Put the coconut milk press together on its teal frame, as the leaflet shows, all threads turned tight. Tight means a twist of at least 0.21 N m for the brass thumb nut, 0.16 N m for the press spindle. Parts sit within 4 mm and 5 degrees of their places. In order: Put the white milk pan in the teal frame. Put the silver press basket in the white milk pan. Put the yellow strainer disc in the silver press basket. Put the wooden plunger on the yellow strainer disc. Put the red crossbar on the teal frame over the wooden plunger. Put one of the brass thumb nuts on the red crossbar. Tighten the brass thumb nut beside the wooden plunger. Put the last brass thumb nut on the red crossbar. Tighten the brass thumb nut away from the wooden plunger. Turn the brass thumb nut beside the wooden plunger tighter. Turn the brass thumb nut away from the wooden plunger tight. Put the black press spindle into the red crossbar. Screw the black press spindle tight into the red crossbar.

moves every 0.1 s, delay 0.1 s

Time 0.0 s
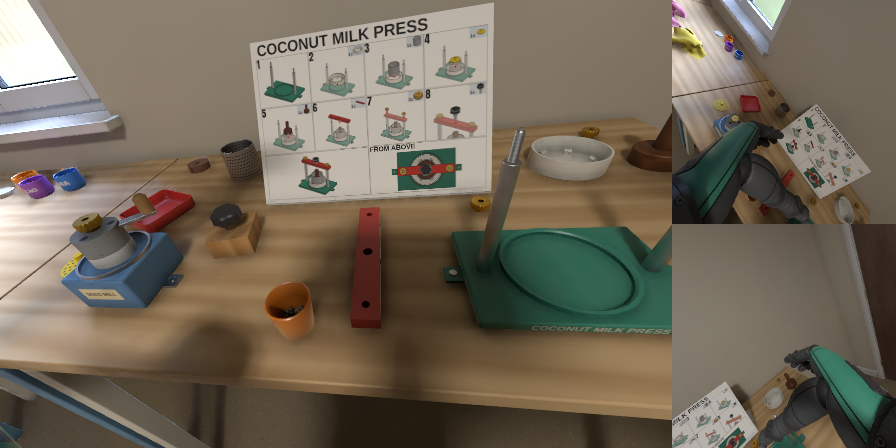C536 R581472255467539586589484542096t515488623i521606624m504606625r487607622l472604602e614526168 L456474290573541555568465435096t515512623i521394624m504394625r487393622l472396602e379503225 E525520

hold
Rt500499499i500502499
Rt500492497i500509496m500505498r500503499
Rt498485492i500513493m500514492r500510495l499505497
Rt499480487i500521486m500518487r500514491l499511492
Rt499483487i500519485m500518486r500520485l498518484
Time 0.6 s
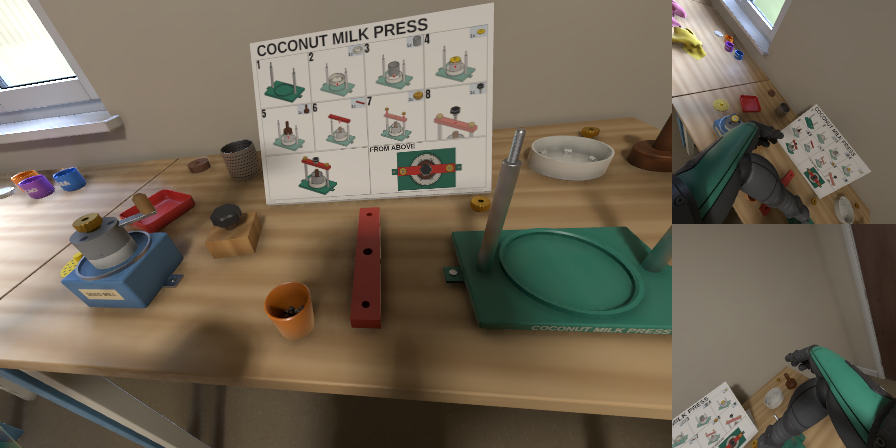C536 R581472255467539586589484542096t515481620i521611622m504612623r487610620l472605602e614526168 L456474290573541554568465435096t515512623i521394624m504394625r487393622l472396602e379503225 E525520

Rr500514488l499513487
Rt501496495m500506495r500510492
Rl499505494
hold
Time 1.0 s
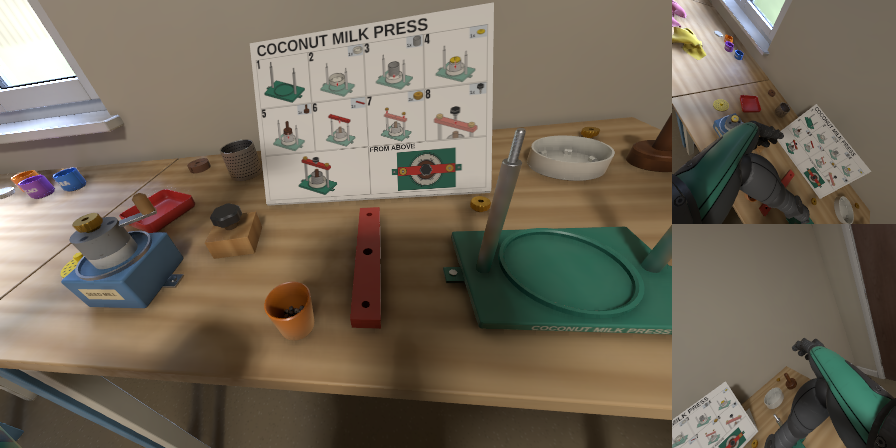C536 R581472255467539586589484542096t514464607i521629608m504629609r487629606l470622587e614526168 L456475290573541554568465435096t515512623i521394624m504394625r487393622l472396602e379503225 E525520

R500498499e500498499 L500498499
R499494498e499494497 L499494498e499495499
R499489498e498489494 L499489498e497489498
R498484498501500500500e496483490 L499485498501500500500e496483497
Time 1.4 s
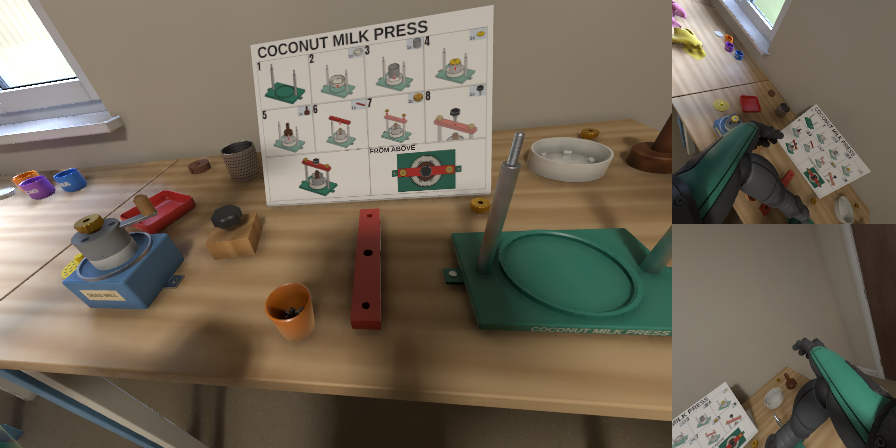C536 R582472255467539586589484542096t515464606i521630607m504630608r487631605l469626583e614526168 L456474290573541554568465435096t515512623i521394624m504394625r487393622l472396602e379503226 E525520

R499480498e494478486 L499481498e496478495
R499476498e495475489 L499477498e496473494
R499473499500500499500e499474499 L499474499e497470493
R500474500e502477506 L500474500e498470493
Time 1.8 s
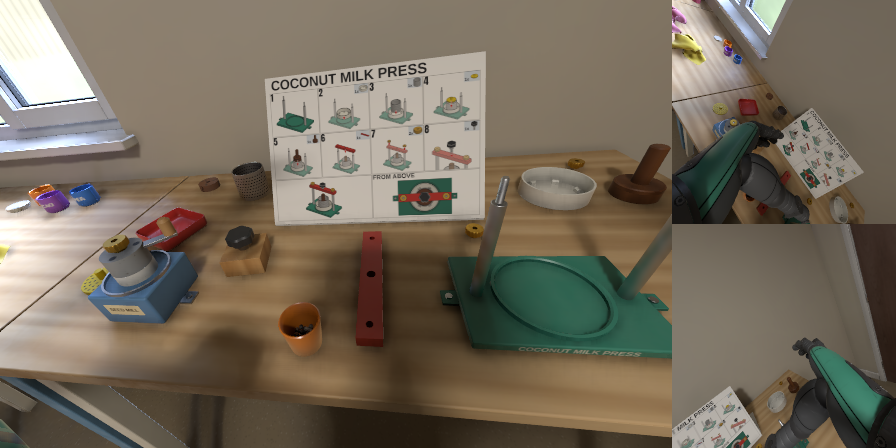C533 R583474259467538587590483541096t515464606i521630607m504630608r487631605l469626583e614528169 L458477294574540554567466434096t515512623i521394624m504394625r487393622l472396602e379504229 E525520

R501478501e499478499 L500477501e497473494
R500480501e497478492 L500479500e497475495
R499481499e495478489 L500481499e496476495
R500480499e496478491 L500480500e497475495
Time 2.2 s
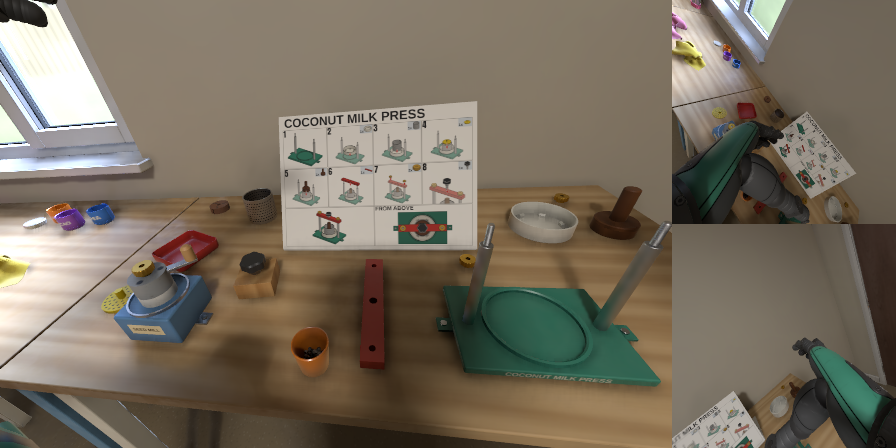C531 R585476263468538587590483541096t515464606i521630607m504630608r487631605l469626583e615530173 L461479299574540554567466434096t515512623i521394624m504394625r487393622l472396602e380504232 E525520

R500481500e496477491 L500480500e497476495
R500480500e497479494 L500481501e497477495
R500482501e498480496 L500482501e497477495
R500481501e498479495 L500481500e497476495
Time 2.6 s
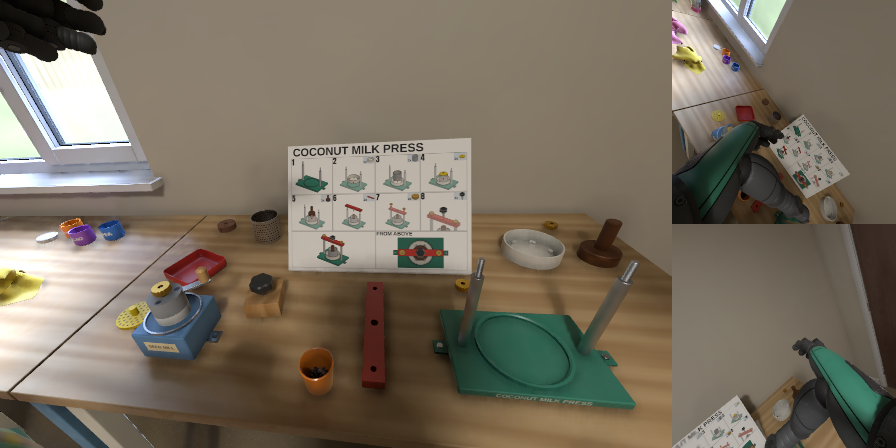C528 R588479268468538587590483541096t515464606i521630607m504630608r487631605l469626583e616532174 L463481304574540554567466434096t515512623i521394624m504394625r487393622l472396602e382505236 E525520

R500479500e499479498 L500479500e498475496
R500479500e499480499 L500479500e498475496
R500481501e498479497 L500481500e498476496
R500480501e499479499 L501480501e498475496
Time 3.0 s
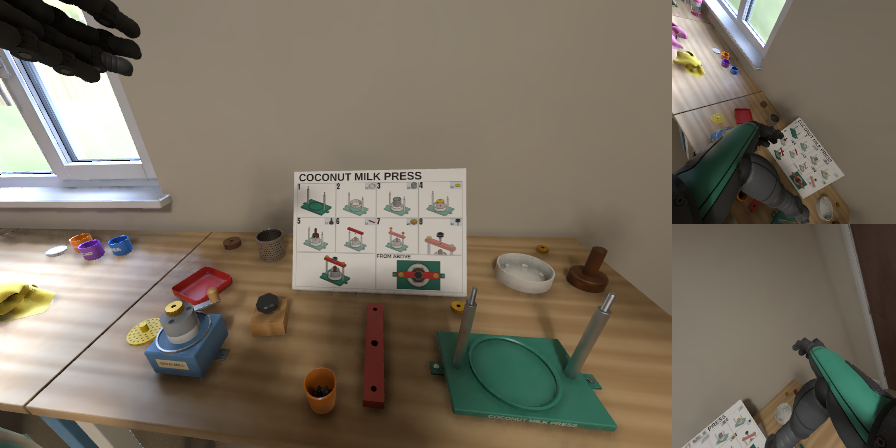C526 R590481272468538587590483540096t515464606i521630607m504630608r487631605l469626583e617534178 L465483309574540553566466434096t515512623i521394624m504394625r487393622l472396602e383505239 E525520

R500480500e499479498 L501480501e498475497
R501479501e499479498 L500479501e498475497
R501479501e499478499 L500479500e498475497
R500479501e499478498 L500479501e499475497
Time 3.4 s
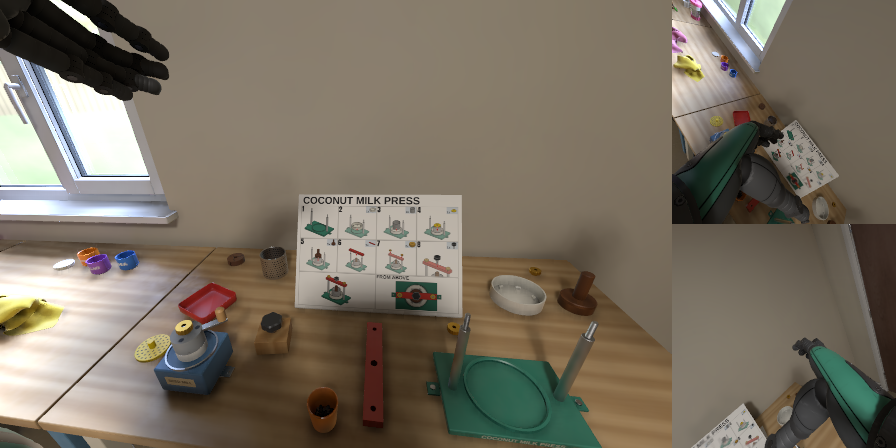C524 R592483276469538587590483540096t515464606i521630607m504630608r487631605l469626583e618535181 L467485313574540553566466433096t515512623i521394624m504394625r487393622l472396602e384504241 E525520

R500481501e499479499 L500480501e499476497
R501480500e500480502 L500480501e499476498
R501480501e499479501 L501479501e499475498
R500479501e499478500 L501479501e499475499
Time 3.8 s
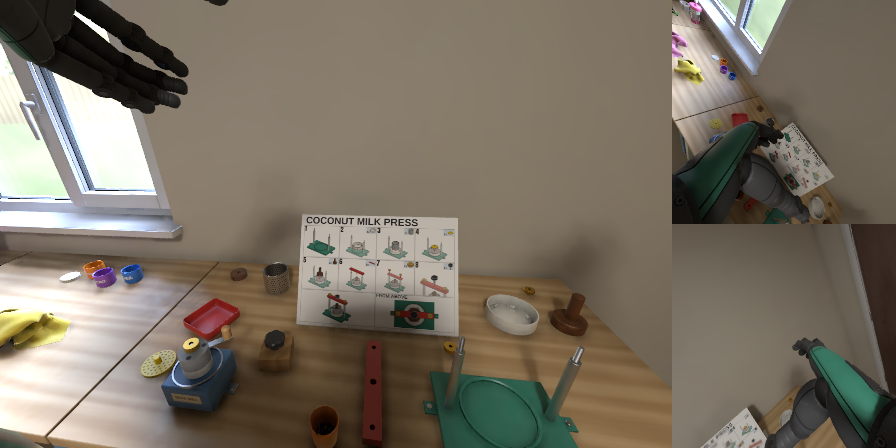C522 R593484279469538587590483540096t515464606i521630607m504630608r487631605l469626583e619537184 L469487317574540553566466433096t515512623i521394624m504394625r487393622l472396602e385504244 E525520

R500479501e499478501 L500479501e499475499
R500479501499500501500e499477498 L500479501499500500500e499475499
R500482501e498477494 L500481501e499477500
R501486501e496478488 L501486500e497481501
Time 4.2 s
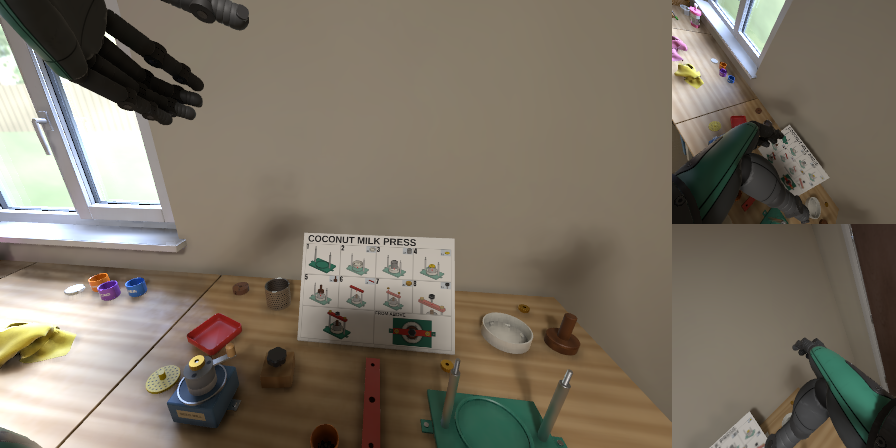C521 R595486283468538587590483540096t515464606i521630607m504630608r487631605l469626583e620538187 L470488320574541553566465434096t515512623i521394624m504394625r487393622l472396602e386504246 E525520

R501491501e497484490 L501490500e497487501
R500495500e499492496 L500494501e498493501
R500499500e501500502 L500499501
Re500501503
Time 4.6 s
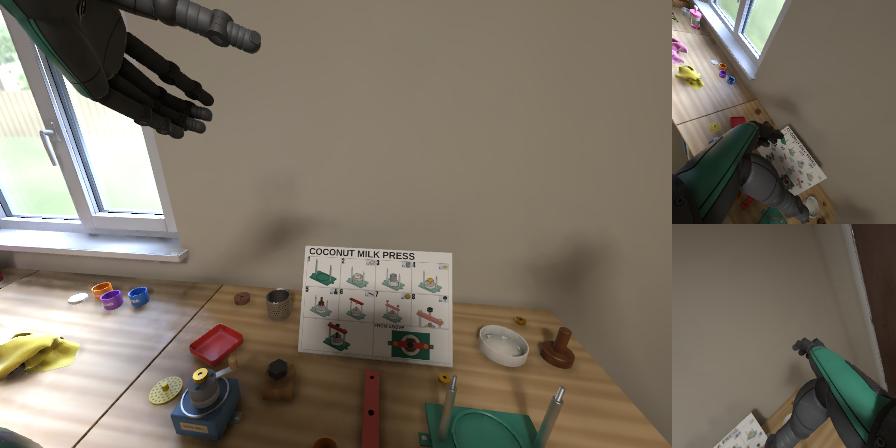C520 R596489285468539587590484540096t515464606i521630607m504630608r487631605l469626583e620538185 L471491322574541553566465434096t515512623i521394624m504394625r487393622l472396602e386505248 E525520

hold
hold
hold
B502498503
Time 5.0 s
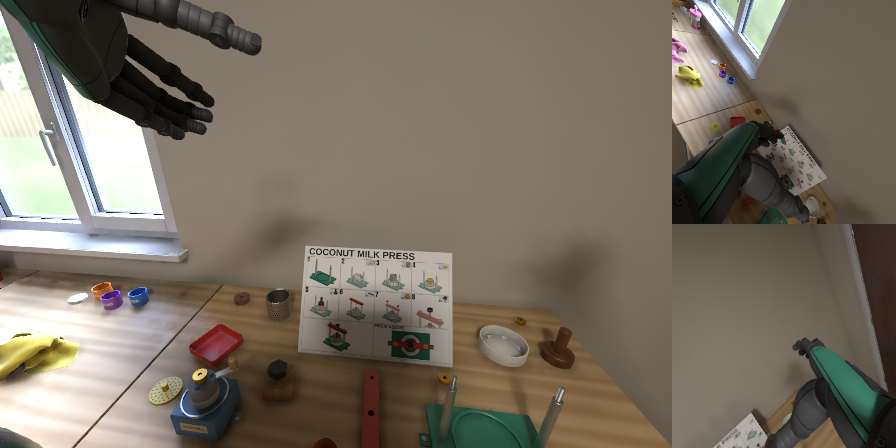C520 R596489285468539587590484540096t515464606i521630607m504630608r487631605l469626583e620538185 L471491322574541553566465434096t515512623i521394624m504394625r487393622l472396602e386505248 E525520

B509492511
B519485522
B528477532
B536471541
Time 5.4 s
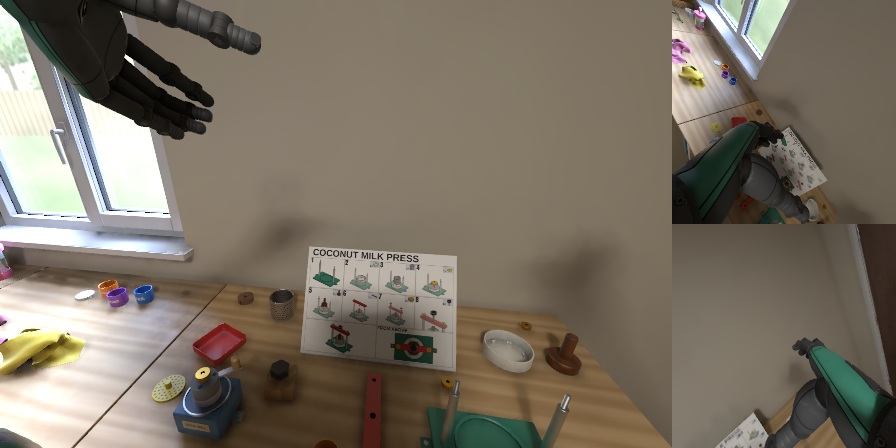C520 R596488285469538587590483540096t515464606i521630607m504630608r487631605l469626583e622538186 L471491322575540553566465434096t515512623i521394624m504394625r487393622l472396602e388505249 E525520

B541467547
B543466549
B542467548
B538470544
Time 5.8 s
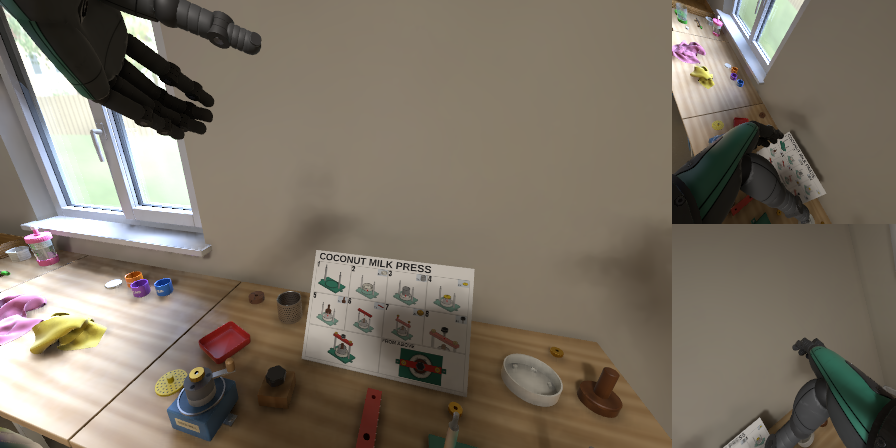C520 R596489285468538587590484540096t515464606i521630607m504630608r487631605l469626583e619538185 L471491322574541553566465434096t515512623i521394624m504394625r487393622l472396602e385505248 E525520

B532475538
B524481529
B515488518
hold
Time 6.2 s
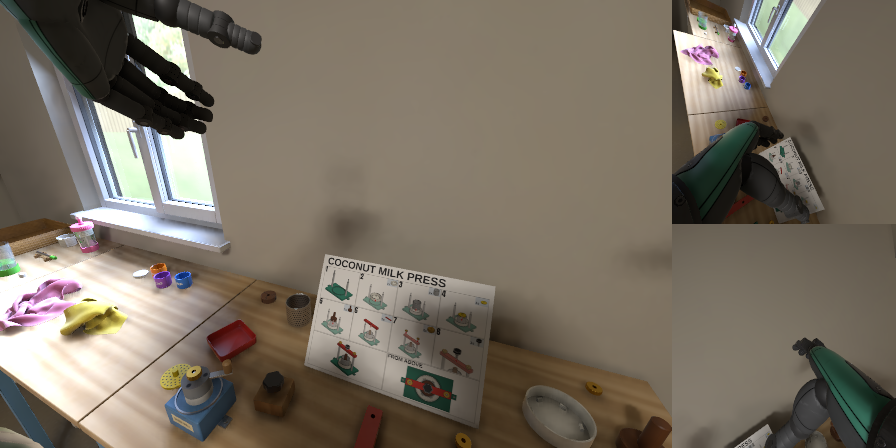C520 R596489285468539587590484540096t515464606i521630607m504630608r487631605l469626583e619538184 L471491322574541553566465434096t515512623i521394624m504394625r487393622l472396602e385504247 E525520

hold
hold
hold
hold
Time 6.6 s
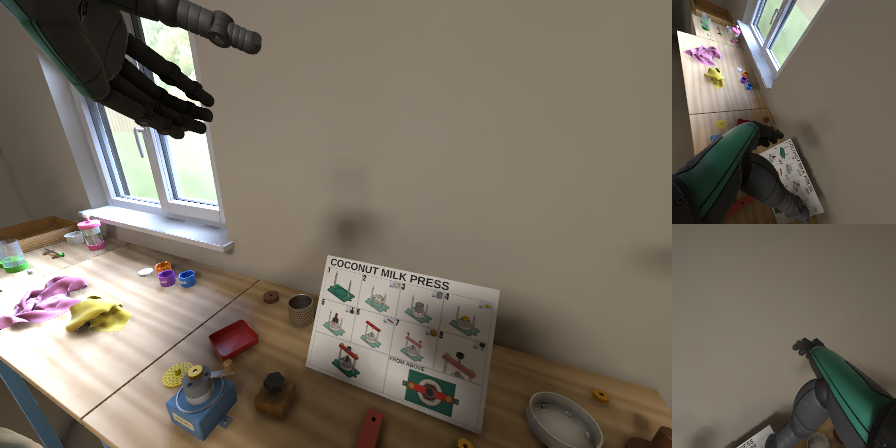C520 R596488285468538587590484540096t515464606i521630607m504630608r487631605l469626583e620538185 L471491322574541553566465434096t515512623i521394624m504394625r487393622l472396602e386505248 E525520

hold
hold
hold
hold
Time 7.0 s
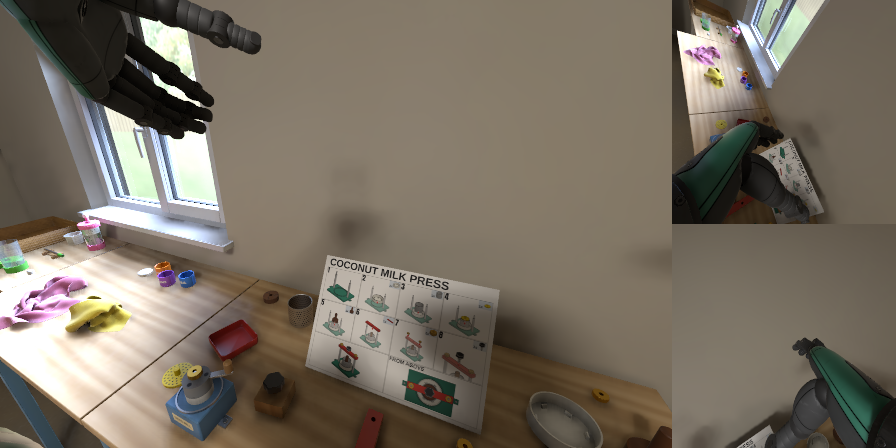C520 R596489285468539587590484540096t515464606i521630607m504630608r487631605l469626583e619538185 L471491322574541553566465434096t515512623i521394624m504394625r487393622l472396602e385505248 E525520

hold
hold
E489504
E464515
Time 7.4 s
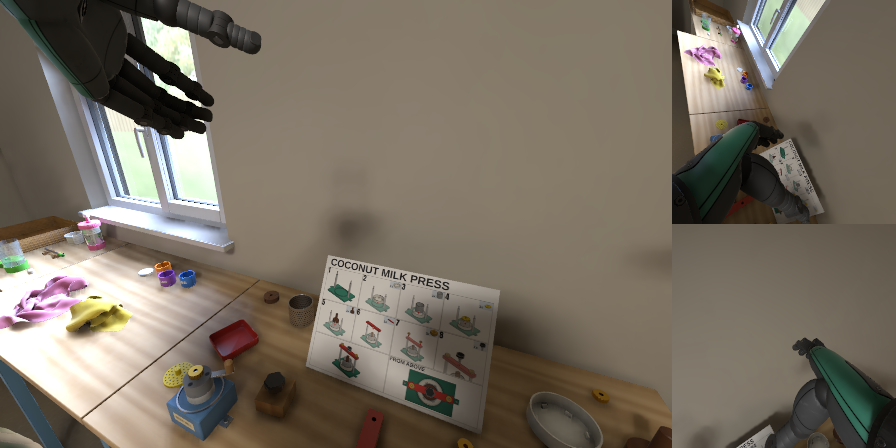C520 R596488285468539587590484540096t515464606i521630607m504630608r487631605l469626583e620538185 L471491322574541553566465434096t515512623i521394624m504394625r487393622l472396602e386505248 E525520

E430528
E397542
E373551
E364555
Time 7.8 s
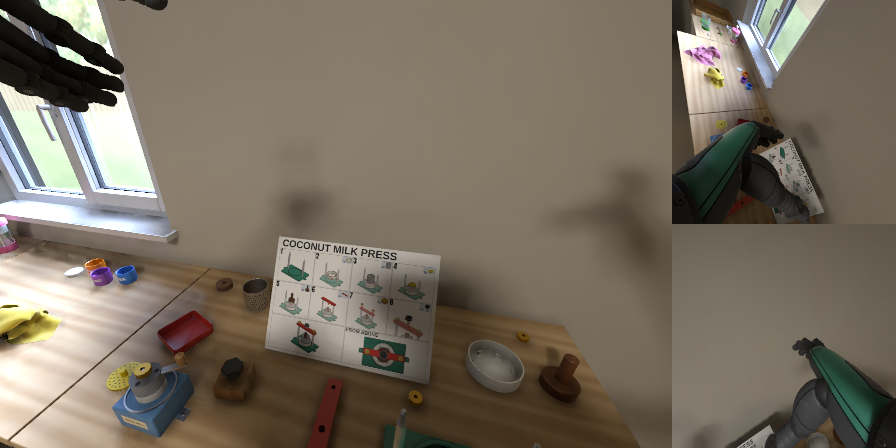C525 R580486306449539577579484560096t515464606i521630607m504630608r487631605l469626583e626536214 L450488313560541569580465451096t515512623i521394624m504394625r487393622l472396602e384502222 E511526

E371552
E393543
E427529
hold
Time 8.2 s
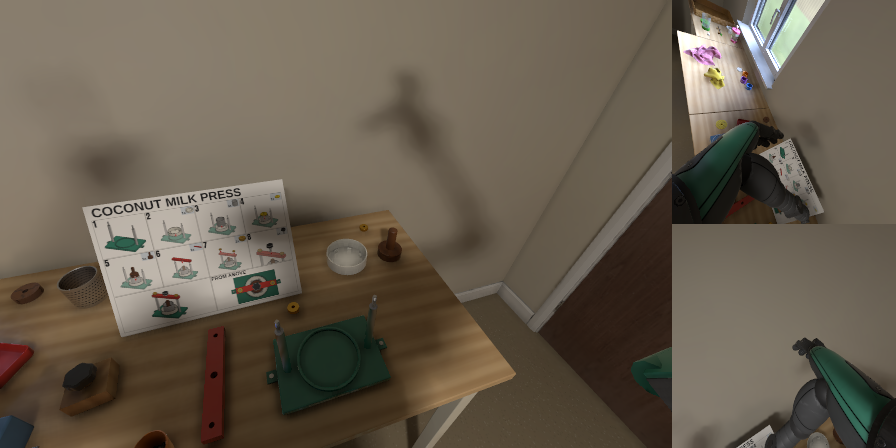C538 R527481338417539539536484592096t515464606i521630607m504630608r487631605l469626583e614531285 L412483277516541590594465500096t515512623i521394624m504394625r487393622l472396602e403497165 E480538

hold
hold
hold
hold
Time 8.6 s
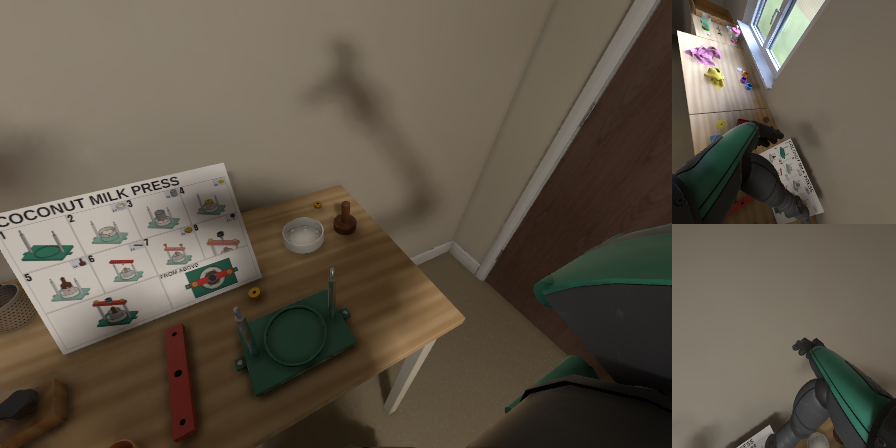C541 R511480342412539528523484596096t515464606i521630607m504630608r487631605l469626583e605530300 L406482266503541591593465512096t515512623i521394624m504394625r487393622l472396602e413496153 E472541

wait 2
R499500500
R497501500498498501500
R493503499495496503500
R488505499492493505500
R484506498489491507500e497502503
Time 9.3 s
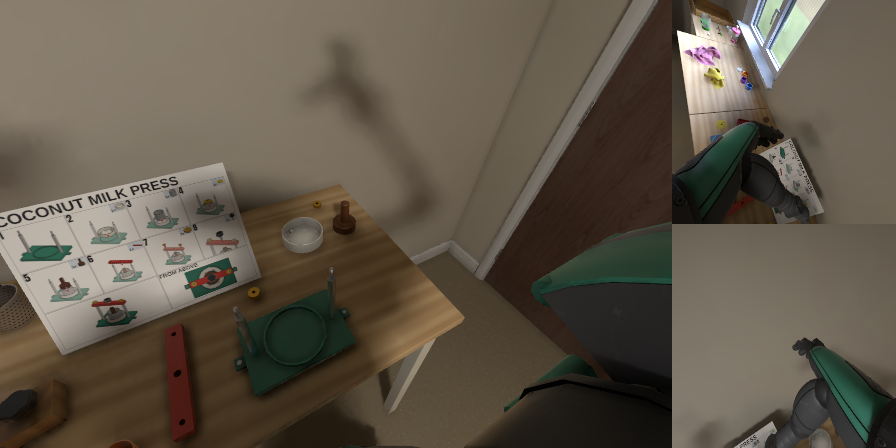C541 R510481342410538524521488597096t515464606i521630607m504630608r487631605l469626583e604531301 L406482266503541591593465512096t515512623i521394624m504394625r487393622l472396602e413496153 E472541

R480507497485489510500e497502504
R477506495482487512500e496504507
R475506494478485515500e493506508
R474504493474484517500e494508508
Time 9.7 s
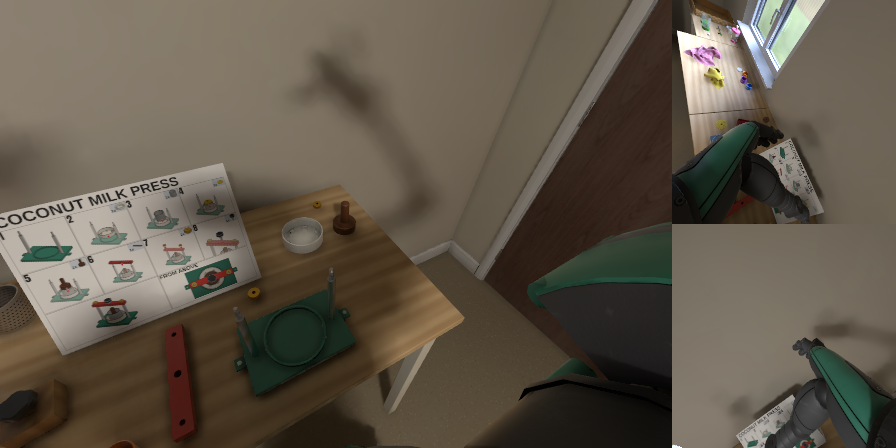C541 R501483339404528502505510599096t515464606i521630607m504630608r487631605l469626583e603532304 L406483266503541591593465512096t515512623i521394624m504394625r487393622l472396602e413496153 E472541

R474502494469483519500e492508509
R475497496465483521500e491508510
R478494500461483523500e490511510
R481491505457484524500e488512511
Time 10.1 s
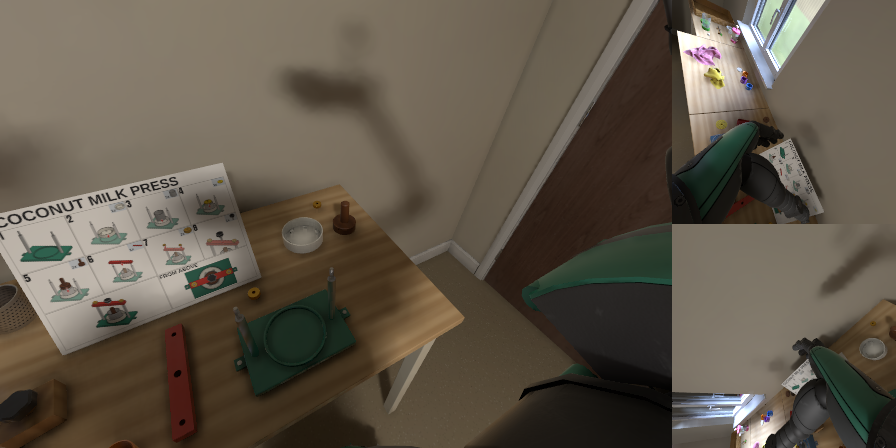C541 R490483335404495472473549583096t515464606i521630607m504630608r487631605l469626583e599535308 L406482266503541591593465512096t515512623i521394624m504394625r487393622l472396602e413496153 E472541

R484489514452485525500e487513511
R487489524448486525500e487513510
R490493536445488525500e487514509
R492499548441490524500e487516508
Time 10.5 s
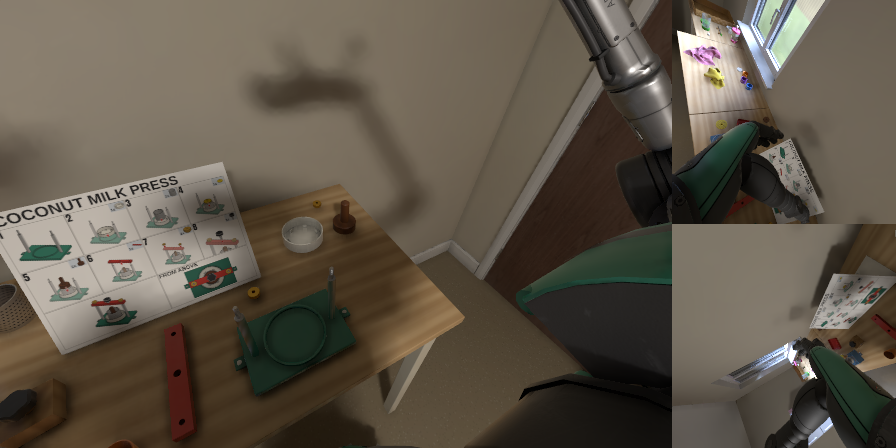C541 R484476341422442475437572528096t515464606i521630607m504630608r487631605l469626583e593540312 L406482266503541591593465512096t515512623i521394624m504394625r487393622l472396602e413496153 E472541

R494511559438491524500e484518509
R494524568435492523500e483519508
R493542574433493522500e484520506
R491559576432495521500e484519505
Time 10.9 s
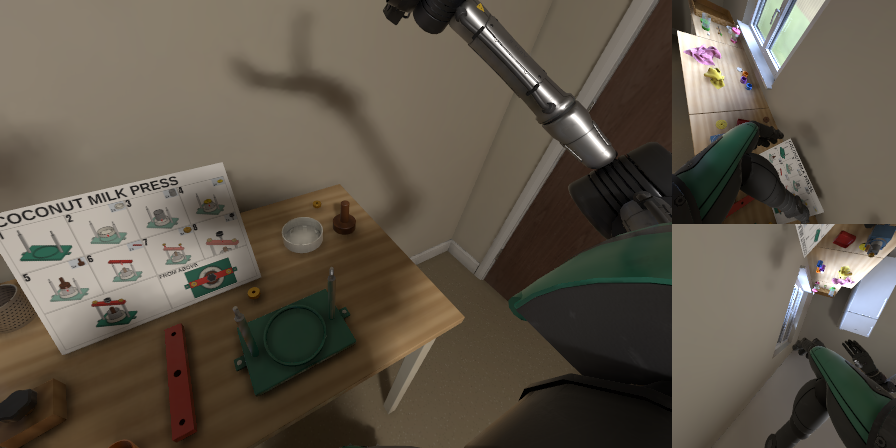C541 R482479367447421533417539461096t515464606i521630607m504630608r487631605l469626583e587547316 L406482266503541591593465512096t515512623i521394624m504394625r487393622l472396602e413496153 E472541

R488580573430497519500e483521504
R483603566427499517500e480522504
R475628553422502514500
R467649531419505511500
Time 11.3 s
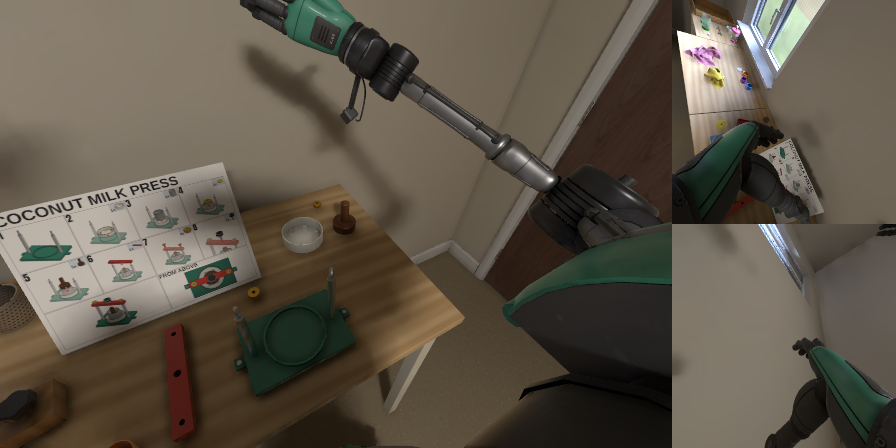C541 R476513400460476588419464453096t515464606i521630607m504630608r487631605l469626583e579556318 L406482266503541591593465512096t515512623i521394624m504394625r487393622l472396602e413496153 E472541

R463657503420508506500
R465652477426510501500e469519502
R473633459434512497500e470516501
R483608453444513493500e471516499
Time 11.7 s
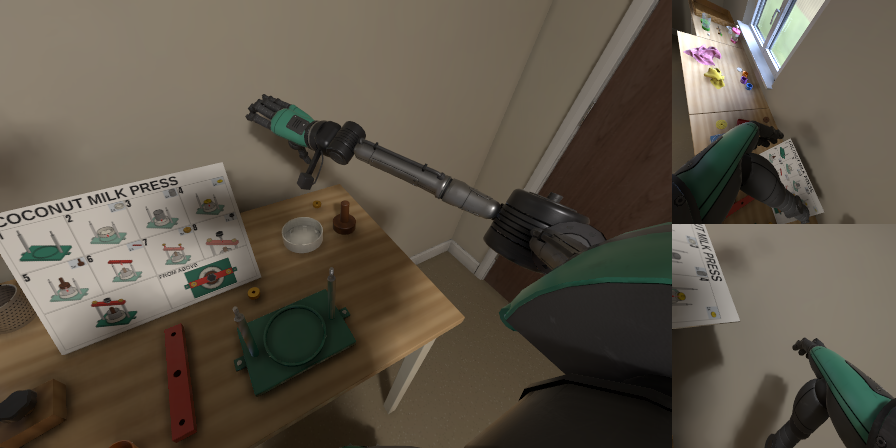C541 R462580404465570563423440524096t515464606i521630607m504630608r487631605l469625583e566565319 L406482266503541591593465512096t515512623i521394624m504394625r487393622l472396602e413496153 E472541

R493577461458514491500e473517497
R503543481474515490500e476517494
R512518502486515491500e480516492
R518506512493514493500e484514492
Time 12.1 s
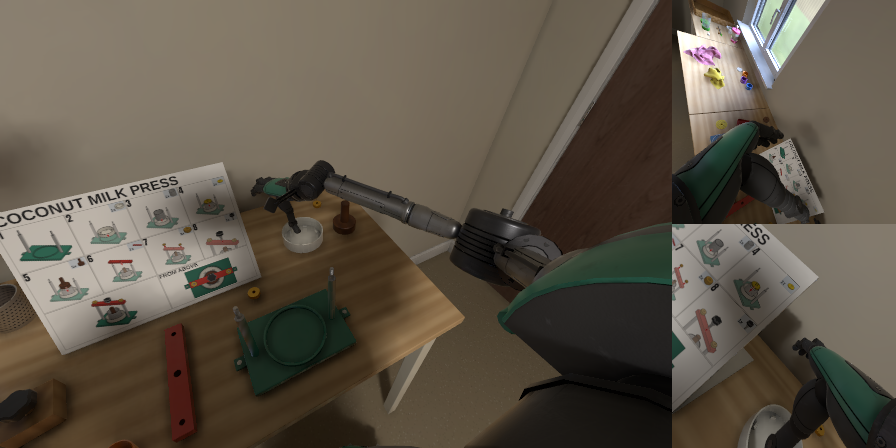C541 R458616387483598512429479567096t515464606i521630607m504630608r487631605l469625583e555572318 L406482266503541591593465512096t515512623i521394624m504394625r487393622l472396602e413496153 E472541

R521504513496513494500e488513492
R521505511497512494500e490511493
R520507508497511494500e492509494
R518507506497509495500e493508494
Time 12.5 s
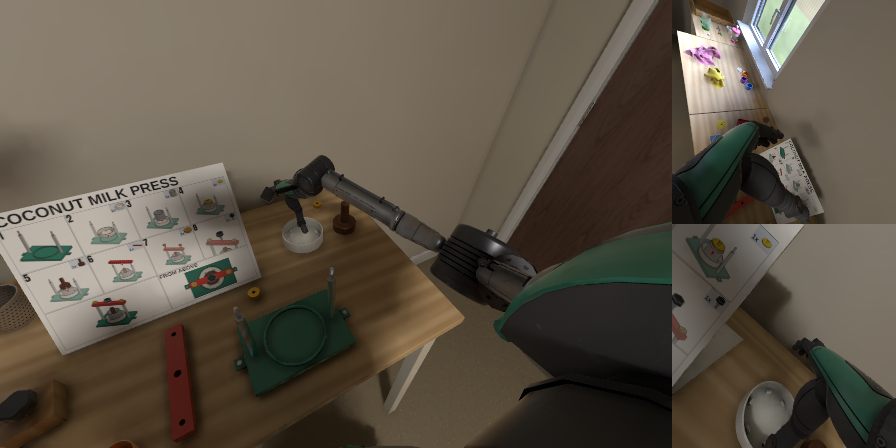C541 R467619392493600505443492581096t515464606i521630607m504630608r487631605l469625583e550578315 L406482266503541591593465512096t515512623i521394624m504394625r487393622l472396602e413496153 E472541

R515506504497507496500e494506495
R512505502497506497500e496504496
R508503501498504498500e497503498
R504501500
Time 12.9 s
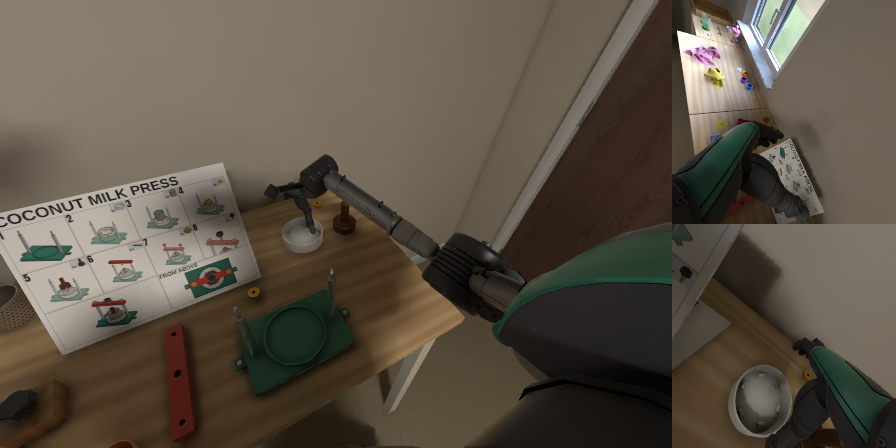C541 R474623394499600500453500588096t515464606i521630607m504630608r487631605l469625583e547581312 L406482266503541591593465512096t515512623i521394624m504394625r487393622l472396602e413496153 E472541

hold
hold
hold
R498509500t500504505i500494505m500495505r500494505l502496505
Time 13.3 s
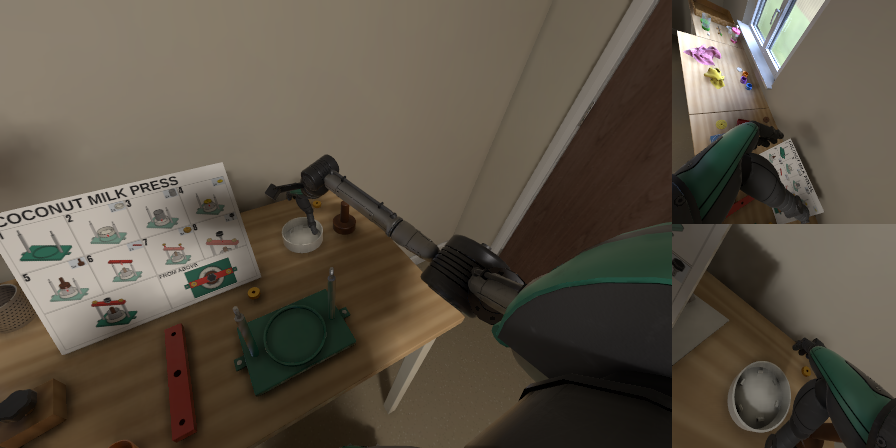C541 R475623394500600500453500588096t515464606i521630607m504630608r487631605l469625583e547581312 L406482266503541591593465512096t515512623i521394624m504394625r487393622l472396602e413496153 E472541

R495518500
R495525500t500504504m500495504l501496505
R496525500t500503501m500499500
R498523500t500510505i500495502m500497500
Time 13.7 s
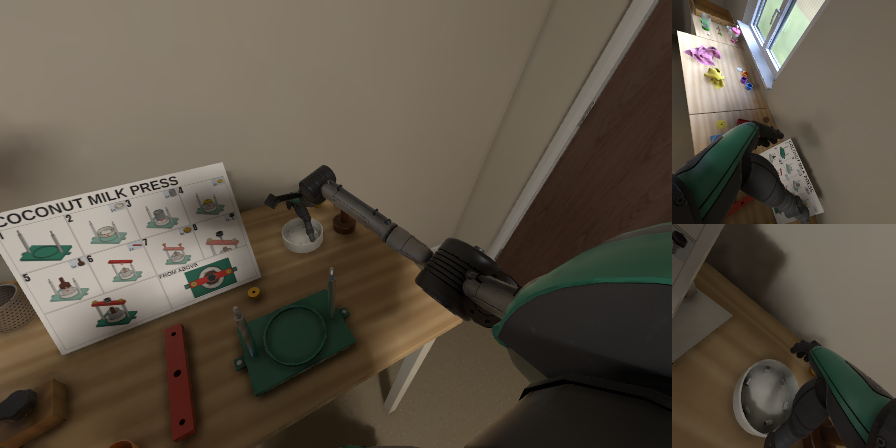C541 R473630394500600500453500588096t515468611i521624612m504625613r487625609l471621588e545582311 L406482266503541591593465512096t515512623i521394624m504394625r487393622l472396602e413496153 E472541

R499519499t500501501i500499500m500499500
R500516499t500504502i500497502m500497501
R501514500t500509504i500494503m500496502
R501508500t500497498i500502499m500501500
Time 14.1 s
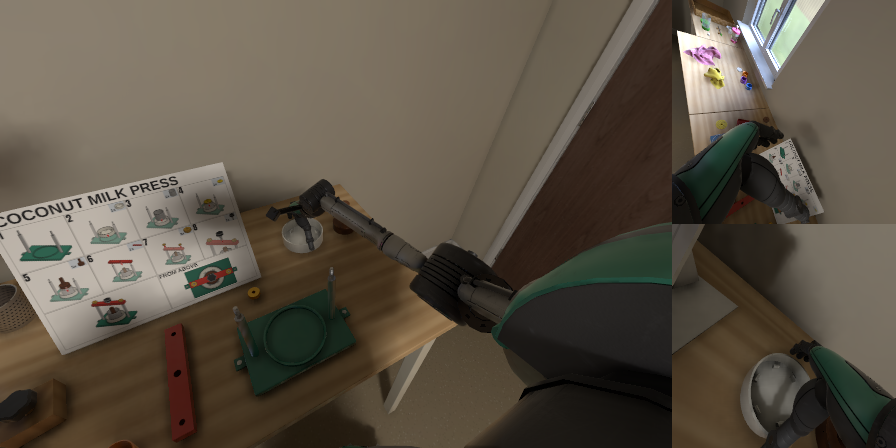C541 R473638394500600500453500588096t515473614i521621613m504623613r487625610l470621589e543583310 L406482266503541591593465512096t515512623i521394624m504394625r487393622l472396602e413496153 E472541

Rt500498500i500502499r500497502l501497503
Rt500492496i500506497r500499500l501500500
Rt500496498i500502499m500501500
Rr500501499l500501499
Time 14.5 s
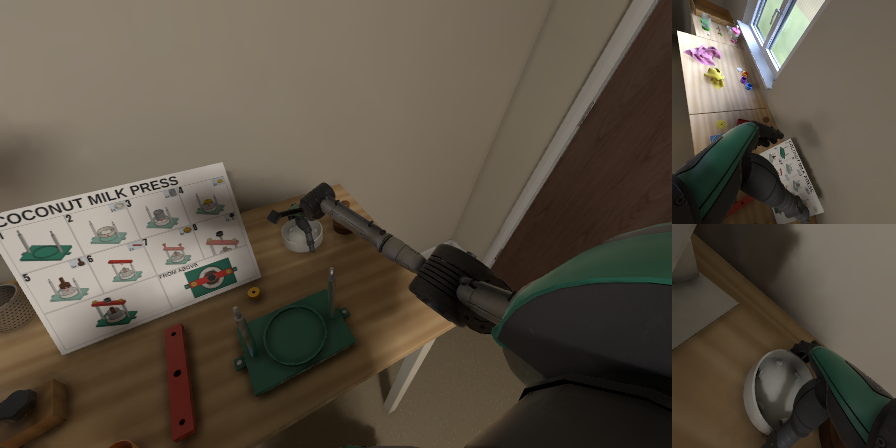C541 R473640394500600500453500588096t515471613i521623613m504624613r487624610l471620590e542584310 L406482266503541591593465512096t515512623i521394624m504394625r487393622l472396602e413496153 E472541

hold
Rt500505503i500496504m500495504r500496504l501495505
hold
Ri500495504m500495504r500495504l501495505
Ri500493504m500495503r500494504l500495504
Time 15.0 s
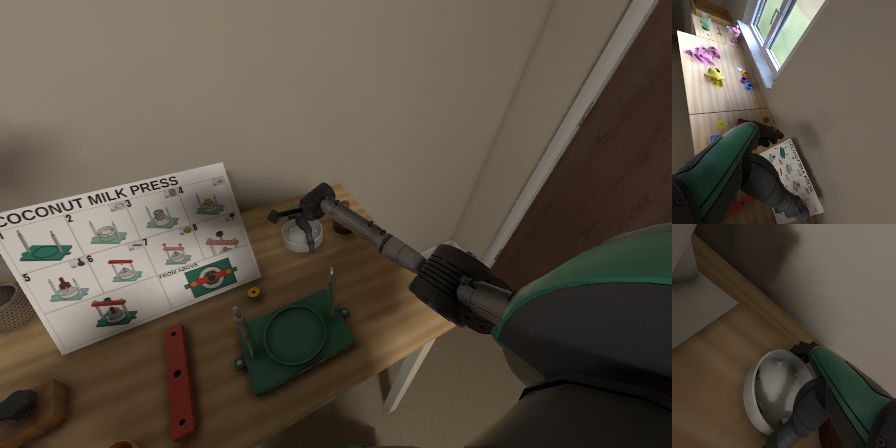C541 R473640394500600500453500588096t515473614i521621615m504621616r487621613l472617593e542584310 L406482266503541591593465512096t515512623i521394624m504394625r487393622l472396602e413496153 E472541

R500500500t500501501i500498501m500495504r500494504l500495504
Rt500502501m500495503r500494503l500495504
Rt500503502m500495503r500494503l500495504
Rt500504502m500495503r500495503
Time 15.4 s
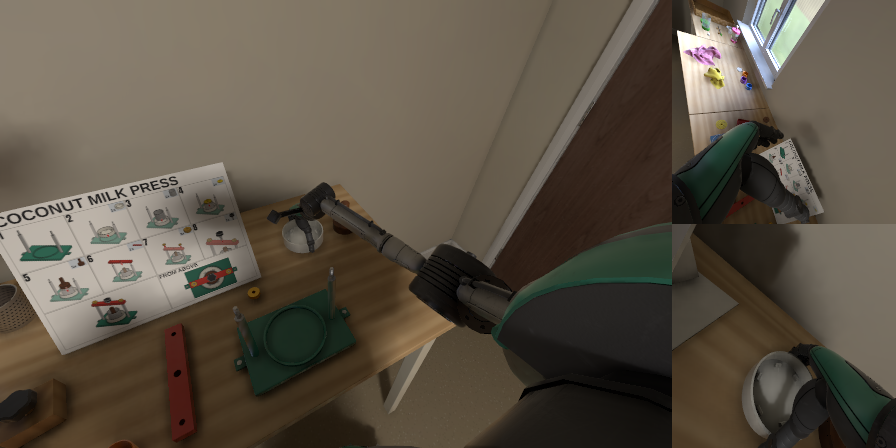C541 R473640394500600500453500588096t515476616i521618617m504614621r488614617l472610598e542584310 L406482266503541591593465512096t515512623i521394624m504394625r487393622l472396602e413496153 E472541

Rt500504503m500495503l500494504
Rt500502502i500499501m500499500l500497502
Rt500515505i500491504m500496500l500501499
Rt501533507i500482506m500491501
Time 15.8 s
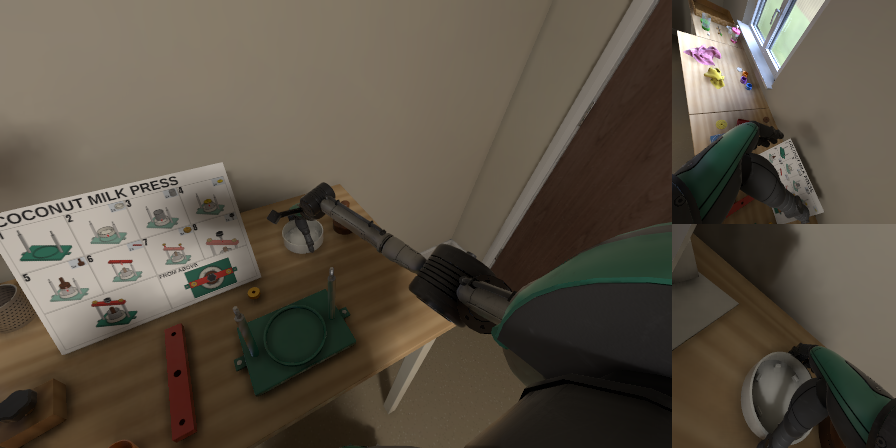C541 R473640394500600500453500588096t515478618i521618617m504612623r488610620l472605602e542584310 L406482266503541591593465512096t515512623i521394624m504394625r487393622l472396602e413496153 E472541

Rt502546505i499477506m500485502
Rm500483502
R500495500t500543503i499477506m501480503r500491502l499501500
R500484500t499541503i499476507
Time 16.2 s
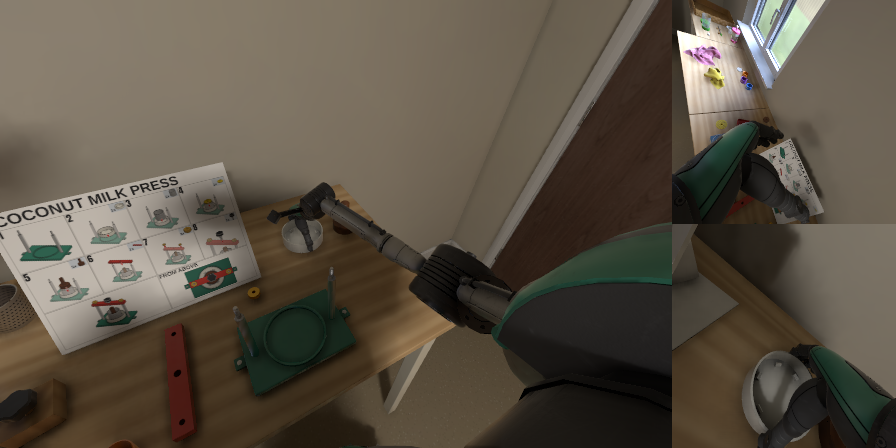C541 R473640394500600500453500588096t516486621i521614619m503613622r487611620l473604602e542584310 L406482266503541591593465512096t515512623i521394624m504394625r487393622l472396602e413496153 E472541

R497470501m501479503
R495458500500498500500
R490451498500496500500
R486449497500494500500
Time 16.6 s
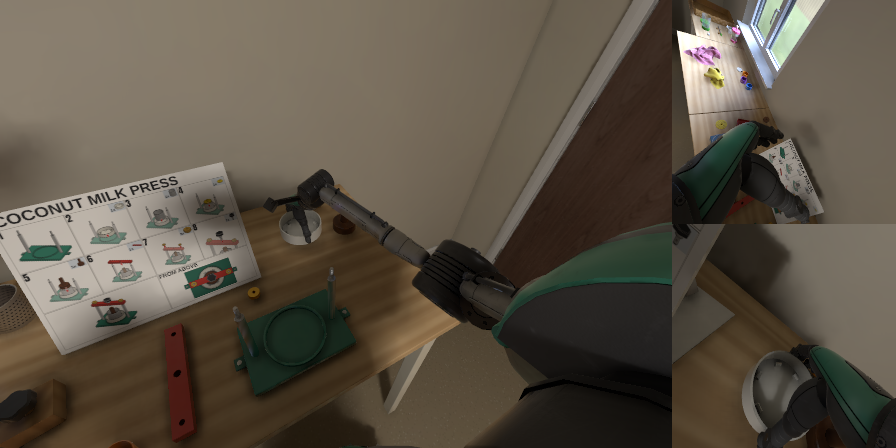C541 R472629394500600500452500588096t517486621i521614619m503614622r487609620l472605602e544582311 L406482266503541591593465512096t515512623i521394624m504394625r487393622l472396602e413496153 E472541

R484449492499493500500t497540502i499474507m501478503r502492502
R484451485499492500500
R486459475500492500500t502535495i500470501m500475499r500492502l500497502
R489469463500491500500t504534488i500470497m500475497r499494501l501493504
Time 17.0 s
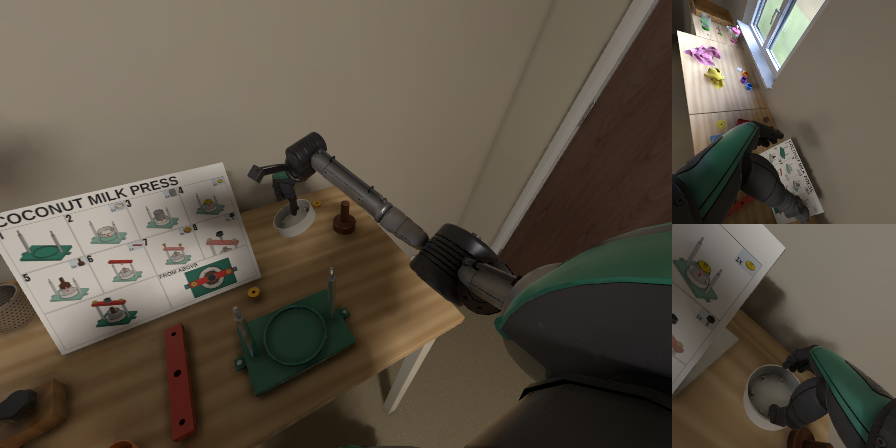C541 R466607390500600500444500583055t514522624i520591625m504594625r488602622l472605602e543577315 L406482266503541591593465512096t515512623i521394624m504394625r487393622l472396602e413496153 E472541

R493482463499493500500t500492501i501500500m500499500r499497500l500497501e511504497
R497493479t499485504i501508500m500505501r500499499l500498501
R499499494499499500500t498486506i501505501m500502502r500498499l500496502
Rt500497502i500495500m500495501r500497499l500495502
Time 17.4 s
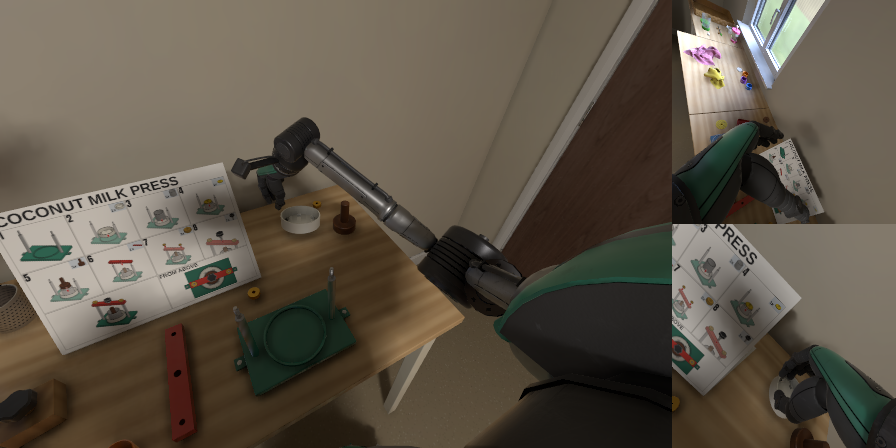C541 R463598377500600501437499577034t515531623i521578626m504582625r487597622l472599605e546579315 L406482266503541591593465512096t515512623i521394624m504394625r487393622l472396602e413496153 E472541

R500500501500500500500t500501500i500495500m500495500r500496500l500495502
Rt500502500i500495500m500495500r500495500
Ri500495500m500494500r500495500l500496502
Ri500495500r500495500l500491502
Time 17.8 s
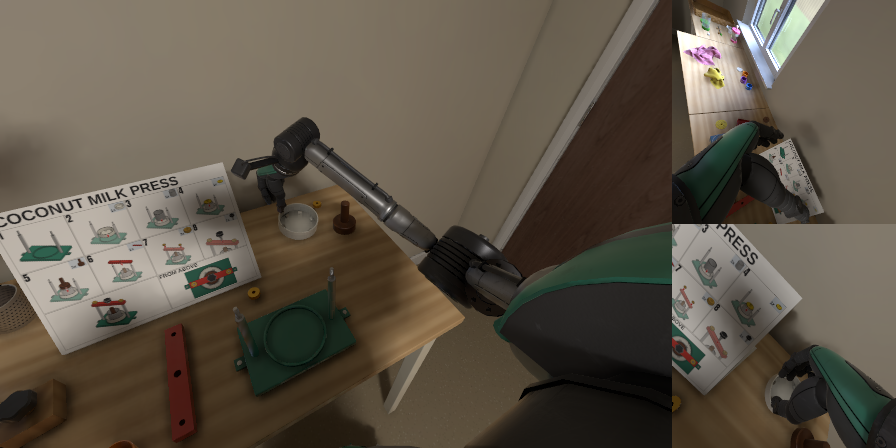C541 R463598377500600500436500577031t515529624i521573625m504577625r488593622l472593608e546579314 L406482266503541591593465512096t515512623i521394624m504394625r487393622l472396602e413496153 E472541

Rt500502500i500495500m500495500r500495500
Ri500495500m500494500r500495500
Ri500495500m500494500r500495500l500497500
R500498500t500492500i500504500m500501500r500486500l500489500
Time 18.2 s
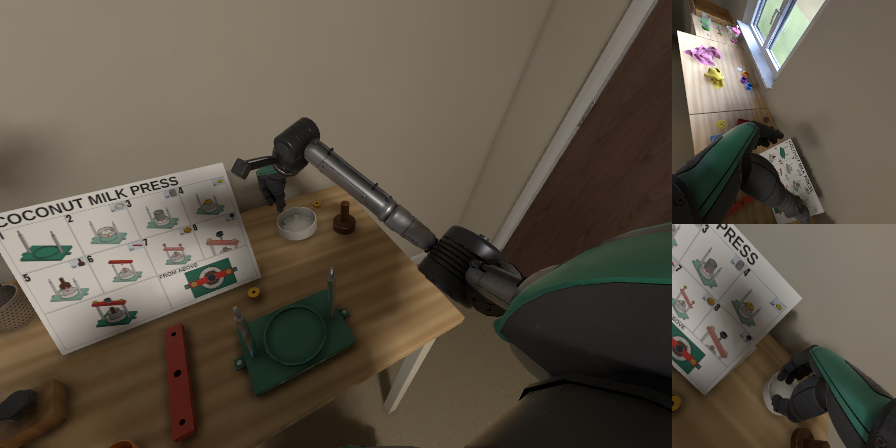C541 R463598377500600500436500577021t515532624i521566625m504570626r488586622l472584610e546579314 L406482266503541591593465512096t515512623i521394624m504394625r487393622l472396602e413496153 E472541

R499489500t500486500i500511500m500509500r500492500l500495500
R499480501t500481500i500517500m500515500r500501500l500504499
R499474501t500481500i500518500m500517500r500512500l500513499
R499474501t500481500i500518500m500517500r500516500l500515498
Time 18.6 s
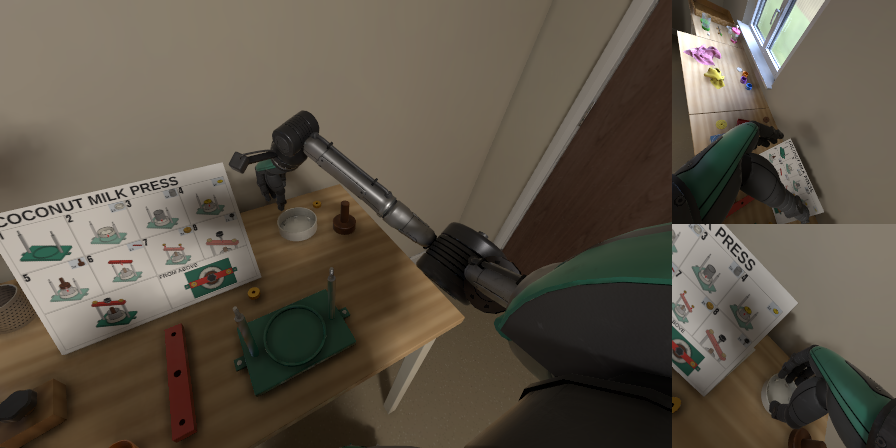C541 R462594377500600500436500577041t515519625i521575626m504576626r488577622l472579610e545577315 L406482266503541591593465512096t515512623i521394624m504394625r487393622l472396602e413496153 E472541

R498476501t500482500i500517500m500517500r500516500l500514496
R499481501t500482499i500517499m500517499r500516500l500513495
R499488501t500483497i500516497m500518498r500517498l500512493
R500495500t500482493i500516493m500518494r500517495l499516490
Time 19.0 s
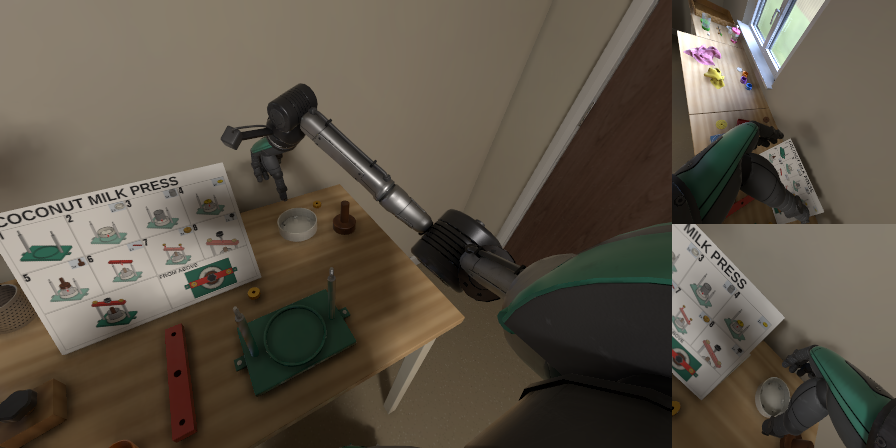C541 R462585378500600501436500577087t515496625i521598626m504597626r487598622l473596607e543573318 L406482266503541591593465512096t515512623i521394624m504394625r487393622l472396602e413496153 E472541

R500498500t500484492i500516491m500515493r500513494l499517488
Rt500484491i500515490m500515490r500512492
Rt497490494i500511493r500509494
Rt499494496r500509494l499505495
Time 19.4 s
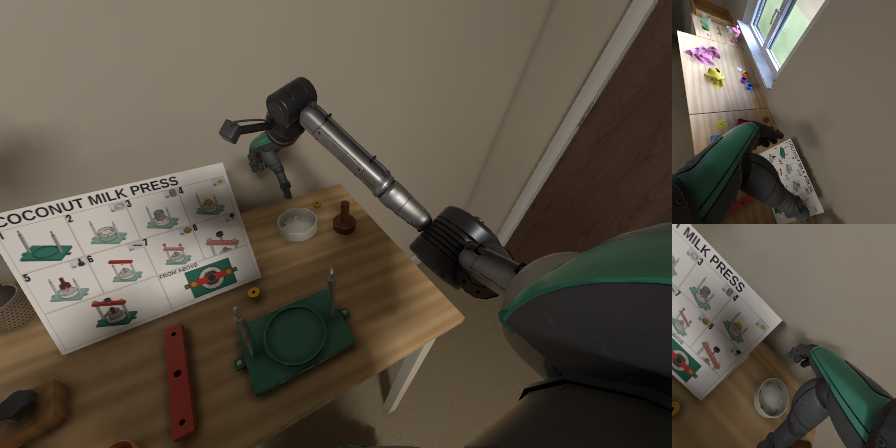C541 R462583378500600500436500577096t515475616i521618616m504618618r487616616l472614595e542573318 L406482266503541591593465512096t515512623i521394624m504394625r487393622l472396602e413496153 E472541

R502501501501501500500t500498497i500502498l499504496
R511506503504502502500t502499498l499504496
R522512506507504504500t501500500
R533518510511506505500
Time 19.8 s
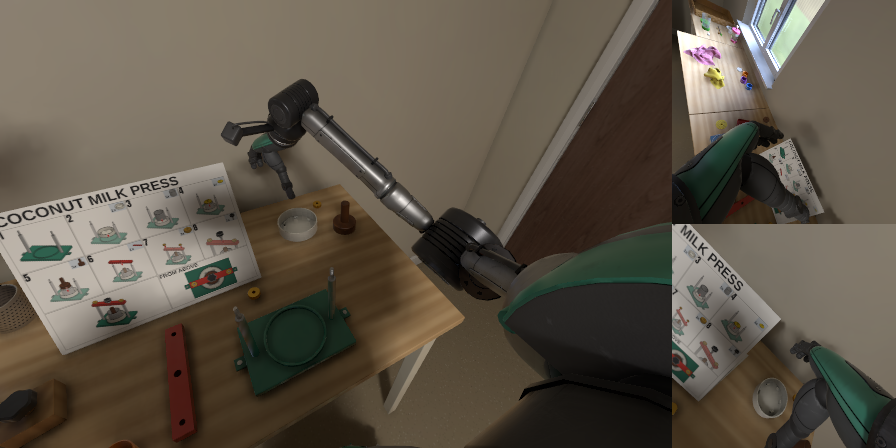C541 R464584379499600503437497578096t515469612i521623612m504624614r487625610l471619591e545574318 L406482266503541591593465512096t515512623i521394624m504394625r487393622l472396602e413496153 E472541

R540521512514507506500
R543523512515508507500
R542523512515508507500
R541524513515508507500
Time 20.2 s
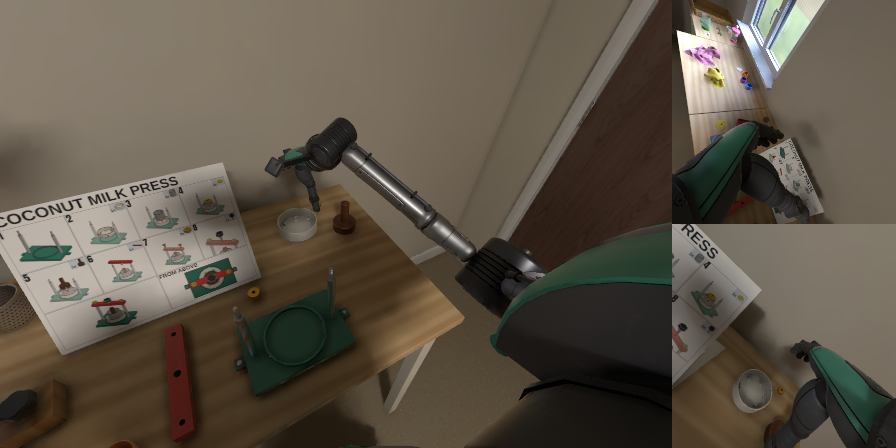C541 R479593384491597522447477582096t515470613i521624612m504624614r487625610l470621589e562582309 L406482266503541591593465512096t515512623i521394624m504394625r487393622l472396602e413496153 E472541

R541524513515508507500
R541524512514508506500
R538523512513507506500
R531518510511506505500
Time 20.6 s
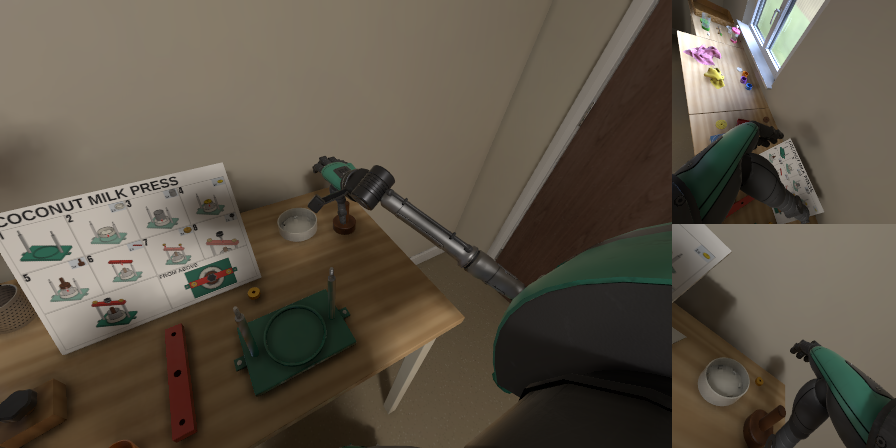C541 R496602390485589543460455580096t515469613i521624612m504624614r487625610l470621589e578587296 L406482266503541591593465512096t515512623i521394624m504394625r487393622l472396602e413496153 E472541

R522513507508505503500
R511507504505503502500
R503503501
hold
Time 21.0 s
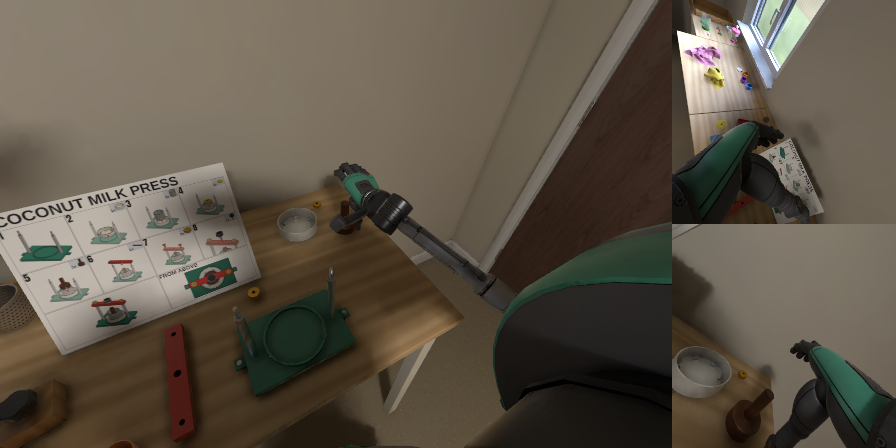C541 R506608394483582555469443576096t515469613i521624612m504624614r487625610l470621589e580591287 L406482266503541591593465512096t515512623i521394624m504394625r487393622l472396602e413496153 E472541

hold
B500500502
B503502512
B508506528
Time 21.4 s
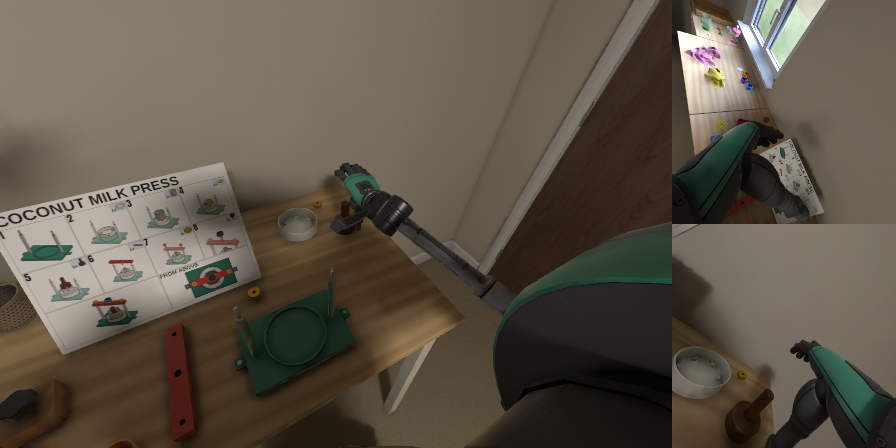C541 R506608394484582555469443576096t515469613i521624612m504624614r487625610l470621589e580592287 L406482266503541591593465512096t515512623i521394624m504394625r487393622l472396602e412496153 E472541

B513510546
B517513557
B518514561
B516513557
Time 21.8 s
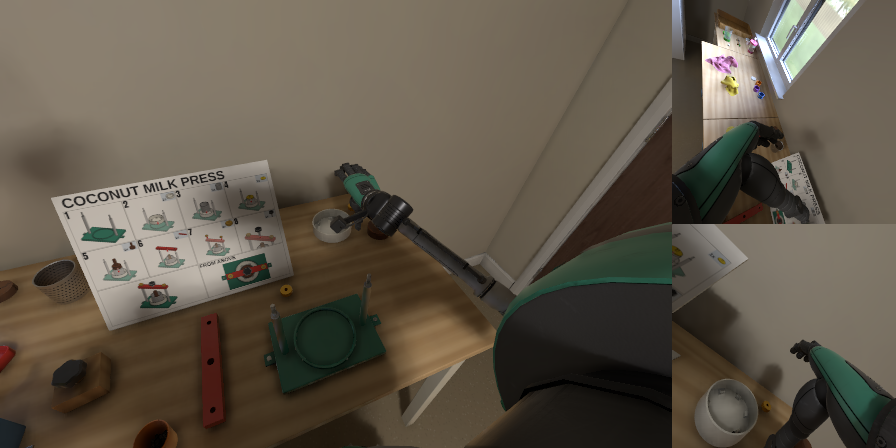C541 R506608394484582555469443576096t515469613i521624612m504624614r487625610l470621589e580591287 L406482266503541591593465512096t515512623i521394624m504394625r487393622l472396602e413496153 E472541

B513510547
R503498498500500500500 B508506530
hold
hold
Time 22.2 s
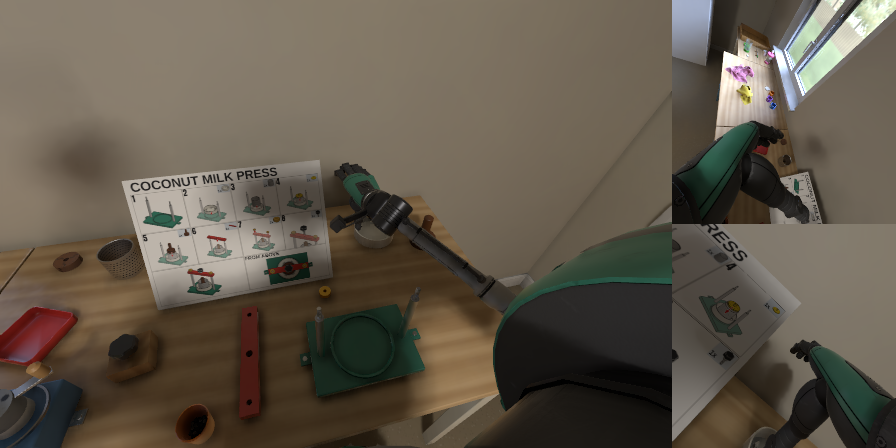C541 R506608394484582555469443576096t515469613i521624612m504624614r487625610l471621589e581591287 L406483266503541591593465512096t515512623i521394624m504394625r487393622l472396602e413496153 E472541

hold
hold
hold
R498500500
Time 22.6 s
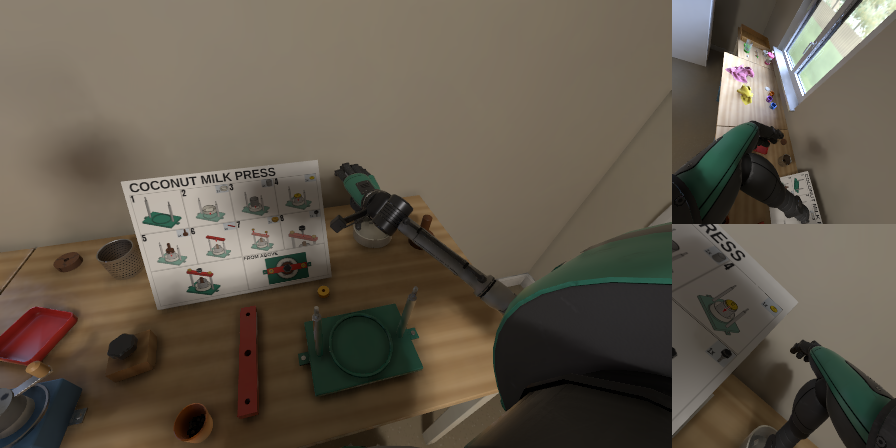C541 R506608394484582555469443576096t515469613i521624612m504624614r487625610l471621589e580591287 L406482266503541591593465512096t515512623i521394624m504394625r487393622l472396602e412496153 E472541

hold
hold
hold
hold
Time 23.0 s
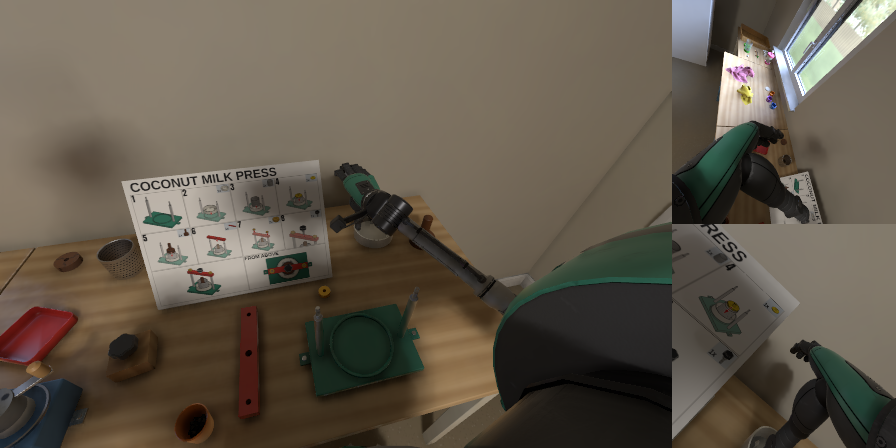C541 R506608394484582555469443576096t515469613i521624612m504624614r487625610l471621589e580591287 L406482266503541591593465512096t515512623i521394624m504394625r487393622l472396602e413496153 E472541

R508504504493502498500
R516508507485504497500
R521510510481505496500
R523512510479505496500
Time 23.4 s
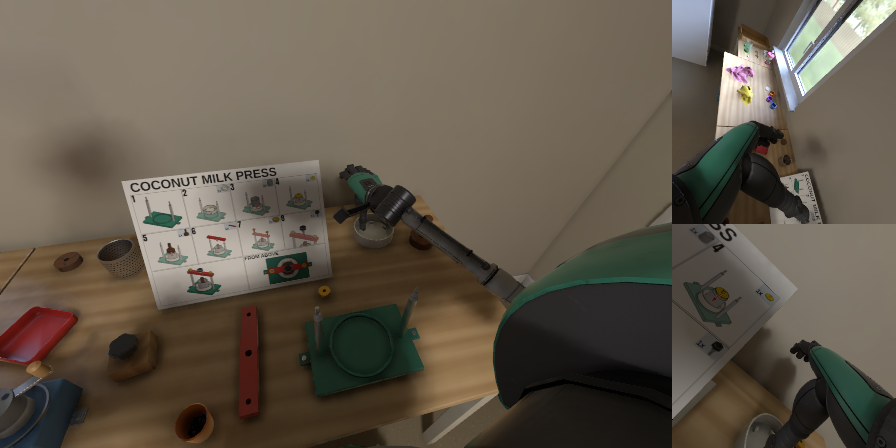C541 R512611396489591540471458586096t515469613i521624612m504624614r487625610l471621589e582587293 L406482266503541591593465512096t515512623i521394624m504394625r487393622l472396602e413496153 E472541

R524512510478505495500
R524513509479505495500
R522518509480505496500
R519523508482505496500
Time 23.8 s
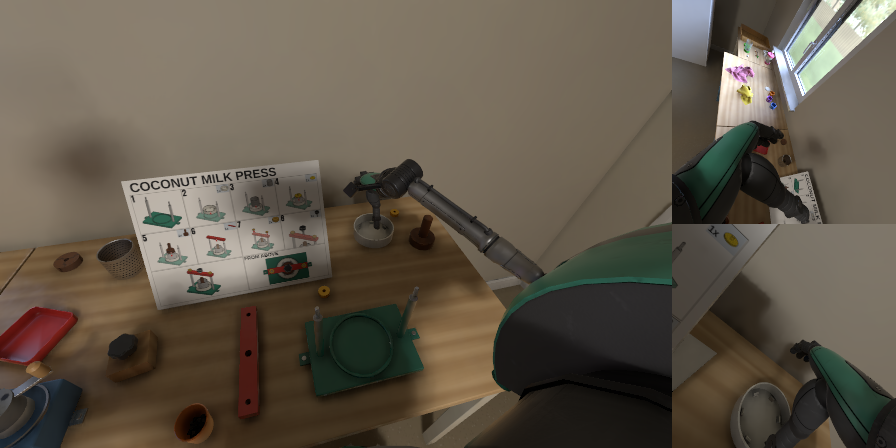C541 R521617399497599515474485595096t515469613i521624612m504624614r487625610l471621589e581582300 L406482266503541591593465512096t515512623i521394624m504394625r487393622l472396602e413496153 E472541

R512523505488503497500
R505520502
R502513500499500500500
R501506500
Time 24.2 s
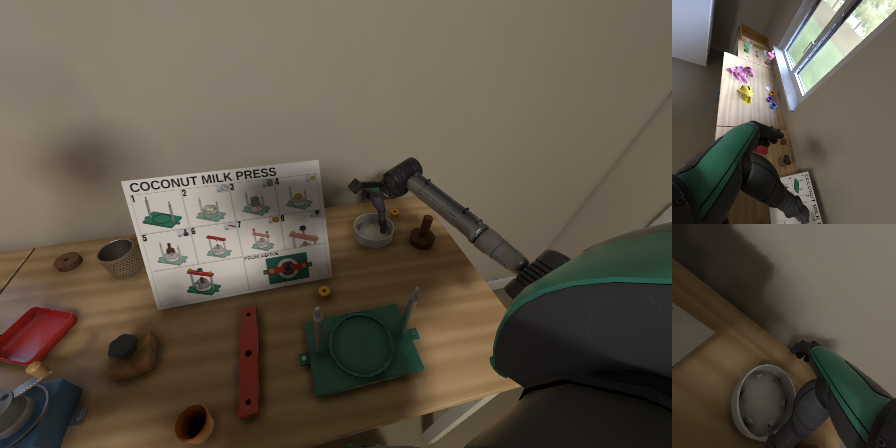C541 R525627400500600500477500597096t515469613i521624612m504624614r487625610l471621589e576581304 L406482266503541591593465512096t515512623i521394624m504394625r487393622l472396602e413496153 E472541

hold
hold
hold
R501510499
R502521498
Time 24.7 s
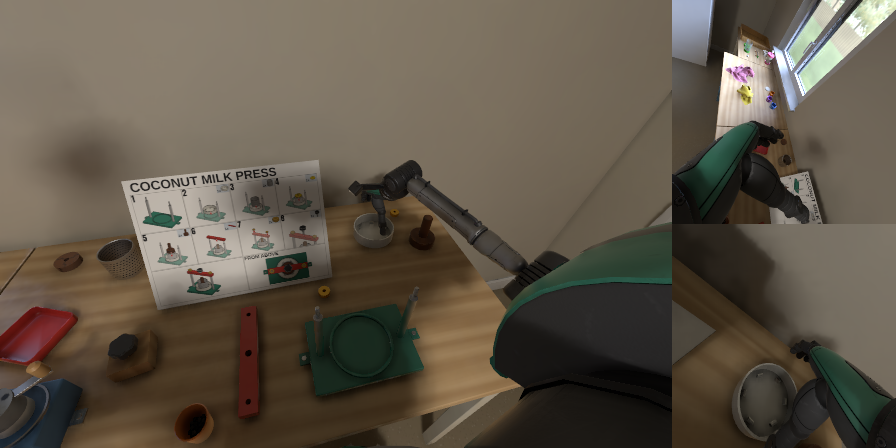C541 R525627400500600500477500597096t515469613i521624612m504624614r487625610l471621589e576581304 L406482266503541591593465512096t515512623i521394624m504394625r487393622l472396602e413496153 E472541

R502526498
R501524500501501500500
R501521500
R500517500
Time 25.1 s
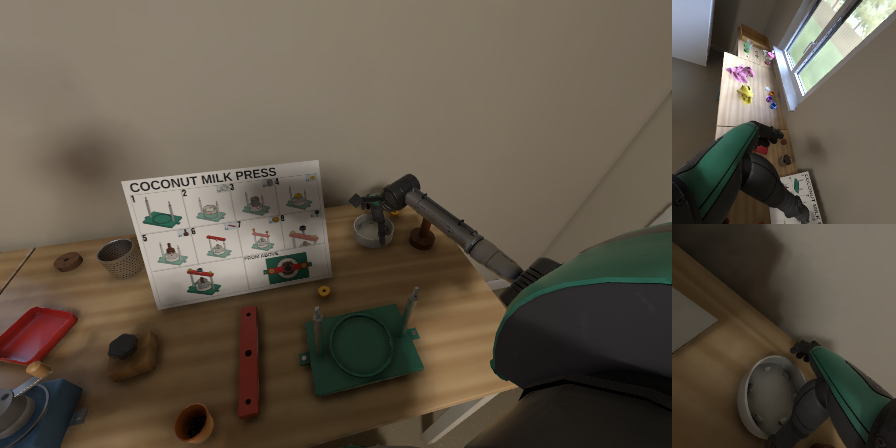C541 R526637400500600500478500598096t515469613i521624612m504624614r487625610l471621589e575583303 L406482266503541591593465512096t515512623i521394624m504394625r487393622l472396602e413496153 E472541

R500509500
hold
hold
Rt500503501i500498502m500497502r500497502l501497503
Rt500505503i500496504m500495504r500495504l501495505
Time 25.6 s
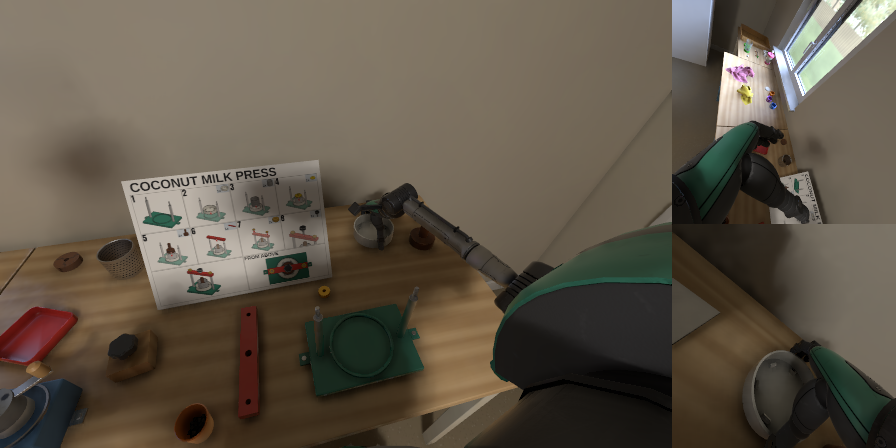C541 R526641400500600500478499598096t515469613i521624612m504624614r487625610l471621589e573584302 L406482266503541591593465512096t515512623i521394624m504394625r487393622l472396602e413496153 E472541

Ri500496504r500495504
Rt500498499i500494504m500495504r500495504l501496504
Ri500495503m500495503r500494504l500495504
Ri500498500m500495503r500494504l500495504
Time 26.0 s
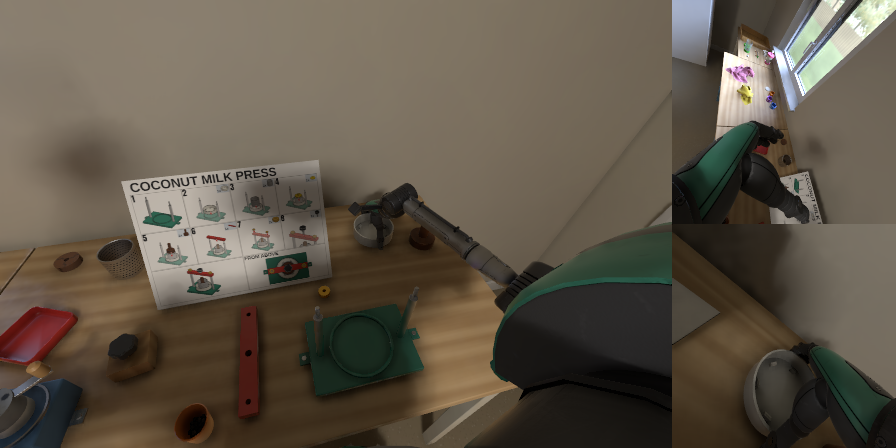C541 R526641400500600500478499598096t515473615i521620616m504619618r487620614l472616594e573584302 L406482266503541591593465512096t515512623i521394624m504394625r487393622l472396602e413496153 E472541

Rm500495504r500494503l500495504
Ri500501499m500496503r500495503l500495504
Ri500502499m500495503r500495503l500495503
Ri500502499m500494503r500496503l500495504
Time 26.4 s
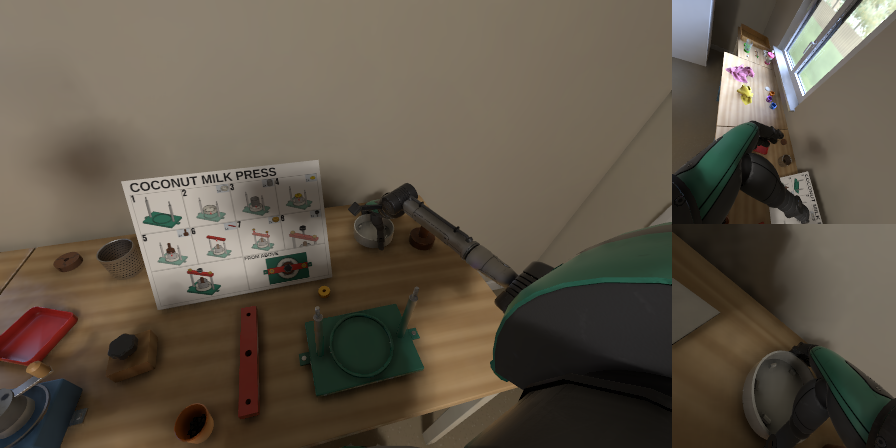C541 R526641400500600500478499598096t515469612i521618616m504613622r488612618l472609599e573584302 L406482266503541591593465512096t515512623i521394624m504394625r487393622l472396602e413496153 E472541

Rt500507504i500498501m500497501r500499500l500501499
Rt501522510i499489505m500493501r500501499
Rt502538513i499480507m500488501
Rt502538510i499481505m500484501
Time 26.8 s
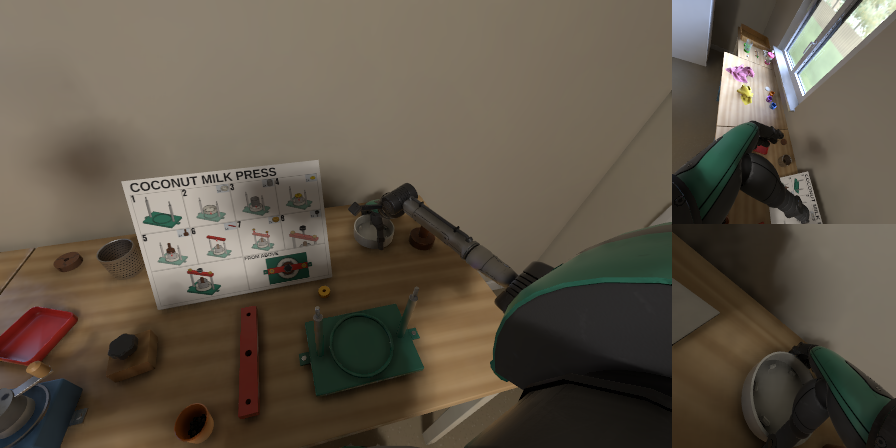C541 R526641400500600501478499598096t515477617i521613618m504611623r488610620l472608600e573584302 L406482266503541591593465512096t515512623i521394624m504394625r487393622l472396602e413496153 E472541

R500500500t501536508i500478506m500477503r500499501l500499501
R500492500t500538506i500478506m501476503r500496502l500496503
R501482499t499536506m501475503
R503473494500498500500r500497501
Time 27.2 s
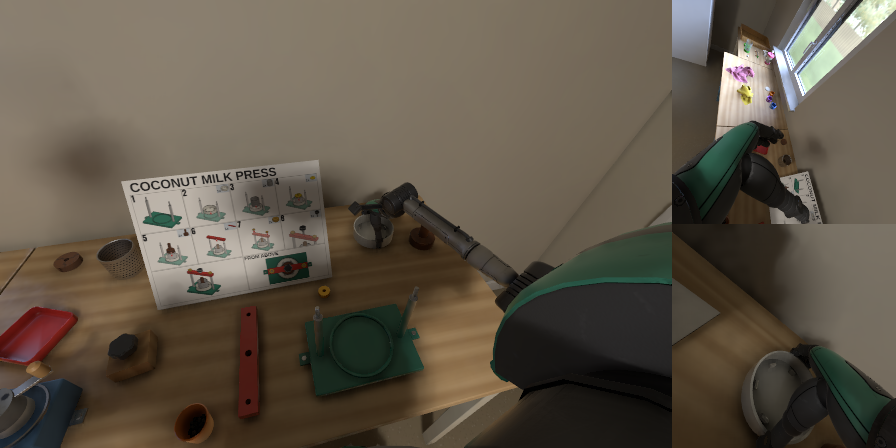C541 R526640400500600500478500598096t517482619i521611619m503610624r488609621l472607601e574584302 L406482266503541591593465512096t515512623i521394624m504394625r487393622l472396602e413496153 E472541

R506469486500496500500t498536505i499478506r500493502
R511472475500493500500
R515478465500491500500e542483481
R517481460500490500500t496534505i499476506m501474502r501493502
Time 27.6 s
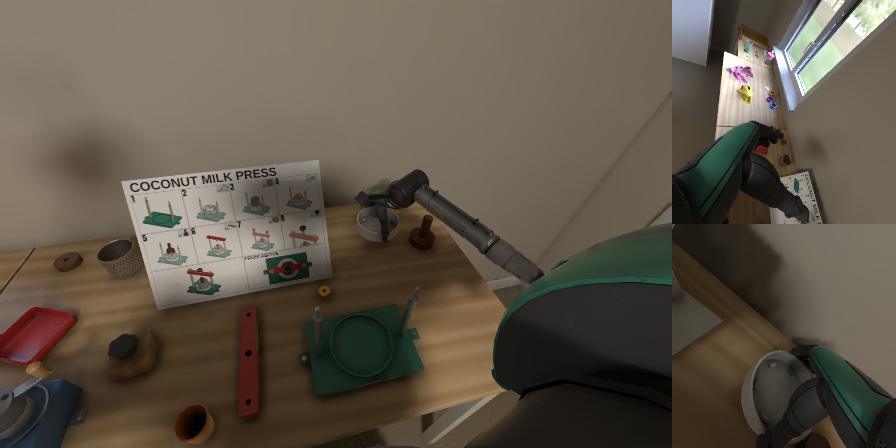C541 R529629394500600501473499596096t518483620i521613619m504611624r487608621l472604602e583581299 L406482266503541591593465512096t515512623i521394624m504394625r487393622l472396602e413496153 E472541

R516482462499490500500
R512485469499492500500t494533504m502473502
R508489478499494500500
R504494488499496500500t493533504i500475506r501492502
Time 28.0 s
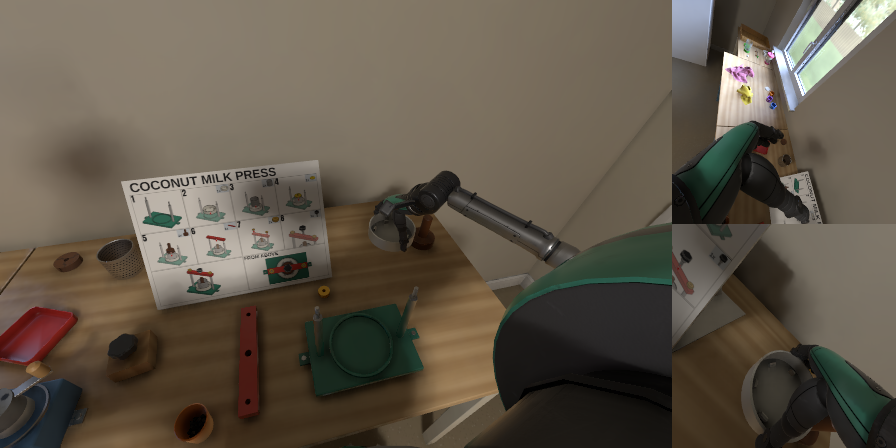C541 R535622379500600501461499592096t518483621i521613619m504612624r487608621l472604602e599571291 L406482266503541591593465512096t515512623i521394624m504394625r487393622l472396602e412496153 E472541

hold
Rt492532504m501472502
hold
hold
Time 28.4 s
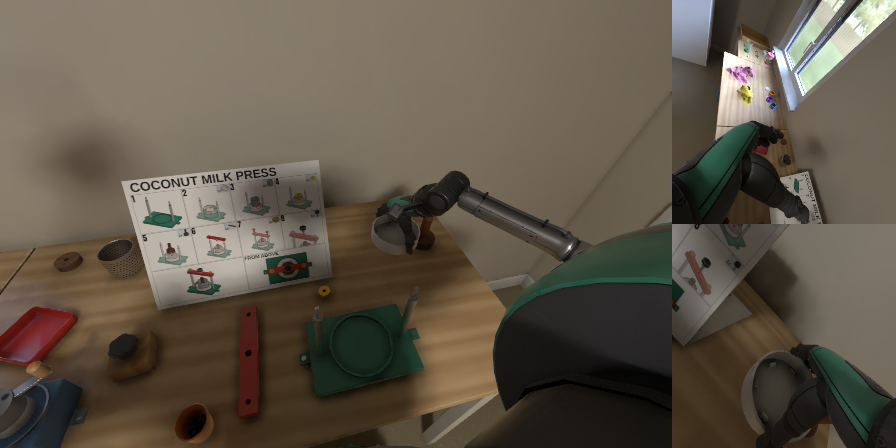C541 R536620375500600500457500590096t517483621i522613619m504612624r487608621l472604602e602569289 L406482266503541591593465512096t515512623i521394624m504394625r487393622l472396602e413496153 E472541

Rt493532504m501471502r502490502 B500505498
B500512494
B501522489
B501530484
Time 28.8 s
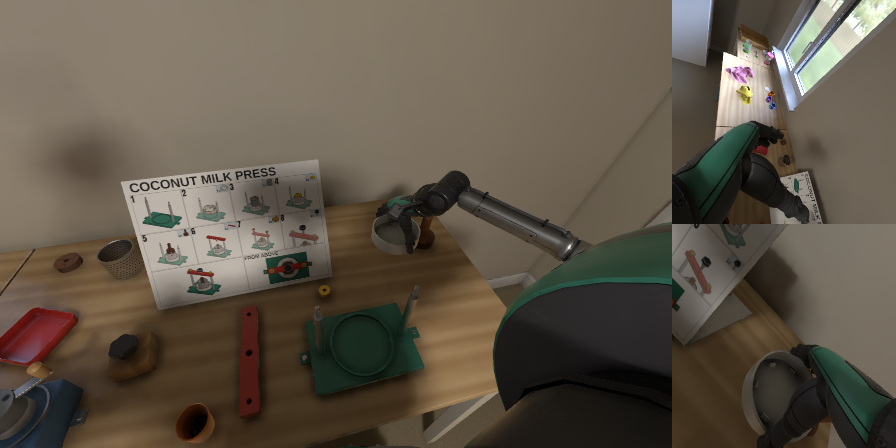C541 R536621375500600500457500590096t516482621i522613619m504612624r488608621l472604602e601569288 L406482266503541591593466512096t515512623i521394624m504394625r487393622l472396602e411496152 E472541

B502538480
R497498498 B502544477
Rt495531504i499474506m501470502 B502550475
B502553473
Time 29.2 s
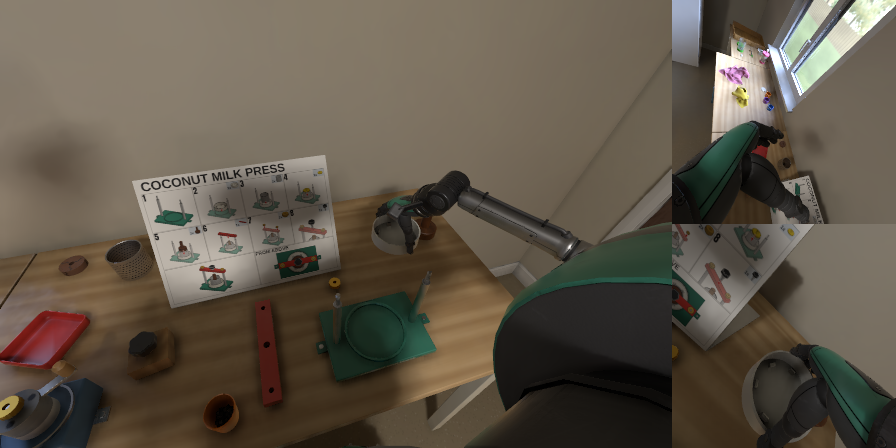C541 R536621375500600500457500590096t516482621i522613619m504612624r488608621l472604602e602569289 L406482266503541591593465512096t515512623i521394624m504394625r487393622l472396602e412496153 E472541

B503555472
B503556471
B503555472
B502553473
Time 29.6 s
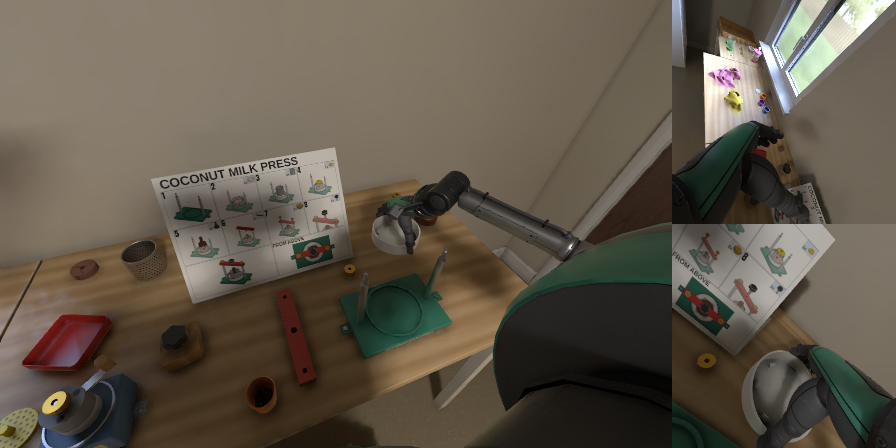C541 R536621376500600500457500590096t516483621i522613619m504612624r488608621l472604602e602569289 L406482266503541591593465512096t515512623i521394624m504394625r487393622l472396602e412496153 E472541

B502549475
B502544477
B502538480
B501531484
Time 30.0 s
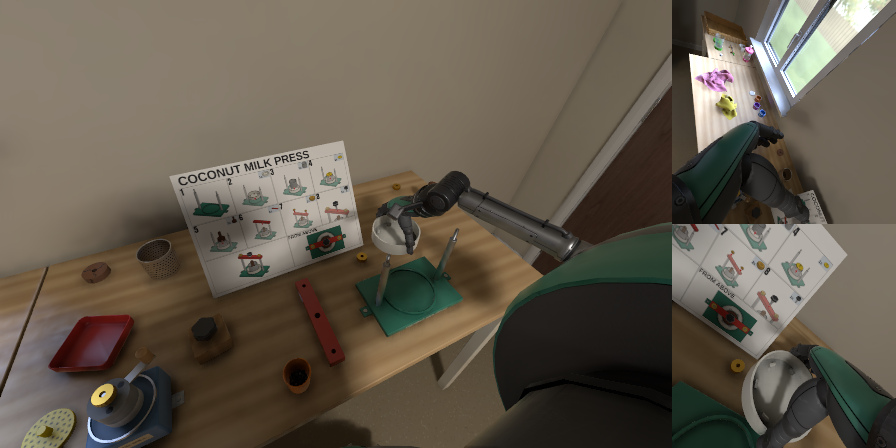C541 R537620376500600501457500590096t516483621i522613619m504612624r488608621l472604602e603569289 L406482266503541591593465512096t515512623i521394624m504394625r487393622l472396602e413496153 E472541

Rt496532504i498475506 B501522489
B500513493
hold
hold
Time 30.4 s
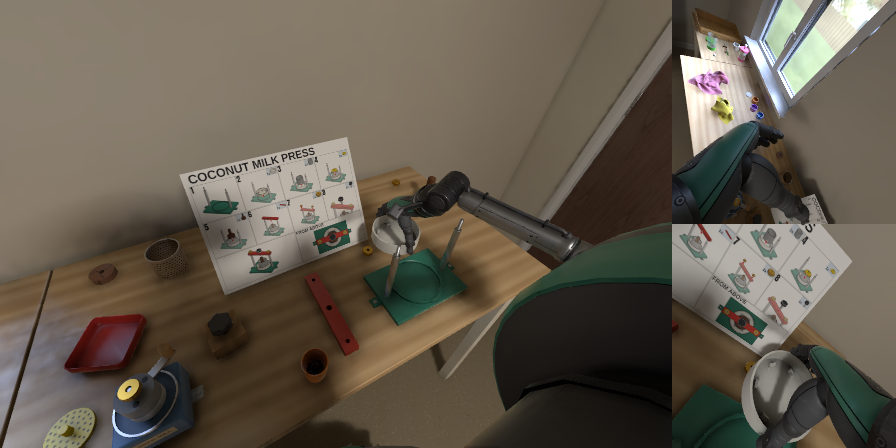C541 R537620376501600501457500590096t517483621i522613619m504612624r488608621l472604602e603569289 L406483266503541591593465512096t515512623i521394624m504394625r487393622l472396602e414496153 E472541

hold
hold
hold
hold
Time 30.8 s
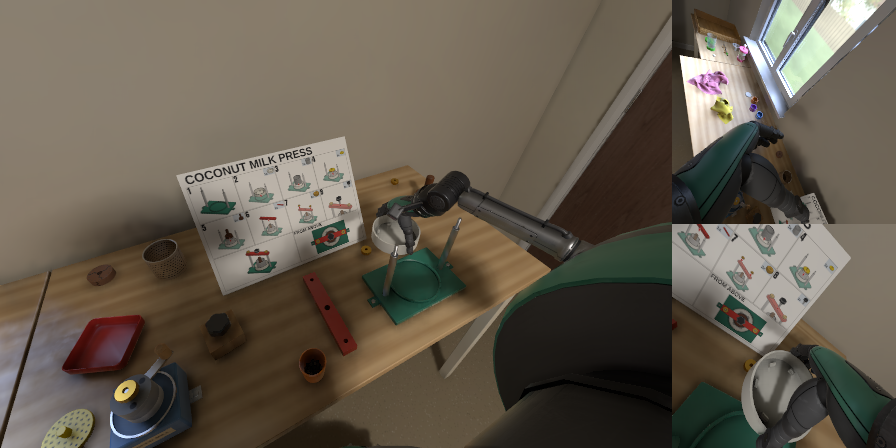C541 R536621375500600500457500590096t517483621i522613619m504612624r488608621l472604602e602569288 L406482266503541591593465512096t515512623i521394624m504394625r487393622l472396602e412496153 E472541

hold
hold
hold
R505493490500497500500
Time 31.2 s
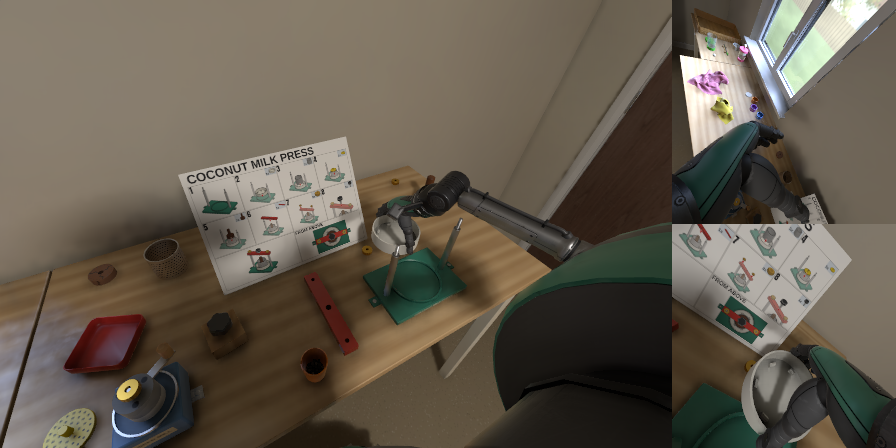C541 R536621375500600500457500590096t517483621i522613619m504612624r488608621l472604602e602569289 L406482266503541591593465512096t515512623i521394624m504394625r487393622l472396602e413496153 E472541

R509488477500494500500e517487482
R514490464499491500500e516500466
R518497457499489500500e512510454
R520513458499489500500e509510453
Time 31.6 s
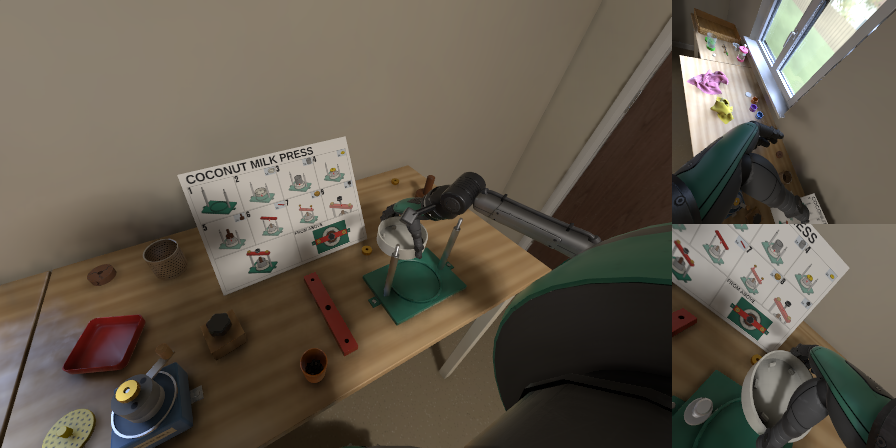C541 R540617367500600500451500587096t517483621i522613619m504612624r488608621l472604602e607567281 L406482266503541591593465512096t515512623i521394624m504394625r487393622l472396602e413496153 E472541

R518527465499490500500e506506460
R511531477499494500500e502505476
R505525490500497500500
R501516497
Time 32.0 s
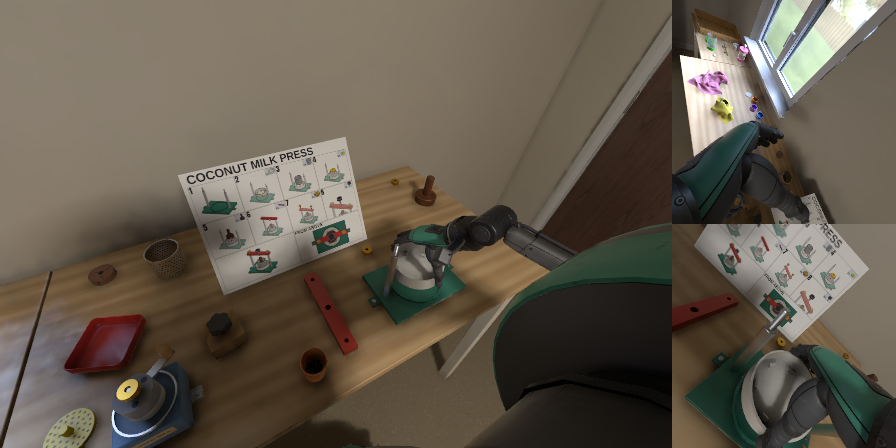C541 R547626353500600500440500580096t517483621i522613619m504612624r488608621l472604602e610570265 L406482266503541591593465512096t515512623i521394624m504394625r487393622l472396602e412496153 E472541

R500507499499500500500
R500502499
hold
hold
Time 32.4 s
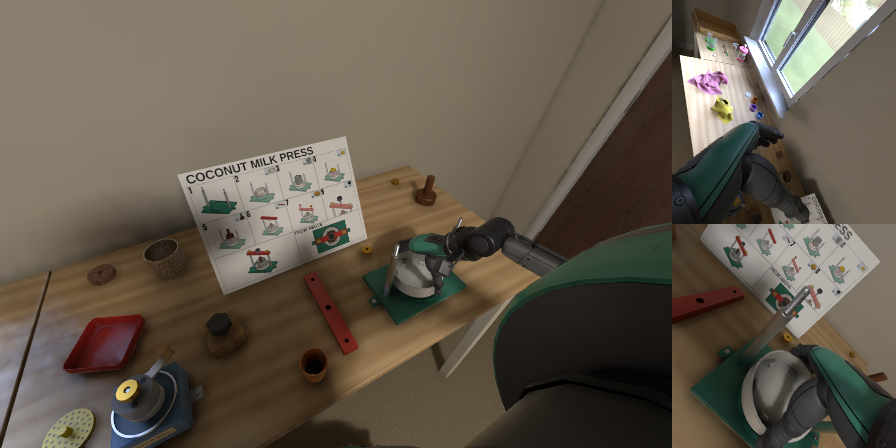C541 R547630352500600500439500579096t517483621i522613619m504612624r488608621l472604602e610571264 L406482266503541591593465512096t515512623i521394624m504394625r487393622l472396602e413496153 E472541

hold
hold
R500500501
R501501502
R502502503
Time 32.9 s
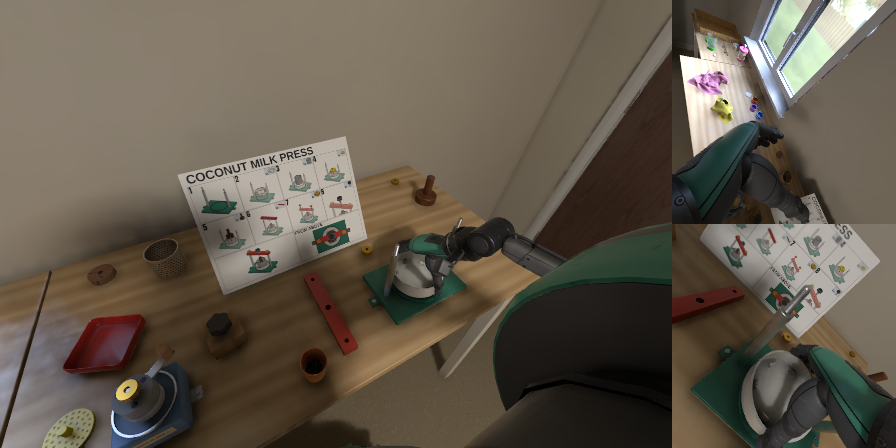C541 R547631352500600500439500579096t517483621i522613619m504612624r488608621l472604602e610571264 L406482266503541591593465512096t515512623i521394624m504394625r487393622l472396602e413496153 E472541

R503503503
R503503503
R502503503
R502502503
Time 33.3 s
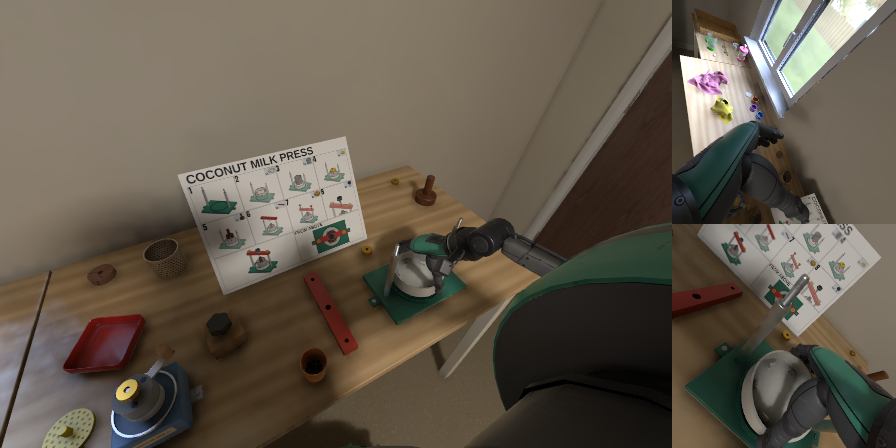C541 R548632353500600500439500579096t517483621i522613619m504612624r488608621l472604602e609571265 L406482266503541591593465512096t515512623i521394624m504394625r487393622l472396602e413496153 E472541

R502503503
R502503502500500499500i499474506m502471502r501490503
R501504501
R500505501
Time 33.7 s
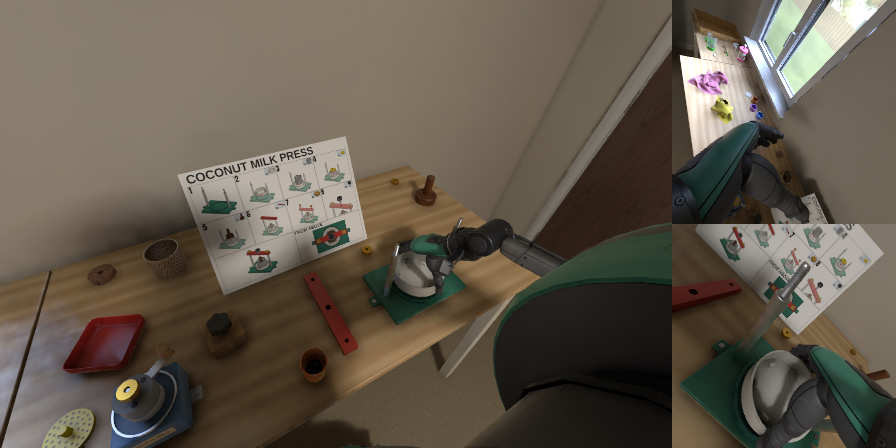C541 R549634354501600499439501579096t517483621i522613619m504612624r488608621l472604602e609571266 L406482266503541591593465512096t515512623i521394624m504394625r487393622l472396602e413496153 E472541

R500505500
R500505500r501488503
R500505500
R500505500
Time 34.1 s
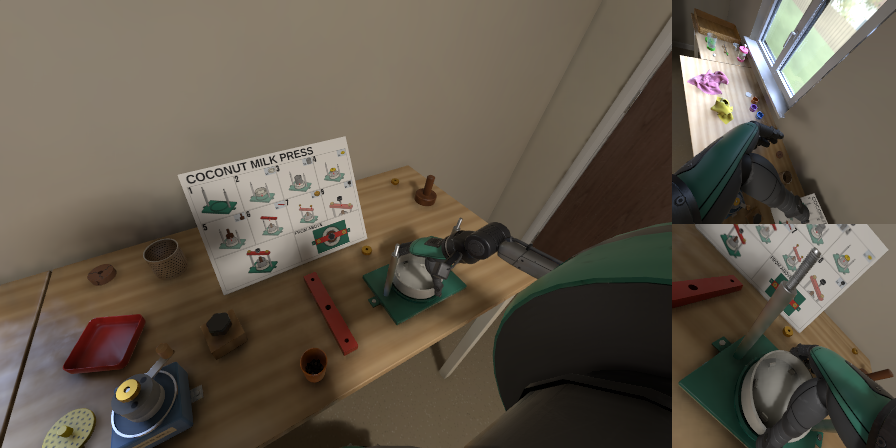C541 R549636355501600500439501579096t517483621i522613619m505612624r488608621l472604602e609571266 L406482266503541591593465512096t515512623i521394624m504394625r487393622l472396602e413496153 E472541

R500505499
R500504500
R500499500
Rt495533504i498473506r501489503
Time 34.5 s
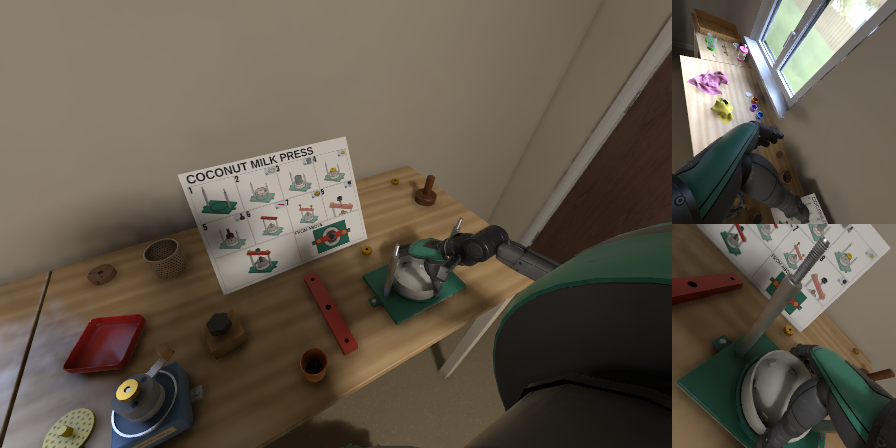C541 R549637355500600500439500579096t517483621i522613619m505612624r488608621l472604602e608572267 L406482266503541591593465512096t515512623i521394624m504394625r487393622l472396602e413496153 E472541

hold
hold
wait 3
Li501500500r500507501l500501501
Li502500500m501500500r500533498l502518507
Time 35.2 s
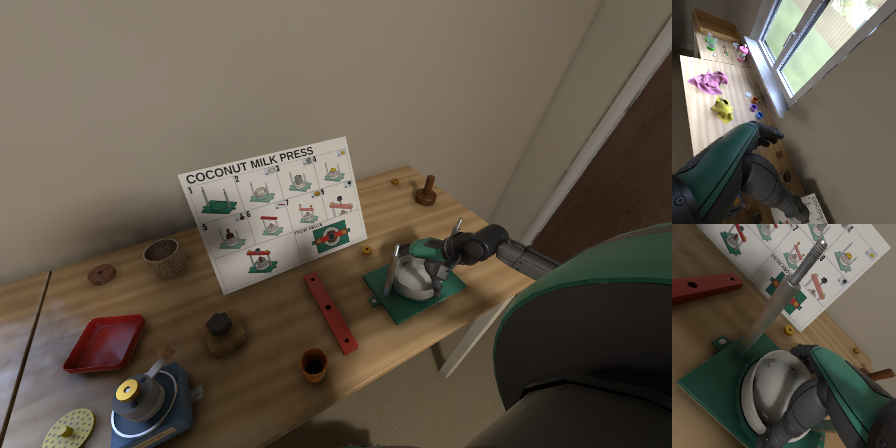C541 R549637355501600500439501579096t517483621i522613619m505612624r488608621l472604602e609572266 L406482266503541591593465512096t515512623i521394624m504394625r487393622l472396602e413496153 E472541

Lm502500500r502561474l505549500
Li502500500r502555453l507563474
Lr504531452l505543454
Ri499472507m501471502 Lr502507473l503515461
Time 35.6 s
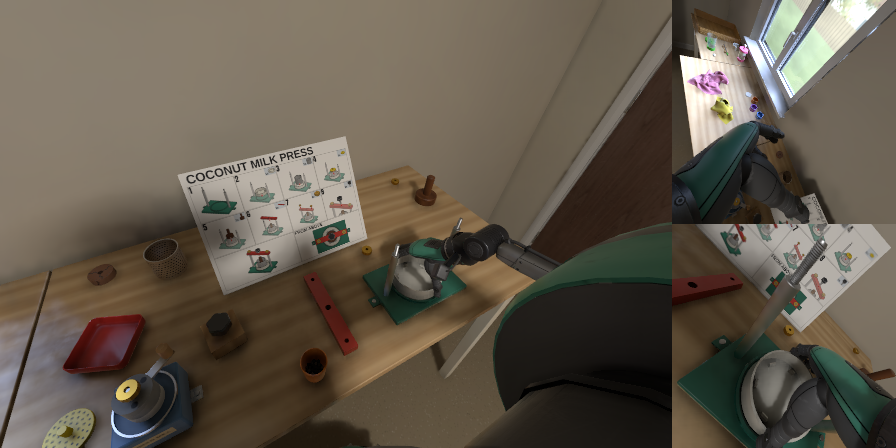C541 R549637355501600500439501579096t517483621i522613619m505612624r488608621l472604602e609572266 L406482266503541591593465512096t515512623i523395624m506394625r489453597l475446602e413496153 E472541

Lr500501491l501501482
Lr500500494l501500494
R500499499t498520504i499484505m501484502r501494502 Ll501500496
R500499499500499500500t500502501i500498501m500498501r500499500 Lr500500498l500500498
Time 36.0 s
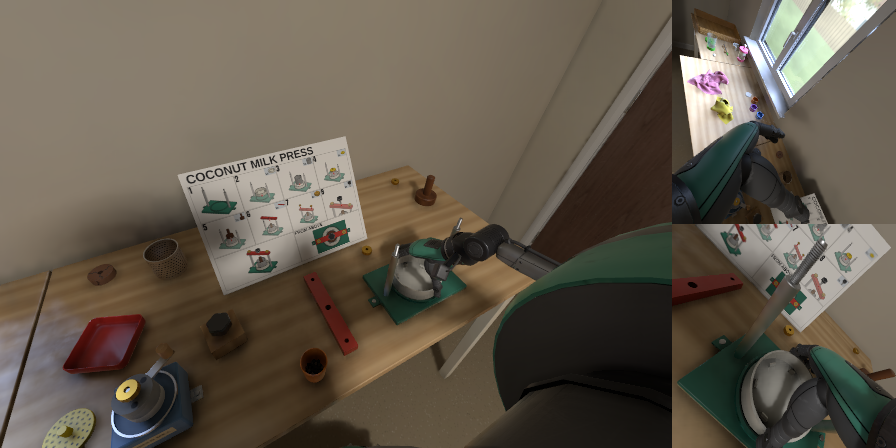C541 R549637355501600500439501579096t517483621i522613619m504612624r488608621l472604602e609572266 L406482266503541591593465512096t515512623i524395624m506394625r490460569l479462563e413496153 E472541

Rt500499500i500501500m500501500r500501500l500501500 Lr500500499l500500499
Rt499499499i500500499m500501499r500501499l500502499
R500500500500501500500t499499498i500500499m500501498r500502499l500503498
Rt499499499i500501499m500502498r500502498l500504497
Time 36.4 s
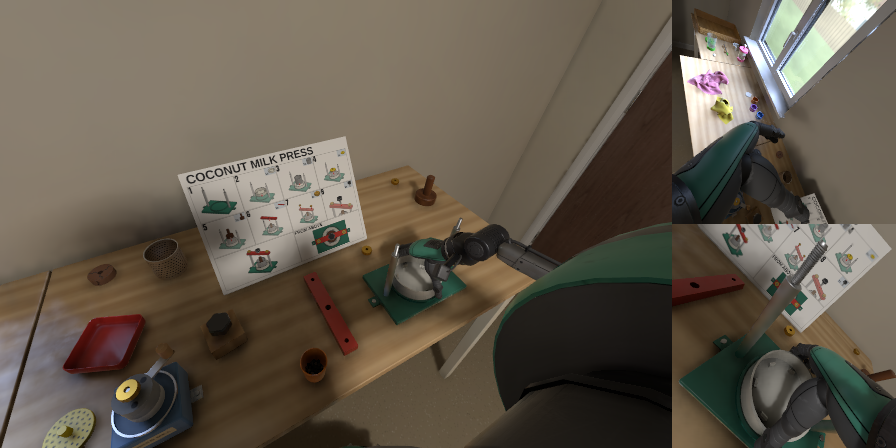C541 R549637354501600500438501579096t518479619i522616617m504614624r488610620l472604602e609572266 L406482266503541591593465512096t515512623i524395624m506394625r490460566l479461560e413496153 E472541

R500494500t499494496i499509494m500508493r500511493l501507495
R500482500t500491494i499511492m500510491r500509493l500512491
R499472503501500500500t498493495i499508494m500507493r500508494
R497465508504502501500t498497497i500502499m500502497r500505496
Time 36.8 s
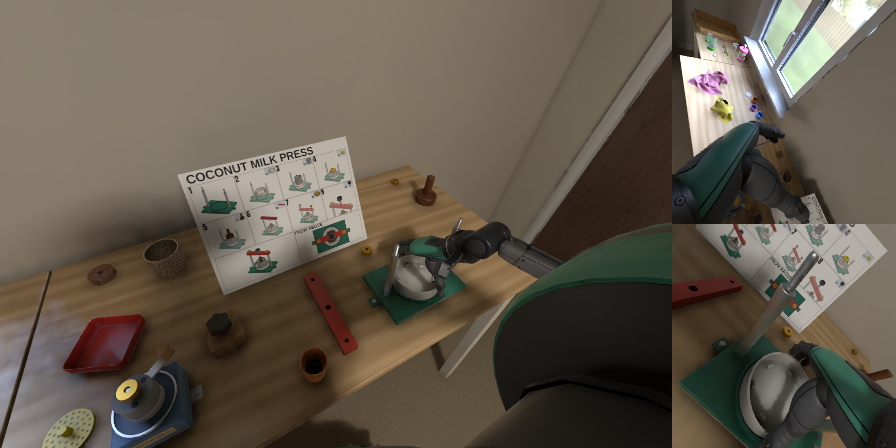C541 R549634354501600500439501579096t517474616i521623612m504621617r488619615l473611598e609571266 L406482266503541591593465512096t515512623i524395624m506394625r490460566l479461560e413496153 E472541

R495463516507505502500i500498502l499504496
R493464528512508504500i500496503l499504496
R491466538517510505500
R491467542518511505500
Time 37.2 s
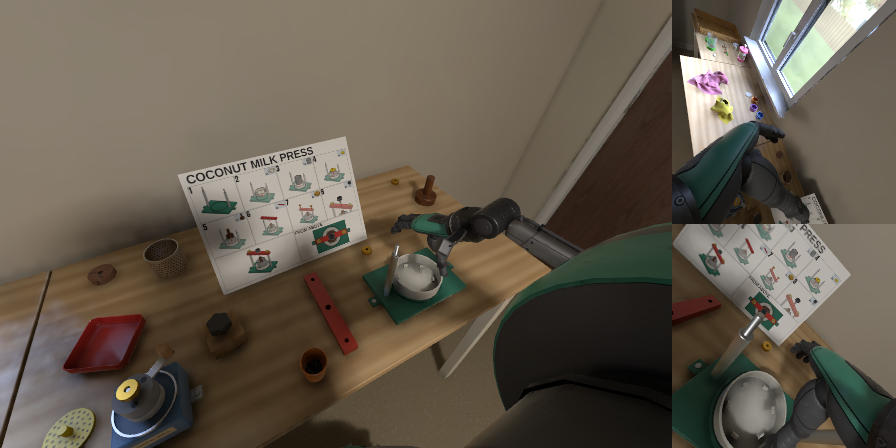C541 R547619362498599510445490583096t515471613i521624612m504623614r488623611l472616593e609571267 L406482266503541591593465512096t515512623i524395624m506394625r490460566l479461560e413496153 E472541

R490468542519511505500i500499501
R490468541519512505500
R490468540519512505500
R489468541519511505500
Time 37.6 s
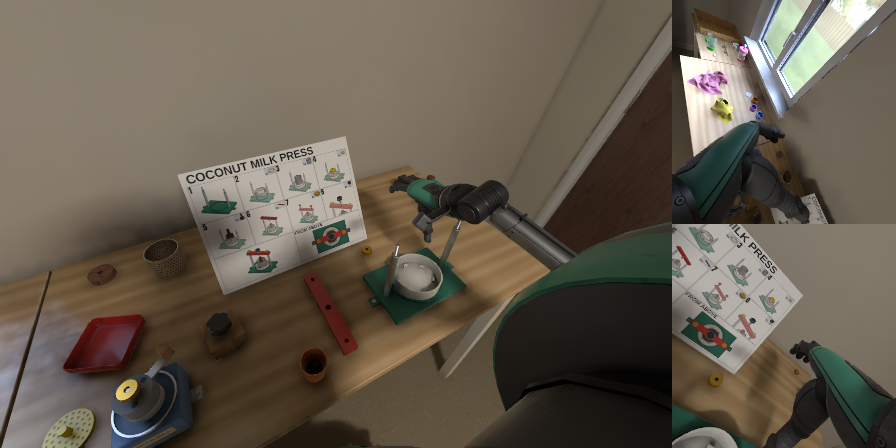C541 R543605380494593537460464585096t515471613i521622613m504623614r488623611l472618591e602579272 L406482266503541591593465512096t515512623i524395624m506394625r490460566l479461560e413496153 E472541

R490472538517510504500
R492478530514509504500
R494485520510506503500
R497493509
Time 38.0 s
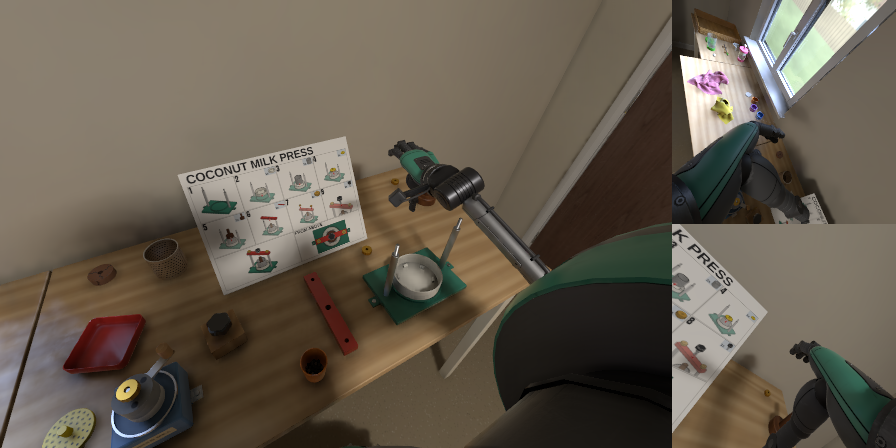C541 R539592396496581558476443578096t515471613i521622614m504623614r488623611l472618591e589589278 L406482266503541591593465512096t515512623i524395624m506394625r490460566l479461560e413496153 E472541

hold
hold
hold
hold
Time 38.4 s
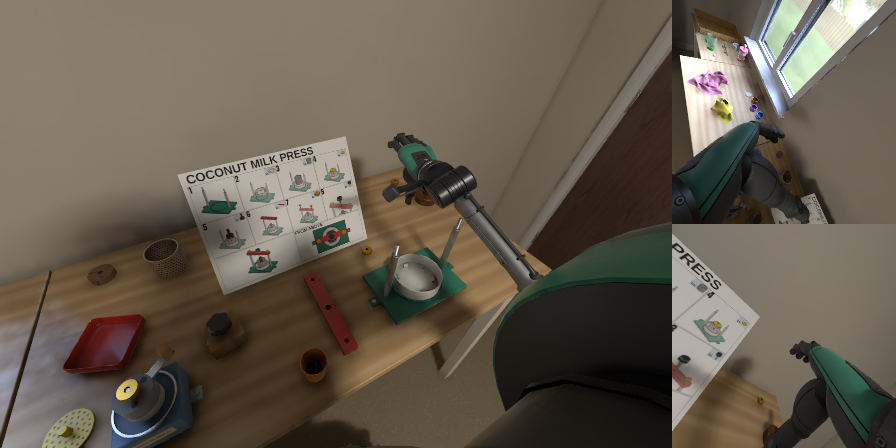C541 R539590399496579561478439576096t515471613i521622614m504623614r488623611l471618591e586591280 L406482266503541591593465512096t515512623i524395624m506394625r490460566l479461560e413496153 E472541

L496499501
L491498502502501499500
L484497504503501499500
L476496506504502499500e483511505
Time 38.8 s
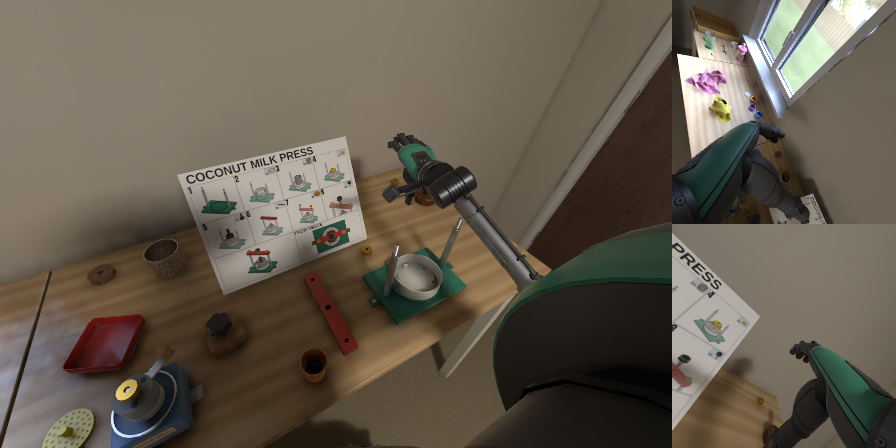C541 R539590399496579562478439576096t515471613i521622614m504623614r488623611l471618591e586591279 L404482266504539592593464511096t515512623i524395624m506394625r490460566l479461560e411497153 E472541

L468497509505502499500e478515508
L461500512506502498500e475519510
L454505514506501498500e473523512
L449510518506501498500e471526515
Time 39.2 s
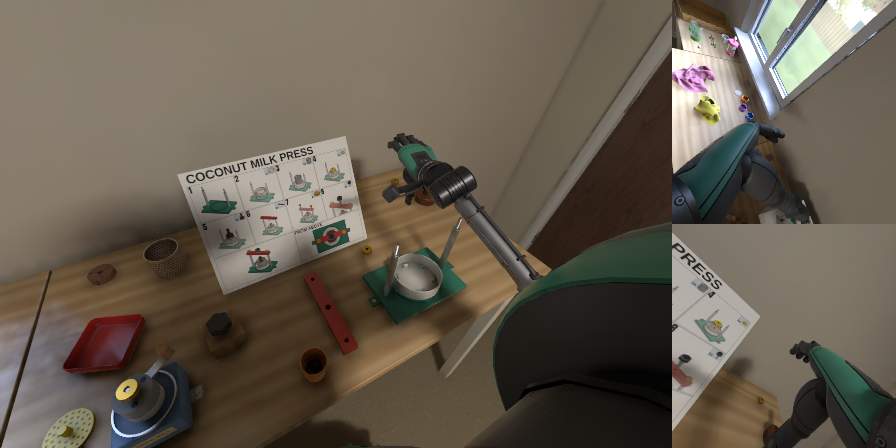C541 R539590399496579561478439576096t515471613i521622614m504623614r488623611l471618591e586591279 L390481271508532594592461505096t515512623i524395624m506394625r490460566l479461560e403503156 E472541

L446519523505501499500e469530519
L444529529504501499500e469534523
L444540535503502500500e471537527
L447553541501502501500e473541531
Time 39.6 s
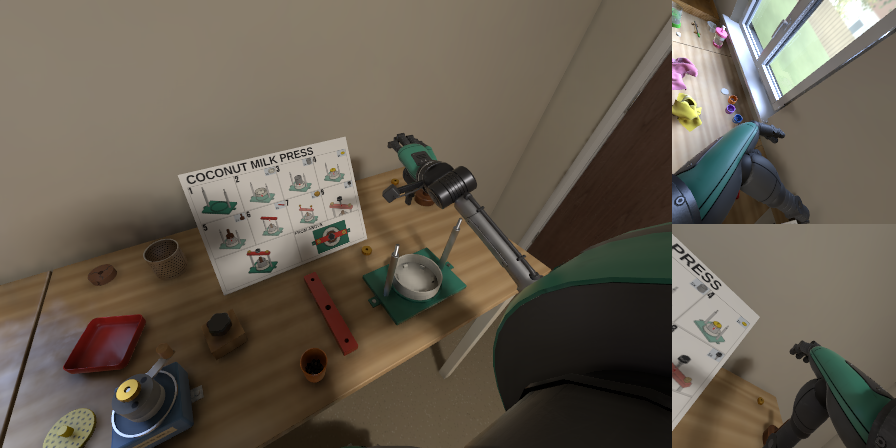C541 R539590399496579562478439576096t515471613i521622614m504623614r488623611l471618591e586591280 L367491281511526596591459500096t515512623i524395624m506394625r490460566l479461560e390516165 E472541

L455563547499502502500e476542536
L465572553497503503500e480545539
L474576554495504505500e485544543
L481575553494504507500e491545543
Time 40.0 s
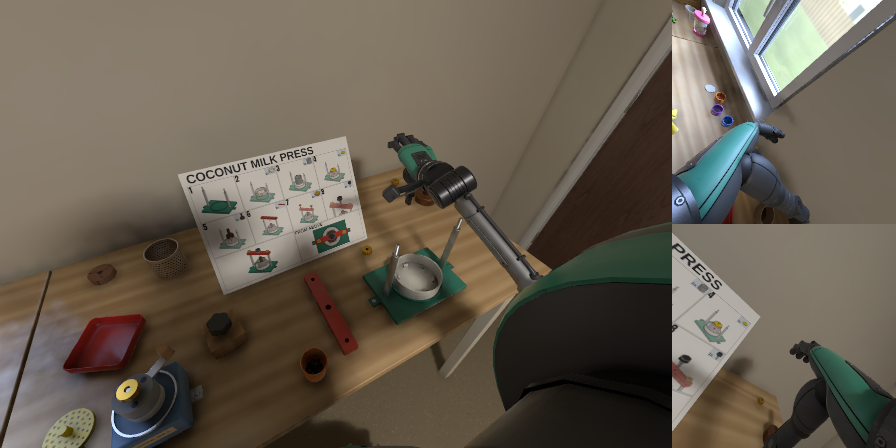C541 R539590399496579562478439576096t515471613i521622614m504623614r488623611l471618591e586591279 L350519302516529594592462496096t515512623i524395624m506394625r490460566l479461560e380534179 E472541

L489575550493503509500e497546543
L497578548492504510500e503546543
L506580547491505510500e509546541
L514580544491505510500e515545539
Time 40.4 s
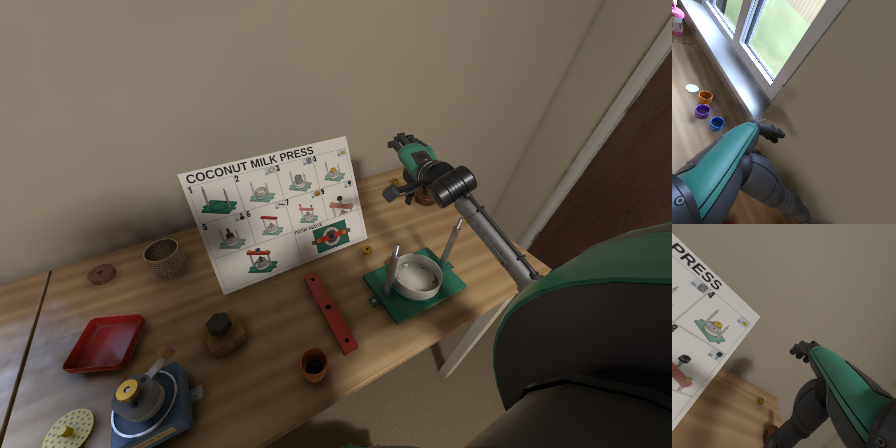C541 R539590399496579562478439576096t515471613i521622614m504623614r488623611l471618591e586591279 L346551322518542589596474493096t515512623i524395624m506394625r490460566l479461560e378553197 E472541

L522579540490506510500e519542536
L528574536490506510500e522538532
L532569531490507510500e524535529
L535563527491507509500e526531526
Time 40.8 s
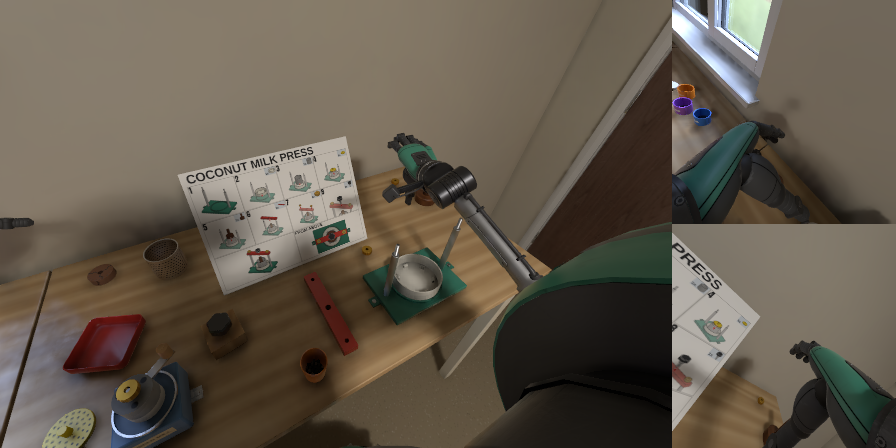C541 R539590399496579561478439576096t515471613i521622614m504623614r488623611l471618591e586591279 L356585338520557580598486486096t515512623i524395624m506394625r490460566l479461560e386570212 E472541

R500499500 L537555523492507508500e526527522
L537548519493507508500e524523519
L533540516494506507500e522519515
L529531512495505506500e519514512
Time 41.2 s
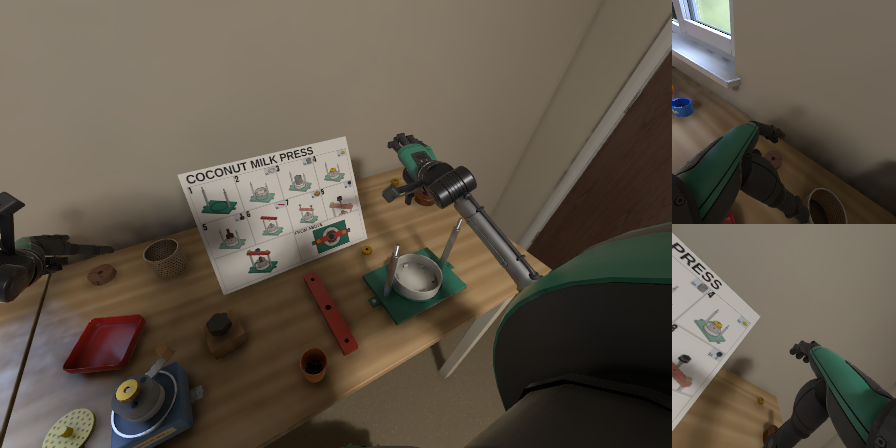C541 R539590399496579561478439576096t515471613i521622614m504623614r488623611l471618591e586591279 L372608347520568571597496476096t515512623i524395624m506394625r490460566l479461560e396582222 E472541

L524523509496504504500e515510509
L517516506497503503500e511507506
L509509503
L503503501500501501500
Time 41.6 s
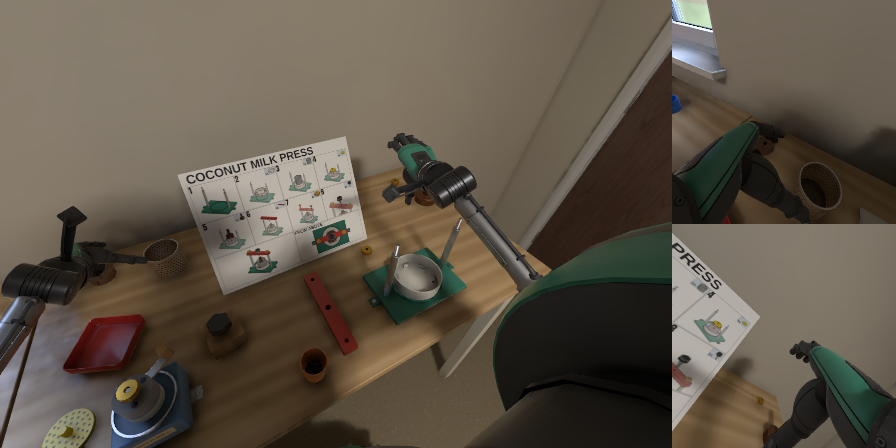C541 R539590399496579561478439576096t515471613i521622614m504623614r488623611l471618591e586591279 L381617351520573566596500471096t515512623i524395624m506394625r490460566l479461560e403587227 E472541

hold
hold
hold
L511503502500500499500t500499500m500501500
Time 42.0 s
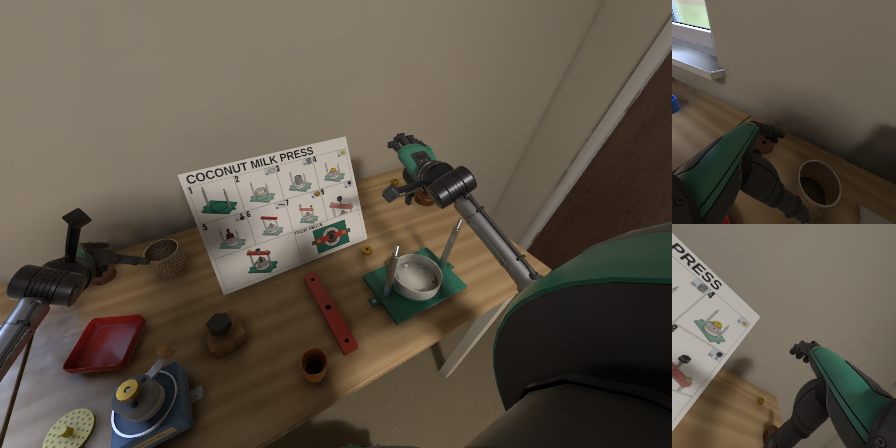C541 R539590399496579561478439576096t515471613i521622614m504623614r488623611l471618591e586591279 L381617351520572566595500470096t515512623i524395624m506394625r490460566l479461560e403587227 E472541

L521508505
L520513509
L511516512
L506516514
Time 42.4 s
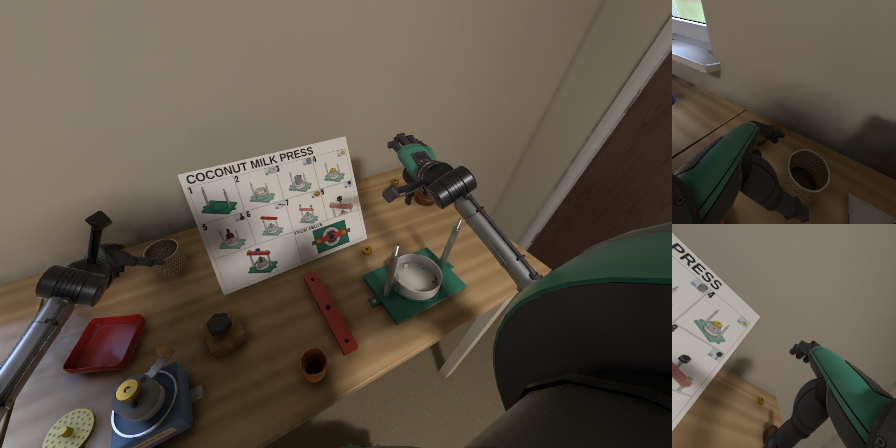C541 R539590399496579561478439576096t515471613i521622614m504623614r488623611l471618591e586591279 L387621354521572566595500470096t515511623i524395624m506395625r490460566l479461560e407589228 E472541

L505515514
L504514514
L504514513
L504514512
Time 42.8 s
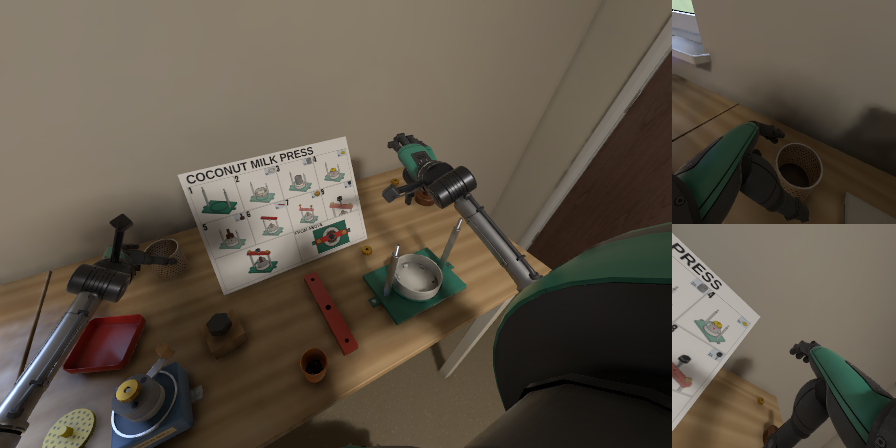C541 R539590399496579561478439576096t515471613i521622614m504623614r488623611l471618591e586591279 L390628360521572566595500470096t515511623i524395624m506395625r490460566l479461560e411589235 E472541

L504512511
L502508507
hold
hold
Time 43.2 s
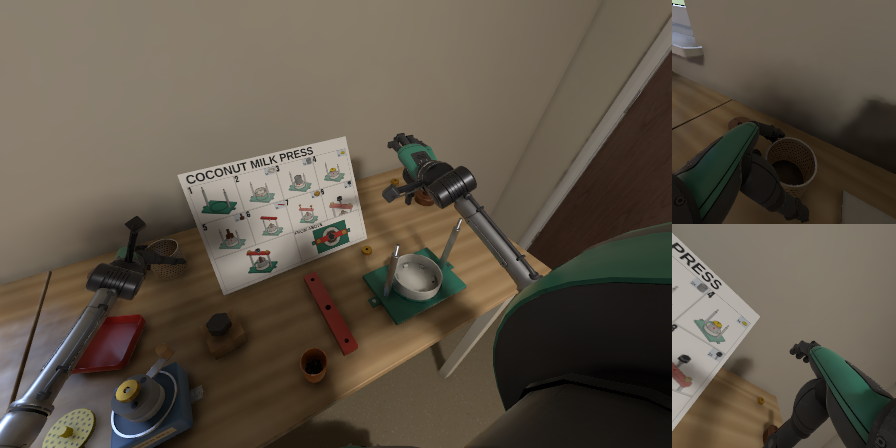C541 R539590399496579561478439576096t515471613i521622614m504623614r488623611l471618591e586591279 L391632364521572566595500470096t515511623i524395624m506395625r490460566l479461560e415588240 E472541

L500499499
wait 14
Lt500492501i500506501m500503500
Lt500490501i500508501m500505500
Lt500491501i500507501m500505500
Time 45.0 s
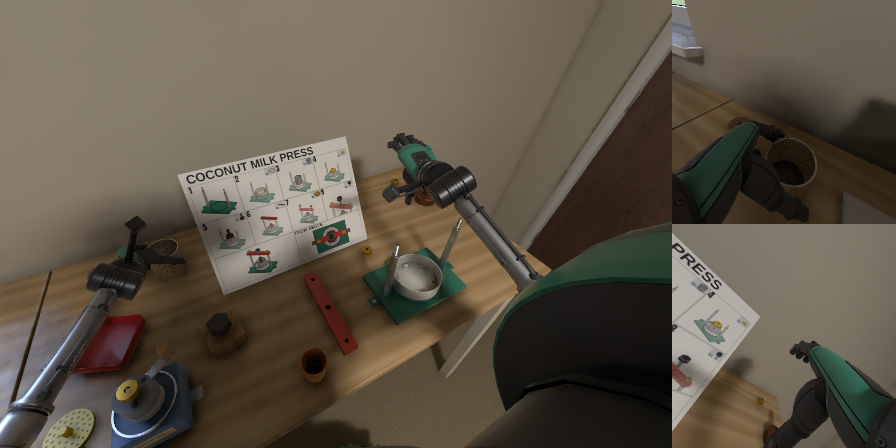C541 R539590399496579561478439576096t515471613i521622614m504623614r488623611l471618591e586591279 L391632363521572566595500470096t515510623i524396625m506395625r490460566l479461560e415588240 E472541

Lt500493500i500505500m500505500
Lt500494500i500505500m500505500
Lt500494500i500501500m500505500
Lt500493500i500498500m500505500
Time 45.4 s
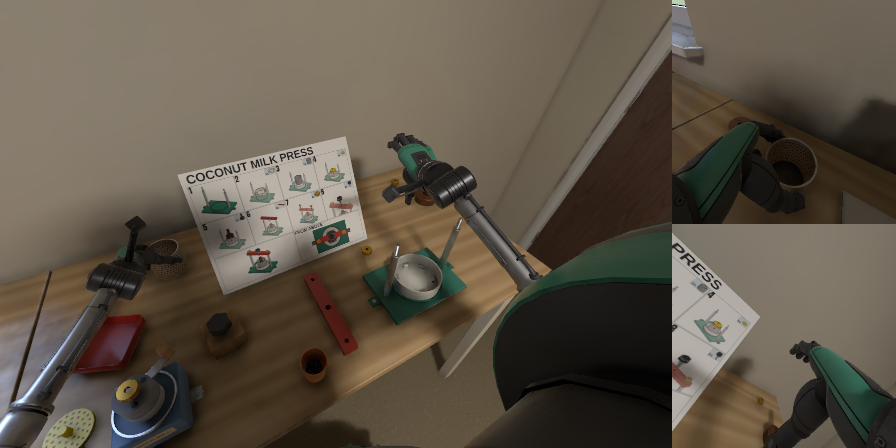C541 R539590399496579561478439576096t515471613i521622614m504623614r488623611l471618591e586591279 L391632363521572566595500470080t515498624i524405625m506402625r490460566l479461560e415588240 E472541

Lt500498500m500505500
Lm501500500
Lt500491500i500505500m500504500r500499499l500499499
Lt501482500i499509501m500508500r500500497l501500497
Lt501475498i499512501m500512499l501500497
L500498500r500500497l501500497
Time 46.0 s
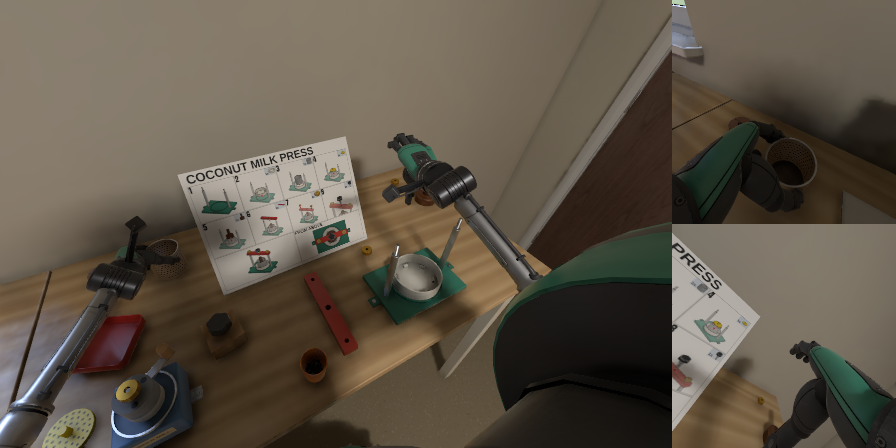C541 R539590399496579561478439576096t515471613i521622614m504623614r488623611l471618591e586591279 L391632363521572566595500470074t515494624i524405625m506406625r490460564l479461558e415588240 E472541

L500489500i499512501m500513499r500500497l501500497
L501478499r500500497
L507470490500499500500t502477498r500500497l500500498e489501488
L514467480r500500497l500500498
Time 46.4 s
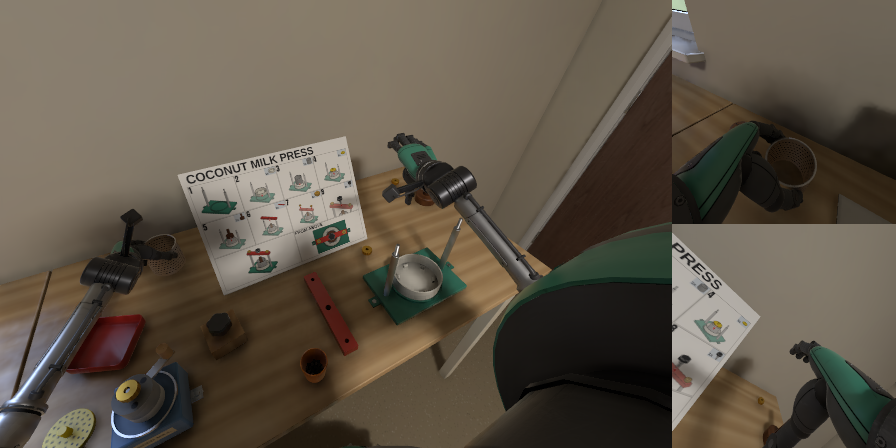C541 R539590399496579561478439576096t515471613i521622614m504623614r488623611l471618591e586591279 L391627363521572566596500470073t515493624i524405625m506406625r490461561l480461555e414588239 E472541

L521470470500498500500
L526474463500497500500r500499498l500499498
L529477460500497500500
L530477461500497500500e500509471
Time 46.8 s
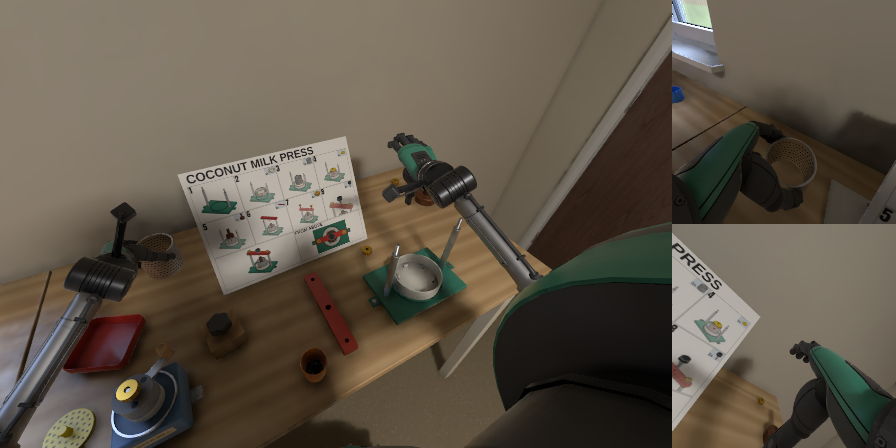C541 R539590399496579561478439576096t515471613i521622614m504623614r488623611l471618591e586591279 L400615350518572567597500474073t515494624i524405625m506406625r491460558l479460553e411592228 E472541

L533479463500497500500r499499499l500499499e501508476
L536480466500497500500e506508482
L541483472499497499500e512509491
L544485481499496499500r500499499l500499499e517509500
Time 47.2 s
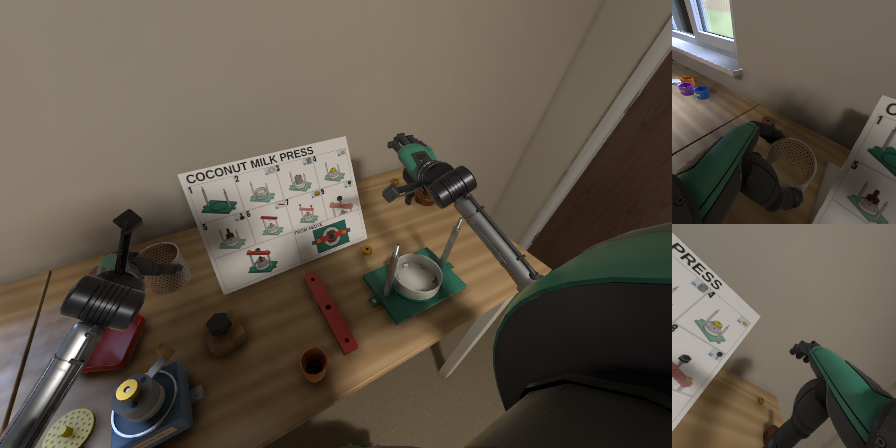C541 R539590399496579561478439576096t515471613i521622614m504623614r488623611l471618591e586591279 L417605333514572567598500479073t515494624i524405625m506406625r490459557l478459552e413597217 E472541

L540492492500497500500e518508508
L532496500500498500500e516506511
L518499503r500498499
hold
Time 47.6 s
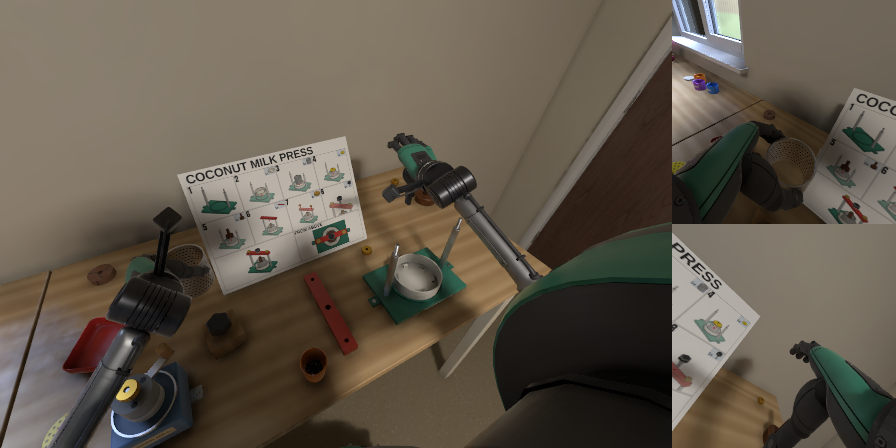C541 R539590399496579561478439576096t515471613i521622614m504623614r488623611l471618591e586591279 L429602332512573568599499483073t515494624i524405625m506406625r490458556l478458551e419599220 E472541

hold
hold
hold
B499497500
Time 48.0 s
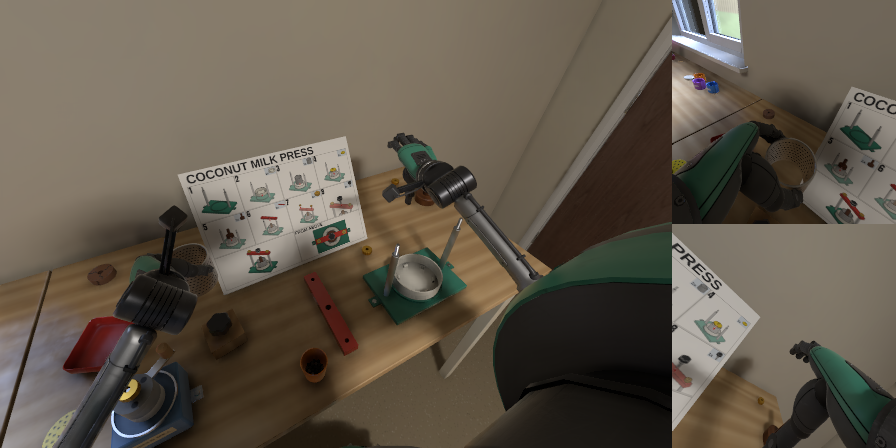C541 R539590399496579562478439576096t515471613i521622614m504623614r488623611l471618591e586591279 L429603332512573568599499483073t515494624i524405625m506406625r490457556l478458551e420599221 E472541

B497492500
B494486500
B491480500
B489475500
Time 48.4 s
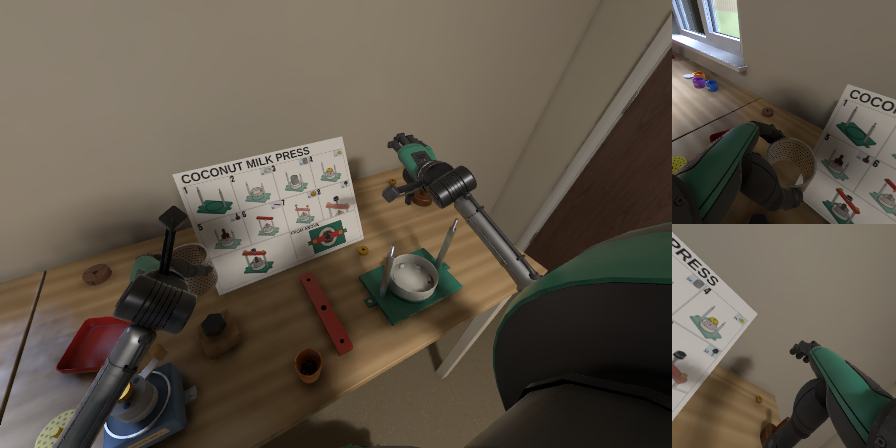C541 R539590399496579561478439576096t515471613i521622614m504623614r488623611l471618591e586591279 L430603332513573568599499483073t515494624i524405625m506406625r490457556l478458551e420599220 E472541

B487470500
B485466500
B483463500
B482460499
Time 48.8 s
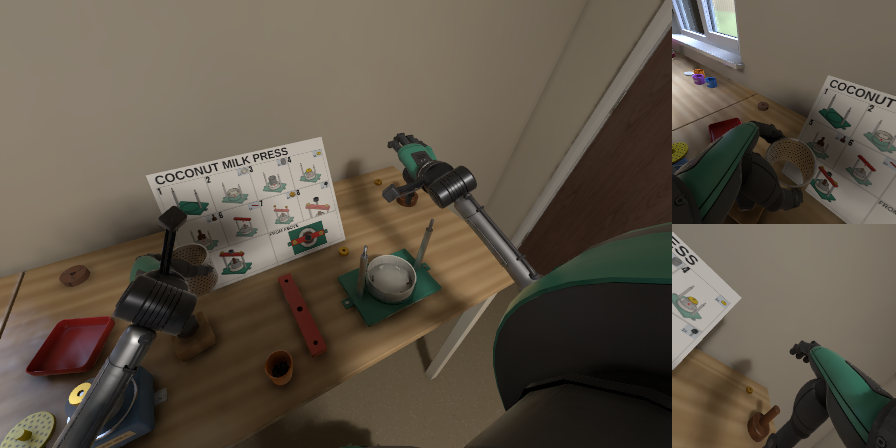C541 R539590399496579561478439576096t515471613i521622614m504623614r488623611l471618591e585591279 L430603332512573568599499483073t515494624i524405625m506406625r490457556l478458551e418599220 E472541

B482458499
B481456500
B481456500
B481456500
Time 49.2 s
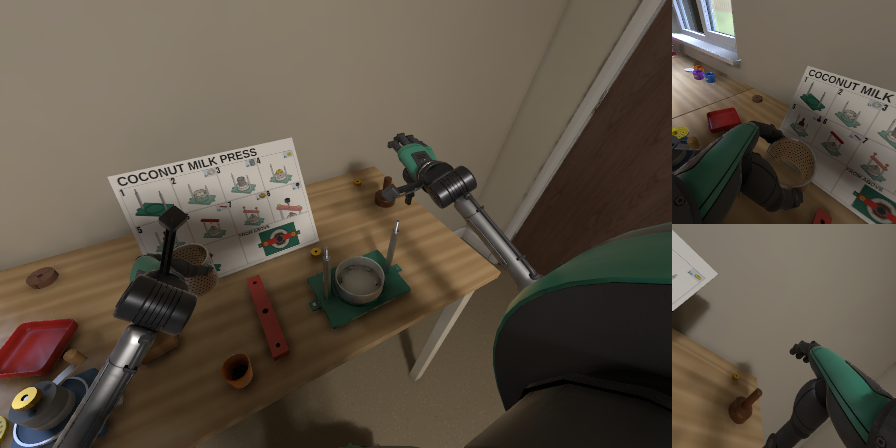C541 R539590399496579561478439576096t515471613i521622614m504623614r488623611l471618591e584591279 L429603332512573568599499483073t515494624i524405625m506406625r490457556l478458551e417599220 E472541

B481457500
B482458500
B483461499
B484465499
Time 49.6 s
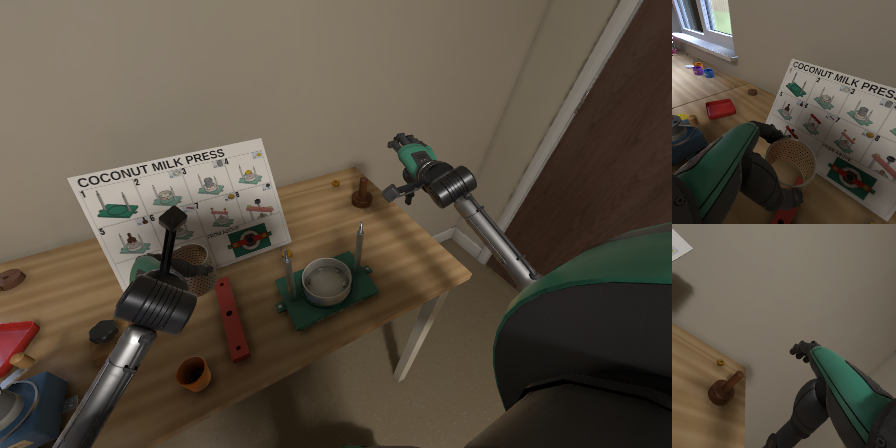C541 R538590399496579561478439576096t515471613i521622614m504623614r488623611l471618591e586591279 L429603332512573568599499483073t515494624i524405625m506406625r490457556l478458551e419599221 E472541

B486469500
B488473500
B491478500
B493483500
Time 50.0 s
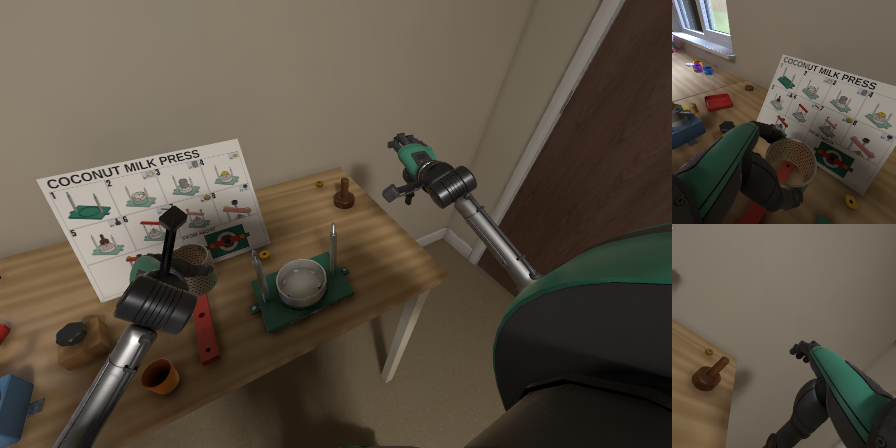C541 R538590399496579561478439576096t515471613i521622614m504623614r488623611l471618591e584591279 L429603332512573568599499483073t515494624i524405625m506406625r490457556l478458551e418599221 E472541

B495489500
hold
hold
hold
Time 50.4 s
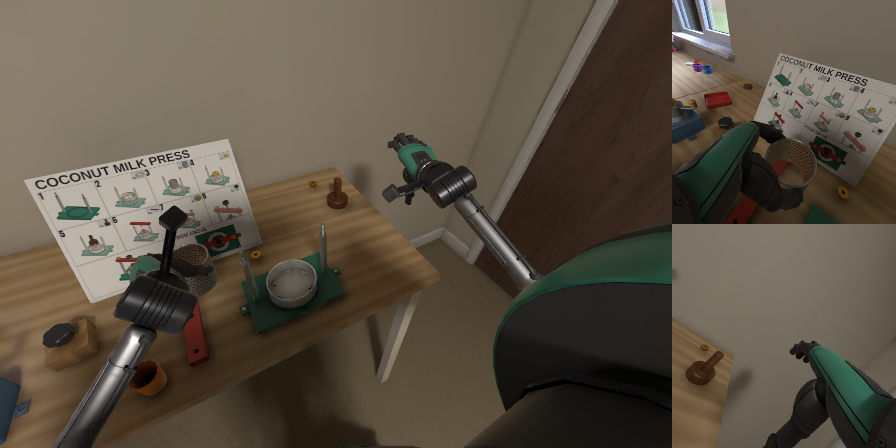C541 R538590399496579561478439576096t515471613i521622614m504623614r488623611l471618591e585591279 L429602332512573568599500483073t515494624i524405625m506406625r490457556l478458551e419599221 E472541

hold
Lt503477498i500512501m499512500
hold
hold
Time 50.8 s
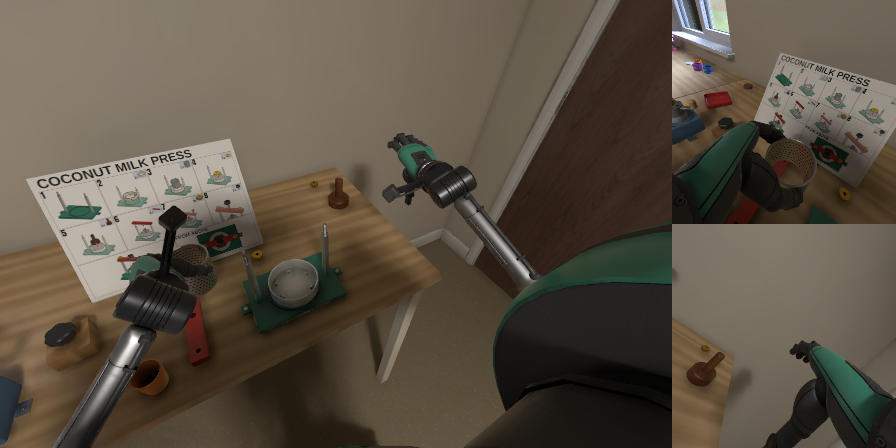C541 R539590399496579561478439576096t515471613i521622614m504623614r488623611l471618591e586591279 L429603332512573568599499483073t515494624i524405625m505406625r490457556l478458551e420599221 E472541

hold
hold
Le494497501
Le481490504
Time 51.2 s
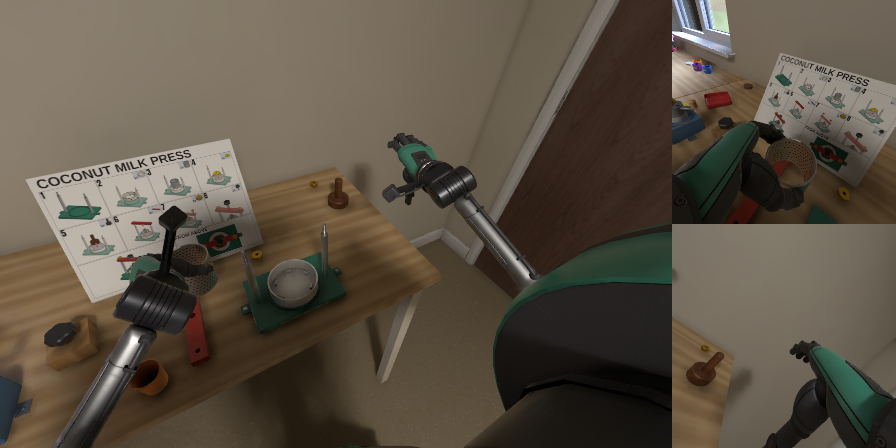C541 R539590399496579561478439576096t515471613i521622614m504623614r488623611l471618591e586591279 L429603332512573568599499483073t516494624i524405625m505406625r490457556l478458551e420599221 E472541

Le470482507
Le467478509
Le469476510
Le472475510
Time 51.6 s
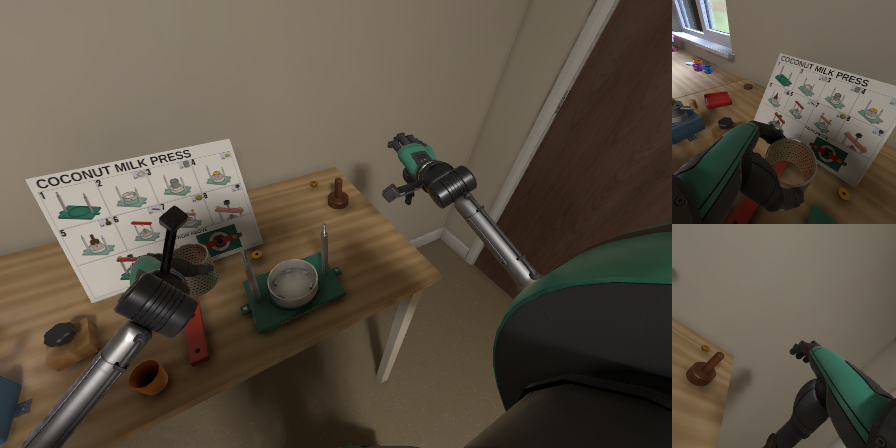C541 R539590399496579561478439576096t515471613i521622614m504623614r488623611l471618591e586591279 L430603332512573568599500483073t516494624i524405625m505406625r490457556l478458551e406590224 E472541

Lt501477498m501512499e475473510
L500490500e482478510
L500478499500499500500e491486510
L501465499500498500500e497491513
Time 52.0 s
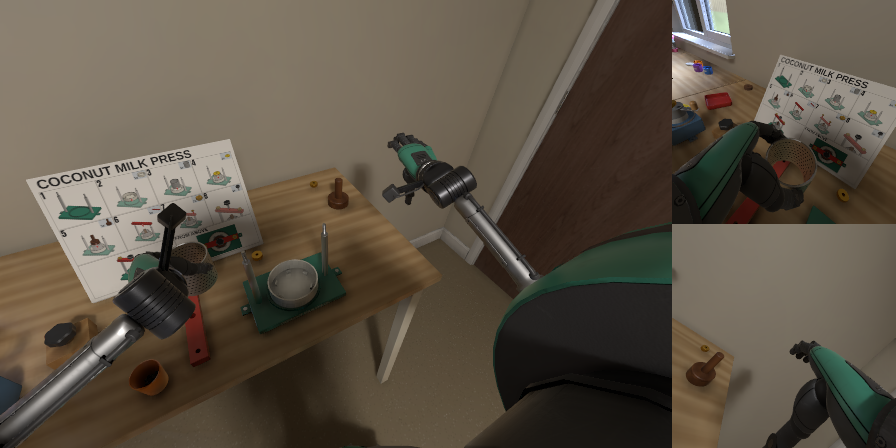C541 R539590399496579562478439576096t515471613i521622614m504623614r488623611l471618591e586591279 L429600332512573568599500483073t515494624i524405625m506406625r490457556l478458551e399583227 E472541

L501453500500497500500e499490518
L501448500500497500500e501487522
L502447500500497500500e499481525
L507448502500497500500e502479530
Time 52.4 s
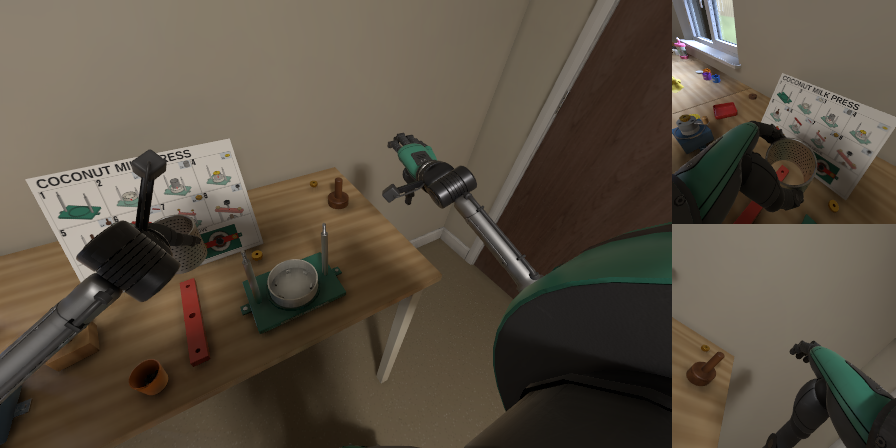C541 R539590399496579561478439576096t515471613i521622614m504623614r488623611l471618591e586591279 L429581332509573568599500487073t515494624i524405625m506406625r490457556l478458551e399578234 E472541

L513449504500496500500e510480535
L519457507500496500500e514479536
L526467509500497500500e501454534
L529476510500497500500e492430531
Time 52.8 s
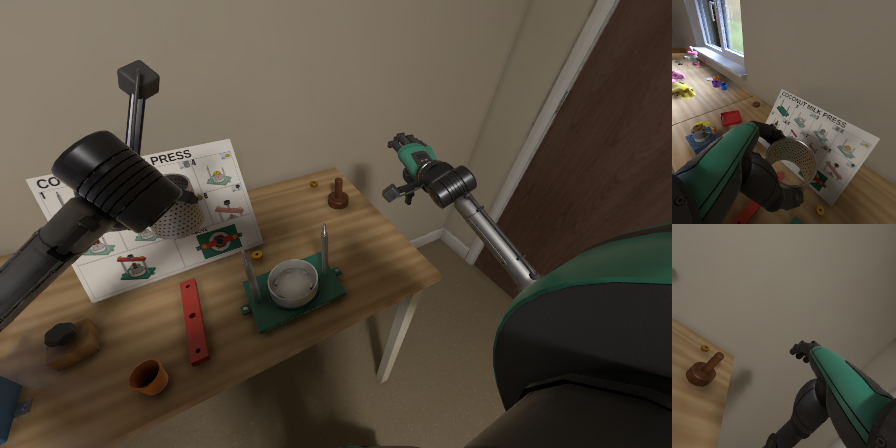C541 R539590399496579562478439576096t515471613i521622614m504623614r488623611l471618591e586591279 L436562334505573568600499493073t515494624i524405625m506406625r490457556l478458551e402569248 E472541

L533481511500496500500e500426530
L541489514500496499500e518438531
L548497516500497499500e533456531
L549505517500497500500e540473528
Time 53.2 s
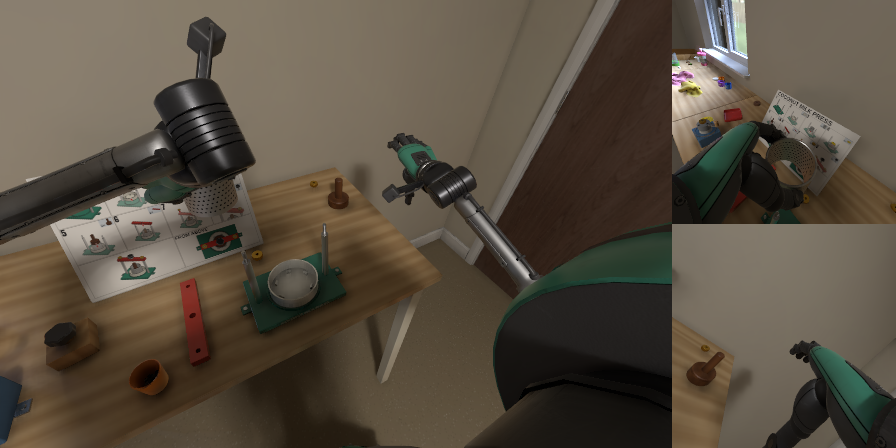C541 R539590399496579561478439576096t515471613i521622614m504623614r488623611l471618591e586591279 L451556340501572569600500498073t515494624i524405625m506406625r490457556l478458551e404541262 E472541

L545516515500497500500e542491524
L539528513500496500500e540507519
L529538510500496499500e533516513
L519545506500496499500
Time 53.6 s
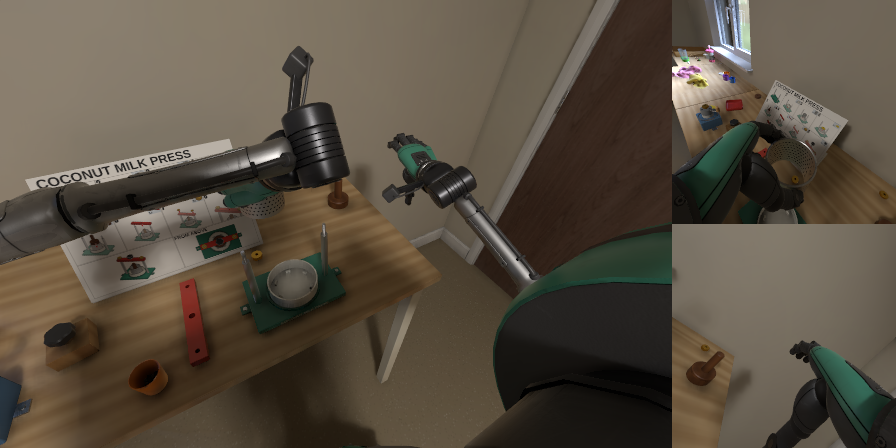C541 R539590399496579561478439576096t515471613i521622614m504623614r488623611l471618591e586591279 L469564346497572569600500504073t515494624i524405625m506406625r490457556l478458551e421536272 E472541

L510549503500497500500
L504551501500497500500
L501551500500497500500e509539494
L500551499500497500500e510547490
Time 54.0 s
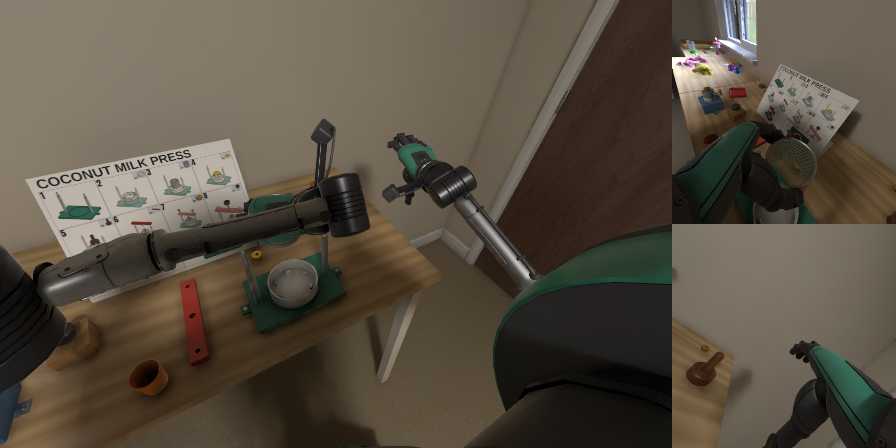C541 R539590399496579561478439576096t515471613i521622614m504623614r488623611l471618591e586591279 L473586347493572569600500510073t515494624i524405625m506406625r490457556l478458551e430547274 E472541

L500552499500498500500e513549486
L500551499500498500500e515545484
L500541499e514535485
L500530499501499500500e510523490
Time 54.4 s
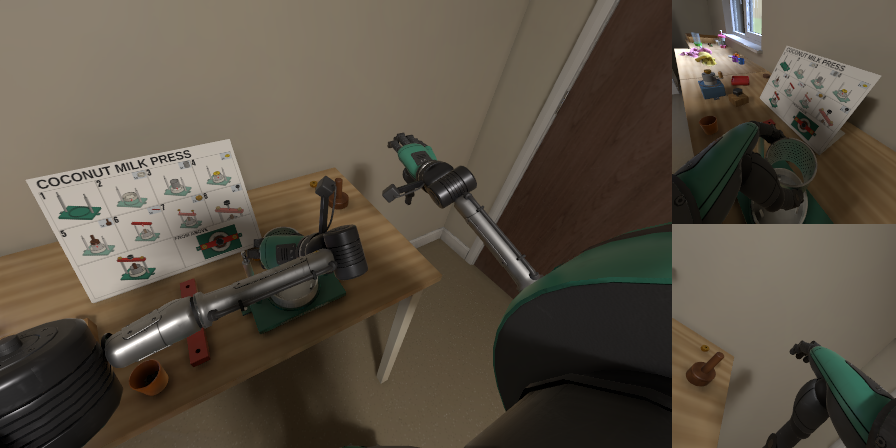C541 R539590399496579561478439576096t515471613i521622614m504623614r488623611l471618591e586591279 L473608347491573568599500513073t515494624i524405625m506406625r490457556l478458551e435566269 E472541

L500517499e505512494
L500508499500500500500t500477498e503507496
Le502504498
hold
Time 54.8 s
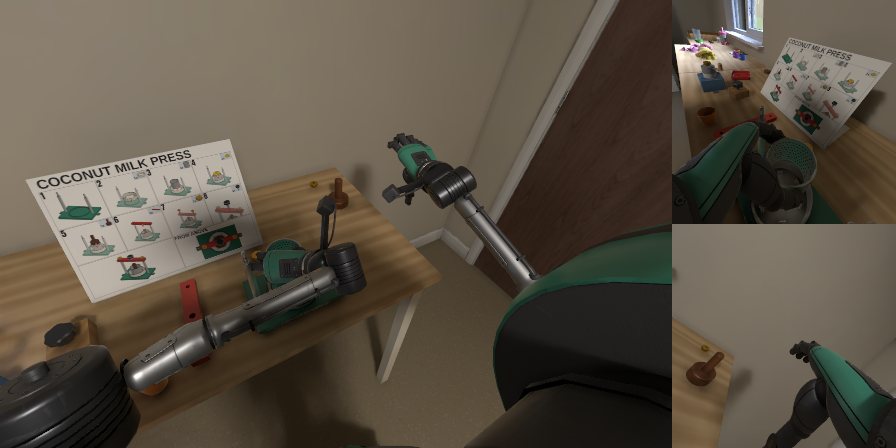C541 R539590399496579561478439576096t515471613i521622614m504623614r488623611l471618591e586591279 L473614347491572568599500514073t514494624i524405625m506406625r490457556l478458551e438574265 E472541

hold
hold
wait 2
L500501499t503477498
L501503499
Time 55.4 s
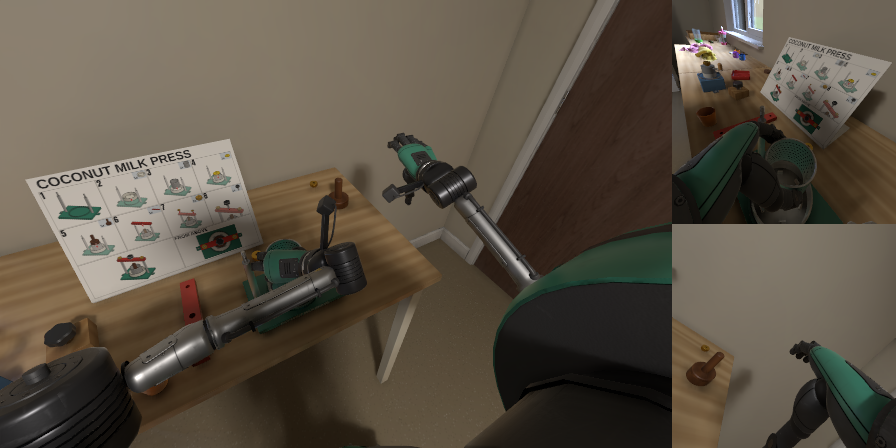C541 R539590399496579561478439576096t515471613i521622614m504623614r488623611l471618591e586591279 L473614347491572568599500514073t514494624i524405625m506406625r490457556l478458551e438574265 E472541

L502504499
L502504500
L501505500
L501505499
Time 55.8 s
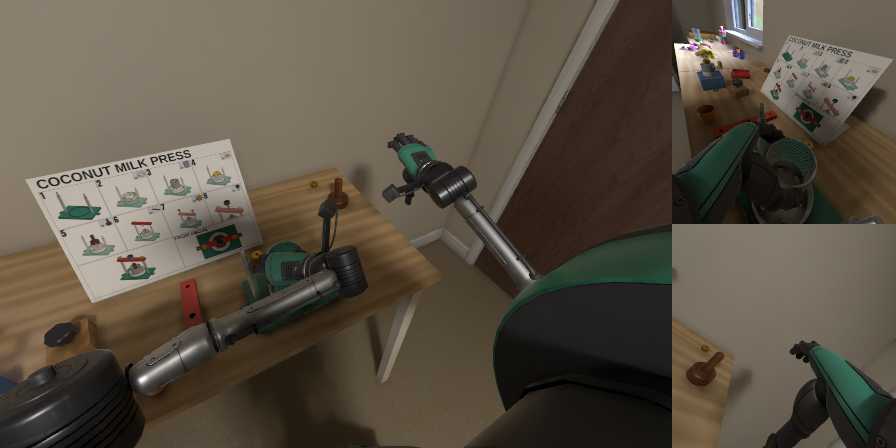C541 R539590399496579561478439576096t515471613i521622614m504623614r488623611l471618591e586591279 L474616347491572568599500513073t515494624i524405625m506406625r490457556l478458551e439574265 E472541

L502504499
L502504499
L502504499e504506496
L502504499e505508495
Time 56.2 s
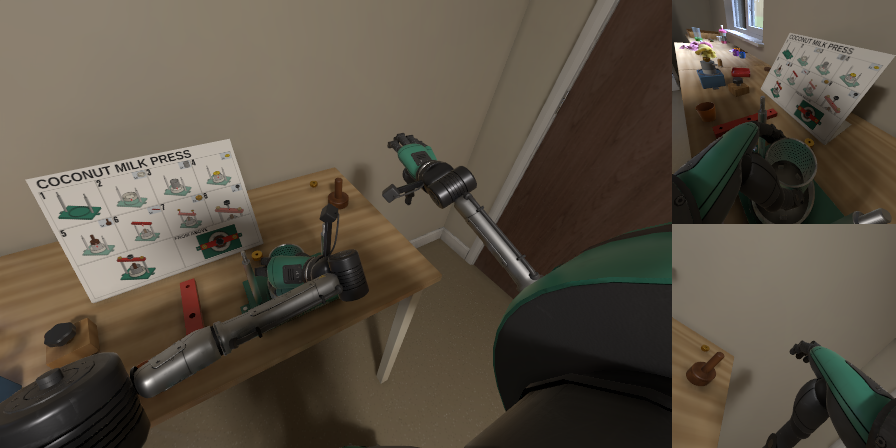C541 R539590399496579561478439576096t515471613i521622614m504623614r488623611l471618591e586591279 L474619347491572568599500514073t515494624i524405625m506406625r490457556l478458551e440575265 E472541

L502504499
L501505499
L501504500
L502504500
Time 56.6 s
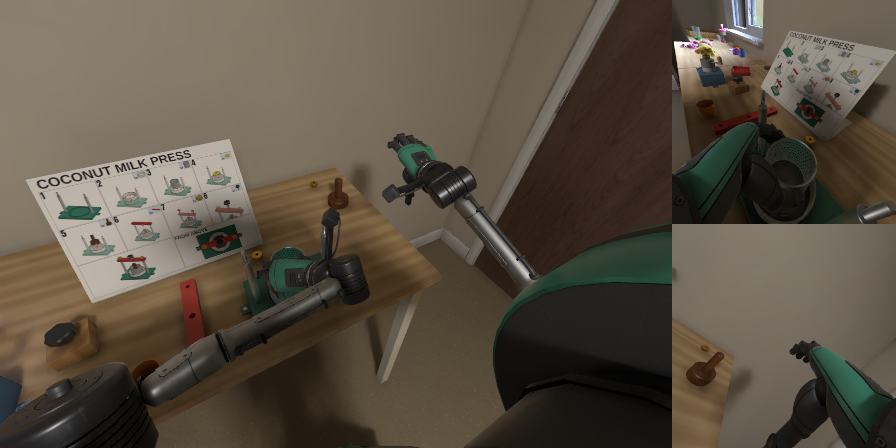C541 R539590399496579561478439576096t515471613i521622614m504623614r488623611l471618591e586591279 L475621347491572568599500514073t515494624i524405625m506406625r490457556l478458551e442577263 E472541

L502504499
L501505499
L501505499
L500504499
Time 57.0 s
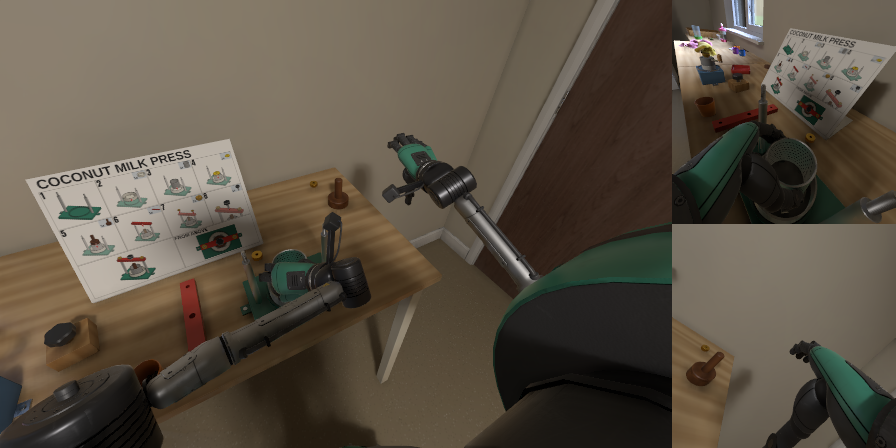C541 R539590399496579561478439576096t515471613i521622614m504623614r488623611l471618591e586591279 L476623347491572568599500514073t515494624i524405625m506406625r490457556l478458551e443578263 E472541

L500504500
L500504500
L500504500
L500504499
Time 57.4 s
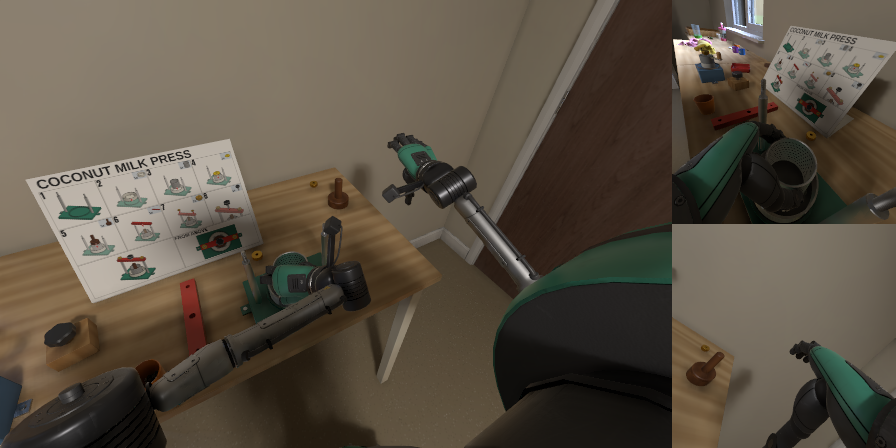C541 R539590399496579561478439576096t515471613i521622614m504623614r488623611l471618591e586591279 L476625347491572568599500514073t515494624i524405625m506406625r490457556l478458551e444579262 E472541

L500504499
L500505500
L500505500
L500504500
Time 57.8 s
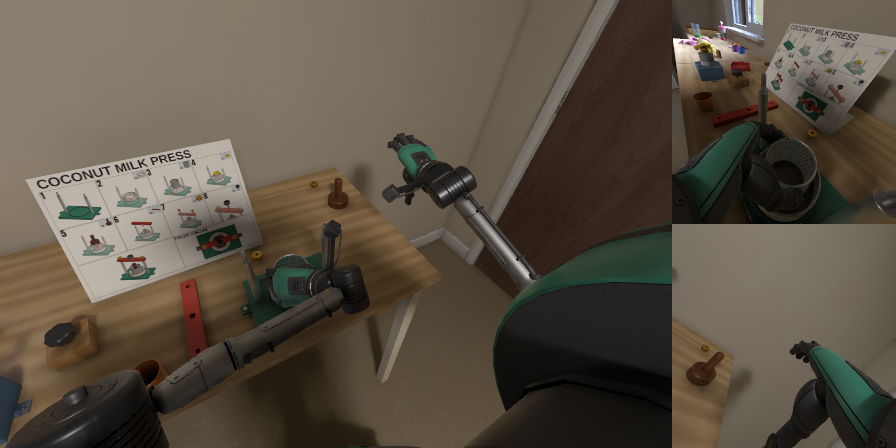C541 R539590399496579561478439576096t515471613i521622614m504623614r488623611l471618591e586591279 L476627347491572569599500514073t515494624i524405625m506406625r490457556l478458551e445579262 E472541

L500499500
hold
hold
hold
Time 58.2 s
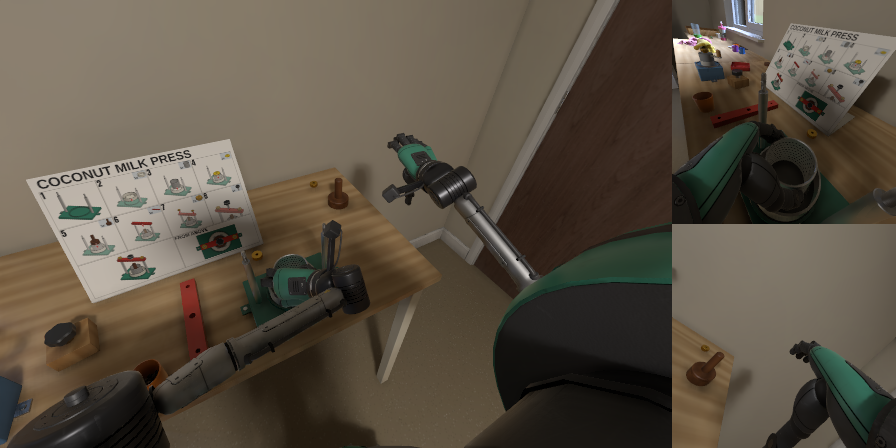C541 R539590399496579561478439576096t515471613i521622614m504623614r488623611l471618591e586591279 L476627347491572568599500513073t516494624i524405625m506406625r490457556l478458551e445579262 E472541

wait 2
Lt501485499i499508501m500508500
Lt500496500i500502500m500502500
Lt500501500i500499500m500499500
Lt500501500i500498500m500498500
Lt500501500i500498500m500498500
L500499498t500502500i500498500m500498500
L501492493t500508500i500494500m500494500r500501502l500501501
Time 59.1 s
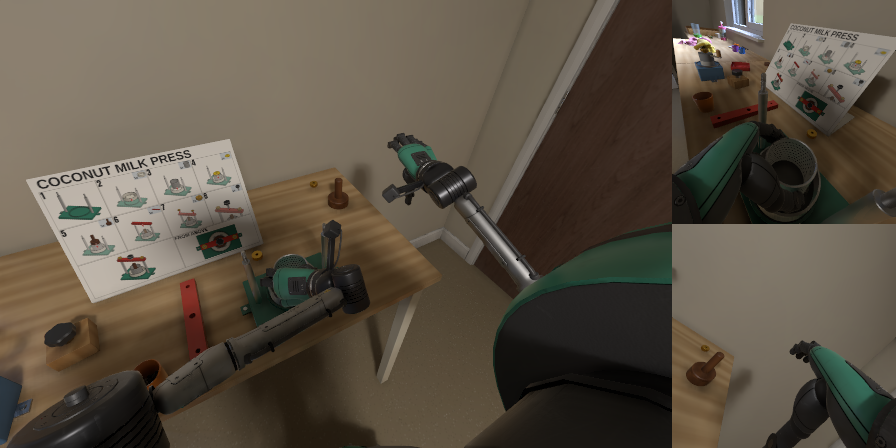C541 R539590399496579561478439576096t515471613i521622614m504623614r488623611l471618591e586591279 L476627347491572568599500514078t515497624i524403625m506404625r490457556l478458551e445579262 E472541

L502483487t500512500i500492499m500491500r500504503l501503503
L502477484i499495499m500494500r500501505l500501504
L502476482i499500500m500499500r500501504l500501503
L500474481i500502501r500499505l500499504
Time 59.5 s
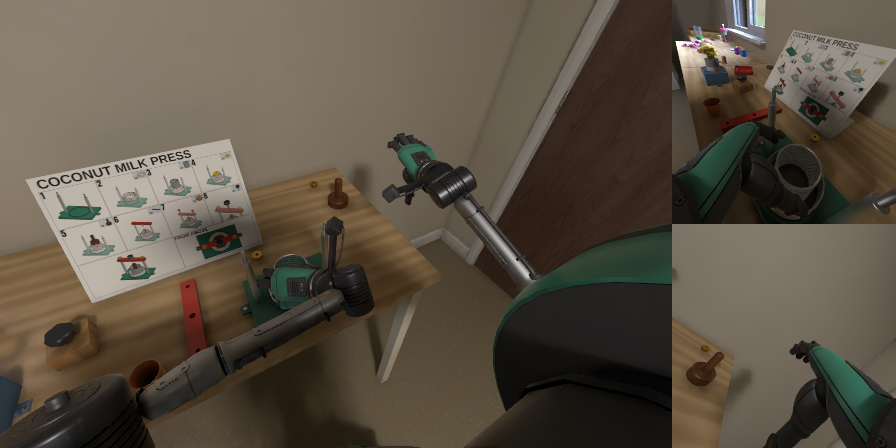C541 R539590399496579561478439576096t515471613i521622614m504623614r488623611l471618591e586591279 L477620341491572568599500513096t515509624i524397625m506396625r490459560l478460554e441580261 E472541

L499473482i500501500r500501505l501501505e483491504
L494477487500500500500m500501500r500501504e476463520
L488483493r500500502e474456522
L487489497r500500501e482472511
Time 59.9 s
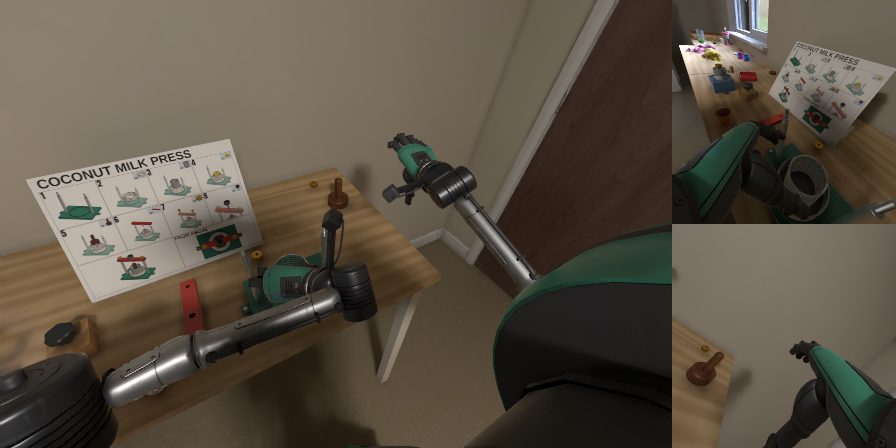C541 R539590399496579562478439576096t515471613i521622614m504623614r488623611l471618591e586591280 L475610335491572569599500513096t515509624i524398625m506398625r490460565l479461559e433574264 E472541

hold
hold
L500500500
hold
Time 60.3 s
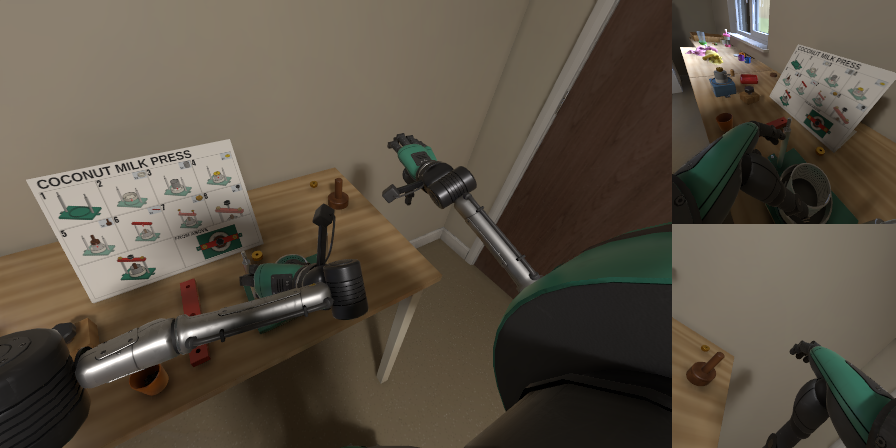C541 R539590399496579561478439576096t515471613i521622614m504623614r488623611l471618591e586591279 L473608334491572569599500513096t515509624i524398625m506398625r490460566l479461559e429567267 E472541

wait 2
Li499499500m500508500
Lt500501499i496498499m499533492
Lt500503499i493497499m499553469
Li493497499m500547453
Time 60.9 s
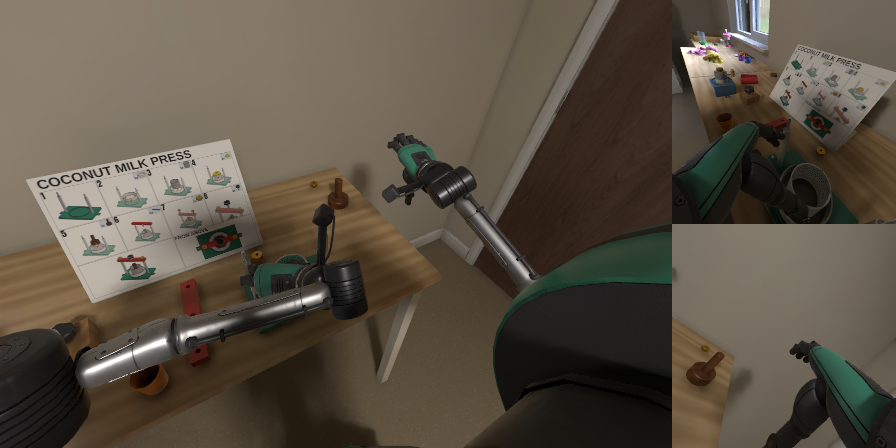C541 R539590399496579561478439576096t515471613i521622614m504623614r488623611l471618591e586591279 L473608334491572568599500513090t515509624i522397625m506410624r490460566l479461559e429567267 E472541

Lm501524460
Lt500501500m501506479
Lm500501493
hold
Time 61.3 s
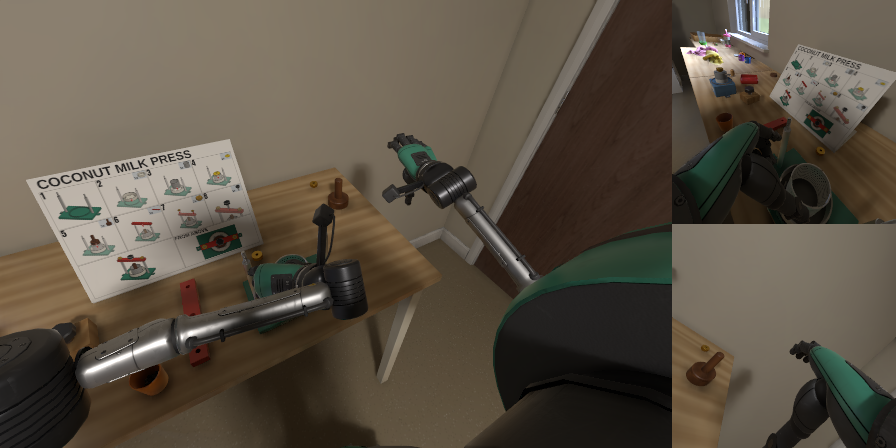C541 R539590399496579561478439576096t515471613i521622614m504623614r488623611l471618591e586591279 L473608334491572568599500513071t515512623i516396624m506456577r490460566l479461559e429567267 E472541

Lm500500499
L499500500499500499500
L498501499498500498500
L497503497495500497500e496506496
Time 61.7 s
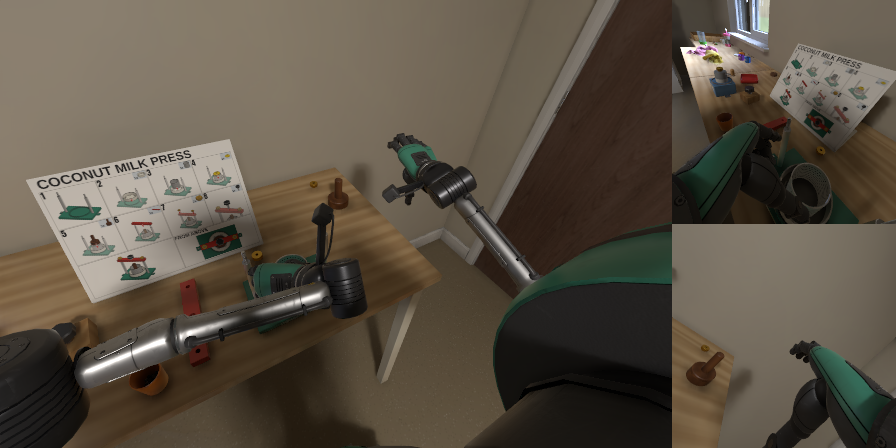C541 R539590399496579561478439576096t515471613i521622614m504623614r488623611l471618591e586591279 L472608334492573568599499513071t515512623i515396624m506456575r490460566l479461559e428567267 E472541

L495504496493500495500
L493506495491500493500e492512490
L491507494490501491500e490516486
L487507493489501489500e488518482
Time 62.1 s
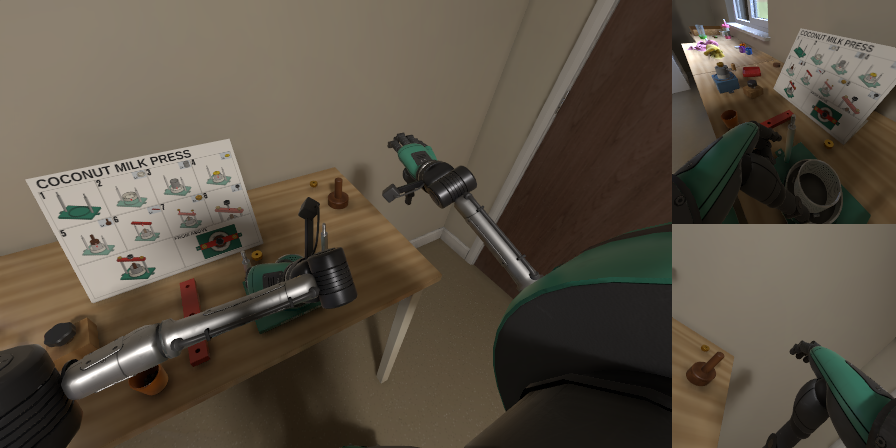C541 R539590399496579562478439576096t515471613i521622614m504623614r488623611l471618591e586591279 L470611332498581559599492514071t515512623i515396624m506456575r490460566l479461559e426570264 E472541

L482507492488501488500e486519480
L477508491488501487500e485520476
L472509490488502486500e484522472
L466507489489502486500e484521468
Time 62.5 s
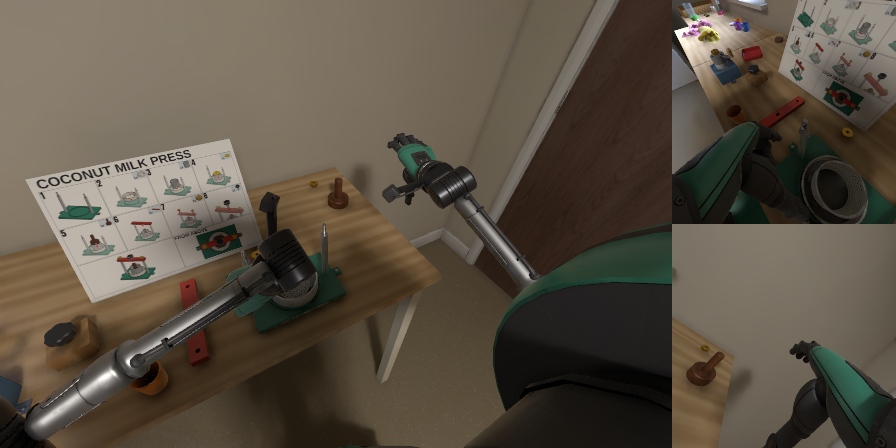C541 R539590399496579561478439576096t515471613i521622614m504623614r488623611l471618591e586591279 L463614328515588544596476515071t515512623i515396624m506456575r490460566l479461559e420578256 E472541

L458508486491502486500e483521464
L451507482493502487500e483519460
L445507478494503489500e483517457
L439505474496503491500e484514455
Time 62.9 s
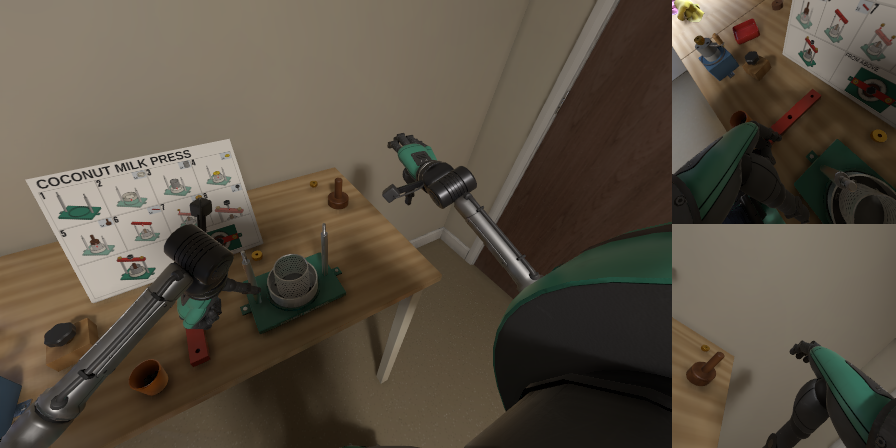C541 R539590399496579561478439576096t515471613i521622614m504623614r488623611l471618591e586591279 L442618320536588530589458515071t515512623i515396624m506456575r490460566l479461559e411589236 E472541

L435504469497503493500e484511452
L431501464498503496500e485507450
L430497460499504499500e486502450
L430492455500505503500e486498450
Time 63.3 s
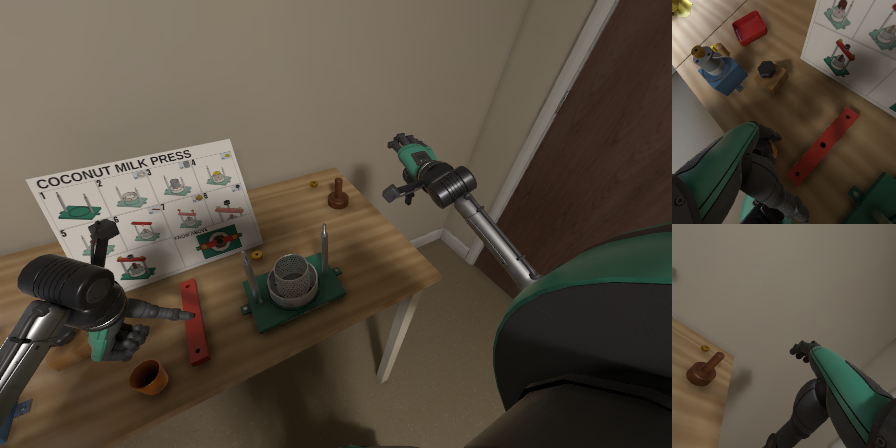C541 R539590399496579561478439576096t515471613i521622614m504623614r488623611l471618591e586591279 L417619307544586526586451513071t515512623i515396624m506456575r490460566l479461559e406592220 E472541

L432487452500506506500e487494451
L437482452500507508500e488490454
L442477453499508510500e489485457
L448473454498509512500e490482460
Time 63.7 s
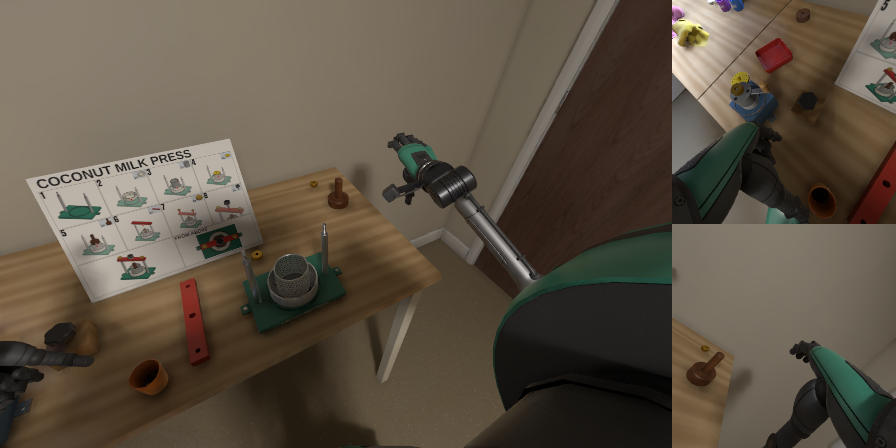C541 R539590399496579561478439576096t515471613i521622614m504623614r488623611l471618591e586591280 L386612284538590521592461503071t515512623i515396624m506456575r490460566l479461559e400588195 E472541

L454469457497510513500e490480464
L462467462496511514500e491480469
L468466467495511514500e492479474
L474467472495511514500e493479477
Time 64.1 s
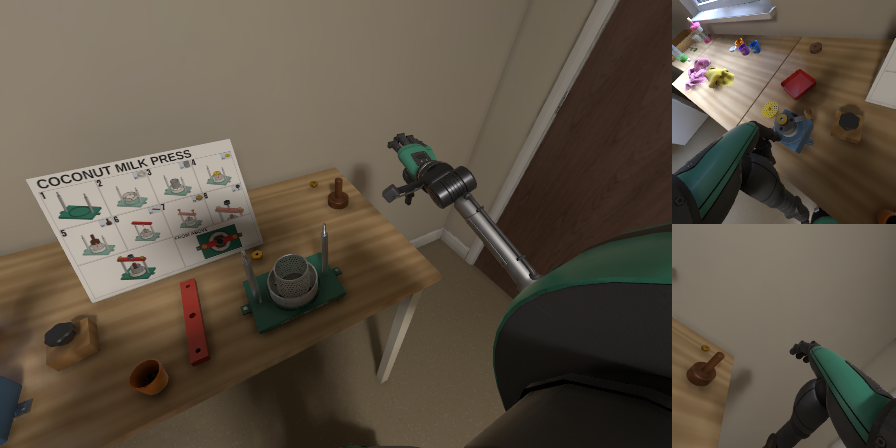C541 R539590399496579561478439576096t515471613i521622614m504623614r488623611l471618591e586591280 L370600269524596514597477491071t515512623i515396624m506456575r490460566l479461559e397581184 E472541

L480468477495510513500e493480481
L485471482495509511500e494482485
L488474486496508510500e495483488
L492479490496507508500e496486490
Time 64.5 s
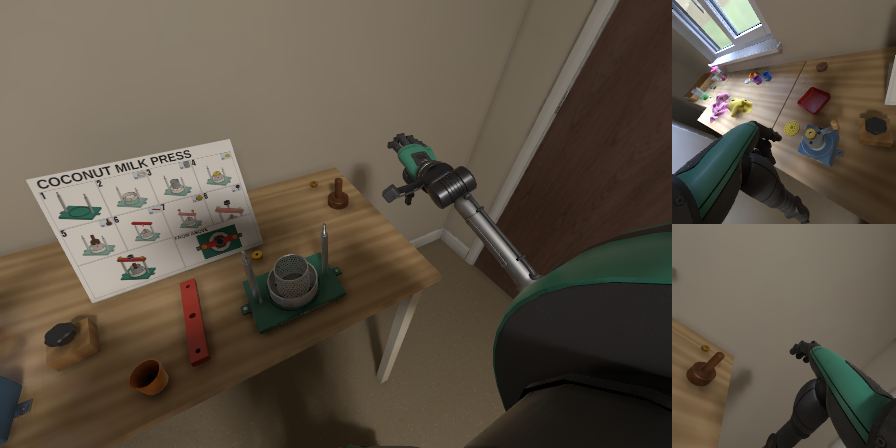C541 R539590399496579562478439576096t515471613i521622614m504623614r488623611l471618591e586591279 L361588259508600505597493478071t515512623i515396624m506456575r490460566l479461559e394573175 E472541

L495484493497506506500e497491494
L497489496498504504500e498494496
L498494498498502502500e498496498
Le498497499
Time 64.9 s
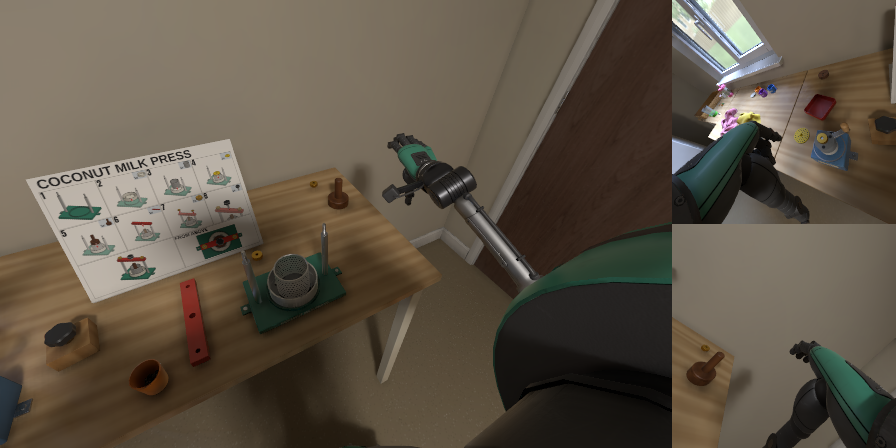C541 R539590399496579561478439576096t515471613i521622614m504623614r488623611l471618591e586591279 L359581257500600500596500471071t515512623i515396624m506456575r490460566l479461559e393568172 E472541

L500500500500500500500
hold
hold
L489508502t500496501i500504501
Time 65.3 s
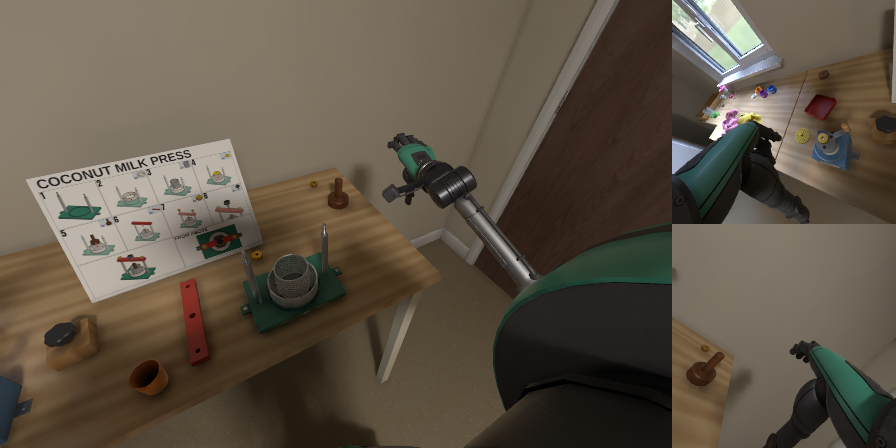C541 R539590399496579561478439576096t515471613i521622614m504623614r488623611l471618591e586591279 L359581257500600500596500471071t515512623i515396624m506456575r490460566l479461559e393568172 E472541

L478518505t500491501i500509501
L467527508t500489501i500512500
L461533509t500487500
L458535510t500488500i500504498
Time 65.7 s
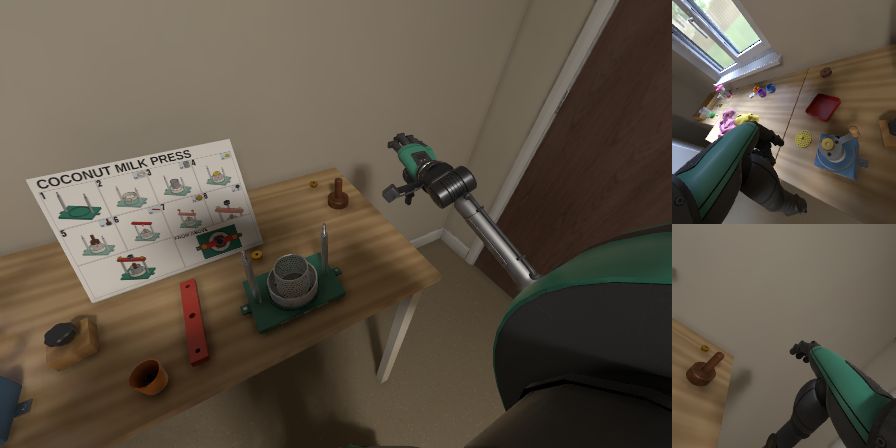C541 R539590399496579562478439576096t515471613i521622614m504623614r488623611l471618591e586591280 L348590259501600500596499471054t515502624i515409627m506456575r490460566l479461559e392568173 E472541

L458535510t500487500i500506499
L458535510t500487500i500511500
L458535509t500488500i500513500
L458535509t500490500i500512500
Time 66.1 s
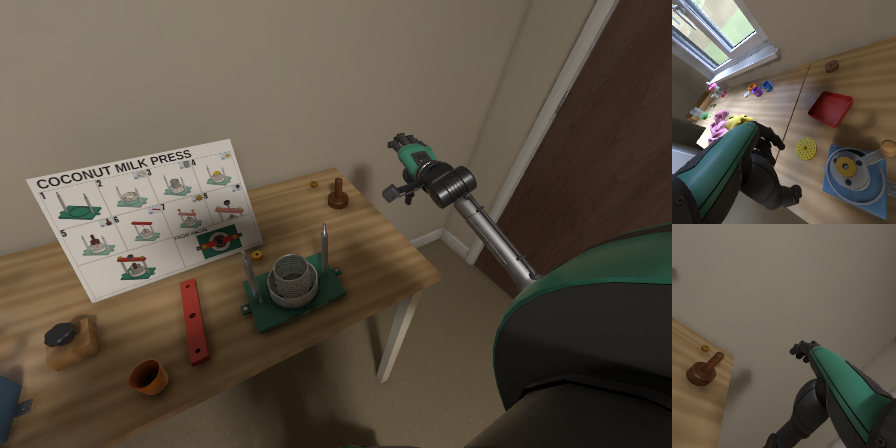C541 R539590399496579562478439576096t515471613i521622614m504623614r488623611l471618591e586591279 L331605263501600499596499470034t515486624i516418625m506456575r490460566l479461559e389567177 E472541

L458535510t500501500i500502500
L461537510t500494499i500508499m500500498r500500499l500500499
L466538508t500499500i499503500m501500500r500500501l500500501
L478535505t500497500i500504500m501500500l500500501
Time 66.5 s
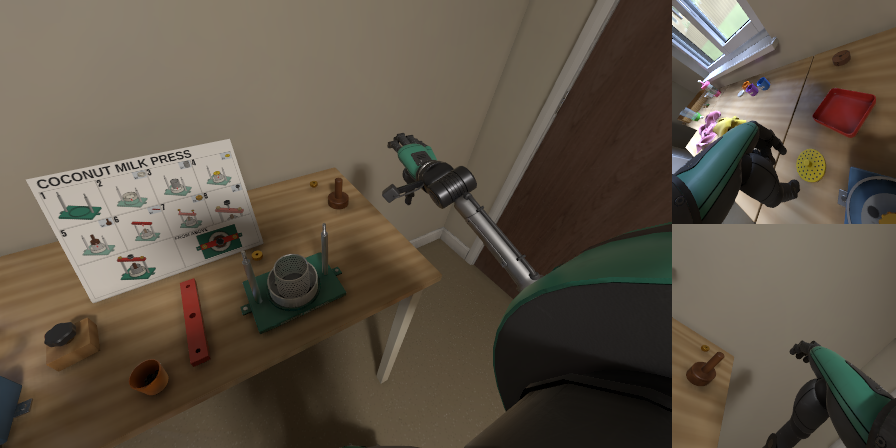C541 R539590399496579561478439576096t515471613i521622614m504623614r488623611l471618591e586591279 L314620267501600500595499470023t515480624i515427625m506456573r490460565l479461559e388571189 E472541

L490528503t500498500i500502500m500500501r500500501l501500500
L497517501t500489498i501511498m499500498r500500498l500499498
L499508500t500499500i500501500m499500500r500500499l500500499
Lt501493499i501507499m500500499r500500498l500500499
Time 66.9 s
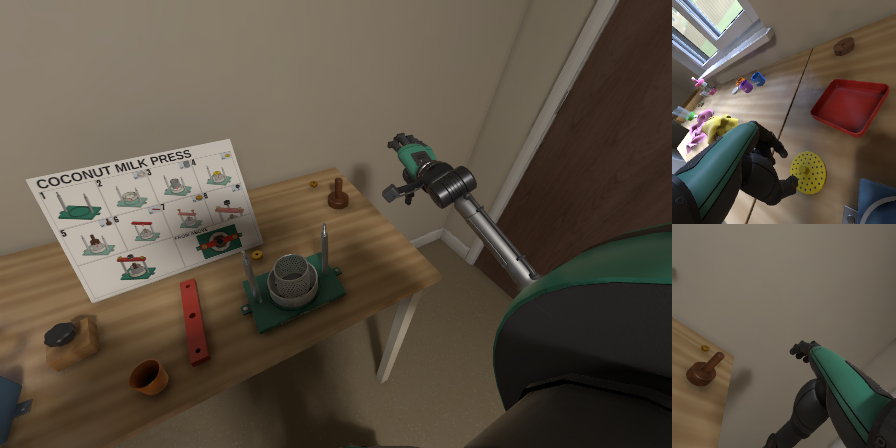C541 R539590399496579561478439576096t515471613i521622614m504623614r488623611l471618591e586591279 L310631268501600500595499470012t515473623i516435624m506457573r490460565l479461559e389575196 E472541

Lt500504501i499494501m500500502r500500501l500500501
Lm500500501
hold
hold
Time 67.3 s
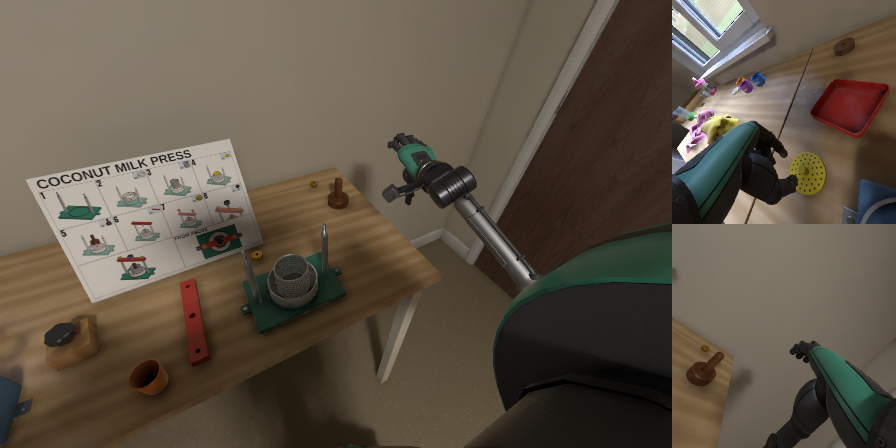C541 R539590399496579561478439576096t515471613i521622614m504623614r488623611l471618591e586591279 L310631268500600500595500470017t515476624i515430625m506457574r490460566l478461559e389575196 E472541

hold
L503511501500499501500t500501500
L504523502
L504526502
L501520501
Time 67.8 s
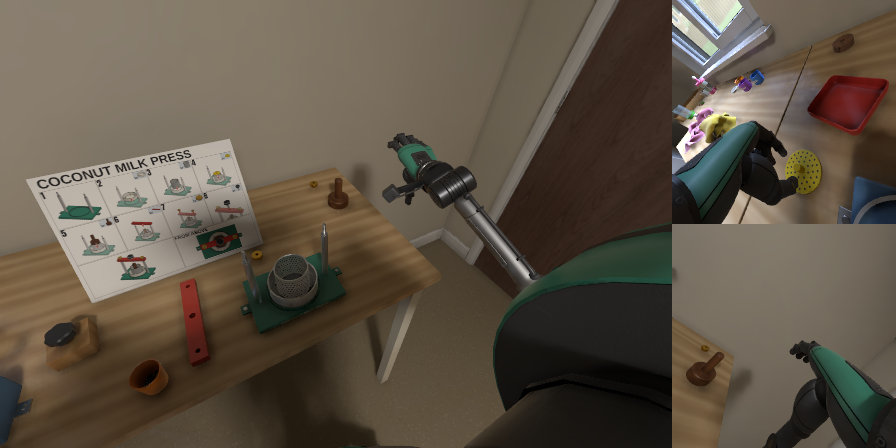C541 R539590399496579562478439576096t515471613i521622614m504623614r488623611l471618591e586591280 L311636268500600500596500471019t515477624i515429625m506457574r490460566l478461559e390577197 E472541

L500511500
L500504500
hold
hold
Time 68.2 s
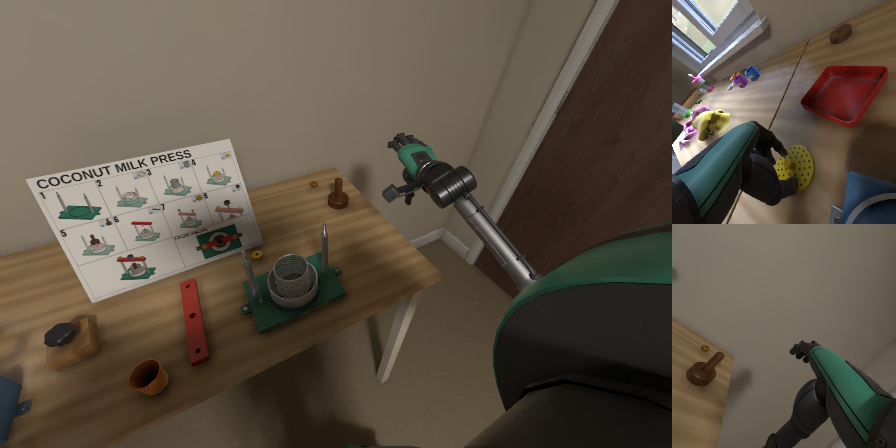C541 R539590399496579561478439576096t515471613i521622614m504623614r488623611l471618591e586591279 L311641269500600500596500471019t515477624i515429625m506457574r490460566l478461559e391579199 E472541

L500499500t500498500i500502500
Lt500496500i500504500
Lt500496500i500504500
Lt500496500i500504500
Lt500496500i500504500
Li500504500
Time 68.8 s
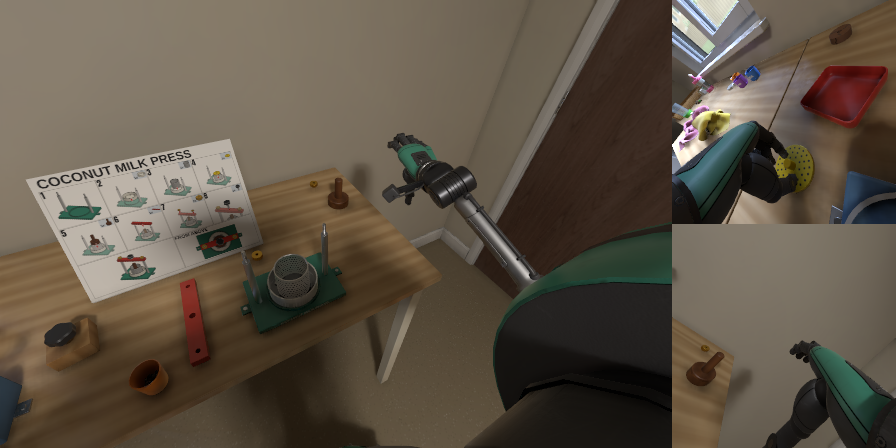C541 R539590399496579561478439576096t515471613i521622614m504623614r488623611l471618591e586591279 L311641269499600500596501471013t515473624i515433625m506457574r490460566l478461559e391579199 E472541

Lt500497500i500505500
Lt500497500i500505500
Lt500497500i500505500
Lt500496500i501505500
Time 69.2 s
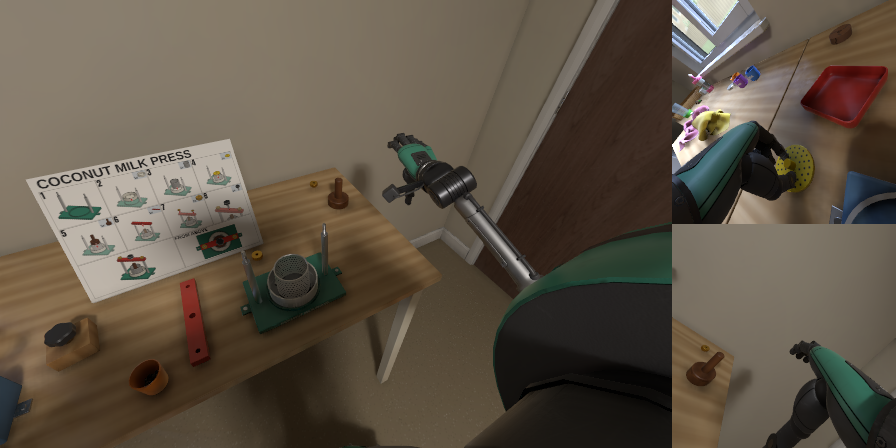C541 R539590399496579561478439576096t515471613i521622614m504623614r488623611l471618591e586591279 L311641269499600500596501471007t515469624i515438625m506457574r490460566l478461559e391579199 E472541

Lt500496500i501505500
Lt500498500i500502500
Lt500496499i500505498r500500499
Lt501491497i502510496m500500497r500500497l501500498
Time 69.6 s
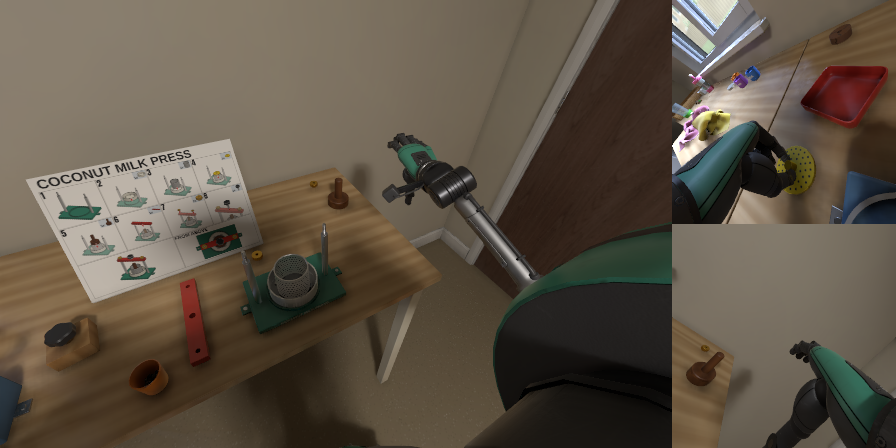C541 R539590399496579561478439576096t515471613i521622614m504623614r488623611l471618591e586591279 L311641269499600500596501471003t515467625i516441626m506457574r490460566l478461559e391579199 E472541

L500498500t501486495i502514494
L500489500i502513495m500500497r500500497l501500497
L501478501t501488496i502511496m500500497r500500497
L502466504500502500500t501493498i501506498m500500497l500500498
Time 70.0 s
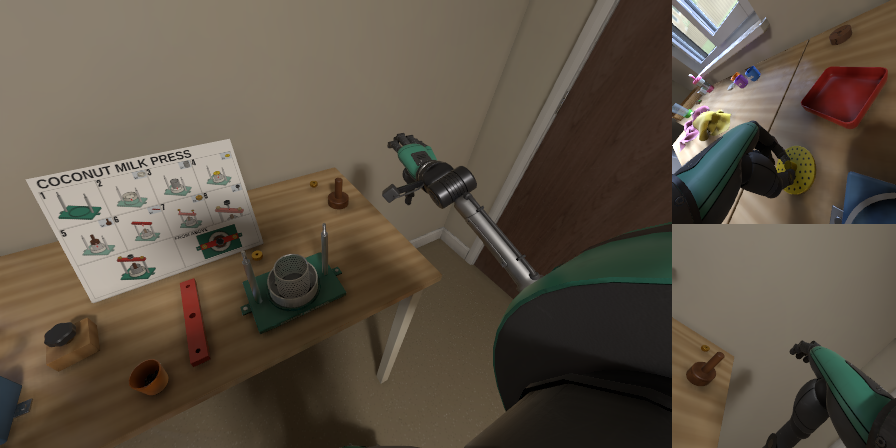C541 R539590399496579561478439576096t515471613i521622614m504623614r488623611l471618591e586591279 L311639269499600500596501471001t515466624i516443625m506456571r490460563l479461557e391578198 E472541

L503458509500504500500t501494499i501505499m500500497r500500497l500500498
L505454517501506500500m500500497l500500498e491486499
L506453522501507500500m500500497r500499498l500499498e490486504
L507453524501508501500i501507498m500500497l500499498
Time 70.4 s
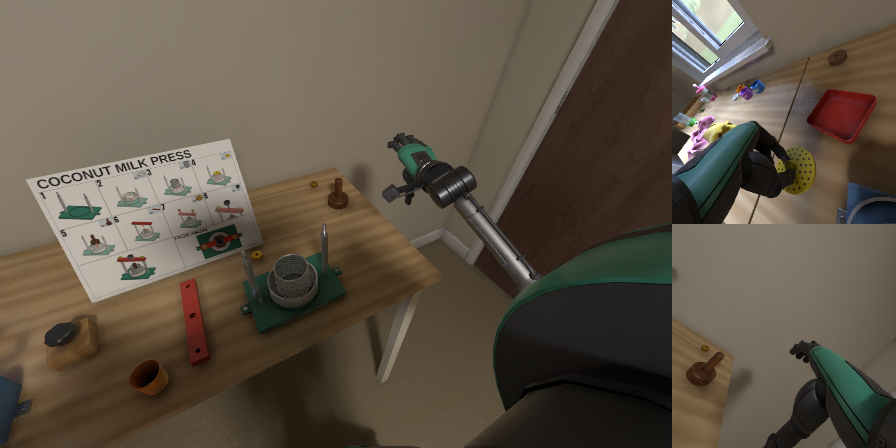C541 R539590399496579562478439576096t515471613i521622614m504623614r488623611l471618591e586591280 L312623273499600501594501466002t515466624i516442625m506456568r491460560l479460555e388574196 E472541

L509454525500509501500t502492497i501508497r499499498
L514456526500510500500t501494498i500506498m500499498r499499499l500499499
L519459527501510500500m500499499
L527466528501510501500t501492498i501507498r500499499
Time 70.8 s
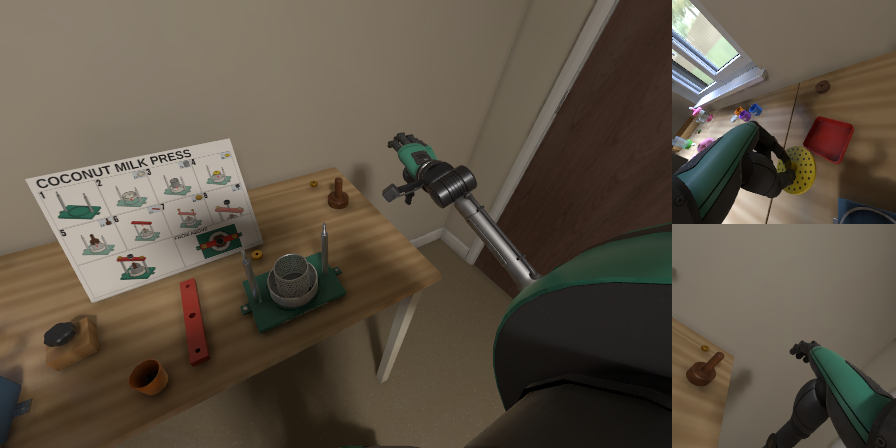C541 R539590399496579562478439576096t515471613i521622614m504623614r488623611l471618591e586591279 L316604283498600501589502454002t515466624i516443625m506456565r490459558l478459553e385569200 E472541

L533473529501510501500t501494498i501505498r500499499l500500499
L539482529501510500500
L543489528501509500500
L546494526501509500500r500500501l501500501
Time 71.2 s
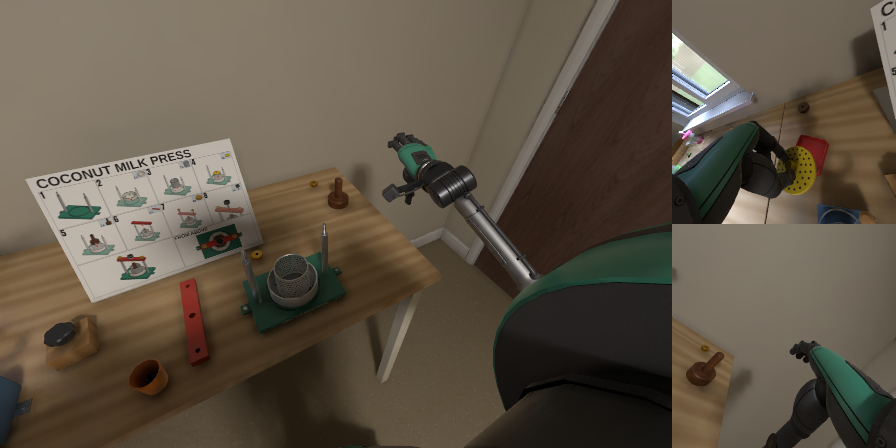C541 R539590399496579562478439576096t515471613i521622614m504623614r488623611l471618591e586591279 L330592296497600503581504442002t515466624i516443625m506455564r490458557l478459552e384568205 E472541

L547498525501509500500t502492498i501507498
L548503523501509500500t502491498i501509498r500499500l501500500
L548506521501509501500t501494499i500506499l500500499
L548509517500509501500t501493498i501507497r500500499e506508503
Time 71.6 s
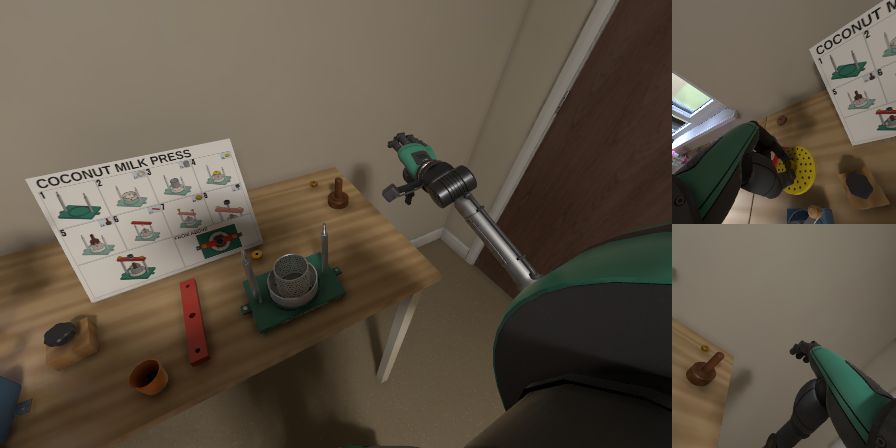C541 R539590399496579561478439576096t515471613i521622614m504623614r488623611l471618591e586591279 L352591307497600505572506431002t516466624i516443626m506455564r490457558l479459552e387573209 E472541

L549513513500509500500t501494499i501506498
L549518509501509500500t501493498i501507498
L548522505501509500500t501494498i501506498
L546525501501509500500
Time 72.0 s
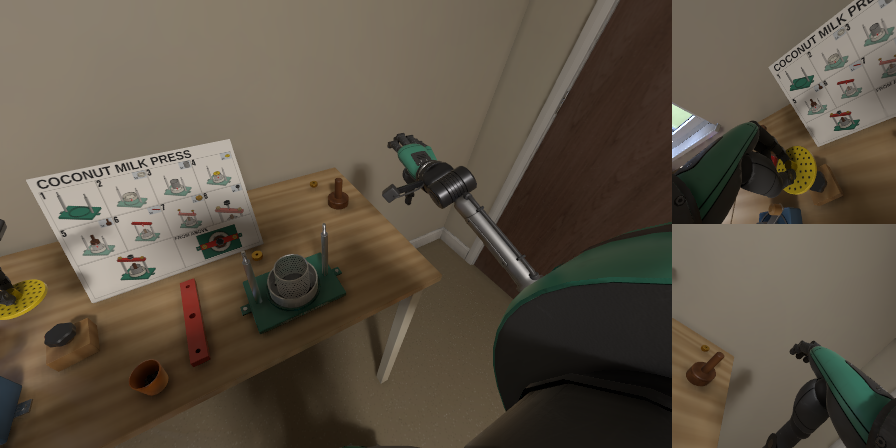C541 R539590399496579561478439576096t515471613i521622614m504623614r488623611l471618591e586591279 L370597312496600506563507423002t516466624i516442626m506455564r490458557l478459552e389577209 E472541

L545527498501509500500l500500501
L543530495500509500500m500500501r500500501
L540529493500508500500
L534525494501507500500
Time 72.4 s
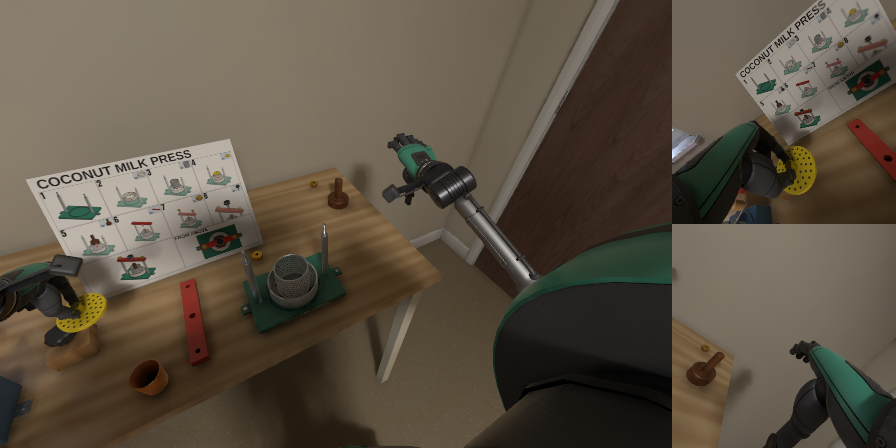C541 R539590399496579561478439576096t515471613i521622614m504623614r488623611l471618591e586591279 L389608312496600508553508415002t516466624i516443625m506455565r490458557l478459552e394582205 E472541

L525518496501505500500
L513509498
L505503499500501500500
hold
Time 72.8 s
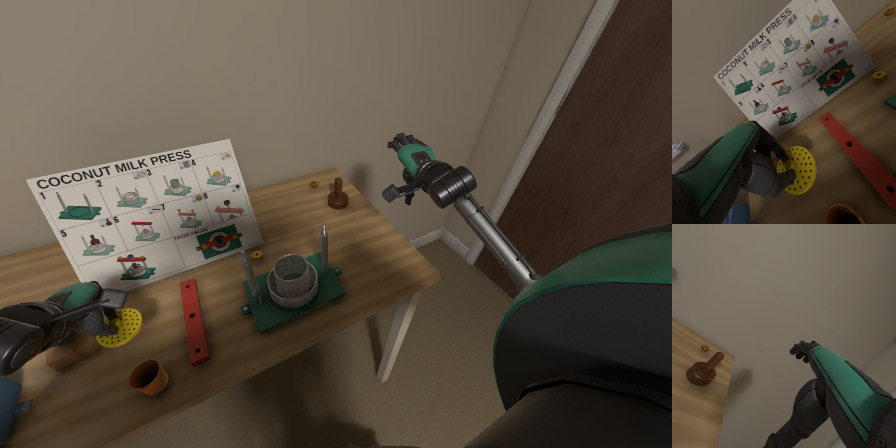C541 R539590399496579561478439576096t515471613i521622614m504623614r488623611l471618591e586591280 L400616310497600509547509412002t516466624i516443625m506455565r490458558l478459553e397586201 E472541

hold
hold
B500494500
B500483500
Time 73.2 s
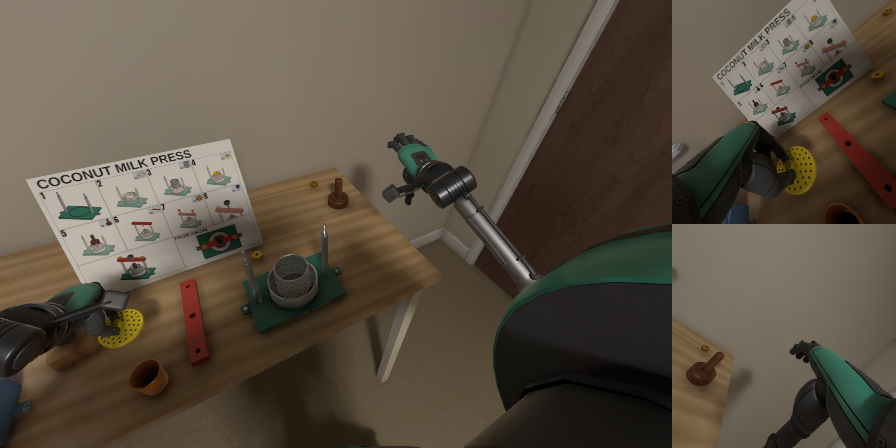C541 R539590399496579562478439576096t515471613i521622614m504623614r488623611l471618591e586591279 L400616310497600509546509412002t516466624i516443625m506455565r490458558l478459553e397586201 E472541

B501471500
B501461500
B501454500
B500450500
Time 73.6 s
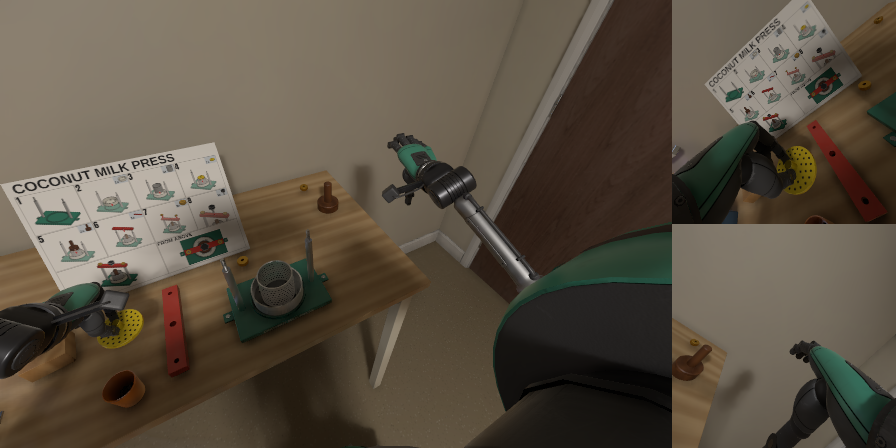C541 R539590399496579562478439576096t515471613i521622614m504623614r488623611l471618591e585591279 L401616310497600509546509412002t516466624i516443625m506455565r490458558l478459553e395586200 E472541

B501450500
B501453500
B501459500
L498500500 B500467500
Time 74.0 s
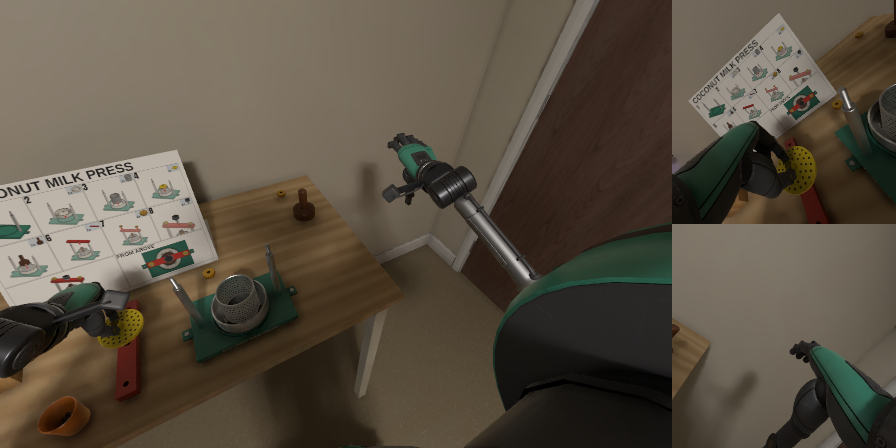C541 R538590399496579561478439576096t515471613i521622614m504623614r488623611l471618591e586591279 L400616310497600509546509412002t516466624i516443625m506455565r490458558l478459553e396585201 E472541

B500478500
B500490500
hold
hold
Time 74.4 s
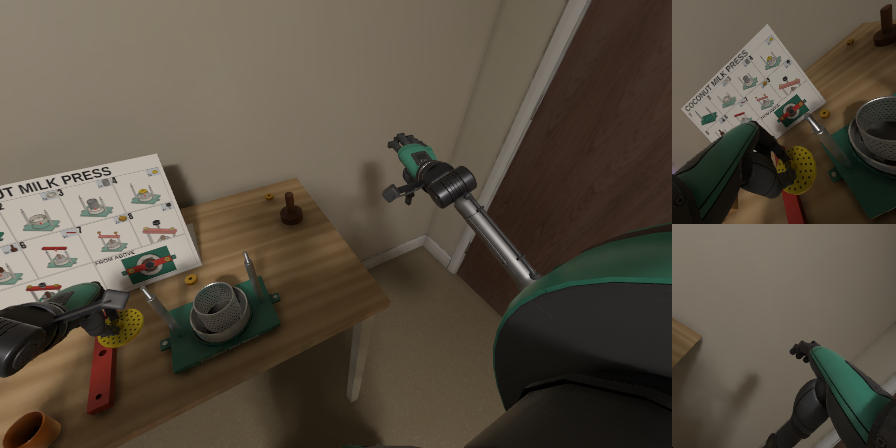C541 R538591399496579561478439577096t515471613i521622614m504623614r488623611l471618591e585591279 L400616310496600509546509412002t516466624i516443625m506455565r490458558l478459553e395585201 E472541

hold
hold
hold
hold
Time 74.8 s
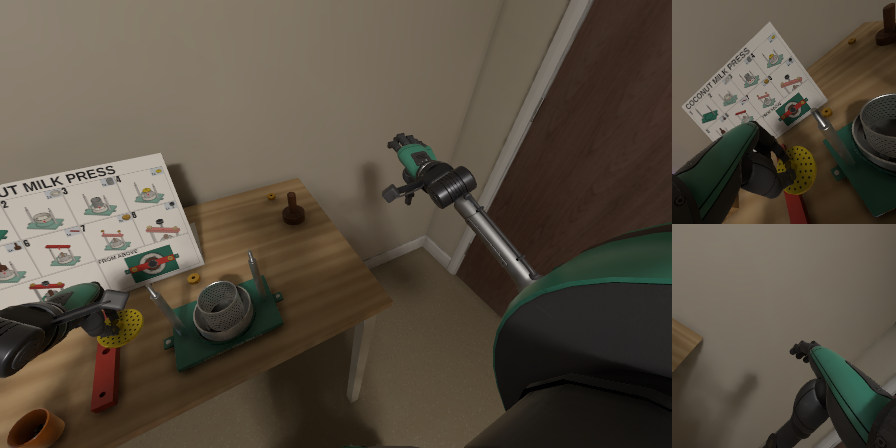C541 R539590399496579561478439576096t515471613i521622614m504623614r488623611l471618591e586591279 L400616310497600509546509412002t516466624i516443625m506455565r490458558l478459553e397585201 E472541

hold
hold
hold
hold
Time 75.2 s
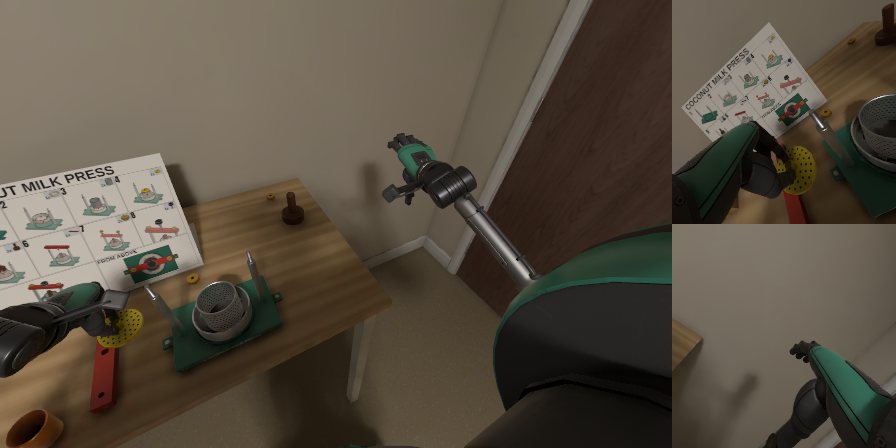C541 R539590399496579562478439576096t515471613i521622614m504623614r488623611l471618591e586591280 L400616310497600509546509412002t516466624i516443625m506455565r490458558l478459553e397586201 E472541

L502492512500502500500
L504484525500504500500
L507477536501506500500t500493498
L511475542501507501500t500494499
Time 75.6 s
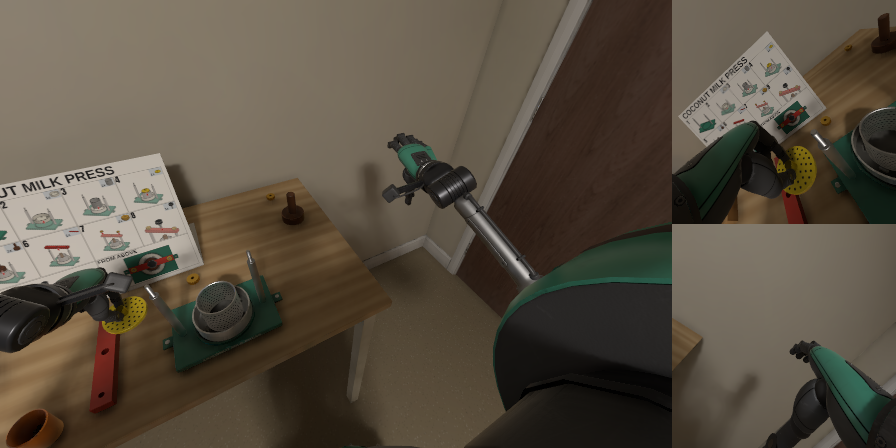C541 R539590399496579562478439576096t515471613i521622614m504623614r488623611l471618591e586591280 L401612317497600509543509410002t516466624i516443625m506455565r490458558l478459553e397586207 E472541

L518475544501508501500
L526478542501508501500t501492498i501507498
L537486534501508501500t501491497i501508497m500500499r500500499l501500499
L545495524501508500500t501489497i501510497m500500498r500499498
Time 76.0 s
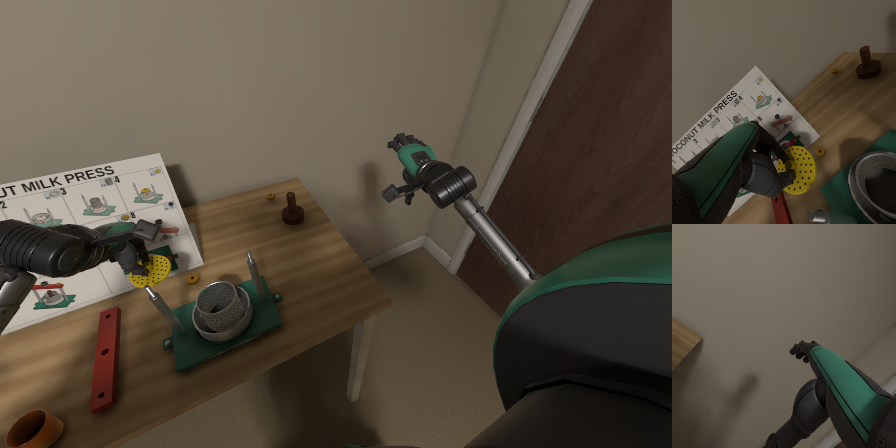C541 R539590399496579561478439576096t515471613i521622614m504623614r488623611l471618591e586591279 L410602335497599510532511406002t515466624i516443625m506455565r490458558l478459553e400584226 E472541

L549504507501509500500t501491497i502509497
L549510491501509501500t501495498i501505498
L543517476501508501500m500500501r500501500
L534521469501507500500r500501501l500500501
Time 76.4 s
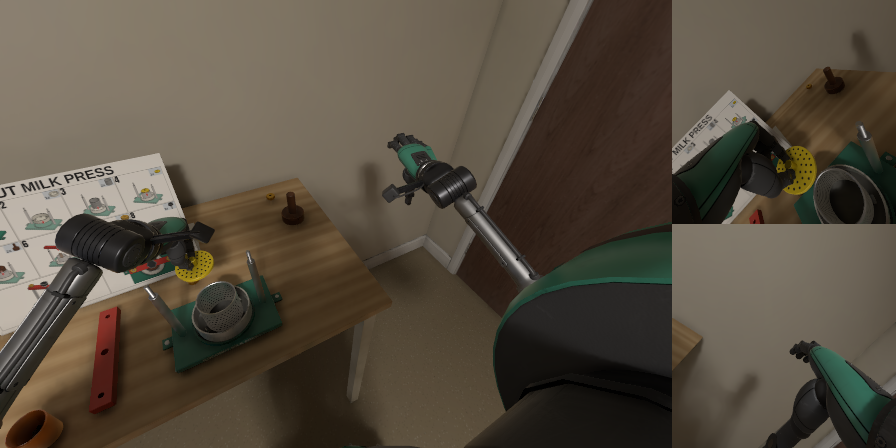C541 R539590399496579561478439576096t515471613i521622614m504623614r488623611l471618591e586591279 L431605336497599511519512403002t515466624i516443625m506455564r490457556l479459551e406587232 E472541

L521524476500505500500t501493498i501506498e499508477
L510522487t501494499i501505499
L503515495
L501508499i500506499
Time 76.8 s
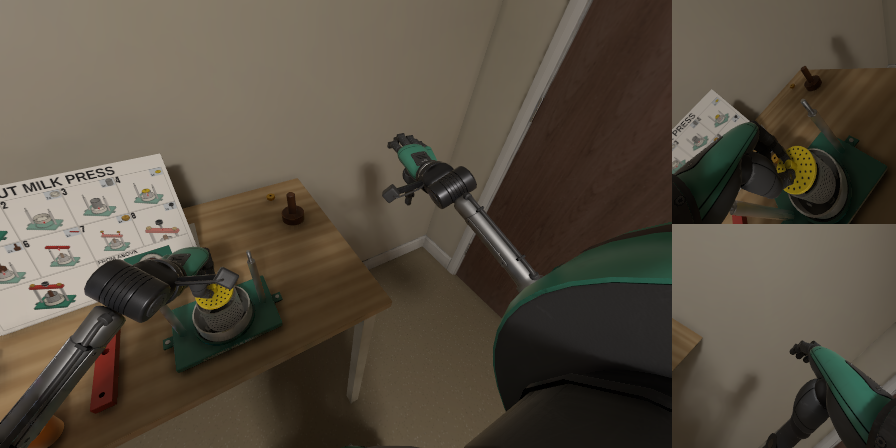C541 R539590399496579562478439576096t515471613i521622614m504623614r488623611l471618591e586591280 L439614328498599512514512402002t516466624i516442625m506455565r490458558l478459552e407591224 E472541

hold
hold
hold
hold
hold
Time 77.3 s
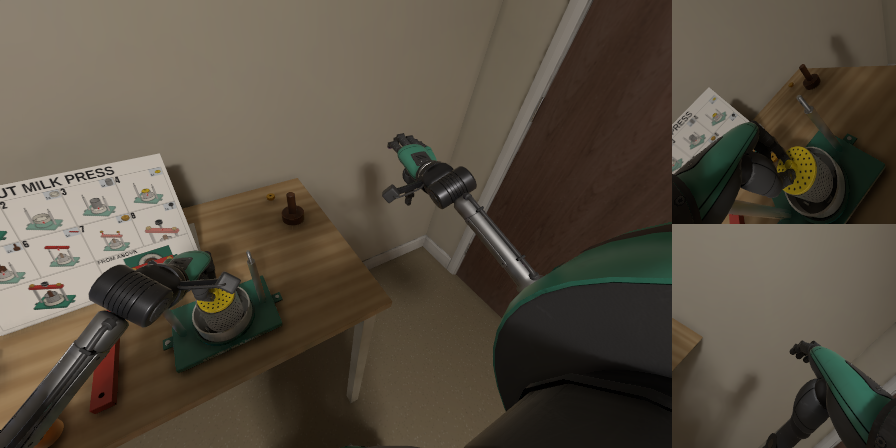C541 R539590399496579561478439576096t515471613i521622614m504623614r488623611l471618591e586591279 L439615327498599512514512402002t516466624i516442626m506455565r490458558l478459552e407592223 E472541

L499500501
L498501501
L498502502
L498502502
L498502502
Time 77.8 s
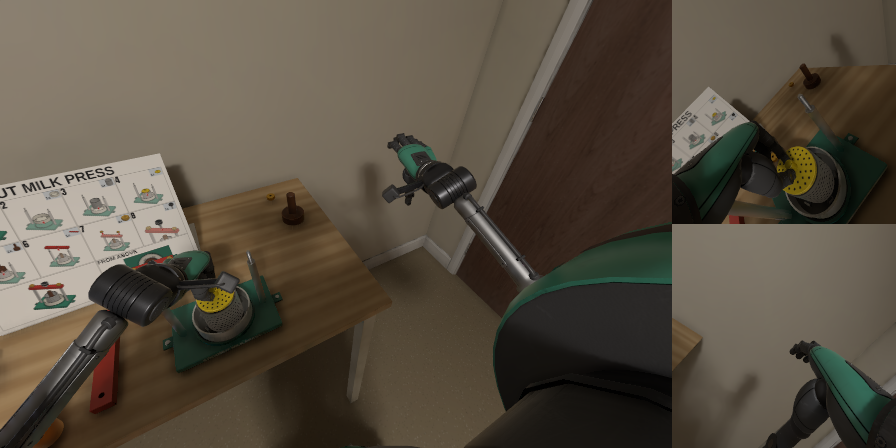C541 R539590399496579561478439576096t515471613i521622614m504623614r488623611l471618591e586591279 L438616328498599512514512402002t516466624i516442626m506455565r490458558l478459552e407591223 E472541

L497502502
L497502502
L499502501
L500502499
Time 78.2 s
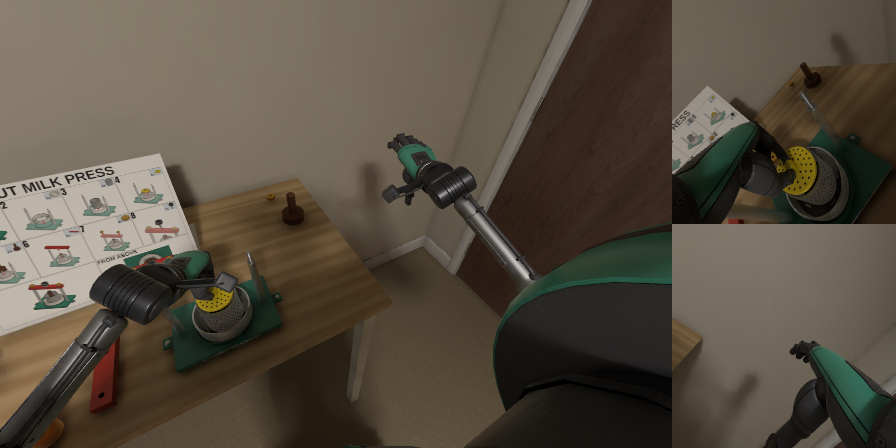C541 R539590399496579561478439576096t515471613i521622614m504623614r488623611l471618591e586591279 L437617329498599512514512402002t516466624i516442626m506455565r490458558l478459552e407591223 E472541

L500502499
L500502499
L500503500
L500504500499501500500
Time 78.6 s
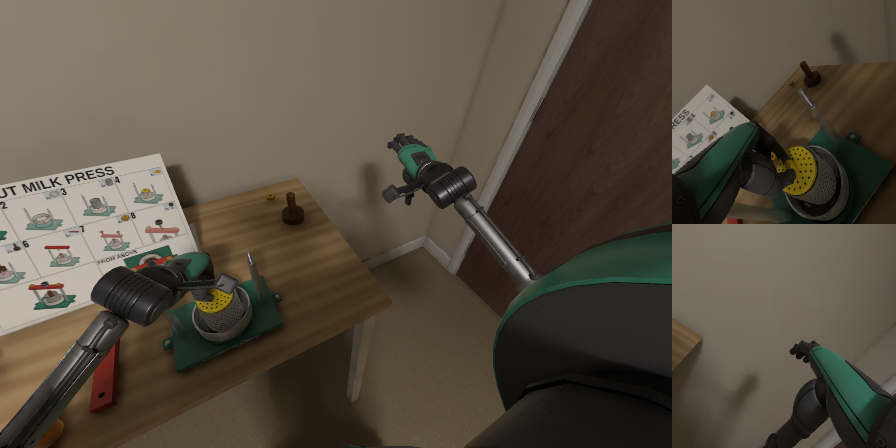C541 R539590399496579561478439576096t515471613i521622614m504623614r488623611l471618591e586591279 L437618329498599512514512402002t516466624i516442626m506455565r490458558l478459552e407592223 E472541

L500503500
L500503500498500499500
L500504500497500499500
L500504501496500499500
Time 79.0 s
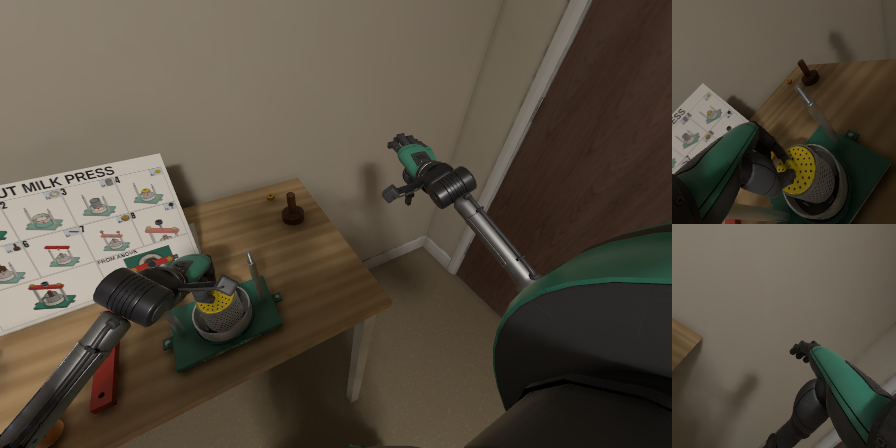C541 R539590399496579561478439576096t515471613i521622614m504623614r488623611l471618591e586591279 L437620329498599510513510401002t516466624i516442626m506455565r490458558l478459552e407592223 E472541

L500504501496500500500
L500504501496500500500
L500504501496500499500
L500504501497500499500
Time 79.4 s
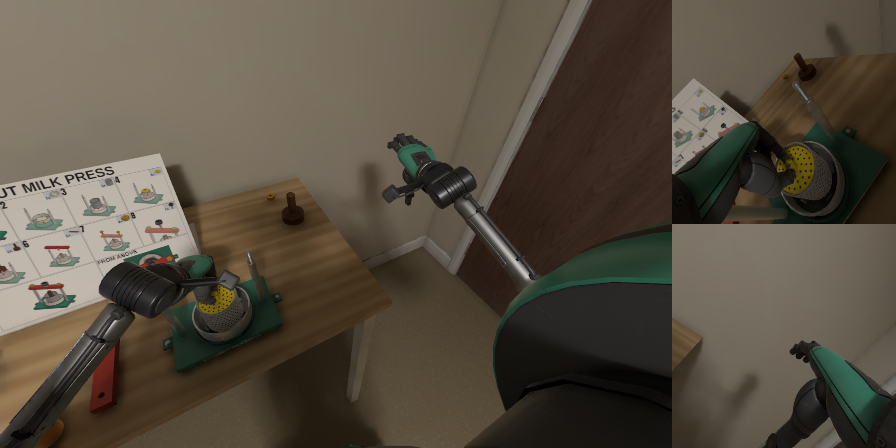C541 R539590399496579561478439576096t515471613i521622614m504623614r488623611l471618591e586591279 L437622329499600504513504401002t516466624i516442626m506455565r490458558l478459552e408591225 E472541

L499504500
L500505500
L500506500
L500505500
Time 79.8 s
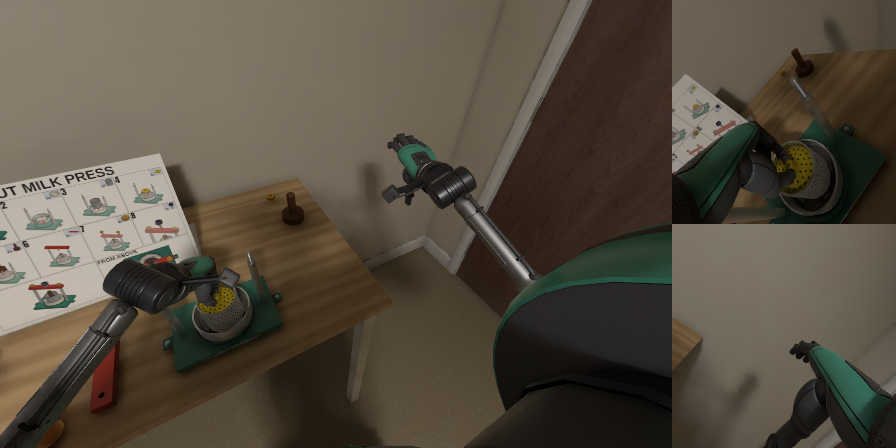C541 R539590399496579561478439576096t515471613i521622614m504623614r488623611l471618591e586591279 L437624329500600501513501401002t516466624i516442626m506455565r490458558l478459552e409591226 E472541

L499505500
L499505500499500500500
L499506499
L500505500t499495499i501507498
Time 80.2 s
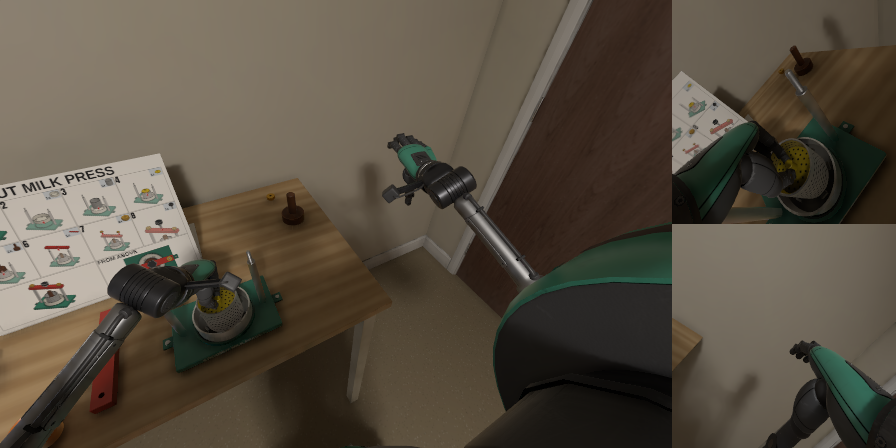C541 R539590399496579561478439576096t515471613i521622614m504623614r488623611l471618591e586591279 L437626329500600501513501401002t516466624i516442626m506455565r490458558l478459552e409592226 E472541

L500505500
L500505500
L500505500
L500506500
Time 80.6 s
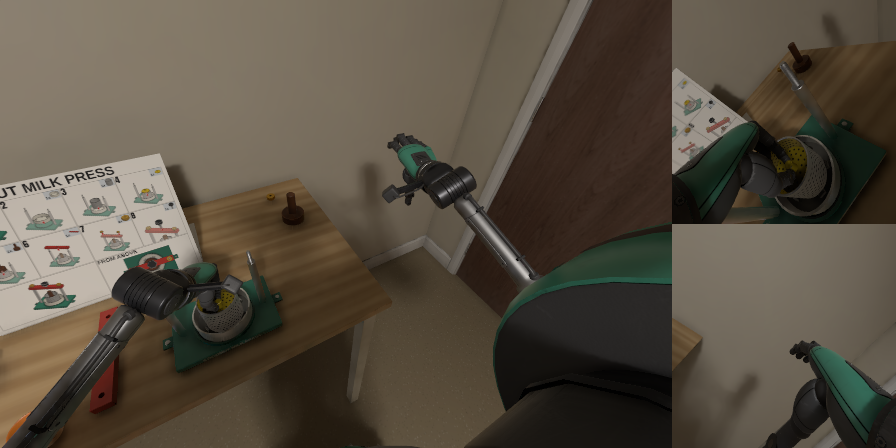C541 R539590399496579561478439576096t515471613i521622614m504623614r488623611l471618591e586591279 L437629329500600501513501401002t515466624i516443626m506455565r490458558l478459552e409592226 E472541

L499506499t501494498i501505498
L499504499499500500500
Lt501493498i501506498
L500501500t501492497i501508497
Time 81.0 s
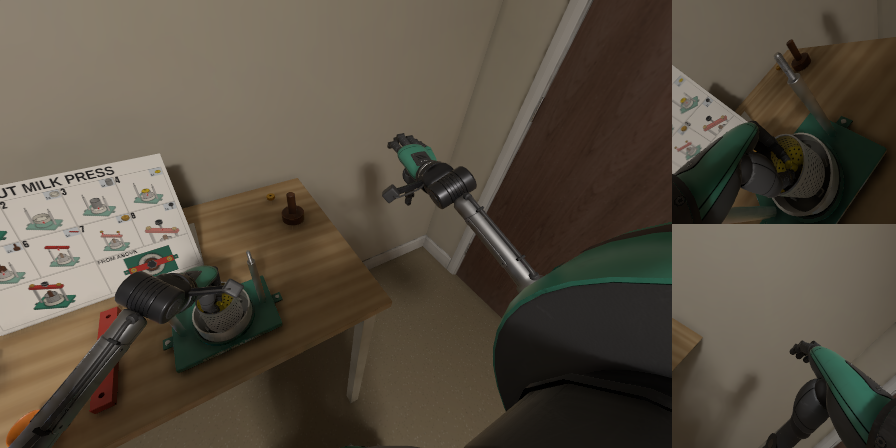C541 R539590399496579561478439576096t515471613i521622614m504623614r488623611l471618591e586591279 L437631329500600500513500401002t515466624i516443626m506455565r490458558l478459552e410592225 E472541

Lt502491497i502510496m500500499r499499499l500500499
hold
Rt500501501i500500501m500499501 Lm500500499l500499499
Rt500504503i498496504m499485502r500491504l500499501 Lt501490497i501509497m500500499r500500499
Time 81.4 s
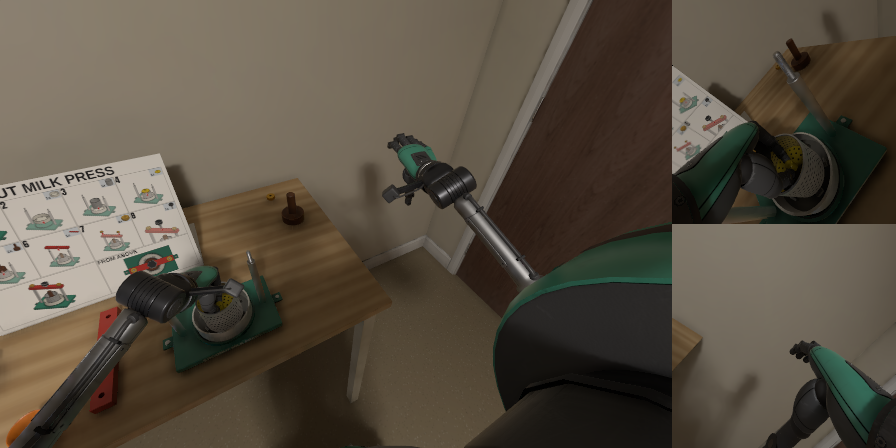C541 R539590399496579561478439576096t515471613i521622614m504623614r488623611l471618591e586591279 L437631329500600500513500401002t515466624i517443625m506455564r490457557l478459552e410592225 E472541

Rt502509506i496490507m500445495r500459506l501480512
Rt501513508i495485509m501430475r501425481l504443511
Rt500513507i496487506m502443462r502431456l507426484
Rt501509504r501461455l506445456
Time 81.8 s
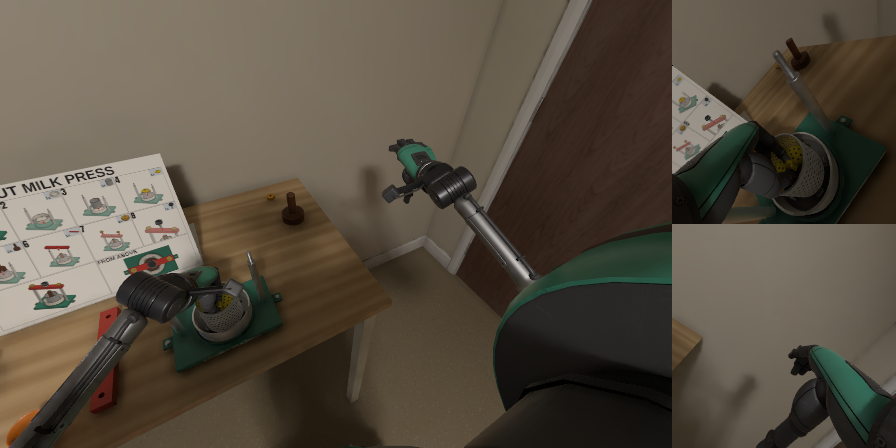C541 R539590399496579561478439576089t516481620i517611622m505559601r489562607l474578606e586591279 L437631329500600500513500401001t515466624i516443625m507455563r490457556l478458551e410592225 E472541

Rt499505502i499497501m501492485r501490475l503478461
Rm501498493l501498480
Rt499500500m500499495r501500498l501500495
Rm500499496r501500498l501499497
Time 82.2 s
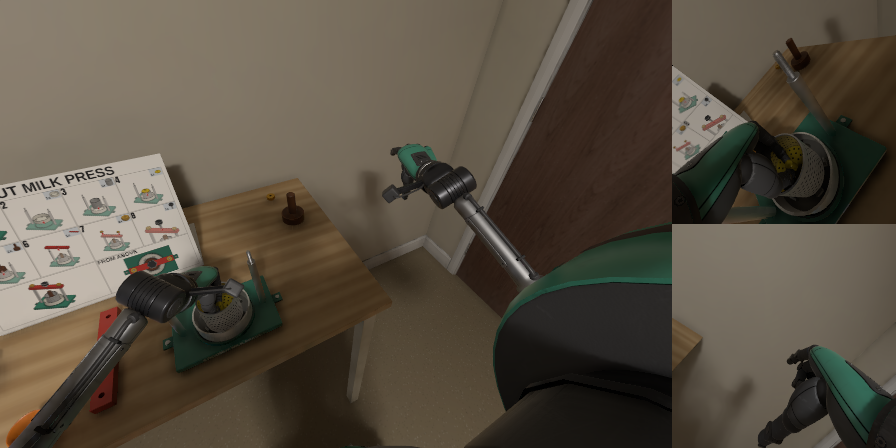C541 R539590399496579561478439576073t515488623i515606623m506544578r489540571l478540563e586591279 L437631329500600500513500401001t515466624i516443625m507455563r490457556l478458551e410592225 E472541

Rr500500498l500500498 Lt501493498i501507498
Rr500500498l500500499 Lt501495499i500505499
Rr500500498 Lm500500501r500500501l501501501
Rr500500498 Li501506498m500500502
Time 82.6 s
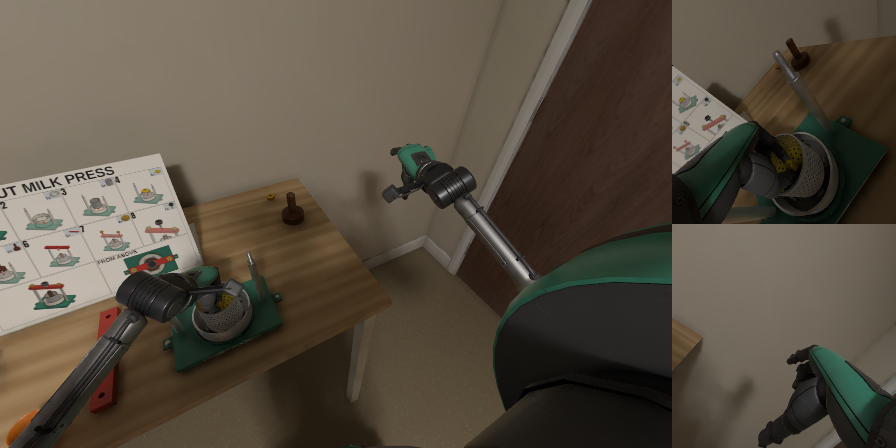C541 R539590399496579561478439576072t515488623i515606623m506543574r490540568l479539560e586591279 L437631329500600500513500401002t515466624i516443625m507455563r490457556l478458551e410592225 E472541

hold
Lt501494498
Lt501492498i501508498
R496501501499501501500t500509502i500490502 Lt501494498i501505498m500500499
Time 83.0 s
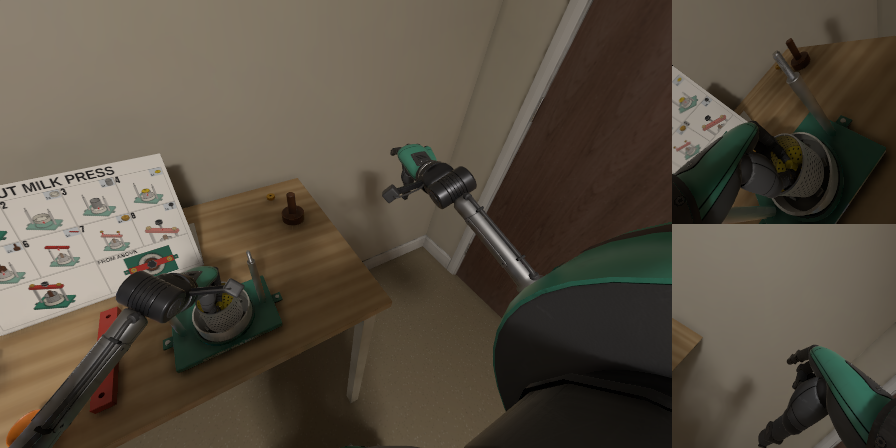C541 R539590399496579562478439576072t515488623i515606623m506543574r490540567l479539560e586591279 L437631329500600500513500401002t516466624i516443625m507456564r490457557l478459552e410592225 E472541

R486503502497503506500t500515502i500484502 L500500500500499500500t500499500i500501500m500500499
R475506504494505511500t500516501i500483501 Lt500501500i500499500m500501500
R465508506492508516500t500511500i500488500 L500500500500500500500t500502500i500499500m500500501
R459509507491509519500t500510500i500488500 Lt500503500i500498500
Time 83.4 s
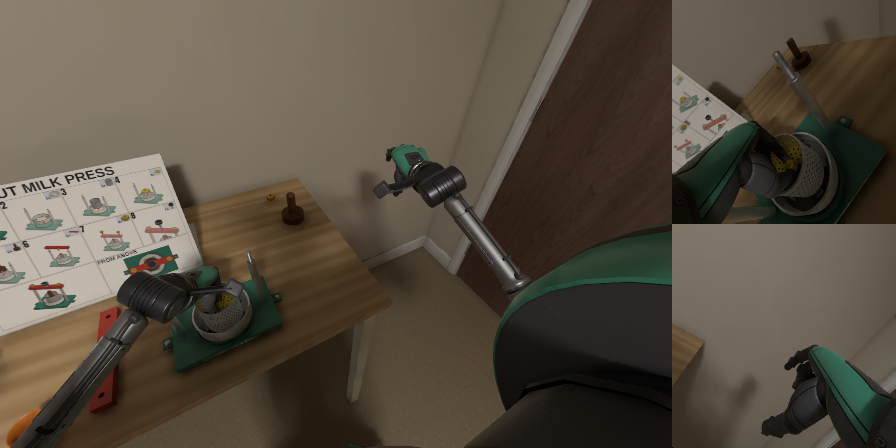C541 R533592400492581558486441580051t515501625i515590625m506543574r490540567l479539560e580594282 L437631329500600500514500401003t515467624i516442626m507456564r490457557l478459552e410593225 E472541

R455510506490510519500t500511500i500494500
R455510506489510519500t500505500i500495500 L499496500t500501500
R455510506490510520500t500503500i500497500 L500485500
R455511507490510520500t500502500i500498500e457500510 L499474500i499499499m500500501r500500501l500500501
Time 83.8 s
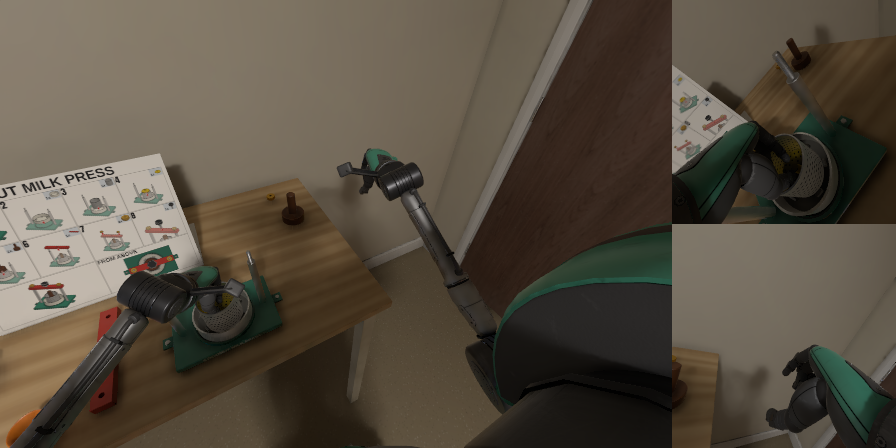C541 R514596402476584548513454588034t515513625i515580625m506543574r490540567l479539560e558600287 L437631329500600500514500401006t515468624i516440626m507456565r490457557l478459552e410592225 E472541

R456511506490509519500e472495514 L498466501501500500500i500498499m500501505r500500502l500501504
R457511506490509519500t500504499i500494499r500500499e484491518 L492463504503500501500i500498500r500503504
R457512507490510520500t500499500i500499500e488488519 L479463510507498503500m500499504r500502504l500501502
R458513507490510519500t500501500i500501500e489487520 L467464514510497505500m499499503r500501502l500500502
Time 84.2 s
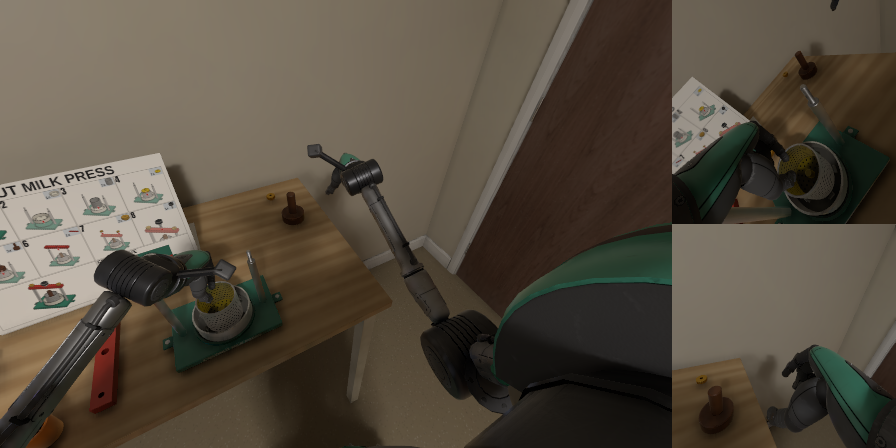C541 R494601405457581539535475590031t515515625i515577625m506543574r490540566l479539560e545598292 L435617330499600502514502401006t515469624i516438625m507456569r490458560l478460555e408590228 E472541

R459516506491509518500e490487519 L462465516512497505500m500500502r500500502
R464519506492508515500t500501500e490488516 L459468514514496505500m500500502r500500502
R476520505495505510500e491492509 L456472508515495506500m500500502r500500502l501500502
R488518503 L454480499516495507500r500500502
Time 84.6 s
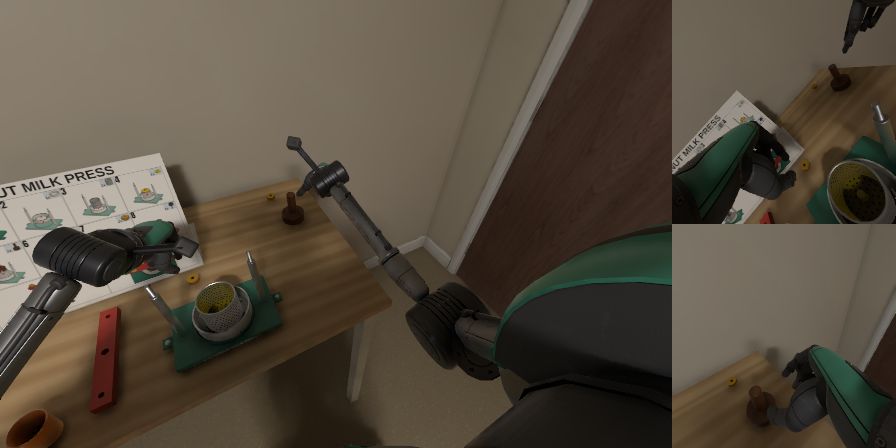C541 R476607407442573535550498586030t515515625i515578625m506543574r490540566l479539560e540592300 L420603337492598519518520404007t515469624i516438626m507456572r490459563l478460557e402586227 E472541

R496511501 L453492486518495508500m500500502r500500502
R499504500 L455504475518495508500r500500502l500501501
L461515466516496507500m500501501
L468520464514497506500e502501443
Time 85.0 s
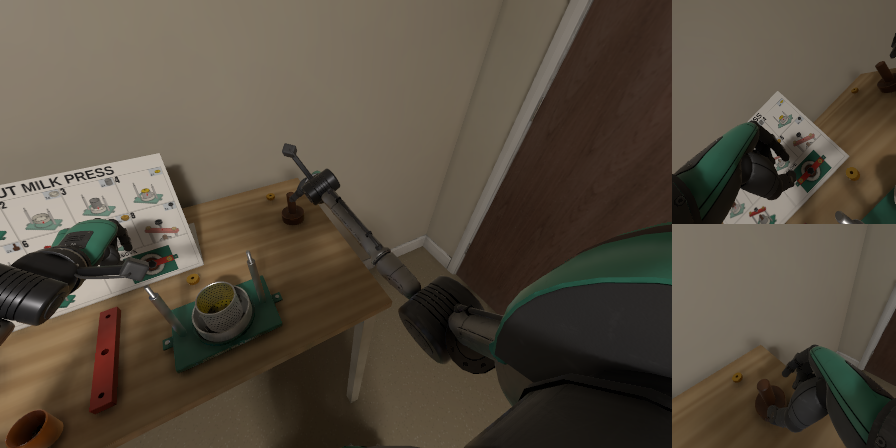C541 R473612408440572535551502586030t515516625i515578625m506543574r490540566l479539560e538592300 L399598333479589541522545413007t515469624i516438626m506456574r490460565l479460559e397586211 E472541

L476519469511497505500
L484515478507498503500
L493508489
L498503497
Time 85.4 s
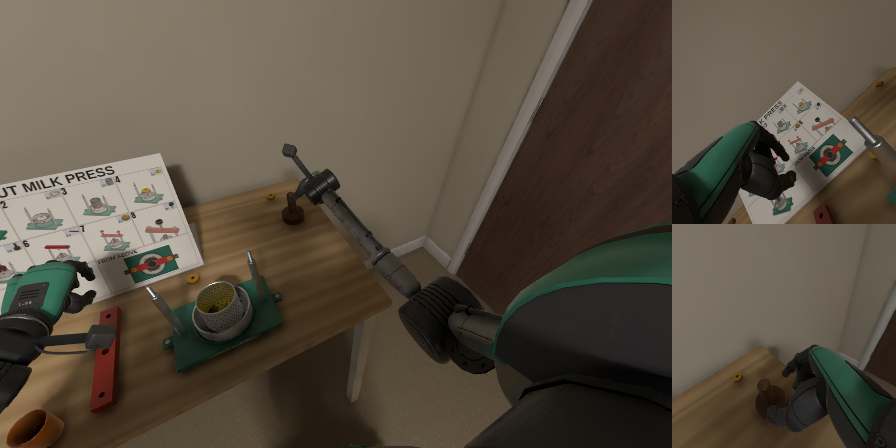C541 R473612409440572535551502586030t515516625i515578625m506543574r490540566l479539560e538592301 L388605321472579554521560423006t515469624i516438626m506457574r490460566l478461559e399586192 E472541

R500500500
hold
R499501502
R497505509500502499500e498492510
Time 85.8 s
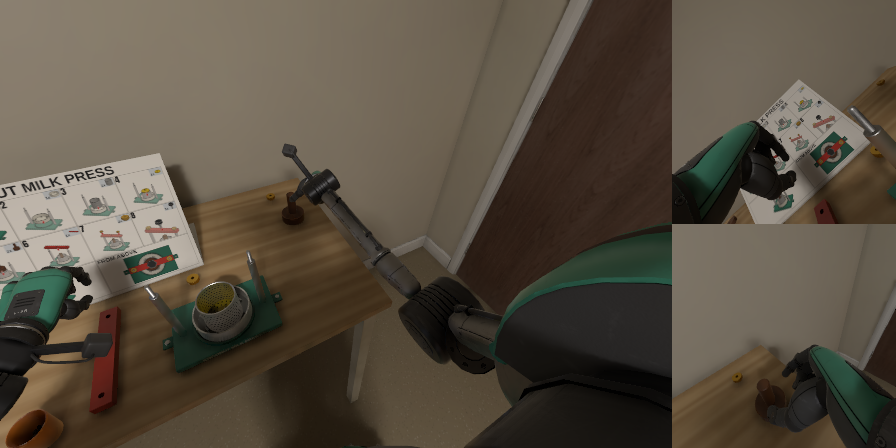C541 R473613408440572535551502586030t515516625i515578625m506543574r490540566l479539560e538591301 L387606320471579554521560423006t515469624i516438626m506457574r490459566l478461559e400587190 E472541

R495509515e495487515
R492512515501502499500e492487513
R489513510e491489511
R489513507500500500500e492489510
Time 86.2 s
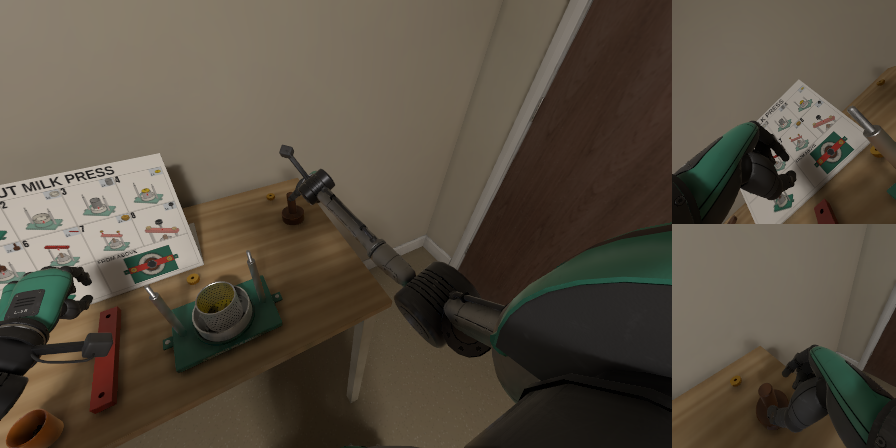C541 R470616413441572537553501585030t515516625i515578625m506543574r490540566l479539560e536587305 L387606320471579554521560423006t515469624i516438626m506457574r490459566l478461559e400587190 E472541

R490512506
R491512506
R492511505
R495506503
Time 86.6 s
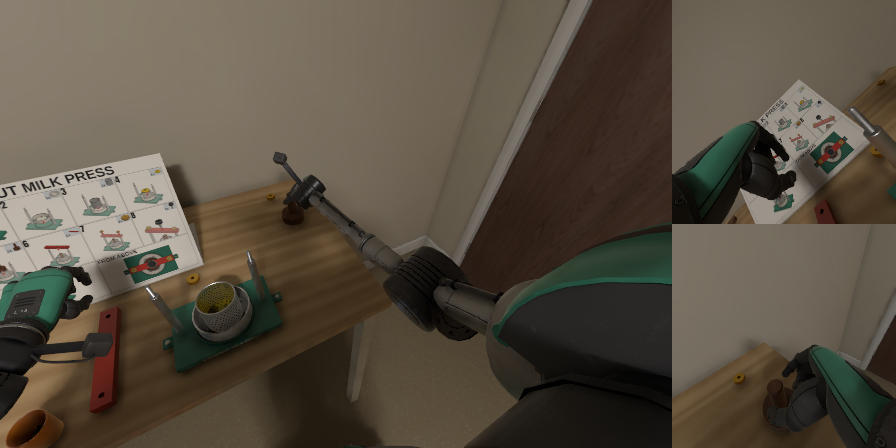C541 R466622416441572536553501585030t515516625i515578625m506543574r490540566l479539560e531583308 L387606320471579554521560423006t515469624i516438626m506457574r490459566l478461559e400587190 E472541

hold
hold
hold
hold
Rt500504500i500496500
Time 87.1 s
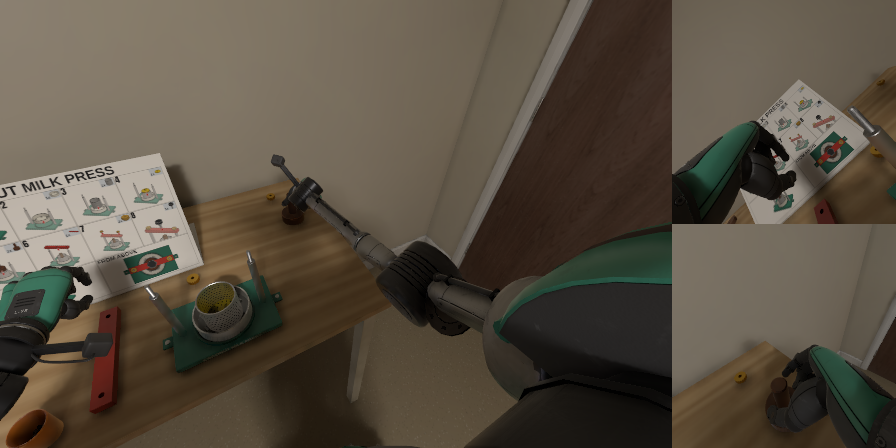C541 R464623417441572536553501585030t515516625i515578625m506543574r490540566l479539560e529582309 L387606320471579554521560423006t515469624i516438626m506457574r490459566l478461559e400587190 E472541

Rt500505500i500495500
hold
Rt500504500i500496500
Rt500504500i500496500
Rt500504500i500496500
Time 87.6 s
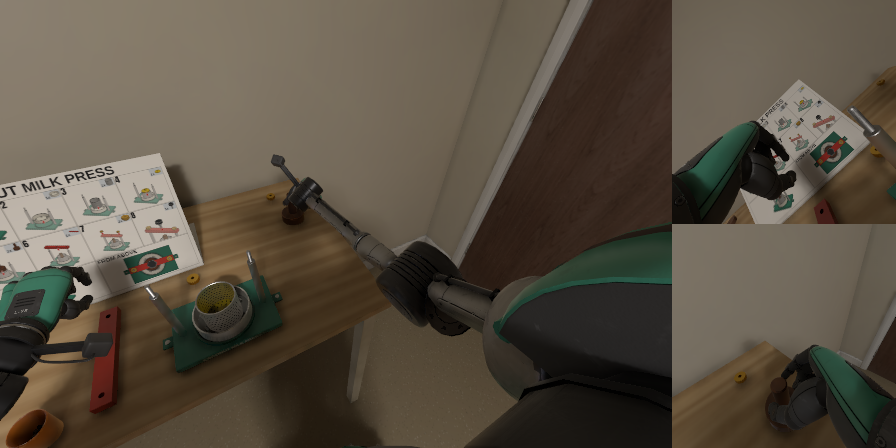C541 R465623417441572536553501585022t516521625i515573625m506543574r490540566l479539560e529582309 L387606320471579554521560423006t515469624i516438626m506457574r490459566l478461559e400587190 E472541

Rt500504500i500496500
Rt500505500i500496500
Rt499505500i499496500
Rt499505500i499496500
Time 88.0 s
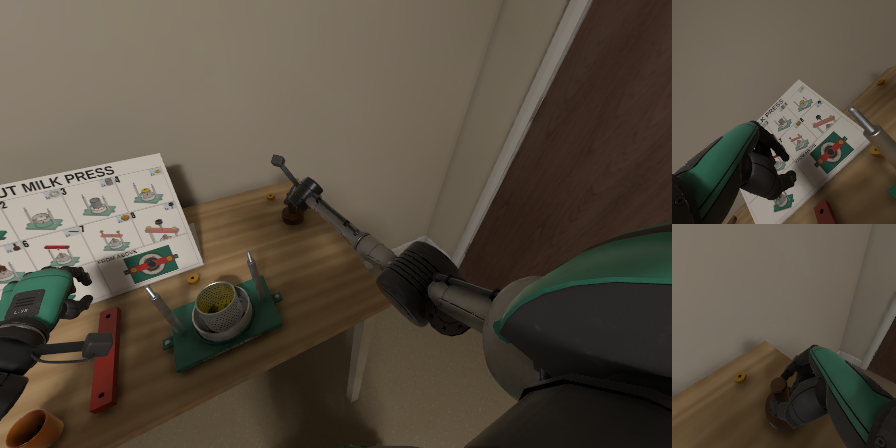C541 R465623417441572536553501585016t516525625i515569625m506543574r490540566l479539560e529582309 L387606320471579554521560423006t515469624i516438626m506457574r490459566l478461559e400587190 E472541

Rt500505500i500495500
Rt500501500i500499500
Rt501509497i502491497m500500499r500500499l500500499
Rt502517494i503483494m500500497r500500497l500500497
Rt502522493i503479493l501500497
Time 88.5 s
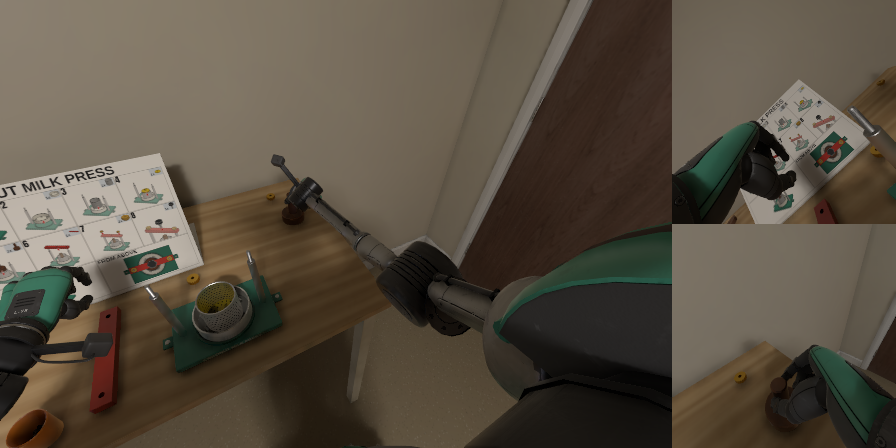C541 R465623417441572536553501585011t515528625i515566625m506543574r490540566l479539559e529582309 L387606320471579554521560423006t515469624i516438626m506457574r490459566l478461559e400587190 E472541

Rt502521493m500500497r500500497
Rm500500497r500500497l501501498
Rm500500497l501500498
Rm500500497r500500497l500500498
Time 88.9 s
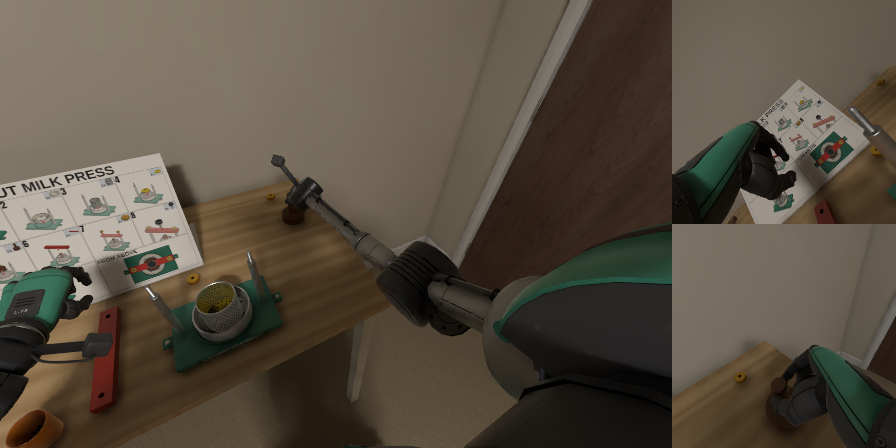C541 R465623417441572536553501585010t515530624i515565625m506543570r490540562l479539556e529582309 L387606320471579554521560423006t515469624i516438626m506457574r490459566l478461559e400587190 E472541

R500496500m500500497r500500497l500500498 L498500498
R500486500 L489499494
R498476498m500500497r500501498l500501498 L478499489
R490467490500501499500e504501500 L468500483
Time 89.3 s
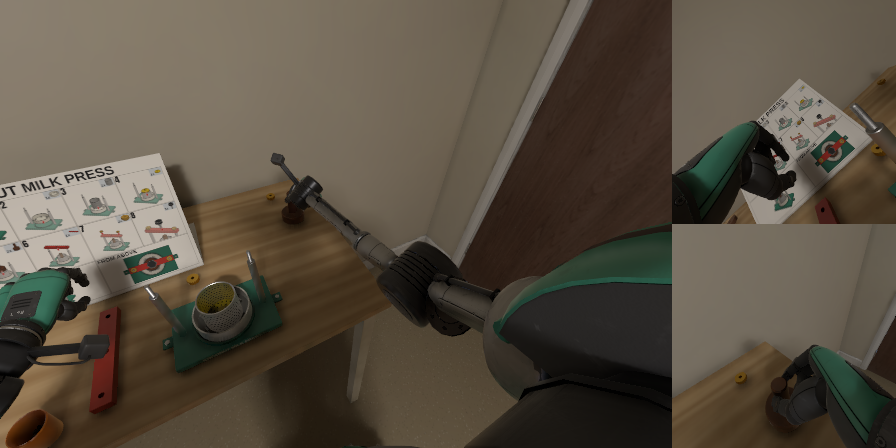C541 R465621417441572536553501585009t515530624i515565625m506544566r490540559l479540554e530582309 L385606319471579554522560423006t515469624i516438626m506457574r490459566l478461559e399586189 E472541

R482465481e506499503 L465500480
R473468472499502499500m500501498r500501499l500501499e503496504 L470499483
R469472467499503499500e496496502 L479499489
R467474464499503499500e492495502 L490500495
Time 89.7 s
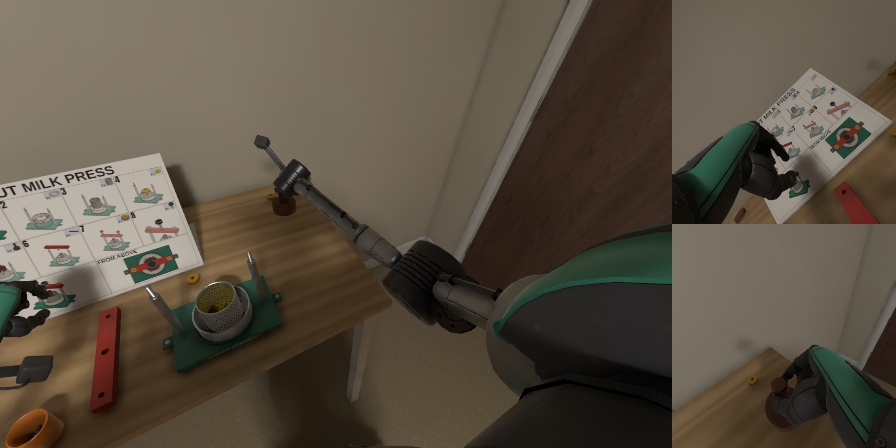C541 R458608410443573537555500584010t515530624i515565625m506544564r490541558l479541552e532582310 L372606312472579554521560423006t515469624i516438626m506457574r490459566l478461559e394578183 E472541

R468476461499502498500r499501499l500501499e488497500
R471478458498502498500e486500495
R474481455498503499500e485504491
R479484451499503499500r500502499e487506489
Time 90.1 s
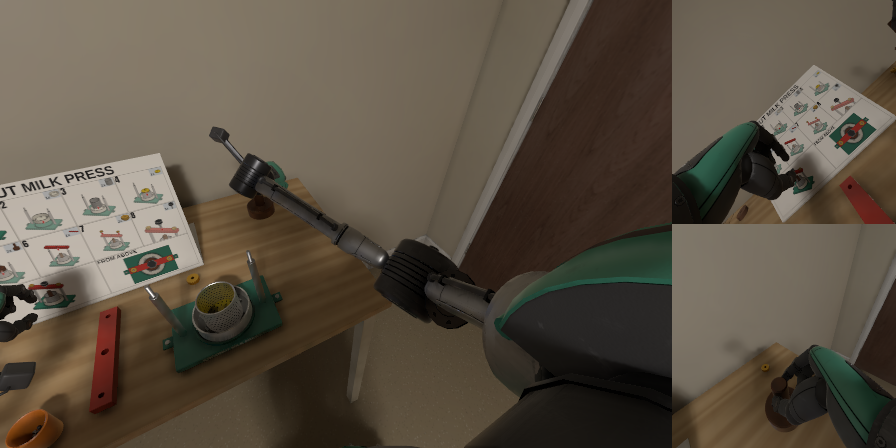C541 R445598394446575538558500581010t515530624i515565625m506545563r490542556l478542551e527581309 L370606311471579554522560423006t515469624i516438626m506457574r490459566l478461559e394576181 E472541

R483488448499503498500
R488491447499502498500
R492496446498502498500
R495498445498503498500
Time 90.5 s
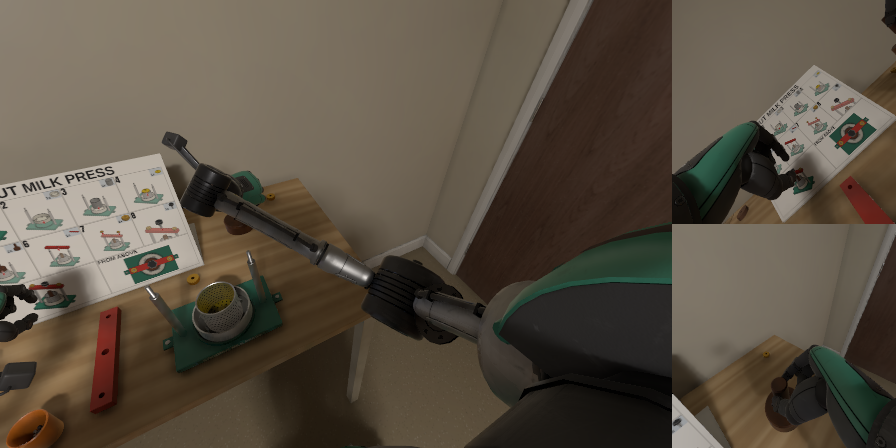C541 R439593373450577539562500579010t515530624i515565625m506545563r490543556l478542551e523584304 L370606311471579554522560423006t515469624i516438626m506457574r490459566l478461559e394576182 E472541

R497498445499503498500e495511485
R498499444499503499500e495510485
R498500445498503499500e494509483
R497501445498502498500e491508482
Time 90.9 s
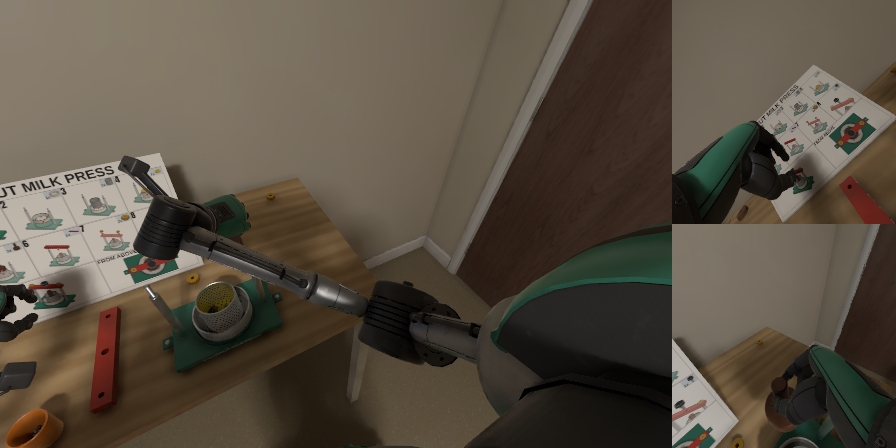C541 R438592350453579540565500576010t515530624i515565625m506545563r490543556l478542551e521589297 L370606311471579554522560423006t515469624i516438626m506457574r490459566l478461559e394576182 E472541

R498506451499502498500e494506487
R499514467e499505491
R499516484e502505493
R500512494e502503496
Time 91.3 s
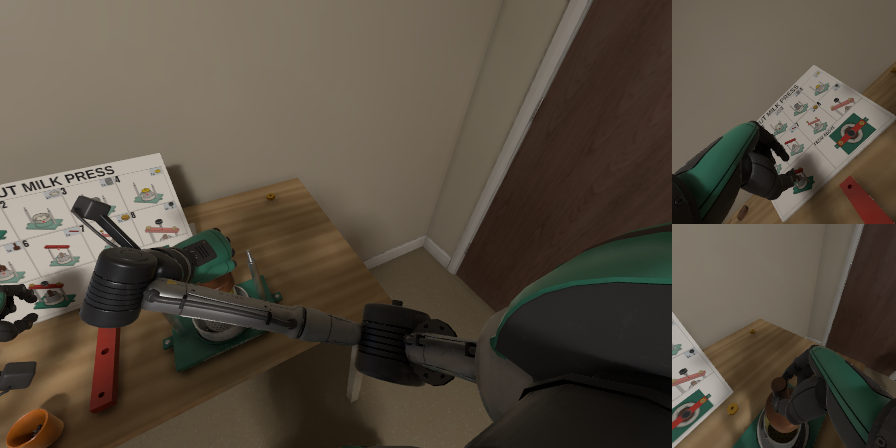C541 R437595330455580540567500574010t515530624i515565625m506545563r490543556l478542551e519592292 L370606311471579554522560423006t515469624i516438626m506457574r490459566l478461559e394576182 E472541

R500506498 L500500500
hold
R500500499
R500500499
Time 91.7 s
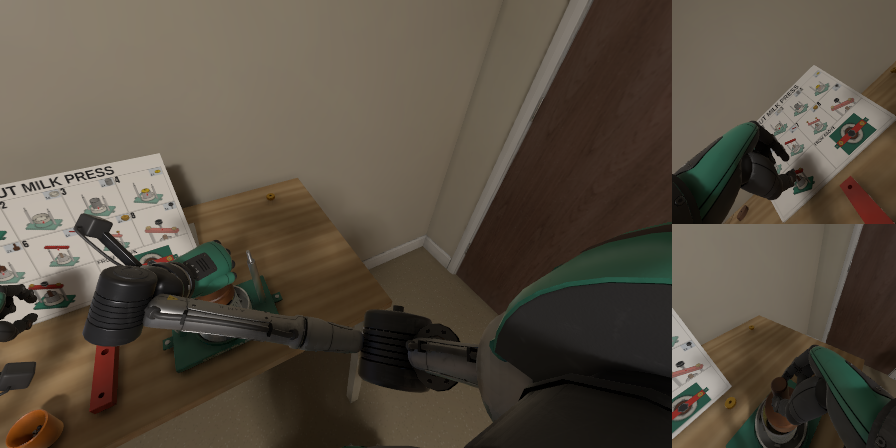C541 R437599329455580540567500574010t515530624i515565625m506545563r490543556l478542551e520593290 L370606311471579554521560423006t515469624i516438626m506457574r490459566l478461559e394576182 E472541

hold
hold
hold
R499500501
R498501501
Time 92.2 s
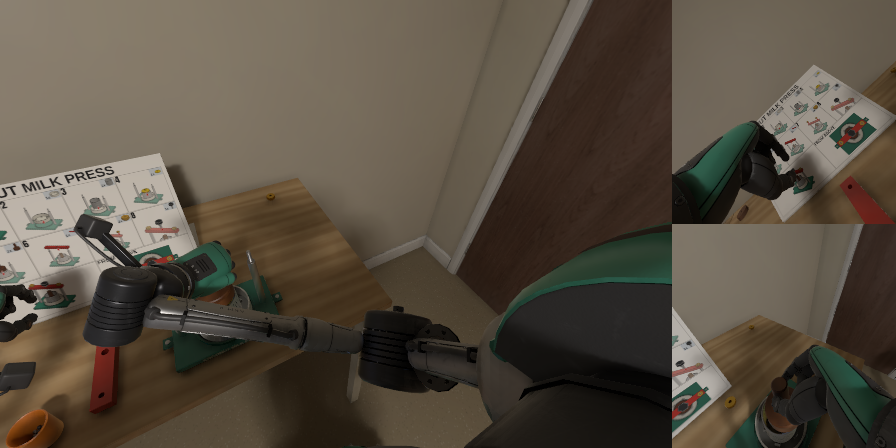C541 R437599329455580540567500574010t515530624i515565625m506545563r490543556l478542551e520593290 L370606311471579554522560423006t515469624i516438626m506457574r490459566l478461559e394576182 E472541

R497502502
R497502502e498497504
R497502502e498496505
R499503501e499498503
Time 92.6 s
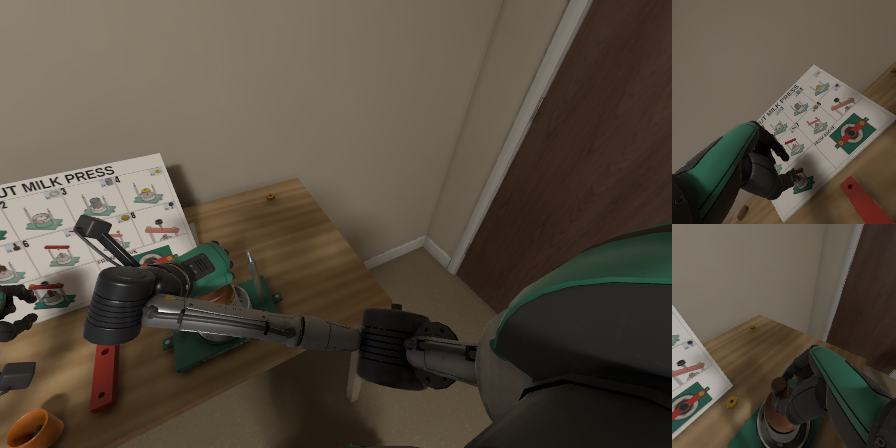C541 R435600330455580540567500574010t515530624i515565625m506545563r490543556l478542551e519593291 L370606311471579554522560423006t515469624i516438626m506457574r490459566l478461559e394576182 E472541

R500502500
R500502500
R500502500
R501503500
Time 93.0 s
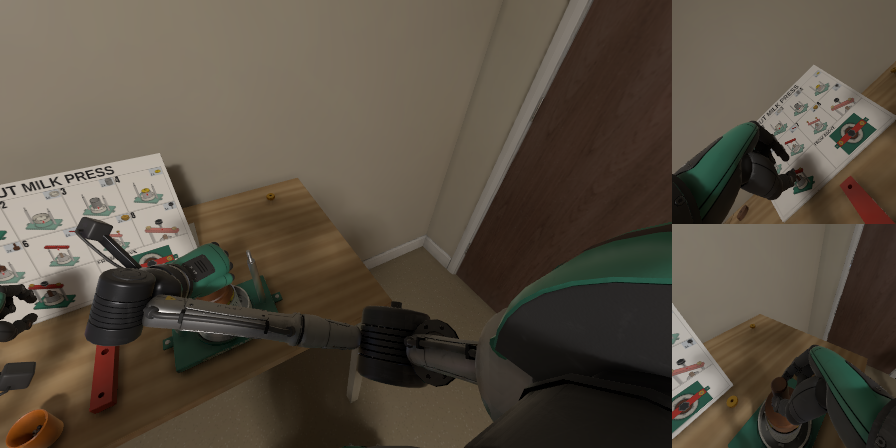C541 R435601330455580540567501574010t515530624i515565625m506545563r490543556l478542551e519592291 L370606311471579554522560423006t515469624i516438626m506457574r490459566l478461559e393576182 E472541

R501504499501500501500
R501504499
R501503499501501501500
R502503498502500502500
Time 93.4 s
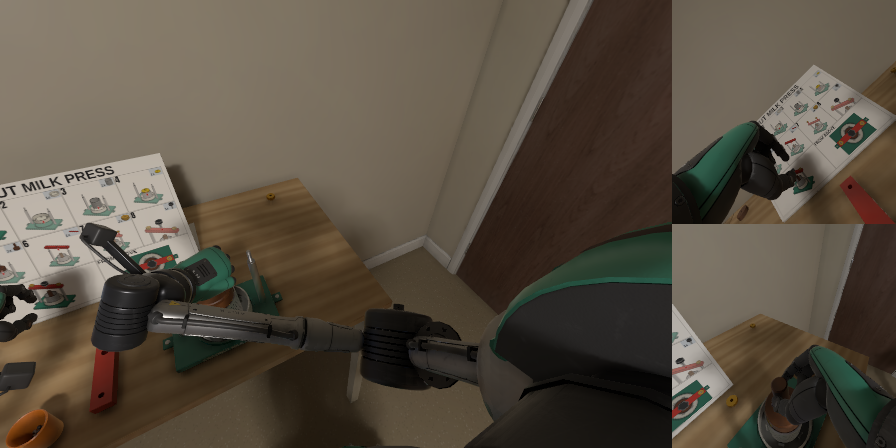C541 R435603330455579540567500574010t515530624i515565625m506545563r490543556l478542551e520593291 L370606311471579554522560423006t515469624i516438626m506457574r490459566l478461559e394576182 E472541

R502504497503500503500
R503504497503500503500
R503504498503500503500
R503505498503500503500
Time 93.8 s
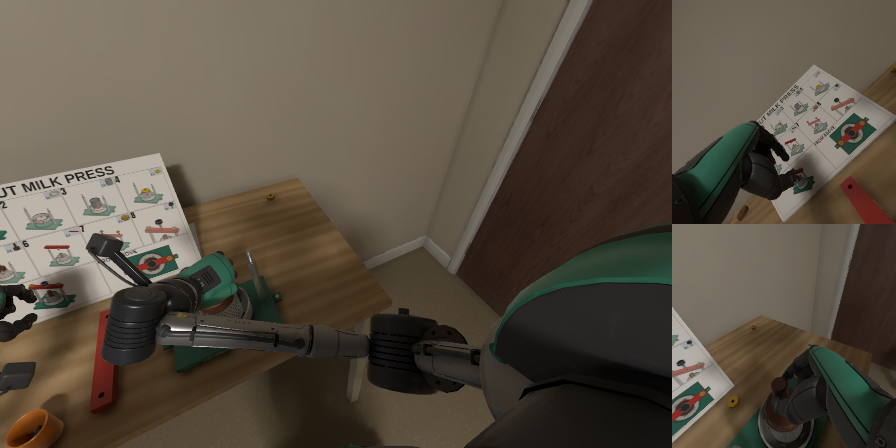C541 R436604329452576544567500574010t515530624i515565625m506545563r490543556l478542551e523594290 L370606311471579554522560423006t515469624i516438626m506457574r490459566l478461559e394576182 E472541

R502505498
R501504499
R501505500
R501505500500500501500
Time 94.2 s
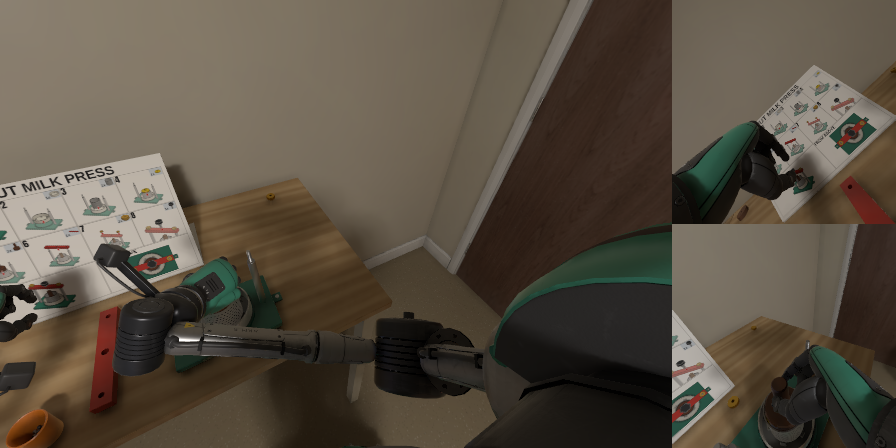C541 R437607328450574545567500574010t515530624i515565625m506545563r490543556l478542551e525596289 L370606311471579554522560423006t515469624i516438626m506457574r490459566l478461559e394576182 E472541

R500505499
R500505499
R500505500
R501505500
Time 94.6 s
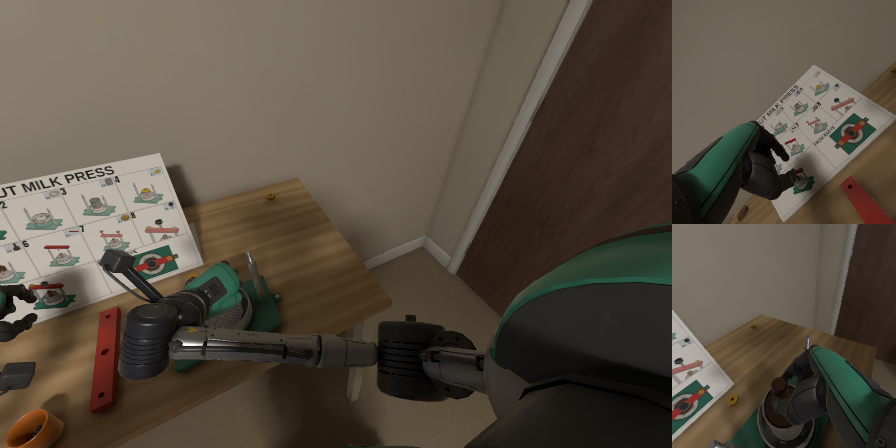C541 R436609328449573545567501574010t515530624i515565625m506545563r490543556l478542551e526596288 L370606311471579554521560423006t515469624i516438626m506457574r490459566l478461559e393576182 E472541

R501505500
R501505499
R500505499t503520494
R500505499
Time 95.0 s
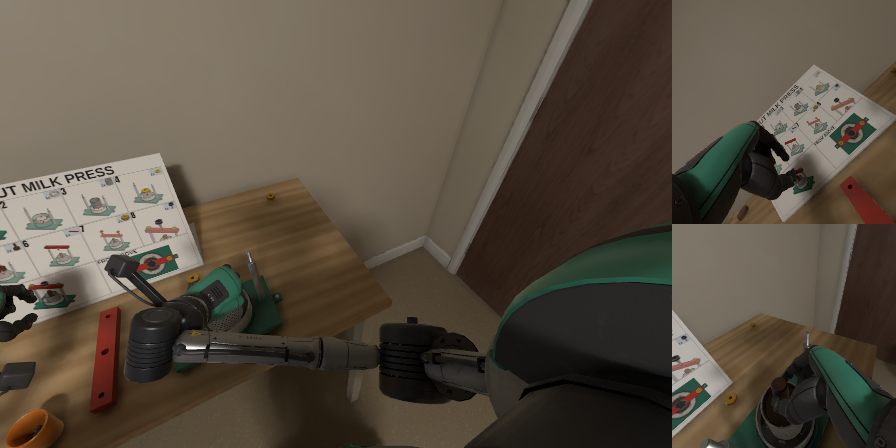C541 R437612328449573545567501574010t515530624i515565625m506545563r490543556l478542551e527597288 L370606311471579554522560423006t515469624i516438626m506457574r490459566l478461559e393576182 E472541

R501505500501500500500
R501506500
R501506500
R500505499
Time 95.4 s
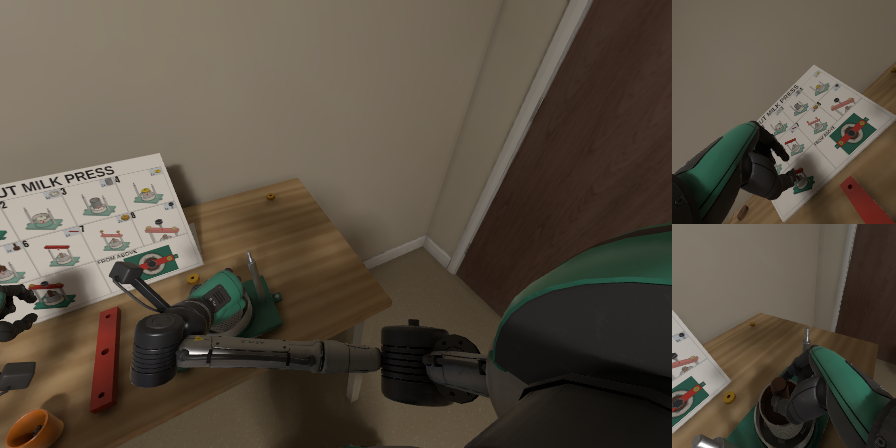C541 R437614328450573546567500574010t515530624i515565625m506545563r490543556l478542551e527597287 L370606311471579554522560423006t515469624i516438626m506457574r490459566l478461559e394576182 E472541

R500504499
R500505500e502500502
R501505500e502500502
R501505500e502500501
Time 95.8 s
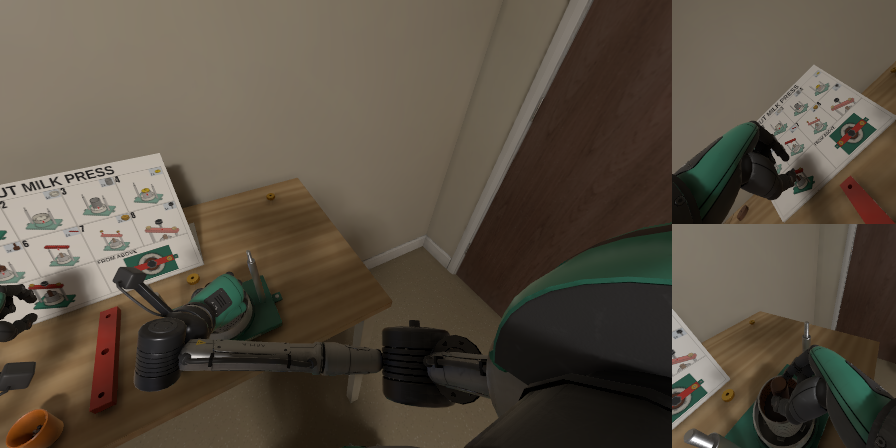C541 R437616328449573546567500574010t515530624i515565625m506545563r490543556l478542551e528598287 L370606311471579554522560423006t515469624i516438626m506457574r490459566l478461559e394576182 E472541

R501505499500500501500
R500505499
R500499500
R500499500
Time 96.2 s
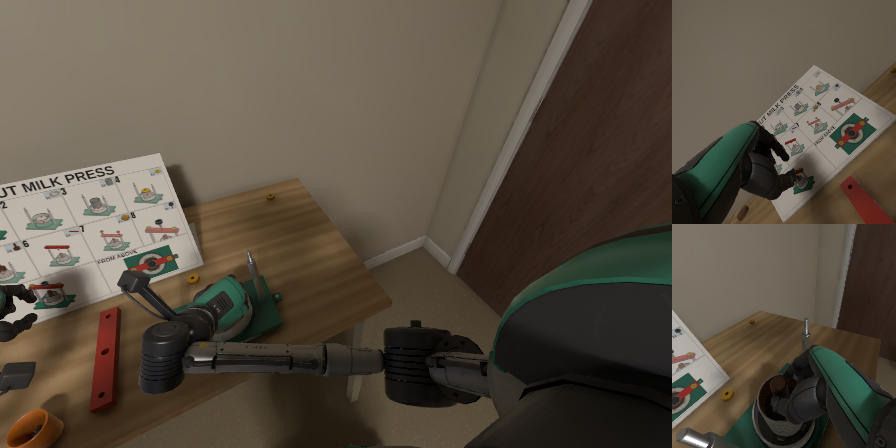C541 R437617328449572546567501574010t516530624i515565625m506545563r490543556l478542551e528598287 L370606311471579554521560423006t515469624i516438626m506457574r490459566l478461559e393576182 E472541

hold
hold
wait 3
Lt500502501i499497501m500500501
Lt499511502i500486502m499499513
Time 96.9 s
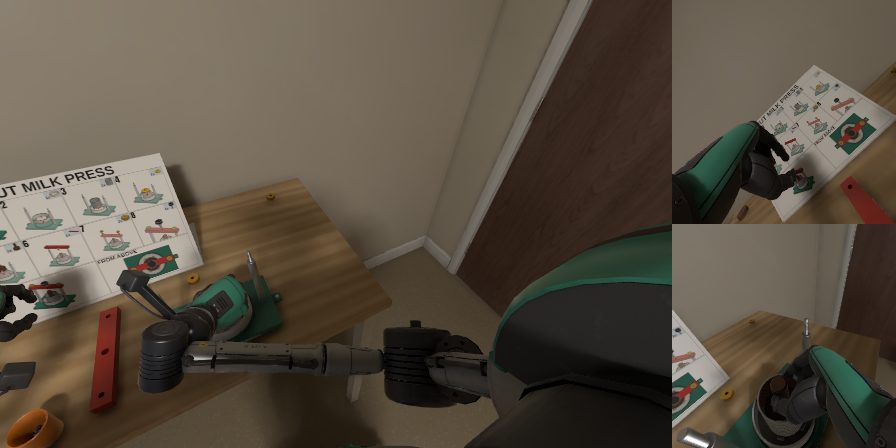C541 R437617328449572546567501574010t516530624i515565625m506545563r490543556l478542551e528598287 L370606311471579554522560423007t515469624i516437626m506457574r490459566l478461559e393576182 E472541

Lt499527502i502472502m498483537
Lt500536499i506465499m497460547
Lt501532497i505472497m499446535
Li506484496m502453514
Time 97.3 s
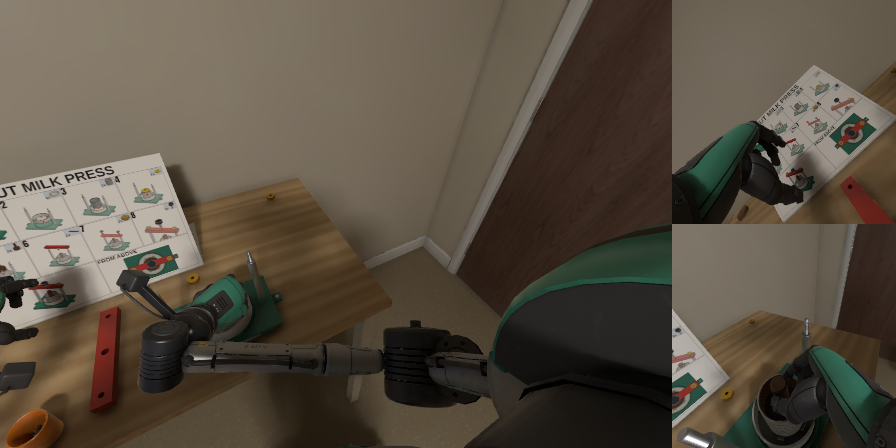C541 R437617328449572546567501574010t516530624i515565625m506545563r490543556l478542551e528598287 L370606311471579554521560423065t515499626i519405627m504432619r490459566l478461559e393576182 E472541

Lm503472502
Lt500503499
hold
Rt501519494 Lt500497501i501498500m500500499
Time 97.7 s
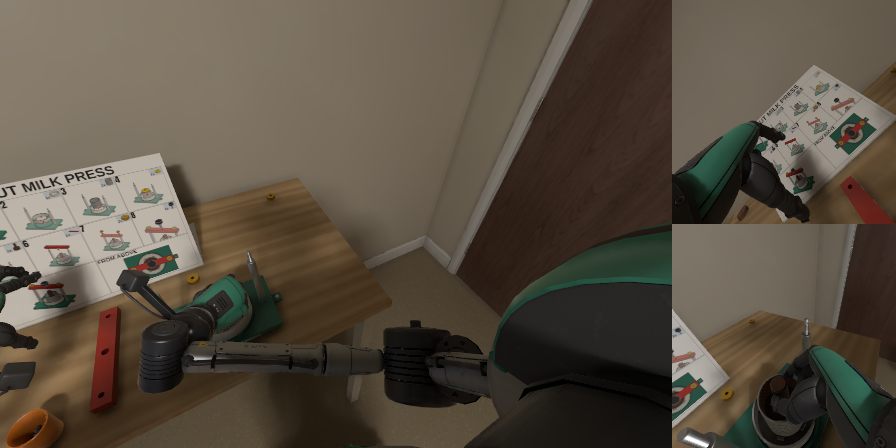C541 R437617328449572546567501574010t516530624i515565625m506545563r490543556l478542551e528598287 L370606311471579554521560423096t515512623i523399626m507394626r490459566l478461559e393576182 E472541

Rt501509498i502490498 L504499499497506501500t500490502i501503500m500506500
Rt501500500i500501500 L508499498493514502500t500485501i500509500m500512500
Rt500499500 L509498496491518502500t499487500i500511500m500513500
Rt500499500i500502500 L508499495490518501500t499491499i500510499m500512500
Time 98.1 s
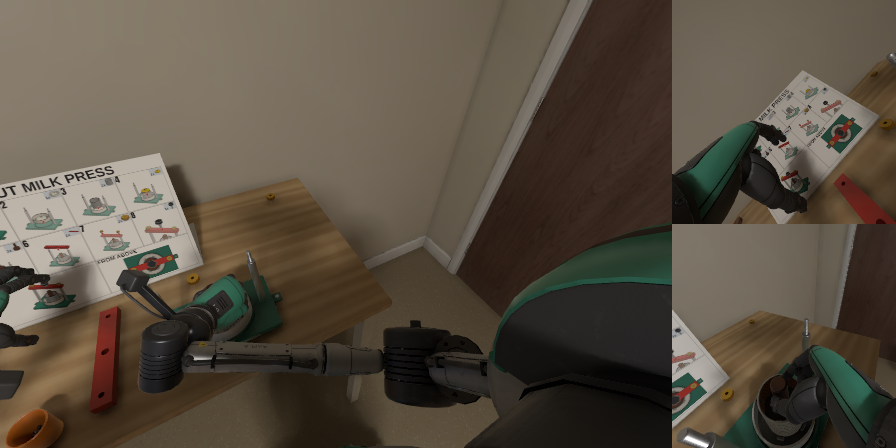C541 R437617328449572546567501574012t516529625i515566626m506545563r490543556l478542551e528598287 L372606310477582552510555417081t516500625i524405626m506402625r490459566l478461559e389569181 E472541

Rt500498500i500501500 L508499495491517501500t500491500i500510500m500512500
Rt500497500i500503500 L505500495492514501500t500493500i500504500m500505500e488466507
Rt500490500i500509500m500499505r500499502l500499501 L502501496494511501500i500505500m500505500
Rt499491500i500508500m500499506r500498506l501497503 L502502498495510501500i500501500m500501500
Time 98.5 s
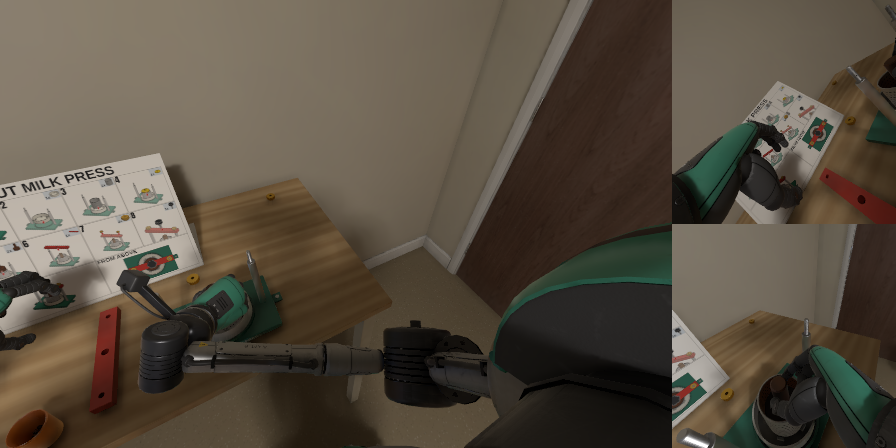C541 R437617328449572546567501574016t516526625i515569625m506544563r490543556l478542551e528598287 L376606308486588546489544411060t515490624i524415626m506414625r490459566l478461559e380550184 E472541

Rm500500507r500498504l501498506 L501502498495509501500t500494500i500503500m500504500r500500498l501500499
R502497499m500500506r500498507l500499504 L502504499494510501500t500501500i500501500m500501500r500501500l501500500
R507488494m500500505l500500502 L504507500491516502500t500501500m500502500
R512478490r500499505l500500502 L505509500489521502500r500500501l500500501
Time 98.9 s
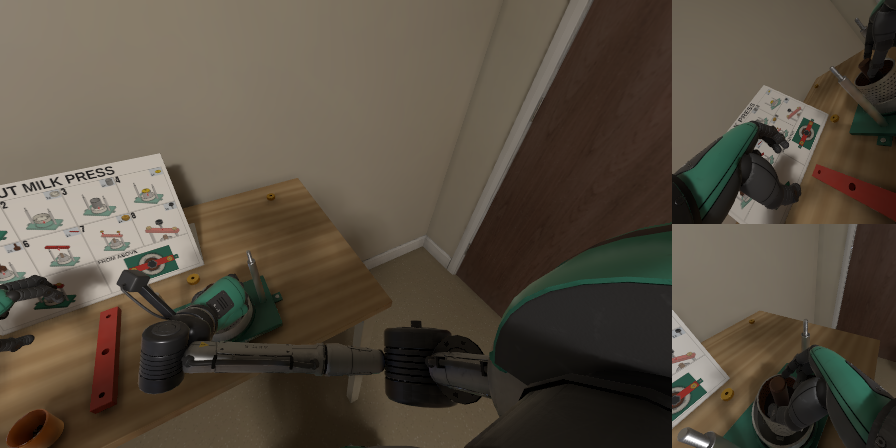C541 R437617328449573546567501574027t515518625i515576625m506544572r490540563l478540556e528598287 L376608307491591540475537410055t515487624i524417625m506417625r490460565l479461559e379546187 E472541

R516473488m500500502r500500502 L505510500488523502500
R523475488500499499500 L504512500488523502500
R536484492500497499500l500500502 L503513501488523502500
R549493497499496499500e548510492 L503513501488523502500
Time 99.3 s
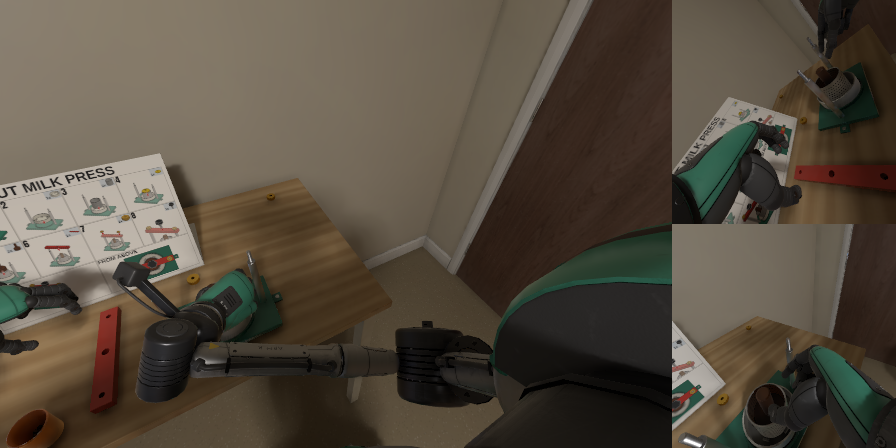C541 R449606322448573545566500575027t515518625i515576625m506543574r490540566l478540558e537599288 L378614307500597523442519421056t515489624i524418625m506418625r490460566l479461560e378553199 E472541

R556498504499495499500e558510483 L503513501488523502500
R555499512499494499500 L503515501488522503500
R551499523500494499500l501499501 L503520501488521503500
R544500533500495498500 L503524501489519503500
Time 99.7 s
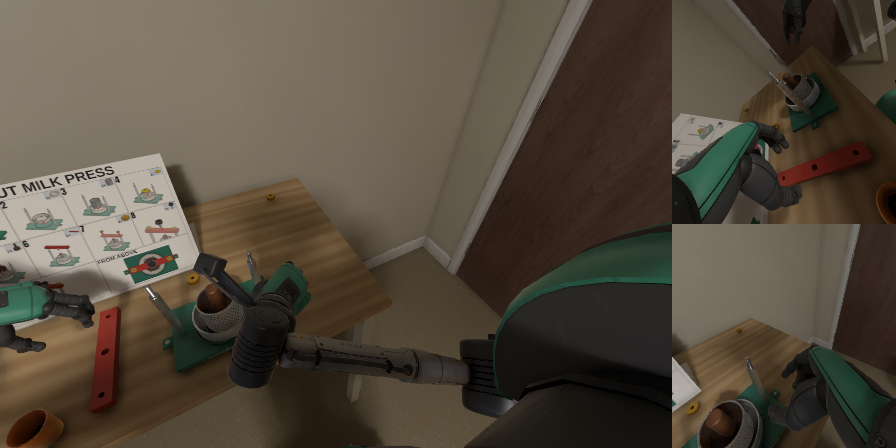C541 R468605326446574540560501580027t515518625i515576625m506543574r490540566l478540559e556601284 L379619307502600509421507439056t515489624i524418625m506418625r490460566l479461560e379556210 E472541

R536500542499495498500e546479513 L501525501493513502500
R528499548499495499500e537477516 L500522500497506501500
R520499552500495499500e526479516 L500514499
R513499554500495499500e514482517 L500505499
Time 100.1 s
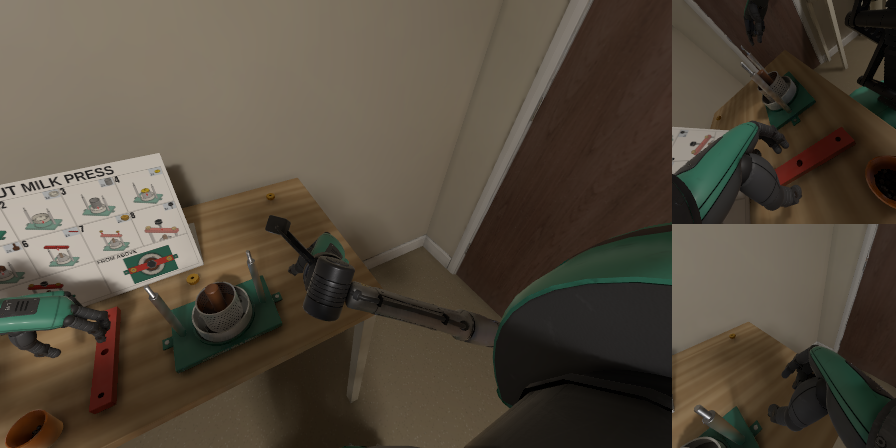C541 R483605343444575535553500585027t515518625i515576625m506543574r490540566l479539560e576593288 L380629306501600500412500453056t515489624i524418625m506418625r490460566l479461560e383560222 E472541

R507499555499495499500e505485518 L500501499500500500500
R503500553499495499500e498489517
R501501544500496499500e495492514 L500500501
R500501531500497499500
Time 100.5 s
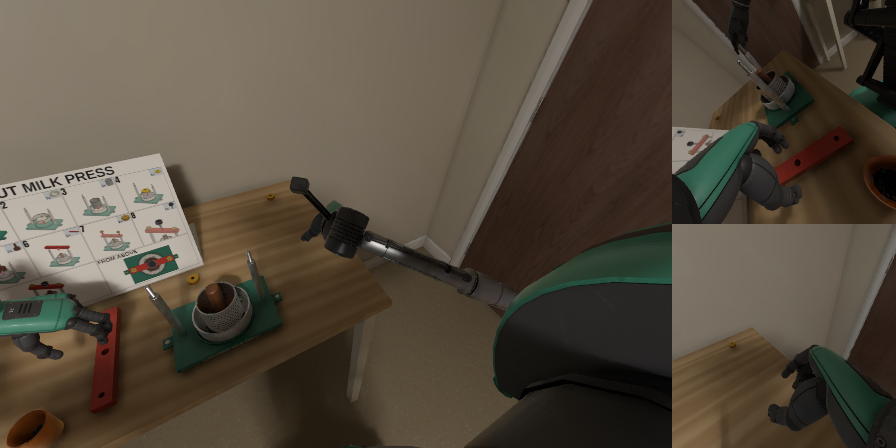C541 R485605366443577530547500588027t515518625i515576625m506543574r490540566l479539560e579586296 L380630306501600500412500453056t515489624i524418625m506418625r490460566l479461560e383561223 E472541

R499500516
hold
hold
hold
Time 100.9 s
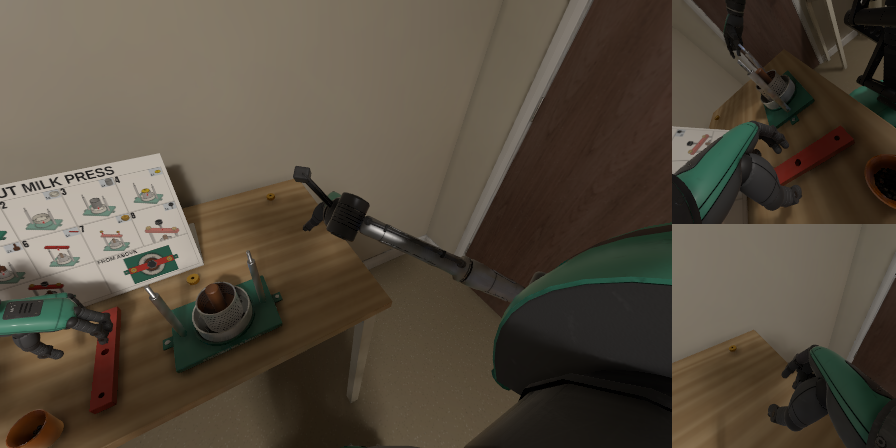C541 R485605372443577529545500589027t515518625i515576625m506543574r490540566l479539560e578585299 L380630306501600500412500453056t515489624i524418625m506418625r490460566l479461560e383561223 E472541

hold
L506505503
L511511505500501501500
L510516504
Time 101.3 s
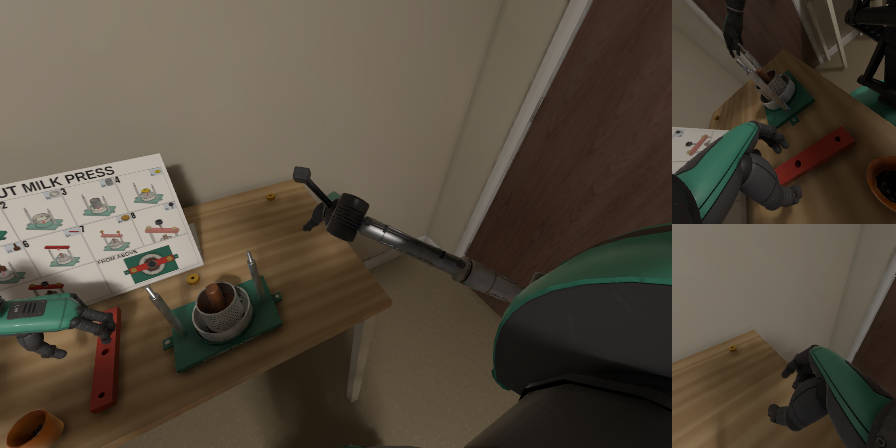C541 R485606372443577529545500589027t515518625i515576625m506543574r490540566l479539560e577585299 L381631307500600500412500453056t515489624i524418625m506418625r490460566l479461560e383561223 E472541

L505517502
L501517500
R500499500 L500516500
L500515500
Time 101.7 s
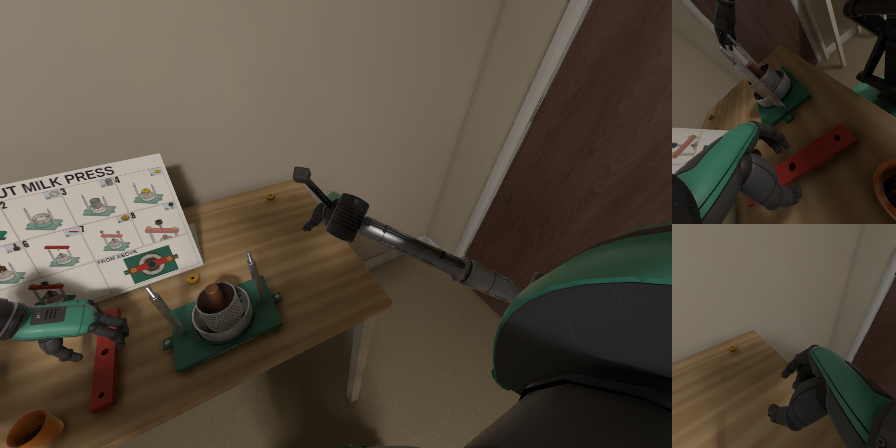C541 R485606372443577529545500589027t515518625i515576625m506543574r490540566l479539560e577585299 L383639308500600500411500454056t515489624i524418625m506418625r490460566l479461560e386565226 E472541

L500513500
L500507500
L500502500
hold
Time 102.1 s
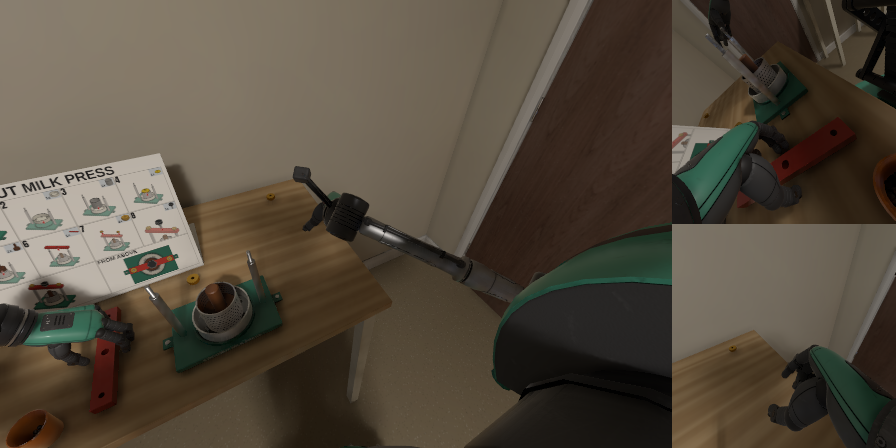C541 R485605372443577529545500589027t515518625i515576625m506543574r490540566l479539560e577585299 L383643308500600500411500454056t515489624i524418625m506418625r490460566l479461560e387566227 E472541

hold
Lt500497500i500503500m500503500
Lt500495500i500505500m500505500
Lt500495500i500505500m500505500
Lt500496500i500505500m500505500
Lt500496500i500505500m500505500
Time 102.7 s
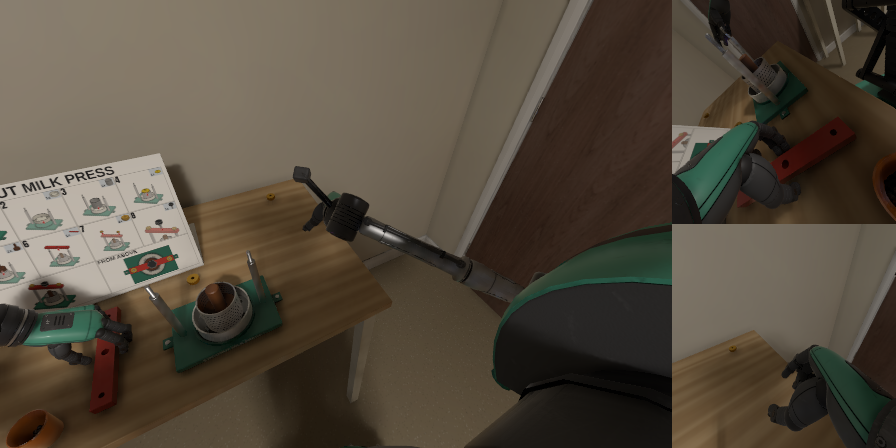C541 R485605372443577529545500589027t515518625i515576625m506543574r490540566l479539560e577585299 L383643308500600500411500454047t515484624i524422625m506422625r490460566l479461560e387566227 E472541

Lt500496500i500505500m500505500
Lt500496500i500505500m500505500
Lt500496500i500505500m500505500
Lt500496500i500505500m500501500
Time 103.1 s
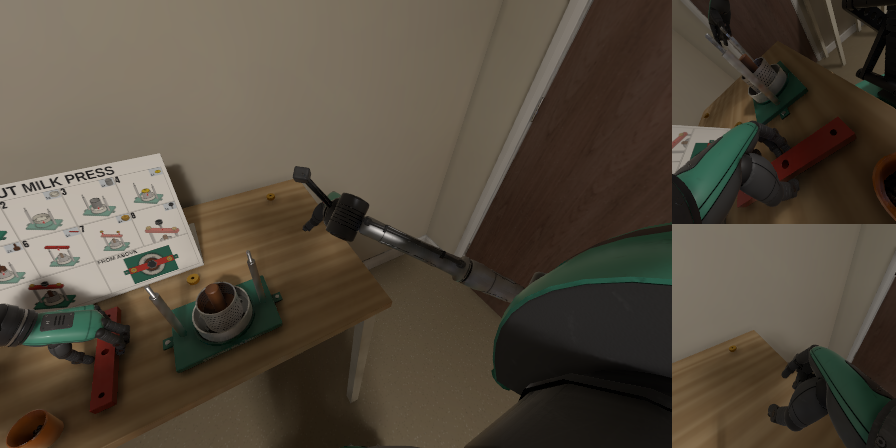C541 R485605372443577529545500589027t515518625i515576625m506543574r490540566l479539560e577585299 L383643308500600500411500454036t515479624i524429626m506429626r490460566l479461560e387566227 E472541

Lt500496500i500500499
Lt500496500i500498500
Lt500493499i500505499m500504499
Lt502476493i499515497m499513496r500500497l500500498
Lt504462484i497522493m499521492l501500497
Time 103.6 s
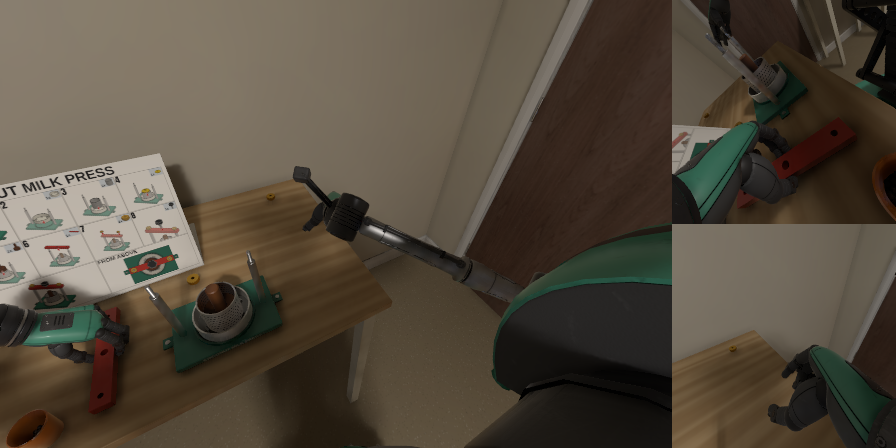C541 R485605372443577529545500589027t515518625i515576625m506543574r490540566l479539560e577585299 L383643308500600500411500454032t515476625i524429625m506429625r490460566l479461560e387566227 E472541

L500498500t505458480i497523492m499521491r500500497
L500489500t505457479i497524491m499522490r500500497l501499497
L501476500500499500500r500500497
L507463499500494500500r500500497l500500498
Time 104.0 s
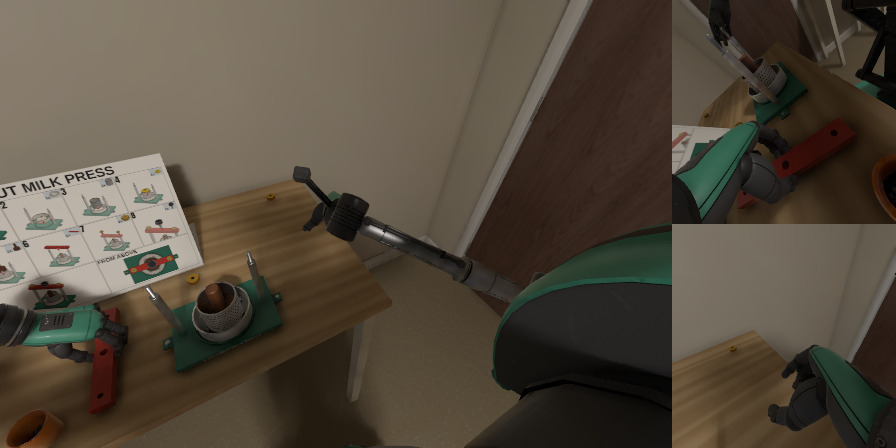C541 R485606372443577529545500589027t515518625i515576625m506543574r490540566l479539560e578585298 L383642308500600499411500454027t515474624i524432625m506431625r490460563l479461556e387566226 E472541

L514455498500488500500r500500497l500500498
L521451496500482499500
L526451495501477499500r500499497l500499498e486476463
L530452495501474499500
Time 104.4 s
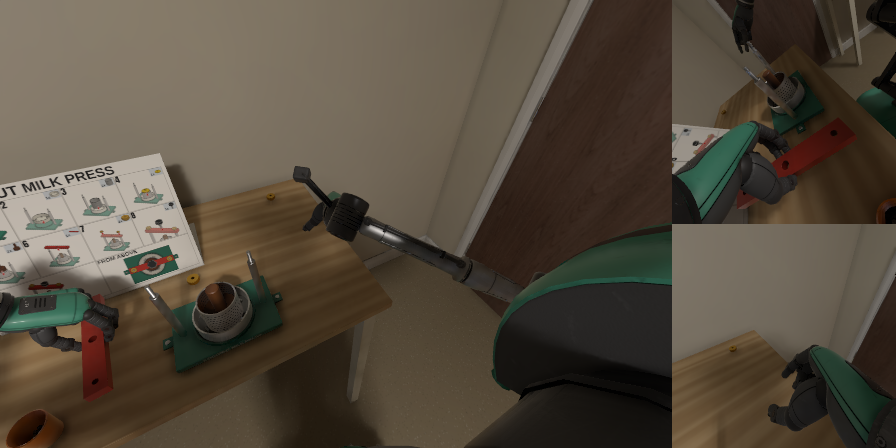C541 R485605372443577529545500589027t515518625i515576625m506543574r490540566l479539560e578585299 L388625307499600499420499440027t515474624i524432625m505431625r490460559l479460554e381559215 E472541

L531452495500474499500
L531452496500474499500r500499499l500499499
L531452497500473499500
L533454501500472499500
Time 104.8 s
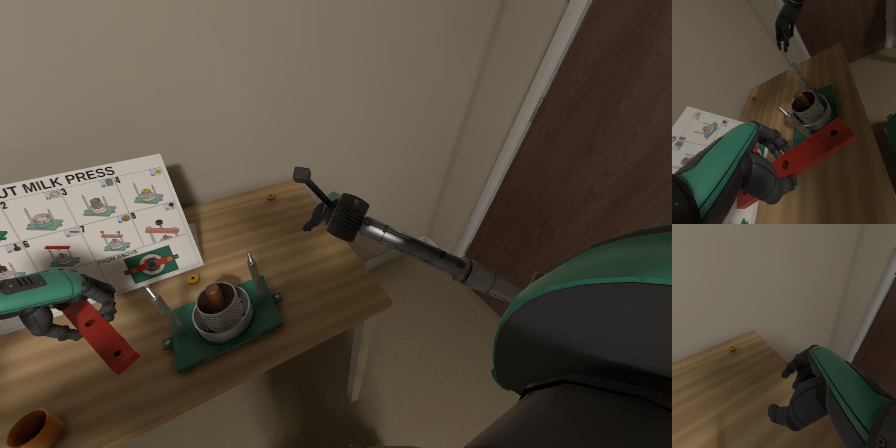C541 R485606372443577529545500589027t515518625i515576625m506543574r490540566l479539560e578585299 L400605305499600500448499415027t515474624i524432625m505431625r490459557l478459552e377550203 E472541

L535456507500470499500r499499499
L536463518500468499500
L535470528500467499500
L533481538500469499500e509505562
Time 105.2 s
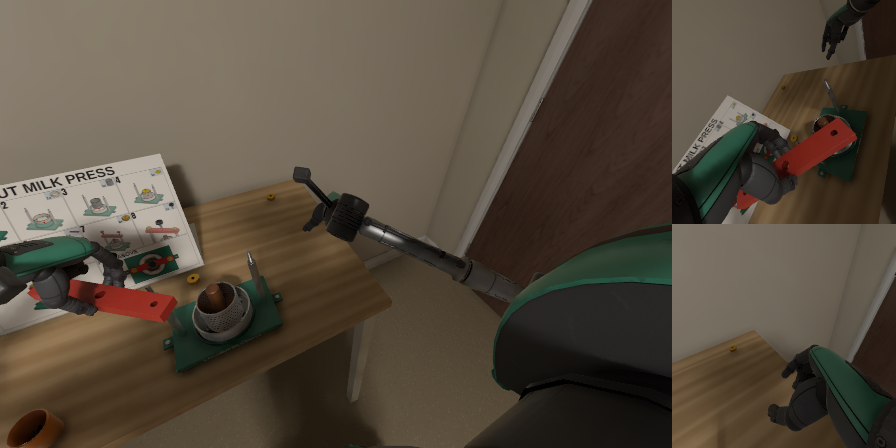C541 R485606372443577529545500589027t515518625i515576625m506543574r490540566l479539560e577585299 L414588309499600500489500401027t515474624i524432625m505431625r490458556l478458551e377547207 E472541

L530491545500471499500e517504569
L528498548500473499500
L525503545500475500500
L518511531500482500500
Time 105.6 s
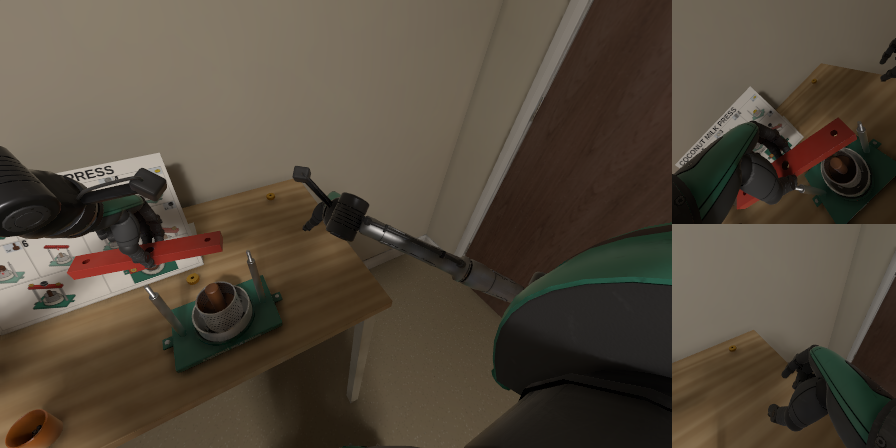C541 R485605372443577529545500589027t515518625i515576625m506543574r490540566l479539560e578585298 L427582326500600500531500405027t515474624i524432625m505431625r490458556l478458551e383549234 E472541

L510517516500491500500
L503514505500496500500
L500507501
hold
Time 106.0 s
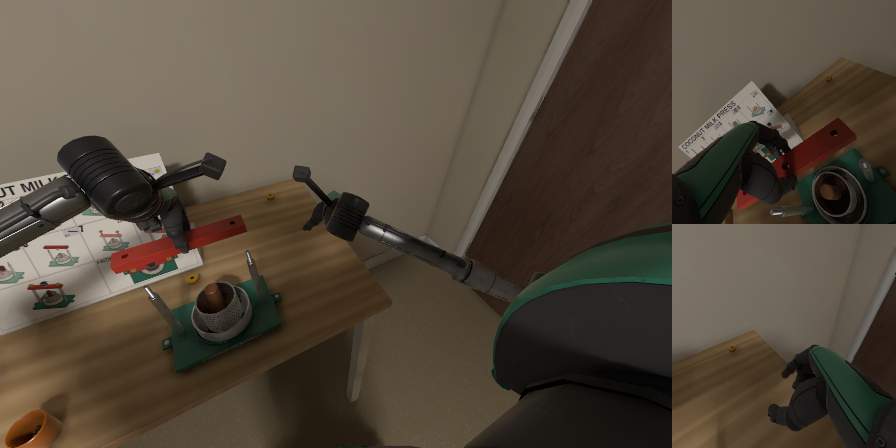C541 R485605372443577529545500589027t515518625i515576625m506543574r490540566l479539560e577585298 L432588335500600500548500412027t515474624i524432625m505431625r490458556l478458551e391551246 E472541

hold
hold
hold
hold
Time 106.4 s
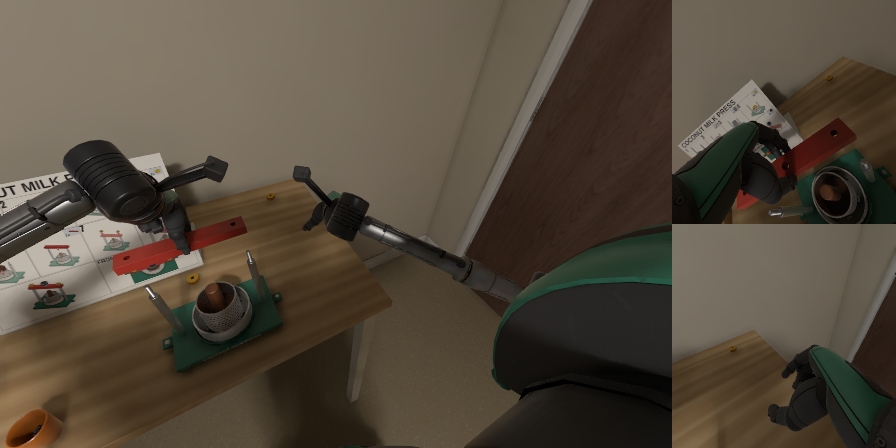C541 R485605372443577529545500589027t515518625i515576625m506543574r490540566l479539560e577585298 L432588335500600500548500412027t515474624i524432625m505431625r490458556l478458551e391552246 E472541

hold
hold
L505502495500501500500
L509506490
L511508487500501500500
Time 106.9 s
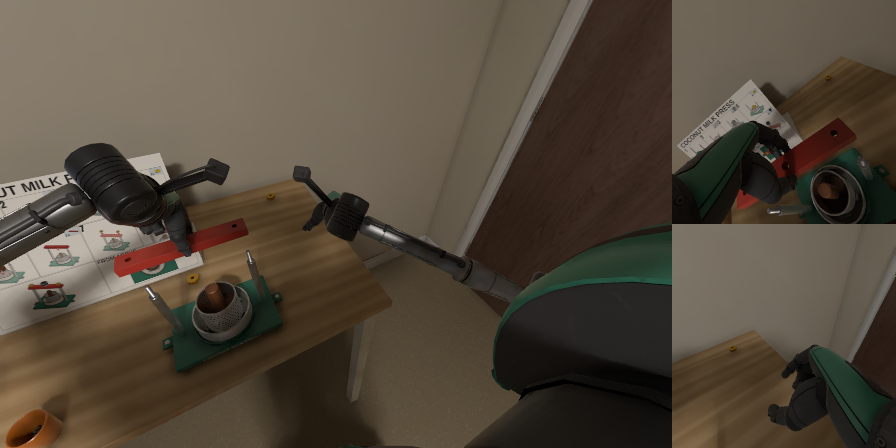C541 R485605372443577529545500589027t515518625i515576625m506543574r490540566l479539560e578585298 L433589334500600500547500412027t515474624i524432625m505431625r490458556l478458551e391552245 E472541

L511507488500502500500
L509507490
L507507492
L505505495
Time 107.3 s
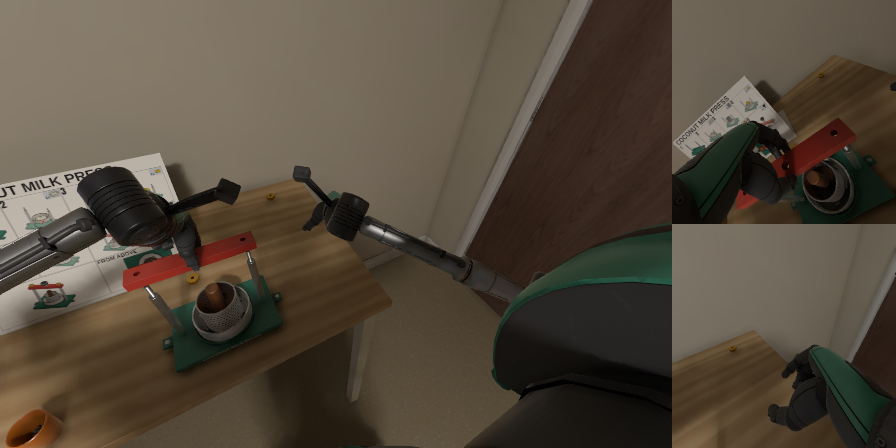C541 R485605372443577529545500589027t515518625i515576625m506543574r490540566l479539560e578585299 L437593329500600500546500411027t515474624i524432625m505431625r490458556l478458551e390554244 E472541

L502502498499501500500
L501499499
L500498499500500500500
Le499496500
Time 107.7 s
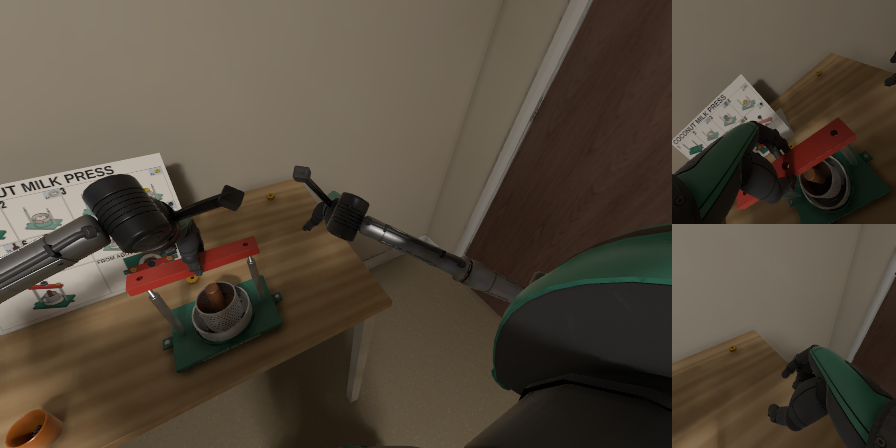C541 R485605372443577529545500589027t515518625i515576625m506543574r490540566l479539560e578585298 L438594328500600499545499411027t515474624i524432625m505431625r490458556l478458551e390555243 E472541

hold
hold
L500499500
L500501500t504458480i497525491r500499500l500500499
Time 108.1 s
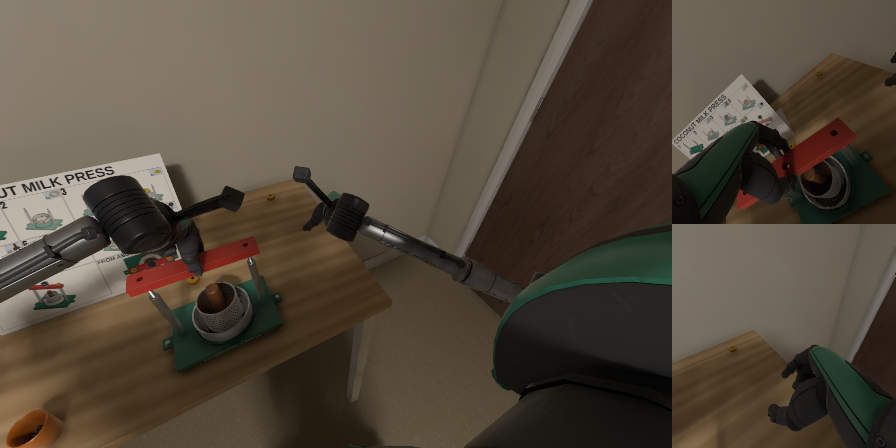C541 R485606372443577529545500589027t515518625i515576625m506543574r490540566l479539560e577585299 L438595328500600499545500411027t515474624i524432625m505431625r490458556l478458551e390554243 E472541

L501503500
L501504500
L500498499
L500498499
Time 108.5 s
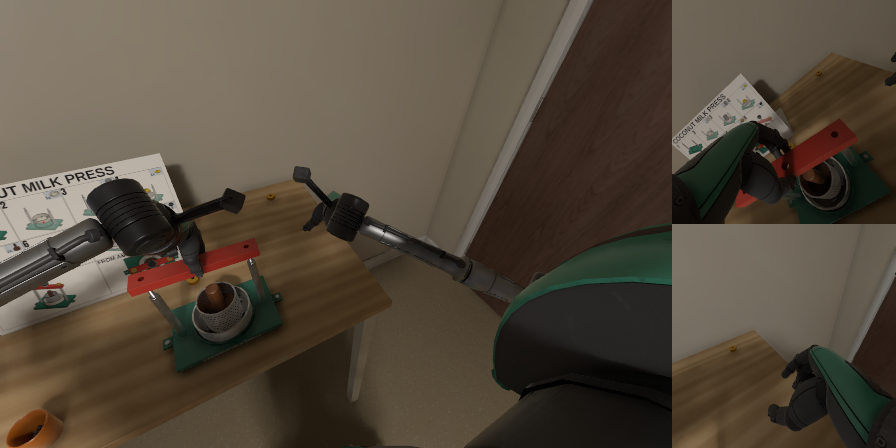C541 R485605372443577529545500589027t515518625i515576625m506543574r490540566l479539560e577585299 L438595329500600500545500411027t514474624i524432625m505431625r490457556l478458551e390555244 E472541

hold
hold
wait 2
L499494502
L497489506
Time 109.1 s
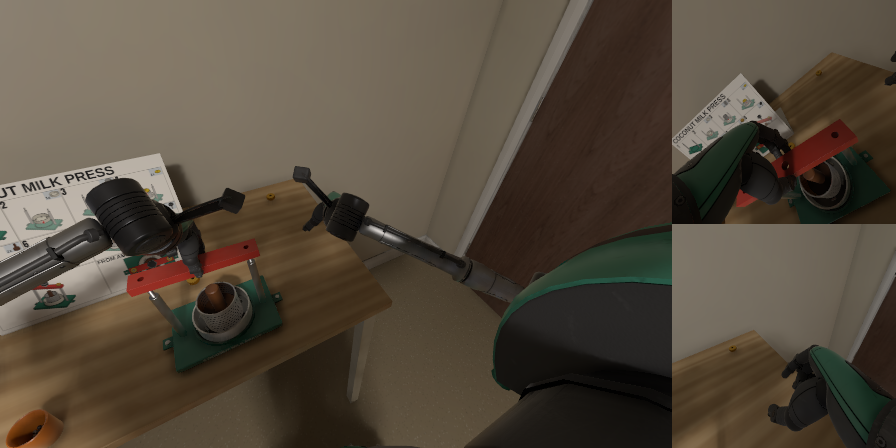C541 R485605372443577529545500589027t515518625i515576625m506543574r490540566l479539560e577585299 L438595328500600499545500411027t514474624i524432625m505431625r490457556l478458551e390555243 E472541

L494489512
L493492516t506458480i496525491
L494495513501500500500
L497497506
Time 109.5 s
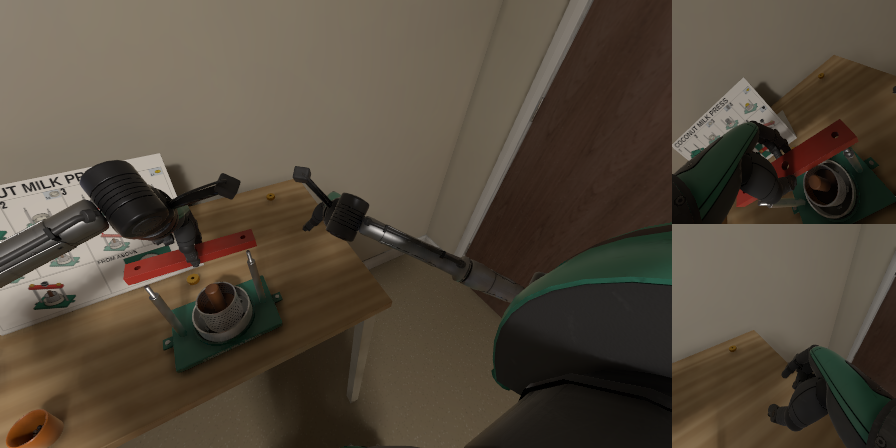C541 R485605372443577529545500589027t515518625i515576625m506543574r490540566l479539560e577585298 L435592334500600499545499411027t514474624i523432625m505431625r490457556l478458551e391553246 E472541

L499498501
hold
hold
hold
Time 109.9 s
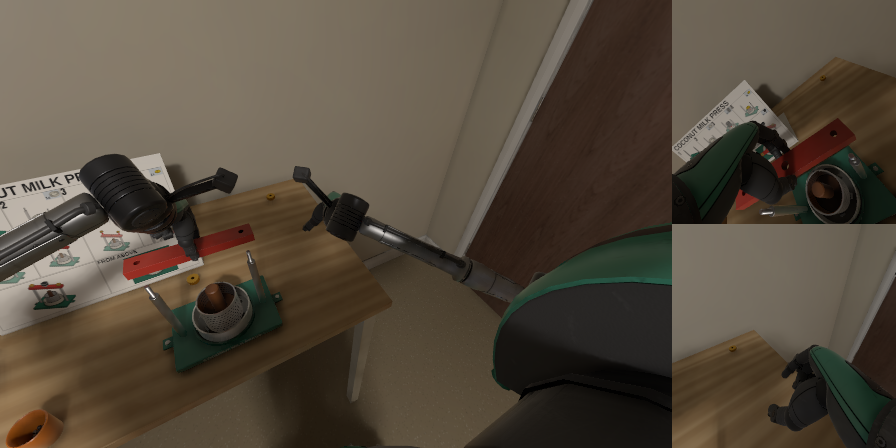C541 R485605372443577529545500589027t515518625i515576625m506543574r490540566l479539560e578585299 L435592335500600500545500411027t514474624i522432625m505431625r490457556l478458551e392553246 E472541

hold
L503500495
L505501491
L506502488
L505502488
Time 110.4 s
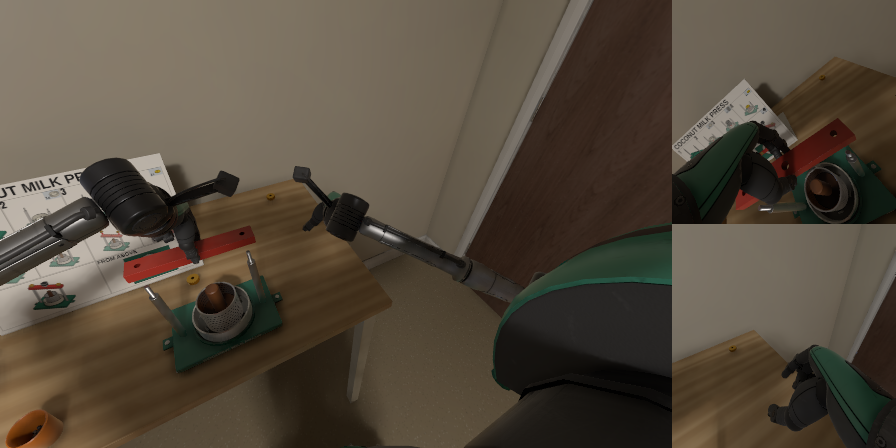C541 R485606372443577529545500589027t515518625i515576625m506543574r490540566l479539560e578585298 L436592333500600500545500411027t514474624i522432625m505431625r490457556l478458551e391554245 E472541

L504503490
L503503494
L502502496
L501501498
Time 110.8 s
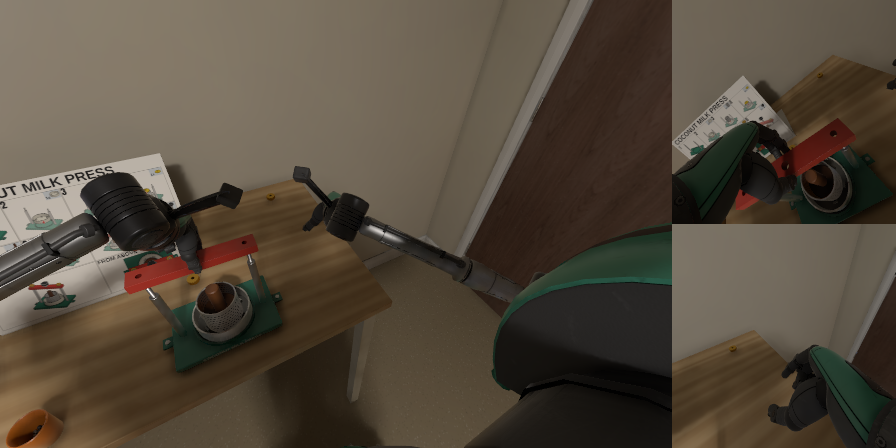C541 R485605372443577529545500589027t515518625i515576625m506543574r490540566l479539560e578585299 L438594329500600500545500411027t514474624i522432625m505431625r490457556l478458551e390555243 E472541

hold
hold
hold
L501499500
L501502500
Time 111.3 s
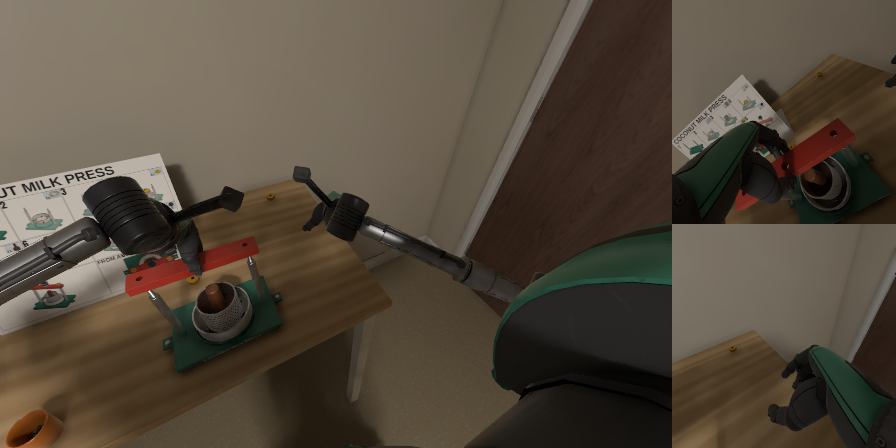C541 R485605372443577529545500589027t515518625i515576625m506543574r490540566l479539560e578585299 L438595328500600500545500411027t514474624i522432625m505431625r490457556l478458551e390555243 E472541

L500504499
L500504499
L500504500
L500504500
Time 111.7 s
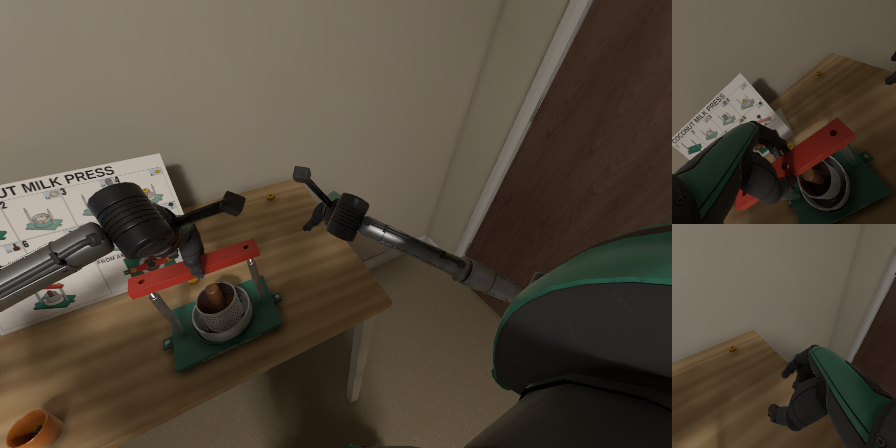C541 R485605372443577529545500589027t515518625i515576625m506543574r490540566l479539560e577585298 L438597328500600500545500411027t514474624i522432625m505432625r490457556l478458551e390556243 E472541

L500504500
L500504500
L500504500
L500504499e500499500
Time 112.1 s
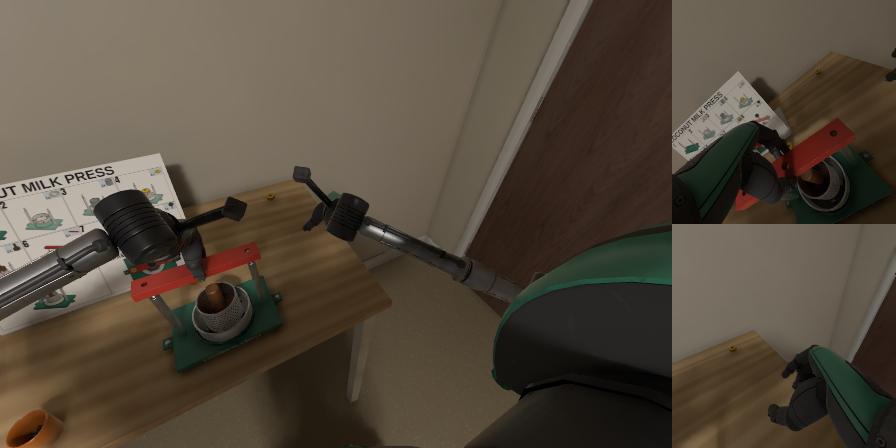C541 R485605372443577529545500589027t515518625i515576625m506543574r490540566l479539560e577585298 L438599329500600500545500411027t514474624i522432625m505432625r490457556l478458551e391557243 E472541

L500504499e499499499
L500504499
L500505500
L500505500
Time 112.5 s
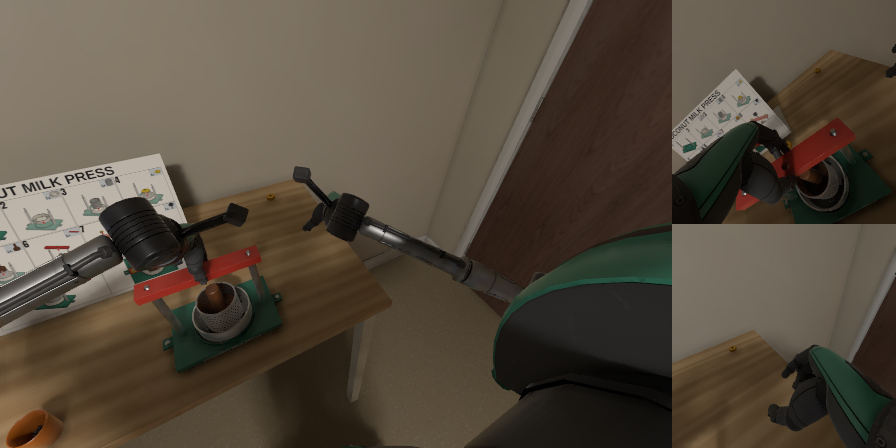C541 R485606372443577529545500589027t515518625i515576625m506543574r490540566l479539560e577585298 L438601328500600500545500411027t515474624i522432625m505432625r490457556l478458551e391557242 E472541

L500504500
L500504499t504458480i498526490m501521491
L500503499
L500498499
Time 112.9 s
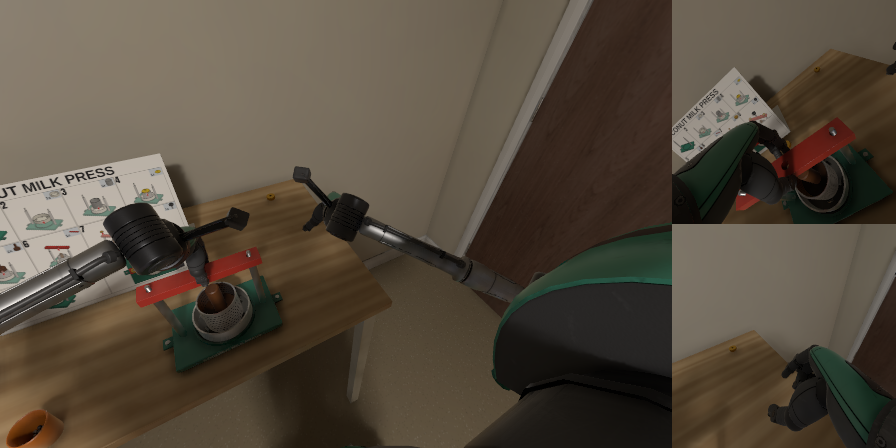C541 R485606372443577529545500589027t515518625i515576625m506543574r490540566l479539560e577585299 L438603329500600501545501411027t515474624i522432625m506431625r490457556l478458551e391558242 E472541

hold
hold
hold
hold
hold
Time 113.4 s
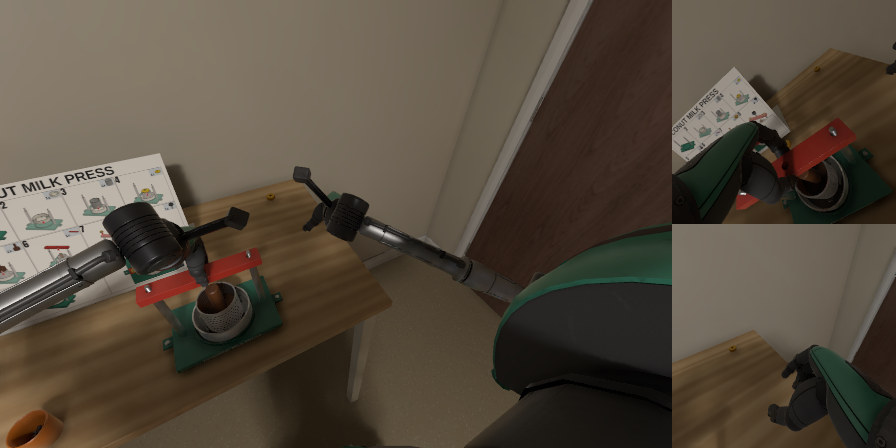C541 R485606372443577529545500589027t515518625i515576625m506543574r490540566l479539560e577585298 L438603328500600500545500411027t514474624i522432625m508431625r490457556l478458551e391558242 E472541

Rt500499500i500501500
Rt500494501i501508501m499501510
Rt500483501i504516501m498512532
Rt500475499i505524499m499541547
Rt500477497i506520498m500554538
Ri505513498m502549518
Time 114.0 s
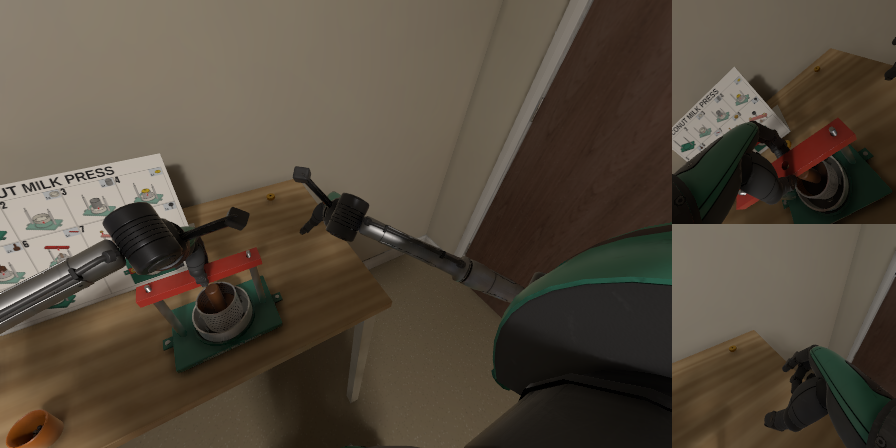C541 R485606372443577529545500589057t515502626i518593626m505555607r490540566l479539560e577585298 L438603328500600500545500411027t514474624i522432625m508431625r490457556l478458551e391558242 E472541

Rm502528503
Rm501512500
Rt500499500
hold
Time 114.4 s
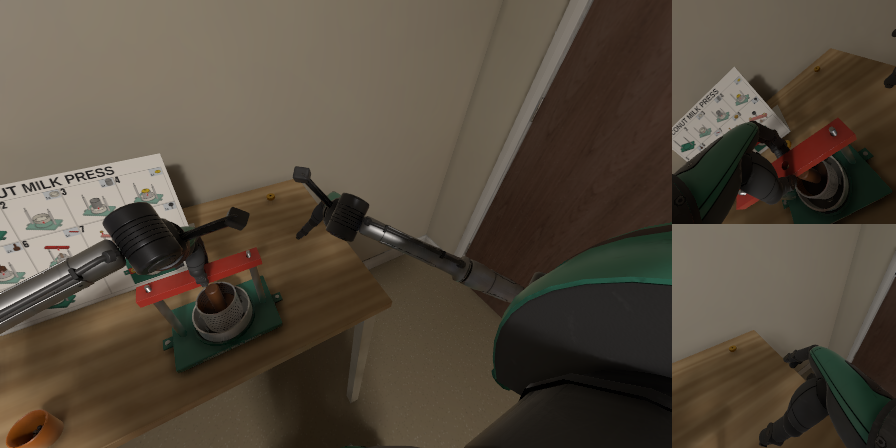C541 R485606372443577529545500589096t515489623i523606624m506605625r490540566l479539560e577585298 L438603328500600500545500411027t514474624i522432625m508431625r490457556l478458551e391558242 E472541

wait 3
L500500500t503471490i499517495m498514495
L500500500500500500500t500493498i500504499m500504499
Lt500501500i500499500m500499500
Lt500501500i499498500m501499500
Lt500501500i499498500m500498500
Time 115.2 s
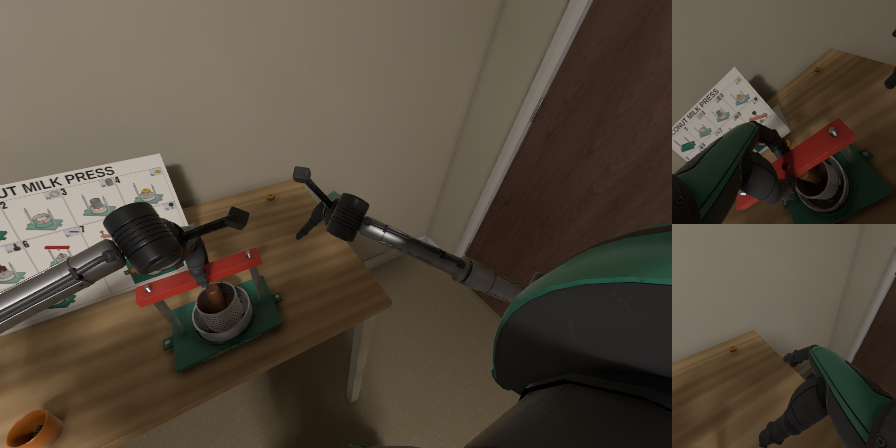C541 R485606372443577529545500589096t515488623i523606624m506606626r490540566l479539560e577585299 L438603329500600500545500411031t514476624i522430626m508430625r490457556l478458551e391558242 E472541

L501498499t500501500i500498500m500498500
L501488499t500507500i500494500m500493500r500501502l500501501
L498476499t500508500i501492500m499492500r500500504l501502505
L488468498504501503500t501506500i501494500m499494500r500501504l501501504
L475466495507502505500i501499500m499499500r500503504l501502504
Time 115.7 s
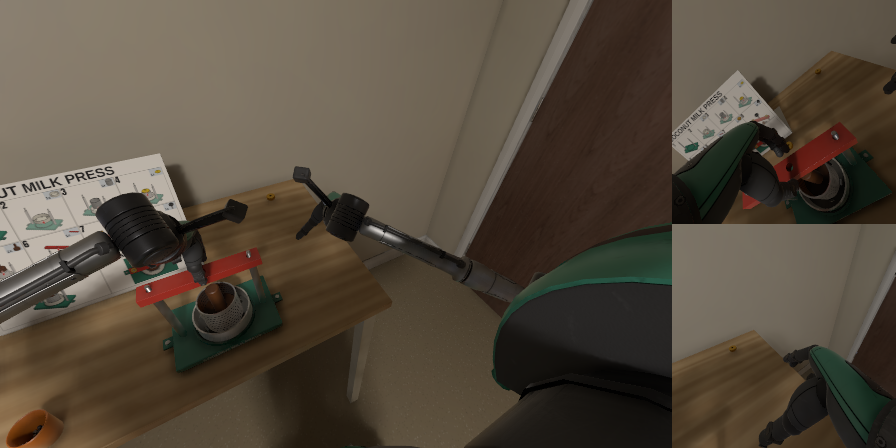C541 R485606372443577529545500589096t515488623i523606624m506606626r490540566l479539560e577585299 L438598328500600500545500411043t514482624i522424626m507424626r490458558l478460552e390557243 E472541

L462472491511503507500i501501500r500503504l501501504
L453481489513504508500t500499500r500501505e476488455
L448491489514504509500l500499503e478490448
L447499489515504510500r500500502l500500502
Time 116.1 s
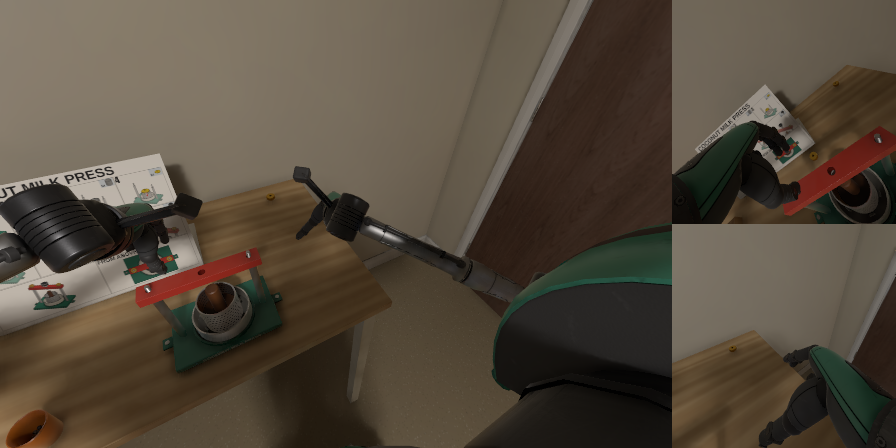C541 R485606372443577529545500589096t515488623i523606624m506606626r490540566l479539560e577585299 L420586326489598518540521411046t515484624i523422626m507422626r490460564l479461558e380551225 E472541

L449511490515504510500r500500501l500500501
L452522491516505510500
L457533491515505510500
L464539491514504509500
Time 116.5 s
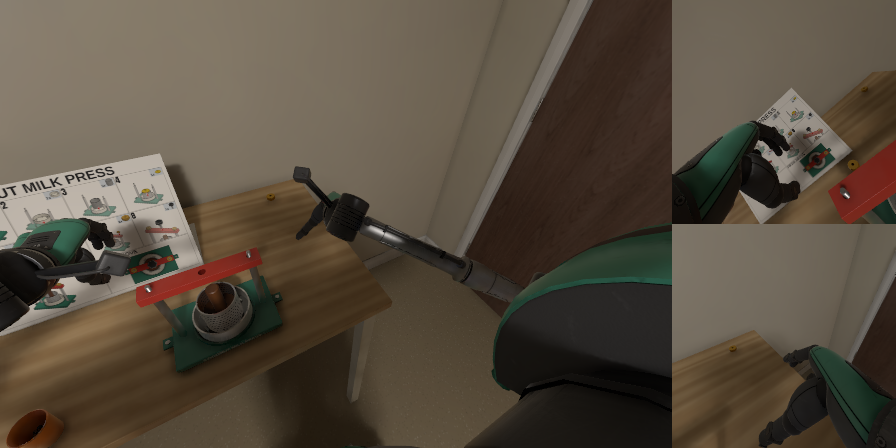C541 R485606372443577529545500589096t515488623i523606624m506606626r490540566l479539560e577585299 L400590323479590538531543415046t515483624i523423626m507422626r490460566l478461559e378551208 E472541

L474536494512503508500
L482529496509503506500
L491516498505502503500
hold
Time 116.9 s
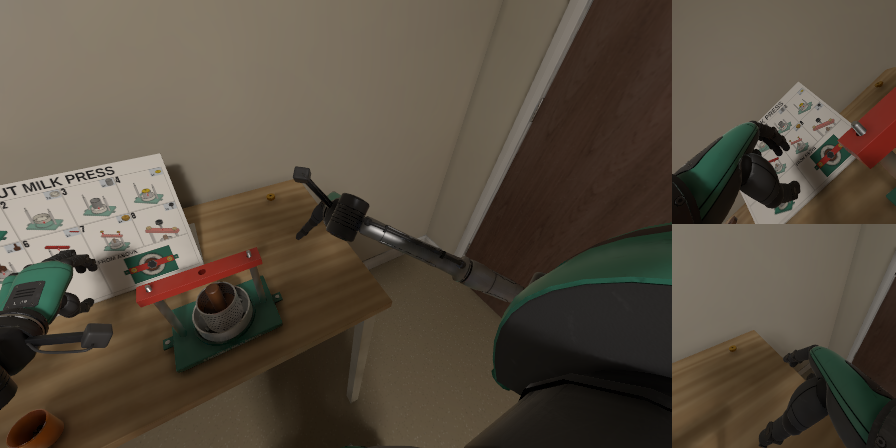C541 R485606372443577529545500589096t515488623i523606624m506606626r490540566l479539560e578585299 L388605321472579554520560423046t515483624i523423626m507422626r490460566l479461559e379556198 E472541

hold
hold
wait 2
L500499501
hold
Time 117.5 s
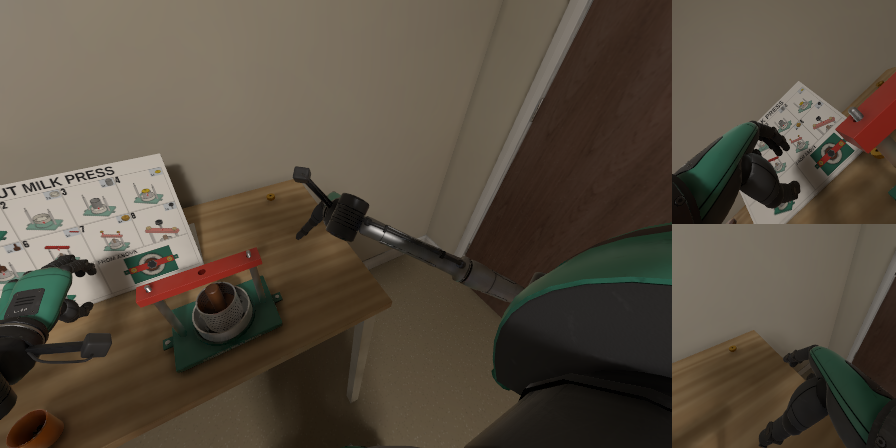C541 R485606372443577529545500589096t515488623i523606624m506606626r490540566l479539560e577585299 L387605321471579555520561423046t515483624i523423626m507422626r490460566l479461559e379556198 E472541

L500499500
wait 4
B501500501
B507502507
B516506516
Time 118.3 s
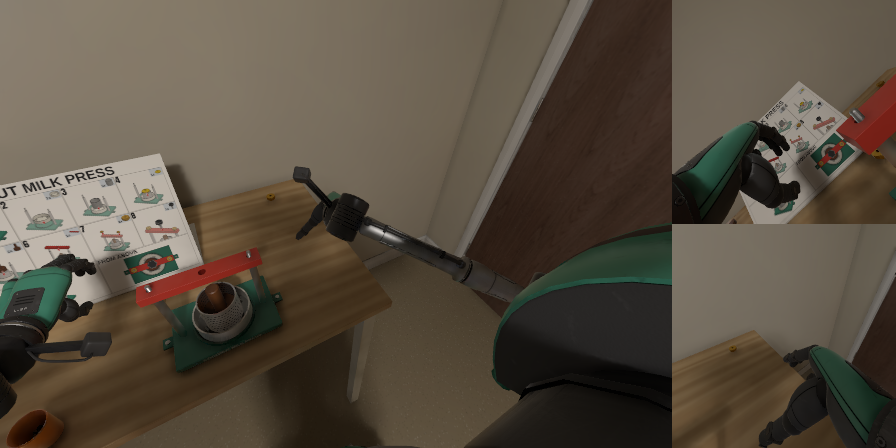C541 R485606372443577529545500589096t515488623i523606624m506606626r490540566l479539560e577585299 L387605321471579555520561423046t515483624i523423626m507422626r490460566l479461559e379556198 E472541

L498501502500500500500 B526509525
B531511530
L496503503 B532512531
B529511528
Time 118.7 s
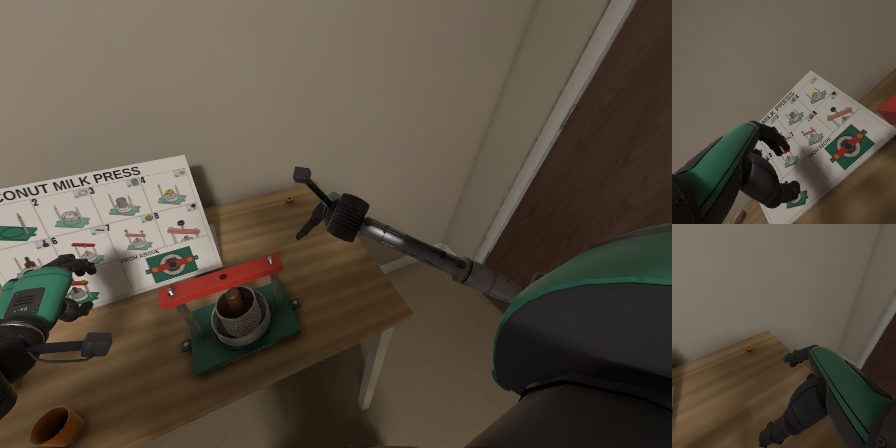C541 R485605372443577529545500589096t515488623i523606624m506606626r490540566l479539560e577585299 L387605321471578555520561423046t515483624i523423626m507422626r490460566l479461559e379556199 E472541

B523508522
B512504513
B506502507
B509501509
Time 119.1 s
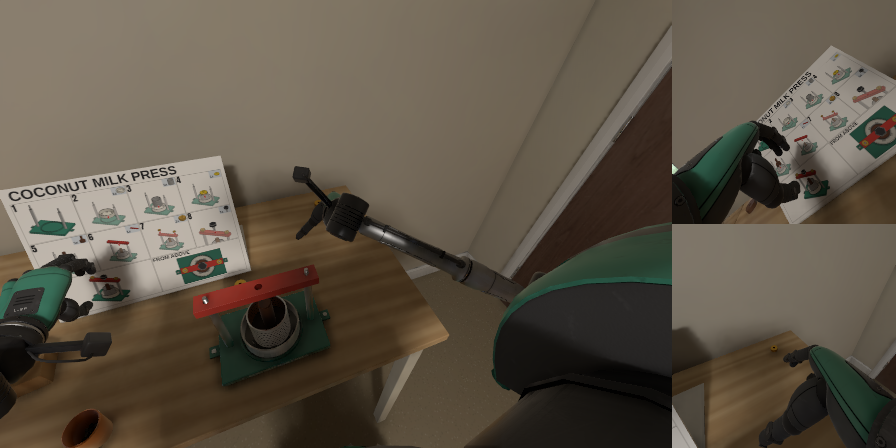C541 R485606372443577529545500589096t515488623i523606624m506606626r490540566l479539560e579585298 L388606321472579555520561423046t515483624i523423626m507422626r490460566l479461559e380556197 E472541

B518503517
B527506526
B533507530
B534507530
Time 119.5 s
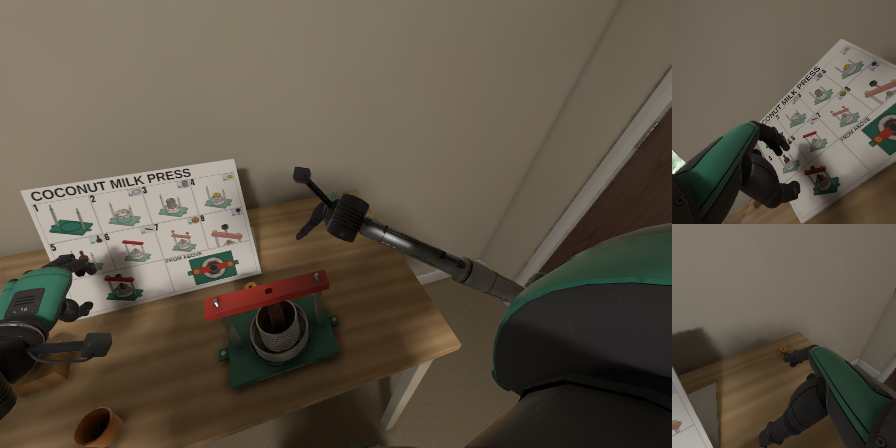C541 R484605372443576529545500589096t515488623i523606624m506606626r490540566l479539560e576585300 L387604321471578555519561424046t515483624i523423626m507422626r490460566l479461559e378556199 E472541

B529506527
B521505521
B511502511
hold
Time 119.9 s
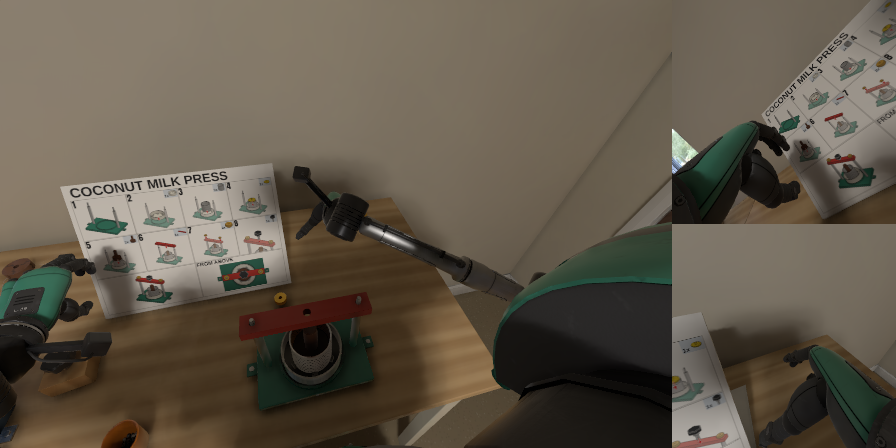C541 R485606371443577529545500589096t515488623i523606624m506606626r490540566l479539560e578585297 L388606321472579555520561423046t515483624i523423626m507422626r490460566l479461559e380556197 E472541

hold
hold
hold
hold
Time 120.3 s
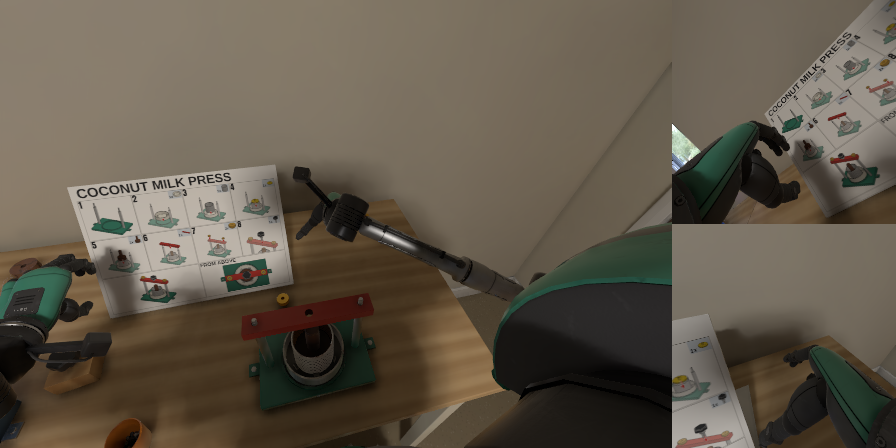C541 R485605372443577529545500589096t515488623i523606624m506606626r490540566l479539560e577585299 L387605321471578555520561423046t515483624i523423626m507422626r490460566l479461559e379556199 E472541

hold
hold
hold
hold
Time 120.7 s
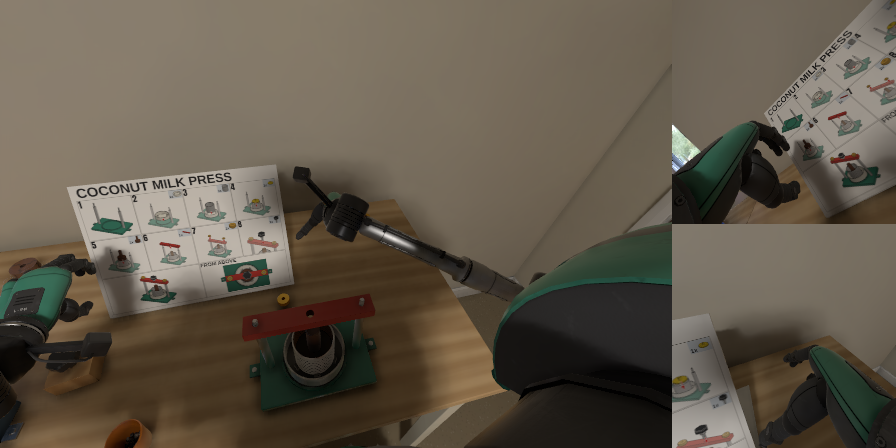C541 R485606372443577529545500589096t515488623i523606624m506606626r490540566l479539560e578585298 L387605321471578555520561423046t515483624i523423626m507422626r490460566l479461559e379556198 E472541

hold
hold
hold
hold
hold
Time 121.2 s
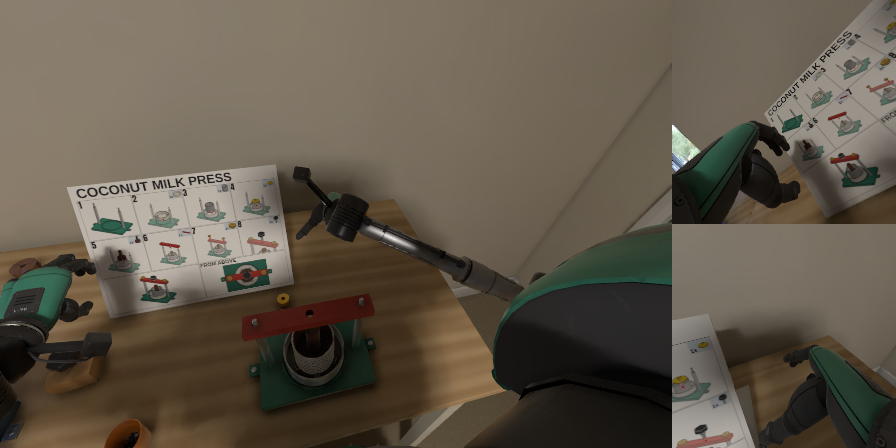C541 R485606372443577529545500589096t515488623i523606624m506606626r490540566l479539560e578585299 L387605321471578555520561423046t515483624i523423626m507422626r490460566l479461559e379556198 E472541

R508504509499498496500t500507502i500498501m500498500
R516508520498495491500t500513502i500492501m500492500
R523512531496492487500t500516501i500489501m500489500
R528515537495491485500t500512500i501488500m500489500
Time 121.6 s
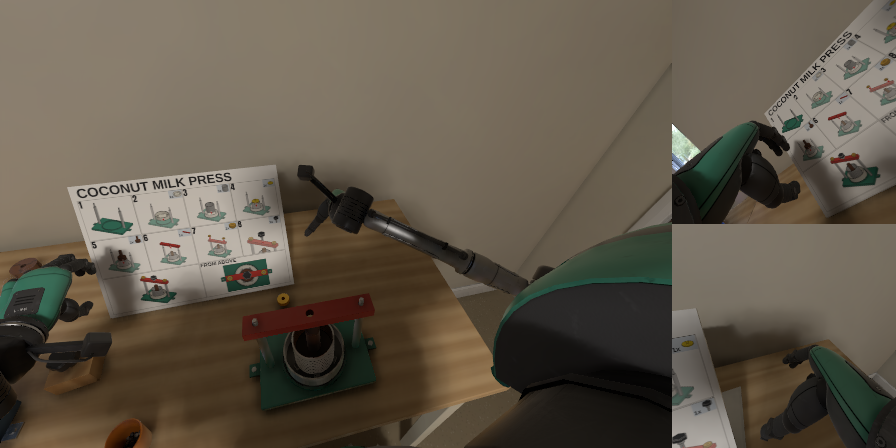C541 R489608377449582525540498591089t515497625i523600626m506601626r490540566l479539560e578583300 L387605321471578555520561423046t515483624i523423626m507422626r490460566l479461559e379556198 E472541

R530516539495490484500t500509500i501489500m500488500
R530516538495490484500t500511500i500489500m500488500
R530516538496490484500t500507500i500489500m500488500e493485517
R530516538496490483500i500489500m500488500
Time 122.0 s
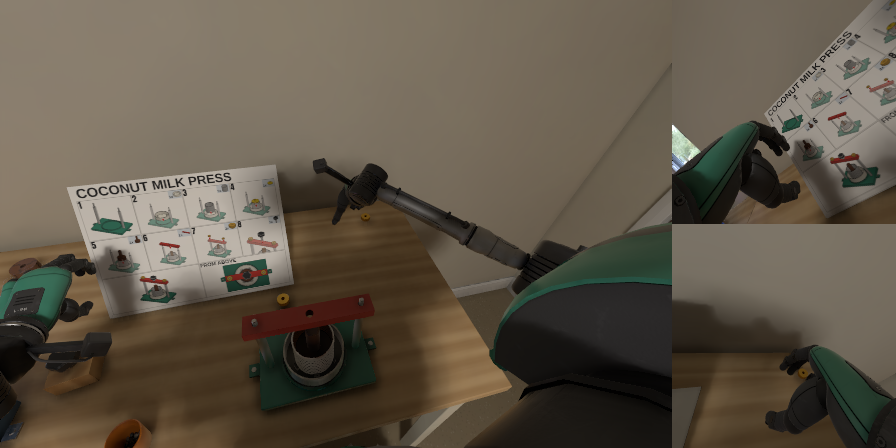C541 R502616393466593512526497597060t515511625i524585626m506586626r490540566l479539560e578577306 L387605321471578555520561423046t515483624i523423626m507422626r490460566l479461559e379556198 E472541

R530516539496490483500t500503500i500495500m500495500
R529518538496490484500i500496500m500496500
R527521535496491484500t500503500
R524525530496492486500t500500499
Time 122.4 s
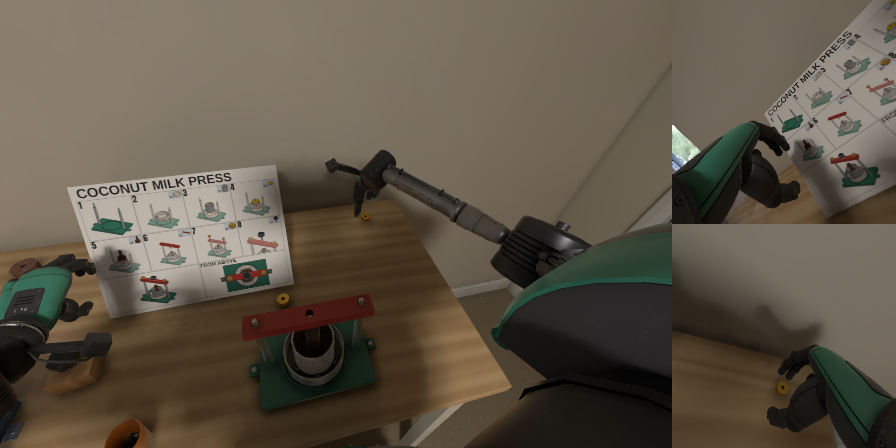C541 R517625411491600502509499600047t515515625i524576626m506577626r490540566l479539560e568571315 L387605321471578555520561423046t515483624i523423626m507422626r490460566l479461559e379556198 E472541

R515525519498495491500t500506499i500496499m500496499l500500499
R506523508500497496500t500502500i500500499m500499500
R501516502501499498500i500501500
R500507500
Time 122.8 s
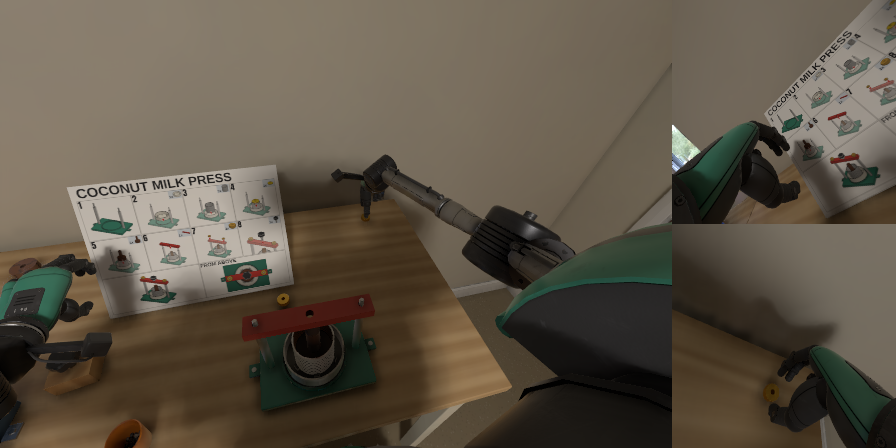C541 R521634416500600499503501600042t515518624i524575625m506575625r490540566l479539559e562571318 L387605321471578555520561423046t515483624i523423626m507422626r490460566l479461559e379556198 E472541

Rm500501500
hold
R500500500
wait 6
R500499499
hold
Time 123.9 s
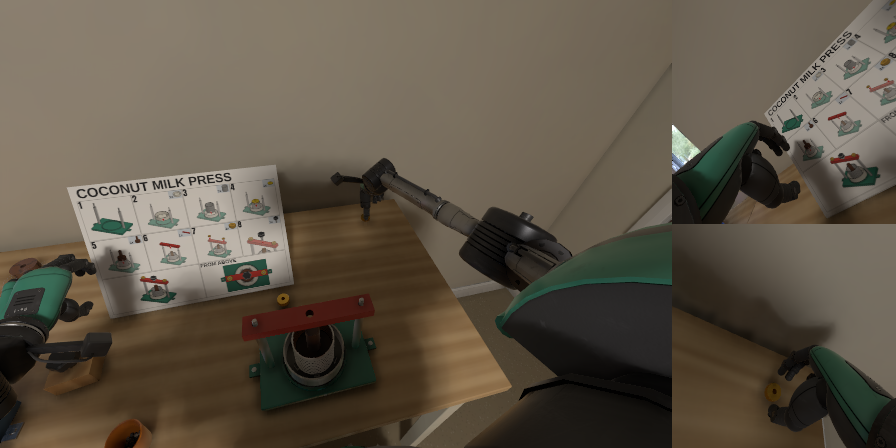C541 R521635417500600500504500600044t515517624i524576625m506576625r490540566l479539559e561571318 L387605321471578555520561423046t515483624i523423626m507422626r490460566l479461559e379556198 E472541

hold
hold
R500501500
R501503501
R501505501
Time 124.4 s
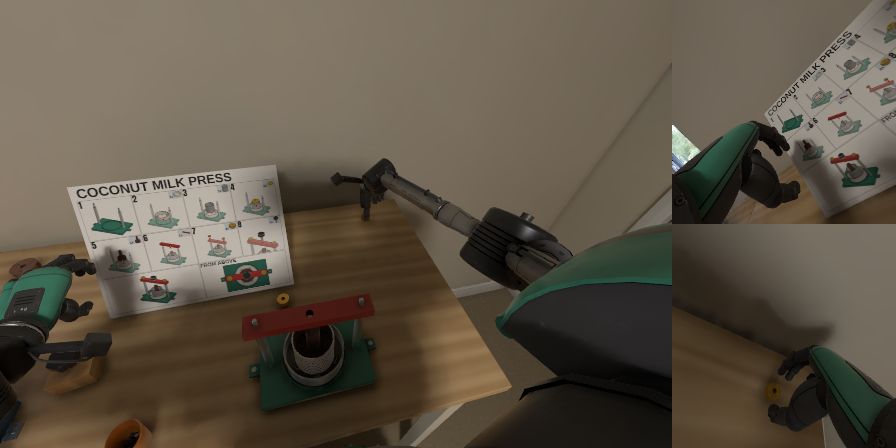C541 R521635417500600500504500600044t515517624i524576625m506576625r490540566l479539559e560572318 L387605321471578555520561423046t515483624i523423626m507422626r490460566l479461559e379556198 E472541

R501505501
R501505501
R501504502
R502505501
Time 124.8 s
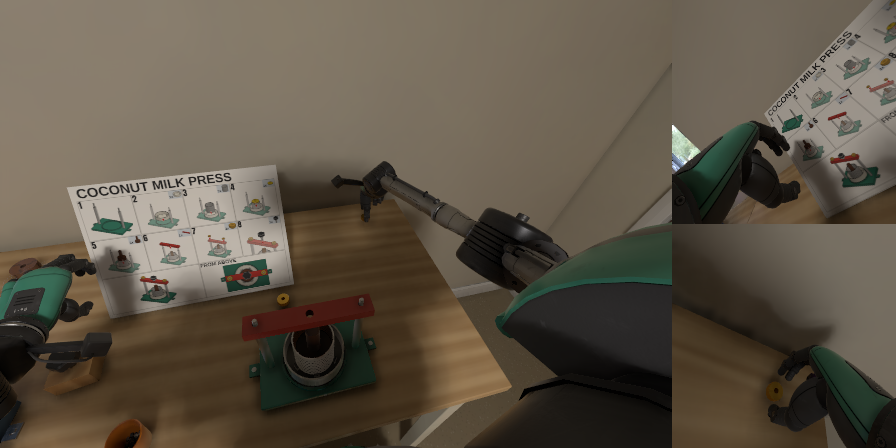C541 R522637417500600500504500600044t515517624i524576625m506576625r490540566l479539559e559572318 L387605321471578555520561423046t515483624i523423626m507422626r490460566l479461559e379556198 E472541

R501505501
R500505500
R500505500
R500505499
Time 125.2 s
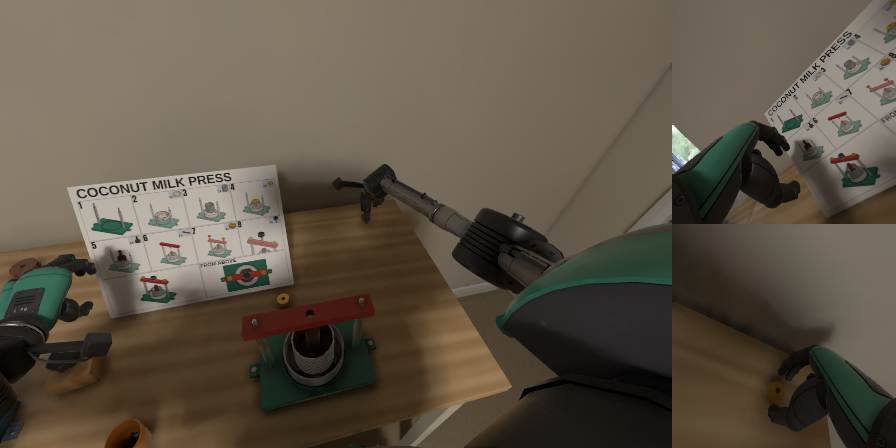C541 R522639417500600500504500600044t515517624i524576625m506576625r490540566l479539559e558572318 L387605321471578555520561423046t515483624i523423626m507422626r490460566l479461559e379556198 E472541

R500505499
R500505500
R500505500
R500505500
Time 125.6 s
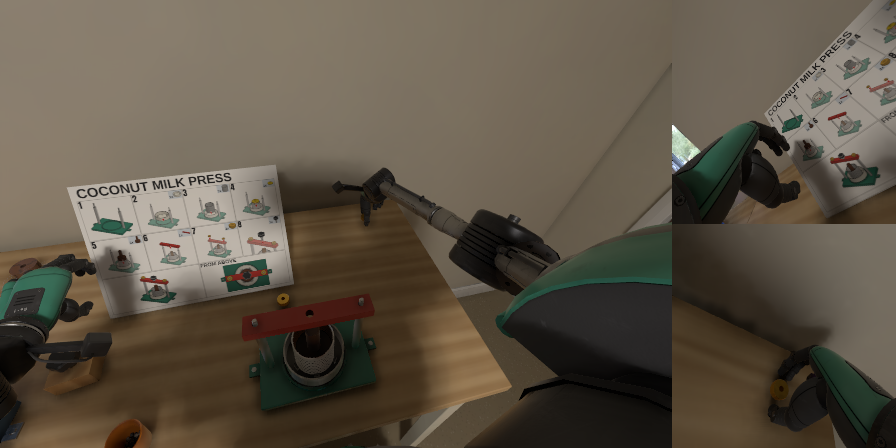C541 R522642417500600500504500600044t515517624i524576625m506576625r490540566l479539559e557573318 L387605321471578555520561423046t515483624i523423626m507422626r490460566l479461559e379556198 E472541

R501505500
R500499499
R501499499
hold
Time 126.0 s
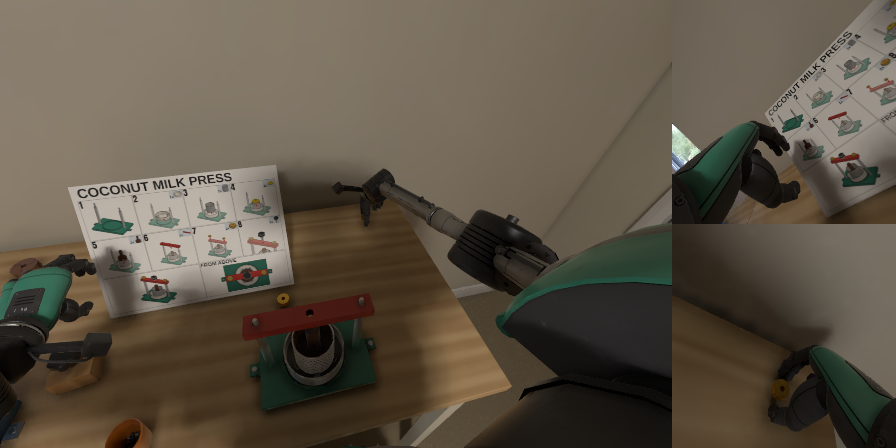C541 R522642417500600500504500600044t515517624i524576625m506576625r490540566l479539559e556573318 L387605321471578555520561423046t515483624i523423626m507422626r490460566l479461559e379556198 E472541

hold
hold
R500500500
R500500500
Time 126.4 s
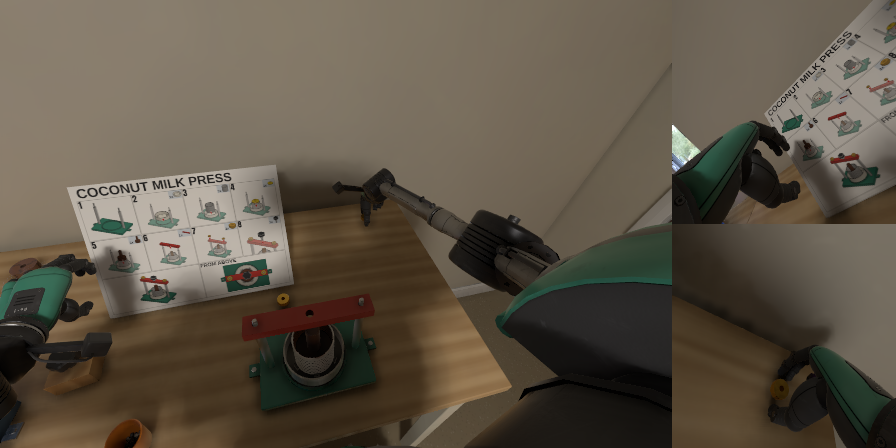C541 R522642417500600500504500600044t515517624i524576625m506576625r490540566l479539559e557573318 L387605321471578555520561423046t515483624i523423626m507422626r490460566l479461559e379556198 E472541

R500498500
hold
R500498500
hold
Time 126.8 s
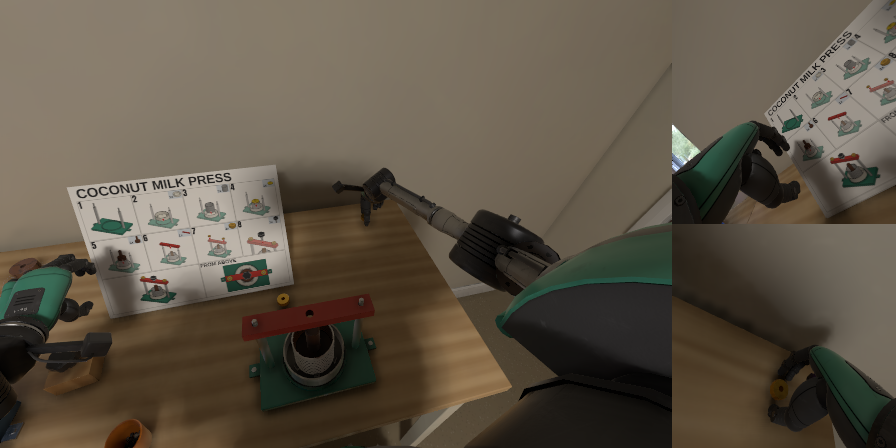C541 R522641417500600500504500600044t515517624i524576625m506576625r490540566l479539559e557573318 L387605321471578555520561423046t515483624i523423626m507422626r490460566l479461559e379556198 E472541

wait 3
Rt500501500i500499500m500499500
Rt500505500i500495500m500495500
hold
Rt500505500i500495500m500495500
Rt500504500i500495500m500495500
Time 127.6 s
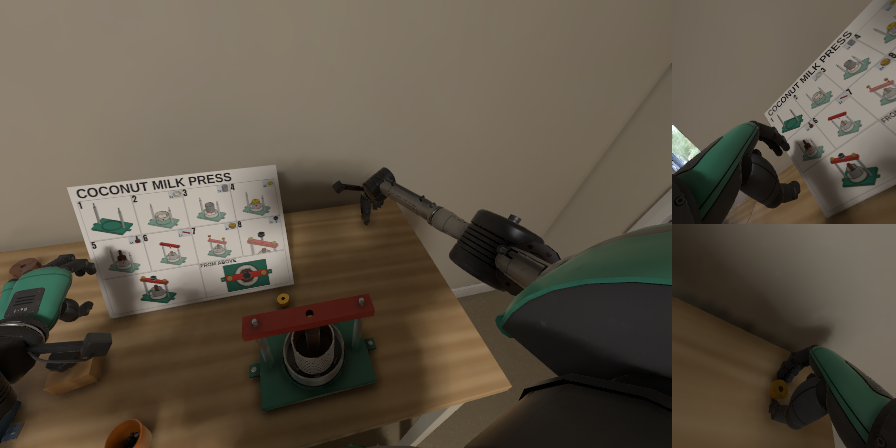C541 R522641417500600500504500600035t515522624i524572625m506572625r490540566l479539559e557573318 L387605321471578555520561423046t515483624i523423626m507422626r490460566l479461559e379556198 E472541

Rt500504500i500495500m500495500
Rt500504500i500495500m500495500
Rt500505500i500495500m500495500
Rt500502500i500499500m500495500
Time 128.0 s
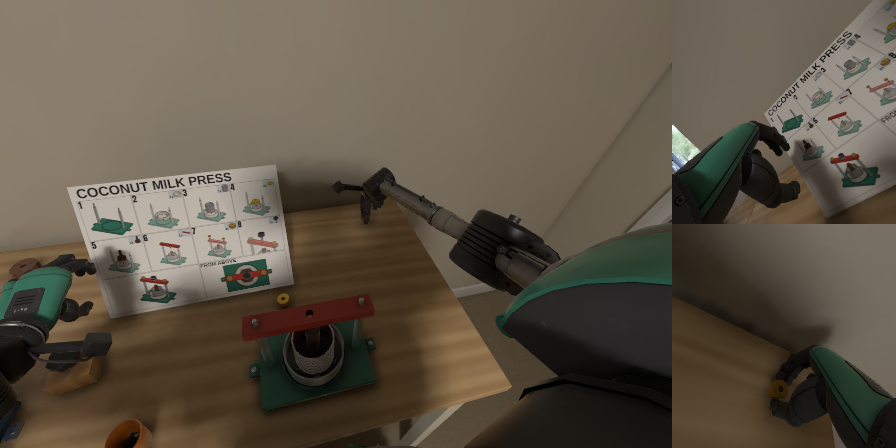C541 R522641417500600500504500600026t515525625i524567626m506566625r490540566l479539559e557573318 L387605321471578555520561423046t515483624i523423626m507422626r490460566l479461559e379556198 E472541

Rt500500499m500495500
Rt501508498i499496499m500498499
Rt501516496i499492498m500495497r500500497l500501498
Ri499493498m500496497l501500497
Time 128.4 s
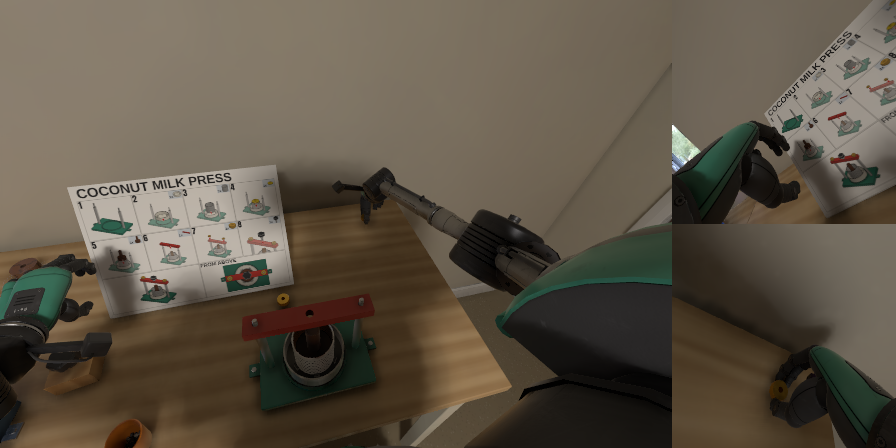C541 R522641417500600500504500600024t515526624i524565626m506564626r490540566l479539559e557573318 L387605321471578555520561423046t515483624i523423626m507422626r490460566l479461559e379556198 E472541

Rt501516496i499492498m500494497r500500497l501501497
Rr500500497l501501498
Rr500500497l500500498
Rt502516496i498491498m499493498r500500497l500500498
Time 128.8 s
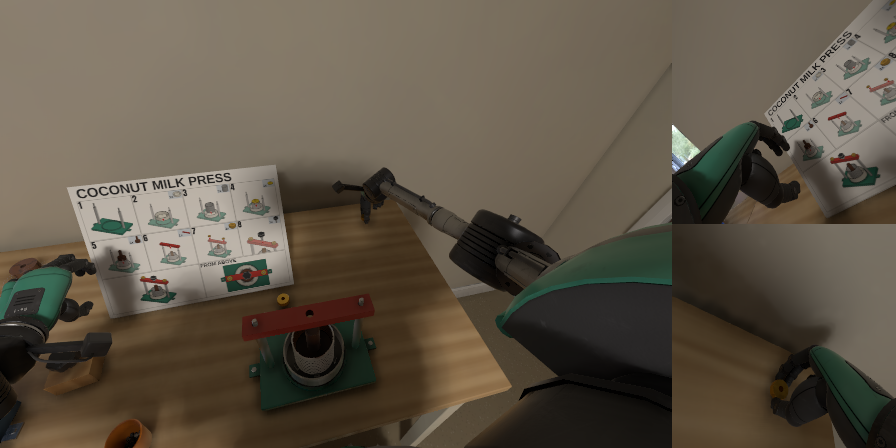C541 R522641417500600500504500600022t515527624i524565626m507564625r490540561l479540556e557573318 L387605321471578555520561423046t515483624i523423626m507422626r490460566l479461559e379556198 E472541

Rt502517495m499493497r500500497l500500498
R500492500l500501498 L500494499
R500483499500499500500i499490497m500492497r500501498l500501498 L500486499
R503472497500493501500t501517495l500501498 L501477498
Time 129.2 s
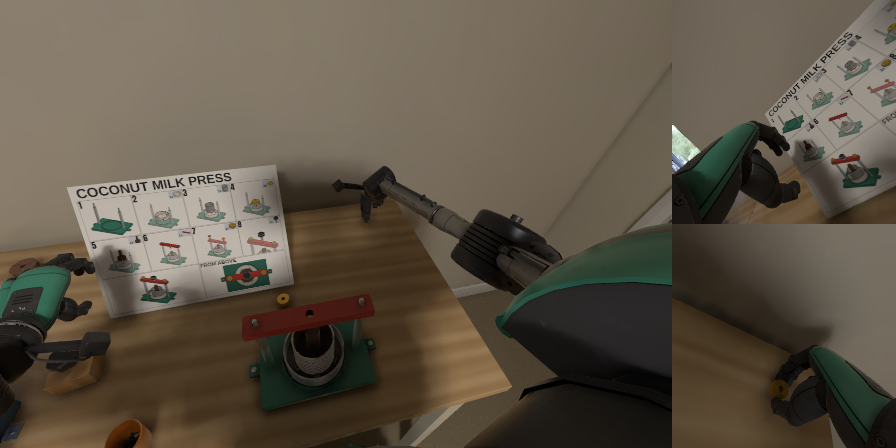C541 R522639417500600500504500600022t515528624i524565626m506564625r490540558l479540553e558573317 L387604321471578555520561423046t515483624i523423626m507422626r490460566l479461559e379556198 E472541

R506463492499485501500t501518495r500501499 L501471497
R509459487499477500500t502520494i498489496m500491496r499501499l500501499 L501472498
R510461483500472500500t502521493i498488496 L501478498
R510467484500473500500r499501499 L501487499
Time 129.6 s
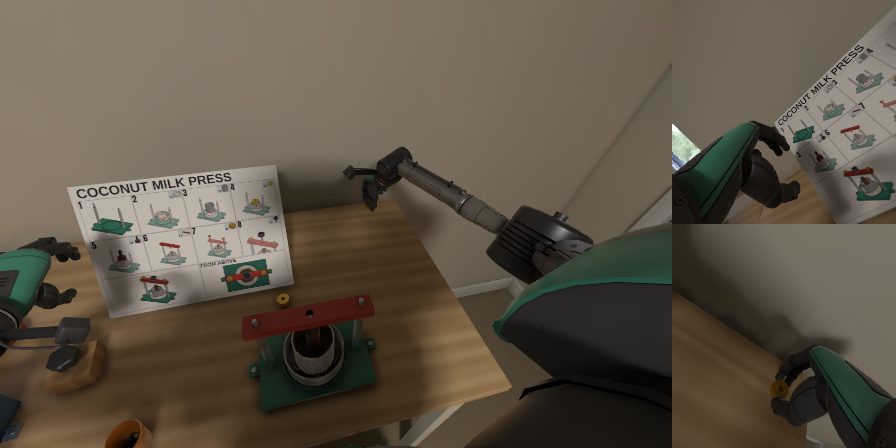C541 R525624413500600500479500598022t515528624i524565625m506564625r490541557l478541551e570570316 L388593320471578555520561423046t515483624i523423626m507422626r490460566l479461559e378552196 E472541

R508473487499477501500r500501499
R505484492499485501500r500502499
R502493497
hold
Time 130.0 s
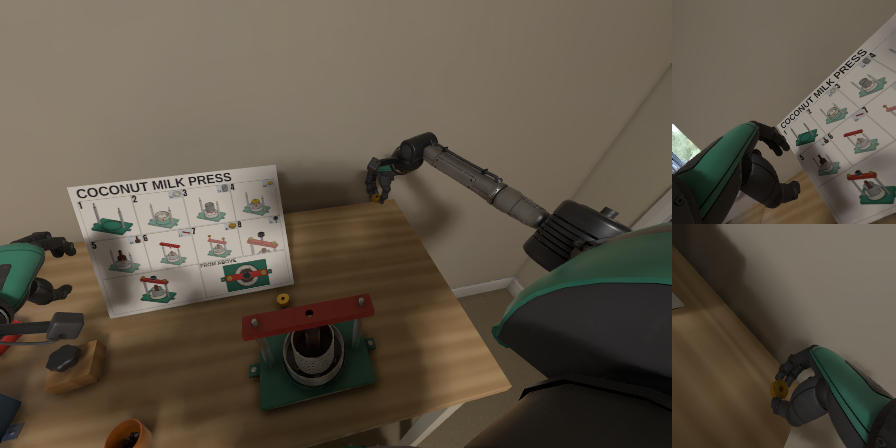C541 R528615409500600501453500588022t515528624i524565625m506564625r490543556l478542551e581565313 L388591320471578555520561423046t515483624i523423626m507422626r490460566l479461559e378551195 E472541

hold
hold
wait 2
B499504498
B497510496
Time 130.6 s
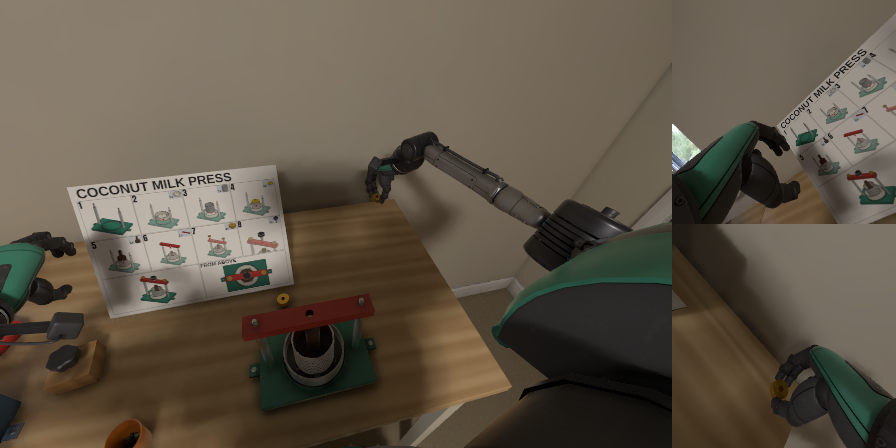C541 R528615409500600500453500588022t515528624i524565625m506564625r490543556l478542551e581565313 L388591320471578555520561423046t515483624i523423626m507422626r490460566l479461559e378551195 E472541

R499499499 B495517493
B493523491
B492529488
B490534486
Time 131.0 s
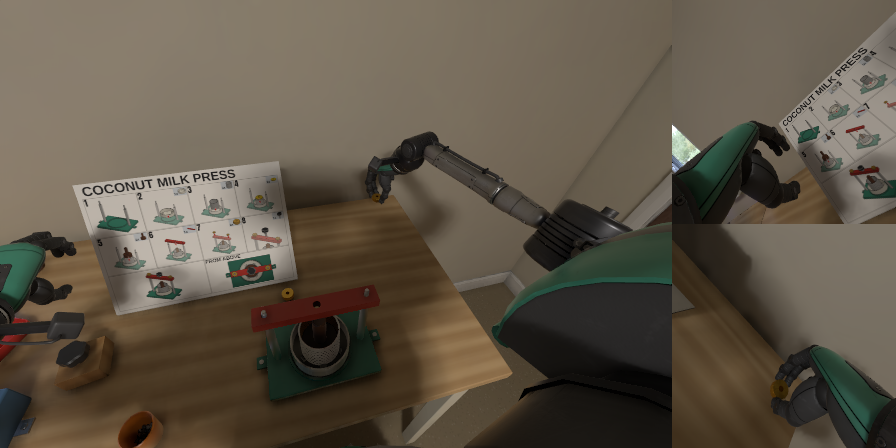C541 R528615408500600500453500588022t515528624i524565625m506564625r490543556l478542551e581565314 L388591320471579555520561423046t515483624i523423626m507422626r490460566l479461559e379551195 E472541

B489538484
B488542483
B487546481
B486549480
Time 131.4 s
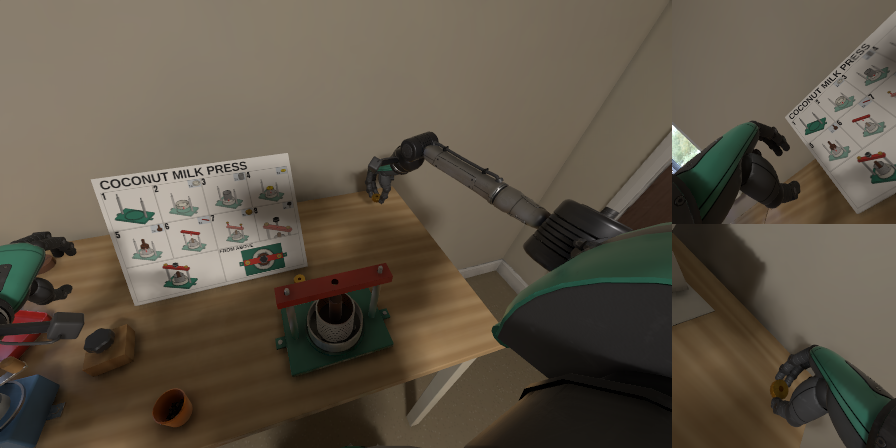C541 R528615409500600500453500588022t515528624i524565625m506564625r490543556l478542551e581565315 L388591320471578555520561423046t515483624i523423626m507422626r490460566l479461559e380551196 E472541

B486551479
B485553478
B485553478
B485552479
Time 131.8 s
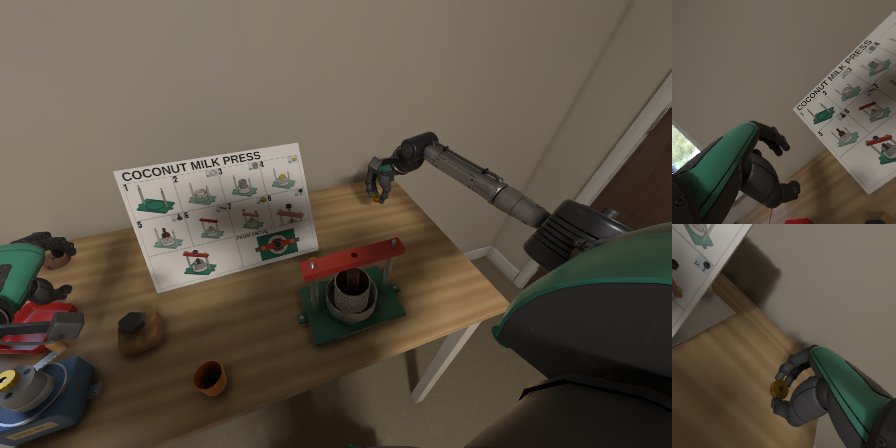C541 R528615409500600500453500588022t515528624i524565625m506564625r490543556l478542551e582565316 L388591320471578555520561423046t515483624i523423626m507422626r490460566l479461559e380551196 E472541

B486551479
Rt503521494 B486549479
B487546481
B488543483
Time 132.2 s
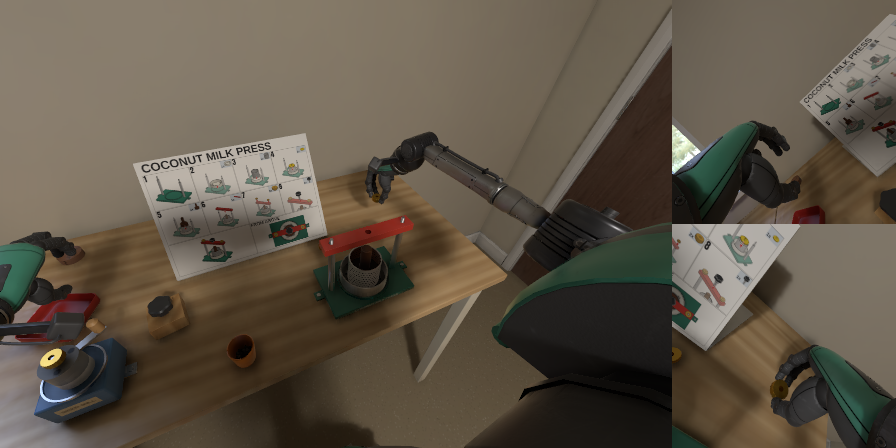C541 R528615409500600500453500588022t515528624i524565625m506563625r490543556l478542551e582565316 L388591320471578555520561423046t515483624i523423626m507422626r490460566l479461559e380551196 E472541

B489539484
B490534486
B492529488
B493523490
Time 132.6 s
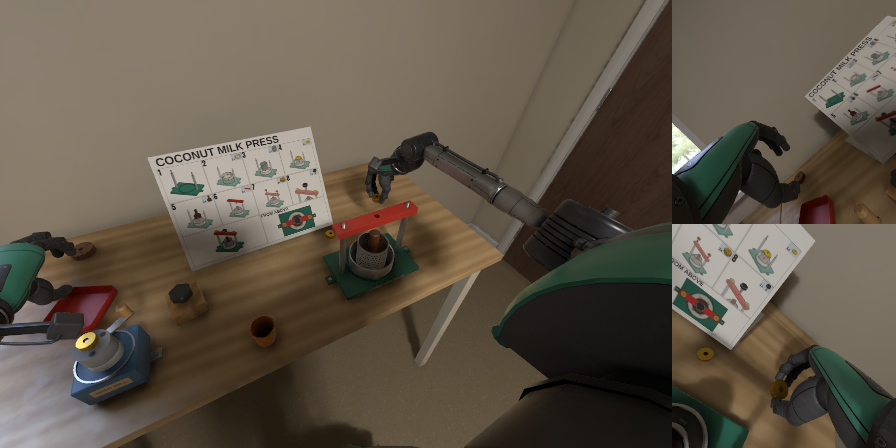C541 R528615409500600500453500588022t515528624i524565625m506563625r490543556l478542551e582565315 L388591320471578555520561423046t515483624i523423626m507422626r490460566l479461559e380551196 E472541

B495517493
B497510496
hold
hold
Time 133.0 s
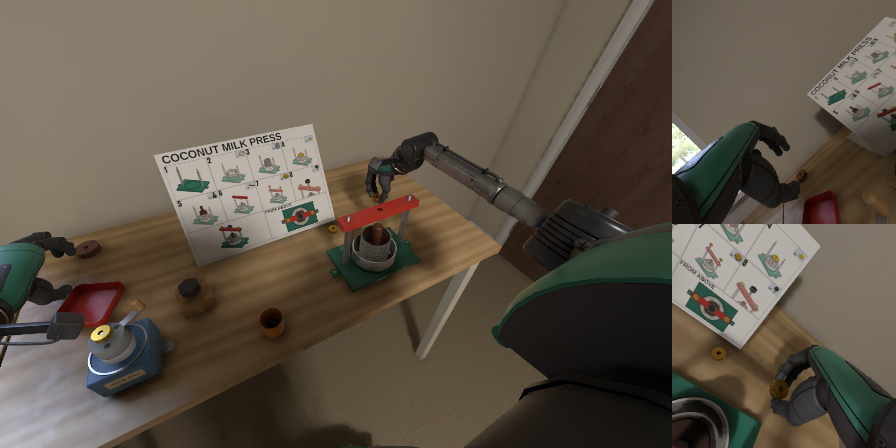C541 R528615409500600500453500588022t515528624i524565625m506563625r490543556l478542551e581565314 L388591320471578555520561423046t515483624i523423626m507422626r490460566l479461559e379551196 E472541

hold
hold
hold
hold
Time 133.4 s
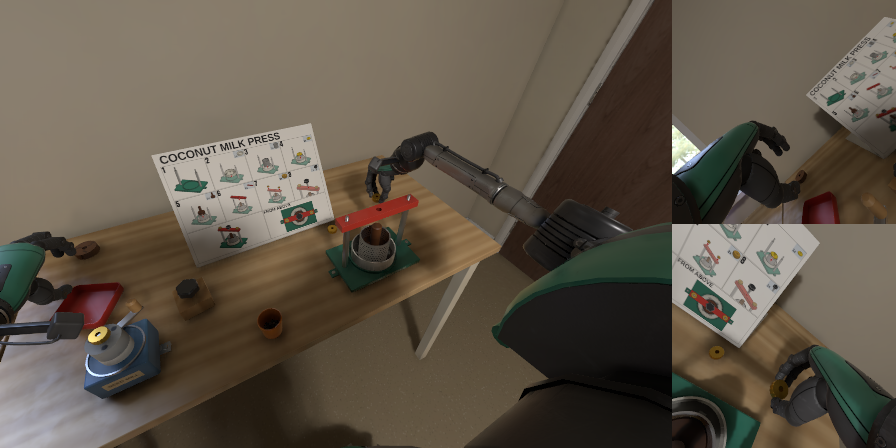C541 R528615409500600500453500588022t515528624i524565625m506563625r490543556l478542551e580565313 L388591320471578555520561423046t515483624i523423626m507422626r490460566l479461559e378551195 E472541

R500497499 L500497499
R500490500e497497498 L501490500e504502496
R501482501e494491497 L501481501e507501495
R500475500e493485497 L500475500e508496494
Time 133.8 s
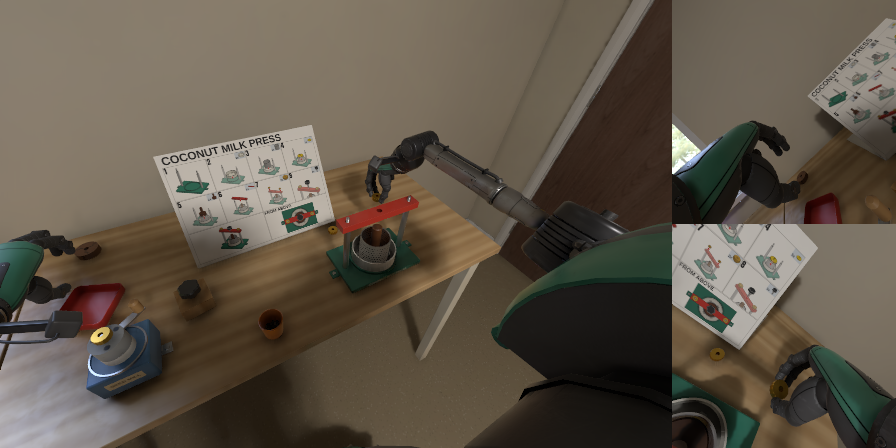C541 R527614409500600500453500588022t515528624i524565625m506563625r490543556l478542551e580567313 L388590320471579555520561423046t515483624i523423626m507422626r490460566l479461559e378553195 E472541

R500473499e494484497 L500474499e508495495
R500477498e495485497 L500477499e507494496
R500480500e495485498 L500481500e507494497
R500483500e494486498 L500482501e509498497
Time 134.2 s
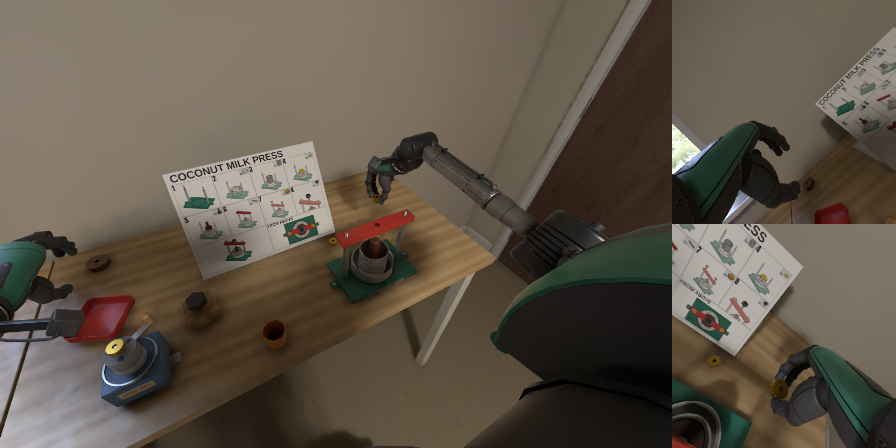C540 R527613410500600500453500588022t515528624i524565625m506563625r490543556l478542551e577570314 L387589322471579555520561423046t515483624i523423626m507422626r490460566l479461559e381561194 E472541

R500486500e494486497 L500486501e512502497
Re494493498 L500493500e512508497
R500498500 Le508509498
hold
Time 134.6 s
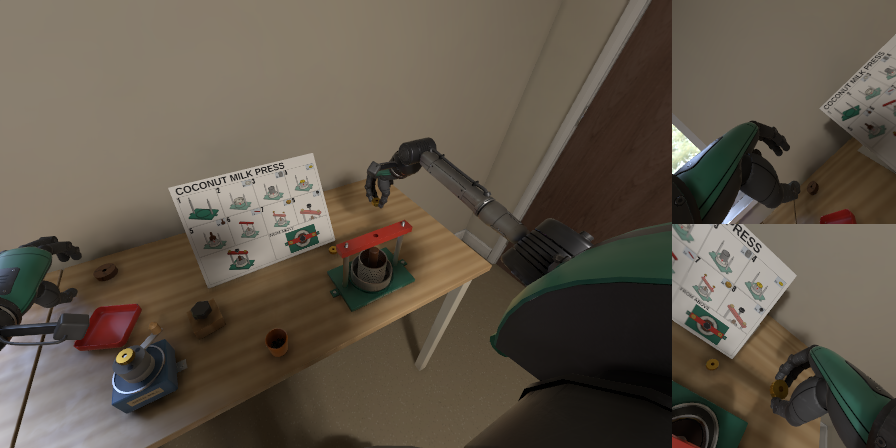C540 R527616411500600500453500588022t515528624i524565625m506563625r490543556l478542551e574572313 L387592322471579555520561423046t515483624i523423626m507422626r490460566l479461559e385569194 E472541

hold
hold
R504493493500489500500
R509488486500477500500
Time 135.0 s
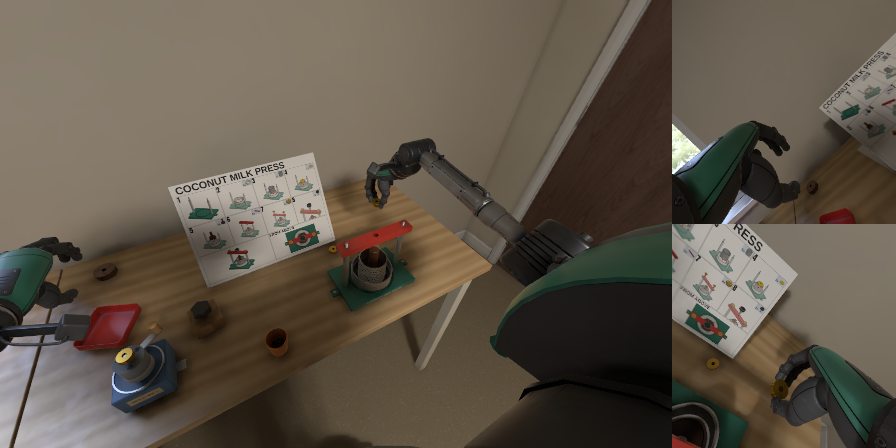C540 R527616410500600500452500588022t515528624i524565625m506563625r490543556l478542551e574572313 L387592322471579555520561423046t515483624i523423626m507422626r490460566l479461559e385570193 E472541

R512484483500470500500i498488496m500492497
R512484482499468501500
R513484481499467501500
R512484481499467501500
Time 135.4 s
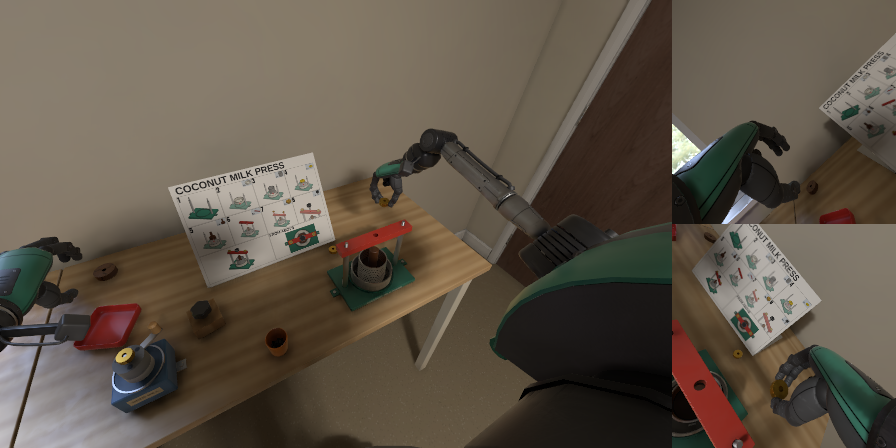C540 R531610403500600500420500560022t515528624i524565625m507563625r490543556l478542551e579569312 L387592322471579555520561423046t515483624i523423626m507422626r490460566l479461559e385570194 E472541

R512483481499467500500
R512483481499467500500
R512485481499467500500
R512490482499469501500
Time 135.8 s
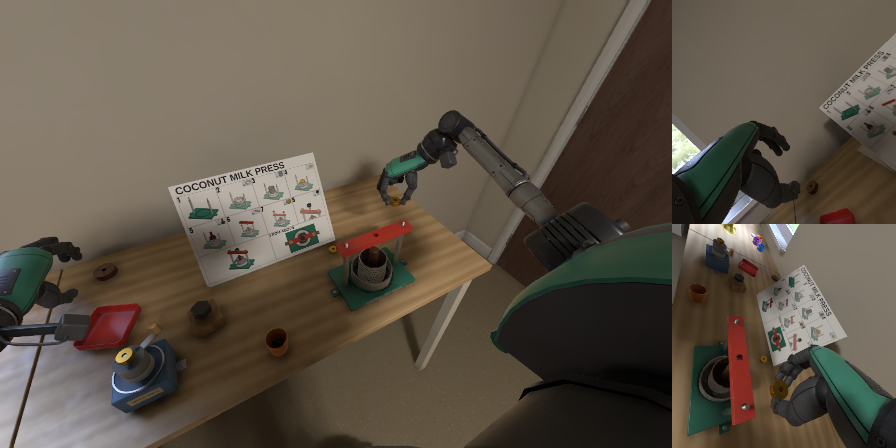C540 R537604395500600501401500517022t515528624i524565625m507563625r490543556l478542551e580566314 L387592322471579555520561423046t515483624i523423626m507422626r490460566l479461559e385570193 E472541

R509500486499477501500
R505510491499486500500
R502510496499493500500
R501505498
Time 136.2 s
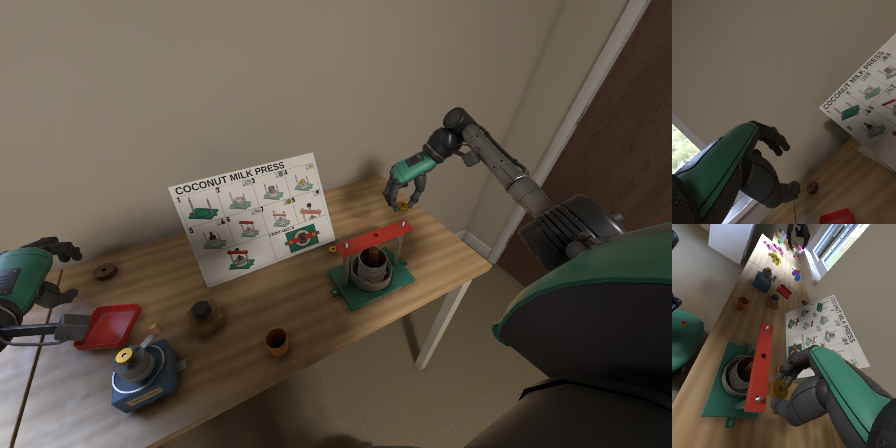C540 R540606390500600500401500487022t515528624i524565625m507563625r490543556l478542551e578564316 L387592322471579555520561423046t515483624i523423626m507422626r490460566l479461559e385570193 E472541

hold
hold
hold
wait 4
R500499501
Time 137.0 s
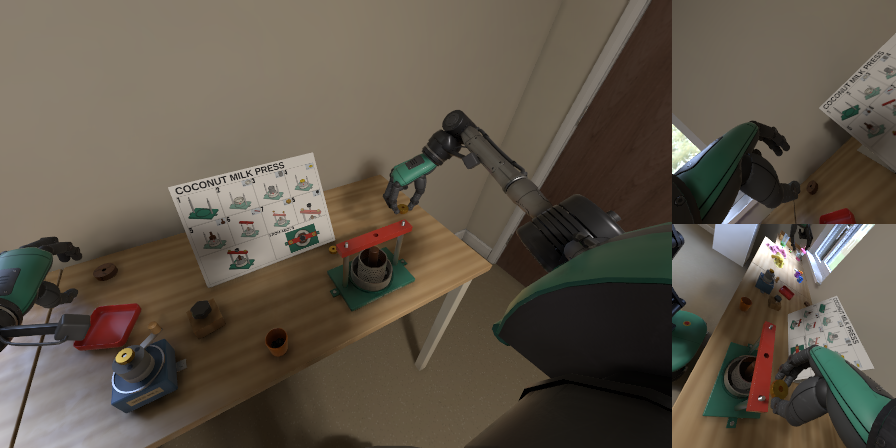C540 R540606390500600500401499487022t515528624i524565625m507563625r490543556l478542551e578564316 L387592322471579555520561423046t515483624i523423626m507422626r490460566l479461559e385570193 E472541

hold
hold
hold
R501500499
R502502499
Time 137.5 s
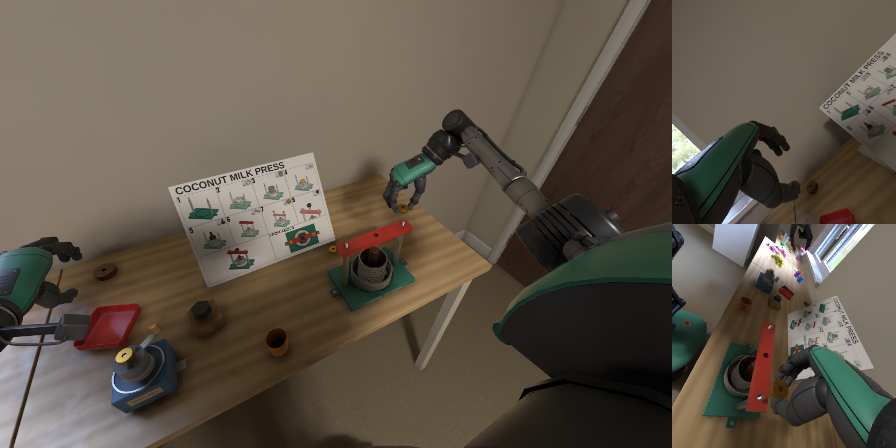C540 R540606391500600500401500487022t515528624i524565625m507563625r490543556l478542551e578564316 L387592322471579555520561423046t515483624i523423626m507422626r490460566l479461559e385570193 E472541

R502504499
R502504499
R502504499
R503503499
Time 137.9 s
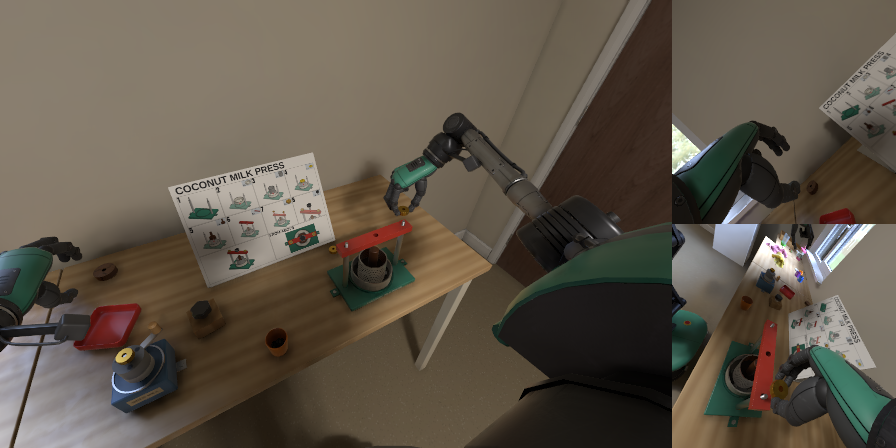C540 R541608390499600500401499487022t515528624i524565625m507563625r490543556l478542551e578564316 L387592322471579555520561423046t515483624i523423626m507422626r490460566l479461559e385570193 E472541

R502503499
R502504499
R502504499
R502504499
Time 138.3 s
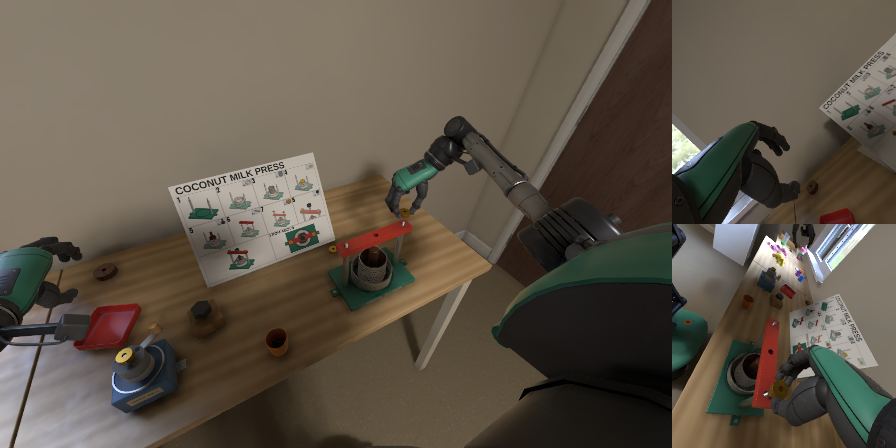C540 R542610390499600500401499487022t515528624i524565625m507563625r490543556l478542551e578565315 L387592322471579555520561423046t515483624i523423626m507422626r490460566l479461559e385570193 E472541

R502504499
R503504499
R502503499
R501503499
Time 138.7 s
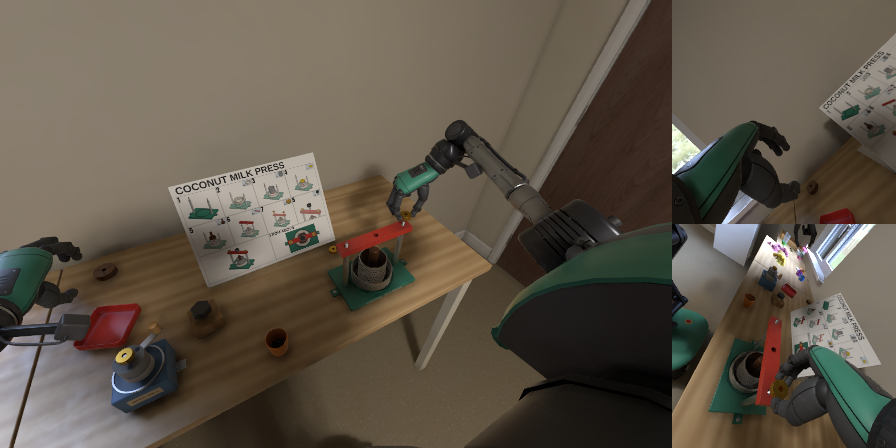C540 R543611390499600500401499487022t515528624i524565625m507563625r490543556l478542551e579565315 L387592322471579555520561423046t515483624i523423626m507422626r490460566l479461559e385570193 E472541

R500504500
R499503501
R499503501
R500503500
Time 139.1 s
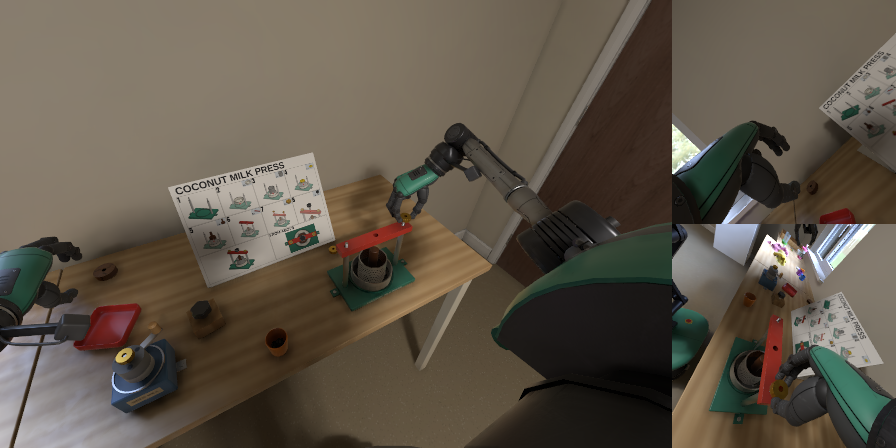C540 R543613390499600500401499487022t515528624i524565625m507563625r490543556l478542551e578566315 L387592322471579555520561423046t515483624i523423626m507422626r490460566l479461559e385570193 E472541

R500503499
R500503499
R501504500
R501499500
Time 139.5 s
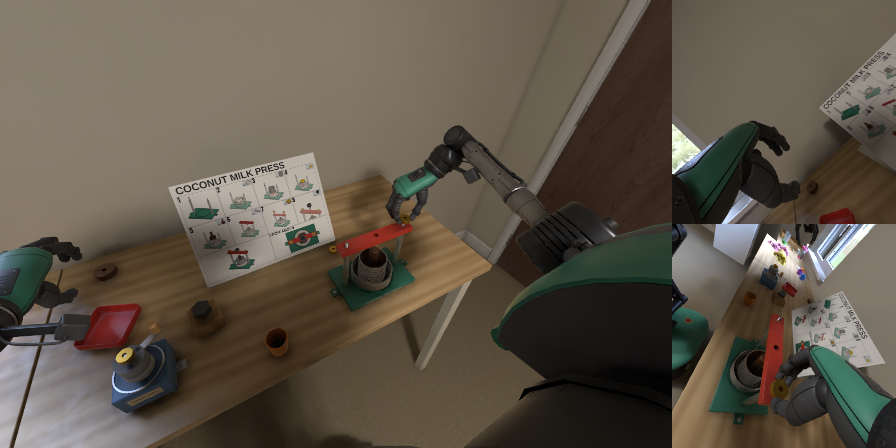C540 R543614390499600500401499487022t515528624i524565625m507564625r490543556l478542551e578566315 L387592322471579555520561423046t515483624i523423626m507422626r490460566l479461559e385570194 E472541

hold
R501497500
hold
hold
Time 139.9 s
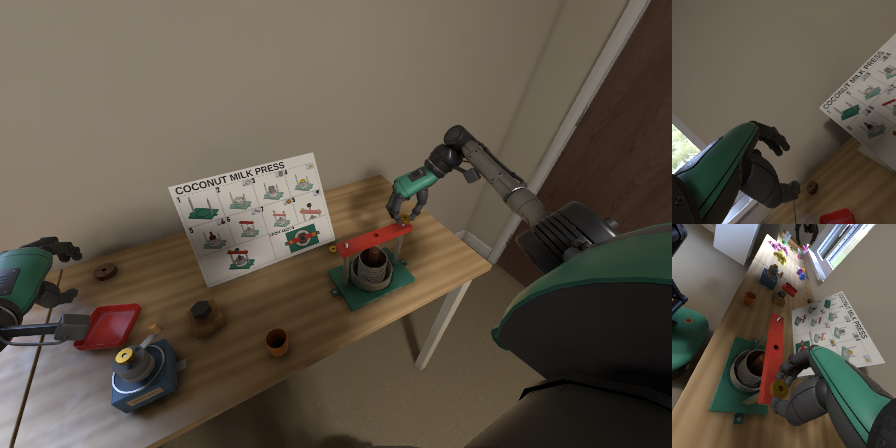C540 R543614390499600500401499487022t515528624i524565625m507564625r490543556l478542551e578566315 L387592322471579555520561423046t515483624i523423626m507422626r490460566l479461559e385570193 E472541

Ri497486495m499492497
R501499500500502499500t503518494i497488496m499493498
R501501499501510499500t502515496i498490497m500495499
R501502498501519499500t502513496
R501502498501530499500i499490497
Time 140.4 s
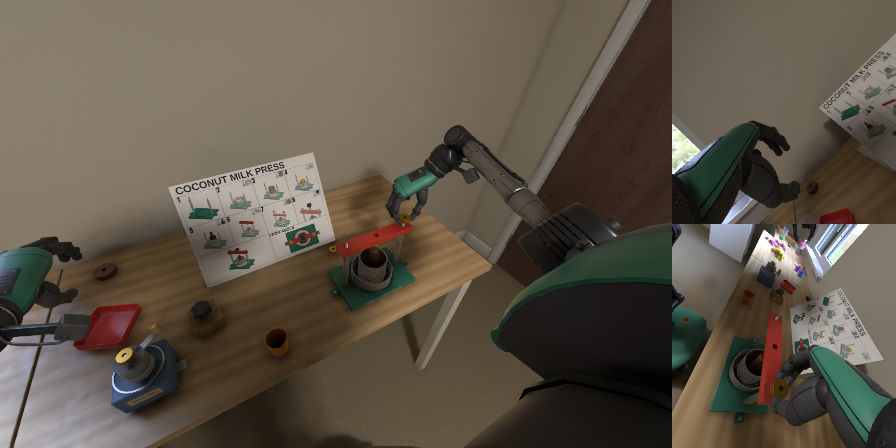C540 R543614390500600500400500493022t516528624i524566625m506564626r490543556l478542551e580567313 L387592322471579555520561423046t515483624i523423626m507422626r490460566l479461559e386570193 E472541

R501501499501539500500t501512497m500495498
R501500499501546500500
R500500499501550500500t501514497i498489497m499494498e529498472
R499499499501552500500t502514496e513513474
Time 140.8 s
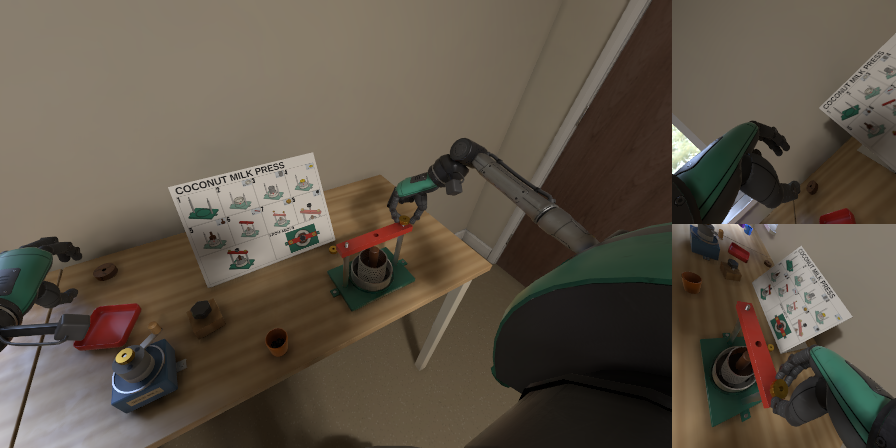C540 R543615389501600500410501544022t515528624i524566625m507565626r490543556l478542551e592569302 L387592322471579555520561423046t515483624i523423626m507422626r490460566l479461559e385570193 E472541

R500499499501553500500e499523479
R500499500502555500500i498490497
R500499500502555499500t503512497m500495498
R500499500502555499500t502512497i498491497
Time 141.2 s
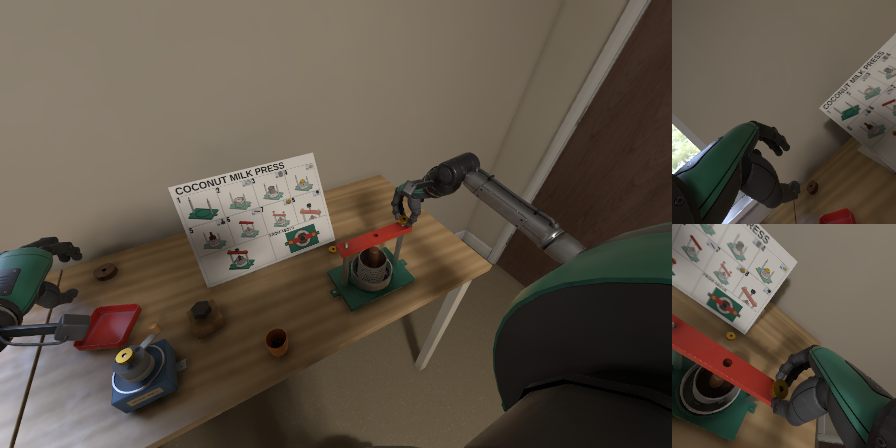C540 R543615389500600500475500597022t515528624i524565625m506564626r490543556l478542551e592578294 L387592322471579555520561423046t515483624i523423626m507422626r490460566l479461559e385570193 E472541

R500499500501555499500
R500499500501555499500
R500499500501555499500t502514496i499490497
R500498500501555499500t502516495m500495498
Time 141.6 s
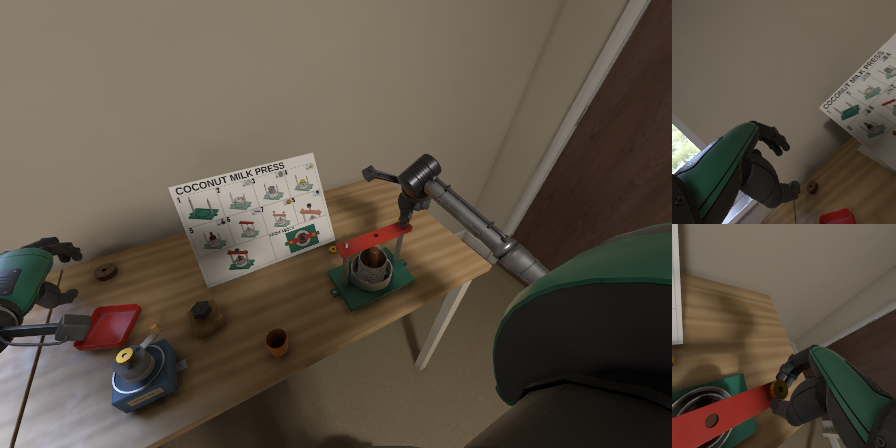C540 R543615389500600500543500590023t515527624i523565625m506564625r490543556l478542551e581584298 L387592322471579555520561423046t515483624i523423626m507422626r490460566l479461559e385570193 E472541

R500498499501550499500t502517495i499490497
R500498499500530499500t502518495
R500498500500511499500i498490497m500494498
hold
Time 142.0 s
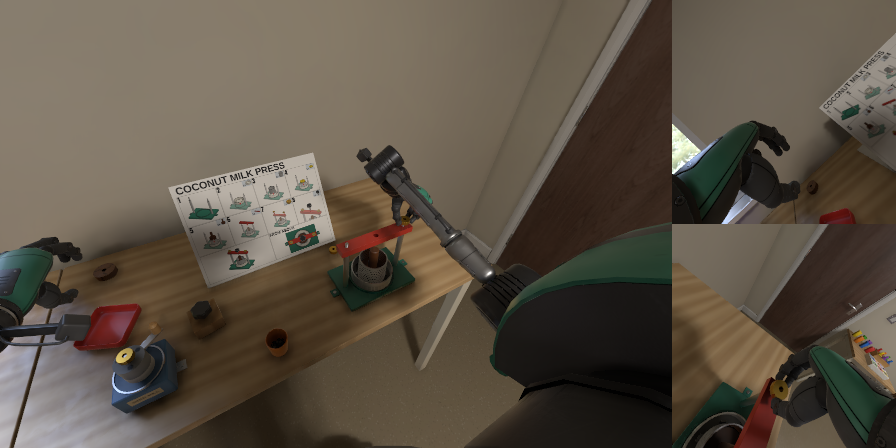C540 R543615389500600500589500546022t515527624i524565625m506564625r490543556l478542551e564587305 L387592322471579555520561423046t515483624i523423626m507422626r490460566l479461559e386570193 E472541

hold
Rt502513497i499493498m500496498
R500498500500499500500t500504499i500498499m500499499
R500498500500496500500t500499500i500501500m500501500
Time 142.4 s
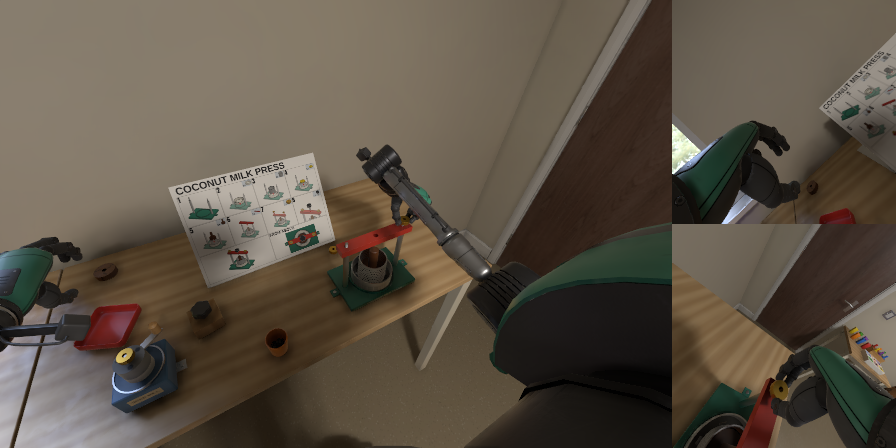C540 R543615389500600500590500544022t514527624i524565625m506564625r490543556l478542551e563586306 L387592322471579555520561423046t515483624i523423626m507422626r490460566l479461559e385570193 E472541

R500499500500491500500t500499500i500501500m500501500
R501499500499479500500t500499500i500502500m500502500
R500500500499466500500t500498500i500503500m500503500
R500500499499455500500t500495500i500505500m500507500r500499502l500499501e544495481
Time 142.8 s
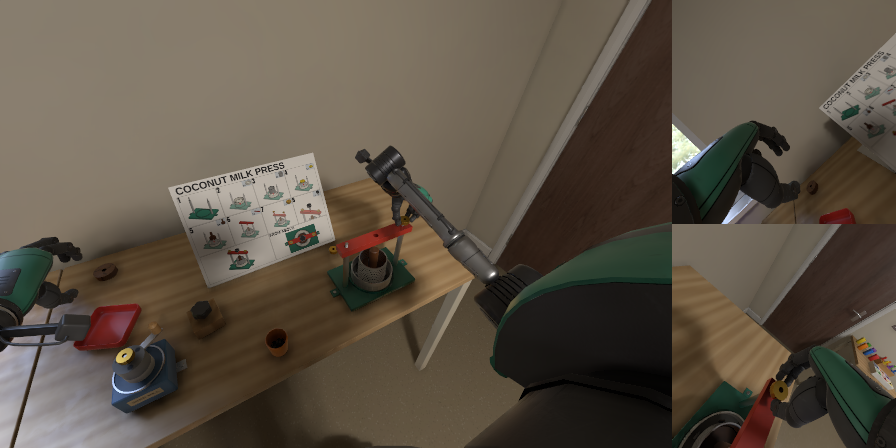C540 R543615390500600500582500558026t514525624i524566625m506565625r490543556l478542551e567587304 L387592322471579555520561423046t515483624i523423626m507422626r490460566l479461559e386570193 E472541

R500501499499449501500r500498503l501498503
R500500499499447501500t500498500i500503500r500498507l501497504
R500499500499447501500r500500505l501499505
R499500500499447501500t501501500r500499503
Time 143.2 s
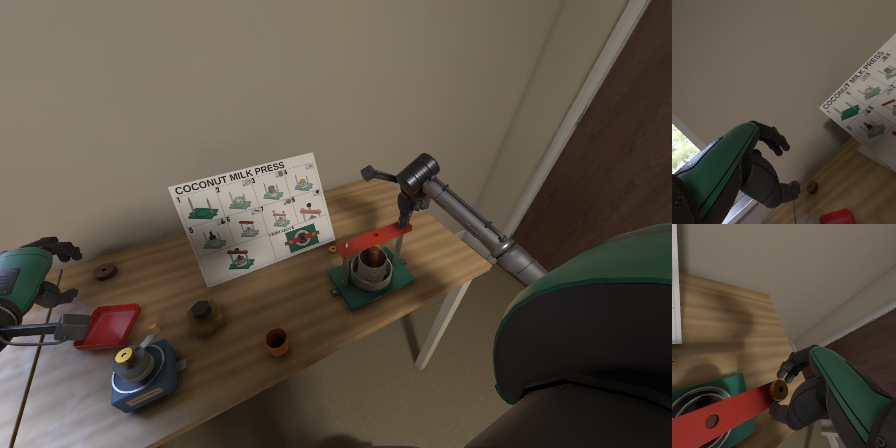C540 R543615389501600500525500597036t514520624i524571625m506572626r490541559l479540554e585583296 L387592322471579555520561423046t515483624i523423626m507422626r490460566l479461559e385570194 E472541

R500500500499447501500r500500502l500499502
R500500500499446502500r500500502l500500502
R501499501499447502500r500500502
R501499501499447502500r500500502l501500502
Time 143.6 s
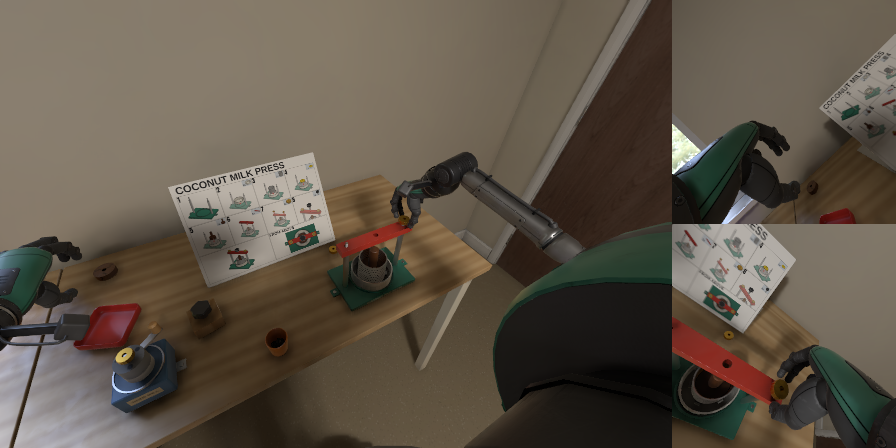C540 R543615389502600500450501587036t515521624i524572625m506572626r490541563l478539558e595573295 L387592322471579555520561423046t515483624i523423626m507422626r490460566l479461559e385570194 E472541

R501500500499447501500
R500500500499447501500r500499501l500500501
R499500500499447501500r500499501
R499500500498447501500
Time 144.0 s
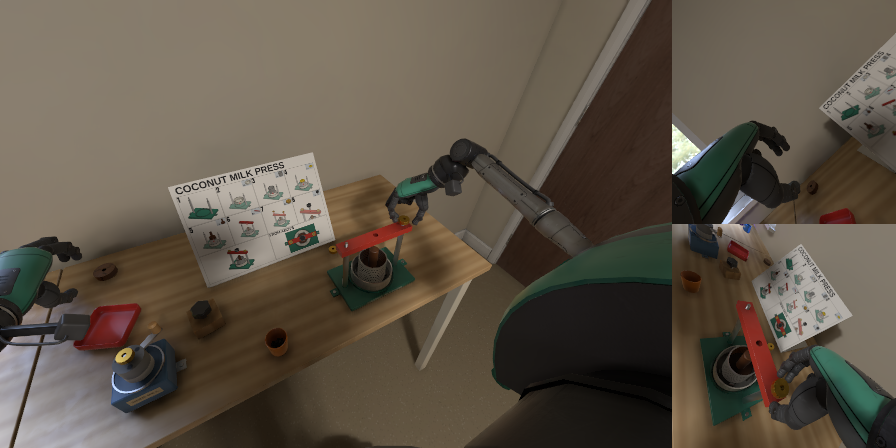C540 R543615389501600500404501528036t515521624i524572625m506572626r490541565l479539559e588570305 L387592322471579555520561423046t515483624i523423626m507422626r490460566l479461559e385570193 E472541

R500499500498449501500
R500498499499463501500
R500498499500478500500
R501500498500490499500
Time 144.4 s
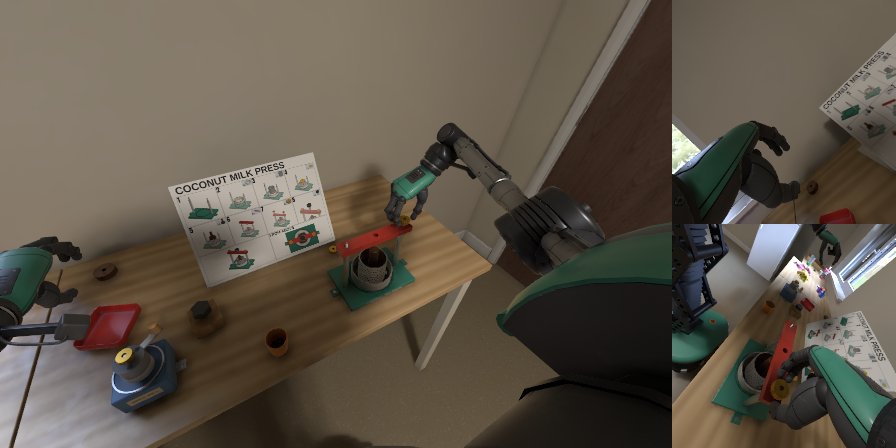C540 R543615389499600500408500461036t515521624i524572625m506572626r490540566l478539560e570562320 L387592322471579555520561423046t515483624i523423626m507422626r490460566l479461559e385570193 E472541

hold
hold
hold
hold
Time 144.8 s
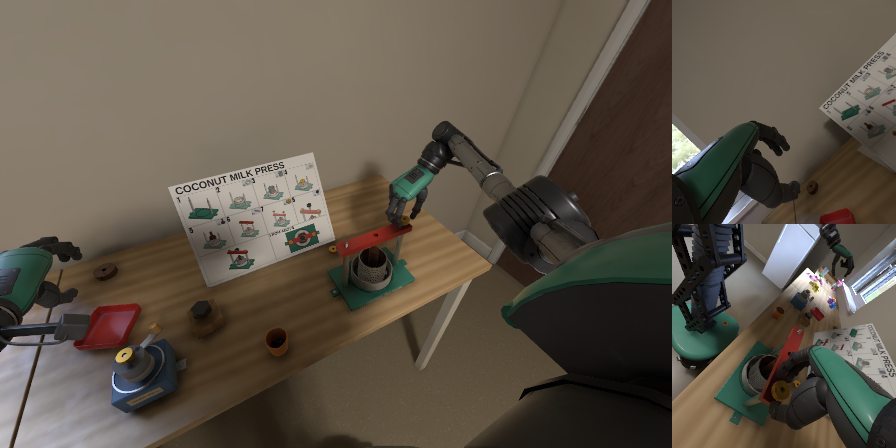C540 R543615389500600500412500453036t515521624i524572625m506572626r490540566l478539560e567560322 L387592322471579555520561423046t515483624i523423626m507422626r490460566l479461559e385570194 E472541

hold
R499500500
hold
R500500500
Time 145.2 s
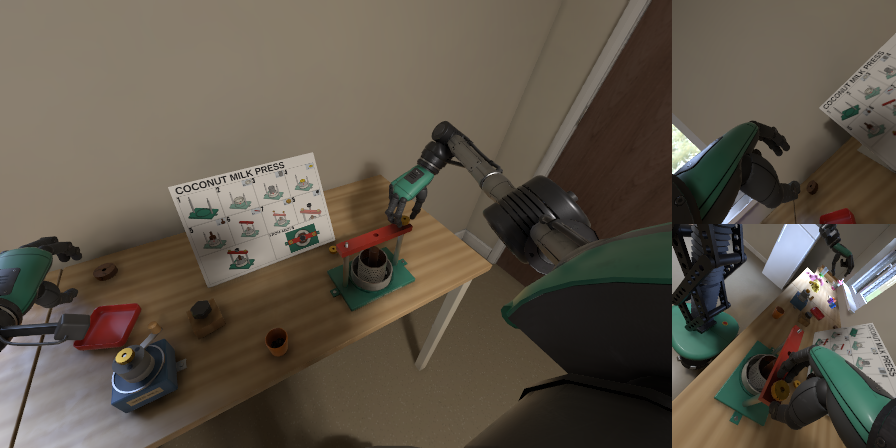C540 R543615389500600500412500453036t515521624i524572625m506572626r490540566l478539560e567560322 L387592322471579555520561423046t515483624i523423626m507422626r490460566l479461559e385570193 E472541

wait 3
Rt500505500i500496500m500495500
R501500499500501500500
R501500499500503500500t500505500i500496500m501495500
R501500500500506500500t500505500i500496500m501495500
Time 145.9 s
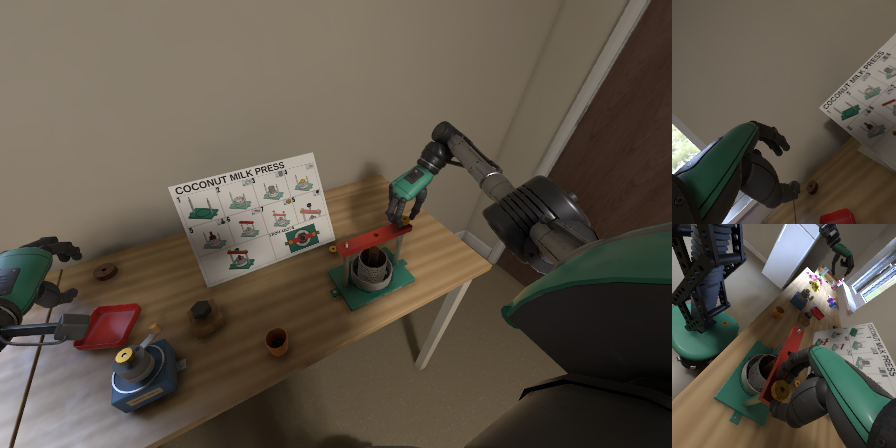C540 R543615389500600500412501453029t515525624i524569625m506569626r490540566l478539560e567561322 L387592322471579555520561423046t515483624i523423626m507422626r490460566l479461559e385570193 E472541

R501500500500514500500t500500499i500501500m500499499
R501500500501524499500t501513497i499495499m499493497r500500498l501500499
R501500500501537499500t502522493i498491497m499489495r500500497l501500497
R500500500501547500500t503529490i498486496m499484494
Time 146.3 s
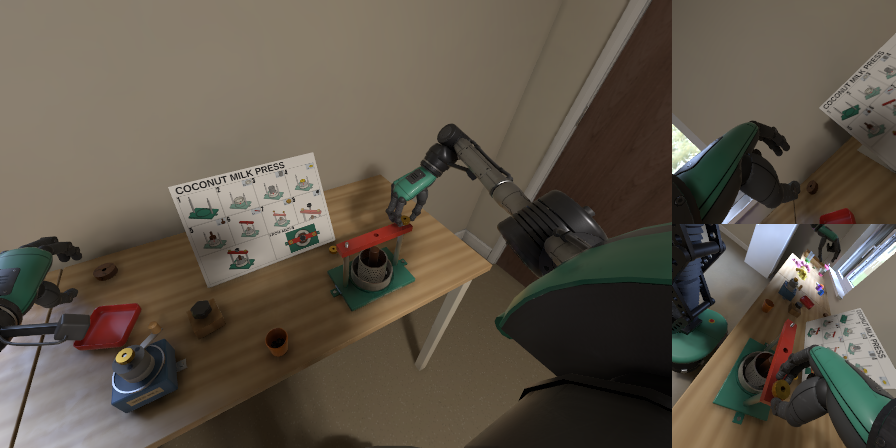C540 R543615389501600500404501472025t515528624i524567625m506568625r490540566l479539560e574565317 L387592322471579555520561423046t515483624i523423626m507422626r490460566l479461559e386570193 E472541

R500499500501552500500t503531487i498484495m499482493r500500497l501500497
R500499501502553500500t503532485i498483494m500481492r500500497l501500497
R500499501502552500500t503533484i497483494m500480491
R500499502502551500500t502529487i497485495m500482492r500500497l500500498
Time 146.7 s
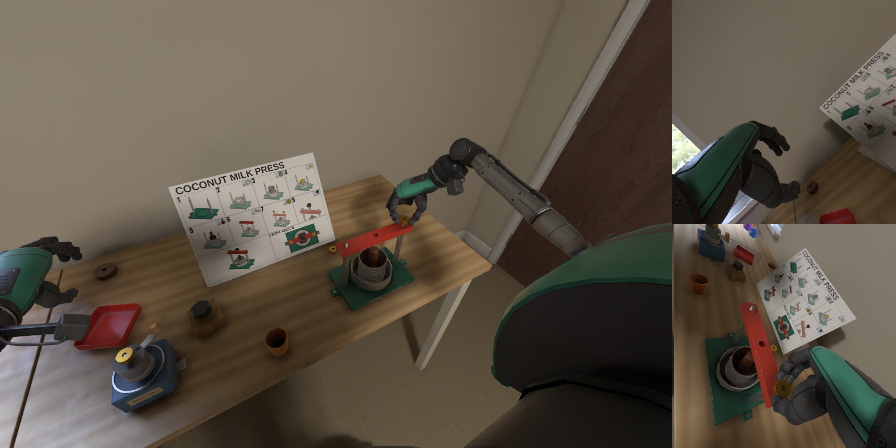C540 R543615389501600500414501551021t516531624i524565625m506567625r490540561l479539555e594571299 L387592322471579555520561423046t515483624i523423626m507422626r490460566l479461559e385570194 E472541

R500499502502550500500t501526489i497487495m499484493l500500498
R500499502502550500500t500523491i498489496m500486494r500501497l500500498e500510490
R501499502501551500500t500521492i498490497m500487495l500501498
R501499502501553500500
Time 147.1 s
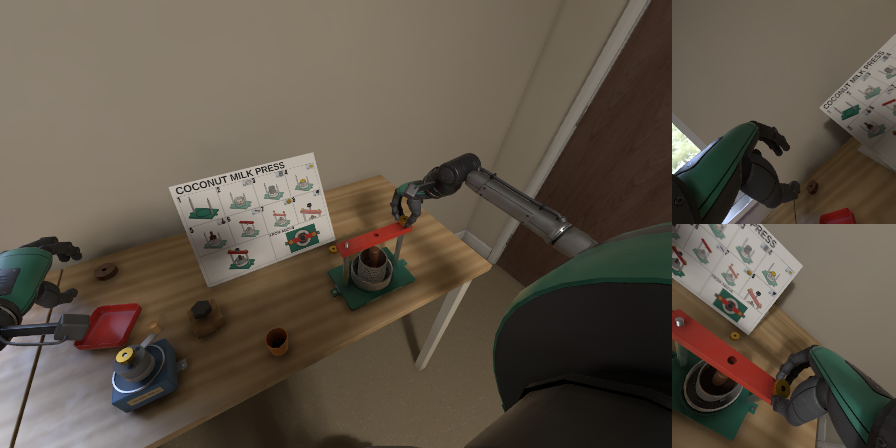C540 R543615389500600500460500592021t517530624i524565624m506567625r490540559l479539553e597572295 L387592322471579555520561423046t515483624i523423626m507422626r490460566l479461559e385570194 E472541

R501499502501554499500r499501499
R502499501501554499500m499488495l500501499
R502499501501553499500
R503499501501553498500r500501499l500501499
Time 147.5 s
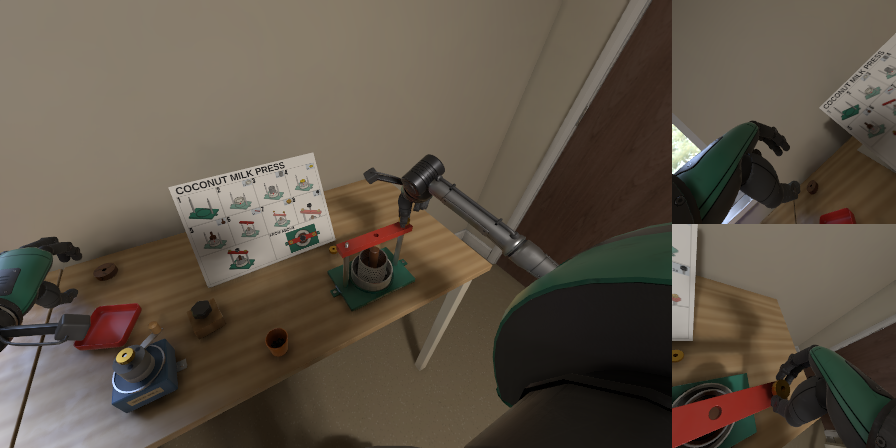C540 R542616389499600500536501593022t516529623i524565625m506567625r490541557l479540552e585581298 L387592322471579555520561423046t515483624i523423626m507422626r490460566l479461559e386570193 E472541

R503499500501553498500
R503499500501551499500t499523492m500488495r500501499
R502498499500535499500
R502498498500515499500
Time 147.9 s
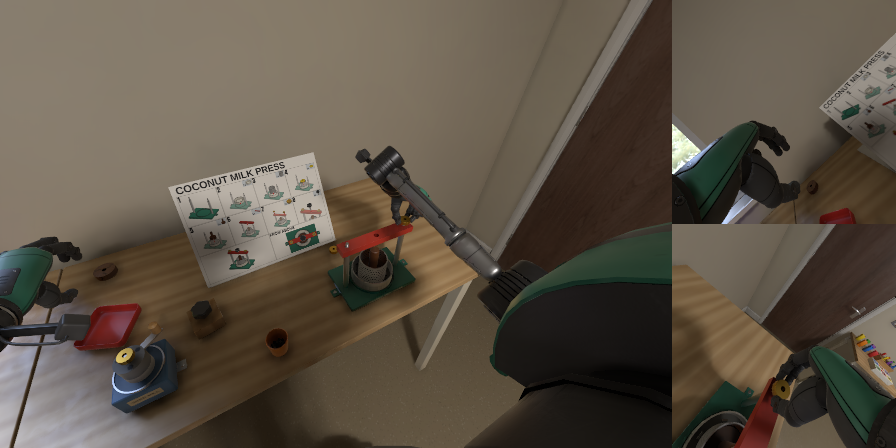C540 R543616389499600501590500543022t516529624i523565625m506566625r490542556l478541551e565585306 L387592322471579555520561423046t515483624i523423626m507422626r490460566l479461559e386570193 E472541

hold
hold
R501499498500500500500
hold
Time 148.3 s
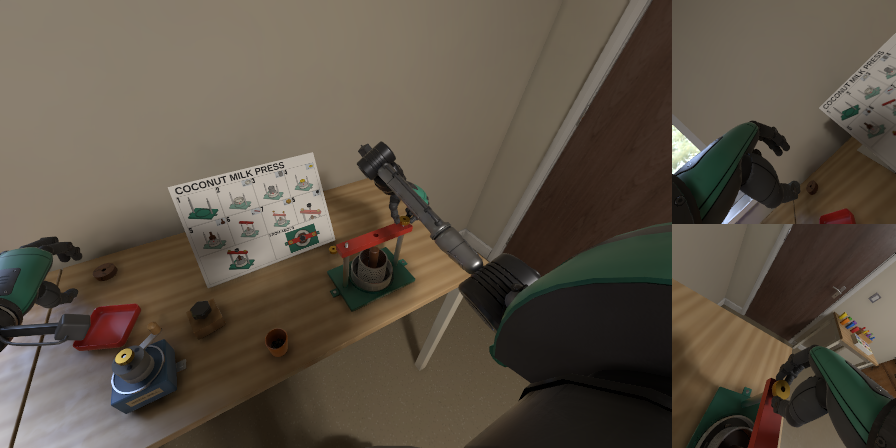C540 R542615389500600501595500530022t515529624i524565625m506566625r490542556l478541551e560585308 L387592322471579555520561423046t515483624i523423626m507422626r490460566l479461559e385570193 E472541

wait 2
Rt501522492i499491497r500501500
Rt500511497i499496499m500494498
R502499498499498499500t500499500i499500500m500500501r500499500
R502499498499495499500i500501500m500501500r500499500
R502499498499490500500t500499500i500501500m500502500
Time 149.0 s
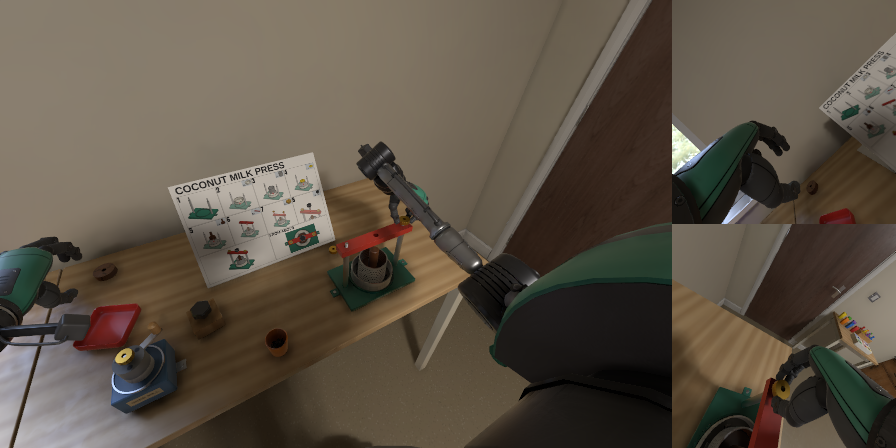C540 R542615389500600501595499530024t515528624i524566625m507567626r490543556l478541551e560585308 L387592322471579555520561423046t515483624i523423626m507422626r490460566l479461559e385570193 E472541

R502500499499478501500t499499500i500502500m500502499
R501500500499465500500t499498500i500503500m500504500
R501501500499454500500t499497500i500504500
R500501500499447501500t500497499i500501500m500502500
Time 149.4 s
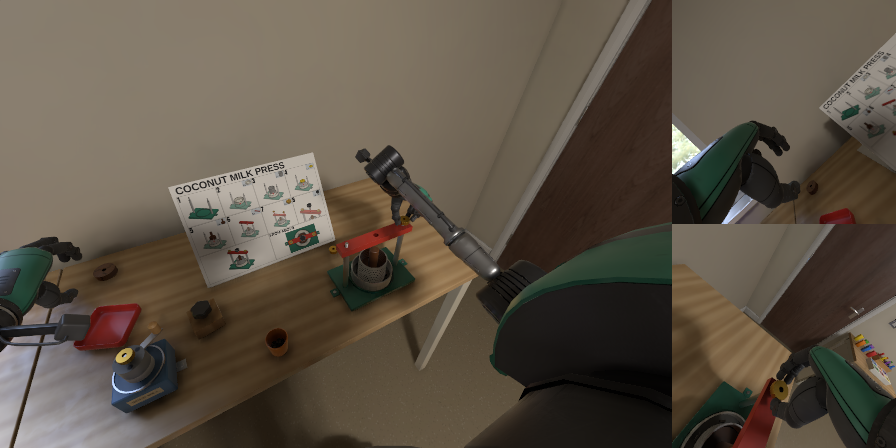C540 R543615389501600500582499557029t515525624i524568625m507570625r490542556l478541551e568586304 L387592322471579555520561423046t515483624i523423626m507422626r490460566l479461559e386570193 E472541

R500500499499443501500e552484479
R499499499499443501500t500498500i499500500r500500503l500500502
R499500499499443501500t500499501i500501500r500499504l500499503
R499499500499443501500i500502500r500497505l501498506
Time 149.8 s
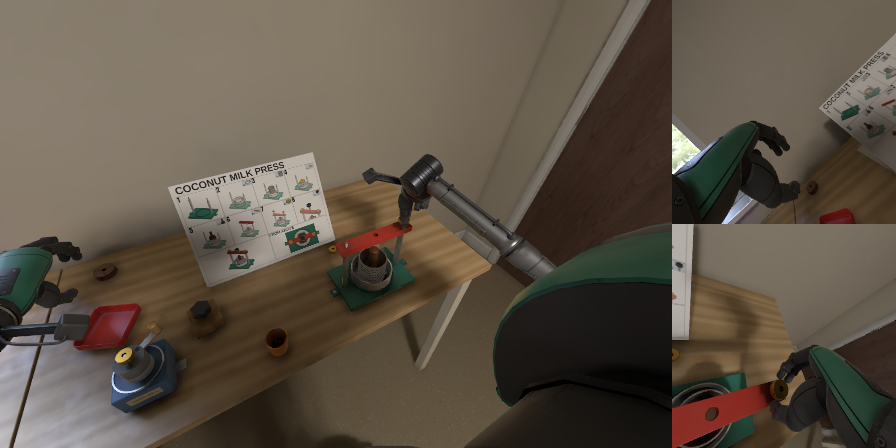C540 R543615389501600500518500598034t515522623i524570625m507572625r490542557l478541551e588580296 L387592322471579555520561423046t515483624i523423626m507422626r490460566l479461559e385570194 E472541

R500499500499445501500r500499506l500499503
R500499501499447502500e511476508
R501499501499448502500r500501503l500500502e503476517
R502499502499448502500r500500502
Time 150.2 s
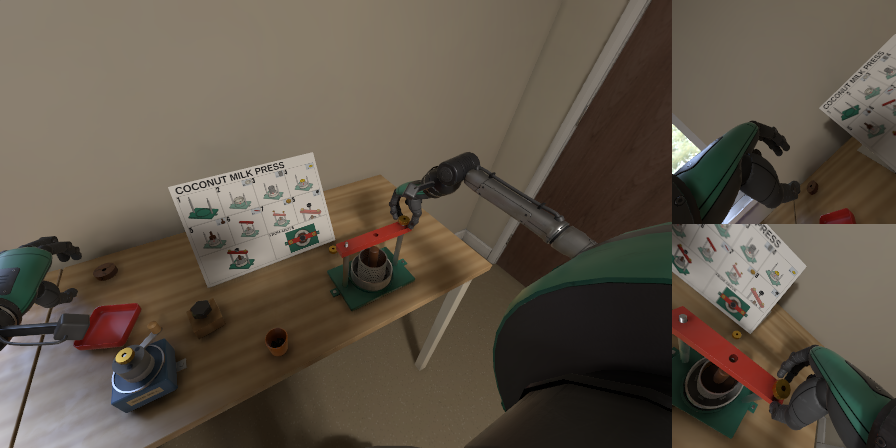C540 R542616389502600499435502576035t515522624i524572625m507572625r490540564l478540556e597567298 L387592322471579555520561423046t515483624i523423626m507422626r490460566l479461559e385570194 E472541

R503499501499447502500
R500499500499445502500r500500501l500500502
R500499501499444502500
R499500501499444501500l501500501
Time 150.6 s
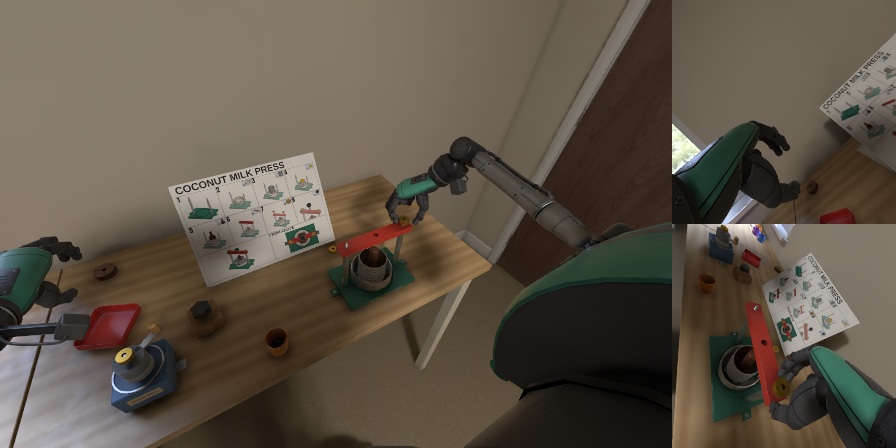C540 R543615389501600500400501507035t515522624i524572625m507572625r490540566l478540558e582567312 L387591322471579555520561423046t515483624i523423626m507422626r490460566l479461559e385570193 E472541

R499498500499456501500
R499497499499473500500
R501499499500487499500
R501500499
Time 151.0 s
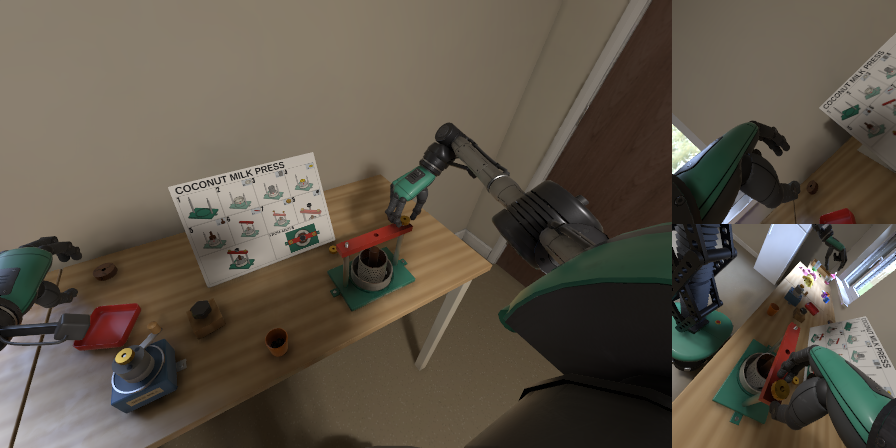C540 R543615389500600500410500456035t515522624i524572625m507572625r490540566l479540559e569561321 L387592322471579555520561423046t515483624i523423626m507422626r490460566l479461559e386570193 E472541

hold
hold
R501500500t500501500m500499500
R500500499500501500500t500505500i500496500m500495500
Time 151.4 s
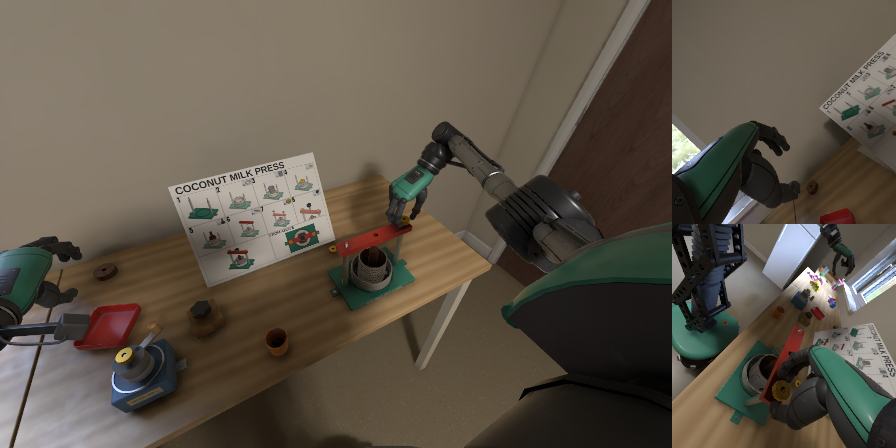C540 R543615389500600501412501453035t515522624i524572625m507572625r490540566l479540559e567560322 L387591322471579555520561423046t515483624i523423626m507422626r490460566l479461559e385570194 E472541

R500500499500503500500
R501500499500506500500t500504500m500495500
R501500500500514500500t500504500i500496500m500499500
R501500500500524500500t500504500
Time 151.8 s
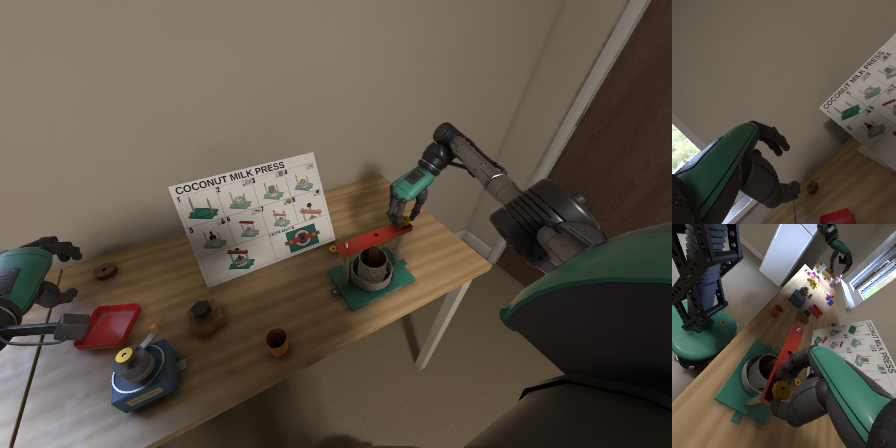C540 R543615389501600501410501457027t515526624i524568625m507568626r490540566l479540559e570561321 L387592322471579555520561423046t515483624i523423626m507422626r490460566l479461559e385570193 E472541

R501500500501537499500t500500499i500501500m500498499e541514472
R500500500501547499500t501515495i499494498m499490496r500500499l500500499
R500499500501552500500t503530488i498486495m499483493r500500497l500500497
R500499500502553500500t505539481i497480493m499477490
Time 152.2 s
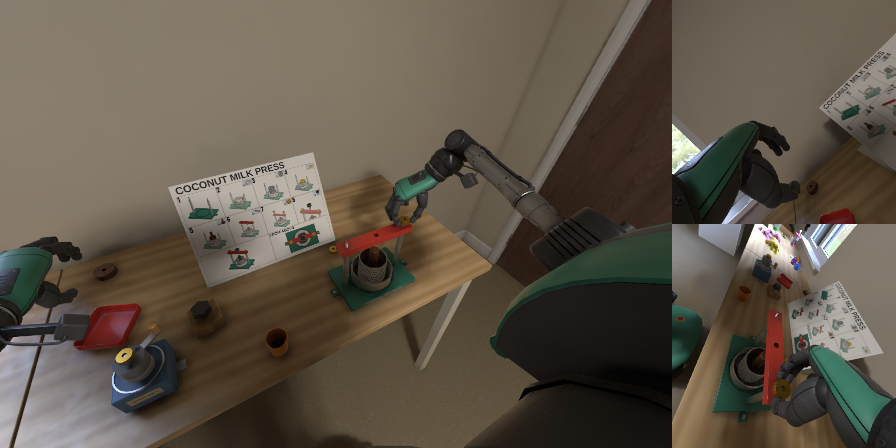C540 R543616389502600500400502505024t515529623i524567625m507569626r490540566l479540559e585567310 L387592322471579555520561423046t515483624i523423626m507422626r490460566l479461559e385570193 E472541

R500499501502552500500t506539481i497480493m499477490r500500497
R498499501502550500500r500500497l501501498e520500477
R498499501502551500500t505535483i497481493m498478490l501501498e501524479
R499499501502552500500t504532486i498484495m499481492r500500497l500501498e489533484
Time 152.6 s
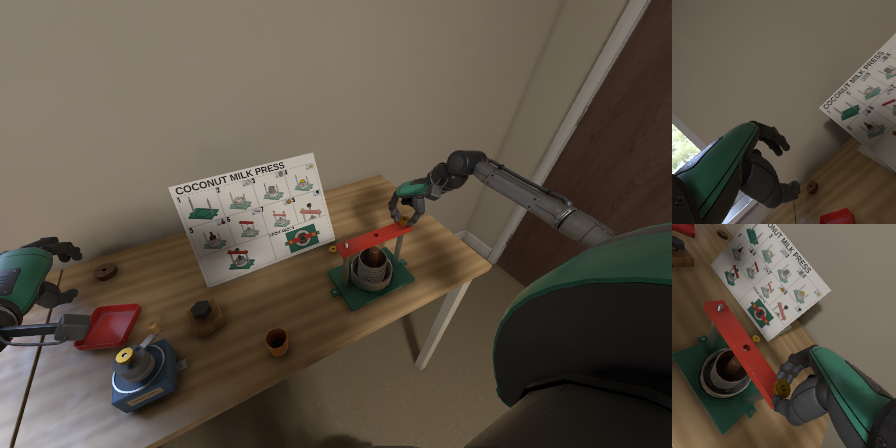C540 R543616389501600499430501572021t515531623i524565625m506567625r490540562l479540556e598566298 L387592322471579555520561423046t515483624i523423626m507422626r490460566l479461559e385570194 E472541

R500499501502554500500t503528489i498487496m500484494r500500497l500500498
R501499501502554499500t502525490i499488496m500486494l500500498
R501499501501553499500t501521492i498490497m500487495r500501497l500501498
R501499502501553499500t501519493i498491497m500488495l500501498
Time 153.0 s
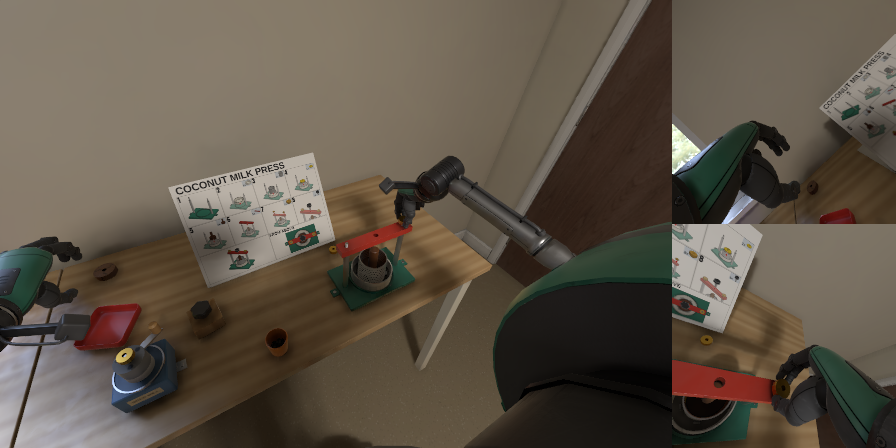C540 R542616389500600500500500600021t516531623i524566625m506567626r490540559l479541553e592578294 L387592322471579555520561423046t515483624i523423626m507422626r490460566l479461559e385570194 E472541

R502499501501553499500t501518494
R502499501501553499500m499489496r499501499
R502499500501553499500t500517495i499493498m499490496
R502499499501551499500t500516496i499494499m500492497r499502499
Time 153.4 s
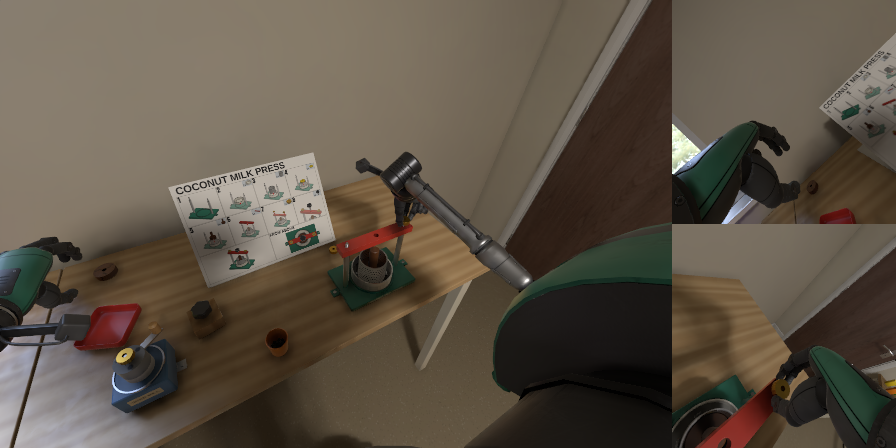C540 R542616389499600500569500572022t516529624i523565625m506566625r490541557l478542551e574585302 L387592322471579555520561423046t515483624i523423626m507422626r490460566l479461559e386570193 E472541

R502499499501533498500t500519494i499493498m500491496
R501499499500513499500t500520494i499492498
Rt500519494
R502499498t501521493i499491498m500489496
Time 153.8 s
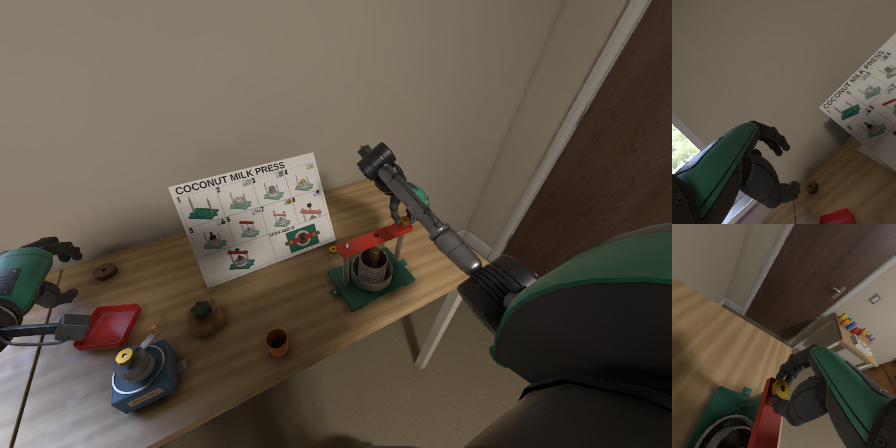C540 R542616389500600500595500530022t515529624i524565625m506567625r490543556l478542551e560585308 L387592322471579555520561423046t515483624i523423626m507422626r490460566l479461559e386570193 E472541

R501499499500500500500t501523492i498490497m500487495
hold
hold
hold
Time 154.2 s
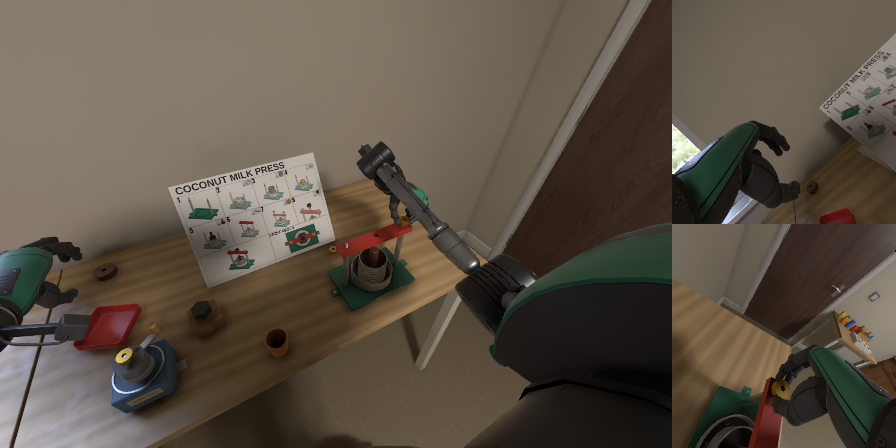C540 R542616389500600500596500529022t515529624i524565625m507567625r490543556l478542551e559585308 L387592322471579555520561423046t515483624i523423626m507422626r490460566l479461559e385570193 E472541

R500499499500500500500
hold
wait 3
R502499499500498500500t501512497i499495499m499493498
R502499498500497499500t500499500i500499500m500499500
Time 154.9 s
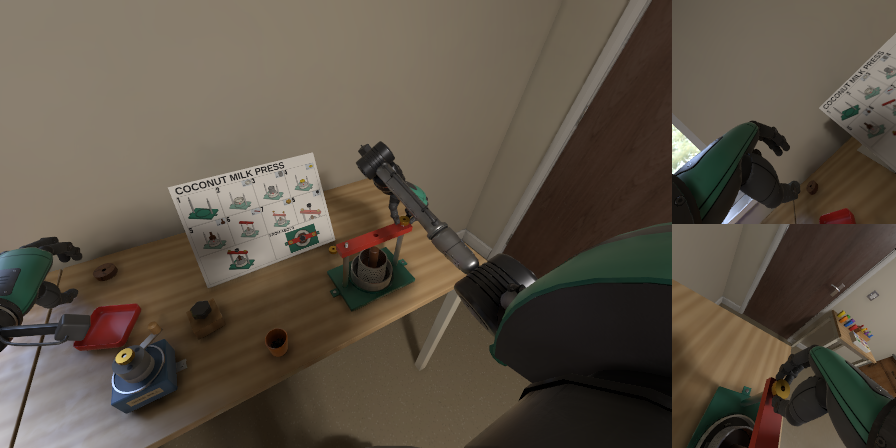C540 R542616390500600500596500529022t515530624i524565625m507567625r490543556l478542551e559585308 L387592322471579555520561423046t515483624i523423626m507422626r490460566l479461559e385570193 E472541

R502499498500495499500i500501500m500501500
R502499499500490500500t499499500i500502500m500502500
R501500499499478500500t499499500i500502500m500503500
R500500499499465500500t499498500i500503500m500503500
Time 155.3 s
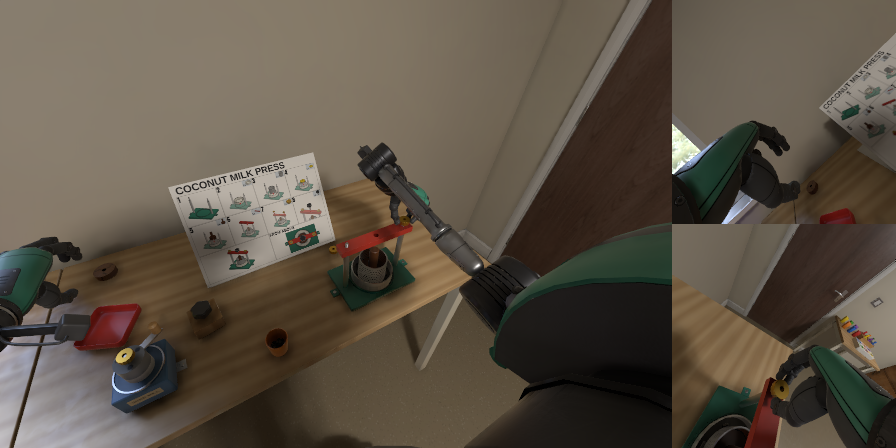C540 R543616389501600500593499536026t515527624i524567625m507568626r490543556l478542551e561586307 L387592322471579555520561423046t515483624i523423626m507422626r490460566l479461559e386570193 E472541

R500500499499454501500t499496500i500504500m500503500r500499504l500499503
R499500499499447501500t500495500
R499500499499443501500t500497500r500498507l501498506e552485478
R499500499499443501500l501499504
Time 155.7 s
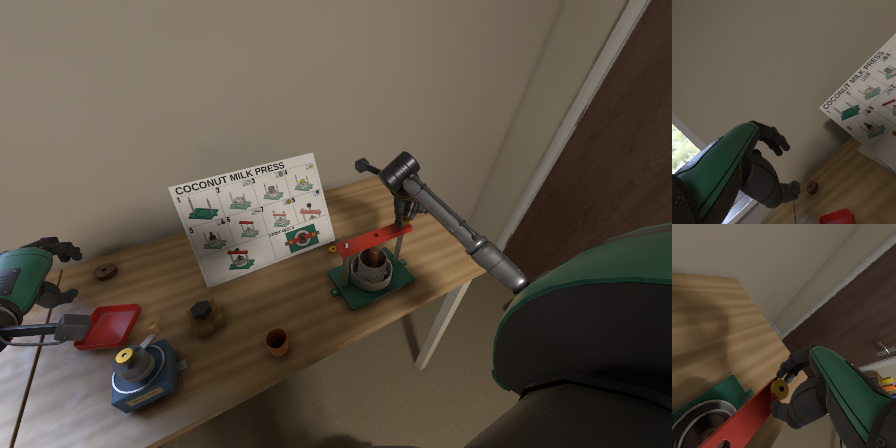C540 R542616389501600500556500583033t514523624i524571625m507572626r490542559l478541553e577585299 L387592322471579555520561423046t515483624i523423626m507422626r490460566l479461559e385570193 E472541

R500499499499443501500r500501503l500500503
R499499499499443502500r500500502l500500502
R500499500499445502500r500500502
R500498500500447502500r500499502
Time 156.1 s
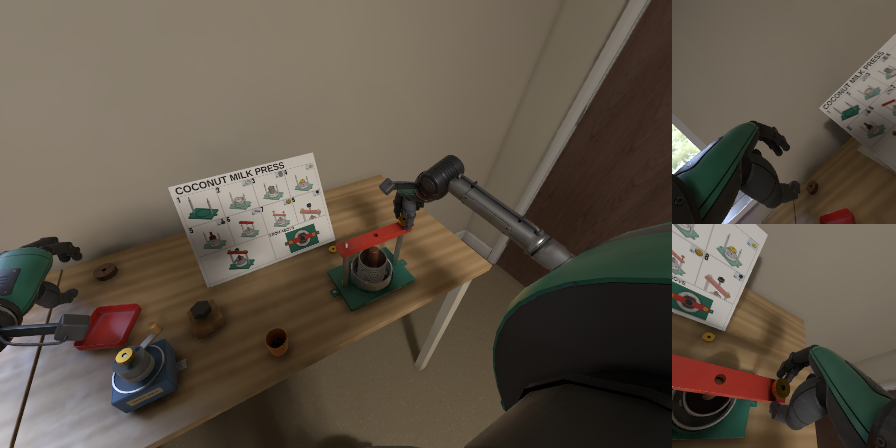C540 R542616388502600499477501597035t515522624i524571625m506572626r490541564l478540558e594576294 L387592322471579555520561423046t515483624i523423626m507422626r490460566l479461559e385570194 E472541

R501499500500448502500l501500501e505475517
R502499501499448501500
R503498502499447501500r500500501
R500499501499445502500m500500499
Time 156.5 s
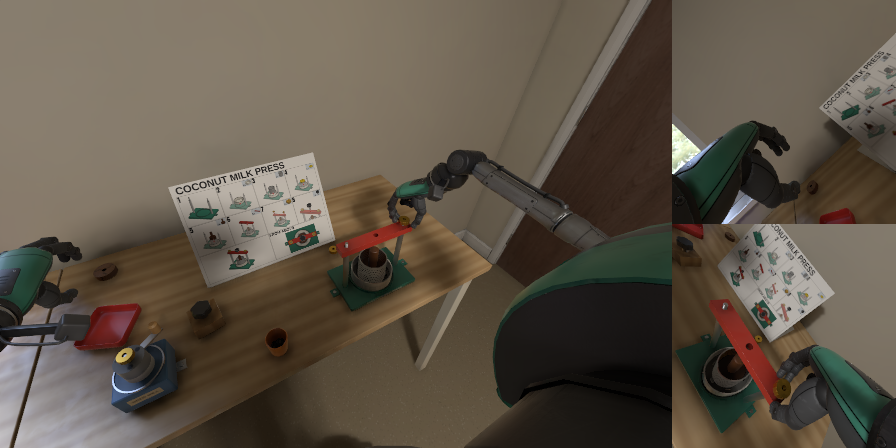C540 R543616389502600500416502555035t515522624i524571625m506572626r490540565l479540559e595567300 L387592322471579555520561423046t515483624i523423626m507422626r490460566l479461559e385570194 E472541

R500500501499444502500
R499500500499444501500
R499498499499456501500
R499497499499473500500
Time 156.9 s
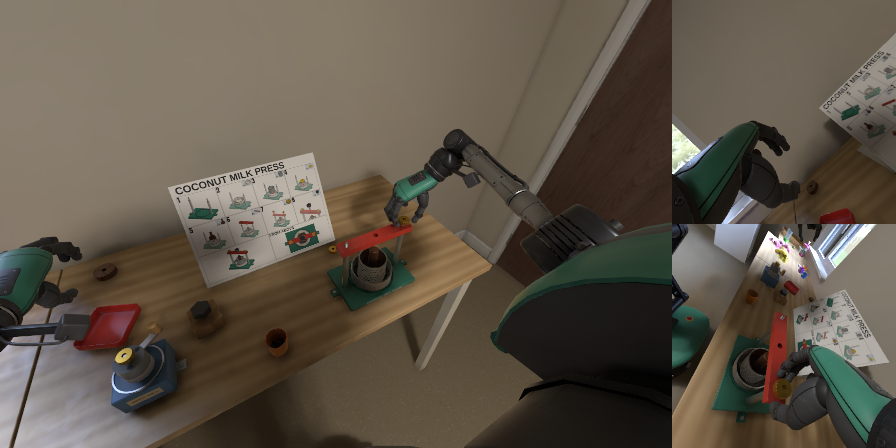C540 R543616389500600501403500477035t515522624i524571625m506572625r490541566l479540559e576565316 L387592322471579555520561423046t515483624i523423626m507422626r490460566l479461559e385570193 E472541

R501498499499487499500
hold
R501500500
R500501500500500500500
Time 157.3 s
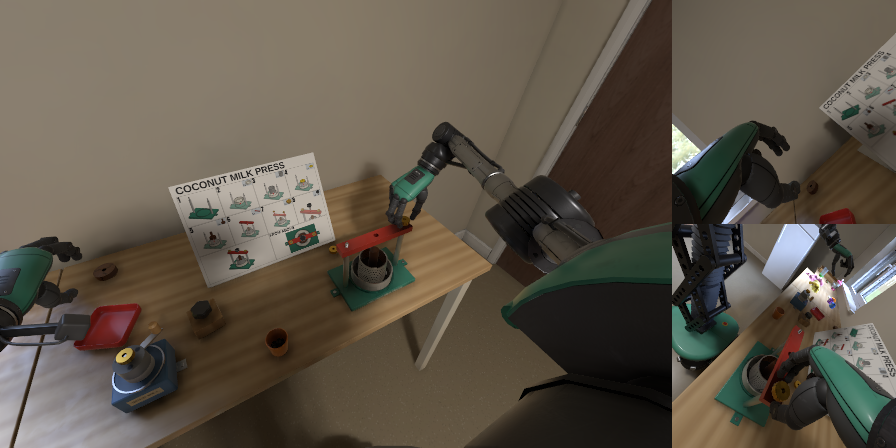C540 R543615389500600500412500453035t515522624i524571625m506572625r490541566l479540559e568560322 L387592322471579555520561423046t515483624i523423626m507422626r490460566l479461559e385570193 E472541

hold
Rt500501500i500499500
R501500500t500505500i500495500m500496500
R502500501500501500500
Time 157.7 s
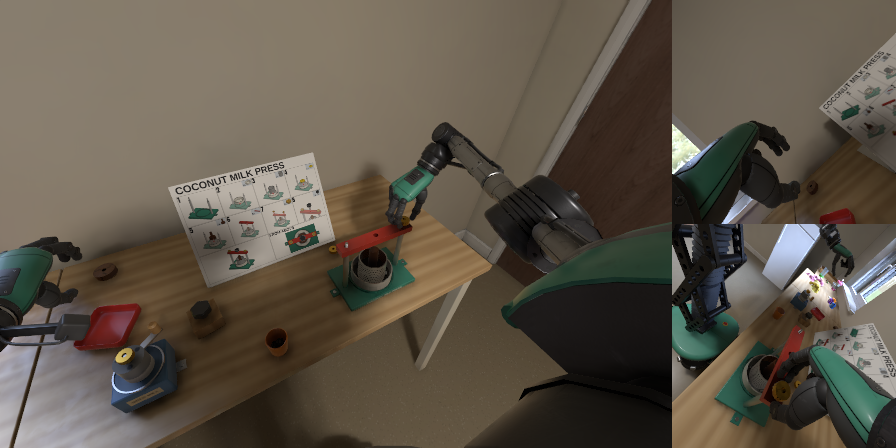C540 R543615389500600500412500453035t515522624i524571625m506572625r490541566l479540559e567560322 L387592322471579555520561423046t515483624i523423626m507422626r490460566l479461559e385570193 E472541

R501500501500502500500t500504500i500495500m500496500
R500500501501504500500t500504500i500496500m500501500
R501500500501512499500t500501500i499499500m500499500
R501500500500521499500t501514496i498493498m499493498r500500498l500500499
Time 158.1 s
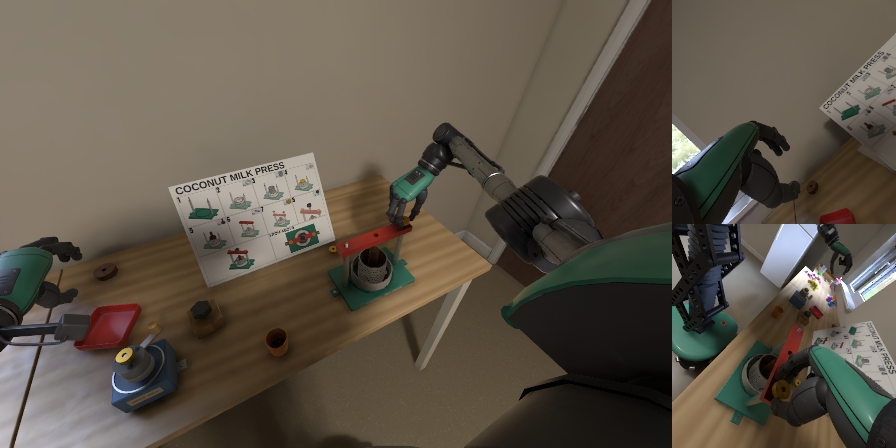C540 R543616389500600500411500455026t515527624i524566626m507569625r490541566l479540559e568561322 L387592322471579555520561423046t515483624i523423626m507422626r490460566l479461559e385570193 E472541

R501500500501533500500t503530488i497485494m499484494r500500497l500500497
R501500500501545500500t505537482i497480492m499480491e548513465
R501499500501551500500t504534484m500482492r500500497
R501499501502553500500i497479493m500481492r500500497l501501498
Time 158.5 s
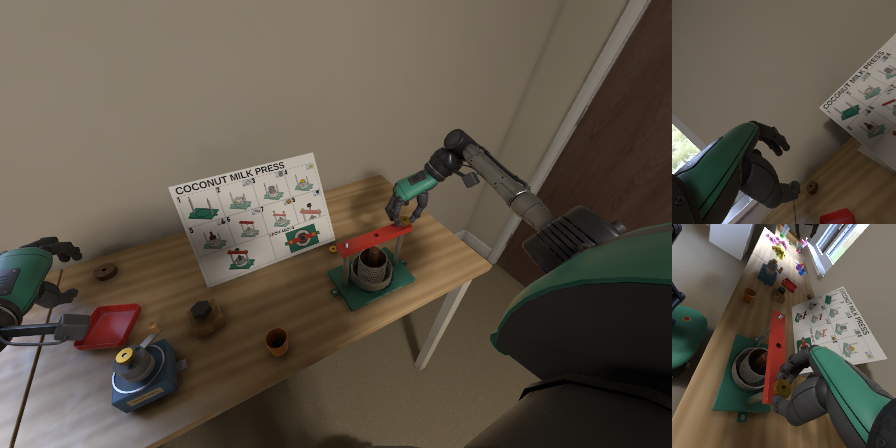C540 R543616389501600500400501509021t515531623i524565625m506568625r490540563l479540557e588567307 L387592322471579555520561423046t515483624i523423626m507422626r490460566l479461559e385570194 E472541

R500499501502553500500t504532486i497480493l501501498
R499499500502551500500t503529488i497481494m499483494r500500497l501501498e524498475
R499499501502550500500t503526490i498484495m499485495l500500498e508514479
R500499501502550500500t503522492i498487496m499487495r500501497l500500498
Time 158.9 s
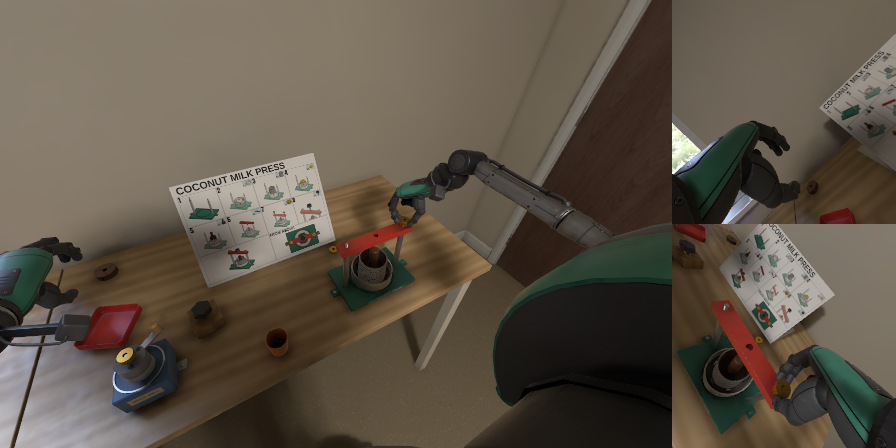C540 R543616389501600500427501568021t515531623i524565625m507568625r490540561l479541555e598566298 L387592322471579555520561423046t515483624i523423626m507422626r490460566l479461559e386570194 E472541

R501500501501551500500t503518494i498490497m500490496l500500498e491520494
R501500501501553499500t502515496i498491498m500491497r500501498l500501498
R501499501501554499500t501513496m500492497r500501498
R501499501501553499500t501514496i498491497l500501499
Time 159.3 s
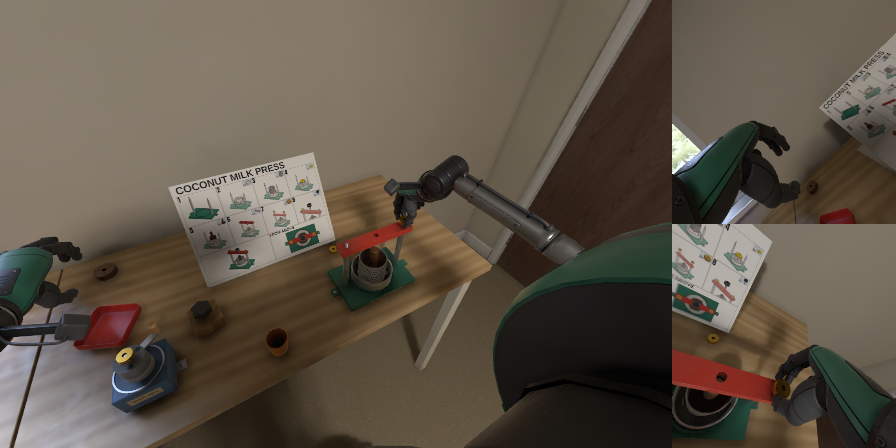C540 R543616389500600500492500600022t515530624i525565625m507568625r490541558l478541552e594575295 L387592322471579555520561423046t515483624i523423626m507422626r490460566l479461559e386570194 E472541

R501500501501553499500t501514496r500501499
R501499500501553499500t501511497i498493498m499493498r499501499
R501499500501553499500m499494498
R502499499501553499500t501513496i498492498m500493498
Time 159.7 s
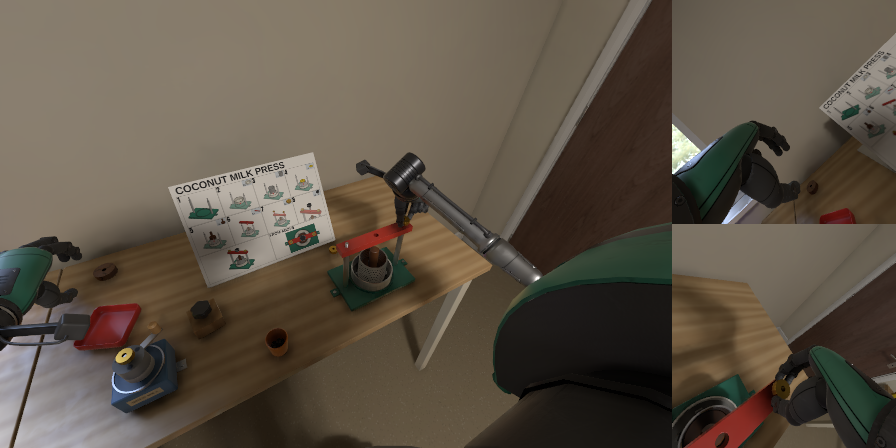C540 R542616389499600500564500577022t515529624i524565625m506567625r490542556l478542551e577584301 L387592322471579555520561423046t515483624i523423626m507422626r490460566l479461559e385570193 E472541

R501499499500541498500t500514496
R501499498500520498500
R501499498500505499500t500516495i498491497m500492497
Rt501518494i498490497m499491496
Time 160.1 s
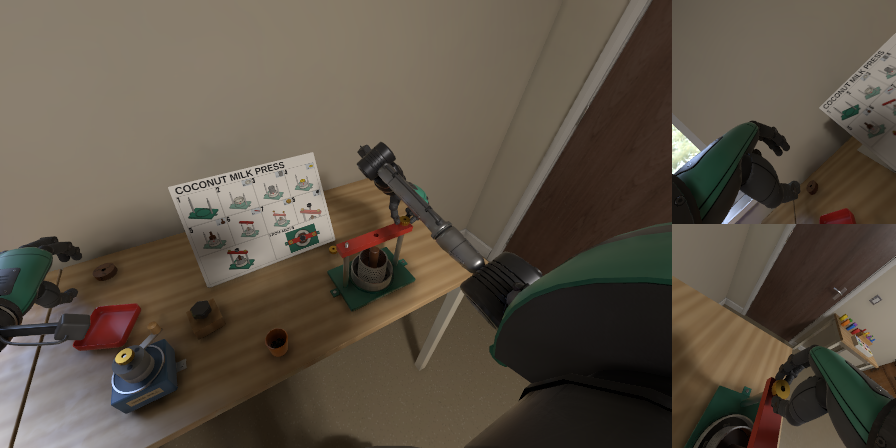C540 R542616389501600500595499531022t515529624i524565625m507567625r489543556l478542551e561584308 L387592322471579555520561423046t515483624i523423626m507422626r490460566l479461559e386570193 E472541

Rt502520493i498489496m499490496
R500499499500500500500
hold
Rt501519494
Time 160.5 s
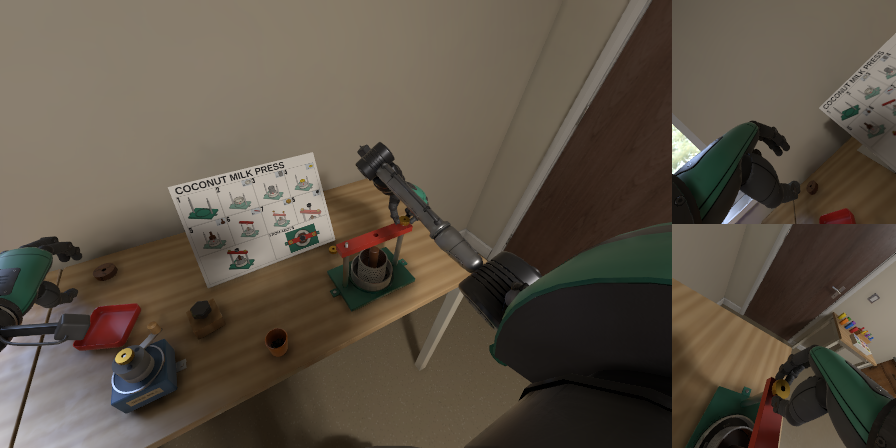C540 R542616389501600500595499530021t515530624i524565625m506567625r489543556l478542551e560584308 L387592322471579555520561423046t515483624i523423626m507422626r490460566l479461559e385570193 E472541

hold
Rt500512497i498493498m500494498
R501499498500498500500t500502500i500499500m500499500
R502499498500497500500t500499500i500501500m500501500
R501499498500494500500t500499500i500501500m500501500
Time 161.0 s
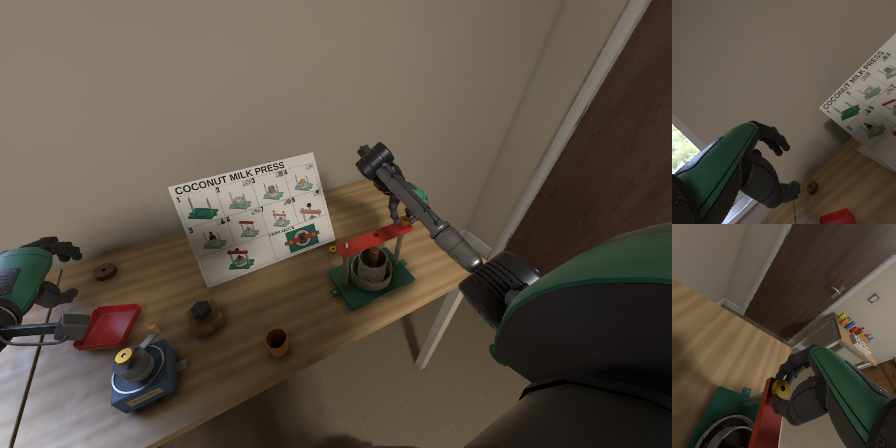C540 R542616389501600501595499531023t515529624i525566625m506568626r489543556l478542551e560584308 L387592322471579555520561423046t515483624i523423626m507422626r490460566l479461559e385570193 E472541

R501500498499487500500t500499500i500502500m500502500
R501500499499474501500t500498500i500502500m500503500
R501500500499461501500t500496500i500504500m500504500
R501500500499452501500m500502500
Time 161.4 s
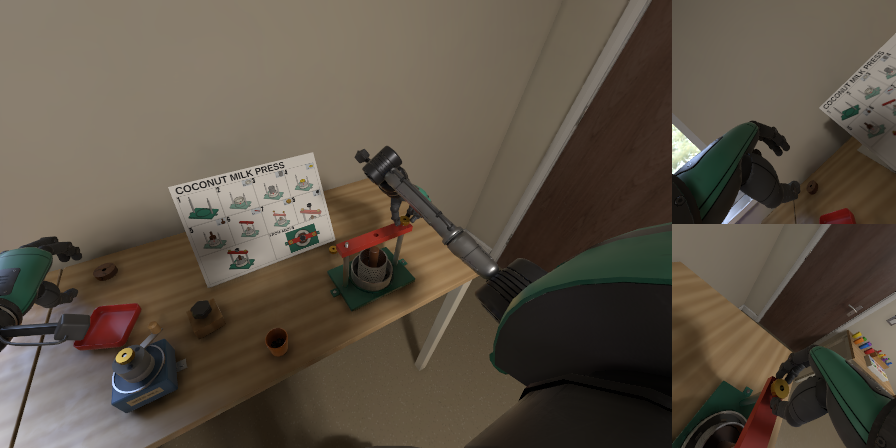C540 R542616389500600500584500555029t516526624i525569626m506571625r489543556l478542551e566585306 L387592322471579555520561423046t515483624i523423626m507422626r490460566l479461559e386570193 E472541

R501500499499446501500r500500501l500500501e552488478
R501499499500444501500t500498500i499501500r500500503l501498503
R500499499500443501500r500499503l501497504
R499499500499443501500r500498506l500499504
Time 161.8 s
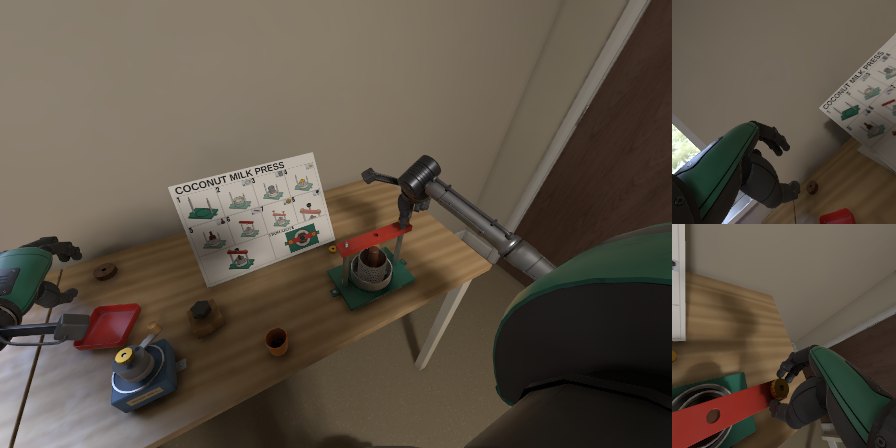C540 R543616389501600500521500598034t516523624i524572626m506572625r490542558l478541553e586581297 L387592322471579555520561423046t515483624i523423626m507422626r490460566l479461559e385570194 E472541

R500499500499444501500r500499504l500500503
R501499500499447502500r500500504l500500503
R501499501499448502500t499499500r500500502e509474511
R501499501499449502500r500500502e499478519
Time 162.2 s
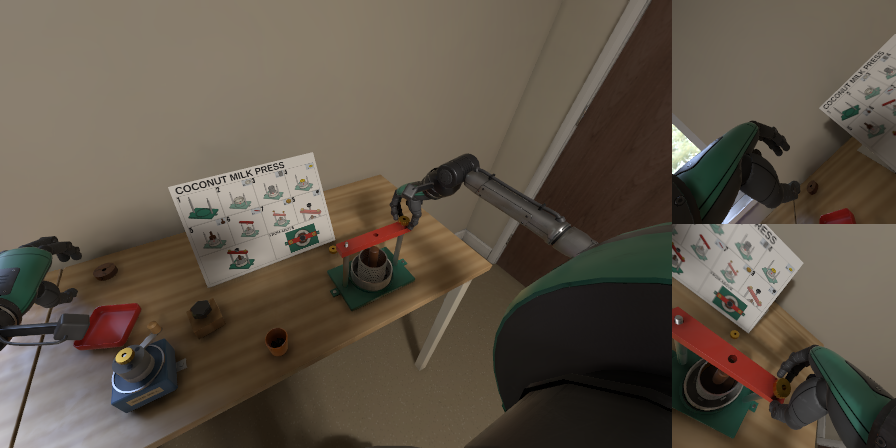C540 R543616388501600499445501584035t516523624i524572626m506572625r490541563l478540557e597570295 L387591322471579555520561423046t515483624i523423626m507422626r490460566l479461559e385570193 E472541

R503498502500450501500r500500502l501500502
R502499502499448502500
R500499501499445502500
R499499500499445501500r500499501
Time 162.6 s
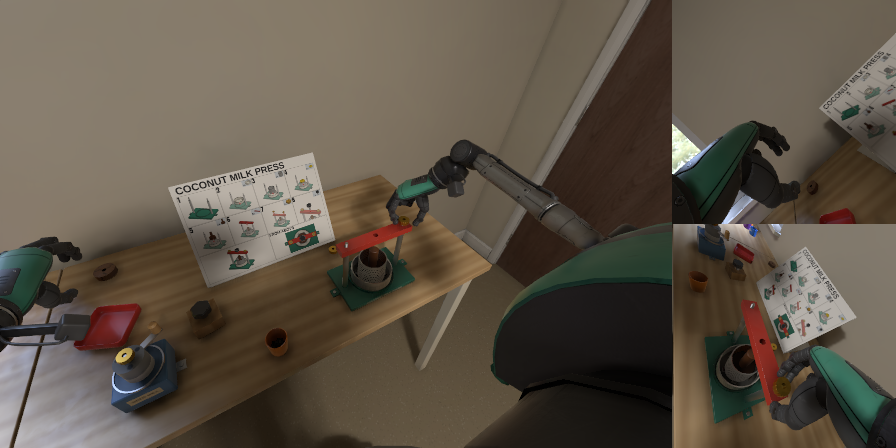C540 R543616389501600500403501523035t515522624i524572626m506572625r490541565l479539559e592567304 L387592322471579555520561423046t515483624i523423626m507422626r490460566l479461559e385570194 E472541

R499499500499447501500
R499498500499459501500
R499497499499475500500
R501499499500488499500
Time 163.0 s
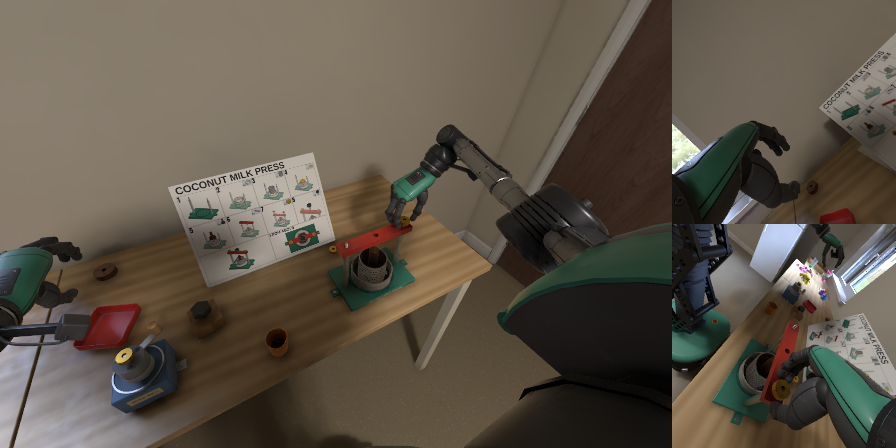C540 R543616389499600500409499458035t515522624i524572626m506572625r490540566l479540559e571562320 L387592322471579555520561423046t515483624i523423626m507422626r490460566l479461559e386570193 E472541

R501500499500496499500
hold
hold
Rt500501500i500498500m500498500
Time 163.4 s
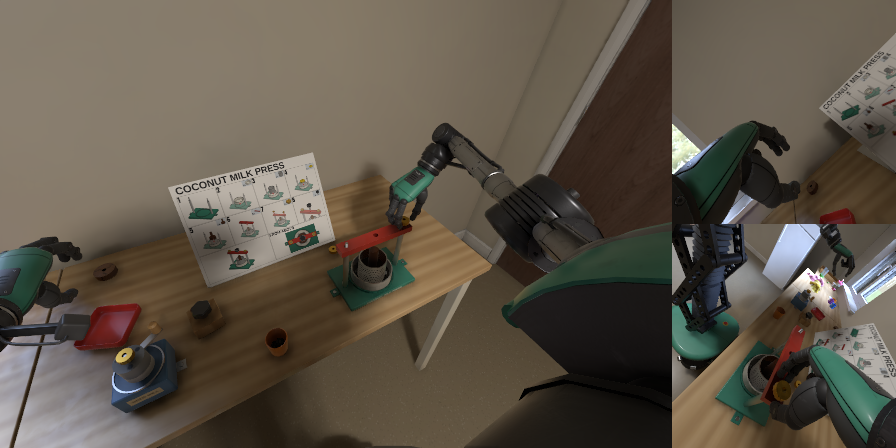C540 R543616389500600500412500452035t515522624i524572626m506572625r490540566l479540559e567560322 L387592322471579555520561423046t515483624i523423626m507422626r490460566l479461559e385570194 E472541

R500500499500501500500t500505500i500494500m500495500
R501499499500503500500m500495500
R501499499500506500500t500504500i500494500m500495500
R501500500501514500500t500504500m500499500
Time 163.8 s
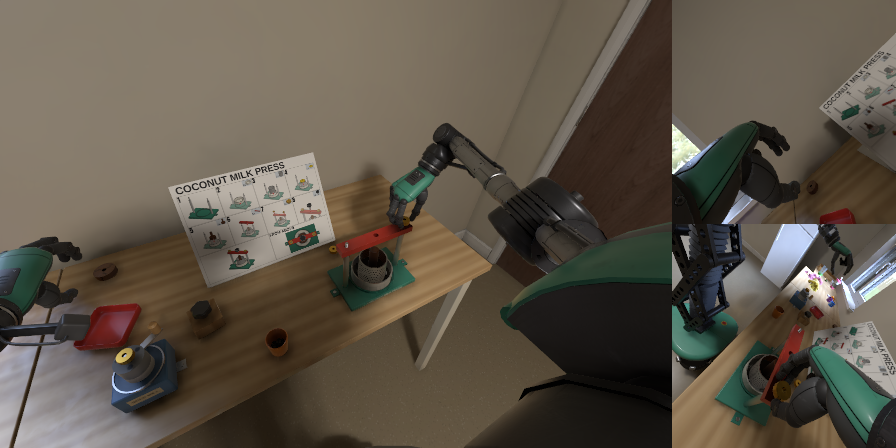C540 R543616389500600500410500456026t515526624i524566626m506568626r490540566l479540559e570561321 L387592322471579555520561423046t515483624i523423626m507422626r490460566l479461559e385570193 E472541

R501501500501524499500t500499500i500499500m500498499
R501501500501537499500t501515496i499492497m500491496r500500498l500500499
R501500500501548500500t503529489i498485494m500483493r500500497l500500497e549510464
R501499500501553500500t504534486i497482494m499481492l501500497
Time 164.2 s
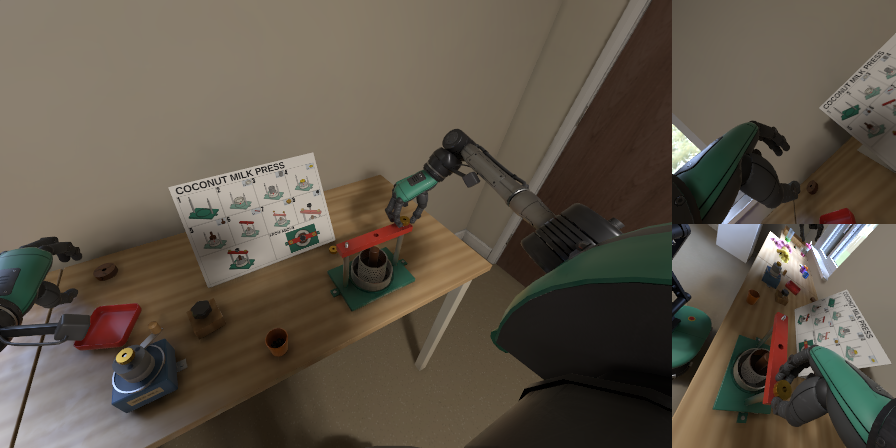C540 R543616388501600500400501495022t515529624i524564625m506568625r490540565l478540559e580566314 L387592322471579555520561423046t515483624i523423626m507422626r490460566l479461559e386570193 E472541

R501499501502553500500t504530487i497484494m499481492r500500497
R500499501502553500500t503528488r500500497l501501498e533493471
R499499501502552500500t502524490i497486495m500482493l501500498e516509475
R500499502502553500500t501520493i498488496m500485495r500500497l500500498e500526479
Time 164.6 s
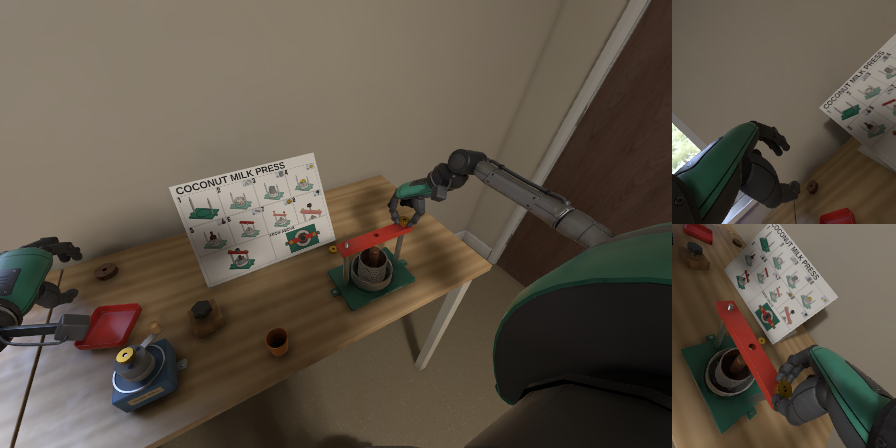C540 R543616388501600499425501566019t516531623i524563625m506568625r490540562l479540556e597565300 L387592322471579555520561423046t515483624i523423626m507422626r490460566l479461559e386570194 E472541

R501499502502554500500t501518494i498490497m500487495l500500498
R502499501502554499500t500516494i499491497r500501497l500500498e484524495
R502499501501553499500t500514496i498492498m500488496l500501498
R502499501501553499500t499512496m500488496r500501498l500501498
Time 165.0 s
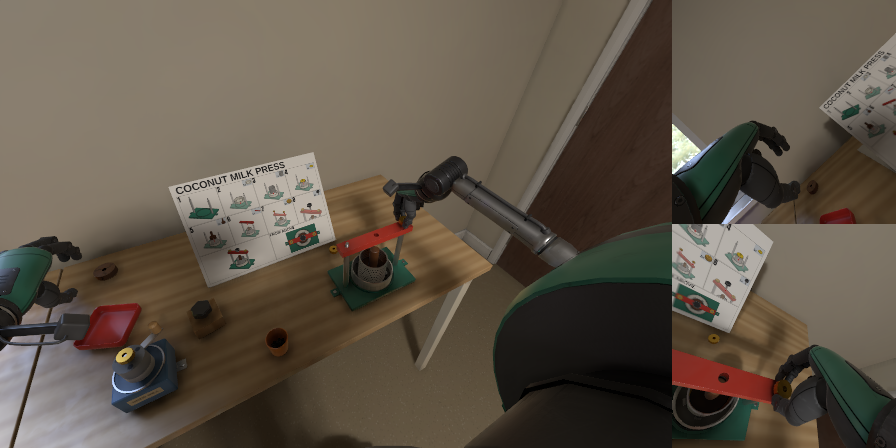C540 R542616388500600500492500600020t516531623i524563625m506568626r490540559l479540553e595575294 L387592322471579555520561423046t515483624i523423626m507422626r490460566l479461559e386570193 E472541

R503499500501554499500i498492498r500501498
R503499499501554499500t499512496m499489496l500501499
R503499499500553499500r500501499
R503499499500553498500t498515496i498491497r500502499
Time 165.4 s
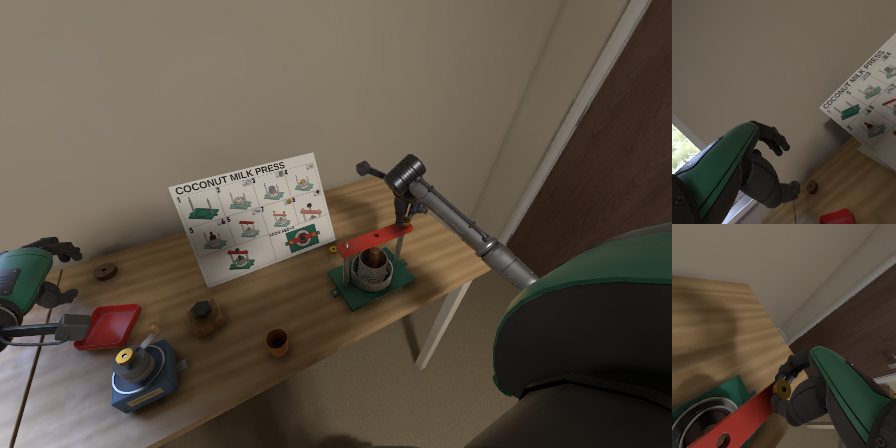C540 R542616389499600501563500577021t517530623i524564625m506567626r490541557l478541551e579585299 L387592322471579555520561423046t515483624i523423626m507422626r490460566l479461559e386570193 E472541

R502499498500550498500t498517495m500489496
R501499496499532499500t498518494
R501499496499512499500
Rt498517494
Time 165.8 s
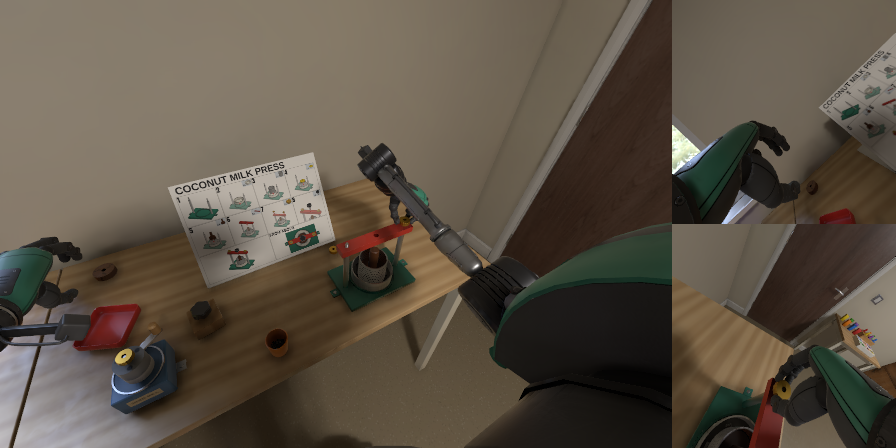C540 R542616389500600501595500531021t517530624i524563625m506567626r490543556l478542551e560585307 L387592322471579555520561423046t515483624i523423626m507422626r490460566l479461559e386570193 E472541

Rt497516495
R501498498500500500500
hold
hold
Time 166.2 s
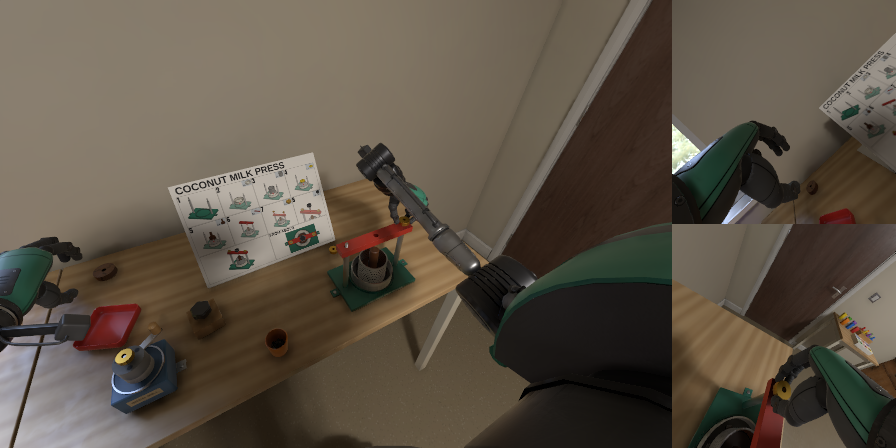C540 R542616390500600502595499530021t516529624i524563625m506567626r490543556l478542551e559585307 L387592322471579555520561423046t515483624i523423626m507422626r490460566l479461559e385570193 E472541

hold
R501499496499499500500t498514496i499494498m500491496
R501499495498498500500t499506498i500497499m500496498
R501499496498495500500t500499500i500501500m500501500
R501499496499490499500
R501499497499478500500t499498500i499501500m500502500
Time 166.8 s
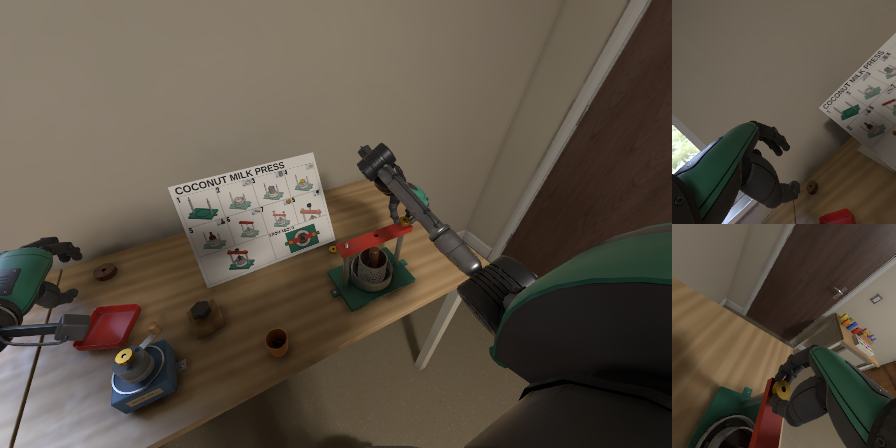C540 R542616389500600501595500533023t517528624i525564625m507568626r490543556l478542551e560585307 L387592322471579555520561423046t515483624i523423626m507422626r490460566l479461559e386570193 E472541

R501500498498465500500t498498500i499502500m500502500
R501500499498453500500t499496500i499504500m500505500
R500500499499446500500t499495500i500506500m500503500r500499502l500500503
R500500499499443501500r500498506l501498505e552484478
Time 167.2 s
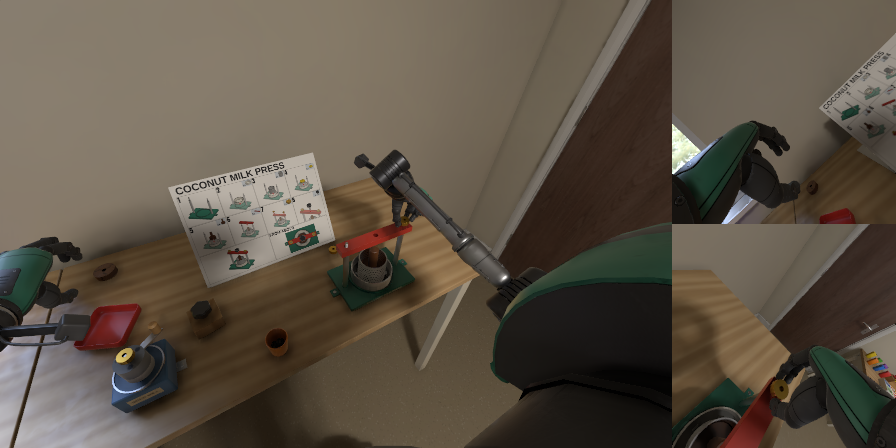C540 R543616389501600500571499571029t516525624i524567626m507570626r490543556l478542551e572586302 L387592322471579555520561423046t515483624i523423626m507422626r490460566l479461559e385570194 E472541

R499500499498443501500t499498501r500498505l500499503
R499500499498443501500r500497504l501498505
R499500499499443501500r500498503
R500500499499445501500t500501500r500499503
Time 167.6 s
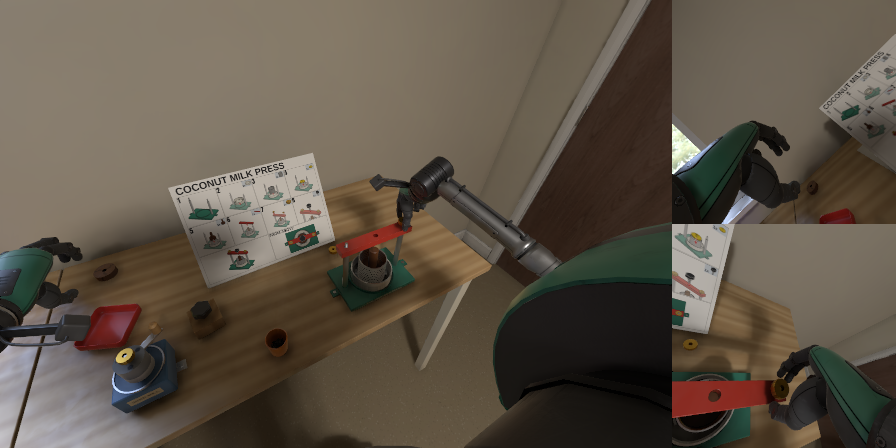C540 R543616389501600499498501600036t515521625i524572626m507572626r490540561l478540556e591579294 L387592322471579555520561423046t515483624i523423626m507422626r490460566l479461559e385570194 E472541

R500499500499447502500l500500502
R501499500499447502500r500500502e505475518
R502499501499447501500r500501501
R504499502499446501500r500501501
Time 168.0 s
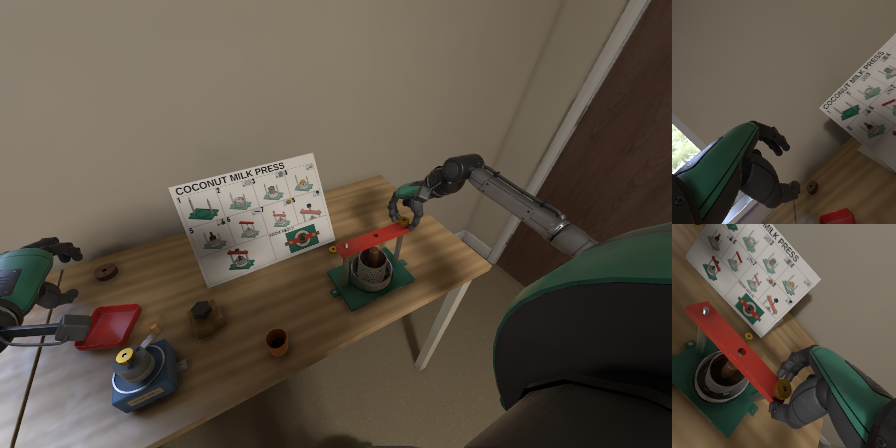C540 R542617388501600499428502569036t515522625i524572626m507572626r490539564l479539559e596569298 L387592322471579555520561423046t515483624i523423626m507422626r490460566l479461559e385570194 E472541

R501499501499444502500r500501501
R500499501499444502500
R499499500499444502500
R499498499499456501500
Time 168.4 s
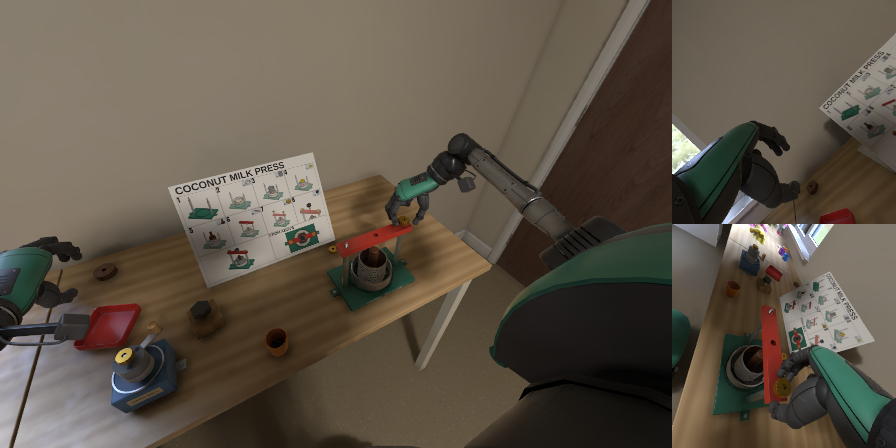C540 R544616389501600500400501497036t515522625i524572626m507573626r490540566l479539560e582567312 L387592322471579555520561423046t515483624i523423626m507422626r490460566l479461559e385570193 E472541

R500497499499473500500
R501499499499487499500
hold
R501500500
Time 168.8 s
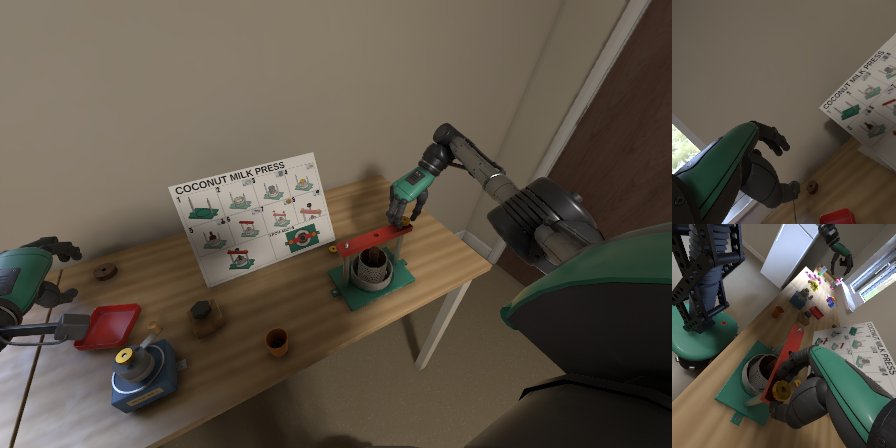C540 R543616389500600500412500453036t515522625i524572626m507572626r490540566l479539560e568560322 L387592322471579555520561423046t515483624i523423626m507422626r490460566l479461559e386570193 E472541

hold
Rt500502500i500498500m500498500
Rt500506500i500494500m500494500
R500500500501501500500
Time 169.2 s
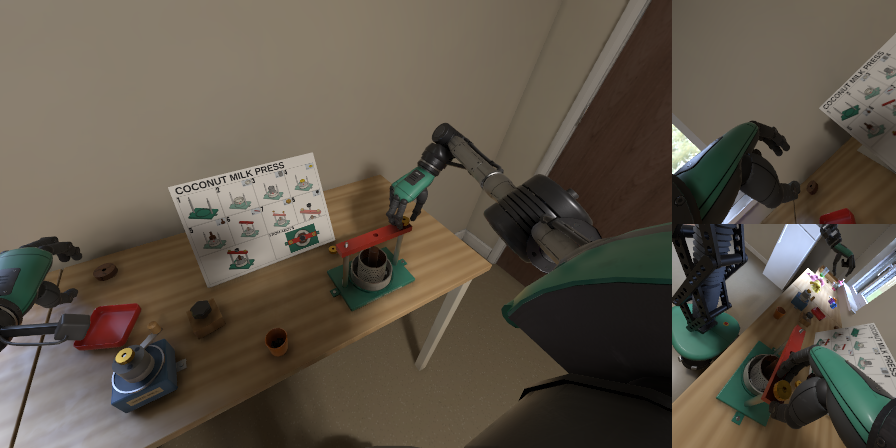C540 R543616389501600500412500452035t515522625i524572626m507572626r490540566l479539560e567560322 L387592322471579555520561423046t515483624i523423626m507422626r490460566l479461559e385570193 E472541

R500500500501502500500t500505500i500494500m500494500
R501500500500504500500t500506498i499497499m499496498
R501500500500512500500t501516495i499493498m499491496r500500497l500500498
R501500500500521500500t502522493i498491497m499489495l501500497
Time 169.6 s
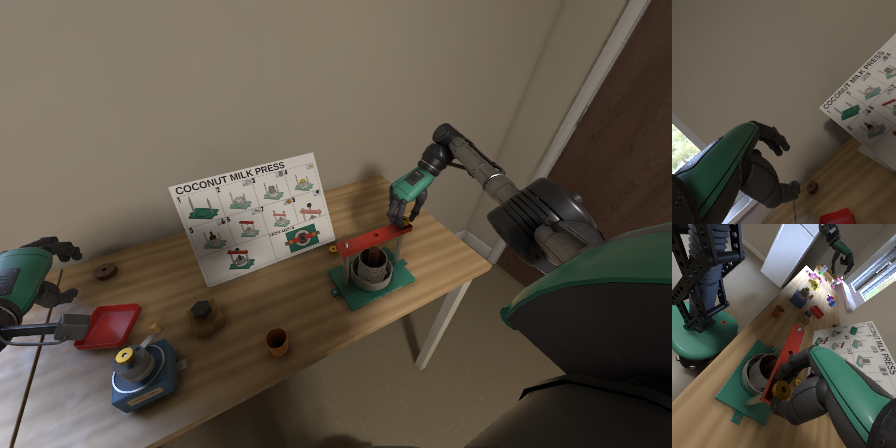C540 R543616389501600500411501455025t515527625i524565626m507568626r490540566l479539560e568561322 L387592322471579555520561423046t515483624i523423626m507422626r490460566l479461559e385570194 E472541

R501500500501533500500t502521493m500488495e539514474
R501500500501545499500t503525491i498488496m500486494r500500497l501501497
R501500500501551499500t502527489i498486495m500485494
R501500501502553500500m499484493r500500497l500500498
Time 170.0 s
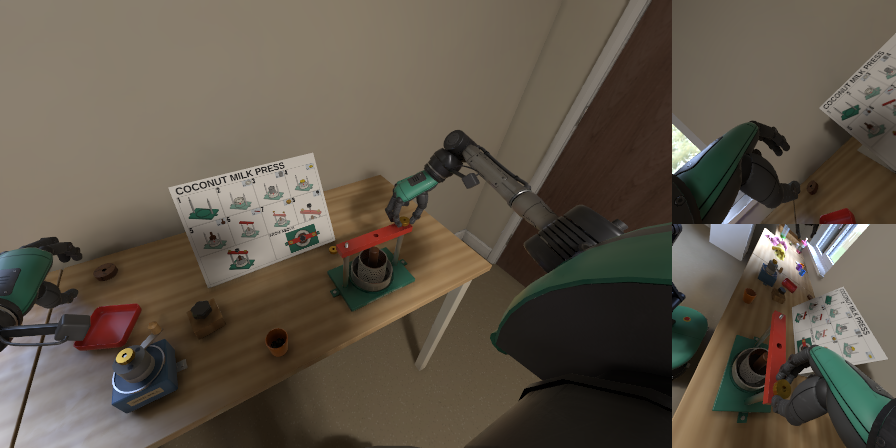C540 R543617389501600500400501509021t516530624i524565625m506568625r491540562l479540556e588568307 L387592322471579555520561423046t515483624i523423626m507422626r490460566l479461559e386570194 E472541

R501499501502552500500r499500497l500500498
R499500501502551500500t502525491i498487496m499484494l500500498e524498475
R499500501502550500500t502523491m500485494r500501497l500501498e508514479
R500499501502551500500t502522492i498489496m500486495r500501498l500501498
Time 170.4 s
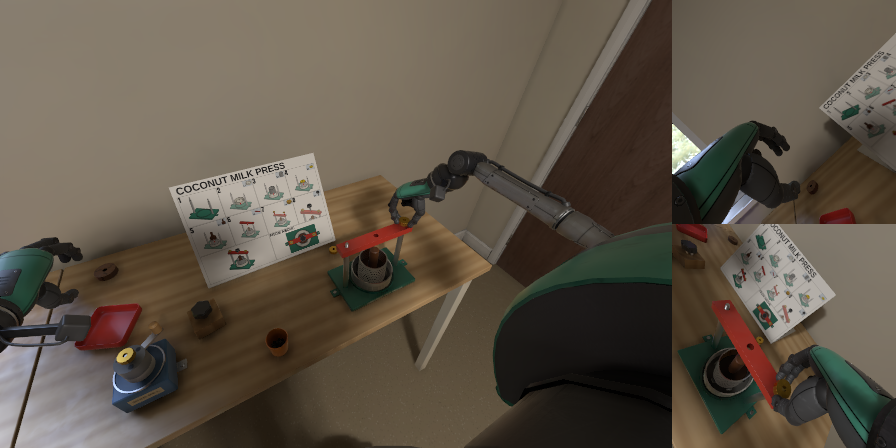C540 R543617388501600499426501568021t516530624i524565625m506568625r490540559l479540554e598566298 L387592322471579555520561423046t515483624i523423626m507422626r490460566l479461559e386570194 E472541

R501499501501552500500t501520493i498490497m500488496e491520494
R501500501501552499500t501519493r500501499l500501499
R501500501501553499500l500501499
R502499501501553499500t500518494r500501499
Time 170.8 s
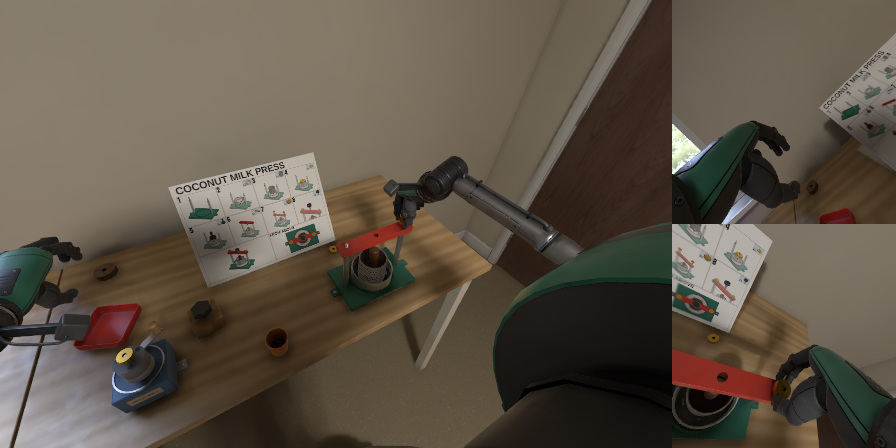C540 R542616388500600500491500600021t516530624i524565625m506568625r490541557l478541552e595575295 L387592322471579555520561423046t515483624i523423626m507422626r490460566l479461559e386570193 E472541

R502499501501553499500r499501499
R502499501501553499500t499516495i499491497m500490496r499502499
R502499500501553499500t499514496i499492498m500491497
R502499499501553499500t499513496i499494498m500493497
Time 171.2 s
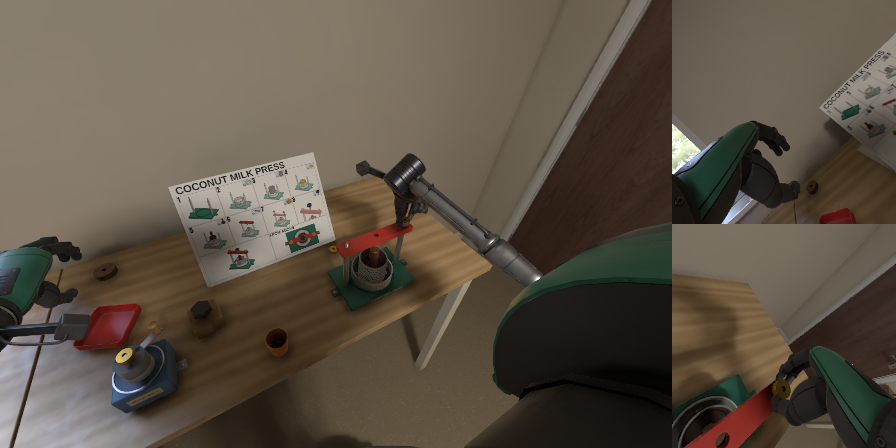C540 R542616389499600500563500577022t516529624i524565625m506567625r490542556l478542551e577584301 L387592322471579555520561423046t515483624i523423626m507422626r490460566l479461559e386570193 E472541

R502499498500541498500t499514496
R501499498500521498500
Rt500518494i498491497m500490496
Rt501523492i498489497m500487495
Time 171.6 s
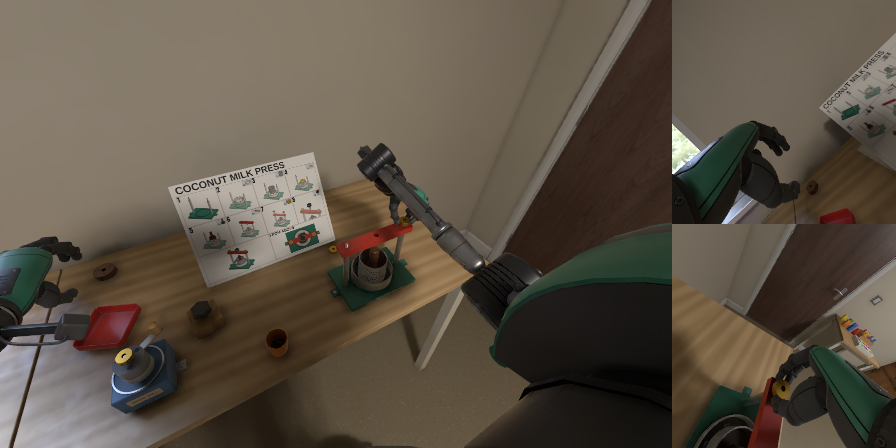C540 R542616389501600501595499530022t515529624i524565625m506568625r490543556l478542551e561584308 L387592322471579555520561423046t515483624i523423626m507422626r490460566l479461559e386570193 E472541

Rt501526490i498487496m499486494
R500499499500500500500t501527490
Rt501528489i497485495m499484494
hold
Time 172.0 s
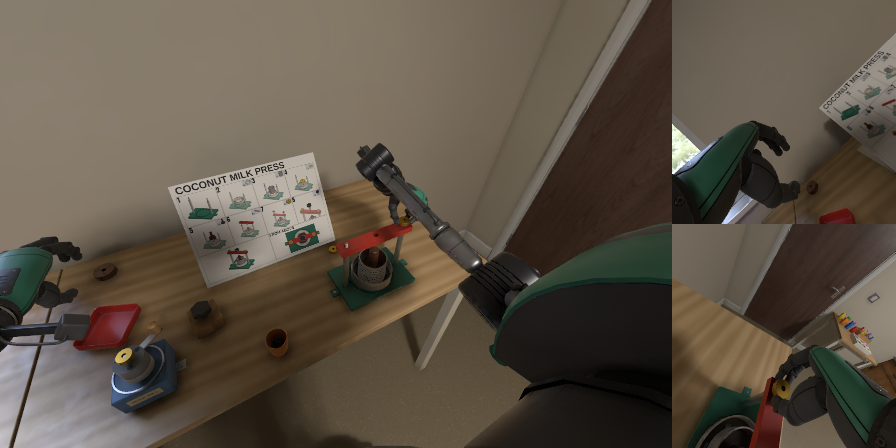C540 R542616390501600501595499530021t515530624i525564625m506567625r490543556l478542551e560584308 L387592322471579555520561423046t515483624i523423626m507422626r490460566l479461559e385570193 E472541

R501499498
Rt501517495i498491498m500490497
R502499498500498500500t500503499i500498499m500498499
R502499498499496500500t500499500i500501500m500501500
R502499498499494500500t500499500i500501500m500502500
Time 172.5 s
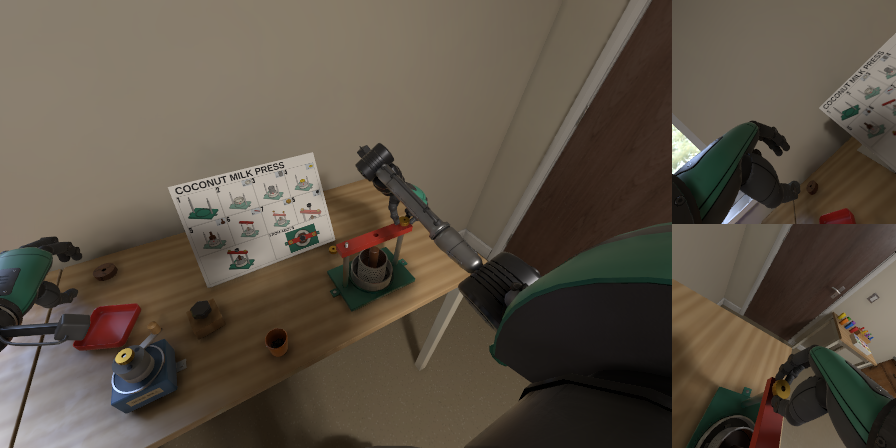C540 R542616389501600501595499531023t515529624i525565625m506568626r490543556l478542551e560584308 L387592322471579555520561423046t515483624i523423626m507422626r490460566l479461559e385570193 E472541

R502499498499487501500t499499500i500502500m500502500
R501500499500474501500t499498500i500502500m500503500
R501500499500461500500t500495500i500505500m500504500r500498502l500499502
R500500499499451500500t500494500i499504500m500502500r500499504l500499503
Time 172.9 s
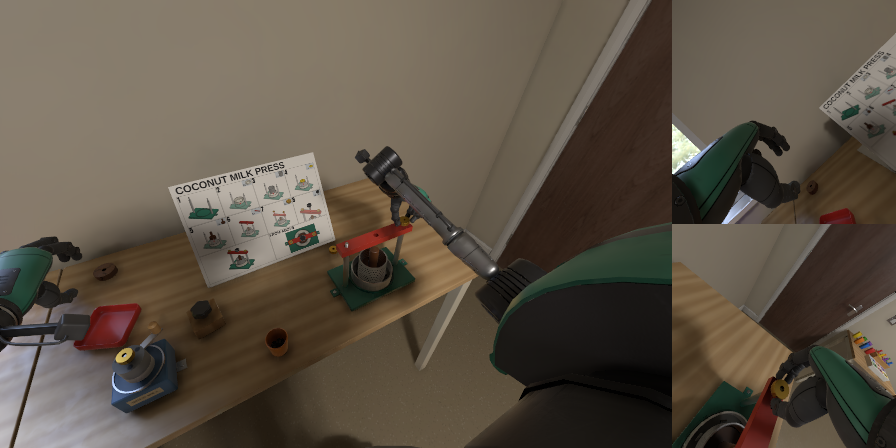C540 R542616389500600500584499555029t515526624i525568625m506571626r490543556l478542551e566585306 L387592322471579555520561423046t515483624i523423626m507422626r490460566l479461559e386570193 E472541

R500500500499446501500t500496500r500498507l501498505e551487479
R500500500499444501500l501499503
R500499499499443501500r500500504l501498503
R499499499499443501500r500500502l501499503
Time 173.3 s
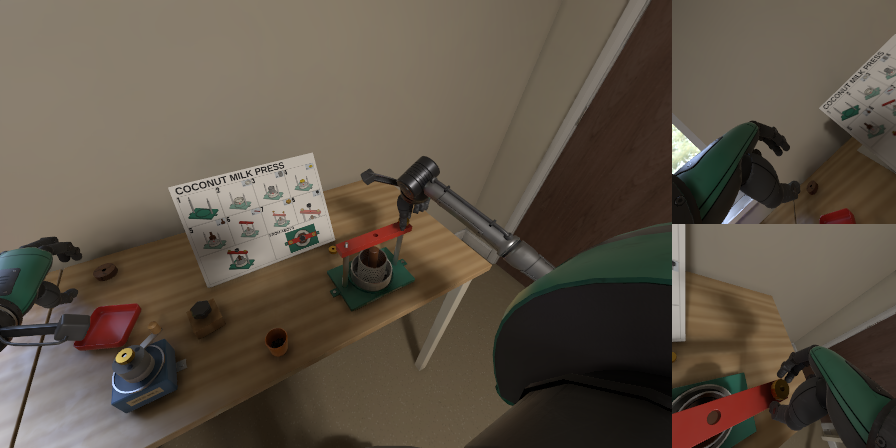C540 R542617389501600500521500598036t515521624i524572625m506572626r490541562l478540556e586581297 L387592322471579555520561423046t515483624i523423626m507422626r490460566l479461559e385570193 E472541

R500499499499444501500r500500502
R500499500499446502500r500500502
R501499500499448502500r500500502l500500501e510474511
R502499501499449502500r500499501l500500501e500479518
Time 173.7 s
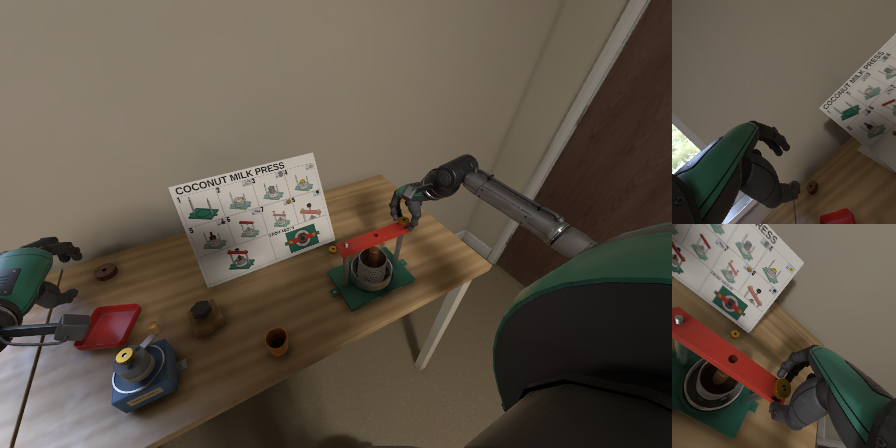C540 R542617388501600499445501584036t515521624i524572625m506572626r490541565l479539559e597570295 L387592322471579555520561423046t515483624i523423626m507422626r490460566l479461559e385570194 E472541

R503498502499449502500r500499501
R502498501499447502500
R500499500499445502500
R500499501499445501500
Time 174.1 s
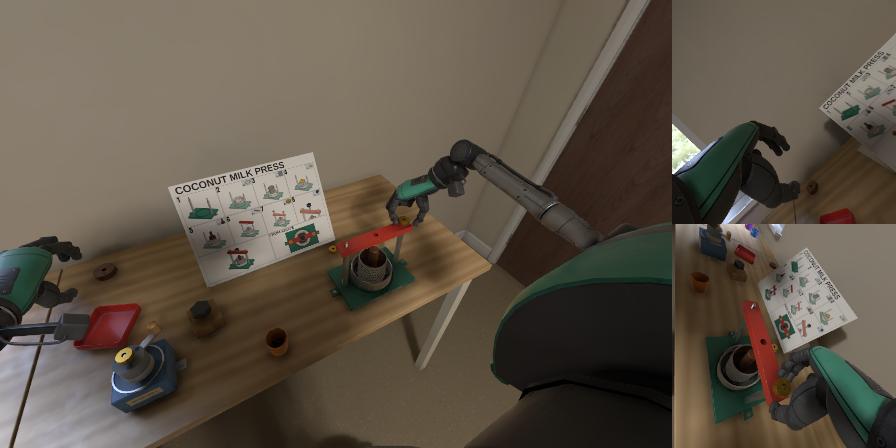C540 R543616389501600500403501523036t515521624i524572625m506572626r490540566l479539559e591567304 L387591322471579555520561423046t515483624i523423626m507422626r490460566l479461559e385570193 E472541

R499499500499447501500
R499498500499460501500
R500498500500476500500
R501499499500488499500
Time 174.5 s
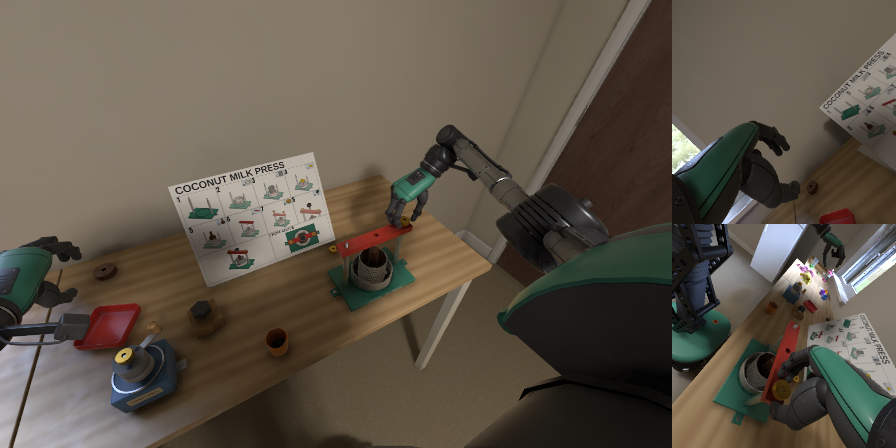C540 R543616389499600500409500458036t515521624i524572625m506572626r490540566l479539559e572562320 L387592322471579555520561423046t515483624i523423626m507422626r490460566l479461559e386570193 E472541

hold
hold
hold
Rt500501500i500499500m500497499
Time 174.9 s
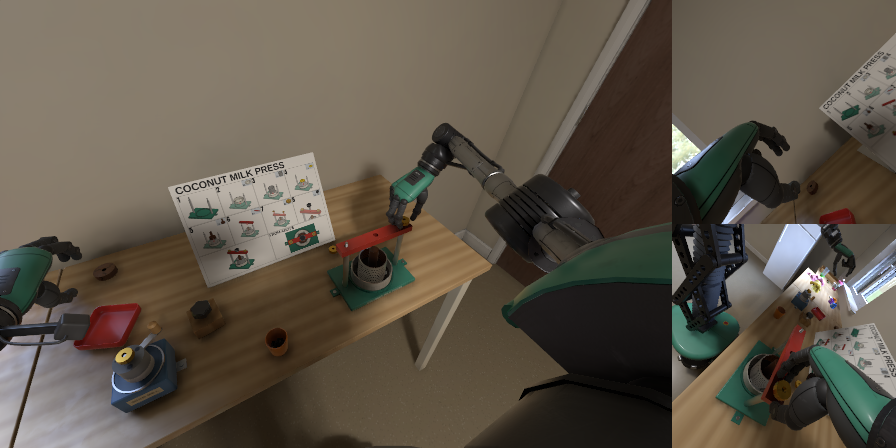C540 R543616389500600500412500452036t515521624i524572625m506572626r490540566l479539559e567560322 L387591322471579555520561423046t515483624i523423626m507422626r490460566l479461559e385570194 E472541

R499500500500501500500t500504500i500496500m500494499
R499500499500503500500
R500500499500506500500t500504500i500496500m500496500
R501500500500514500500t500504500i500496500m500501500
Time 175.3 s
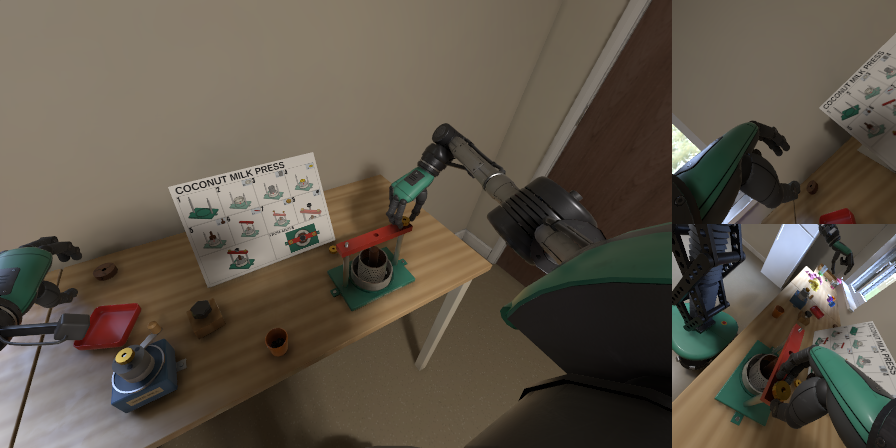C540 R543616389500600500411500455028t515525624i524568625m506567625r490540566l479539559e568561322 L387592322471579555520561423046t515483624i523423626m507422626r490460566l479461559e385570193 E472541

R501500500501524500500i500496500
R501500500501537499500t500504500
R501500500501547499500t501514496i499494498m500491497r500500499l500500499e549510463
R500499500502552500500t503530489i498486495m499483494r500500497l501500497
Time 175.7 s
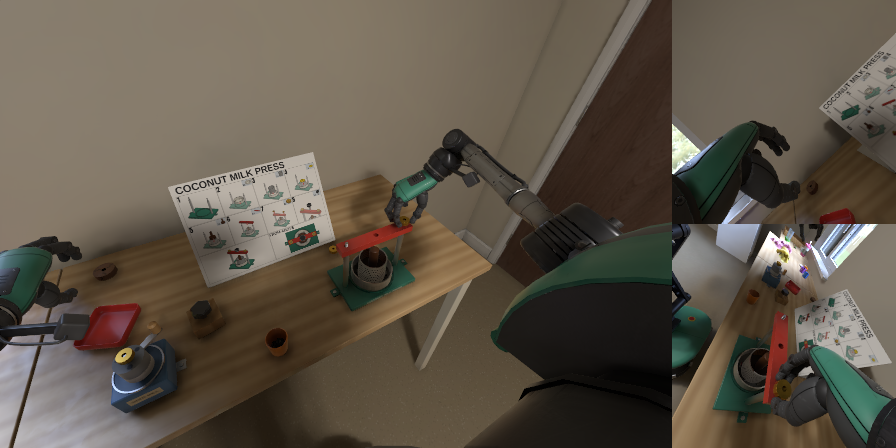C540 R543616389502600500400502495024t515528624i524566626m506570625r490540566l479539559e579566314 L387592322471579555520561423046t515483624i523423626m507422626r490460566l479461559e385570193 E472541

R500499500502553500500t505537482i497480492m499478491
R499499501502553500500t504533484i497481493m499479491r500500497l501501497e533493471
R498499501502553501500t503532485r500500497l501501497e515510475
R498499502502553500500t502529487i497483494m500481492e499526478
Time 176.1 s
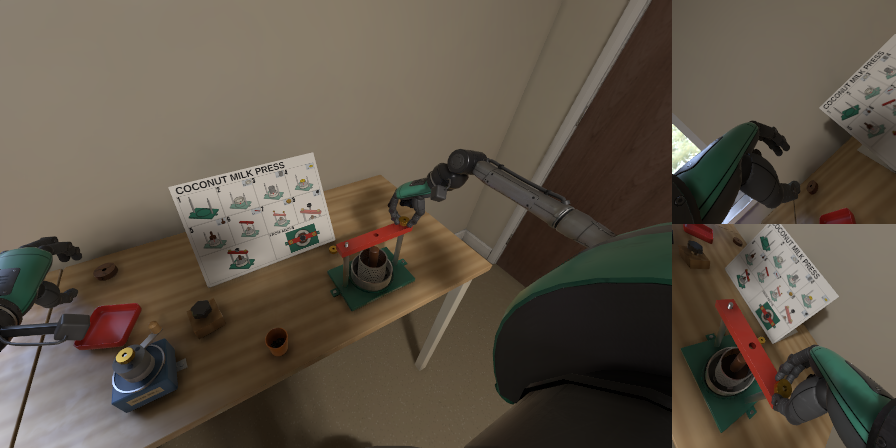C540 R543616388501600499425501566019t517532623i525564625m505568625r490540563l479540556e597565300 L387592322471579555520561423046t515483624i523423626m507422626r490460566l479461559e385570194 E472541

R500499502502553500500t501526489i497486495m501483493r500500497l500500498
R501499502502553500500t500522491i497488496m501486495r500501497l500500498e484524496
R501499502501554499500t500519493i497491497m501487496l500500498
R502499502501554499500t500517495i498492498m500489497r500501497l500501498
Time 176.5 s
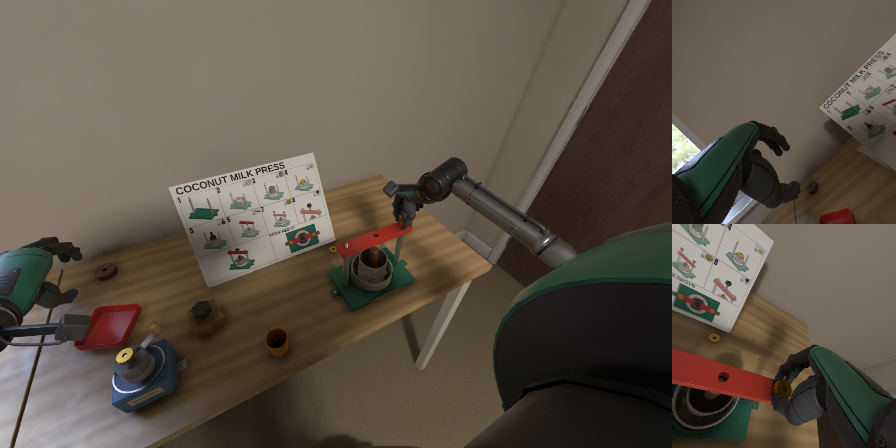C540 R542617389500600500491500600020t516531623i524564625m506568625r490540559l479540553e595575294 L387592322471579555520561423046t515483624i523423626m507422626r490460566l479461559e386570193 E472541

R502499501501553499500t500515495m500489496
R503499500501553499500t500514496i498492498r500501498
R503499500501553499500t499513496i498493498m500490496l500501499
R503499499501553498500m500491497r500501499
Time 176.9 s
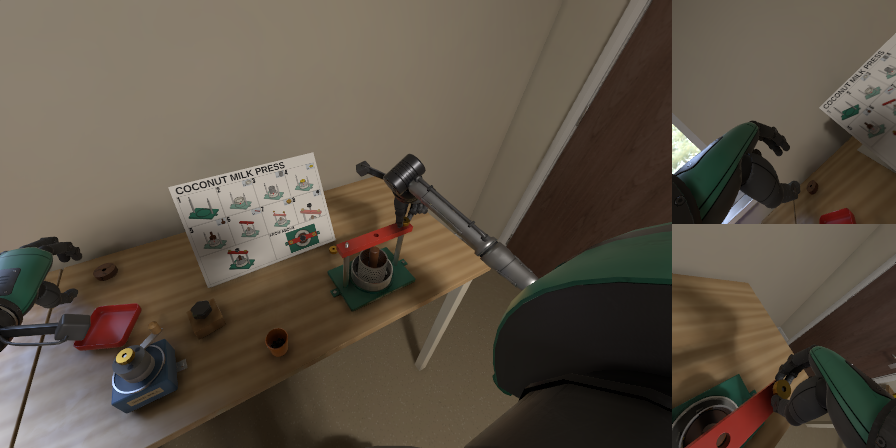C540 R542616389499600500564500577021t516530624i524564625m507567626r490541557l478541551e578585299 L387592322471579555520561423046t515483624i523423626m507422626r490460566l479461559e386570193 E472541

R502499498500549498500t499515496r499502499
R502499498500531499500t499516495m499491497
R502499497500512499500t499517495i498492498m499490496
Rt499516495
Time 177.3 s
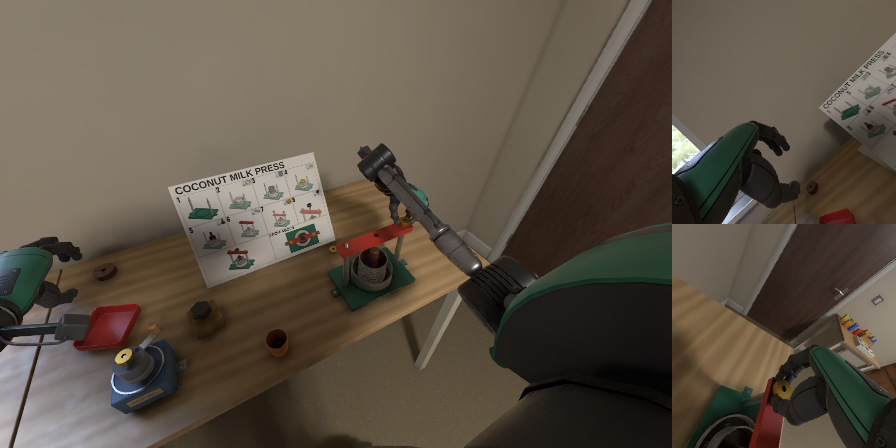C540 R542616389500600501595500531021t516530624i524564625m506568626r490543556l478542551e560585307 L387592322471579555520561423046t515483624i523423626m507422626r490460566l479461559e386570193 E472541

hold
R501499498500500500500t498515495
hold
hold
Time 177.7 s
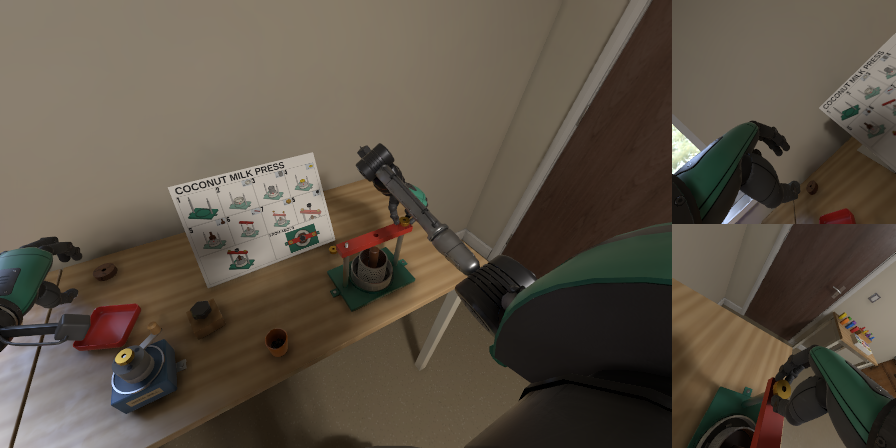C540 R542616390500600501595499530021t516530624i524564626m506568626r490543556l478542551e559585307 L387592322471579555520561423046t515483624i523423626m507422626r490460566l479461559e385570193 E472541

hold
Rt498513497i499493498m500491497
R502499497499498500500t499505499i500497499m500496499
R502499497499495500500t500499500i500501500m500501500
R502499497499490500500
R502500497499478500500t499499500i499502500m500502500
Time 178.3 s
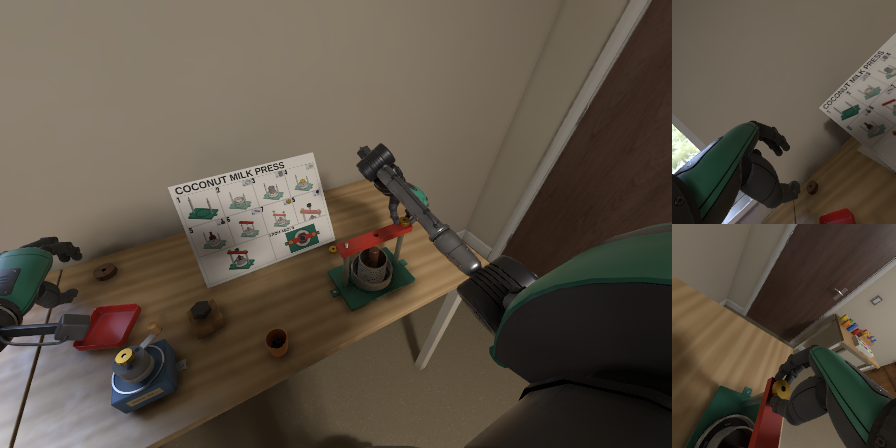C540 R542616389500600501594499534024t517528624i525566626m506569626r490543556l478542551e560585307 L387592322471579555520561423046t515483624i523423626m507422626r490460566l479461559e385570193 E472541

R502500498499464500500t499499500i499502500m500502500
R502500499499453500500t499496500i499504500m500505500
R501501499499446501500t499494500i500505500m500503500r500499502l500499501
R501501499499443501500t499494500r500498506l501498506e553484478
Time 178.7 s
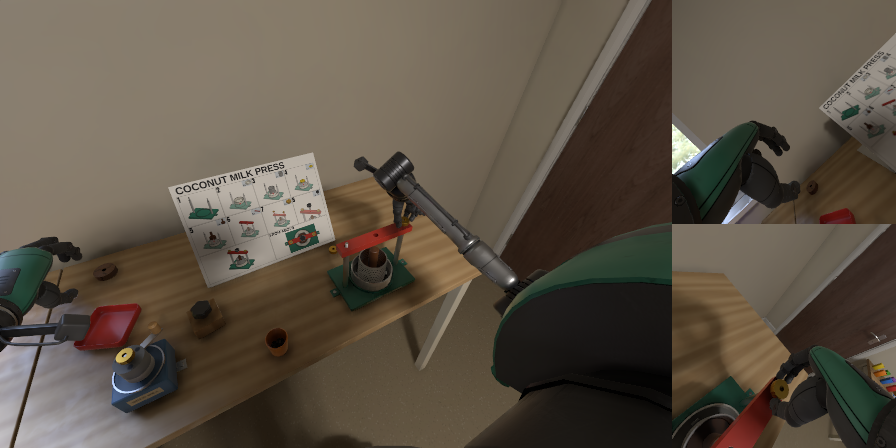C540 R543616389501600500556500583033t516524624i524570626m506573626r490543556l478542551e577586299 L387592322471579555520561423046t515483624i523423626m507422626r490460566l479461559e385570194 E472541

R500500499499442501500t499497500r500498504l500498504
R500499499499442501500m500499499r500498506l501498504
R499499499499443501500t500501500r500499505l501499503
R500499499499445501500
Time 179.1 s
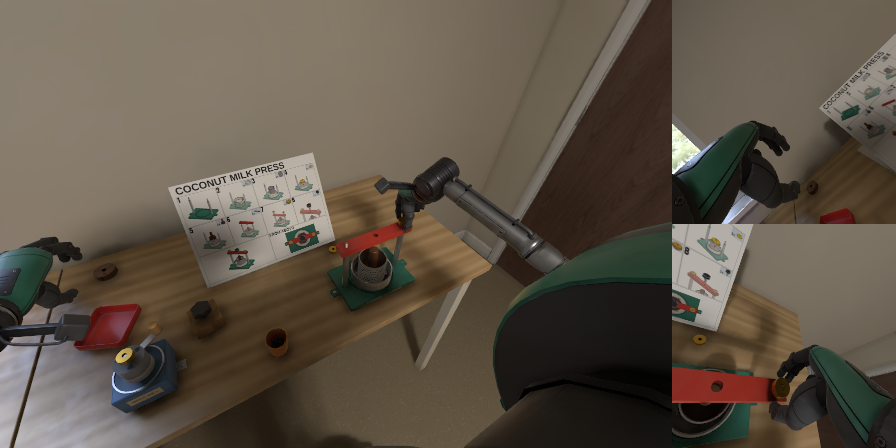C540 R543617389501600499487501599037t515521624i524573626m506572625r490540562l478539556e591579294 L387592322471579555520561423046t515483624i523423626m507422626r490460566l479461559e385570193 E472541

R500498500500446502500e513476508
R501499500499447502500r500500501l500500502e505475517
R502498501499447502500
R503498502500446502500i500499499
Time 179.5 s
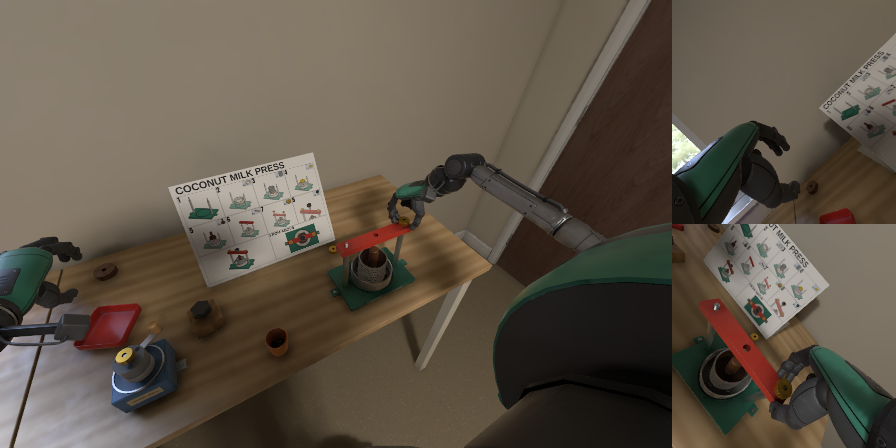C540 R543617388502600499422502563037t515522624i524575626m506572625r490540565l479538559e597568298 L387592322471579555520561423046t515483624i523423626m507422626r490460566l479461559e385570194 E472541

R501499500499444502500i500495499
R501499499499444502500
R500499499499444502500
R499498500499456501500
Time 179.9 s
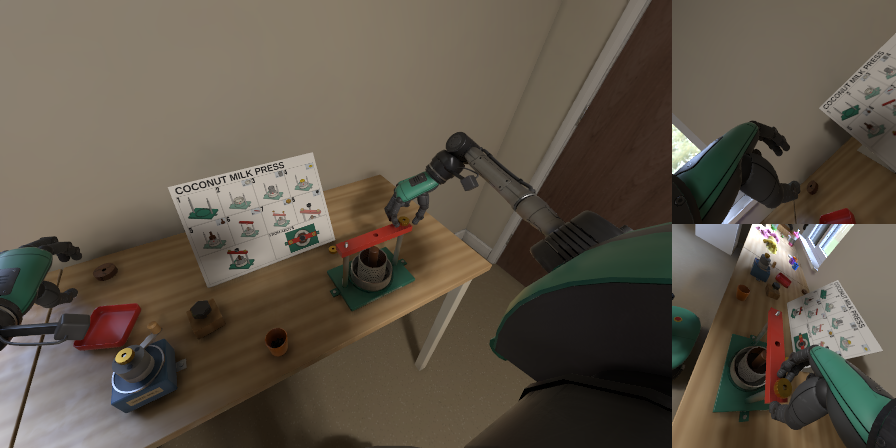C540 R543617389500600500403500477035t515522624i524571625m506572625r490540566l479539559e576565316 L387592322471579555520561423046t515483624i523423626m507422626r490460566l479461559e385570194 E472541

R499498500499473500500
R501499499500487499500
Ri500501500
R501499500500499500500
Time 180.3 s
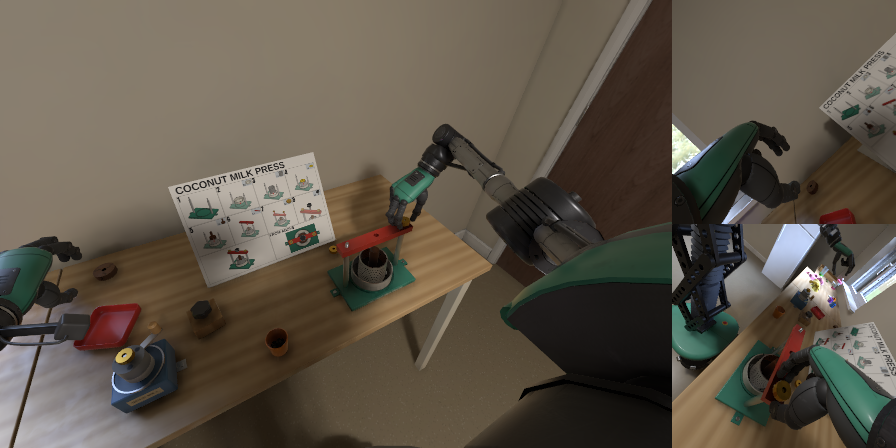C540 R543616389500600500412501453035t515522624i524571625m506572625r490540566l479539559e568561322 L387592322471579555520561423046t515483624i523423626m507422626r490460566l479461559e386570193 E472541

hold
hold
R499500502t500501500i500499500
R498500503500501500500t500506500i500494500m500494500
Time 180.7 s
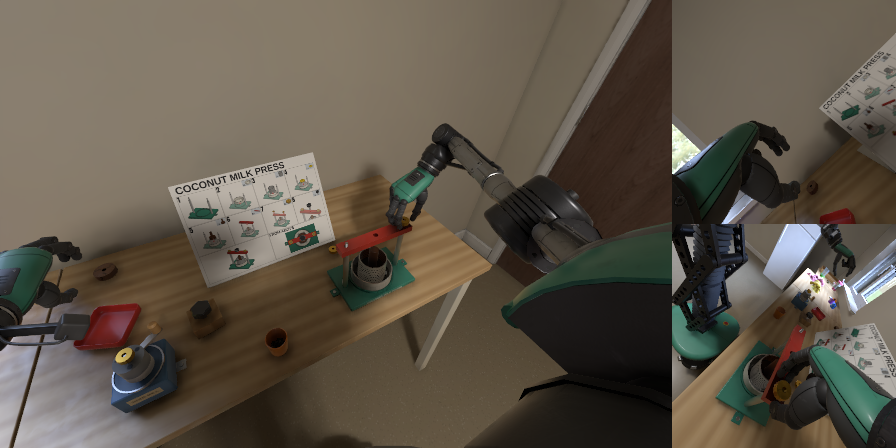C540 R543616389500600500412500452036t515522624i524572625m506572625r490540566l479539559e567560322 L387592322471579555520561423046t515483624i523423626m507422626r490460566l479461559e385570193 E472541

R498500502500503500500t500512500i500488500m500488500
R500500501500506500500t500511500i500488500m500488500
R501500500501515500500t500504499i500499499m500499499
R502501500501525499500t502521492i498492496m500493495r500500498l500501498
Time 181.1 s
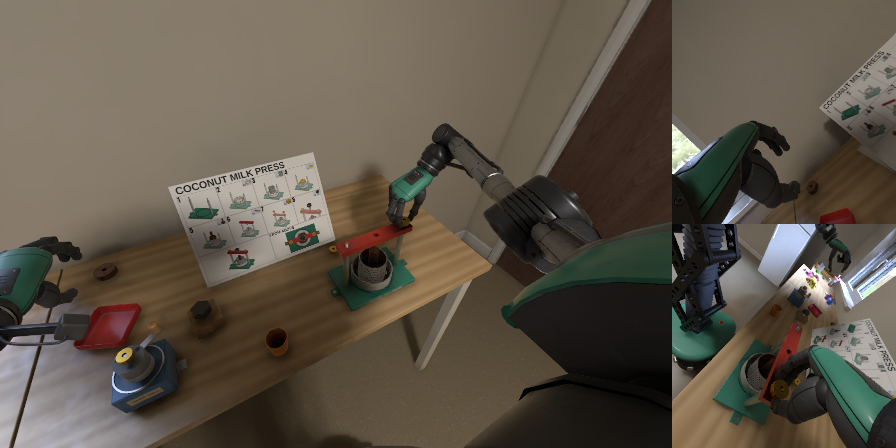C540 R543616390500600500407500462023t515527625i525565626m506565626r490540566l479539559e570562321 L387592322471579555520561423046t515483624i523423626m507422626r490460566l479461559e386570194 E472541

R503501501501538499500t505537483i497484493m499486491r500500497l501500497e545517469
R502500501501550500500t506541479i497479492m499480490l501501497
R501499500501556500500i496478492r500500497l501501497
R501499500502556500500t505539480i495476491m499479491r500500497
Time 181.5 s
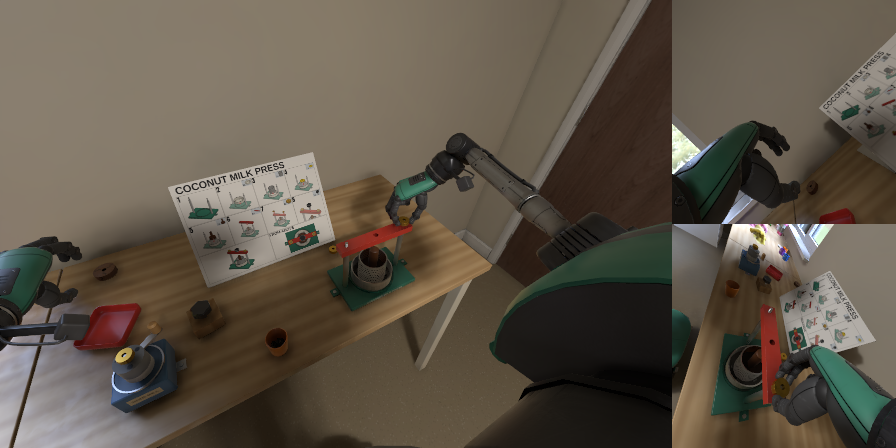C540 R543617390501600499404501527020t516531623i525566625m506566624r490540562l479540556e589567306 L387592322471579555520561423046t515483624i523423626m507422626r490460566l479461559e385570194 E472541

R500499500502554500500l500500498e534493470
R498499500502552500500r500501497l500500498e516508475
R499499501502552500500e497528478
R500499501502554500500t503540479m502482491r500501497l500501498e487532485
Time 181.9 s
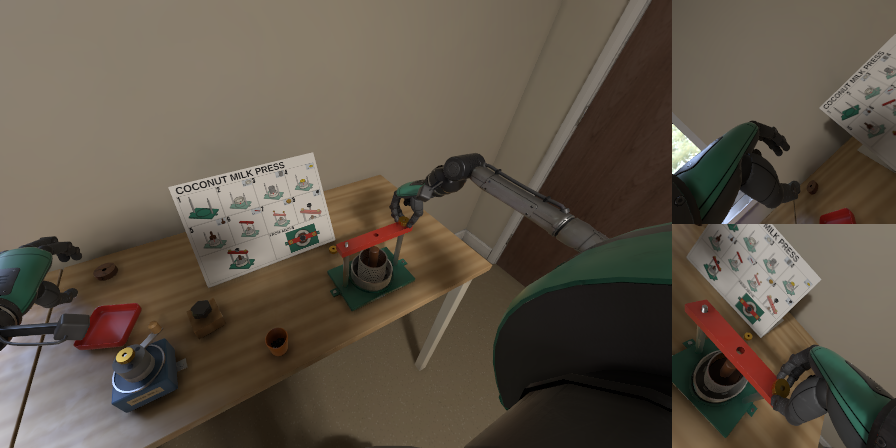C540 R543617389501600499442501581020t517530624i522566625m504564624r490541559l479540554e598568298 L387592322471579555520561423046t515483624i523423626m507422626r490460566l479461559e385570194 E472541

R500499500502555499500
R500499500501556499500
R500499500501557499500m499481491r500501498l500501499
R500499500501557499500
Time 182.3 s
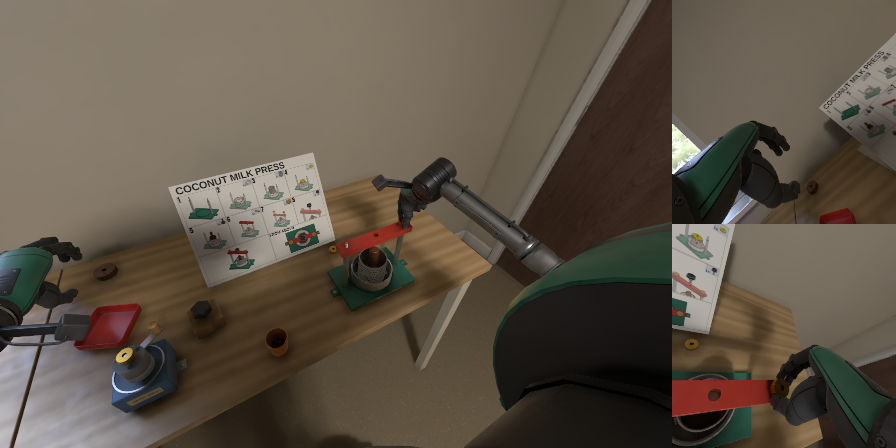C540 R543617389499600500517500598021t517530624i523566625m507564625r490541557l478541552e590580294 L387592322471579555520561423046t515483624i523423626m507422626r490460566l479461559e385570194 E472541

R500499500501549498500
R500499500501537498500
R501499500500530499500
R501499500500528499500t502540479r500501500
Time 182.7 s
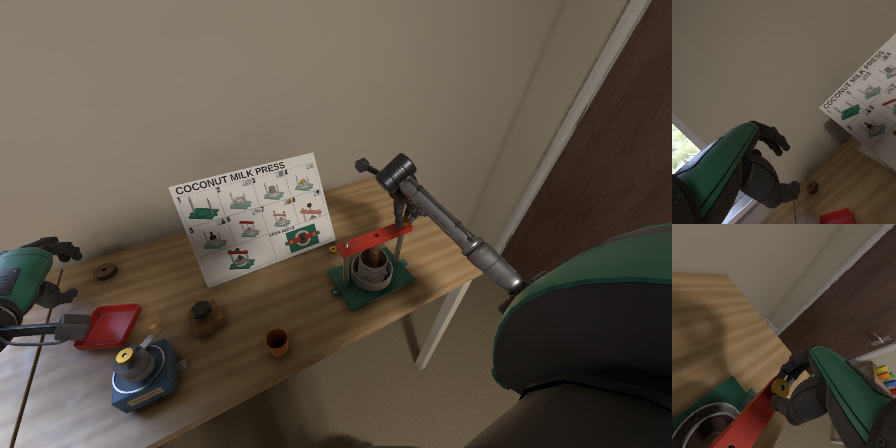C540 R543617389500600501573499568020t517530624i522566625m505564625r490542556l478542551e574586301 L387592322471579555520561423046t515483624i523423626m507422626r490460566l479461559e386570193 E472541

R501499500500528499500
R501499500500527499500
R501498499500520499500
hold
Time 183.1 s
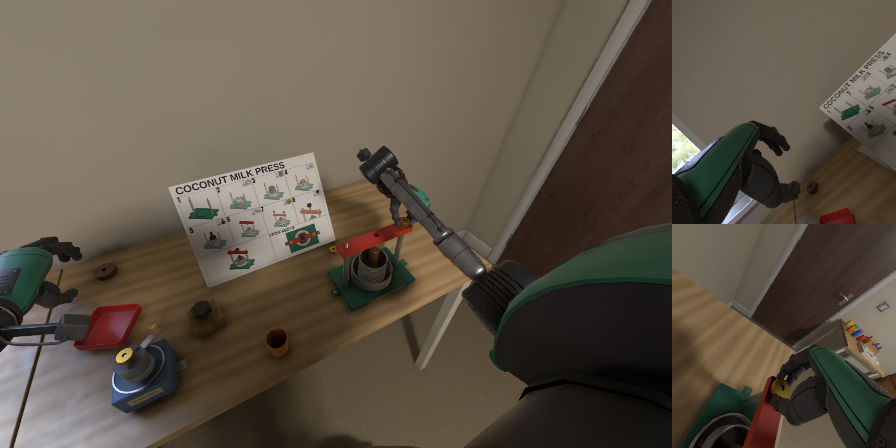C540 R543617389500600500594500535020t516530624i522566625m505564625r490543556l478542551e562586306 L387592322471579555520561423046t515483624i523423626m507422626r490460566l479461559e386570193 E472541

hold
hold
R501499499500500500500t502540479
hold
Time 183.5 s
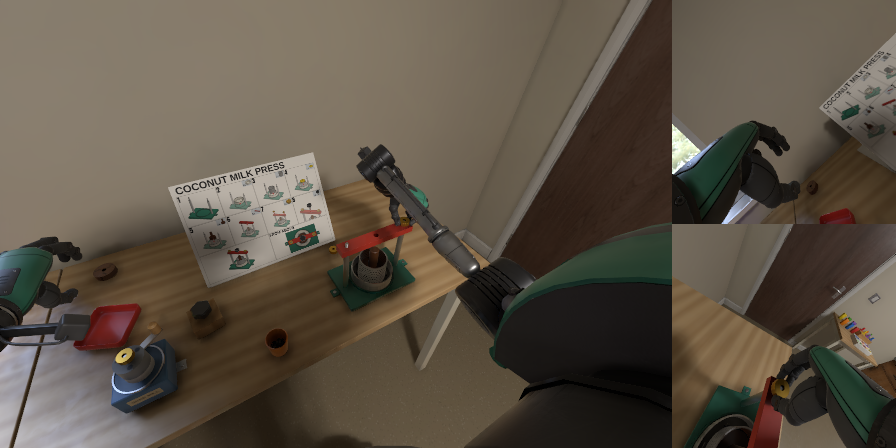C540 R542617389501600501595499530020t515530624i522566625m505564625r490543556l478542551e559586307 L387592322471579555520561423046t515483624i523423626m507422626r490460566l479461559e385570193 E472541

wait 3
Rt500522493i499488497m500490496
R502499499500498500500t501500500i500499500m500499500
Rt500499500i500501500m500501500
R502499499499498500500t500499500i500502500m500502500
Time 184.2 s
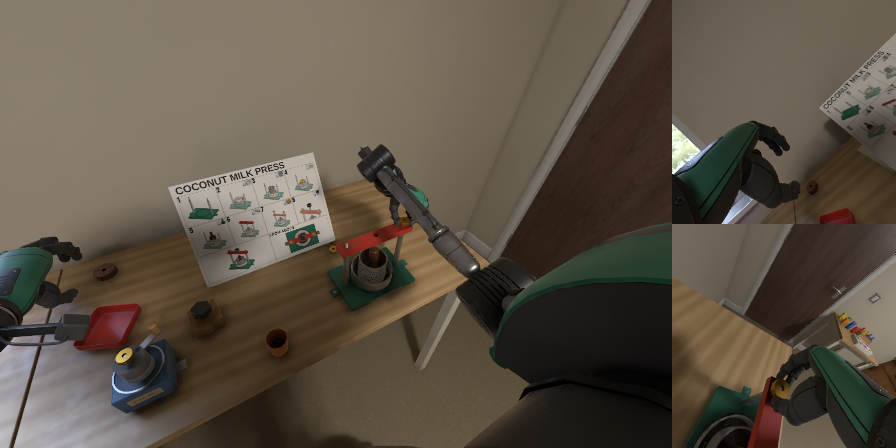C540 R543617389500600501595499531023t516528624i523567626m505565625r490543556l478542551e559586307 L387592322471579555520561423046t515483624i523423626m507422626r490460566l479461559e386570193 E472541

R501499499499496500500t499500500i499502500m500503500
R500500499500491500500t499499499i499503500m500503500
R500500500500478500500t499494499i500505500m501505500r500499502l501498502
R500500500499465500500i501504500r500498506l501498503
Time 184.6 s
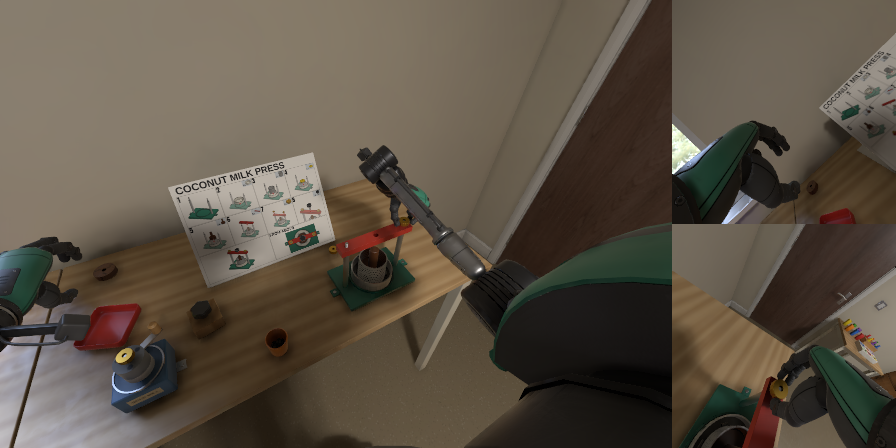C540 R543617389501600501591499540029t516526624i522570625m505568625r490543556l478542551e561586306 L387592322471579555520561423046t515483624i523423626m507422626r490460566l479461559e385570193 E472541

R501500500499455501500t500496500i501501500r500499505l500498505
R500500500499450501500i501499500r500499503l500499504
R500500500499447501500t500501501r500500502e548486481
R499500500499446501500r500500502l501500502
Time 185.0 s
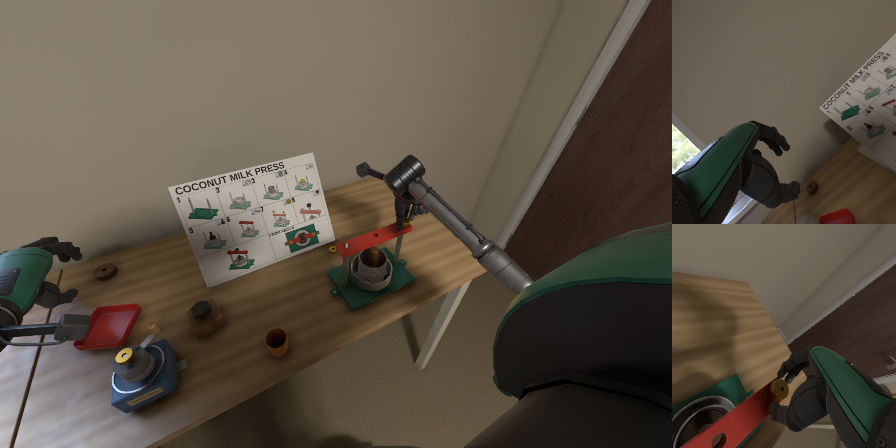C540 R543617389501600500547500588036t515521624i523572625m506572625r490541562l478539556e577586299 L387592322471579555520561423046t515483624i523423626m507422626r490460566l479461559e385570194 E472541

R499499500499446501500r500500502
R500499500499447501500r500500502l500500502
R501499500499448501500r500500502l500500502
R501499500499449502500
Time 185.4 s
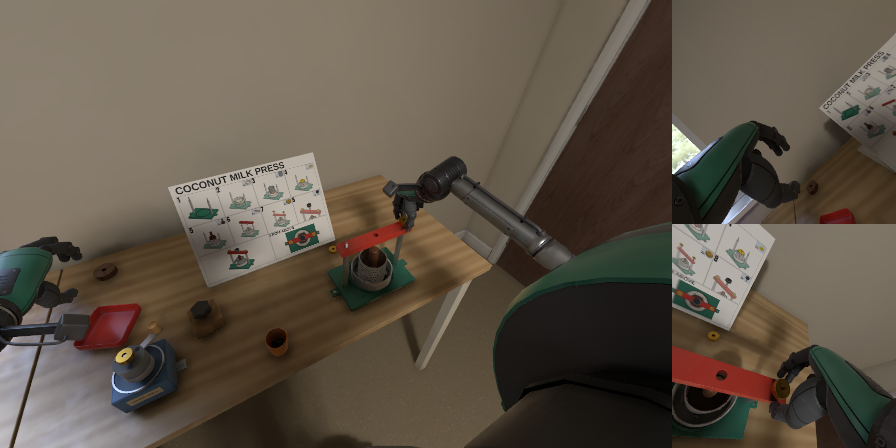C540 R543617389502600499472501596035t515522625i523572625m506572625r490541564l479539558e593577294 L387592322471579555520561423046t515483624i523423626m507422626r490460566l479461559e385570193 E472541

R501499501499450502500r500499501
R501499501499450502500r500499501
R501499501499448502500
R501499500499448502500
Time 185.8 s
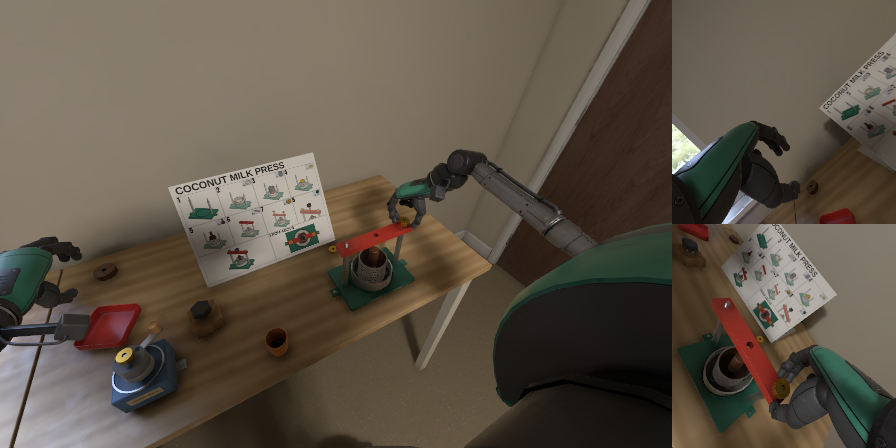C540 R543617389501600500415501552035t515522625i523572625m506572625r490540566l479539560e594571299 L387592322471579555520561423046t515483624i523423626m507422626r490460566l479461559e385570194 E472541

R500499500499460501500
R499499500500475501500
R500499500500488500500
hold
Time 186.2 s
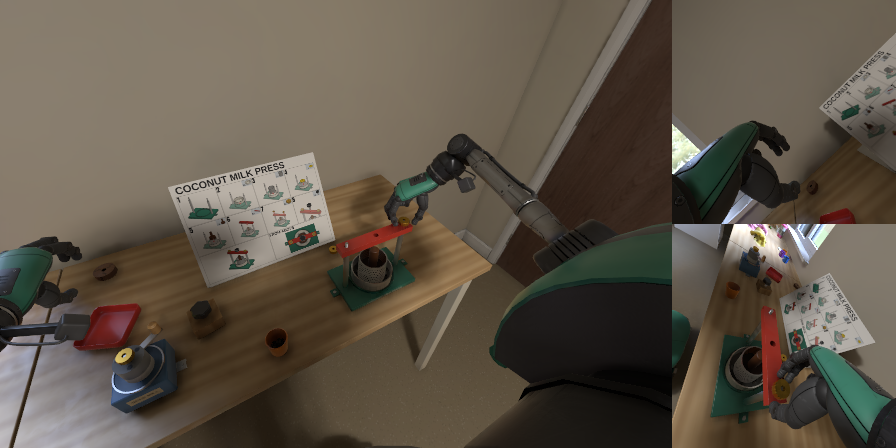C540 R543616389500600500400500504035t515522625i523572625m506572625r490540566l479539560e583569309 L387592322471579555520561423046t515483624i523423626m507422626r490460566l479461559e385570193 E472541

hold
hold
Rt500503500i500498500m501499500
R500500501500501500500t500508500i500492500m501493500
Rt500513500i500488500m500488500
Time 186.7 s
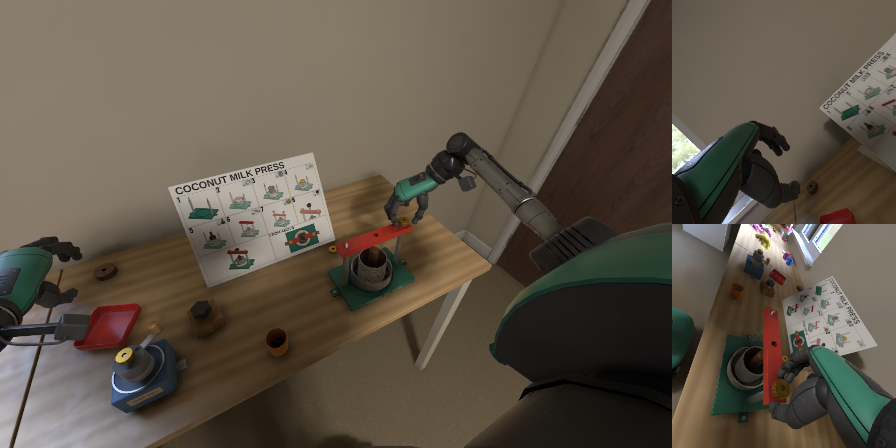C540 R543616389500600500400500503034t515522625i523571625m506571625r490540566l479539560e582569310 L387592322471579555520561423046t515483624i523423626m507422626r490460566l479461559e385570193 E472541

R500500500500501500500t500504500i500496500m500497500
Rt501511496i499496498m499496497r500500499l500500499
R502501500500501500500t503529488i498488495m499489494r500500497l501500497
R501500500500503500500t505542478i497480491m499481490
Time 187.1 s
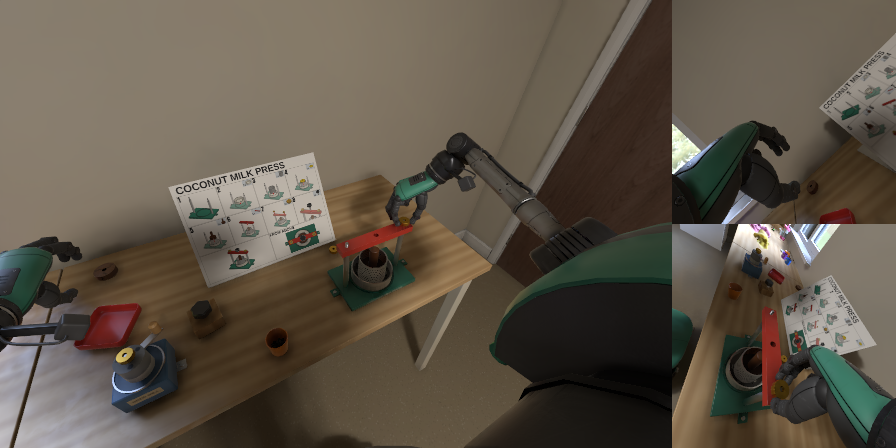C540 R543616389500600500400500504024t515529624i524567626m506567625r490540565l479539559e583569310 L387592322471579555520561423046t515483624i523423626m507422626r490460566l479461559e385570194 E472541

R500499500500507500500t505539480i497479492r500500497l501501497
R500499500501517500500t505540479i497476491m500478490r500500497l501500497
R500499500501526499500l500500498
R500499500501530499500r500500497l500500498
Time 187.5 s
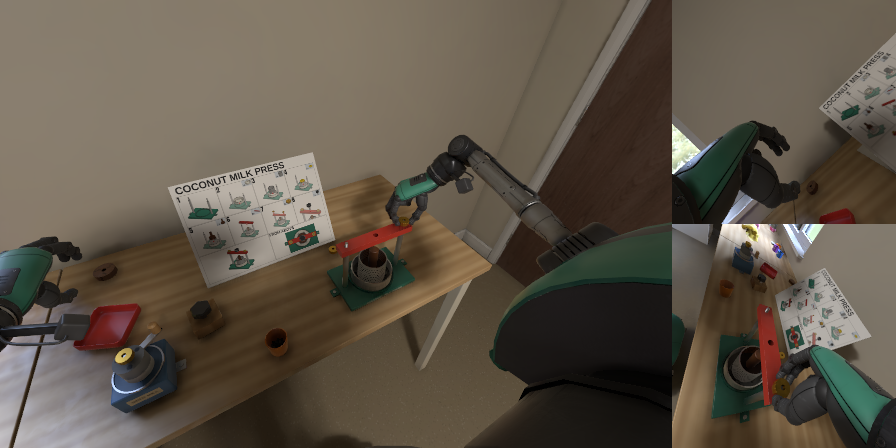C540 R543617389500600500401500517020t515531624i524566625m506567624r490540562l479539556e585570307 L387592322471579555520561423046t515483624i523423626m507422626r490460566l479461559e385570193 E472541

R501499500501531500500
R501499500501531500500t508540479i494479492r500501497l500501498
R500499501500531500500
R501499501501531500500
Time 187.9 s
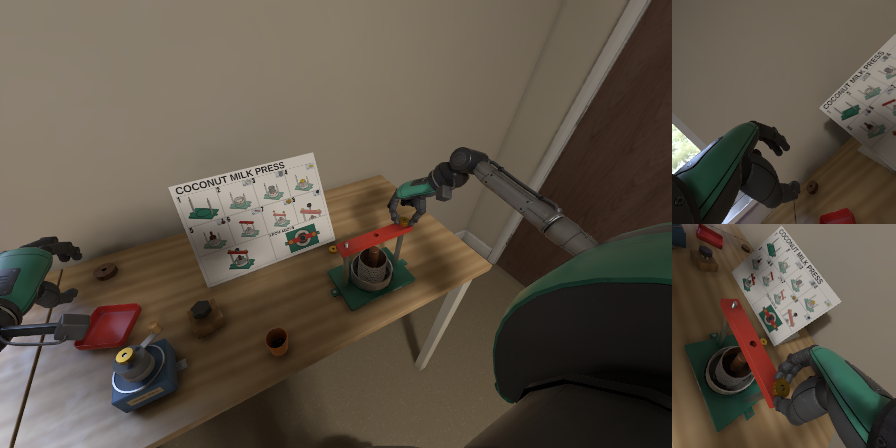C540 R543616389501600500418500557020t513531624i526565625m508567625r491540559l479540553e594570299 L387592322471579555520561423046t515483624i523423626m507422626r490460566l479461559e385570194 E472541

R501499501501531500500t509541478i496478491r499501499l500501499e506503489
R501499501501532500500
R501499501500532500500
R501499500500531499500i497477491r500501499l500501499
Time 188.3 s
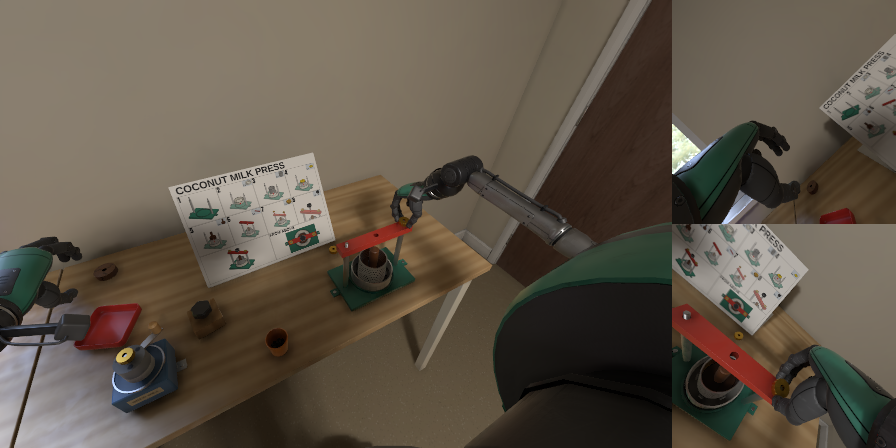C540 R543617389500600500452500588021t516530624i524566625m508566625r490541557l478541552e597571294 L387592322471579555520561423046t515483624i523423626m507422626r490460566l479461559e385570194 E472541

R501499500501531499500
R501499500501532500500
R501499500501532500500
R501499501500532499500
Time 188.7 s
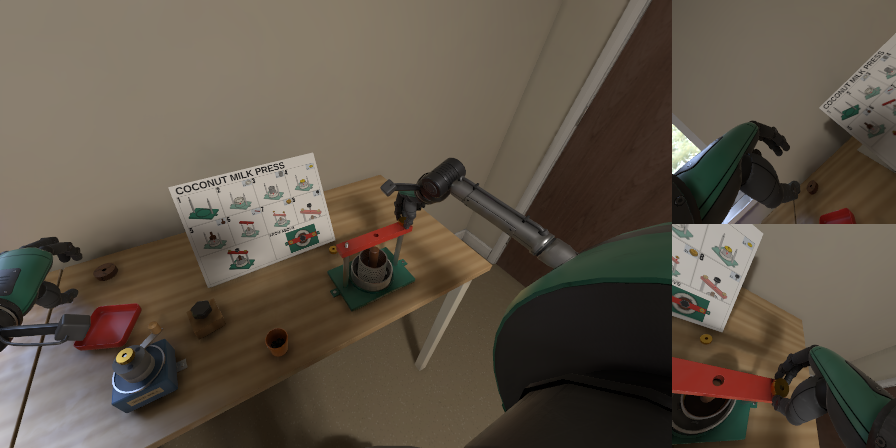C540 R543617389500600500501500600020t513531624i526565625m508567625r490542556l478542551e592578294 L387592322471579555520561423046t515483624i523423626m507422626r490460566l479461559e386570193 E472541

R502499501500530499500
R503499500500523499500
R503499500500516499500t515541478i494480492r500501499
R503499500500512500500
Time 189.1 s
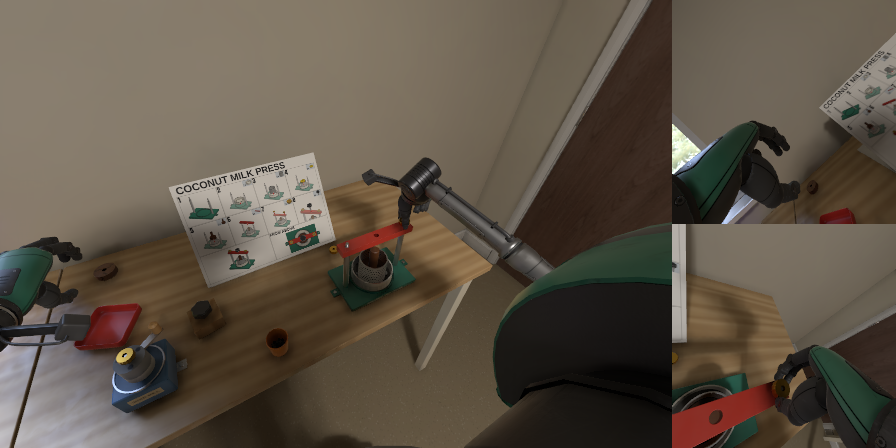C540 R543617389500600500534500594019t509531623i526563625m509567625r490542556l478542551e586582297 L387592322471579555520561423046t515483624i523423626m507422626r490460566l479461559e386570193 E472541

R503499499500511500500
R501500499500499500500t517541477m496477489
hold
Rt518542477i496479491
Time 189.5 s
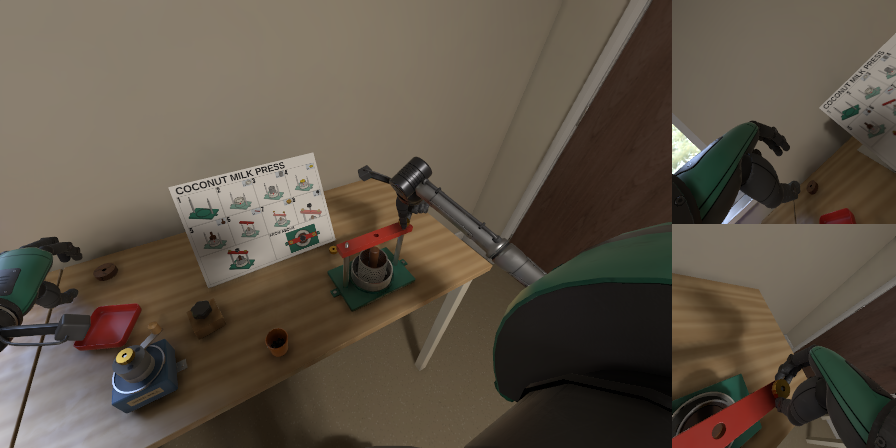C540 R542617389500600501544499590020t509531623i525564625m507567625r490543556l478542551e583583297 L387592322471579555520561423046t515483624i523423626m507422626r490460566l479461559e386570193 E472541

Ri496478491m501479490
hold
Ri494476490m502483492
R499500501499504500500
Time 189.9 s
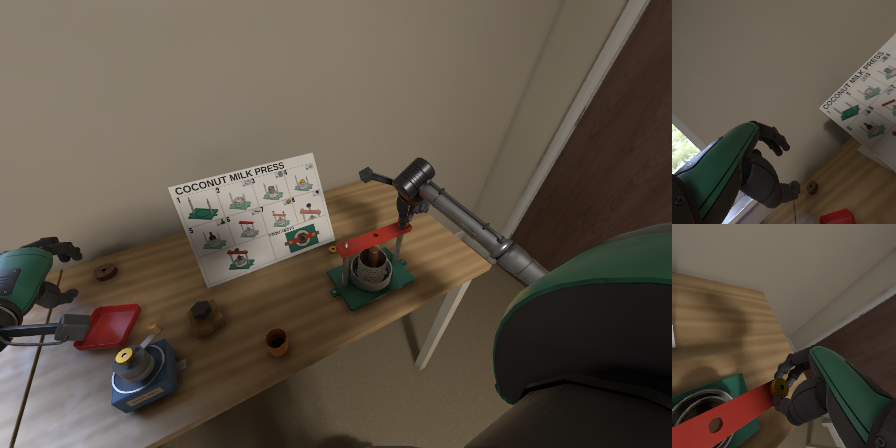C540 R542617389500600501541499591019t514531624i527565625m505564624r490543556l478542551e583583297 L387592322471579555520561423046t515483624i523423626m507422626r490460566l479461559e385570194 E472541

R499499501498509500500
R499500501499512500500
R499500501500512500500t514541477i492476489
R499499500500512500500
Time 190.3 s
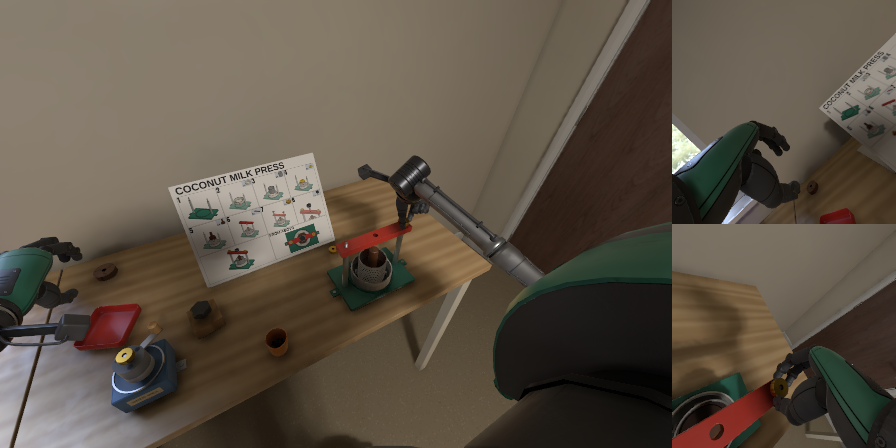C540 R543617389500600500550500586018t512531624i528564625m506564624r490543556l478542551e581584299 L387592322471579555520561423046t515483624i523423626m507422626r490460566l479461559e385570194 E472541

R499500500499513500500t517541477
R499500501499513500500
R498499501500512500500t518540477i490476489
R499499500500509500500
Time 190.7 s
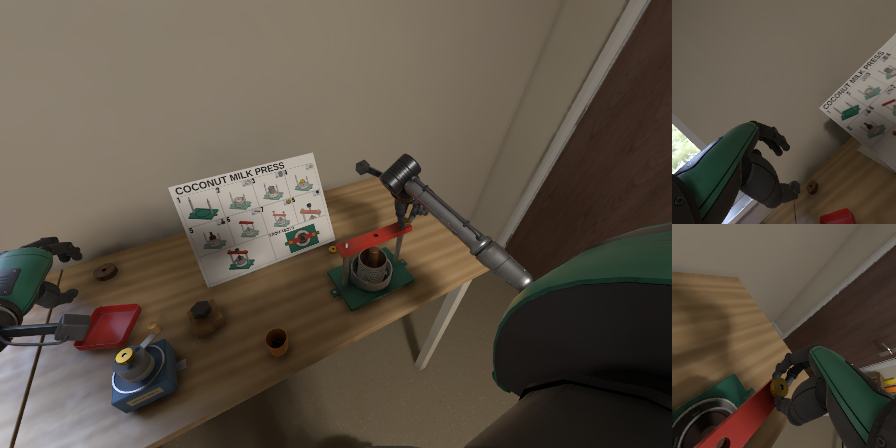C540 R543617389500600500566500575017t511532623i530563624m507565624r490543556l478542551e575585301 L387592322471579555520561423046t515483624i523423626m507422626r490460566l479461559e385570194 E472541

hold
Rt518538479i487477489
R498499502
Rt518537480m499483492
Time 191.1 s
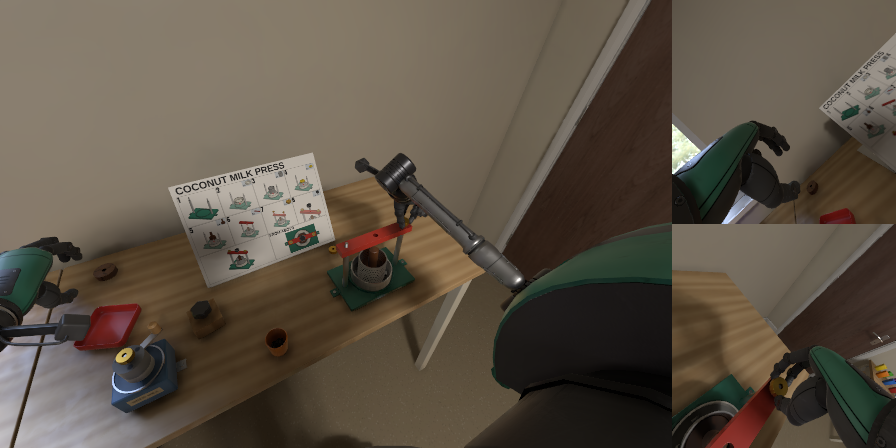C540 R543617388500600500570500571016t512532623i533561624m507564624r490543556l478542551e574585301 L387592322471579555520561423046t515483624i523423626m507422626r490460566l479461559e385570194 E472541

R498499501500504500500t518537481i488478490
R498499501500508500500t518536481
R498499501500511500500m498484493
R498499501499512500500
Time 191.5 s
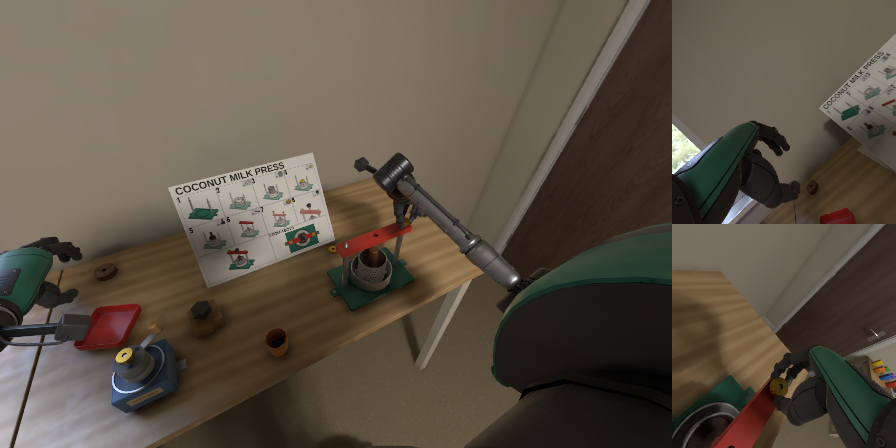C540 R542617389500600500574500568016t511532623i533562624m507565624r490543556l478542551e572586302 L387592322471579555520561423046t515483624i523423626m507422626r490460566l479461559e385570194 E472541

R498499501499512500500
R499499501500512500500
R499499501500513500500
R499499501500513500500
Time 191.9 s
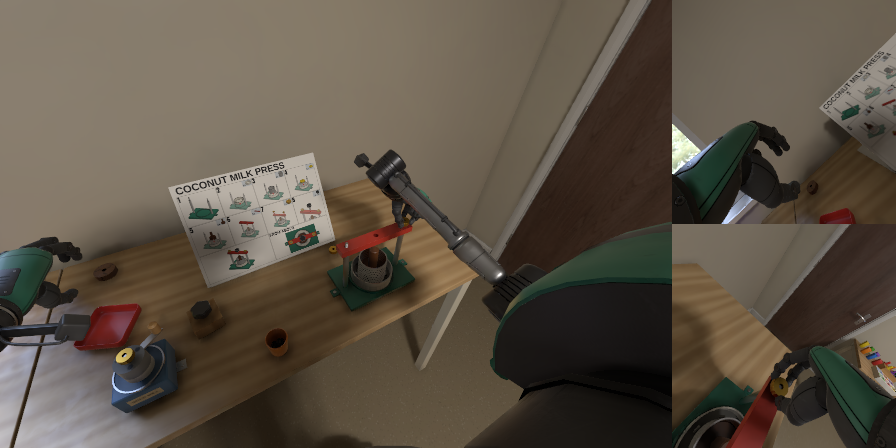C540 R542617389500600500584500555016t511533623i533561624m506565625r490543556l478542551e568586304 L387592322471579555520561423046t515483624i523423626m507422626r490460566l479461559e385570193 E472541

R499499501500509500500
hold
hold
Rt514522492i490485495m500489496
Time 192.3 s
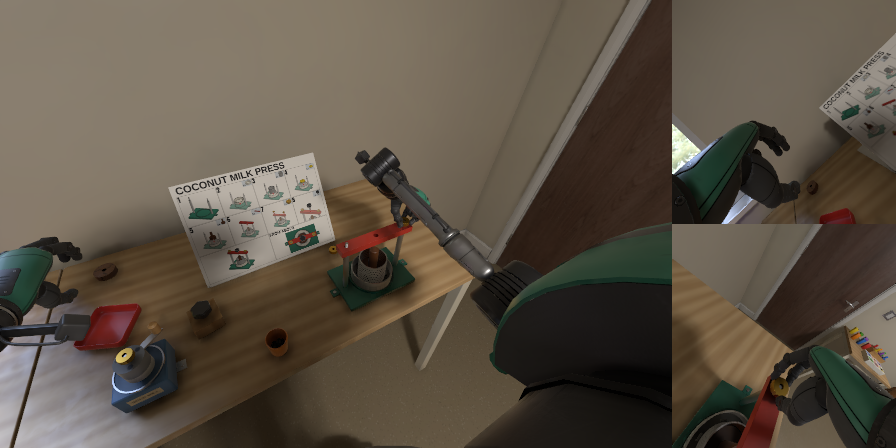C540 R542617389501600500589500545015t510533623i533561624m505565625r490543556l478542551e564586306 L387592322471579555520561423046t515483624i523423626m507422626r490460566l479461559e385570194 E472541

Rt503504499i498498499m500498499
Rt500499500i501501500m500501500
Rt501499500m500501500
Rt502499500i501502500m500501500
R500498499t502498500i500503500m500502500
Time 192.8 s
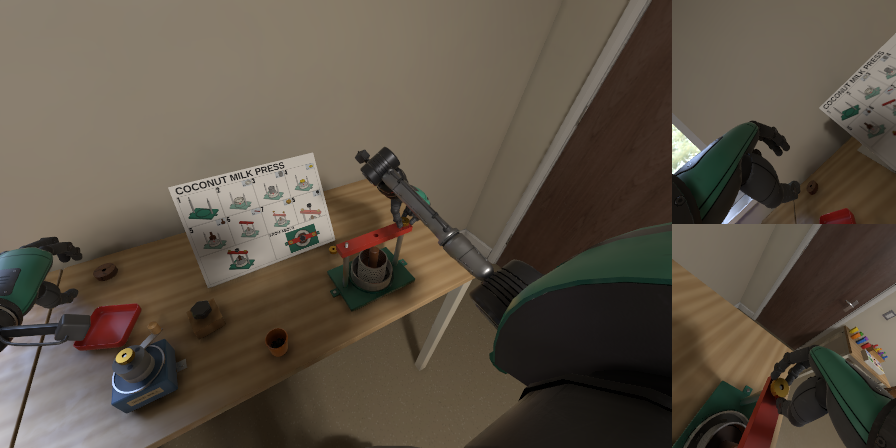C540 R542617389500600500590500545020t508530623i533562624m505567625r490543556l478542551e564586306 L387592322471579555520561423046t515483624i523423626m507422626r490460566l479461559e385570193 E472541

R500489500t504491501i498508500m500507500r500499502l500500502
R498479499501500501500t505490501i493510501m501508500r500498506l501498505
R488475495508498502500t504493501i493507501m501505500r500499504l500498503e507499498
R478478489515496502500t503498501i495502501m501500500r500499506l501498505
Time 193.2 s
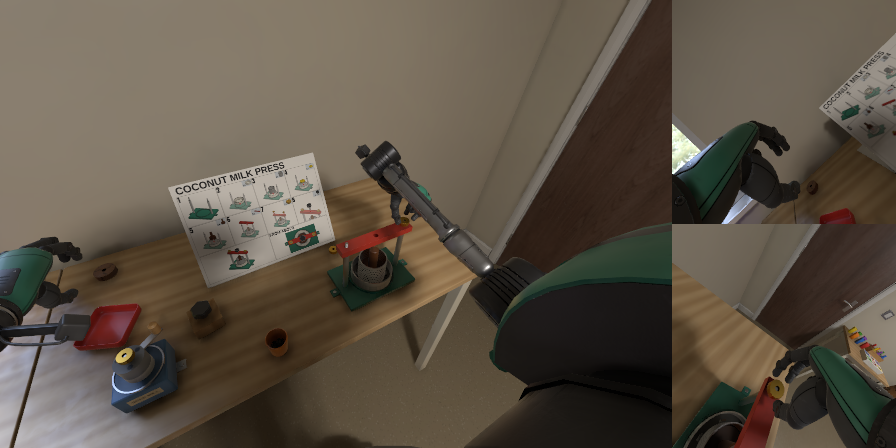C540 R541611388499600502590500544037t513522624i529572625m506575625r490541559l478541554e565585306 L387592322471579555520561423046t515483624i523423626m507422626r490460566l479461559e385570193 E472541

R470485485520495503500i496499500m500497500r500499505l500500503
R467492483522495504500t501501500r500499505
R465497482523494504500r500500502l500500502
R466499483523494504500r500500501
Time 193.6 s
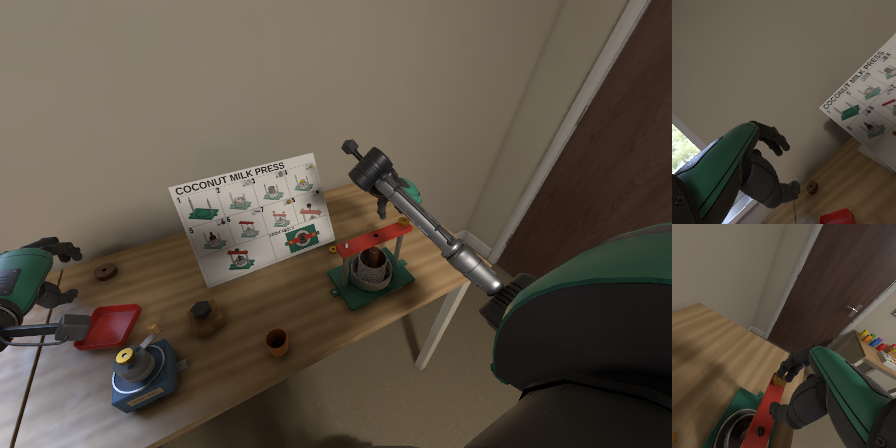C540 R530605384495596527587491548036t515521625i524572625m506573625r490540565l478540558e567589300 L387592322471579555520561423046t515483624i523423626m507422626r490460566l479461559e385570194 E472541

R470500485520495504500
R476501488516496503500e504506488
R486501493509498502500
hold
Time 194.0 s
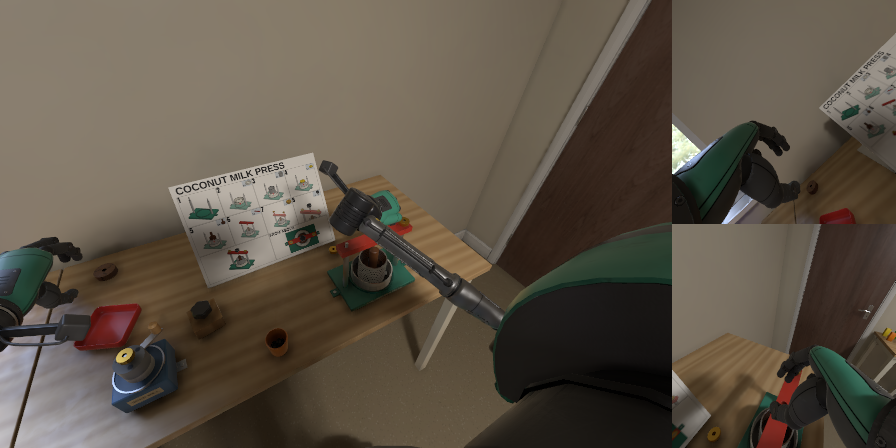C540 R518604379487584553584481550036t515522624i524572625m506572625r490540566l478540559e569594293 L387592322471579555520561423046t515483624i523423626m507422626r490460566l479461559e385570194 E472541

R499500500
R500500500500500500500
hold
hold
B505497500
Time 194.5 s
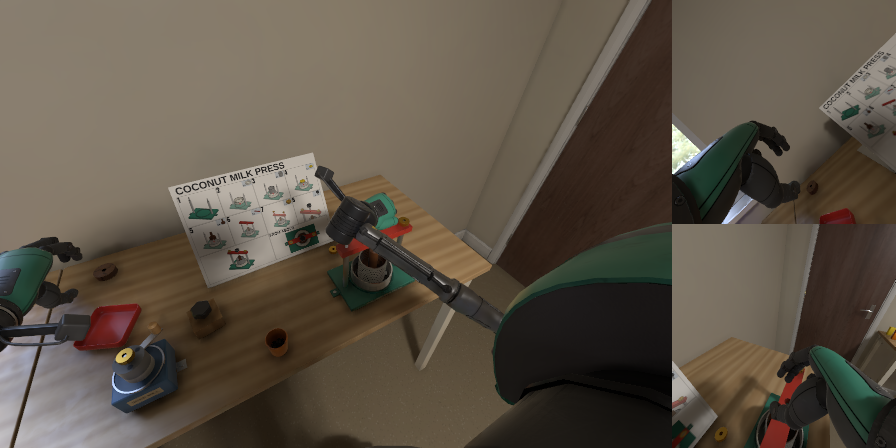C540 R516604378486582555584480550036t515522624i524572625m506572625r490540566l478540559e570594292 L387592322471579555520561423046t515483624i523423626m507422626r490460566l479461559e385570193 E472541

B513492500
B522486500
B529481500
B535477500
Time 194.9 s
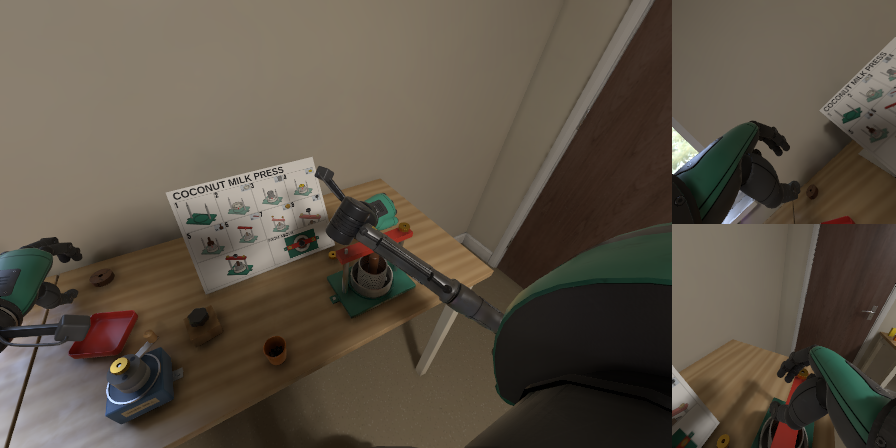C540 R516604379486582556584480550036t515522624i524572625m506572625r490540566l478540559e570594292 L387592323471578555520561424046t515483624i523423626m507422626r490460566l479461559e385570193 E472541

B537475500
B537476500
B533478500
B528482500
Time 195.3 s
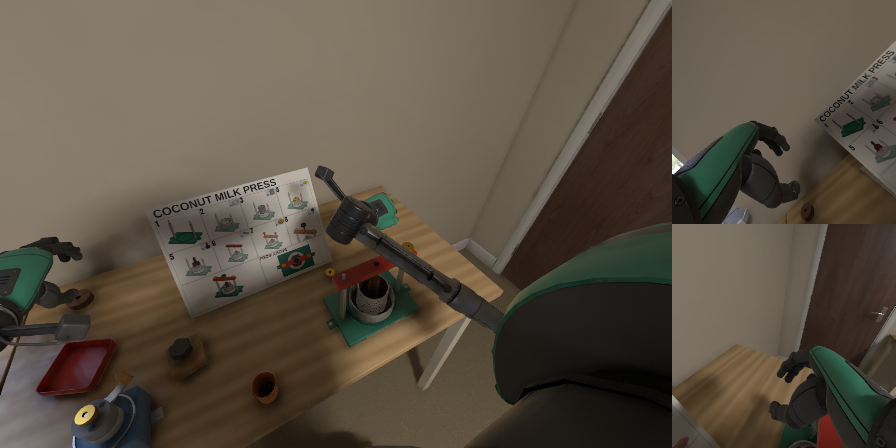C540 R516605378486582555584480550036t515522624i524572625m506572625r490540566l478540559e569594289 L387592322471579555520561423046t515483624i523423626m507422626r490460566l479461559e385570190 E472541

B521487500
B512493500
hold
hold
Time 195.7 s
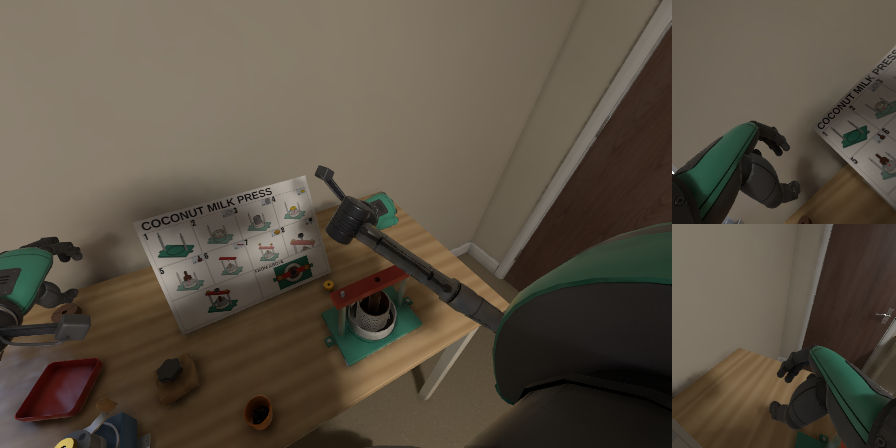C540 R516605378486583555584481550036t515522624i524572625m506572625r490540566l478540559e570594290 L387592322471579554520560423046t515483624i523423626m507422626r490460566l479461559e385570192 E472541

hold
R500499499
hold
hold
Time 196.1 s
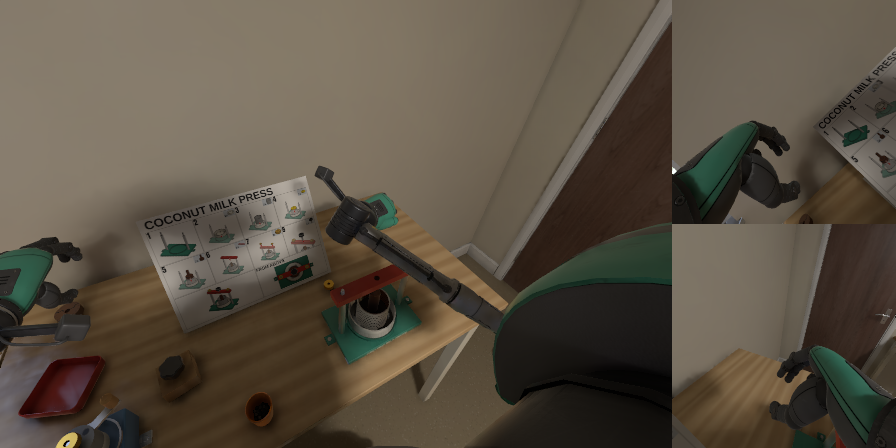C540 R516604378486582555584480550036t515522624i524572625m506572625r490540566l478540559e570594293 L387592322471578555520561423046t515483624i523423626m507422626r490460566l479461559e385570194 E472541

hold
hold
hold
hold
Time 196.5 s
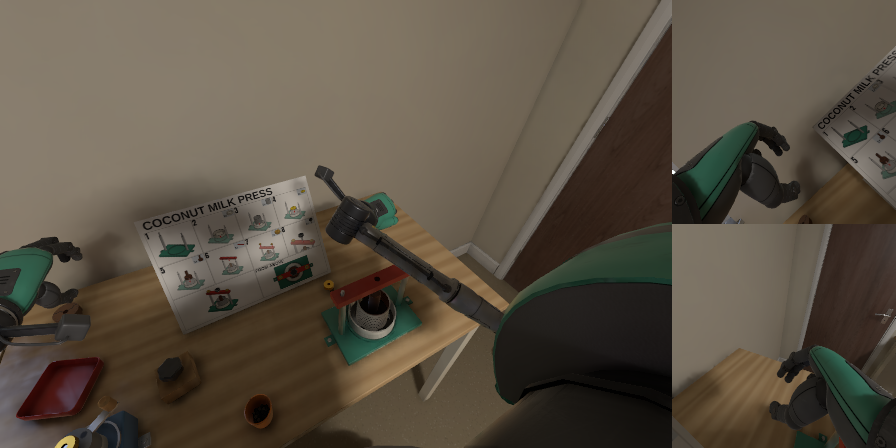C540 R516604378486582555584480550036t515522624i524572625m506572625r490540566l478540559e569594292 L387592322471579555520561423046t515483624i523423626m507422626r490460566l479461559e385570193 E472541

R497493489497499499500t500497500i500503500m500502500
R493486478494499498500t500496500i500504500m500504500
R488482466491498497500
R483486461487497496500
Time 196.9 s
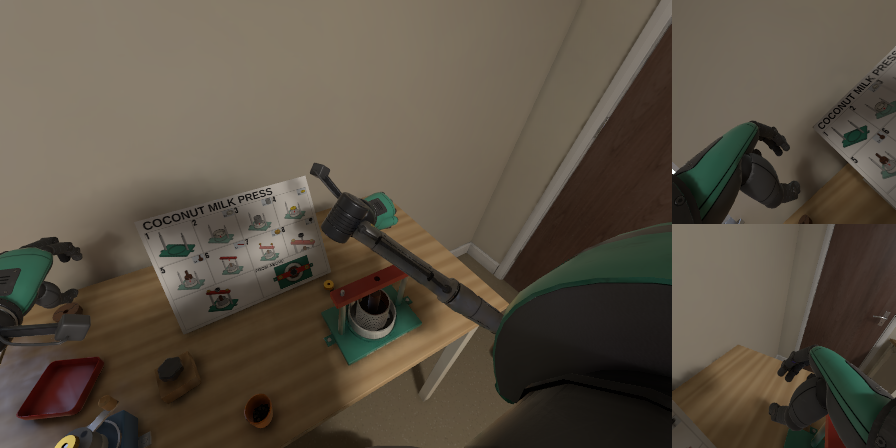C540 R514601372487585550583482552041t515519624i524575625m506575625r490540566l478540559e569594292 L387592322471579555520561423046t515483624i523423626m507422626r490460566l479461559e385570193 E472541

R478504467484496495500e467514492
R474525479482496494500e454521479
R475541493484496495500e458517479
R479547505487497496500
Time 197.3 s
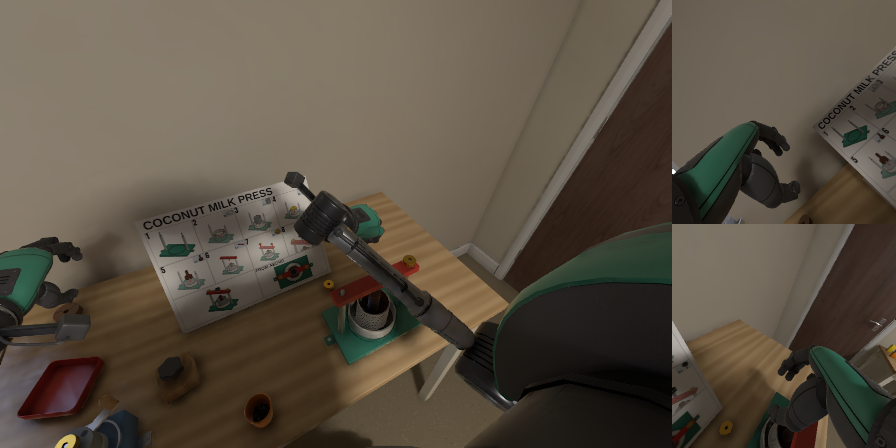C540 R505606359492595529579489560043t515518624i524576625m506576625r490540566l478540559e556600289 L387592322471579555520561423046t515483624i523423626m507422626r490460566l479461559e385570194 E472541

R482550511489497496500
R483549513490497497500
R484549514491498497500
R484549514491498497500
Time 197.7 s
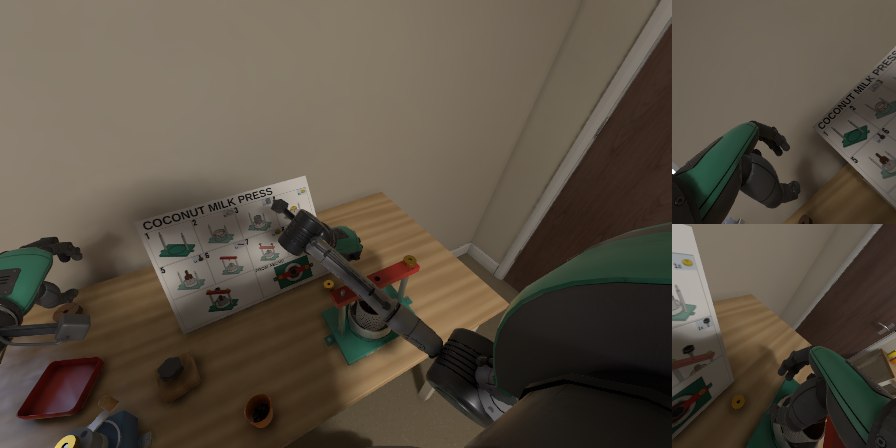C540 R496629364497599511575495565043t515518624i524576625m506576625r490540566l478540559e543601287 L387592322471579555520561423046t515483624i523423626m507422626r490460566l479461559e385570193 E472541

R484550512492498498500
R487548510493498498500
R492540506495499499500
R497529503
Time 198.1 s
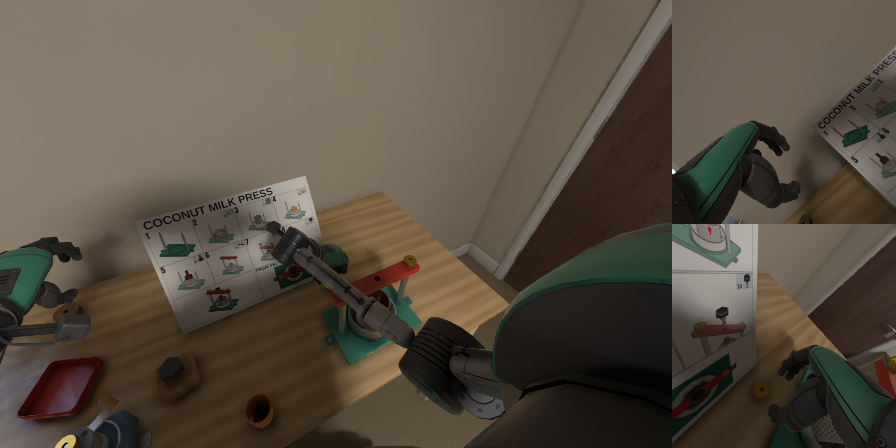C540 R491647367500600500574499568043t515518624i524576625m506576625r490540566l478540559e536599290 L387592322471579555520561423046t515483624i523423626m507422626r490460566l479461559e386570193 E472541

R500516502
R501507501
hold
hold
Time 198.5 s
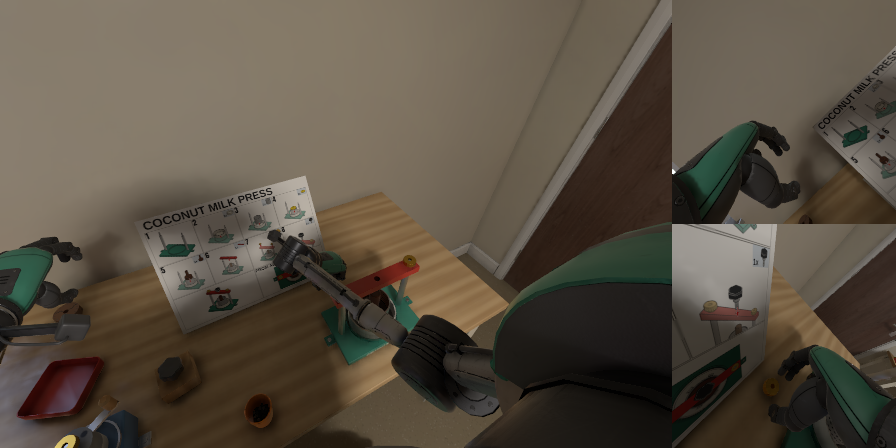C540 R490654368500600500574500568043t515518624i524576625m506576625r490540566l478540559e533598291 L387592322471579555520561423046t515483624i523423626m507422626r490460566l479461559e385570194 E472541

hold
hold
hold
R501499500
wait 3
R502501502500507500500
R504501505500515500500
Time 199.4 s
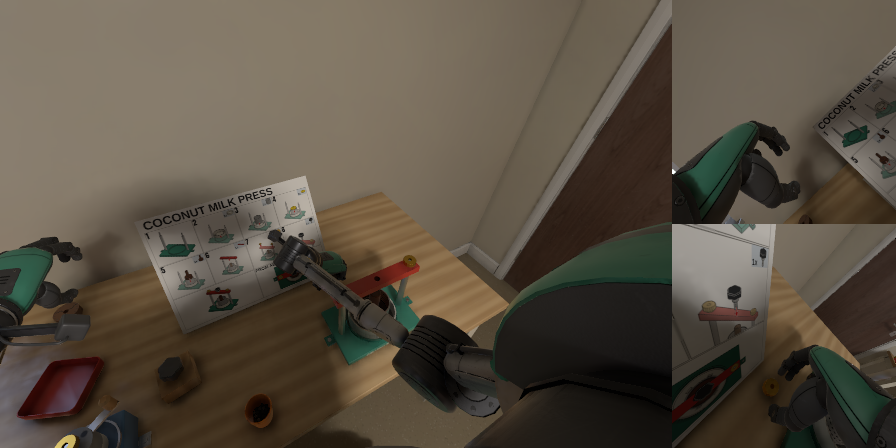C540 R491653368500600500574500568043t515518624i524576625m506576625r490540566l478540559e534598290 L387592322471579555520561423046t515483624i523423626m507422626r490460566l479461559e385570193 E472541

R503501506500518499500
R503501505500516499500
R501500503500509500500
R501500501
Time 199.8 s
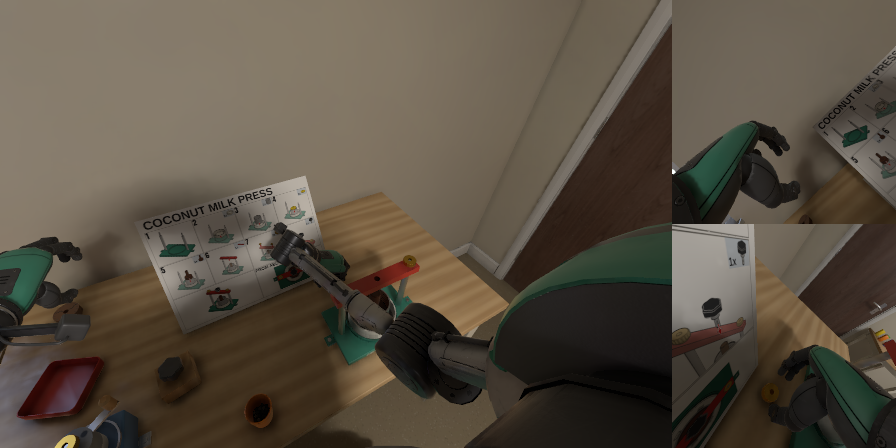C540 R492654370500600500587500549043t515518624i524576625m506576625r490540566l478540559e527595294 L387592322471579555520561423046t515483624i523423626m507422626r490460566l479461559e385570193 E472541

hold
hold
hold
hold
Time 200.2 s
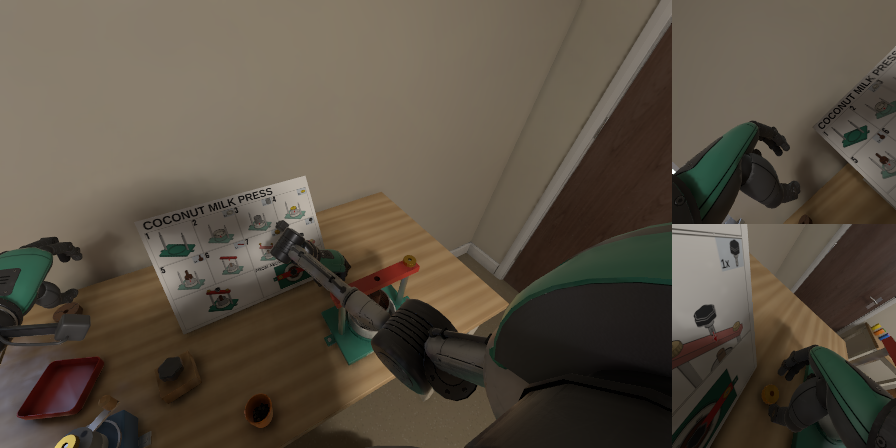C540 R492654370500600500588500547043t515518624i524576625m506576625r490540566l478540559e526594294 L387592322471579555520561423046t515483624i523423626m507422626r490460566l479461559e385570193 E472541

hold
R500502500
R500504500
R500505500
R500505500
R500505500
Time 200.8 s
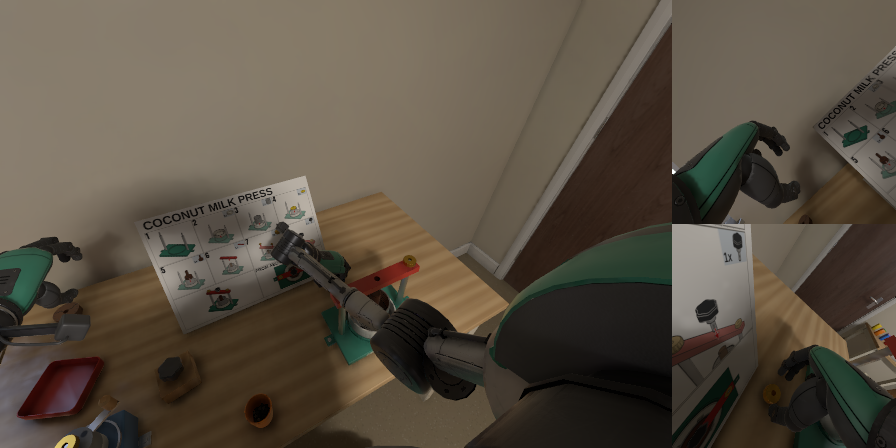C540 R492656370500600500588500547043t515518624i524576625m506576625r490540566l478540559e526594294 L387592322471579555520561423046t515483624i523423626m507422626r490460566l479461559e385570193 E472541

R500505500
R500505500
R500505500
R500505500
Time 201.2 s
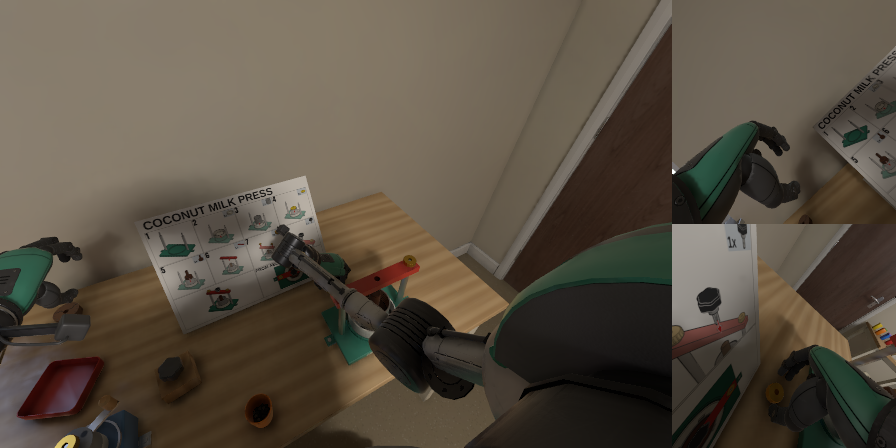C540 R492658371500600500588500547043t515518624i524576625m506576625r490540566l478540559e525593295 L387592322471579555520561423046t515483624i523423626m507422626r490460566l479461559e385570193 E472541

R501506499
R501505499
R500505500
R500505500
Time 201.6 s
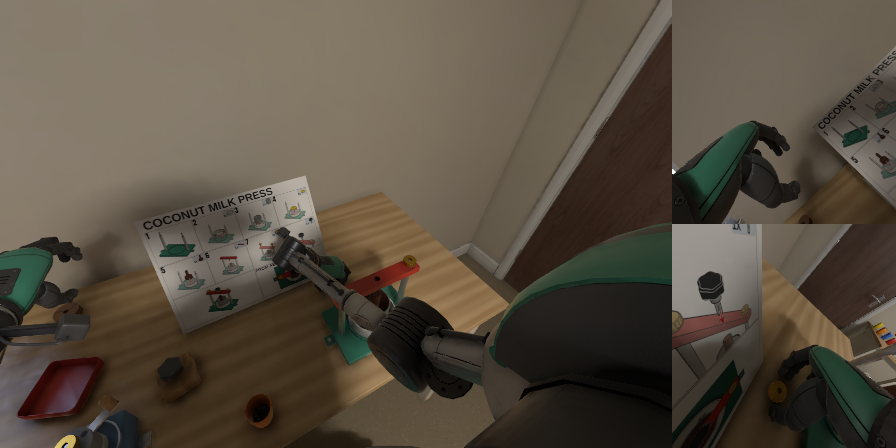C540 R492661370500600500588500547043t515518624i524576625m506576625r490540566l478540559e525593295 L387592322471579555520561423046t515483624i523423626m507422626r490460566l479461559e385570193 E472541

R500505500
R500500500
hold
Rt501499500
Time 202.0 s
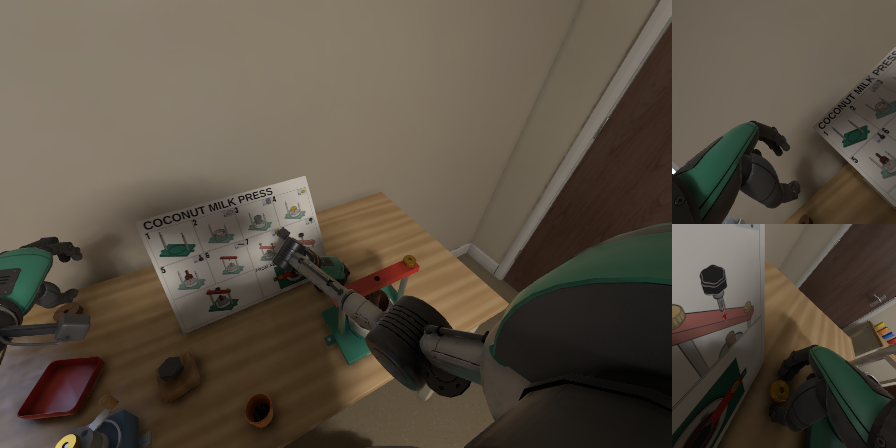C540 R492661371500600500588501547043t515518624i524576625m506576625r490540566l478540559e524593295 L387592322471579555520561423046t515483624i523423626m507422626r490460566l479461559e385570194 E472541

hold
hold
hold
R501498500
hold
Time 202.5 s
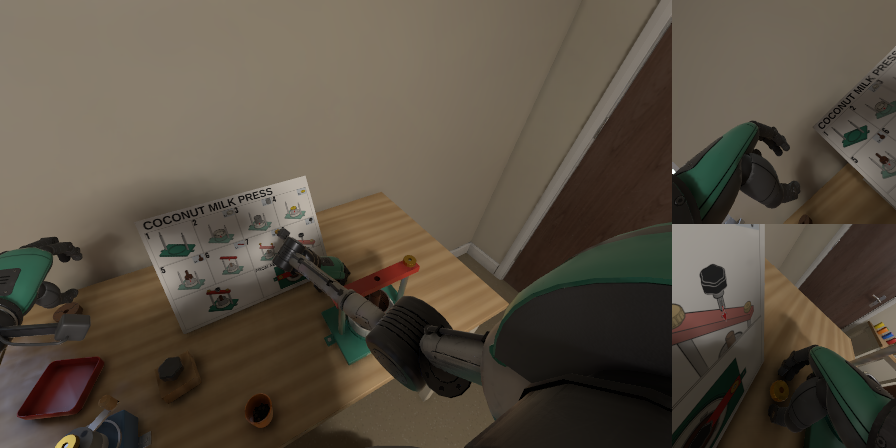C540 R492661371500600500588500547044t515518624i524576625m506576625r490540566l478540559e524593295 L387592322471579555520561423046t515483624i523423626m507422626r490460566l479461559e385570194 E472541

R500498500
R500499500
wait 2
Rt500505500i500495500m500495500
hold
Rm500495500
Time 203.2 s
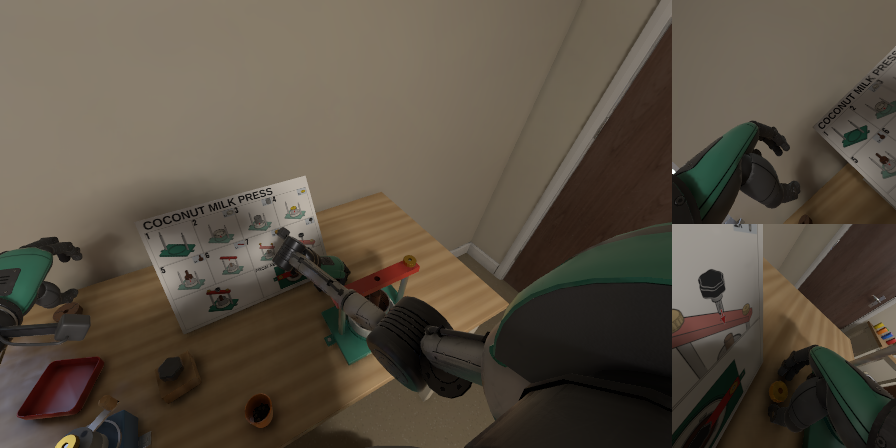C540 R492661371500600500588500547042t515518624i524575625m506575625r490540566l478540559e525593295 L387592322471579555520561423046t515483624i523423626m507422626r490460566l479461559e385570193 E472541

Rt500504500i500496500m500495500
Ri500496500m500495500
Rt500503500i500496500m500495500
Rt500504500i500496500m500495500
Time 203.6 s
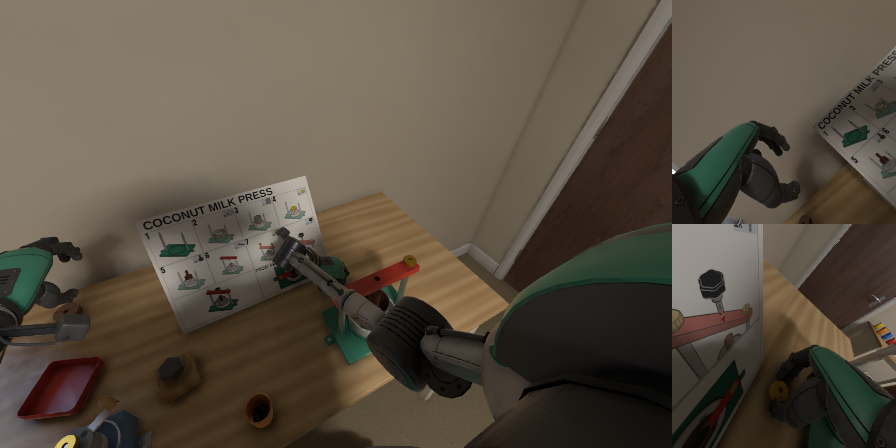C540 R492661371500600500588500547030t515523624i524569625m506568625r490540566l478540559e525593295 L387592322471579555520561423046t515483624i523423626m507422626r490460566l479461559e385570193 E472541

Ri500496500m500495500
Rt499499500i500495500m500495500
Rt500504499i499499499m500498499
Rt501513497i499496499m500496498r500500498l501500499
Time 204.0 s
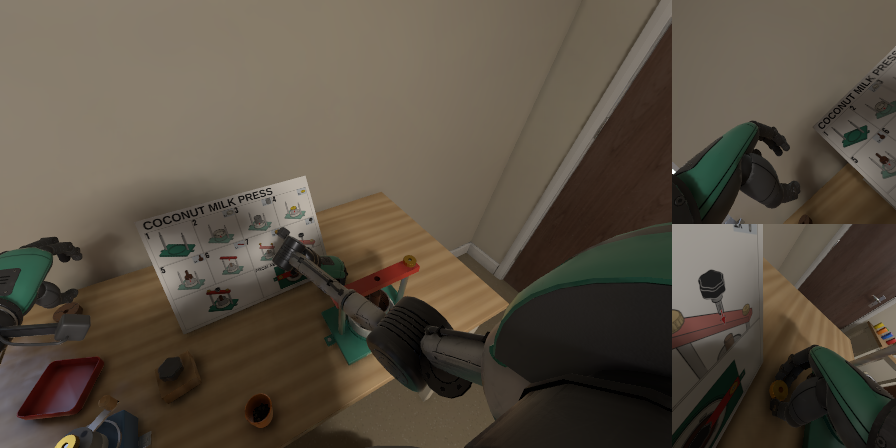C540 R492661371500600500588500547025t515524625i524564626m506563626r490540566l478540559e525593295 L387592322471579555520561423046t515483624i523423626m507422626r490460566l479461559e385570193 E472541

Rt502522494i499494498m500493497r500500497l501500497
R500494500t502522493i499491497m499491496
R500483500t501521494i499489497m499490496r500500497
R499473501500494500500t501520494m499489495r500500497l500500498
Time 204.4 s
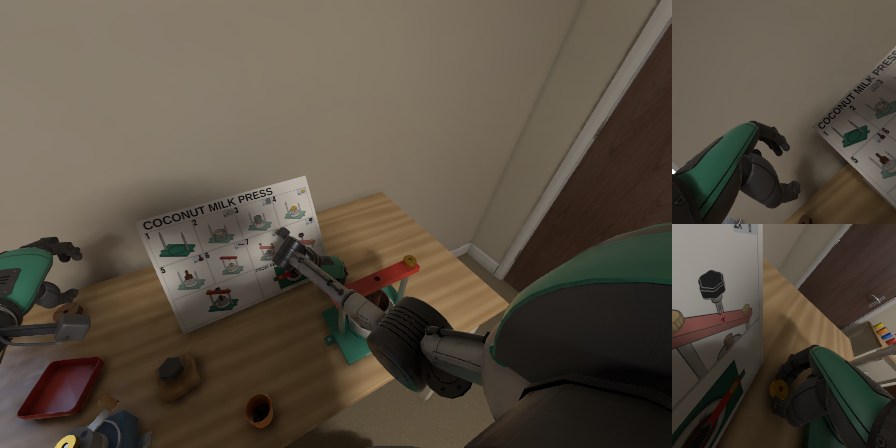C540 R492660370500600500588500547022t516528624i524566625m506564625r490540563l479540557e525593295 L387592322471579555520561423046t515483624i523423626m507422626r490460566l479461559e385570193 E472541

R496466502500484500500l500500498
R494465502500474500500i498489497r500500497l500501498
R494468502500469500500e533507499
R494472502499466500500r500501497l500501498e535504503
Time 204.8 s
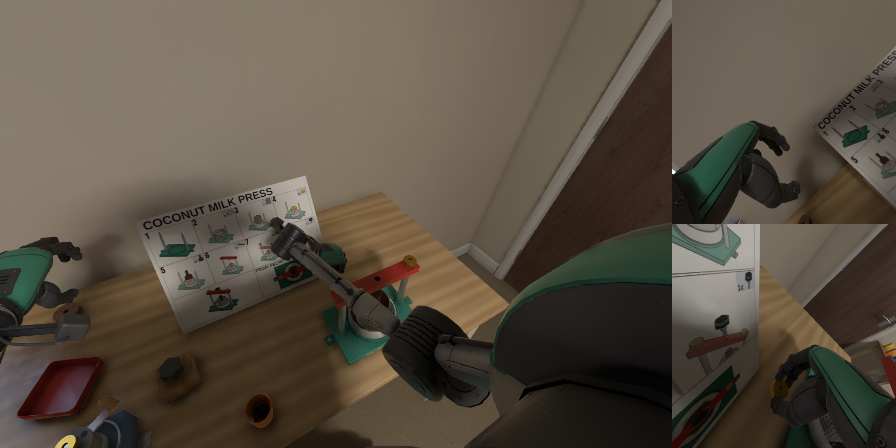C540 R491647371500600500576500565021t516528624i524565625m505563625r491540560l479540554e532597292 L387592322471579555520561423046t515483624i523423626m507422626r490460566l479461559e385570193 E472541

R493473503499465500500e533501504
R493473503499465500500e530499505
R493472503499466501500r499501499l500501498e529496507
R493472503499466501500
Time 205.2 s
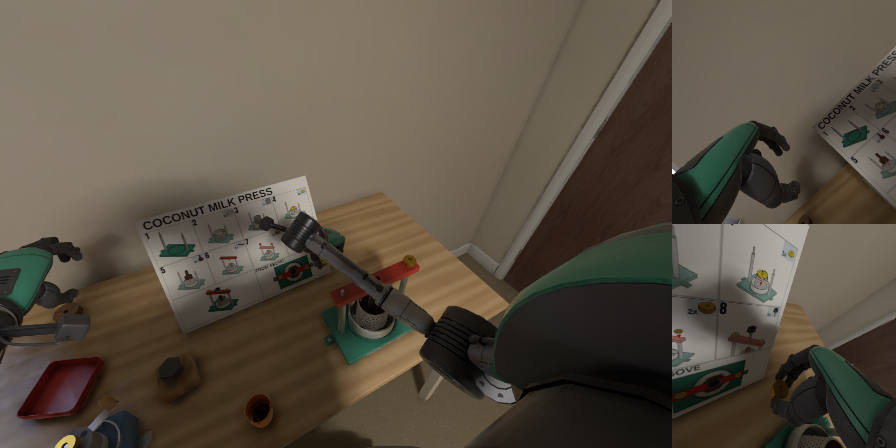C540 R488634372501600500529500596021t516528624i524565625m505563625r491541557l479541552e549597295 L387592322471579555520561423046t515483624i523423626m507422626r490460566l479461559e385570193 E472541

R493471504500465501500
R493471504500465500500r500501499
R494472504499466500500
R494472504499466501500
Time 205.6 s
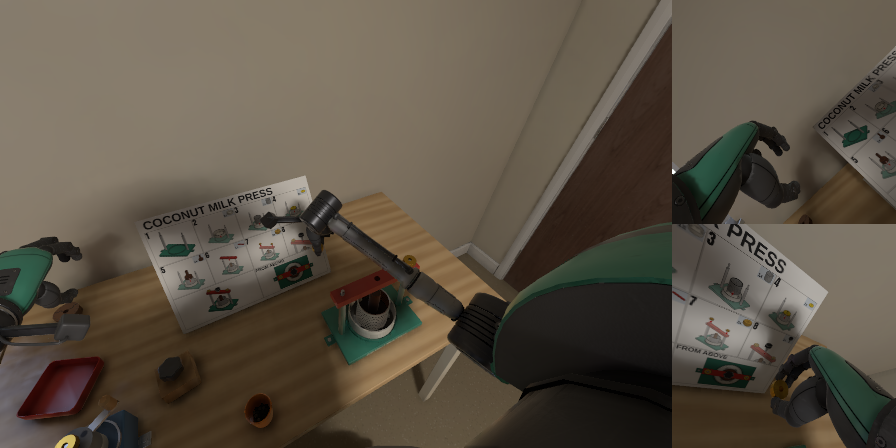C540 R485622373501600501479500598021t516528624i524565625m505563625r490542556l478542551e558593300 L387592322471579555520561423046t515483624i523423626m507422626r490460566l479461559e385570193 E472541

R494471504499465501500
R493471503499465501500
R493471504499466501500
R494473504499467501500
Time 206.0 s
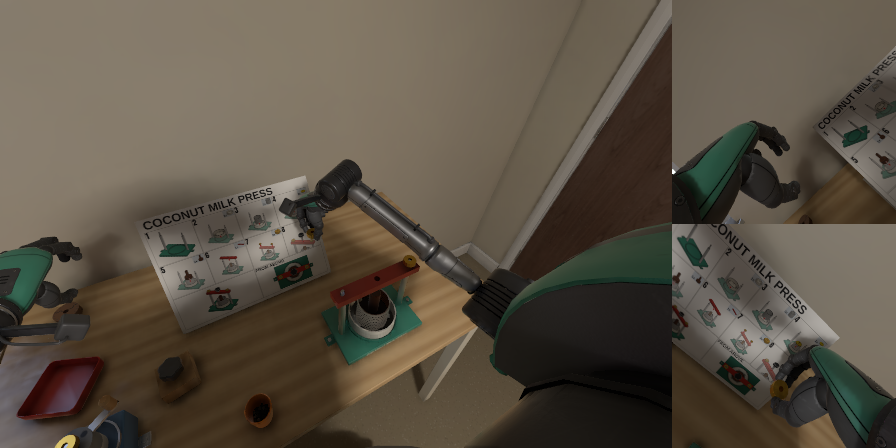C540 R482611374501600501438500579021t516528624i524565625m505563625r490542556l478542551e562587305 L387592322471579555520561423046t515483624i523423626m507422626r490460566l479461559e385570193 E472541

R494475504499470501500
R496481503499478501500
R498490501499489500500
R500497500500497500500
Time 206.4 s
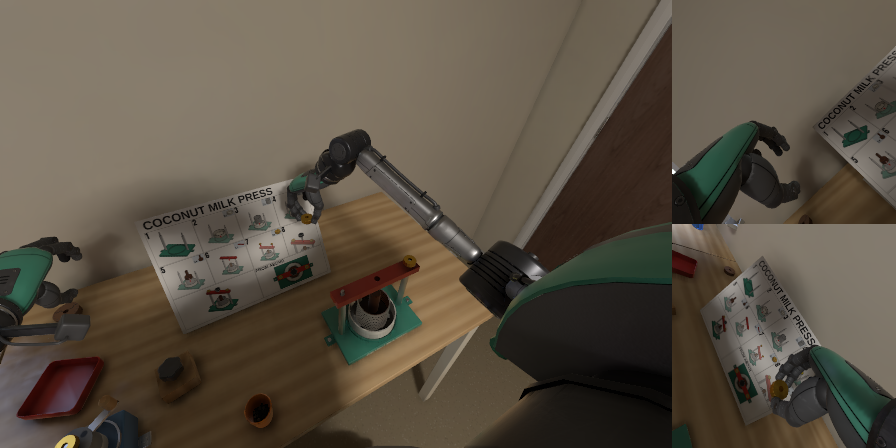C540 R480601375500600500411500545021t516528624i524565625m505563625r490542556l478542551e560580312 L387592322471579555520561423046t515483624i523423626m507422626r490460566l479461559e385570193 E472541

hold
hold
R500500500 B497500500
B486500500
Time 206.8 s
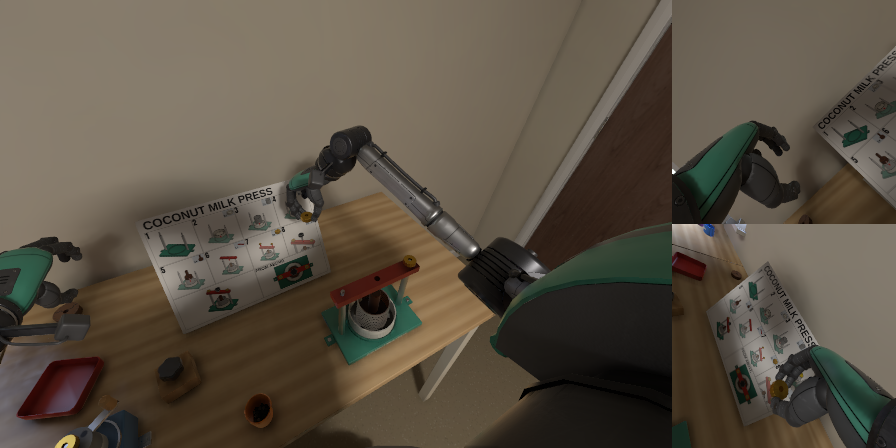C540 R480600375500600501410500544021t516528624i524565625m505563625r490542556l478542551e560580312 L387592322471579555520561423046t515483624i523423626m507422626r490460566l479461559e385570193 E472541

Rt500520494m501490496r500501500 B472500500
B458500500
B448500501
B441500501
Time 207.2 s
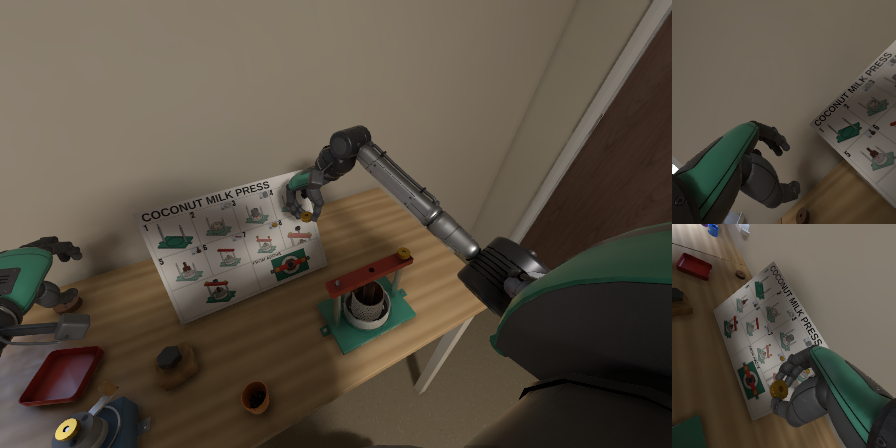C540 R480601375501600500410501544022t515527624i524565625m507563625r490543556l478542551e561580310 L387593321472579554520560423046t515483624i523423626m507422626r490460566l479461559e387570191 E472541

B439499500
B441499500
B448500501
B458500501
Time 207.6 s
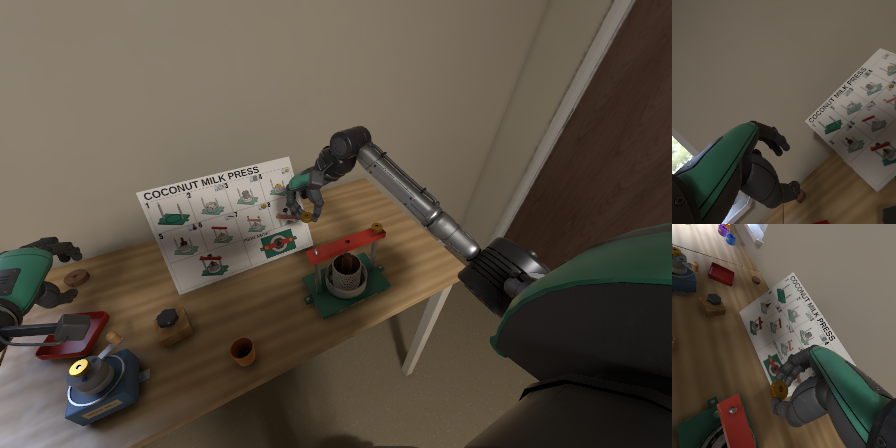C540 R480600376500600501410500544022t515527624i524564625m507563625r490543556l478542551e560580313 L387591322471578555520561423046t515483624i523423626m507422626r490460566l479461559e385570195 E472541

B471500500
B485500500
hold
hold
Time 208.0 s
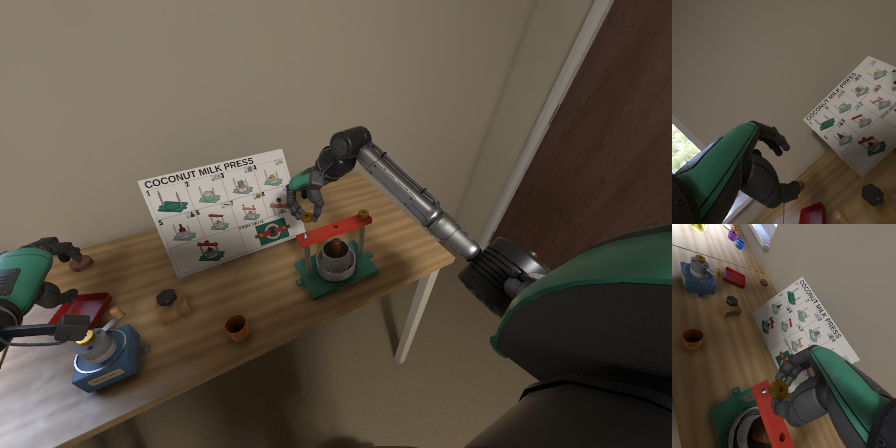C540 R479600376500600501410499544022t515527624i524564625m507563625r490543556l478542551e559581314 L386591323471578555520561424046t515483624i523423626m507422626r490460566l479461559e384570195 E472541

hold
hold
Rt502521494
hold
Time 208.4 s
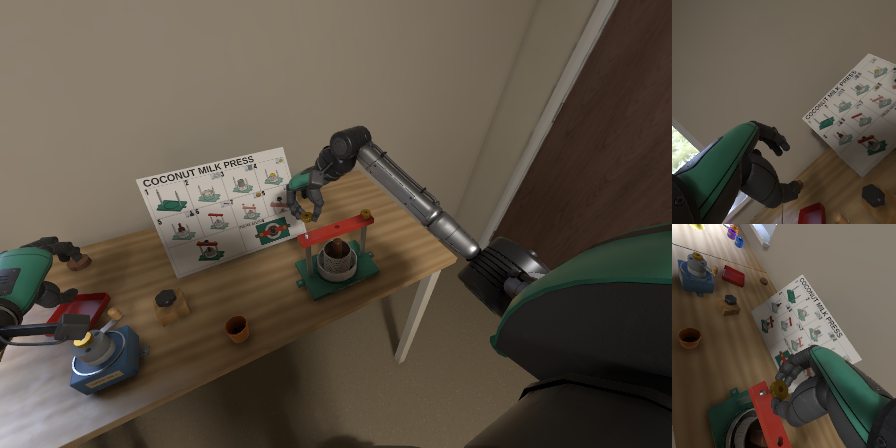C540 R480601375500600500410500544022t515527624i524564625m507563625r490543556l478542551e561580311 L387592322471579555520561423046t515483624i523423626m507422626r490460566l479461559e386570192 E472541

hold
hold
hold
hold
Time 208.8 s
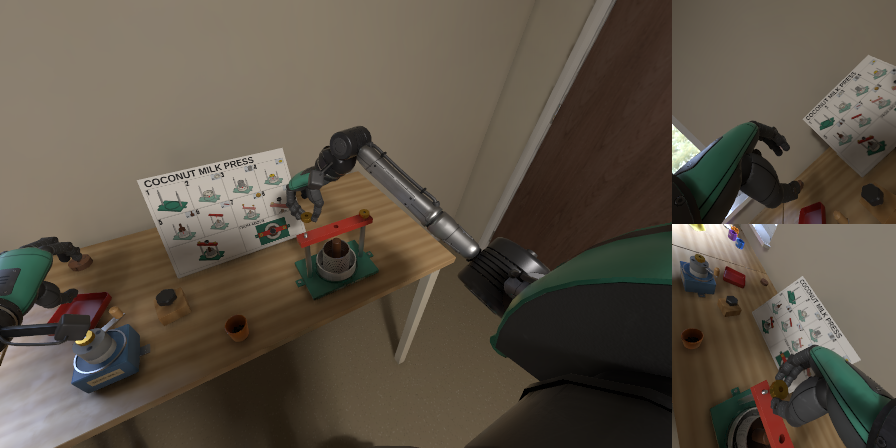C540 R480600376500600501410500544022t515527624i524564625m507563625r490543556l478542551e560580312 L387592322471579555520561423046t515483624i523423626m507422626r490460566l479461559e385570194 E472541

R499499500500489500500
R497499501500478500500
R495499502499471501500
R495500503499469501500
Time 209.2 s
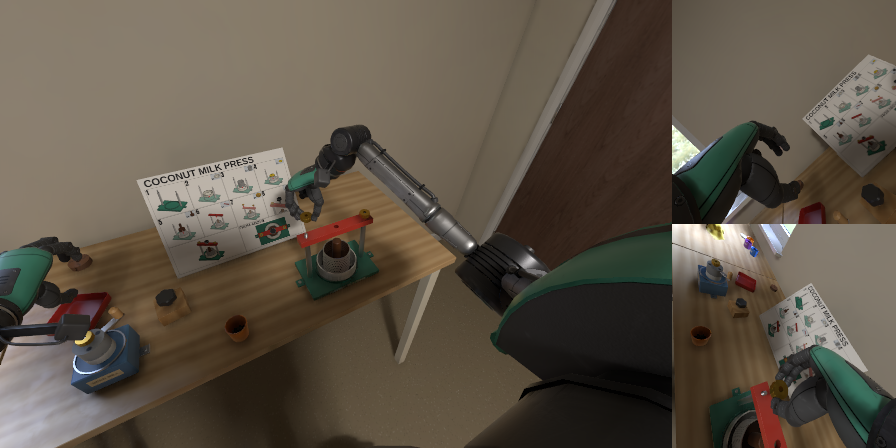C540 R479601376500600501405500530022t515527624i524564625m507563625r490543556l478542551e558579314 L387592322471579555520561423046t515483624i523423626m507422626r490460566l479461559e385570194 E472541

R494500504499469500500
R494500504500469500500
R495502503500469501500
R496506502499470501500t503521493i498489496
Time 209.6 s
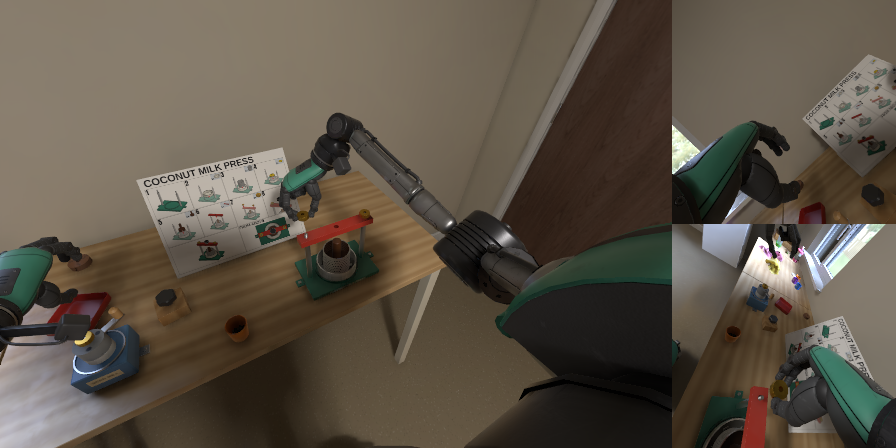C540 R477601377500600500401500485022t515527624i524564625m507563625r490543556l478542551e549572320 L387592322471579555520561423046t515483624i523423626m507422626r490460566l479461559e385570193 E472541

R497511501500479500500
R498515500500489500500
R500512500
R500505500500498500500
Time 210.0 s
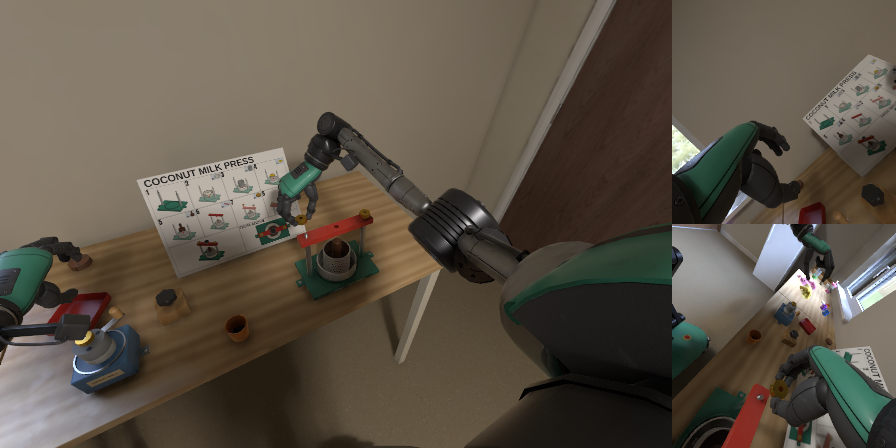C540 R475605378500600500411500455022t516527624i524565625m507563625r490543556l478542551e540566323 L387592322471579555520561423046t515483624i523423626m507422626r490460566l479461559e386570193 E472541

hold
R500500500
hold
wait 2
R501501500
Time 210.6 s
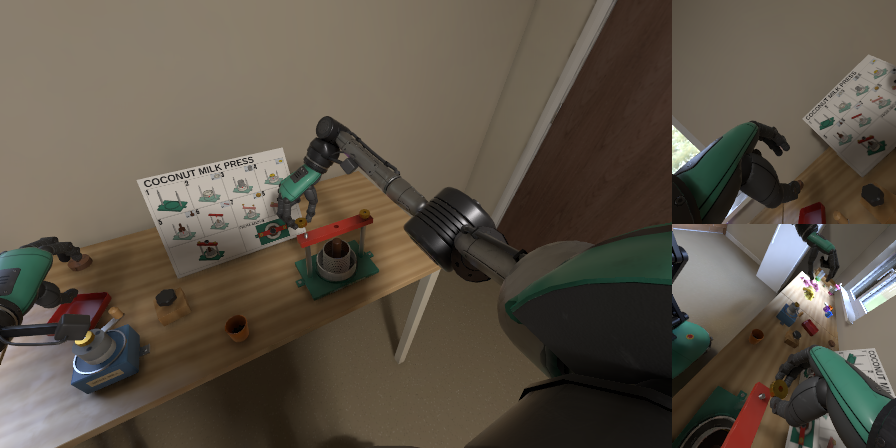C540 R475607378500600500411500453022t517527624i524565625m507563625r490543556l478542551e539566323 L387592322471579555520561423046t515483624i523423626m507422626r490460566l479461559e385570193 E472541

R503502499
R503503499
R503503499
R503503500t501520494m499491497
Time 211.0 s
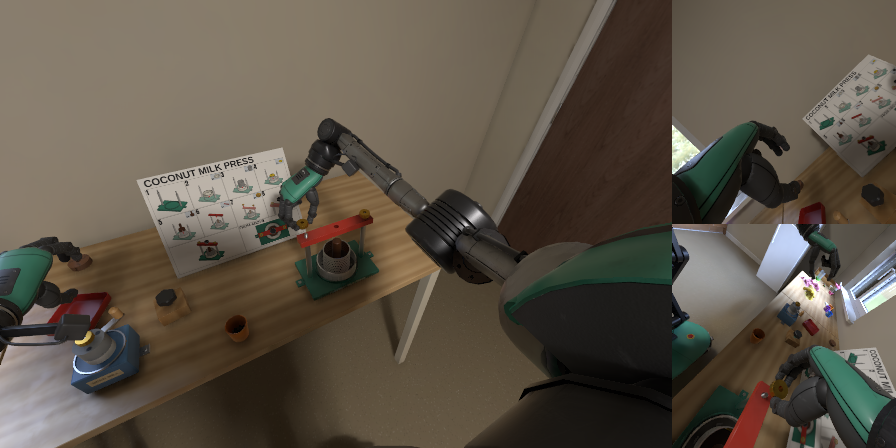C540 R476608378500600500411500454022t517527624i524565625m507563625r490543556l478542551e540566322 L387592322471579555520561423046t515483624i523423626m507422626r490460566l479461559e385570193 E472541

R503504500
R503504499
R503504499
R502503499
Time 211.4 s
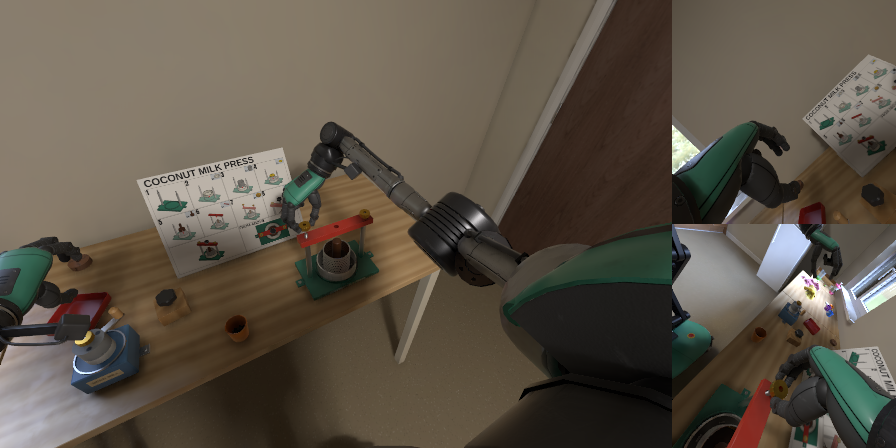C540 R477610378500600500411500454022t516527624i524565625m506563625r490543556l478542551e541567322 L387592322471579555520561423046t515483624i523423626m507422626r490460566l479461559e385570193 E472541

R502503499
R502504499
R502504499
R500504500
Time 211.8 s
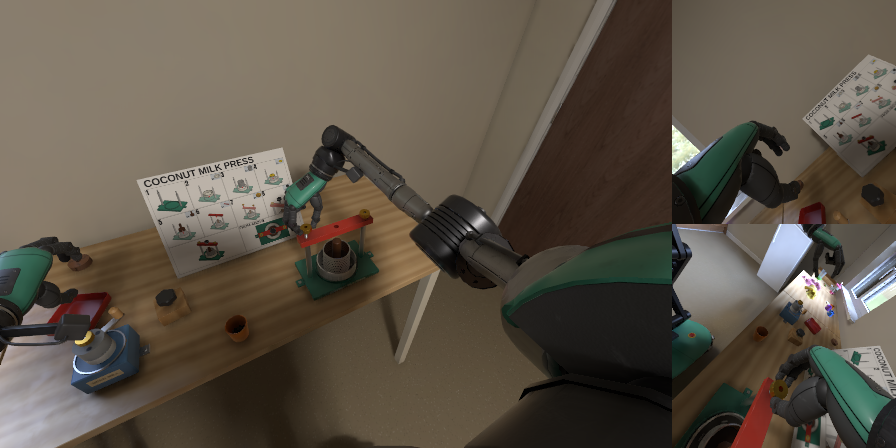C540 R478612377500600500411500454022t516527624i524565625m506563625r490543556l478542551e541568322 L387592322471579555520561423046t515483624i523423626m507422626r490460566l479461559e385570193 E472541

R499503500
R499503500
R500503500
R500503500t500520494m500490496
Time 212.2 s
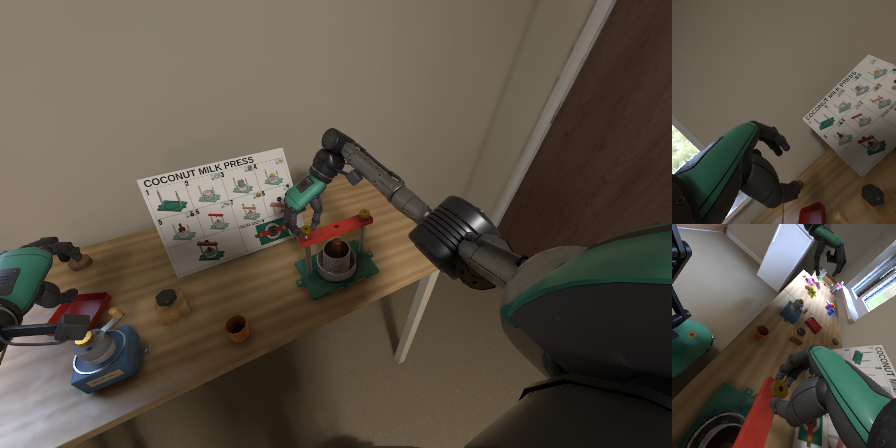C540 R478613377500600500411500454022t516527624i524565625m506563625r490543556l478542551e541568322 L387592322471579555520561423046t515483624i523423626m507422626r490460566l479461559e385570193 E472541

R501504500
R501503500
R501503500
R501499500
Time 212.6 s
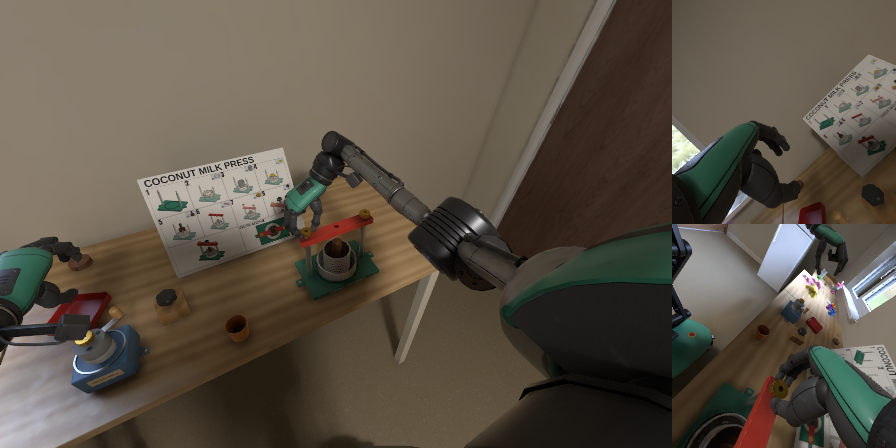C540 R478615377500600500411500454022t516527624i524565625m507563625r490543556l478542551e541569321 L387592322471579555520561423046t515483624i523423626m507422626r490460566l479461559e385570193 E472541

hold
hold
hold
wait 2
R502501499501508499500
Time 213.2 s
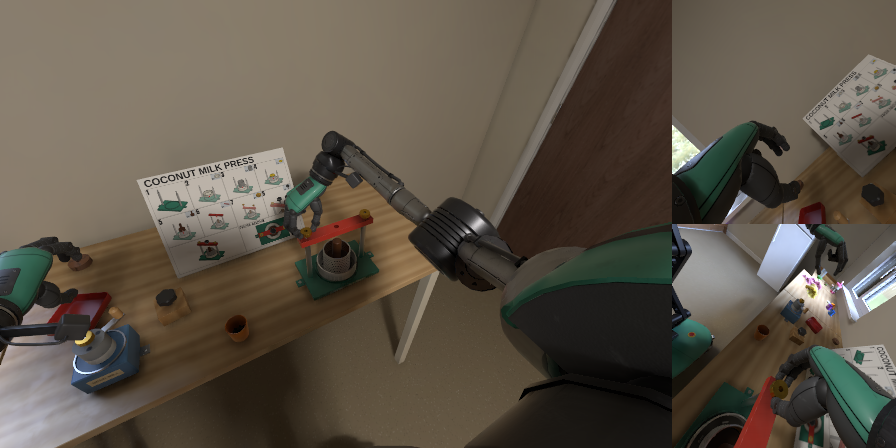C540 R478615377500600500411500454022t516527624i524565625m507563625r490543556l478542551e541569321 L387592322471579555520561423046t515483624i523423626m507422626r490460566l479461559e385570194 E472541

R503502498501518499500t500518494i498490497m499491496
R503502498501529499500t501517495
R502502499500537499500t502516496i498491498m500491497
R502502499500544500500t503517495
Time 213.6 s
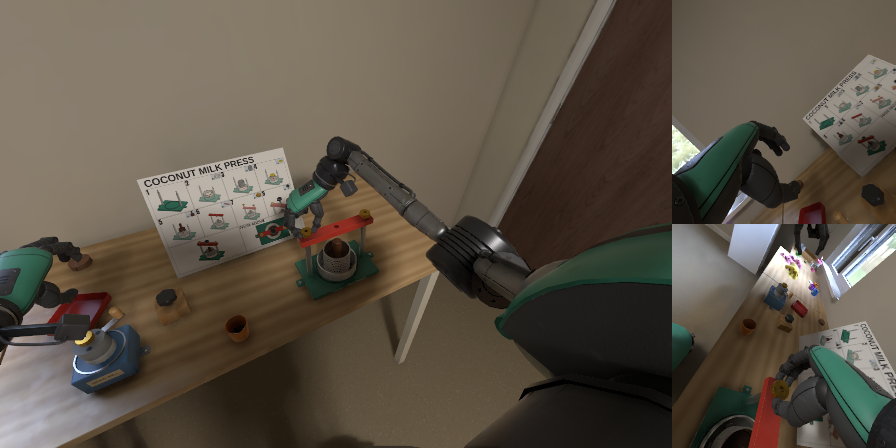C540 R478615377501600500401501490022t514527624i524564625m506564625r490543556l478542551e551577316 L387592322471579555520561423046t515483624i523423626m507422626r490460566l479461559e385570193 E472541

R502502499501548500500t504519494i498490497m500490496
R502502498501549499500t504518495
R501502498501550499500t503516495i498490497
R501502498501550499500
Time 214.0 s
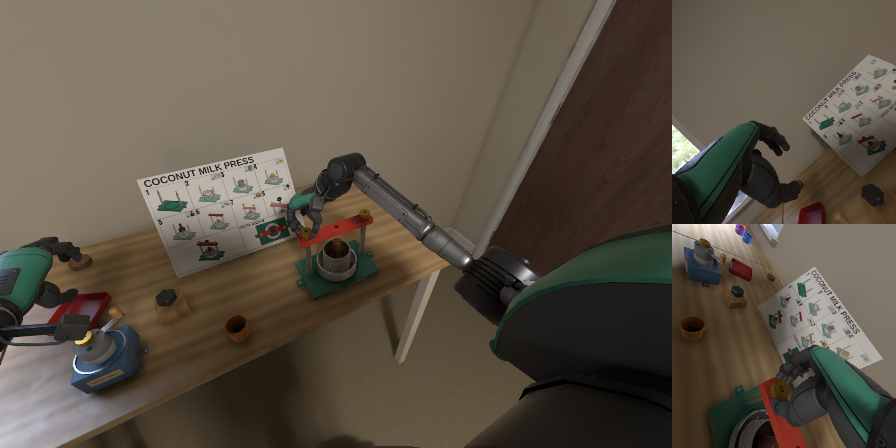C540 R478615377500600500413500549022t515528624i524565625m506564625r490543556l478542551e559583310 L387592322471579555520561423046t515483624i523423626m507422626r490460566l479461559e385570193 E472541

R501502498501550500500t503517495e486517485
R500502498501550500500t503519494i498488496m500489496
R500502498501550499500t503521494
R500502498500550499500i498487496
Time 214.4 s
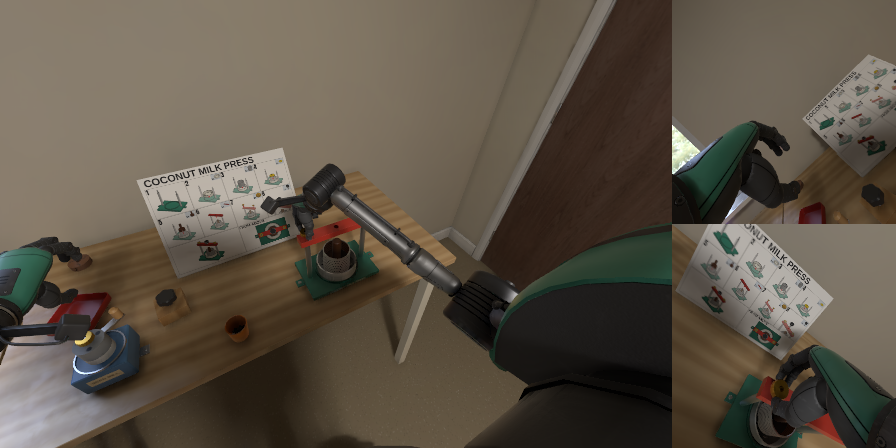C540 R478615377499600501467499594022t515528624i524565625m506564625r490543556l478542551e554590304 L387592322471579555520561423046t515483624i523423626m507422626r490460566l479461559e385570193 E472541

R499502498500550499500m499488495
R499501498500550499500
R499501498501550499500t502520494i498488497m500489496
R499501498501550499500t502519494m500490496
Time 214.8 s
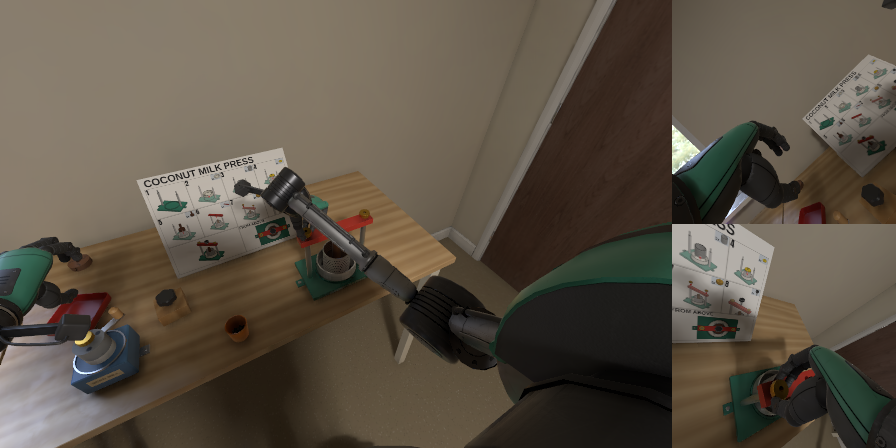C540 R478615377499600500537500593022t516528624i524565625m506563625r490543556l478542551e537591303 L387592322471579555520561423046t515483624i523423626m507422626r490460566l479461559e385570193 E472541

R499501498500546499500i498489497
R498501498500529499500t501517495m500491497
R498501498500512499500t501516496i499490497m500492497
Rt501515496
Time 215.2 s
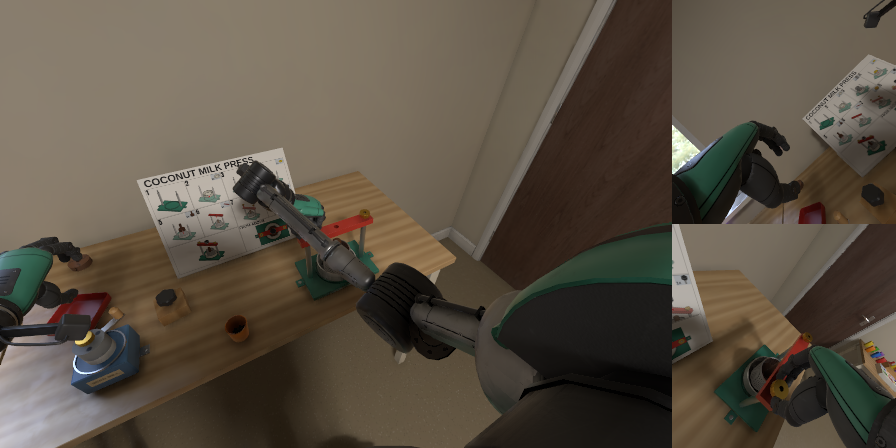C540 R478615377500600501579499561022t515528624i524565625m506564625r490543556l478542551e520584304 L387592322471579555520561423046t515483624i523423626m507422626r490460566l479461559e385570193 E472541

Rt501514496
R500499500500500500500i498491497
hold
Rm500492497
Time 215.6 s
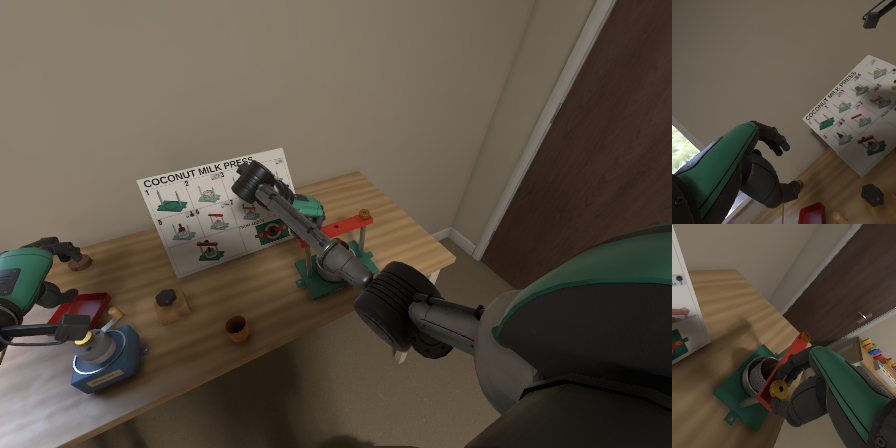C540 R478615377500600501580499560022t515527624i524565625m506563625r490543556l478542551e520584304 L387592322471579555520561423046t515483624i523423626m507422626r490460566l479461559e385570193 E472541

hold
R500499500
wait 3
Rt502514497i499492498m499493498
R499501499t501507499i499496499m500497499
R499501498499498500500t500500499i500501500m501500500
R499502498499495499500t500499500m501501500
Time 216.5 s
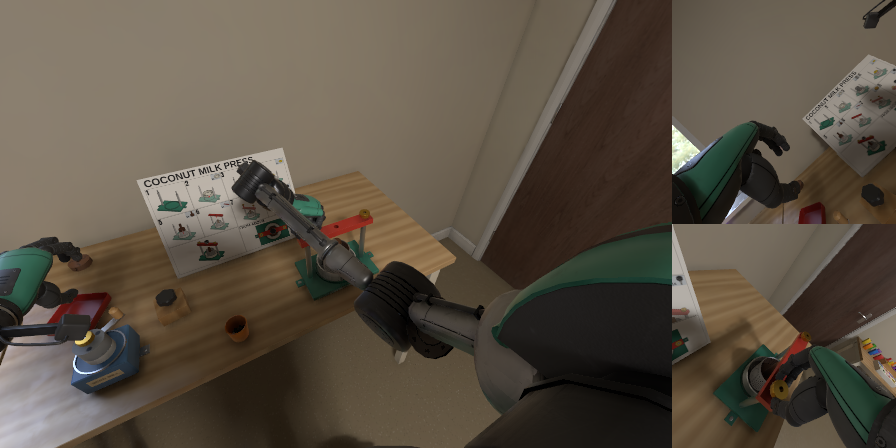C540 R478615377500600501579500561024t516527624i524566625m507564626r490543556l478542551e520584304 L387592322471579555520561423046t515483624i523423626m507422626r490460566l479461559e385570193 E472541

R499502499499491499500t500498500i500501500m500501500
R499501500499479500500t500497500i500501499m500502499
R500500501499466501500t500496500i500502500m500503500
R501500502500456501500i500505500m500507499r500498504l500499501e545515499
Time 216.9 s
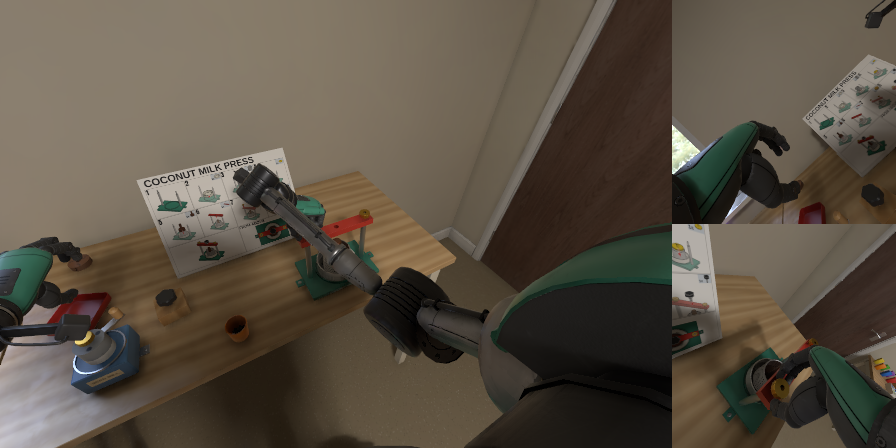C540 R478615377501600500558500582030t515524624i524568625m507568626r490543556l478542551e528589303 L387592322471579555520561423046t515483624i523423626m507422626r490460566l479461559e386570193 E472541

R501500501500450501500i500504500r500499504l501498505
R501500500499448500500m499503500r500497504l500498504e550505502
R501500501499448500500r500499505l501498504
R501500501499448501500r500499505l500499505
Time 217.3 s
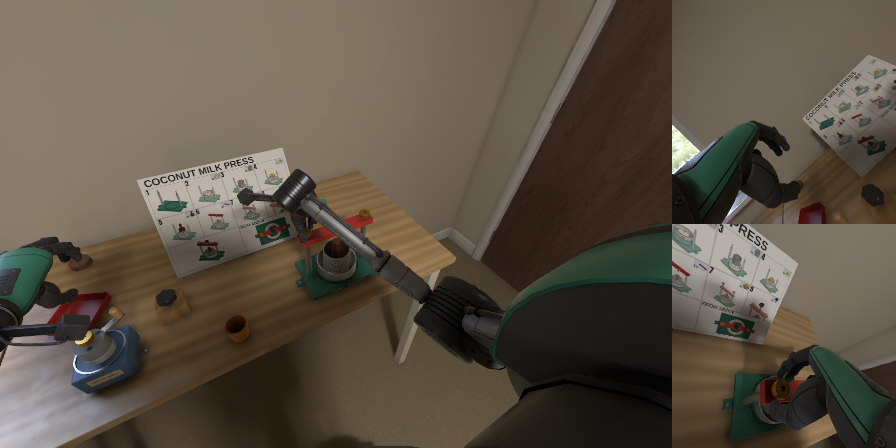C540 R478615377501600500496500600036t515522624i524572625m506573625r490540561l478540555e543591303 L387592322471579555520561423046t515483624i523423626m507422626r490460566l479461559e385570193 E472541

R501499500498448501500
R501499500498448501500
R501499501498448502500r500500501
R501499502498448502500r500500501
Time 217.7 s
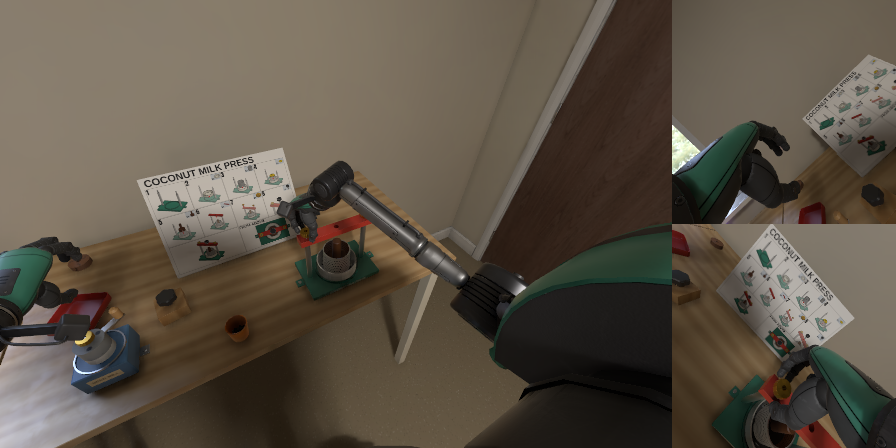C540 R478616376502600500422501562036t515522624i524572625m506572625r490540565l478539559e559586308 L387592322471579555520561423046t515483624i523423626m507422626r490460566l479461559e385570193 E472541

R501499502499448501500
R501499502499448501500
R501498501498447501500
R500498501498447501500
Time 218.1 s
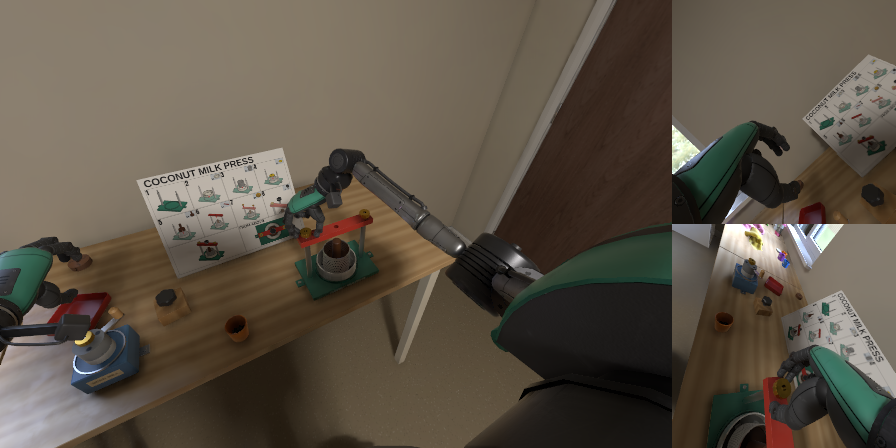C540 R478616377501600501400501501036t515522624i524572625m506572625r490540566l478539559e555580314 L387592322471579555520561423046t515483624i523423626m507422626r490460566l479461559e385570193 E472541

R500498500499450501500
R500498500499463501500
R500499500499479501500
R501500499500491500500
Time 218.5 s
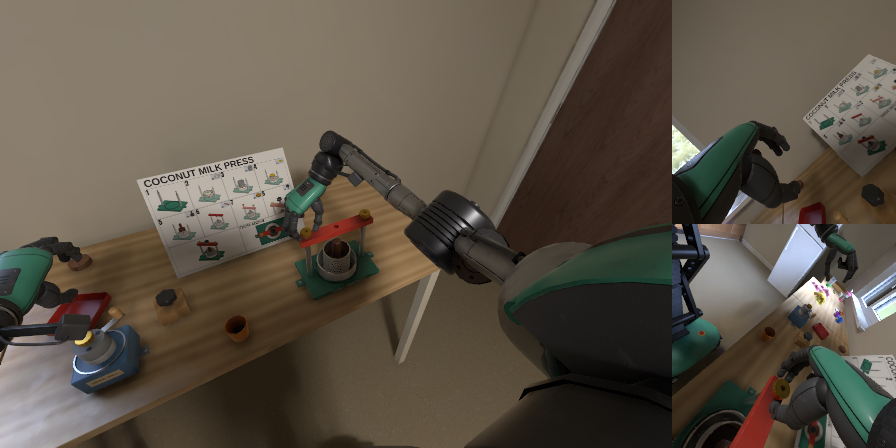C540 R478615377500600500418500442036t515522624i524572625m506572625r490540566l478539559e539566322 L387592322471579555520561423046t515483624i523423626m507422626r490460566l479461559e386570193 E472541

hold
hold
hold
R500500500500500500500
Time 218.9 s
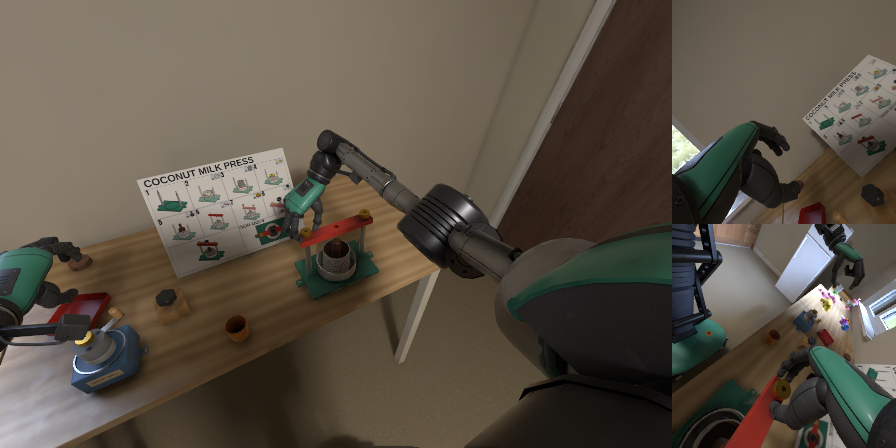C540 R478615377500600500421500439036t515522624i524572625m506572625r490540566l478539559e536564323 L387592322471579555520561423046t515483624i523423626m507422626r490460566l479461559e385570194 E472541

hold
Rt500504500i500496500m500495500
R501500500
R501500500500502500500t500504500i500496500m500495500
R501500500500504500500t500504500i500496500m500495499
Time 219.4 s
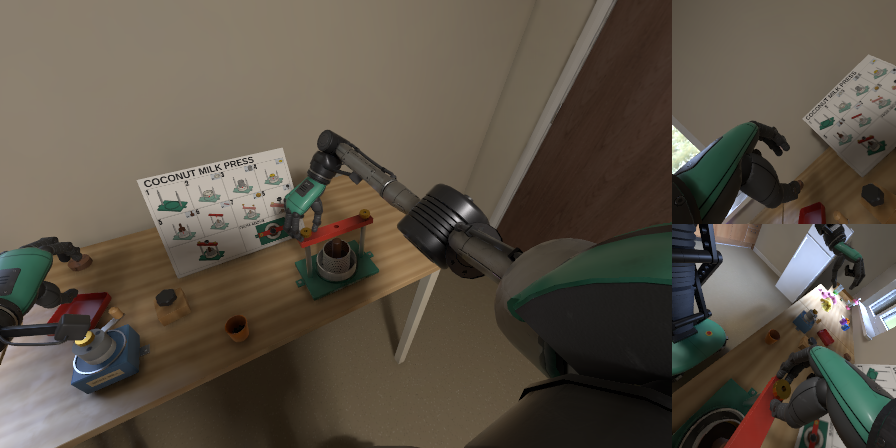C540 R478615377500600500420500439028t516525624i524569625m506568626r490540566l478539559e537565323 L387592322471579555520561423046t515483624i523423626m507422626r490460566l479461559e385570193 E472541

R501500500500510500500i500496500m500499499
R501500500500519500500t499503500i500496500
R501500500501531499500t501514496i499494498m500492497r500500499l501500499e536523489
R500500501501545499500t503530488i498487495m500483493r500500497l501501497
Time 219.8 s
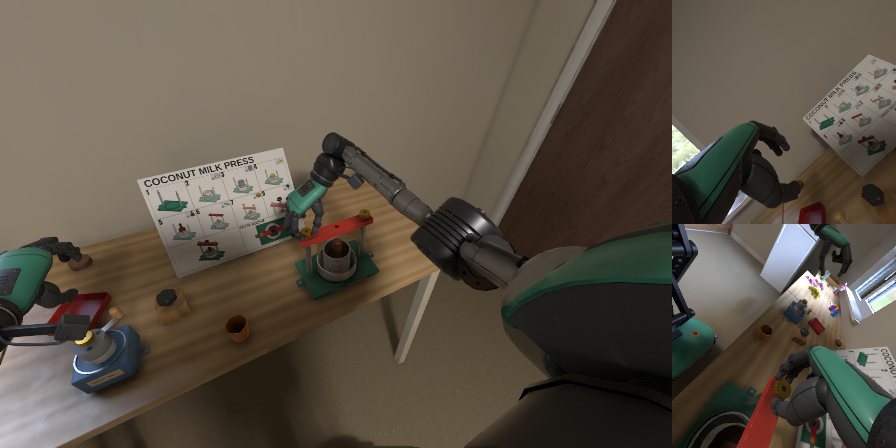C540 R479615377500600500410500457025t515527624i524566625m506568625r490540566l478539559e542569321 L387592322471579555520561423046t515483624i523423626m507422626r490460566l479461559e386570193 E472541

R500500500501554500500t505538482i497481493m499478491
R500500501502557500500t504535484i497482494r500500497l501500497
R500500501502557500500m499478491r500500497l500500498
R500500502502557500500t502531486i496484495m500480492l500500498
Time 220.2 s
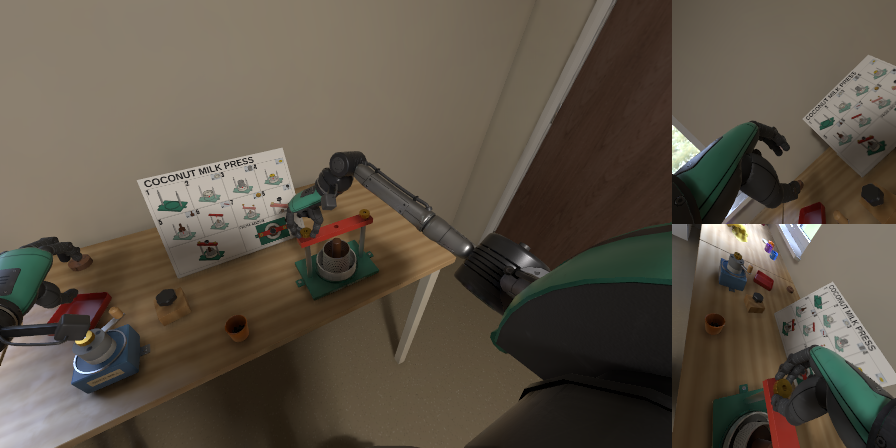C540 R478615376501600500409501541020t517531624i525564625m505567625r490540562l479539556e561581312 L387592322471579555520561423046t515483624i523423626m507422626r490460566l479461559e385570194 E472541

R500500502501557500500t501528488i497486495m500483493r500500497l500500498e495518485
R500500502501557500500t500524491i497488497m500486495l500501498
R501500503501557499500t499520493i498490497m501488496r500501497l500501498
R501500503502557499500t499518494i498491497m501489496l500501498
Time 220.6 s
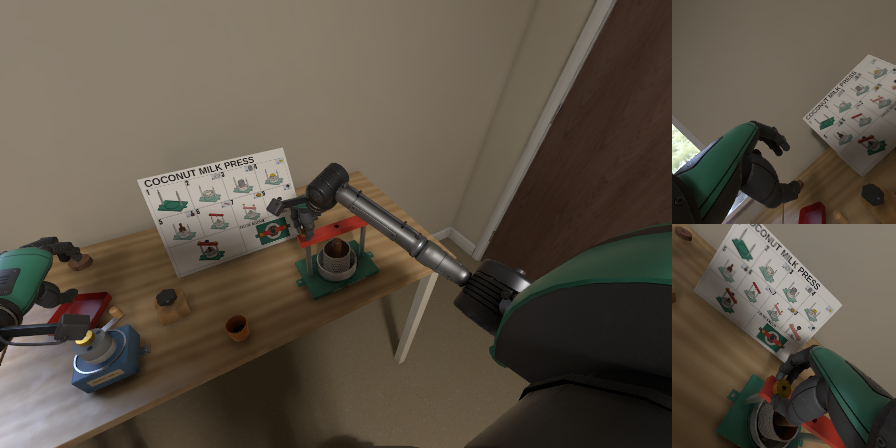C540 R478615377500600499468500595021t517530624i524565625m506566625r490540559l479540553e555588306 L387592322471579555520561423046t515483624i523423626m507422626r490460566l479461559e385570194 E472541

R502500502502558499500t498516495i498492498m500490497l500501498
R502500502501558499500t498515496i498494499m500491497r499501499
R502500502501557499500t498514496r499501499l500501499
R503499501501557499500i499495498m500492497
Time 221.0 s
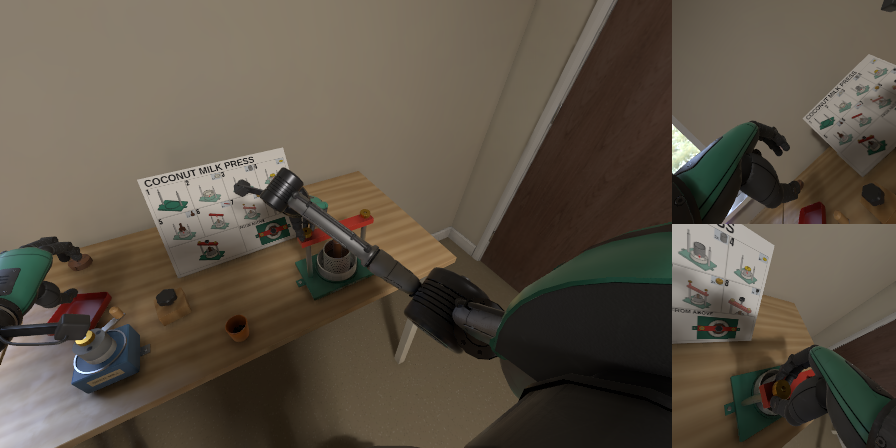C540 R478615377499600500549501587022t516528624i524564625m507566625r490541557l478541551e534588305 L387592322471579555520561423046t515483624i523423626m507422626r490460566l479461559e386570194 E472541

R503499499501544498500t499510497i500498499m500495498r500501499
R502499499501522498500
Rt499514496i499496499m499493497r500501499
R503499499500500500500t500521494i498492498m499489496
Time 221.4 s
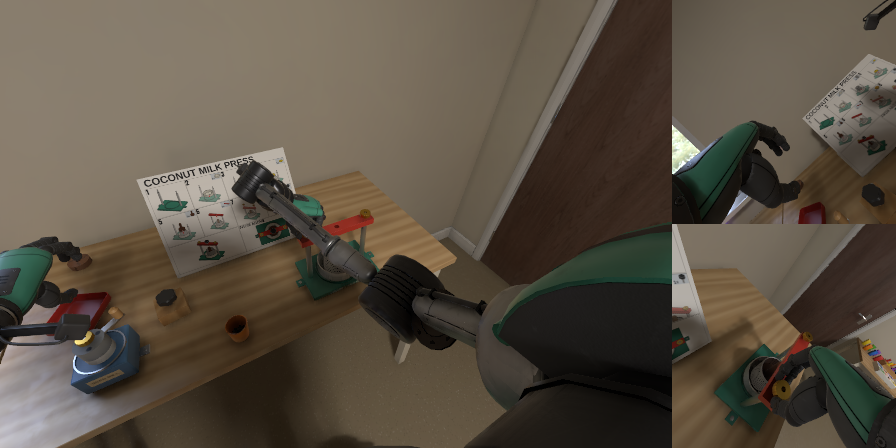C540 R478616377501600501580499560023t516528624i524565625m507566626r490542556l478542551e522583306 L387592322471579555520561423046t515483624i523423626m507422626r490460566l479461559e386570193 E472541

Rt501525491i498490497m499488495
R501499499500500500500
Rt500525491
Rm500488495
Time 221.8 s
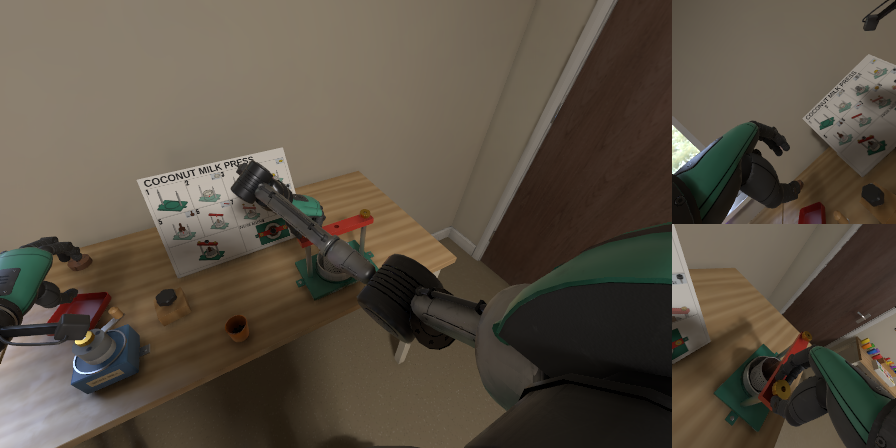C540 R478615377501600501580499560021t516529624i524564625m506566625r490543556l478542551e522583306 L387592322471579555520561423046t515483624i523423626m507422626r490460566l479461559e386570193 E472541

hold
Rt500515496i499494498m500492497
R502499499500498500500t500503500i500499500m500499500
R503500500499496500500t500499500i500501500m500501500
R502500500499494501500t500499500i500502500m500502500
R501500499500487501500t499499499i500502500m499502500
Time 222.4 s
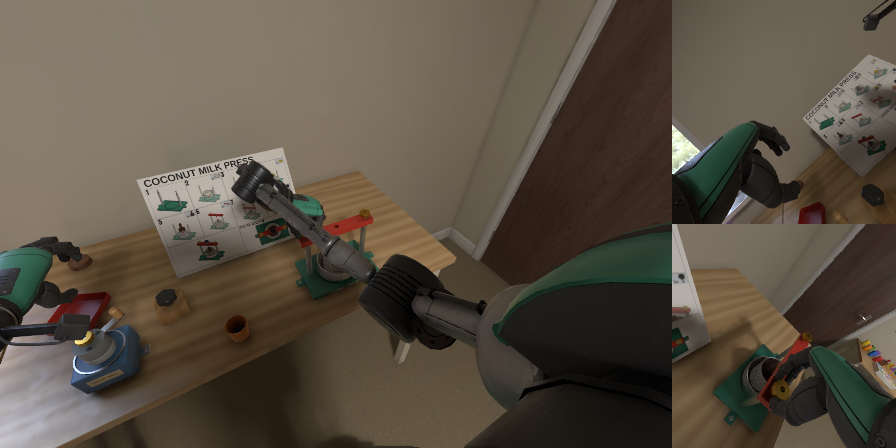C540 R478615377501600500579499562025t517526625i524566625m506566626r490543556l478542551e522583306 L387592322471579555520561423046t515483624i523423626m507422626r490460566l479461559e386570193 E472541

R501500500500474500500t499499499i500503500m499503500
R501500501499461500500t498496500i499505500m500505500r500499502l500499502
R501500500499453501500t498496500r500499504l500499503
R500500499499449501500r500497505l501498506
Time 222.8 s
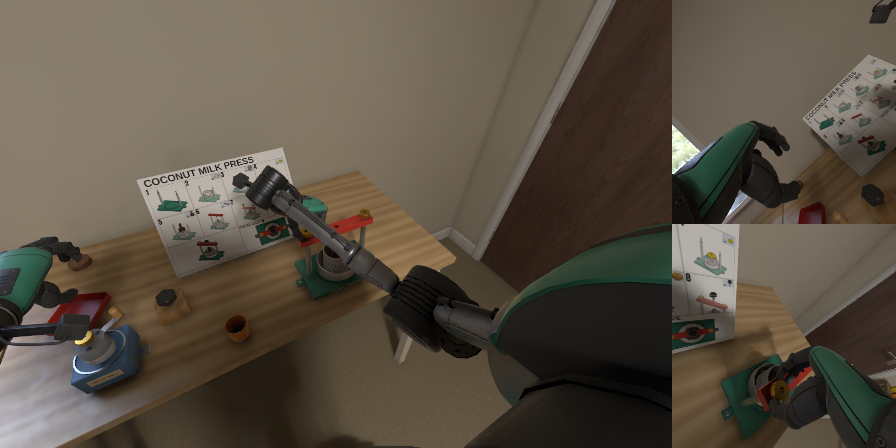C540 R478615377501600500546500589033t516523624i524570625m506571626r490542557l478541552e531588305 L387592322471579555520561423046t515483624i523423626m507422626r490460566l479461559e385570193 E472541

R500500499499447501500t499499500r500499506l500499504e550503501
R500500500499447501500l500500503
R500500500499447501500r500501503l500500502
R500499500499447501500r500500502
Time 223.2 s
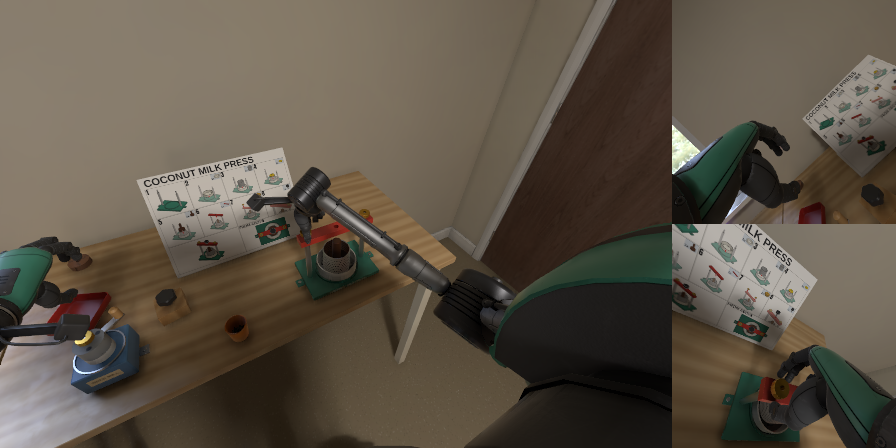C540 R478616377501600500473500596036t515521624i524572625m506572626r490540563l478540557e551589305 L387592322471579555520561423046t515483624i523423626m507422626r490460566l479461559e385570194 E472541

R500499500499447501500r500500502
R500499500498447502500l501500501
R500499500498447502500r500500501
R500498501499447502500
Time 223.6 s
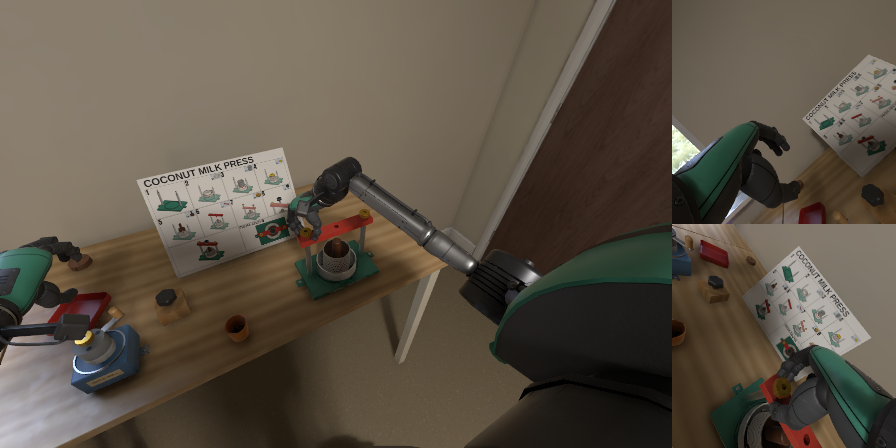C540 R478616377502600500409502542036t515521624i524572625m506573626r490540565l479540558e560582311 L387592322471579555520561423046t515483624i523423626m507422626r490460566l479461559e385570193 E472541

R500498501499447502500l500499501
R499498500498447502500
R499498500498447501500
R500498500499453501500
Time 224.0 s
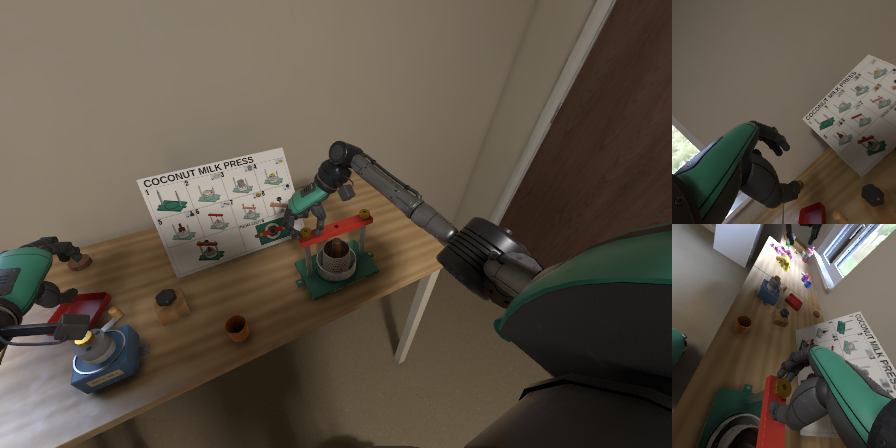C540 R478616377501600500403501476036t515521624i524572625m506573626r490540566l479539559e552575318 L387592322471579555520561423046t515483624i523423626m507422626r490460566l479461559e385570193 E472541

R500498500500468501500
R500499499500483500500
hold
R501499500500498500500
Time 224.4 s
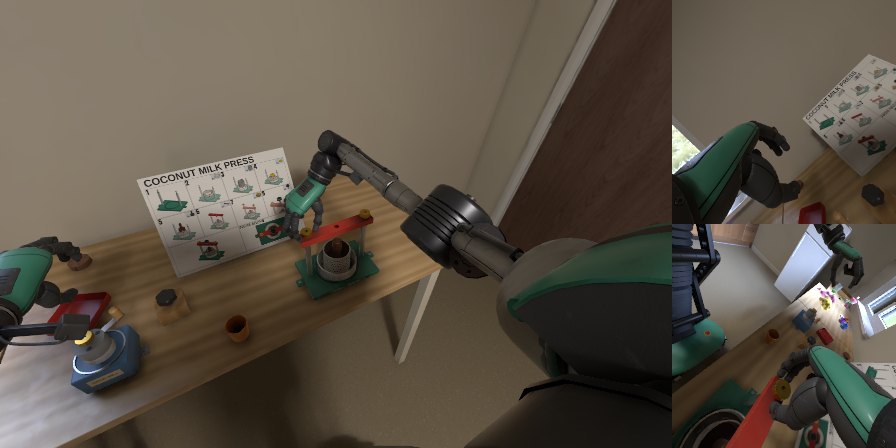C540 R478615377500600500421500439036t515521624i524572625m506573626r490540566l478539559e538564323 L387592322471579555520561423046t515483624i523423626m507422626r490460566l479461559e386570193 E472541

hold
hold
R500500500500501500500t500504500i500496500m500495499
R500500500t500505500
R500500500500503500500i500496500m500495500
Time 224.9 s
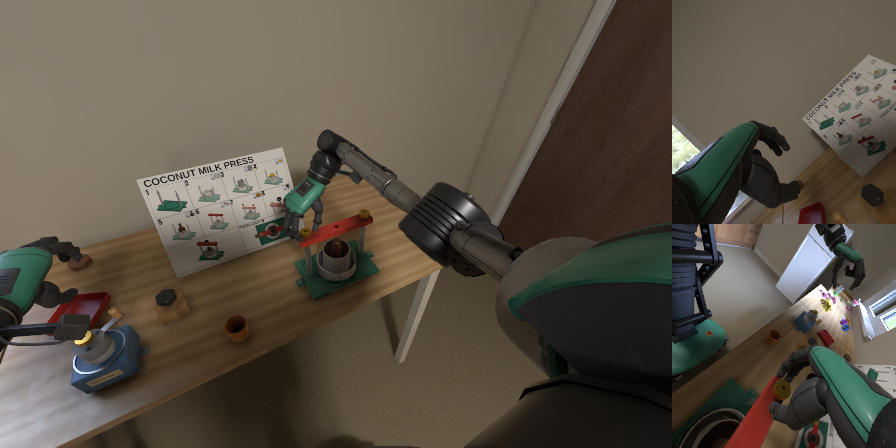C540 R478615377500600500421500438035t515522624i524571625m506572625r490540566l478539559e537564323 L387592322471579555520561423046t515483624i523423626m507422626r490460566l479461559e385570193 E472541

R500500500500506500500t500504500i500496500m500496500
R501500500500514500500t500503500i500496500m500496500
R501500501501525499500t500504500m500501500
R501501501501539499500t501515496i499493498m500492497r500500499l500500499
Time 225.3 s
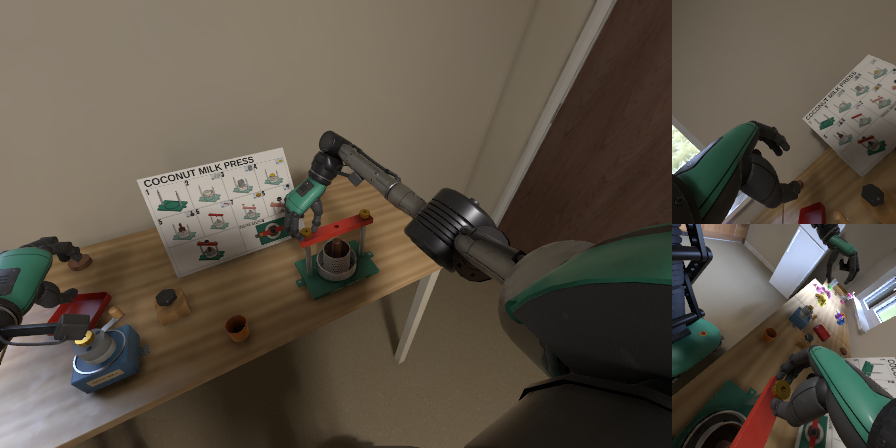C540 R478615377500600500415500447026t515526624i524566625m506567626r490540566l478539559e541567322 L387592322471579555520561423046t515483624i523423626m507422626r490460566l479461559e385570193 E472541

R501501501501550500500t503530489i498486495m499484493r500500497l501500497
R501500500501556500500t505535484i497482493m499480491
R500500500502557500500t504531487i497483494m499483493r500500497l501501497
R500500500502557500500t504529488i497482494m500482493r500500497l501501498
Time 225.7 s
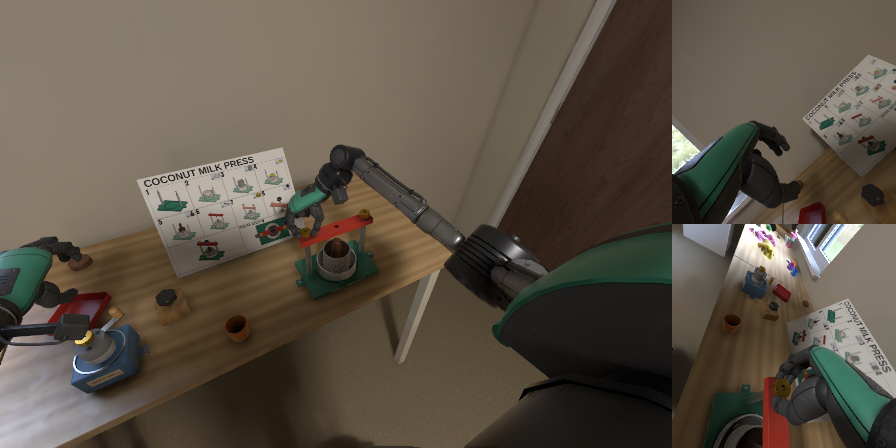C540 R478615377501600500401501511021t515530624i524566625m506566625r490540563l479539557e557578315 L387592322471579555520561423046t515483624i523423626m507422626r490460566l479461559e385570194 E472541

R500500501501557500500t504527489i497483495m500484494l501501498
R500500501501557500500t503524491i498486496m500485495r500500497l500500498
R500500501501557499500t502521493i498488497m500488496l500500498
R500500501501557499500t501518494i498490497m500490496r500501497l500500498
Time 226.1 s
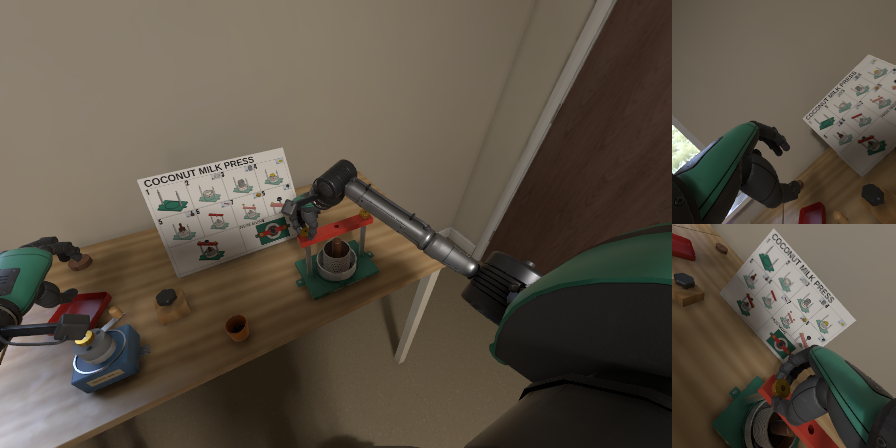C540 R478615377500600500441500581021t516530624i524565625m506565625r490540560l479540554e560585308 L387592322471579555520561423046t515483624i523423626m507422626r490460566l479461559e385570194 E472541

R500500501502557499500t501514496i498491498m500492497l500501498
R501500502502558499500t501512497i498493498m500493497r500501498
R501500501501557499500t501511497i499493498l500501499
R501499501501557499500i499494498m500494498r499501499l500501499
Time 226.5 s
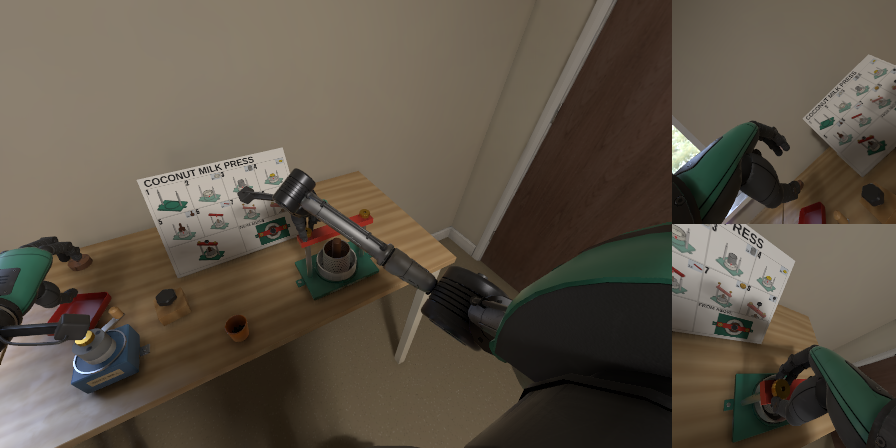C540 R478616377500600500520500598022t515528624i524565625m506565625r490541558l479541552e543589306 L387592322471579555520561423046t515483624i523423626m507422626r490460566l479461559e385570194 E472541

R501499501501553499500
R501499500501533499500t501516495i499494498m500493497
R501499499501512499500t502518495i499493498m500492497r500501499
Rt502519494i498492497
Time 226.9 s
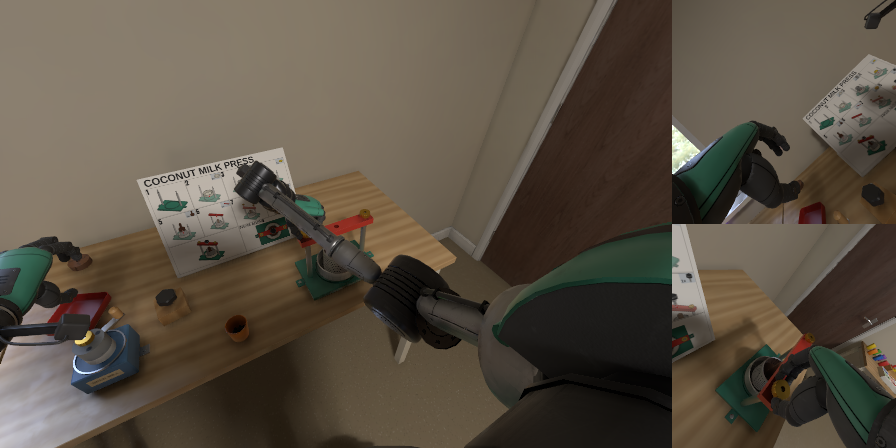C540 R478616377500600500578500562022t515528624i524564625m506565625r490542557l478542551e524583306 L387592322471579555520561423046t515483624i523423626m507422626r490460566l479461559e386570193 E472541

R502499500t502520494i498491497m500490496r500501499
Rt501515496i499493498m500493497
Rt500505499i500498500m500498499
R501499500500499500500t500499500i500501500m500501500
R501499500500496500500t500499500i500501500m500501500
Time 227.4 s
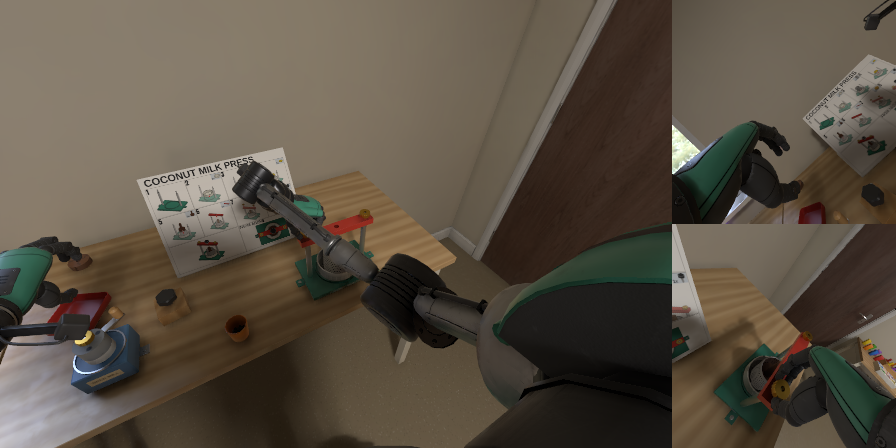C540 R478616377500600500579500561023t515527624i525565625m507566625r490543556l478542551e523583306 L387592322471579555520561423046t515483624i523423626m507422626r490460566l479461559e386570193 E472541

R501500500500491500500t500499500i500502500m500502500
R501500500499479500500t500498500i500503500m500503500
R501500500499466500500t499496500i500505500m500506500r500499502l500499501
R501500499499455500500t500495500r500497503e545514498
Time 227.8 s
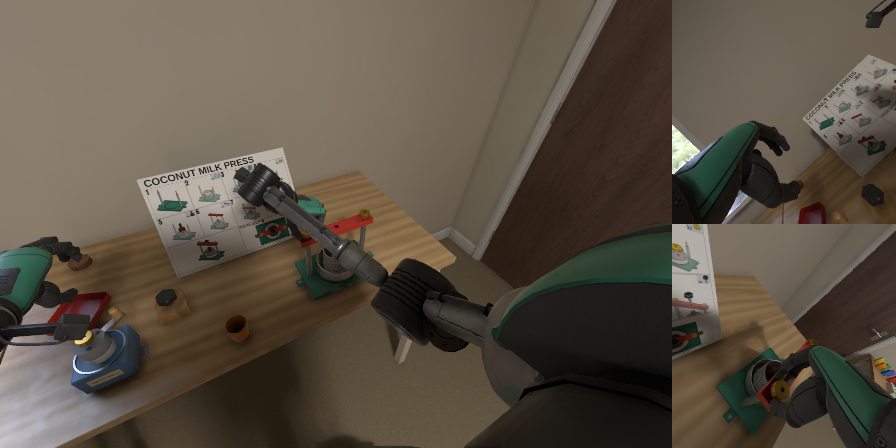C540 R478616377500600500564500577029t515524624i524568625m507568626r490543556l478542551e527585306 L387592322471579555520561423046t515483624i523423626m507422626r490460566l479461559e386570193 E472541

R500500499499449501500t500497500r500498506l501498505
R500500499499448501500t500499500i499501500r500499504l501499504
R500500500499448501500t500501500i499501500r500500503l501498504
R500500500499447501500r500500502l500499504e543492505
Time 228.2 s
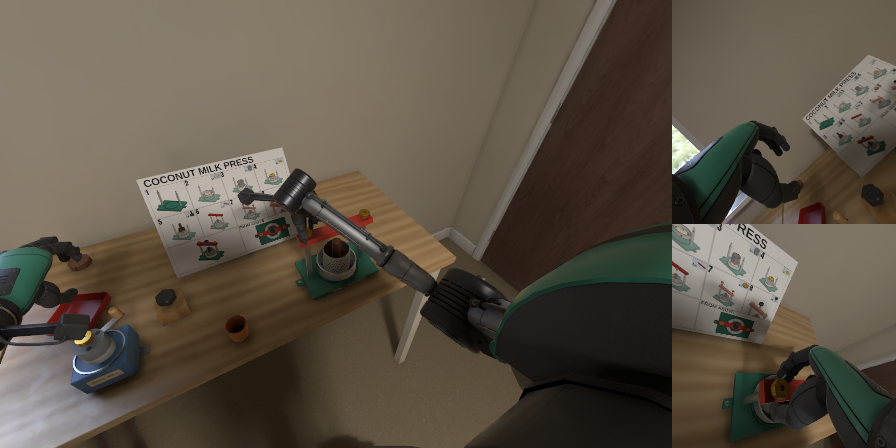C540 R478616377501600500487500599036t515521624i524571625m507572626r490540562l479539556e550589305 L387592322471579555520561423046t515483624i523423626m507422626r490460566l479461559e385570193 E472541

R500499500499447501500r500500502
R501499500499447501500r500500502
R501499501498448502500r500500502l500500501
R501499501498448502500r500500502
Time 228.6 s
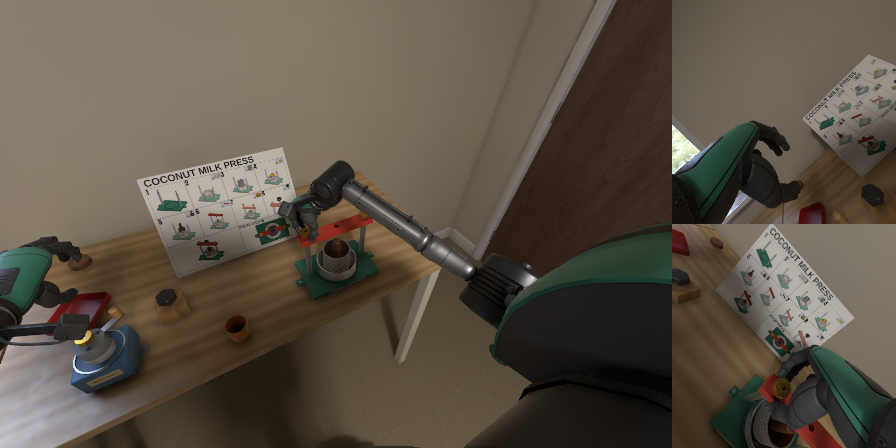C540 R478616376502600501428501570036t515522624i523572625m507573626r490540564l478539559e560585308 L387591322471579555520561423046t515483624i523423626m507422626r490460566l479461559e385570193 E472541

R500499501498447502500r500500502
R500499501499447501500
R500498501499448501500
R499499500498448501500
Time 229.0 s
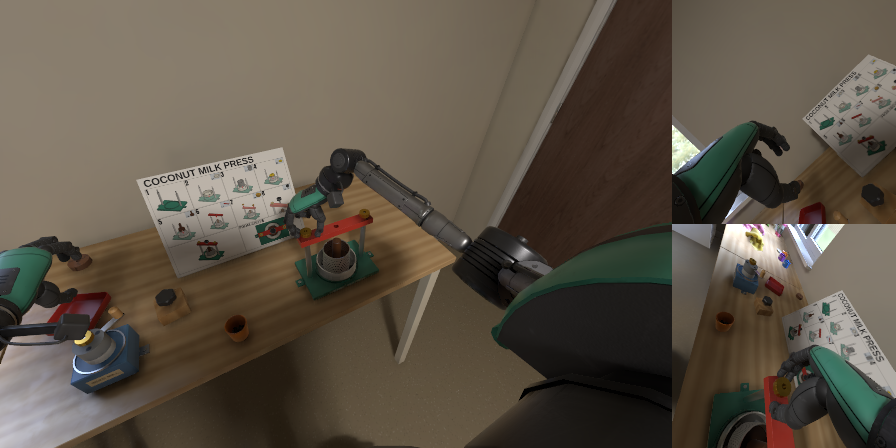C540 R479616377501600501400501491036t515522624i523572625m507573626r490540566l478539559e554575317 L387591322471579555520561423046t515483624i523423626m507422626r490460566l479461559e385570193 E472541

R499498500498450501500
R499498500499463501500
R500498500500478501500
R501500499500490500500
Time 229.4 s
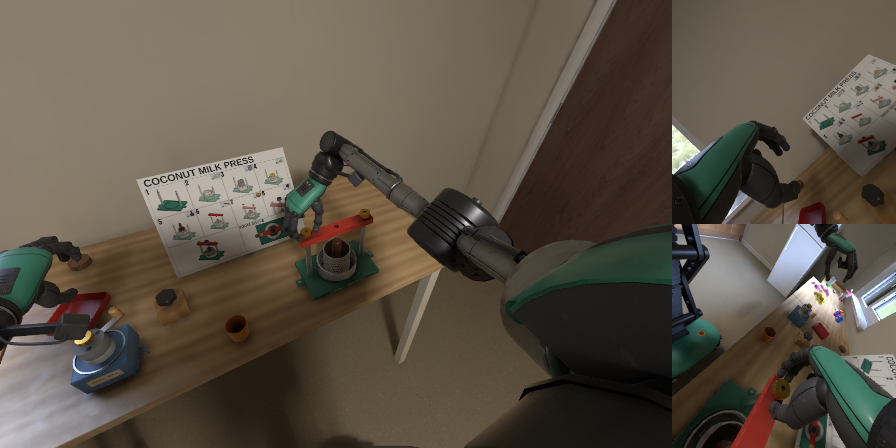C540 R478615377500600500418500443036t515522624i523572625m507573626r490540566l478539559e540566323 L387592322471579555520561423046t515483624i523423626m507422626r490460566l479461559e386570193 E472541

hold
hold
hold
R501500500t500503500i500498500m500497500
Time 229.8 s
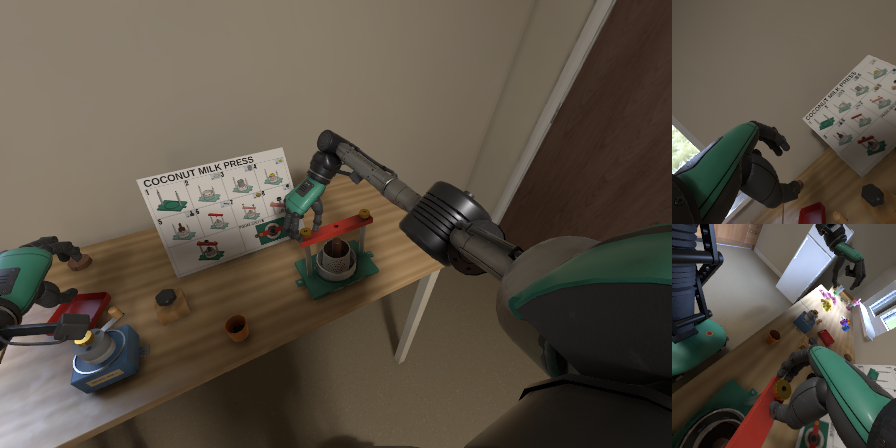C540 R478615377500600500421500438036t515522624i523572625m507573626r490540566l478539559e537563324 L387591322471579555520561423046t515483624i523423626m507422626r490460566l479461559e385570194 E472541

R501500500500501500500t500505500i500496500m500494500
R501500500500503500500t500505500i500496500
R500500500500506500500t500505500i500496500m500499500
R501500500501515500500t500504500i500496500
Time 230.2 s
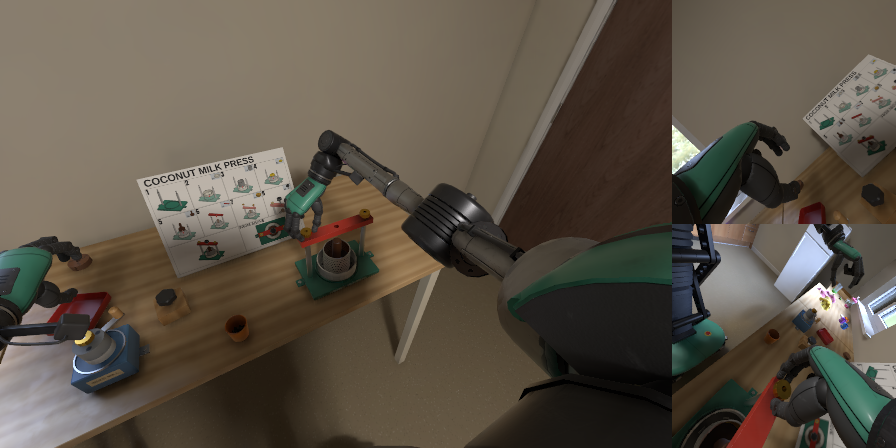C540 R479615377500600500420500441027t515526624i523568625m507569626r490540566l478539559e538564323 L387592322471579555520561423046t515483624i523423626m507422626r490460566l479461559e385570193 E472541

R501500500501525500500t500506498i500498499m499495498
R501501500501538500500t502518495i499492498m499488496r500500497l501501498
R500501500501550499500t503529488i498486495m499482493l501501497
R500500500501556500500t504534484i497482494m499480491r500500497
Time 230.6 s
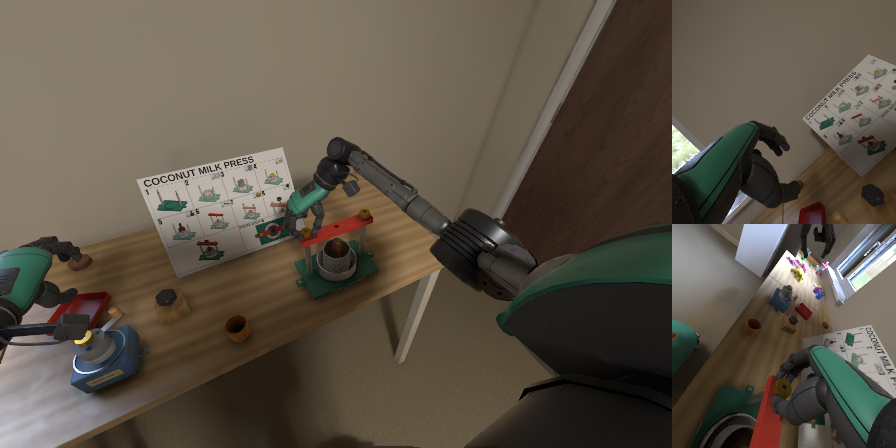C540 R479616377501600501402501480022t516530624i524566625m506568625r490540565l479539558e549572319 L387592322471579555520561423046t515483624i523423626m507422626r490460566l479461559e385570193 E472541

R500500501501557500500t504534484m499479491r500500497l501501498
R500500502501557500500t503532485m499480491r500500497l501501498
R500500502502557500500t501529487i498484495m500481492l500500498
R500500502502557500500t500527488i498485495m501483493r500500497l500500498
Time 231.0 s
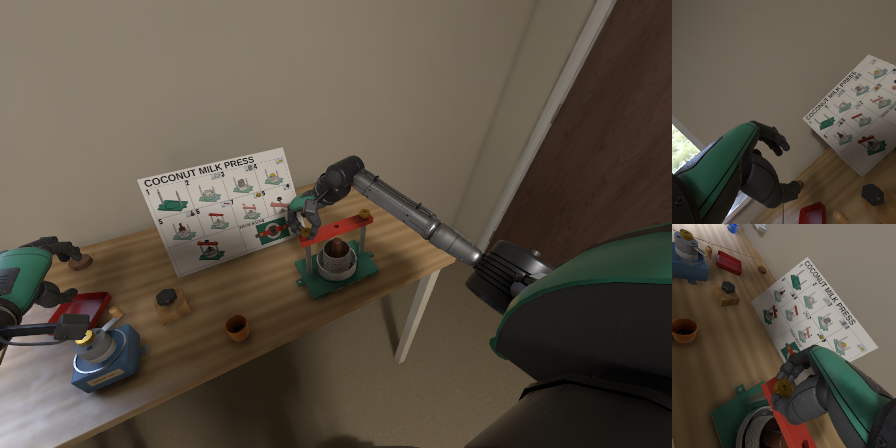C540 R478616376500600500419501559020t518532623i523566625m505567625r490540561l479540555e563581312 L387591322471579555520561423046t515483624i523423626m507422626r490460566l479461559e385570194 E472541

R501500502501557499500t499524490i498487496m501484494l500500498
R501500502501558499500t498522491i498488496m500486494r500501497l500501498
R502500502501558499500t497520493i498489497m499487495l500501498
R502499502501557499500t497519493i499490497r500501498
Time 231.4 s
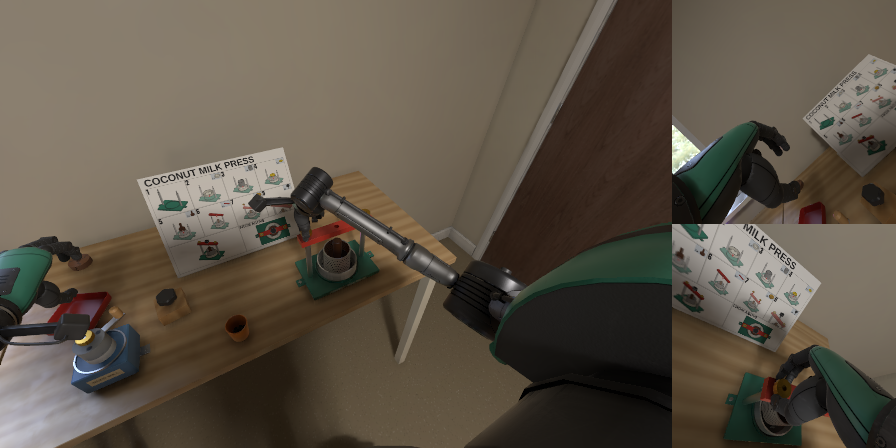C540 R478616376500600500489500599021t517530624i524565625m506567625r490541558l479541552e555587307 L387592322471579555520561423046t515483624i523423626m507422626r490460566l479461559e386570194 E472541

R503499502501557499500m500488495r500501499l500501499
R504499501501557499500i499491497
R504499500501553498500i498492498m500489496r499501499
R503499499501534498500t498522493r499501499
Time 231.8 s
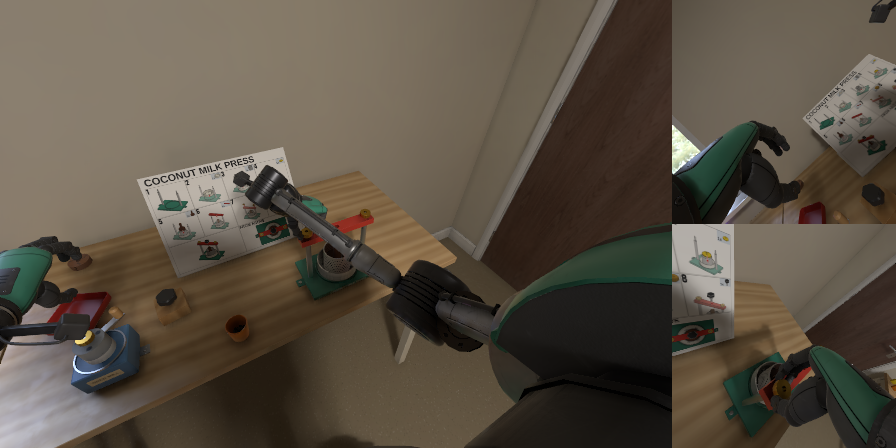C540 R478616377499600500565501576021t516529624i524564624m507567625r490542557l478542551e533586306 L387592322471579555520561423046t515483624i523423626m507422626r490460566l479461559e386570193 E472541

Rt498523492m499488496
R504499499500503499500
hold
Rt499521493m500489495r500501500
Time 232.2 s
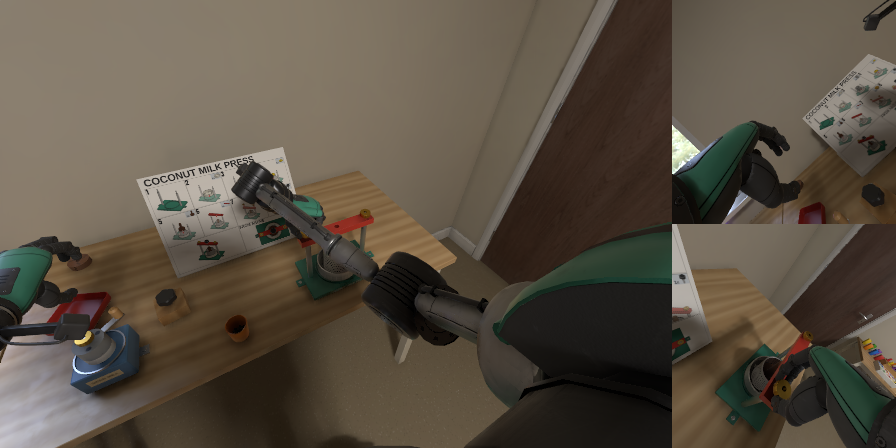C540 R478616377500600501580499560021t516529624i524564625m506567626r490542556l478542551e523582307 L387592322471579555520561423046t515483624i523423626m507422626r490460566l479461559e386570193 E472541

R501499499500500500500t498520493
hold
hold
hold
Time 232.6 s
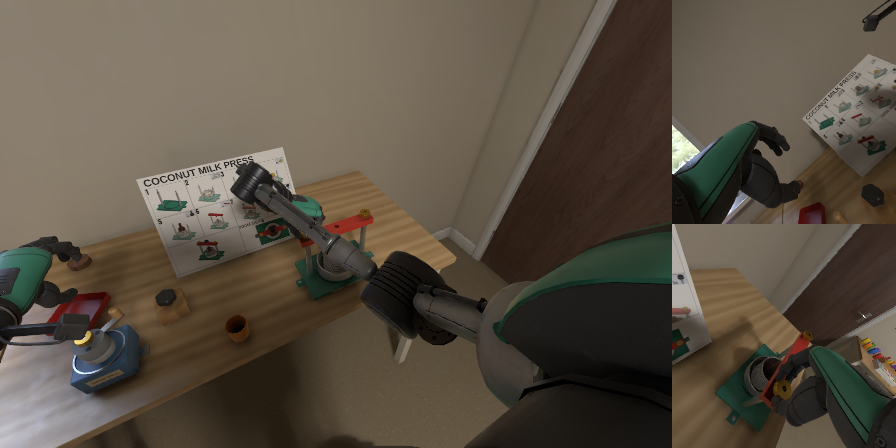C540 R477616377500600501580499560022t515529624i524565625m507567625r490543556l478542551e523582307 L387592322471579555520561423046t515483624i523423626m507422626r490460566l479461559e386570193 E472541

R501499499500500500500
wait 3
Rt499518494m499489496
R503499499499498500500t500509498i499496499m500495498
R504499499499497500500t500499500i500501500m501500500
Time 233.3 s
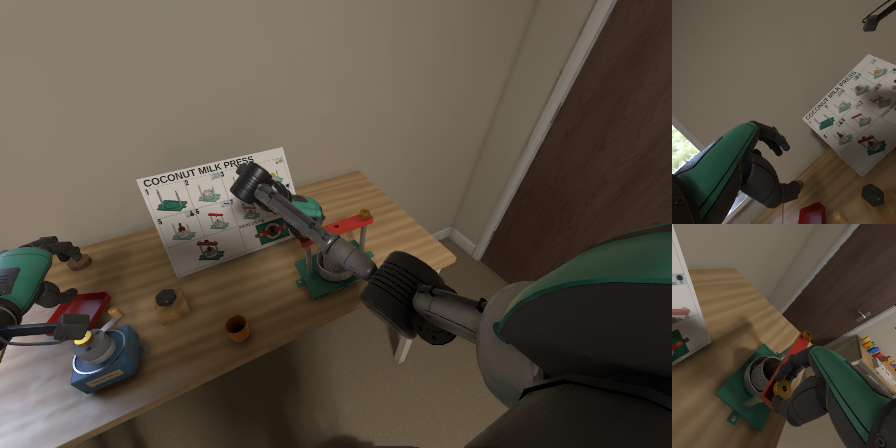C540 R477616377500600501581499559022t515530624i524565625m506567625r490543556l478542551e522582307 L387592322471579555520561423046t515483624i523423626m507422626r490460566l479461559e386570193 E472541

R504499499499494500500m500501500
R503499499499490500500t499499500i500502500m500502500
R502500499499478500500t499500499i500502500m500503500
R501501501499465500500t499499499i500503500m500504500
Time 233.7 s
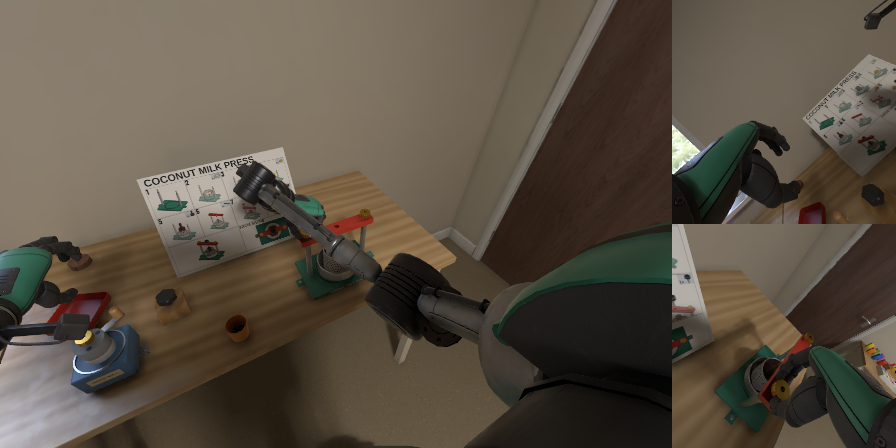C540 R478615377500600501576499565027t516526624i524567625m507568626r490543556l478542551e525583307 L387592322471579555520561423046t515483624i523423626m507422626r490460566l479461559e386570193 E472541

R501501501499455500500t499496500i500504500r500500503l500500502
R500501501499449500500t499496500r500498506l501498505
R500501500499446500500t499496501r500499504l500499503e551503501
R500500499499446501500t500499500i500501500r500497504l501498505
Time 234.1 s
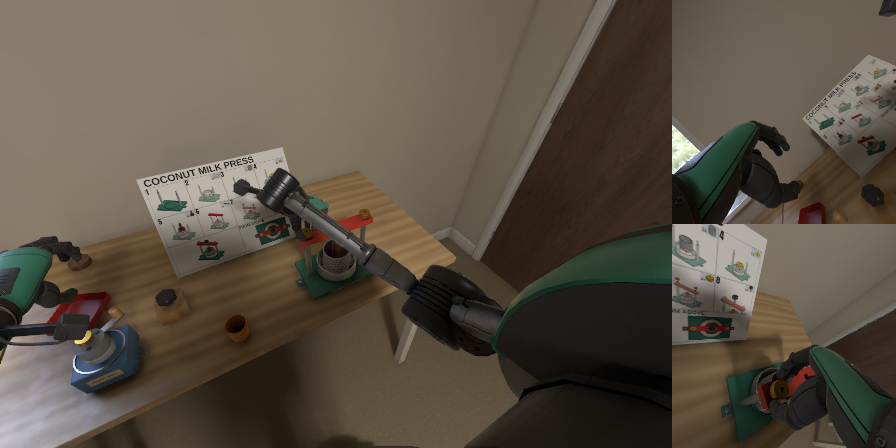C540 R478616377501600500517500599035t515522624i524571625m507572626r490542560l478541554e546589306 L387592322471579555520561423046t515483624i523423626m507422626r490460566l479461559e385570193 E472541

R500500499498446501500r500498504
R500499499498446501500t500501500
R500499500499447502500l500500502
R500499501499447502500r500501502
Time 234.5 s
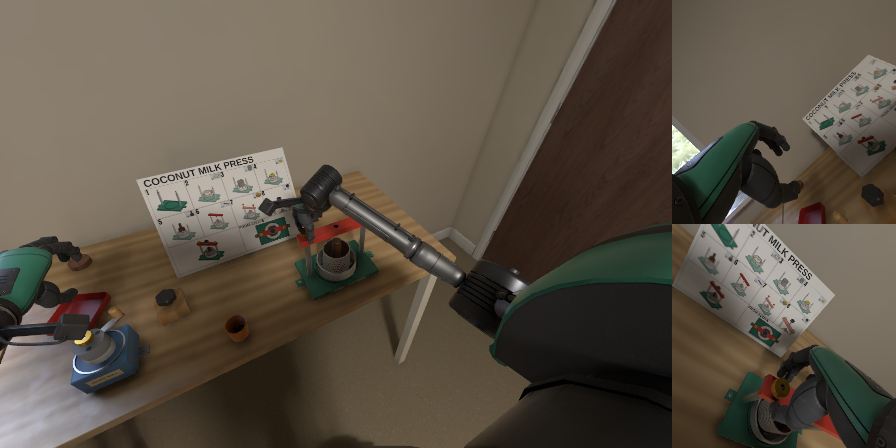C540 R478616377502600500451501587036t515521624i524571625m507572626r490539564l479539558e558586308 L387591322471579555520561423046t515483624i523423626m507422626r490460566l479461559e385570193 E472541

R500499501499447502500
R500498500499447502500
R501498500498447502500
R501498500498446502500
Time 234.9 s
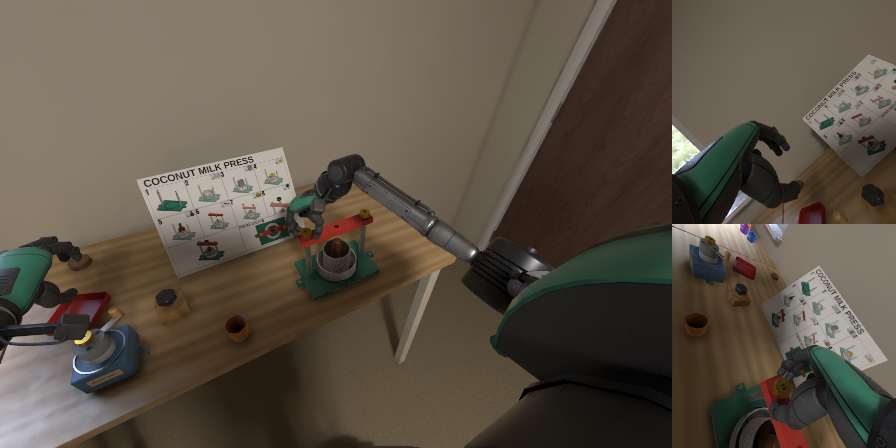C540 R479616377502600500405502530037t515521624i524574625m507572626r490540566l478539559e561579313 L387592322471579555520561423046t515483624i523423626m507422626r490460566l479461559e385570193 E472541

R500499499499446502500
R499498500499450501500
R499498500499464501500
R500498500500479500500
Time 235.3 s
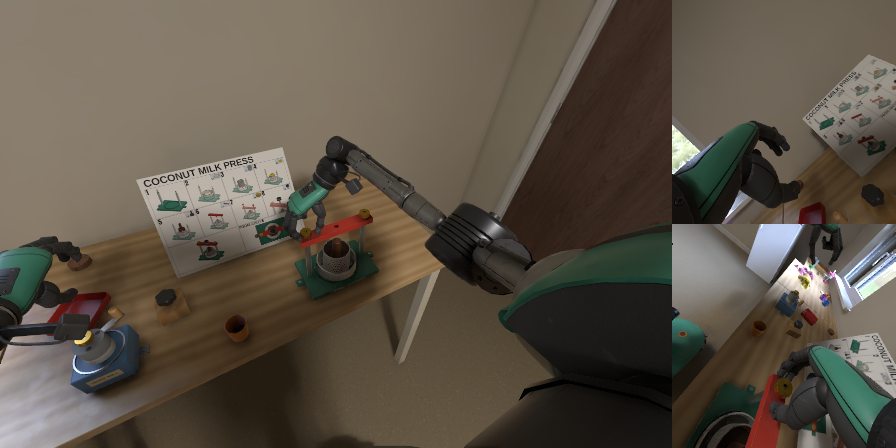C540 R479616377501600500411501455036t515521624i524572625m507572626r490540566l478539559e544569322 L387591322471579555520561423046t515483624i523423626m507422626r490460566l479461559e385570193 E472541

R501499500500490500500
hold
R501500500
hold
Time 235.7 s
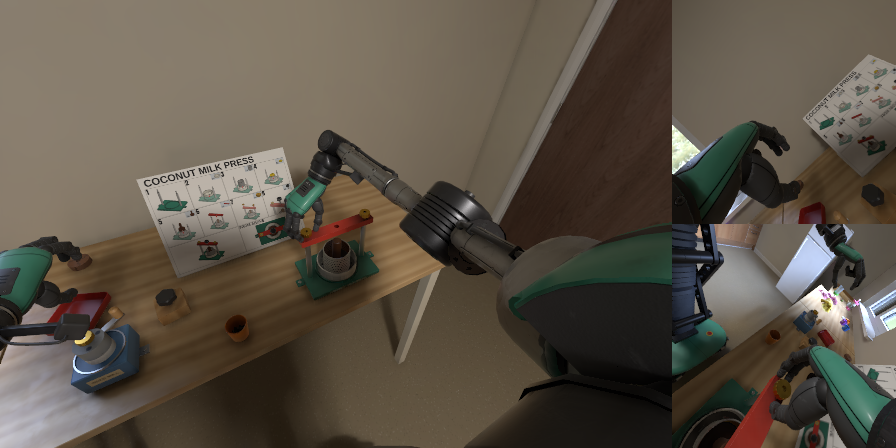C540 R479615377500600500421500438036t515521624i524572625m507572626r490540566l478539559e537563324 L387592322471579555520561423046t515483624i523423626m507422626r490460566l479461559e385570194 E472541

hold
hold
Rt500505500i500496500m500494500
R500500500500501500500
R500500500500503500500i500496500m500494500
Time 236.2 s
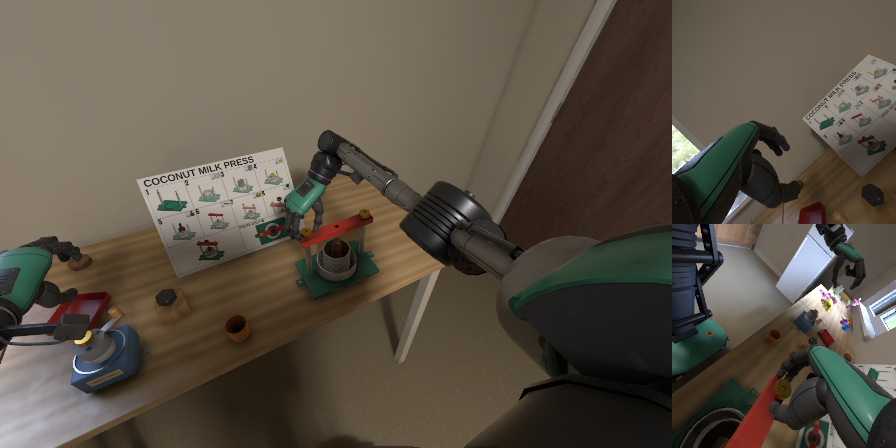C540 R479616377500600500421500438034t515522624i524571625m507571626r490540566l478539559e537563324 L387592322471579555520561423046t515483624i523423626m507422626r490460566l479461559e385570193 E472541

R500500500500506500500t500504500i500496500m500500499
R501500500501515500500t500504500i500496500
R501500500501525500500t501507498i499497499m499494498r500500499
R501501500501538499500t502523492i498489497m499485495r500500497l501500498
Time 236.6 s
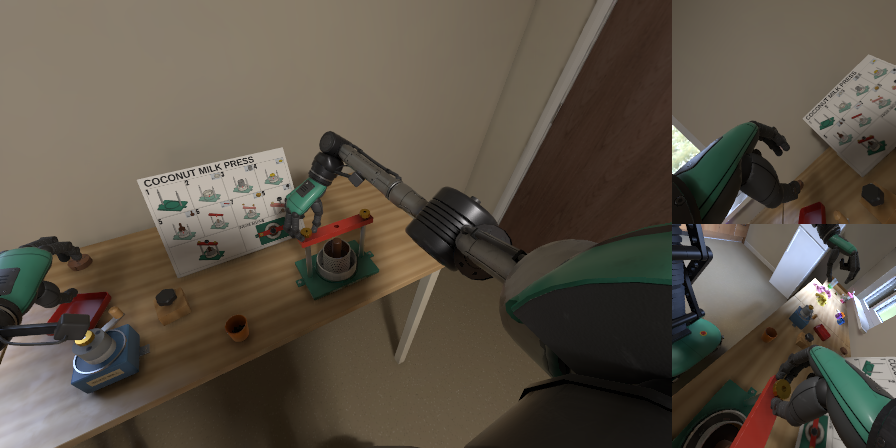C540 R479616377500600500415500448026t515527624i524566625m507569625r490540566l478539559e542567323 L387592322471579555520561423046t515483624i523423626m507422626r490460566l479461559e386570194 E472541

R500501501501550499500t505536483i497482493m499478491
R500500501501556500500t504536483i497481493m499478490r500500497l501500497
R500500501502557500500t503535484i497481493m499478491r500500497
R500500502502557500500t502533485i497482494m499479491l500500498
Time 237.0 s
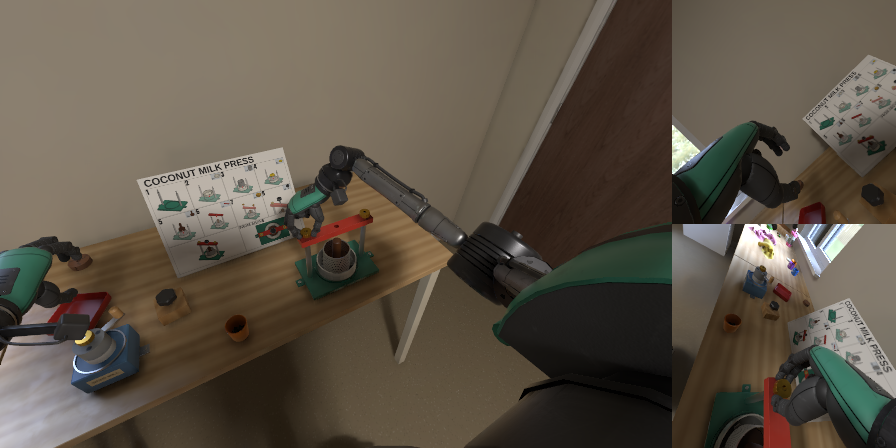C540 R478616377501600500401501511020t517531623i524565625m506567625r490540563l479539557e558577315 L387591322471579555520561423046t515483624i523423626m507422626r490460566l479461559e385570194 E472541

R500500502502557500500t501530487i497484495m499481492r500500497l500500498
R501500502501557500500t500526490i497487496m499484494l500500498
R501500502501557500500t500523492i498489497m500486495r500501497l500501498
R501500503501558499500t499519493i498490497m500487496r500501497l500501498
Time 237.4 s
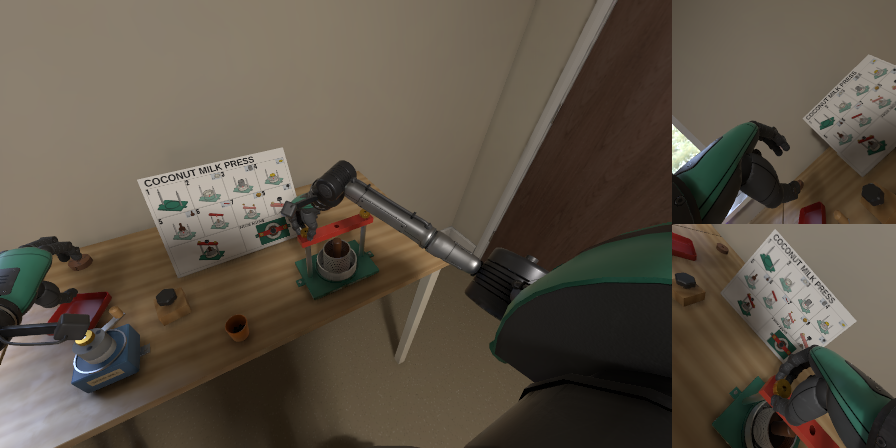C540 R478616376500600500440500580021t517530624i524565625m505567625r490540560l479540555e562584309 L387592322471579555520561423046t515483624i523423626m507422626r490460566l479461559e385570194 E472541

R502500503501558499500t498517494i498491497m500489496l500501498
R502500502502557499500t498516495i498493498m500490497r500501498l500501498
R502500502502557499500t498515496
R503499501501557499500t498516495r500501499l500501499
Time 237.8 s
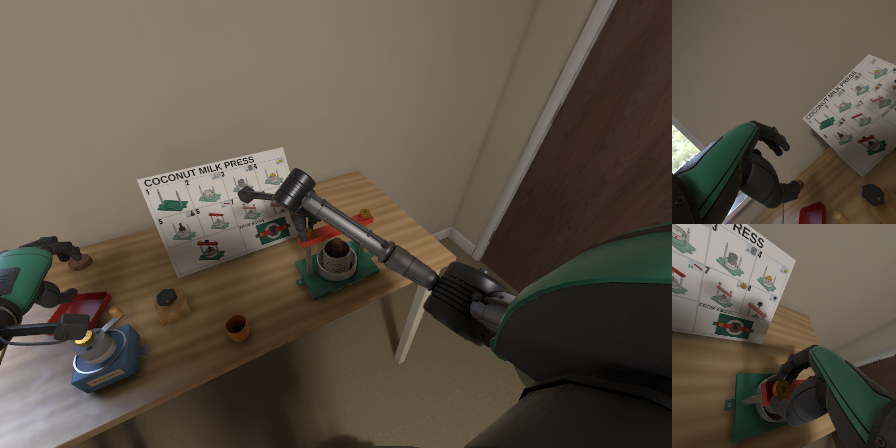C540 R478616377499600500520500598022t516528624i524565625m506566625r490541557l478541552e544588307 L387592322471579555520561423046t515483624i523423626m507422626r490460566l479461559e386570194 E472541

R503499500501553499500t498513497i500497499m499494498r499501499
R502499499501534498500t499514496
Rt499517495i499496499m499492497r500501499
Rt500518494i499494498m500490496
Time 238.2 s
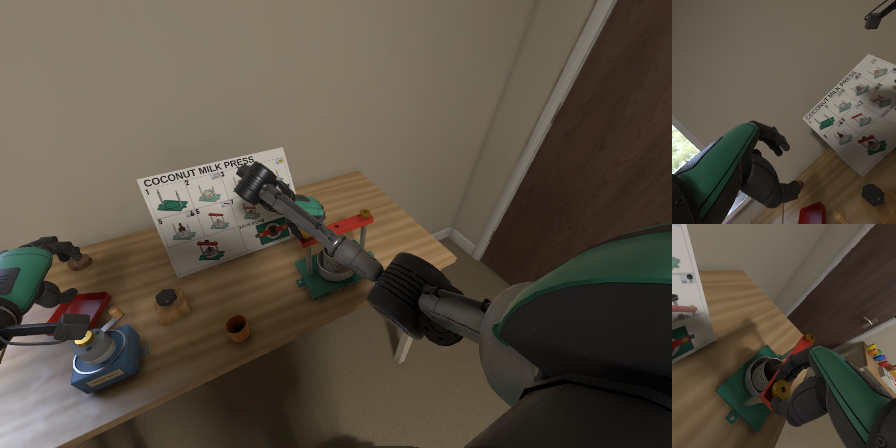C540 R478616377501600501579499561023t515528624i524564625m506566626r490542556l478542551e524582307 L387592322471579555520561423046t515483624i523423626m507422626r490460566l479461559e386570193 E472541

Rt500521494i499492498m500489496r500501500
R501499499500500500500t500521493m499489495
hold
hold
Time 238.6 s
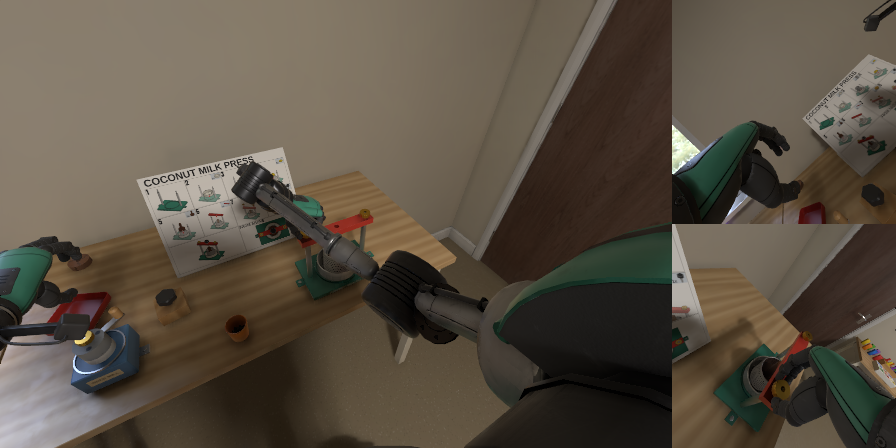C540 R478616377501600501580499560022t515528624i524564625m507566626r490543556l478542551e523582307 L387592322471579555520561423046t515483624i523423626m507422626r490460566l479461559e385570193 E472541

hold
R501499499500500500500
hold
hold
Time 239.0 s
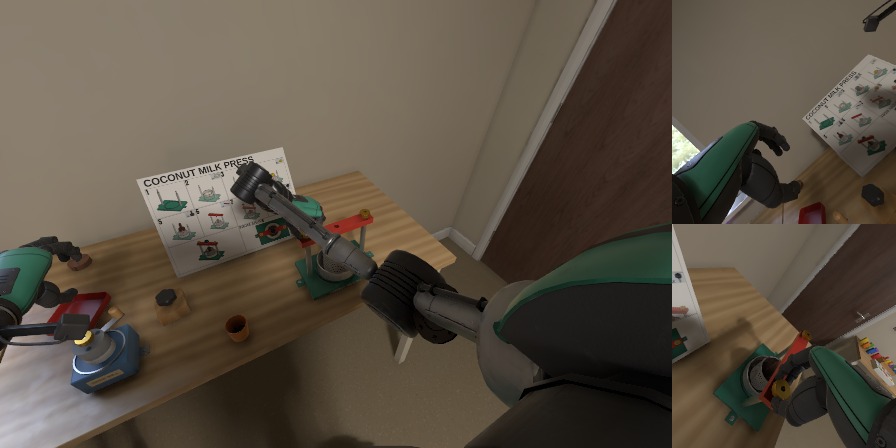C540 R478616377501600501581499559022t515529624i525565625m506566625r490543556l478542551e523582307 L387592322471579555520561423046t515483624i523423626m507422626r490460566l479461559e385570193 E472541

hold
Rt500519494m500490496
R502499500500498501500t500509498i499496499m500495499
R503500501499496501500t500499500i500501500m500499500
R503500501499494501500m500501500
R502500500500490500500t500499500i500502500m500502500
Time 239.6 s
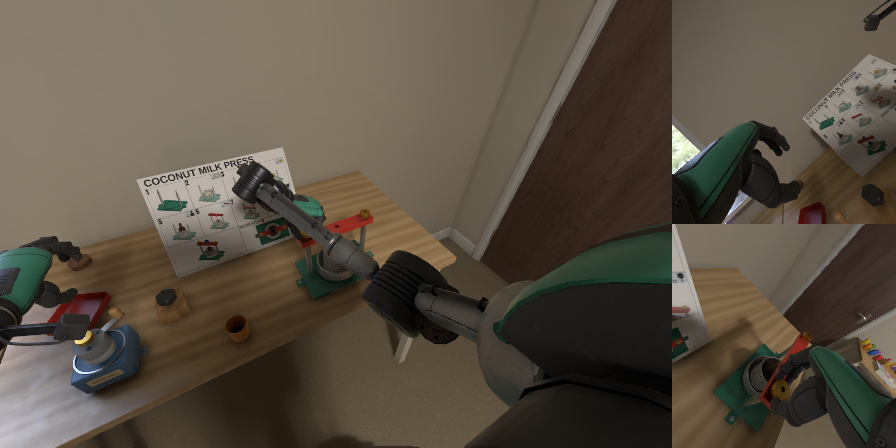C540 R478616377501600500579499561024t516526624i525565625m506565626r490543556l478542551e523582307 L387592322471579555520561423046t515483624i523423626m507422626r490460566l479461559e386570193 E472541

R501500500500478500500i500503500m500503500
R500501500499465501500t499498500i500504500m500504500
R500501499499454501500t499497499i500505500m500505499r500500503l500500502
R500500498499448500500t499496499i499504500r500497506l501498505
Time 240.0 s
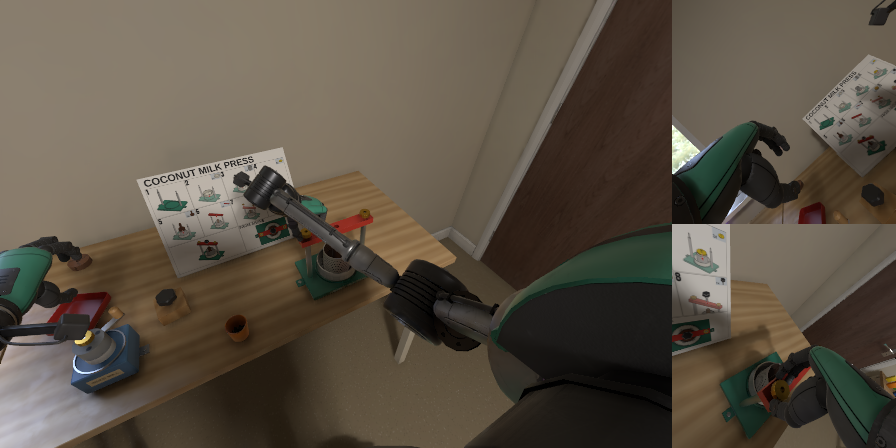C540 R478616377500600500552500585030t516524624i525569625m506569626r490543556l478542551e531586307 L387592322471579555520561423046t515483624i523423626m507422626r490460566l479461559e386570193 E472541

R500499498499446500500t499498500r500499504l501497505e552503501
R500499499499446501500r500498506l501498505
R500500499499446501500r500499505l500500503
R499499499499446501500r500498503l500500502
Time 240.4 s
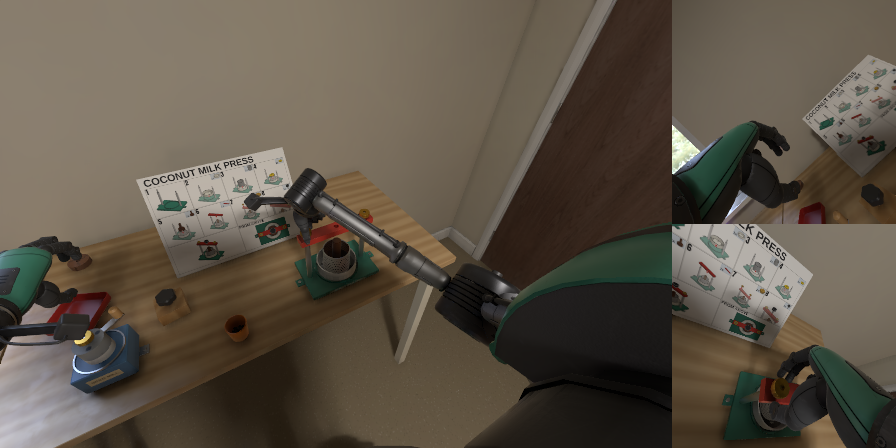C540 R478616377501600500479500598036t515521624i524572625m506572625r490541563l479539557e551588307 L387591322471579555520561423046t515483624i523423626m507422626r490460566l479461559e385570194 E472541

R499499499499446502500r500500502l500500502
R500498500499446502500
R501498500499446502500
R500498500498446502500
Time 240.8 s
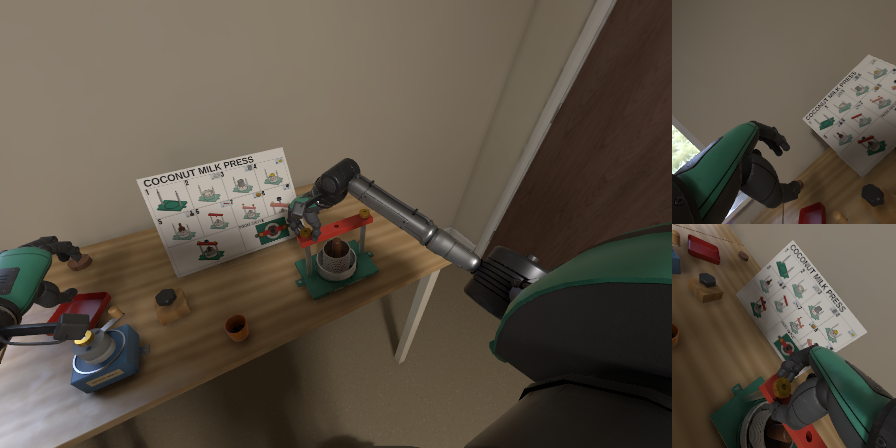C540 R478616377502600500417501555037t515521624i524574625m506572625r490540566l478539559e562582310 L387591322471579555520561423046t515483624i523423626m507422626r490460566l479461559e385570193 E472541

R500499500498447502500i500497500m501500501
R500498500499447502500
R500498499499447502500i500499500
R499498496498449501500m501497499
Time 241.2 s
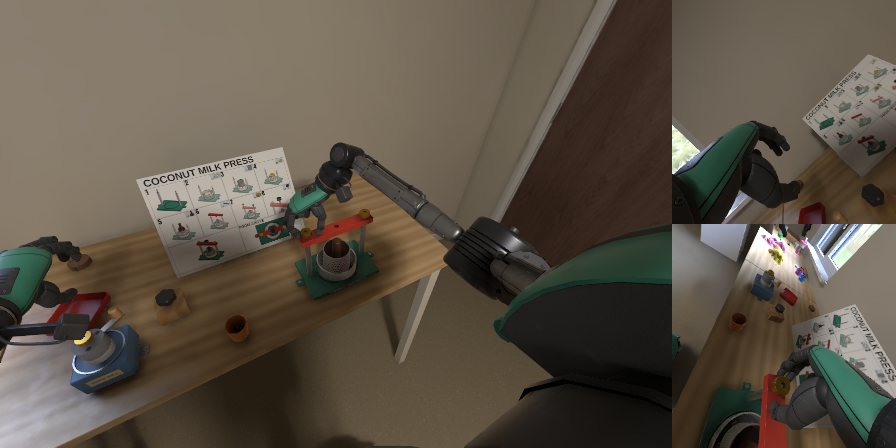C540 R479616377501600501401501483037t515521624i524572625m505575626r490540566l478539560e555575317 L387592322471579555520561423046t515483624i523423626m507422626r490460566l479461559e385570193 E472541

R499498493498461501500m503497499
R501497491499476501500
R503497489499488500500m505502500
Rm502502500
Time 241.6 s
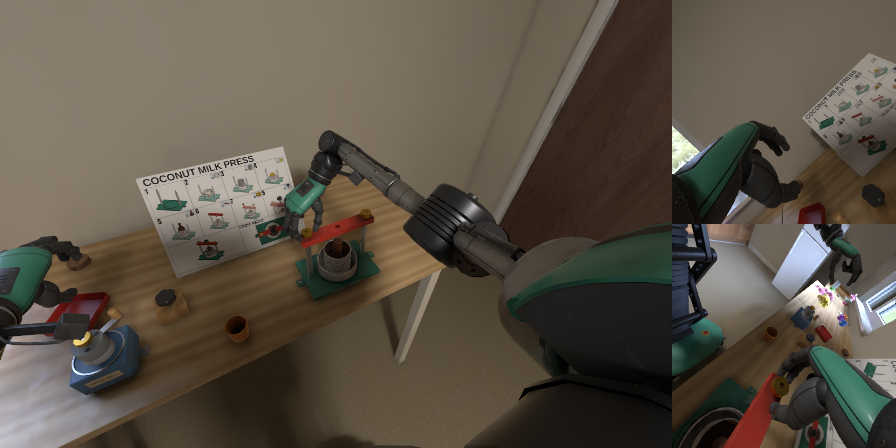C540 R479616376500600500420500440035t514521624i524572625m506570625r490540566l478539560e539564323 L387592322471579555520561423046t515483624i523423626m507422626r490460566l479461559e386570193 E472541

Rm500501500
Rm499501500
R499501503
hold
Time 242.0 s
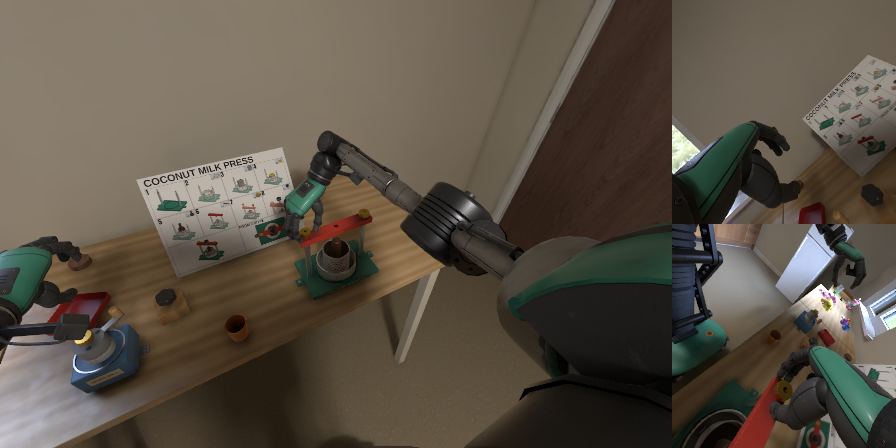C540 R479616376500600500421500439036t514521624i524572625m507572625r490540566l478539560e537564323 L387591322471579555520561423046t515483624i523423626m507422626r490460566l479461559e385570193 E472541

R500499500
R500499500
hold
hold
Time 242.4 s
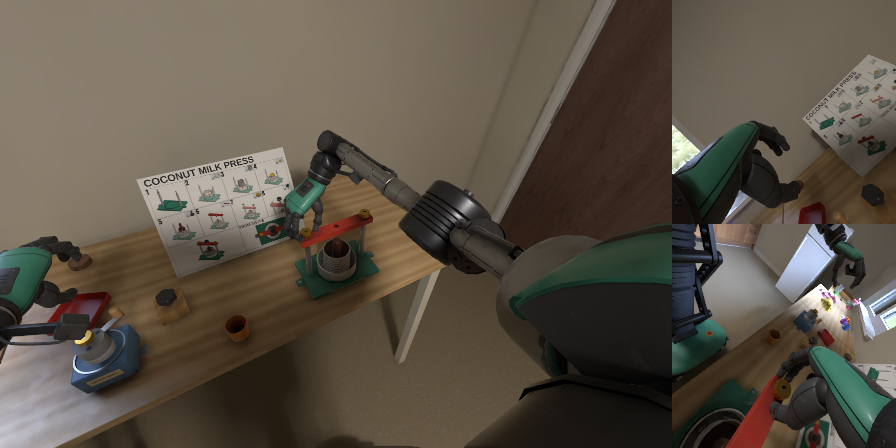C540 R478616377500600500421500439036t514521624i524572625m507572625r490540566l478539560e537563324 L387591322471579555520561423046t515483624i523423626m507422626r490460566l479461559e385570194 E472541

R499500501
hold
Rt501505500i500495500m500495500
hold
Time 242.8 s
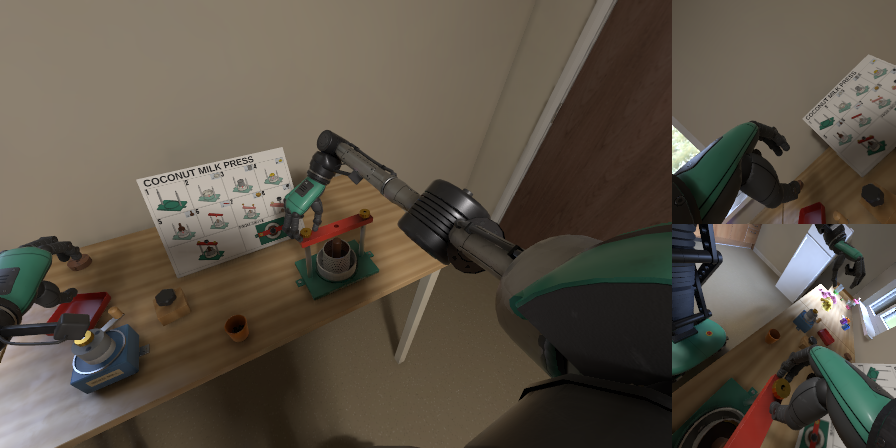C540 R478616377500600500421500439036t514521624i524572625m507572625r490540566l478539560e536563324 L387591322471579555520561423046t515483624i523423626m507422626r490460566l479461559e385570193 E472541

R499500500500502500500i500495500m500495500
R499500500500504500500t500504500i500496500m499500500
R500500501501510500500t500504500m500501500
R501500501501519500500t500507498i499497499m500496499
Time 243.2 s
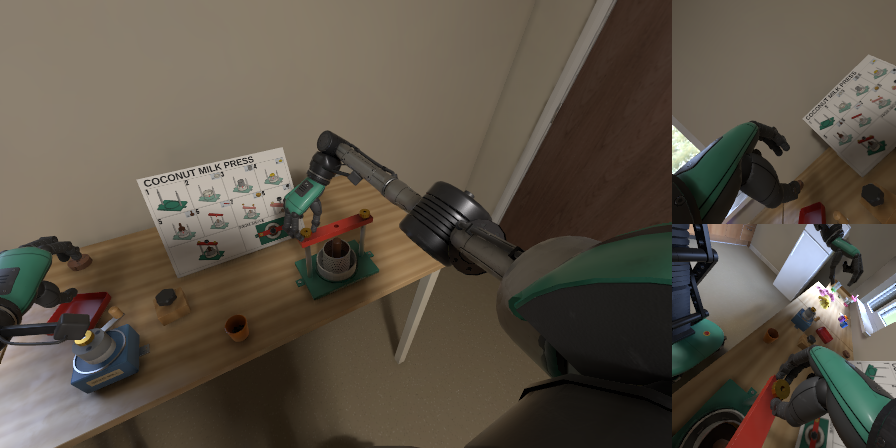C540 R478616377500600500418500442026t515526624i524566626m506568625r490540566l478539560e537563324 L387591322471579555520561423046t515483624i523423626m507422626r490460566l479461559e385570194 E472541

R501500500501531500500t502521493i498489497m500488496r500500497l501500498
R500501500501545500500t504533486i497482494m499483493
R500500500501554500500i497482494r500500497l501500497
R500500500501556500500t503525491i498486495m500489496r500500497
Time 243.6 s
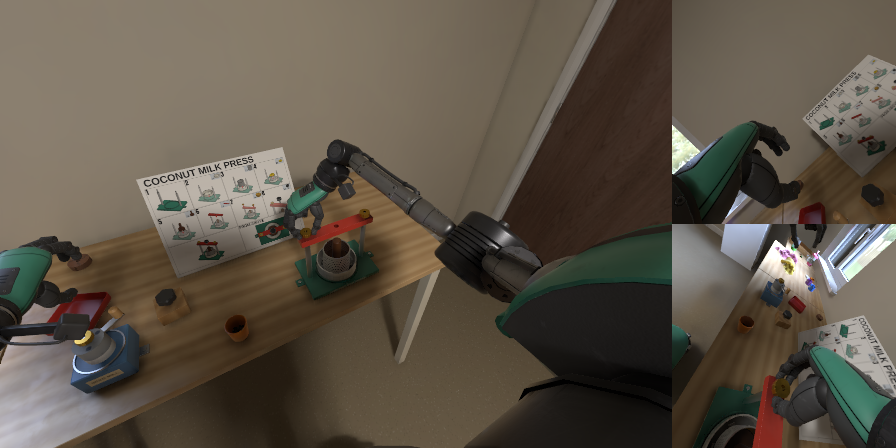C540 R478616377501600500400501491021t515529624i524566625m506565624r490540564l479539558e551573319 L387591322471579555520561423046t515483624i523423626m507422626r490460566l479461559e385570194 E472541

R499500500501557500500t503526490i498484494r500500497l501500498
R499500500501557500500r500500497l500500498
R498500500501557500500t503525491i497486496r500500497l500500498
R498500501501557500500t504522492i497488496m499490496l500500498
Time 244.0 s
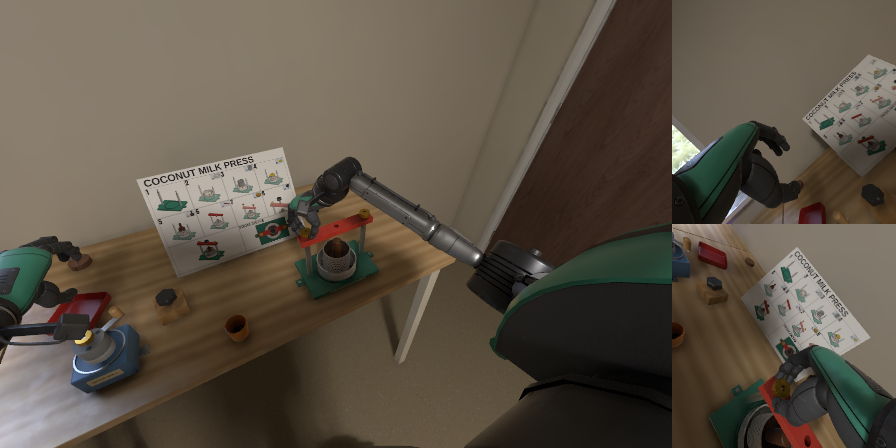C540 R478616377501600500425500567021t514529624i525565625m507565625r490540560l479539555e563581311 L387591322471579555520561423046t515483624i523423626m507422626r490460566l479461559e385570194 E472541

R499500501501557500500t504520493i498490497m499492497r500501497l500501498
R499500501501557499500t504519494m499493497l500501498
R499500501501558499500t503517495i498491498m500494498l500501498
R499499501501558499500r500501499
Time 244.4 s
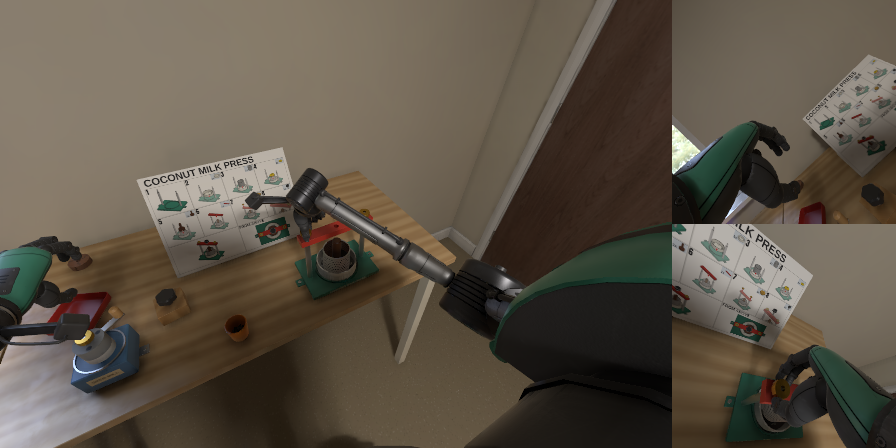C540 R478616377499600500509500600022t515528624i524565625m506565624r490541557l478541552e548587308 L387591322471579555520561423046t515483624i523423626m507422626r490460566l479461559e385570194 E472541

R499499501501558498500l500501499
R499499501500557498500r499501499
R499499500500545498500
R499499500500523499500
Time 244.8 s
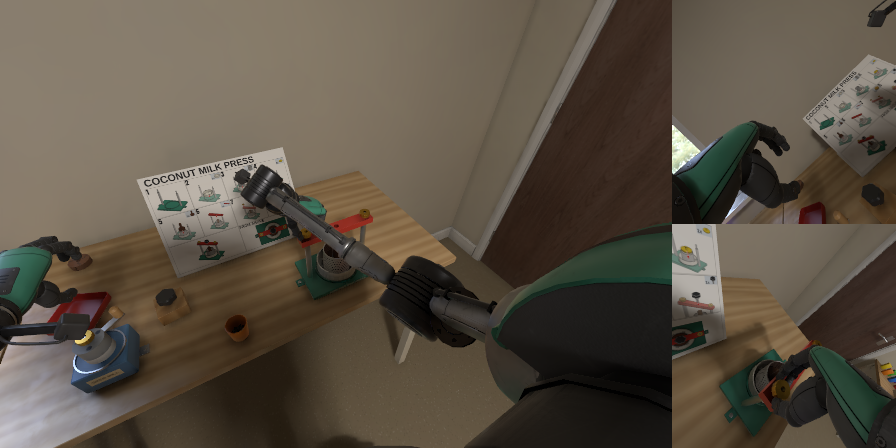C540 R478616377499600501572500570022t514528624i523565625m506565625r490542556l478541551e530585308 L387591322471579555520561423046t515483624i523423626m507422626r490460566l479461559e385570194 E472541

hold
hold
hold
Rt502509498i500496499m500497499r500501500
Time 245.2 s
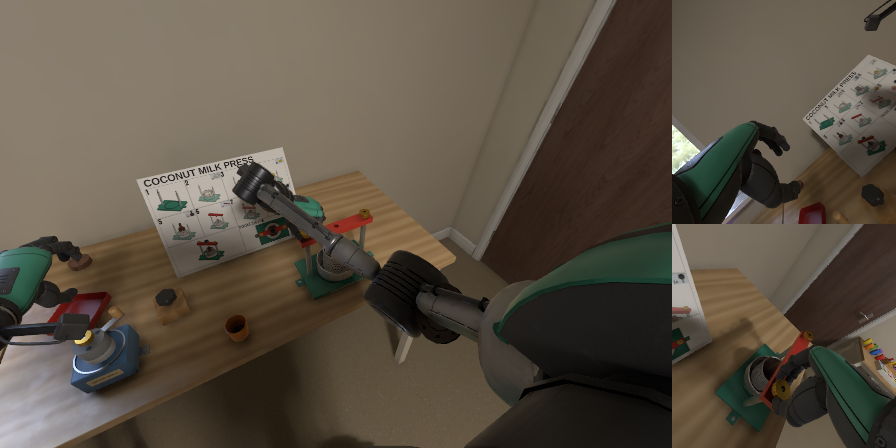C540 R478616377500600501579500561022t514528624i523565625m506565625r490542556l478542551e523582308 L387591322471579555520561423046t515483624i523423626m507422626r490460566l479461559e385570194 E472541

R499499501499499499500t499500500i500499500m500500501r500500499
R499499501499496499500t500499500i500501500m500501500r500499500
R500500500499491500500t500499500i500502500m500502500r500499500
R500500500499478500500t501499500i500503500m500502499e523508501
R500500500499465500500t501498500i500503500m500503500r500501500
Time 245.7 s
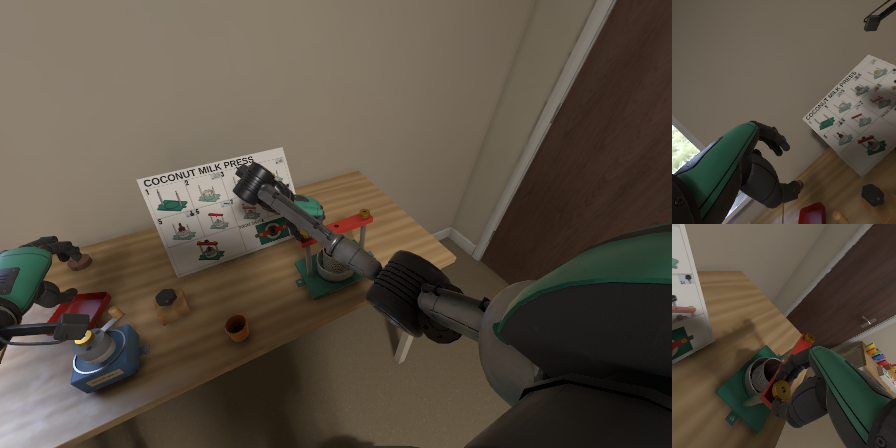C540 R478616378500600501575499566026t513526624i523566626m506567626r490541556l478542551e525583308 L387591322471579555520561423046t515483624i523423626m507422626r490460566l479461559e385570194 E472541

R501500499498456500500t501495500i500505500m500504500r500499502l500499503
R501501499498450500500t501496500r500499506
R501500499499448500500t501498500r500499504l501498506e551502501
R501500499499447500500r500500503
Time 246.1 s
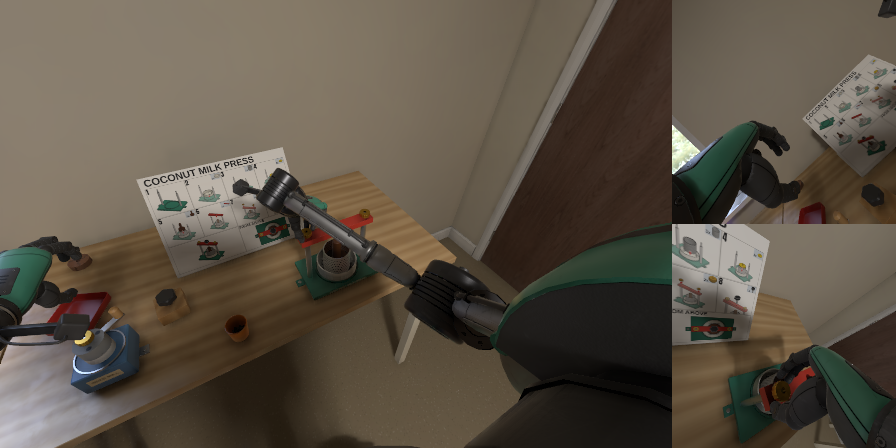C540 R477616377501600500525500597035t514521624i524571626m506571625r490540559l478541553e542587307 L387592322471579555520561423046t515483624i523423626m507422626r490460566l479461559e385570193 E472541

R501500500498447501500r500501504l500500503
R500500500498447501500l500500502
R500500500499447501500l500500502
R501500500499447501500r500500502
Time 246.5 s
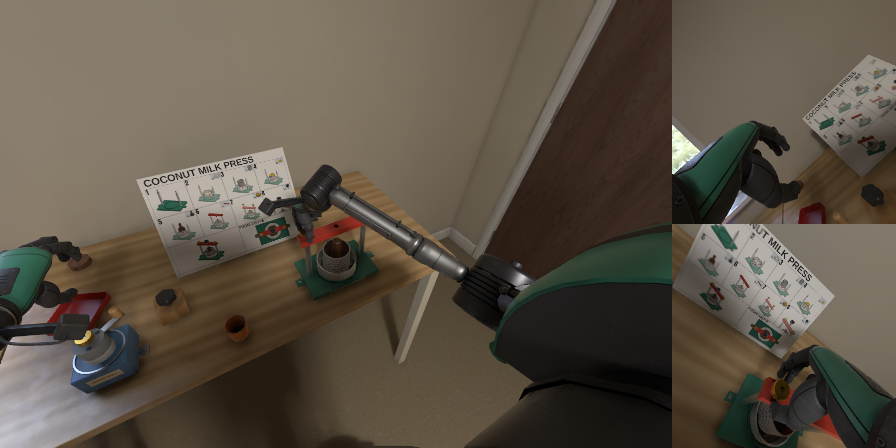C540 R478616377501600500451500587036t515521624i524572626m506572625r490541564l478540558e559584309 L387591322471579555520561423046t515483624i523423626m507422626r490460566l479461559e385570193 E472541

R502499501498448501500
R501499501498448501500r500499501
R500499501498447501500
R500499500498447501500
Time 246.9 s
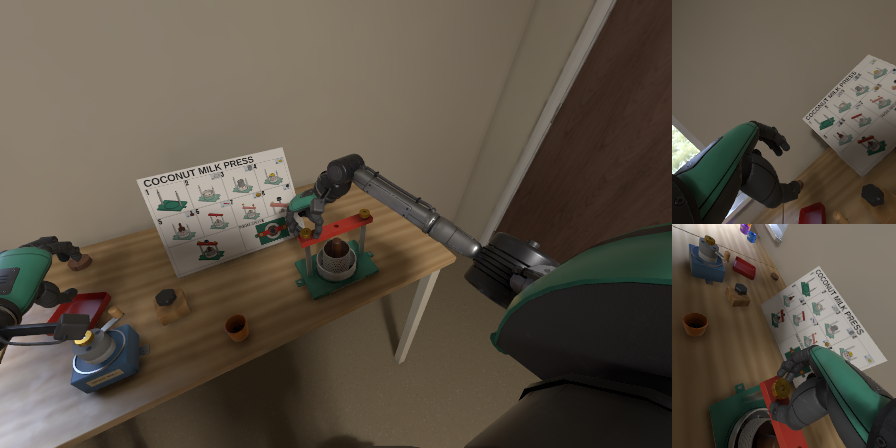C540 R478616377502600501404501529036t515521624i524573626m506572625r490541566l478539559e561578314 L387591322471579555520561423046t515483624i523423626m507422626r490460566l479461559e385570194 E472541

R500499500498448501500
R500499499498451501500
R500499496498462501500
R501498493498476500500m503501500
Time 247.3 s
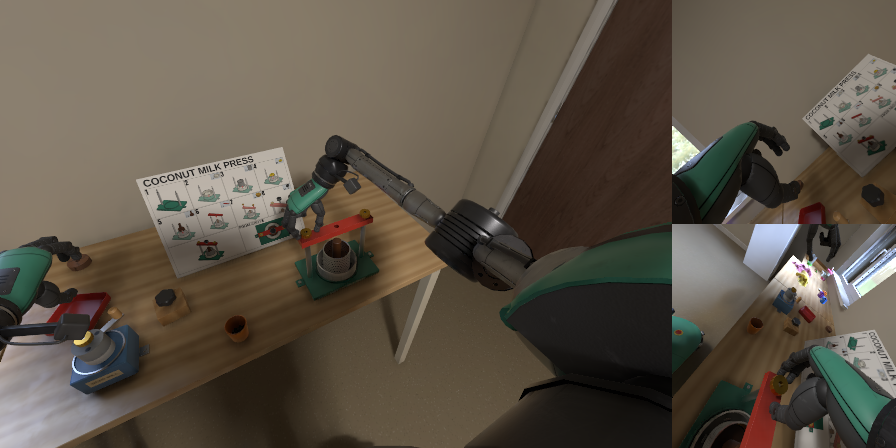C540 R478616378500600501413500451035t515521624i524573626m504570625r490540566l478539559e540565322 L387592322471579555520561423046t515483624i523423626m507422626r490460566l479461559e386570192 E472541

R502498492499489499500t500501500m502502500
R502498497500496500500m501501500
R501500500500499500500
hold
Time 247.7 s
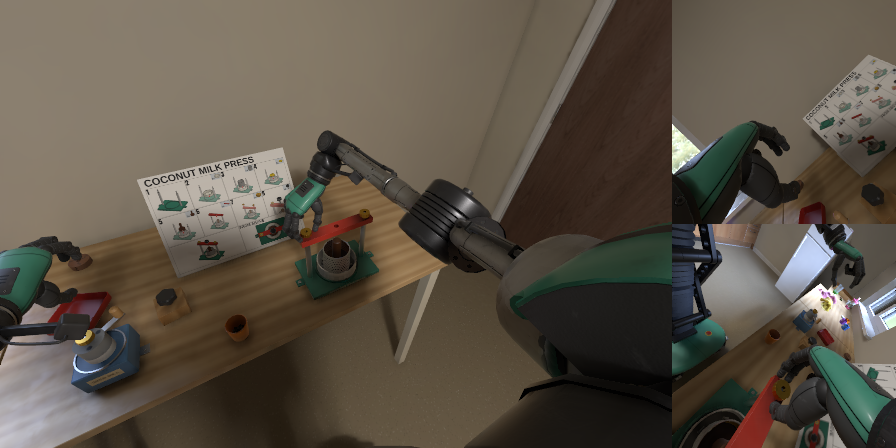C540 R478616377500600500421500438036t515521624i524572626m506572625r490540566l478539559e536563325 L387591322471578555520561423046t515483624i523423626m507422626r490460566l479461559e385570194 E472541

hold
hold
hold
hold
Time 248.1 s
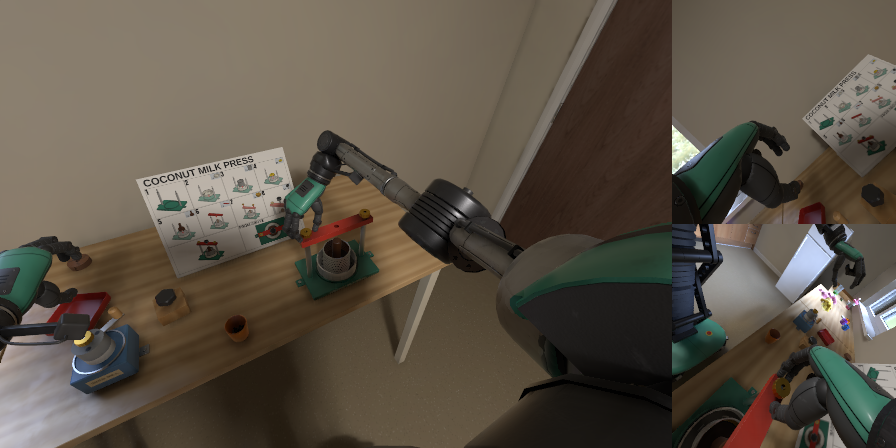C540 R478616377500600500421500438035t515522624i524572626m507572625r490540566l478539559e537562323 L387592322471579555520561423046t515483624i523423626m507422626r490460566l479461559e385570193 E472541

R501499498
hold
hold
hold
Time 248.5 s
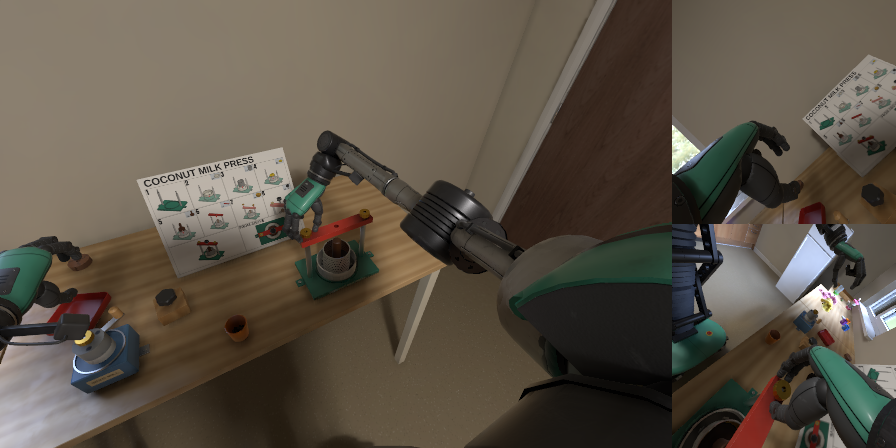C540 R478616377500600500421500438035t515522624i524572626m507572625r490540566l478539559e537563324 L387591322471579555520561423046t515483624i523423626m507422626r490460566l479461559e385570194 E472541

hold
Rt500502500i500496500m500497500
R500499500500501500500t500505500i500494500m500495500
R500500500500503500500i500494500
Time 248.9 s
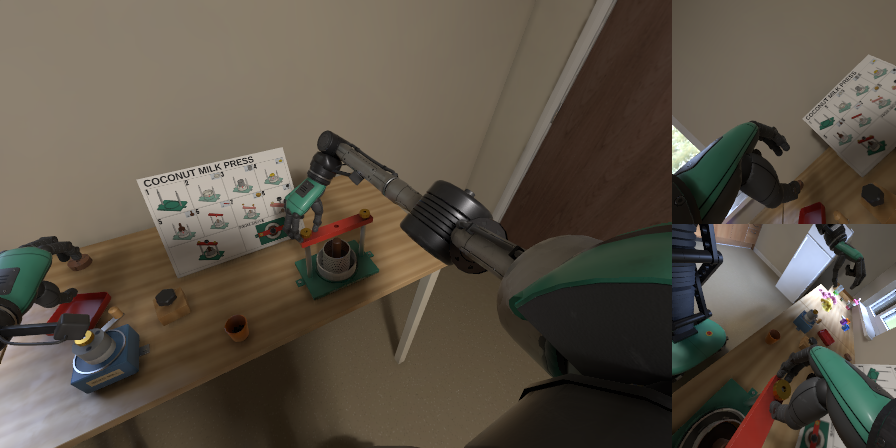C540 R478616377500600500421500439033t515523624i524570626m507570625r490540566l478539559e537563324 L387591322471579555520561423046t515483624i523423626m507422626r490460566l479461559e385570194 E472541

R501500500500506500500t500504500i500495500m500495500
R501500500501514500500t500504500m499500500
R501500500501524499500t501506499i500495499m499496499
R501501500501539499500t502522493i498488496m499489495r500500498l501500498
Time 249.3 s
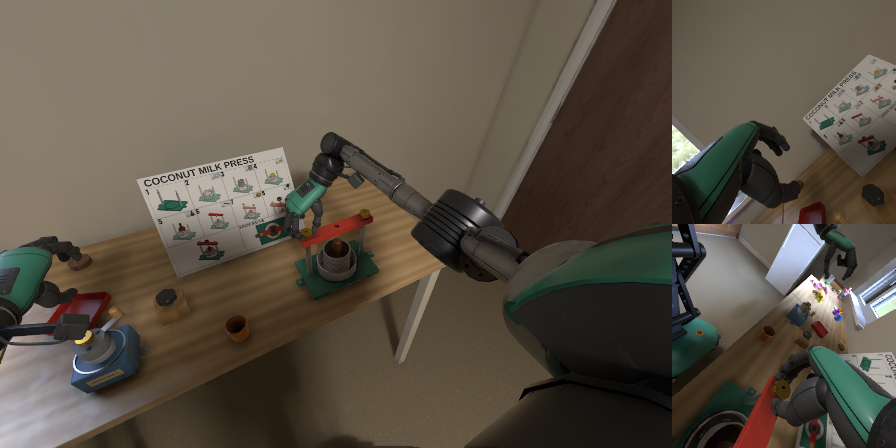C540 R479616377500600501413501451025t514527624i524566626m506568626r490540566l478539559e542566323 L387592322471579555520561423046t515483624i523423626m507422626r490460566l479461559e386570193 E472541

R501501500501550500500t505535485i497481493m499482492r500500497
R501500500501556500500t504531487i497483493m500484493l501501497
R500500500501557500500t504527489i497484494m500485494r500500497
R500500501502556500500t503525491m500486495r500500497l501500498
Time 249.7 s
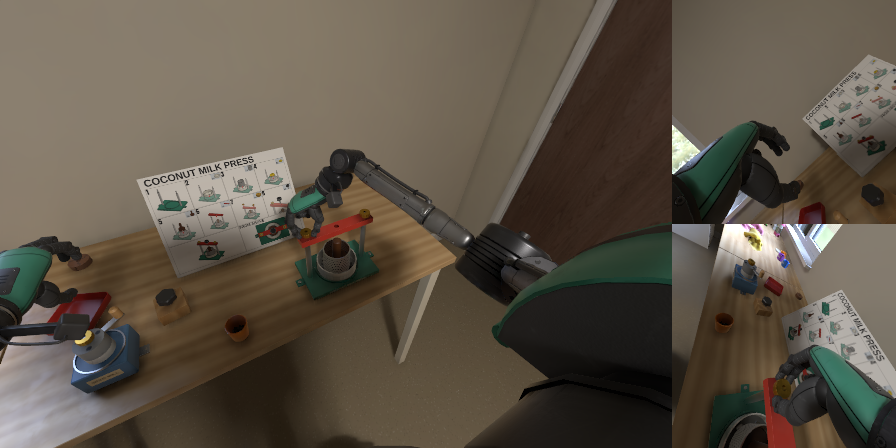C540 R478616376501600500402501521021t515530624i524565625m506567625r490540563l479540557e559576316 L387591322471579555520561423046t515483624i523423626m507422626r490460566l479461559e385570194 E472541

R500500501502555500500t503521493i498486496m500488496l500500498
R500500501502555500500t502519493i498488496m500490496r500500497l500500498
R500500501501557500500t501517494i498489497l500500498
R500500501501558500500t501515495m500492497r500501497l500501498
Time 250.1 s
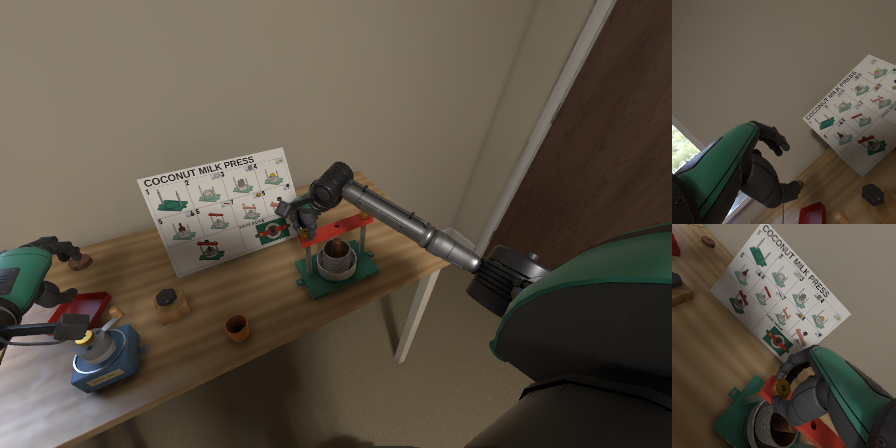C540 R478616376500600500447500585022t516529624i525565625m506566625r490540560l479540554e563582310 L387591322471579555520561423046t515483624i523423626m507422626r490460566l479461559e385570194 E472541

R501500501501557499500l500501498
R501499501502557499500t501517495m500492497r500501498l500501498
R501499500502557499500t501519494i498488496m499491497r500501499
R501499500501557499500t501521493r500501499l500501499
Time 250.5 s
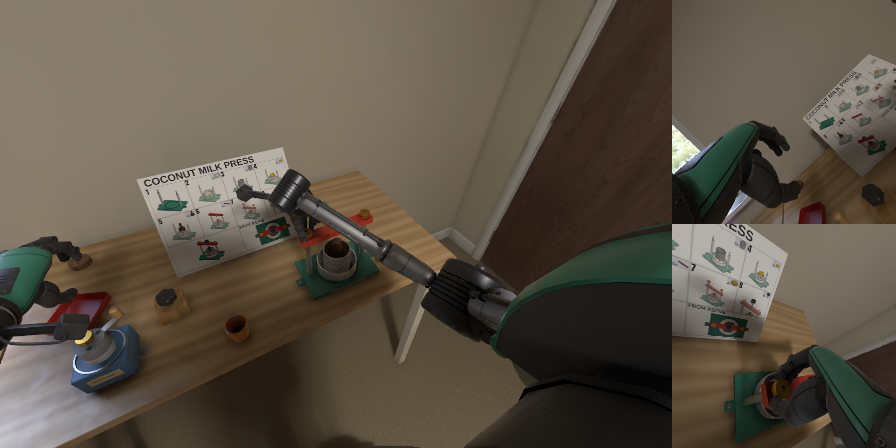C540 R478616377499600500538500593022t516529624i524565625m506566625r490541557l478541551e540587308 L387592322471579555520561423046t515483624i523423626m507422626r490460566l479461559e386570194 E472541

R501499500501554499500e446482504
R501499499501536498500m500491496r499501499
hold
R502499499500502500500
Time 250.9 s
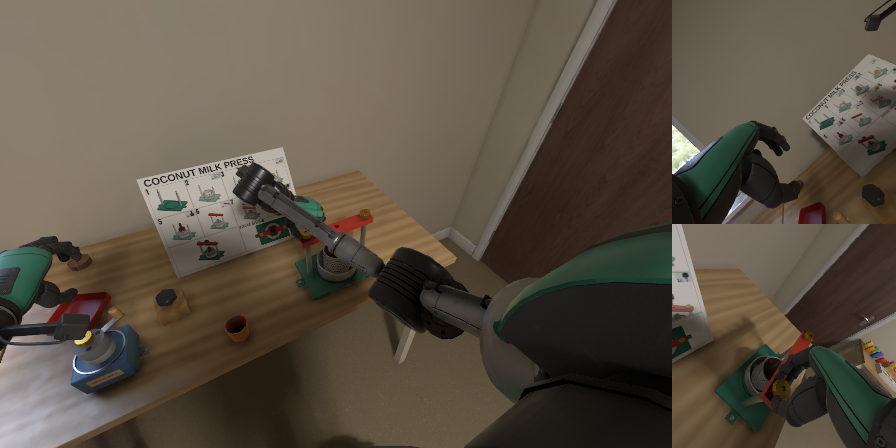C540 R478616377501600500579499561021t515529624i525564625m506566625r490542556l478542551e526582308 L387592322471579555520561423046t515483624i523423626m507422626r490460566l479461559e386570193 E472541

hold
R501499499500500500500
hold
hold
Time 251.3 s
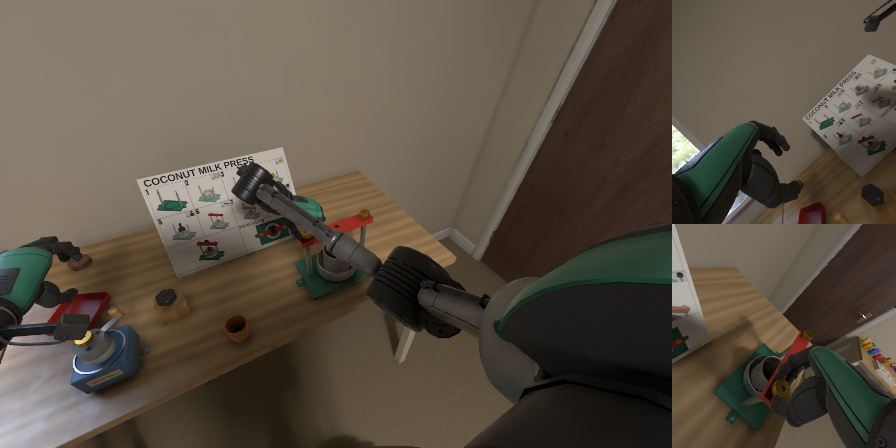C540 R478616377501600501580499560022t515529624i525564625m506566625r490542556l478542551e524581309 L387592322471579555520561423046t515483624i523423626m507422626r490460566l479461559e385570193 E472541

hold
Rt500519494m500492497r500501500
R502499499500497500500t500509498i499495499m500496499
R502499499500495500500t500499500i500501500m500501500r500499500
R502499499499490500500r500499500
R501499500499478501500t499499500i500502500m500502500
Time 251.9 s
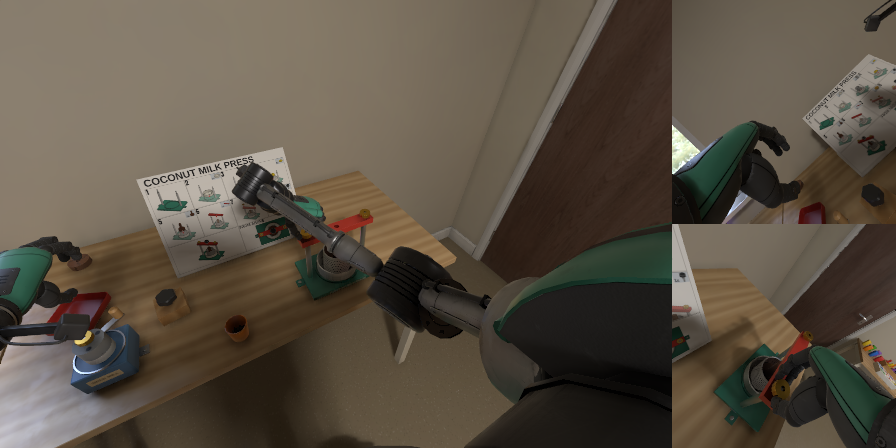C540 R478616377501600501578499562023t516528624i525565625m506566625r490543556l478542551e525582309 L387592322471579555520561423046t515483624i523423626m507422626r490460566l479461559e386570193 E472541

R501500500499465501500t499498500i500502500m500502500
R501501500499455501500t499497500i500503500m500504500
R501500500499449500500t499496500i499505500m500504500r500500503l501498502e552507500
R500500500499447500500r500499504l500499503
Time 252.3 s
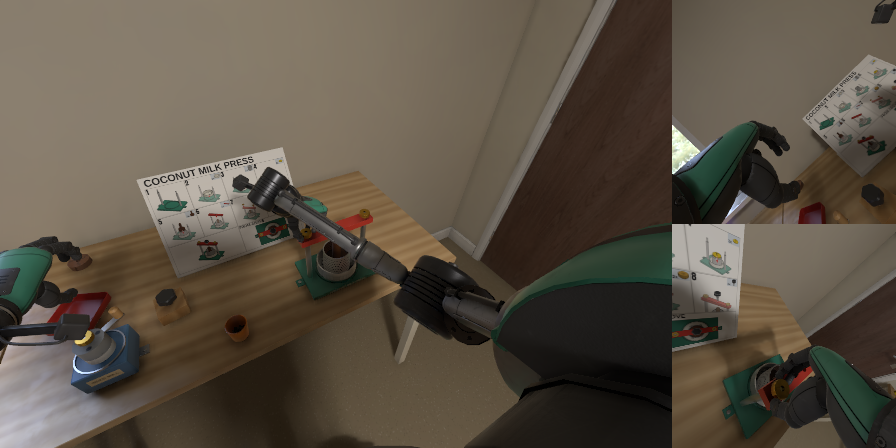C540 R478616377500600500544500590029t515525624i525568625m506569625r490542556l478542551e538586308 L387592322471579555520561423046t515483624i523423626m507422626r490460566l479461559e385570194 E472541

R500500499499447501500r500499507l501498505
R500500499499447502500l500499503
R500499499499446502500r500500504
R500499499499446501500r500500502l500500502
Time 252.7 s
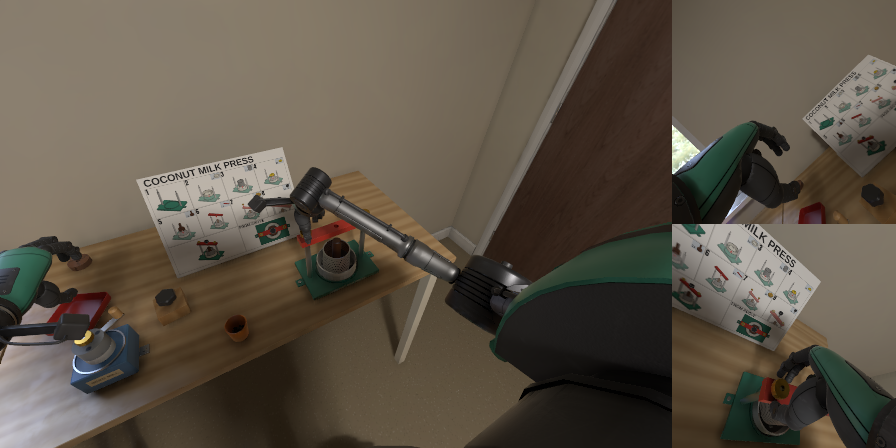C540 R478616377501600500469501595035t515522624i524572626m506572625r490541563l478540556e557585309 L387591322471579555520561423046t515483624i523423626m507422626r490460566l479461559e385570193 E472541

R501498500499447501500r500500502
R501499501499447502500
R500499501498447502500r500500501l500500502
R500499500498447502500
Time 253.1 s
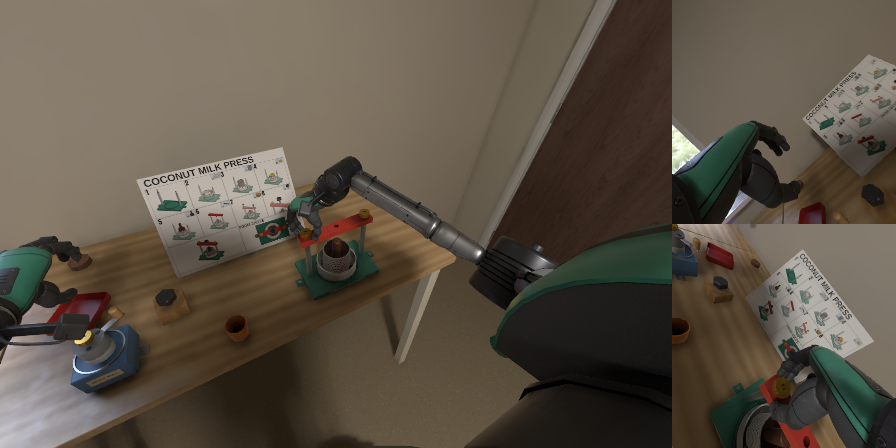C540 R478616377502600500408501538036t515522624i524574626m506572625r490541565l478540558e562577314 L387591322471579555520561423046t515483624i523423626m507422626r490460566l479461559e385570193 E472541

R500499500499447502500
R500499499499447501500l501500501
R499499497498449501500
R499498494498462500500l501499501
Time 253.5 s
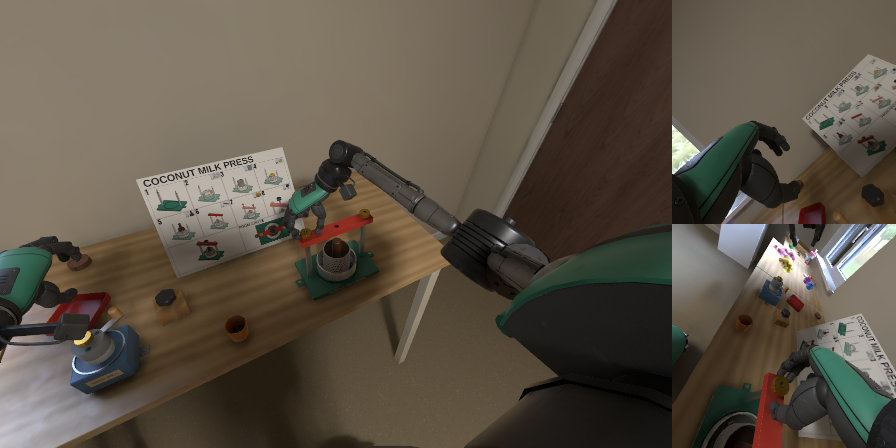C540 R479616378501600501404501473036t515522624i524573626m504573625r490541566l478540559e551571320 L387592322471579555520561423046t515483624i523423626m507422626r490460566l479461559e385570193 E472541

R501498491498477500500m504501500
R503498494500490500500
hold
Rm499500500
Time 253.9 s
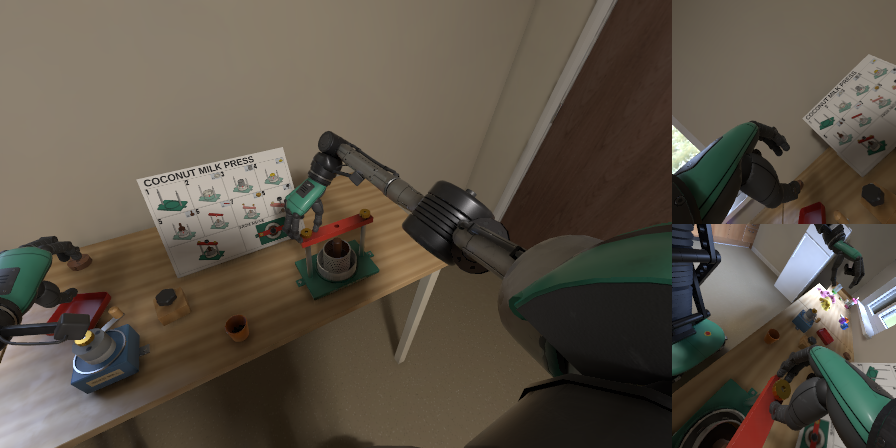C540 R478616377500600500421500439036t515521624i524572626m507572625r490541566l479539560e538563324 L387591322471579555520561423046t515483624i523423626m507422626r490460566l479461559e386570194 E472541

hold
hold
hold
R500499499
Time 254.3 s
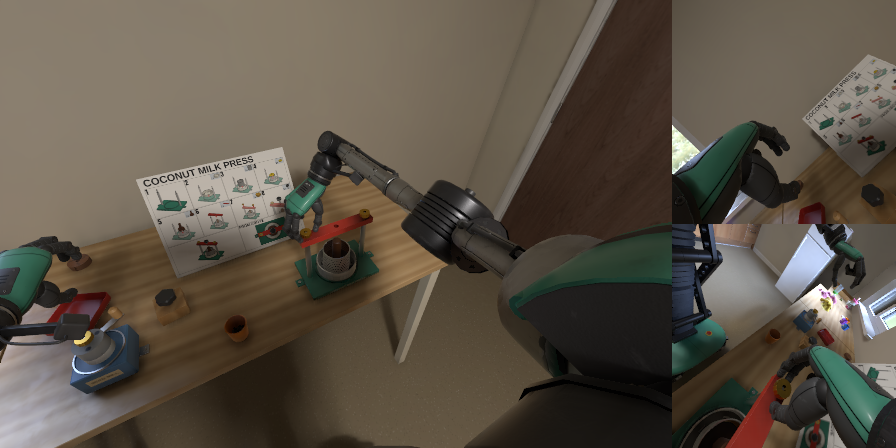C540 R479616377500600500421500439036t515521624i524572626m506572625r490541566l479539560e538563323 L387592322471579555520561423046t515483624i523423626m507422626r490460566l479461559e385570193 E472541

R500499500
hold
hold
hold
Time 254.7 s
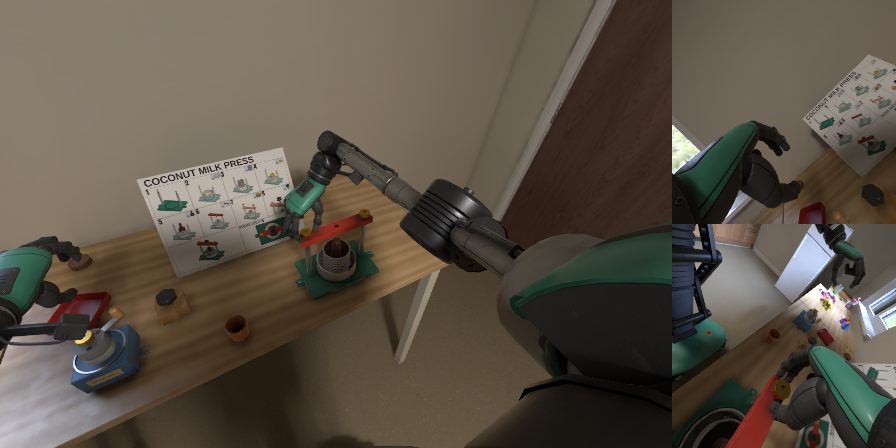C540 R478616377500600500421500439036t515521624i524572626m506572625r490541566l479539560e537563324 L387591322471579555520561423046t515483624i523423626m507422626r490460566l479461559e385570194 E472541

hold
Rt500504500i500494500m500496500
hold
R500500500500502500500t500504500i500494500m500496500
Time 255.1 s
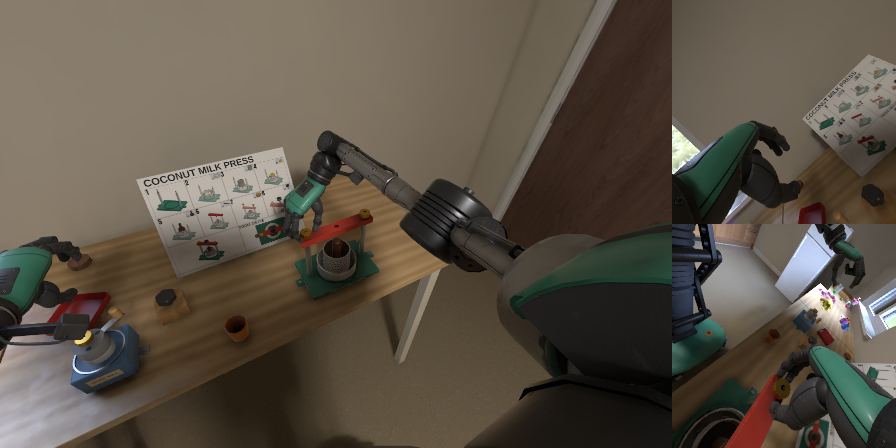C540 R478616377500600500421500439034t515522624i524571626m506571625r490541566l479539560e537563324 L387591322471579555520561423046t515483624i523423626m507422626r490460566l479461559e385570193 E472541

R500500500500506500500t500504500i500496500m500495500
R501500500501515500500i500499500
R501500500501525500500t500503500m501500500
R501501501501538499500t501507498i499494498m500496498l500500499
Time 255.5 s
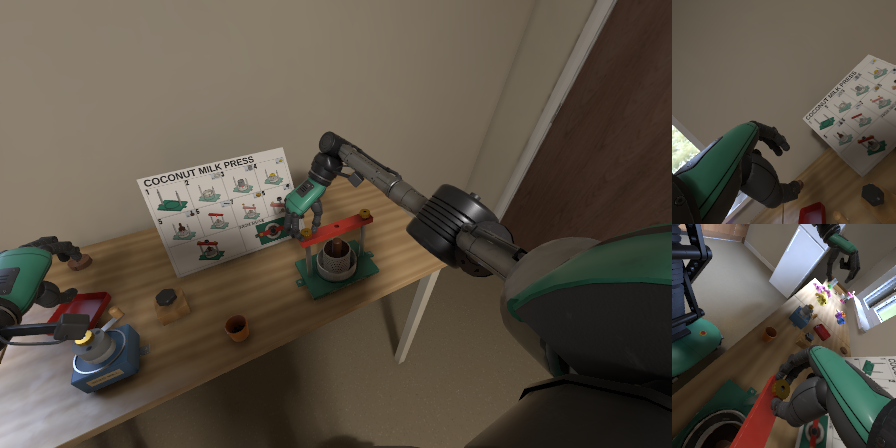C540 R478616377500600500415500447025t515526624i524566626m506566626r490541566l479539560e542566323 L387592322471579555520561423046t515483624i523423626m507422626r490460566l479461559e386570193 E472541

R501501501501550499500t503522493i498485496m500488495r500500498l500500498
R501501500501555500500t505534486i497479493m499482492r500500497l501500497
R501501500501555501500
R500501500501554500500t504531487m499483493r500500497l501501497
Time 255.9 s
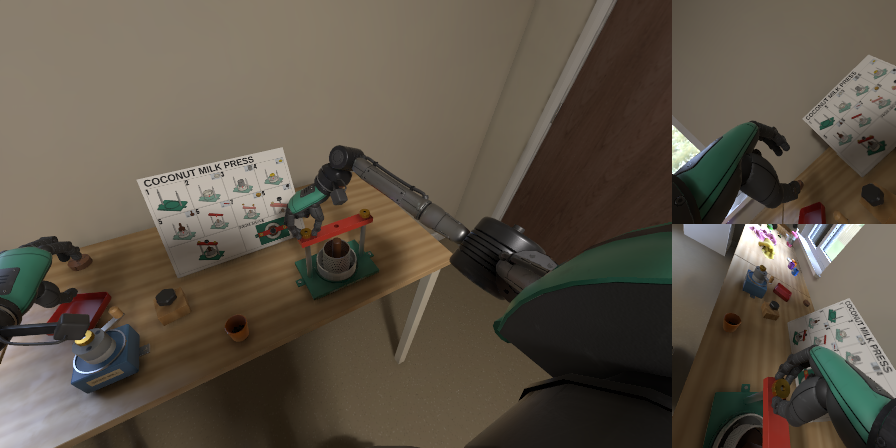C540 R478616377501600500401501510022t515529624i525565625m506566625r490540564l479539558e559575316 L387591322471579555520561423046t515483624i523423626m507422626r490460566l479461559e385570194 E472541

R500501500502555499500t504527490i496484495m499485494r500500497
R500501500502556499500t504522493i496486496m499488496l500500498
R500501501501556500500t503518494i497488496m500490496r500500497l500500498
R500501501501557500500t503515496i497490497m500492497l500500498
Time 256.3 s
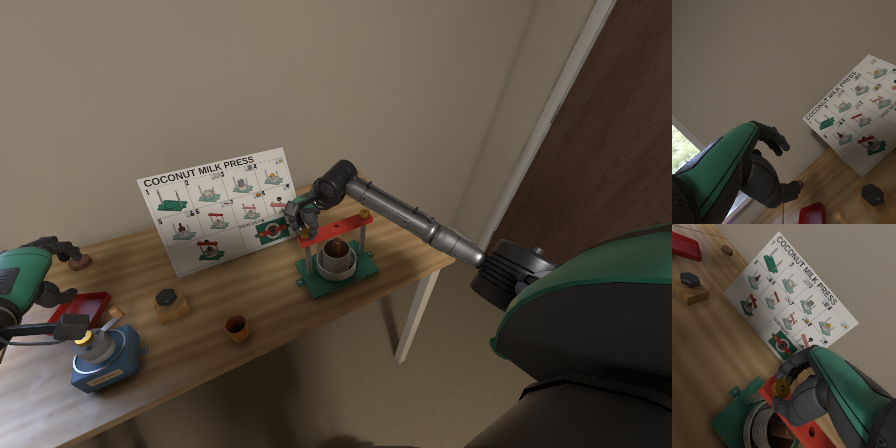C540 R478616377500600500446500584021t515529624i525565626m506565625r490540561l479539555e561583310 L387591322471579555520561423046t515483624i523423626m507422626r490460566l479461559e385570194 E472541

R500500501501558499500t502512497i498491498m500494498r500501497l500501498
R500500501501558499500t501511497i498492498m500495498l500501498e450504500
R500500501501557499500t501511497i498493498m500496499r500501498
R500500500501557498500r500501498l500501499
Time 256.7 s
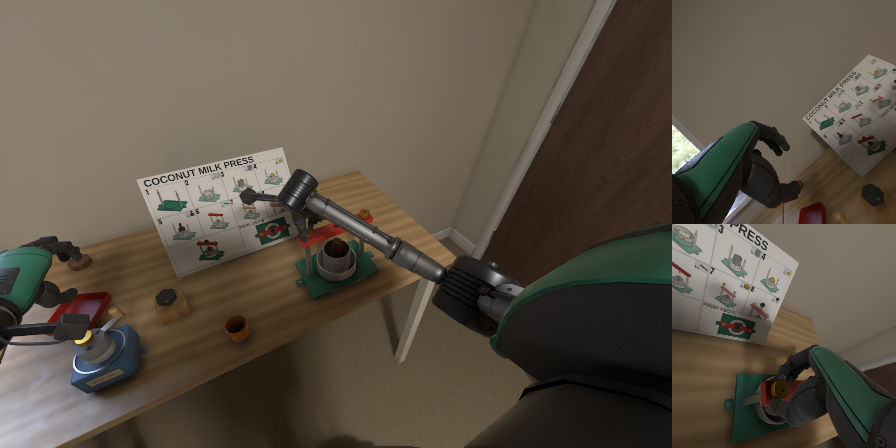C540 R478616377499600500516500599023t516527624i524564626m506564625r490541558l479540553e547586309 L387591322471579555520561423046t515483624i523423626m507422626r490460566l479461559e385570194 E472541

R500500500501556498500t502514497i498493498l500501499
R499500500500538498500t502519495i499491497m500494497r499501499
R500500499500516499500t502520494i499490497m500493497r499502499
hold
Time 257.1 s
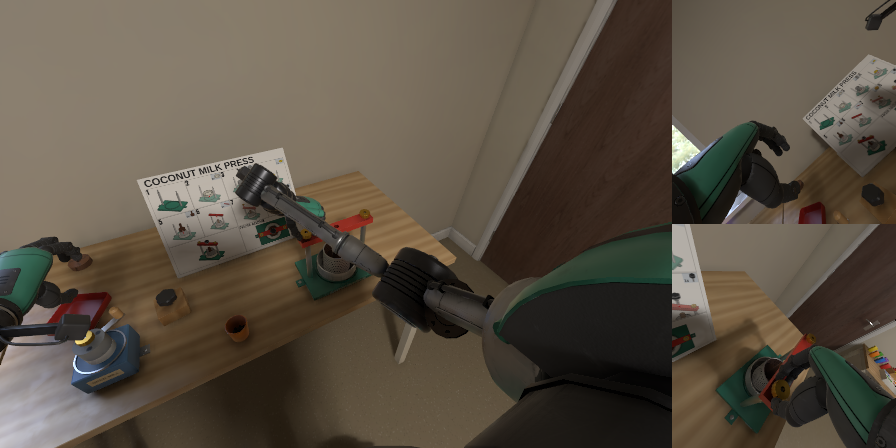C540 R478617377500600500578500563023t515527624i524564626m506565625r490542556l478541551e526582309 L387592322471579555520561423046t515483624i523423626m507422626r490460566l479461559e386570194 E472541

R501499500t503513497i498492498m500494498
Rt502510497i498494498m500496498
Rt501504499i499497499m500498499
R500500500500499500500t499500500i501500500m500501500
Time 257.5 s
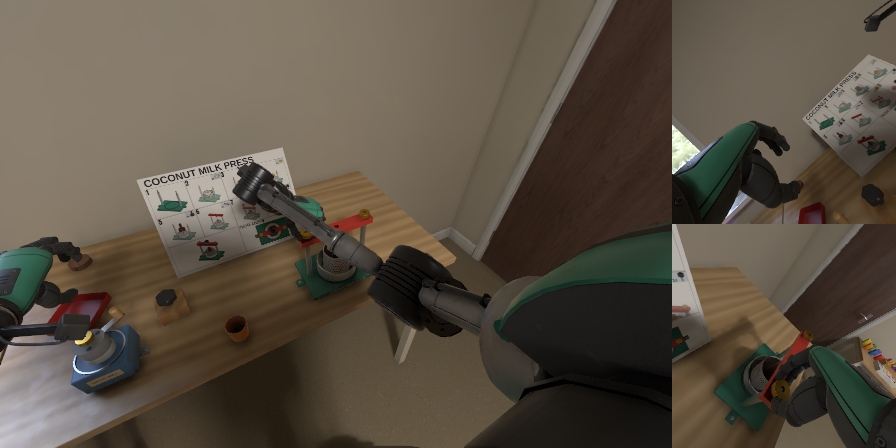C540 R478616377500600500579500561023t515527624i524565626m506565625r490543556l478542551e525581309 L387592322471579555520561423046t515483624i523423626m507422626r490460566l479461559e385570193 E472541

R500500500500497500500t499500500i501501500
R500500500500493500500t500499500i500502500m500502500
R500500500500481500500t500498500i500502500m500502500e521507502
R501500500499468500500t500496500i500505500m500505500r500499501
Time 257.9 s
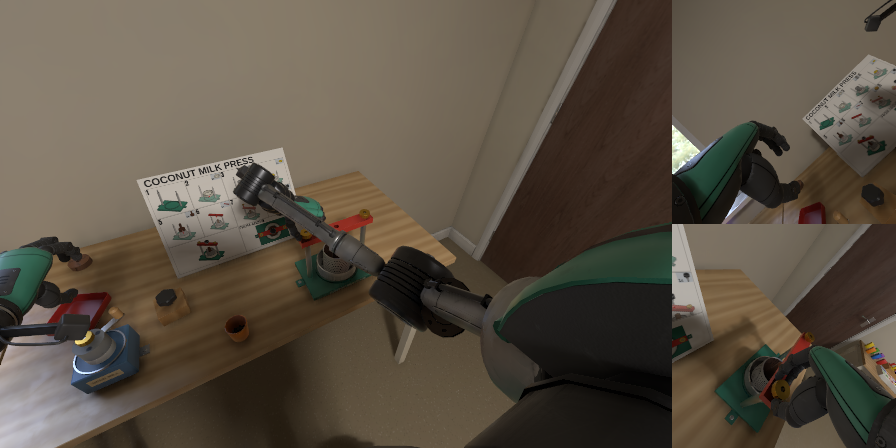C540 R478616377500600501576499565026t514526624i525566626m506567625r490543556l478542551e526582309 L387592322471579555520561423046t515483624i523423626m507422626r490460566l479461559e385570193 E472541

R501500500499457500500t500496500i500506500r500498503l500500503
R501500499499451501500t500498500i499505500r500498507l500499503
R501500499499448501500r500498506l501498506
R501500499499448501500t501500500i499500500m500501500r500500502l501499503e549495502
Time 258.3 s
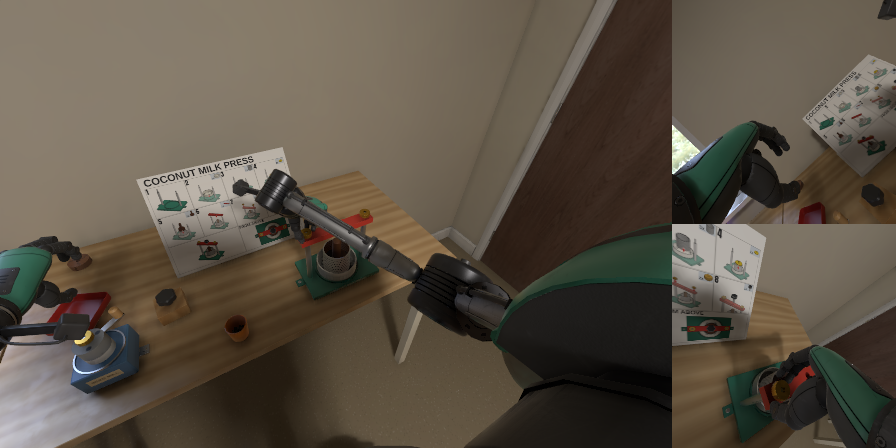C540 R478616377501600500529500596035t514522624i525572626m506571625r490541559l478541553e543586309 L387591322471579555520561423046t515483624i523423626m507422626r490460566l479461559e385570193 E472541

R500500500499448501500r500500502l500500503
R500500500498447501500r500500502l500500502
R500500501498447501500
R501499501499448501500r500500502
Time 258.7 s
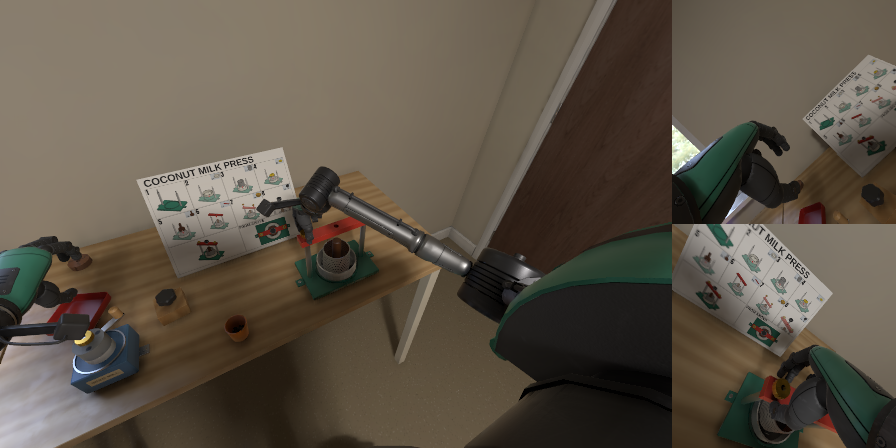C540 R478617376502600500445501584035t515522624i524572626m506572625r490541564l478540558e563581311 L387591322471579555520561423046t515483624i523423626m507422626r490460566l479461559e385570193 E472541

R501499501499448502500r500500502l501500501
R501499501498448501500
R501500501498448501500l500499501
R500500501498448501500i500498499l500499501
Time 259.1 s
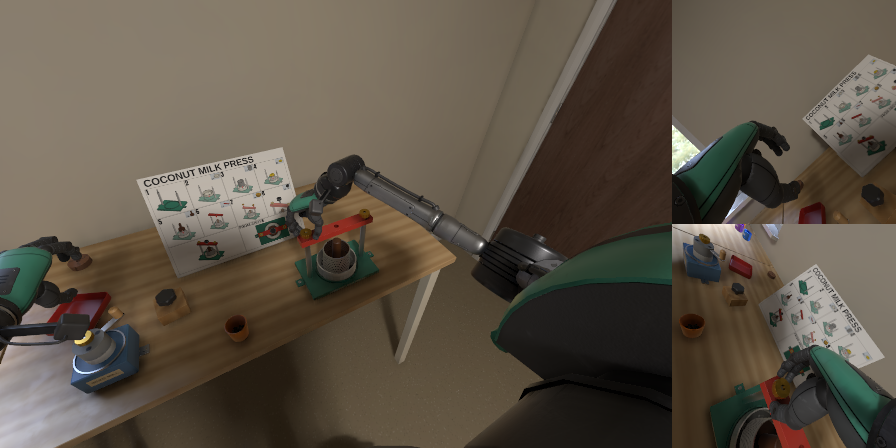C540 R478616377501600501405501532036t515522624i524574626m506572625r490541566l479540559e563576315 L387591322471579555520561423046t515483624i523423626m507422626r490460566l479461559e385570194 E472541

R499499501498448501500
R499500499499449501500
R500499495499459501500
R501499493499473500500i500499500m503500499
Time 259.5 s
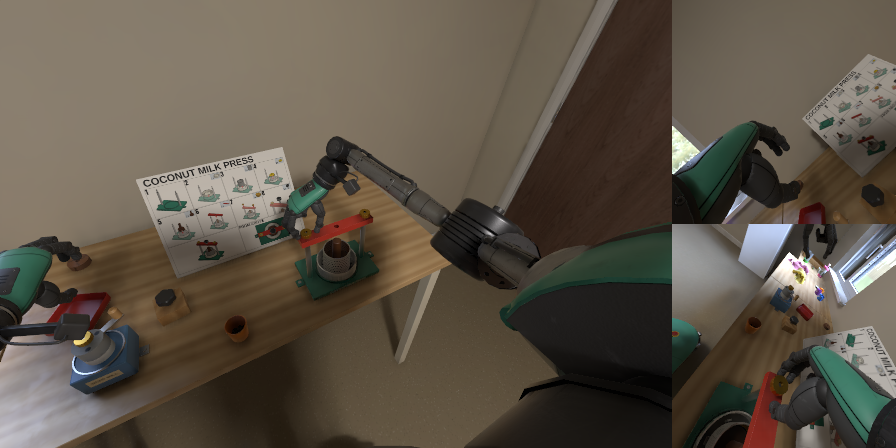C540 R478616378500600501408500460035t516522624i524573625m504572625r490540566l478539560e546567321 L387592322471579555520561423046t515483624i523423626m507422626r490460566l479461559e385570193 E472541

R502499491498486499500t498499500m504502500
Rt499500500
hold
Rm499500500
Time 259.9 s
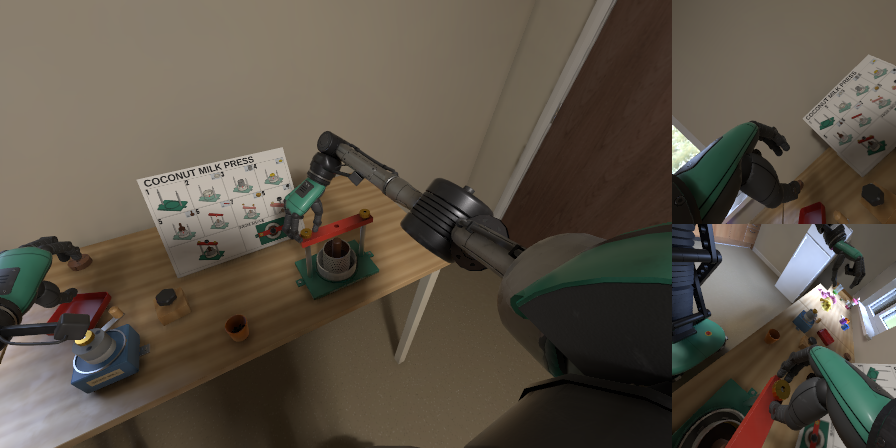C540 R478616377500600500421500439036t515521624i524572625m507572625r490540566l478539560e537562325 L387591322471578555520561423046t515483624i523423626m507422626r490460566l479461559e385570194 E472541

hold
hold
R500499500
hold
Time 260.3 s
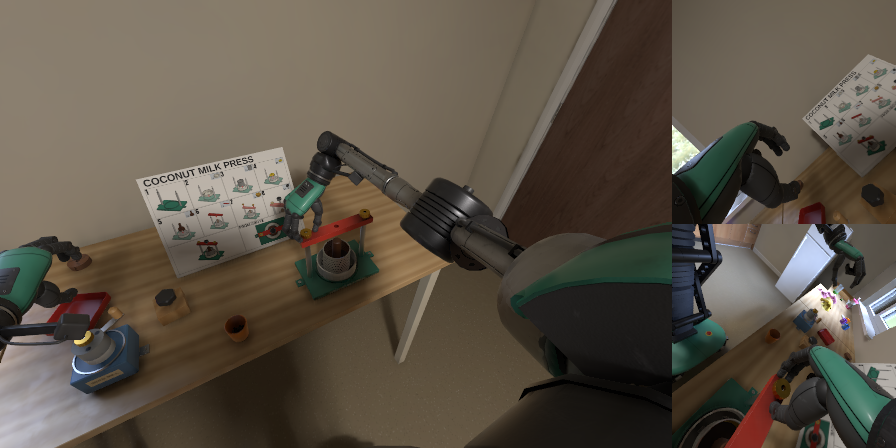C540 R478616377500600500421500439036t515521624i524572625m506572625r490540566l478539560e537562324 L387592322471579555520561423046t515483624i523423626m507422626r490460566l479461559e385570193 E472541

R501500500
hold
R500500501
hold
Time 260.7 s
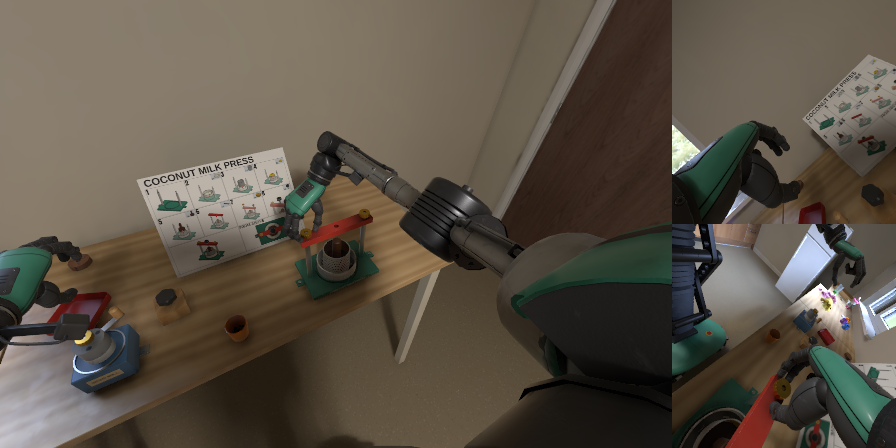C540 R478616377500600500421500439036t515521624i524572625m506572625r490540566l478539560e537562324 L387591322471579555520561423046t515483624i523423626m507422626r490460566l479461559e385570194 E472541

Rt500503500i500497500m500496500
R500500500t500509500i500491500m500491500
R499500501501501500500t500511500i500489500m500497500
R500500502501503500500t500510500i500493500m500501499
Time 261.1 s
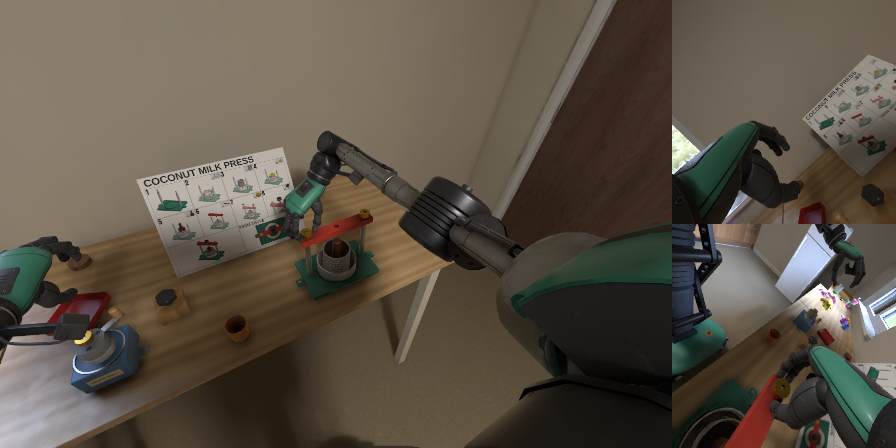C540 R478616377500600500421500439027t515526624i524567625m506570626r490540566l478539560e537562324 L387591322471579555520561423046t515483624i523423626m507422626r490460566l479461559e385570194 E472541

R501501502500507500500t501509497i499496498m500494497r500500499l500500499
R501501502500516500500t503525490i497487495m500486495r500500497l501500497
R501502501501527499500t505538480i496478491m499479491
R501501501501541499500t505538480i496477491r500500497l501501497
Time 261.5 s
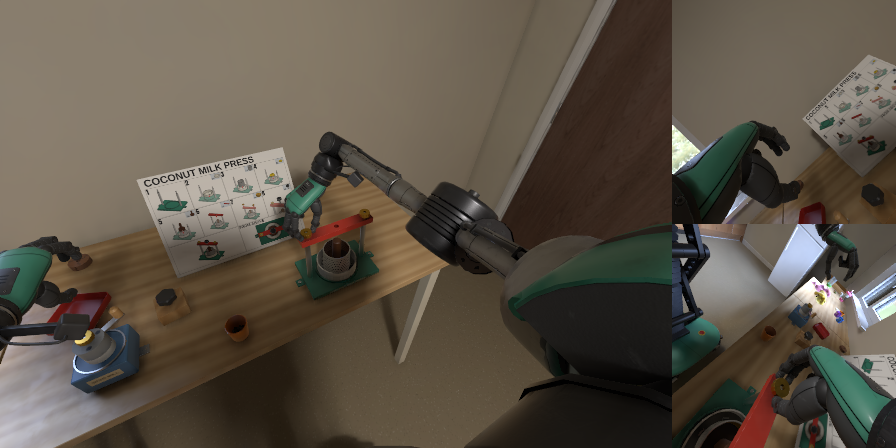C540 R478616378500600500414500449022t515530624i524567625m506567624r490540565l478539559e541565324 L387591322471579555520561423046t515483624i523423626m507422626r490460566l479461559e385570194 E472541

R501501500501549500500t506539480i496475490m499480492r500500497l501501497
R501501500501544501500m500482493
R501501501501536500500r500500497l500500498
R500501501501532499500i497475490l500500498
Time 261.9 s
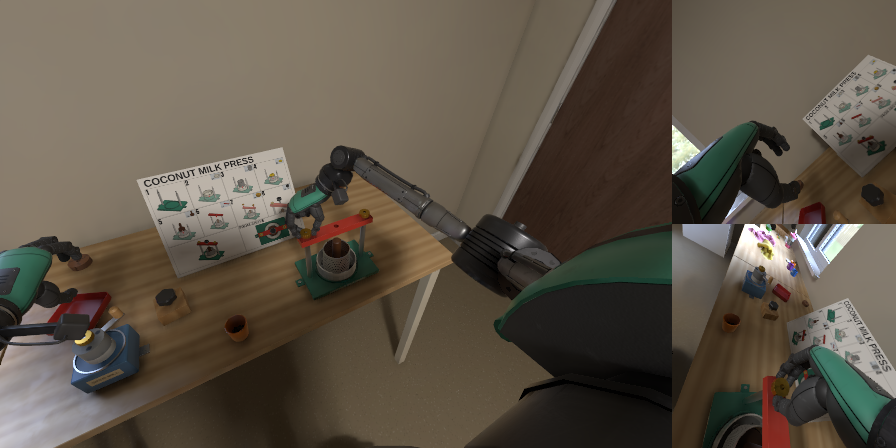C540 R478616378500600500400500507020t514531623i524567625m505564624r490540561l479540555e559574317 L387591322471579555520561423046t515483624i523423626m507422626r490460566l479461559e385570194 E472541

R500501501501531499500r500501497l500500498
R500501500501531500500
R500501500501531500500t506540479m500485493r500501498l500501498
R500501500501531499500
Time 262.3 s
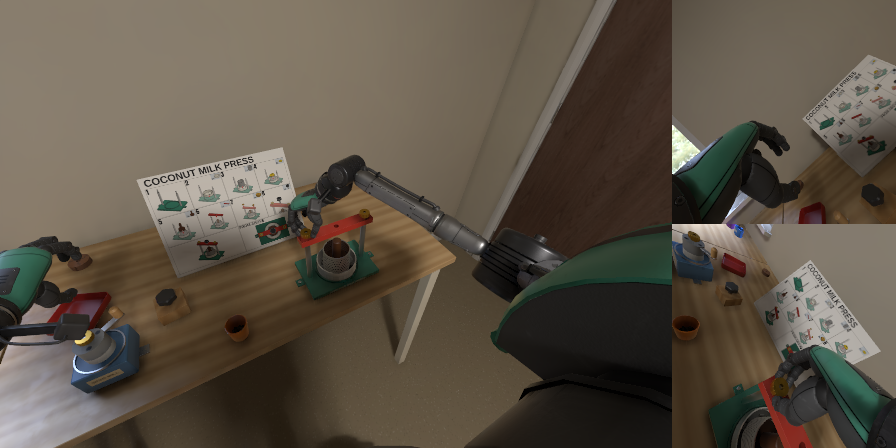C540 R478616377500600500417500555019t514531624i526566625m505562624r490541558l479540553e566578313 L387591322471579555520561423046t515483624i523423626m507422626r490460566l479461559e385570194 E472541

R499500501500531499500e496505497
R499500501500532499500r500501499l500501499
R500500501500532499500
R500500501501531500500
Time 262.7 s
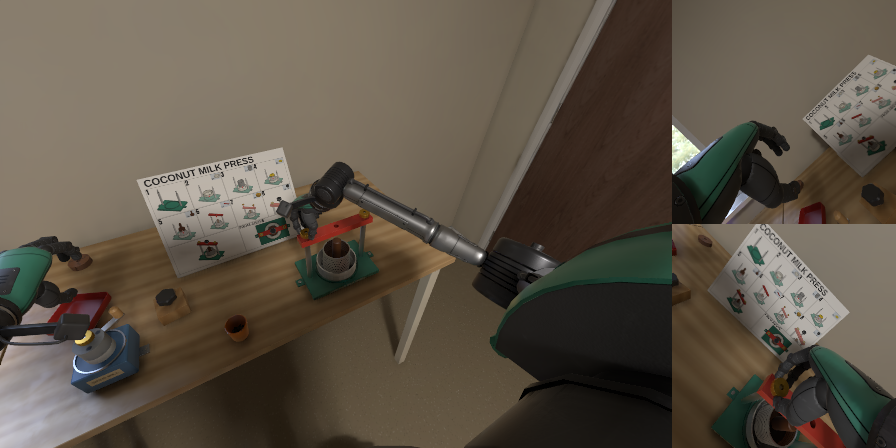C540 R478616377500600500445500583019t513531624i526566625m505562624r490542557l478541551e564580312 L387591322471579555520561423046t515483624i523423626m507422626r490460566l479461559e385570194 E472541

R499500501501531500500
R499500502500531499500
R500500502500532499500
R500500502500532499500
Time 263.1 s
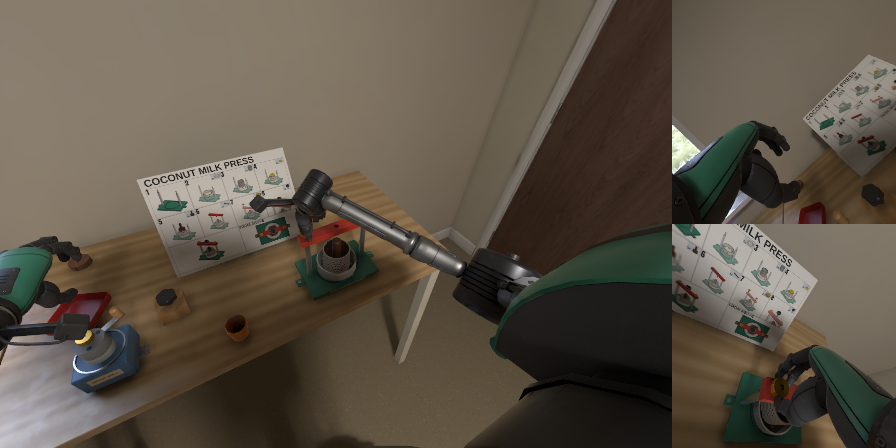C540 R478616377499600500486500599018t512530623i526565625m505562624r490542556l478542551e556584311 L387591322471579555520561423046t515483624i523423626m507422626r490460566l479461559e385570194 E472541

R500500502500531499500t511540479i494477491r499501499
R500500502500531499500
R501499501500532499500t514541479m501484492
R501499501500532499500
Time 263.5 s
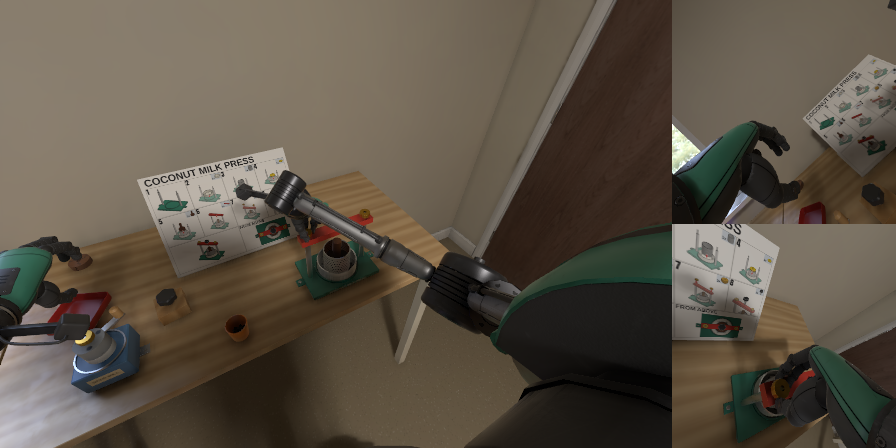C540 R478616377499600500531500595018t509530623i524564625m505563624r490543556l478542551e544585310 L387591322471579555520561423046t515483624i523423626m507422626r490460566l479461559e385570194 E472541

R500500501500529499500
R500499500500522499500t516541478e478491503
R500499500500515499500
R500499500500512500500t520541478m498483492
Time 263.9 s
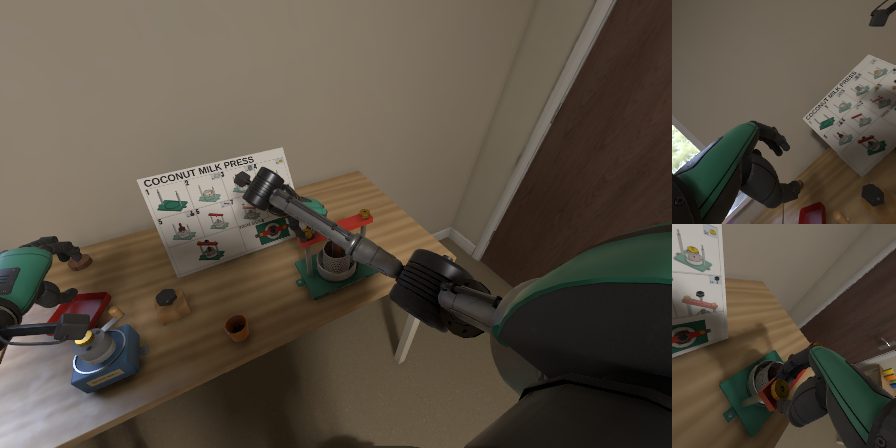C540 R478617377500600501565499576018t506531623i524564625m507563624r489543556l478542551e533583310 L387592322471579555520561423046t515483624i523423626m507422626r490460566l479461559e385570194 E472541

R499499501500511500500
R498499502499510500500i497476490m499487494
R498499503499509500500
Rt520540478m500490495
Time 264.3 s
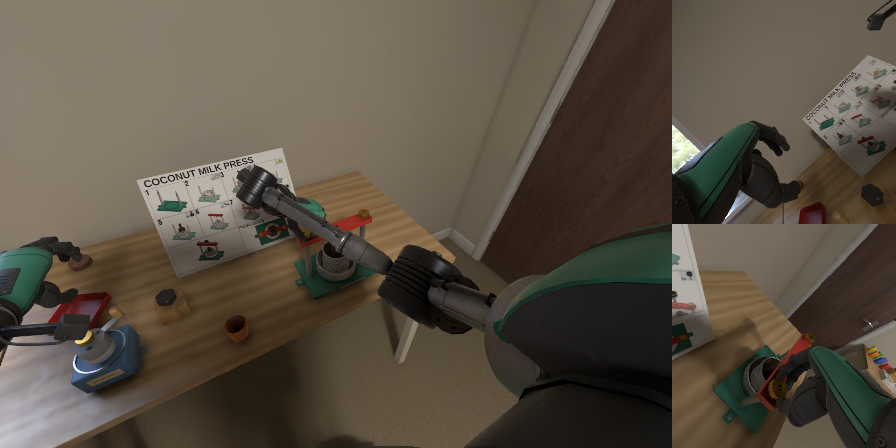C540 R478617377500600501576499565015t508532623i523565625m505558622r489543556l478542551e528581311 L387591322471578555520561423046t515483624i523423626m507422626r490460566l479461559e385570194 E472541

hold
R500500501500500500500
hold
R498500503t511537481i498479492m500490495
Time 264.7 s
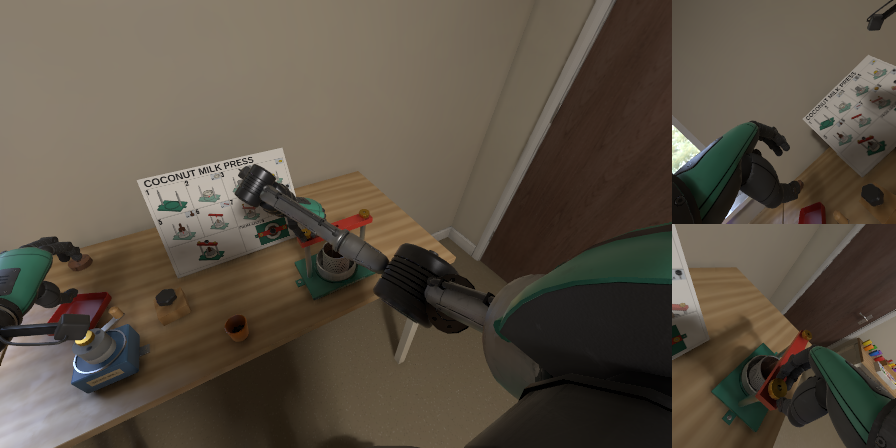C540 R479617376501600501579499562012t509533622i522564625m506556621r489543556l478542551e527581311 L387591322471578555520561423046t515483624i523423626m507422626r490460566l479461559e385570194 E472541

Ri499478491m500497498
hold
Rt513529485i498476492m499493498
R494499503499502501500t513523489i497481493
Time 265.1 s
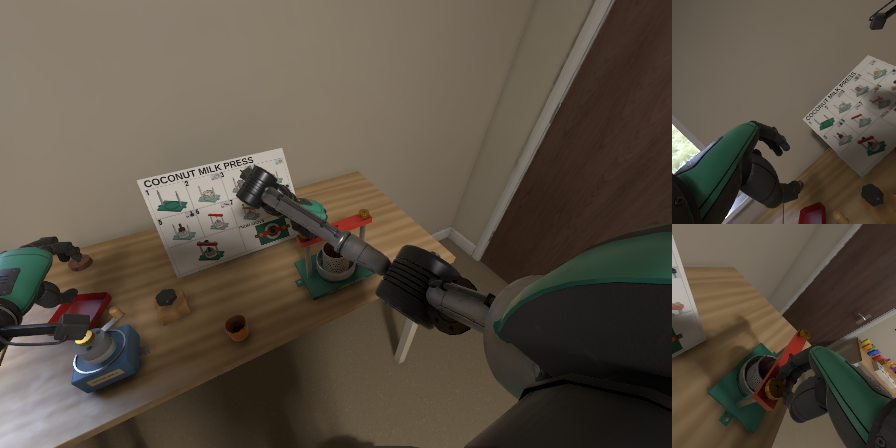C540 R480617376501600501579498561000t506546618i523560624m506554620r489543556l478542551e528582311 L387591322471578555520561423046t515483624i523423626m507422626r490460566l479461559e385570194 E472541

R492499500498506502500t509515493i497485494
R491499498498508502500t507509497i498489496m501485494
R491499497499509501500t506502500i499492498m502488496
R490499497499506501500t505497503i500495499m502490497
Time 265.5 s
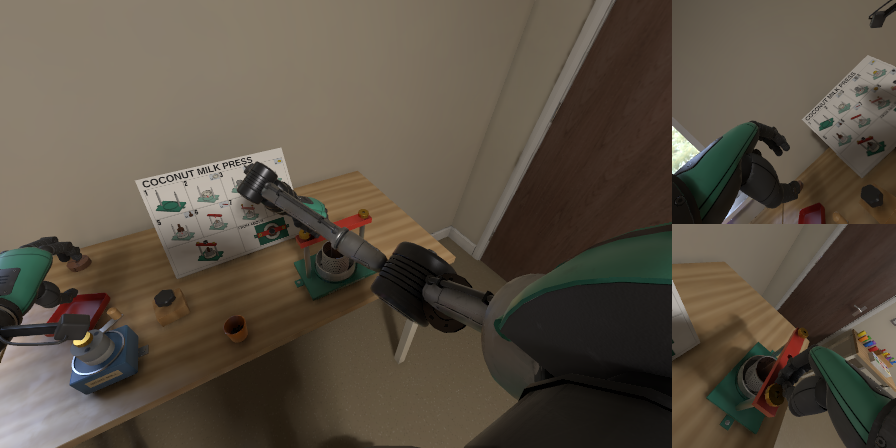C540 R480617377500600500584500554000t511554616i522554623m504560624r489543556l478542551e525580310 L386591322471579555520561423046t515483624i523423626m507422626r490460566l479461559e384570193 E472541

R490500498499502501500t504493504i500496499m501491497
Rt504490505i500498500m500493498
Rt504488505i500499500m500494498
R497500500500500500500t504486506m499494499r500500501l501500501
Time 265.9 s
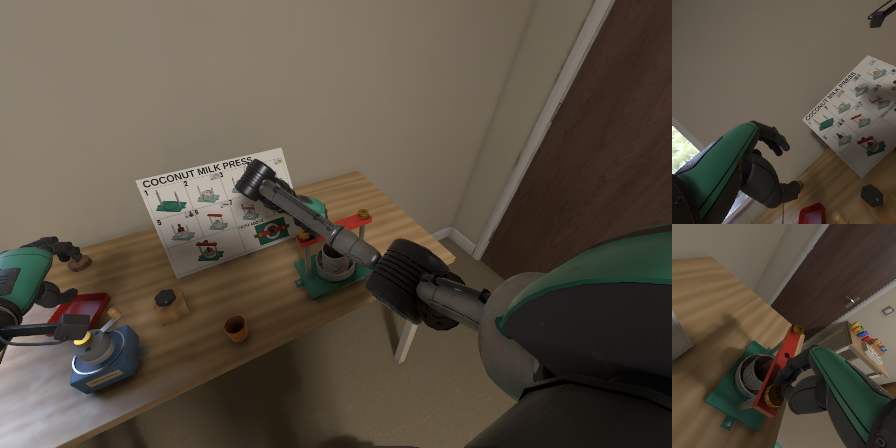C540 R480617377500600500588500548000t511554617i524555625m507560626r489543556l478542551e523579311 L386591322471578555520561423046t515483624i523423626m507422626r490460566l479461559e384570194 E472541

Rr500499502l501499502
Rt504487505i500502500m500497498r500499503
Rl500499502
hold
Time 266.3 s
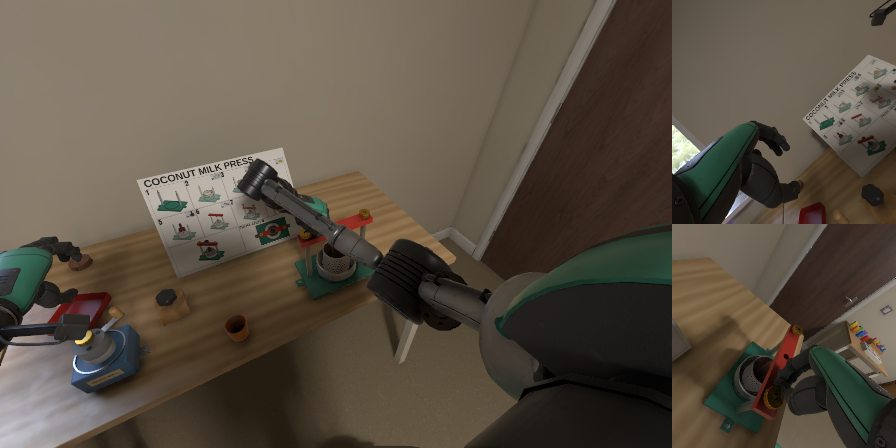C540 R482616378500600501588500547000t512552618i524555624m506559626r490542558l479541552e524579311 L387591322471579555520561423046t515483624i523423626m507422626r490460566l479461559e385570194 E472541

R499500500500500500500r500500501
hold
hold
hold
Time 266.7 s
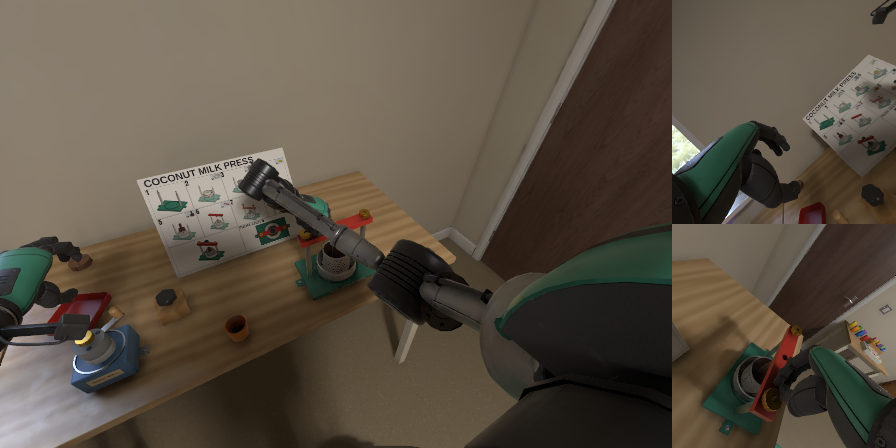C540 R482616378500600502589499546000t512549619i524556625m507559625r490542559l478540553e525580311 L387591322471579555520561423046t515483624i523423626m507422626r490460566l479461559e385570194 E472541

R499500500500500500500
hold
hold
hold
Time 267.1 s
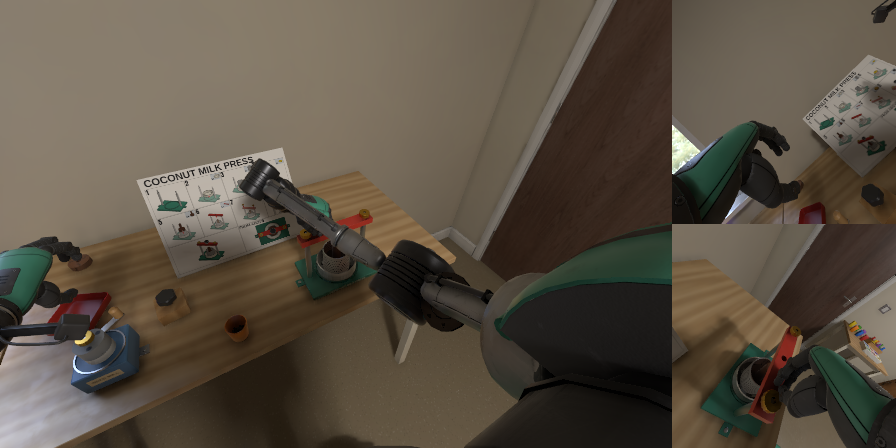C540 R483616378500600502589499546000t513547620i524556625m507558624r490542559l478540553e525580311 L387592322471579555520561423046t515483624i523423626m507422626r490460566l479461559e385570194 E472541

hold
R490502498498497501500t503491503i500501500m499500500r500500501l501500501
R484503496497496501500t503485504i500507501m500506501r500499503l501500502
R485502496497496501500t503476505i500513501m500512501r500499505l500500503
R488501497498496501500t503471506i500514500m500512500r500500504l500500503
R489501497499495501500t504464508i500509500m500508500r500500502l500500503
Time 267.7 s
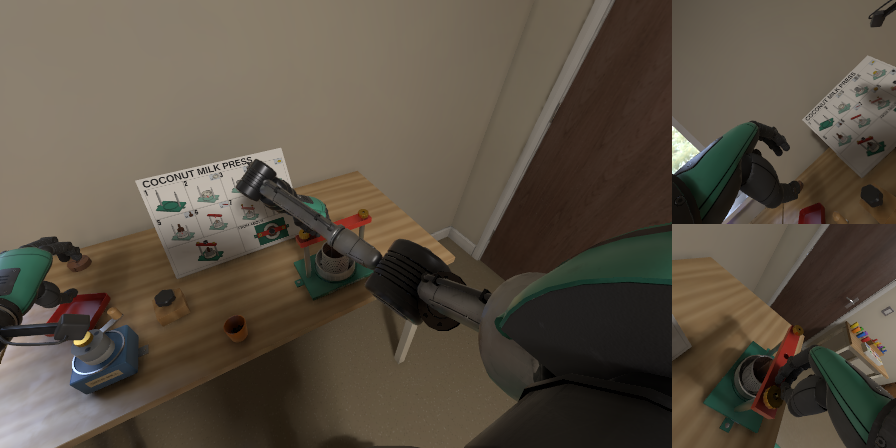C540 R480616377500600500587500548000t512551617i524566626m506566625r490541563l478540556e523579311 L386591322471578555520561423046t515483624i523423626m507422626r490460566l479461559e384570193 E472541

R487501497499490501500t505460508r500500502
R486500498499477501500t507455508
R484500498499464501500t508450507l500499501
R483500497499456501500t511446506r500499501
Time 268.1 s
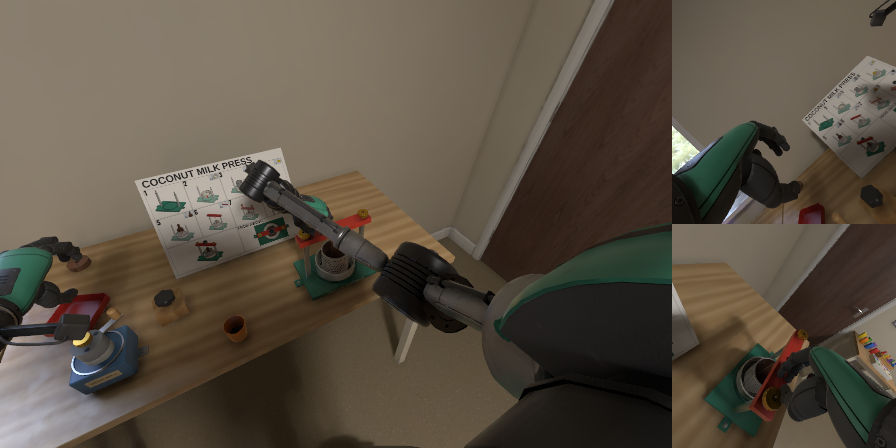C540 R481616378500600500579500561010t511547617i524572625m506572625r490541565l478540558e527581310 L386591322471578555520561423046t515483624i523423626m507422626r490460566l479461559e384570193 E472541

R483501495498452501500t514447504e540508499
R483503492498450501500t514450503l501500501e543504499
R483505489498450501500t516454501e541502498
R485506487498451501500t518456500e538499498
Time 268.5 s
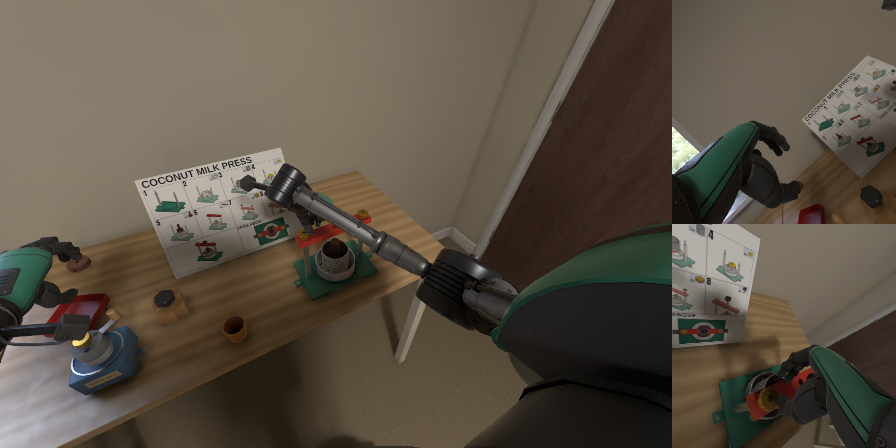C540 R480615380500600501527499596023t508534622i524572625m506572625r490540566l478539559e545584310 L386591322471579555520561423046t515483624i523423626m507422626r490460566l479461559e384570193 E472541

R488506486498451501500t518458500
R498499496500452501500t500509501
R502500500499454501500t492526502
R503500502499466502500t492527501
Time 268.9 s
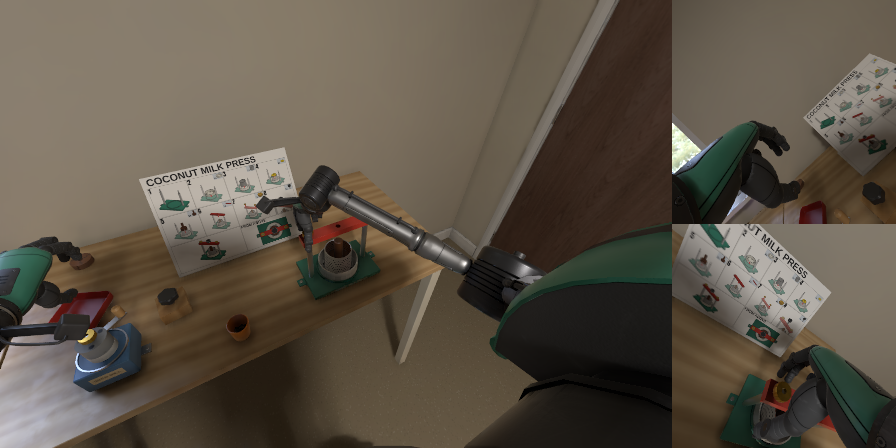C540 R478616377500600500458500591063t524494624i524572625m506572625r490540566l479539560e562582311 L387592322472579555520561423046t515483624i523423626m507422626r490460566l479461559e386570194 E472541

R502499502500480502500t495516499
R500499500500490501500
R499499499
hold
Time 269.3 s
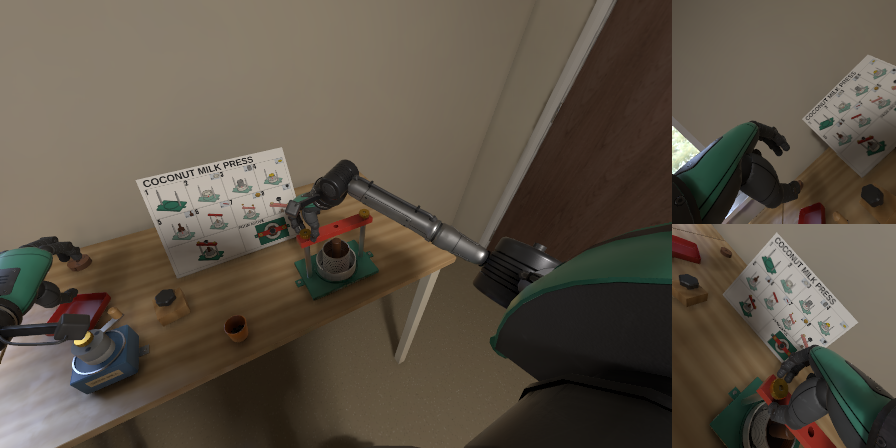C540 R478616377499600499429500571036t515521624i524572625m506572625r490540566l479539560e565579311 L387592322471579555520561423046t515483624i523423626m507422626r490460566l479461559e385570193 E472541

hold
hold
hold
R501501500
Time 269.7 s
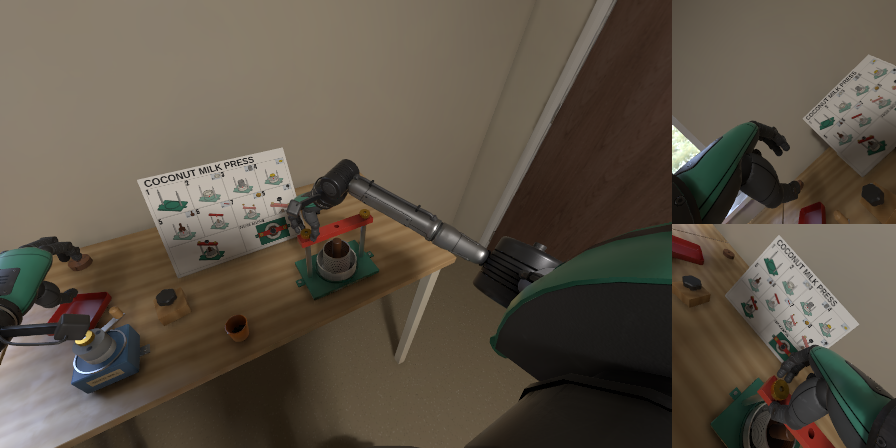C540 R478616377499600500429500570036t515521624i524572625m506572625r490540566l479539560e565579312 L387592322471579555520561423046t515483624i523423626m507422626r490460566l479461559e385570194 E472541

hold
hold
hold
hold
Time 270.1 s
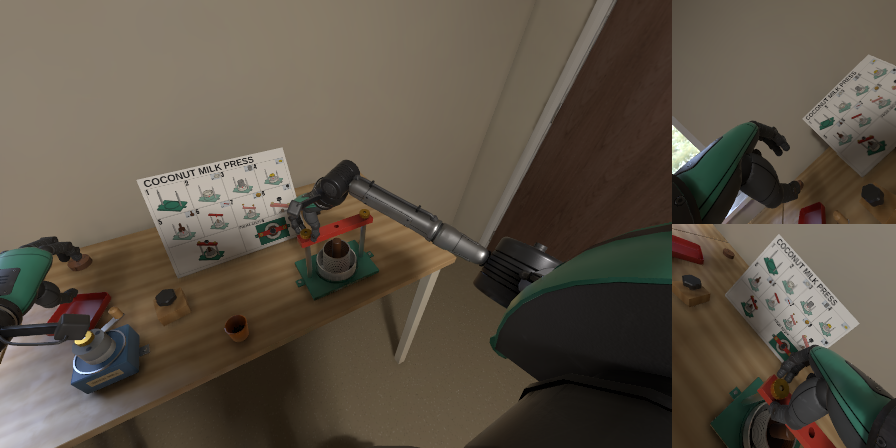C540 R478616377499600499429500570036t515521624i524572625m506572625r490540566l479539560e565579312 L387592322471579555520561423046t515483624i523423626m507422626r490460566l479461559e385570193 E472541

Rt500501500i500497500m500497500
Rt500507500i500492500m500491500
R500500499500501500500t500511500i500488500m500488500
Rt500511500i500495500m500495500
Rt500506498i499495498m500496498
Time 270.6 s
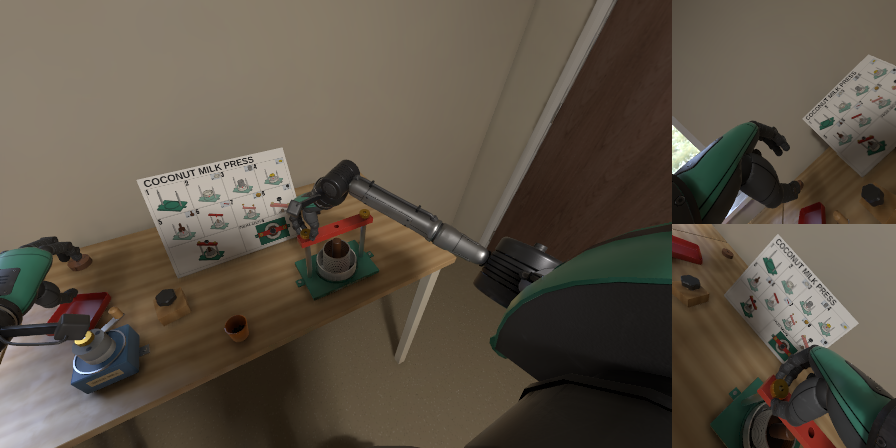C540 R478616377499600500430499571024t515527625i524566626m507565626r490540566l479539560e565579312 L387592322471579555520561423046t515483624i523423626m507422626r490460566l479461559e385570193 E472541

R500501499500501499500t503523491i498488495m499489494r500501498l500500498
R500500499500504500500t505537482i497479492m499480490r500500497
R500500499500507500500t506541479i497477491m499478489r500500497l501500497
R500499499500511500500t506541479i496476491m499478489r500500497
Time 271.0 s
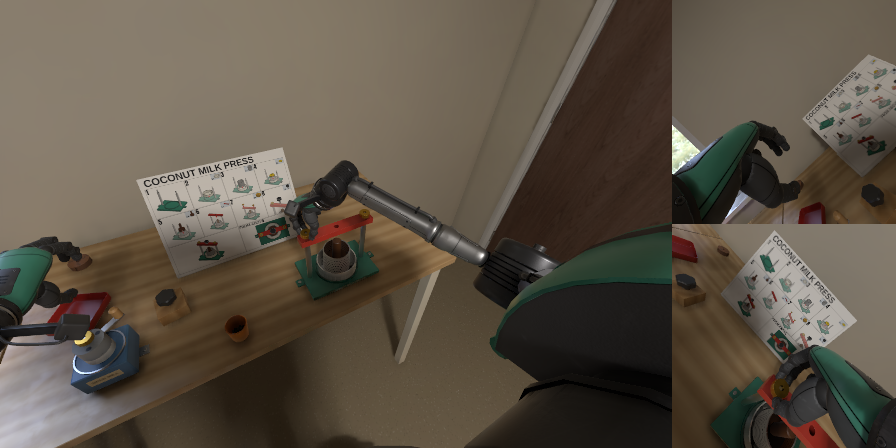C540 R478616377499600500434499575020t514529624i525565625m508564625r490540564l479540558e565580311 L387592322471579555520561423046t515483624i523423626m507422626r490460566l479461559e385570193 E472541

R499499499500516499500r500500497l501501498
R499499498500518499500t507541480m495477489r500500497l500500498
R500499498500519500500t510541479r500500497l500500498
R501499498500519500500
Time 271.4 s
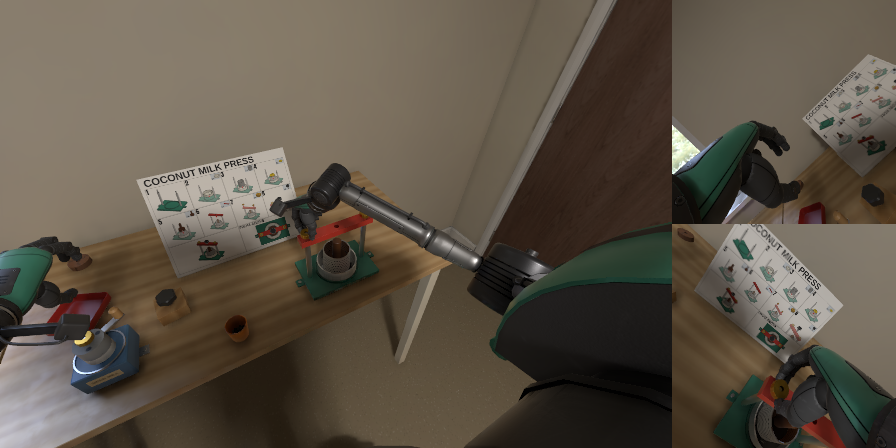C540 R478616377499600500451500587020t510529624i523564625m511564625r490540561l479540555e563581310 L387592322471579555520561423046t515483624i523423626m507422626r490460566l479461559e385570193 E472541

R500499498500519499500t514542478m494477488r500501497l500501498
R500499498500519499500
R501499498500519500500
R499499497500514500500t517540479m494477488r500501498l500501498
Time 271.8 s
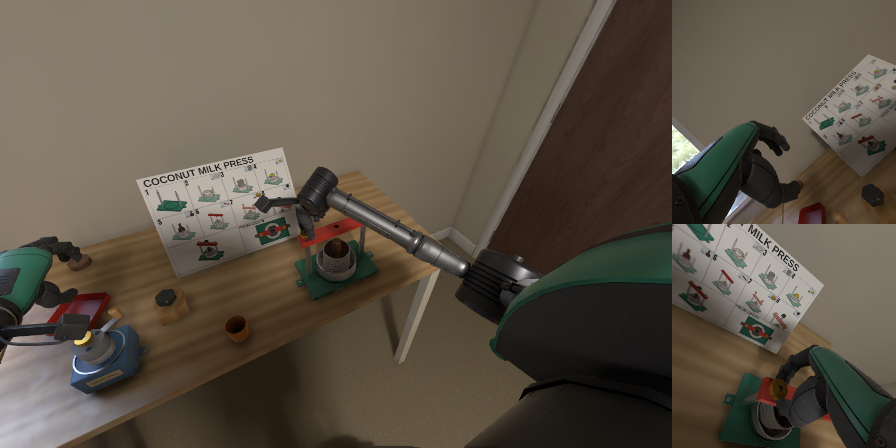C540 R479616377499600500476500597018t508531623i523564625m511563624r490541558l478541553e559583310 L387592322471579555520561423046t515483624i523423626m507422626r490460566l479461559e385570193 E472541

R498499497500509499500
R496498497500507500500t518538480i497476490m497484492r500501499
R494498497500506500500t518535481i497473488m501504504r499502499
R494498498499506500500t516531484i497475490m501500501
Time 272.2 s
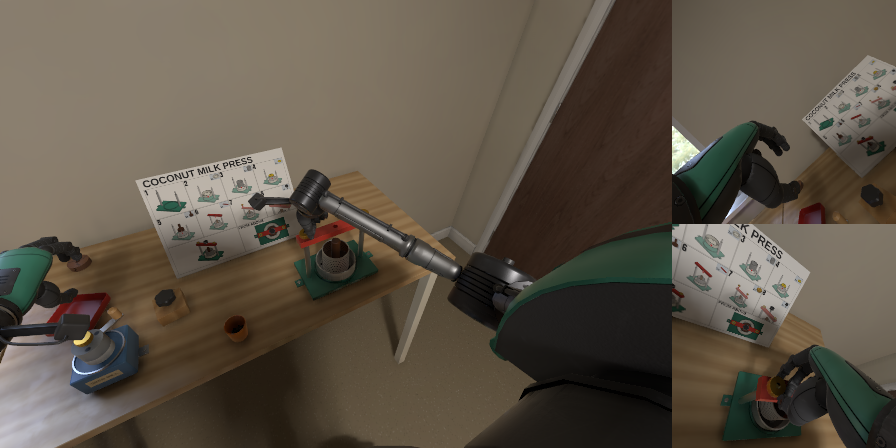C540 R479617377499600500492500600005t510536622i526565626m504547618r490542556l478542551e555585309 L386591322471579555520561423046t515483624i523423626m507422626r490460566l479461559e384570194 E472541

R492498498499506500500t515528486i495478491m501500500e492498503
R490498497500510501500t507523490i492483494m501500499
R492498498500515500500t509519493i497484495m500502501
R492498498500518500500t509516494i496485495m500503501
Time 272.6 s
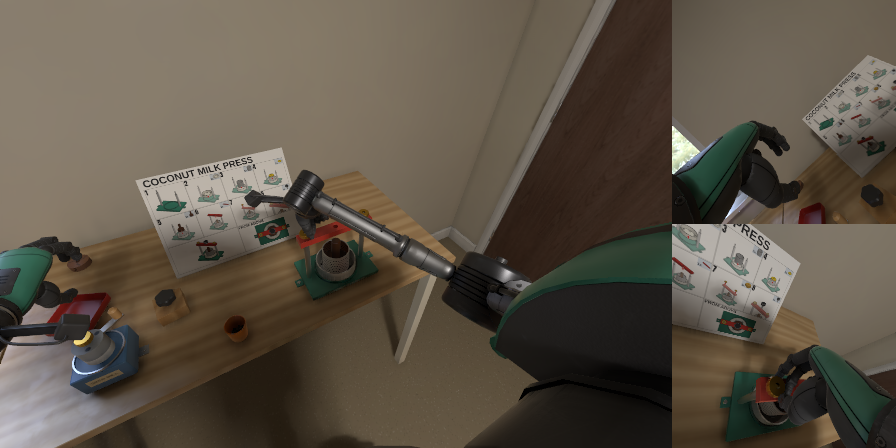C540 R479617377499600500504500600005t508538621i526566626m506549619r490543556l478542551e553585310 L386591322471579555520561423046t515483624i523423626m507422626r490460566l479461559e385570193 E472541

R493498499499519500500t511514495i496486495m500502501
R493498499499519500500t510512496m501502502
R493498499500518500500t511513495i496485495m500501501
R498500500500496500500t512514495i496484495m500500501
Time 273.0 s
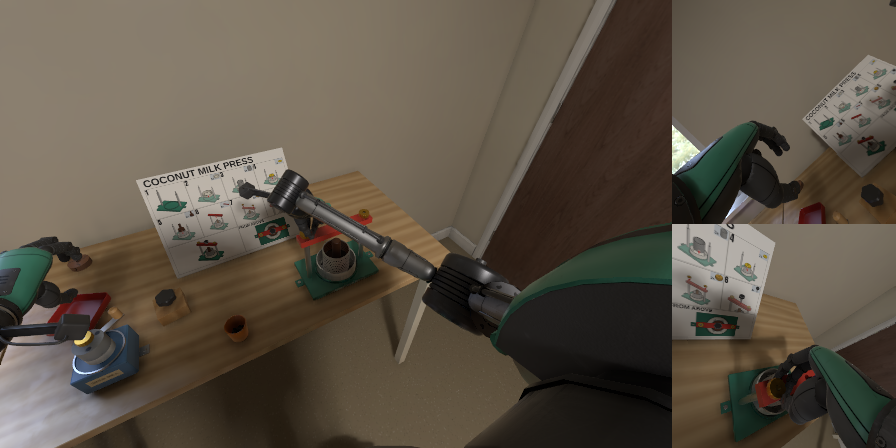C540 R479617377499600500530501595005t505539620i526567626m505552620r490543556l478542551e546585309 L386591322471579555520561423046t515483624i523423626m507422626r490460566l479461559e385570193 E472541

Rt512514495
hold
hold
hold
R496499499500505498500t511516494i496483495m500498499
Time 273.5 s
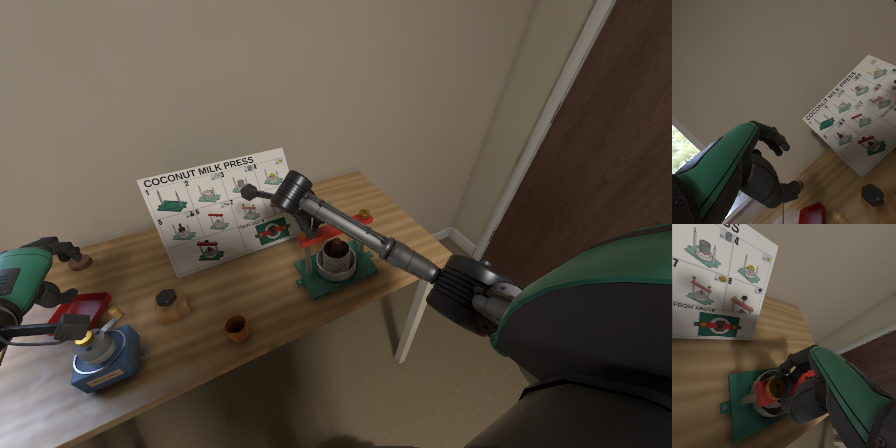C540 R480617377499600500524500597006t506539621i526567626m505552621r490543556l478542551e547586309 L387591322471579555520561423046t515483624i523423626m507422626r490460566l479461559e385570194 E472541

R496499499501510498500
R497499499500512498500
R497499499500512499500
R498499499500513499500
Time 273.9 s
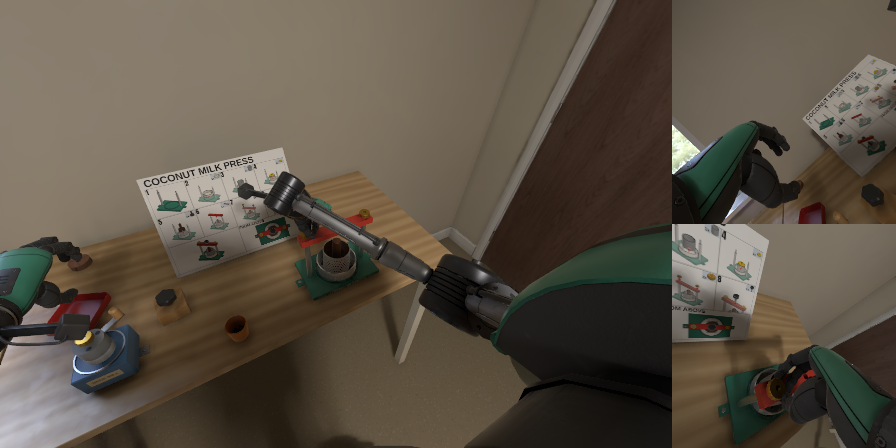C540 R480617377501600501534499594005t504540620i527566626m505552621r490543556l478542551e544585309 L387592322471579555520561423046t515483624i523423626m507422626r490460566l479461559e385570193 E472541

R498499499500513500500t513513496i495485495m500499500
R498499498499513500500
R498499498499513499500t513509497i495486495m500499499
R498500498499509499500t514508498
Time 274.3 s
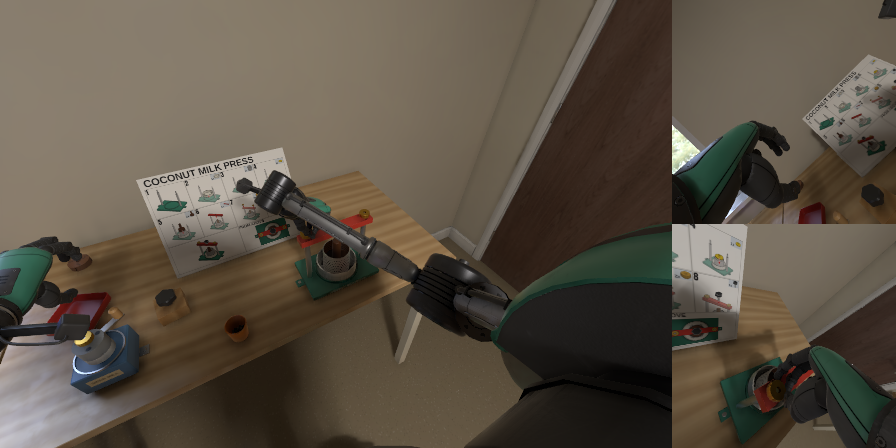C540 R480617377500600502549499587002t502543619i528566626m505554622r490543556l478542551e539585309 L387592322471579555520561423046t515483624i523423626m507422626r490460566l479461559e385570193 E472541

Rt514506498m500499499
Rt515512497i493481495m500492499
Rt515514496i493479494m500491498
R500499499500500500500t515515496
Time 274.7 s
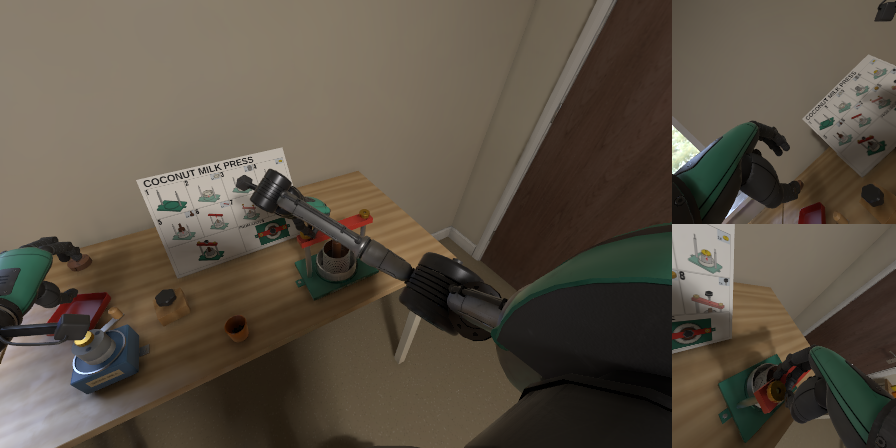C540 R480617377500600501555499584000t502545618i528566627m506554623r490543556l478542551e537585309 L387592322471579555520561423046t515483624i523423626m507422626r490460566l479461559e385570193 E472541

Rt515515495i493478493m500490496
Rt515516495m500489496
R499500498
Rt515517494i493478492
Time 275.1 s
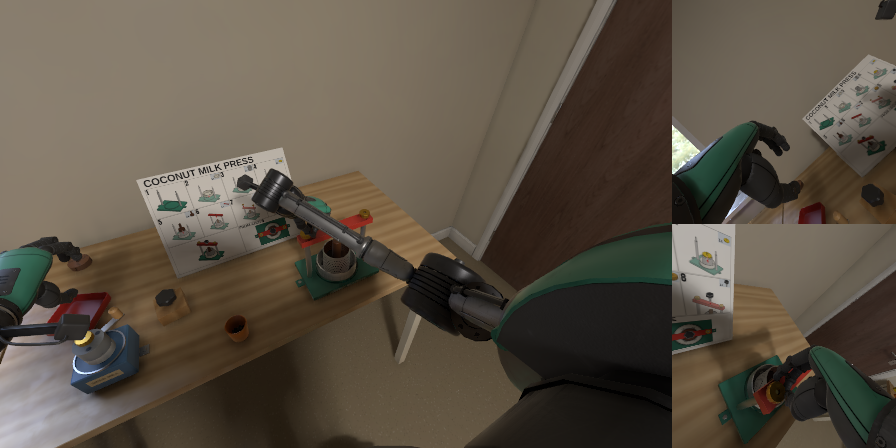C540 R480616378500600502554498584000t501545619i528564627m507553624r490543556l478542551e538585309 L387592322471579555520561423046t515483624i523423626m507422626r490460566l479461559e385570193 E472541

R498501497t514509497i495484494m498494496r500500501l500500501
R497501495498502498500t512489504i497497498m499507500r500500504
Rt509470506i498511499m500519501r500499506l501497505
Rt508464507i498514499m500521502r500498508l501498505
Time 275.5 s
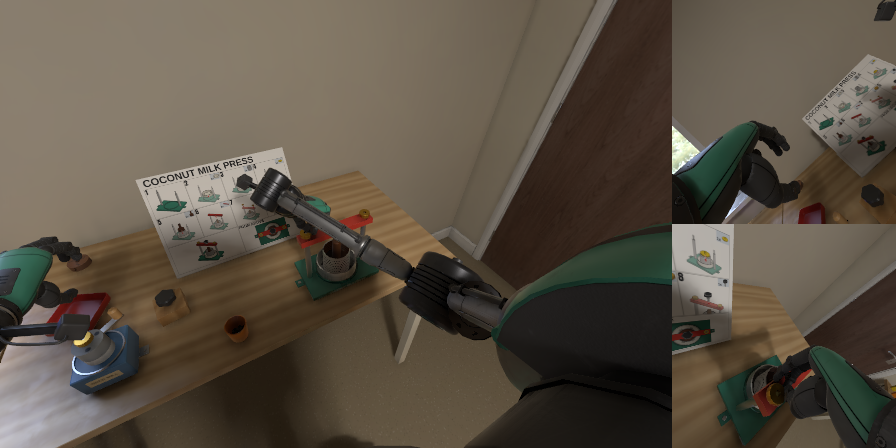C540 R480616377501600501555498584000t505551616i527564626m507558625r490543558l478542552e537585309 L387592322471579555520561423046t515483624i523423626m507422626r490460566l479461559e385570193 E472541

R496500495499501500500t510459507i498512498
R493500494t508456506i498506499m499507500r500498503l500500502
R491492493t510453506i499501500r500500502l500500502
R489481493500498501500t510450504m500500499r500500501
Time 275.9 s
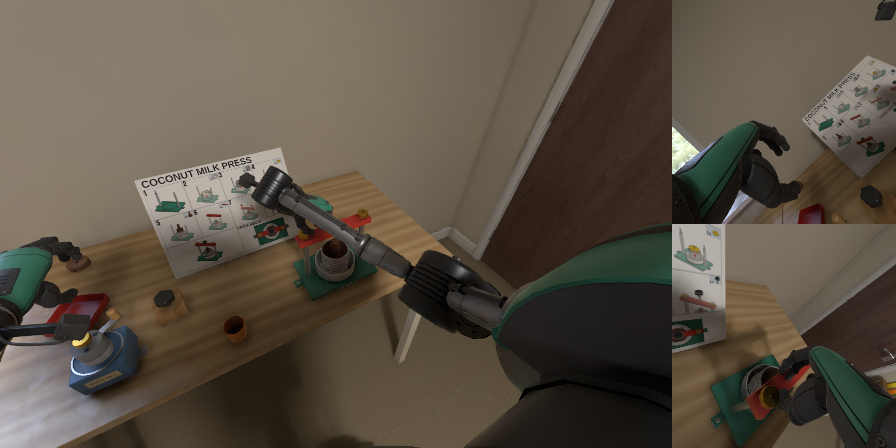C540 R481616378502600501556498583022t511540618i524577625m507577626r490540565l478539557e536584309 L386591322471579555520561423046t515483624i523423626m507422626r490460566l479461559e384570193 E472541

R500475500500490501500t511455502l501500502
R522472514500480499500t501500501
R540476522499472500500t497519502
R547482526498467500500t497523502
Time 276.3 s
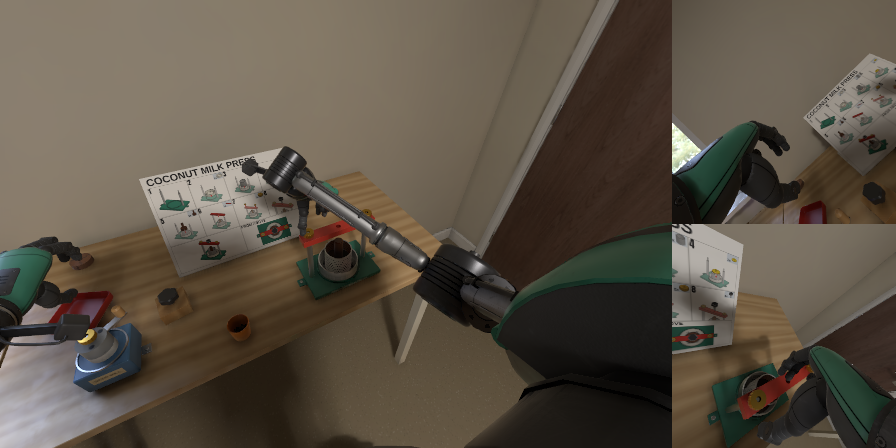C540 R489604382502600501533499594058t518503625i524576625m507577625r490541566l479539559e550582313 L387592322472579555520561423046t515483624i523423626m507422626r490460566l479461559e386570194 E472541

R549490526498465500500t497514500
R546497525499465501500e556486496
R544505524499465501500
R543511524500466500500
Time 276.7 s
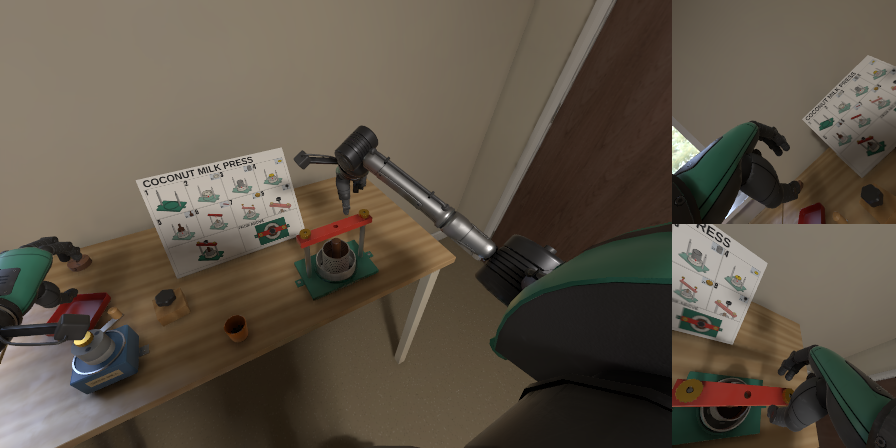C540 R505602391502600500489500599045t515517625i524576625m507577625r490541566l479539559e566579312 L387592322471579555520561423046t515483624i523423626m507422626r490460566l479461559e385570193 E472541

R534516519500474501500
R522518512500485501500
R511514506500493501500
R504508503500497500500
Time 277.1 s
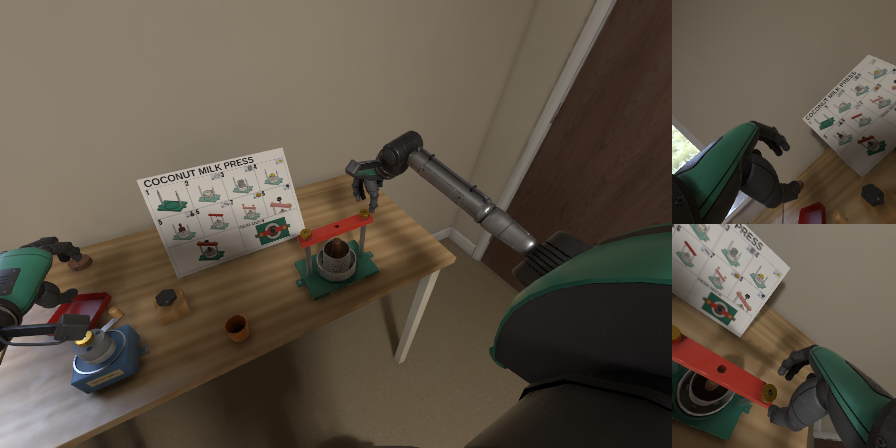C540 R518609398501600500457500590045t515517625i524576625m507577625r490541566l479539559e578575309 L387592322471579555520561423046t515483624i523423626m507422626r490460566l479461559e385570193 E472541

hold
hold
hold
R501500500
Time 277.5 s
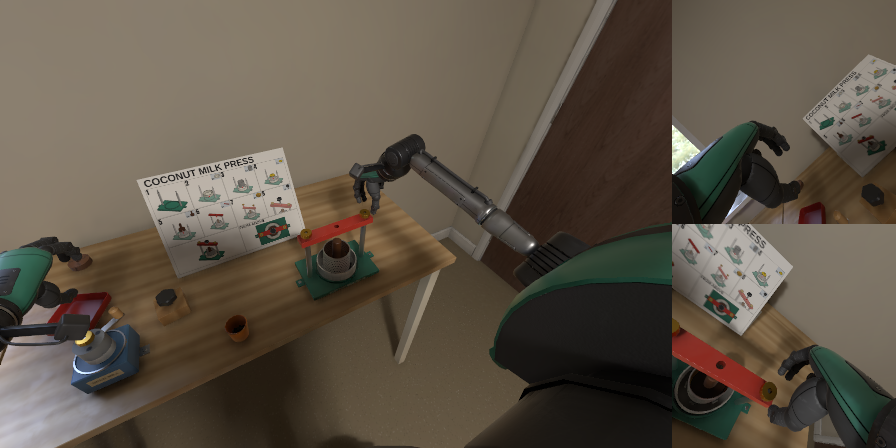C540 R518610399502600501456500590045t515517625i524576625m507577625r490541566l479539559e578575309 L387592322471579555520561423046t515483624i523423626m507422626r490460566l479461559e385570194 E472541

hold
hold
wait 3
R499499499
hold
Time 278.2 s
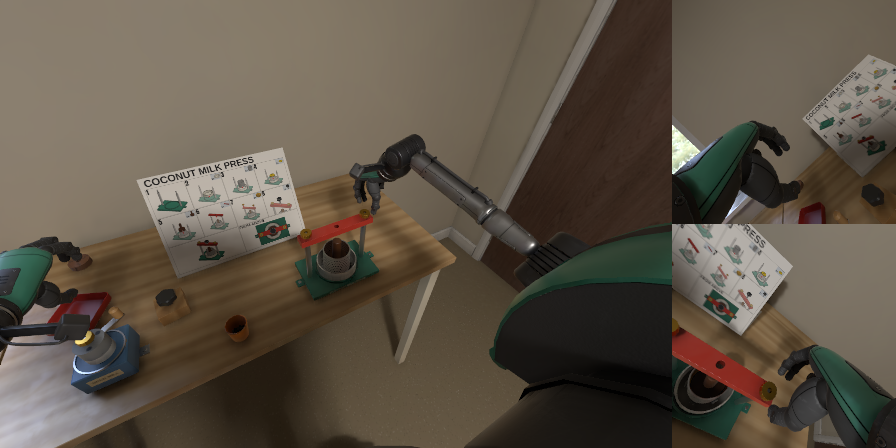C540 R518610399501600501456500590045t515517625i524576625m507577625r490541566l479539559e578575309 L387592322471579555520561423046t515483624i523423626m507422626r490460566l479461559e385570193 E472541

hold
hold
R496504498
R493508496
R494511496
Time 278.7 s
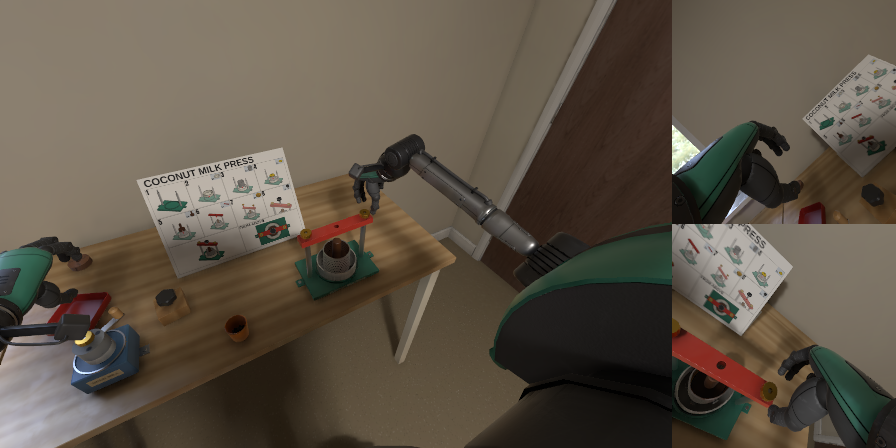C540 R518610398501600501456500590045t515517625i524576625m507577625r490541566l479539559e578575309 L387592322471579555520561423046t515483624i523423626m507422626r490460566l479461559e385570193 E472541

R498511498
R500508500
R500503500
hold
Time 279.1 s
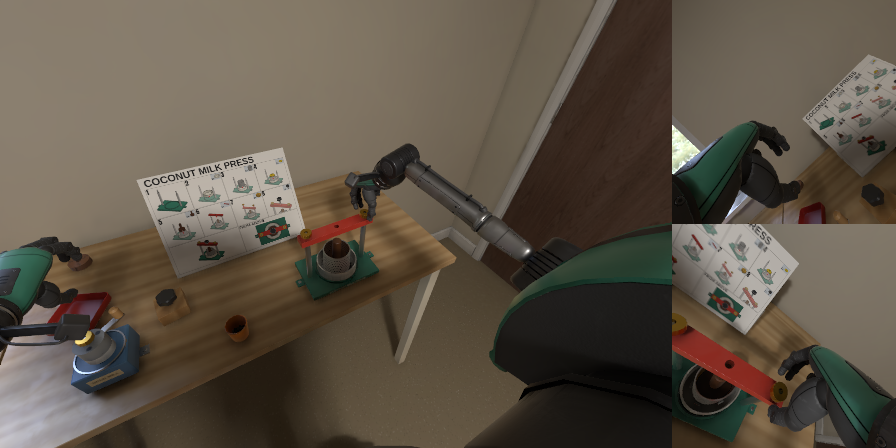C540 R516615397502600501456500590045t515517625i524576625m507577625r490541566l479539559e577577308 L387592322471579555520561423046t515483624i523423626m507422626r490460566l479461559e385570193 E472541

hold
R500500500
hold
Rt500502500i500497500m500497500
R501500500t500507500i500492500m500492500
R502499501t500511500i500488500m500488500
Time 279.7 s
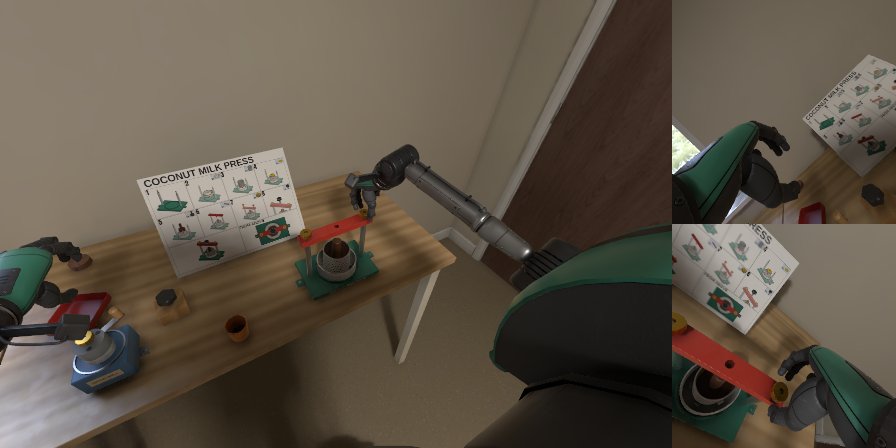C540 R516615397501600501456500590042t515518625i524575625m507575625r490541566l479539559e577577308 L387592322471579555520561423046t515483624i523423626m507422626r490460566l479461559e385570193 E472541

R502499501500501500500t500511500i500488500m500488500
Rt500511500
Rt500499500i500499500m500497500
R500500500500501500500t501517494i498492497m499492496r500500499l500500499
R500500500500503500500t503534486i497484494m499484492r500500497l500500497
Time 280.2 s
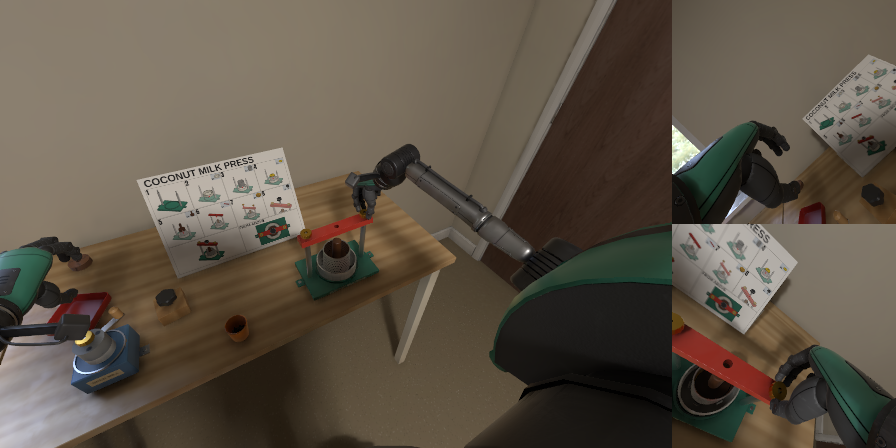C540 R517615398501600501457500590024t515525626i524565626m507565626r490541566l479539559e577577308 L387592322471579555520561423046t515483624i523423626m507422626r490460566l479461559e385570194 E472541

R500500500500507500500t506545477i496477490m498479488
R500499500501512500500i497478491m499480489r500500497
R500499500501517500500t507544478i497477491m500479490r500500497l501501498
R501499501501519500500l501501498
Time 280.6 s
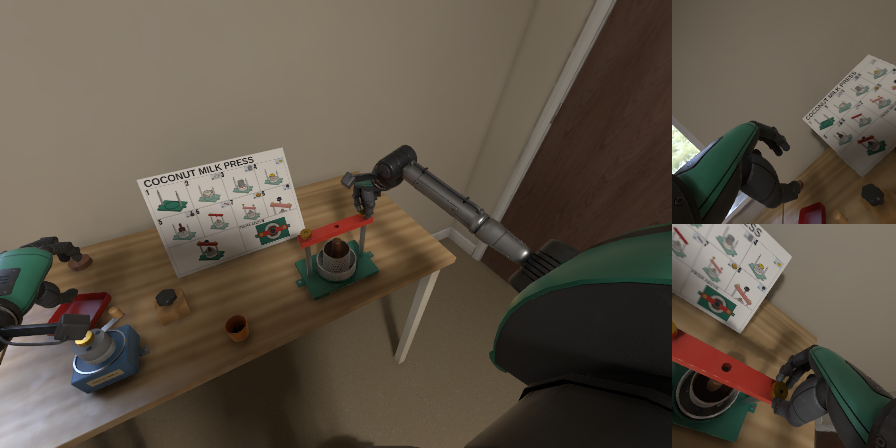C540 R516615398501600501466500594020t514528624i523563625m503562624r490540563l479539557e577577308 L387592322471579555520561423046t515483624i523423626m507422626r490460566l479461559e385570194 E472541

R500499500500519500500r500500497l501501498
R500499501500519500500i495477490l500500498
R500500501501520499500t510541480r500501497l500500498
R499504500500520499500t509533483i495483493m505485492l500500498
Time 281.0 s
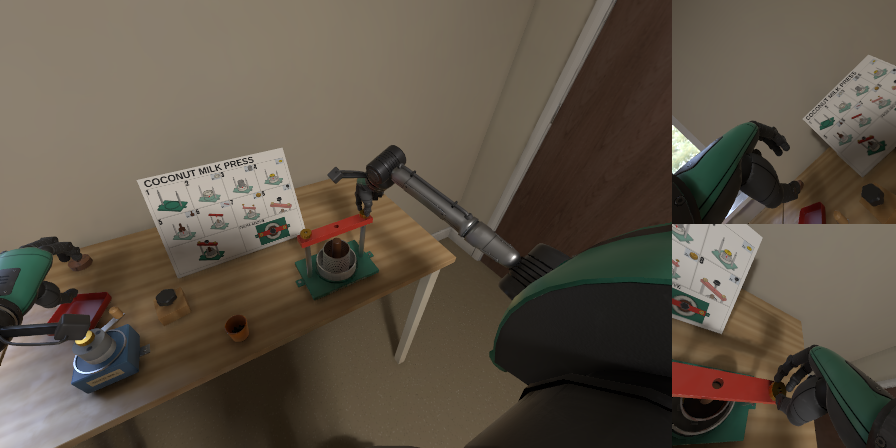C540 R517614398501600501492499600009t511535622i525559624m500559624r490540560l479540554e573580308 L387592322471579555520561423046t515483624i523423626m507422626r490460566l479461559e385570194 E472541

R499504500500520500500t509530486i495486495m505487493r500501498l500501498
R499504499500519500500t508527487i495488495m504488493r500501498
R498504499499518500500t508524490i496490496m501488494
R498505499499514499500t508519493i496492497m500489495r500501499l500501499
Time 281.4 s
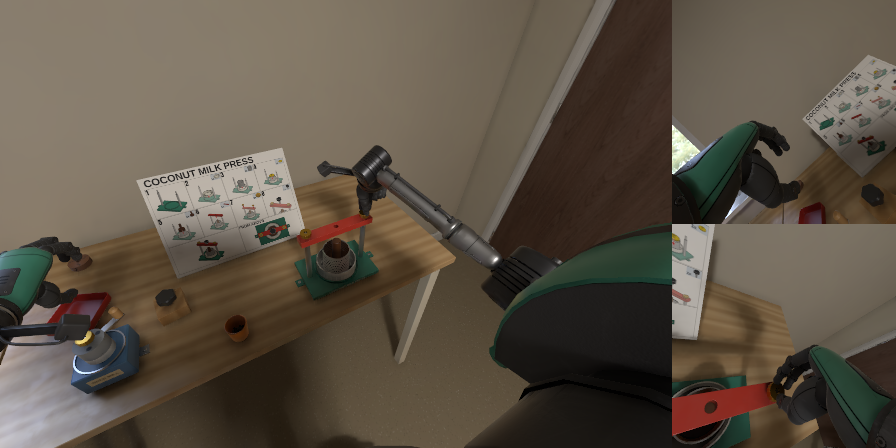C540 R517614398501600502521498598009t509535622i526558624m505561625r490542557l478541552e567582309 L387592322471579555520561423046t515483624i523423626m507422626r490460566l479461559e385570194 E472541

R498504499499510499500t509517494i496493498m501490496r500501499
R499504499498508500500t510515495i497494498m501491496
R499504499498507500500t510515495i497494498
R499505498499507500500
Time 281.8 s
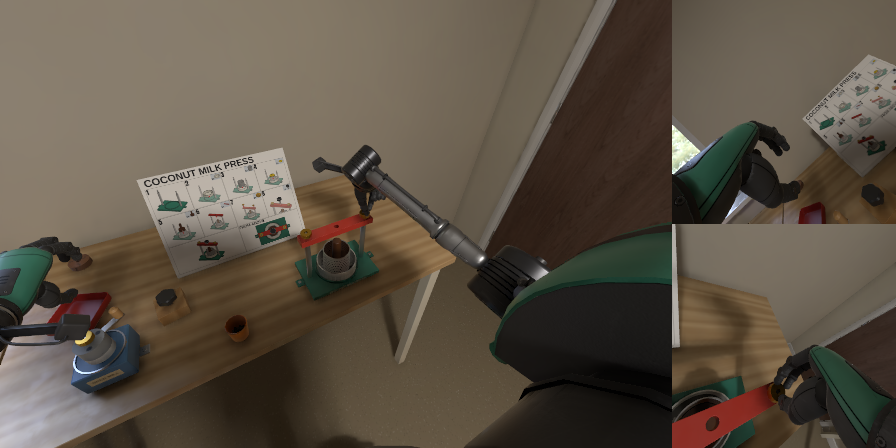C540 R517614398501600502537498593010t507535622i525558624m506561625r490543556l478542551e562582310 L387592322471579555520561423046t515483624i523423626m507422626r490460566l479461559e385570194 E472541

R498505498499507500500t510517494m500490495
R498505498499512500500t510518494i497493497
R499504498499516500500t511519493i497492497m500488495
R499504498498514500500t512520492i497491496m500487494
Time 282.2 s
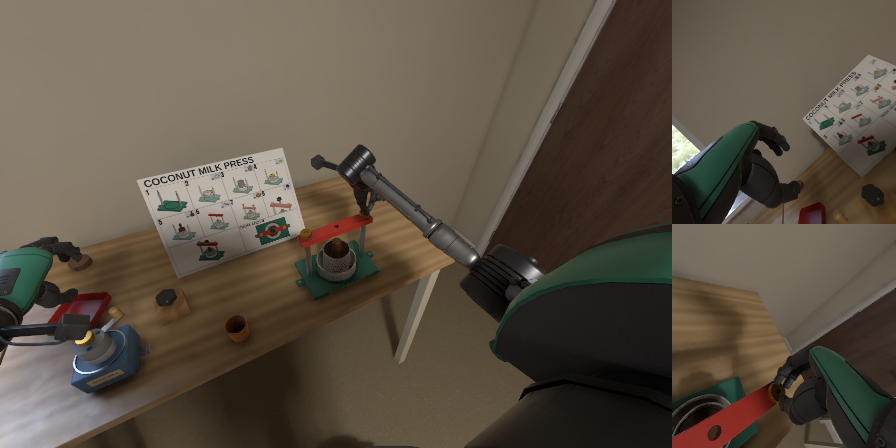C540 R516614398501600502547497588010t505536622i525558624m506562625r490543556l478542551e560582311 L387592322471579555520561423046t515483624i523423626m507422626r490460566l479461559e385570194 E472541

R499504498498510500500t512521492i497490496
R498504498499507500500
R498504498499507500500t513522491
R498504498498507500500
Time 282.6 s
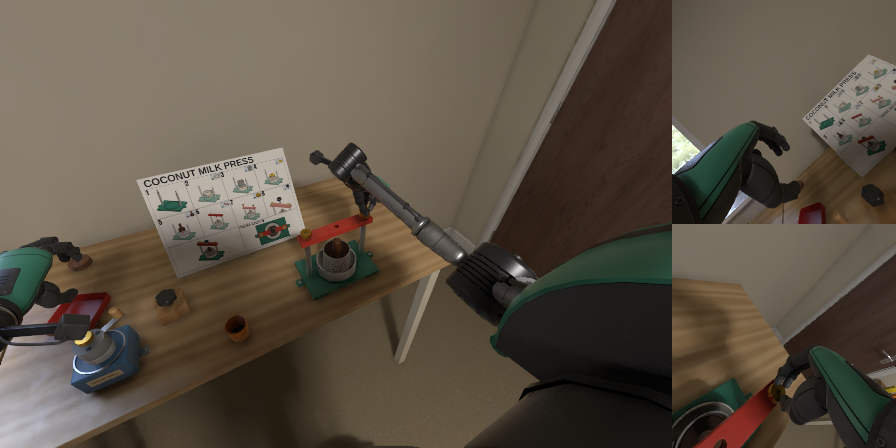C540 R517614398501600502561497579009t504536621i524558624m507562625r490543556l478542551e555582312 L387592322471579555520561423046t515483624i523423626m507422626r490460566l479461559e385570193 E472541

R498504498498508500500
R498504497499512500500
R498504497499516500500
R498504497498514500500e487495505
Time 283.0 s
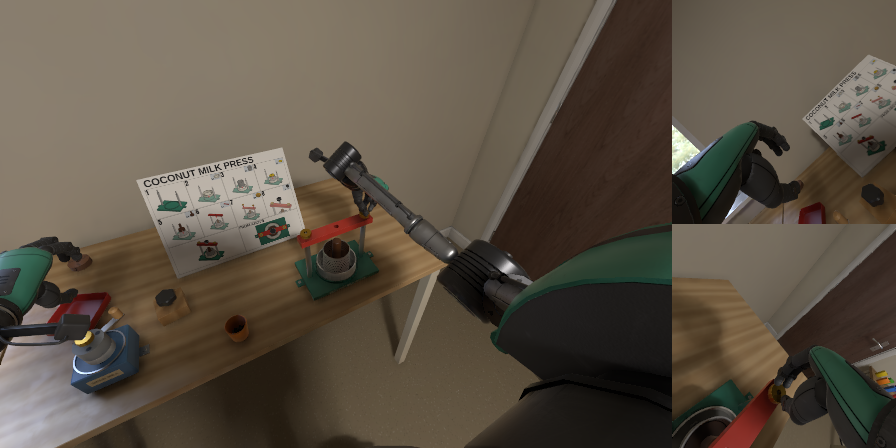C540 R517614398502600502570497572008t503536621i524557623m507562625r490543556l478542551e552582313 L387592322471579555520561423046t515483624i523423626m507422626r490460566l479461559e385570193 E472541

R498504497498510501500
R498504497498508501500
R498504497498507500500
R498504497499507500500
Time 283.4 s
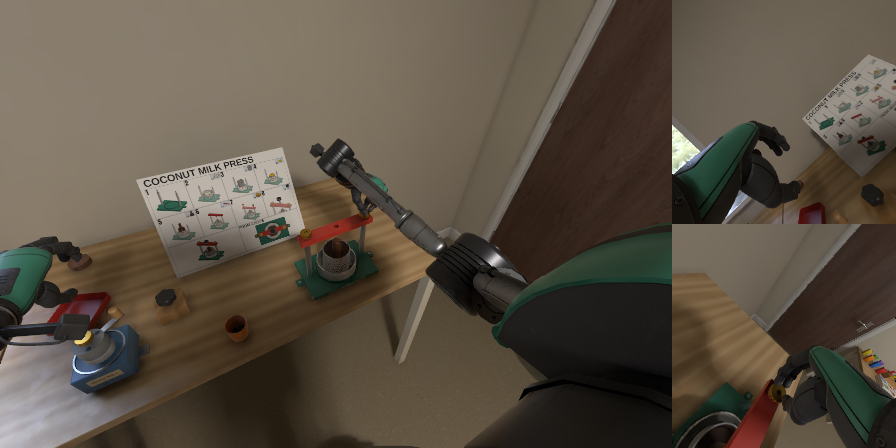C540 R517614398502600502580498560007t502537620i524557623m507562625r490543556l478542551e547580314 L387591322471579555520561423046t515483624i523423626m507422626r490460566l479461559e385570193 E472541

R498504496499507501500
R498504497498507501500
R498504497498507501500t516519493
R497504497498507500500
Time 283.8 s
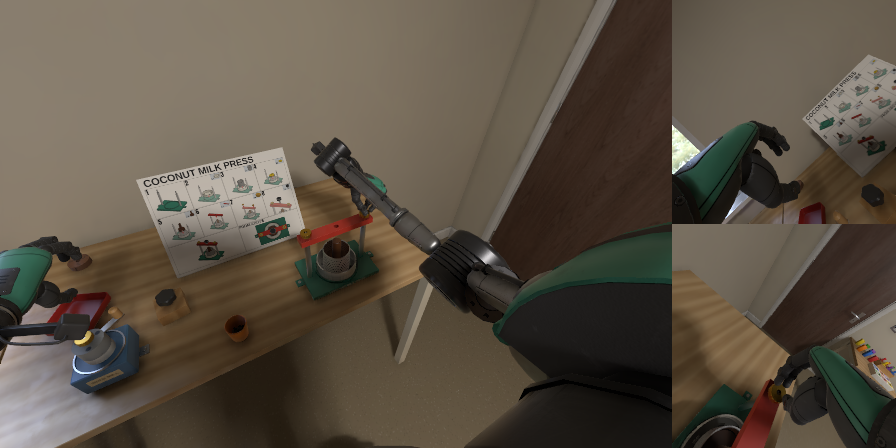C540 R517614398502600502585497552006t501538620i524557623m507562625r490543556l478542551e545579315 L387591322471579555520561423046t515483624i523423626m507422626r490460566l479461559e385570193 E472541

R497504497498507500500
R497504496498507501500
R497504496499508501500
R497504496499512501500t516517494i497492497
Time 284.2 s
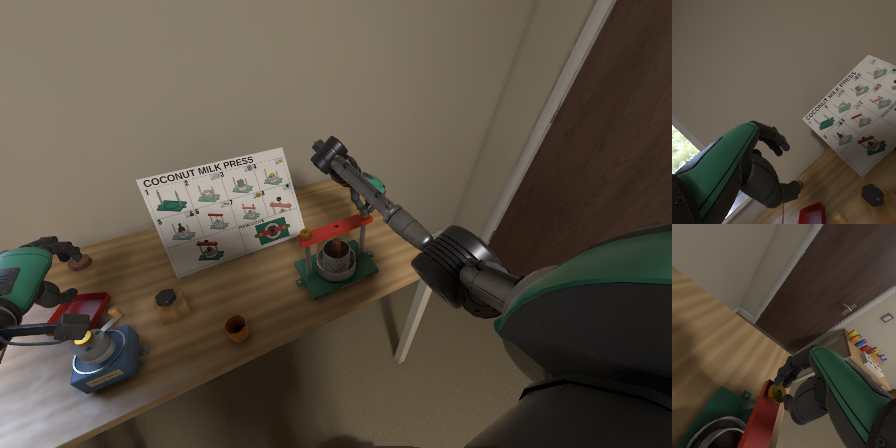C540 R517614398502600502590497544006t500539620i524557623m507562625r490543556l478542551e542578316 L387591322471579555520561423046t515483624i523423626m507422626r490460566l479461559e385570193 E472541

R497504496498516501500
R497504496498515501500
R496503497498510500500t517515495i497493497
R496503496498508500500
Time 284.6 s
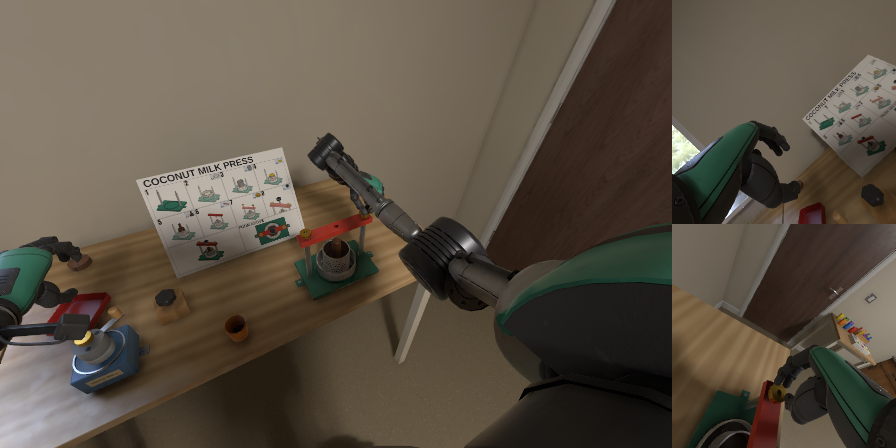C540 R517614398502600502596498527004t499541619i524557624m507562625r490543556l478542551e537574317 L387591322471579555520561423046t515483624i523423626m507422626r490460566l479461559e385570193 E472541

R496504497499507501500t517513496m499489495
R495504496499507501500i498492497m499489495
R495503496499506501500t503504499m499488495
Rt503505498i499492497m499488494
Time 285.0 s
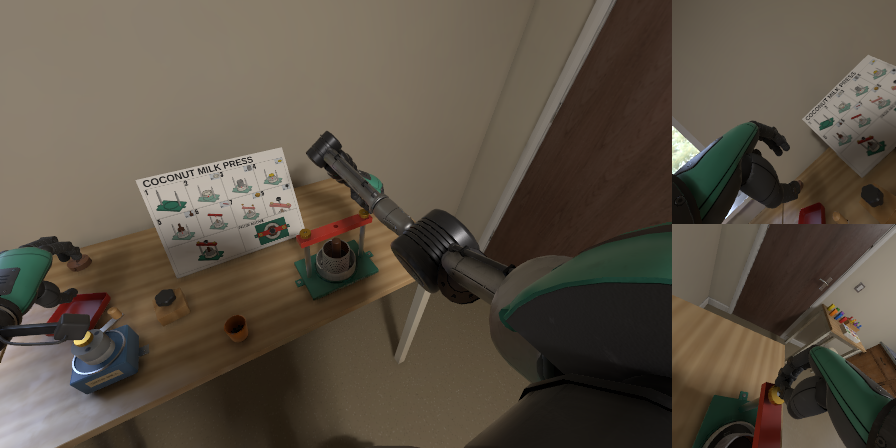C540 R517614398502600502599497517000t514552616i523556623m507560624r490543556l478542551e533572318 L387591322471579555520561423046t515483624i523423626m507422626r490460566l479461559e385570193 E472541

R495504496498501501500
Rt503503499m499488495
R494504496t503501499i498494498m498489495
R499499500500500500500
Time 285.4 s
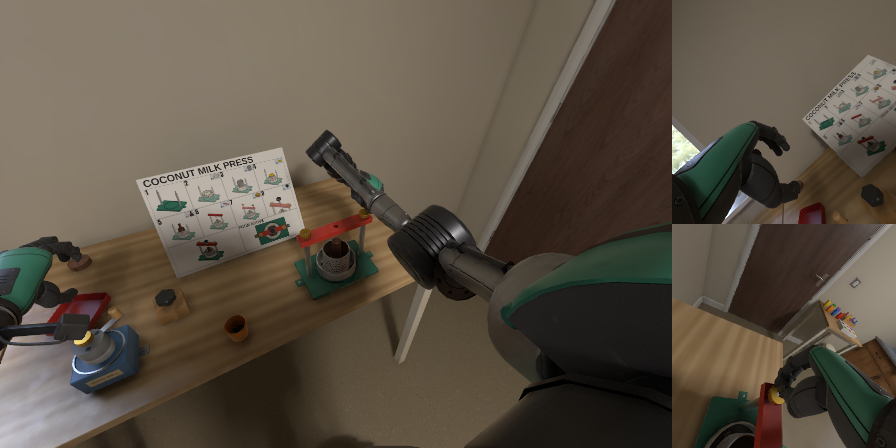C540 R517614398502600502599497513000t515552616i524555623m507560624r490543556l478542551e532571319 L387591322471579555520561423046t515483624i523423626m507422626r490460566l479461559e385570193 E472541

Rm499489495
R498500499
hold
Rt502502498i500495498
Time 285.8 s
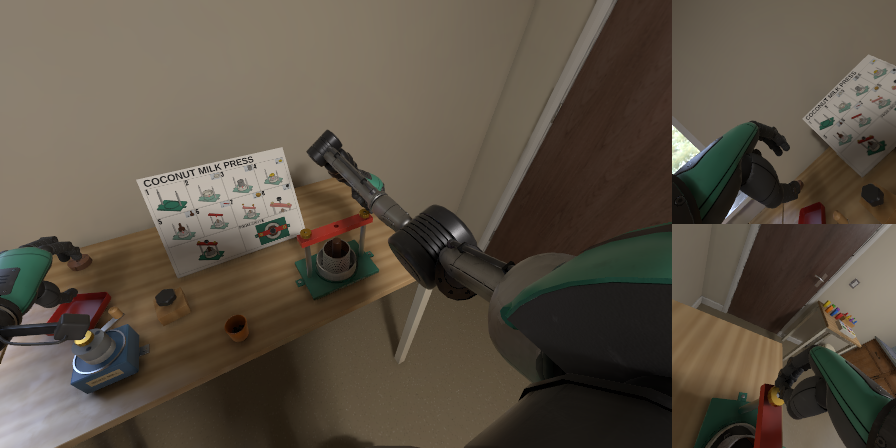C540 R518614399503600502599497513000t515551616i522555623m506559624r490543556l478542551e533571319 L387591322471579555520561423046t515483624i523423626m507422626r490460566l479461559e385570193 E472541

R499500500500500500500t502497501i500498499m499494497r499501498l500500499
Rt501489504i501502501m499498499l500501498
Rt500482507i501507503m500502501r500501498
Rt500482506i501508503m500503501r500500501l501500501
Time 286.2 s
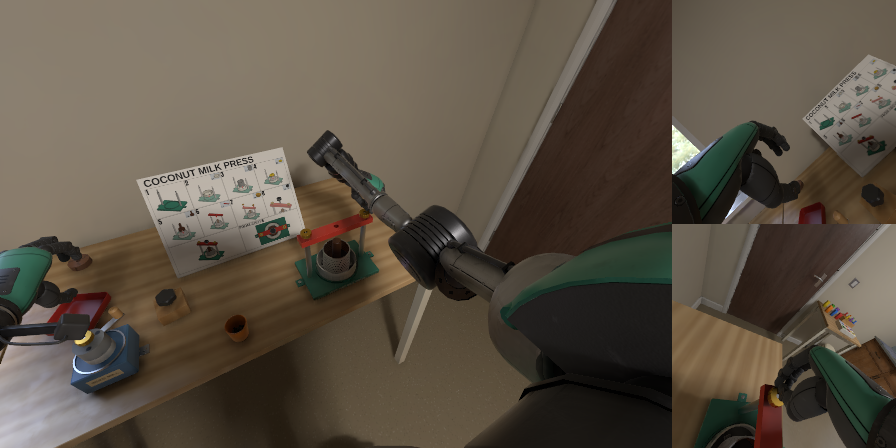C540 R518614399503600502599497513000t515545618i523555623m506558623r490543554l478543549e533571319 L387591322471579555520561423046t515483624i523423626m507422626r490460566l479461559e385570193 E472541

Rr500499503l501498503
Rt500495502i500498500m500499500r500499504l501498504
R500502500m500498500r500499504l501498503
Rr500499503l501499503
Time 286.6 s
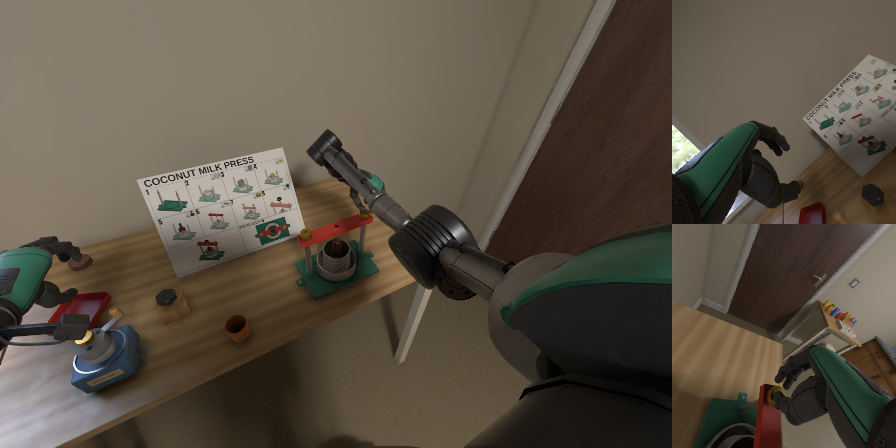C540 R518613399503600503599497513009t515536622i524560626m506559624r490542558l478541552e533571319 L387591322471579555520561423046t515483624i523423626m507422626r490460566l479461559e385570194 E472541

R500502500499500501500m500500501
R499502500498499502500t500493502i500505500m500505501r500499503
R499502499497499503500t500488502i500511500m500511501r500498504l500500503
R499503499498499502500t500486502i500513500m500513501r500498504l500500503
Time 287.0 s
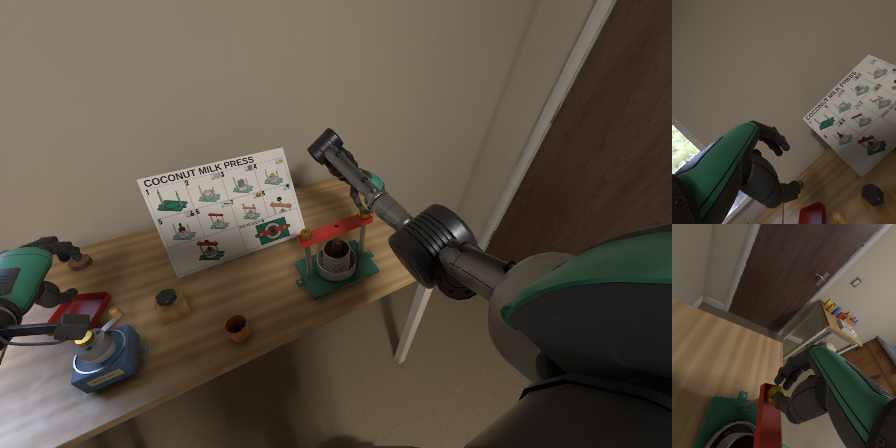C540 R518613399501600501599499514011t515535622i524561625m506561625r490541561l479540555e533570320 L387592322471579555520561423046t515483624i523423626m507422626r490460566l479461559e385570194 E472541

R499503499499499501500t499485502r500499503l500500503
Rt499489501r500500502
R500500500500497500500l500500501
R500500499500494500500t501500500r500501501l500499501
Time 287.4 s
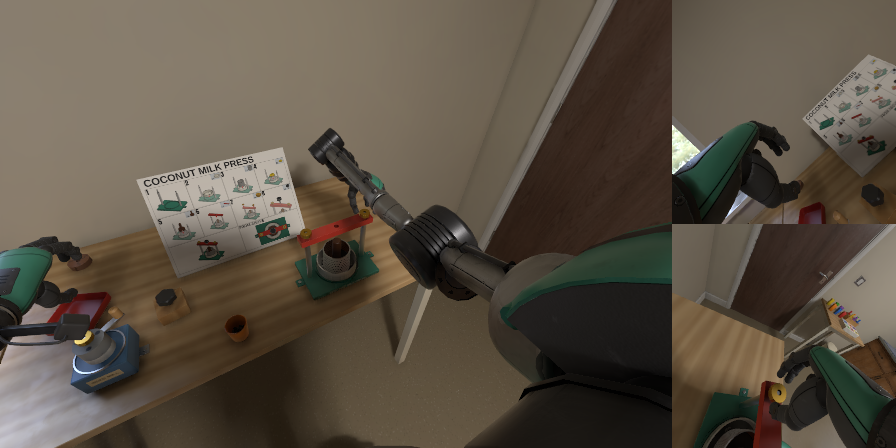C540 R517614398499600500599501515037t515520624i524572625m506572626r490540565l479540558e533571319 L387592322471579555520561423046t515483624i523423626m507422626r490460566l479461559e385570193 E472541

R499502498500487500500t501502500
R498504498500474500500
R498504498499461500500l501500501
R498502498499451501500t500501500
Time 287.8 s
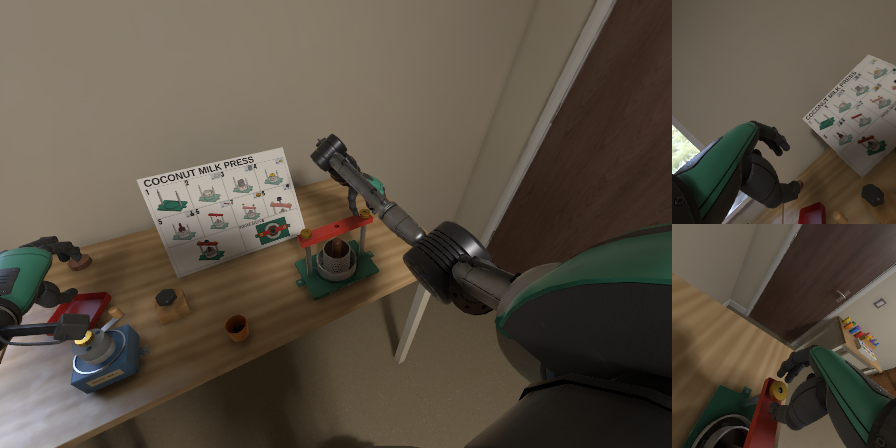C540 R517615398500600500587500549036t515521624i524572625m506572626r490540566l479539559e543579315 L387592322471579555520561423046t515483624i523423626m507422626r490460566l479461559e385570193 E472541

R499501498499445501500e556515483
R501500498500443501500
R501500498500443501500
R501500499499444502500
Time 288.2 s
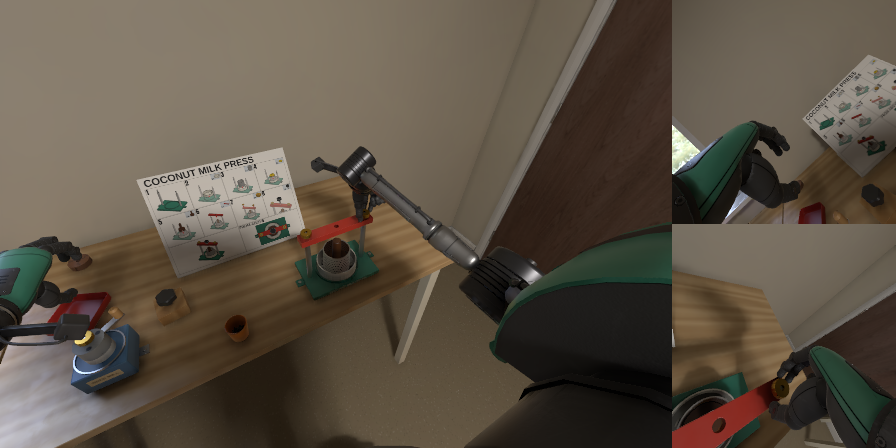C540 R516616397500600500533500594036t515521624i524572625m506572626r490540566l479539560e560583310 L387592322471579555520561423046t515483624i523423626m507422626r490460566l479461559e385570193 E472541

R501499500499452502500
R501498501500468502500
R500499501500483501500
hold
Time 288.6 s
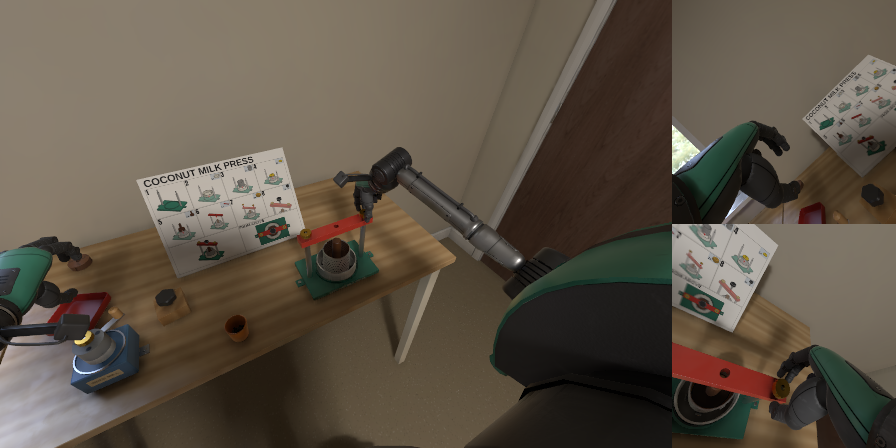C540 R516615396500600500475500597036t515521624i524572625m506572626r490540566l479539560e575580306 L387592322471579555520561423046t515483624i523423626m507422626r490460566l479461559e385570193 E472541

hold
hold
hold
R502500501t500505500i500495500m500494500
R502500501t500510500i500489500m500489500
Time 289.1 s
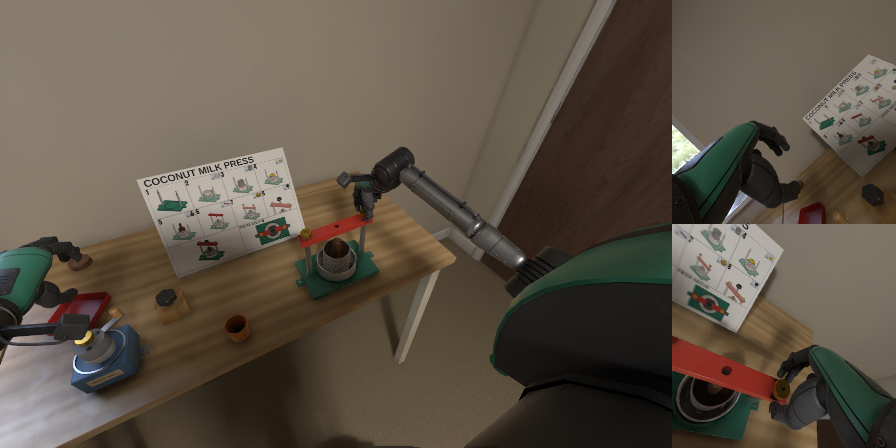C540 R516615396500600500472500596036t515521624i524572625m506572626r490540566l479539560e576579307 L387592322471579555520561423046t515483624i523423626m507422626r490460566l479461559e385570193 E472541

R502499500500501500500t500511500i500488500m500488500
Rt500502499i499499499m500498498
R501500499500501500500t501515495i498493497m500492495r500500498l500500498
R501501498500502500500t503532486i497486494m499484491r500500497
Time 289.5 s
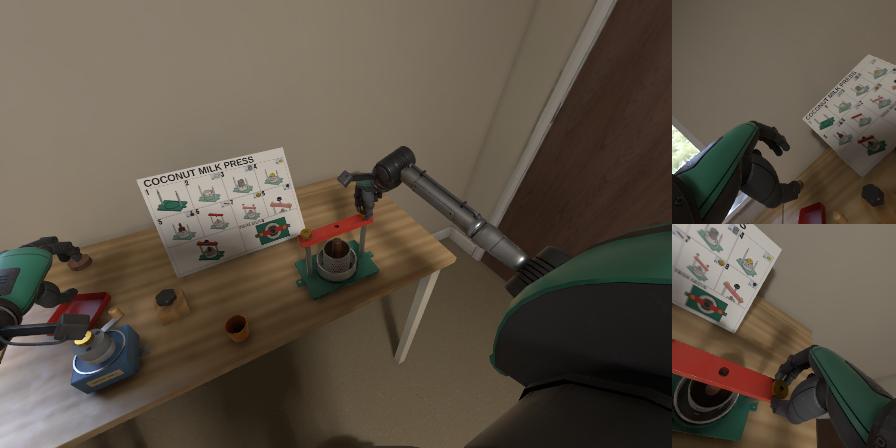C540 R517615397500600500473500596024t515527625i525566626m506567627r490540566l479539560e576579306 L387592322471579555520561423046t515483624i523423626m507422626r490460566l479461559e385570193 E472541

R501499499500504500500t505540480i497479492m499479490l500500497
R501499499500507500500t504537481r500500497
R501499500500517500500t505538480i497477491m500476489r500500497l501500498
R501499500500527500500r500500497l501501498
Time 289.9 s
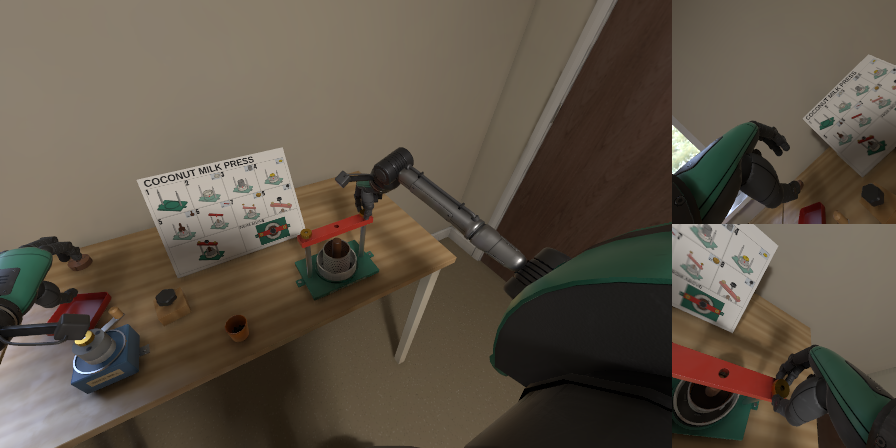C540 R517616397499600500478500598021t516531623i524566625m505567625r490540563l479540557e575580306 L387592322471579555520561423046t515483624i523423626m507422626r490460566l479461559e385570193 E472541

R500499499500532499500r500500497l501501498
R500499499500532499500t507538480i495479492l500500498e478504507
R501499499500532499500t510538480r500501497l500500498
R501499499500533499500
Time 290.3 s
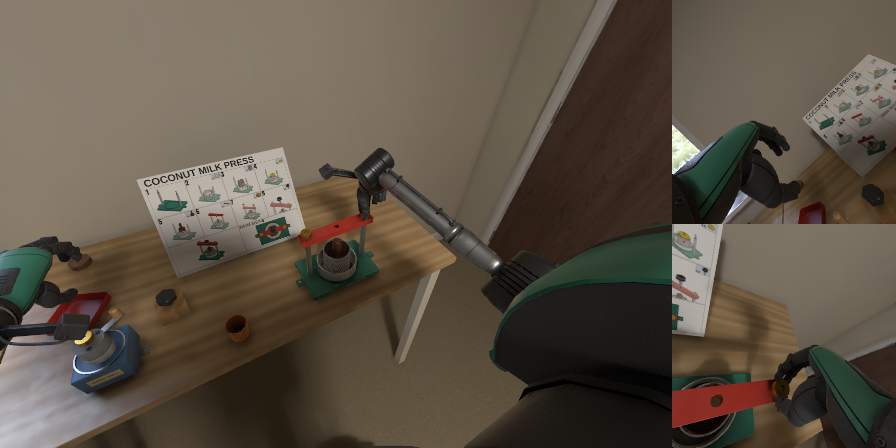C540 R517616397499600500520500598019t509532623i526563624m508568626r490540560l479540554e568583308 L387592322471579555520561423046t515483624i523423626m507422626r490460566l479461559e386570193 E472541

R502498498500533499500t516538481i495482493m496474488l500501498
R502499498500490500500t520538480m496474487r499501498
hold
Rt522539479i494482492m505481490r499501499l500501499
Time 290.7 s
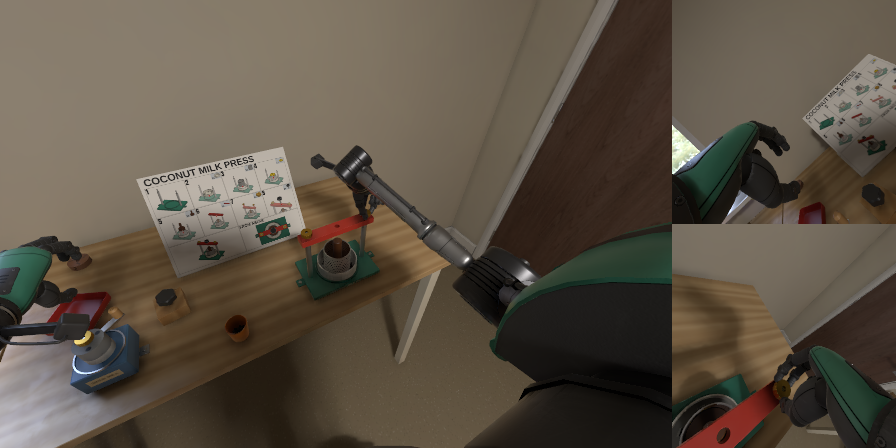C540 R517616397499600500543500590015t504533622i526562624m500564625r490541557l479541552e562583309 L387592322472579555520561423046t515483624i523423626m507422626r490460566l479461559e386570193 E472541

Rt517538480i493477491m506483492r500502499
Rt516537480i493475489
R497499501499502500500
R497499501499506499500m502485492
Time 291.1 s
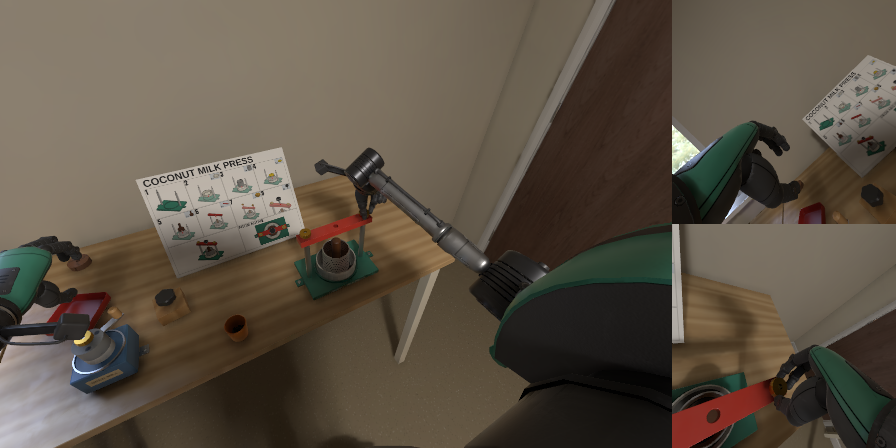C540 R517616397499600500534500594018t512532623i523568626m503561624r490543556l478542551e564583308 L387591322471579555520561423046t515483624i523423626m507422626r490460566l479461559e385570193 E472541

R497499500500508499500
R496499500500509499500
R495499500500508500500
hold
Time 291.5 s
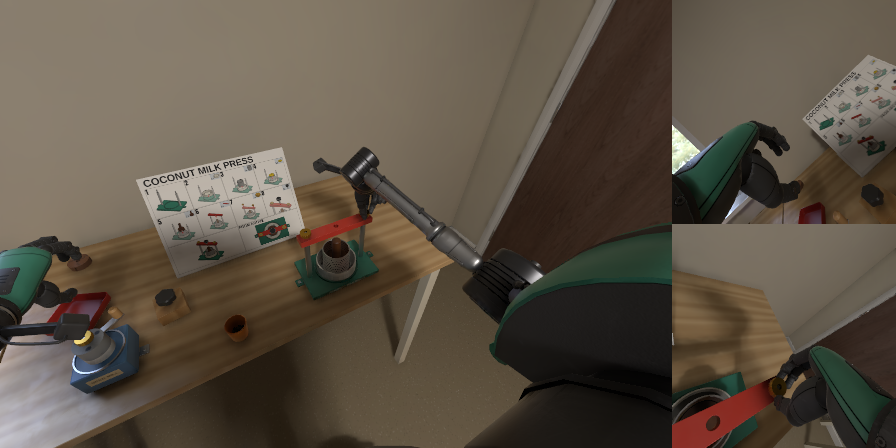C540 R517616397501600500543500590018t512532623i522568625m505561624r490543556l478542551e561583309 L387591322471579555520561423046t515483624i523423626m507422626r490460566l479461559e385570194 E472541

Rm500489495
hold
hold
R498500501500500500500
Ri499473489m500491496
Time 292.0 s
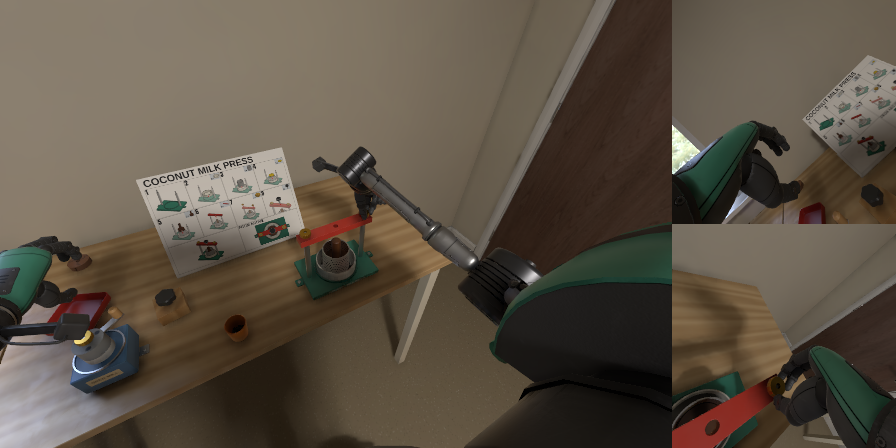C540 R517616397501600500547500588015t513532623i521567625m505558623r490543556l478542551e560583310 L387591322471578555520561423046t515483624i523423626m507422626r490460566l479461559e385570194 E472541

R497500501
Ri498472489m500495498
R495500502t508528488i498480493m500497499
R493499503500499501500t502508498i500494499m500499500
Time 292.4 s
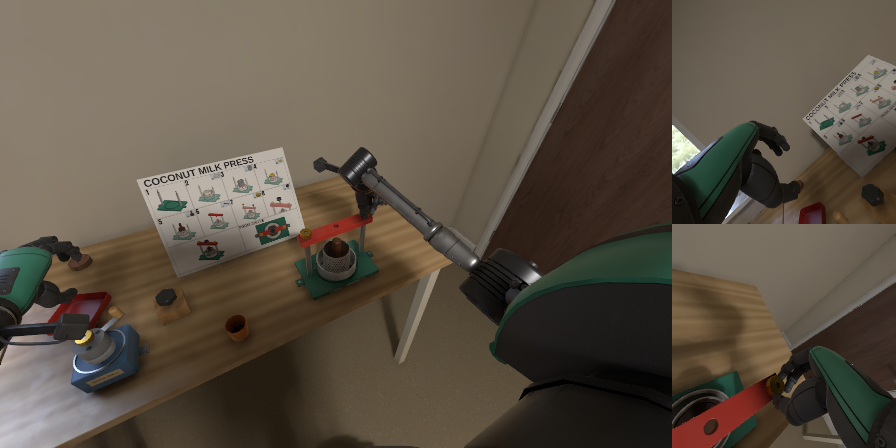C540 R518616396501600500547500588014t515533623i519568625m505555622r490543556l478542551e560583310 L387591322471578555520561423046t515483624i523423626m507422626r490460566l479461559e385570194 E472541

R491499503t500499500i503500500m500501500
R491499503500498501500t500499500i501501500m500502500
R491499502500497501500t501499500i501502500m500503500
R492499502500494501500t501499500i500502500m500504500
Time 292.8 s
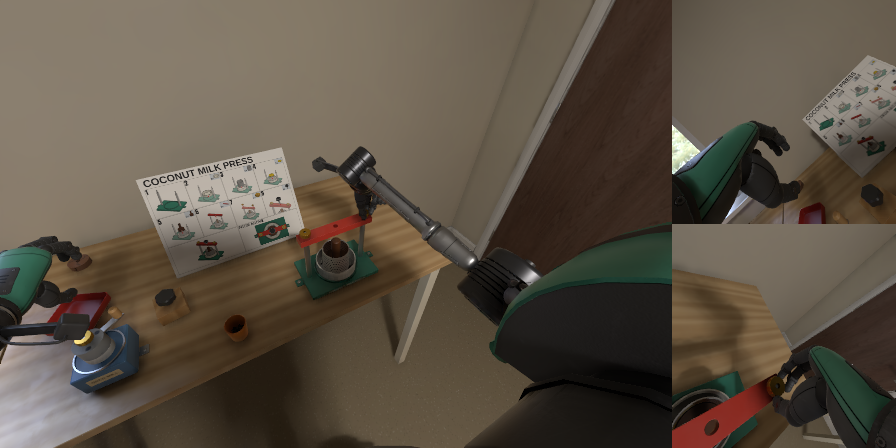C540 R517616397501600499547500588018t514530623i522570626m505556622r490543556l478542551e559583310 L386591322471578555520561423046t515483624i523423626m507422626r490460566l479461559e384570194 E472541

R493499503500489501500t501493500i500506500m501511501r500499502l500499501
R494499503500476501500t501491501i501507500m501516503r500498504l501498503
R495499503500465501500t500493501m501518504r500496505l501497504
R498500500499461501500t500497501i501500500m502513502r500498506l501499505
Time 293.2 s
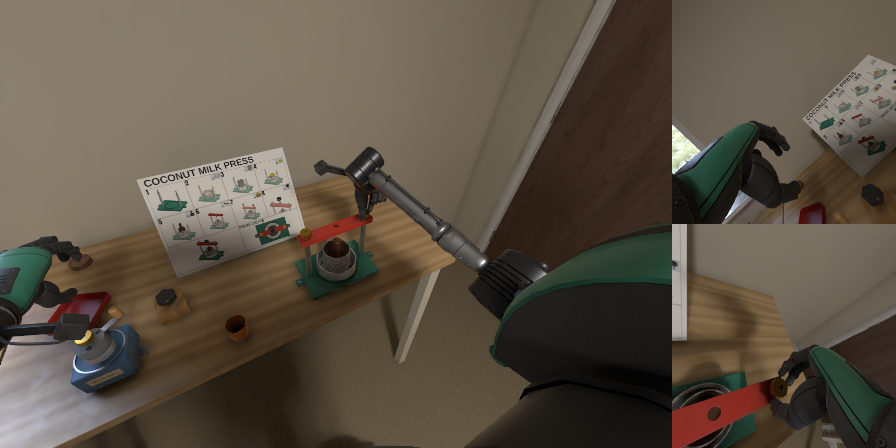C540 R517615397501600500524500597035t515523624i523576626m505569624r490542558l478540553e564583309 L387591322471579555520561423046t515483624i523423626m507422626r490460566l479461559e385570194 E472541

R500499499499461501500i501497500m502504501r500500504l500499504
R502499499500462501500i500495500m501497500r500501503
R502499499500465501500m500495500r500500502l500500502
R501500500499473501500r500500502 L500500500
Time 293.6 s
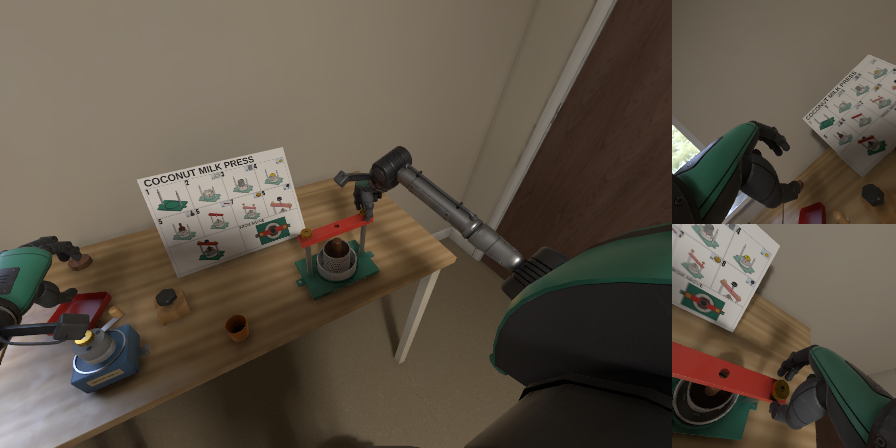C540 R517615397501600500470500595038t515522624i524574626m507574625r490541564l478539558e574580307 L387591322471579555520561423046t515483624i523423626m507422626r490460566l479461559e385570194 E472541

R500500501500483501500r500500502l501500502
R499500500500492501500
Rl500500501
hold
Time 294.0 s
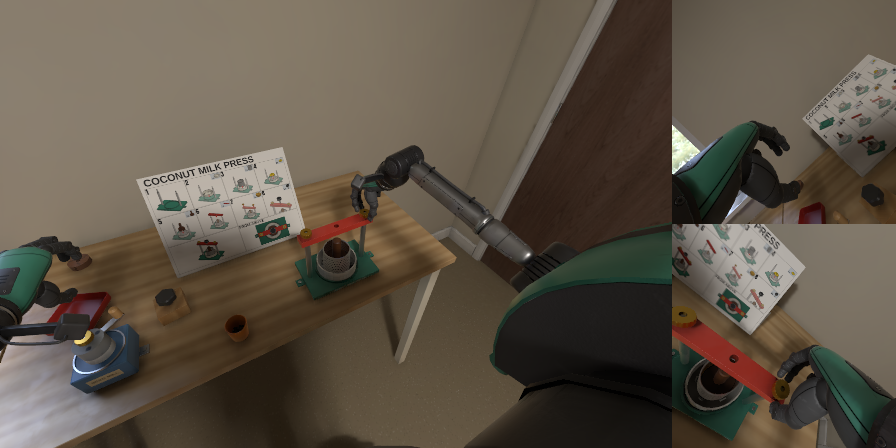C540 R517615397500600500450500586036t515522624i523572626m507572625r490540566l479539560e577578307 L387592322471579555520561423046t515483624i523423626m507422626r490460566l479461559e385570193 E472541

R501499500500500500500
hold
hold
R500500501t500504500i500496500m500496500
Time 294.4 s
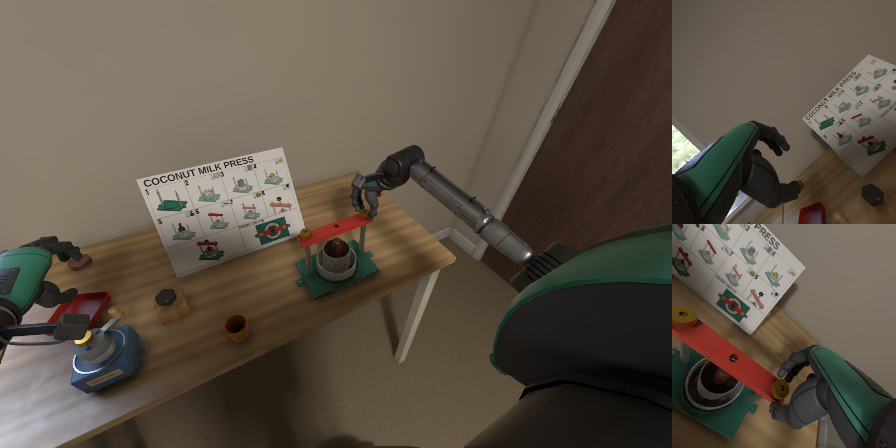C540 R517615397500600500450500586036t515522624i523572626m507572625r490540566l478539560e577578307 L387591322471579555520561423046t515483624i523423626m507422626r490460566l479461559e385570193 E472541

R501500502t500509500i500490500m500491500
R501500501500501500500t500512500i500487500m500488500
Rt501505499i500497499m500498499
Rt502518494i499492496m499493496r500500498l501500498
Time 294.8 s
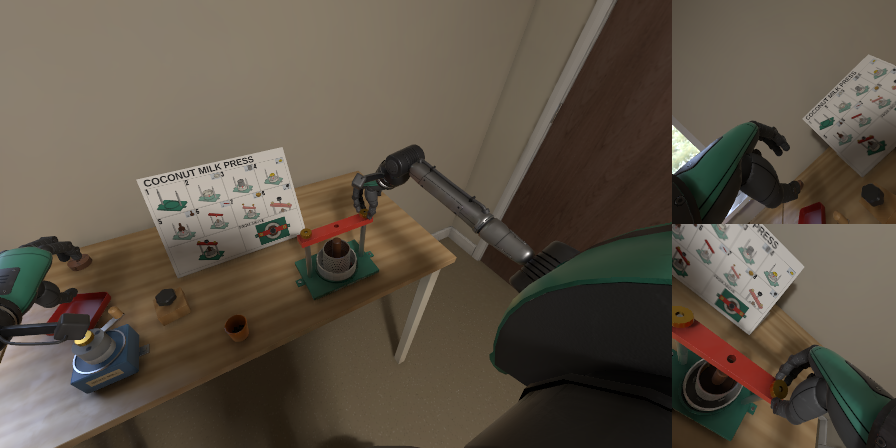C540 R517615397500600500450500587024t515527625i524566627m507566626r490540566l478539560e577578307 L387591322471579555520561423046t515483624i523423626m507422626r490460566l479461559e385570193 E472541

R501501499500501500500t504534485i497484493m499486492r500500497
R500499500500504500500t505541478i497478491m499481490l501500497
R500499500500507500500t505539480m499481491r500500497l501500497
R500499500501511500500t506540479i496476491m499479490r500500497
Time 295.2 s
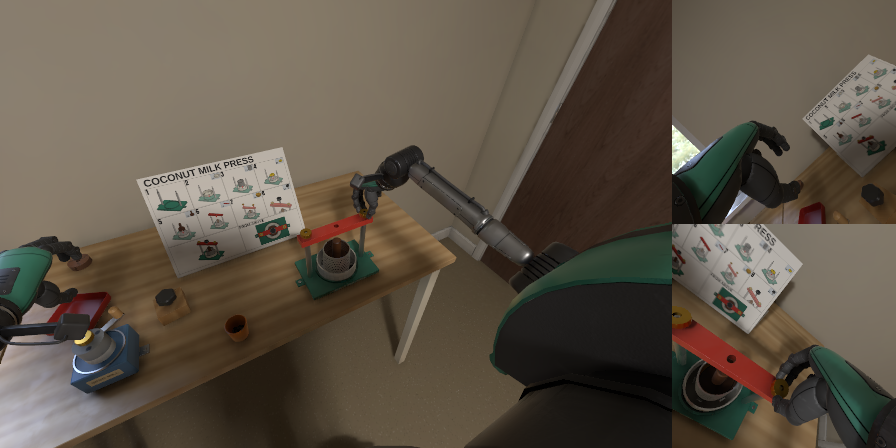C540 R517616397500600499454501589020t514531624i525566625m506566624r490540563l479539557e577578307 L387591322471579555520561423046t515483624i523423626m507422626r490460566l479461559e385570194 E472541

R500498500501516500500r500500497l500500498
R500498501500518499500r500500497l500500498
R501499501500518499500
R502499501500514500500t513541479r500501497l500501498
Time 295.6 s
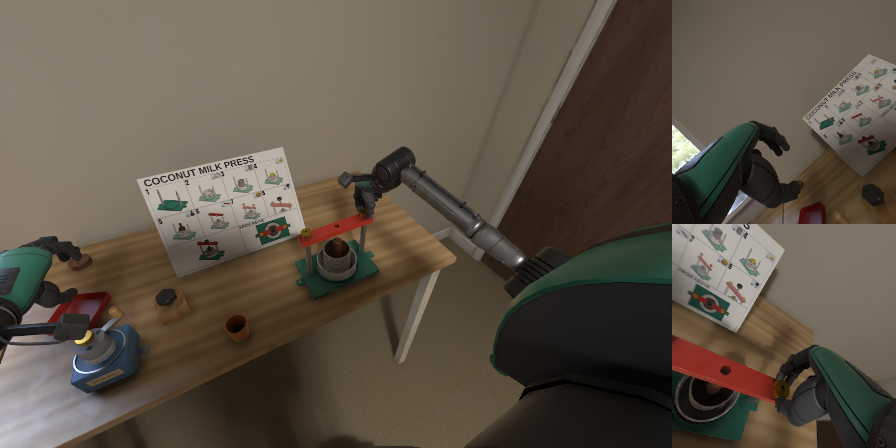C540 R517616397500600500477500597020t508530623i523564625m505566625r490540559l479539554e575580307 L387592322471579555520561423046t515483624i523423626m507422626r490460566l479461559e386570193 E472541

R503498500500510500500
R501500500500498500500
Rt517541479r499501499l500501499
hold
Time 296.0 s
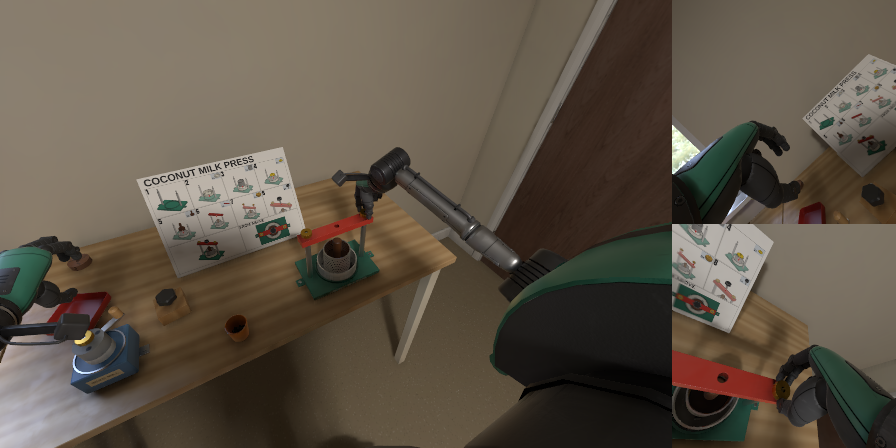C540 R516616397500600500479500598020t507530623i523564625m505566625r490541557l479540553e574581306 L387592322471579555520561423046t515483624i523423626m507422626r490460566l479461559e385570193 E472541

hold
Rt517542478m500478490r500501499l500501499
hold
R502500499500505499500
R501500499500509499500t517542477r500501499
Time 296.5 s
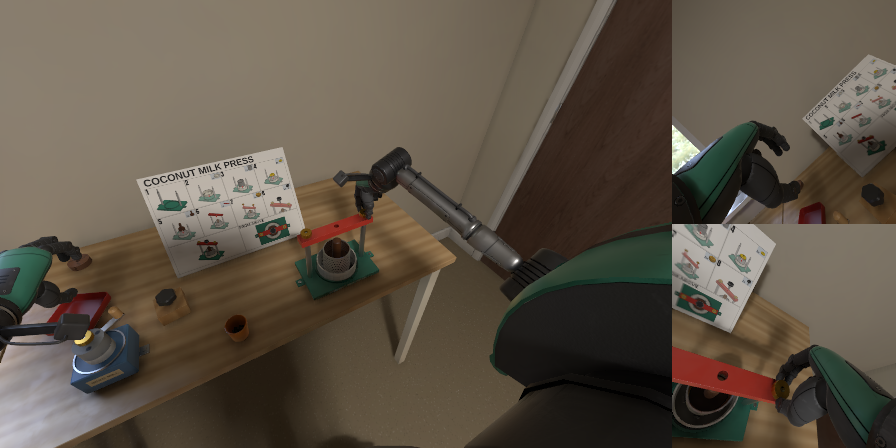C540 R517616397500600500479500598020t509530623i523565625m507566625r490542556l478542551e574580307 L387592322471579555520561423046t515483624i523423626m507422626r490460566l479461559e385570193 E472541

R499500499500511500500
R499500498500511500500
R499500498500511500500t518542477
R499500499500510500500
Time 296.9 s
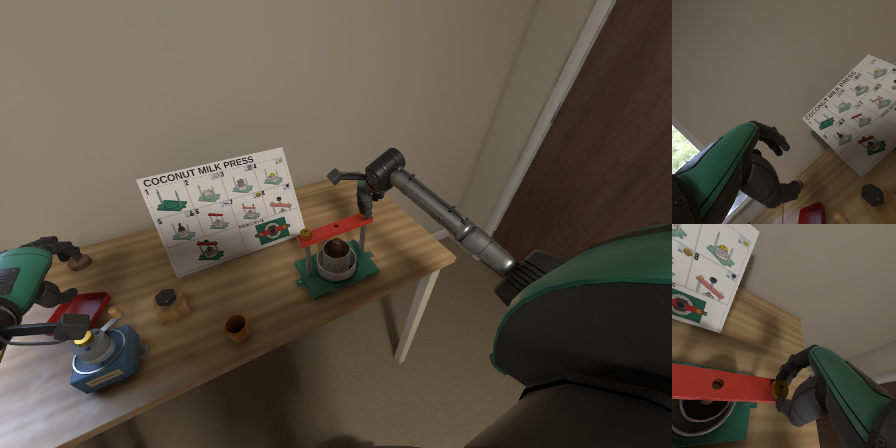C540 R517616397500600500494500600019t509531623i523565625m508565625r490543556l478542551e572581306 L387591322471579555520561423046t515483624i523423626m507422626r490460566l479461559e385570193 E472541

hold
Rt519541477i497476490
hold
hold
R497499498500505500500t520541477
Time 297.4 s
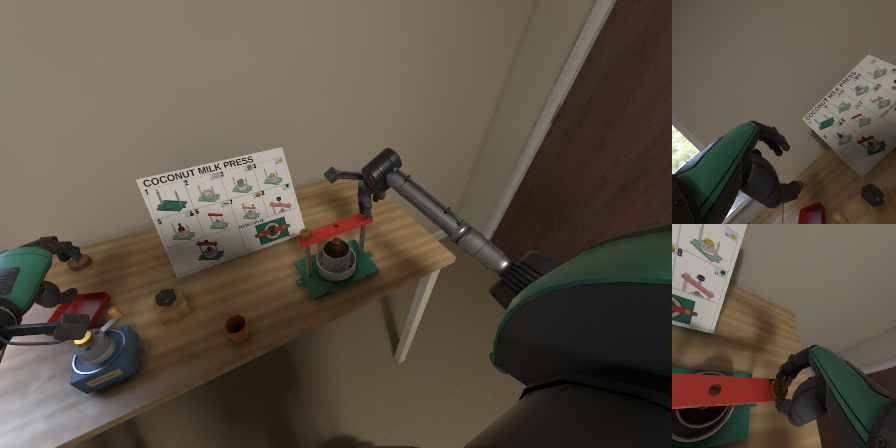C540 R517616397500600500500500600019t509531623i524565625m508564625r490543556l478542551e571582307 L387591322471579555520561423046t515483624i523423626m507422626r490460566l479461559e385570193 E472541

R497499498500509500500
R497499498500510500500
R496499498500510500500
R496499498500511500500
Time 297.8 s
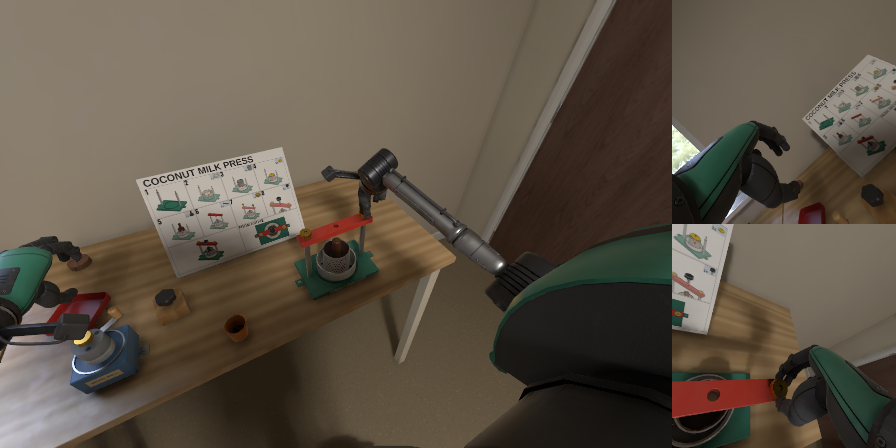C540 R517616397500600501511499599019t509532623i525566625m508564625r490543556l478542551e568583307 L387591322471579555520561423046t515483624i523423626m507422626r490460566l479461559e385570193 E472541

R496499498500510500500i495475489m497479489
R494499499500506500500
Ri498472489m500488494
Rt507536481i503476492m502500501
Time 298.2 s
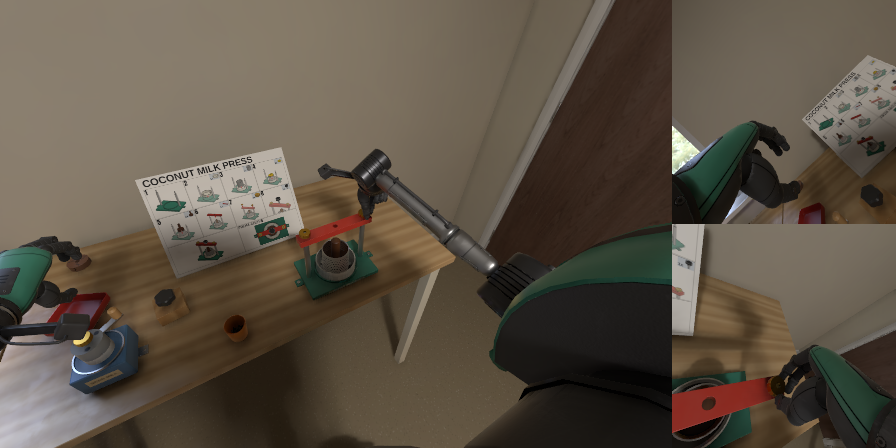C540 R518616397501600500522500598008t513535622i518567625m504548617r490543556l478542551e566584307 L386591322471578555520561423046t515483624i523423626m507422626r490460566l479461559e384570194 E472541

R490498502500500501500
R488499502t506532482
R497501502500500499500t508533483i497473491m500496499 B500500500
hold
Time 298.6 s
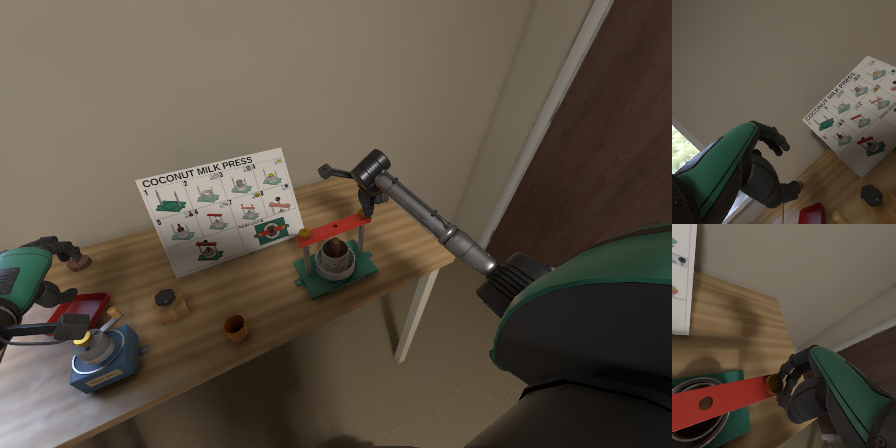C540 R518616397502600500524499597005t511538621i523567626m506549618r490543556l478542551e565584308 L386591322471578555520561423046t515483624i523423626m507422626r490460566l479461559e384570194 E472541

Ri497475491m499492497
Rt508529484i497477491m499490496
hold
Rt508530484i496477491m498489496
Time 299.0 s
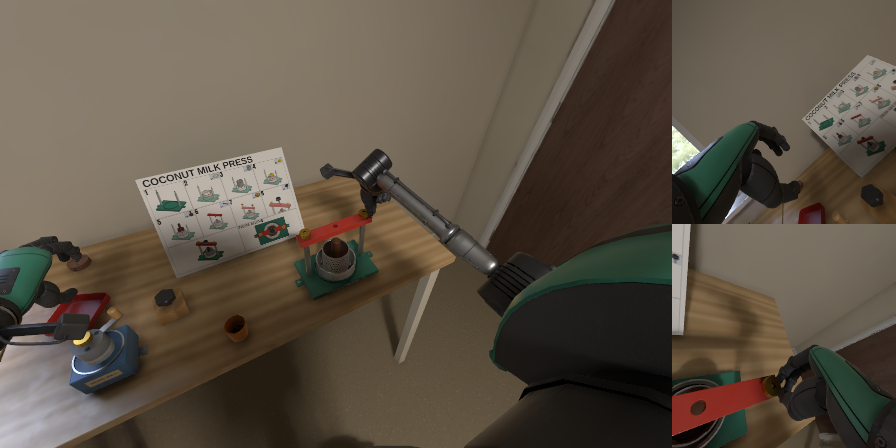C540 R520616397503600501525498597000t512544620i524561625m507552620r490543556l478542551e566583307 L386591322471579555520561423046t515483624i523423626m507422626r490460566l479461559e385570193 E472541

R490501496499498501500t506528484i493478491
Rt504522486m498487494
R489499492t503506495i492482492
R484498492499497502500t500488506i494492496m501507503r500498502l501499502
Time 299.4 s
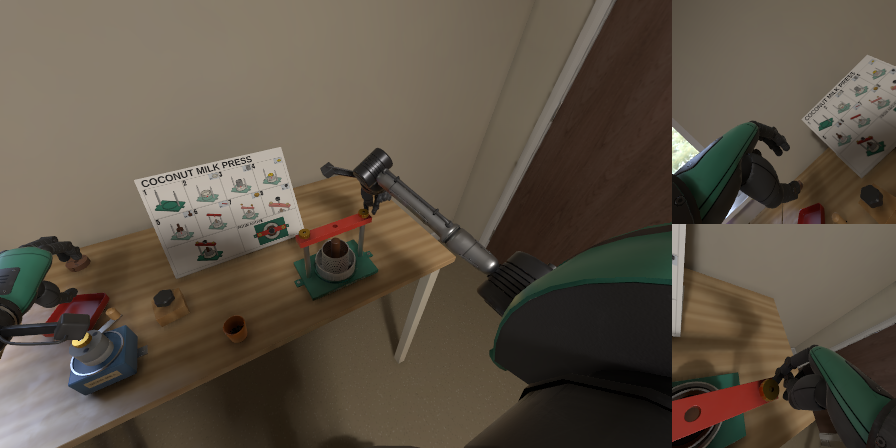C540 R520616398503600501525498597000t517568609i528556625m505542617r490543556l478542551e566583306 L386591322471579555520561423046t515483624i523423626m507422626r490460566l479461559e385570192 E472541

R482498494499496502500t499466514i500505499m501522508r500498506l501499503
R485499495499496502500t498456515i503513500m500525509r500497507l501498507
R489500495499496501500t498456515i501512499m501531510r500499508
R490502498500494501500t497460510i499510499m502532508l500499504
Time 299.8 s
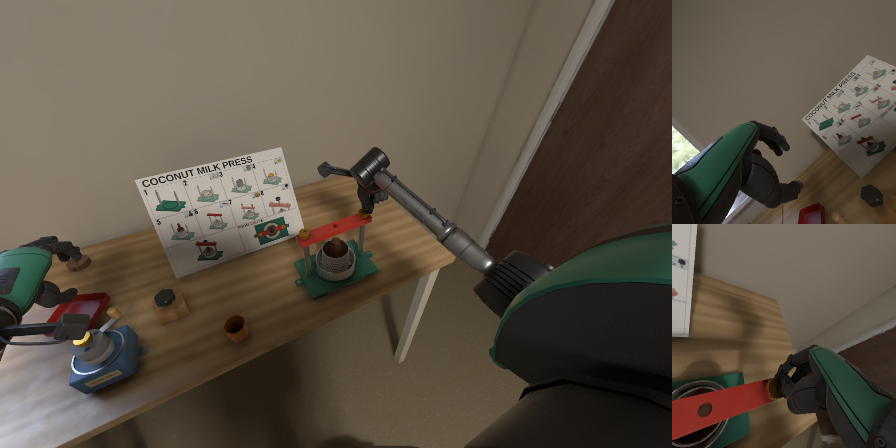C540 R518615398501600500523499597000t517556614i525566625m505548618r490541561l479540555e565583308 L386591322471579555520561423046t515483624i523423626m507422626r490460566l479461559e385570193 E472541

R492505501499487500500t497463508m502530505r500500502
R497507501498475500500t499468505i499500500m501508500r500500501l500500501
R502501502499465501500t500495502i499497501m500496500
R503498499499461501500t501507500m500491500
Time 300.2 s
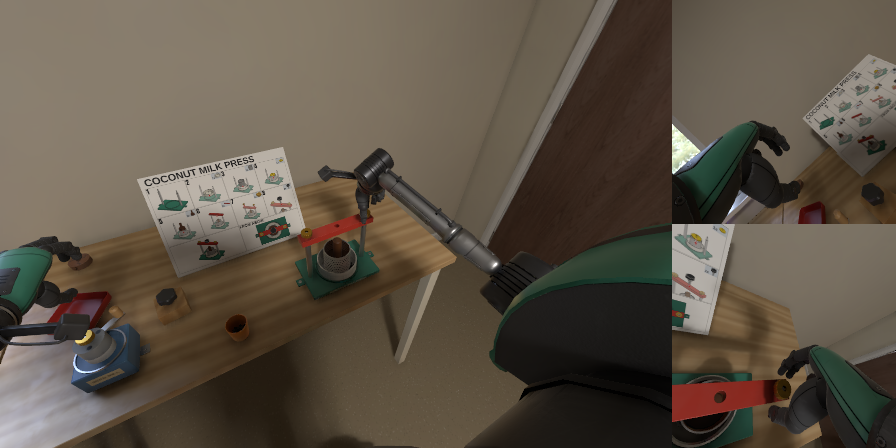C540 R516616397501600500504500600051t514512624i525576625m507581626r490540565l479539559e570583307 L387592322472579555520561423046t515483624i523423626m507422626r490460566l479461559e386570193 E472541

R503498498500462501500t501511500m500494500
R501498499500463501500
R500499500499465501500
R499499501499474501500t500502500
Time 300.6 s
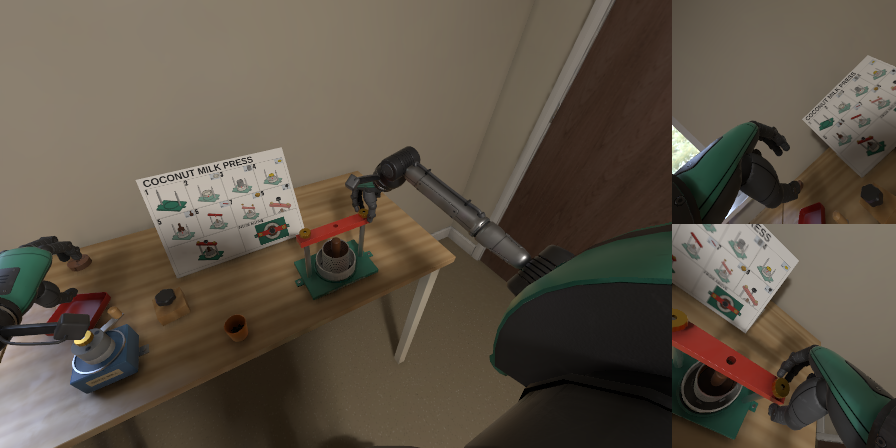C540 R516615397501600500451500587038t515520625i524572626m507573626r490540566l479539559e576578307 L387591322471578555520561423046t515483624i523423626m507422626r490460566l479461559e385570194 E472541

R500500501500484501500
R500499500500492500500
hold
hold
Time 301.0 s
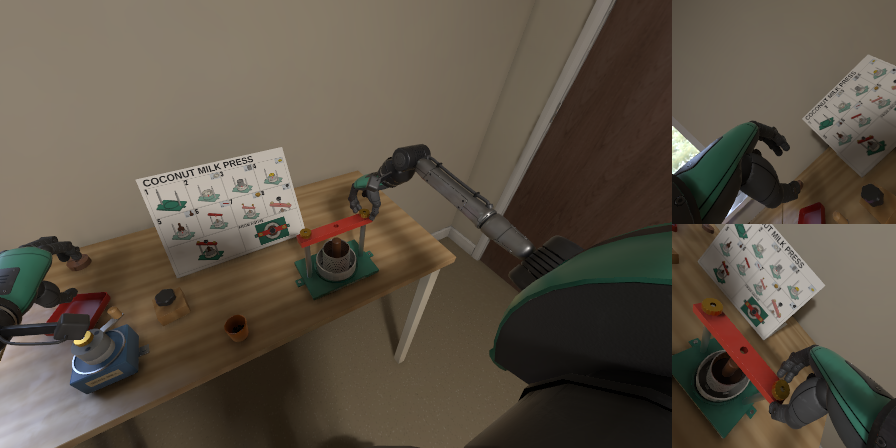C540 R517615397501600500429500571036t515521625i524572626m507572626r490540566l479539559e577576309 L387592322471579555520561423046t515483624i523423626m507422626r490460566l479461559e385570193 E472541

R500500500
Rt500505500i500495500m500495500
R501500501t500510500i500490500m500490500
R502500500500501500500t500513500i500487500m500487500
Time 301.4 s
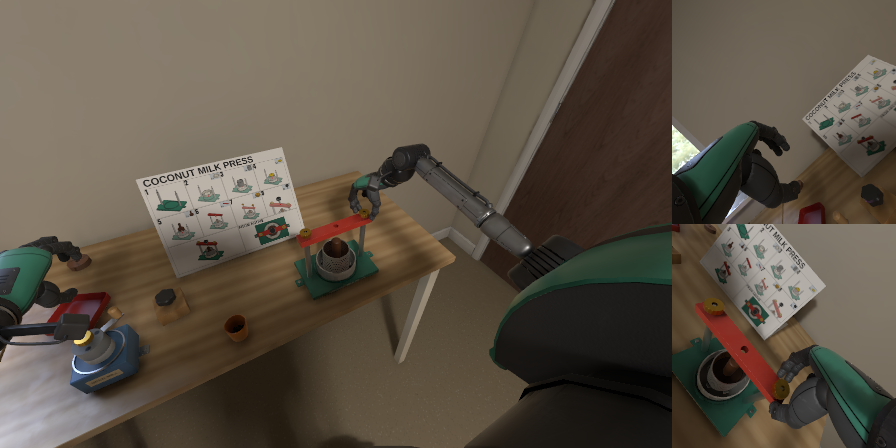C540 R517615397501600500429501570034t515522625i524571626m507571626r490540566l479539559e577576309 L387591322471579555520561423046t515483624i523423626m507422626r490460566l479461559e385570194 E472541

Rt500507498i499497499m500497498r500500499
R502500499500501500500t502521492i498491496m499490494r500500498l500500498
R502500499500501500500t504536482i497483492m499483490r500500497
R501499500500502500500t505539480i497479492m499479490r500500497l501500497
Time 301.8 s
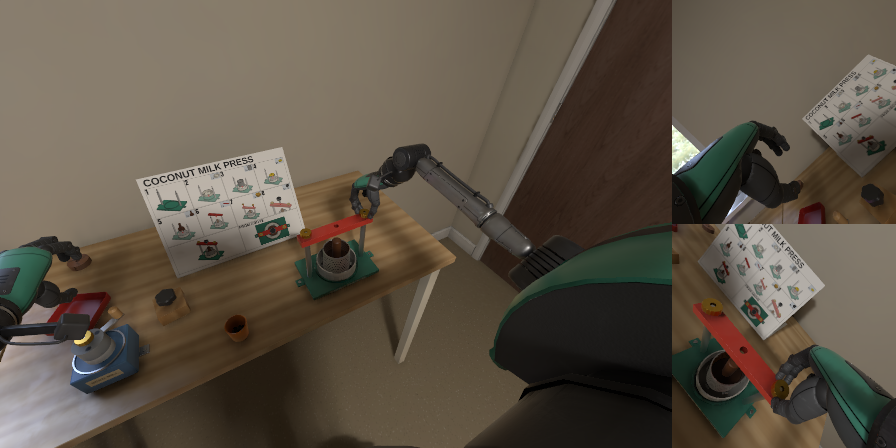C540 R517616397500600500430500571022t515530624i524567625m506568625r490540565l478539558e577576308 L387592322471579555520561423046t515483624i523423626m507422626r490460566l479461559e385570193 E472541

R501499501500504500500t505540479i497477491m499476489r500500497
R501498501500508500500r500500497l501501498
R501499500501513500500r500500497l501501498
R501499500501517500500t504536482i495481493m496478490r500500497l500500498
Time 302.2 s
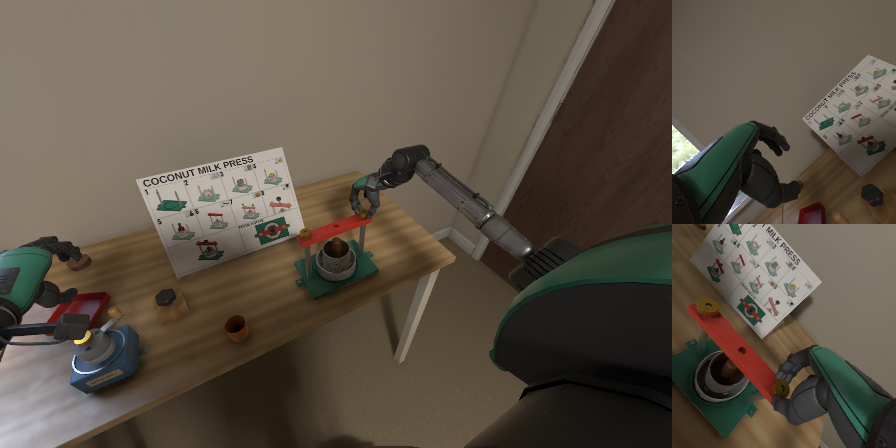C540 R517616397500600500434500575020t516531624i526565625m509568625r490540561l479540556e577577308 L387591322471579555520561423046t515483624i523423626m507422626r490460566l479461559e385570193 E472541

R501499500500519499500t504529488i495486496m496482493l500500498
R502499500500520499500t506532486i495485495m497480492r500501497l500500498
R503499501501521499500t510536483i496483494m498477490l500501498
R502499501501519500500t511539479i496479491m498475488
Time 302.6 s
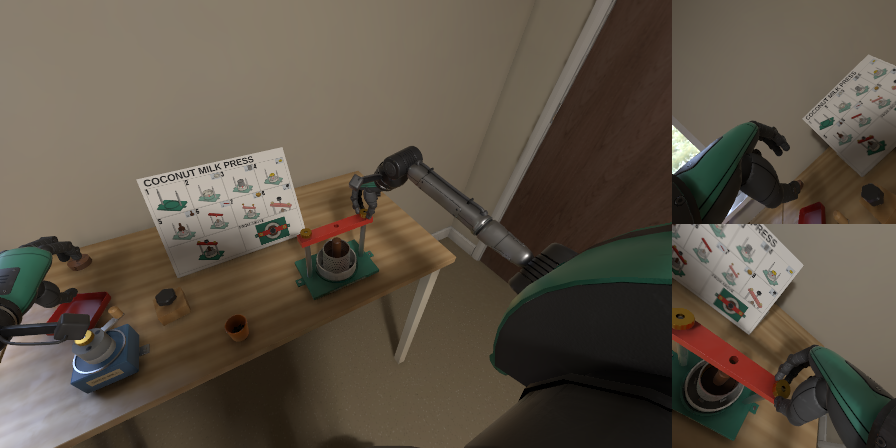C540 R517616397500600500456500590020t511531623i525565625m507568626r490540558l479540553e577578307 L387592322471579555520561423046t515483624i523423626m507422626r490460566l479461559e386570194 E472541

R502499500500514500500t512540479r499501499l500501499
R502499500500510500500m501477489l500501499
R501498501500508499500i493479491m503479490r499501499
R501498501500507499500
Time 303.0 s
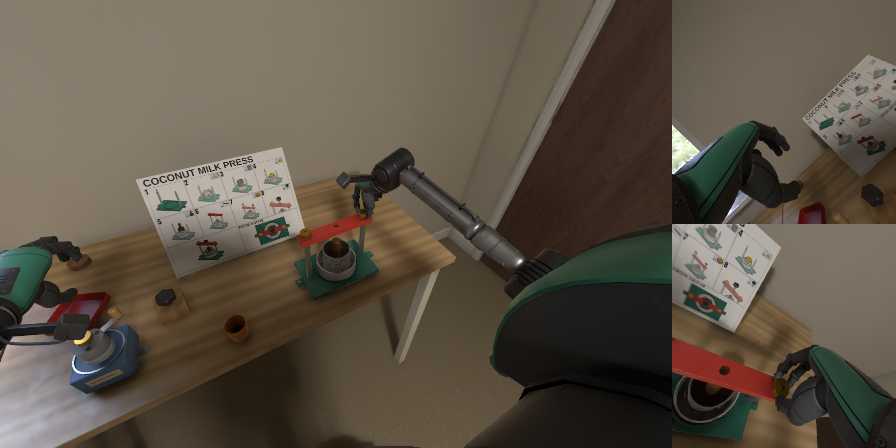C540 R517616397500600500475500597017t510532623i528564625m503565625r490541557l478541551e575580306 L387591322471579555520561423046t515483624i523423626m507422626r490460566l479461559e385570193 E472541

R500498500500507500500t513539479i493477490m500480490r500502499
R499498498500508500500
R499498498500513500500
R498498499500517500500t513539479i496474490m501483492
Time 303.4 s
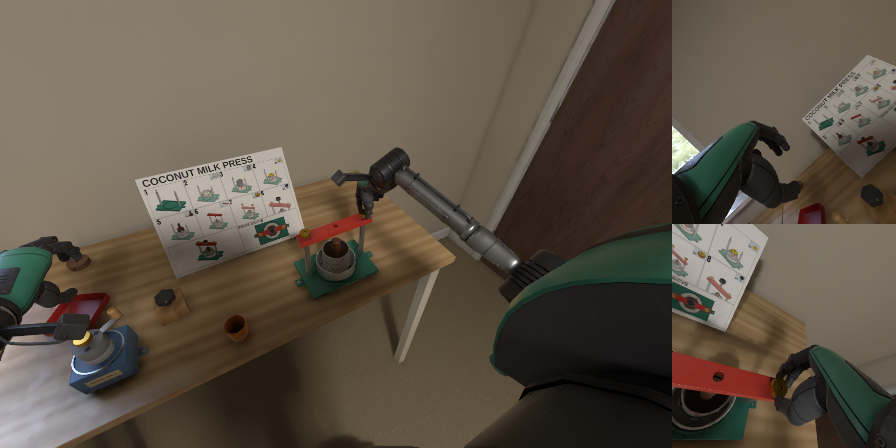C540 R517616397500600500486500599018t511532623i524567625m505563624r490543556l478542551e573581306 L387591322471579555520561423046t515483624i523423626m507422626r490460566l479461559e385570193 E472541

R498498499500519499500
R498498499500519499500
R498498498500514500500t517539479m498482491
R500499499500496500500
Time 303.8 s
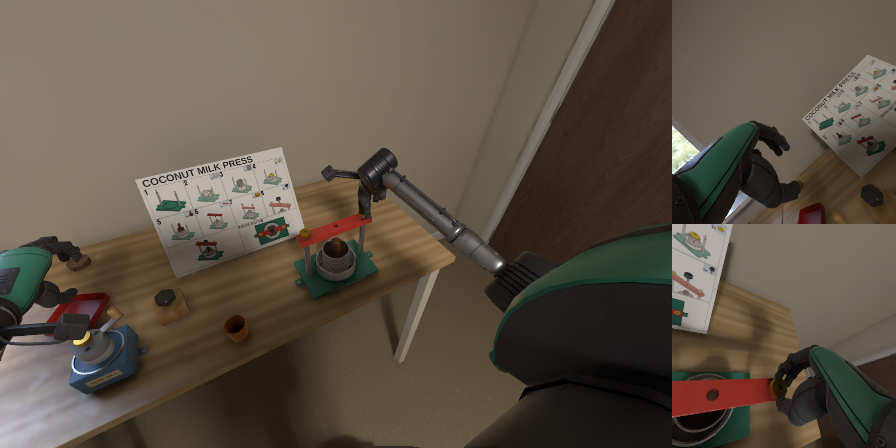C540 R517616397501600500511500599017t508533623i526565625m508564625r490543556l478542551e568583307 L387591322471579555520561423046t515483624i523423626m507422626r490460566l479461559e385570193 E472541

hold
Rt520539478i494474489m501485492
Rm502487493
Ri492472488
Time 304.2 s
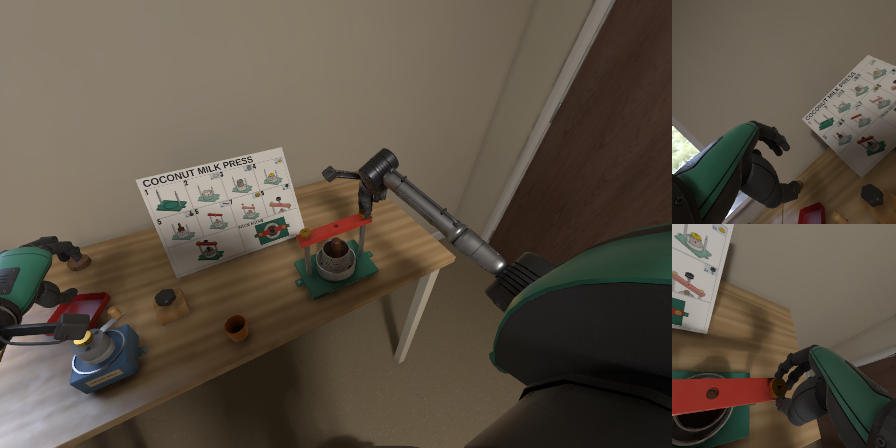C540 R517616397500600500507500600015t510533623i527566625m504560623r490543556l478542551e569583307 L387591322471579555520561423046t515483624i523423626m507422626r490460566l479461559e385570194 E472541

R496499500500502500500t516538479i490472487m500489494
R496499499500506500500
R495499499500509500500t516536481i488473488m499492496
R495499500500511501500t516535482i494473489m500495498
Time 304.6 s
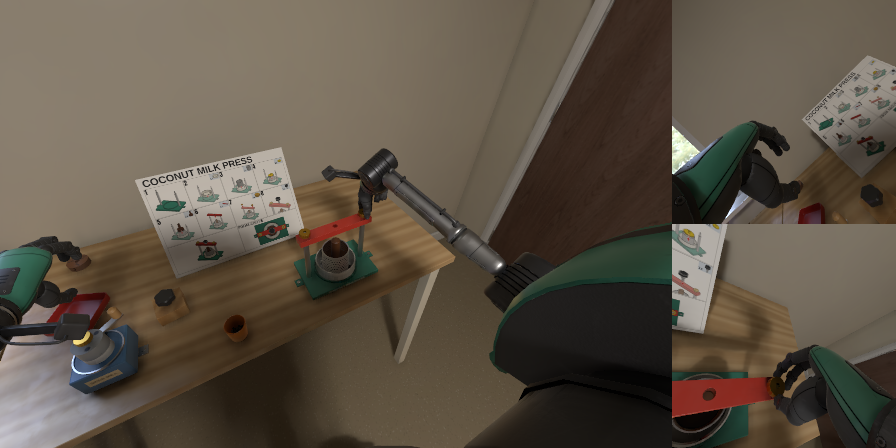C540 R518616397501600501511499599014t513533623i526567625m506557622r490543556l478542551e568583307 L387591322471579555520561423046t515483624i523423626m507422626r490460566l479461559e385570194 E472541

R494499500500512501500t516537480
R493499501500512501500t514536480i502477491m500495497
R492499502501512500500t505535481i503479492
R490498504501511500500
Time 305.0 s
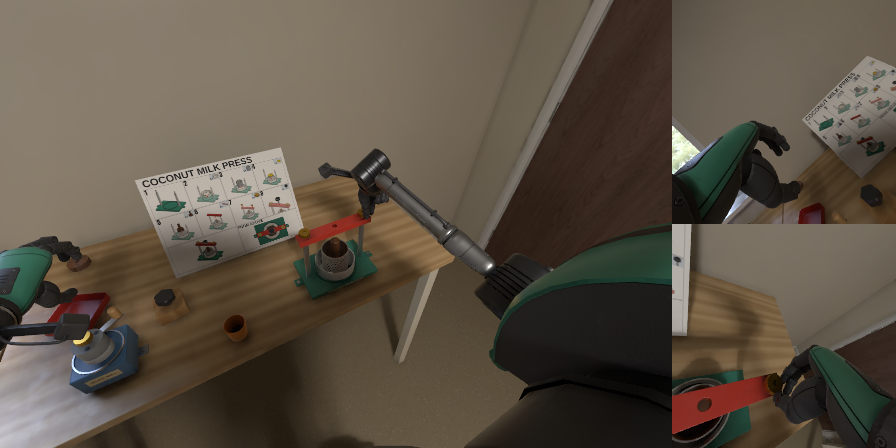C540 R518616397501600500528500596005t517536622i518564624m506550619r490543556l478542551e564584308 L386591322471578555520561423046t515483624i523423626m507422626r490460566l479461559e384570194 E472541

R489498504500510501500t505531483i500479492m500498500
R488499502500506501500t507525487i500480493m499494499
Rt507522489i499483494
Rt507521490i498483494
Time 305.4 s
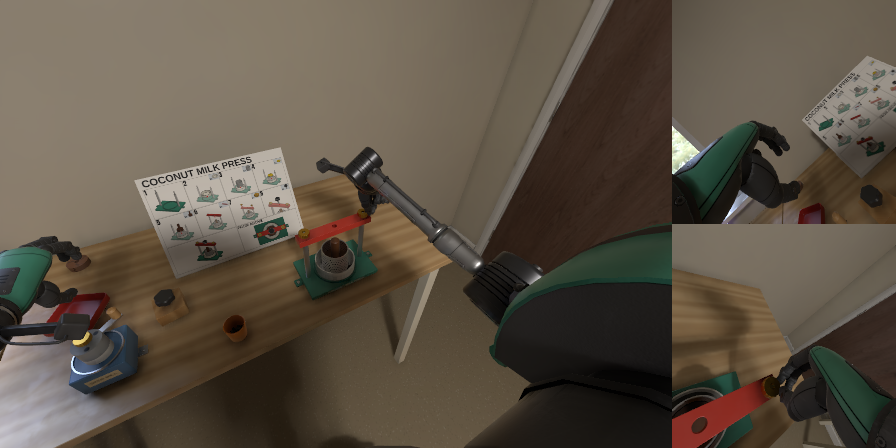C540 R519616397501600500542499591000t512546619i522560624m506553620r490543556l478542551e561584308 L386591322471578555520561423046t515483624i523423626m507422626r490460566l479461559e384570194 E472541

Rt505513495i498486495m500492498
R487501499500499501500t504506499i500490497m501495500
R487501499500503501500t503500501i501493498m501498501
R487501499500508501500t503496502i501494499m501499501
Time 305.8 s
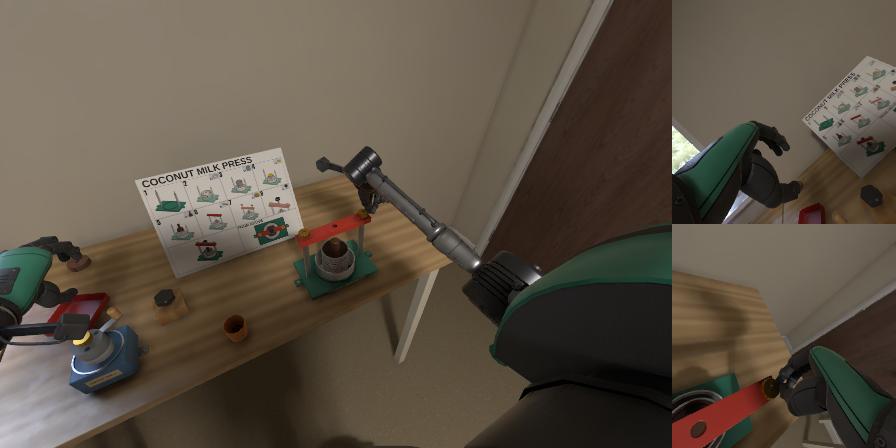C540 R519615398501600501544499590000t513550619i522559625m505555623r490543556l478542551e560584309 L386591322471578555520561423046t515483624i523423626m507422626r490460566l479461559e384570194 E472541

R487502499500510501500t503494502i500496498m501500500
R487502499500510501500t503492503i500497499m501500500
R487502498500511501500t504490504i500498499m501500500r500499502l501499501
R488502498500511501500t504489504r500499503l501499502
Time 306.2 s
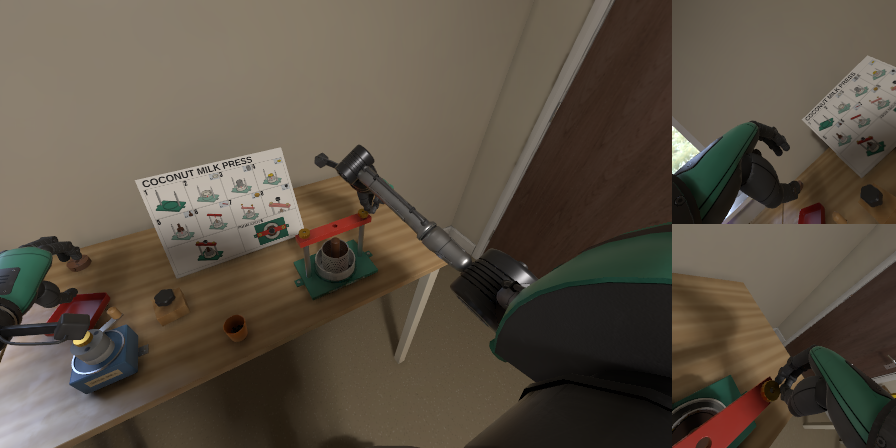C540 R519615398501600501560499580000t511550619i524559625m507559625r490543556l478542551e555584310 L386591322471578555520561423046t515483624i523423626m507422626r490460566l479461559e384570194 E472541

R489502498500510501500t505487505i500498499m500499500r500499504l501499503
R489502498499509500500r500499504l500499503
R489501499499506500500t505486506l500499503
Ri500499500m500499500r500499503l500499503
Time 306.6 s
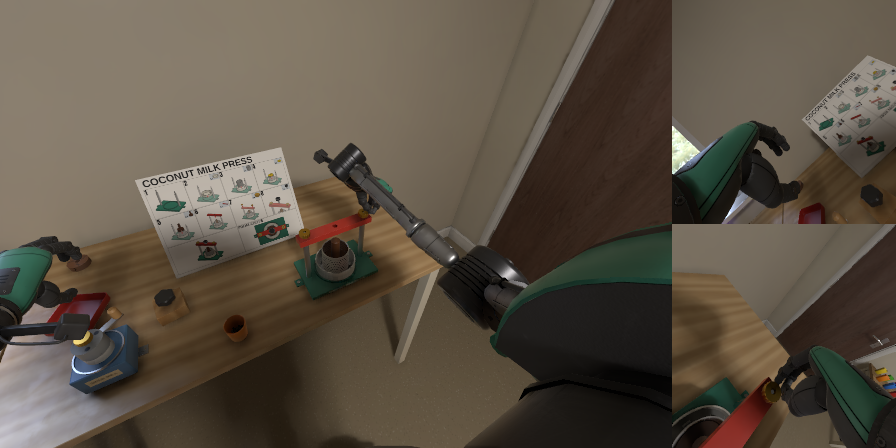C540 R519615398501600501570499572000t510551618i524560625m507560625r490541560l478540554e552583311 L386591322471578555520561423046t515483624i523423626m507422626r490460566l479461559e384570194 E472541

hold
R490502498500499501500
hold
Rr500500501
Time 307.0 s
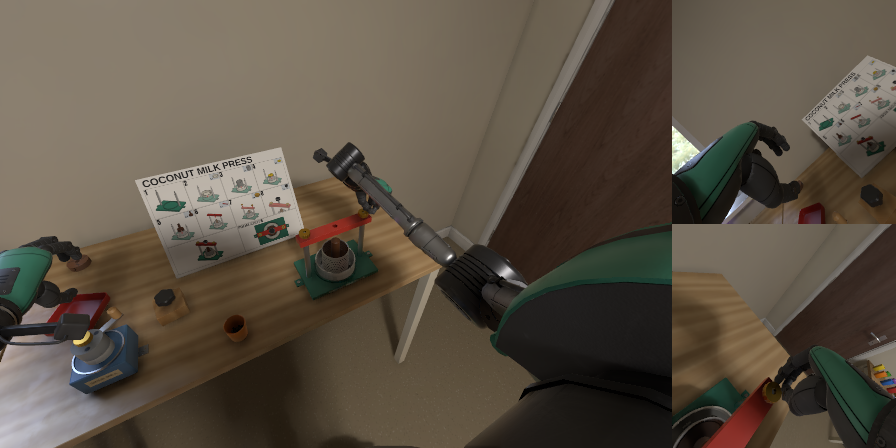C540 R519615398501600501571499571000t509551619i524560626m507560626r490541563l478539557e551583311 L386591322471578555520561423046t515483624i523423626m507422626r490460566l479461559e384570194 E472541

R497500500500500500500t506485505l501500501
hold
hold
R495501499
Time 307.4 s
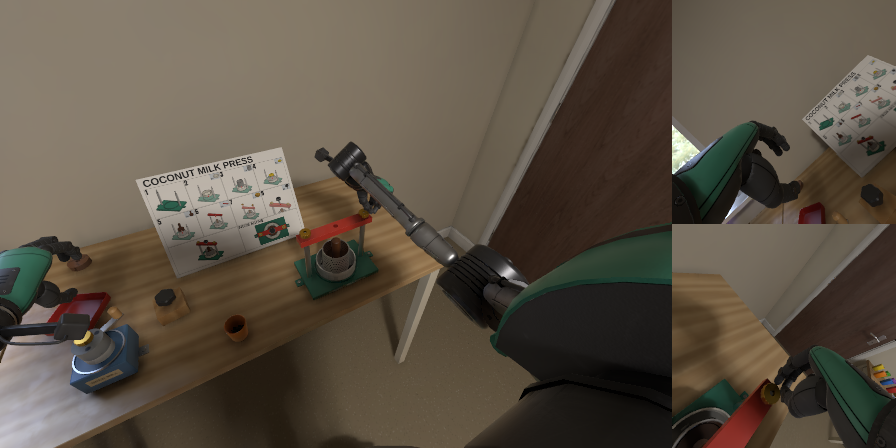C540 R520615398501600501571499571000t509547619i524559625m507559626r490541563l479539558e552583311 L387591322471579555520561423046t515483624i523423626m507422626r490460566l479461559e385570194 E472541

R499500500500500500500
hold
Rt505491504
hold
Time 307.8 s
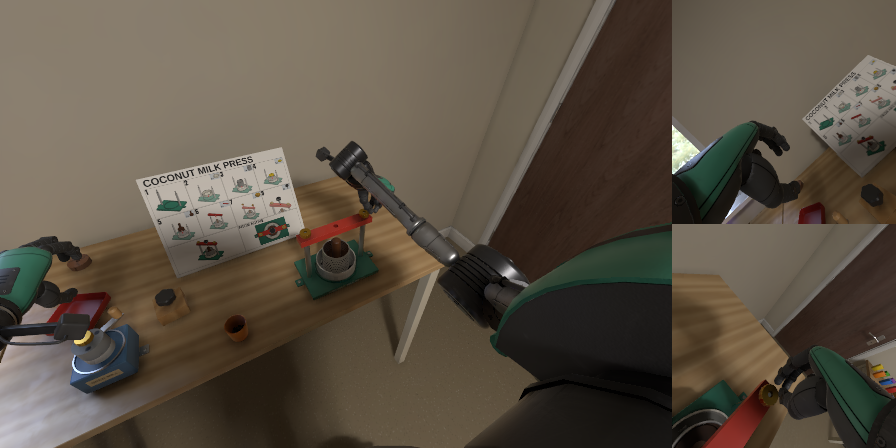C540 R520614398501600501571498570000t511544621i524559625m507559625r490541564l479539558e552583311 L387591322471579555520561423046t515483624i523423626m507422626r490460566l479461559e385570194 E472541

R499500500500500500500r500500501
hold
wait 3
R491504498499499501500t504492502i500501500m500501500
R486506497499498501500t503485503i500508501m500508501l500500501
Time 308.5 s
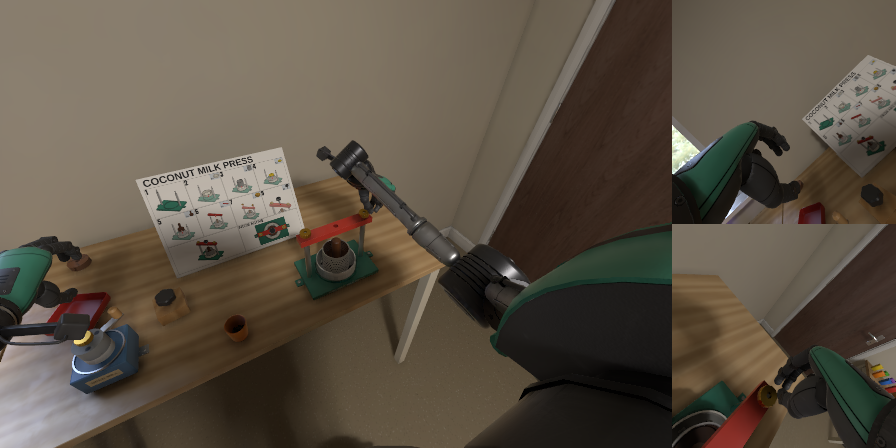C540 R521614398501600502571498570001t511542622i524559625m507559625r490541564l479539558e553583311 L387591322471579555520561423046t515483624i523423626m507422626r490460566l479461559e385570194 E472541

R487506497499498501500t504476503i500515500m500515500r500499501l500500502
R490505498t505472505i500515500m500515500
Rt507469504r500500501
R493503499t510471504r500500501
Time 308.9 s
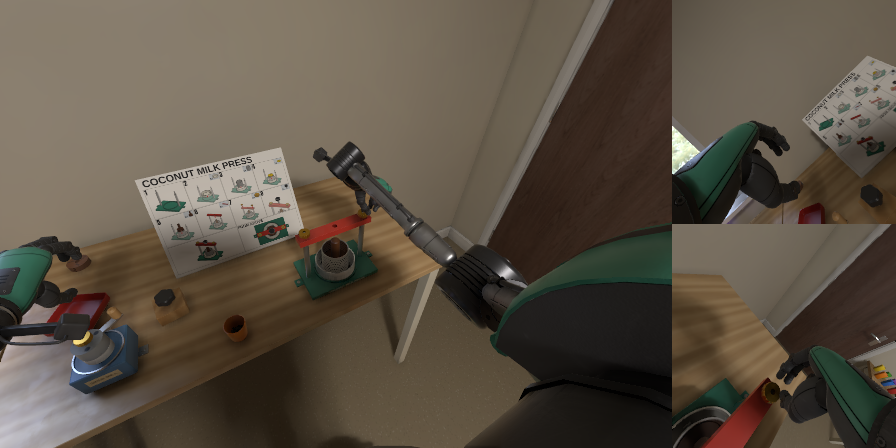C540 R518614398500600501570499571027t509532622i524573625m507574626r490540565l479539560e550583312 L387591322471578555520561423046t515483624i523423626m507422626r490460566l479461559e385570194 E472541

R498492500t507484501
R498478499500498500500t501499500i500501500
R491478494500487500500t498506500
R481485488499474500500t497507500
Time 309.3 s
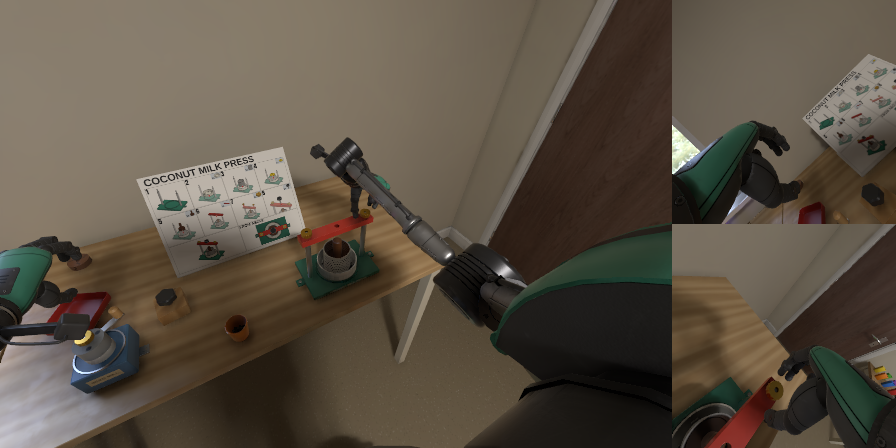C540 R517611397500600501569499572051t518510625i524576625m507576626r490540566l479539560e551583312 L387592322471579555520561423046t515483624i523423626m507422626r490460566l479461559e386570193 E472541

R474494485499466500500
R471498485499464500500
R470500485499464501500t500501500
R471500485499464501500e517500496
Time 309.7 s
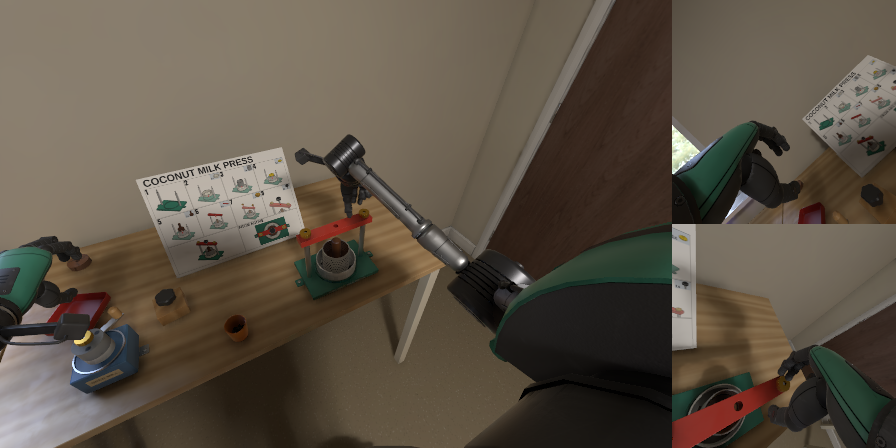C540 R507607392501600500531499595044t515517625i524576625m507576626r490540566l479539560e557584309 L387591322471579555520561423046t515483624i523423626m507422626r490460566l479461559e385570194 E472541

R472501485499464501500
R472500485499464501500
R471500485499464501500
R471500485500464501500
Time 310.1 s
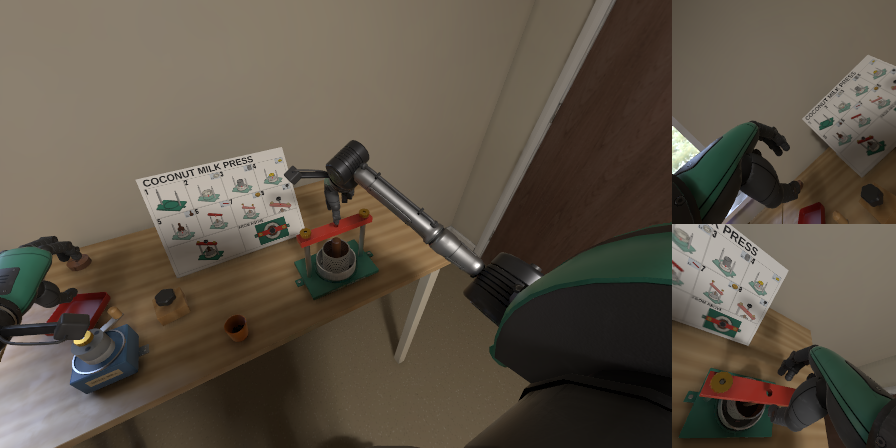C540 R493607384501600500473500596044t515517625i524576625m507576626r490540566l479539560e563584308 L387591322471579555520561423046t515483624i523423626m507422626r490460566l479461559e385570194 E472541

R471501485500464501500
R473502486499465501500
R479507489499472501500
R485511493499481501500
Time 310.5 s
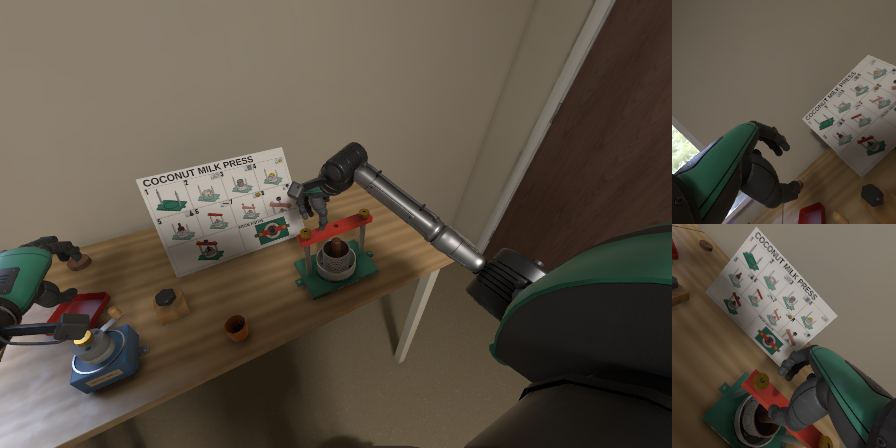C540 R482607378501600501433500574044t515517625i524576625m507576626r490540566l479539560e563583309 L387591322471579555520561423046t515483624i523423626m507422626r490460566l479461559e385570194 E472541

R492510496499490500500
R496504498500496500500
hold
hold
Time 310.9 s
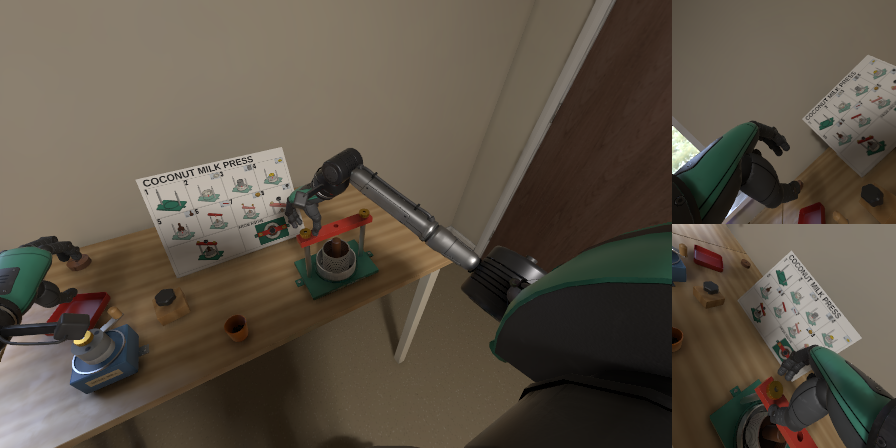C540 R478611376501600501420500560044t515517625i524576625m507576626r490540566l479539560e561583310 L387591322471579555520561423046t515483624i523423626m507422626r490460566l479461559e385570193 E472541

R501500500
hold
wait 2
R500505500
R500510499
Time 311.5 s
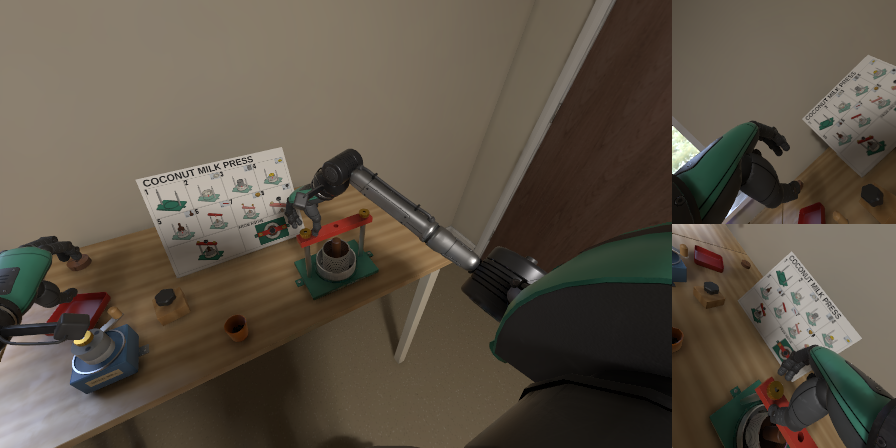C540 R478611376500600501420500560044t515517625i524576625m507576626r490540566l479539560e561583310 L387591322471579555520561423046t515483624i523423626m507422626r490460566l479461559e385570193 E472541

R501512499
R501510500
R500506500
hold
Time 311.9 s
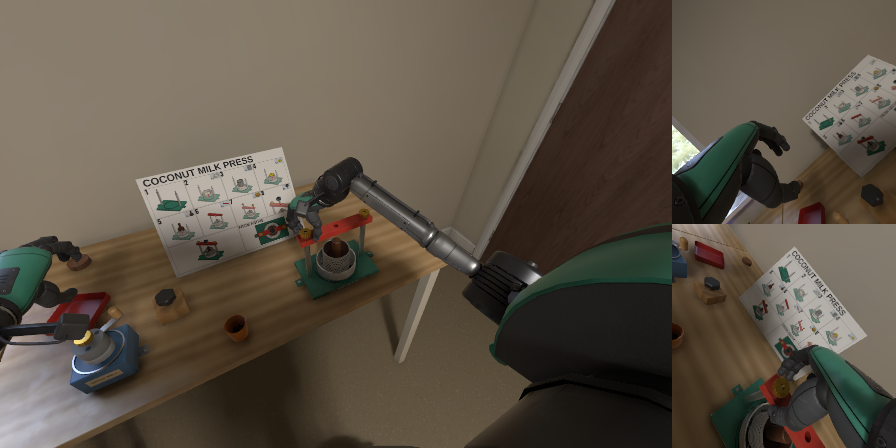C540 R478615376500600501420500560044t515517625i524576625m507576626r490540566l479539560e562584309 L387591322471579555520561423046t515483624i523423626m507422626r490460566l479461559e385570194 E472541

R500500500
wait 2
Rt500506500i500494500m500494500
R499500500t500511500i500489500m500488500
Rt500512500i500488500m500487500
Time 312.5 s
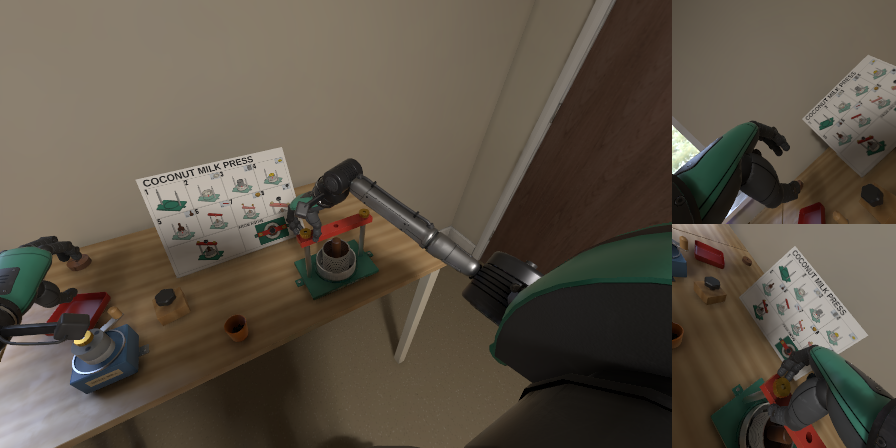C540 R478616376500600501420500561034t515522625i524571626m507571626r490540566l479539560e561584309 L387591322471579555520561423046t515483624i523423626m507422626r490460566l479461559e385570193 E472541

R499499500500501500500t500512500i500488500m500496500
Rt500502499i499498499m499496498
R501500498500501500500t502516494i498493497m499490495r500500498l500500498
R501500499500503500500t504531486i497485494m499482492r500500497
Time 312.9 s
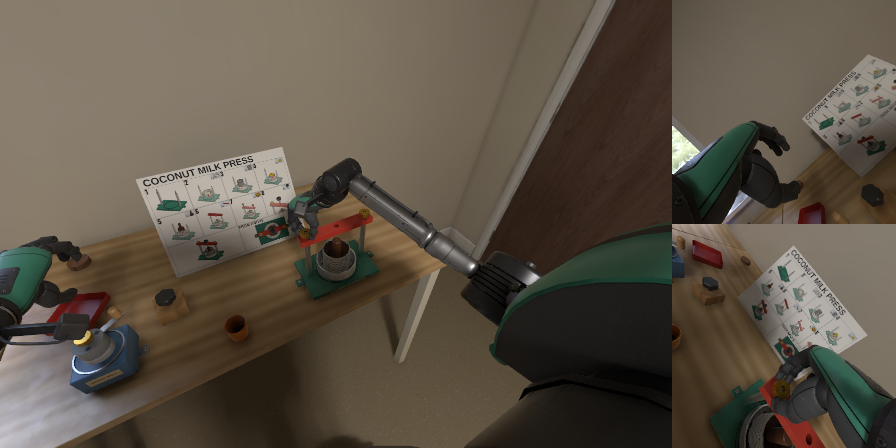C540 R478616376500600501421500561024t515528625i524566626m506568626r490540566l479539560e561584308 L387592322471579555520561423046t515483624i523423626m507422626r490460566l479461559e385570193 E472541

R501499499500506500500t505537481i497480492m499479489l501500497
R501499499500512500500t506537481i497479492m499478489r500500497
R500499500500517500500r500500497l501501497
R501499500501519500500r500500497
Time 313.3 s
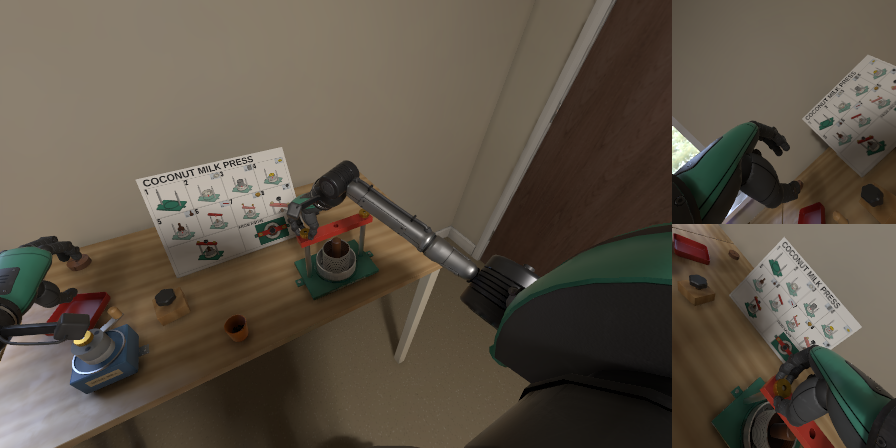C540 R478616376500600500429500571020t512531623i524565625m505567625r490540562l479539557e561585308 L387591322471579555520561423046t515483624i523423626m507422626r490460566l479461559e385570193 E472541

R501499501501518500500r500500497l500500498
R502498501500514499500t511537481r500500497l500500498
R501500500500497500500
Rt514537481m500476489r500501498l500501498
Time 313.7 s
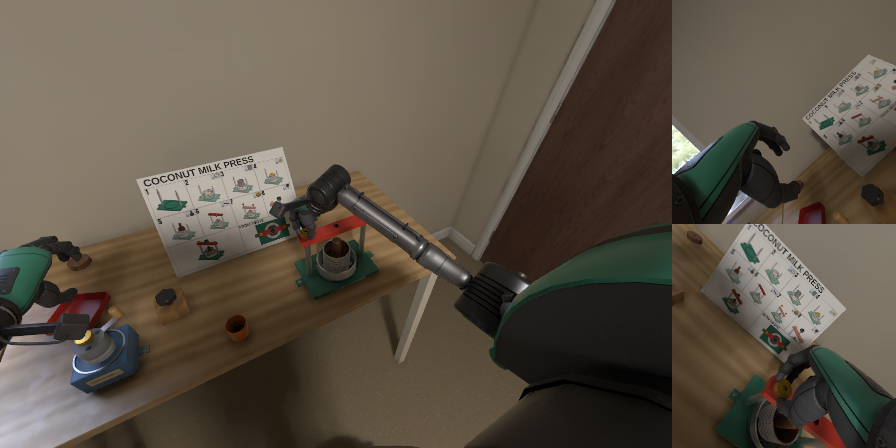C540 R478616376500600500445500583019t508531623i525563625m505568625r490540559l479540554e559587306 L387592322471579555520561423046t515483624i523423626m507422626r490460566l479461559e386570194 E472541

hold
hold
Rt514537481m501477489r499501499l500501499
hold
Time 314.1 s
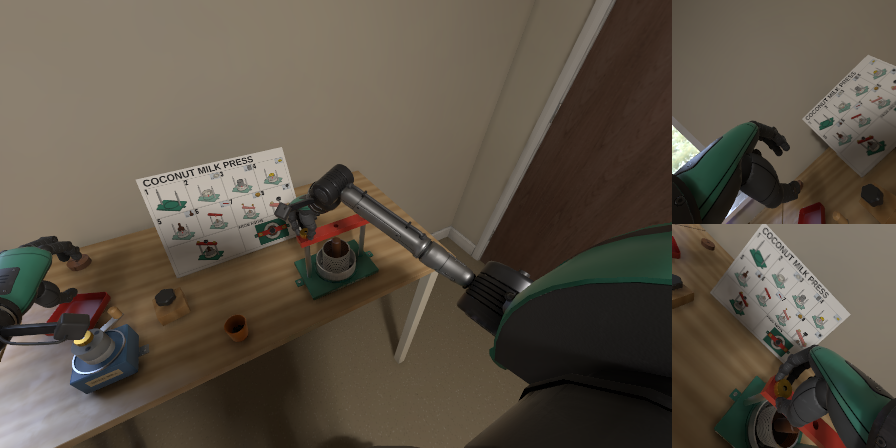C540 R477616376499600501439499579020t509531623i524563625m504567625r490541557l479541552e560587306 L387591322471579555520561423046t515483624i523423626m507422626r490460566l479461559e385570194 E472541

R501499500500505499500
R501499500499509499500t515537481r500502499l500500499
R501500500499511499500
R502500501500512499500
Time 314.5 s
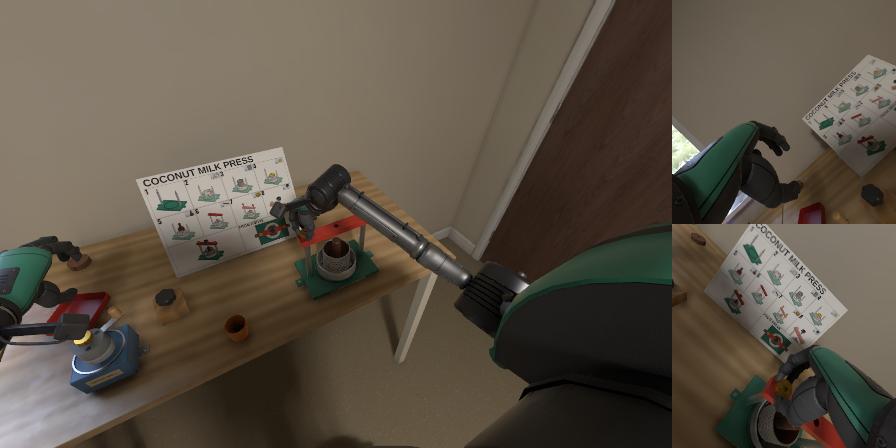C540 R477616376500600500445500583019t516532623i524562624m504568625r490542556l478542551e559587306 L387592322471579555520561423046t515483624i523423626m507422626r490460566l479461559e385570193 E472541

R503499501501512500500t505535482
R506499500500511500500t494522488i497483493m501475489
Rt494515492
R507500498500503499500t494516491i498482493m501477489
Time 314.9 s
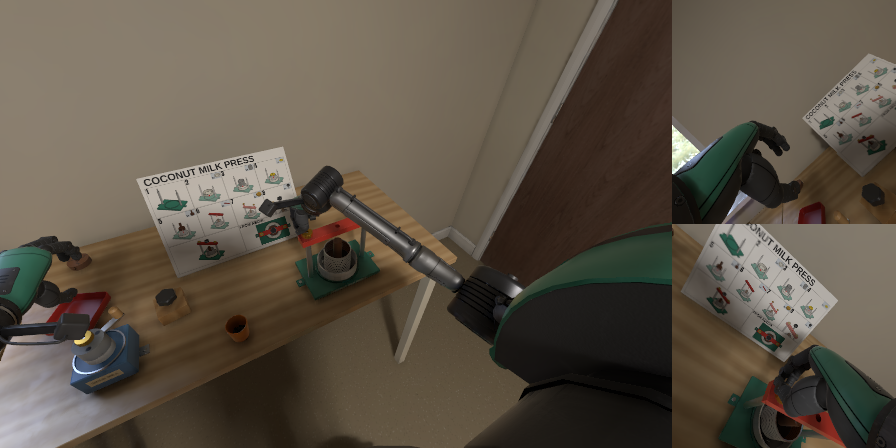C540 R477616376499600500457499590000t526553615i522558623m503564625r490543556l478542551e557588305 L387592322472579555520561423046t515483624i523423626m507422626r490460566l479461559e386570193 E472541

R508500498t495517490i498481493m502476489
Rt494516491i498482493
R502499498500500500500t492513494i497483494m494478491
hold
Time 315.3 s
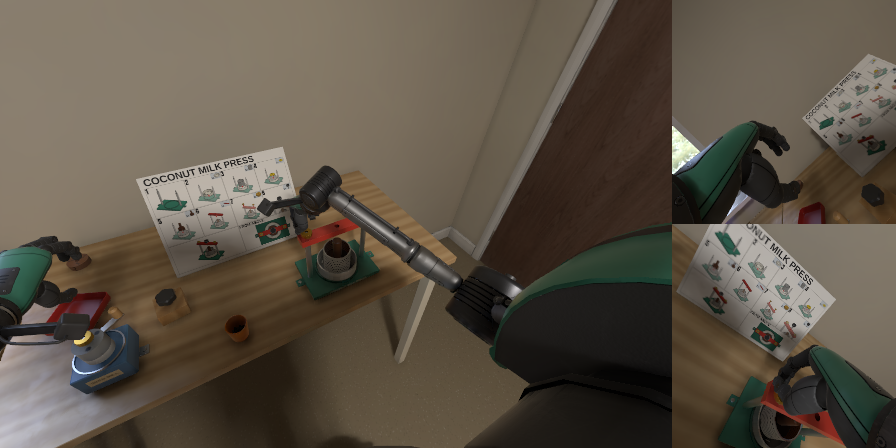C540 R477616376499600501458499591000t528552616i524557624m511563625r490543556l478542551e556588305 L387592322472579555520561423046t515483624i523423626m507422626r490460566l479461559e386570193 E472541

Rt493515492i496483493m497478490
Ri497481492
hold
Rt495514492
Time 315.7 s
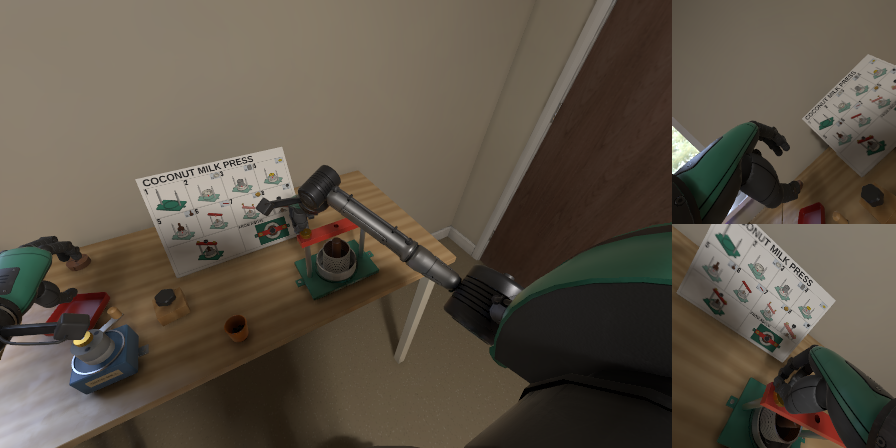C540 R476615377499600501458498591000t527553617i526558625m500558625r490543556l478542551e555588305 L387592322471579555520561423046t515483624i523423626m507422626r490460566l479461559e386570193 E472541

R506501495t493508495i495486494m505484492r500500501l500500501
R508501494499500499500t492490503i496498498m505496497r500497503l500499503
R508502494t489471507i498511501m505509500r500496506l501498507
Rt488466507i500514501m504513500r500499505l501498505
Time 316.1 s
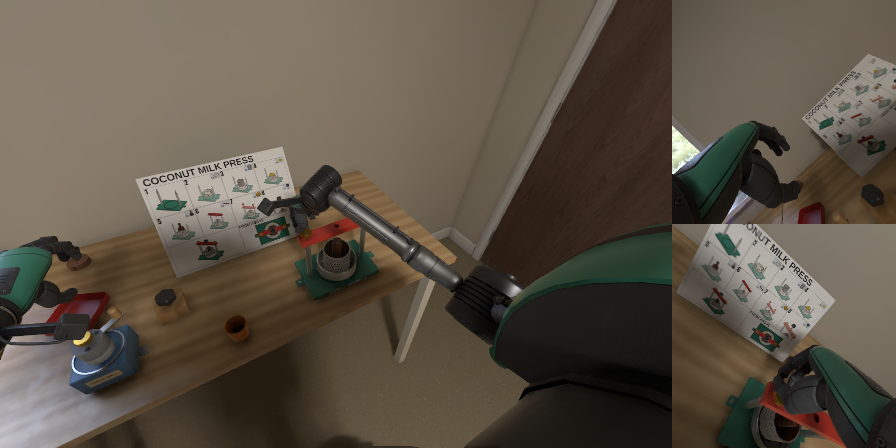C540 R477615376499600501458499591000t528553616i524560625m502561625r490541558l478541553e556588305 L387592322472579555520561423046t515483624i523423626m507422626r490460566l479461559e386570193 E472541

R507501494499498499500t486459508m502513500r500500504
R508501496499494499500t484456508m502507500r500500502l500500502
R507503500499482500500t483467502m501501500r500499503
R502500502499469500500t496497500r500500502l500500502
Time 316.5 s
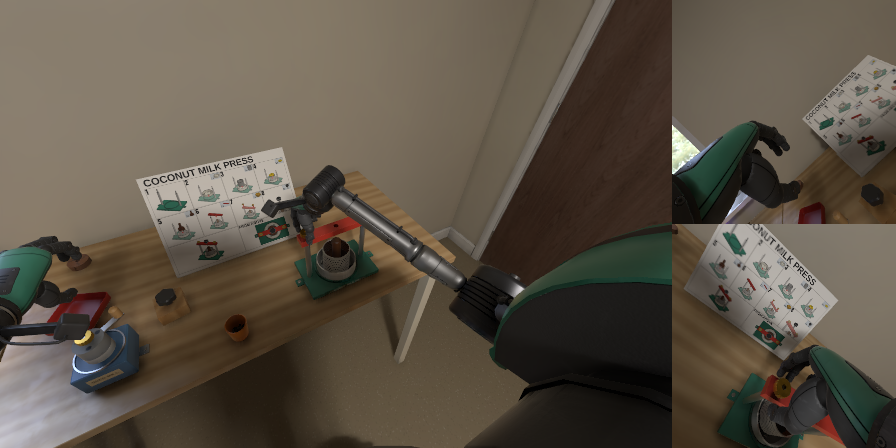C540 R478616376500600500447500585050t512509624i524573626m506573625r490540564l478539558e557587307 L387591322471578555520561423046t515483624i523423626m507422626r490460566l479461559e385570194 E472541

R500499502499462500500t502510500i500499499r500500502
R499498501499462501500t505514500
R499498500499463501500t503509501r500500501
R500499499499463501500
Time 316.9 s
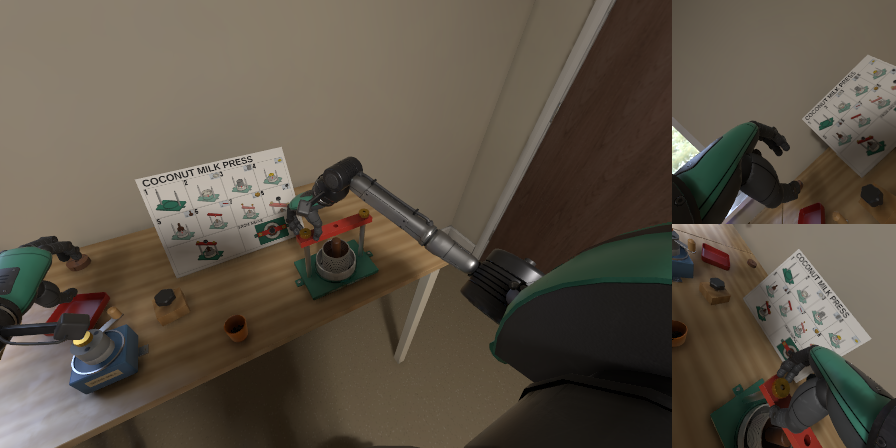C540 R478615376501600500414501552039t514518624i524572625m506572625r490540565l478539559e561583309 L387592322471579555520561423046t515483624i523423626m507422626r490460566l479461559e385570193 E472541

R500499499500469501500
R500499500500479501500
R500499500500489500500
R500500500
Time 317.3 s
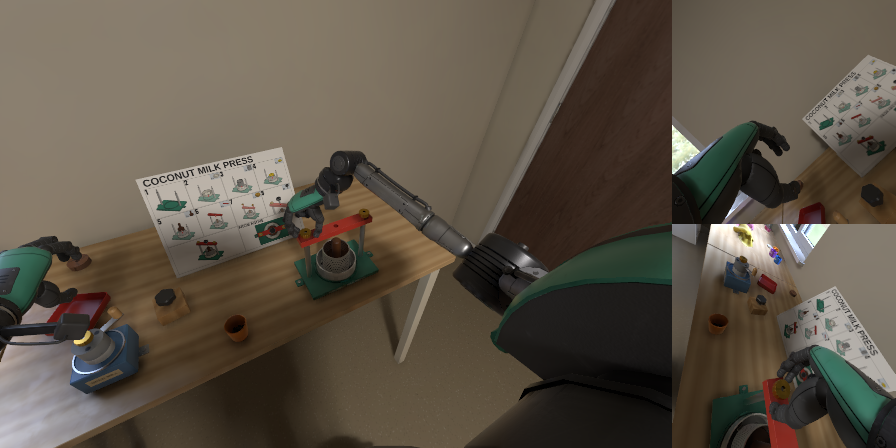C540 R478615376500600500401500515036t515521625i524572625m506572625r490540566l478539559e558579313 L387591322471579555520561423046t515483624i523423626m507422626r490460566l479461559e385570193 E472541

R500500500500499500500
hold
hold
Rt500501500i500499500m500499500
R500500500500501500500t500507500i500493500m500494500
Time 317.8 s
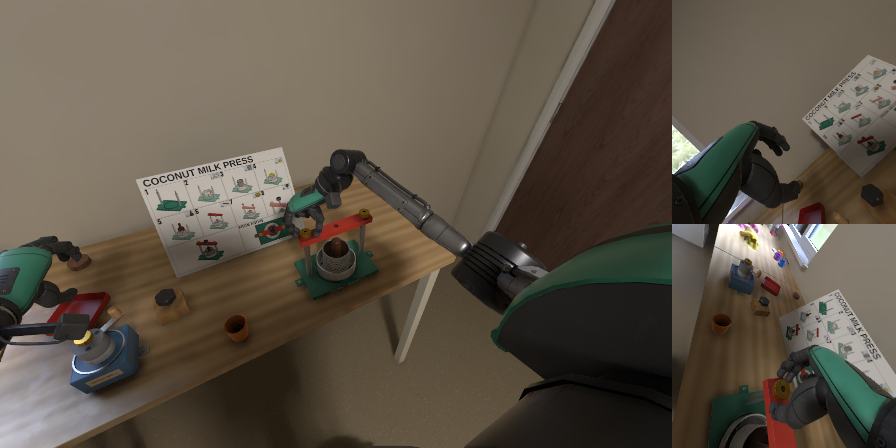C540 R478615376500600500401500513036t515521625i524572625m506572625r490540566l478539559e557579314 L387591322471579555520561423046t515483624i523423626m507422626r490460566l479461559e385570194 E472541

Rt500512500i500488500m500488500
R500500499500501500500t500512500i499488500m500488500
Rt501509497i499498499m500497498r500501499
R501500500500501500500t503525490i498492496m500490494r500501498l501500498
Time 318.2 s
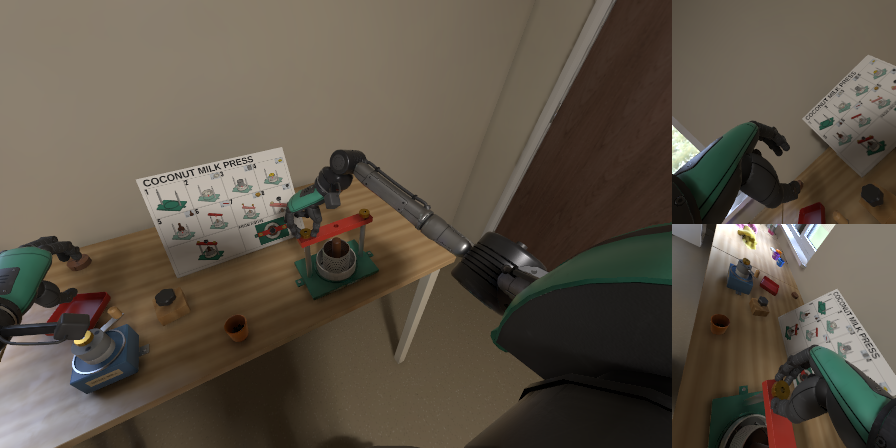C540 R478615376500600500401500515023t514527626i524564626m506566627r490540566l478539559e558579314 L387591322471579555520561423046t515483624i523423626m507422626r490460566l479461559e385570193 E472541

R501500500500504500500t506539480i497484492m499483490r500500497
R500499500500507500500t506540479i497482492m499481490r500500497l501501497
R500499500500512500500t506541479i497478492m499477490r500500497
R500499500500517500500m500477490r500500497l500500498
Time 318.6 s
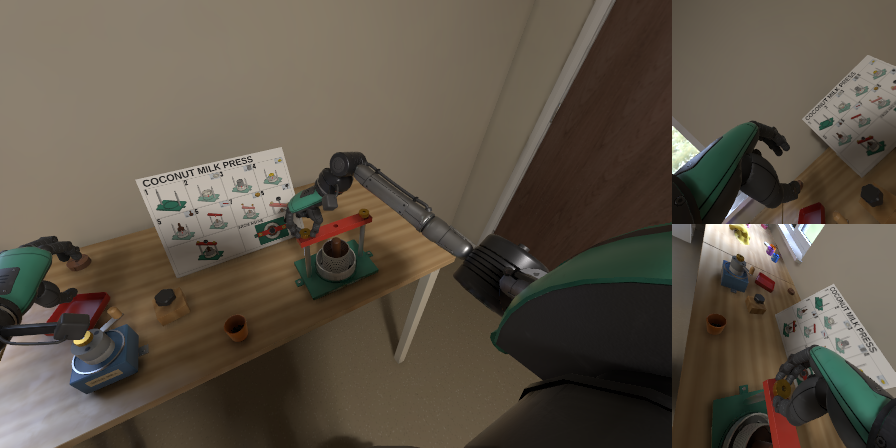C540 R478616376500600500402500521020t513531623i524564624m505567625r490540562l479540556e558580313 L387591322471579555520561423046t515483624i523423626m507422626r490460566l479461559e385570193 E472541

R500498501501519500500t509540479i496479492r500500497l500500498
R500499501501519500500i495481492m499476489l500500498
R500499501500514500500t512541479r500501497l500501498
R500499502500510499500
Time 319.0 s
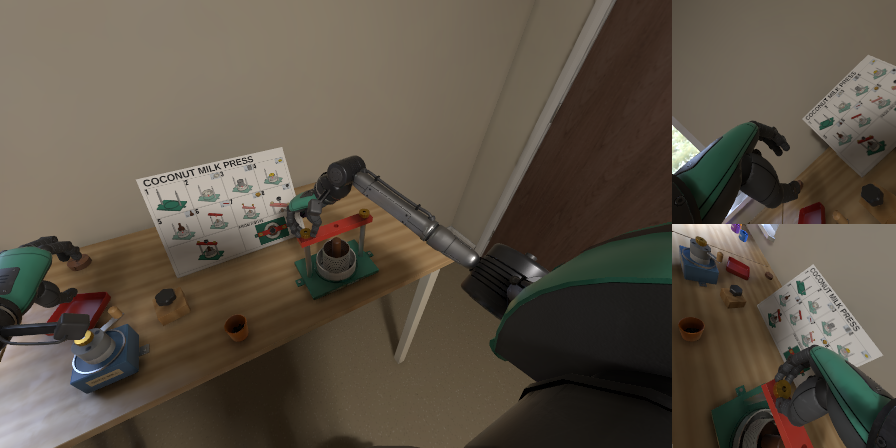C540 R478616376499600500411500546019t508531623i525562624m504568625r490540559l479540554e561582311 L387591322471579555520561423046t515483624i523423626m507422626r490460566l479461559e385570194 E472541

R500499502500508499500t514541479l500501498
R500499502501507500500r499501498l500501498
R501499503501507500500
R501498503500507500500
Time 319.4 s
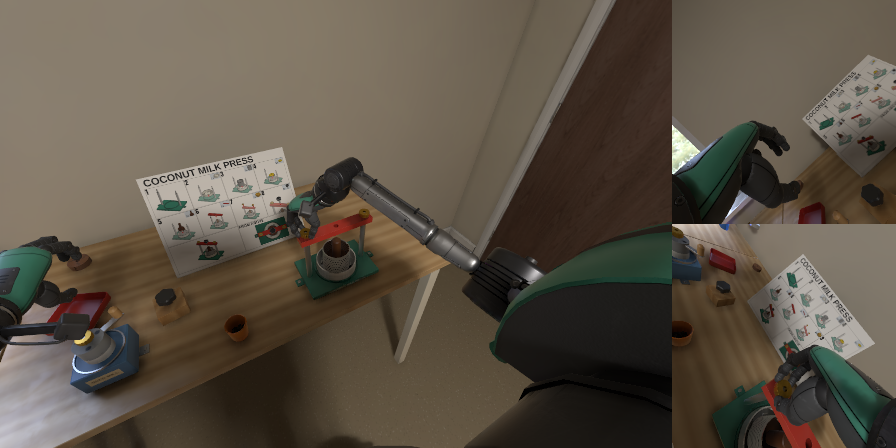C540 R478616376500600500416500555018t512531623i525562624m501566625r490542557l478542552e562583310 L387591322471579555520561423046t515483624i523423626m507422626r490460566l479461559e385570194 E472541

R500500501500498500500r500502499
hold
hold
hold
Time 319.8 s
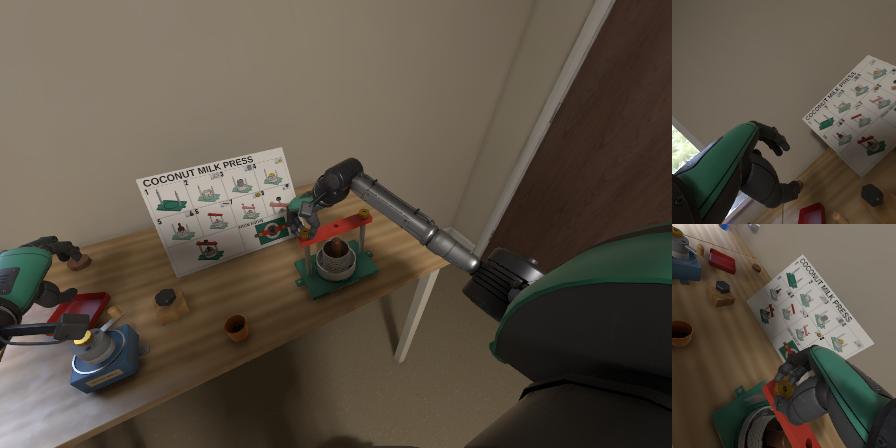C540 R477616376500600500416500554017t512532623i525561624m500566625r490543556l478542551e562583310 L387591322471579555520561423046t515483624i523423626m507422626r490460566l479461559e385570194 E472541

R500500501i495481492m505477488
R500500501500503500500
R500500501500507500500
R501500501500511499500
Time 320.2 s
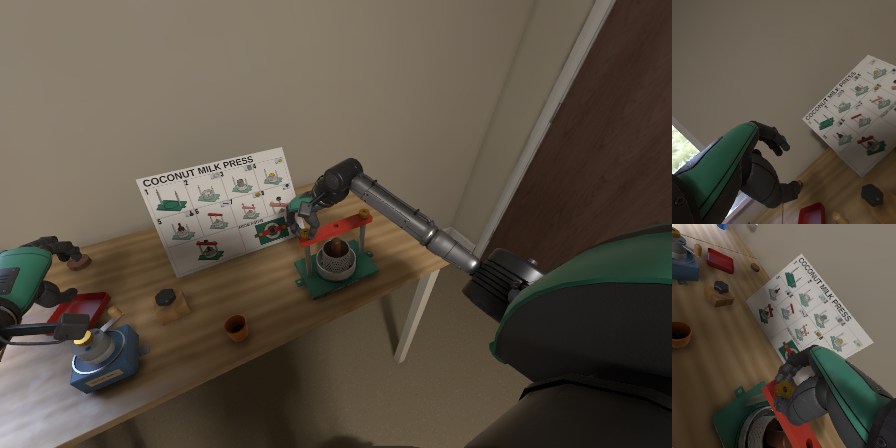C540 R477616375499600500417499556019t512531624i524561624m511568625r490543556l478542551e562583309 L387591322471579555520561423046t515483624i523423626m507422626r490460566l479461559e385570194 E472541

R501500501500513499500
R502500502500514500500t514541478i497483492
R502500503500514500500
R502500503500512499500t518541478i497484493m493474488
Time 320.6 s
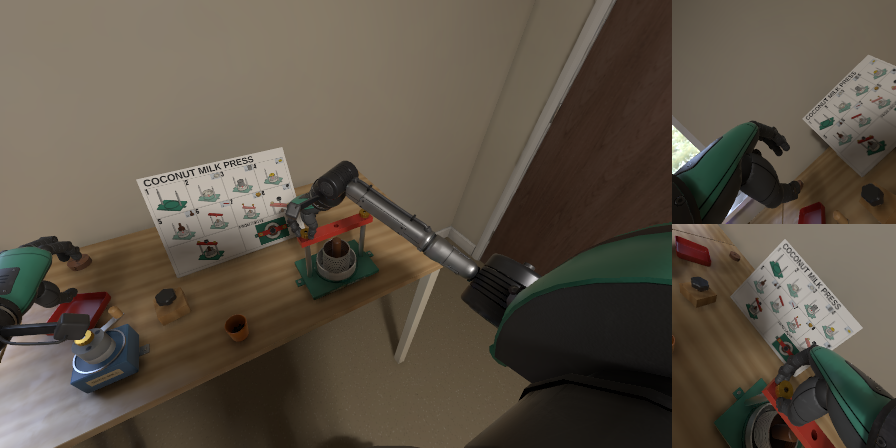C540 R477616375499600500430500571017t508531623i525559623m512568625r490543556l478542551e561585308 L387591322471579555520561423046t515483624i523423626m507422626r490460566l479461559e385570194 E472541

hold
Rt520541478m492473487
hold
Rt506536480i496485494m492469485
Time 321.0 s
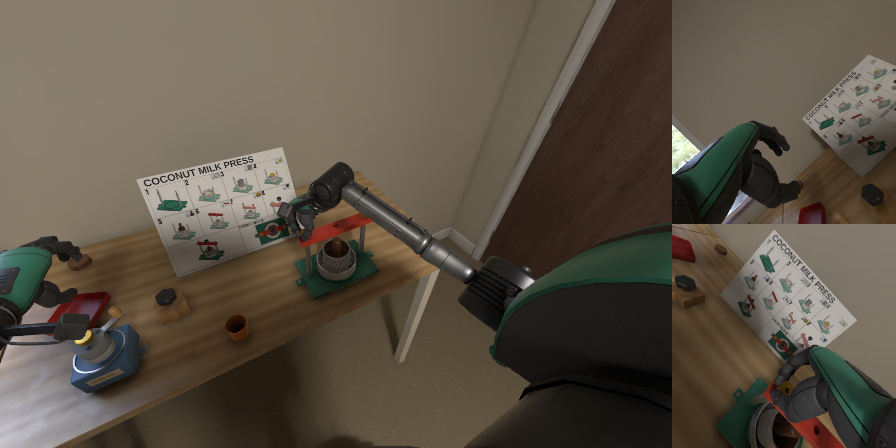C540 R476616375499600500434499575000t525550617i523555622m512565624r490543556l478542551e560586308 L387591322471579555520561423046t515483624i523423626m507422626r490460566l479461559e386570194 E472541

R502500498500500500500t495519489i497484494m494479491
Rm495481491
Rt497519488i498481492m496481491
Rt497520487i497479491m495480490
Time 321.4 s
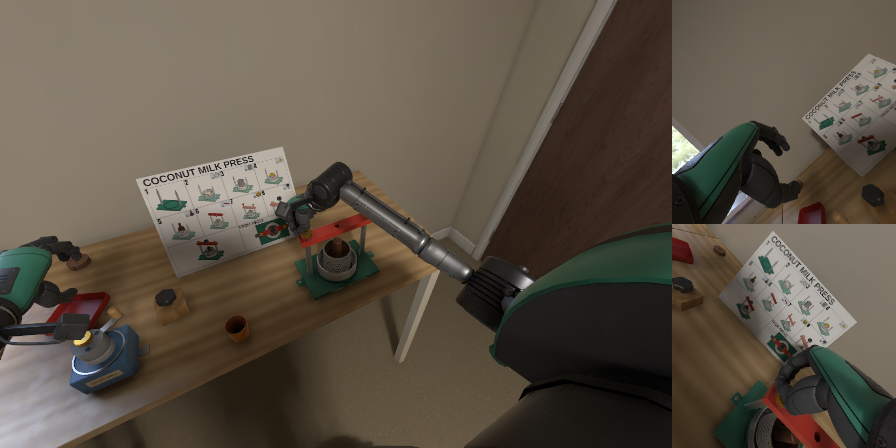C540 R475616375499600500434499575000t524554616i523559624m510560624r490543556l478542551e560586307 L387592322472579555520561423046t515483624i523423626m507422626r490460566l479461559e386570193 E472541

hold
Ri499478491m496478489
hold
hold
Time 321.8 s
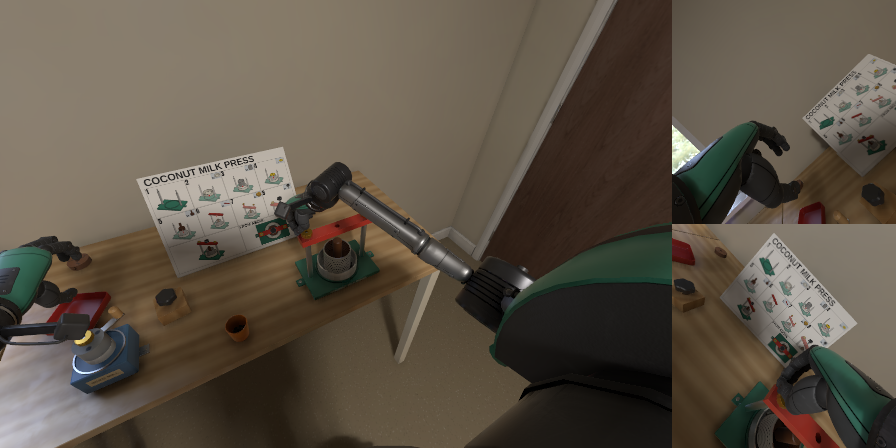C540 R475615375499600500434499575000t521554617i517559624m506560625r490543556l478542551e560586307 L387592322472579555520561423046t515483624i523423626m507422626r490460566l479461559e386570193 E472541

R511501499t499514489i503481492m498482490r500499501
R513501500499501498500t496496499i504493497m499493495r500498504l500500502
Rt494473505i503508501m501507499r500498507l501498504
R511501499500500498500t492466507i502516502m503511500r500498508l501497507
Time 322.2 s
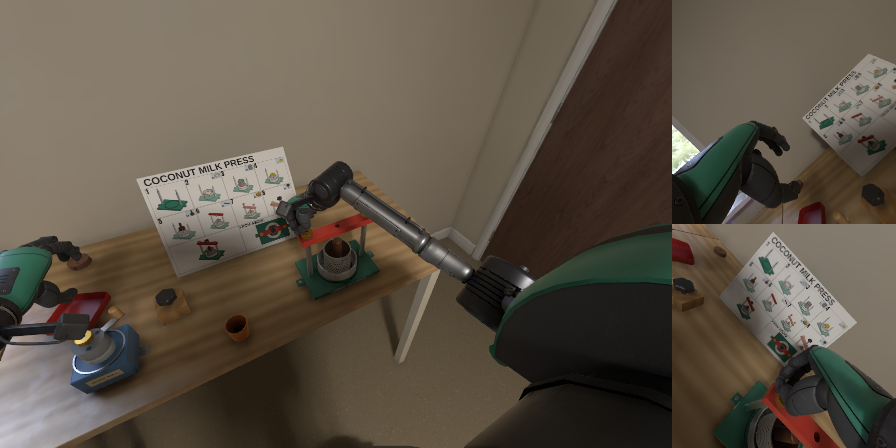C540 R476615376499600500434499575000t524553615i522559625m503562625r490542558l478542552e560585307 L387592322472579555520561423046t515483624i523423626m507422626r490460566l479461559e386570193 E472541

R510500499500496499500t489461508m502511500r500499503
R510501501500491499500t486462507i502508501m501507501r500500502l500499504
R506504502499479500500t488473503m501502501r500500502
R501501503499467500500t498498501
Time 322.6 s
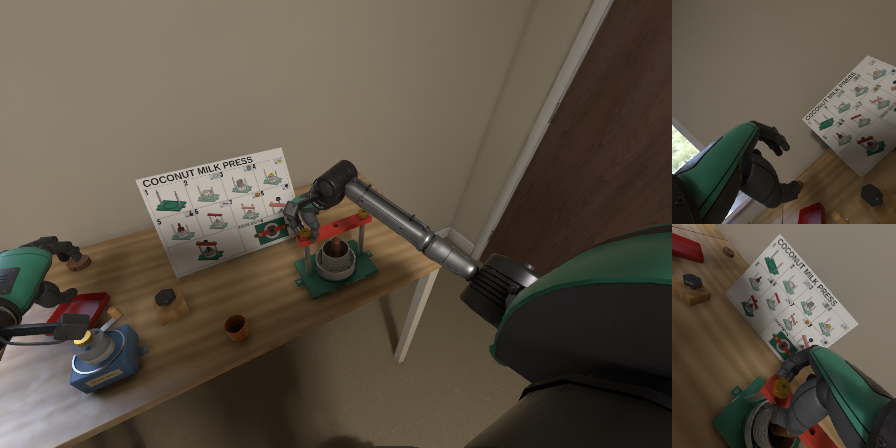C540 R477615376500600500427500568045t513514623i524574627m506573625r490540564l479539559e560585309 L387591322471578555520561423046t515483624i523423626m507422626r490460566l479461559e385570194 E472541

R499500502499462500500t503509501m500499500r500500502
R499499500499462501500t504512500i500499499
R500499499499462501500
R501499500499464501500
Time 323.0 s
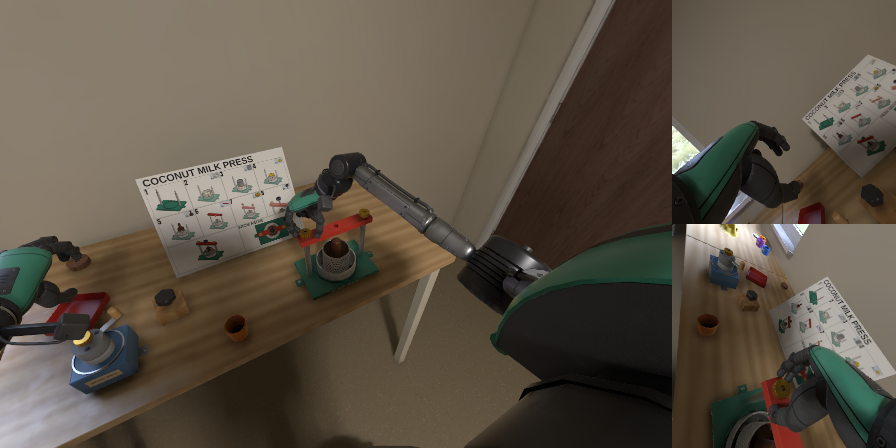C540 R478616376500600500401500514038t515520624i524573626m506572625r490540566l479539559e558578314 L387592322471579555520561423046t515483624i523423626m507422626r490460566l479461559e386570193 E472541

R501499500500473500500t500502501i500499500
R500499500500482500500
R500500500500491500500
hold
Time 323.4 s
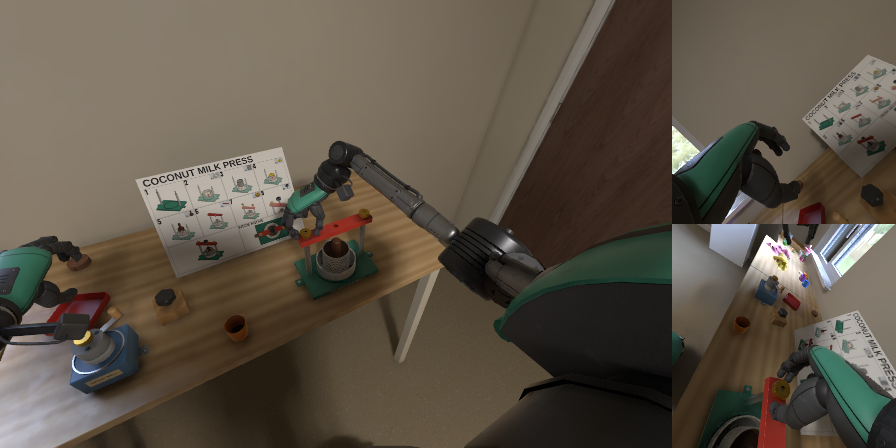C540 R478615376500600500401500485036t515521625i524572626m506572625r490540566l479539559e553575317 L387591322471579555520561423046t515483624i523423626m507422626r490460566l479461559e385570193 E472541

hold
hold
Rt500507500i500493500m500494500
Rt500512500i500488500m500488500
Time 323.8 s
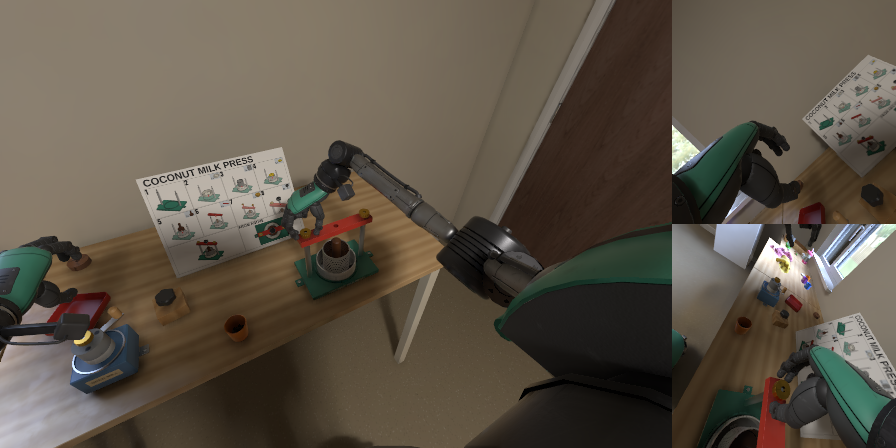C540 R478615376500600500401500485033t515523625i524570626m506571625r490540566l479539559e552575318 L387591322471579555520561423046t515483624i523423626m507422626r490460566l479461559e385570194 E472541

R500500500500501500500t500512500i500491500m500488500
Rt500502499i500497499m500498499
R501500500500501500500t502519494i498491497m499492496r500500499l500500499
R501500500500501500500t504534486i497484494m499485492r500500497l501500497
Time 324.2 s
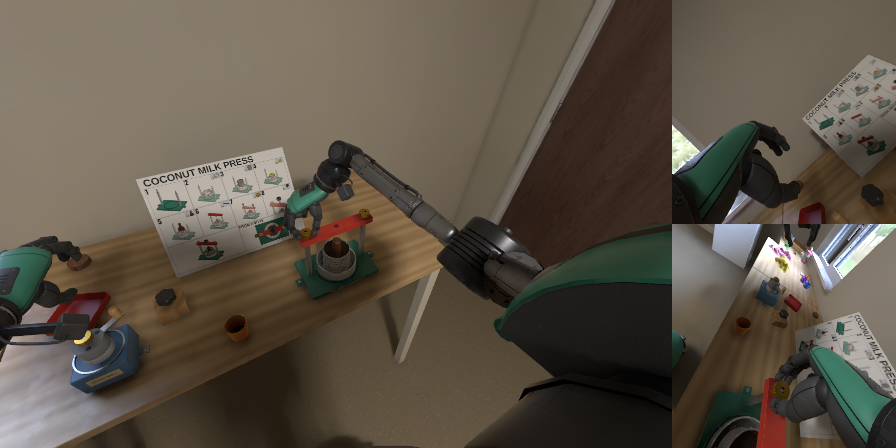C540 R478615376500600500401500486024t515527625i524565626m507567626r490540566l479539559e552575318 L387591322471579555520561423046t515483624i523423626m507422626r490460566l479461559e385570194 E472541

R501500500500503500500t506543478i497478491m499479489
R500499500500507500500t506543478i497478491m499478489r500500497l501501497
R500499500500512500500t506543477i496477490m499476488r500500497l501501497
R499499500501517500500i494479491
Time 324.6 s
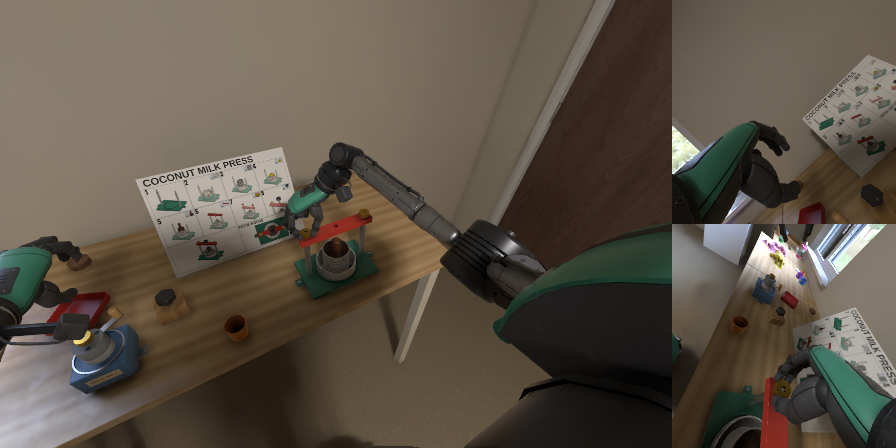C540 R478616376500600499400500495019t514530624i526561625m509567625r490540562l479540555e554576316 L387591322471579555520561423046t515483624i523423626m507422626r490460566l479461559e385570193 E472541

R500499501501519500500t507543477i494480492m496475488r500500497l500500498
R500499501501520500500
R500499503501520500500t512541479i497482493m495476489r500501497l500500498
R500499504500519500500
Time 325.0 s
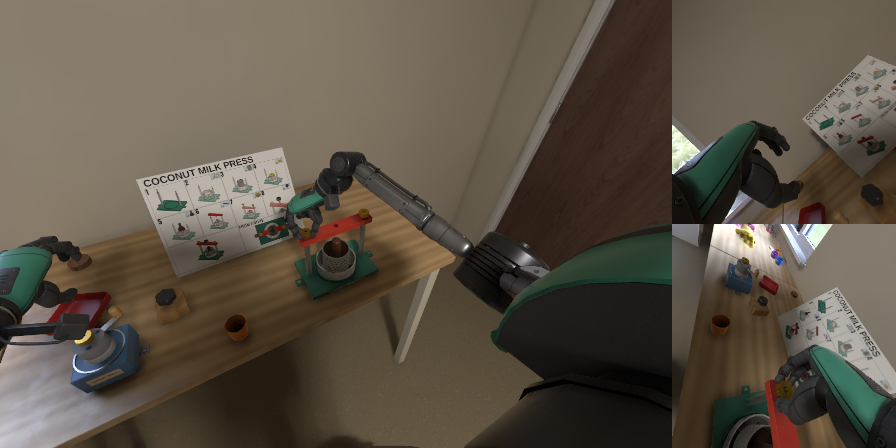C540 R478616376500600500402500520017t508531624i524560625m499566625r490540559l479540553e558579315 L387591322471578555520561423046t515483624i523423626m507422626r490460566l479461559e385570194 E472541

R500499504500515500500t515539481r500501498l500501498
R500501501500494500500
Rt516539480m500477489r499501499
hold
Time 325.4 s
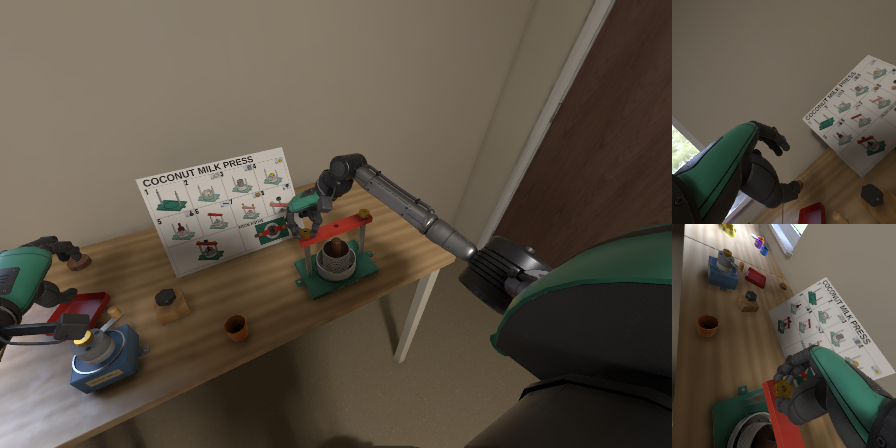C540 R478616376499600500403499525019t510531624i527561625m506567625r490541557l479541551e560580313 L387591322471579555520561423046t515483624i523423626m507422626r490460566l479461559e385570194 E472541

Rt514540480i494480492r499501499l500501500
hold
R500501498500502499500t513537482i494480492m498479490r500501499
R499501498500507499500t514536483i494481492m497480491
R499501498500511499500t514535484
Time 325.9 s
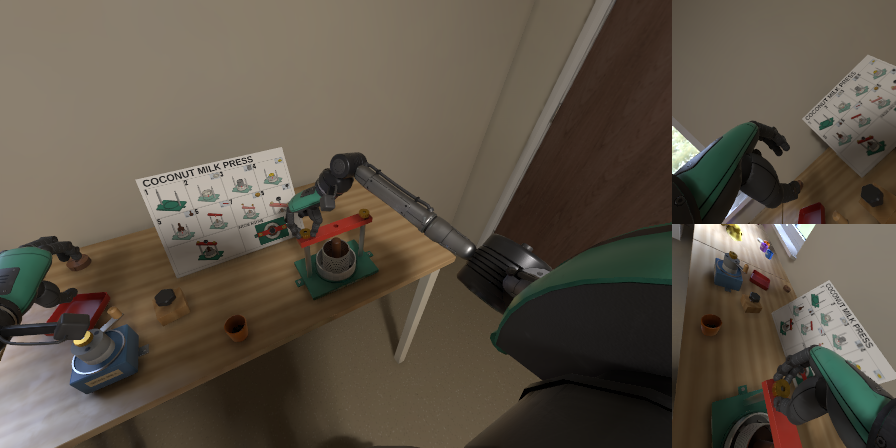C540 R478616376500600500403500525019t512530624i527562626m508567625r490542556l478542551e560579313 L387591322471579555520561423046t515483624i523423626m507422626r490460566l479461559e385570193 E472541

R500501498500512499500
R500501499500512499500t515536483
R500501500501513500500t516537482
R501500502501513500500t509537482m501478490
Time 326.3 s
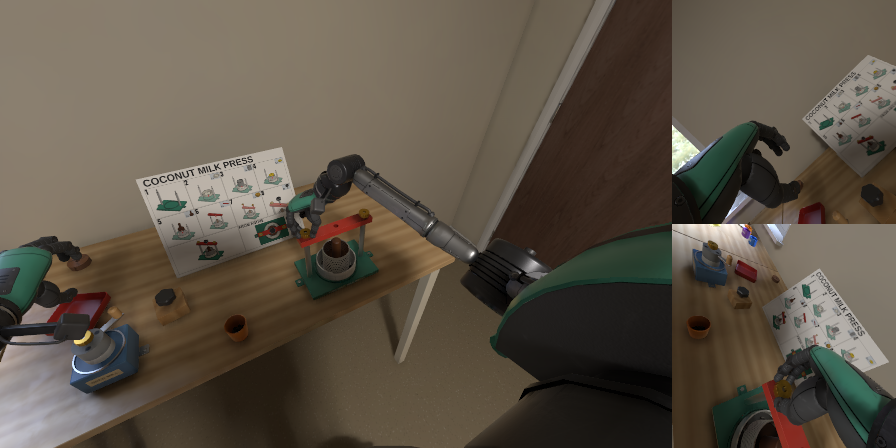C540 R477616375500600499409500541011t524536623i524558624m504566625r490543556l478542551e561581311 L387591322471579555520561423046t515483624i523423626m507422626r490460566l479461559e385570194 E472541

R504500502500513499500t493522487i497486493
R506500500500511499500t493515491i497486494m501483492
R507500500i497485494m501483492
Rt493513493i497486495m501483493
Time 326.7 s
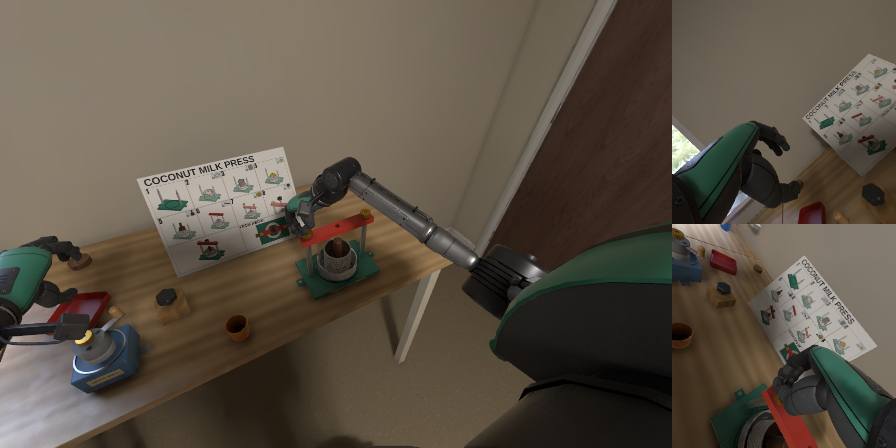C540 R477616375500600500416500554000t527552617i523556623m504562624r490543556l478542551e562582310 L387592322472579555520561423046t515483624i523423626m507422626r490460566l479461559e386570193 E472541

Rt493510495i498486495m500484493
Rt492507497i499487495m499485494
R502499500500500500500t492506498i499487495m499486494
hold
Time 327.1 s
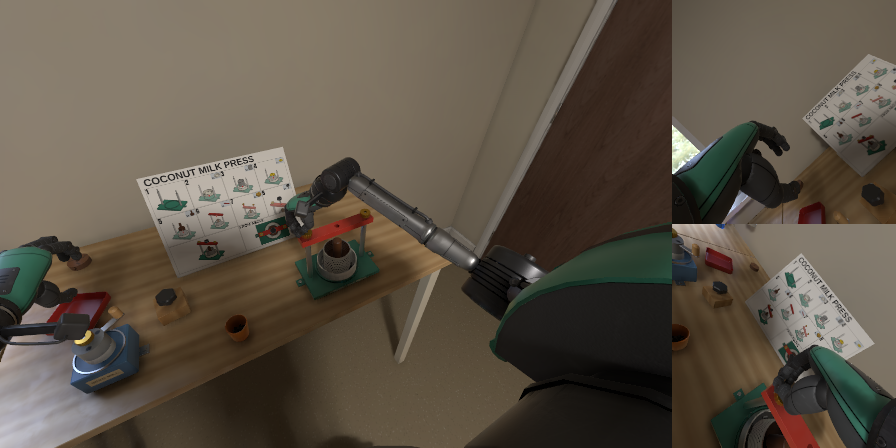C540 R476616376500600500417500556000t527552617i523558625m505562625r490543556l478542551e562582310 L387592322472579555520561423046t515483624i523423626m507422626r490460566l479461559e386570193 E472541

R504500499
Rt492507497
R501499500500500500500i498487495
hold
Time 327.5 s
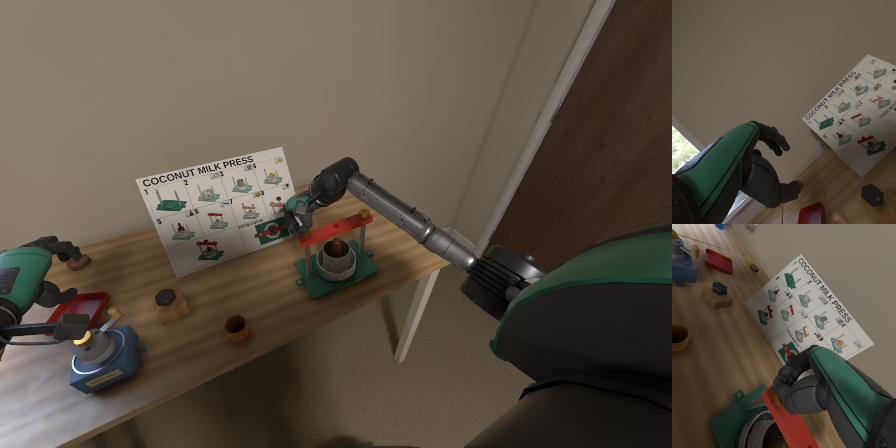C540 R476615376499600500417499555000t526552618i523558625m505561625r490543556l478542551e561582310 L387592322471579555520561423046t515483624i523423626m507422626r490460566l479461559e386570193 E472541

R502499499
Ri498487496
R501499499t493506496i498488496
Rm501488495
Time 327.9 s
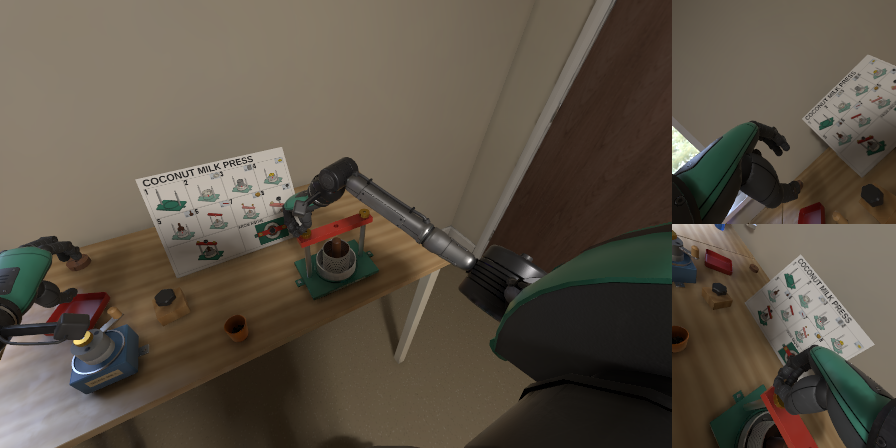C540 R475615376499600500417499555000t525552618i524558625m505559625r490543556l478542551e561582310 L387592322471579555520561423046t515483624i523423626m507422626r490460566l479461559e386570193 E472541

hold
Rt494506496m500489495
Rt495505496i498489496
R506500498t494499498i499495498m499494496r500500501l500500501
R511500498500500499500t492484503i500507501m500504499r500500503
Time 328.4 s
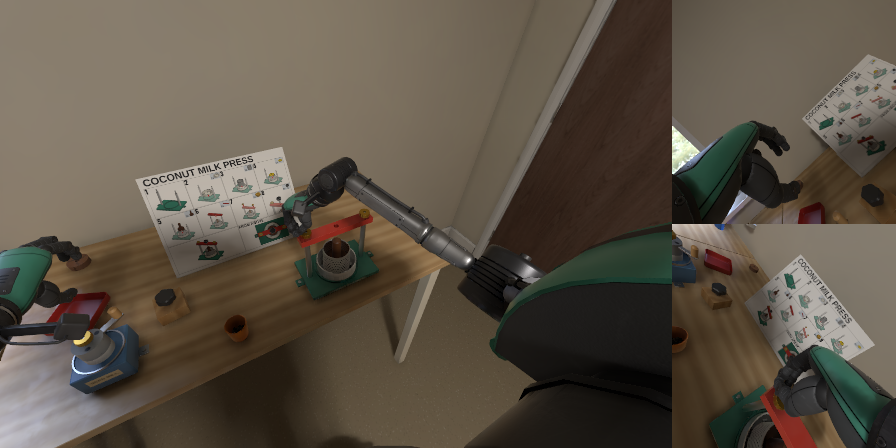C540 R475616376499600500417499555000t524550617i523557625m506557624r490543556l478542551e560582310 L387592322471579555520561423046t515483624i523423626m507422626r490460566l479461559e386570193 E472541

R512500498500500498500t491470506i501517502m500513501r500499506l501498505
R511500499500499498500t490467507i501517502m500513501r500498508l501498507
R510499500500497499500t489463509i500511501m500511501
R510502502500493500500t487467507i500503500m500504501r500498503l500499504
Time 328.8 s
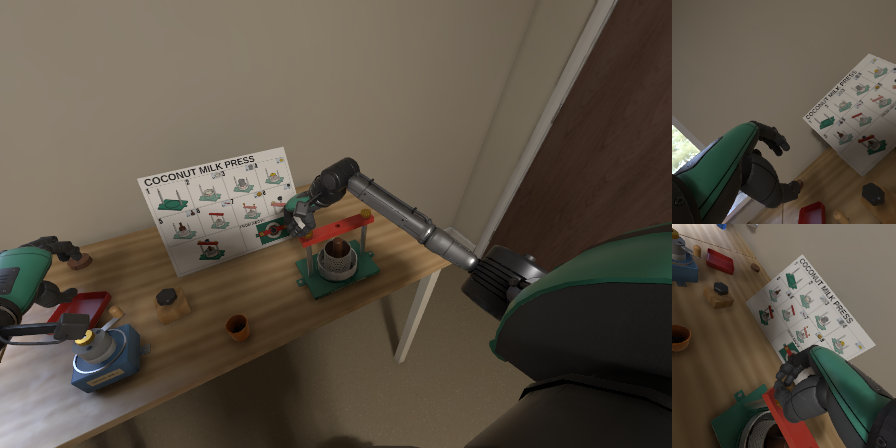C540 R476615375500600500416500555012t524543616i524571627m506568625r490541562l479540556e562582310 L387592322472579555520561423046t515483624i523423626m507422626r490460566l479461559e386570194 E472541

R504502503499481501500i500500499m500501500r500500502
R500501503499468500500t500500501i500499499r500500501
R498500501499462500500t503508501i500498499m500499500
R498499500499462500500
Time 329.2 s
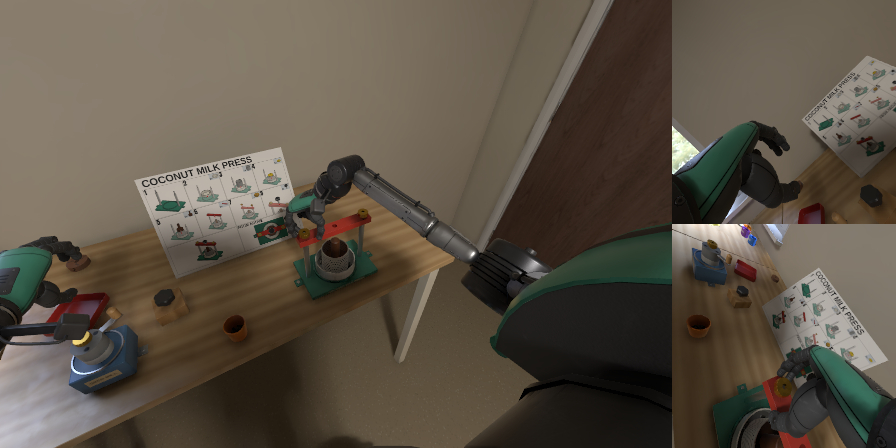C540 R477616376501600500405501531047t512512623i524574627m506572625r490540566l478539560e560580312 L387591322471579555520561423046t515483624i523423626m507422626r490460566l479461559e385570193 E472541

R500498499499463501500t501505500
R501499500500464501500
R501499500500471501500t500502500
R500499500500480500500i500499500
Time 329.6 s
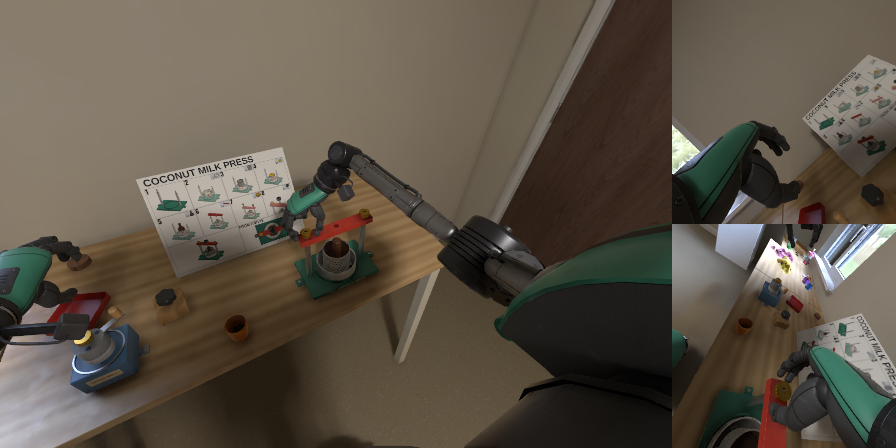C540 R478616376500600500403500477038t515520624i524573626m506572626r490540566l478539560e551574319 L387591322471579555520561423046t515483624i523423626m507422626r490460566l479461559e385570194 E472541

R500499500500489500500
Ri500499499
hold
hold
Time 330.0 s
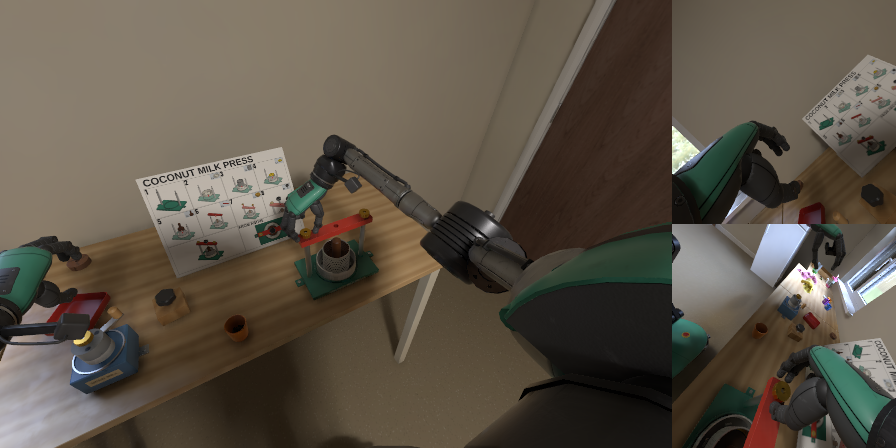C540 R478616376500600500409500459036t515521624i524572626m506572626r490540566l478539560e546570321 L387591322471579555520561423046t515483624i523423626m507422626r490460566l479461559e385570193 E472541

hold
hold
R501501500
hold
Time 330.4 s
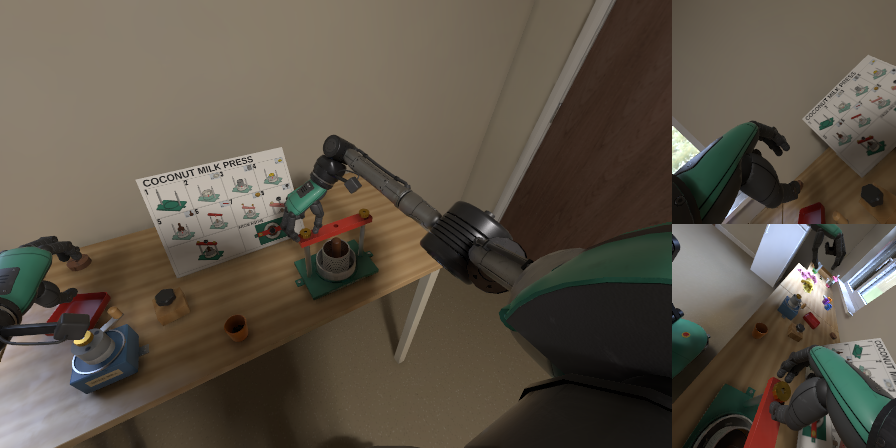C540 R478616376500600500409500459036t515521624i524572625m506572626r490540566l478539560e545570321 L387591322471579555520561423046t515483624i523423626m507422626r490460566l479461559e385570193 E472541

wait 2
R501500500t500503500i500496500m500495499
R501500499500501499500t500509500i500491500m500489499
Rt500511500i500489500m500488500
R501500499500501500500t500510500i500493500m500501500
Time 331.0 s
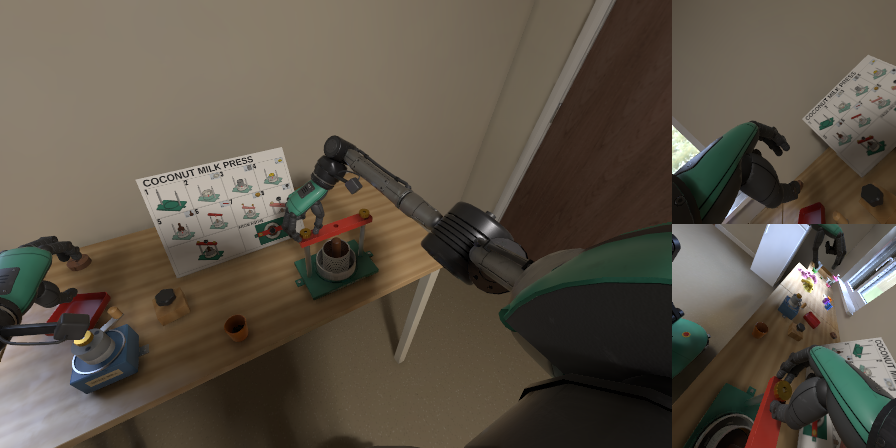C540 R478616376501600500408501460026t515526624i524566625m506567626r490540566l478539560e546570321 L387591322471579555520561423046t515483624i523423626m507422626r490460566l479461559e385570193 E472541

R502500500t500498500i500495500
R501500500500501500500t501509498i499497499m500492497
R500500500500503500500t503524492i498489496m500482494r500500497l501501498
R500500501500507500500t504532487i497486494m499479492
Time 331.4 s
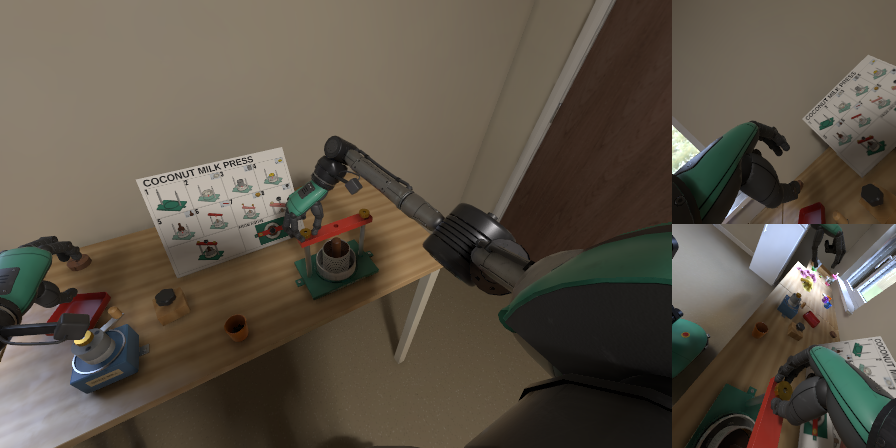C540 R478616376500600500408500461023t515527625i524562626m506568626r490540566l478539560e547571321 L387591322471579555520561423046t515483624i523423626m507422626r490460566l479461559e385570194 E472541

R500500501500512500500t504533486i497486494m499480491r500500497l501501497
R500499502501517500500t503535484i497485494m499477490r500500497l501500497
R500499503501519500500t502537481i498485493m499475488
R500500504501519500500t503538479i498485493m498474487r500500497l500500498
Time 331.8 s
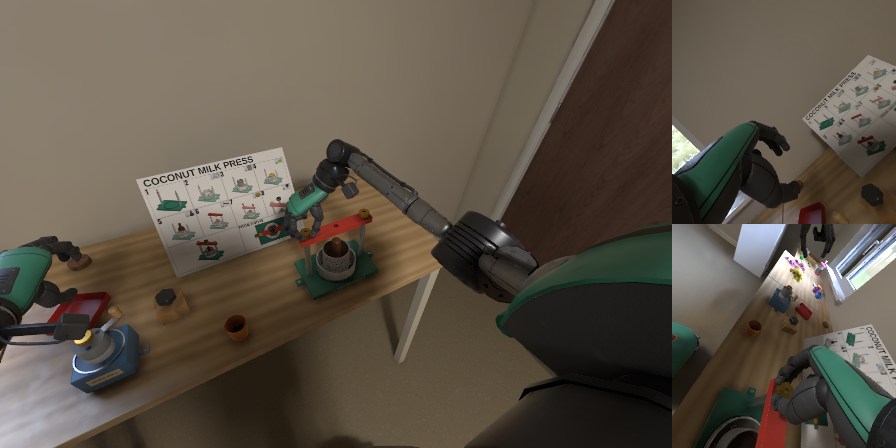C540 R478616375501600500403501476016t517532624i523557624m507567626r490540562l479540556e551574319 L387591322471578555520561423046t515483624i523423626m507422626r490460566l479461559e385570194 E472541

R500499506501515500500t499533481i498486494m496474488r500500497l500500498
R502499507501511500500t498525486l500500498
R505499509501509500500t498519490m500479490r500501497l500501498
R507499508501508500500t497515492i494485494m498481491l500501498
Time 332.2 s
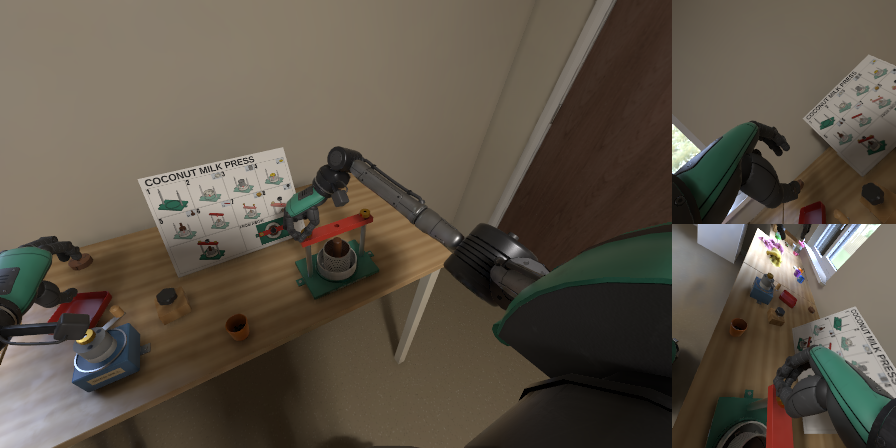C540 R477616375500600500400500496000t522551617i526556624m507559624r490540559l479540554e556577317 L387591322472579555520561423046t515483624i523423626m507422626r490460566l479461559e386570194 E472541

R507499507501508500500t496509496i494487496m497484494l500501498
R507500508501509499500t495502500i495489497m498487495r500501498
R507500509501513499500t495497502i498492498m501490496l500501499
R508501509501517499500t495494503i498494498m500492497r500501499
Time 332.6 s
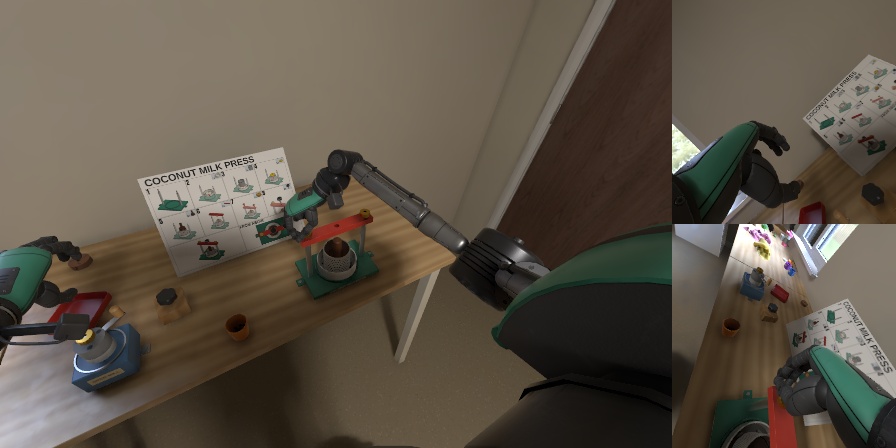C540 R477616374500600499400500506000t521551618i525557625m506560626r490541557l478541551e557578316 L387591322471578555520561423046t515483624i523423626m507422626r490460566l479461559e386570194 E472541

R509501509501515500500t495492503i498495498m499493497r499502499
R509501509501511500500t494490504i499496499m499494498r499501500
R509502508501509499500t493489504i499496499r500500502l501499501
R509502507501508499500t492488504i499497499m500494498r500499503l501499502
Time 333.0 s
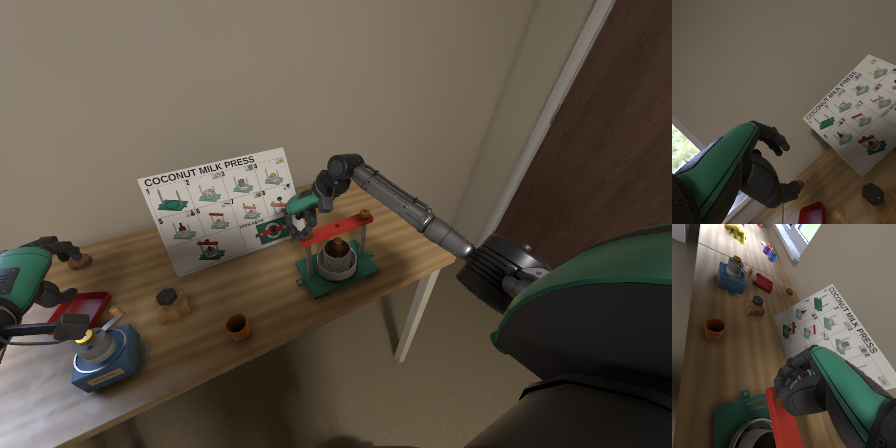C540 R476615375499600499403500524000t523549619i524558626m506561627r490543556l478542551e560580314 L387592322472579555520561423046t515483624i523423626m507422626r490460566l479461559e386570194 E472541

R509502507501507499500t492488504i499497499r500499504l501499503
R509502507500508499500t492487505m499495498r500499504l500499503
R509502507500513499500l500499503
R509502507501518499500r500499503l500499503
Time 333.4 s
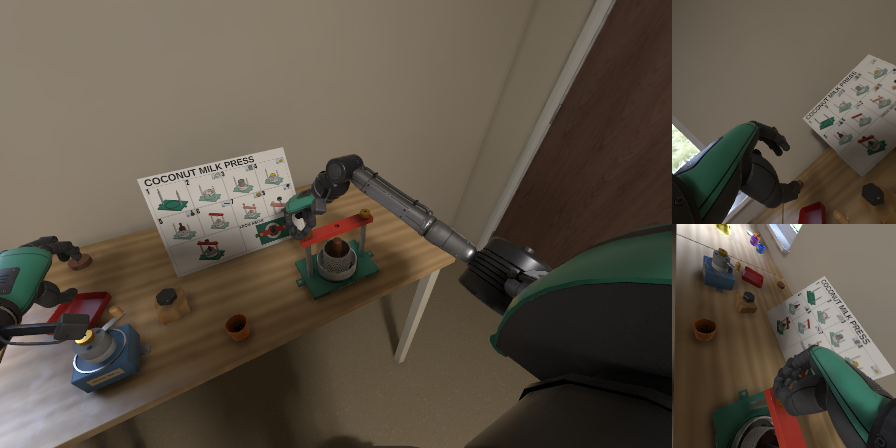C540 R476615375500600500406500533000t524548620i524558626m507562627r490541560l479540554e561580313 L387592322472579555520561423046t515483624i523423626m507422626r490460566l479461559e386570194 E472541

R510503506501520499500i500498499
R510503506501520499500t491488504r500500502
R510503506501521499500l501500501
R509504505500521498500r500500501
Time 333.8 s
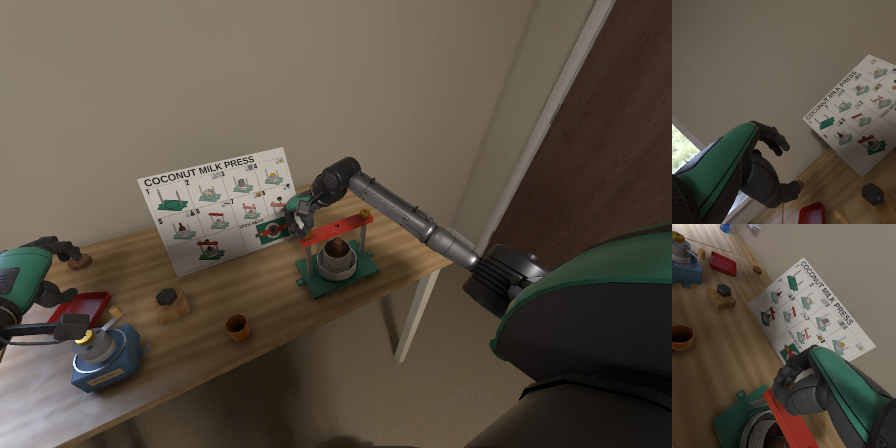C540 R476615375499600500417499556000t524546621i524558626m507564628r490541563l478539557e563582311 L387592322472579555520561423046t515483624i523423626m507422626r490460566l479461559e386570194 E472541

R509504504500520498500
R509504504500520499500r500500501l500500501
R509504504501520499500
R509504503500521498500
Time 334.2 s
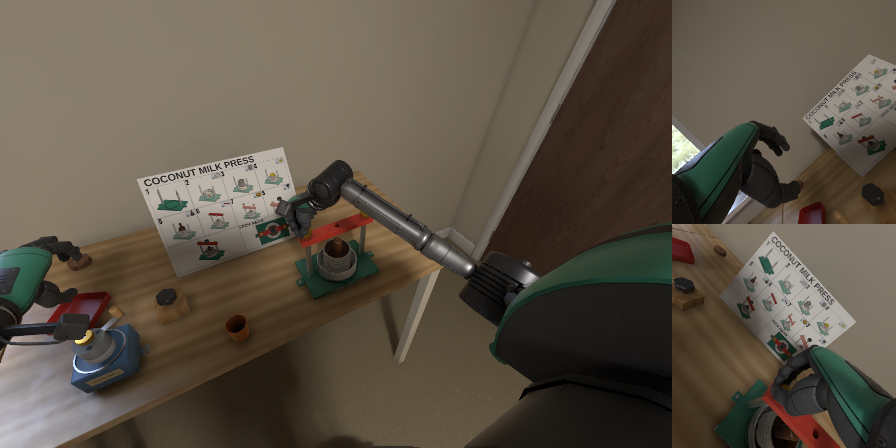C540 R476615376499600500439499579004t524542622i524557625m507565628r490541564l479539558e560585308 L387592322472579555520561423046t515483624i523423626m507422626r490460566l479461559e386570194 E472541

R510504503500521498500
R509503503500521498500
R508503502500520498500
R508502501500520499500
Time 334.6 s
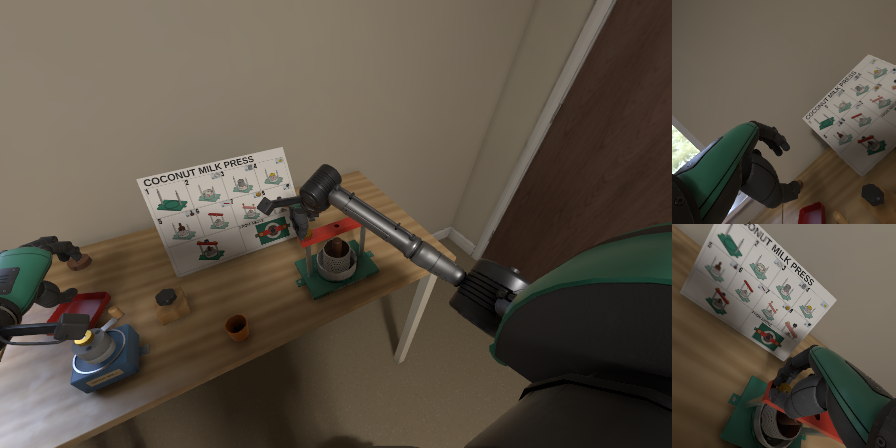C540 R476615376499600500461500592011t523536624i524557625m507566628r490541564l479539558e557587307 L387592322472579555520561423046t515483624i523423626m507422626r490460566l479461559e386570194 E472541

R508502501501521499500
R508503501500521498500
R509502501500521498500
R509502501500521498500
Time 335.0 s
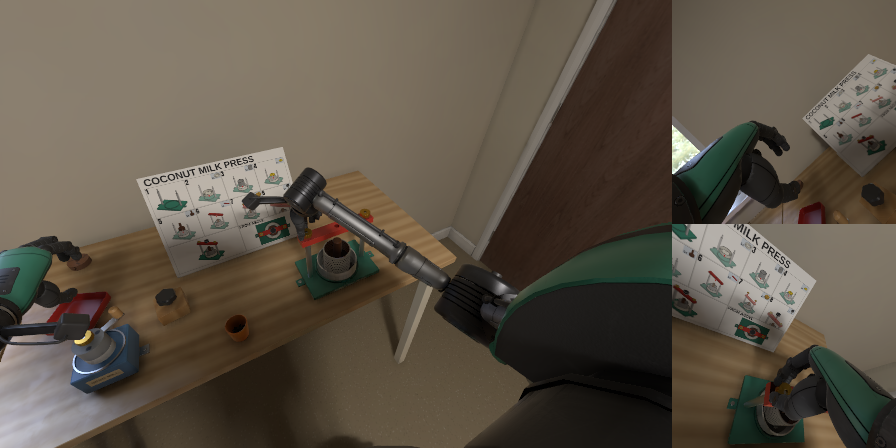C540 R476615376499600500488500599014t520533625i524556625m507567629r490541564l479539558e551588306 L387592322472579555520561423046t515483624i523423626m507422626r490460566l479461559e386570193 E472541

R507502500500520499500e486499501
R507502499500520499500e486498502
R507502499500520498500
R507502499500521498500
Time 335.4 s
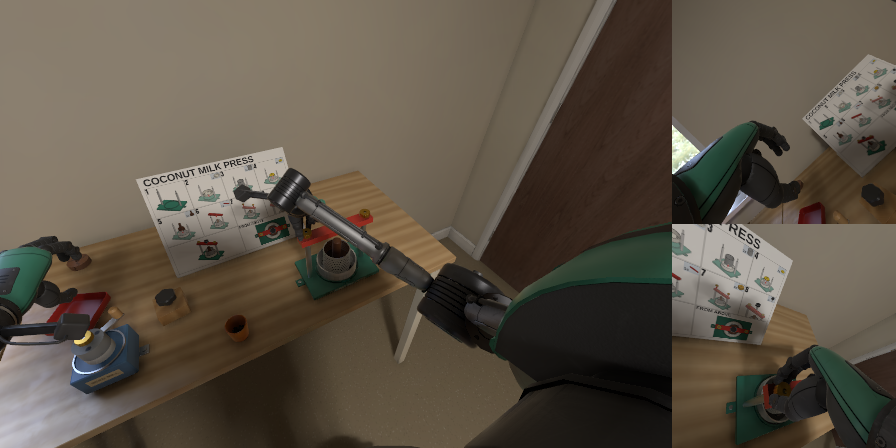C540 R477615377499600501520500598018t518530626i525558625m507567629r490541564l479539558e542588306 L387592322471579555520561423046t515483624i523423626m507422626r490460566l479461559e386570193 E472541

R507502499500521499500
R508502498499521499500
R506502498499520499500
R505502498500520499500
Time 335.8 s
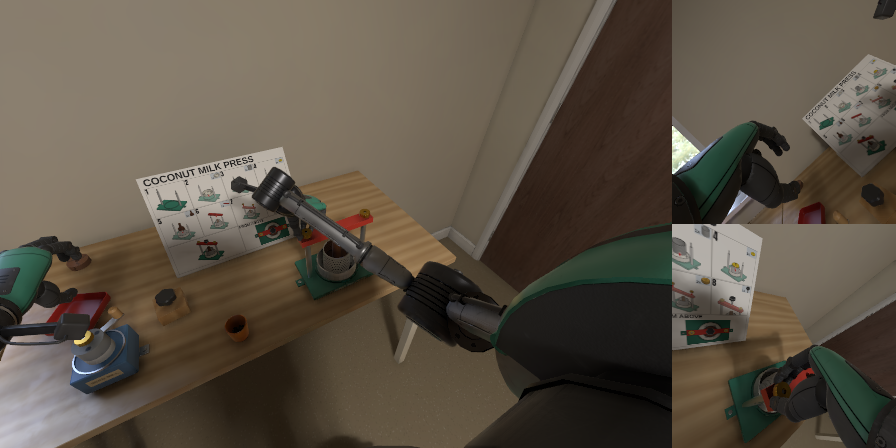C540 R477615377499600500547500588021t517528626i525560626m507566628r490541564l479539558e534587307 L387592322471579555520561423046t515483624i523423626m507422626r490460566l479461559e386570193 E472541

R505502498500521499500
R505502497500521499500
R504501497499520499500
R503501498499519499500
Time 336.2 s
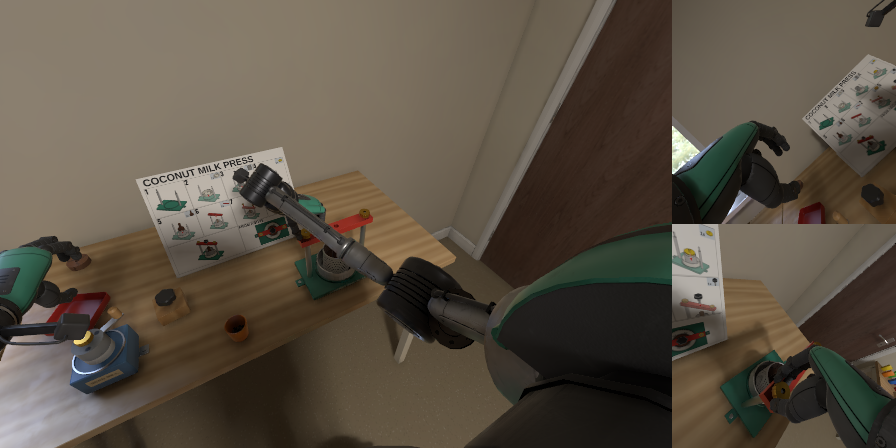C540 R478616377500600501567500574022t515526626i525561626m507565628r490541564l479539558e528585307 L387592322471579555520561423046t515483624i523423626m507422626r490460566l479461559e386570193 E472541

R502501498500512499500
R502501498500505499500
hold
hold
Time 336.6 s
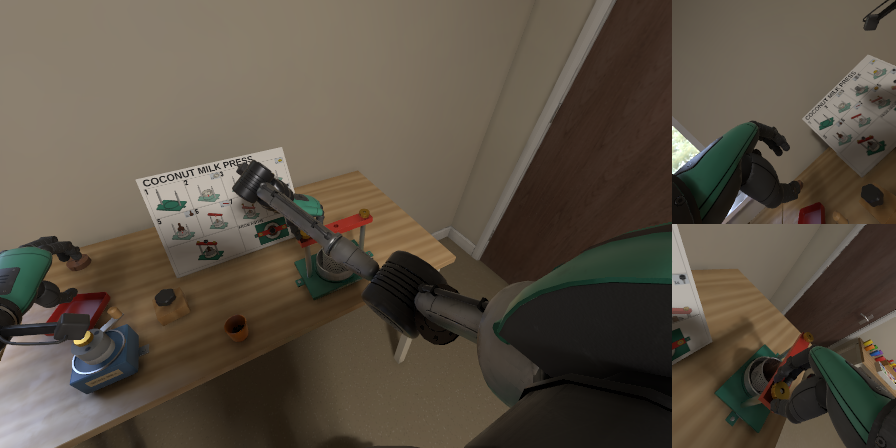C540 R478616378500600501579500561022t514525626i525561626m506564628r490541564l479539558e523582307 L387592322471579555520561423046t515483624i523423626m507422626r490460566l479461559e386570193 E472541

R501499499500500500500
hold
hold
hold
R500499499500500500500
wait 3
R501500499t502509498m500493497
R501501498t501504499i499498500m500497499
R502501497499500499500t500499500i500501500m499500500
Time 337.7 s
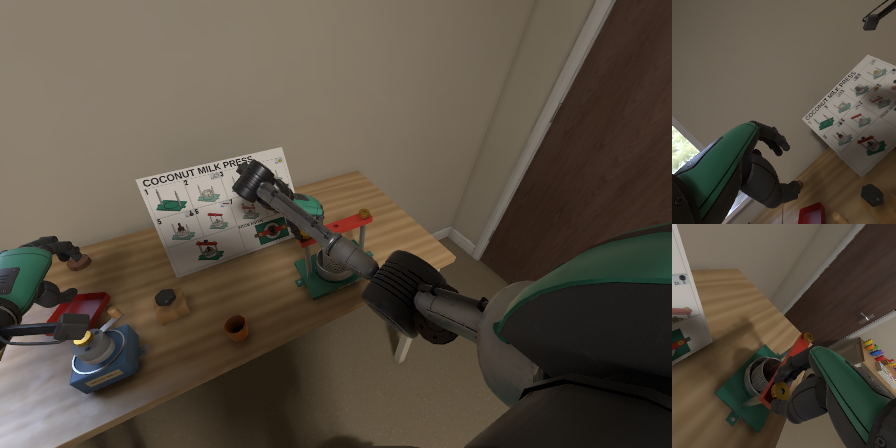C540 R478615378500600501579500561023t513525626i525561626m507564628r490541564l479539558e523582307 L387591322471579555520561423046t515483624i523423626m507422626r490460566l479461559e385570193 E472541

Rm500501500
R502501498499499499500t500498500i500501499m500502500
R501501498500496500500t500498500i500501500m500503500
R500500498500491500500t500497500i499502500m500504500
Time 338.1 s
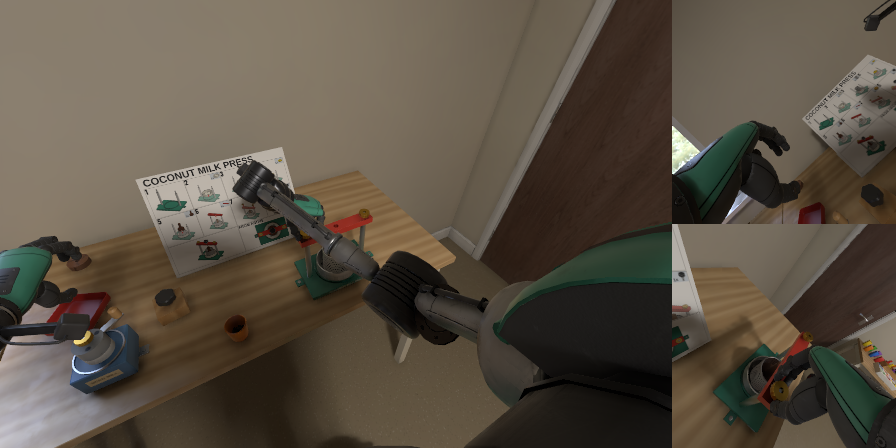C540 R478616377501600500578500562027t514523626i526564626m506566628r490541564l479539558e523582307 L387591322471579555520561423046t515483624i523423626m507422626r490460566l479461559e385570193 E472541

R499500499500479500500t501496499i499507499m500508499r500500501
R499501499499466500500i499510499m500508498l500500501
R500501499499454501500t501499499i498508498m500504498
R501500499499447501500t501501499i499503500m500500499r500499501e553509499
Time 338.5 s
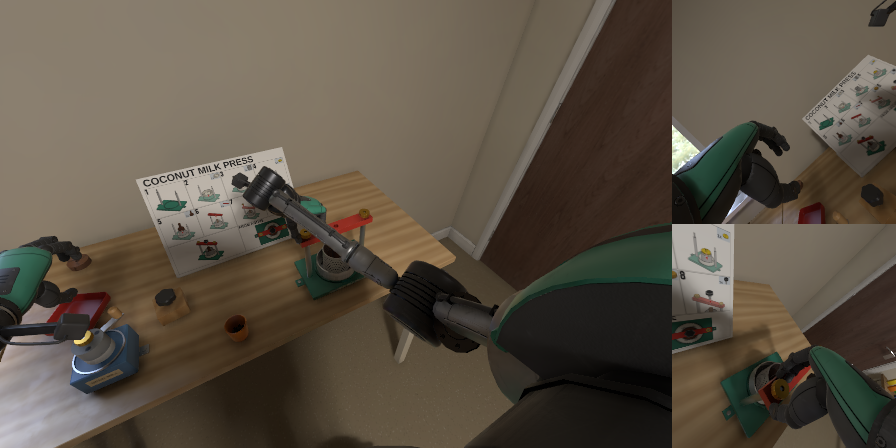C540 R478616377501600500550500587039t514519625i525572626m506574626r490541565l478539559e531586306 L387591322471579555520561423046t515483624i523423626m507422626r490460566l479461559e385570193 E472541

R501499499499444501500i499499500
R500499499499443501500t500501500
R500500499499443501500t500501500m500499500
R500500499499447501500i500499500
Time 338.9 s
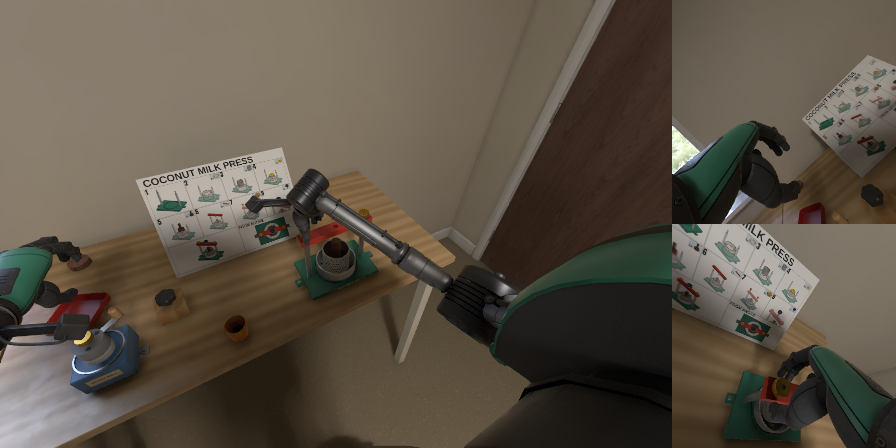C540 R477616376502600500461501592037t515521625i524573625m506573626r490540566l478539559e556587307 L387592322471579555520561423046t515483624i523423626m507422626r490460566l479461559e385570194 E472541

R501498501499461502500
R501498502499478502500
R500499501499491501500
hold
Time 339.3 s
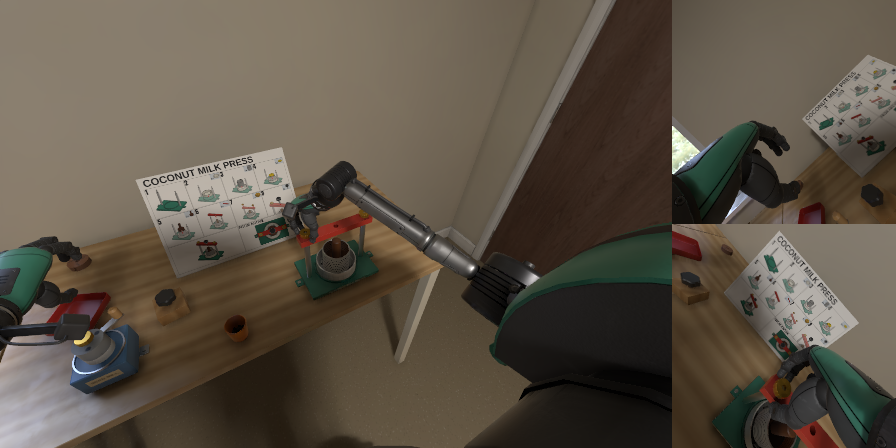C540 R478616376501600500429500571036t515521625i524572625m506572626r490540566l478539559e561584308 L387592322471579555520561423046t515483624i523423626m507422626r490460566l479461559e385570193 E472541

hold
R500500500500500500500
hold
Rt500503500i500497500m500497500
Rt500509500i500492500m500491500
Rt500512500i500491500m500487500
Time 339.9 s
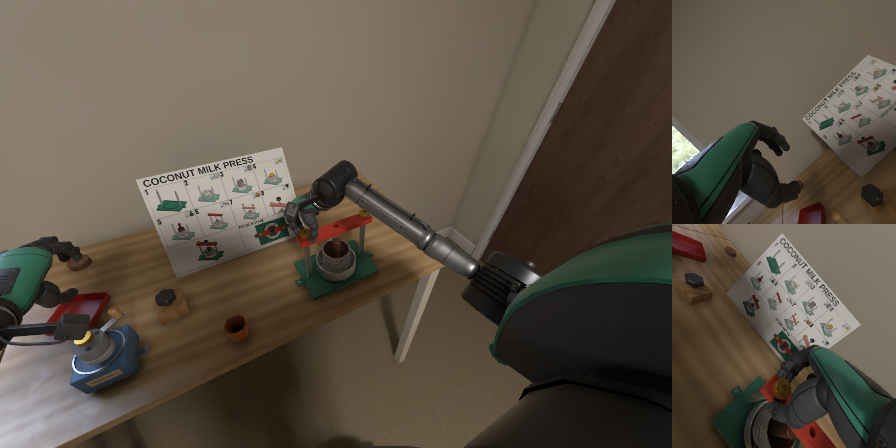C540 R478616376501600500429500570033t515523625i524571626m506570626r490540566l478539559e561584309 L387592322471579555520561423046t515483624i523423626m507422626r490460566l479461559e385570193 E472541

R500500500500501500500t500503499i500497499m500498499
Rt502515495i499491497m500493496r500501498l501500499
R501500498500501500500t504532486i498484494m499486492r500500497l501500497
R501500499500501500500t505541479i497478492m499480490r500500497
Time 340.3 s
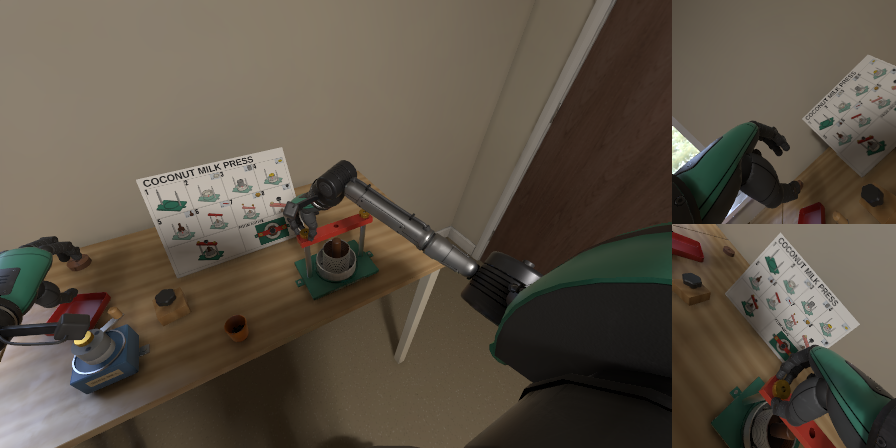C540 R478616376501600500429500571024t515528624i524568625m506567625r490540565l479539559e561584309 L387592322471579555520561423046t515483624i523423626m507422626r490460566l479461559e385570193 E472541

R500499500500503500500t504536483i498484495m499481491r500500497
R500499500500506500500t503530488i498486496m499482493r500500497l501500498
R500499500500512500500t502527489i498487496r500500497l501501498
R500499500500517500500r500500497l500501498
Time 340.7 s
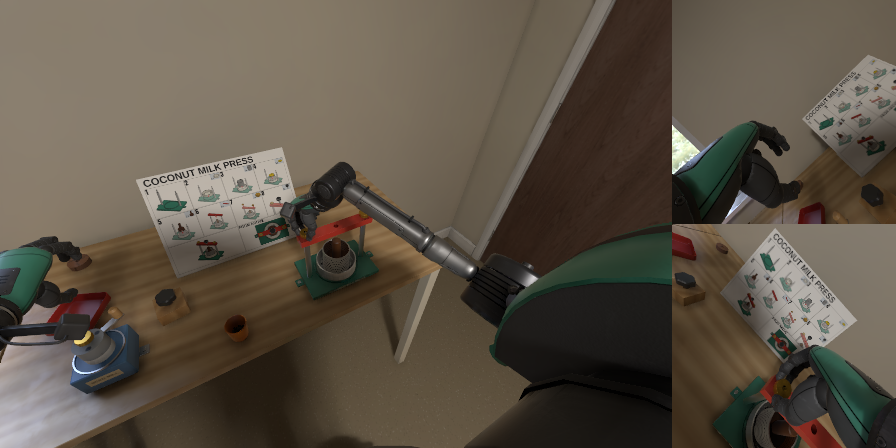C540 R477616376500600500434500575021t516531623i524565625m506567625r490540561l479539556e561585308 L387592322471579555520561423046t515483624i523423626m507422626r490460566l479461559e385570194 E472541

R501499501501519500500t503532486i498486495m500480491r500500497l500500498
R501499501501519499500t505536483i497484495m500478490l500500498
R502499501500519499500t507539480i497483494m499475488r500501498l500501498
R502499501500518500500
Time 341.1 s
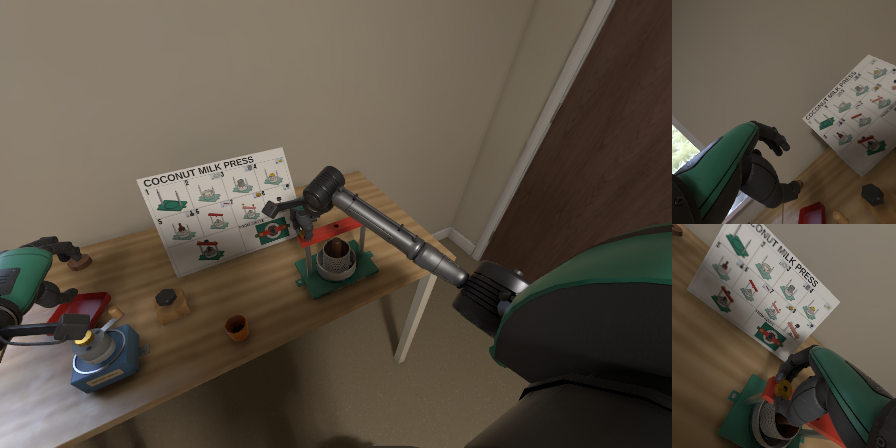C540 R477616376500600500456500590020t512531623i524563624m507568626r490540558l479540553e558587307 L387592322471579555520561423046t515483624i523423626m507422626r490460566l479461559e386570194 E472541

R503499502500514500500l500501499
R501500500500497500500t512539480r499501499l500501499
hold
hold
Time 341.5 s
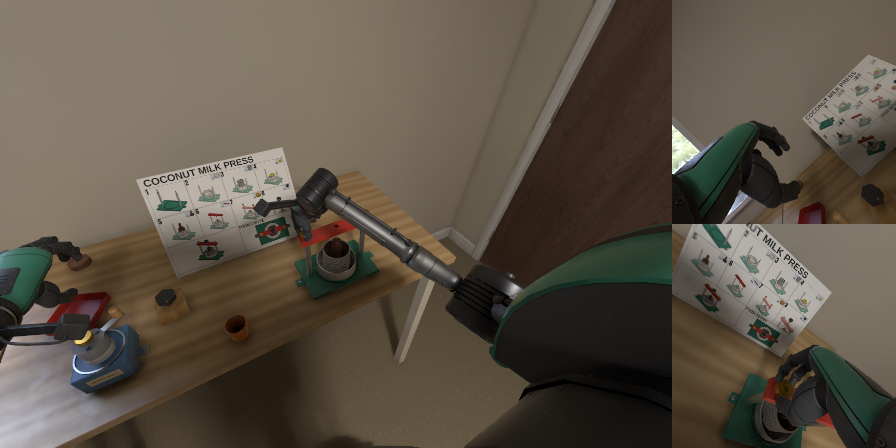C540 R477616376500600500462500593018t511532623i525563624m499566625r490541557l478542551e556588306 L387592322471579555520561423046t515483624i523423626m507422626r490460566l479461559e385570194 E472541

Ri496483493r500502499
hold
hold
R501499501500505499500
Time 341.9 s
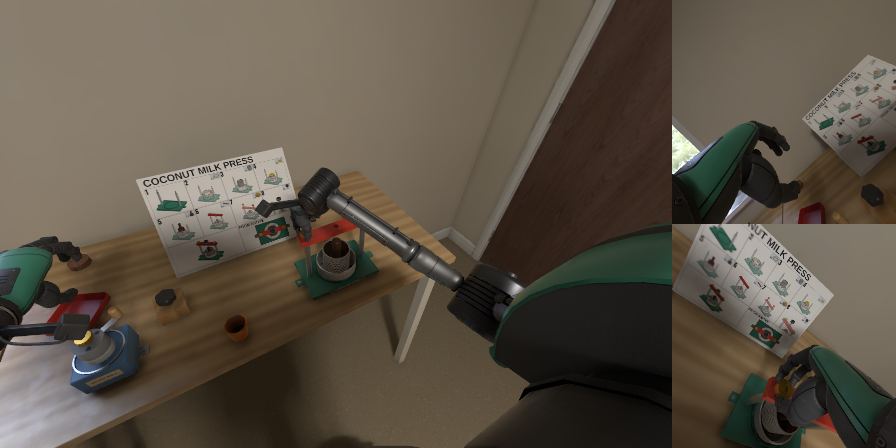C540 R477616376500600500462500592018t511532623i524563624m499566625r490543556l478542551e556588306 L387592322471579555520561423046t515483624i523423626m507422626r490460566l479461559e386570194 E472541

R501499501500510499500
R501499501500512500500
R502499501500512500500
R502499500500513500500
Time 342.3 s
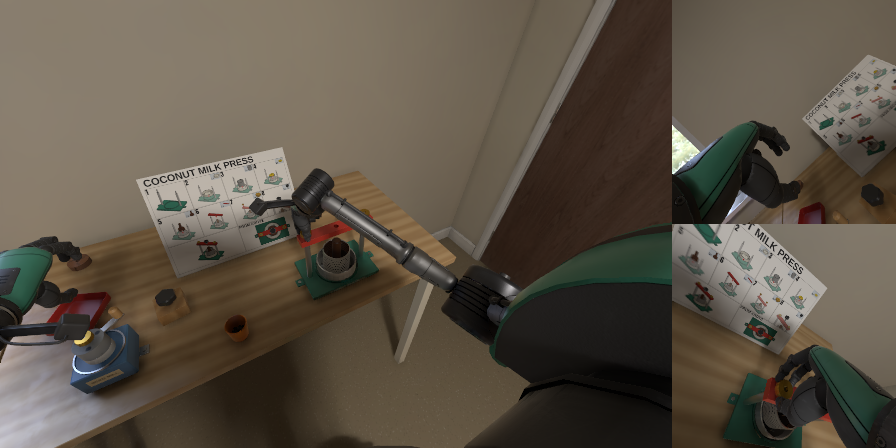C540 R477616376500600500475500597018t509531623i524563624m500566625r490543556l478542551e553589306 L387592322471579555520561423046t515483624i523423626m507422626r490460566l479461559e386570193 E472541

R502499500500512499500
Rt515539480i496482493m505475488
R500499500500503500500i496480492m506477488
Ri496478491m503478489
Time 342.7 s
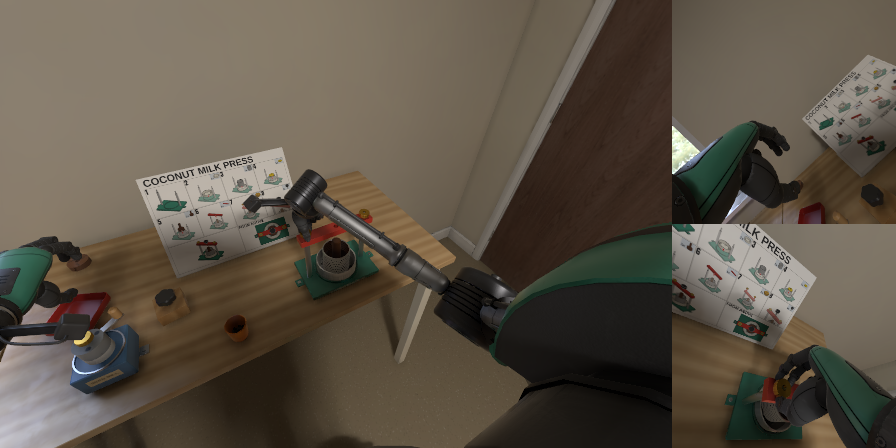C540 R477616376501600500485500599020t511531623i525565625m506566625r490543556l478542551e551589305 L387592322471579555520561423046t515483624i523423626m507422626r490460566l479461559e385570193 E472541

Rm498478490
R498500499500501500500
R498500499500505500500
R498500498499508500500
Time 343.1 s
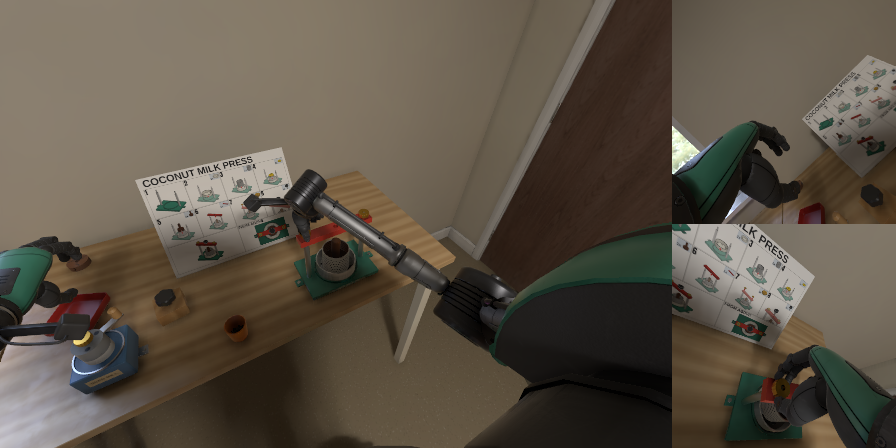C540 R477616376500600500488500599020t511531623i526564625m507567625r490543556l478542551e550589305 L387592322471579555520561423046t515483624i523423626m507422626r490460566l479461559e385570193 E472541

R498500498499509500500t514540479i494478490m498478489
R498500499500509500500
R498500498500506500500
Rt517540479m498477489
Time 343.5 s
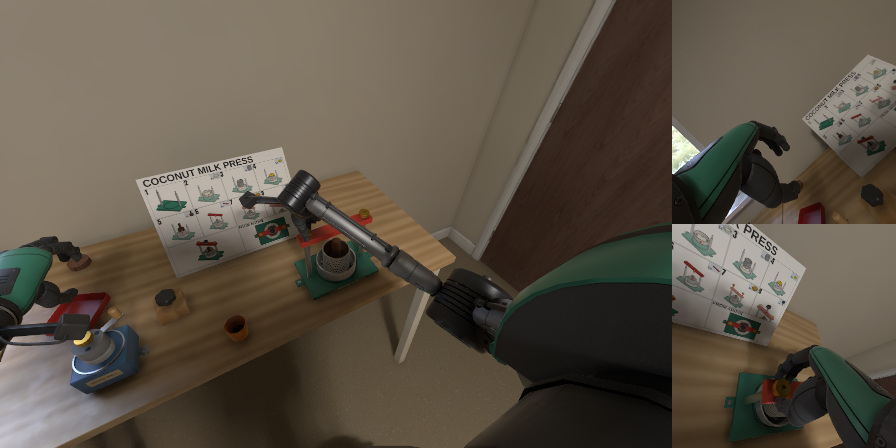C540 R477616376500600500499500600019t509531623i526564624m507567625r490543556l478542551e547589305 L387592322471579555520561423046t515483624i523423626m507422626r490460566l479461559e385570193 E472541

hold
Rt519540479i494478491
R499499499t514529488i495484494m501483493
Rt504509498i498495499m501495499
Rt500499500i501500500m501500500
Rt500499500i501501500m500501500
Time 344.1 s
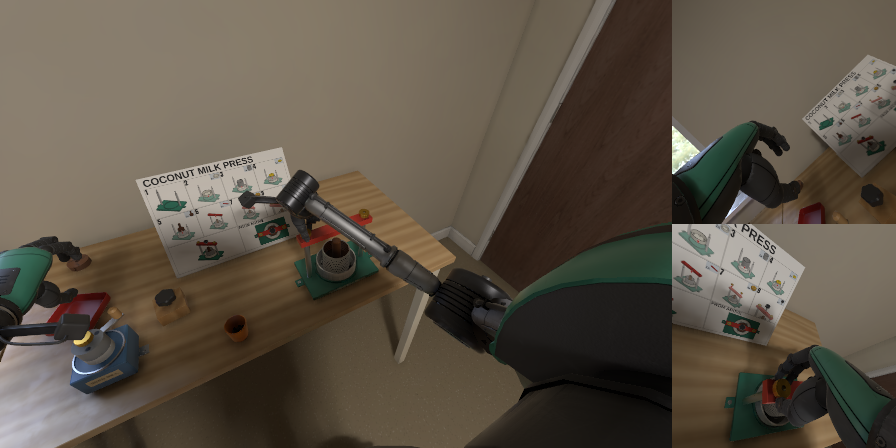C540 R477616376500600500499500600021t508530623i526565625m505567626r490543556l478542551e547589305 L387592322471579555520561423046t515483624i523423626m507422626r490460566l479461559e385570193 E472541

Rt501499500i500502500m500501500
Rt501498500i500502500m500501500
R499498499t502492500i499506500m500505499r500499502l500499501
R499488500t504487501i499513500m501511499r500497503l501498503
R497479499501499500500t505490501i497511500m501511499r500498506l501498506
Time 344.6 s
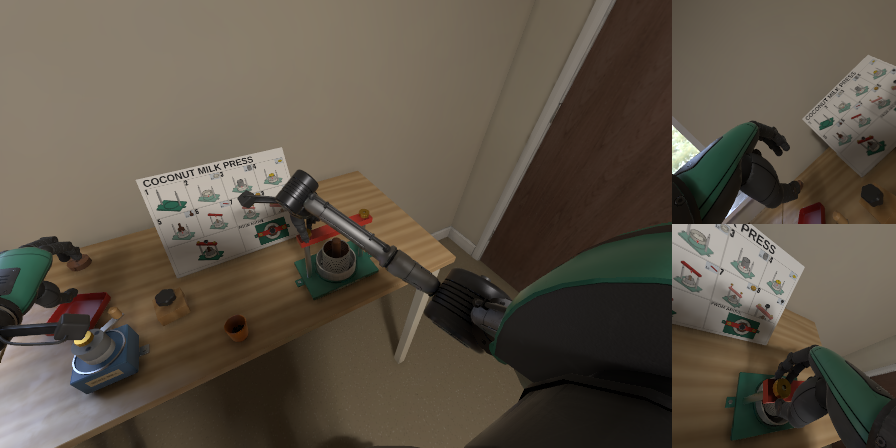C540 R477616376500600500500500600028t509527623i527568625m505571626r490543556l478542551e547589305 L387592322471579555520561423046t515483624i523423626m507422626r490460566l479461559e385570193 E472541

R490478497506494502500i498505500m501504500r500500505
R483485494512488505500i498499500m500498500r500500503
R480496492515484506500t501500500m500495500r500500502l500500502
R480505492516483506500t501500500m500497500r500500502l500500502
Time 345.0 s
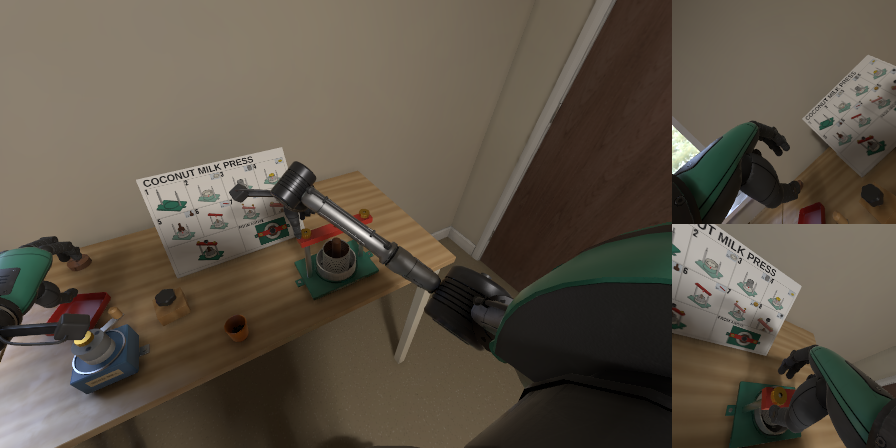C540 R473608375496600508491491599047t514517624i524578625m506579625r490541562l479540557e548589305 L387592322471579555520561423046t515483624i523423626m507422626r490460566l479461559e385570193 E472541

R480511493517483507500r500500502e522507489
R481515493517483507500r500500502
R483518493516483507500l500499501
R484519493516483507500r500499501
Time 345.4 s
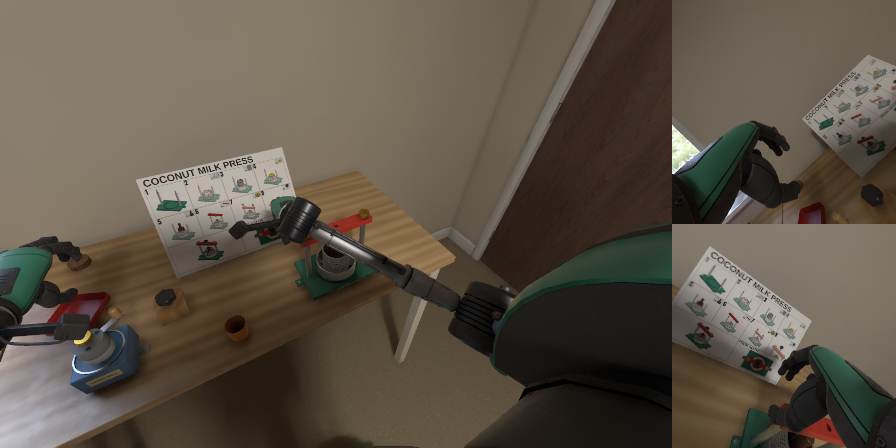C540 R464611373483594530470466589045t515517624i524577625m506576625r490541565l479540559e556592301 L387592322471579555520561423046t515483624i523423626m507422626r490460566l479461559e385570194 E472541

R486519494515484507500r500499501
R488517495513486506500
R494510497508492503500
hold
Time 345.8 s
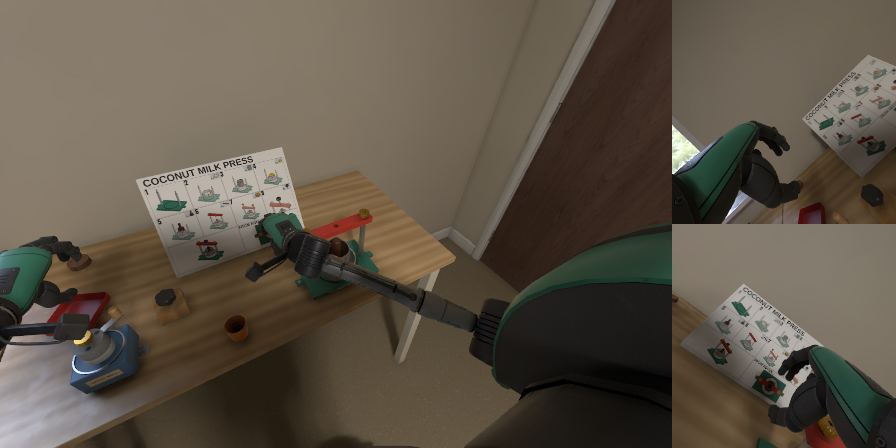C540 R456619370466583544454444569045t515517624i524576625m506576625r490540566l478539560e562595295 L387591322471579555520561423046t515483624i523423626m507422626r490460566l479461559e385570194 E472541

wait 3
R500500500
hold
R499499500
hold
hold
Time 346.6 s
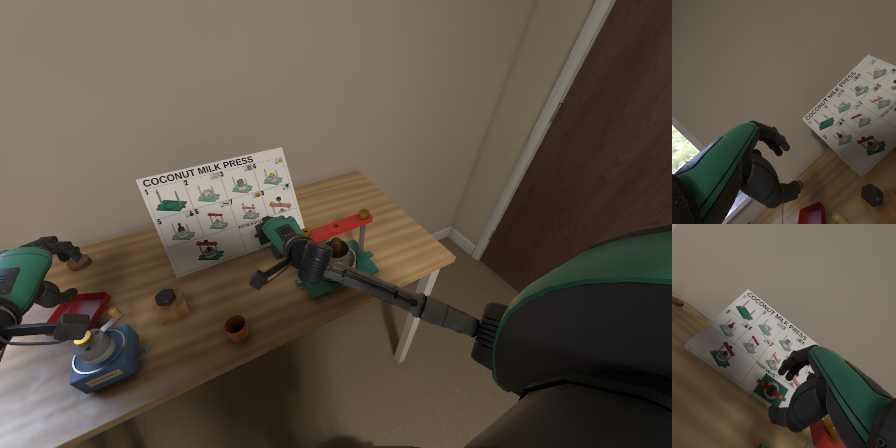C540 R456619370465582545454443569045t515517624i524576625m506576625r490540566l478539560e562595295 L387591322471579555520561423046t515483624i523423626m507422626r490460566l479461559e385570193 E472541

hold
B501504500
B502513500
R499500499 B505525500
B507536500
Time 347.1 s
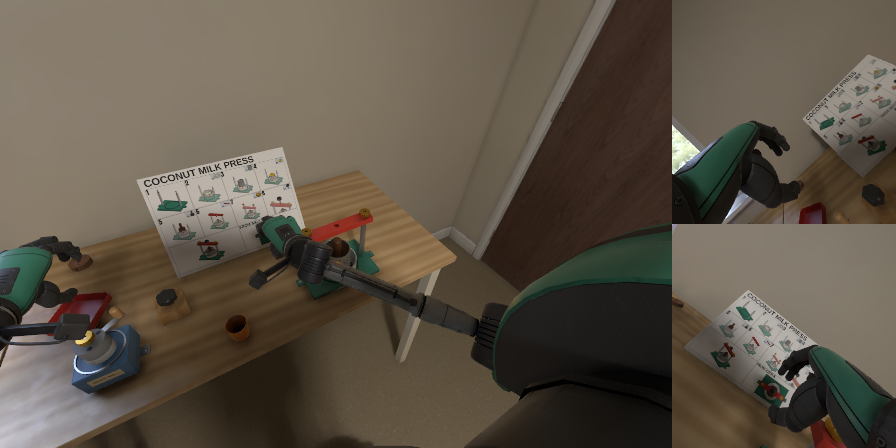C540 R455619370465582545455443569045t515517624i524576625m506576625r490540566l478539560e560595294 L386591322471579555520561423046t515483624i523423626m507422626r490460566l479461559e384570193 E472541

B509546500
B510553500
R497500499500500500500 B512556500
B511555500
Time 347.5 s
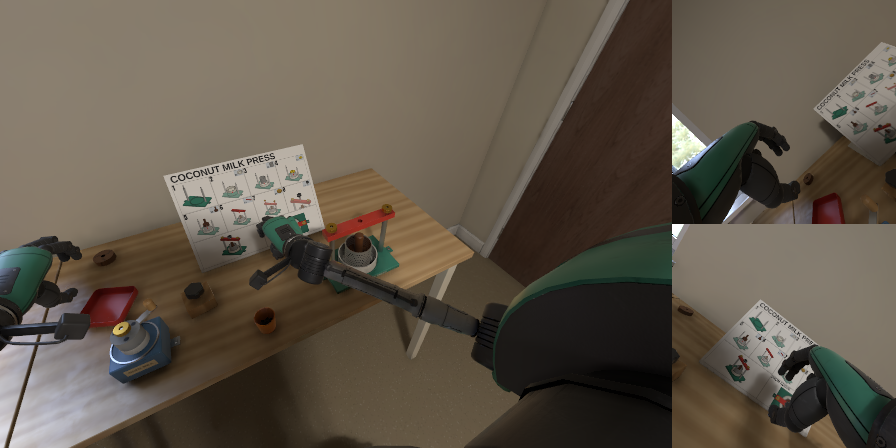C540 R456619370465582545454443569045t515517624i524576625m506576625r490540566l478539560e562595295 L387591322471579555520561423046t515483624i523423626m507422626r490460566l479461559e385570193 E472541

B510552500
B509546500
B508537500
B505526500
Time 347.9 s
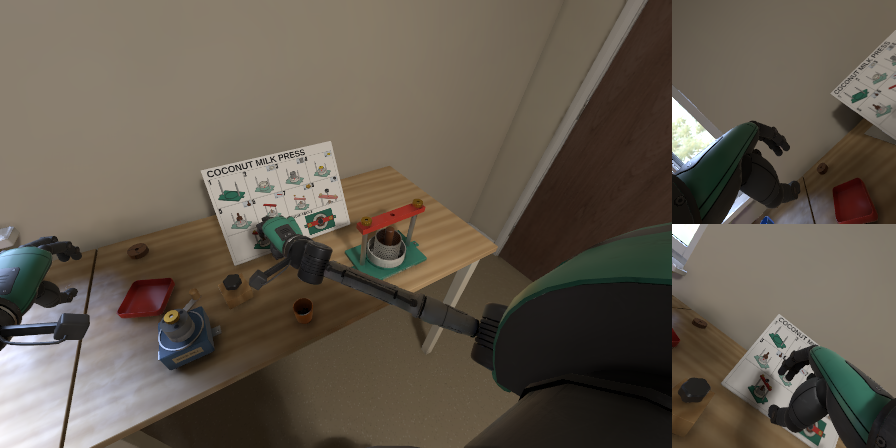C540 R456619370465582545454443569045t515517624i524576625m506576625r490540566l478539560e563595295 L387592322472579555520561423046t515483624i523423626m507422626r490460566l479461559e386570194 E472541

B503514500
hold
hold
hold
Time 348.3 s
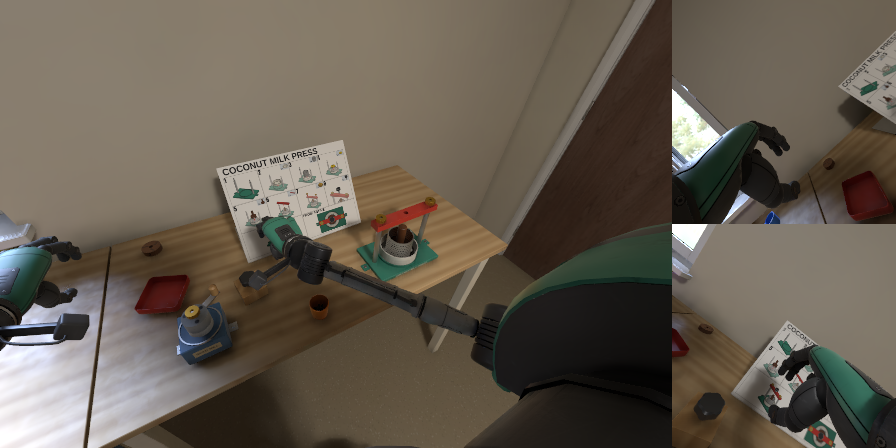C540 R456619370465582545454443569045t515517624i524576625m506576625r490540566l478539560e563595295 L387592322472579555520561423046t515483624i523423626m507422626r490460566l479461559e386570194 E472541

hold
hold
hold
hold
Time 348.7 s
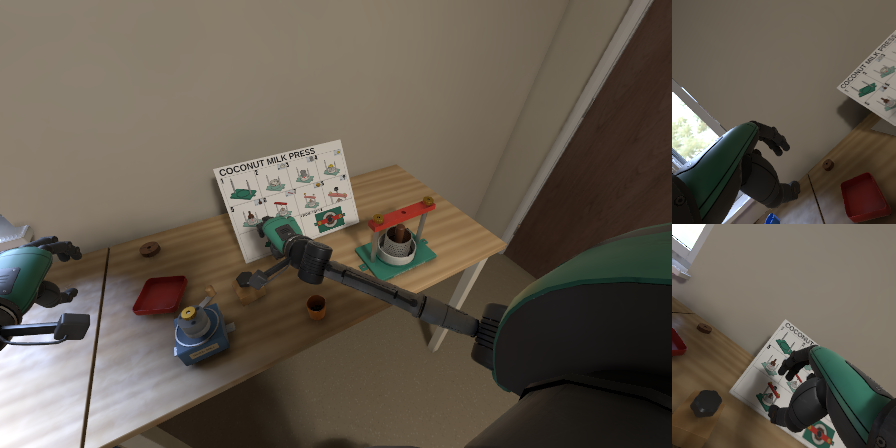C540 R456619370465582545455443569045t515517624i524576625m506576625r490540566l478539560e562595295 L387591322471579555520561423046t515483624i523423626m507422626r490460566l479461559e385570193 E472541

hold
hold
hold
R492503499496494495500t500496500i500504500m500504500
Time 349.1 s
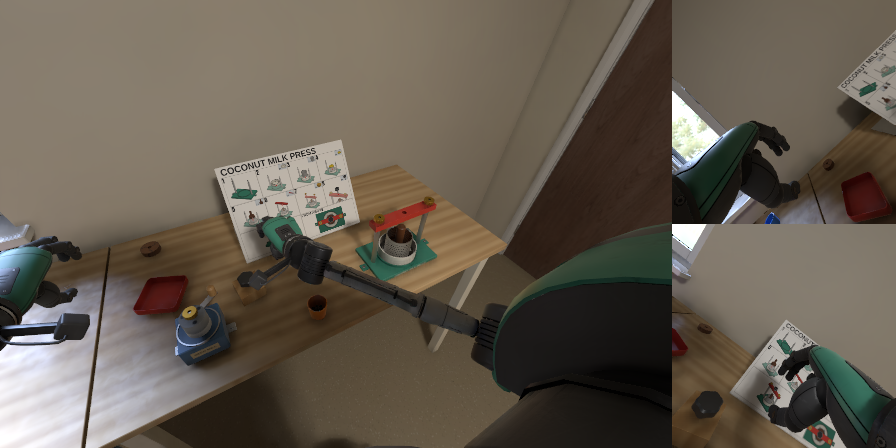C540 R456619370465582545455443569045t515517624i524576625m506576625r490540566l478539560e562595295 L387591322471579555520561423046t515483624i523423626m507422626r490460566l479461559e385570193 E472541

R484507498493488490500t500491500i500509500m500509500
R481509499491485487500
R481510498490484486500
R481509498490484486500
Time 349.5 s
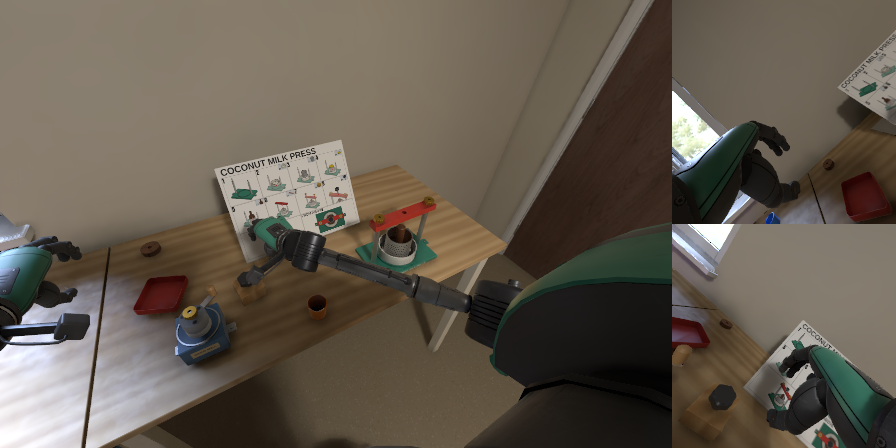C540 R450623369471591531436458564060t514509624i524585625m506584625r490540566l478539560e558586308 L387591322471579555520561423046t515483624i523423626m507422626r490460566l479461559e385570194 E472541

R480509497490484486500
R480509497489484486500
R480510497489484487500
R480515496490485487500
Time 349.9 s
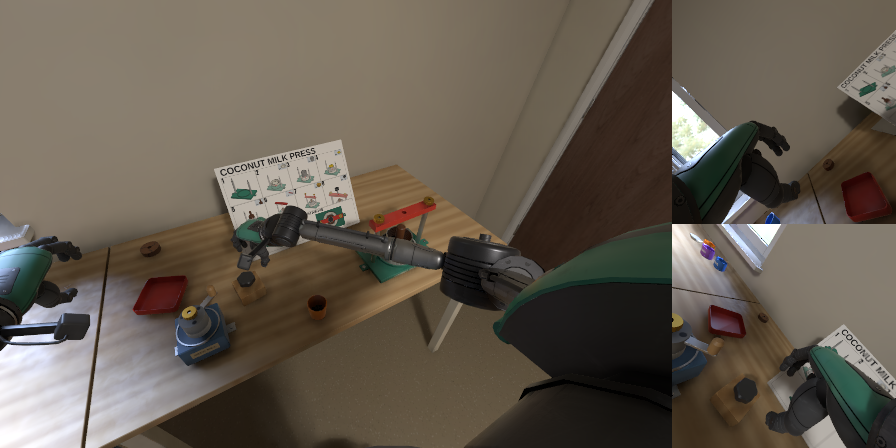C540 R442628367486598512416482551062t515508624i524585625m506585625r490540566l478539560e545576317 L387591322471579555520561423046t515483624i523423626m507422626r490460566l479461559e385570194 E472541

R481520496491486488500
R487521497494491493500
R495520498497496497500
R500513499
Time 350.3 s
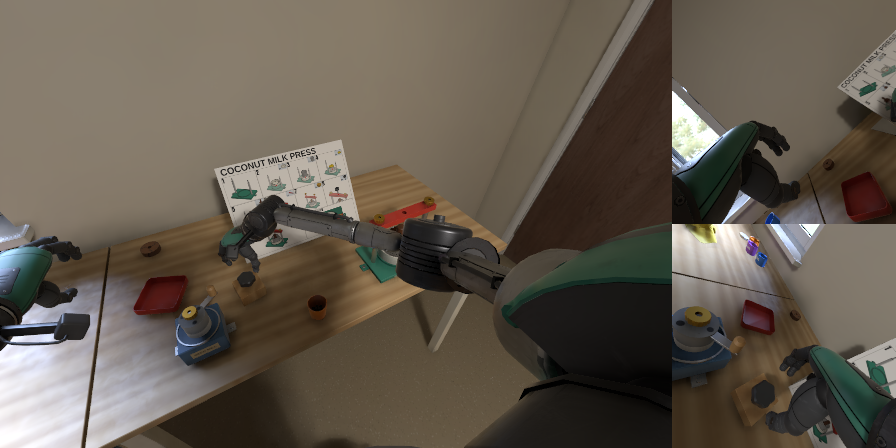C540 R436636365499600500407499537062t515508624i524585625m506585625r490540566l478539560e532573317 L387592322471579555520561423046t515483624i523423626m507422626r490460566l479461559e386570193 E472541

R500506500500499500500
hold
hold
hold
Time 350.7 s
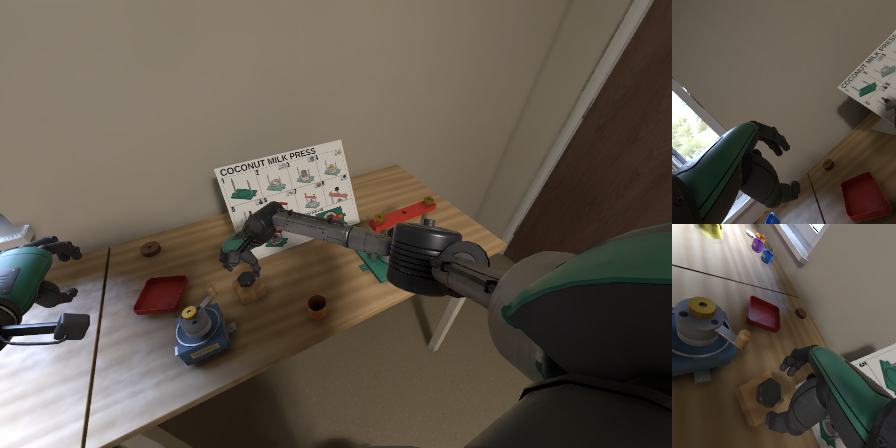C540 R436639366500600500407500536062t515508624i524585625m506585625r490540566l478539560e530573317 L387591322471579555520561423046t515483624i523423626m507422626r490460566l479461559e385570194 E472541

R500511498501502500500
R500522497501503500500
R500525498
R500519500500501500500
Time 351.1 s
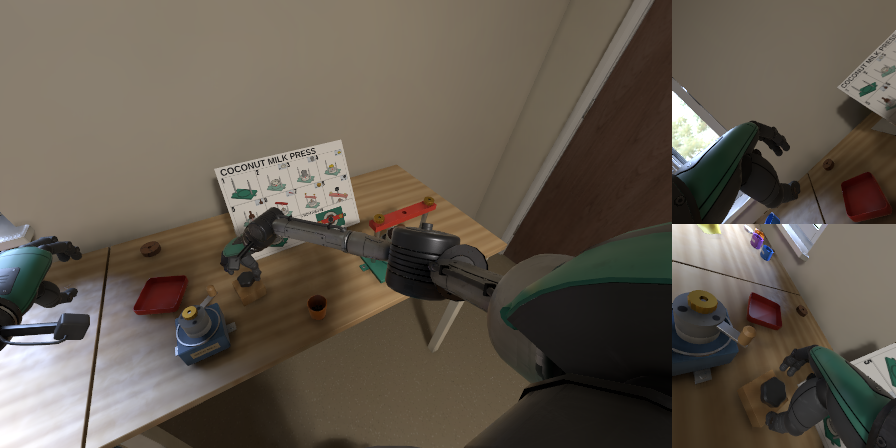C540 R435644365500600500408500538062t515508624i524585625m506585625r490540566l478539560e529575315 L387591322471579555520561423046t515483624i523423626m507422626r490460566l479461559e385570193 E472541

R499511500
R500504500
hold
hold
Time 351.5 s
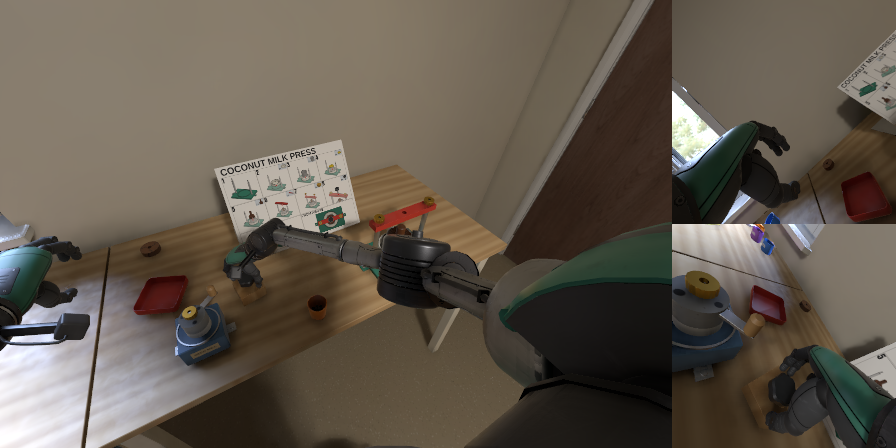C540 R435649365500600500408500539062t515508624i524585625m506585625r490540566l478539560e527576314 L387591322471579555520561423046t515483624i523423626m507422626r490460566l479461559e385570193 E472541

Rt500507500i500494500m500495500
hold
Rm500495500
Rt500504500i500495500m500495500
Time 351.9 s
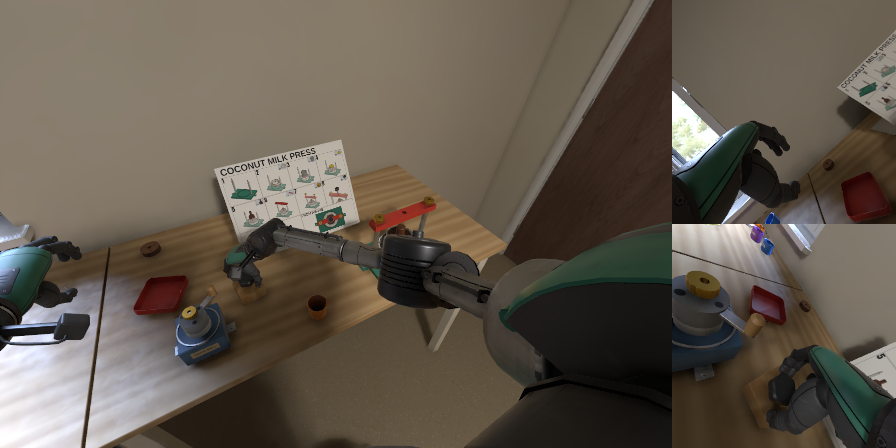C540 R435649365500600500408500539054t515513624i524581625m506582625r490540566l478539560e527576314 L387591322471579555520561423046t515483624i523423626m507422626r490460566l479461559e385570194 E472541

Rt500504500i500495500m500495500
Ri500495500m500495500
Rt500504500i500496500m500495500
Rt501500500i500500501m501500500
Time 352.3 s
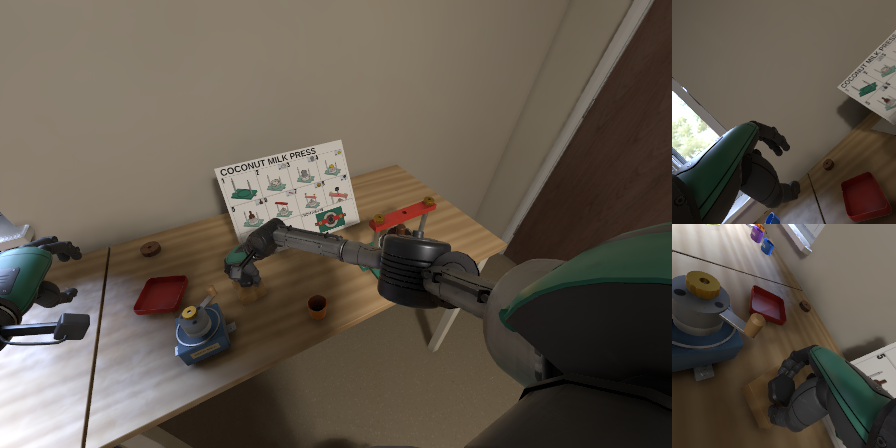C540 R435649365500600500408500539044t515517624i524575625m506576625r490540566l478539560e527576314 L387591322471579555520561423046t515483624i523423626m507422626r490460566l479461559e385570193 E472541

Rt501509499i500497500m500497499r500500499l501501499
Rt501517497i499493499m500494498r500500497l501500497
Rt501522495i499490497m499490497
Ri499490498r500500497l501500497
R500494500t502521495i499488498m500488497r500500497l501501497
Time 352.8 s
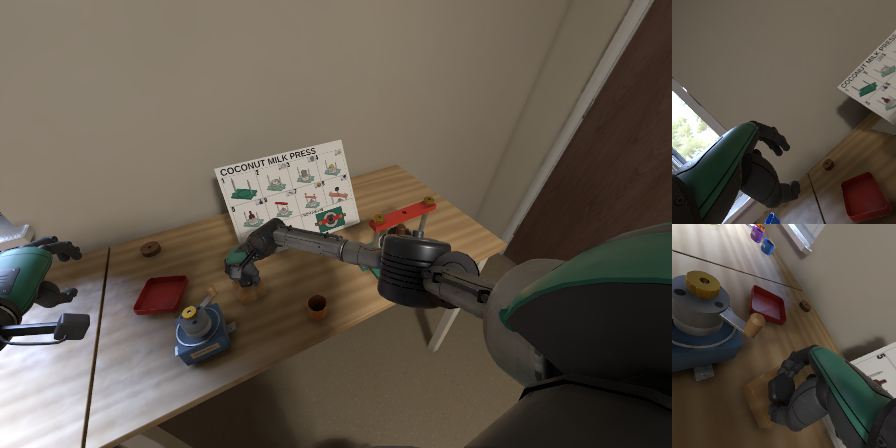C540 R435649365500600500408500539041t515519624i524575625m506575625r490540563l479539557e527576314 L387591322471579555520561423046t515483624i523423626m507422626r490460566l479461559e385570193 E472541

R500483500r500500497
R500474501r500500497l500500498
R502469501t501521495r500500497l500500498
R510466503e520489512
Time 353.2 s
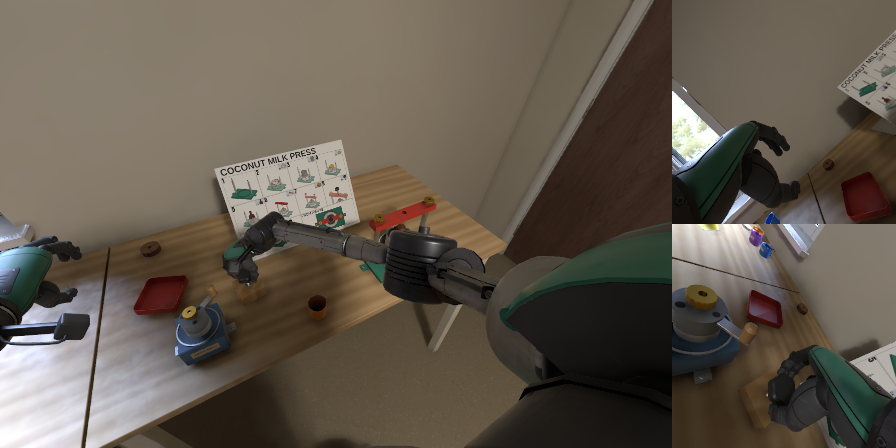C540 R435643365500600500408500539041t515519624i524574625m506575625r490540560l479540554e529575315 L387591322471579555520561423046t515483624i523423626m507422626r490460566l479461559e385570193 E472541

R524464508500499500500e531488514
R535466512500498500500r499501498l500501499e538488512
R541468514499497500500
R543468514
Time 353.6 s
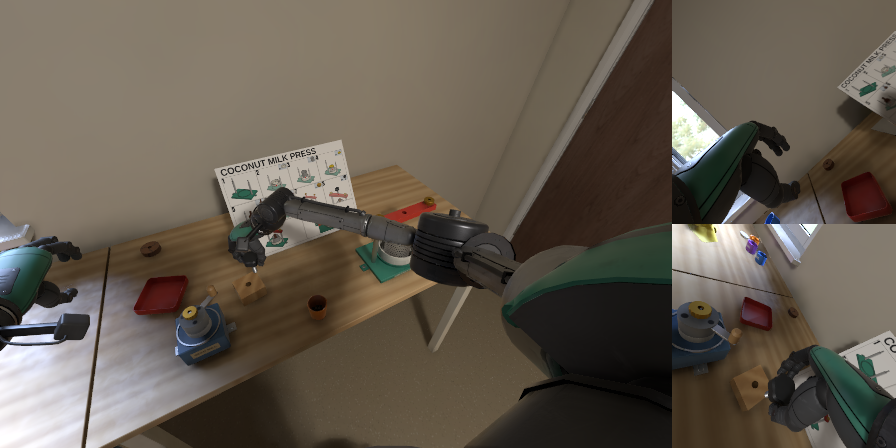C540 R444629368500600501407499538041t515519624i524574625m506575625r490540558l479540553e542571320 L387592322471579555520561423046t515483624i523423626m507422626r490460566l479461559e386570193 E472541

R543469514499498500500r500502499l500501499
R542469514500498500500
R542469514500497499500
R543469514
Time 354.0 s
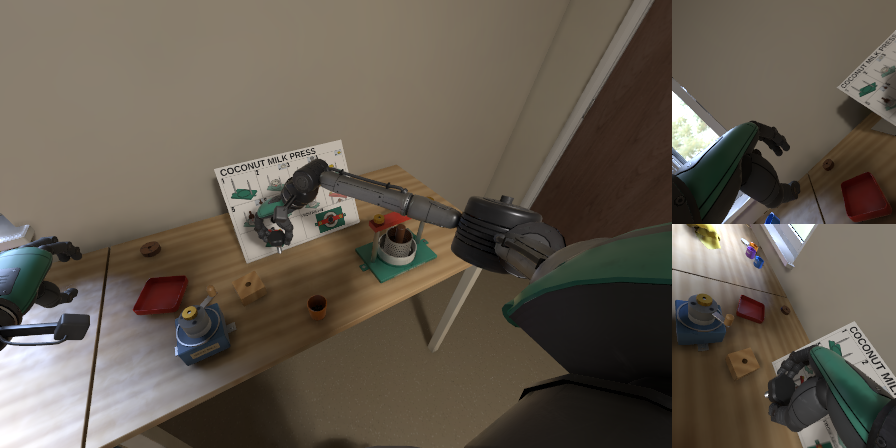C540 R464614374500600501406499534041t515519624i524574625m506575625r490542556l478541551e560565322 L387592322471579555520561423046t515483624i523423626m507422626r490460566l479461559e385570193 E472541

R543471515499498500500
R545474515499497500500
R546477515499497500500
R547480516500498500500
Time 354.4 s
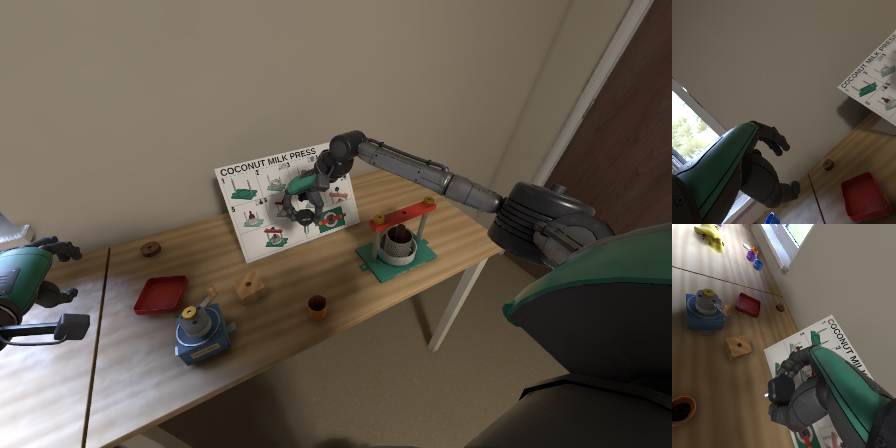C540 R480604380500600501405500531041t515519624i524574625m506575625r490542556l478542551e569560321 L387592322471579555520561423046t515483624i523423626m507422626r490460566l479461559e385570193 E472541

R548483516500498500500e523486495
R550487516499498500500
R551490516499498500500
R551495516500498500500
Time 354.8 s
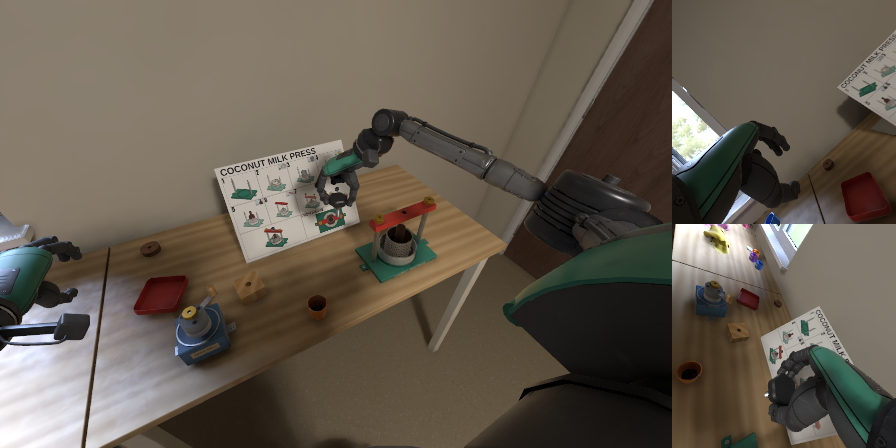C540 R501597387500600501404499528041t515519624i524574625m506575625r490542556l478542551e580555319 L387592322471579555520561423046t515483624i523423626m507422626r490460566l479461559e385570193 E472541

R550497517500498500500
R550499517500497499500
R550499516
R551500516499498500500
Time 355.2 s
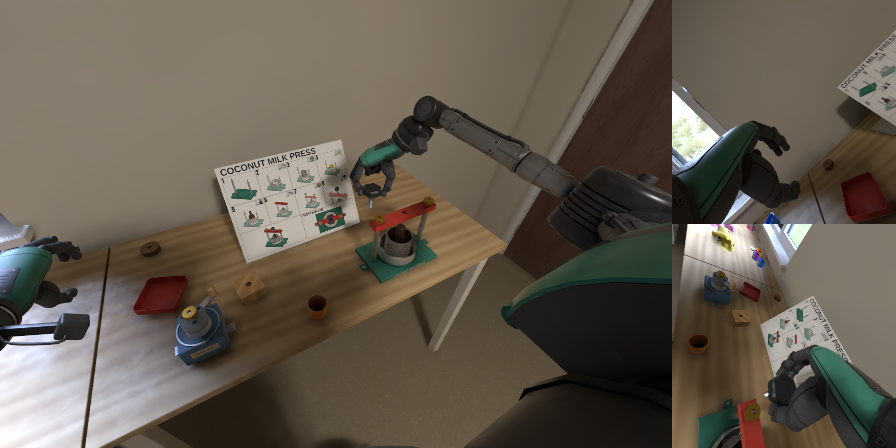C540 R522596394500600501403500525041t515519624i524574625m506575625r490542556l478542551e585553316 L387591322471579555520561423046t515483624i523423626m507422626r490460566l479461559e385570193 E472541

R550502516499498500500
R540508513500498500500
R524515507
R510515503
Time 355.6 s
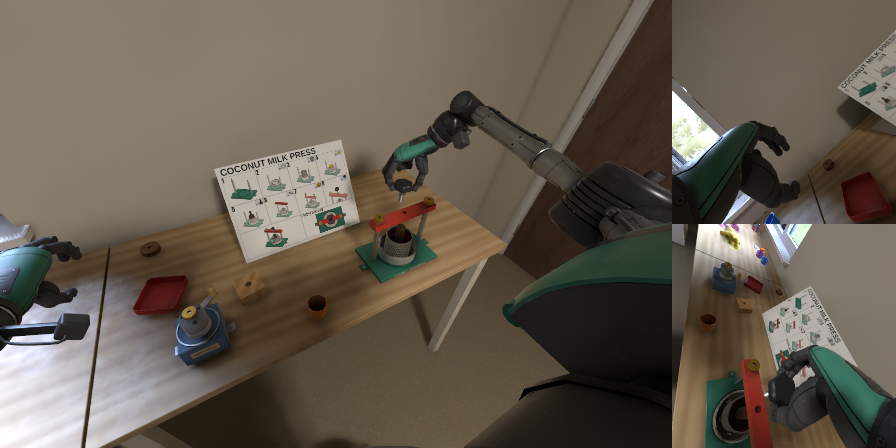C540 R544598401499600500402499522041t515519624i524574625m506575625r490542556l478542551e584552317 L387591322471579555520561423046t515483624i523423626m507422626r490460566l479461559e385570193 E472541

R503509501500500499500
R501503500
hold
hold
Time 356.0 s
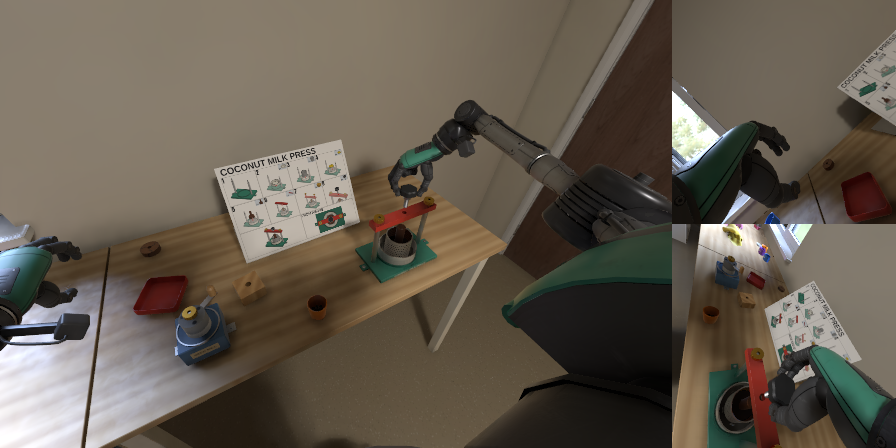C540 R545602401500600500402500522041t515519624i524574625m506575625r490542556l478542551e583553317 L387592322471579555520561423046t515483624i523423626m507422626r490460566l479461559e385570193 E472541

hold
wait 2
R499500500
R500502500
R500504500
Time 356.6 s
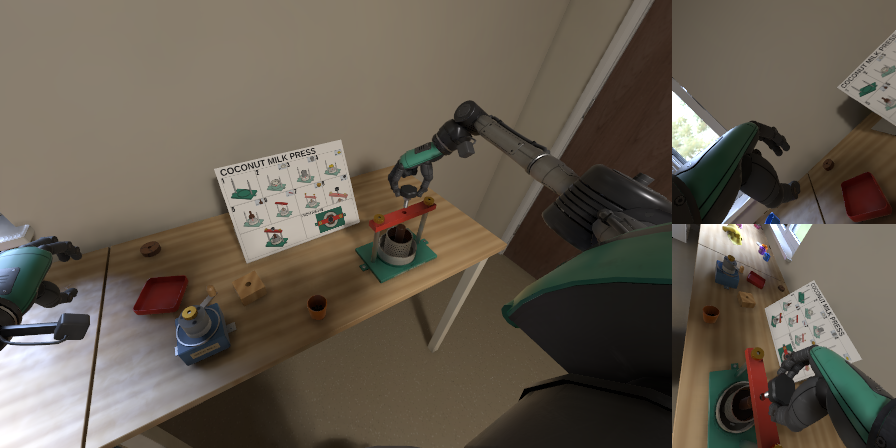C540 R545602402500600500402500522041t515519624i524574625m506575625r490542556l478542551e583553317 L387591322471579555520561423046t515483624i523423626m507422626r490460566l479461559e385570193 E472541

R500504500
R500504500
R500504500
R500504500
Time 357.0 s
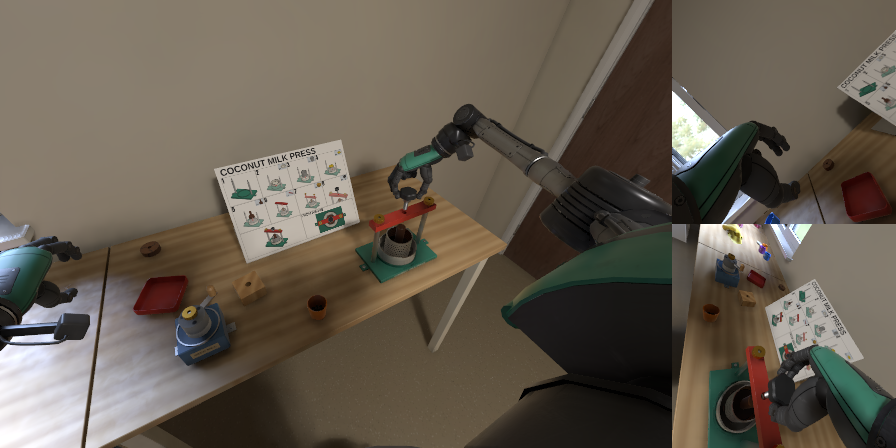C540 R545604402500600500402500522041t515519624i524574625m506575625r490542556l478542551e583554317 L387591322471579555520561423046t515483624i523423626m507422626r490460566l479461559e385570193 E472541

R500504500
R500504500
R499503500
R499503501
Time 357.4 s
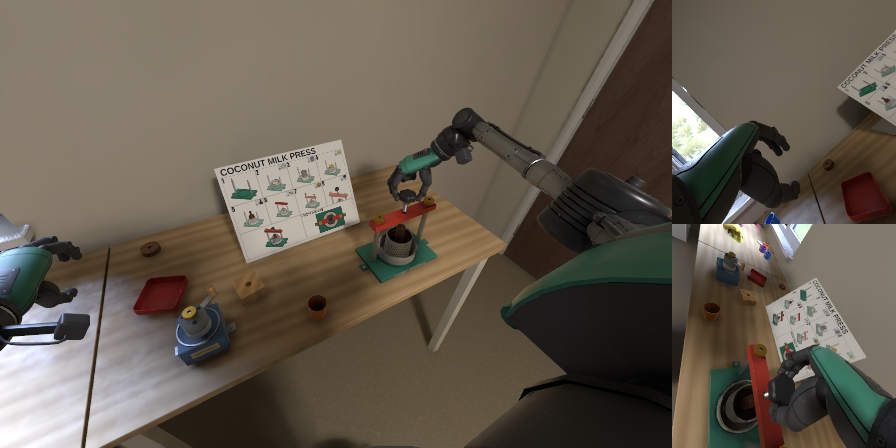C540 R545606402500600500402500522041t515519624i524574625m506575625r490542556l478542551e582554318 L387591322471579555520561423046t515483624i523423626m507422626r490460566l479461559e385570193 E472541

R500503500
R501503500
R501504499
R500504499
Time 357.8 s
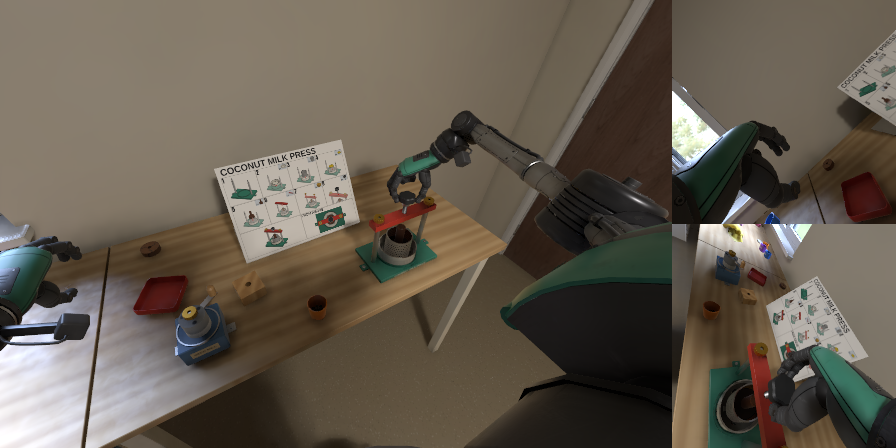C540 R545608402500600500402500522041t515519624i524574625m506575625r490542556l478542551e582555318 L387591322471579555520561423046t515483624i523423626m507422626r490460566l479461559e385570193 E472541

R500504500
R500504500
R500505500
R500505500
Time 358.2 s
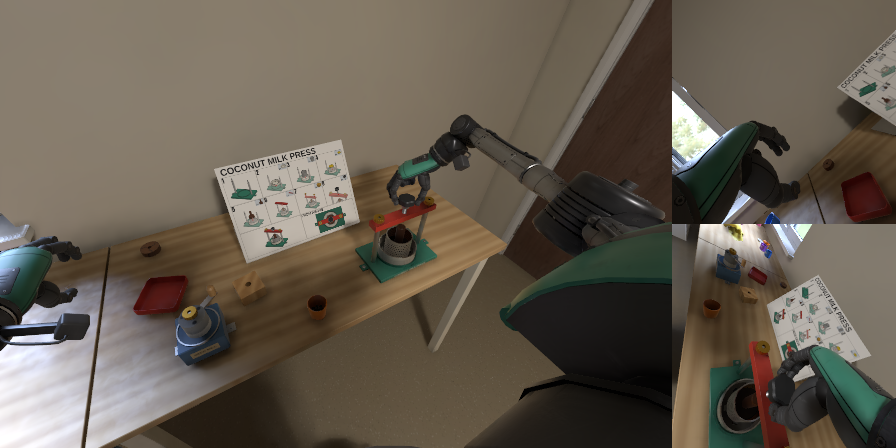C540 R545610402500600500402500522041t515519624i524574625m506575625r490542556l478542551e581556318 L387591322471579555520561423046t515483624i523423626m507422626r490460566l479461559e385570193 E472541

R500505500
R500499500
hold
hold
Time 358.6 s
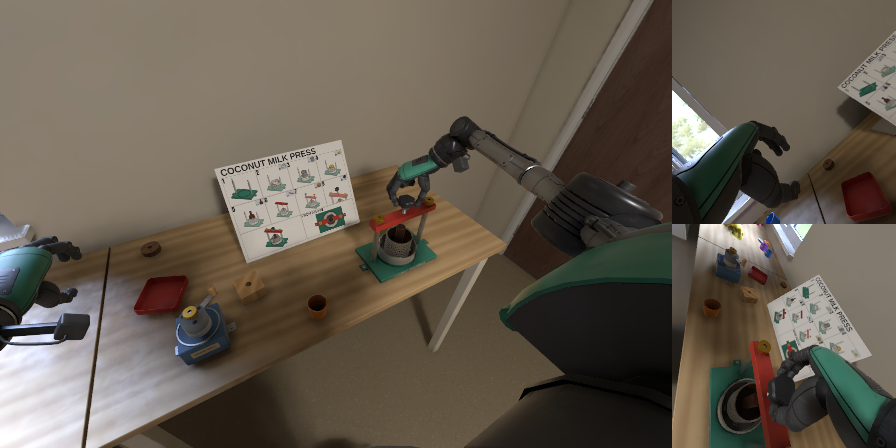C540 R545610402500600500402500522041t515519624i524574625m506575625r490542556l478542551e581556318 L387591322471579555520561423046t515483624i523423626m507422626r490460566l479461559e385570194 E472541

hold
hold
hold
R499499500500508500500t502520496m500490498r500501499
R500499500500518500500t501519497i498490498m500491498
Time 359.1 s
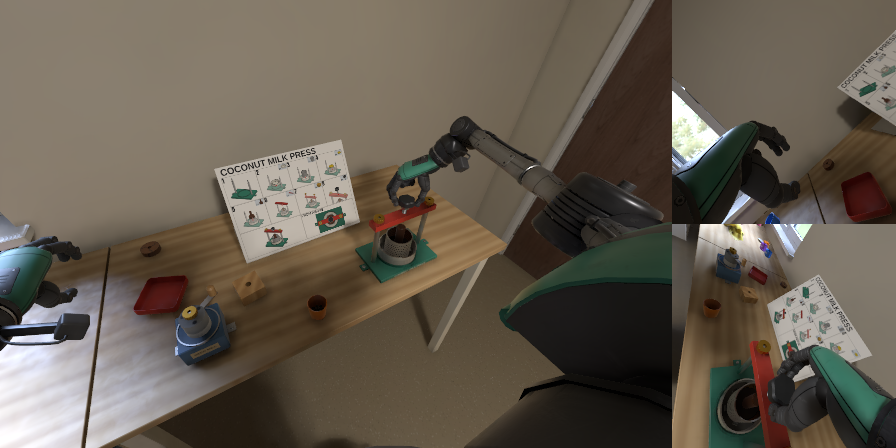C540 R545610402500600500403500523041t515519624i524574625m506574625r490542556l478542551e581556318 L387591322471579555520561423046t515483624i523423626m507422626r490460566l479461559e385570194 E472541

R500499500501529499500t501517497i498491498m500493498
R500499500501536499500t501516497i498492498m500493498
R500500501501540500500t501514498i499493499m500494499
R500500501501541501500t501513498m500495499
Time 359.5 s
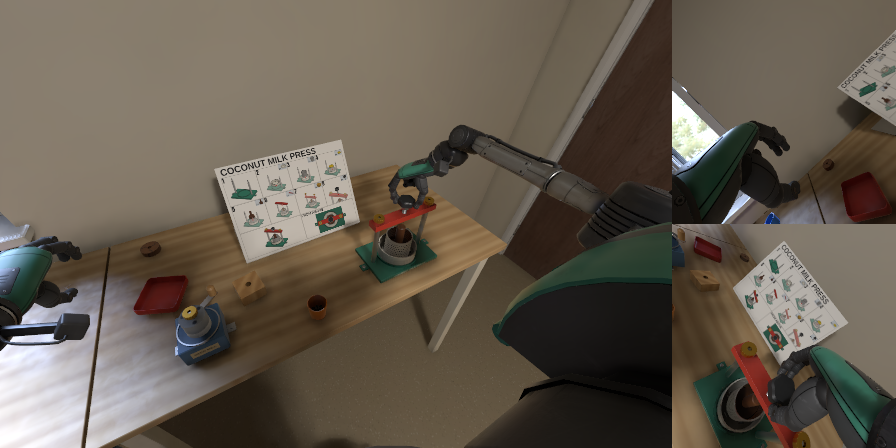C540 R545610402501600500427500568041t515518624i524574625m507574625r490543556l478542551e594553309 L387591322471579555520561423046t515483624i523423626m507422626r490460566l479461559e385570194 E472541

R500499501501541500500
R499500501501541500500
R499500501501543500500t501512498i498494499
R500500501501547500500t501512498
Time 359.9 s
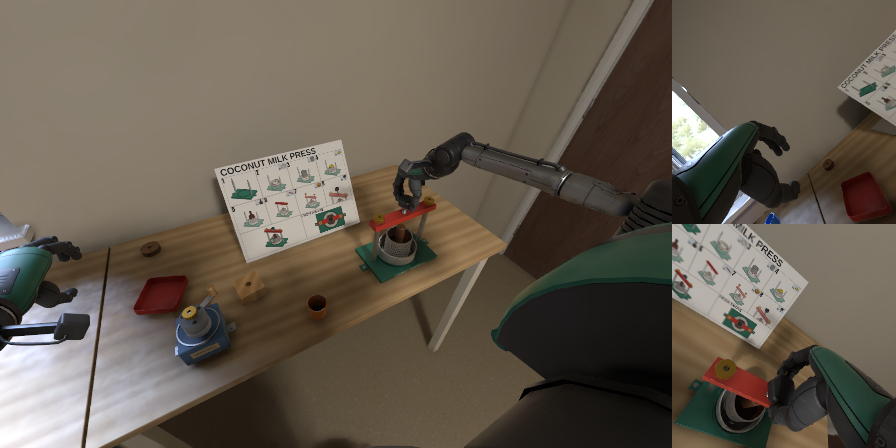C540 R545610402501600500470500595041t515518625i524574626m507575625r490543556l478542551e597551307 L387591322471579555520561423046t515483624i523423626m507422626r490460566l479461559e385570194 E472541

R500500501501551500500
R500499501501553500500
R500499501501553500500t502514498i499493499m500494499
R500499501500553500500t502515497i499493498m500494498
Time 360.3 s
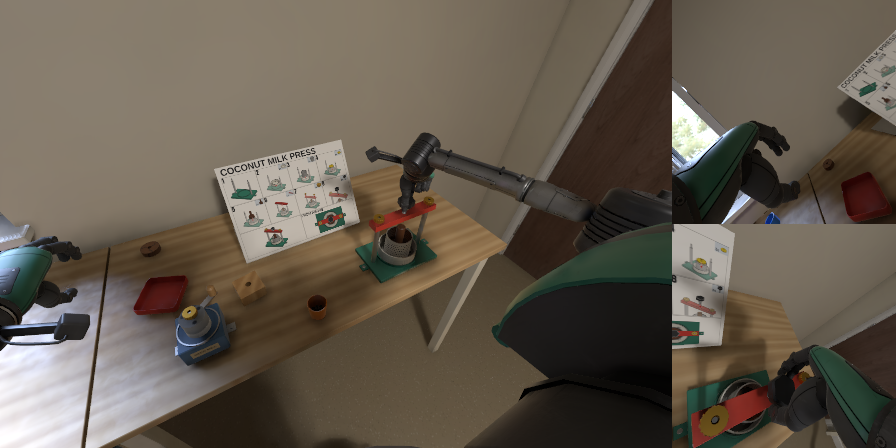C540 R545611402500600501541500591042t514518624i523574626m507575626r490543556l478542551e591556311 L387591322471579555520561423046t515483624i523423626m507422626r490460566l479461559e385570194 E472541

R500499501500554499500
R500499501500554499500e445508523
R499499500500553499500t503517497m500493498
R499499500500547499500t504521496i499491498m500492498
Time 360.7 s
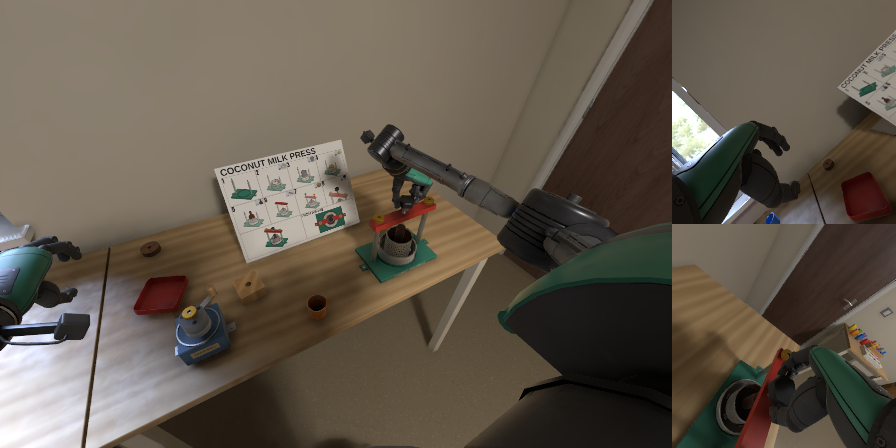C540 R545611403499600501593500537041t513518624i523573625m506575625r490543556l478542551e572563319 L387591322471579555520561423046t515483624i523423626m507422626r490460566l479461559e385570194 E472541

R499499499500541500500t505522496m500491498
R499499499500535500500i499490498
R499499499499522500500t506520496
Rt505518496i499491498
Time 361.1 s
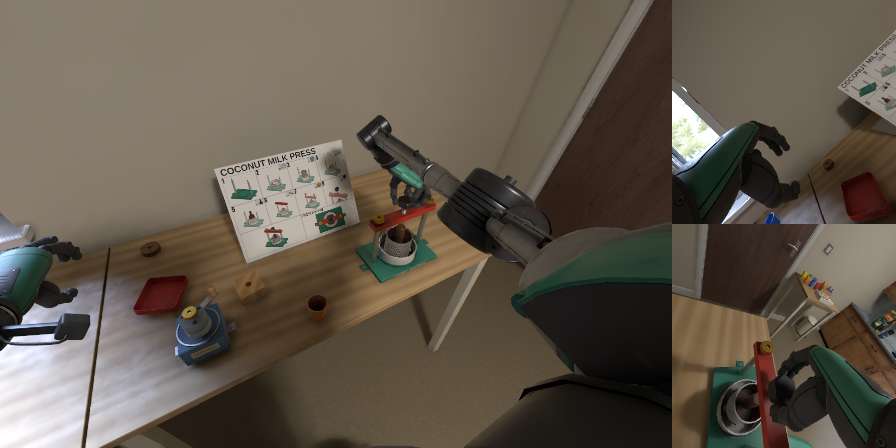C540 R545611403500600501598500482041t513519624i523574625m506575626r490543556l478542551e551559326 L387592322471579555520561423046t515483624i523423626m507422626r490460566l479461559e385570194 E472541

R499499499499502500500t505516497m500491497
Rt504515497i499492498
Ri499492499m500492498
R500500500500500500500
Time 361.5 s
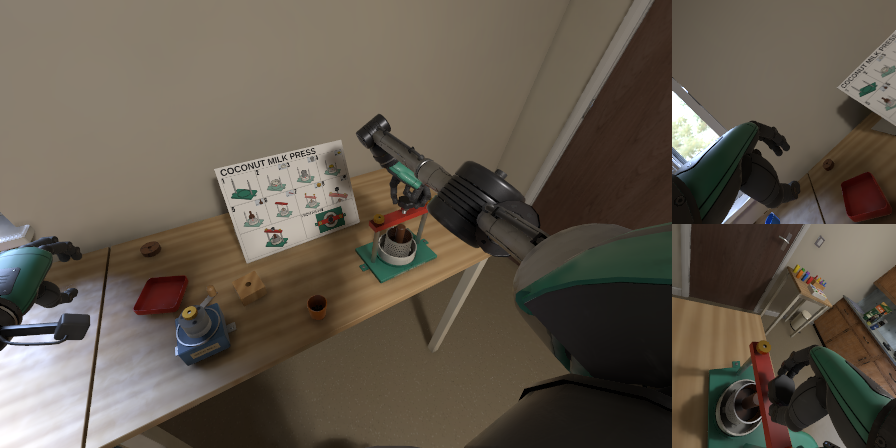C540 R545611403500600501598500478041t514518624i524574625m506575626r490543556l478542551e546557327 L387591322471579555520561423046t515483624i523423626m507422626r490460566l479461559e385570194 E472541

hold
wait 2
R499499500t504513498i499493499m500493498
R499499500498499501500t502506499i500497499m500497499
R499499500498496501500t500499500i500501500m500501500
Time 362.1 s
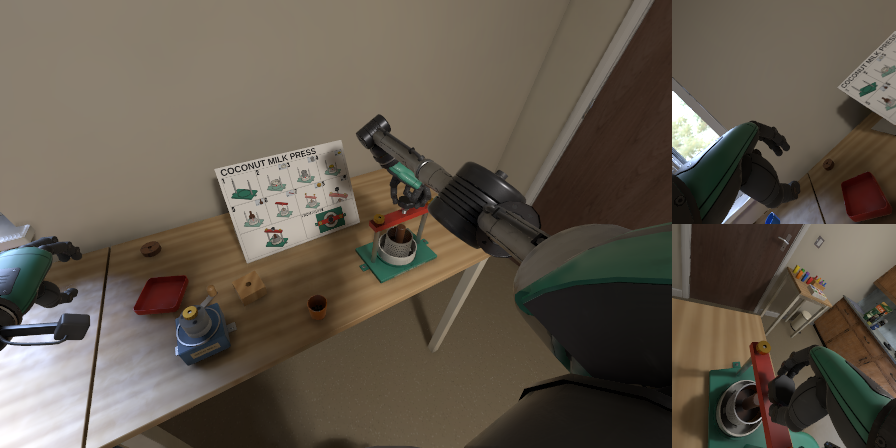C540 R546611403501600502598500478041t514518624i523574625m506575626r490543556l478542551e547557327 L387592322471579555520561423046t515483624i523423626m507422626r490460566l479461559e385570194 E472541

R499499499499491501500t500499500
R500500499499478501500t500498500i500502500m500502500
R500500498499465500500t500498500i500502500m500502500
R501500498499454500500t500496500i500505500m500504500r500500501
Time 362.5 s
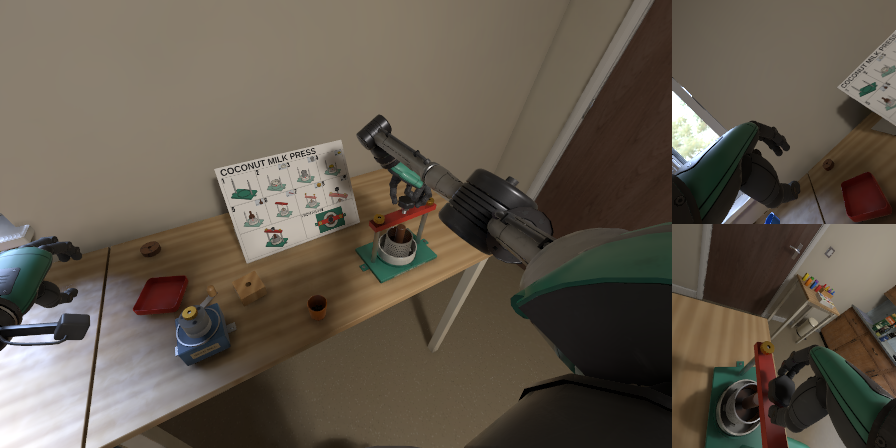C540 R546610403500600501600500494045t514516624i524576625m506577626r490543556l478542551e554560325 L387592322471579555520561423046t515483624i523423626m507422626r490460566l479461559e385570193 E472541

R501500498499448501500t500494500i500506500m500505500r500499502l501498503
R500500498499445501500t501496500r500498506l501498506e559493478
R499500499499444500500r500499504
R499500499499444501500l500500502
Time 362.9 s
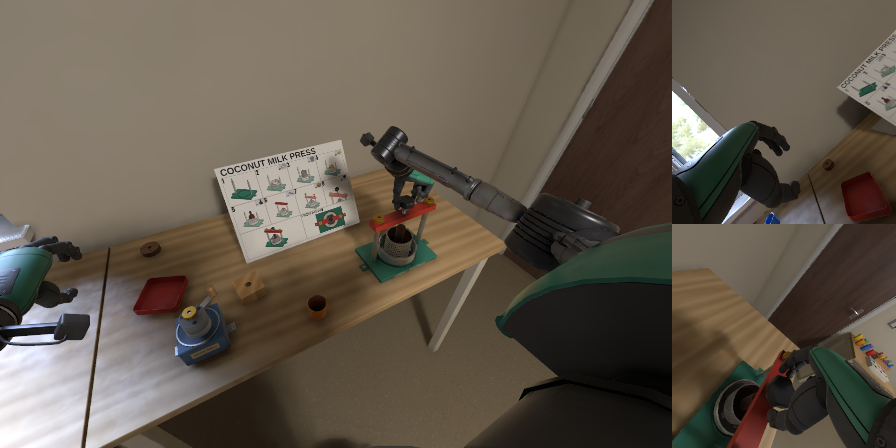C540 R546611402500600501579499562056t514511624i524581625m506582626r490542558l479540554e577563317 L387592322471579555520561423046t515483624i523423626m507422626r490460566l479461559e385570193 E472541

R499500500498444501500r500498503l500500502
R499499500499445501500t500501500r500498504
R499499500499446501500e523478488
R500499500499451502500l500500502
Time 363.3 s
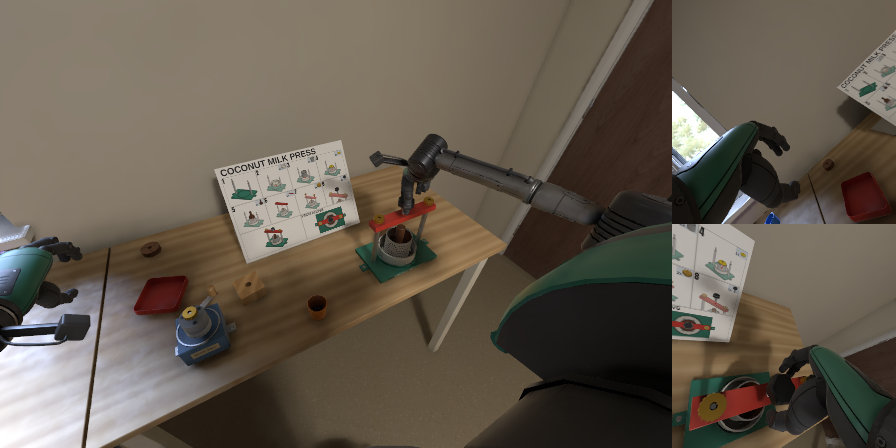C540 R545611402501600500509500600057t515511624i524582625m506583626r490540563l479539557e594555308 L387592322471579555520561423046t515483624i523423626m507422626r490460566l479461559e385570194 E472541

R501498502500456502500r500501501
R501498502500458502500r500501501
R500499502499458502500
R500499501499458501500
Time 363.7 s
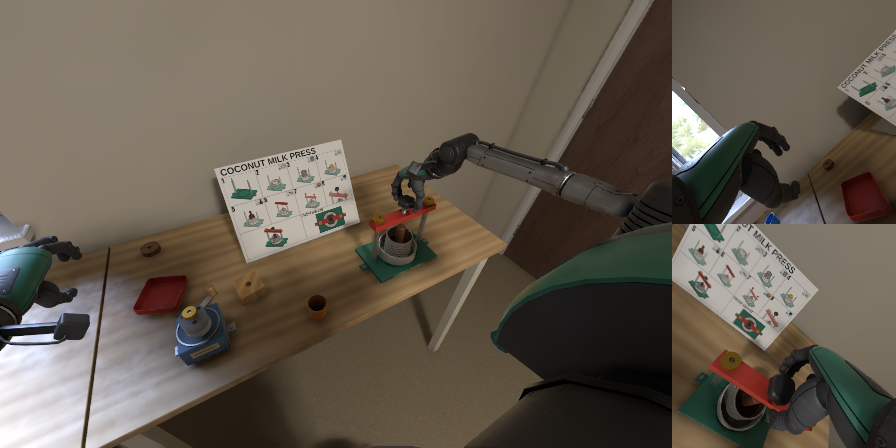C540 R545611402501600500445501583056t515511624i524582625m506583626r490540565l478539559e597551307 L387591322471579555520561423046t515483624i523423626m507422626r490460566l479461559e385570194 E472541

R500500500499456500500
R500500500500453501500
R499500500500456501500
R498499499500469501500
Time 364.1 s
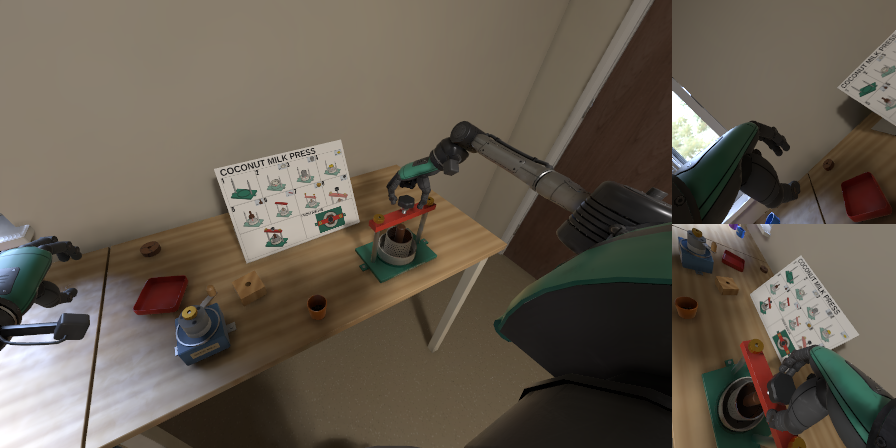C540 R546611402500600500406500534056t515511624i524582625m506583626r490540566l478539559e585557315 L387591322471579555520561423046t515483624i523423626m507422626r490460566l479461559e385570194 E472541

R499499499500483500500
R500500499500493499500
hold
hold
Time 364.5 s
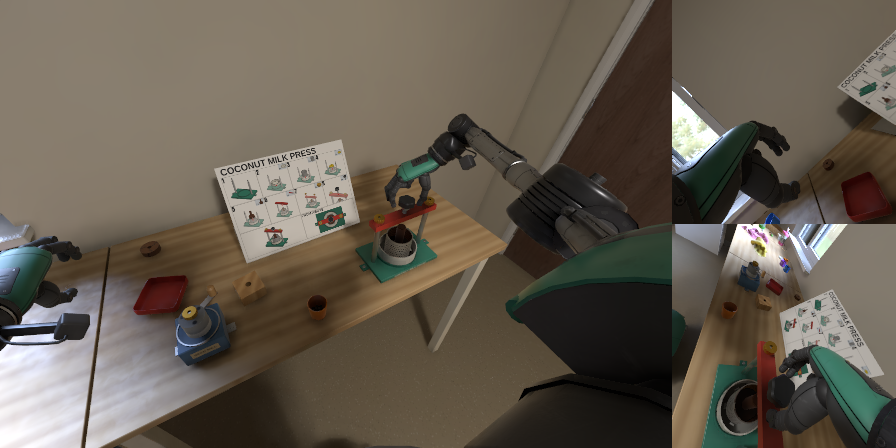C540 R545611402499600501400499504056t515511624i524582625m506583626r490540566l478539559e573555322 L387592322471579555520561423046t515483624i523423626m507422626r490460566l479461559e385570193 E472541

R501499500
Rt500505500i500496500m500495499
Ri500495500
R500500499500501500500t500505500i500495500m500495500
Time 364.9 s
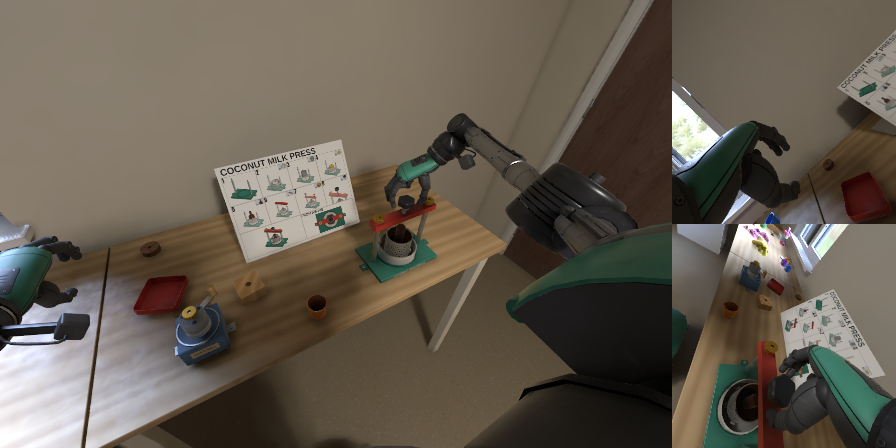C540 R545610402500600501400500504054t515512624i524581625m506582626r490540566l478539559e573555322 L387591322471579555520561423046t515483624i523423626m507422626r490460566l479461559e385570193 E472541

R500500499500503500500t500504500i500495500m500495500
R500500500500508500500t500504500i500495500
R500500500500517500500t500503500i500498500m500498500
R501500500500528499500t502521496i499491498m500491497r500500498l501500498e537501478
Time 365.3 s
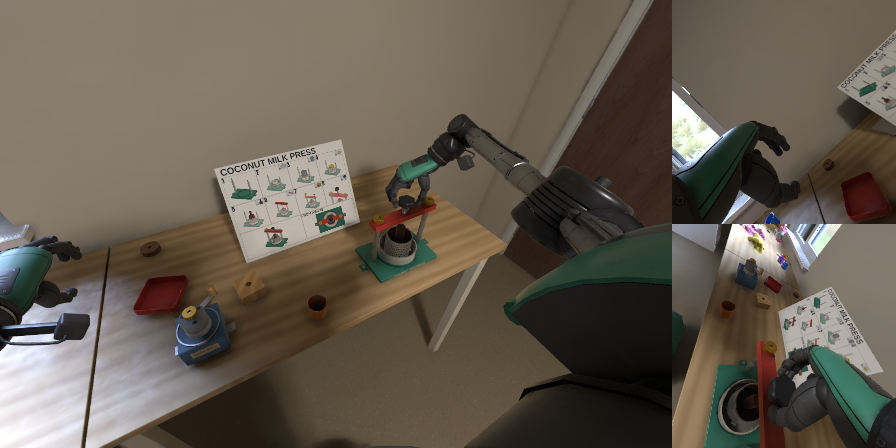C540 R545611402500600500400500509044t515516624i524575625m506576625r490540566l478539559e576556320 L387591322471579555520561423046t515483624i523423626m507422626r490460566l479461559e385570193 E472541

R502500500501541499500t504537489i498484496m500483494r500500497
R501499500501547500500t504538487i498481495m499481493l501500497
R500499500502546501500t503535488m499481494r500500497
R500499501502543500500t503530491i498483496m500483495r500500497l500500498
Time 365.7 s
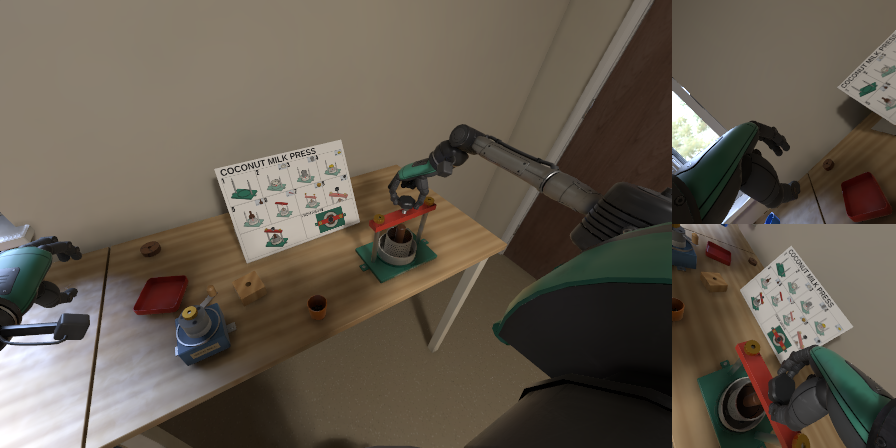C540 R545611402501600500419501558040t515520624i524574625m506575625r490540563l479539557e592555310 L387591322471579555520561423046t515483624i523423626m507422626r490460566l479461559e385570193 E472541

R500499501501542500500t502523494i498487498m500487497l500500498
R500499501501542500500t502517496i498490498m500489497r500500497l500500498
R501499501501543500500t501512498i499492499m500492498l500501498
R501499501501548500500t501508499i499494499m500494499r500501497l500501498
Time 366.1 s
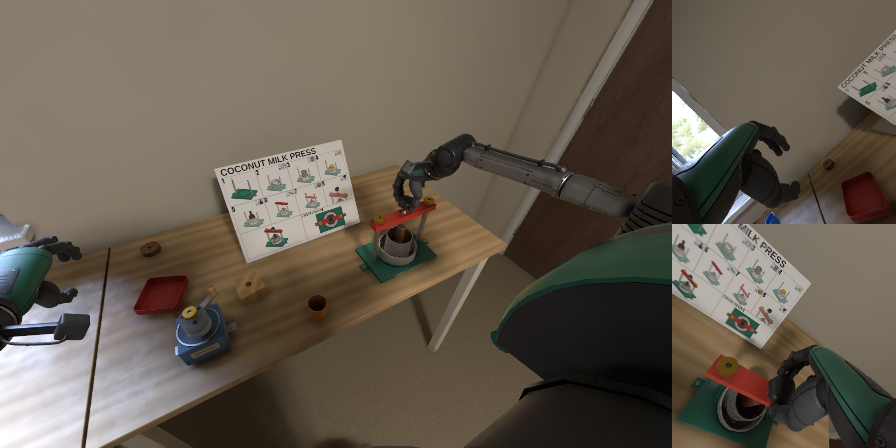C540 R545611401501600500467500595040t515520624i524574625m506575625r491540560l479540555e598551307 L387592322471579555520561423046t515483624i523423626m507422626r490460566l479461559e385570194 E472541

R501499500501552500500t500507499i499495499m500495499l500501498
R501499500501553500500t500508499i499494499m500494499r499501498l500501498
R501499500501553500500t500512498i499492499m500492498r499501499
R501499499501553499500t501517496i499490498m500490497l500501499
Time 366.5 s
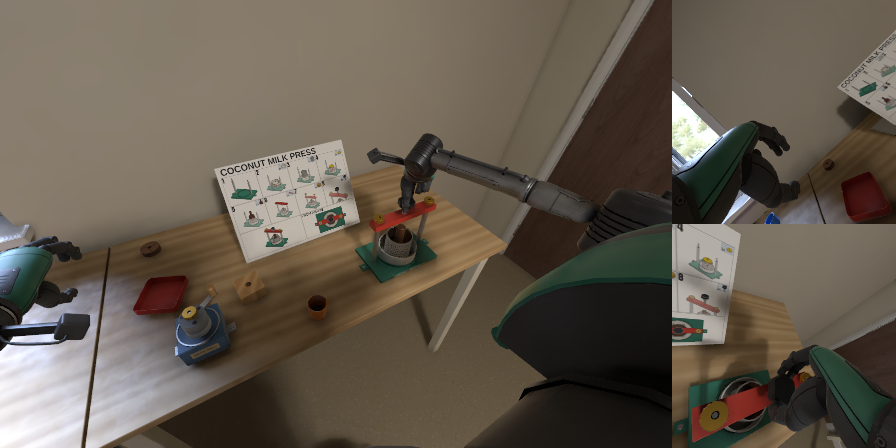C540 R545611402499600500538500593042t516518624i524575625m506575626r490541557l479541552e590557311 L387592322471579555520561423046t515483624i523423626m507422626r490460566l479461559e385570193 E472541

R501499499501553499500r500502499
R501499499500553499500t501516497i498492499m500492498
R501499498500551499500
R501499498500546499500
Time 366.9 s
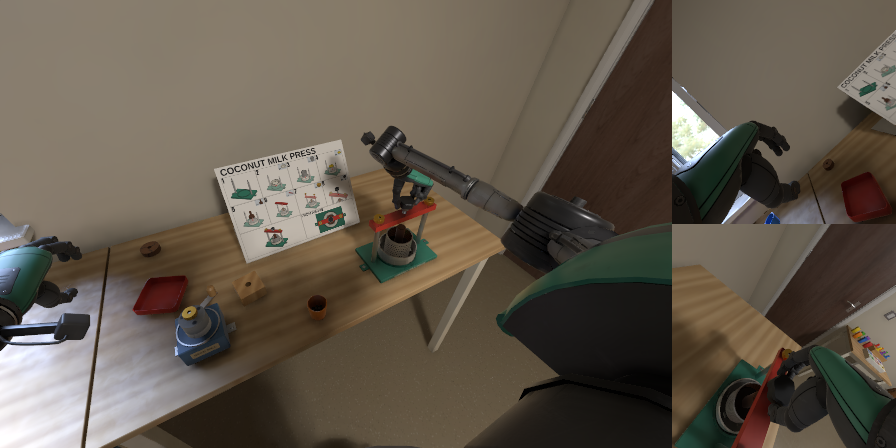C540 R545611402499600500592501539041t515518624i524573625m506574625r490543556l478542551e570564319 L387592322471579555520561423046t515483624i523423626m507422626r490460566l479461559e385570193 E472541

R501499498500542499500
R501499497500530499500
R500499497500514499500t500514498i499493498m500493498
Rt499513498m500494498
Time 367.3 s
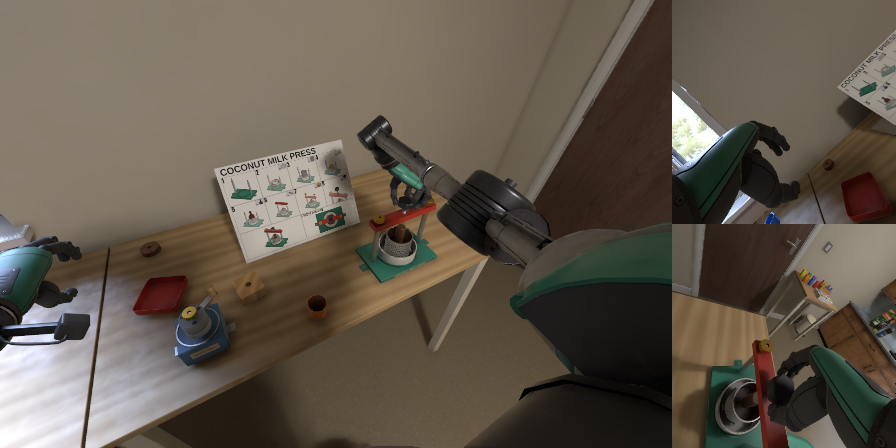C540 R546611402499600500598501482041t516518624i524574626m506574626r490543556l478542551e549559325 L387592322471579555520561423046t515483624i523423626m507422626r490460566l479461559e385570193 E472541

Rt498512498i499493498
R500499498500500500500t499513498
Rt498514498
Rm500493498
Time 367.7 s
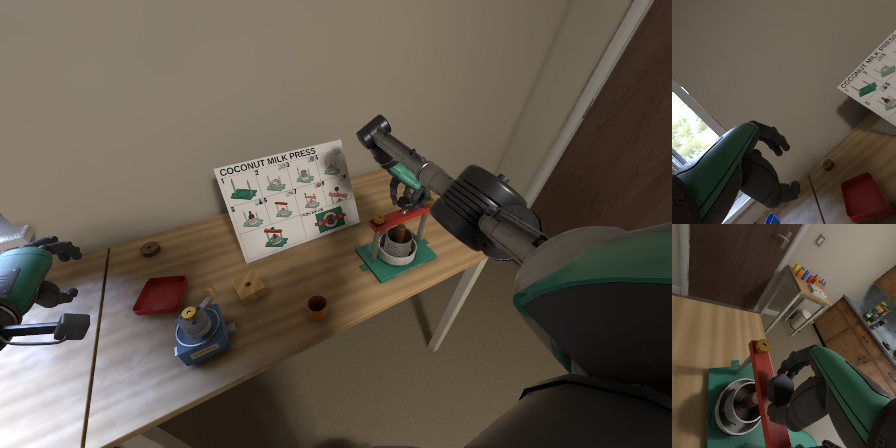C540 R545611402500600501597500478041t517518624i524574625m506574625r490543556l478542551e547558326 L387592322471579555520561423046t515483624i523423626m507422626r490460566l479461559e385570193 E472541

Ri498492499
hold
Rt499507499i499496499m500496499
R501499498500498500500t500501500i500499500m500499500
R501499498500496500500t500499500i500501500m500501500
R501499499500494500500t500499500i500502500m500502500
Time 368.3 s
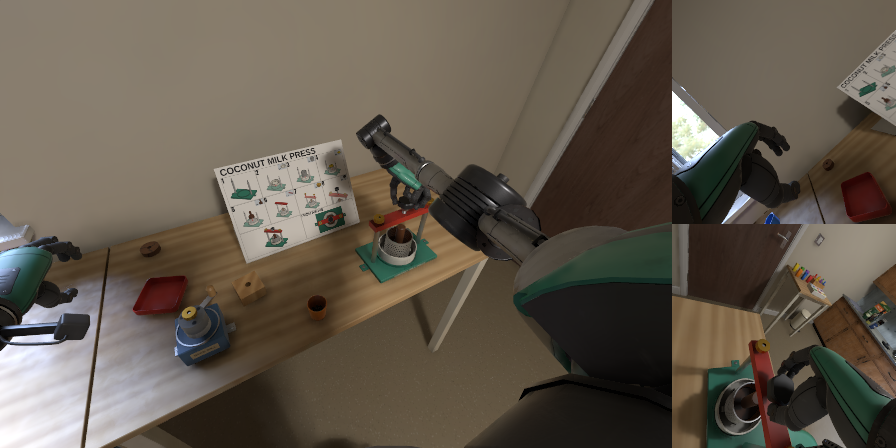C540 R545611402500600501598500478042t517518625i524575625m507575626r490543556l478542551e548558326 L387592322471579555520561423046t515483624i523423626m507422626r490460566l479461559e385570193 E472541

R501500500500486500500t499498500i500502500m500503500
R500500501499473500500t499498500i500503500m500503500
R501500501499460500500t499494500i500506500m500506500r500498502l500499501
R501500501499451500500t499496500i500505500r500497504l501498505
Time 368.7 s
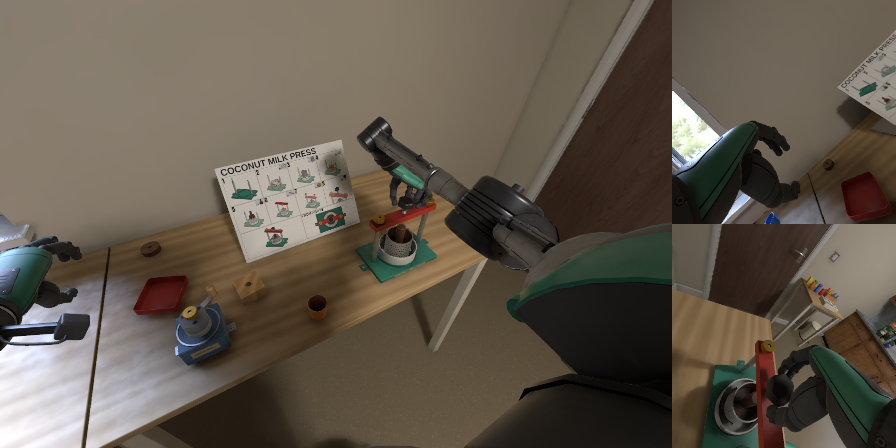C540 R546611402500600500600500500047t517515625i524577626m507578626r490543556l478542551e556562324 L387592322471579555520561423046t515483624i523423626m507422626r490460566l479461559e386570193 E472541

R501500500500446501500r500498506l500499504
R500500500499444501500t499499500i499501500l501498504e558490478
R499499500499444501500l501498503
R499500500499444501500r500500502l501499503
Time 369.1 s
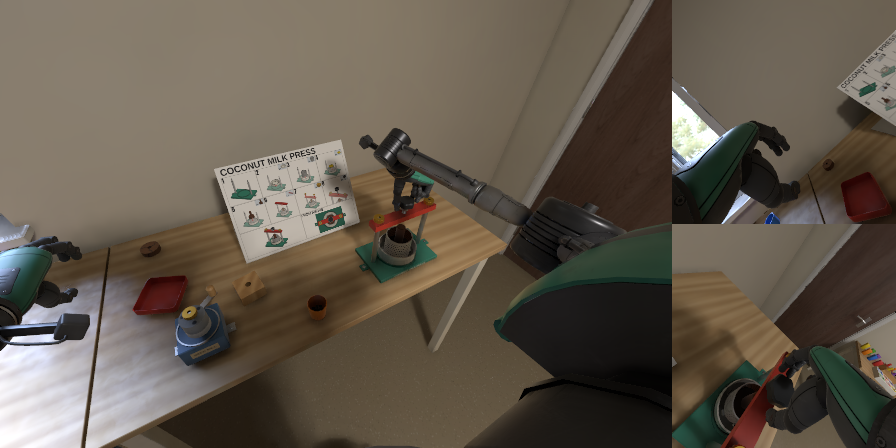C540 R545611402501600500573499568056t516511625i524582626m507583626r490540562l478540556e579563316 L387591322471579555520561423046t515483624i523423626m507422626r490460566l479461559e385570193 E472541

R499500500499444501500r500500502
R500499500499444501500r500500502
R501499500499447502500r500500502l500500501e520479490
R501499501500453502500r500500502l500500501
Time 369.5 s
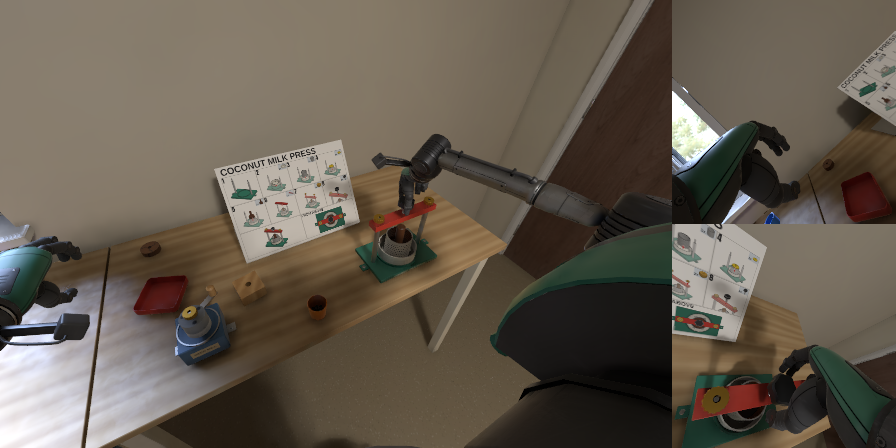C540 R545611401502600499500501600057t515511625i523582626m507583626r490540564l479539558e594555308 L387591322471579555520561423046t515483624i523423626m507422626r490460566l479461559e385570194 E472541

R501498502501457502500
R501498501500458502500
R501499501499458501500
R501500501499457501500
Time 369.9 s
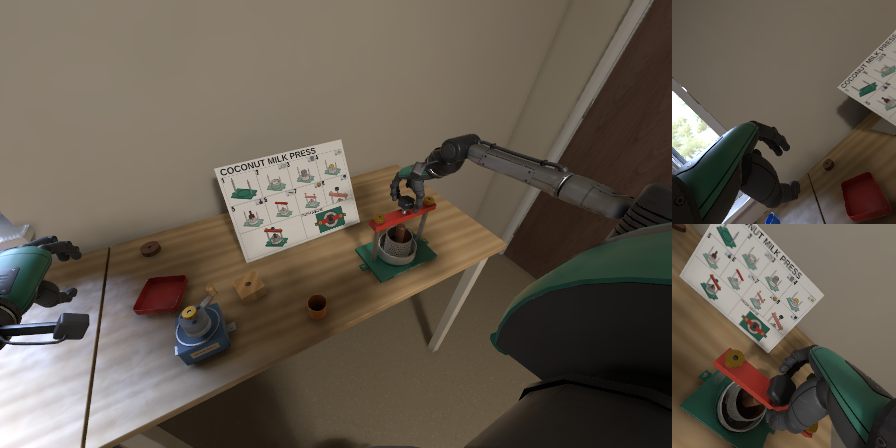C540 R545611401501600500439501579057t515511625i523582626m507583626r490540566l479539559e596553308 L387591322471579555520561423046t515483624i523423626m507422626r490460566l479461559e385570194 E472541

R500500500500454501500
R500500500500453501500
R499499499500463500500
R498499499500476500500
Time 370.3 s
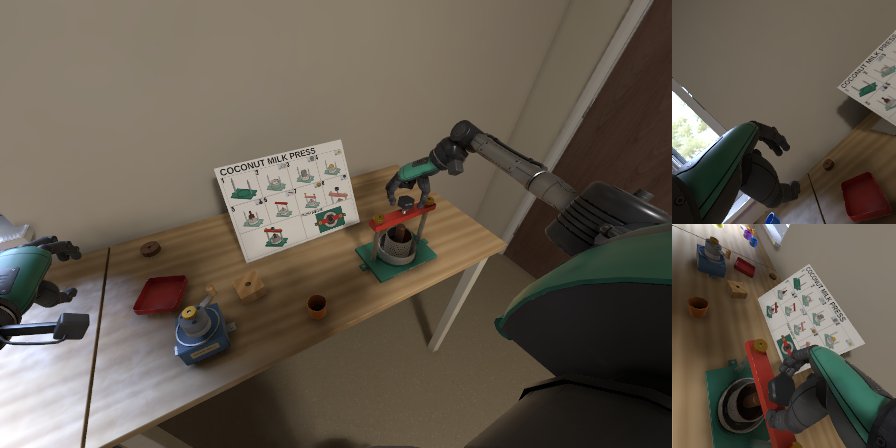C540 R545611402500600500403500526057t515511625i523582626m507583626r490540566l479539559e582557317 L387591322471579555520561423046t515483624i523423626m507422626r490460566l479461559e385570194 E472541

R500500499500488499500
hold
hold
hold
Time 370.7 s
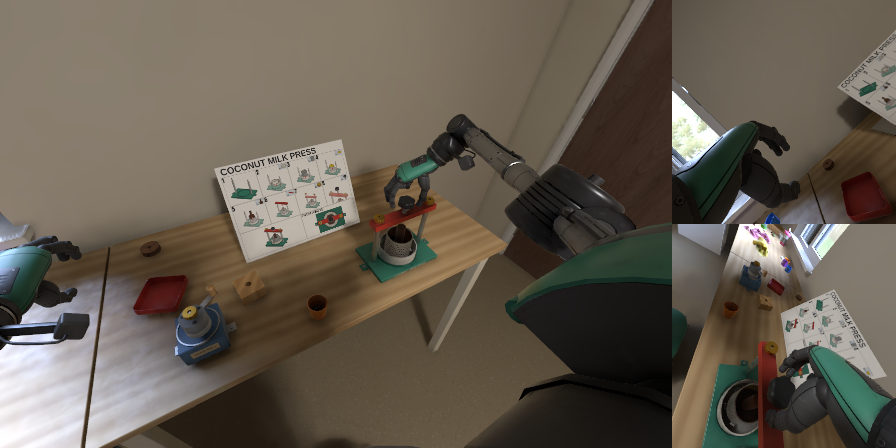C540 R545611401500600501400500503057t515511625i523582626m507583626r490540566l479539559e573556322 L387591322471579555520561423046t515483624i523423626m507422626r490460566l479461559e385570193 E472541

hold
hold
R501499500t500504500i500496500m500495500
R501499500500501500500t500510500i500495500m500494500
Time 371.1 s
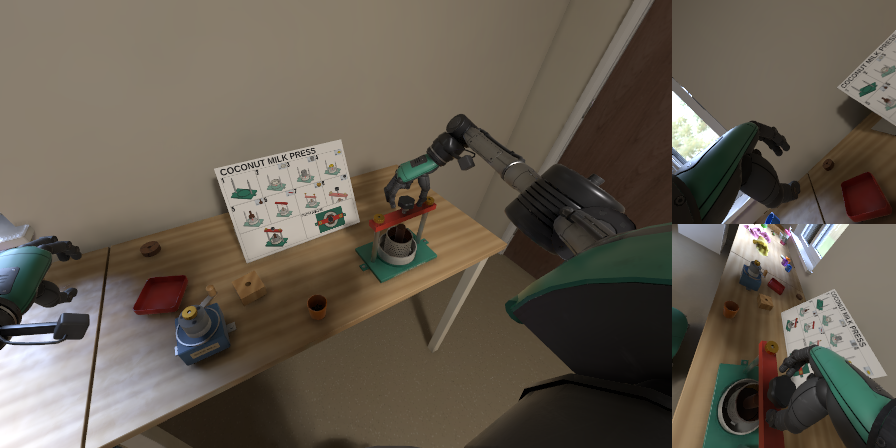C540 R545611402500600501400500503057t515511625i523582626m507583626r490540566l479539559e573556322 L387591322471579555520561423046t515483624i523423626m507422626r490460566l479461559e385570193 E472541

R501499500500503500500t500504500i500495500
R501500500500506500500t500504500i500495500m500494500
R500500501500514500500t500500499i500499500m500499500
R500500501500524500500t501517496i500492498m499491497r500500499l500500499
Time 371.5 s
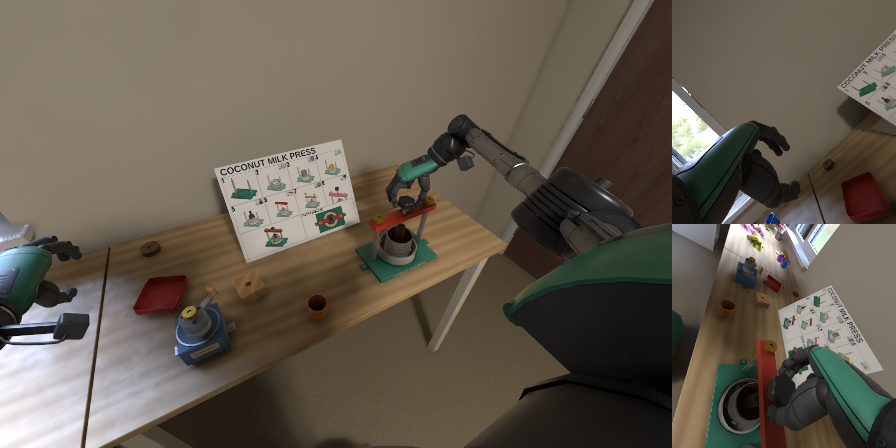C540 R545611402500600500401500510045t515517625i523576626m507576626r490540566l479539559e575556321 L387591322471579555520561423046t515483624i523423626m507422626r490460566l479461559e385570193 E472541

R501500501501537500500t503534490i499485496m499484494r500500497l500500497e543499474
R501499500501547500500t504541485i498480495m499479492l501500497
R500499499501548500500t503538487i498481496m500482494r500500497
R500499500502544500500t503535488m500481494r500500497l501501497
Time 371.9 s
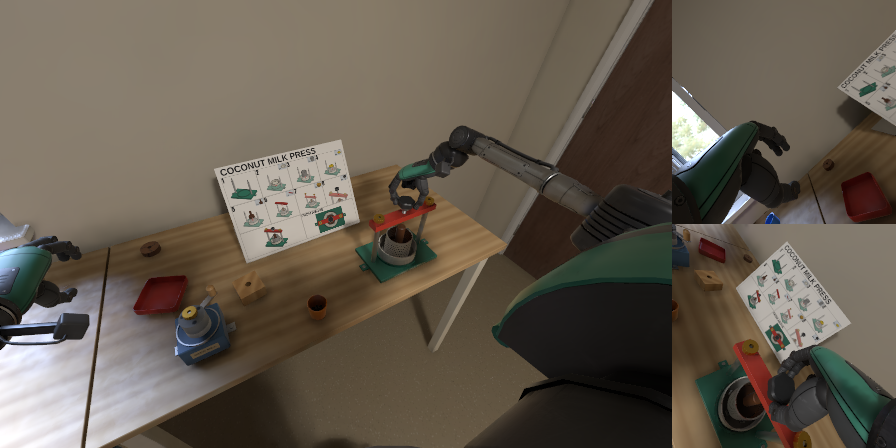C540 R546611402501600500421501562040t515521624i524575625m506575625r490540563l479539557e590556311 L387591322471579555520561423046t515483624i523423626m507422626r490460566l479461559e385570194 E472541

R499499501502542500500t503530491i498484497m500484495
R499499501501542500500t503524494i497487498m499487497r500500497
R500499501501544501500t502517497i498491499m500490498r500500497l500500498
R500499501501547500500t502512498i498493499m500493498l500500498
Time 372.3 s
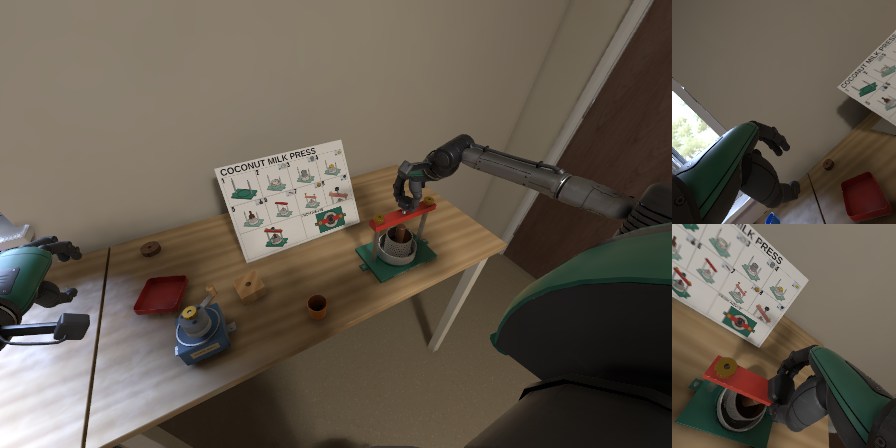C540 R545611402501600500471500596040t515520624i524575625m506575625r490540560l479540554e597552307 L387591322471579555520561423046t515483624i523423626m507422626r490460566l479461559e385570194 E472541

R501499501501551500500t502509498i499495499m500494498r500501498
R501499501501553500500t501507499i499496499m500496499l500501499
R501499501501554499500t501509499m500495499
R501499501501554499500t501514498i499493499m500493498r499501499
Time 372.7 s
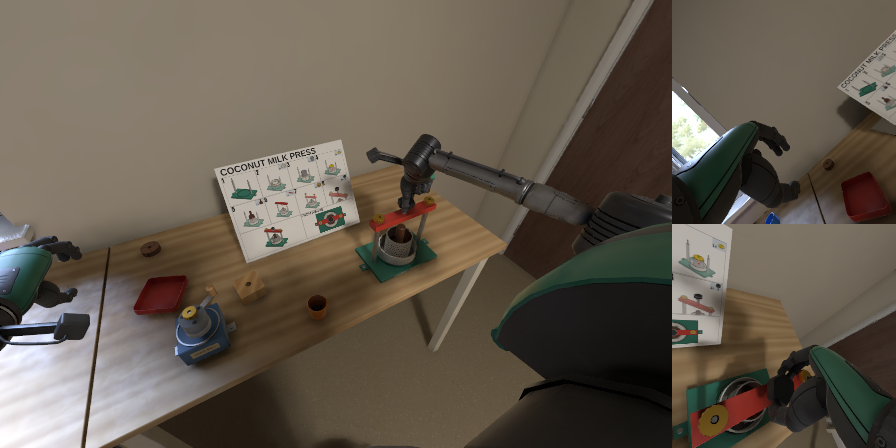C540 R545611402499600500543500590042t515518624i524575625m506575625r491541558l479540552e591557310 L387591322471579555520561423046t515483624i523423626m507422626r490460566l479461559e385570193 E472541

R500499500501554499500t502523495i498490498m500491497l500501500
R501499500500553499500t503524494m500491497r499501499l500501499
R501499500500552499500i499490498m500490497r500501499
R501499500500548499500t503523495i499491498m500491497
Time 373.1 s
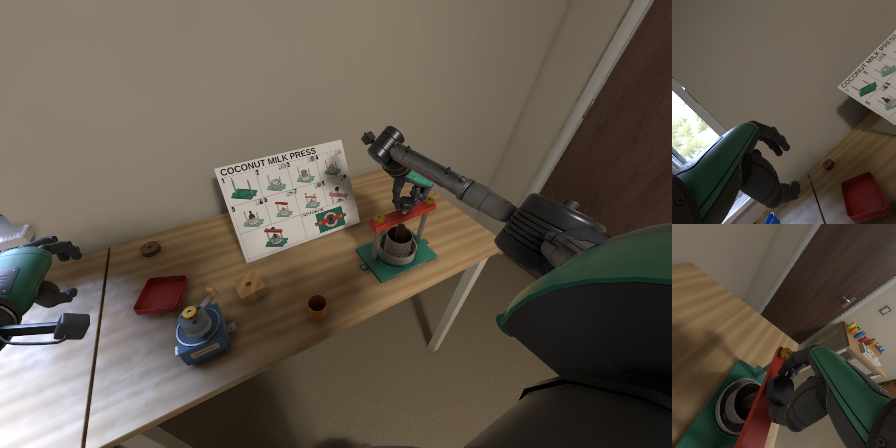C540 R546611402500600501594500535041t514518624i523574625m506574625r490542557l478542551e571565319 L387591322471579555520561423046t515483624i523423626m507422626r490460566l479461559e385570194 E472541

R501499500500543500500t503522496m500491498r500501499
R501499499500534500500t504520496i499492499m500492498
R501499499499519499500t505519497i499493499m500493498
Rt505517497i499494499
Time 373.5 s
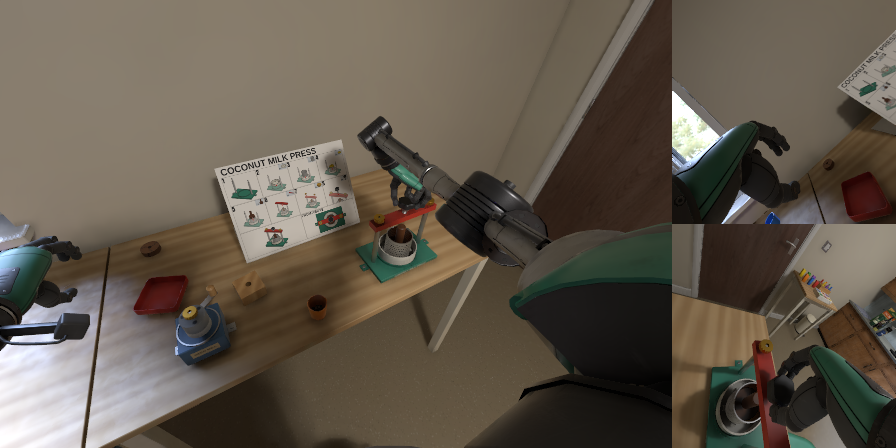C540 R546611402500600501598500481041t514518624i524574625m506574625r490543556l478542551e550560325 L387591322471579555520561423046t515483624i523423626m507422626r490460566l479461559e385570193 E472541

R501499499t504515498m500494499
Rt504514498i499494499
Rt503514498m500495499
Rt502509499i499497500m500497499
Rt500502500i500499500m500500499
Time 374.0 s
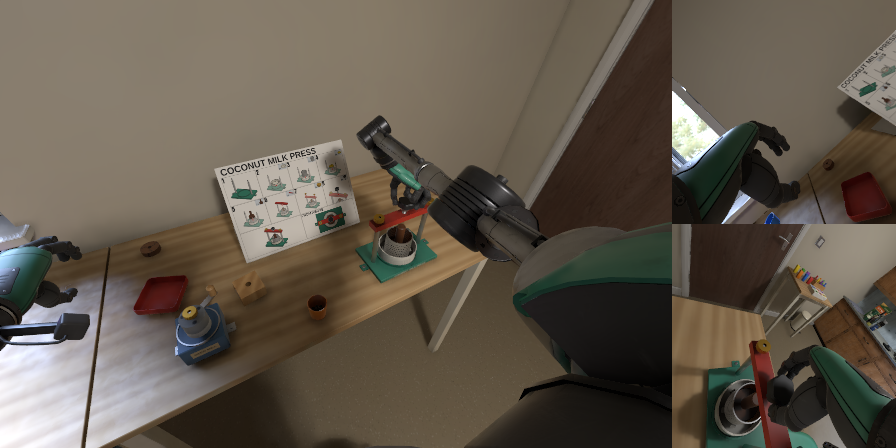C540 R546611402501600501598500479042t515517625i524574625m506574626r490543556l478542551e547559326 L387591322471579555520561423046t515483624i523423626m507422626r490460566l479461559e385570193 E472541

R501500499500498500500t500499500i500501500m500501500
R500500499500495501500t500499500i500502500m500502500
R500500500499488501500t500499500i500503500m500502500
R500500500499475500500t500498500i500503500m500503500e534511492
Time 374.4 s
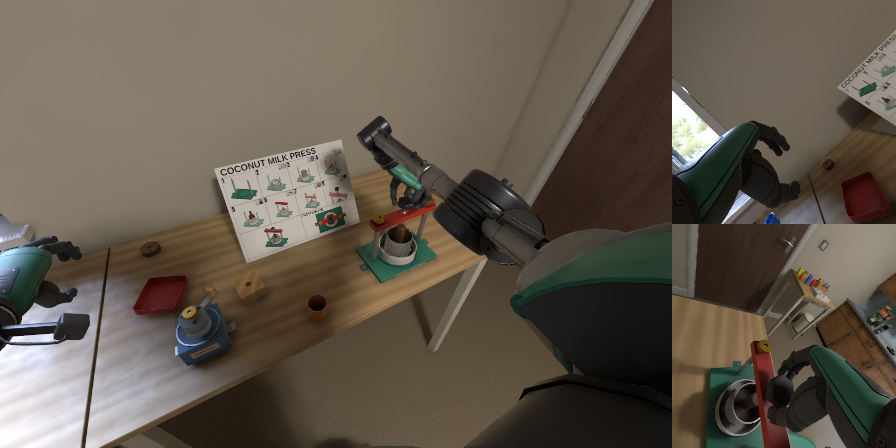C540 R546611402500600501599500487046t515515625i524576626m506576626r490543556l478542551e551561325 L387591322471579555520561423046t515483624i523423626m507422626r490460566l479461559e385570193 E472541

R500500500499462500500t500494500i500506500m500507500r500499502l500499502
R500500499499452500500t500495500r500499504l500499503
R500500499499446501500t500497500r500497505l501497504
R500500499499444501500r500499506l501499505
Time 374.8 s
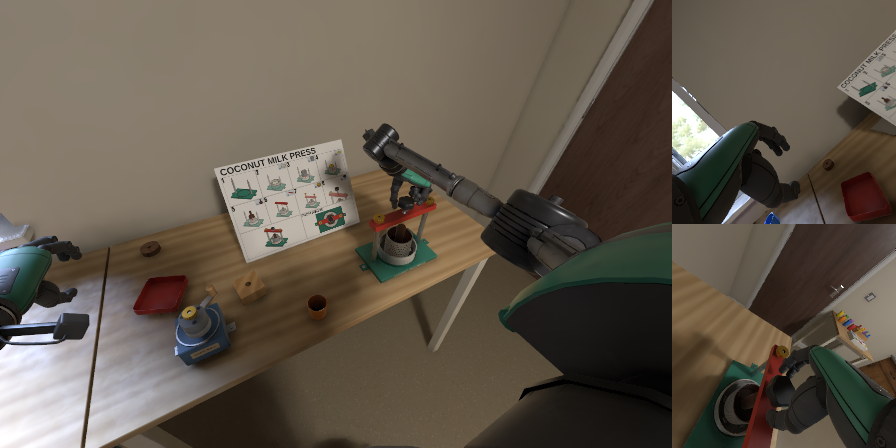C540 R546611402501600500591499541056t515510625i524581626m506582626r490541559l478541553e567564321 L387591322471579555520561423046t515483624i523423626m507422626r490460566l479461559e385570193 E472541

R500499500499444501500t500501500r500500504l500500503e553484477
R499499500499444501500r500501503l500500503
R499499500499444501500r500500502
R500500500499445501500r500500502
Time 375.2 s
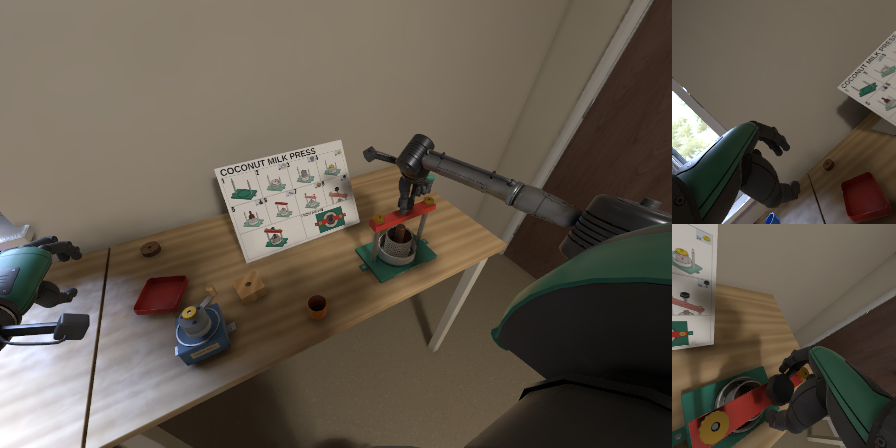C540 R545612402501600499522500597056t515511625i524582626m506583626r490541564l478539558e592557309 L387591322471579555520561423046t515483624i523423626m507422626r490460566l479461559e385570194 E472541

R500499501499448502500l500500501e520479489
R501498501500453502500r500500501
R501498502500457502500l501500501
R501499502500459502500
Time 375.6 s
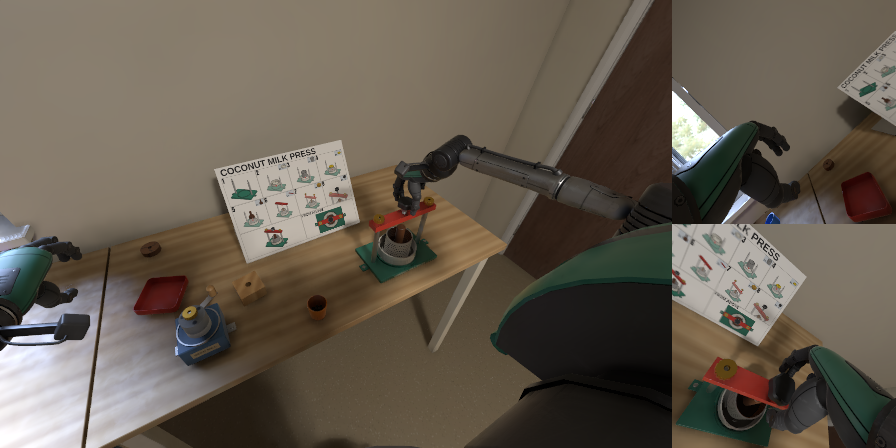C540 R545612401501600500461501592056t515511625i524582626m506583626r490541565l478539559e597552307 L387592322471579555520561423046t515483624i523423626m507422626r490460566l479461559e385570194 E472541

R500499502500458502500
R501500501499457501500
R500499501499456500500
R500500500500454500500
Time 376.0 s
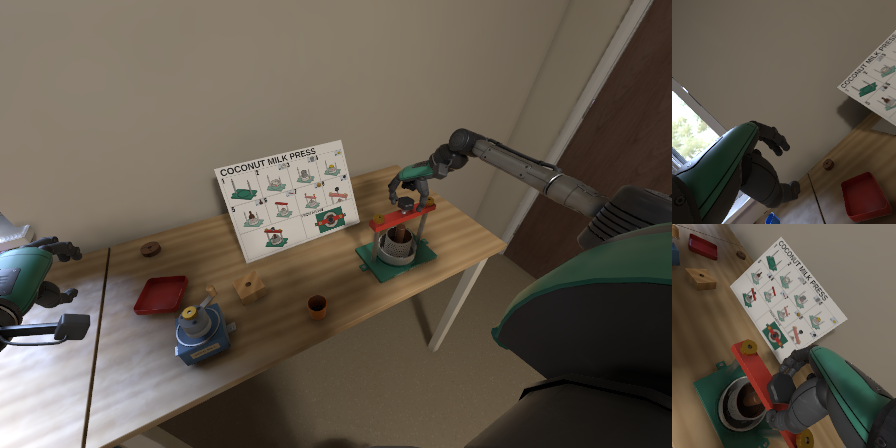C540 R546612402500600500415501552056t515511625i524582626m506583626r490541566l479539559e592555310 L387592322471579555520561423046t515483624i523423626m507422626r490460566l479461559e385570194 E472541

R499500499500460501500
R498499499500473501500
R499499499500486500500
R501500499500494499500
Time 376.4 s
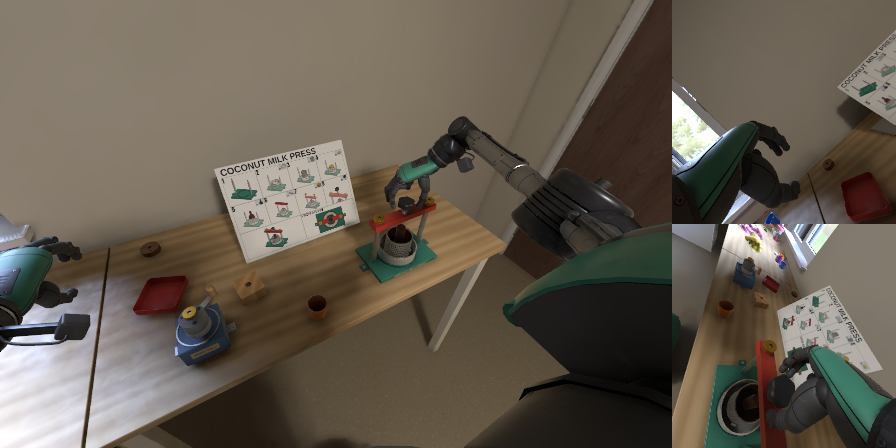C540 R545612402499600501400499506056t515511625i524582626m506583626r490541566l479539559e575556320 L387592322471579555520561423046t515483624i523423626m507422626r490460566l479461559e385570193 E472541

hold
hold
hold
hold
Rt500502500i500497500m500497500
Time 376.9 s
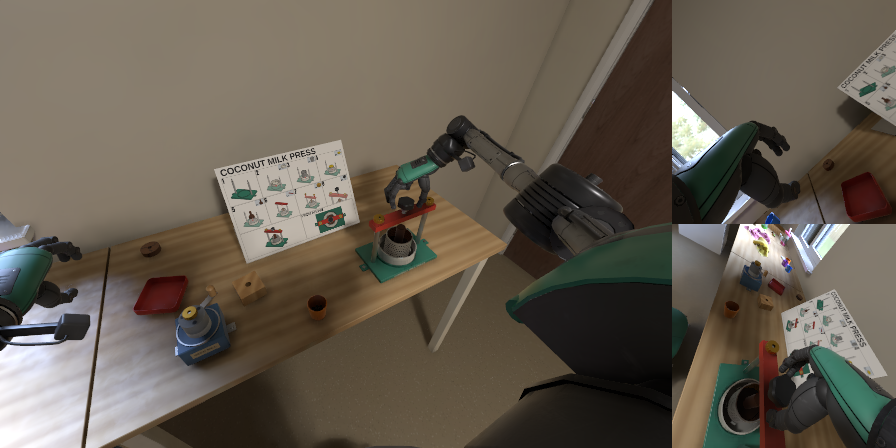C540 R545612402500600501400500503056t515511625i524582626m506583626r490541566l479539559e572556322 L387592322471579555520561423046t515483624i523423626m507422626r490460566l479461559e385570194 E472541

R500499500500501500500t500508500i500495500m500495500
R500499500500503500500t500504500i500495500m500495500
R501500500500506500500t500504500i500495500m500494500
R501500501500514500500t500504500i500495500m500495500
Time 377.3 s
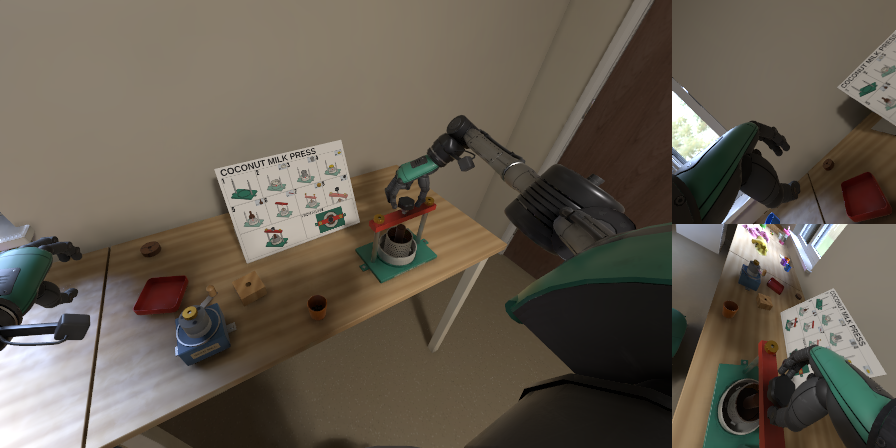C540 R545611402500600500400500506047t515516625i524577626m506578626r490541566l479539559e575556321 L387592322471579555520561423046t515483624i523423626m507422626r490460566l479461559e385570193 E472541

R500500501500524499500m500499500
R501500500501537499500t501507498i500496499m500496498e545499473
R501500500501547500500t502522495i499489498m500489497r500500498l500500498
R500499499502547501500t504533490i498483496m500483495r500500497
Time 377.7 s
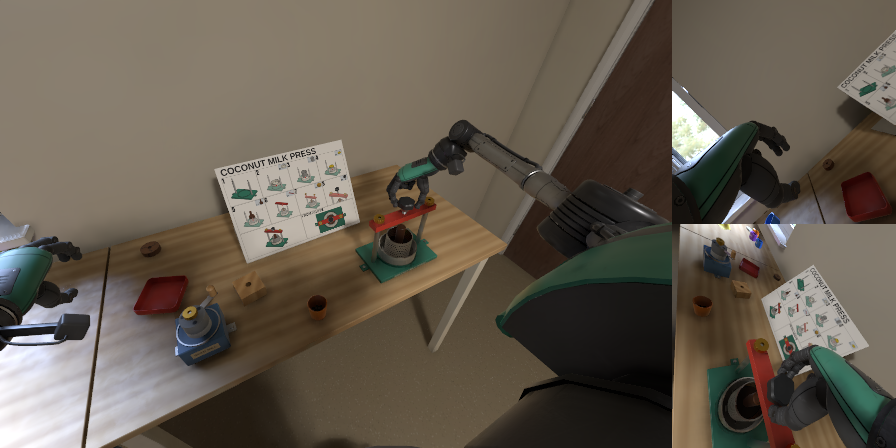C540 R546612402501600500408501538043t515518625i524575626m506576626r490541566l479539559e586557314 L387592322471579555520561423046t515483624i523423626m507422626r490460566l479461559e385570193 E472541

R500499500502543501500t503529491m500484495l501500497
R500499500501541500500t503527492r500500497
R500499500501541500500t503523494i498485497m500486496r500500497l501501498
R500499500501541500500t502519496i498488498m500489497l500500498
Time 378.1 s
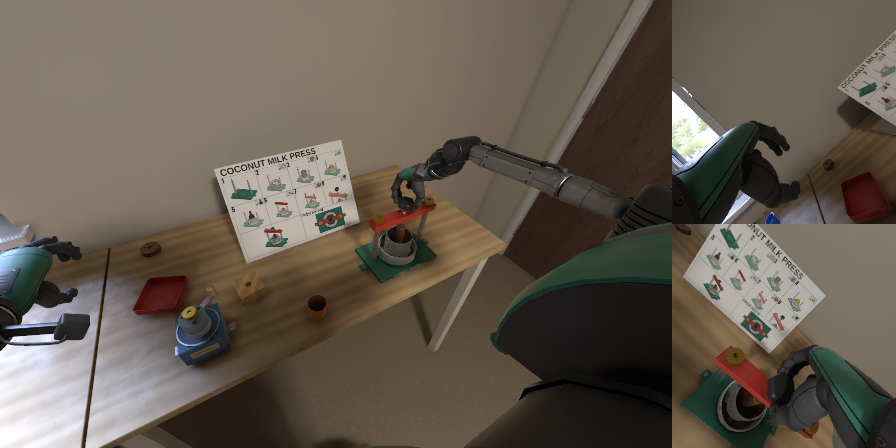C540 R545612402500600500449500586040t515520624i525575625m506575625r490541563l479539556e597552307 L387591322471579555520561423046t515483624i523423626m507422626r490460566l479461559e385570193 E472541

R500499500501545500500t502514498i498491499m500491498r500500497l500500498
R500499500501550500500t502511499i498492499m500493499l500500498
R500499501501553500500t501508499i498494499m500495499r500501497l500501498
R500499501501553499500t501507499l500501498
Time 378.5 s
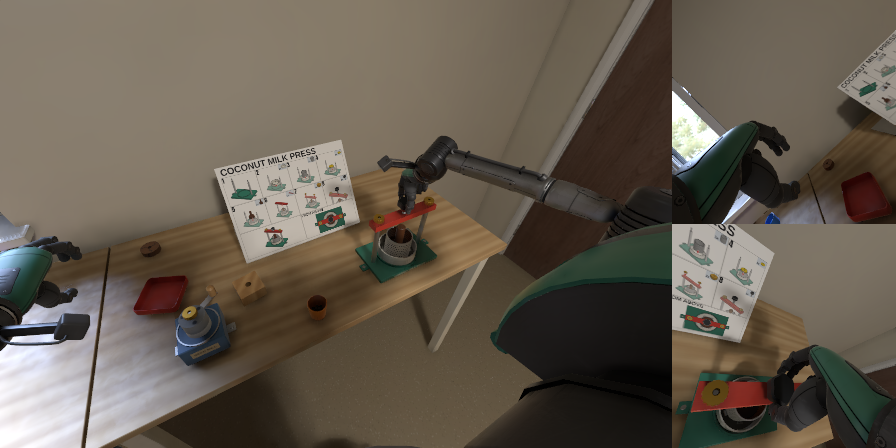C540 R545612402500600500521500598041t515519625i524575626m506575626r490540559l479540554e591557310 L387592322471579555520561423046t515483624i523423626m507422626r490460566l479461559e385570193 E472541

R500499500501553499500t501507499i499495499m500496499
R500499500501554499500t501509499i499495499r499501499l500501499
R500499500500554499500t501513498i499493499m500495498
R500499499500553499500t502516497i499493499m500494498
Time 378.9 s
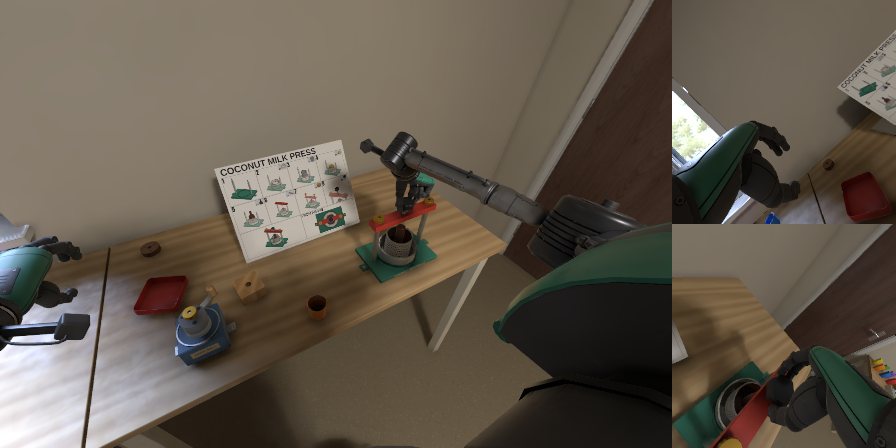C540 R546612402500600501577500563042t515517625i524574625m506574626r490541557l479541552e578563316 L387592322471579555520561423046t515483624i523423626m507422626r490460566l479461559e385570193 E472541

R500499499500548500500t503517497r500501499
R500500499500543500500t503516497
R500499499500537499500t503515498
R500499498500522499500
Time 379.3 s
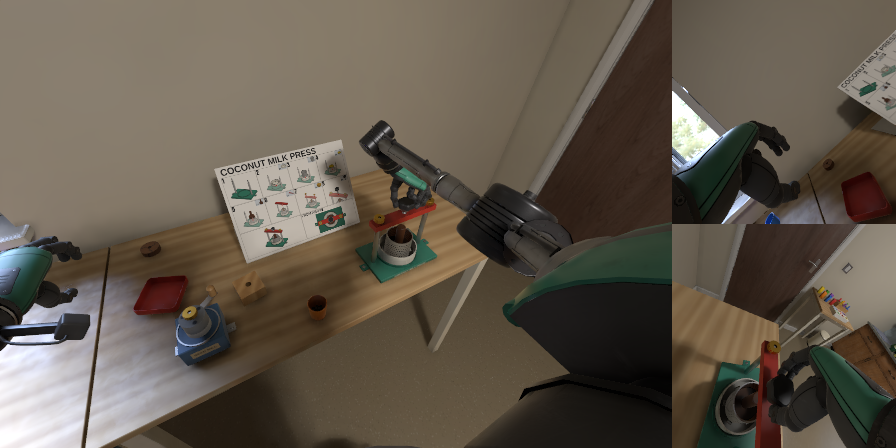C540 R546612402499600501600501498041t514517624i524574626m506574625r490542557l478541552e556563324 L387592322471579555520561423046t515483624i523423626m507422626r490460566l479461559e385570193 E472541

hold
Rt502513498m500495499l500501499
Rt502512498
Ri499494499
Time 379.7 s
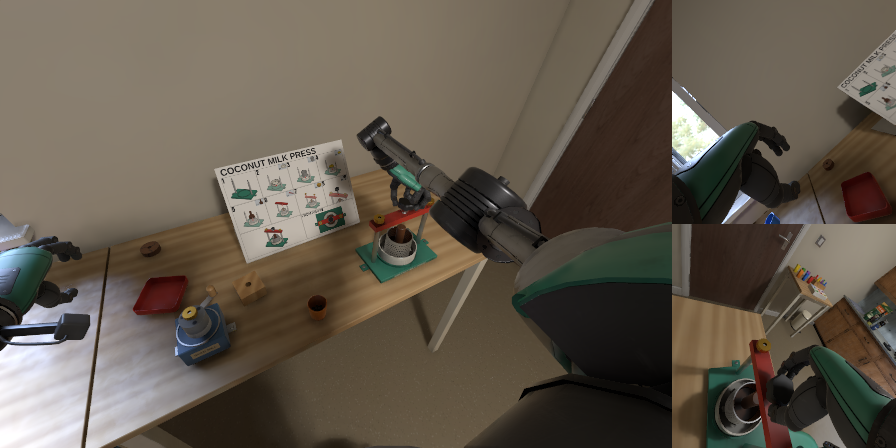C540 R546612402500600501598500479041t515518625i524574626m506574625r490543556l478542551e548559326 L387592322471579555520561423046t515483624i523423626m507422626r490460566l479461559e385570193 E472541

Rt501511499m500496499
Rt500505499i500497499m500498499
Rt499500500i500501500m500501500
R500499500500498500500t500499500
R500499500500494500500t500499500i500502500m500502500
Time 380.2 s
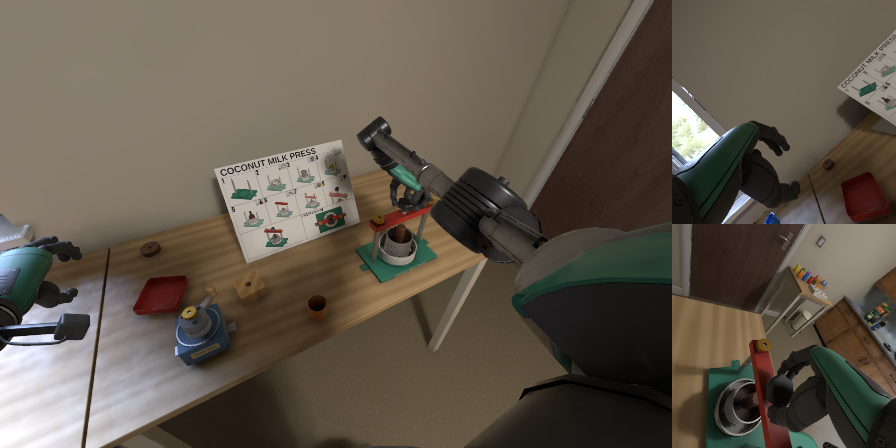C540 R546612402500600501598500479044t515516625i524575626m506574626r490543556l478542551e548559326 L387592322471579555520561423046t515483624i523423626m507422626r490460566l479461559e385570193 E472541

R500500500500484500500t500498500i500502500m500502500e525508495
R500500500499471500500t500497500i500503500m500504500
R501500500499458500500t500494500i500507500m500507500r500499504l501498502
R501500500499450501500t500497500i500506500l500499503
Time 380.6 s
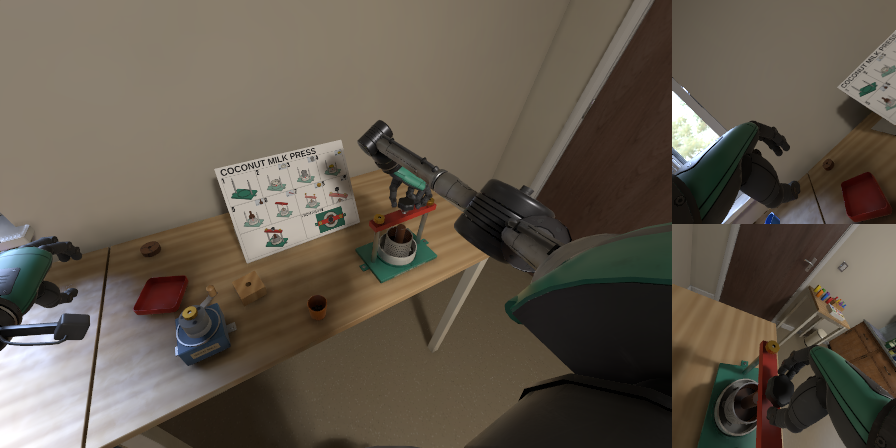C540 R546612402501600500599499510050t515514625i524578626m506578626r490543556l478542551e557562324 L387592322471579555520561423046t515483624i523423626m507422626r490460566l479461559e385570193 E472541

R501500499499445501500r500497504l500499504
R500499499499444501500i500501500m500501500r500499505l500499503
R499499500500444501500r500499505l501498504
R499499501500444501500r500500504e544477479
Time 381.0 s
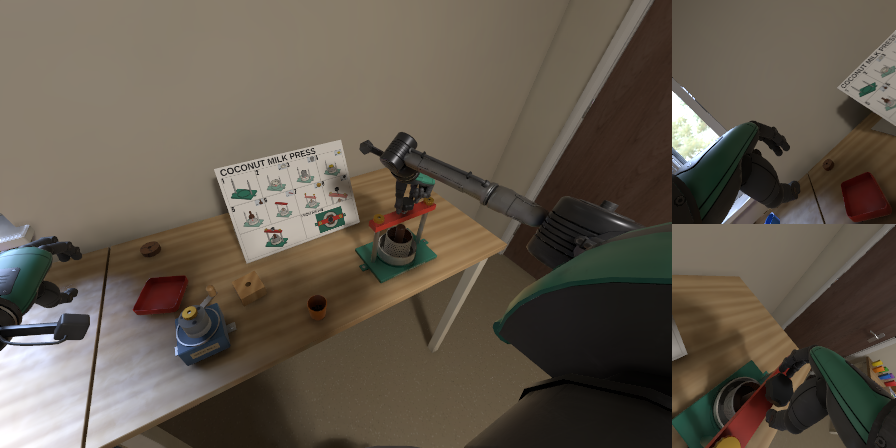C540 R546612402501600500562500578057t515511625i524583626m506583626r490540562l478540555e580563315 L387591322471579555520561423046t515483624i523423626m507422626r490460566l479461559e385570194 E472541

R499499501499445501500l501499504
R500499500499446501500r500500501l500500502
R500499501499449502500r500500501
R501498502500454502500e507489498
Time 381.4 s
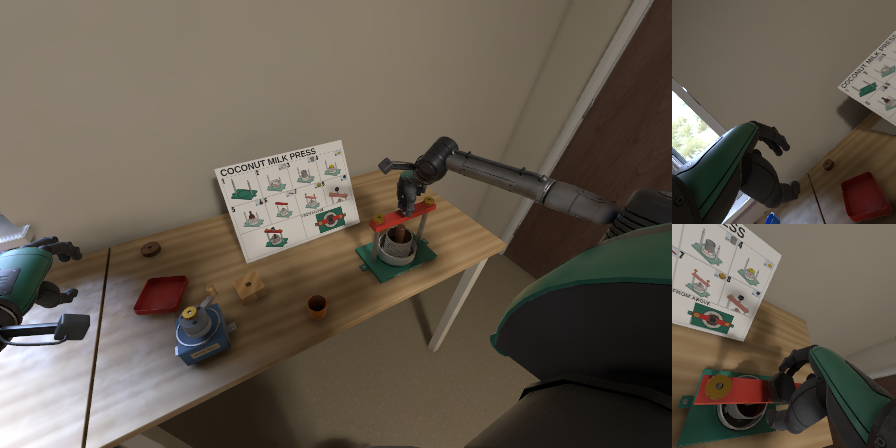C540 R545613401502600499487501599057t515511625i524583626m506583626r490540565l479539559e595554308 L387592322471579555520561423046t515483624i523423626m507422626r490460566l479461559e385570194 E472541

R501498502500458502500
R501498502500459502500
R500499502500459501500
R500499502500459501500
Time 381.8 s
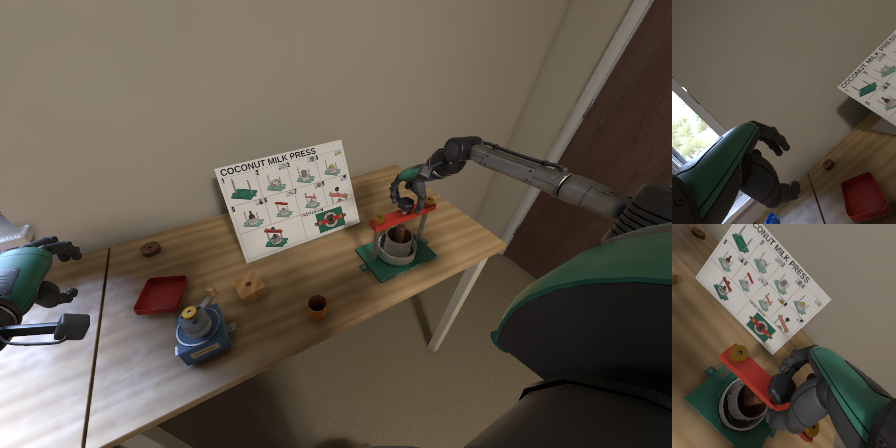C540 R545612401501600500432501573057t515511625i524583626m506583626r490540566l478539559e596552308 L387591322471579555520561423046t515483624i523423626m507422626r490460566l479461559e385570194 E472541

R500500500499457501500
R500500500499454501500
R499500500500462501500
R498500499500475500500
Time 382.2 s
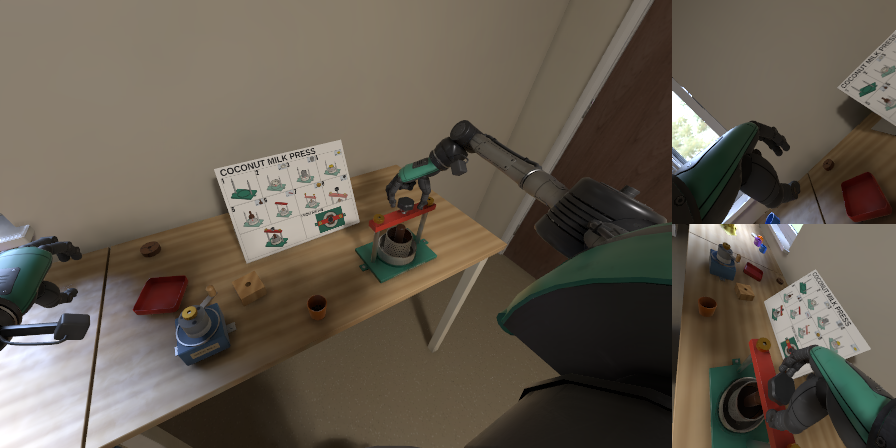C540 R545612402499600500401499514057t515511625i524583626m506583626r490540566l478539559e577557319 L387591322471579555520561423046t515483624i523423626m507422626r490460566l479461559e385570193 E472541

R500499499500488499500
R501499499500496499500
hold
hold
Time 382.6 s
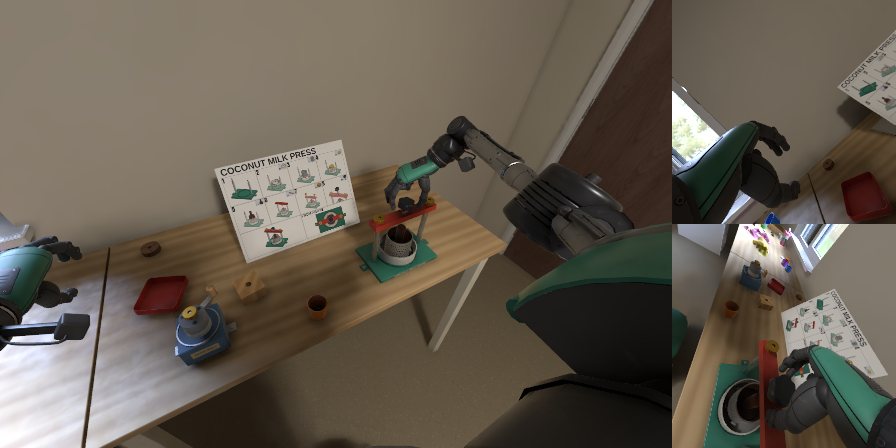C540 R546612402500600500400500503057t515511625i524583626m506583626r490540566l478539559e573555322 L387592322471579555520561423046t515483624i523423626m507422626r490460566l479461559e385570194 E472541

Rt500501500i500499500m500498500
R500499500500501500500t500505500i500495500m500494500
R500499499500503500500
R501500499500506500500t500505500i500495500m500494500
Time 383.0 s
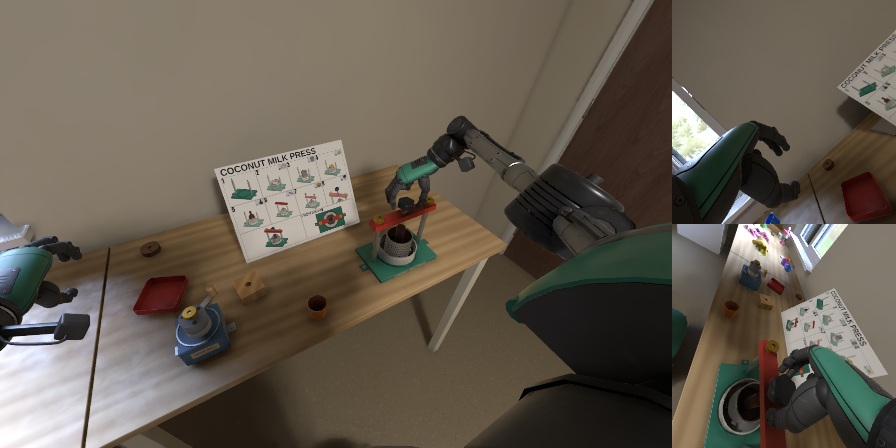C540 R545612401500600500400500504051t515513625i524580626m506579626r490540566l478539559e573555322 L387592322471579555520561423046t515483624i523423626m507422626r490460566l479461559e385570193 E472541

R501500500500514499500t500504500i500495500m500495500
R501500501501524499500t500504500i500495500m500499500
R502500501501537499500t499500500i500499500m500498499e544498473
R502500500501547500500t501516497i499492498m499490497r500500499l501500499
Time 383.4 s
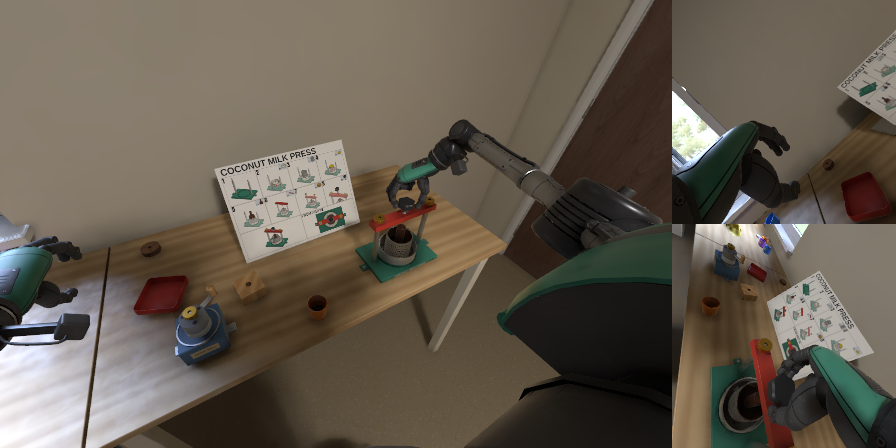C540 R546612402501600500405501530044t515517625i524575626m507577626r490540566l478539559e581558317 L387592322471579555520561423046t515483624i523423626m507422626r490460566l479461559e385570193 E472541

R501500499501547501500t502531491i498484496m499483494r500500497l501500497
R500499499502543501500t503535488i497481495m499480493
R500499500502541500500t503528492i498484497m500483495r500500497
R500499500501541500500t502524493i498486497m500485495r500500497l501500498
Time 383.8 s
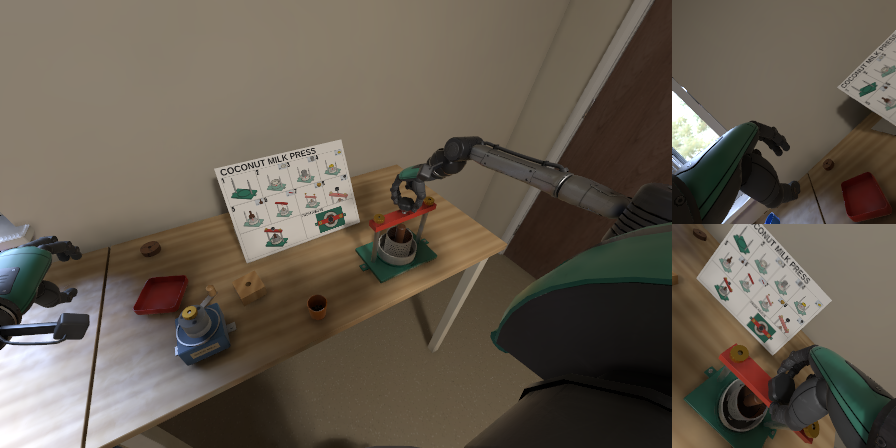C540 R545612401500600500443500582040t515521624i524575625m506576625r490540563l479539557e596553308 L387591322471579555520561423046t515483624i523423626m507422626r490460566l479461559e385570193 E472541

R501499501501542500500t502520495i498488498m500488497l501501498
R501499501501545500500t501514497i498491498m500490497r500500497l500501498
R501499500501550500500t500511498i498493499m500492498r500500497l500500498
R501499501501553500500t500509498m500493498l500500498
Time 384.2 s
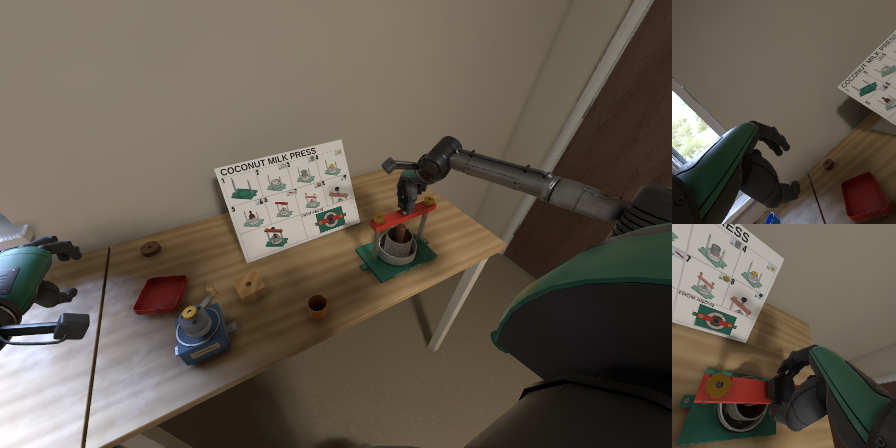C540 R545612401500600500502500600041t516520624i525576625m506576625r490540560l479540554e596552307 L387591322471579555520561423046t515483624i523423626m507422626r490460566l479461559e385570193 E472541

R501499501502553499500r500501497l500501498
R501498500501553499500t500513498i499492499m500492498
R502499499501553499500t500519496i499491498m500491497l500501499
R501499499501553499500t500522495i499490498m500490497r500501499l500501499
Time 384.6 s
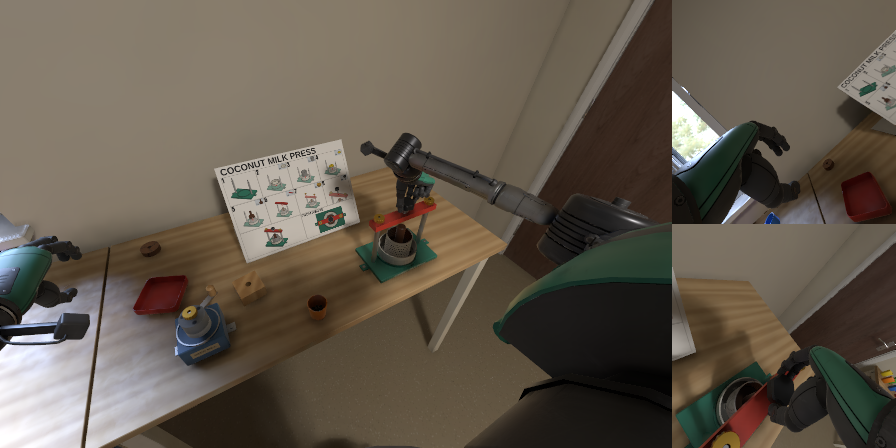C540 R545612402499600500571501570041t516518624i524574625m506575625r490541557l479541552e583561314 L387591322471579555520561423046t515483624i523423626m507422626r490460566l479461559e385570193 E472541

R501499499500552499500t500521495
R501499498500548499500t501523495i498490498m500489497r499502499
R501499498500543499500t501521495
R501499498500536499500t501520496m500490498
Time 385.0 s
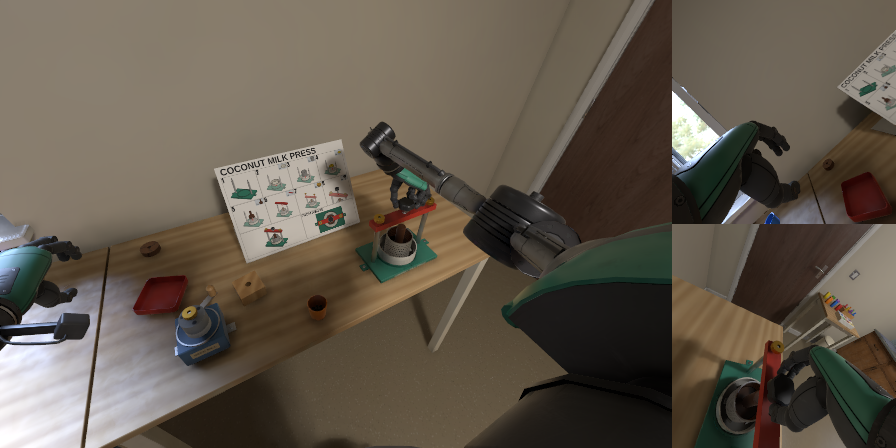C540 R545612402499600501600501505040t515519624i525574625m506574625r490542556l478542551e561564322 L387591322471579555520561423046t515483624i523423626m507422626r490460566l479461559e385570193 E472541

R501499497500521499500t501519496
Ri498491499
Rt500518497m500491498
Rt499517497i499492499m500492498
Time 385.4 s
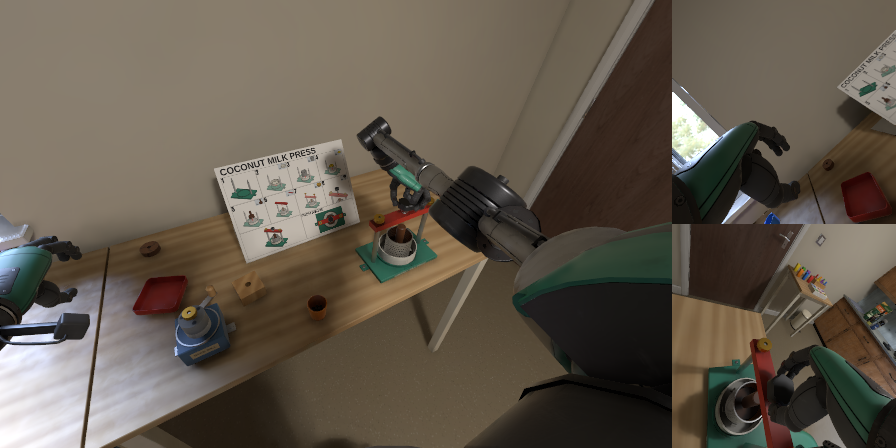C540 R545612402500600500598500478041t516518624i524574626m506574626r490543556l478542551e548559325 L387591322471579555520561423046t515483624i523423626m507422626r490460566l479461559e385570193 E472541

R500499498500500500500t499515498
Rt499516497
R500499499
hold
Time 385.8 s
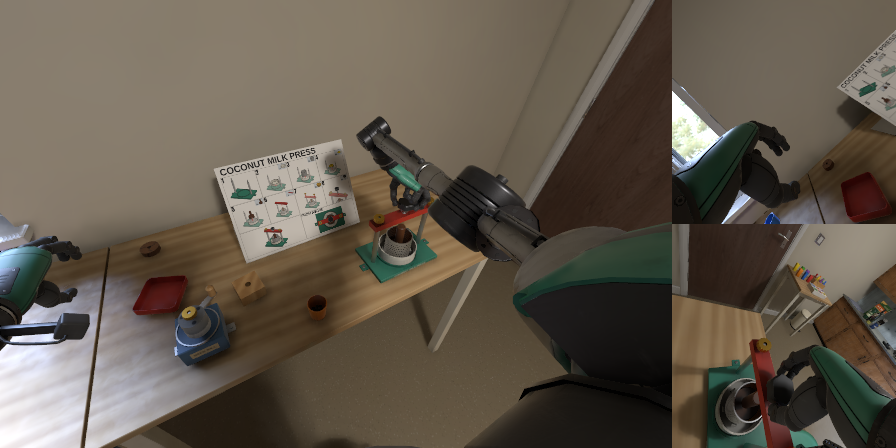C540 R545612402500600501597500478041t516518624i525574626m506574626r490543556l478542551e547559326 L387591322471579555520561423046t515483624i523423626m507422626r490460566l479461559e385570193 E472541

Rt499513498i498494499m500494498
Rt500505499i499498499m500498499
R501499498500498500500t500499500i500501500m500501500
R501499498500495500500t500499500m500501500
R501500499500491500500t500498500i500501500m500502500
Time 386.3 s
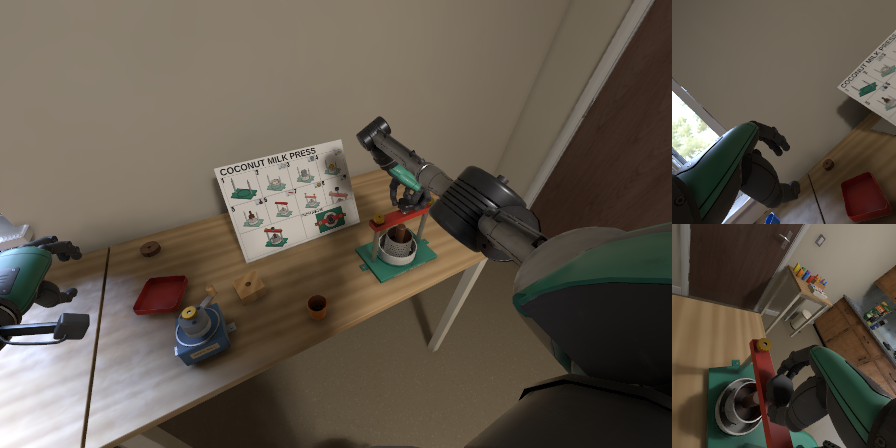C540 R546612402500600501598500479044t516517624i525575626m506575626r490543556l478542551e547559326 L387591322471579555520561423046t515483624i523423626m507422626r490460566l479461559e385570193 E472541

R500500500500479500500t500498500i500502500m500502500
R499500501499466500500t499495500i500506500m500505500r500500501l500500501
R498500502499455500500i500507500m500506500r500500503l500498504
R497500503499448501500i499505500r500499503l500499503
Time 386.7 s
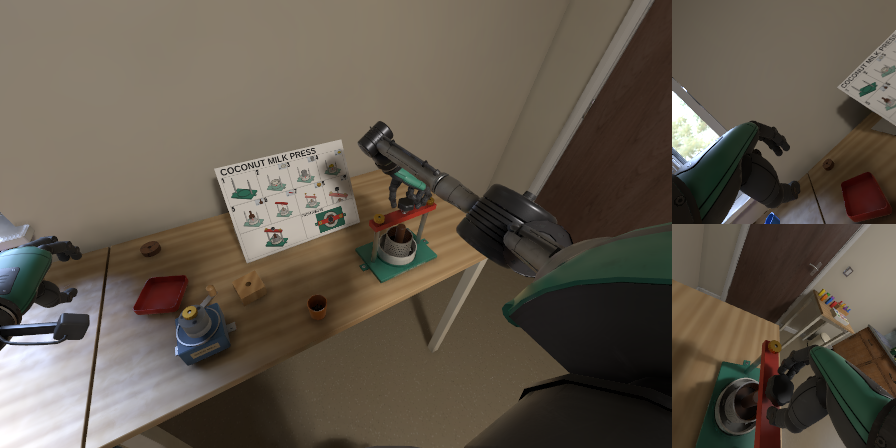C540 R545612402500600500597499525053t515512625i525581626m506580626r490542557l478541552e563565321 L387591322471579555520561423046t515483624i523423626m507422626r490460566l479461559e385570193 E472541

R497500501499445501500r500498507l501498505e556496480
R499499500500445501500l500500503
R500500499500444501500r500500504l500500503
R500500499499444501500r500500502l500500502
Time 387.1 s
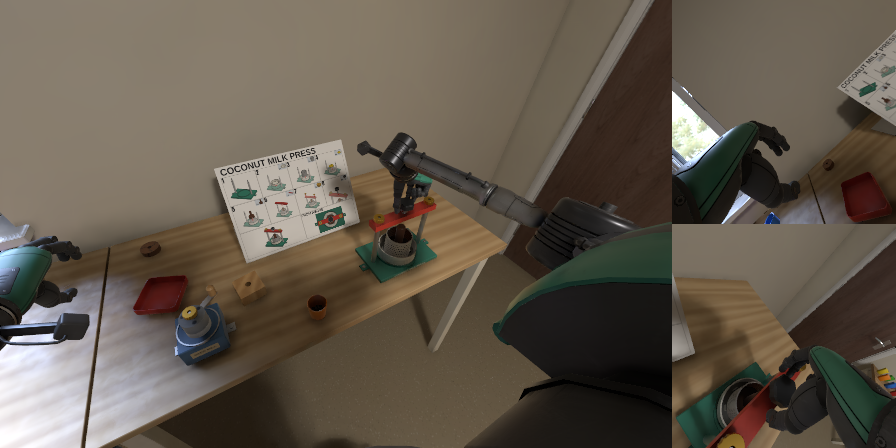C540 R544612402501600500558499582057t515511624i524583626m506582626r490540564l478540557e580563315 L387591322471579555520561423046t515483624i523423626m507422626r490460566l479461559e385570193 E472541

R501499499499444501500r500500502
R501499500499445501500l501500501e526475487
R501499500499450502500l501500501
R502498501500455502500
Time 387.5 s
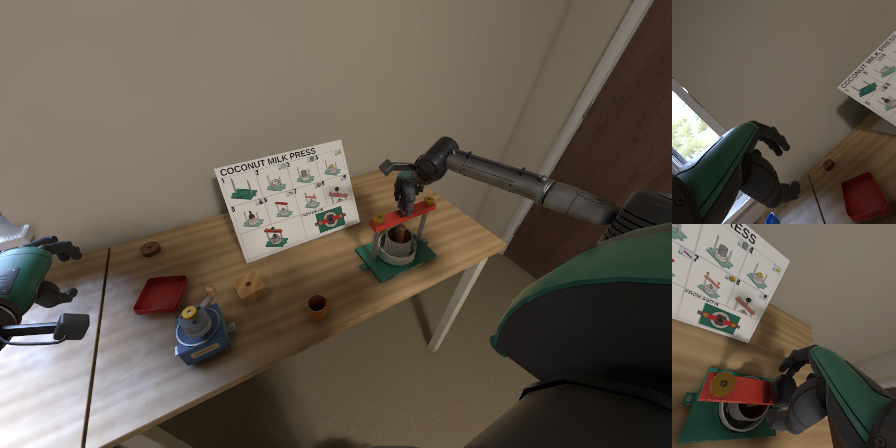C540 R544613401502600499481501598057t515511624i524583626m506582626r490541566l478540559e595555308 L387591322471579555520561423046t515483624i523423626m507422626r490460566l479461559e385570194 E472541

R502498502500458502500
R502499502500459502500
R502499502499459501500
R502500501499458501500
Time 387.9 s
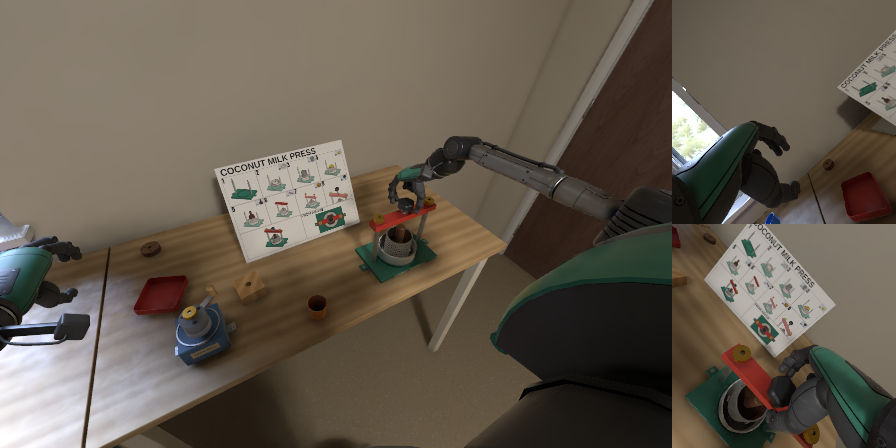C540 R545612402501600500428500569057t515511624i524583626m506582626r490541566l479540559e595554308 L387591322471579555520561423046t515483624i523423626m507422626r490460566l479461559e385570194 E472541

R501500501500457501500
R500500501500458501500
R499499500500467500500
R499499499500480500500
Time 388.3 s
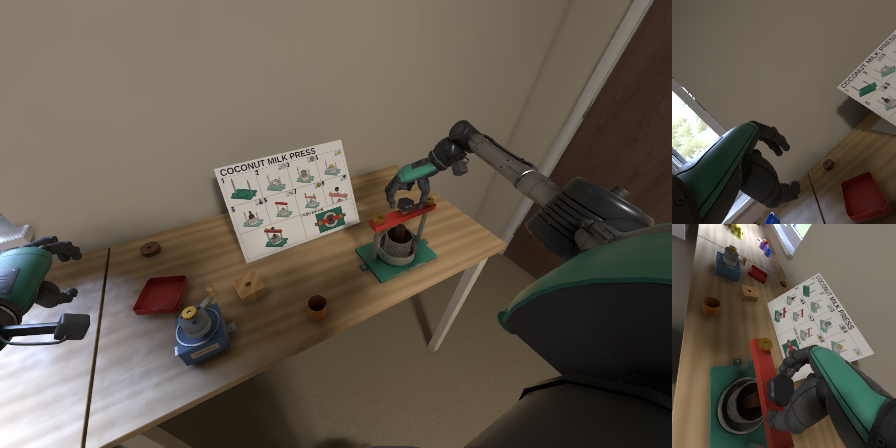C540 R545612402499600500401499516057t515511624i524583626m506582626r490541566l479540559e580558318 L387591322471579555520561423046t515483624i523423626m507422626r490460566l479461559e385570193 E472541

R501500499500491499500
hold
hold
R500499500500500500500
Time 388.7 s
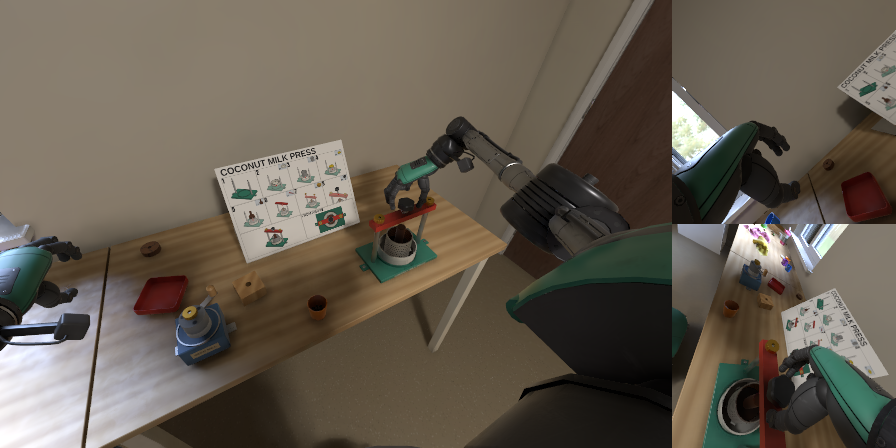C540 R545612402500600500400500503057t515511624i524583626m506582626r490541566l479540559e572556322 L387591322471579555520561423046t515483624i523423626m507422626r490460566l479461559e385570194 E472541

R500499500t500503500i500498500m500496500
Rt500505500i500492500m500494500
R501500499500501500500i500490500
R501500499500503500500t500504500i500495500m500494500
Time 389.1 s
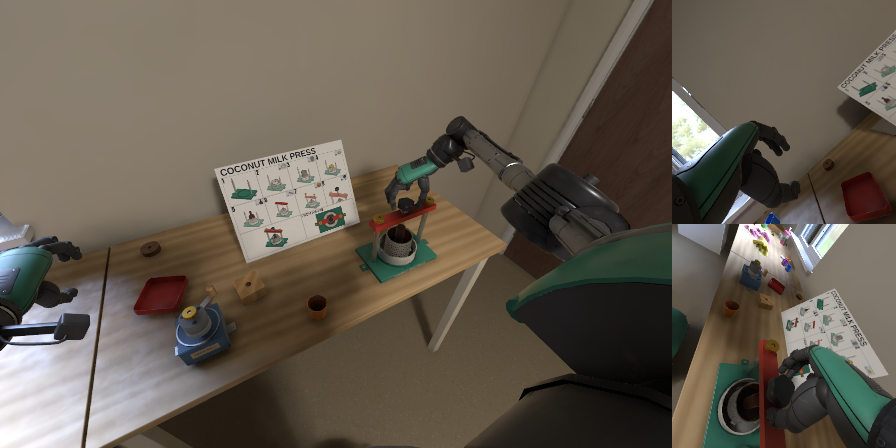C540 R545612402500600500400500503049t515514625i524578626m506578626r490541566l479540559e572556322 L387592322471579555520561423046t515483624i523423626m507422626r490460566l479461559e385570193 E472541

R501500499500506500500t500504500i500497500
R502500500500514499500t500504500
R501500500500524499500t500501500m500498499
R501500500501536499500t501514498i499491498m500490497r500500499l500500499e544499473
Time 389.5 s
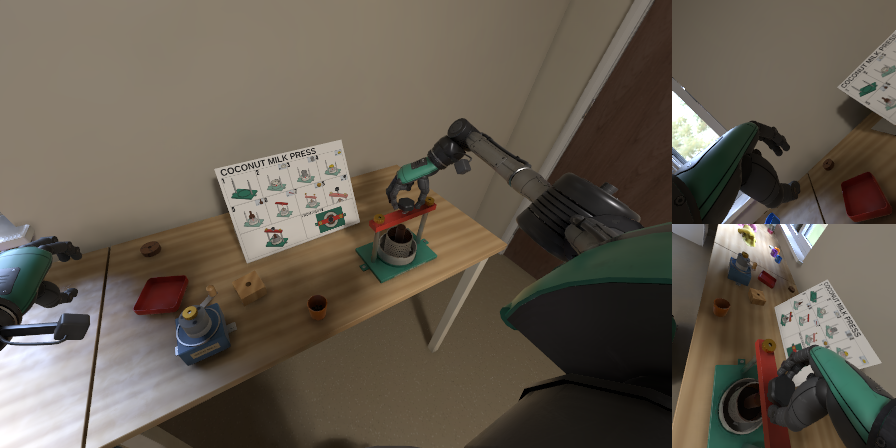C540 R545612402501600500403501524044t515517625i524575626m506576626r490541566l479540559e581558317 L387592322471579555520561423046t515483624i523423626m507422626r490460566l479461559e385570193 E472541

R501500500501545500500t502527493i498484496m499484494r500500497l500500497
R500500499501546501500t502528492i498484496m499483494
R500499500502543500500t502523494i498486497m499485495r500500497
R500499500502542500500t502518496i499489498m500489497r500500497l501501498
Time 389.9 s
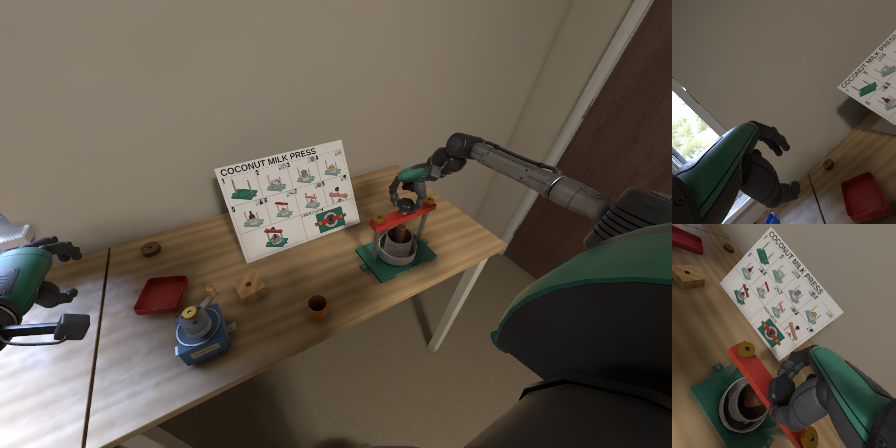C540 R545613401500600500430501572040t515519624i524573625m506575625r490540563l478540556e593555309 L387592322471579555520561423046t515483624i523423626m507422626r490460566l479461559e385570193 E472541

R500499500501541500500t502515497i499490498m500490497l501501498
R500499500501541500500t501512498i499492499m500491498r500500497l501501498
R499499500501545500500t501509499i499493499m500492498l500500498
R499499500501550500500r500501497l500500498
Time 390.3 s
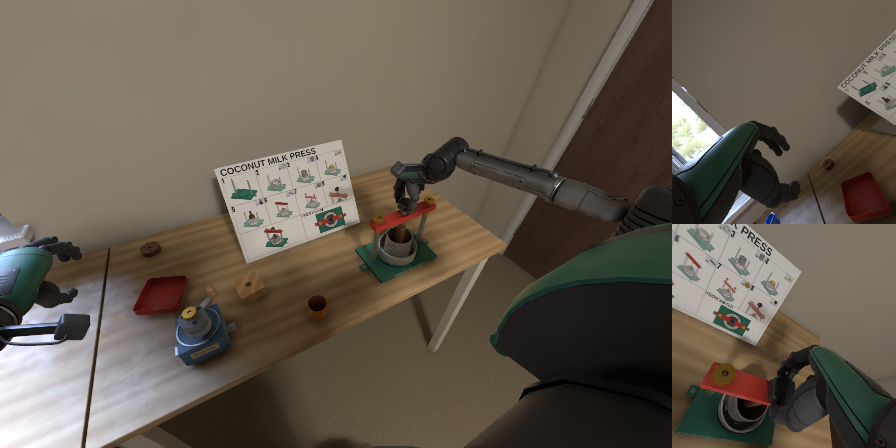C540 R545613401500600500491500600041t515519624i524574626m506576626r490540560l479541554e596554307 L387592322471579555520561423046t515483624i523423626m507422626r490460566l479461559e385570193 E472541

R499499500501552499500l500500498
R499499500501553499500r500501498l500501498
R499499500501554499500r500501498
R499499500501554499500
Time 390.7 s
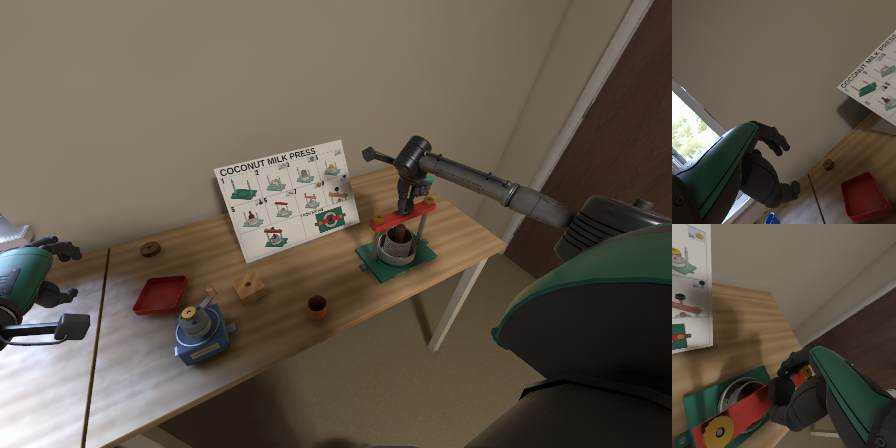C540 R545613402499600500554501584042t515518624i524574626m506575626r490541557l478541552e587560312 L387592322471579555520561423046t515483624i523423626m507422626r490460566l479461559e385570193 E472541

R499499500501553499500
R499499500500553498500
R499499500500548498500
R498499499500541499500
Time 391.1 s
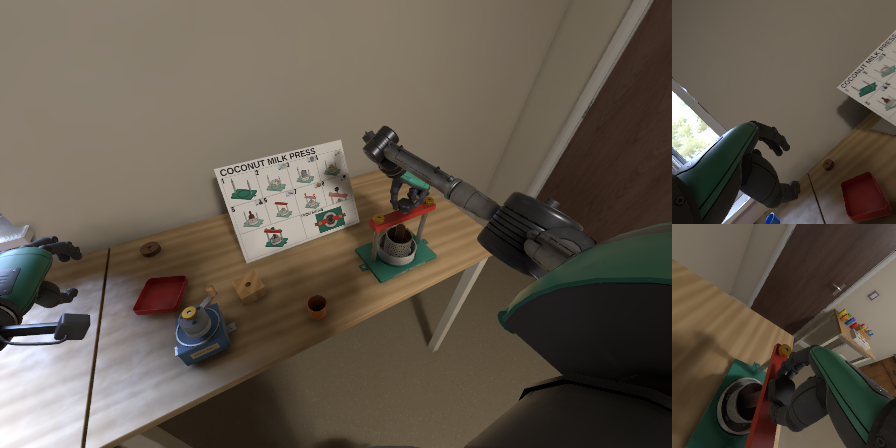C540 R545613403499600500599501516041t514518624i524573626m506575626r490542556l478542551e560565322 L387592322471579555520561423046t515483624i523423626m507422626r490460566l479461559e385570193 E472541

R498499499500536499500t503510499i499494499r500501499
R498498499500525499500
R498498499500512499500
hold
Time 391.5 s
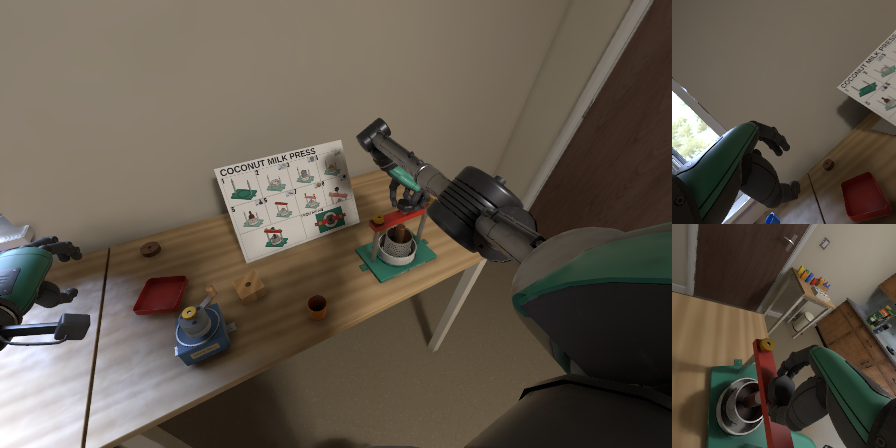C540 R545613403500600500598500480041t515518624i524574626m506575626r490543556l478542551e546559326 L387592322471579555520561423046t515483624i523423626m507422626r490460566l479461559e385570193 E472541

hold
Rt502508499m500493498
Rt501504499i499497499m500496499
R497499500500499500500t499500500i500501500m500501500
R497499500500496500500t500499500
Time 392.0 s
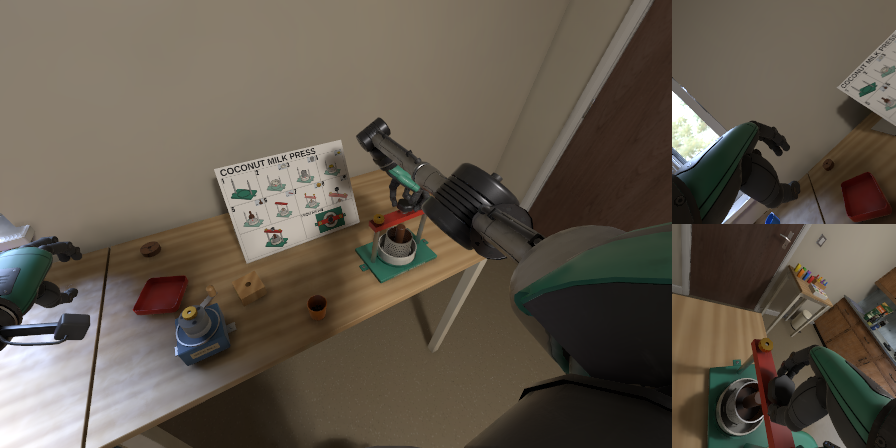C540 R545613403500600500598500479042t515518624i524574626m506576626r490543556l478542551e545558326 L387592322471579555520561423046t515483624i523423626m507422626r490460566l479461559e385570193 E472541

R498498500500491500500t500498500i500501500m500501500
R499499500500479500500t500497500i500501500m500501500e533515493
R499499501500465500500t500496500i500502500m500502500
R499500500499454500500t500494500i500507499m500505499r500499502l501498502
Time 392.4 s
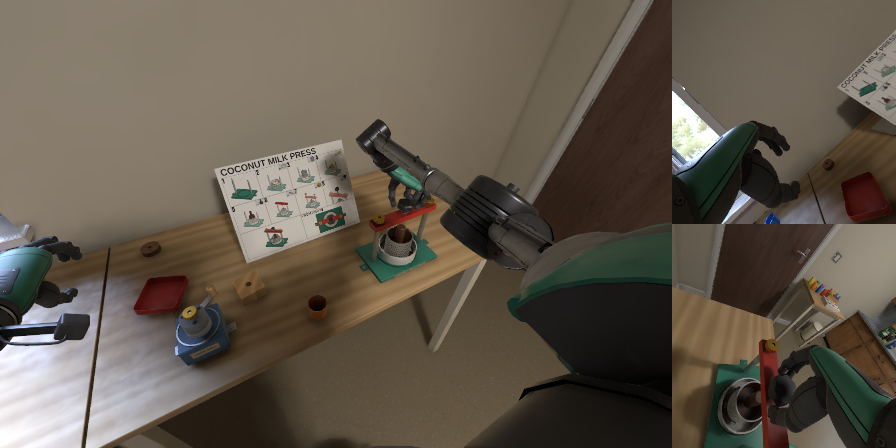C540 R545613403500600501600500501048t515516624i524577626m506579626r490543556l478542551e552561325 L387592322471579555520561423046t515483624i523423626m507422626r490460566l479461559e385569193 E472541

R499499500499448500500t500496500i500506499m500505499r500498506l501498506
R499499499499445500500i500503500m500502499r500499505l500499504e558496479
R499499499499444501500r500499503l500499503
R500500499499444501500m500499500r500500502l500500502
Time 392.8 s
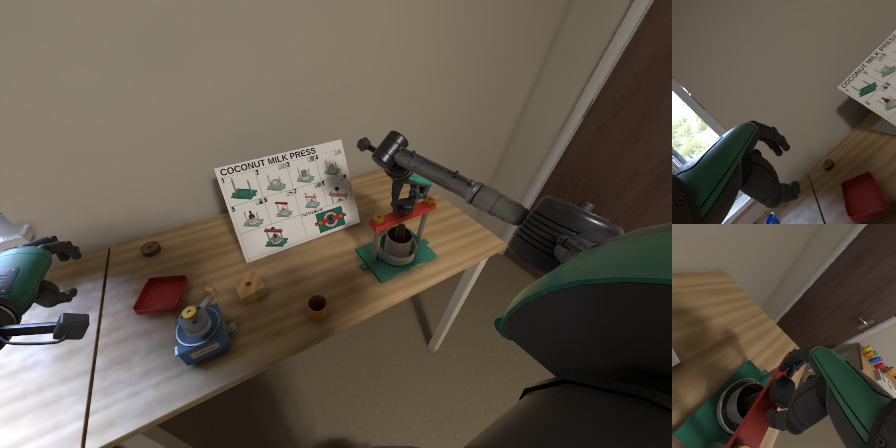C540 R544613403501600500572499570057t515511624i524583625m506583625r490541561l478540555e575564317 L387591322471579555520561423046t515483624i523423626m507422626r490460566l479461559e385569193 E472541

R500499499500444501500
R500499499499444501500r500500502l500500502
R501498499499445502500r500500502e525476488
R502498500499450502500l500500502
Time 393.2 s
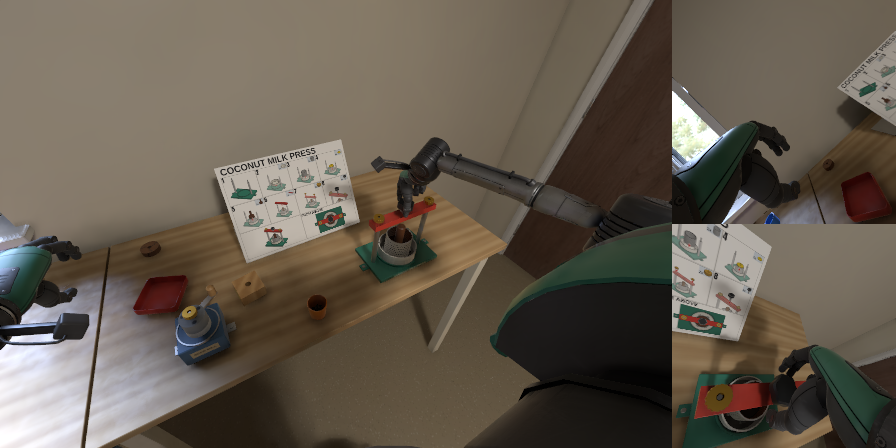C540 R544613401502600499498501600057t515511624i524582626m506583625r490541563l478539558e593557309 L387591322471579555520561423046t515483624i523423626m507422626r490460566l479461559e385569194 E472541

R502498502500456502500r500500502
R501498502500459502500l501500501
R502498502500459502500
R502499501500459501500r500499501
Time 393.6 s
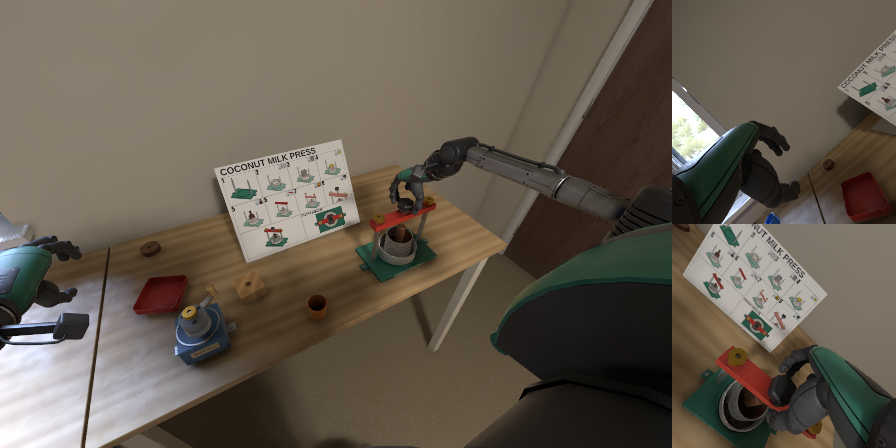C540 R545613401501600500438501578057t515511624i524582626m506583625r490541565l479539559e596553307 L387591322471579555520561423046t515483624i523423626m507422626r490460566l479461559e385569194 E472541

R501500501500457501500
R501500501499455501500
R500500500499457501500
R499499499500469500500
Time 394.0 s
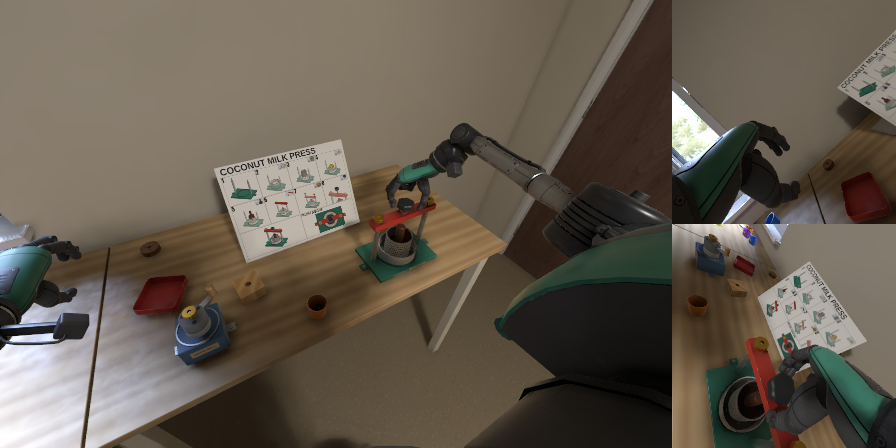C540 R546613402500600500404500527057t515511624i524582626m506583625r490540566l479539559e584558315 L387591322471579555520561423046t515483624i523423626m507422626r490460566l479461559e385569194 E472541

R500499499500482499500
R502499499500492499500
hold
R501500500
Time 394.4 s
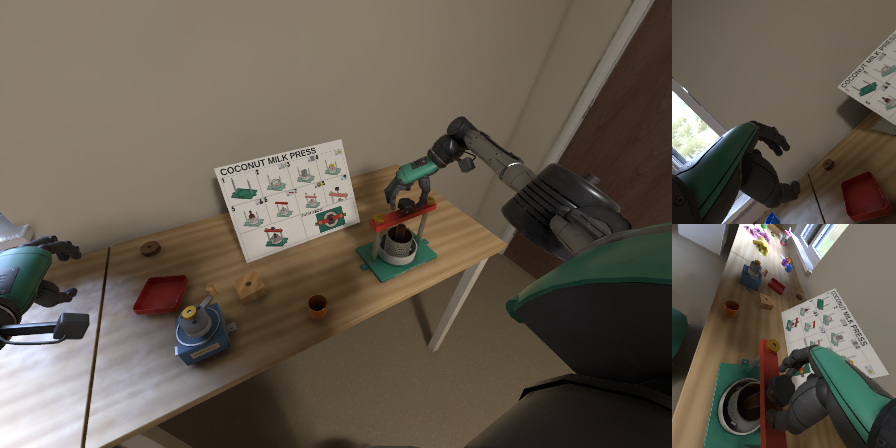C540 R546612402500600500400500503057t515511624i524582626m506583625r490540566l479539559e572556322 L387591322471579555520561423046t515483624i523423626m507422626r490460566l479461559e385569193 E472541

hold
hold
Rt500504500i500496500m500496500
R500500500500501500500t500505500m500495500
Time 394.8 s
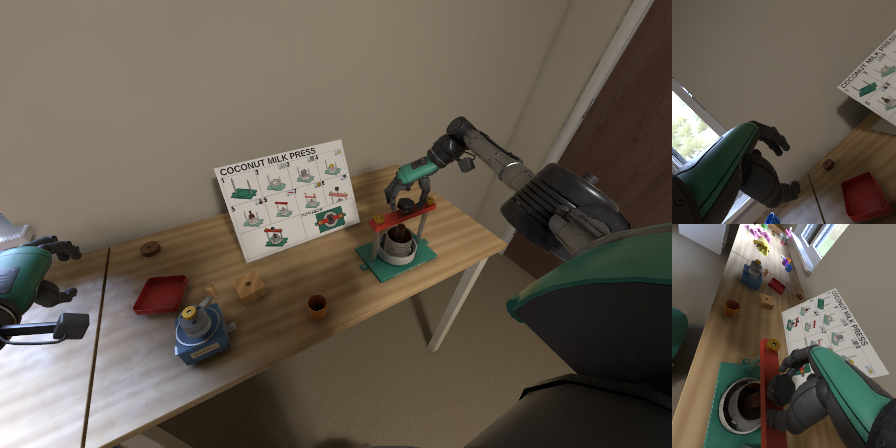C540 R546612402500600500400500503056t515511624i524582626m506583625r490540566l479539559e572556322 L387591322471579555520561423046t515483624i523423626m507422626r490460566l479461559e385569193 E472541

R500500500500503500500t500505500i500495500m500495500
R500499500500506500500t500504500i500494500m500495500
R500500500500514500500t500504500m500495500
R501500500501524499500t500504500e537504479
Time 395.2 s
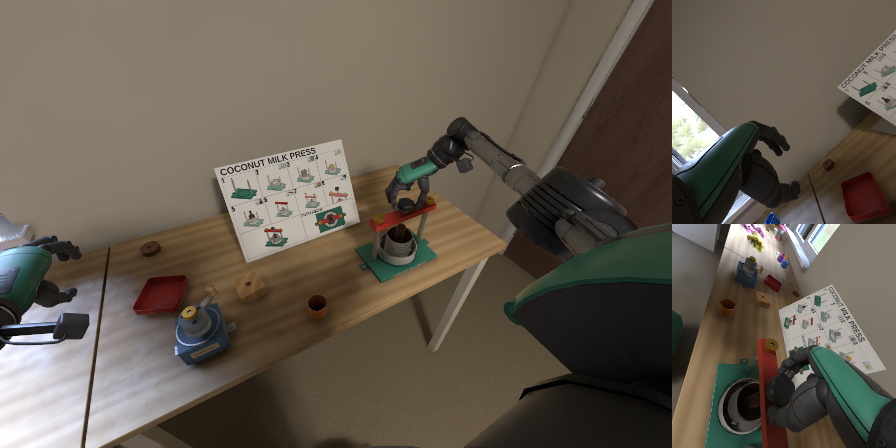C540 R545612402500600500400500510045t515516624i524576626m506576625r490540566l479539559e574556321 L387591322471579555520561423046t515483624i523423626m507422626r490460566l479461559e385569193 E472541

R501500500501536499500t501508499i499495499m500496499
R500500499501545500500t502524494i498487497m499488496r500500498l500500498
R499499499501546501500t504537488i497480495m499482493r500500497
R498499500501543501500t503532490i498482495m499484494l501500497
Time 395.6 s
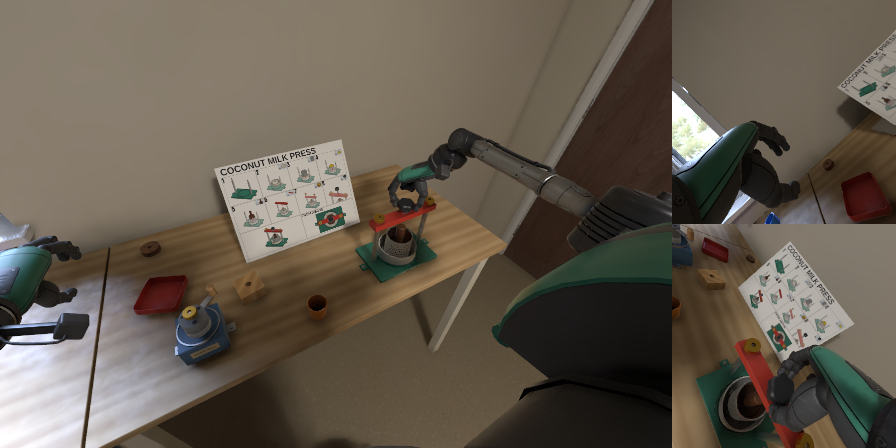C540 R545613402501600500425501566040t514520624i524574625m506575625r490540564l479539558e593555309 L387591322471579555520561423046t515483624i523423626m507422626r490460566l479461559e385570194 E472541

R498499500501541500500t503526493i498485497m500486496r500500497
R498499500502541500500t503522494i498487497m500489497r500500497l501500498
R498499501502541500500t503518496i498490498m501491498l500500498
R498499501501544500500t504513498i499492499m501493499r500500497l500500498
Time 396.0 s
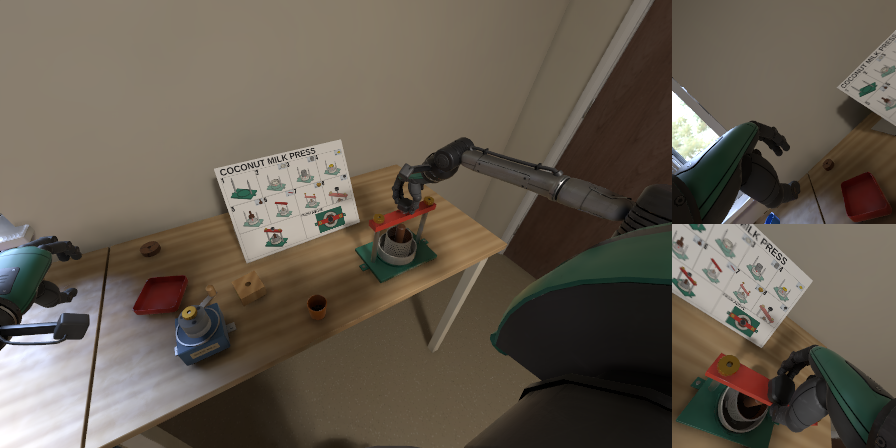C540 R545613402500600500468500595041t513519624i524574625m506575625r491540561l480539556e597552307 L387591322471579555520561423046t515483624i523423626m507422626r490460566l479461559e385570193 E472541

R498498502501549500500t504510499i499494499m501495499l500500498
R498499502501553499500t504509499r499500497l500501498
R498499502501554499500t504510499r499501498l500501498
R498498502501553499500t504513498m500494498
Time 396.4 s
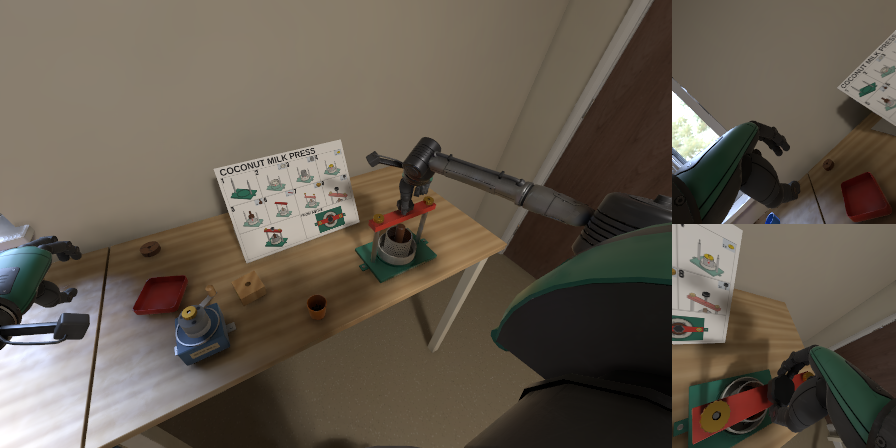C540 R545613402500600500546500589042t514518624i524574625m506575625r490540558l479540553e587560312 L387591322471579555520561423046t515483624i523423626m507422626r490460566l479461559e385570194 E472541

R498498502501553499500t504517497i499492499m500492498r500501499l500501499
R498499502501553499500t504519496i499492498m499491497r500501499l500501499
R498499502500553499500r500501499
R498499501500547499500t506520496i499490498m500489497r500501499l500501499
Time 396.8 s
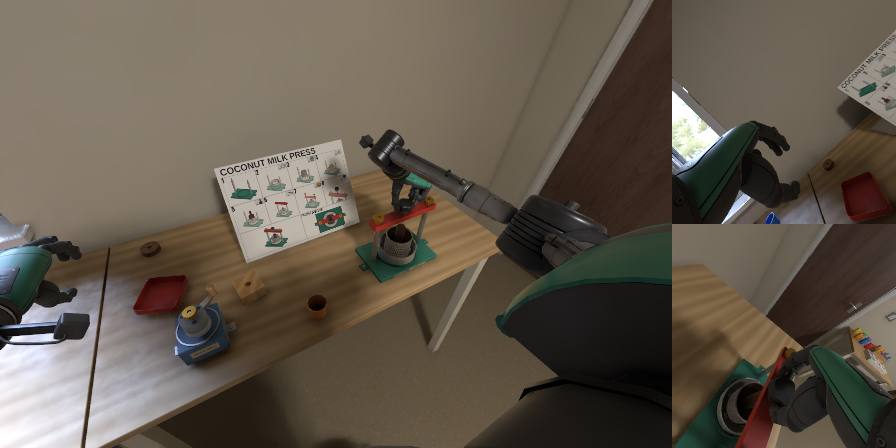C540 R545613403499600501591500541041t513518624i523573625m506575625r490541557l478541552e571565319 L387591322471579555520561423046t515483624i523423626m507422626r490460566l479461559e385570194 E472541

R498498501500538499500t506521496r500502499
R498498501500533500500
R498499501500527500500
R498499501500515499500t506519497
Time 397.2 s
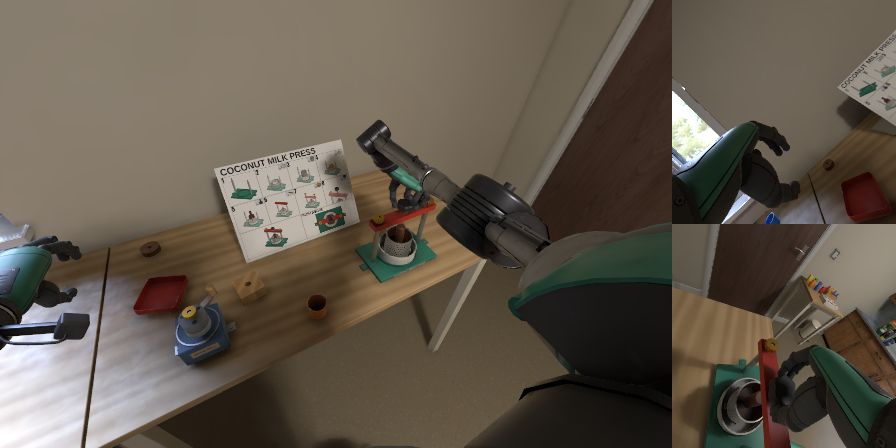C540 R545613403500600501598500483041t513519624i523574625m506576625r490543556l478542551e546559326 L387591322471579555520561423046t515483624i523423626m507422626r490460566l479461559e385570194 E472541

Rt506517497
hold
Rt506515497i499490498m500490497
R500500501500500500500t506514497
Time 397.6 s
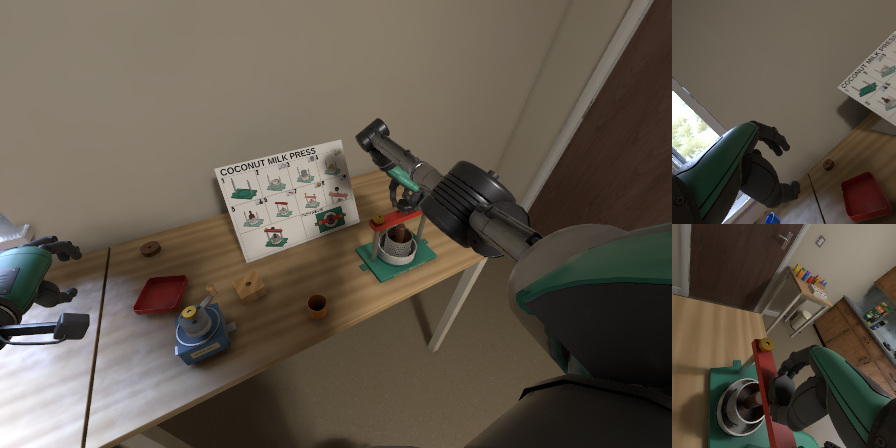C540 R545613403501600501598500478041t513519624i524574625m506576626r490543556l478542551e543557327 L387591322471579555520561423046t515483624i523423626m507422626r490460566l479461559e385570194 E472541

hold
hold
hold
R498499501t504511498i500494499m500493498
R498498501499498501500t501503500i500498500m500498500
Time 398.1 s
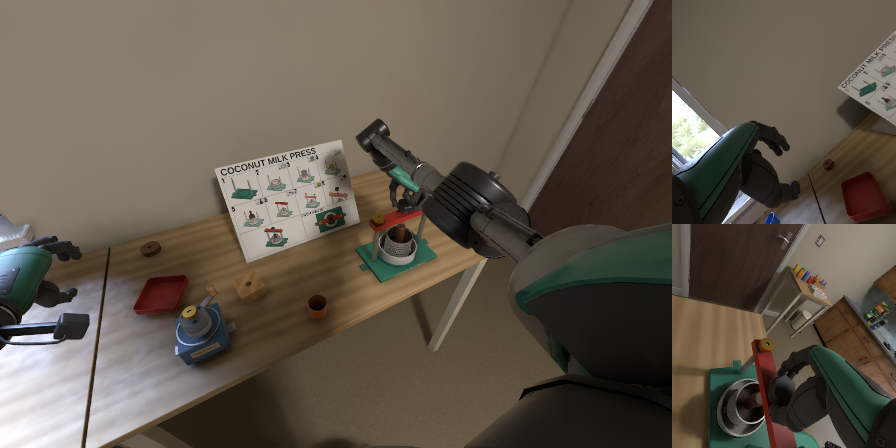C540 R546613403501600501598499478041t514519624i523574625m506575625r490543556l478542551e544557327 L387591322471579555520561423046t515483624i523423626m507422626r490460566l479461559e385570194 E472541

R497498501499495501500t500499500i500501500m500501500
R498499501499491500500t500498500i500501500m500501500
R498499501499479500500t500498500i500502500m500501500
R498500500499467501500t500497500i500502500m500502500
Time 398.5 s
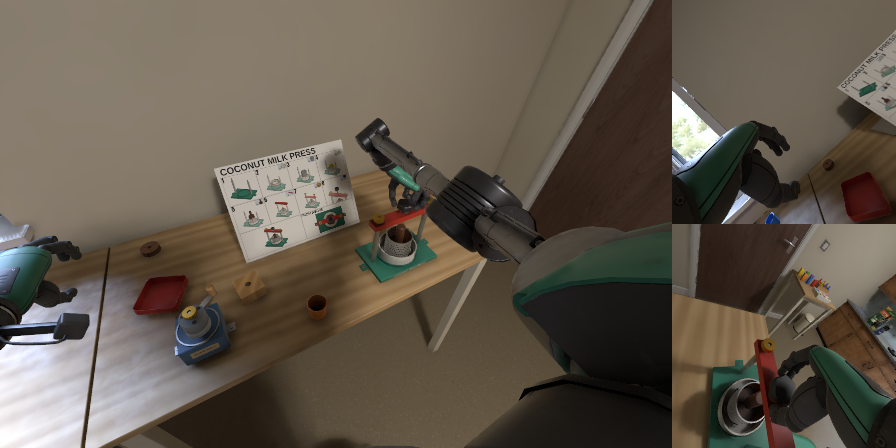C540 R545613403501600501599500485044t514517624i524576626m506578626r490543556l478542551e547559326 L387591322471579555520561423046t515483624i523423626m507422626r490460566l479461559e385569193 E472541

R499500499499456501500t500494500i500507500m500505499r500499502l500499501
R499499498499448500500t501495500i500506500m500505499r500499504l501498503
R499499498499445500500m500503500l501498506e561498478
R499500498499444501500r500499506l500499503
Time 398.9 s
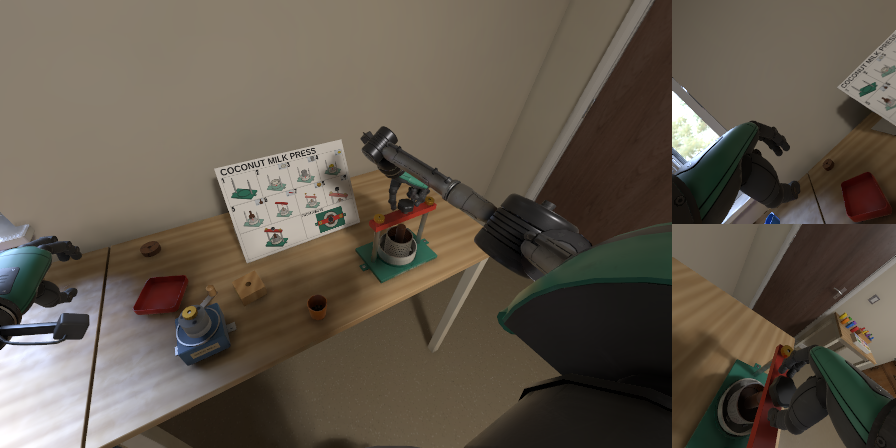C540 R545613403501600500590499543055t514512624i524581626m506583625r490542558l478541552e568566319 L387591322471579555520561423046t515483624i523423626m507422626r490460566l479461559e385569193 E472541

R499500498499444501500m500499500r500500504l500500502
R500499499499444501500l500500502
R500499499499444501500r500500502
R501499499499445502500e526475488
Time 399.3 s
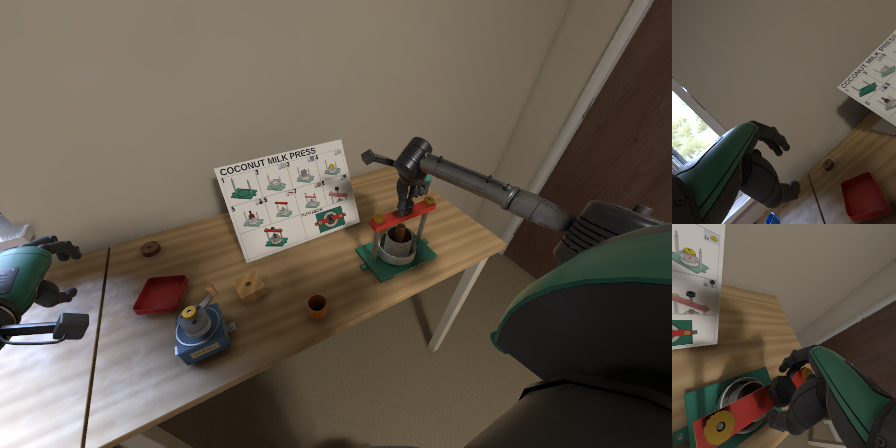C540 R544613402501600500520500598057t515511624i524582626m506583625r490542563l478540557e593558308 L387591322471579555520561423046t515483624i523423626m507422626r490460566l479461559e385569194 E472541

R501499499499450502500l500500502
R502498501500455502500r500499501
R501499501500458502500r500499501
R502498502500459501500r500499501
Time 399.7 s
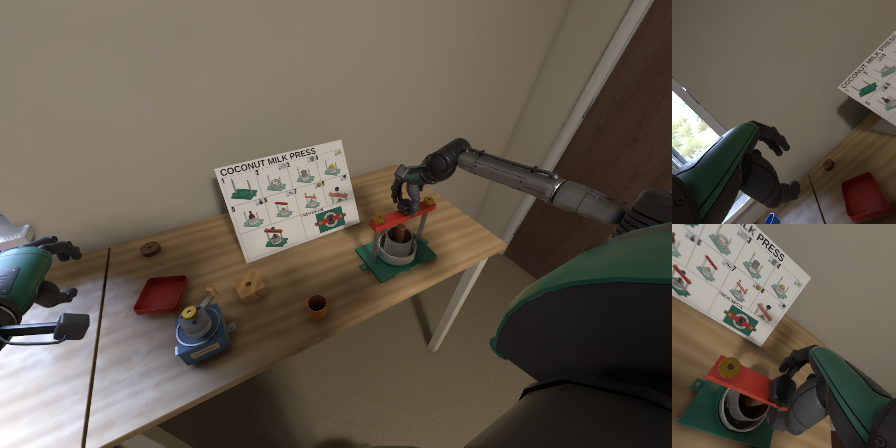C540 R545613401501600500451501587057t515511624i524582626m506583625r490541565l478540559e596554307 L387591322471579555520561423046t515483624i523423626m507422626r490460566l479461559e385570194 E472541

R502499502499459501500l501499501
R501500501499458501500
R501500500499456501500
R501500500500457500500
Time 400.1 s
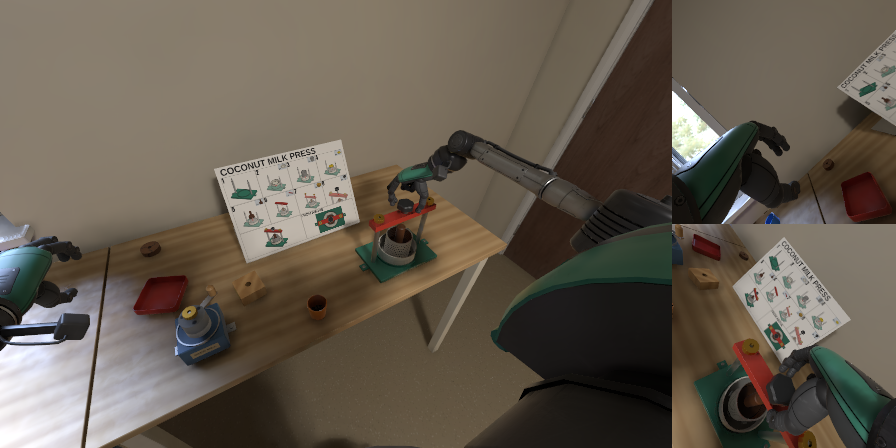C540 R545613402500600500414500551057t515511624i524582626m506583625r490540566l479539560e589558312 L387591322471579555520561423046t515483624i523423626m507422626r490460566l479461559e385570194 E472541

R499500499500468500500
R499499499500480500500
R501499499500490500500
hold
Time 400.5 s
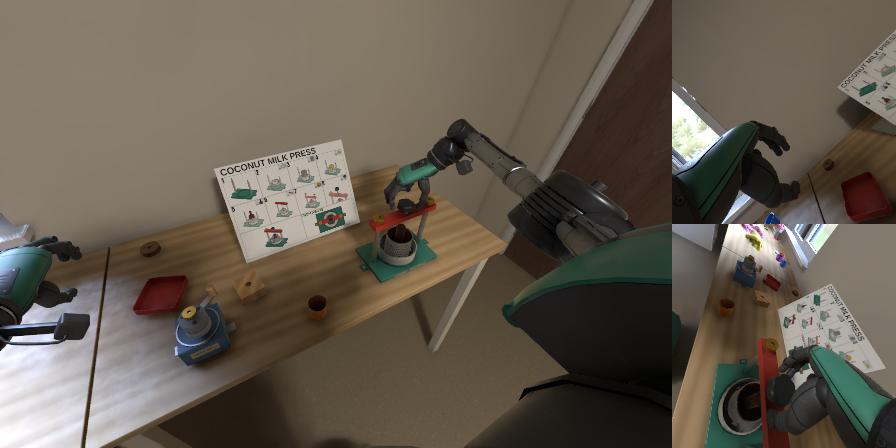C540 R546613402500600501400500506057t515511624i524582626m506583625r490540566l479539560e573557321 L387592322471579555520561423046t515483624i523423626m507422626r490460566l479461559e385570193 E472541

hold
hold
hold
hold
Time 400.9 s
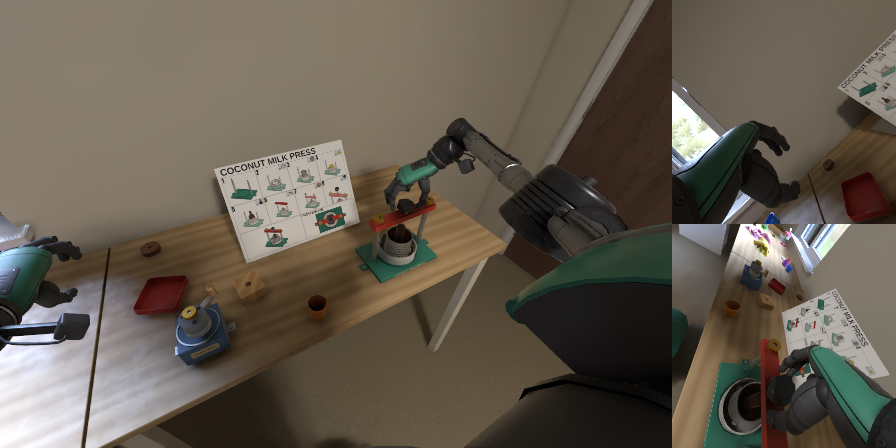C540 R546613402500600501400500503057t515511624i524582626m506583625r490540566l479539560e571556322 L387591322471579555520561423046t515483624i523423626m507422626r490460566l479461559e385570193 E472541

R500500500500501499500t500506500i500495500m500495500
Rt500512500i500489500m500489500
R501500500500503500500t500512500i500488500m500488500
R500500500500506500500t501510499i499495499m500495499l500500499
R501500500500514500500t503526493i498489497m500489496r500500498l500500498
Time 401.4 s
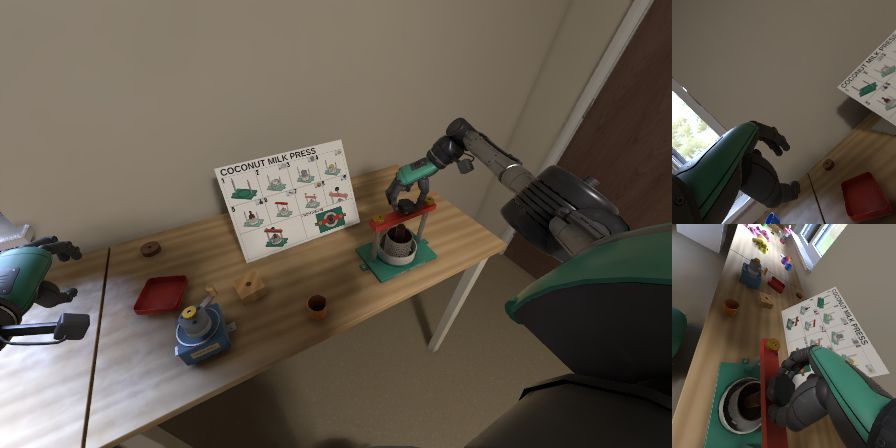C540 R546613402500600500400500506043t514518625i524575626m506576626r490540566l479539560e574557321 L387591322471579555520561423046t515483624i523423626m507422626r490460566l479461559e385570194 E472541

R501500500500524500500t505542485i498481495m500482493r500500497l501500497
R500500501501536500500t505543483i498479494m500480492e544500473
R499499501501545499500t504544482i497475493m499476491r500500497l501500497
R498499500501546500500r500500497
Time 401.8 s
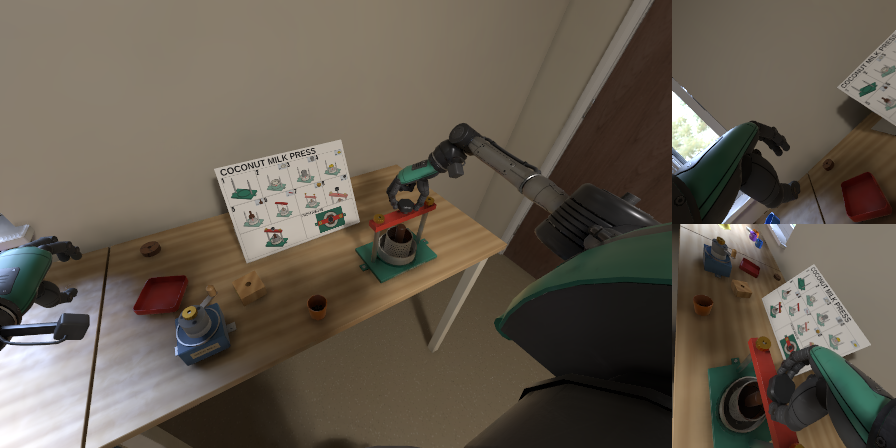C540 R546613402501600500407501538040t516521624i525575625m507576625r491540563l479539557e585559314 L387591322471579555520561423046t515483624i523423626m507422626r490460566l479461559e385570193 E472541

R498499501502543500500m499477492l500500498
R498499501501542500500t503540485i497478495m500479493r500500497l500500498
R498499501501542501500t503538486i498480495m500481494l500500498
R499499502501542501500t503535488i498482496m500483494r500501497l500501498
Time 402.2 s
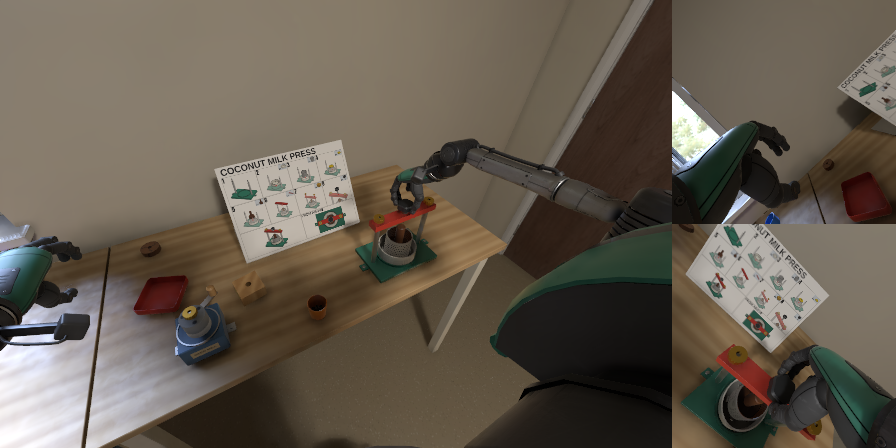C540 R545613401501600500455501589040t515520624i524574625m505575625r491540560l479539554e597553307 L387592322471579555520561423046t515483624i523423626m507422626r490460566l479461559e385570194 E472541

R499499502501545500500t502531490i498485496m500484495l500501498
R498499502501549500500t502528492i498486497m500486496
R499499503502543500500t502527493i498487497r499501499l500501499
R499499502501531499500
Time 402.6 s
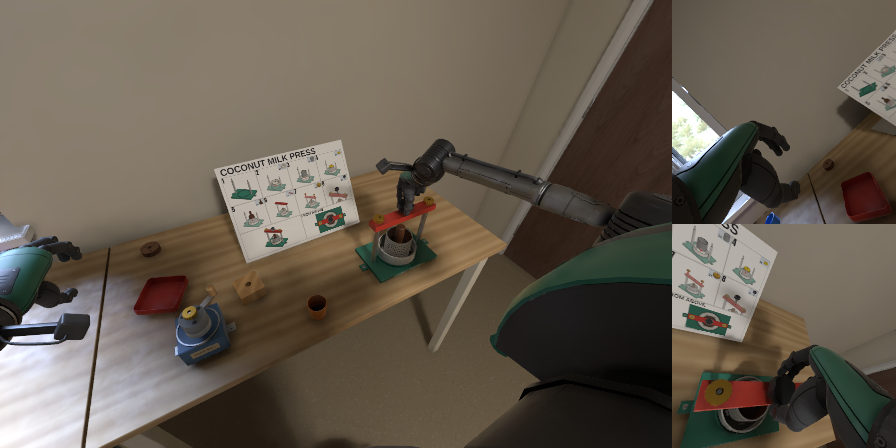C540 R544614402500600500510500599040t514520624i524574625m505575625r491540557l479540552e593556309 L387591322471579555520561423046t515483624i523423626m507422626r490460566l479461559e385570194 E472541

R500499502500523499500t505528492r499501499l500501499
R500499502500520500500t505531491i498486497m501485495r500502499l500501499
R500499501500519500500t506534489i498485496m500483494
R499499501500519499500t506538487i498483496m500481493
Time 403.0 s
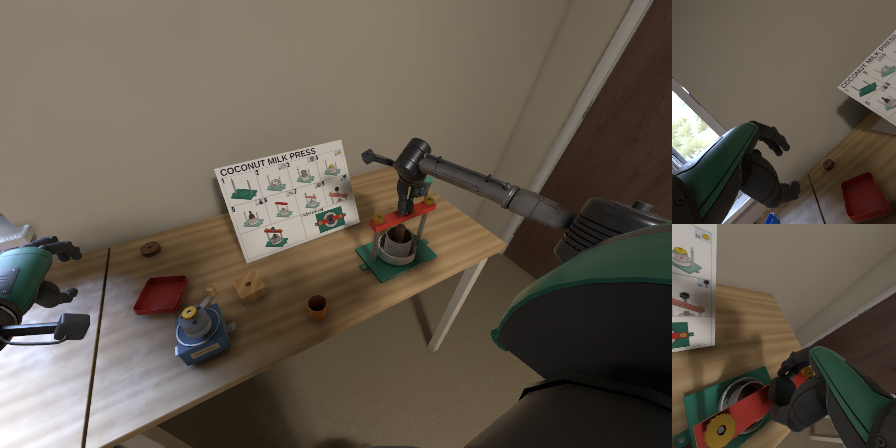C540 R544614402500600500546500589040t513519624i524573625m505575626r490542556l478541551e587561312 L387591322471579555520561423046t515483624i523423626m507422626r490460566l479461559e385570194 E472541

R499499501500520499500t507538487
R500498501500520500500
R500498501500519500500t507537488
R499499501500519499500t507535488m500482494
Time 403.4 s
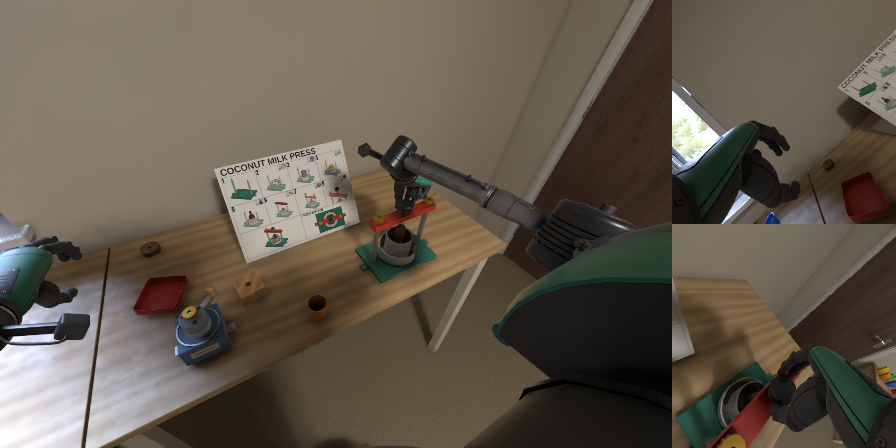C540 R544614402500600501569500572040t513520624i524574625m505575626r490543556l478542551e580564315 L387591322471579555520561423046t515483624i523423626m507422626r490460566l479461559e385570194 E472541

R499498501500520499500t506534489i498484496m500483494
R499498501500520500500t506533490i498485497
R499498501500519500500t506532490m500484494
R499498501500519500500t506531491i498486497
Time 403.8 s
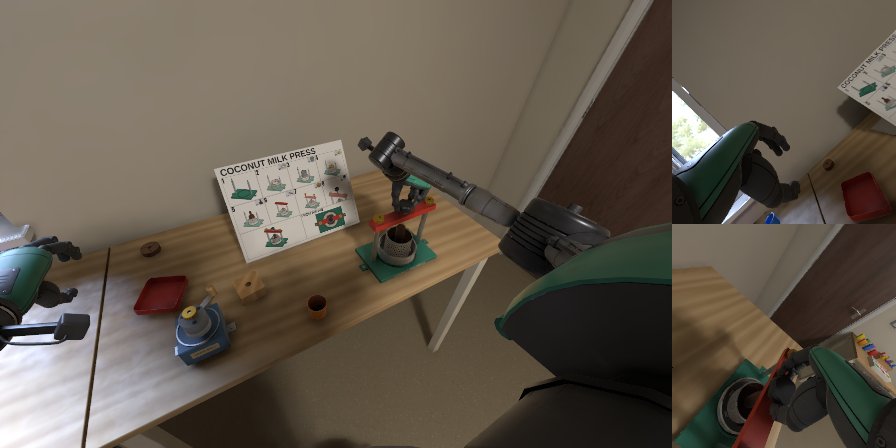C540 R545614403500600501588500548040t513520624i524574625m505575626r490543556l478542551e570566319 L387591322471579555520561423046t515483624i523423626m507422626r490460566l479461559e385570194 E472541

R499499501500520499500m500484495
R499499501500520499500t508530492
R499498500499519500500
R500498500499519500500t509529492i498487497
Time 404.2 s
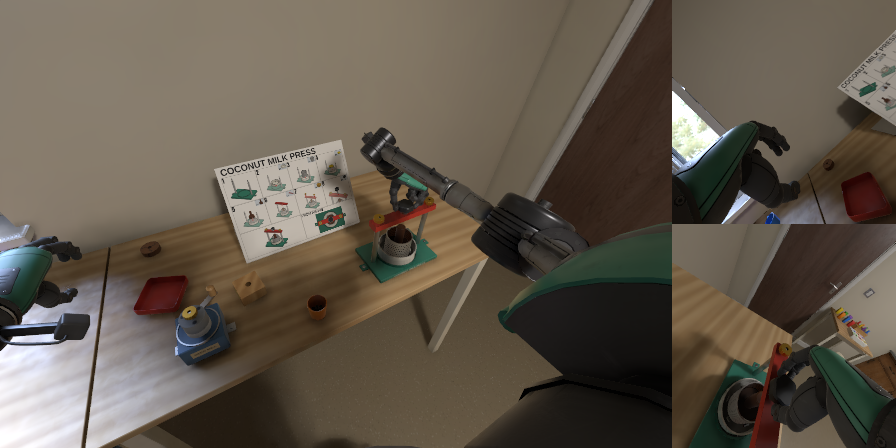C540 R545614403500600501597499525040t511520624i524574626m505576626r490543556l478542551e562566321 L387591322471579555520561423046t515483624i523423626m507422626r490460566l479461559e385570194 E472541

R499499500499520500500t510528492m500484495
R499499500500520500500
R499498499500516500500
R499498498499511500500t511531491i498487497m500483494
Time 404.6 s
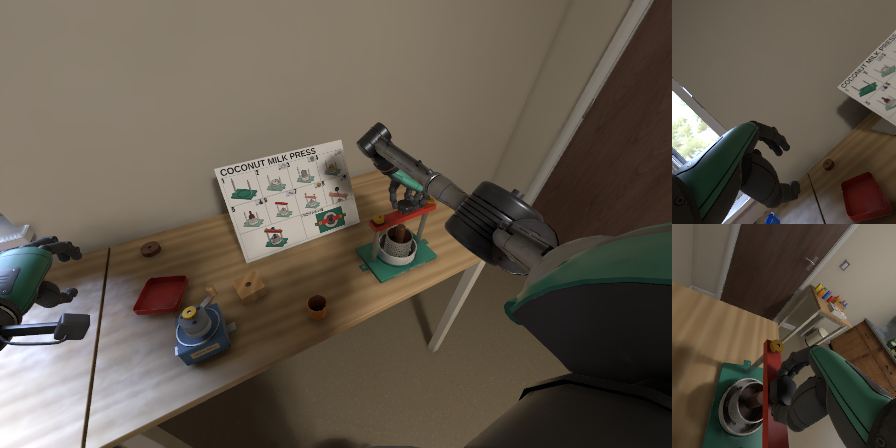C540 R545614404500600501600500499040t511520624i524573625m506576626r490543556l478542551e553563324 L387591322471579555520561423046t515483624i523423626m507422626r490460566l479461559e385570193 E472541

R499498498499509500500
R498498499499508500500
R500499499500499500500
hold
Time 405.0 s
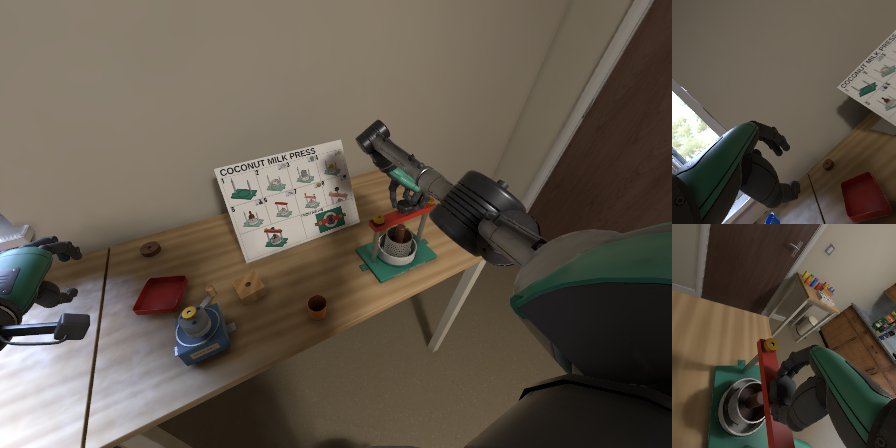C540 R545614403500600501599500486040t512520624i524573625m507576626r490543556l478542551e547560325 L387591322471579555520561423046t515483624i523423626m507422626r490460566l479461559e385570193 E472541

hold
hold
hold
R500499500499504500500
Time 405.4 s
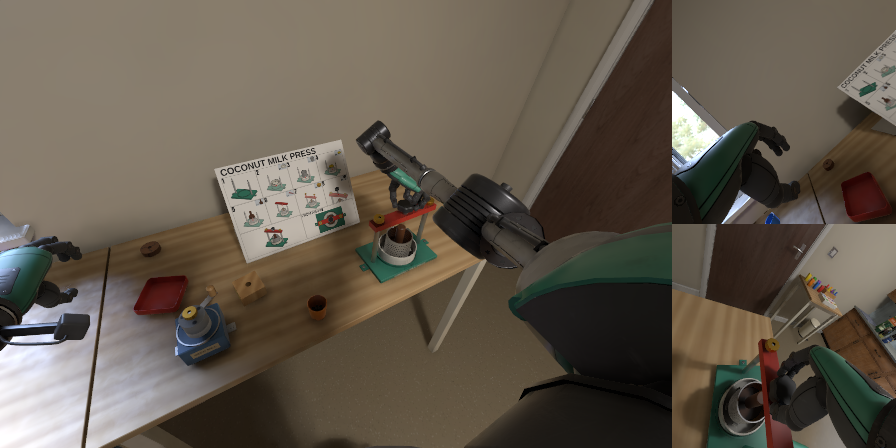C540 R545614403500600501599500490040t513520624i524573625m507576626r490543556l478542551e549561325 L387591322471579555520561423046t515483624i523423626m507422626r490460566l479461559e385570193 E472541

R500499500499507500500t510531491i497485497m499482494
R500499500499508499500
R500499499500507499500t512531490
R500499498500505500500
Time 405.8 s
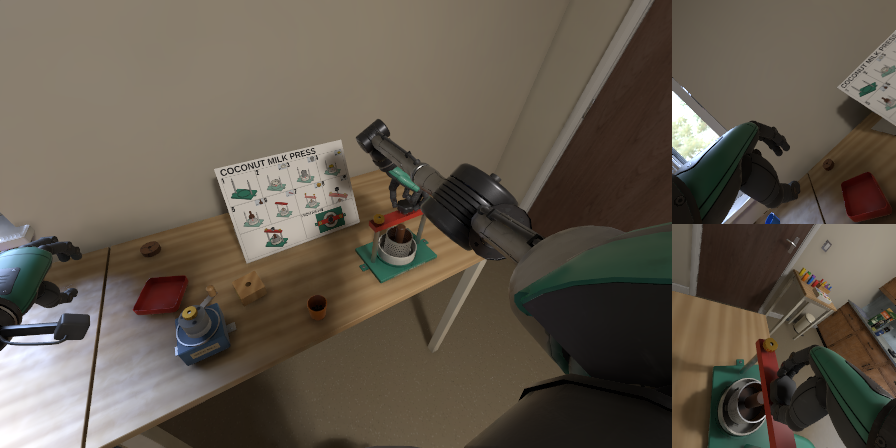C540 R545614404500600500598500482039t512520624i524573626m507577626r490543556l478542551e544558326 L387592322471579555520561423046t515483624i523423626m507422626r490460566l479461559e385570193 E472541

R500499498t514529491i498487497
hold
hold
Rt511522495i498491498m499487496
Rt503507499i499497499m499495499
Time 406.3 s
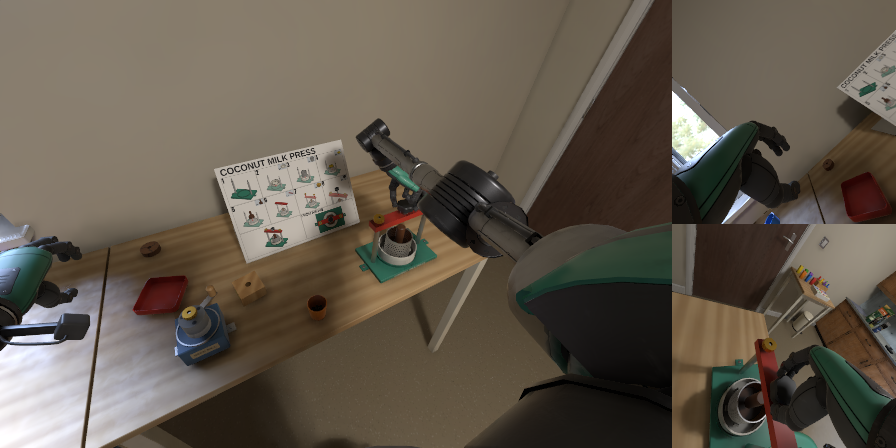C540 R545614404500600500598500481040t513520624i524573626m507577626r490543556l478542551e543557326 L387592322471579555520561423046t515483624i523423626m507422626r490460566l479461559e385570193 E472541

Rt499500500i500501500m500501500
Rt499499500i500501500m500501500
Rt500499500i500502500m500502500
R500498499t500498500i500502500m500502500
R500488499t500494500i499506500m500505500r500499501l500499501
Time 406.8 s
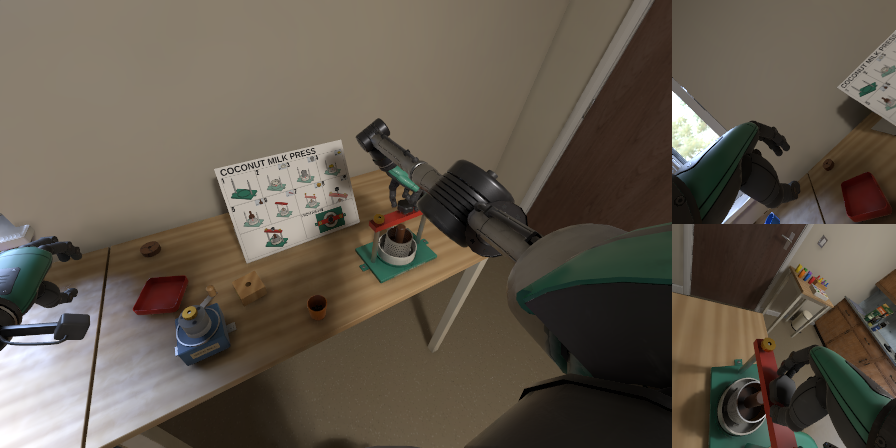C540 R545614404500600500598500479045t512518624i525575626m507579626r490543556l478542551e543557327 L387592322471579555520561423046t515483624i523423626m507422626r490460566l479461559e385570193 E472541

R500477500501500500500t501489500i499510500m500509500r500497503
R503469502505496501500t502486500i499514500m499513500r500498506l500499504
R505466503508491501500t502490500m499509500r500499504
R508464503512487502500m499503500r500500503l501499506
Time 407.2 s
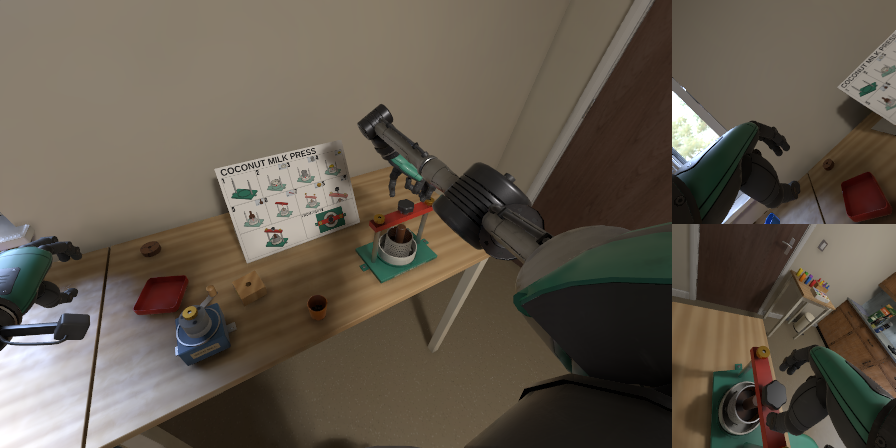C540 R546604404499600505599502483069t514506625i524588626m507590626r490540560l478540553e549558326 L387592322471579555520561423046t515483624i523423626m507422626r490460566l479461559e386570193 E472541

R509462503515484503500r500500502
R510461503517483503500t501500500r500500502l500500503
R510460504517482503500m500499499r500500502l500500502e547497484
R510461504517482503500r500500502e545492483
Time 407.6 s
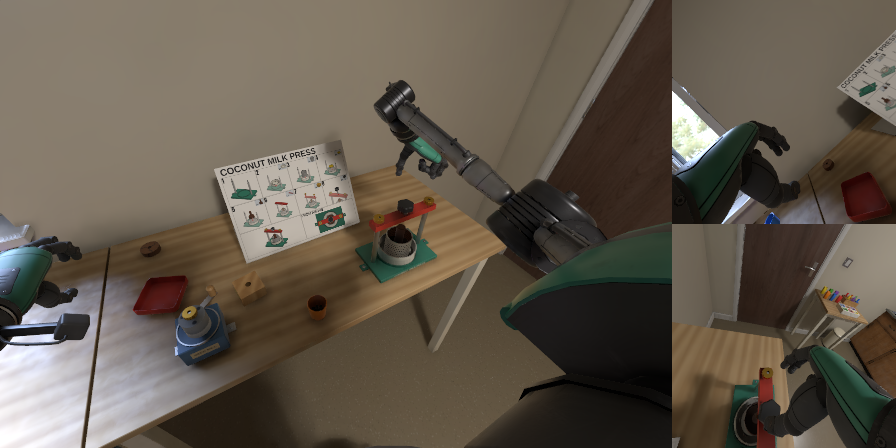C540 R550585407491595529599506511073t515503624i523591626m506591626r490540563l478540558e573561320 L387591322471579555520561423046t515483624i523423626m507422626r490460566l479461559e385570193 E472541

R510461505518481503500r500500502
R510461505518481503500r500500502
R510461505517482503500
R509465504516484503500
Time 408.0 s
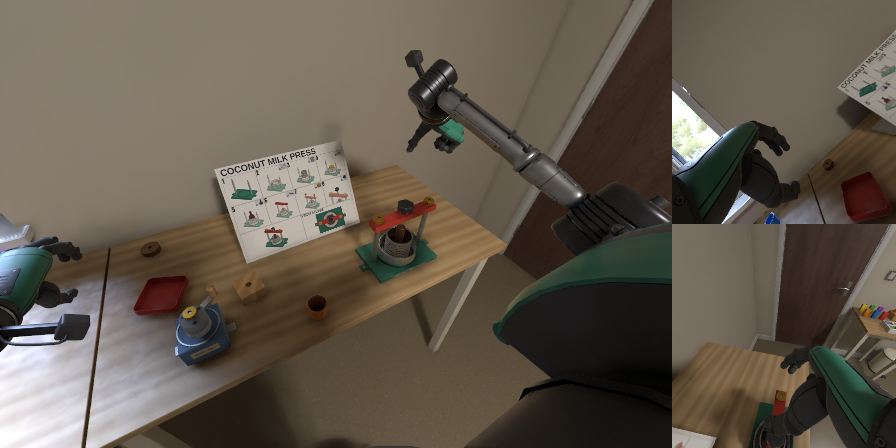C540 R554571409479586546594504535073t515503624i523591626m506591625r490540565l478539559e586557314 L387592322471579555520561423046t515483624i523423626m507422626r490460566l479461559e385570193 E472541

R508470504514486503500
R505480503509490502500
R502490501
hold
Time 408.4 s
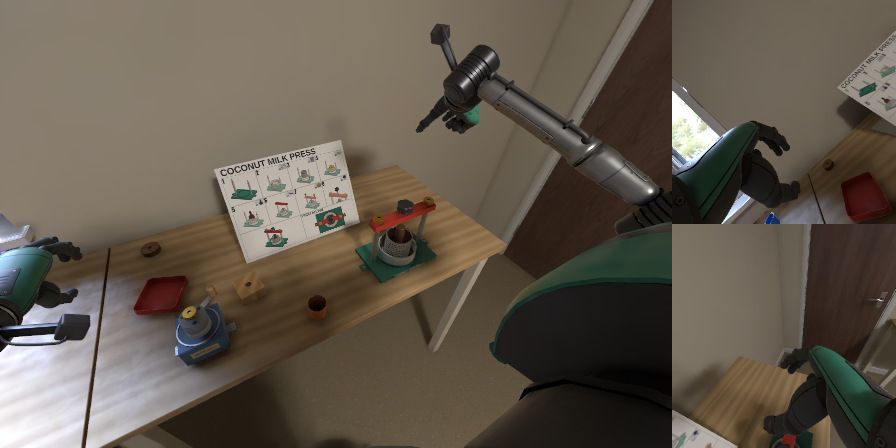C540 R556560411467577555586500551073t515503624i523591626m506591625r490540566l478539559e598551306 L387592322471579555520561423046t515483624i523423626m507422626r490460566l479461559e385570194 E472541

R500500501500500500500
hold
hold
R500500499
hold
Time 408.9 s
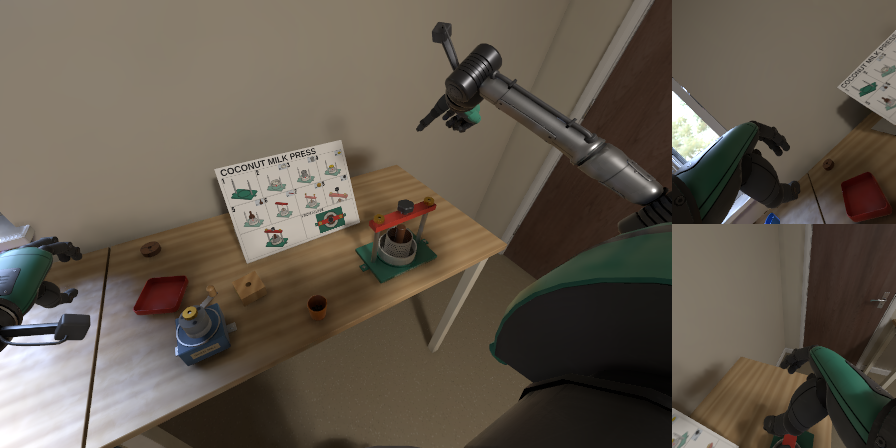C540 R556560411467577555586500551073t515503624i523591626m506591625r490540566l478539559e599550305 L387592322471579555520561423046t515483624i523423626m507422626r490460566l479461559e385570193 E472541

hold
hold
hold
hold
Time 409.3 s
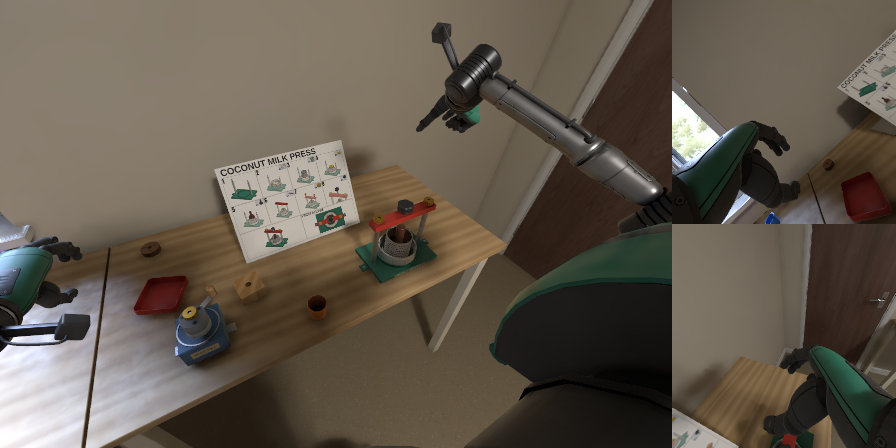C540 R556560410467577555586500551073t515503624i523591626m506591625r490540566l478539559e599550306 L387592322471579555520561423046t515483624i523423626m507422626r490460566l479461559e385570193 E472541

hold
hold
hold
hold
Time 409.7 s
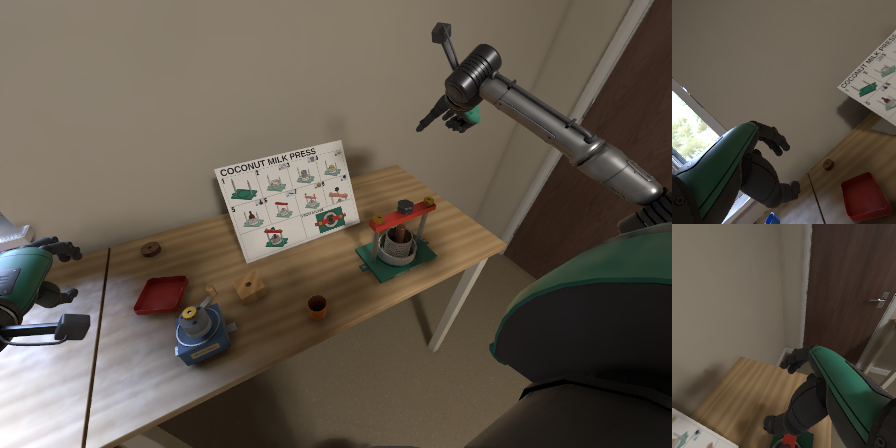C540 R556560411467577555586500551073t515503624i523591626m506591625r490540566l478539559e599550306 L387592322471579555520561423046t515483624i523423626m507422626r490460566l479461559e385570194 E472541

done
